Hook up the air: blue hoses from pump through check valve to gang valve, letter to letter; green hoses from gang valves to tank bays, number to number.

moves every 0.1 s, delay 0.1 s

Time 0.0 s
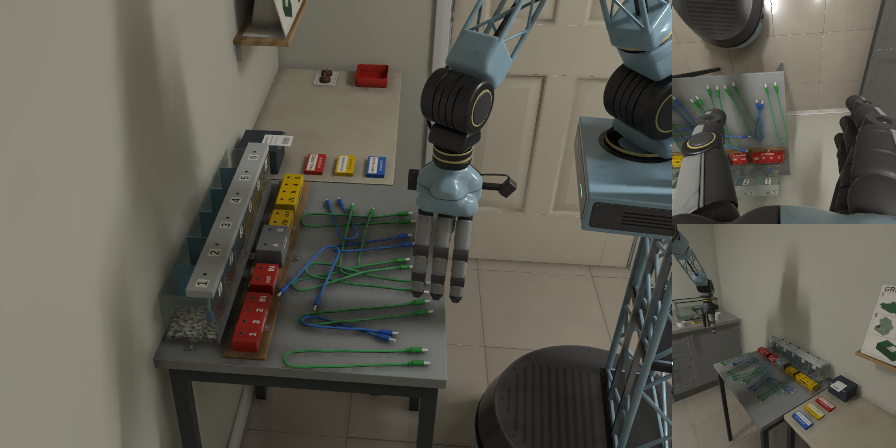C534 R543687499499600500478499402152t500408676i530590678m500590678r470590678e606551570

hold
Ri500503499r500503499
Ri500513494r500513494
Ri500520490r500520490
Ri500528482r500528482
Ri500522485r500522485
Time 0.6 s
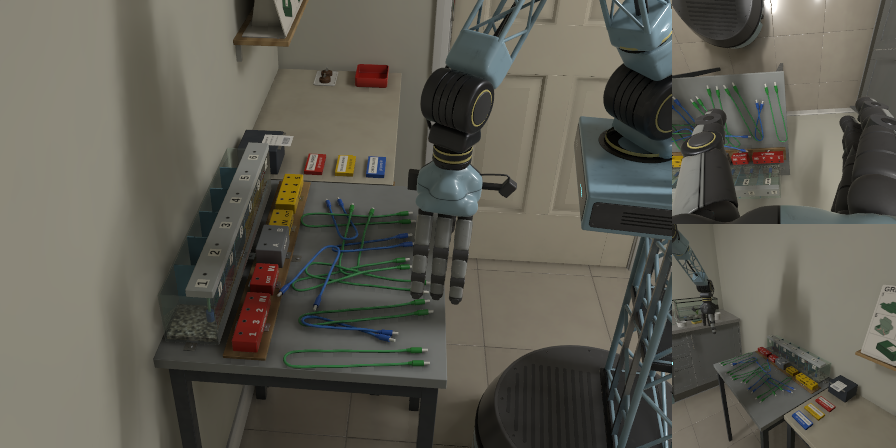C534 R543687499499600500478499402152t500408676i530605672m500590678r470605672e606551570

Ri500515489r500515489
Ri500508494r500508494
hold
hold
R500500507t500504500m500497500
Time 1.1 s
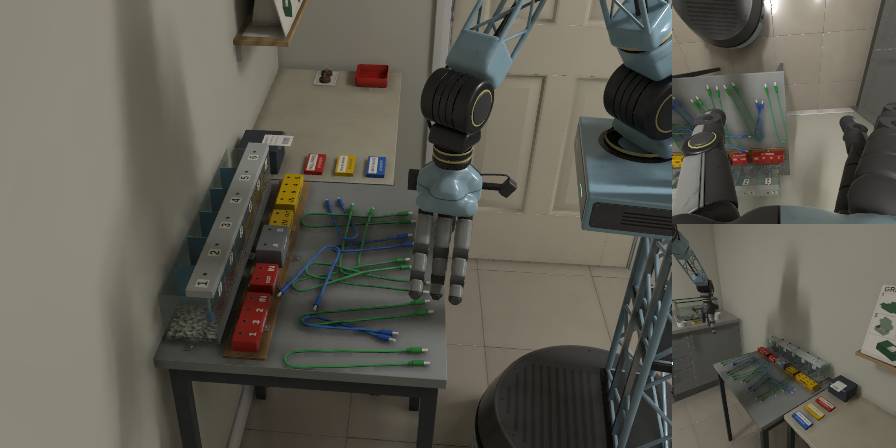C534 R543687499499600500478499402152t500407676i530624658m500590678r470624658e606551570

R499500518500499501500t500507500m500493500
R498501531500498502500t500510500m500490500
R497501542501498503500t500511500m500489500
R496501548501497504500t500510499m500489499
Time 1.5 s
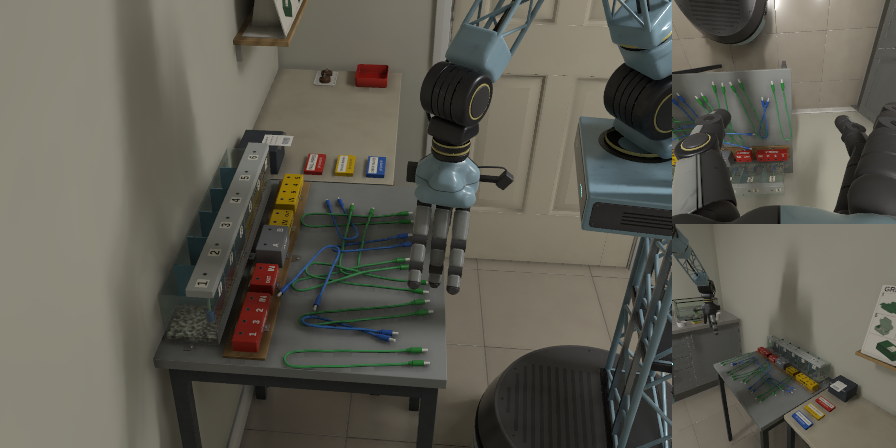C534 R543687510497600500480499402139t500417676i530624658m500580679r470624658e610548575

R496502553501496504500t500508499m500489499
R497502555501496505500t500506499m500490499
R496502556501496505500t500506500m500490500
R496502555501496506500t500507500m500489500
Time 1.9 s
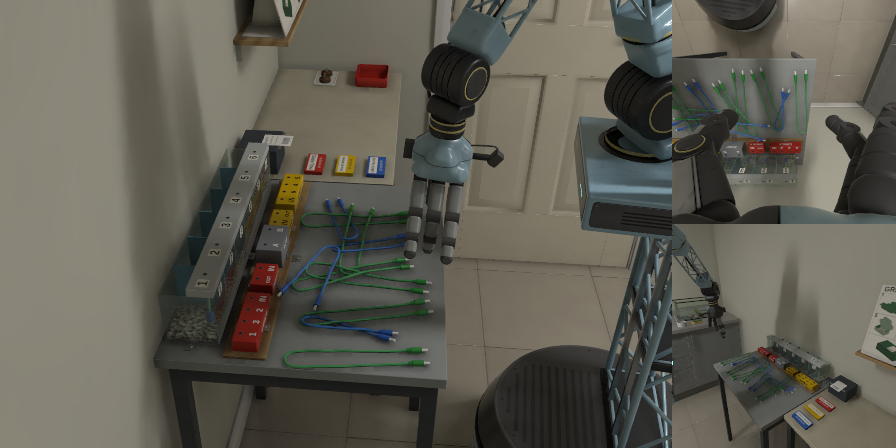C534 R541688532490600500486499401118t500426676i530624658m500567678r470624658e618544584

R496503556501496506500t500508500m500488500
R497503555501495506500t500509500m500488500
R497503555501495506500t500509500m500488500
R496504555501495507500t500509500m500488498
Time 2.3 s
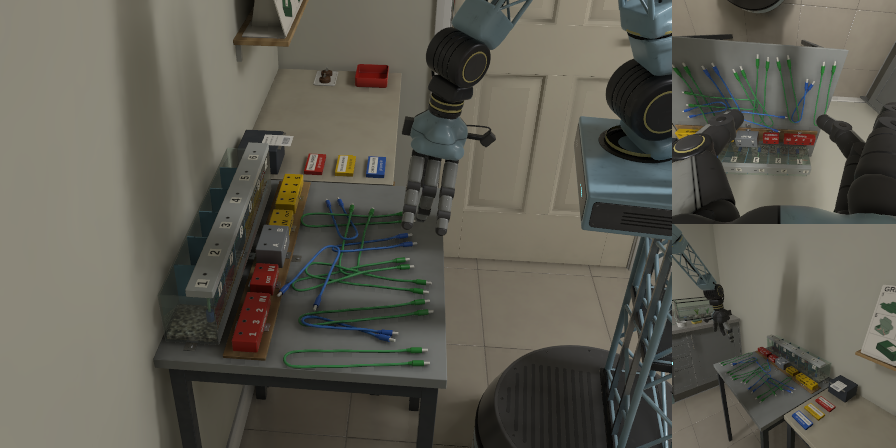C534 R539689555482598500493499400095t500435676i530624658m500553678r470624658e627541591

R496504556501495507500t500509500m500488492
R497504555501495507500t500509500m500488488
R497504555501495506500t500509500m500489485
R496504553501496506500t500509500m500490489
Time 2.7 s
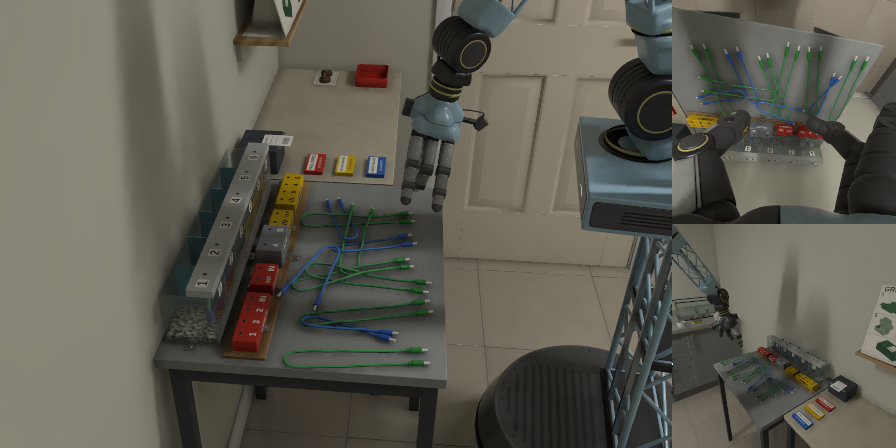C534 R538691574473596499500499400073t500443676i530624658m500539668r470624658e632539595

R496504550501496506500t500510496m500490494
R497504545500497505500t500511491m500490498
R498503538500497504500t500512487m500490500
R498503533500498503500t500511485m500495500
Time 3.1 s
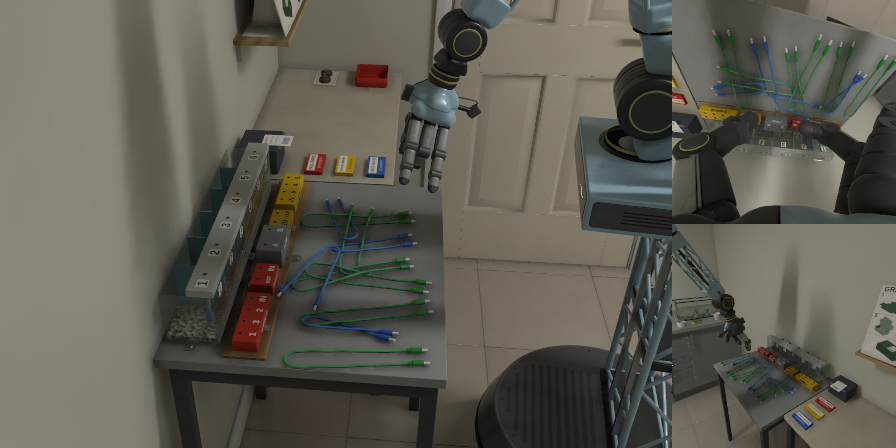C534 R536693596466594497506499400045t500457669i530624658m500525660r470624658e634539601

R498502530501498503500t500510489m500495500
R498502529500498503500t500509494
R498502527500498503500t500507498m500498500
R498503526500498503500t500506500
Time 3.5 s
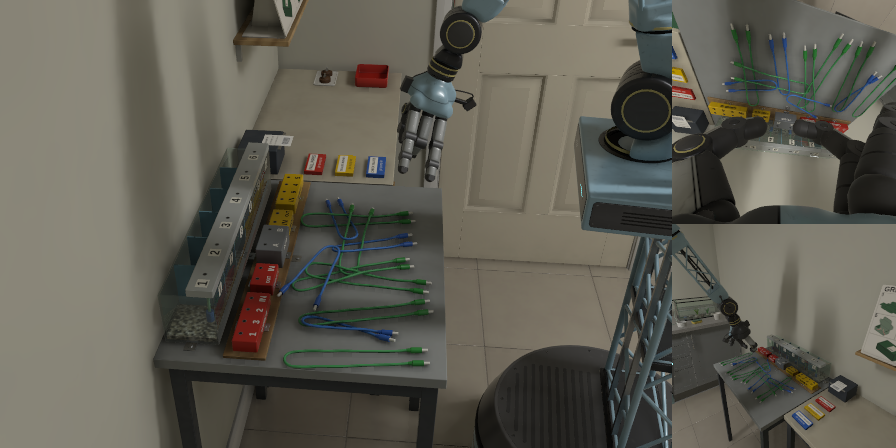C534 R535694608462593496509500400029t500469657i530624658m500521660r470624658e634539606

R498503525500498502500t500505501
R498503526500499502500t500506501e497502514
R498503526500499502500t500505500e498502515
R498502525500499502500t500501499m500498499e499503517
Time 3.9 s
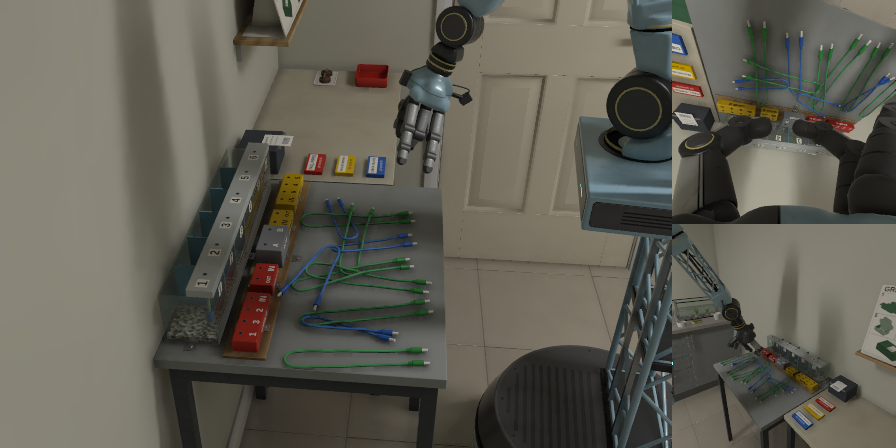C534 R535695617460592496511500401024t500474658i530624658m500521660r470624658e633540611

R498502522500499502500t500503498i500498501m500493497r500498501e499503517
R499502517t500499500i500501499m500499500r500501499e499502513
R499501509500499501500t500503499i500500499m500497498r500500499e499501508
Rt500501501m500504502
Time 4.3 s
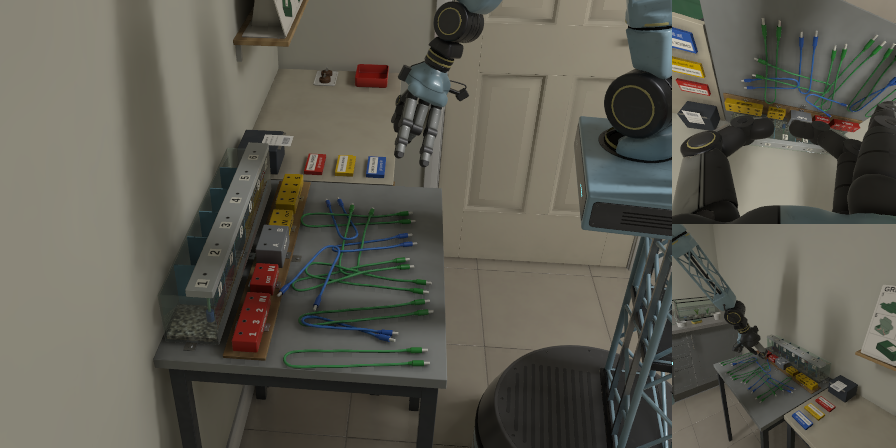C534 R534696626458591495513500401019t500476657i530620661m500517659r470620661e632541618

Ri500505496m500503501r500505496
Ri500505496r500505496
hold
Ri500504496r500504496
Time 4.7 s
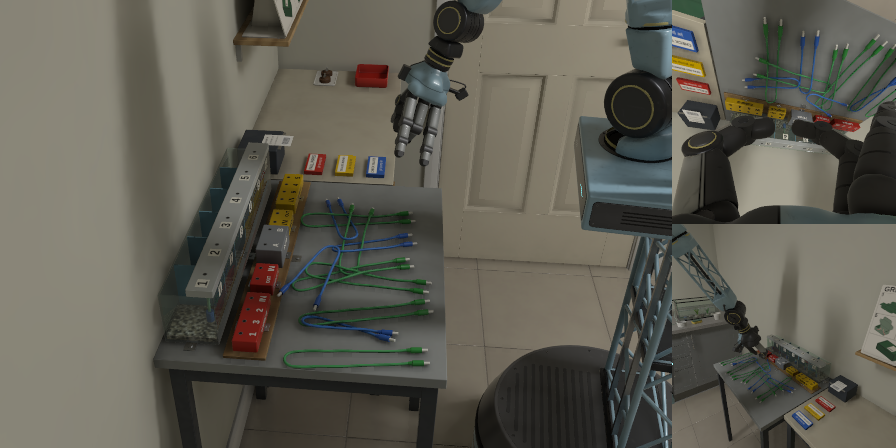C534 R534696626458591495513500401020t500477658i530623659m500520660r470623659e632541618

Ri500502498r500502498
hold
hold
R503505507498503499500
R504510514497506498500
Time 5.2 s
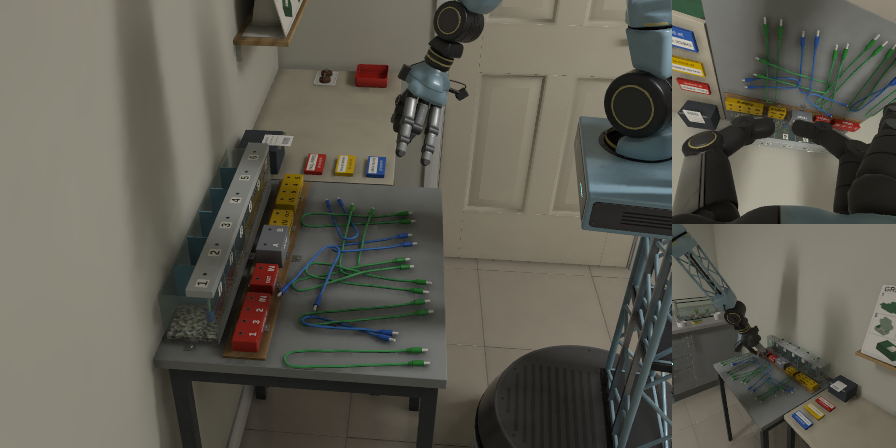C534 R534696626458591495513500401020t500477658i530625657m500520660r470625657e632541618

R504512515495510498500
R503510510495513498500
R503509506494516499500
R502509506493517499500
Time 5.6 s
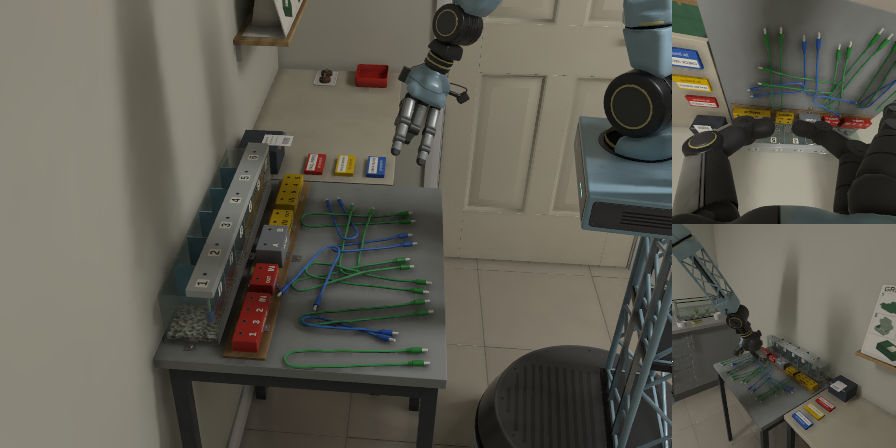C534 R536700631459591494500494400020t500477658i530625657m500520660r470625657e630542622

R502510508493518498500
R502510507493518498500
R502509504494518499500
R502509505494519499500
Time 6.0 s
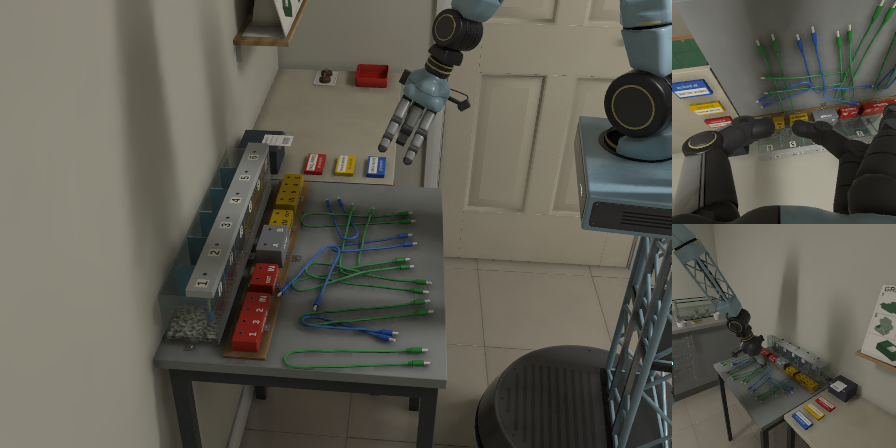C534 R536704633460592496472483406020t500477658i530625657m500520660r470625657e626544625

R502509506493518499500
R501509505493518499500
R502508505494518499500
R502508504494518499500
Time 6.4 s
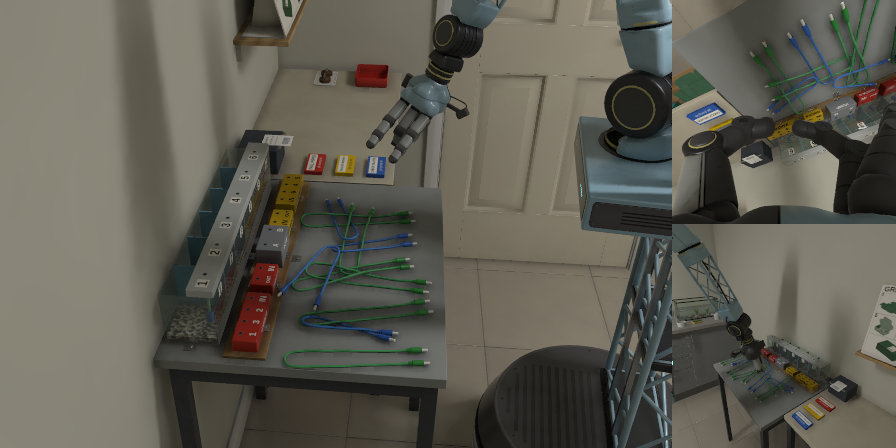C534 R537708636460592497448475418020t500477658i530625657m500520660r470625657e623545627

R501508503494518499500
R501509505494519499500
R501508504494519499500
R502508503494518499500
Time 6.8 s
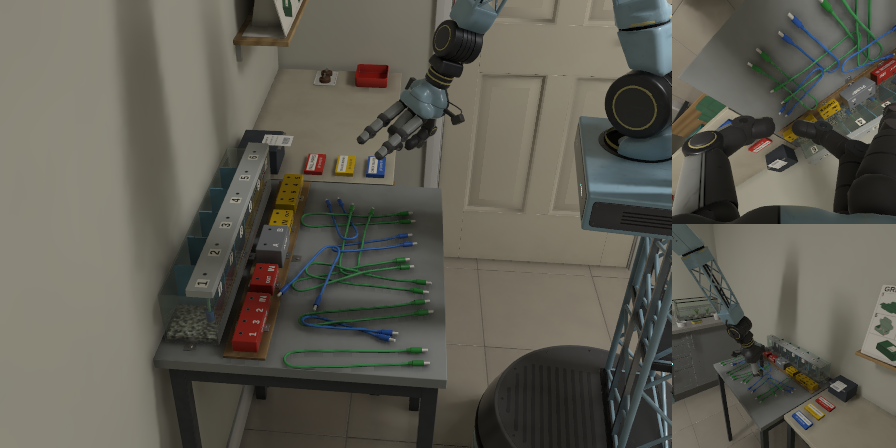C534 R538711638461592499428469437020t500477658i530625657m500520660r470625657e620547629

R502508504494518500500
R501508504494518500500
R501508504494518500500
R501508503494518500500
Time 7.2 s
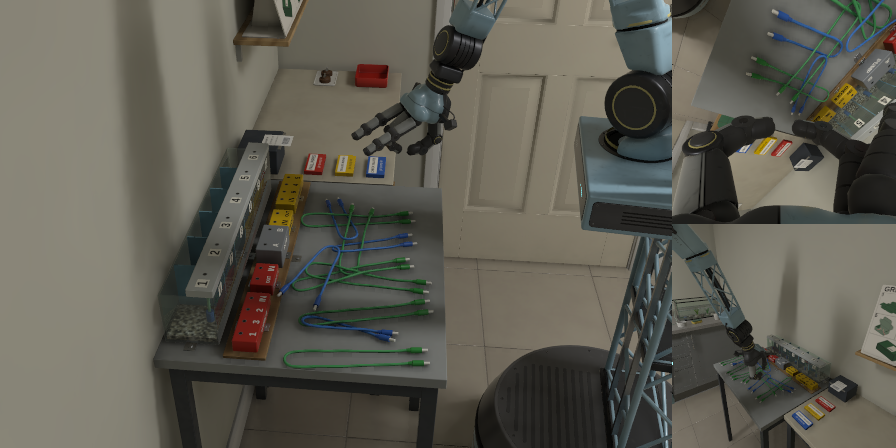C534 R538715639461592501415465461020t500477658i530625657m500520660r470625657e618549633

R501508503494518500500
R501508504494519500500
R501508502494519500500e499508518
R501508503495518500500e500509522
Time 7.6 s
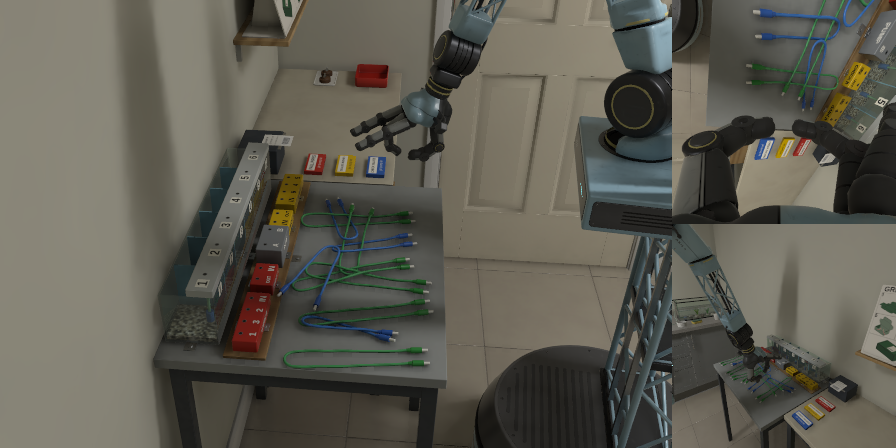C534 R538718640462592503409463485020t500477658i530625657m500520660r470625657e617551638

R501508504495518500500e501509523
R501508503495518500500e500510523
R501509503494519501500e500511523
R501508503494518501500e500511523
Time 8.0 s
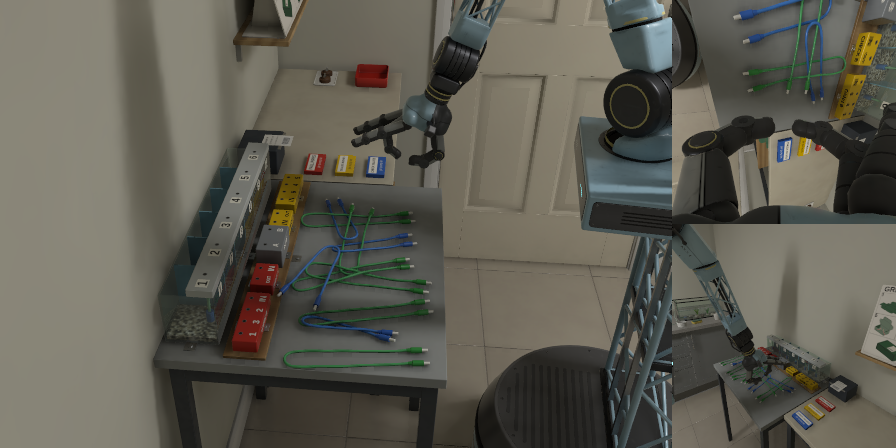C534 R539722642463593506409463516020t500477658i530625657m500520660r470625657e617555649

R501509503495518501500e500512523
R501509503495518500500e499512522
R501509502495519501500
R501509503495519501500
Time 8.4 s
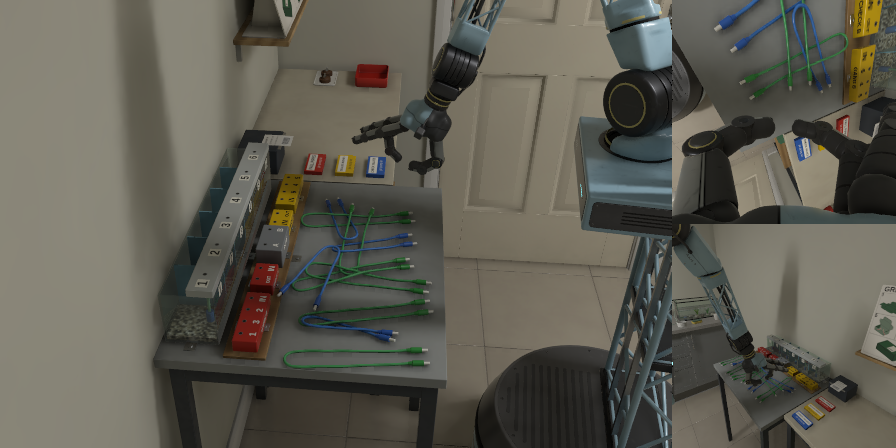C534 R539725643464593508415464539020t500477658i530625657m500520660r470625657e617559655

R501510503495518501500
R501510503495518501500
R501510503495519501500
R501510502495519501500
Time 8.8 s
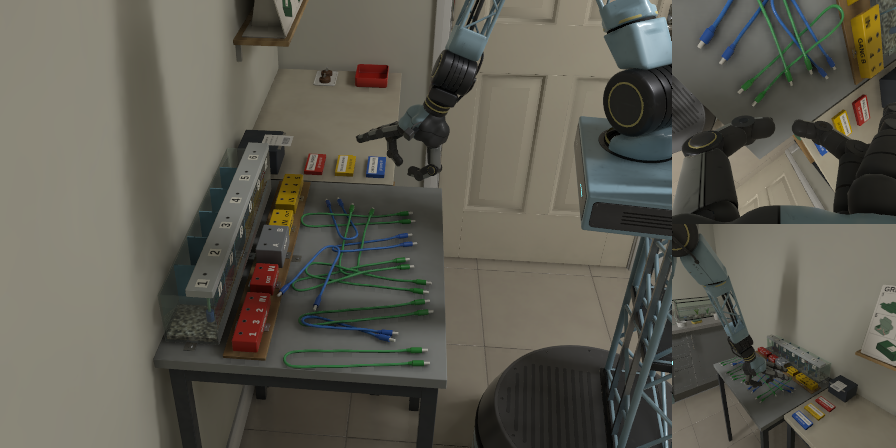C534 R540729644465593511432467565020t500477658i530625657m500520660r470625657e616566666

R500510502495519501500e497518521
R500511503496518501500
R501512503496518502500
R501513502496519502500
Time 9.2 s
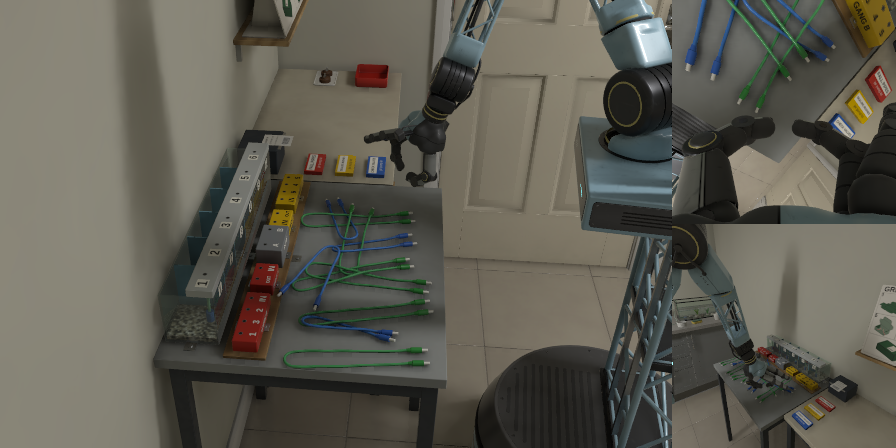C534 R540734646467593514452471583020t500477658i530625657m500520660r470625657e614573674

R501513502496518501500
R500513502496517501500
R500512502496515501500e496519517
R500511501497512501500e497518515
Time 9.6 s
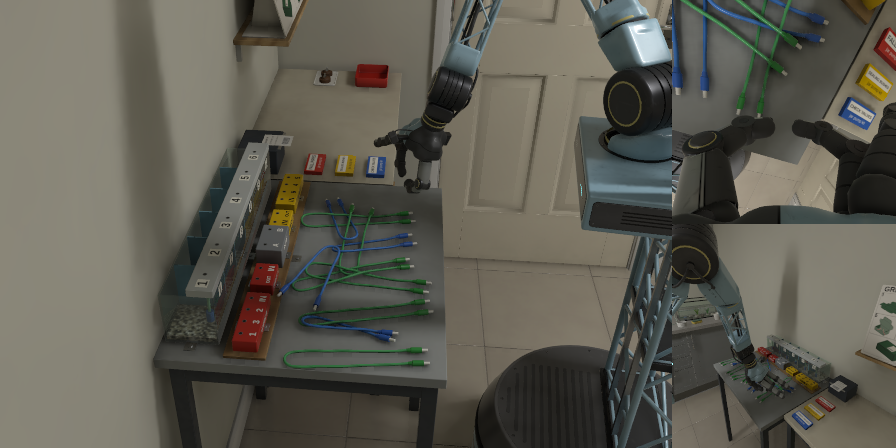C534 R540739646469594516476476594020t500477658i530625657m500520660r470625657e612581681

R501512501498507500500e496516512
R500512500499503499500e494513508
R500508500499501499500
hold
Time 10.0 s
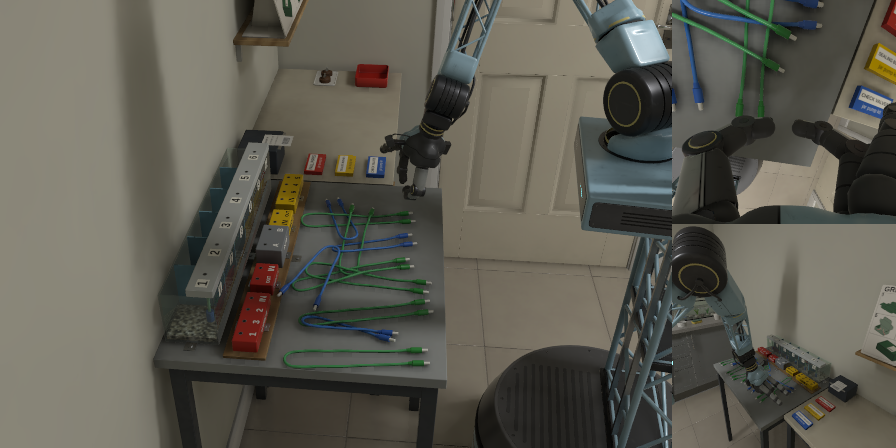C534 R540744647471594516485478596020t500477658i530625657m500520660r470625657e610587685

hold
hold
hold
hold
hold
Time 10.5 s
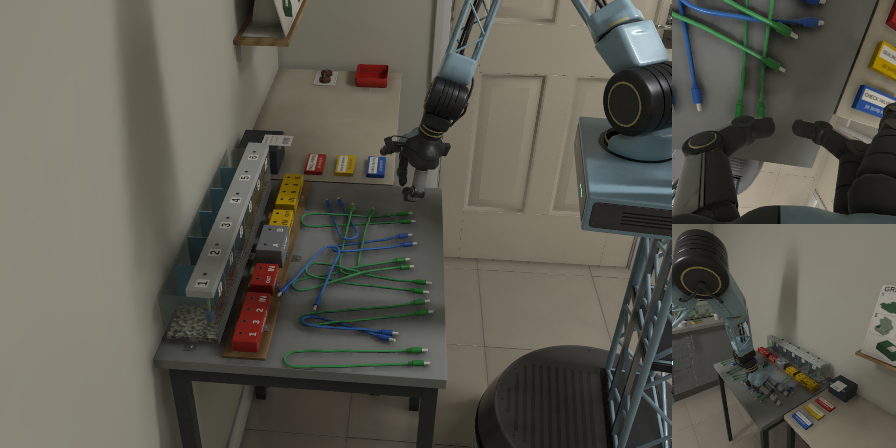C534 R541744647471594516485479597020t500477658i530625657m500520660r470625657e610587685

Rt500497500m500504500
Rt500494500m500507500
Rt500490500m500510500
Rt500488501m500512500
Rt500488505m500512505
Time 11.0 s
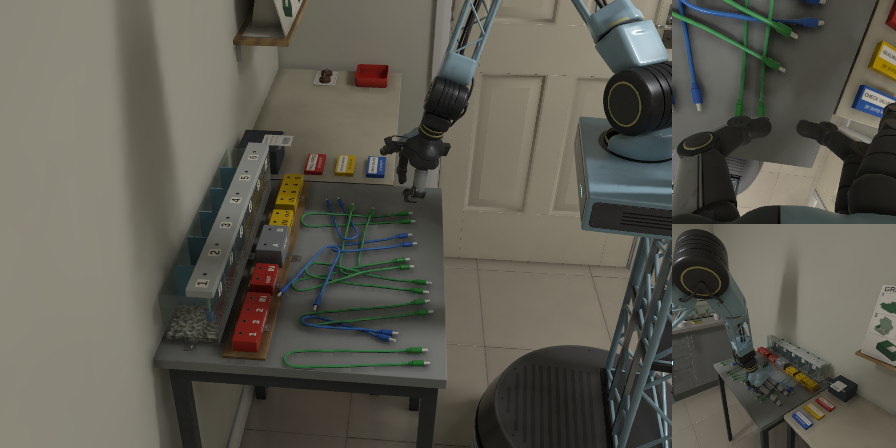C534 R541744647471594516485479597037t500469658i530625657m500529660r470625657e610587685

Rt500487511m500512511
Rt500489513m500510514
Rt500489513m500511513
hold
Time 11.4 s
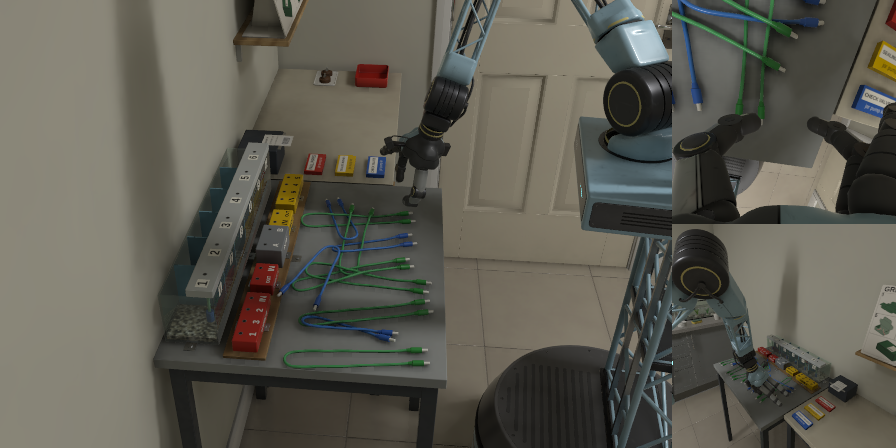C534 R541744647471594516485479597067t500455671i530625657m500544674r470625657e610587685

hold
hold
hold
hold
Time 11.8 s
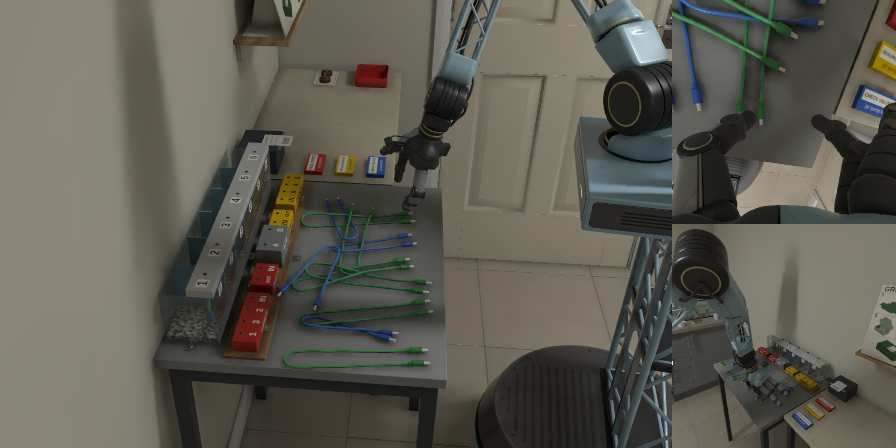C534 R541744647471594516485479597076t500450676i530625657m500549678r470625657e610587685

Rt500500499
Rt500499500
Rt500499500
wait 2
R499501500
R498502500
R497503500
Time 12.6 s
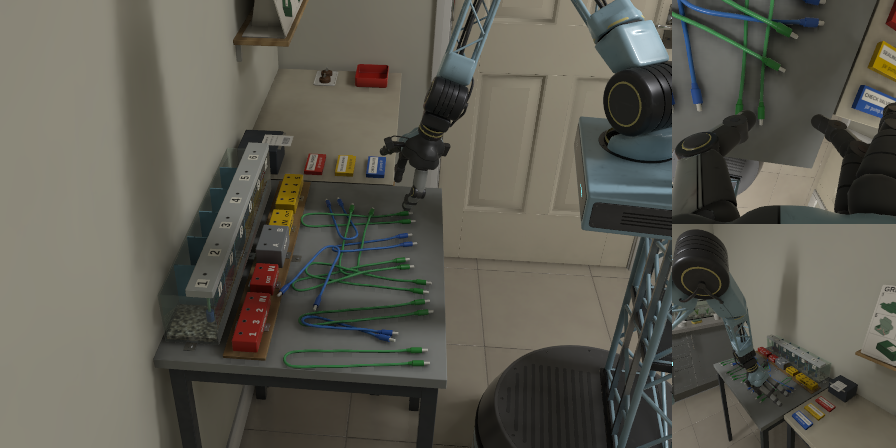C534 R540744647471594516485479597076t500450676i530625657m500549678r470625657e610587685

R497504500
R497504500
R497504500
R497503500
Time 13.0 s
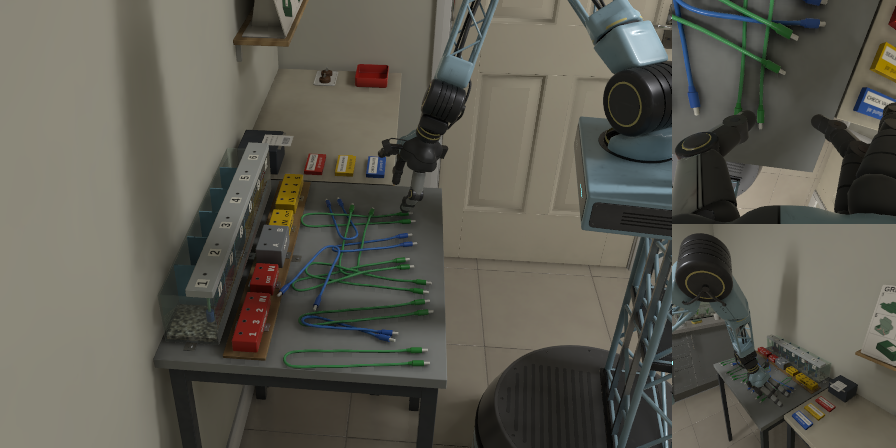C534 R539746647471594516485479597076t500450676i530625657m500549678r470625657e608589686

R497504500
R497504500501500500500
R497504499
R497504499
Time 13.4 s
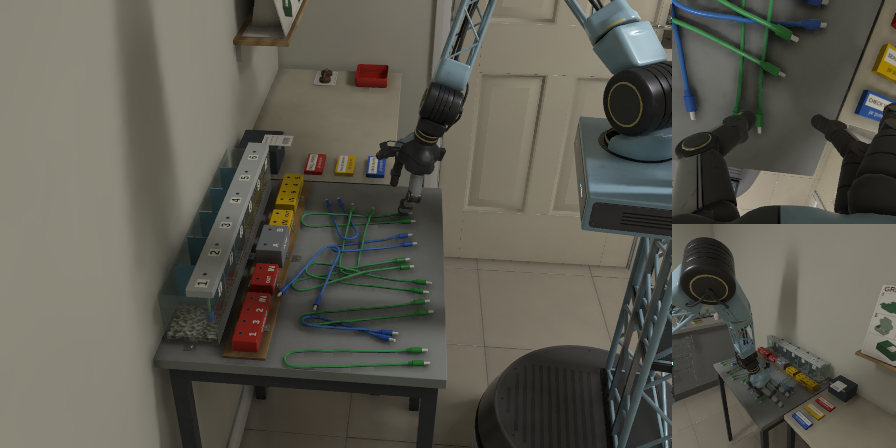C534 R538748647471594517485478596076t500450676i530625657m500549678r470625657e607590686

R499504500
R500504501
R500504501
R500505500
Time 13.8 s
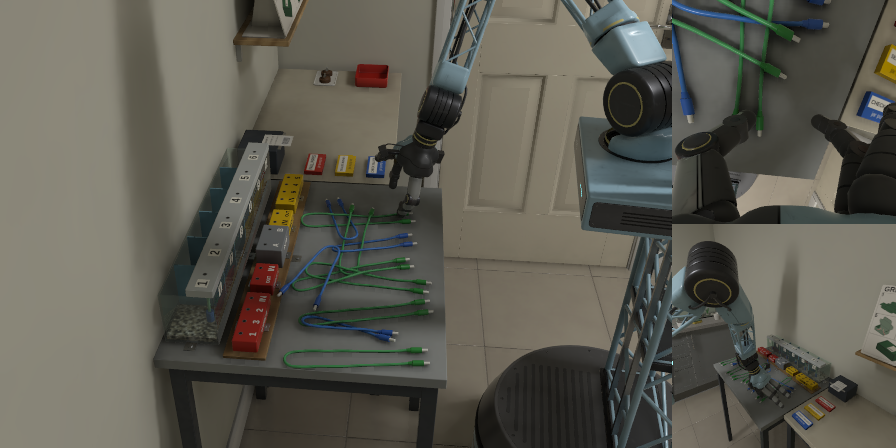C534 R537749647471594517485478596076t500450676i530625657m500549678r470625657e606592687

R500505500
R500505500
R500504500
R500500500
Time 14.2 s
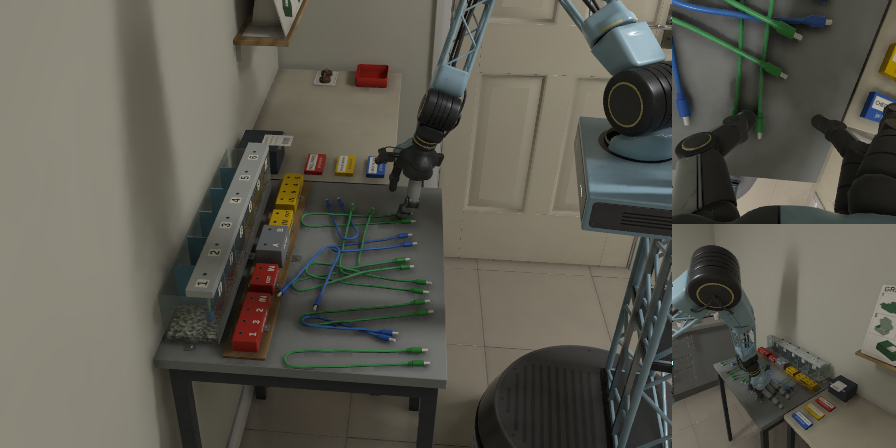C534 R537751647471594516485479596075t500450675i530625657m500549678r470625657e605594688

hold
hold
hold
hold
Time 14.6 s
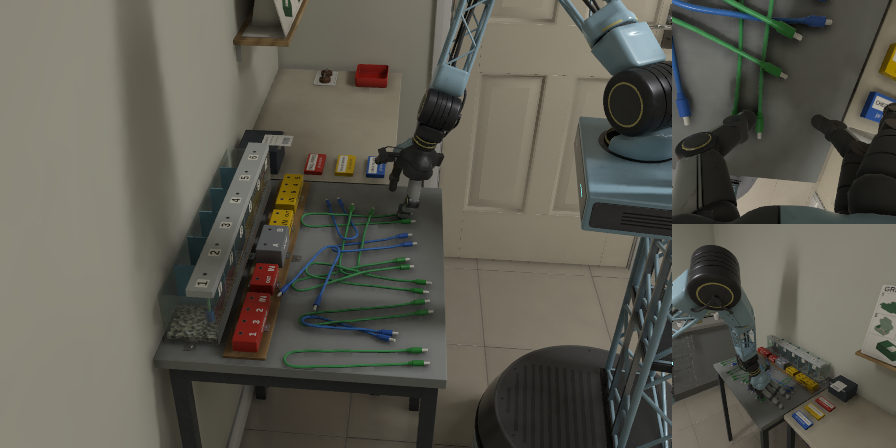C534 R537751647471594517485478596075t500450675i530625657m500549678r470625657e605594688

hold
Rt500500501
hold
R500500499
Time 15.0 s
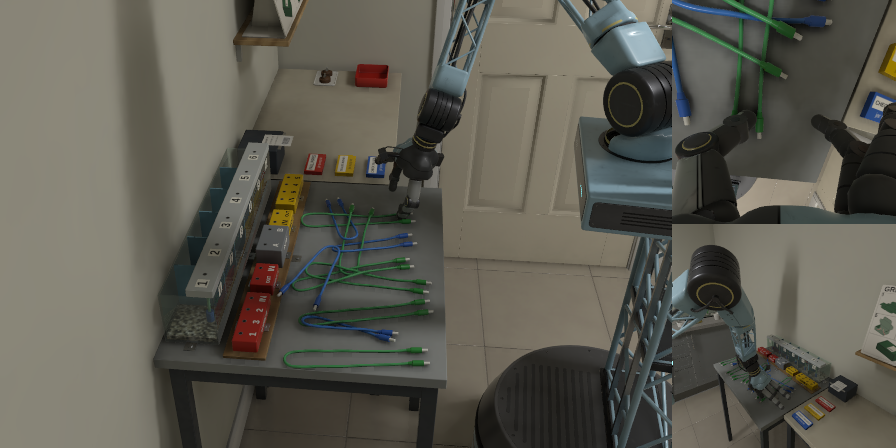C534 R537751647471594517485478596075t500450676i530625657m500549678r470625657e605594688

R501501494
R501501489t500499500
R501501485t500498500
R501501484t500497500
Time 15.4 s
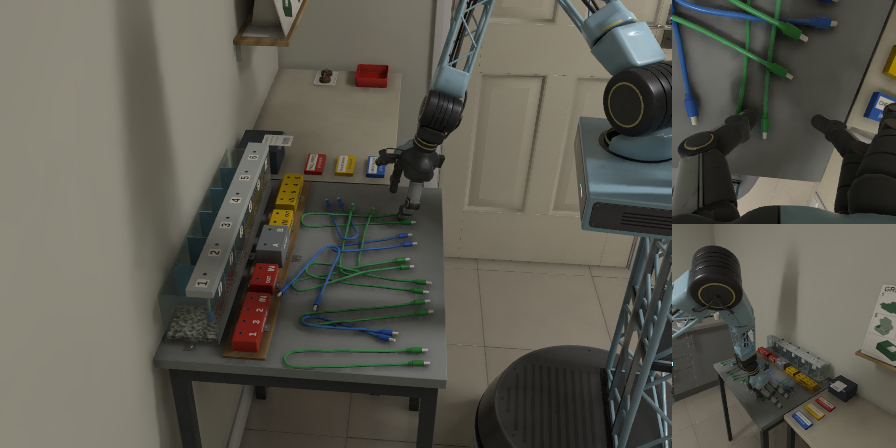C534 R538751643471594516485479596074t500452676i530625657m500549678r470625657e603595687

R501501485
R501500486t500496500
R500494492e499497497
R500489499
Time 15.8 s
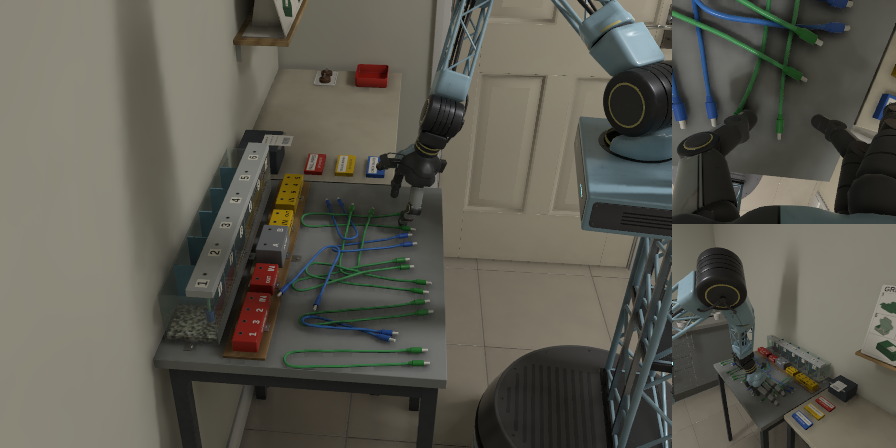C534 R538750638471594517485478596076t500449676i530625657m500548678r470625657e600595685

R500490502t500499500
R500495501t500501500
hold
hold
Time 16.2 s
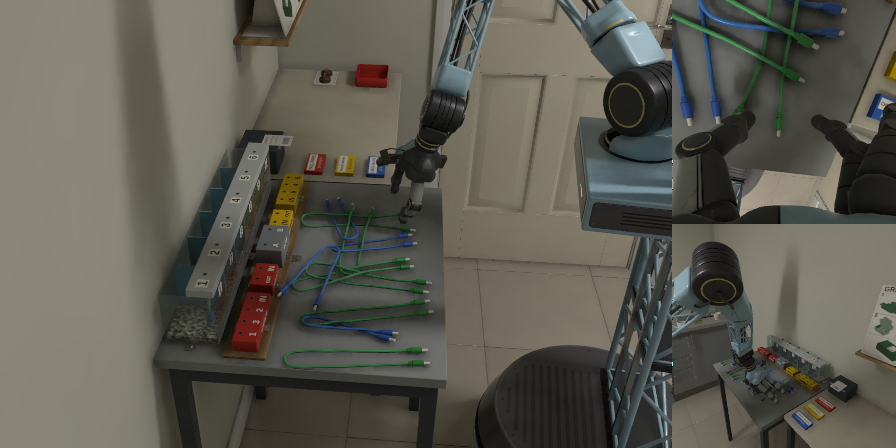C534 R538748639471594517485478596077t500449676i530625657m500548678r470625657e602592684

R500500501499500498500t500501500m500498500
R499500501498501496500t500505496m500495495
R498500500498501494500t500508491m500491490
R499500500497501492500t500511486m500490486
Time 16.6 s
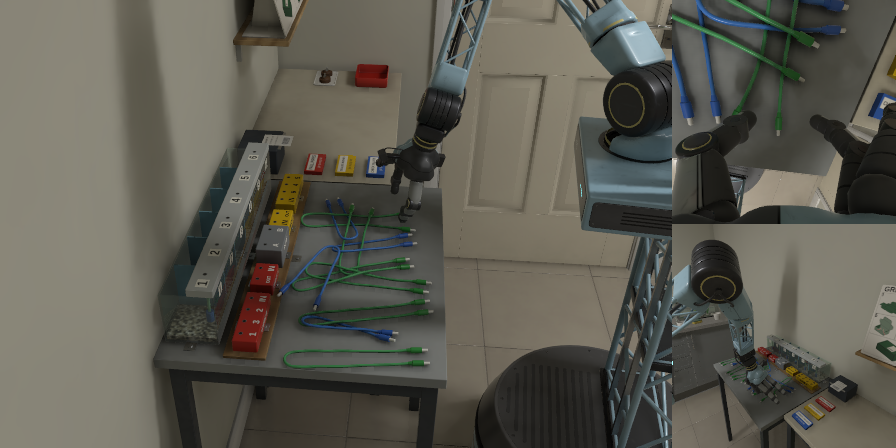C534 R538748639476596515485481597066t500453673i530625657m500543673r470625657e601590682

R498499500497501491500t500511485m500490487
R498500500497502490500t500511489m500490492
R497501500497502490500m500490496
R497502500496501490500m500491498
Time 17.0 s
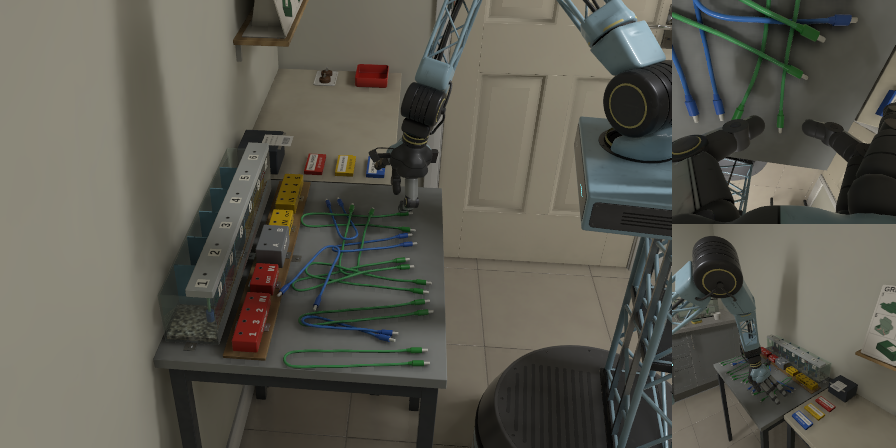C534 R537748639489599511485487598041t500466658i530625657m500530661r470625657e598589679

R498503501496501491500t500502499m500494499
R499504500496501491500t500502501m500495500
R498505500497501492500t500505502m500495500
R498505500498500493500t500506501
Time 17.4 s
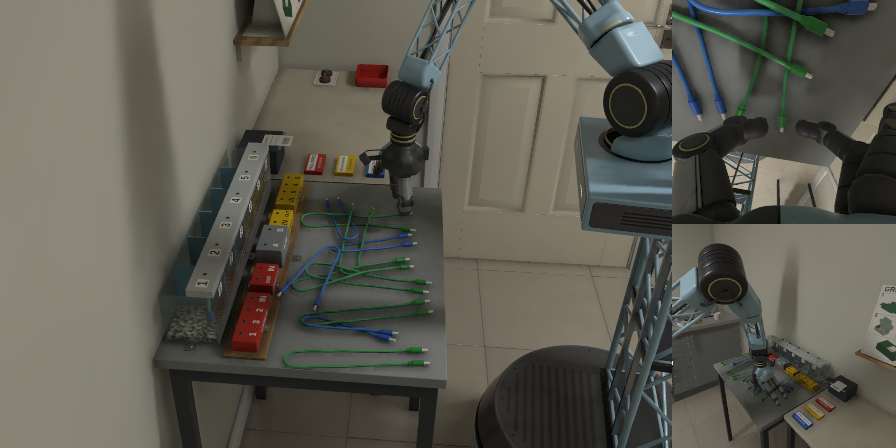C534 R537750639501600506485495599030t500470658i530625657m500523660r470625657e596594682

R499506500499500495500
R500506500499500497500t500504500
R500504500t500503500
Rt500503500
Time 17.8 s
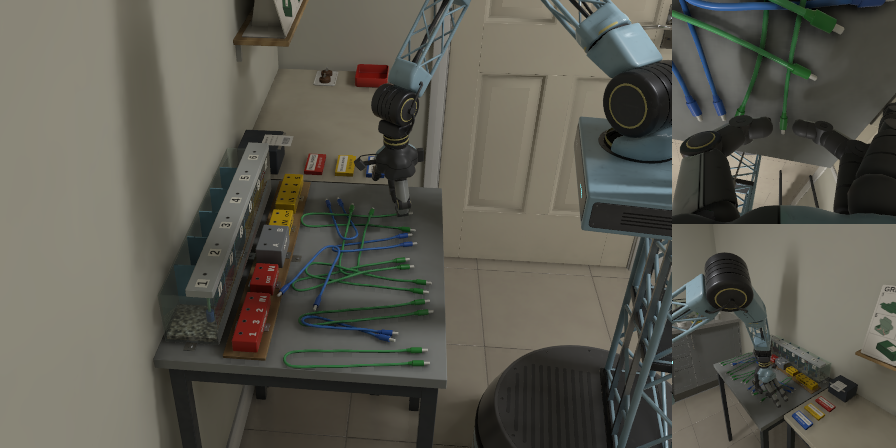C534 R537752639507600504485497599023t500475658i530625657m500521660r470625657e595598684

Rt500501498i500498502m500495498r500498502
Rt500501500i500499500m500499500r500499500
Rt500501499i500499501m500498499r500499501
Rt500501501i500501499m500502501r500501499
hold
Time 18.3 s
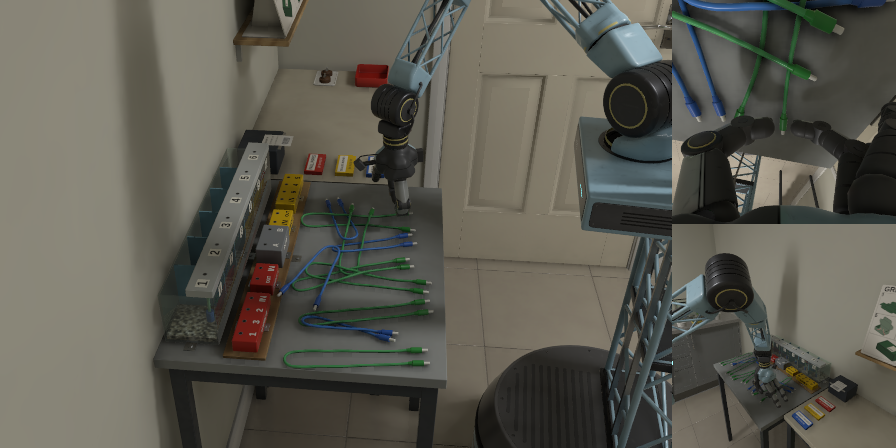C534 R536752639506600504485497599020t500477658i530625657m500520660r470625657e594598684

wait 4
R500501500
R501503501
R501505501
R501505501
R500505501
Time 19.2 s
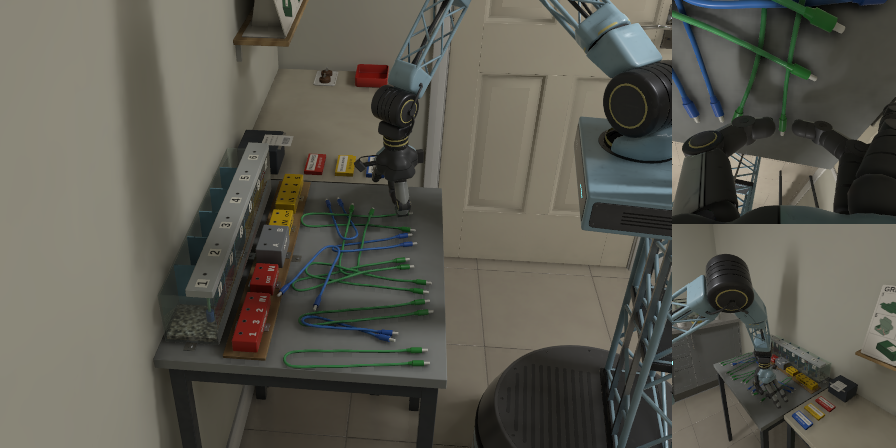C534 R537753639506600504485497599020t500477658i530625657m500520660r470625657e594599684

R501505501
R501506501500501500500
R501506501
R500505501
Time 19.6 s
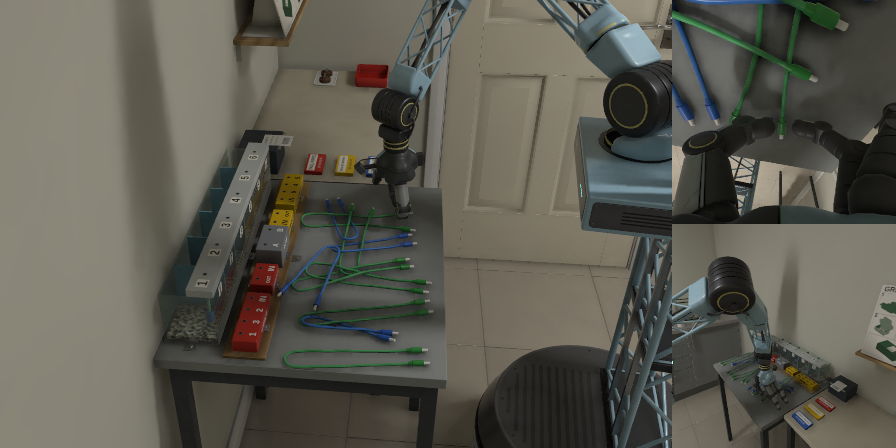C534 R537755640506600504486497599020t500477658i530625657m500520660r470625657e593600684

R500505501
R500504500
R500504500
R500504500
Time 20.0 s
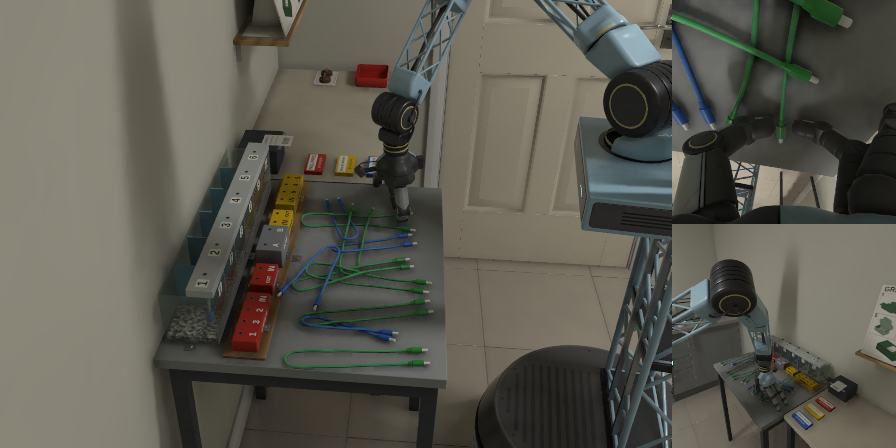C534 R537757640506600504486497599020t500477658i530625657m500520660r470625657e592602685

R500505500
R500505500
R500505500
R500499500
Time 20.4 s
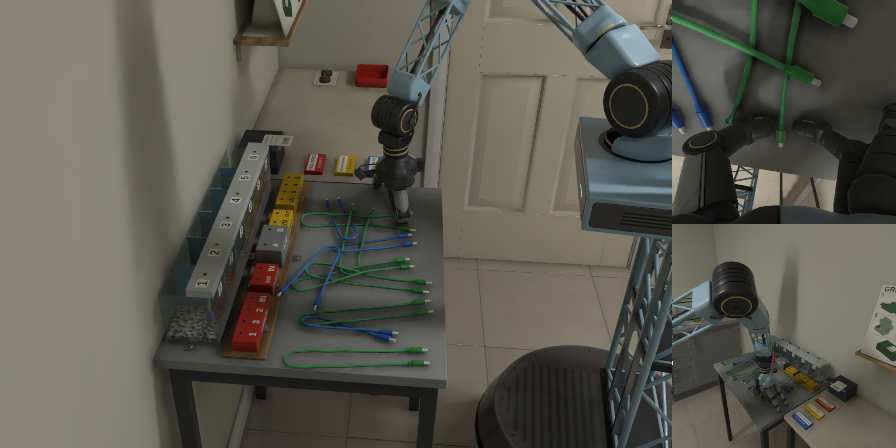C534 R537759640506600504486497599019t500477657i530625657m500520660r470625657e591603685

hold
hold
hold
hold
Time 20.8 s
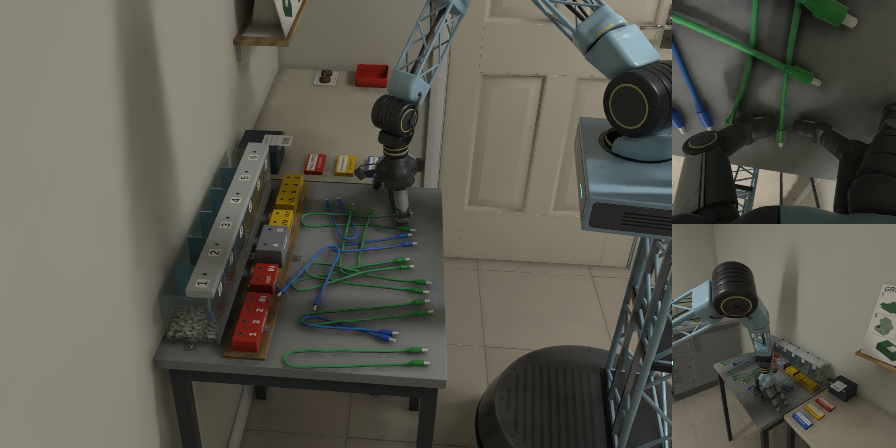C534 R537759640506600504486497599020t500477658i530625657m500520660r470625657e591602685

hold
R501500500
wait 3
R500502500t500501500m500499500
R500504500t500504498i500497503m500494497r500497503
Rt500510495i500493506m500484492r500493506
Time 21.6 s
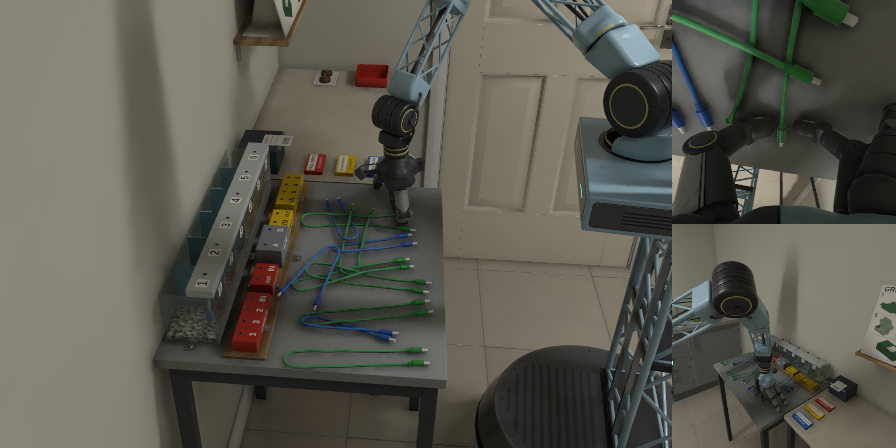C534 R537759640506600504486497599019t500478658i530625657m500520660r470625657e591603685

Rt500517492i500493506m500475485r500493506
Rt500519490i500492506m500474483r500492506
Rt500517492i500492506m500478486r500492506
Rt500515492m500479487r500492506
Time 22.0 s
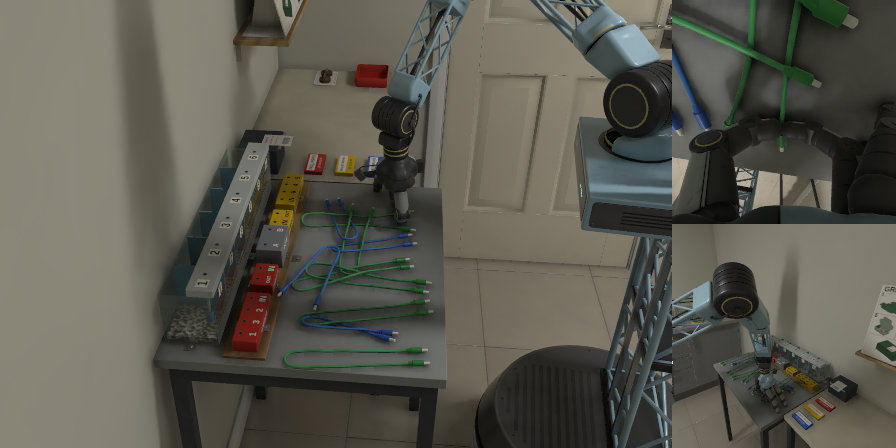C534 R537760640506600504486496599000t500487654i530620661m500507654r470617664e591603684

Rt500516492i500492506m500478487r500492505
R500498499t500517490m500475483r500492505
R500494499t500516491i500492506m500476485r500492505
R500490499t500515491i500492506m500478486r500492505
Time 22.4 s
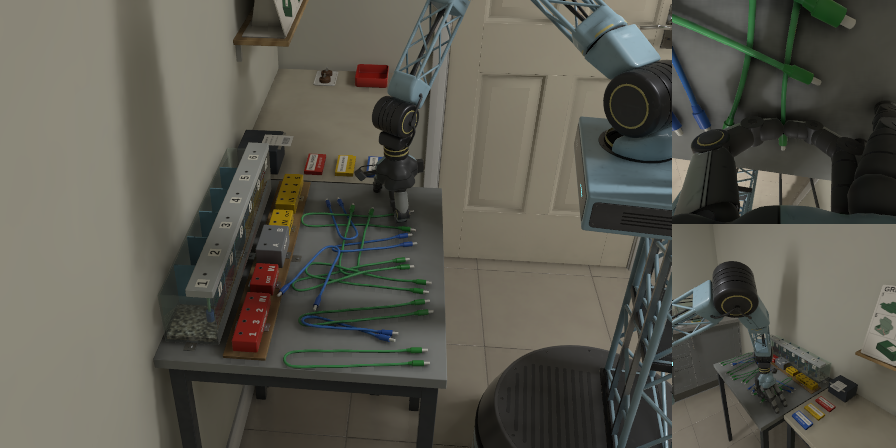C534 R537759640506600505486496599000t500487656i530617663m500509657r470611667e591602684

R500487500t500516491i500492505m500477485r500492505
R500485500t500513492i500492505m500480488r500492505
R500485500499500500500t500510495i500492505m500485492r500492504
R500490500t500509495i500492505m500486493r500495502
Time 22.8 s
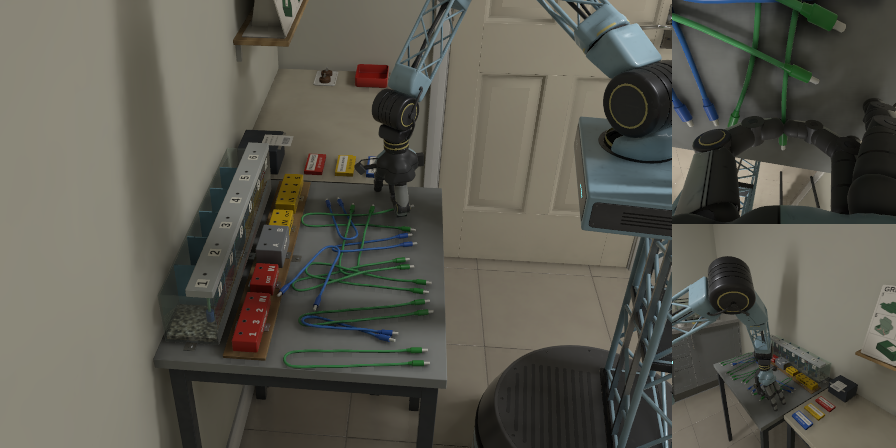C534 R537753640506600504486497599000t500488657i530606671m500509659r470601674e595598684

Rm500486492r500498501
Rt500510494i500497501r500498501
Rr500497501
Rr500498500
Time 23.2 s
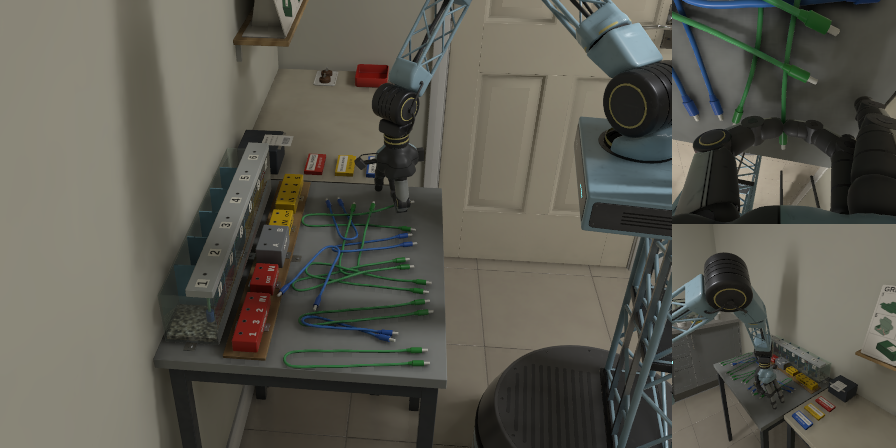C534 R537752640506600504486497599000t500487658i530599675m500509659r470597676e595598684

R500500501i500497501r500499500
R500498508501501500500i500496502
R499494517501503501500i500496502
R498489527502505502500i500497501
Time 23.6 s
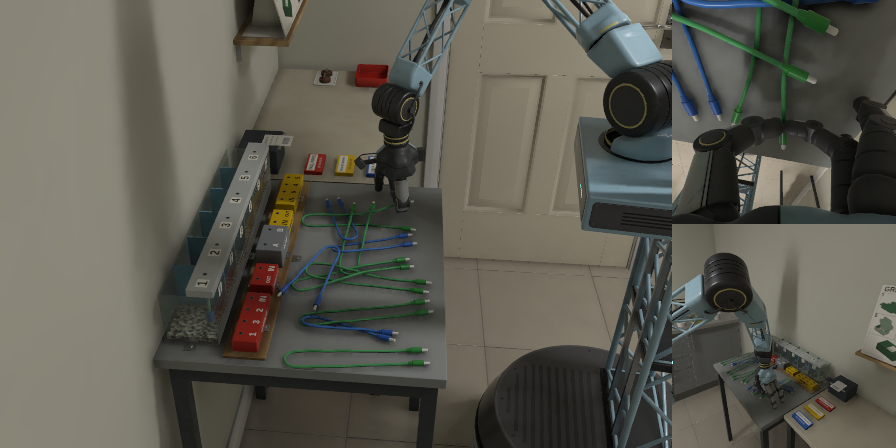C534 R537751642506600504487497599000t500487658i530597676m500509659r470595676e597597685

R497485534504506503500
R495478538506505504500
R493470538507505504500
R491461531509504504500
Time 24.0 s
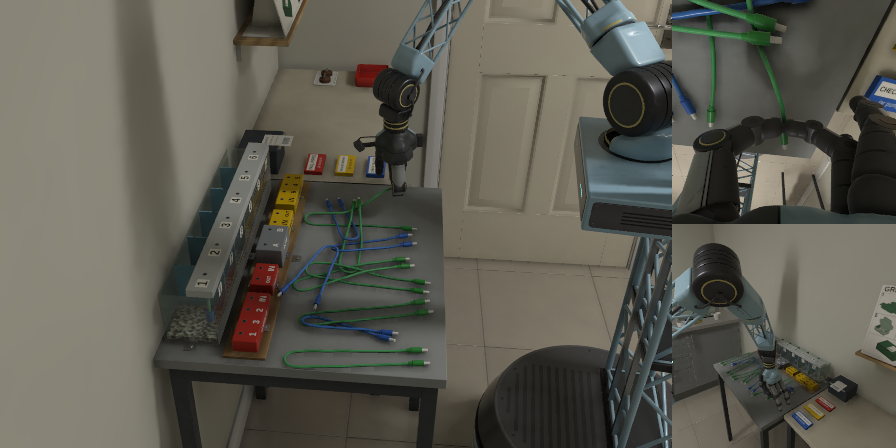C534 R535744656502600510494490599000t500487658i530594676m500509659r470595676e605589684

R489456521511504503500
R488453509513504503500t500511493m500484490
R488452501513506502500t500513492m500481488
R489451494513508502500t500515490m500478485
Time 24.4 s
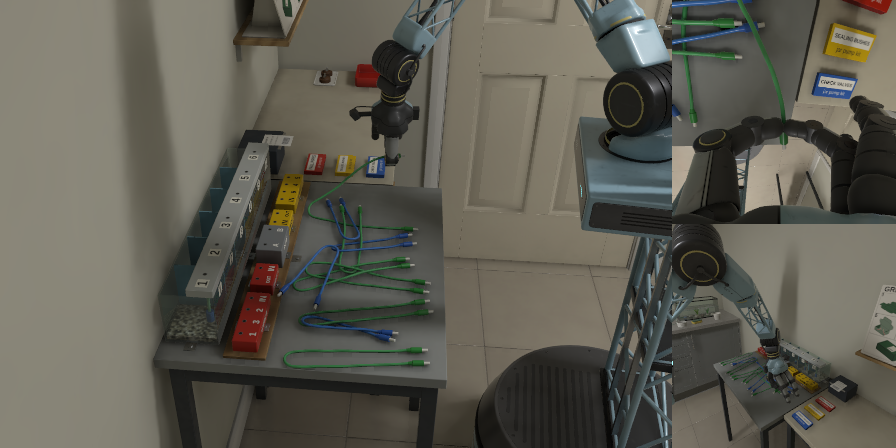C534 R531726664498597525501475597000t500487658i530594676m500509659r470595676e608574671

R490451489512509502500t500517489m500475483
R492452486510510504500t500518487m500473480e504473465
R493454484509511505500t500520486m500470478e506476467
R494455484508512506500
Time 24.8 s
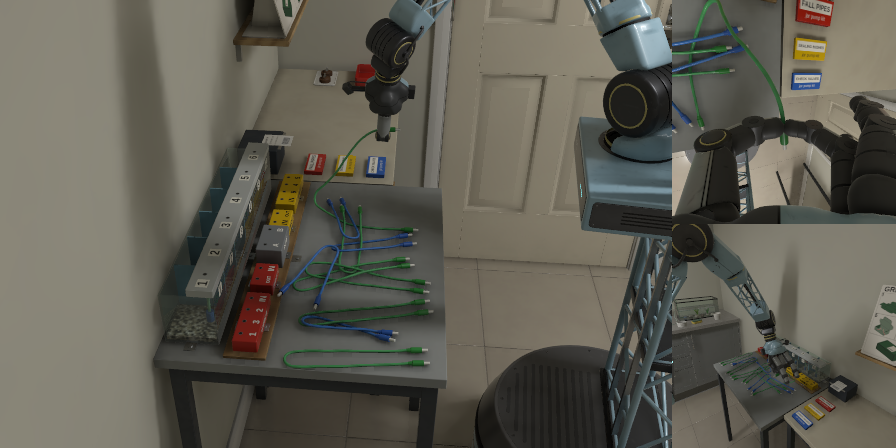C534 R527706660498592539516461591000t500488658i530594676m500509659r470595676e610563656

R493456482507512506500
R494457483505513507500t500520485m500470477
R496458484504514508500
R497459485503514509500
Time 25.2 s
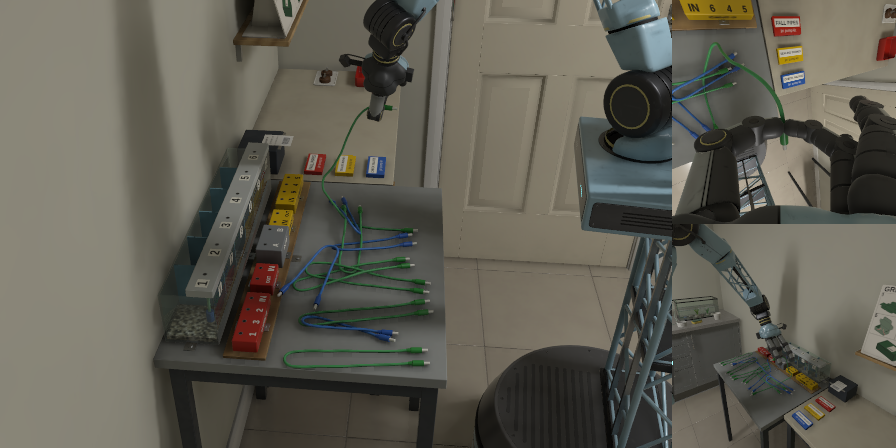C534 R525688653498588548536456583000t500488658i530594676m500509659r470595676e614554643

R496459484502514509500
R496460485501514510500
R497460486500514510500
R498460486499513510500
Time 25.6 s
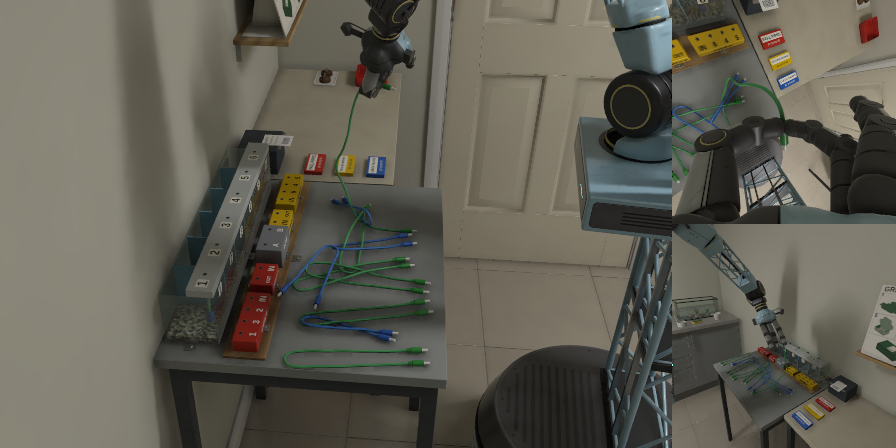C534 R523671646495586551557461572000t500488658i530594676m500509659r470595676e622547631

R498459487499513511500
R498459488498513511500
R498459489497513511500
R498458490497512512500
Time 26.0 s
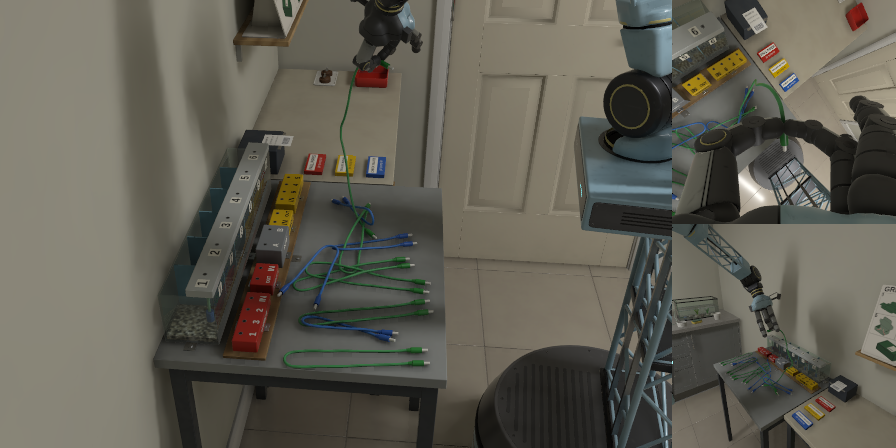C534 R522656642492586550573471562000t500488658i530594676m500509659r470595676e629543622

R499458492497512512500
R500459492497511511500
R500461494496509510500
R499467497497507509500
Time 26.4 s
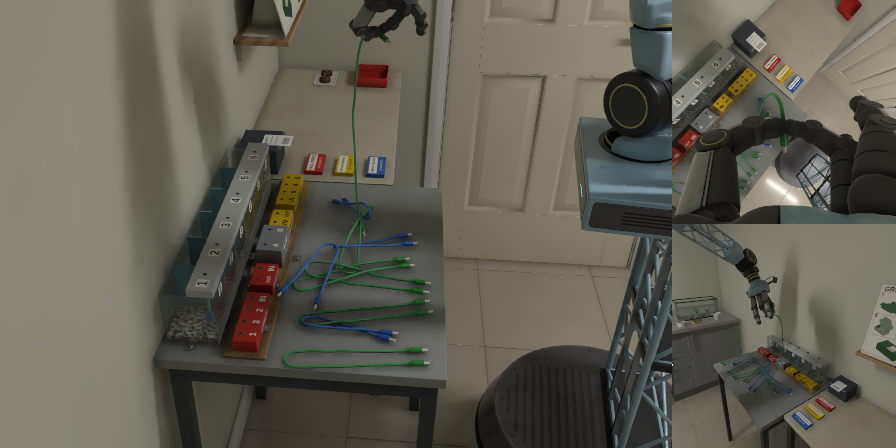C534 R522637637485587548587488548000t500488658i530594676m500509659r470595676e642538606

R500472499498506507500
R500479499498504505500
R500485500499503504500
R501492500
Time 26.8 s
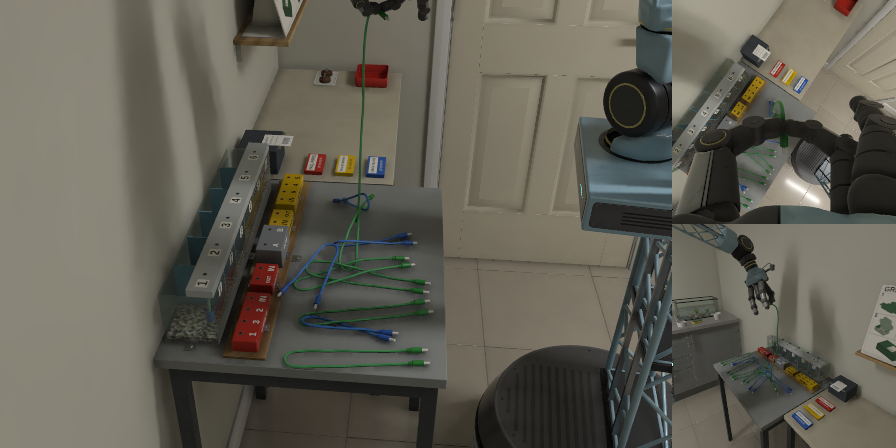C534 R522627636480587546591498542000t500488658i530594676m500509659r470595676e647537598

hold
R500500501500500500500
hold
R500500500
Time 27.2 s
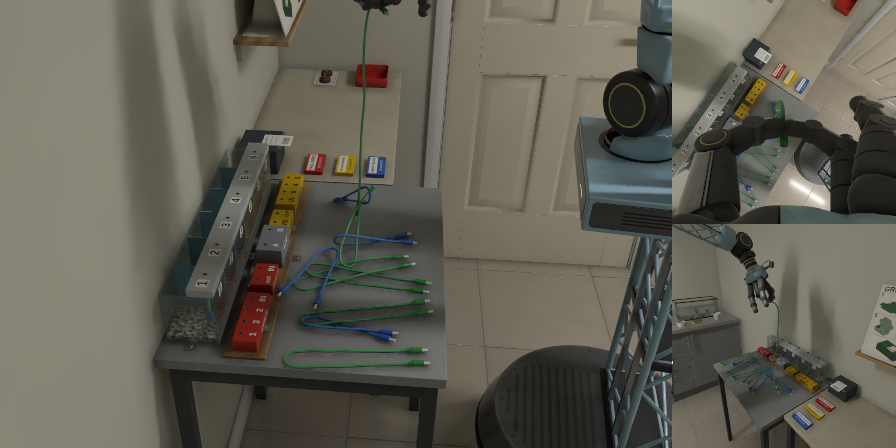C534 R522626637480586546591500541000t500488658i530594676m500509660r470595676e648537597

hold
hold
hold
hold
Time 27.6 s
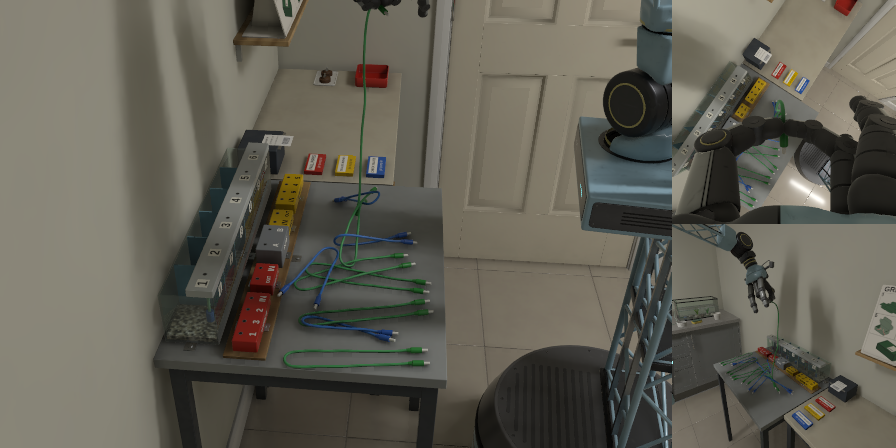C534 R522626636480586546591500541000t500488658i530594676m500509660r470595676e647537598

hold
hold
hold
hold
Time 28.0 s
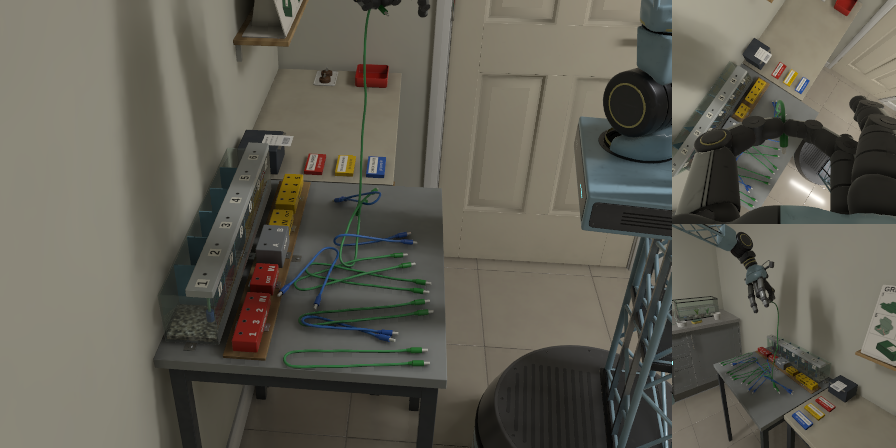C534 R522626636480586546591500541000t500488658i530594676m500509660r470595676e647537598

R500498500
R499490500
R497480501
R495468501
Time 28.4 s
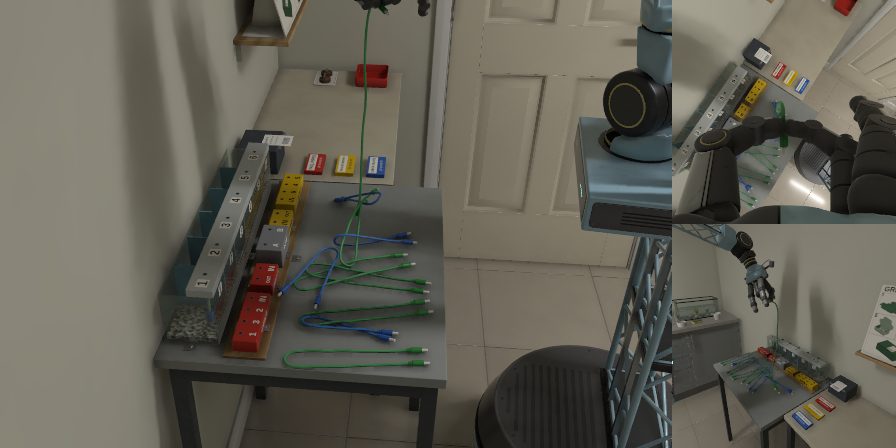C534 R521623636480586546591500541000t500488658i530594676m500509660r470595676e648537597

R494462501
R494463501
R494469501
R495477501
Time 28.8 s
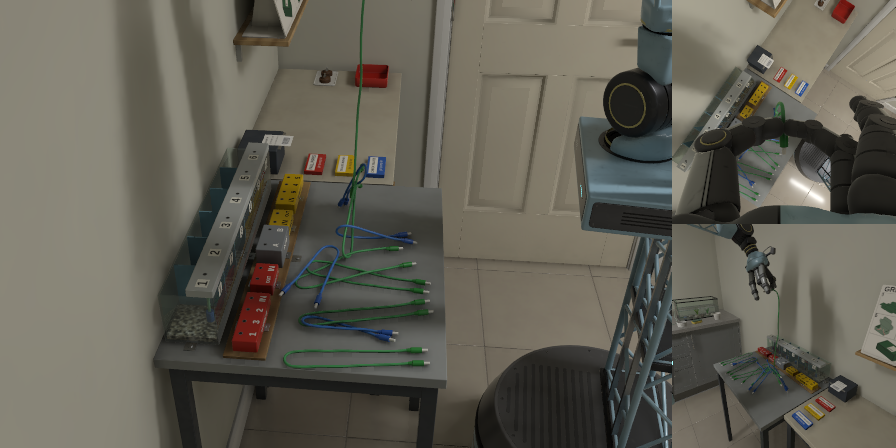C534 R519609637480586546591500541000t500488658i530594676m500509660r470595676e648537597

R497484500
R499491500
hold
hold
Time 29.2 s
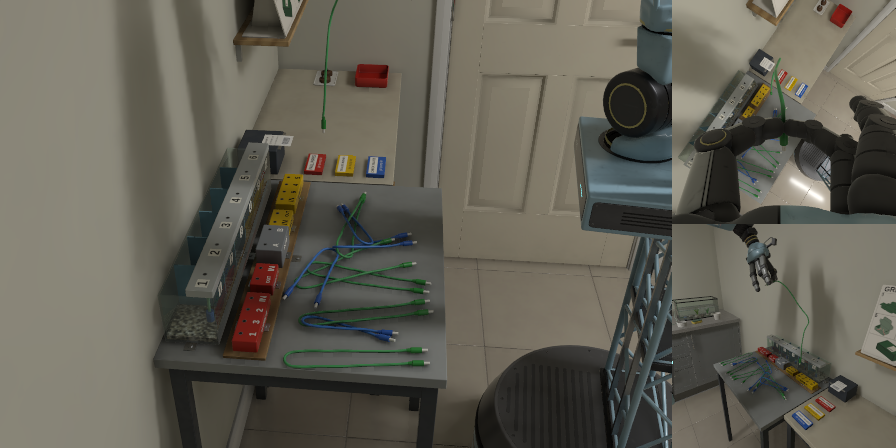C534 R518603637480586546591500541000t500488658i530594676m500509660r470595676e647537598

hold
hold
hold
hold
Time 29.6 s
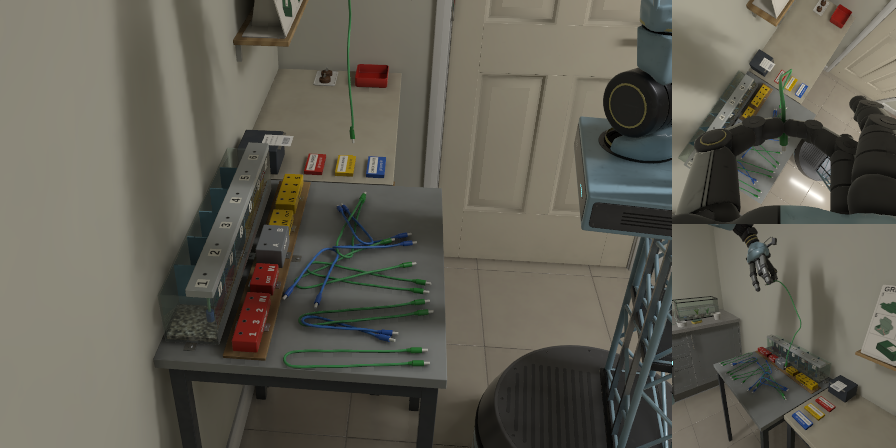C534 R518603637480586546591500541000t500488658i530594676m500509660r470595676e647537598

hold
hold
hold
hold
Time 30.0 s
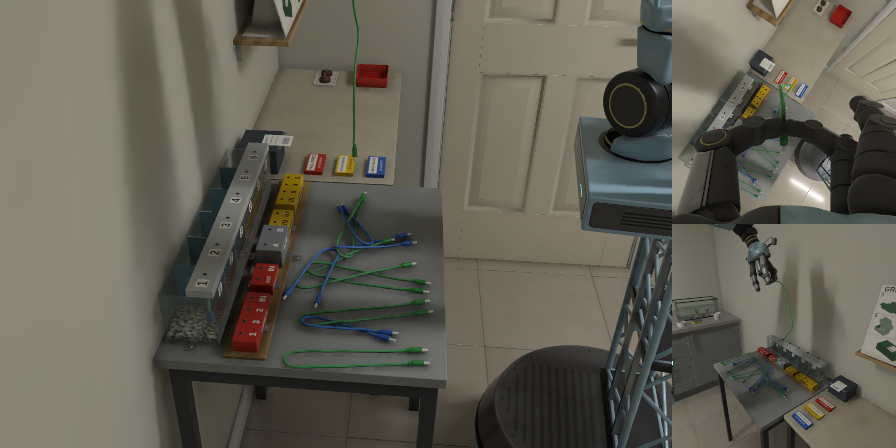C534 R518603637480586546591500541000t500488658i530594676m500509660r470595676e647537598

hold
hold
hold
hold
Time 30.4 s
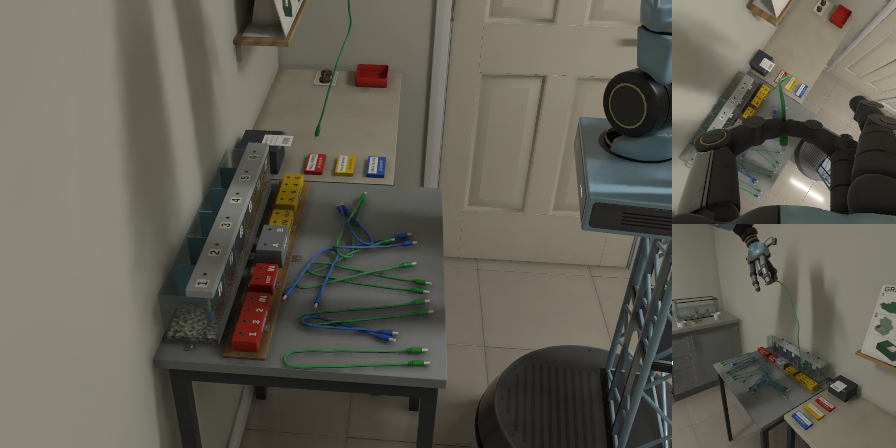C534 R518603637480586546591500541000t500488658i530594676m500509660r470595676e647537598

hold
hold
hold
hold
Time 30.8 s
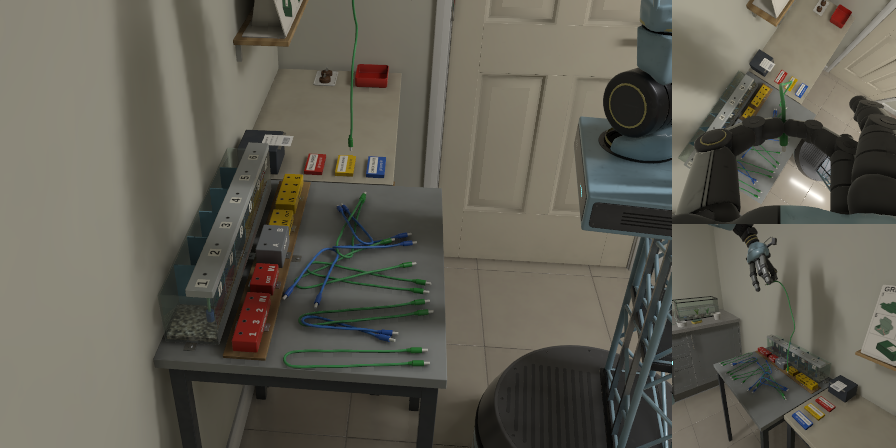C534 R518603637480586546591500541000t500488658i530594676m500509660r470595676e647537598

hold
hold
hold
hold
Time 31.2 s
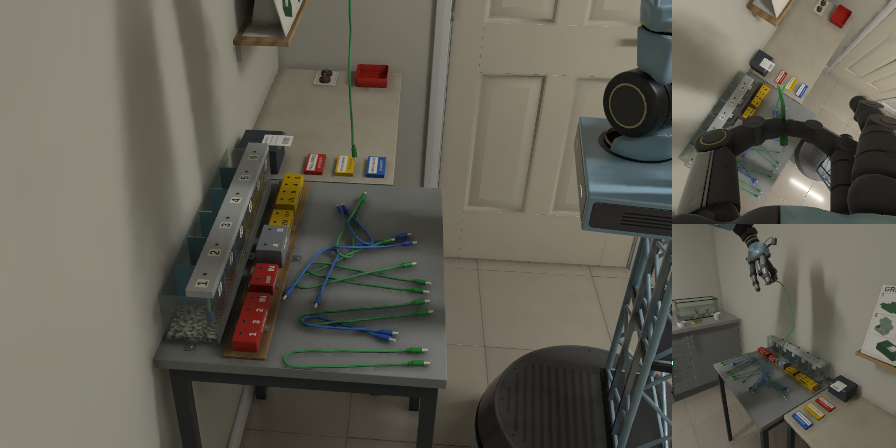C534 R518603637480586546591500541000t500488658i530594676m500509660r470595676e647537598

hold
Rt500520486
hold
hold
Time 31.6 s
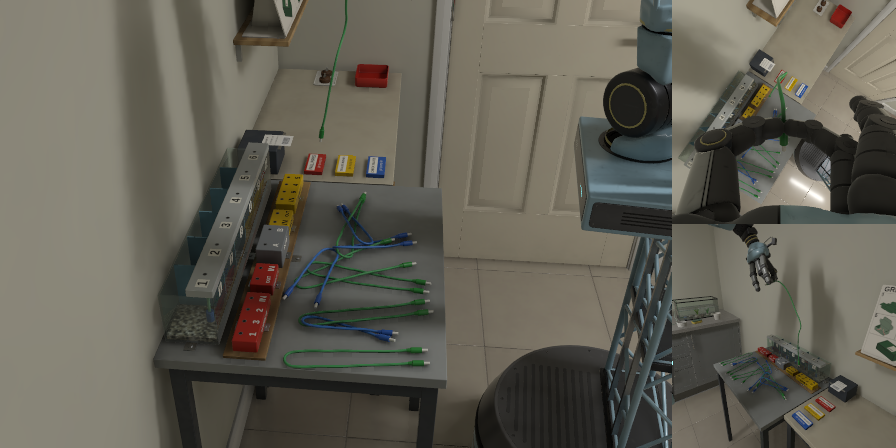C534 R518603637480586546591500541000t500489658i530594676m500509660r470595676e647537598

hold
hold
hold
hold
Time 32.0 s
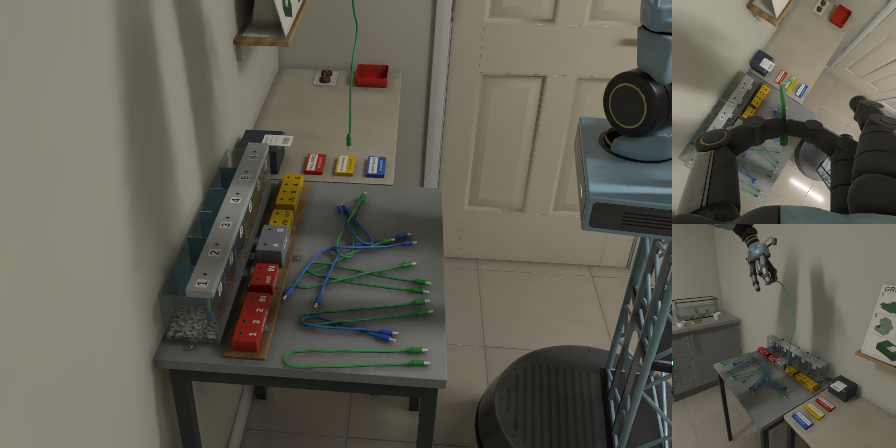C534 R518603637480586546591500541000t500489658i530594676m500509660r470595676e647537598

hold
hold
hold
hold
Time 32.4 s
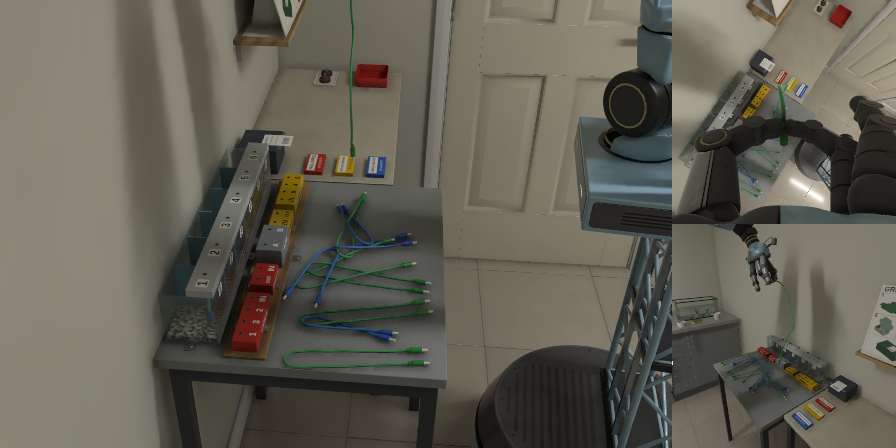C534 R518603637480586546591500541000t500489658i530594676m500509660r470595676e647537598

hold
R506509498500500498500
R513519495501500496500
R519528492504499493500
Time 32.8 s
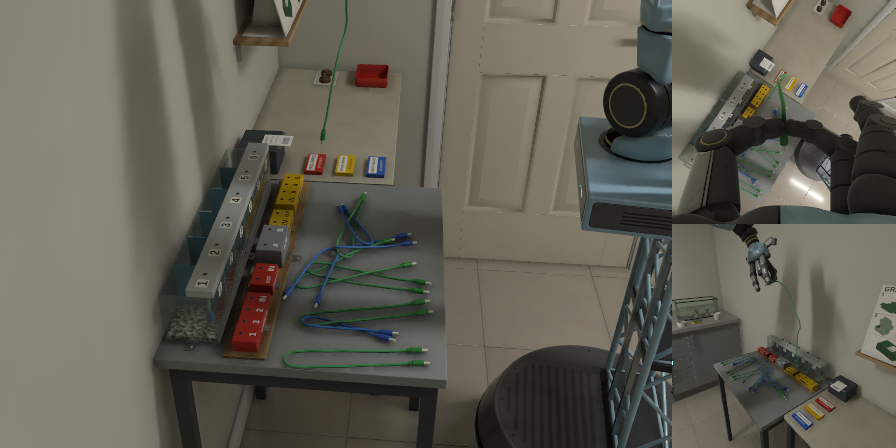C534 R519604637480587546591499541000t500489658i530594676m500509660r470595676e647537598

R522533490507499492500m500471478r500499500
R524538489510498491500t500517488i500499500m500474481r500498501
R526540489512497491500t500516490i500499501m500476484
R527539488514496492500m500476483
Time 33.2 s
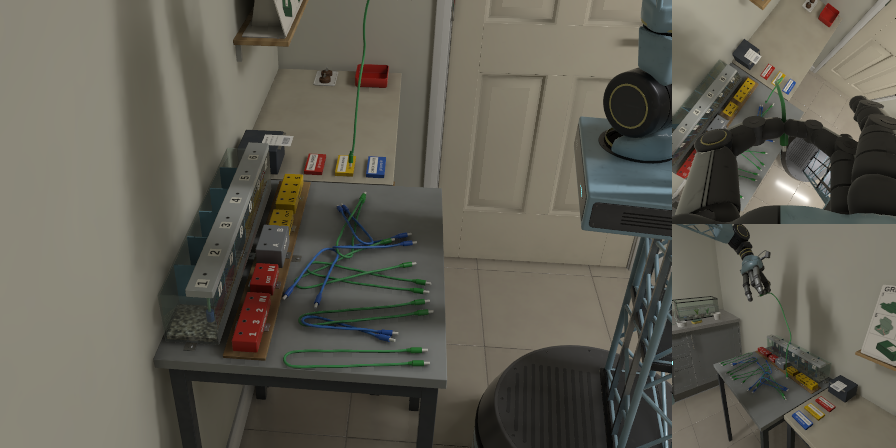C534 R529620633490583555589483542000t500489658i530594676m500509660r470594677e649537595

R526539488515495493500t500518487m500473480r500501500
R524539490515494493500t500520486i500501500m500470477
R521540492514492493500t500521485m500469476
R515542495513491493500t500520486i500500499m500470478r500499500e476503530
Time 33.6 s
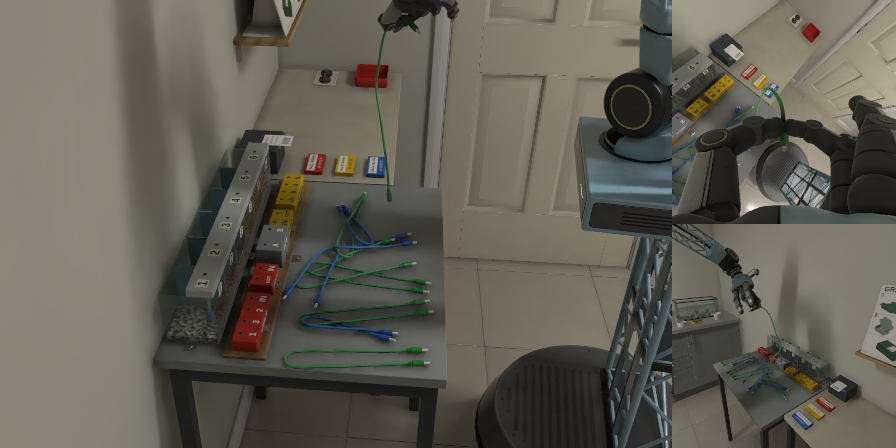C534 R538633629492572569584468543000t500489658i530594677m500509660r470594677e648537595

R509543497512491494500t500516489i500498501m500475482r500497501e463507543
R501542502510492496500t500513491i500495502m500479486r500495502e455511548
R495540503508492498500t500510493m500483490e451514542
R493539504508492499500t500512492i500499500m500481488r500499500e450517537
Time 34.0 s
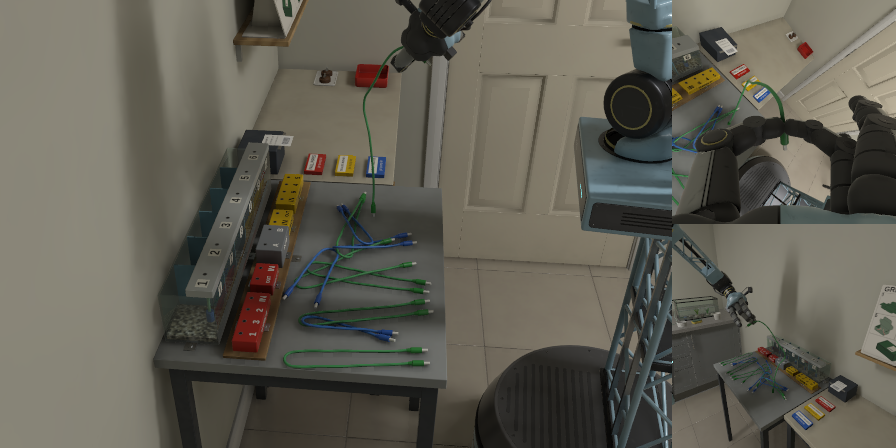C534 R542650628488560579575453546000t500489659i530593677m500509661r470592677e635540610

R490542506508491499500t500514491i500502499m500479486r500502499e447521533
R487546508507490500500t500512492i500502499m500482488e444526529
R485548508506489502500t500514491i500502499m500479486r500503499e444529527
R484550509506489504500t500516489i500502499m500476483e444533524
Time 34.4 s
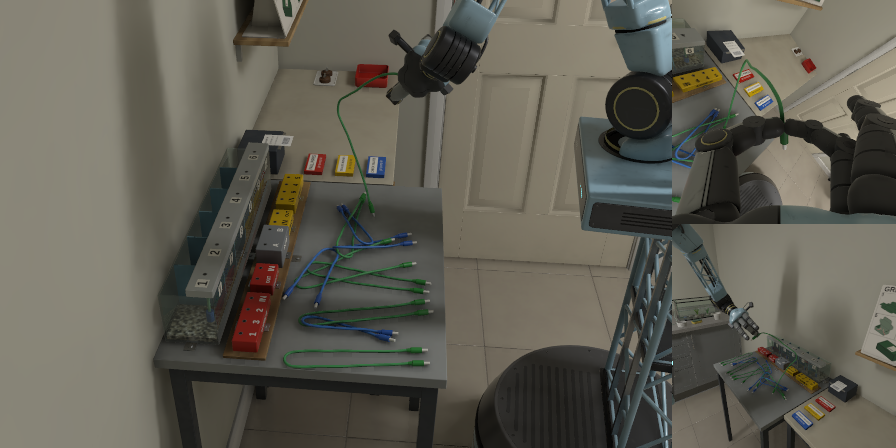C534 R536670631477550584568447550000t500488659i530592678m500509661r470592677e607551627

R481549512504489505500t500518487m500473480r500502499e448536523
R477547515502490507500t500520486m500471478e453537523
R471539518501492510500t500521484m500468475e462534523
R466532521499493513500e470533523
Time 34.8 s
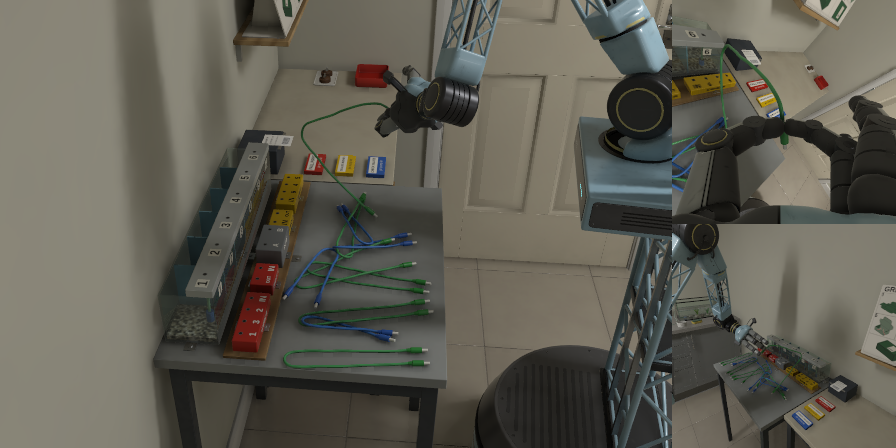C534 R528689636462543582565449557000t500489659i530593677m500509661r470594676e587566636

R462524523498494514500e478529523
R461519525498495515500e482527524
R459516526498495516500i500501500e484527524
R458516526497494516500e487527525
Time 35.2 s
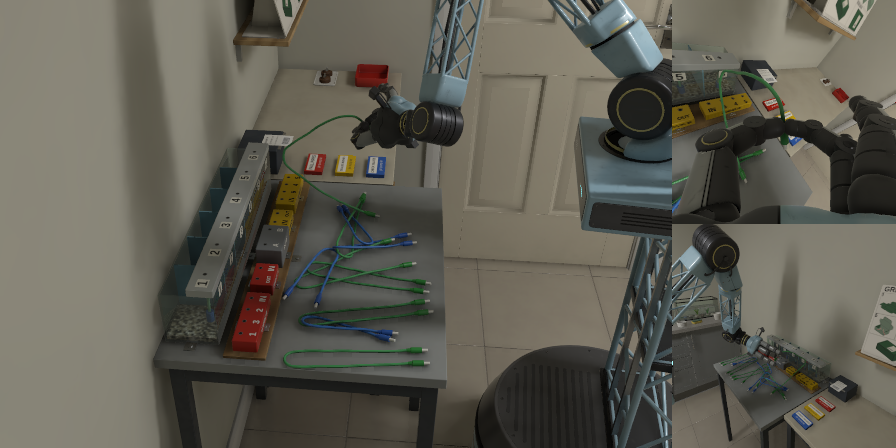C534 R512699645448536578569463563000t500489659i530594677m500509661r470594676e579579646

R459515526497494515500e488527525
R459515527497495515500
R458515527497495515500
R457516527497494515500
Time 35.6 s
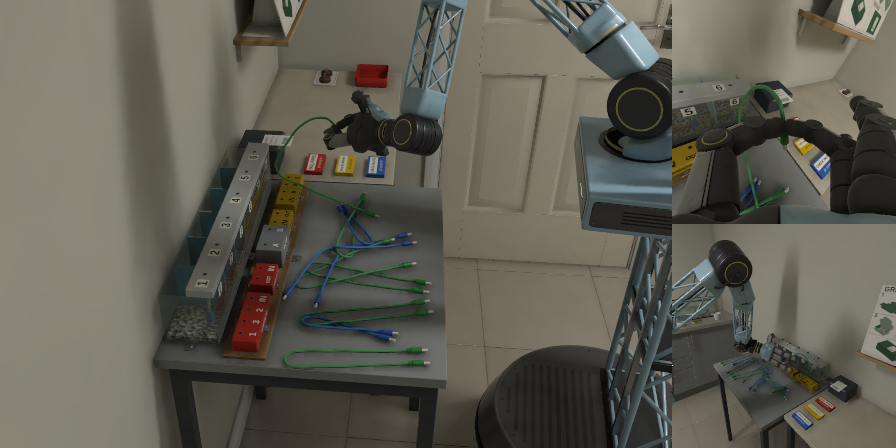C534 R494706655436527572570481569000t500489659i530595677m500509661r470594676e573591655

R456516528497494514500
R456518528497495513500
R458524527498498510500
R462530524499501507500
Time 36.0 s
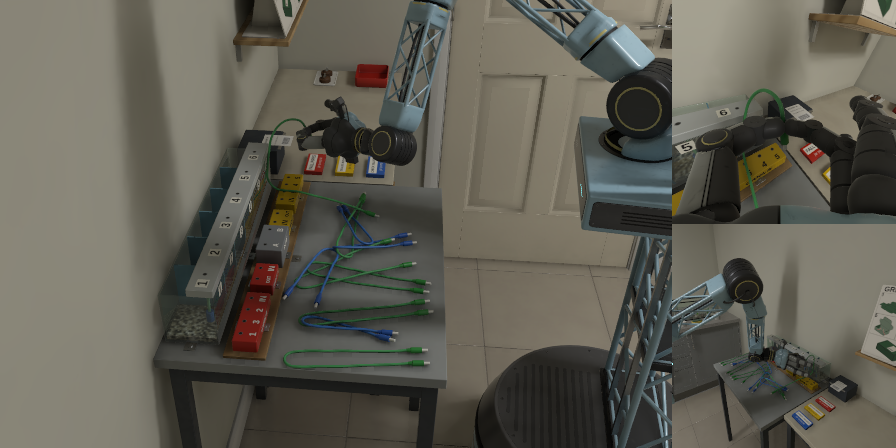C534 R477713665428517567567496574000t500489659i530595677m500509661r470594676e568605662

R472536518499502504500
R483539511498502501500e486539507
R492535507498501499500e490532506
R497529504499501498500e493524504
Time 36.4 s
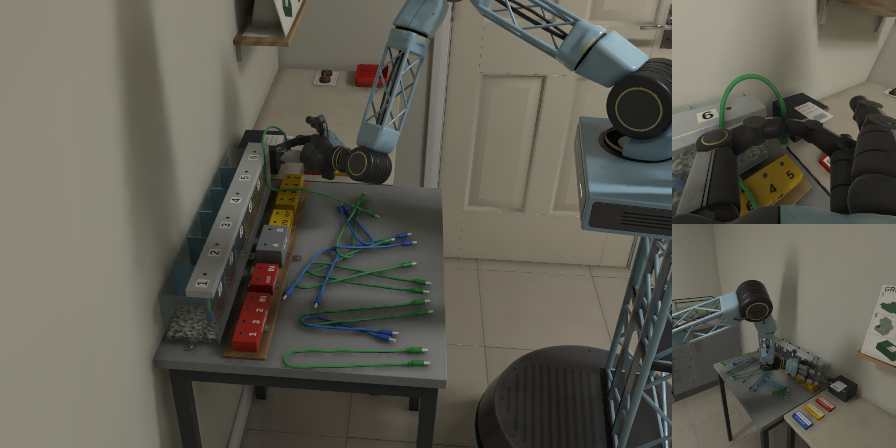C534 R467729671429515568569501572000t500489659i530595677m500509661r470594676e561621665

R499520502t500518487i500498500m500472479r500498501
R500514501t500515490i500495502m500476484r500494502
R500506502499500499500t500512492i500495502m500481488r500493503
Rt500511493i500498501m500483490r500498501
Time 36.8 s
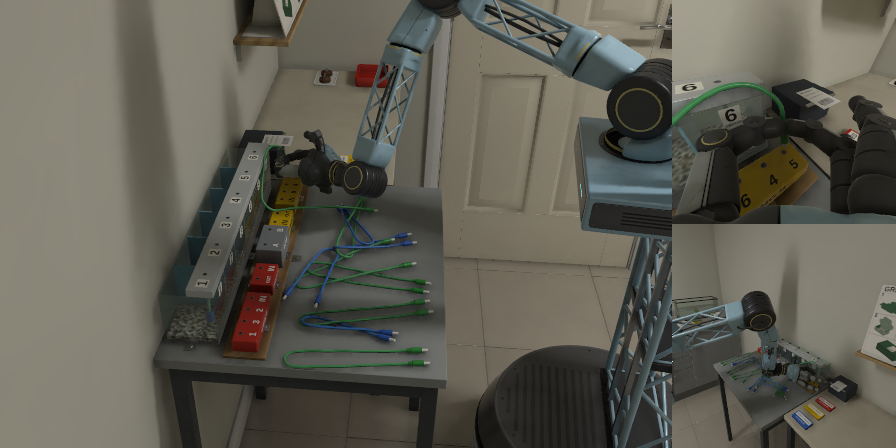C534 R466737671429516569570500572000t500489659i530592678m500509661r470591677e559627665

Ri500501499r500502499
Ri500503499r500504498
Rm500483489r500504498
Ri500503499
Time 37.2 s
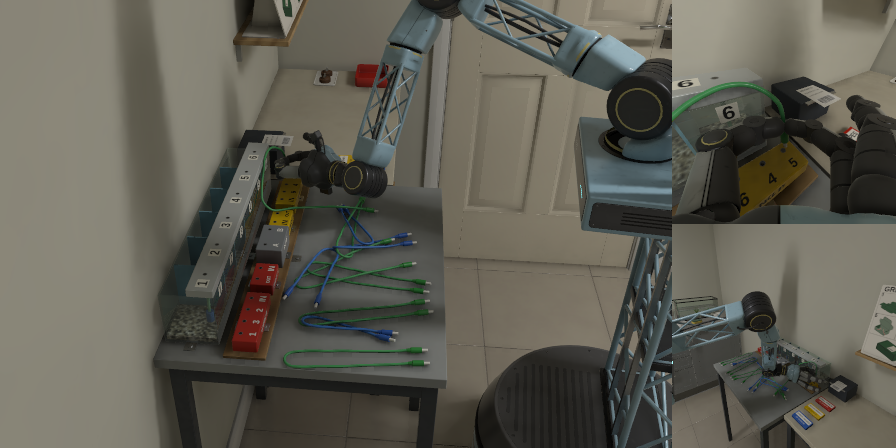C534 R466737672429518568569500572000t500488659i530592677m500509661r470592677e560626665

hold
hold
R499502499r500501500
R499504498501500501500
R499505498
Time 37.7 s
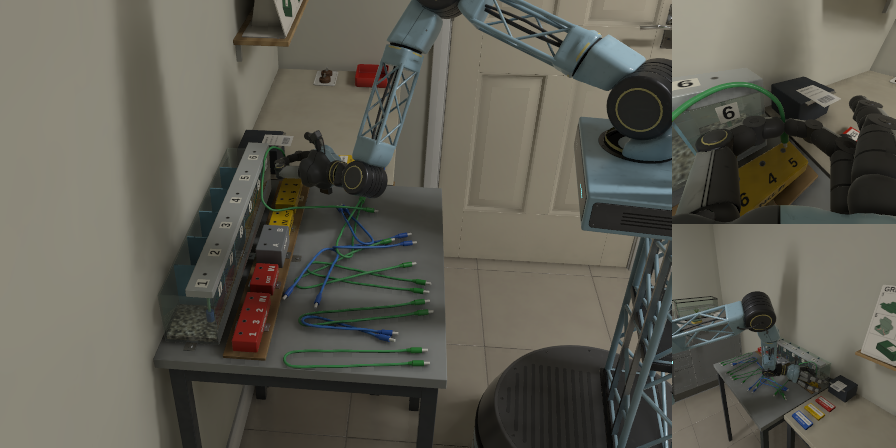C534 R466737671429518568569500572000t500488659i530594677m500509661r470594676e559626665

R499504499
R499502500
R500502500
R500503500
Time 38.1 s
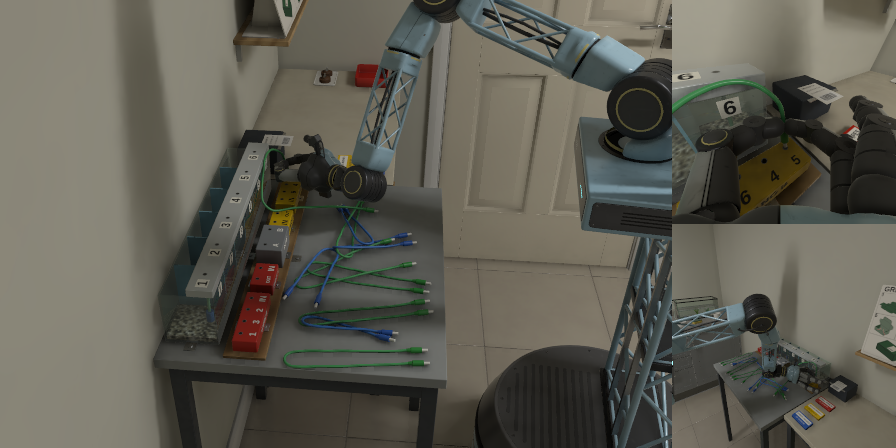C534 R466739671429517569569500572000t500488659i530594677m500509661r470594676e558629665

R500503500
R501504500
R502503500
hold
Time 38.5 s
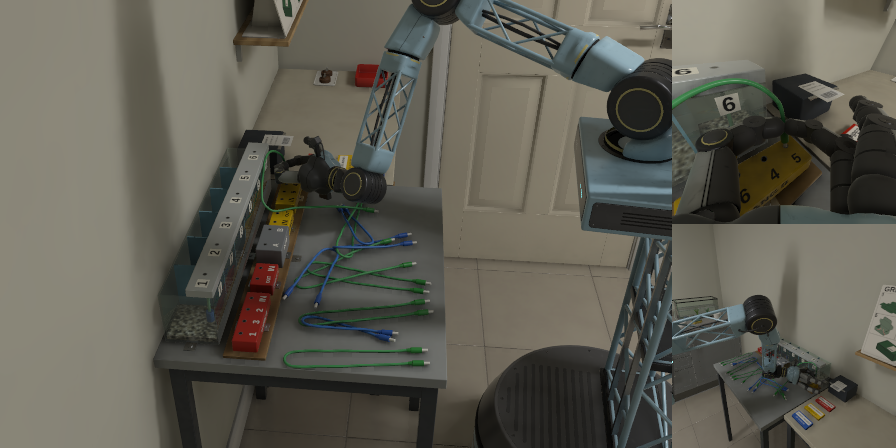C534 R466740671429516569569500572000t500488659i530594677m500509661r470594676e558630665

R501502500t500514491m500480487
Rt500516489m500477484
Rt500517487m500474481
Rt500520485m500470477
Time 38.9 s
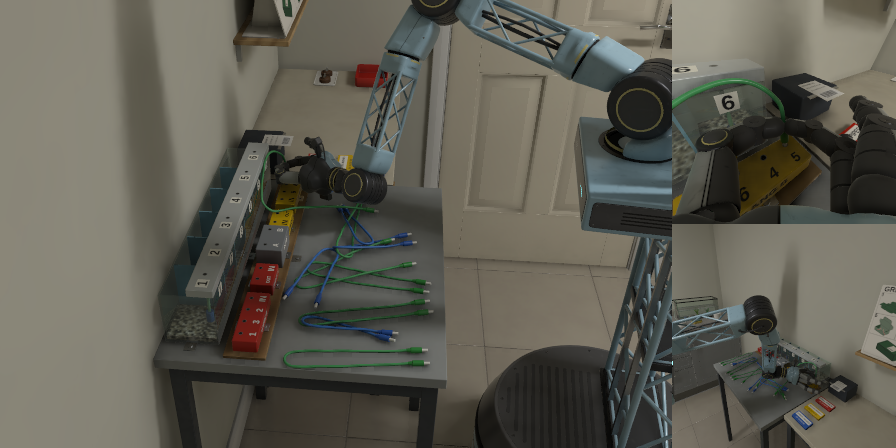C534 R466740671429516569569500572000t500489659i530594677m500509661r470594676e558630665

R503503499t500522483m500468474
R505504498
R505506499
R503508500
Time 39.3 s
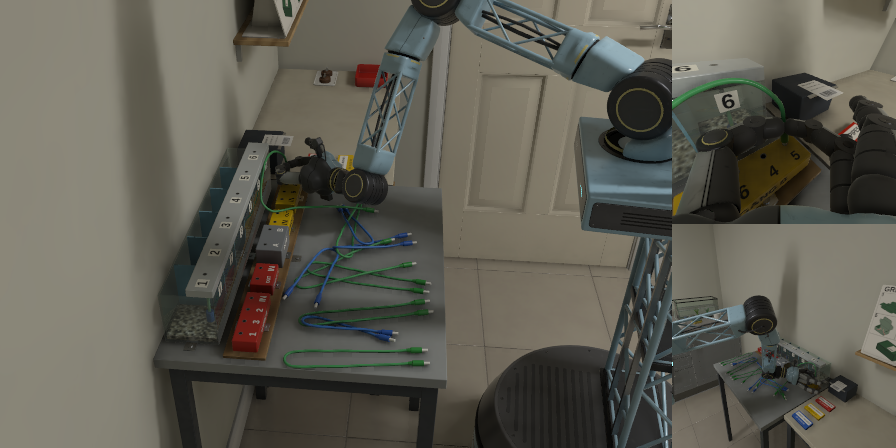C534 R467741670429516569569500572000t500489659i530594677m500509661r470594676e558631665

R502509500
R502510499
hold
hold
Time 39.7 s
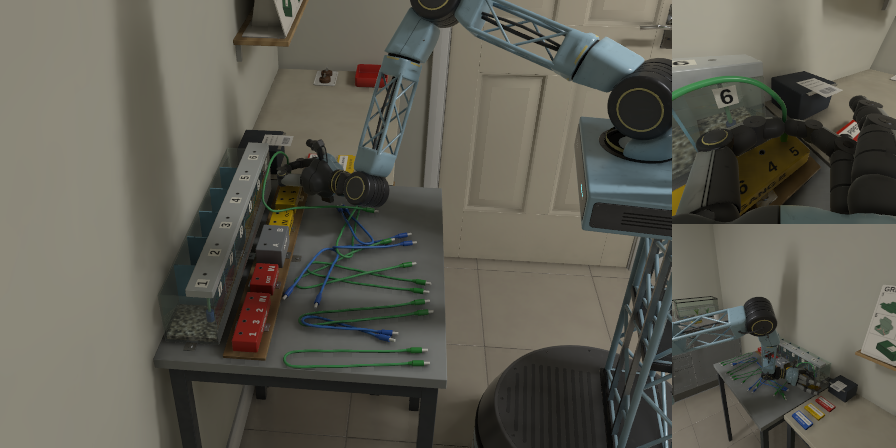C534 R467742671429516569570500572000t500489659i530594677m500509661r470594676e557632665

Rm500468474
hold
Rt500521484i500501499m500468475r500501500
Rt500514488i500508496m500477482r500508496
R501504499t500500495i500517491m500496493r500517491
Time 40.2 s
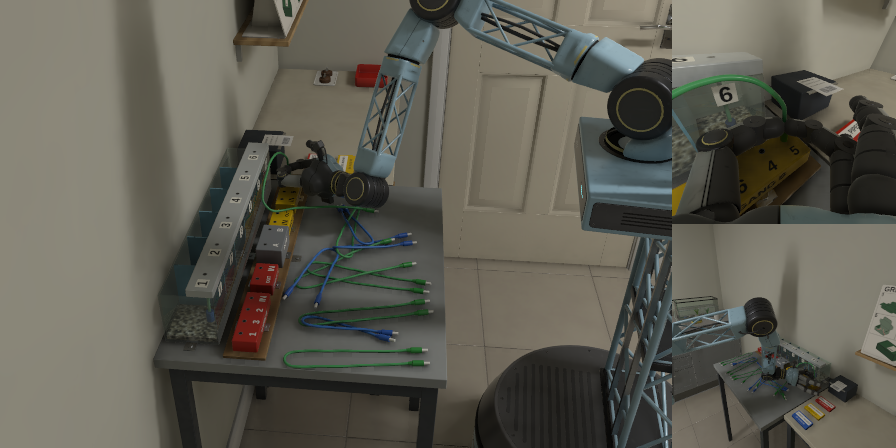C534 R467743671429516569570500572000t500489659i530595676m500509661r470596676e557632665

R501503500t500490499i500527483m500510499r500522486
R500502500t500488500i500522485m500512499r500520486
R501500499t500488501i500515488m500513501r500515488
R500499499t500494500i500507494m500511501r500509493
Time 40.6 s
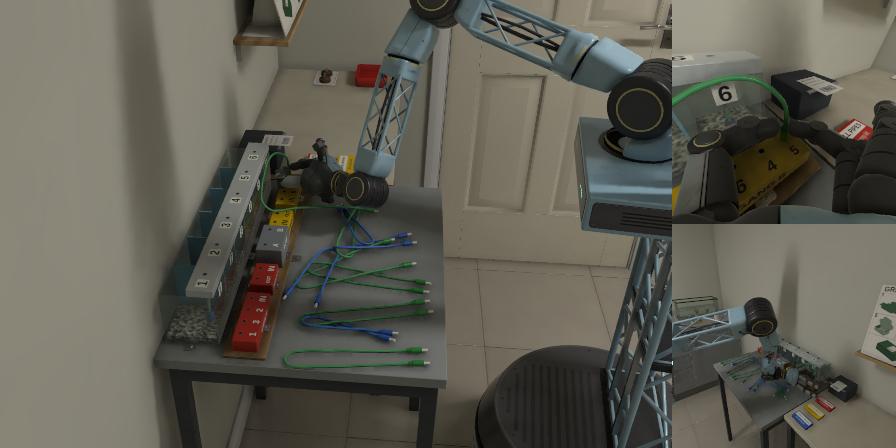C534 R467743671429517569569500572017t500479658i530621660m500519659r470619661e557632665

Rm500503501
Rt500501499m500499500r500502498
R503499497t500501500
R508497492m500498500
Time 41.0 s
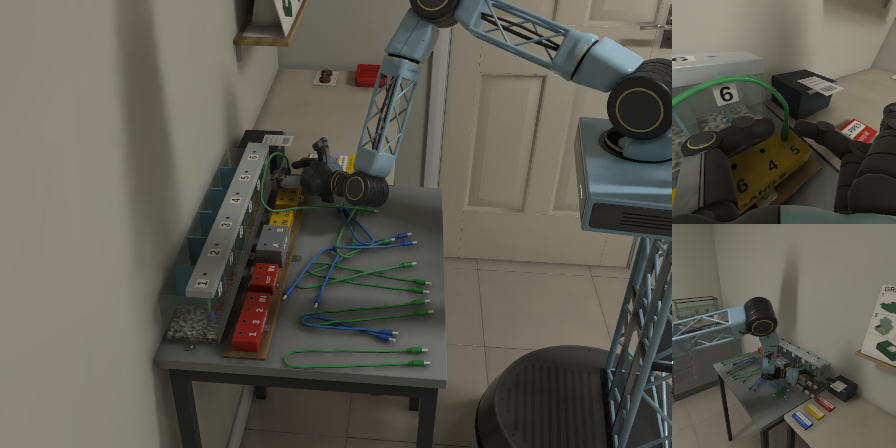C534 R467742670429517569570500572022t500477657i530625657m500522660r470624657e557631665

R515495485
R521493480r500501500
R526489475497501497500
R530485472494501494500
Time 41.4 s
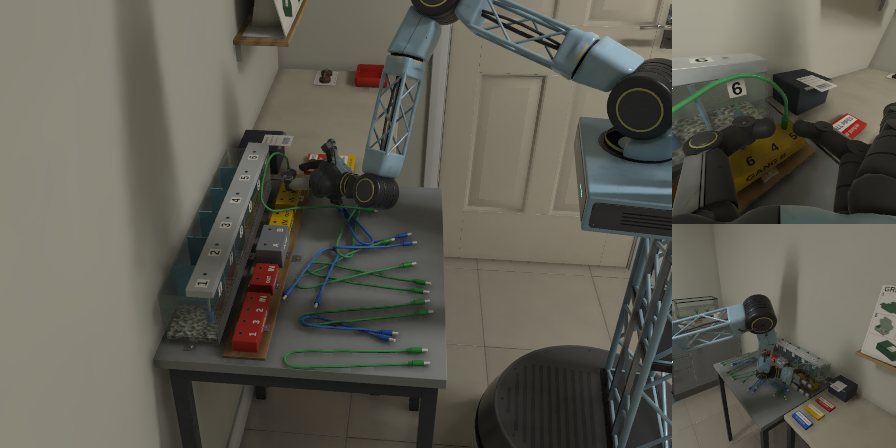C534 R474740664429517568569500572020t500477658i530625657m500521660r470625656e558629664

R530481472491500491500
R528480474490500489500
R524479478490500489500
R520480481491500490500
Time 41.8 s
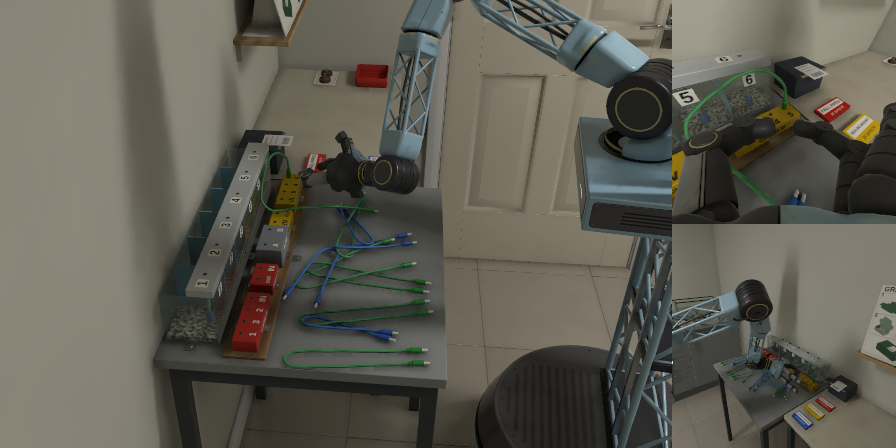C534 R487732652433536565569500572020t500477658i530625657m500521660r470625657e565612664

R516483485493501493500
R512486489495501495500
R506492494
hold
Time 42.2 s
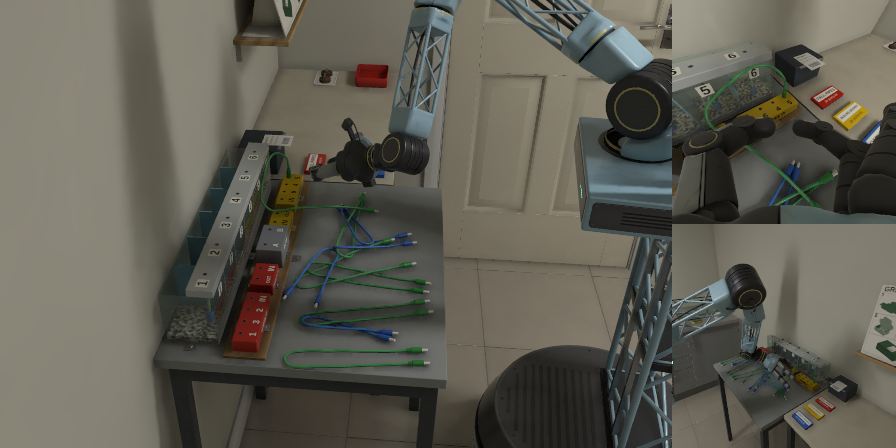C534 R492727647436545562570500572020t500477658i530625657m500521660r470625657e570604663

hold
hold
hold
hold
R500500500
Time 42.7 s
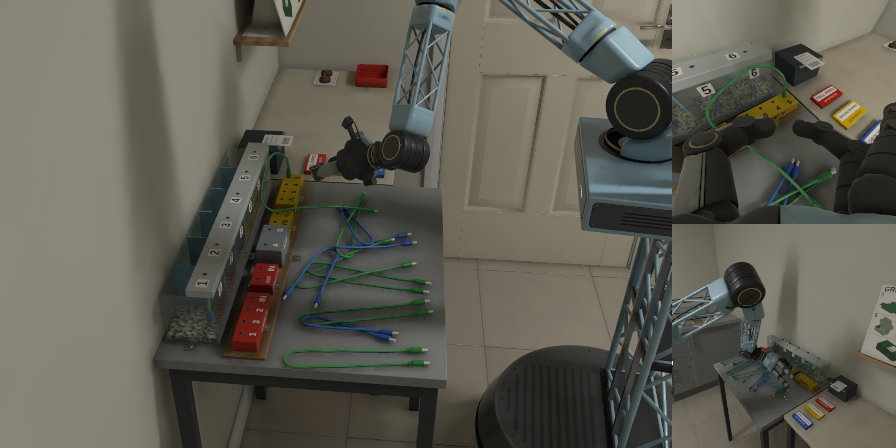C534 R492727647436546562570500571020t500477658i530625657m500521660r470625657e570602663

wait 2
R505500500498496499500
R511500499495493498500e518490515
R516499499492490497500e528485521
R518500498490489496500
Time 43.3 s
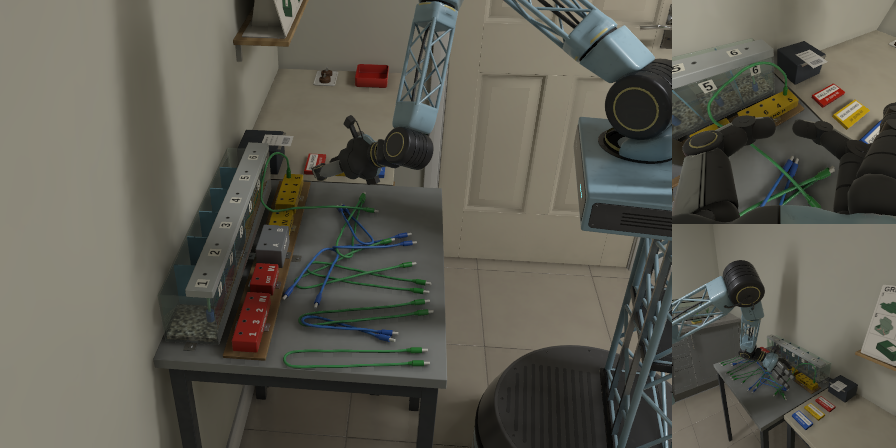C534 R495727646434549556566502575020t500477658i530625657m500521660r470625657e576599668

R520501498488488494500
R521502498487487492500
R520502499487488491500
R518503498487489489500
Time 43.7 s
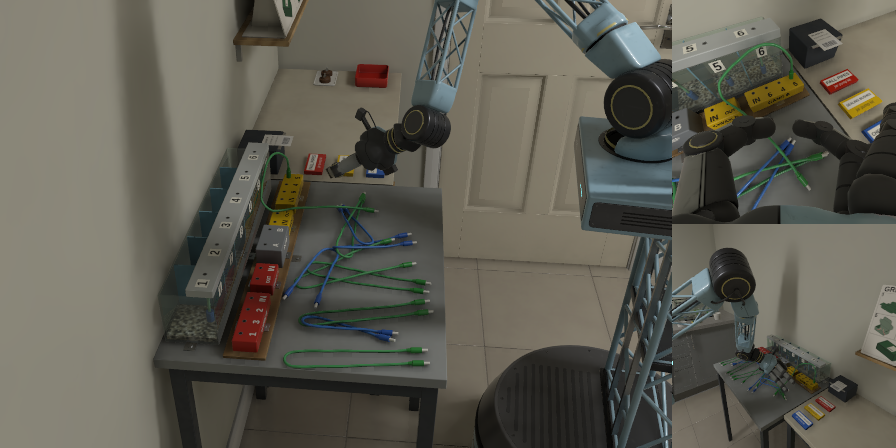C534 R502728645431563536553510584020t500477658i530625657m500521660r470625657e592590676

R517503498487490487500
R517503498488490486500
R516504498489491484500
R514504498490492484500
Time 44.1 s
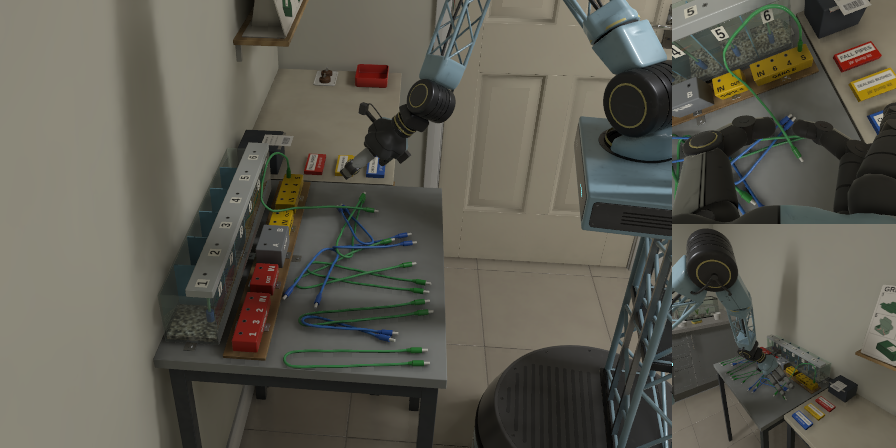C534 R509730644439578516544516589020t500477658i530625657m500521660r470625657e603580674

R510503498493494486500e497473466
R508502499496496489500e492479467
R506504499497497490500
R505503499498497491500
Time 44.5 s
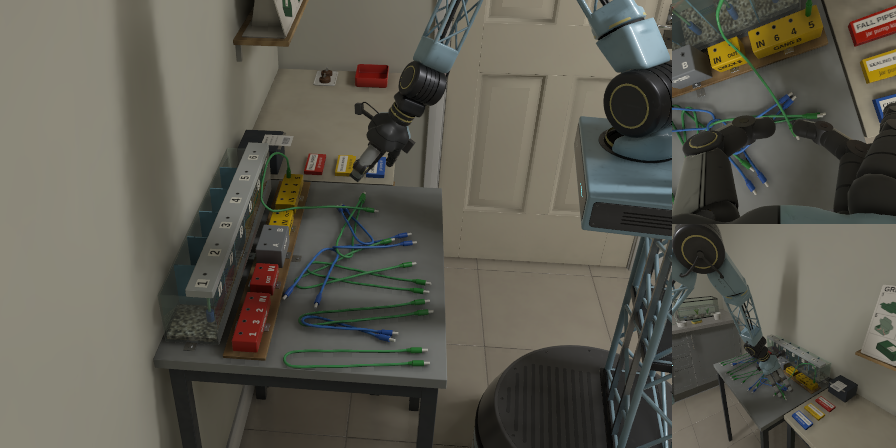C534 R514732643453588504540516590020t500477658i530625657m500521660r470625657e601571662

R504502499498498493500
R504502499499499494500
R503503500500499495500
R501501500
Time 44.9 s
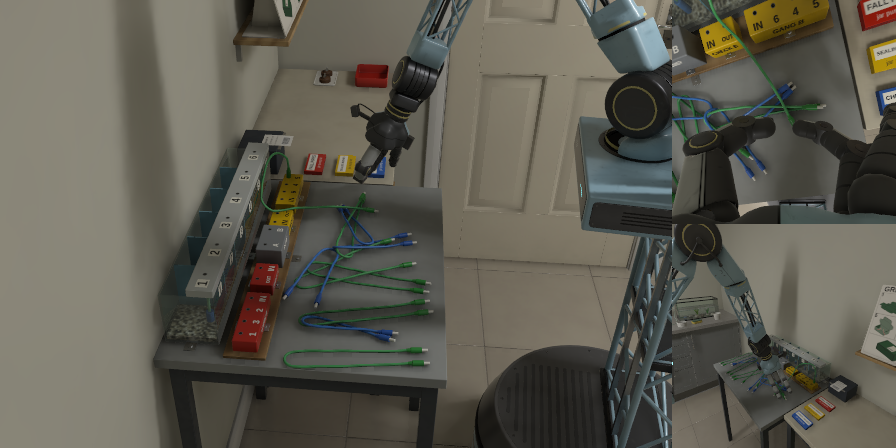C534 R516733643462592501539515591020t500477658i530625657m500521660r470625657e594566645

R502501500500499497500
R504503501500499496500
R501502498500499496500e479497449
R501500498501499496500e482498453
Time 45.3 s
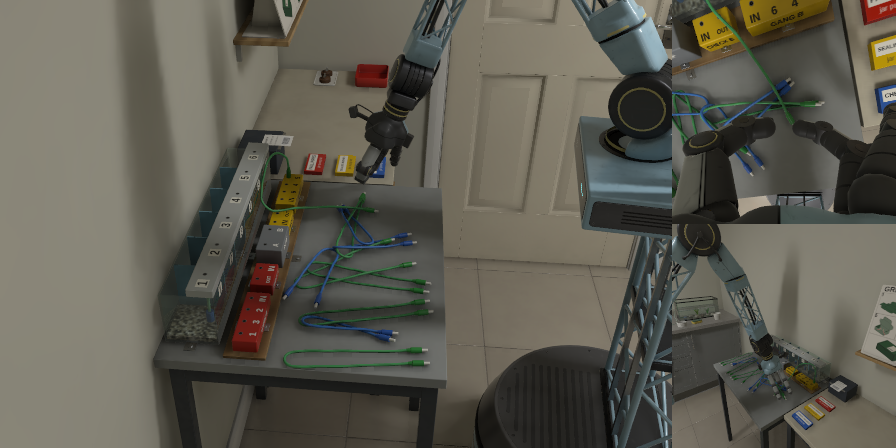C534 R517734643466594500538514591020t500477658i530625657m500521660r470625657e588564631

R501499501500499497500e486499462
R502501500500499497500e488502472
R502503500500499496500e489503477
R503502499501499495500e490503477
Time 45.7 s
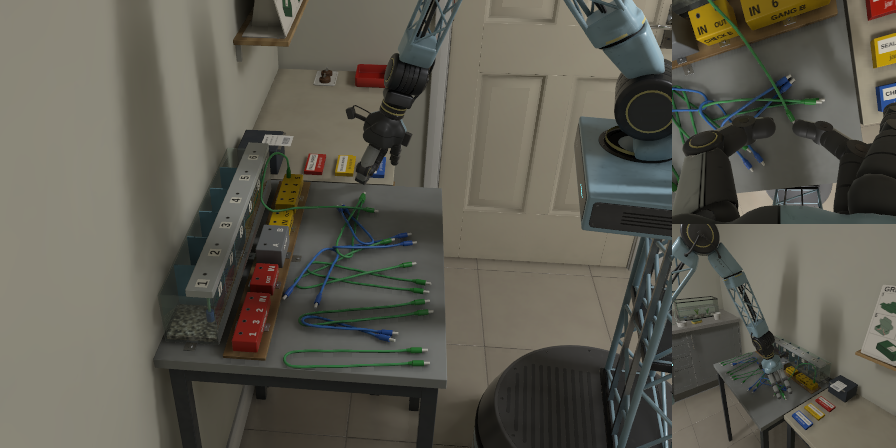C534 R517734642470595499537513592020t500477658i530625657m500521660r470625657e583564619

R503503500501498493500
R504505499501497491500
R504506499501497490500e482511469
R505508499502497488500e481514472
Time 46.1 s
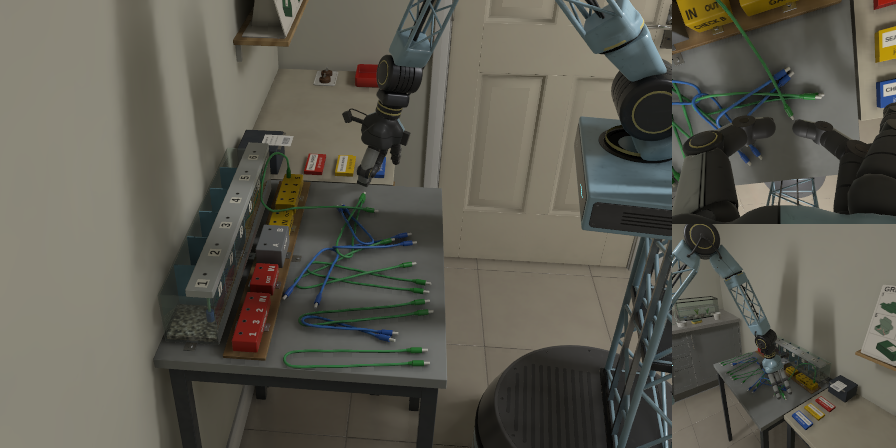C534 R518735642478598498535509593020t500477658i530625657m500521660r470625657e578566610

R506510499502496485500e477519467
R504512498503496484500e474524462
R502512498504497486500
R502511499504497490500
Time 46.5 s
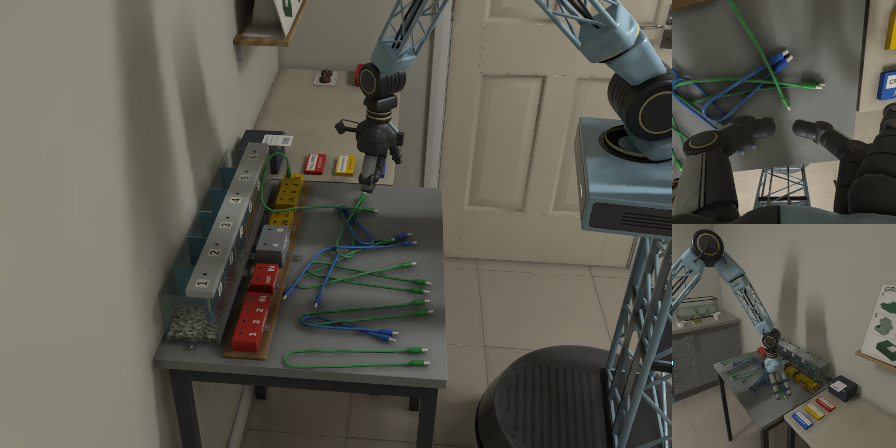C534 R521739642497600500532501595020t500477658i530625657m500521660r470625657e570573598

R502512500502498493500
R501510500501499496500
hold
hold
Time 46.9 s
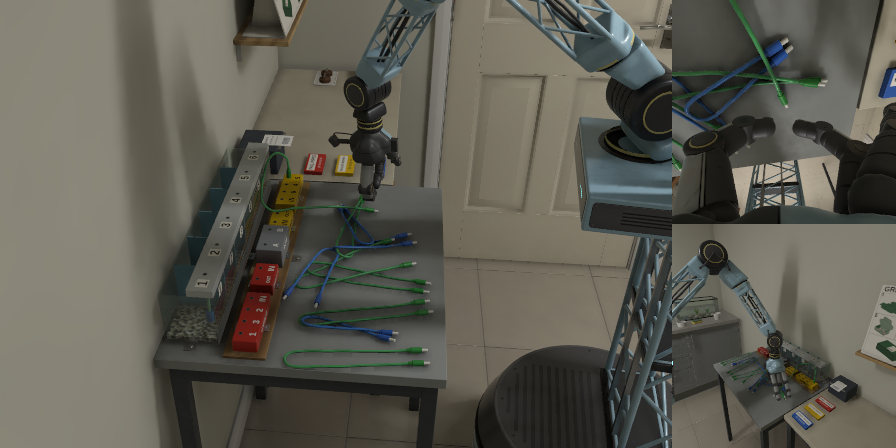C534 R522744641508600504529494596020t500477658i530625657m500521660r470625657e563581591

hold
hold
hold
hold
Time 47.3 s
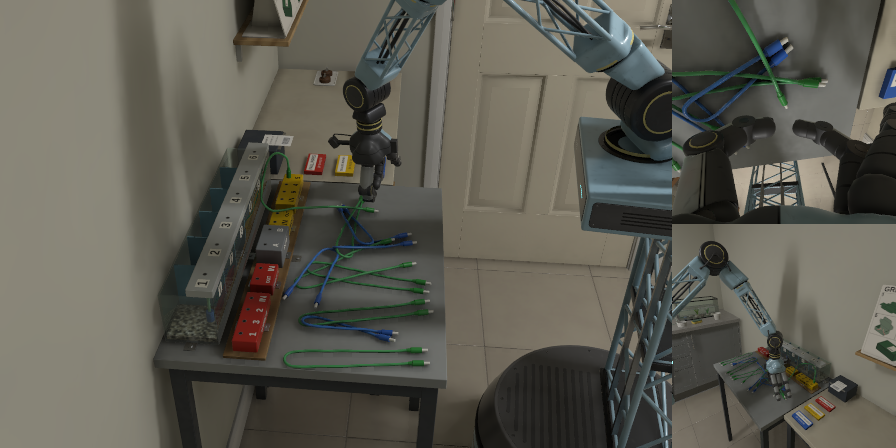C534 R522744641508600504529494596020t500477658i530625657m500521660r470625657e563581591

hold
R498500500501497502500
R496499499502494505500
R495499498503491507500
R496500499504490509500
R496503499504488511500
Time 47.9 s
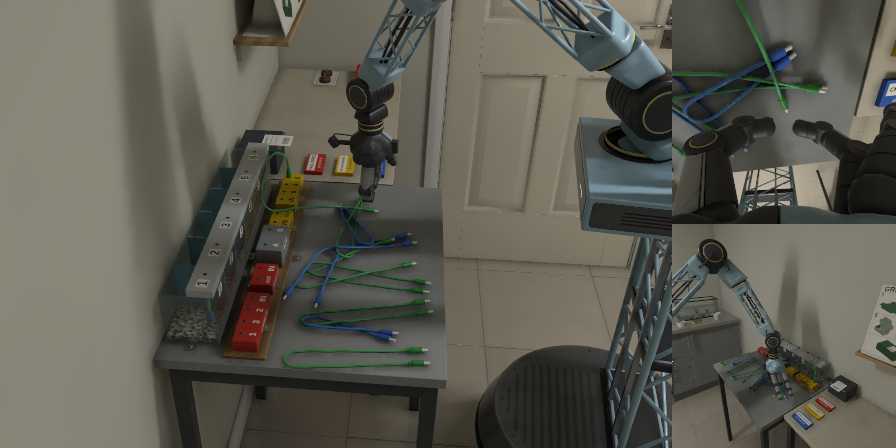C534 R520743641502600507522493597020t500477658i530625657m500521660r470625657e565579592

R497505499504487512500
R498505500503488510500
R499505500502490509500
R499504500501491508500
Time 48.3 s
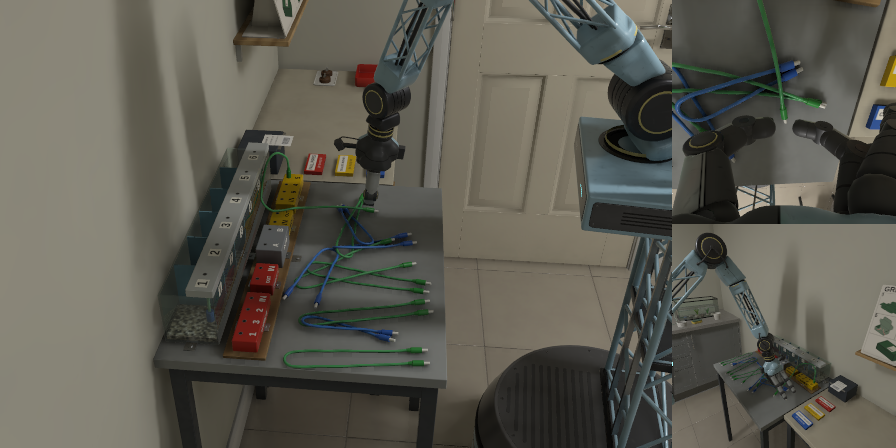C534 R518745641484598512505489599020t500477658i530625657m500521660r470625657e570573605

R500505501501491508500
R499504501501492507500
R500505500500494506500
R500504500499496504500
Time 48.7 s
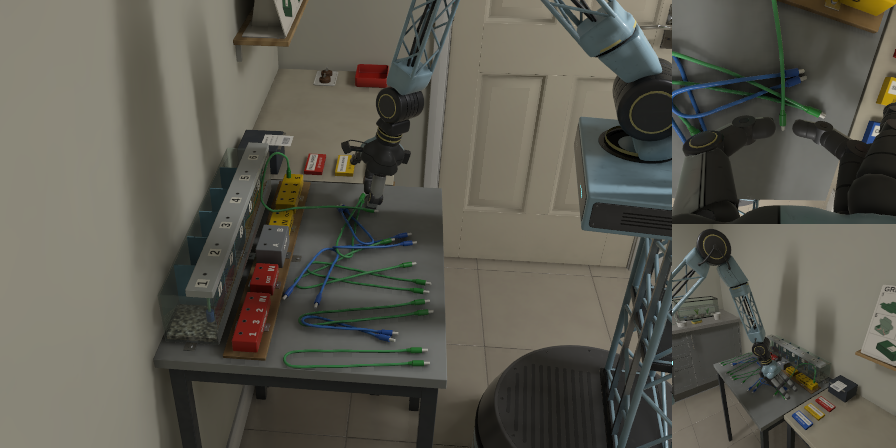C534 R517747641473596511494486599020t500477658i530625657m500521660r470625657e574573622

R500503500499498502500
hold
hold
hold
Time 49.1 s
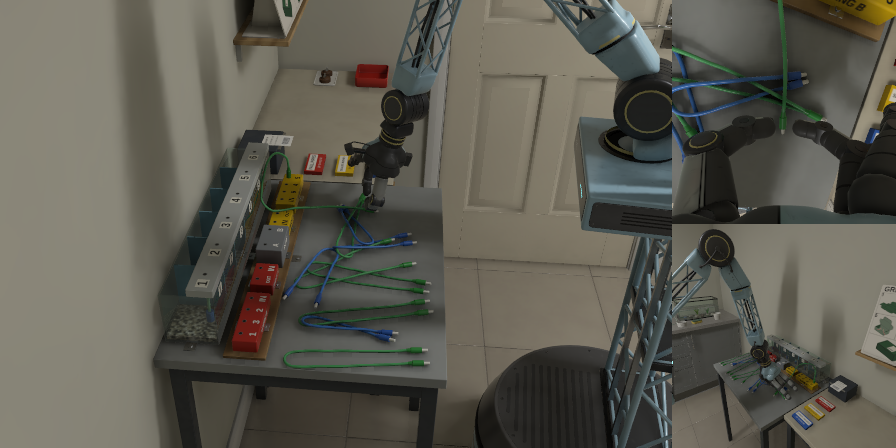C534 R517748641471595510491487599020t500477658i530625657m500521660r470625657e575573627

hold
hold
hold
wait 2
R499503500
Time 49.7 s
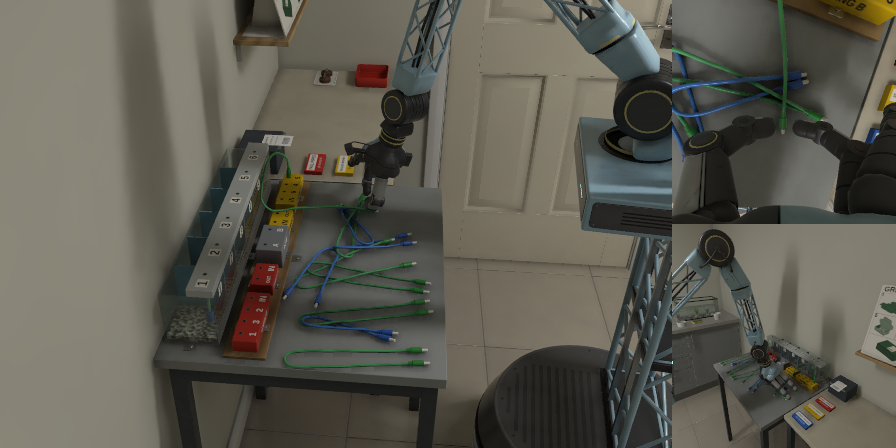C534 R517748641471595510492487599020t500477658i530625657m500521660r470625657e575573627

R498507501
R497513502
R497516502501500500500
R496516502
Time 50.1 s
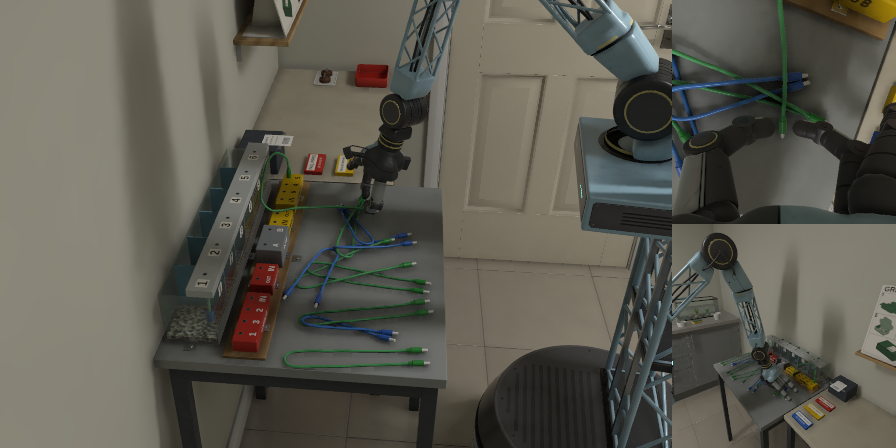C534 R516752642471595510492487599020t500477658i530625657m500521660r470625657e573576629

R496513501
R497508501
R499505501
R500502500
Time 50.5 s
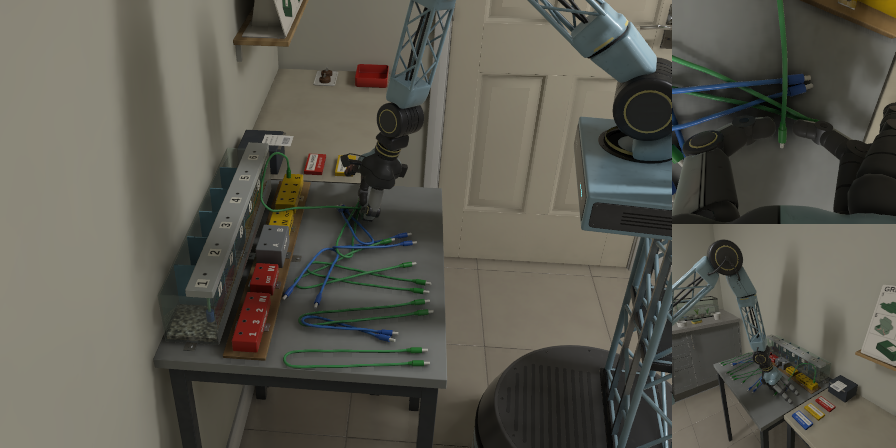C534 R515756642471595511492486599020t500477658i530625657m500521660r470625657e570580630

hold
hold
hold
Rt500503499i500498502m500495498r500498501
Rt500501500i500500501m500499500r500499500
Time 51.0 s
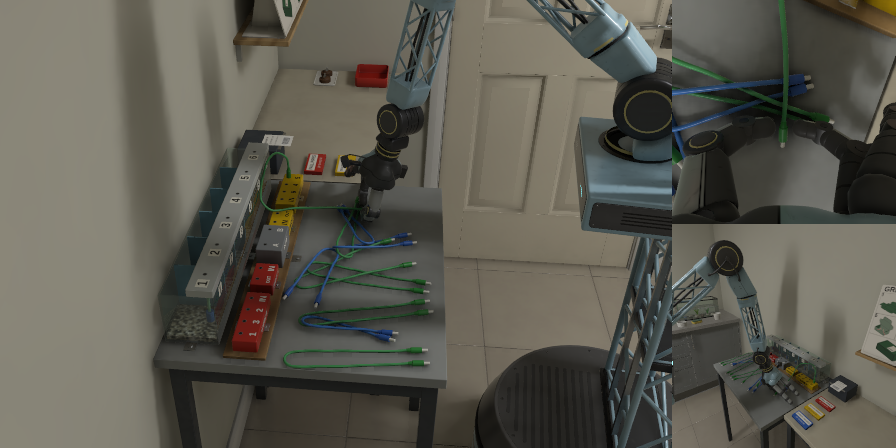C534 R515757642470595511492486599020t500477658i530625657m500521660r470625657e569581631

Rt500502499i500499501m500497499
Rt500506497i500495504m500492496r500495504
Rt500500499i500499500m500499500r500501499
Rt500505498i500501499m500493497r500499502
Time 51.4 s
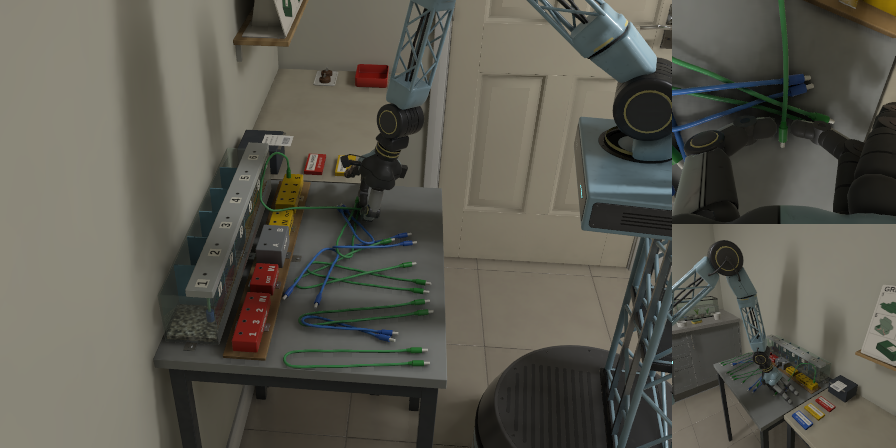C534 R515757642470595511492486599011t500481656i530619662m500515657r470622659e569581631

Rt500499502i500507494m500502503r500504497
Rt500503502m500498503
Rt500503502m500498503
Rt500505501m500496501
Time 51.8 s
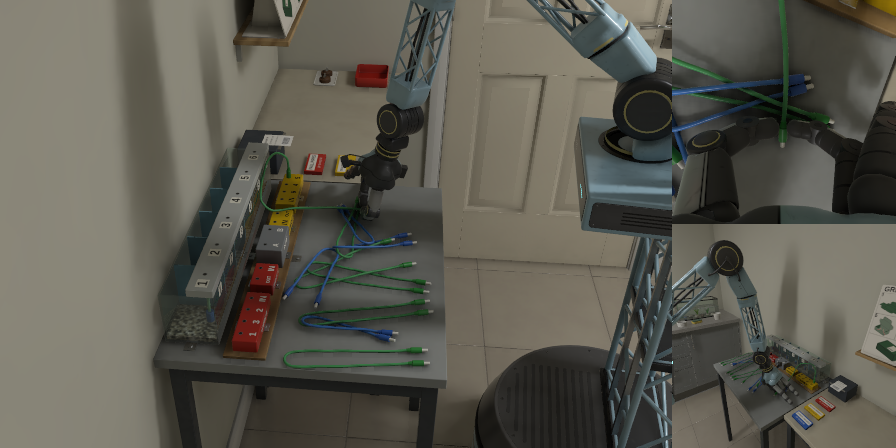C534 R515757642470595511492486599009t500482658i530623658m500514660r470623659e569581631

Rt500505500m500495500
Rt500501499m500498499
Rt500502498i500498501m500495497r500501499
R500499500t500504498i500497502m500493496r500499500
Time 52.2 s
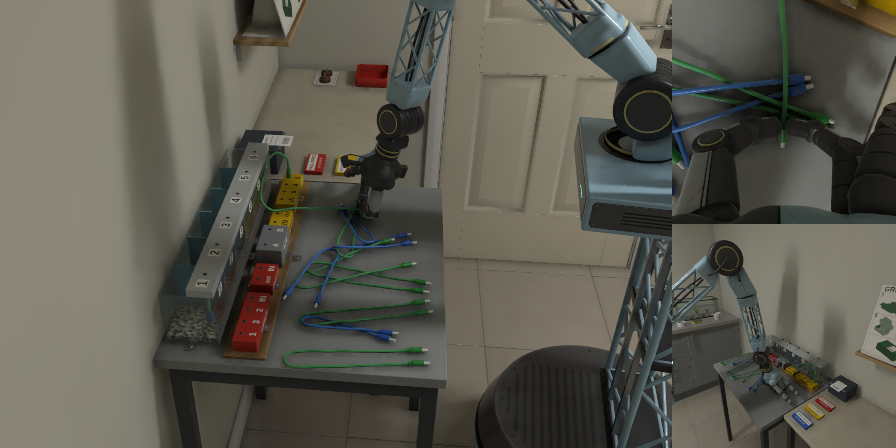C534 R515757642470595511492486599004t500485658i530625657m500512661r470622659e569581631

R500496500t500504498i500496503m500492496r500499501
R500492500t500505498i500498501r500498501
R500489500t500505497i500499500m500491495r500499501
R500488500t500506497i500501500m500490495r500497502
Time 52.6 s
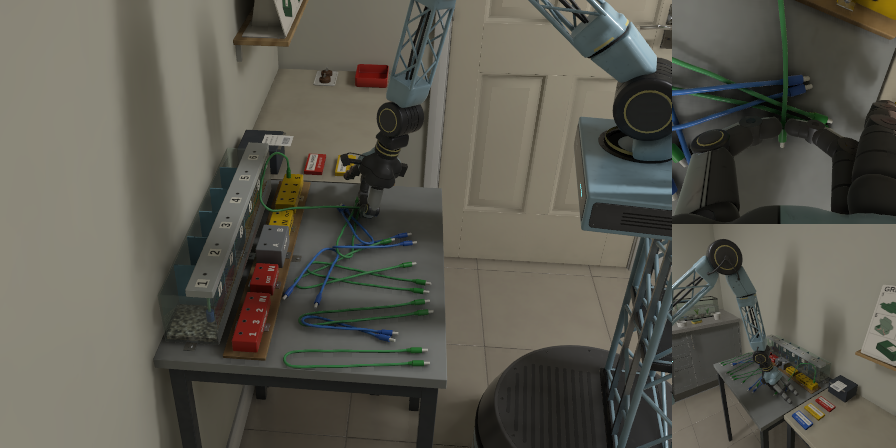C534 R515755642470595511492486599003t500485658i530615665m500511661r470618663e571578629

R500486500t500506496i500501499m500489494r500494504
R501488500
Rt500507496i500498501m500488493r500494504
Rt500508495i500494504m500487492r500492505
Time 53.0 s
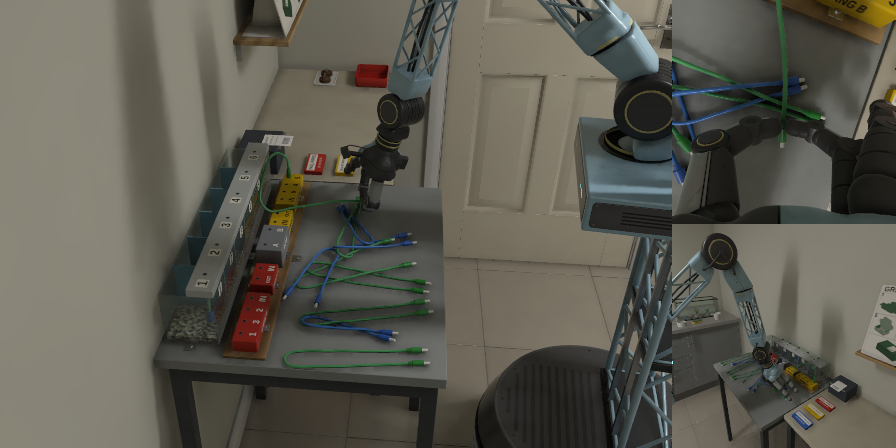C534 R515750642470595511492486599003t500485658i530614665m500511661r470612666e573575627

R499500500i500493505m500486492r500492505
Rt500509495i500492505m500486491r500492505
R496495500m500485491r500493504
R490487499501500503500
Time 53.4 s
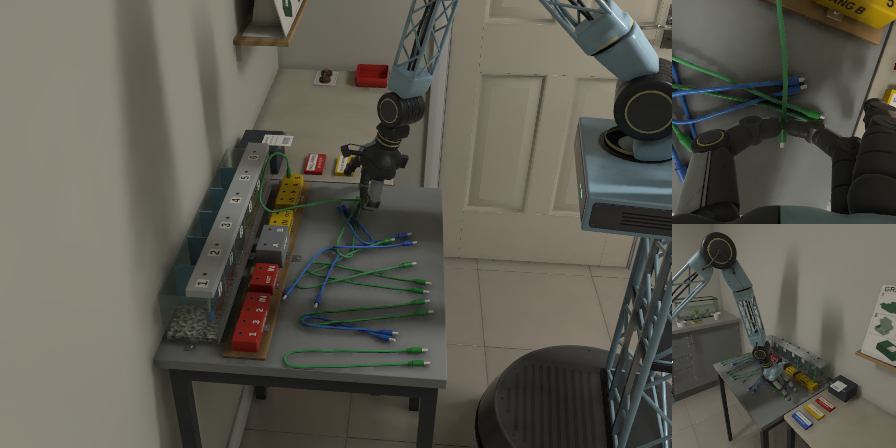C534 R515750642471595511492486599003t500485658i530608670m500511661r470605671e573575626

R484478498503501506500t500510494i500495503m500483490r500495502
R481471498504503509500i500494503r500496502
R477468497505506511500r500495502
R476467497506508513500
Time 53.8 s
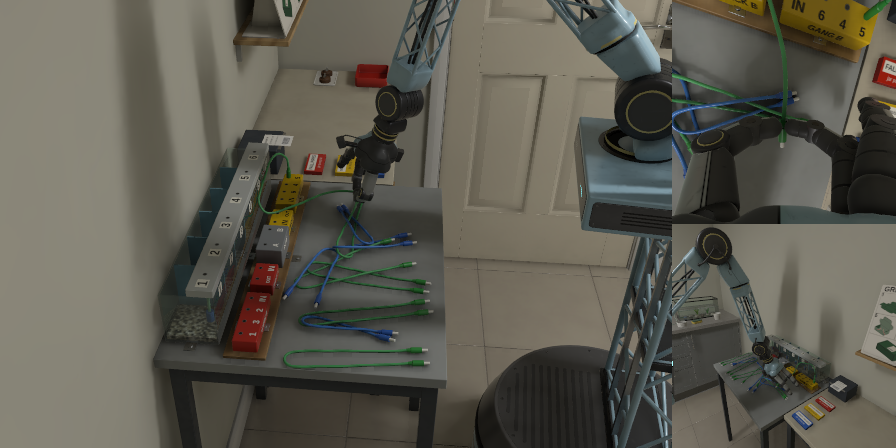C534 R508740642462591516496482598003t500485658i530601674m500511661r470598675e578569622

R476467496506509514500t500511493i500496501m500482488
R477467496506510515500t500512493m500480487
R478468497506511516500t500513492i500498501m500479486r500501500
R478470497505510516500t500514492i500502499r500503499
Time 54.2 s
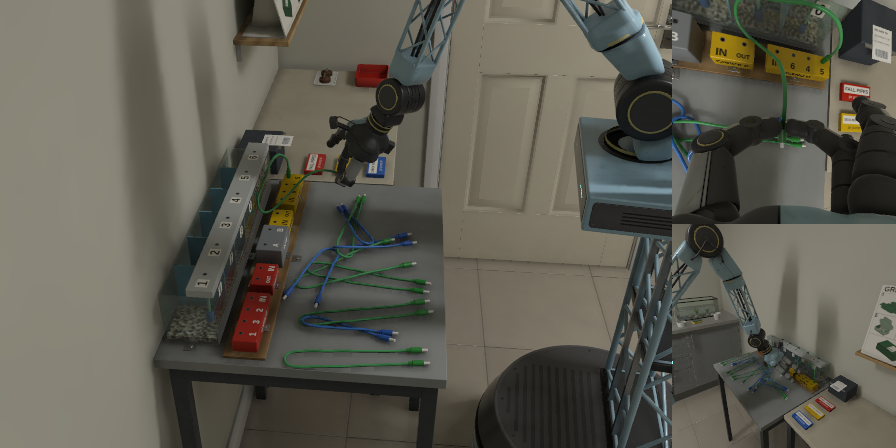C534 R498726641448581529514475596003t500485658i530596675m500511661r470595676e581565615

R477471497505510516500t500514491i500504499m500478485r500504498
R478471498505510516500i500505498m500477484r500504498
R478471497504510516500t500515491i500504498m500476484r500504498
R478472497504510517500t500515490m500476483
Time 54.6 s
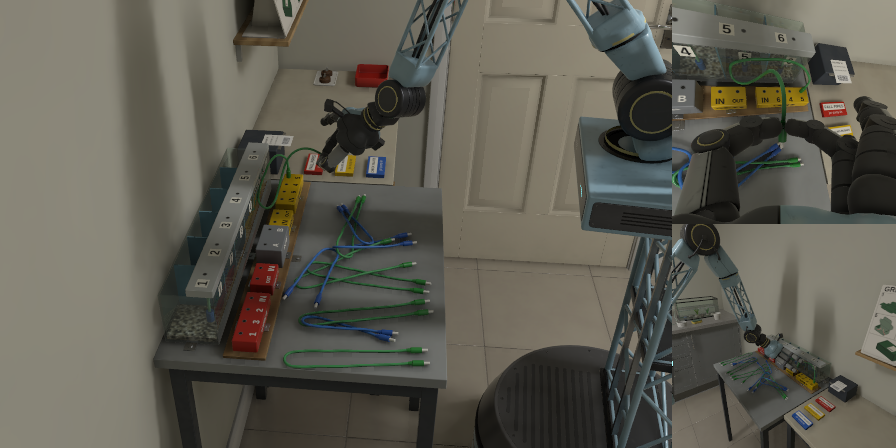C534 R490715640438568540530473591003t500485659i530600674m500511661r470599674e582564612

R478473497504509517500t500516490m500475482r500502499
R477474496504509517500
R476474497503509517500t500516489m500474481
R474475497503508518500
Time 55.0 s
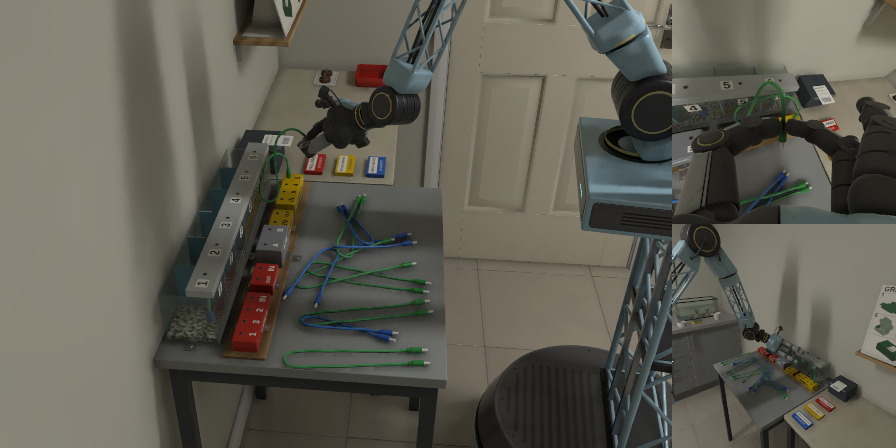C534 R480702639430548553550479584003t500485659i530601673m500511661r470602673e579566607

R471478497502508518500t500517489i500499501m500472480r500499500
R467481496502508518500
R463485496502508518500t500518488i500498501m500471479r500498501
R459491496502507517500t500518487i500498501m500471477r500498501
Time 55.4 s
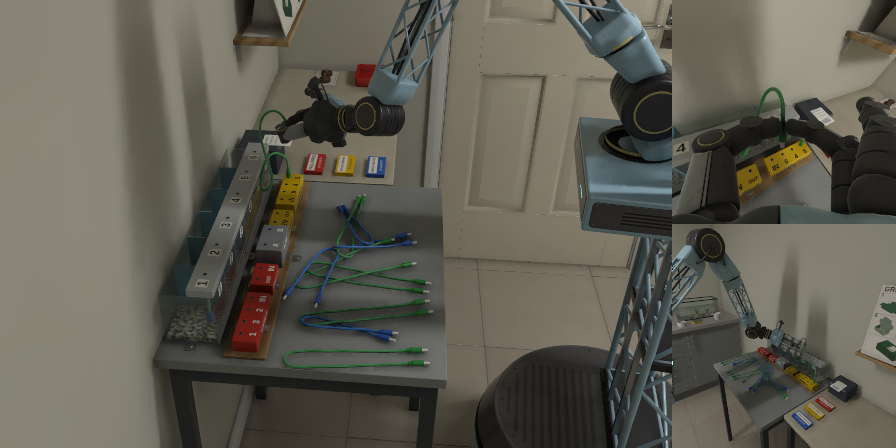C534 R467693638428529563563491577003t500485659i530601674m500511661r470601673e571573603

R455500495502505515500
R453510495501503511500t500519486i500498501m500470476r500498501
R459523496500501507500
R473535498500500502500t500520486i500497501m500468475r500498501
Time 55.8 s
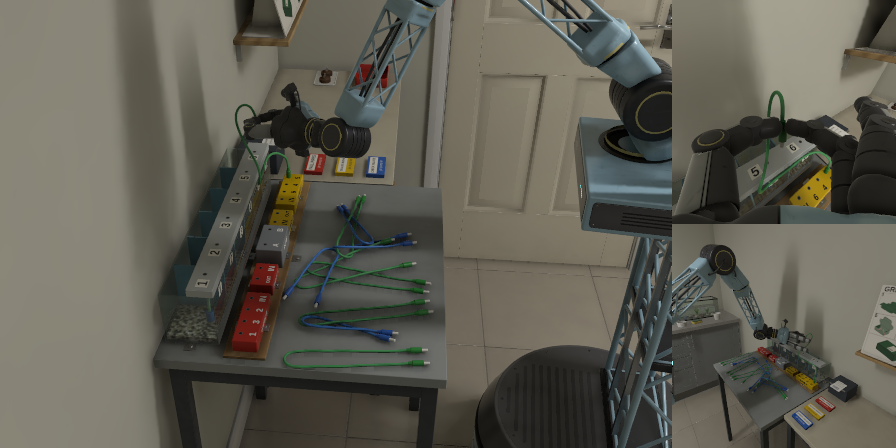C534 R449693636428515568569502572003t500485659i530599675m500511661r470599674e558587601

R488539499500500498500
R496535500500499497500t500521485i500498501m500468473r500497501
R499527500500499497500t500518488i500497501m500471478r500496502
R500519501t500515490i500492503m500476482r500492504
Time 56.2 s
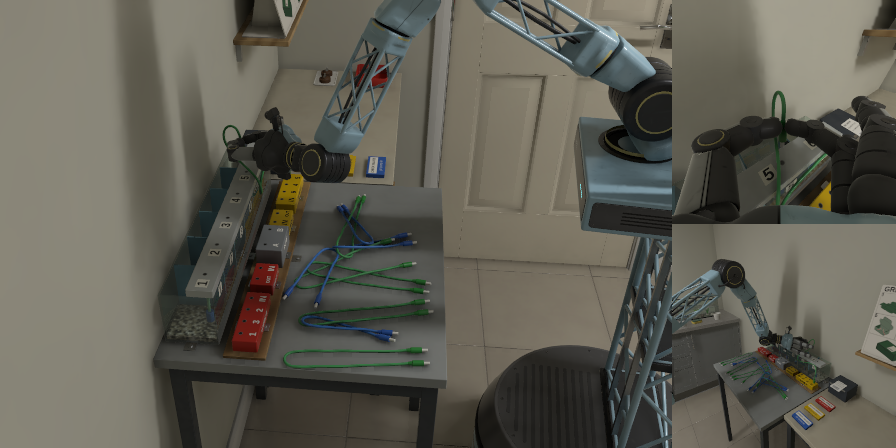C534 R444708636429516568569501572003t500486659i530596676m500511661r470596675e551598601

R500511500t500511493m500480487r500492503
Rt500510494i500497502m500483489r500496502
Ri500502500r500501500
Ri500503499r500504499
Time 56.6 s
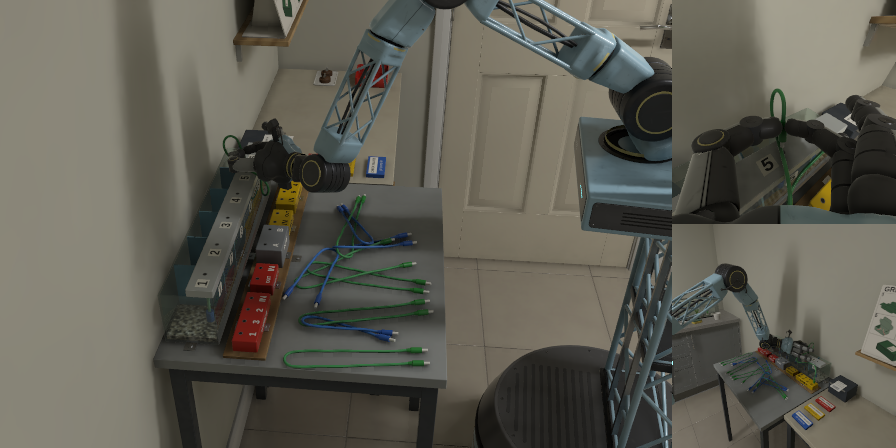C534 R444712636429517568569501572003t500485659i530590678m500511661r470589678e549600601

hold
Ri500502499r500502499
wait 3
R501500501
R502500502
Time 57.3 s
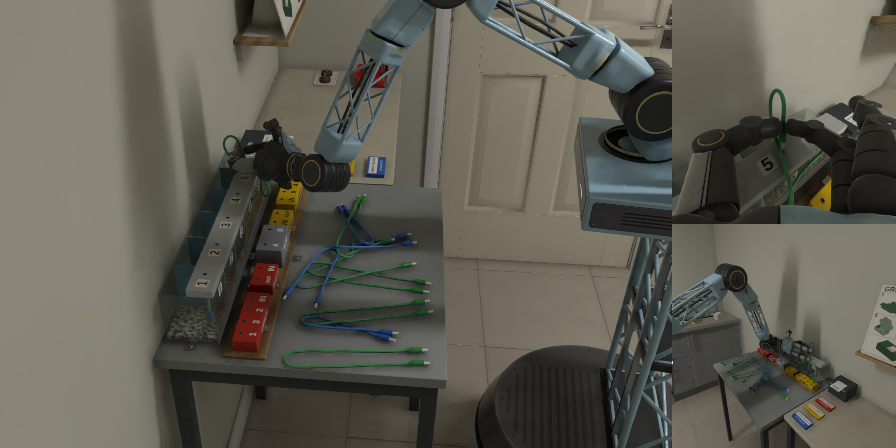C534 R444712636429517568569501572003t500485659i530593677m500511661r470594677e550600601

R503500504
R504501505
R504503506
R504505505
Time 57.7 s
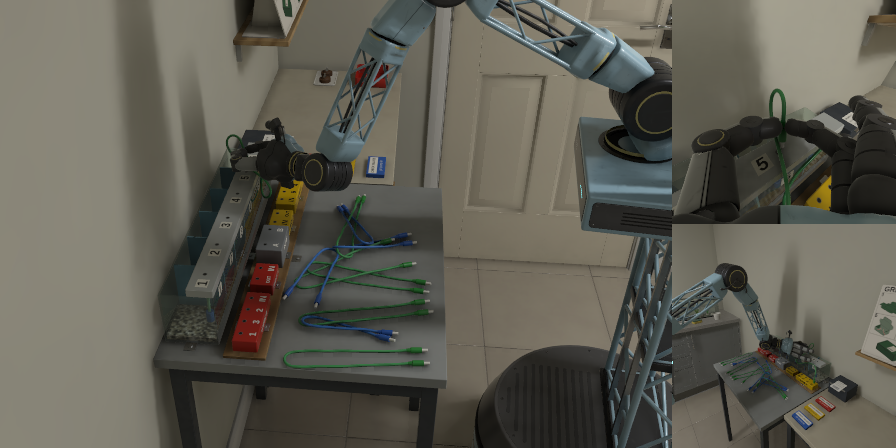C534 R445712637429517568569501572003t500485659i530593677m500511661r470594677e550599602

R501506501
R498505497
R495503495500501500500
R495501495
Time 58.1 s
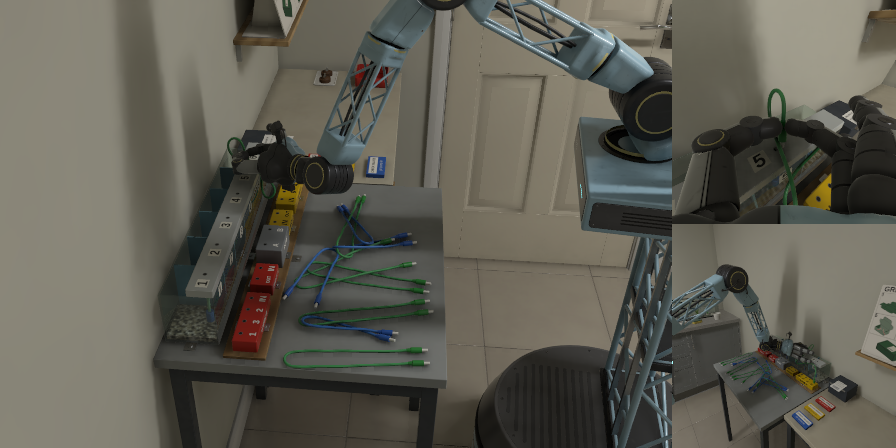C534 R445714638429517568569501572003t500485659i530593677m500511661r470594677e549601602

R496500496
R498500497
R500500499
R501501501
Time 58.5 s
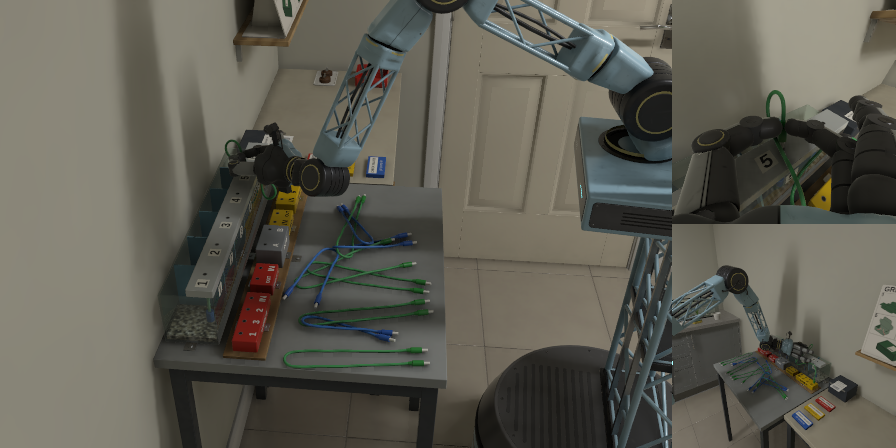C534 R444714636429517569570501572003t500485659i530593677m500511661r470594677e548602601

hold
hold
R500502500
R501504500
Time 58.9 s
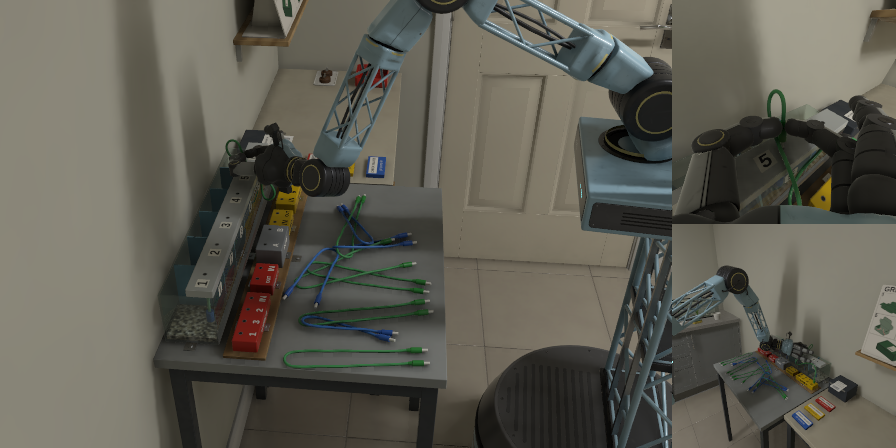C534 R444715636429517569570501572003t500485659i530593677m500511661r470594677e548602601

R502504498
R503503497
hold
Rt500511493i500501499m500481487r500501499
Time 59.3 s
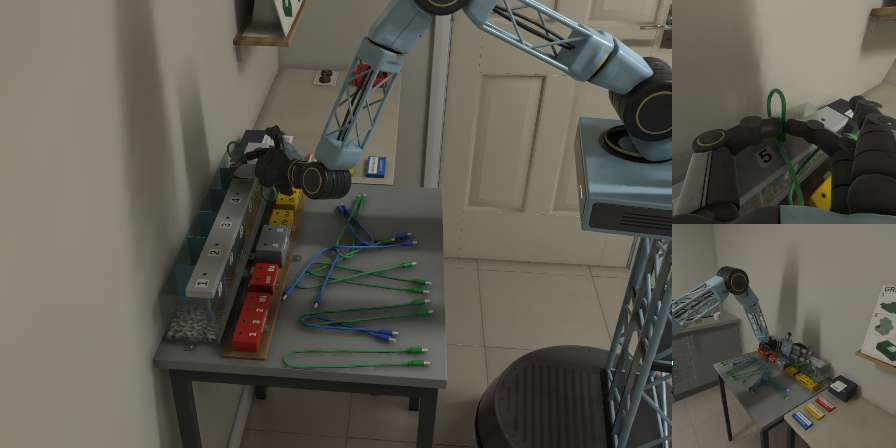C534 R445716636429517569570501572002t500486658i530593677m500511661r470594677e548603601

Rt500513492m500478484
Rt500515490m500475483
R501502499t500518488m500471479
R504502496t500520486m500469475
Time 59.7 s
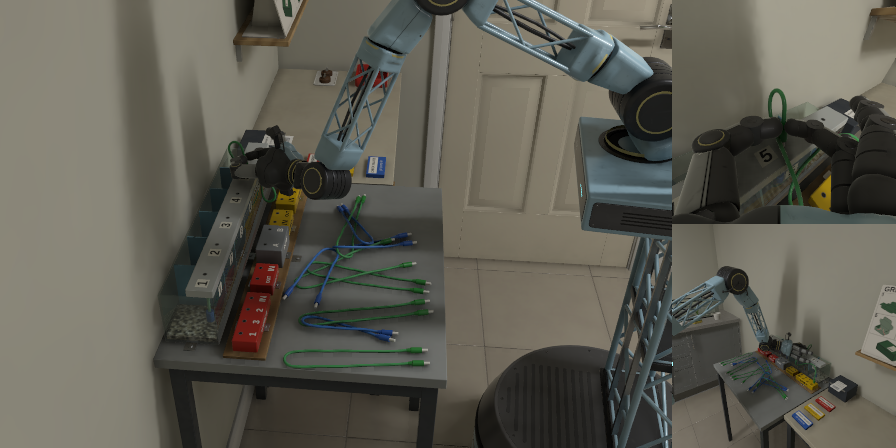C534 R444716636429517569570501572002t500486658i530594676m500511661r470594676e548603601

R506503493t500521485m500467474
R506505494t500521485
R503509497t500521485
R502512499
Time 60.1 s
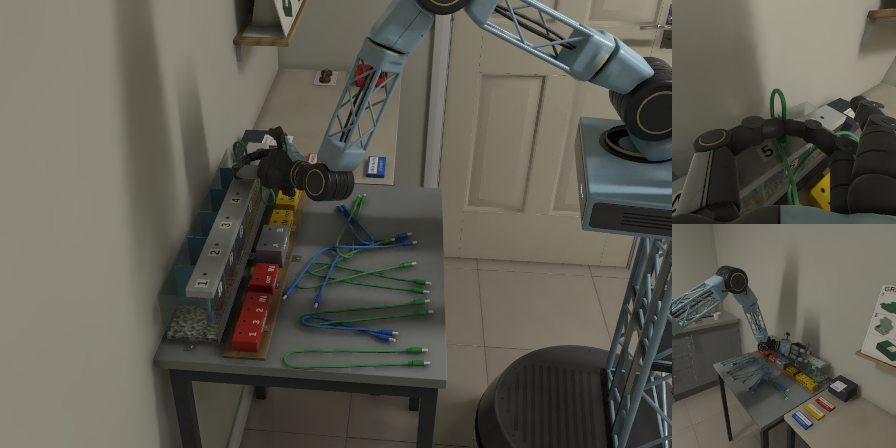C534 R446715634429516569570501572000t500488658i530594676m500509661r470595676e548603600

R502514498
R502514498
hold
R501514499
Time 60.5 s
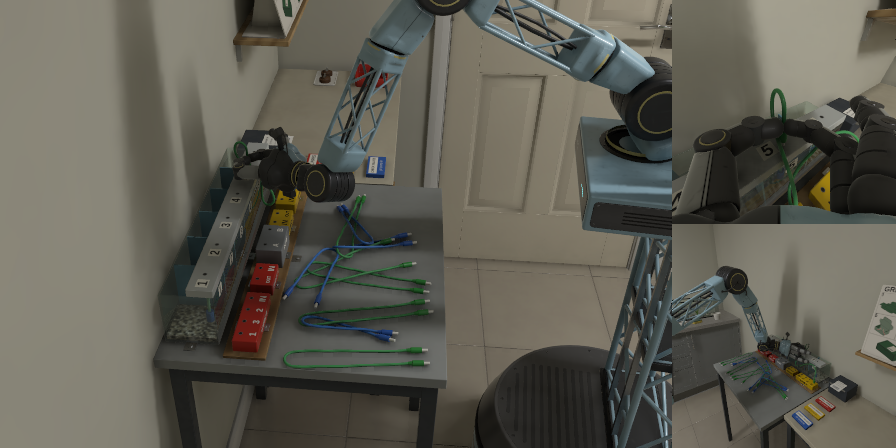C534 R446715634429516569570501572000t500487658i530594676m500509661r470595676e548603600

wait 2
R501511499
R500508500
R497506503
R495503505
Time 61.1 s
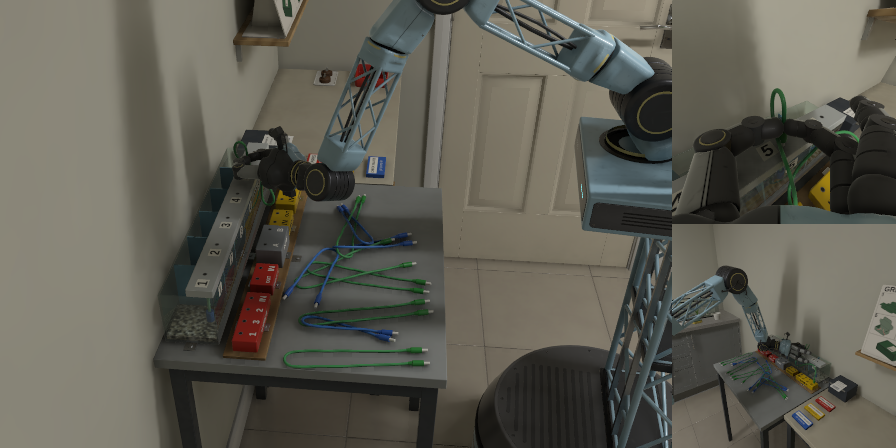C534 R446715634429517569570501572000t500488658i530594676m500509661r470595676e548602600

R496503505
hold
hold
hold
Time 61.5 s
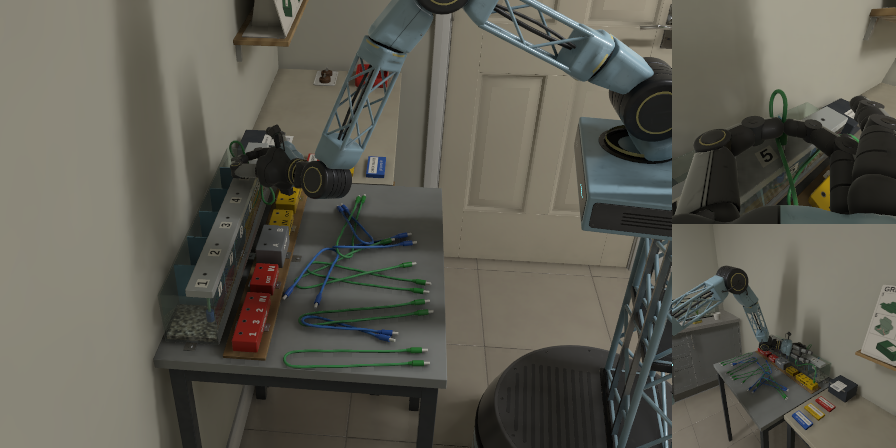C534 R445715635429517568570501572000t500488658i530594676m500508660r470595676e548602601

hold
hold
hold
R500501501
R500498501
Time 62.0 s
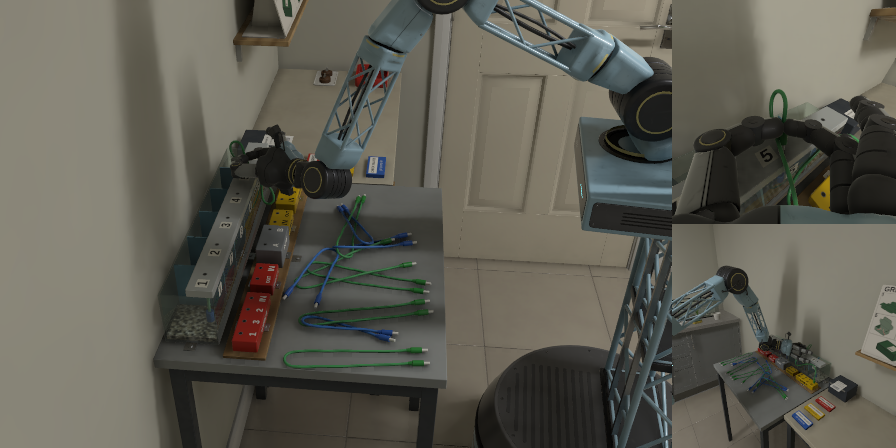C534 R445715635429517568570501572000t500488658i530594676m500508660r470595676e548602601

R500495501
R500494500t500519487m500470477r500499501
Rt500516490i500496502m500475482r500496502
R500499500t500513492i500493503m500479486r500493503
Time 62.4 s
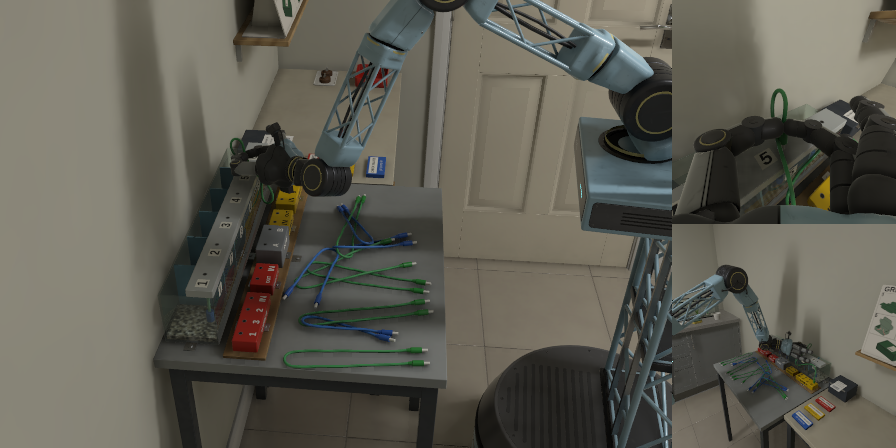C534 R445714636429517569570501572000t500488658i530594676m500508660r470594676e549601601

Rt500510494i500495502m500484490r500495502
Ri500499500r500499500
Ri500503499r500503499
Ri500504499r500504498
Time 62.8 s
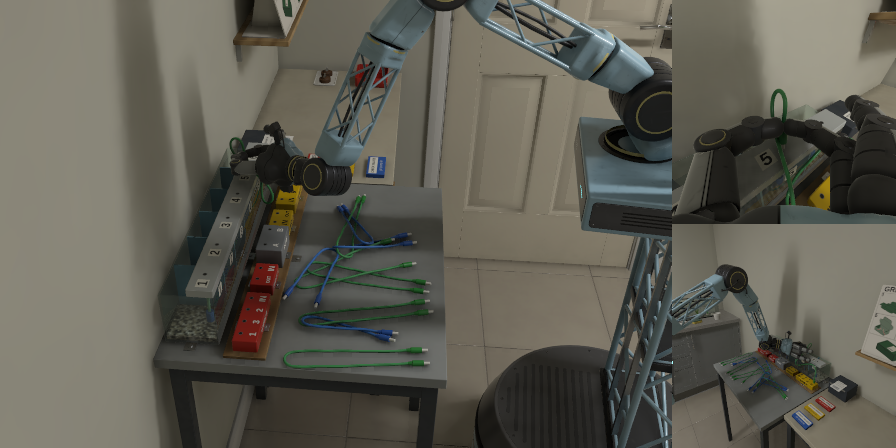C534 R445713636429517569570501572000t500487658i530589678m500509661r470590678e549601601

Ri500504499
Rr500503499
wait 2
R499500501
R497501502
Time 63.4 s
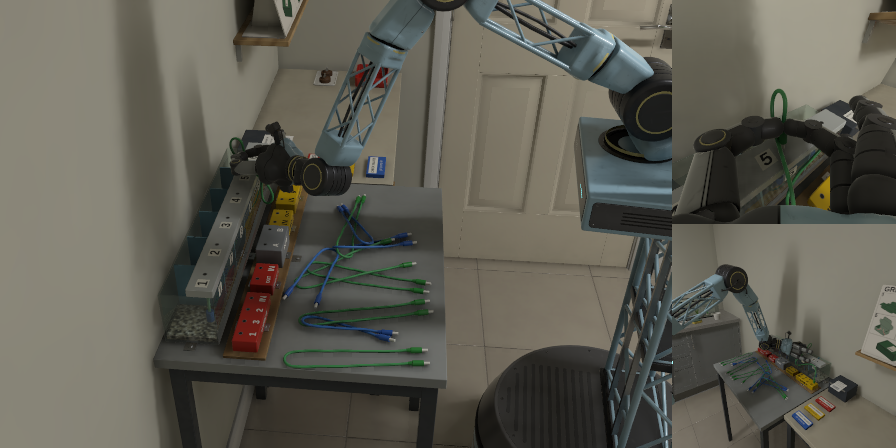C534 R445713636429517569570501572000t500487659i530594677m500509661r470595676e549601601

R496502504
R496503504
R497503503
hold
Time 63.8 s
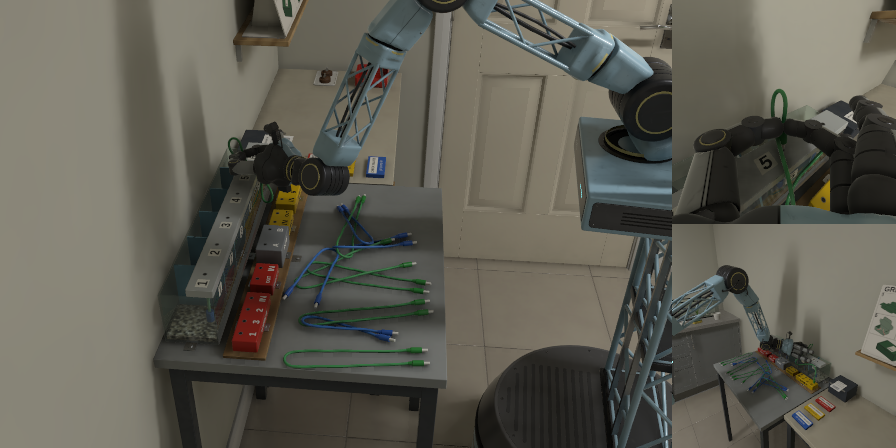C534 R443714637429517569570501572000t500487659i530594677m500509661r470595676e548602602

R500502501
R500502500
R500504500
R500504499
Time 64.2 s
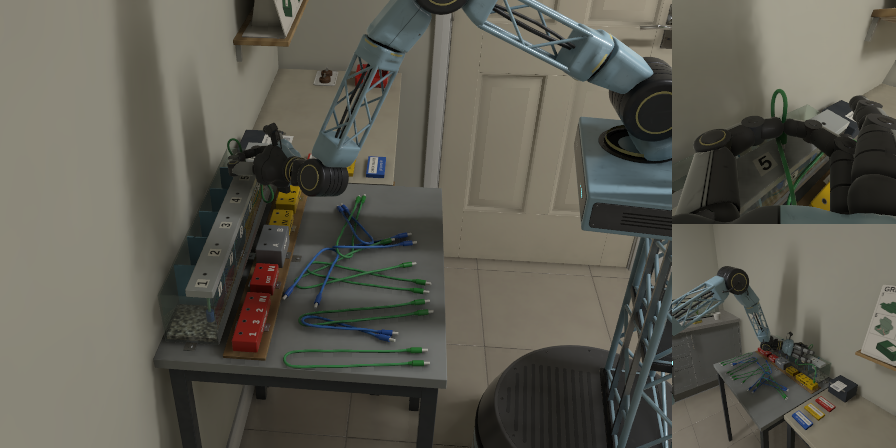C534 R443715637429517569570501572000t500487659i530594677m500509661r470595676e548603602

R502505498t500512492m500482488
R503506496500499500500t500514491m500479486
R503506496t500516490i500501499m500476483
Rt500518488m500473480
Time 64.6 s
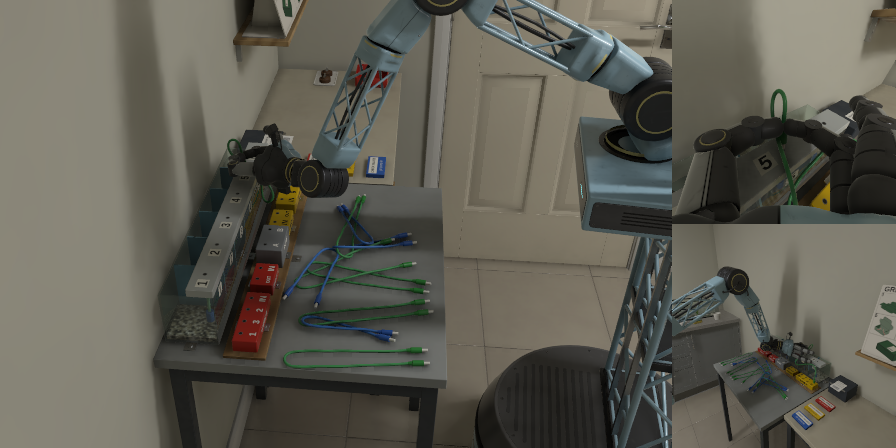C534 R443715637429516568569501572000t500487659i530594677m500509661r470595676e548603601

R502506498500500499500t500519486m500471477
Rt500521484m500468474
hold
Rt500521485
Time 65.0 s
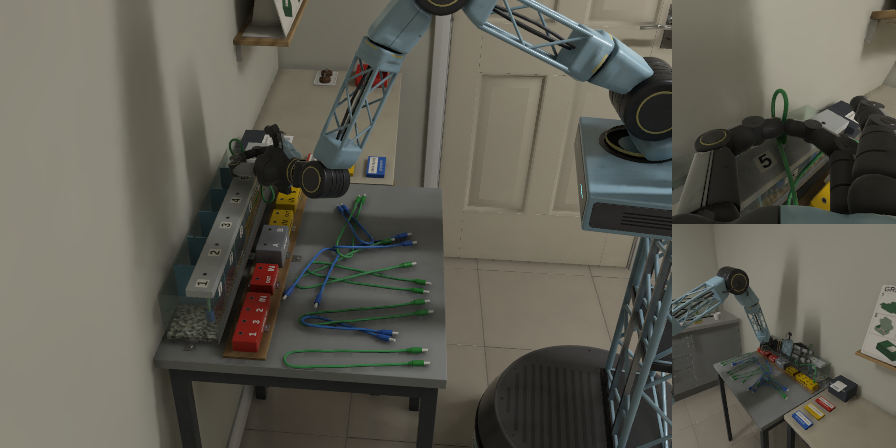C534 R444715636429516568569501572000t500488659i530595676m500508661r470595676e548603601

hold
hold
hold
hold
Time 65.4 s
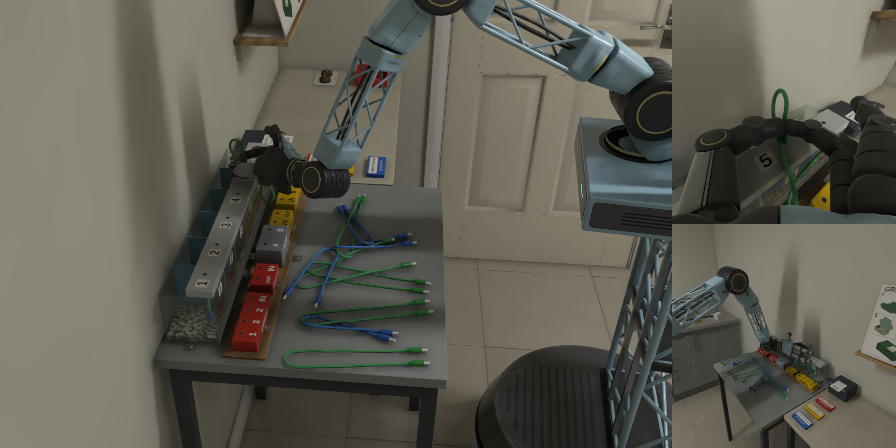C534 R444715636429516568569501572000t500488659i530595676m500509661r470595676e548603601

hold
hold
hold
R501504499
R501501499
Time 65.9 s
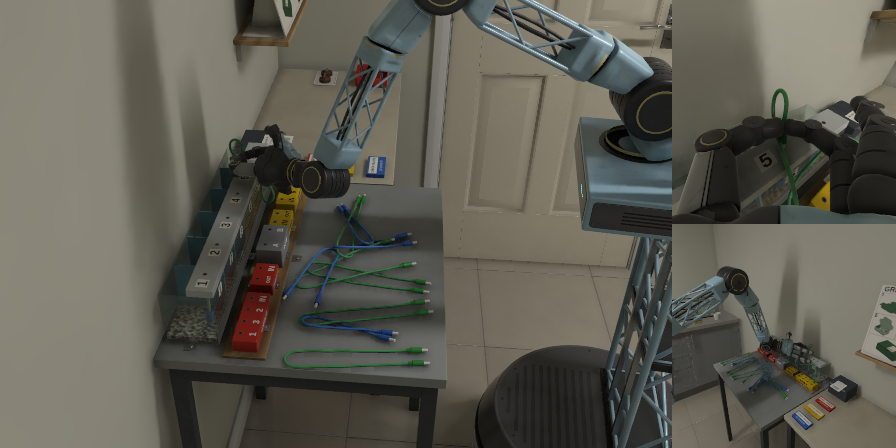C534 R444715636429516568569501572000t500488659i530595676m500509661r470595676e548603601

R500498499
R500495500t500520486i500499501m500470477r500499500
Rt500517488i500496502m500474481r500496501
Rt500513491i500492503m500478486r500494502
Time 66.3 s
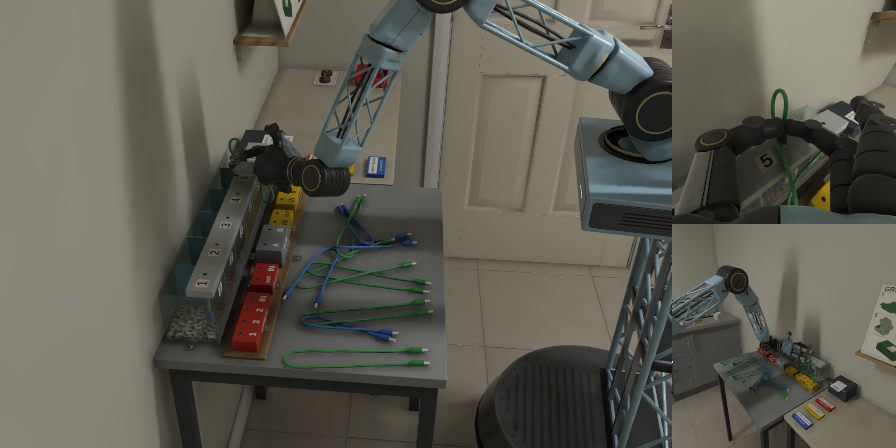C534 R444714636429517568569500572000t500488659i530594677m500509661r470593677e549602601

R500500500t500510493i500495502m500483489r500496502
Ri500499500r500500501
Rt500511493i500503499r500503499
Ri500504498
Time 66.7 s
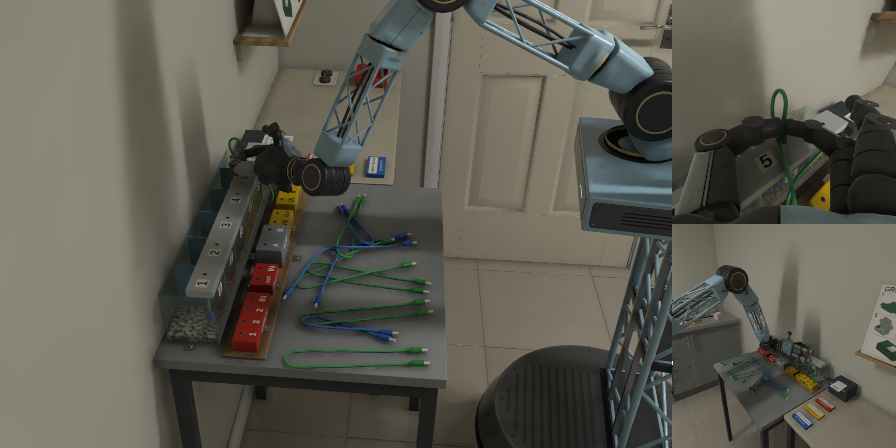C534 R444714636429517568569500572000t500488659i530591678m500509661r470591678e549602601

Ri500504499r500503498
Ri500503499
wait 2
R499500501
R498499501
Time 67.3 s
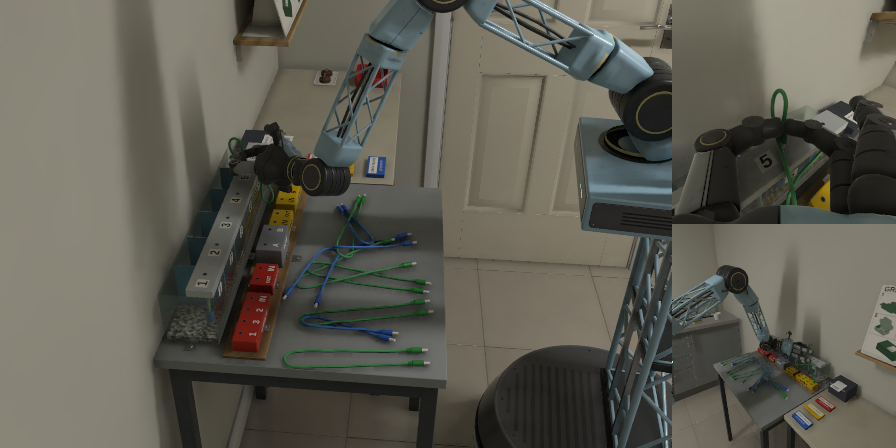C534 R444714636429517568569500572000t500488659i530594677m500509661r470594676e549602601

R498500502
R498500502
R499501502
R499501501
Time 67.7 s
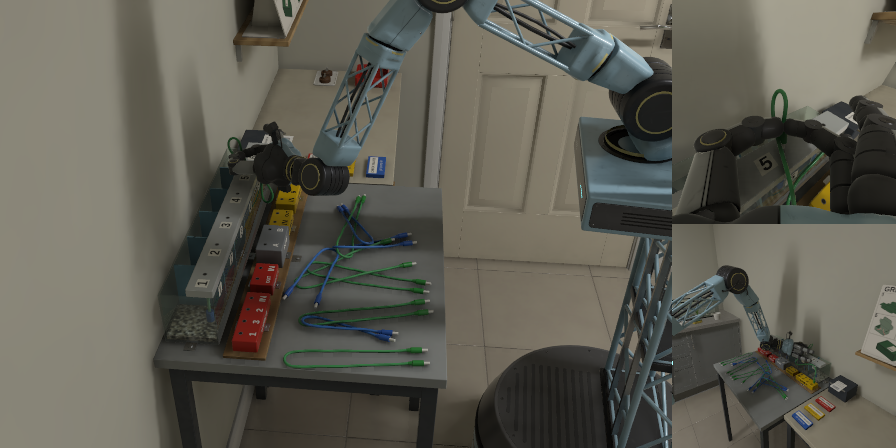C534 R443714637429517568569500572000t500487659i530594677m500509661r470594676e548602602

R500502500
R500502500
R500503500
R500503500
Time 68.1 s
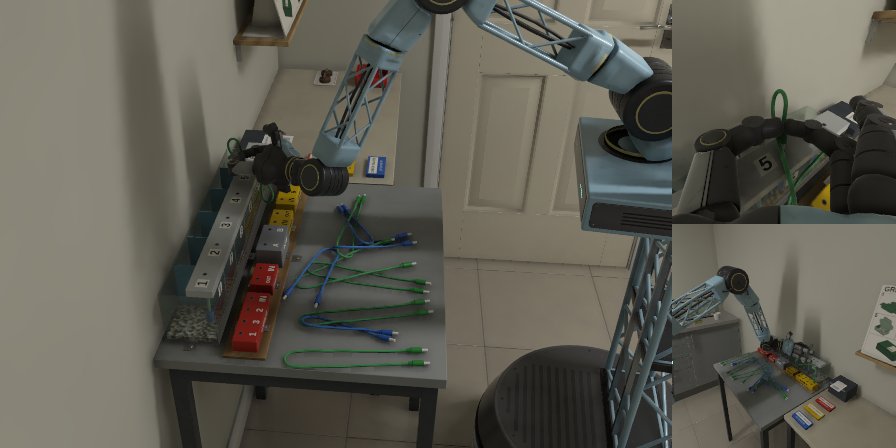C534 R443715637429517568569500572000t500487659i530594677m500509661r470594676e548603602

R502504498
R503504496t500512492m500481488
Rt500514491m500478485r500501500
R502504498499500500500t500516489m500475482
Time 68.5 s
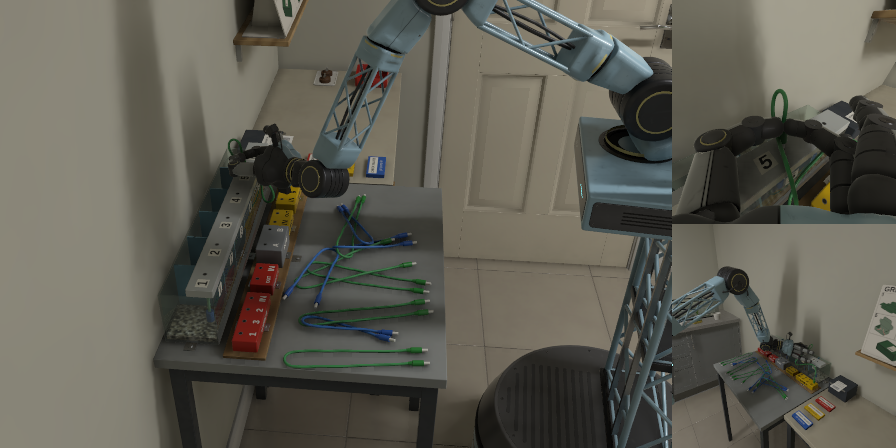C534 R443715637429516568569500572000t500487659i530594677m500509661r470594676e548603601

Rt500518488m500473480
Rt500520486m500470477
Rt500521484m500468474
Rt500521484
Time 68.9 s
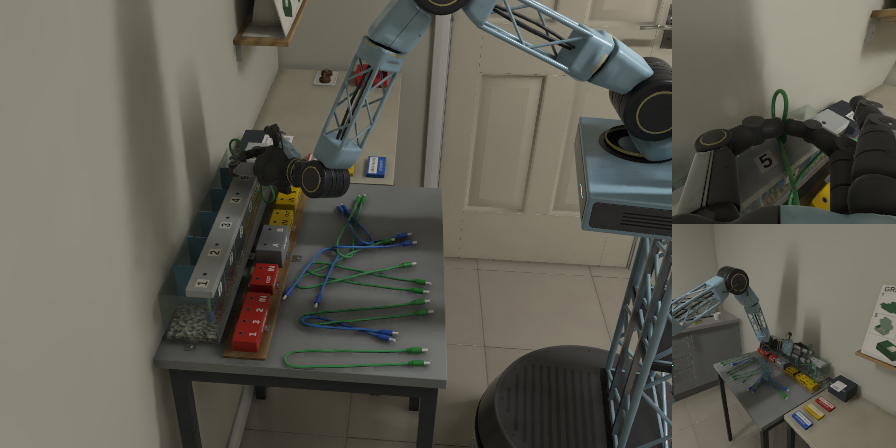C534 R443715636429516568569501572000t500488659i530594677m500509661r470595676e548603601

hold
hold
Rt500519486m500470477r500499500
Rt500521484m500468474
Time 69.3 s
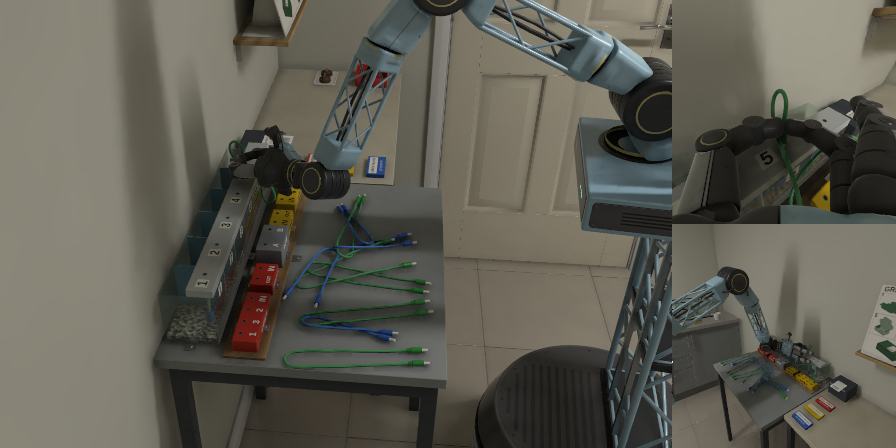C534 R444716636429517568569501572000t500488659i530594677m500509661r470595676e548603601

hold
hold
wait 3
R500498500
R500495500
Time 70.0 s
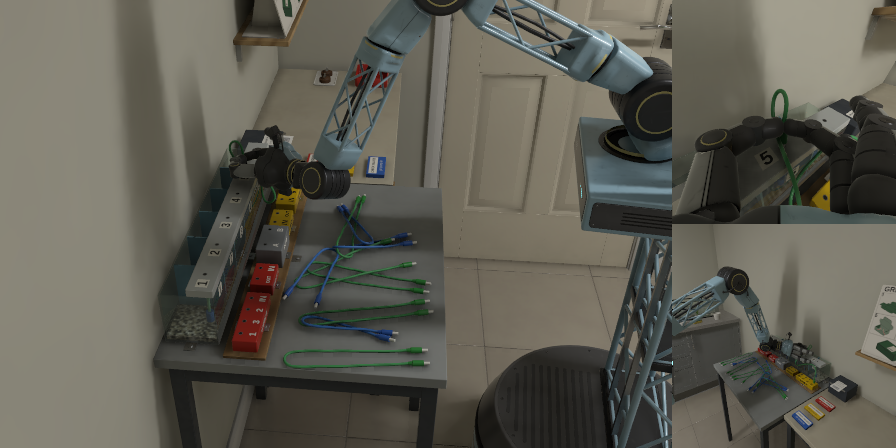C534 R444716636429517568569501572000t500488659i530594677m500509661r470594676e548603601

R500493500t500520486m500469476
R500493500t500517488i500497501m500474481r500497502
Rt500514491i500494502m500478485r500493503
Rt500511493i500495502m500483489r500495502
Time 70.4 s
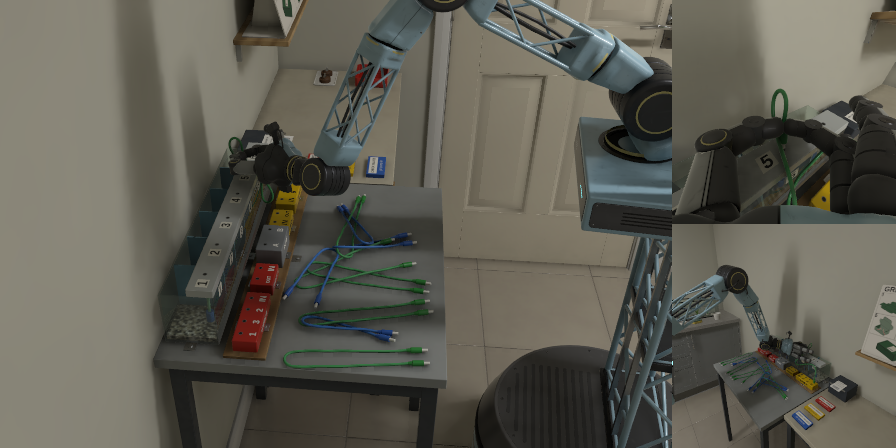C534 R444713636429517568569501572000t500488659i530592677m500509661r470592678e549601601

Ri500499500r500499500
Ri500503499m500482489r500503499
Rr500504498
Ri500503499r500504499
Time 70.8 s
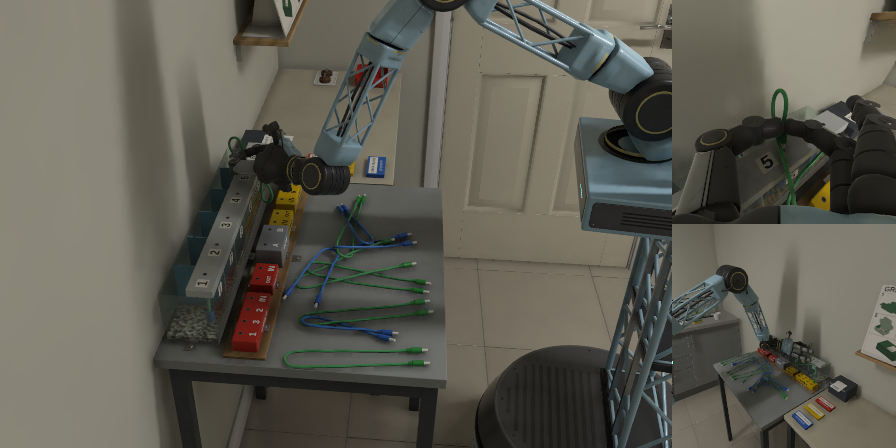C534 R444713636429517568569501572000t500488659i530592677m500509661r470592677e549601601

Ri500502499
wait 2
R499501502
R498502503i500501500
R497503504r500500499
R497504504
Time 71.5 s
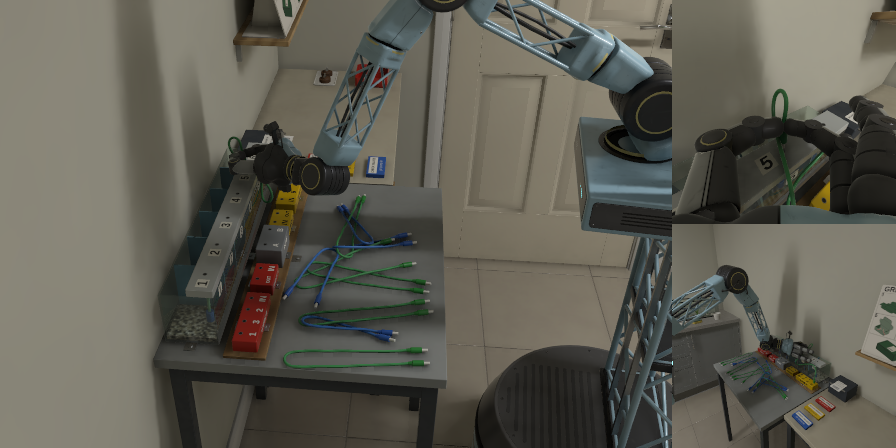C534 R443714637429517568569501572000t500488659i530594676m500509661r470594677e548602602

R498504503
Rr500501500
R500502500
R500503500
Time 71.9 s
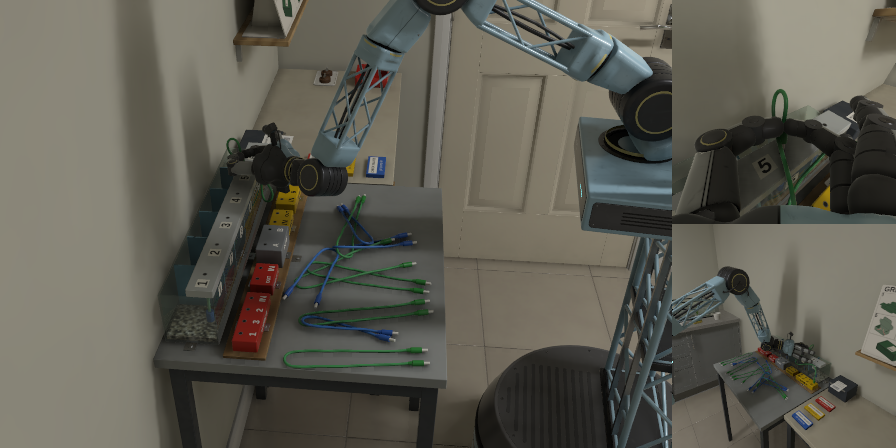C534 R442715638429517568569501572000t500488659i530595676m500509661r470595676e548603602

R500505500t500512492m500481488
R501506499t500514491m500478485
R503507497t500516489m500475482
R504508495500500499500t500518487m500472479
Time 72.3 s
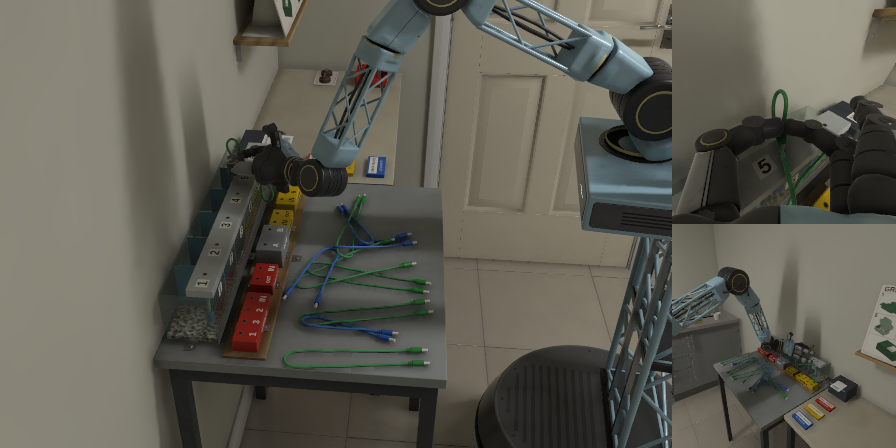C534 R442715638429516568569501572000t500488659i530595676m500509661r470595676e547604602

Rt500520485m500470476
Rt500521484m500467474
hold
hold
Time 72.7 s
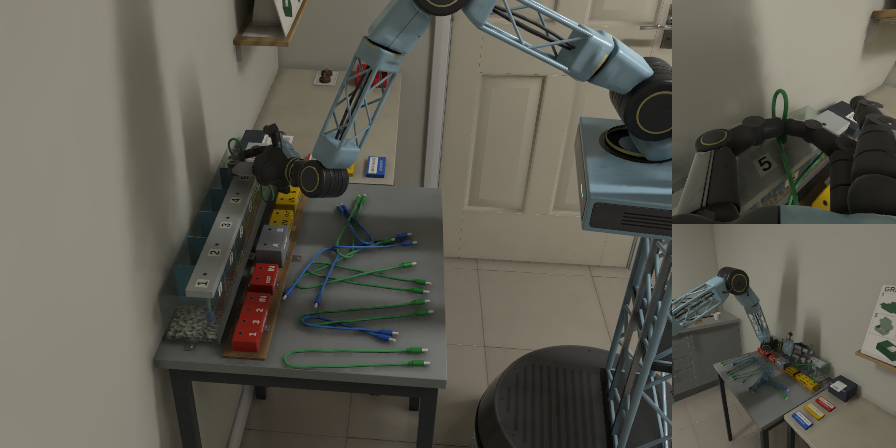C534 R443715637429516569570501572000t500488659i530595676m500509661r470595676e548604602

hold
Rt500522484
hold
hold
Rm500467473
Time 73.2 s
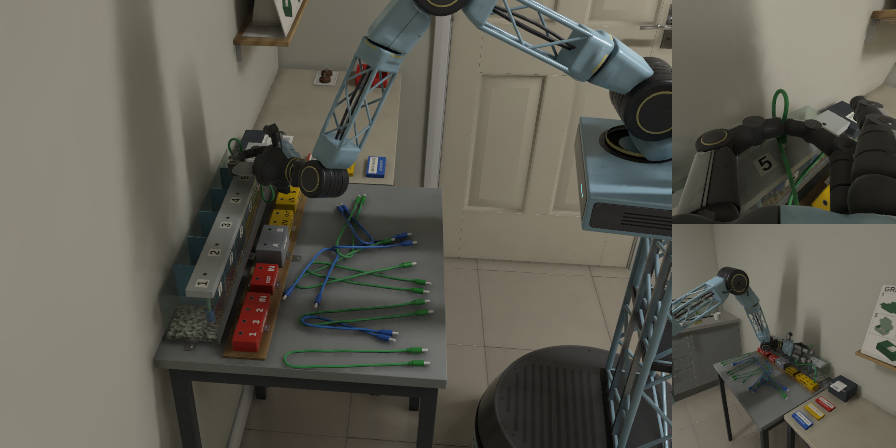C534 R443715637429516568569501572000t500488659i530595676m500509661r470595676e548604602

R502507498
R502504498
R502502498
R501499499
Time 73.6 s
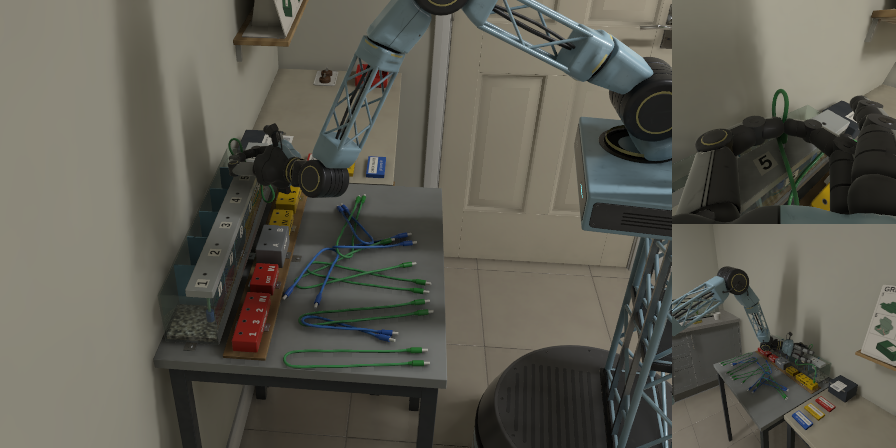C534 R443715637429517568569501572000t500488659i530595676m500509661r470595676e548603602

R500498500
R500498500t500520485i500499500m500469475r500499500
Rt500517488i500496501m500473480r500496501
Rt500514491i500494502m500478485r500494502
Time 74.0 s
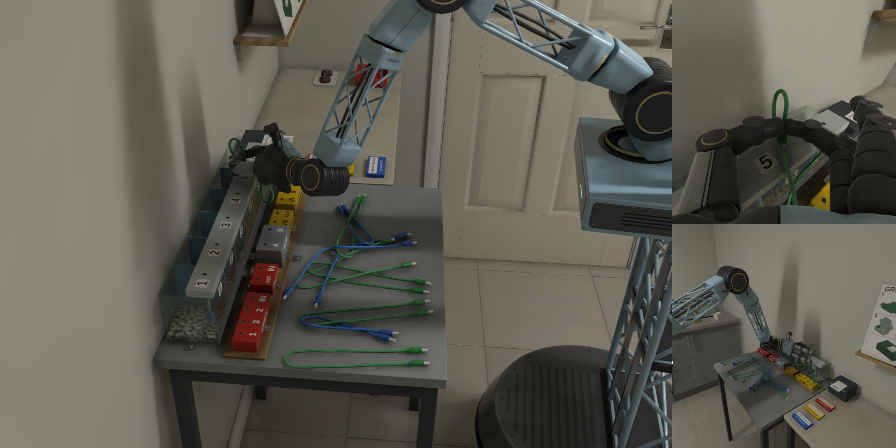C534 R443714636429517568569501572000t500488659i530593677m500509661r470593677e548602602

Rt500511493m500482489r500496502
R500499500i500500501r500500501
R501498499i500503499r500503499
R501498498
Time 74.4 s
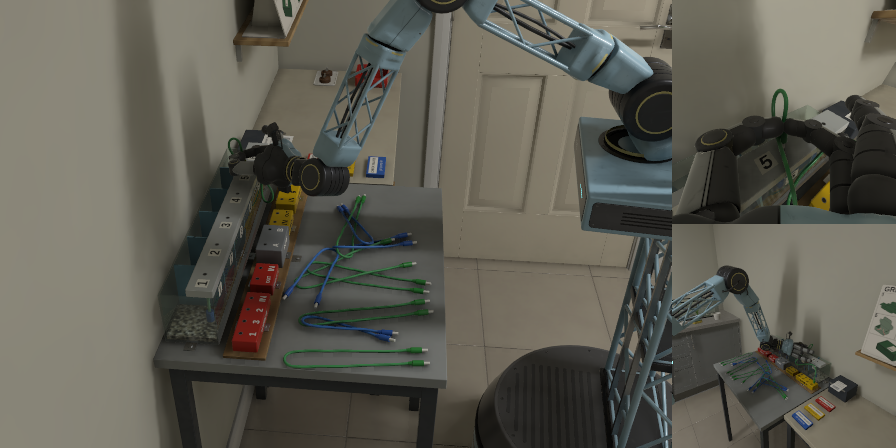C534 R443714636429517568569501572000t500488660i530591678m500509662r470591678e548602602

R501500498500501500500i500503499r500503498
R500502499i500502499
R500503500
R500503500
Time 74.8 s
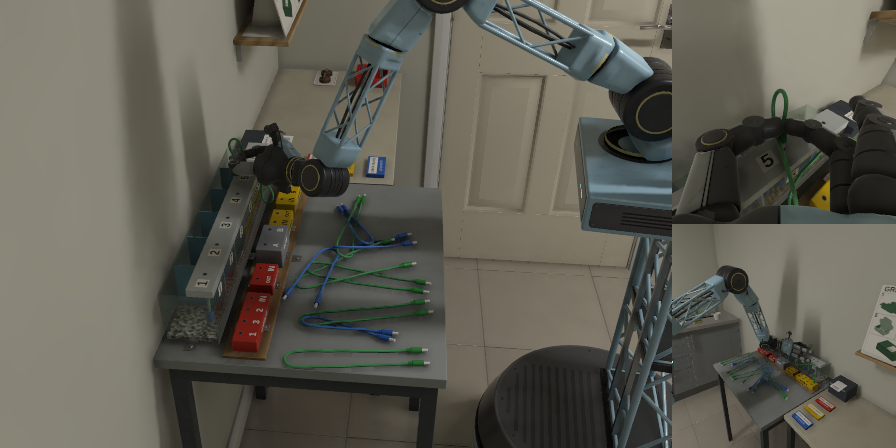C534 R444714636430517569570501571000t500488660i530594677m500509662r470594676e548602601

R500503500
R500504500
R501504500
R502503499
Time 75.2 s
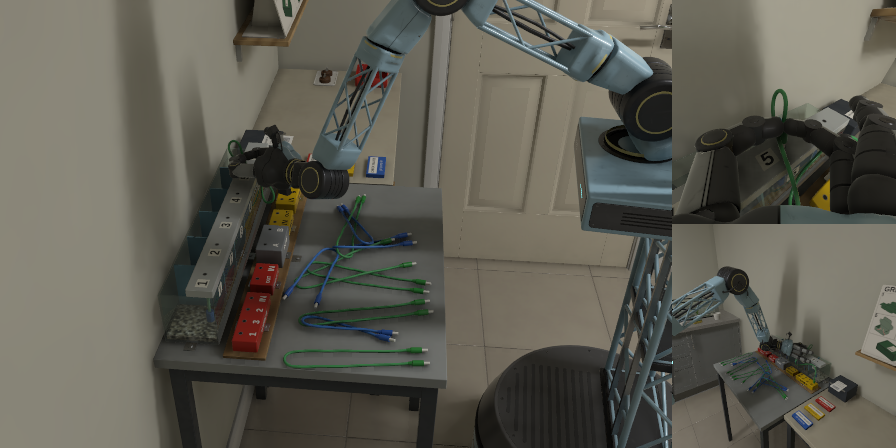C534 R444716636430517569570501571000t500488660i530594677m500509662r470594676e548603601

Rt500514490i500501500m500479485
Rt500516489m500476483r500501500
Rt500518487m500473480
Rt500519486m500470477
R502502499t500522483m500467472
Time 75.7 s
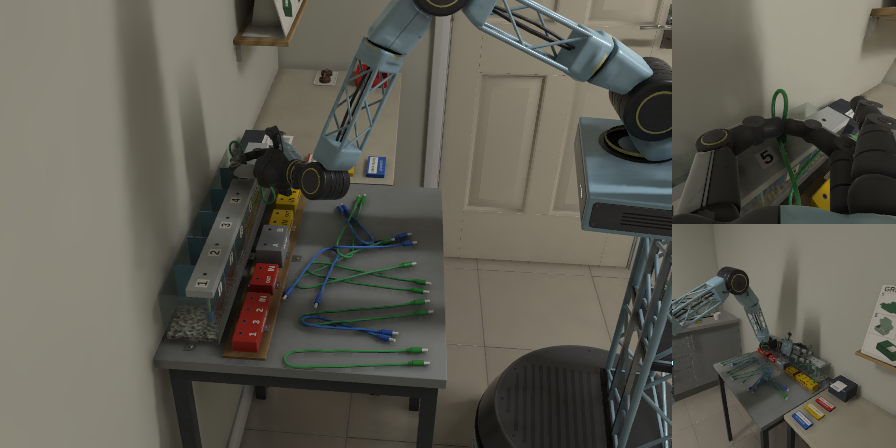C534 R444716636430517569570501571000t500488660i530595677m500509662r470595676e548603601

R503503498
R504505497
R504508497500500500500m500467473
R503508498
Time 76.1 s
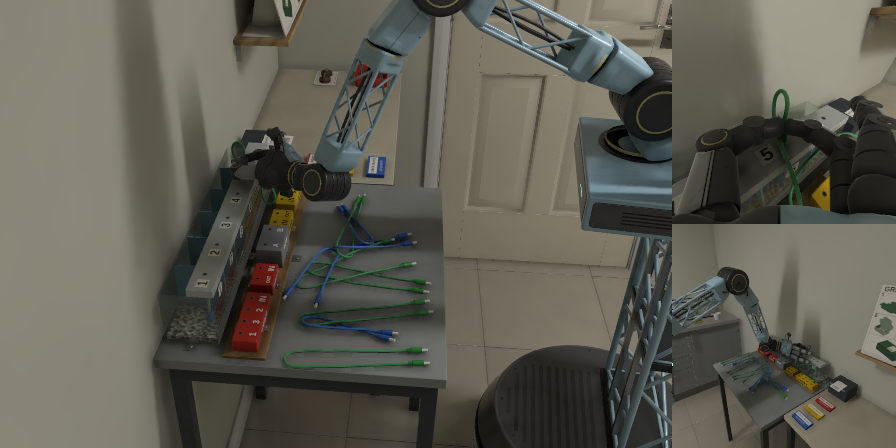C534 R445717635429516569570501571000t500488659i530595677m500508662r470595676e547604601

R502510499
R502510498
R502509498
hold
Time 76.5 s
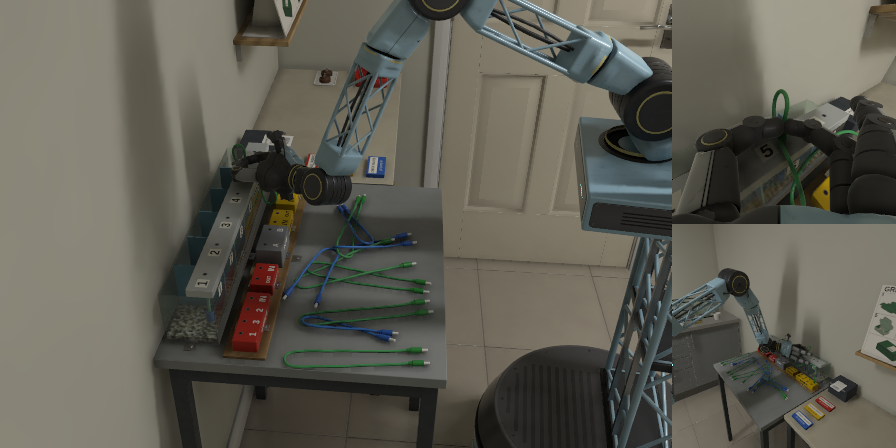C534 R445718635429516569570501571000t500488659i530595677m500508662r470595676e547605600

hold
R502506499t500519485i500503498m500470476r500502499
R501505499t500508492i500514492m500485487r500514493
R501503500t500494498i500520489m500505496r500521487
Rt500489500i500522487m500512498r500525483
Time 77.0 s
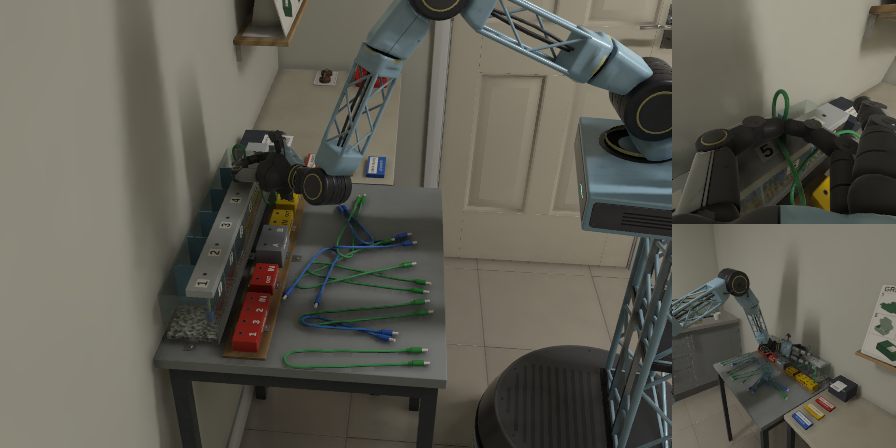C534 R445718635429516569570501571000t500487658i530606671m500509660r470606671e547605601

R501501500t500488500i500517488m500514499r500516489
R500500500t500489500m500514502r500510492
Rt500492499i500507494m500506501r500505496
R500498500m500500501
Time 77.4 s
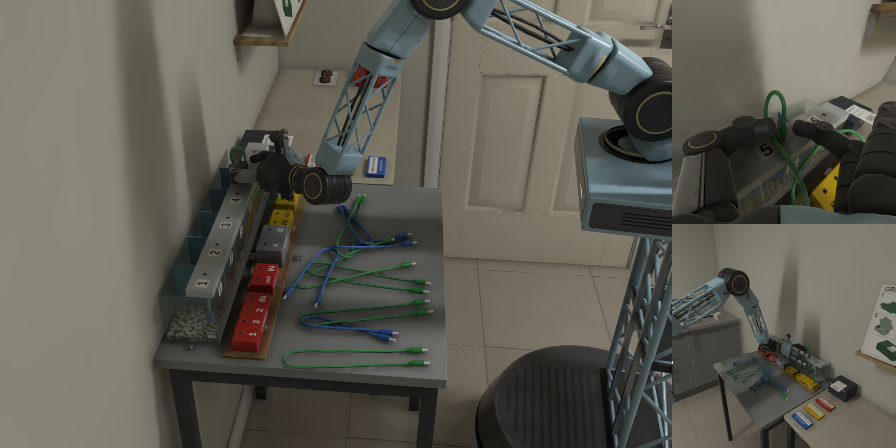C534 R445718635429517569570501571023t500477658i530622659m500522659r470622659e547605601

R504497497500499499500
R508495493
R513488488501498499500t500502501
R516481484501497499500t500504501
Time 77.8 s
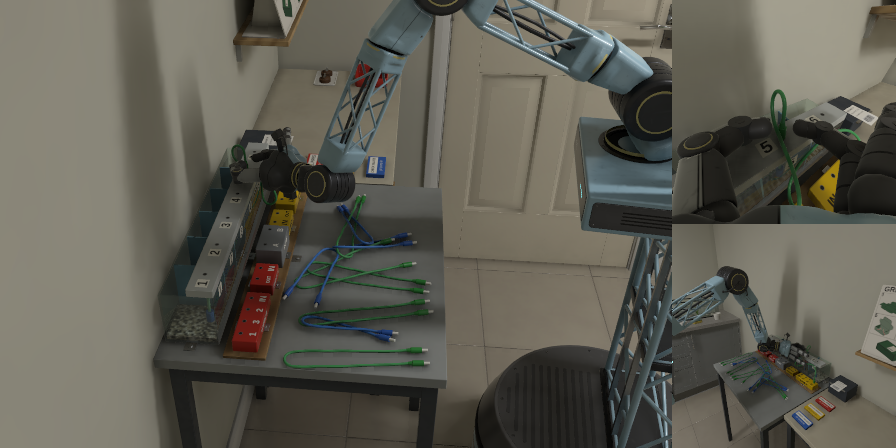C534 R447716633429517568569500572025t500473657i530624657m500521660r470625657e548603600

R521471480501497497500
R524465476500498496500
R528466471500498494500
R531473468500498491500t500498500m500502500
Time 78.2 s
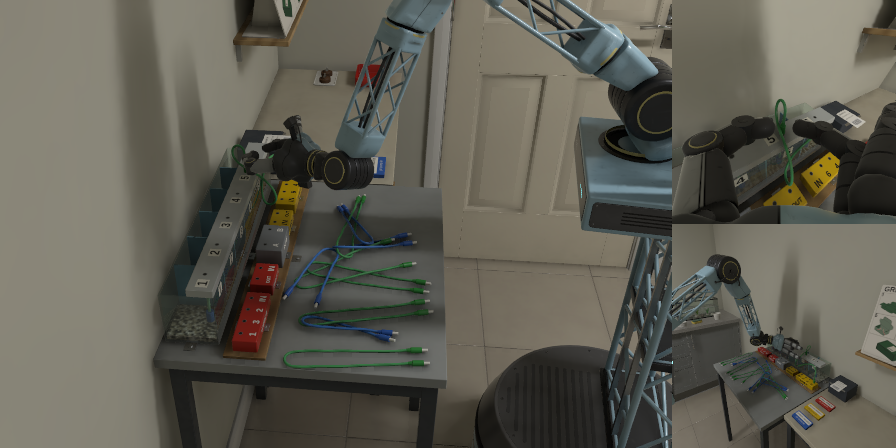C534 R457703623427521565565496575021t500477658i530624657m500521660r470625657e558587596

R533481465500498489500t500494500m500506500
R533488462499497488500t500491500m500509500
R533495461499497487500t500489500m500511500
R532499462499497487500t500488504m500512504
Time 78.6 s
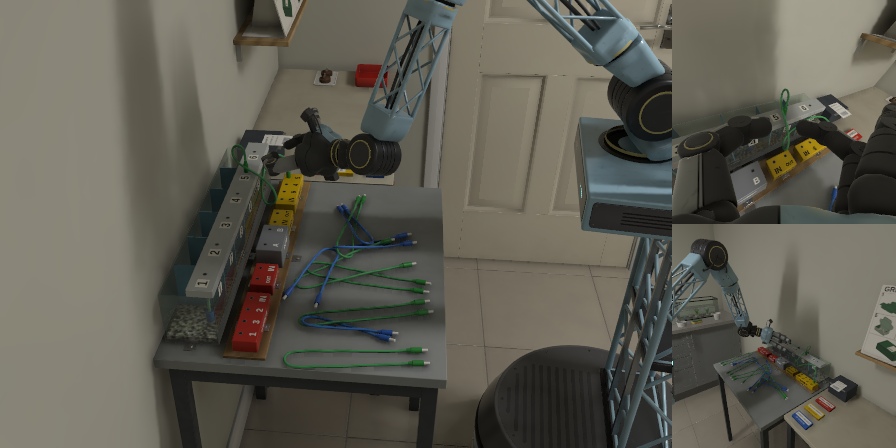C534 R469698609428531562561487578033t500471658i530625657m500527660r470625657e567576593

R532503462499496486500t500487509m500512509
R532506462498496486500t500488513m500510512
R531509462497496486500t500489514m500508512
R530510463497496486500t500492510m500508509
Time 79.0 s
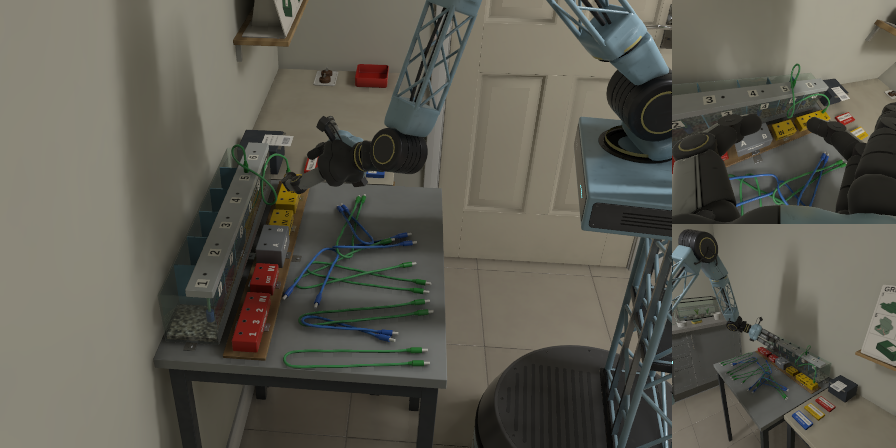C534 R484700592432547556552477582065t500455670i530625657m500543672r470625657e577567587

R530512463497495486500m500505506
R530513464497495486500
R529514464496495486500
R528515464496495486500
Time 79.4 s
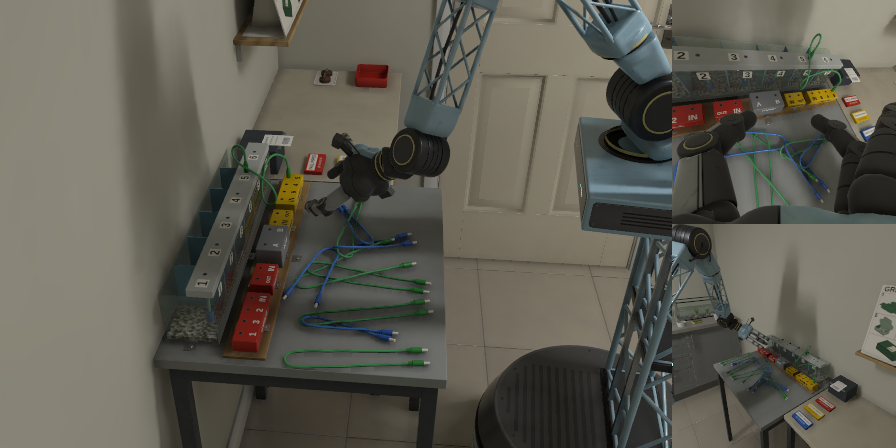C534 R496706577439561550541472586075t500450676i530625657m500548678r470625657e581564584

R529516464495494487500t500500499
R529517464495494487500
R528518465495494487500
R528519465494493487500t500500501
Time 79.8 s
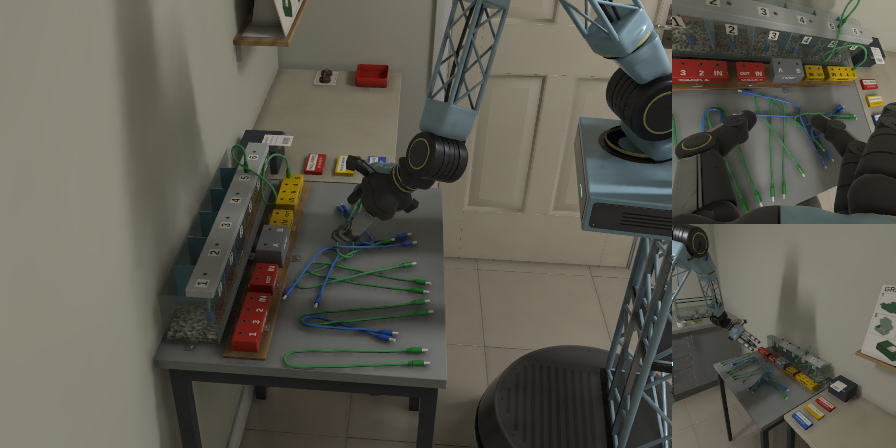C534 R508713562447574541529471591075t500450675i530625657m500548678r470625657e582564582

R528521465494493488500
R527521465494494488500
R527523465495494489500
R526524465495493489500
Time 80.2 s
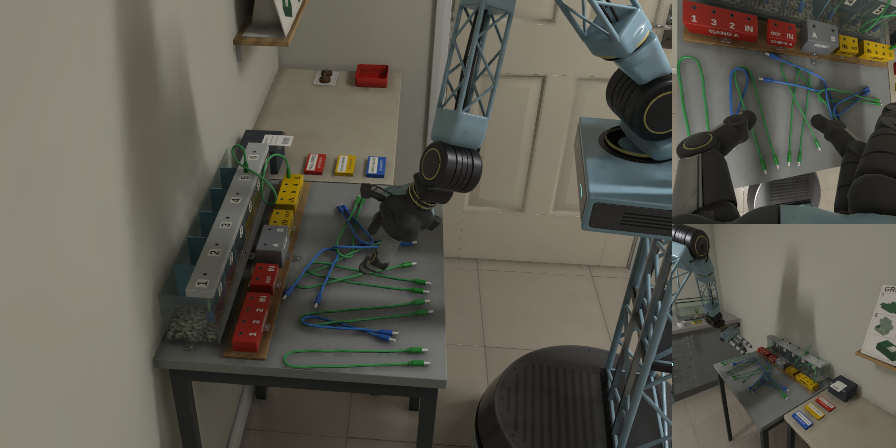C534 R519721547456585530516474595075t500450676i530625657m500548678r470625657e580566581

R527525466495493490500
R526526466495493490500
R525528468496493491500
R523528470497494491500
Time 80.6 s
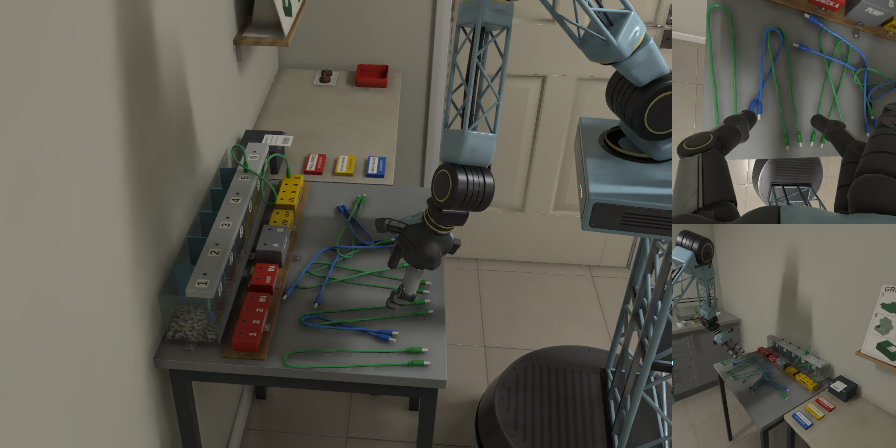C534 R529731534464591522505478597075t500450676i530625657m500548678r470625657e575570578

R519527475498495493500
R514525482500496495500
R509521489
R505516493500499498500
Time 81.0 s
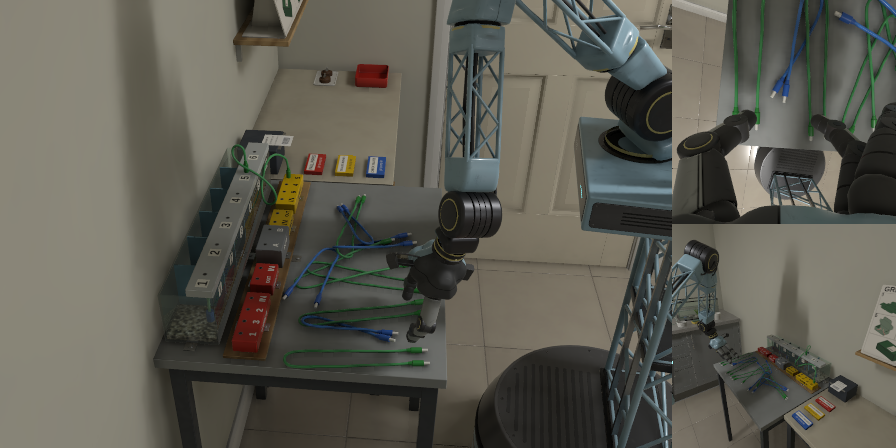C534 R536743524471594519496479598075t500450676i530625657m500548678r470625657e567580572

R502508498
R501503500500500499500
hold
R500500500
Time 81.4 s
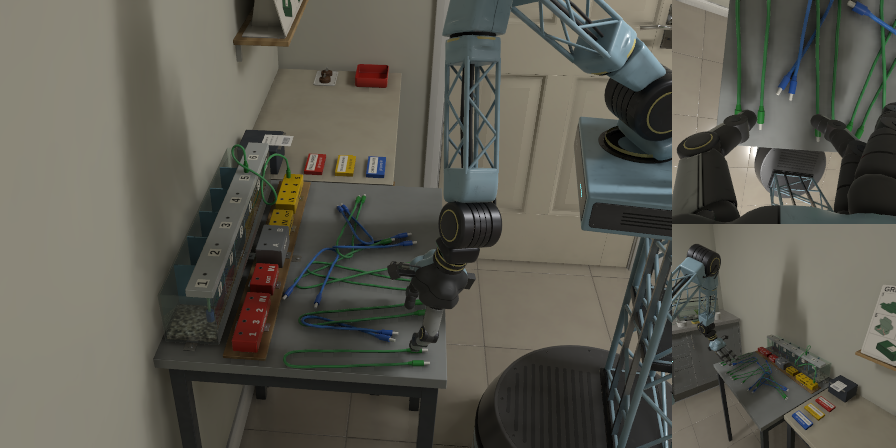C534 R537745523472594519496479598075t500450676i530625657m500548678r470625657e565582571

hold
hold
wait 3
R499502501
R498504501
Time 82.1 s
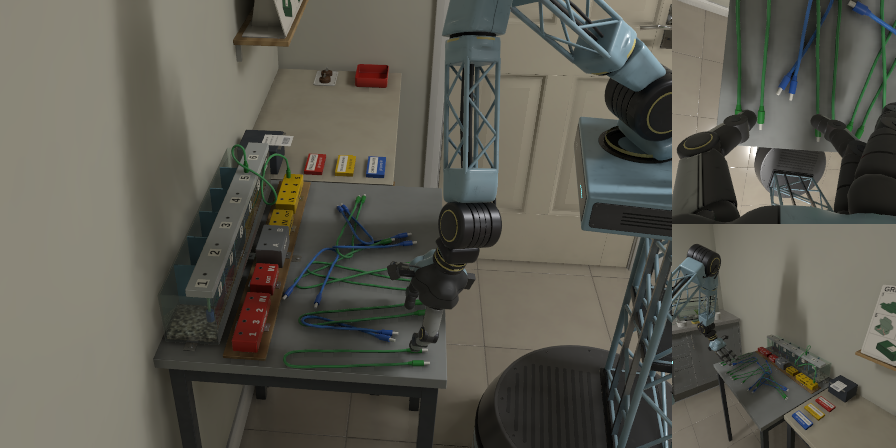C534 R537745523472594519496479598075t500450676i530625657m500548678r470625657e565582571

R498504501
R498503501499499500500
R499503501
R499504501
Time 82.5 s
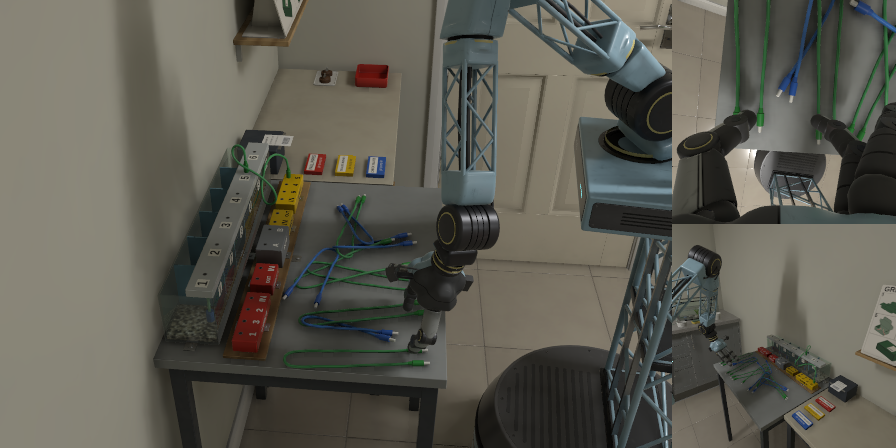C534 R536747524472594519495479598075t500450676i530625657m500548678r470625657e564583571

R499504500
R500504500
R500504500
R500504500
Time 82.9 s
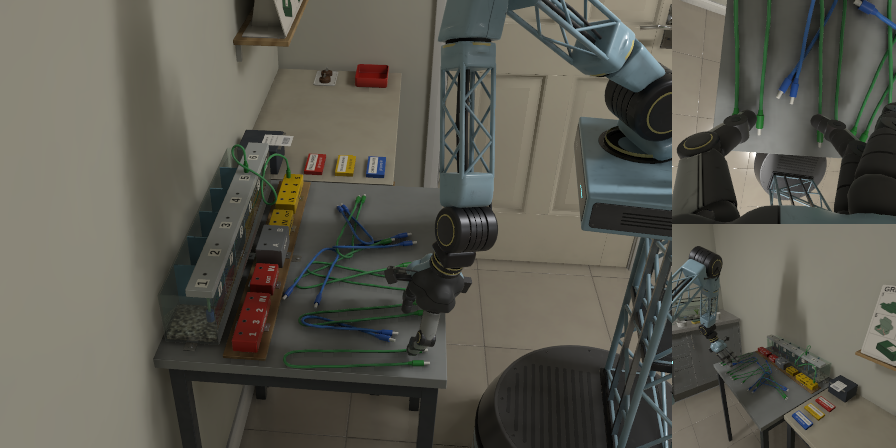C534 R535749524472594518495480598075t500450676i530625657m500548678r470625657e563585571

R500504500
R501504501
R500504501
R500504500
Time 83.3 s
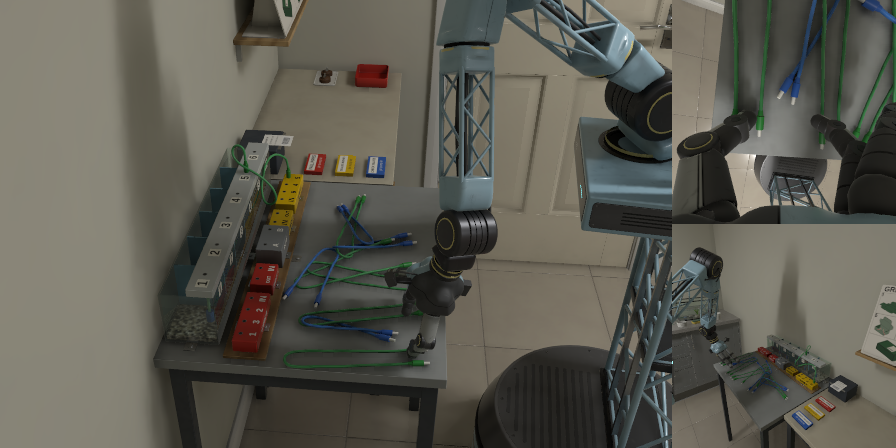C534 R536750524472594518495480598075t500450676i530625657m500548678r470625657e563586570

R500504500
R500500500
Rt500499500
hold
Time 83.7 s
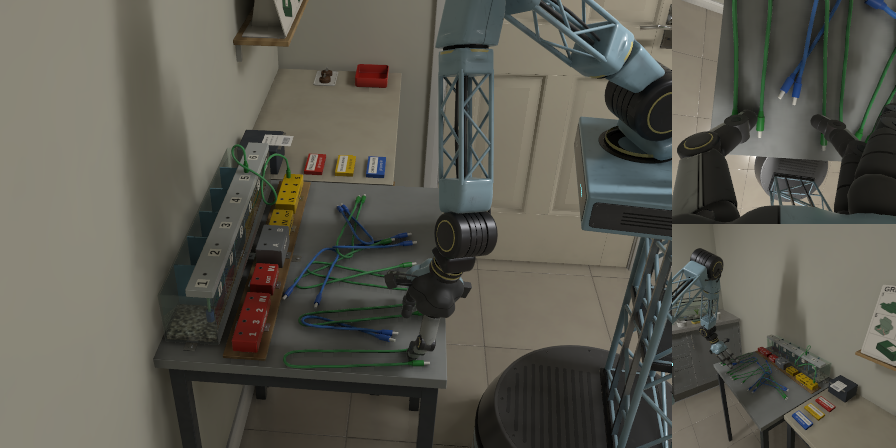C534 R535751524472594518495480598074t500450676i530625657m500548678r470625657e562586570

hold
hold
Rt500499499
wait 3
R500500503
R500500508
R500500512t500500501
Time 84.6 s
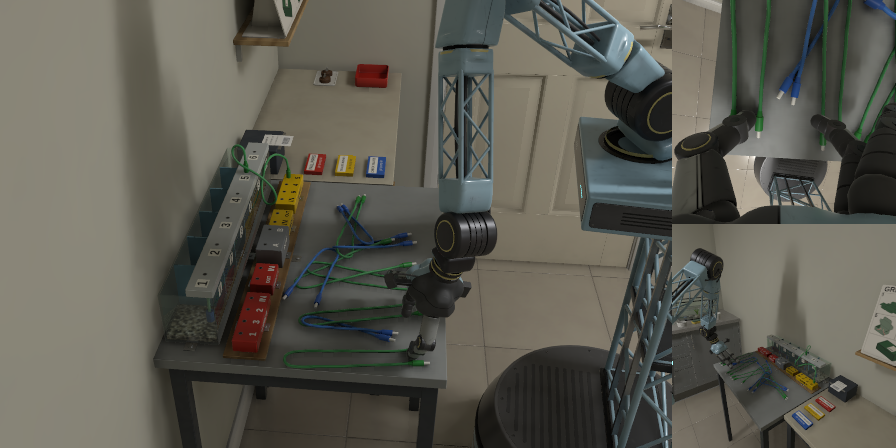C534 R535751525472594518495480598075t500449675i530625657m500548678r470625657e562586571

R500500513
R500496508
R500490502t500501500
R500489497
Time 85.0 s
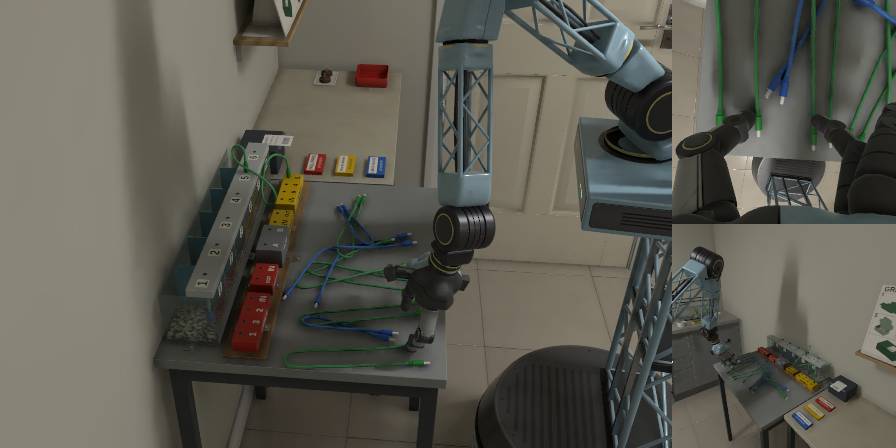C534 R535750529472594518495480598076t500449676i530625657m500548678r470625657e563585572

R501493498
hold
hold
R500500499
R499498495500501498500t500504496m500496496
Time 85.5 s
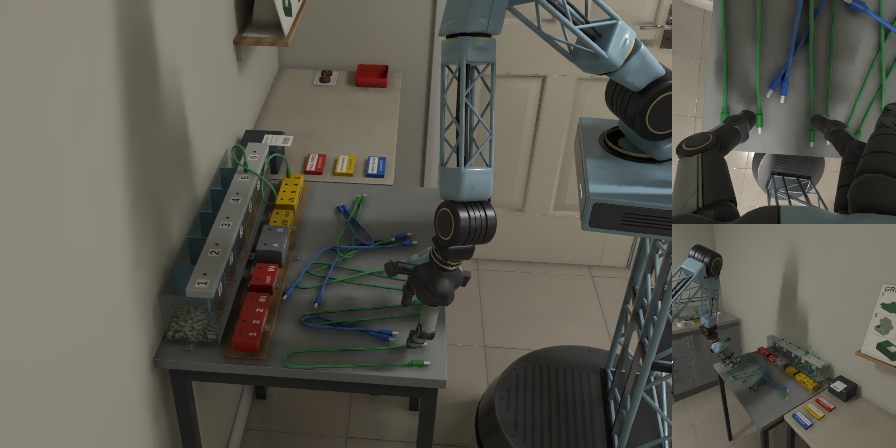C534 R535748528472594518495480598075t500450676i530625657m500548678r470625657e564583573

R499497489499501496500t500507491m500493491
R498495484497502494500t500510486m500490486
R498495482496502493500t500511485m500490486
R497496481495502491500t500511489m500490490
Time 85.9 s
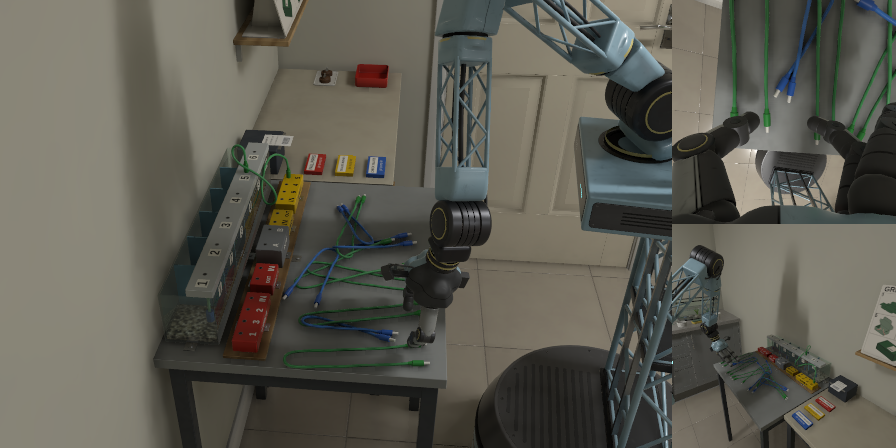C534 R535746523478596516496482598057t500458667i530625657m500538667r470625657e562584576

R498497480495502490500m500490495
R498499479495502490500m500490498
R498500479495502490500t500502500m500494500
R498503481495502490500t500502501m500495500
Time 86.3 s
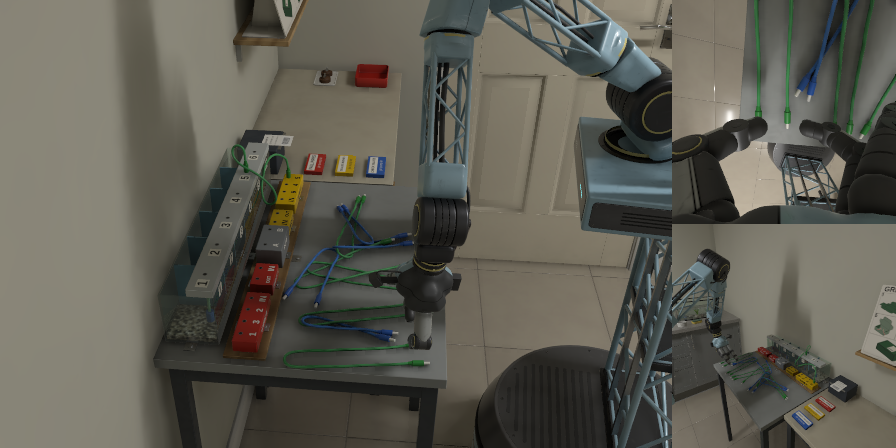C534 R535745515492599511497489599035t500469656i530625657m500527660r470625657e556591582

R498505482495502491500t500505502m500495500
R498508485496502492500t500506501
R499511488496501494500
R499512494497501496500t500504500
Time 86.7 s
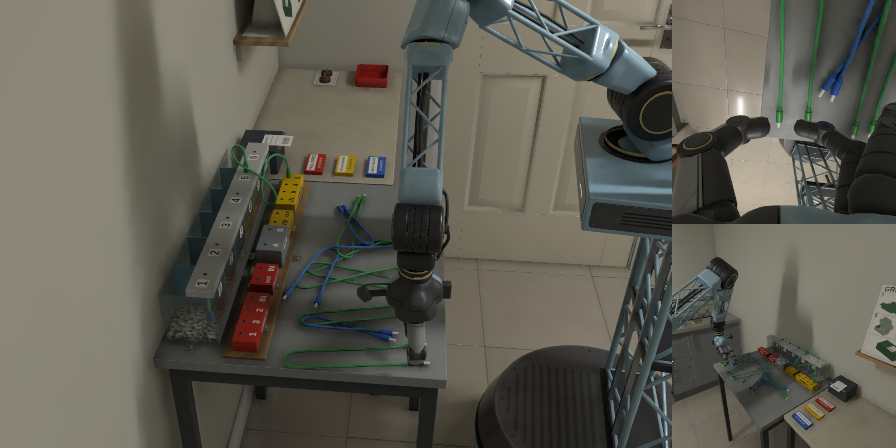C534 R534748507504600505499495600026t500473658i530625657m500522660r470625657e550600586

R500510497t500503500
Rt500503500
Rt500501498i500499501m500495498r500498502
Rt500501500i500500499m500499500r500499500
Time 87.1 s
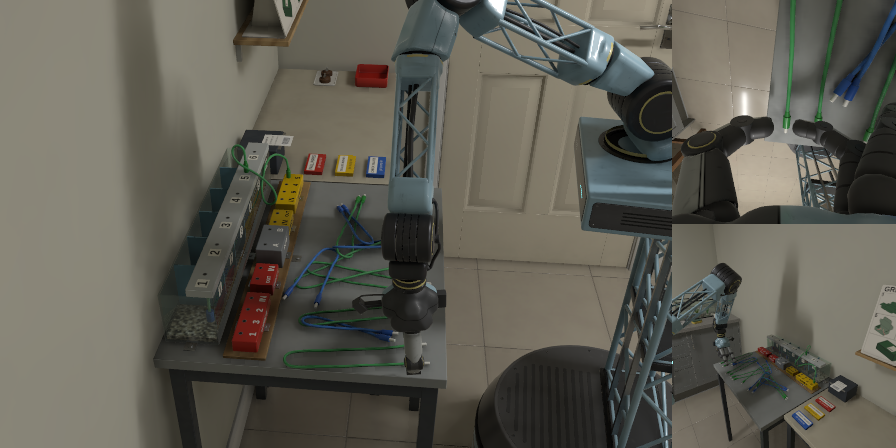C534 R534751506507600503499497600022t500475658i530625657m500521660r470625657e549603586

Rt500501499i500499500m500497499
R500500500t500501501i500501499m500502501r500500499
Rt500501500i500505496r500505496
Ri500505496r500505496
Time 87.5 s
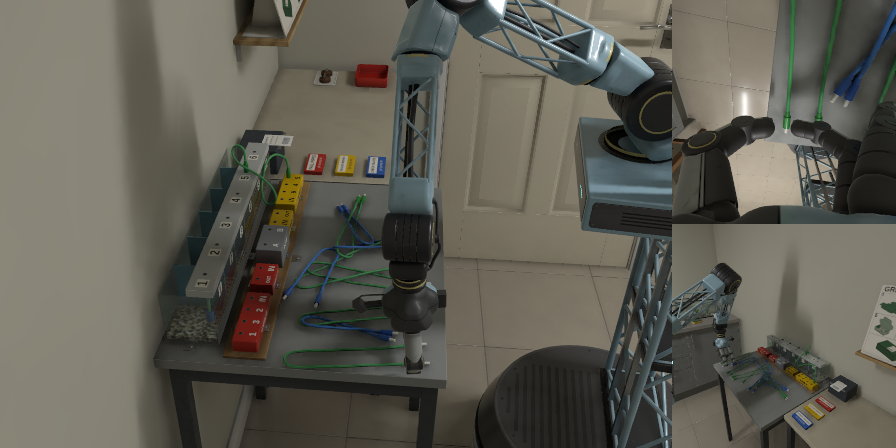C534 R534751506506600503499497600019t500477658i530620661m500519659r470620661e549602586

hold
Rr500503497
Rr500501499
hold
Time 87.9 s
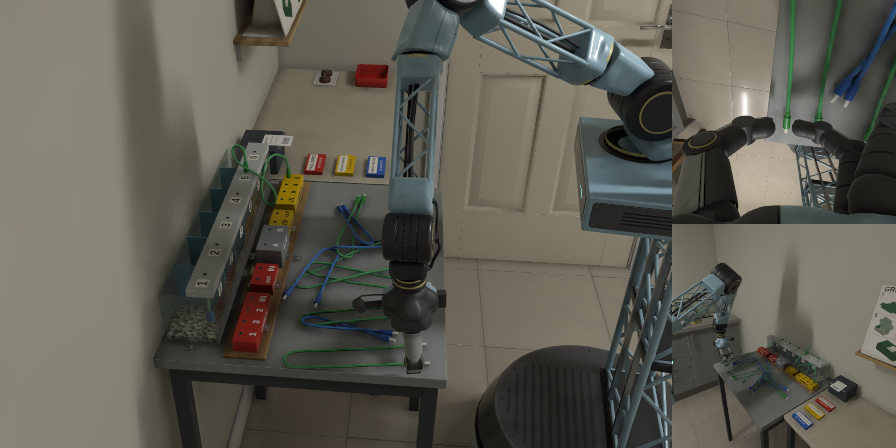C534 R534751506506600503499497600020t500477658i530624658m500520660r470624657e549602586

hold
R500502500
R500504501501500500500
R500505501
R500505501501500500500
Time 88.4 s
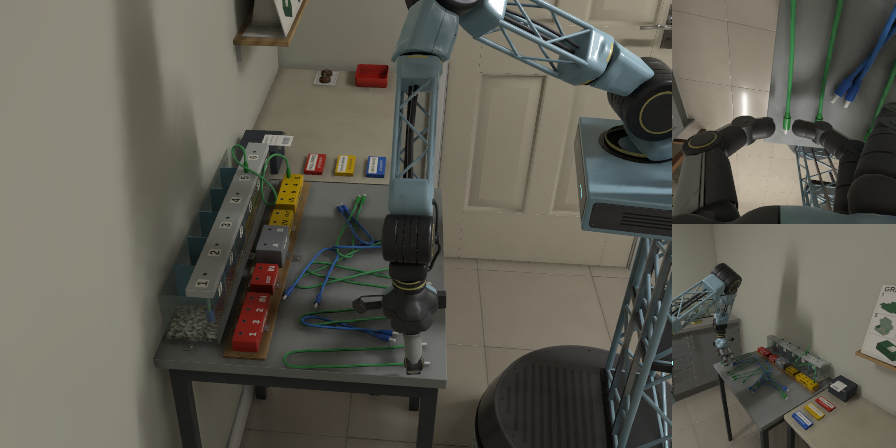C534 R534752506506600503499497600020t500477658i530623658m500520660r470625657e548603585

R500505501501500500500
R500505501502500500500
R500505501
R500505501
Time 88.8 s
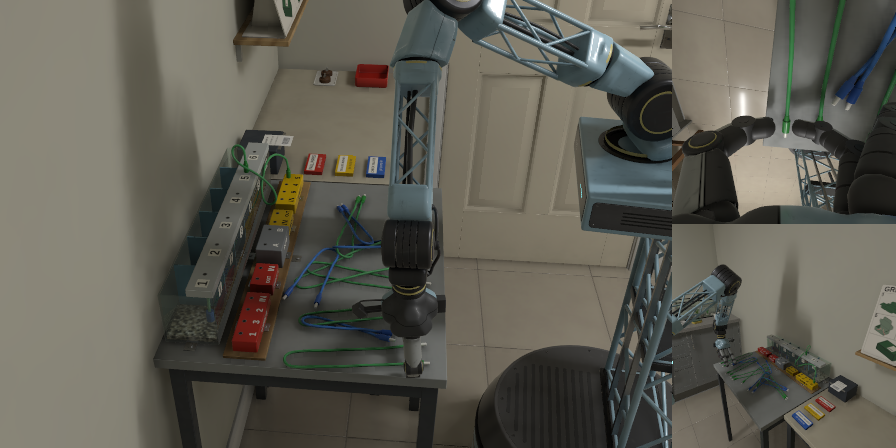C534 R534754506506600505499495600020t500477658i530623658m500520660r470625657e548605584

R500505501
R500504500
R501504500
R501504500
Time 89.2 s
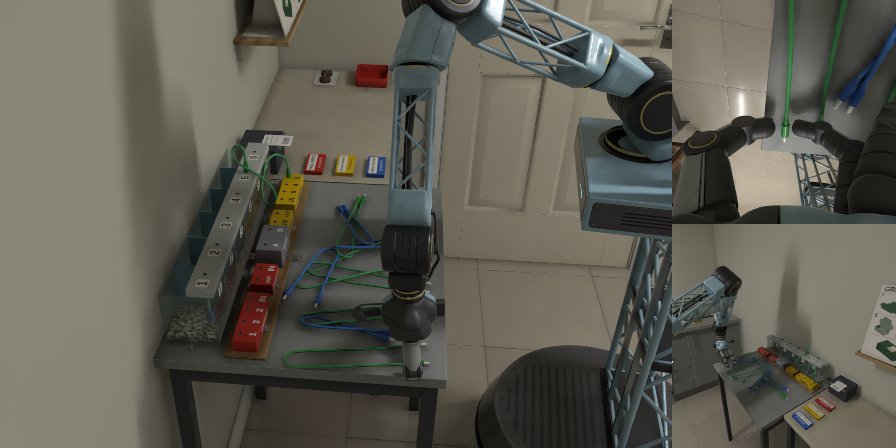C534 R533756507506600505499495600020t500477658i530623658m500520660r470625657e547606583

R500505500
R500505500
R500504500
R500504500
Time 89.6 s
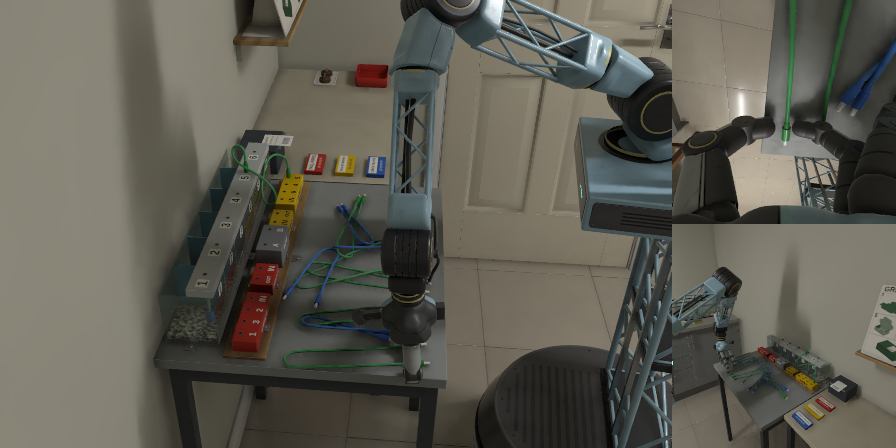C534 R534758507506600505499495600020t500477658i530623658m500520660r470625657e547607583

R500504500
R500505501
R500499500
R500499501t500499502
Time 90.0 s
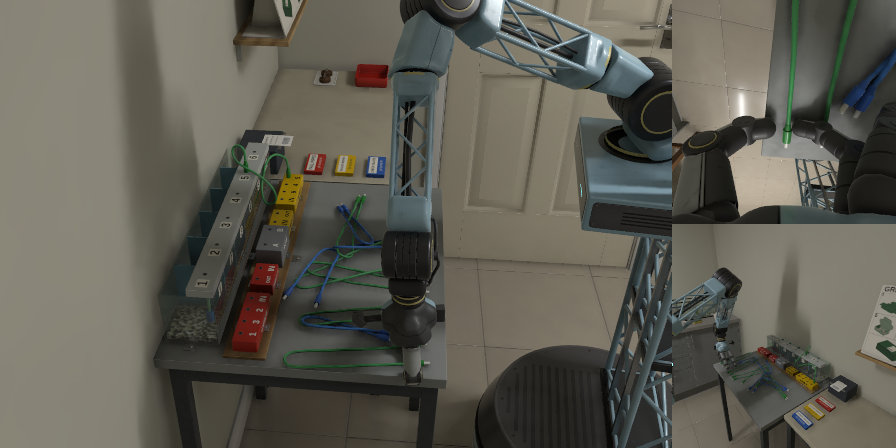C534 R534759506506600505499495600019t500478656i530623658m500520660r470625657e546608582

hold
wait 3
R500502500
R500503500t500503499i500500499m500495498r500498501
Rt500509496i500498502m500485493r500495504
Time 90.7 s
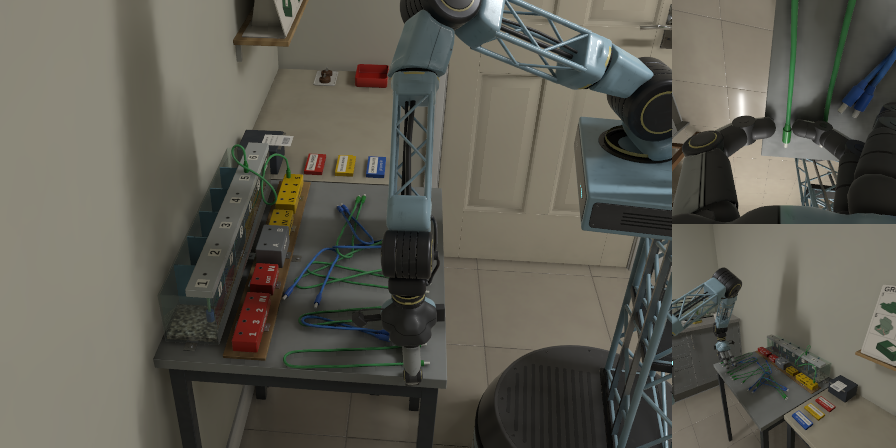C534 R534759506506600505499495600019t500478657i530623659m500520660r470624657e546608582

R500503501t500516492i500495504m500475485r500493506
Rt500519490i500493505m500473482r500492506
Rt500517492i500492506m500479488r500492506
Ri500492506r500492506
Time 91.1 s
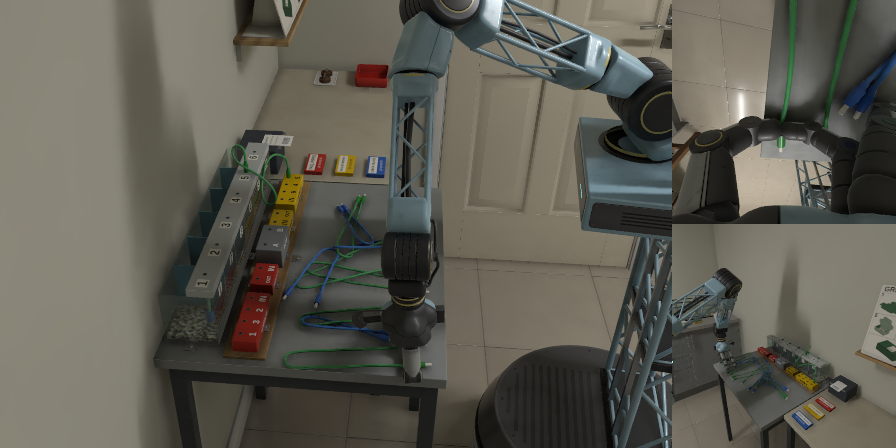C534 R534759507506600506499494600000t500486655i530616665m500507654r470615664e546608582

R500500499t500516491m500479488r500492505
R500498499t500517490i500494504m500477485r500492505
R500495499t500516491m500478486r500492505
R500490500t500514493i500498502m500481489r500492505
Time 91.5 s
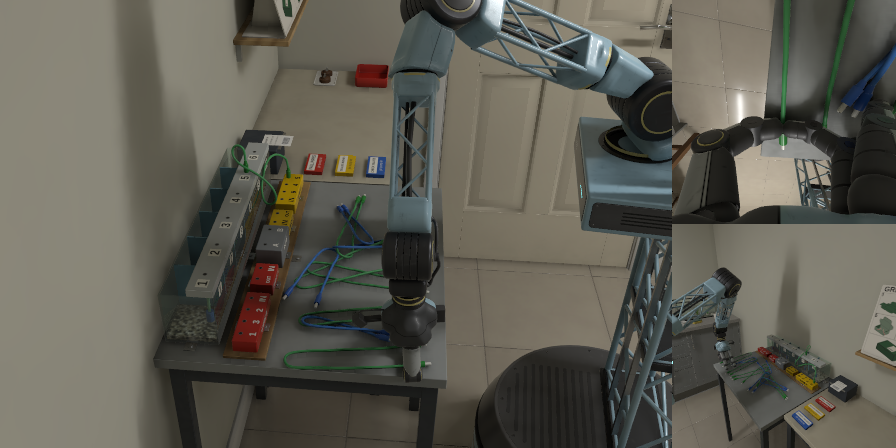C534 R534758506506600507499494600000t500487657i530609669m500508657r470606670e547607582

R500487501t500512494i500502499m500483491
R500485501t500510494i500506496m500486492r500498501
R500484500t500509495m500489494
R500489500t500507496m500492496
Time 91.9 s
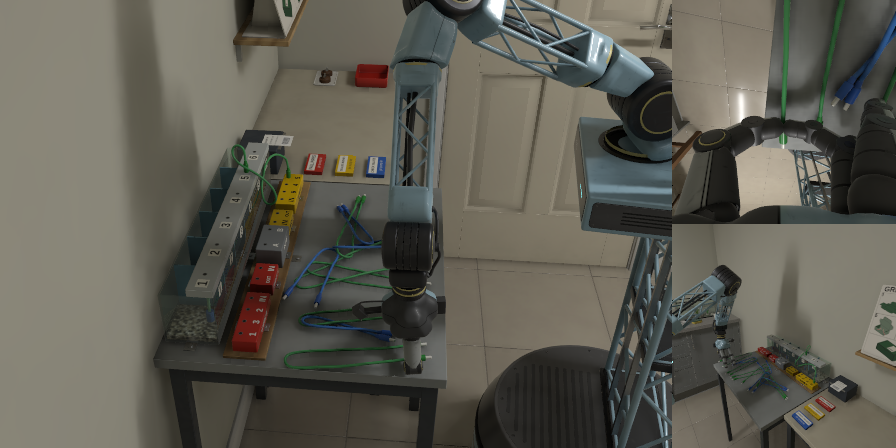C534 R534753507506600506499495600000t500487658i530611668m500509659r470601673e548604584

R500496500t500504498i500502498m500495499r500503498
Ri500504497m500496499r500507496
Ri500505496r500508495
Rt500505497m500495497r500507496
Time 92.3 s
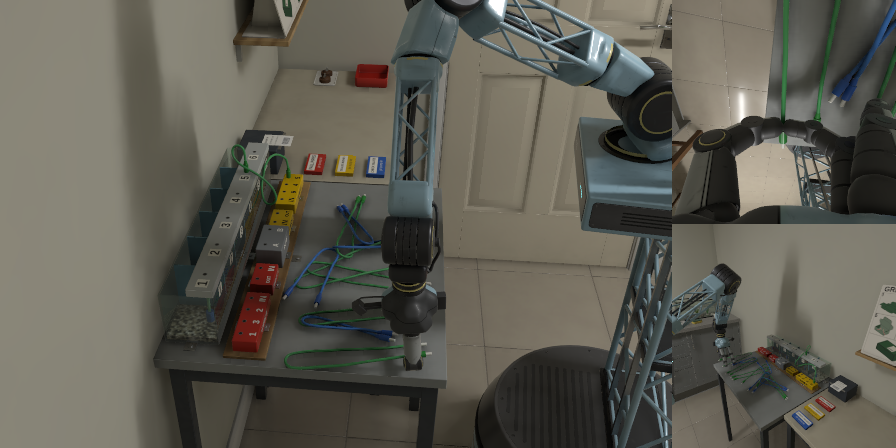C534 R534752507506600505499495600000t500487659i530613667m500509660r470607670e548603585

Rm500494497
Rt500506497i500503498r500501499
R500494501500499501500t500506496m500493496r500498501
R499485502500498503500t500507496i500501499m500492496r500497502
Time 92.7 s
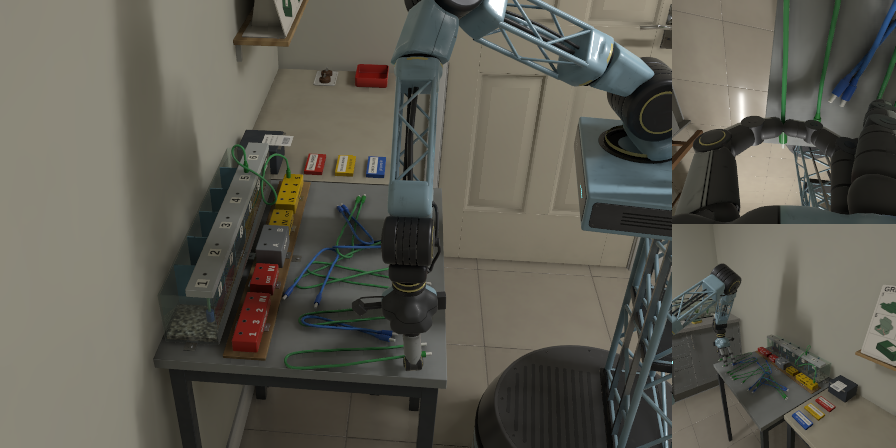C534 R534752507506600505499495600000t500487659i530614666m500509660r470610668e548603585

R498473503501498505500m500491495r500497502
R498464504502497506500t500508495i500499501r500497502
R498456505503497508500i500496503m500490494r500496502
R497450506504497510500i500495503m500489494r500496502
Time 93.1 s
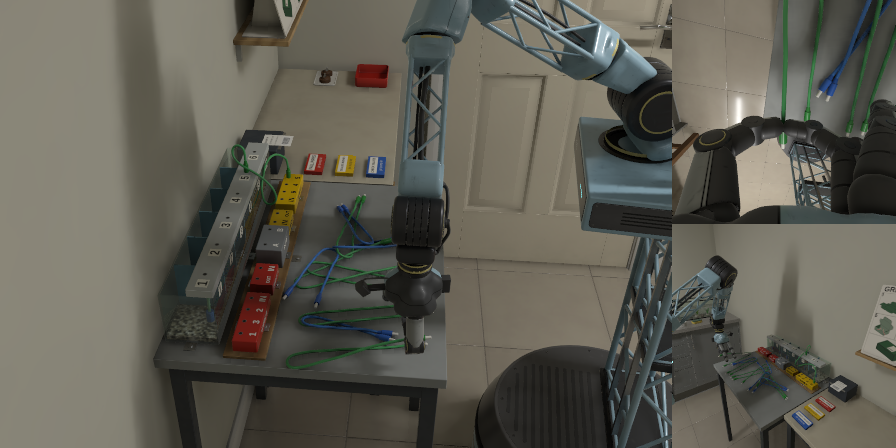C534 R532738508497600508495492600000t500487659i530614666m500509659r470606670e556591586

R497447506505497511500t500509494i500497502m500488493r500496503e536455496
R496446505505498510500i500498502r500497502e538457496
R496446506504499510500t500507496i500497502m500491496r500499501e538460499
R496445506504500511500t500505497i500501499m500495498r500504498
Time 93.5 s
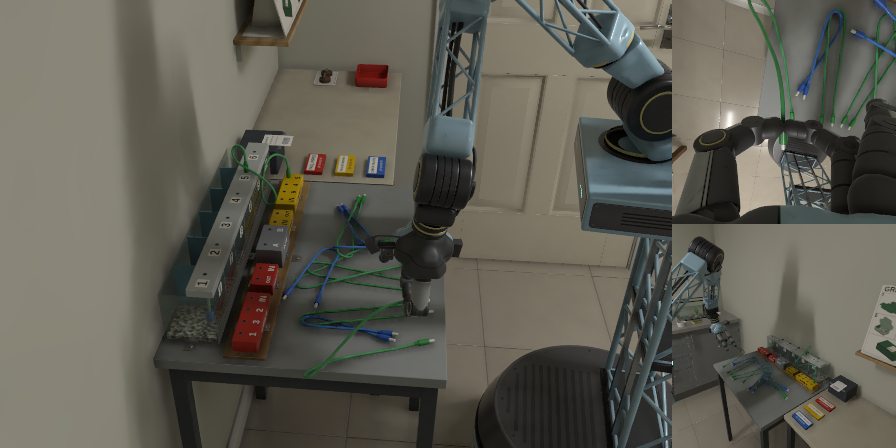C534 R531715511482597513494486599000t500487659i530611669m500509659r470603673e571573585

R496446507503501511500t500504497i500506495m500496498r500508495
R496446506503502510500i500512491r500510494
R496446506502502510500i500513491m500495498r500509494
R496446506501503510500r500507495
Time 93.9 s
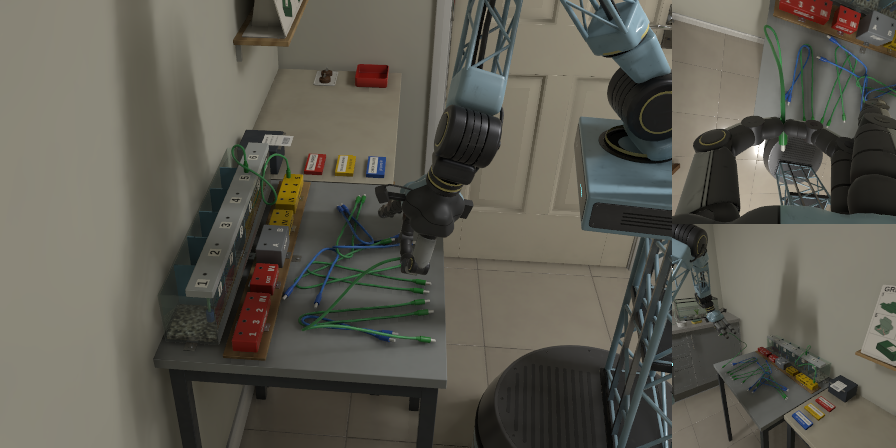C534 R529693513468593517498481598000t500487659i530613667m500509660r470613667e588559587

R496446506500504510500i500507494
R496446507499504509500
R496446507499505509500i500500499r500502499
R496445508498505509500i500499501
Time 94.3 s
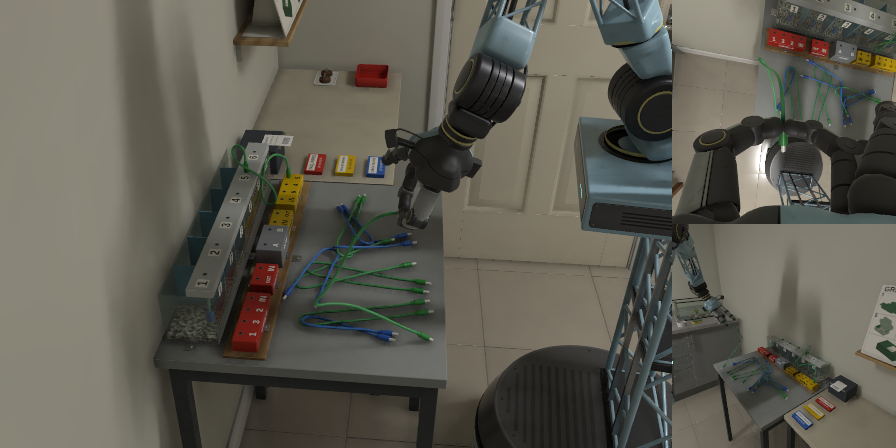C534 R527671516457588518506483598000t500487659i530619662m500509660r470617664e605549589

R496446507497505509500
R496446509496506508500r500502498
R496446512496507508500t500505497i500498501m500494497
R497447515496507508500
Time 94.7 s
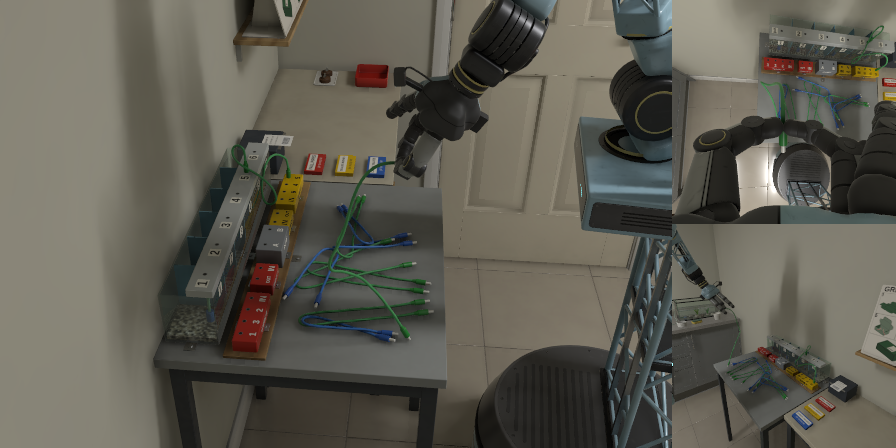C534 R525648520448584517516490598000t500487659i530618663m500509660r470618662e624542591

R499452523496507507500t500506496i500498501m500493496r500498501
R501457531497508506500i500499501m500492496r500496503
R503467541498510504500t500507496i500498502m500491495r500496503
R506478547498511502500r500497503
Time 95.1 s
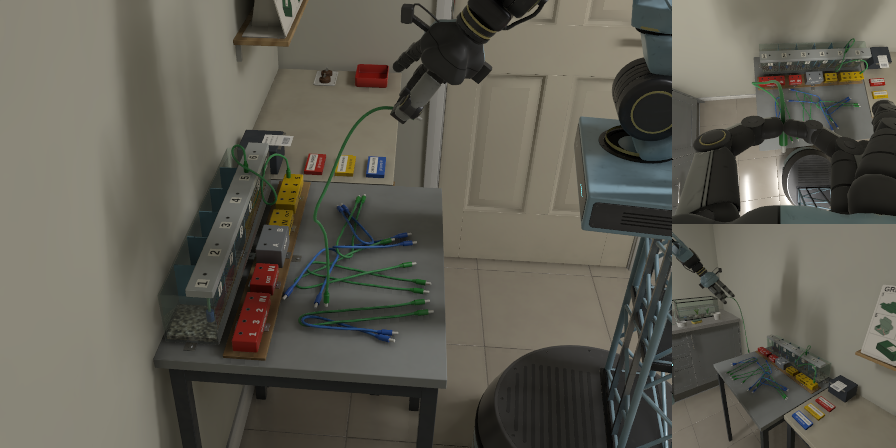C534 R526631532444580520528496596000t500487659i530616664m500509660r470616664e647537591

R508488552499512501500t500508495i500497502m500490494r500497502
R509494553499512500500m500489494r500497502
R509498553499512498500i500497502r500499500
R508500554499512498500t500508495i500497502r500497502
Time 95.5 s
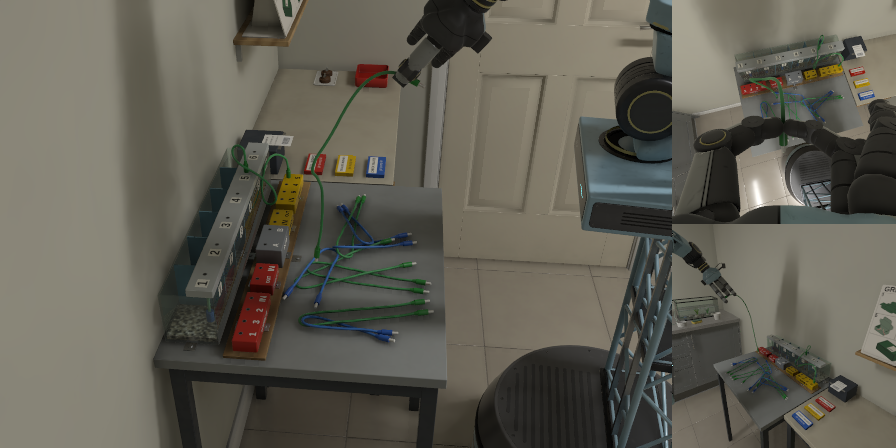C534 R529627553447581526543499590000t500487659i530613666m500509660r470613666e663537587

R509501554499512498500t500509494i500497502m500488493r500497502
R510502553499513498500i500497502m500487492r500496503
R510502552498513498500t500510494e511501502
R508502552498513498500m500486492e507501503
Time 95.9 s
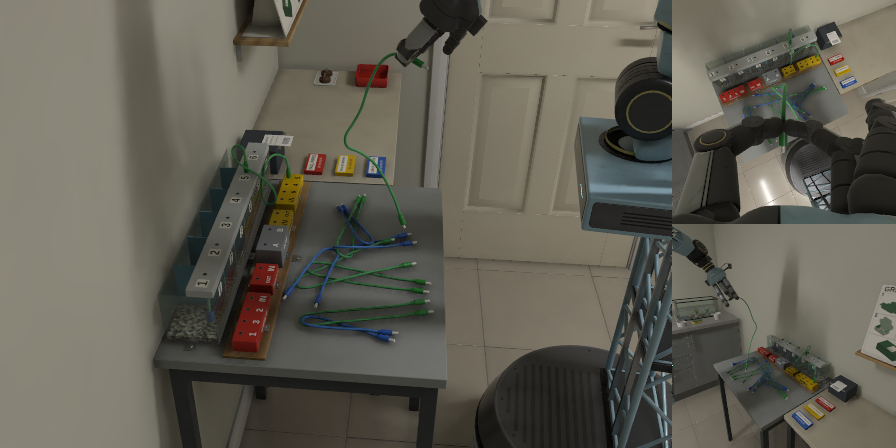C534 R533628572454583532556500583000t500487659i530610668m500509660r470610668e669538586

R509502552498513498500t500511493m500485491e505501503
R509502552498514498500m500484491e503500504
R509502550498514498500t500511493m500483490r500499500e501500504
R508503551499514499500t500512492i500499501m500483489
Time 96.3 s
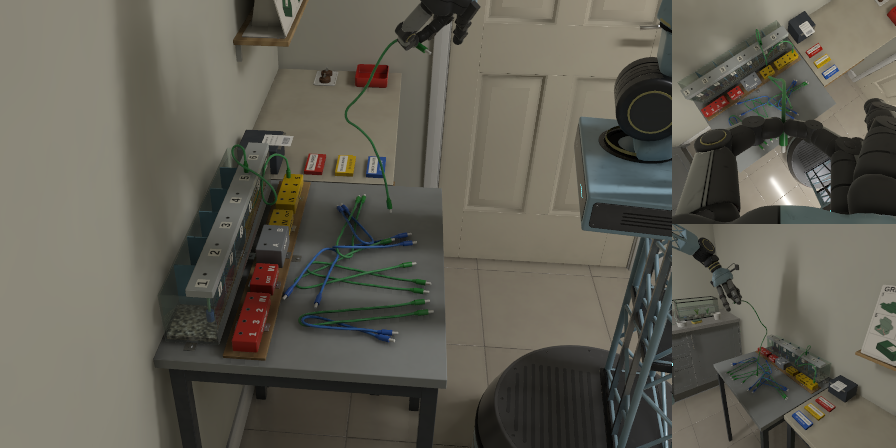C534 R538629596463585537572501569000t500488659i530609669m500509660r470609669e672538588

R509503552499514499500i500498501m500482489r500499501
R510502551499514499500t500513491i500497502m500481488r500498501
R509502550500513499500
R508502547500512499500t500514491i500498501m500480487
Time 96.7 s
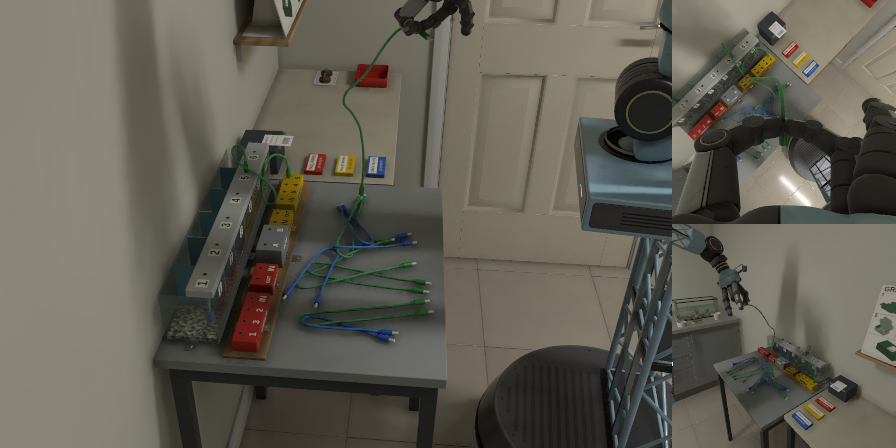C534 R542630617472587541584502554000t500488659i530607670m500509660r470606670e672538588

R507502540501511499500r500499501
R506501533501509500500t500515490i500498501m500479486r500499501
R504501525501506500500i500497501m500478485r500497502
R503500518500505500500t500513491i500494503m500481487r500495503
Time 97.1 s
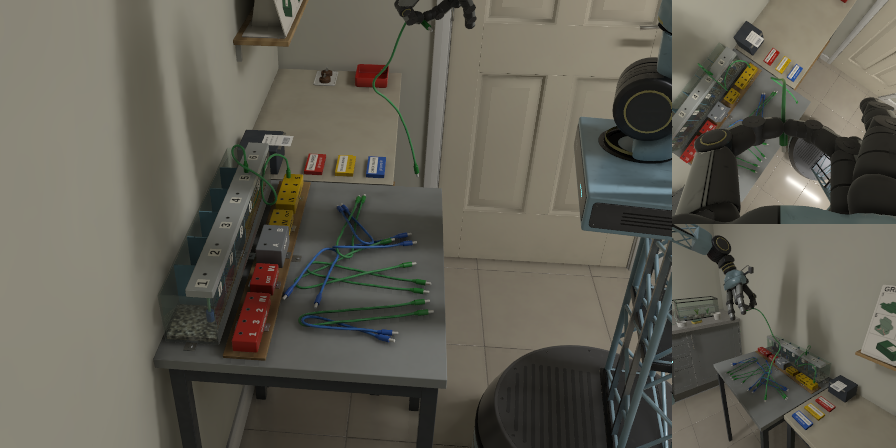C534 R544631632478587544590501543000t500488659i530604671m500509660r470605671e670538589

R501500510t500511493i500492504m500485491r500494503
R501500504501501500500i500493504r500494503
Rr500495502
Rr500495502
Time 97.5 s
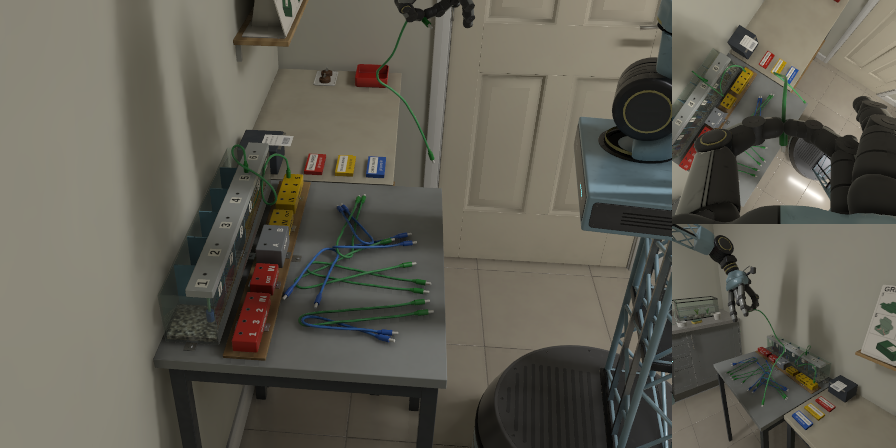C534 R545631634479587545591501541000t500488659i530596676m500509660r470598675e669538589

hold
Ri500499500
hold
hold
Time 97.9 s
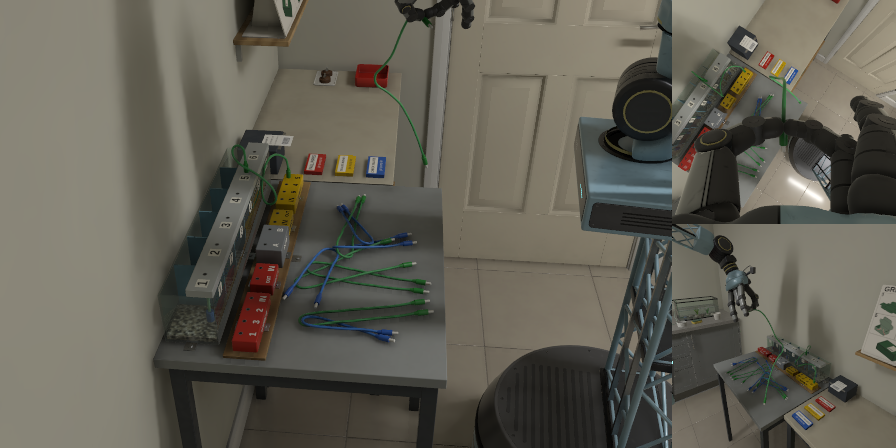C534 R545631634479587545591501541000t500488659i530595676m500509660r470595676e669538589

R503509496500499498500
R507519491500498496500
R509530487502497493500
R508537487505496491500
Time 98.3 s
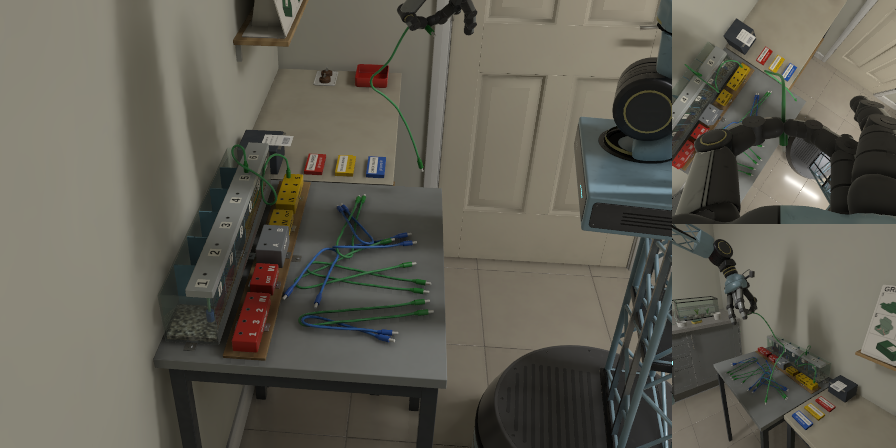C534 R547638631482587546590496543000t500488659i530595676m500509660r470595676e667537590

R502545490507496490500
R495548495509497490500
R490547500511497491500
R487545503512497492500
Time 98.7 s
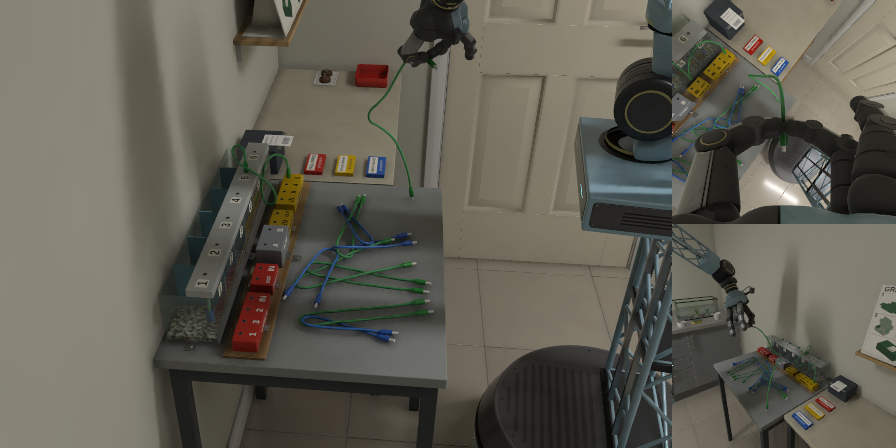C534 R546657629492583556586478545000t500488659i530595676m500509660r470595676e649537596

R486542503512497494500t500510493
R485542504513496496500t500508495i500504499m500489494r500503499
R485542504514495497500t500506496i500509496m500492496r500508496
R485542505514494498500t500504497i500513493m500495497r500513493e435520511
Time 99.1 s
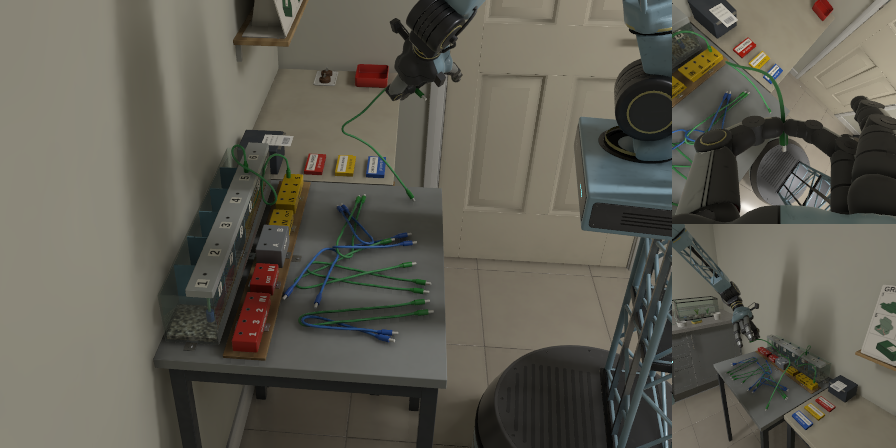C534 R540674631495572569582463544000t500488659i530599675m500509660r470598675e623542602

R482541507514493500500i500513492r500514492
R478540509514492502500i500512492m500494497r500512492
R474536510514492505500i500509494r500509494
R468530512512492508500i500506496r500506496
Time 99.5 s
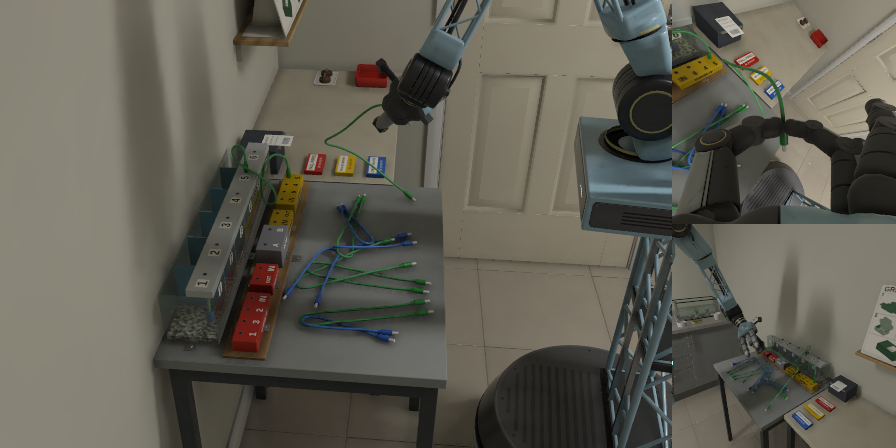C534 R531690635486557581578455544000t500487659i530613666m500509660r470613666e597553604

R464523515510492511500i500504497r500504497
R463517517509492513500
R462514517507491515500i500502499r500501499
R461512517506491515500r500501499
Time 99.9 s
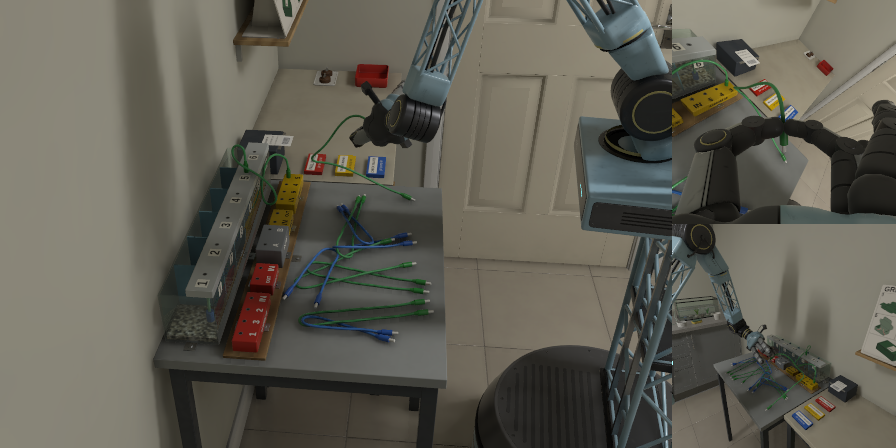C534 R518697640472544585579461547000t500487659i530616663m500509660r470616663e584561604

R461511518504491515500t500505497
R460511518503491515500m500493497e475524512
R460511519502491516500t500506496m500492496r500499501
R460512520501491515500
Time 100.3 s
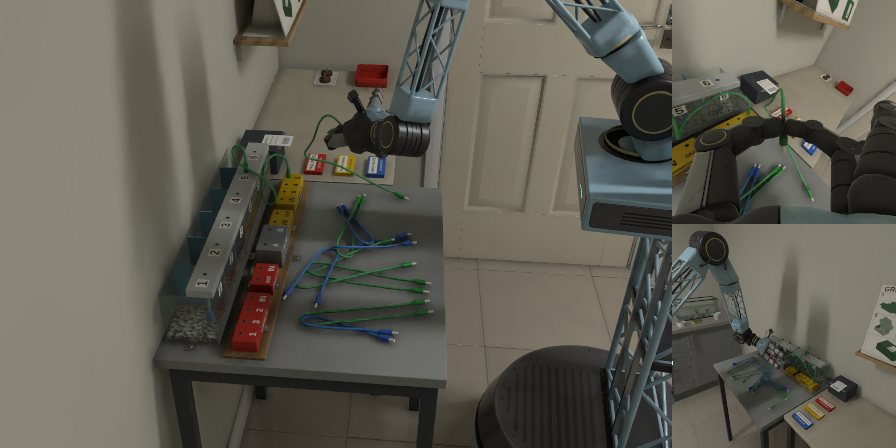C534 R501702647454532583580475555000t500487659i530618663m500509660r470617663e573571607

R459511520500491515500t500507496i500499500m500491495r500498502
R459511519499491515500m500490495r500498502
R458513521498491514500t500508495i500498501m500490494r500498502
R457515521498491514500i500497502m500489494r500498502
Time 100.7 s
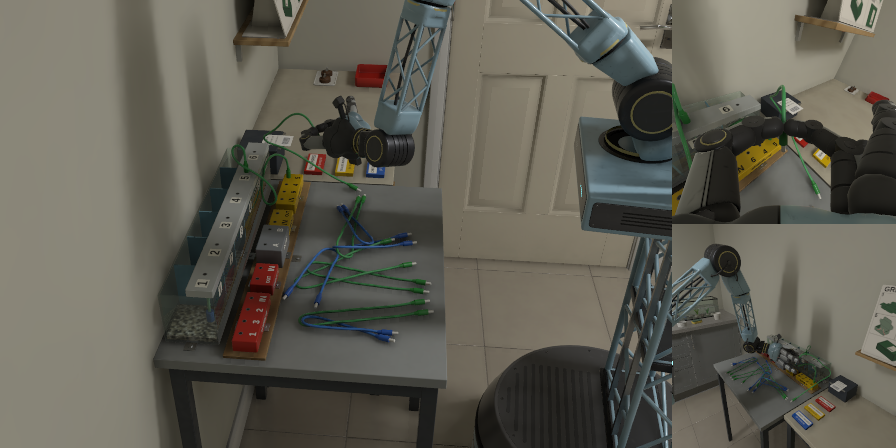C534 R482708655437521575576493565000t500488659i530616664m500509660r470615665e561585615

R460521520498492511500m500488493r500498502
R465531517498494508500t500509494i500497503m500487493r500498501
R474538513499496504500t500508495m500488494r500499500
R485542508500498500500t500506496i500499501m500492496r500501499
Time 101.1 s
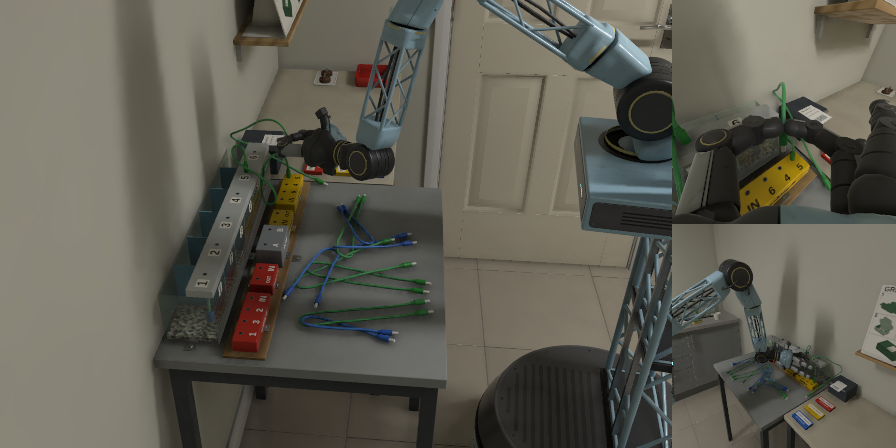C534 R467720661429515569570504571000t500488659i530614666m500509660r470612667e552601622

R494539505500499498500t500505497i500501499m500495497
R499533502500499497500i500504497r500503498
R500525502i500504497r500502498
R500517501500500498500i500502498m500494497
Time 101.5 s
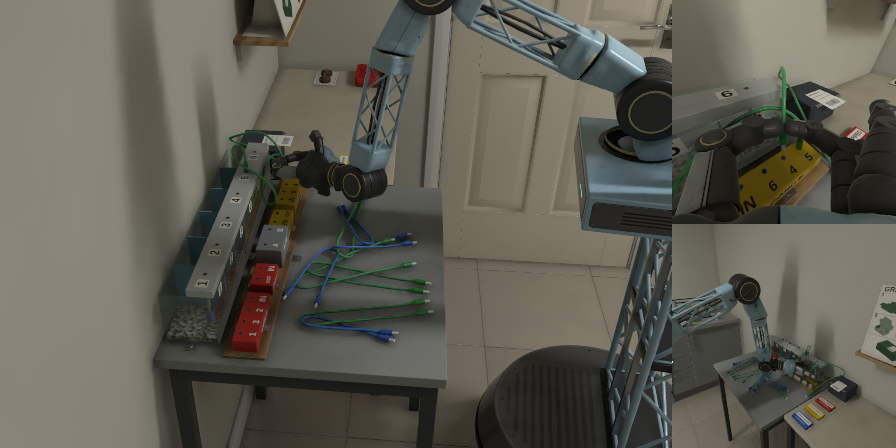C534 R465735662429517568569502572000t500488659i530616664m500510660r470615665e546612623

R500509501r500501500
Ri500499501r500500501
hold
R500499500r500501499
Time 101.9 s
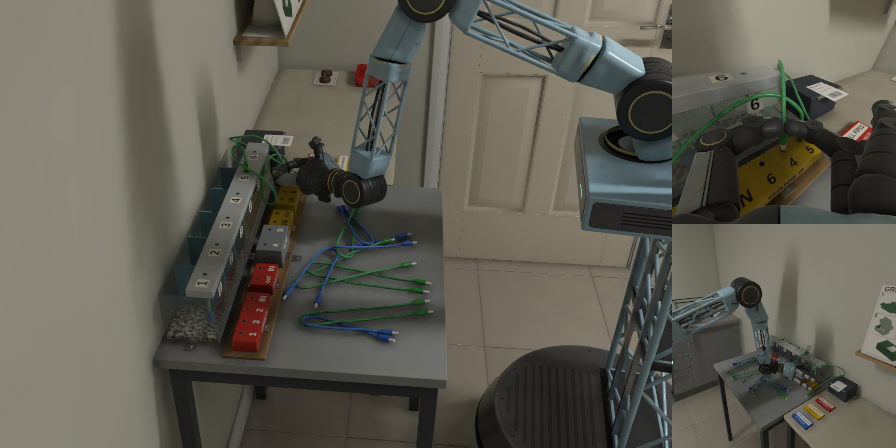C534 R465737662429517568570501572000t500488659i530616664m500510660r470616664e546614623

Ri500499500r500503498
Ri500501499
Ri500501499
Ri500499500
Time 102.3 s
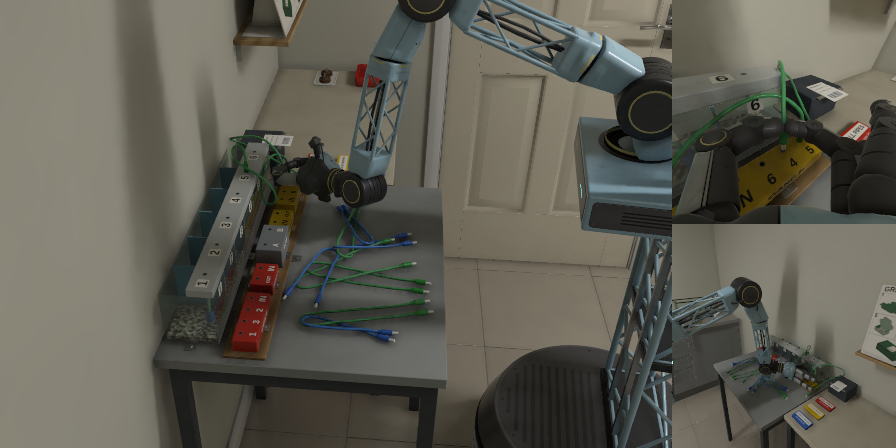C534 R465737662429517568570501572000t500488659i530616664m500510660r470618663e546614623

hold
Ri500499501r500499500
hold
Rr500498501
R500501501r500497502
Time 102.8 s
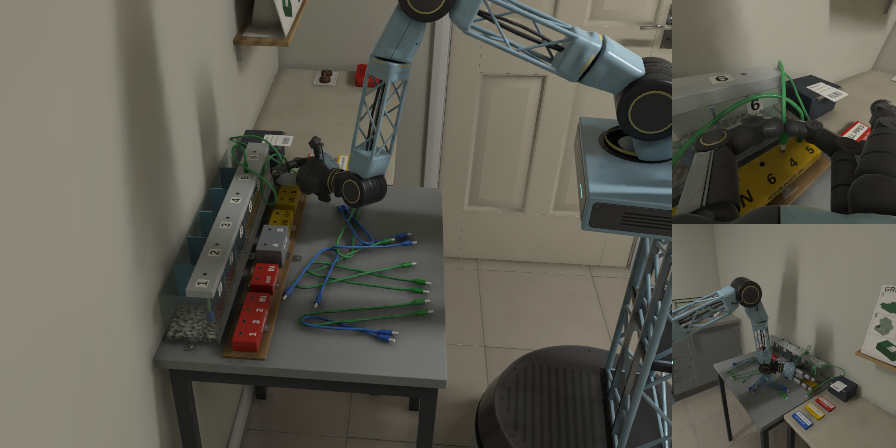C534 R465737662429517568570501572000t500488659i530615665m500510660r470617663e546614623

R499502501
R498503502
R497504501501500500500
R498504501i500499500m500493497r500499501
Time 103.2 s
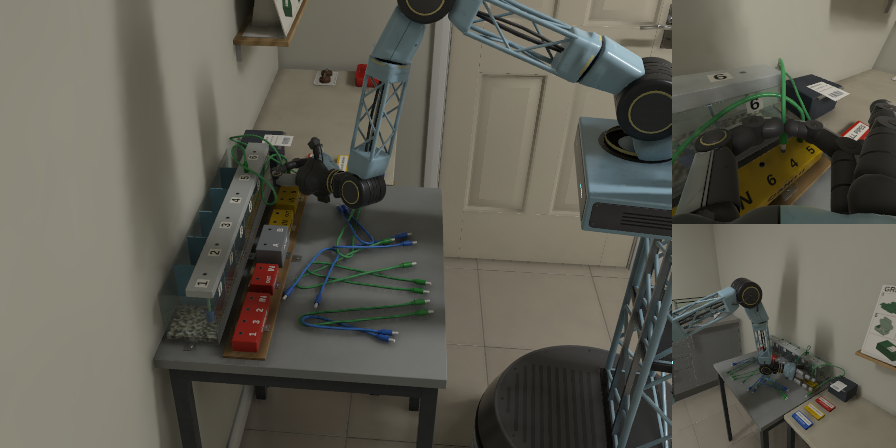C534 R465738663429517569570501572000t500488659i530614665m500510660r470615665e545615624

R499504500t500506496i500499501m500492496r500497502
R500502501i500497502r500496503
R500502501t500507496i500496503m500491495r500495503
R500503500i500497502m500490495r500496503
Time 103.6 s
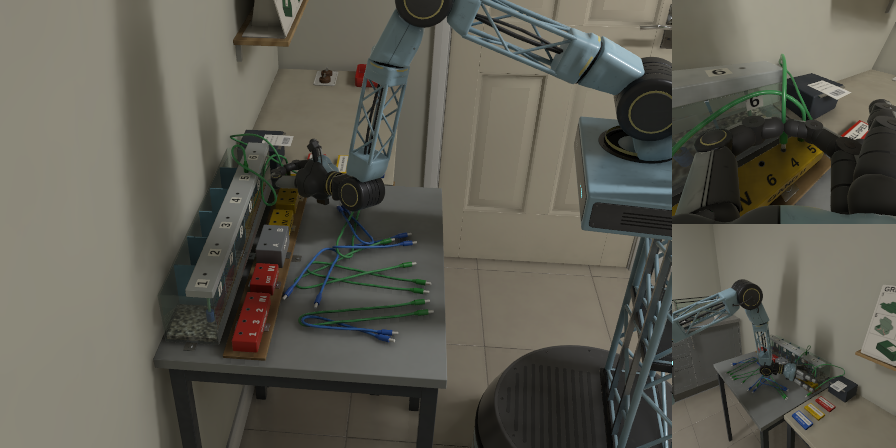C534 R464739663429517569570500572000t500488659i530612667m500509660r470611667e545617624

R500504500t500508495i500497502m500490494r500496503
R501504499i500497502m500489494r500496503
R502503499i500496502m500488493r500495503
R503502498t500509494i500496502m500487493
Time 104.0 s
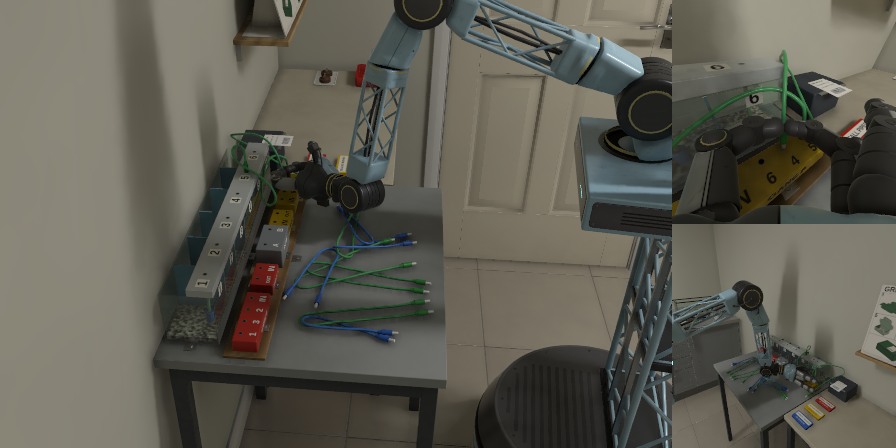C534 R465741663429517569570500572000t500488659i530608669m500509660r470606671e544618624

Ri500497502m500487492
Rt500510494i500497502m500486492
Rt500510493i500498501m500485491
Rt500511493i500500499r500501499
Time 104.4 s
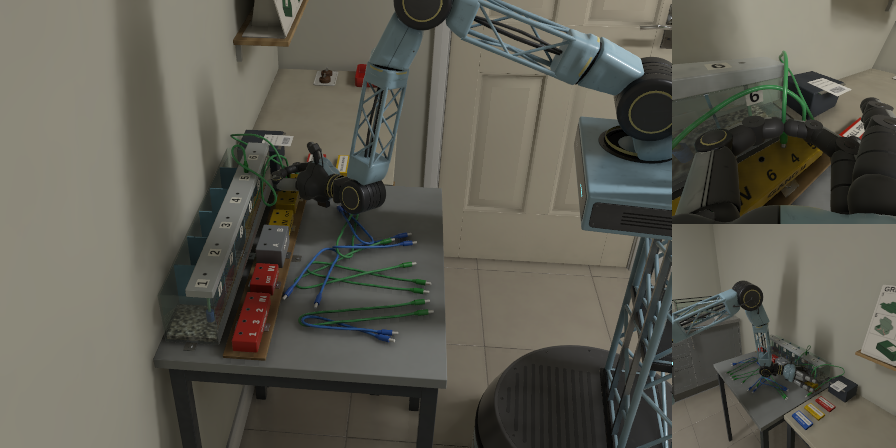C534 R465741663429517569570500572000t500488659i530604672m500509660r470604672e544618623

R503502499i500502498m500484490r500502499
R506503497i500503498r500503498
R506504496t500512492m500483489
R505507497m500482489
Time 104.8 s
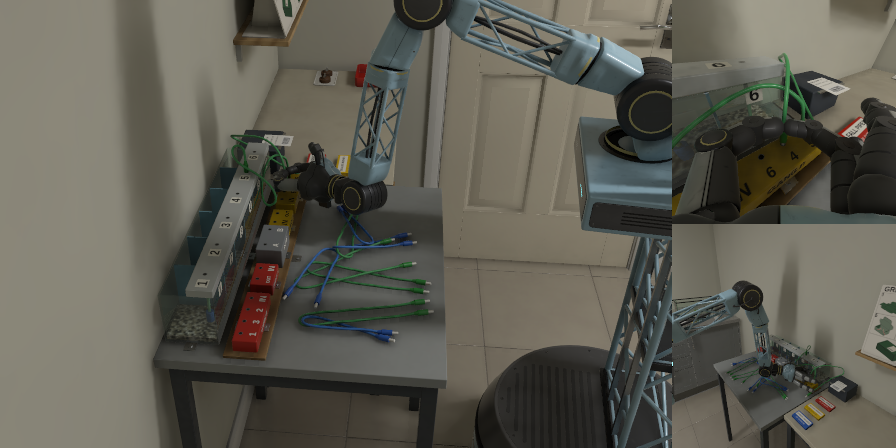C534 R466741662429516569570501572000t500488659i530607670m500509660r470607670e544618623

R503508499t500513491m500482488
R503510500m500481488
R502509500t500514491i500499501m500480487r500499501
Rt500514490m500479486r500498501
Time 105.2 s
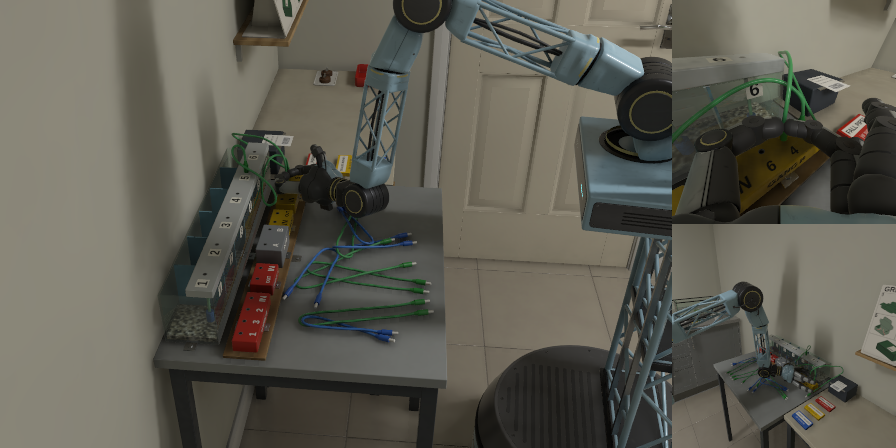C534 R467743661429516569570501572000t500488659i530607670m500509660r470607670e543620623

Rt500515490i500498501
Rt500516489i500498501m500478485r500498501
hold
Rt500514490i500501500m500480486r500501500
R502504500t500504495i500509495m500492493r500509495
R501503500t500494498i500517488m500506498r500517488
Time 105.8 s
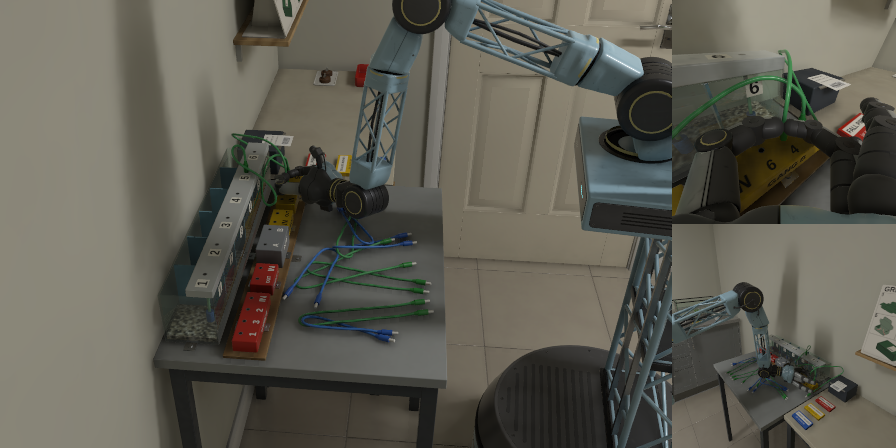C534 R466743661429516569570501572000t500487659i530608670m500509660r470607670e543620623

Rt500490499i500515489m500512500r500516489
R501501499t500489499i500512490m500513501r500512490
R500500499t500492500m500513502
Rt500497500m500506501
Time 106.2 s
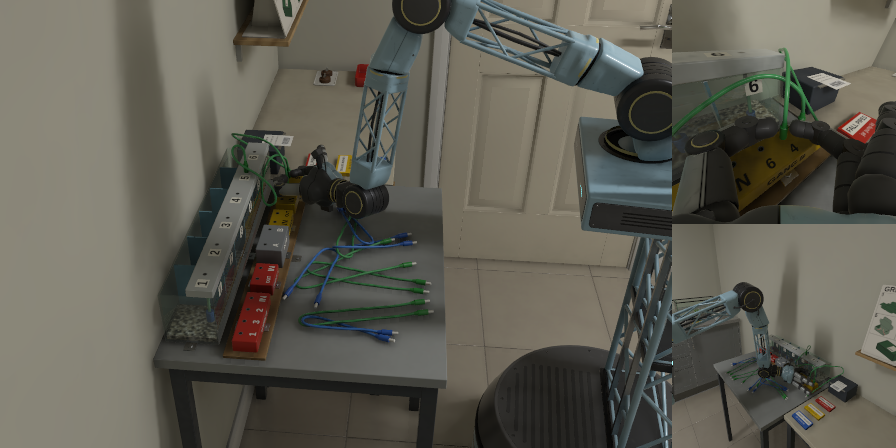C534 R467743661429517569570500572017t500479658i530623659m500519660r470623659e543620623

Rm500501500r500504496
R502499498m500498500r500503497
R506498495
R512496489
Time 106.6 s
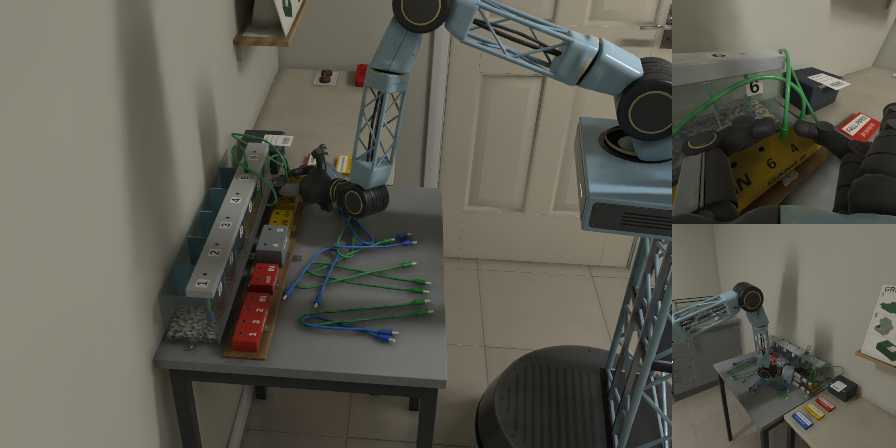C534 R467743660429517569570500572021t500477658i530625657m500521660r470621661e543619623

R518494483m500499500
R523490478498500499500r500503497
R528487474496500496500
R530483472493500492500
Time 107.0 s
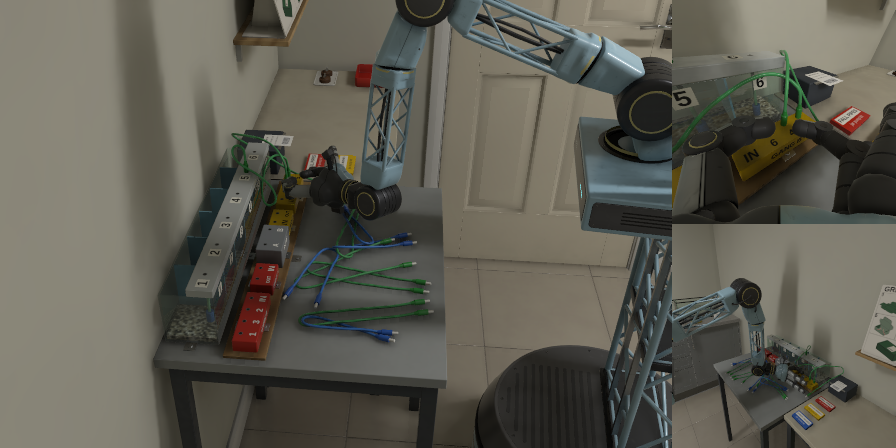C534 R476739652429520568569501572020t500477658i530625657m500521660r470619662e546612620

R530481472490500489500r500503497
R526479476489500489500r500503497
R522480480490500490500r500503497
R517482483492500492500r500503497
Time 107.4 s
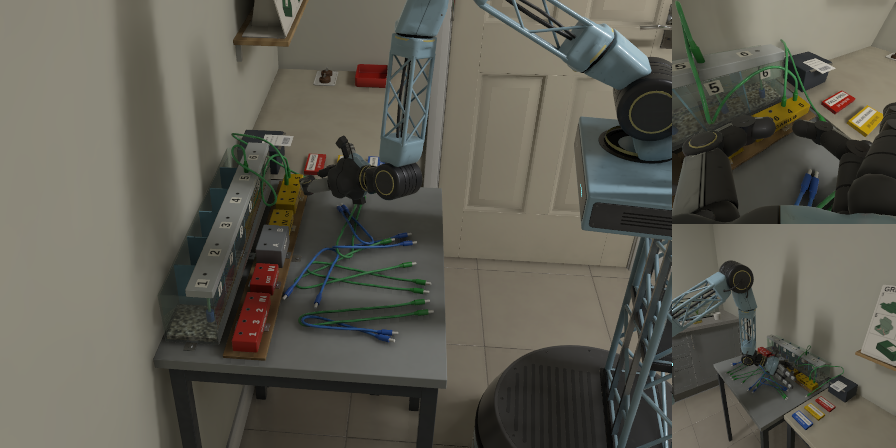C534 R487732642433539563569501572020t500477658i530625657m500521660r470617664e556594619

R514484487495500494500
R509488492497500496500
R505494496r500506495
R501499499r500506495
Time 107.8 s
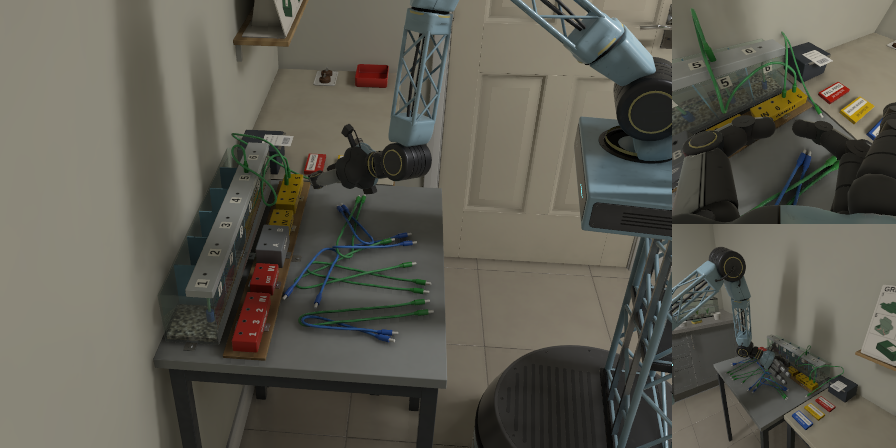C534 R491727638435546561569500572020t500477658i530625657m500521660r470616665e562585618

hold
Rr500505496
R499500504498499499500r500505496
R498500512496498498500r500505496
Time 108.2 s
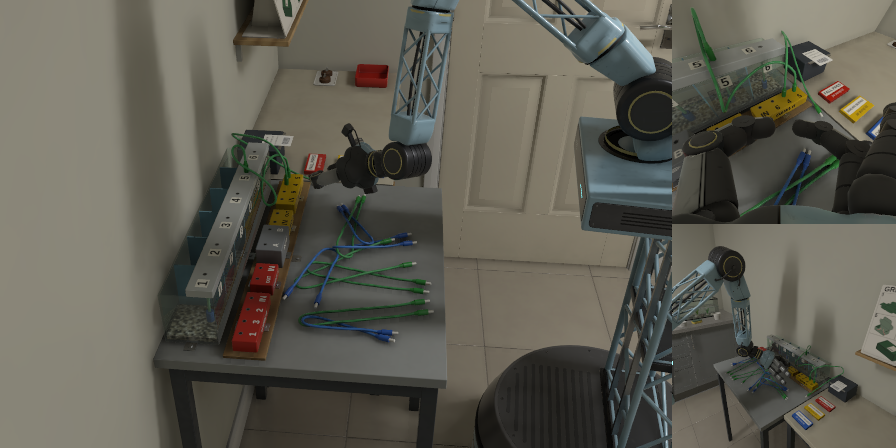C534 R491727638436547561569501573020t500477658i530625657m500521660r470620661e562585619

R497501521494495496500r500504496
R497502526492492495500r500503497
R497504527490490493500
R497504528489489491500
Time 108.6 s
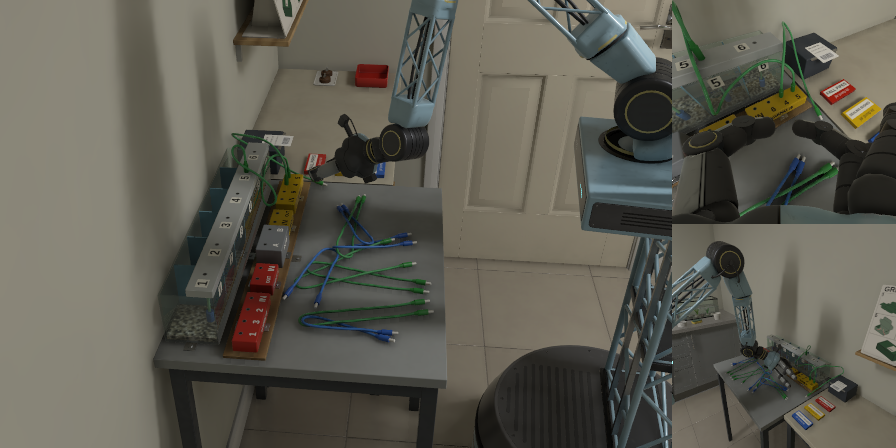C534 R490728646434555552563503577020t500477658i530625657m500521660r470624658e567581626

R497505528490488489500
R497506526492487488500
R497507524493487488500
R497507523495488487500
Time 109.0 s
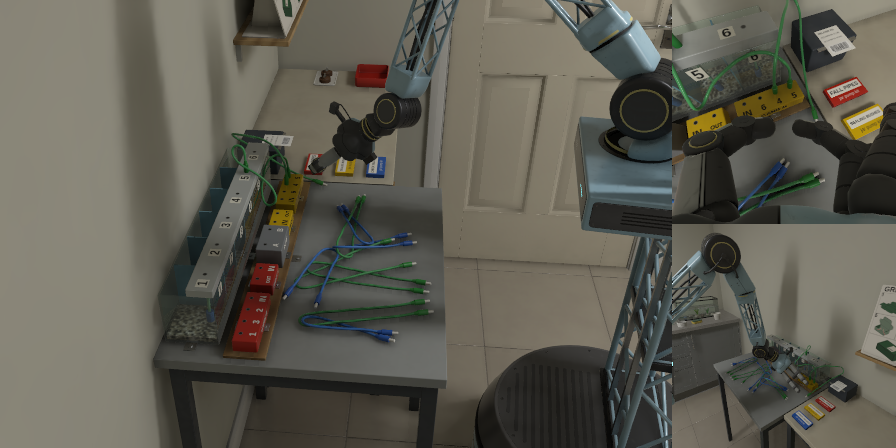C534 R488731657437571531549505587020t500477658i530625657m500521660r470624657e578576641

R497507522497488486500
R496508520498488486500
R496509519500488485500
R497510518501489485500
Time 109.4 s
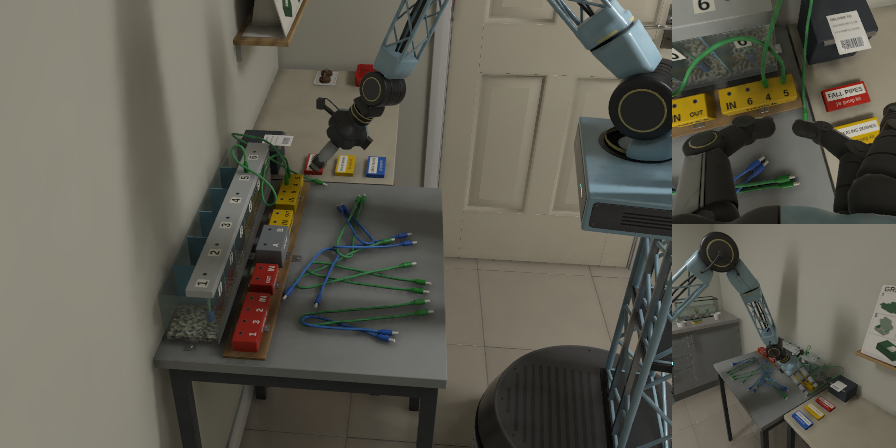C534 R488735666448583520534499594020t500477658i530625657m500521660r470624657e578577642

R496510515503489485500
R496511515504490485500
R495512514505491485500
R495513512505492486500
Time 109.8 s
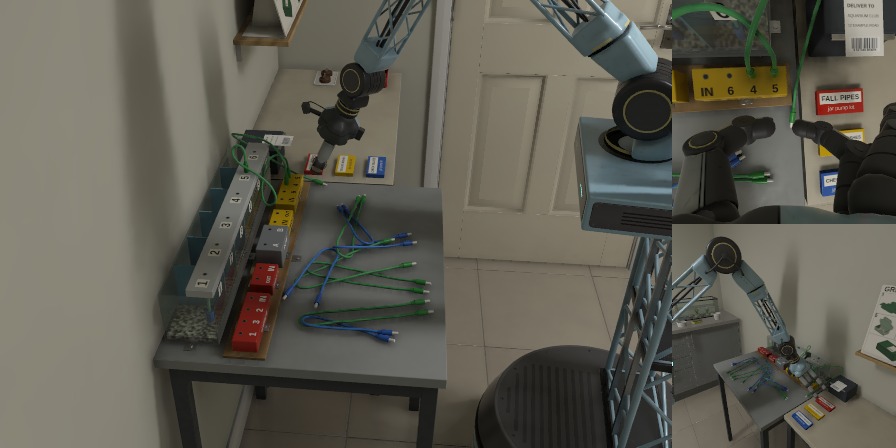C534 R486740672464592517518489598020t500477658i530625657m500521660r470624657e569581630

R496513509505493487500
R497513508505494489500
R497512506505496492500
R497513504503498495500
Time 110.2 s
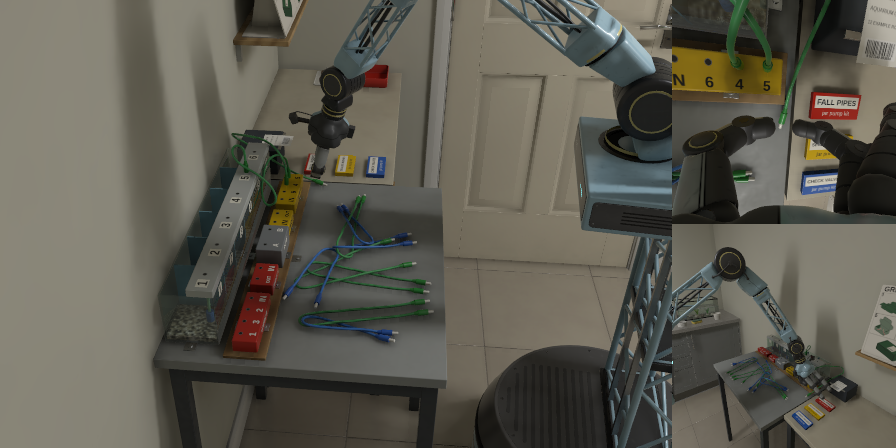C534 R485746675477595520507481598020t500477658i530625657m500521660r470624657e559589620

R498510502
R499506501
hold
hold
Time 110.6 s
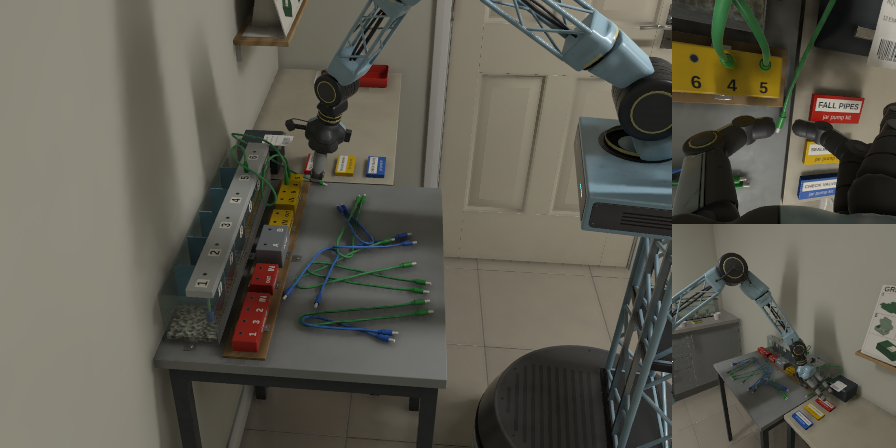C534 R485748676479596521506480598020t500477658i530625657m500521660r470624657e557592619

hold
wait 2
R500503501501499499500
R499506501502498498500
R497510502503496498500
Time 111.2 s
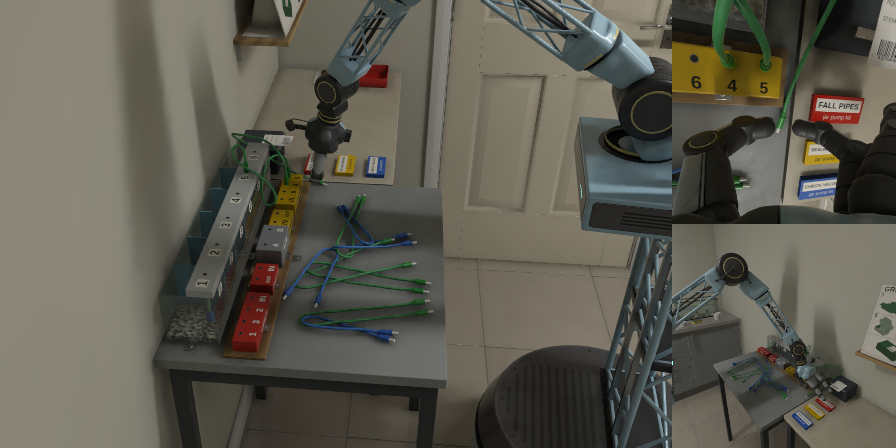C534 R485749676479596521505479598020t500477658i530625657m500521660r470624657e556593618

R496512503504496498500
R496514504503497498500
R497514502
R498510503
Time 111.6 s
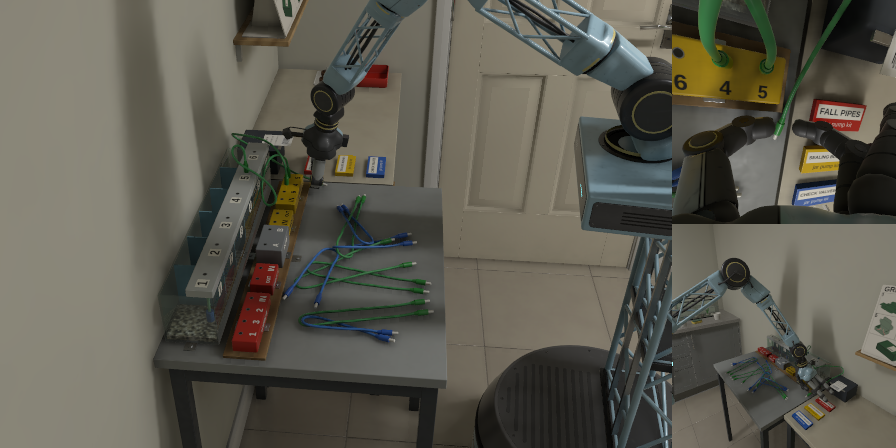C534 R483754677481595524500476597020t500477658i530625657m500521660r470624657e552598616

R499505503
hold
R500501499
Rt500501500m500498500
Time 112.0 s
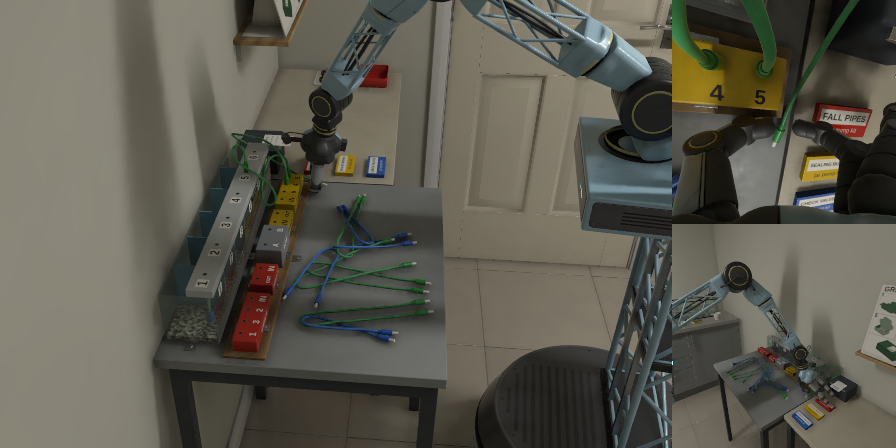C534 R483756678481595524500475597020t500477658i530625657m500521660r470624657e552600617

Ri500499501m500498499
R500500500t500504498i500495504m500493497r500495504
Rt500508496i500493506m500488494r500493506
Rt500510495i500493506m500485492r500493506
Rt500515493i500492506m500479488r500492506
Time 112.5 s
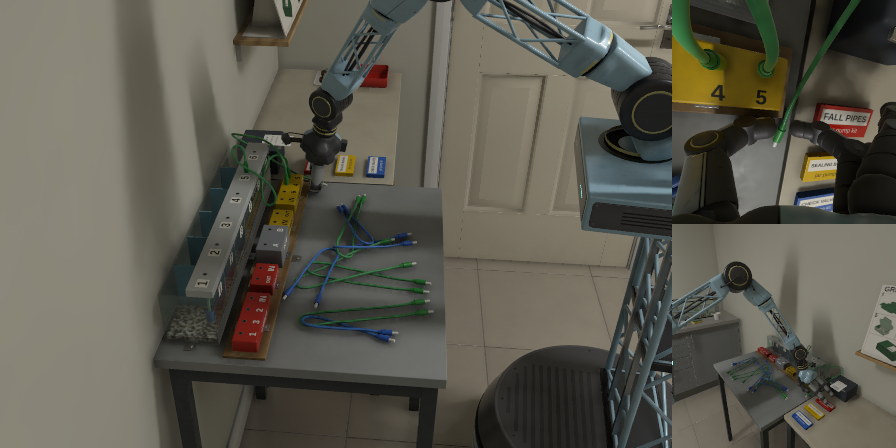C534 R483757678481595524500475597007t500482656i530620661m500512656r470620661e551600617

Rt500517492i500492506m500478487r500492506
Ri500492506m500481489r500492506
R500499500t500513493i500492505m500483491r500492505
R500497500t500511495i500492505m500486494r500492505
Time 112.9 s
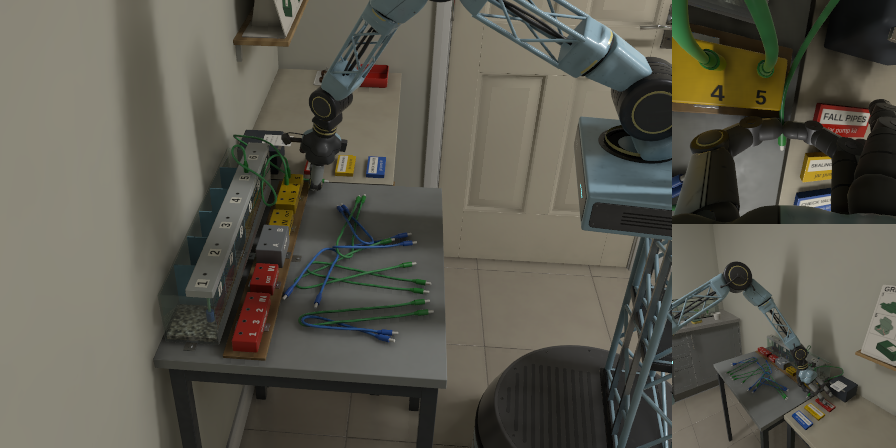C534 R483757678481595524500475597000t500486656i530611668m500508656r470611668e551600617

R500494500t500508496i500492505m500489496r500492505
R500491500t500509496i500492505m500489495r500492505
R500488500t500510495i500492504m500488494r500492504
R500486500r500495502
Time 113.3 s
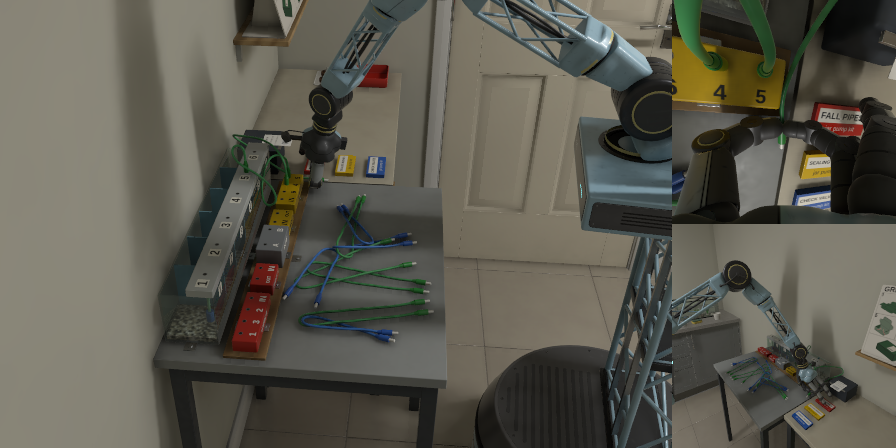C534 R483754678481595524500475597000t500486658i530602673m500508658r470602674e553597616

R500486501r500497501
R500491501t500510494i500496501m500487493r500497501
Ri500497501r500497501
Rt500511494
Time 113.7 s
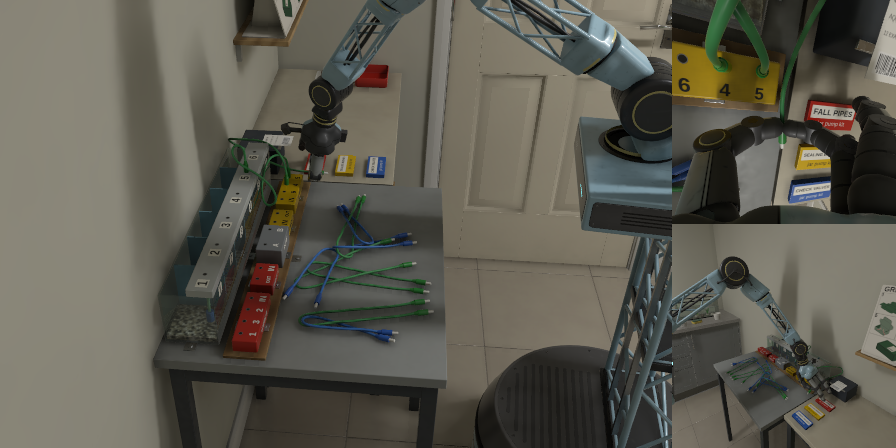C534 R483749678481595524500475597000t500487658i530596675m500508658r470597675e554595616

hold
Rt500511493
R502498499m500486492
R508492497
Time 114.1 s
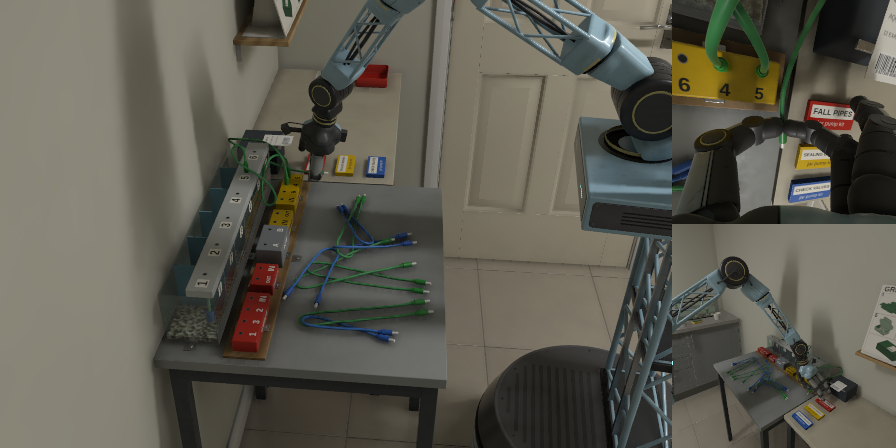C534 R483749678481595524500475597000t500487659i530594676m500508659r470595676e554595615

R516483495499501500500
R524475492498504503500
R530470490498507506500t500512492m500484491
R534467489498510509500t500511493m500486492
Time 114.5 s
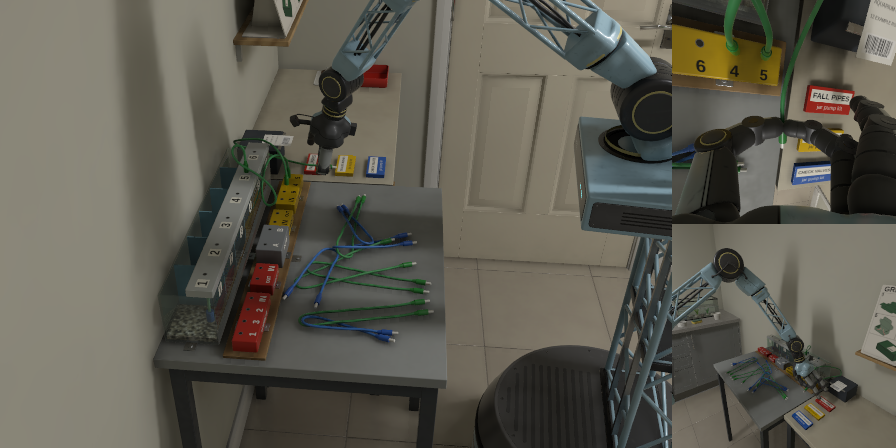C534 R490742675479595523504477597000t500487659i530594676m500508659r470595676e559588615

R535466488499511511500
R535466488499511512500
R534467486500511512500t500510494i500503499m500488494r500503499
R532466486501511512500i500504498r500504498
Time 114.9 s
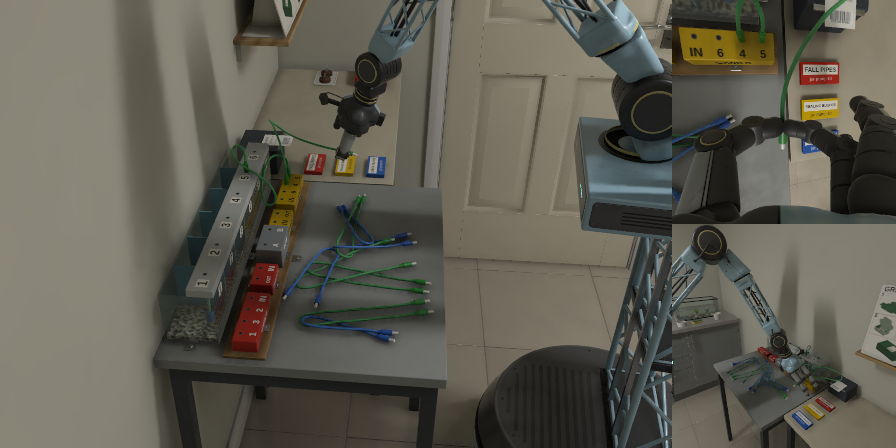C534 R505726670466590527525481595000t500487659i530595676m500508659r470595676e579567614

R529466483502511512500t500507495i500506497m500491496r500506497
R522466478503509513500t500505497i500509495m500495498r500509496
R513467472505507514500i500512494r500512494
R499471466506505514500i500513493r500512493e520486467
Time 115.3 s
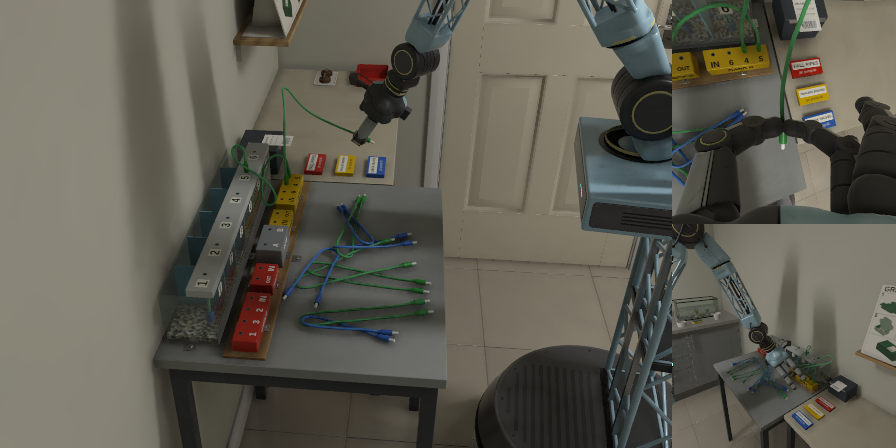C534 R514712661454581536540483590000t500487660i530604671m500508660r470605671e594555608

R487475461507503514500i500510494r500509494e509493464
R478480459507502514500i500507495r500507495e501499465
R475481460508502514500i500505496r500505496e496503467
R474483461508502514500
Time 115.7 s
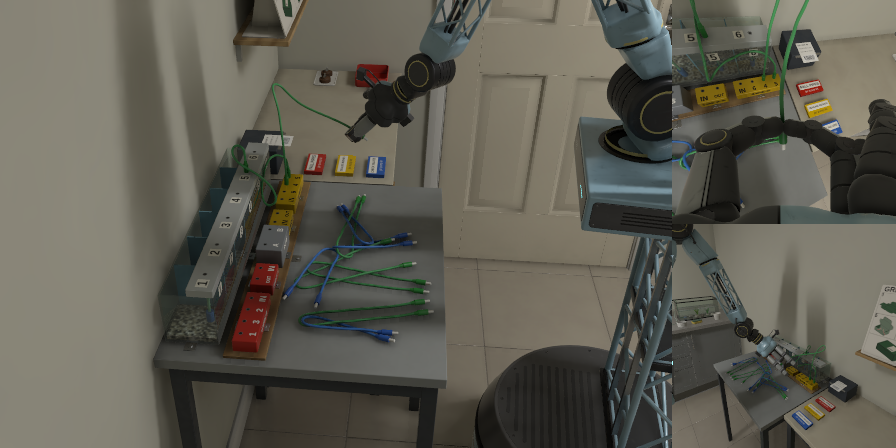C534 R508703647442569544546483587000t500487660i530614665m500508660r470614666e597553597

R473483460508502514500r500502498
R471483461508503514500i500501499r500502499
R469484462508503515500
R465486465507503515500
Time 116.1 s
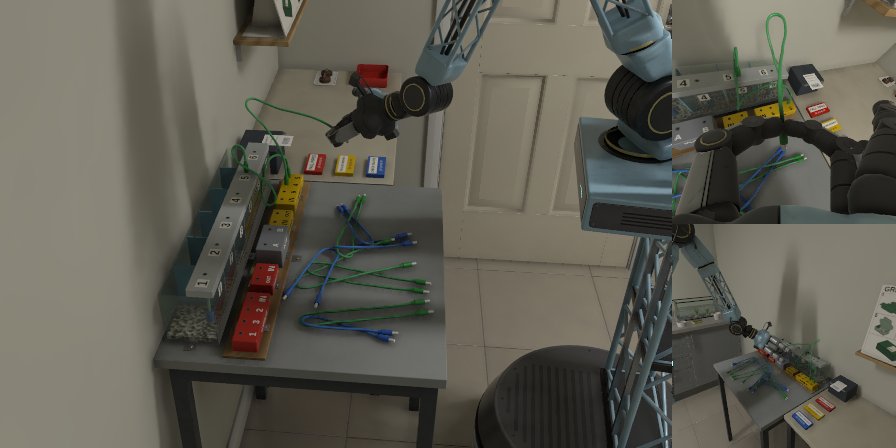C534 R496695630432549554554484583000t500487660i530617663m500508660r470618663e592557582

R461489470506504515500
R456492476505506515500i500501500r500500499
R453495479505506515500r500501499
R451497483504507515500r500500499
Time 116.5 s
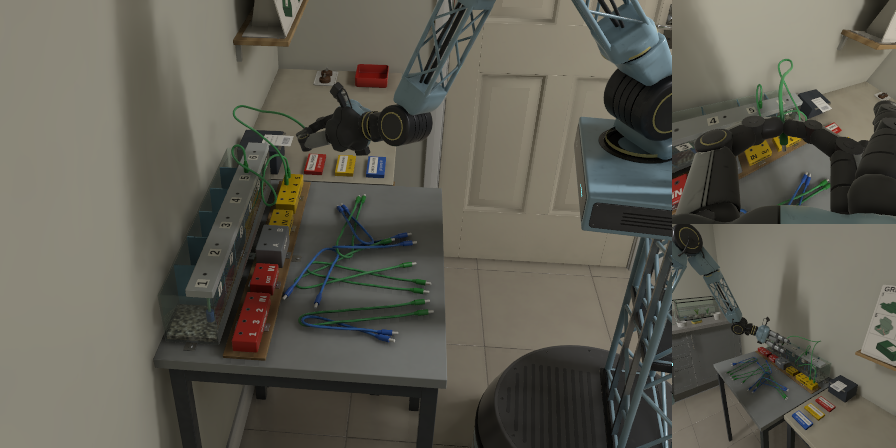C534 R478691619428531563563490577000t500487660i530618662m500508660r470617663e581567571

R450498486503507514500e468537476
R447499487501504512500i500502498e471535481
R446501487500501511500
R447508488499500508500
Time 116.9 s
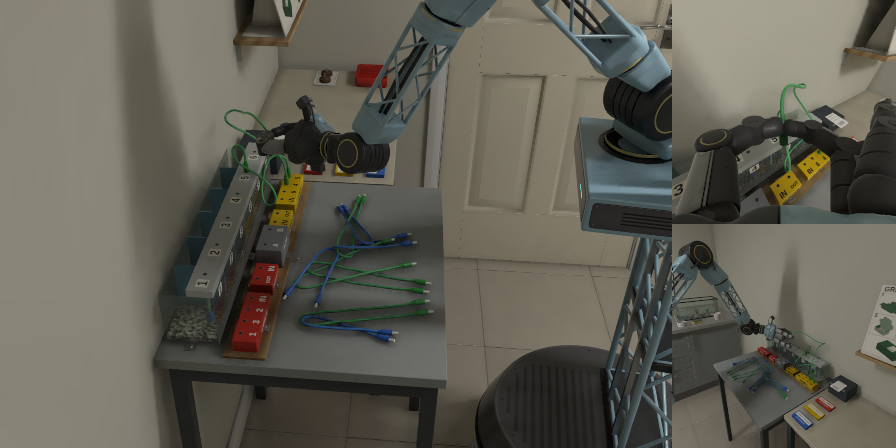C534 R460690615429518568569498572000t500487660i530618662m500508660r470617662e572578564

R452519490499500506500i500499501
R465532492500499502500
R481540496500499499500
R493538499501498497500i500499500
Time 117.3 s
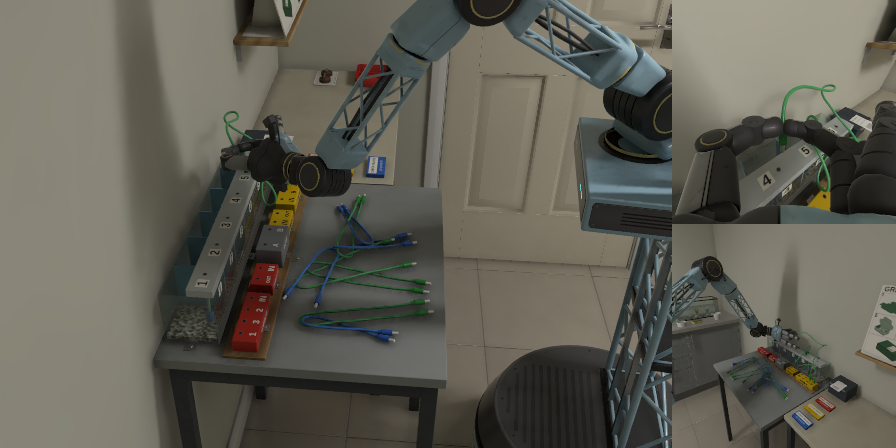C534 R443701611429515569570503572000t500487660i530618663m500508660r470617662e558596561

R497531501501499497500i500501499
R499522501500499498500i500500499
R500515501i500499500
Ri500499501
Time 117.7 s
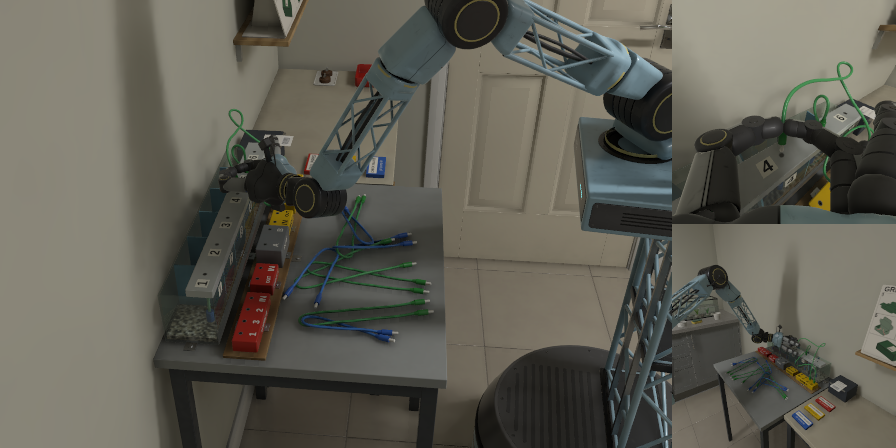C534 R442711611429516568569501572000t500487660i530618662m500508660r470617662e554602561

R500503500500500499500
hold
hold
hold
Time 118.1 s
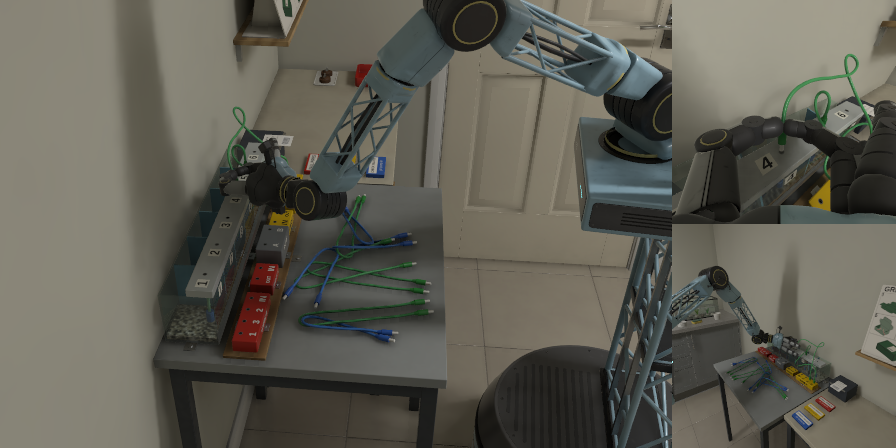C534 R442712611429517568569500572000t500487660i530617663m500508660r470617662e554603561

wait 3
R499501501
R498502502
R498504503
R498505503
R499505502
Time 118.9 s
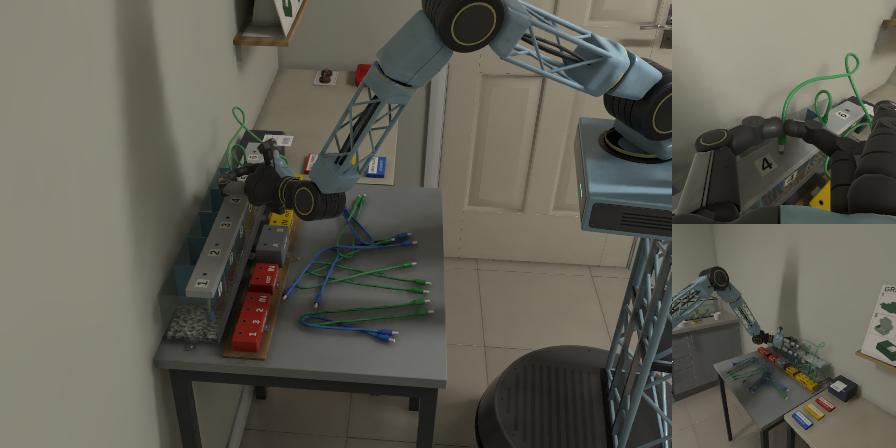C534 R441713612429517568569500572000t500487660i530617663m500508660r470617662e553604562

R499504501
R500502500
R500502500
R500503500
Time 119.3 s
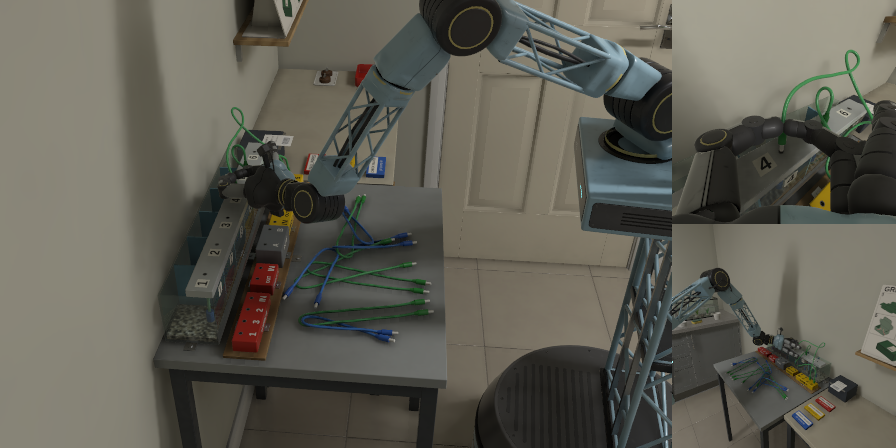C534 R441715612429517568569500572000t500487660i530617663m500508660r470617662e552606562

R500504499
R502503498
R504502497
R503501497
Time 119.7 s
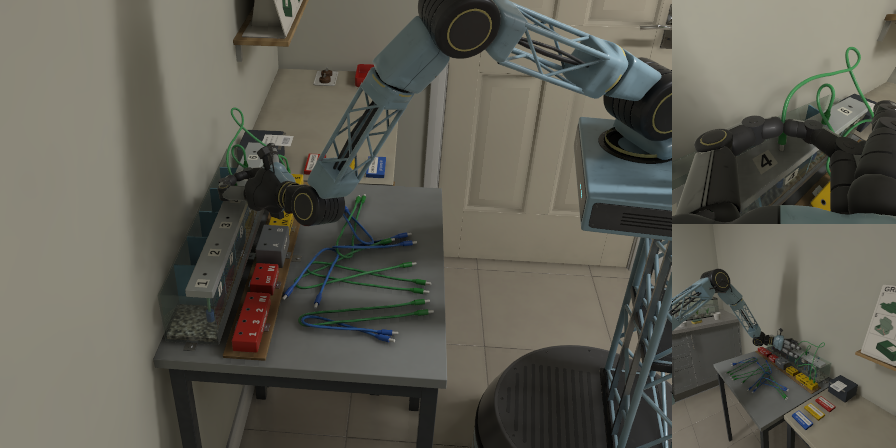C534 R441716612429517568569500572000t500487660i530617663m500508660r470617662e552606561

R502502498
hold
hold
hold
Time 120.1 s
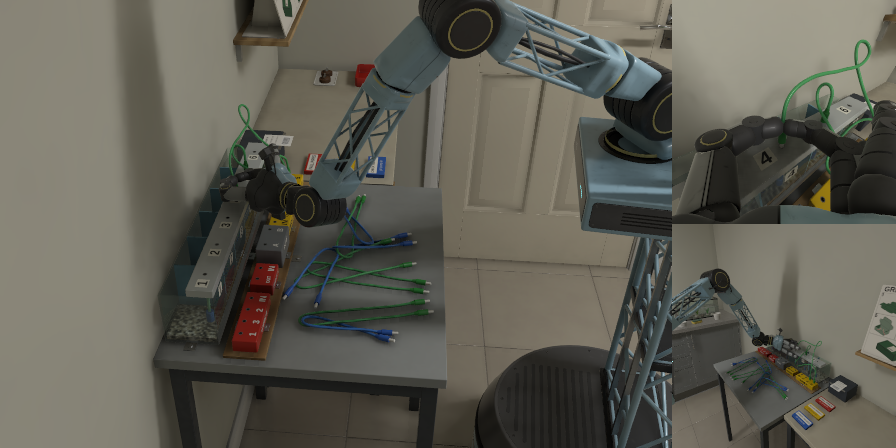C534 R441716611429517568569500572000t500487660i530617663m500508660r470617662e552606561

R501502499
R504502496
R507502493e503499492
R507505493
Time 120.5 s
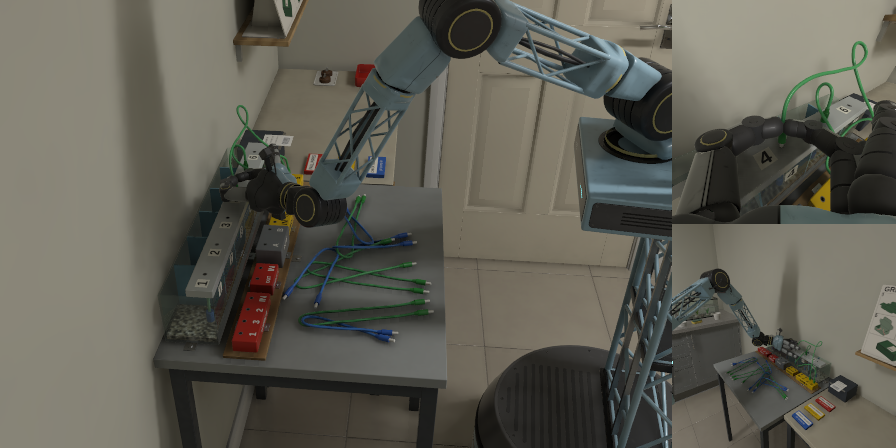C534 R442716610429516568569500572000t500487660i530617663m500508660r470617662e552606560

R504507497r500500501
R502509501t500506496i500499500m500494497r500499501
R502509501i500498501m500493496r500498502
R502508500t500507495i500498501m500492496
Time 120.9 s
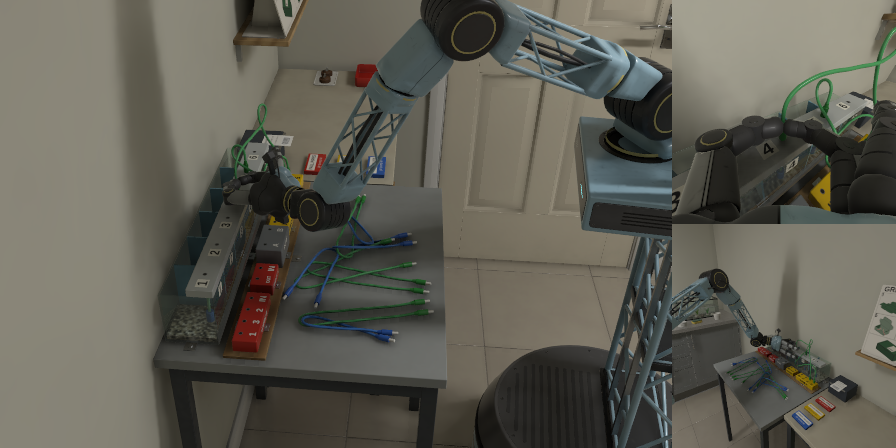C534 R443718609429516568569500572000t500487660i530616664m500508660r470617663e552607559

Ri500499501r500498502
Rt500508495i500498501m500491495
Rt500508494i500498502m500490494r500498502
Rt500509494m500489494r500498501
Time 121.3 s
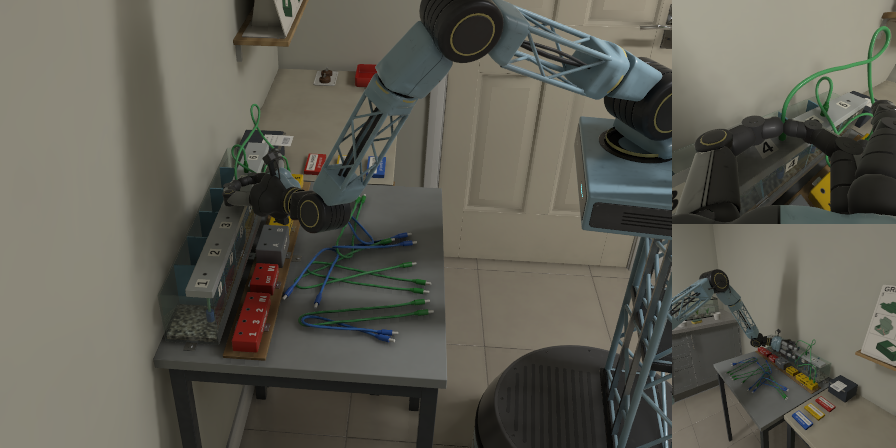C534 R443718609429516568569501572000t500487660i530615664m500508660r470615665e552608559

Ri500498501r500499500
Ri500498501m500488493r500500499
R501505500t500507494i500501500m500492494r500503498
R501504500t500499497i500507495m500501498r500507495
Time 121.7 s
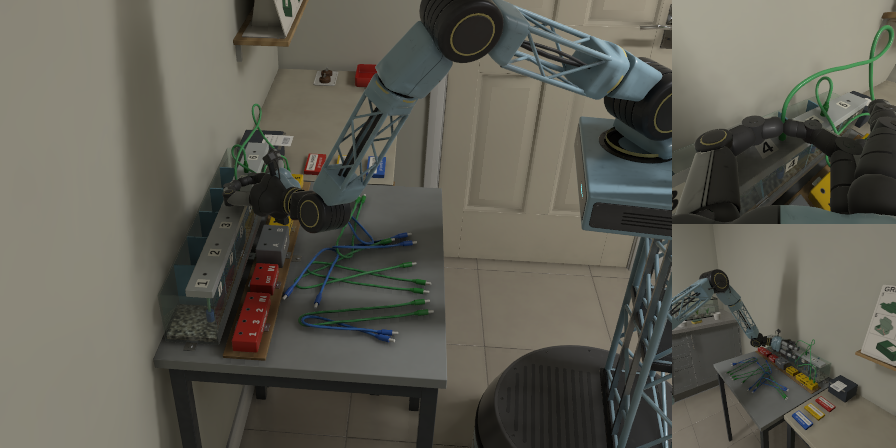C534 R443718609429516568569501572000t500487660i530612666m500508660r470614665e552608559

Rt500492498i500511492m500510500r500509493
R502502499t500490499i500507494m500512501r500508493
R502501499t500489500i500506495m500511502
R500499500i500505496
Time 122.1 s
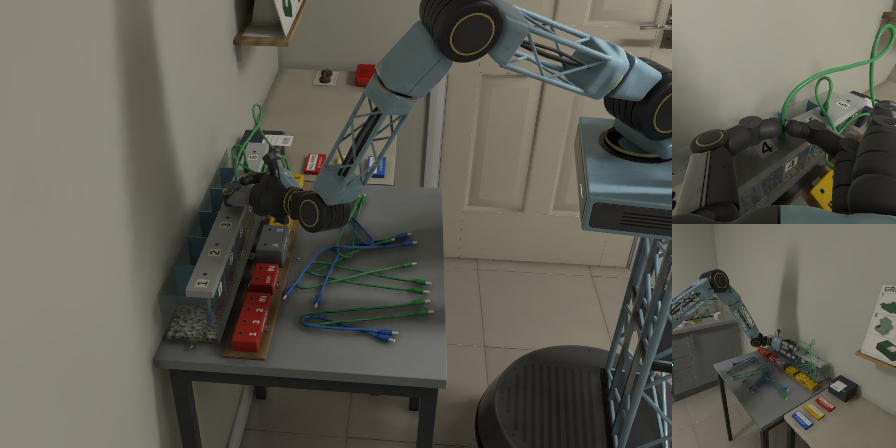C534 R444718609429517568569500572013t500481658i530620661m500517660r470623658e552607559

Rt500497500i500505496m500502500
R500498501i500503497
R503498497500499500500t500501500
R507496494i500502498
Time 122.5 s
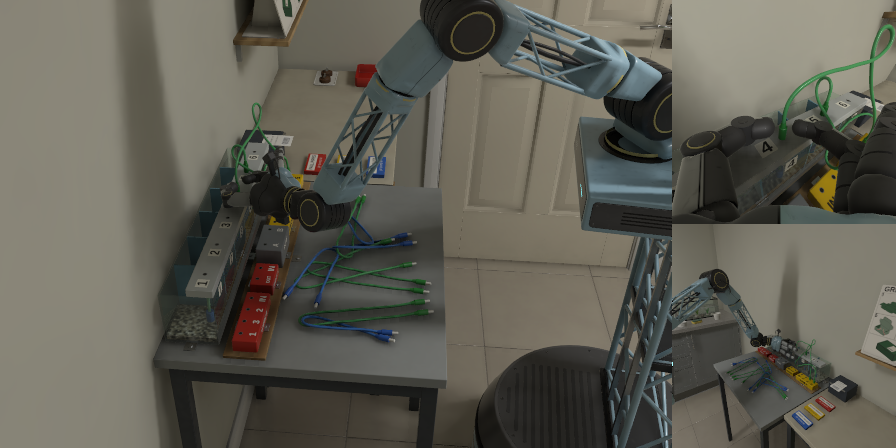C534 R444717609429517568569500572021t500476658i530623659m500520660r470624657e553606559

R512490490499499499500
R516482486499498499500
R521473482498496498500
R525466480496495497500
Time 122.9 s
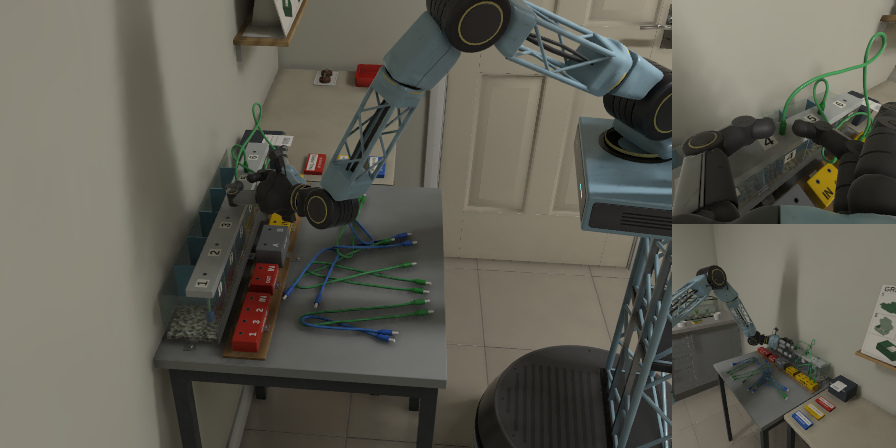C534 R449712604427518566567500574020t500477658i530623659m500520660r470624657e558597558

R528466479493493496500
R532471478491491494500
R535481477490489492500
R536488476490489490500
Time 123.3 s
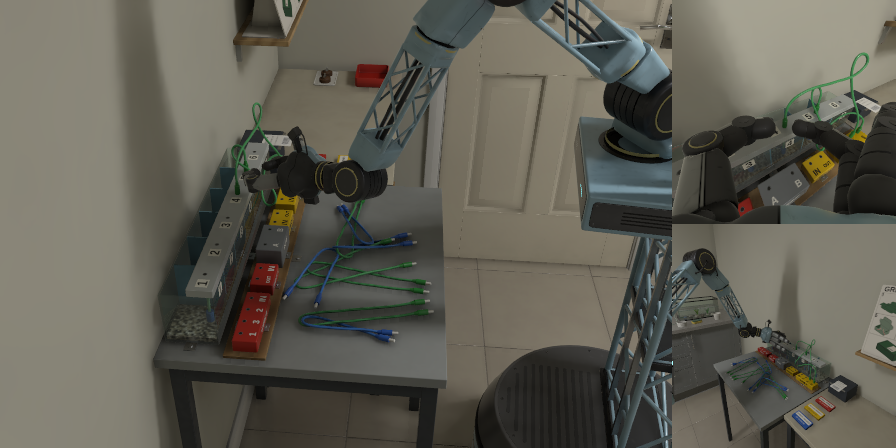C534 R459701596422527557560503580020t500477658i530623659m500520660r470624657e569582561

R536495477490489489500
R535500477490489488500e532468517
R535505478490489488500
R534508478491489487500
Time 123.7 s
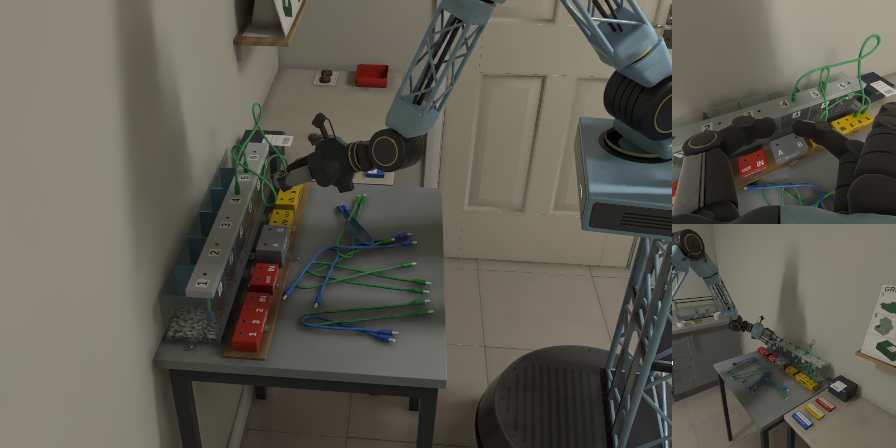C534 R473699586420545540547507588020t500477658i530623659m500520660r470624657e583566568

R533511479491489487500
R532512480492490486500
R532514481492490485500
R532516480493490485500
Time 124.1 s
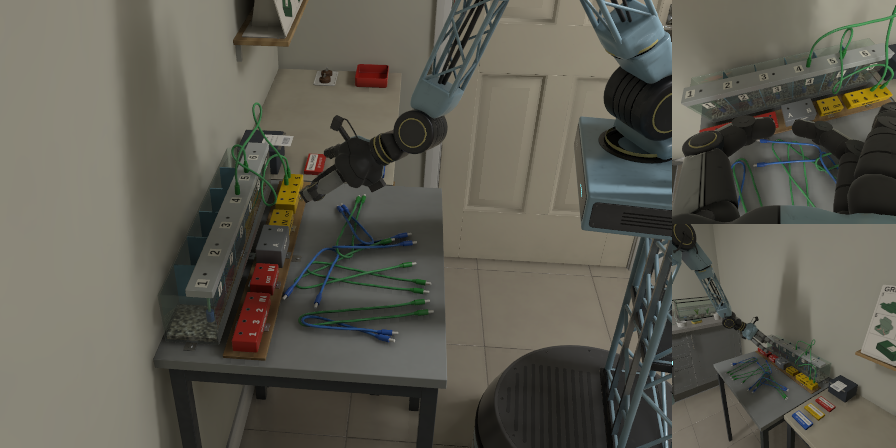C534 R489704575426564520534511593020t500477658i530623659m500520660r470624657e594557576

R531517481494490484500
R530518481495490484500
R530518481496491483500
R530520482497491483500
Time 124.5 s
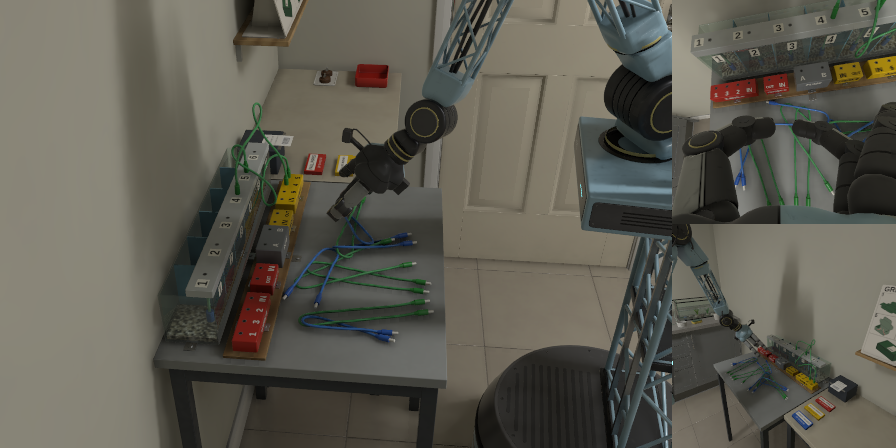C534 R502711567439579505524512596020t500477658i530623659m500520660r470624657e597554578

R527519482498491484500
R524519485499492486500
R522518486500493487500
R521518486502493487500
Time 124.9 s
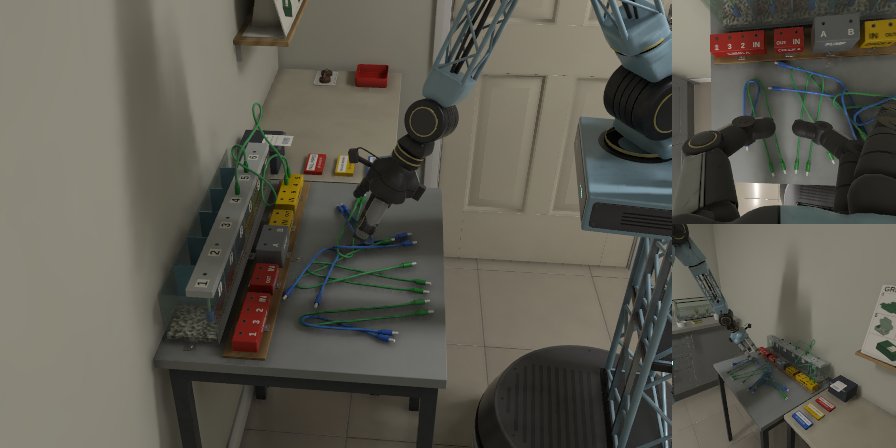C534 R513719560457590497515511598020t500477658i530623659m500520660r470624657e598556570

R521518485503492487500e503512458
R524521484504491486500e500515460
R526524485505491485500e498518459
R526525484506491485500e497521456
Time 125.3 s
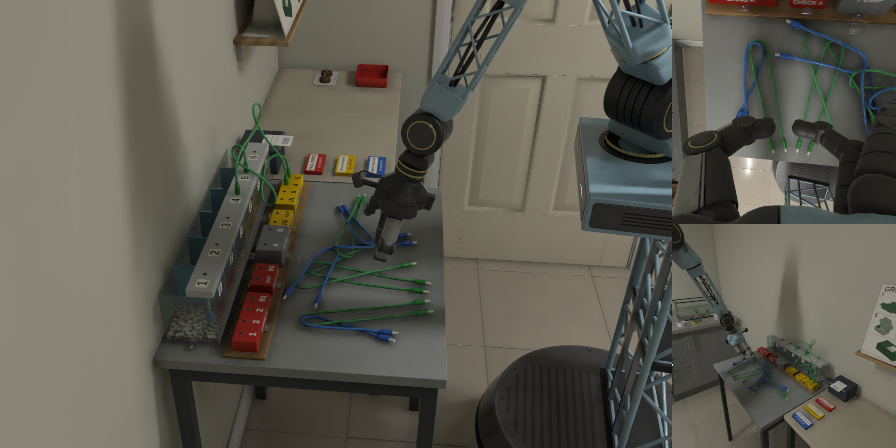C534 R521726554472596496506506600020t500477658i530623659m500520660r470624657e598559558

R526527483507491486500e496524456
R524528484507491487500e495526458
R523529485507491488500
R520528487507492490500
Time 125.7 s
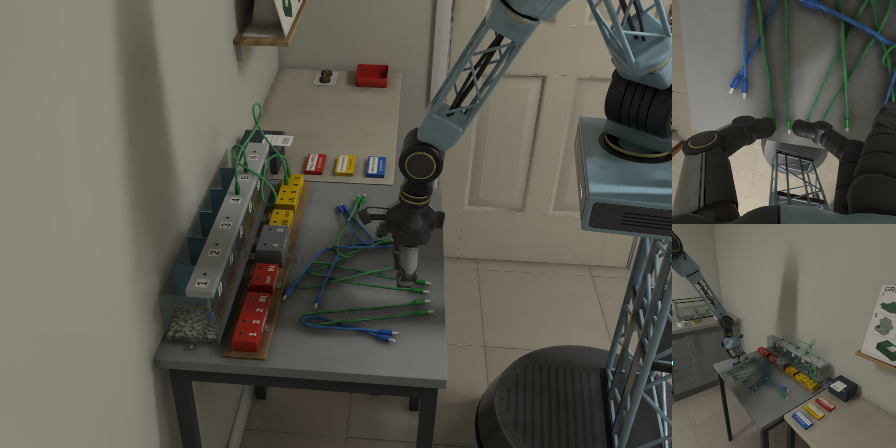C534 R532737548491600503494497600020t500477658i530623659m500520660r470624657e597568541

R517527490506494492500
R512524493504496494500
R507520496502497497500
R503513498501498498500
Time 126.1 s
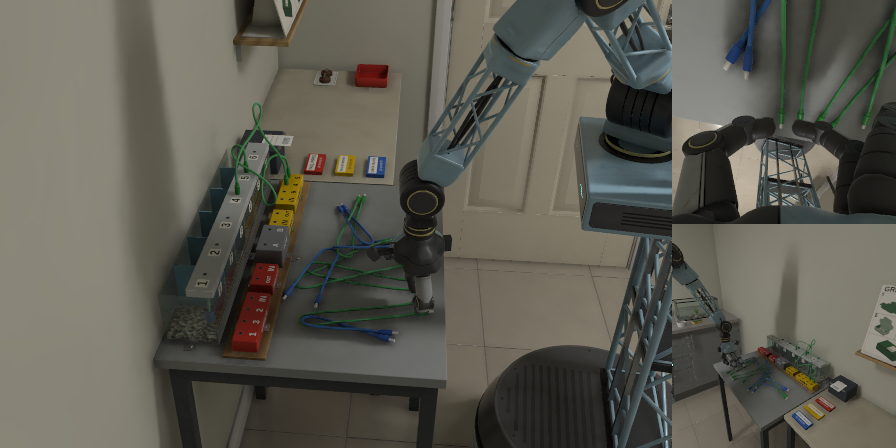C534 R540749543503599511483490598020t500477658i530623659m500520660r470624657e593580528

hold
R500501500500500500500
hold
hold
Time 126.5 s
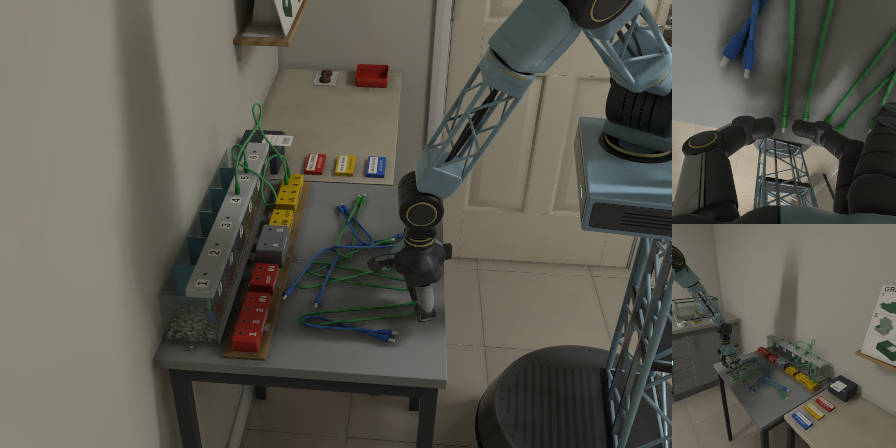C534 R540751543504599512482489598020t500477658i530623659m500520660r470624657e593581527

hold
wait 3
R500502500
R499503500500501500500
R499505501
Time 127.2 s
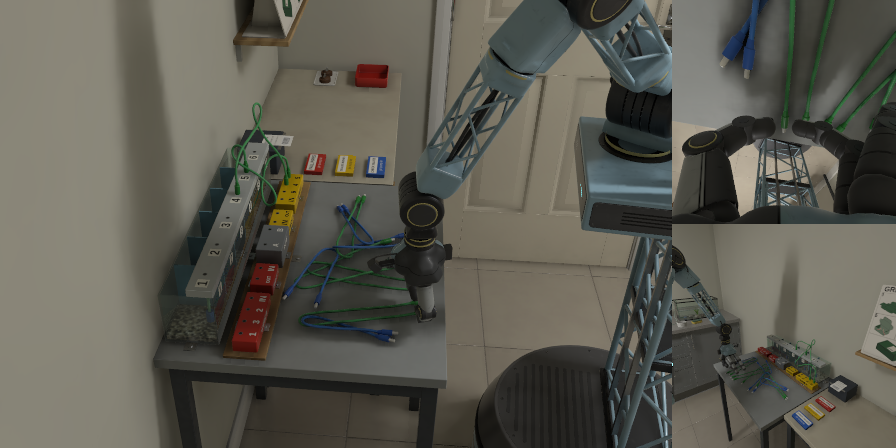C534 R540752542504599512482489598020t500477658i530623659m500520660r470624657e592582527

R499505501500501500500
R500505501500501500500
R499504500
R499504500500501500500
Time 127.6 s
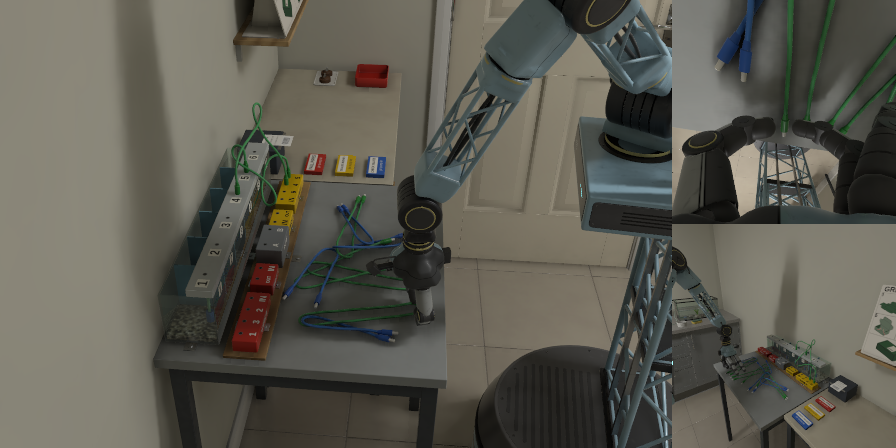C534 R540754543504599512484489598020t500477658i530623659m500520660r470624657e591584526

R499505500
R500505500
R500504500
R500504500
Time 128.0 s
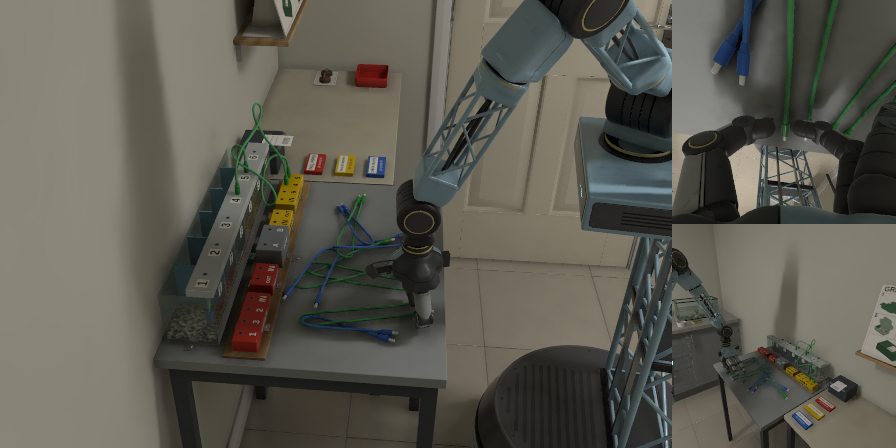C534 R540756543505599512484489598020t500477658i530623659m500520660r470624657e589585526

R500505501
R500505501
R500504500
R500504500
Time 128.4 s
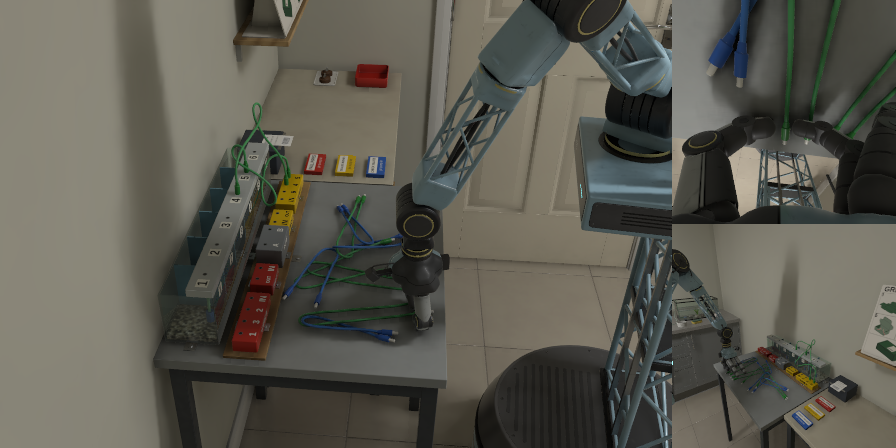C534 R540758543505599512484489598020t500477658i530623659m500520660r470624657e588586526

R500504500
R500504500
R500500501
R500499501
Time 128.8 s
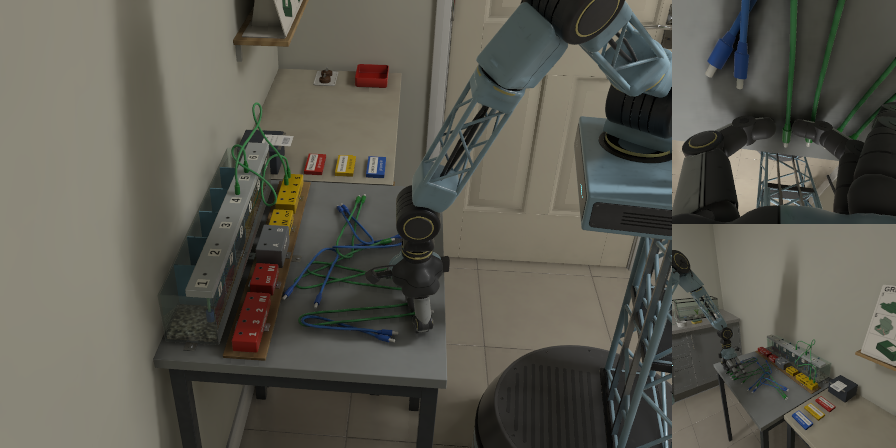C534 R540759543504599512484489598019t500478656i530623659m500520660r470624657e587587526

Rt500499502
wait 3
R500502500t500501500i500502498m500498500
R500503500t500503499i500501499m500495498r500499501
R500503500t500509496i500498502m500486493r500496504
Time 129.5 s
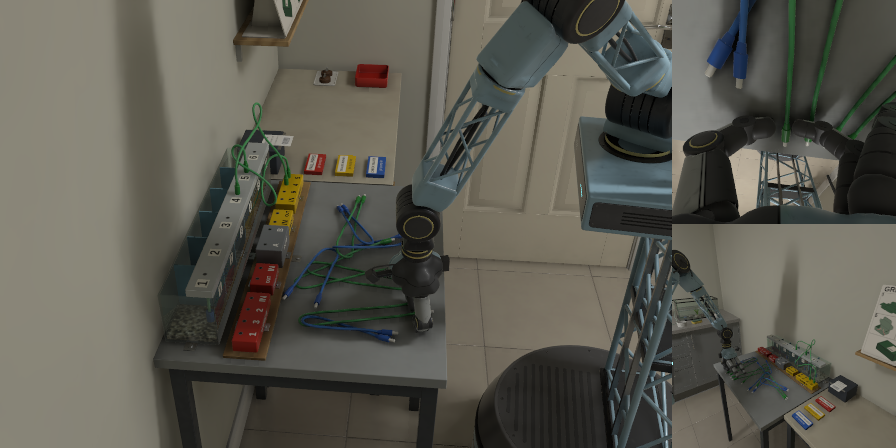C534 R540759543504599512484489598019t500478658i530623659m500520660r470624657e588587526

Rt500515492i500495504m500476485r500494505
Rt500519490i500492506m500473482r500492506
Rt500516491i500491507m500479487r500492506
Rt500516491i500492506r500492506
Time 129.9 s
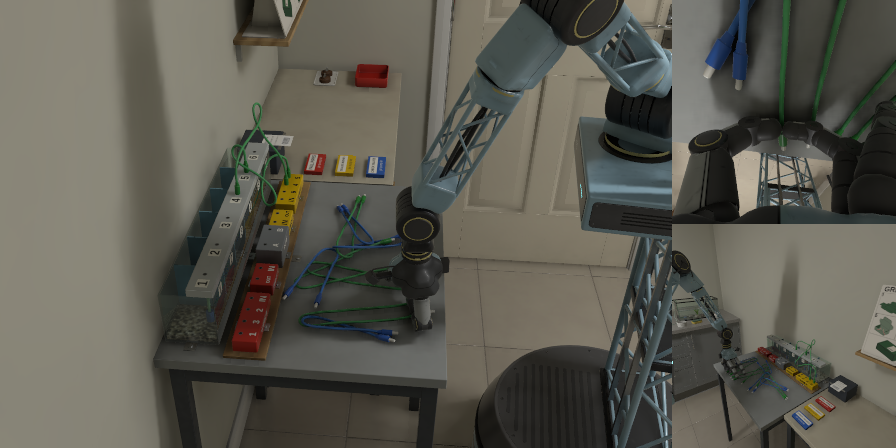C534 R540760543505599512484489598000t500485655i530616664m500508654r470617662e587587526

Rt500517490i500492505m500477486r500492505
R500497501t500517490i500492505m500478486r500492505
R500494500t500518490i500494504m500476485r500492505
R501489500t500519488i500493504m500474483r500492505
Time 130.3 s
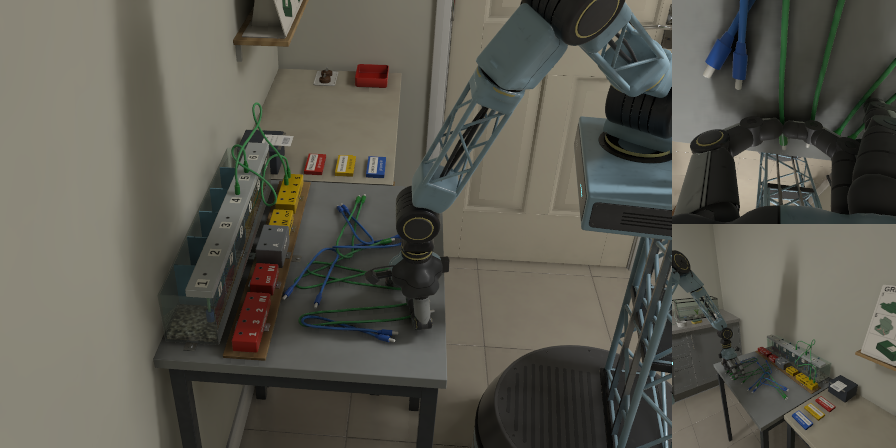C534 R540759543504599512484489598000t500486656i530607670m500508656r470612666e588587525

R501486500t500517490m500477486r500492505
R500484500t500518488i500497502m500476484r500492504
R500486500i500497501m500475483r500492504
R500491500t500519487m500474482r500493504
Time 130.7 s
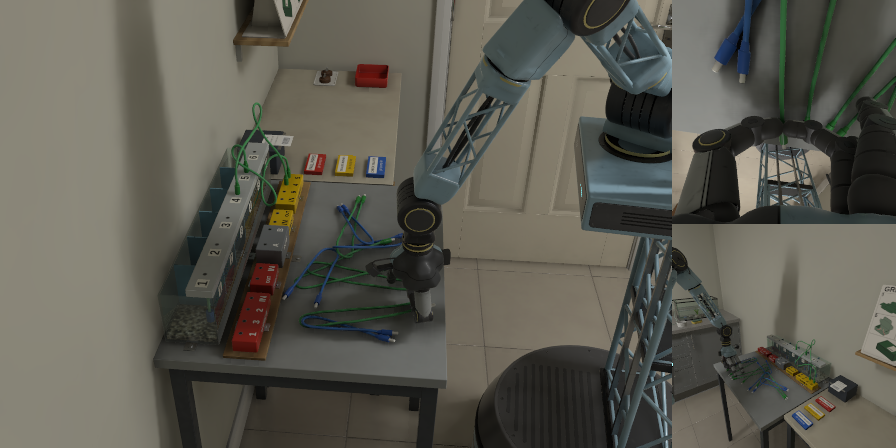C534 R540754543504599512484489598000t500487658i530601674m500508658r470602672e591583526

Ri500499500r500495503
Rt500520486i500497501m500473481
Rt500521485i500496502m500472479
R500498501m500471479
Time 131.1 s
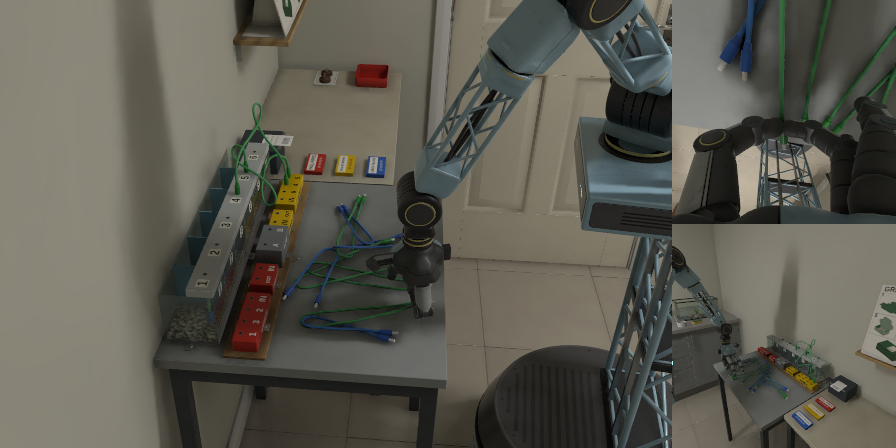C534 R540752543504599512484489598000t500488659i530598675m500508659r470595676e592582527

R498491500499501501500i500497501m500471478
R496483500497502502500t500521484
R494475500494504504500
R492470501492505506500
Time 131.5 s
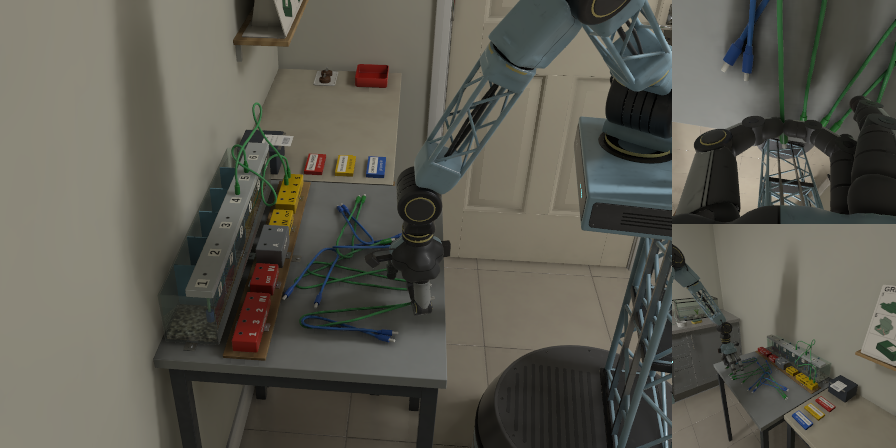C534 R539747543503600509486491599000t500488659i530594676m500508659r470595676e594576531

R491465500491507509500
R492464500491507511500
R492463499491508513500
R491463500491508514500
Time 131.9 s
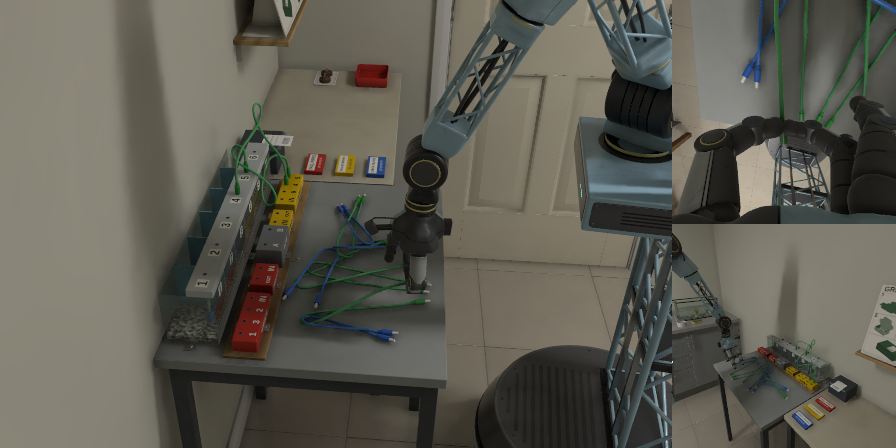C534 R535733542490599497496502600000t500488659i530594676m500508659r470595676e601562547

R491462499492508514500
R491462500494508515500
R491462499496508516500
R492463499497508516500
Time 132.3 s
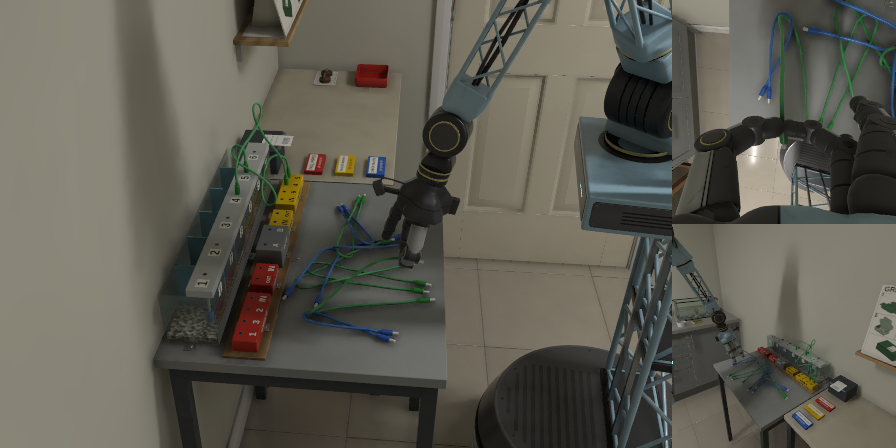C534 R531717542469594490506512599000t500488659i530594676m500508659r470595676e612551561

R492464498499507515500
R492465498500507514500t500519486i500501500m500474481e533488502
R493468497501507513500t500517488i500503499m500477484r500502499e531491497
R494472499502507511500t500515490i500505498m500480487r500504498e526494497
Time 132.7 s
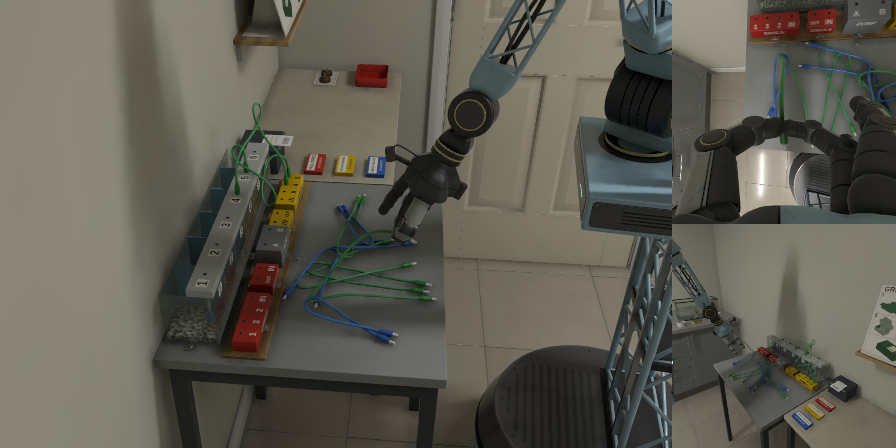C534 R527702541449586493513516598000t500488659i530595676m500508659r470595676e624546563

R494475498503506510500t500513492i500506497m500483490r500506497e520495499
R493474498503506510500t500511493i500507496m500486492r500508496e516495504
R492469498504508511500t500509494i500508495m500489494r500509495e514494509
R492464498505510511500t500507496i500509495m500493497r500509495e514494510
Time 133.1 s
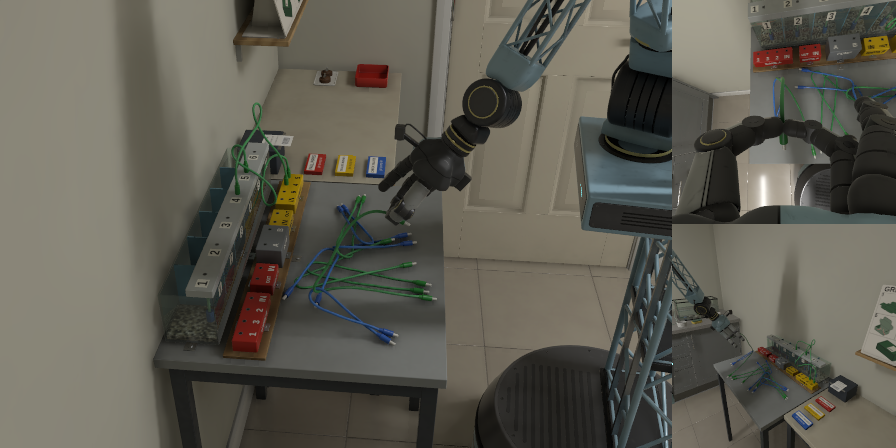C534 R524691541437578501520515597000t500487660i530602673m500508660r470602673e632544565

R492461497506512510500t500505497i500509494m500495498r500509494
R491459496506513509500i500509495r500509495
R491459497506514508500i500507495r500507495
R490459497506516506500i500505496r500505497
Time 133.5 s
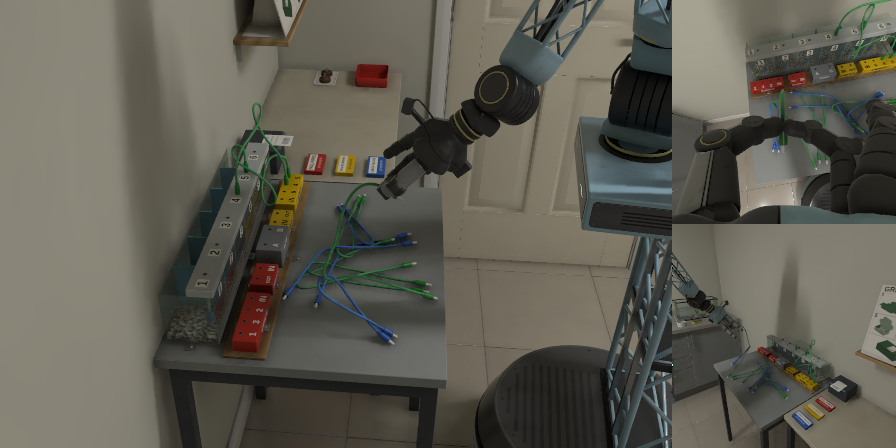C534 R521677541430570515532511594000t500487660i530611667m500508660r470611667e636542567

R491459497505517504500i500503498r500505496
R491459496504517502500
R491459498502518500500
R491460498500518499500
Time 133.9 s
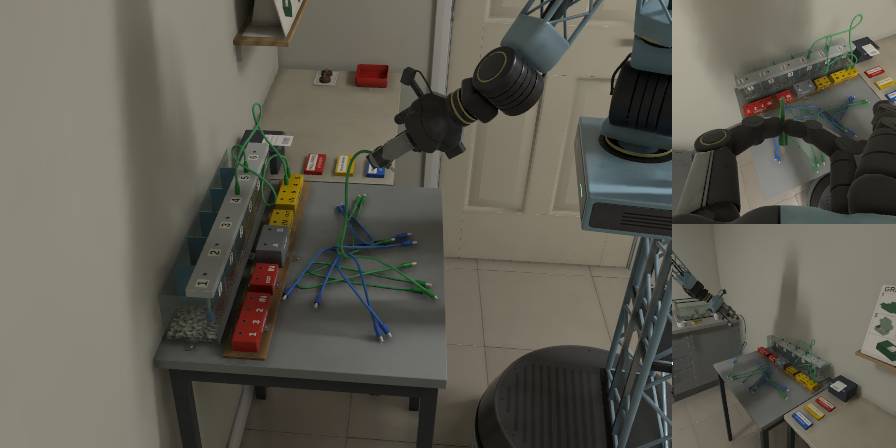C534 R517658540433564538555507583000t500487660i530617663m500508660r470619662e637542567

R491460498499518497500i500501499
R491460498498517496500
R492460499496517494500e493504492
R492460499495516493500i500499500
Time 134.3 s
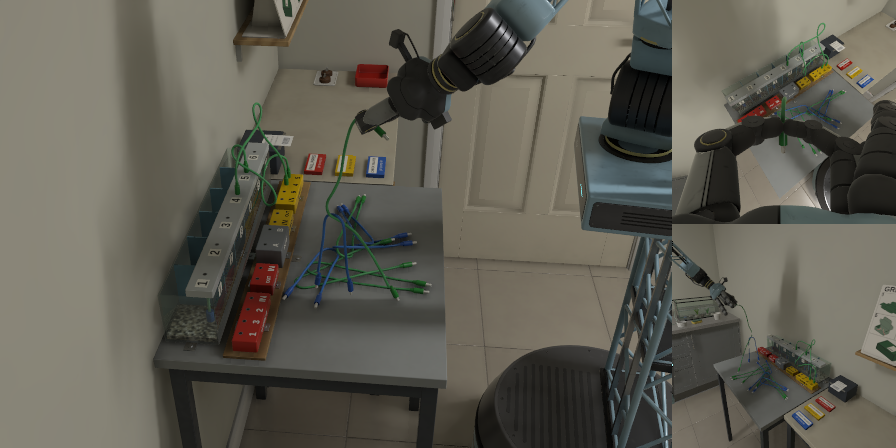C534 R515642540448569551574506567000t500487660i530618663m500508660r470620661e634543565

R493459499494514493500i500499500
R494459500493513493500
R495460502492512493500
R496462501492510493500i500501500
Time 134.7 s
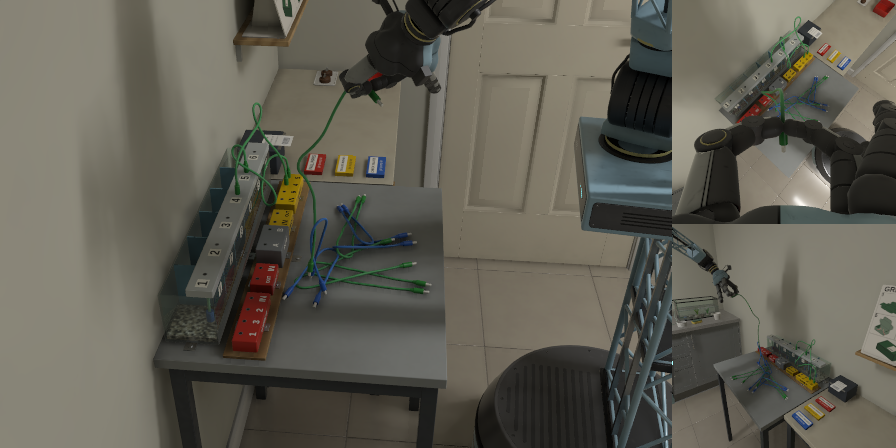C534 R513628539464577553585503553000t500487660i530617663m500508660r470620661e631544564

R496467501492507494500
R497473501494505496500
R499480502496503497500
R500487501497502498500
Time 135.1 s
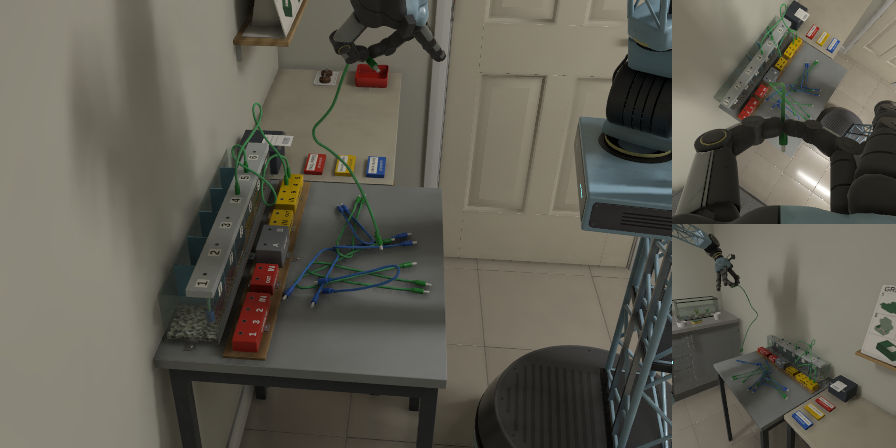C534 R512613540478586547591501542000t500487660i530618663m500508660r470620661e627545565

R500494501
hold
hold
hold
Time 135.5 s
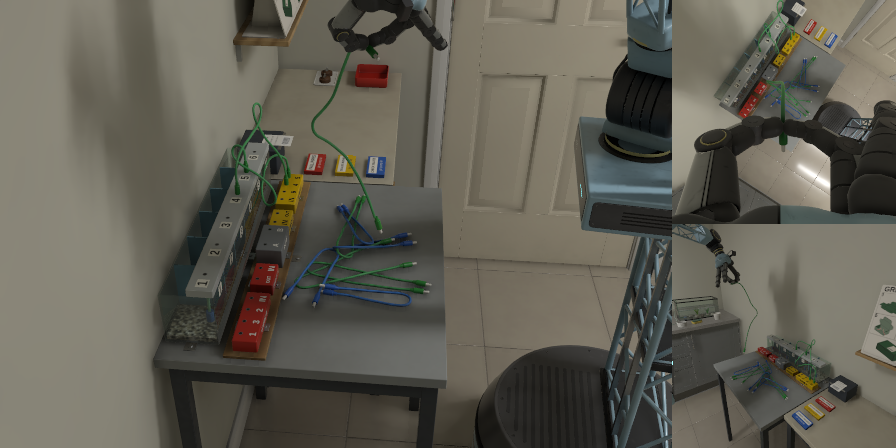C534 R512611540479587545591500541000t500487660i530618663m500508660r470620661e627545565

hold
R500499500
hold
hold
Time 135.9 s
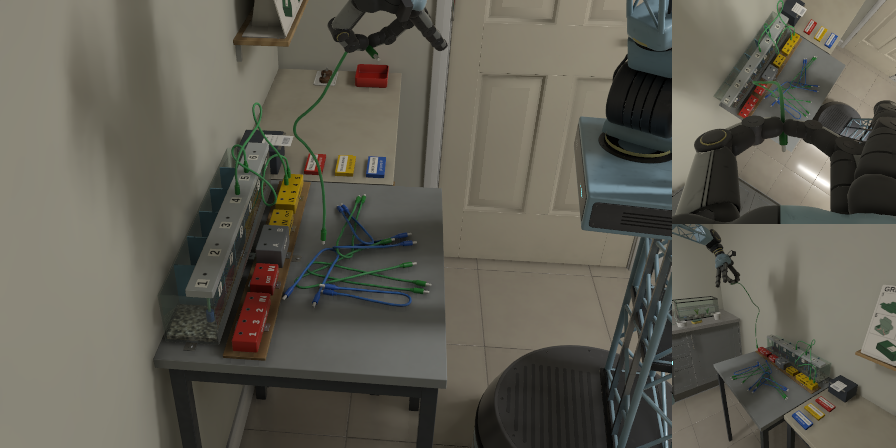C534 R512611540479587545591500541000t500487660i530618663m500508660r470620661e627545565

hold
hold
hold
hold
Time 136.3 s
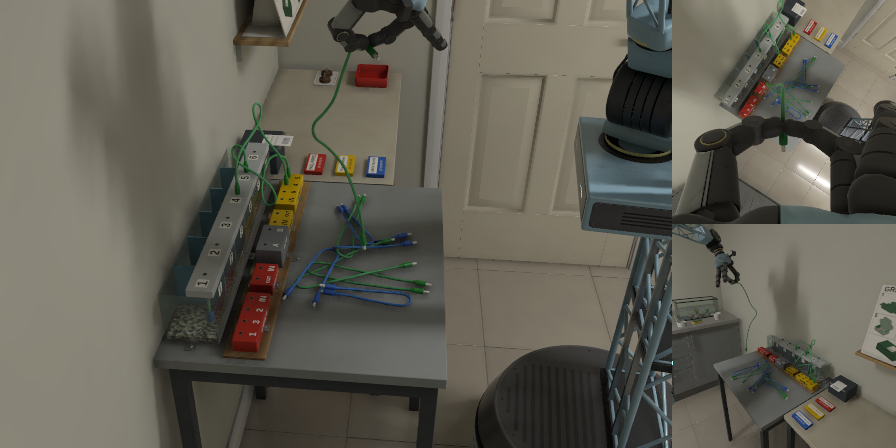C534 R512611539479587545591500541000t500487660i530618663m500508660r470620661e627545565

hold
R504504510500501499500
R509508521501502498500
R514512533503504497500e510495510
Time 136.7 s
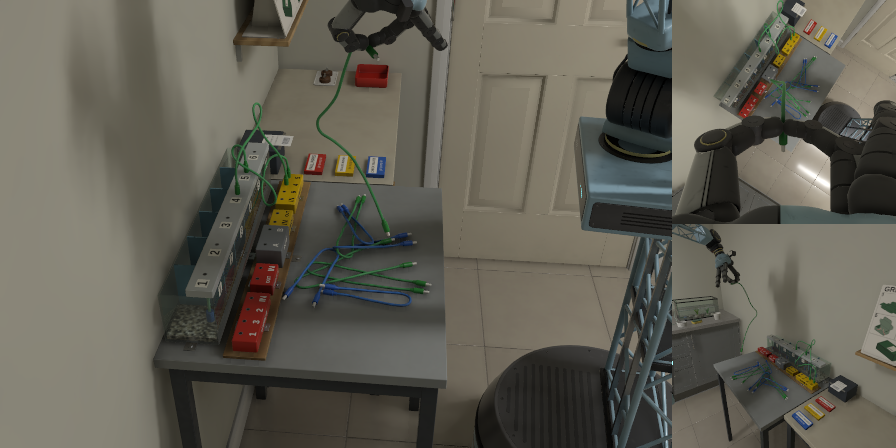C534 R513612542480587545592499540000t500487660i530618663m500508660r470620661e628544567

R518514538505504497500
R521517541508504498500
R523518545510504500500
R523518547512504501500
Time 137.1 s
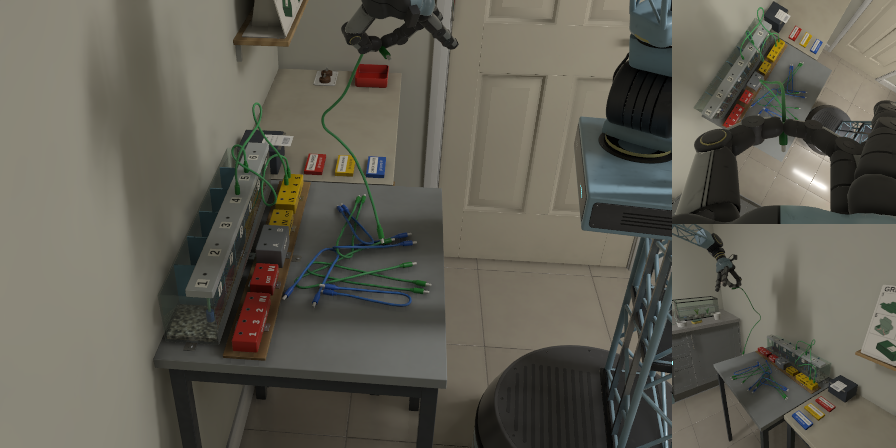C534 R520617555485584552593494536000t500487660i530618663m500508660r470620661e632542571

R523518546513503501500
R522519544514502501500
R522519544514502502500
R522519544514501502500
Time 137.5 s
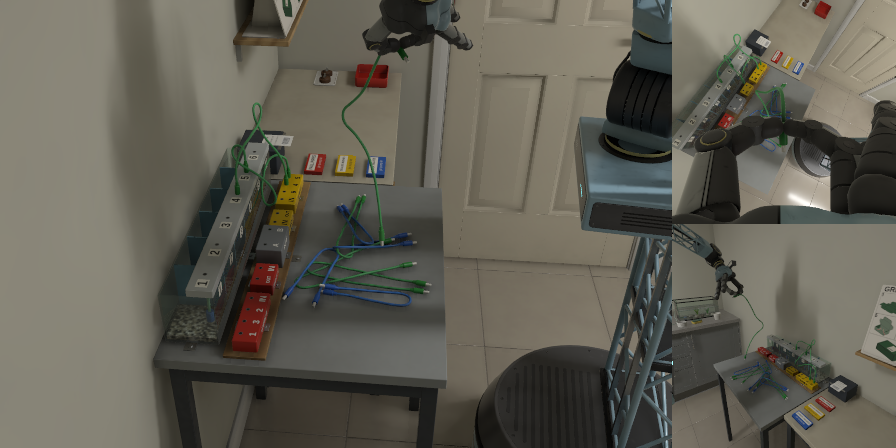C534 R530626577486572568595490530000t500487660i530618663m500508660r470620661e639539579

R522519544515500502500
R522518544515498503500
R522518544515498503500
R522518544515497503500
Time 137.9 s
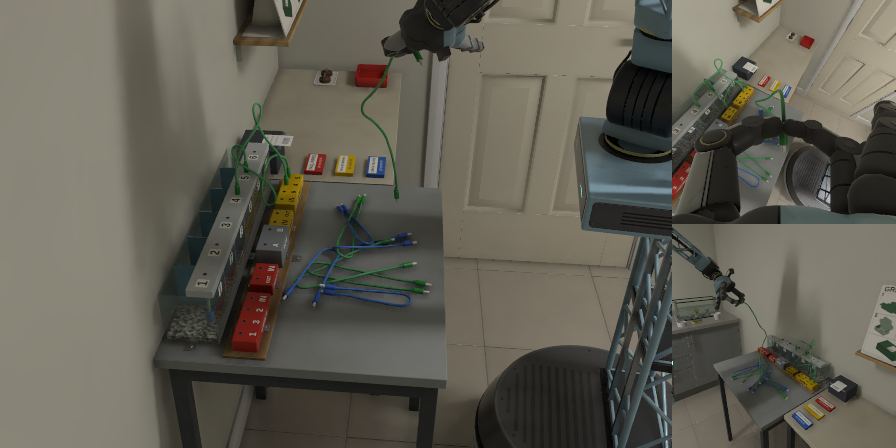C534 R538632593484559579595488529000t500487660i530618663m500508660r470620661e642539583

R522520544515496502500
R520522542515496501500
R517525541515496499500
R509531534516495497500e479506472
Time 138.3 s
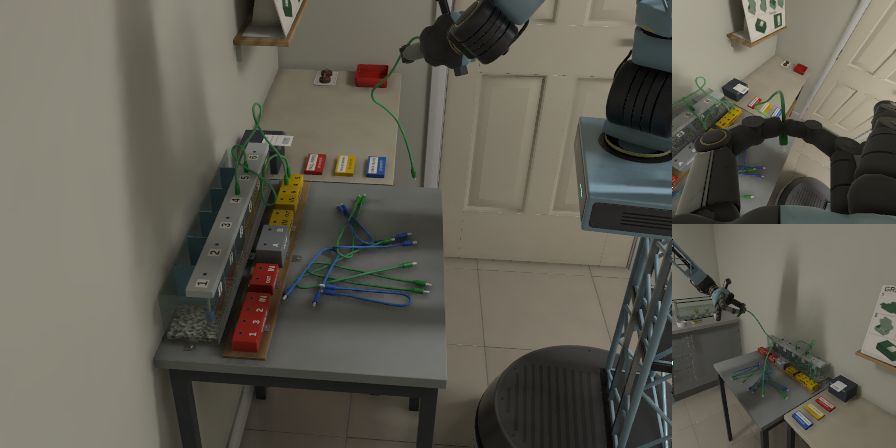C534 R547640611477541588594485531000t500487660i530618663m500508660r470620661e643538586

R502536526516494495500
R495538516514493494500
R491538511512492494500
R489539508510491494500
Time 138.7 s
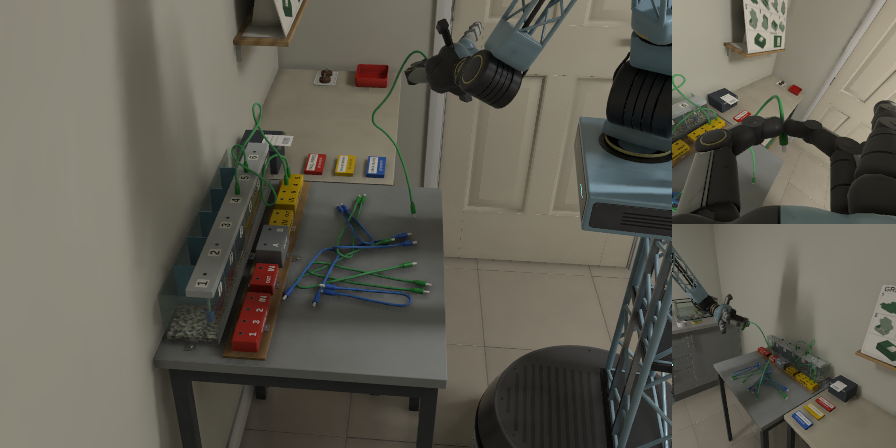C534 R548655623471522593589471535000t500487660i530618663m500508660r470620661e627544567

R487540506508490494500
R485542506506489494500
R483545507504489494500e457534461
R481546508502489495500
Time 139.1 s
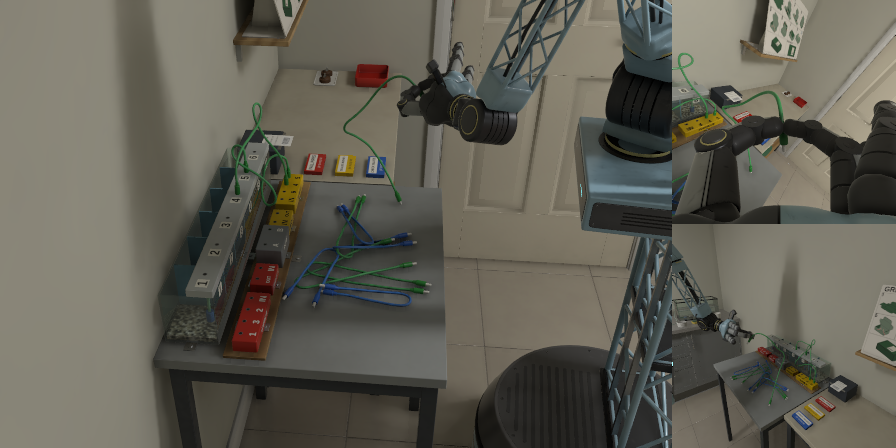C534 R542672626459514590581459543000t500487660i530618663m500508660r470620661e609557550

R476546509499489497500
R470543512496491500500
R462535515493492503500
R456527515492493506500
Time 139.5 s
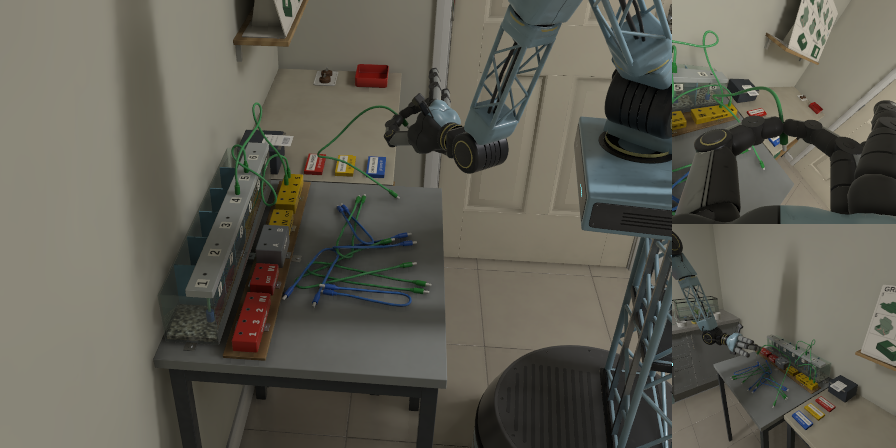C534 R531690630448516584573458553000t500487660i530618663m500508660r470620661e590571543

R453519517491494509500
R452516518490495510500
R450513518490495510500e472515518
R450513518491495510500
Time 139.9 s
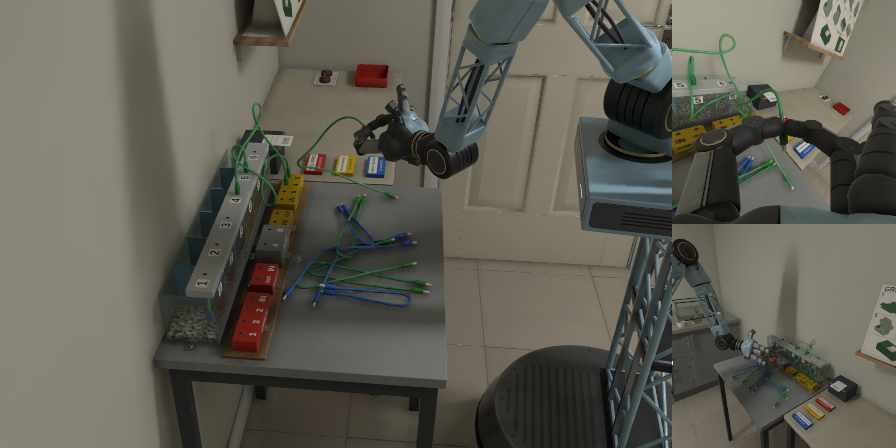C534 R512698637440519578573474563000t500487660i530618663m500508660r470620661e577579549

R449513518492494510500
R449513518493495510500
R448513519493495510500
R448513518494495509500e472524522
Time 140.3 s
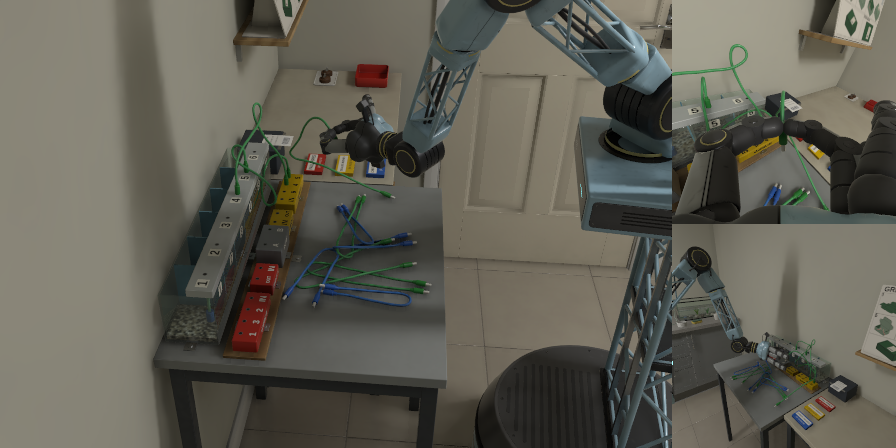C534 R492704644433518572572491569000t500487660i530618663m500508660r470620661e565588558

R448515519495496509500e472528519
R450520517497497507500e471534516
R456530514498499505500e470541512
R466538511
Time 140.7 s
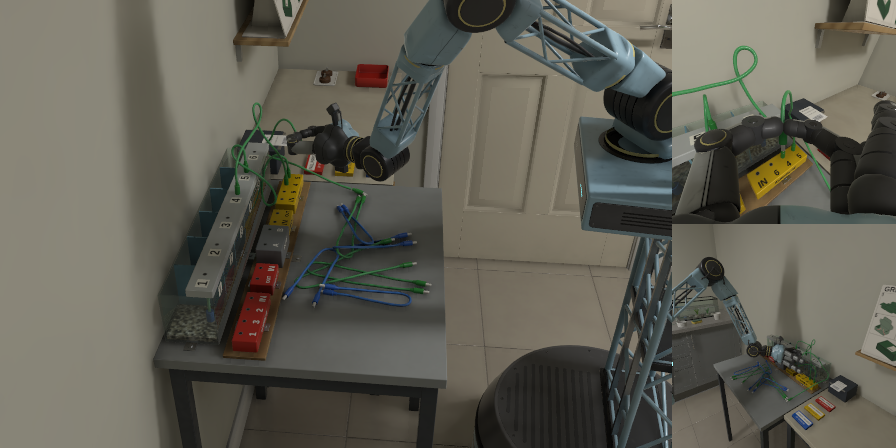C534 R471712652428515568569502572000t500487660i530618663m500508660r470620661e554601564

R480543506500500500500
R490541503501500498500
R496536501500500497500
R498528500e492521498
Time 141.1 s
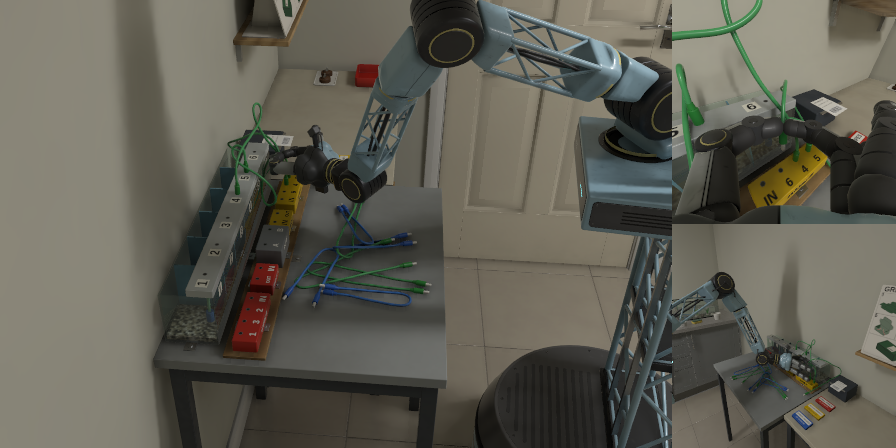C534 R464729654429515569570502571000t500487660i530618663m500508660r470620661e546617566

R500519500500499498500t500506496m500494497e495516498
R500511499i500499501
R500505500t500507495m500493496r500499500
Rm500492495r500499501
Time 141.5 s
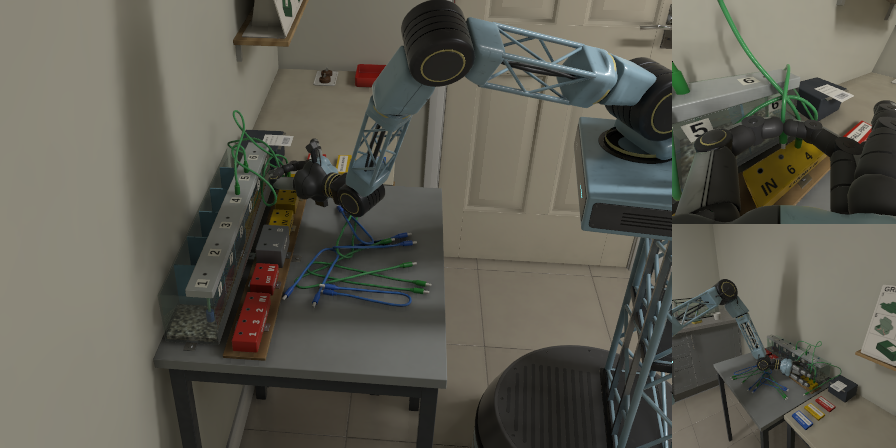C534 R464736654429516568569500572000t500487660i530618663m500508660r470620661e544621566

Rt500508495i500500499m500491495
Ri500501499r500496503
Rt500509494i500499500m500490494r500498501
Ri500496503m500489494
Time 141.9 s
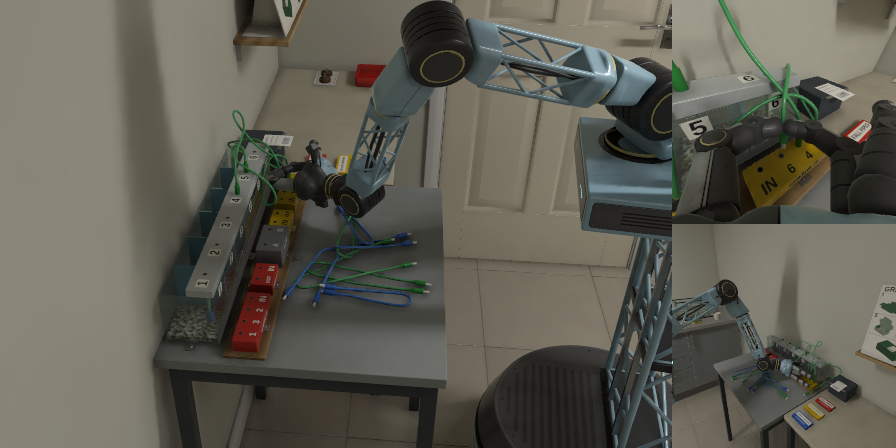C534 R464736654429517568569500572000t500487660i530617664m500508660r470619662e544621566

Rt500510494r500497502
Ri500496503m500488493r500495503
Rt500511493i500497502m500487492r500494504
Rm500486492
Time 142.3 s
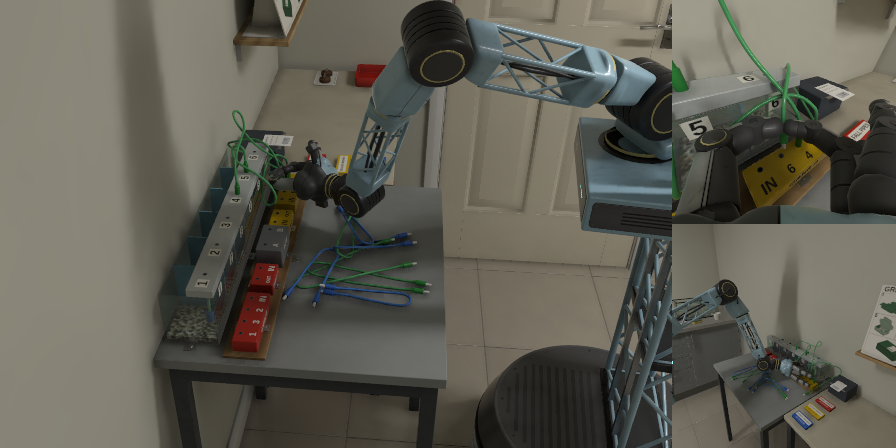C534 R464736654429517568569500572000t500487660i530613666m500509660r470613666e544621566

Ri500498501m500485491r500498502
R500501499t500512492i500498501r500498502
R500505498499500500500i500498501m500484491
R499509497i500498501m500483490r500498501
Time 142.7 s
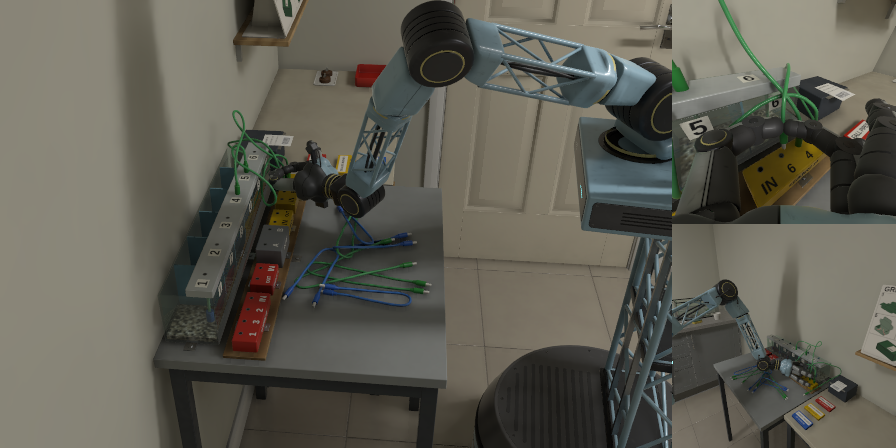C534 R464737654429517568569501572000t500488660i530610668m500508660r470610668e544622566

R499509498t500513491m500483489r500498501
R500506499i500498501m500482489r500498501
R501504500t500514490m500481488r500498501
R500503500i500498501r500498501
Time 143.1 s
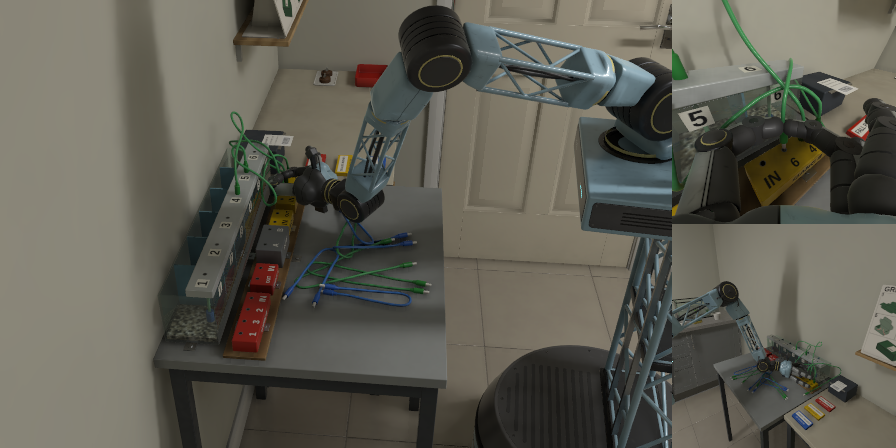C534 R464740653429517568569501572000t500488660i530607669m500508660r470608669e543624566

R500504500t500515490i500498501m500480487r500498501
R500504500t500515489i500498502r500498501
R502504499t500516489m500479486r500498501
R502503499i500498502m500478485r500498501
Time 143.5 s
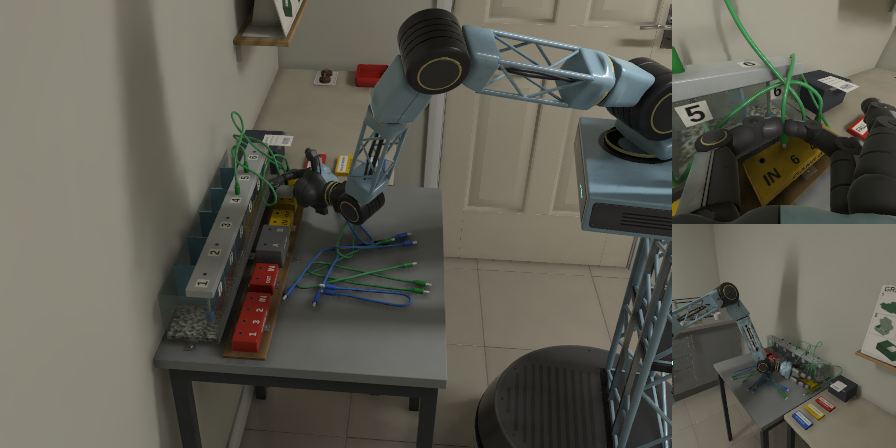C534 R464741653429517568569501572000t500488660i530606671m500508660r470606671e543625566

R502502499t500517488r500498501
Ri500497501m500477484r500498501
Rm500476483r500498502
Rt500518487i500498501r500498502
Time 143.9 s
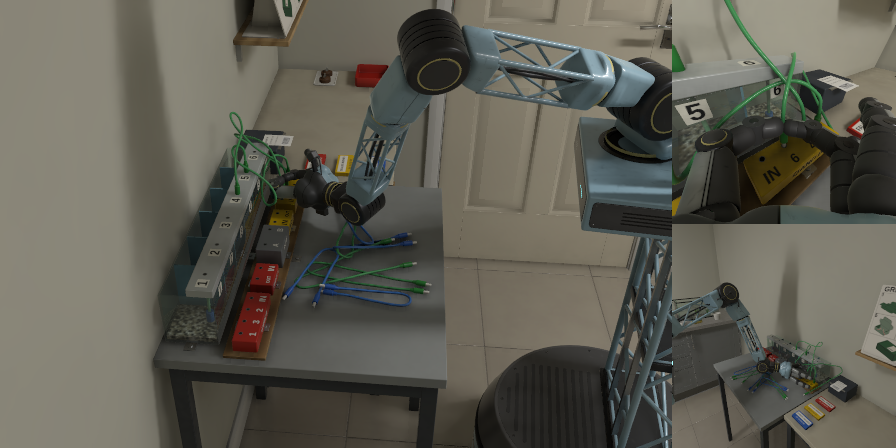C534 R464741653429517568569501572000t500488660i530602672m500508660r470604672e543625566

Ri500499501m500475482r500498501
R502502499i500498501r500497501
R504502498t500519486m500474481
R507503496i500498501m500473481r500498501
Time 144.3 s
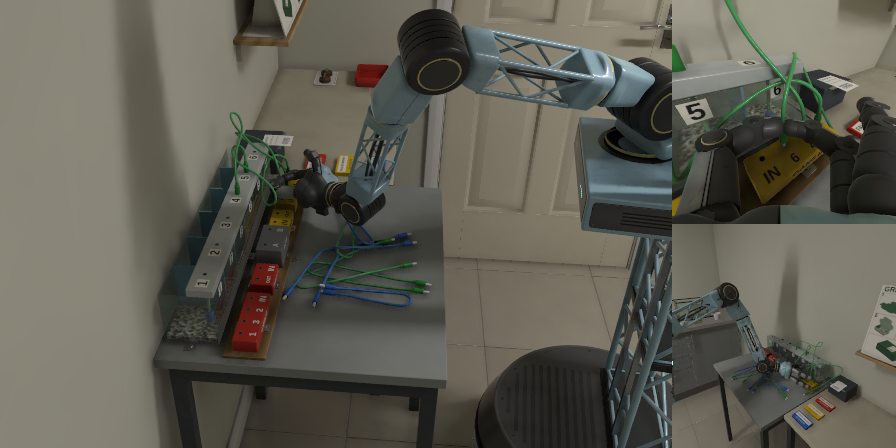C534 R464741653429517568569501572000t500488660i530601673m500508660r470601673e543625566

R506506497t500520485i500498501m500473480
R505509498t500521485m500472479r500498501
R503509500t500522484i500498501m500471478r500498501
R503510500t500522483i500498501r500498501
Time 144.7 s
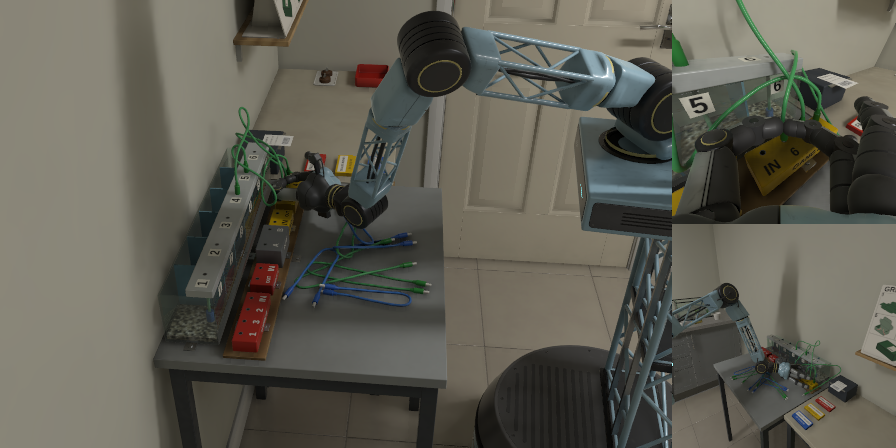C534 R466742652429516568569501572000t500488660i530599674m500508660r470599674e543626565

R502509500t500523483i500498501m500470477r500498501
Rt500523482i500498501m500470476r500498501
Ri500498501m500469476r500497501
Ri500498501m500469475
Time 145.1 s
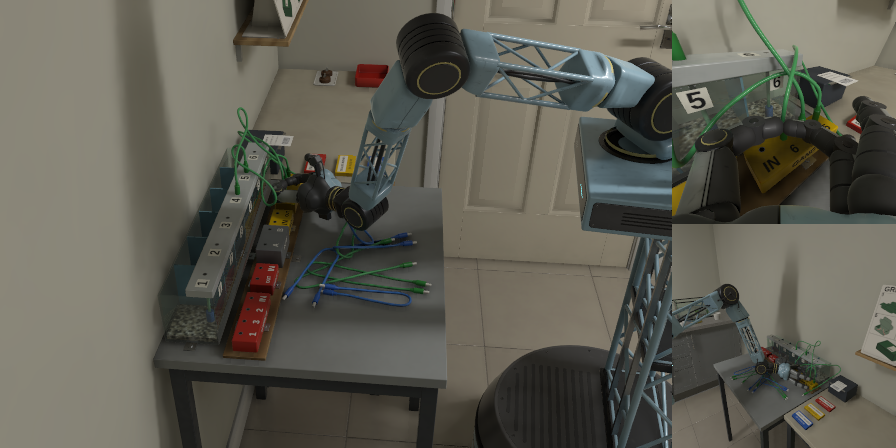C534 R466743652429516568569501572000t500488660i530597675m500508660r470597675e542627565

Ri500498501r500498501
Rt500524482
Rt500519485i500503498m500474480r500504498
R501504500t500506493i500516491m500491491r500515492
R501503500t500493497i500524485m500508499r500522487
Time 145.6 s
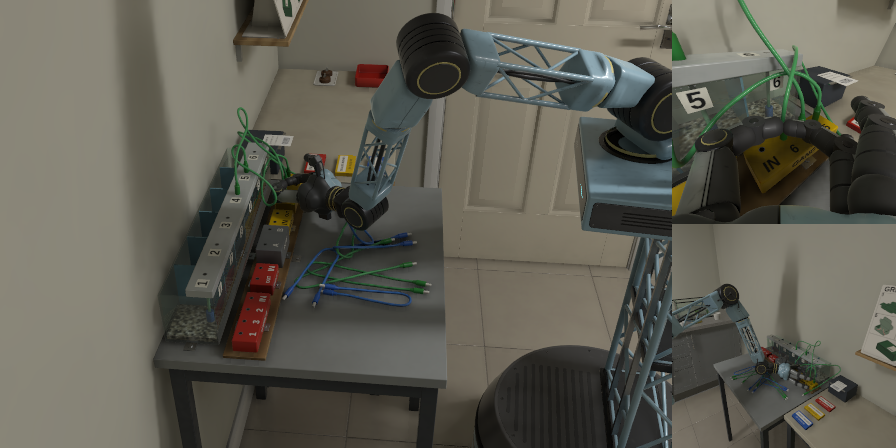C534 R466743652429517568569501572000t500487660i530597675m500508660r470597675e542627565

R501502500t500490498m500513500r500522486
R501501499t500489499i500515489m500515501r500517487
Rt500492500i500509493m500514502r500510492
R500499500t500497500m500505501
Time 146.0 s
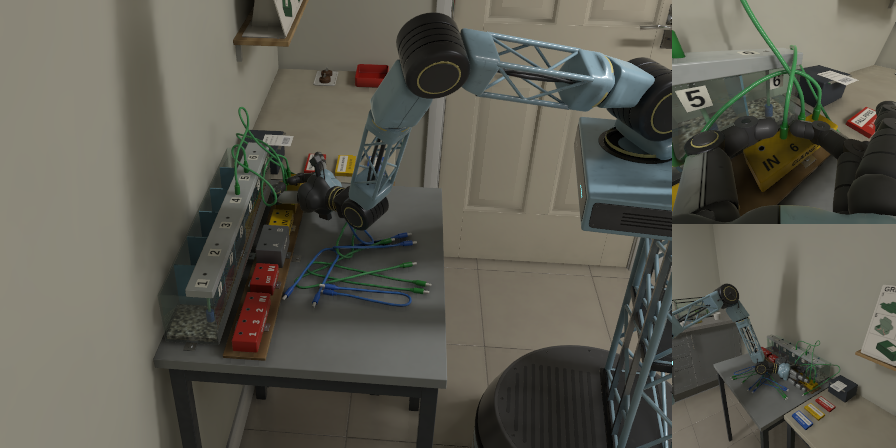C534 R466744652429517568569501572021t500477658i530622659m500521660r470622659e542627565

Rm500499500
R502498498
R506498494
R513496488e505494488
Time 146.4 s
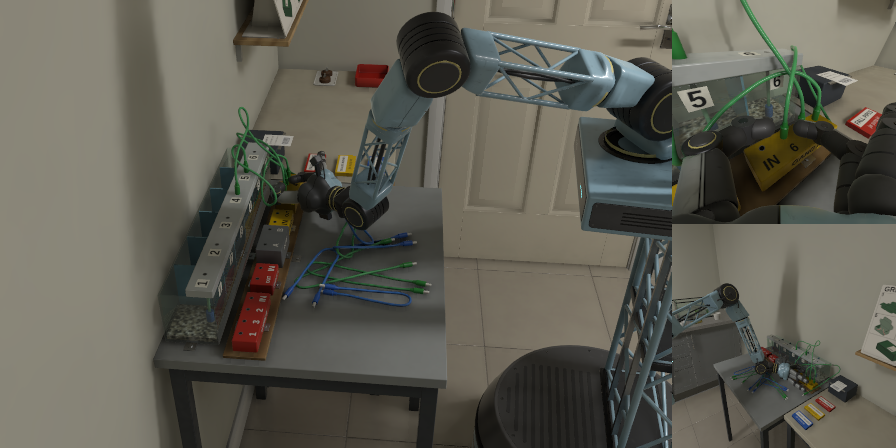C534 R467743651429517568569501572021t500477658i530625657m500521660r470625657e543626565

R519494482e508490484
R525489476498500498500e513478484
R529486473495500495500e518463488
R531482472492500492500e524448493
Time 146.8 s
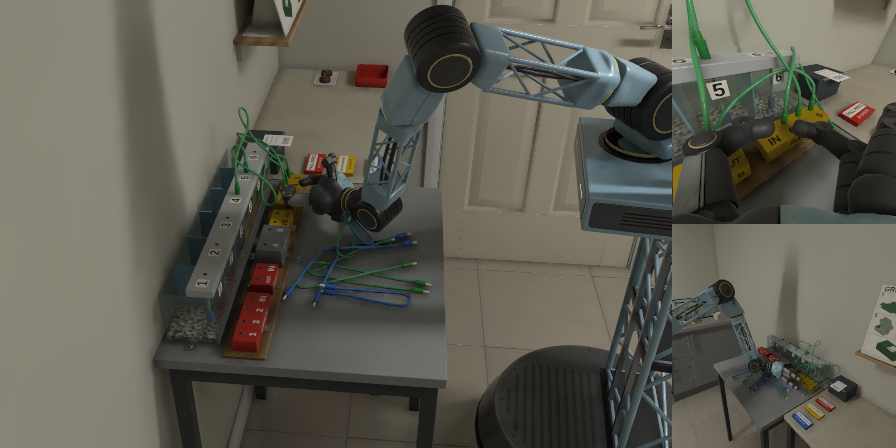C534 R476739642429522567569501572021t500477658i530625657m500521660r470625657e548617559

R529480474490500489500e528442501
R525480477490500489500
R521480481490501490500
R517482485492501492500
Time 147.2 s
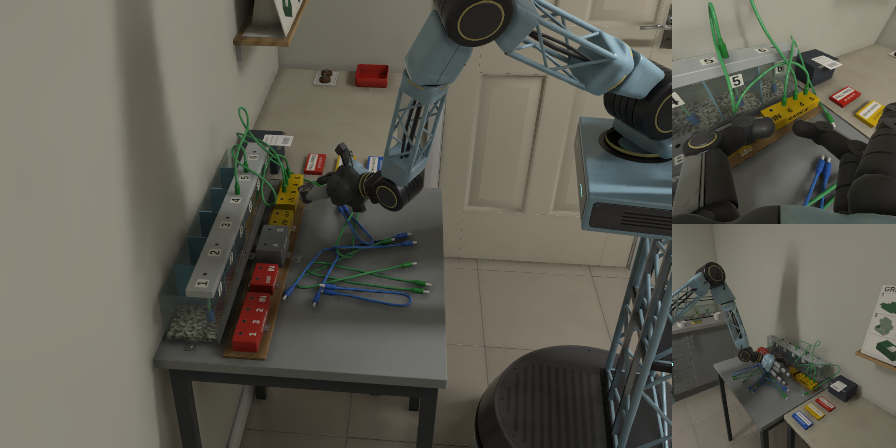C534 R487732632433540563569501572021t500477658i530625657m500521660r470625657e559595560

R513484488494500494500
R508490492
R503496496499500498500
hold
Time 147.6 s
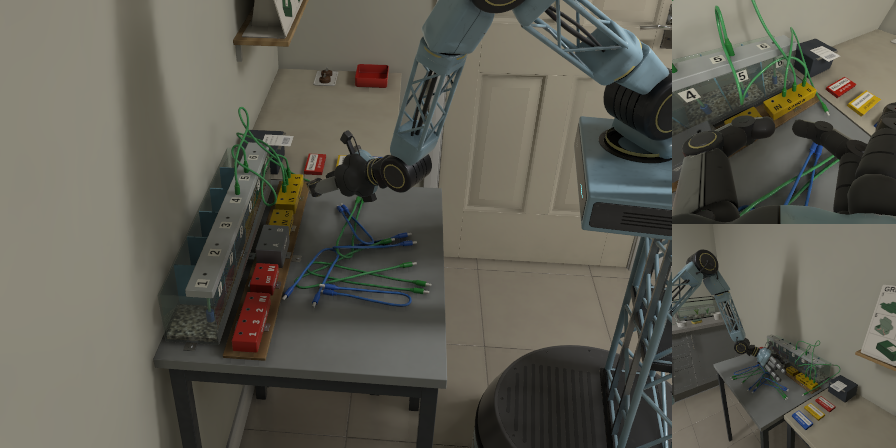C534 R491728628436547561569501572021t500477658i530625657m500521660r470625657e565586561

hold
R499500509497500498500
R498500518494500495500
R497501527492500492500
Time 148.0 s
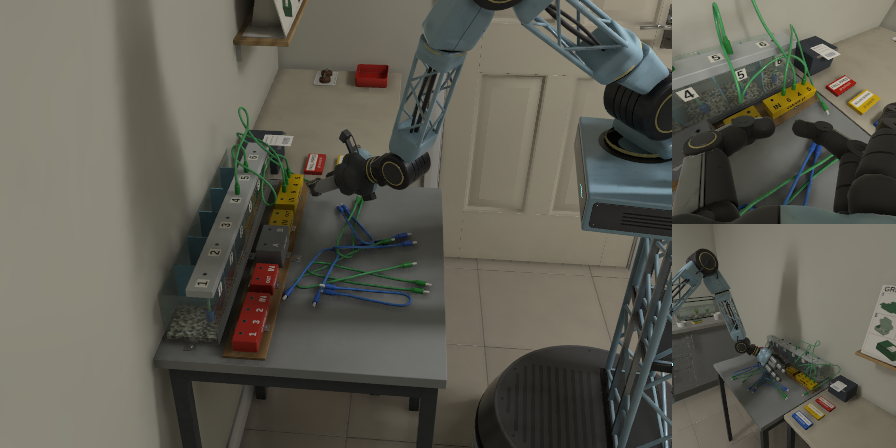C534 R490728631437551559569501572021t500477658i530625657m500521660r470625657e565584565

R497502529490499489500
R496503530489497487500
R496503531488496486500
R497505531489495485500
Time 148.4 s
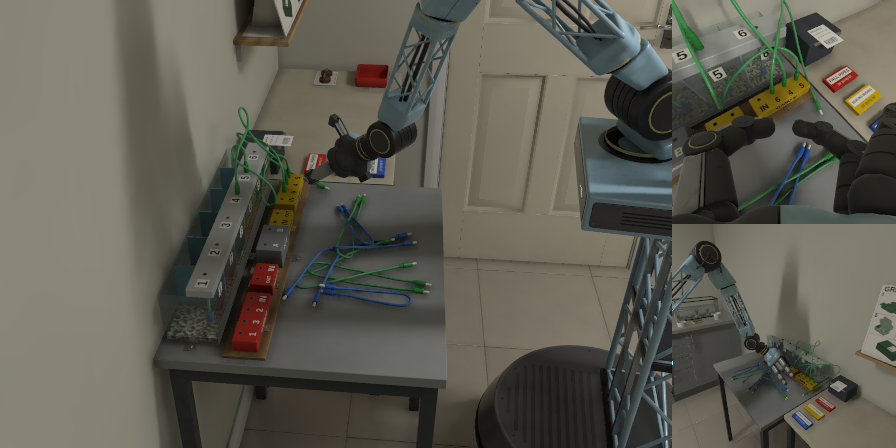C534 R489730643446568549567500574021t500477658i530625657m500521660r470625657e567578582

R496505528490493484500
R496507527491492484500
R496507527491491484500
R497509526493491484500
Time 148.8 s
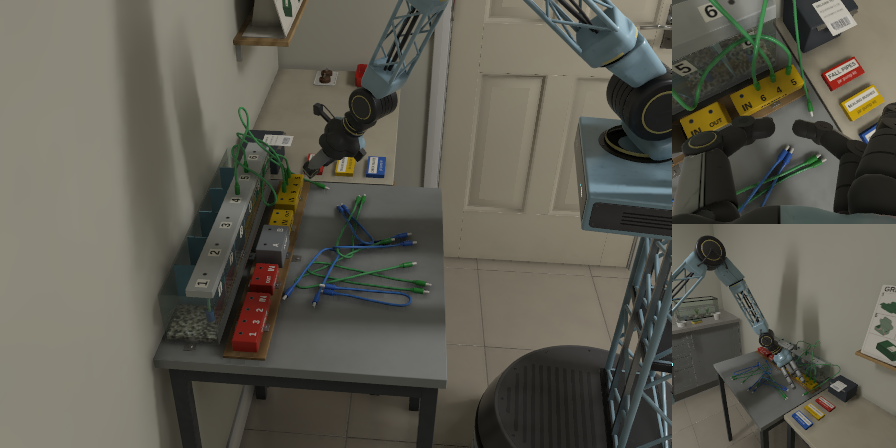C534 R488733654458584534559496581021t500477658i530625657m500521660r470625657e567576596

R497510525494490484500
R496512523495490484500
R495513524495490485500
R496516521496490485500
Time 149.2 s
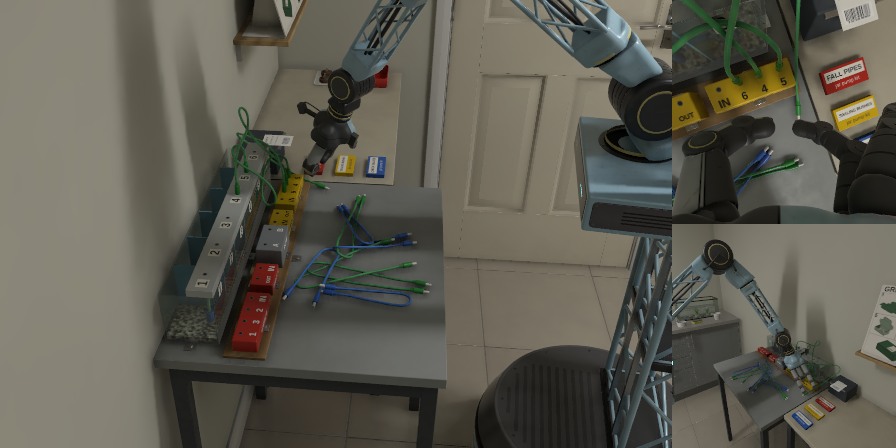C534 R487738664474594523545490589021t500477658i530625657m500521660r470625657e562582605

R496517518497490486500e483524517
R497517515499492488500e484524512
R498517511499494490500
R498516507500496493500
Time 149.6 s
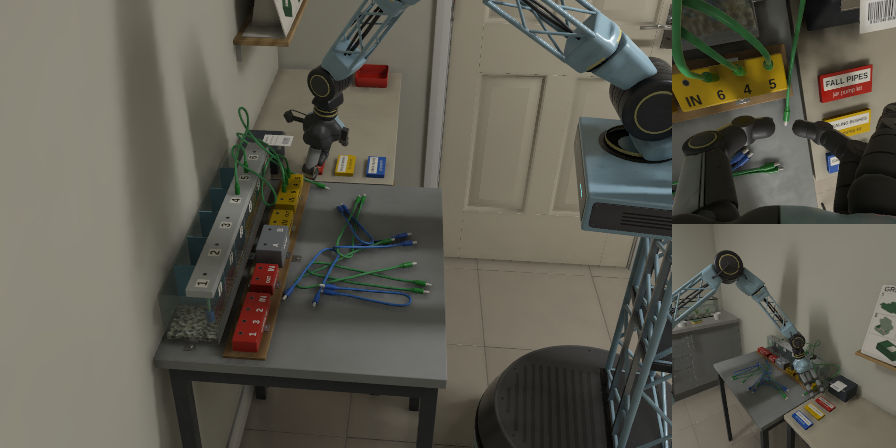C534 R486745670489598518532486594021t500477658i530625657m500521660r470625657e555592610

R498514504500497496500
R499509502
hold
hold
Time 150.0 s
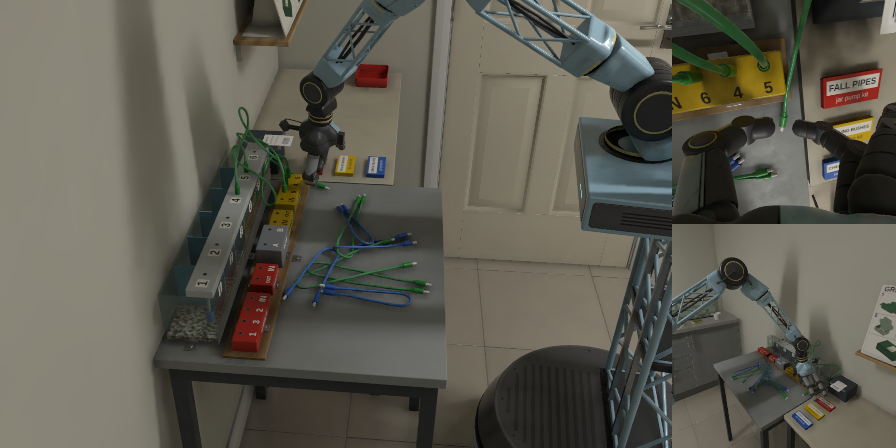C534 R485749672492598518529485594021t500477658i530625657m500521660r470625657e553596611

hold
hold
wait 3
R500503500502499500500
R500506501504497501500
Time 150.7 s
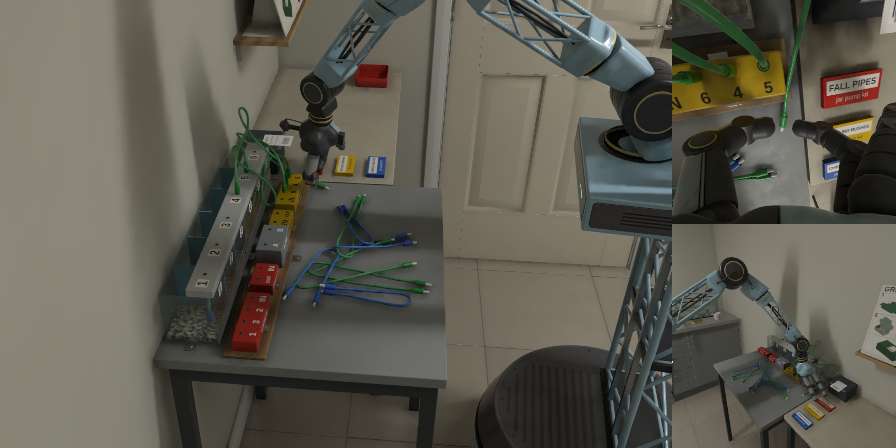C534 R485749672492598518529485594021t500477658i530625657m500521660r470625657e553596611

R499509501506495502500
R499510503507494503500
R499512504506495502500
R499514503504497501500
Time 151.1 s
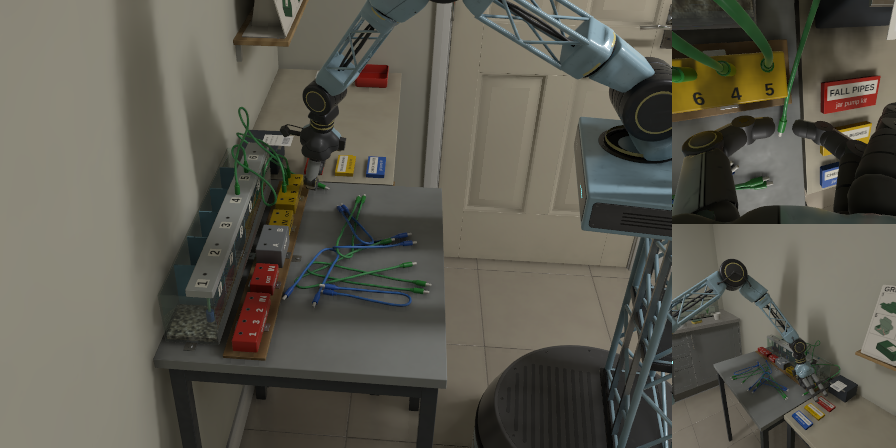C534 R485752672488596525523478595021t500477658i530625657m500521660r470625657e551599607

R498512503
R499508502
hold
hold
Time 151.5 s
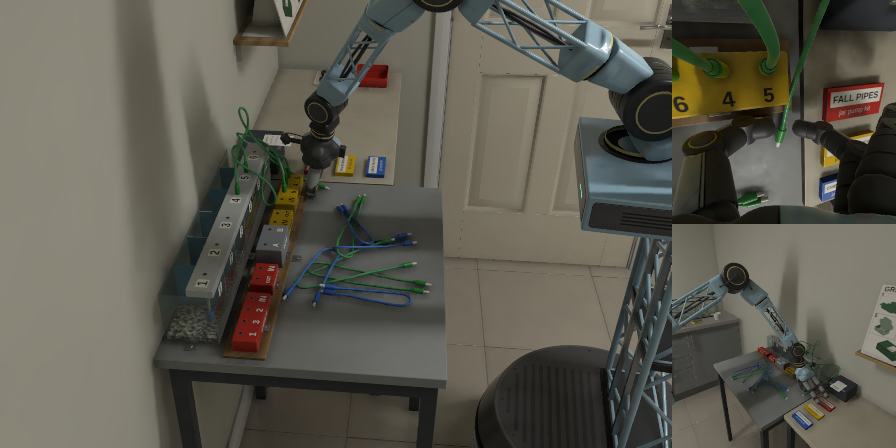C534 R484756674487595527522476595021t500477658i530625657m500521660r470625657e549601607

R500500500t500502500m500499500
Rt500502499m500498499
Rt500505498i500497503m500492497r500495504
Rt500500499i500499500m500500501r500501500
Rt500504498i500498501m500495498r500498502
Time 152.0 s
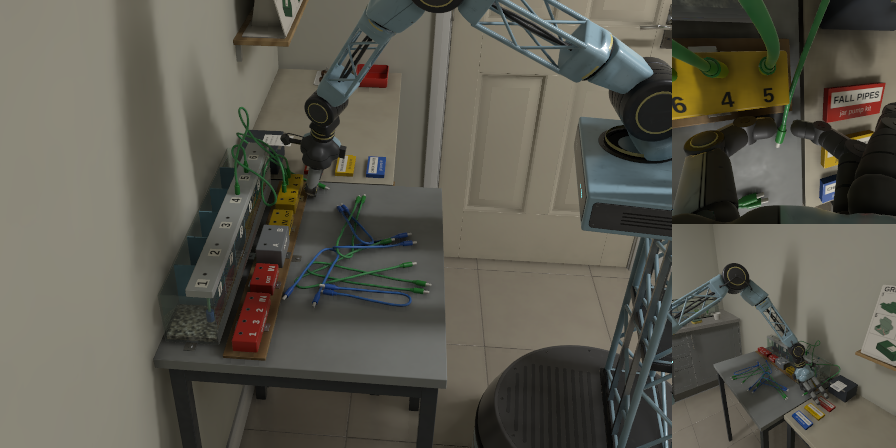C534 R484757674487595527522476595014t500479657i530624658m500517658r470623659e549601607

Rt500499501i500502498m500501502r500503498
Rt500503501m500497501
Rt500503502m500497502
Rt500504501m500496501
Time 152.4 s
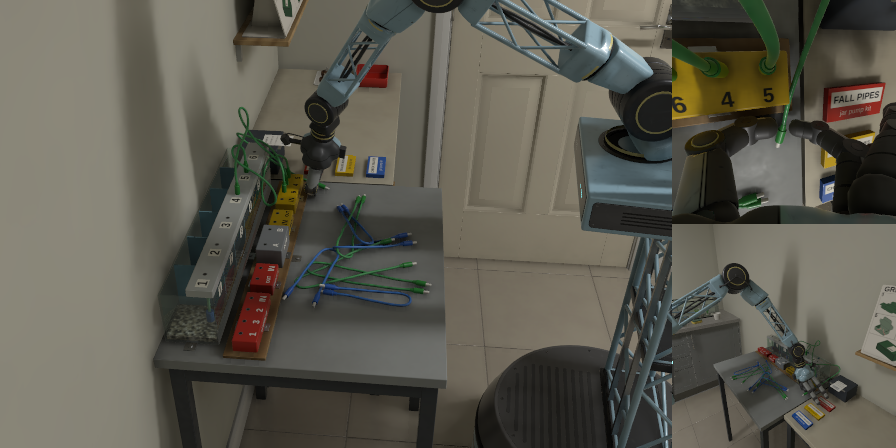C534 R484757674487595527522476595012t500481657i530625657m500516660r470625657e549601607

Rt500505500m500495500
Rt500505500m500495500
Rm500495500
Rt500499500m500495500
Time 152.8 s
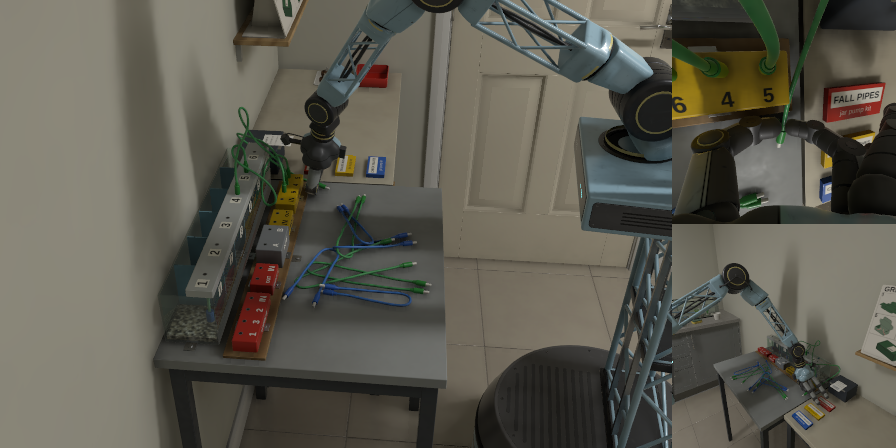C534 R484757674487595527522476595002t500486658i530625657m500510661r470624658e549601607

Rm500494499
Rm500493499
Rt500505498i500499501m500493496
Rt500511494i500493506m500486490r500497503
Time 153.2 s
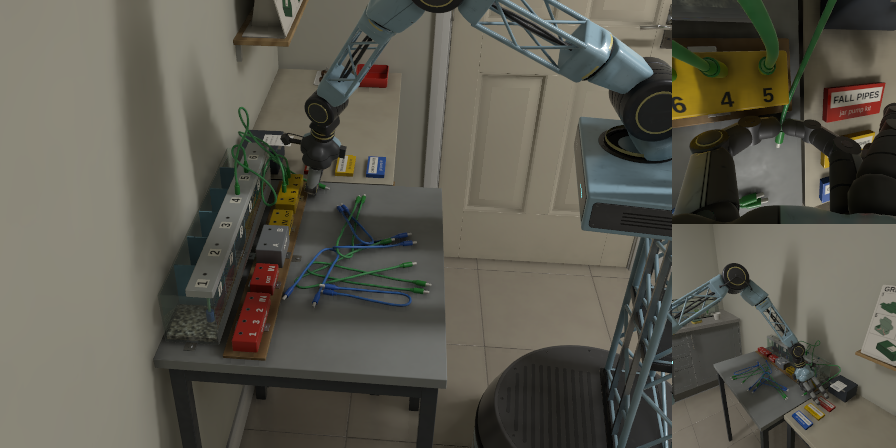C534 R484757674487595527522476595000t500484659i530625657m500507661r470624658e549601607

Rt500513494m500485489r500492507
Rt500510495i500493506m500486491r500490508
R500497500t500506497i500492506m500490494r500491507
R500494500t500504498i500492506m500493496
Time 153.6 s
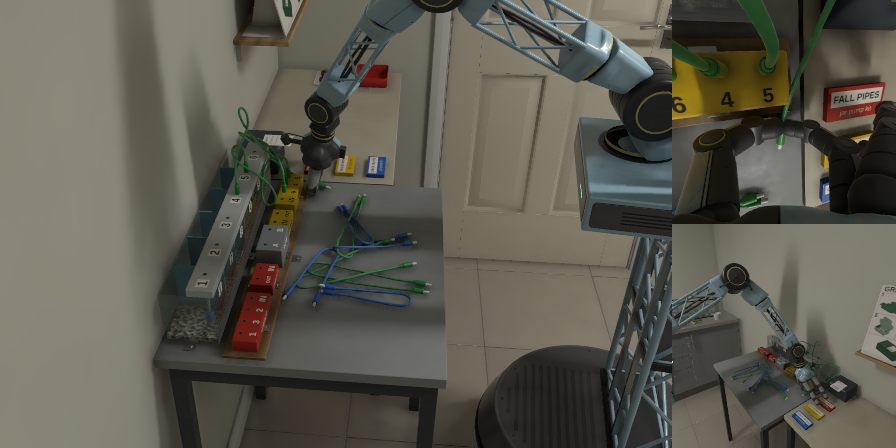C534 R484757674487595527522476595000t500487658i530617663m500506660r470615665e549601607

R500490500t500503498m500495497
R500488500
R500486500i500500499r500501499
R500486500i500502499r500502498
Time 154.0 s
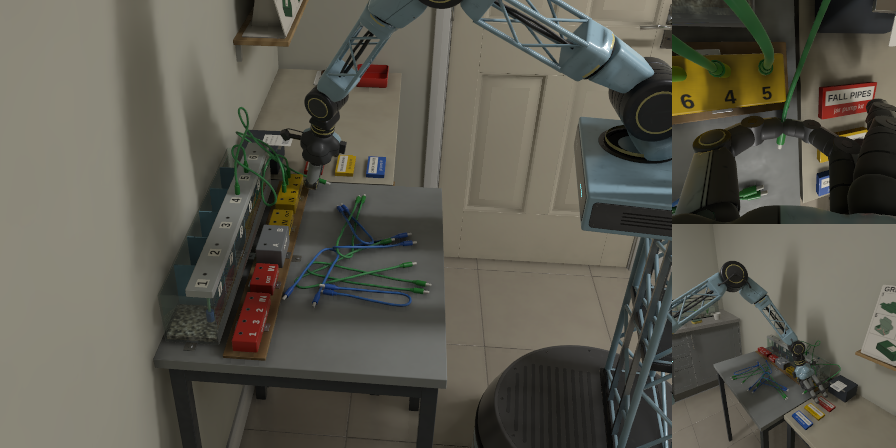C534 R484752674487595527522476595000t500487658i530611668m500507660r470613667e551598606

R500491500i500503498
Rr500500499
Ri500501499
hold
Rr500501500
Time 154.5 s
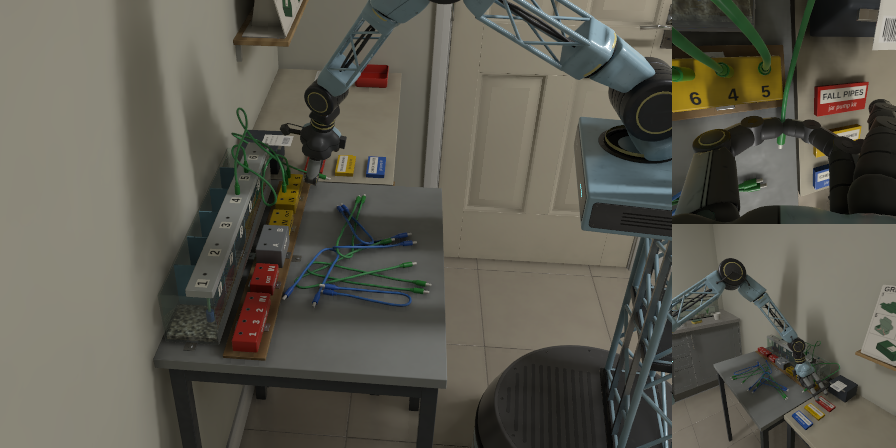C534 R484750674487595527522476595000t500487658i530614665m500507660r470613665e552597606

hold
hold
hold
hold
R507491498500501501500
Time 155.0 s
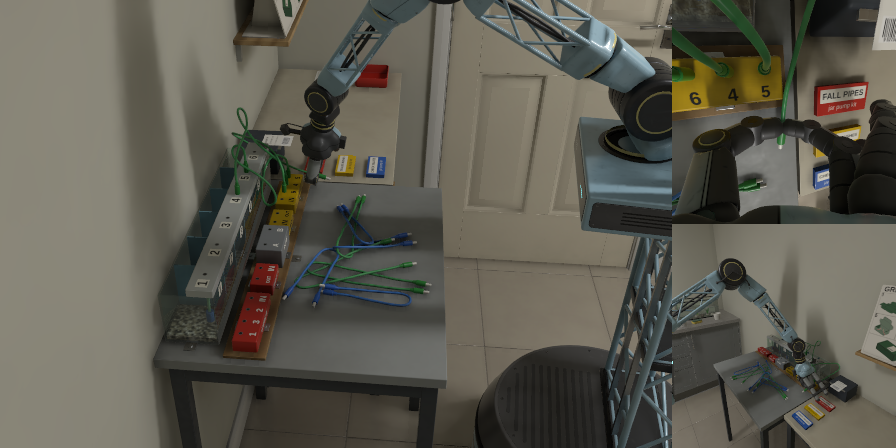C534 R484750674487595527522476595000t500487658i530614665m500507660r470614665e552597606

R515481497499502502500
R523470495499504505500
R526467494498505508500
R529464492498507511500
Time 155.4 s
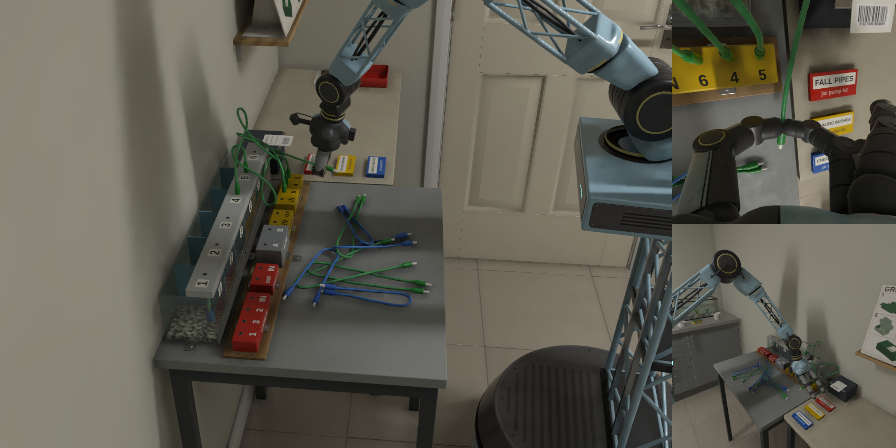C534 R492740672482595527528479594000t500487658i530614665m500507660r470614665e560585606

R531462492499508513500
R532461492500508514500
R530462492501508514500
R528463492502508514500
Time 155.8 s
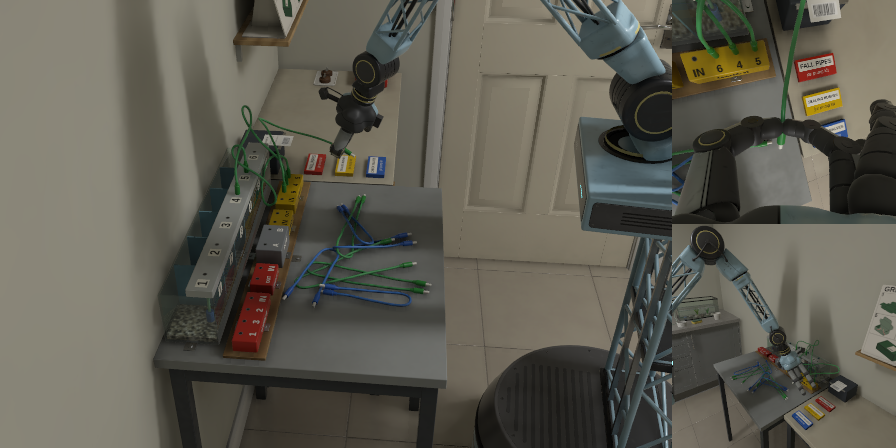C534 R503726669469590529540485590000t500487658i530614665m500507660r470614665e574570608

R525463492502507515500
R516462491504506516500
R507462492505505516500r500501499
R491465490506504516500i500501499
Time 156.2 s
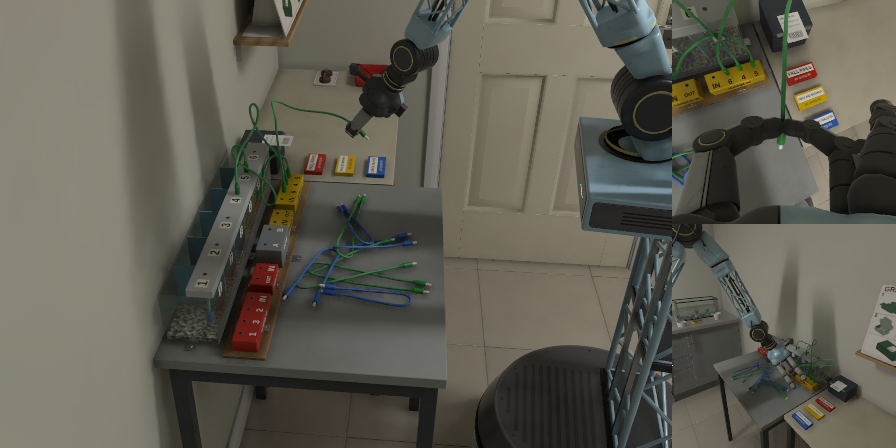C534 R511708665451578538552492585000t500487658i530614665m500507660r470614665e595554608

R478469492507503516500t500504498m500493496
R469473494508502516500e495501486
R465477494509502516500t500505497m500492495e487506486
R462479493509502516500i500499501m500491495r500499501
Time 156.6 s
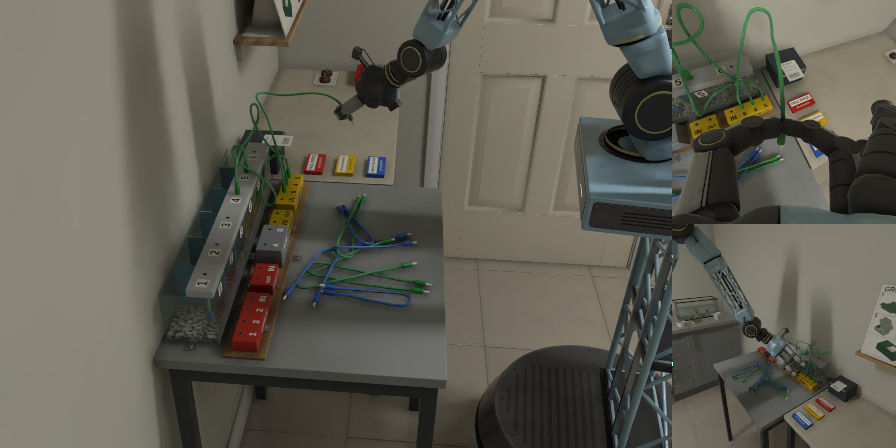C534 R500696662437561547556495582000t500487658i530615664m500507660r470615664e596553603

R460480495509503516500t500506497m500490494
R457483496508503516500i500498501r500498501
R455487496508503515500t500507496i500498501m500489493r500498501
R452493498508503515500i500498501m500488493
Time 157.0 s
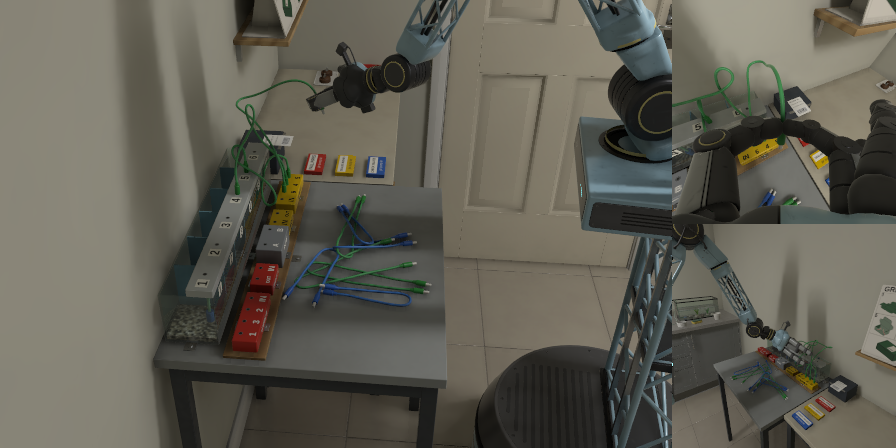C534 R485689661429544555560498580000t500487658i530614666m500507660r470614666e589557600

R449497499508503515500t500508496i500499501r500499501
R447502500506503513500i500499501m500487492r500499501e457536489
R446506500505502511500t500508495i500498501m500486491r500498501e459538491
R449515501503500508500t500509495i500498501m500485491r500498501e461540496
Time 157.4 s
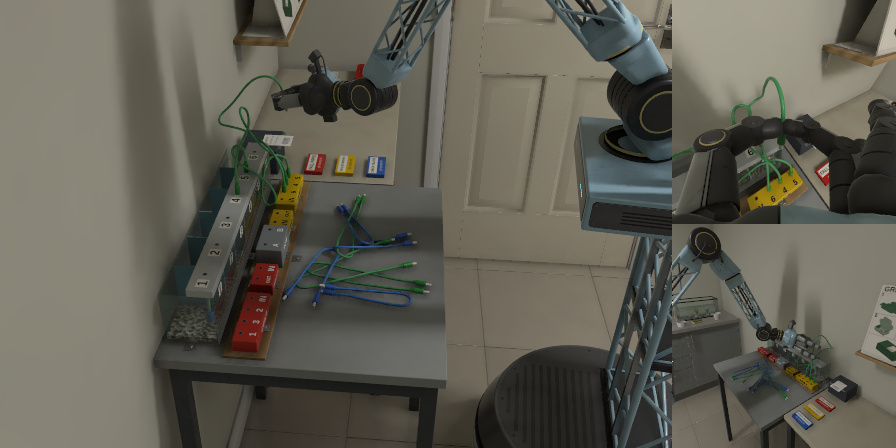C534 R462687661425523562564502577000t500488658i530612667m500506660r470612667e570573595

R454526502502499505500i500498501m500485490r500498501
R467536502501499501500i500499501m500484490r500499501
R481542500500499498500t500510494i500498501m500483489r500498501
R493539500500499497500i500498502r500498502
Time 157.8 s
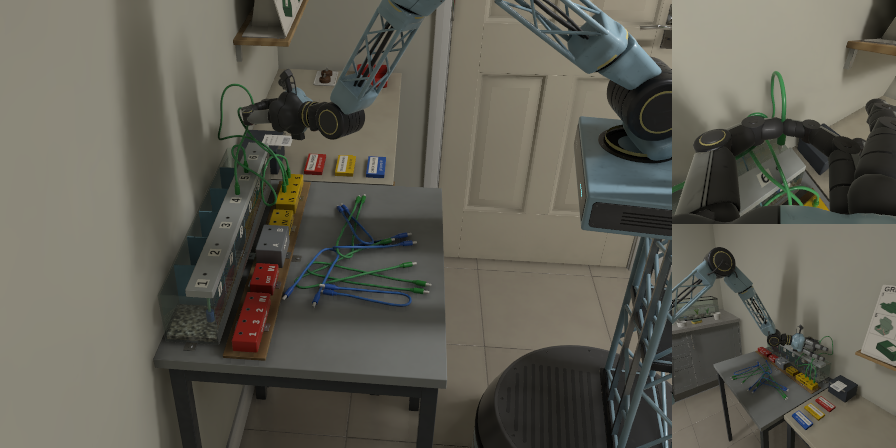C534 R447700661424520562563503577000t500488658i530610668m500506660r470610668e557588595

R498532501500499497500t500511494m500482488
R499522501500500497500t500511493i500497502r500497502
R500515500t500510494i500494504m500483489r500494504
R500507500i500493504r500494504
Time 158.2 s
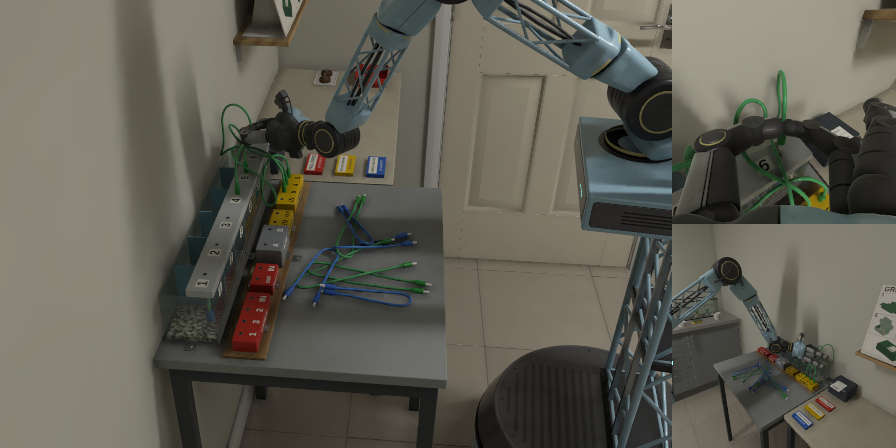C534 R446710662425523562563500577000t500488658i530607670m500506660r470607670e553594596

Rt500512492i500493504m500480486r500493504
Rt500513492m500479485r500496502
Rm500478485r500499500
Rt500514491m500477484r500499500
Rm500477483
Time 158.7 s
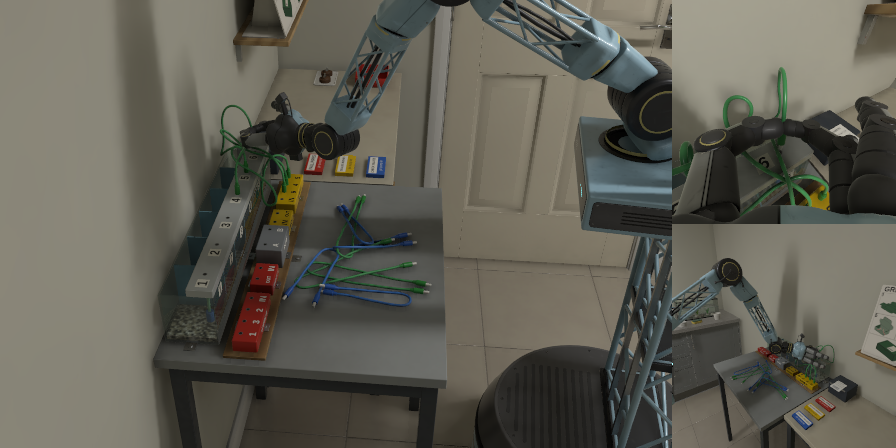C534 R446711662425523562563500577000t500488658i530600674m500506660r470601674e552595596

Rt500515491i500501499m500476483r500500499
Rt500515490m500476482r500501499
Rm500475482
Rt500516490m500474481
Rt500516489m500474480r500500501
Rt500517489i500499501m500473480r500499501
R501500501i500498501m500472479r500498501
R502501502t500517488m500472478
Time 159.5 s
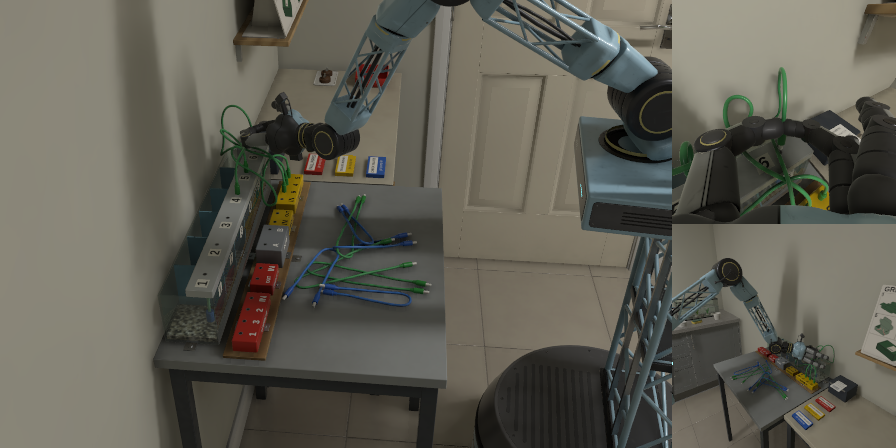C534 R446711662425523562563500577000t500488658i530601674m500506660r470601674e552595596

R502502504t500518488i500498501m500471478r500498501
R503503505i500498501m500471477
R503505505t500519487m500470476r500498501
R503507504t500518488i500497501m500471478r500497501
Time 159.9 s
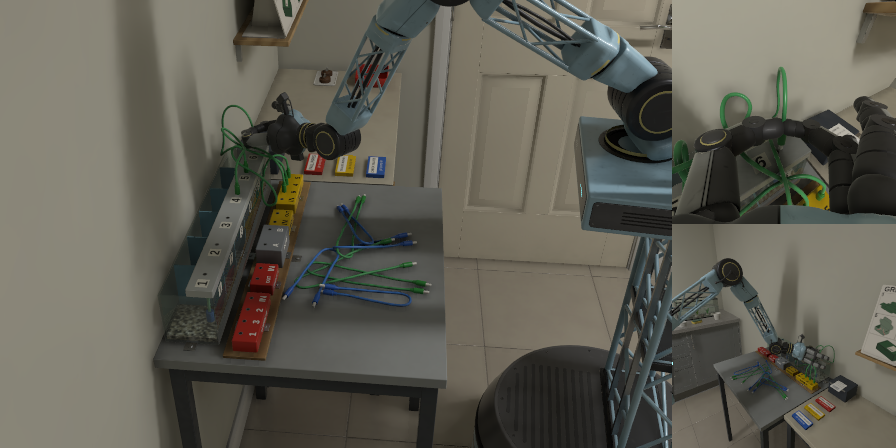C534 R447712663425523562563500577000t500489658i530598675m500506660r470599675e552596597

R499507501t500514491i500495502m500476483r500494502
R496505498t500511493i500493503m500480487r500493503
R495502495t500509495i500495502m500484490r500495502
R496501495499499500500i500498501r500499501
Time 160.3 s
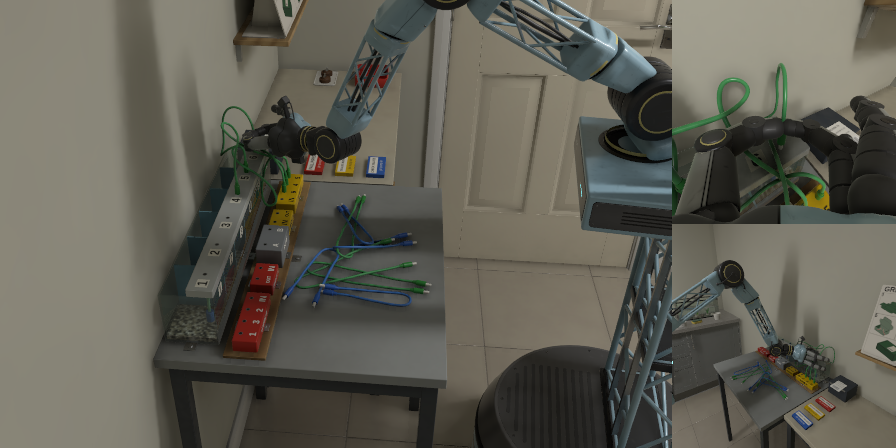C534 R447715663425523562563500577000t500488658i530593677m500506661r470592677e551598597

R497500496i500501499r500502499
R498499498i500502499
Ri500502499r500502499
R500500500
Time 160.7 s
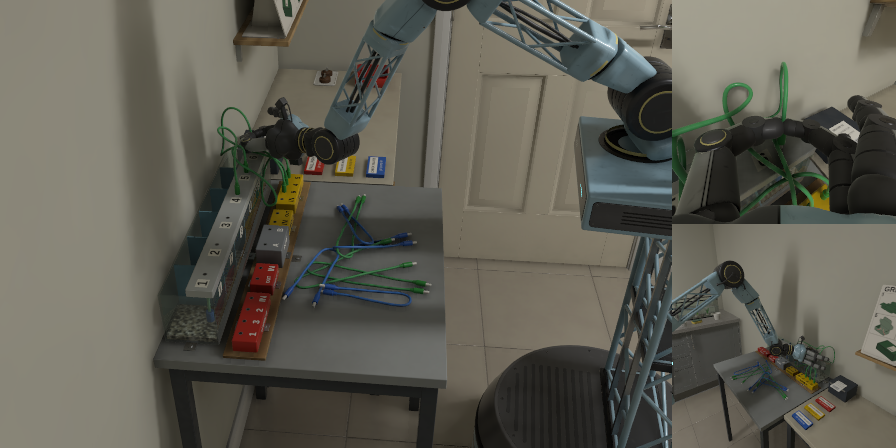C534 R446715662424523561563501578000t500488658i530593677m500506661r470593677e551598597

hold
R501501501i500501500
R500502500
R500504500e498504495
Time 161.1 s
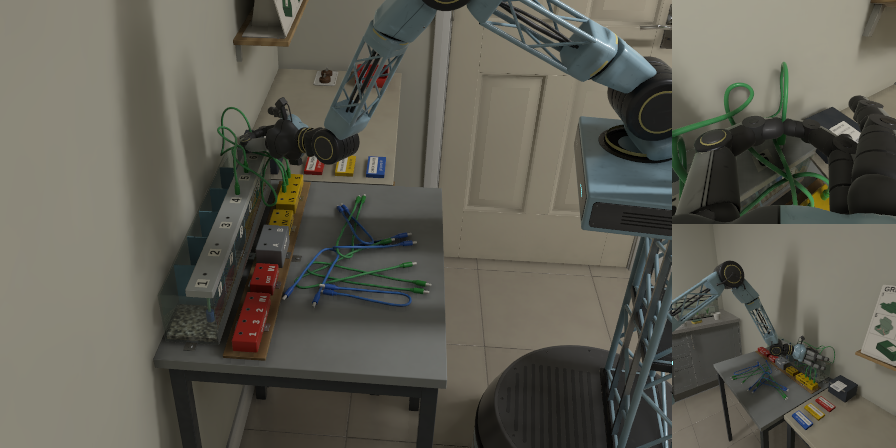C534 R446715662424523561563501578000t500488658i530594676m500506661r470594676e551598597

R500504499e498504494
R501504497e499502496
Rt500512493m500480487r500501500e499501499
R501502499t500514491m500478484
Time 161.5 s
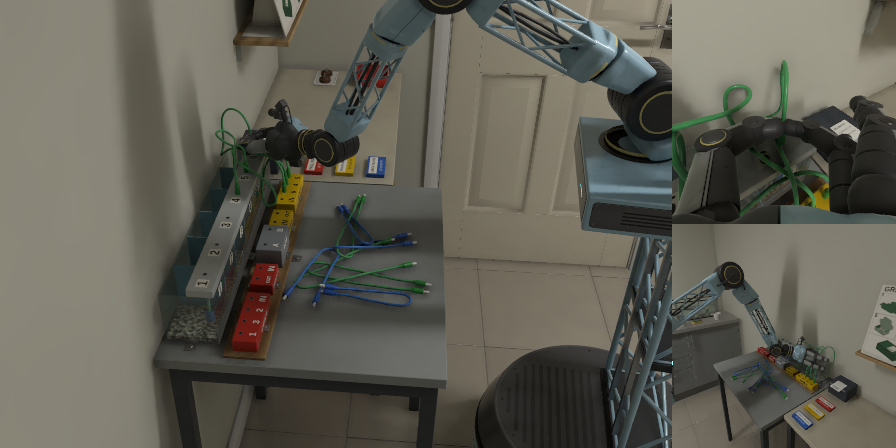C534 R446716661424523561563501578000t500488658i530594677m500506661r470594676e550599596

Rt500516489m500475481
Rt500517488m500472478
R501502499t500520486m500468474
R502503497
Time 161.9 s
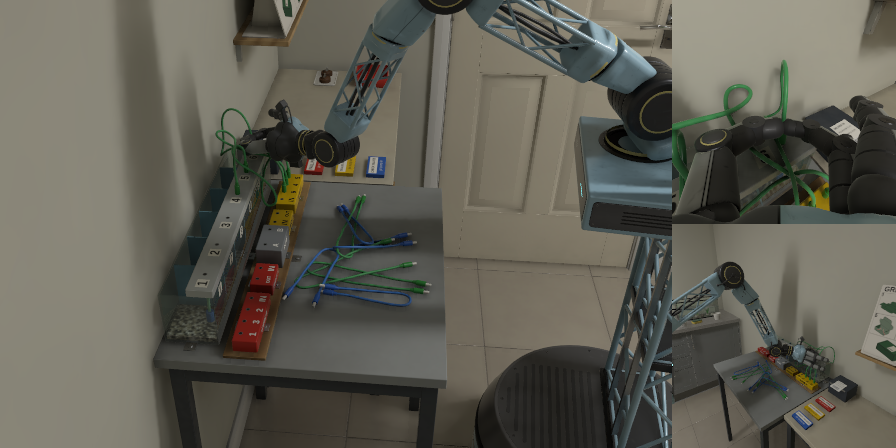C534 R446716661424523561563501578000t500488658i530594677m500506661r470595676e550599596

R503504494
R503506495
R503507497
R502509499t500522483m500467472
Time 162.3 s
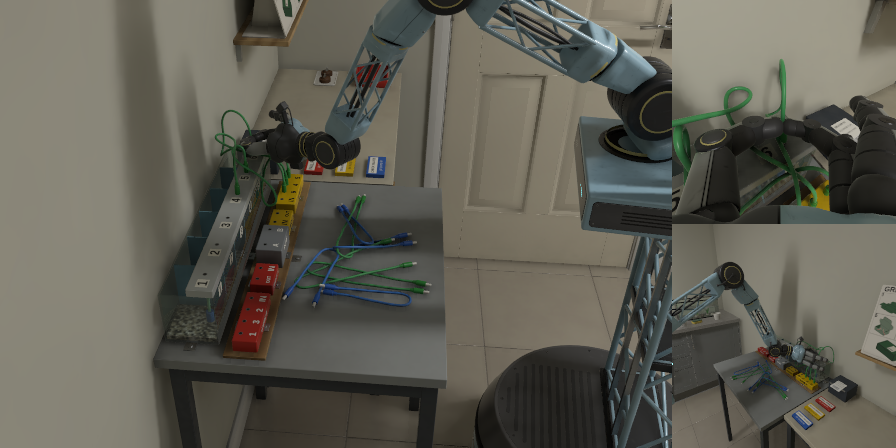C534 R447716660424523561563501578000t500487660i530594677m500507662r470595676e550599595

R502511500
hold
hold
R501507500
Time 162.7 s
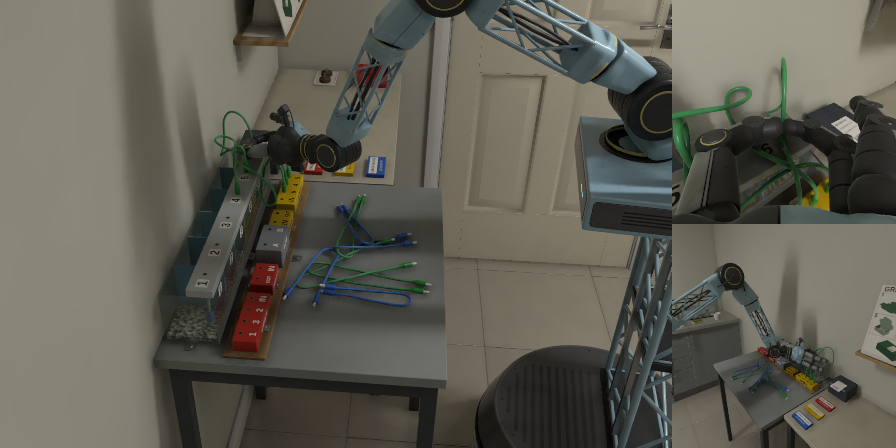C534 R447718660424523561563501578000t500487660i530594677m500507662r470595676e549600595

hold
Ri500501500m500467473
R501506500t500515488i500508496m500476481r500508496
R501505500t500501495i500519490m500496493r500517491
R500504500t500491499i500528482m500511498r500522486
R500502499t500490500m500514499r500520486
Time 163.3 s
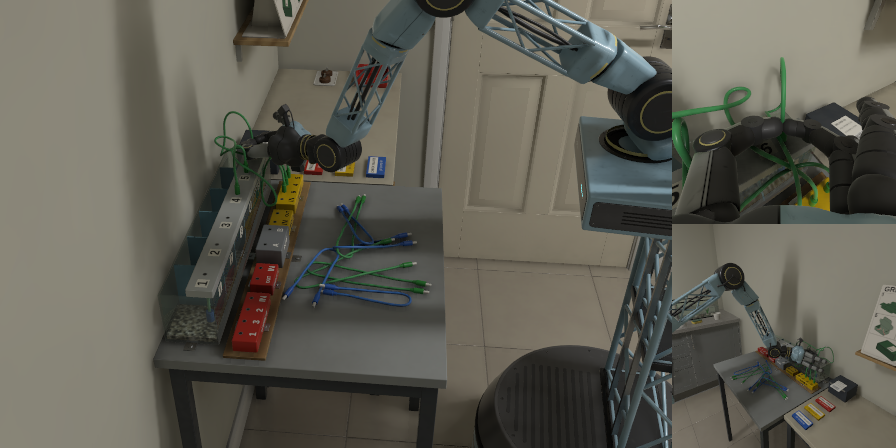C534 R447718660424523561563501578000t500486658i530607671m500508660r470606671e549600595

R500501499t500489501m500515501r500515489
R500499500t500491500m500513502r500510492
Rt500493499i500503497m500504501r500505496
R501498499m500499500
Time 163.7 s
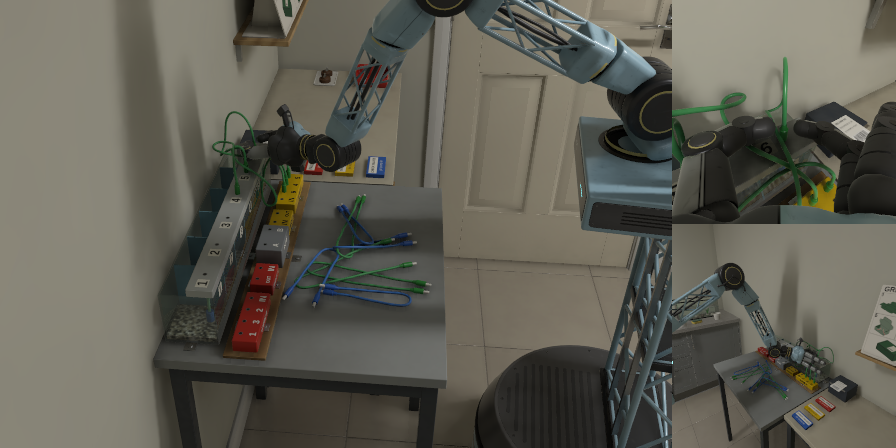C534 R447718660424524561563501578024t500476658i530622659m500523660r470624658e549600595

R505496495500500499500i500503497m500497500
R511491491t500499500
R517481486499499499500
R521472482499498499500t500500501i500504496m500499500
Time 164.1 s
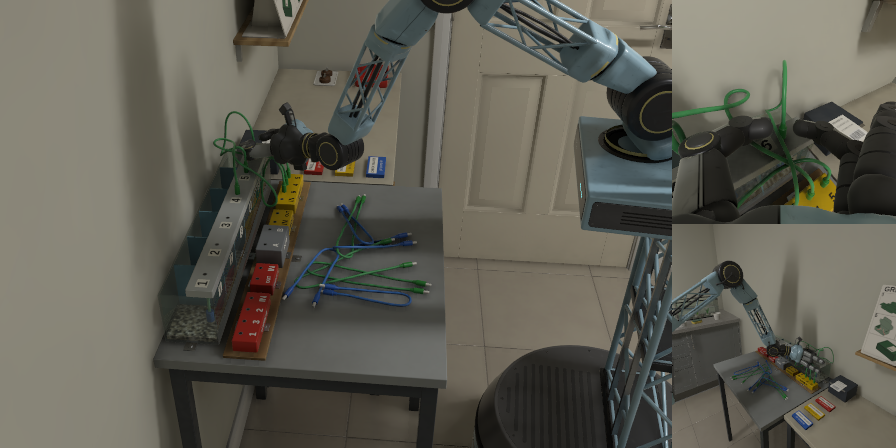C534 R450716658424524561563500578024t500474657i530622660m500521660r470625657e551598594

R523464479501495493500t500502501
R524463475504491486500t500503501
R524466470507487480500i500504496
R524474466509483477500t500499500m500502500
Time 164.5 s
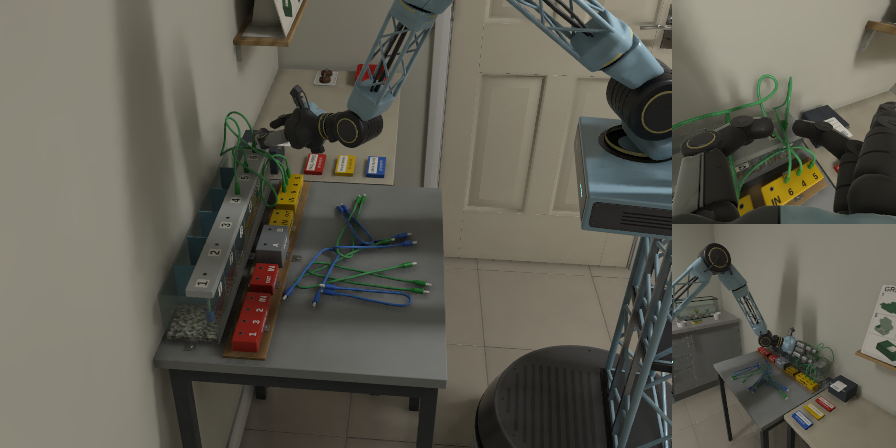C534 R460701646422534553552487584021t500476658i530622660m500521660r470625657e567576590

R522484463511480476500t500496500m500506500
R521491463512479476500t500492500m500509500
R519498465512477477500t500490500m500511500
R516502465512476478500t500488503m500512503
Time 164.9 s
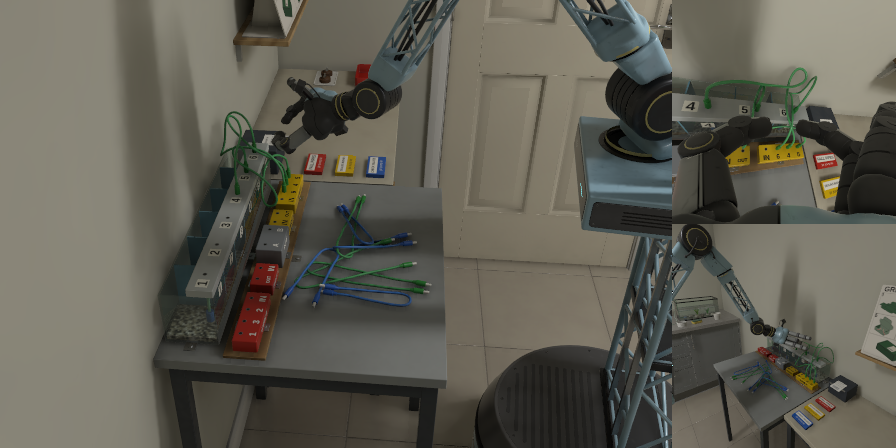C534 R468696633423550540522463590032t500472658i530622660m500527660r470625657e579566586

R515505468512475479500t500488508m500512508
R513506468512474480500t500489512m500512513
R512508470512473481500t500487515m500511515
R511509471512472482500t500490511m500508510
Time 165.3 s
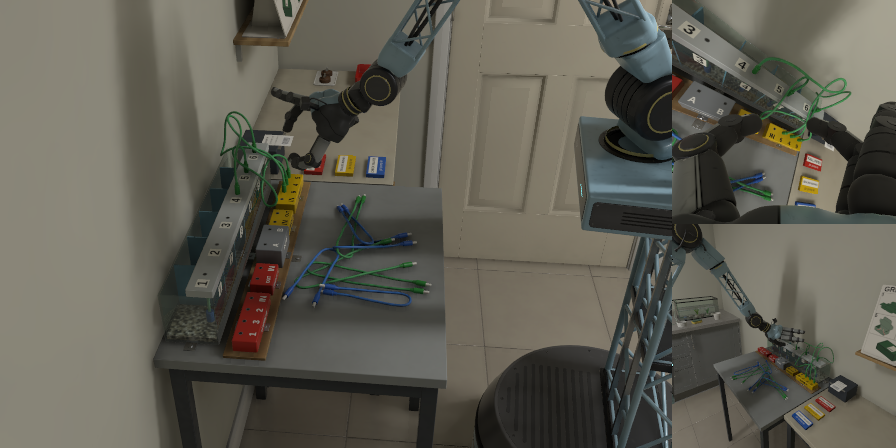C534 R474699619428566523478447582061t500458667i530622660m500542670r470625657e587559585

R510510471511471483500
R509511472510471484500
R508511473510471485500
R508512473509471487500
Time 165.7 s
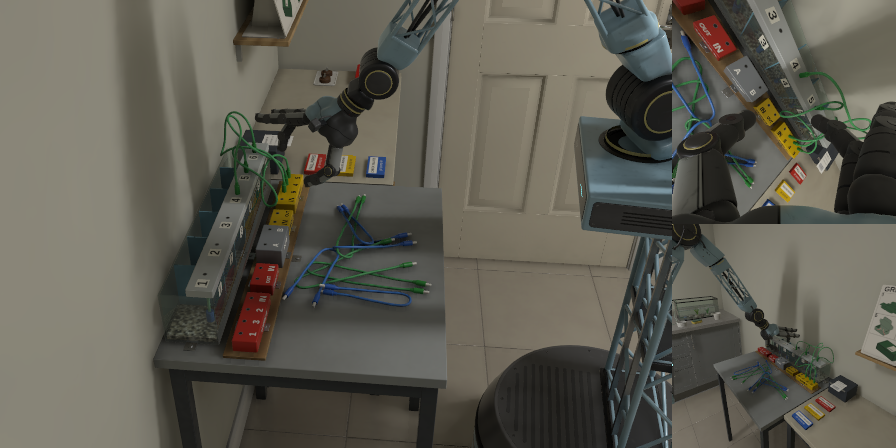C534 R478703607439579509436445554076t500449676i530622660m500548678r470625657e590557590

R507512474508471488500
R507512477507471489500
R506512476506471489500e490509540
R506513474505470489500e487512537
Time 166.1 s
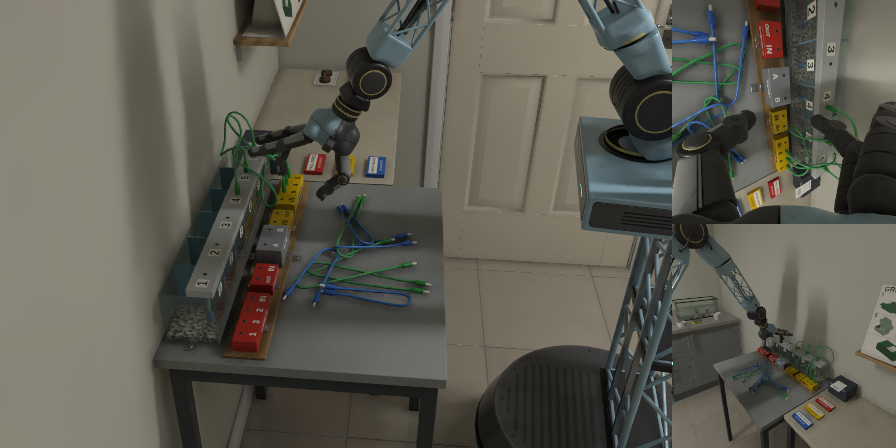C534 R482709595454589496412455511075t500450676i530622660m500548678r470625657e587559605

R506515472504468489500e483517536
R505516473504467490500e481520537
R505517473503466491500e478525536
R505518472502466491500
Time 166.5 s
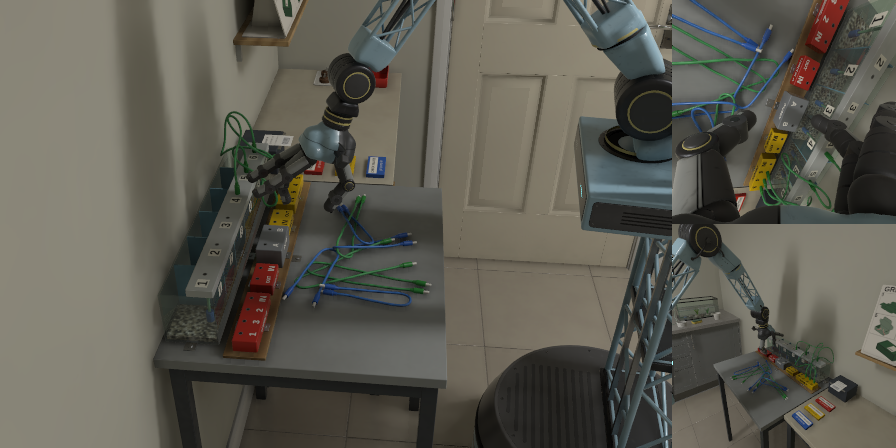C534 R484715583472595486412468466075t500450676i530622660m500548678r470625657e580566617

R505520472500466491500
R505521471499467491500
R505522471499467492500
R505523469498467492500
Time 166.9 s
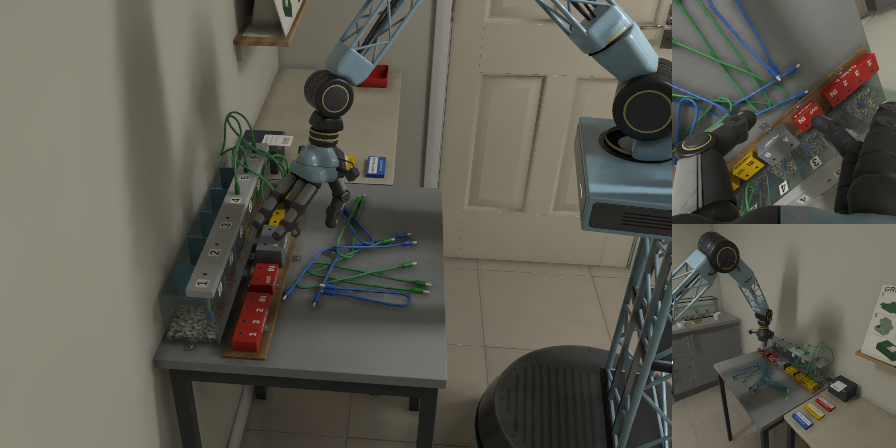C534 R487724572492597478435479427075t500450676i530622660m500548678r470625657e569580627

R505525469497468492500
R504527470496469493500
R504528472496473494500
R504528475496479494500
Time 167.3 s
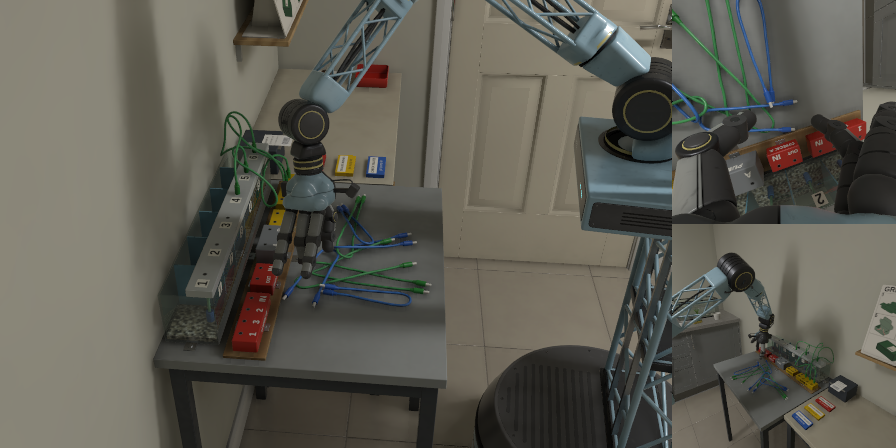C534 R489733561510596476466480408075t500450676i530622660m500548678r470625657e559593630

R503527480497487495500
R502524487498494497500
R501517493
R500508497500500500500
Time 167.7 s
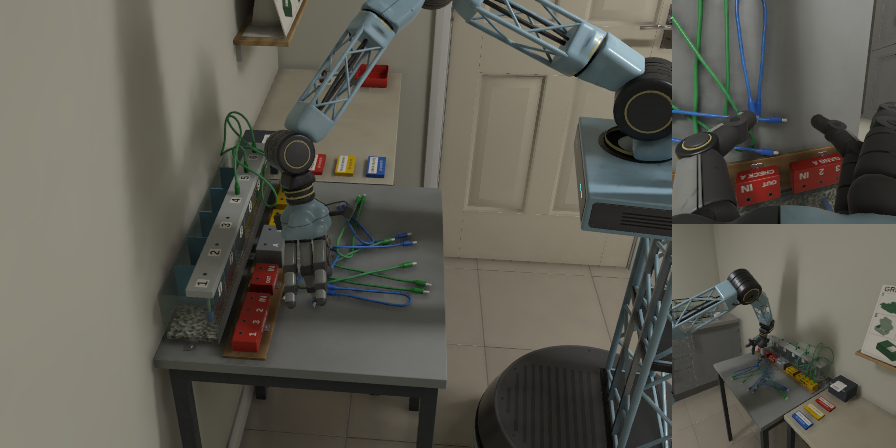C534 R490744553521595475481479404075t500450676i530622660m500548678r470625657e549609628

R500502500
hold
hold
hold
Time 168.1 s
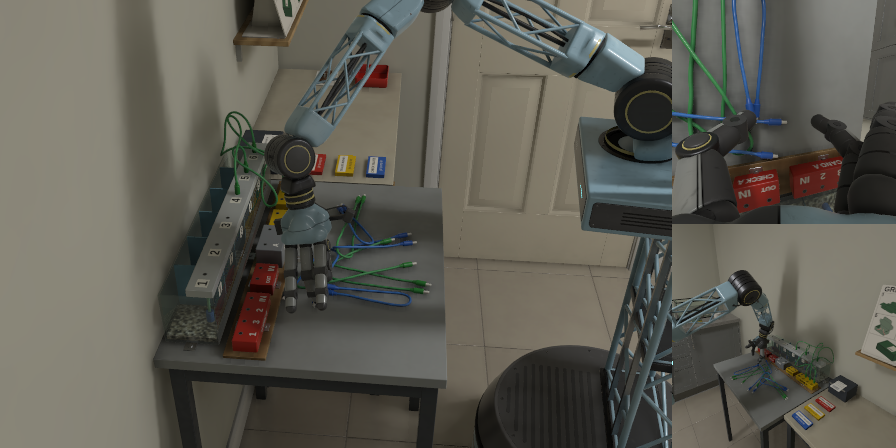C534 R490745553520595475481479404075t500450676i530622660m500548678r470625657e549610627

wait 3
R506500498
R514500496
R523500494500501500500
R527500493
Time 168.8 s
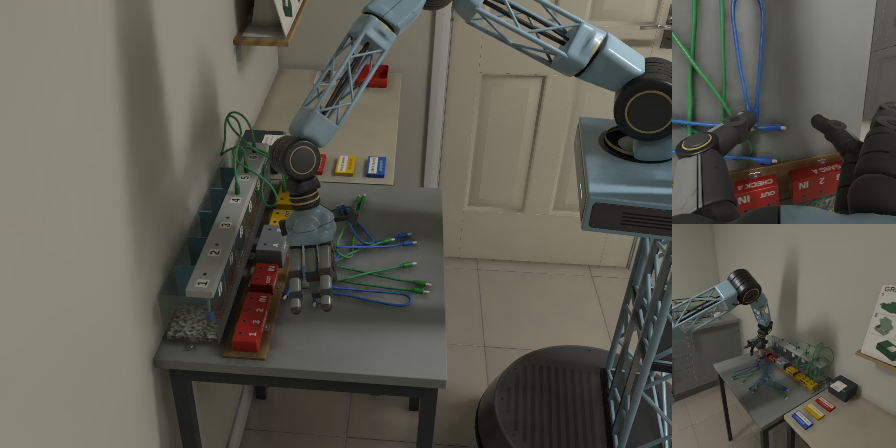C534 R495745552520595475480479404075t500450676i530622660m500548678r470625657e550607627

R527502493
R523504494
R517506496500500499500
R510506498
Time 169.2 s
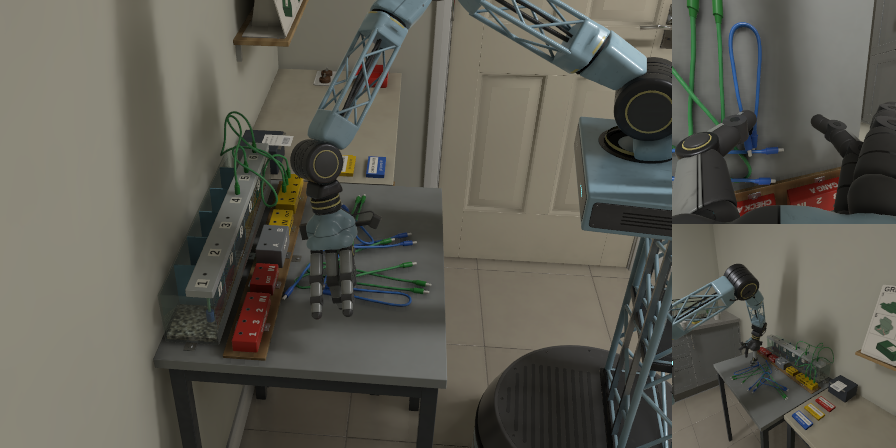C534 R505746549520595475480479404075t500450676i530622660m500548678r470625657e552603626

R504504499
hold
hold
hold
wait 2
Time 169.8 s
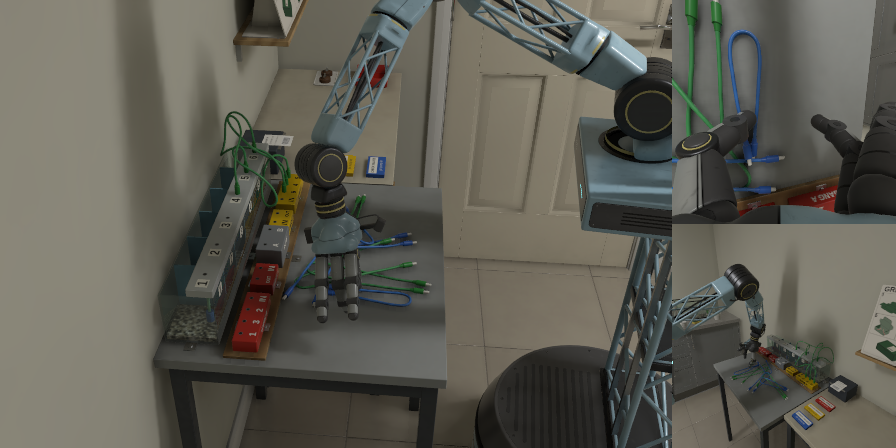C534 R506748549521595475479479404075t500450676i530622660m500548678r470625657e551604626

R500501500
R500503500
R500504500
R500504500
R500504500
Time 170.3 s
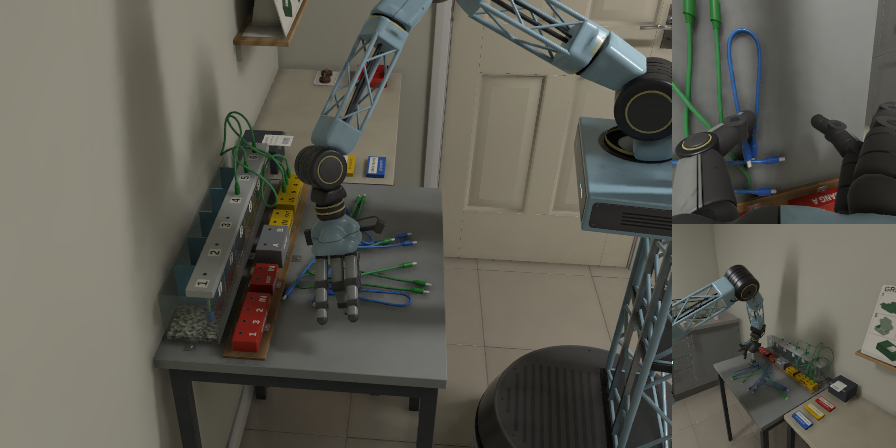C534 R506749549521595475479479404075t500450676i530622660m500548678r470625657e551605626

R500504500
R500504500
R500504500
R500504500
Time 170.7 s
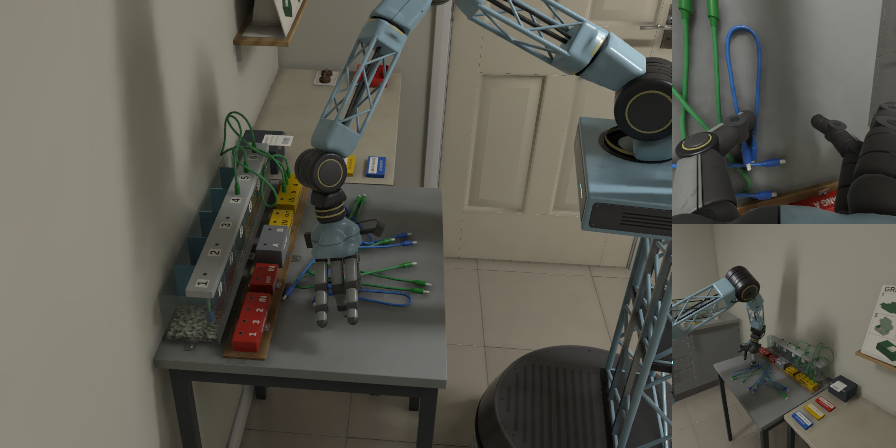C534 R506751549521595475479479404075t500450676i530622660m500548678r470625657e550606626

R500504500
R500500500
hold
hold
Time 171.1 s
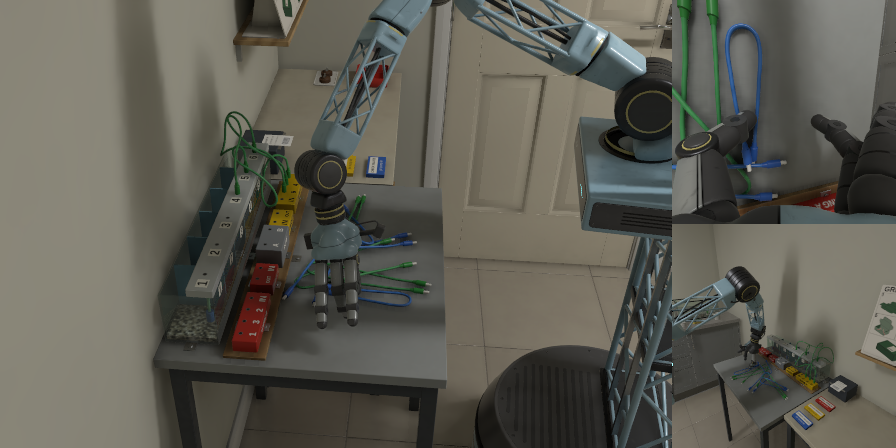C534 R505751549521595475479479404075t500450676i530622660m500548678r470625657e550606626

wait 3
R501500500
R501500499
R500500493t500499501
R498500486
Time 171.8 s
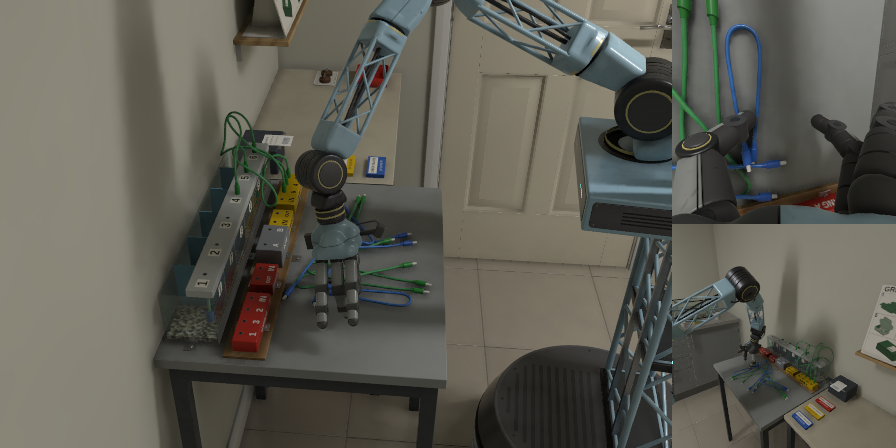C534 R506751549521595475479479404075t500450676i530622660m500548678r470625657e550606625

R498500481
R498501480t500501500
R499501481
R498501481t500502500
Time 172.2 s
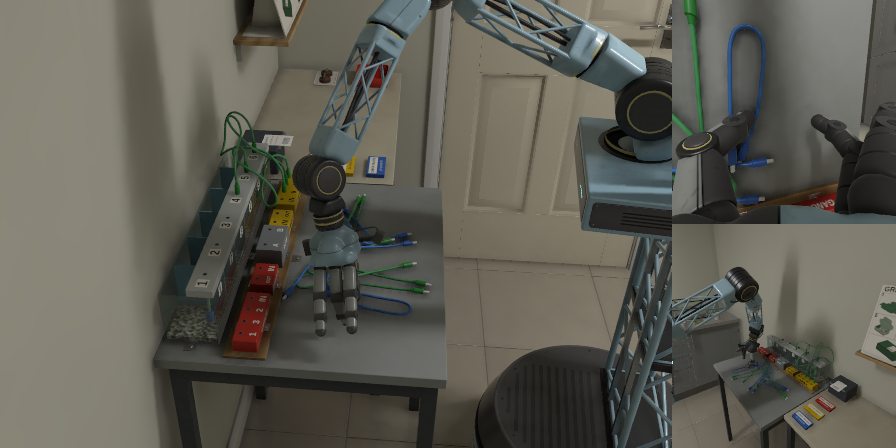C534 R505751541521595475479480404077t500448676i530622660m500548678r470625657e548607619

R498501481
R499500482
R500494490t500502500
R500488499
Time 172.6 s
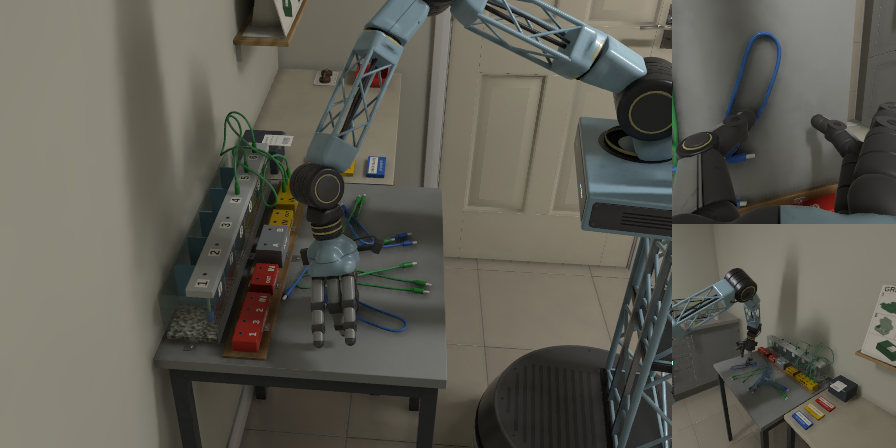C534 R504751535521595475479480404076t500449676i530622660m500548678r470625657e547608615

R500489503
Rt500500499
hold
Rt500499500
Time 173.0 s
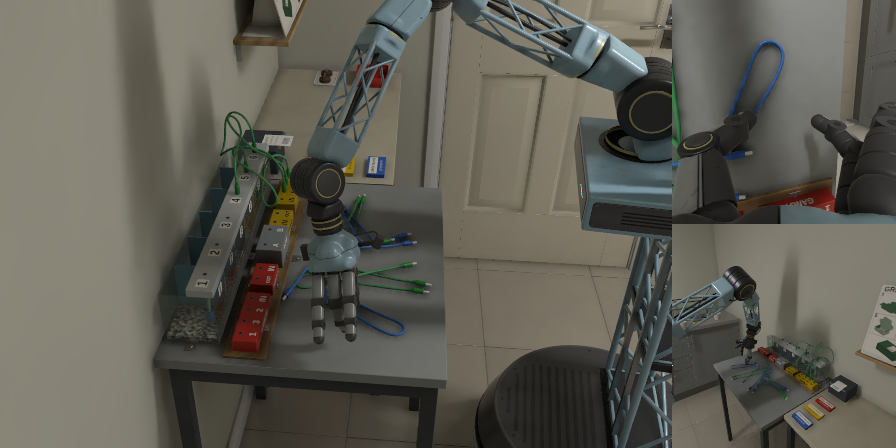C534 R504748534521595475480479404075t500450676i530622660m500548678r470625657e548606616

hold
hold
hold
hold
R498493503500498502500t500504498i500503497m500495495
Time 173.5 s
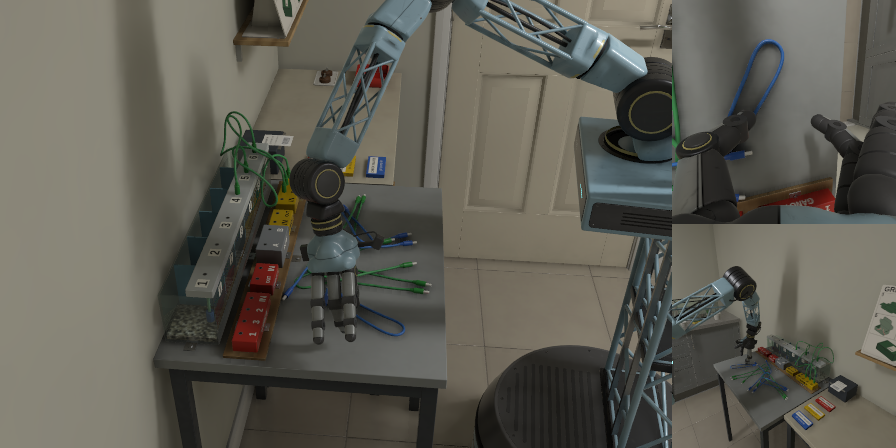C534 R504748534521595475479479404076t500449676i530622660m500548678r470625657e548606616

R496487505500496504500t500507492m500491489
R495485507500491505500t500510487m500489485
R496489506500487506500t500511484m500489487
R495491505500483507500t500511488m500490492
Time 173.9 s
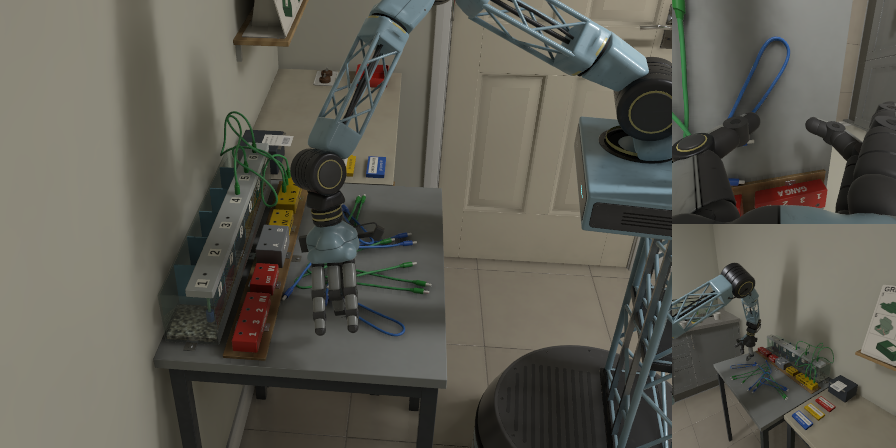C534 R502743537517596477492478403053t500459665i530621660m500536663r470625657e550602617

R495490505500482507500m500490497
R495490506500481507500t500505497m500490499
R495492507500481506500t500503499m500495500
R495493506500481506500t500503501m500495500
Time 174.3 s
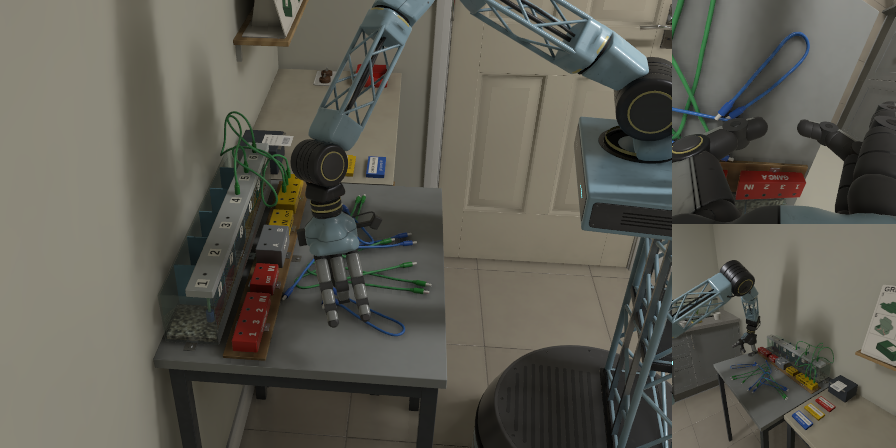C534 R500739539513597481520479404033t500468656i530621660m500525660r470625657e552600619

R495494506500482506500t500505502m500496500
R494494506500482506500t500506501
R495494506500481505500
R495495506501481505500t500504500
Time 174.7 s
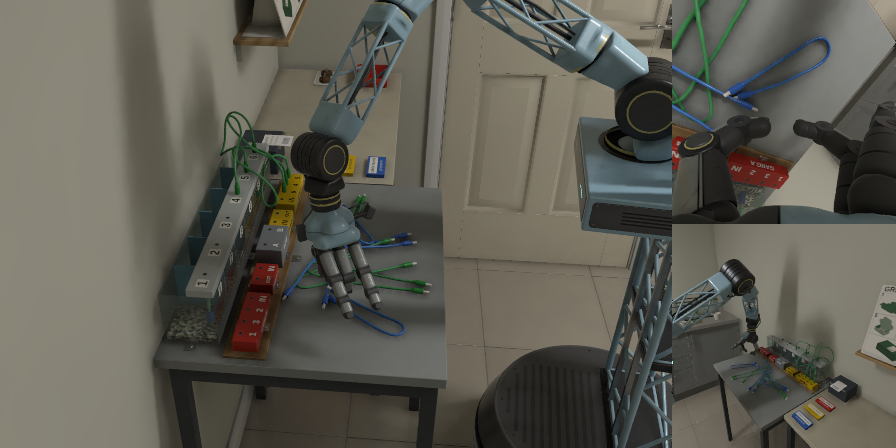C534 R498737541510598484543481412026t500473658i530621660m500521660r470625657e553599621

R494497507501481505500t500504500
R494497507501481505500t500499500m500499500e500503508
R494497507500481505500t500501498i500502498m500495498r500498502
R494498508501481505500t500501500i500504497m500499500r500499500
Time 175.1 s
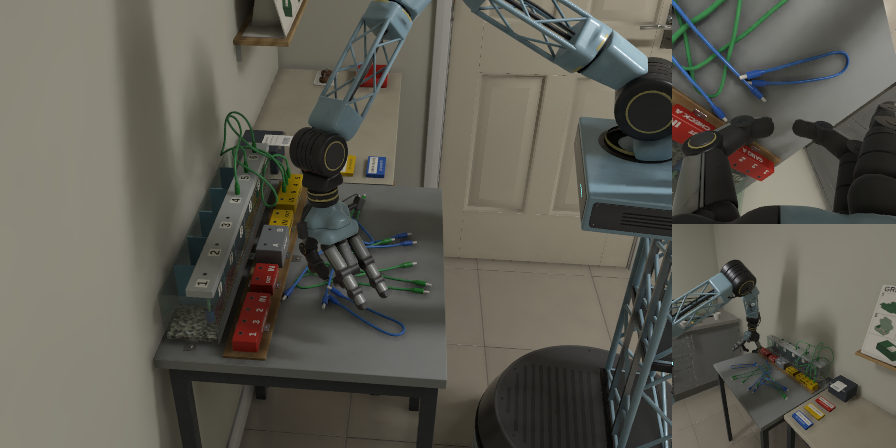C534 R495735545506599488569487429022t500475658i530621660m500520660r470625657e553600625

R493498507501481504500t500502499m500498499
R493500507501481504500t500502501i500505496m500502501r500501499
R493502508500481503500t500501500i500502498r500505496
R493504508501481503500r500505496
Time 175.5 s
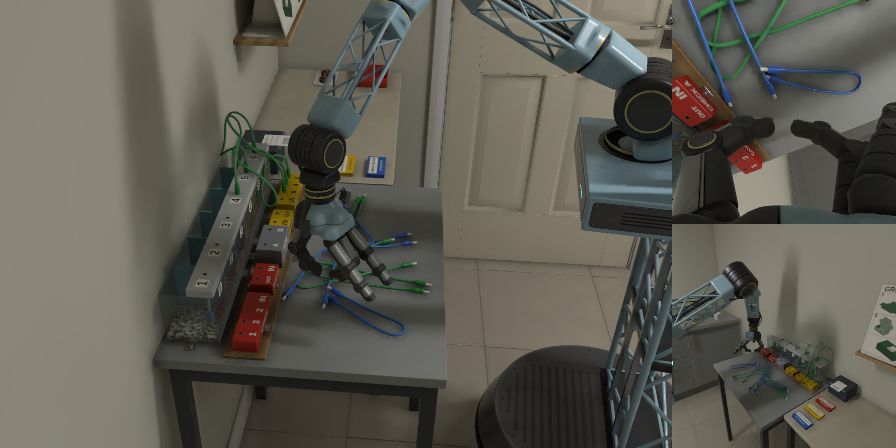C534 R493735548504599490587492451019t500477658i530625657m500519660r470622659e552602627

R493507507501481503500
R494509506501481502500i500502498m500501500
R496510506500482502500
R497511504500485501500
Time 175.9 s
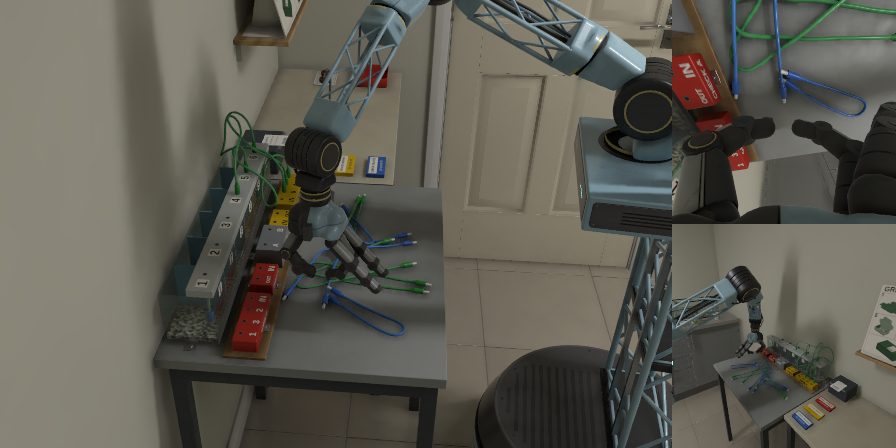C534 R490738550503600492596495473020t500477658i530622659m500520660r470624658e551605629

R498511502500488501500
R499510500500492500500
R500510501499495500500
R500507501
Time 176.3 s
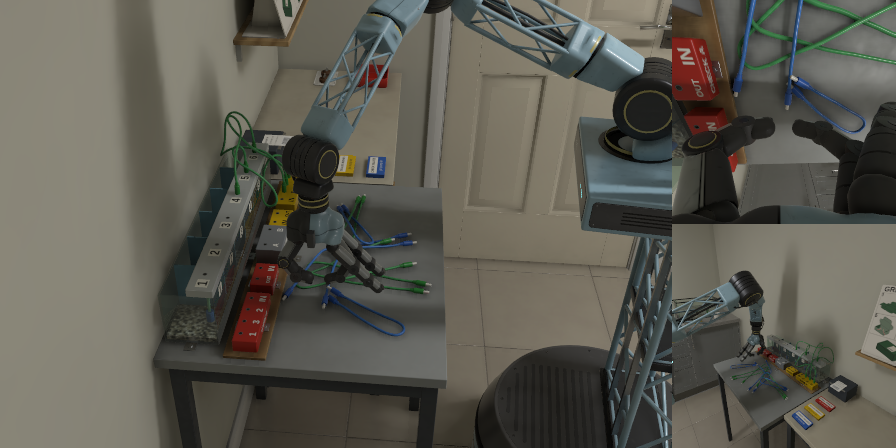C534 R490743551504600492599495489021t500477658i530622659m500521660r470623658e549611631

R499503501500500500500
hold
hold
hold
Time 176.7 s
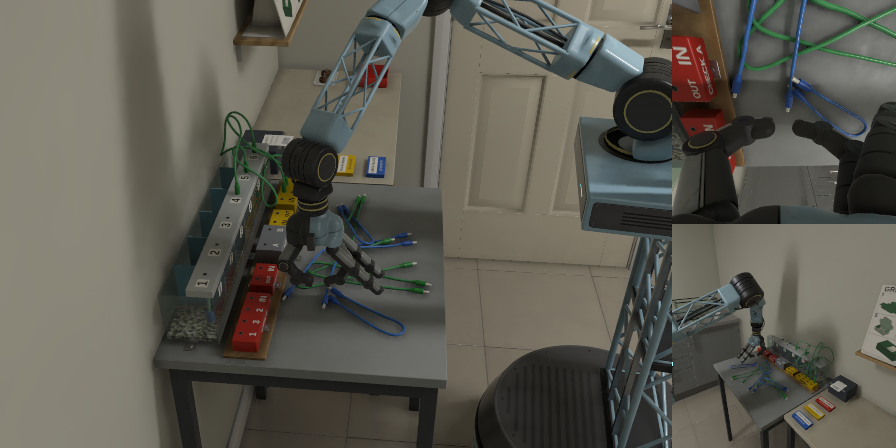C534 R489744551504600492599495489021t500477658i530622659m500521660r470623658e549612631

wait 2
R504496502501502500500e502497502
R507493503502505501500
R507492504502510501500
R506494503502514501500
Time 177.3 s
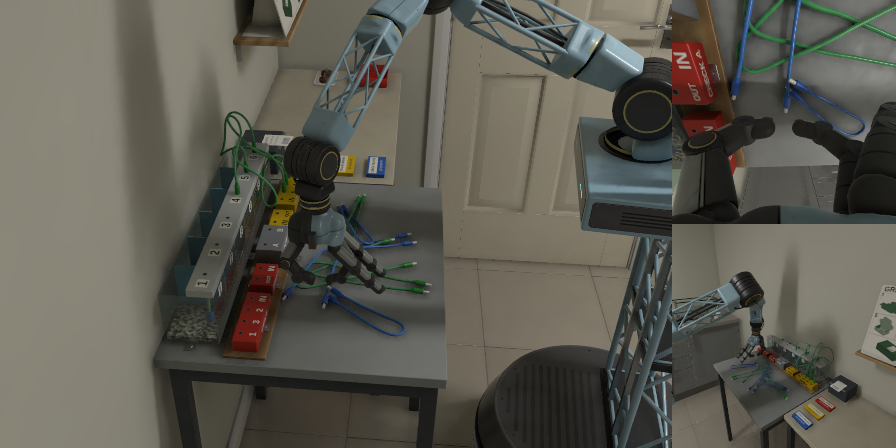C534 R491742552503600494599496484021t500477658i530622659m500521660r470623658e550608631

R505496503503517502500
R506496503503519502500
R506496502502520502500
R505497503501520502500
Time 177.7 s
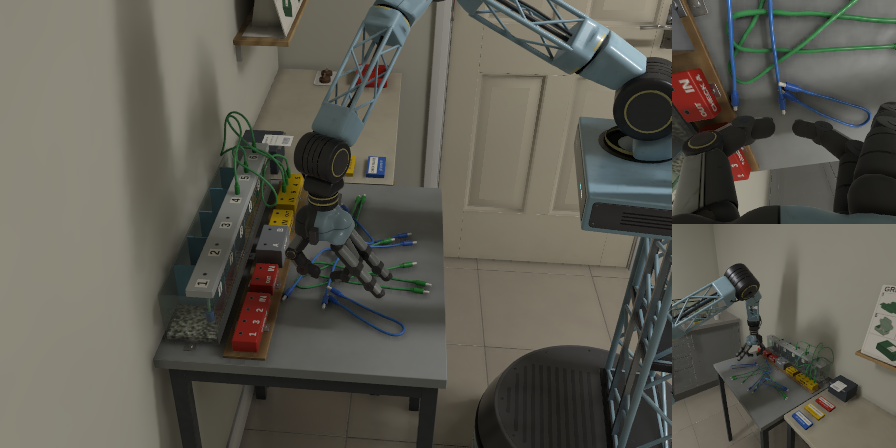C534 R493740553499600497592499460021t500477658i530622659m500521660r470623658e553600626

R505497503501519502500
R506497503501519502500
R505498503501519502500
R505499503500519502500e506488490
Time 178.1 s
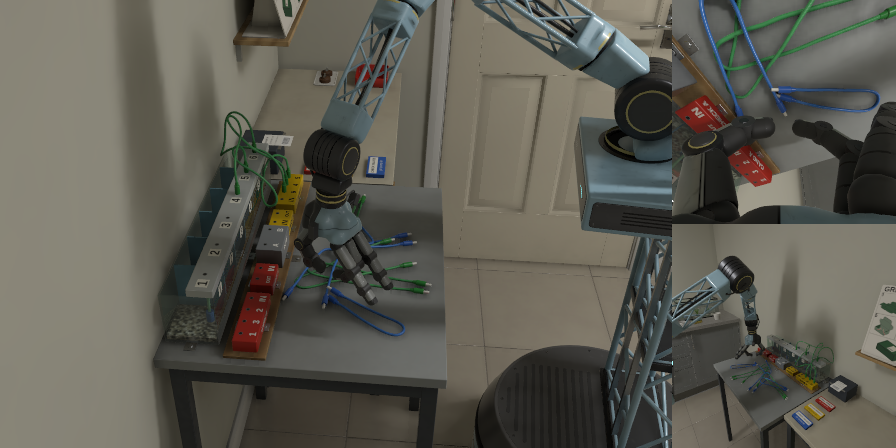C534 R495739554496600498579502439021t500477658i530622659m500521660r470623658e555595622

R505499503500519502500e506489491
R506500503500520502500
R505500502499520502500
R505501502499519502500
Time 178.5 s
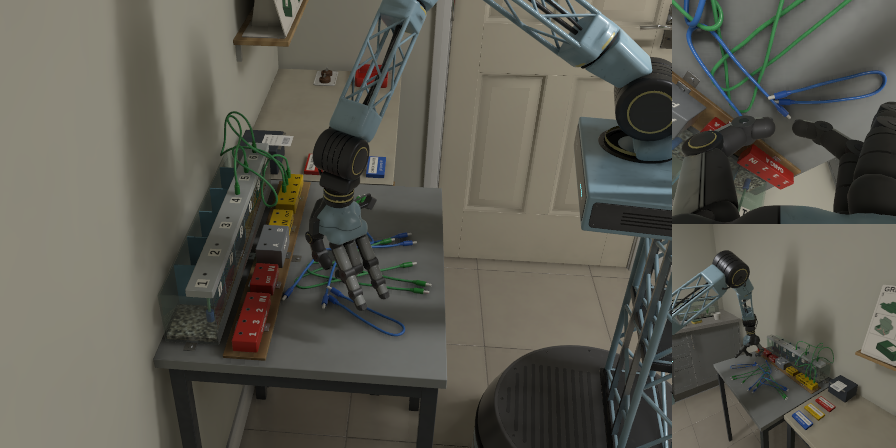C534 R497739555492600500556504417021t500477658i530622659m500521660r470623658e558589616

R504502503499519502500
R504502503499519502500
R504503503498519502500
R504503502498519502500
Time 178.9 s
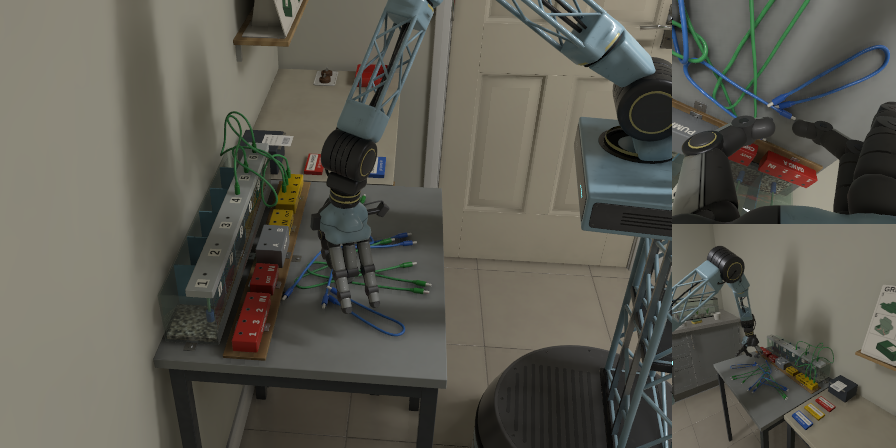C534 R499740556490599500531504405021t500477658i530622659m500521660r470623658e561585611

R503504502498519502500
R503505501498519502500
R502505502497519502500
R502504501497519502500
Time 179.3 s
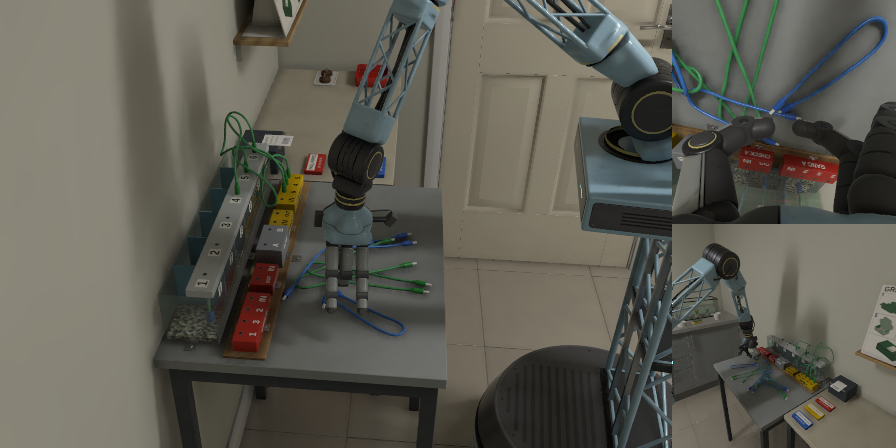C534 R500742557487599500508501400021t500477658i530622659m500521660r470623658e562583606

R502504501497519501500
R502505501497519501500
R502506502497520502500e501498487
R502506501497519502500e502498485
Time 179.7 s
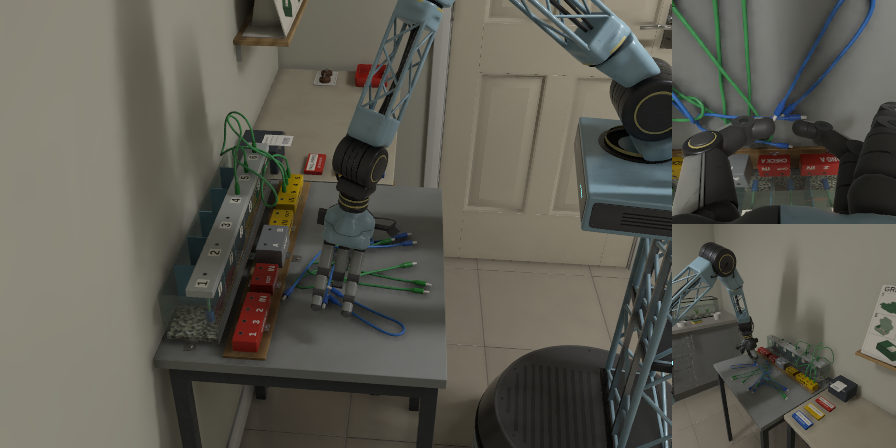C534 R501744558485599499477496403021t500477658i530622659m500521660r470623658e563581599

R501506500497518502500e502498483
R500506500497517502500
R501505500497515501500
R501505501498512501500
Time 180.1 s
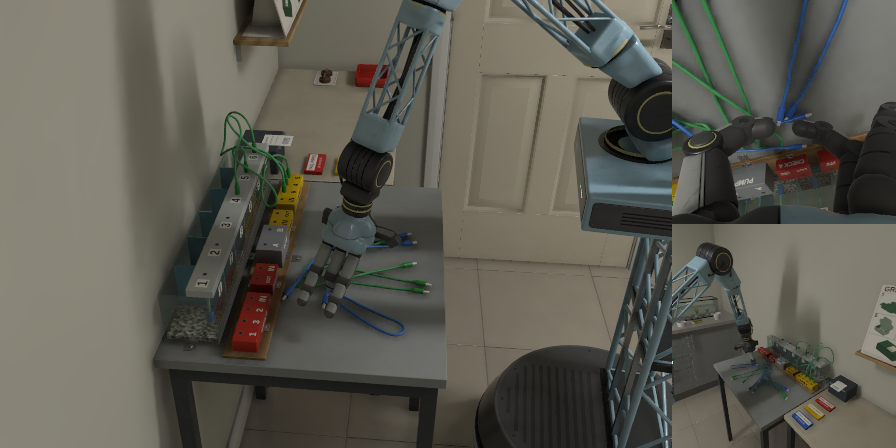C534 R501747558482598499453490412021t500477658i530622659m500521660r470623658e563581593

R501506501499509501500
R500506500499506500500
R500504500
hold
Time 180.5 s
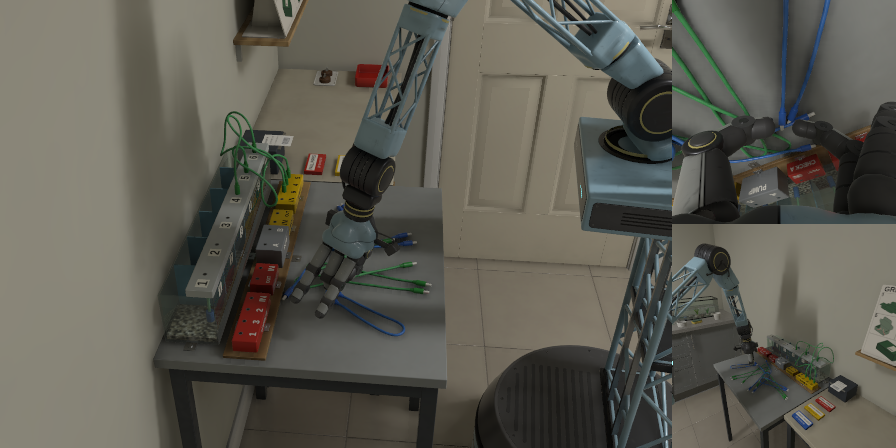C534 R501749557482598499443488419021t500477658i530622659m500521660r470623658e563581590

hold
hold
hold
hold
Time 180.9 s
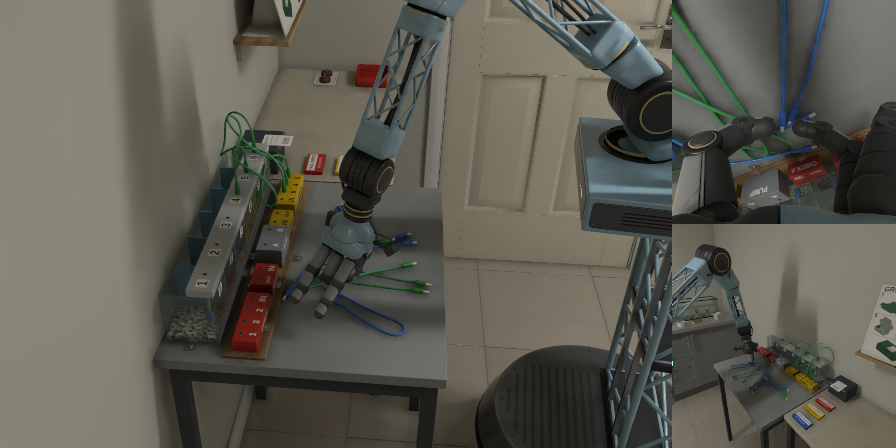C534 R501749558482598499443488419021t500477658i530622659m500521660r470623658e563581590

hold
R500501500
R501504499
R501505499499500501500
R501505499
R501505499
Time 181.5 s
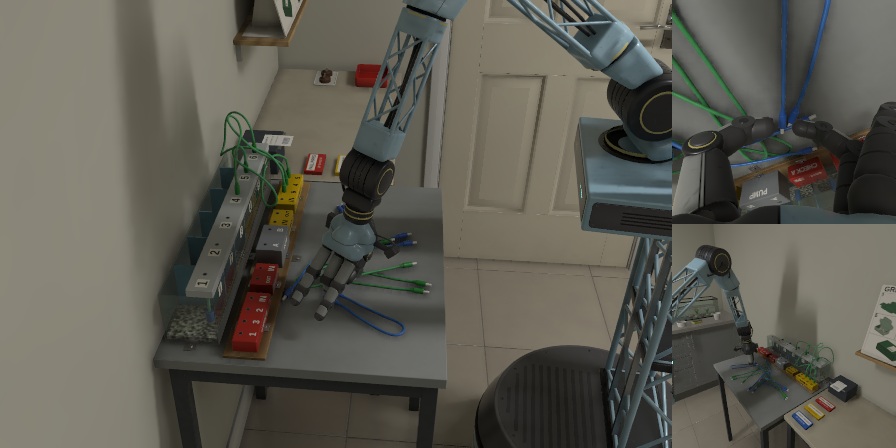C534 R501751557482598498443488419021t500477658i530622659m500521660r470623658e562582589

R501506499
R501506499499500501500
R501505499
R501505499
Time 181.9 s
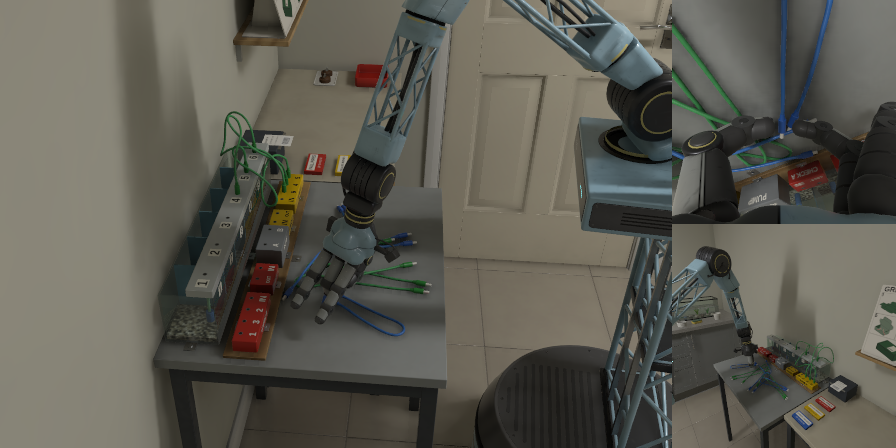C534 R501753557481598498443487419021t500477658i530622659m500521660r470623658e561583588

R500505499
R500505499
R500504499499499501500
R501504500
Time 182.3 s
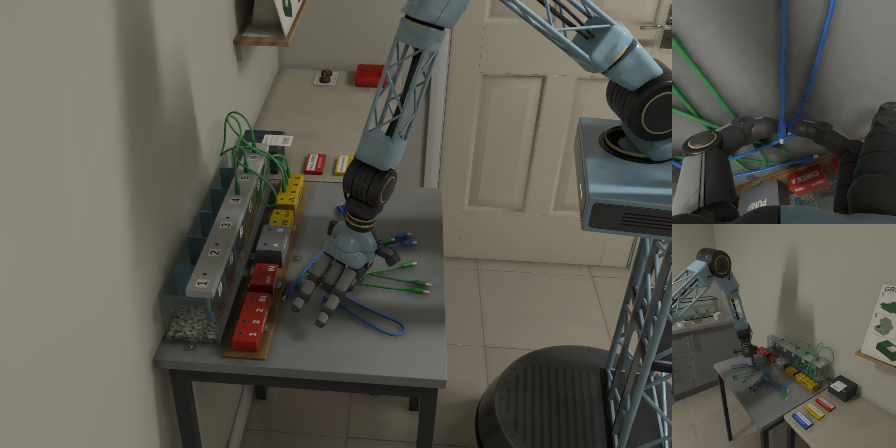C534 R502755556480598497443486419021t500477658i530622659m500521660r470623658e561585586

R501505500500500500500
R500505500
R499504500
R500504501
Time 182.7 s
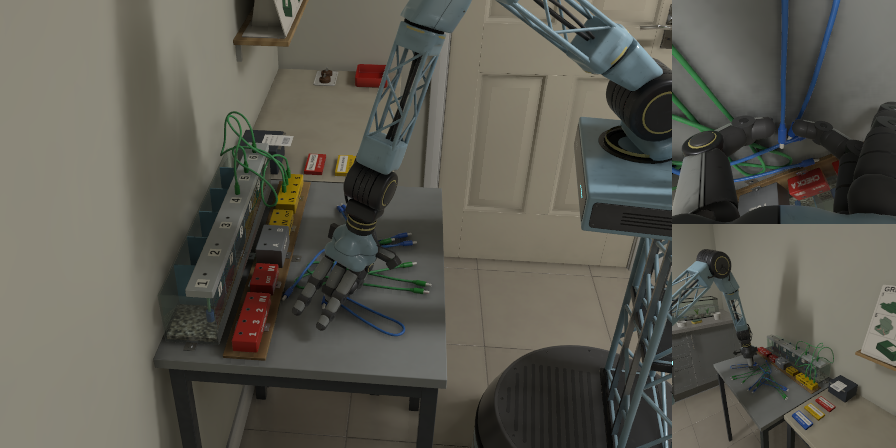C534 R502757556480598496443485419020t500477658i530622659m500520660r470623658e560586585

R500505501
R500500500m500501502
Rm500502503
hold
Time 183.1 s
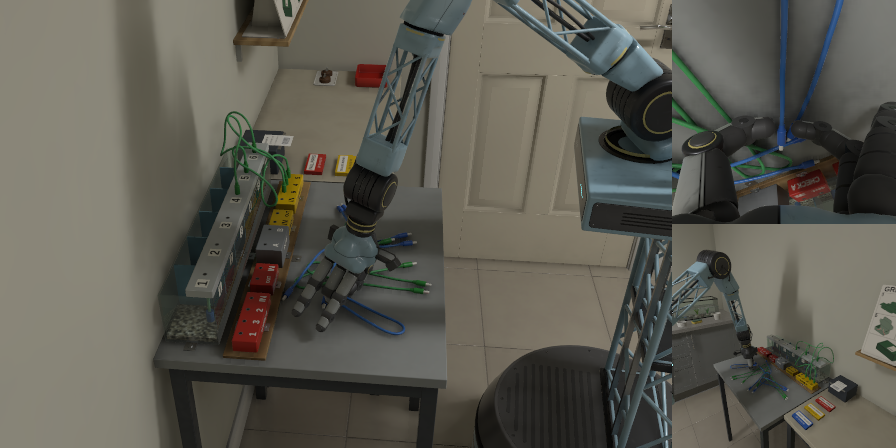C534 R502757556480598496443485419020t500477658i530622659m500520659r470623658e560586584

Rm500502502
hold
hold
R500501501
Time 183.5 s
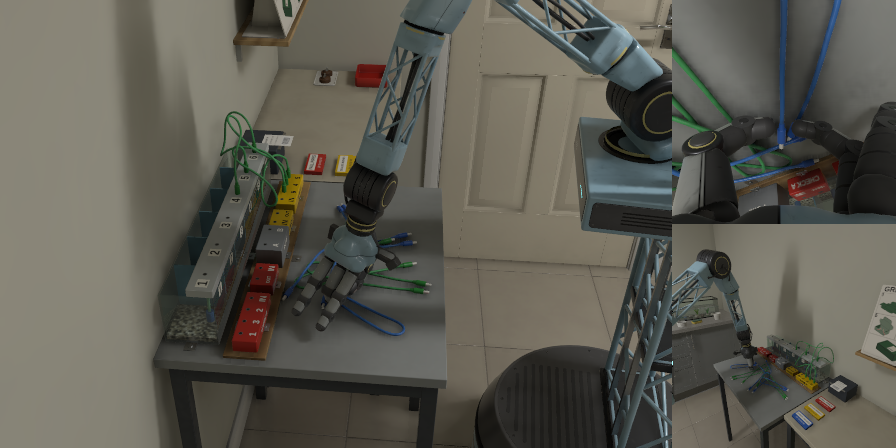C534 R502757556480598496443485419020t500477658i530622659m500520660r470623658e560586584

R500503501t500501500m500499500r500501499
R500504501t500504498i500501499m500494497r500499500
Rt500511495i500498502m500484492r500497503
Rt500517491i500495504m500476486r500495504
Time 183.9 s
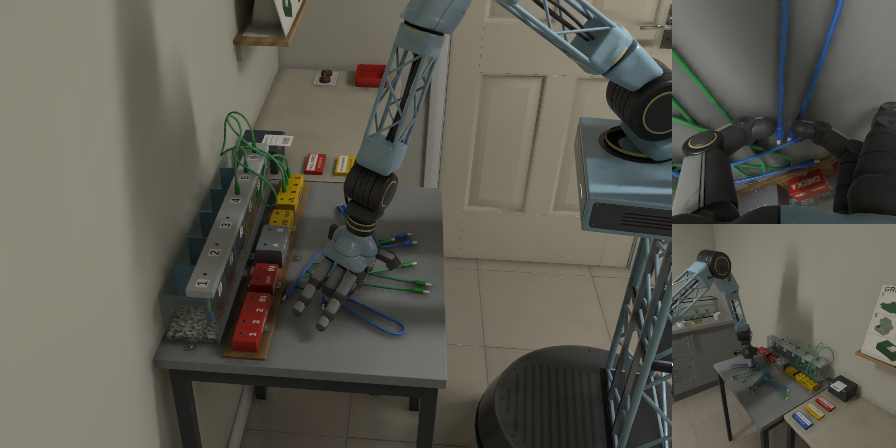C534 R502758556480598496443485419015t500479657i530622660m500516657r470621660e560586584

Rt500519490i500493506m500475485r500494505
Rt500516493i500492506m500481490r500492506
Rt500495505i500509492m500507508r500507494
Rm500504507
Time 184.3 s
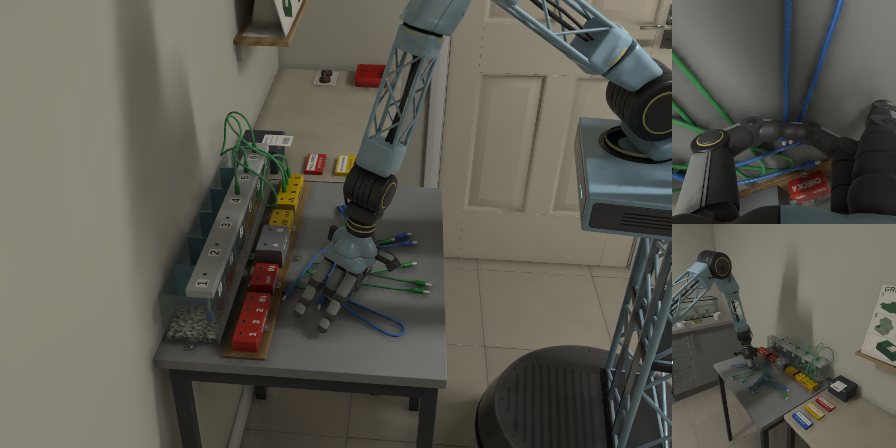C534 R502758556480598497443485419000t500488654i530613667m500506654r470614666e559586584

Rt500493503i500511491m500502505
R500500500t500503499i500503497m500498499r500503497
R500497500t500512493i500495504m500486491r500498502
R500494500t500520488i500493506m500477482r500493505
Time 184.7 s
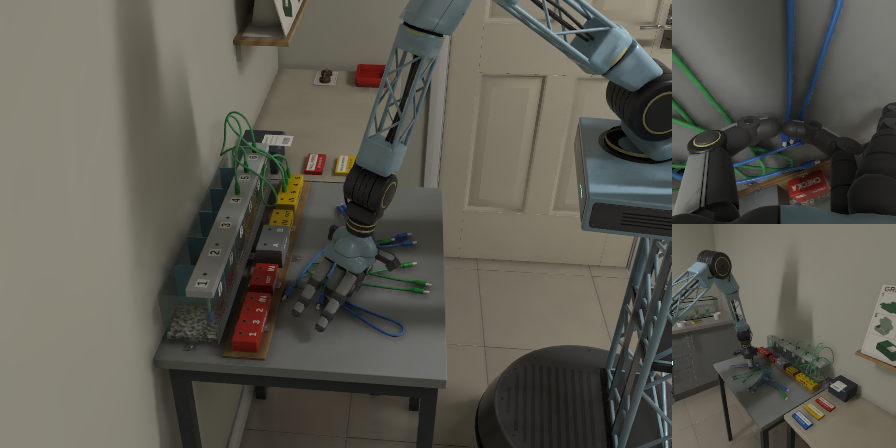C534 R502758556480598497443485419000t500484657i530624658m500507658r470623658e560586584

R500489500t500519488i500492506m500476482r500492506
R501486501t500518490i500492506m500476483r500492506
R500484500i500492506r500492506
R500485500t500515491i500492505m500478484r500492505
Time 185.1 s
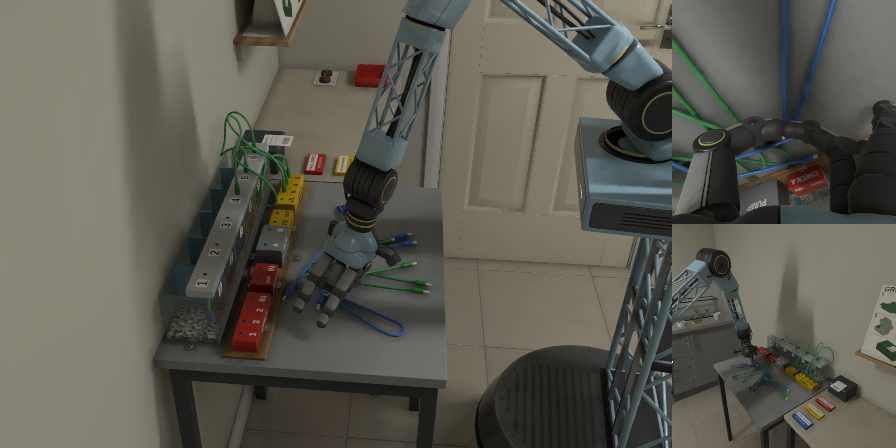C534 R502753557480598497443485419000t500489655i530614665m500506656r470615665e562582587

R500491500t500511493i500492505m500482488r500492505
Rt500508495i500492505m500487492r500492505
Rt500504497i500492505m500492495r500492505
Rt500500499i500492505m500498499r500492505
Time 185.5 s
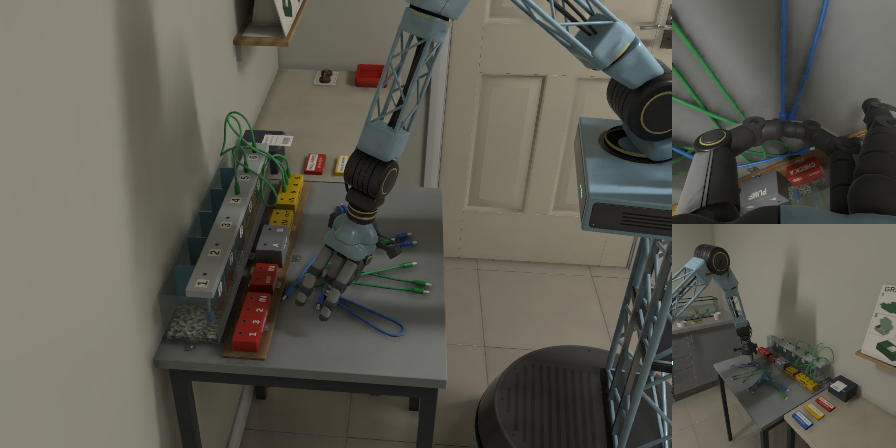C534 R502750556480598497443485419000t500489656i530606670m500506657r470607670e563581588

R500499500t500498500i500493503m500502501r500493503
R499497499499500499500t500491506i500503498m500511508r500503498
R498494498498500498500t500473516i500515491m500525514r500516490
R497492499497499497500t500463518i500516490m500540519r500524485
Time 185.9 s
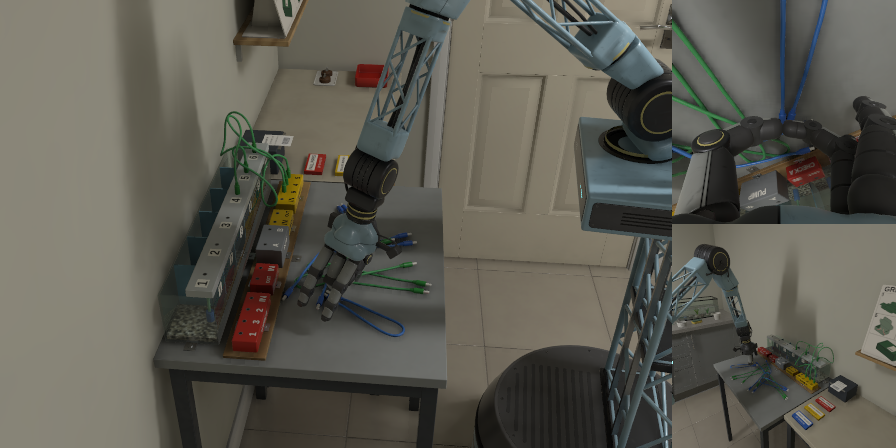C534 R502749556481598496443485419005t500484659i530600674m500512661r470601673e563581592

R497491498496499497500i500516489m500533513r500519487
R496491497496500496500i500514489m500522507r500512490
R496491496495500495500t500492502
R495492495495499495500t500498500m500503501
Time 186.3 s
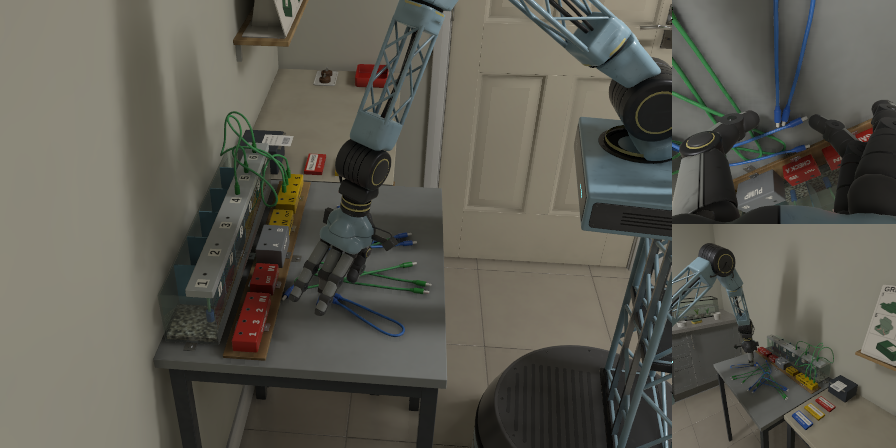C534 R500746555485599491443484419076t500449677i530620660m500548678r470622659e562583604

R495493496495499495500t500500499
R495493495495499495500m500499500
R495494495495500495500
R494494495495500496500
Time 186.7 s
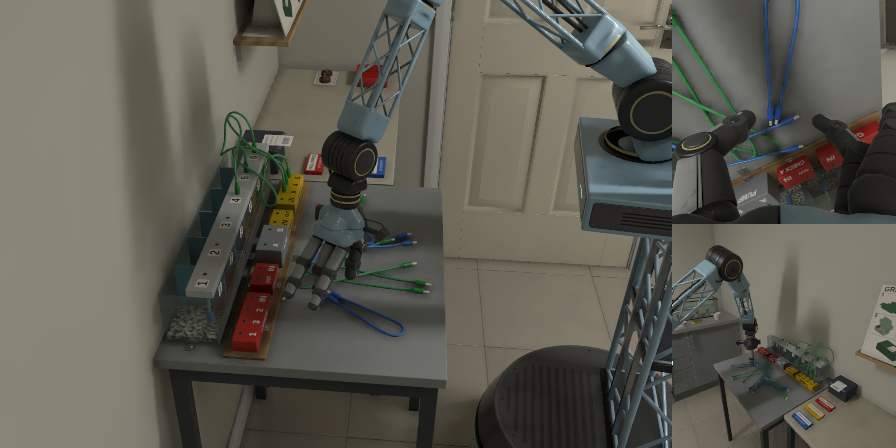C534 R499743553491599485443483420078t500449676i530624657m500550678r470624657e560586612

R494495494495499496500t500501500
R494496494494499495500m500499500
R493497495494499495500
R492498494495499495500
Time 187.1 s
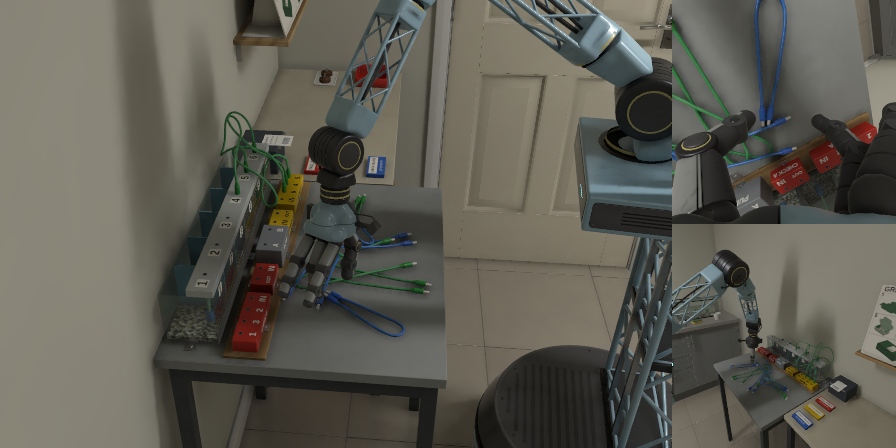C534 R496741550499597477443481420077t500449676i530624657m500549678r470624657e557593623

R493500492495499496500
R493503492495499496500
R493505495495500496500
R495507495496500496500
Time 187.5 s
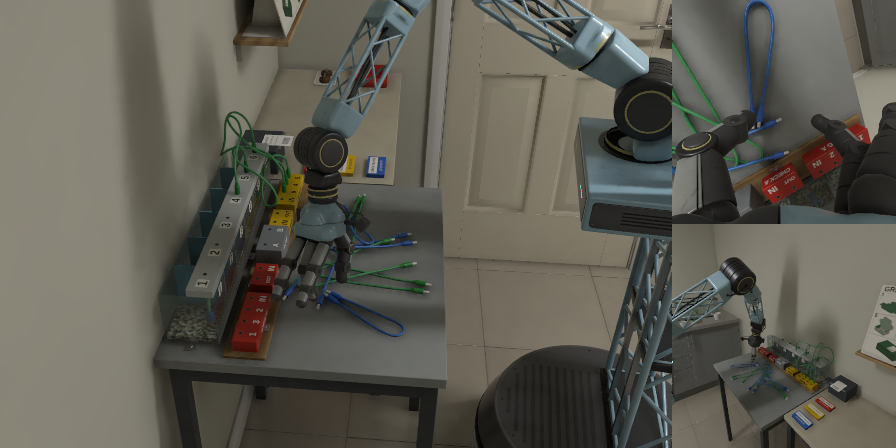C534 R493741548505596471442479421076t500449676i530624657m500549678r470624657e554601628

R497508497497500497500
R498507498
R500506500
hold
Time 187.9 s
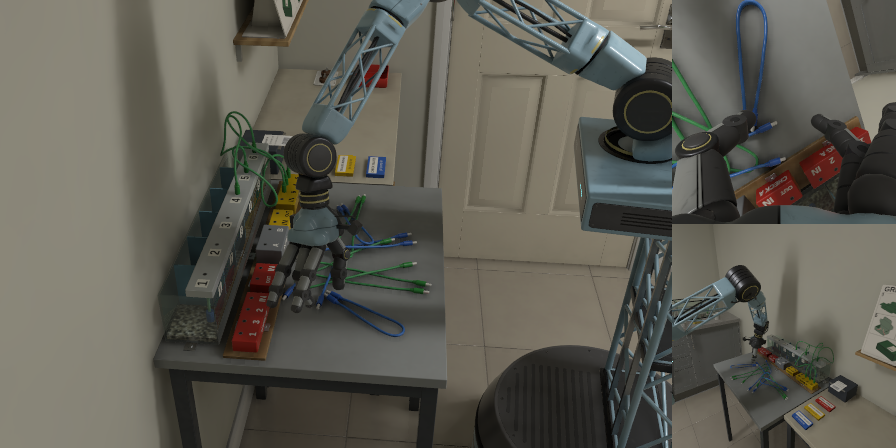C534 R492744546508594468442478422076t500449676i530624657m500549678r470624657e551605630

hold
hold
R500500500
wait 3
R501501500
R501503499
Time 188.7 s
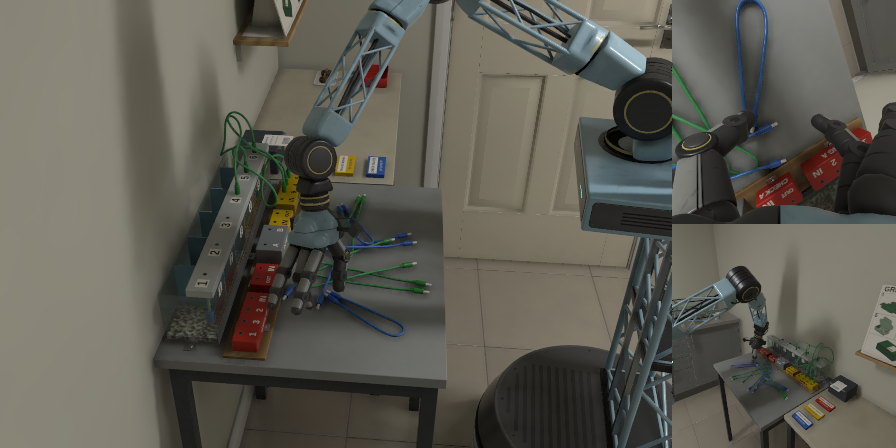C534 R492744546508594468442478422076t500449676i530624657m500549678r470624657e551606630

R502504498
R502505498
R503505498
R503505498
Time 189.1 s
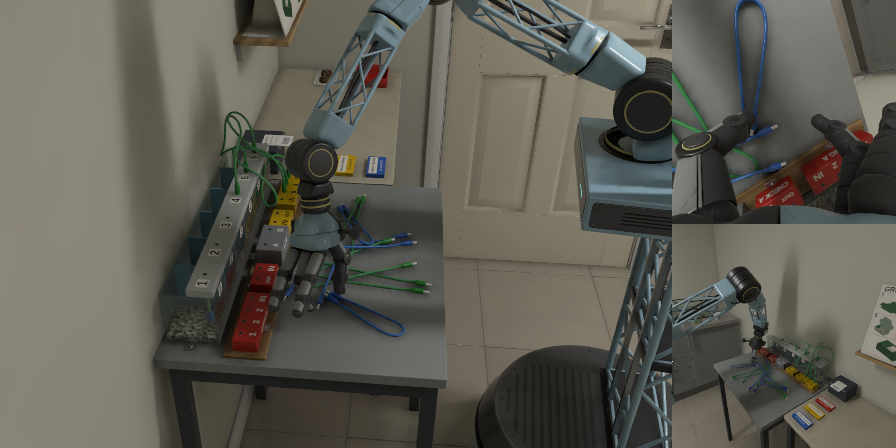C534 R492746546508594468442478422076t500449676i530624657m500549678r470624657e551606629

R502504498501499500500
R501504499
R500504500
R500505501
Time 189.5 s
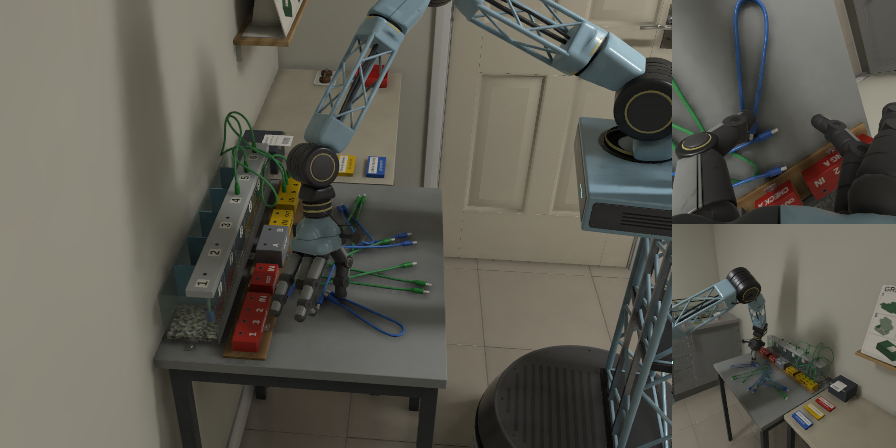C534 R493748545508595469442479421076t500449676i530624657m500549678r470624657e550607628

R500504500
R500504500
R500504500
R500504500e498506504
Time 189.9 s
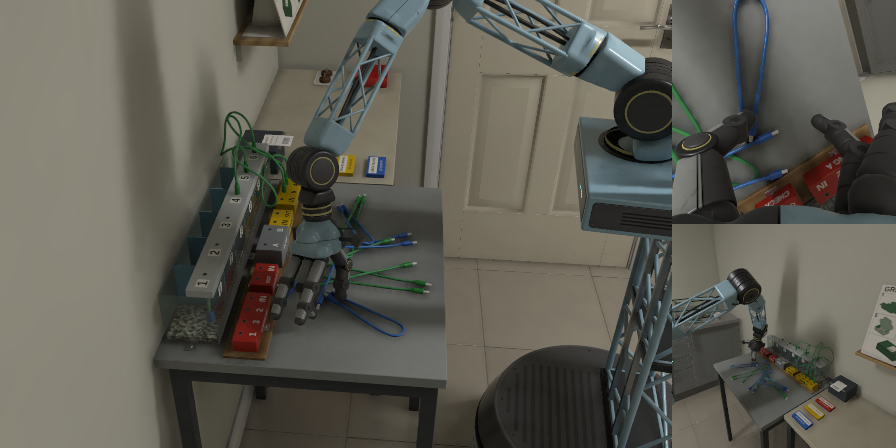C534 R493750545508595469442479421076t500449676i530624657m500549678r470624657e549608628

R500504500e498506504
R500504500e499504502
R500499500
hold
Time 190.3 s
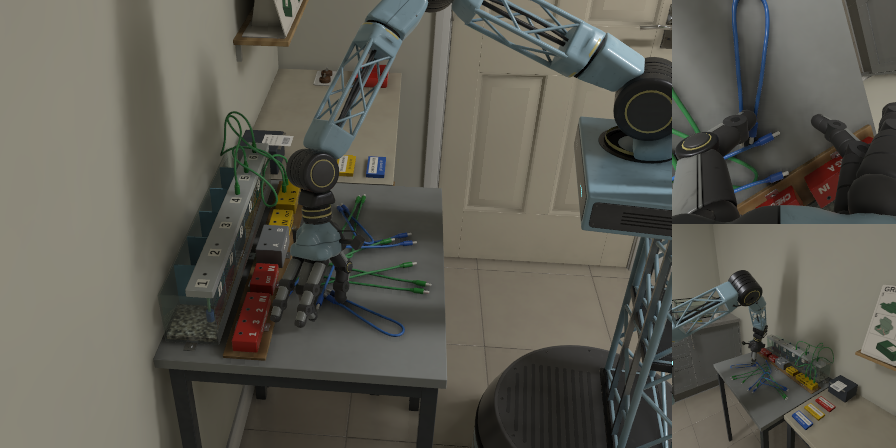C534 R493751545508595469442479421075t500450676i530624657m500549678r470624657e549610628

hold
hold
R500500500
hold
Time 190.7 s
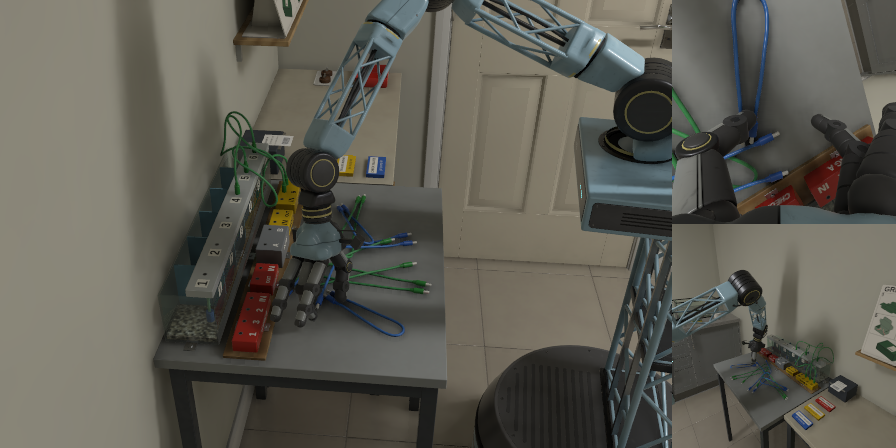C534 R493751545508595469442479421076t500450676i530624657m500549678r470624657e549609629

hold
hold
R500501499
R499502494
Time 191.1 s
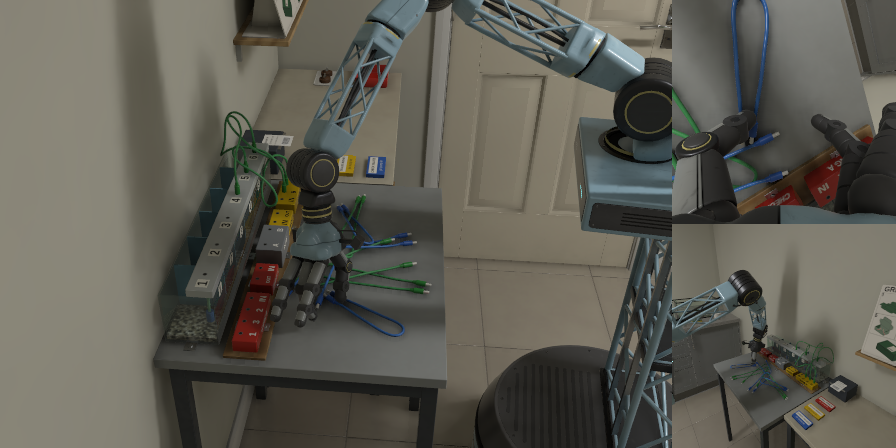C534 R493751545508595469442479421076t500450676i530624657m500549678r470624657e549609628

R497503488
R495502485
R495502484
R495502484t500501501
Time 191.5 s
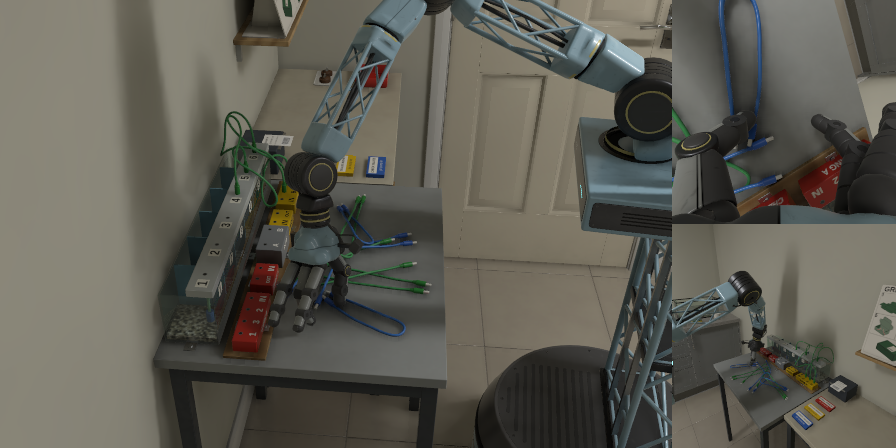C534 R492751541508595469442479421076t500449676i530624657m500549678r470624657e547611624

R496500485
R497493491
R500487498
R501488503
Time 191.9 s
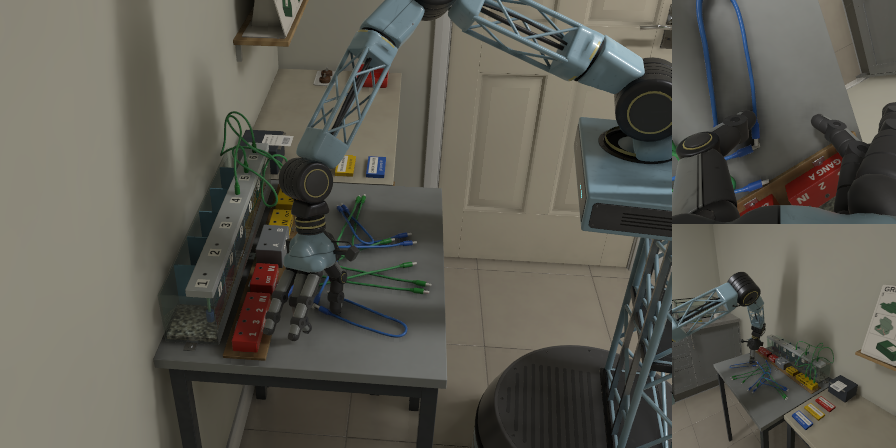C534 R490750536508595469442479421076t500450676i530624657m500549678r470624657e547610622

hold
R499499500
Rt500500499
hold
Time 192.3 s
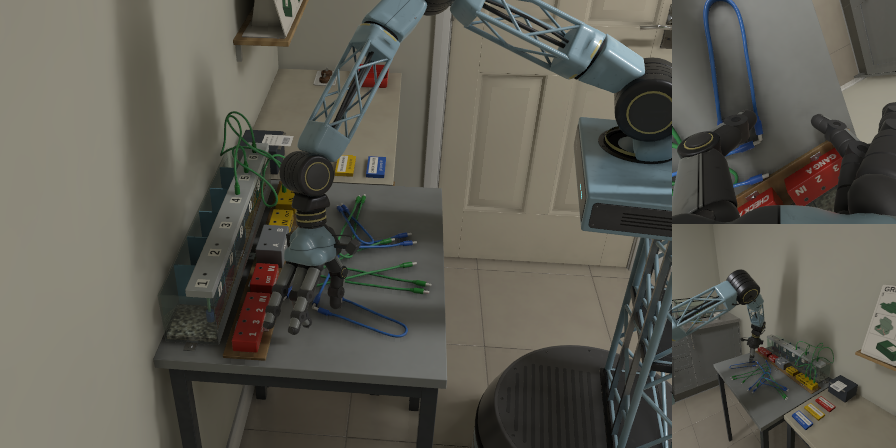C534 R490747536508595469442479421075t500450676i530624657m500549678r470624657e548609622

hold
R501497505501500501500t500503497m500497498
R503493510503501501500t500507492m500493493
R504489516506501502500t500510487m500490488
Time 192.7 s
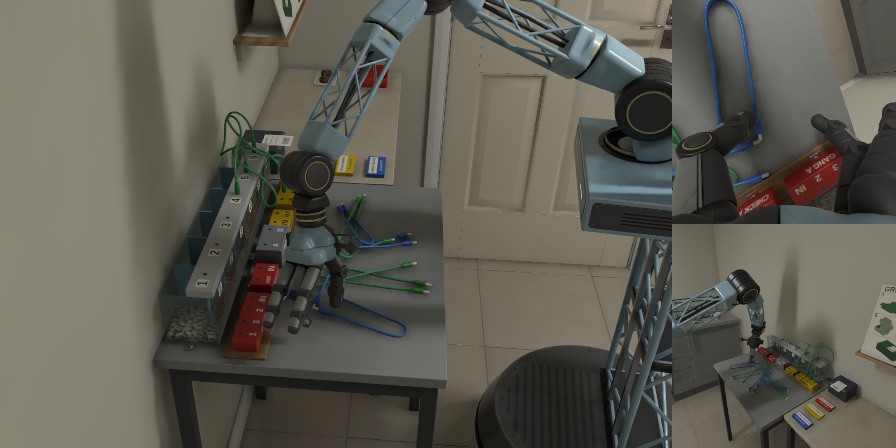C534 R490746538507595470442479421072t500452675i530624657m500547677r470624657e549606622

R506490518508501503500t500511484m500490484
R505491520509500505500t500511488m500490488
R506493522510500505500m500490493
R506495523510500505500m500490498
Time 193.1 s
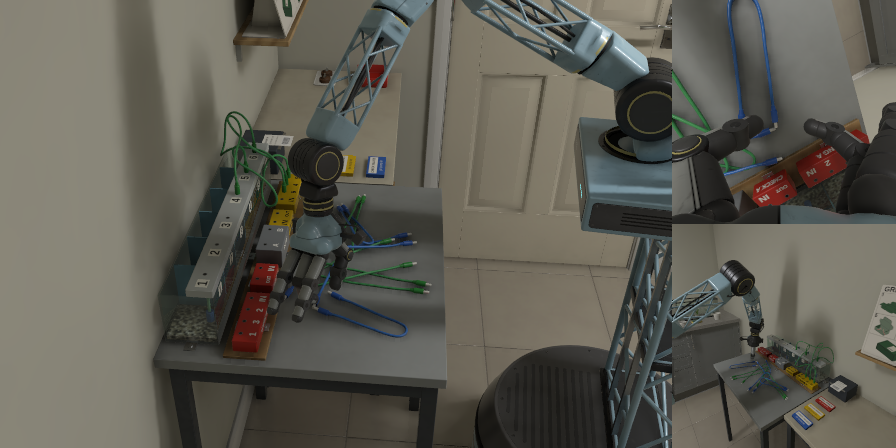C534 R493743545502598480443485420045t500465659i530624657m500533661r470624657e554596617

R506497522510500505500t500502500m500490500
R507500522510500505500t500502501m500495500
R506503521510500504500t500505502m500495500
R505508517509500503500t500507501
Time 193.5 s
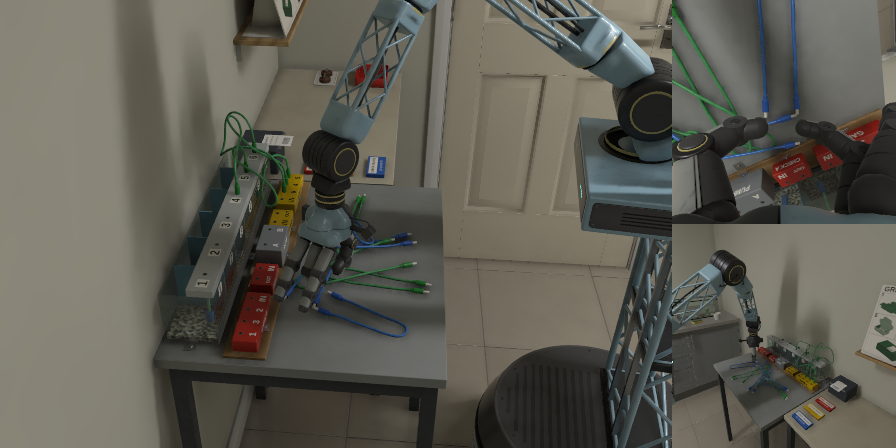C534 R495742554496600491443491418032t500468657i530624657m500524660r470624657e558589611

R503511513507500503500t500505501m500497500
R502511507t500504500e498501490
R501510504502499501500t500503500
Rt500500499m500497499r500499501
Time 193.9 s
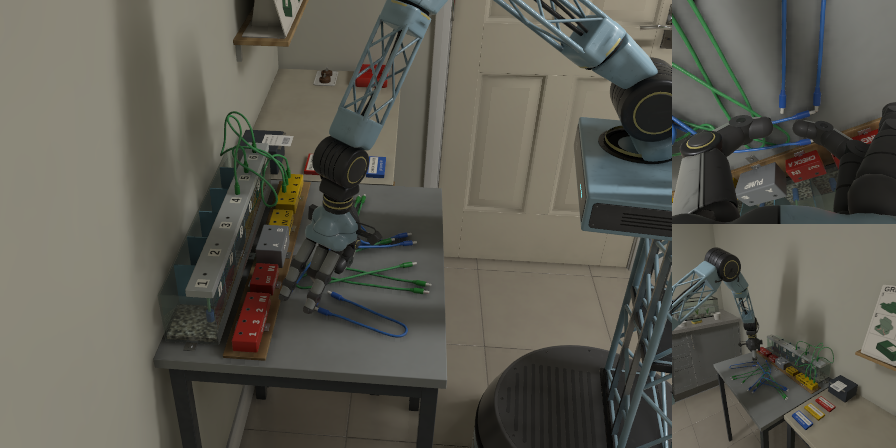C534 R496746559492600501443496418023t500475658i530624657m500521660r470624657e558587604

Rt500504497i500495504m500492496r500497503
Rt500502500i500501500m500501500r500501500
Rm500502501
hold
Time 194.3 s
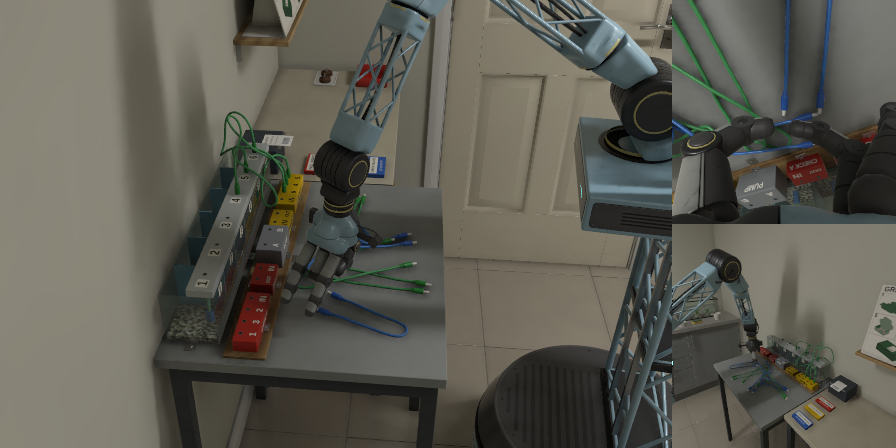C534 R496747560492600501444497417017t500477657i530622659m500517658r470624657e558588603

Rm500502501
hold
hold
R505505497
R511509494
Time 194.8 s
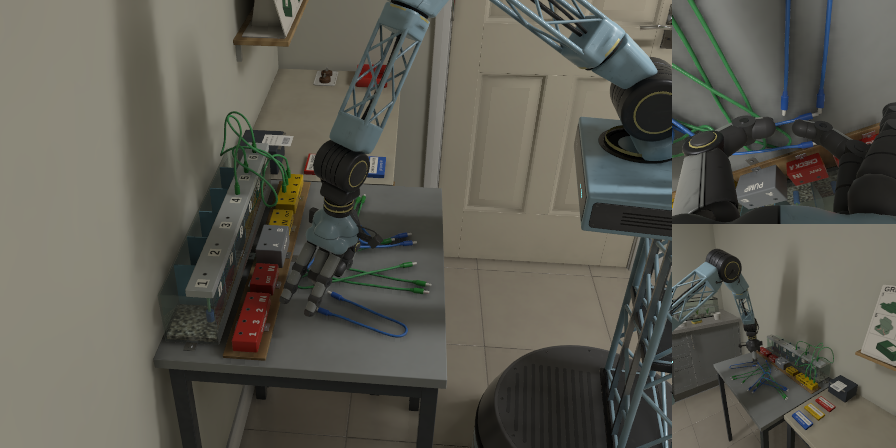C534 R497748560492600501444497417020t500477658i530624657m500520660r470625656e558588603

R514514492
R513516492
R509516495
R506512497
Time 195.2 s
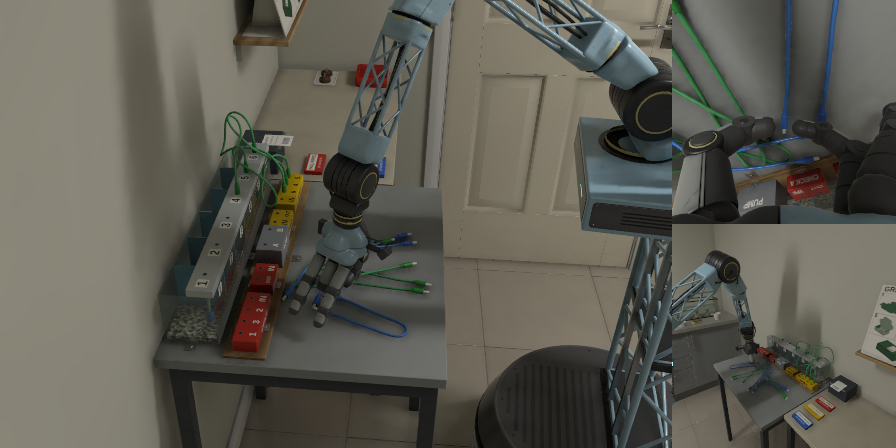C534 R502754556492600501444497417020t500477658i530624657m500520660r470625656e556589598

R502506500
hold
R500500500
hold
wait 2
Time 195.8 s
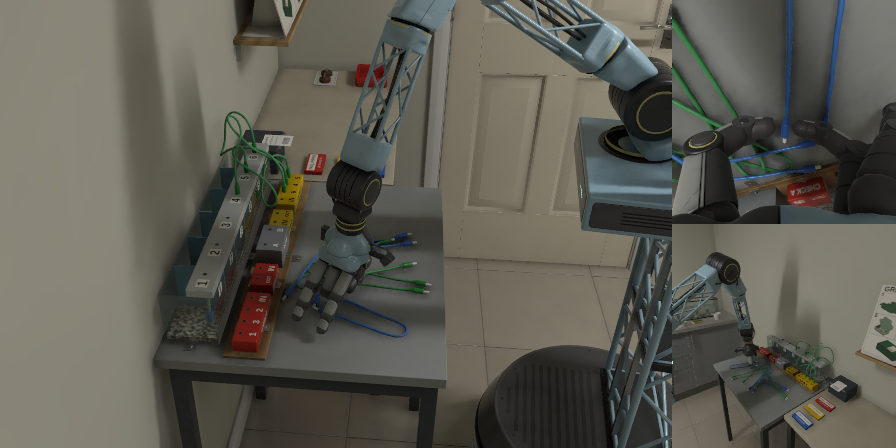C534 R502756556492600501444497417020t500477658i530624657m500520660r470625656e556590597

hold
R500501500
R500503500
R500505500
R500505500
R500505500
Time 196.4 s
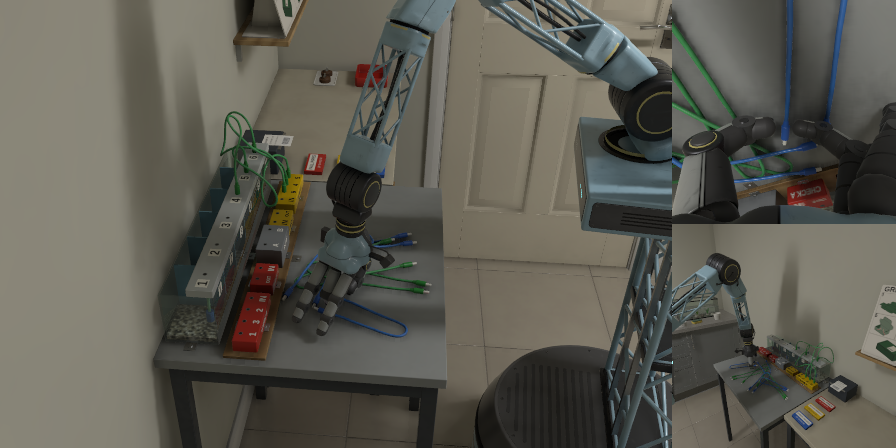C534 R502758556492600501444497417020t500477658i530624657m500520660r470625656e555591596

R501504500
R501504500
R500504500
R500505500
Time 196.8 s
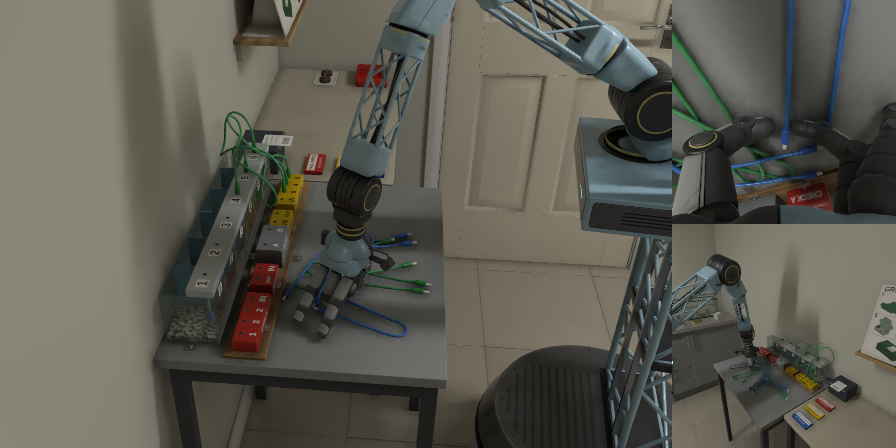C534 R502759556492600501444497417020t500478657i530624657m500520660r470625656e554592596

R500500500
hold
hold
hold
hold
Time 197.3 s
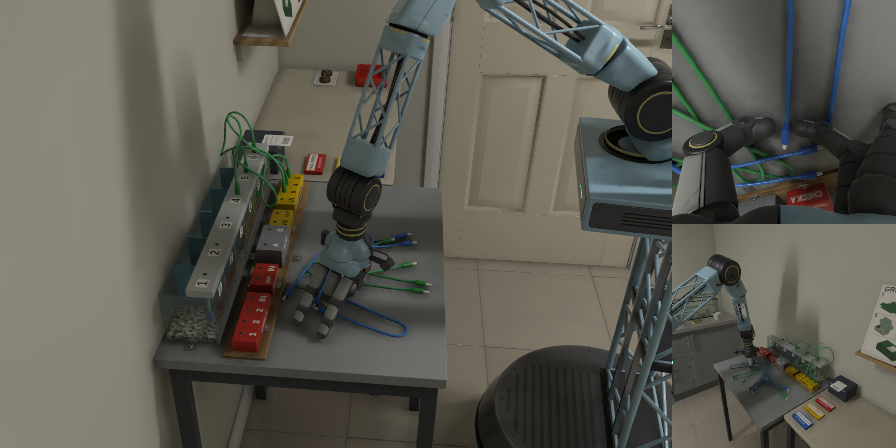C534 R502759556492600501444497417020t500478657i530624657m500521660r470625656e554592596

hold
R500502500t500501500m500499500
R500503500t500502499m500497498r500499501
Rt500508497i500495504m500487494r500496503
Rt500515492i500493506m500476486r500493506
Rt500519490i500492506m500472482r500493506
Rt500517492i500492506m500478487r500492506
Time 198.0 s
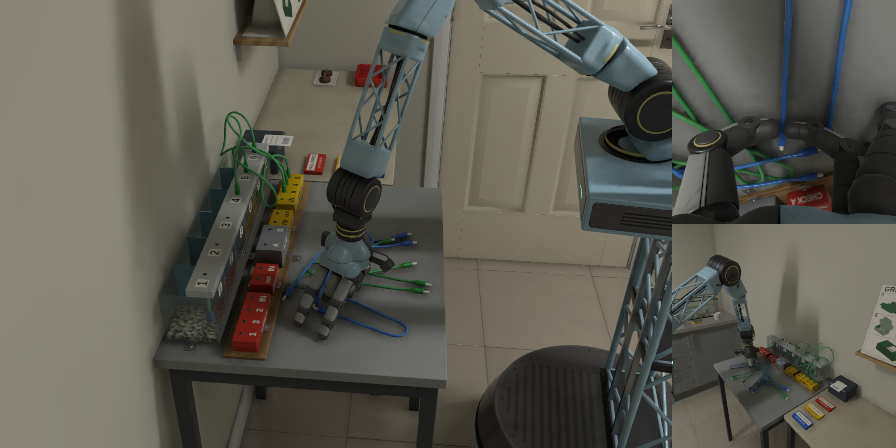C534 R502760556492600501444496417000t500485654i530621660m500508654r470620661e554593595

Rt500514493m500482490r500492506
Rt500517491i500492506m500478487r500492506
R500498501t500518489m500476484r500492505
R501494501t500519489i500492506m500475484r500492505
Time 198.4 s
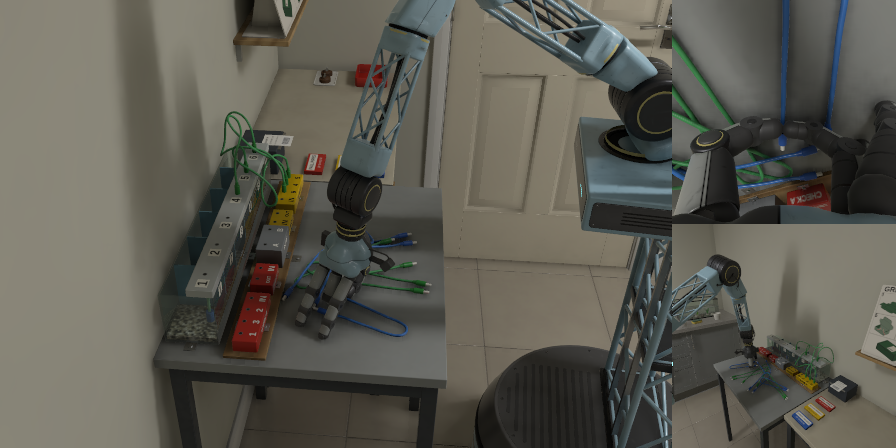C534 R502759556492600500444496417000t500487656i530616663m500508656r470612667e554592596

R501490501t500519488i500492505m500474483r500492505
R500487500t500518489i500492505m500475484r500492505
R499485500t500516490i500492505m500479487r500492505
R500485500t500513492i500492505m500483490r500491504
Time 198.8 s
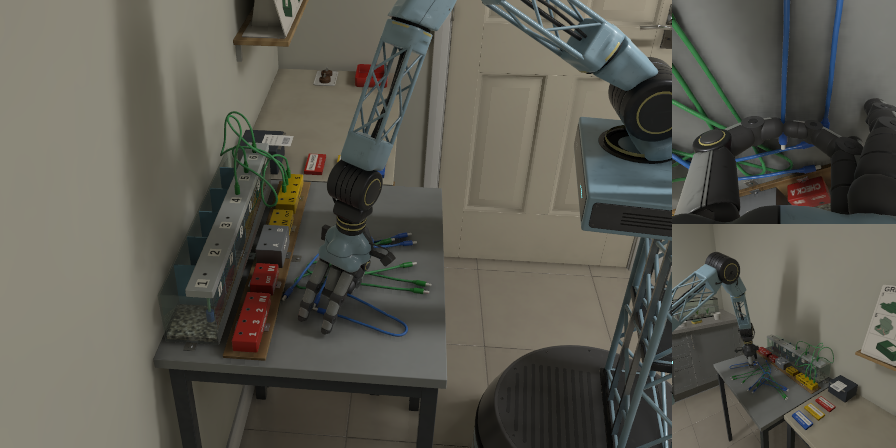C534 R502754556492600501444496417000t500487658i530607670m500508658r470602673e557589597

R501490500t500510494i500492505m500487493r500493504
R500496500i500491504r500496502
Ri500492504r500496501
Rt500511493i500494503r500500499
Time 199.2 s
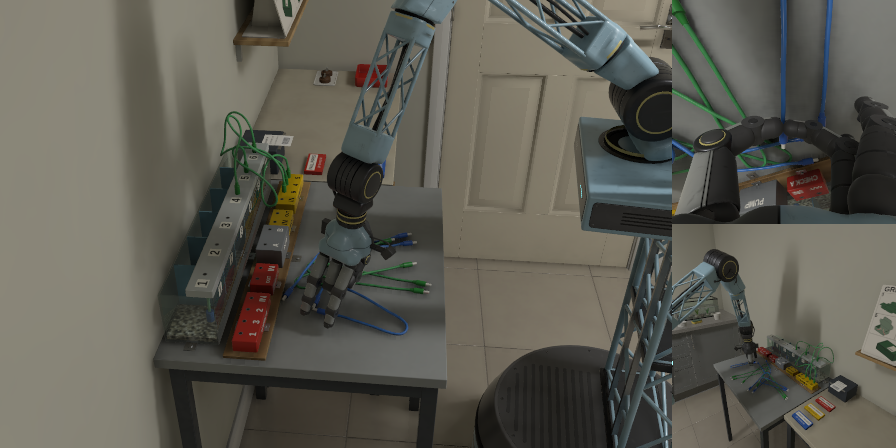C534 R502752556492600501444497417000t500487659i530597675m500509659r470595677e558587598

Rr500500499
R500498500r500501500
R502489499501499501500
R504477498500499502500
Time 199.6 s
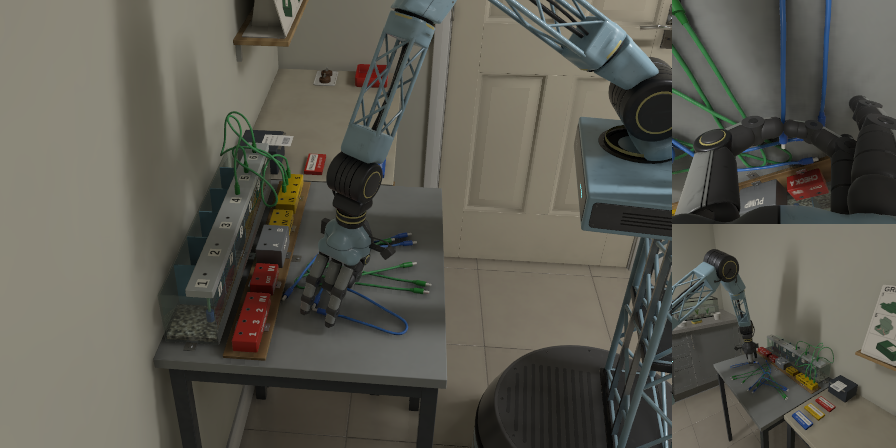C534 R502750556492600502444497417000t500487659i530594677m500509659r470595676e559586597

R505468497498504503500i500501499r500499500
R506464499495510503500m500486492
R506462498491515503500
R507462498489519503500t500512492m500485491
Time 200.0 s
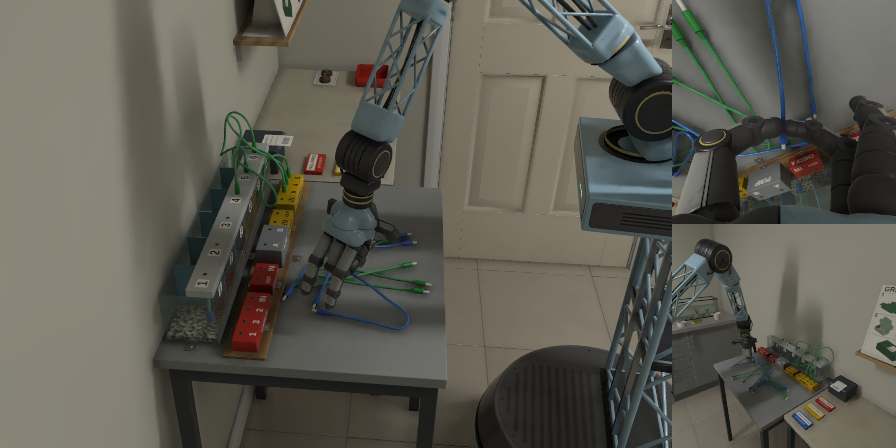C534 R505736555487599496435489425000t500487659i530594676m500509659r470594676e568575600

R506464499488521502500
R506465498487522502500t500514491m500482489
R506467499487522503500t500516489m500479486
R506468499488522503500t500518488m500476484
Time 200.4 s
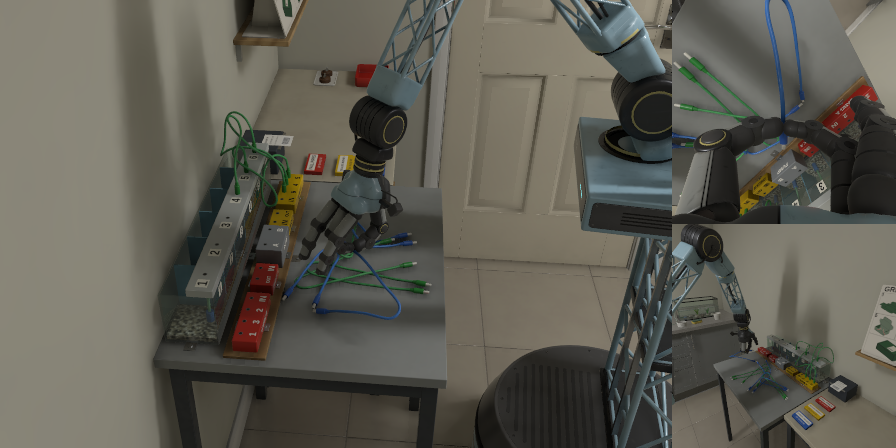C534 R507721554480597484417474451000t500488659i530595676m500509659r470594676e581564606

R506470498488522503500t500519486m500473481
R505470498488521503500t500521484m500471478
R506470499488521503500
R506470498489522504500
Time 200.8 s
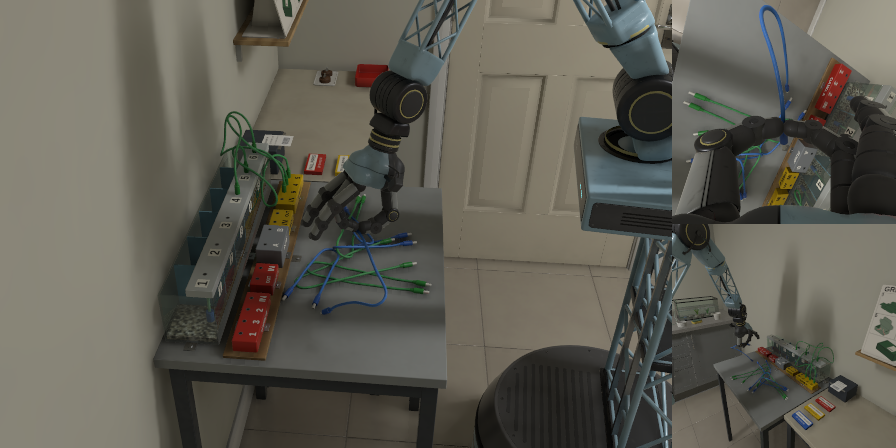C534 R509709553469592476408465484000t500488659i530595676m500509659r470594676e593556607

R506472498489523504500
R506471497489522504500
R506471499490522505500
R506471500490522505500
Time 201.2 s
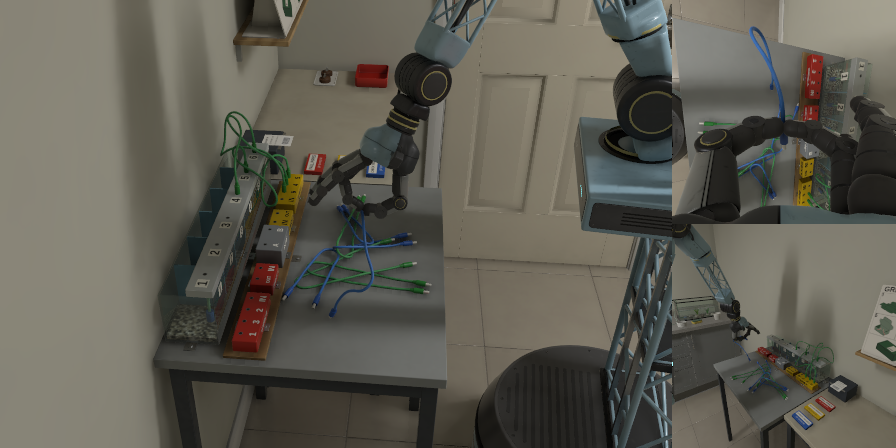C534 R511698553457587475410460515000t500488659i530595676m500509659r470594676e604550604

R506474499491520505500
R504477501492518504500
R504480502493516504500
R505481502494514504500
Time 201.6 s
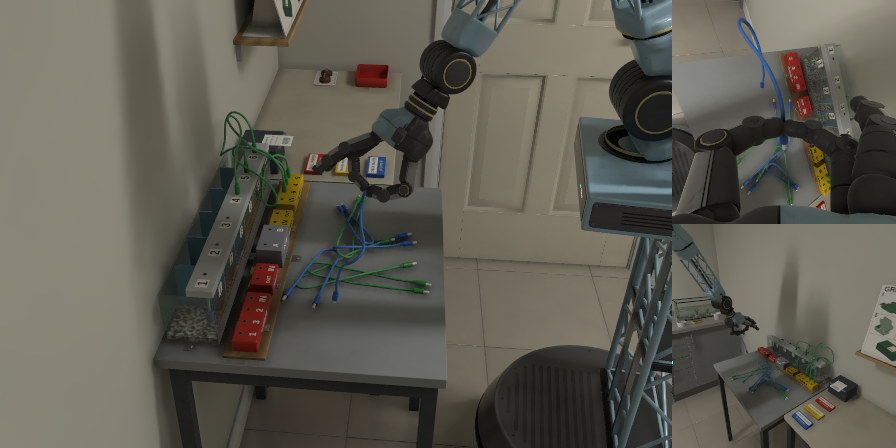C534 R513688553445581478421458544000t500488659i530595676m500509659r470594676e618543596

R505483504495513504500e525493487
R504484505495513503500e523494490
R505485507495514503500e522495492
R506486509495515503500e521496494
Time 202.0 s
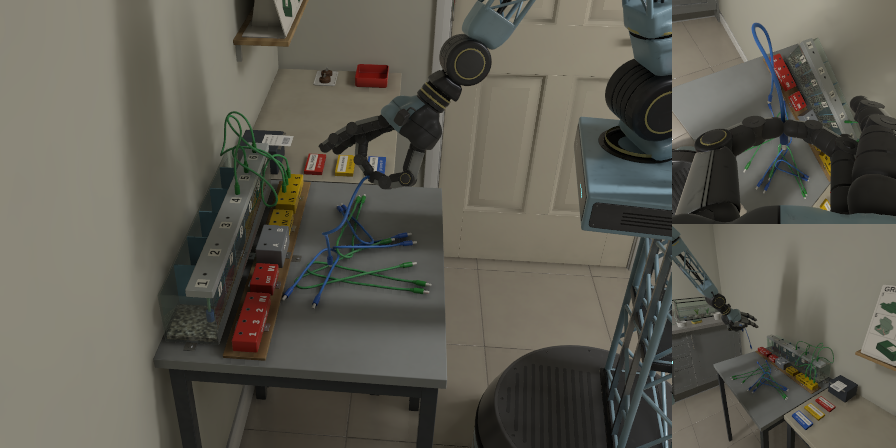C534 R515681554438576483433459562000t500488659i530595676m500509659r470594676e628541590

R506486511494516503500e520496496
R506489515494518503500
R507490518493520502500
R508493522493522502500
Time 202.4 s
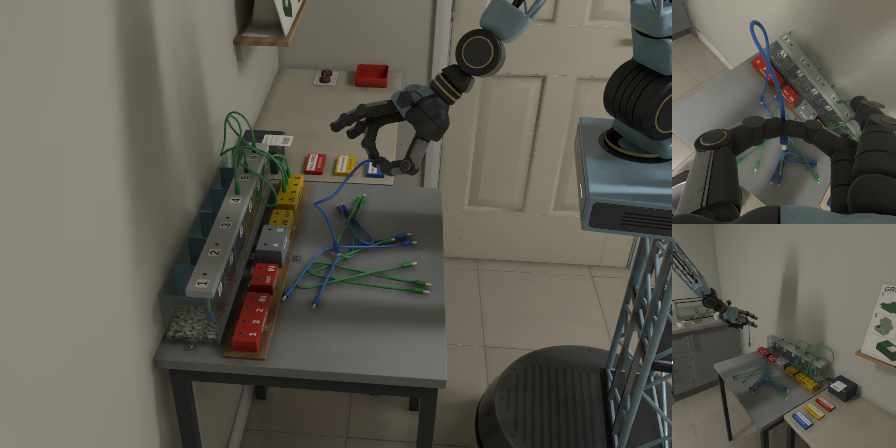C534 R517675560431572493454464581000t500488659i530595676m500509659r470594676e638539589

R508495525492524501500
R507498526493524500500
R507499525493524500500
R507500526493525500500
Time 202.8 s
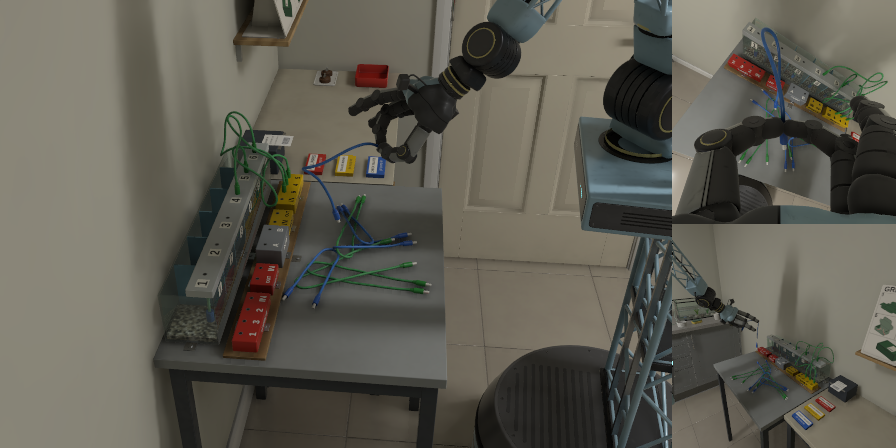C534 R521673571431571509484473595000t500488659i530595676m500509659r470594676e642538590

R506500526493525500500
R506501526493524499500
R505501526493524499500
R505501526493525499500
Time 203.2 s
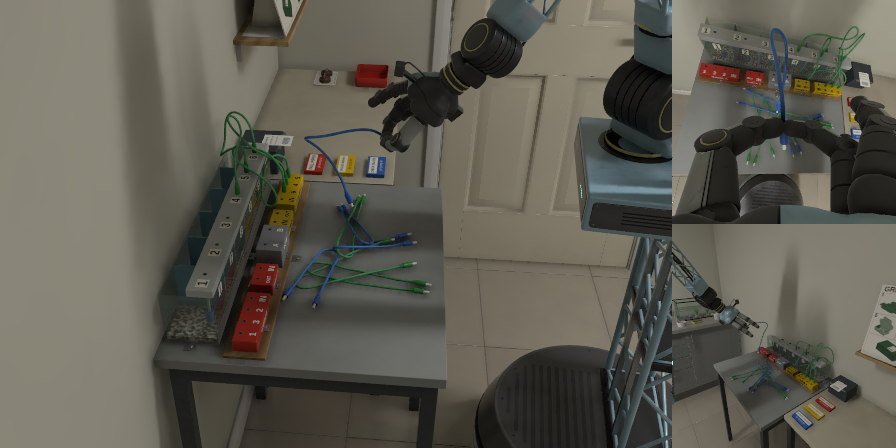C534 R524674582437574524518484597000t500488659i530595676m500509659r470594676e642538590

R505501526493525499500
R506502526493524498500
R506501527493524498500
R505501528493524498500
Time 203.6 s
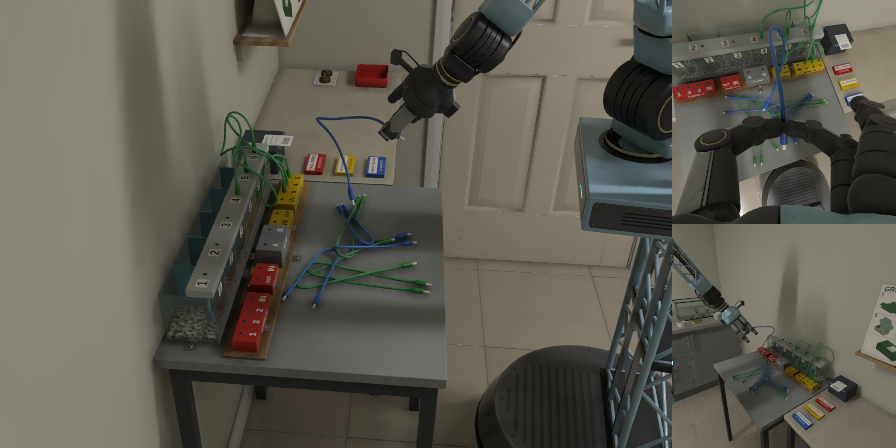C534 R526674593449578536550493586000t500488659i530595676m500509659r470594676e640538590

R505501528493524498500
R505501529493524498500
R506501530493524498500
R506502532494522498500
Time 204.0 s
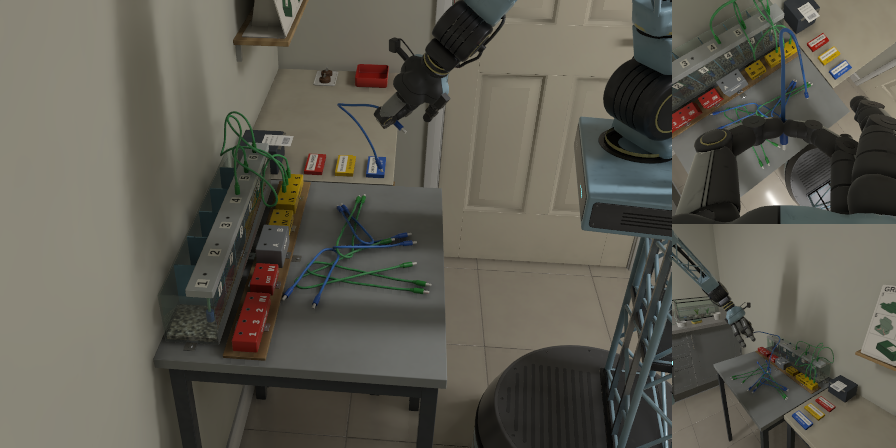C534 R529675604462583541573499568000t500488659i530595676m500509659r470594676e638539591

R507502535495520498500
R508502537497516498500
R509502537499512499500
R508502531500507499500t500519486i500499501m500473481r500499501
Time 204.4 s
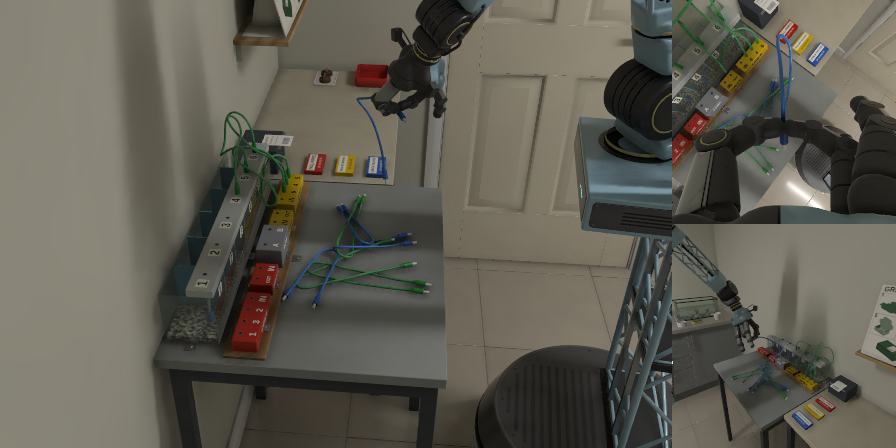C534 R533676620476587544589501545000t500488659i530595676m500509659r470594676e635539592

R506501522500505500500t500516489i500495502m500477486r500495502
R503500513t500513491i500493503m500482489r500493503
R501500505t500511493i500496502m500485492r500496501
Ri500501500r500501500
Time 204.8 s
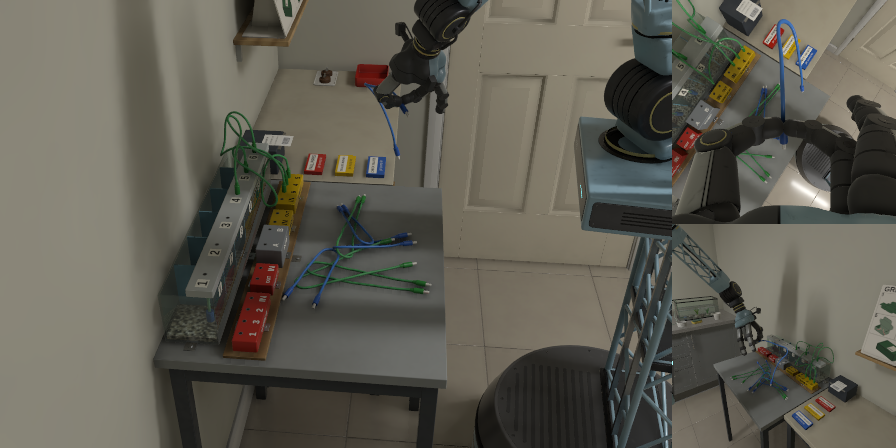C534 R534676626478587545591501541000t500488659i530589678m500508659r470589678e635539593

Ri500503499r500504499
Ri500503498r500504498
Ri500503499
Ri500502499r500502499
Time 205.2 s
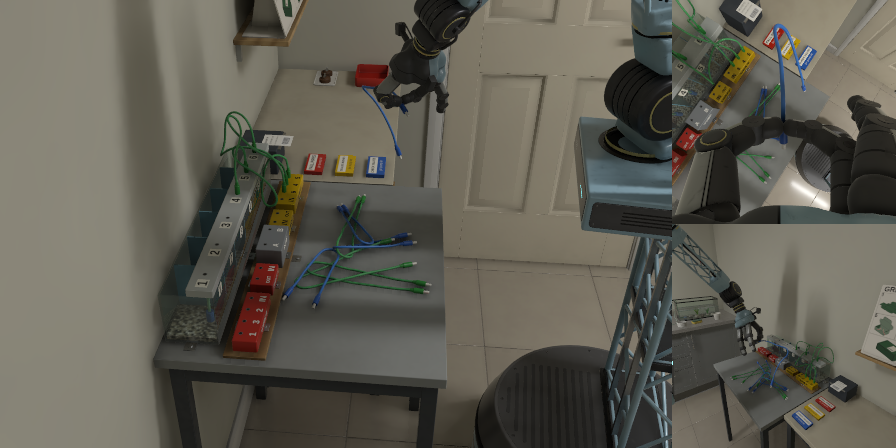C534 R534676626478587545591501541000t500488659i530593677m500508660r470592677e635539593

hold
hold
hold
R502508495501499497500
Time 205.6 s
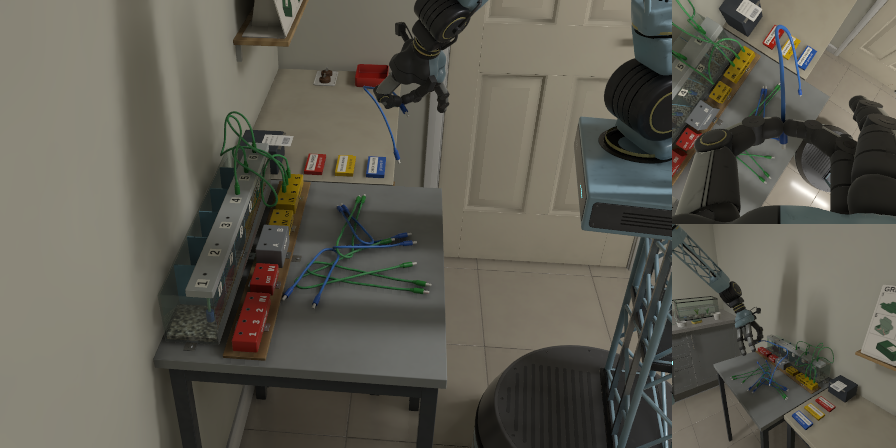C534 R534676626478587545591501541000t500488659i530594677m500508660r470595676e635539593

R503517490502497495500i500501500
R501525487506495493500
R500527488509494493500
R497530491512494492500e458515474
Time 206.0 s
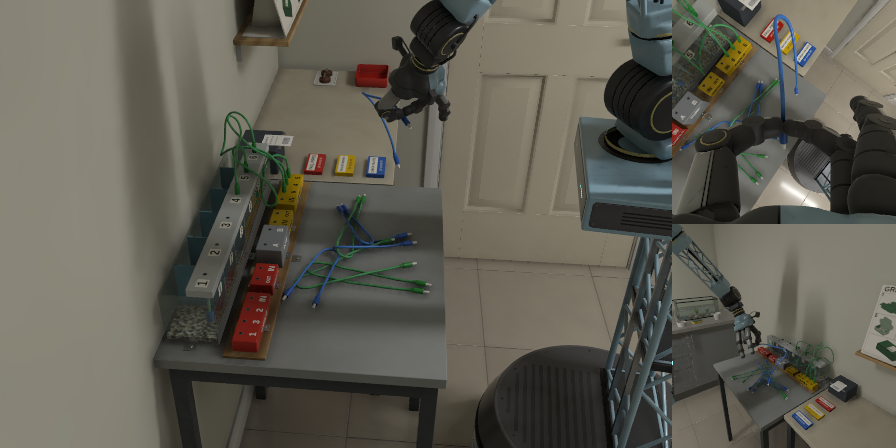C534 R535685622483585550588490546000t500488659i530595677m500508660r470595676e625542589

R493532495514494492500
R490533498516493493500
R490533500516493494500t500514491m500482489
R490532502516492495500t500516489m500479486
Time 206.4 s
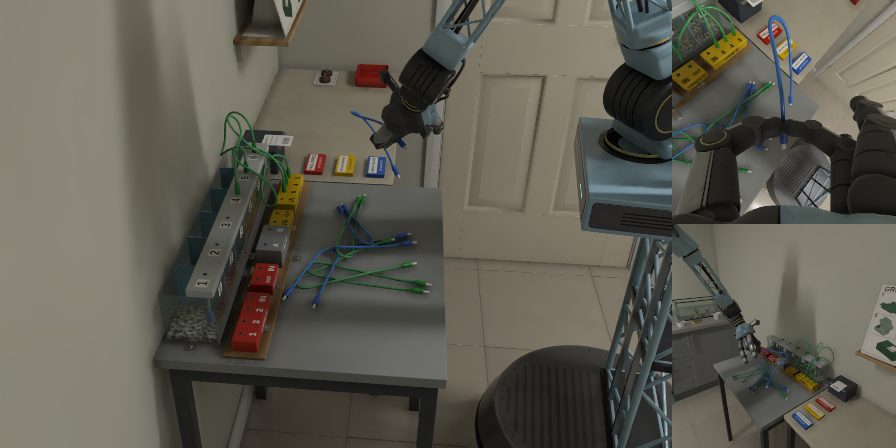C534 R532698621486574565581471550000t500488659i530595677m500508660r470595676e605551576

R489531503516492496500t500518488m500476484
R488532503515491497500t500519486m500474481
R488532503515490499500t500521484m500471478
R488534503514488500500t500522483m500470476e465543456
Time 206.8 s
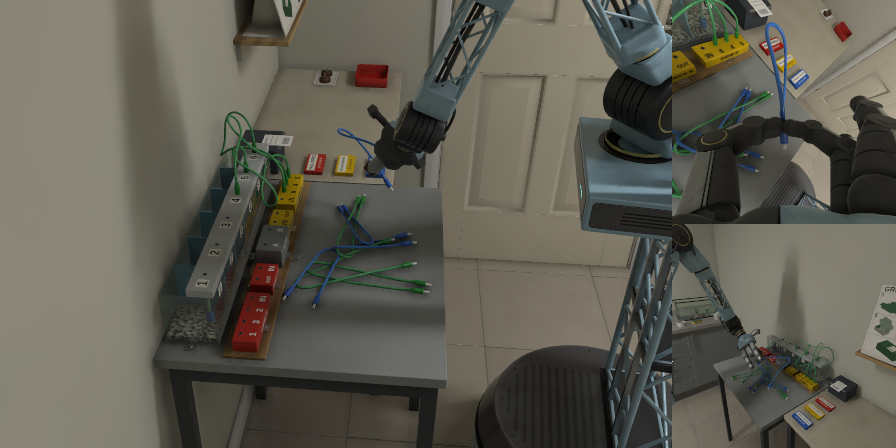C534 R527711623481560578573456552000t500488659i530595677m500508660r470595676e587565561

R487535504513487502500m500470477e468546456
R483534506510487504500e470548461
R477531509508487507500t500520485m500472479e471547469
R471524510505488510500t500518487i500502499m500475483r500502499e474541480
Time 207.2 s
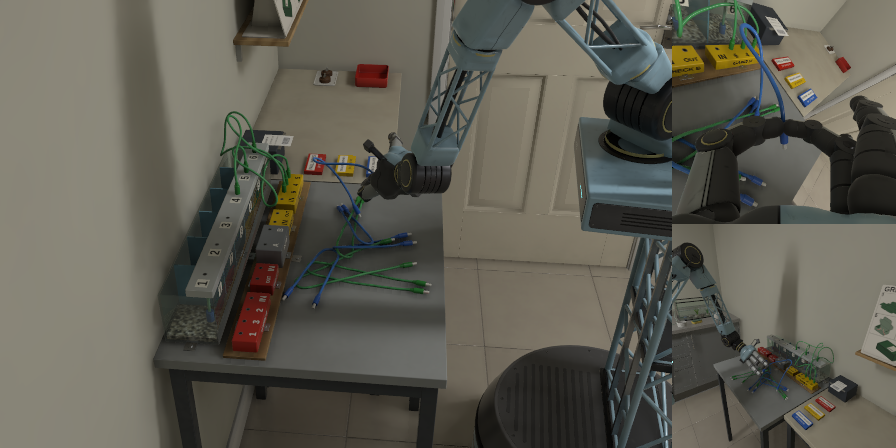C534 R520723624467547582567450556000t500488659i530595677m500508659r470594676e577579549

R467517511501489513500t500516488i500504498m500478485r500504498e477534491
R465510512498490515500t500514490i500506497m500481488r500506497
R464507513496491516500t500512492i500507496m500484491r500508496
R464505513495492516500t500510493i500508495m500488493r500508496
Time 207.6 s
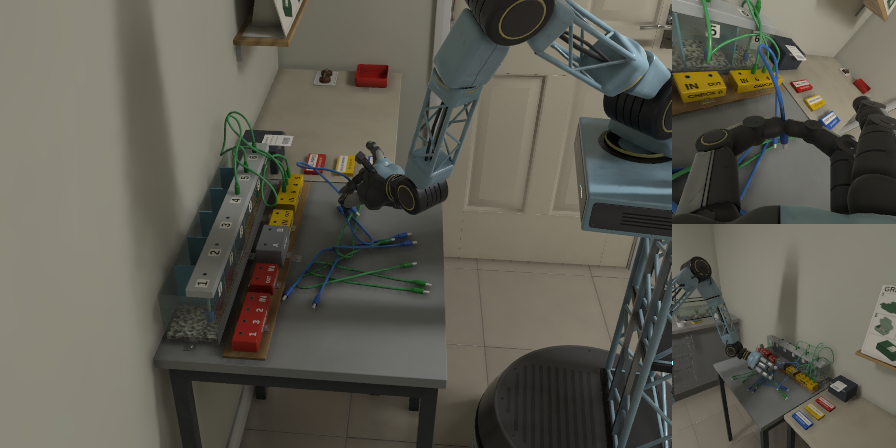C534 R504730629446537575566463566000t500488660i530600674m500509660r470600674e565596545

R464505513494493516500t500509494i500508495m500489494r500508495
R464504513494493516500i500508496m500488493r500507496
R463505513494494516500t500510493i500506497m500487493r500506497
R459505514495496515500e479523518
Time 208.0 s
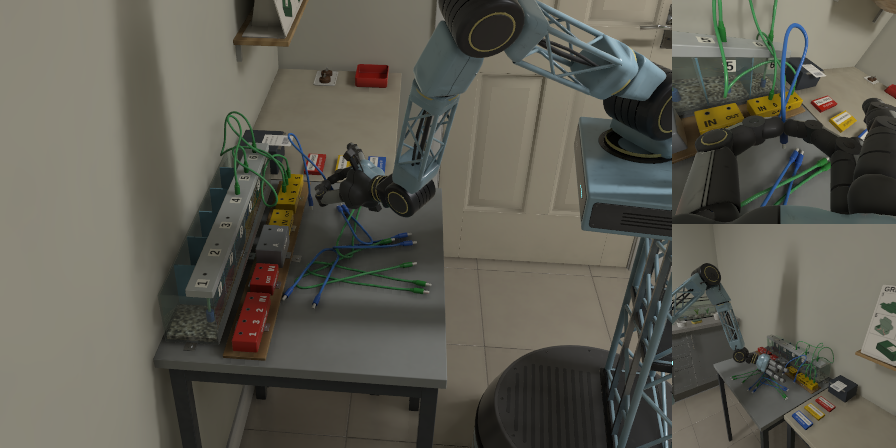C534 R491732634434531568566481573000t500488660i530609669m500509660r470608669e559602551

R456505516496499514500t500511493m500486492e480525516
R457506516497500511500t500511492m500485491e482525514
R460506516498502508500t500512492i500499500r500501499e484524512
R466505514500502507500m500484490
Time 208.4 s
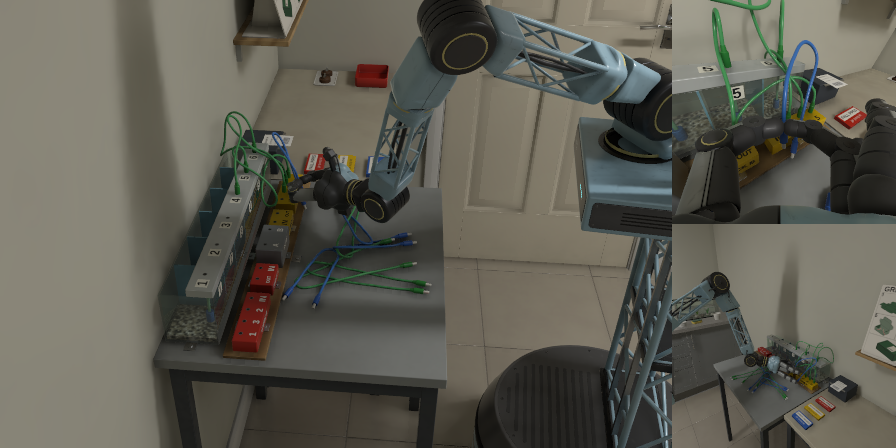C534 R472735640428521566567497574000t500488660i530610668m500509660r470611668e549614558

R473504512500502505500t500513491i500498501m500483490
R482503509500501504500m500482489r500498501
R488500507i500498502r500496502
R494501504t500514490i500495503m500481488r500495503
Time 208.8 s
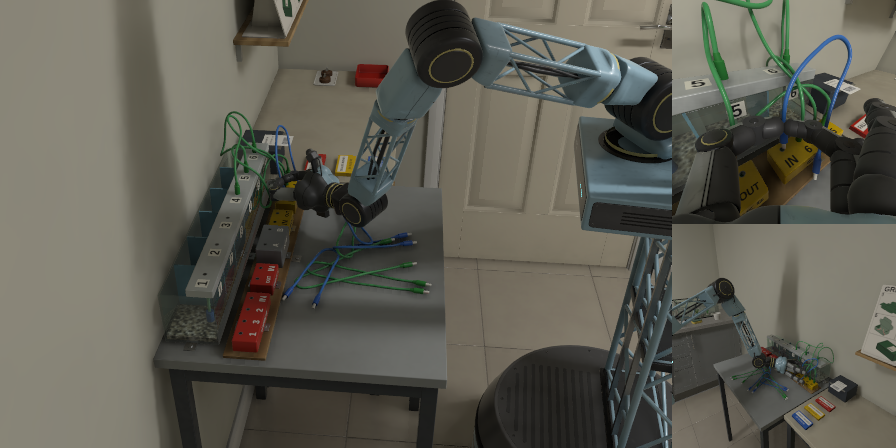C534 R464737644428517568569500573000t500488660i530608669m500509660r470609669e546620561

Rt500512492i500493504m500484491r500492505
Rr500492505
Ri500493503r500492504
Ri500494503
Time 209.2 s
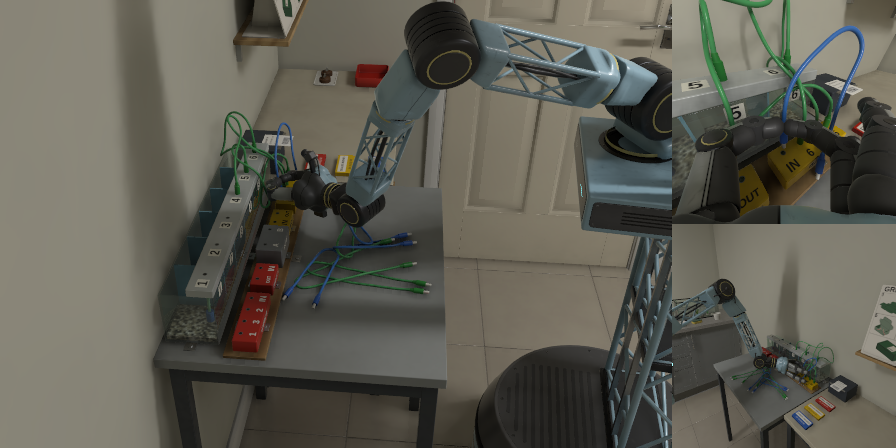C534 R463737644428517567569500573000t500488660i530601673m500509660r470601674e546620561

Ri500494503r500496502
Ri500496502r500496502
hold
hold
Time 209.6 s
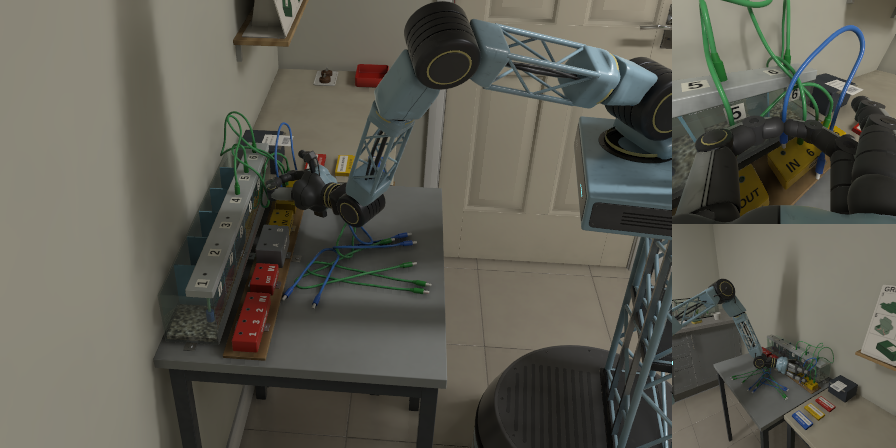C534 R463737644428517567569500573000t500488660i530595676m500509660r470596676e546620561

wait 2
R499503500500501501500
R499506500
R499507501
R500505501
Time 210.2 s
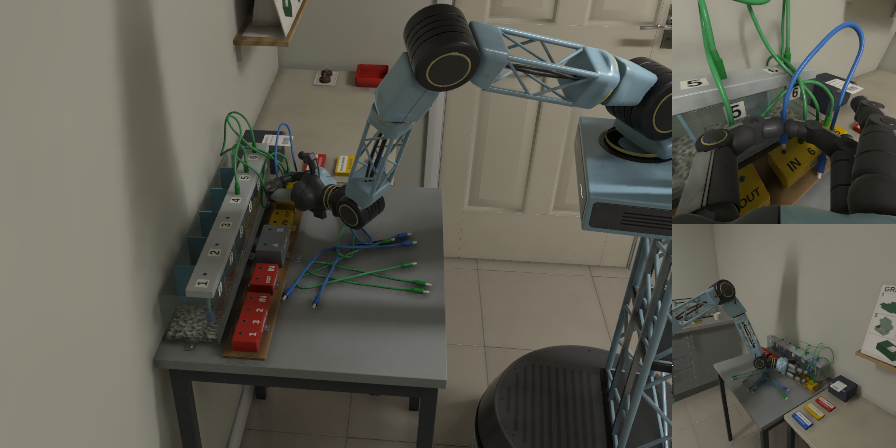C534 R463738644428517568569501572000t500488660i530595676m500509660r470595676e545622561

R500504501t500513491m500483489
R500503500t500512492m500484491
R500503500t500514490m500481488
R500504500t500516489m500478486
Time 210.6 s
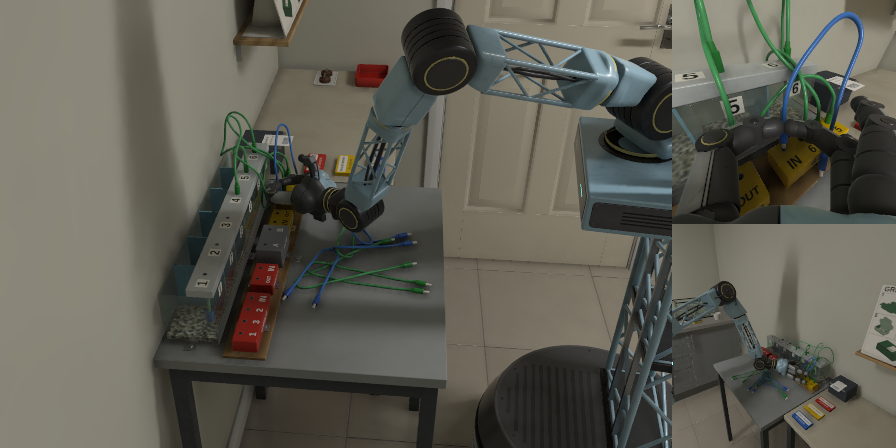C534 R463740644429516568569501572000t500488660i530595676m500509660r470595676e544624561

R501504499t500518487m500476483
R502504499t500520485m500473480
R502502499t500521484m500471478
Rt500522483m500469476
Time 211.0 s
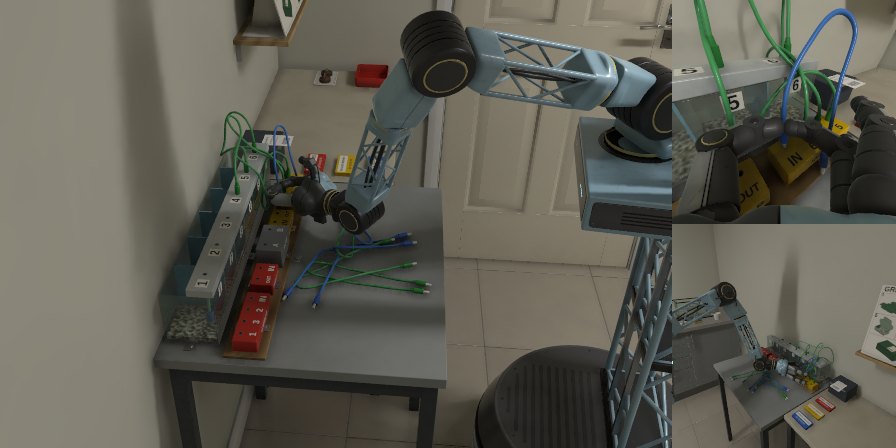C534 R463741644429516568569501572000t500488660i530595676m500508660r470595676e544625561

hold
hold
R504502498
R506503497
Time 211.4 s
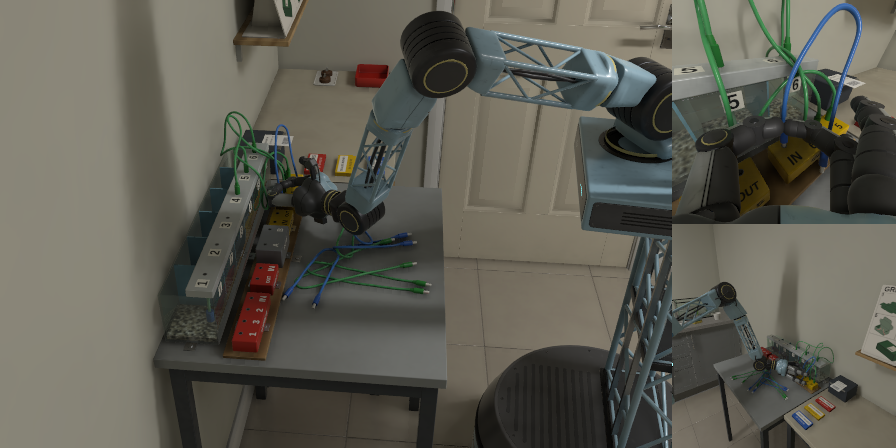C534 R463741644429516568569501572000t500488660i530595676m500508660r470595676e544624561

R505506497t500523483
R503508498
R502509499
R503509499t500523482
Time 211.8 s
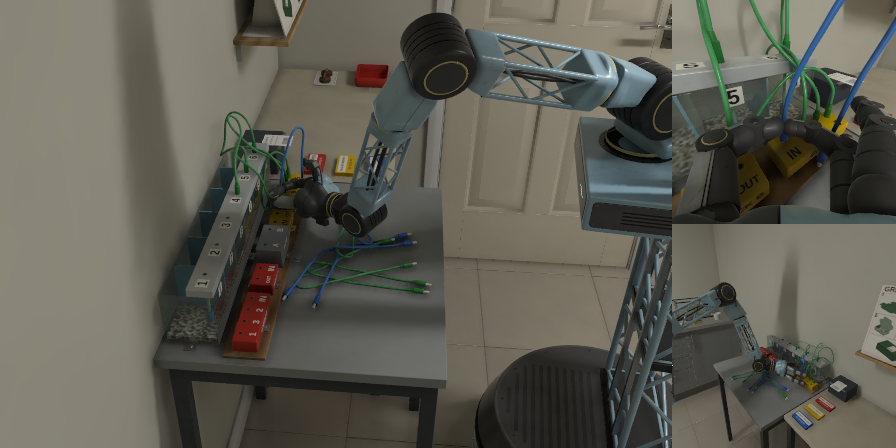C534 R464742643428516568569501572000t500488660i530595676m500508660r470595676e544626561

R502508500
hold
hold
hold
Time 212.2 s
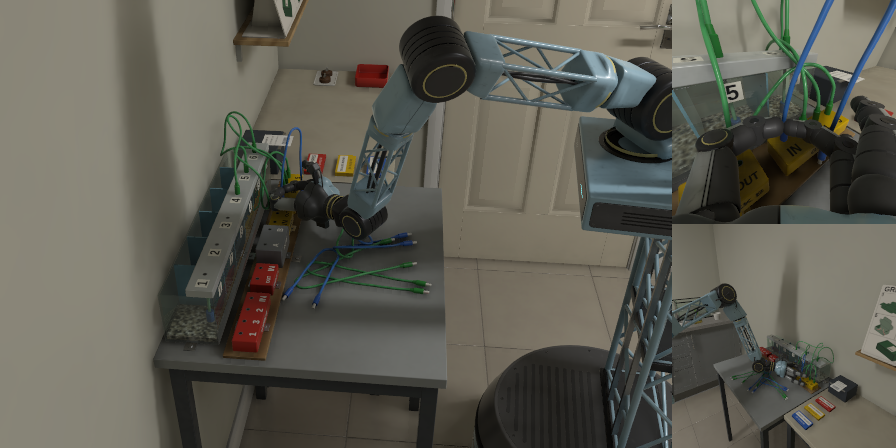C534 R465743643428516568569502572000t500488660i530595676m500508660r470595676e544627561

R502504499
R501503500t500516487i500507497m500478483r500507496
R501502500t500501495i500517491m500497494r500517491
R500502500t500491497i500527483m500511499r500522486
R500501500t500489498m500513500r500520486
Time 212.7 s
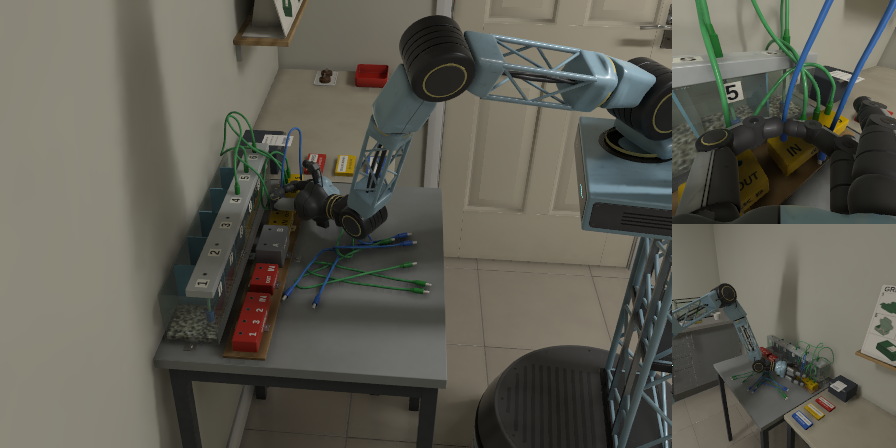C534 R465743643429516568569501572000t500488660i530602673m500508660r470601673e544626561

R500500499t500488499m500514502r500514489
R500499499t500490500i500506495m500510502r500509493e501499498
Rm500503501r500505496e502499496
R504498496t500496500m500499500
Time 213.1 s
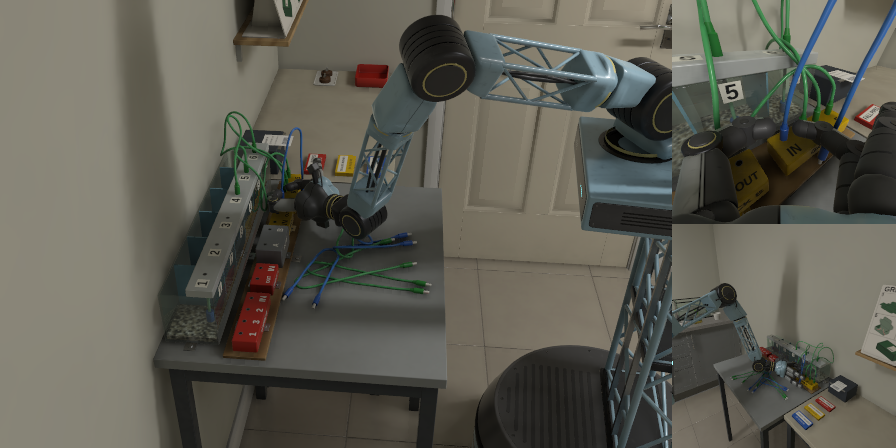C534 R464743643429516568569501572022t500476658i530623659m500522660r470622659e544626561

R508498492t500498500m500498500r500501499
R515495486t500500501
R521493481499501499500t500502501
R526488476497501497500t500504500
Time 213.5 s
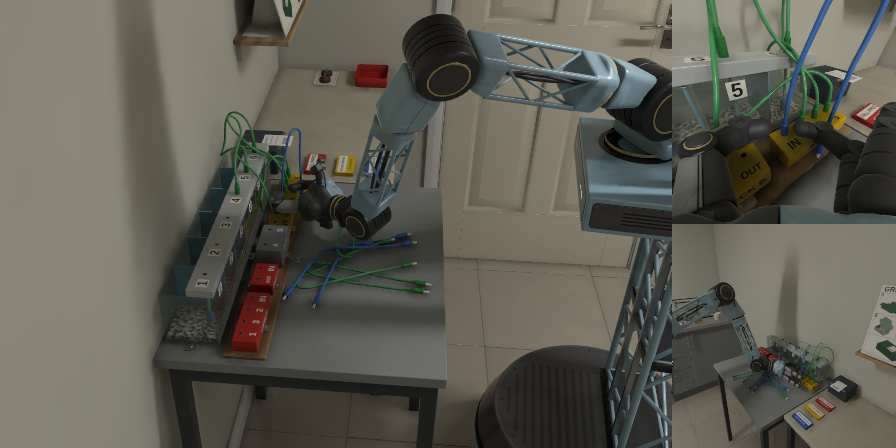C534 R468742640429517568569501572025t500473657i530623658m500521660r470624657e545624558

R530485472494500494500t500504500e520460489
R530482473491500491500e525448495
R528480474489500489500
R524480478490501489500
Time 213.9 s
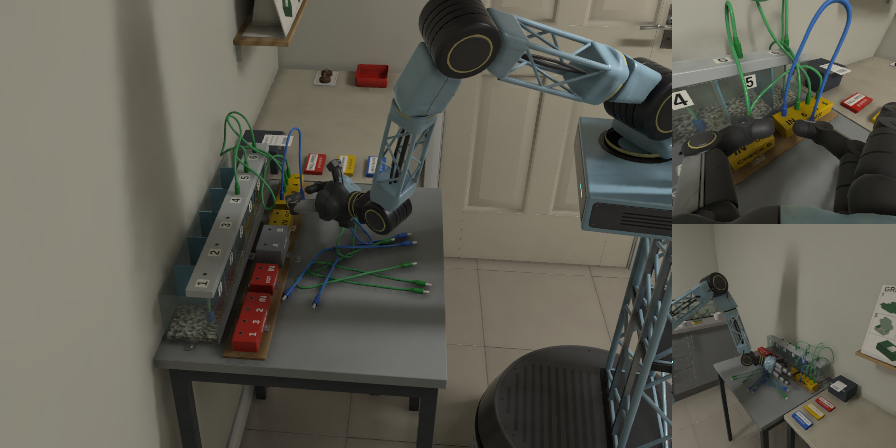C534 R480736628431530566569502572021t500477658i530623658m500521660r470624657e556603555

R520480482491500490500
R516483485493500492500
R512486490495500495500
R506492494
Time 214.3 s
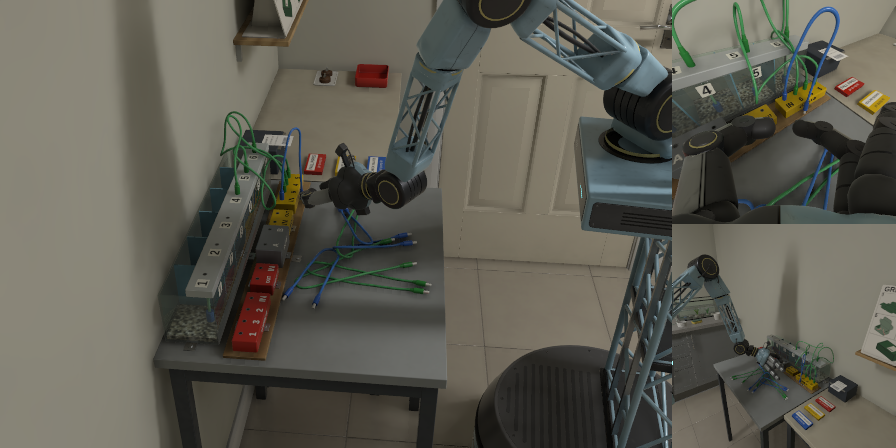C534 R488729620435545562569501572020t500477658i530623658m500521660r470625657e565587558

R502497498
R500500500500500499500
R500500501
hold
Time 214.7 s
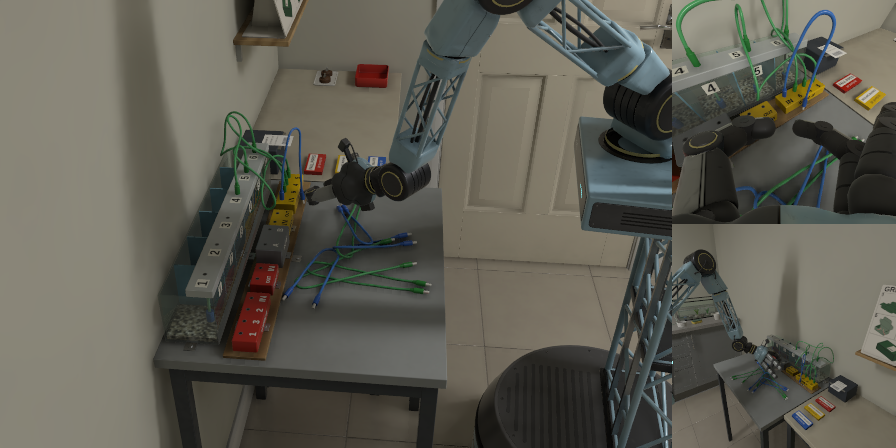C534 R489728619436547561569501572020t500477658i530623658m500521660r470625657e566586558

hold
hold
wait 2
R498502511500499501500
R497505522500497502500
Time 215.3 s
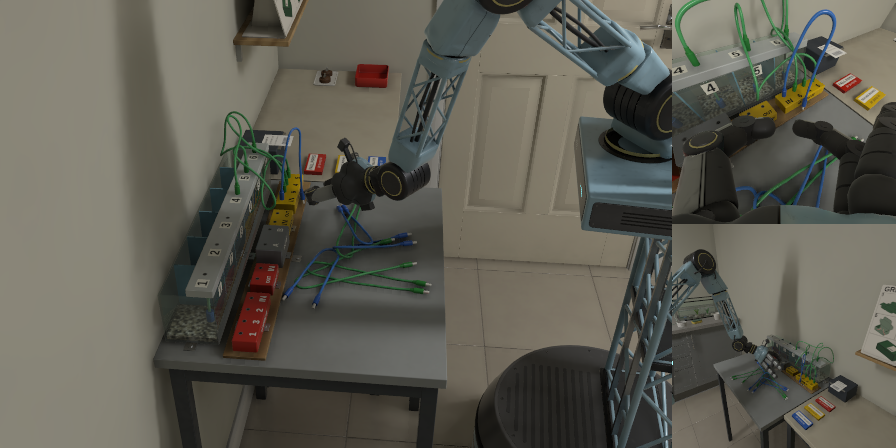C534 R489728619436547561569501572020t500477658i530623658m500521660r470625657e566586558

R496511535500494504500
R496517540500492505500
R496522542501491506500e469530534
R495525541500491506500e469535534
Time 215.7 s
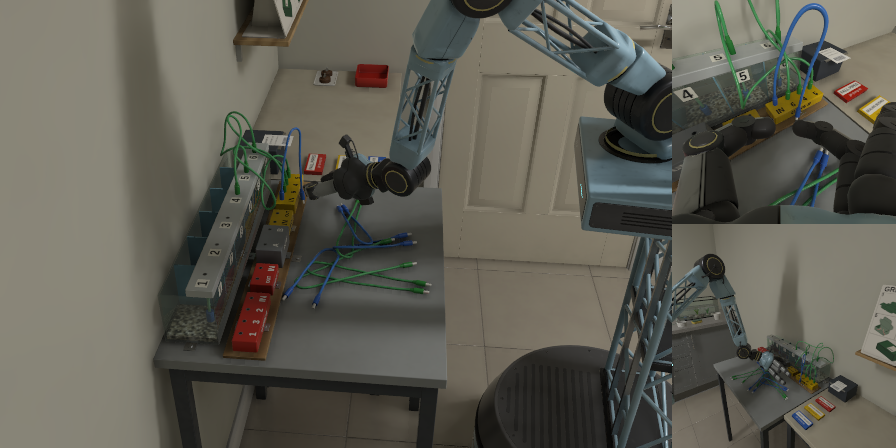C534 R487734635427542555562505579020t500477658i530623658m500521660r470624657e556594571

R493525534500492506500
R491523527500493504500
R491519518500495503500
R492514512
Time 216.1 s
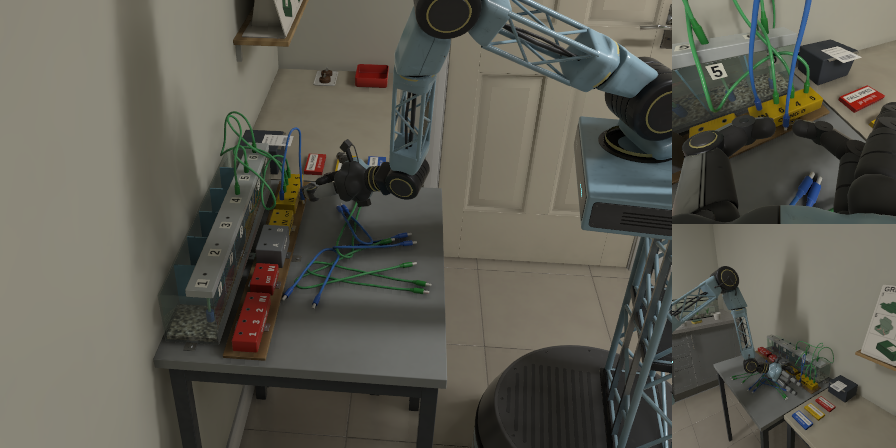C534 R483743647420537547554508584020t500477658i530623658m500521660r470625657e547607582

hold
R498502501
hold
hold
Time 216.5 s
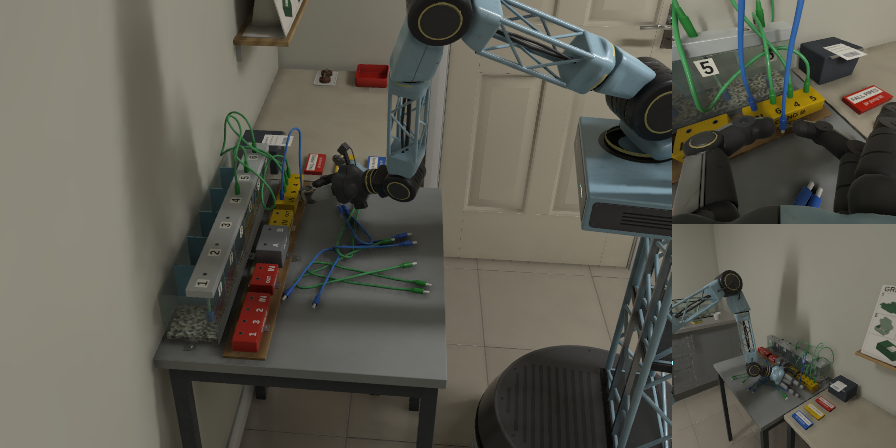C534 R482745648420536547553509584020t500477658i530623658m500521660r470625657e546609583

hold
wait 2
R500501501501498500500
R499501501502496501500
R499502503503493501500
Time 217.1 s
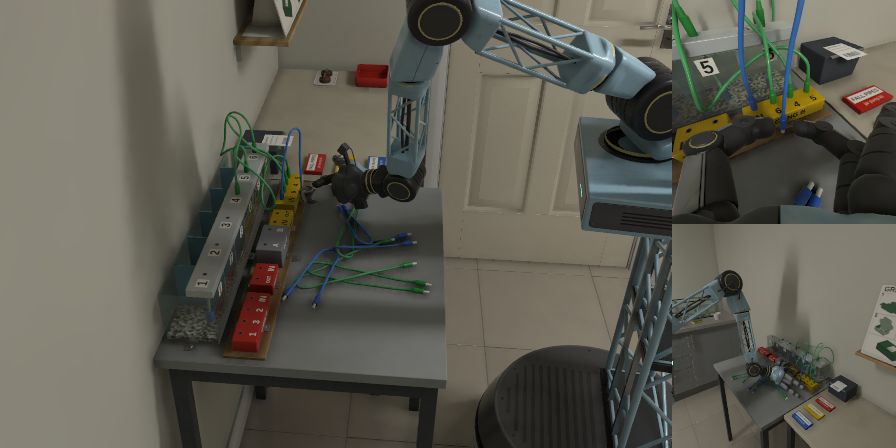C534 R482745648419536546552508585020t500477658i530623658m500521660r470625657e545609583

R498503503503491502500
R497503505504488503500
R496503505505486503500e491521509
R497503504506485504500
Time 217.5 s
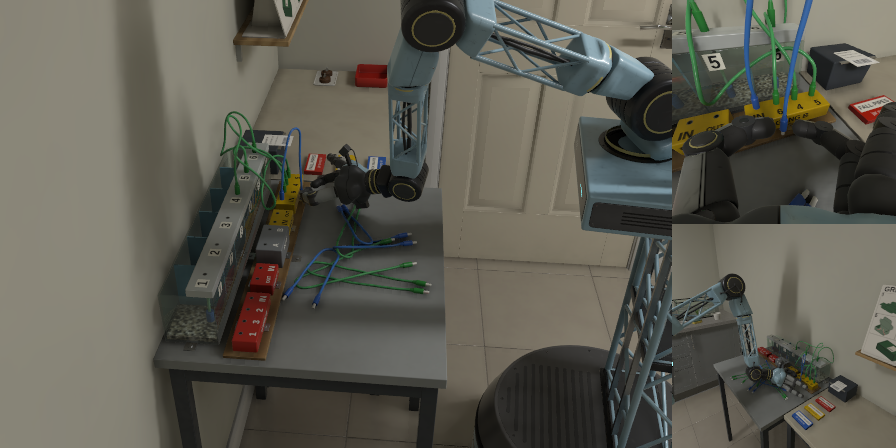C534 R481746650412531536539504592020t500477658i530623658m500521660r470625657e542616588

R497503503506485504500
R497503504505486504500
R496503505504488504500
R493503503502491503500
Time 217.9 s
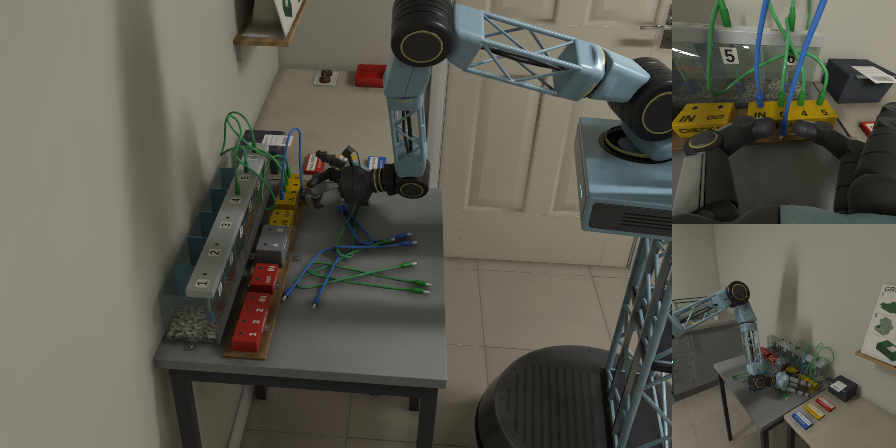C534 R479747651405525520520498598020t500477658i530623658m500521660r470625657e539625592

R491504503501495502500
R491502503
R494502501
R496501500
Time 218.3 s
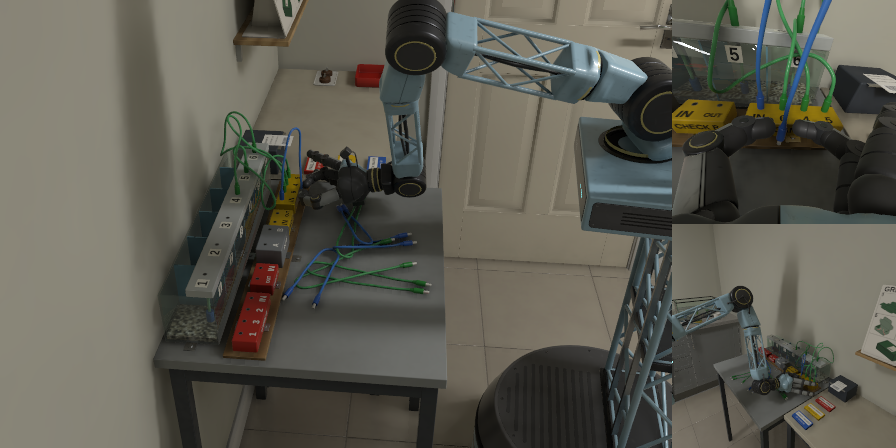C534 R476748651404522514514497599020t500477658i530623658m500521660r470625657e538628594

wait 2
Rm500499500
Rm500498500
Rt500504498i500499501m500491496r500496504
Rt500502500i500501499m500498500r500501500
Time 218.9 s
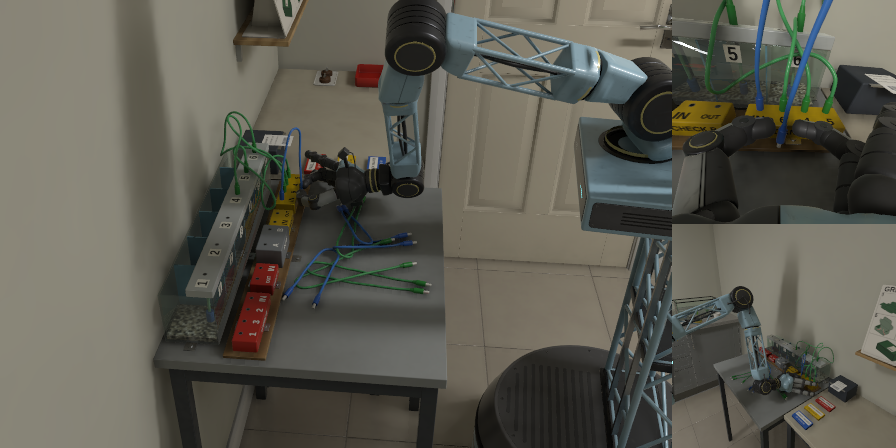C534 R475748652404522514514497599019t500477658i530623658m500520660r470624657e538628594

Rt500504499i500500499m500495498r500498502
Rt500500501i500502498m500502502r500501499
Rt500503501m500498502
Rt500504501m500497502
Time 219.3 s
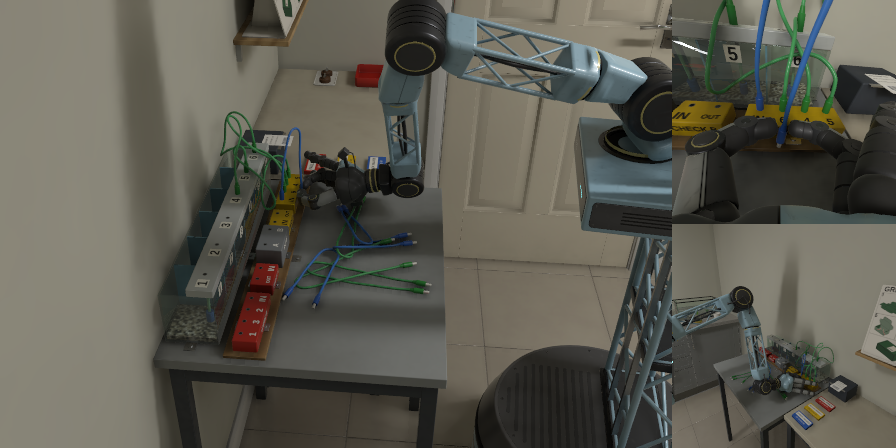C534 R475748652404522514514497599012t500480657i530621660m500516659r470622660e538628594

Rt500505500m500496501
Rt500505500m500495500
Rt500505500m500495500
Rt500499500m500494500
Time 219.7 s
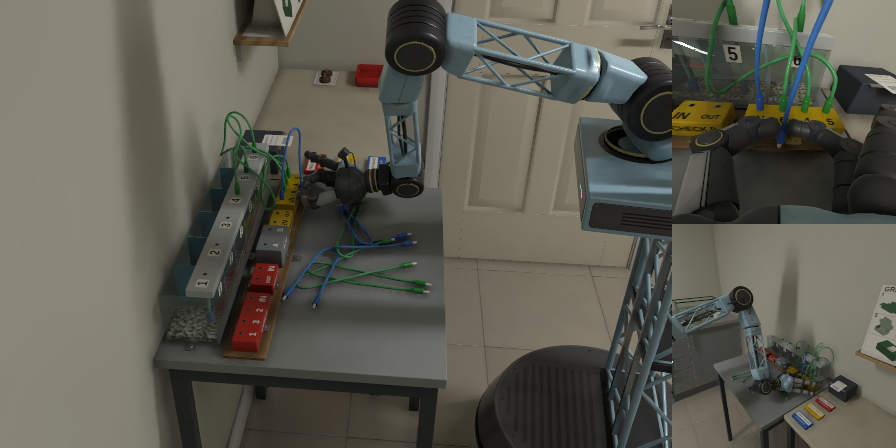C534 R475748652404522514514497599006t500484658i530622659m500513661r470622660e538628594

Rt500503498i500502498m500492496
Rt500512493i500499501m500480487r500499500
Rt500520487i500495504m500471477r500495504
Rt500520487i500492506m500470476r500492506
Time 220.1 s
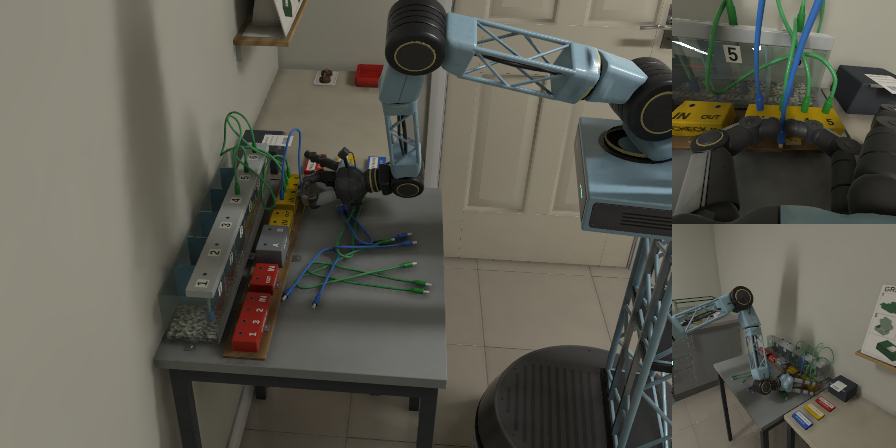C534 R475748652403522514514497599000t500487657i530621660m500508659r470620661e538628594

R500501500t500518489i500491507m500473479r500494505
R500499500i500492506r500496503e500501496
R501496500i500492505r500498501
R500492500t500516490i500493505m500474481r500498502
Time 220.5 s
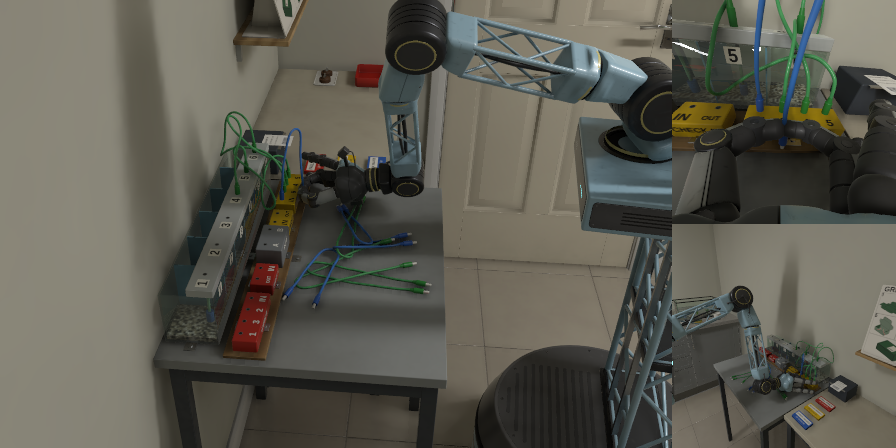C534 R475748652404522514514497599000t500490655i530613667m500506658r470611669e538627594

R500488501t500513493i500492505m500478485r500496502
R500486501t500510495i500492505m500482489r500493504
R500486500t500507497i500496502m500487493r500496503
R501491500m500486492r500503498
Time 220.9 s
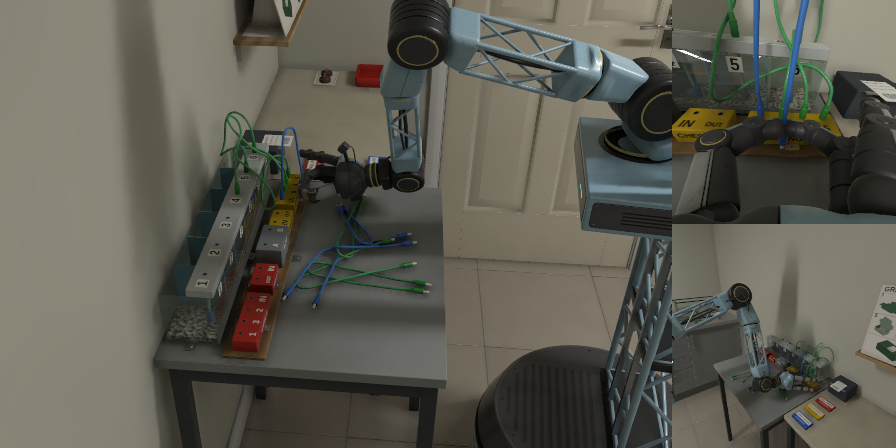C534 R475744652404522514514497599000t500489656i530604673m500506659r470604673e539624593

Rt500508496i500500499
R500499500i500498501r500506496
Ri500497501r500506496
Ri500496502
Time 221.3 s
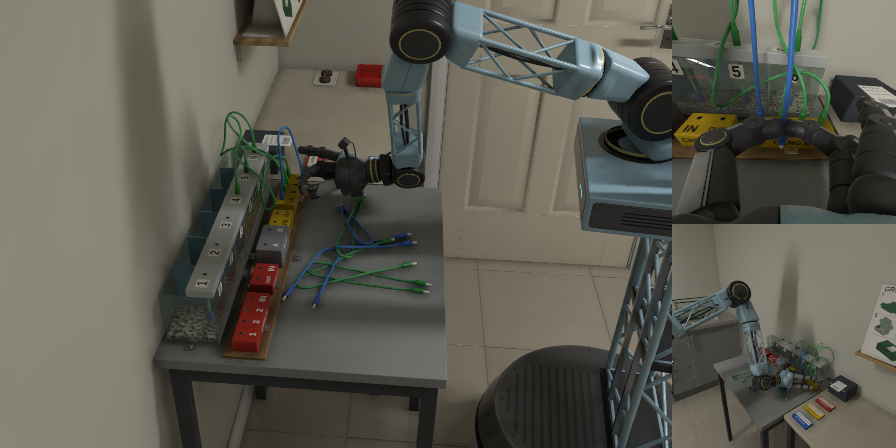C534 R476741651404522514514497599000t500489657i530601674m500506660r470602674e540621593

hold
Ri500497501
hold
Ri500498501
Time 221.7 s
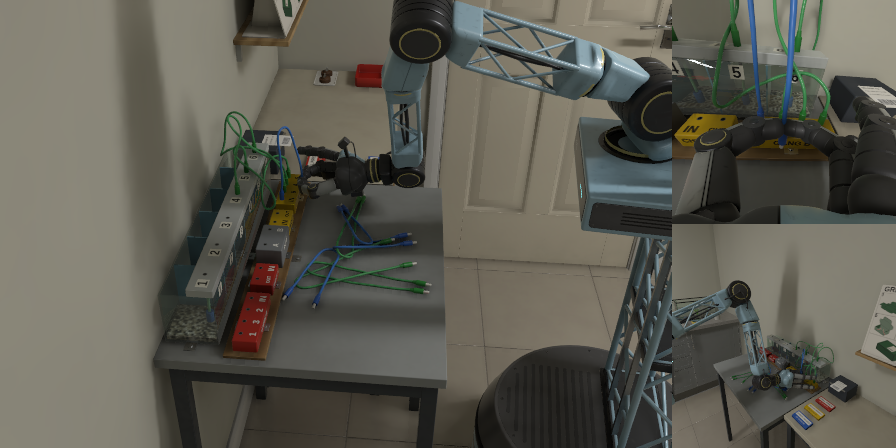C534 R476741651404522514514497599000t500489657i530597676m500506660r470603674e540621593

Ri500498501
hold
R502499500501501500500i500499500
R508495497501504499500
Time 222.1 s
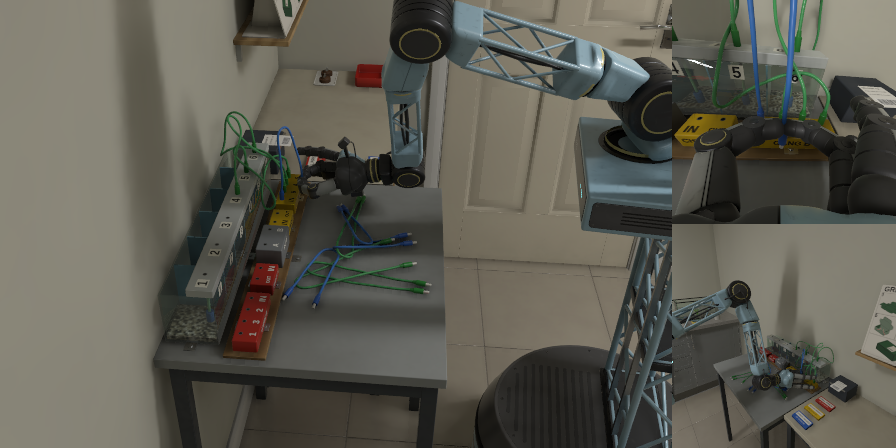C534 R476741651404522514514497599000t500489657i530595677m500506660r470603673e540621593

R513491491502507499500e506487480
R514487483504511499500t500509495m500484490
R509486475505514500500
R501485468505516501500t500512493m500481487
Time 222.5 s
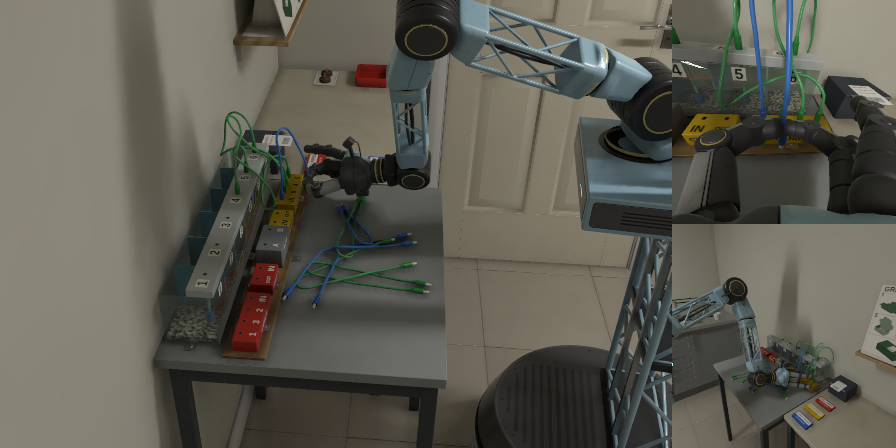C534 R480738647406523526525493597000t500489657i530594676m500506660r470603673e543614582

R493488466504517501500t500514492m500478485e516485453
R486491466503518501500t500515490m500476482e515490455
R481495469501518502500t500517489m500473479e512494463
R477497474498518502500t500518487m500470476e510497472
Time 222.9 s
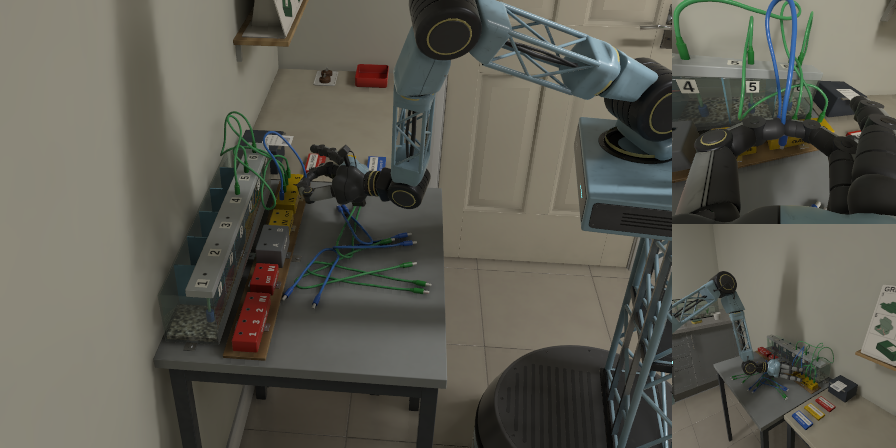C534 R477733635415519548547489588000t500490657i530595676m500507660r470603673e549610566

R474501479495517502500
R474503486494516502500
R477505492494514502500t500518488
R481507499495511501500
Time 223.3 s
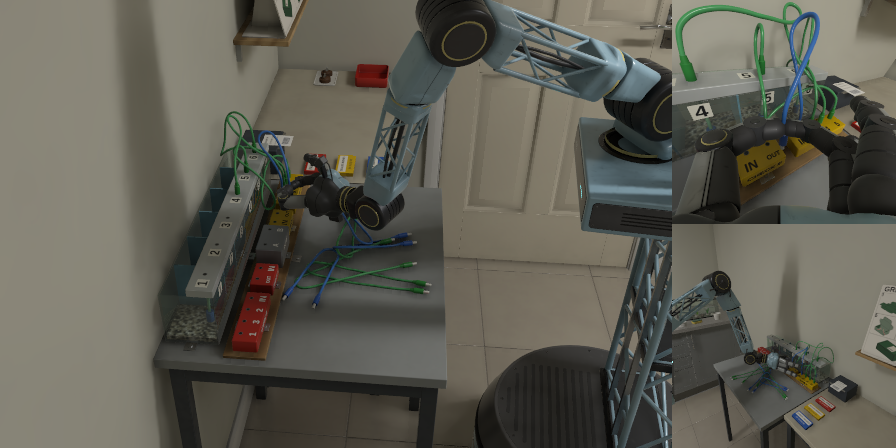C534 R468733628426520564564495577000t500490656i530595676m500506659r470603673e550610561

R486507502496508501500
R491506503497505500500m500471477
R495504502498503500500t500515491i500497501m500475482r500503498
R499502501t500511494i500493503m500480487r500501499
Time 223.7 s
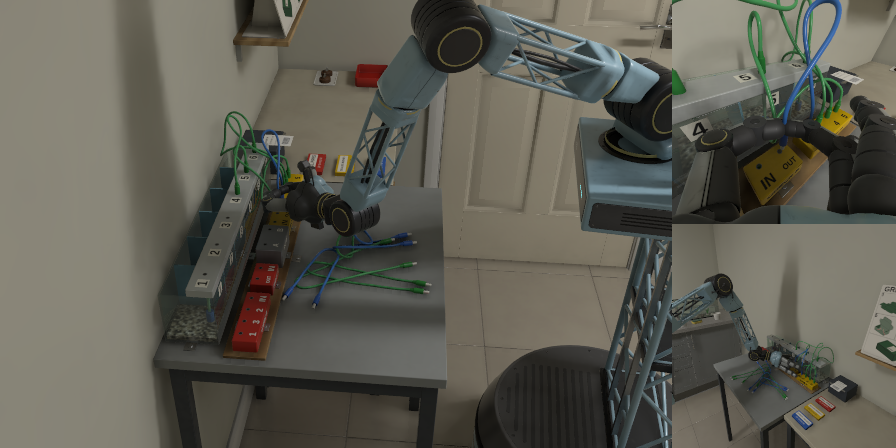C534 R462736629434523572574500568000t500490656i530595676m500506659r470603673e548613562

Rt500508496i500494502m500485491
Ri500499501r500504498
Ri500503499r500507496
hold
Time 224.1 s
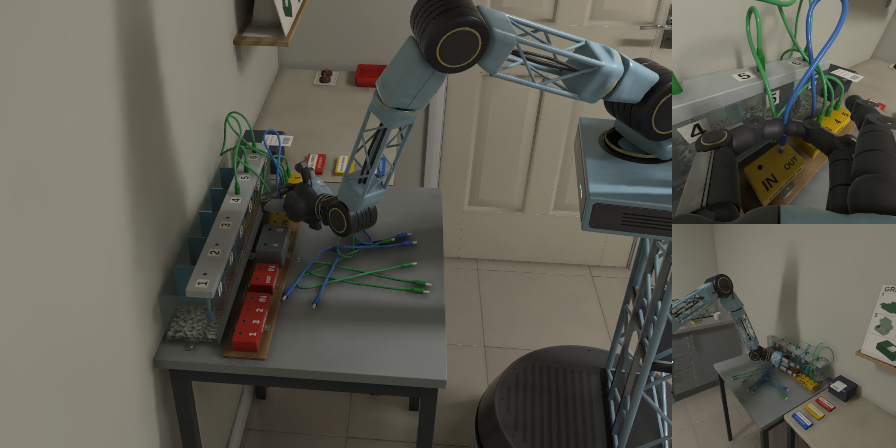C534 R462736629435524572574500567000t500489657i530590678m500507660r470600675e548613562

Ri500503499
Rr500503498
Ri500502499
hold
hold
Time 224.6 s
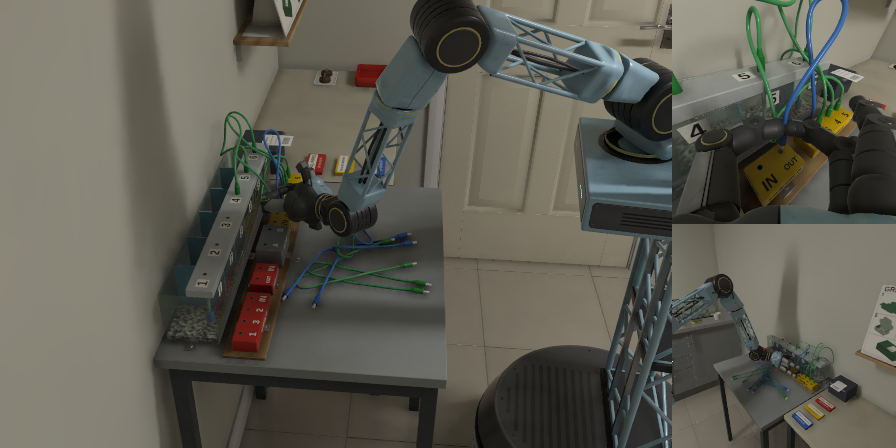C534 R462736629435524572574500567000t500489657i530594677m500507660r470606672e548613562

hold
hold
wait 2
R499503500
R498506500
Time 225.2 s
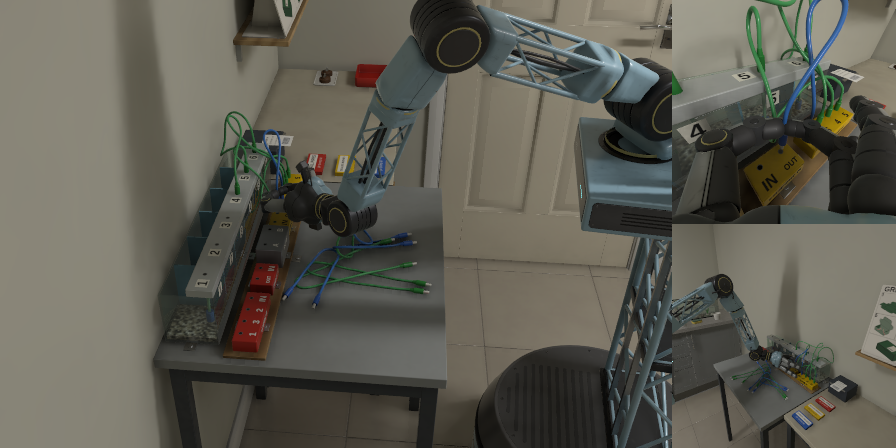C534 R462736629435524572574500567000t500489657i530594676m500507660r470606672e548614562

R498507500
R499505500
R500503501
R500503501
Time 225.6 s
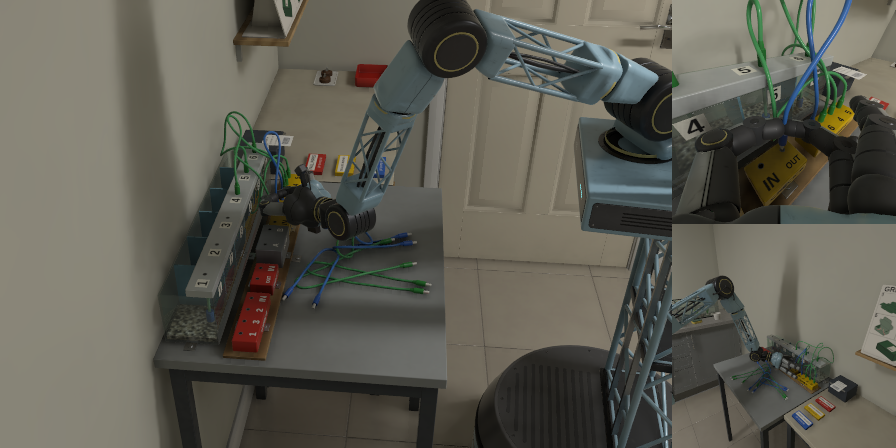C534 R461739629435524572574501567000t500489657i530594676m500507660r470606672e547616562

R500504501
R500504500
R500504499
R501503499
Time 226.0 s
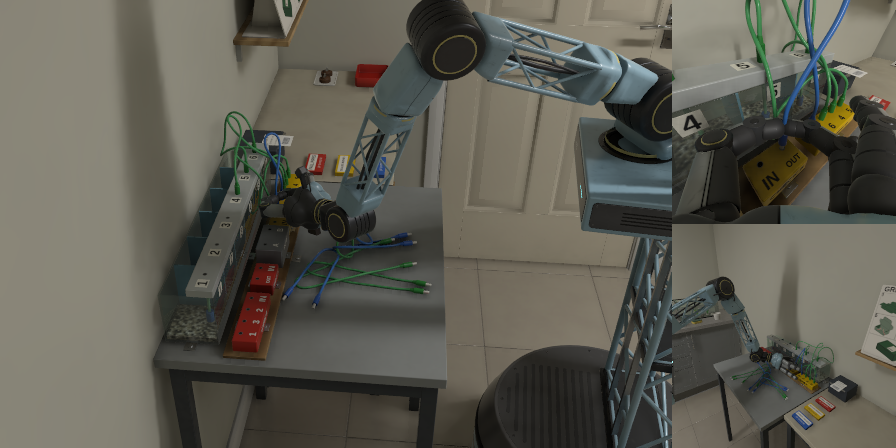C534 R461740629435524572574501567000t500489657i530594676m500507660r470606672e547617562

R501502499
Rt500511494m500482488
Rt500513492m500479485
Rt500515490m500476482
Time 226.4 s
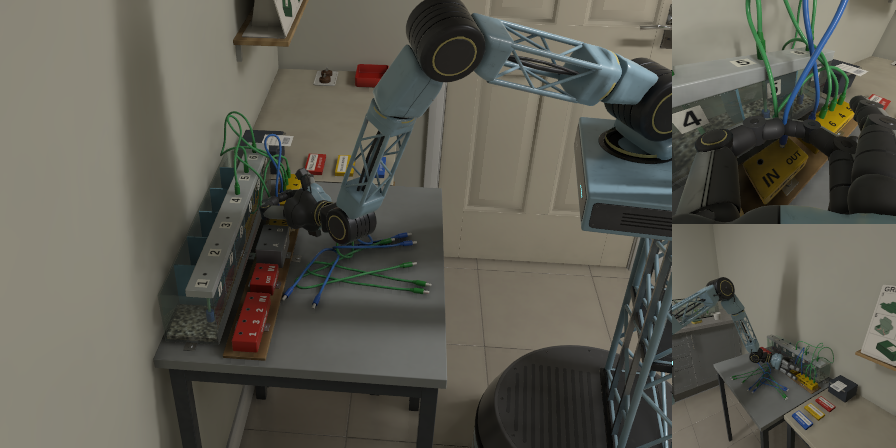C534 R462741629435524572574500567000t500489657i530594676m500507660r470606672e547617562

Rt500516489m500473480
Rt500518487m500470476
R500502499t500519487
R501503497
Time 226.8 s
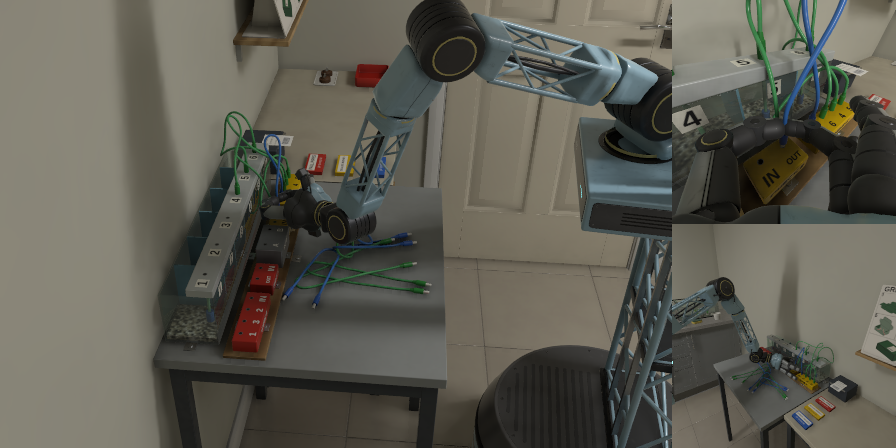C534 R462741629435524572574500567000t500490657i530594676m500507660r470606672e547617562

R501505497
R501506498
R500508499
R500508499
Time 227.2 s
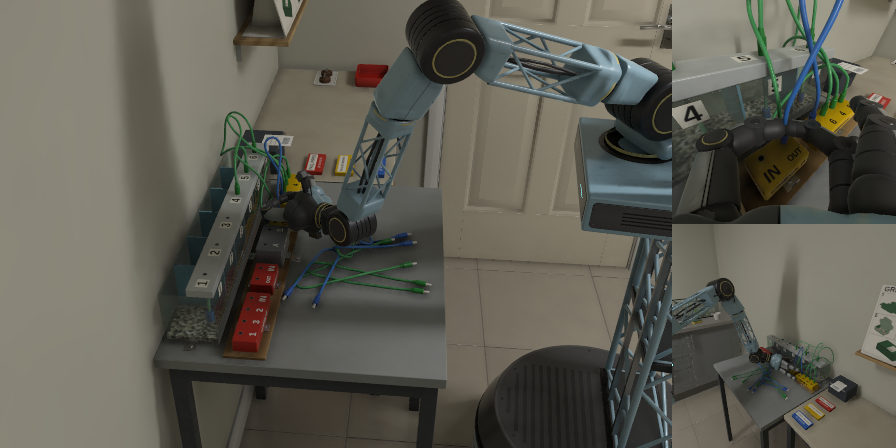C534 R462742628435523572574500567000t500490657i530594676m500507660r470606672e546619561

R500508499
R500507499
hold
hold
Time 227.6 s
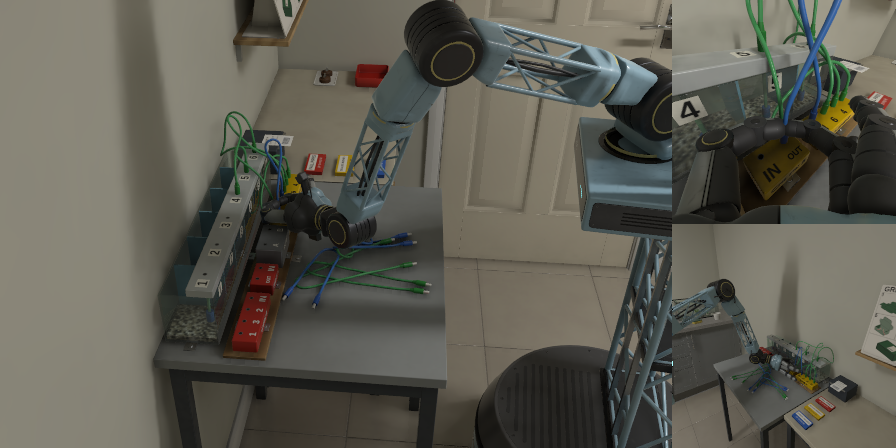C534 R462743628435523572574500567000t500490657i530594676m500507660r470606672e546620562

Rt500517488i500501499m500471477r500503498
R500503499t500509493i500511495m500482486r500509494
Rt500495500i500520489m500502497r500509493
R500502499t500488501i500519489m500513500r500515488
R500501500t500486502i500518488m500515501
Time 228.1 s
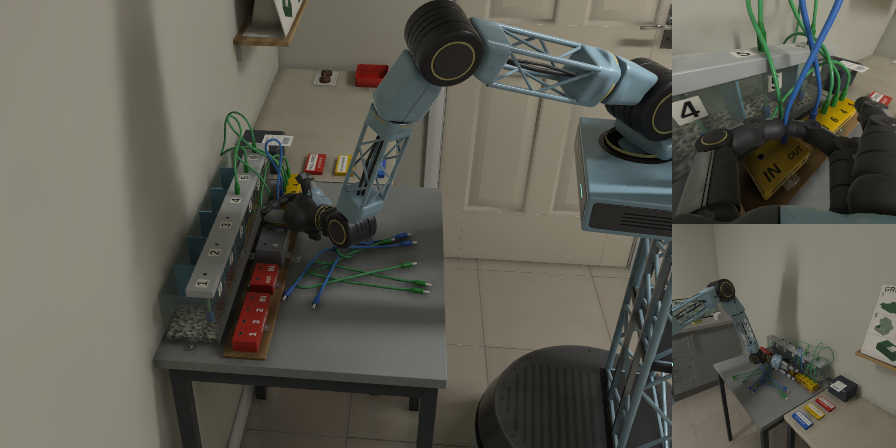C534 R462743628435524572574500567000t500489656i530607670m500508659r470611668e546619562

R500500500t500486502i500514489m500514501
Rt500490501m500506500r500509493
R500498500t500493501i500504496m500501500r500508493
R504497496500500499500i500505496m500498500e503496494
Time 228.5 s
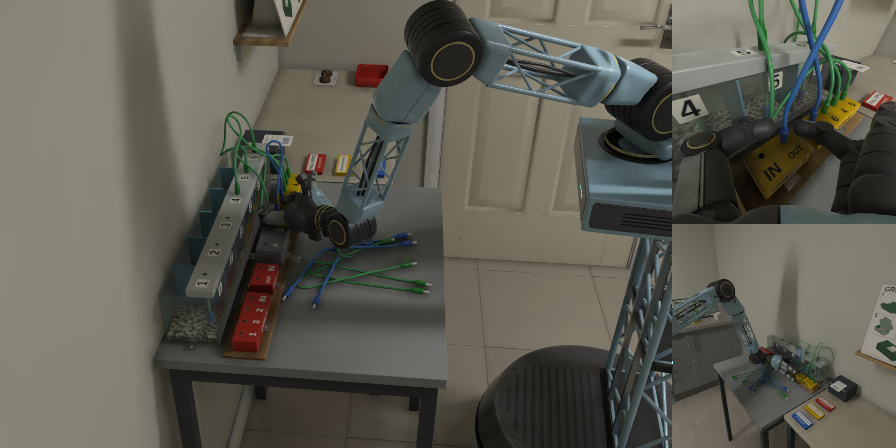C534 R462743628435524572574500567024t500476658i530621660m500523660r470617664e546619562

R510495490500499498500
R517491481500497497500t500500501i500504496r500505496
R522488475501495493500t500503500i500501499
R522486475504489483500t500505500r500505496
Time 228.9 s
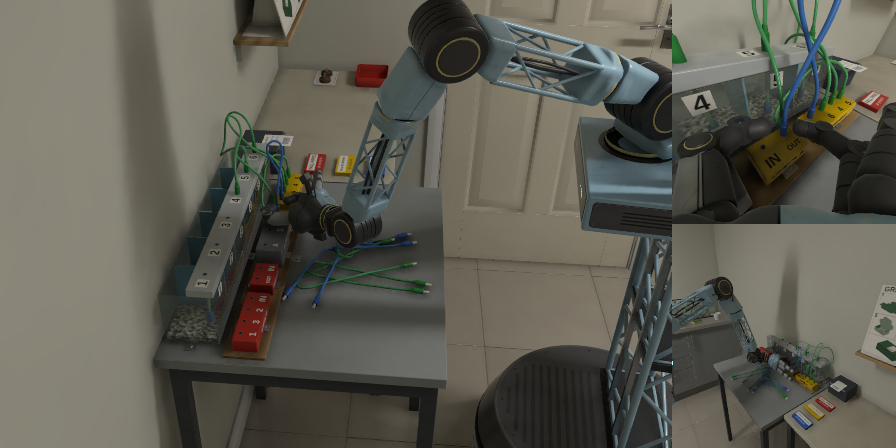C534 R465741624434525571573499569026t500472658i530625657m500521660r470620661e548616559

R519486477507482473500
R517487479510477468500
R515488480511474467500
R513490480512471469500r500502498
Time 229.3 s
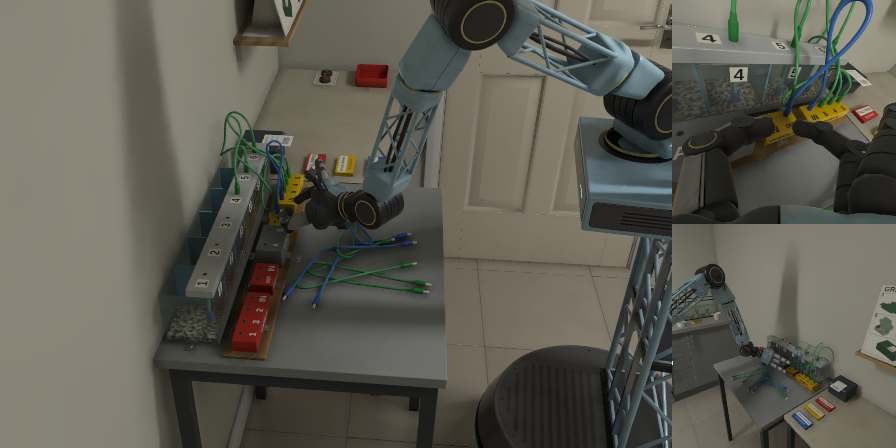C534 R474736613430544556545467583021t500477658i530625657m500521660r470623658e560595558

R511491482512469472500
R511494483513467474500
R509494482514466476500
R508495483515465479500
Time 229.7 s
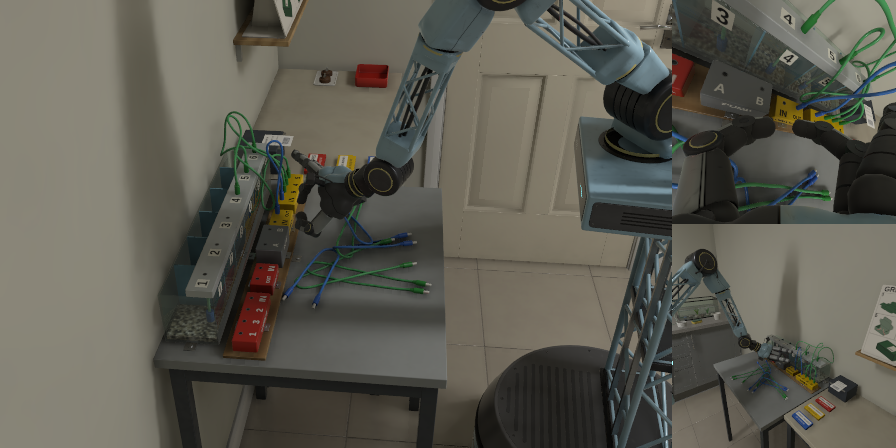C534 R478733605430561538497445583020t500477658i530625657m500521660r470623659e567584561

R507496483515464481500
R506498484515462483500
R505498484515462485500
R505499484514461487500
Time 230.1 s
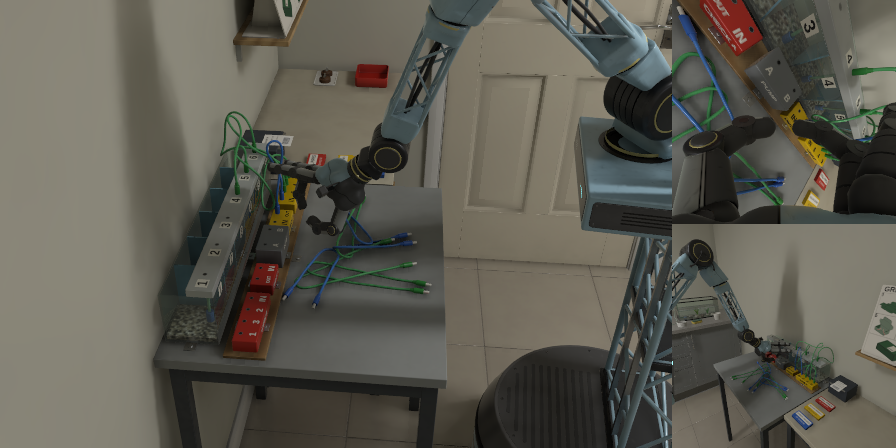C534 R481732598435574518444437553020t500477658i530625657m500521660r470623659e572576568

R504499483514461488500
R503500485515460490500
R503500484514460491500
R503501484513461493500
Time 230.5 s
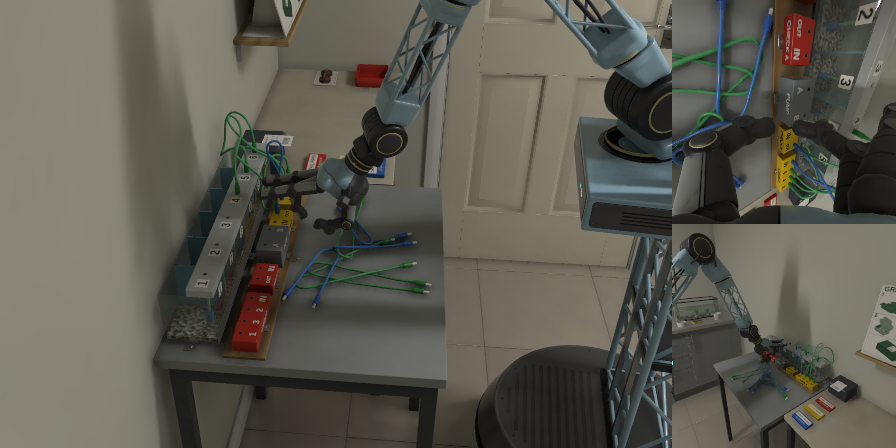C534 R484732590444583500417444492020t500477658i530625657m500521660r470623659e573571582

R502501486512462494500
R502502487511466495500
R500501489509470496500
R501502489508473497500
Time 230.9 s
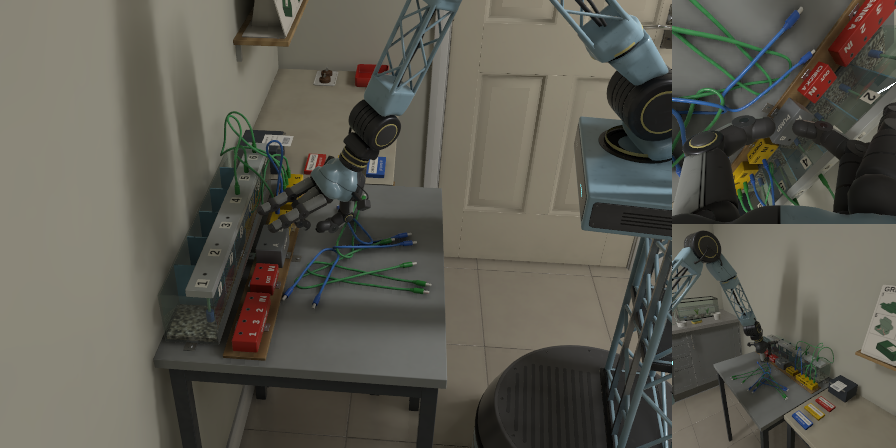C534 R485733584454588490430457443020t500477658i530625657m500521660r470623659e573570597

R500502490508473497500
R501503488508472497500
R501503489508472498500e493515549
R501503488508469498500e492518547
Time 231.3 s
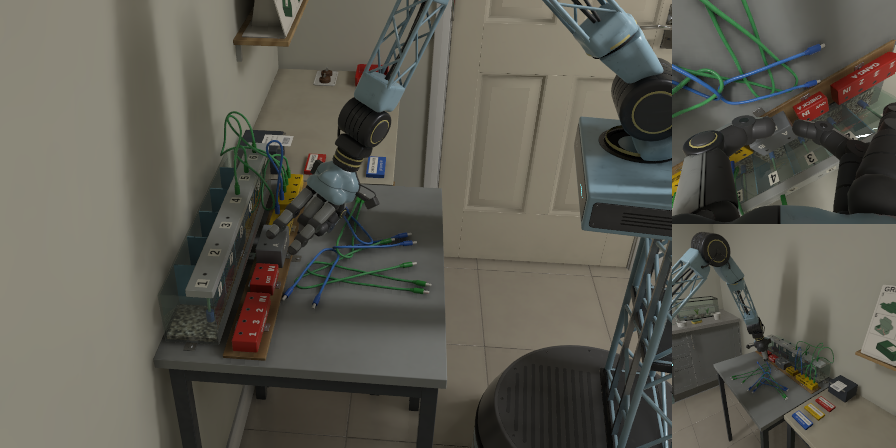C534 R486734579462592486457469415020t500477658i530625657m500521660r470623659e571574615

R502504485509465497500e490524549
R501505484510461497500e488530549
R502507484510459498500
R502507482509458498500
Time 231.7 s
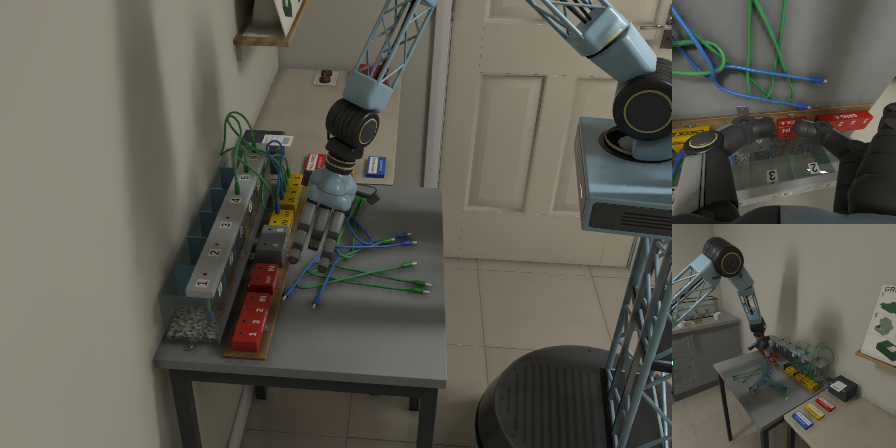C534 R487735574472595484497482402020t500477658i530625657m500521660r470623659e568582629

R502508482509458498500
R502510482509458498500
R502511481509457498500
R501513482509458498500
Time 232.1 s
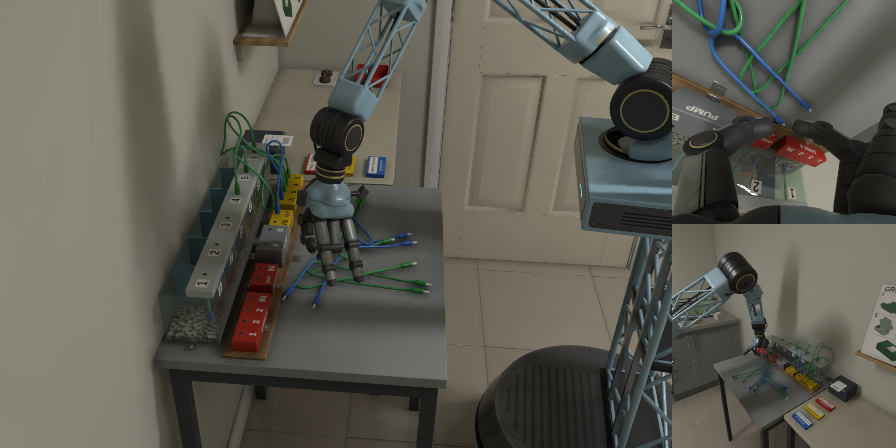C534 R488739566486598485559496420020t500477658i530625657m500521660r470623659e559599640

R501514483508460498500
R502515484506465498500e482530495
R502515486505470497500e484527494
R501517491504480497500e486524494
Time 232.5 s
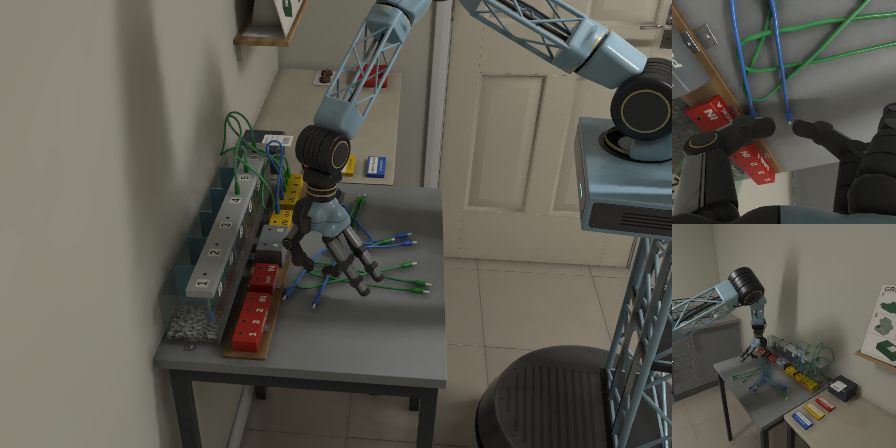C534 R489745560496599491592500462020t500477658i530625657m500521660r470623659e552611639

R500519493501491498500e489519494
R500515495500498499500e493513497
R500507499e497506498
Re500501500
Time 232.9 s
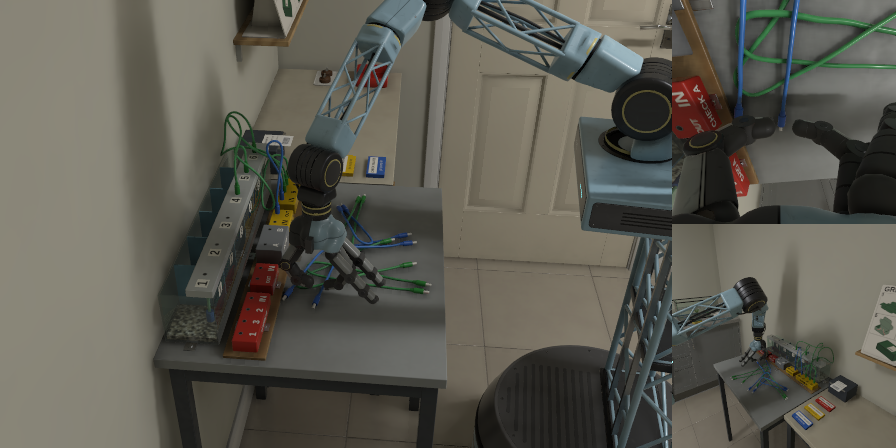C534 R489751557500600492597498475020t500477658i530625657m500521660r470623659e548617637

hold
hold
hold
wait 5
R500501500501500499500
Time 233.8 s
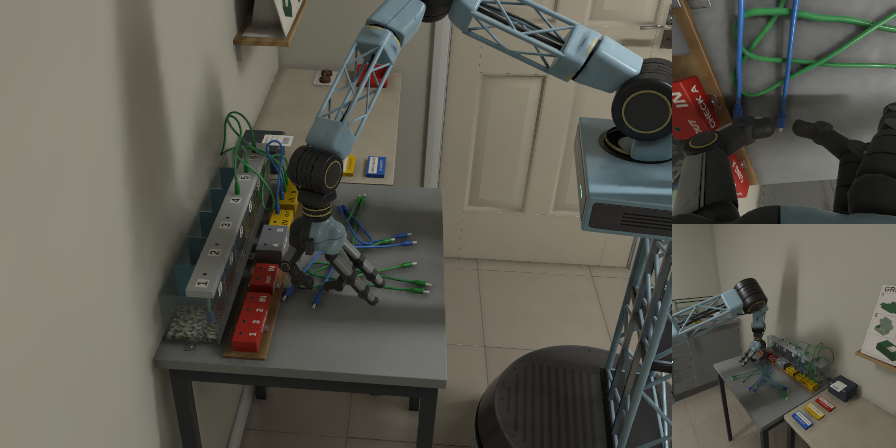C534 R489751557500600492597498474020t500477658i530625657m500521660r470623659e549617637

R500502500502501499500
R499504500504501499500
R499504500505501499500
R500505500505501499500
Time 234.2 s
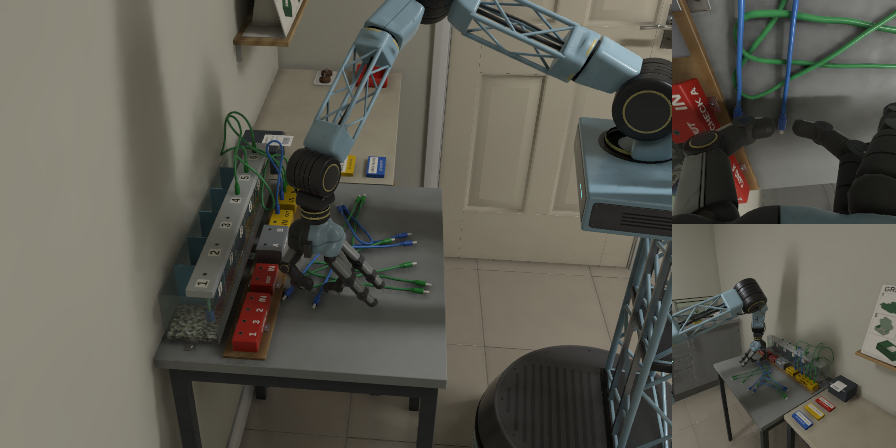C534 R489752557501600497596498473020t500477658i530625657m500521660r470623659e547617633

R500505501505501499500
R500504500504501499500
R499504500504501499500
R499504501504501499500
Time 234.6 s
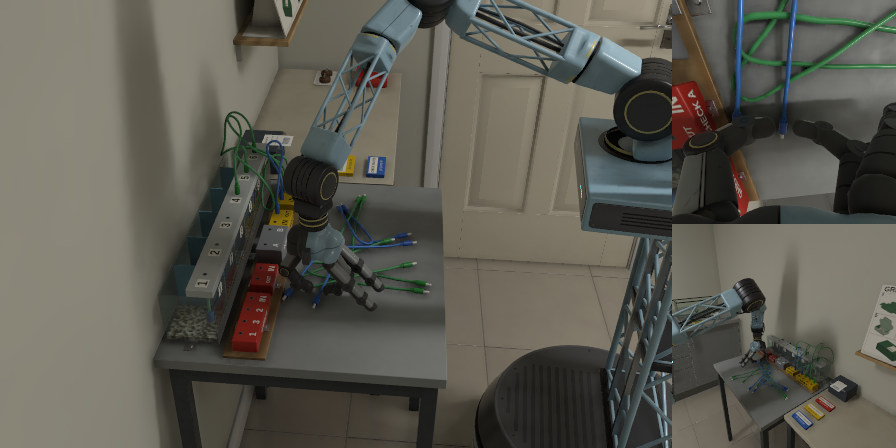C534 R489754558503600503596498471020t500477658i530625657m500521660r470623659e545618629

R500504500
R500504500
R500504500
R500504500
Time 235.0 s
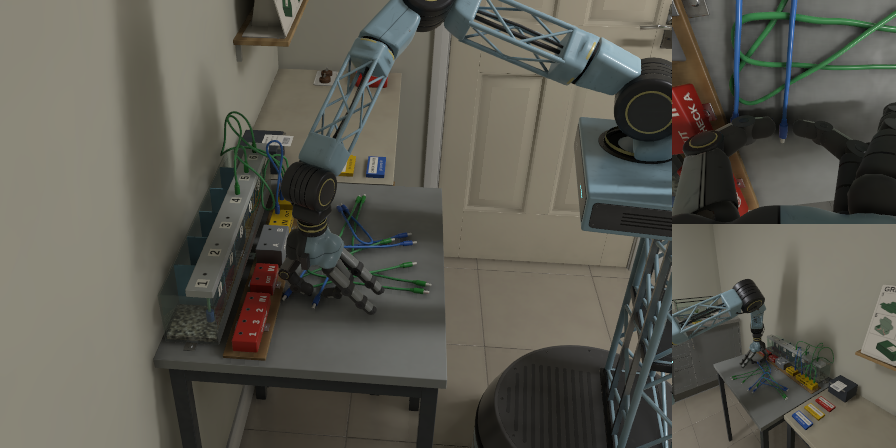C534 R488756558504600505596498471020t500477658i530625657m500521660r470623659e545619627

R500504500
R500504500
R500504500
R500503500
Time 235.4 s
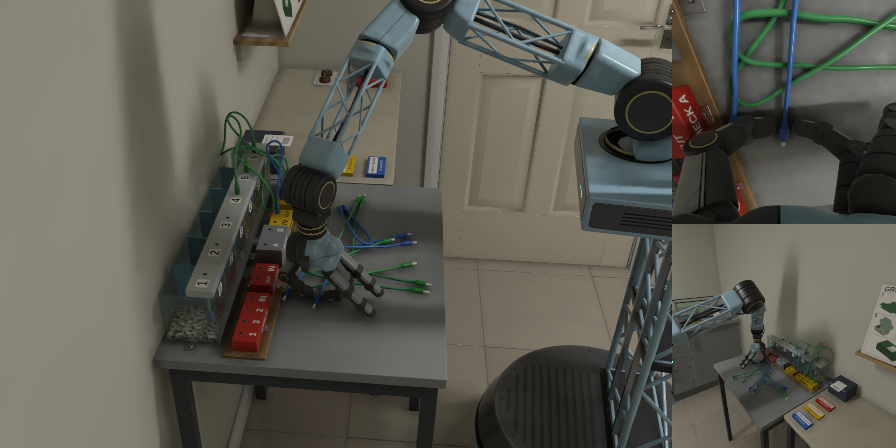C534 R488758558504600505596498471020t500477658i530625657m500521660r470623659e544620626

hold
hold
Rt500501499m500499500r500502498
Rt500503498i500497502m500495498r500500499
Rt500501499i500499500m500499500r500502498
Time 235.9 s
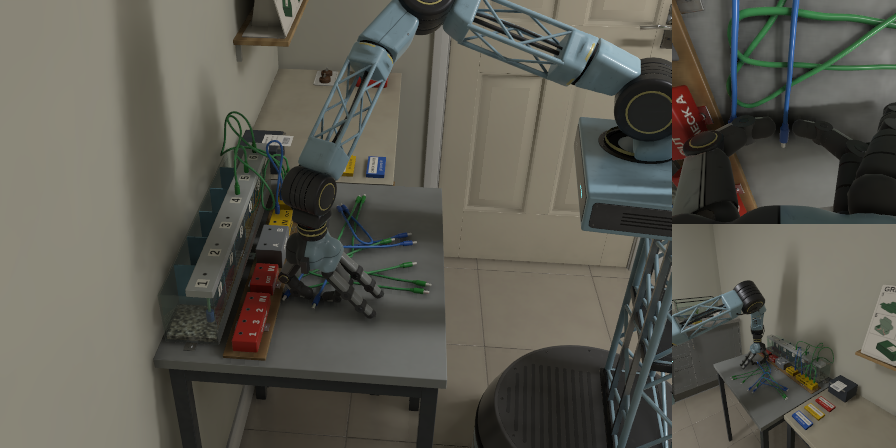C534 R488758558504600505596498471019t500478658i530624657m500520660r470622659e544620626

Rt500502499i500499501m500496499r500502498
Rt500507497i500496503m500490495r500501499
Rt500502501i500502499m500498501r500504496
Rt500503501m500497502
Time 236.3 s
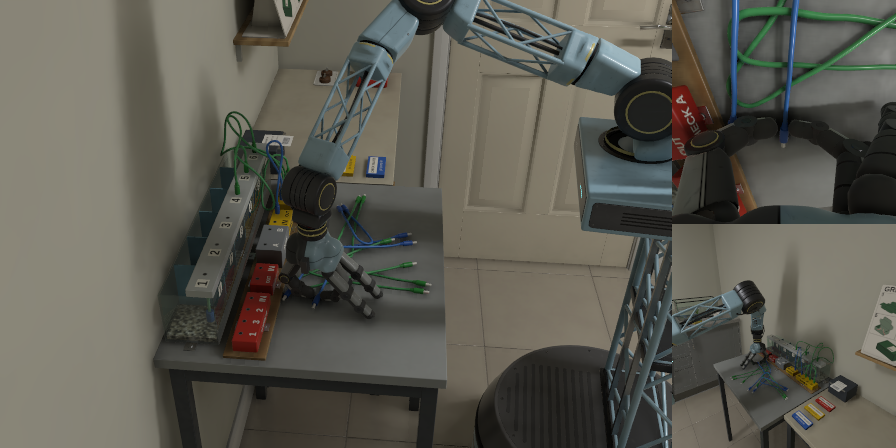C534 R488758558504600505596498471009t500481656i530622659m500513657r470620661e544620626

Rt500502502m500499503
Rt500504501m500496501
Rt500504500m500495500
Rt500504497i500498501m500493496r500504496
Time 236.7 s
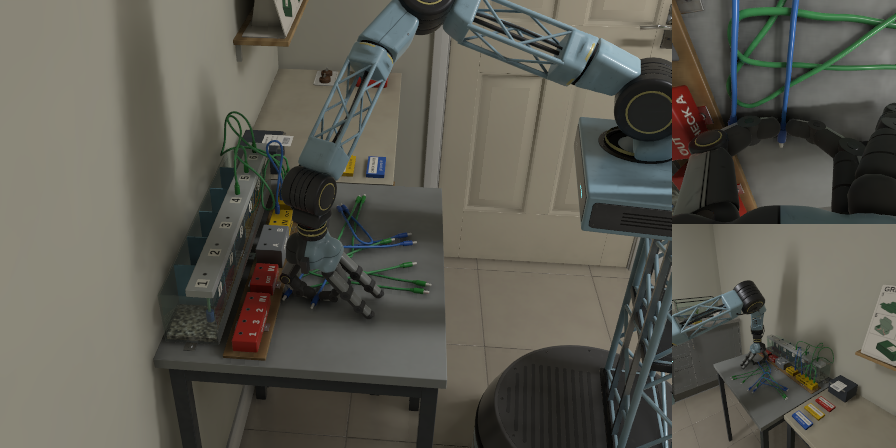C534 R488758558504600505596498471006t500483658i530625657m500512660r470620661e544620626

Rt500510493i500495504m500483488r500501499
Rt500516489i500492507m500475481r500497503
Rt500516491i500492506m500476484r500494505
R500499500t500510495i500492506m500484490r500491506
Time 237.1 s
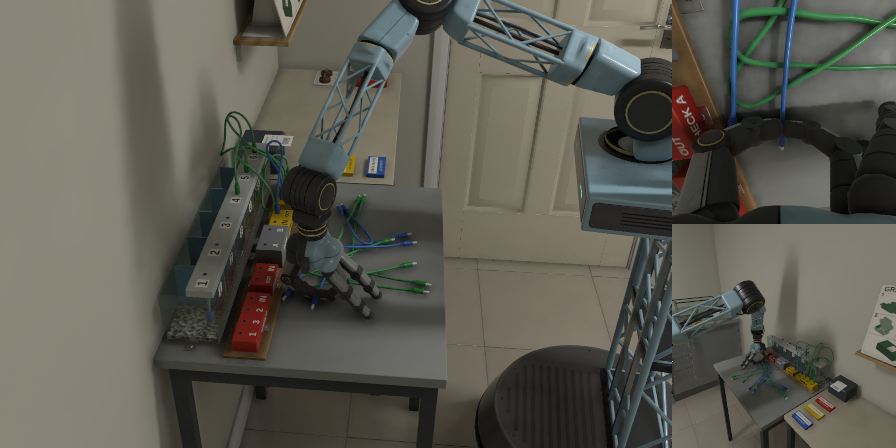C534 R488758558504600505596498471000t500488655i530618662m500506656r470617664e544620626

R500497500t500508497i500492506m500487493r500491507
R500495500t500511495i500492505m500482490
R500494500t500512493i500492505m500480487r500492505
R500493500t500512493i500492505m500480487r500495503
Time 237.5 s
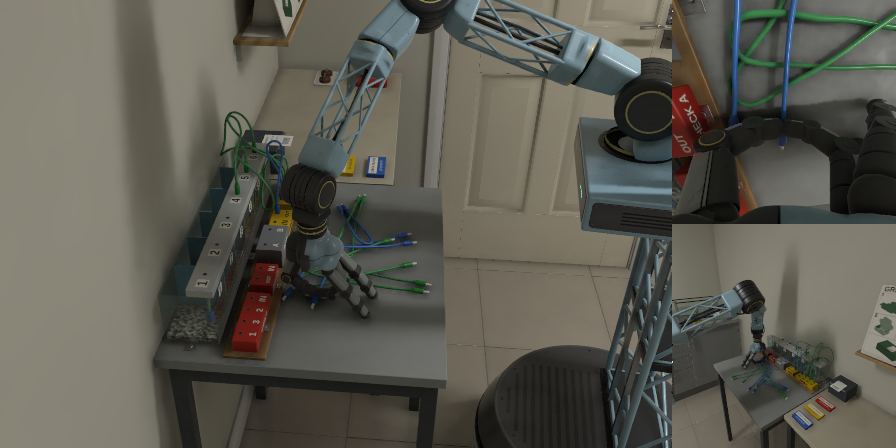C534 R488757558504600505596498471000t500489656i530610669m500506658r470610669e544619627

R500493500t500511494i500492505m500483489r500496502
R500494500t500508496i500492505m500487493r500495503
R500494500i500493504
R500494500t500508496i500496502r500495502
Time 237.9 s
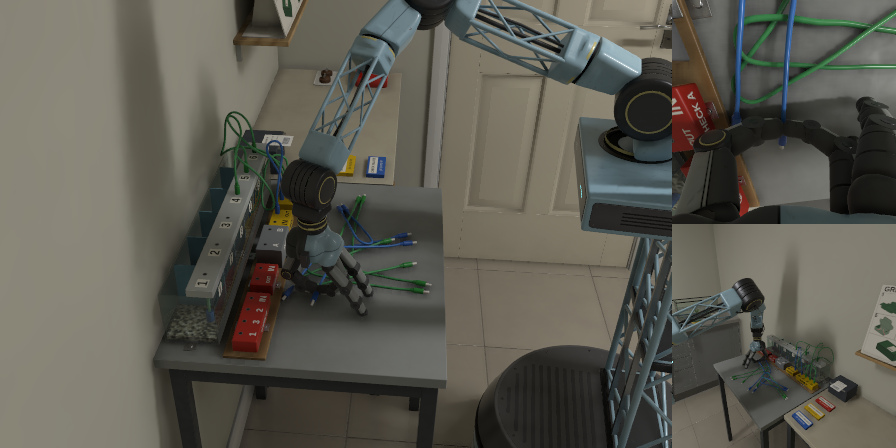C534 R488754558503600505596498471000t500488656i530600674m500506659r470603673e545618627

R500493500r500498501
R500493501r500499500
R500493501i500499500r500497501
R500494500r500497501
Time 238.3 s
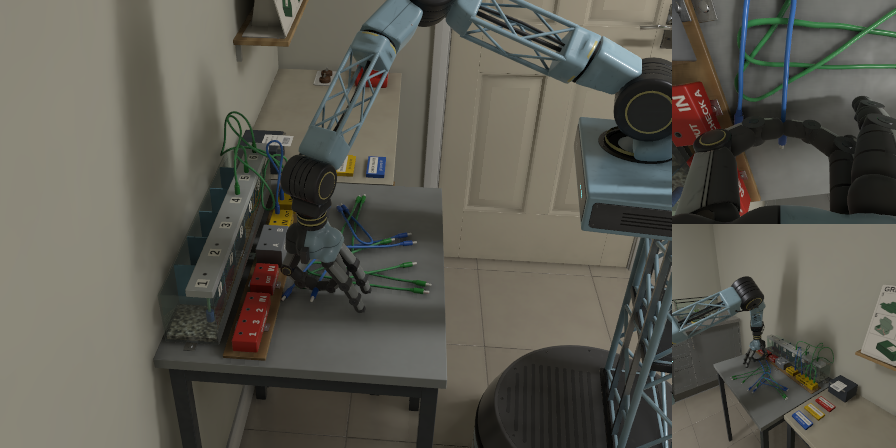C534 R488751558503600505596498471000t500488657i530597676m500506659r470599675e546615627

R500496500i500499500r500497501
Ri500498501r500497501
hold
hold
Ri500499500
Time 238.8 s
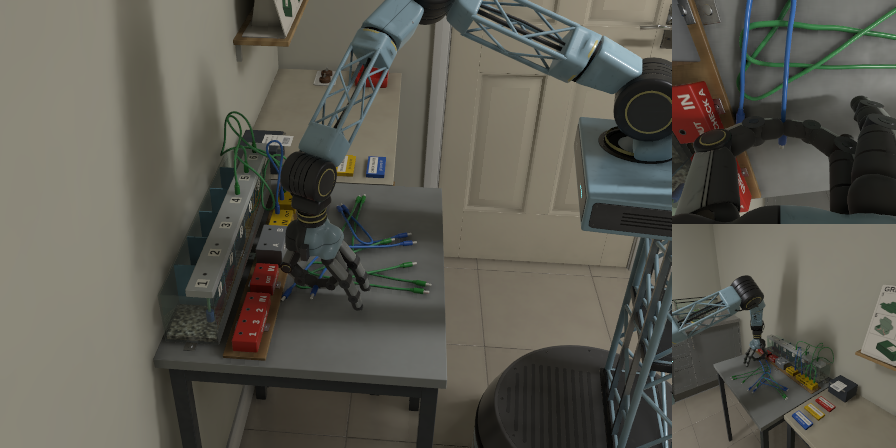C534 R488750558504600505596498471000t500489657i530594677m500506659r470595676e546615627

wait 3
R501500499
R504501492499498500500
R507502483499495500500
R510503475498491500500
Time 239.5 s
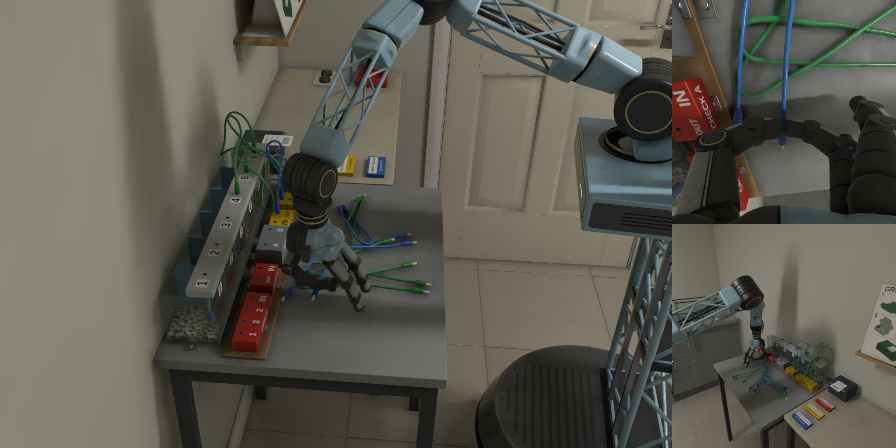C534 R490751555503600504597498474000t500489657i530594676m500506659r470595676e546615626

R512504471497488501500e495507492
R514505469496486501500
R515505469495485501500
R519505470495485500500
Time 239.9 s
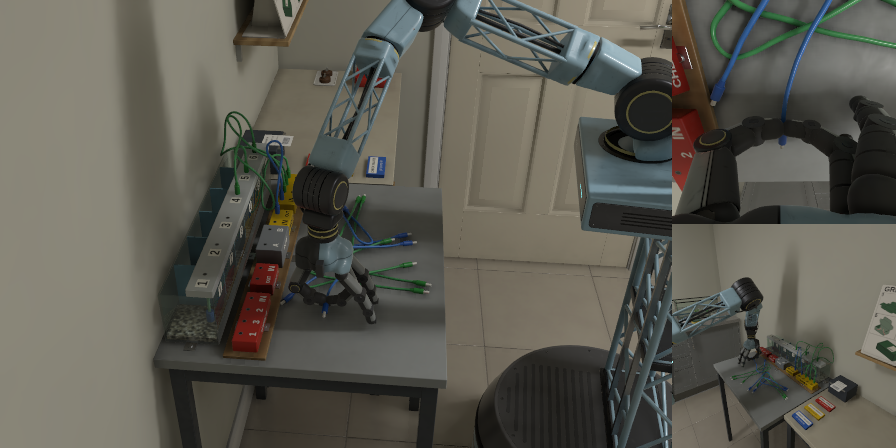C534 R495753542502600500600498493000t500489657i530594676m500506659r470595676e544618623

R524505474496485500500
R527504478496486500500
R529504481496488500500e499502500
R525506485497493500500e499502498
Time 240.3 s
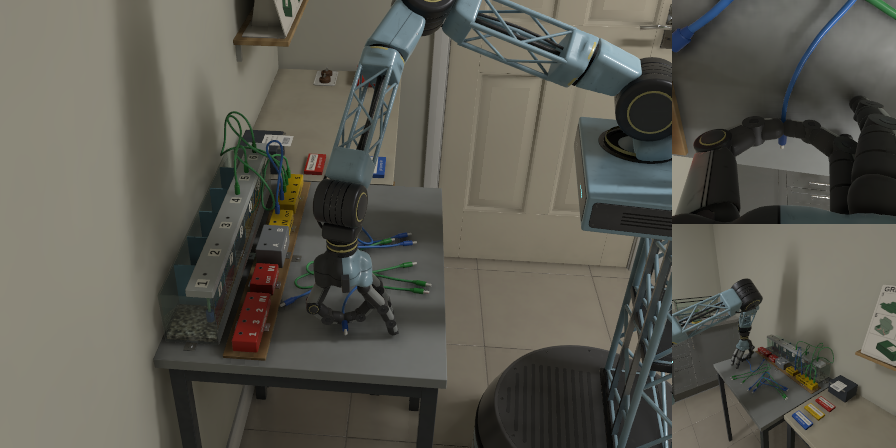C534 R505755532502600495599499512000t500489657i530594676m500506659r470595676e543618621

R522508488499497500500e498502494
R516508491t500510494m500483489
R510509494t500512493m500480487
R505508498t500514491i500498501m500478484
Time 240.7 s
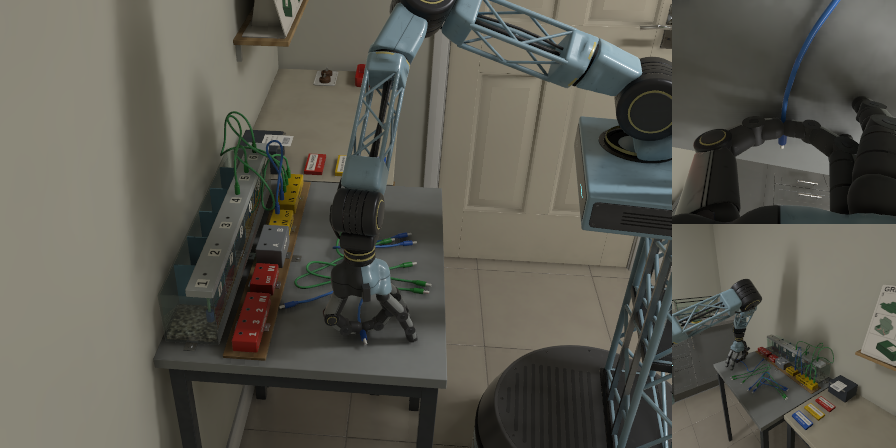C534 R512756528504600495599497516000t500489657i530597675m500506659r470595676e542619619

R502508499t500515491i500498501m500477484
Rt500509494i500506497m500485489r500506497
Rt500497499i500512494m500501497r500518490
R501506500t500489501i500519489m500513501r500522487
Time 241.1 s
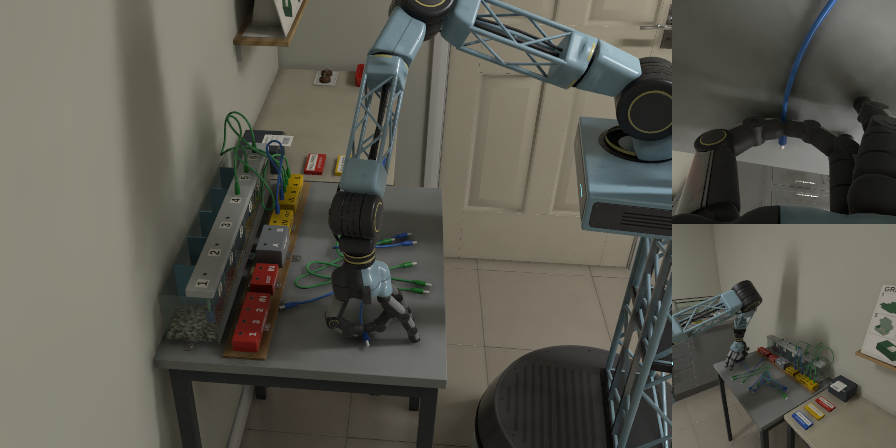C534 R512758528506600495599495516000t500489656i530603672m500507659r470601673e542621618

Rt500488501i500521486m500515501r500523485
Rt500489502i500517487m500514501r500516488
Rt500494501i500512490m500506501
Rt500498500i500503497m500501500
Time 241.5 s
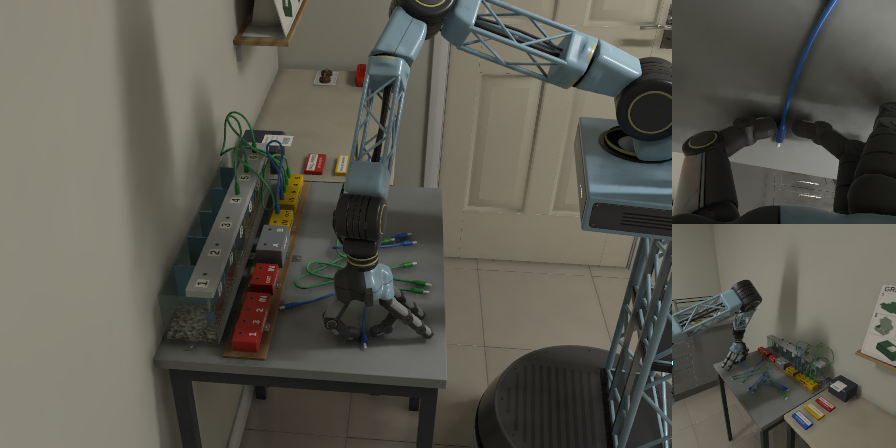C534 R513759528503600494599498515022t500477658i530624658m500522660r470623659e542620618

Rr500503497
Rt500501500
R500498500m500499500
R500491500
R500484500
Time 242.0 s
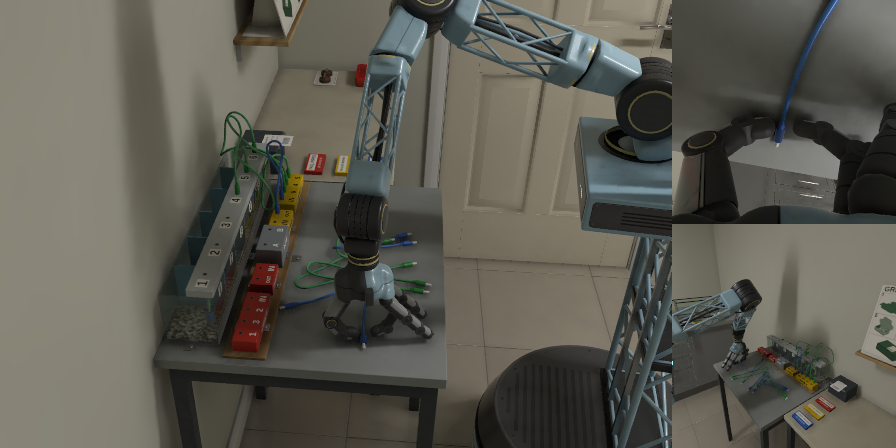C534 R512758528502600494599499515021t500477658i530625657m500521660r470622659e542619618

R500479501
R500480501
R500487500
hold
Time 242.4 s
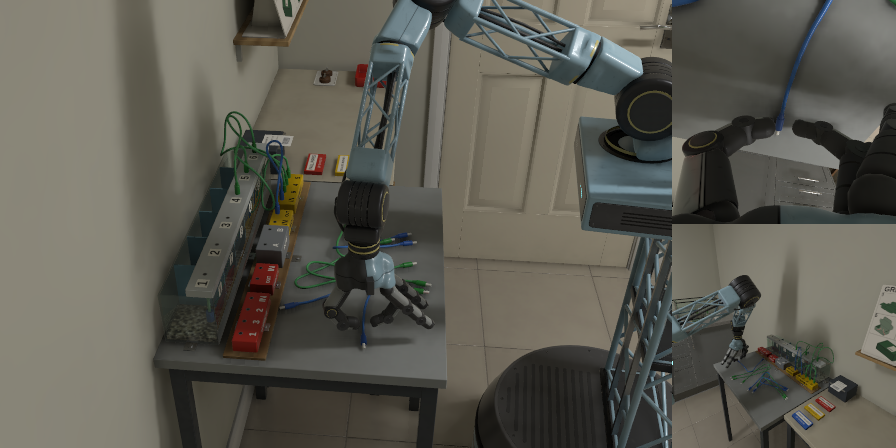C534 R512750528502600494599499515020t500477658i530625656m500521660r470622659e545613620

hold
hold
hold
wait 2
R495496503501504500500
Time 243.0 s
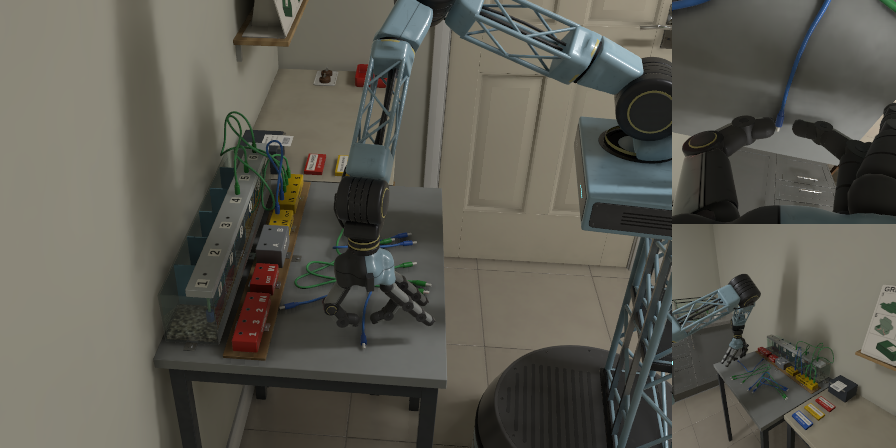C534 R512750528502600494599499515020t500477658i530625656m500521660r470622659e545614620

R490492507502508501500
R486488510502512501500
R484488511502515501500e504492502
R482489512502517501500
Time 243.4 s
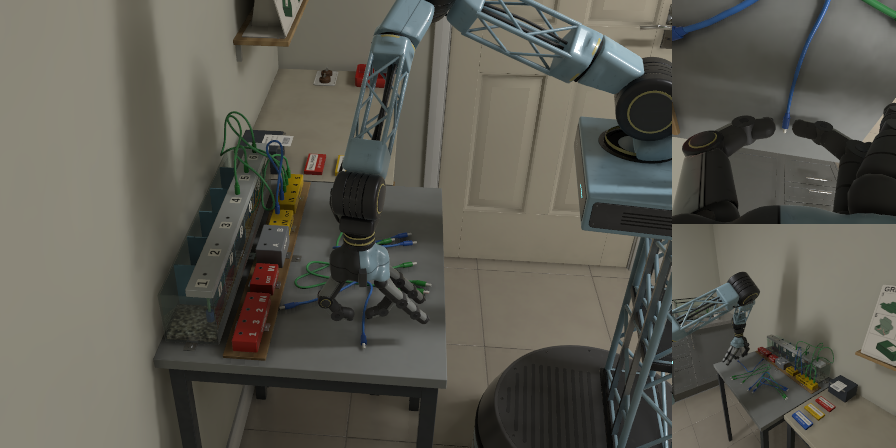C534 R509747530501600496600499505020t500477658i530625656m500521660r470622659e546611619

R482491512502519501500
R482492511501520501500
R483493511501520500500
R483495512500519500500
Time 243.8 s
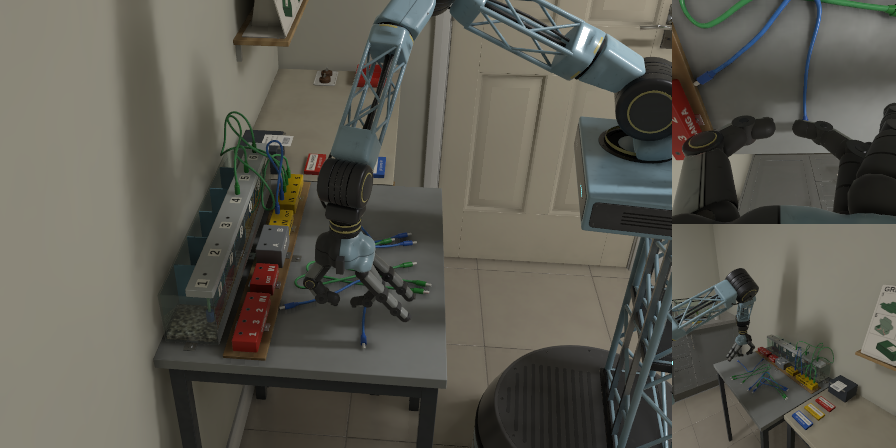C534 R501743536499600498597500475020t500477658i530625656m500521660r470622659e548607620

R483495511500519501500
R484496511500520501500
R484496511499520501500e502497503
R484498511499520501500e502499504
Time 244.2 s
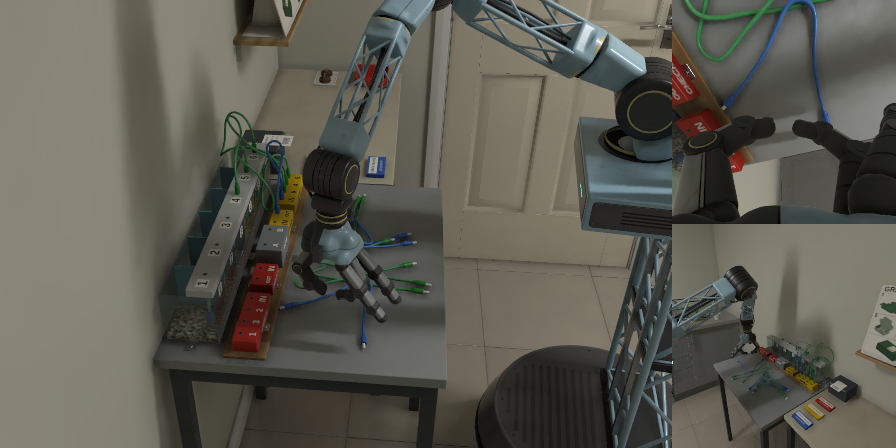C534 R495741540498600498588501453020t500477658i530625656m500521660r470622659e549605619

R485499512499519501500
R484500511499519501500
R483500511498519501500
R483503512498520502500
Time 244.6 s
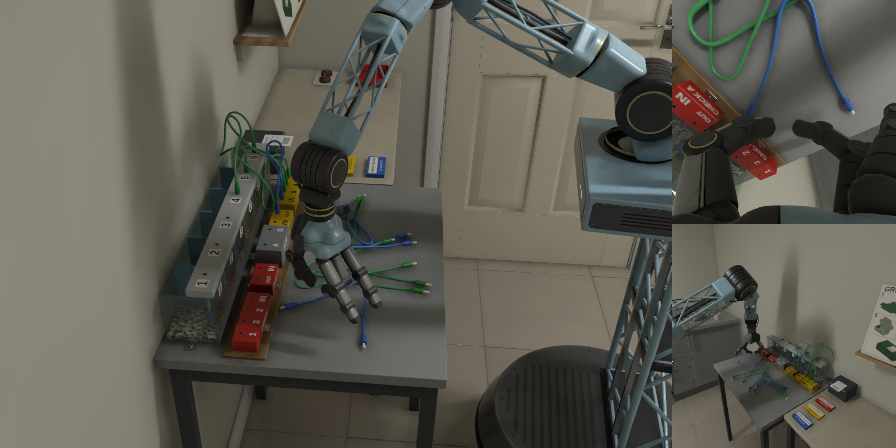C534 R488741545496600497569500427020t500477658i530625656m500521660r470622659e550605621

R483505512498520502500
R484508511498519501500
R485512511498517501500
R488515509499515501500
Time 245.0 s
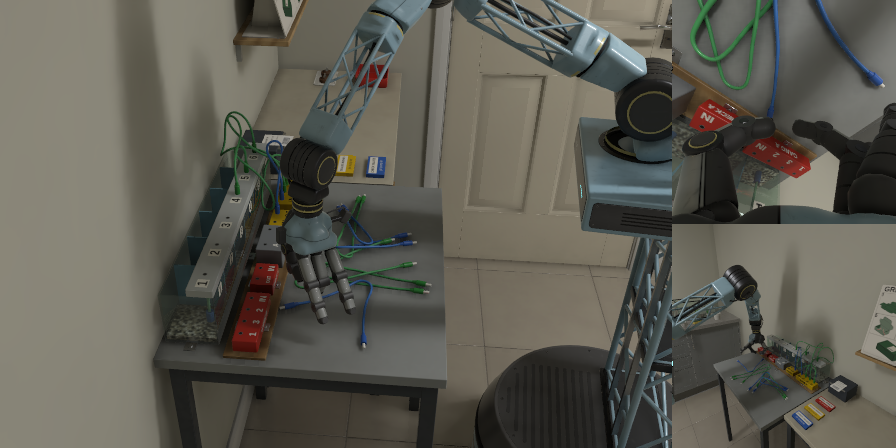C534 R481743549494600495549499413020t500477658i530625656m500521660r470622659e549605620

R492515505499512500500
R495516503499508499500e494512500
R497515503e494512502
R499509502500501500500e496508501
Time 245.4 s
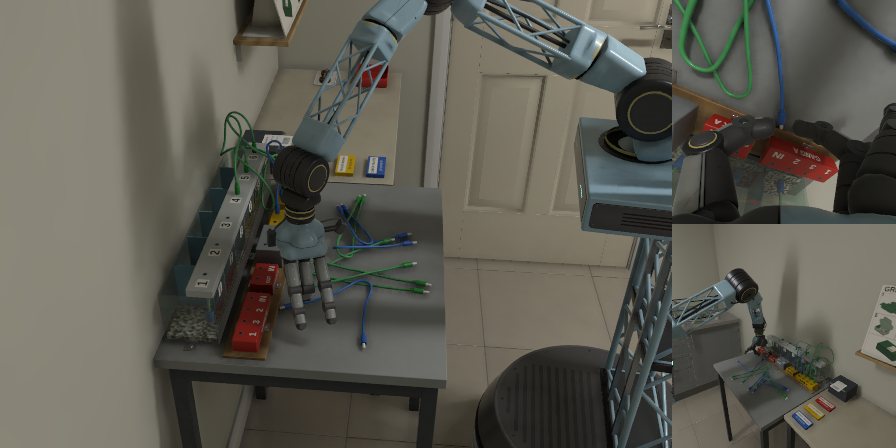C534 R477750552494600495532497405020t500477658i530625656m500521660r470622659e546610620

hold
hold
R500500500
hold
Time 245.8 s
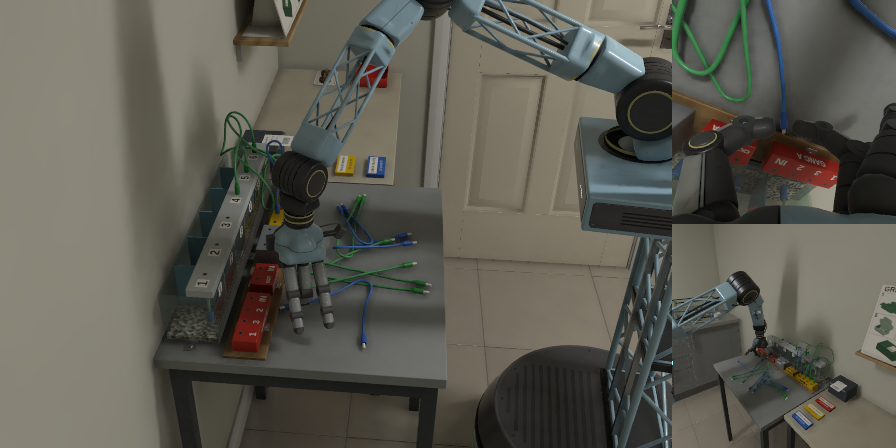C534 R477751552494600495532497405020t500477658i530625656m500521660r470622659e546611620

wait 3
R500501500
R500503500
R501505500500499500500
R501505500
R501505500500498500500
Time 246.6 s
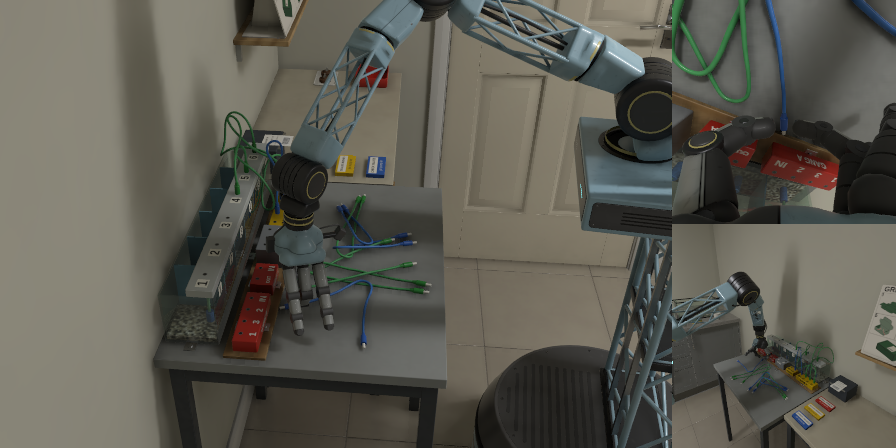C534 R477753552494600495533497406020t500477658i530625656m500521660r470622659e546612620

R500505500
R500505500
R500505500500499500500
R501504500
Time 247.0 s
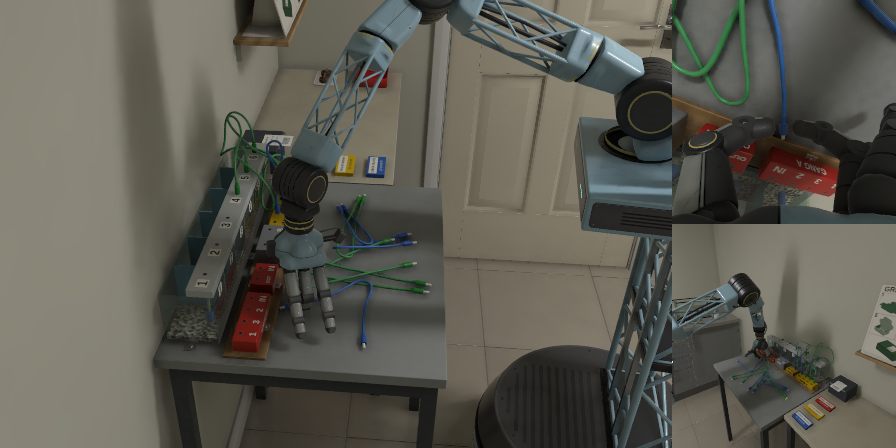C534 R477755552494600495534497406020t500477658i530625656m500521660r470622659e545613619

R501505500
R500504500
R500505500
R500504500
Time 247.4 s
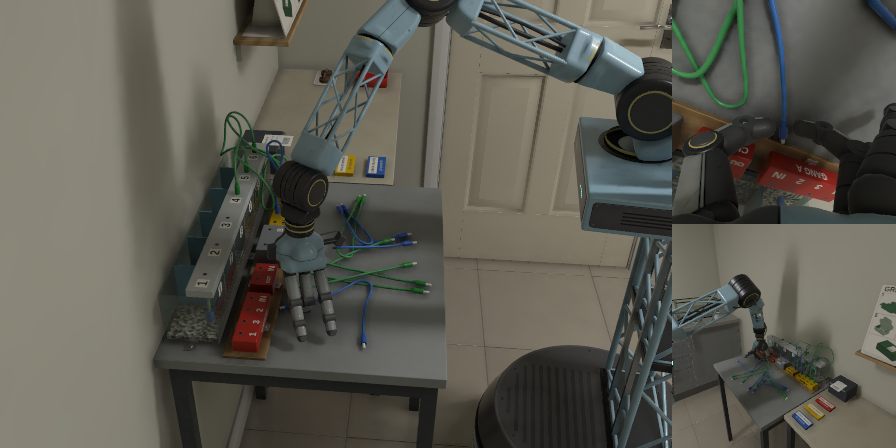C534 R477757552494600495535497406020t500477658i530625656m500521660r470622659e545614619

R501505500
R500504500
R500505500
R500504500
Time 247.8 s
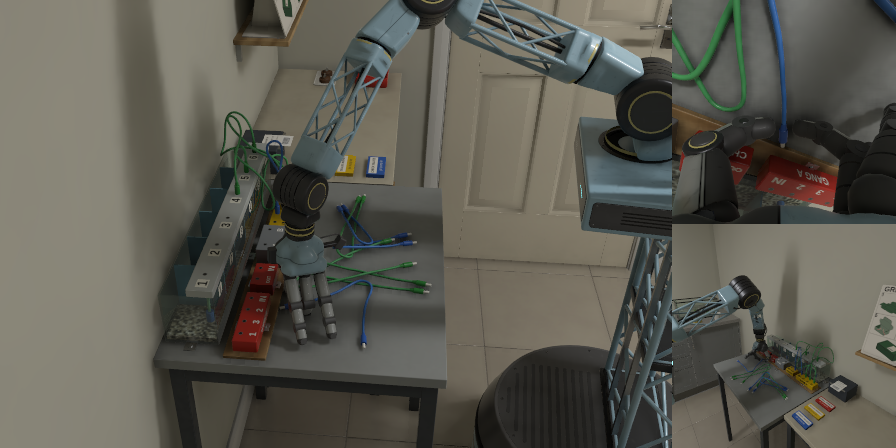C534 R477759552494600495535497406020t500477657i530625656m500521660r470622659e544615619

R500500500
hold
Rt500500501
hold
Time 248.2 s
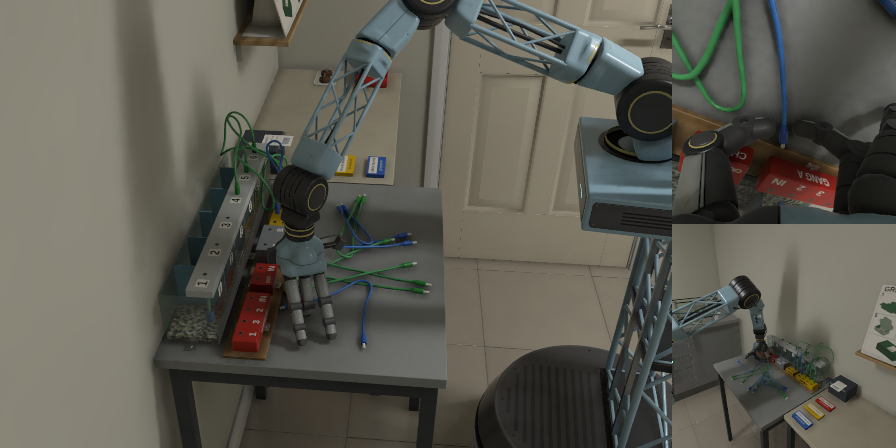C534 R477759552494600495535497406020t500478658i530625656m500521660r470622659e544615619

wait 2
Rr500503498
R500502500
R500503500t500503499i500497503m500494498r500501499
Rt500509496i500493506m500485493r500495504
Rt500516492i500493506m500475485r500493506
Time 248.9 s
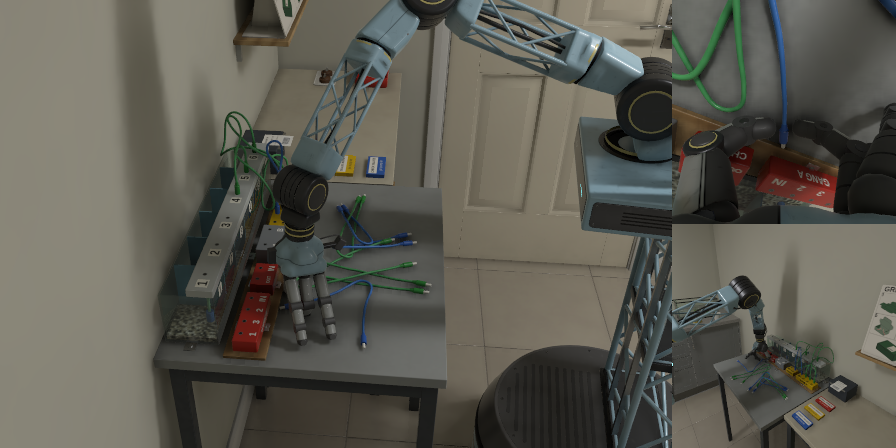C534 R477759552494600495535497406019t500478657i530625657m500520660r470624658e544615619

Rt500519490i500493506m500473482r500492506
Rt500516492i500492506m500479488r500492506
Rt500515492r500492506
Rt500516492i500492506r500492505
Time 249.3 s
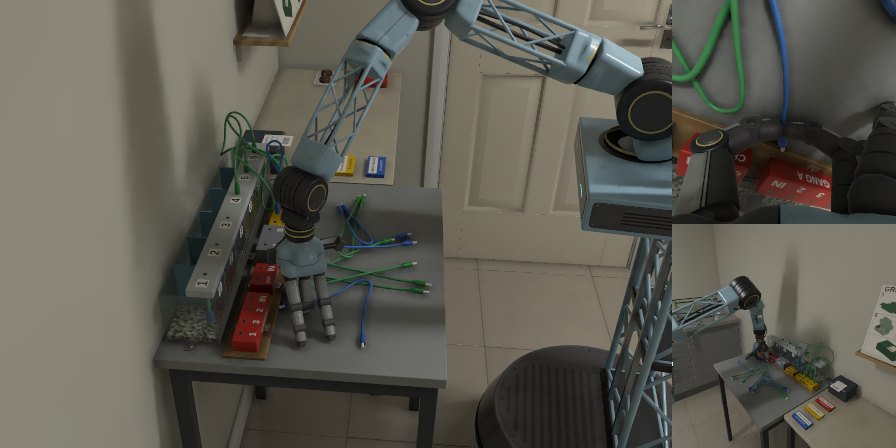C534 R478759552494600494535496406000t500486655i530619662m500507654r470615665e544616619

R499498501t500518490i500492506m500477486r500492505
R499494501t500518489i500492506m500476485r500492505
R500490501t500519488i500492506m500475483r500492505
R500487500t500518489i500492505m500475483r500492505
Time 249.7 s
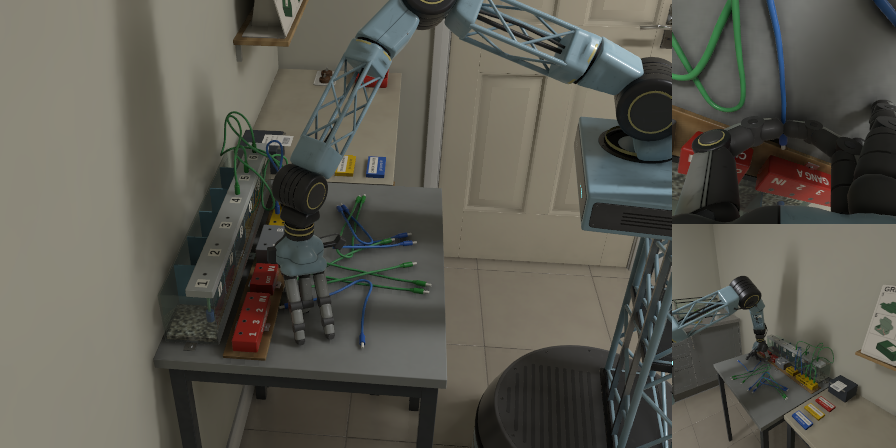C534 R477758552494600494535496406000t500488657i530613667m500508658r470607670e545614620

R500485499t500515491i500492505m500478486r500492505
R500485500t500512493i500492505m500482490r500491504
R501490500t500510494i500492504m500486492
Ri500495503m500486492
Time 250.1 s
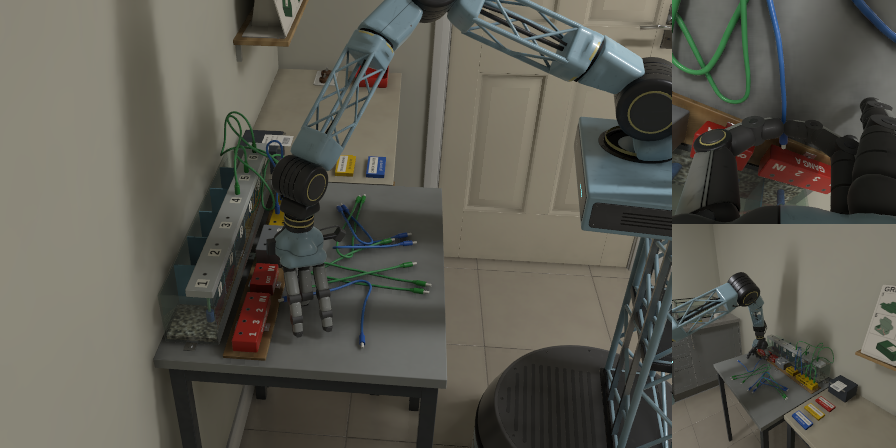C534 R477753552494600494535497406000t500488658i530604672m500509659r470599675e546611620

R500500500t500508495i500499500m500489494
Rt500506497i500501499m500493497r500504498
R501498500t500504497i500504497m500496498r500509496
R503491500501499501500t500504497i500508495r500513493
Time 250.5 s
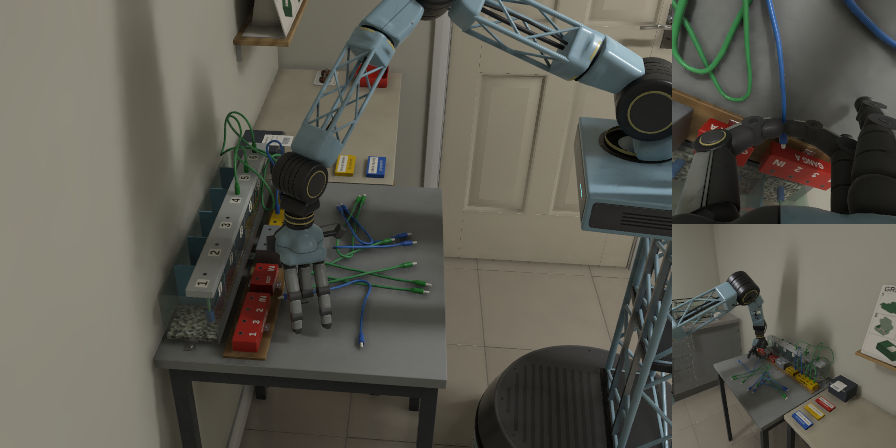C534 R478751552494600495535497406000t500487659i530600674m500509660r470596675e546611620

R505483500502497502500i500510494r500512493
R508474499503494503500i500509495r500510494
R510470498504490503500i500506496r500507496
R511466498505487503500i500504497e514474499
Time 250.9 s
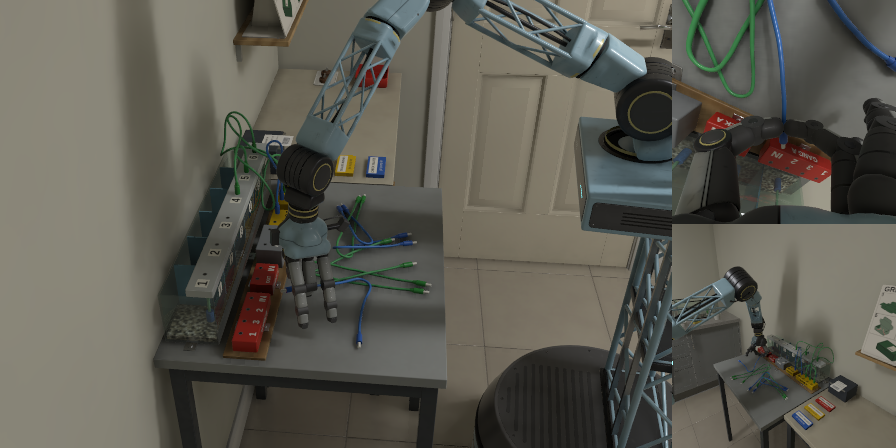C534 R480744552491600497540501408000t500487659i530611668m500510660r470610668e551602618

R512465498506484502500r500502499
R511465499507483502500i500503498r500502499
R510466499507483503500r500502499
R511467498507483502500i500502498r500502498
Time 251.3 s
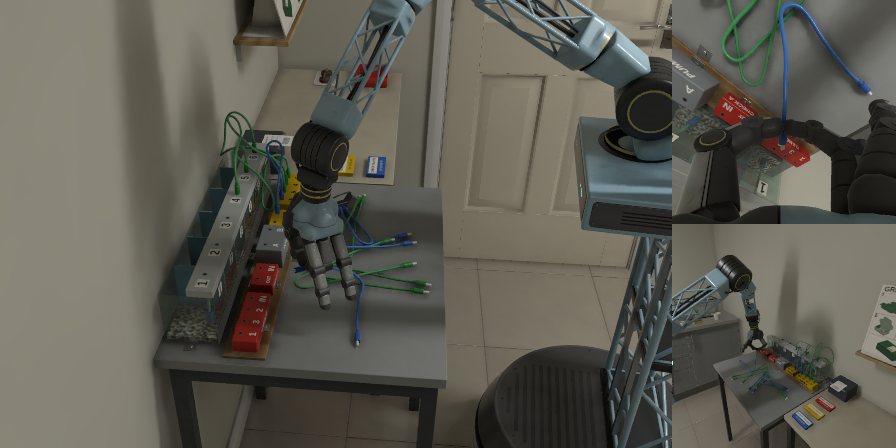C534 R484730551487599503560511420000t500487659i530614665m500510660r470615665e557591617

R510468498507482502500i500502499r500502498
R510470499507482502500r500503498
R510470498507483502500i500502499r500502499e515482499
R510470498508483501500
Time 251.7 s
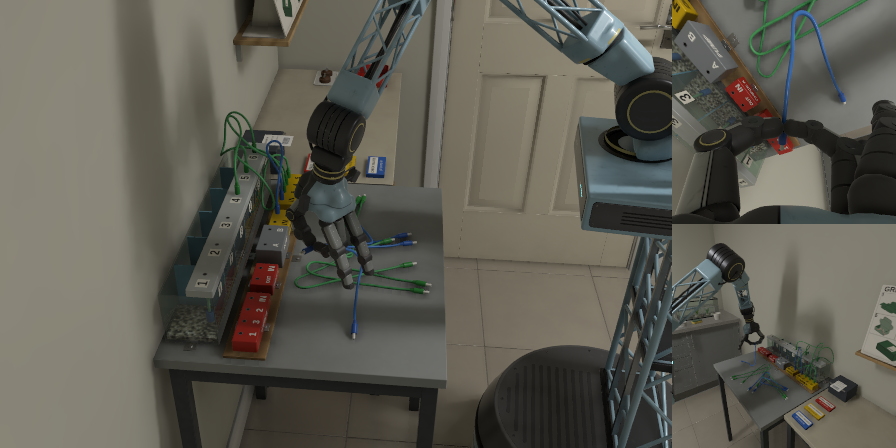C534 R488718551482598508575519437000t500487659i530617664m500510660r470617664e562584616

R510470498508483501500i500502499r500501499
R510470499508483501500i500501499r500502498
R510470499508483501500i500502499
R509471500509483501500i500502498
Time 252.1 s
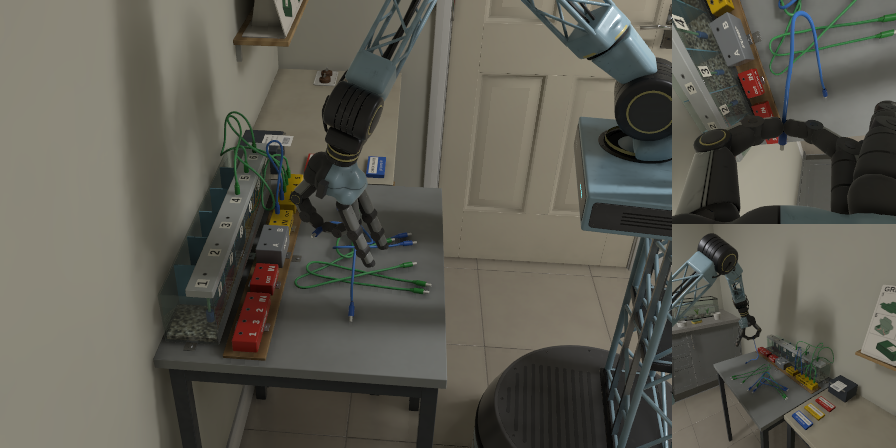C534 R493704550477596515589527463000t500487659i530617663m500510660r470617664e571574615

R510471499509483501500
R511471499509483501500i500502498
R511470501509484500500i500498501e518485500
R510470503509484500500e518485501
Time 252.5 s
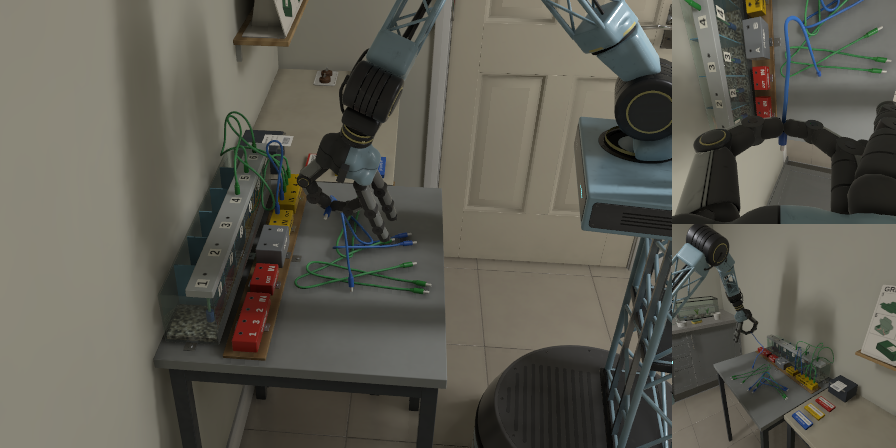C534 R497692550471593520594532489000t500487659i530620661m500510660r470616664e579567614

R510470505510484500500e521483500
R513471509511484500500e523482500
R514473514511485499500
R513477523511487497500
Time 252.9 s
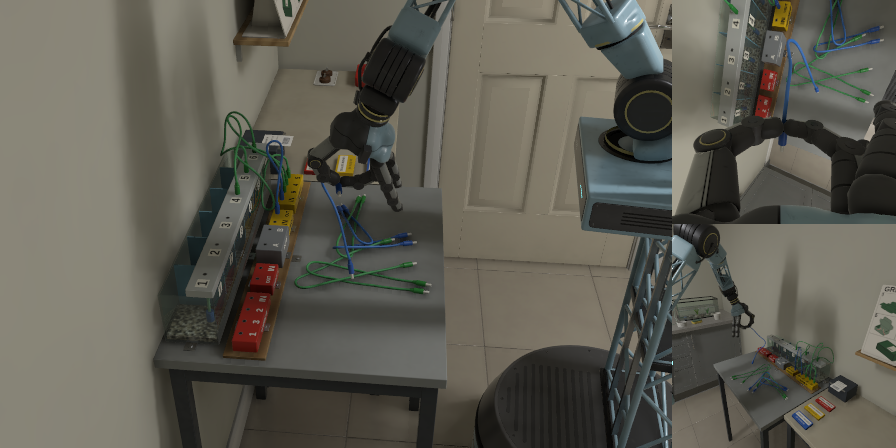C534 R501682552466591525594532513000t500487659i530617663m500510660r470616664e585562614

R513482531512488496500
R512489537512488494500
R512495541511489492500
R511500546510491491500e512496515
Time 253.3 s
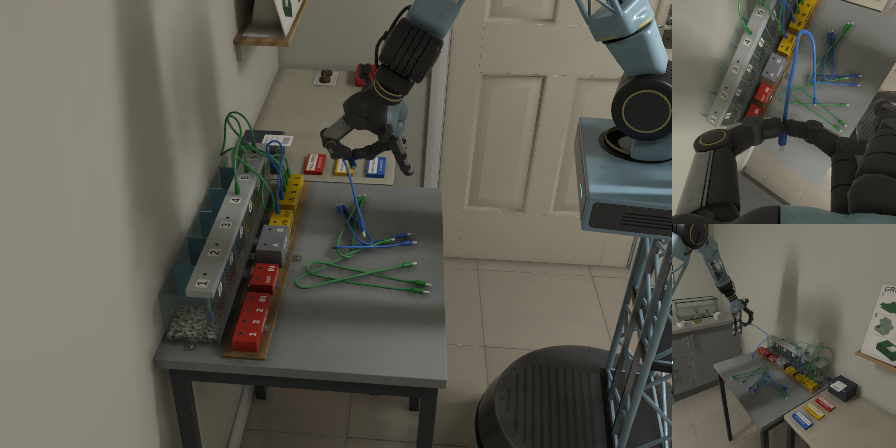C534 R506674563465588533591523535000t500487659i530617663m500510660r470616664e595555616

R511503548510493491500e510498516
R510504547508497492500
R509504544506500493500
R508503538503503495500
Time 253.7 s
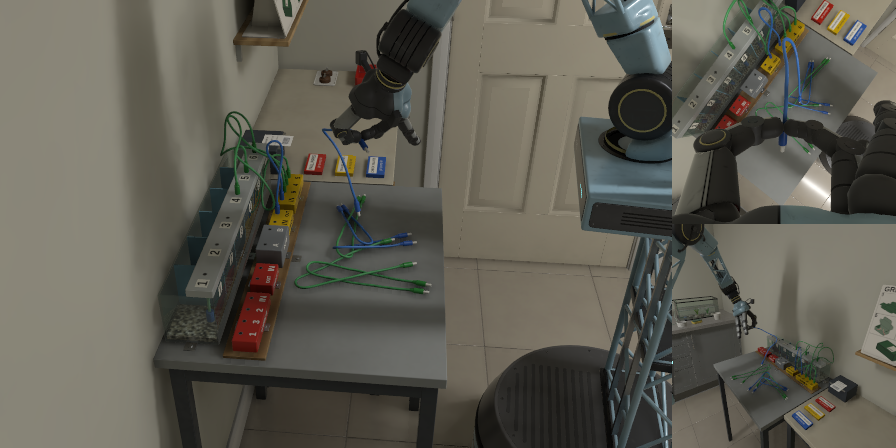C534 R511675585473587542589505546000t500487659i530617663m500510660r470616664e602553623

R507503533502504498500
R505502524501504499500
R504501516501503499500i500499501
Ri500498502
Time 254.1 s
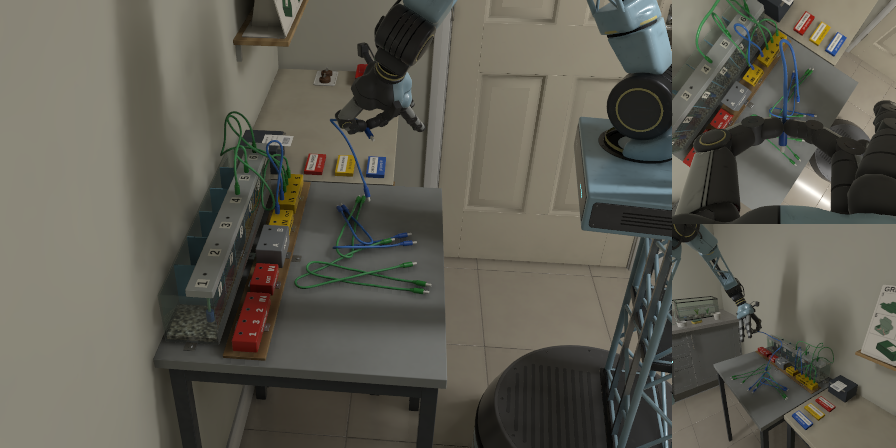C534 R514676597478587545591501542000t500487659i530617663m500510660r470616664e605552626

R501500503r500503497
Ri500498502
R500500500
hold
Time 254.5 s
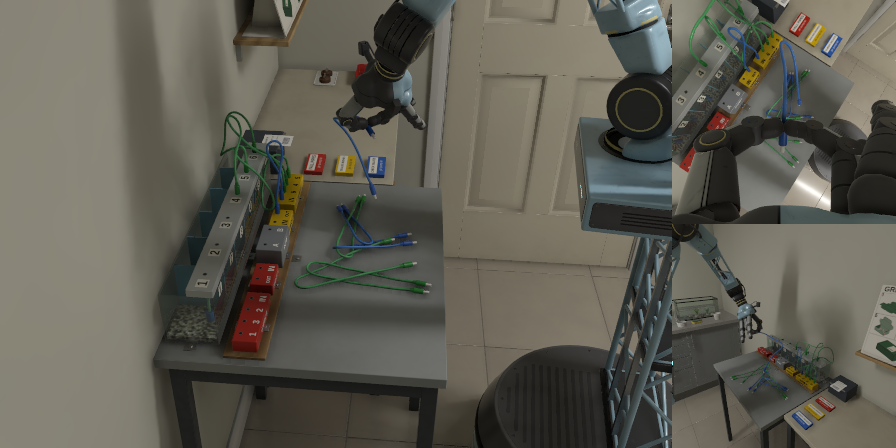C534 R515676598479586545591501541000t500487659i530616664m500510660r470614666e605552626

Rr500505496
hold
hold
hold
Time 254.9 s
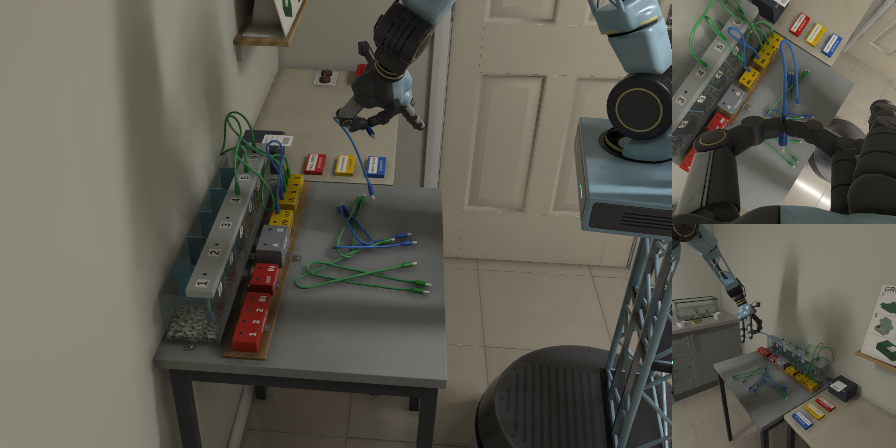C534 R514676598479586546591501541000t500487659i530615665m500510660r470615665e605552626

hold
hold
hold
hold
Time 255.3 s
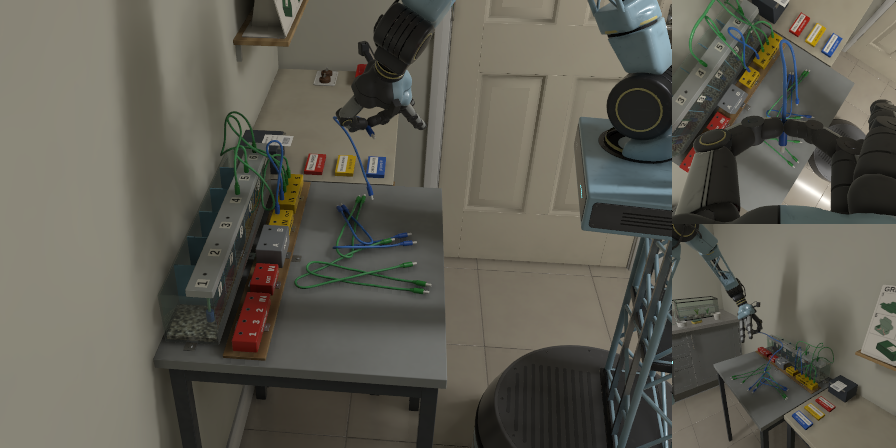C534 R514676598479586546591501541000t500487659i530615665m500510660r470615665e605552626

hold
R498510501499501499500
R496521503498501497500e480513512
R493534504501499496500e468521512
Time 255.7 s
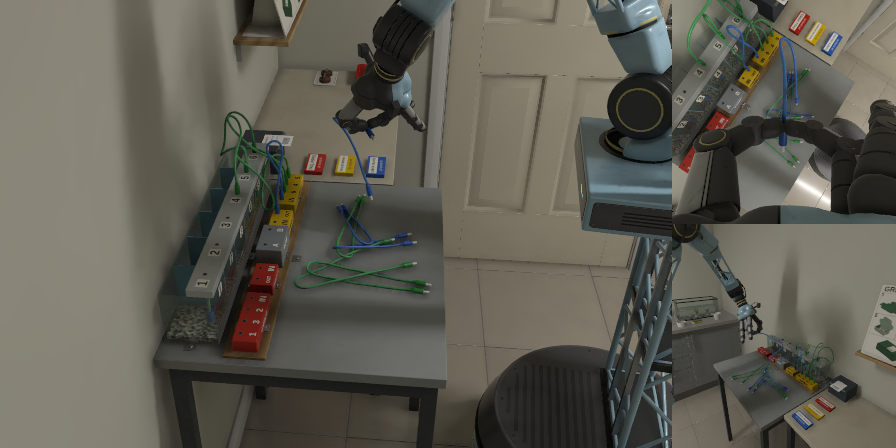C534 R514679598480587545591500541000t500487659i530615665m500510660r470615665e604553626

R491541505505497497500
R489546502509495499500
R488547502512494500500i500501499
R488547503514493501500r500504497e452533485
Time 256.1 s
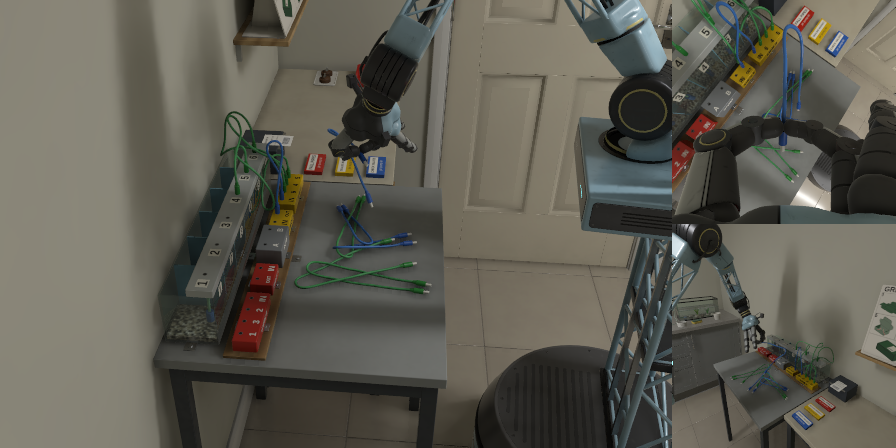C534 R509698601481583553589492545000t500487659i530615665m500510660r470615665e584566627

R489545503515492503500e454534482
R489543503515491504500i500501499r500504496e458534480
R488541503515490505500i500501499m500495498e461535478
R484539505514490506500r500502498e463537478
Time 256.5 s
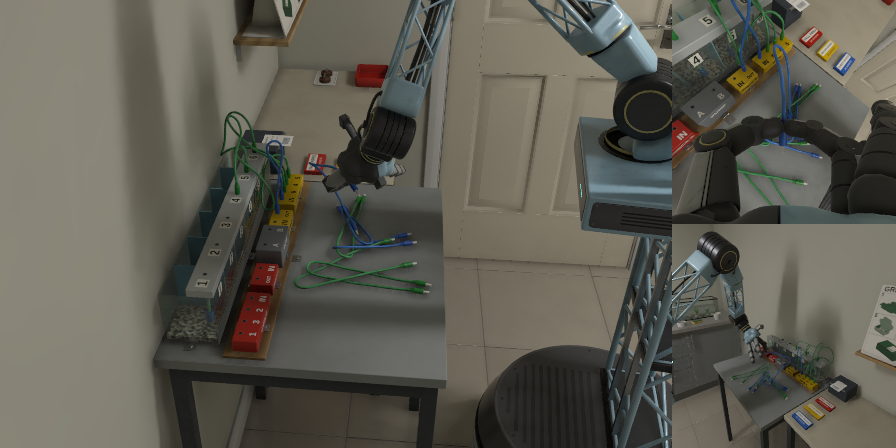C534 R504716602471570565584485553000t500487659i530616664m500510660r470617664e566580620

R479536506513491507500i500501499e465538478
R472529508513492510500i500501499e469536480
R467522510512492512500e474535482
R463516512511493513500e478531485
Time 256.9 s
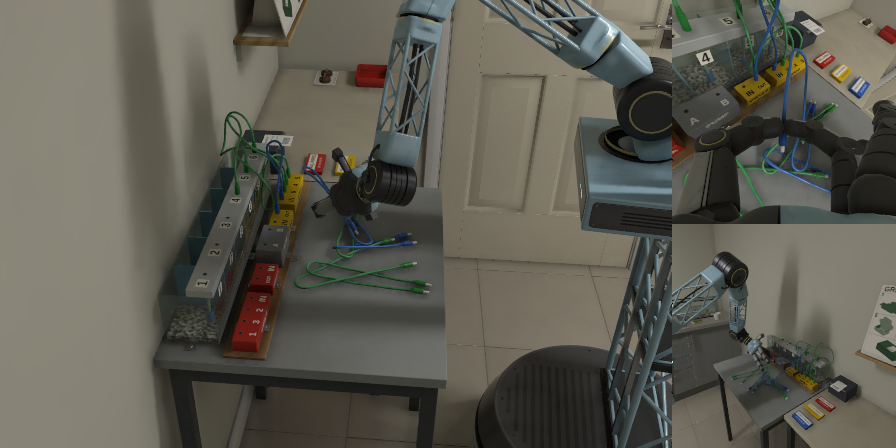C534 R493728606456553573579484559000t500487659i530617663m500510660r470616664e554595612

R460512513509494513500e481530488
R456510514508495513500e482530491
R455509516506497513500e484530495
R456508517503501511500e487526499
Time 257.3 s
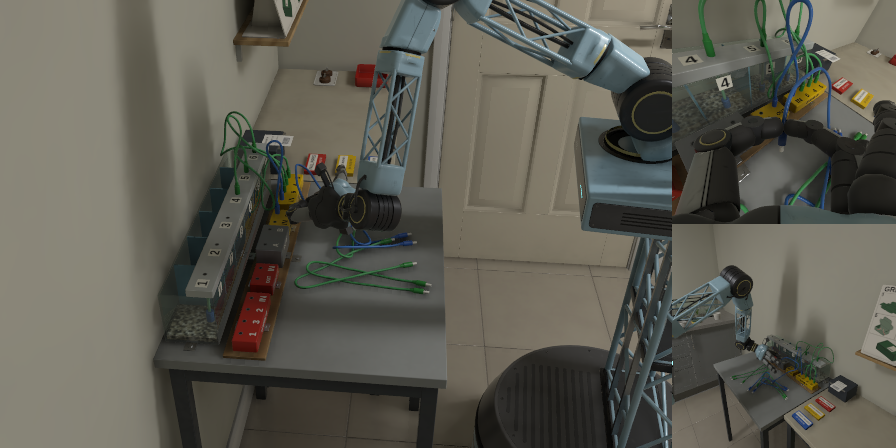C534 R476733612444536575578491562000t500487659i530617663m500510660r470616664e546607609

R460507518500504509500e489524502
R467505516499505507500e492520504
R474505514499504505500e494516504
R481503510499503504500e496511503
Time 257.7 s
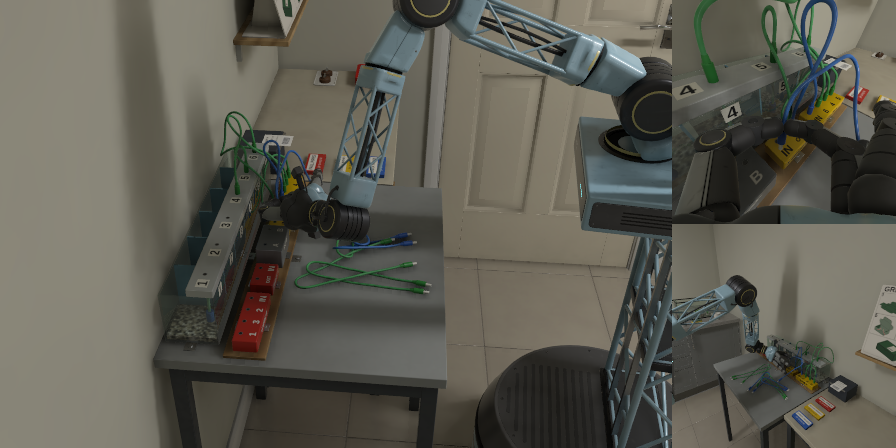C534 R462735618446531578582499557000t500487659i530617663m500510660r470616664e542616609

R488501507
R494500504
hold
Ri500499501r500503497
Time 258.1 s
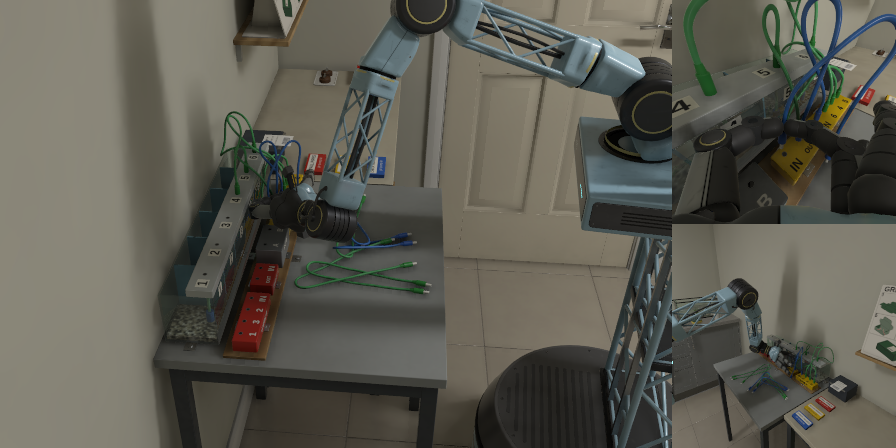C534 R459736620446530579583501556000t500487659i530617663m500510660r470616664e542618610

Ri500498502
hold
Rr500504497
hold
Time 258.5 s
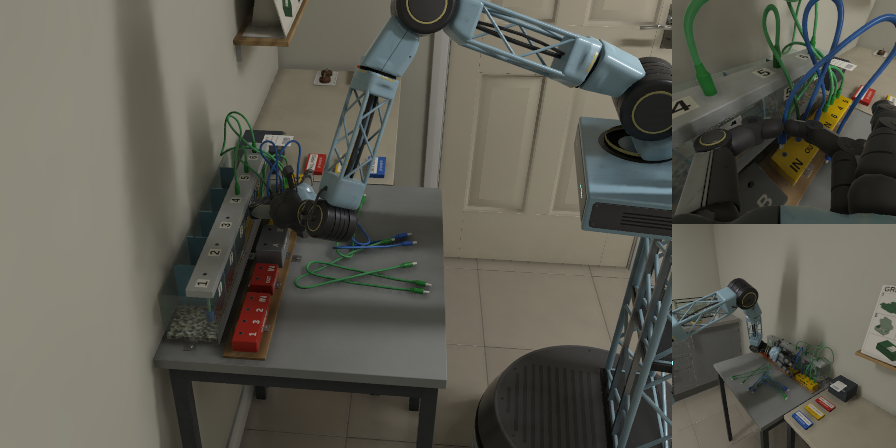C534 R459736620446530579583501556000t500487659i530615665m500510660r470614666e542618610

Ri500499501
hold
hold
R501502500i500500499
R503504501i500501499
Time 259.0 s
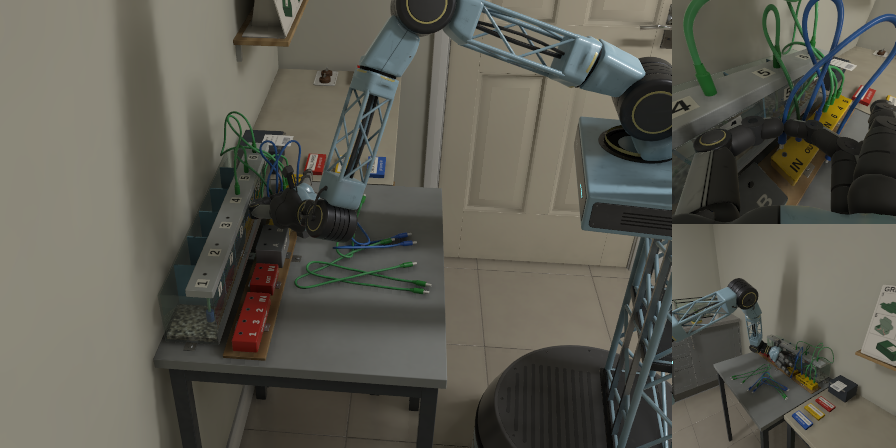C534 R459736620446530579583501556000t500487659i530615665m500510660r470618663e542618610

R504507501499500500500i500500499
R503508501
R502507501i500499501
R501505500
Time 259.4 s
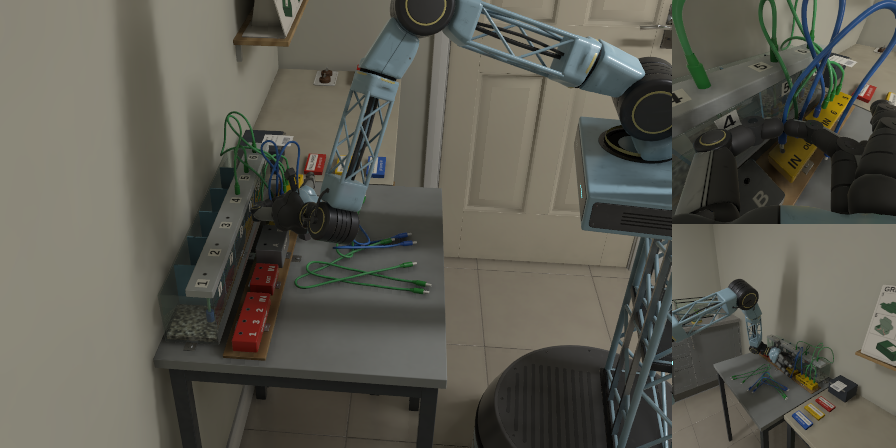C534 R460739621446531578583501556000t500487659i530614665m500510660r470618663e541620610

R501503500
R500503501
R500503501
R500503500
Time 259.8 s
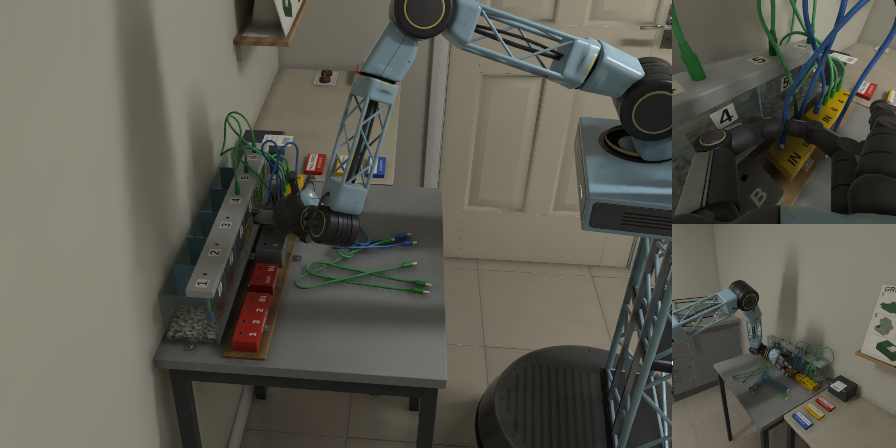C534 R460740621446531578583501556000t500487659i530614666m500510660r470618663e541621610

R501503498
R502503497
R502502497
Re499503502
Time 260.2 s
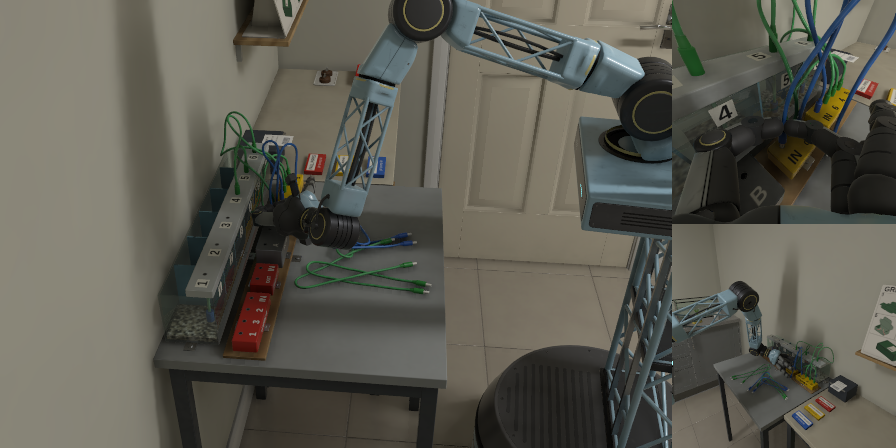C534 R461741620446531578583501556000t500487659i530614666m500510660r470618663e540621609

Rt500505497i500501499
Rm500494497
Rt500506497m500493497
R501501499t500506496m500492496
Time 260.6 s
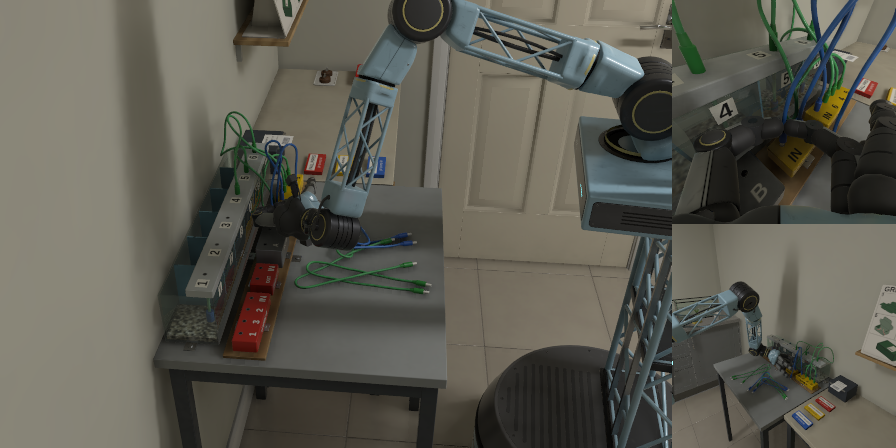C534 R461741620446531579583501556000t500487659i530615665m500509660r470618663e540622610

R503502496t500507496i500499500
R504503493i500499501m500491495
R504505493i500499501m500490495
R503506497t500508495i500499501m500490494r500499500
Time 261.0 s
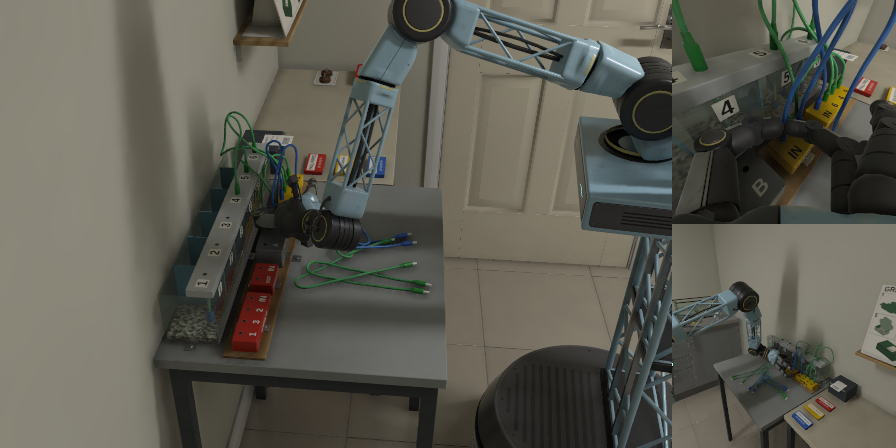C534 R461742619446531578583501556000t500487659i530614665m500509660r470618663e540622609

R502508499t500509495i500498501m500489494
R502509499i500498501m500488493r500499500
Rt500510494i500498501r500495504
Rm500487492r500494504
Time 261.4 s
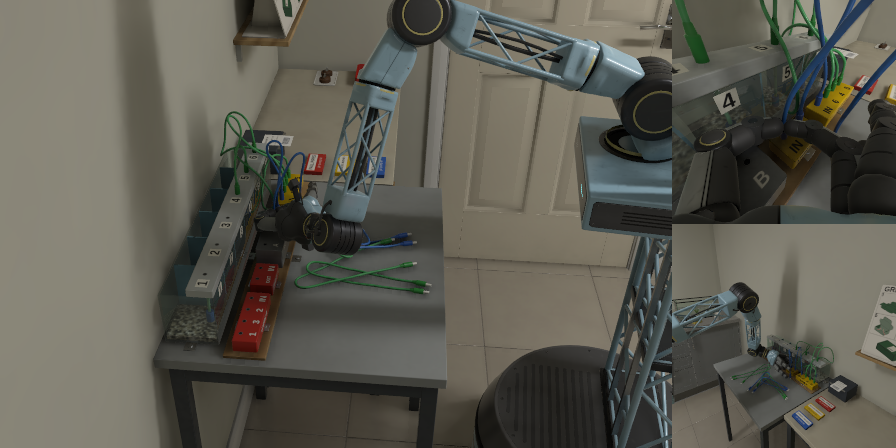C534 R462743618446530579583502556000t500487659i530612667m500509660r470617663e539623608

Ri500499501m500486491r500494504
Rt500511493i500498501m500485491
Rr500498501
Rt500512492i500498501m500484490r500498501
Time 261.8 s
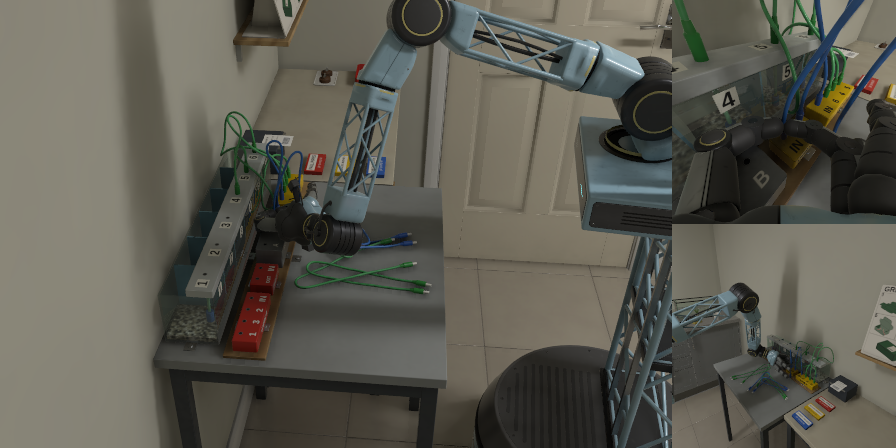C534 R462743618446531578583502556000t500487659i530611667m500509660r470611668e540623608

Rt500509494i500502499m500488492r500501500
R501504500t500500497i500508495m500499497r500508495
R501503499t500492500i500514490m500509500r500514490
R501502499t500490500m500512500r500513490
R500501499t500490500i500508493m500513502
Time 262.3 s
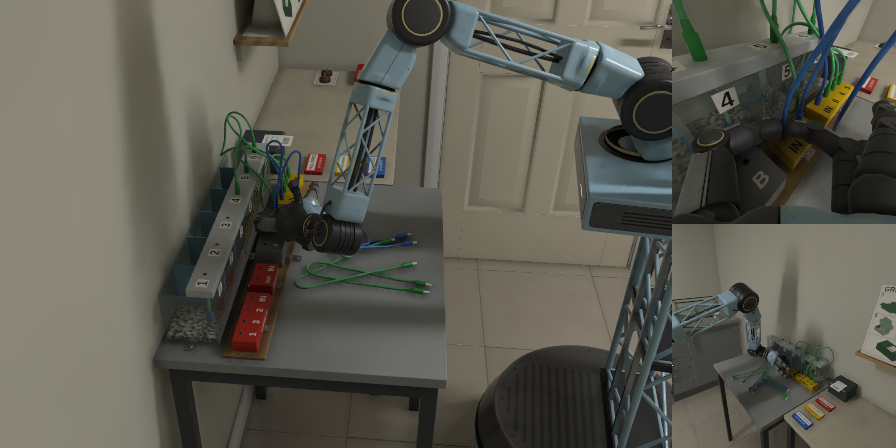C534 R462743618446531578583501556004t500484658i530619662m500512658r470619662e540623608

R500500500t500493500m500510502
Rt500495500i500502498m500503501
R500499499m500499500
R502498497t500501500
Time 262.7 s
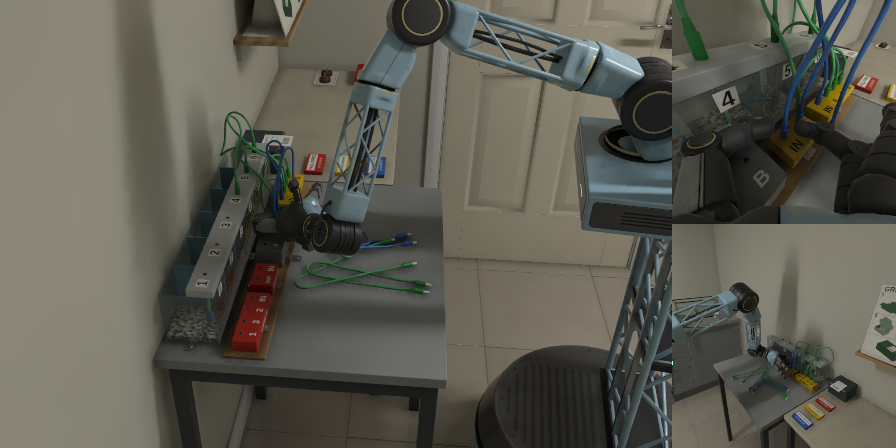C534 R462743618446531578583501556023t500475658i530625657m500522660r470625657e540623608

R504496493
R509494487e501496497
R513491481e502494494
R518487475499501499500e504487492
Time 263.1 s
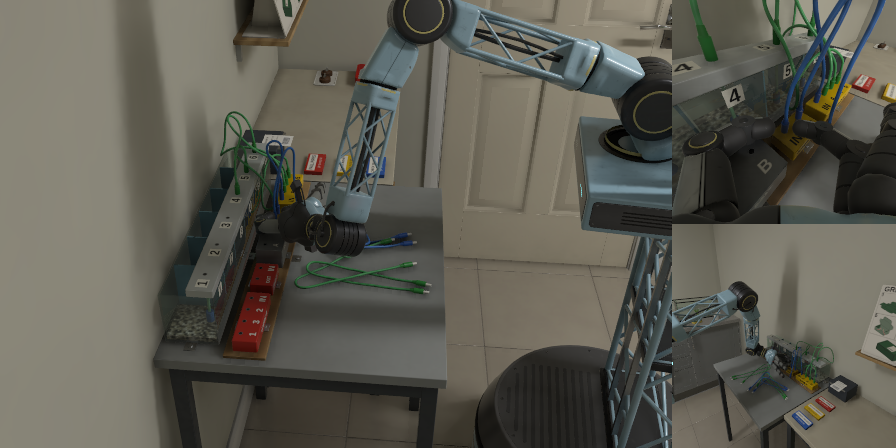C534 R465741613446531578583501556021t500477658i530625657m500521660r470625657e540621606

R521481469497501498500e507480490
R524477467495500497500e510473494
R523474468493500496500e513469498
R520474471493500495500e514469501
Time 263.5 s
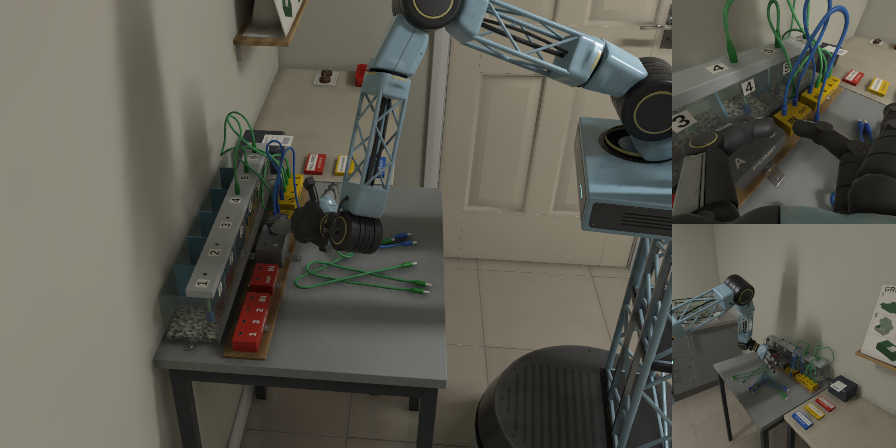C534 R473734601447537576583502556020t500477658i530625657m500521660r470625657e543614604

R517475476494501495500e514472502
R513479482495501496500
R510482487496500497500
R506489492
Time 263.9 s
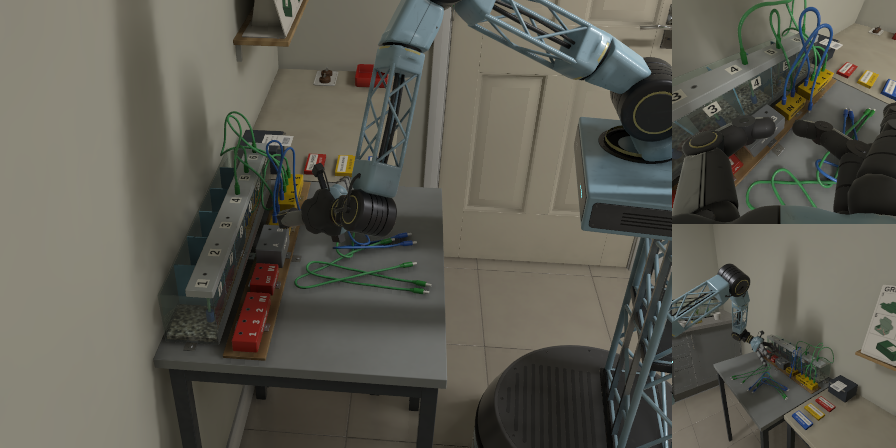C534 R480725592450546573583501556020t500477658i530625657m500521660r470625657e548603604

hold
R500500499
hold
hold
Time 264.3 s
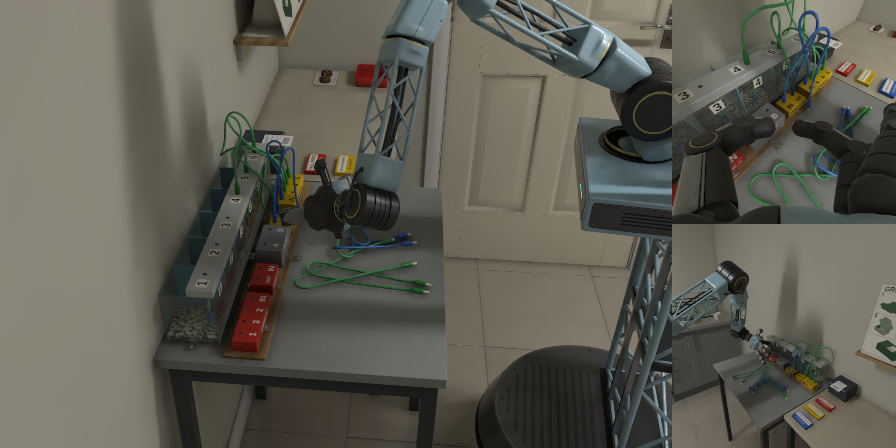C534 R480723590450547573583501556020t500477658i530625657m500521660r470625657e550600604

hold
hold
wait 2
Re502495491
Re505490482
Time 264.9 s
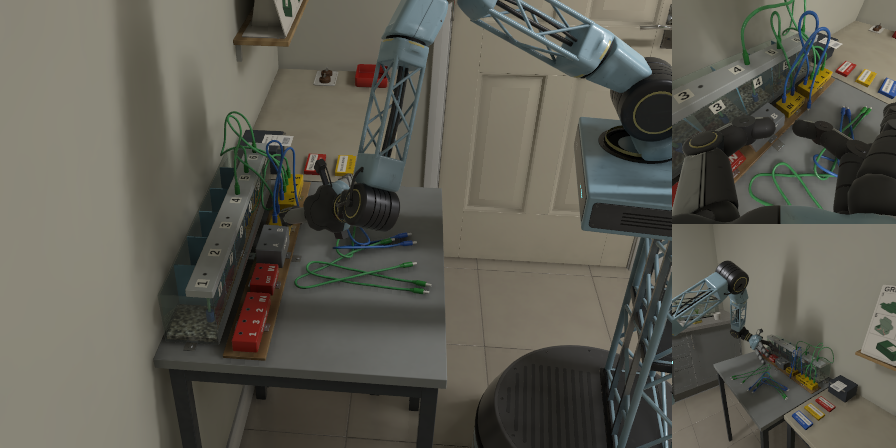C534 R480723590450547573583501556020t500477658i530625657m500521660r470625657e550599603

Re507488477
Re507489477
Re507489477
Re508490478
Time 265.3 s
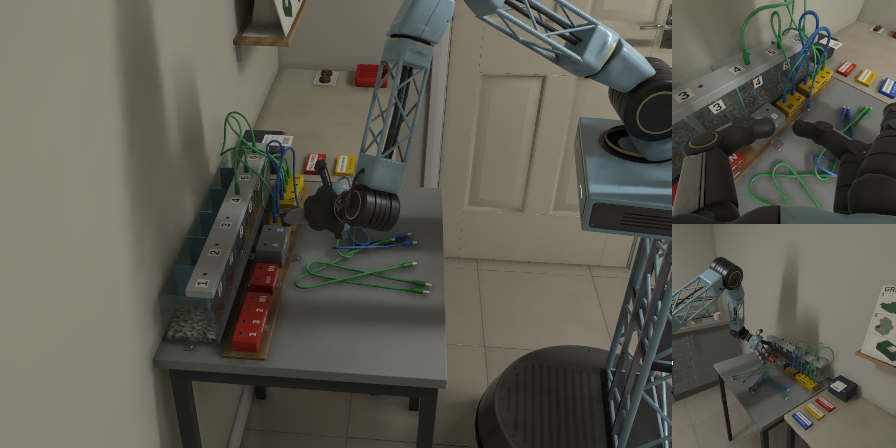C534 R480723590450547573583501556020t500477658i530625657m500521660r470625657e553595593

Re508491478
Re508492478
Re508492478
R500499501500501500500e507493478
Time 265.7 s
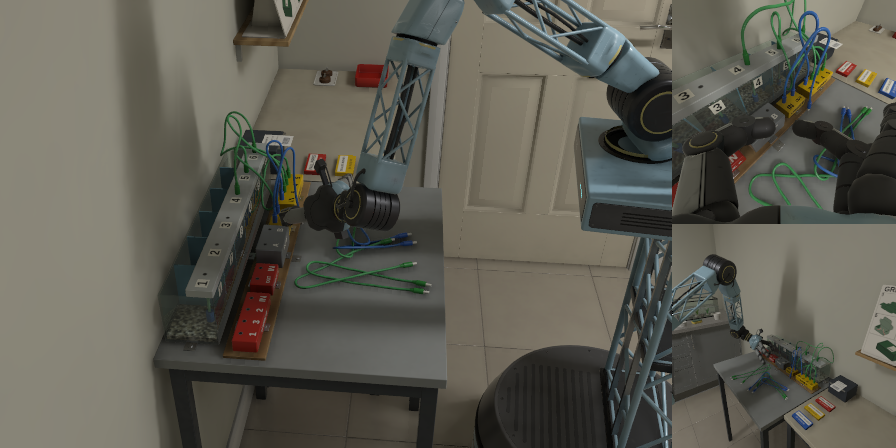C534 R480723590450547572582501557020t500477658i530625657m500521660r470625657e556591584

R501500506498502500500e506494486
R502501514495505501500
R504503519489509504500
R504503518480515508500
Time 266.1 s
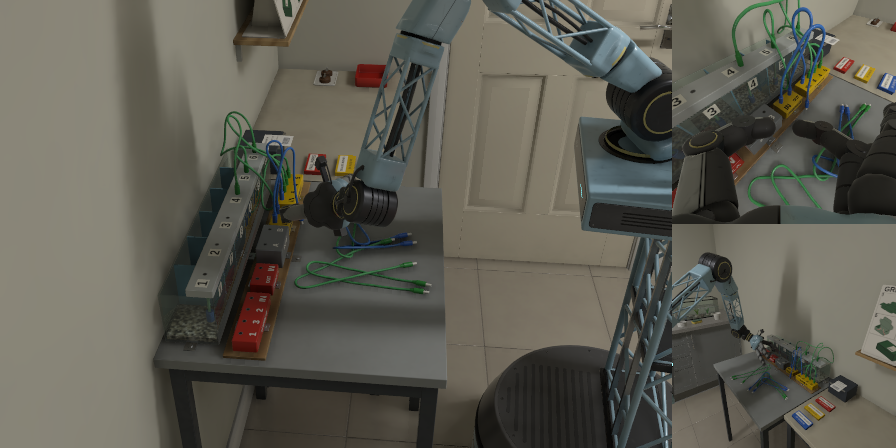C534 R481723595453551572586508550020t500477658i530625657m500521660r470625657e558588583

R504503515473520511500
R503502514469523512500
R503502514468525513500e513483544
R503502513469526513500
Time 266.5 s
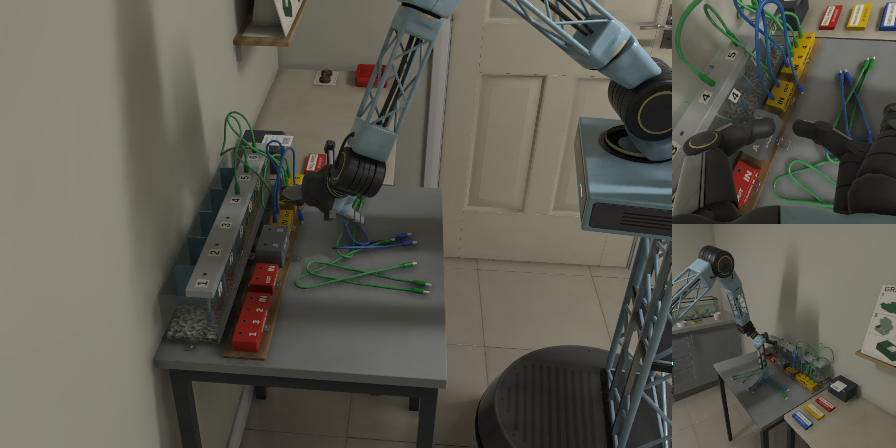C534 R483725600463571560592537513020t500477658i530625657m500521660r470625657e562582598

R503503512469528512500
R502503511469528511500
R502503510470529511500
R503503511471530511500
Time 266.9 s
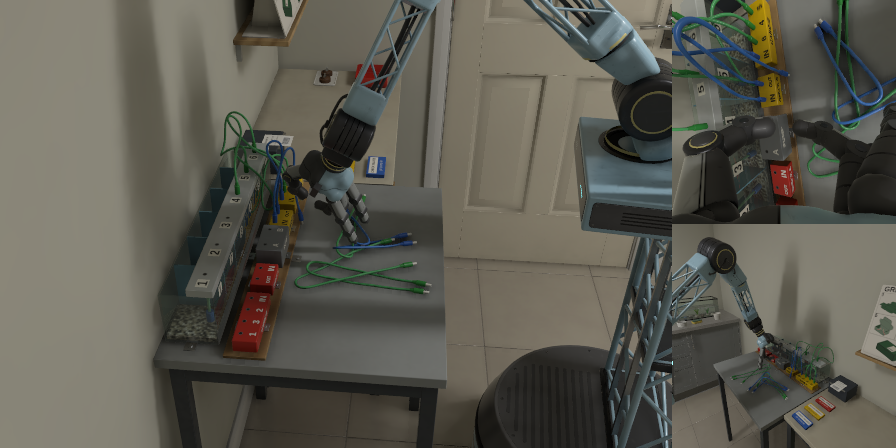C534 R484727604470586540578546459020t500477658i530625657m500521660r470625657e568577613

R503503510471531510500
R503504510471531509500e514495537
R503504511472531508500e513497536
R503504510472531508500e513498533
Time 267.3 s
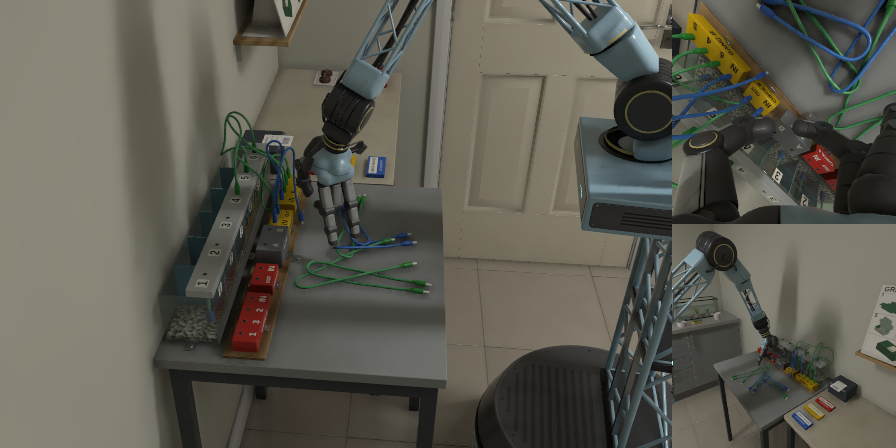C534 R485728608470594517544530415020t500477658i530625657m500521660r470625657e573574626

R503504509472532507500
R503505509472533506500
R503506509472533506500
R503506508473532505500
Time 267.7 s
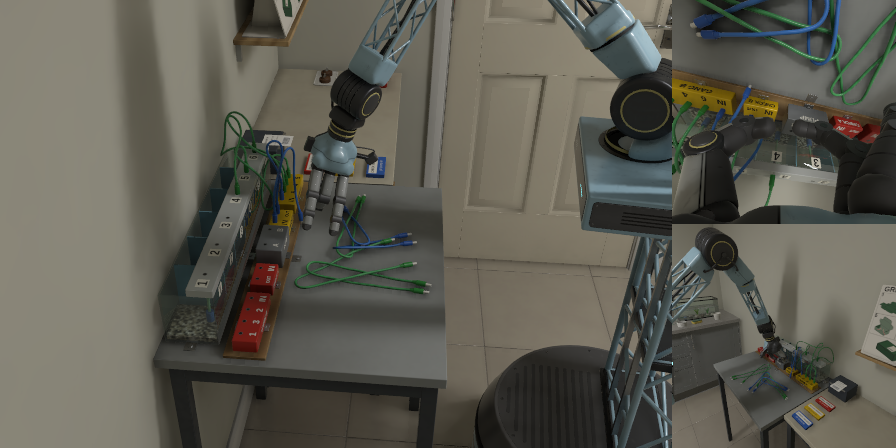C534 R486730611463593496498495400020t500477658i530625657m500521660r470625657e578574635

R503505508473532505500
R504506509472532504500
R504506508472533504500
R504506508472533503500
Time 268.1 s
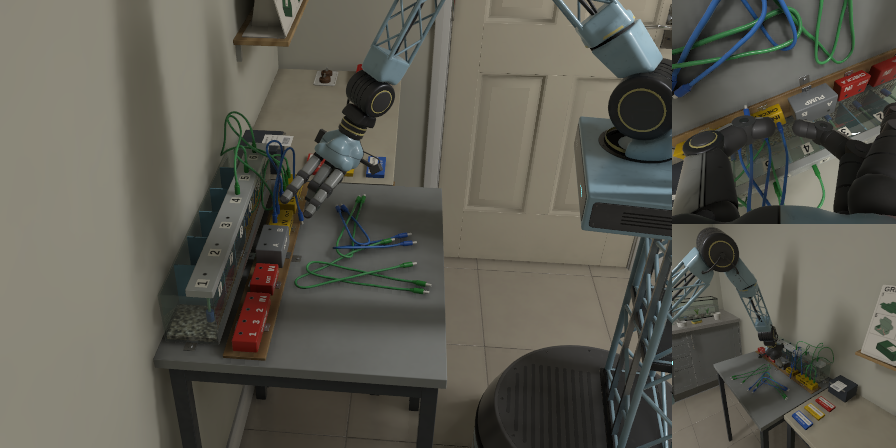C534 R487731613454587482461461416020t500477658i530625657m500521660r470625657e580575642

R503506507472532503500
R503507507472531502500
R503507508472532502500
R503507506472532503500
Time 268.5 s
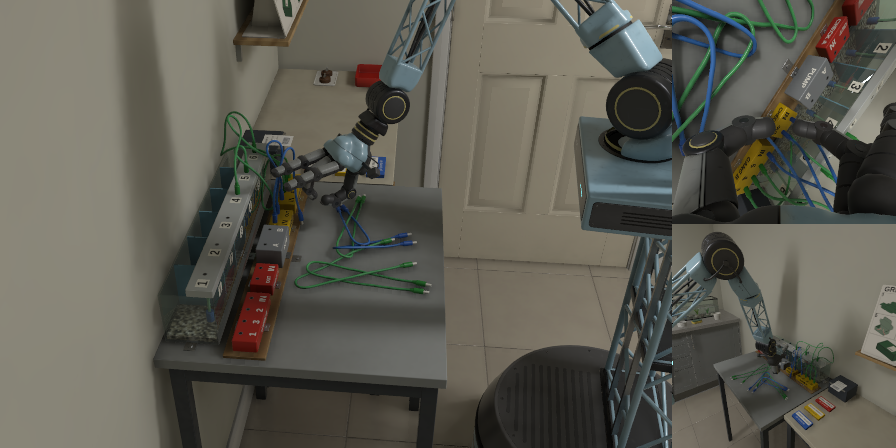C534 R488734617438574474432433470020t500477658i530625657m500521660r470625657e583582656

R502507506472532503500
R502507507472531503500
R502508506472531504500
R502508506472531505500
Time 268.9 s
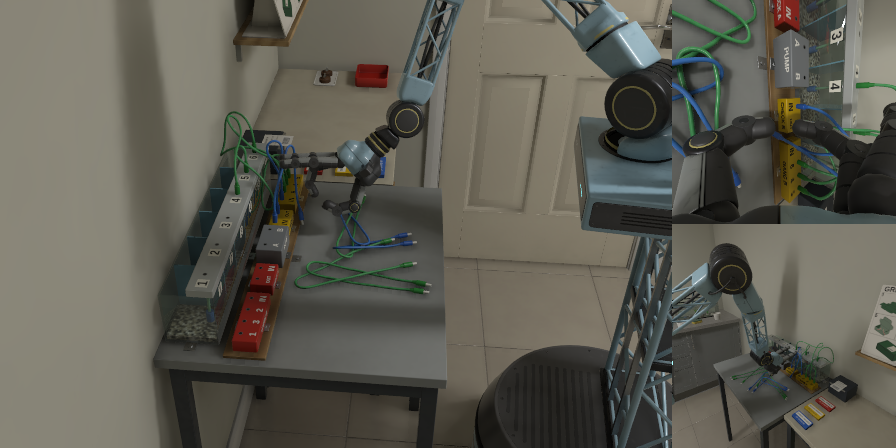C534 R488736620424561478435430530020t500477658i530625657m500521660r470625657e584592670

R502509505471531506500
R501509506471531507500
R500510507472531508500e491549524
R498511507473531509500e477539502
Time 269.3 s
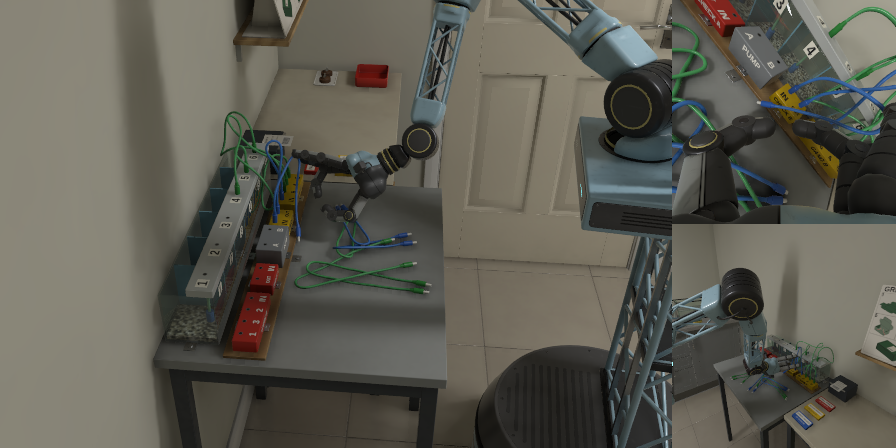C534 R488739623412547493466449579020t500477658i530625657m500521660r470625657e583611683

R497512505474530512500e464534484
R496513505476529514500e459536477
R494513505479526515500e464543482
R493512504483521515500e475551494
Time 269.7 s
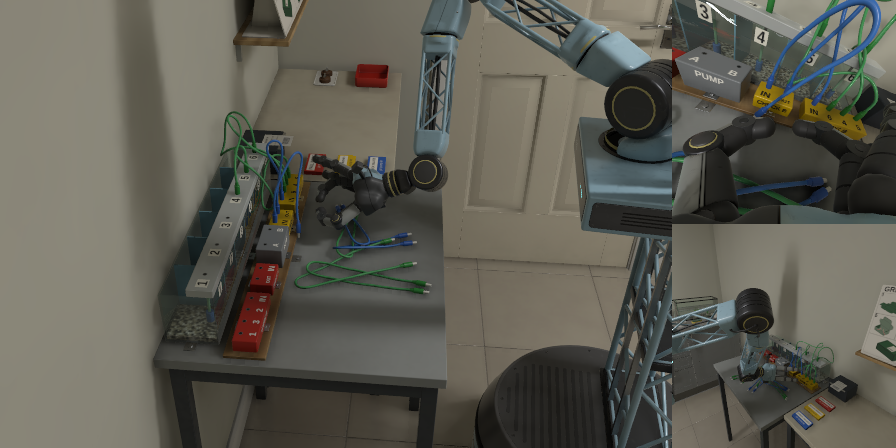C534 R487744626407532515508479597020t500477658i530625657m500521660r470625657e570625678

R492512503488516513500
R491511503494510509500
R491508502498505506500
hold
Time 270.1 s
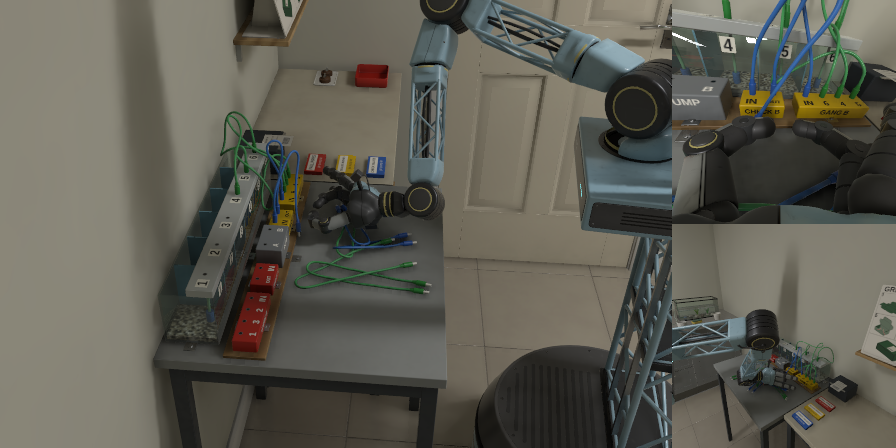C534 R483748628406522527526493596020t500477658i530625657m500521660r470625657e565641678

hold
hold
R500500499
hold
hold
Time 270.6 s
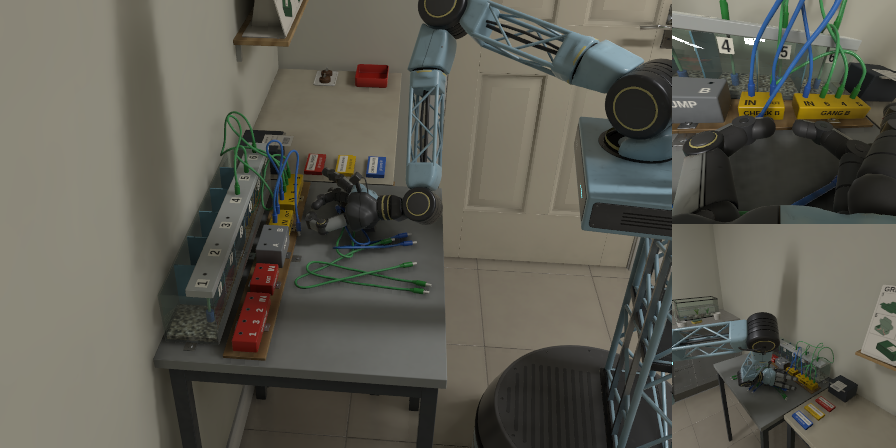C534 R483748628406521527526493596020t500477658i530625657m500521660r470625657e565642678

R500500500
hold
hold
hold
R499500494
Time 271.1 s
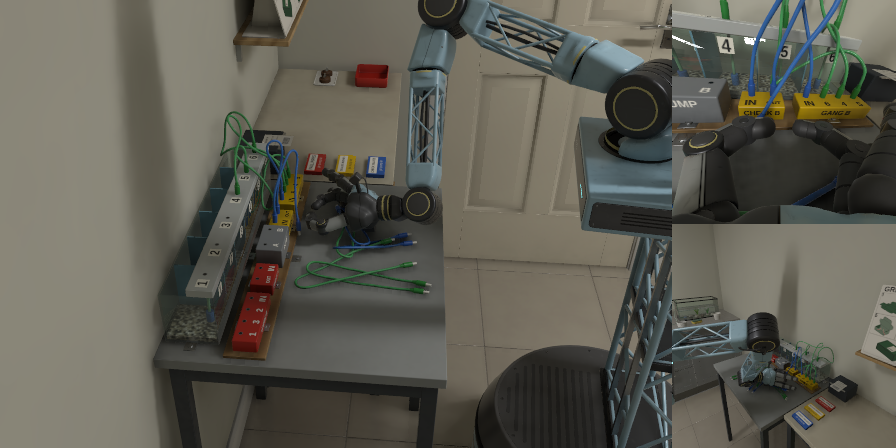C534 R483748628406521527526493596020t500477658i530625657m500521660r470625657e565642678

R499500488499501499500
R498501484
R498501484
R498501487500501500500
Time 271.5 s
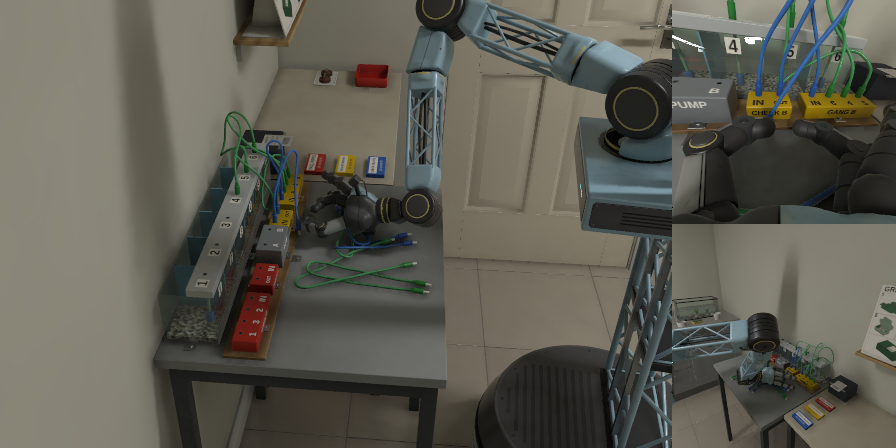C534 R483749623407522528527493596020t500477658i530625657m500521660r470625657e562644675

R499500490
R499500494
hold
R500500500
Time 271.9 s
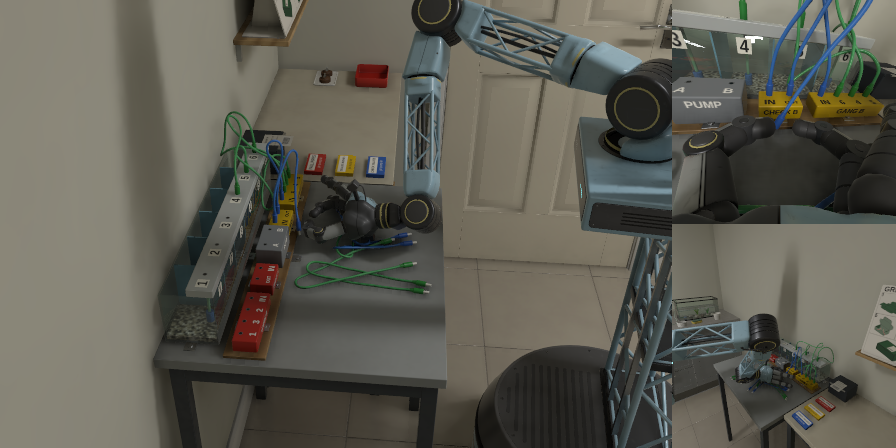C534 R482749620407522529528494596020t500477658i530625657m500521660r470625657e560645673

hold
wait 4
R497500501500499499500
R494501503500498499500
R490502504500497498500
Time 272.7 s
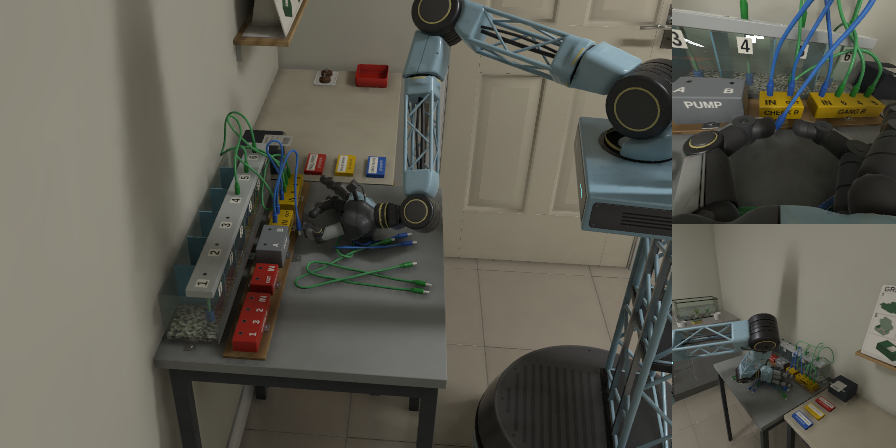C534 R481749620407523528527493596020t500477658i530625657m500521660r470625657e561644673

R488502505500496498500
R487502504500497498500
R489502503
R491502502
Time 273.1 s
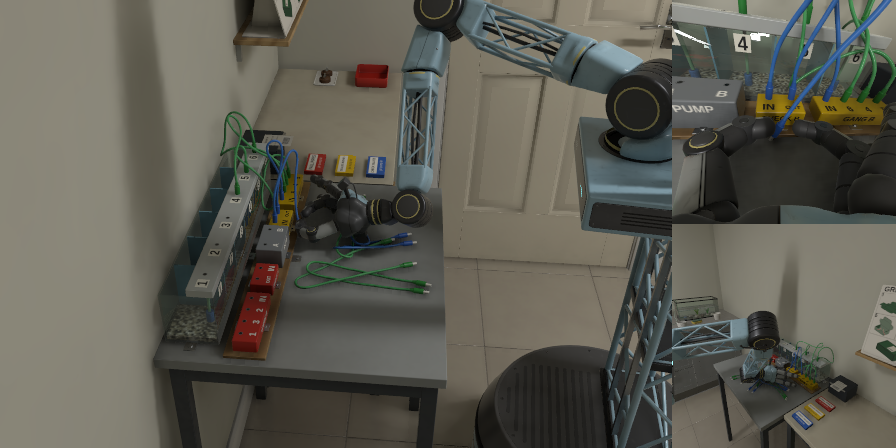C534 R476750622406525524523493597020t500477658i530625657m500521660r470625657e561642674

R495501501
hold
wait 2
R500500500t500502499i500498502m500495498r500499501
Rt500501500i500500501m500499500r500500499
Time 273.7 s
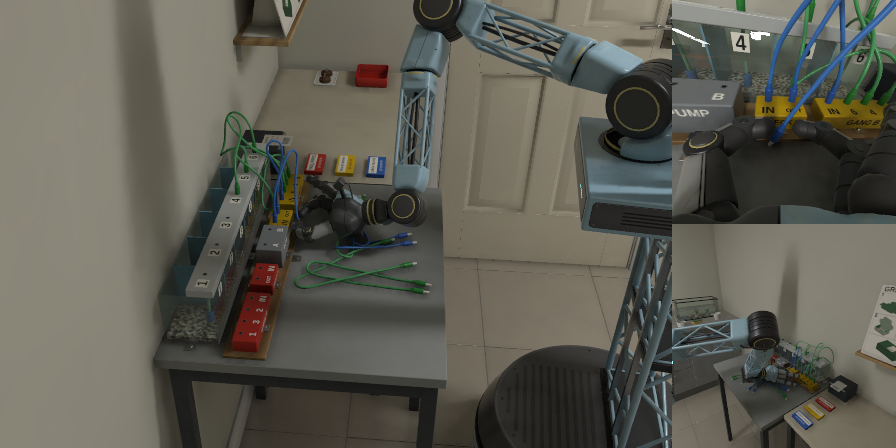C534 R475750622406525524523493597020t500477658i530625657m500521660r470625657e561642674

Rt500502499m500497499r500499500
Rt500506497i500495504m500492496r500497502
Rt500500499i500499500m500500501r500503497
Rt500504498i500499500m500493497r500503497
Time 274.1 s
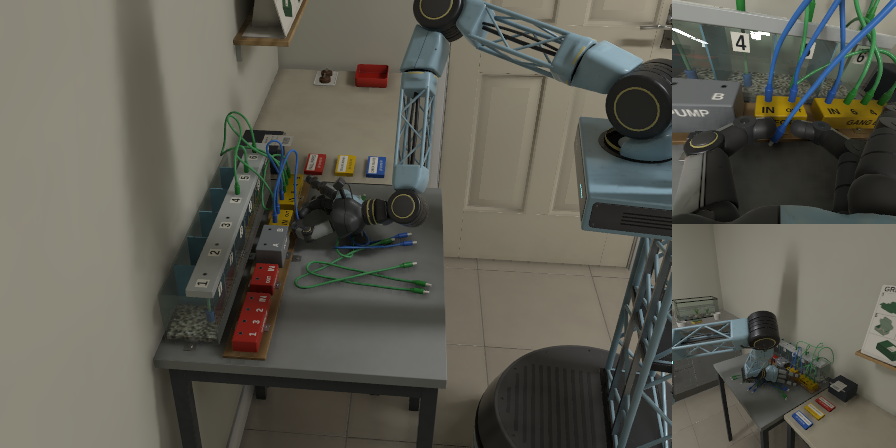C534 R475750622406525524523493597011t500480656i530620661m500515658r470618663e561642674

Rt500499502i500506495m500502503r500507494
Rt500503502m500498502
Rt500503502m500498503
Rt500505501m500496501
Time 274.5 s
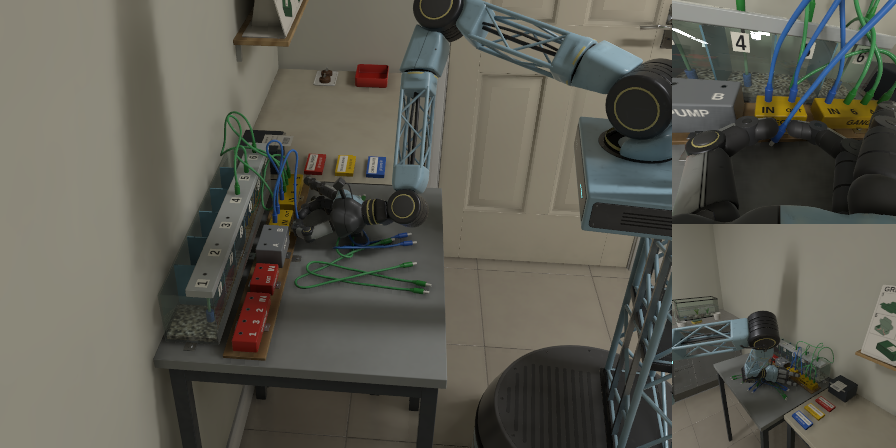C534 R475750622406525524523493597010t500481658i530623659m500514660r470623659e561642674

Rt500502500m500495500
Rt500499499m500494499
Rm500493499
R500498500m500493499
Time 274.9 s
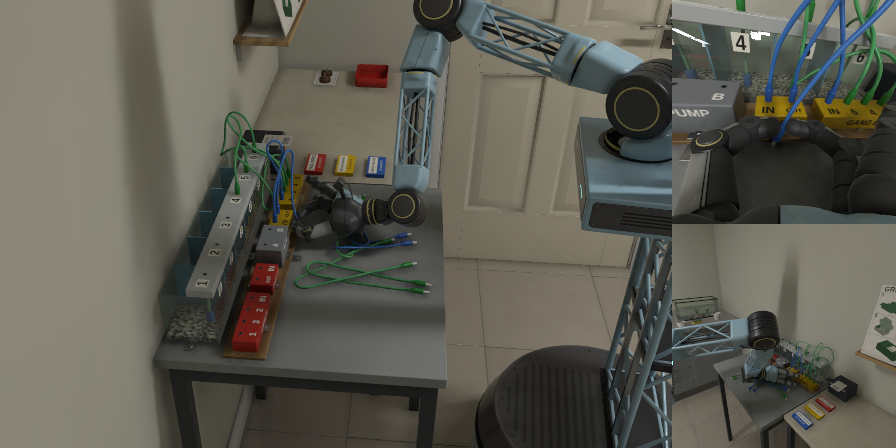C534 R475750622406525524523493597005t500483658i530624657m500511661r470624658e561642674

R500496500m500493499
R500493500t500504498m500494496
R500490500t500505499i500498502m500494496r500498501
R500487500t500506498i500496503m500494495r500496503
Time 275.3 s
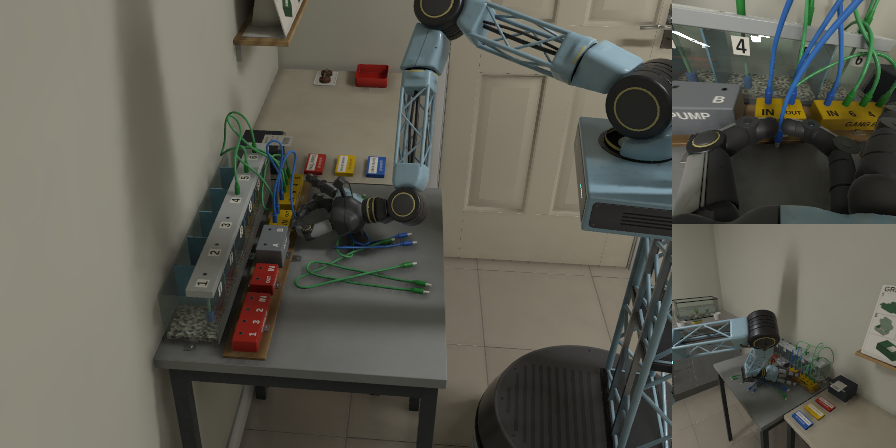C534 R474748623406525524523493597002t500481658i530624657m500506661r470624658e562640674

R500486500t500506498i500495505m500493496r500495504
R500488500t500506498i500495504m500493496r500498502
Ri500493506m500492495r500500499
Rt500506497i500492506m500491495r500501499
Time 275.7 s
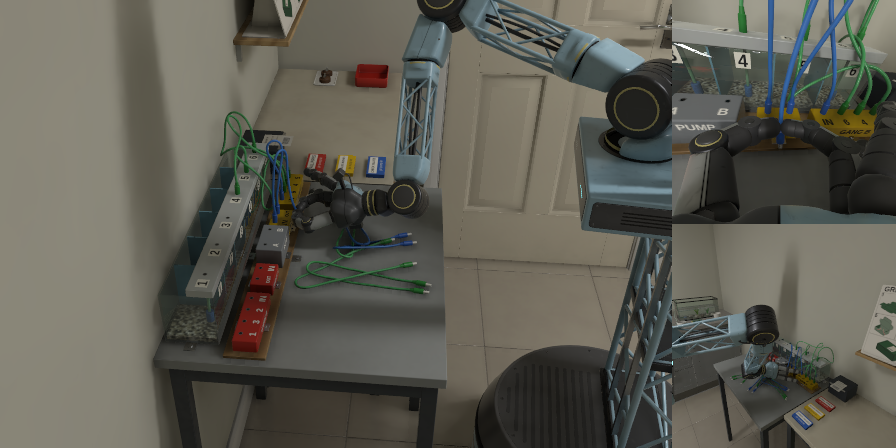C534 R475743622406525524523493597000t500484658i530619662m500506660r470615665e563636674

Rt500506497m500490495r500499500
Rt500507496i500498502m500490494
Ri500497502m500490494r500501499
Rt500505498i500497502m500493496r500504497
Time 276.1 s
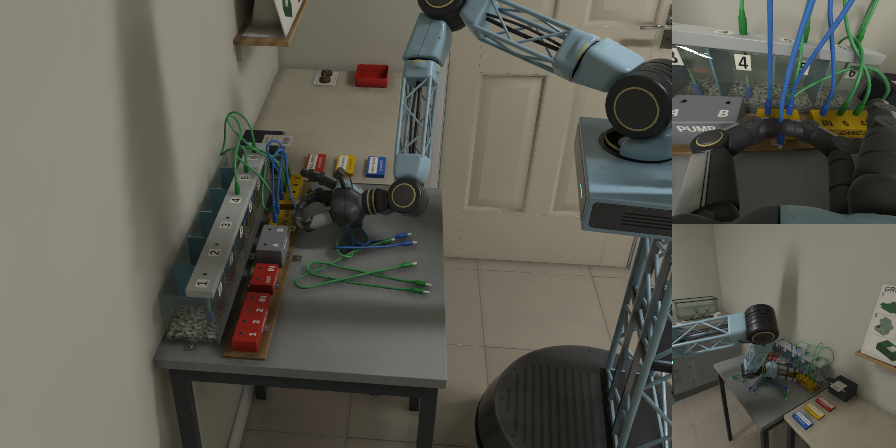C534 R475743622406525524523493597000t500485658i530612667m500504660r470610669e563636674

Rt500503499i500500499m500495498r500506495
Ri500502499r500508494
hold
R505497498500502500500t500504498i500502499r500508494
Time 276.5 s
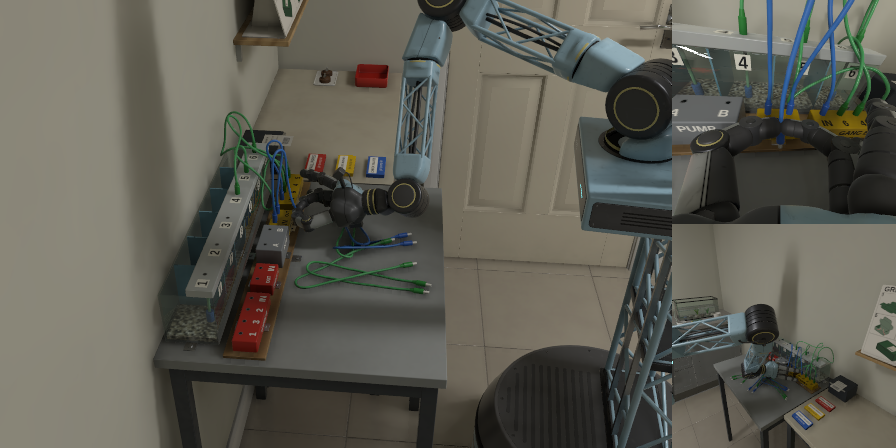C534 R475744622406525524523493597000t500485658i530613667m500505661r470611668e563636674

R511492494499504501500i500504497
R514485487499507502500t500505498m500493496
R511481480499511502500t500505497m500492495r500503498
R503480473499514503500t500506497
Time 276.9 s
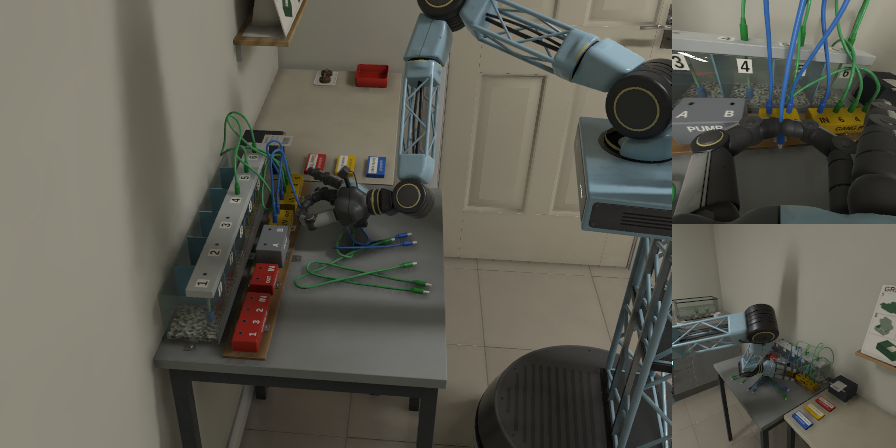C534 R479739619408524530530494595000t500485658i530616665m500505661r470615665e561636671

R494480470499516503500t500504498m500494497
R485481471500517504500i500502498r500502498
R477483473500517504500r500502498
R472489478500516504500t500505498m500493496e477524466
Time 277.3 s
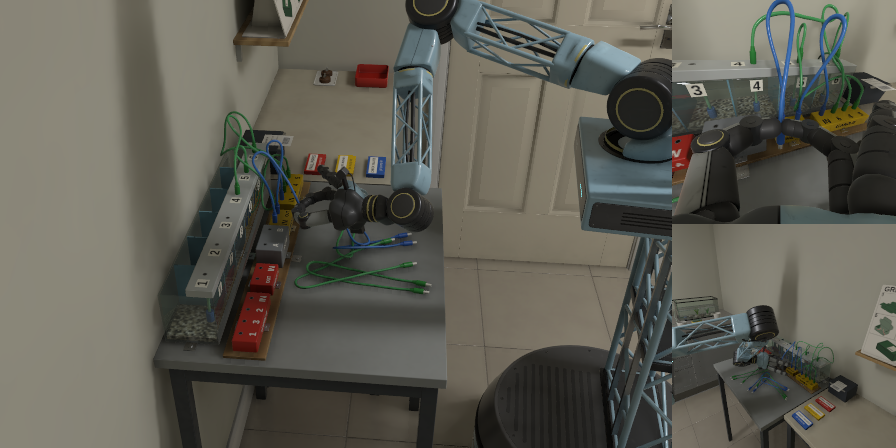C534 R476731608416521549550497587000t500485658i530617664m500505661r470617663e551642658

R470494485500514503500t500505497m500492495r500498501
R472499493500512503500t500506497m500491495r500497502
R475502499500509503500m500490494r500496503
R481505503500506502500t500507496
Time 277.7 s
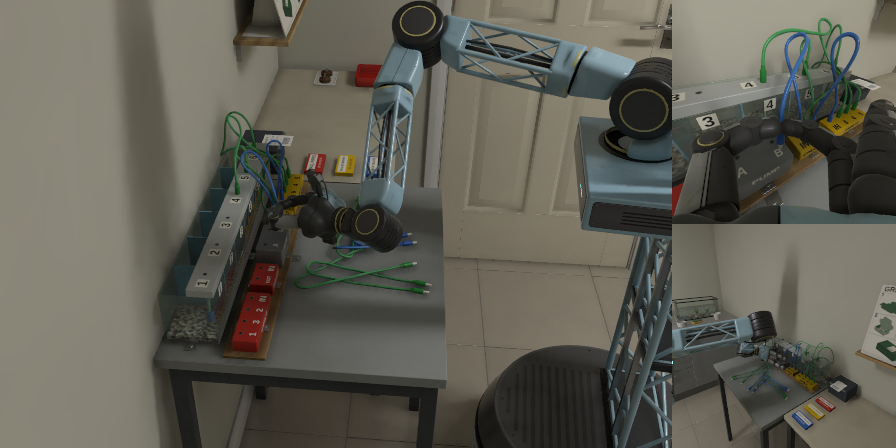C534 R464729604426518565566500575000t500486658i530615666m500505661r470616664e544650648

R489506505500504501500i500504497m500489493
R495504503r500498501
Rt500508495i500502498m500488492r500497502
R500500500i500499501m500487492r500494504
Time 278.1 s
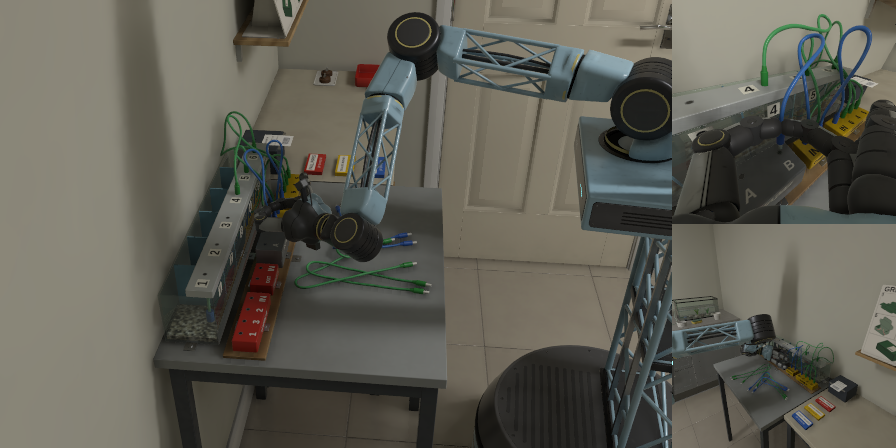C534 R460731605429517569570501572000t500486658i530617664m500504660r470613666e543653646

Rt500509495i500496503r500492505
Ri500493505m500486491r500492505
Rt500510494i500494504m500485490r500492505
Ri500494504m500484490r500492504
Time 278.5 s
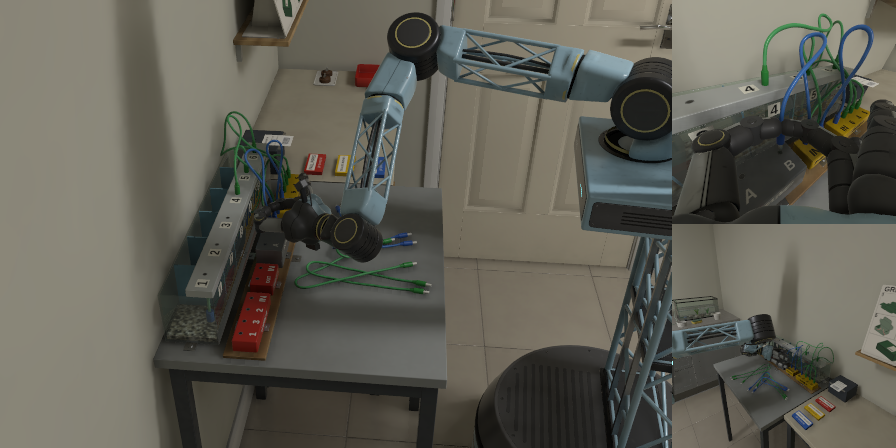C534 R460731605429517568569501572000t500486658i530612667m500504660r470605671e543653646

Ri500494504r500493503
Ri500493504r500495502
Rr500496502
hold
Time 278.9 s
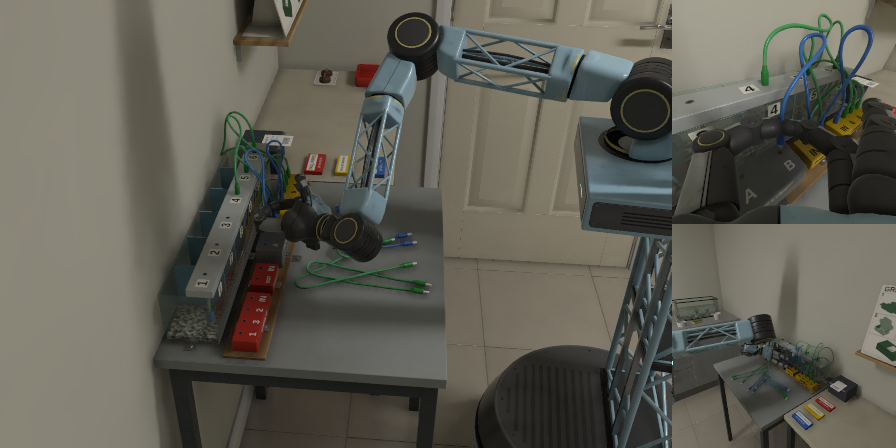C534 R460731605429517568569501572000t500486658i530605672m500504660r470597675e543653646

Ri500496502
Ri500496502
Ri500496502
Ri500496502
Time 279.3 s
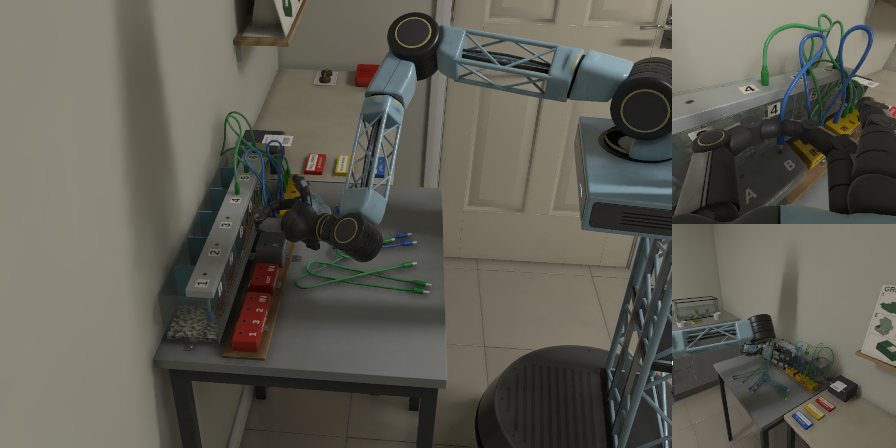C534 R460731605429517568569501572000t500486658i530600674m500504660r470595676e543653646

hold
Ri500497501
hold
R500502500
R499505501i500499500
R499507501
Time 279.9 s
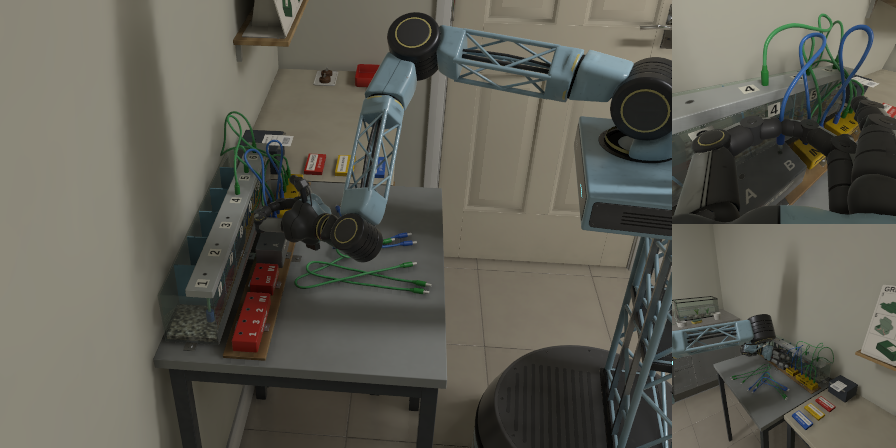C534 R460732605429517568569501572000t500486658i530596676m500504660r470595676e543653646

R500506501
R500505500
R500504500
R500503500
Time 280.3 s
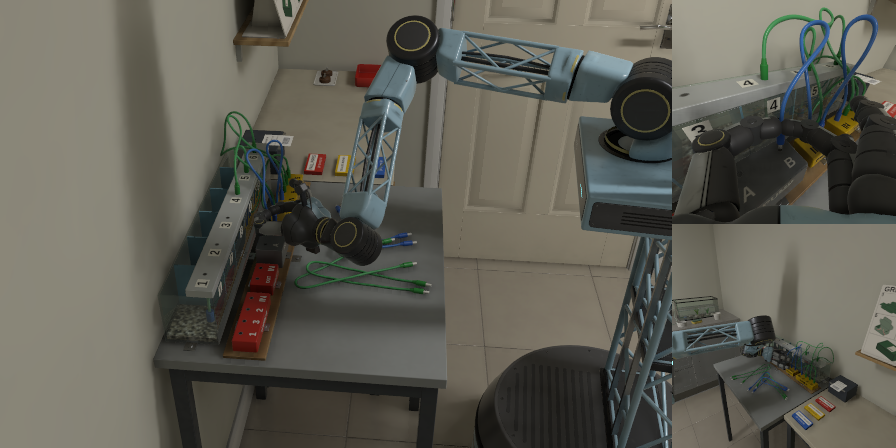C534 R460734606429517568569501572000t500486658i530595676m500504660r470595676e543655645

R500503500
R500503500
R501504499
hold
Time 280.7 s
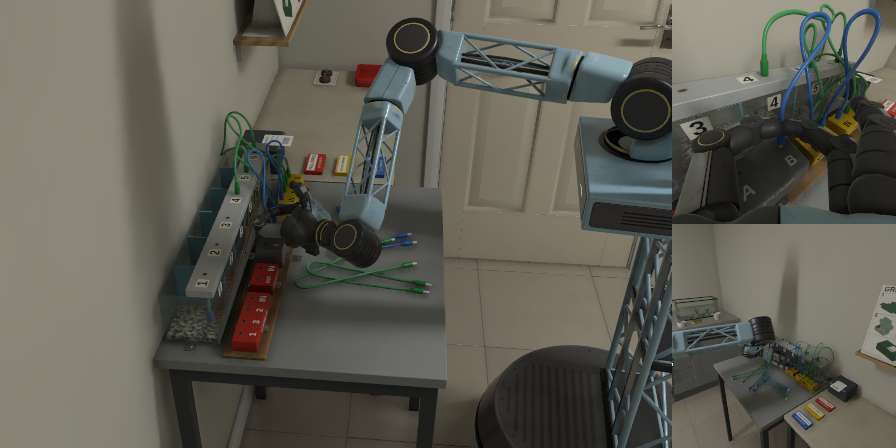C534 R460735605429517568569501572000t500486658i530595676m500504660r470595676e543656645

R501503500t500513492m500481487
Ri500501500
Ri500502499r500502499
Ri500504498m500480486r500504498
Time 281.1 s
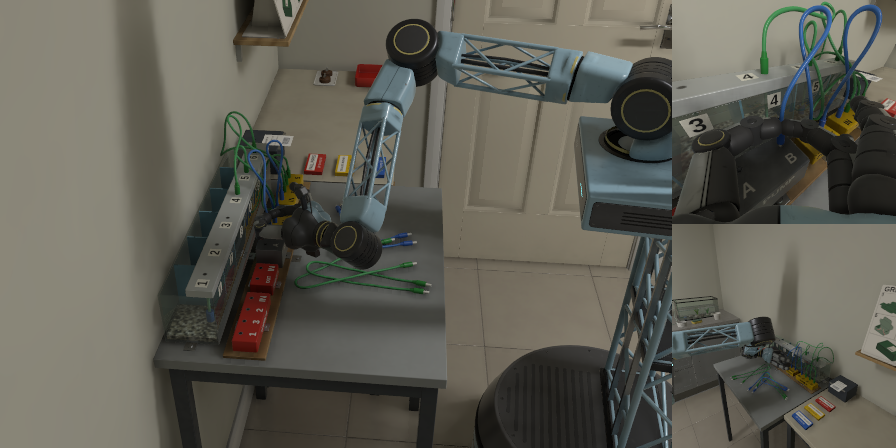C534 R460736605429517568569501572000t500486658i530595676m500504660r470595676e543656645

R501501499i500506497r500506497
R502502498t500514491i500506497m500479485r500506497
R503504497i500505498m500478485r500505498
R503507498t500513492i500503498m500481487r500504498
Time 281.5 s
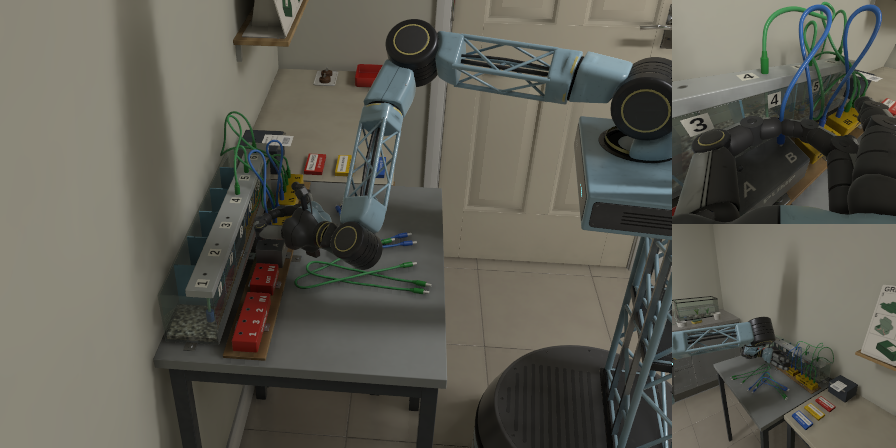C534 R460736605429517568569501572000t500486658i530601673m500504660r470601673e542656645

R502509499t500512493i500503498m500482489r500503498
R502510500i500503498m500481487r500503498
R502511499t500513492i500504498m500480487r500503498
Rt500511493m500483489r500503498
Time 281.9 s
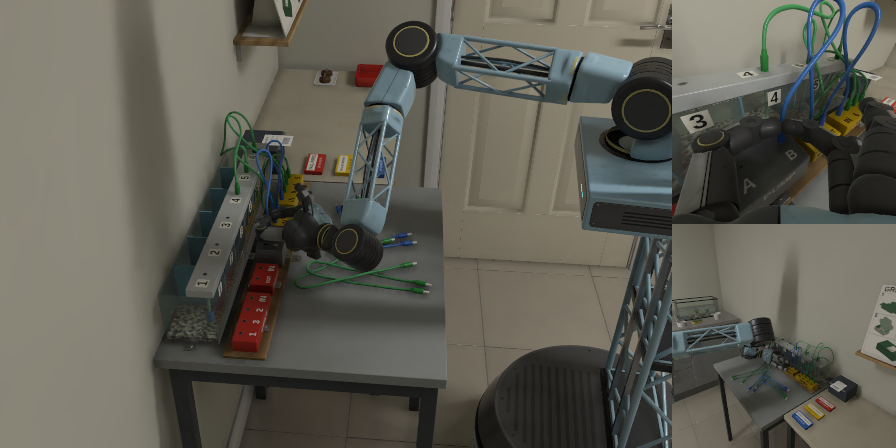C534 R460737605429516568569501572000t500485660i530605671m500506662r470605671e542657644

Rt500509494i500504498m500486491r500504498
Rt500507496i500504497m500490494r500505497
Rt500506496i500506496m500492495r500506496
Ri500506496m500491495r500506496
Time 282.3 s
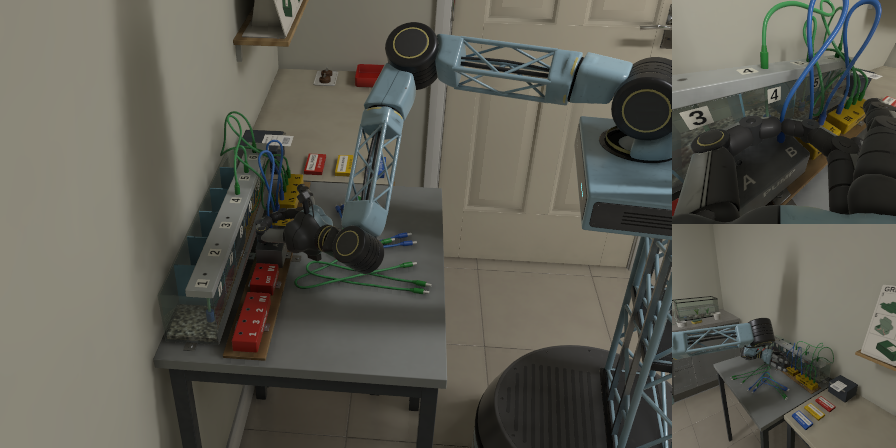C534 R461738604429516568569501572000t500485660i530609669m500506662r470609669e542658644

Ri500506496m500492495r500505496
Rt500505497r500504497
R501506500t500502497i500505496m500499497r500505496
R500504500t500496499i500508494m500508499r500508494
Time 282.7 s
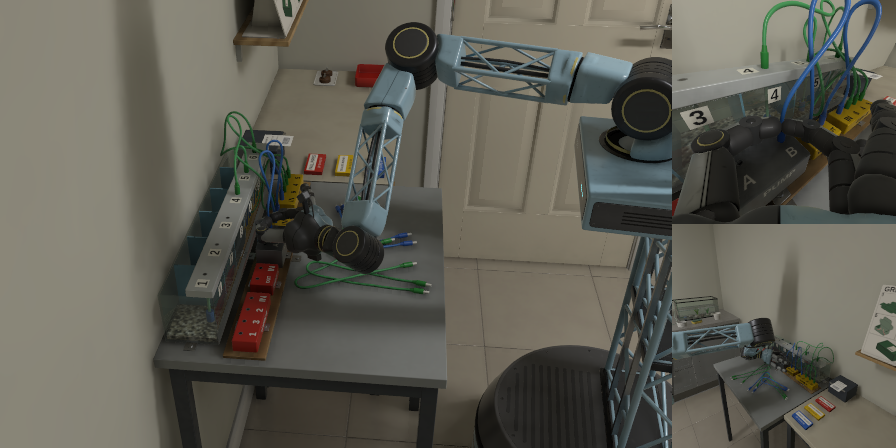C534 R461738604429516568569501572000t500485659i530615665m500506662r470615664e542658644

Rt500493499i500509493m500514499r500508494
R501502500t500492500m500515500r500506495
R501501501t500495500m500514501
R500498501m500505500
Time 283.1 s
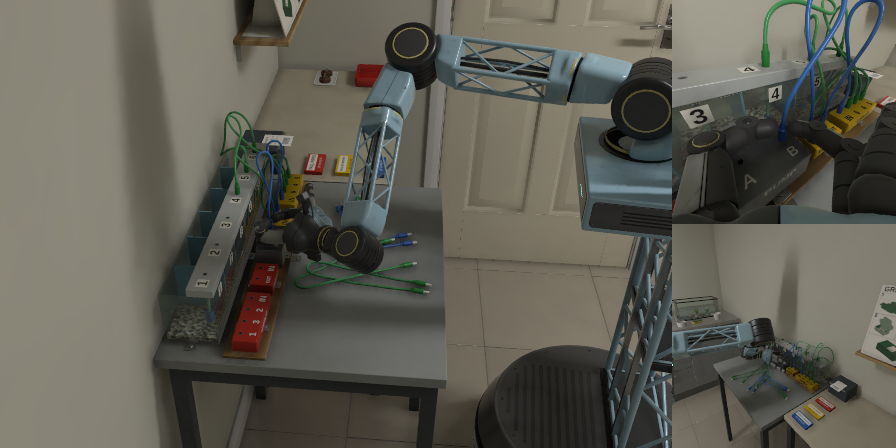C534 R461739604429517568569501572014t500480658i530624657m500517660r470623658e542658644

R500498500r500501499
R501498499m500498500
R505498496500499500500
R510497492500497499500
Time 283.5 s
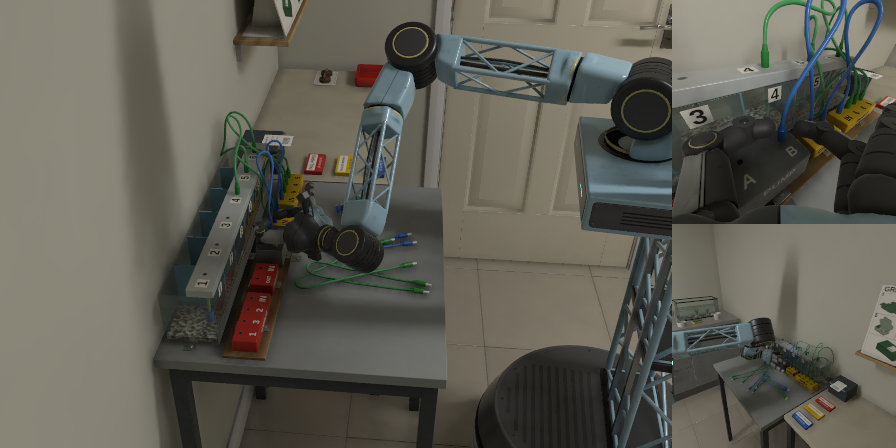C534 R461738604429517568569501572021t500477658i530625657m500521660r470624657e542657644

R517494487500495498500
R522491484500492497500
R527490483500489494500e506482510
R528489486502487492500e509476516
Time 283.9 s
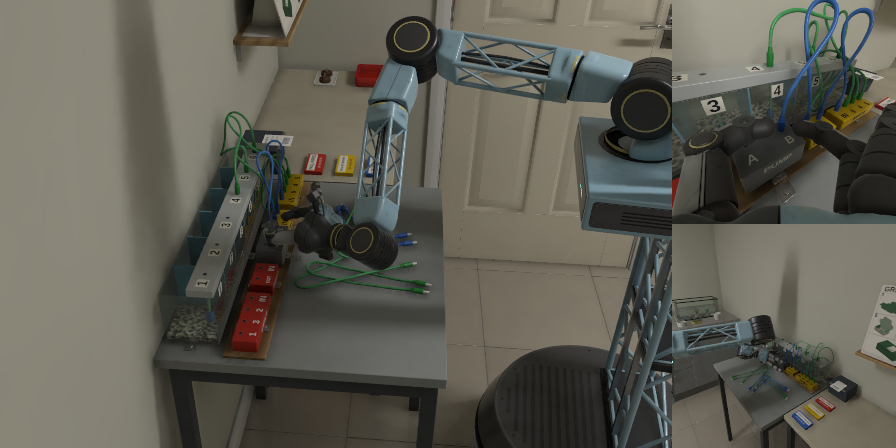C534 R468735598424519561562499578020t500477658i530625657m500521660r470624657e544651646

R528488490503486490500
R528489494504485489500t500497500m500503500
R529491497505486488500t500494500m500506500
R529492501506487488500t500491500m500509500
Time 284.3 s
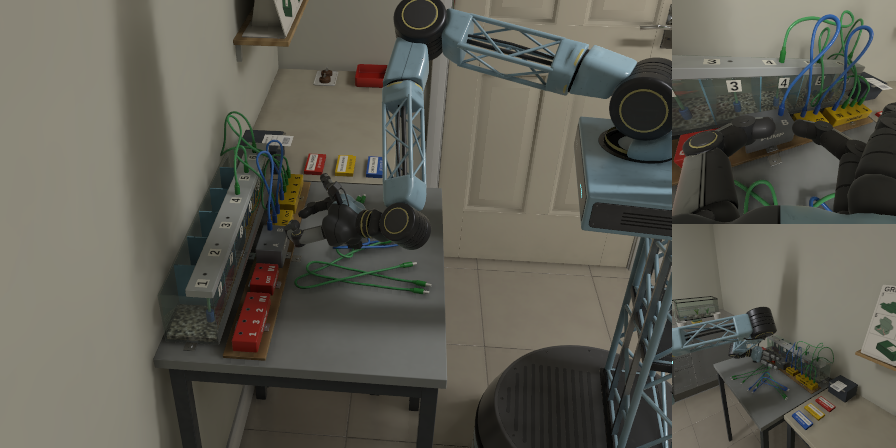C534 R478731594417527548547489588021t500477658i530625657m500521660r470624657e547642651

R529493503507488487500t500489500m500511500
R529494506507488486500t500488504m500512504
R529494508507489485500t500487509m500512509
R530496511507491484500t500488513m500509512
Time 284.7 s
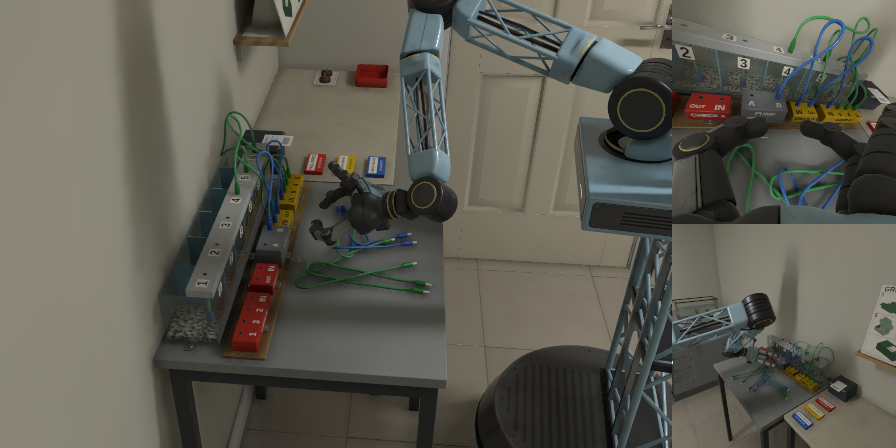C534 R491729595415540535525472593046t500465660i530625657m500534662r470624657e556623658

R531497512506492484500t500489514m500508512e525464514
R531498513506493483500t500492510m500508510e526465514
R532499516505494482500
R532500517504496482500
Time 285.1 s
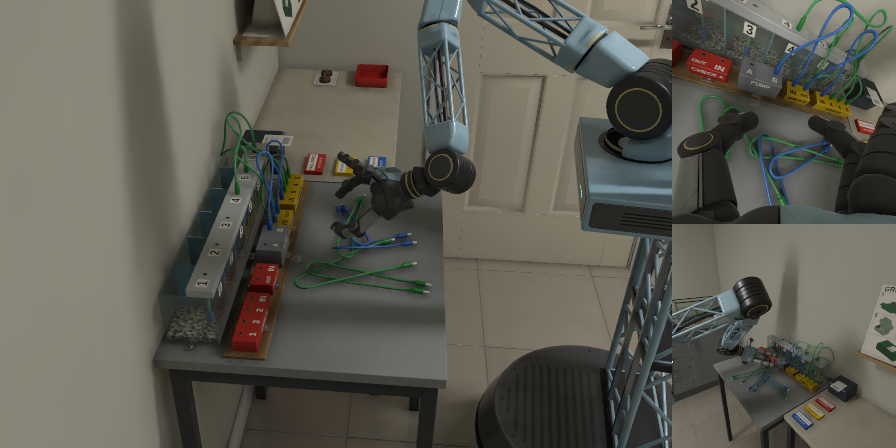C534 R504728600422556530506459591072t500451675i530625657m500546677r470624657e567608663

R534503519501498482500
R534504520500500482500
R534506522498501482500t500500499e533474515
R533508522495503482500e533478517
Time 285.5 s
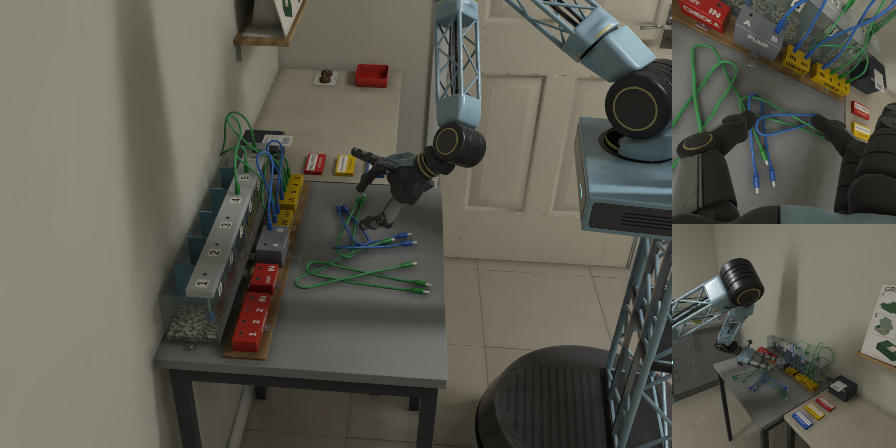C534 R519729607437572529493458590075t500450676i530625657m500548678r470624657e579596668

R532510523493505483500e533483519
R531512523492507484500e530487518
R529515522492507486500e527494518
R525517520492507488500e522500518
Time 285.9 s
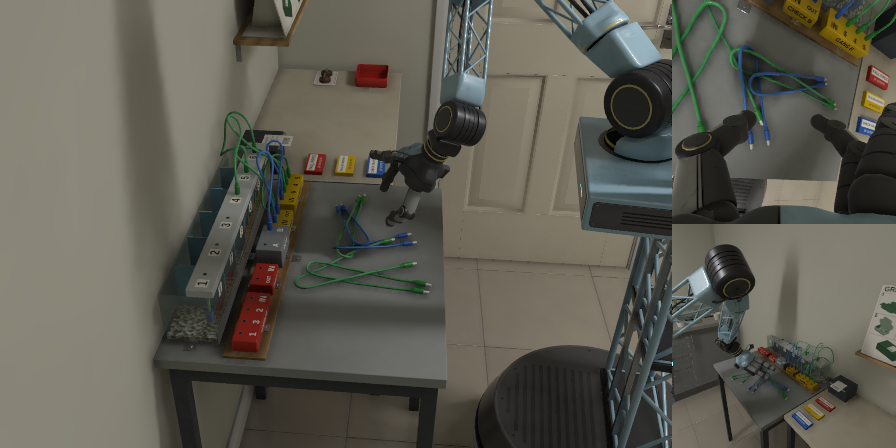C534 R531734615455585526491467594075t500450676i530625657m500548678r470624657e589591673

R520518517493507490500e514506517
R514519512495505492500
R509518507497503495500
R505515504498502497500
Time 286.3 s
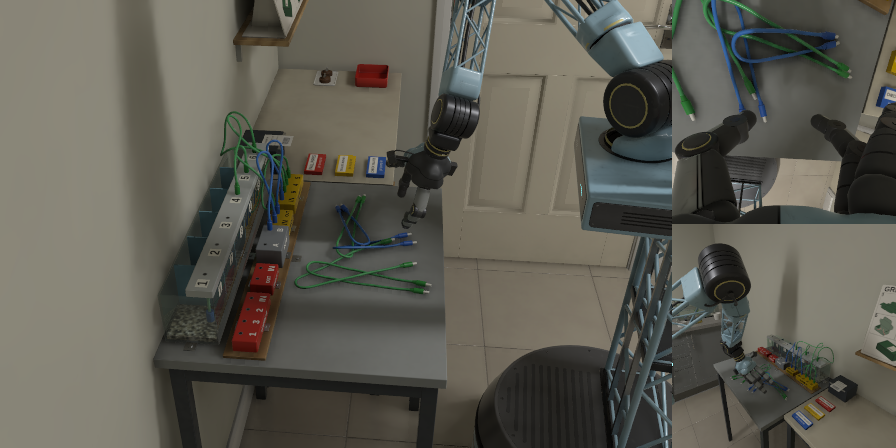C534 R540742622470593520496478597075t500450676i530625657m500548678r470624657e595594681

R502508502
hold
hold
hold
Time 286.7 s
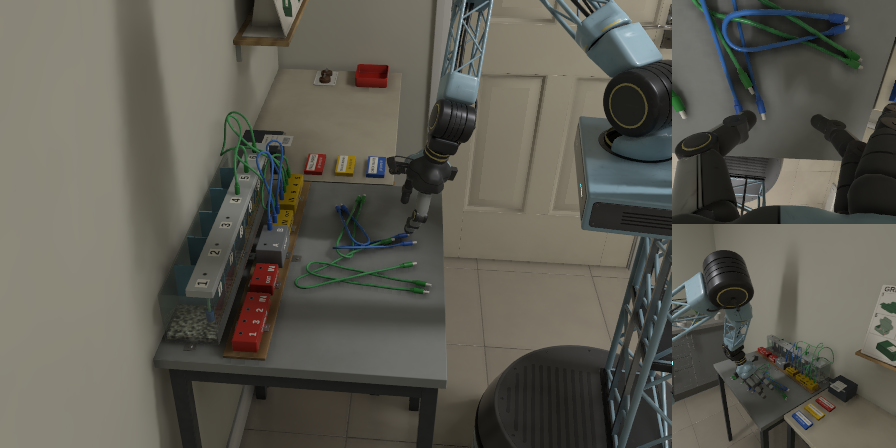C534 R541745623472594519497479598075t500450676i530625657m500548678r470624657e594596682

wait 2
R499501500500500499500
R497502500
R496503500
R496504501
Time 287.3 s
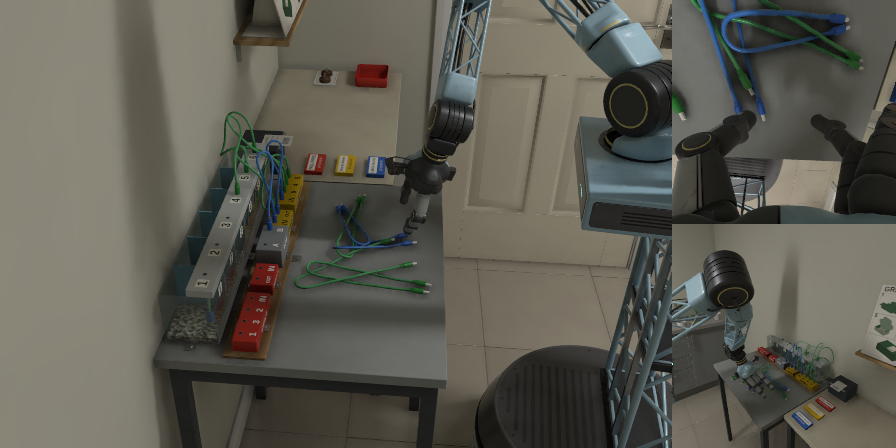C534 R540746623473594519496479598075t500450676i530625657m500548678r470624657e593596682

R497504501
R497504501
R497504500501500499500
R498504500
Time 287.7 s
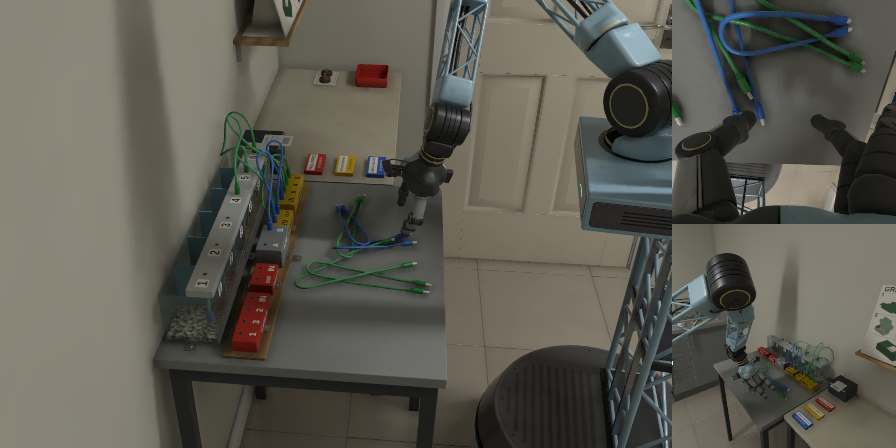C534 R539748623473594519496479598075t500450676i530625657m500548678r470624657e591598682

R499504500500500500500
R500504500
R501504500
R500504499
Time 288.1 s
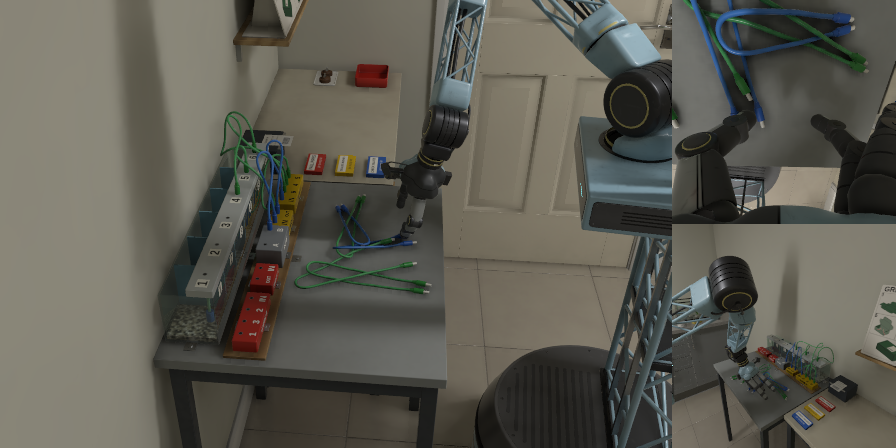C534 R539749623473594519496479598075t500450676i530625657m500548678r470624657e590600682

R500504500e498508502
R500504501
R500505500
R500504499
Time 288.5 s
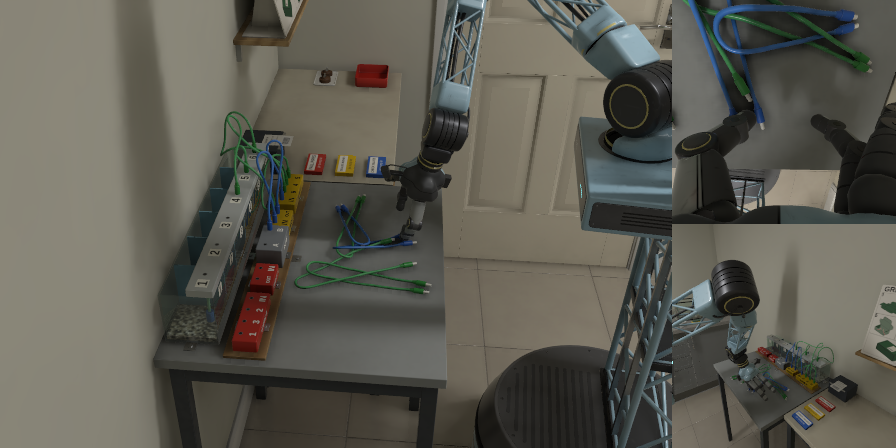C534 R539751623473594519496479598075t500450676i530625657m500548678r470624657e590602683

R500504499
R500500501t500499501
R500499501t500498501
hold
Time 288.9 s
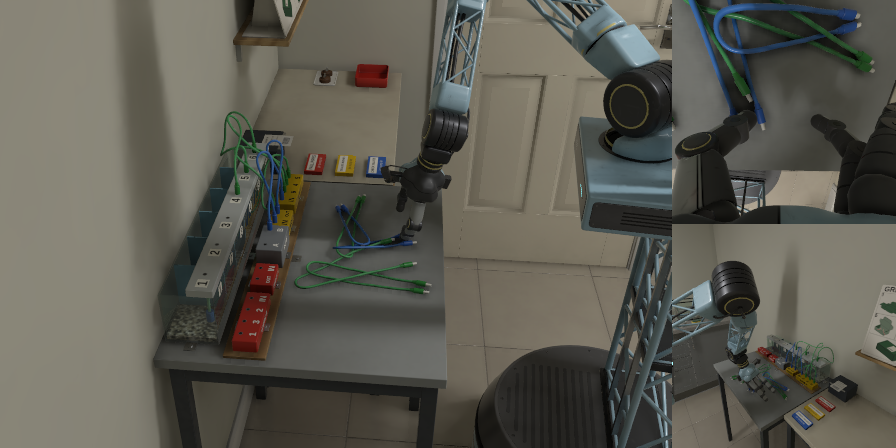C534 R539751624473594519496479598075t500450676i530625657m500548678r470624657e590602683

hold
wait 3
R501501499
R502502495
R503504490
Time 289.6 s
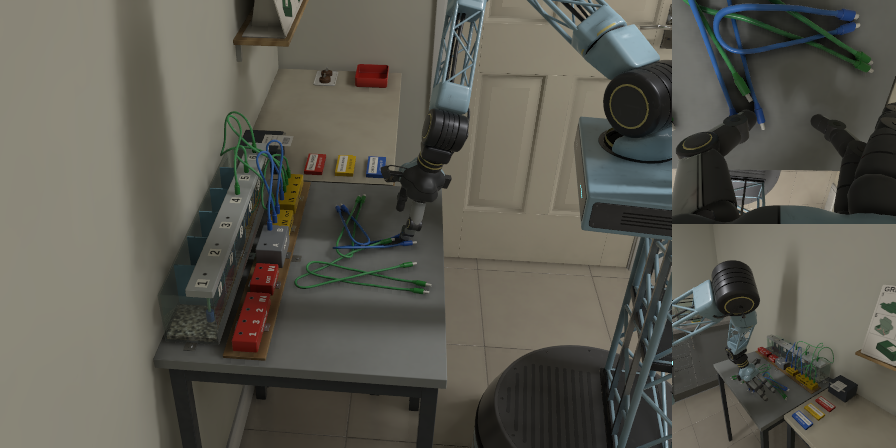C534 R539751623473594519496479598074t500450676i530625657m500548678r470624657e589602683

R503504487
R503502488t500496501
R502494494t500493501
R500487500t500492501
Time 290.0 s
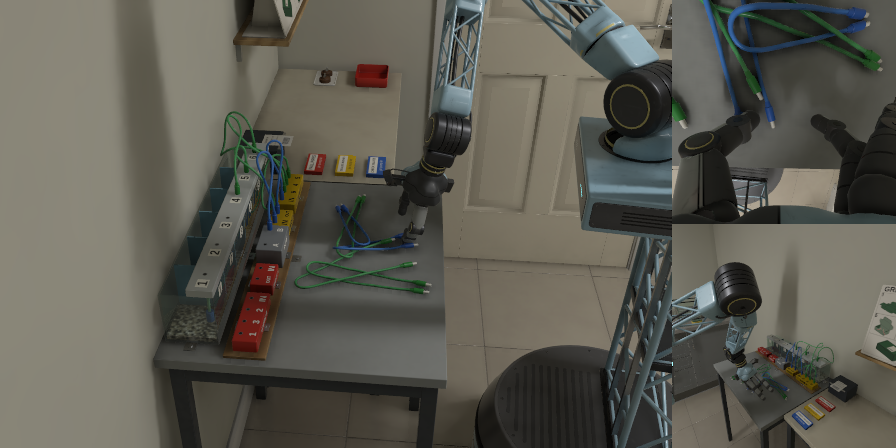C534 R540752619473594519496480598070t500455675i530625657m500548678r470624657e587603681

R499488502t500496500e507489498
Rt500500499
Rt500501500
hold
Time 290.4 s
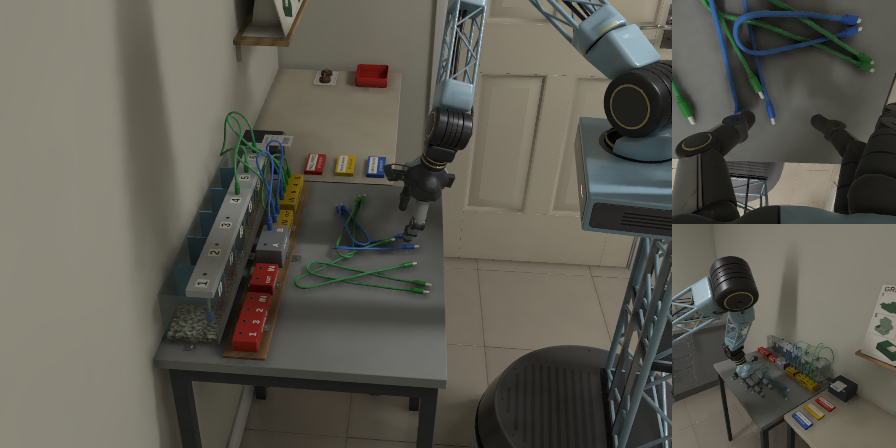C534 R540748619473594519496479598076t500449676i530625657m500548678r470624657e589600680

R501499500t500502500m500498500
R501496497499500498500t500505496m500495494
R501493493498499496500t500508491m500491489
R501491489498499494500t500510486m500490485
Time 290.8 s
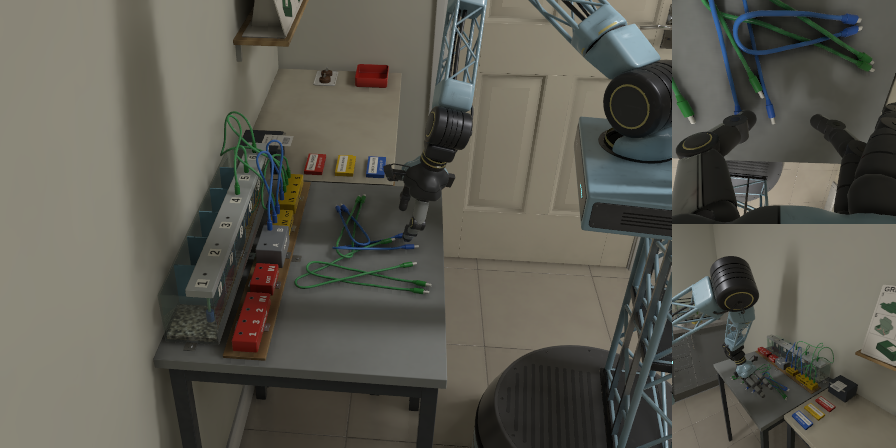C534 R540747618475595518496480598069t500452674i530625657m500544675r470624657e589597679

R501492488497499493500t500511485m500490487
R501492486496499491500t500510489m500490492
R502494485495498490500t500507494m500490497
R502495484495498490500t500504497m500490499
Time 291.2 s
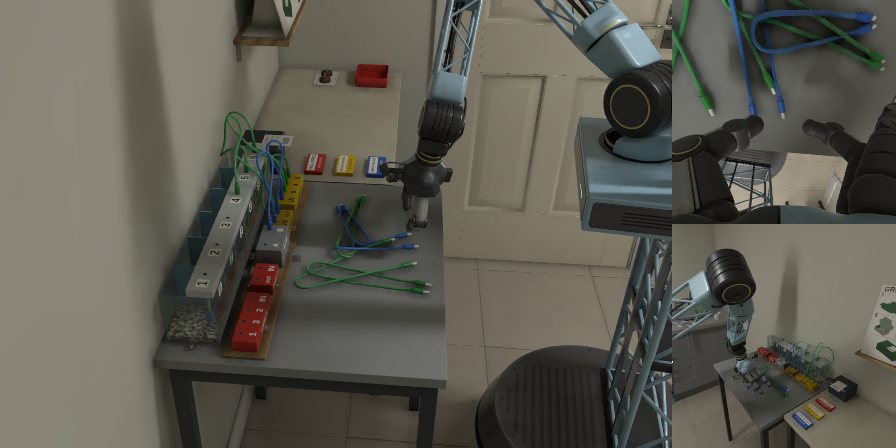C534 R541744613485598514492485599043t500465659i530625657m500531661r470624657e589594676

R501497484495498490500t500503500m500494500
R501500485496498491500t500503501m500494500e492512503
R502504486497497491500t500505502m500496500
R502507489497498492500t500506501
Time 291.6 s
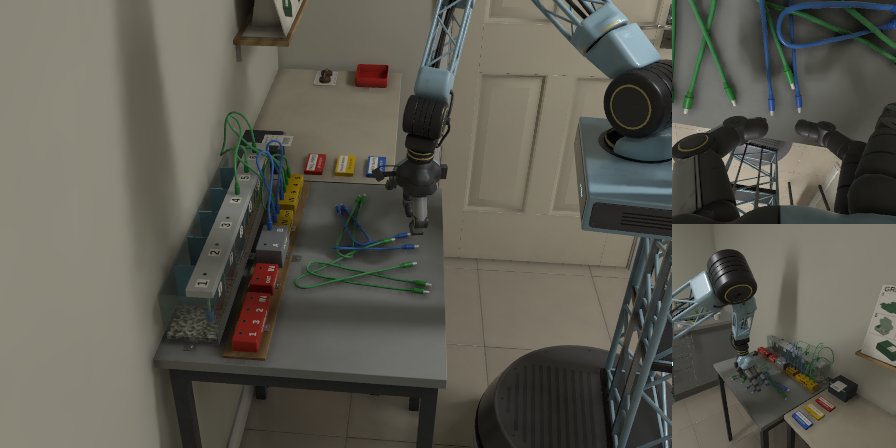C534 R542743606497600507488492599030t500469657i530625657m500523660r470624657e586598676

R501509491497498493500t500505500
R500510495t500504500
R500509498499499498500t500504500
Rt500501499i500499501m500496498r500499501
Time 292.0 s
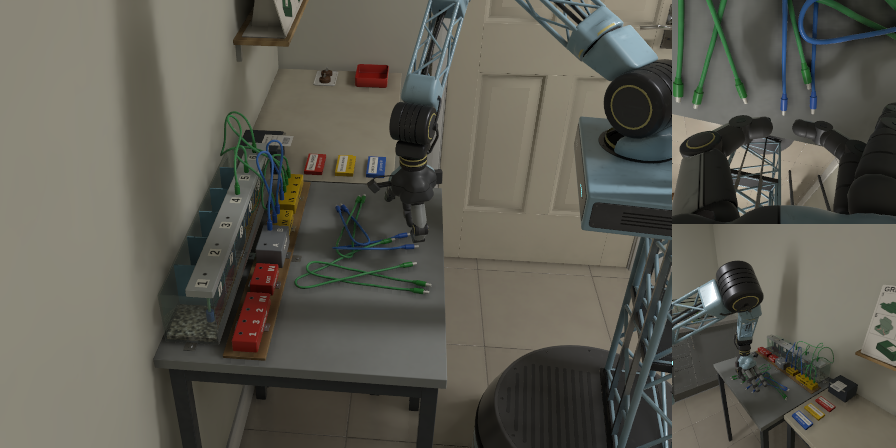C534 R543747603505600504485496599023t500475658i530625657m500521660r470624657e582603677

Ri500500499m500500499r500501500
Rt500501500m500501500
Ri500501499m500502501
Ri500505496
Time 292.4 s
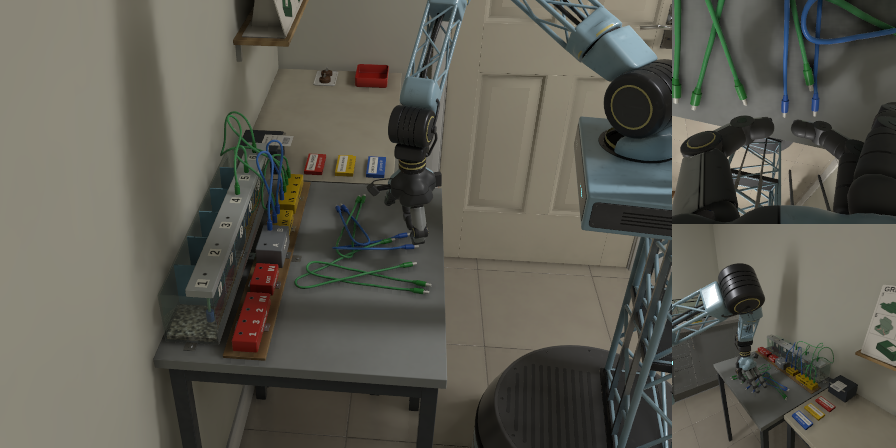C534 R543747603506600504485497599021t500476658i530621660m500520659r470625656e582603677

Rt500501500i500505496
Ri500502498
hold
Ri500500499
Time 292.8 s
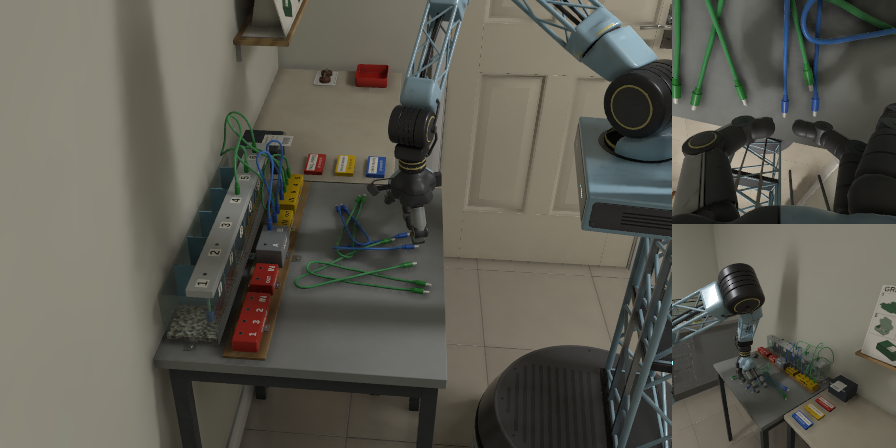C534 R543747603506600504485497599021t500477658i530624658m500521660r470625656e582603677

hold
Ri500504496
hold
Ri500505496
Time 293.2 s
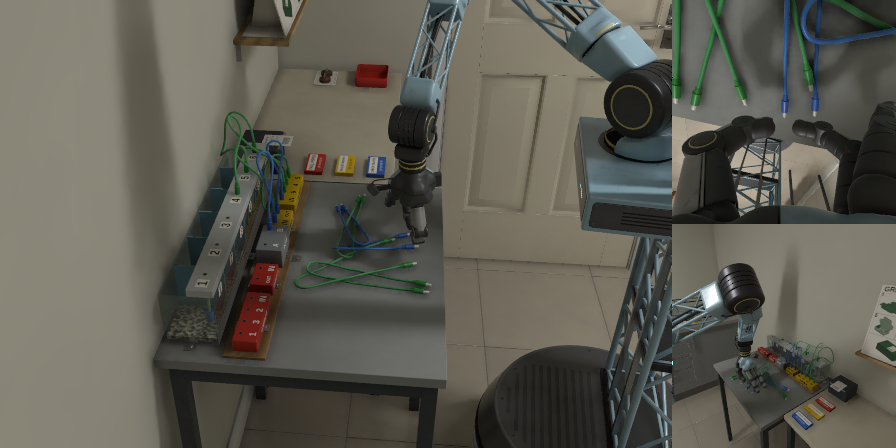C534 R543747603506600504485497599021t500477658i530621660m500521660r470625656e582603677

Ri500505496
hold
Ri500501499
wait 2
R495505500501500500500
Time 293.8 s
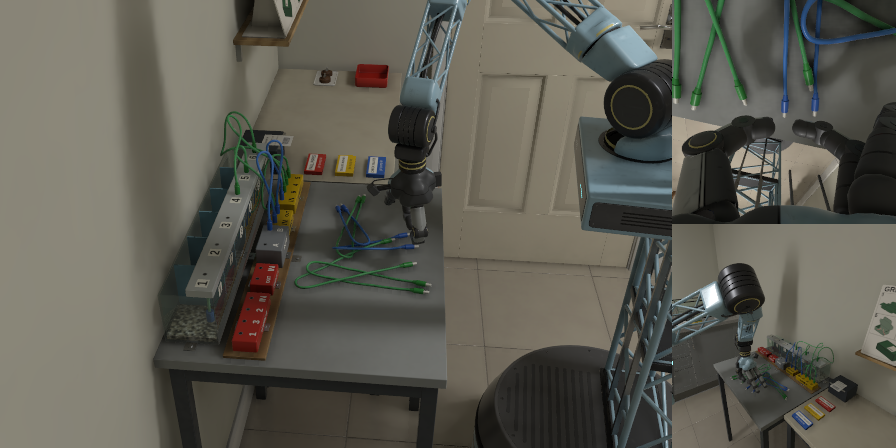C534 R543747603506600504485497599021t500477658i530624658m500521660r470625656e582603677

R490510500503500500500
R487514500504500500500
R488516500504499501500
R491514500
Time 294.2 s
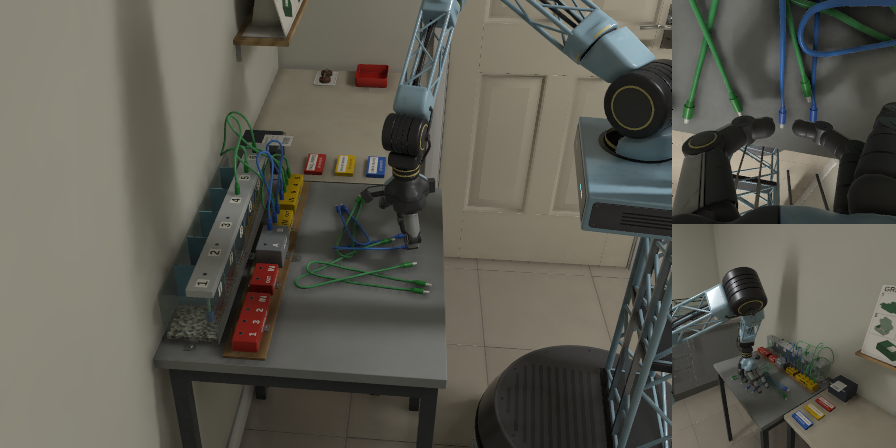C534 R538753604506599508484492598021t500477658i530624658m500521660r470625656e576607674

R495511500
R498506500
hold
hold
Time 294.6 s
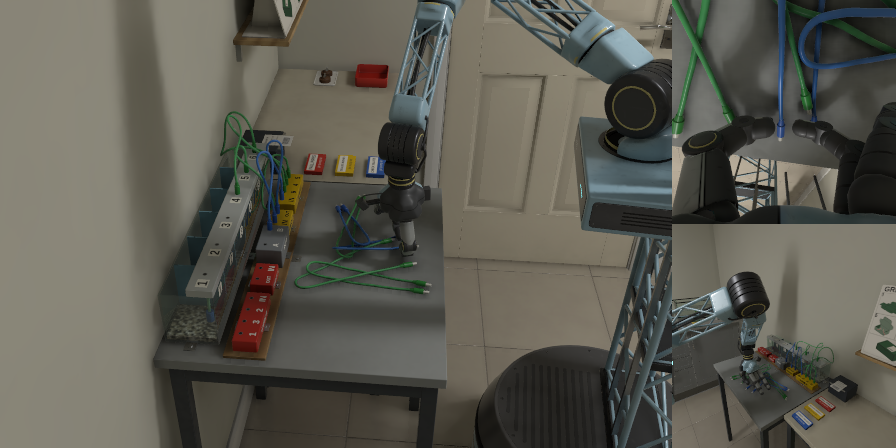C534 R537756604505599509484492598021t500477658i530624658m500521660r470625656e574609673

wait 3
R500501500
R500503500
R500504500
R500504500
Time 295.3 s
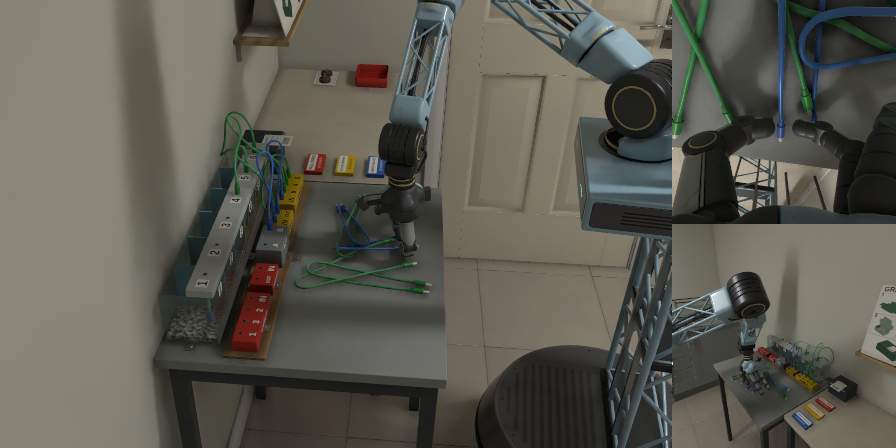C534 R537756604505599509484492598021t500477658i530624658m500521660r470625656e573610673

R500504500
R500504500
R500504500
R500505500
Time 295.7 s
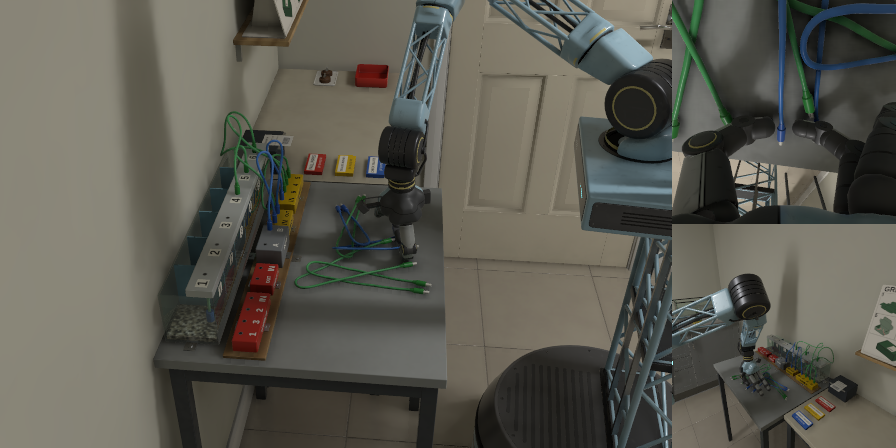C534 R537758604505599509484492598021t500477658i530624658m500521660r470625656e572611673

R500505500
R500500500
hold
hold
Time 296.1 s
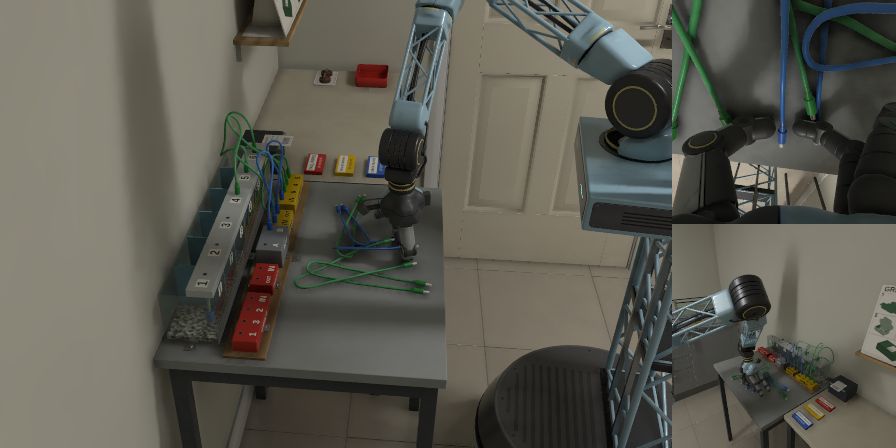C534 R537759604505599509484492598020t500477657i530624658m500521660r470625656e572611673

hold
Rt500500501
hold
Ri500501499m500499500
R500501501
R500503501t500503498i500499500m500494497r500496503
Rt500509496i500497502m500486493r500494505
Rt500515492i500495504m500476486r500493506
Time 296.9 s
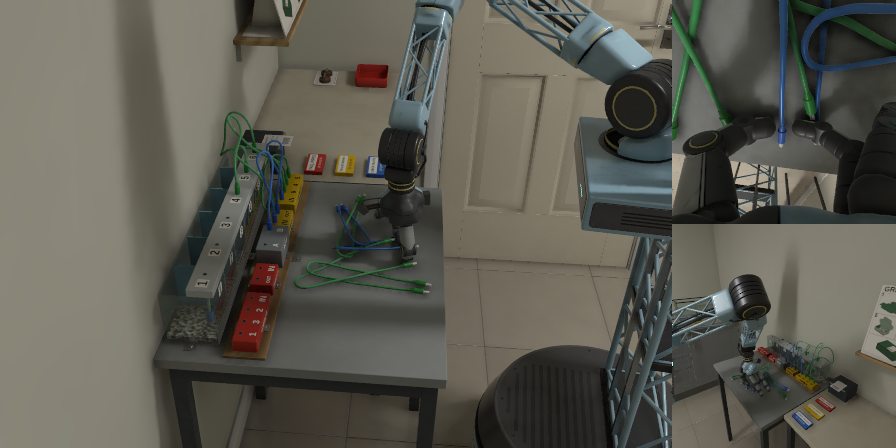C534 R537759604505599509484492598016t500479657i530621660m500518659r470623658e572611673

Rt500519490i500494504m500473483r500492506
Rt500516492i500495504m500480488r500492506
Rt500513494i500495504m500485493r500492506
Rt500510496i500495504m500489496r500492505
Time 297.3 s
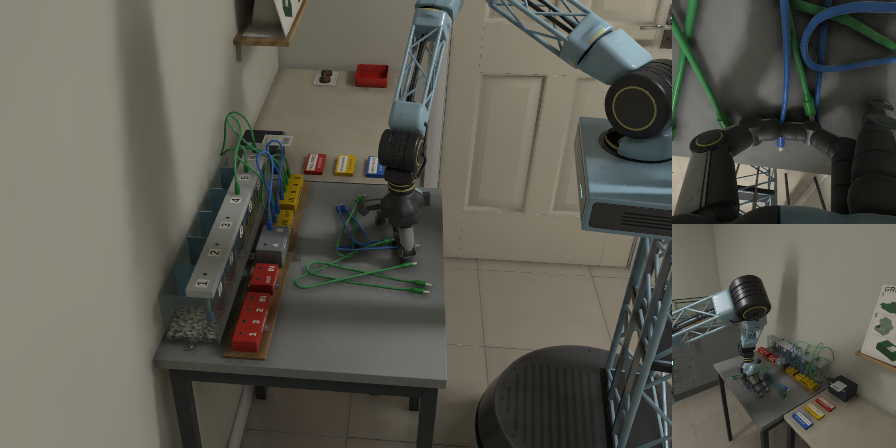C534 R537759604505599510484491598000t500487655i530612668m500506653r470614665e572612672

R501498499t500508497i500494504m500492498r500492505
R501495499t500507498i500495503m500493499r500492505
R500491500t500505498i500499500m500496500r500492505
R500488500t500503499i500506496m500499501r500497502
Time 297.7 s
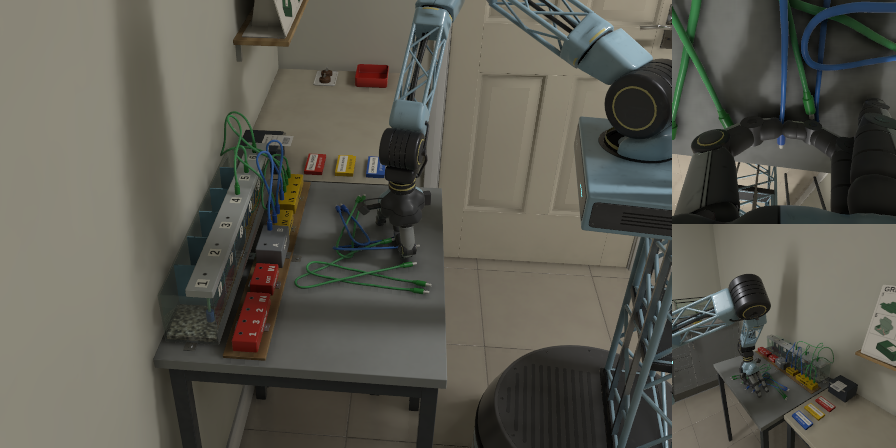C534 R537758604505599510484491598000t500487657i530605672m500507657r470605671e573610672

R500485500i500511492r500504498
R500485500i500512491r500508495
R499489500i500509493r500509494
R499495500r500507495
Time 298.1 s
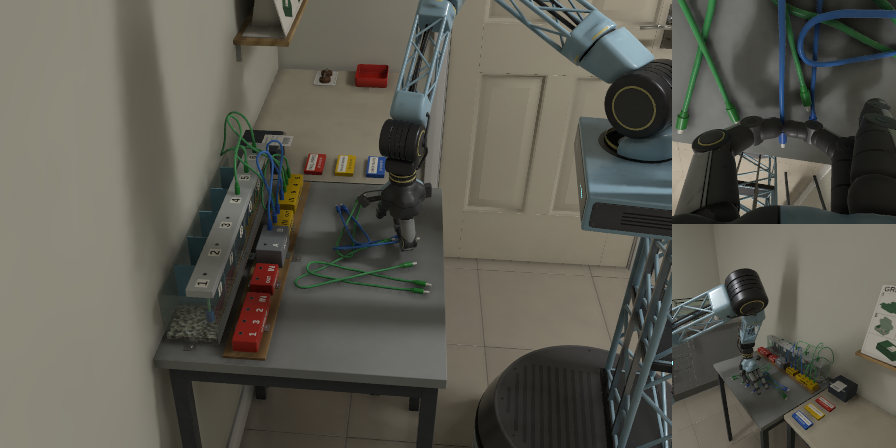C534 R537752604505599509484491598000t500486658i530610669m500509658r470608670e576606672

Rt500504498m500496499r500504497
Rm500495498r500501500
Rt500505498i500504497r500498501
Rt500506497i500503498m500493497r500497502
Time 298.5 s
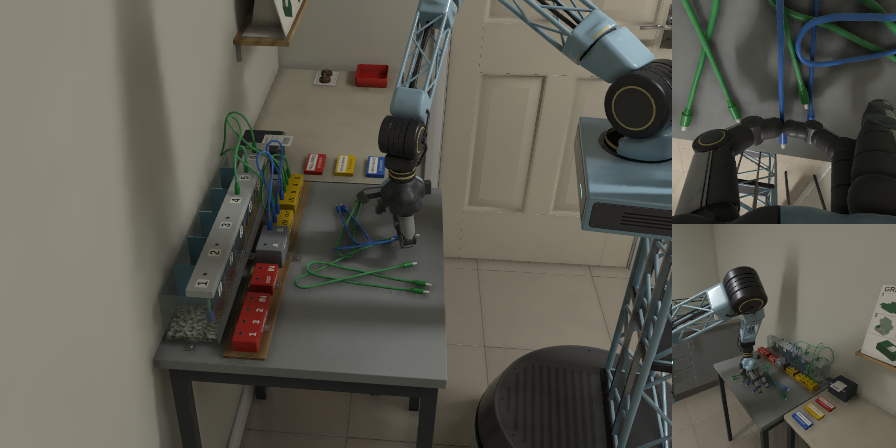C534 R537752604505599509484492598000t500487658i530613667m500509659r470613666e576606672

R498495500501499501500m500493496
R495487500503498502500t500507496i500501499m500492496r500497502
R492478499505496504500i500499500m500491495r500496503
R489471498507495505500i500498501m500490495r500495503
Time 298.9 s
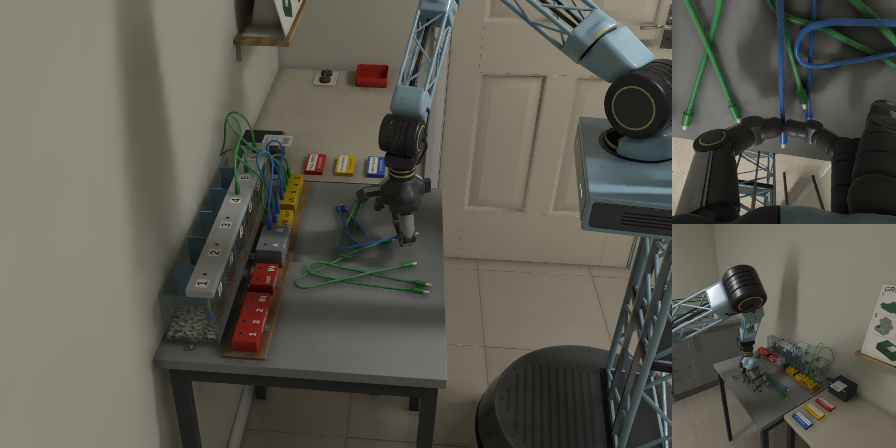C534 R536749604503599511483490598000t500487658i530615665m500509659r470610668e576603671

R486464498509494507500t500508495i500496503m500489494r500495503e507468480
R483457498510493508500t500507496i500493505m500490495e510465477
R483453497510494509500t500505497i500494504m500494497r500499500e513463474
R483452496510496509500t500504498i500501499m500496498r500504498e515462473
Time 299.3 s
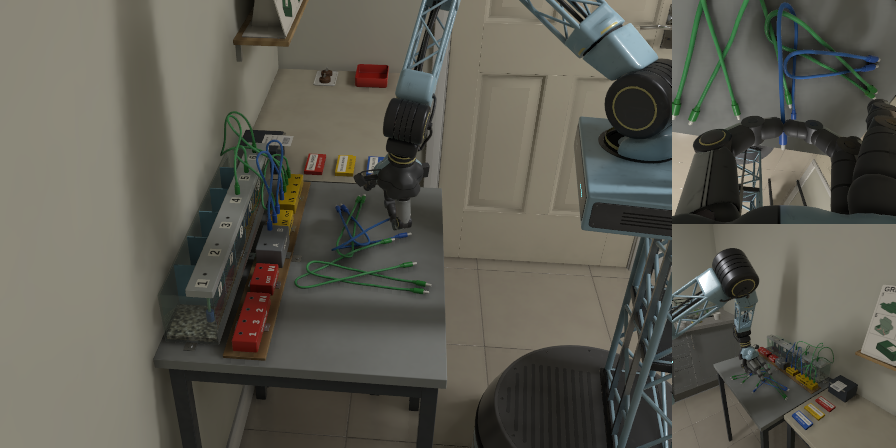C534 R529733603491597524476475594000t500487658i530609669m500509659r470604672e580587660

R485455496508502509500r500507496
R487458496507509509500m500495497r500508495
R488462497505514509500t500505497i500502498m500494497
R489464496504516509500m500493497
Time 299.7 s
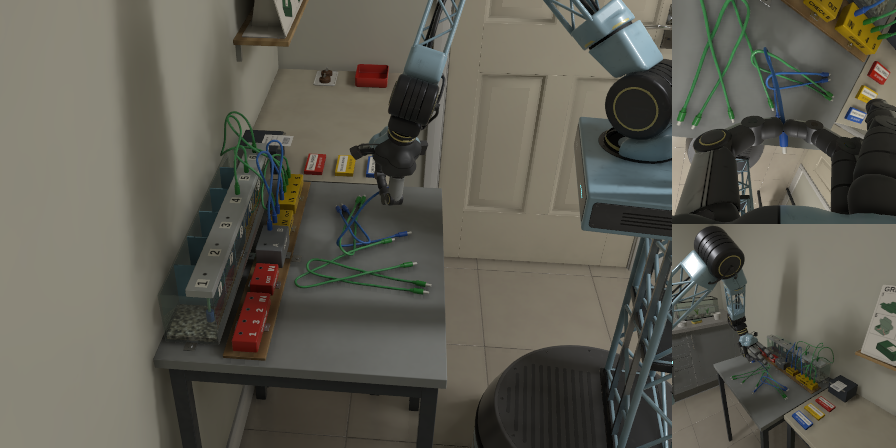C534 R523714602481592535485462591000t500487659i530612667m500509660r470611668e586574649

R491467497502517508500t500506496i500501499m500492496r500502499
R493469497501517508500e509485485
R493470498501518508500t500507496m500491495
R493472498500518508500m500490495
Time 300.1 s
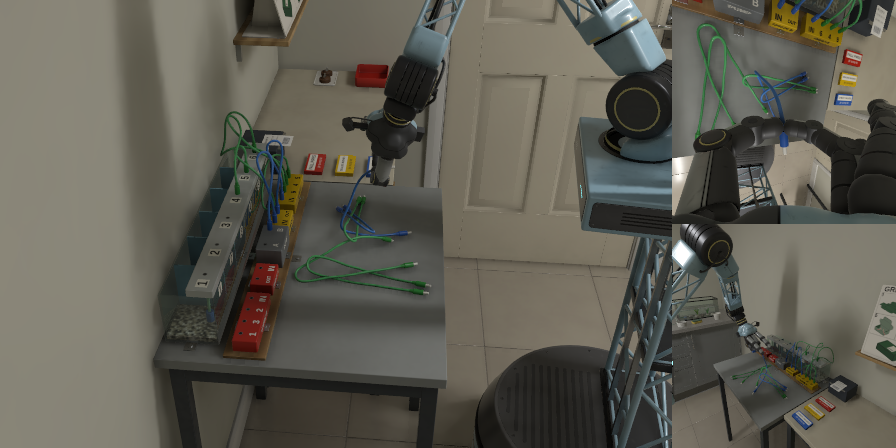C534 R519701601480589542512460591000t500487659i530612666m500509660r470614666e590567643

R494472497499517508500t500508495m500490494
R495473497499517508500m500489494
R495473498499517509500t500509494i500499501m500488493
R495474499498517509500m500487493
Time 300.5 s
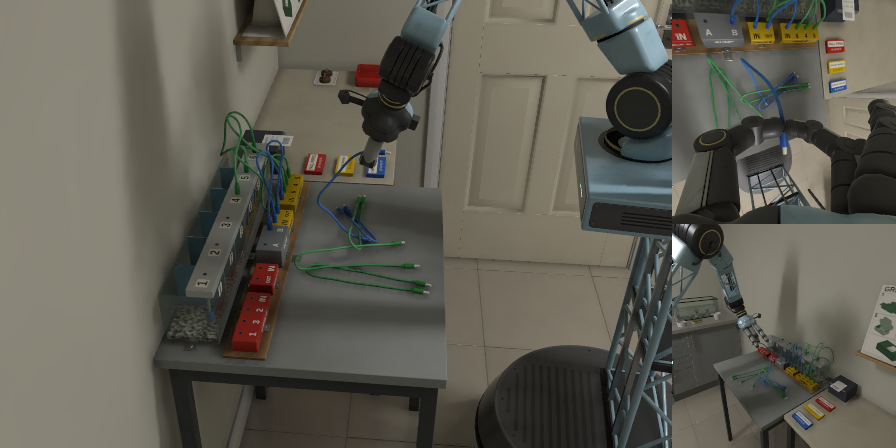C534 R517689600481587546539464585000t500487659i530613666m500509660r470613666e595562637

R496474498497517508500t500510494i500498501m500487492
R496473499497517508500i500498501m500486492r500499500
R496473499497517508500t500511493i500498501m500485491e514490492
R497472499497517509500i500498501r500498501e515490493
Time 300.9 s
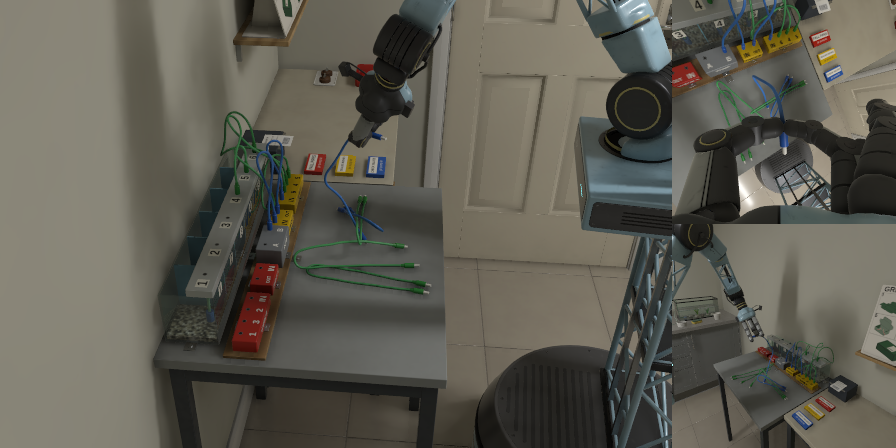C534 R515678599481586547562473574000t500487659i530610668m500509660r470612667e601557633

R498471499497517509500t500512492m500484490r500496502e517488491
R497470499496517509500i500498501m500483489r500496503
R497471498496515509500i500498501m500482489
R498472499497514509500t500513492i500498501r500497502
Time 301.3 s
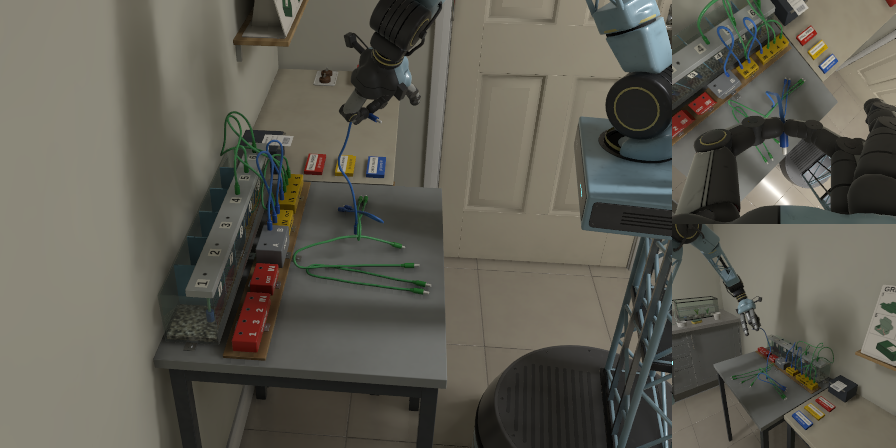C534 R514667598482587547581486557000t500488659i530608669m500509660r470609669e608552629

R500474500497512508500t500513491i500498502m500481488
R500476500498510506500t500514491
R500482500498507505500i500498502m500480487r500498501
R499487500499505503500t500515490m500479486
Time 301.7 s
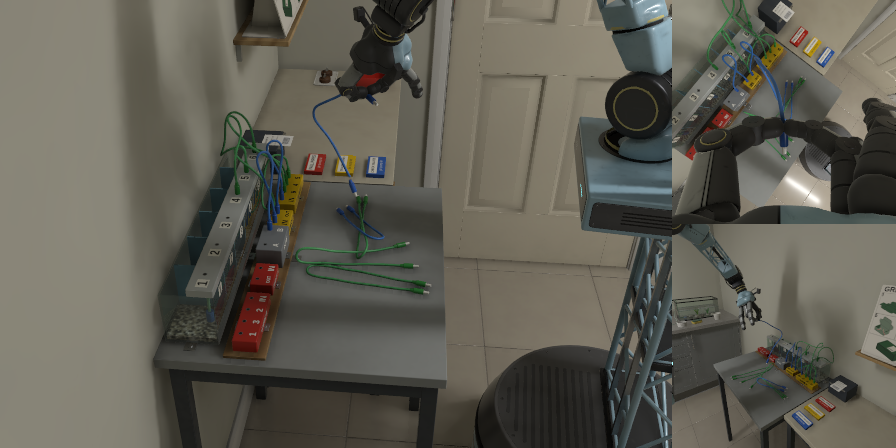C534 R514656598480586546590497544000t500488659i530607670m500509660r470606670e616547624

R500493500500503502500i500497501m500478486r500498501
R500497500i500497502r500495503
Rt500512492i500494503m500483489r500491504
Rt500511493i500493504m500485491r500491504
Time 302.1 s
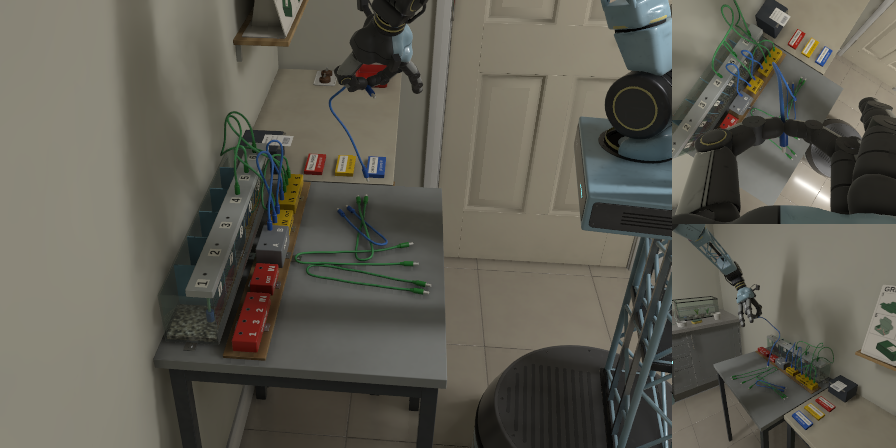C534 R514654598480586546591500540000t500488659i530604672m500509660r470604672e617547623

Ri500495503
Ri500496502r500497502
hold
Ri500499500
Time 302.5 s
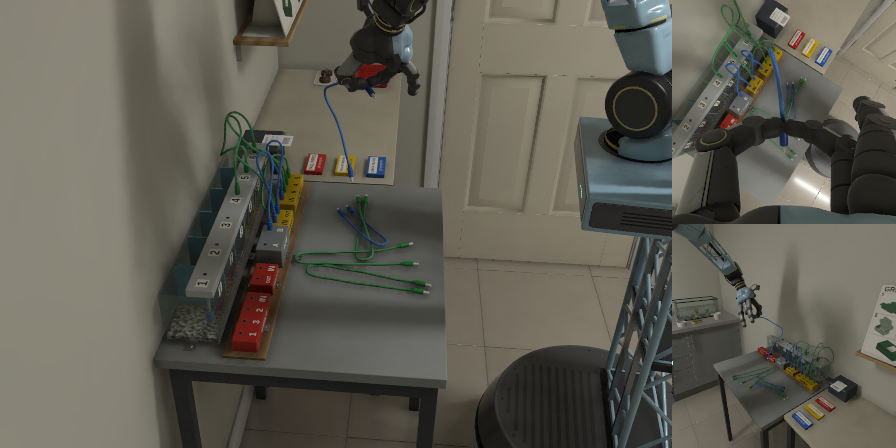C534 R514654598480586547591500540000t500488659i530597676m500509660r470596676e617547623

Ri500499500
Ri500498500
hold
hold
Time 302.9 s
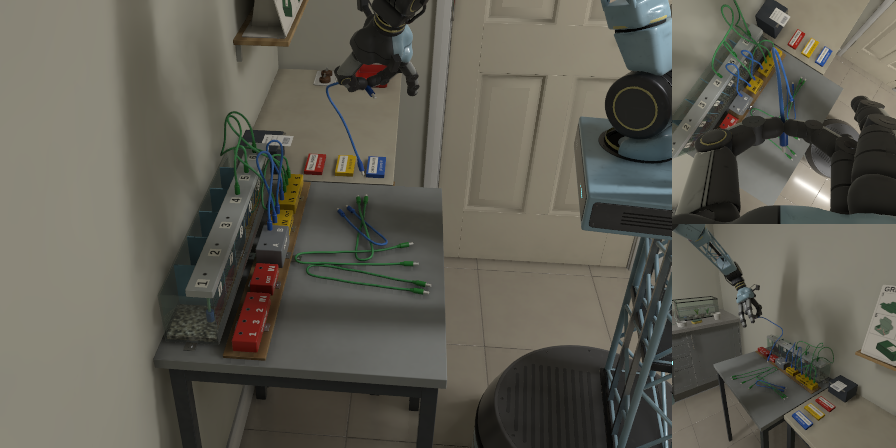C534 R514654598480586547591500540000t500488659i530595676m500509660r470595676e617547624

hold
hold
hold
R499508494498498498500
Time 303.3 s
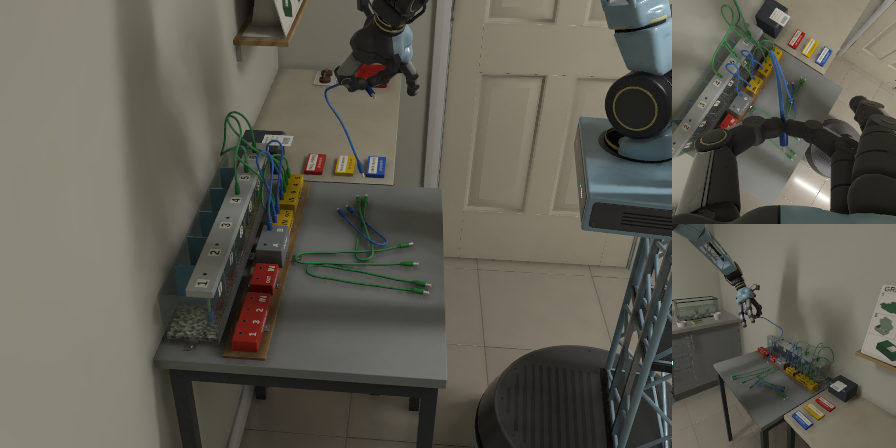C534 R514654598480586547591500540000t500488659i530594676m500509660r470595676e617547624

R499518488498497497500
R498528481501494496500
R498533476506492497500
R498536473510490498500
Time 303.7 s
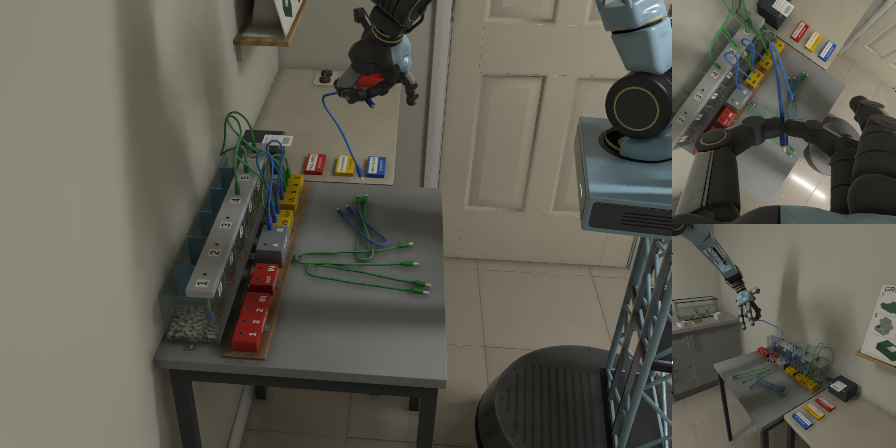C534 R514660594481587545590497544000t500488659i530594676m500509660r470595676e610550625

R498536474512489500500t500512492m500483489e457520487
R498537475513488501500t500514491m500480487
R498537478513488502500t500516489m500477484
R496539482514489503500t500518488m500474482
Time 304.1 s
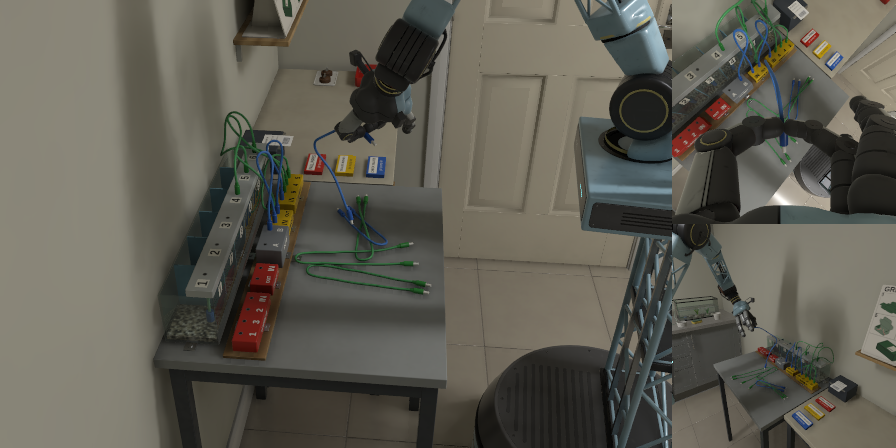C534 R512677583473578556581486557000t500488659i530594676m500509660r470595676e589560618

R494541487514489504500t500519486m500472479
R491544493514490505500t500521484m500469476
R490544498513490506500
R489545501513490507500e460537478
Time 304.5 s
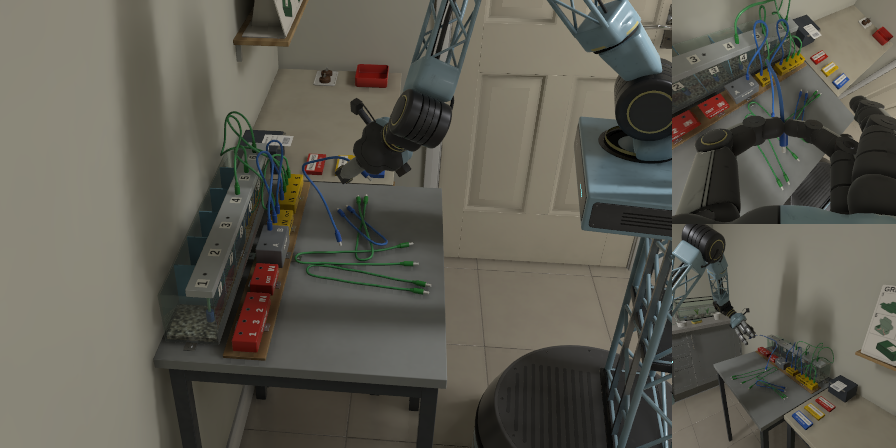C534 R509694578461564566573478565000t500489659i530594676m500509660r470595676e572572607

R488545502512490508500
R486547504510490509500
R482546504509491510500
R475541505508492512500
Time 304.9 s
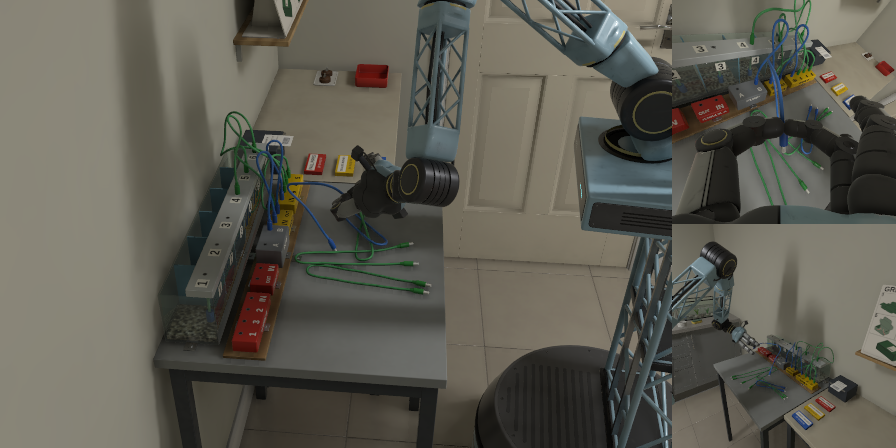C534 R503712579445548568566475571000t500489659i530594676m500509660r470595676e556589598

R467534505506493514500
R460525506504495515500e476541489
R456517506503497516500e480538492
R451513508501500515500
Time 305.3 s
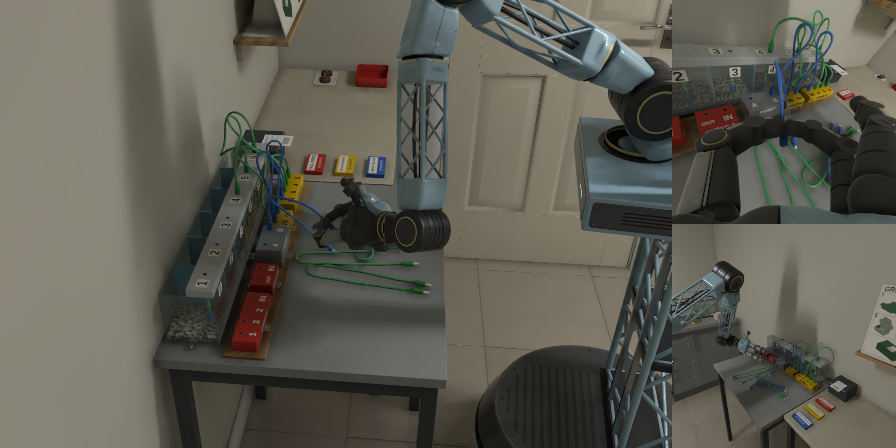C534 R491724580433533567564480574000t500489659i530594676m500509660r470595676e548602593

R450511509500503513500
R452509511498505511500
R457508514497507509500
R464506515497507507500
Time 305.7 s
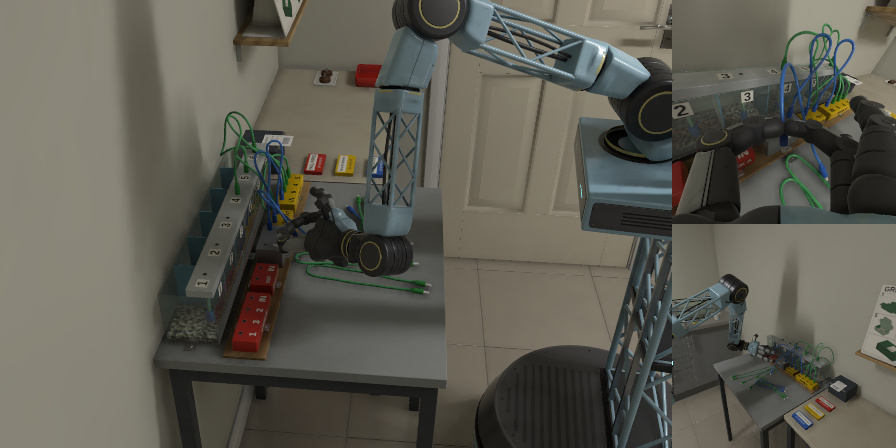C534 R472729583431520569569491572000t500489659i530594676m500509660r470595676e542616590

R471505514497506505500
R480504511498504504500
R487501508499503503500
R493500504t500520485m500471478r500499500
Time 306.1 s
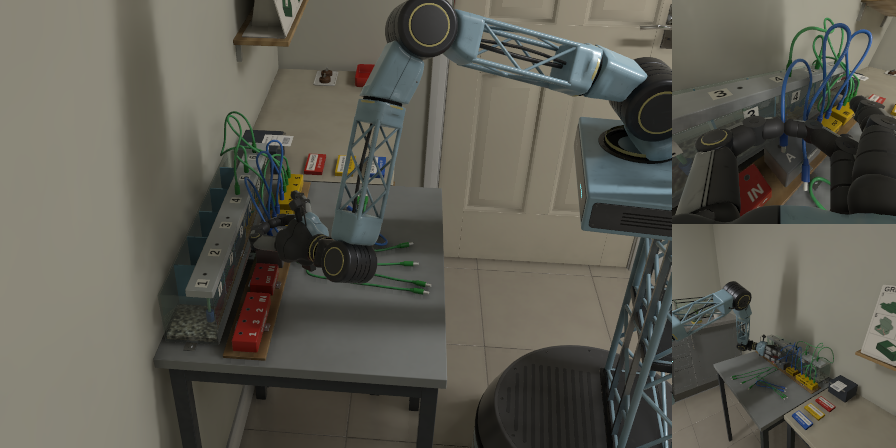C534 R459731588436517575576500565000t500489659i530594676m500509660r470595676e539624591

R497499502t500517488i500497502m500475483r500496501
Rt500514491i500493503m500479487r500494502
Rt500511493i500495502m500484491
Ri500499500r500499500
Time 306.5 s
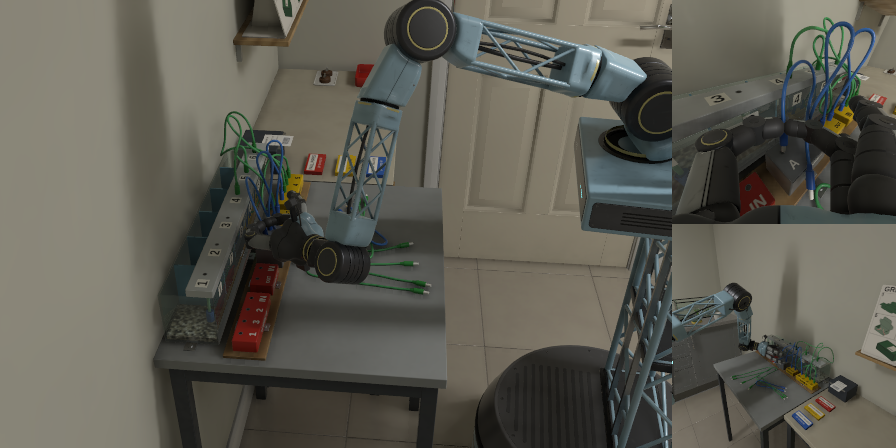C534 R458731589436517575576500564000t500488659i530590678m500509660r470591678e539625591

Ri500503499r500503499
Ri500504499
Ri500504499r500504499
R500500500
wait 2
R499503501
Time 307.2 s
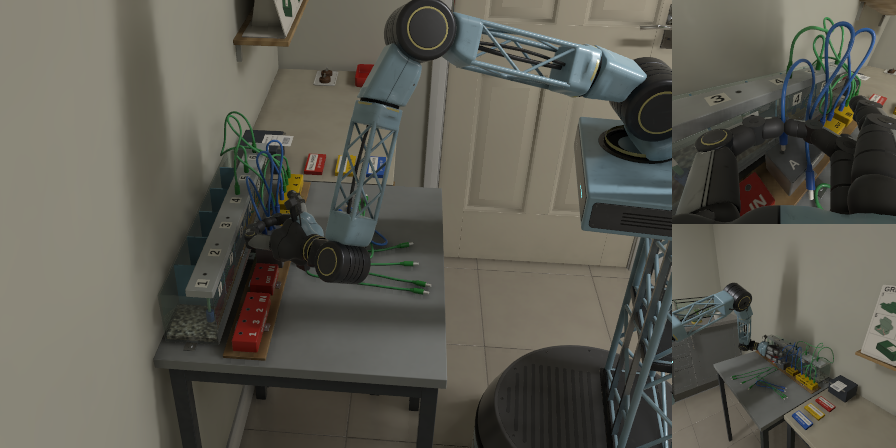C534 R458731589436517575576500564000t500488659i530594677m500509660r470594677e539625591

R498506502499500500500
R498507502
R499505501
R500504500
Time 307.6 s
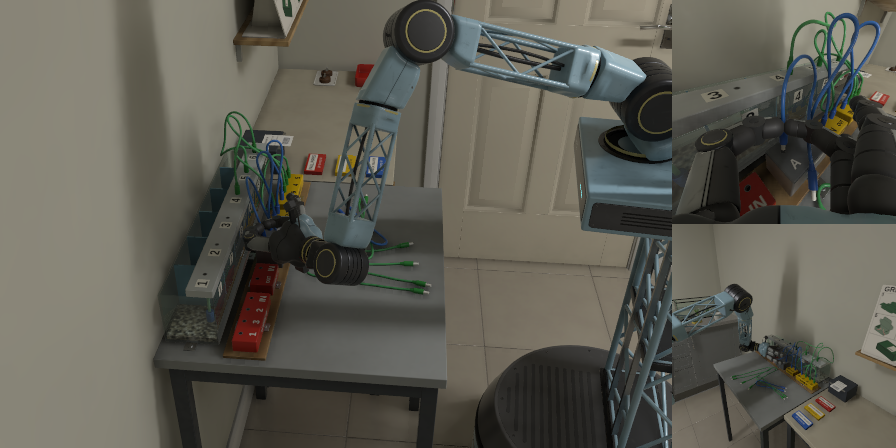C534 R457734590436517575577501564000t500488659i530594677m500509660r470594677e538626592

R500503500
R500503500
R500503500
R501504499
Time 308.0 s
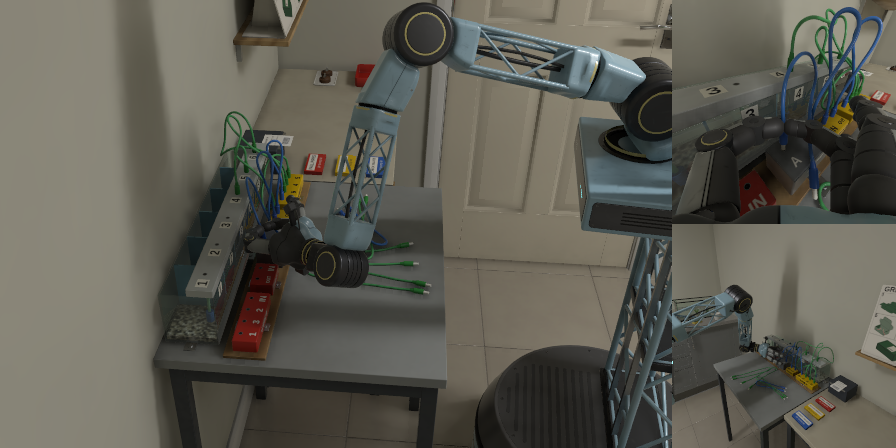C534 R457735590436517575576501564000t500488659i530594677m500509660r470594677e538628591

R502503499
R502502499
Rt500513491m500481488
R501502499t500515489m500478485
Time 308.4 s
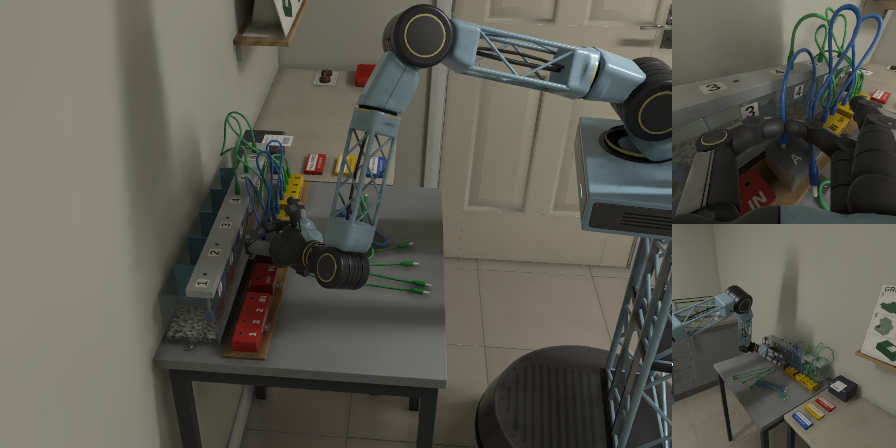C534 R457736589436517575576501564000t500488659i530594677m500509660r470594677e538628591

Rt500517487m500475482
Rt500519486m500472480
Rt500522483m500469475
R503502498
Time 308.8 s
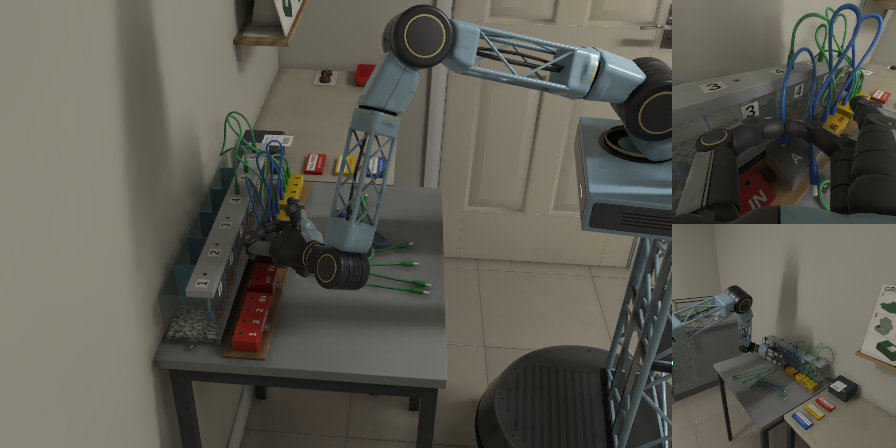C534 R458736589436517575576501564000t500488659i530594677m500509660r470594677e538628591

R505503496
R505506496
R504508497t500521485m500470477
R502509499i500501499r500501499
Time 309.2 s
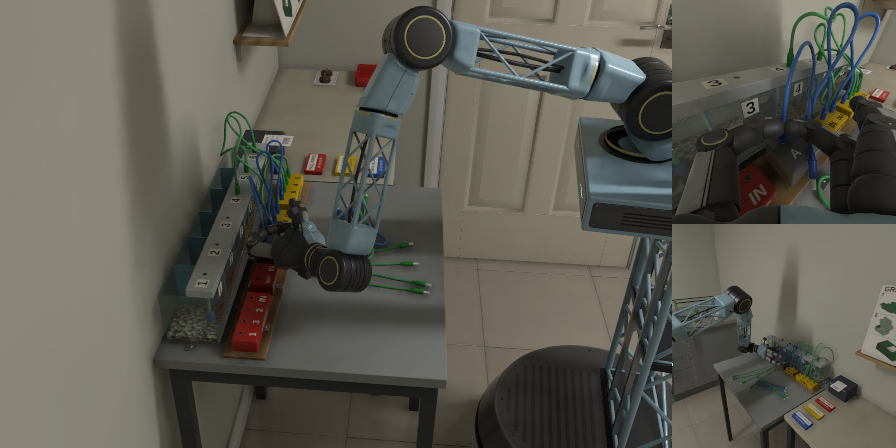C534 R459737588436517575576501564000t500489659i530594677m500509660r470594677e538629590

R502510499t500521484
R502509499m500469476
Rt500522483m500469475
hold
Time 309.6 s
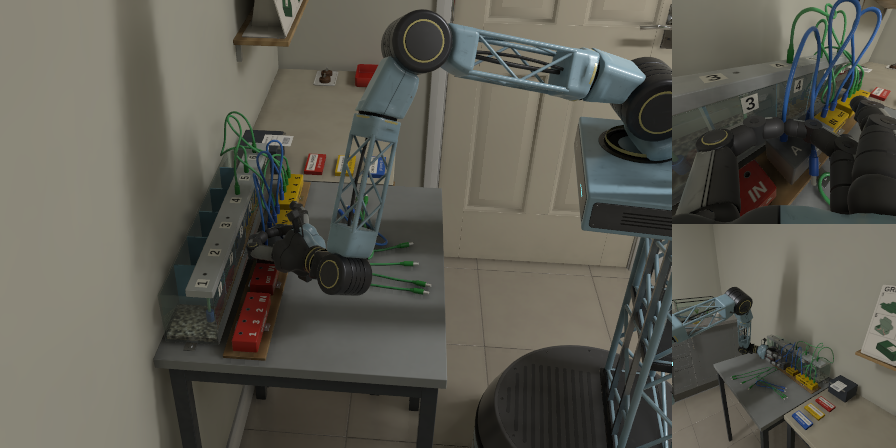C534 R459738588436517575577501564000t500489659i530595676m500509660r470595676e537630590

hold
hold
R502504499t500521484m500469476
R501504499t500513489i500509496m500479484r500509496
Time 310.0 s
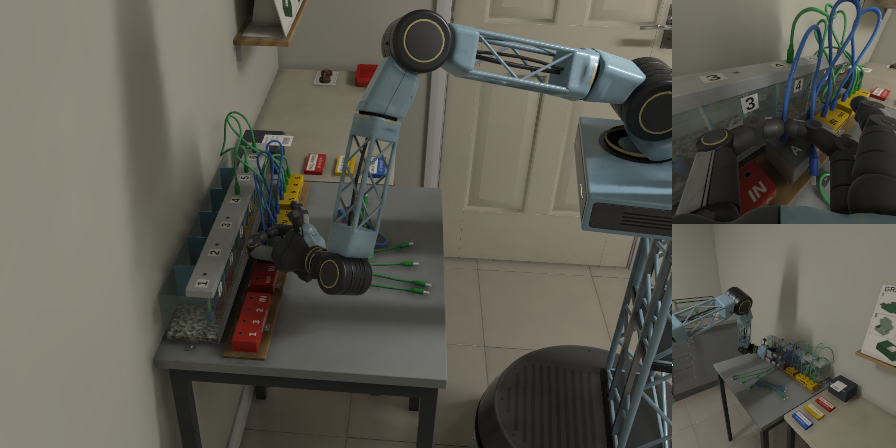C534 R459738588436517575576501564000t500489659i530595676m500509660r470595676e537630590

R501503499t500499496i500520489m500498495r500517491
R501502500t500489499i500528482m500511499r500522487
R500501500t500488500m500513500
Rt500489500i500512490m500514502r500515489
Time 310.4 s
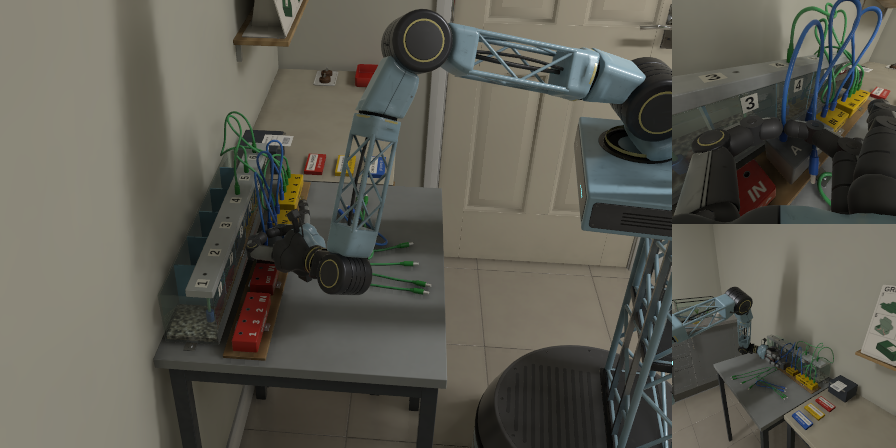C534 R459738588436517575576501564010t500482658i530621661m500515658r470615665e537630590

R500499500t500495500
Rm500502500
R503498497m500498500
R508498492t500501500i500503497r500501499
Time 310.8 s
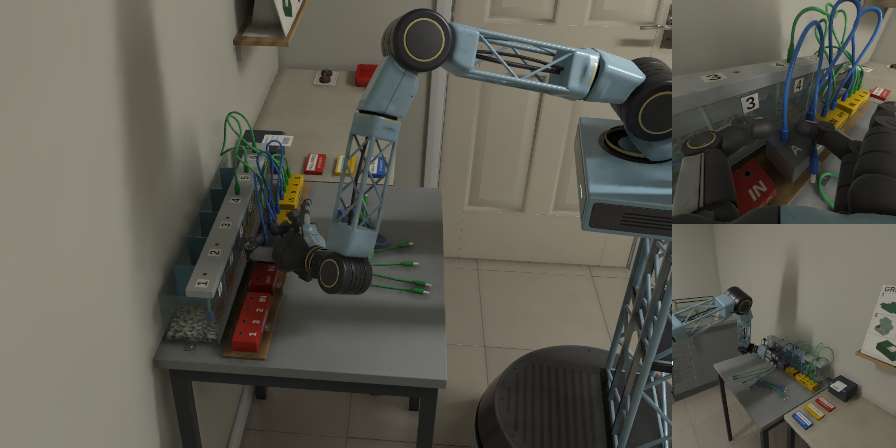C534 R459738588436517575576501564023t500477658i530620661m500522660r470624658e537630590

R514495484i500503497
R519493478
R524488472497500498500i500503497
R526485469493500494500i500503497
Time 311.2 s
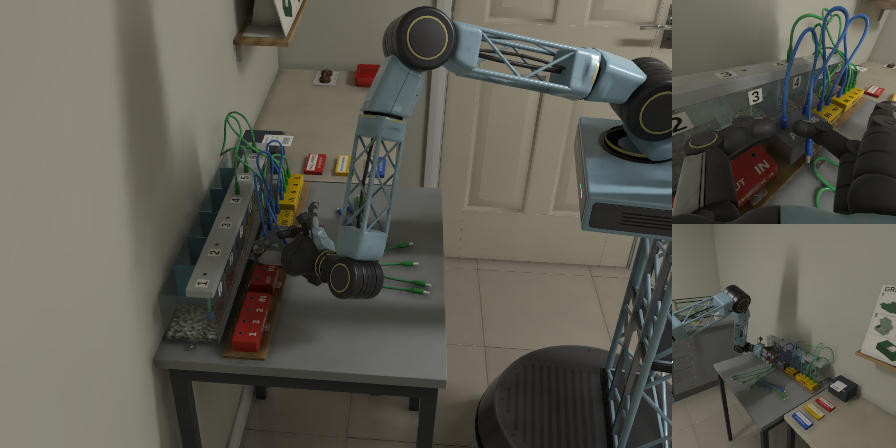C534 R466735579436519575576501565020t500477658i530619662m500520660r470623658e539626586

R527481470490501491500i500503497
R525480472489501490500i500507494e510469513
R521479476489500491500
R518480480490500492500i500507494
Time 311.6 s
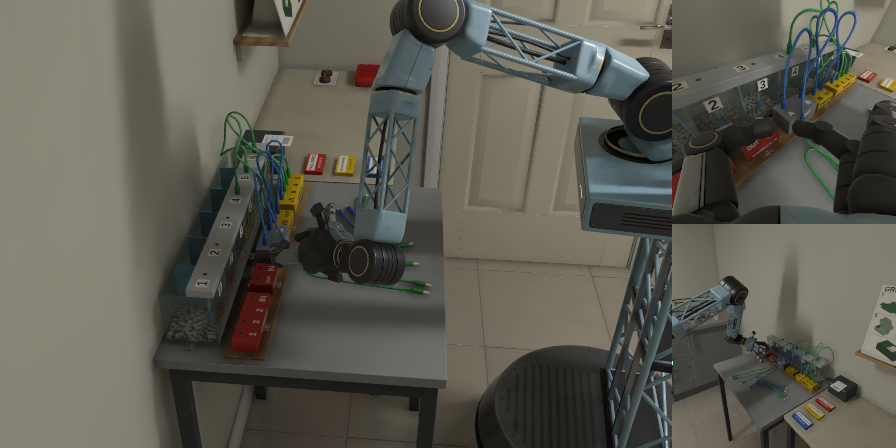C534 R476728567439537570576501565020t500477658i530622660m500520660r470623658e543614590

R514483485493501493500
R511486488495501495500
R505492493
R502496498499500499500
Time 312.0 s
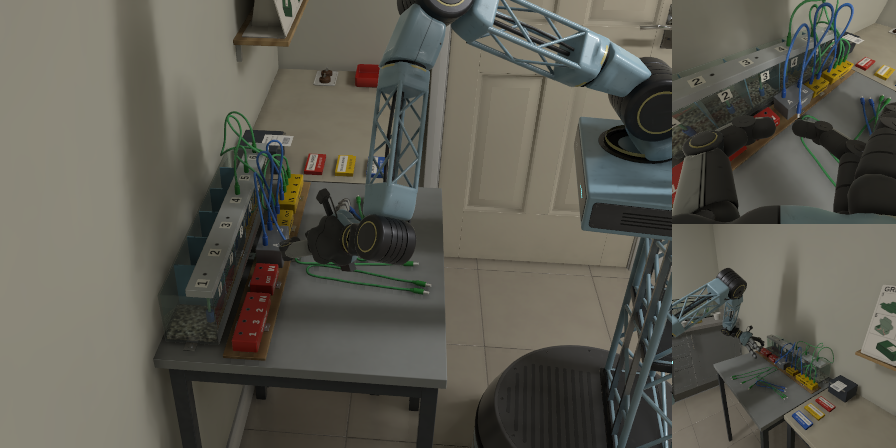C534 R481722562443546567577501564020t500477658i530625657m500520660r470623658e546607592

hold
hold
hold
hold
hold
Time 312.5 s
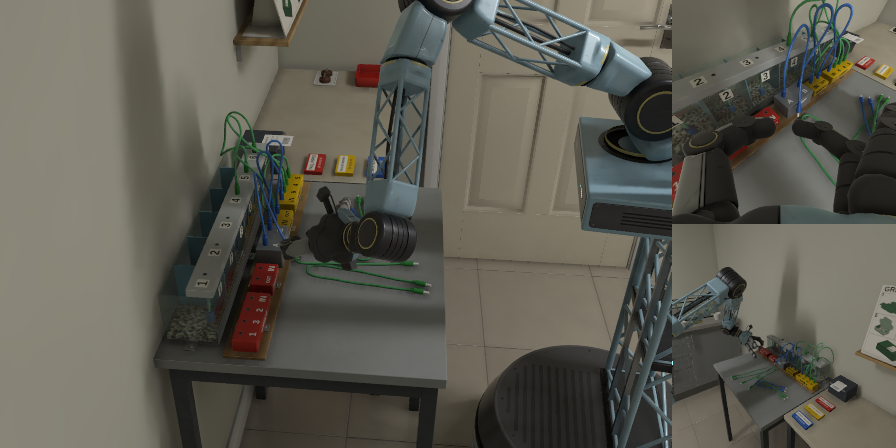C534 R481722562443547567577501564020t500477658i530625657m500520660r470623658e546607592

R499501509497498500500
R497502517495495500500
R497503526491493499500
R497504528489492498500
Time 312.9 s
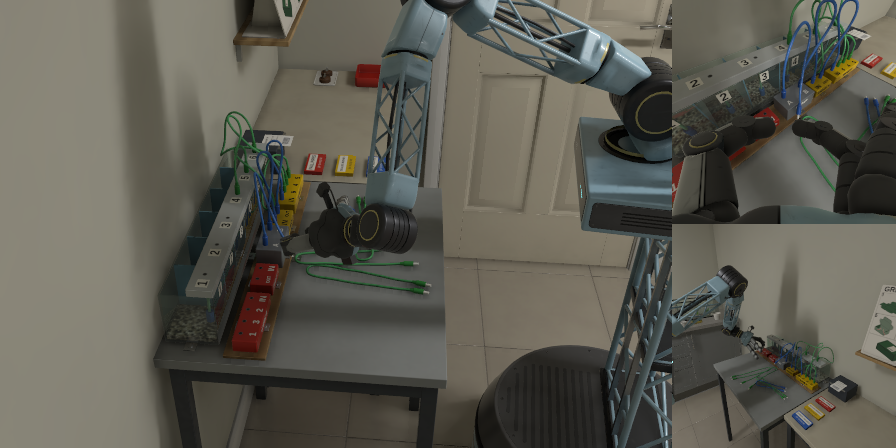C534 R480723567439551561573505568020t500477658i530625657m500520660r470623658e548603600

R497507529486492497500
R497509529485492496500
R496510528484493495500e516491558
R496511526483494494500e517494558
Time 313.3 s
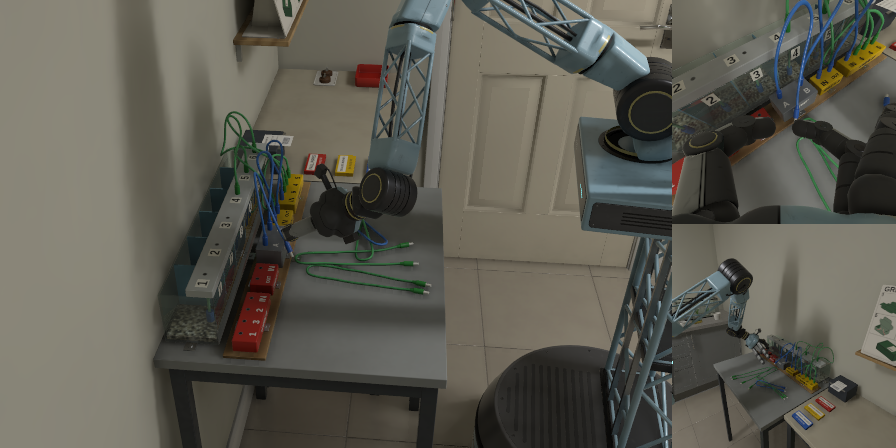C534 R479726577436562545566514573020t500477658i530625657m500520660r470623658e552598615

R495513524483496494500
R494515522484497494500
R494516517486498494500
R493515514489498495500
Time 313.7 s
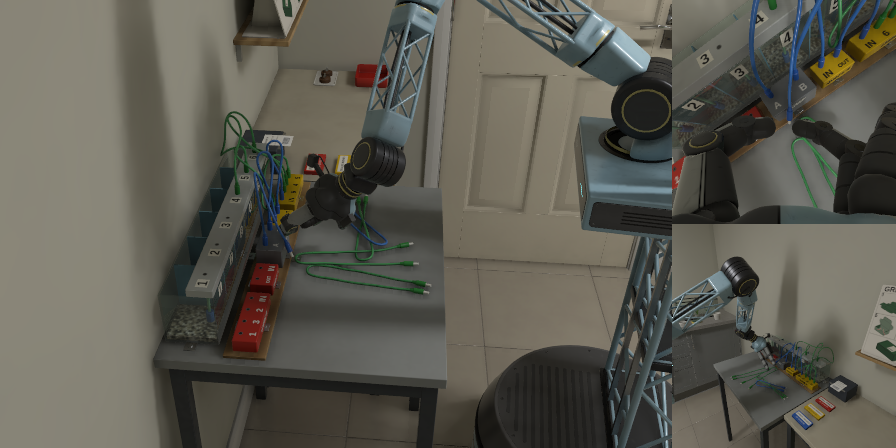C534 R477732586440575527564525572020t500477658i530625657m500520660r470623658e558597636

R494514509492499497500
R495513505495500498500
R497508502
hold
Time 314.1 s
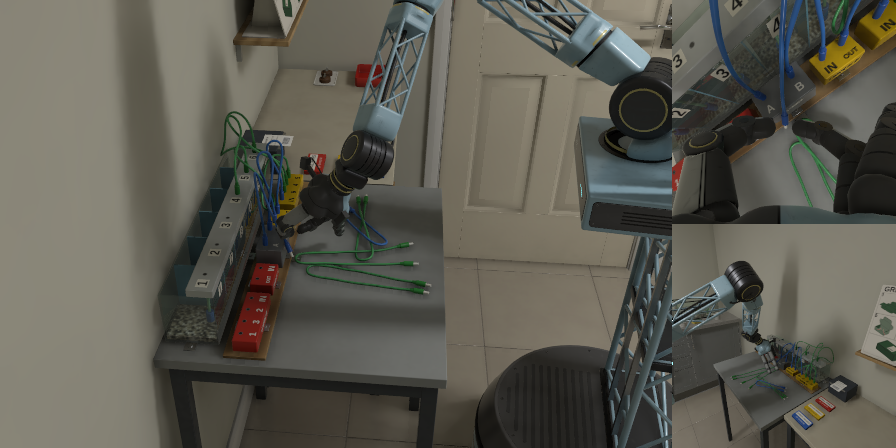C534 R474738590443580519565530570020t500477658i530625657m500520660r470623658e560602645

hold
hold
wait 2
R499502501501499501500
R498504501503498502500
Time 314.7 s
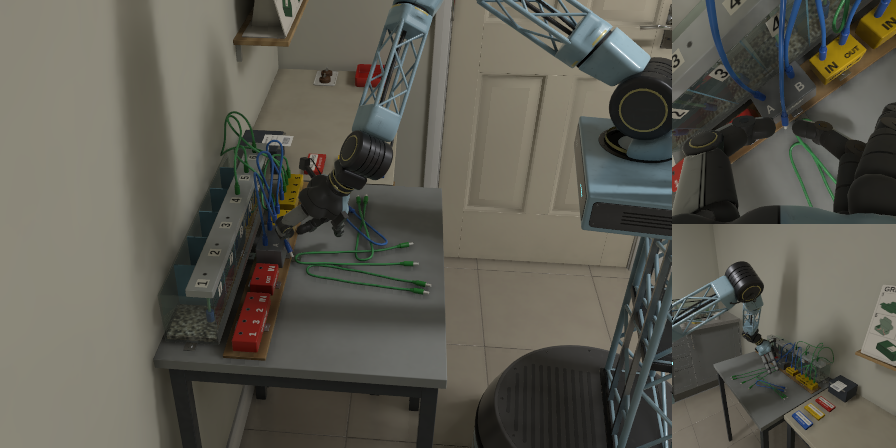C534 R474738590443580519565530570020t500477658i530625657m500520660r470623658e560602645

R497505501505497503500
R497506501507497504500
R497507502508496505500
R496508502508496506500
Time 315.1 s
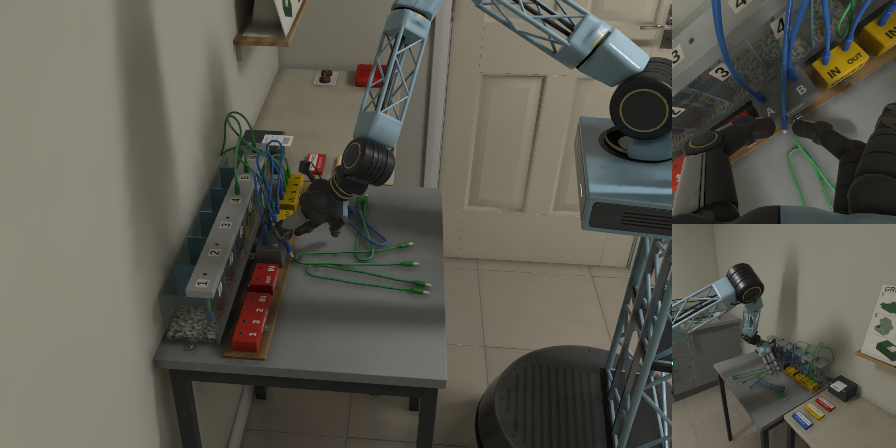C534 R473740590439576522561527575020t500477658i530625657m500520660r470623658e557604643

R494509503506497505500
R492509503
R493508502501499501500
R496505502
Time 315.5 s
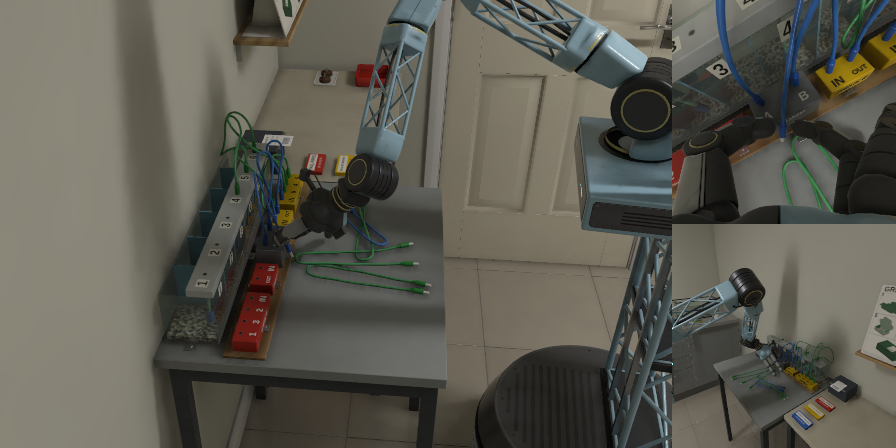C534 R471743591434571525556525579020t500477658i530625657m500520660r470623658e554608641

hold
hold
Rt500501501m500498500
Rt500501500m500498499r500501499
Rt500504499i500497502m500493497r500499501
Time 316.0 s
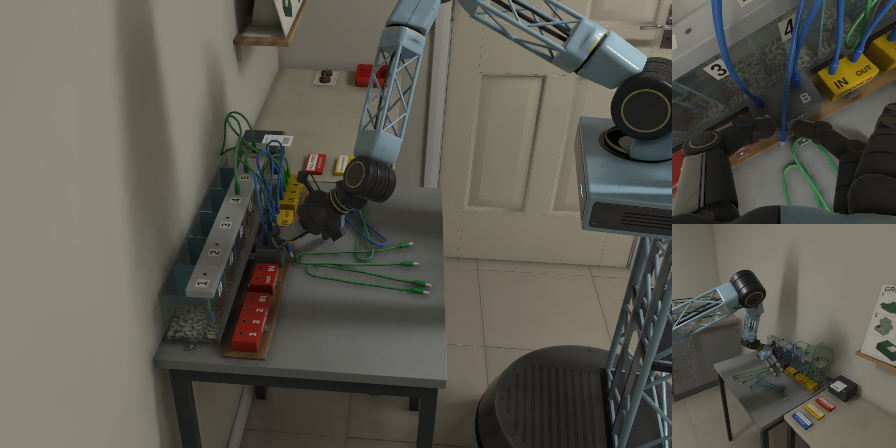C534 R470744591433571525556525579018t500478657i530625657m500519660r470623658e554609641

Rt500507497i500493506m500488494r500495504
Rt500510495i500492507m500485492r500492507
Rt500515493i500492506m500479488r500491507
Rt500517492i500492506m500478487r500492506
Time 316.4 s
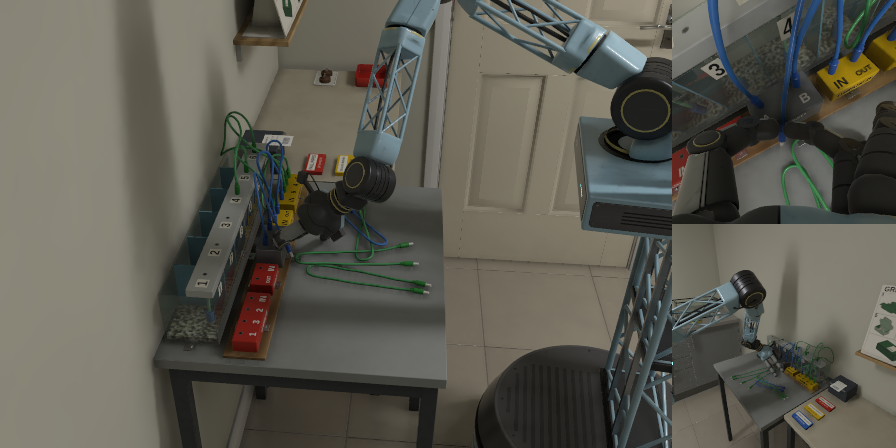C534 R470745592434571525556525579000t500486653i530617664m500505653r470616664e554609641

Rt500514494i500492506m500483491r500492506
Rt500495504i500511491m500507506r500511491
Rt500498504m500503506
Rt500502503m500500505
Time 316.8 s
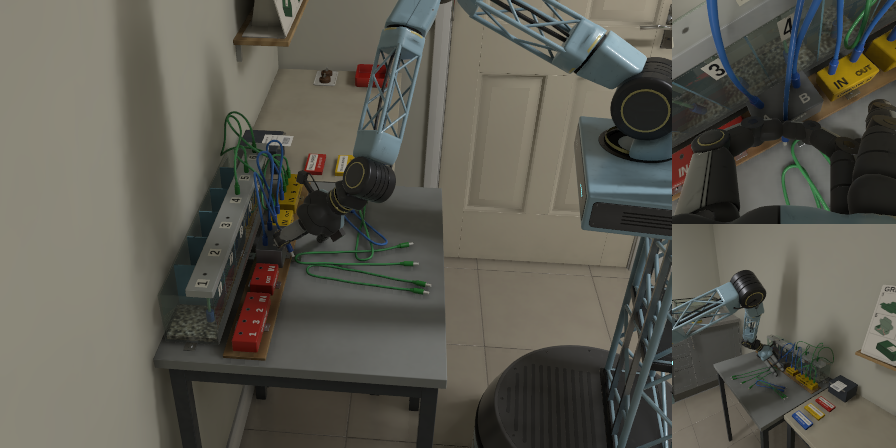C534 R470744592434571525556525579000t500486656i530620661m500508657r470619662e554609641

R499498501m500499503
R499495501t500504501m500497502r500502498
R498492501t500505500m500496501
R499489500t500505499m500495500
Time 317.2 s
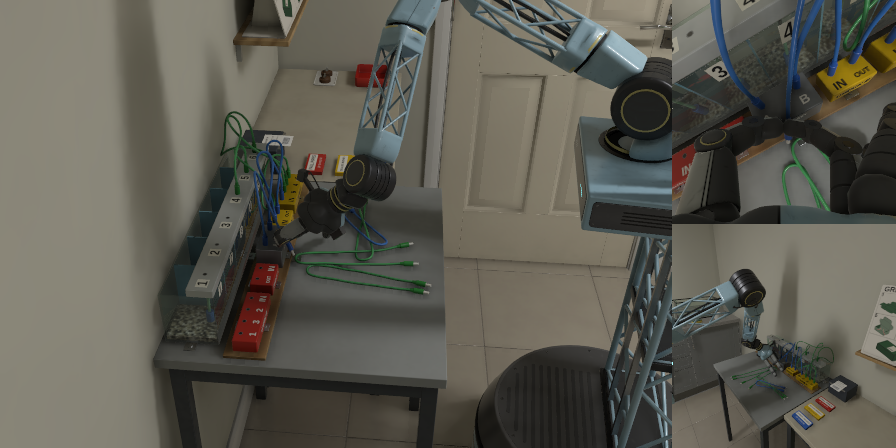C534 R470742592434571525556525579000t500488659i530625657m500508661r470623658e554607641

R500487500t500506499
R501487500t500507498
R500491500t500505496i500499501m500492495r500502498
R500496500t500502498i500496503m500498498r500499500
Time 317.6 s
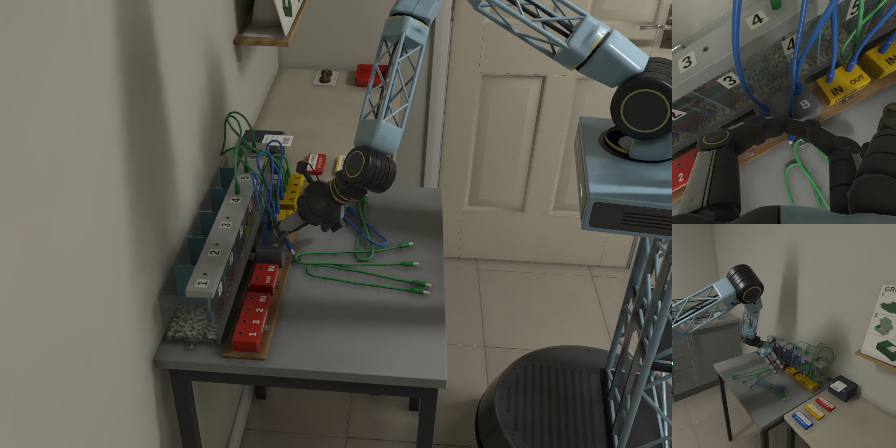C534 R470738592434571525556525579000t500490660i530625657m500508662r470622659e557603641

Rt500501498i500498502m500499498r500501499
Rt500503497i500496503m500496497r500500499
Rt500502497i500494504m500497497r500501499
Ri500496503
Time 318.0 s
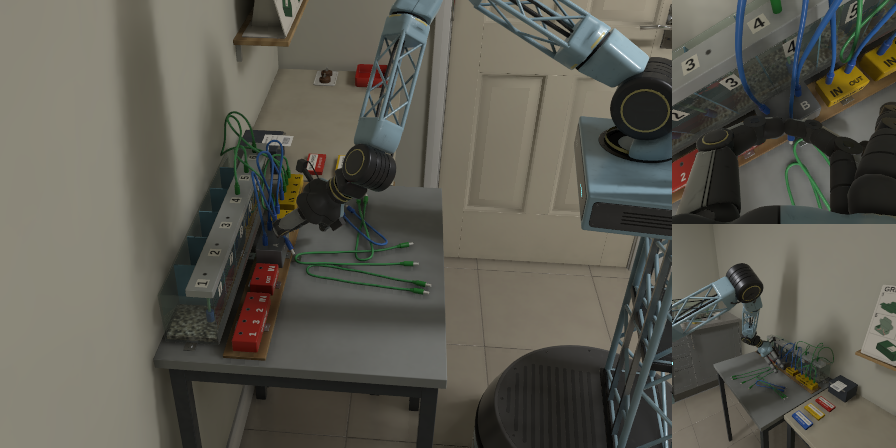C534 R470737592434571525556525579000t500489659i530621660m500508661r470618663e557603641

Rt500502498i500494504r500501499
R503496498503500501500i500496504r500501499
R507490495506499501500i500495504r500501499
R509485488510499503500i500495503
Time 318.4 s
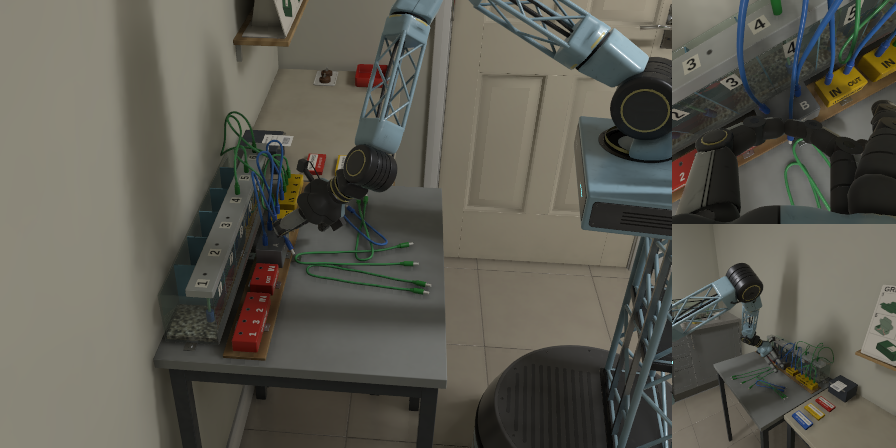C534 R471736591433569527555522580000t500489658i530615665m500508660r470614666e556602638

R508482483513499504500i500499500r500502498e494492469
R503485475516500506500t500502498i500498501e486502458
R496490470517501507500
R489497468517503509500t500501498m500498498
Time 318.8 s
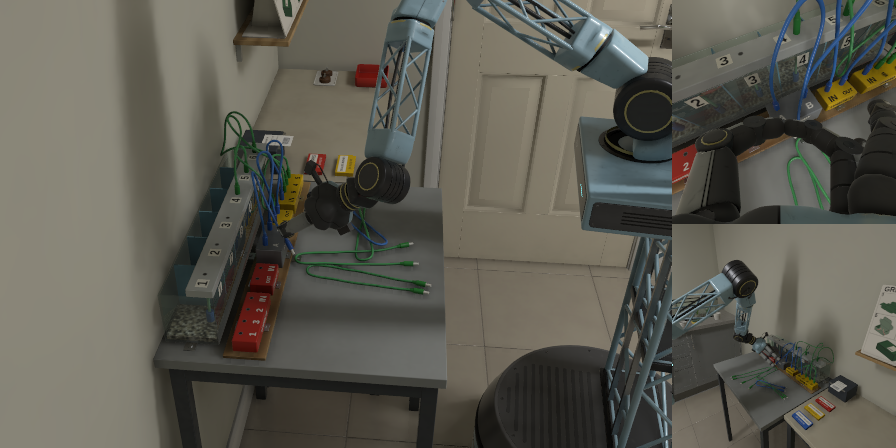C534 R472730582428557539553509584000t500489658i530611667m500508660r470611668e552601623

R483501470516505510500
R479506475515507511500t500501499m500498499
R476509480514508512500
R476512486512509512500
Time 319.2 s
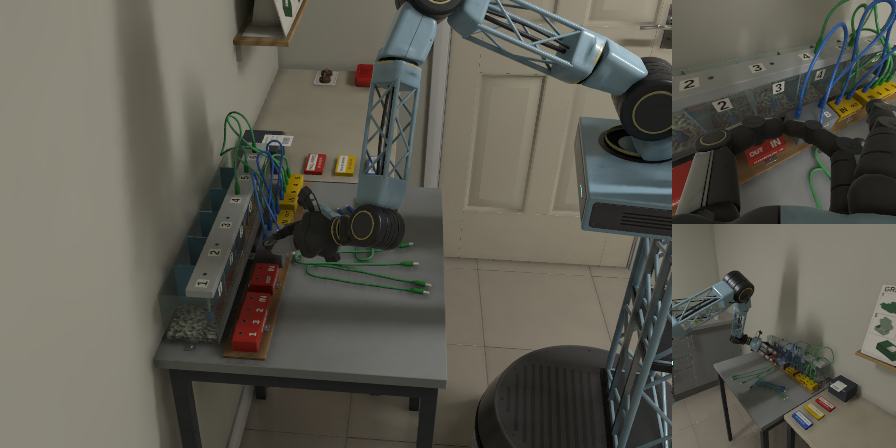C534 R465730573426540554559501581000t500489657i530610668m500508659r470611668e544610606

R477513492510509512500
R480512498507508510500m500498499
R484512502506507508500
R489509504504505506500
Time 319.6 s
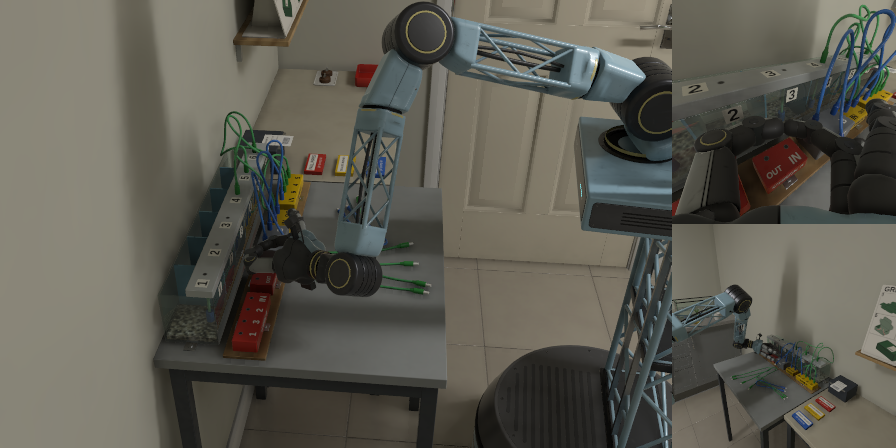C534 R456735571429521568569500572000t500488658i530610668m500509660r470611668e537630588

R493508503503503504500
R496503502501502502500
hold
R500500501
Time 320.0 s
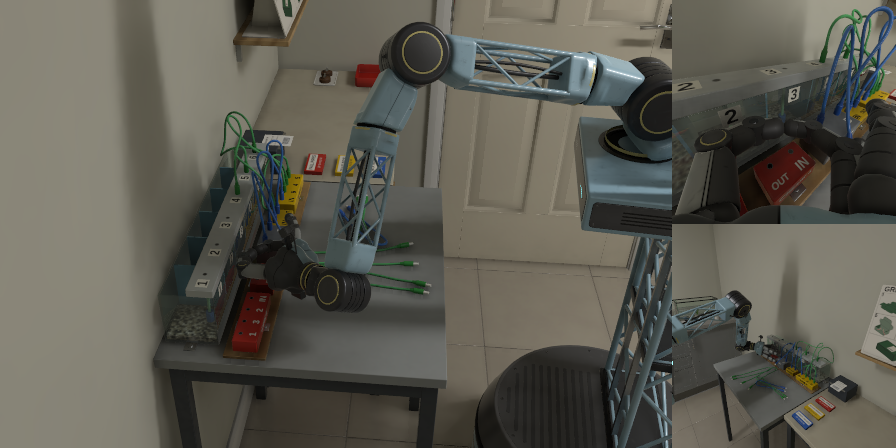C534 R454737572431516571572501570000t500488658i530610668m500509660r470611668e536635586

hold
hold
hold
hold
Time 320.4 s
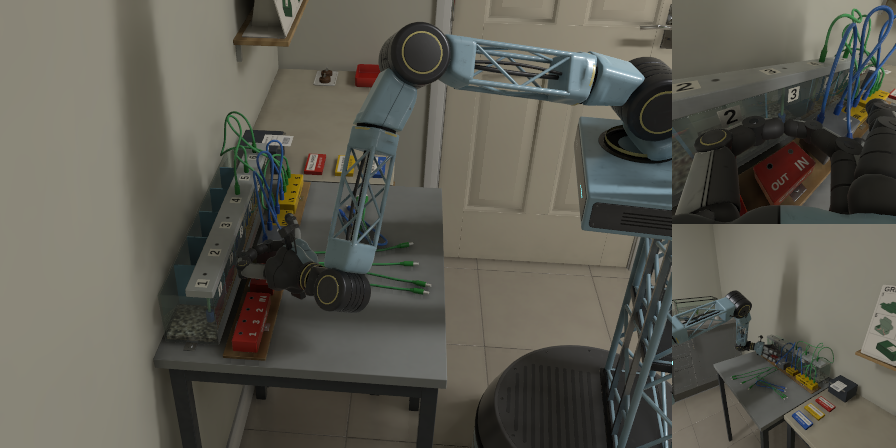C534 R454737572431517571572501570000t500488658i530610668m500509660r470611668e536635586

hold
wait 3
R508497496501498499500t500500499i500501499m500500499r500506495
R517495493501495497500t500494500i500507495m500506500r500508494
R524492495500492495500t500488501i500512491m500513501r500507495
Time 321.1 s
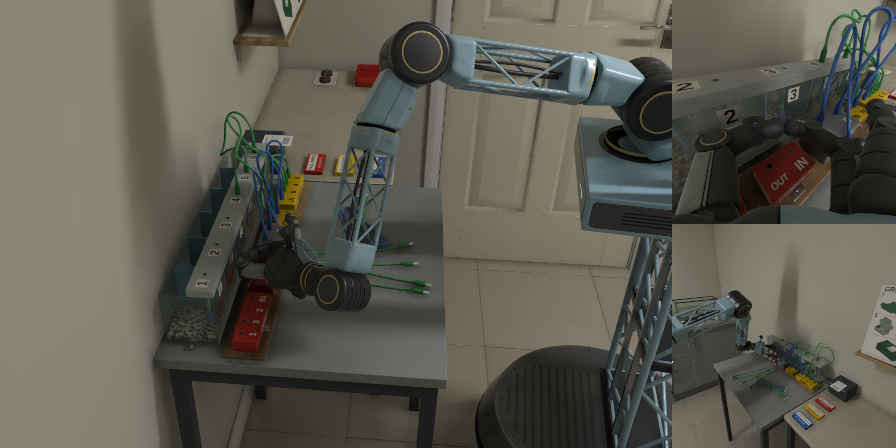C534 R456737571430517569570499571000t500488657i530611667m500509659r470611668e537633586

R526493502497491493500t500487500i500513490m500514501r500514488
R525493510494490491500m500510501r500509492
R523494514490490490500t500495500m500504500
R521496518487492490500t500499500
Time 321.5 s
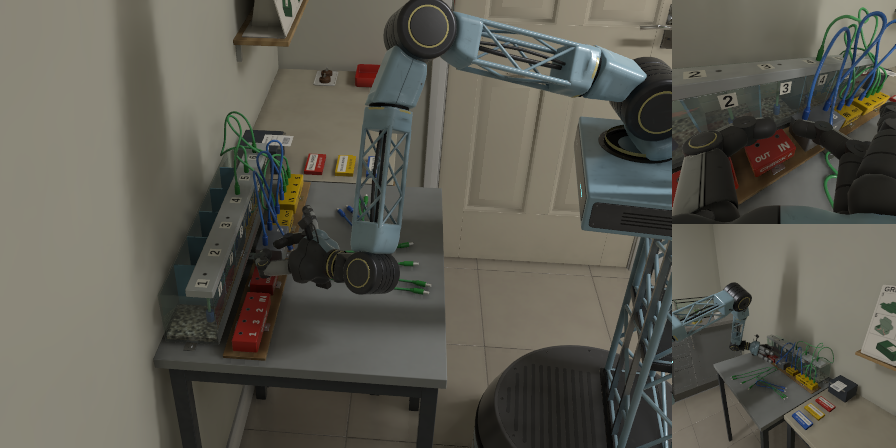C534 R465735571424525560561496579022t500477658i530623658m500522660r470622659e539623592

R518497521486494490500m500499500r500501499
R515499522485497490500e517472551
R512500522484499490500
R509502522484502491500t500501500m500499500
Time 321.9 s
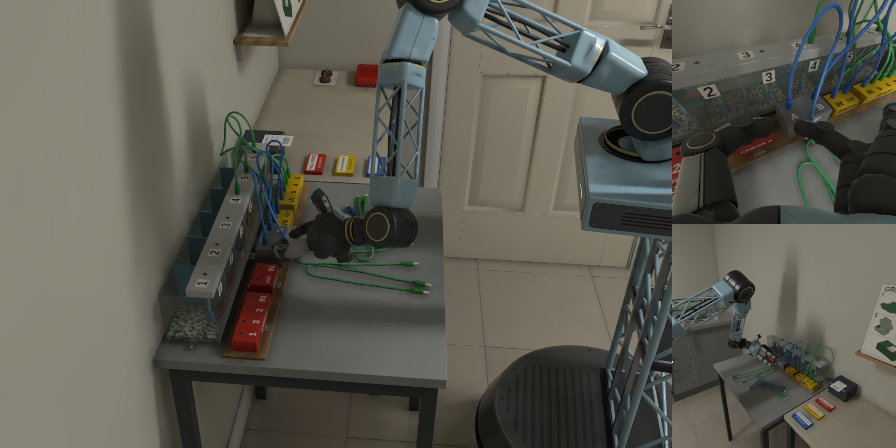C534 R473734579425548545554506584023t500476658i530624657m500522660r470624657e547607616

R506503521485503492500
R502505519487504494500t500501500m500499500
R499507517489503495500
R496507511492503496500
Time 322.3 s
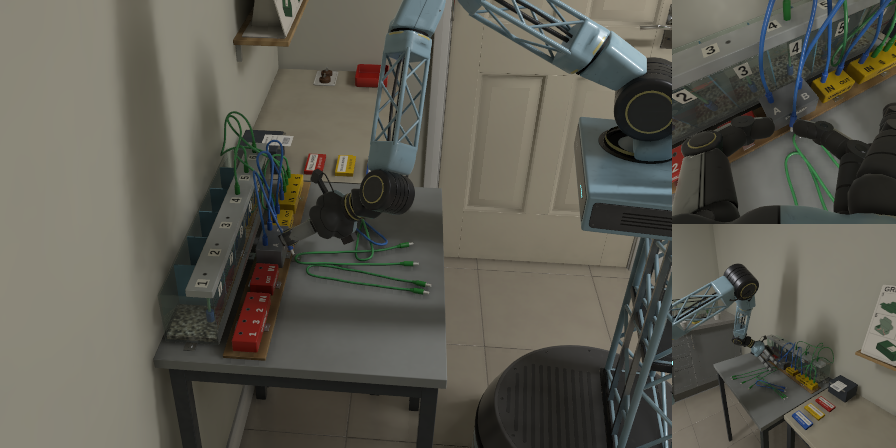C534 R475736587431562538558516580022t500476658i530624657m500521660r470624657e552603627

R495506507494502497500
R496504503
hold
hold
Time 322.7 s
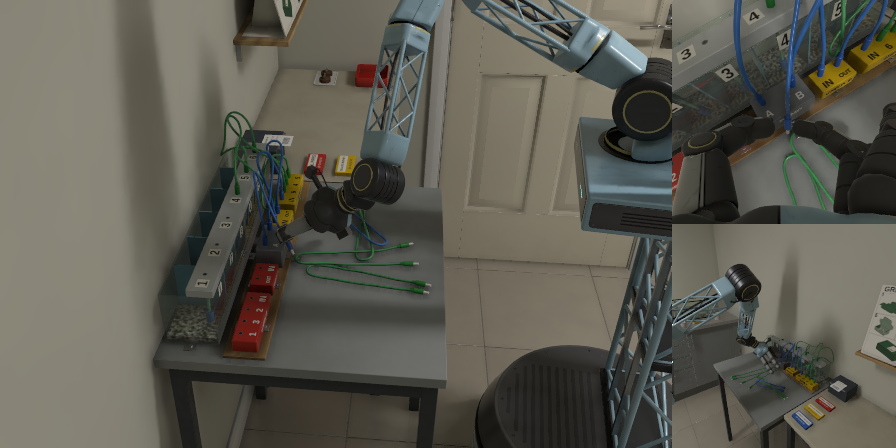C534 R474738590434567534561520577021t500477658i530624657m500521660r470624657e554604633

hold
hold
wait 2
R499502502501499501500
R498504504501497503500
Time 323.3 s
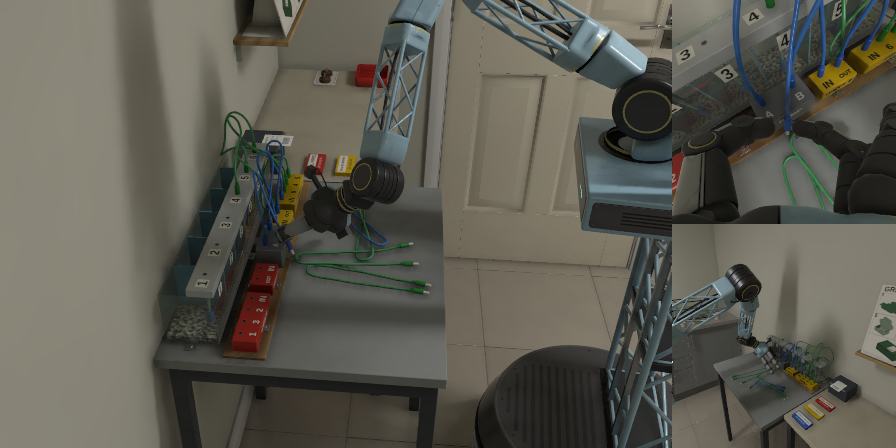C534 R474738590434567534560520577021t500477658i530624657m500521660r470624657e553604633

R497507506502494505500
R495507508503493506500
R493509508503494504500
R491509507501496503500
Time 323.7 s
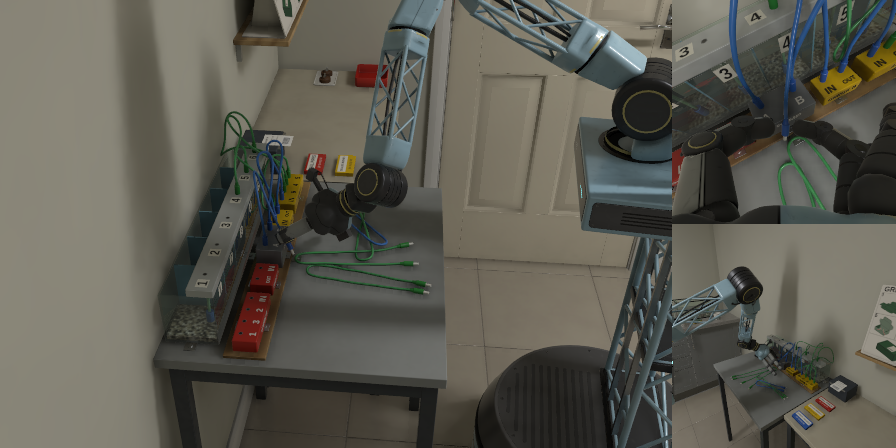C534 R472741592428563531554521581021t500477658i530624657m500521660r470624657e553606635

R492508506
R495505504500499501500
hold
R499500500
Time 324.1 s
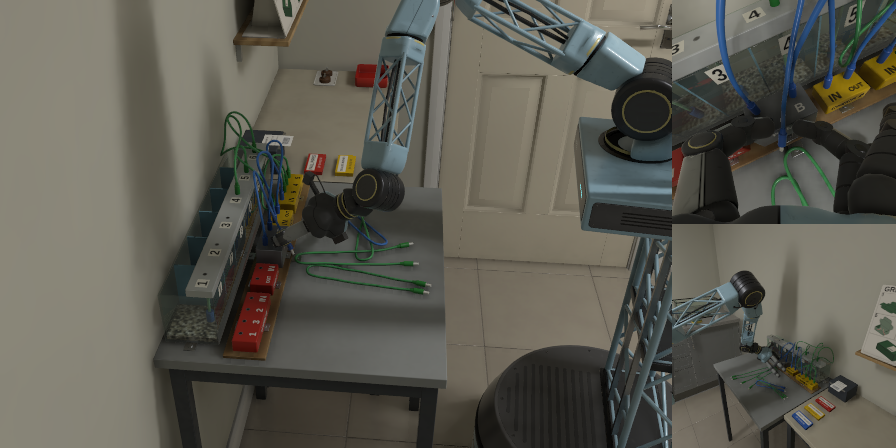C534 R469744595426560529550521584021t500477658i530624657m500521660r470624657e552610637

hold
R500500500t500503500m500498500
Rt500502499i500498501m500495498r500498502
Rt500507497i500494506m500488494r500494505
Rt500507496i500493506m500487493r500493506
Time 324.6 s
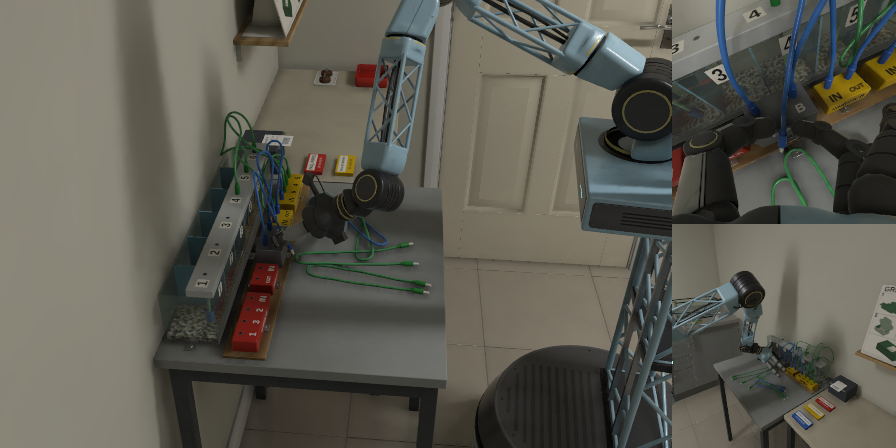C534 R469744595426560529550522584017t500478657i530623658m500518659r470624658e552610637

Rt500511495i500492506m500483491r500492506
Rt500498502i500504496m500504504r500505496
Rt500499504i500507494m500505507
Rt500500504m500503507
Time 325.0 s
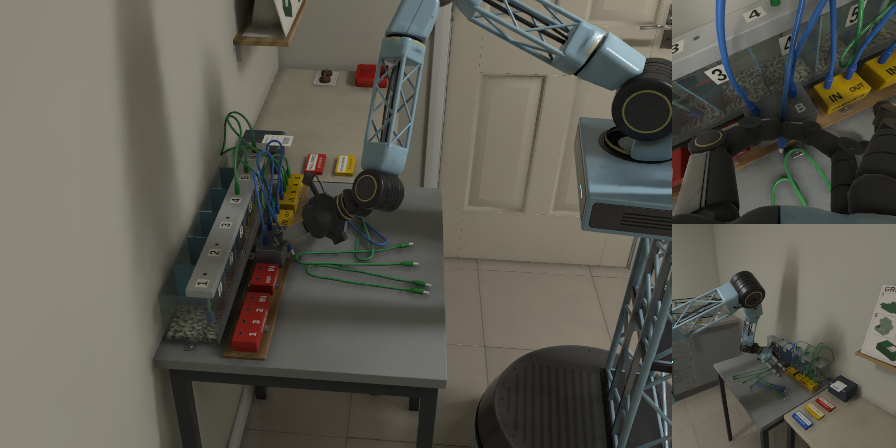C534 R469744594426560529550522584001t500483656i530621660m500507655r470623659e552610637

Rt500504502
Rt500506500m500500504
Rt500506500m500499504
Rt500506499
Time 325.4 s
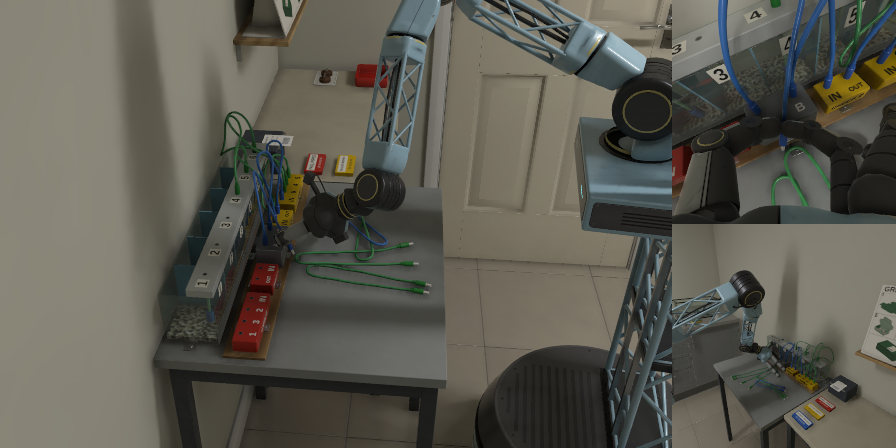C534 R469743594426560529550522584000t500487659i530624657m500507657r470625657e552610637

R497501501m500503503
R497498502t500506499
R497495502t500506499
R498491502t500506499m500502502
R500488500t500503497m500497499
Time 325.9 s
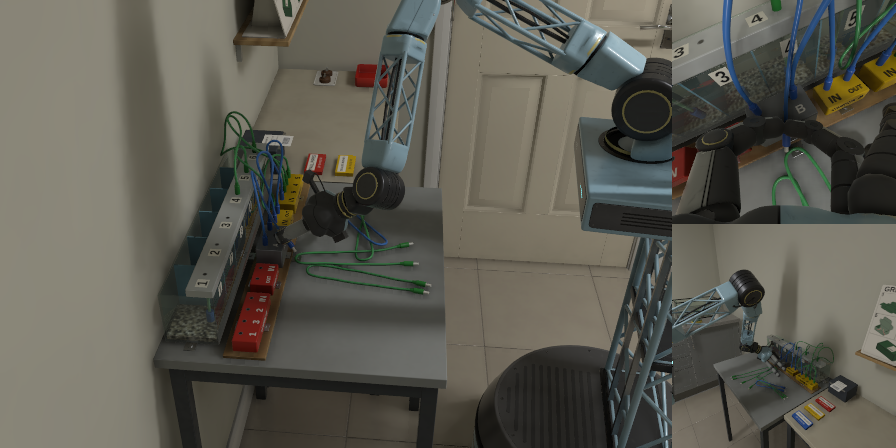C534 R469742595426560529550521584000t500490660i530624657m500510660r470625657e553608637

R501486499t500510492i500495504m500484491r500497503
R501489500t500517486i500493506m500474482r500493506
R500493501t500520484i500492506m500471478r500491508
Rt500516487i500492506m500476483r500492507
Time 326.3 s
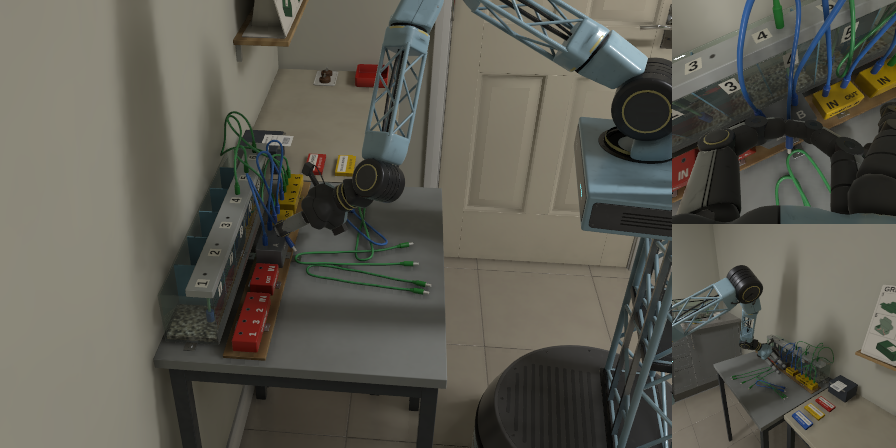C534 R469737595425560529550522584000t500491658i530620661m500508658r470621660e555604637

R500500500t500512491i500492506m500481488r500492506
Rt500508493i500492505m500487492r500492506
R501501500500498499500t500505494i500496503m500490493r500496503
R501501502501495498500t500496497i500504497m500500497r500505496
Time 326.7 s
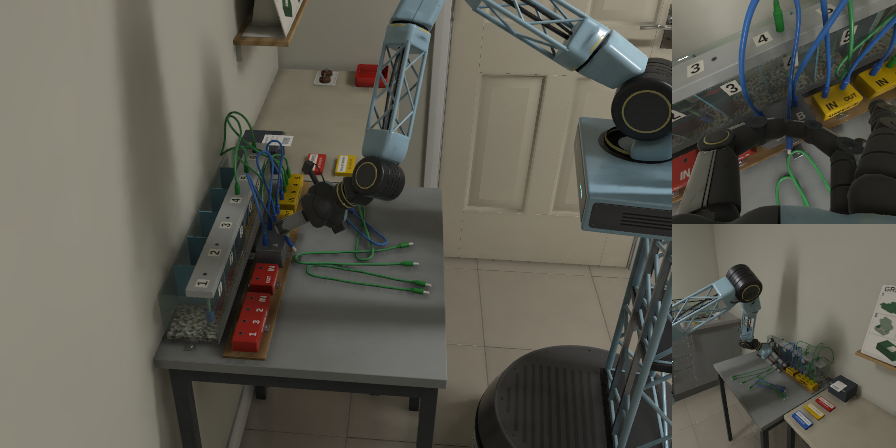C534 R469737595426560529550522584000t500491658i530610668m500508658r470610669e555604637

R501500503501493498500t500486500i500513491m500513502r500509493
R501499503501492497500t500483501i500514489m500517503
R501499503501492497500t500487502i500510492m500514504r500508494
R501499503501492497500t500493501
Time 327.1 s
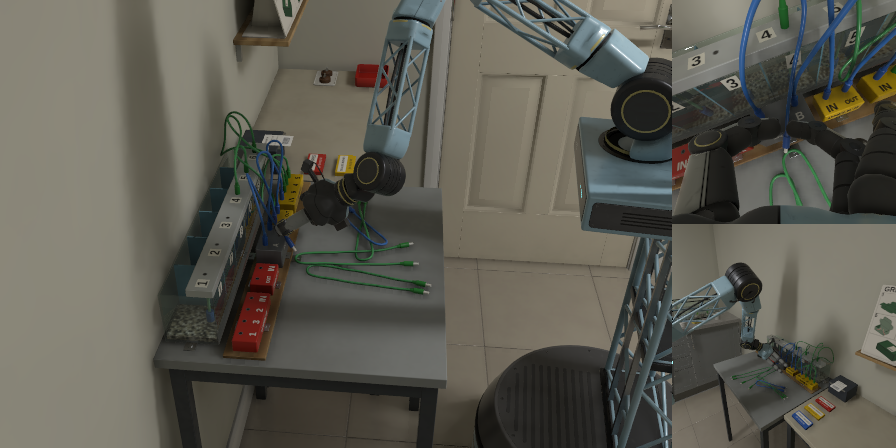C534 R469737595425563523542518589018t500478657i530622659m500519659r470614666e558601640

R502501503501492497500t500498500m500501500
R502501502501492497500t500501500m500499500r500505496
R501500502501492497500r500505495
R501500503500492497500r500505495
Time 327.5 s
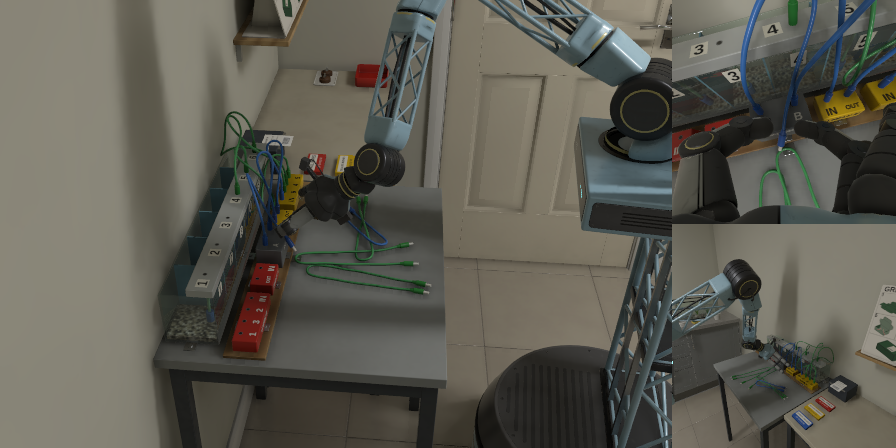C534 R470737596426565516534515593025t500475657i530625657m500523660r470619662e560599642

R499501503500494498500m500499500r500505496
R495505503t500501500
R491508501
R490509501t500501500m500499500r500502498
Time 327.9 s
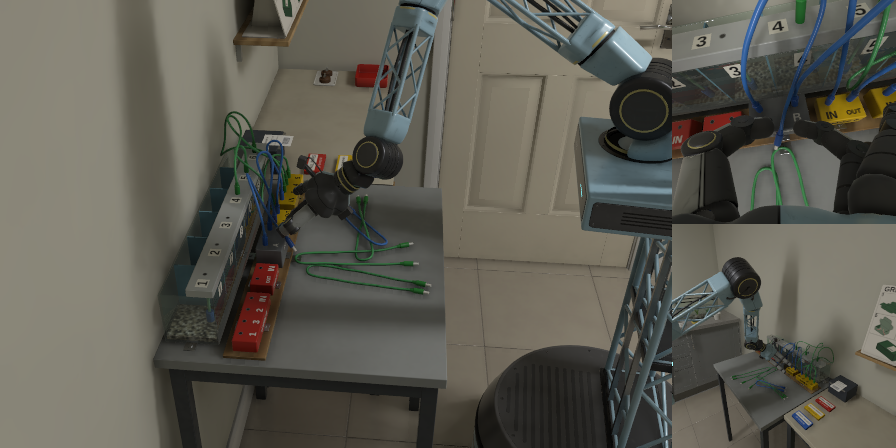C534 R469739597426567511527514595023t500476658i530625657m500522660r470624658e561599644

R491507501t500501500
R494506501
R495505500
hold
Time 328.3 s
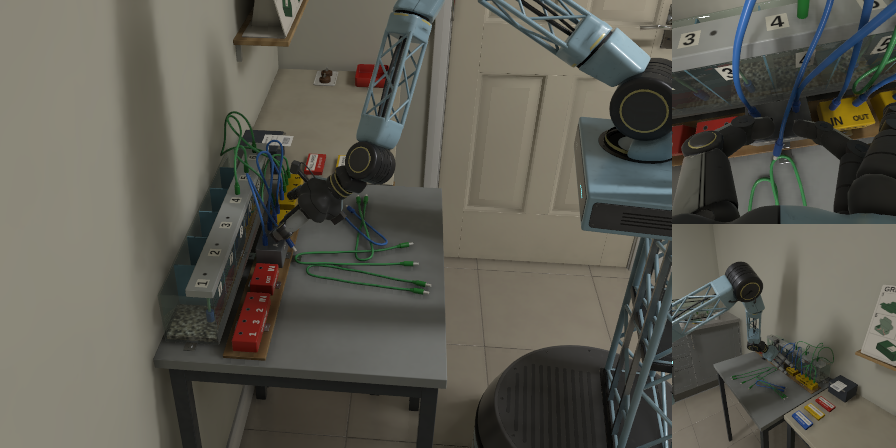C534 R465742598426567511527514595021t500477658i530625657m500521660r470625657e559602644

R498501500
hold
Rt500503500m500498500
Rt500503499i500498502m500495498r500498502
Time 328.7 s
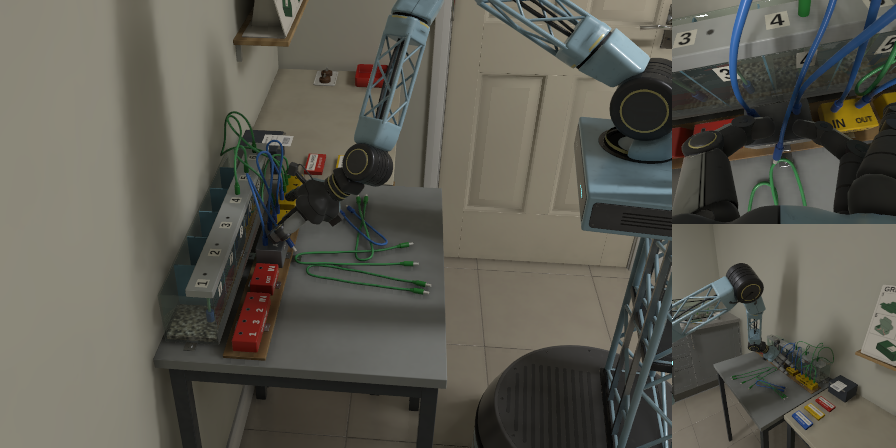C534 R464742598426567511527514595020t500477658i530625657m500521660r470625657e558603644

Rt500501500i500500501m500499500r500500499
Rt500501499m500497499r500499500
Rt500506497i500497503m500490496r500496503
Rt500502500i500500499m500498501r500501499
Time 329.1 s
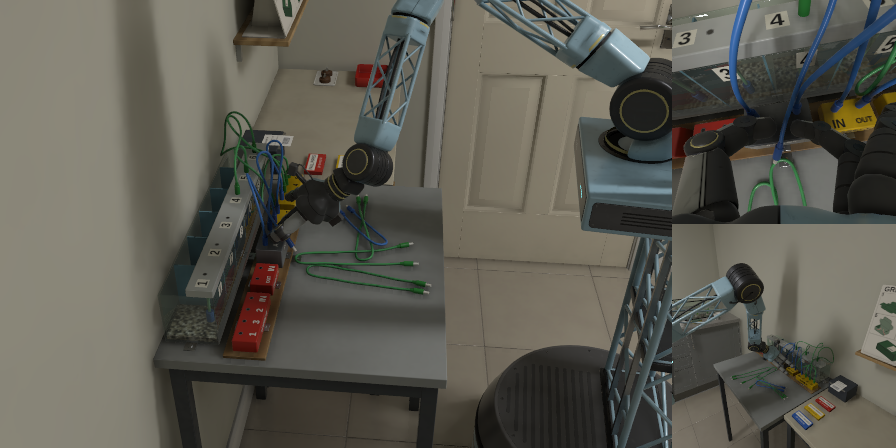C534 R465742598426567511527514595013t500480657i530623658m500516658r470623658e558603644

Rt500504501i500501499m500497502r500502499
Rm500499503
Rt500503501m500496501
Rt500504500m500495500
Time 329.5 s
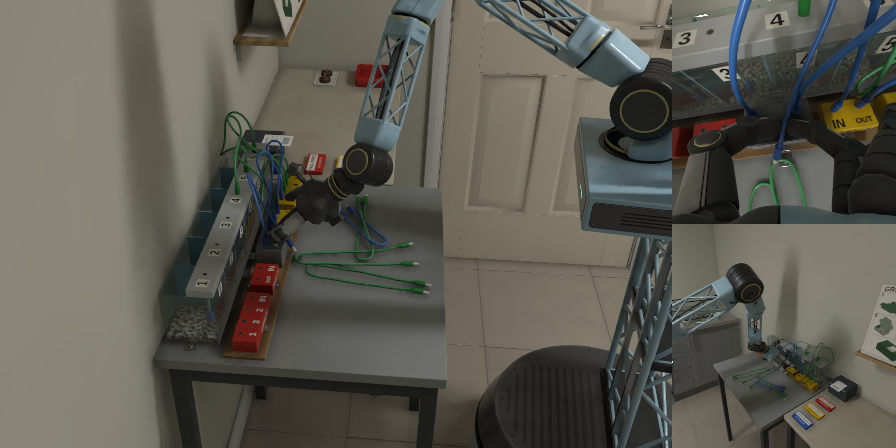C534 R465742598426567511527514595006t500483658i530625657m500512660r470625656e558603644

Rt500505500m500495500
Rt500505500m500495500
Rt500505499m500494499
Rt500507495i500498502m500488493r500498501
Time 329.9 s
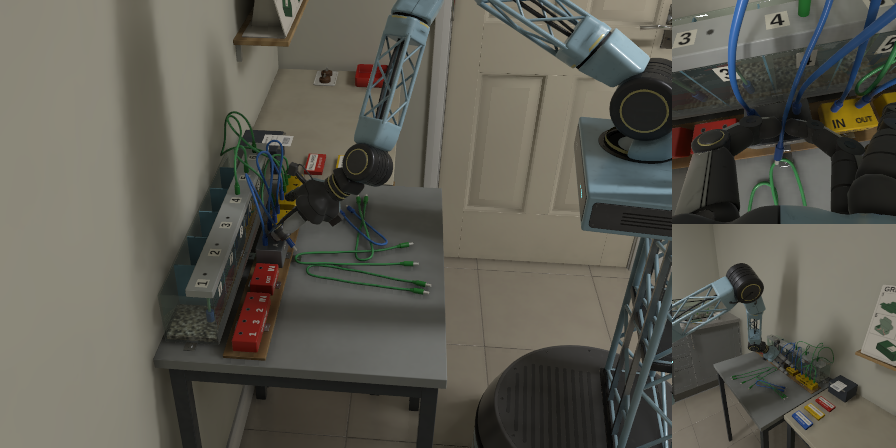C534 R465742598426567511527514595003t500485659i530624657m500511662r470625657e558603644

Rt500515490i500495505m500476484r500495504
Rt500521485i500493506m500467474r500493506
R501499500i500492507r500492506
R502497499i500492506r500492506
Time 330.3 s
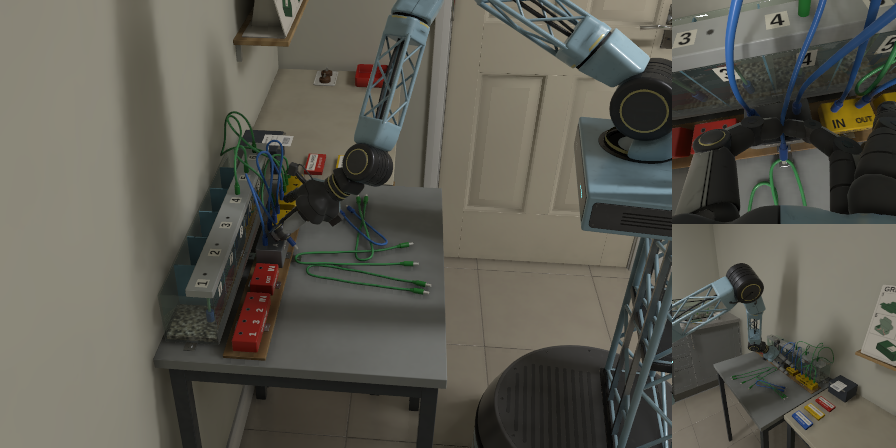C534 R465742598426567511527514595000t500488657i530618663m500507659r470619662e558603644

R504494498i500492506m500471477r500492506
R506492497i500493505r500492505e504493502
R508490497r500492505
R508490497r500492505
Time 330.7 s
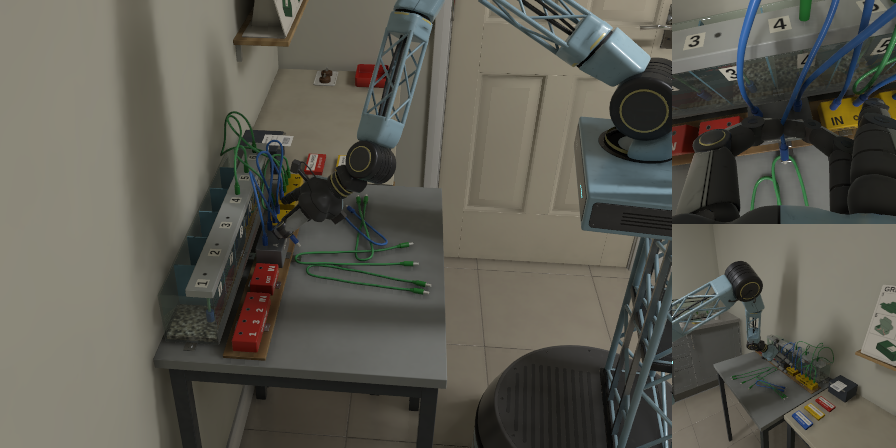C534 R467739597426567511527514595000t500488656i530607671m500507659r470608669e560600644

R507493498i500501499r500492505
R503496499r500492505
Rr500492504
hold
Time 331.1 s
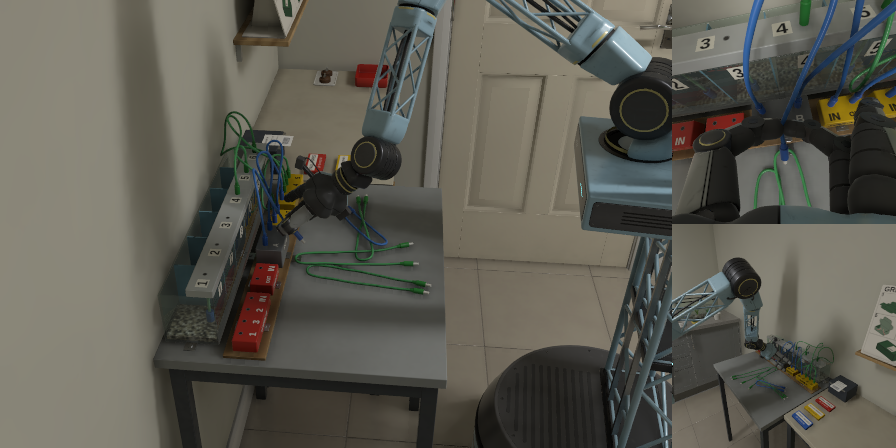C534 R469737596426567511527514595000t500488656i530603673m500507659r470600674e561598644

Rr500496502
R503497499502500500500r500497501
R507490497504502501500
R510484491507504503500
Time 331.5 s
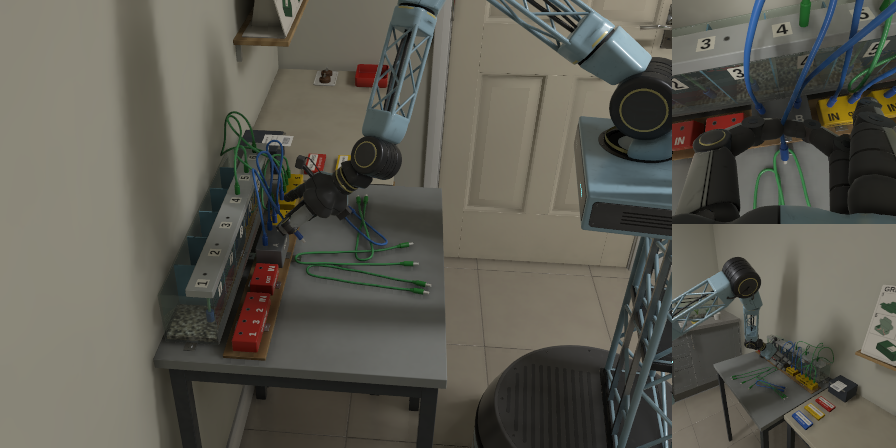C534 R469736596426567512527513595000t500488656i530603673m500507659r470595676e561598643

R510481484510505504500
R504482478512507506500
R498484473512509508500
R492489472512511509500
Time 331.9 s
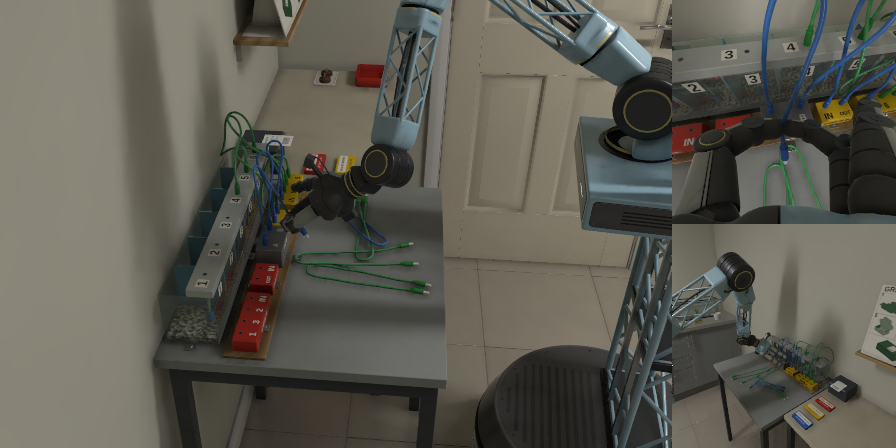C534 R472729589424559526534502594000t500488656i530603673m500507659r470594676e559593631

R488494473511512510500
R485498476510513511500
R483500479509513511500
R481502482508513512500
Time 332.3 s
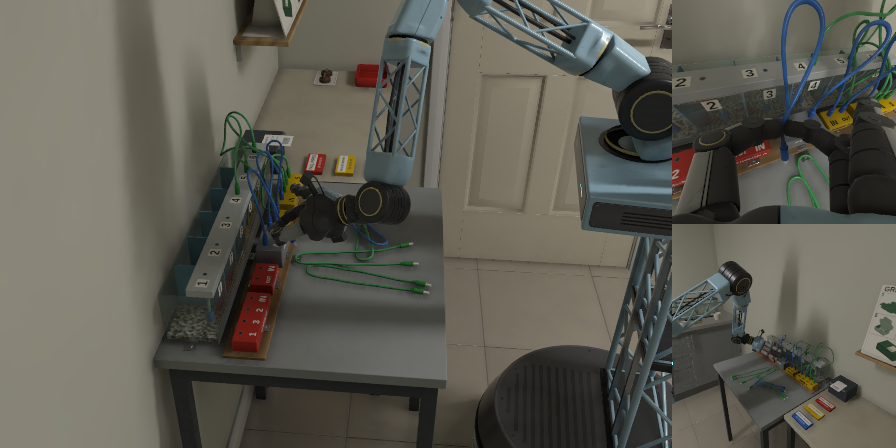C534 R467726580423543546549495587000t500488656i530603673m500507659r470594676e550600611

R479505486507513512500
R479507490506513511500
R480508495505513510500
R483508499504511509500
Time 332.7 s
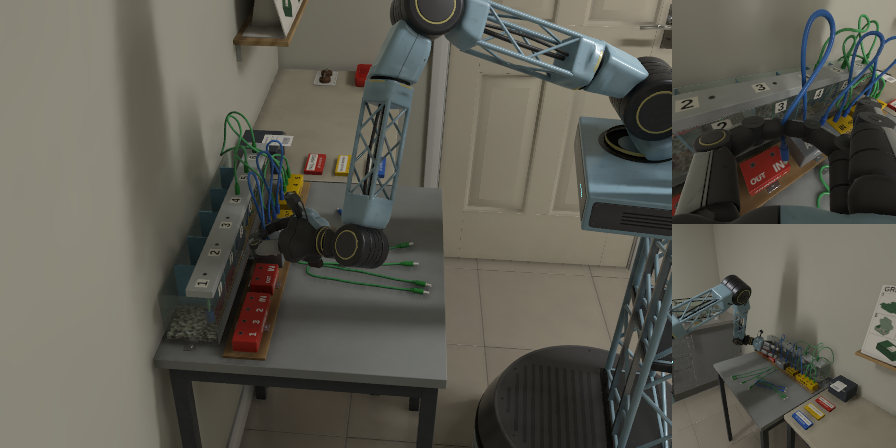C534 R458728575429526565567497574000t500488656i530603673m500507659r470594676e541619593

R487508502503509508500
R491506503502506506500
R495505504502504504500
R497504502501502502500
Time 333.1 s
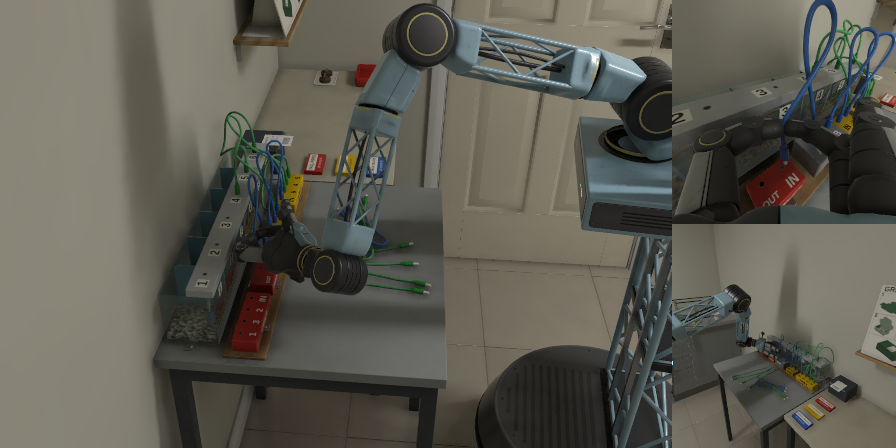C534 R454730576434518573574500567000t500488656i530603673m500507659r470594676e538627588

hold
hold
hold
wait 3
R502501500501500501500
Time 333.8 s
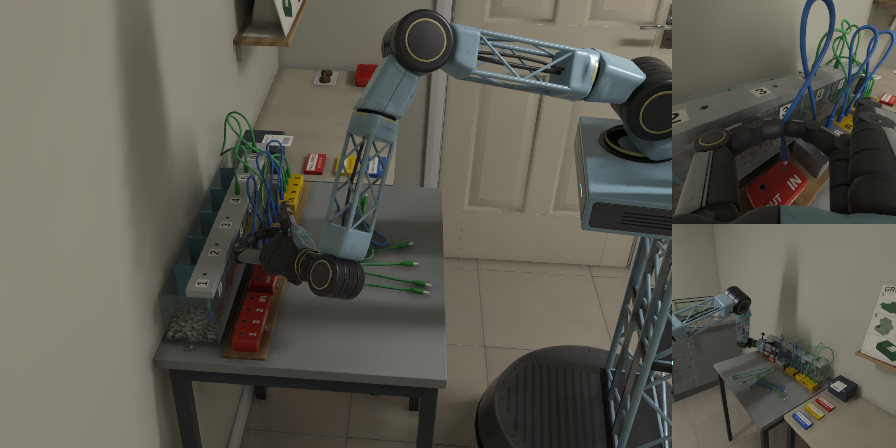C534 R453731576434517573575501567000t500488656i530603673m500507659r470594676e538630587

R503503499501500503500
R504505498501500506500
R503505498501500507500
R503505498502500507500
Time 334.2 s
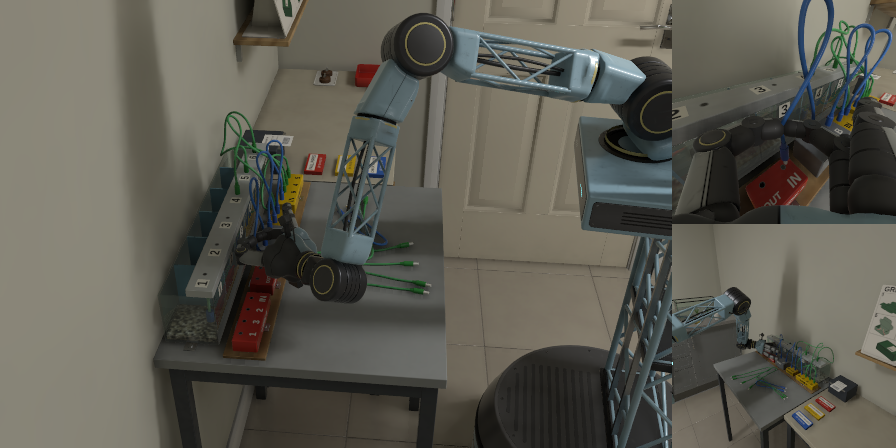C534 R454733576433512574574504567000t500488656i530603673m500507659r470594676e537633585

R502504499502500506500
R502504499501500505500
hold
R500501500
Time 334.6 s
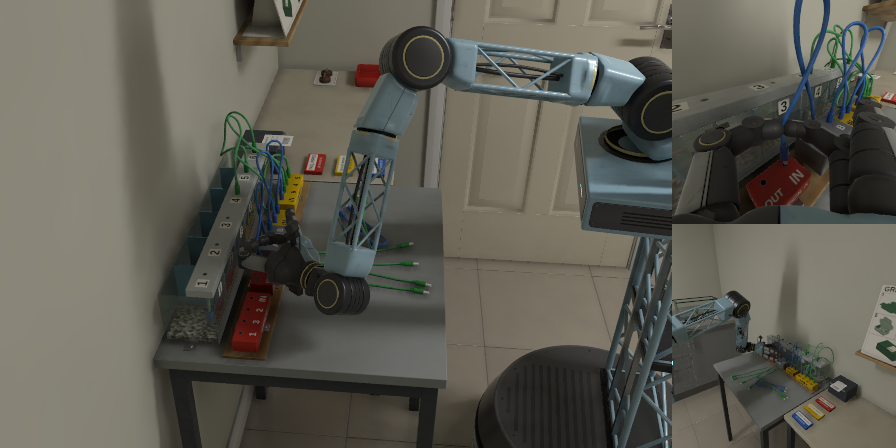C534 R455734575433506574574508567000t500488656i530603673m500507659r470595676e536636583

R500501501500500501500
hold
hold
hold
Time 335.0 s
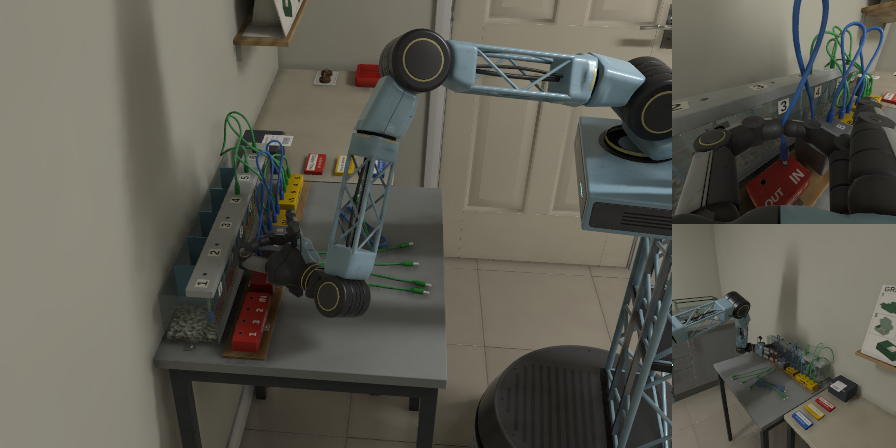C534 R455734575433505574574508567000t500488656i530603673m500507659r470595676e536637582

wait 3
R500500500500503500500
R500500500499506500500
R499500500499506501500
R500500501500505501500t500516491i500504497m500475482r500498501
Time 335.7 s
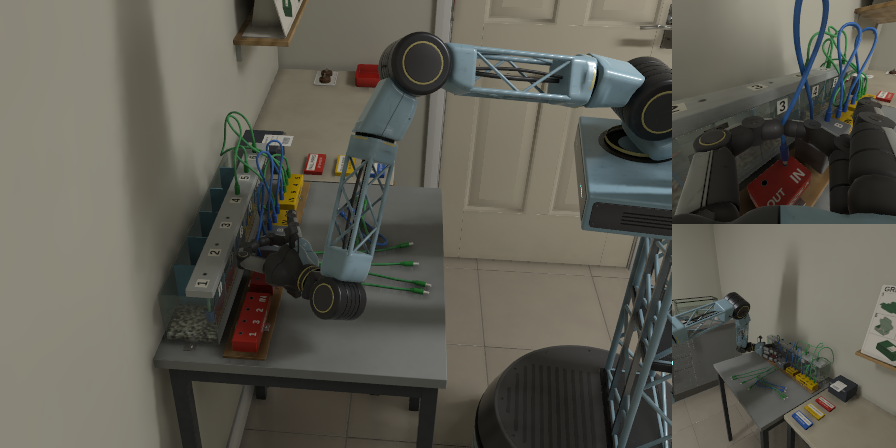C534 R455734575437506578578509562000t500488656i530603673m500507659r470595676e536639581

R500500500500503500500t500513493i500502499m500479486r500493503
R500501500t500509495i500501499m500484490
R500501500t500508496i500503498m500485492r500497501
R500503500t500510495i500504498m500484490r500501500
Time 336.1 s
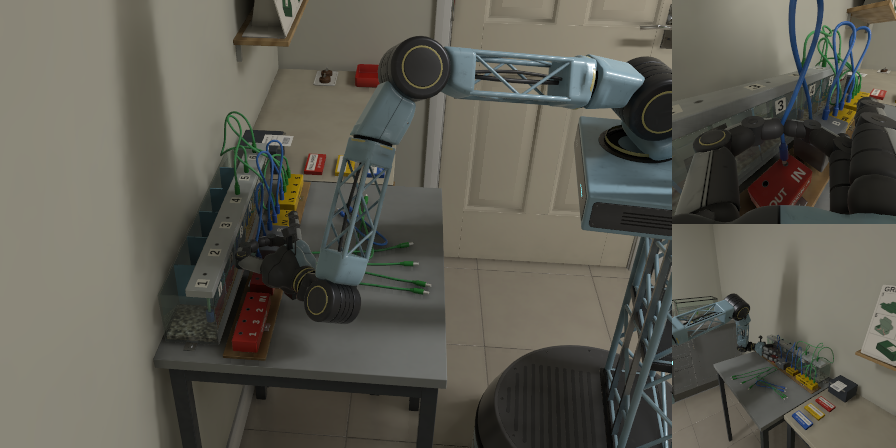C534 R455734576440506580580508560000t500488657i530603673m500507660r470590678e536640581

R500504500t500512493i500501499m500481487r500503499
R500504500t500514491i500500499m500478484
R500504501t500516490i500501499m500475482
R500505500t500518488i500506496m500472479r500501499
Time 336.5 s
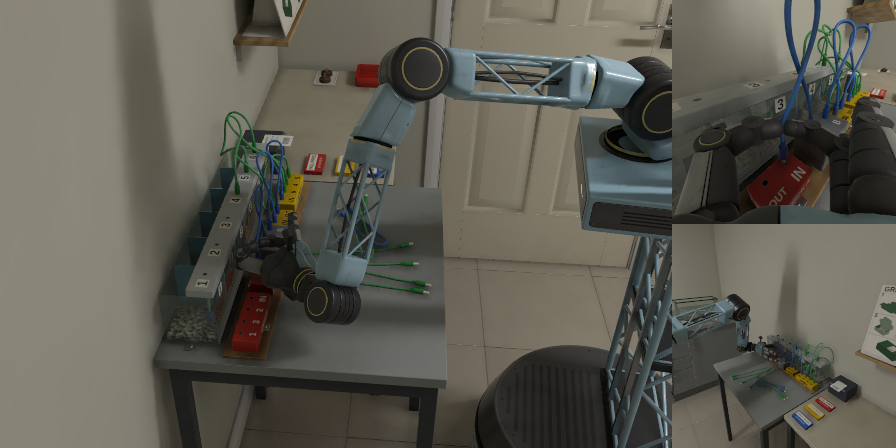C534 R455735576440505580580509560000t500488657i530601675m500507660r470593677e536641581

Rt500519487m500470476
hold
Rm500470477
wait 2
R501502500
R501500500
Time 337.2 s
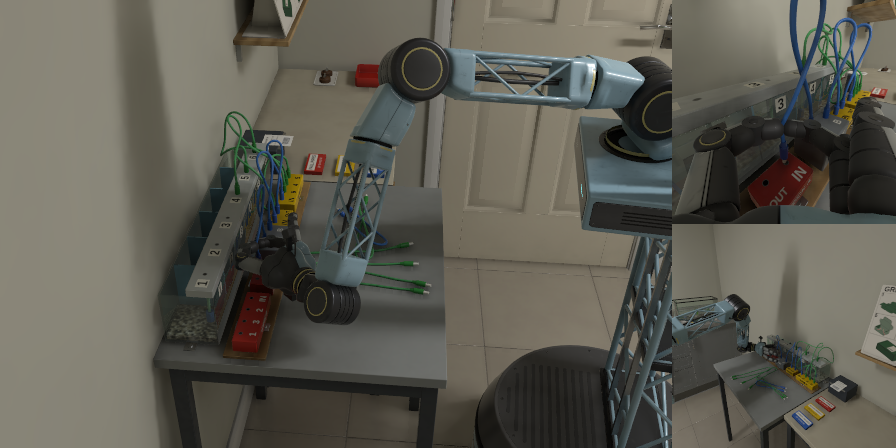C534 R455735576440506579580509560000t500488657i530603674m500507659r470594676e536641581

R501499500
R500498500
R500498500
Rt500517489m500472479
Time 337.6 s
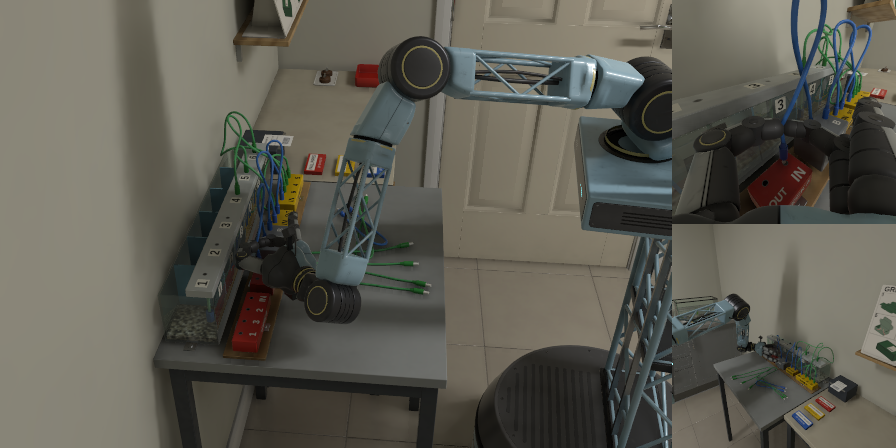C534 R455735576440506579580509560000t500488657i530603674m500507659r470594676e536640581

Rt500514491i500503498m500476483r500497502
Rt500511494i500501499m500481488r500493503
Rt500508496i500502499m500485492r500495502
Ri500504497m500485491r500499500
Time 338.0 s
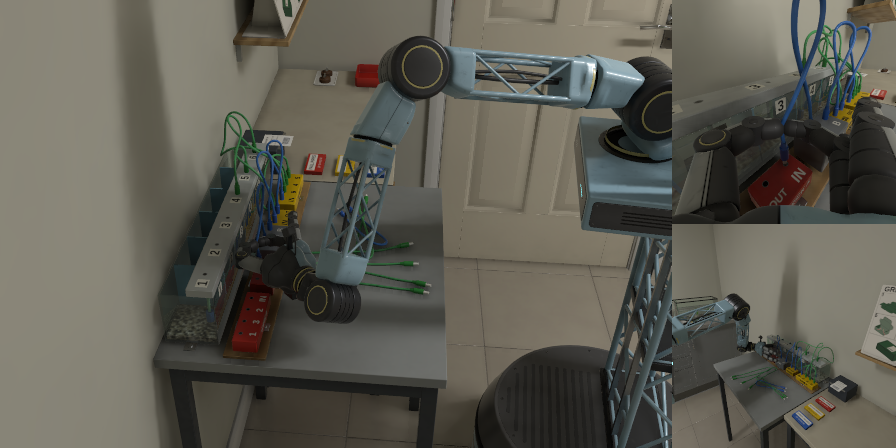C534 R455734576440506579580509560000t500488657i530600675m500507660r470591678e536640581

Rt500510494i500507496m500483489r500502499
Rt500513492m500480486r500503499
Rt500512493m500481487r500501500
Rt500509495m500485491
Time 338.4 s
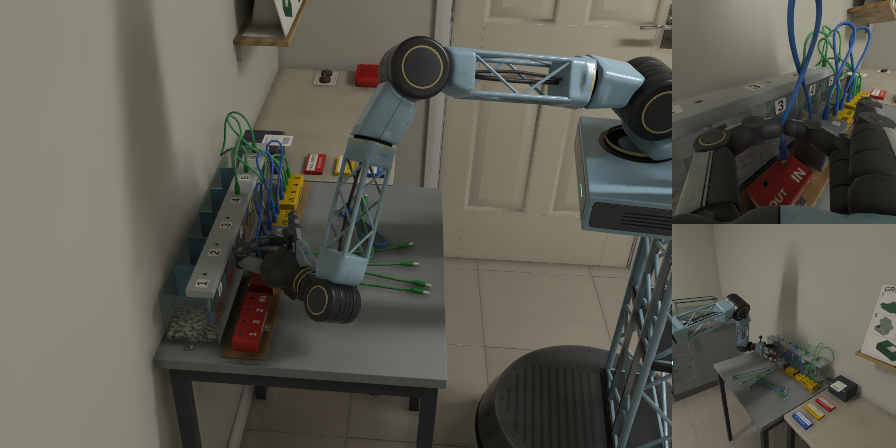C534 R455734576440506579580508560000t500488658i530604673m500507660r470592677e536640581

hold
Rr500501500
R502499500i500502499
R504499500r500501499e502495494
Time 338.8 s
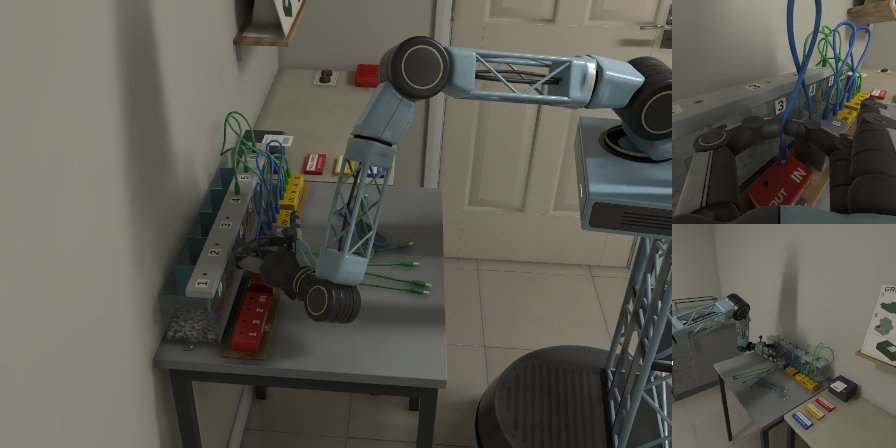C534 R455734576440506579580509560000t500488658i530606672m500507660r470593677e536640581

Re502495492
Re502496490
R500502501
hold
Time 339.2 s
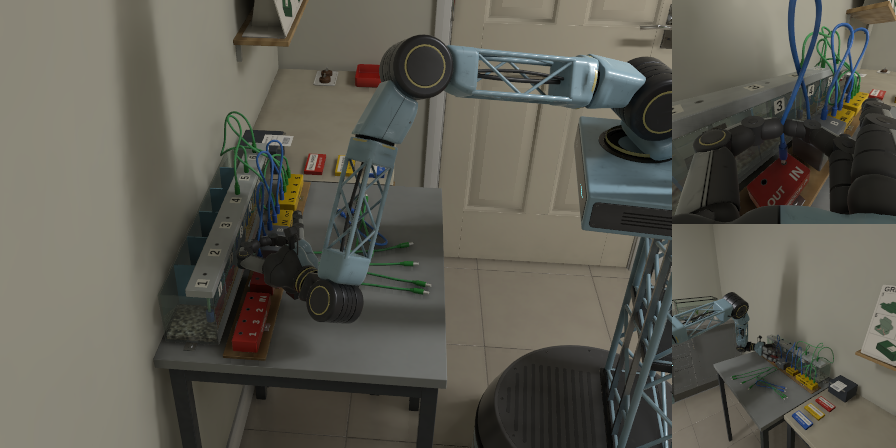C534 R456734576439505579580509560000t500487658i530608671m500507660r470594676e537638578

R501502500
R501502500
R500503500
R500503500
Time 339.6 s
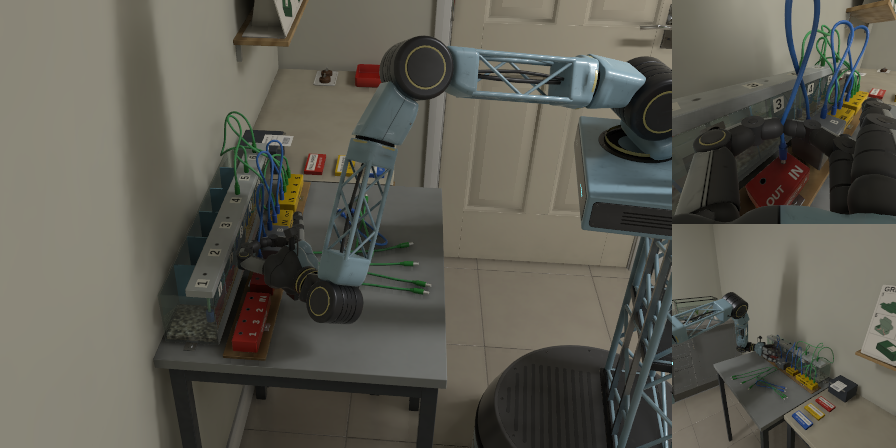C534 R456735576440506579580509560000t500487658i530608671m500507660r470594676e537638578

R500503500
Rt500511494m500483489r500501500
R500502500t500513492m500480486
Rt500514491m500477484
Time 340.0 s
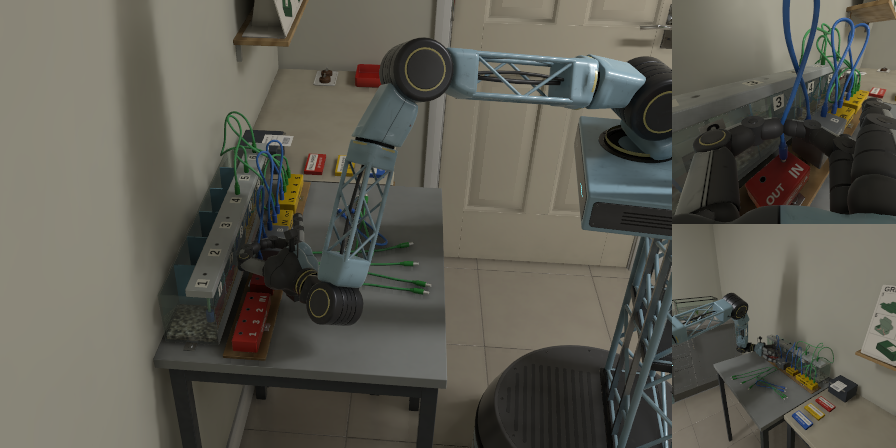C534 R456736575440506579580509560000t500488658i530608671m500507660r470595676e537639578

Rt500516489m500475481
Rt500518488m500472479
Rt500519487m500470476
Rt500519487
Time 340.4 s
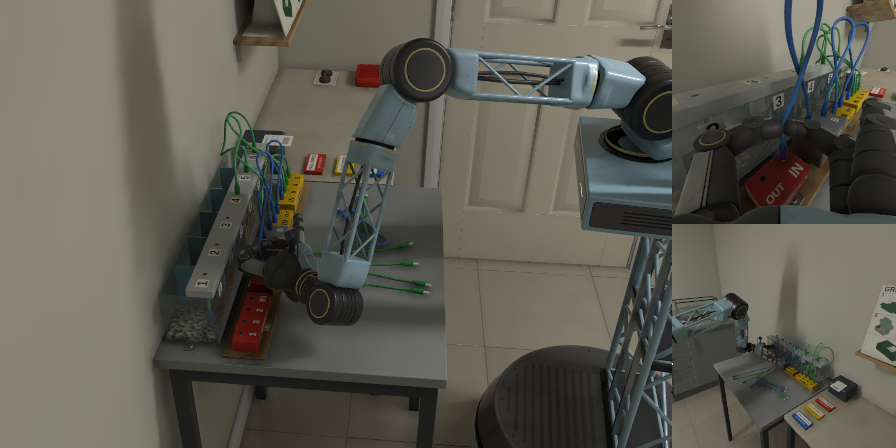C534 R456736575440506579580509560000t500488657i530608671m500507660r470595676e537639578

hold
hold
R501501500
hold
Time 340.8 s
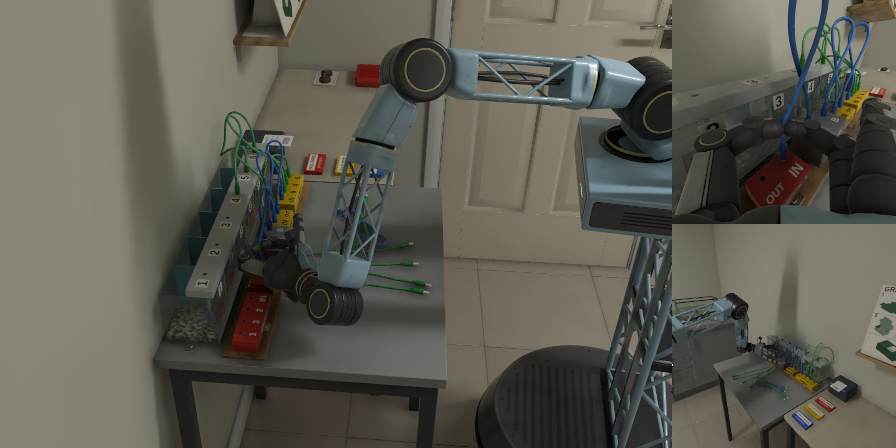C534 R456736575440506579580509560000t500488657i530608671m500507659r470595676e537639578

R501502499
R501503499
R502505499
R501506499
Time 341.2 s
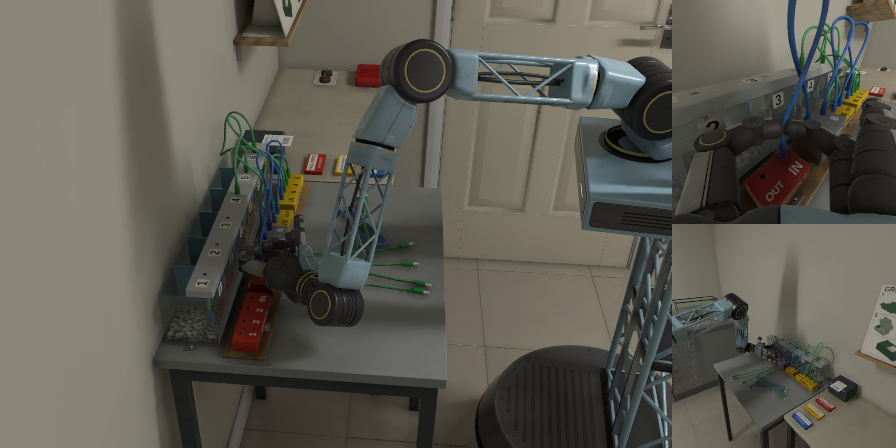C534 R457737575440506579580509560000t500488657i530608671m500507659r470595676e536640577

R501508499
R501510499
hold
hold
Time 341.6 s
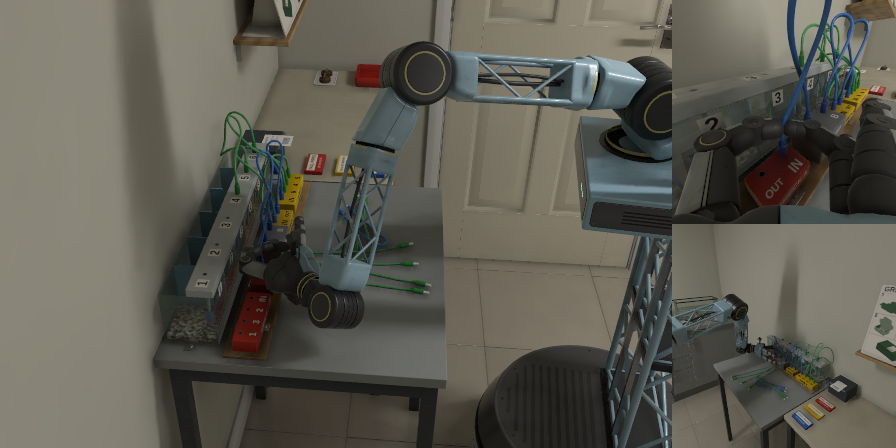C534 R457737575440506580580509560000t500488657i530608671m500507659r470595676e536641577

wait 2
R501509500
R501511499
R501512499
R502513499
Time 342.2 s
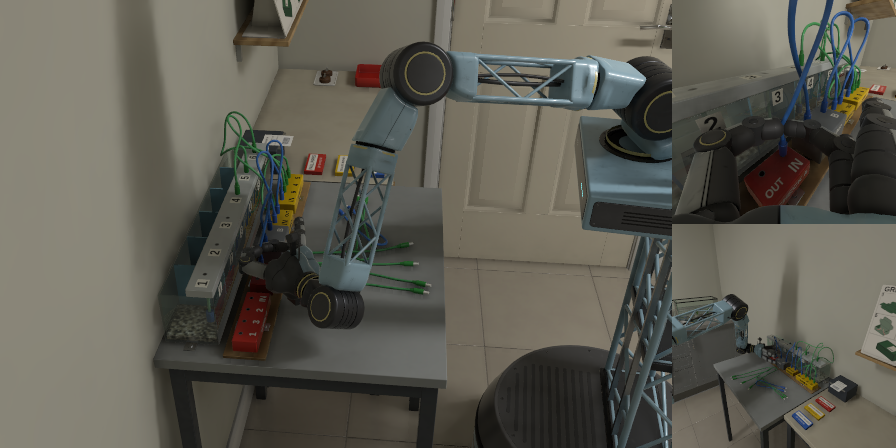C534 R457738575440506580580510560000t500488657i530608671m500507659r470595676e536641577

hold
hold
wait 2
R501508499
R501504499
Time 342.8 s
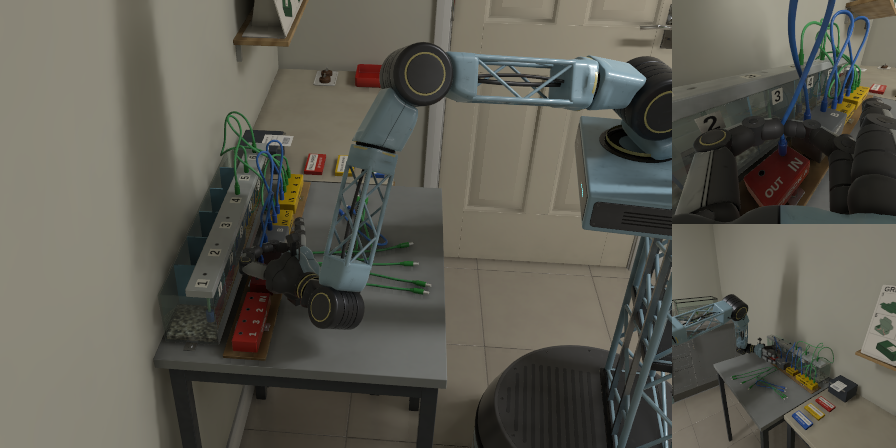C534 R457738575440506580580510560000t500488657i530608671m500507659r470595676e536641577

R501501499
R501500500m500471478
R501500500t500513492i500505497m500479485r500507496
Rt500502497i500508494m500495495r500517491
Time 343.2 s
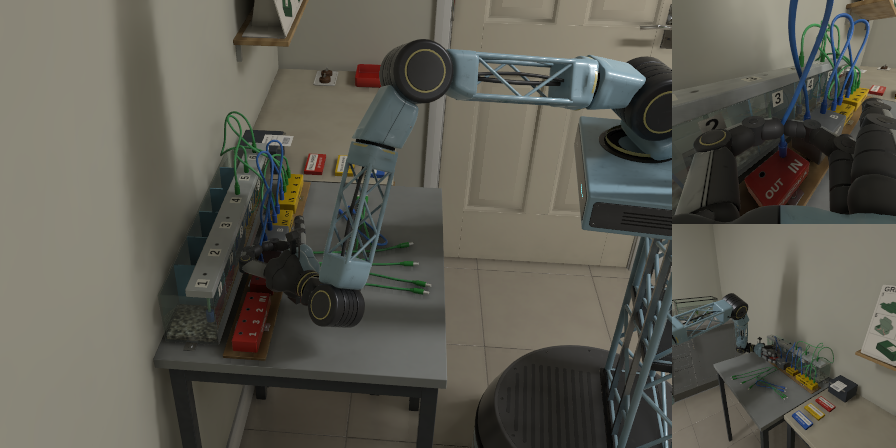C534 R457737575440506579580509560000t500488657i530608671m500507659r470595676e537639577

Rt500494500i500514489m500508500r500523487
Rt500493501i500513490m500510501r500520487
Rt500494501m500510501r500515489
Rt500495501i500507493
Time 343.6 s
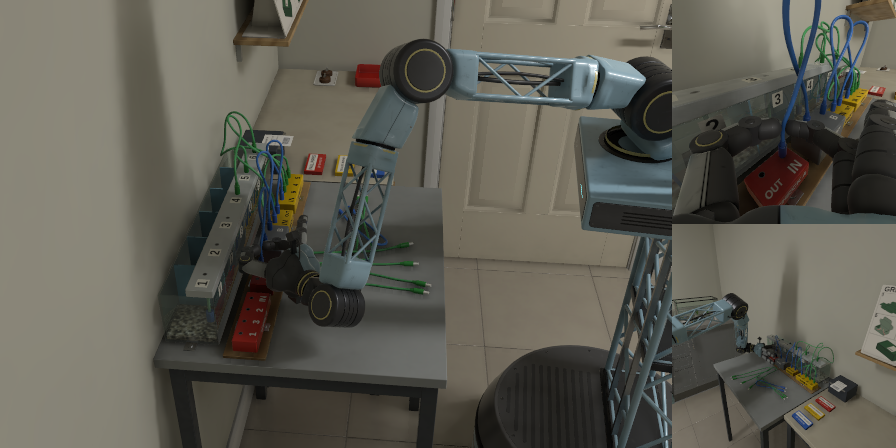C534 R457737575440506579580509560008t500483657i530620662m500514660r470618663e537640577

Rt500498500m500502500
R500500500t500500501m500499500r500502498
R500502500500499499500t500501500
R500504500499498497500
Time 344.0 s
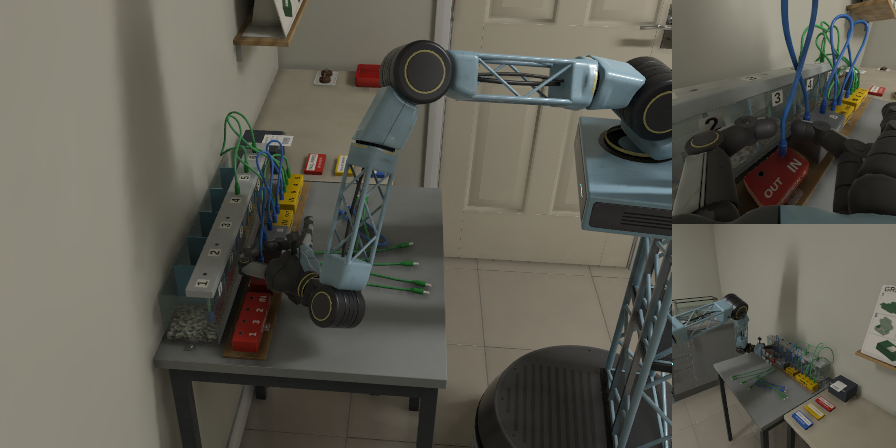C534 R457737575439506579580509560014t500480658i530624657m500518660r470624658e536640577

R500505500499498496500
R499506500499497496500
R499507500499497495500
R500506501499497495500
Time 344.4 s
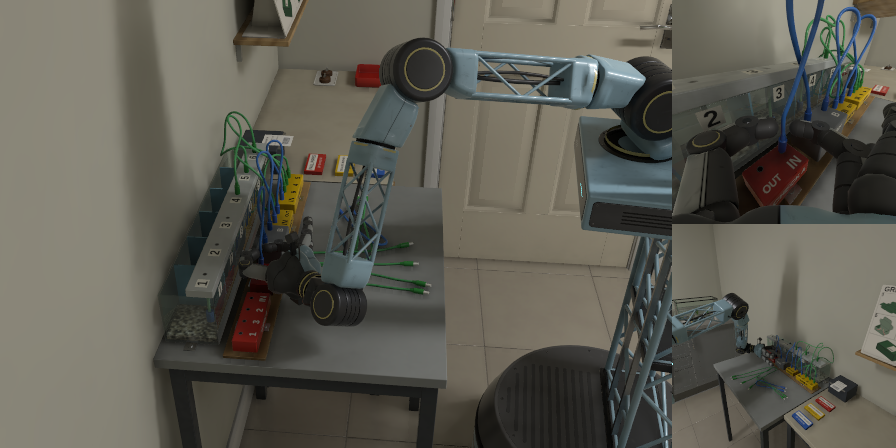C534 R457739575437509577578506562013t500481658i530624657m500517660r470624657e536639578

R500505501499498496500
R500505500499498496500
R500504500
hold
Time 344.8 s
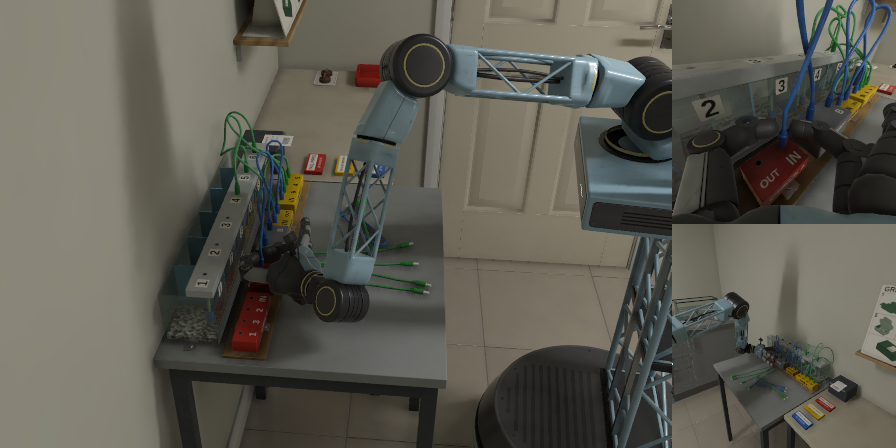C534 R457742575435514575576501565013t500481658i530624657m500517660r470624657e536638580

hold
Rt500501500m500498500
Rt500504500m500495500
hold
Rt500504500m500495500
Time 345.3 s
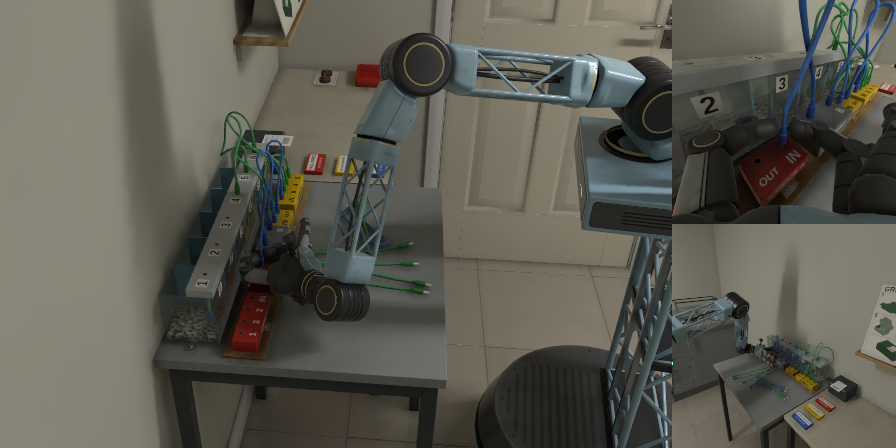C534 R457742575435515575576501565011t500482658i530624657m500515660r470624657e536638580

Rt500504500m500495500
Rt500499500m500499500
Rt500506496i500499502m500489494r500496503
R500500500t500512493i500496504m500481488r500493506
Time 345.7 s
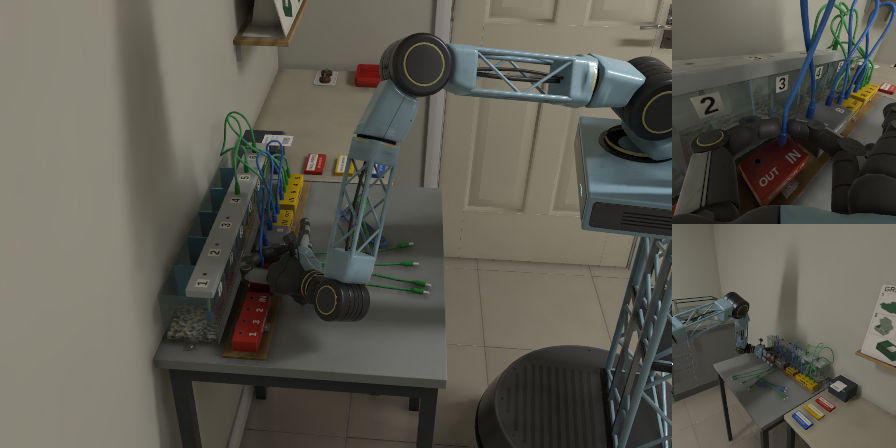C534 R457742575435515575576501565005t500484658i530624657m500512661r470624657e536638580

Rt500516490i500493506m500476483r500493506
Ri500493506m500477484r500492506
Rt500515491i500492506m500476484r500492506
Rt500516490i500492506m500474482r500492506
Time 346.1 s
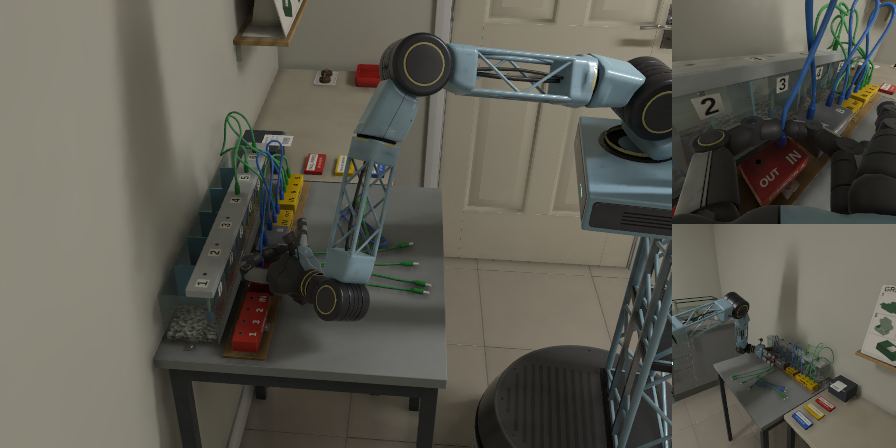C534 R456742575435515575576501565000t500487656i530619662m500508658r470617663e536638580

Rt500518489i500492506m500472479r500492505
Ri500492505r500492505
Ri500492505r500492505
Ri500492505r500492505
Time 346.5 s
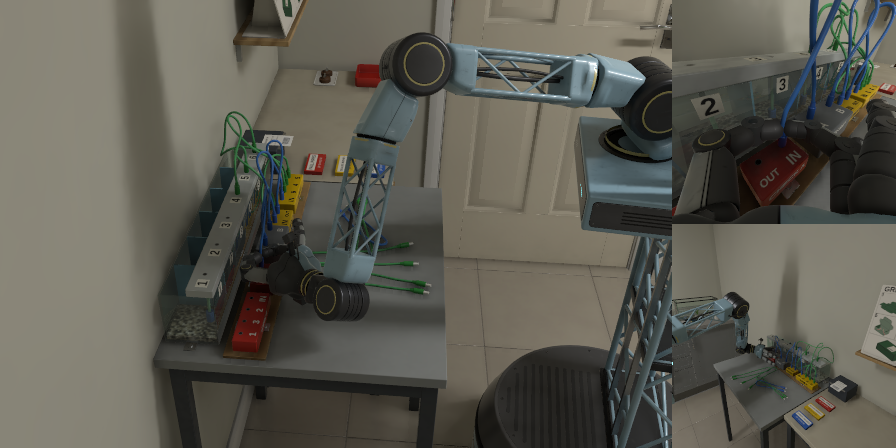C534 R456742575435515575576501565000t500488656i530609669m500508658r470606670e536638580

Ri500492505r500492504
Ri500492504r500495502
Ri500495502r500497501
Ri500497501r500496501
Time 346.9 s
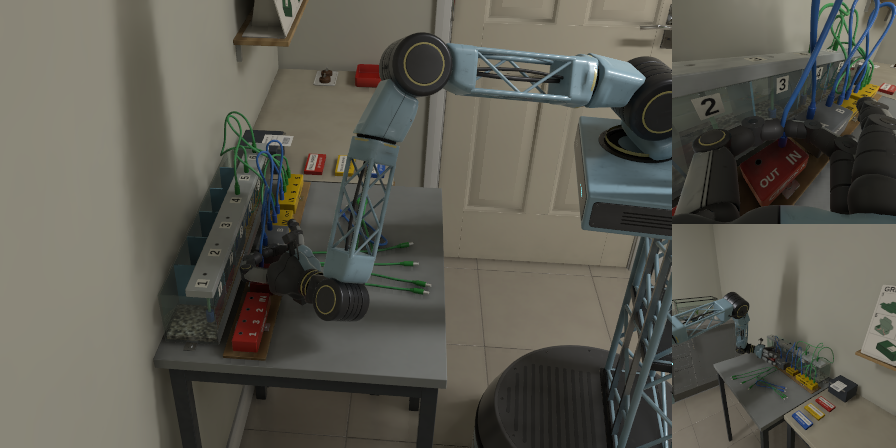C534 R456742575435515575576501565000t500488656i530599675m500508658r470598675e536638580

Rt500518489i500497501m500472479
R500500500i500497501
R499500501
R499500501
R499501501
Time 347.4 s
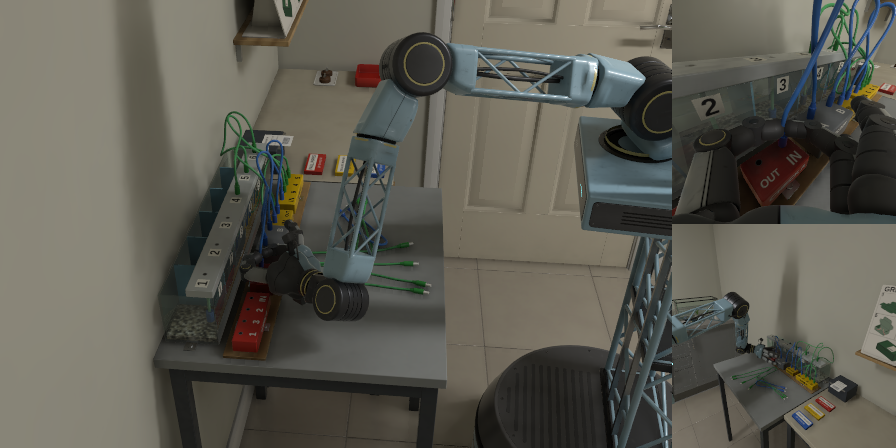C534 R456742575435515575576501565000t500489656i530595676m500508658r470594676e536637580

R500503500
R500506500
R501508500
R501510500
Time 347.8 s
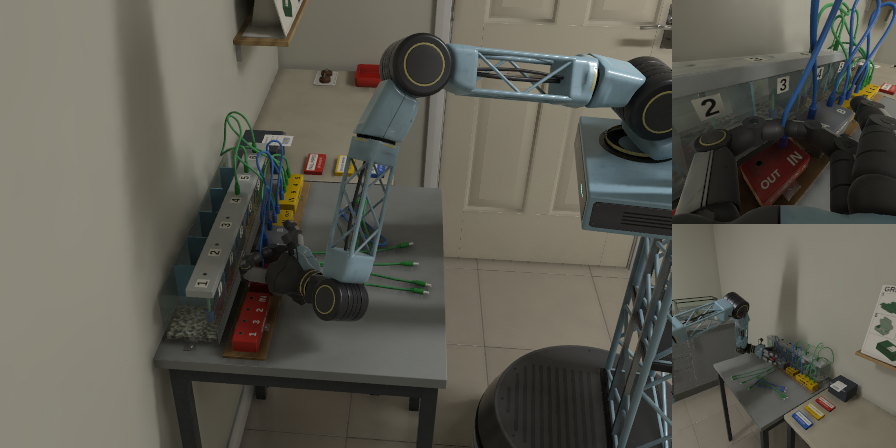C534 R456742575435515575576501565000t500489656i530595676m500508658r470594676e536638580

hold
hold
hold
hold
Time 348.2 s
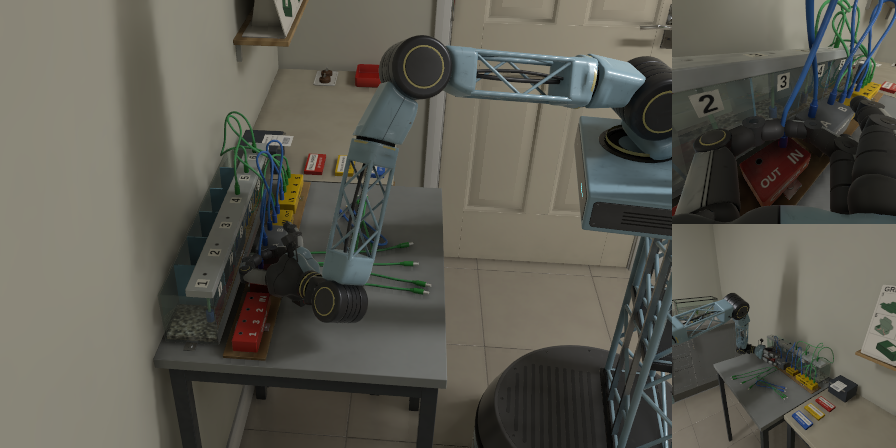C534 R456743575435515575576501565000t500489656i530595676m500508658r470594676e536639580

Rt500515490i500503499m500475482r500503499
R501504500t500505496i500513493m500489492r500512494
R501503500t500493501i500521488m500506500r500522488
R501502500t500489503i500526483m500513502r500521487
R501501500t500488503m500514502r500516489
R500499501t500490502i500511491m500512502r500512490
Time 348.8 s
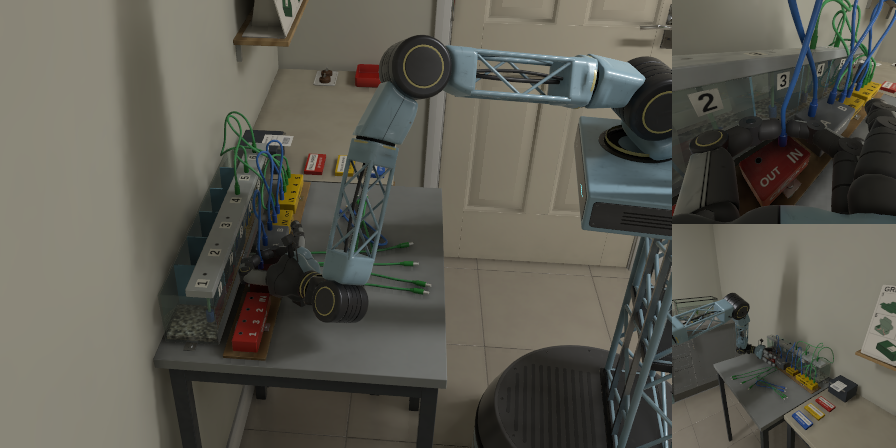C534 R456744575435515575576501565010t500482657i530618663m500515659r470615665e536639580

R500497501t500496500m500504500r500508494
R500498500500499500500t500500499i500501499m500499500
R503498496500498499500i500503497
R508498492501498499500i500503497
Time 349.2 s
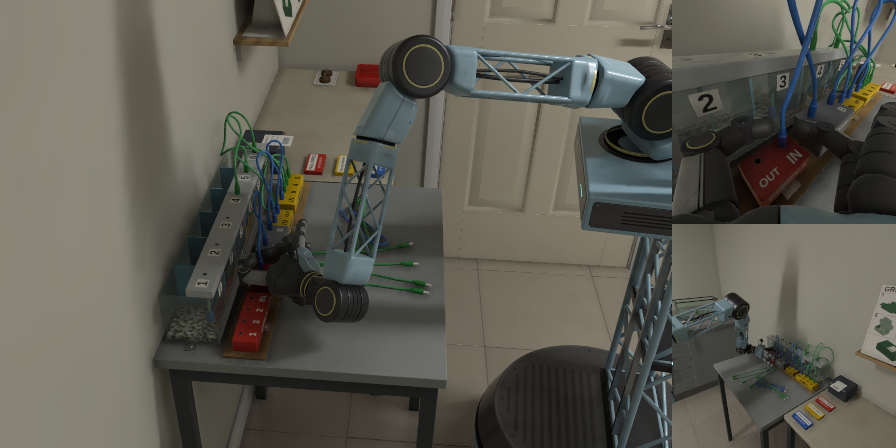C534 R456743575435515574575501566022t500476658i530622659m500522660r470625657e536638580

R514495486501496498500
R520492482501495496500i500503497
R527487483502494493500
R533484487502494490500
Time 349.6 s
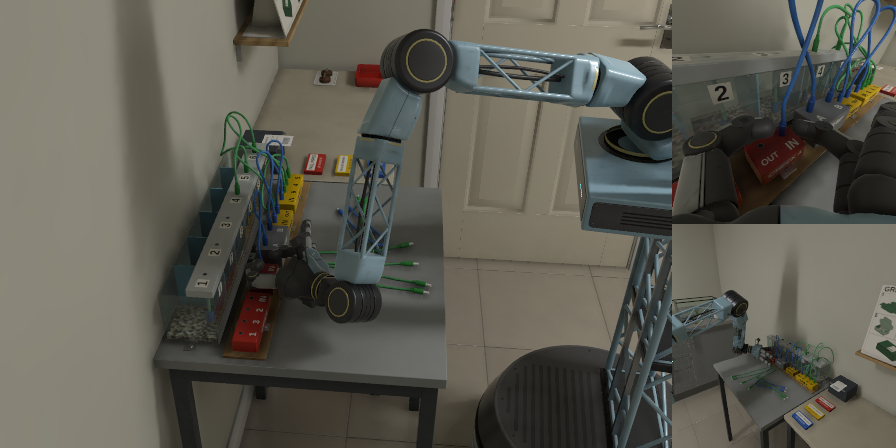C534 R462741569431517570571497570021t500477658i530622659m500521660r470625657e538631578

R533484499501497486500
R531485512499501483500
R527489522498504482500
R523492527497506483500
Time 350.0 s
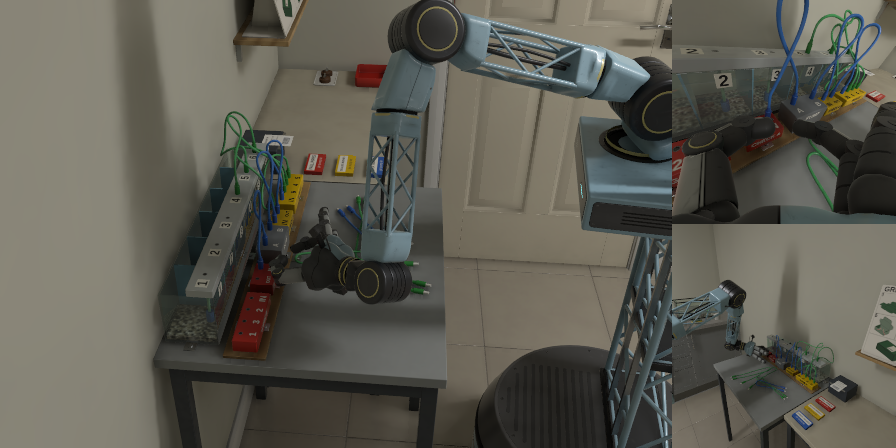C534 R474736568432528568566484573020t500477658i530622659m500521660r470625657e541620582

R519495530496507483500
R516497531494508483500
R514498531493508484500
R513499531492509485500
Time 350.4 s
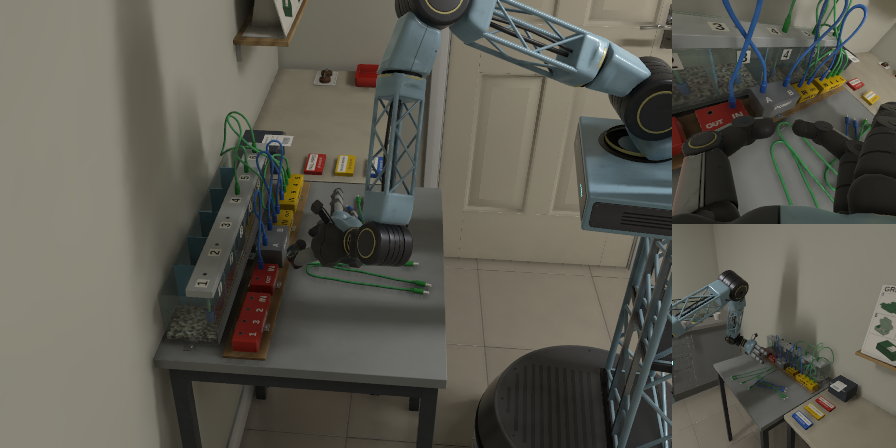C534 R484734581448549571567472569020t500477658i530622659m500521660r470625657e546607599

R511500531490509486500
R510501531489509486500e511488545
R510502531488509487500e512490548
R510502531487509489500
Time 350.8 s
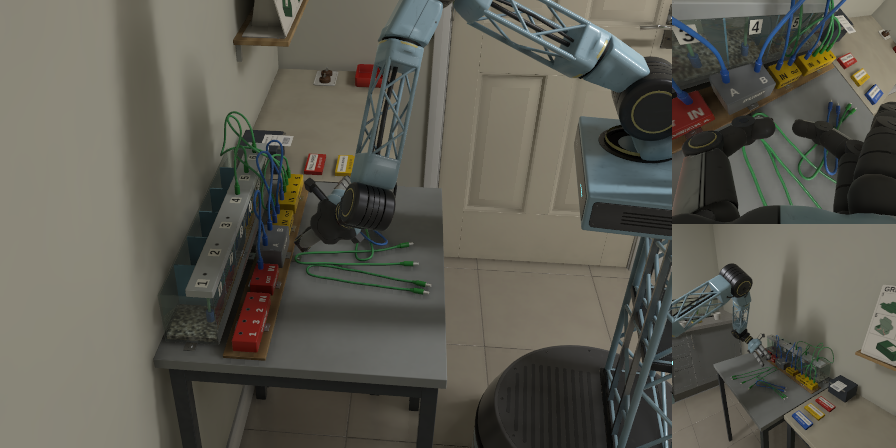C534 R489734593468566568569467565020t500477658i530622659m500521660r470624657e550602616

R509502531486508490500
R509503530485508491500
R509505531485509492500
R509506532485509493500
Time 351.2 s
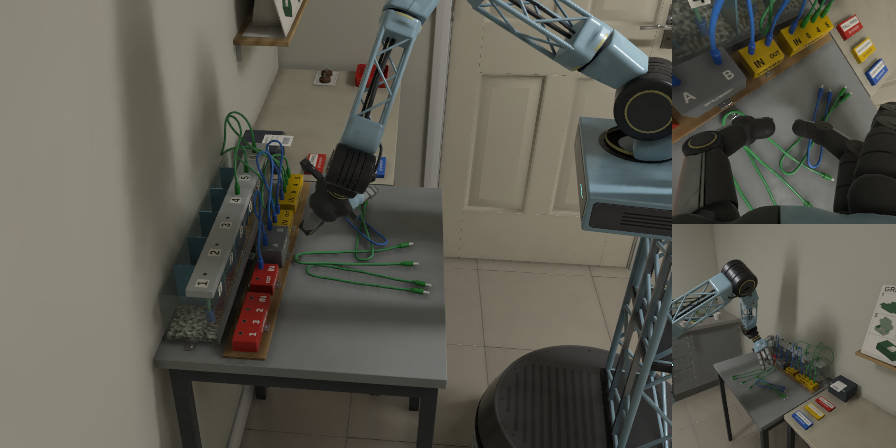C534 R493736605485582556572471563020t500477658i530622659m500521660r470624657e557599634

R509506532484509494500
R509507532484509495500e522506552
R509509532484509496500
R509512533484510497500
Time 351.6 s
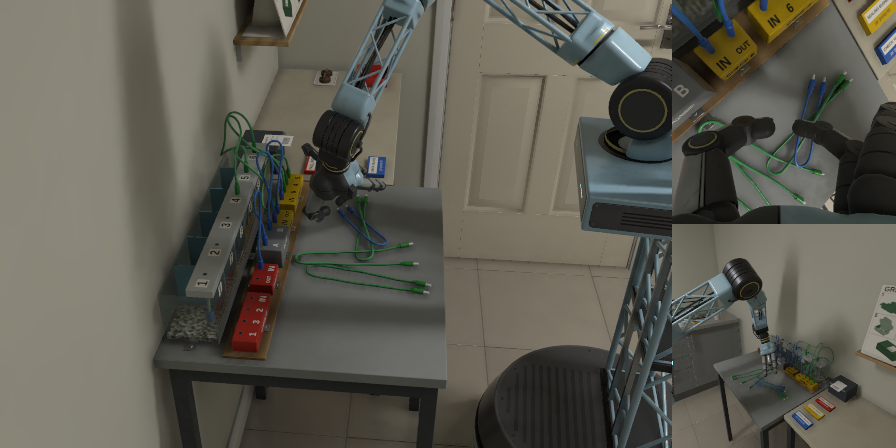C534 R498739618497592538578478559020t500477658i530622659m500521660r470624657e565601654

R509512533485510499500
R508514531486509499500
R507516525489508499500
R505517521492507499500
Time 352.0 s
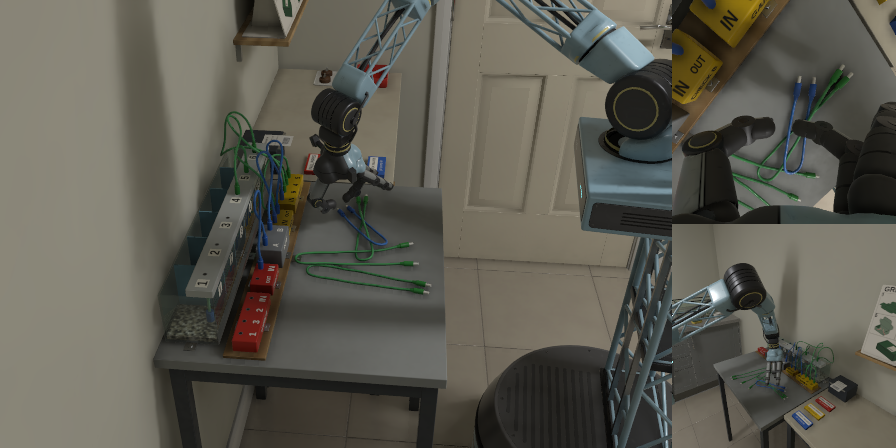C534 R501744630503598518585488551020t500477658i530622659m500521660r470624657e574606671

R504516513495505499500
R502514508497503499500
R501509503
hold
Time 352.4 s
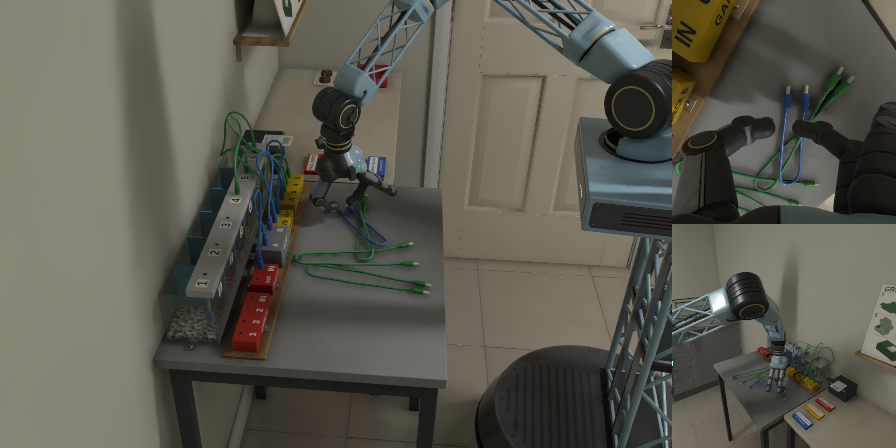C534 R502751635505599511588490546020t500477658i530622659m500521660r470624657e576611676

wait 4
R500500500
hold
hold
R500501500
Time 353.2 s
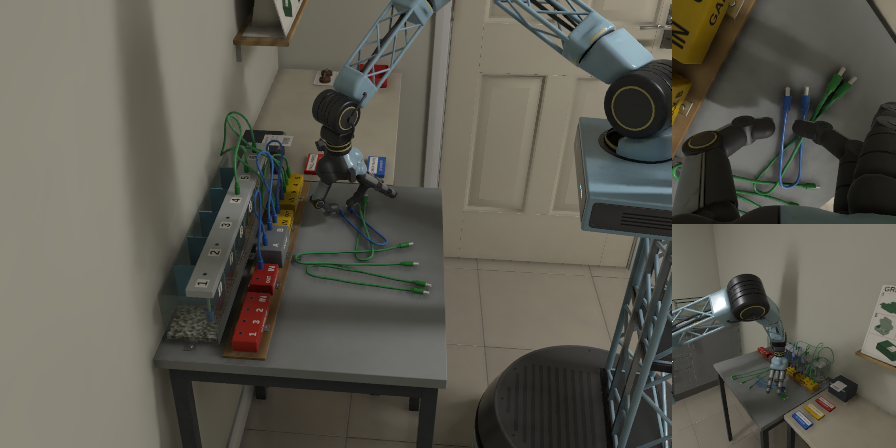C534 R503751635505599512588490546020t500477658i530622659m500521660r470624657e576611676

R500503501500501499500
R500504501
R500505501500501499500
R500505501
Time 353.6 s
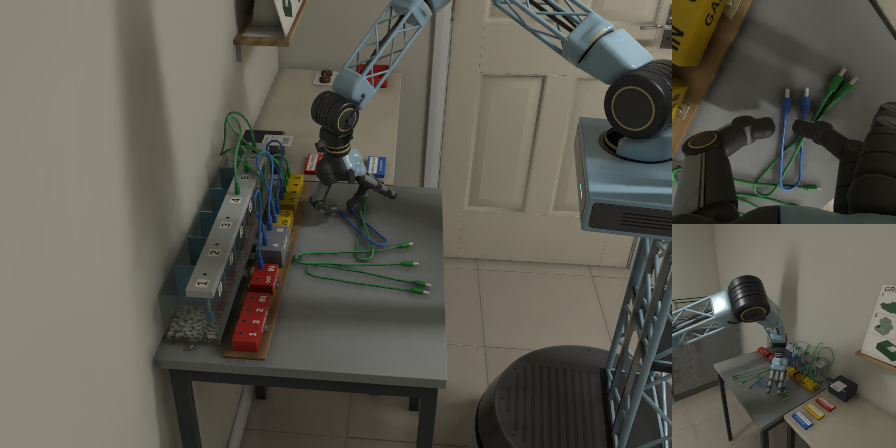C534 R503752636506599511588489546020t500477658i530622659m500521660r470624657e575612676

R500505501501501499500
R500505501
R500505501500501499500
R500505502500501499500
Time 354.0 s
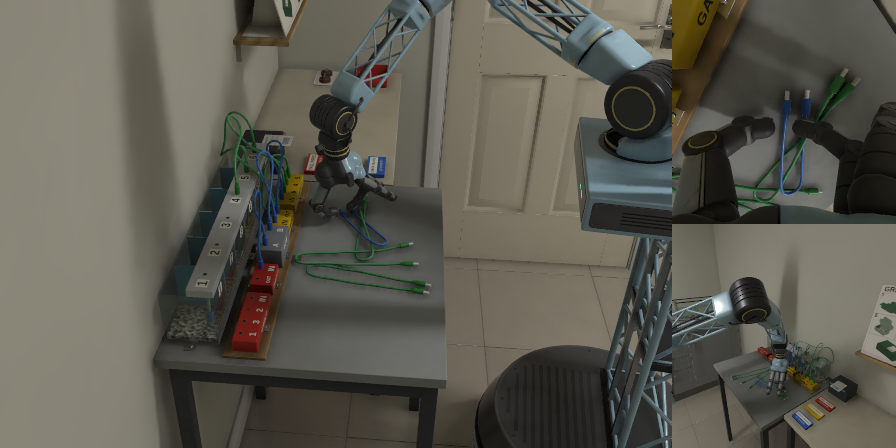C534 R503755636508599512589488544020t500477658i530622659m500521660r470624657e574614676

R500504501
R500504500
R500504500
R500505500
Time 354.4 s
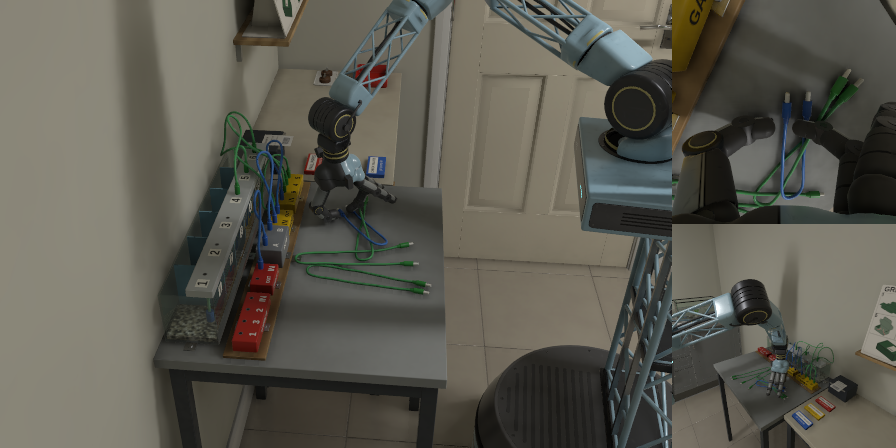C534 R503756636509599512589487544020t500477658i530622659m500521660r470624657e573615676

R500505500
R500504500
R500504500
R500505499
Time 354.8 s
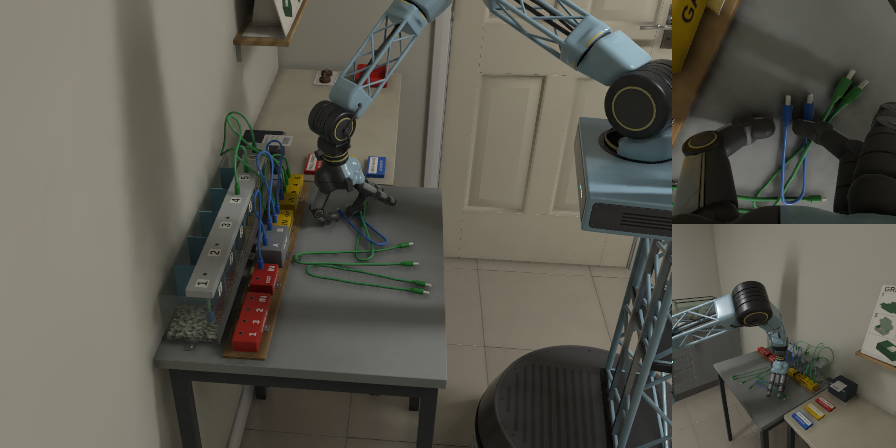C534 R503758637509599512589487544020t500477658i530622659m500521660r470624657e572616676

R501505499
R500500500
Rt500499502
hold
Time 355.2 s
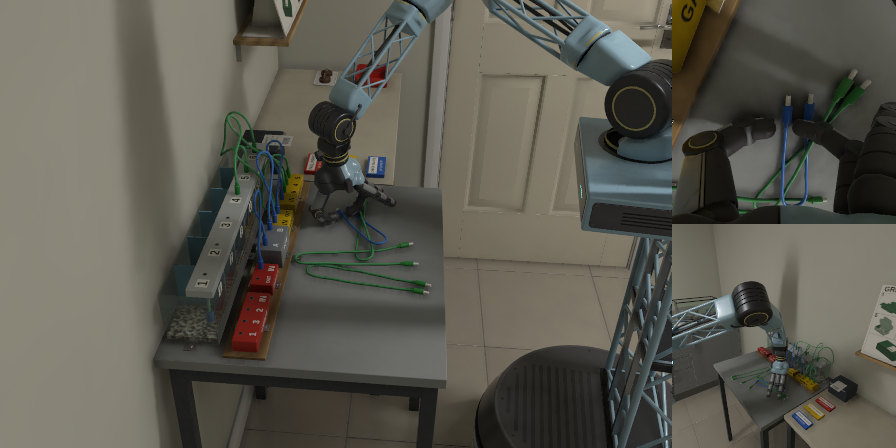C534 R502758636508599512589487544020t500478657i530622659m500521660r470624657e572616675

hold
hold
hold
R500502500t500501501i500502498m500498500
R500503500t500502500m500496498
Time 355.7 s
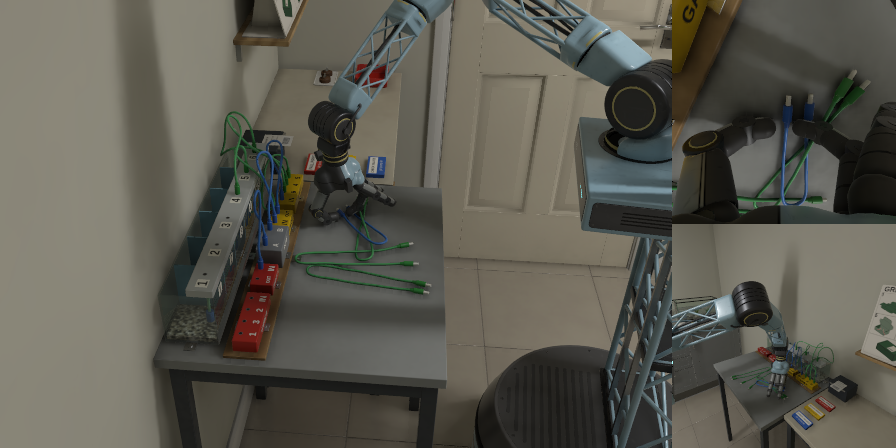C534 R502758636508599512589487544020t500478657i530622659m500521660r470624657e572616675

R501503500t500508497i500499500m500486493r500497503
Rt500515493i500497503m500476486r500494505
Rt500519490i500494505m500472482r500491508
Rt500517491i500494505m500478487r500492506
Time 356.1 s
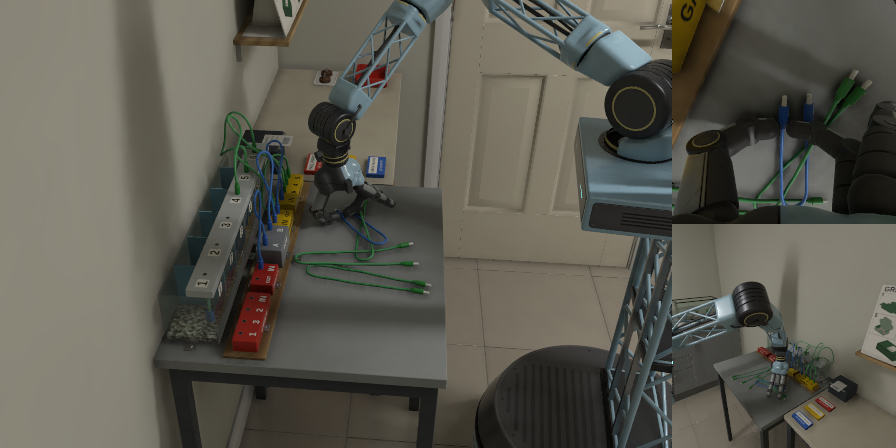C534 R502759636508599512589487544002t500484655i530618663m500509654r470622659e572617675

Rt500513494i500492506m500484492r500492506
Rt500511496i500490507m500488496r500492506
R500497500t500508497i500492506m500491498r500492505
R500493500t500510496i500496503m500489496r500492505
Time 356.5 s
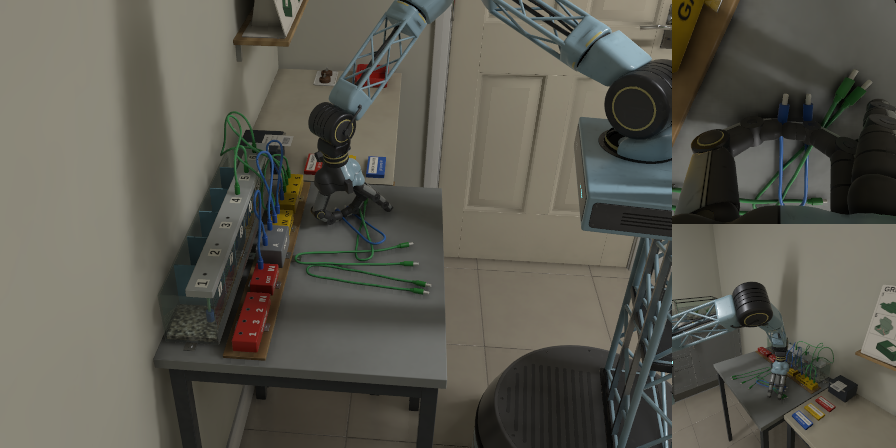C534 R502759636508599512589487544000t500487656i530609670m500506655r470611668e572616675

R500489500m500488494r500493504
R500486500t500510495m500490495r500493504
R500485500i500501499m500489495r500494503
R500485500
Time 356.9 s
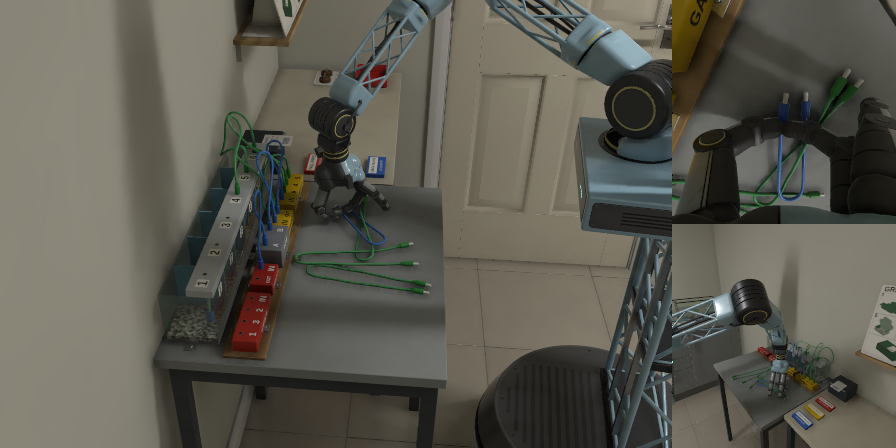C534 R502755636508599512589487544000t500487658i530606672m500507657r470604672e573614675

R500490500t500510494r500497501
Ri500498501m500488494r500497501
Ri500496502r500496501
Rr500496501
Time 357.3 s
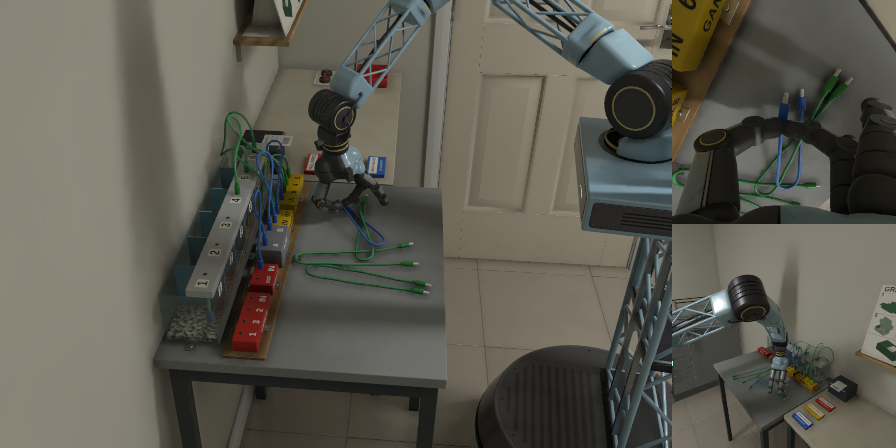C534 R503751636508599512589487544000t500488658i530606671m500507657r470598675e575611675

R500498500i500496502r500498501
R500491501i500496502
R500481503i500496502
R500470506499500501500
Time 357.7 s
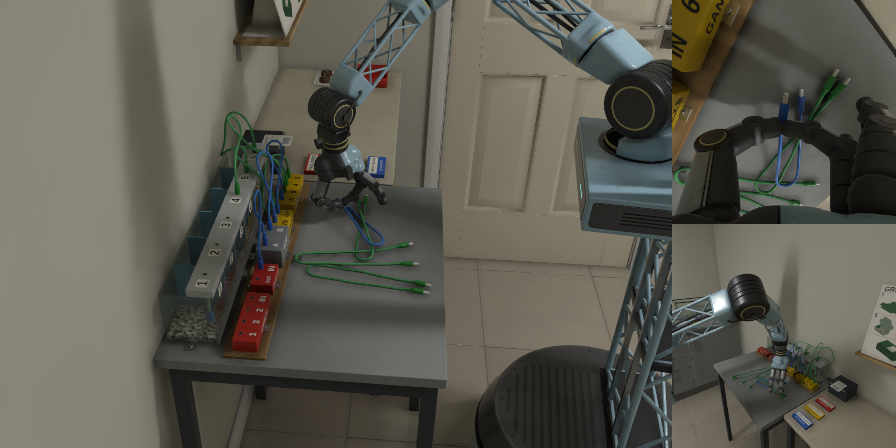C534 R502747637508599512589487544000t500488659i530600674m500507658r470595676e576609675

R500462508i500497501
R500452509498500501500t500511493m500486493
R500446509i500498501
R500443508498500501500t500514491i500497501m500483490
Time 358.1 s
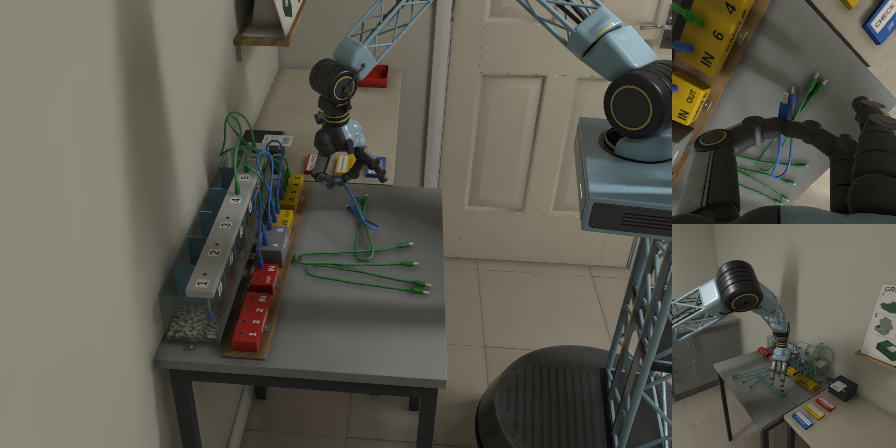C534 R502732640507599510589489544000t500488659i530597675m500506658r470595676e583602676

R500444508498500501500t500516489m500481487
R500444507497500501500t500518488m500478485e528477503
R501443506497500501500t500519486m500475482e527478502
R502443504498501501500t500521485m500473480e526477499
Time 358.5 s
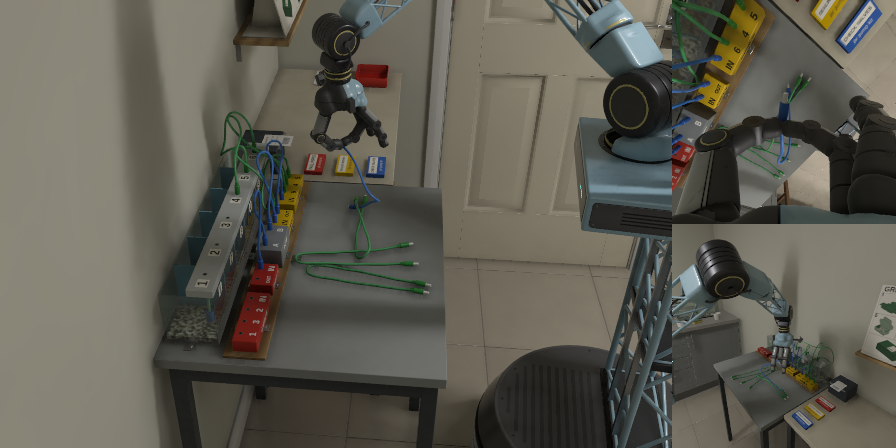C534 R503706643504600507589493544000t500488659i530594676m500506658r470595676e597588677

R502443501498501501500
R503444498498500501500
R505444496497500501500
R506444493497500501500
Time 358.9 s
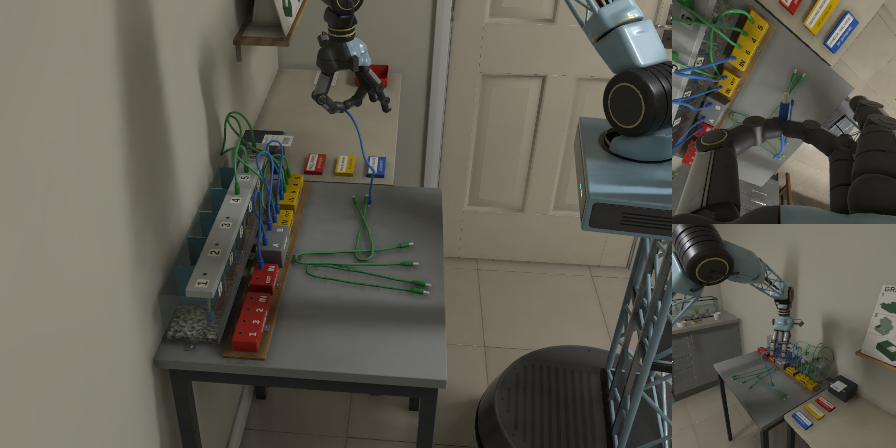C534 R504685643502600505590496544000t500489659i530594676m500506657r470595676e605580675

R506445491498500501500
R507449488498500501500
R507454486
R507461487499500500500
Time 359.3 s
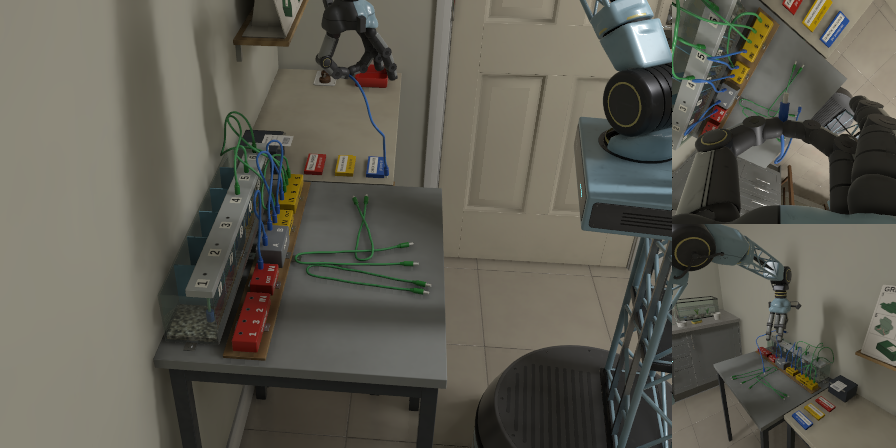C534 R507661638500600502590499544000t500489659i530594676m500506657r470595676e616569670

R505469488499500500500
R504478491
R503485494499500500500
R502492497
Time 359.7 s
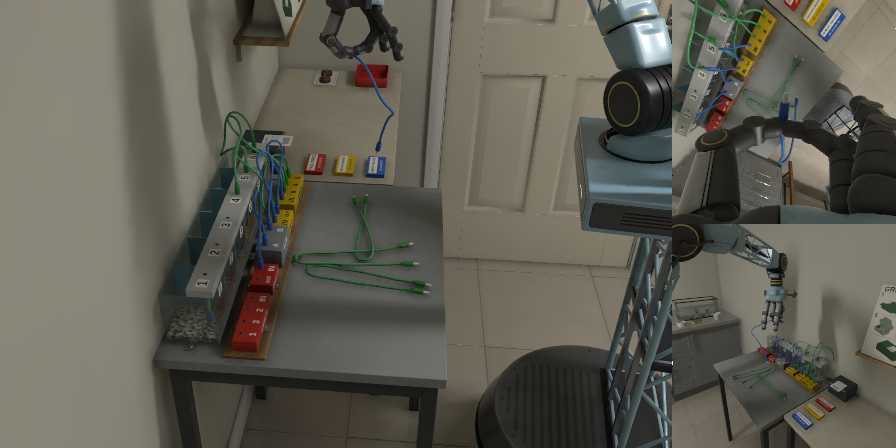C534 R509651634500600501590500544000t500489659i530594676m500506657r470595676e619565666

Rt500520486m500474482r500499500
Rt500517488i500497501m500478486r500496502
Rt500513491i500493503m500483490r500493503
Rt500511493i500495502m500487493r500495502
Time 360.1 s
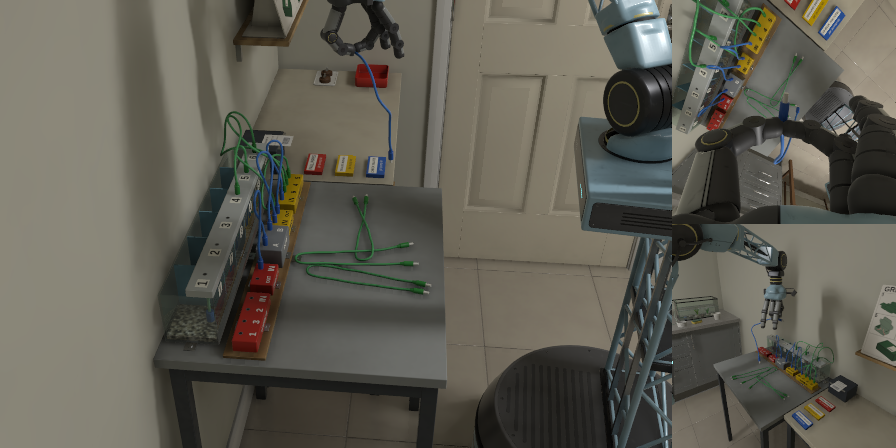C534 R509650633500600500590500544000t500488659i530592677m500506658r470592678e619565666

Ri500499500r500499500
Ri500503499r500503499
Ri500504498r500504498
Ri500504499r500504498
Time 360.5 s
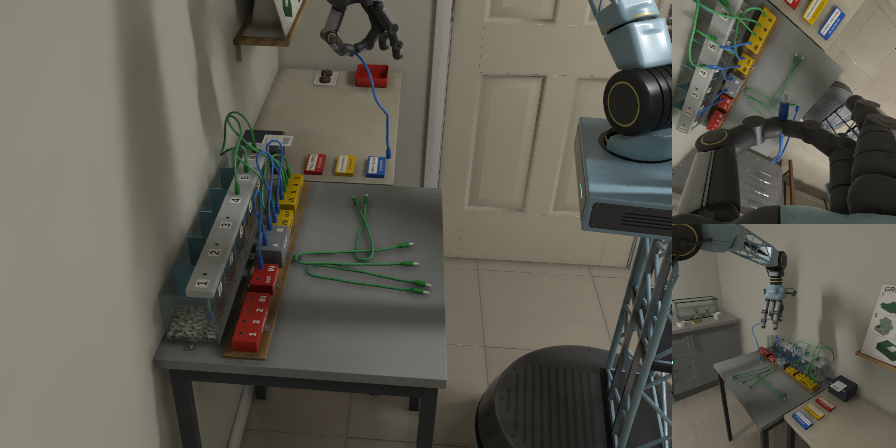C534 R509650633500600500590500544000t500488659i530592677m500506658r470591678e619565666

hold
hold
hold
hold
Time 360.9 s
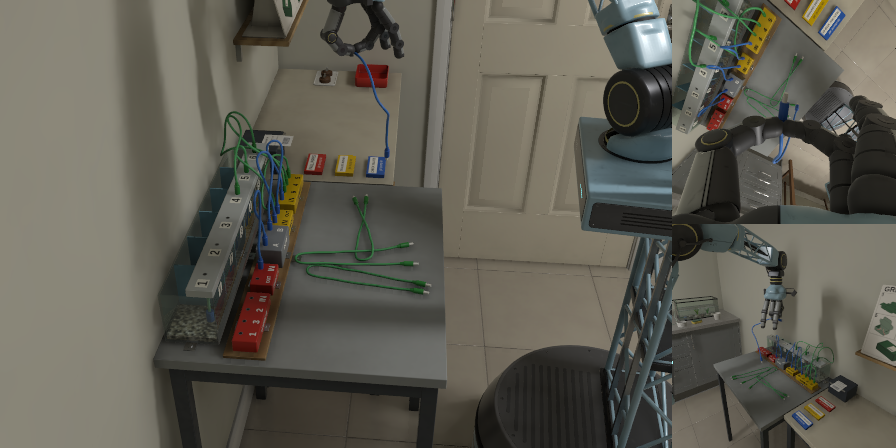C534 R509650633500600500590500544000t500488659i530594677m500506658r470594676e619565666

hold
hold
hold
hold
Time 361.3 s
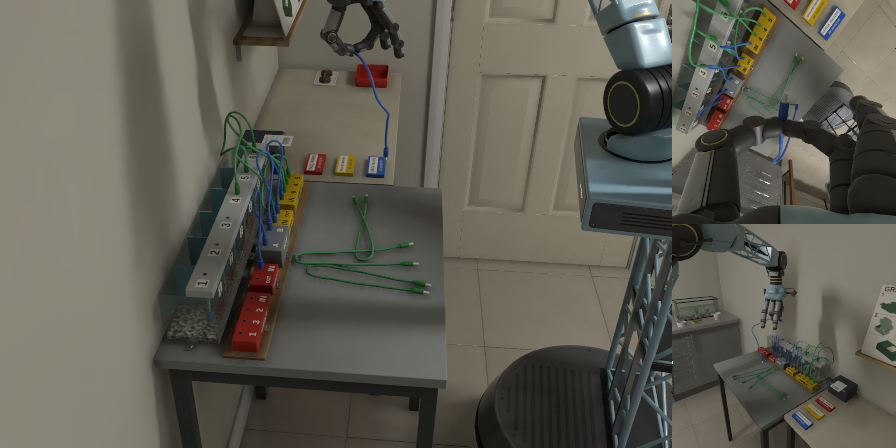C534 R509650633500600500590500544000t500488659i530594677m500506658r470594676e619565666

hold
hold
R500500499501500500500
R501500495504498501500
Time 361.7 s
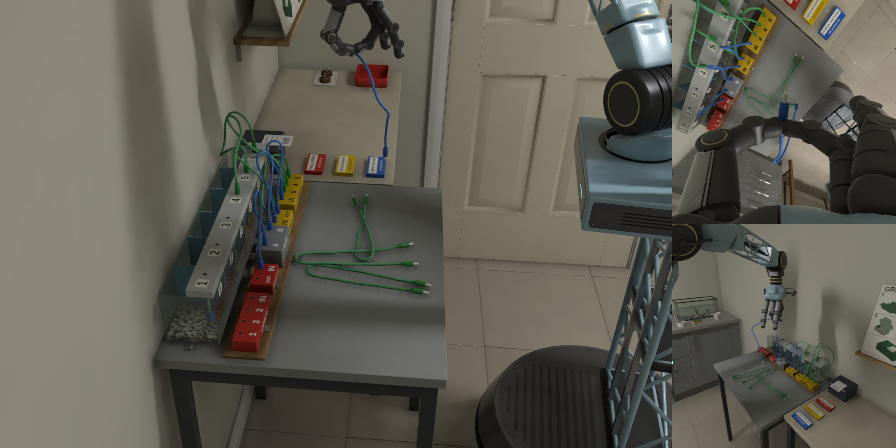C534 R509650633500600501590500544000t500488659i530594677m500506658r470594676e619565666

R503500490508495502500
R506501484513492504500
R508501481517490505500
R509502477520487506500t500512491m500485491r500501500
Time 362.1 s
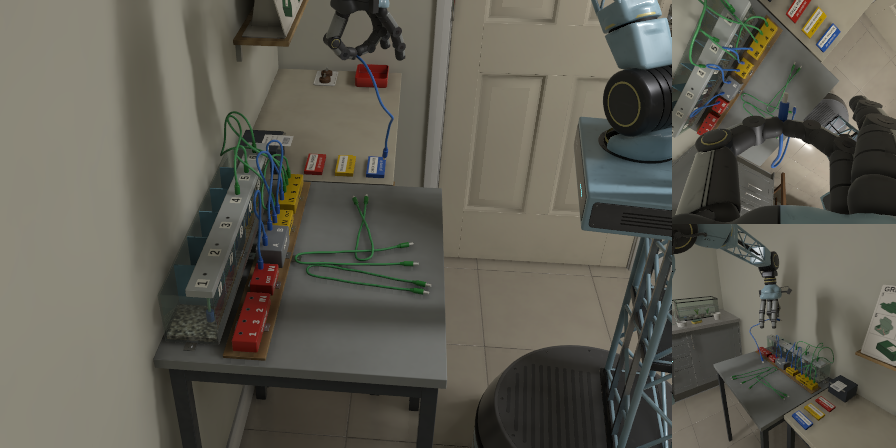C534 R511651628494598517585496552000t500488659i530594677m500506658r470594676e620559657

R510502475522484506500t500514490i500500499m500482489
R511503475523482507500t500516488m500479486
R511503475522482507500t500518487m500477484
R511504476521481507500t500520485i500501500m500474481
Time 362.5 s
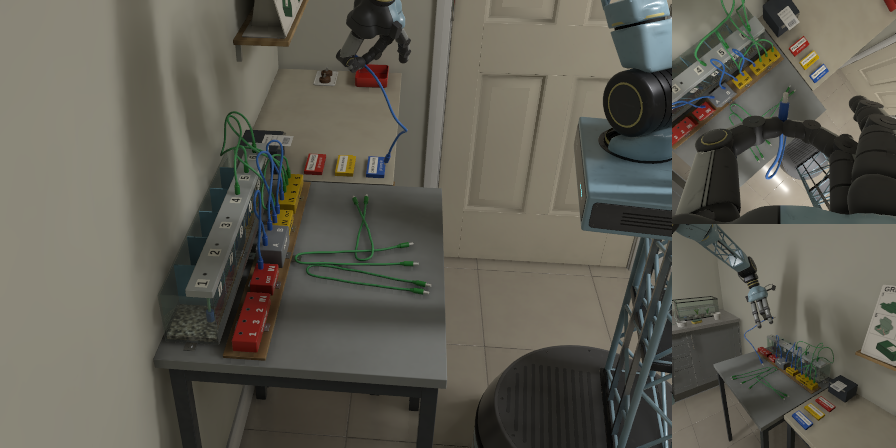C534 R514652619478588543571484568000t500488659i530594676m500506658r470595676e624549640

R510504476519479506500t500522484m500472479
R511505477518478505500
R512504477518477504500e516489471
R511505477517476504500e517490473
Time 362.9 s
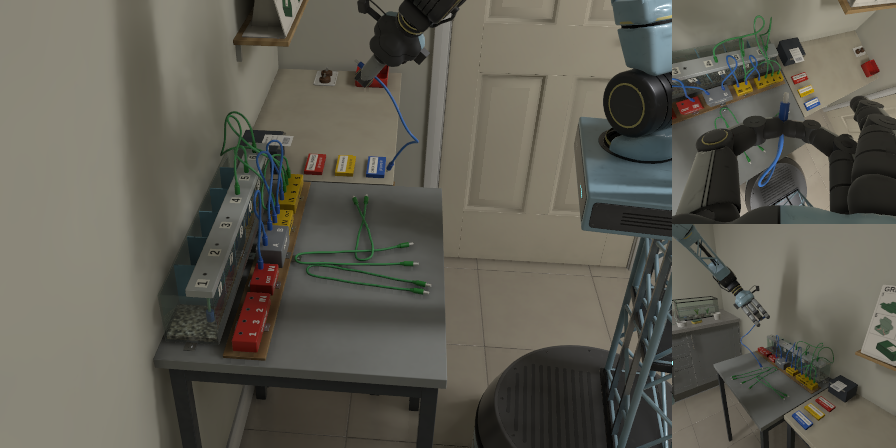C534 R518653609457572555550468581000t500489659i530595676m500506658r470595676e630544626

R511505477515476503500
R511505478514475502500
R511505477514474501500e520493484
R511505476513474500500e516497498
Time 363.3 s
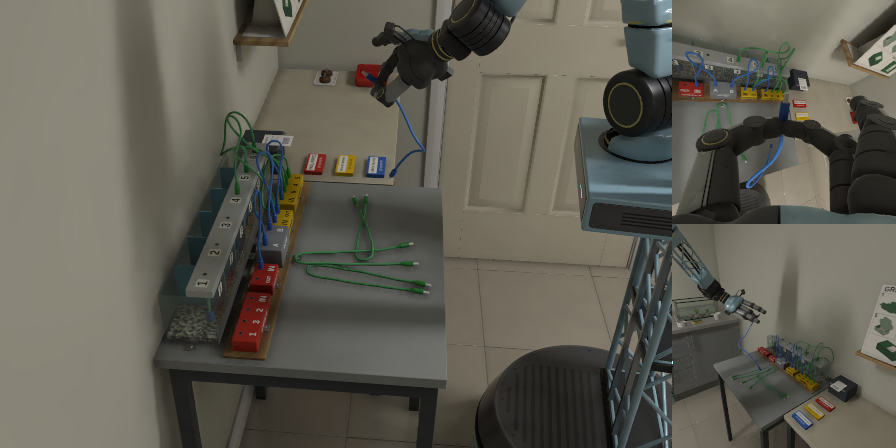C534 R521655601438560551525453585000t500489659i530595676m500506658r470595676e636541618

R511506476512474498500
R511506476511474497500
R511506475511473495500
R511506474510473494500
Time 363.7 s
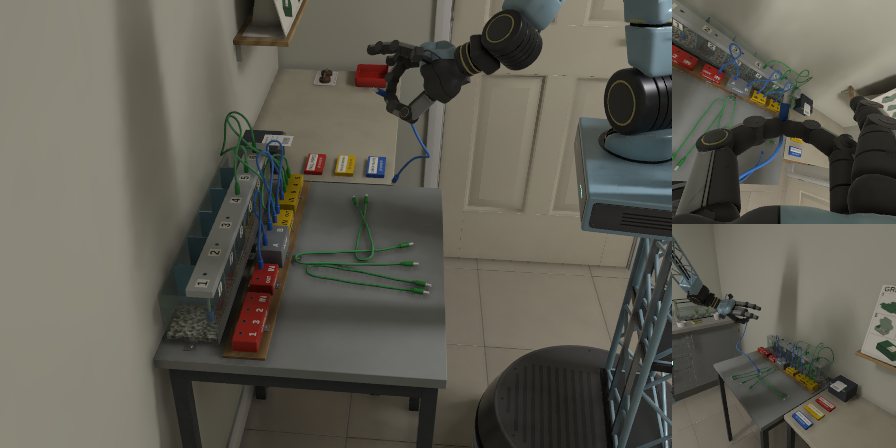C534 R526657589423554533488436576000t500489659i530595676m500506658r470595676e640542625

R510506474510474493500
R510506473509474491500e502510533
R510506472509474489500
R510506472509475488500
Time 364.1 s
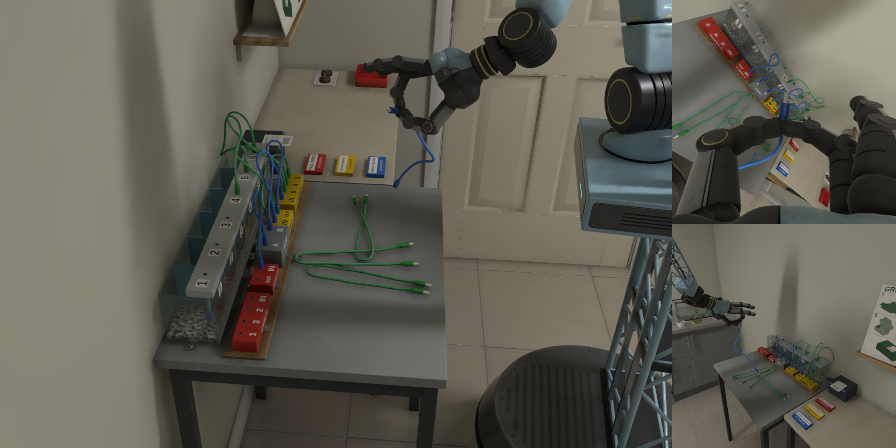C534 R530660579421559515459430559000t500489659i530595676m500506658r470595676e641544636

R509507474508476487500
R508507474507477487500
R508506475506478487500e488512522
R507506476506478487500e472520532
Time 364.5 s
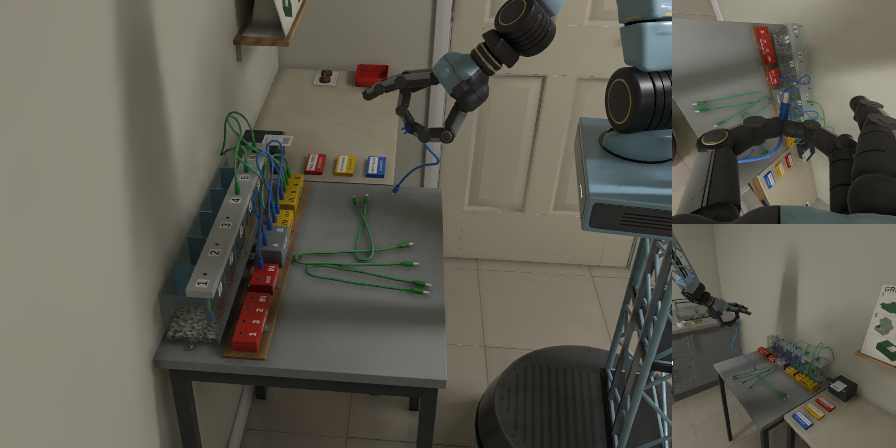C534 R534663567430572498432434532000t500489659i530595676m500506658r470595676e641547644

R507507476507478486500e463524533
R507508476508478486500
R508508474509477486500
R508508473509476486500
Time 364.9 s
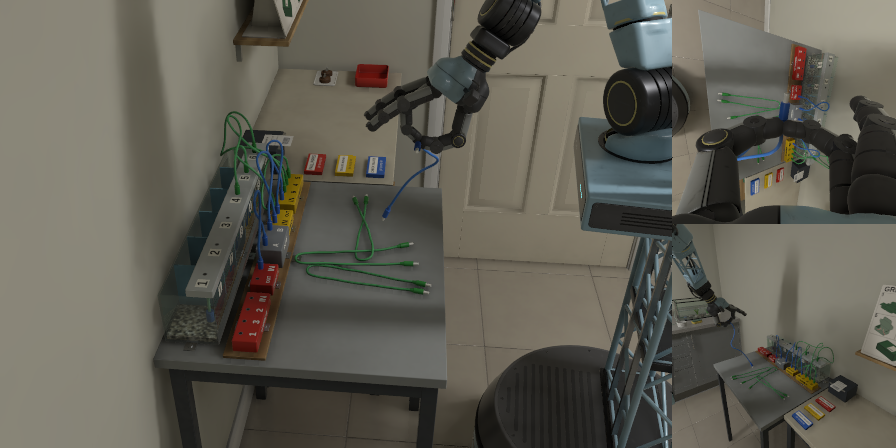C534 R538666556450586487414449497000t500489659i530595676m500506658r470595676e624557656

R507509474510476486500
R507510474511477488500
R508510473512478490500e451516483
R508510474512478491500e455513476
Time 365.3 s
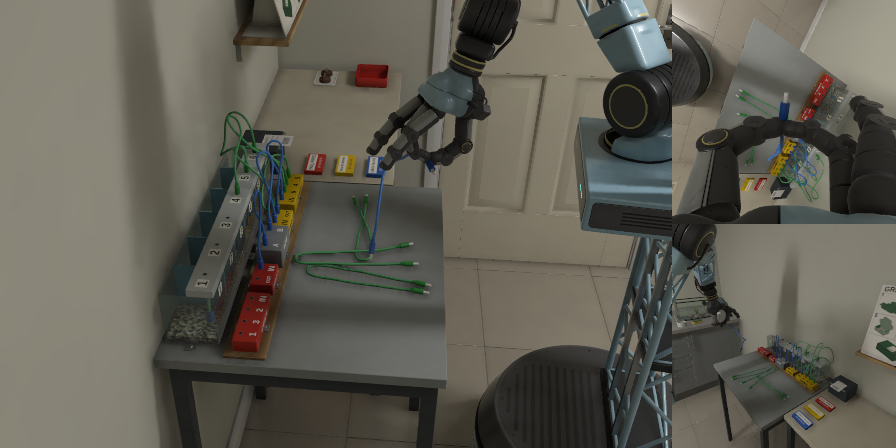C534 R541671545471595487413468462000t500489659i530595676m500506658r470595676e602567655

R508511475512479492500
R508512475512480493500
R509514472512482494500
R510516471511482495500
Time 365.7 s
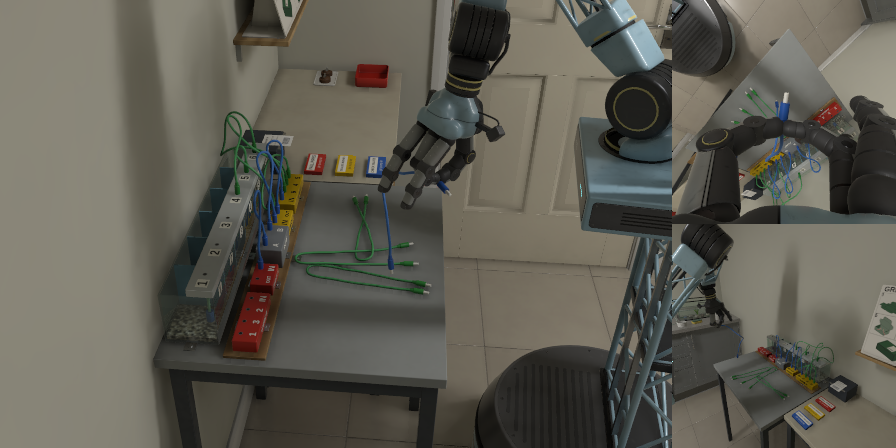C534 R545676535484599497426486434000t500489659i530595676m500506658r470595676e585571642

R511520469508484494500t500521484m500472480r500499500
R511526467503489493500t500518487i500497501m500476484r500497501
R510531470500493492500t500514490i500495502m500481489r500495502e466524473
R507531478498497492500t500512492m500485492e472524483
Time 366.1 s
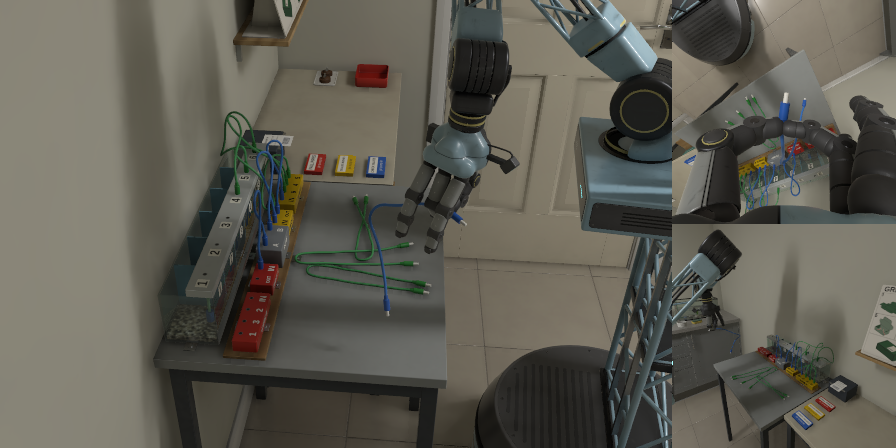C534 R548685523492600502437497423000t500489659i530593677m500506658r470593677e573577631

R505524488498499493500t500514490i500499500m500482489r500499500
R502513496t500516488i500502499m500479486r500502499
Rt500517488m500478486
Rt500514491i500499500m500483490r500500501
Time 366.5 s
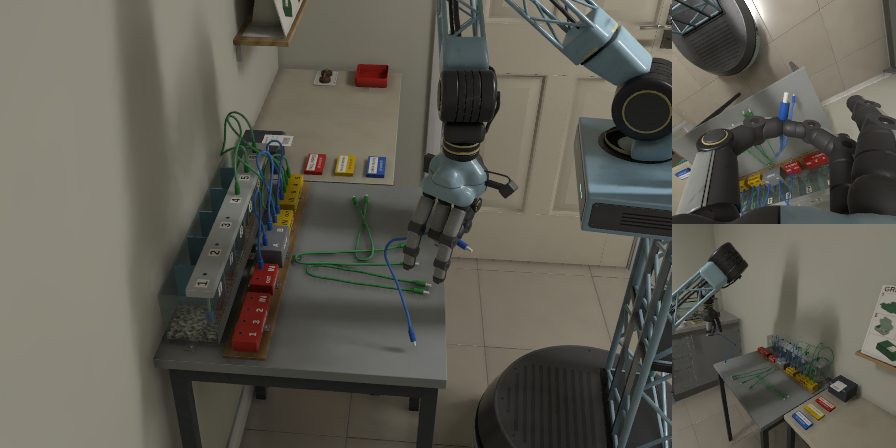C534 R550693518500600501438500421000t500489660i530592677m500506659r470592677e564585626

Rt500511492i500499500m500486492r500500501
Ri500501500r500501500
Rt500512492
Ri500503499
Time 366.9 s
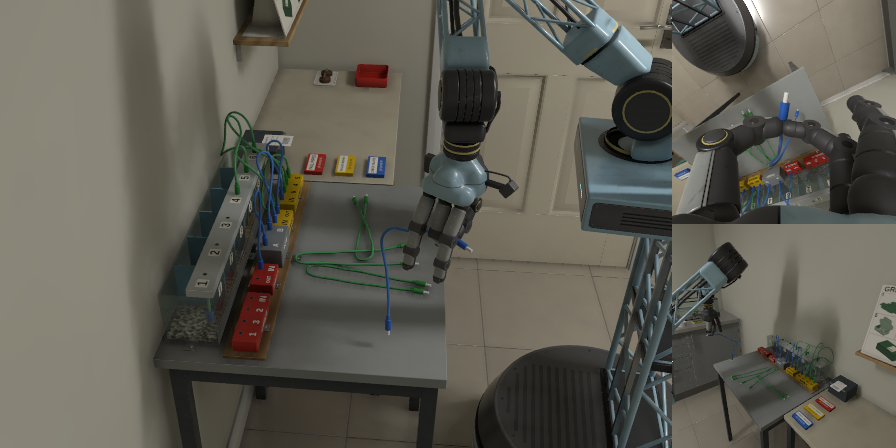C534 R550693518500600500438500421000t500488660i530593677m500506659r470593677e564585626

Rr500501499
R500501501
R499507502
R498515503
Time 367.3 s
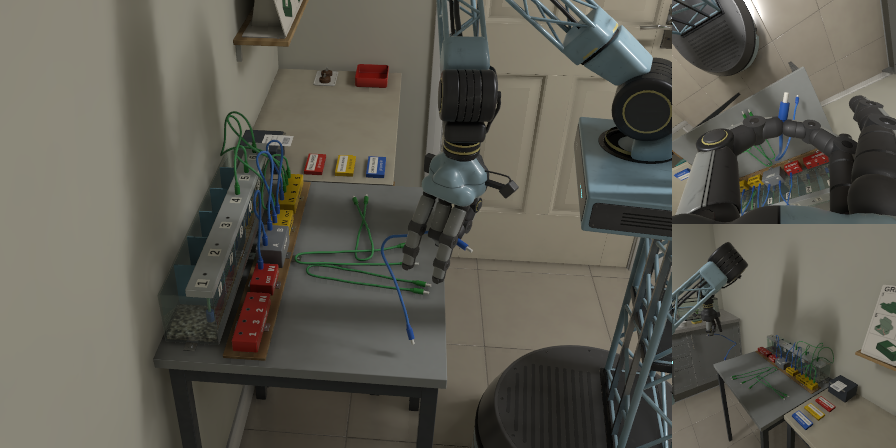C534 R550693519499600500438500421000t500488660i530594676m500506659r470594677e564585626

R496524505
R495530508499500500500
R493534511
R491536513498500500500t500514490m500483489r500501500
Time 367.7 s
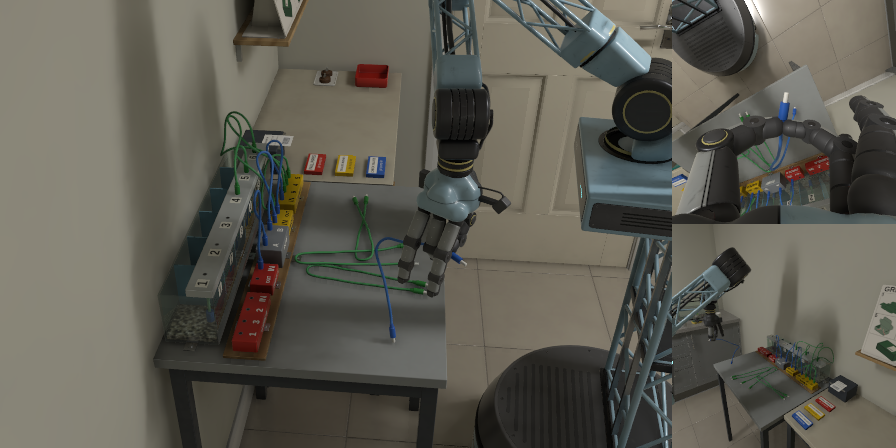C534 R548706522500600500438500421000t500488660i530594676m500507659r470594676e560591628

R490536514t500516489m500480487
R489536515498500499500t500515489m500481488r500499500
R489535516t500516489m500480487r500499500e492518510
R488536517498500500500t500518487m500477484
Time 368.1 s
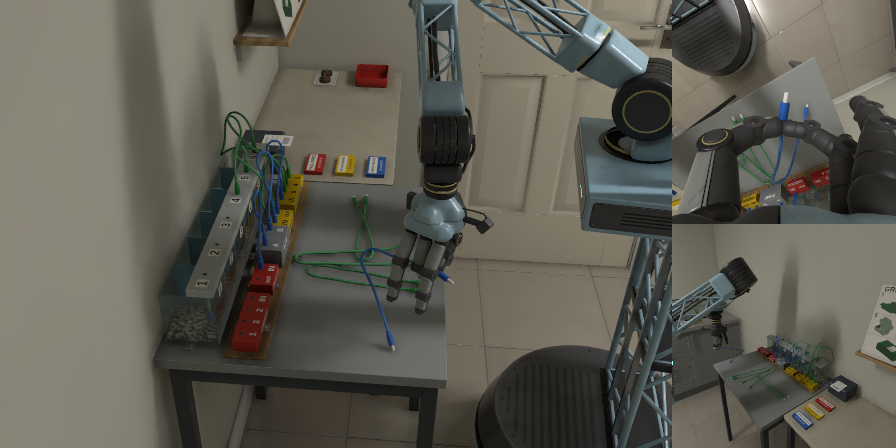C534 R543721528501600498438499421000t500489660i530594676m500506659r470593677e555600632

R488535517t500519486m500475482r500501500
R487534518498500500500t500521484m500472479
R486534518t500522483m500471478
R487534518499500500500
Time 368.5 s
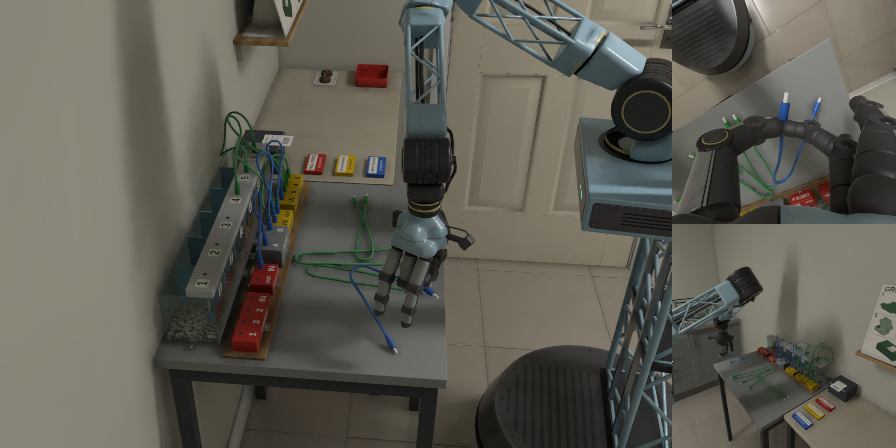C534 R538735535502600495438497421000t500489660i530594676m500506659r470595676e553608637

R488535517499500500500
R488534516498500500500
R490532514
R493528511
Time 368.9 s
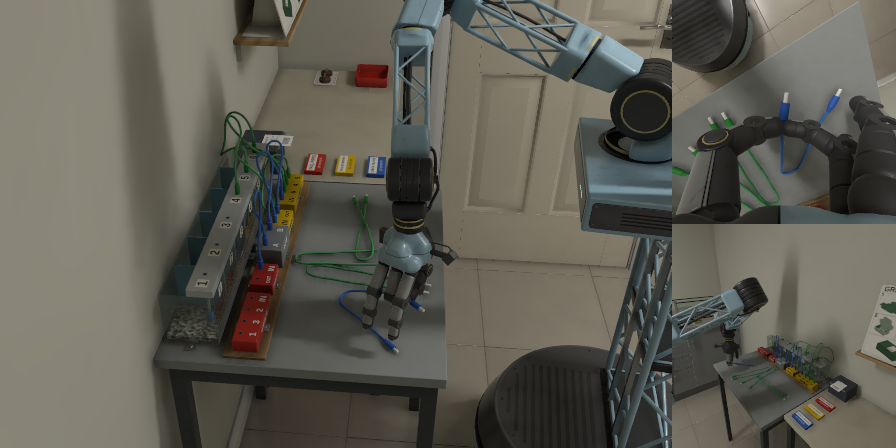C534 R534748541502600494438496421000t500489660i530594676m500506659r470595676e550616640

R496523506
R497519504
R498513502500500500500t500520485m500473481
R500509502t500522483m500471478
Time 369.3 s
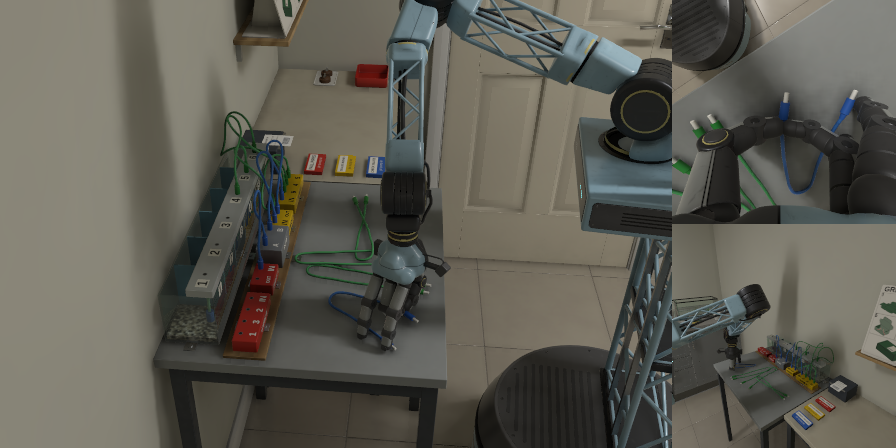C534 R532757543501600492439494421000t500489660i530596675m500506659r470596675e548622642

R500508501501500499500
R499507500
R499506500
R499506500
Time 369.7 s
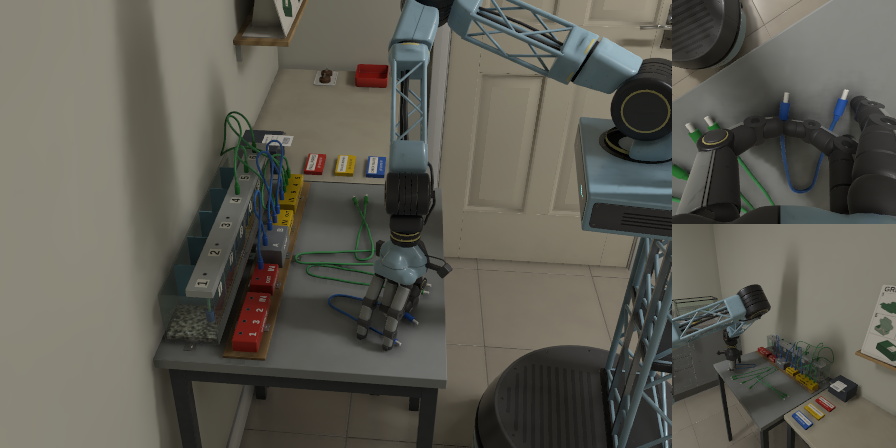C534 R532758543499600490439492421000t500489660i530595676m500507659r470598675e549622643

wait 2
Rt500521484i500501500r500497501
Rt500513489i500508496m500482487r500505497
Rt500498495i500511495m500500497r500512494
Rt500489499i500525484m500513501r500519489
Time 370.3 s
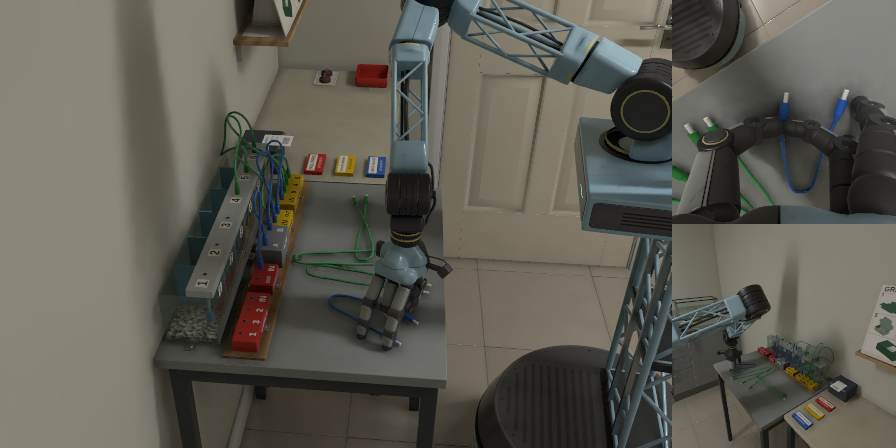C534 R532758543499600490439492421000t500489660i530599674m500507659r470601673e549623643

Rt500488500i500523484m500515502r500521486
Rt500488501i500518487m500515502r500517487
Rm500506501
Rt500493500m500501500r500503497
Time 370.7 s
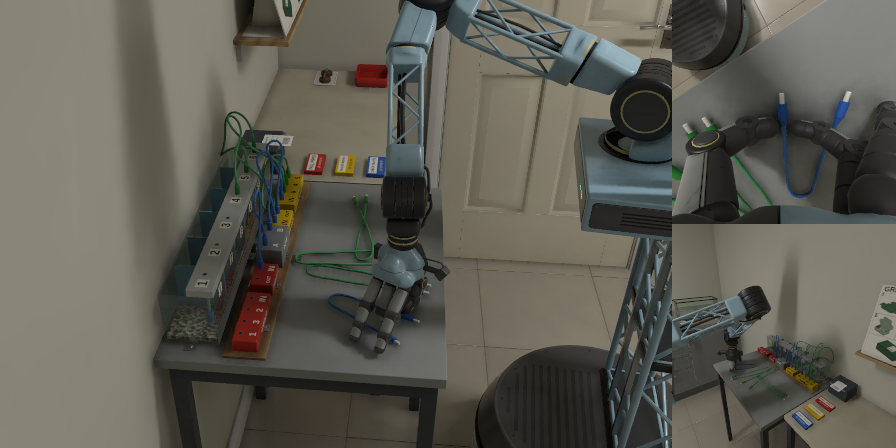C534 R532759543501600492439495421017t500480657i530622659m500520660r470622659e548624642

R500498500t500495501
R500490500t500496501r500501499
R500482500t500500501
R499478500t500503500
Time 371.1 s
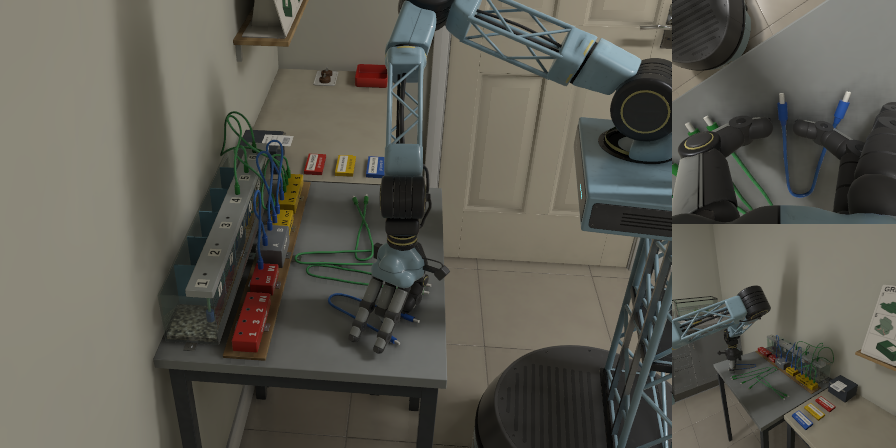C534 R532756543502600493439496421025t500473658i530623658m500521660r470622659e549621642

R499480499t500504500
R500488499r500502498
hold
R500500501
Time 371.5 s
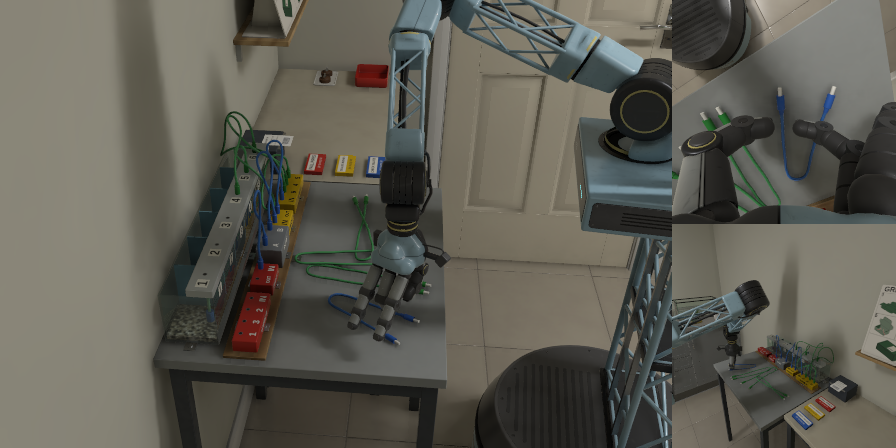C534 R532750543502600493439495421021t500476658i530623658m500521660r470624658e550618643

hold
R500498499
R499494497501502501500
R497490495502505502500
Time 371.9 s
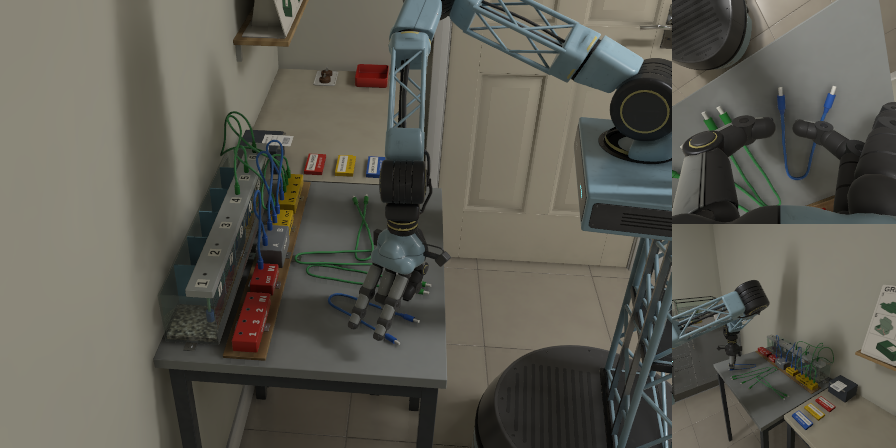C534 R532749543502600493438496421021t500477658i530623658m500521660r470623659e551617642

R497490494503511502500
R498493494502517501500
R498494495502521500500
R497494496502522500500
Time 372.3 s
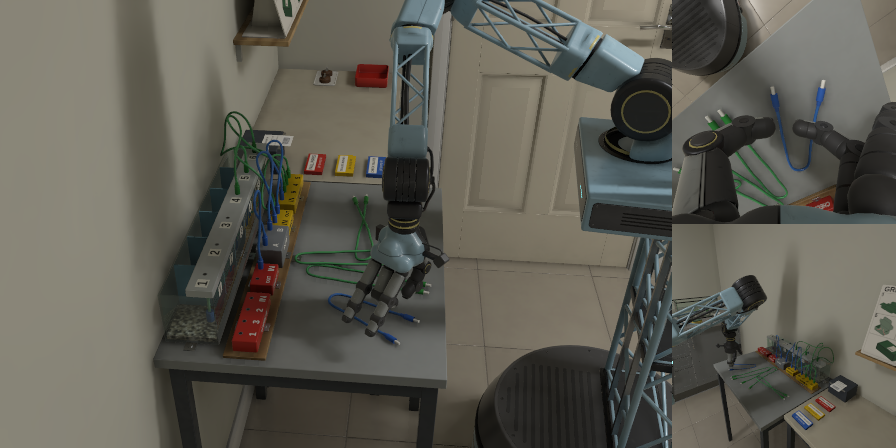C534 R530746541499600496425497434021t500477658i530623658m500521660r470623659e551612637

R497494496502523500500
R497495496501523500500
R498495496501523500500
R498496495501523500500
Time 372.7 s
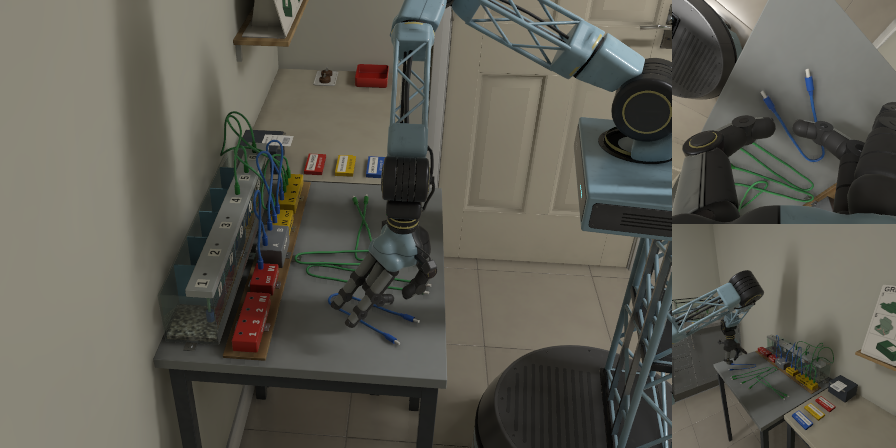C534 R529744539498600499408498462021t500477658i530623658m500521660r470623659e551608632

R498497495501523500500
R498497496501523500500
R498496496500523500500
R498496495500523500500
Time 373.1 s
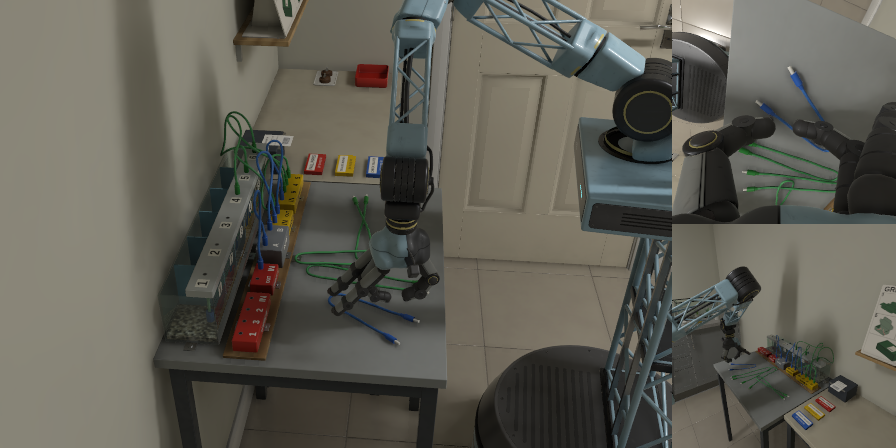C534 R528742537498600500400498494021t500477658i530623658m500521660r470623659e551605628

R497497496500522500500
R497498496500522501500
R498498496500523501500
R498498496500523500500
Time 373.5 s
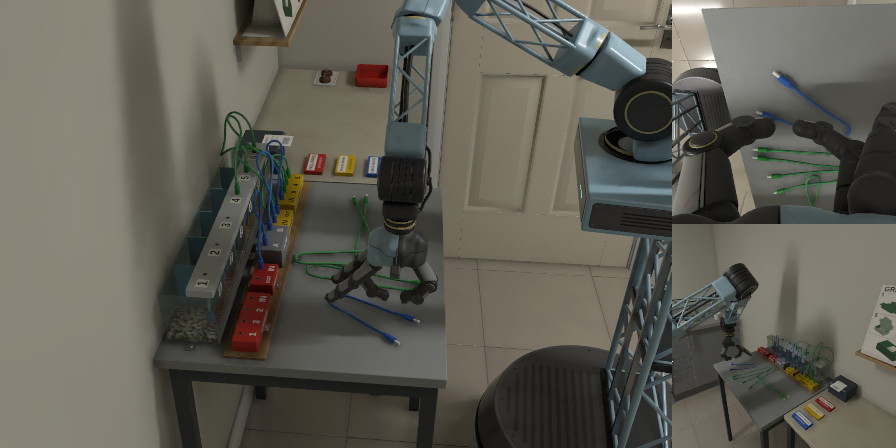C534 R527741535498600501404498526021t500477658i530623658m500521660r470623659e552602624

R497498496500523500500
R497499496500523500500
R498499495500523500500
R497499496500522500500
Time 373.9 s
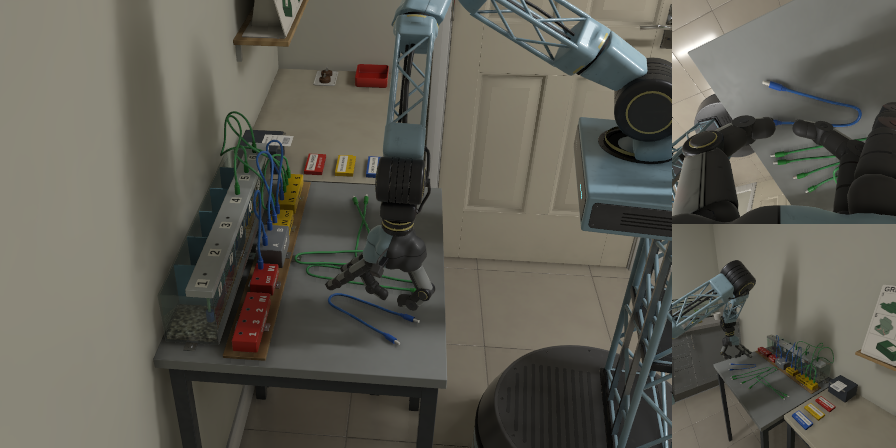C534 R526741534498600501418498557021t500477658i530623658m500521660r470623659e552599620

R497500496500522500500
R498501496499523500500
R498501495499523500500
R498501496499523500500
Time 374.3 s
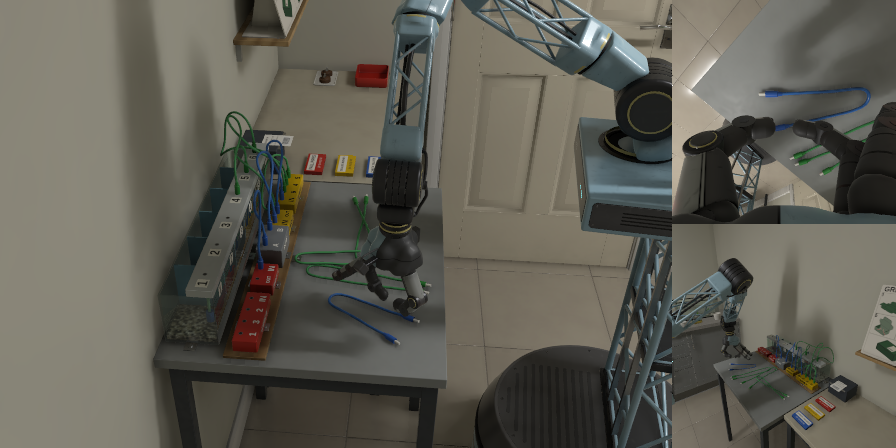C534 R525741532499600501440499580021t500477658i530623658m500521660r470623659e553598616

R497502496500523500500
R497503496500523499500
R498503496500523499500
R499503498499522499500
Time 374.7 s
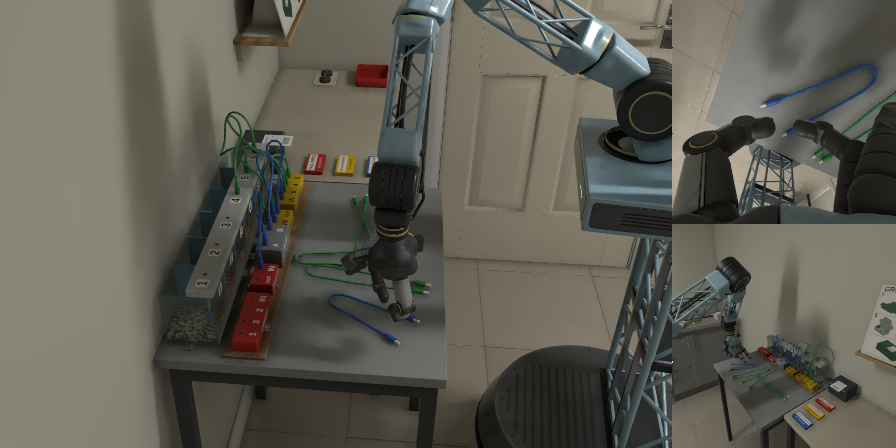C534 R524742530500600501466499594021t500477658i530623658m500521660r470623659e553597613

R499503498499522499500
R498504498500523499500
R498505498500523499500
R498505498500523499500
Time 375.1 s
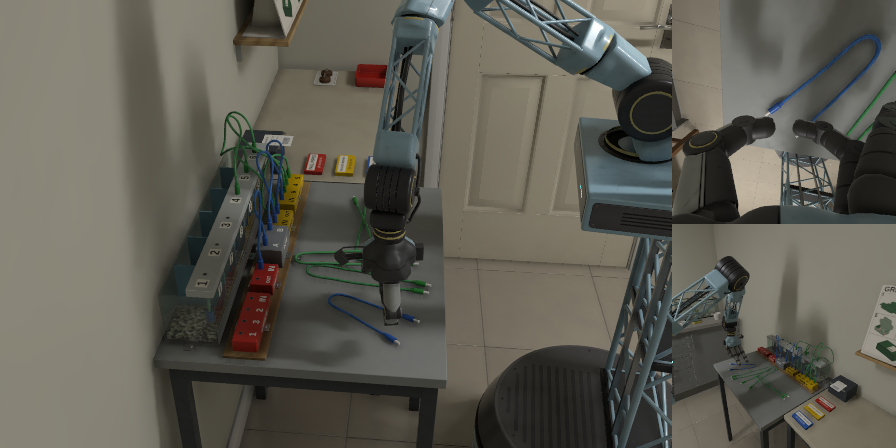C534 R523743529502600500502500600021t500477658i530623658m500521660r470623659e553596609

R499505498500523499500
R499506498500523499500
R499506498500522499500
R499506500500522498500
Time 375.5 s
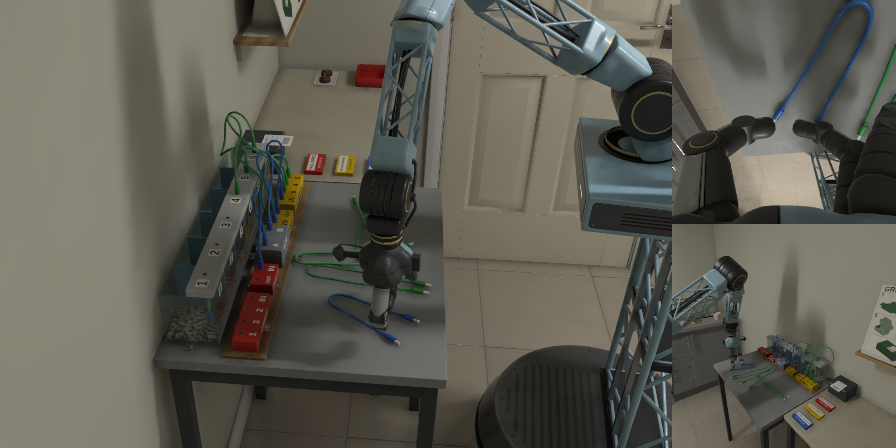C534 R523746528503600499535500594021t500477658i530623658m500521660r470623659e553596605

R499506500500522498500
R499506500501521498500
R500506499501517499500
R500506499500514499500
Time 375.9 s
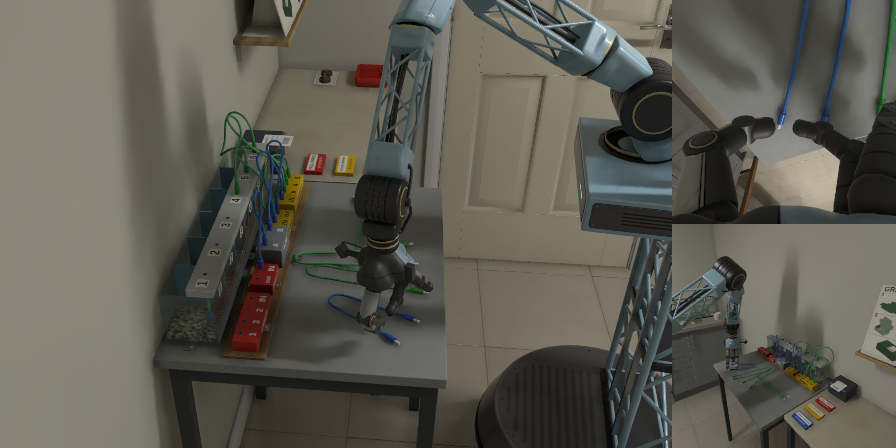C534 R523748528505600498559499581021t500477658i530623658m500521660r470623659e552596603

R500507500500510499500
R500507501500507499500
R500505500500503499500
hold
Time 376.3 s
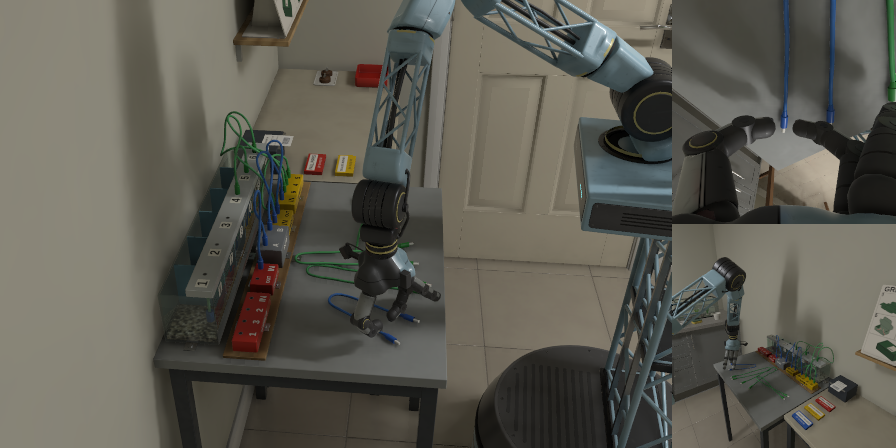C534 R523751528506600497571498571021t500477658i530623658m500521660r470623659e551597601

hold
hold
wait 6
R501501500
R501503500
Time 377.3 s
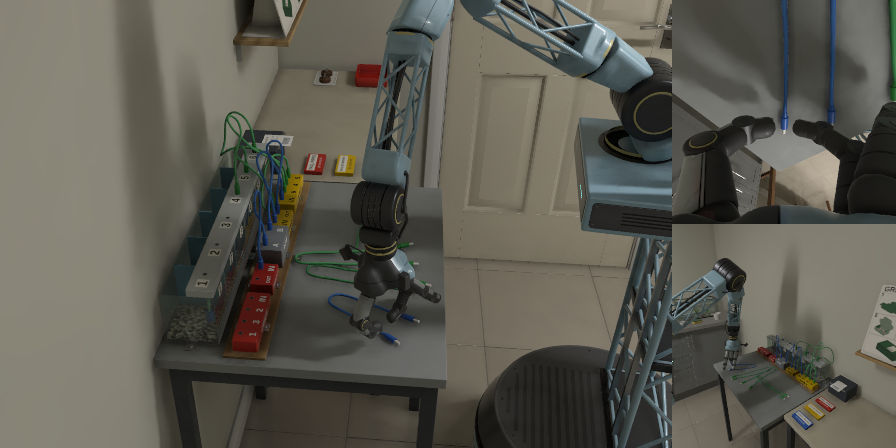C534 R522751528506600497571497570021t500477658i530623658m500521660r470623659e551598601

R501504501
R500505501
R501505500500499500500
R501505500
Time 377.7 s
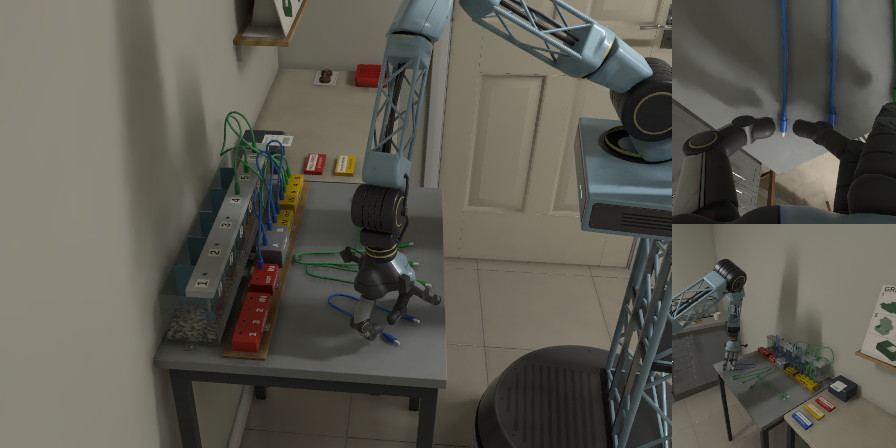C534 R523754528507600497571497571021t500477658i530623658m500521660r470623659e550599601

R501505500
R500505500
R500505500
R500505500
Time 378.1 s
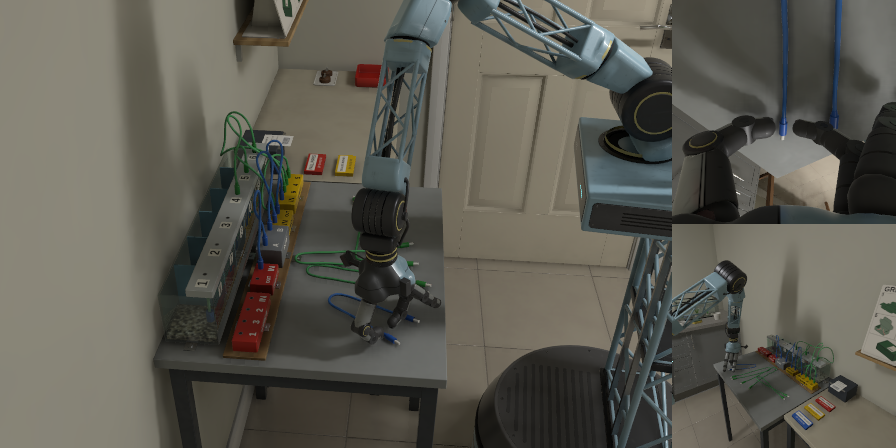C534 R523756528507600497571497571021t500477658i530623658m500521660r470623659e550600600

R500504500
R500504500
R500504500
R500505501
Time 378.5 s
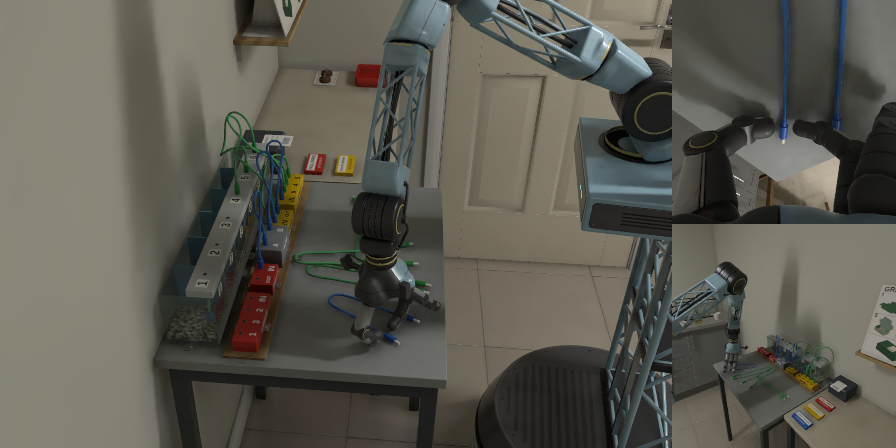C534 R523758528507600497571497571021t500477658i530623658m500521660r470623659e549601600

R500505501
R500505501
R500504500
R500505500
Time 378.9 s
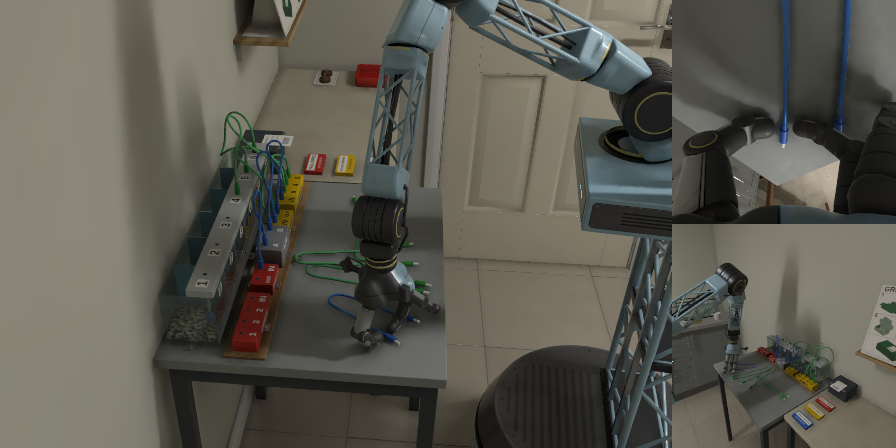C534 R523759528506600497571498571020t500478657i530623658m500521660r470623659e548602599

R500500500i500501499m500498499r500501499
Rt500501500i500498501m500495498r500499501
Rt500503499i500494505m500492497r500494505
Rt500504498i500491507m500492497r500491507
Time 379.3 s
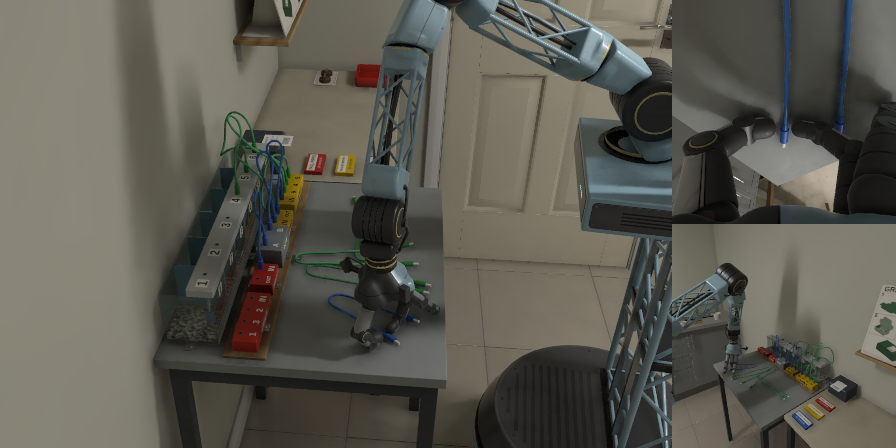C534 R523759528506600497571498571015t500478657i530619662m500517658r470621661e548602599

Rt500504498i500492506r500491507
R500500500t500503499i500492506r500492506
Rt500498502i500509492m500506504r500510492
R499503499i500511491r500510492
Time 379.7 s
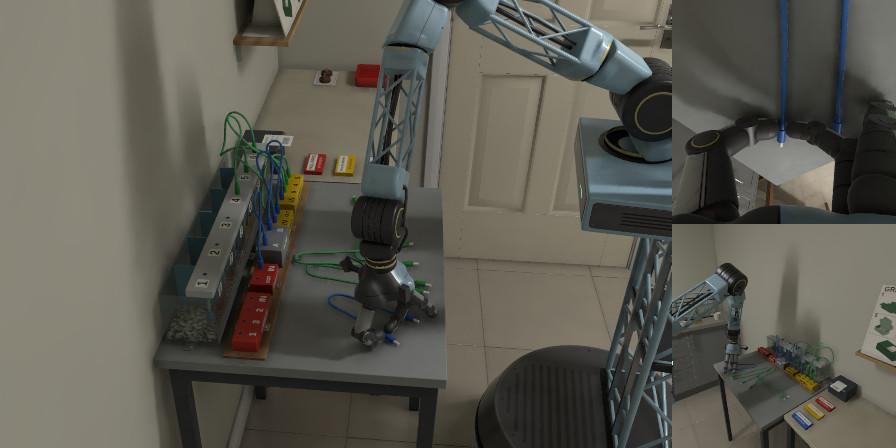C534 R523759528507600498571496571008t500482656i530615665m500512657r470613667e548602599

R500504499t500501502m500501503r500512490
Rt500505501i500507494m500496501r500505495
Ri500503497m500496501
R500502501t500504501m500496500
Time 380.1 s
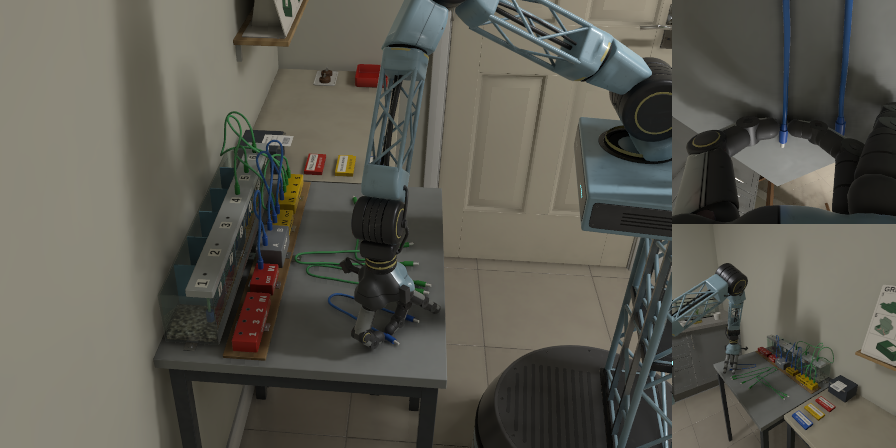C534 R523759528506600497571498571006t500484657i530624657m500513659r470624658e548602599

Rt500503501m500499501
Rt500504498i500498502m500490495r500498502
Rt500511493i500493506m500480487r500495504
Rt500518488m500470478r500493506
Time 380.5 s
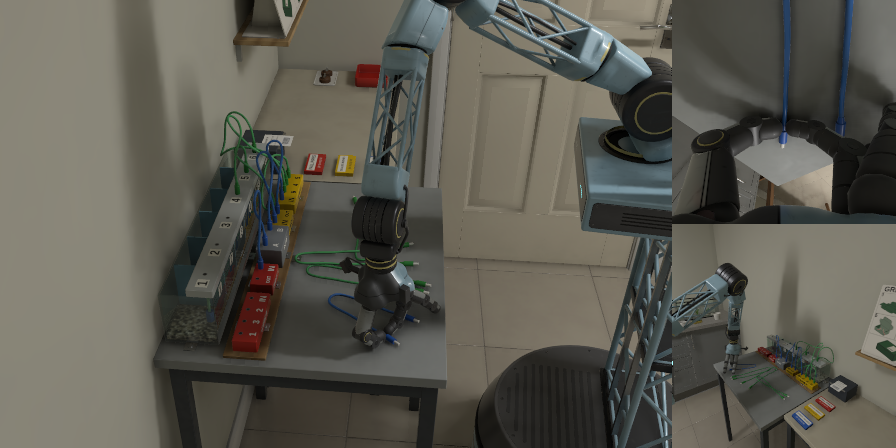C534 R523759528506600497571498571001t500486656i530624658m500510659r470624658e548602599

R501500501i500492506m500473480r500492506
R500496500t500514492i500492506m500477485r500492506
R500492500t500516491i500492506m500475482r500492506
R500488500t500514492i500492506m500477485r500492505
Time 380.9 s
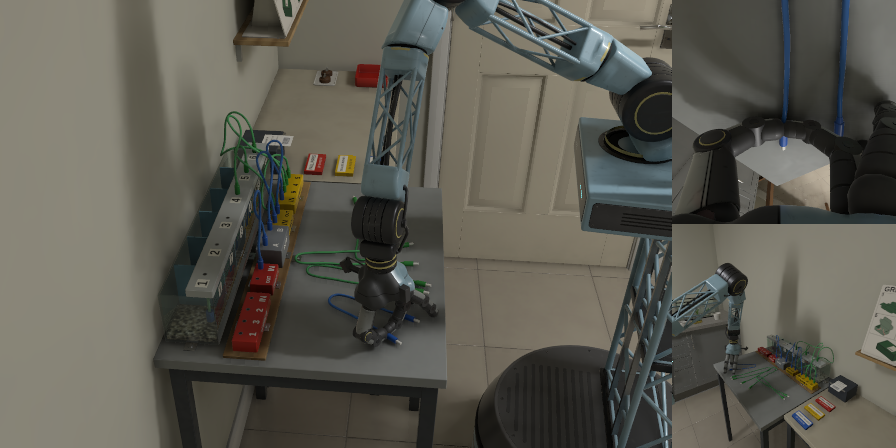C534 R523758528507600498571497571000t500489655i530615665m500506657r470613666e549602599

R500485500t500512494i500492505m500481488r500492505
R500484500t500509496i500492505m500485492r500492505
R500487500t500506498i500492505m500489495r500492505
R500493500t500504499i500492505m500492497r500492504
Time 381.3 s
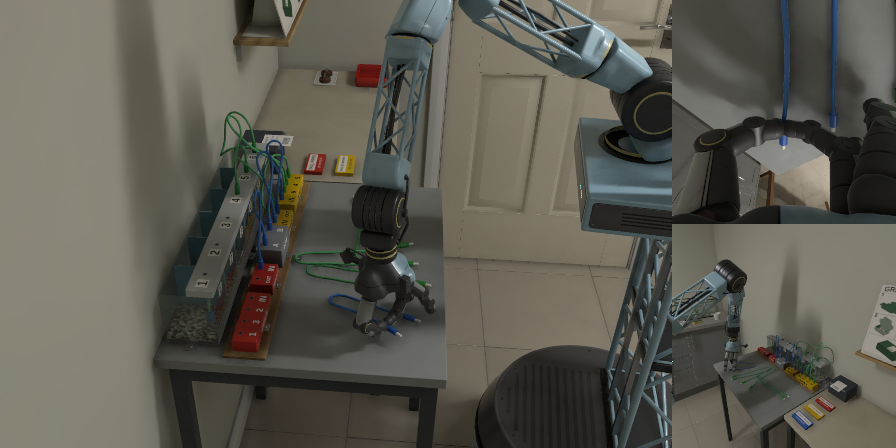C534 R523752528506600497571498571000t500489656i530606671m500507659r470604672e551598601

Rt500502499i500495503m500496498r500497502
R500500500t500502499i500502498m500496498r500504498
Rt500503499i500508495r500509495
Ri500510494r500510494
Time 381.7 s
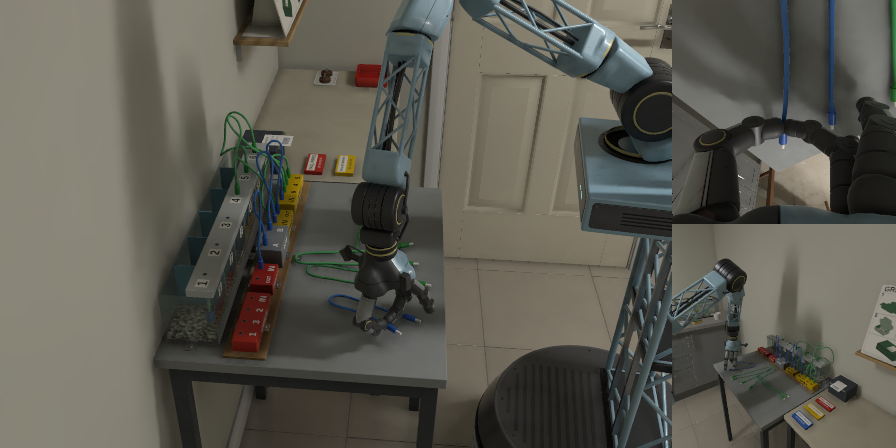C534 R523752528506600497571497571000t500488658i530604671m500508660r470604672e551598602

Ri500508495r500508495
hold
Rm500493496r500502499
Rt500505497i500499500r500499500
Ri500498502m500492495r500498501
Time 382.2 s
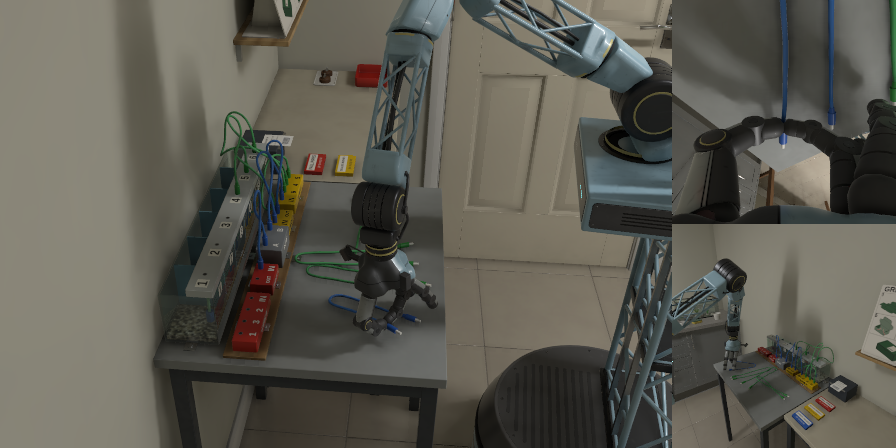C534 R523752528506600497571497571000t500488658i530611667m500508660r470611667e551598602

Rt500506497i500497502m500491495r500497502
Rt500504498i500497502m500494497r500498502
R500494500500499501500t500503498i500499500m500495497r500501500
R500484499501498503500i500503498r500502498
R501473498503496505500
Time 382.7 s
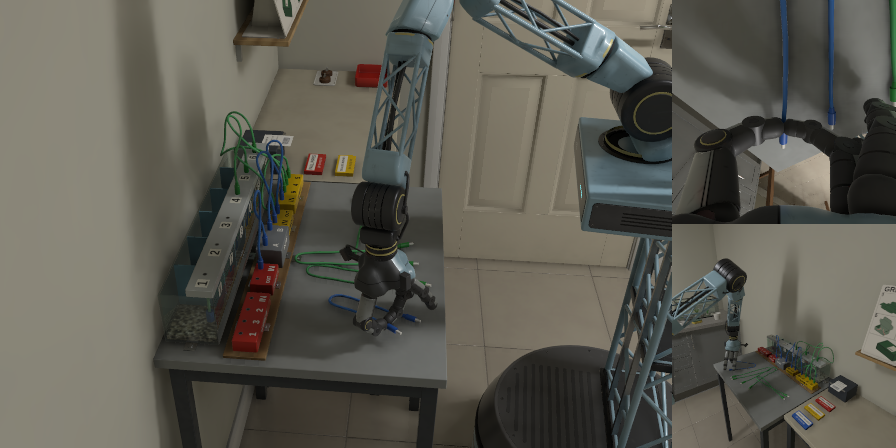C534 R523750528506600497570498571000t500488658i530609669m500508660r470610668e552596601

R501467496506495507500t500504498i500504498m500494497r500503498
R500463495508494510500
R501461495510493511500i500499500m500493496r500500501
R501459496511493512500t500505497m500492495r500497502
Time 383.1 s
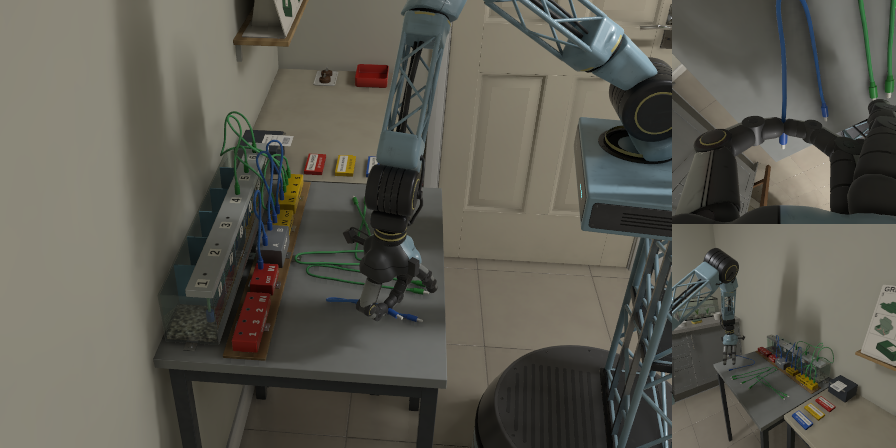C534 R522739527496600504566499575000t500488658i530613666m500508661r470613666e559586596

R500460497511493512500t500506497i500498501m500491495
R500460496511494513500i500499501r500499500
R501460496511495513500t500506496m500490494r500499500
R501459496511495513500t500505498m500492496r500501500
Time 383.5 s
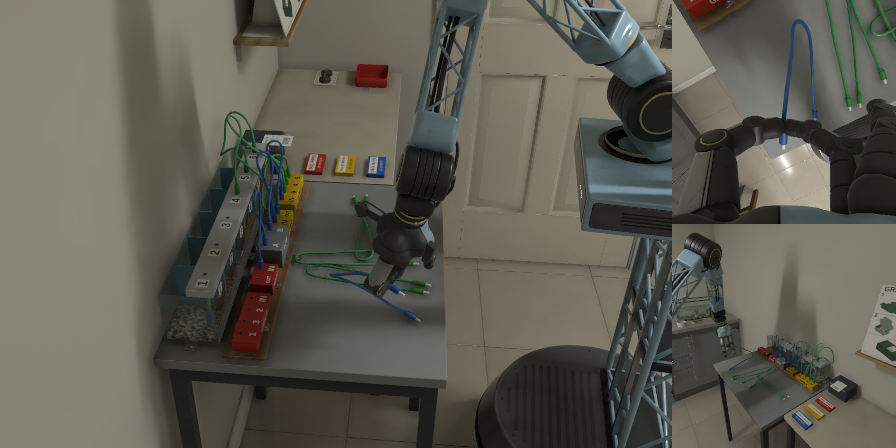C534 R522720525476595519557498582000t500489658i530611667m500508660r470610668e576569583

R501460496511495514500t500503498i500502498m500495497r500503498
R500460496510496515500i500504497r500504497
R501460496509497515500i500505496r500504497
R498462498509498515500t500504498i500504497m500493497
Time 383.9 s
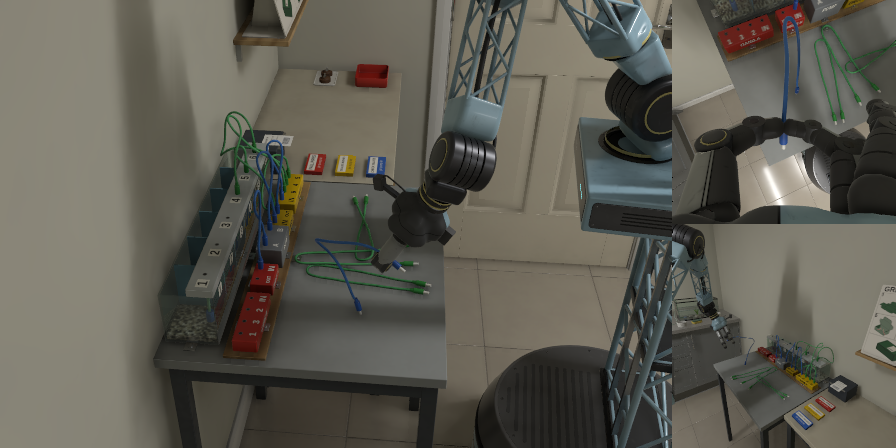C534 R522703524457585529553497585000t500488658i530613666m500509661r470613666e588561576

R495465499508498514500
R491485501509499512500t500505497i500501500m500492495
R486516506511501509500i500500501m500491495r500499501
R482542509513502507500t500506496i500498501m500490494r500498501
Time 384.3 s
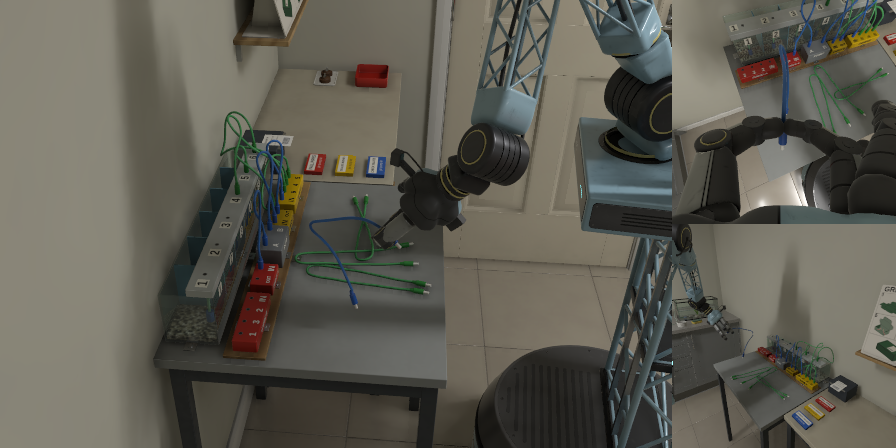C534 R520692524443574536551497586000t500488658i530616664m500508661r470616664e593558572

R482550509514502506500i500497502
R485549509514501507500t500507496i500499500m500489493
R485548510513500508500i500499501r500499501
R481547512513500508500t500508496m500488493
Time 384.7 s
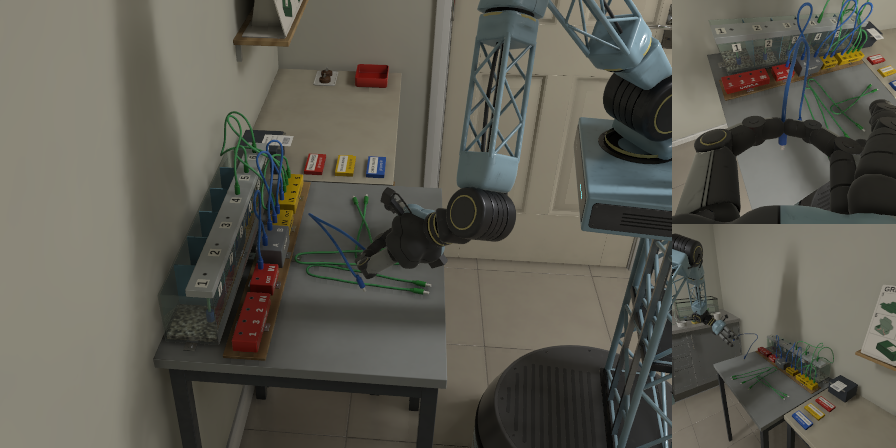C534 R512711528437558552554485583000t500488658i530614665m500508660r470614665e575579554

R477543515512500509500t500508495i500498502m500487492r500498502
R472535520510501510500i500498502
R466526524508501512500t500509495i500497501m500486491r500498501
R462517527507502513500i500499500m500485491
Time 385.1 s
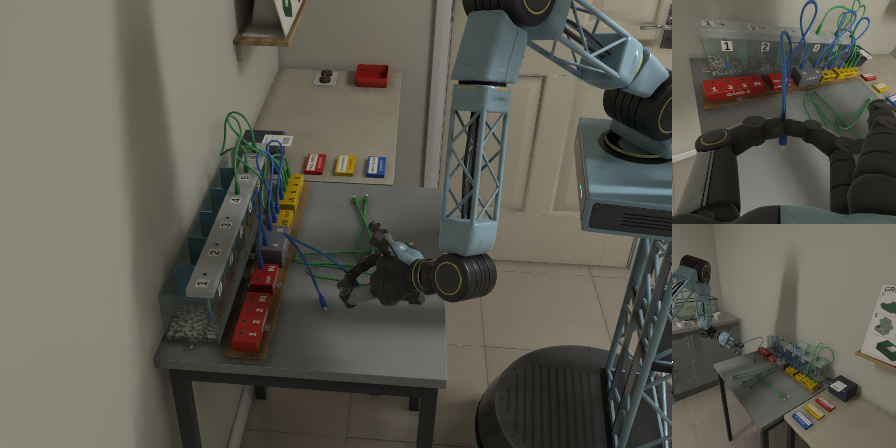C534 R502727535432541560557479579000t500489658i530613667m500508660r470612667e565598543

R460511528506502513500t500509494m500484490
R458509528504503512500t500510494i500499501r500498501
R457508529502504511500m500483489
R456508530500506509500t500511493i500497502r500497502
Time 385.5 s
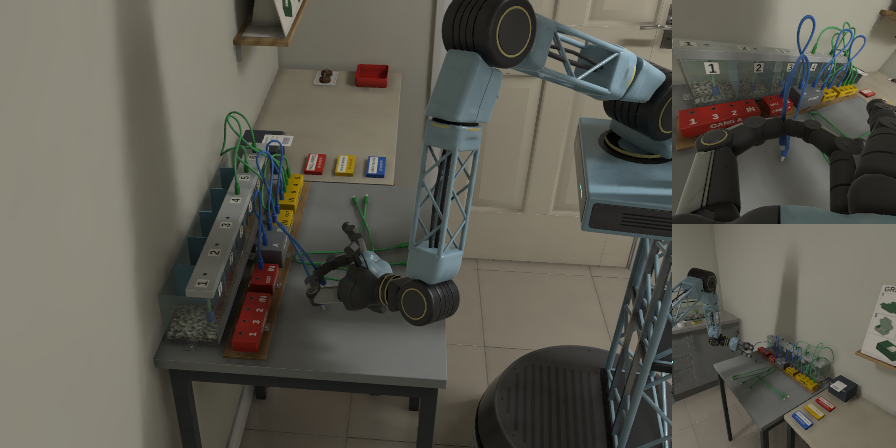C534 R487731544428526565563483576000t500489658i530611667m500508660r470611668e560608542

R455508530498507508500i500497502m500482488
R456508528497507507500m500481488r500497502
R459508525496506506500t500512492i500498501m500480487
R465508520496505505500i500498501m500480486r500498501
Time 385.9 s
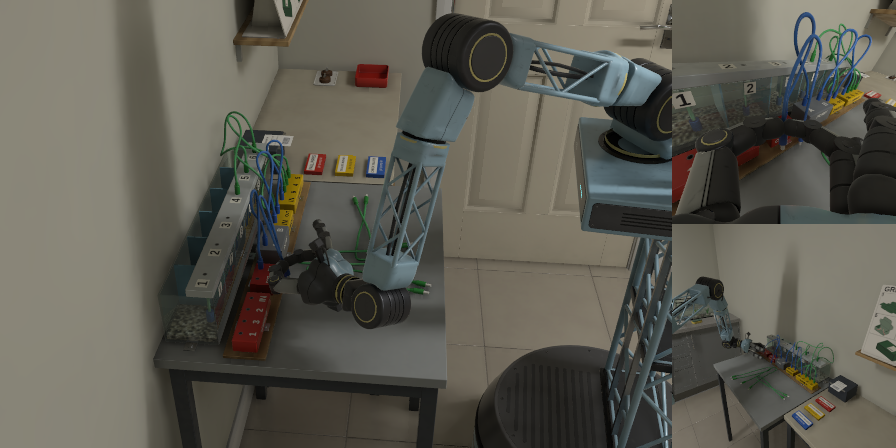C534 R468734558433518572572493569000t500489658i530608670m500508660r470608670e551620547

R471506516497504504500t500513492i500498501m500479486r500498501
R478505512498503503500t500513491i500498501m500478485r500498501
R485503508499501502500t500514491i500498501r500498501
R491502505499500502500i500496502m500477484r500496502
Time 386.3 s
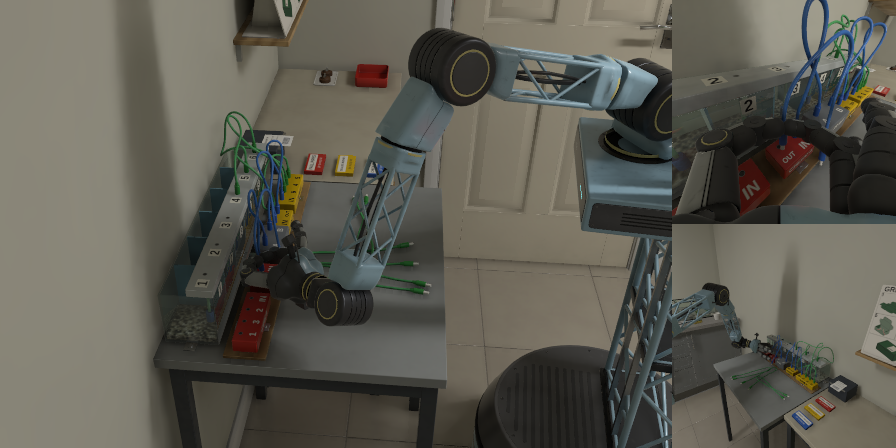C534 R457736564437517575577499564000t500489658i530605671m500508660r470605671e548626550

R496500503499500501500t500511493i500492504m500481488r500492504
Rt500509494i500492504m500484490r500492504
Ri500493504r500493504
hold
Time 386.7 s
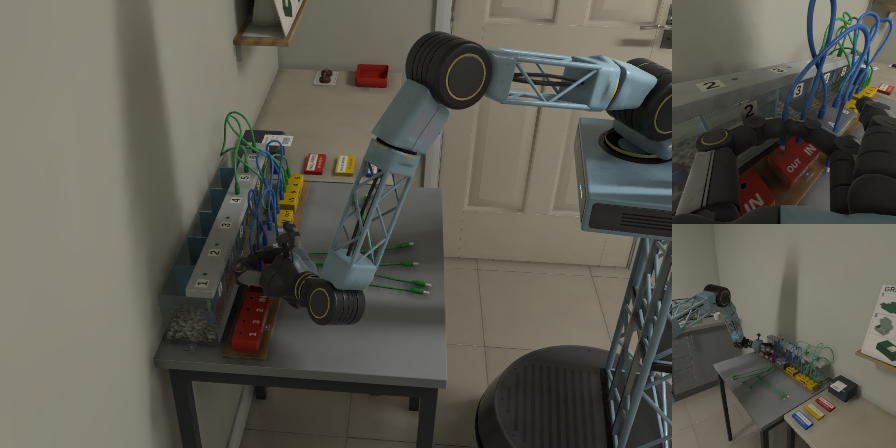C534 R455736565437517575577501564000t500489658i530598674m500508660r470598674e548627550

Ri500497501
hold
Rr500499500
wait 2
R500504501
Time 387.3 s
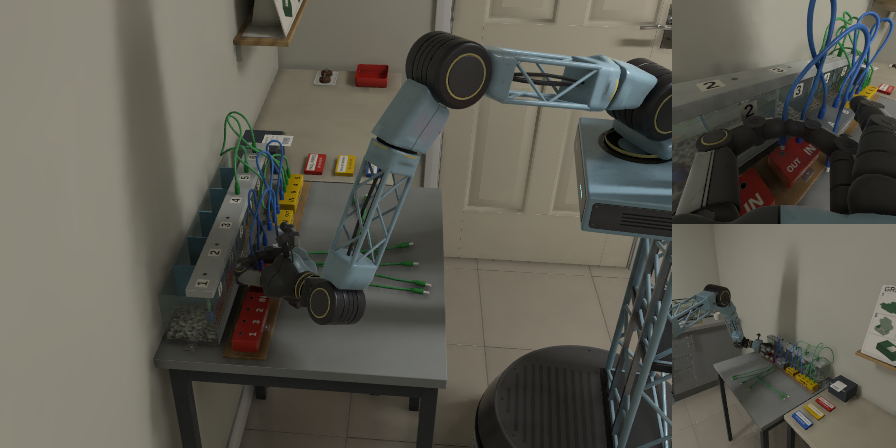C534 R455737565436517575577501564000t500489658i530594676m500508660r470594676e548627550

R500507501
R500508501
R500505500
R501504500
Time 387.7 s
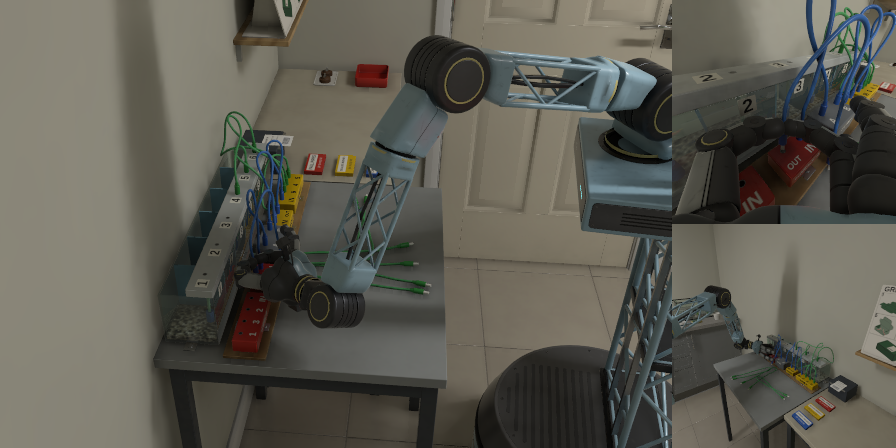C534 R455739565437517575577501564000t500489658i530594676m500508660r470594676e547629550

hold
R500503501
R500503500
R501504500
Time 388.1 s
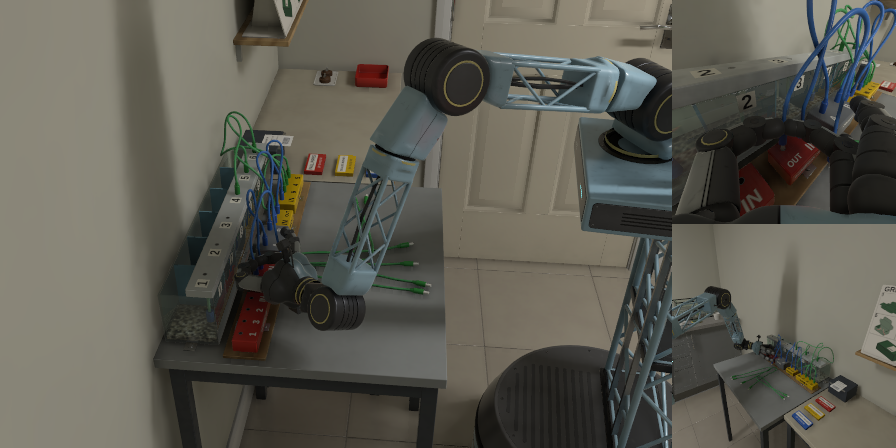C534 R455740565437517575577501564000t500489658i530594676m500508660r470594676e547630550

R502504499
Rt500511493m500481488
R501503499t500513491m500478485
Rt500515490m500475482
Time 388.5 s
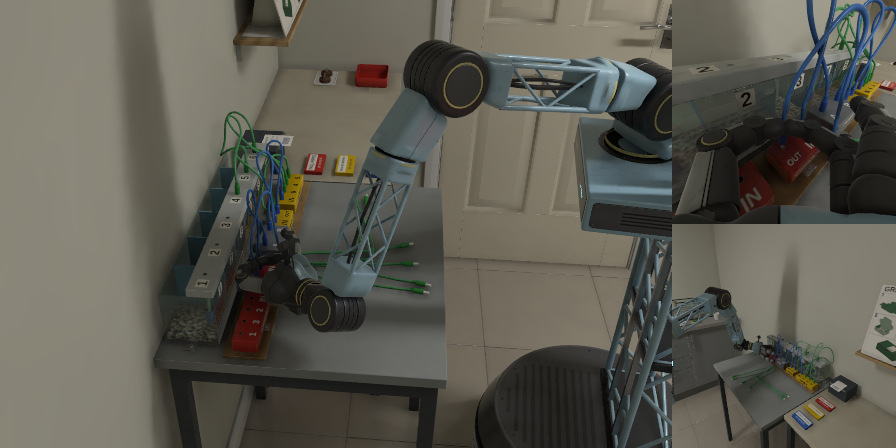C534 R455741565436517575577501564000t500489658i530594676m500508660r470594676e547631550

Rt500517488m500473479
Rt500515490i500502500m500476483r500502499
R503503497t500513492i500505498m500479486r500505498
R504505496t500511493i500507497m500482488r500507497
R504507496t500509495i500508496m500485491r500509496
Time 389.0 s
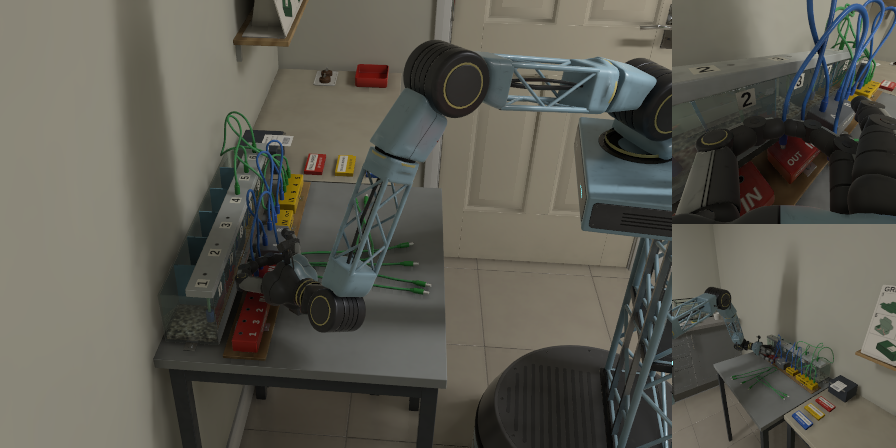C534 R455741564436517575577501564000t500488659i530597675m500509661r470597675e547631549

R503509498t500509494i500509495m500486492r500509495
R502510499t500507495i500509495m500490494r500509495
R503512499t500505496i500509494m500492495r500509494
Ri500508495r500508495
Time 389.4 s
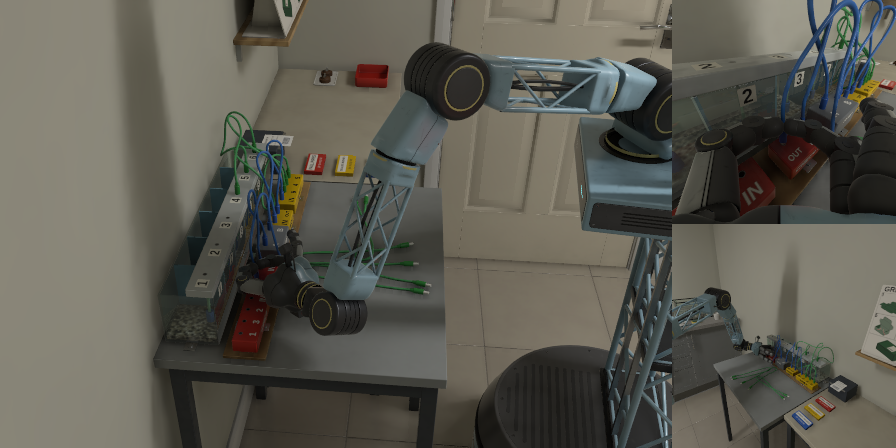C534 R456741564436516575577501564000t500488660i530606670m500509662r470606671e547632549

R503512499i500507495r500507495
Rt500506496
Rt500507496i500503498m500491495
hold
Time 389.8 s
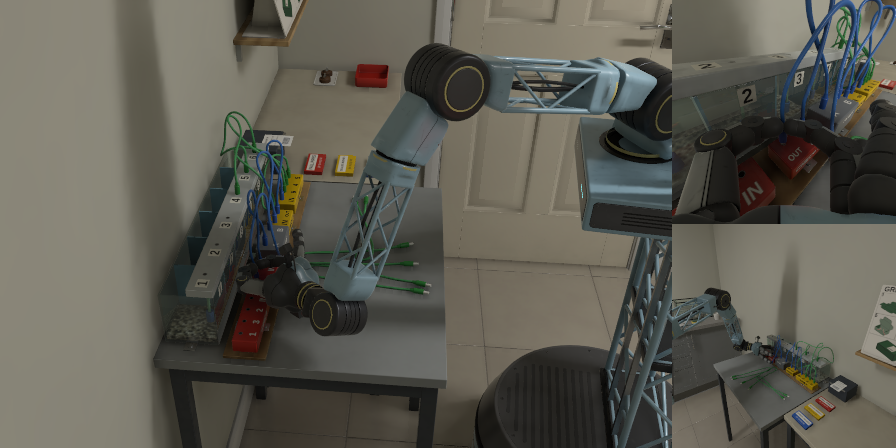C534 R456742564436516575577502564000t500487660i530615664m500509661r470615664e547632549

R503514499t500508495i500500501m500490494
R503516498m500489494r500499501
R503517498t500509495i500498501m500488493
Rt500508495i500501499m500489493r500498501
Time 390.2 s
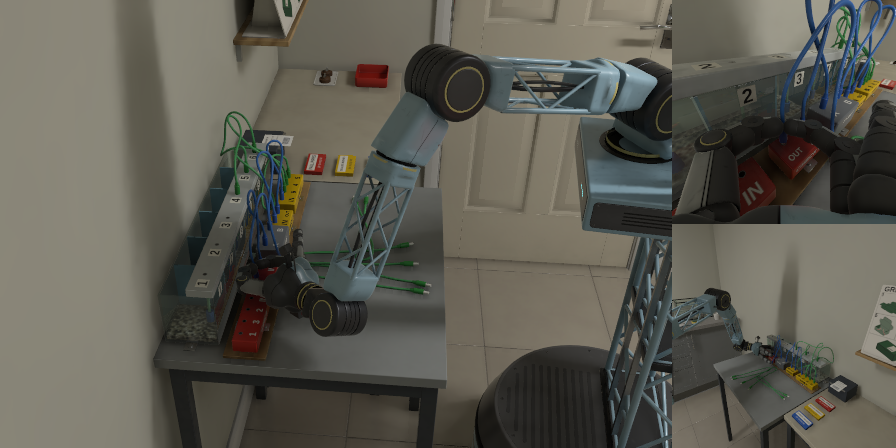C534 R456742564436516575577502564000t500487660i530615665m500509661r470615665e546632549

Rt500506497m500492496r500499500
Ri500501499r500501499
Rr500503498
R504519498i500500499
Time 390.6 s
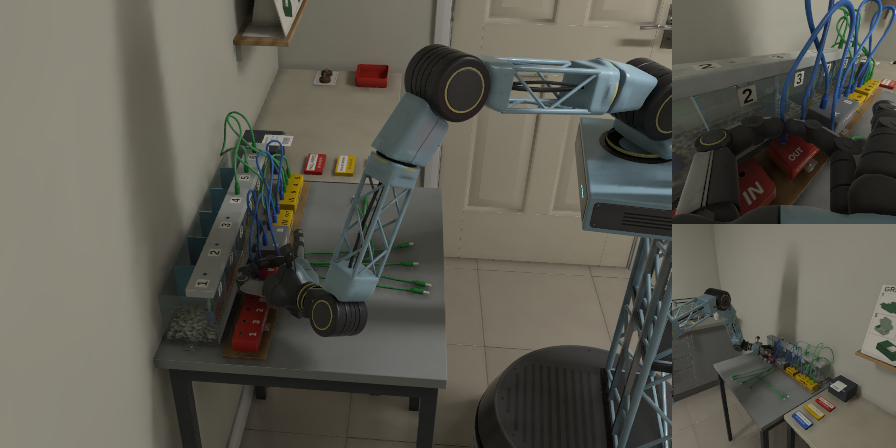C534 R456742564436516575577502564000t500487660i530616664m500509662r470615664e546632549

R505521498t500507496i500501499m500492495
Rm500491495
Ri500500501m500490494r500499501
Rt500507496i500499501
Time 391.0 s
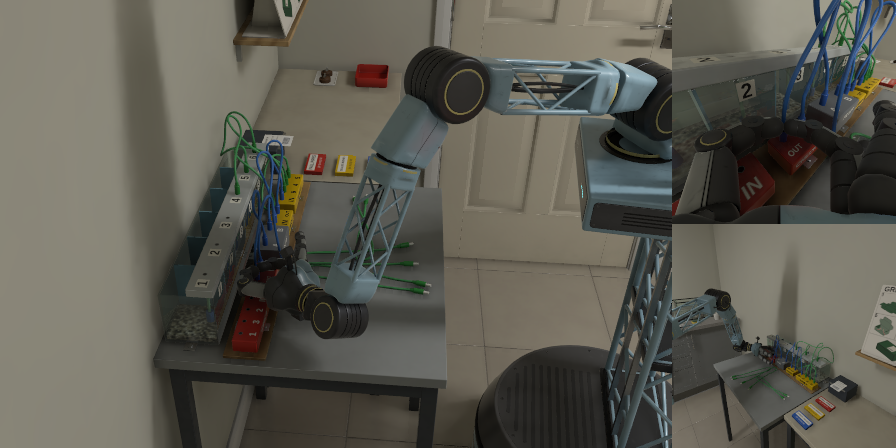C534 R456743563436516575577502564000t500487660i530617663m500509661r470617663e546633549

Rt500508495i500498502m500489494r500498501
Ri500499500m500488493r500498501
Rt500509495i500498501m500487493r500498501
R502514499t500507495i500499500m500490494r500501500
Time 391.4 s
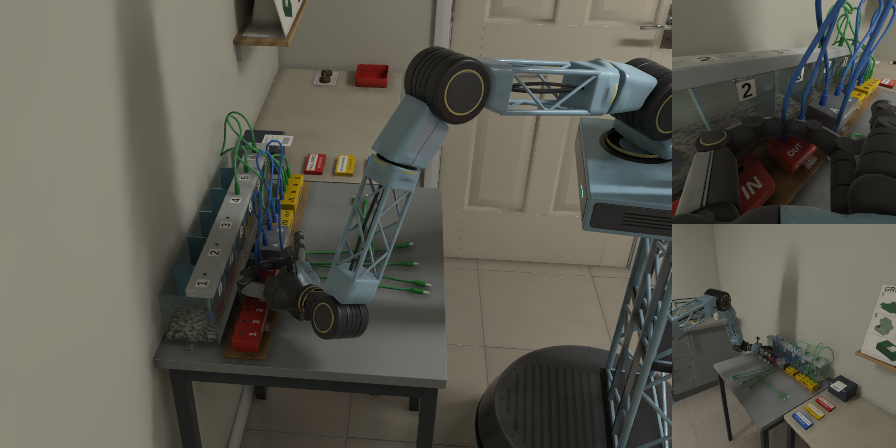C534 R456743563436516575577501564000t500487659i530615665m500509661r470614665e546633548

R502512499t500500497i500505497m500499497r500505496
R502510499t500492499i500509493m500508498r500509493
R502507499t500490500i500509492m500511499r500509493
R502505499t500489500i500506495m500513500
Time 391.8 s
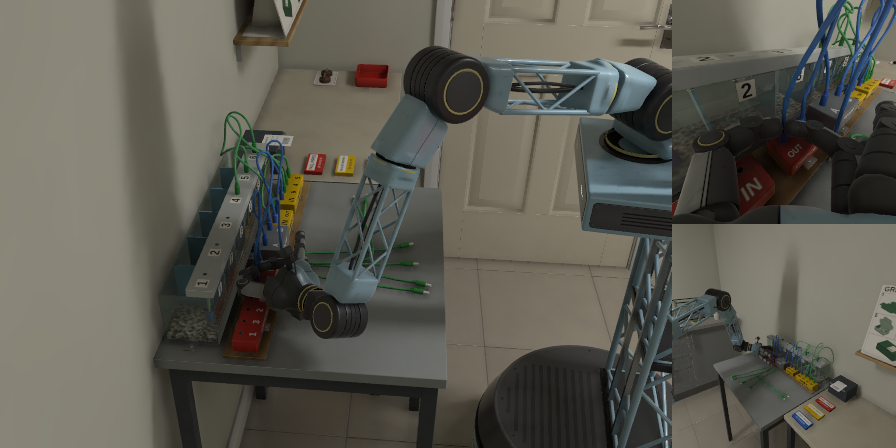C534 R456743563436517575577501564007t500482658i530621660m500512658r470622659e546633549

R502502500t500494500m500512502
R500497501t500498499m500506501
Rm500500501
R502498498m500498500r500502498
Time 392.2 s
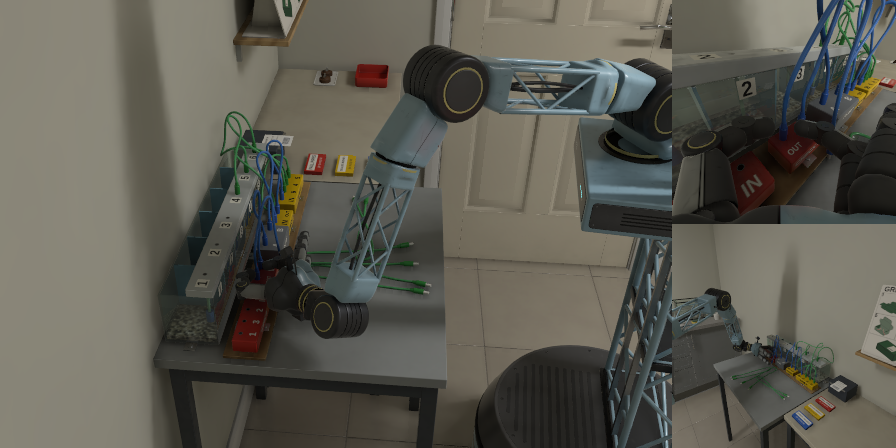C534 R457743563436517575576501564023t500477658i530625657m500523660r470623658e547632549

R505499494
R511496487e506496489
R517494481
R522491474498500498500
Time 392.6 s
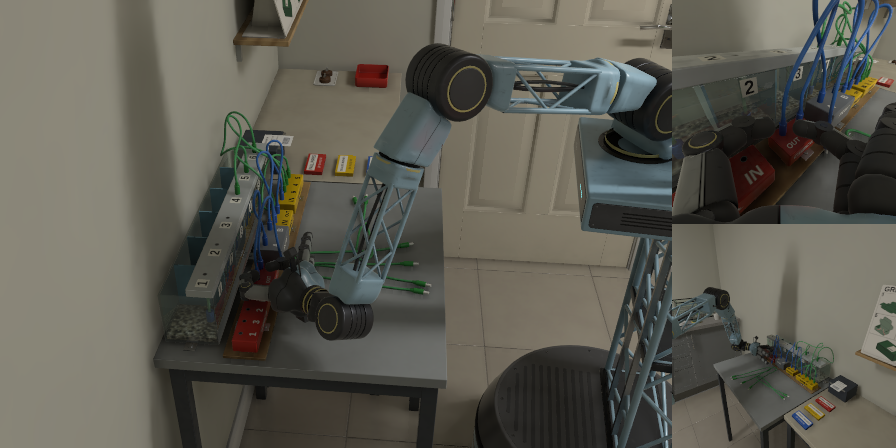C534 R460742558436517575576501565021t500477658i530625657m500521660r470623659e549630545

R526487470495500496500
R527482469492500493500
R526480470489500490500
R522480474488501490500
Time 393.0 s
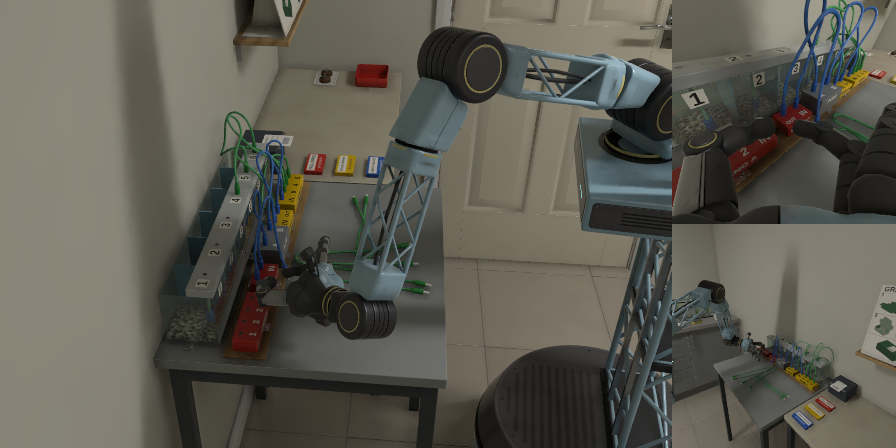C534 R471736546438530572576501565021t500477658i530625657m500521660r470623659e553618545

R519480478489501491500
R516482482492500493500
R512484486494500495500
R508490492496501496500
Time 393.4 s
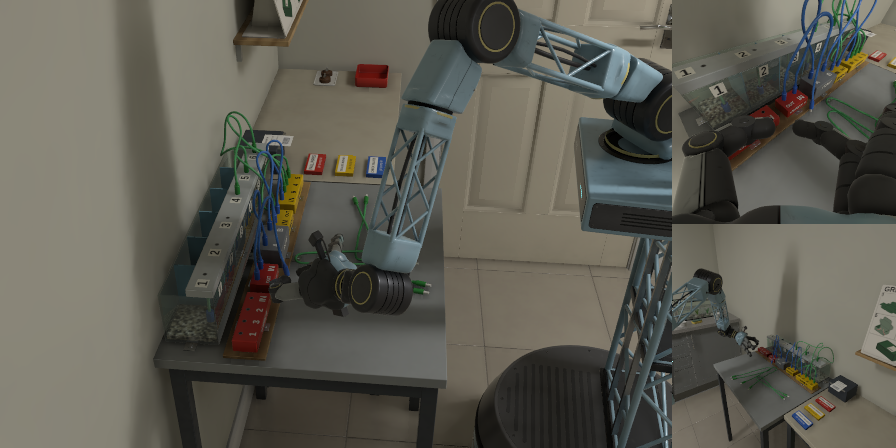C534 R478729539441544568576501565021t500477658i530625657m500521660r470623659e556608549

R502495496
hold
hold
hold
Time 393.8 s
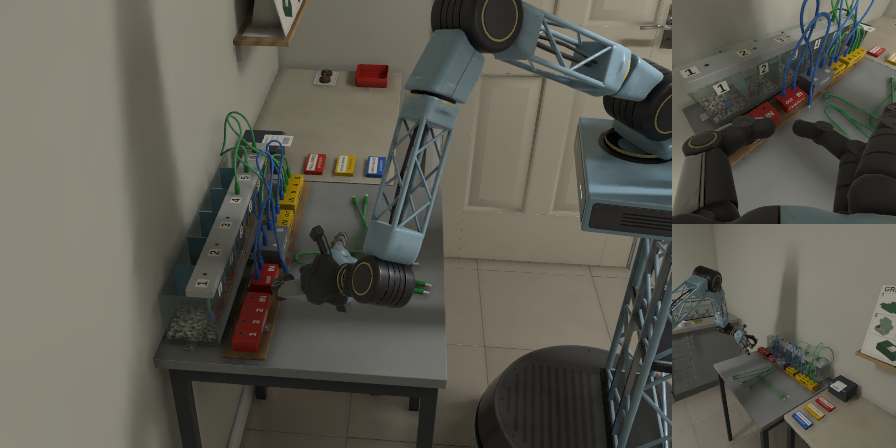C534 R479727537443547568577501564021t500477658i530625657m500521660r470623659e557604551

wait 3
R501501507502497501500
R502503515505495503500
R504505522507492504500
R504506525508490504500
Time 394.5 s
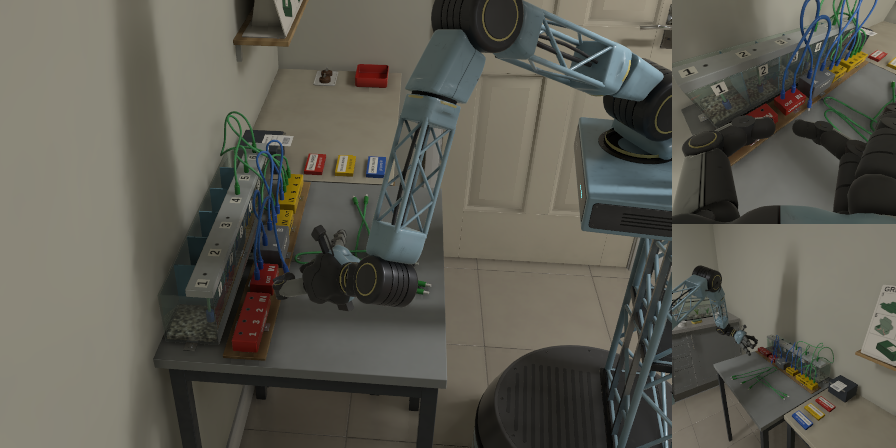C534 R479728541439543567574500568021t500477658i530625657m500521660r470623659e558604550

R505508527508487504500
R505510527508486504500
R505511528507485504500
R505512528506484504500
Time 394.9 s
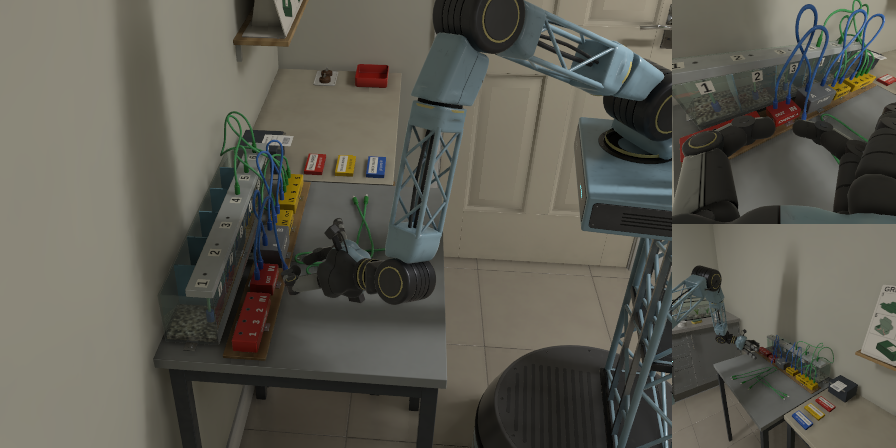C534 R480731550427533560562496578021t500477658i530625657m500521660r470623659e558604550

R505513529504483502500
R504515530503483501500
R501518531502484501500
R499520531500486500500
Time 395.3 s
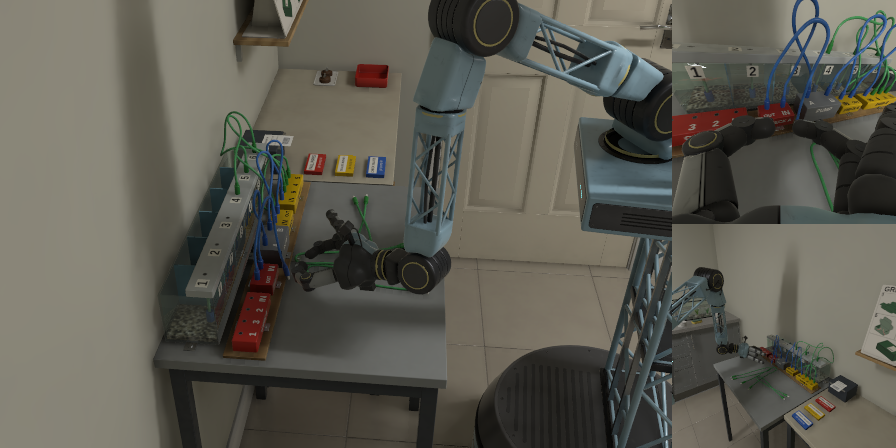C534 R482737563412526540540492591021t500477658i530625657m500521660r470623659e554606555

R496521526499489499500
R493519522499492499500
R491516514499495500500
R491512509
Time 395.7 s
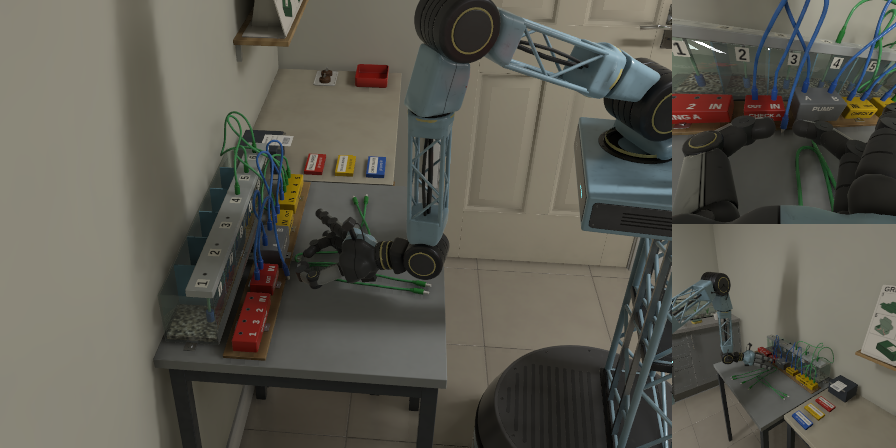C534 R480745572408527527526492596021t500477658i530625657m500521660r470623659e549612562

R494506503
hold
hold
hold
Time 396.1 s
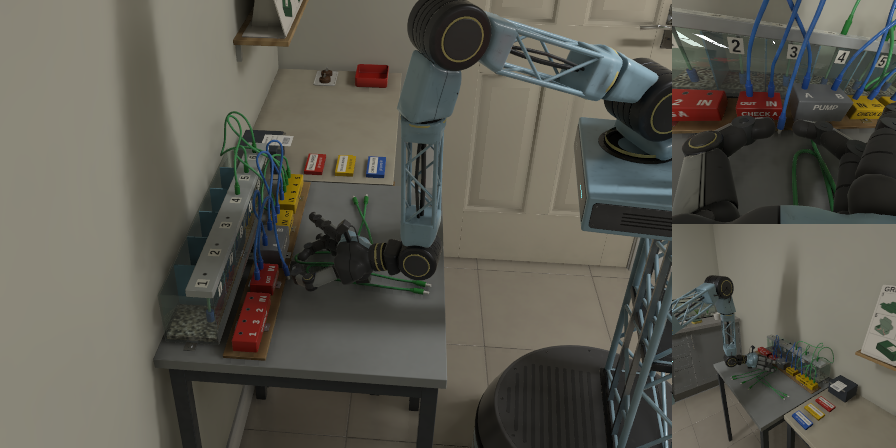C534 R477747574407527526525493597021t500477658i530625657m500521660r470623659e548614562

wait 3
R497501501499500501500
R493503502
R488505503500500502500
R485505504500500502500
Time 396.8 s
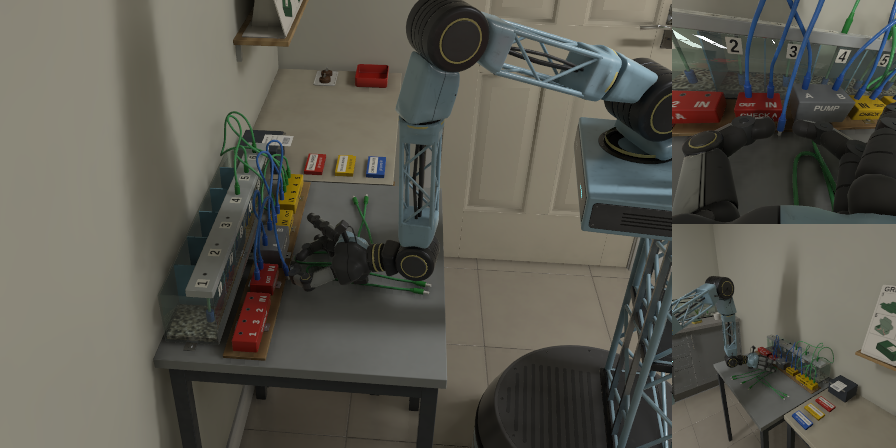C534 R475748574407526526525494597021t500477658i530625657m500521660r470623659e547616563

R485505504
R487504504e498506500
R492502502
R496501500
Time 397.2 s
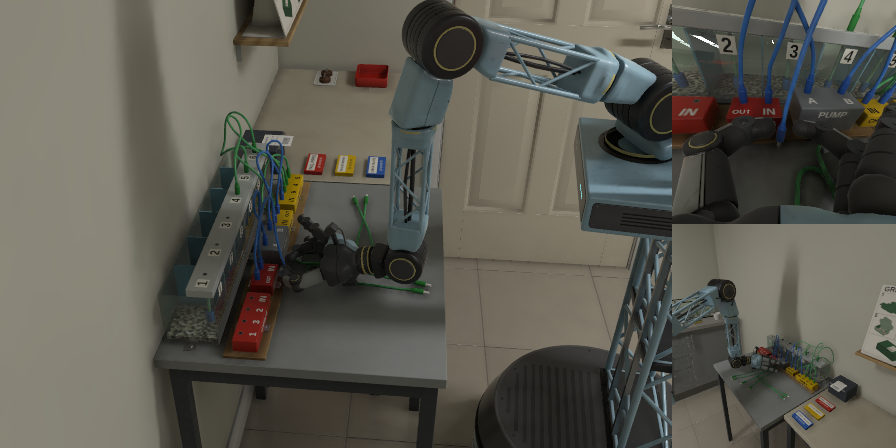C534 R470750576407525526525494597021t500477658i530625657m500521660r470623659e546618563

hold
R499500501
Rt500501500m500498500r500502498
Rm500498499
Rt500505498i500497503m500492496r500499500
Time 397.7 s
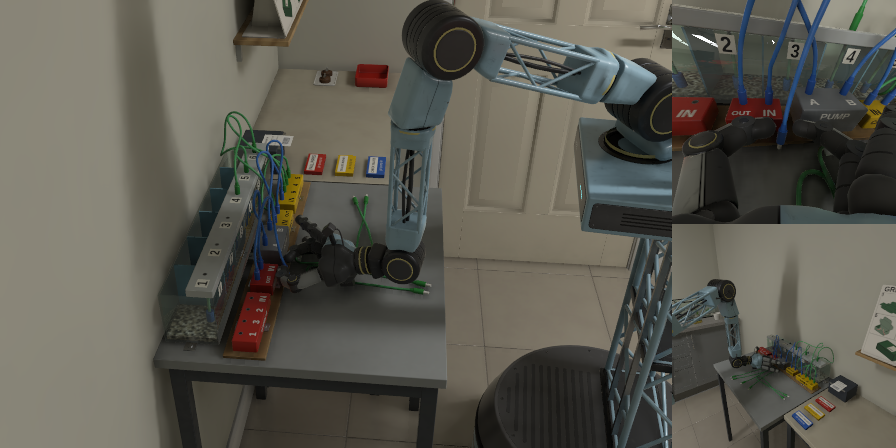C534 R469750576407525526525494597020t500477658i530625657m500520660r470622659e546618564

Rt500502500i500499500m500499500r500503498
Rt500503498i500498501m500495498r500502498
Rt500499501i500502498m500502502r500505495
Rt500503501m500497502
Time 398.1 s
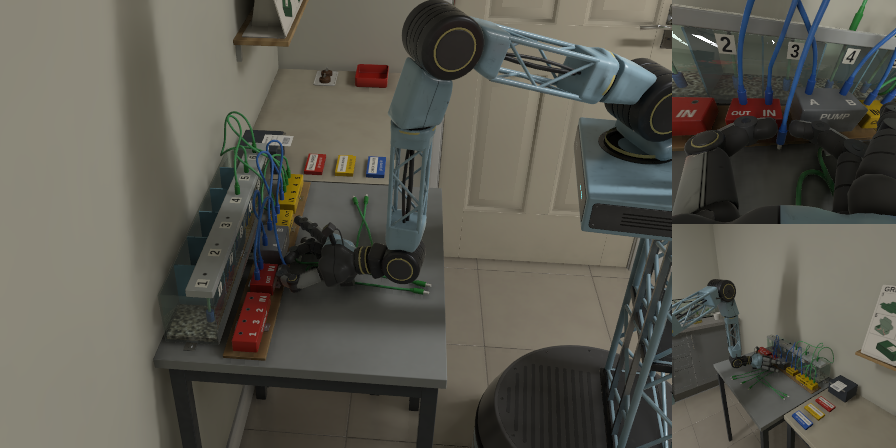C534 R469750576407525526525494597013t500480657i530622659m500516659r470621660e546618564

Rt500503501m500497502
Rt500505501
Rt500505500m500495500
Rt500504500m500495500
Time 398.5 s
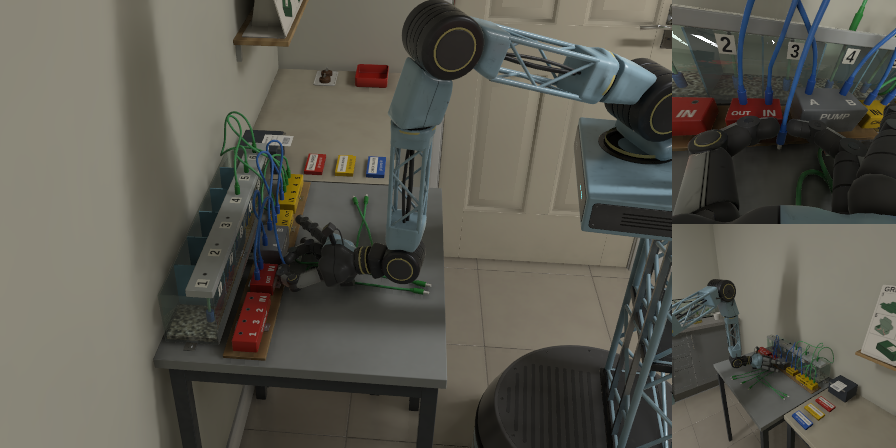C534 R469750576407525526525494597006t500484658i530625657m500513660r470619662e546618564

Rt500499500m500495500
Rt500500499m500498499
Rt500509495i500496504m500486491r500503497
Rt500517490i500493506m500475482r500499500
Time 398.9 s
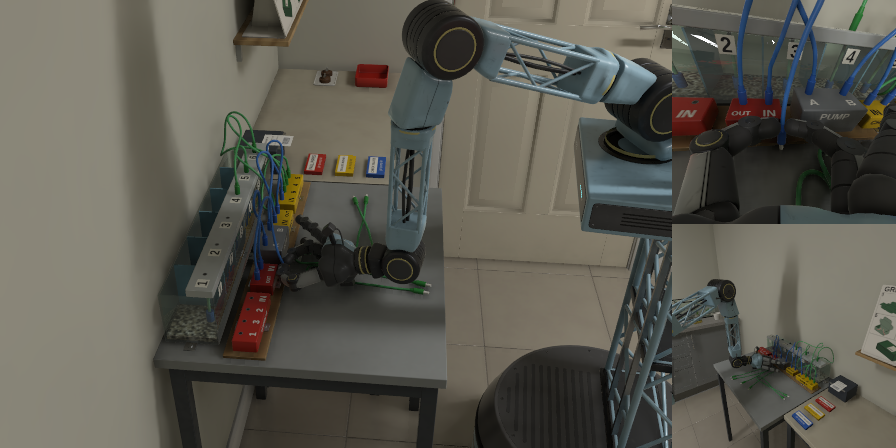C534 R469750576407525526525494597002t500485657i530625657m500510660r470619662e546618564

Rt500520487i500493506m500470476r500496503
Rt500518489i500492506m500472479r500495504
R500498500i500492506r500496503
R500495500i500492506r500497502
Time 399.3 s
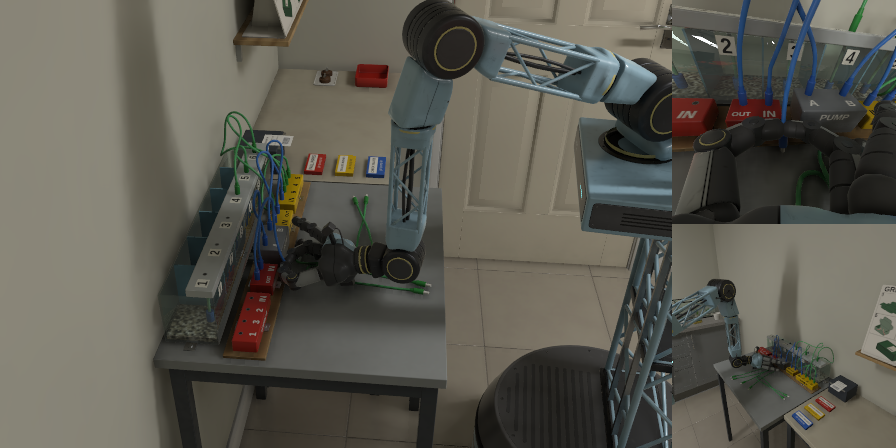C534 R469750576407525526525494597000t500489655i530615665m500506658r470611668e546618564

R500491500t500516490i500492505m500474481r500497502
R501489500t500513493i500492505m500478485r500497502
R501487500t500510495i500492505m500482489r500497502
R500486501t500507497i500492505m500487493r500499501
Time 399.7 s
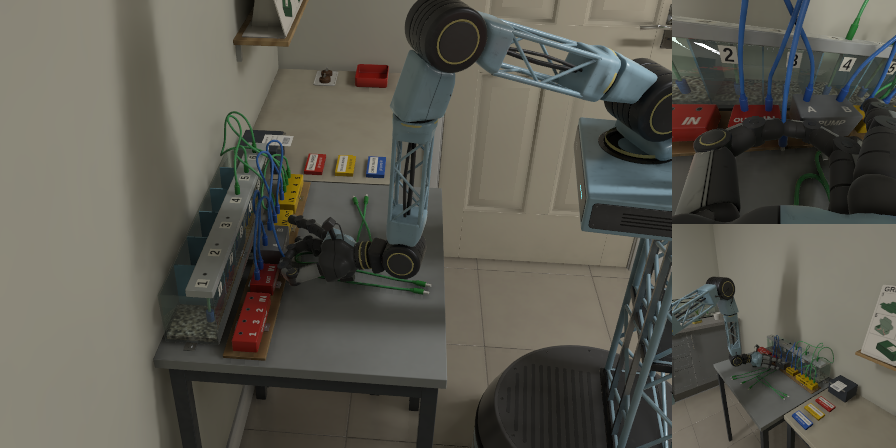C534 R469746576407525526525494597000t500489656i530607670m500506659r470606672e547615564

R500491501i500492505m500486492r500501499
Rt500508496
Ri500497501r500503498
hold
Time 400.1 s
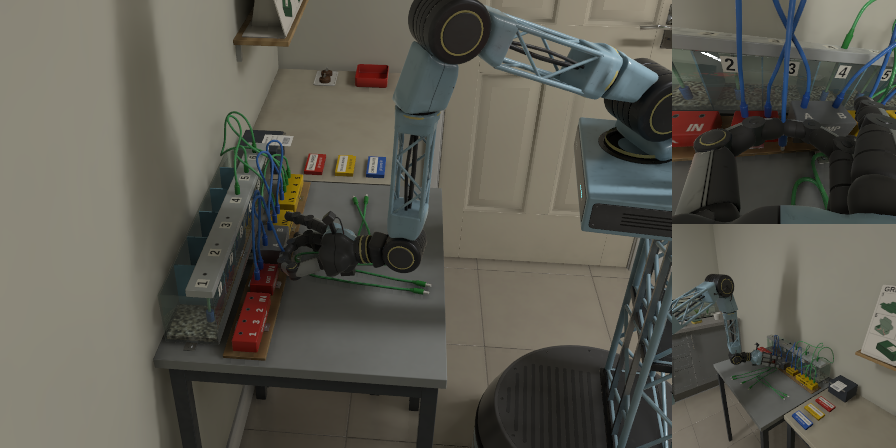C534 R469743576407525526525494597000t500489657i530598675m500507659r470602674e548612565

R501499499
R507495495502501500500i500498501r500505497
R512490489504503499500i500497501
R513485479505505500500t500509495m500484490
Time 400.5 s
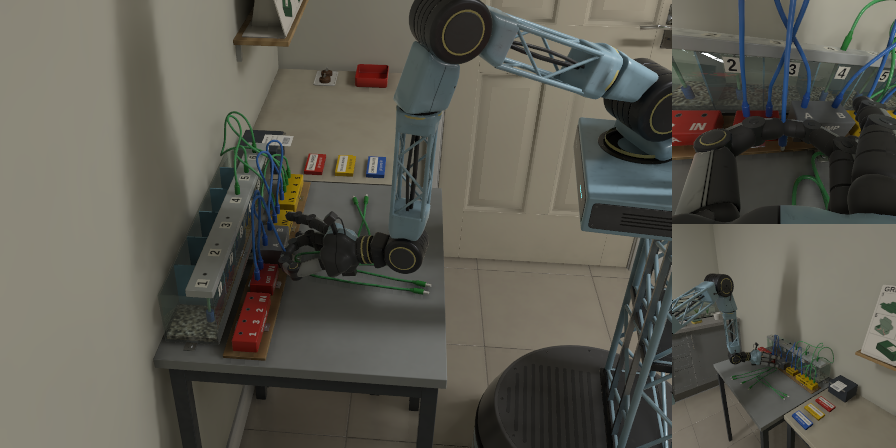C534 R471742575407524527526492596000t500489657i530597675m500507659r470605672e549611564

R508484471505508502500
R499485464505511504500
R491487461504513504500t500511494m500481488
R485490464502514505500t500513492m500479485
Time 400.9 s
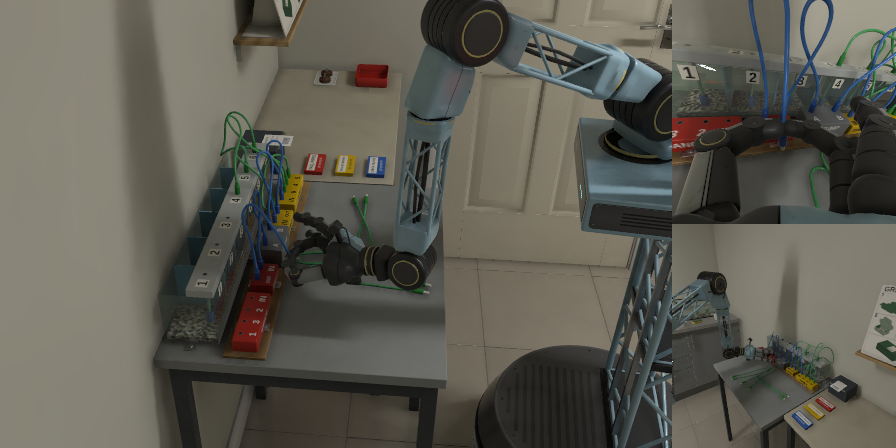C534 R472735561411519542540487591000t500489657i530595676m500506659r470608671e554610551

R481493468500515505500i500499500
R478496473498515505500t500510495i500497501m500484490r500499501
R475498476496515505500t500508496i500498501m500486492
R475500483495514504500i500500501
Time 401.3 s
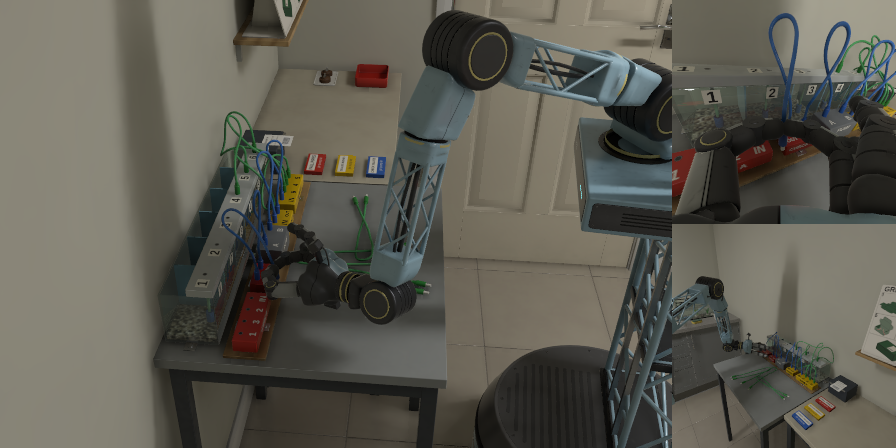C534 R464733550421514560559492580000t500489657i530593677m500507660r470607671e553619544

R475502490494512504500i500501500m500485491r500501499
R479504497495509503500
R483505501496507502500r500500499
R489506502498505501500i500501499r500497502
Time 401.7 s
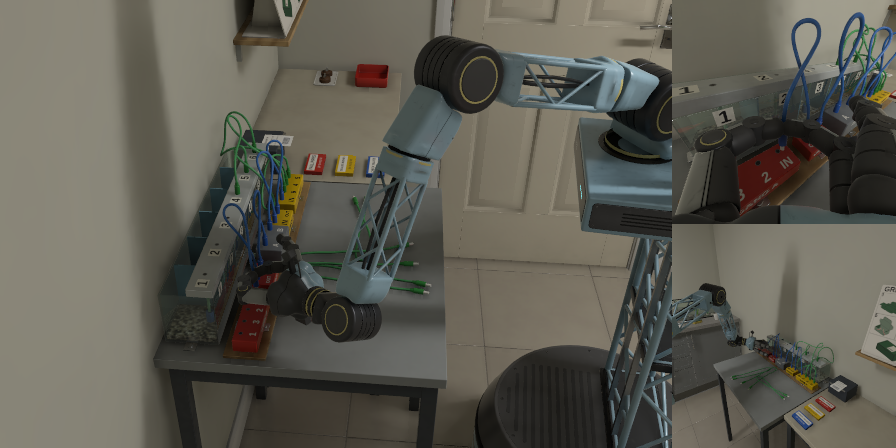C534 R455735548431516570571500570000t500489657i530594677m500507660r470607671e550628544

R493505503498503501500r500495503
Rr500494503
R499500501r500498501
Rr500498501
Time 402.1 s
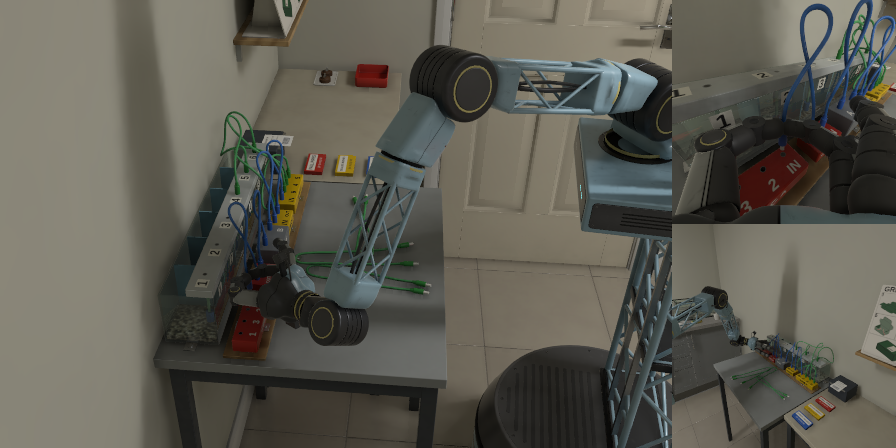C534 R453736548433517572573502568000t500489657i530594676m500507660r470601674e549630544

Rr500497501
Rr500497501
hold
Rr500497501
Rr500496502
hold
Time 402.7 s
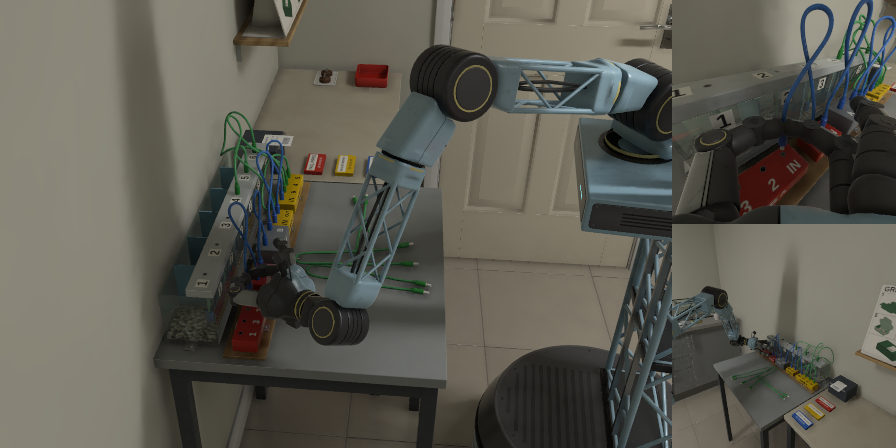C534 R453736548432517572573502569000t500489657i530594676m500507660r470597676e549630544

Rr500498501
hold
hold
R501503501500500499500
R501506501
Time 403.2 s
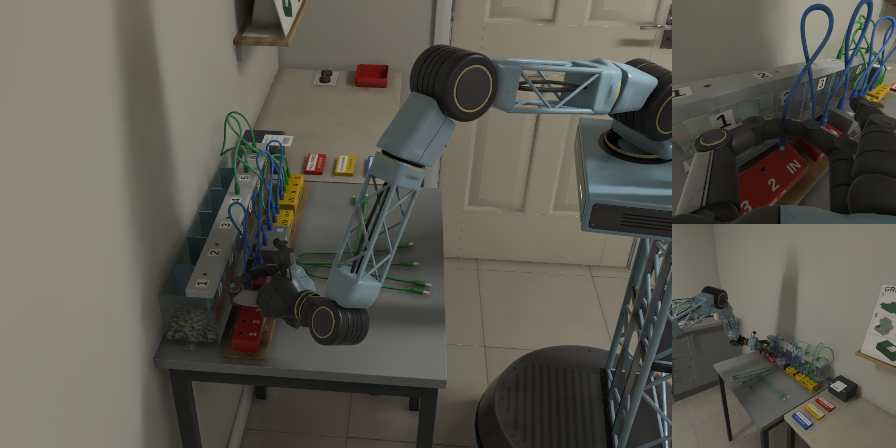C534 R453736548432517572573501569000t500489657i530594676m500507660r470594677e549630544

R501507501
R500505500501500500500
R500503500
R501503500
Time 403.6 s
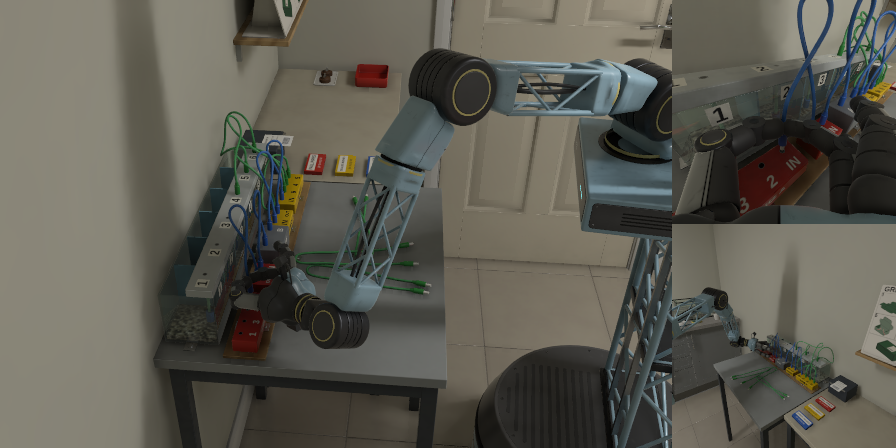C534 R453739549432517572573500568000t500489657i530594676m500507660r470594677e549632544

R501503500
R501504500
R500504500
R500503500
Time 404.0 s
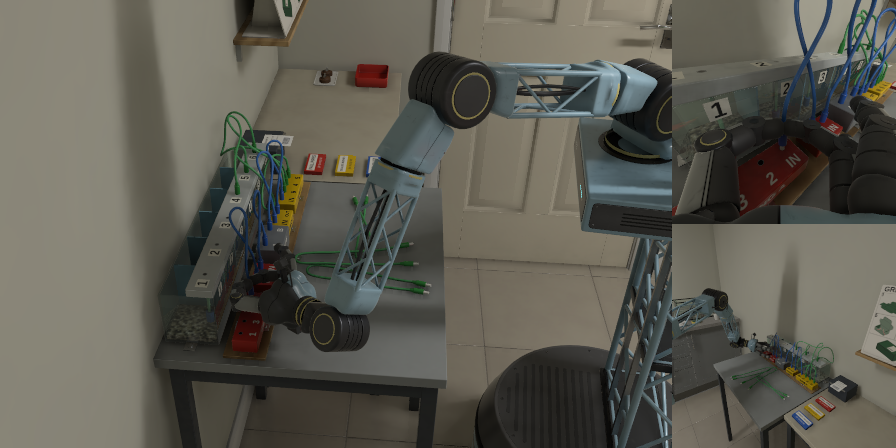C534 R454740549432517572573500568000t500489657i530594676m500507660r470594677e549634544

R501502499t500510494m500484489
Rt500512493m500481487
Rt500513492m500478485
Rt500515490m500475481
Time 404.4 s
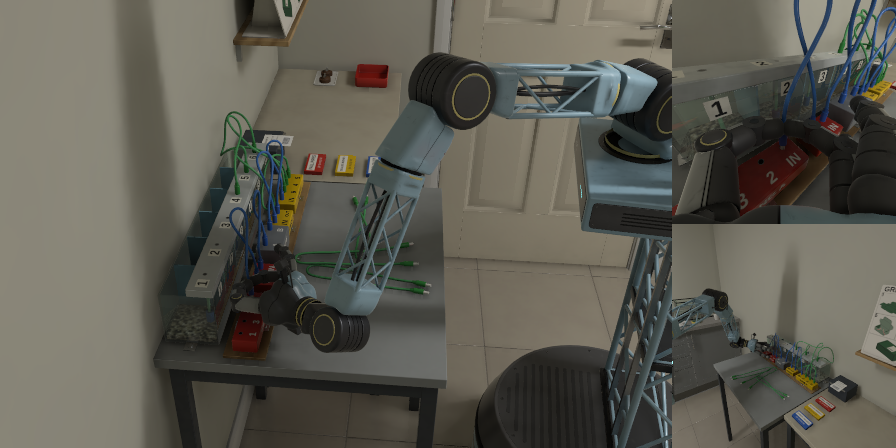C534 R454740548432517572573500568000t500489657i530594676m500507660r470594677e549634544

Rt500518488m500471477
R501503499t500519487m500470476
R502505498
R503507498
R503510498
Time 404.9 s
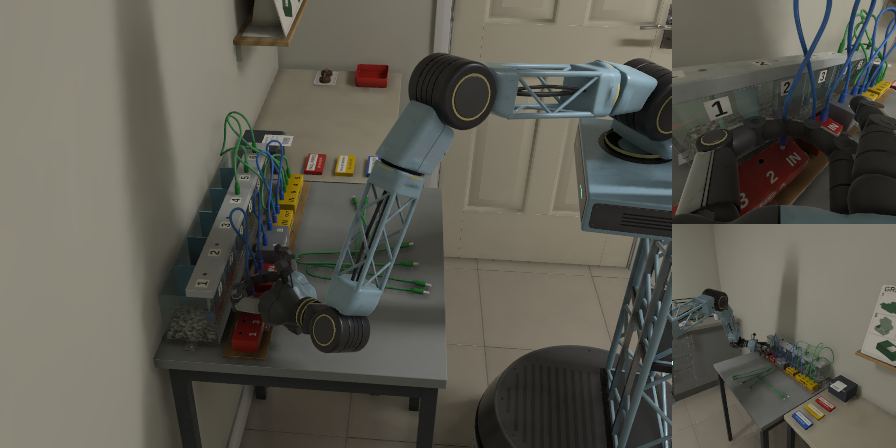C534 R454740548432516572573501568000t500490657i530594676m500507660r470594677e549634543

R502512498
R502514499
R502515499
hold
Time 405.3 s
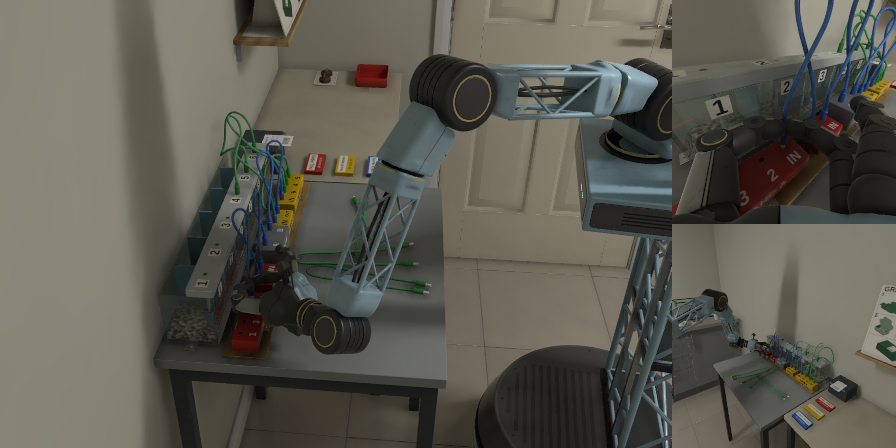C534 R454740548432516572573501568000t500490657i530594676m500507660r470594677e549634543

hold
R502511499
R501508500
R500505501500500499500
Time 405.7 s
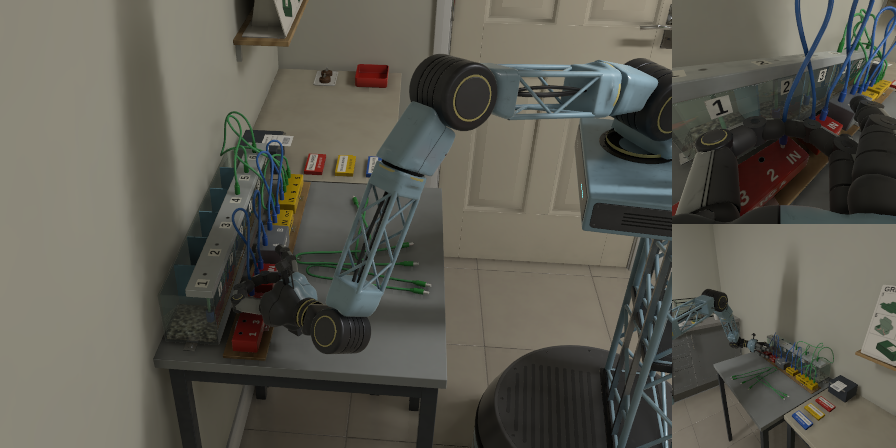C534 R454740548432517572573501568000t500490657i530594676m500507660r470594677e549634544

R499503502
R499502501
hold
hold
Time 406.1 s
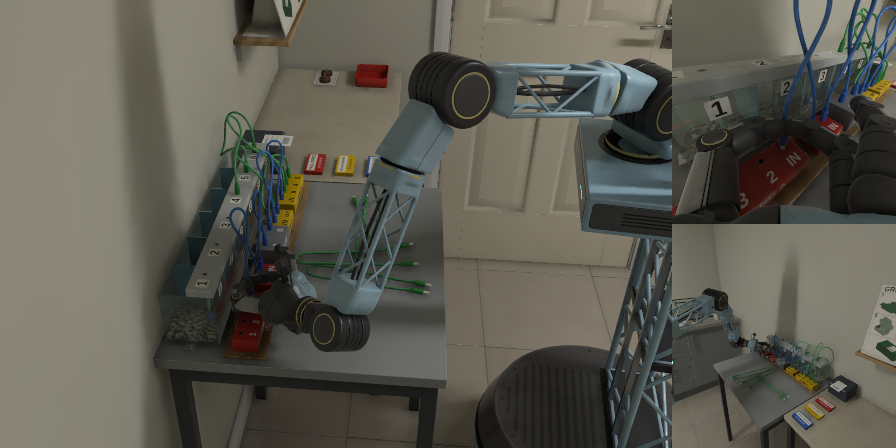C534 R454740548433517572573501568000t500490657i530594676m500507660r470594677e549633544

hold
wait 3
R500500500
R500497500
R500495501
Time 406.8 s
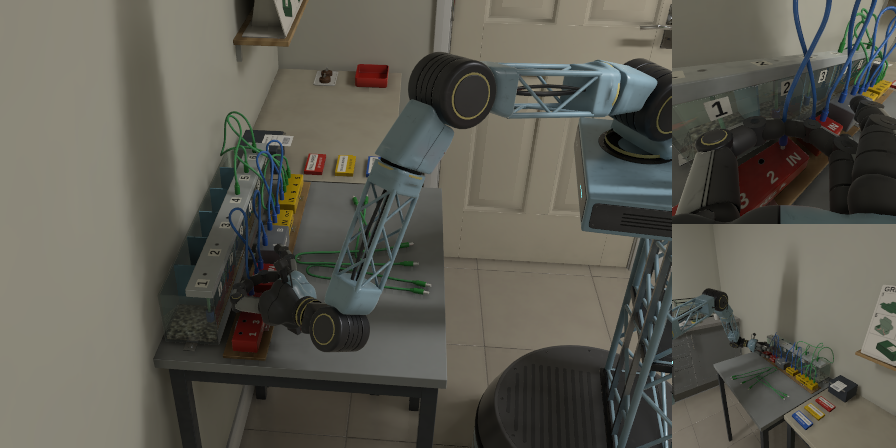C534 R454740548433517572573500568000t500490657i530594676m500507660r470594677e549633544

R501493501t500515490i500498501m500473481r500498500
Rt500512492i500494503m500478485r500495502
Rt500509495i500493503m500483489r500494502
R500500500t500508496i500497501m500485491r500498501
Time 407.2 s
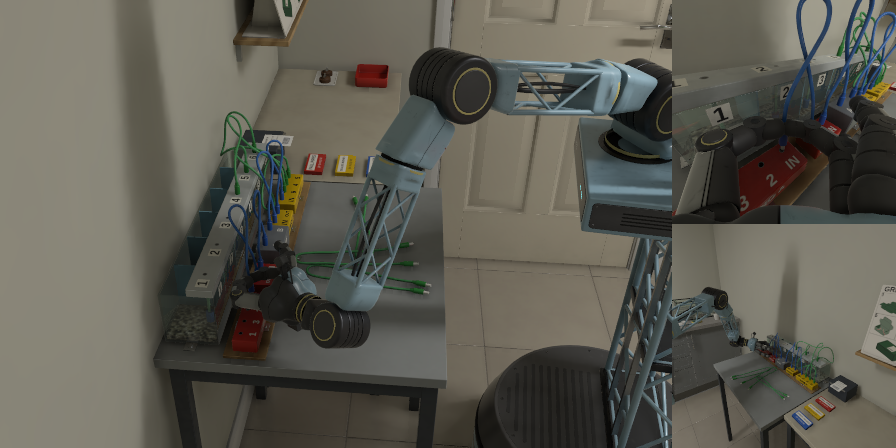C534 R454738548433517572573500568000t500490657i530591678m500507660r470592677e549631544

Ri500502499r500501500
Ri500504498r500503499
Rt500509495i500504498r500503499
Ri500503499
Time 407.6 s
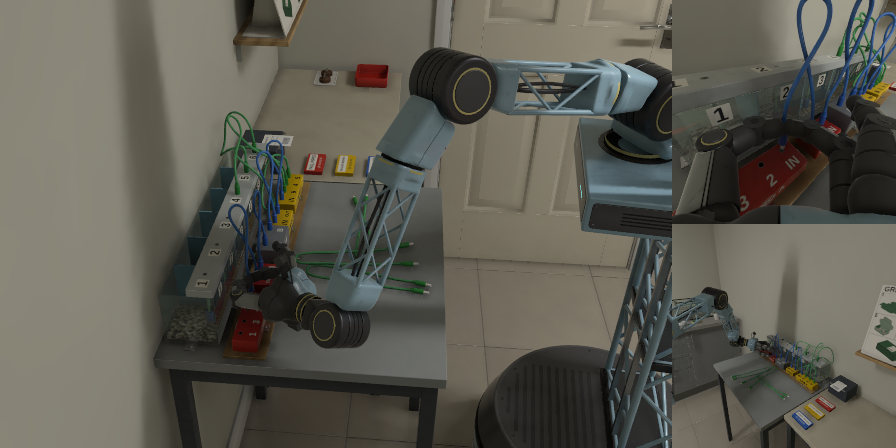C534 R454738548433517572573500568000t500489657i530592677m500507660r470592678e549631544

Rr500502499
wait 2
R499501500e501501497
Re501502496
R499501500
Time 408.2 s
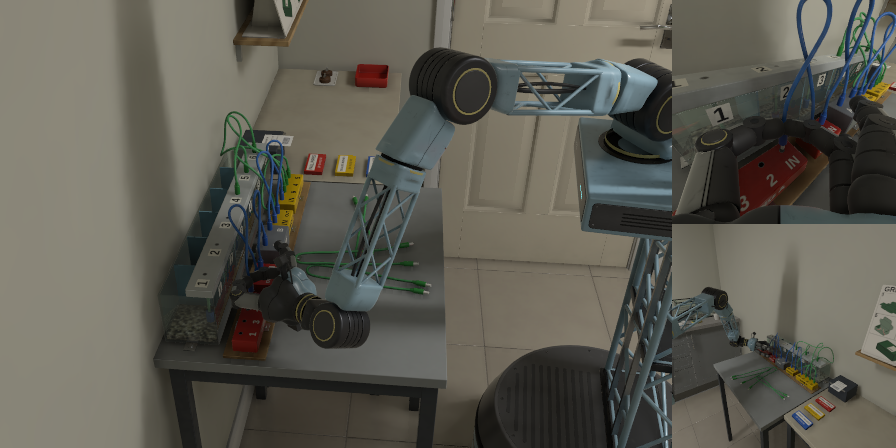C534 R454738548433517572573500568000t500489657i530594677m500507660r470594677e549632544

R500501501
R500502501
R500503500
R500503500
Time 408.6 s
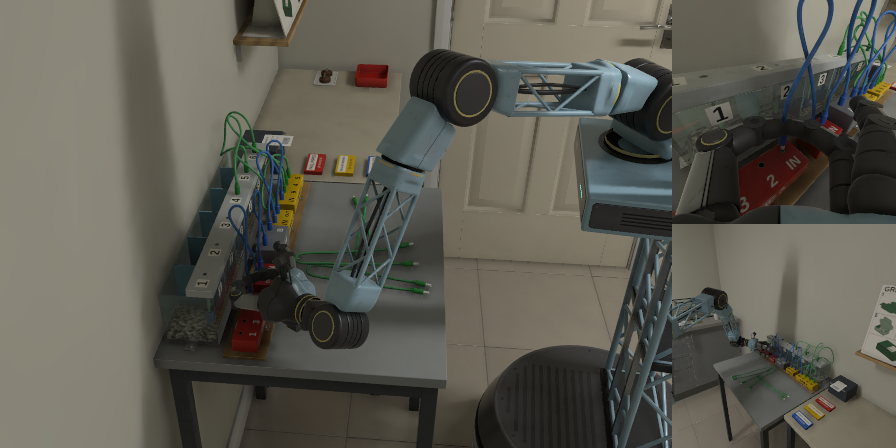C534 R453739548433517572573500568000t500489657i530594677m500507660r470594677e549632543

R500503500
R501503500
R501503499
R501502499
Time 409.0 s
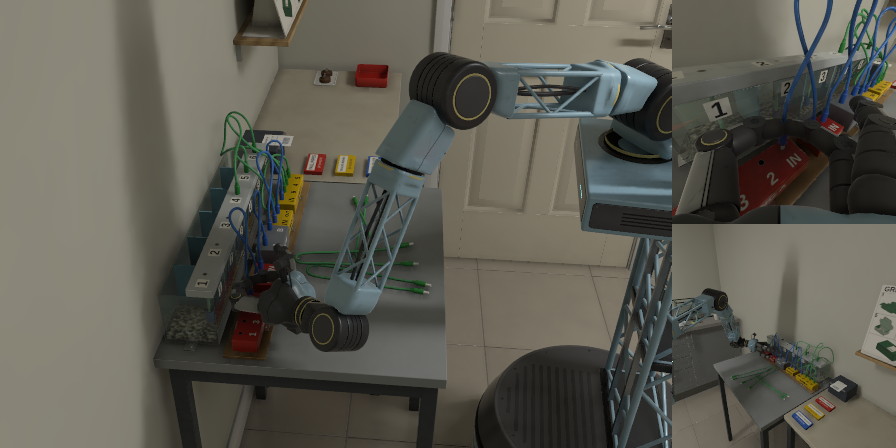C534 R454740548433517572573500568000t500489657i530594677m500507660r470594677e549633543

Rt500510494m500483489r500501500
R500501500t500512493i500501500m500480487
Rt500514491m500477483
Rt500516489m500473480
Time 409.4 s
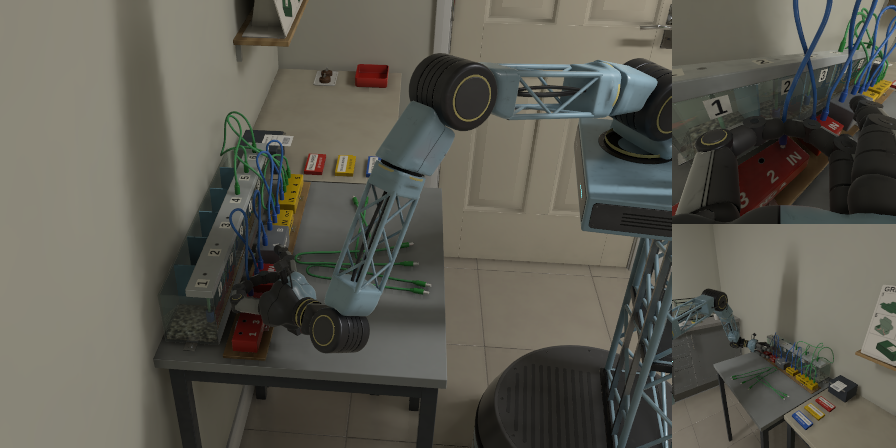C534 R454740548433517572573500568000t500490657i530595676m500507660r470595677e549634543

R501502499t500518488m500471477
R502503498t500519487m500469476
R502505498
R502507498
R502509499
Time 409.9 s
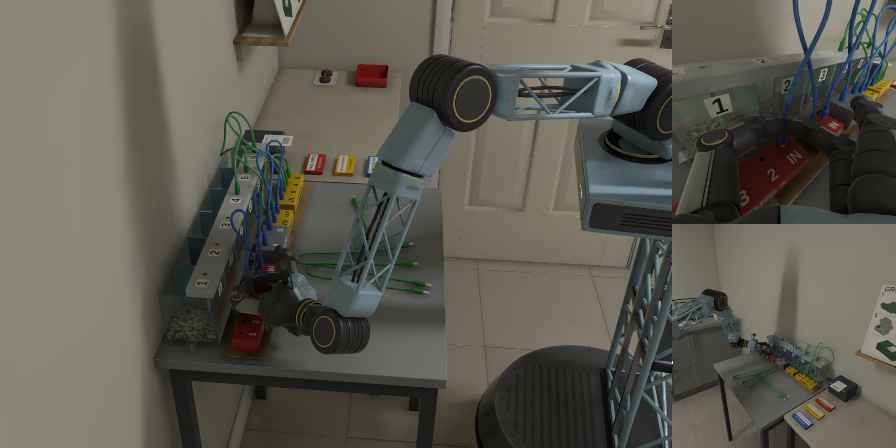C534 R454741548433517572573501568000t500490657i530595676m500507660r470595677e549634543

R502509499i500499500m500469475
R502511499
R502512498
R502513499
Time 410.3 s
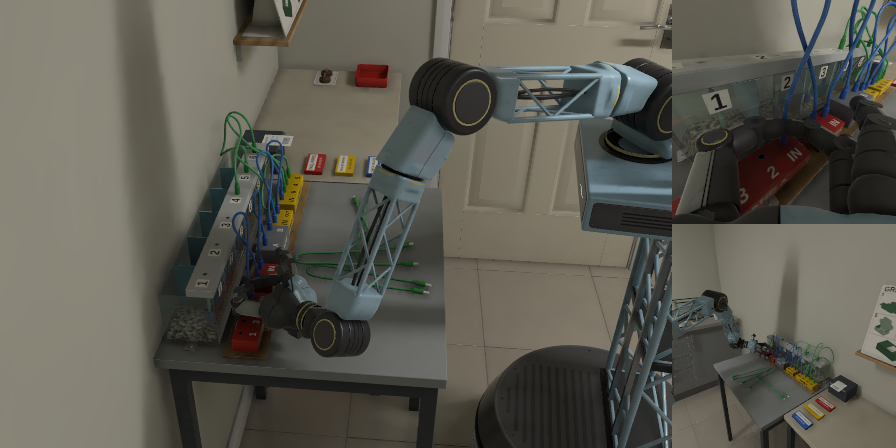C534 R454743548433517572573501568000t500490657i530594677m500507660r470595677e549636542

R503512498
hold
hold
R502511498t500516488i500503498m500472478r500503498
R502509499t500505494i500515492m500487489r500514492
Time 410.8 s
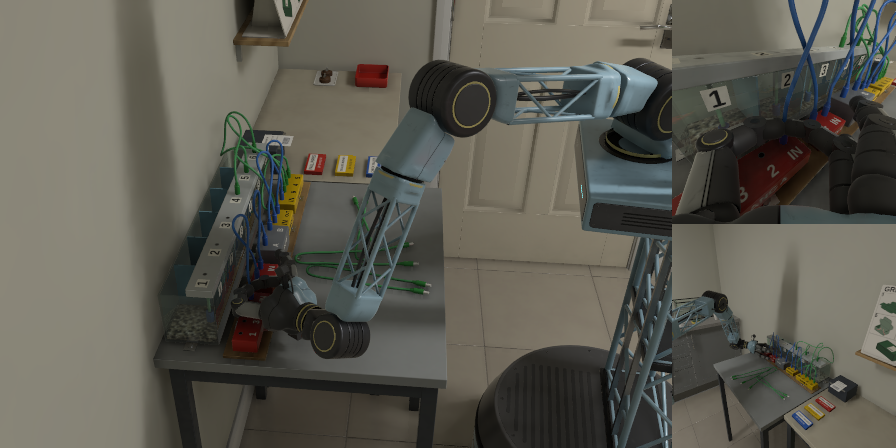C534 R454743548433517572573501568000t500490657i530594676m500507660r470595676e548637542

R501507499t500492500i500522488m500506498r500520489
R501505499t500487502i500520488m500514500r500521487
R501503499t500486503i500516489m500516501r500516488
R500498500t500489502i500507494m500512501r500511491
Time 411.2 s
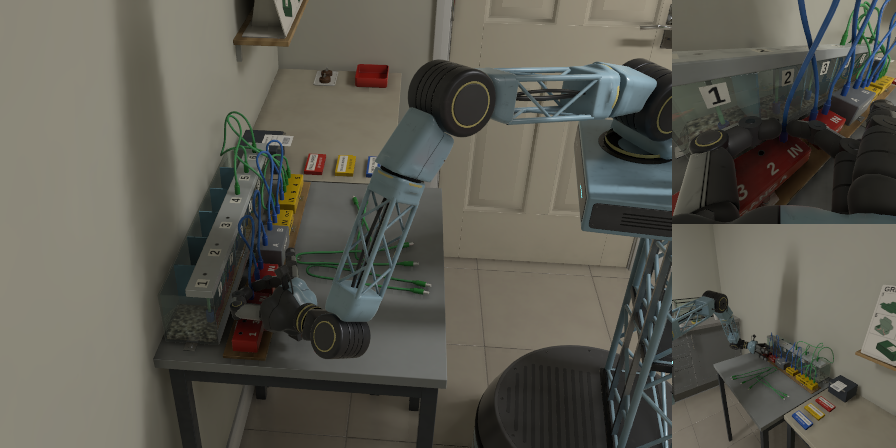C534 R454744547433518572573500569010t500482657i530616665m500515659r470616664e548636542

R499496502t500496500m500505500r500510492
R500497501t500500499i500505496m500499500
R503498497i500505496r500503497
R508497492501499499500r500501499
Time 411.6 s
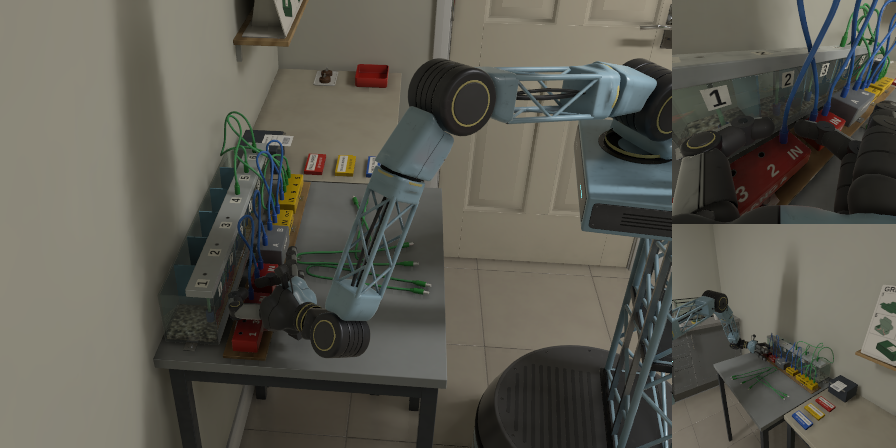C534 R454743548433517572573500568023t500476658i530619662m500522660r470624657e549636543

R515495486501497498500i500504496
R521492482502495497500i500503497
R526489481501491496500i500502498
R529488483499487494500
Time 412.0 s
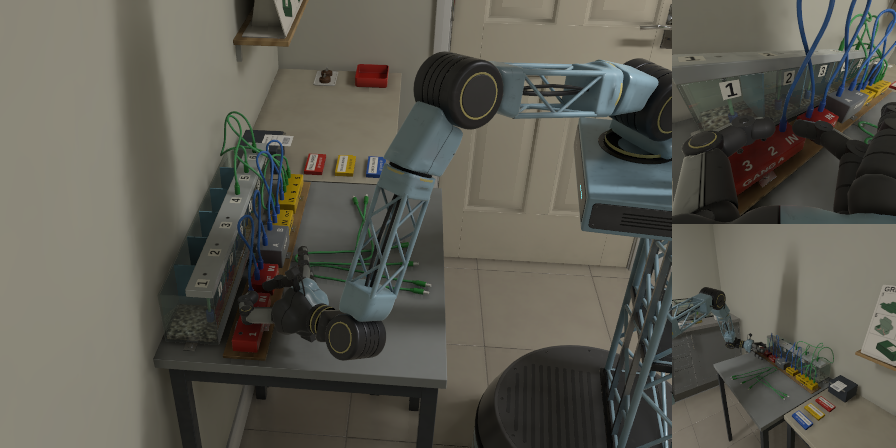C534 R462740540428519567567496574021t500477658i530624657m500521660r470625657e552629540

R529488488497485493500
R528489493495485492500
R528491496493486491500
R529491500492486489500
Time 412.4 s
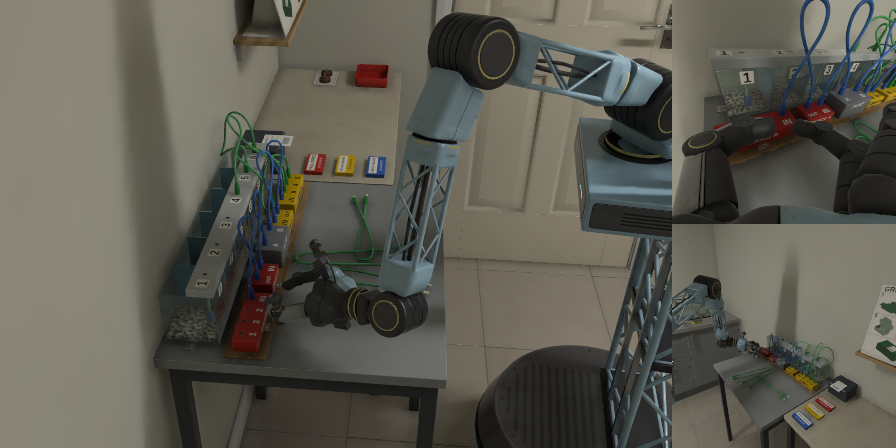C534 R473736536418530548549495587021t500477658i530625657m500521660r470625657e557611544

R530492503491487489500
R529493505490488488500
R528495507490490487500
R528496508489491486500
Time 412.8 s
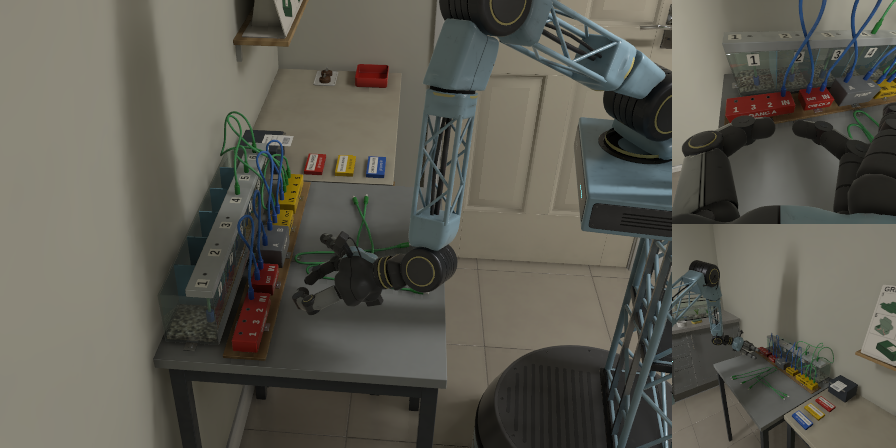C534 R485734537417549529533500594021t500477658i530625657m500521660r470625657e562593557

R528497510488492486500
R528497511488493485500
R527498512489495484500
R526499512490496484500
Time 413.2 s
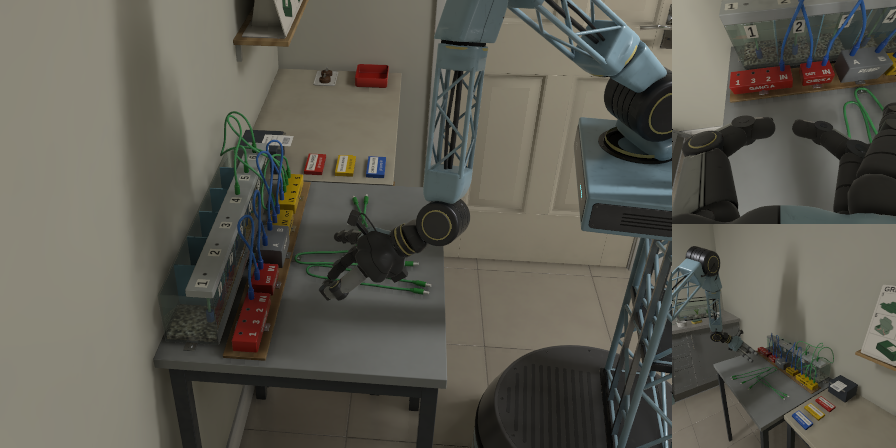C534 R497733540427567512525510596021t500477658i530625657m500521660r470625657e567580573

R526501512490497483500
R526502513491498482500
R526502514492498482500e517479522
R526503514493499481500
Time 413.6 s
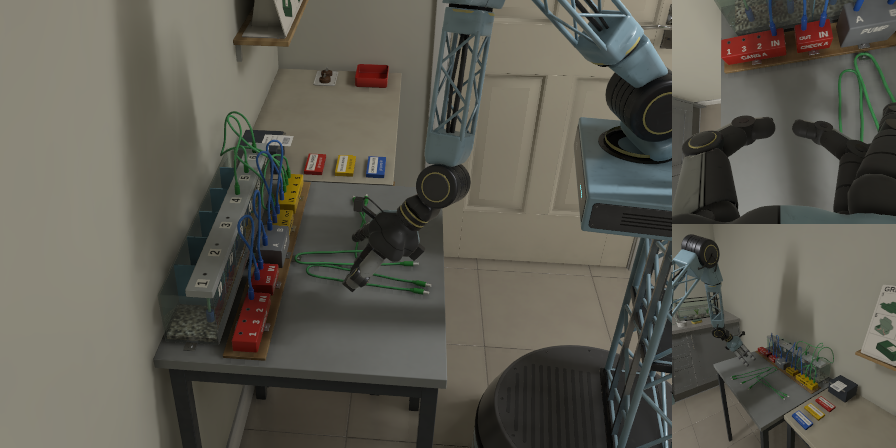C534 R509734545444583500524517596021t500477658i530625657m500521660r470625657e573571584

R524504514495499482500
R522505514497500483500
R518505511498500486500
R512503507499500490500e515494470
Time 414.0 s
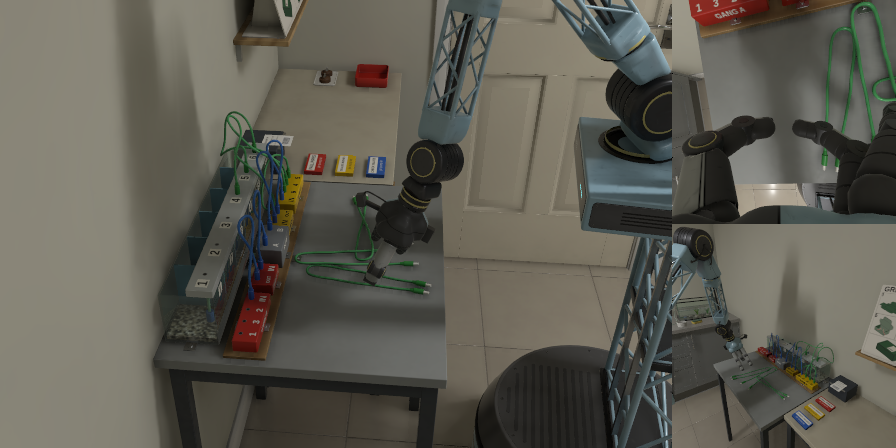C534 R518736550462592495527516595021t500477658i530625657m500521660r470625657e578567584

R506502505500500494500e511497473
R503503503501500496500e501500495
R505503503501500495500e491503521
R507504505501500494500e487505534
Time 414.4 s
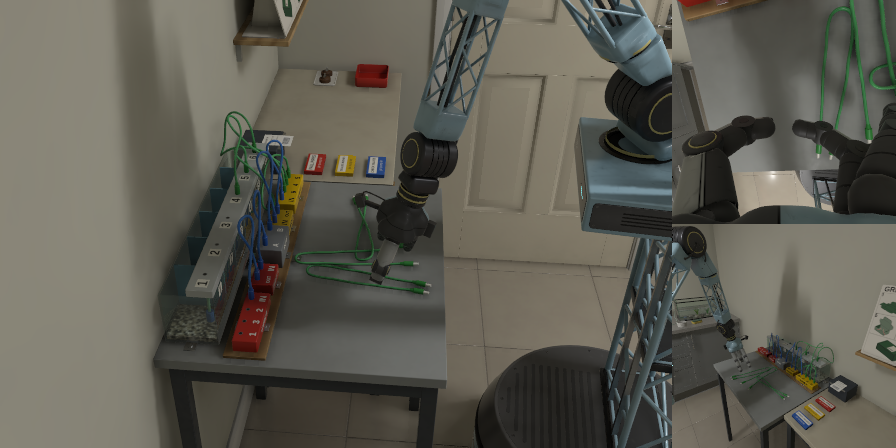C534 R522737552471596495529513595021t500477658i530625657m500521660r470625657e581565580

R508502505500500495500
R509503504500500495500
R512505506501499492500e487508531
R516508511503499488500e483512536
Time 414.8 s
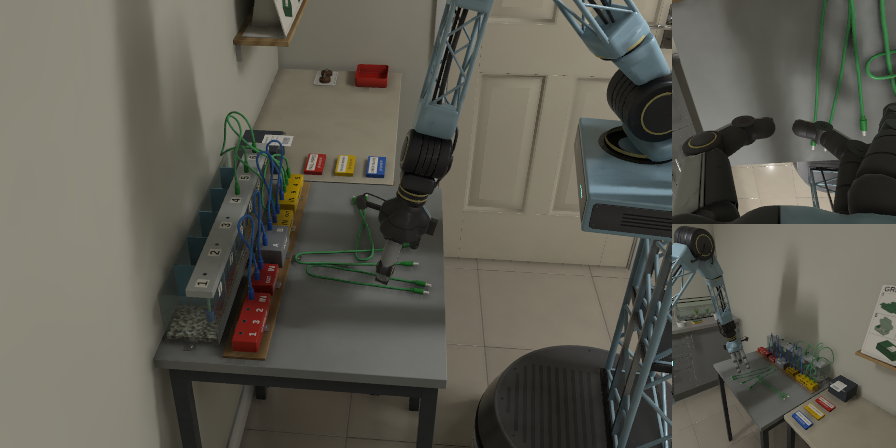C534 R525738553477597496529511595021t500477658i530625657m500521660r470625657e578566588

R521511512504499485500e479518540
R523514511505499484500e476523538
R521516512506499485500e476525528
R518517511506499488500e479523516
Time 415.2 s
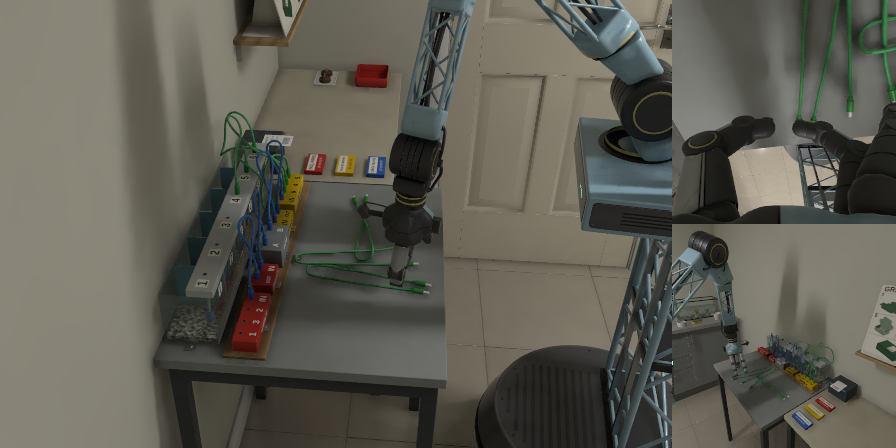C534 R535744559500600503529497596021t500477658i530625657m500521660r470625657e569575605

R513518508505499491500e482520506
R509518505503499494500
R505514503502500497500
R501507501501500499500
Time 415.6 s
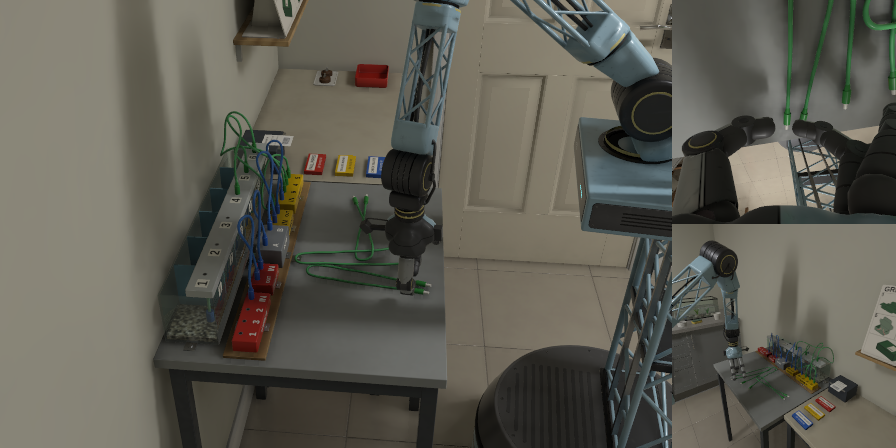C534 R539751561509599508527490596021t500477658i530625657m500521660r470625657e563582606

R500502501
hold
hold
hold
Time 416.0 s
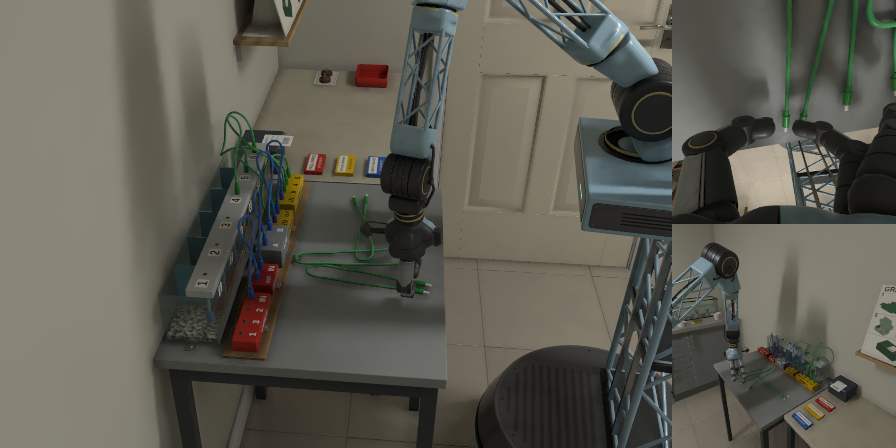C534 R539751562509599508527489596021t500477658i530625657m500521660r470625657e562583606

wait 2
R500501500
R500503500
R500504501501499500500
R500504501
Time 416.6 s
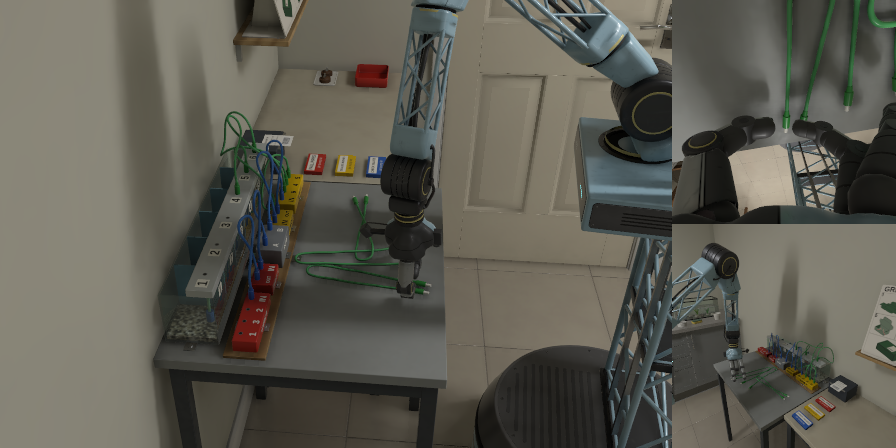C534 R539752562509599509527489596021t500477658i530625657m500521660r470625657e562583606

R500504501501499500500
R500505501
R500505501501499500500
R500505501
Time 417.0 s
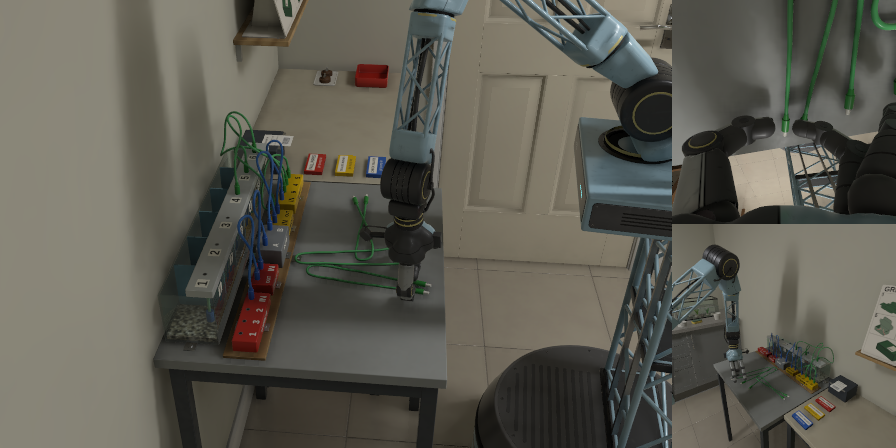C534 R539754562509599510526488596021t500477658i530625657m500521660r470625657e561584604

R500505501
R500505501
R500505501
R500504500
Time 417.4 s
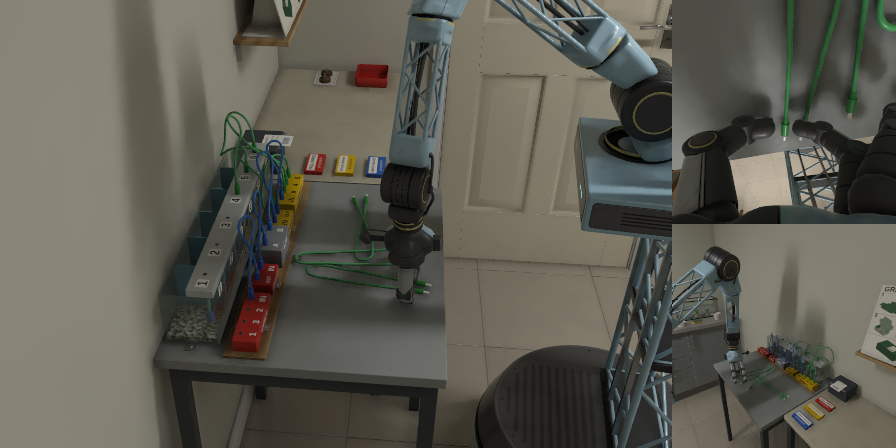C534 R539756562509599511525487596021t500477658i530625657m500521660r470625657e559586603

R500504500
R500504500
R500505500
R500504500
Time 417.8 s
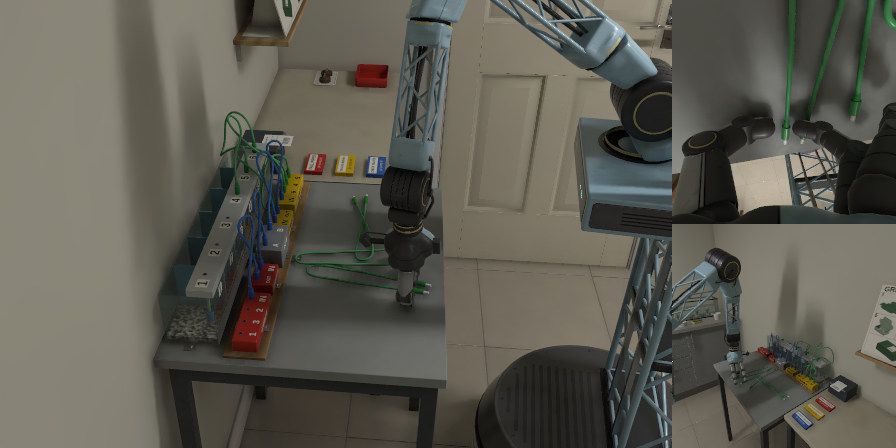C534 R539758562509599511525487596021t500477658i530625657m500521660r470625657e558587603

R500504500
R500505501
R500500500t500500501
Rt500499502
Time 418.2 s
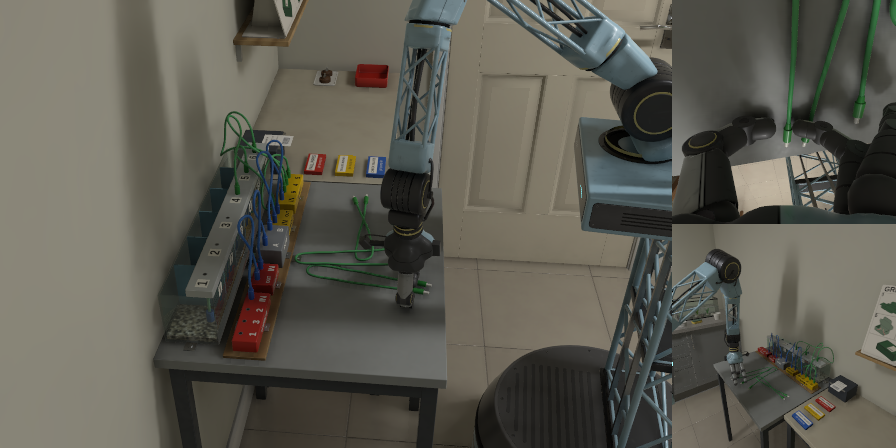C534 R539759562509599510525488596019t500478656i530625657m500521660r470625657e558588603

Rt500499502
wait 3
R500502501t500500501
R500503501t500503500m500496500
R500503501t500504500m500495500
Rt500504501
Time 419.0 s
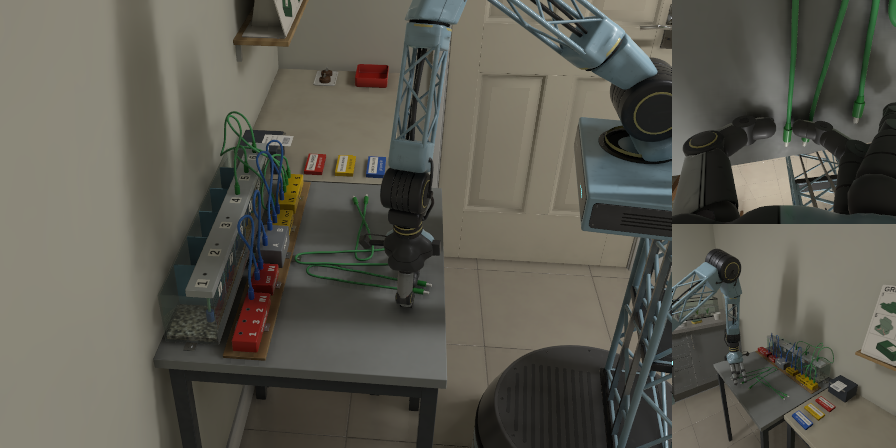C534 R539759562509599510525488596017t500479657i530625657m500519660r470625657e558588603

Rt500503501m500495500
Rt500502501m500495500
R501502501t500502501m500495500
Rt500503501m500495500
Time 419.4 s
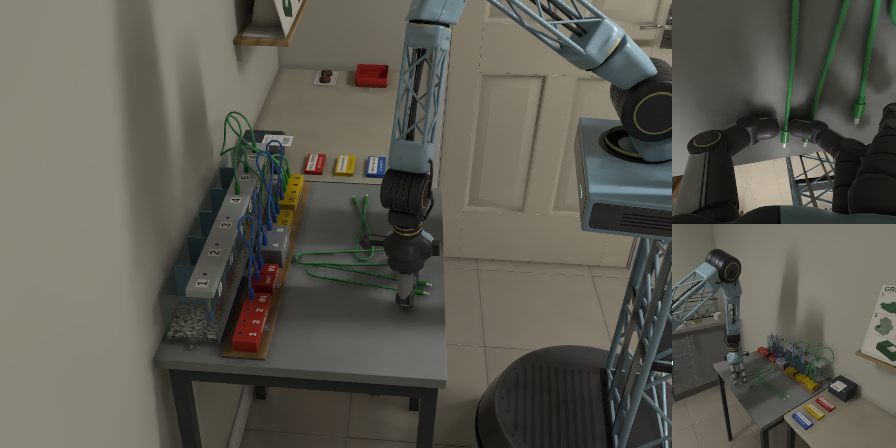C534 R539759562509599510525488596008t500483657i530625657m500513660r470625657e558588603

Rt500503501m500495500
Rt500503501m500495500
Rt500499501m500499500
Rt500507496i500496503m500487492r500496503
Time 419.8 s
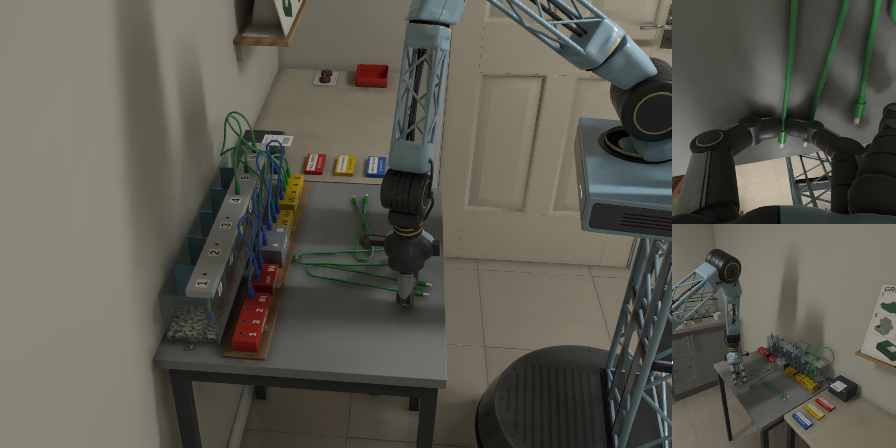C534 R539759562509599510525488596002t500485657i530625657m500510661r470625657e558588602

Rt500514491i500493506m500476483r500493506
Rt500520487i500493506m500470476r500493506
R500498501t500519488i500492506m500471478r500492506
R500494501i500492506r500492506
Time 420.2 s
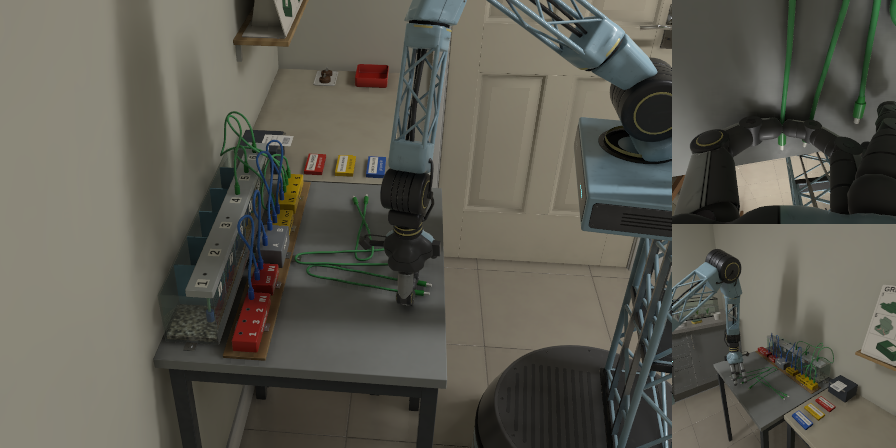C534 R539759562509599510525488596000t500486656i530618662m500507659r470619662e558588603

R500490501t500518489i500492506m500472480r500492506
R501486500t500515491i500492505m500476484r500492505
R500484499t500512494i500492505m500481488r500492505
R500485500t500510495i500492505m500485491r500492505
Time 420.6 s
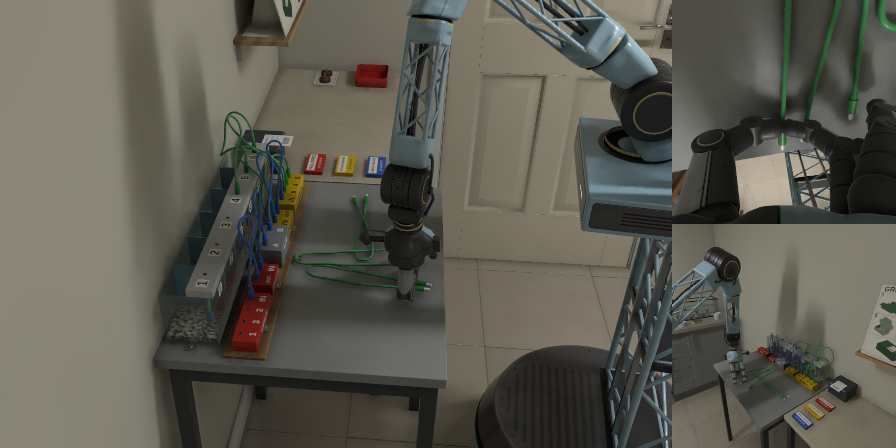C534 R539754562509599511525488596000t500486657i530609669m500507660r470609669e561584604

R500491500i500492505r500492505
Ri500492504m500484490r500492504
Rr500493503
hold
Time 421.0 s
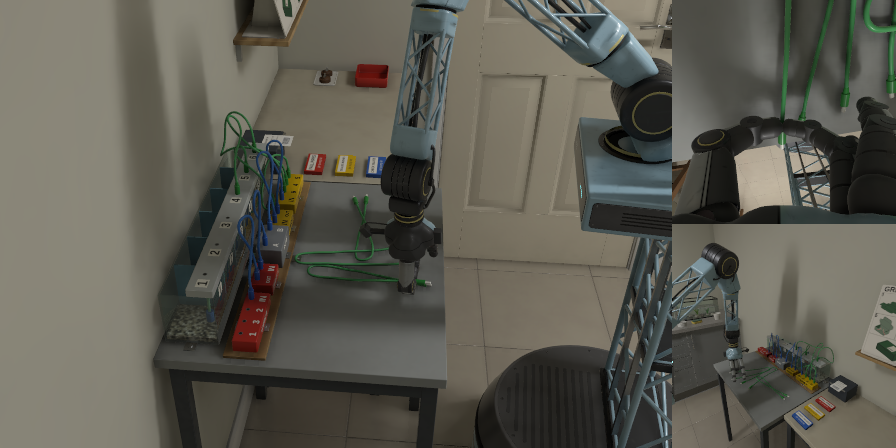C534 R539751562509599511525487596000t500486658i530599675m500508660r470599674e562583605

R500498500i500496501r500496502
R500491496501498502500
R501483492503496504500r500498501
R501476488507493506500
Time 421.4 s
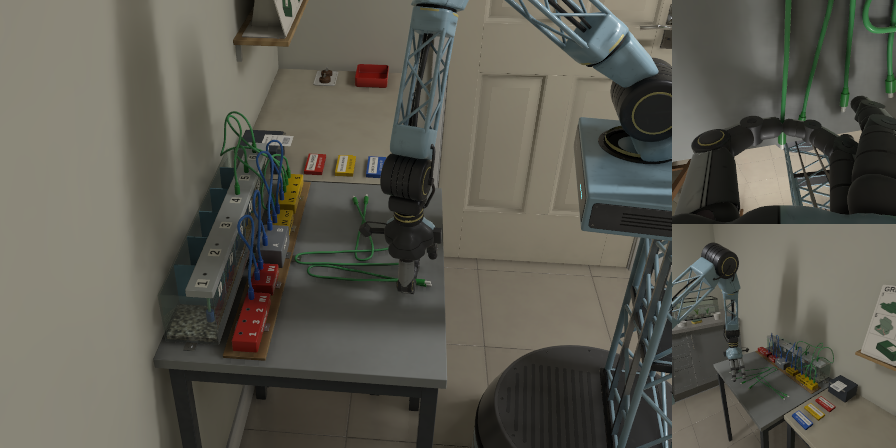C534 R539749561507599512524487596000t500486658i530594676m500508661r470595676e564580603

R501472486510492508500
R501469484512492510500t500512493m500482488
R502468483513492511500t500514492i500501500m500479486
R500468483513492512500t500515490m500476483
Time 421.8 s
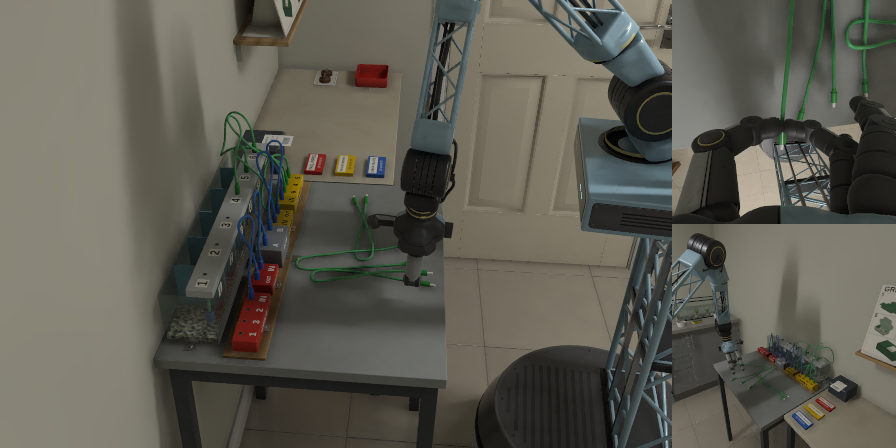C534 R539737556494597525516476596000t500486658i530594676m500508660r470594677e574570587

R499469483513493513500t500517489m500474481
R497470483512494515500t500519487m500471478
R494472484511495516500t500521486m500469475
R488475483510496517500
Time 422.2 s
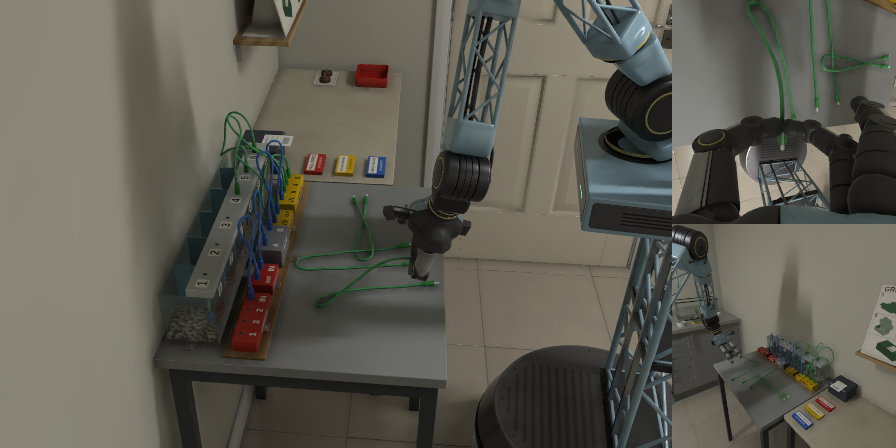C534 R538725549473588539513463592000t500487658i530595676m500507660r470594677e584564573

R482478484509498517500
R476484484507500518500m500468475
R472488486506501519500
R470492487505501519500
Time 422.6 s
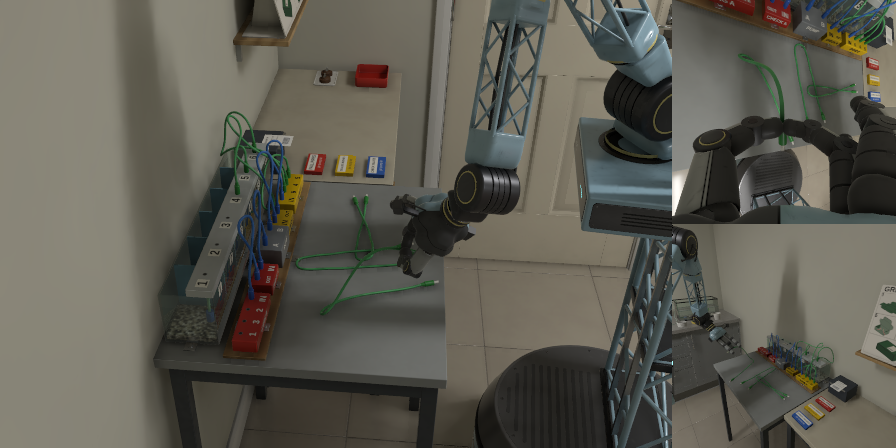C534 R529716543453574548521457588000t500487658i530595676m500508660r470594677e586566562

R469494487505501519500e494518467
R468495488504501520500t500521485
R468496488503501520500
R467497490501501520500
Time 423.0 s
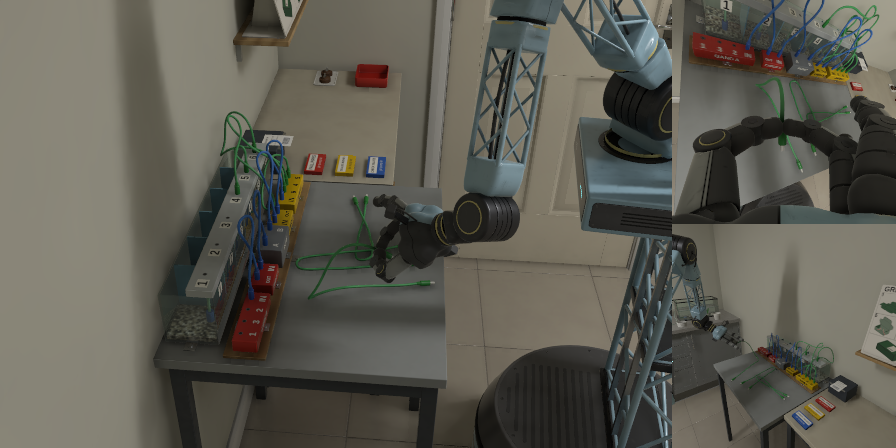C534 R518713538438559553532458585000t500487658i530595676m500507661r470594677e584571552

R466498491501501520500
R464499492500501520500
R463500493499500520500
R461502497499501520500
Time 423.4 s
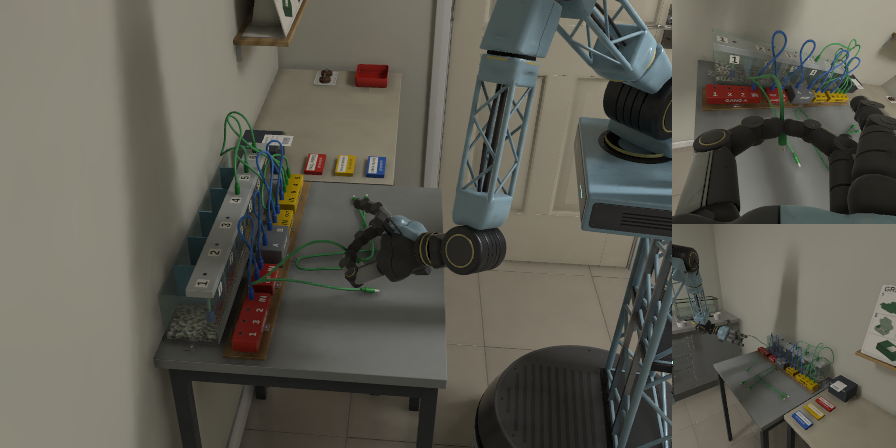C534 R501711533425537555546469583000t500487658i530595676m500507661r470594677e579584540

R459504500498502519500
R454507503497504516500
R450509507496505512500
R447511511495507509500
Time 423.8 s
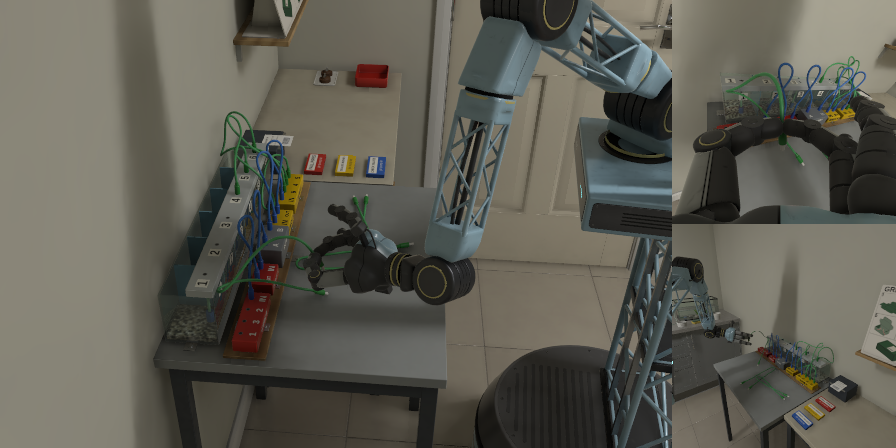C534 R487712533420521557554482582000t500487658i530595676m500507661r470594677e573594536

R446513511494507508500
R447517511494507507500
R450523511494507506500
R461531509495505504500
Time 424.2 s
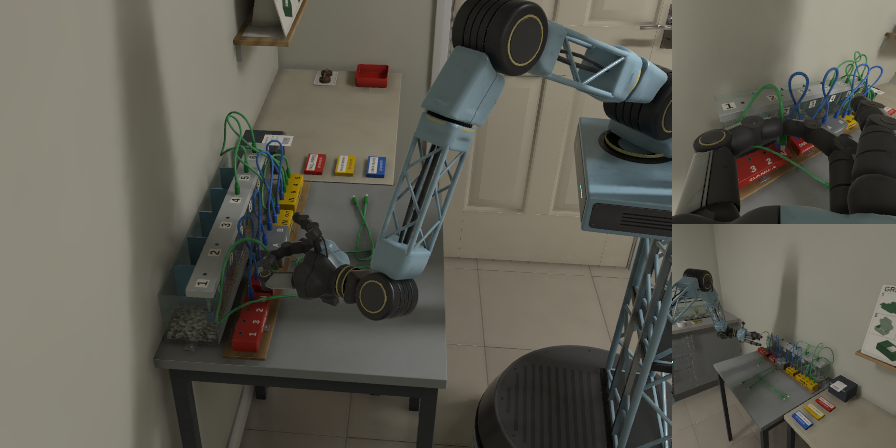C534 R463717537425516565565496576000t500487658i530595676m500507661r470594677e560612536

R473538507497504502500
R485537504499502500500
R493532503t500519486i500499501m500470476
R497523502500500499500t500516489i500496502m500474481r500497501
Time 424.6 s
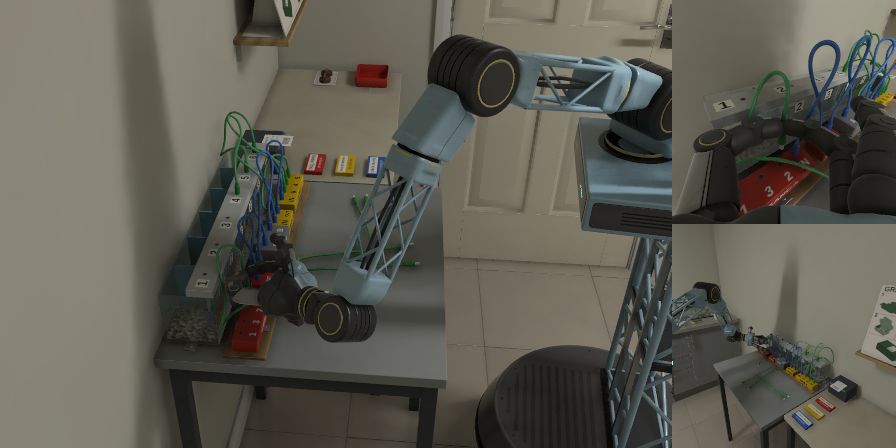C534 R453730540429516568569501572000t500487658i530595676m500507661r470594677e555625536

R499515501t500513492i500492503m500478486r500493502
R499507500t500510494i500495502m500483490r500495502
Ri500499500m500483489r500499500
R501500501i500504499m500484490r500504499
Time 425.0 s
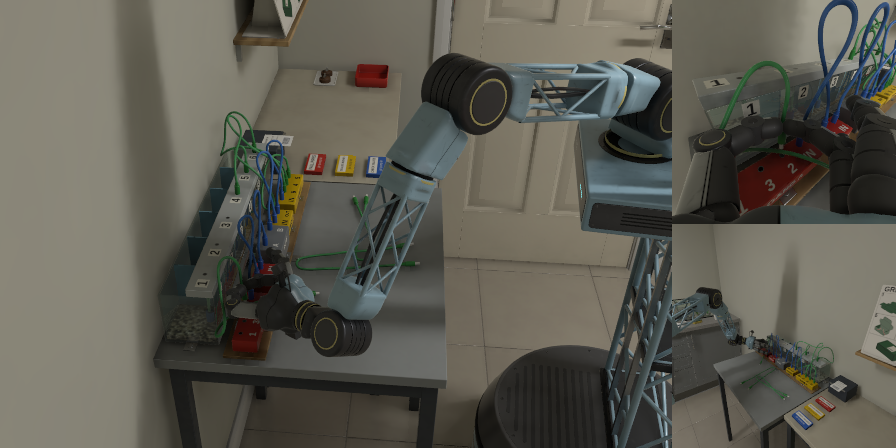C534 R452736540429516568569500572000t500486659i530589679m500508661r470589678e554631535

Rt500509494i500506497m500485491r500507498
Rt500510494i500507497r500507497
Rm500484490
Rt500511493m500483489
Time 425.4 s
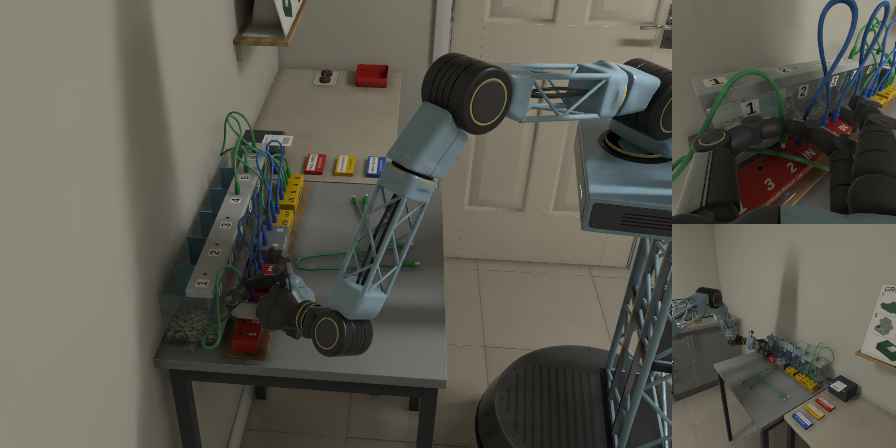C534 R452737540429517568569500572000t500486659i530594676m500508662r470595676e554631536

Ri500501500
Ri500499500m500482488r500499501
Ri500498501
Rr500498501
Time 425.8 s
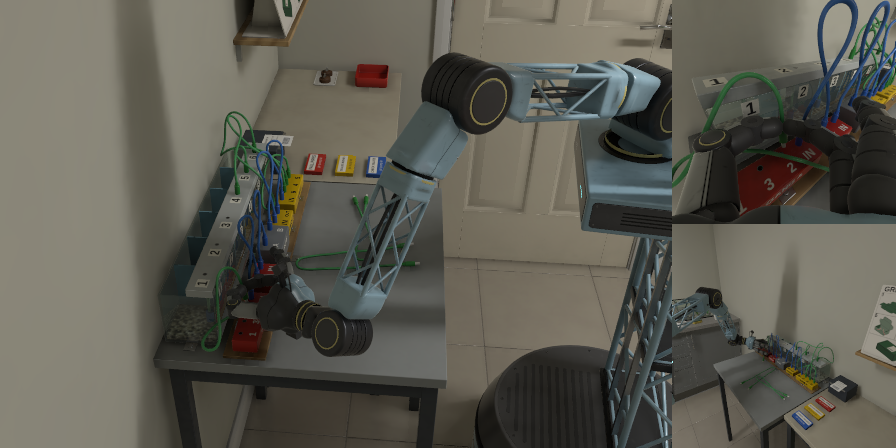C534 R452737540429517568569500572000t500486659i530596676m500508662r470596676e554631536

hold
hold
Ri500499500
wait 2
R499502500499500500500
R499504499
R499506499
R500506500
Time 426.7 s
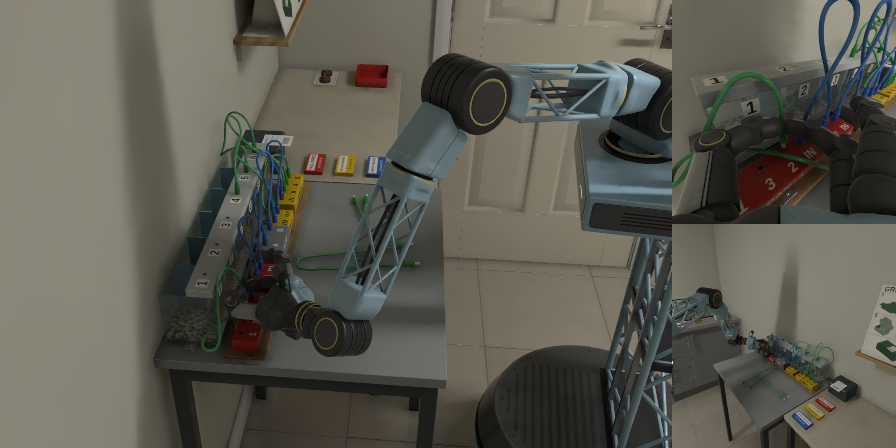C534 R452737540429517568569501572000t500486659i530594676m500508662r470595676e553632536

R500504500
R500502500
R502501498
R504500496
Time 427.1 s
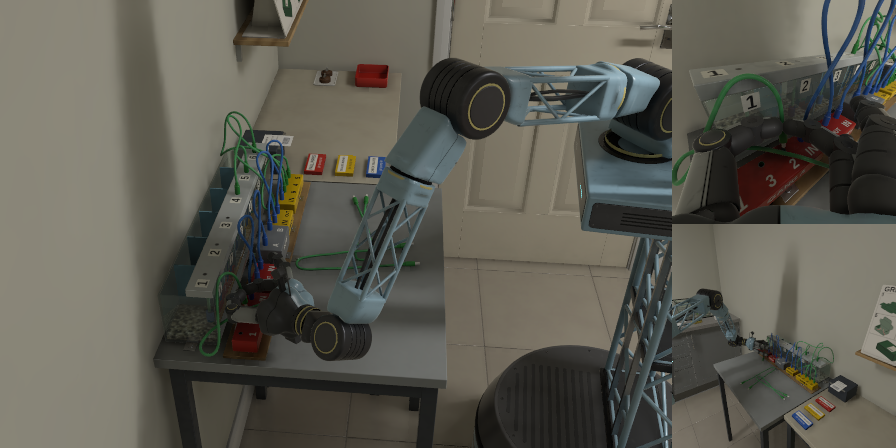C534 R452739540429517568569501572000t500486659i530594676m500508662r470595676e553634535

R504500495
R503499496
R501500499
R499500501
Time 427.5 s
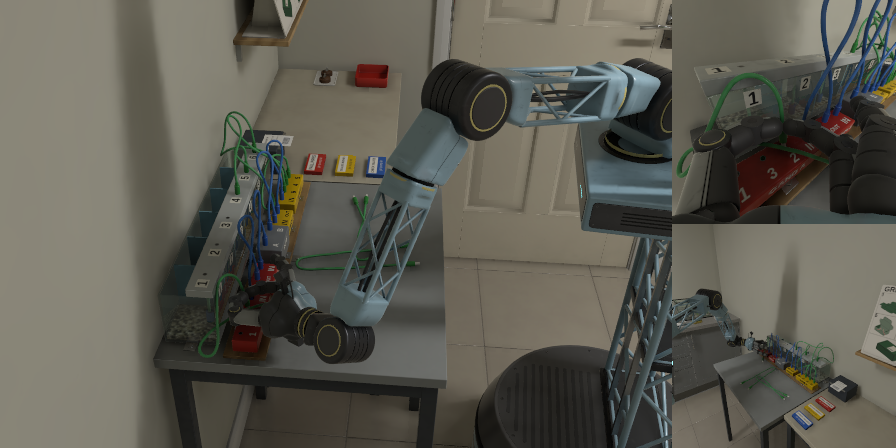C534 R453739538429517568569501572000t500486659i530594676m500508661r470595676e554633534

R498500503
R498500503
hold
hold
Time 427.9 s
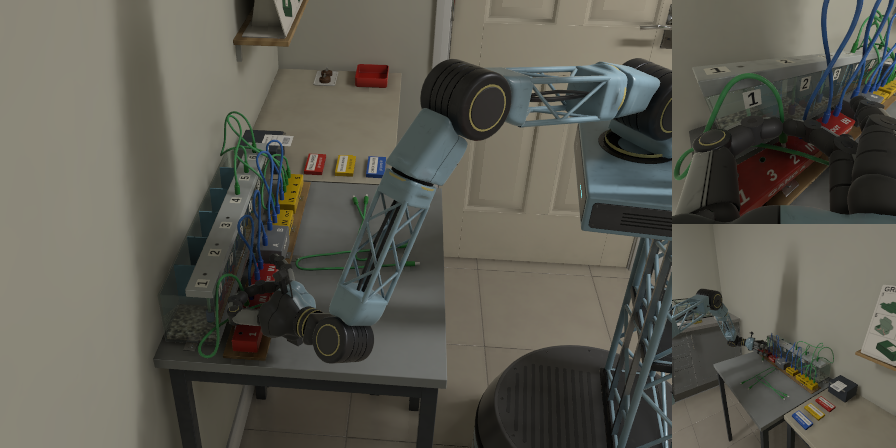C534 R453740539429517568569501572000t500486659i530594676m500508661r470595676e553634535

hold
R500500500
R500502500
R500503500
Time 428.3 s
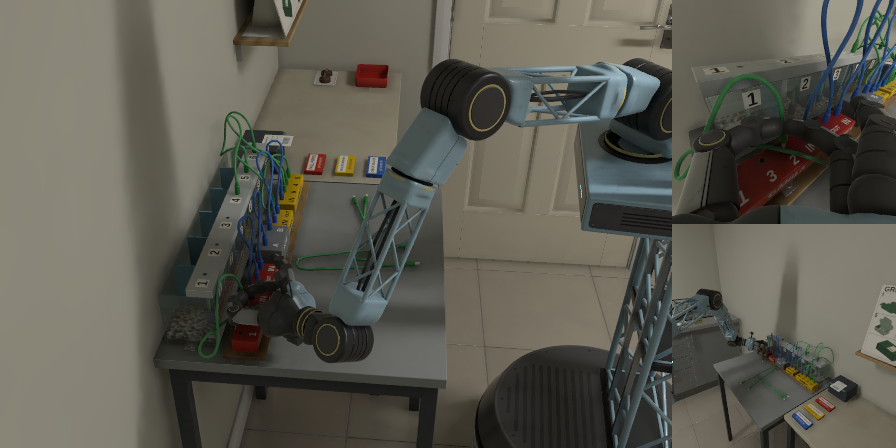C534 R453740539429517568569501572000t500486659i530594676m500508661r470595676e553634535

R501504500
R502503500
hold
Rt500513492m500481487
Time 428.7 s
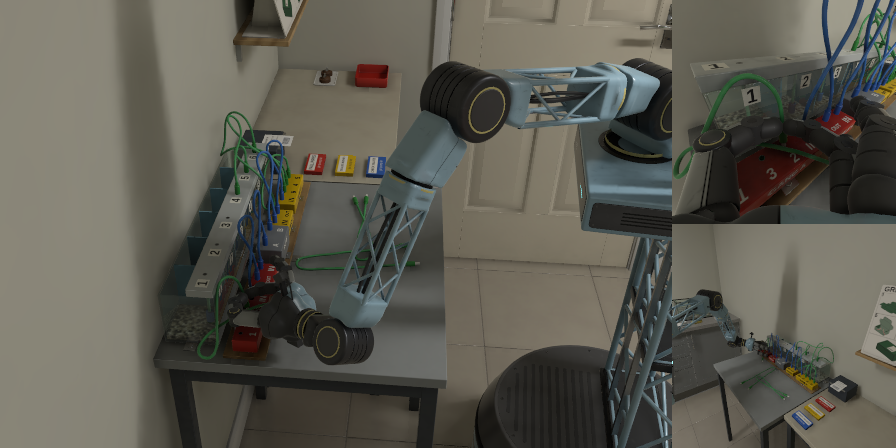C534 R453741539429517568569501572000t500486659i530594676m500508661r470595676e553635535

Rt500515490m500478484
Rt500517489m500475482
R502502500t500519486m500471477
R504503499t500521485m500469475
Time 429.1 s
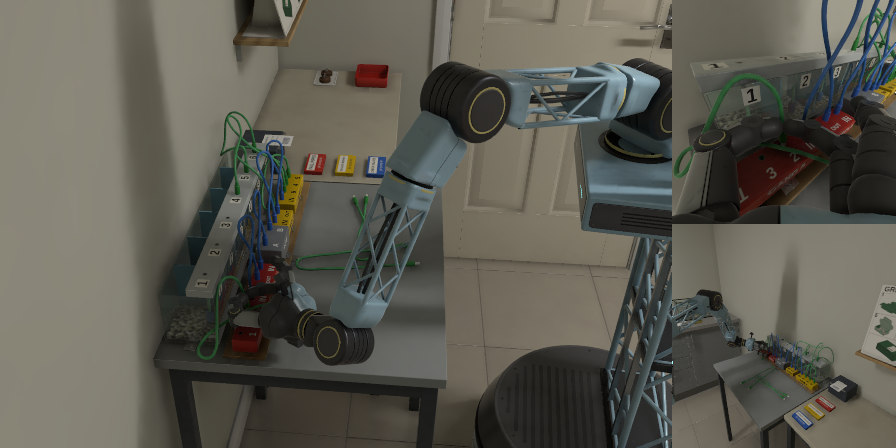C534 R453741539429517568569501572000t500486659i530594676m500507661r470595676e553635535

R506504499t500522484m500468473
R505505499m500468474
R503507499m500468473
R503509499
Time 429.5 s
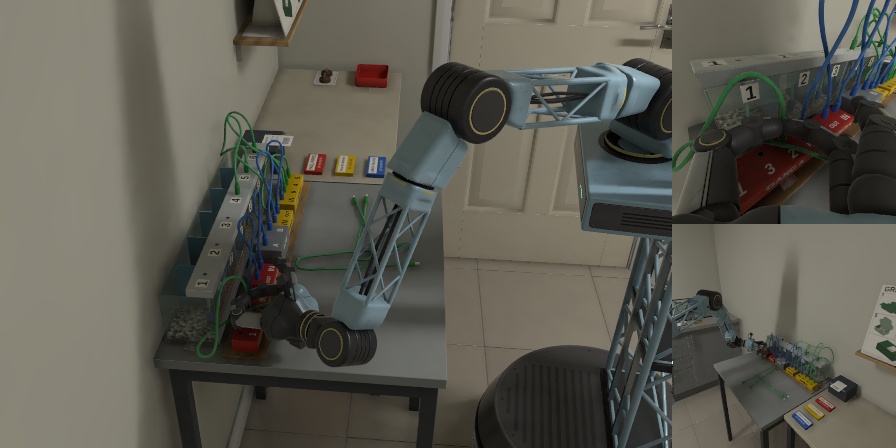C534 R454741538429517568569501572000t500487659i530594676m500507661r470595676e553635534

R503510500
R503508500
hold
hold
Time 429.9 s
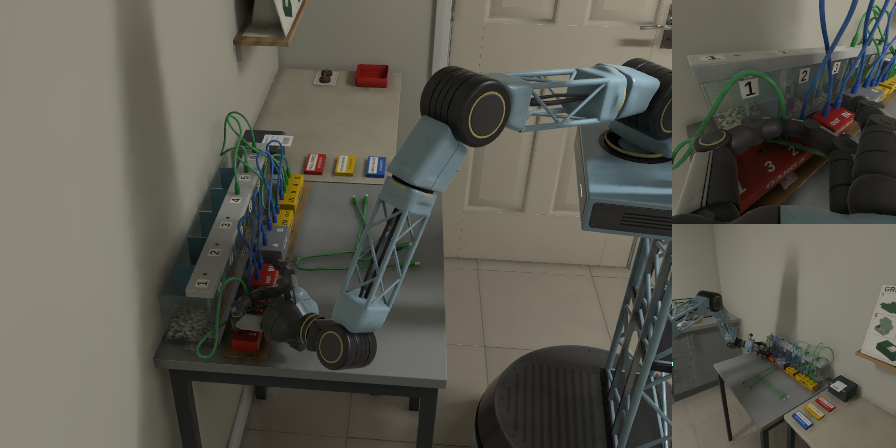C534 R454743538429517568569502572000t500486659i530594676m500507661r470595676e553636534

R503506499
Rm500468474
R503505499t500515489i500508496m500477482r500508496
R502504499t500502495i500520489m500497493r500520489
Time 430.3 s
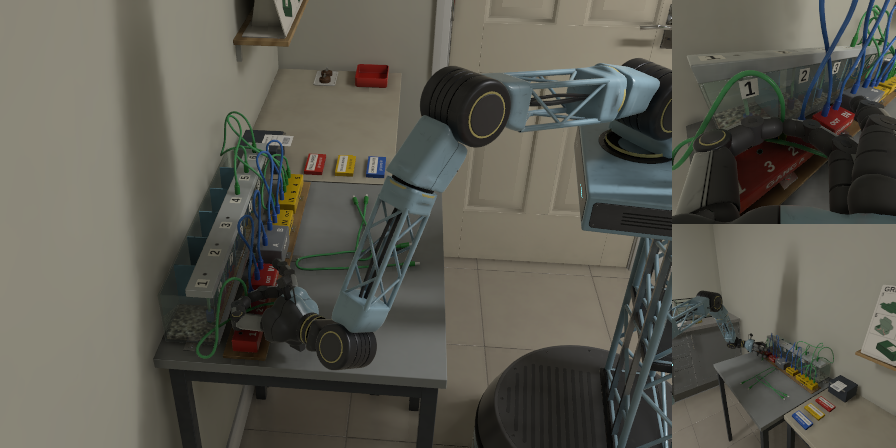C534 R454743538429517568569501572000t500486659i530595676m500507661r470596676e553636534

Rt500492498i500524486m500512498r500520488
R501502500t500490499i500520487m500514499r500516489
R501501499t500490500i500514490m500516501r500514489
R500500501t500495501m500511502
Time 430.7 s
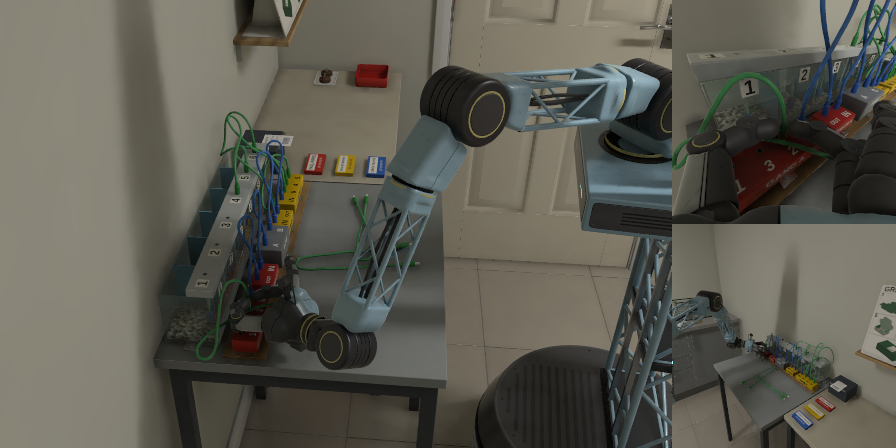C534 R454743538429517568569501572013t500480658i530619662m500516659r470616664e553636534

R499498501i500504496m500503501
R500498500m500498500
R504498496i500502498e503498496
R509498492t500501500i500505496e506496493
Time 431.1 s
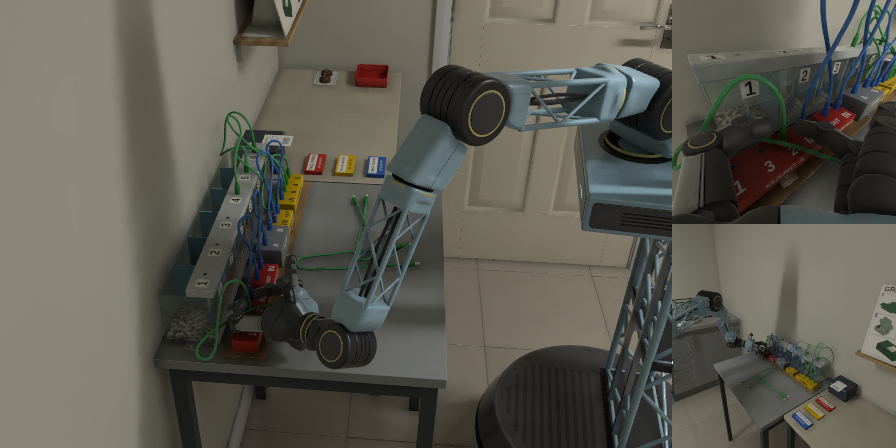C534 R455743538429517568569501572022t500477658i530621661m500521660r470624657e553636534

R515495486i500505496
R520493482499500499500i500503497
R526489476497500497500
R530484472494500494500
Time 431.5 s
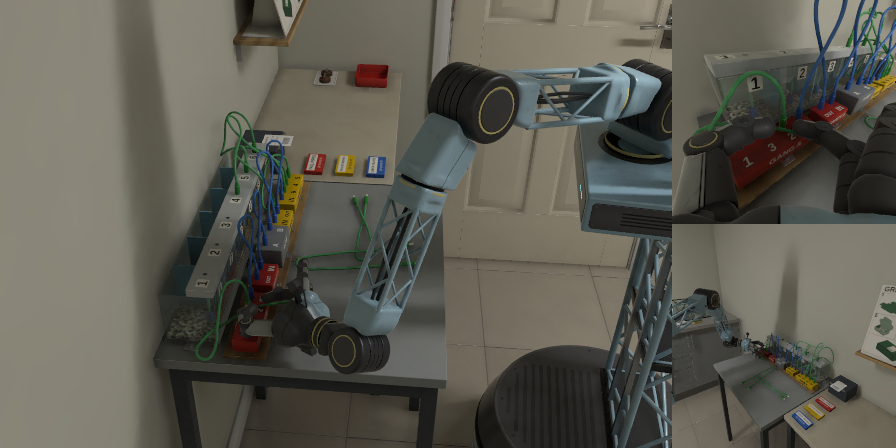C534 R462740531429520567569501572020t500477658i530623659m500521660r470624657e557631531

R531481472492501491500i500503497
R528479475490501489500
R523479479490501489500
R519480482491500490500
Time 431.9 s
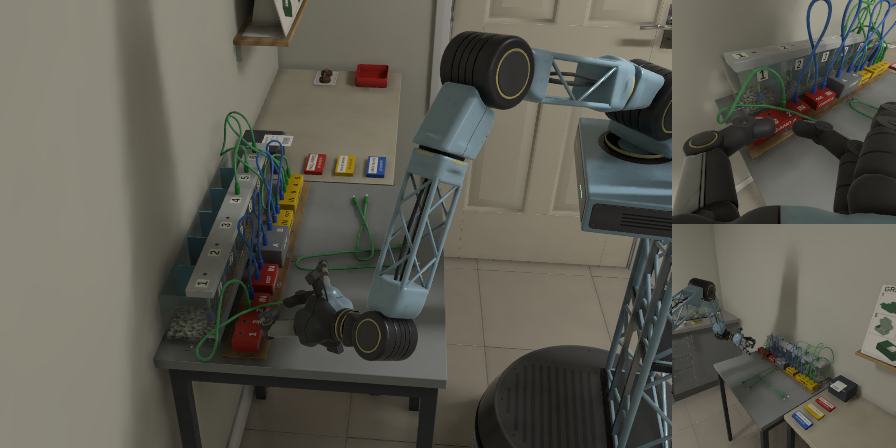C534 R474732520433537564569501572020t500477658i530622659m500521660r470624657e561615534

R515483486493500492500
R511486490495500495500
R507491495
R503497498499501499500
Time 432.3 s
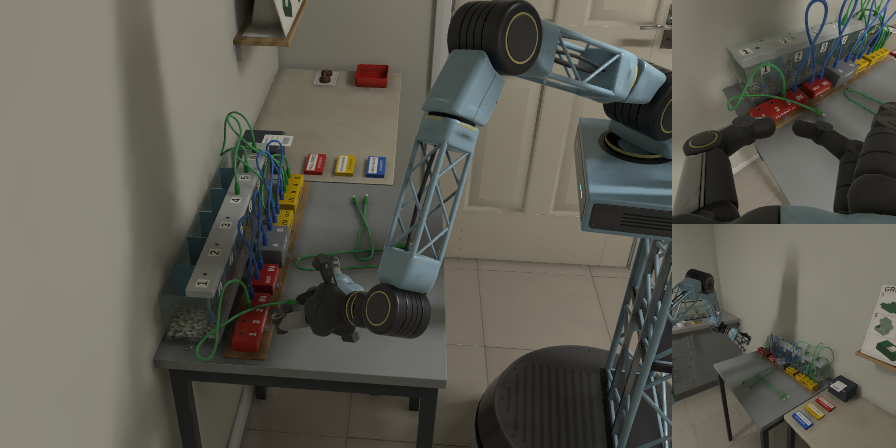C534 R479727515435547561569501573020t500477658i530622659m500521660r470624657e563608537

R500500500
hold
hold
hold
hold
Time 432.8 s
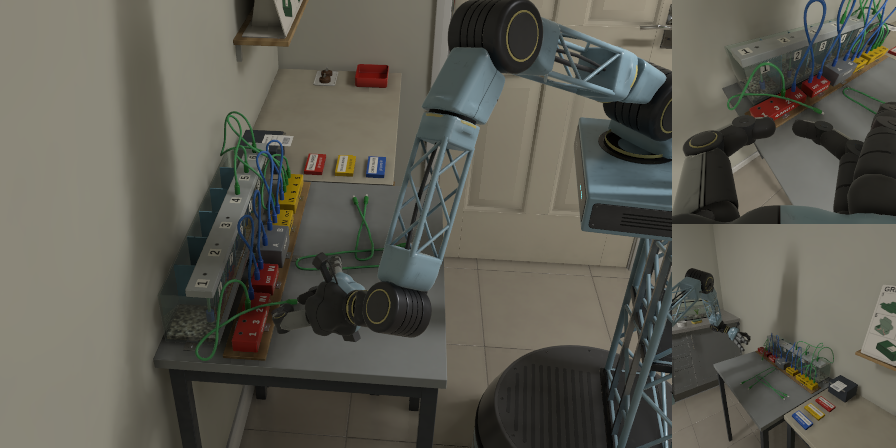C534 R479727515436547561570501572020t500477658i530622659m500521660r470624657e563607537

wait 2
R500500506501496498500
R501501513502493497500
R502501519503490495500
R503503521504488494500
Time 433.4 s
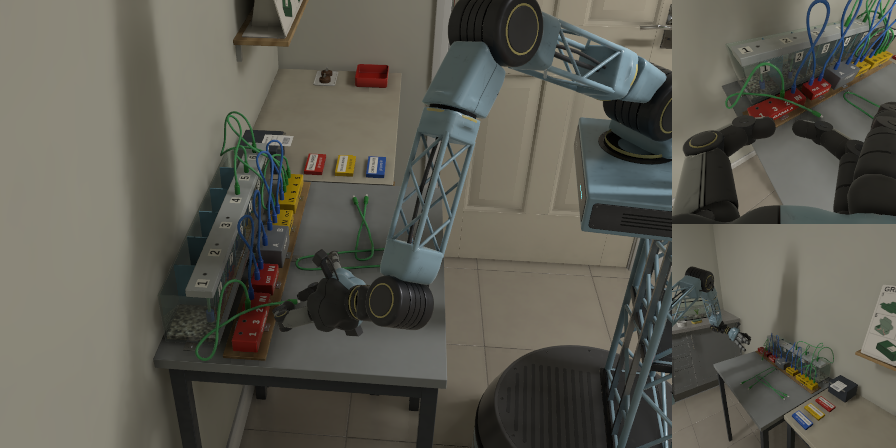C534 R479728519433548557563496578020t500477658i530622659m500521660r470624657e563604540

R503504521504485493500
R504505522504484492500
R503505522503484492500
R504506521503484491500
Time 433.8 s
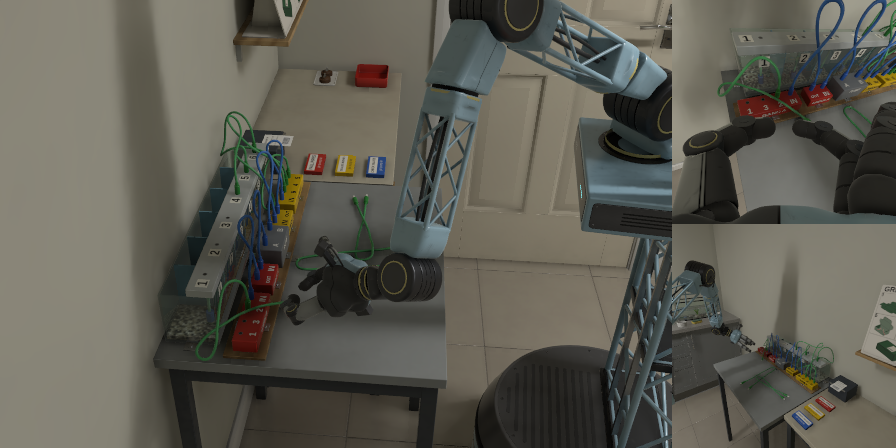C534 R480730527427552544544486589020t500477658i530622659m500521660r470624657e564596549

R503507521503484491500
R503507520502484491500
R502509521502484491500
R501509521502484491500
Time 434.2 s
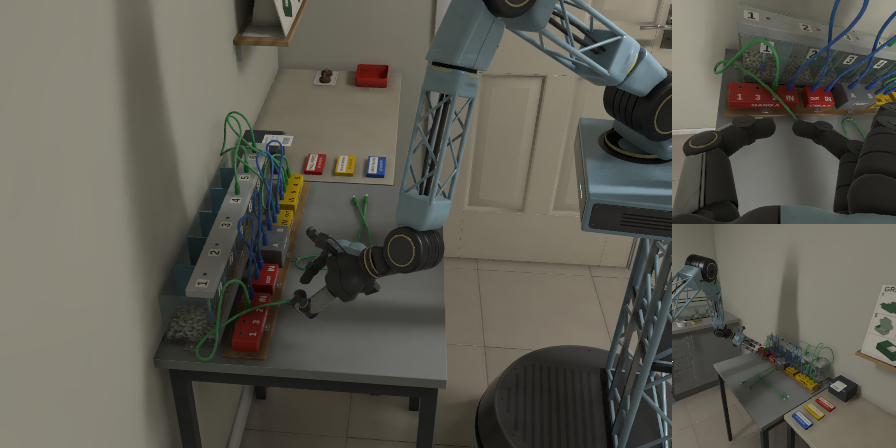C534 R481733535425560529520478595020t500477658i530622659m500521660r470624657e564589558

R501511521502484491500
R500512520501484491500
R499515520501484491500
R498517519501485491500
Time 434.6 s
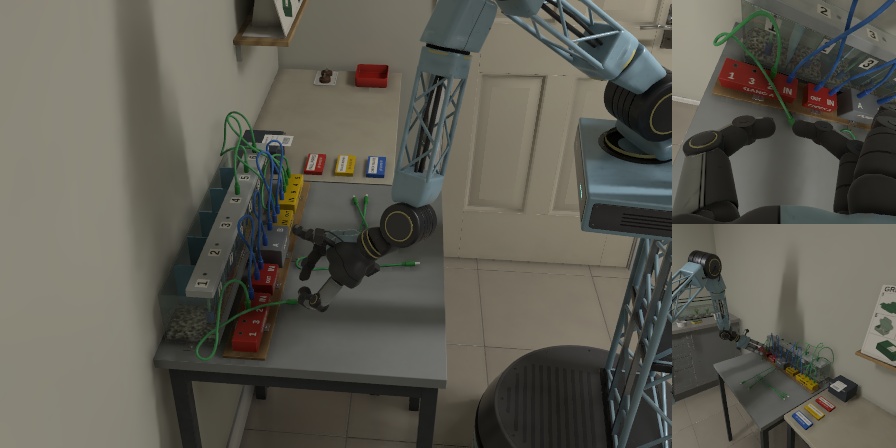C534 R481738543428568514495475597020t500477658i530622659m500521660r470624657e563586569

R497518516500488492500
R495518512500490494500
R494516507500494496500
R494513504499497498500
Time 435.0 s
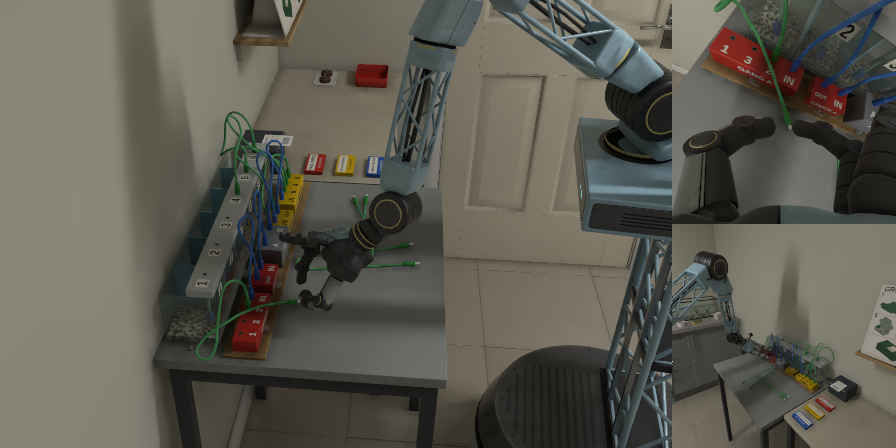C534 R480746548433574505479475594020t500477658i530622659m500521660r470624657e559589577

R497507501
hold
R500500500
hold
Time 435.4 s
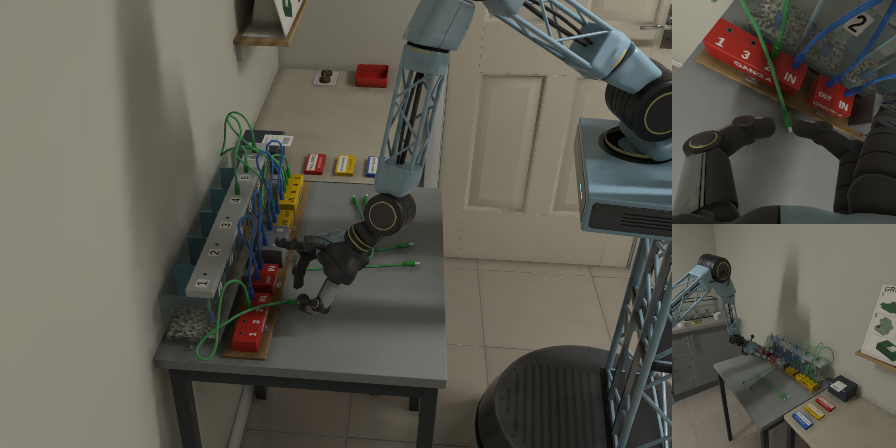C534 R479748548434575504478476595020t500477658i530622659m500521660r470624657e558590579

R500500500
hold
hold
hold
R497502500500501500500
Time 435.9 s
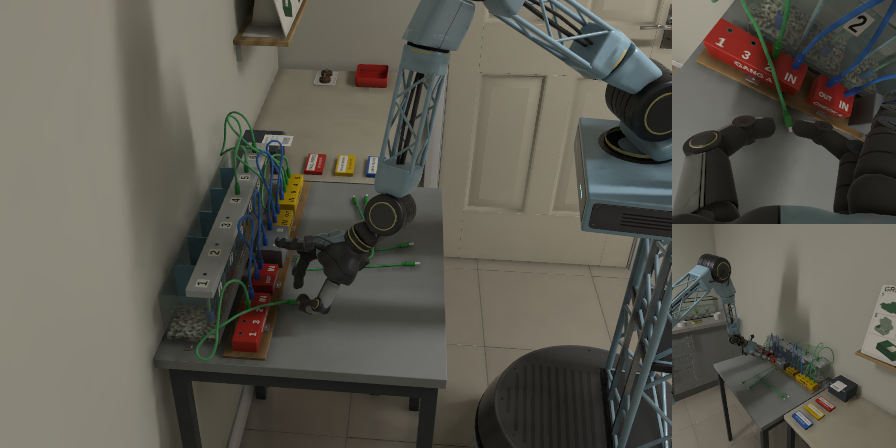C534 R479748548434575504478476595020t500477658i530622659m500521660r470624657e558590578

R494505501500503500500
R491509501500505500500
R489511502500506500500
R488513502500504500500
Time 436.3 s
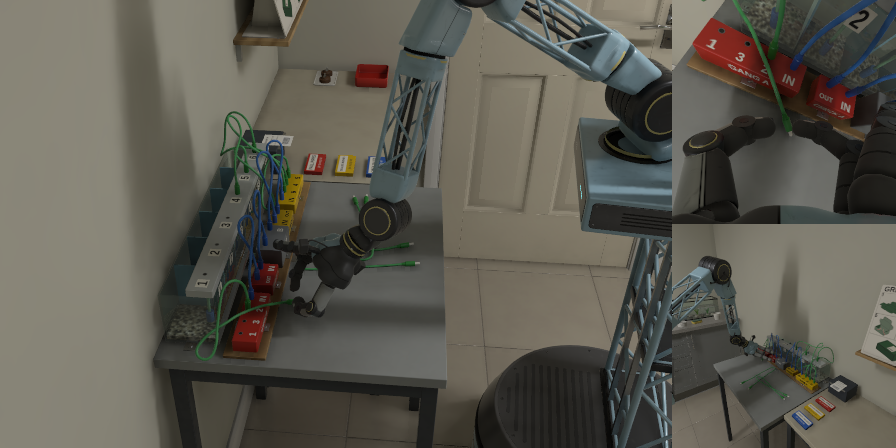C534 R476751549434575508484476596020t500477658i530622659m500521660r470624657e556594576

R489511501
R493508501
R496504500
hold
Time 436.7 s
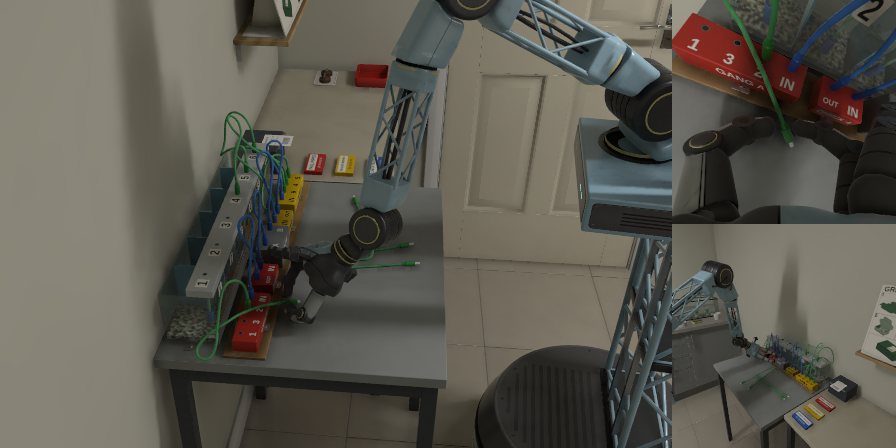C534 R472755549434575509485476596020t500477658i530622659m500521660r470624657e553597575

hold
Rt500502500i500502498m500498500
Rt500502499m500498499
Rt500505498i500499500m500493497r500495504
Rt500501500i500503497m500499500r500501500
Rt500504498i500502498m500494498r500497503
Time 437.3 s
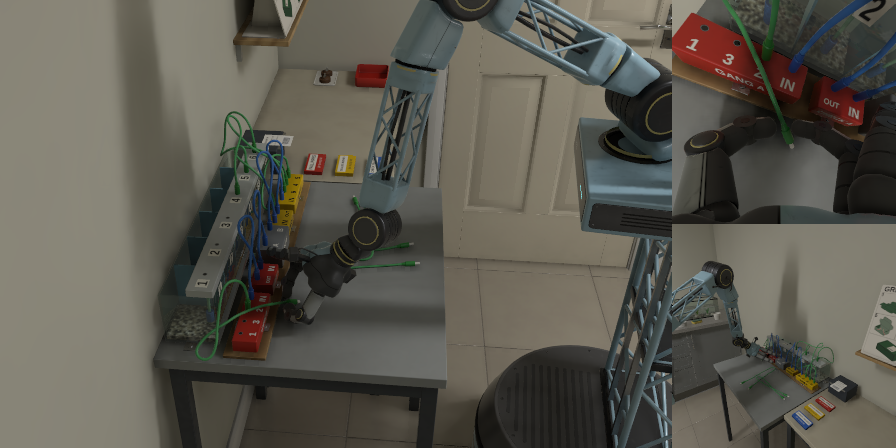C534 R472755549434575509485476596014t500480657i530620661m500517658r470622659e553598575

Rt500499501i500506495m500501502r500503498
Rt500503501m500497502
Rt500503501m500497502
Rt500505500
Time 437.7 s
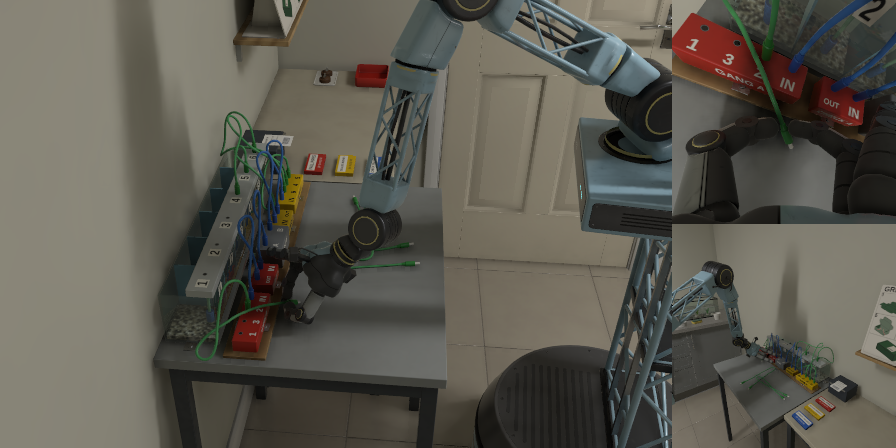C534 R472755549434575509485476596011t500481658i530623659m500515660r470624658e553598575

Rt500505500m500495500
Rt500505500m500499500
hold
Rt500505499m500500499
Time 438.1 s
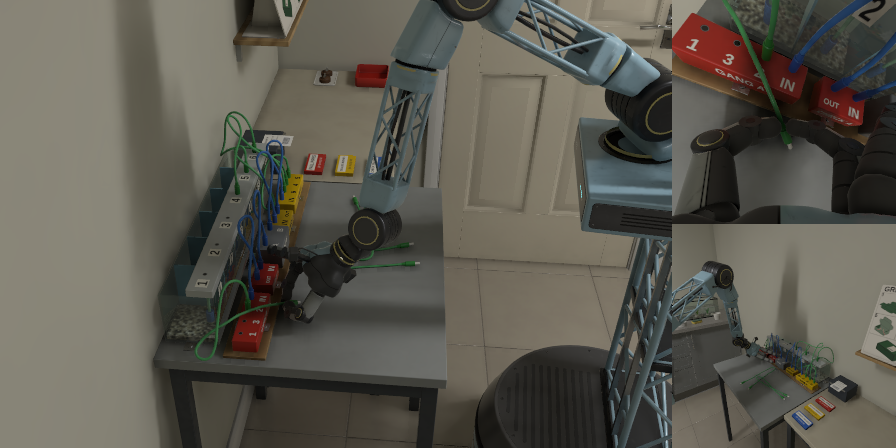C534 R472755549434575509485476596005t500485659i530624657m500513661r470624658e553598575

R500498501t500505499
R500494501t500505499
R500490500t500505499e505492497
R500488500t500505499e507490497
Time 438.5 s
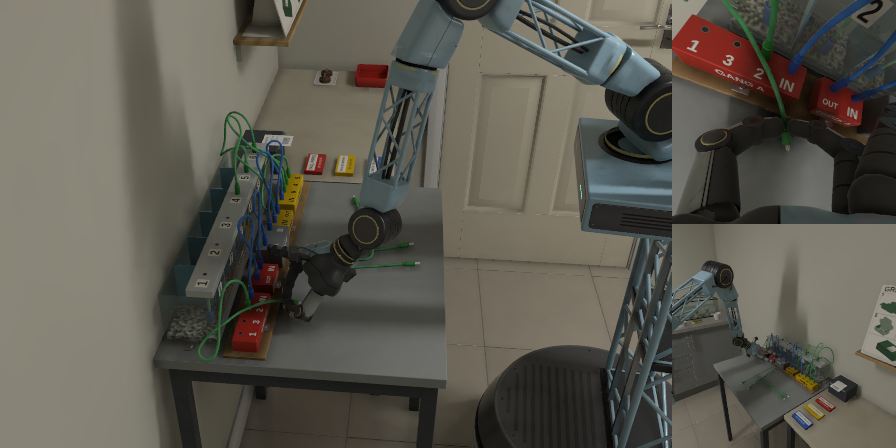C534 R472753549434575509485476596002t500489659i530624657m500514661r470624658e554596575

R500487500t500501499m500498499e507490498
R500487501t500506495i500498502m500487493r500498501e507490499
R500490500t500511491i500494505m500479487r500494505
Rt500514489i500490508m500475484r500491507
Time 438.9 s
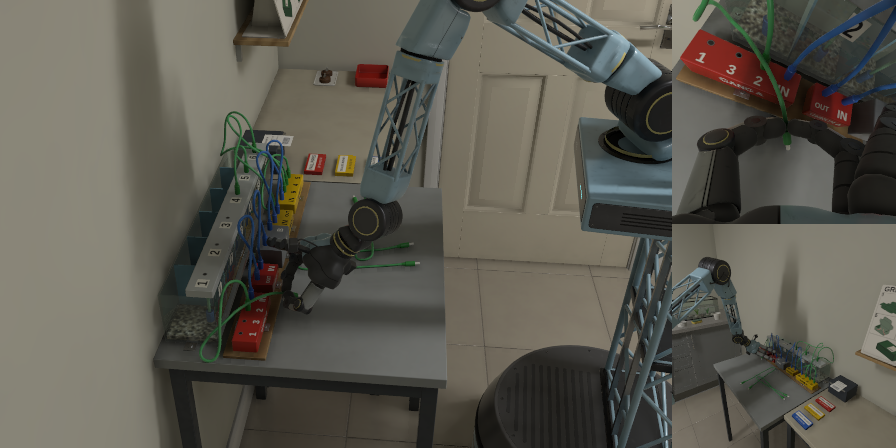C534 R472749549434575509485476596000t500490658i530624657m500513660r470623658e556593575

Rt500514491i500491507r500492506
Rt500511493i500492506m500482488r500495504
Rt500509495i500492505m500485491r500498501
Rt500508496i500492505m500486492
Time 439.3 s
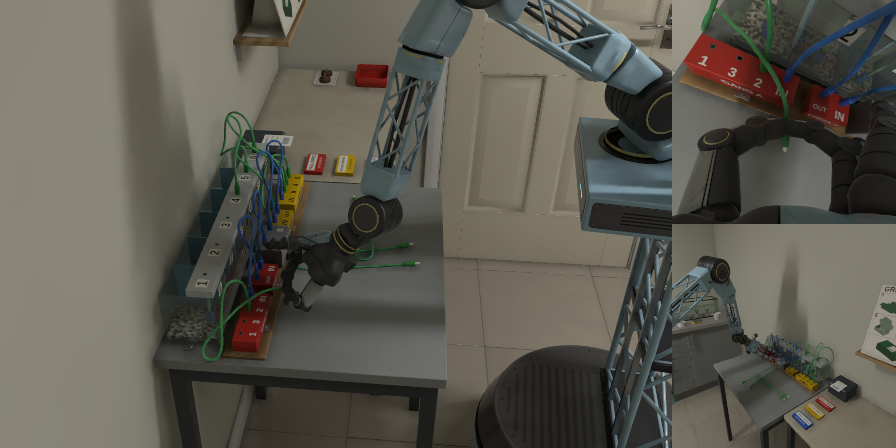C534 R472748549434575509485476596000t500492656i530613666m500510659r470608670e557592574

Ri500492505r500499500
Ri500492505r500502499
Ri500492505
Ri500493503
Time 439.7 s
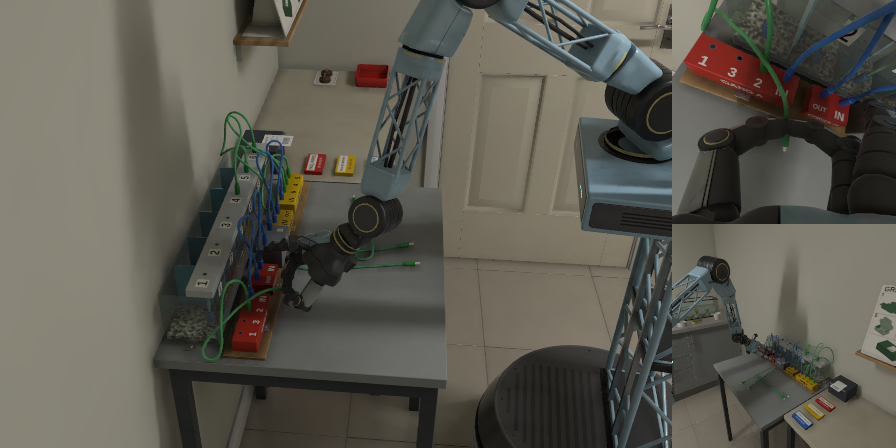C534 R472748549434575509485476596000t500492657i530604672m500510660r470604673e557592574

Ri500496502
Ri500497501
R501498500i500496501
R506490497500500501500
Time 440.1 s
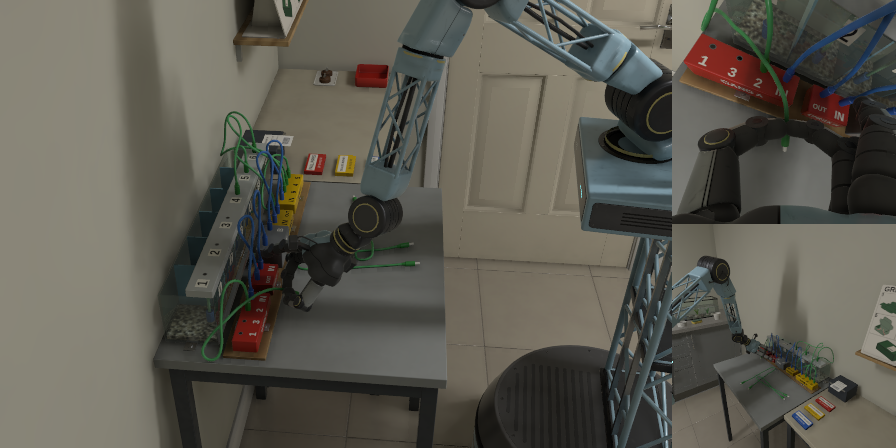C534 R472748549434575509485476596000t500492657i530598675m500510660r470607671e557592574

R512479494500500502500
R517468491501501505500
R517461490502502507500
R513455490502504510500t500509494m500484490
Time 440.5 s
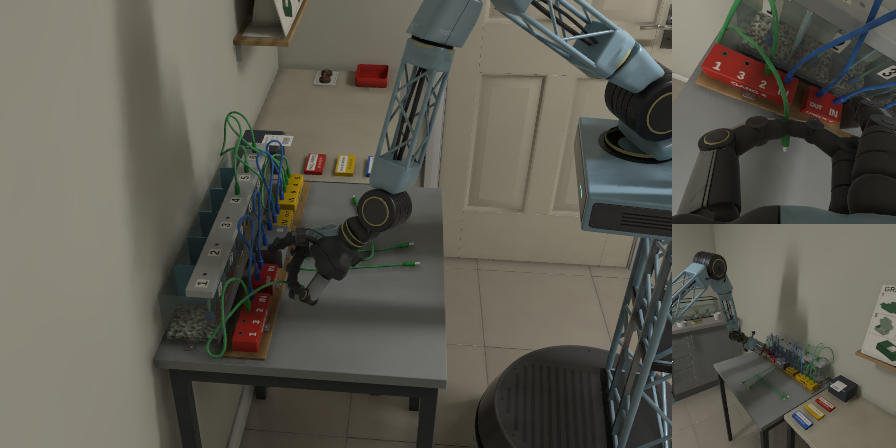C534 R477738546431571510487475596000t500492657i530594676m500510660r470607671e564583572

R507452493502507512500t500511493m500481488
R500452496501509513500t500513491m500478485
R495455497500510514500t500515490m500476483
R492457499500511514500t500516489m500473481
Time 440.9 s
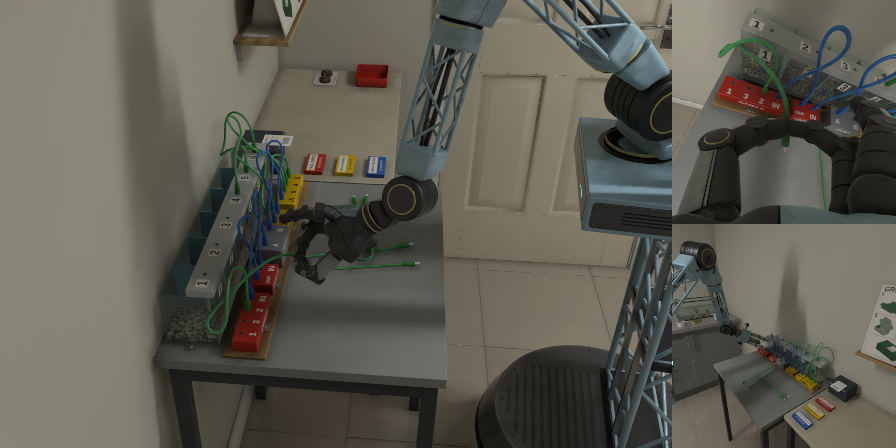C534 R479719544421559518501472596000t500492657i530594676m500510660r470607671e573575568

R491458500500511515500i500501500
R488460501499511515500i500502500r500502499
R485463503499512515500t500517488m500472480
R480468505498513514500t500515490i500502499m500475483
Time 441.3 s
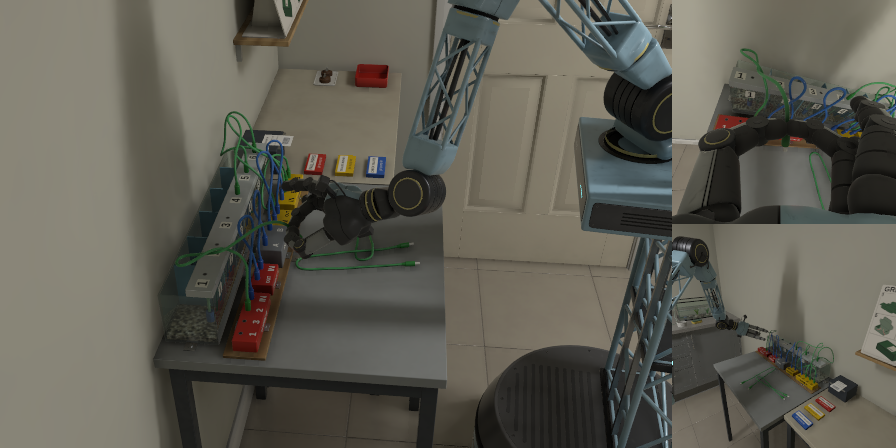C534 R475701544415543530521475595000t500493657i530596676m500510660r470608670e577573564

R476473507498513514500t500513491i500502499m500478485r500502498
R471481511498513513500t500511493i500504498m500481488r500503498
R468488513498514513500t500509495i500506497m500484491r500502498
R465493515497514513500t500507496i500508496m500488493r500501499
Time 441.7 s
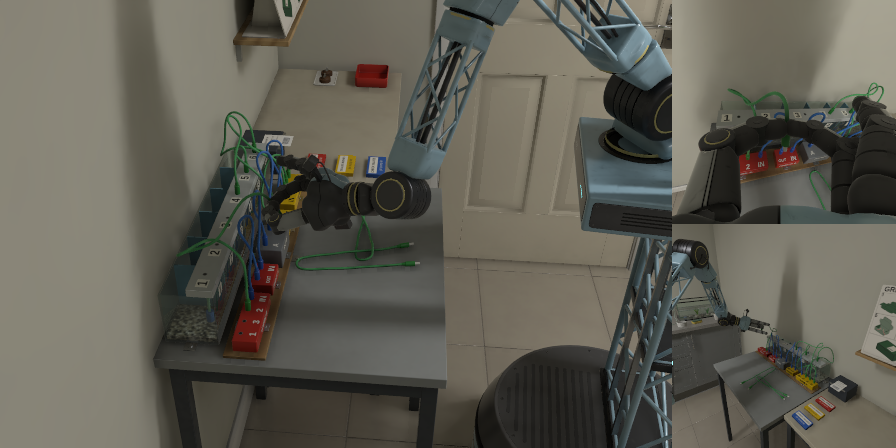C534 R464691548415529545542484589000t500493657i530599674m500510660r470611668e573578560

R463496515497514512500t500505497i500508495m500491495r500503498
R462498517496514512500t500502499i500509495m500495497r500501499
R462502517496513511500i500509494r500502498
R460511518497511509500i500508495r500505496
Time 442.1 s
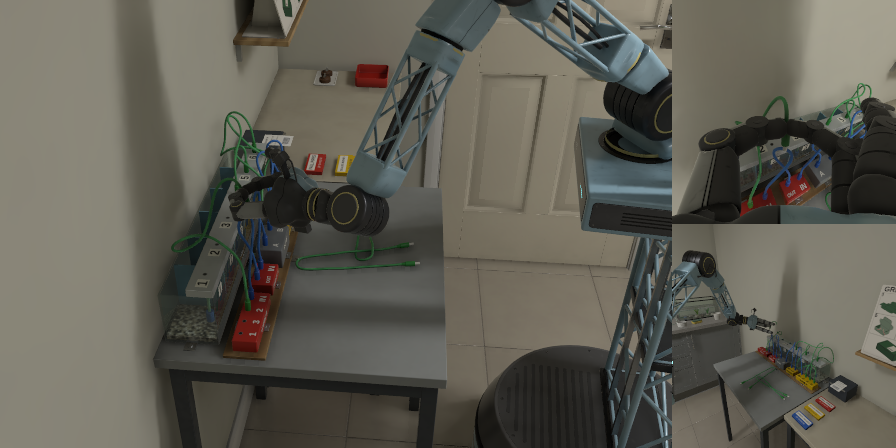C534 R449689555422518560561497579000t500492657i530609669m500511660r470612667e563591557

R461520518498508506500i500506496m500495497r500505496
R472532513498505503500
R485538507499502500500i500503498
R495538502500500498500
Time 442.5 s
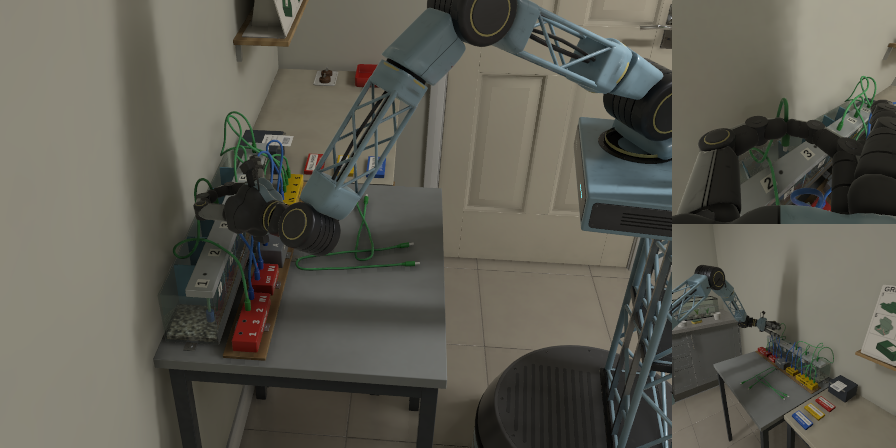C534 R436699562429515568570504572000t500492658i530616664m500511660r470616664e553607557

R498531500500500498500t500504498m500493497
R499522500500500499500i500499501m500492496
R500514500500500499500t500505497r500499501
R500508500m500491495
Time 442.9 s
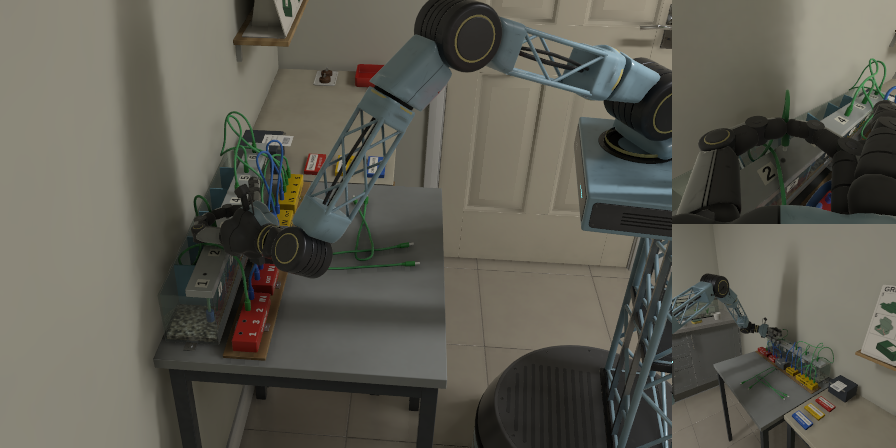C534 R435710562429517569570501571000t500492658i530617663m500511660r470616664e550614556

Ri500501499r500499501
Rt500506496m500490494r500499501
Ri500501499m500489494r500499501
Rt500507496i500498501m500488493r500499501
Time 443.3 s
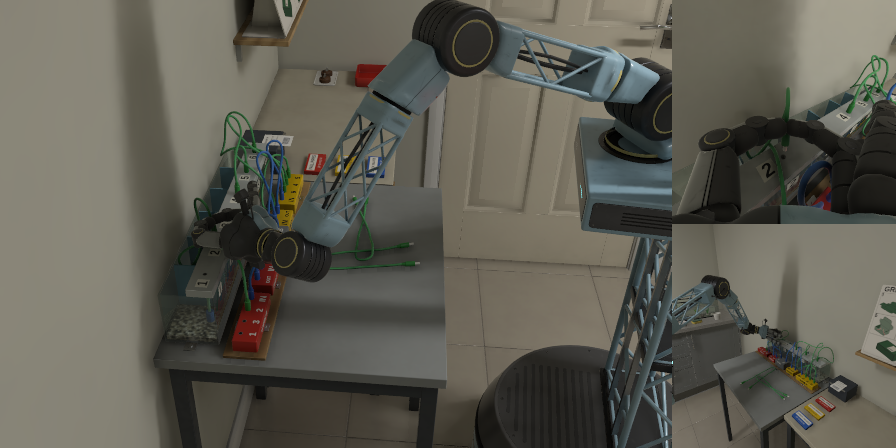C534 R435711562430517569570501571000t500492658i530617663m500511660r470613666e550614556

Ri500497502
Rt500508495i500496503m500487492
Ri500496503m500486492
Rt500508495i500496503
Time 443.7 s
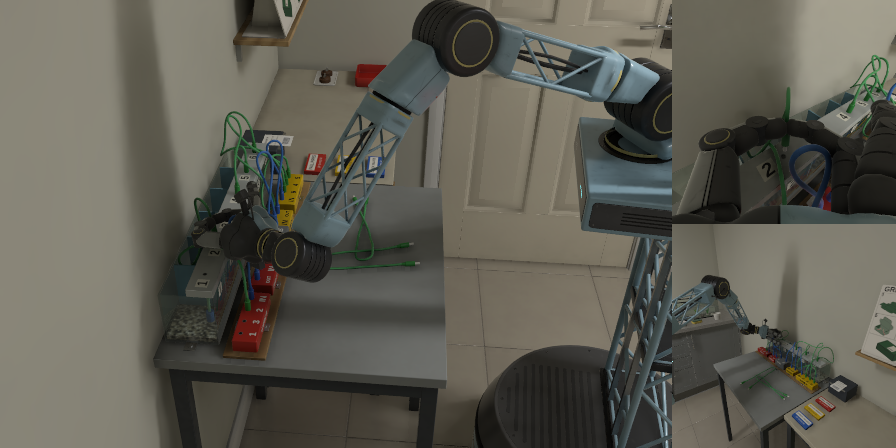C534 R435711562429517569570501572000t500492658i530615665m500511660r470612667e550614556

Rt500506496m500488493
Rt500504498i500499500m500492496r500501499
Rt500502499i500502498m500495498r500503498
Ri500504497m500495497r500503497
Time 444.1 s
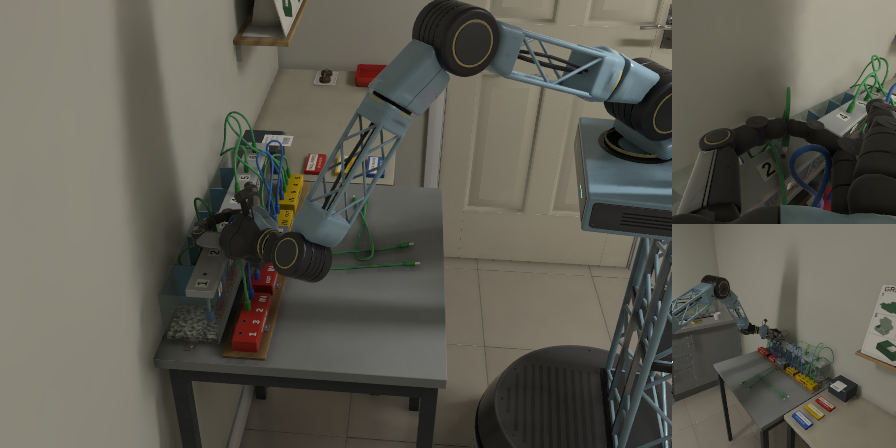C534 R435711562429517569570501572000t500492658i530611668m500511660r470612668e550614556

Ri500505497r500504497
hold
Rt500503498i500502498r500504497
hold
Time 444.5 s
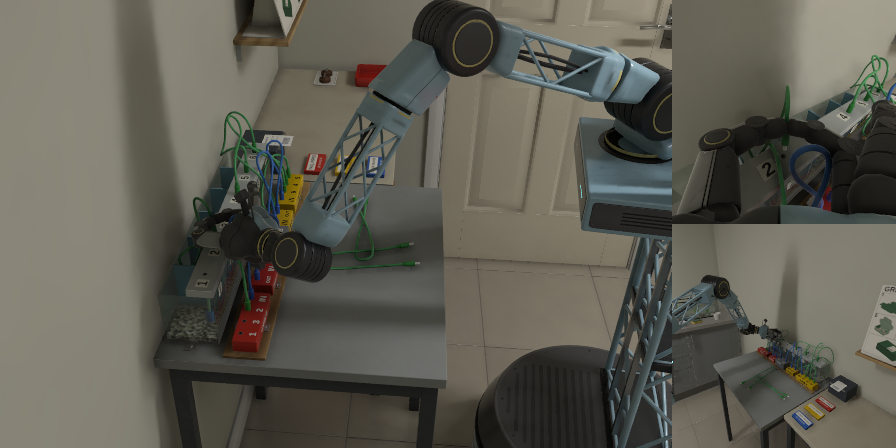C534 R435711562429517569570501572000t500492658i530616664m500511661r470615665e550614556

hold
R501503499
R501506497500499500500
R501508497
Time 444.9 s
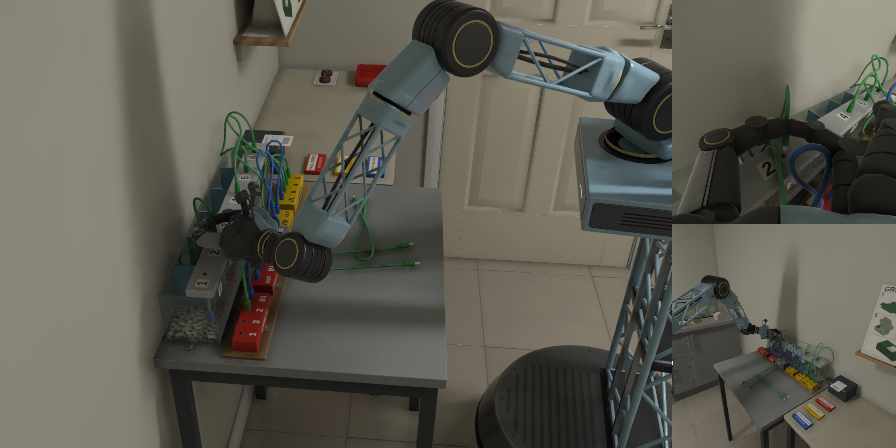C534 R435712562429517569570501572000t500492658i530616663m500511660r470616664e550614555

R501506499
R501504500
R500503500
R500503500
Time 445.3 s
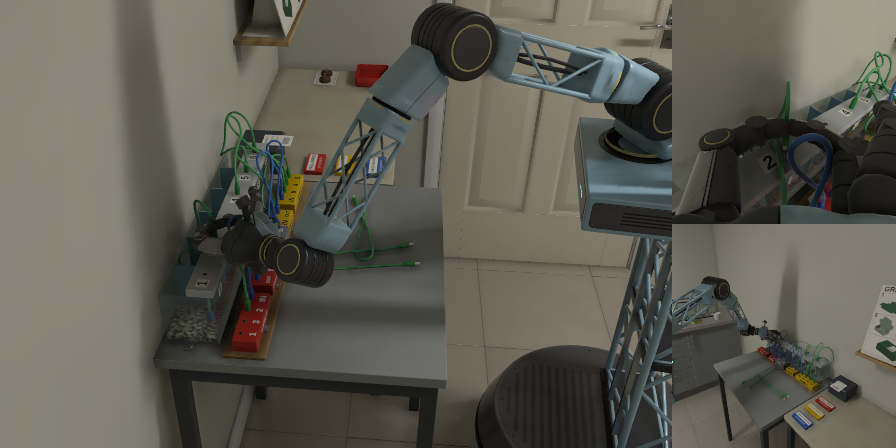C534 R435714561429517568569501572000t500492658i530616663m500511660r470616664e550616555

R500504501
R501504500
R502504499
hold
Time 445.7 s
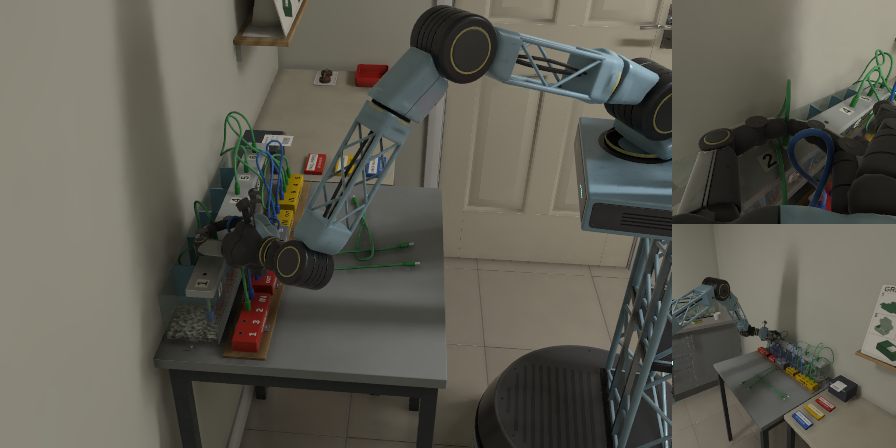C534 R435716561429517568569501572000t500492658i530616663m500512661r470616664e549617554

hold
hold
hold
R502503499
R503504498
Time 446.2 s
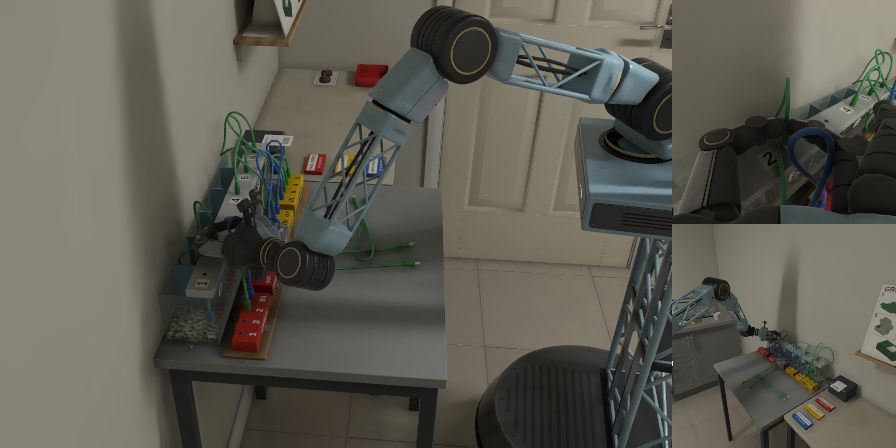C534 R436716561429517568569501572000t500491658i530616663m500512661r470616664e549617554

R503507497
R502509498
R502509499
R502510500
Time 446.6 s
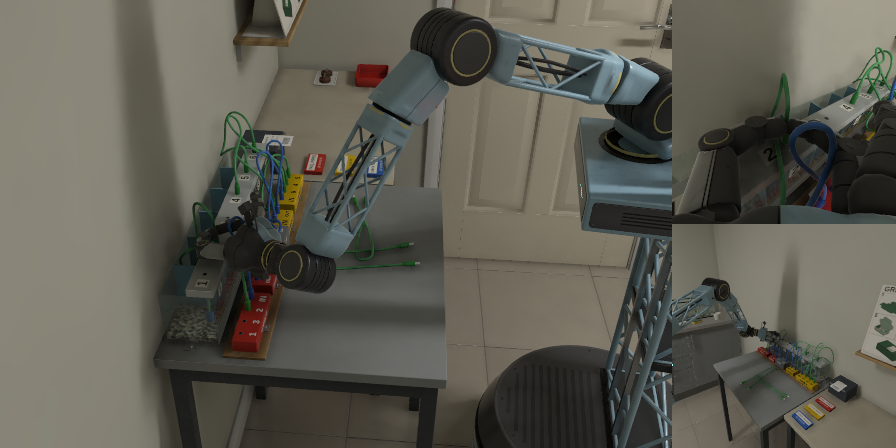C534 R436717560429517568569501572000t500491658i530616663m500512661r470616664e549618554

Rt500505497i500500501m500492496r500500499
Ri500499501m500491495r500499500
R501506499
Rt500506496i500497502m500490494r500500501e501503495
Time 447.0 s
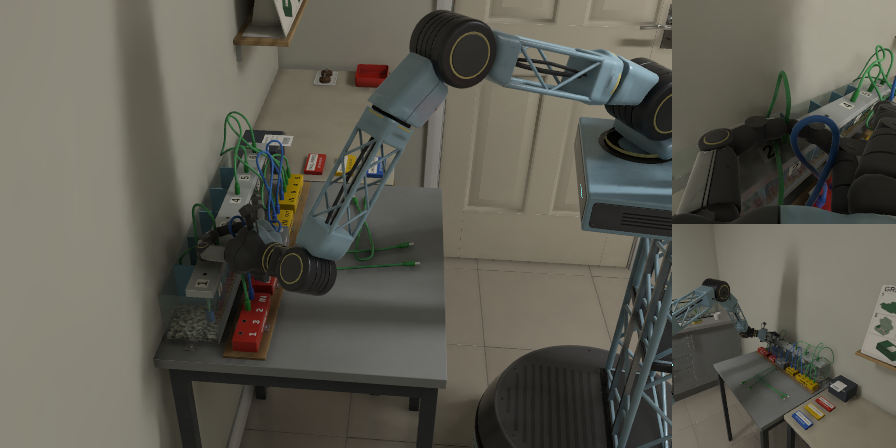C534 R436718560429517568569501572000t500491658i530616664m500512661r470614665e549619554

hold
Rt500507496i500498502m500488494r500499501
hold
Rt500508495i500498501m500487492r500499501
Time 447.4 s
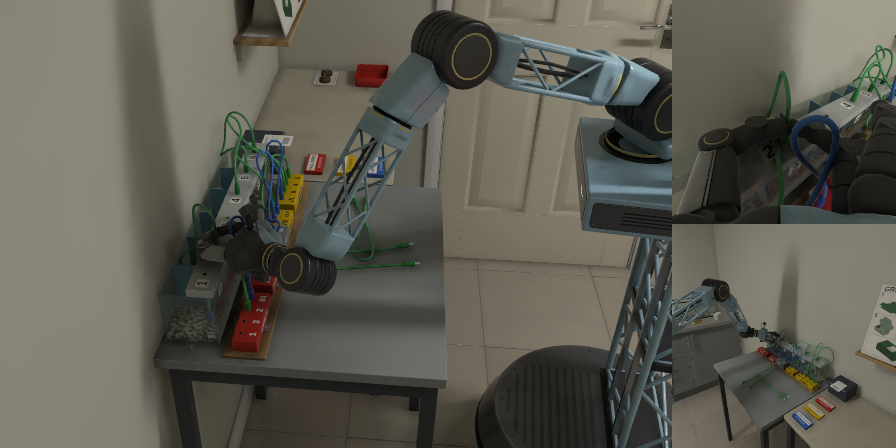C534 R436718560429517568569501572000t500491658i530614665m500512661r470613666e549619553

Ri500498501m500486492r500499501
Rt500509495
R501505499t500506496i500502499m500489493r500501499
R501504499t500497498i500507495m500498497r500507494
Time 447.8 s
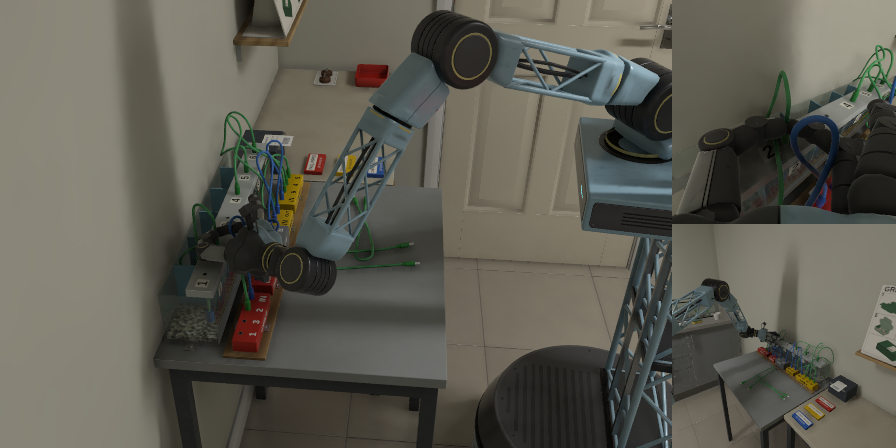C534 R436718560429517568569501572000t500491658i530612667m500512661r470611668e549619553

Rt500488501i500511491m500506499r500512490
R501503499t500486501i500510492m500509499r500513490
R500500499t500486501i500507494m500509500r500511491
Rt500493499m500507500r500508493
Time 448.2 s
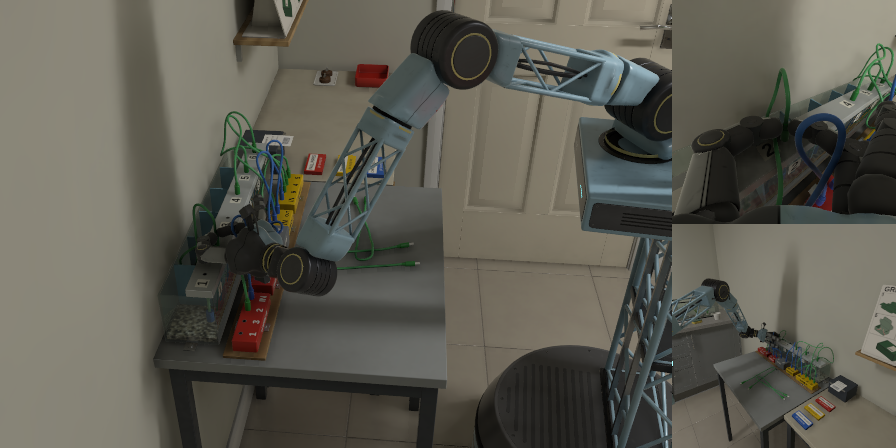C534 R437719560429517568569501572013t500481659i530623658m500518659r470622659e549619553

R500497501t500498499m500502500r500505495
Rr500505495
R501495499m500498500r500506494
R503490498500500501500
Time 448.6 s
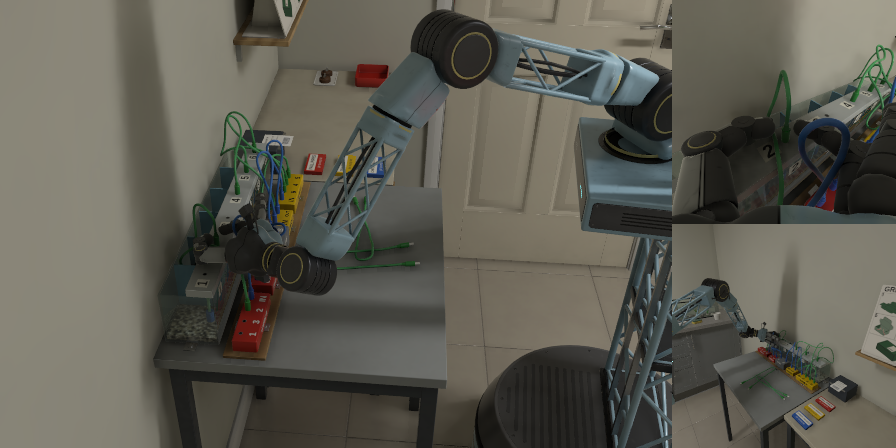C534 R437718560429517568569501572021t500477658i530624657m500522660r470625657e550618553

R505481497500499501500
R507474496500499501500r500503497
R510464495499497501500
R516458494499494500500r500501498
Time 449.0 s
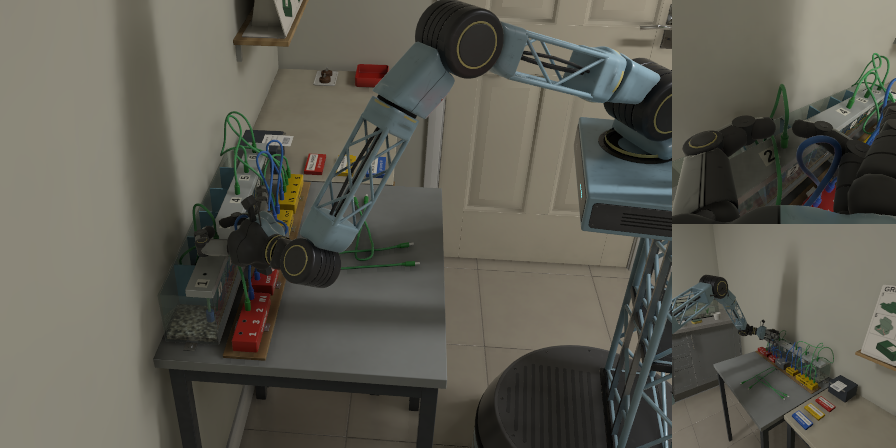C534 R439710558427516567568501573020t500477658i530624657m500520660r470628654e553609554

R524458495499490497500r500498502
R531464496499487494500r500497503
R537476498499486491500
R541487500499486490500r500499500
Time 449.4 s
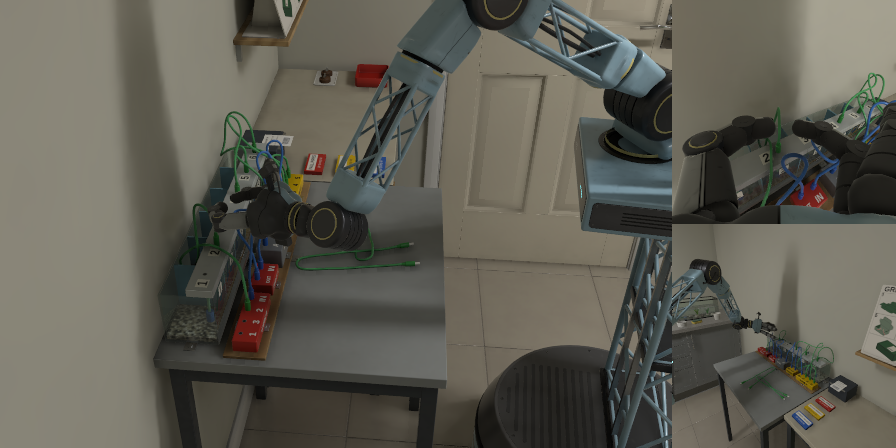C534 R447695556420520557558500582020t500477658i530624657m500520660r470625656e562592558

R542497504499487488500
R542503506498487487500
R541508508497488486500r500504496
R540512510497488486500r500505496
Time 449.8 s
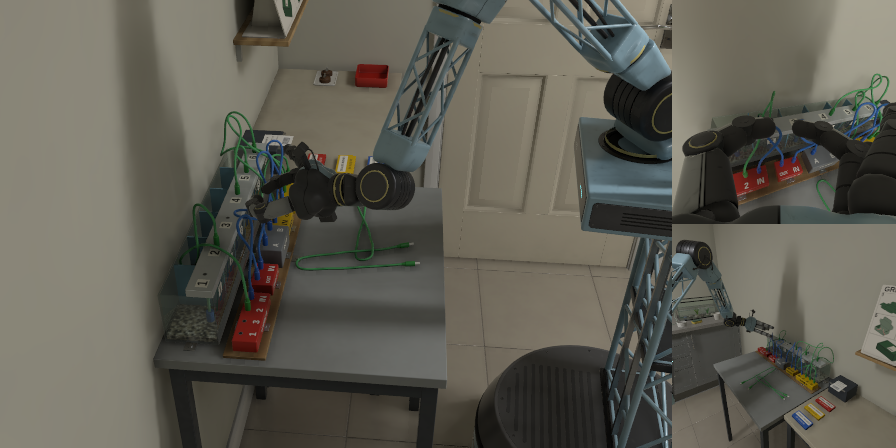C534 R466693556414535538538493592020t500477658i530625657m500520660r470620661e577571570

R538515510497489485500
R537517511496490485500r500505496
R536518513495491484500r500501499
R535519513495491484500
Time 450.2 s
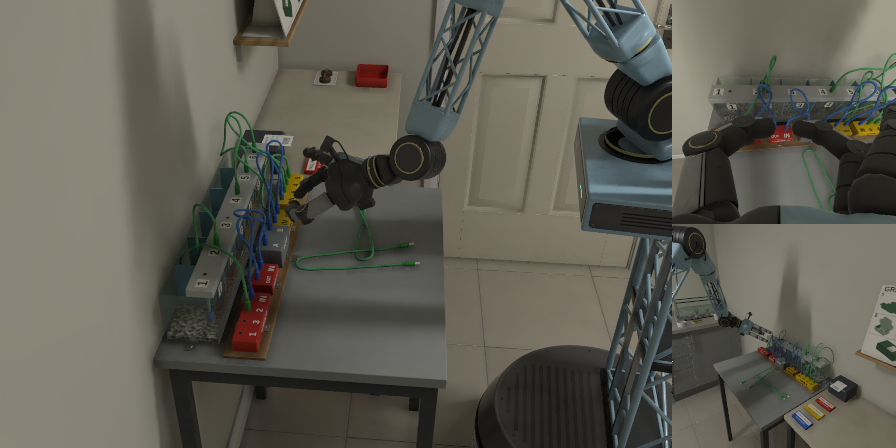C534 R482700560418553523522492597020t500477658i530625657m500520660r470625656e586562579

R534520513495492483500
R533521514495493483500r500502498
R532522515496494482500
R532522515496494482500
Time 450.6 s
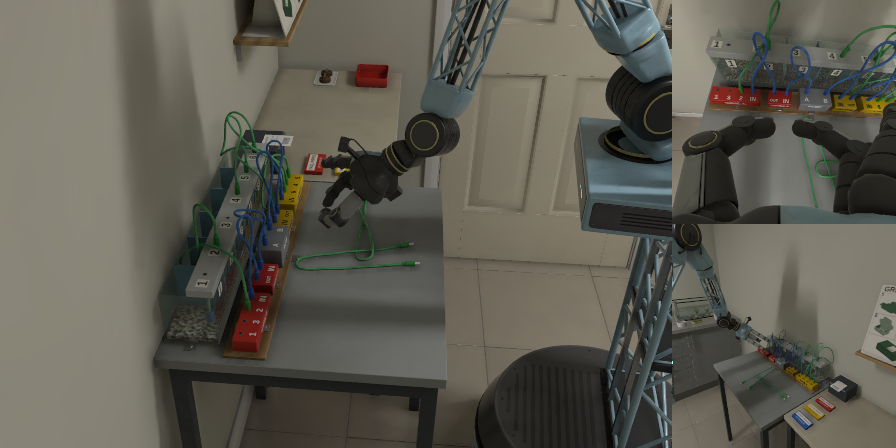C534 R494707564429569511511495599020t500477658i530625657m500520660r470623659e590558586

R530523515496495482500
R530525515497495482500
R524522513498496484500
R518516510499498488500
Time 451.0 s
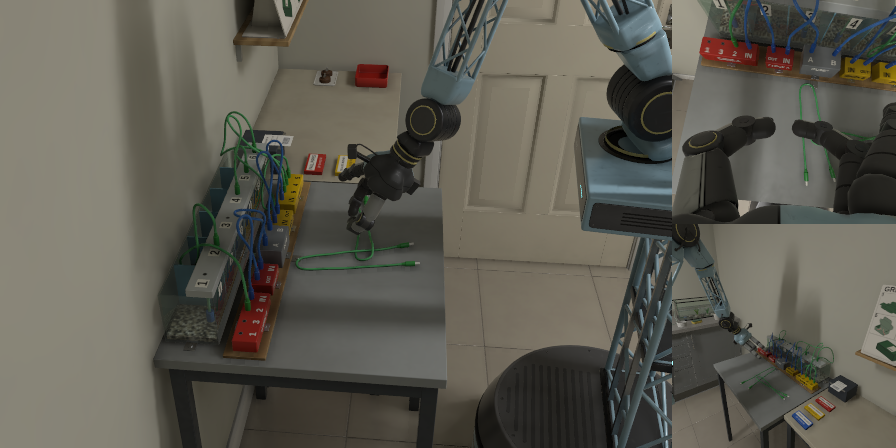C534 R509718571449586502501498600020t500477658i530625657m500520660r470623659e592556590

R514513508499499490500
R514513508499498491500
R512513507499498492500
R512512507500499493500
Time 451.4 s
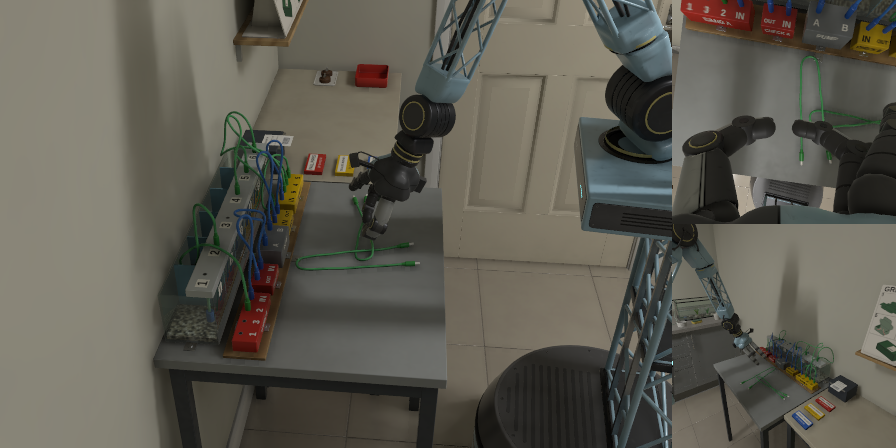C534 R515724574461592499498500600020t500477658i530625657m500520660r470623659e592557583

R511511506501499493500
R511510506501499493500
R510510506501499493500
R511512508500499493500
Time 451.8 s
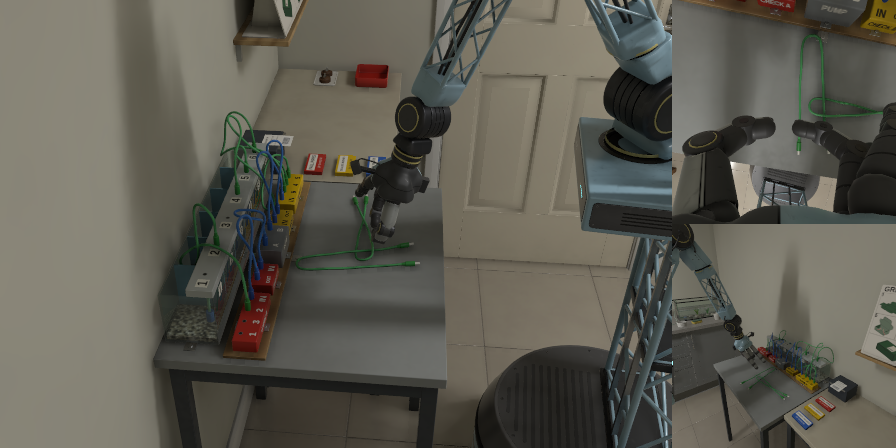C534 R520728576470595498496500600020t500477658i530625657m500520660r470623659e592560569

R517519510501498489500e488515478
R522526514502498485500
R524530515502498483500
R522531515502498484500
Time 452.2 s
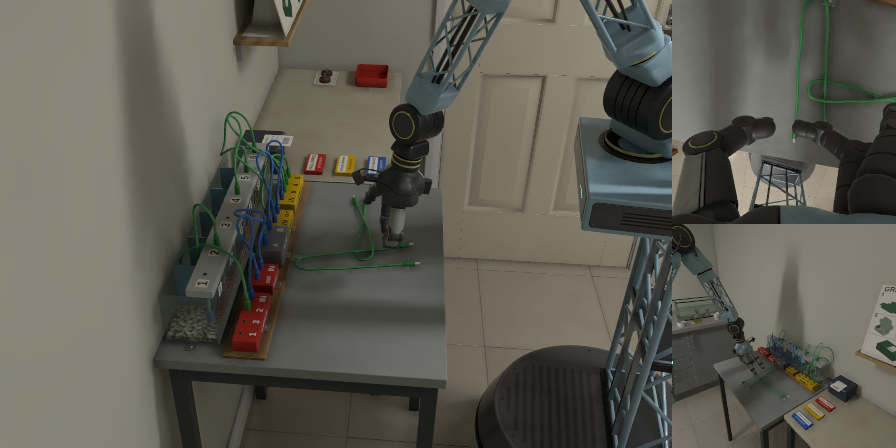C534 R527735580484599499494500600020t500477658i530625657m500520660r470623659e588564562

R519529514502499487500
R515527510503499491500
R510522506502500494500
R506517504502500496500
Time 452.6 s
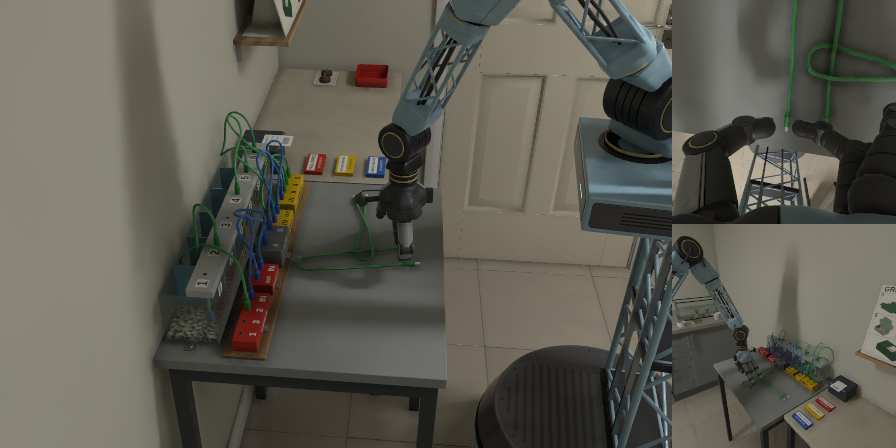C534 R535747585502600501492499600020t500477658i530625657m500520660r470623659e578575555

R502510502
hold
hold
hold
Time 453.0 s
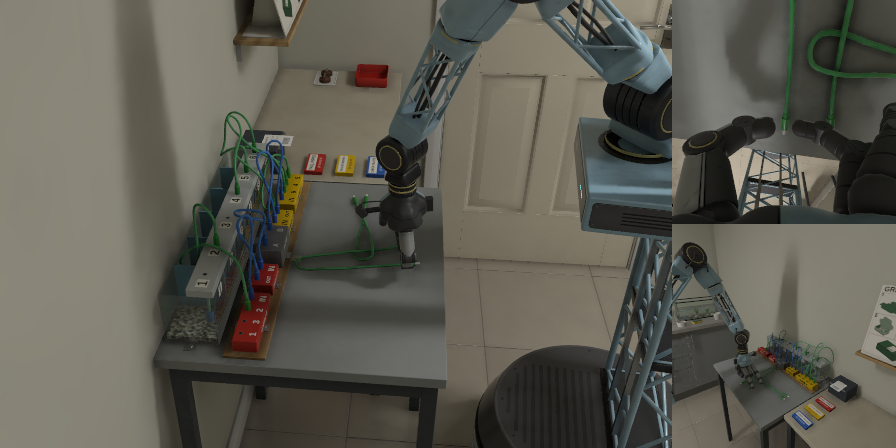C534 R536752586506600503492497600020t500477658i530625657m500520660r470623659e574580553

hold
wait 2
R500501500
R500503501
R500504501
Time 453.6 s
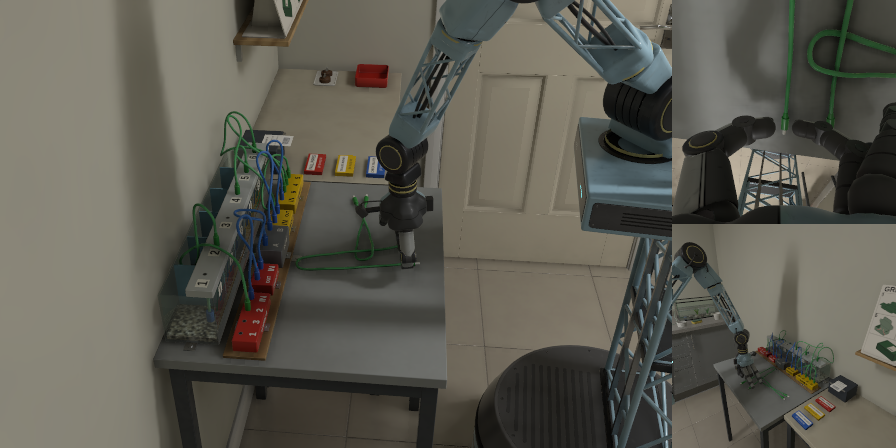C534 R536752586506600503492497600020t500477658i530625657m500520660r470623659e574580553

R500504501
R500504500
R500505501500501500500
R499505501
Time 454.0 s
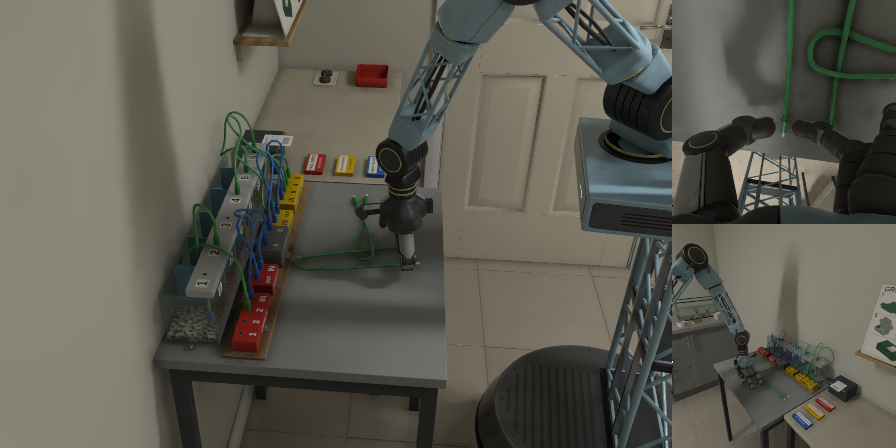C534 R536754586506600503492497600020t500477658i530625657m500520660r470623659e573581554

R499505501
R500504501
R500504501
R500504500
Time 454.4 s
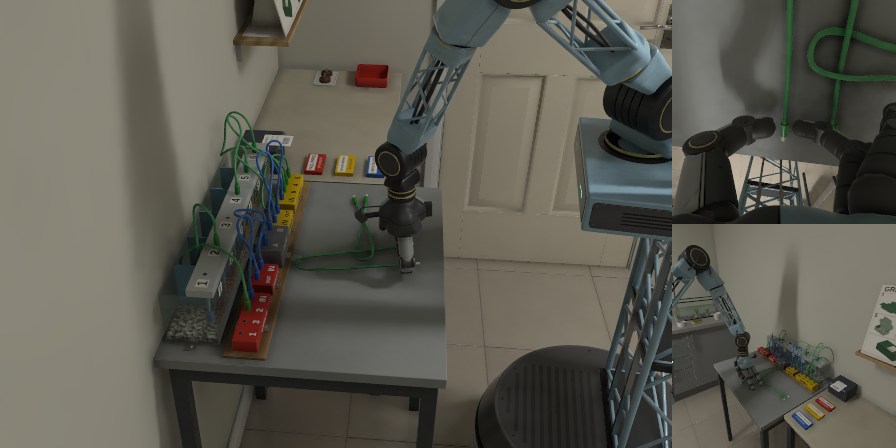C534 R536756586506600503493497600020t500477658i530625657m500520660r470623659e571583554

R500505500
R500505500
R500504500
R500504500
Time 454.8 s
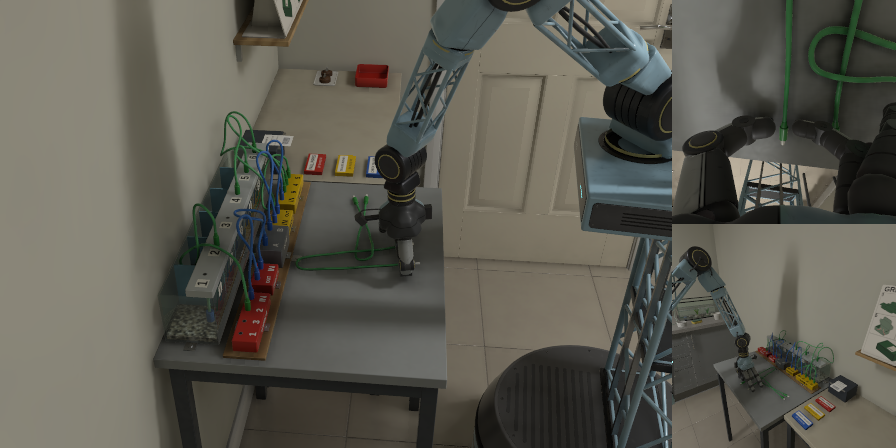C534 R536758586506600503493497600020t500477658i530625657m500520660r470623659e570584555

R500504500
R500505500
R500505501
R500500500
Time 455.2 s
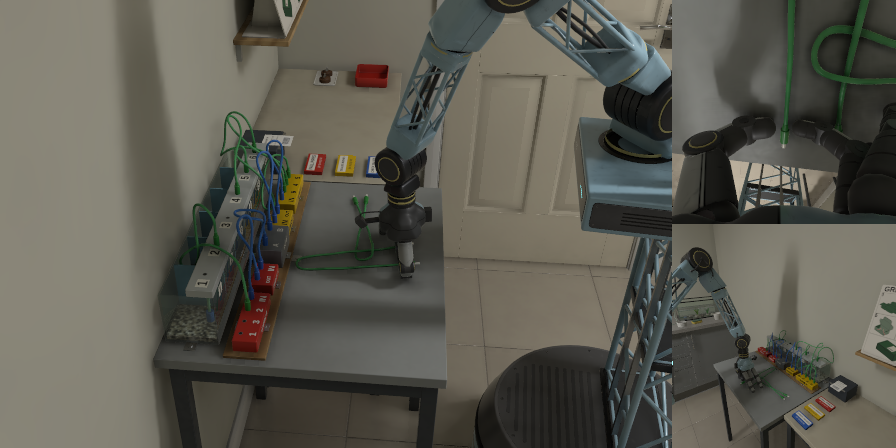C534 R536759586506600503493498600019t500478657i530625657m500520659r470623659e569585555

R500499500t500499502
hold
R500500501
hold
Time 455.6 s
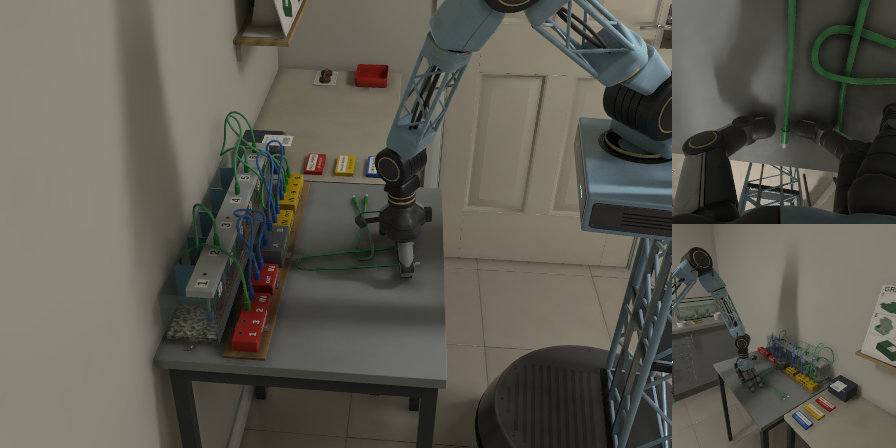C534 R536759586506600503493498600020t500477658i530625657m500520660r470623659e569585555

hold
R500502501t500502501m500499501r500502498
R500503500t500502499i500499501m500497499r500501499
R500503501t500509496i500495505m500487493r500499501
R500503501t500515492i500493506m500476486r500496504
Rt500519489i500493506m500472481r500493506
Rt500516492i500492506m500479488r500491507
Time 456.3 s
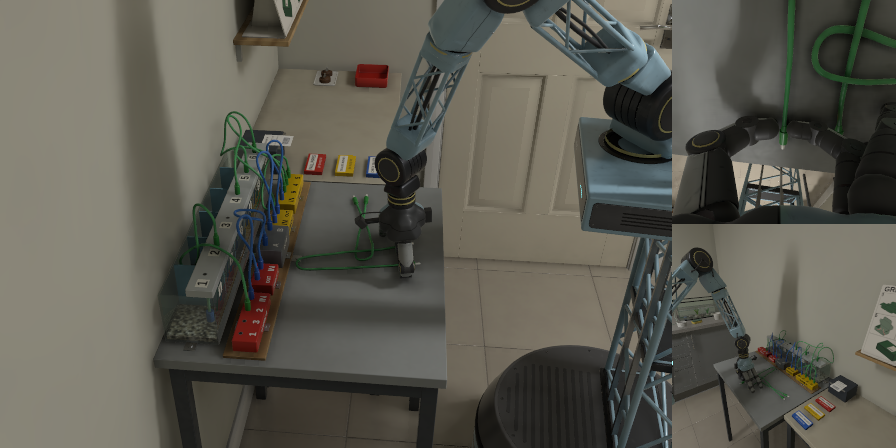C534 R536760586506600503493497600000t500485654i530621660m500507653r470620661e569585555

Rt500516492m500481490r500492506
Rt500515493i500492506m500481490r500493505
R501498500i500492506m500482490r500494504
R501495500t500513493i500492506m500483491
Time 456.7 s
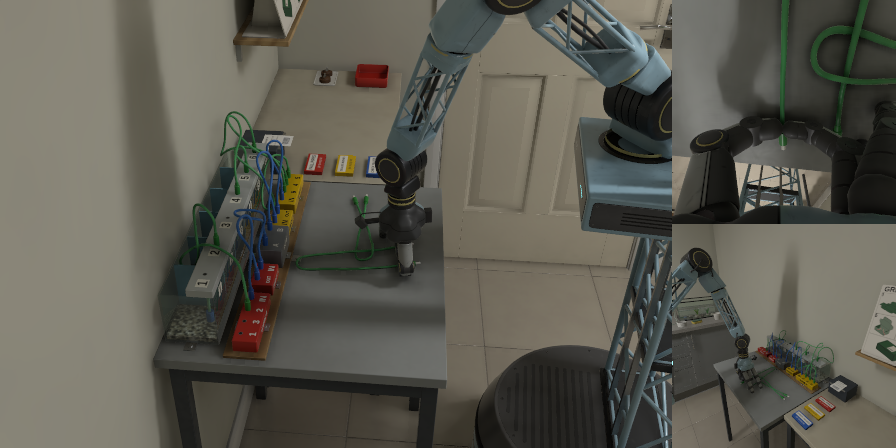C534 R536760586505600504493496600000t500486656i530618663m500508656r470614666e569585554

R500490500t500511494i500492506m500486493
R500487500t500509496i500493505m500489495r500497502
R500484500t500508496m500492496
R501485500t500505497i500498501m500495498
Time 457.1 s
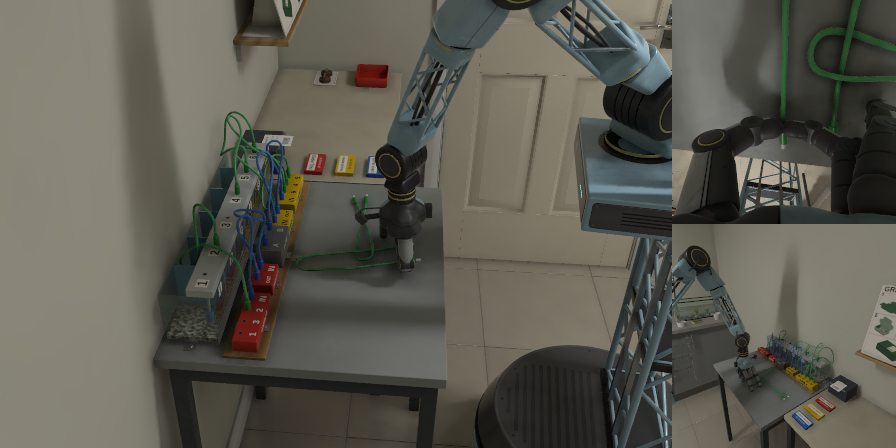C534 R536756586506600503493497600000t500487658i530610669m500509658r470610669e572582554

R500490500t500504498i500501499m500497499r500501499
Ri500503498r500503498
Ri500504497m500497499r500503497
Ri500504497r500504497
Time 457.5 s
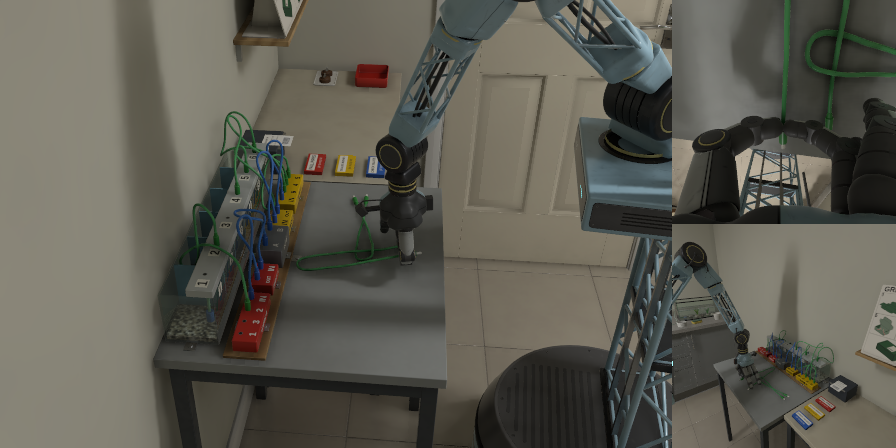C534 R536752586506600503493497600000t500487658i530610669m500509659r470610669e574580554

R500498500
R499492501499501501500r500503498
R499483501497503503500i500502499
R499475502496505506500
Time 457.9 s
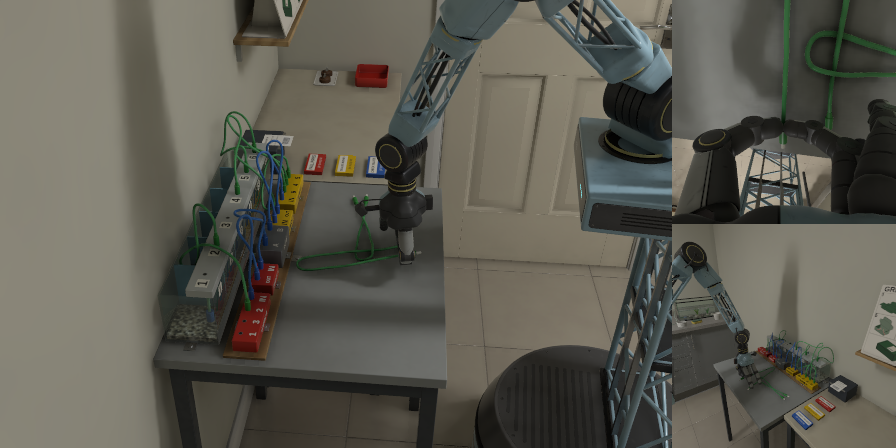C534 R536751586505600503494498600000t500487658i530613666m500509659r470613666e575579554

R498470503496507509500
R497466503497508512500
R496462503497509514500i500500499
R495459503498510515500
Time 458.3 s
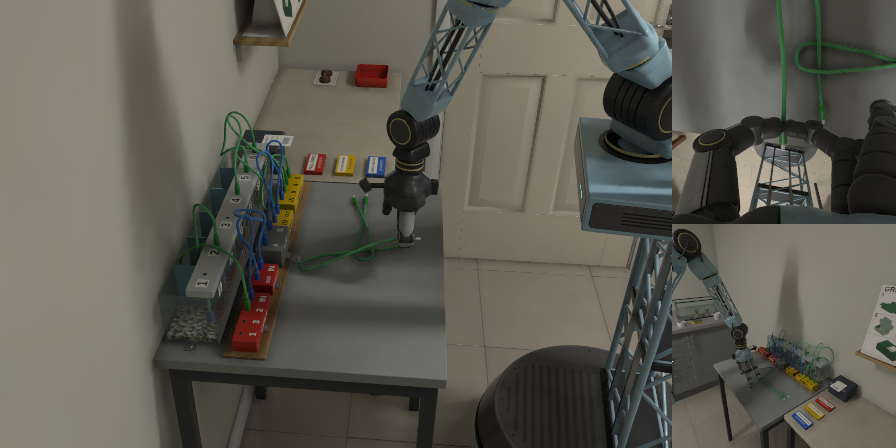C534 R535739587493600498503502600000t500487658i530614666m500509659r470613666e584566565

R495459503499510515500
R494459502501510514500i500501500
R494459502502510514500
R494459501504510514500r500501499
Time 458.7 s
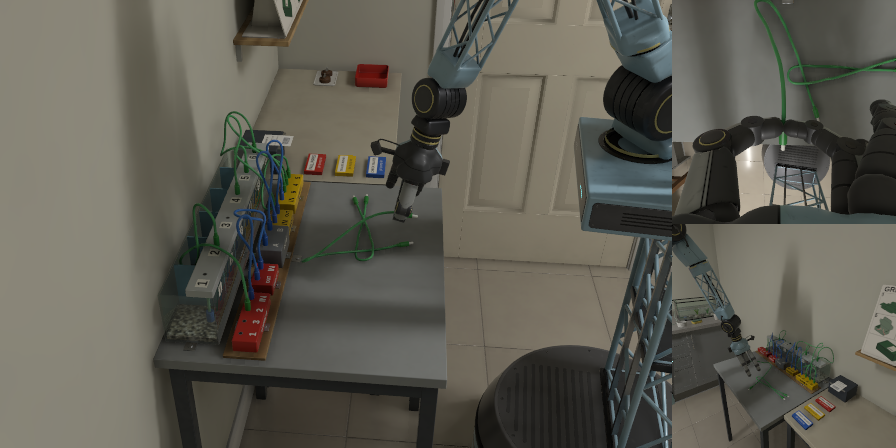C534 R532720588470595500518506598000t500487658i530615665m500509659r470613666e606550579

R494459502505509514500e542481510
R494465501505508511500i500501499e535486504
R495472502504507508500r500501499e527491502
R494477501504506506500r500502499e522493503
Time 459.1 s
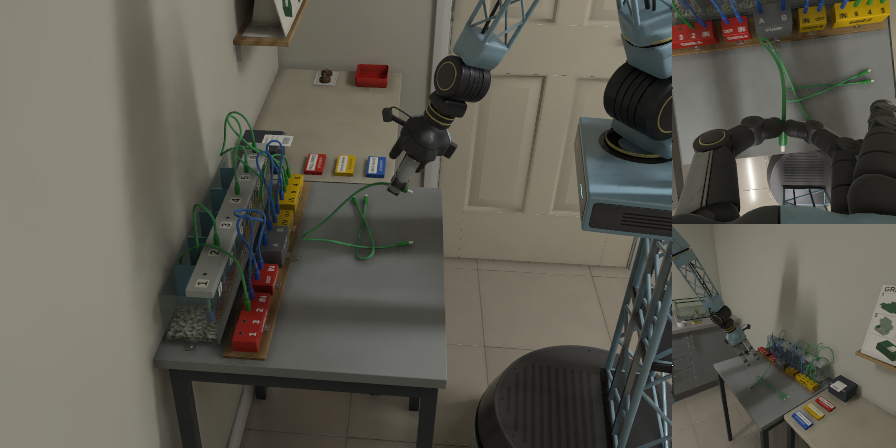C534 R530706589456589509528504596000t500487658i530615665m500509659r470614665e618544581

R494473501505506507500e521493508
R493465502506509508500i500501499e525492509
R492458502507512508500e527492509
R491456501507514507500
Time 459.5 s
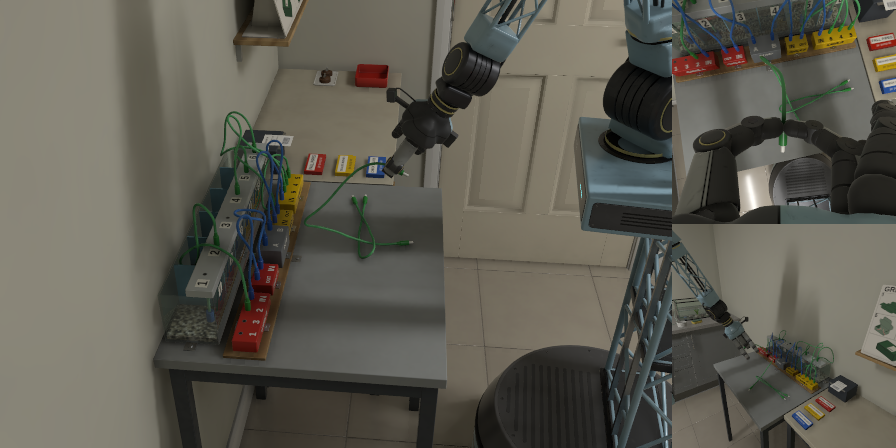C534 R527692590448583521539501592000t500487658i530616664m500509659r470616664e631541584

R491456502507514506500
R490455502506515504500
R491454502504516503500
R491455501502517501500r500501499
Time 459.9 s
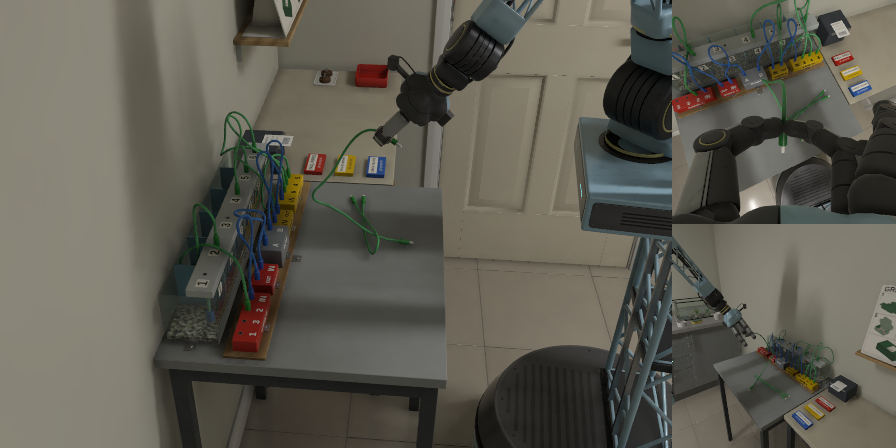C534 R524676592448577537555497584000t500487658i530617663m500509659r470616664e637539587

R490455502501518500500
R491456502499518499500
R492456501497517498500
R493455502496516497500
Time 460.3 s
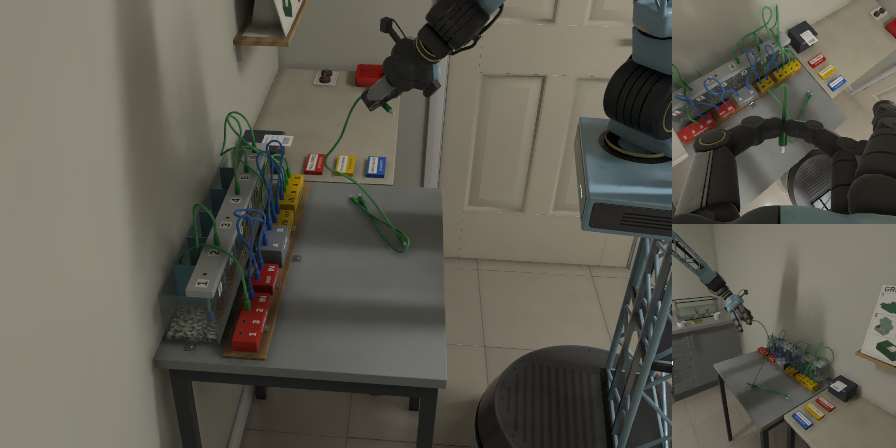C534 R521656592461577550576496565000t500487658i530617663m500510659r470617663e640539588

R493455502495515497500
R494457502494513498500i500501500
R495460502493511498500
R497464503494509499500
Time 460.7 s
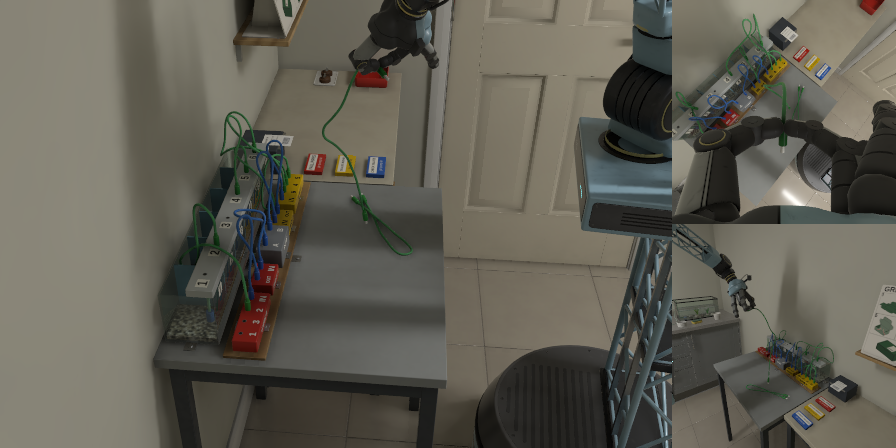C534 R519638593473583549587498550000t500487658i530618663m500510659r470617663e641538590

R498471502495507499500i500501499
R499480501497505499500i500502498
R500487501498503500500
R499494501499501500500i500500499
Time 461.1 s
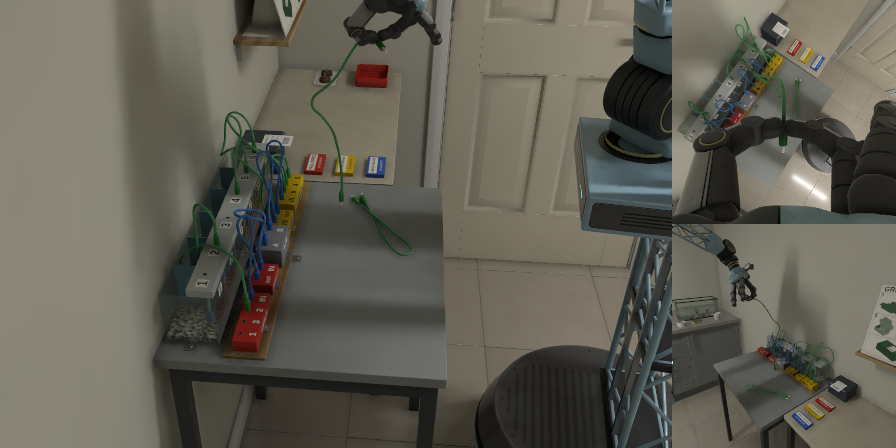C534 R519628593479586546591500542000t500487658i530618662m500510659r470617663e641538590

Ri500498501
R500500500
hold
hold
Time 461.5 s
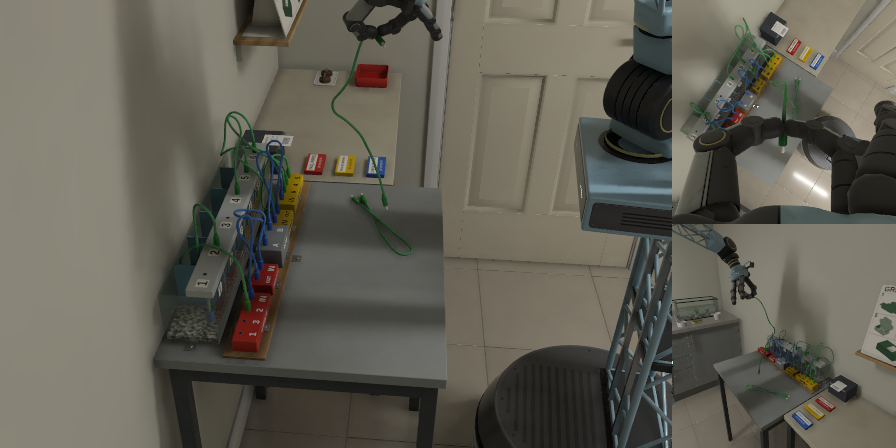C534 R518626593479587545591500541000t500487658i530618662m500510659r470617663e641538590

hold
hold
hold
hold
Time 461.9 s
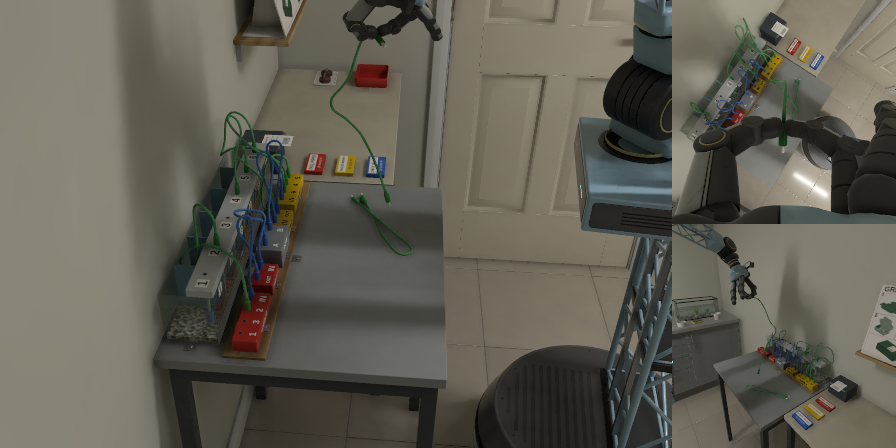C534 R518626593479587545591500541000t500487658i530618662m500510659r470617663e641538590

hold
hold
hold
hold
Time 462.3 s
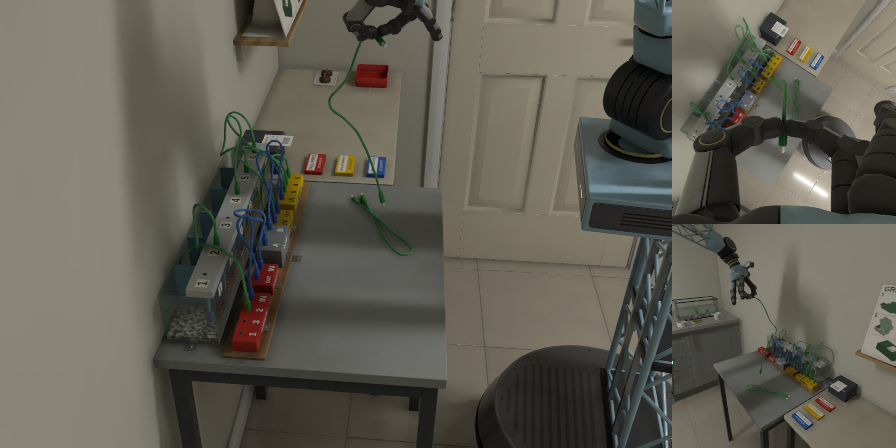C534 R518626593479587545591500541000t500487658i530618662m500510659r470617663e641538590

hold
hold
hold
hold
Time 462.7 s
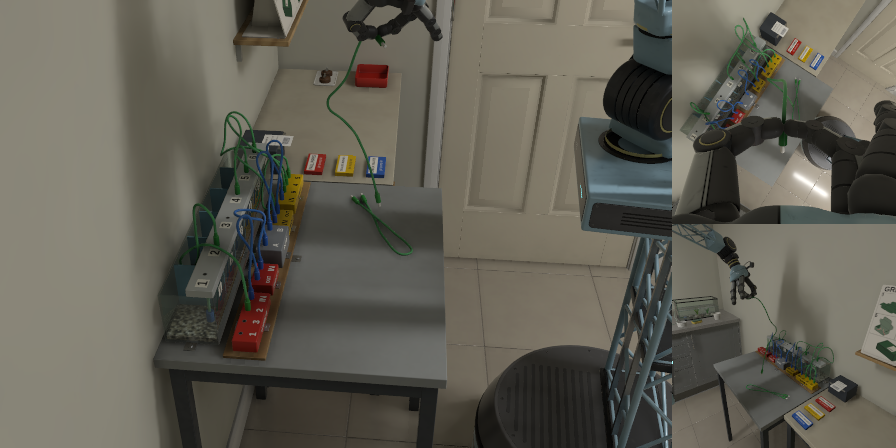C534 R518626593479587545591500541000t500487658i530618662m500510659r470617663e641538590

hold
hold
hold
hold
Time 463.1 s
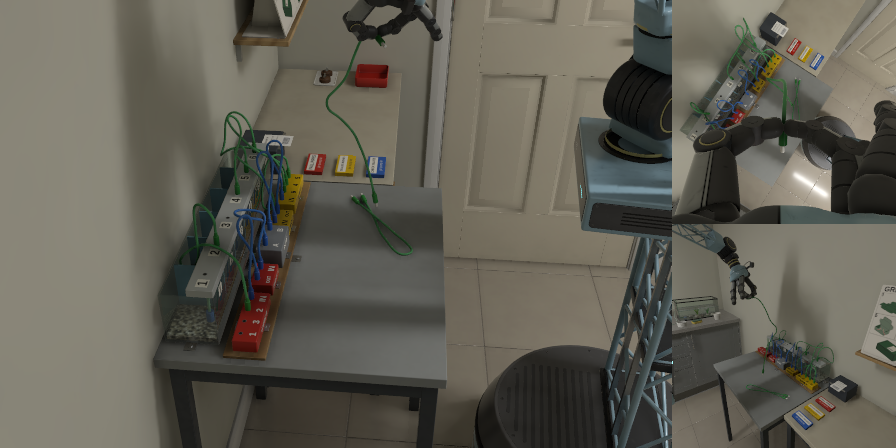C534 R518626593479587545591500541000t500487658i530618662m500510659r470617663e641538590

hold
hold
hold
hold
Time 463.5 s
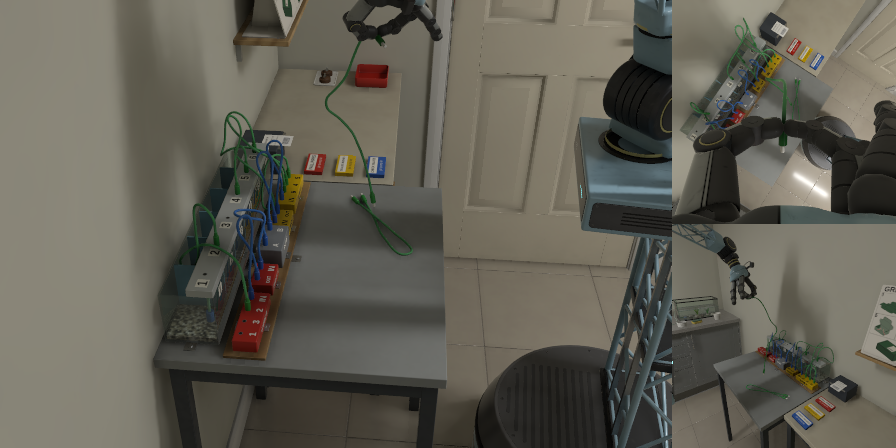C534 R518626593479587545591500541000t500487658i530618662m500510659r470617663e641538590

hold
hold
hold
hold
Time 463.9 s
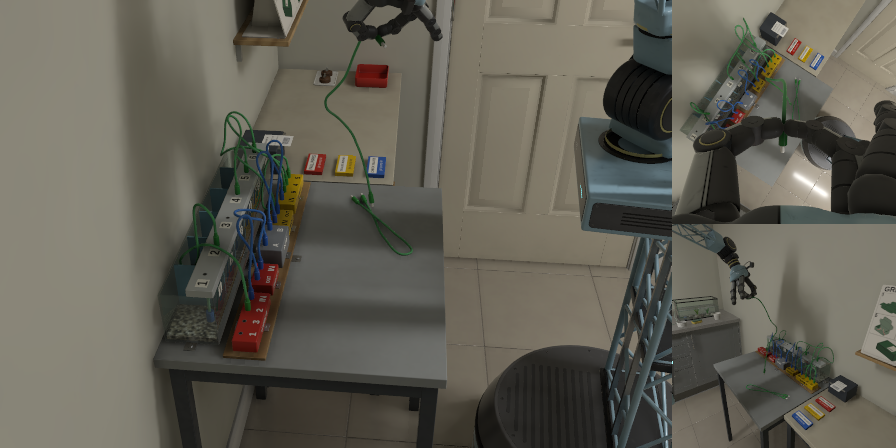C534 R518626593479587545591500541000t500487658i530618662m500510659r470617663e641538590

hold
hold
hold
hold
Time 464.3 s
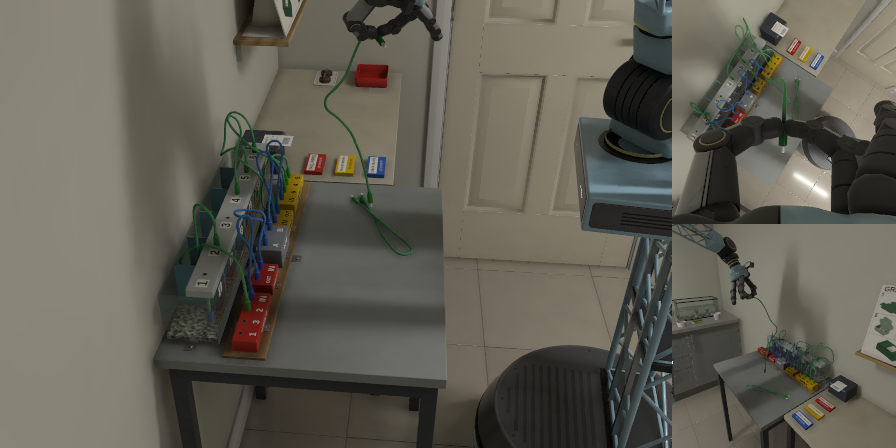C534 R518626593479587545591500541000t500487658i530618662m500510659r470617663e641538590

hold
hold
hold
hold
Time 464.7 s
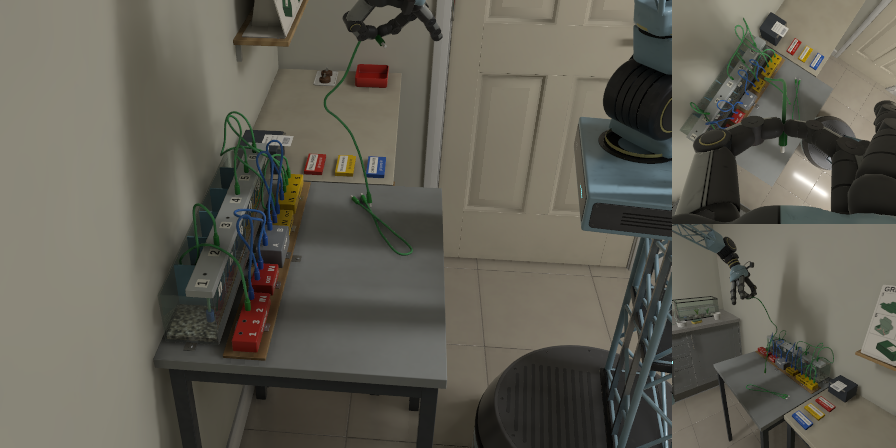C534 R518626593479587545591500541000t500487658i530618662m500510659r470617663e641538590

hold
R503502490500498500500
R506505478501495499500
R509508465502493499500
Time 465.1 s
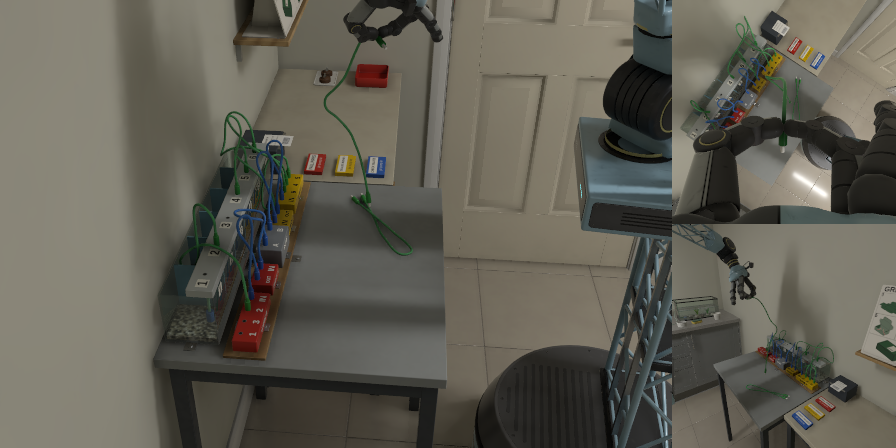C534 R519627591479587545590500543000t500487658i530618662m500510659r470617663e641538590

R511509457503491499500
R513511452504490500500
R514512449505489501500i500499501r500499501
R514513447506489502500i500498502r500498501
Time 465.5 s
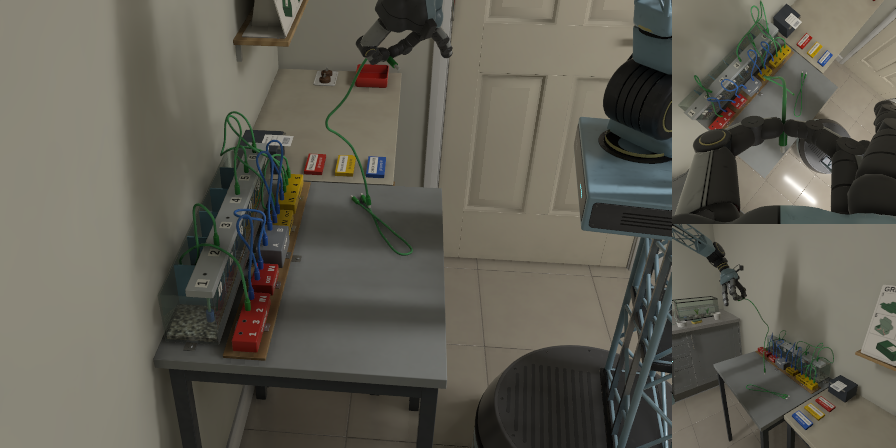C534 R524631571472584546583497556000t500487658i530617663m500510659r470617663e642538587

R514512447506489502500r500498502
R515512447505489503500i500498502
R515512448505490504500r500499501
R515513448506490505500i500498501
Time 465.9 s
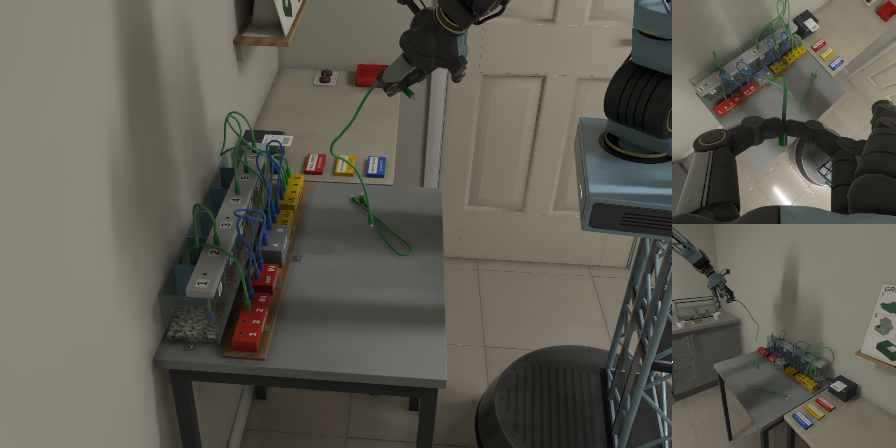C534 R530636549462579548574495567000t500487658i530616665m500510659r470615665e640539582

R514513448506489505500e496504477
R514515449506489506500
R513517448507490507500
R508527454509492506500i500501500
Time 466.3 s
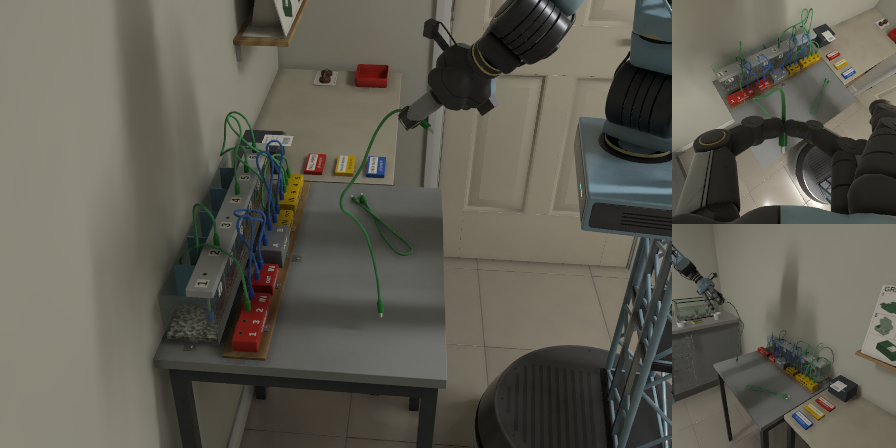C534 R535642528448570549564494577000t500487658i530614665m500510659r470614665e638541572

R499537465510494505500
R491546480511496505500
R486551491512498505500
R483553499512500505500i500501499
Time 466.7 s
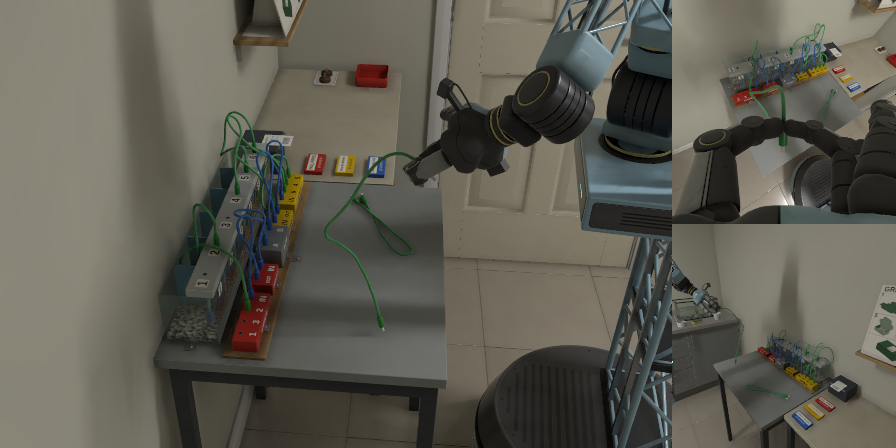C534 R532659518441558556560486578000t500487658i530615665m500510659r470614665e627549553

R481553503512500505500
R481552504511499505500r500501499e475535452
R478552504510498505500e476538453
R473549504508499506500
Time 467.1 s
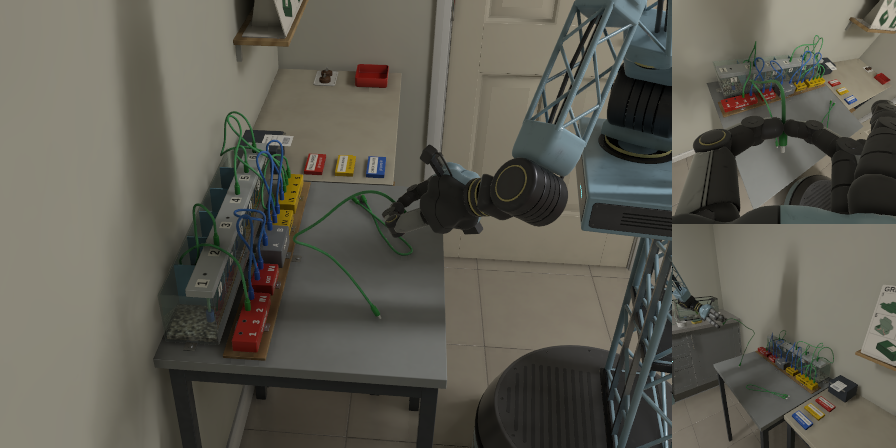C534 R524681519437544564561477576000t500487658i530616664m500510659r470615665e616563533

R465543506506500507500r500502499
R457534508503500508500i500501499
R451526509501501509500r500501499
R447519509499501510500r500501499
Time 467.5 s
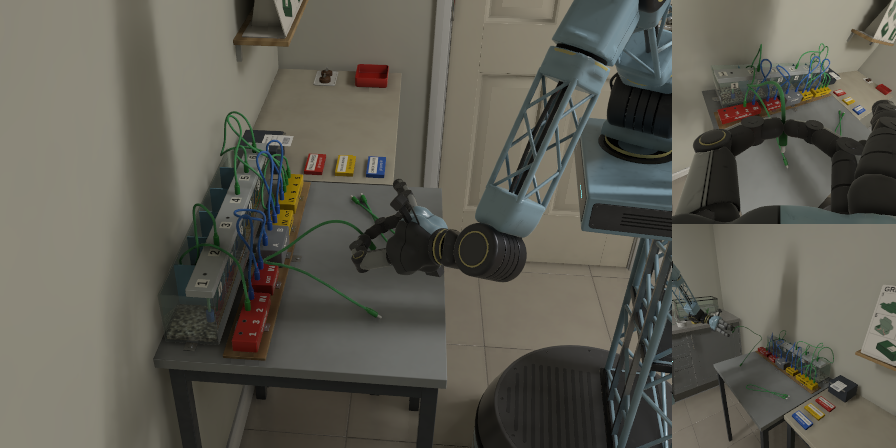C534 R510694521434535567564478574000t500487658i530616664m500510659r470617663e606576523

R446516509498501510500e474532486
R445515510497501510500r500501499e475532488
R445514509497500510500
R445514510497500510500
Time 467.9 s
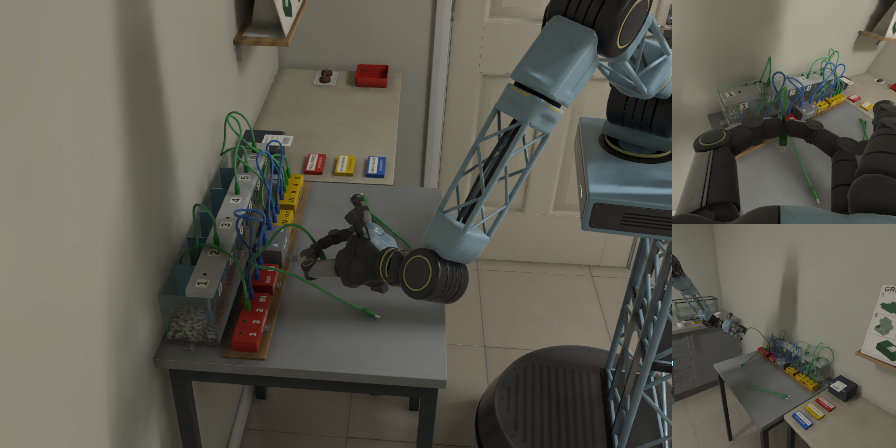C534 R485702525432526568569490572000t500487658i530617663m500510659r470617663e592593516

R445515509497500510500
R446516509497500509500
R447519508497500509500
R452527508498500507500e473545497
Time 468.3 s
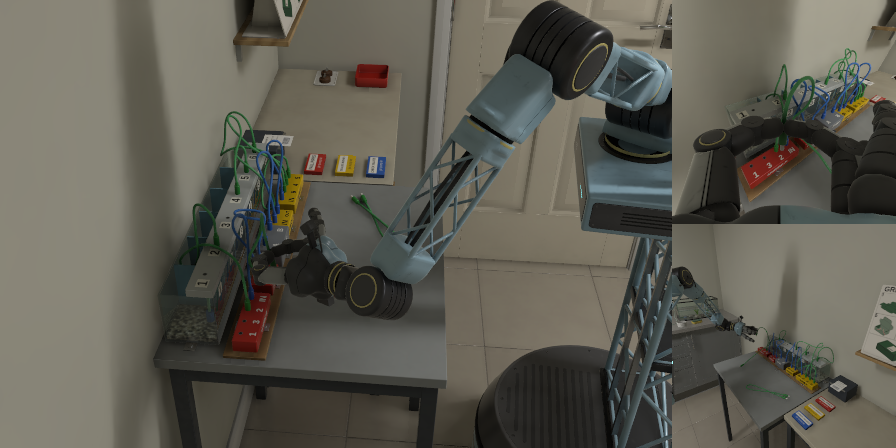C534 R463710529430519569570502571000t500487658i530617663m500510659r470617663e580609515

R460536507499500504500e475549497
R475542505501499501500e481545496
R488543502502498499500
R496537501502498499500
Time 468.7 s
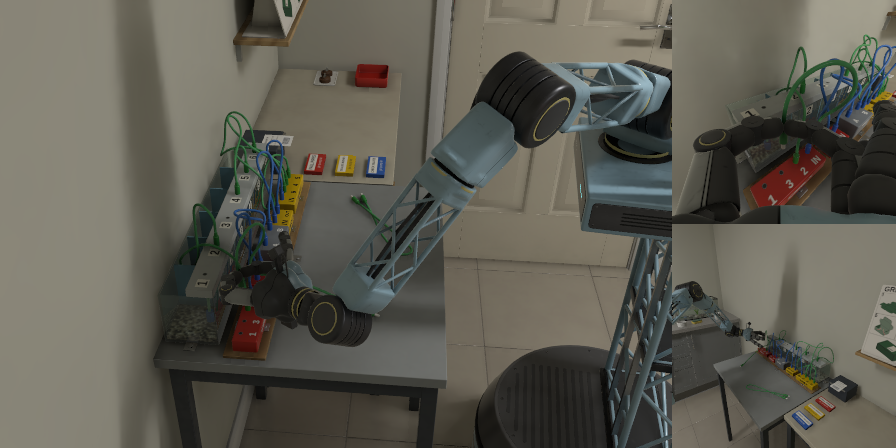C534 R451726531430517569570503571000t500487658i530617663m500510659r470617663e571628513

R498531501501499499500
R499522501501499499500
R500514500r500499501
R500507500i500499501r500498501
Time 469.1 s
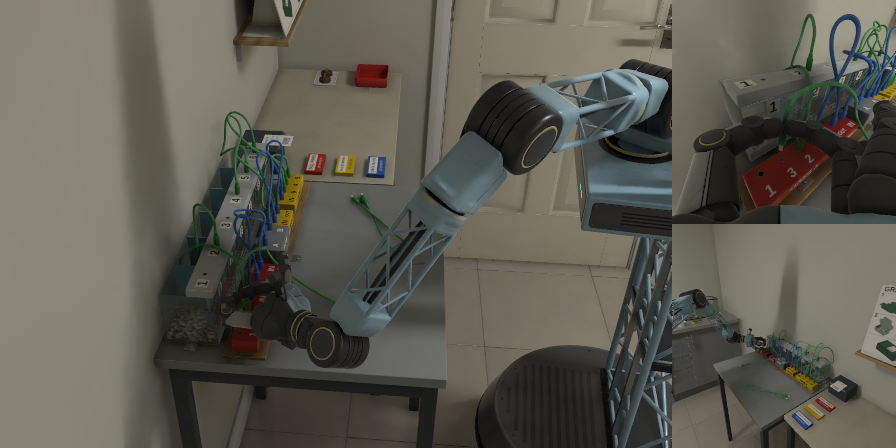C534 R451736531429516569570501572000t500487658i530617663m500510659r470617663e569637513

R500502500i500498501r500498502
Ri500498502r500498502
hold
Ri500499501r500498501
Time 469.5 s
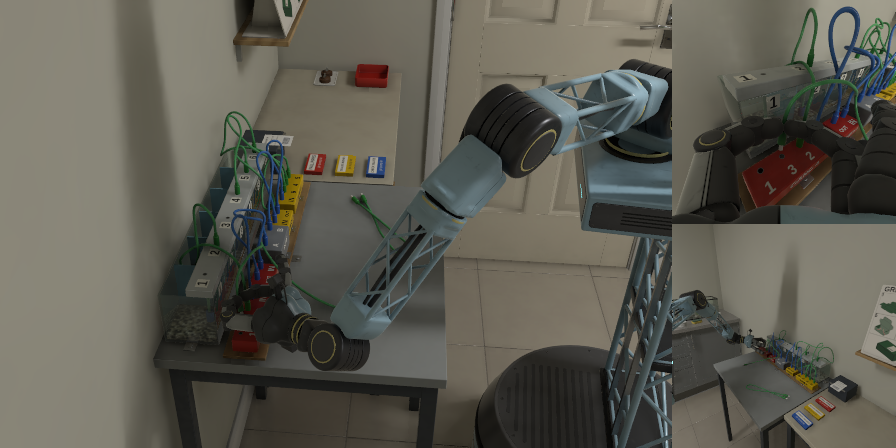C534 R451737531429516568569501572000t500487658i530616664m500510659r470616665e569637513

Rr500500499
Rr500500499
Rr500501500
Rr500500501
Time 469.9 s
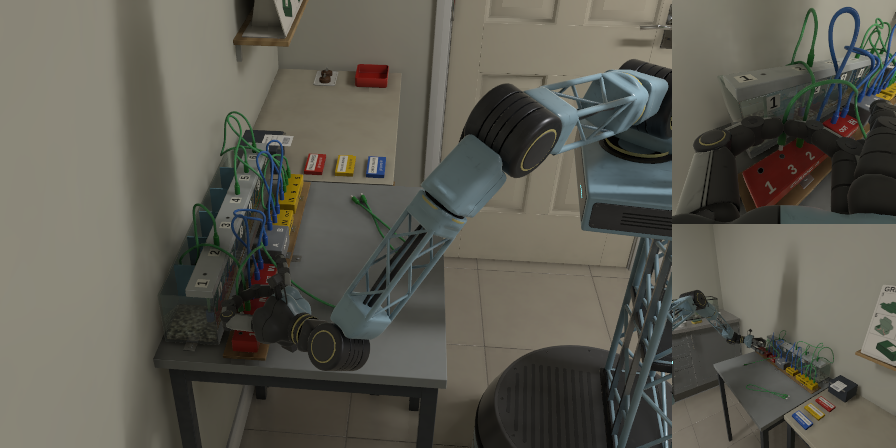C534 R451737531429516568569501572000t500487658i530614665m500510659r470615664e569637513

Rr500499501
Rr500501499
hold
Rr500499500
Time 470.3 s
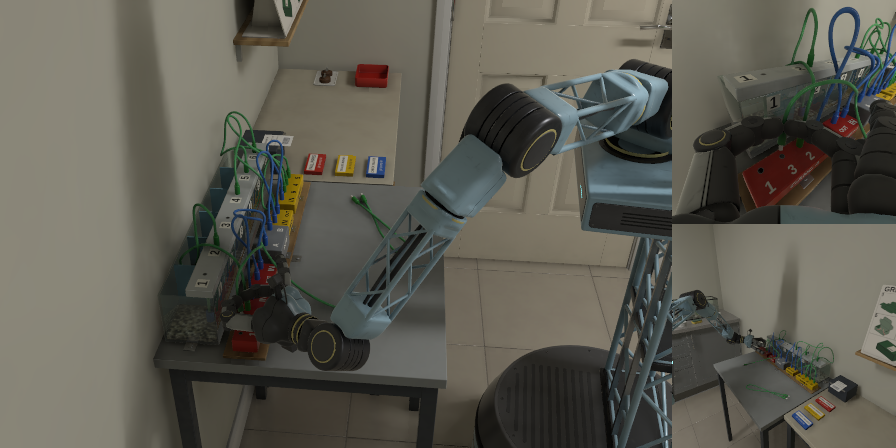C534 R451737531429516568569501572000t500487658i530614665m500510659r470615665e569637513

R501501500500500499500r500498501
R502505501
R502507501
R501507501
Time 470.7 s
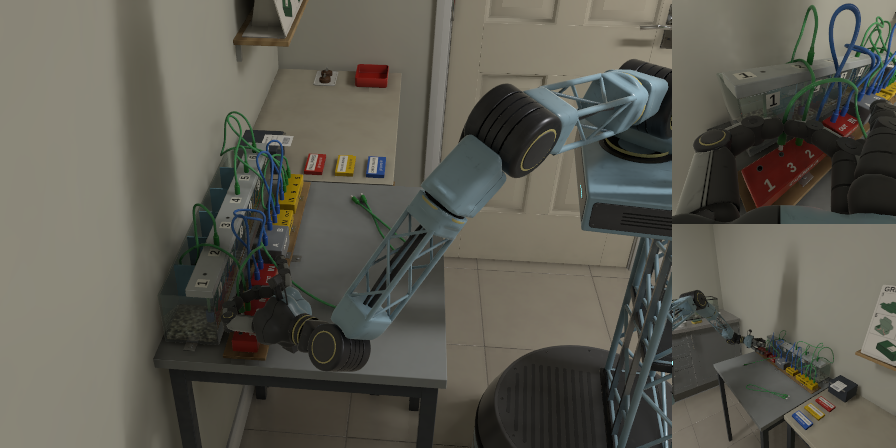C534 R452738531429517568569500572000t500487658i530614665m500510659r470614665e569638513

R500504500
R501503501
R501503501
R500503500
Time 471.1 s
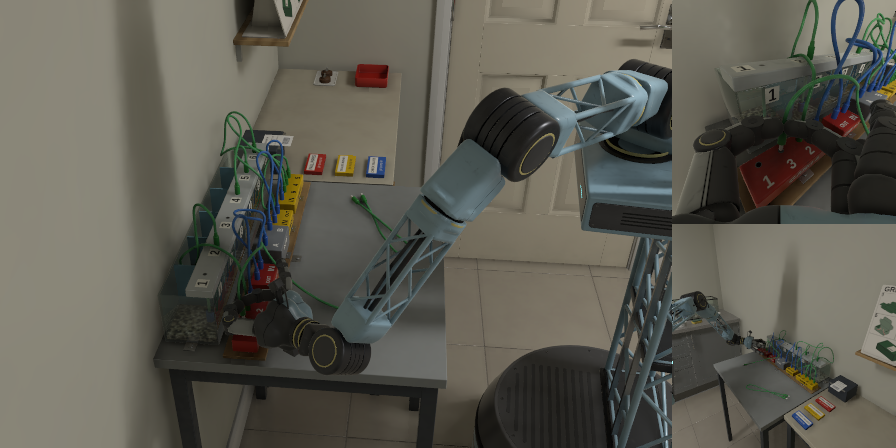C534 R452740531429517568569500572000t500487658i530614665m500510659r470614665e569639513

R500503499
R502503498
R502503498
hold
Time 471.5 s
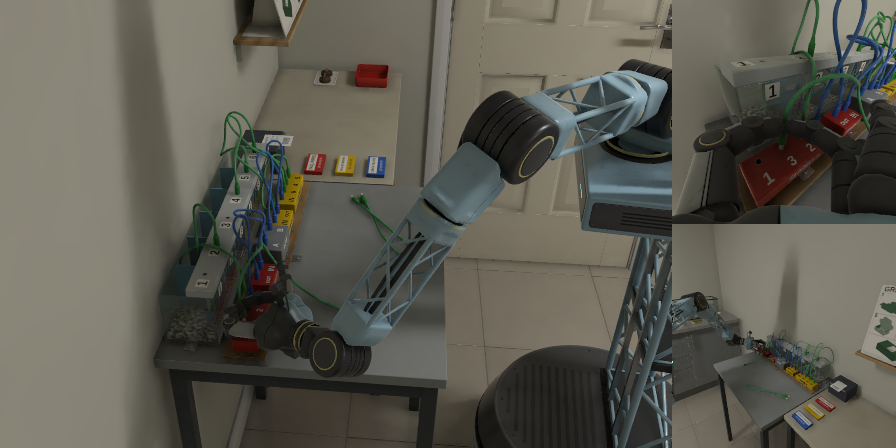C534 R452741531429517568569500572000t500487658i530614665m500510659r470614665e568640512

Rr500501500
Ri500501499r500501499
R501500500r500501499
R502501498i500502498r500501499
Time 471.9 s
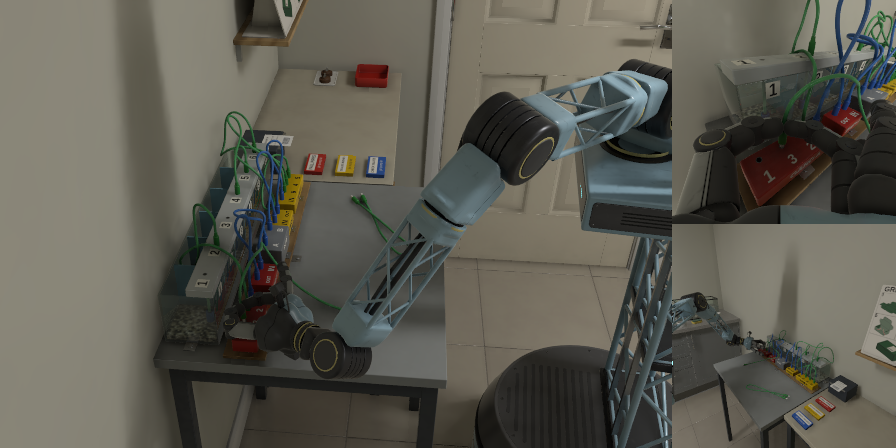C534 R452741531429517568569500572000t500487658i530615665m500510659r470614665e568640512

R504501495r500502498
R504503495i500502499r500502499
R503505497m500496498
R502507499m500495498
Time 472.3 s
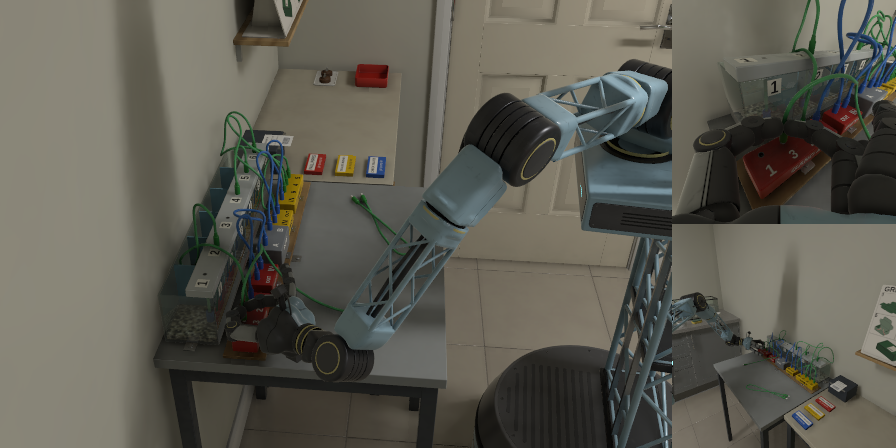C534 R453742529429517568569500572000t500487658i530617663m500510659r470617663e569640512

R502508499t500505497i500499501r500499501
R502508499m500494497r500498501
Rt500506496m500493496
Rm500492496r500498501
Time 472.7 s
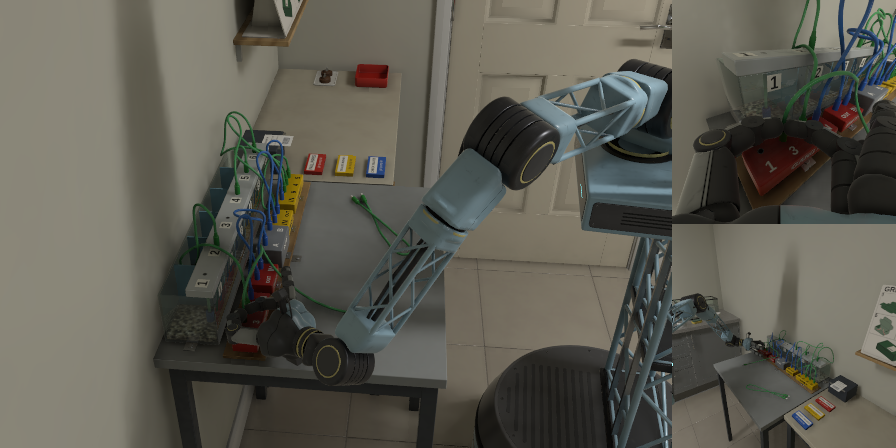C534 R453743529429517568569500572000t500487659i530617664m500509659r470615665e569642512

hold
Rt500507495m500491495r500498501
Rt500506496i500501499m500492496r500500501
R501503499t500500497i500504497m500500498r500504497
Rt500493499i500507494m500508500r500509493e503500497
R501502500t500490500i500507494m500511501
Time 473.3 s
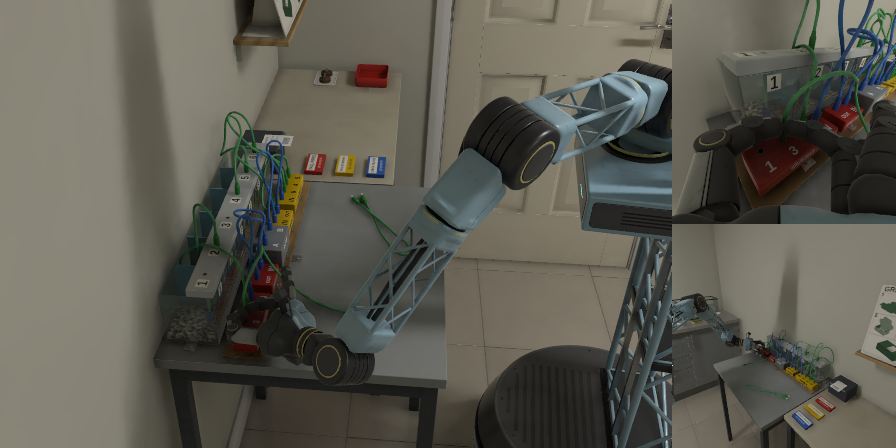C534 R453743529429517568569500572000t500486658i530619662m500510659r470617664e569642512

R501501500t500491500m500512502r500510491
R500500501i500504496m500511502
R499497501t500498500m500504501r500505496
Rm500500501r500505496
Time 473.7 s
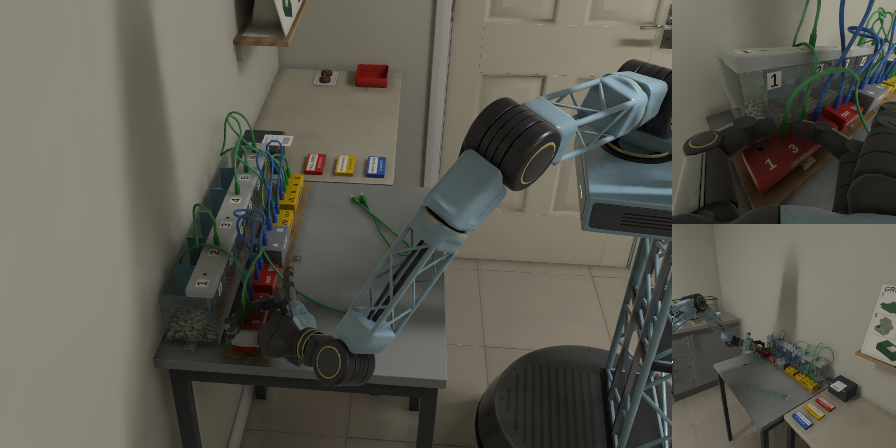C534 R453743529429517568569500572021t500478658i530622659m500522660r470621660e569642511

R502498498i500504496m500498500
R506498495r500502498
R512496489i500503497
R518494484
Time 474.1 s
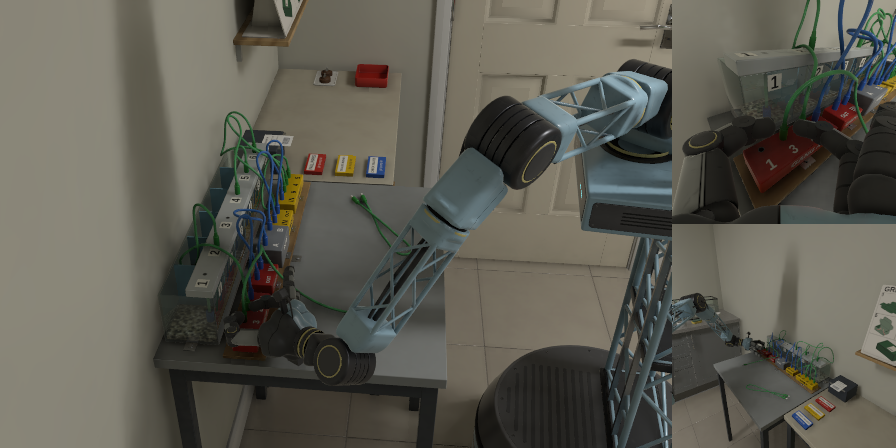C534 R454743528429517568569500572021t500477658i530622660m500521660r470624658e570641511

R524491478498500498500e515484490
R529487473495500495500
R530482471492500492500i500503497
R529479473490500489500
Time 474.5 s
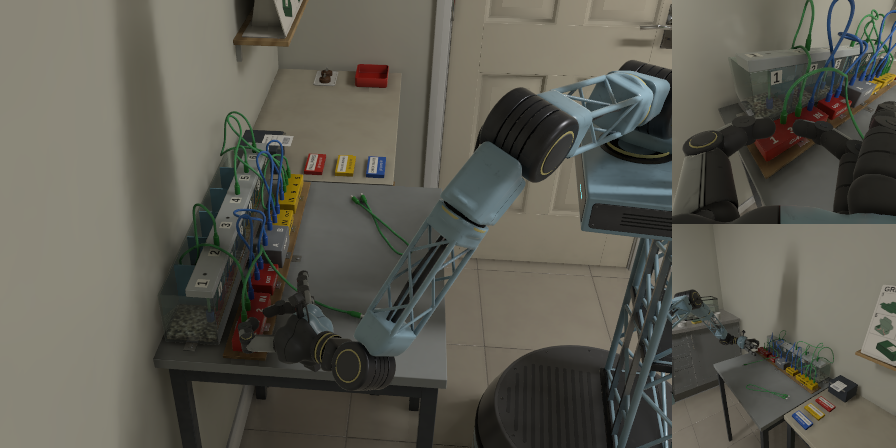C534 R465739518429523567569500572020t500477658i530621661m500521660r470623659e576630508

R525479477490501489500
R522480480491501490500i500503497
R517482484492501492500
R513484487494500494500i500503497
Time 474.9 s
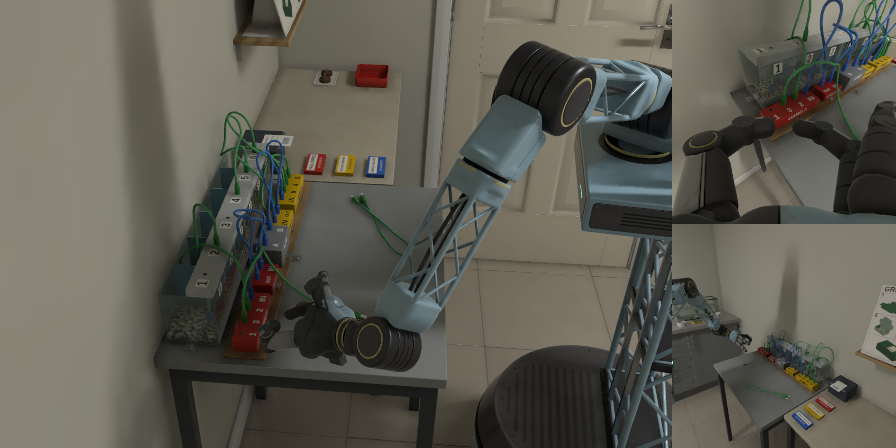C534 R474732509433539563569500572020t500477658i530620662m500521660r470623659e579617512

R509488492497500496500i500503497
Ri500503497
Ri500503497
hold
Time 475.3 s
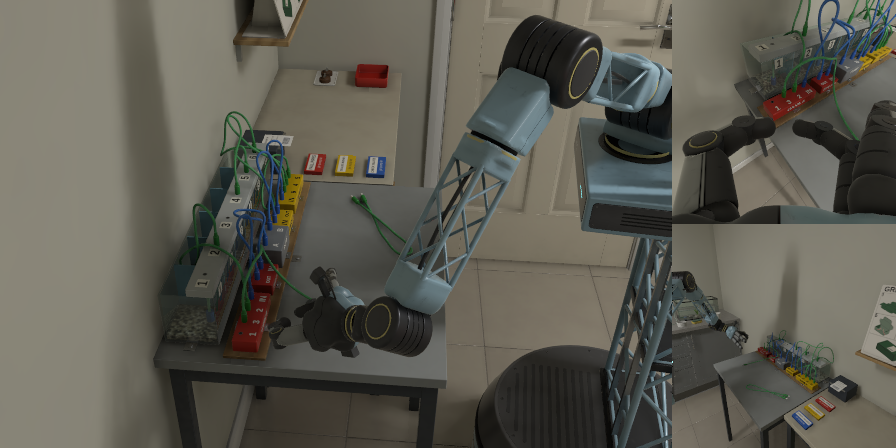C534 R478727505436546561569500572020t500477658i530617664m500521660r470623659e580609515

hold
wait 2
Ri500506495
hold
hold
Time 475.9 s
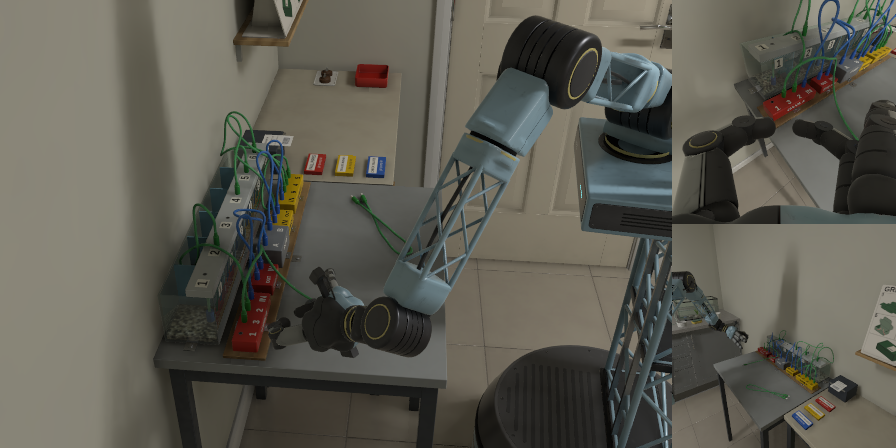C534 R478727505436546561569500572020t500477658i530617663m500521660r470623659e580609515

R505499505499497499500i500505496
R510499511498493498500i500505496e509479505
R514499517497489497500i500505496
R517500519496487495500i500504496
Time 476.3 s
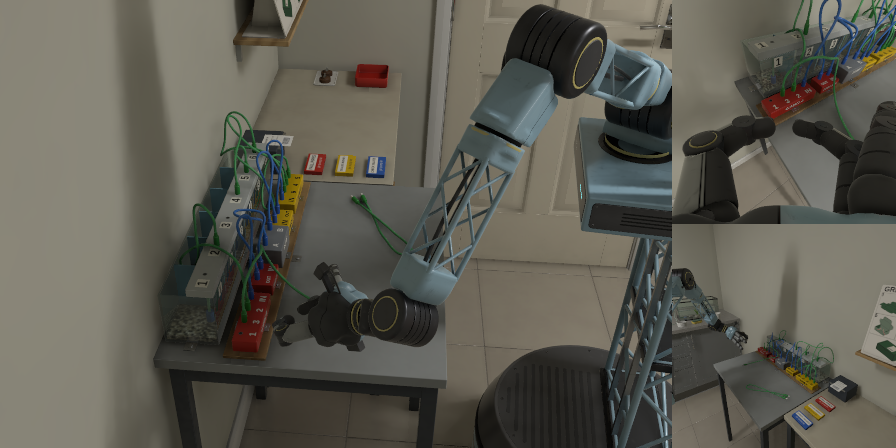C534 R480727508433548556564500577020t500477658i530621660m500521660r470623659e582605516

R517501521494486493500i500503497
R517500522492486492500
R518501521490486491500
R517502519488488490500
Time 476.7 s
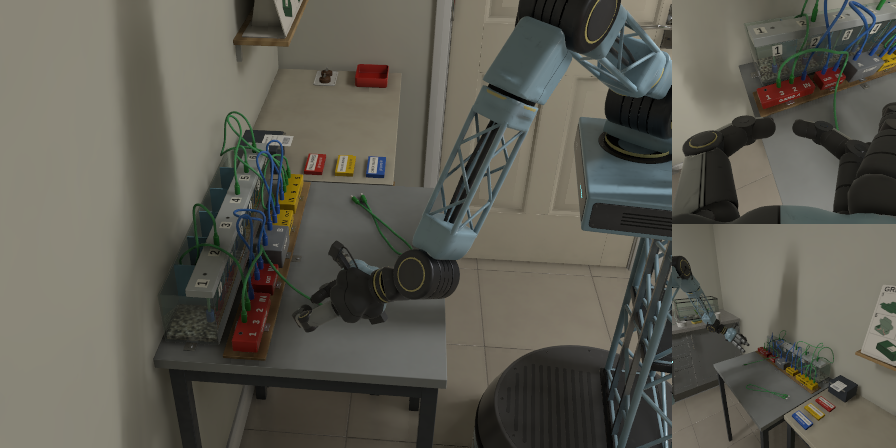C534 R488728516428560534545504589020t500477658i530624657m500521660r470623659e587587526

R516502519488490488500
R514502519488491487500
R514502518488492487500
R514503518488493486500e497479537
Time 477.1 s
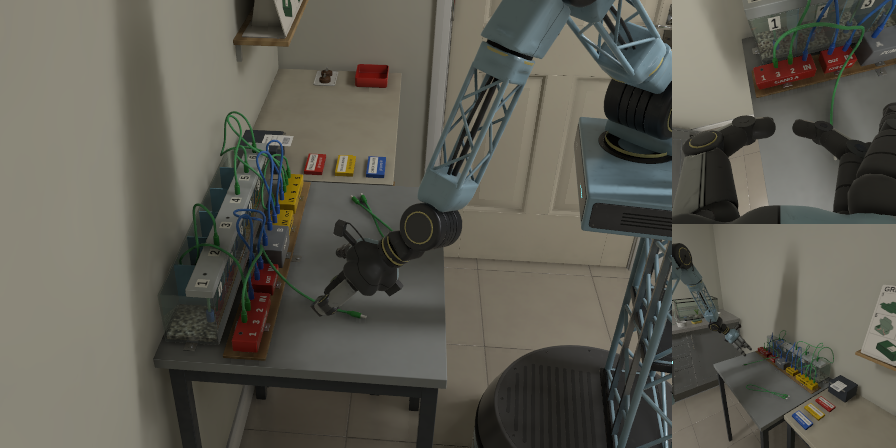C534 R494729523436575514534513593020t500477658i530625657m500521660r470623659e587576541

R514504518489494484500e497483533
R512504517490495484500e498487527
R509504513493496487500e500493515
R507504509496498491500e502497502
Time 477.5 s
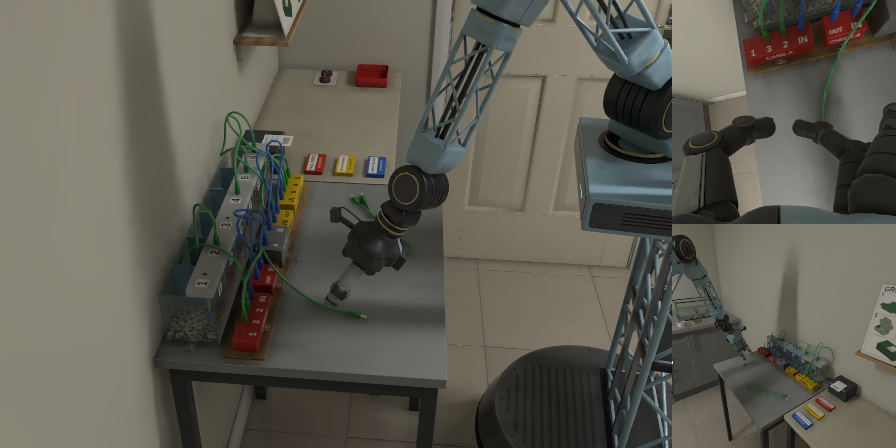C534 R500731530452587499531518593020t500477658i530625657m500521660r470623659e586570552

R504502504497499494500e503499496
R502502504497499495500e497499505
R501504505498498496500
R502503506498498495500e480499539
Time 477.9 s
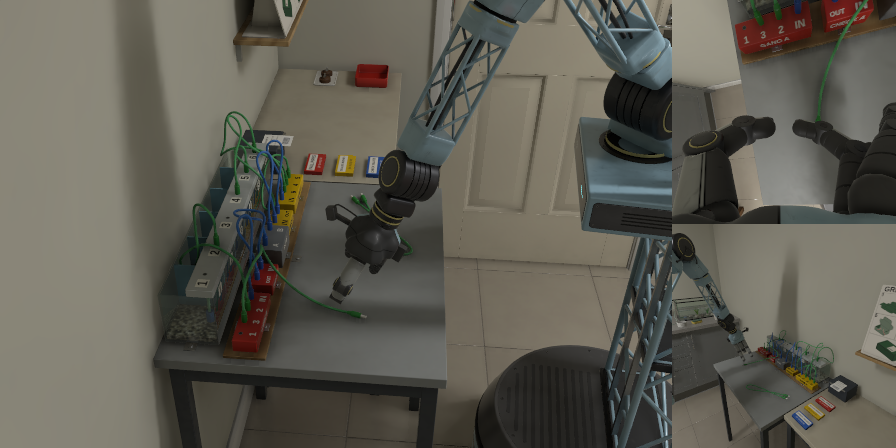C534 R502732531458590495531520593020t500477658i530625657m500521660r470623659e587570552

R504502505498498495500
R505502506498499494500
R505504505499499494500
R504502505499499494500
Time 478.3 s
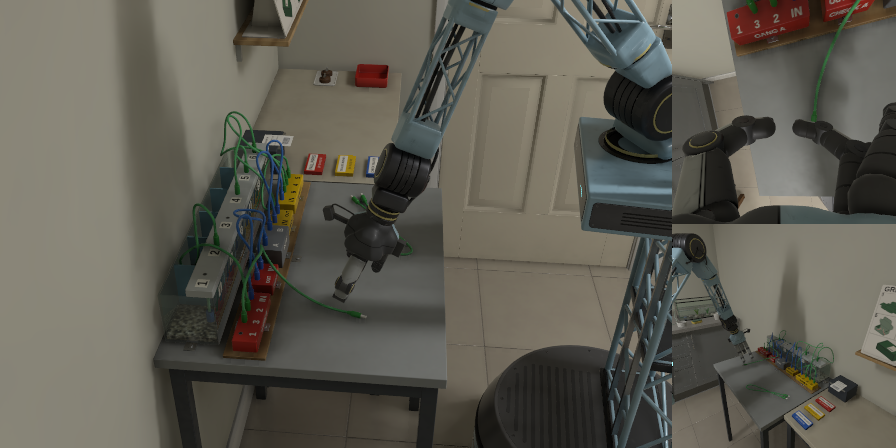C534 R503734533465593492530519593020t500477658i530625657m500521660r470623659e577570571

R504502505499498494500
R504502505499498494500
R504504505498498494500
R505505507499498492500
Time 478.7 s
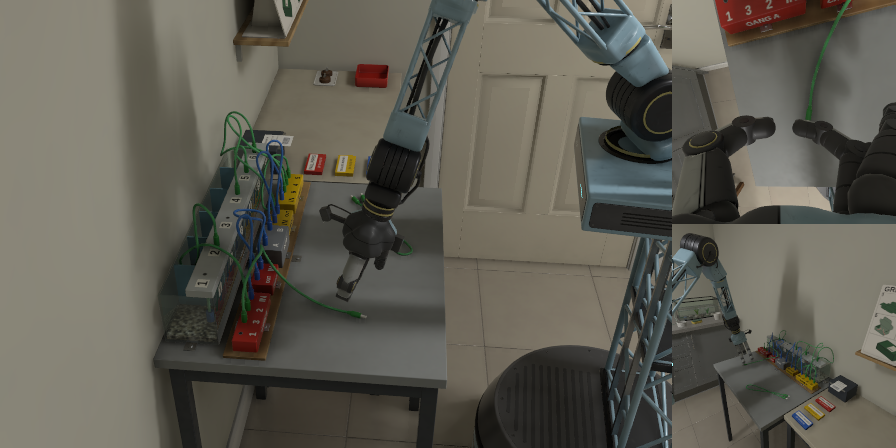C534 R505735535473596491530518594020t500477658i530625657m500521660r470623659e571573586

R507507509500497489500
R508510511501497487500
R509513511503496485500
R509515510505495485500
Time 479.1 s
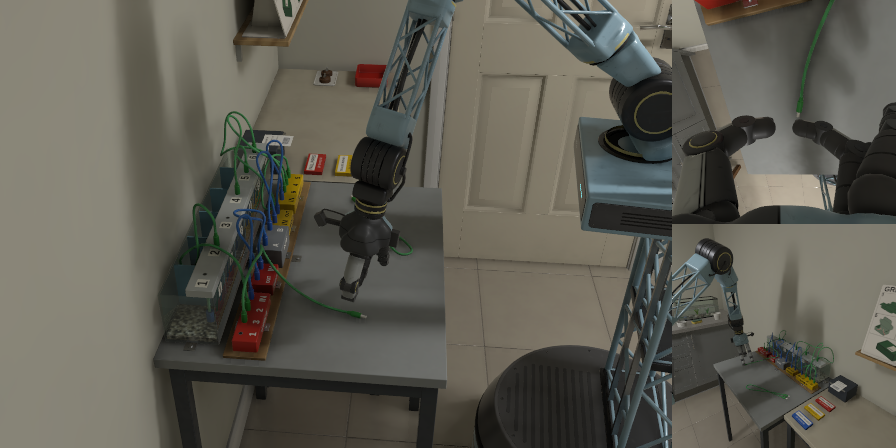C534 R508738539487599491529512595020t500477658i530625657m500521660r470623659e565579599

R507517508505496486500
R505517506505496489500
R504516503504497493500
R502515501503498496500
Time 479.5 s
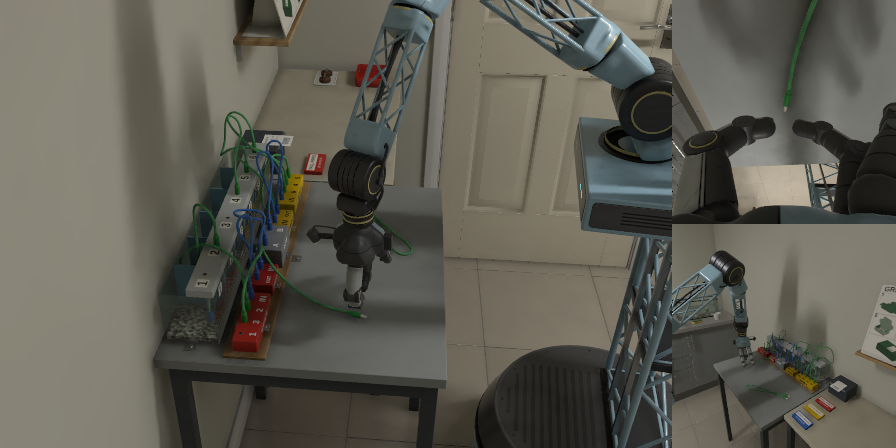C534 R511745542506600499524500597020t500477658i530625657m500521660r470623659e555592607

R501510501
hold
hold
hold
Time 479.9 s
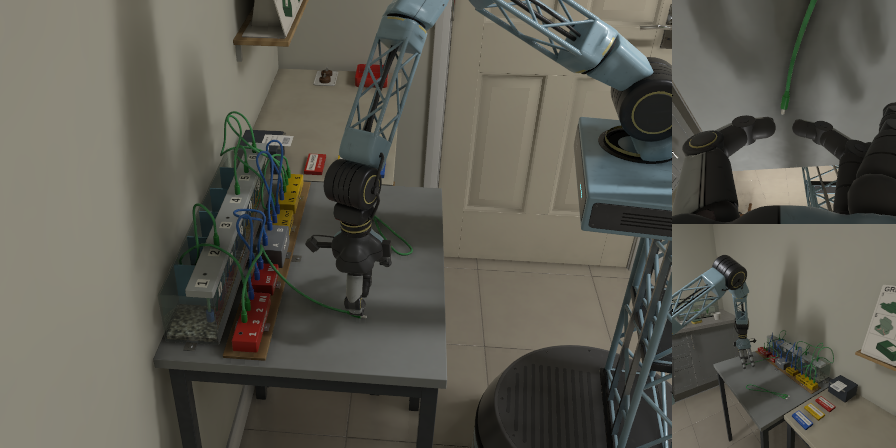C534 R512748542507600500523498597020t500477658i530625657m500521660r470623659e553594606

hold
R500500500
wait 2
R494504502501503500500
R489508504501506500500
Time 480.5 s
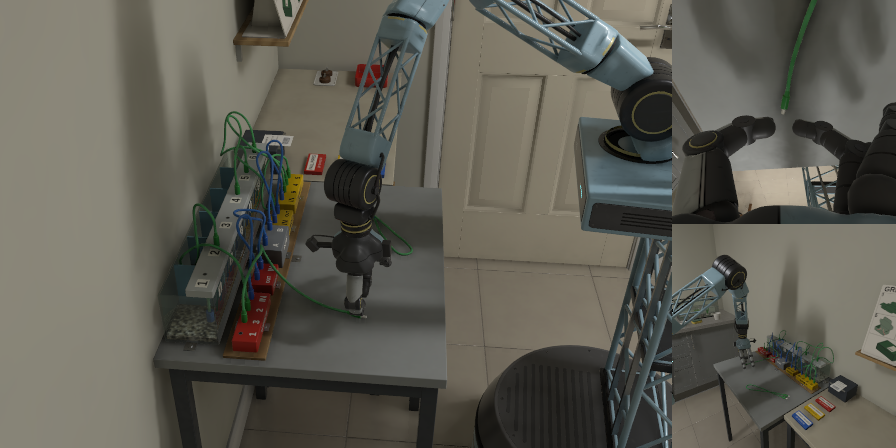C534 R511748542507600500524498597020t500477658i530625657m500521660r470623659e553595606

R485512505501508500500
R485514506500508500500
R489514504500506500500
R493512503
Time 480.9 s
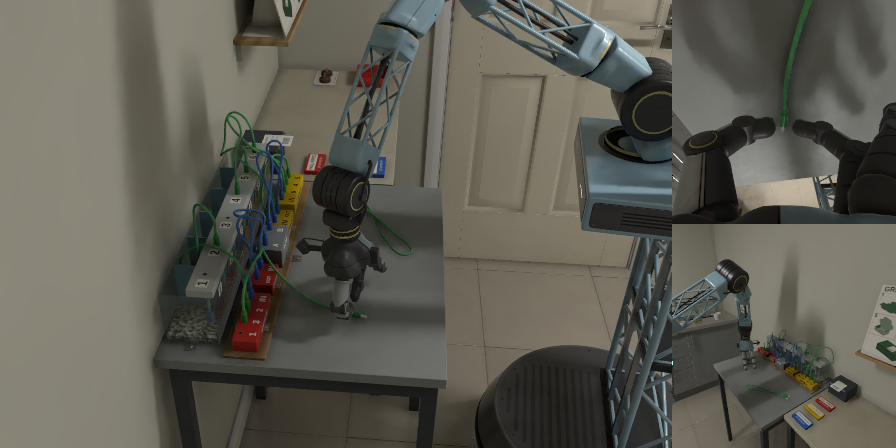C534 R506754544508600500534497594020t500477658i530625657m500521660r470623659e550600606

R497507501
hold
hold
hold
hold
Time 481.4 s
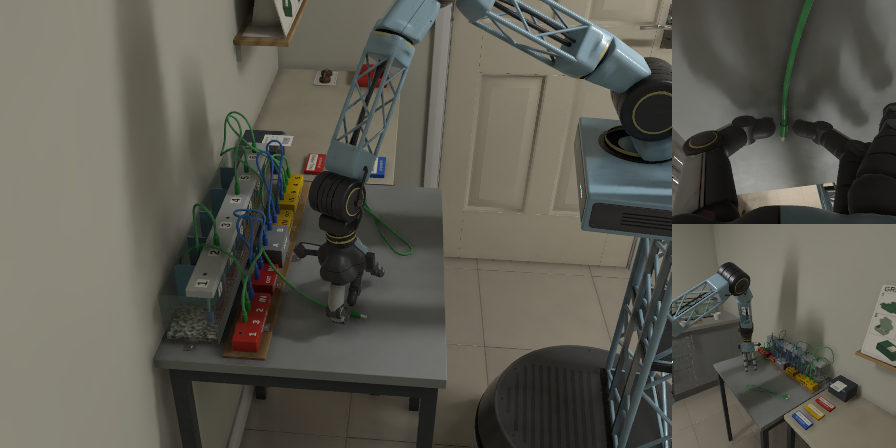C534 R505755545507600500535497594020t500477658i530625657m500521660r470623659e549602606

hold
R500501500
R500502500
R500503500e500500495
R500504500e500500494
R500504500e499501496
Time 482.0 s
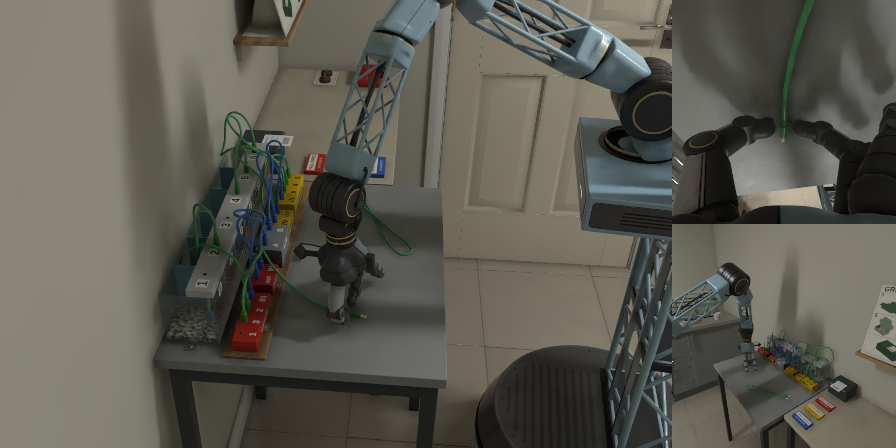C534 R505756545508600500535497594020t500477658i530625657m500521660r470623659e549602605

R500504501e498503499
R500504501e498503500
R500504500e499503499
R500504500e499502499
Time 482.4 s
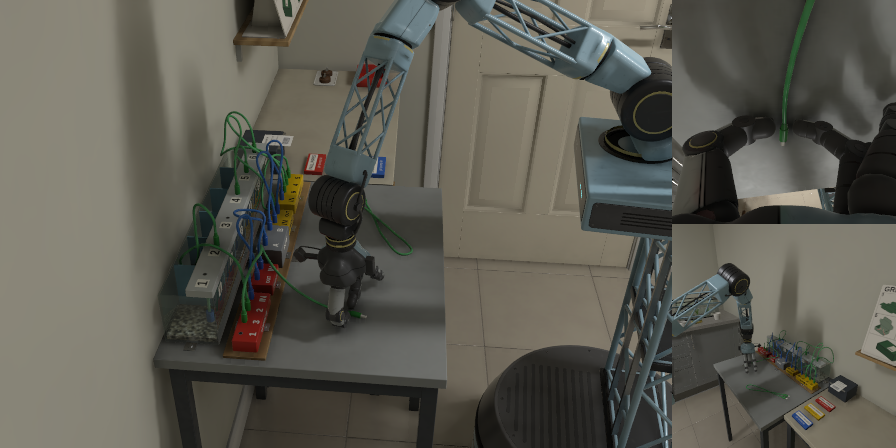C534 R505758545508600500535497594020t500477658i530625657m500521660r470623659e548603604

R500504500e499502499
R501504501e498503499
R500500500
hold
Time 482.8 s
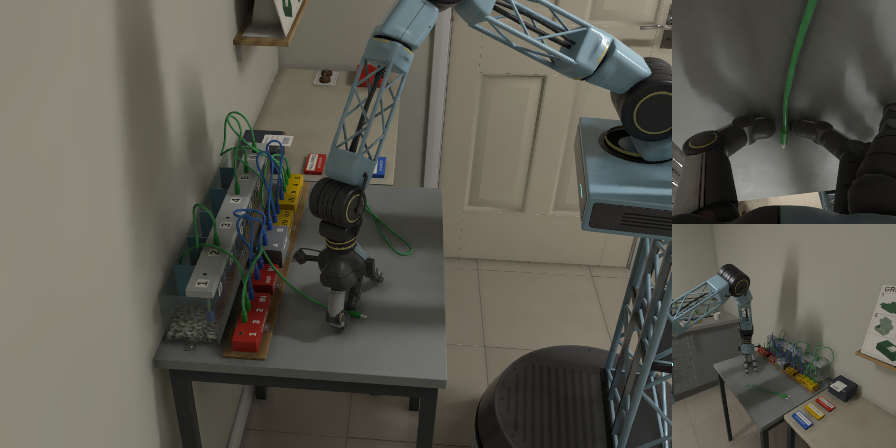C534 R505759545507600500535497594020t500478657i530625657m500521660r470623659e548603604

hold
Rt500499501
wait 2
R501501501t500500501m500499500r500502498
R501503501t500502500m500497499
Rt500508496i500495504m500487493r500499501
Rt500515492i500493506m500476486r500496503
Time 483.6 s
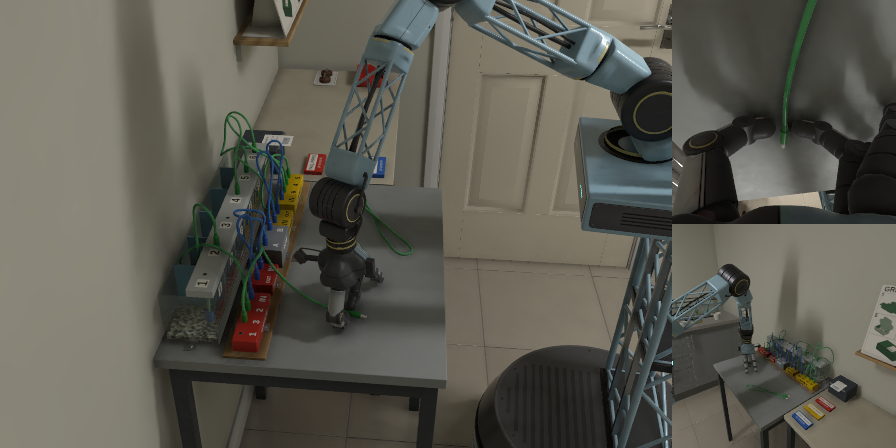C534 R505759545507600500535498594015t500479657i530624657m500517659r470622660e548603604

Rt500519489i500493506m500471481r500493506
Rt500517491i500492506m500479487r500491507
Rt500513495m500485493r500492506
Ri500492506r500492506
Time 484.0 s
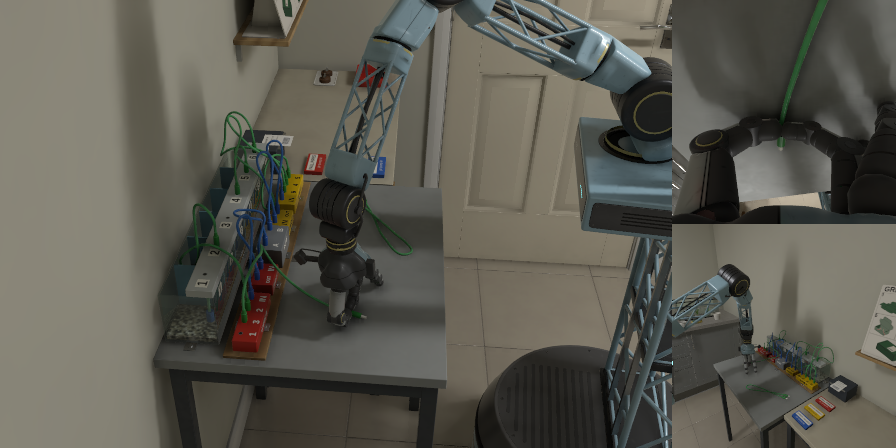C534 R505759545508600501535497594000t500487655i530619662m500507654r470615665e548603603

R500498499t500515492i500492506m500480489r500492505
R500494499t500518490m500477486
R500490499t500516491i500492505m500479488r500496503
R500487500t500515492i500492505m500481490r500495503
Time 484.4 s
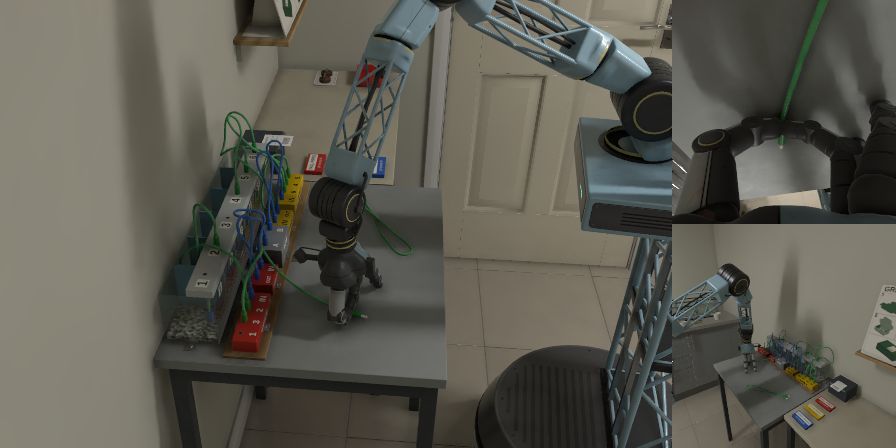C534 R505757545508600501535497594000t500488657i530612667m500507656r470608670e549602604

R500484501t500512493i500492505m500484492r500495503
R500485500t500510495i500492505m500489495r500497502
R500490499t500508495i500492505m500491496r500498501
Rt500506497m500495498r500501499
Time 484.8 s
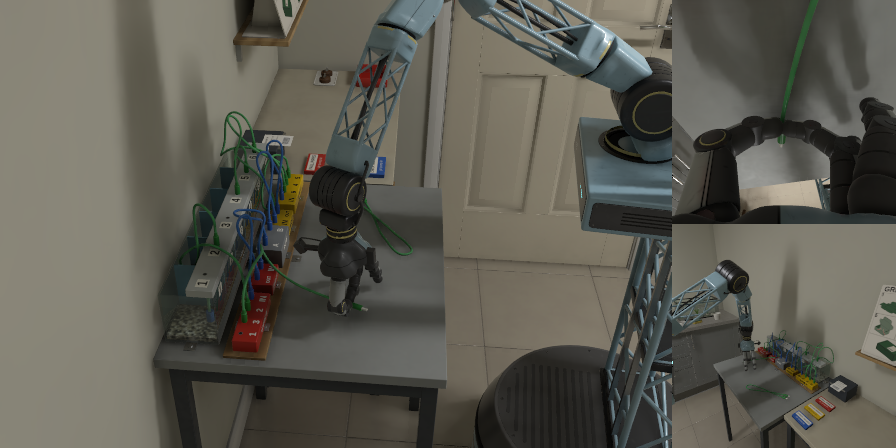C534 R505752545507600500535497594000t500487659i530602673m500507658r470605672e551599605

Rt500504497i500502499m500497499r500505496
Ri500508495
Ri500510494r500506496
Rt500505497i500509494r500504497
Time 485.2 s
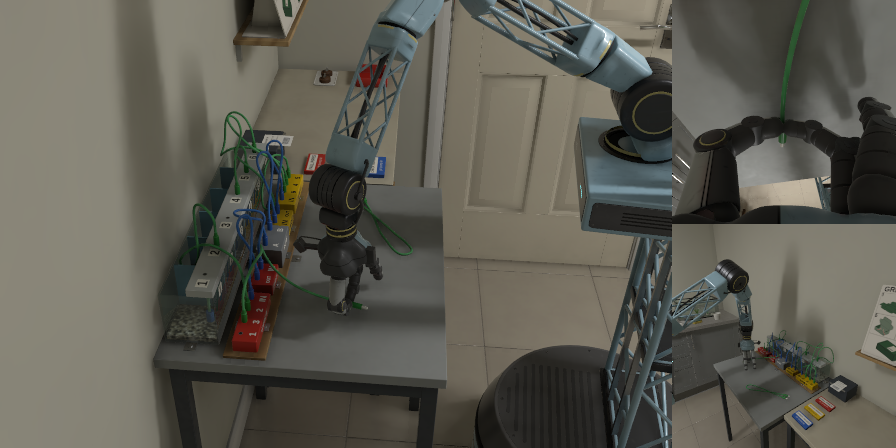C534 R505752545507600500535497594000t500487659i530607670m500509659r470609669e551599605

Ri500505497m500494498
Rt500506496i500501499m500494497r500501499
Ri500499501m500493496r500499501
R500499501t500507496i500497502m500492496r500498502
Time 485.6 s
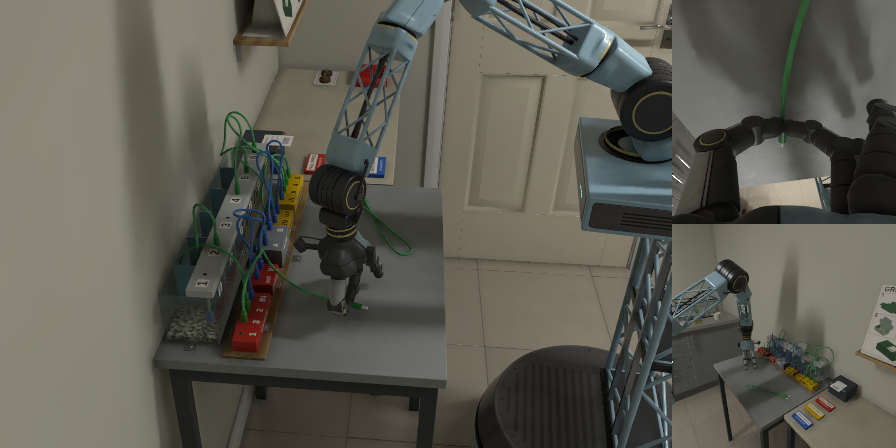C534 R505752545507600500535497594000t500487659i530610668m500508659r470611667e551599605

R498492502501500502500i500497502r500497502
R496482505502500503500t500508495i500496502m500491495r500496502
R494473506505499506500i500496502m500490495r500496502
R493468508508499508500t500509495i500496502r500496502e521469479
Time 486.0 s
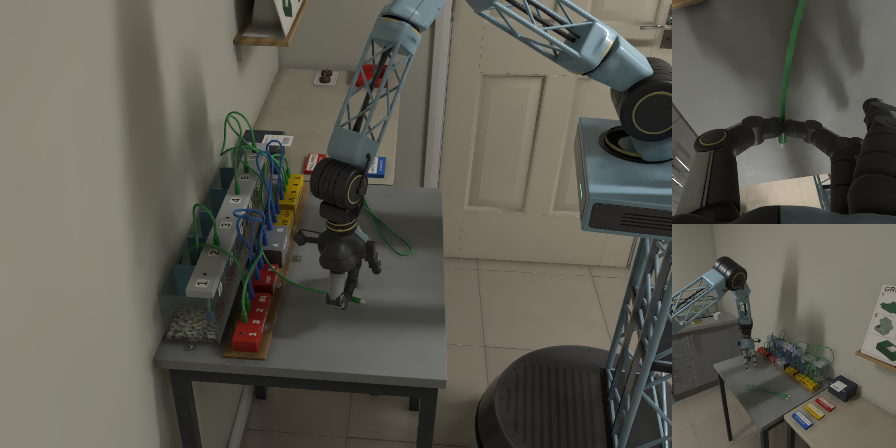C534 R503745546503600503534496594000t500487659i530606670m500508659r470606670e554593604

R493465507511499510500t500509494i500496502m500489494r500496502e525465470
R492464508513499511500m500488494e527466467
R493464509514499512500t500507496i500501500m500492496r500501500e527468466
R492464509513500513500t500505497i500505498m500495498r500505498e528471466
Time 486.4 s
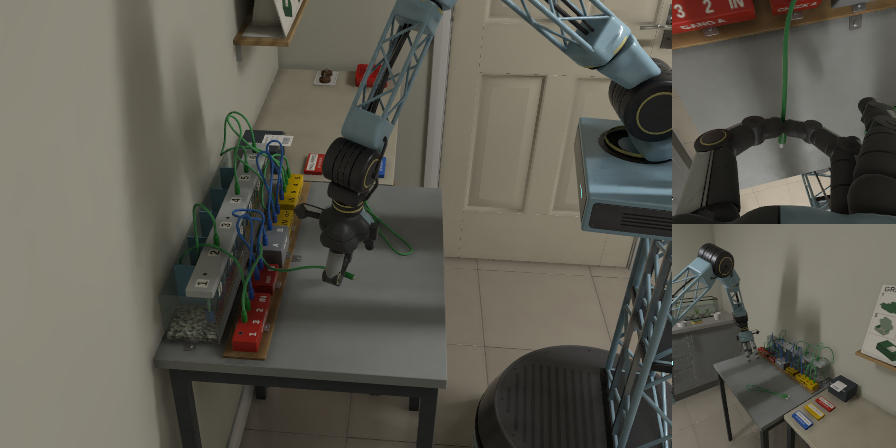C534 R500731550488597519534486593000t500487659i530603672m500508659r470603672e564579592

R492465508513501514500t500504497i500508495m500496498r500508495e528474468
R492466509513501515500t500505497i500508495m500495498r500508495
R491467509512501515500i500507495m500495498r500507495
R490468510511502516500i500506496r500506496
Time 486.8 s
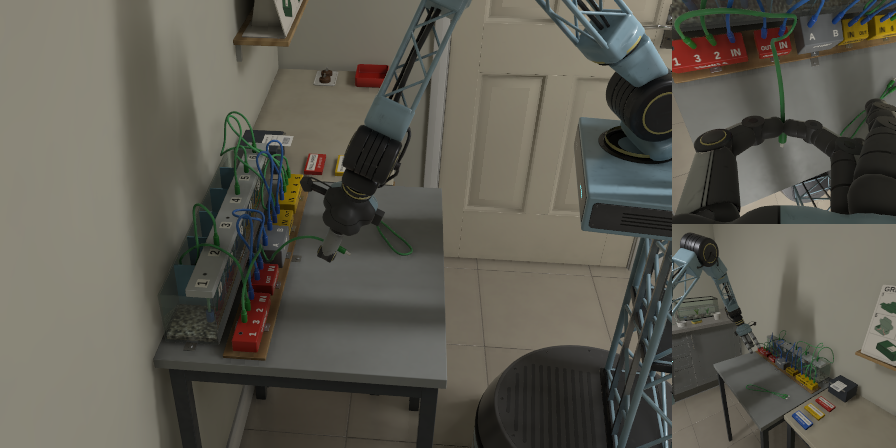C534 R496719554472590534538478590000t500487659i530611667m500509660r470612667e573572583

R487470512510503516500i500504497
R485472513509503516500i500503498r500503498
R482473514508503517500
R481475516508503518500
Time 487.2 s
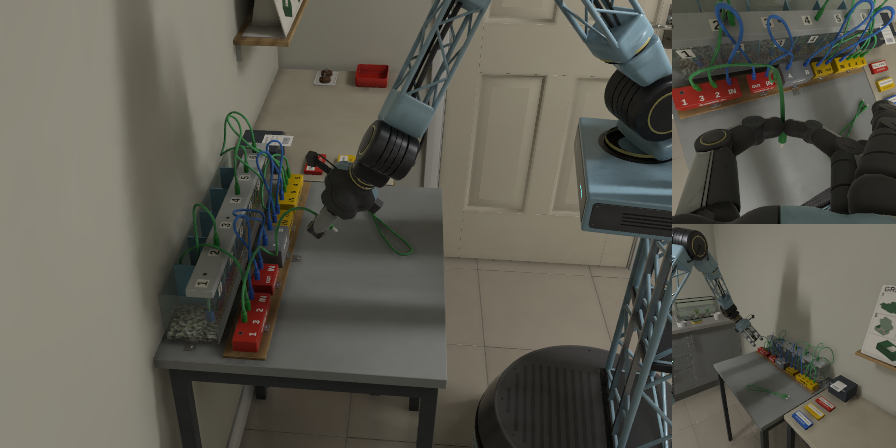C534 R489705560453575547548477585000t500487659i530617664m500509660r470617664e582566574

R479477517507503518500
R477479518506503517500
R475480520505503518500
R473482520505503518500
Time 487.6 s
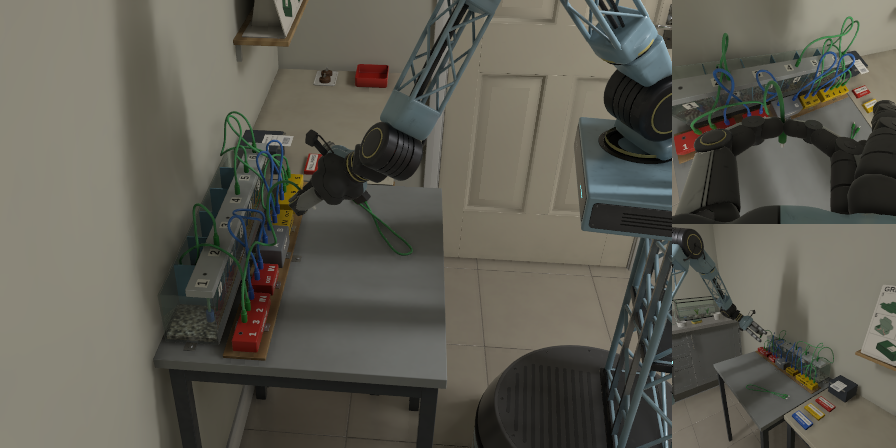C534 R480695567439557555556483581000t500487659i530617663m500509660r470617663e583566570

R470484520504503518500
R467486521504502518500
R464489521503501518500i500501499
R461492519503501517500
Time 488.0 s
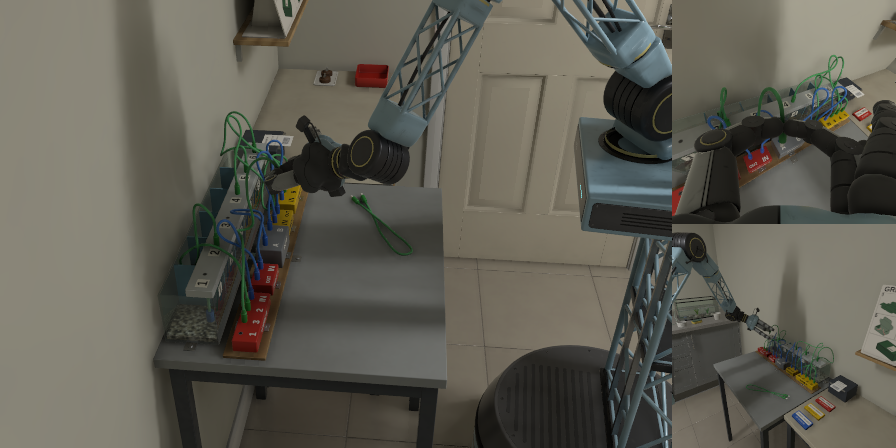C534 R468689575430541559562492578000t500487659i530617663m500509660r470617663e580569568

R457497519502501516500
R454502519502501514500i500499500
R455512519501501510500
R457522517501502506500i500500501
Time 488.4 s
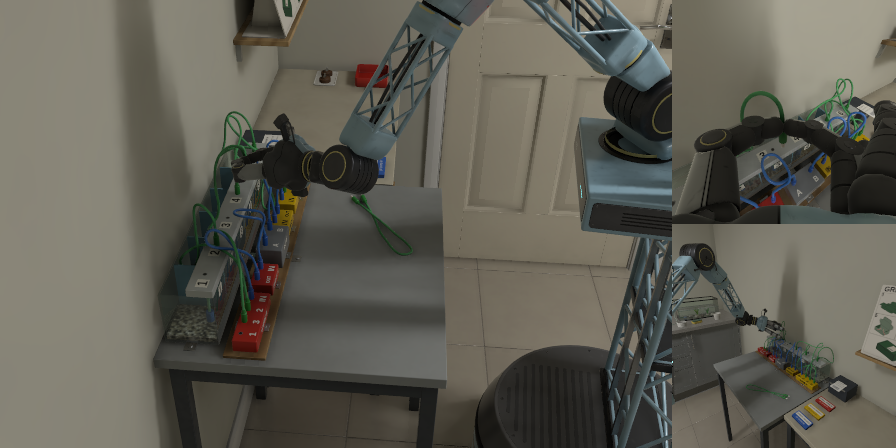C534 R451688583425524561564503577000t500487659i530617663m500509660r470617663e570578566

R467533513501502502500
R480540508501501499500
R492539503501500498500i500499500
R498534502501500498500i500502498
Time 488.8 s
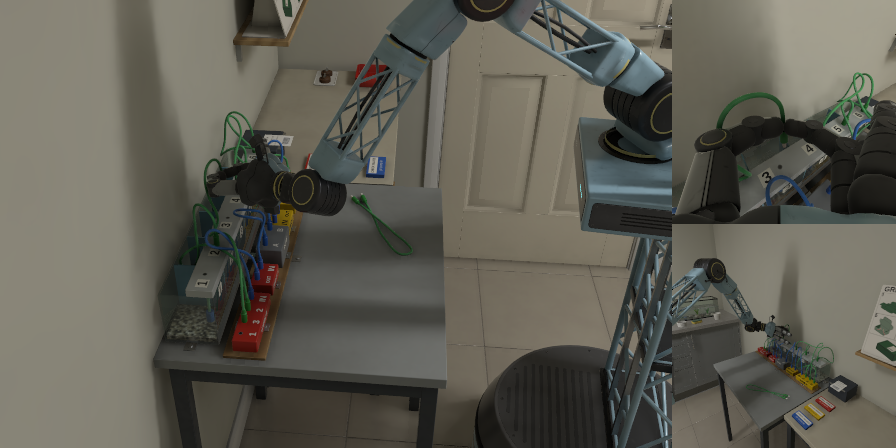C534 R439701587426522564566503575000t500487659i530618663m500510660r470617663e559593566

R500525501501500498500i500501499m500493496r500499501
R500517500500500498500t500506496i500497502m500492496r500497502e495510495
R500509500i500494505m500491495
Ri500494504m500492496
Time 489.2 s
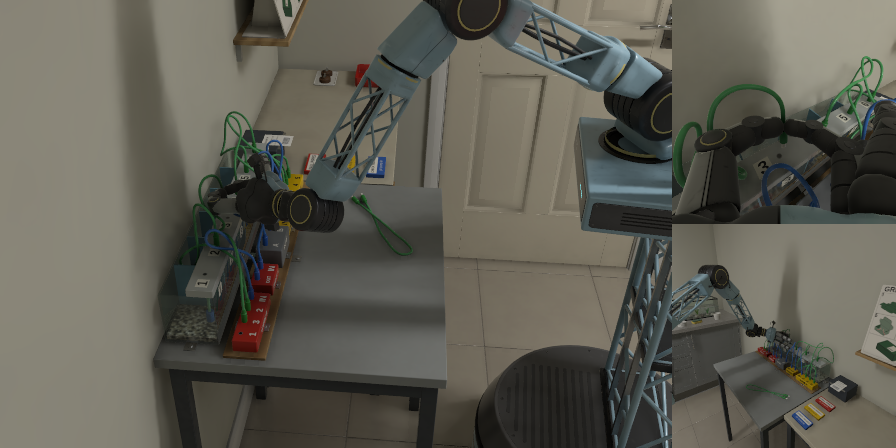C534 R439710587427523564566501575000t500487659i530617664m500509660r470615665e554601564

Rt500505497i500498502m500494497r500499501
Ri500501499r500501499
Ri500503498r500502499
Ri500503498r500502498
Ri500503498r500502498
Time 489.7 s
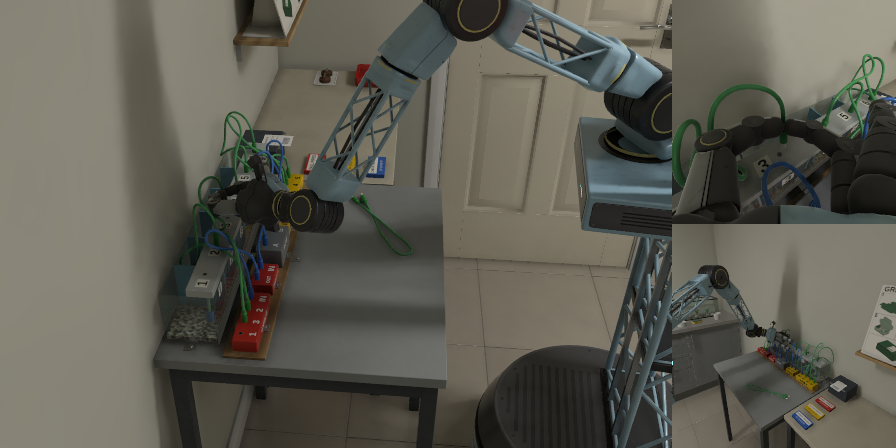C534 R438711587427524564566501575000t500487659i530615665m500510660r470616664e554601564

Rr500501499
Ri500503497
hold
hold
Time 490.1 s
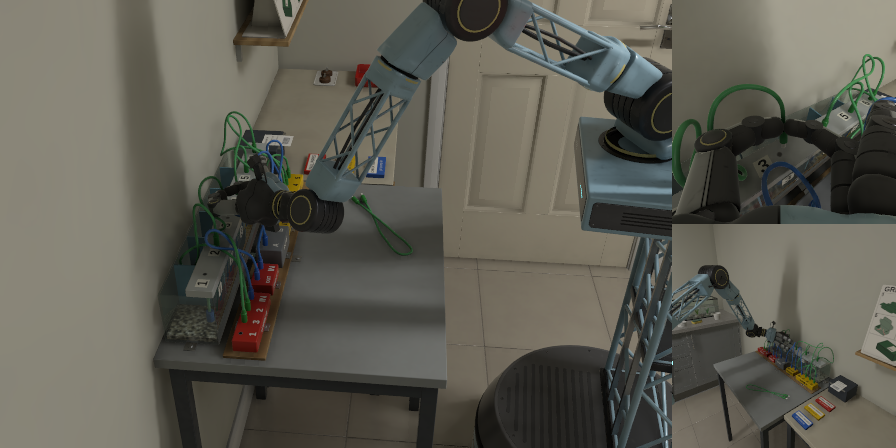C534 R439711587427524564566501575000t500487659i530616664m500510660r470617663e554601564

R500502499i500505496
R499504498
R499507497501499500500
R499508497
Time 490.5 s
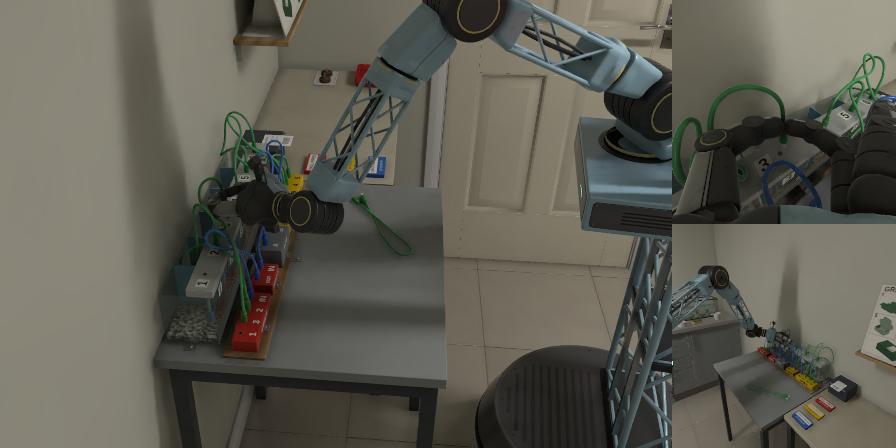C534 R438712587427524564566501575000t500487659i530618663m500510660r470617663e553602563

R499507498
R499504499
R500503500
R500502500
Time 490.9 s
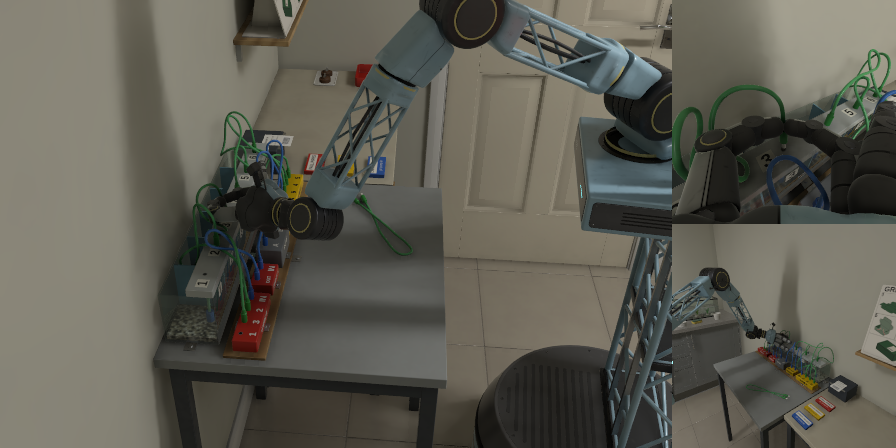C534 R438714586426523563565500576000t500487659i530620662m500510660r470617663e553604563

R500503500
R500504500
R502504500
R503503499
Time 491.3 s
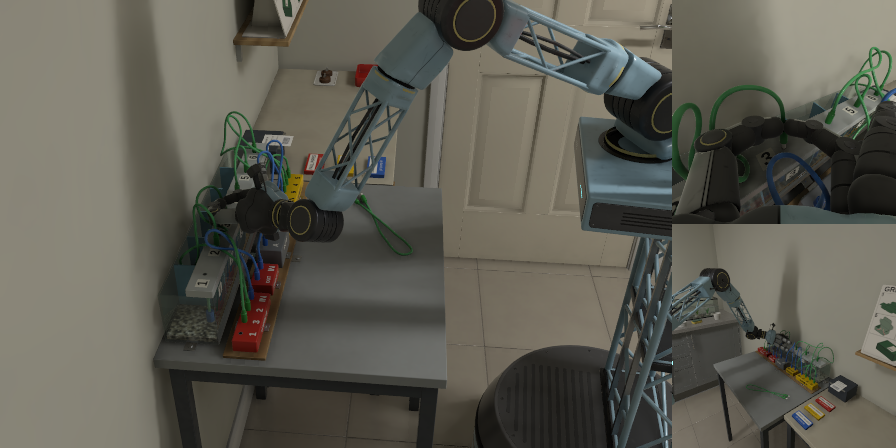C534 R438715586426523563565500576000t500487659i530620662m500510660r470617663e552605563

hold
hold
R501503500500500499500t500506496m500493496r500499501
Ri500499500m500492496
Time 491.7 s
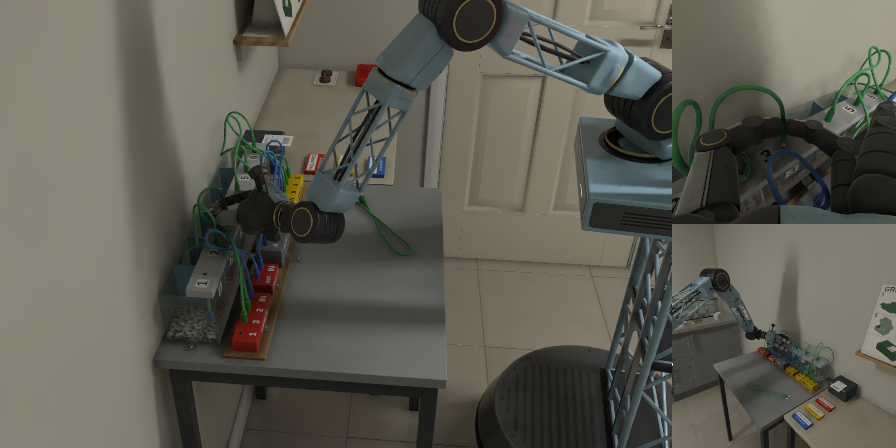C534 R438716586426523563565500576000t500487659i530620662m500510661r470617663e552605562

R501502500t500507496m500491495r500498501
R502502500t500507495r500498501
R504503498t500508495i500502498m500490494r500498501
R507504496m500489494r500498501
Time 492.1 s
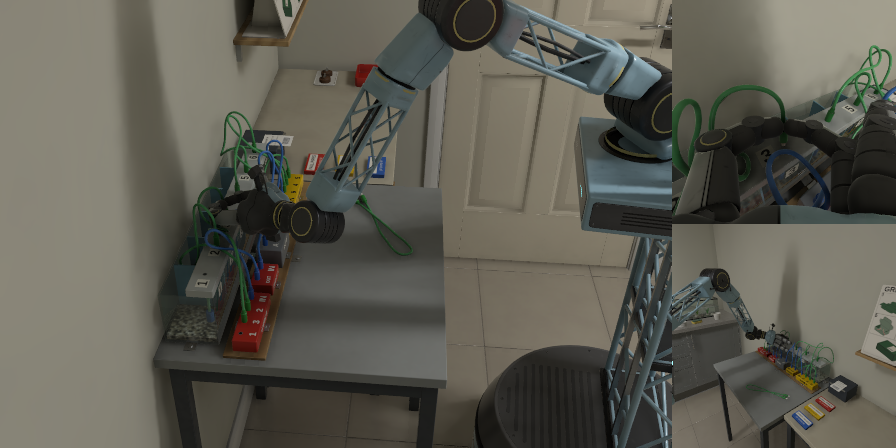C534 R439716586426523563565500576000t500487659i530614666m500509661r470615665e552605562

R506506496t500509494m500488493
R504507499i500504497m500488493r500498501
R503509501t500510494m500487493r500499501
R503511501t500510493m500487492r500499501
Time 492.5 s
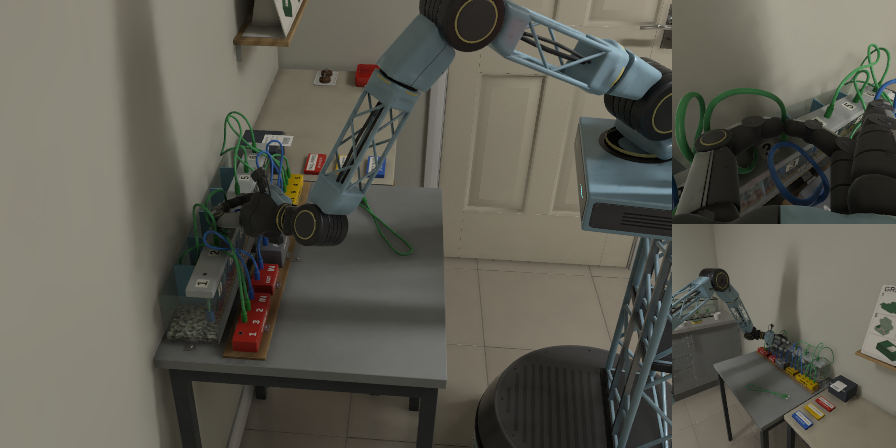C534 R440717584426523563565501576000t500487659i530613666m500508660r470612666e552605561

Rt500511493m500486491r500498502
Rt500512492i500502499m500485490
Ri500501499m500484490r500497502
Rt500513492
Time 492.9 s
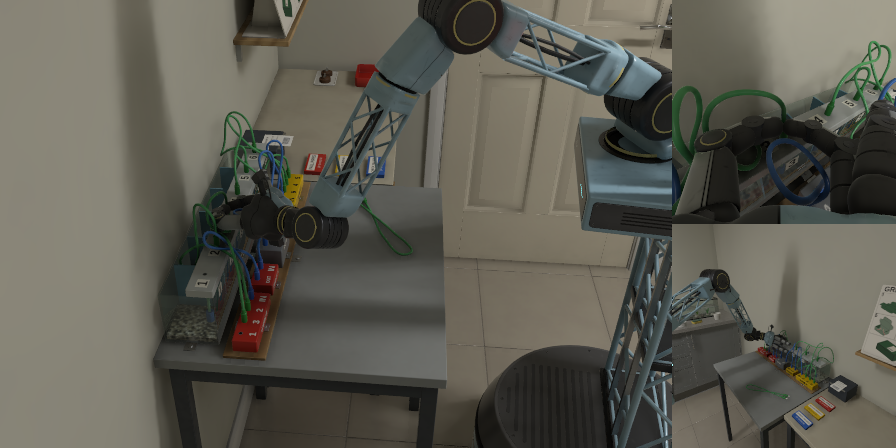C534 R440718584426523563565500576000t500487660i530615665m500508660r470611667e552606561

Rt500513491i500499501m500483489r500498501
Rt500514491i500497502r500498501
Rm500482488r500498501
Rt500511492i500499501m500486490r500501499
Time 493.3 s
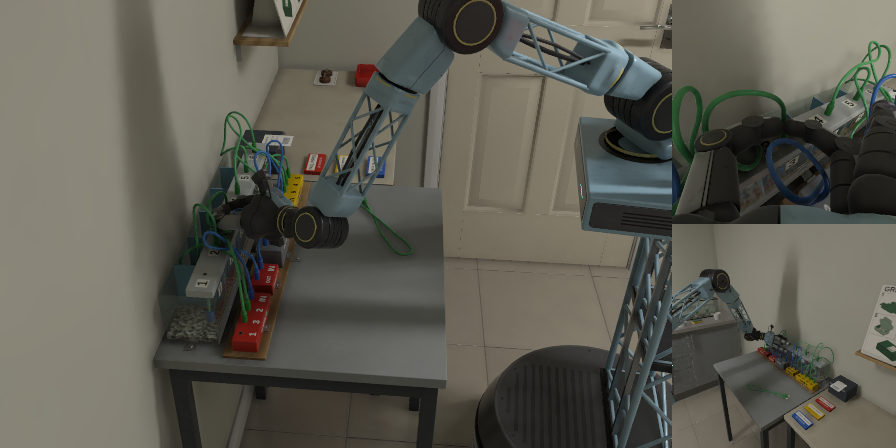C534 R440718584426523563565500576000t500487660i530614666m500508660r470609669e552606561

R502504501t500501496i500506495m500498496r500509494
R501504501t500492498i500510491m500509499r500513491
R501503500t500490499i500506495m500512500r500513491
R501501499t500490499m500513501r500512490
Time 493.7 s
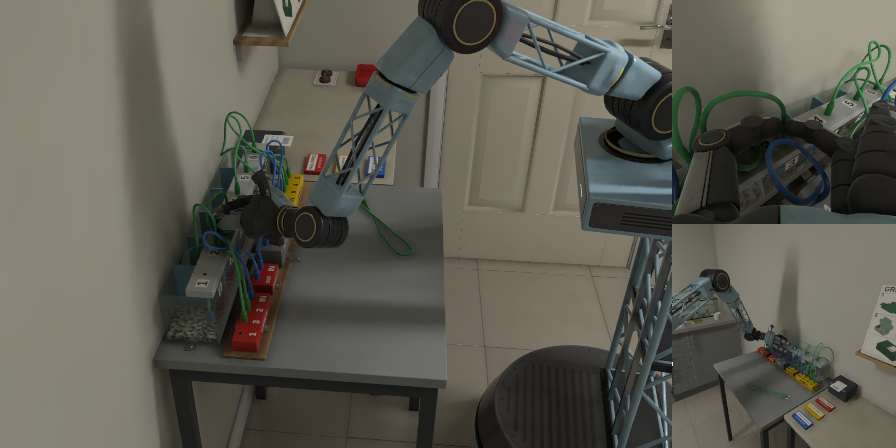C534 R440718585426523563565500576001t500485659i530616665m500510659r470615665e552606562

Rt500491500i500504497m500512502r500510491
R500499500i500505496m500504501
Ri500505496m500500501r500502498
R502495497t500497500i500504496m500498500r500498502
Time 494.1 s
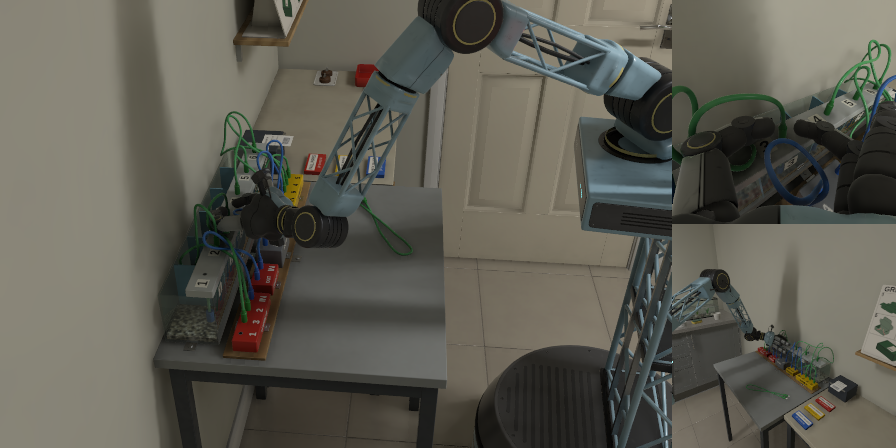C534 R440718585426524563565500576024t500476657i530621660m500523660r470628654e552606562

R504488495r500497503
R508477492500499501500
R512467490499498502500t500499501
R517460490501494498500t500500501r500499501
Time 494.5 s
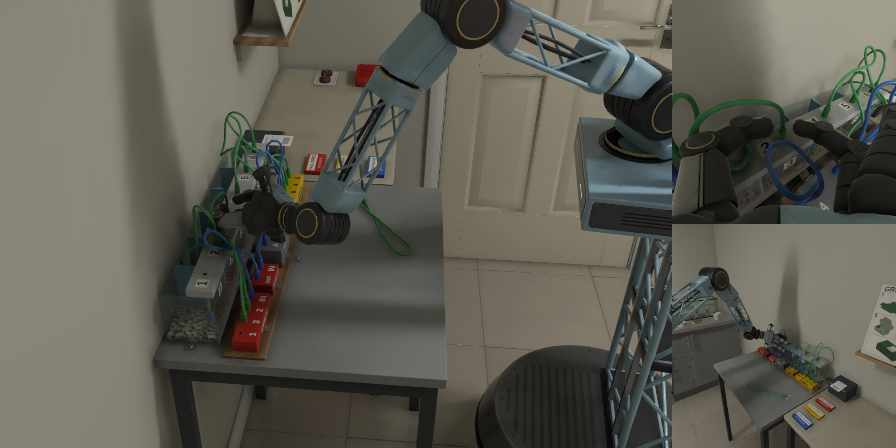C534 R442712583426523563565500576024t500475657i530624657m500521660r470626656e556599561

R521457492504490491500
R526461497507487485500t500502500
R529468502509485481500t500499500m500501500
R530480509511484480500t500497500m500505500
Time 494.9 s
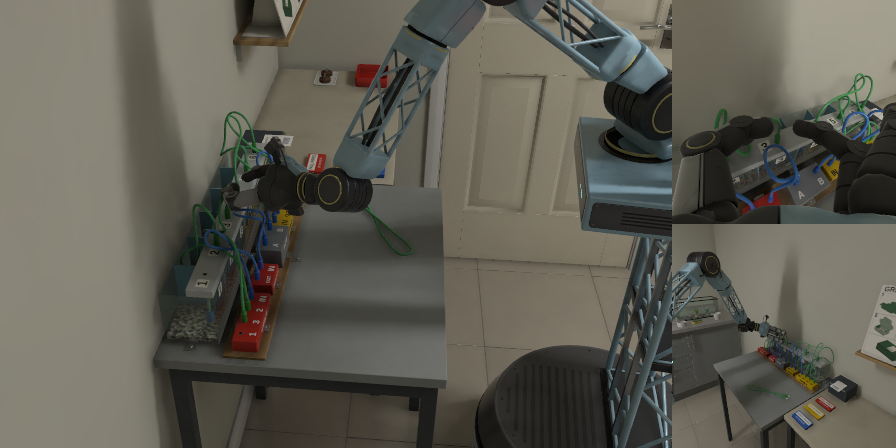C534 R452696580421530553552486585023t500475658i530625657m500521660r470625657e570578567

R530489514512484479500t500493500m500508500
R529497518512483479500t500490501m500511500
R526501520511483479500t500489503m500512503
R524505523511483480500t500488508m500512508
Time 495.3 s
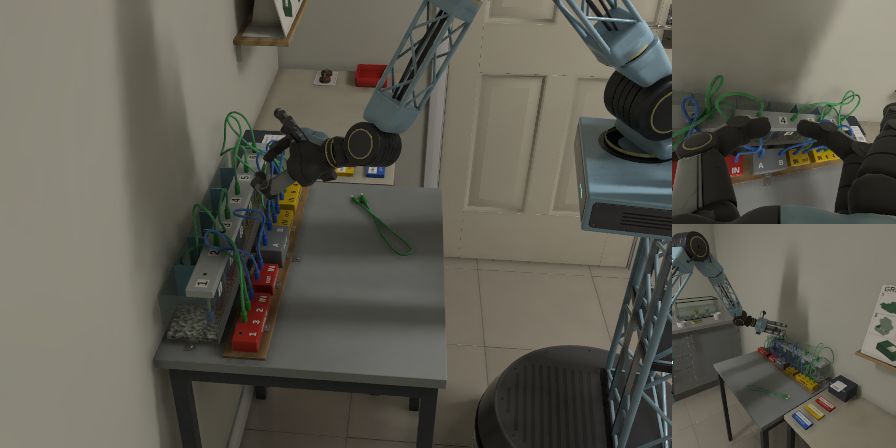C534 R464693585420545540522460589038t500468658i530625657m500530660r470625657e582565576

R522507522511482481500t500488512m500511512
R520509522511481481500t500489515m500511515
R519510523511481481500t500491511m500508511
R518511524510480482500t500495506m500505506
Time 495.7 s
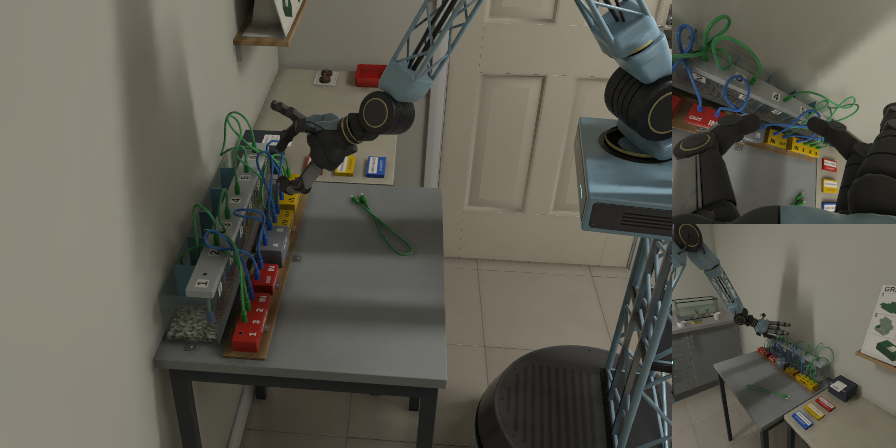C534 R472696594426560529487444582068t500454672i530625657m500545675r470625657e589559582

R516512523510479483500
R515512523509478484500
R514513523509478484500
R514513524508477485500t500500499
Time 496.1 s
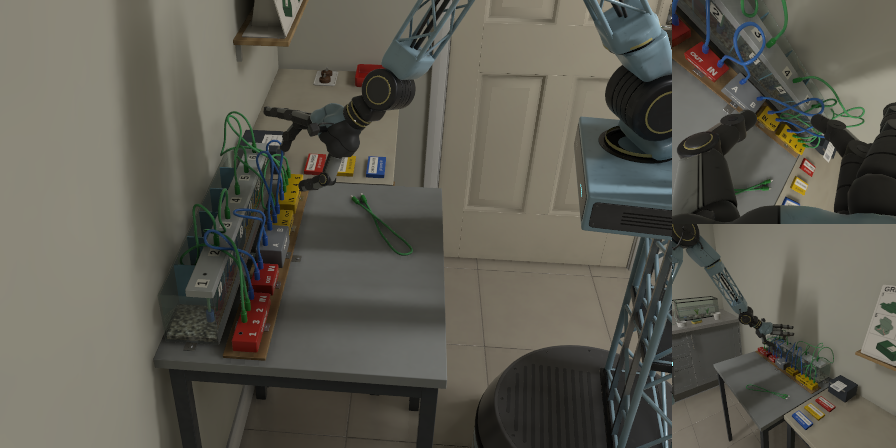C534 R479702603434573517451441564075t500450676i530625657m500548678r470625657e591556590

R514513523508477485500
R513513523506477487500
R510512520505478489500
R510513521504478489500
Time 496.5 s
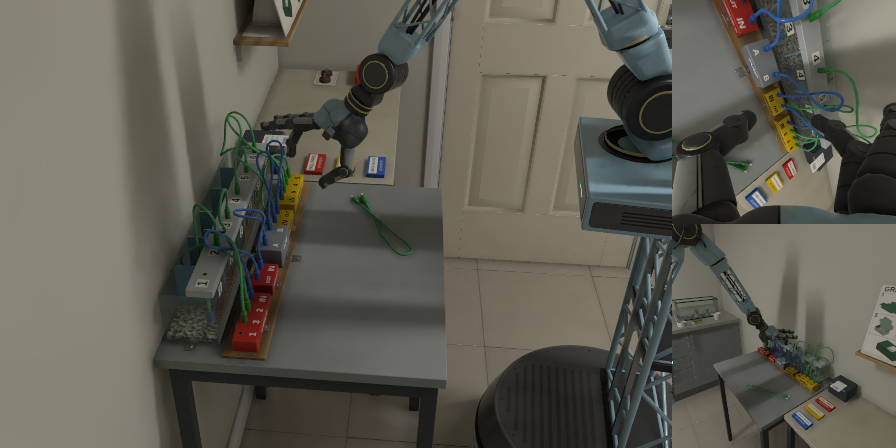C534 R485707611446584507424447537075t500450675i530625657m500548678r470625657e591557602

R510513522504478489500
R510514520503477490500e495509537
R509514522503475490500
R510516524502474490500
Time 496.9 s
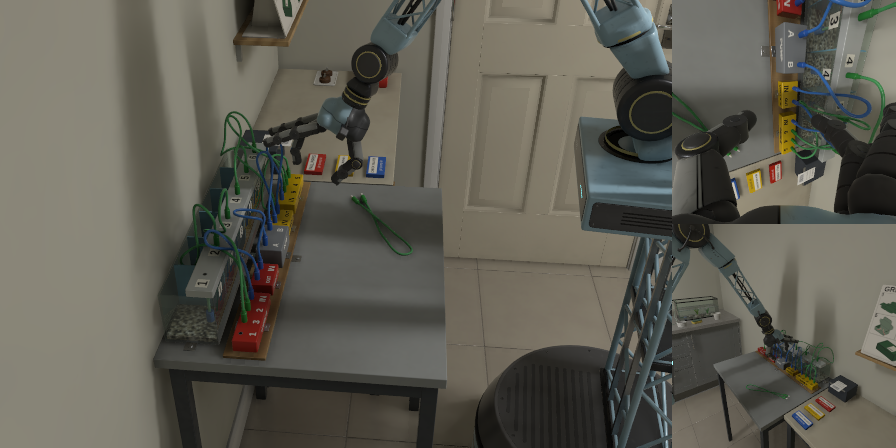C534 R490713620458591497409459506075t500450675i530625657m500548678r470625657e589560617

R510517525501473490500
R510518525500473491500
R510519526499473492500
R510520526498473492500
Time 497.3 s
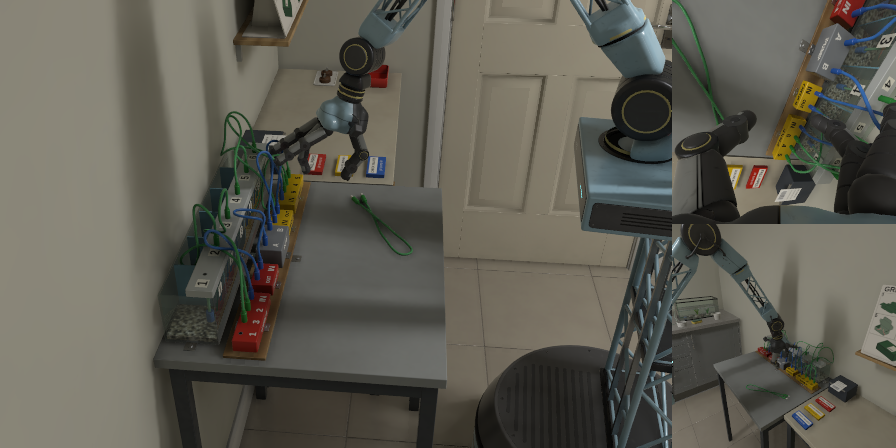C534 R494720630474596486409471469075t500450675i530625657m500548678r470625657e586567634

R510522527497473492500
R510524527496473492500
R509526528495474493500
R509526527495476494500
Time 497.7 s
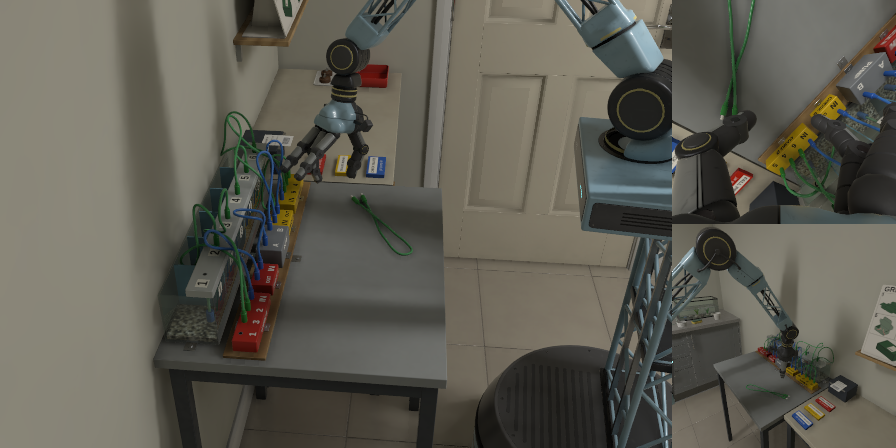C534 R499729640493597476425479437075t500450675i530625657m500548678r470625657e581579651

R508527525495482495500
R507526521496488495500
R505524515497495496500
R503520509
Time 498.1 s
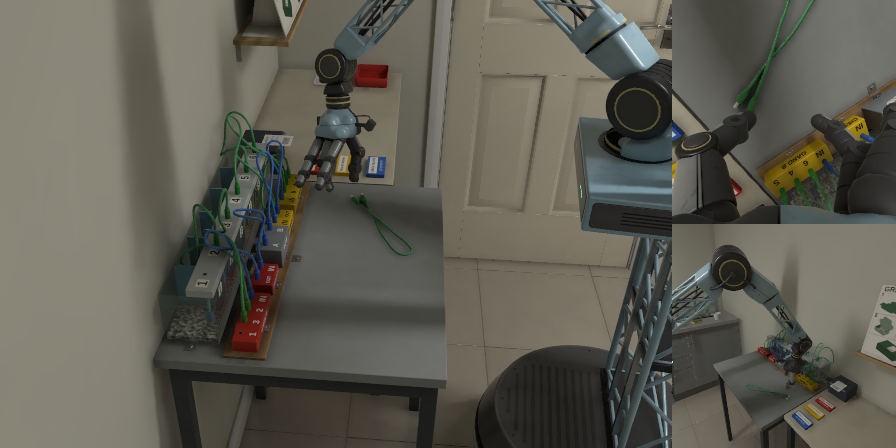C534 R502740650506595469441479422075t500450675i530625657m500548678r470625657e577592661

R502512504
hold
hold
hold
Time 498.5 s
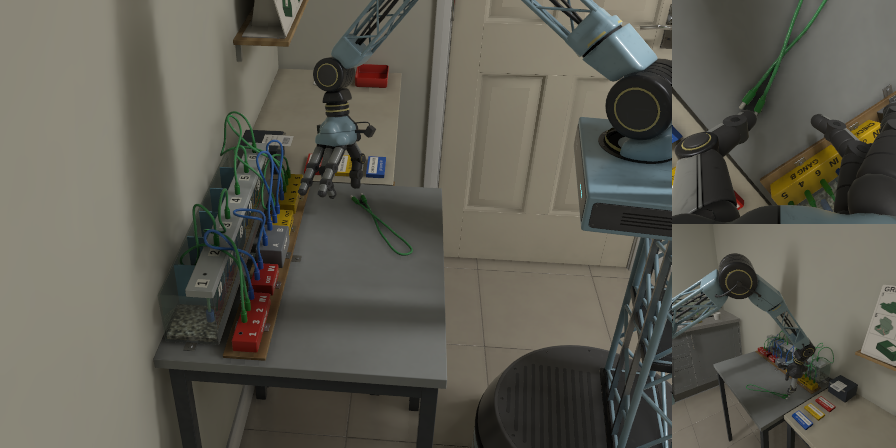C534 R503744652507595469440479423075t500450675i530625657m500548678r470625657e576594663

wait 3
R500501500
R501502499
R502504498
R502504498500500499500
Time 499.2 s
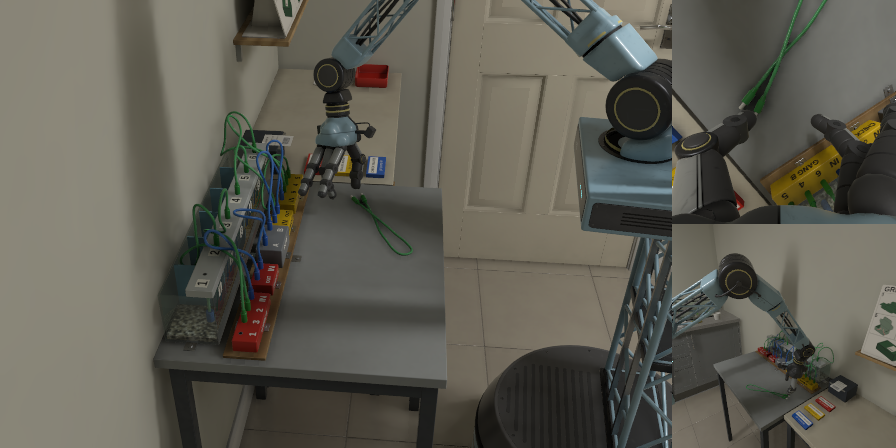C534 R503745651507595469440479423075t500450675i530625657m500548678r470625657e576594662

R502504498
R502504498
R503504498
R503504498
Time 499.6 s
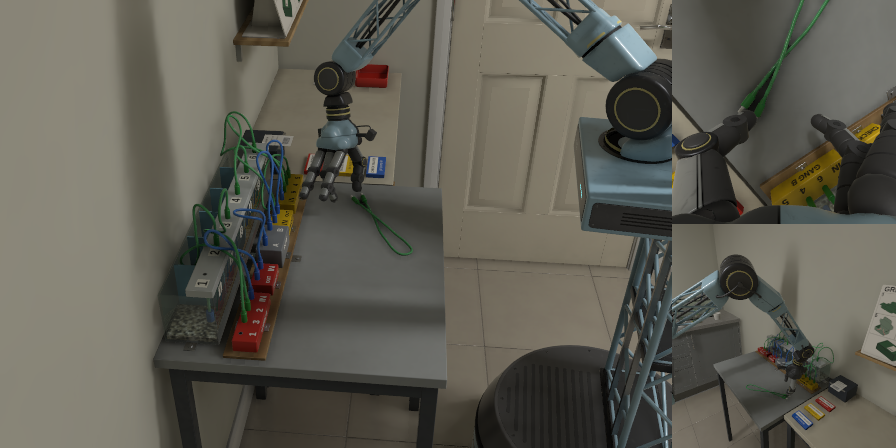C534 R504747651508595469440480423075t500450675i530625657m500548678r470625657e575595662

R502504498
R500504499
R500504500
R500504500
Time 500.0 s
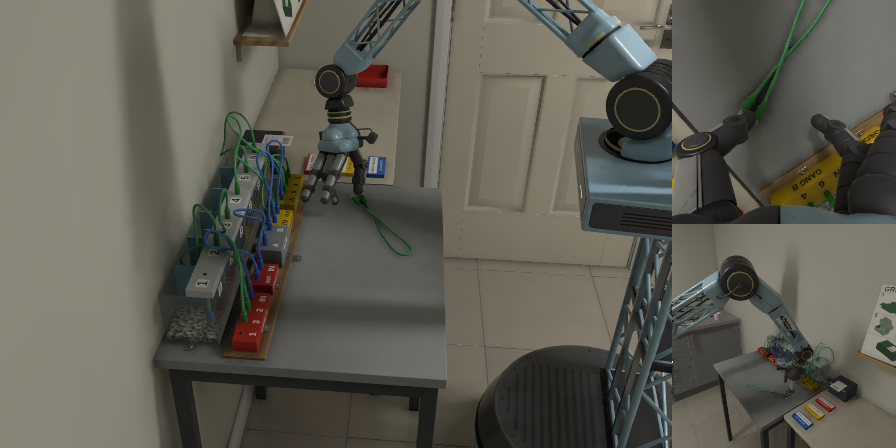C534 R504749650508595469440480423075t500450675i530625657m500548678r470625657e575596663

R500504500
R500504500
R500504500t500500501
R500500500t500499501
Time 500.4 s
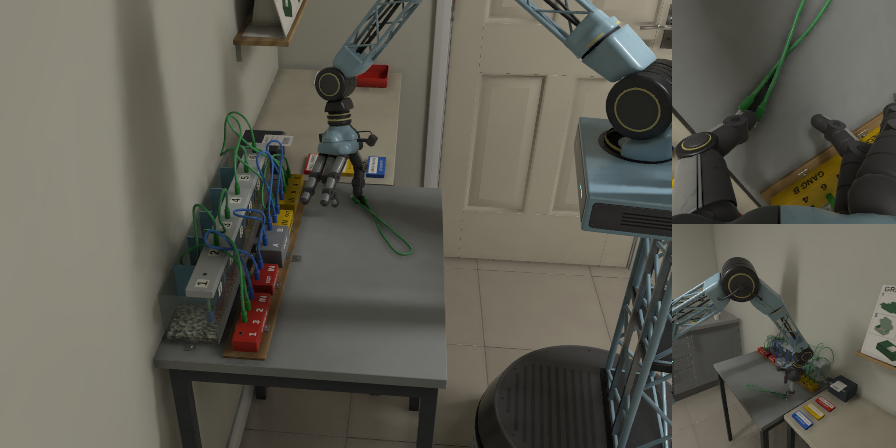C534 R504750650508595469440480423074t500451675i530625657m500548678r470625657e574597663

hold
hold
hold
hold
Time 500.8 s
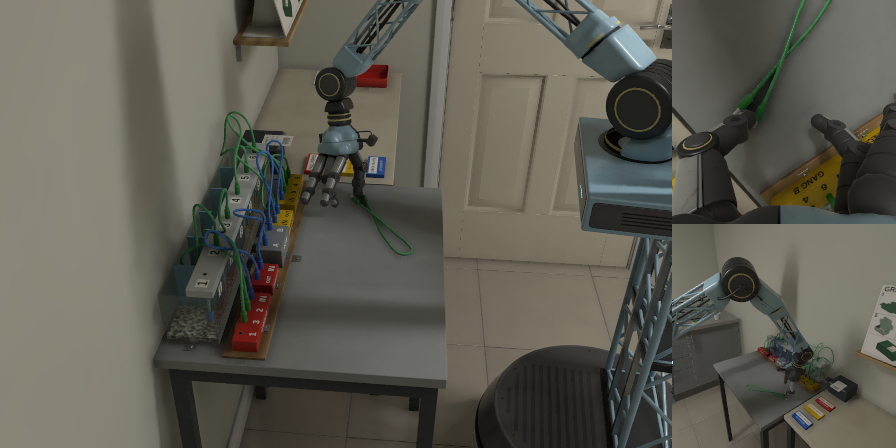C534 R504750650508595469440480423076t500450676i530625657m500548678r470625657e574597663

hold
hold
R501500499
R507500498
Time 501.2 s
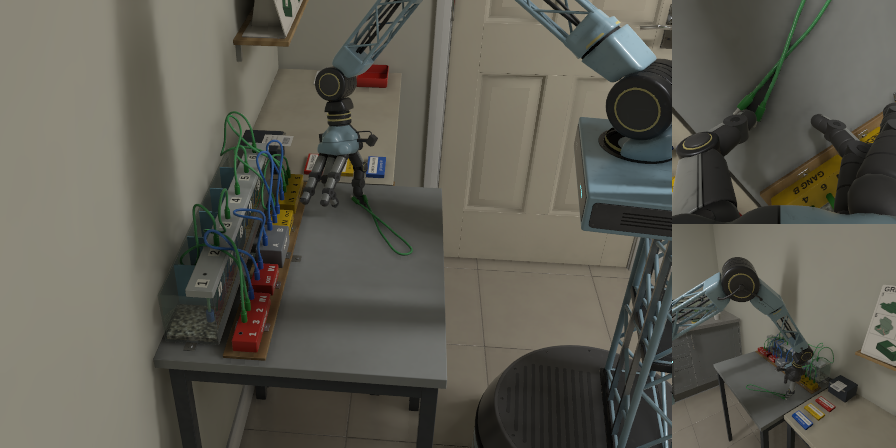C534 R504750650508595469440480423076t500449676i530625657m500548678r470625657e574597663

R513500496
R516500496
R516500496
R516500496
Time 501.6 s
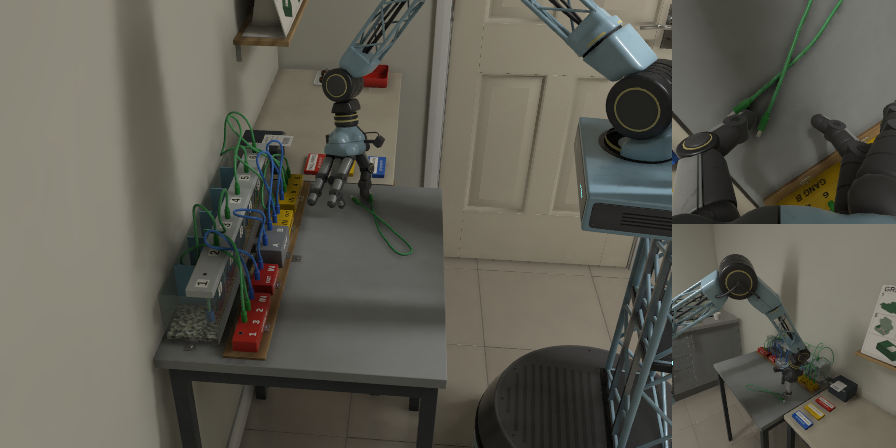C534 R510750649508595469440480423076t500450676i530625657m500548678r470625657e576594663

R516499496
R516499496
R516500495
R516501495
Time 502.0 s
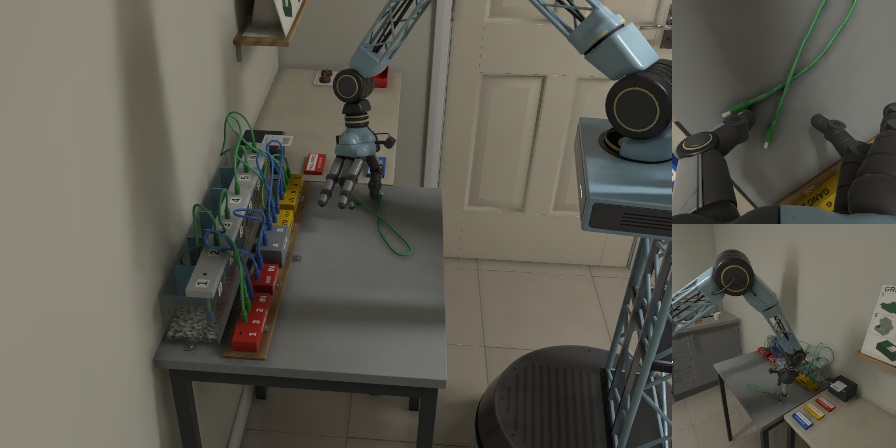C534 R517750647508595469440480423076t500450676i530625657m500548678r470625657e579591663

R514499496
R508493498
R501487500
R498490500
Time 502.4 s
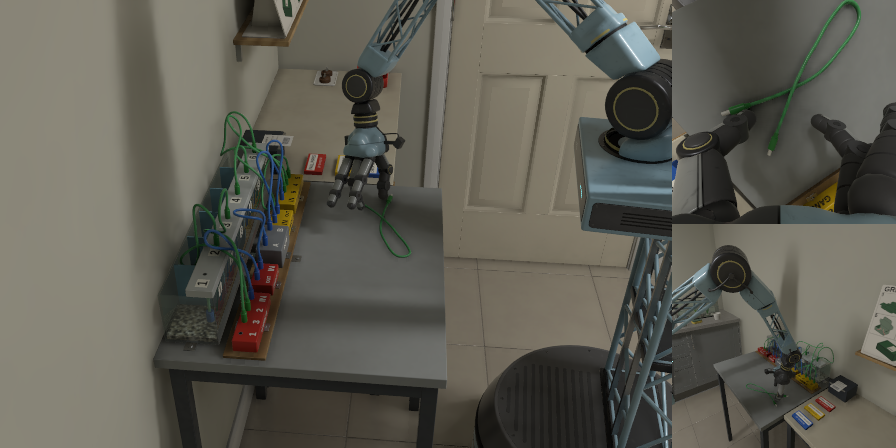C534 R520747646508595469440479423076t500449676i530625657m500548678r470625657e582588663

R499496500
hold
hold
hold
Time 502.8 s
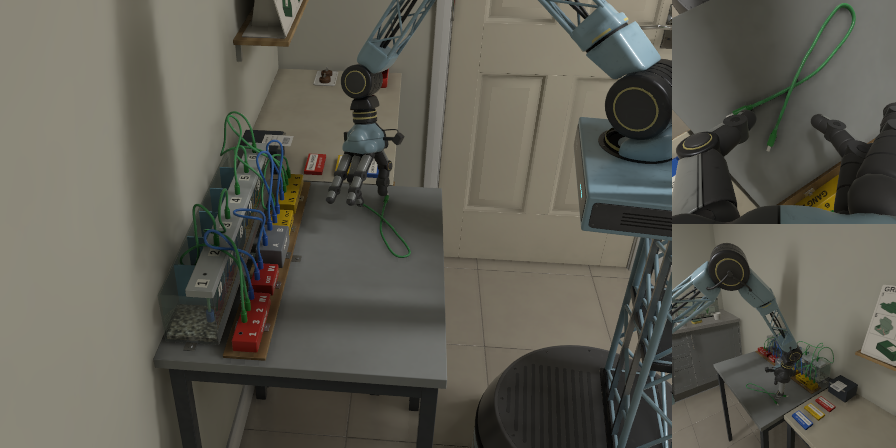C534 R520746646508595469440480423076t500449676i530625657m500548678r470625657e582587662

R498500502502502500500t500503497m500496497
R496499504505505501500t500507492m500493492
R494498505508507501500t500510487m500490487
R494498505510509501500t500511484m500490484
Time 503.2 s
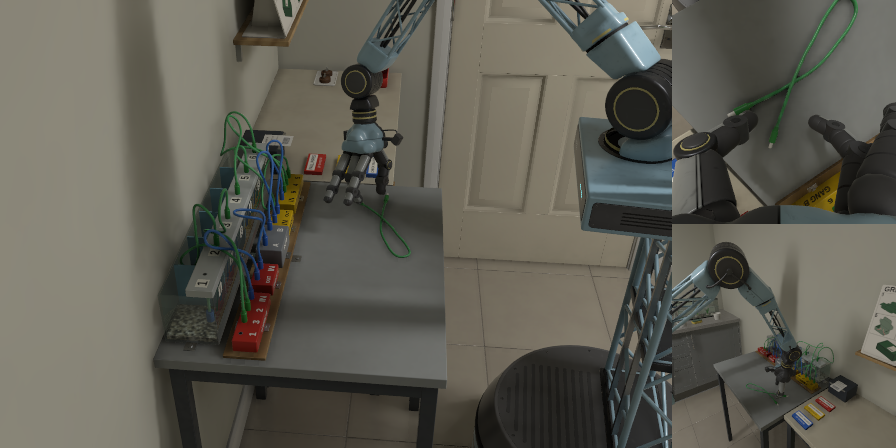C534 R519746647506596473437482425065t500454672i530625657m500542674r470625657e582586661

R493499505511510501500t500511488m500490489
R493499505511511502500m500490494
R494500506511511503500t500505497m500490499
R494502506511512503500t500503499m500489499
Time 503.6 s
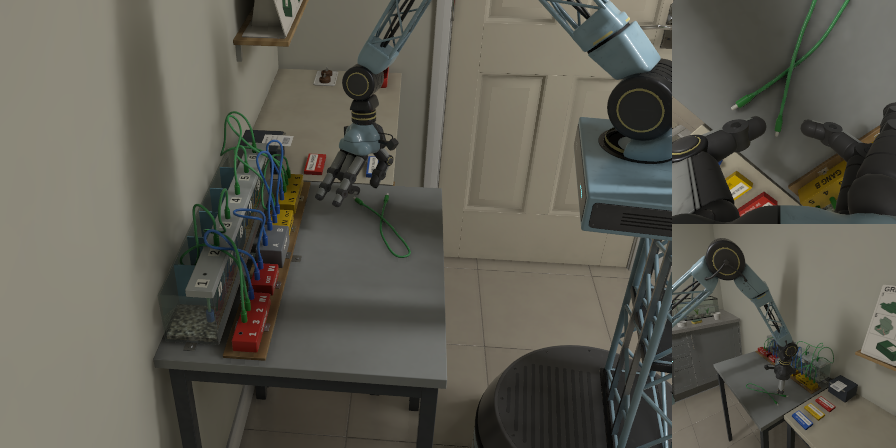C534 R516746650500599488425492434038t500468657i530625657m500528660r470625657e577581647

R494503505510512503500t500503501m500495500
R495506504509511503500t500505502m500495500
R496507504508510503500t500506501
R498508503506508503500m500498500
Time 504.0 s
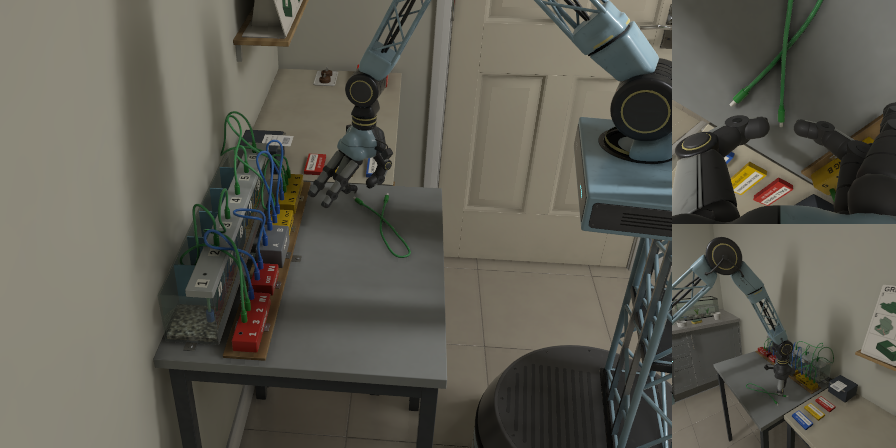C534 R513748652495600500415496447027t500472658i530625657m500521660r470625657e572579635

R499508501504506502500t500504500
R500508500503504501500t500504500
Rt500501499i500499501m500495498r500499501
Rt500501500i500500501m500499500r500500499
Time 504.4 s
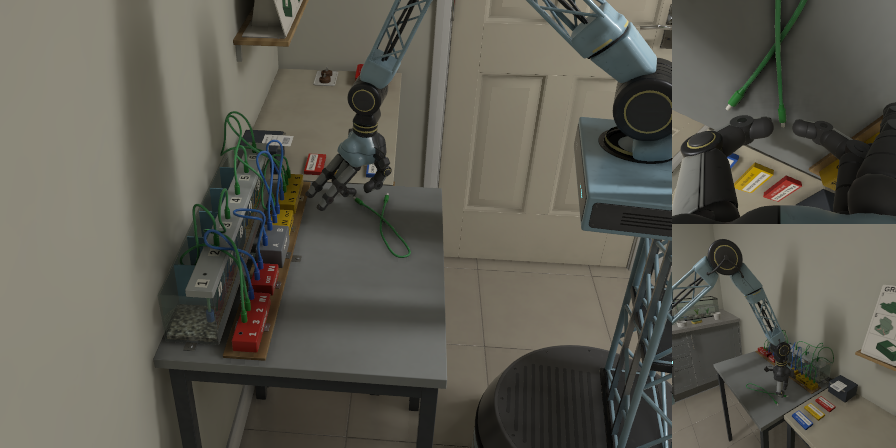C534 R513751652494600505412497452021t500476658i530625657m500520660r470625657e569581630

Rt500501499m500499499r500500499
R500500501t500502500m500502501
Rr500505496
Ri500501499r500505496
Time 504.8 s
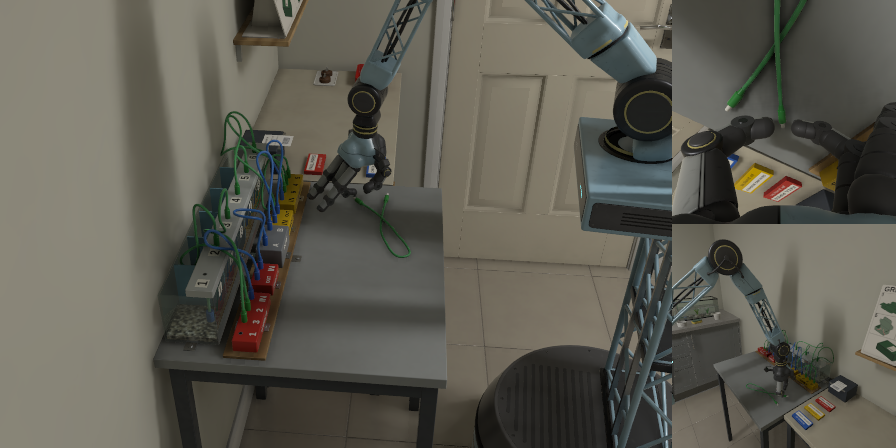C534 R513751652493600505412497452020t500477658i530624658m500520660r470620661e569581630

hold
hold
R501501499
R502502499500498500500
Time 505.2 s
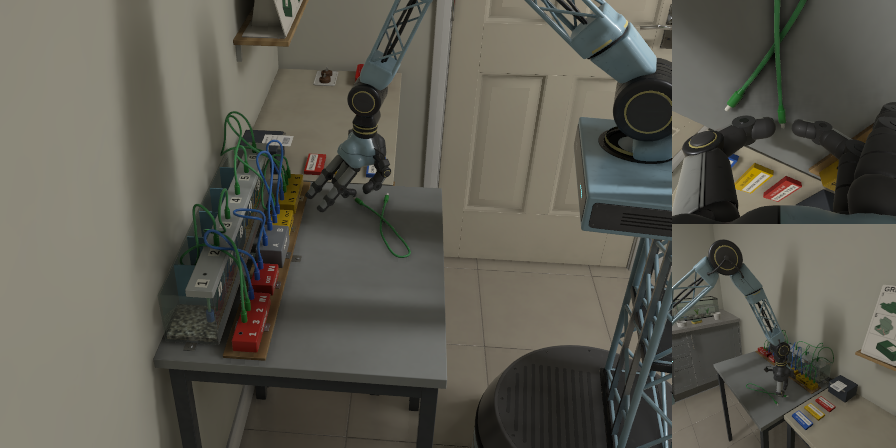C534 R513751652493600505412497452020t500477658i530623658m500520660r470625657e569581630

R502504498500497500500
R502504498500497500500
R502505498500497500500
R503504498500497500500
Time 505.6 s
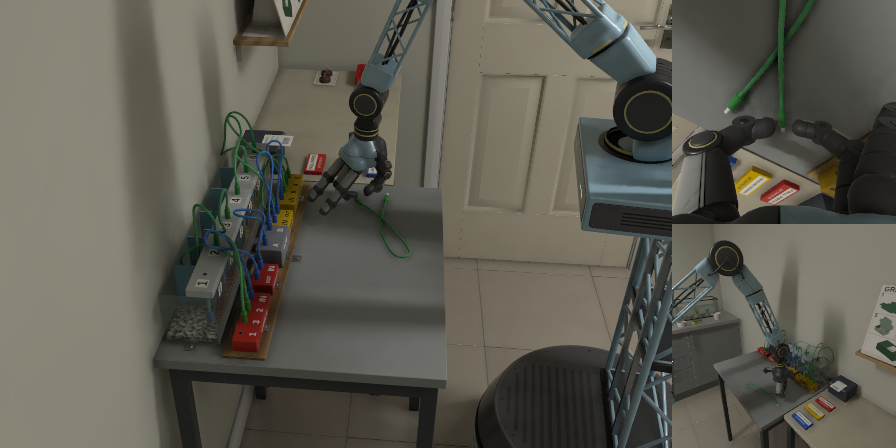C534 R514753652493600505414497448019t500477658i530623658m500520660r470625657e569582631

R503504498500497500500
R502504498500496500500
R502504498500496500500
R503505499500497500500
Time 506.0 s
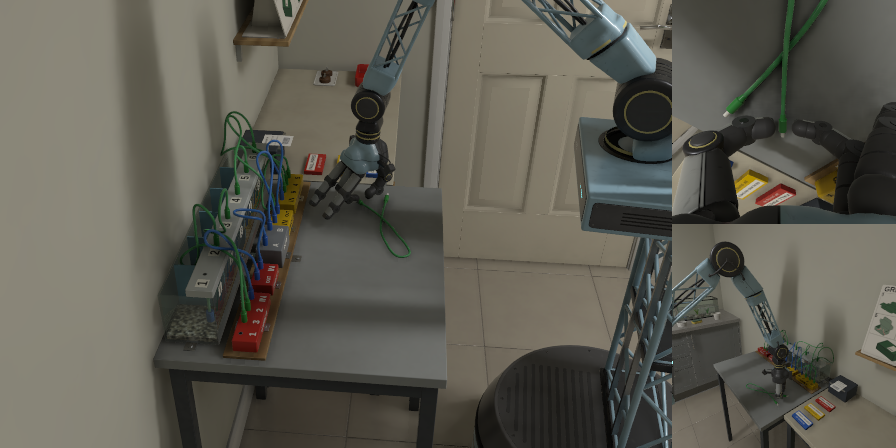C534 R514755651493600504417497444019t500477658i530623658m500520660r470625657e568582632

R503504499500498500500
R501505499
R500505500
R500505500
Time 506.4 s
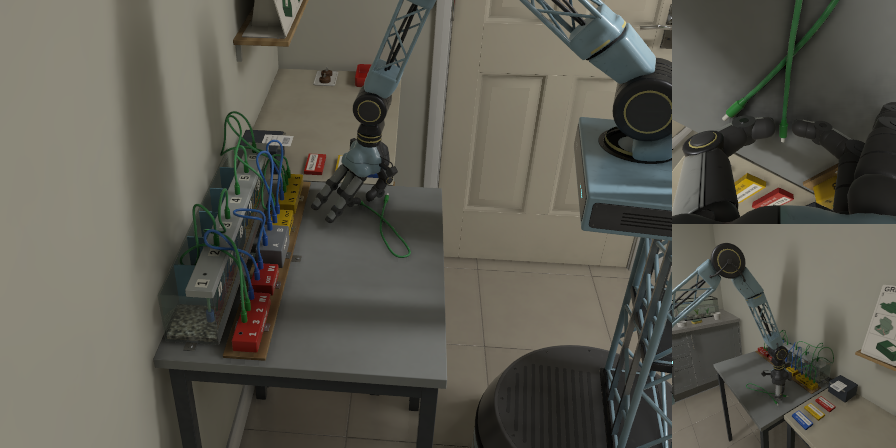C534 R515757650493600504418497442019t500477658i530623658m500520660r470625657e567584632

R500504500
R500504500
R500504500
R500504500
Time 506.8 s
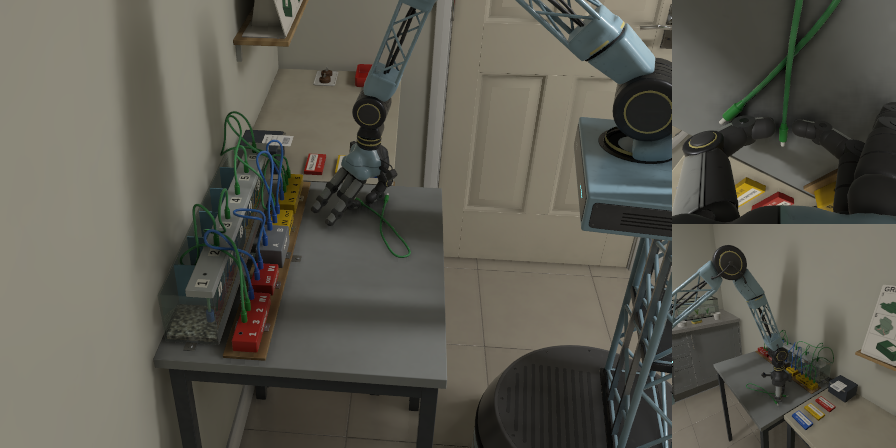C534 R515759651493600504418497443019t500477658i530623658m500520660r470625657e566585632

R500504500
R500505500
R500500500
Rt500499501
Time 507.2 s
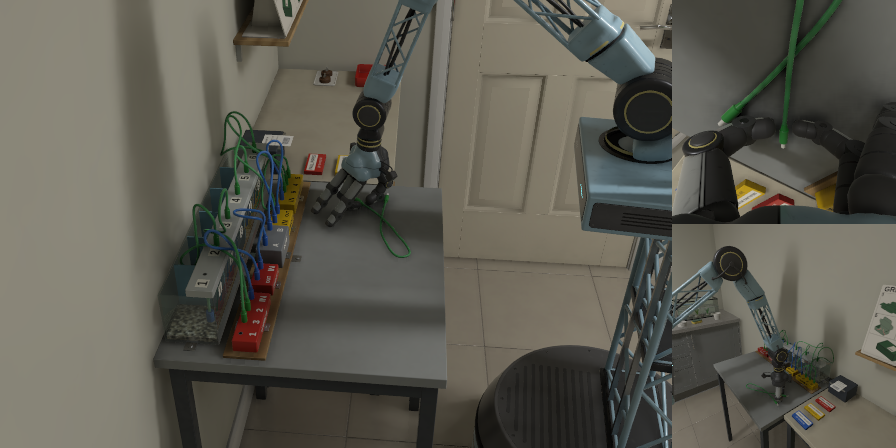C534 R515759651493600504418497443019t500478657i530623658m500520660r470625657e566585632

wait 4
R500502500t500501501m500499500
R500503500t500502499i500501499m500495498r500499501
Rt500509496i500498502m500485492r500496504
Rt500516492i500495505m500475485r500493506
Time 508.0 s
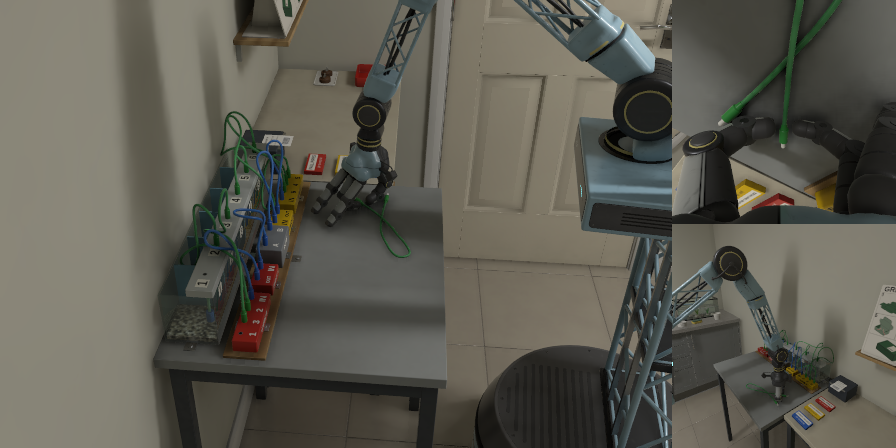C534 R515759651493600504418497443016t500478657i530623659m500518659r470625657e566585633

Rt500519490i500491507m500473482r500492507
Rt500515493i500491507m500482490r500492506
Rt500515493m500482491r500492506
Rt500516491i500492506m500480489r500492506
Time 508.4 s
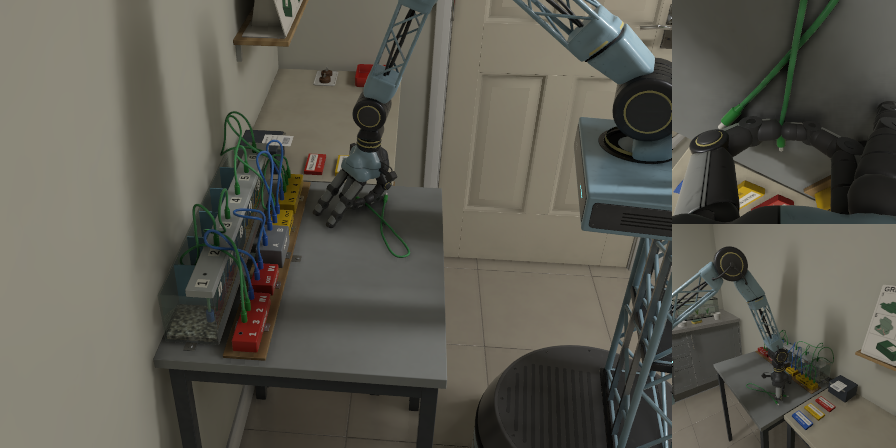C534 R515759650493600504418496443000t500486655i530619662m500506654r470616665e566585633

R501498500t500517490i500492506m500477485r500492505
R501495500t500516491i500492506m500478487r500492505
R501490500t500515492i500492506m500481489r500496503
R500487500t500513493i500492505m500483491r500495503
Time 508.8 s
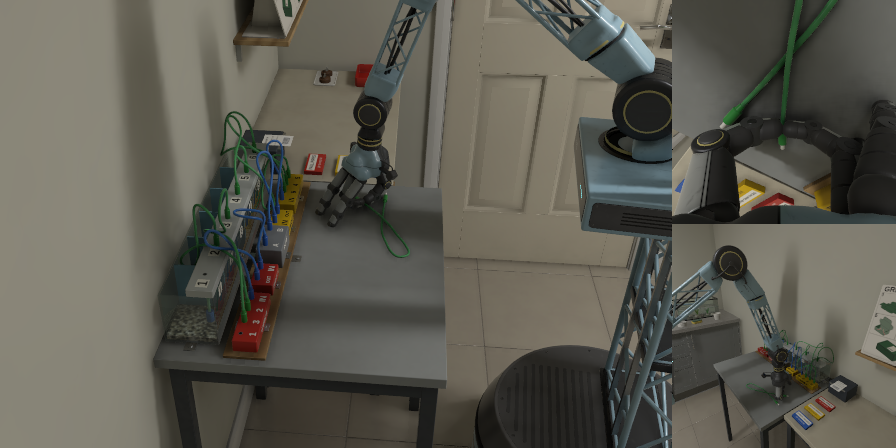C534 R515758650492600504418496443000t500487657i530613666m500508657r470608670e567584633

R499485500t500511494i500496503m500486493r500497501
R500485500t500509495i500497502m500489495r500500499
R500490500t500507496i500497501m500492496r500499500
Rt500505497i500502498m500495498r500499501
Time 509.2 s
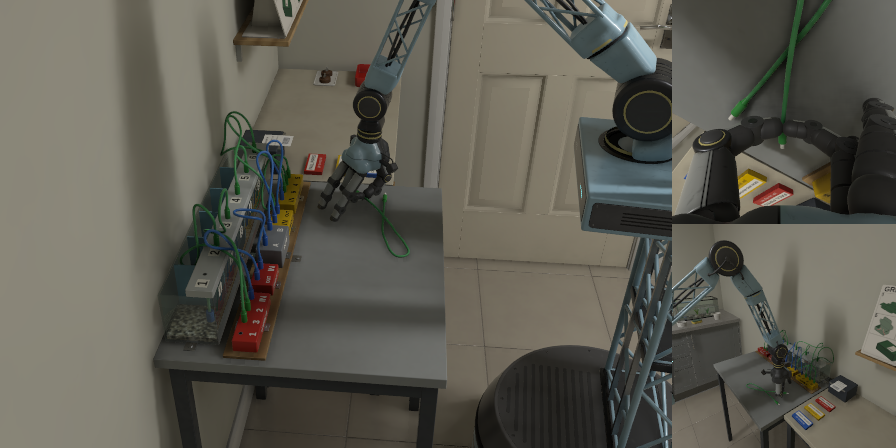C534 R515752650493600504418497443000t500487659i530608670m500508659r470605671e570580632

R500500500t500504498m500496499r500502499
Rr500505497
R500498500i500504497r500507495
R501489498500500501500r500506496
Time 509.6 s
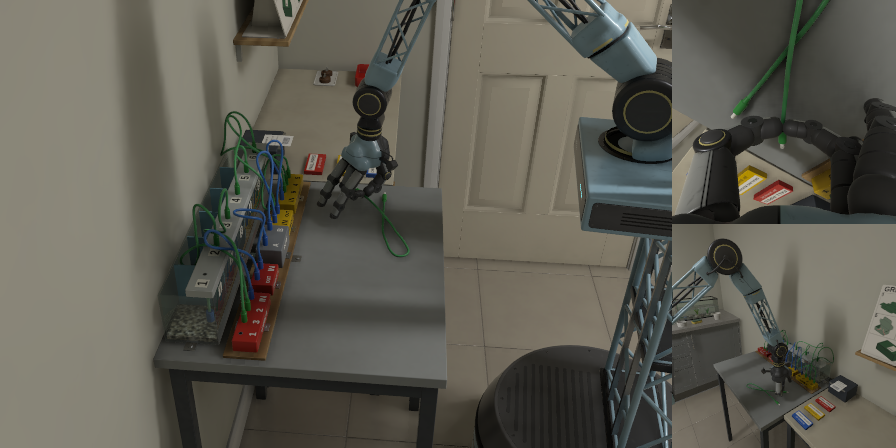C534 R515752650493600504418497443000t500486659i530609669m500509659r470607670e570580631

R502478496501500502500t500505497i500503498r500504497
R503469494500505505500i500503498r500503498
R504466492498511507500
R504465494496517510500
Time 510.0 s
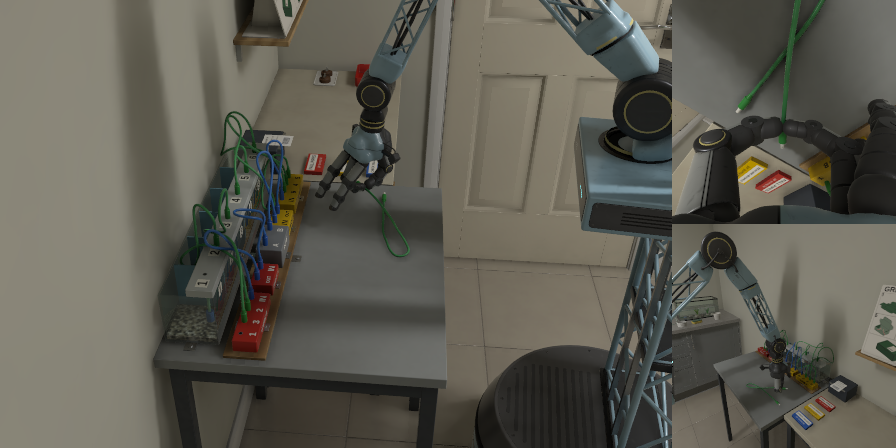C534 R516744649490599505417494444000t500487659i530613666m500509660r470613666e575574629

R504465493496520511500
R504466493495522512500
R503467492495522512500m500495498
R504468494495522511500t500506496m500494497
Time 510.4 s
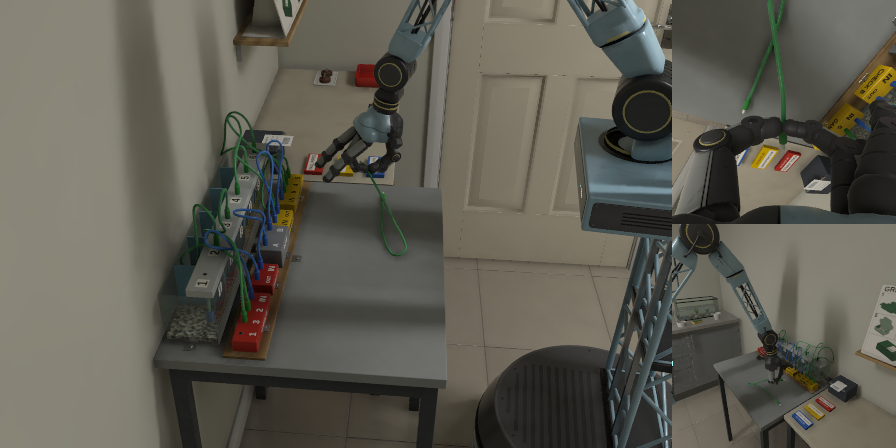C534 R517728646474596504407476473000t500487659i530614666m500509660r470613666e592560626

R504469494496522511500m500493497
R503470493496522511500t500507496i500499500m500492496
R503471493496522512500
R503471493496522512500t500508495m500491495
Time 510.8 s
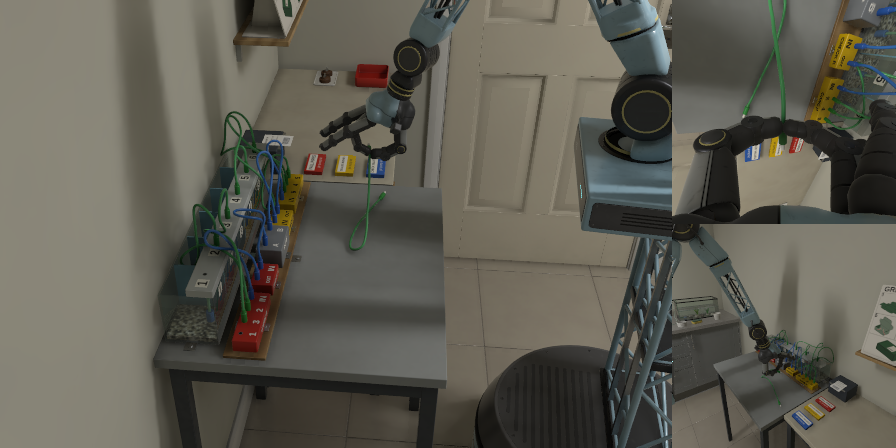C534 R518717643462592509408462501000t500487659i530613666m500509659r470613666e601554622

R503471493496522512500m500490495r500499501
R503471493496522512500t500509494i500500501m500489494
R503471493496522512500
R503471493496522512500i500499502m500488493r500498501
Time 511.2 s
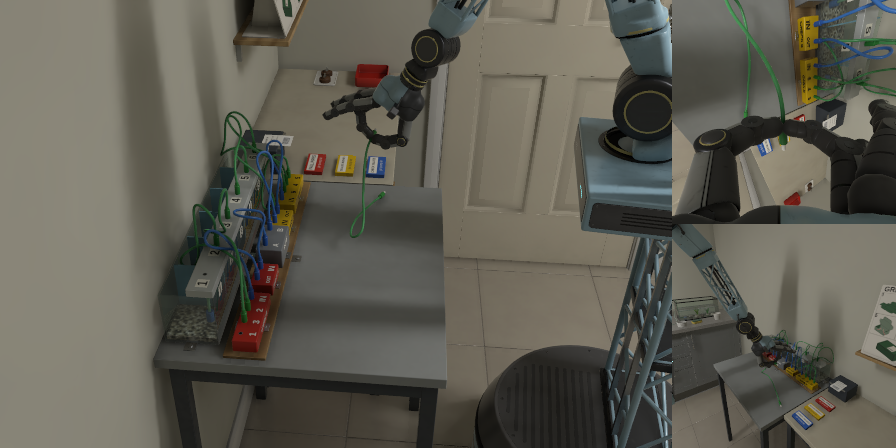C534 R519703641449584518423446535000t500487659i530613666m500509659r470613666e614546611

R502471493496522512500t500510494i500498502m500487493
R502471493496522512500t500510493i500498501m500487492r500498501
R502471493496522512500t500511493i500502499m500486492
R502471493496522512500i500501499m500485491r500498501
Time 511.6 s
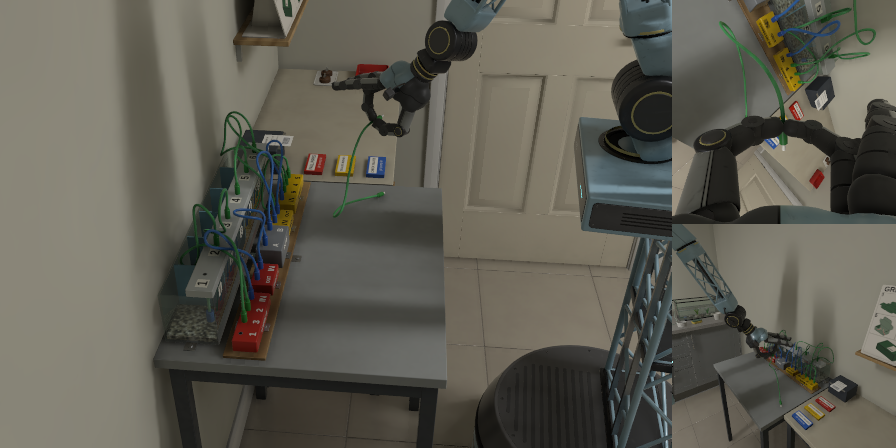C534 R520692638444577529445439556000t500487659i530612668m500508659r470611667e621543603

R502472493496522512500t500512492i500499501
R502472493496522512500i500499501m500484490r500498501
R502472493495522512500t500513492i500498501m500483490r500498501
R501471492494522512500t500513491i500501499m500483489r500498501
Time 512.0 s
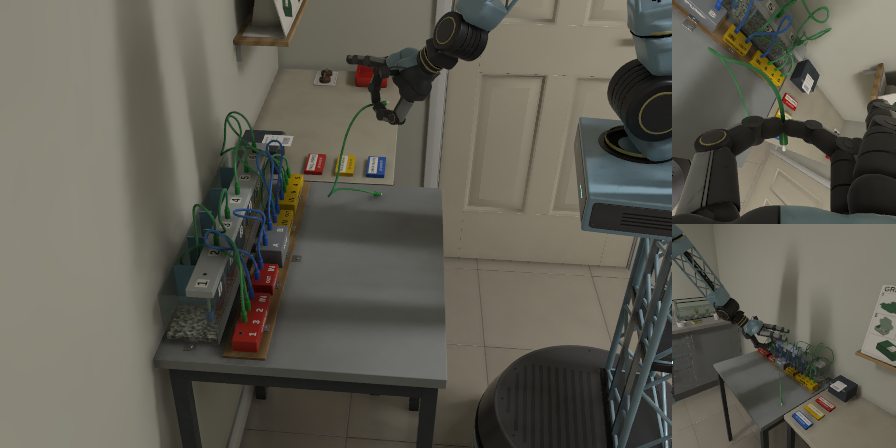C534 R521680636442570542476436573000t500487659i530612667m500508659r470609668e631540598

R501471493494522512500m500482489r500498501
R501472493494522512500t500514491i500498501m500481488r500498501
R501472492493521512500t500514490r500498502
R501472492492521511500t500515490i500496503m500480487
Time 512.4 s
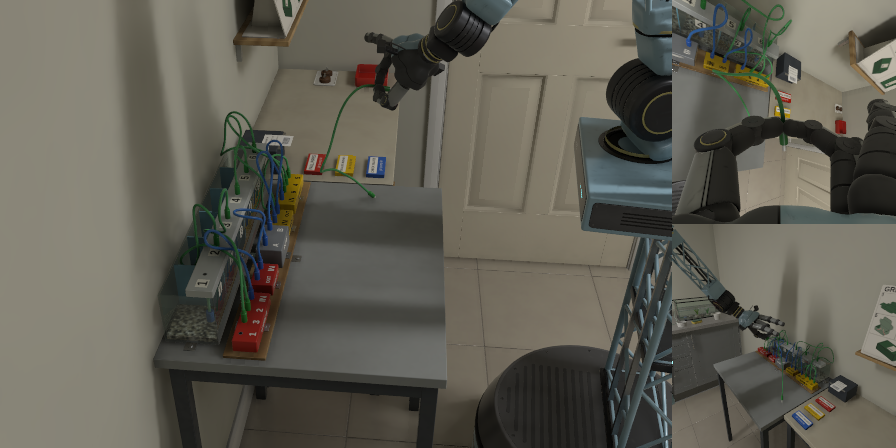C534 R522667632446564555516443581000t500487659i530611668m500508659r470606670e639538596

R500471492492521511500i500495503m500479486r500498502
R500472491492522511500t500516489
R500472490491522511500i500498501m500478485r500498501
R499472487490521510500i500498501m500477485r500498501
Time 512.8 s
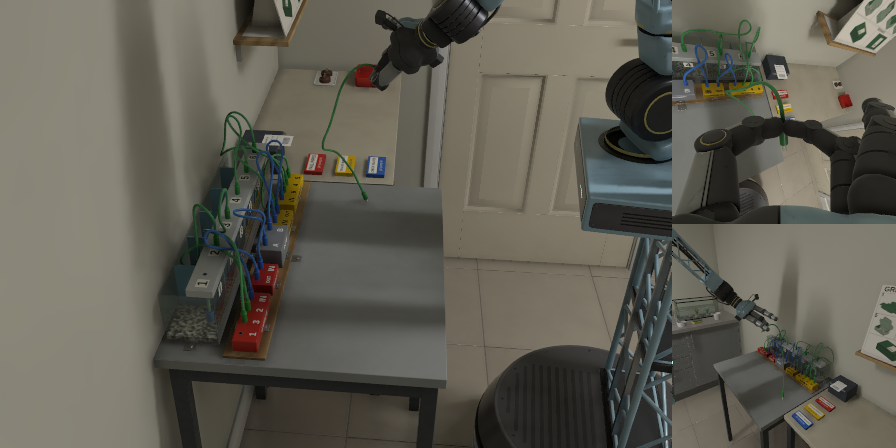C534 R522657630453563562545456578000t500488659i530606671m500508659r470605671e642538595

R499472486489520510500t500517488i500497501m500476484r500498501
R498474482488520509500r500498501
R498475479487521509500t500518487i500497502m500475483r500498501
R497479473486520507500i500498501m500475482r500498501
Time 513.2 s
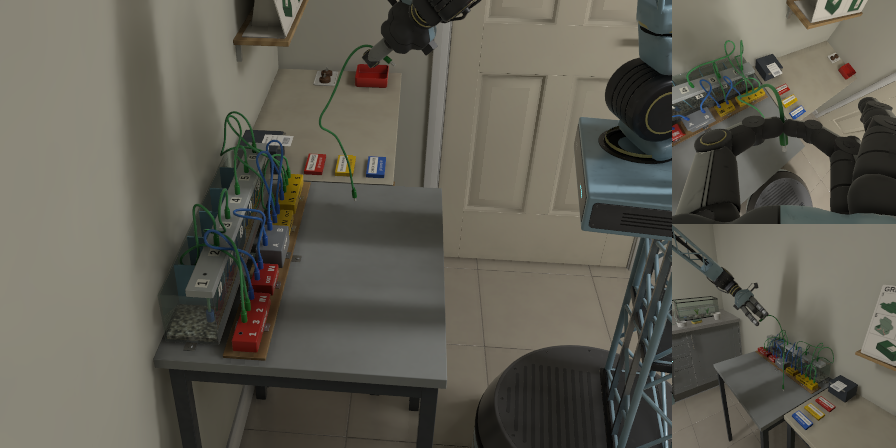C534 R523646624462567564571476566000t500488659i530603672m500508659r470603672e645538595

R496483468486519505500t500519486i500497502m500474481r500498501
R494488463485519503500m500473481r500497501
R493493459484518501500i500498501m500473480
R492498456485513499500t500520485i500498501r500498501
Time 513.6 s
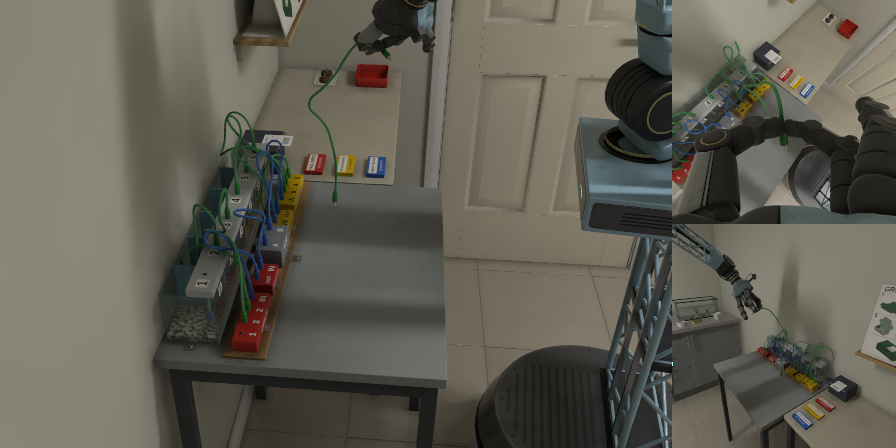C534 R522639611474577559588495546000t500488659i530600674m500508659r470600674e643538594

R493501455488508498500i500498501m500472479r500498501
R494502457493501498500t500521484i500498501m500471478
R495503461497496499500i500498501r500498501
R497503470499494500500t500520485i500497501m500472479r500497501
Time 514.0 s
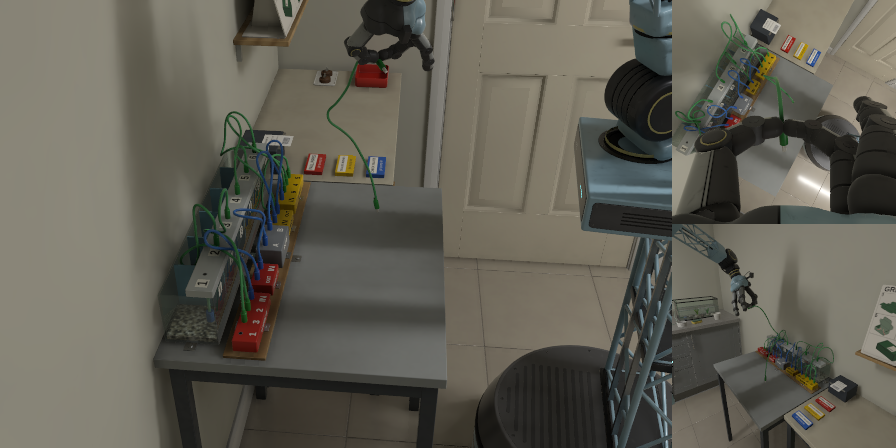C534 R519639590481586547593500536000t500488659i530598675m500508659r470598675e635539590

R497503479499495500500t500517488i500495502m500476484r500494503
R498501489t500514490i500493503m500481488r500492504
R499500497t500512492m500485491r500495502
Ri500498501r500499500
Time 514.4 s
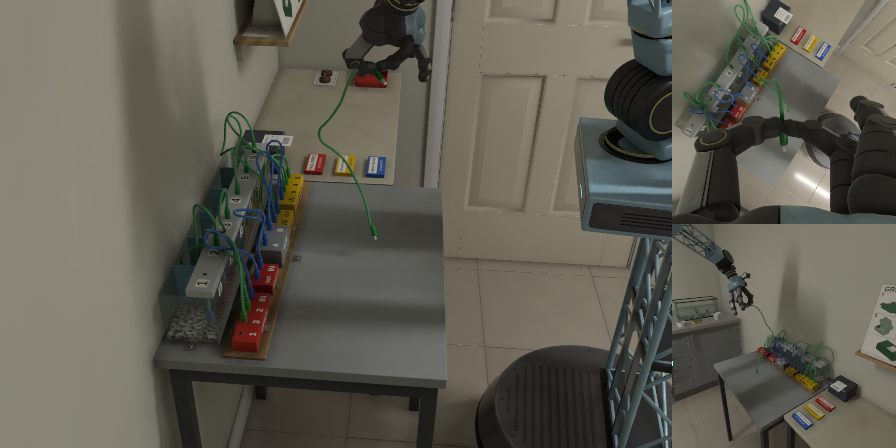C534 R518640582479586546591500541000t500487659i530593677m500508660r470592678e634540589

Rt500512492i500501499r500502499
Ri500502499r500503499
Ri500503499r500503499
hold
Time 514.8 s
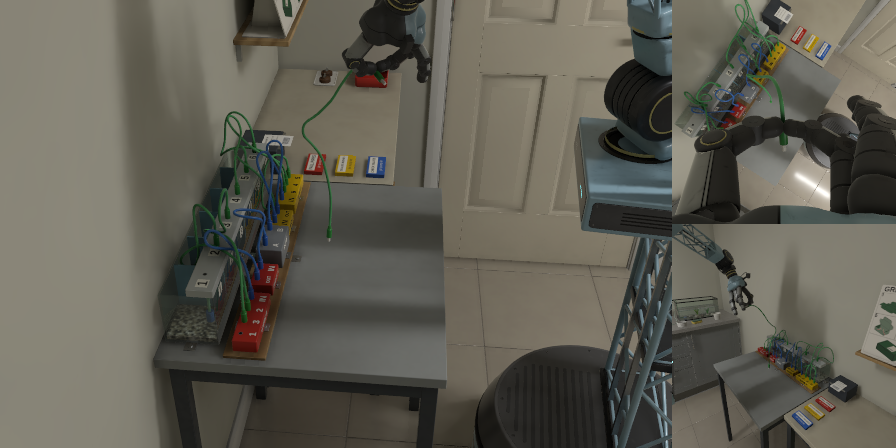C534 R518639583479587545591501541000t500487660i530592677m500508660r470592677e634540589

hold
hold
hold
hold
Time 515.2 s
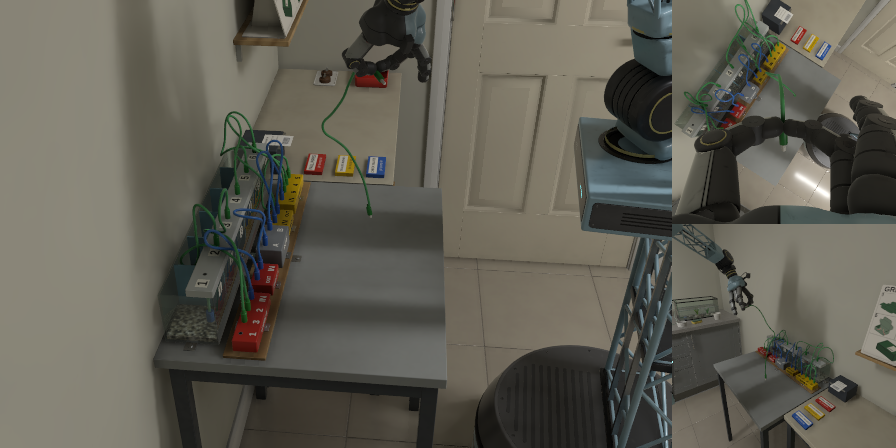C534 R518639583479587545591501541000t500487660i530594677m500508660r470594677e634540589

hold
hold
hold
hold
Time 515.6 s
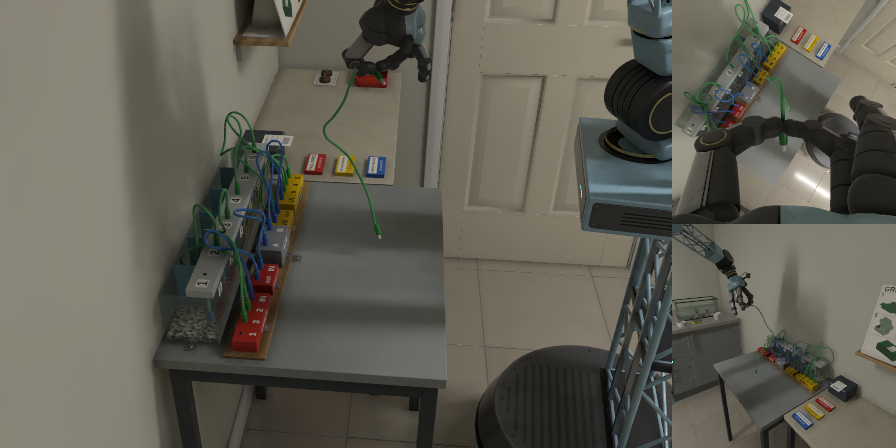C534 R518639583479587545591501541000t500487660i530594677m500508660r470594677e634540589

hold
hold
hold
hold
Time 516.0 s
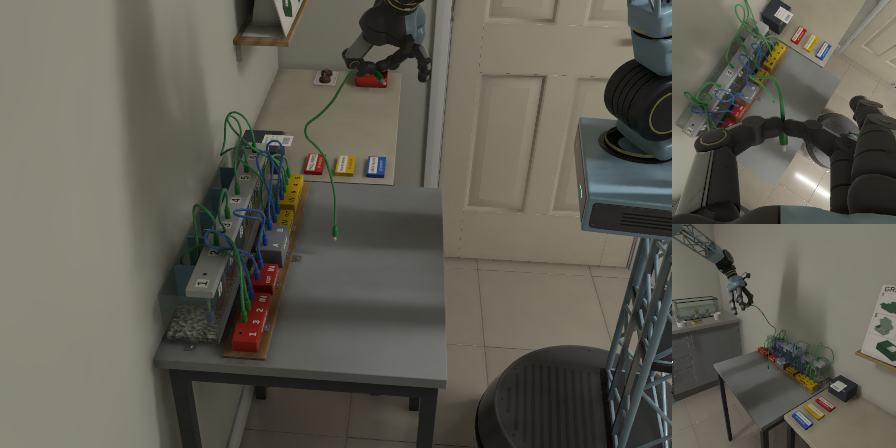C534 R518639583479587545591501541000t500487660i530594677m500508660r470594677e634540589

hold
hold
hold
hold
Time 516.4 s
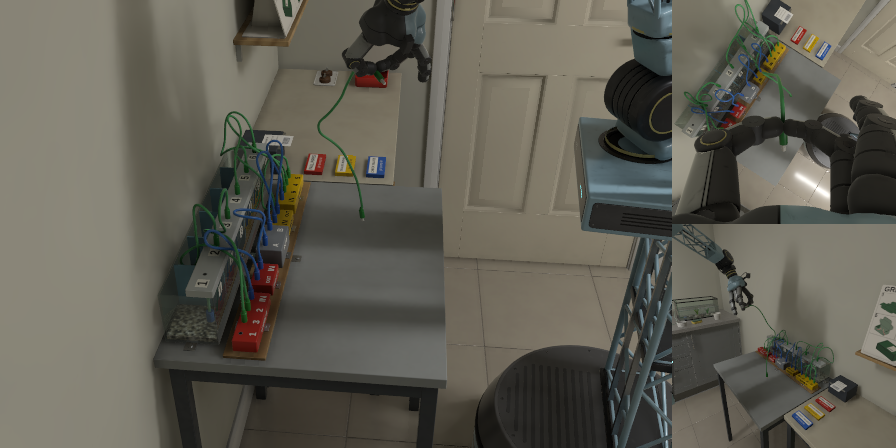C534 R518639583479587546591501541000t500487660i530594677m500508660r470594677e634540589

hold
hold
hold
hold
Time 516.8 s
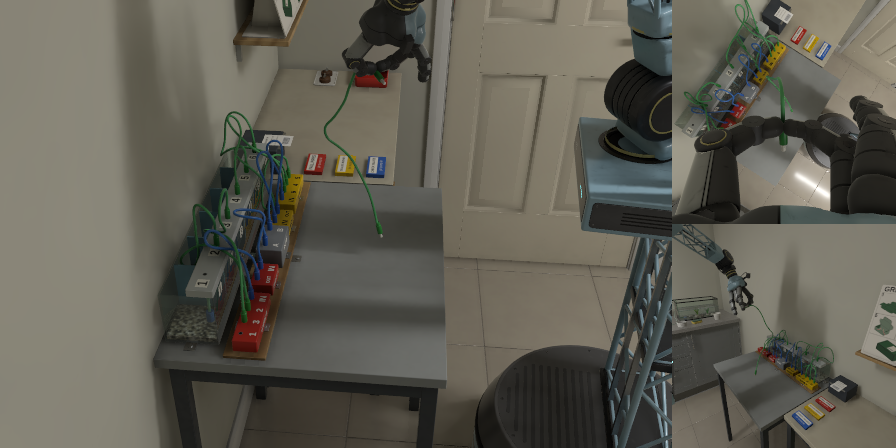C534 R518639583479587546591501541000t500487660i530594677m500508660r470594677e634540589

hold
hold
hold
hold
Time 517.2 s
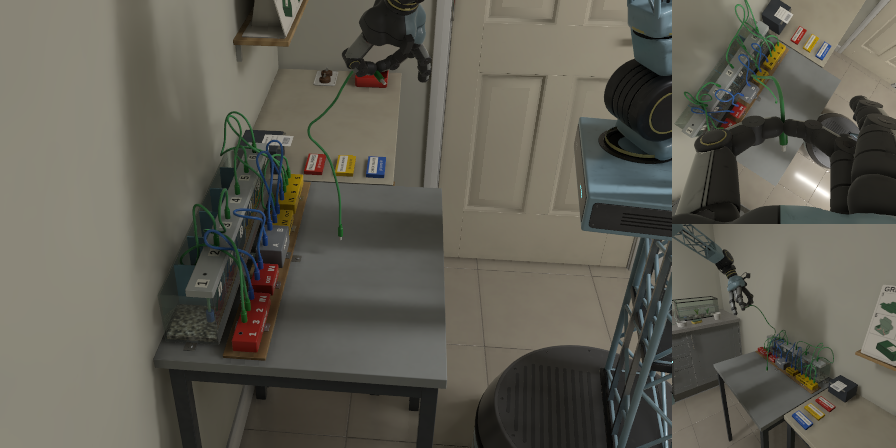C534 R518639583479587545591501541000t500487660i530594677m500508660r470594677e634540589

hold
hold
hold
hold
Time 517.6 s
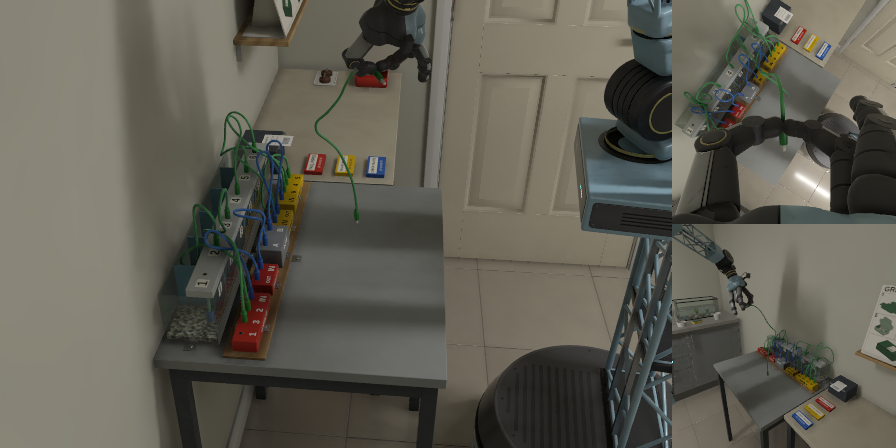C534 R518639583479587546591501541000t500487660i530594677m500508660r470594677e634540589

hold
hold
hold
hold
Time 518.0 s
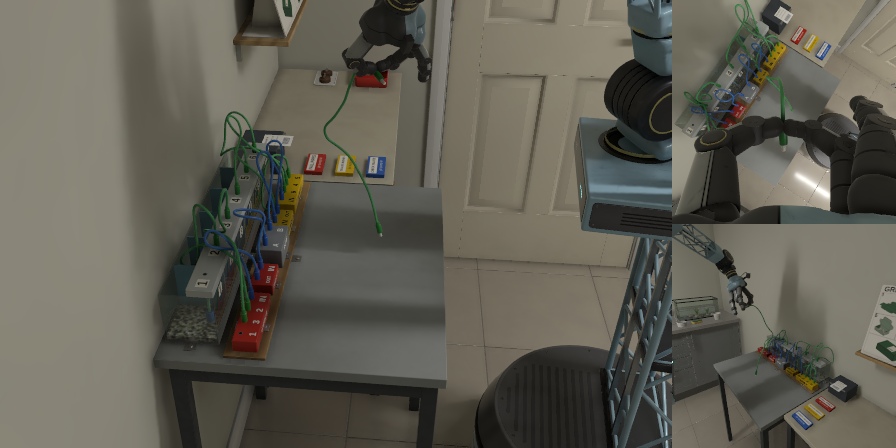C534 R518639583479587545591501541000t500487660i530594677m500508660r470594677e634540589

hold
R503501490501498500500
R506501478501495500500
R510502464502492500500
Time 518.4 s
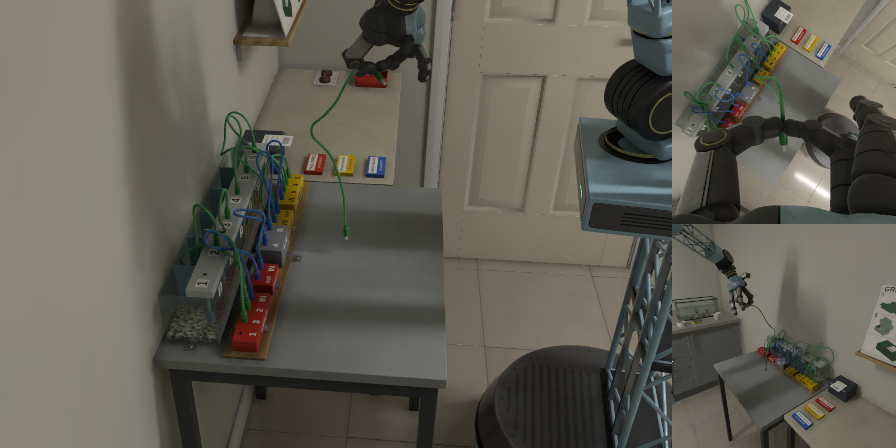C534 R518640580478586546591500543000t500487660i530594677m500508660r470594677e634540589

R513502456502490501500
R514503451503489502500
R515503448504489502500
R515504447504489503500
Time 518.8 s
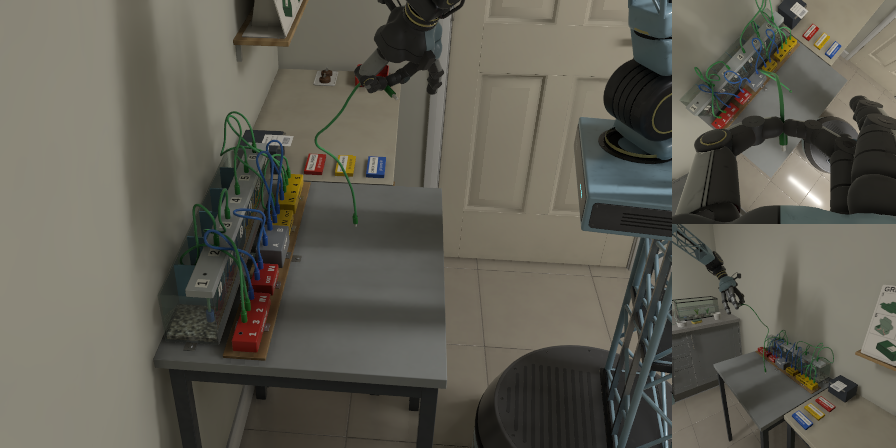C534 R523641562470584545584500555000t500487660i530594677m500508660r470594677e635540586

R515504446504489504500
R516503447504489504500
R516504447504489505500
R515505447504489505500
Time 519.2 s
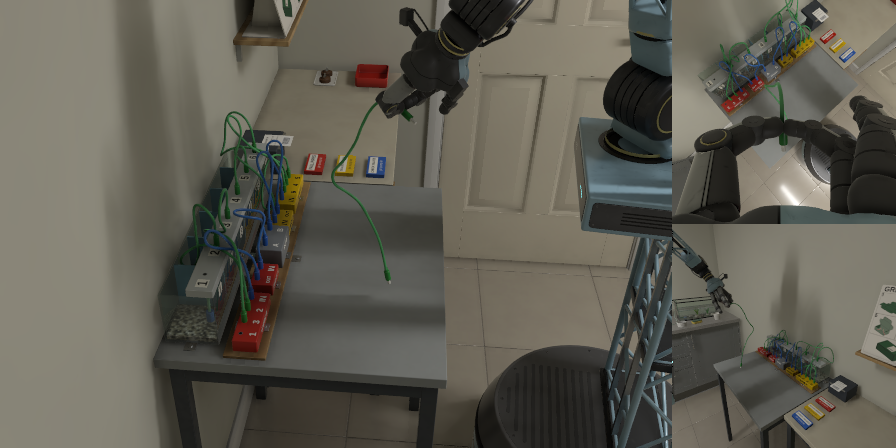C534 R529642540459579545574500567000t500487660i530594677m500508660r470594677e634540581

R514507447505489506500
R510516451506490505500
R503528457507492505500t500513491m500483489
R494540472509496504500
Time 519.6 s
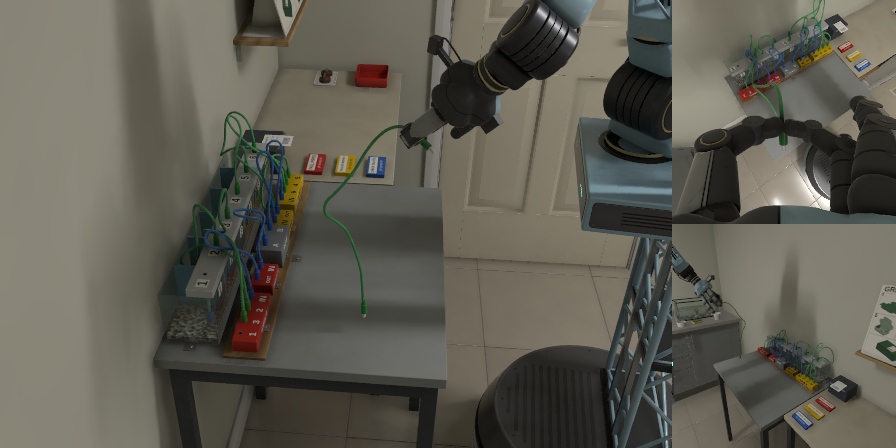C534 R534647519447573544564499577000t500487660i530594677m500508660r470594677e627544571

R487549486511498503500t500512492m500485491
R483553497512500503500t500514490m500481488
R481554501512500503500t500513491m500483489
R481553501511500504500t500515490m500480487e466532458
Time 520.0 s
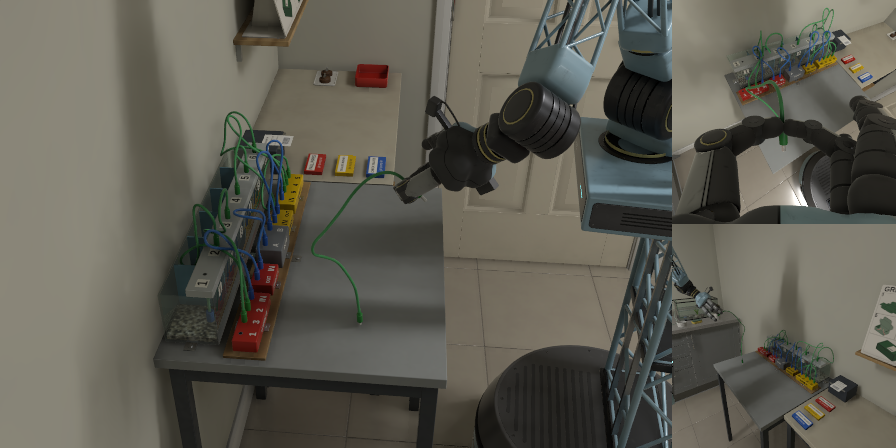C534 R528666514443562554563490577000t500487660i530594677m500508660r470594677e610555555

R479552502511499505500t500517488m500477484
R474549502510499506500t500519487m500475482
R467545503509500506500t500520485m500472479
R459537505506501508500t500522483m500469476
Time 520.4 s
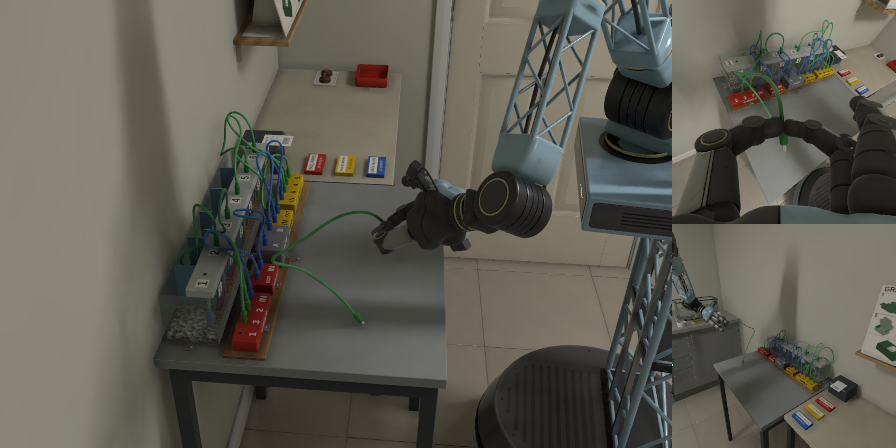C534 R518687514440550562563482575000t500488660i530594677m500508660r470594677e596570539

R452528505504501510500
R448521506502501511500
R446517506502501511500
R445515506501500511500
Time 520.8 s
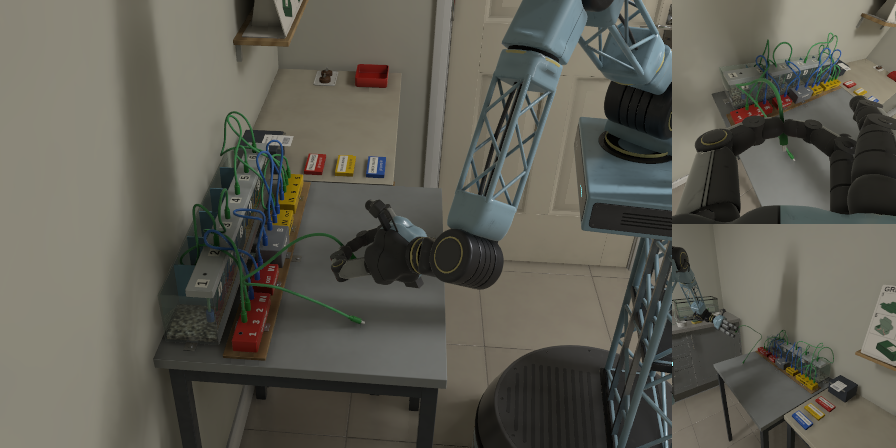C534 R501697516436539566567485573000t500488660i530594677m500508660r470594677e588582532

R445515505501500511500
R445515506500500511500
R445516506500500511500e479539488
R445516506500499511500
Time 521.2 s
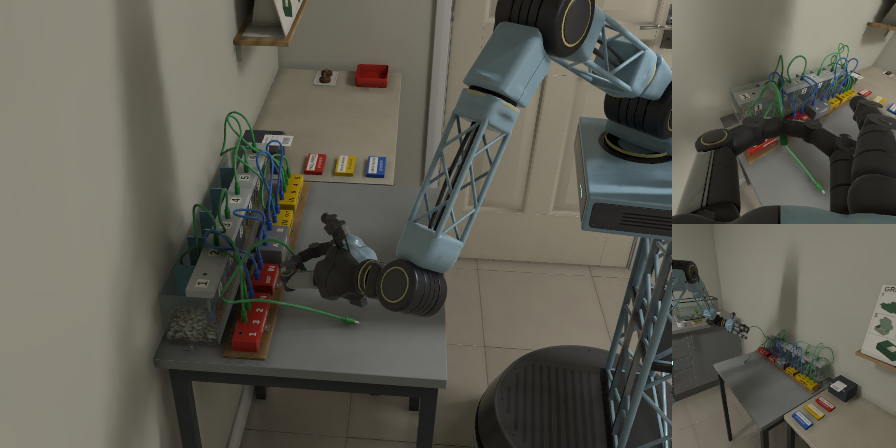C534 R476705519432527568570495571000t500488660i530594677m500508660r470594677e575601526

R447519506500499510500
R452528505499499508500
R460537505499500505500
R475542503501499502500
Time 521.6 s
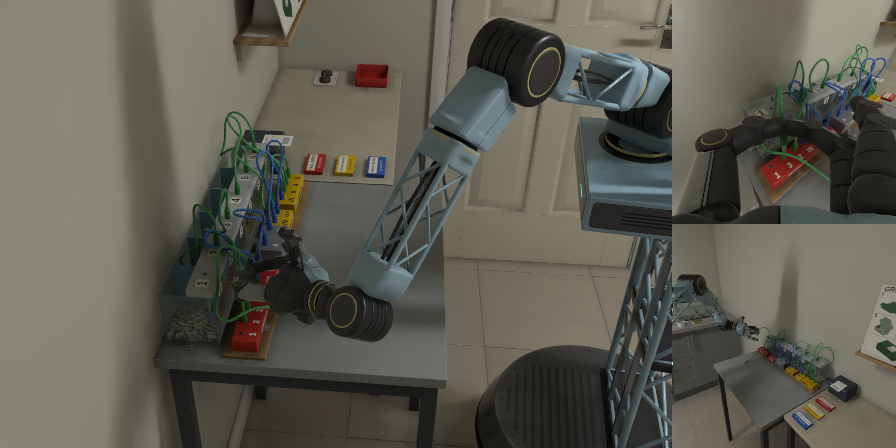C534 R456715521430519569570504571000t500488659i530594677m500508660r470594677e566621523

R487543502502498500500
R495538501502498499500
R498531501502499499500
R499522501501499499500t500519486i500498500m500473481r500499500
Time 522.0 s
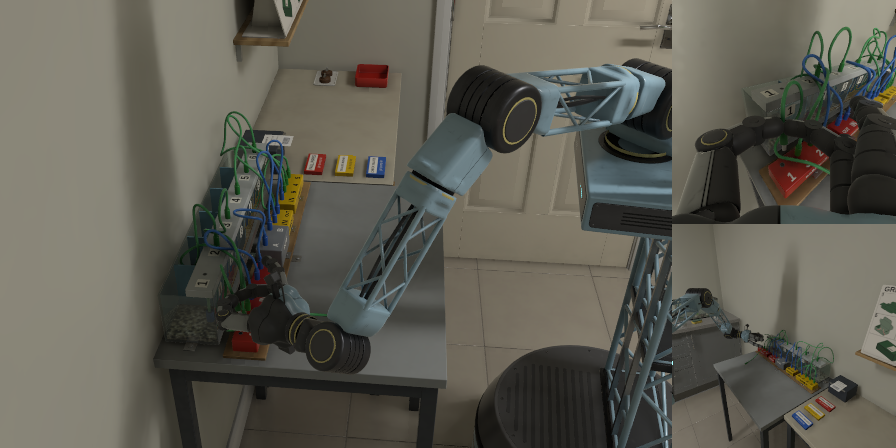C534 R451731521429517569570502572000t500488659i530594677m500508660r470594677e562636521

R501514501t500516489i500495502m500477485r500495502
R500505501t500513491i500494502m500482489r500494502
Rt500512492i500498501m500484491r500498501
R500500500t500511493i500502499m500486492r500502499
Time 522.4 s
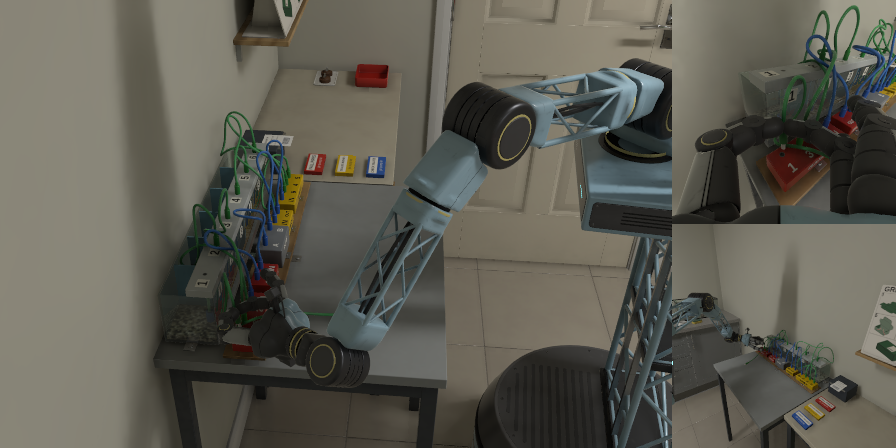C534 R450737522429517568569501572000t500488660i530590678m500508660r470589678e561639521

Rt500508494i500507497m500489494r500507497
Rt500506496i500511495m500493497r500511495
Ri500514493m500494497r500514493
Rt500506496i500514493r500514493
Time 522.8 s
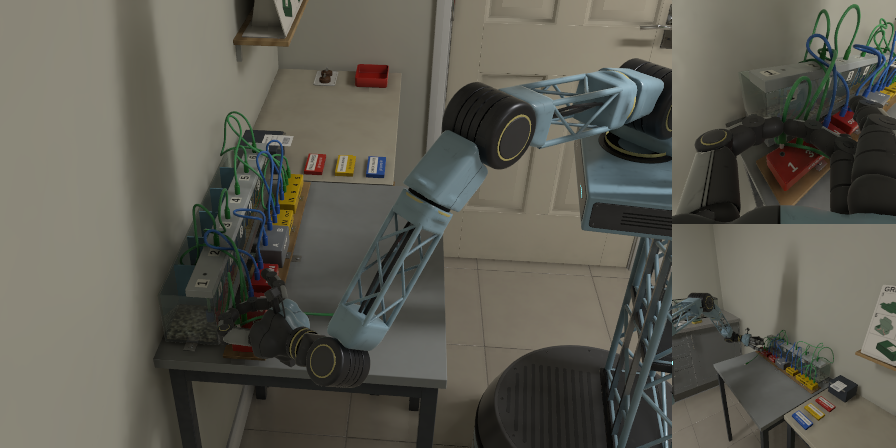C534 R451737522429517568569501572000t500487660i530595676m500508660r470595676e561639521

Ri500512493r500512493
Ri500508495r500509495
Ri500505496
Ri500503498r500503498
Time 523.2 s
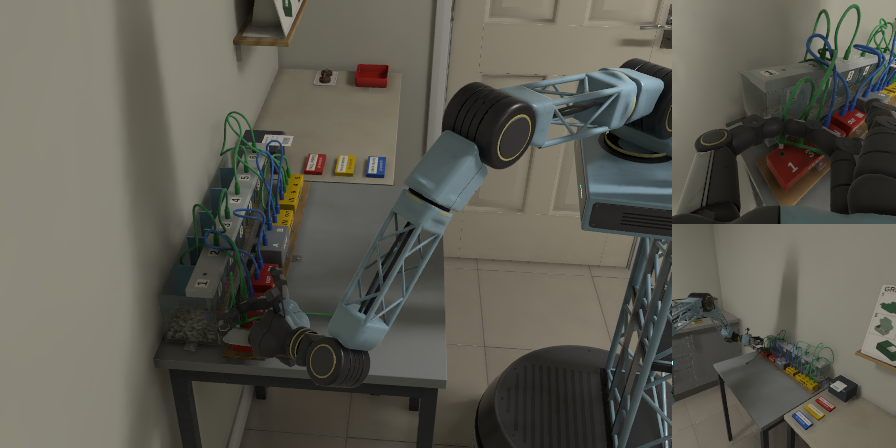C534 R451737522429517568569501572000t500487660i530611667m500509661r470612667e561639521

Rr500501499
Ri500502499r500501499
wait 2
R501503501
R502506501
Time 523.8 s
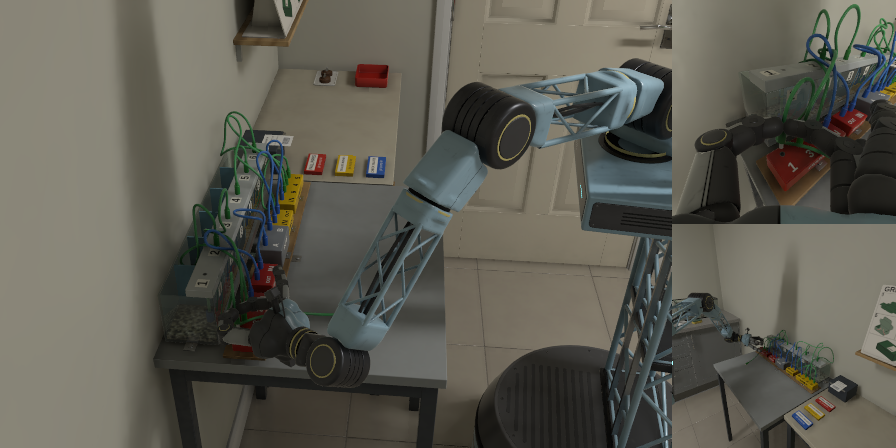C534 R451737522429517568569501572000t500487660i530614665m500509661r470614666e561639521

R502507501
R502505500500500499500
R501503500
R500502500
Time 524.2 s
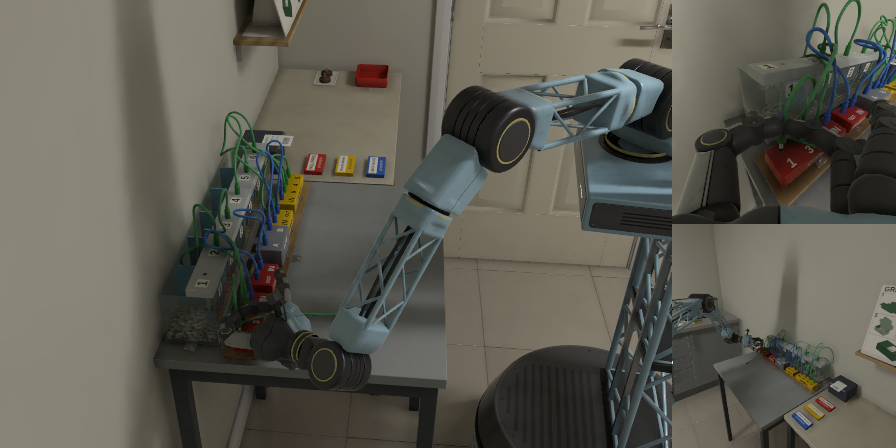C534 R451739522429517568569500572000t500487660i530614665m500509661r470614666e561640521

R500503500
R500504500
R501503500
R501503499
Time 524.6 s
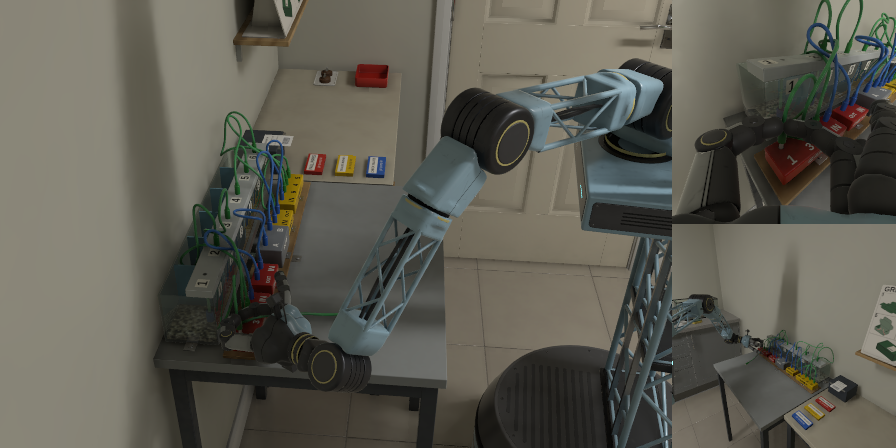C534 R451741522429517568569500572000t500487660i530614665m500509661r470614666e561642521

hold
R501502499r500501499
Ri500501499r500502499
hold
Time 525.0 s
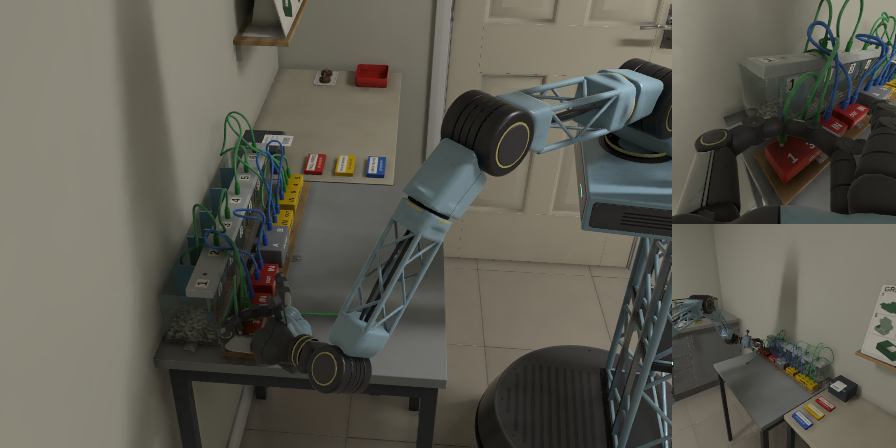C534 R451741521429517568569500572000t500487660i530614665m500509661r470614665e561642521

Ri500502499r500502499
R501501500i500502499r500501499
R502502498
R503503496i500501499r500501499e505502494
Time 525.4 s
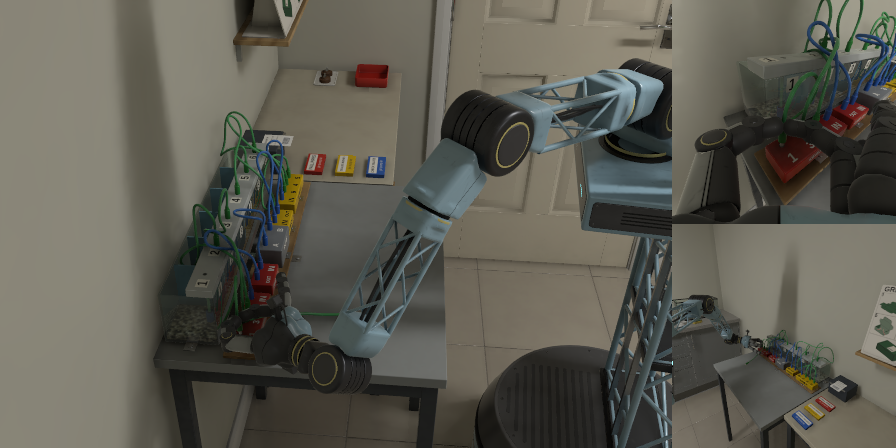C534 R452741521429517568569500572000t500487660i530617664m500509661r470616664e561642521

R504505496e504504494
R503507498m500493496
R502508500t500507495i500499501m500492496r500499500
R502510500i500498501m500491495r500499501
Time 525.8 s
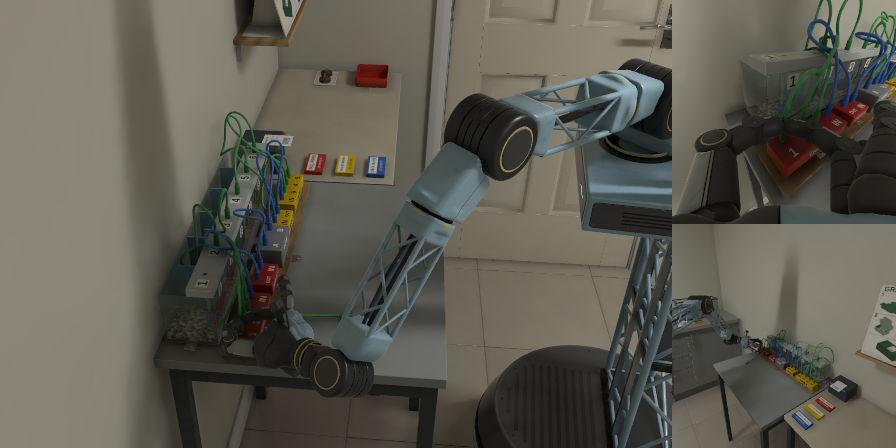C534 R452742520429517568569500572000t500487660i530617663m500509661r470617664e562643519

Rt500508495i500497502r500498501
Rt500509494m500490494r500498501
R501505500
Ri500498501m500488493r500499501
Rt500510493r500499501
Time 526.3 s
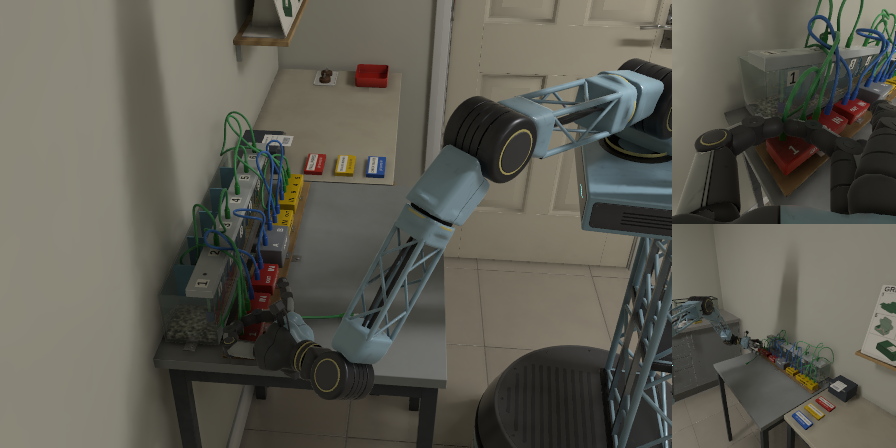C534 R452743520429517568569500572000t500487660i530615665m500509661r470614665e562644519

Rt500507494i500501500m500491494r500501500
R501504500t500499496i500506496m500501497r500505496
R501503500t500492499i500510493m500510499r500510493
R501502500t500490500i500509493m500512500r500509492
R501501500500500500500t500491500m500513502
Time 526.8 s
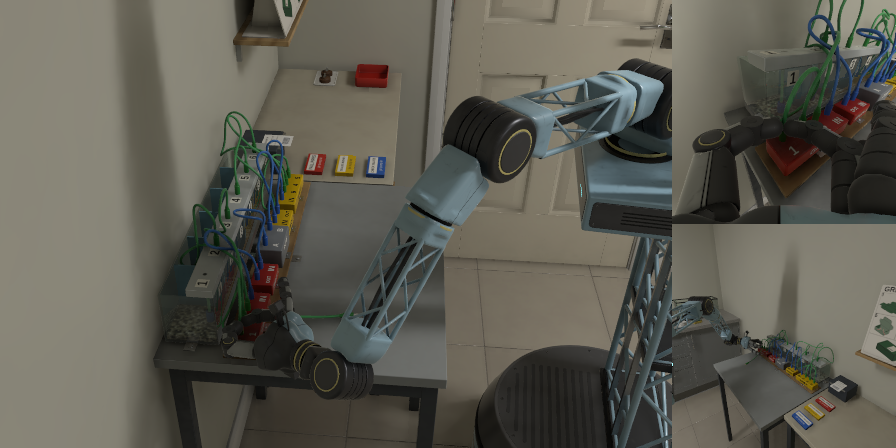C534 R452743520429517568569500572002t500485658i530618662m500510658r470618662e562644519

hold
R500498500t500498499i500501499m500503501
R500498500i500502498m500499500r500501500
R503498498
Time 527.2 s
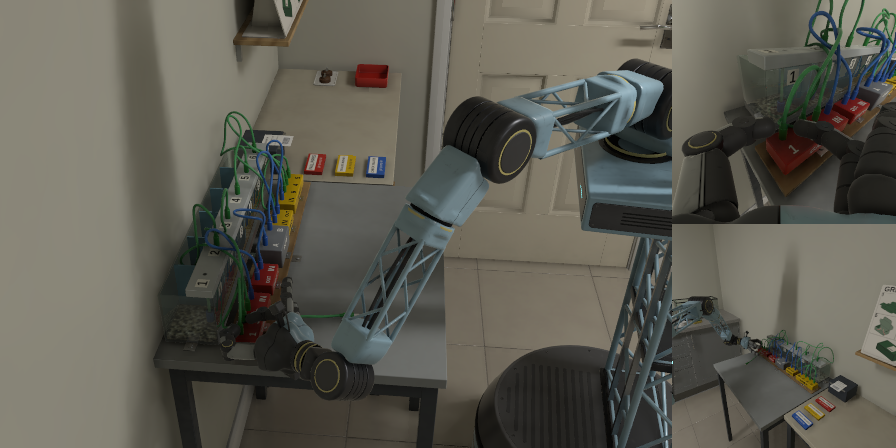C534 R452743520429517568569500572022t500477658i530623659m500522660r470624657e562644519

R507498495501499499500
R514495488501497498500
R520493483502496498500
R524490482502494497500
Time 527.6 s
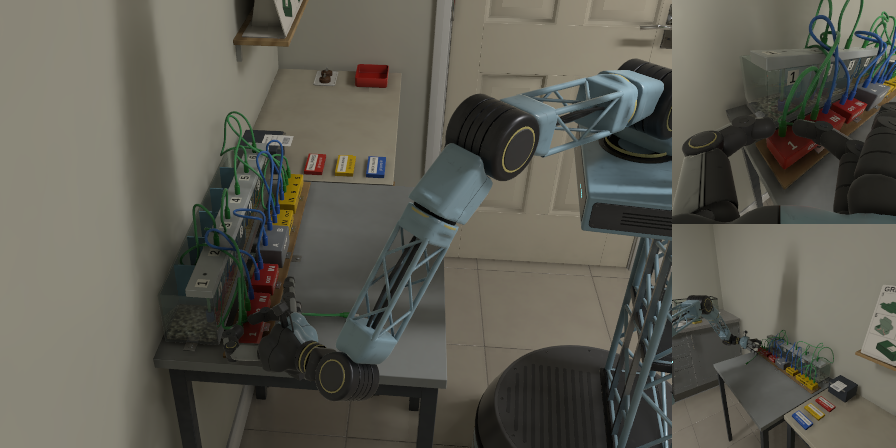C534 R456742517427518566567498574020t500477658i530623659m500521660r470625657e564640517

R525489485501490494500
R523487489500487492500
R522488494499485490500
R521490497497485489500
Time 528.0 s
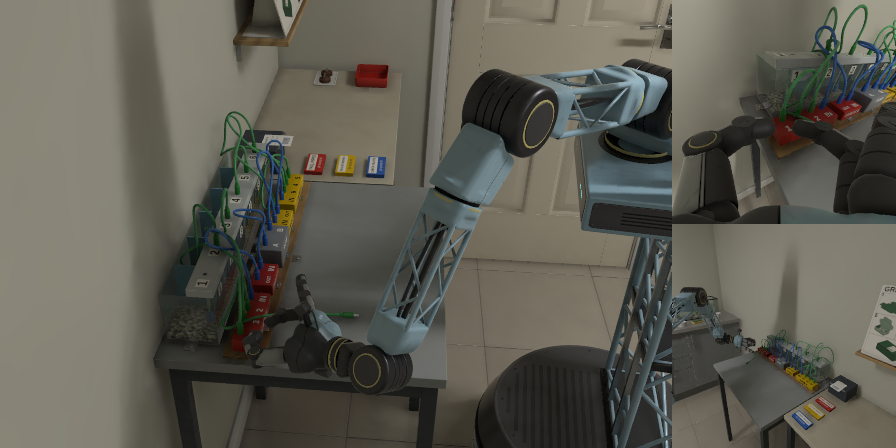C534 R465738511421522557557493582020t500477658i530623659m500521660r470625657e568628516

R520490500496486488500
R520490503495487488500
R520492506494487487500
R520493509494488486500e508455529
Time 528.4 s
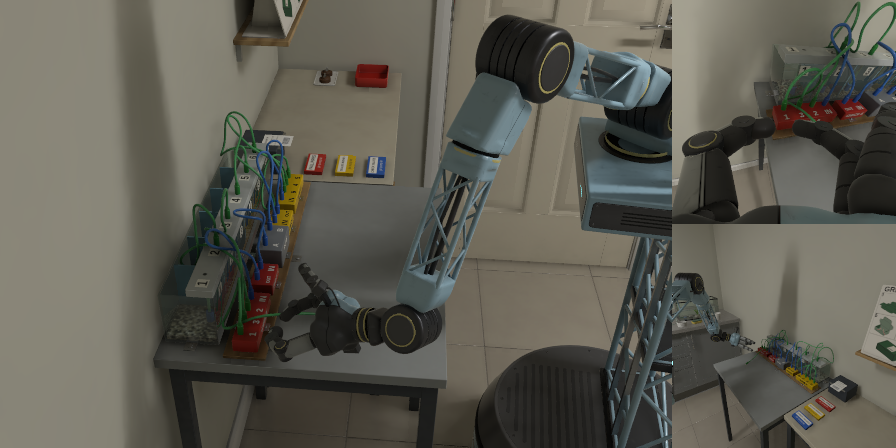C534 R474734510415539536535490593020t500477658i530623659m500521660r470625657e573604526

R519493511493489486500
R518494512493490485500
R517496514492491484500
R516497515492492484500
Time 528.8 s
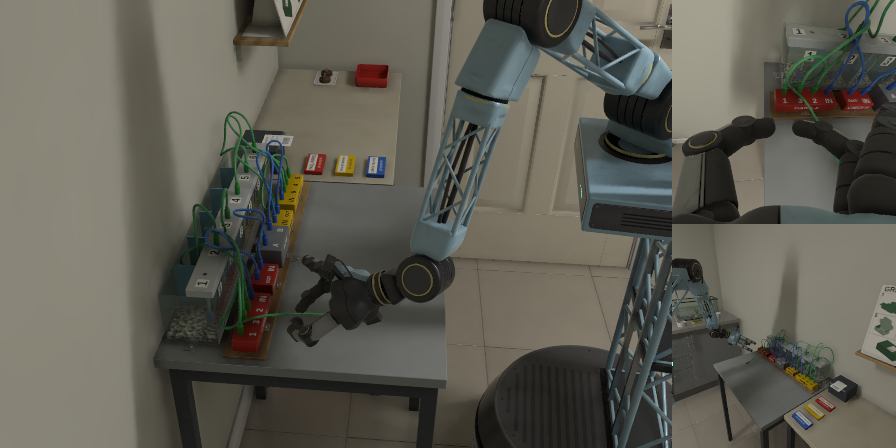C534 R482732514420557518518494598020t500477658i530623659m500521660r470625657e575588540

R515498515492493484500
R514499516493493483500
R514499517493494482500
R514500518494494482500
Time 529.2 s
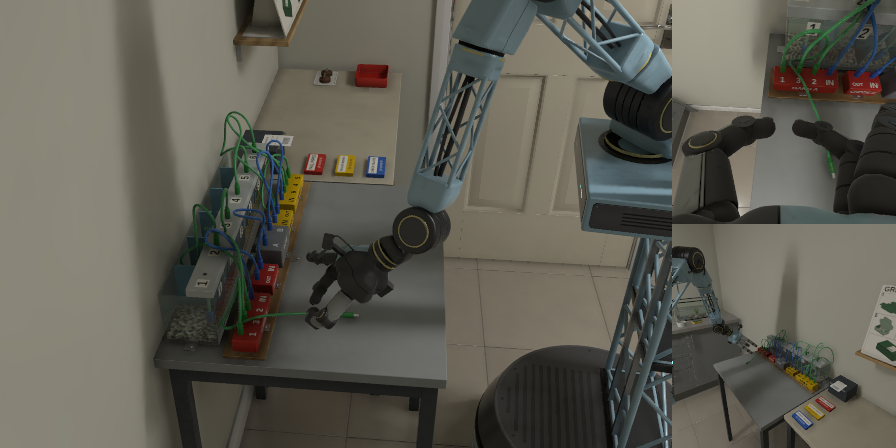C534 R489732519434575504507501600020t500477658i530623659m500521660r470625657e577577554

R513501518494495482500
R510502515496496485500e510490502
R506502510498498489500e507495496
R504502506499498493500e503498497
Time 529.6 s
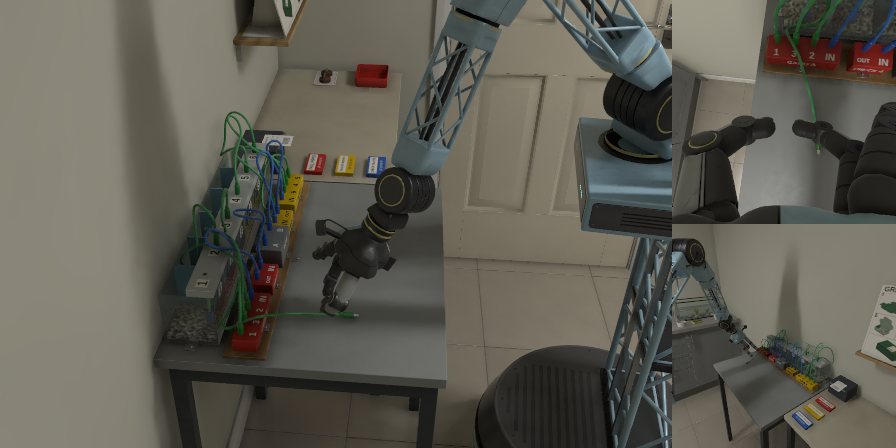C534 R494733526452587495502507600020t500477658i530623659m500521660r470625657e580573558

R502503505499498494500e496500508
R503503506499498495500e487501526
R504503506499499494500e480502541
R504501507500499494500
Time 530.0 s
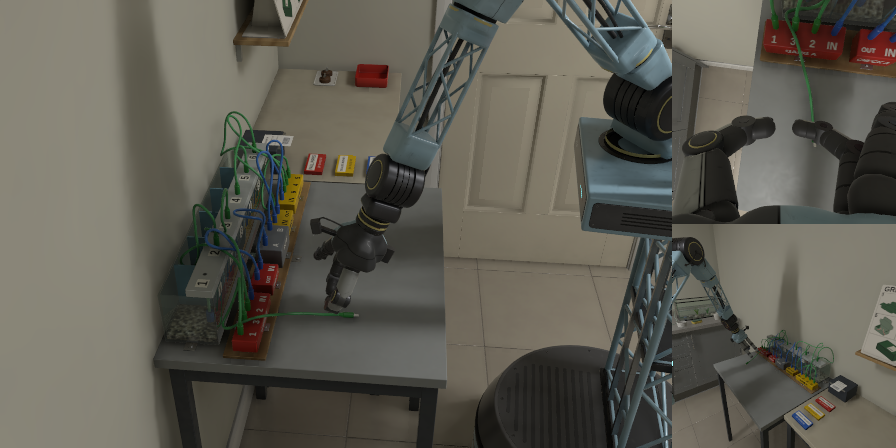C534 R496734527458590493500508600020t500477658i530623659m500521660r470625657e578573561

R505502507500498493500
R506503507500497492500
R505504509500498491500
R506503509500498491500
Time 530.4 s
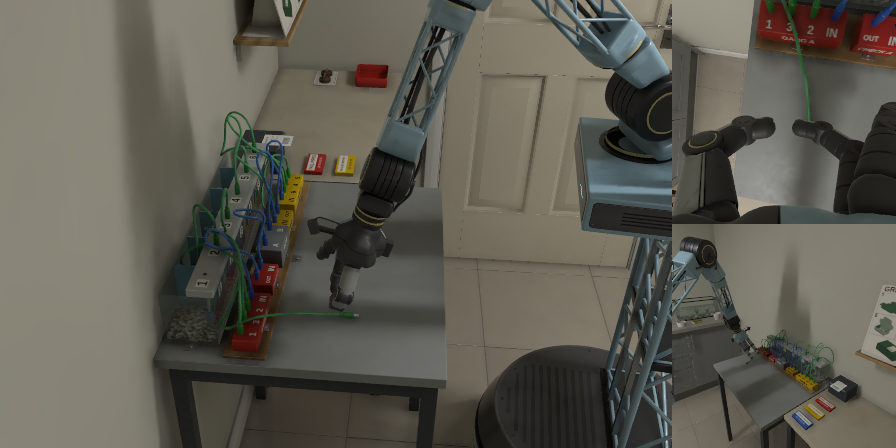C534 R498735530468595492498508600020t500477658i530623659m500521660r470625657e569576583

R508505511501497489500
R510509515503496485500
R510512518504496483500
R510514516505495483500
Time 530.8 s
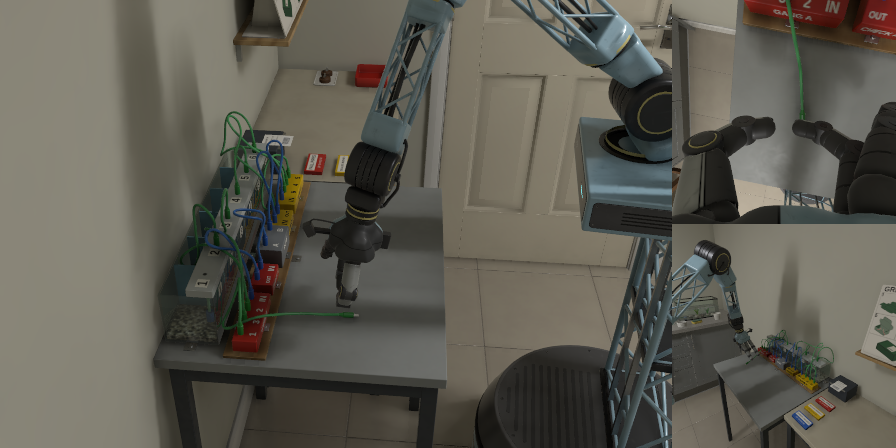C534 R502737536485599494496505600020t500477658i530623659m500521660r470625657e560584600

R509516513506496486500
R507517510506497488500
R505517508505498492500
R503516505503499496500e491513495
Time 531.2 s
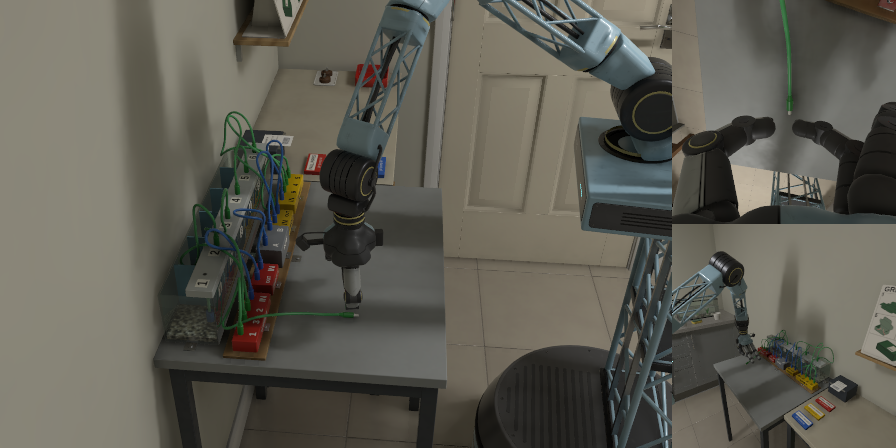C534 R506744541504600501491499600020t500477658i530623659m500521660r470625657e553594605

R502511503e496507494
R501505501e499502497
R500501501500500500500e500501499
R500499500
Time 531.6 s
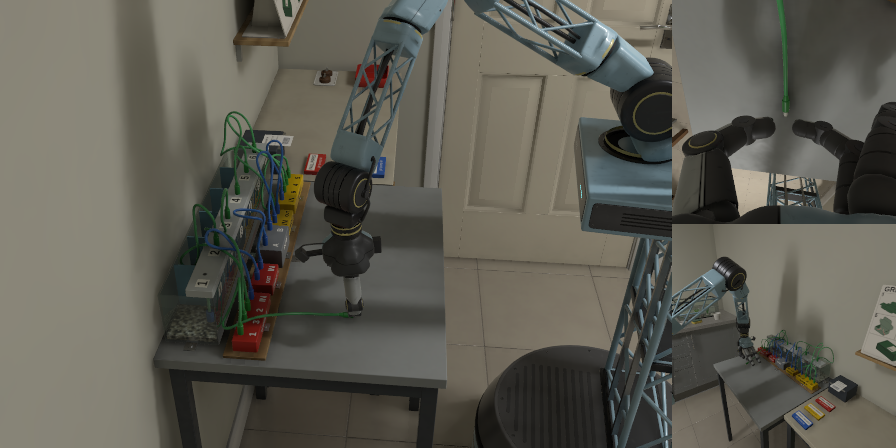C534 R506748542506600503490497599020t500477658i530623659m500521660r470625657e552596603

hold
hold
hold
hold
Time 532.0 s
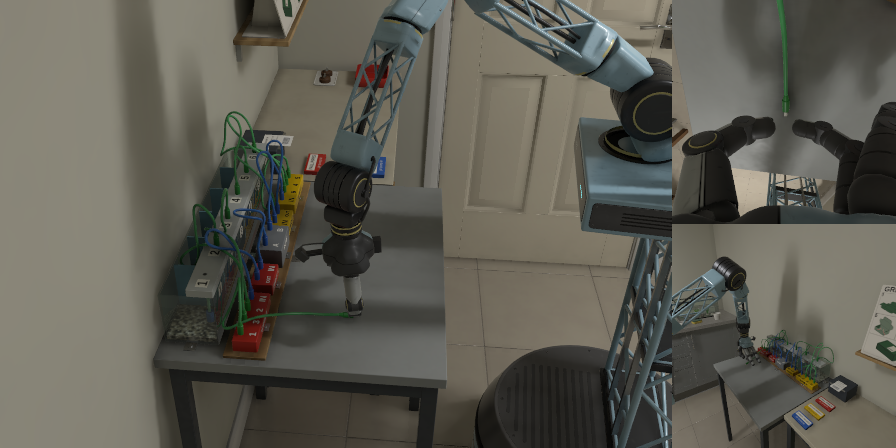C534 R506747542506600503490497599020t500477658i530623659m500521660r470625657e552596603

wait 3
R497502500500499503500
R494505500499498506500
R493507500499497510500
R492508501499497513500
R493508500498497513500
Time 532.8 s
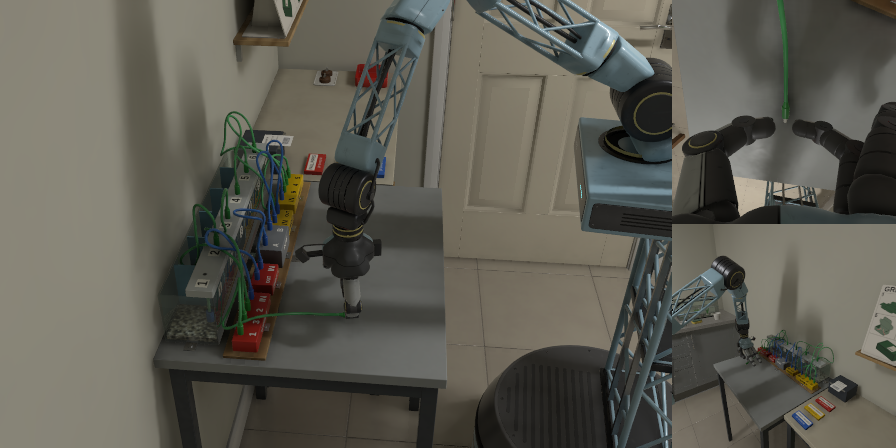C534 R504750542496600502488497599020t500477658i530623659m500521660r470625657e554593599

R494508500498497511500
R495509500499498508500
R497509500
R498506500500500502500
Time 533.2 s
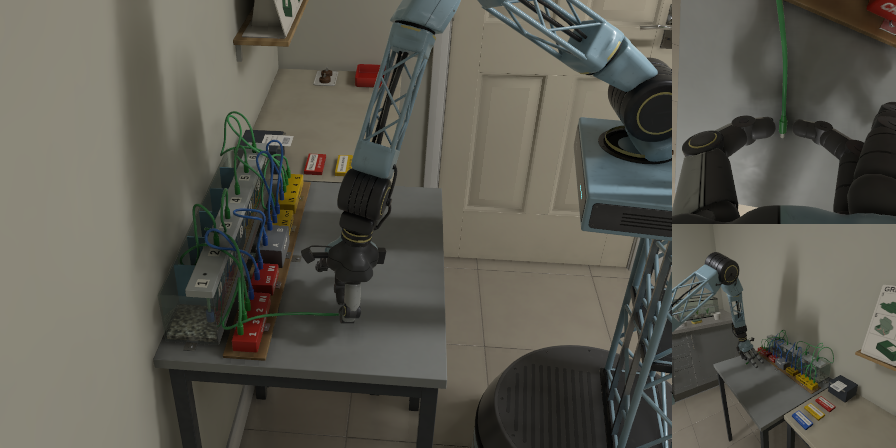C534 R501753542483599500484497599020t500477658i530623659m500521660r470625657e556591592

R499502501
hold
hold
hold
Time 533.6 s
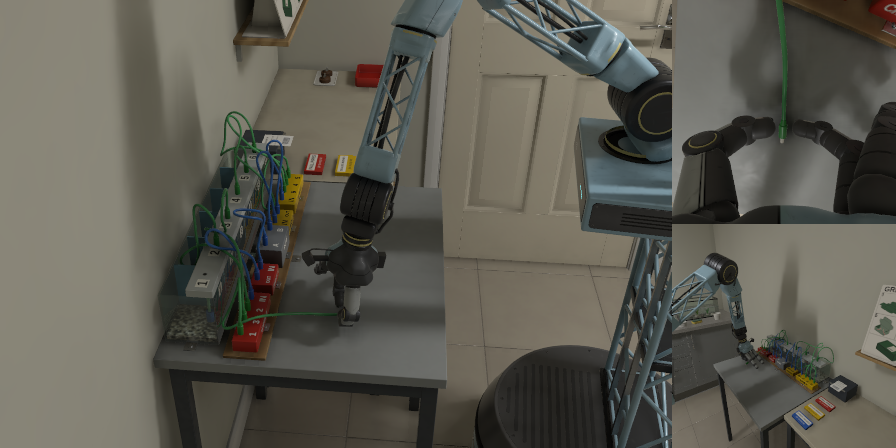C534 R501754542482598500485497599020t500477658i530623659m500521660r470625657e556591591

hold
R500500500
R500502500
R500503500
R500504500
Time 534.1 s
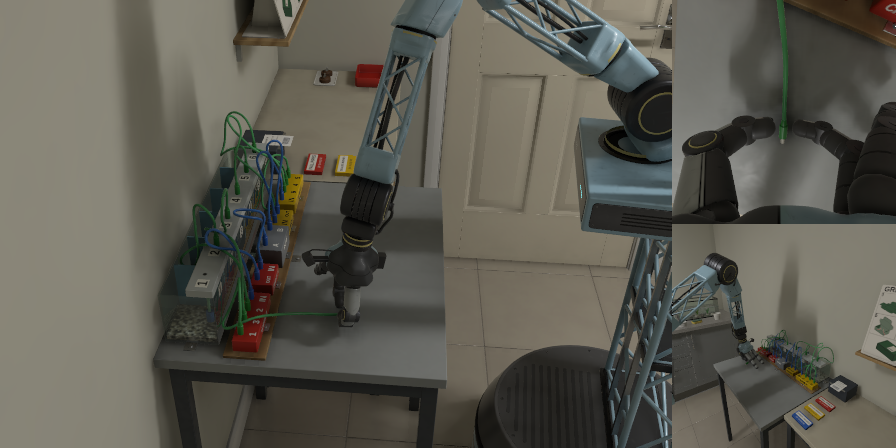C534 R501755542482598500485497599020t500477658i530623659m500521660r470625657e555591591

R500504500
R500504501
R500504501
R500504501
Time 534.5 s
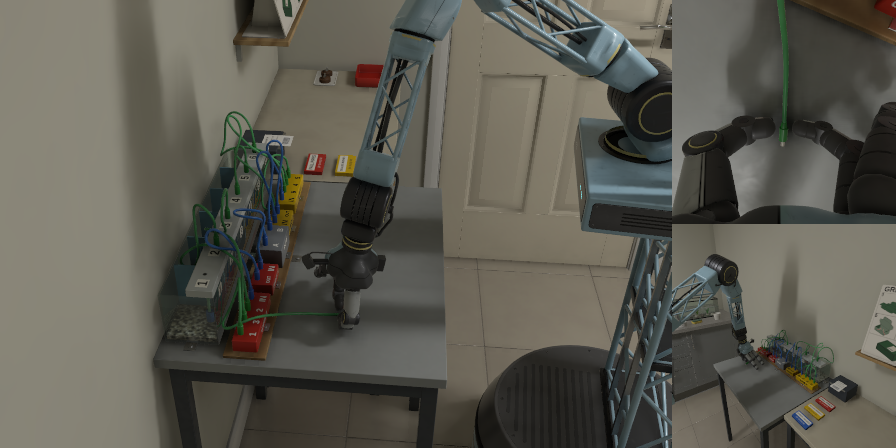C534 R501757542482598500485497599020t500477658i530623659m500521660r470625657e555592591

R500504500
hold
hold
Rt500502500i500502498m500498500
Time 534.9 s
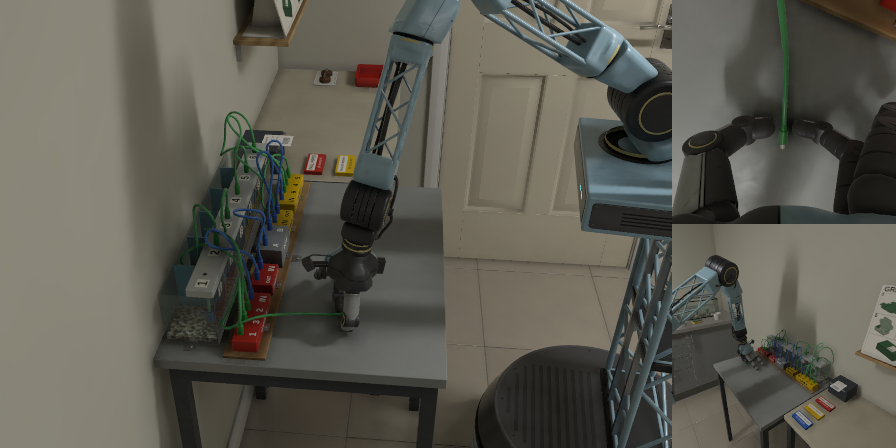C534 R501758542482598500485497599020t500477658i530623659m500520660r470625657e554593590

Rt500502499m500497499
Rt500505498i500499501m500493497r500497503
Rt500501500i500503498m500499500r500500499
Rt500503499i500501499m500495498r500498501
Rt500499501i500503497m500501502r500502498
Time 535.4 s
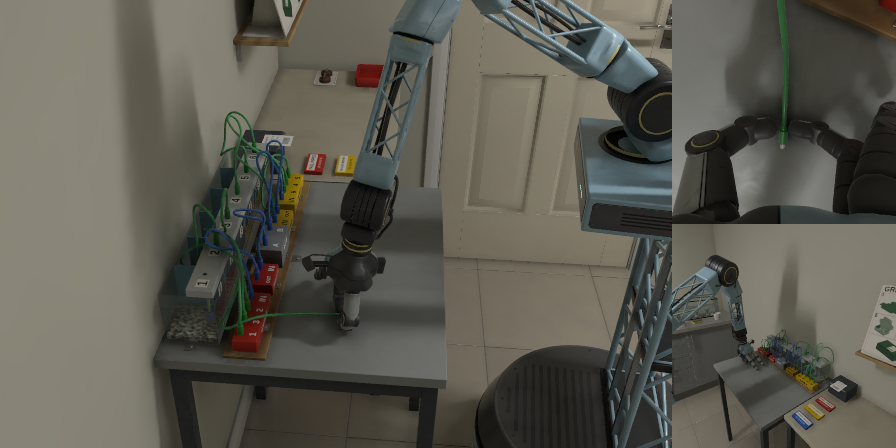C534 R501758542482598500485497599013t500480657i530622659m500516659r470623658e554593590

Rt500503501m500497501
Rt500504501m500497502
Rt500505500
Rt500505500m500495500
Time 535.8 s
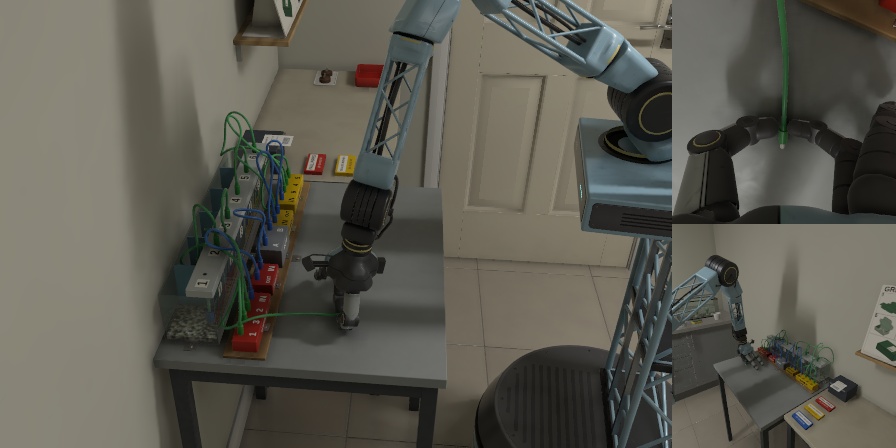C534 R501758542482598500485497599007t500483658i530621660m500513660r470625657e554593590

Rt500504500m500495500
Rt500503498i500502498m500492496r500498502
Rt500509494i500498501m500484490r500493506
Rt500510494i500494505m500484490
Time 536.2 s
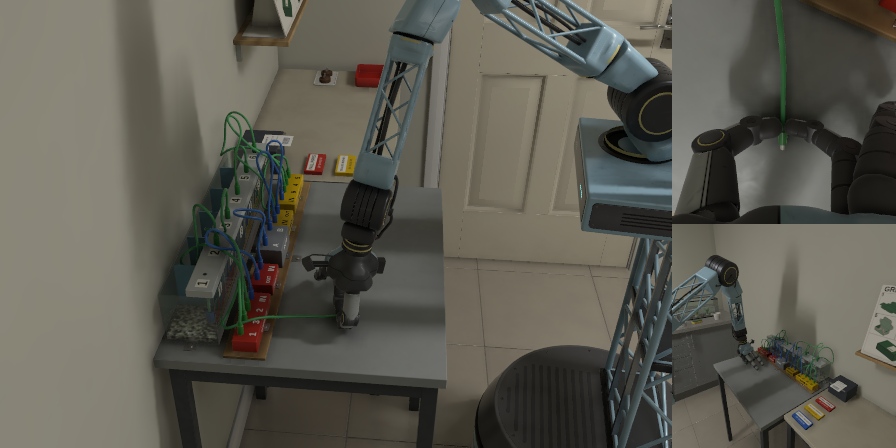C534 R501758542482598500485497599000t500486657i530620662m500509659r470623658e554593590

Ri500493506r500492506
R500498500t500507497i500494504m500489494r500492506
R500496500t500504498i500497502m500492496r500492506
R500494500t500502500m500496498r500492505
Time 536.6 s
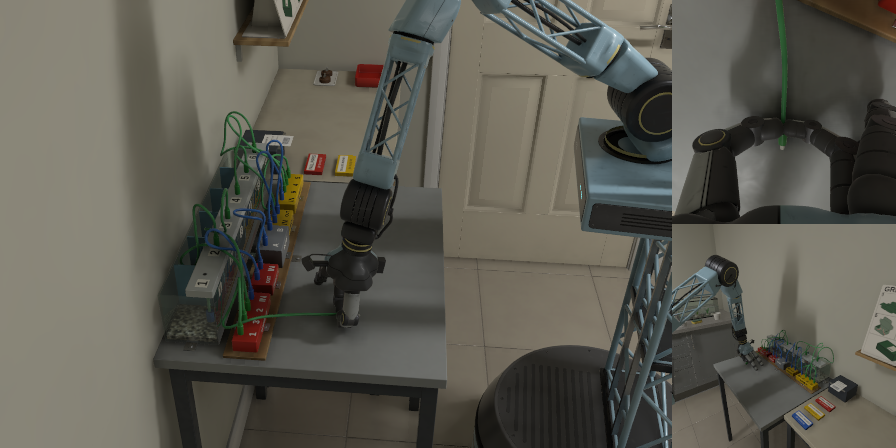C534 R501757542482598500485497599000t500488657i530611668m500508659r470614666e554593590

R501494501
R500494500i500502498m500496498r500499500
R500494500i500503498r500503498
R500493500i500502498m500495497
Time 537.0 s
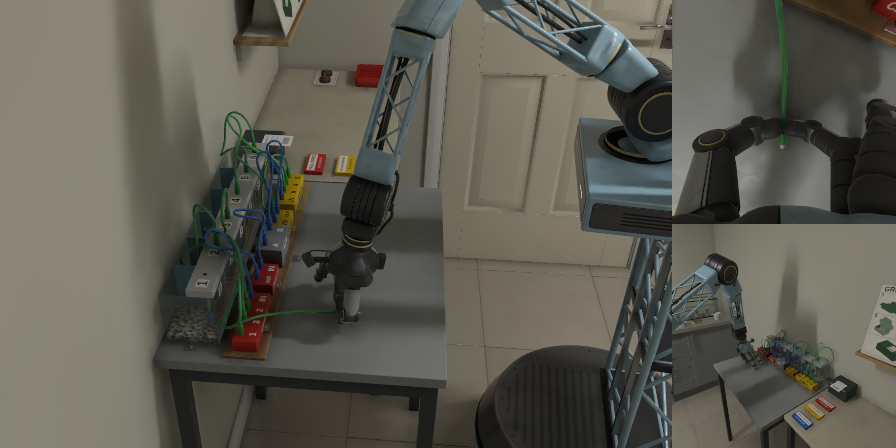C534 R501755542482598500485497599000t500487657i530612667m500508660r470609668e555591591

R500493500t500504498i500499500m500494496r500502499
R500493500i500499500m500493496r500500501
R500494500i500496502m500492496r500498502
R500494500i500496502m500493496r500496502
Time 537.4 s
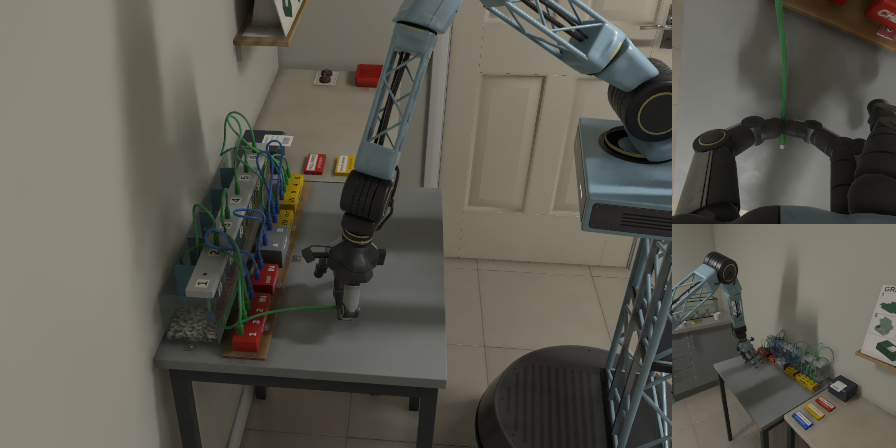C534 R501752542482598500485497599000t500487657i530612667m500508660r470612667e556590593

R500494500t500502499i500498501m500495498r500499500e503495500
R500495500i500502499r500502498
R501497500t500503499i500504498r500504497
Rm500494497r500503498
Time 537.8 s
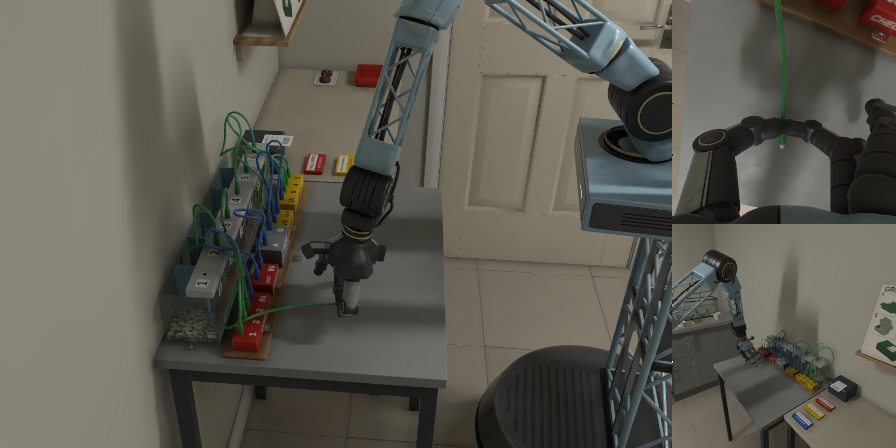C534 R501750542482598500485497599000t500487658i530612667m500508660r470611667e557588593

Rt500504498r500501500
Ri500498501m500493496r500499501
R500496499t500505497i500497502m500492495r500497502
R499487498500499502500t500504498i500496502m500493496
R498476495502499504500t500503498i500500501m500495497r500499500
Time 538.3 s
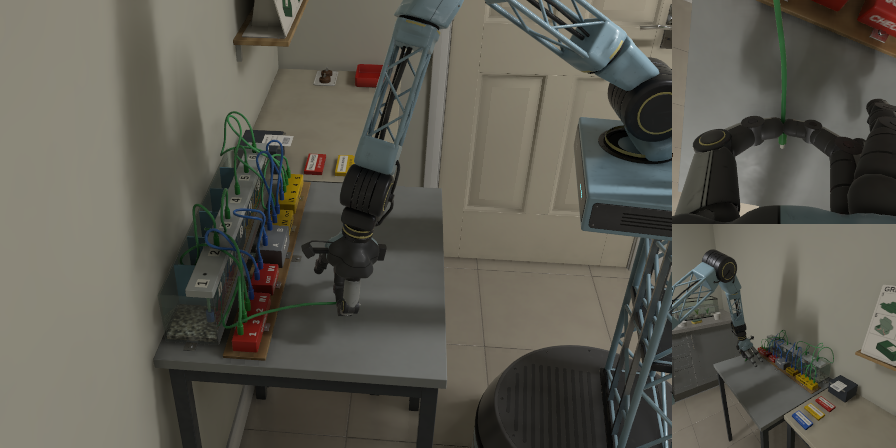C534 R501749542482598500485497599000t500487658i530611667m500508660r470610668e558588593

R497466492505500506500i500502499r500502499
R497461490508501508500i500503498r500503498
R496457490511502510500i500503497r500504498
R496456489512503512500i500503498r500503498e533473461
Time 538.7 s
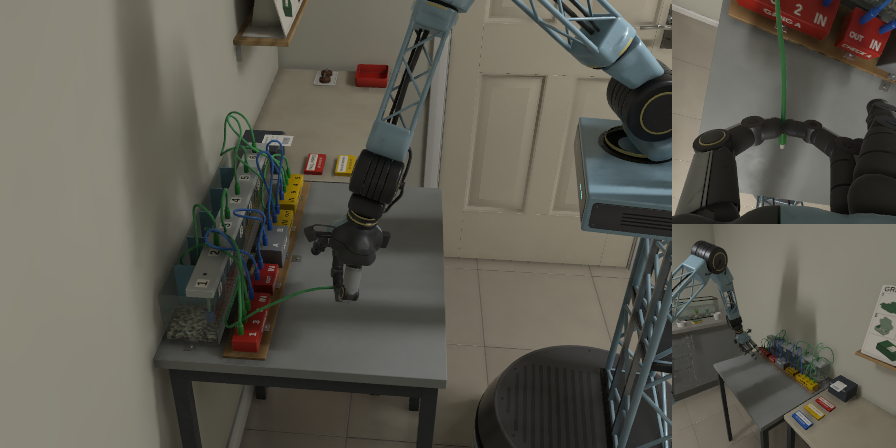C534 R499735539473596508485488598000t500487658i530612667m500508660r470612667e565579587

R495457489511505513500m500494496e532477461
R494459490510506514500t500504498m500493496
R492461491509507514500m500492496
R490464492508507515500m500493496
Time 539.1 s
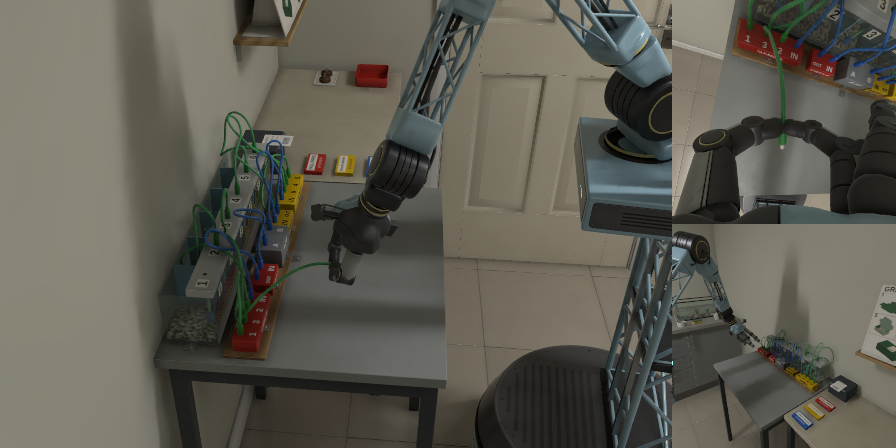C534 R497718535457587523496472596000t500487658i530615665m500508660r470614665e578569573

R486468492507508516500t500503498i500501499m500495497
R481471493506508517500t500504498m500494496r500501499
R477475493505509517500m500493496
R475479495504509517500t500505498
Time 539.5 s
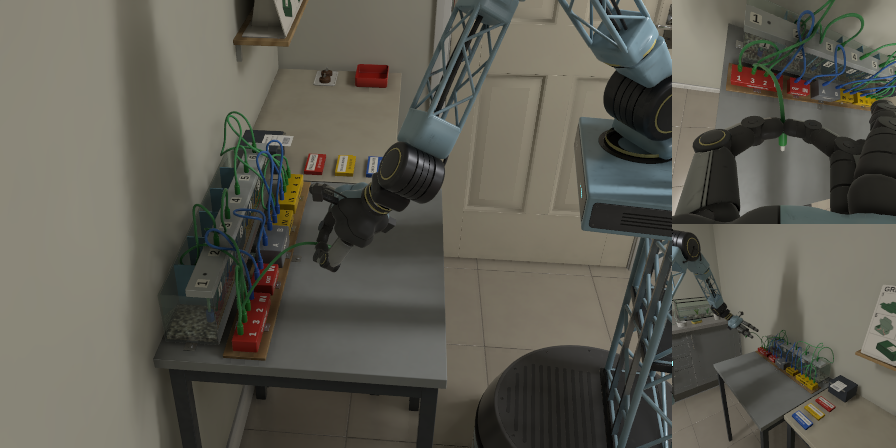C534 R490704532443574536513465593000t500487658i530615665m500508660r470615665e584567563

R474482495503509517500t500505497i500499501m500492495r500500501
R473484495502508517500m500491495r500499501
R472485496502508518500t500506497i500498501m500490494r500498502
R471486498501508518500m500489494r500499500
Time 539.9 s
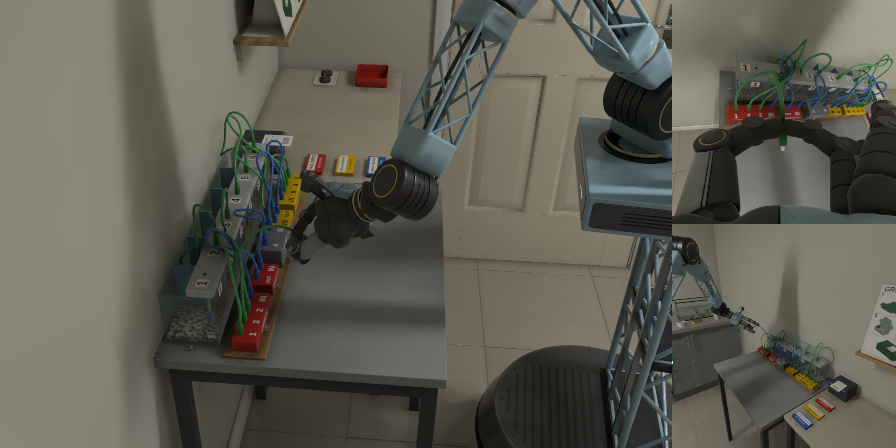C534 R477696530432556548535468588000t500488658i530615665m500508660r470615665e582573552

R471487498501508518500t500507496m500489493r500499501
R470488499500508518500i500499501m500488493
R469490500500507518500t500508496i500498501m500487492r500497502
R467492502500507518500i500497502r500499500
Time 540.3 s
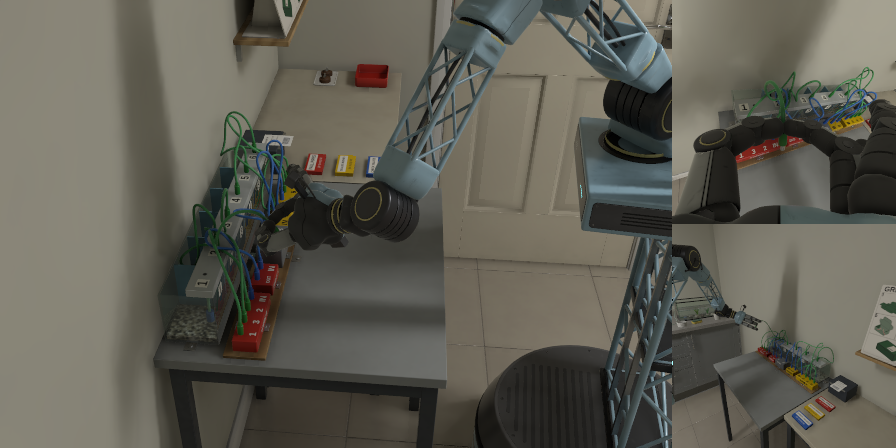C534 R465690530427539556552478583000t500488658i530613666m500508660r470614666e578582544

R466495504500507518500t500508495m500486491
R465498506499506518500t500509495m500485491r500498501
R462500508498506517500i500498501m500484490r500497502e483535483
R460504509498506515500t500510494i500498501
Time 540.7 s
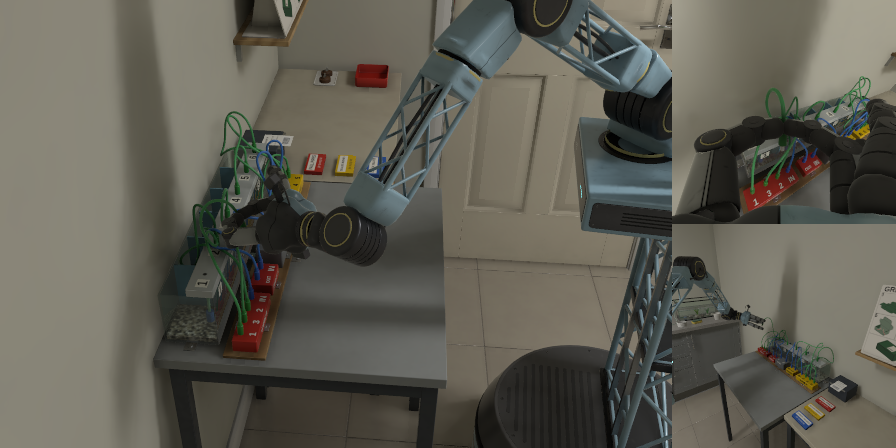C534 R452689532425524562562491578000t500489657i530611667m500508660r470612667e573591539

R458515509498506511500i500497502m500483489r500497502
R461526510498505507500t500510494m500482489r500497502
R472536507498503502500t500511494i500498502m500482488r500497502
R486539504t500511493m500481487
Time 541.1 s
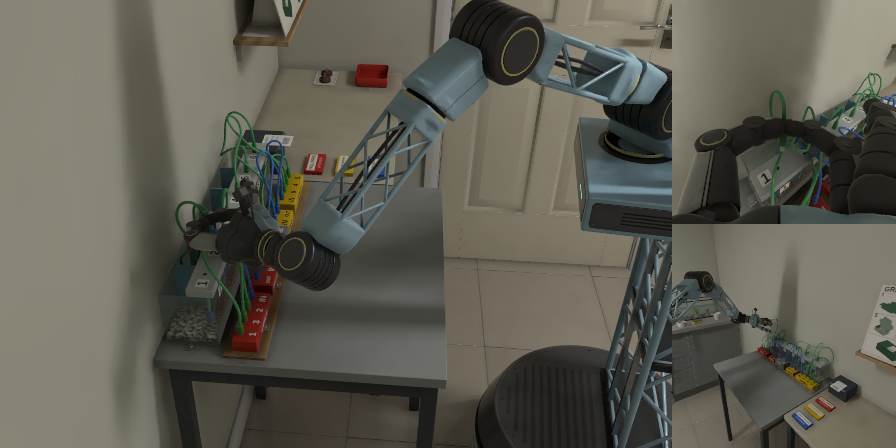C534 R435697536429516568570503572000t500489657i530608669m500507660r470608669e561613535

R495537501501499498500t500512493i500498501r500498501
R498530501501499498500i500498501m500480486r500498501
R499521500i500496502r500495502
R501512500500500499500t500509495i500493504m500484490r500493504
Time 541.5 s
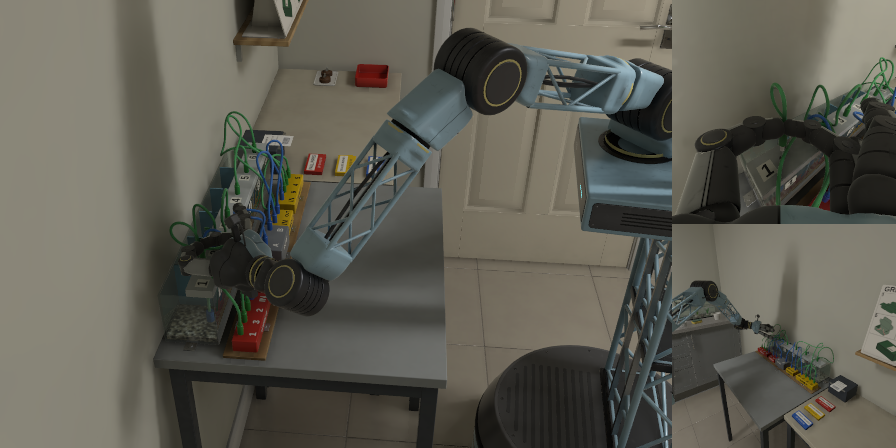C534 R434710537429517568569501572000t500489657i530605671m500507660r470605671e557622534

R501506500i500492504r500492504
Ri500493504r500493504
R500500501i500495502
Rr500497502
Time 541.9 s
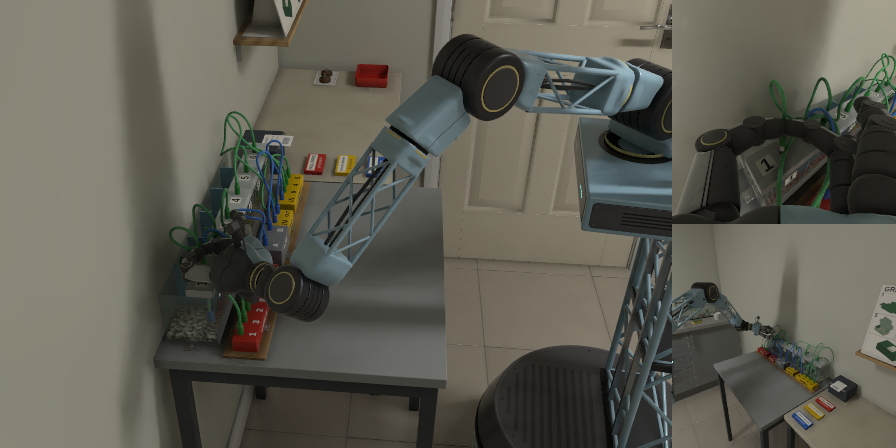C534 R434712537429517568570500572000t500489657i530597675m500507660r470597675e557623534

Ri500497501
hold
Rr500499500
R499501501
R496503502
R494505502
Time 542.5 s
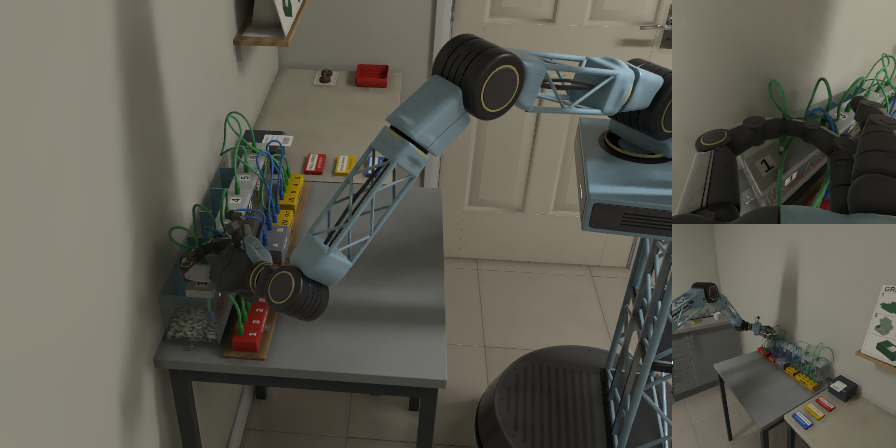C534 R433712537429517568570500572000t500489657i530595676m500507660r470595676e557624534

R495506501
R498505500t500510494m500483489
R500504500t500512493m500480487
R502502501t500514491m500477484
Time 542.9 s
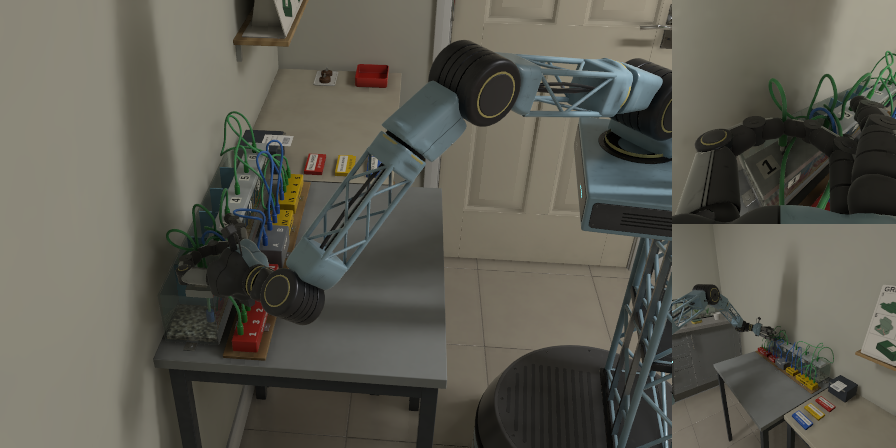C534 R432714537429517569570500572000t500489657i530595676m500507660r470595676e556626534

R504502502t500516490m500474481
R505500503t500517488m500472478
R505500503t500519486m500469475
R503499502t500518487m500470476
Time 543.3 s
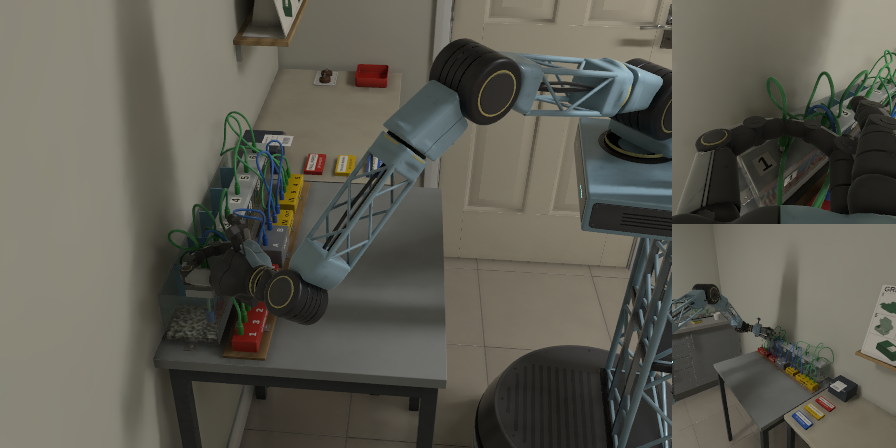C534 R433715538429517568569500572000t500490657i530595676m500507660r470595676e556625534

R500500501t500515490i500497501m500474481r500496501
R498500499t500512493i500493503m500479486r500493503
R497501499t500509495m500484490
R497500499i500499501r500499501
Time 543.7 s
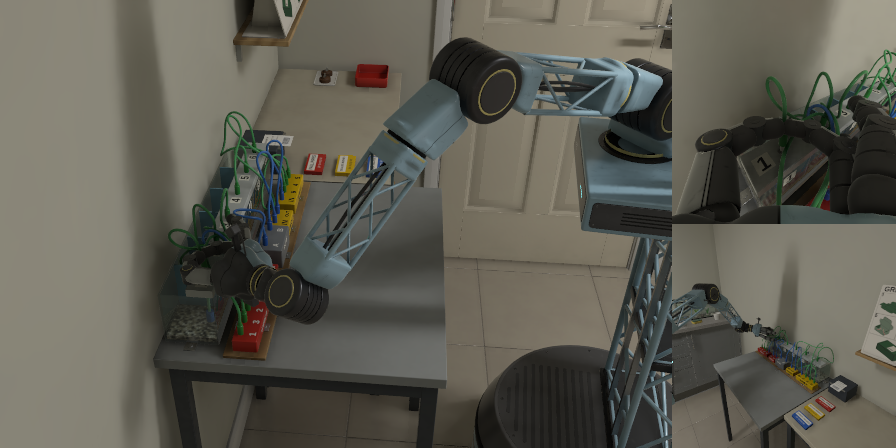C534 R433715538429517568570500572000t500489657i530590678m500507660r470591678e556625534

Ri500502499r500502499
Ri500504498
R500500500r500502499
R500501500i500503499
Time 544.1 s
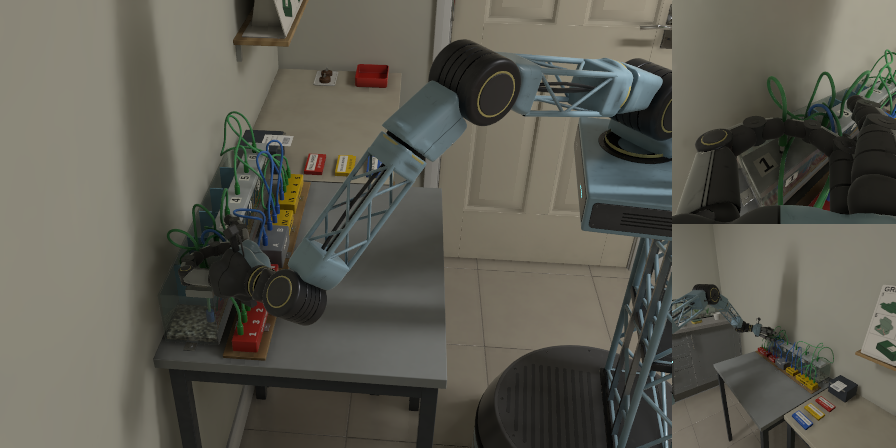C534 R433715537429517569570500572000t500489658i530592677m500507660r470593677e556626534

R500503500
R501503500t500511493m500481487r500501500
R501504500t500513492m500478485
R501503500t500515490m500475482
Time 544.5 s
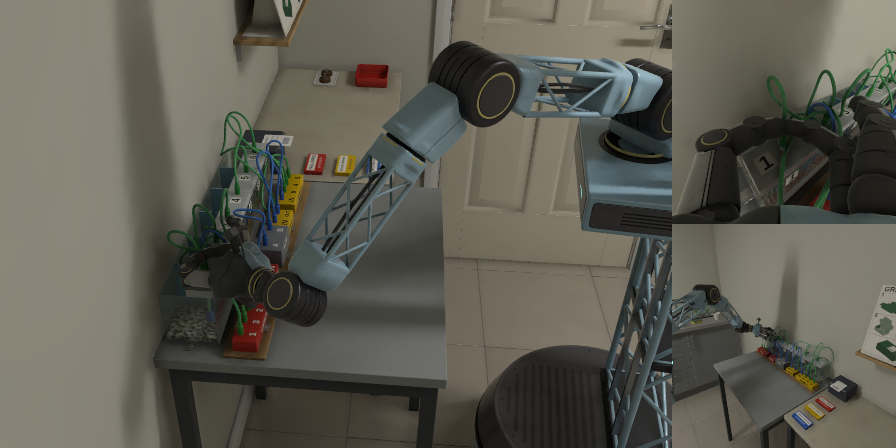C534 R433716537429517568570500572000t500489658i530594676m500507660r470595676e556626534

R500503500t500517488m500473479
Rt500518487m500470476
Rt500519486m500469475
hold
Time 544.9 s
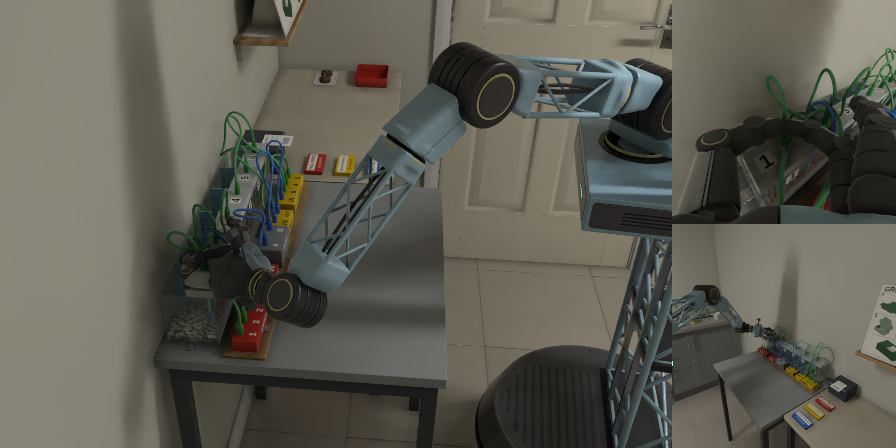C534 R433716537429517568570500572000t500490657i530594677m500507660r470595676e556627534

R501502499
R502503498
R502505497
R502507498
R502509499
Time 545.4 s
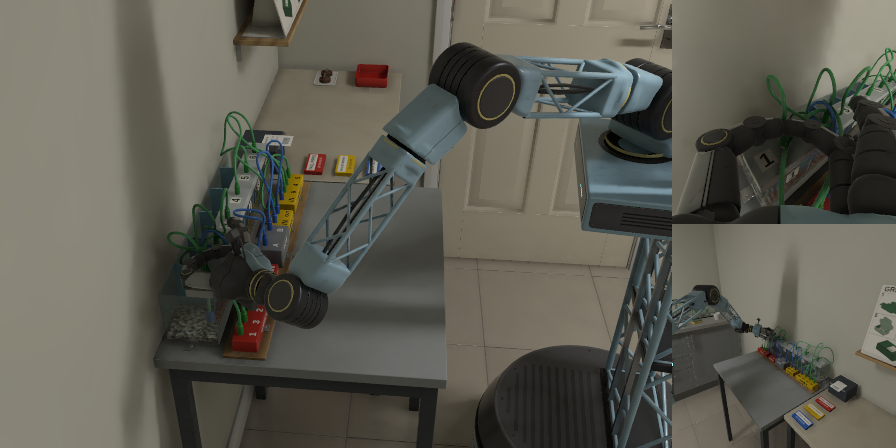C534 R433716537429517568570500572000t500490657i530594677m500507660r470595676e556627534

R502510499
R502512499
hold
hold
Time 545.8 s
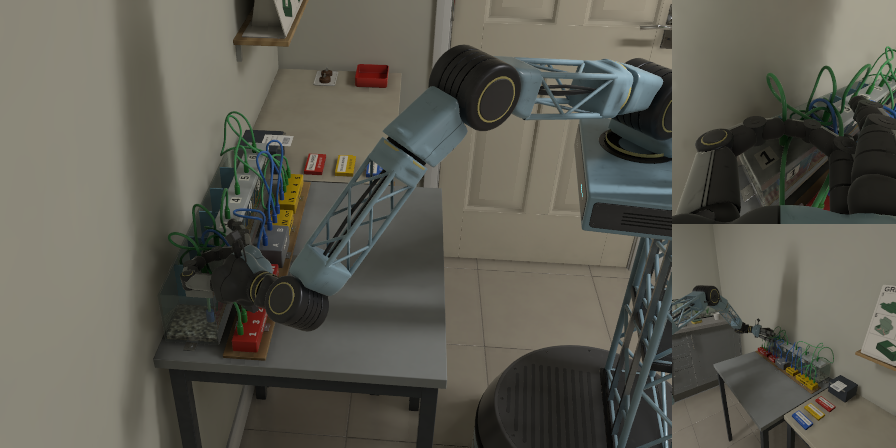C534 R434717536429517569570501572000t500490657i530594677m500507660r470595676e556628533

Rt500519487
Rt500517489i500501499m500472479
Rt500515490i500503499m500474481r500502499
R500506501t500506494i500513493m500486489r500512494
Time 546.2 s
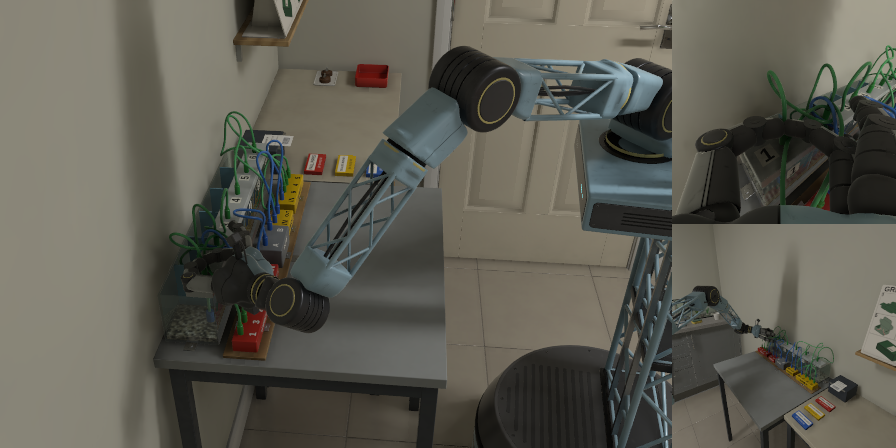C534 R434718536429517568570501572000t500490657i530595676m500507660r470595676e556628533

R500505501t500494499i500520488m500504497r500524486
R500504501t500488501i500524484m500513500r500522486
R500502500t500487501i500519487m500515501r500518486
R499499500t500488503i500512491m500513502r500509492
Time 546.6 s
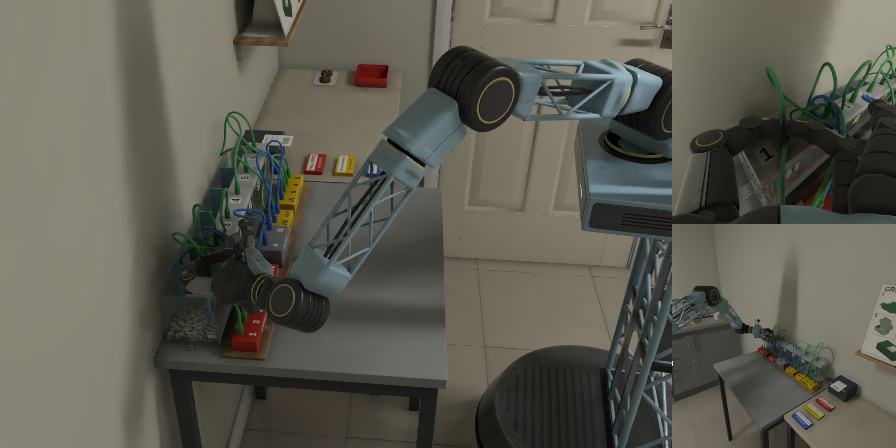C534 R434718536429517568569500572012t500481657i530619661m500517659r470617663e556628533

R499497501t500495501m500506501r500509492
Rt500499500m500501500
R501497500i500503497m500498500r500505496
R503494497r500503497
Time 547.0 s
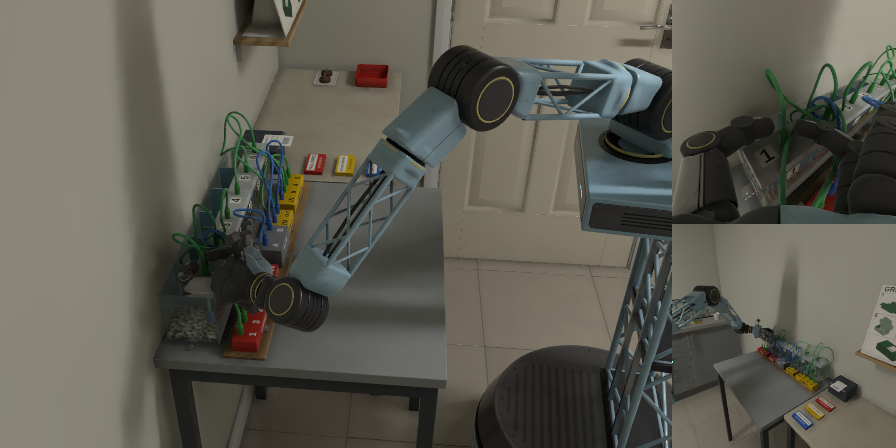C534 R434717536429517568570500572023t500476658i530621660m500522660r470624658e556628534

R507488494t500501500r500501499
R511481490e510484494
R516474486
R522468480
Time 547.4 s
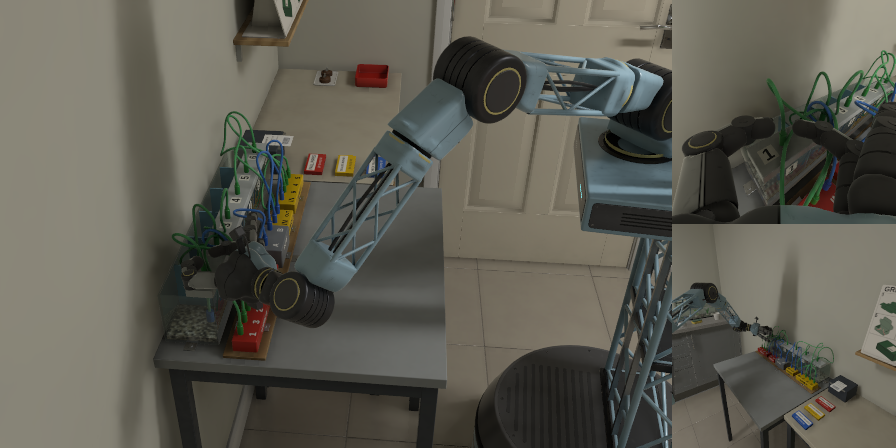C534 R438711532429517568569500572021t500477658i530622659m500521660r470625657e559621532

R527466476
R532468473
R537472473t500497500m500503500
R540476472t500493500m500507500
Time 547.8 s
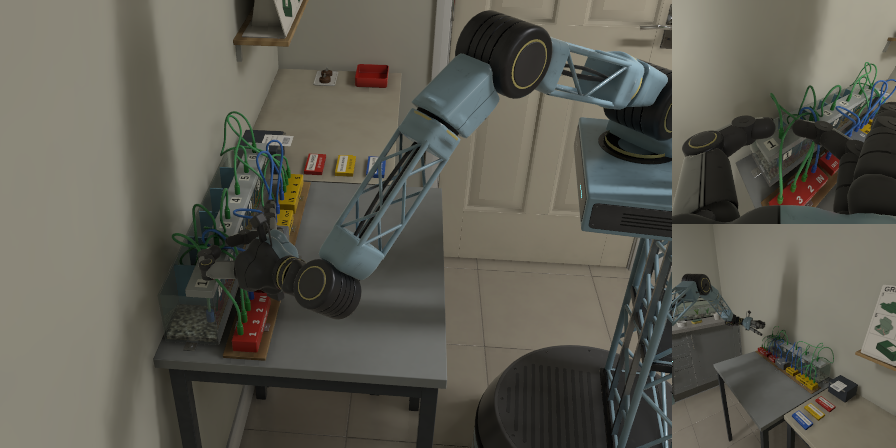C534 R450698522429517568569500572021t500477658i530622659m500521660r470625657e568609529

R542480473t500490500m500510500
R545486474t500488500m500511500
R546491476t500488505m500512505e523484486
R547495479t500490508m500511509
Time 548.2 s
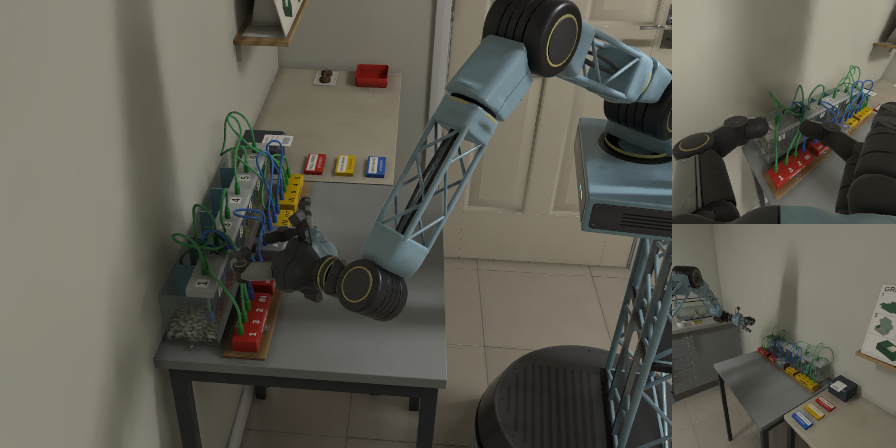C534 R468691511429518568569500572044t500465658i530622659m500533661r470625657e577600525

R544497483
R539502489
R532503493
R524503496
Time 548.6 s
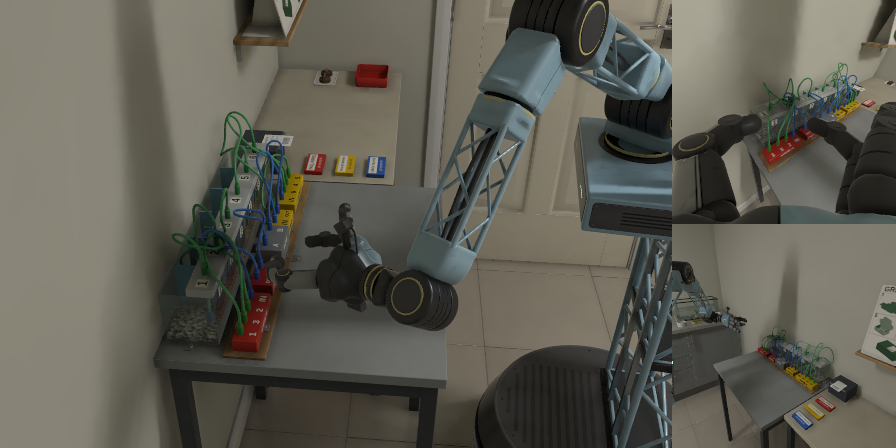C534 R483691506429517568569500572059t500459666i530622659m500541669r470625657e583596522

R516502498
R507501500
Rt500499500
hold
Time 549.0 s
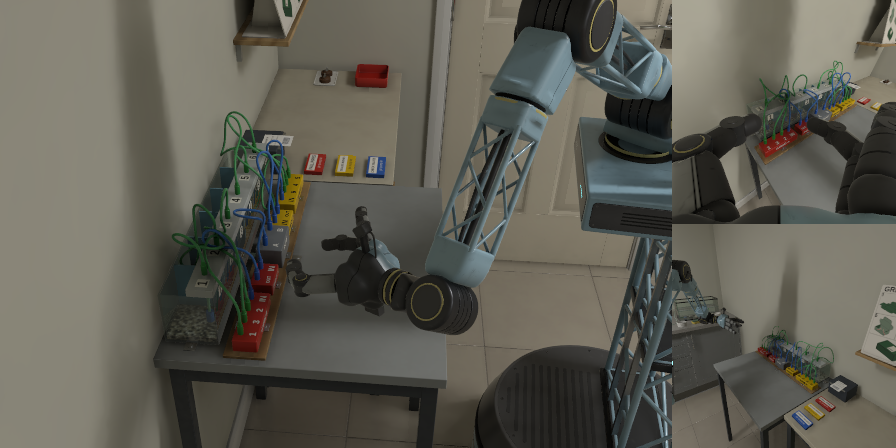C534 R489692505429517568569500572059t500459666i530622659m500541669r470625657e585595521

hold
hold
hold
hold
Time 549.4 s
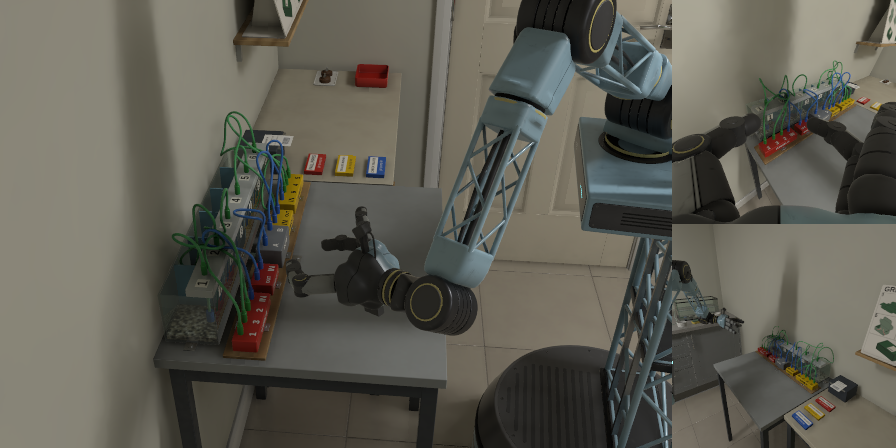C534 R489692505429517568569500572060t500458667i530622659m500541669r470625657e585595521

hold
hold
hold
hold
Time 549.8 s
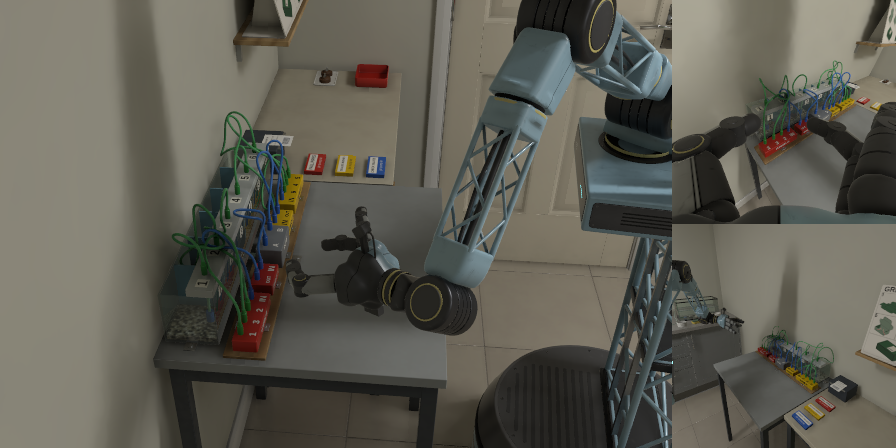C534 R489692505429517568569500572060t500458667i530622659m500541669r470625657e585595521

done
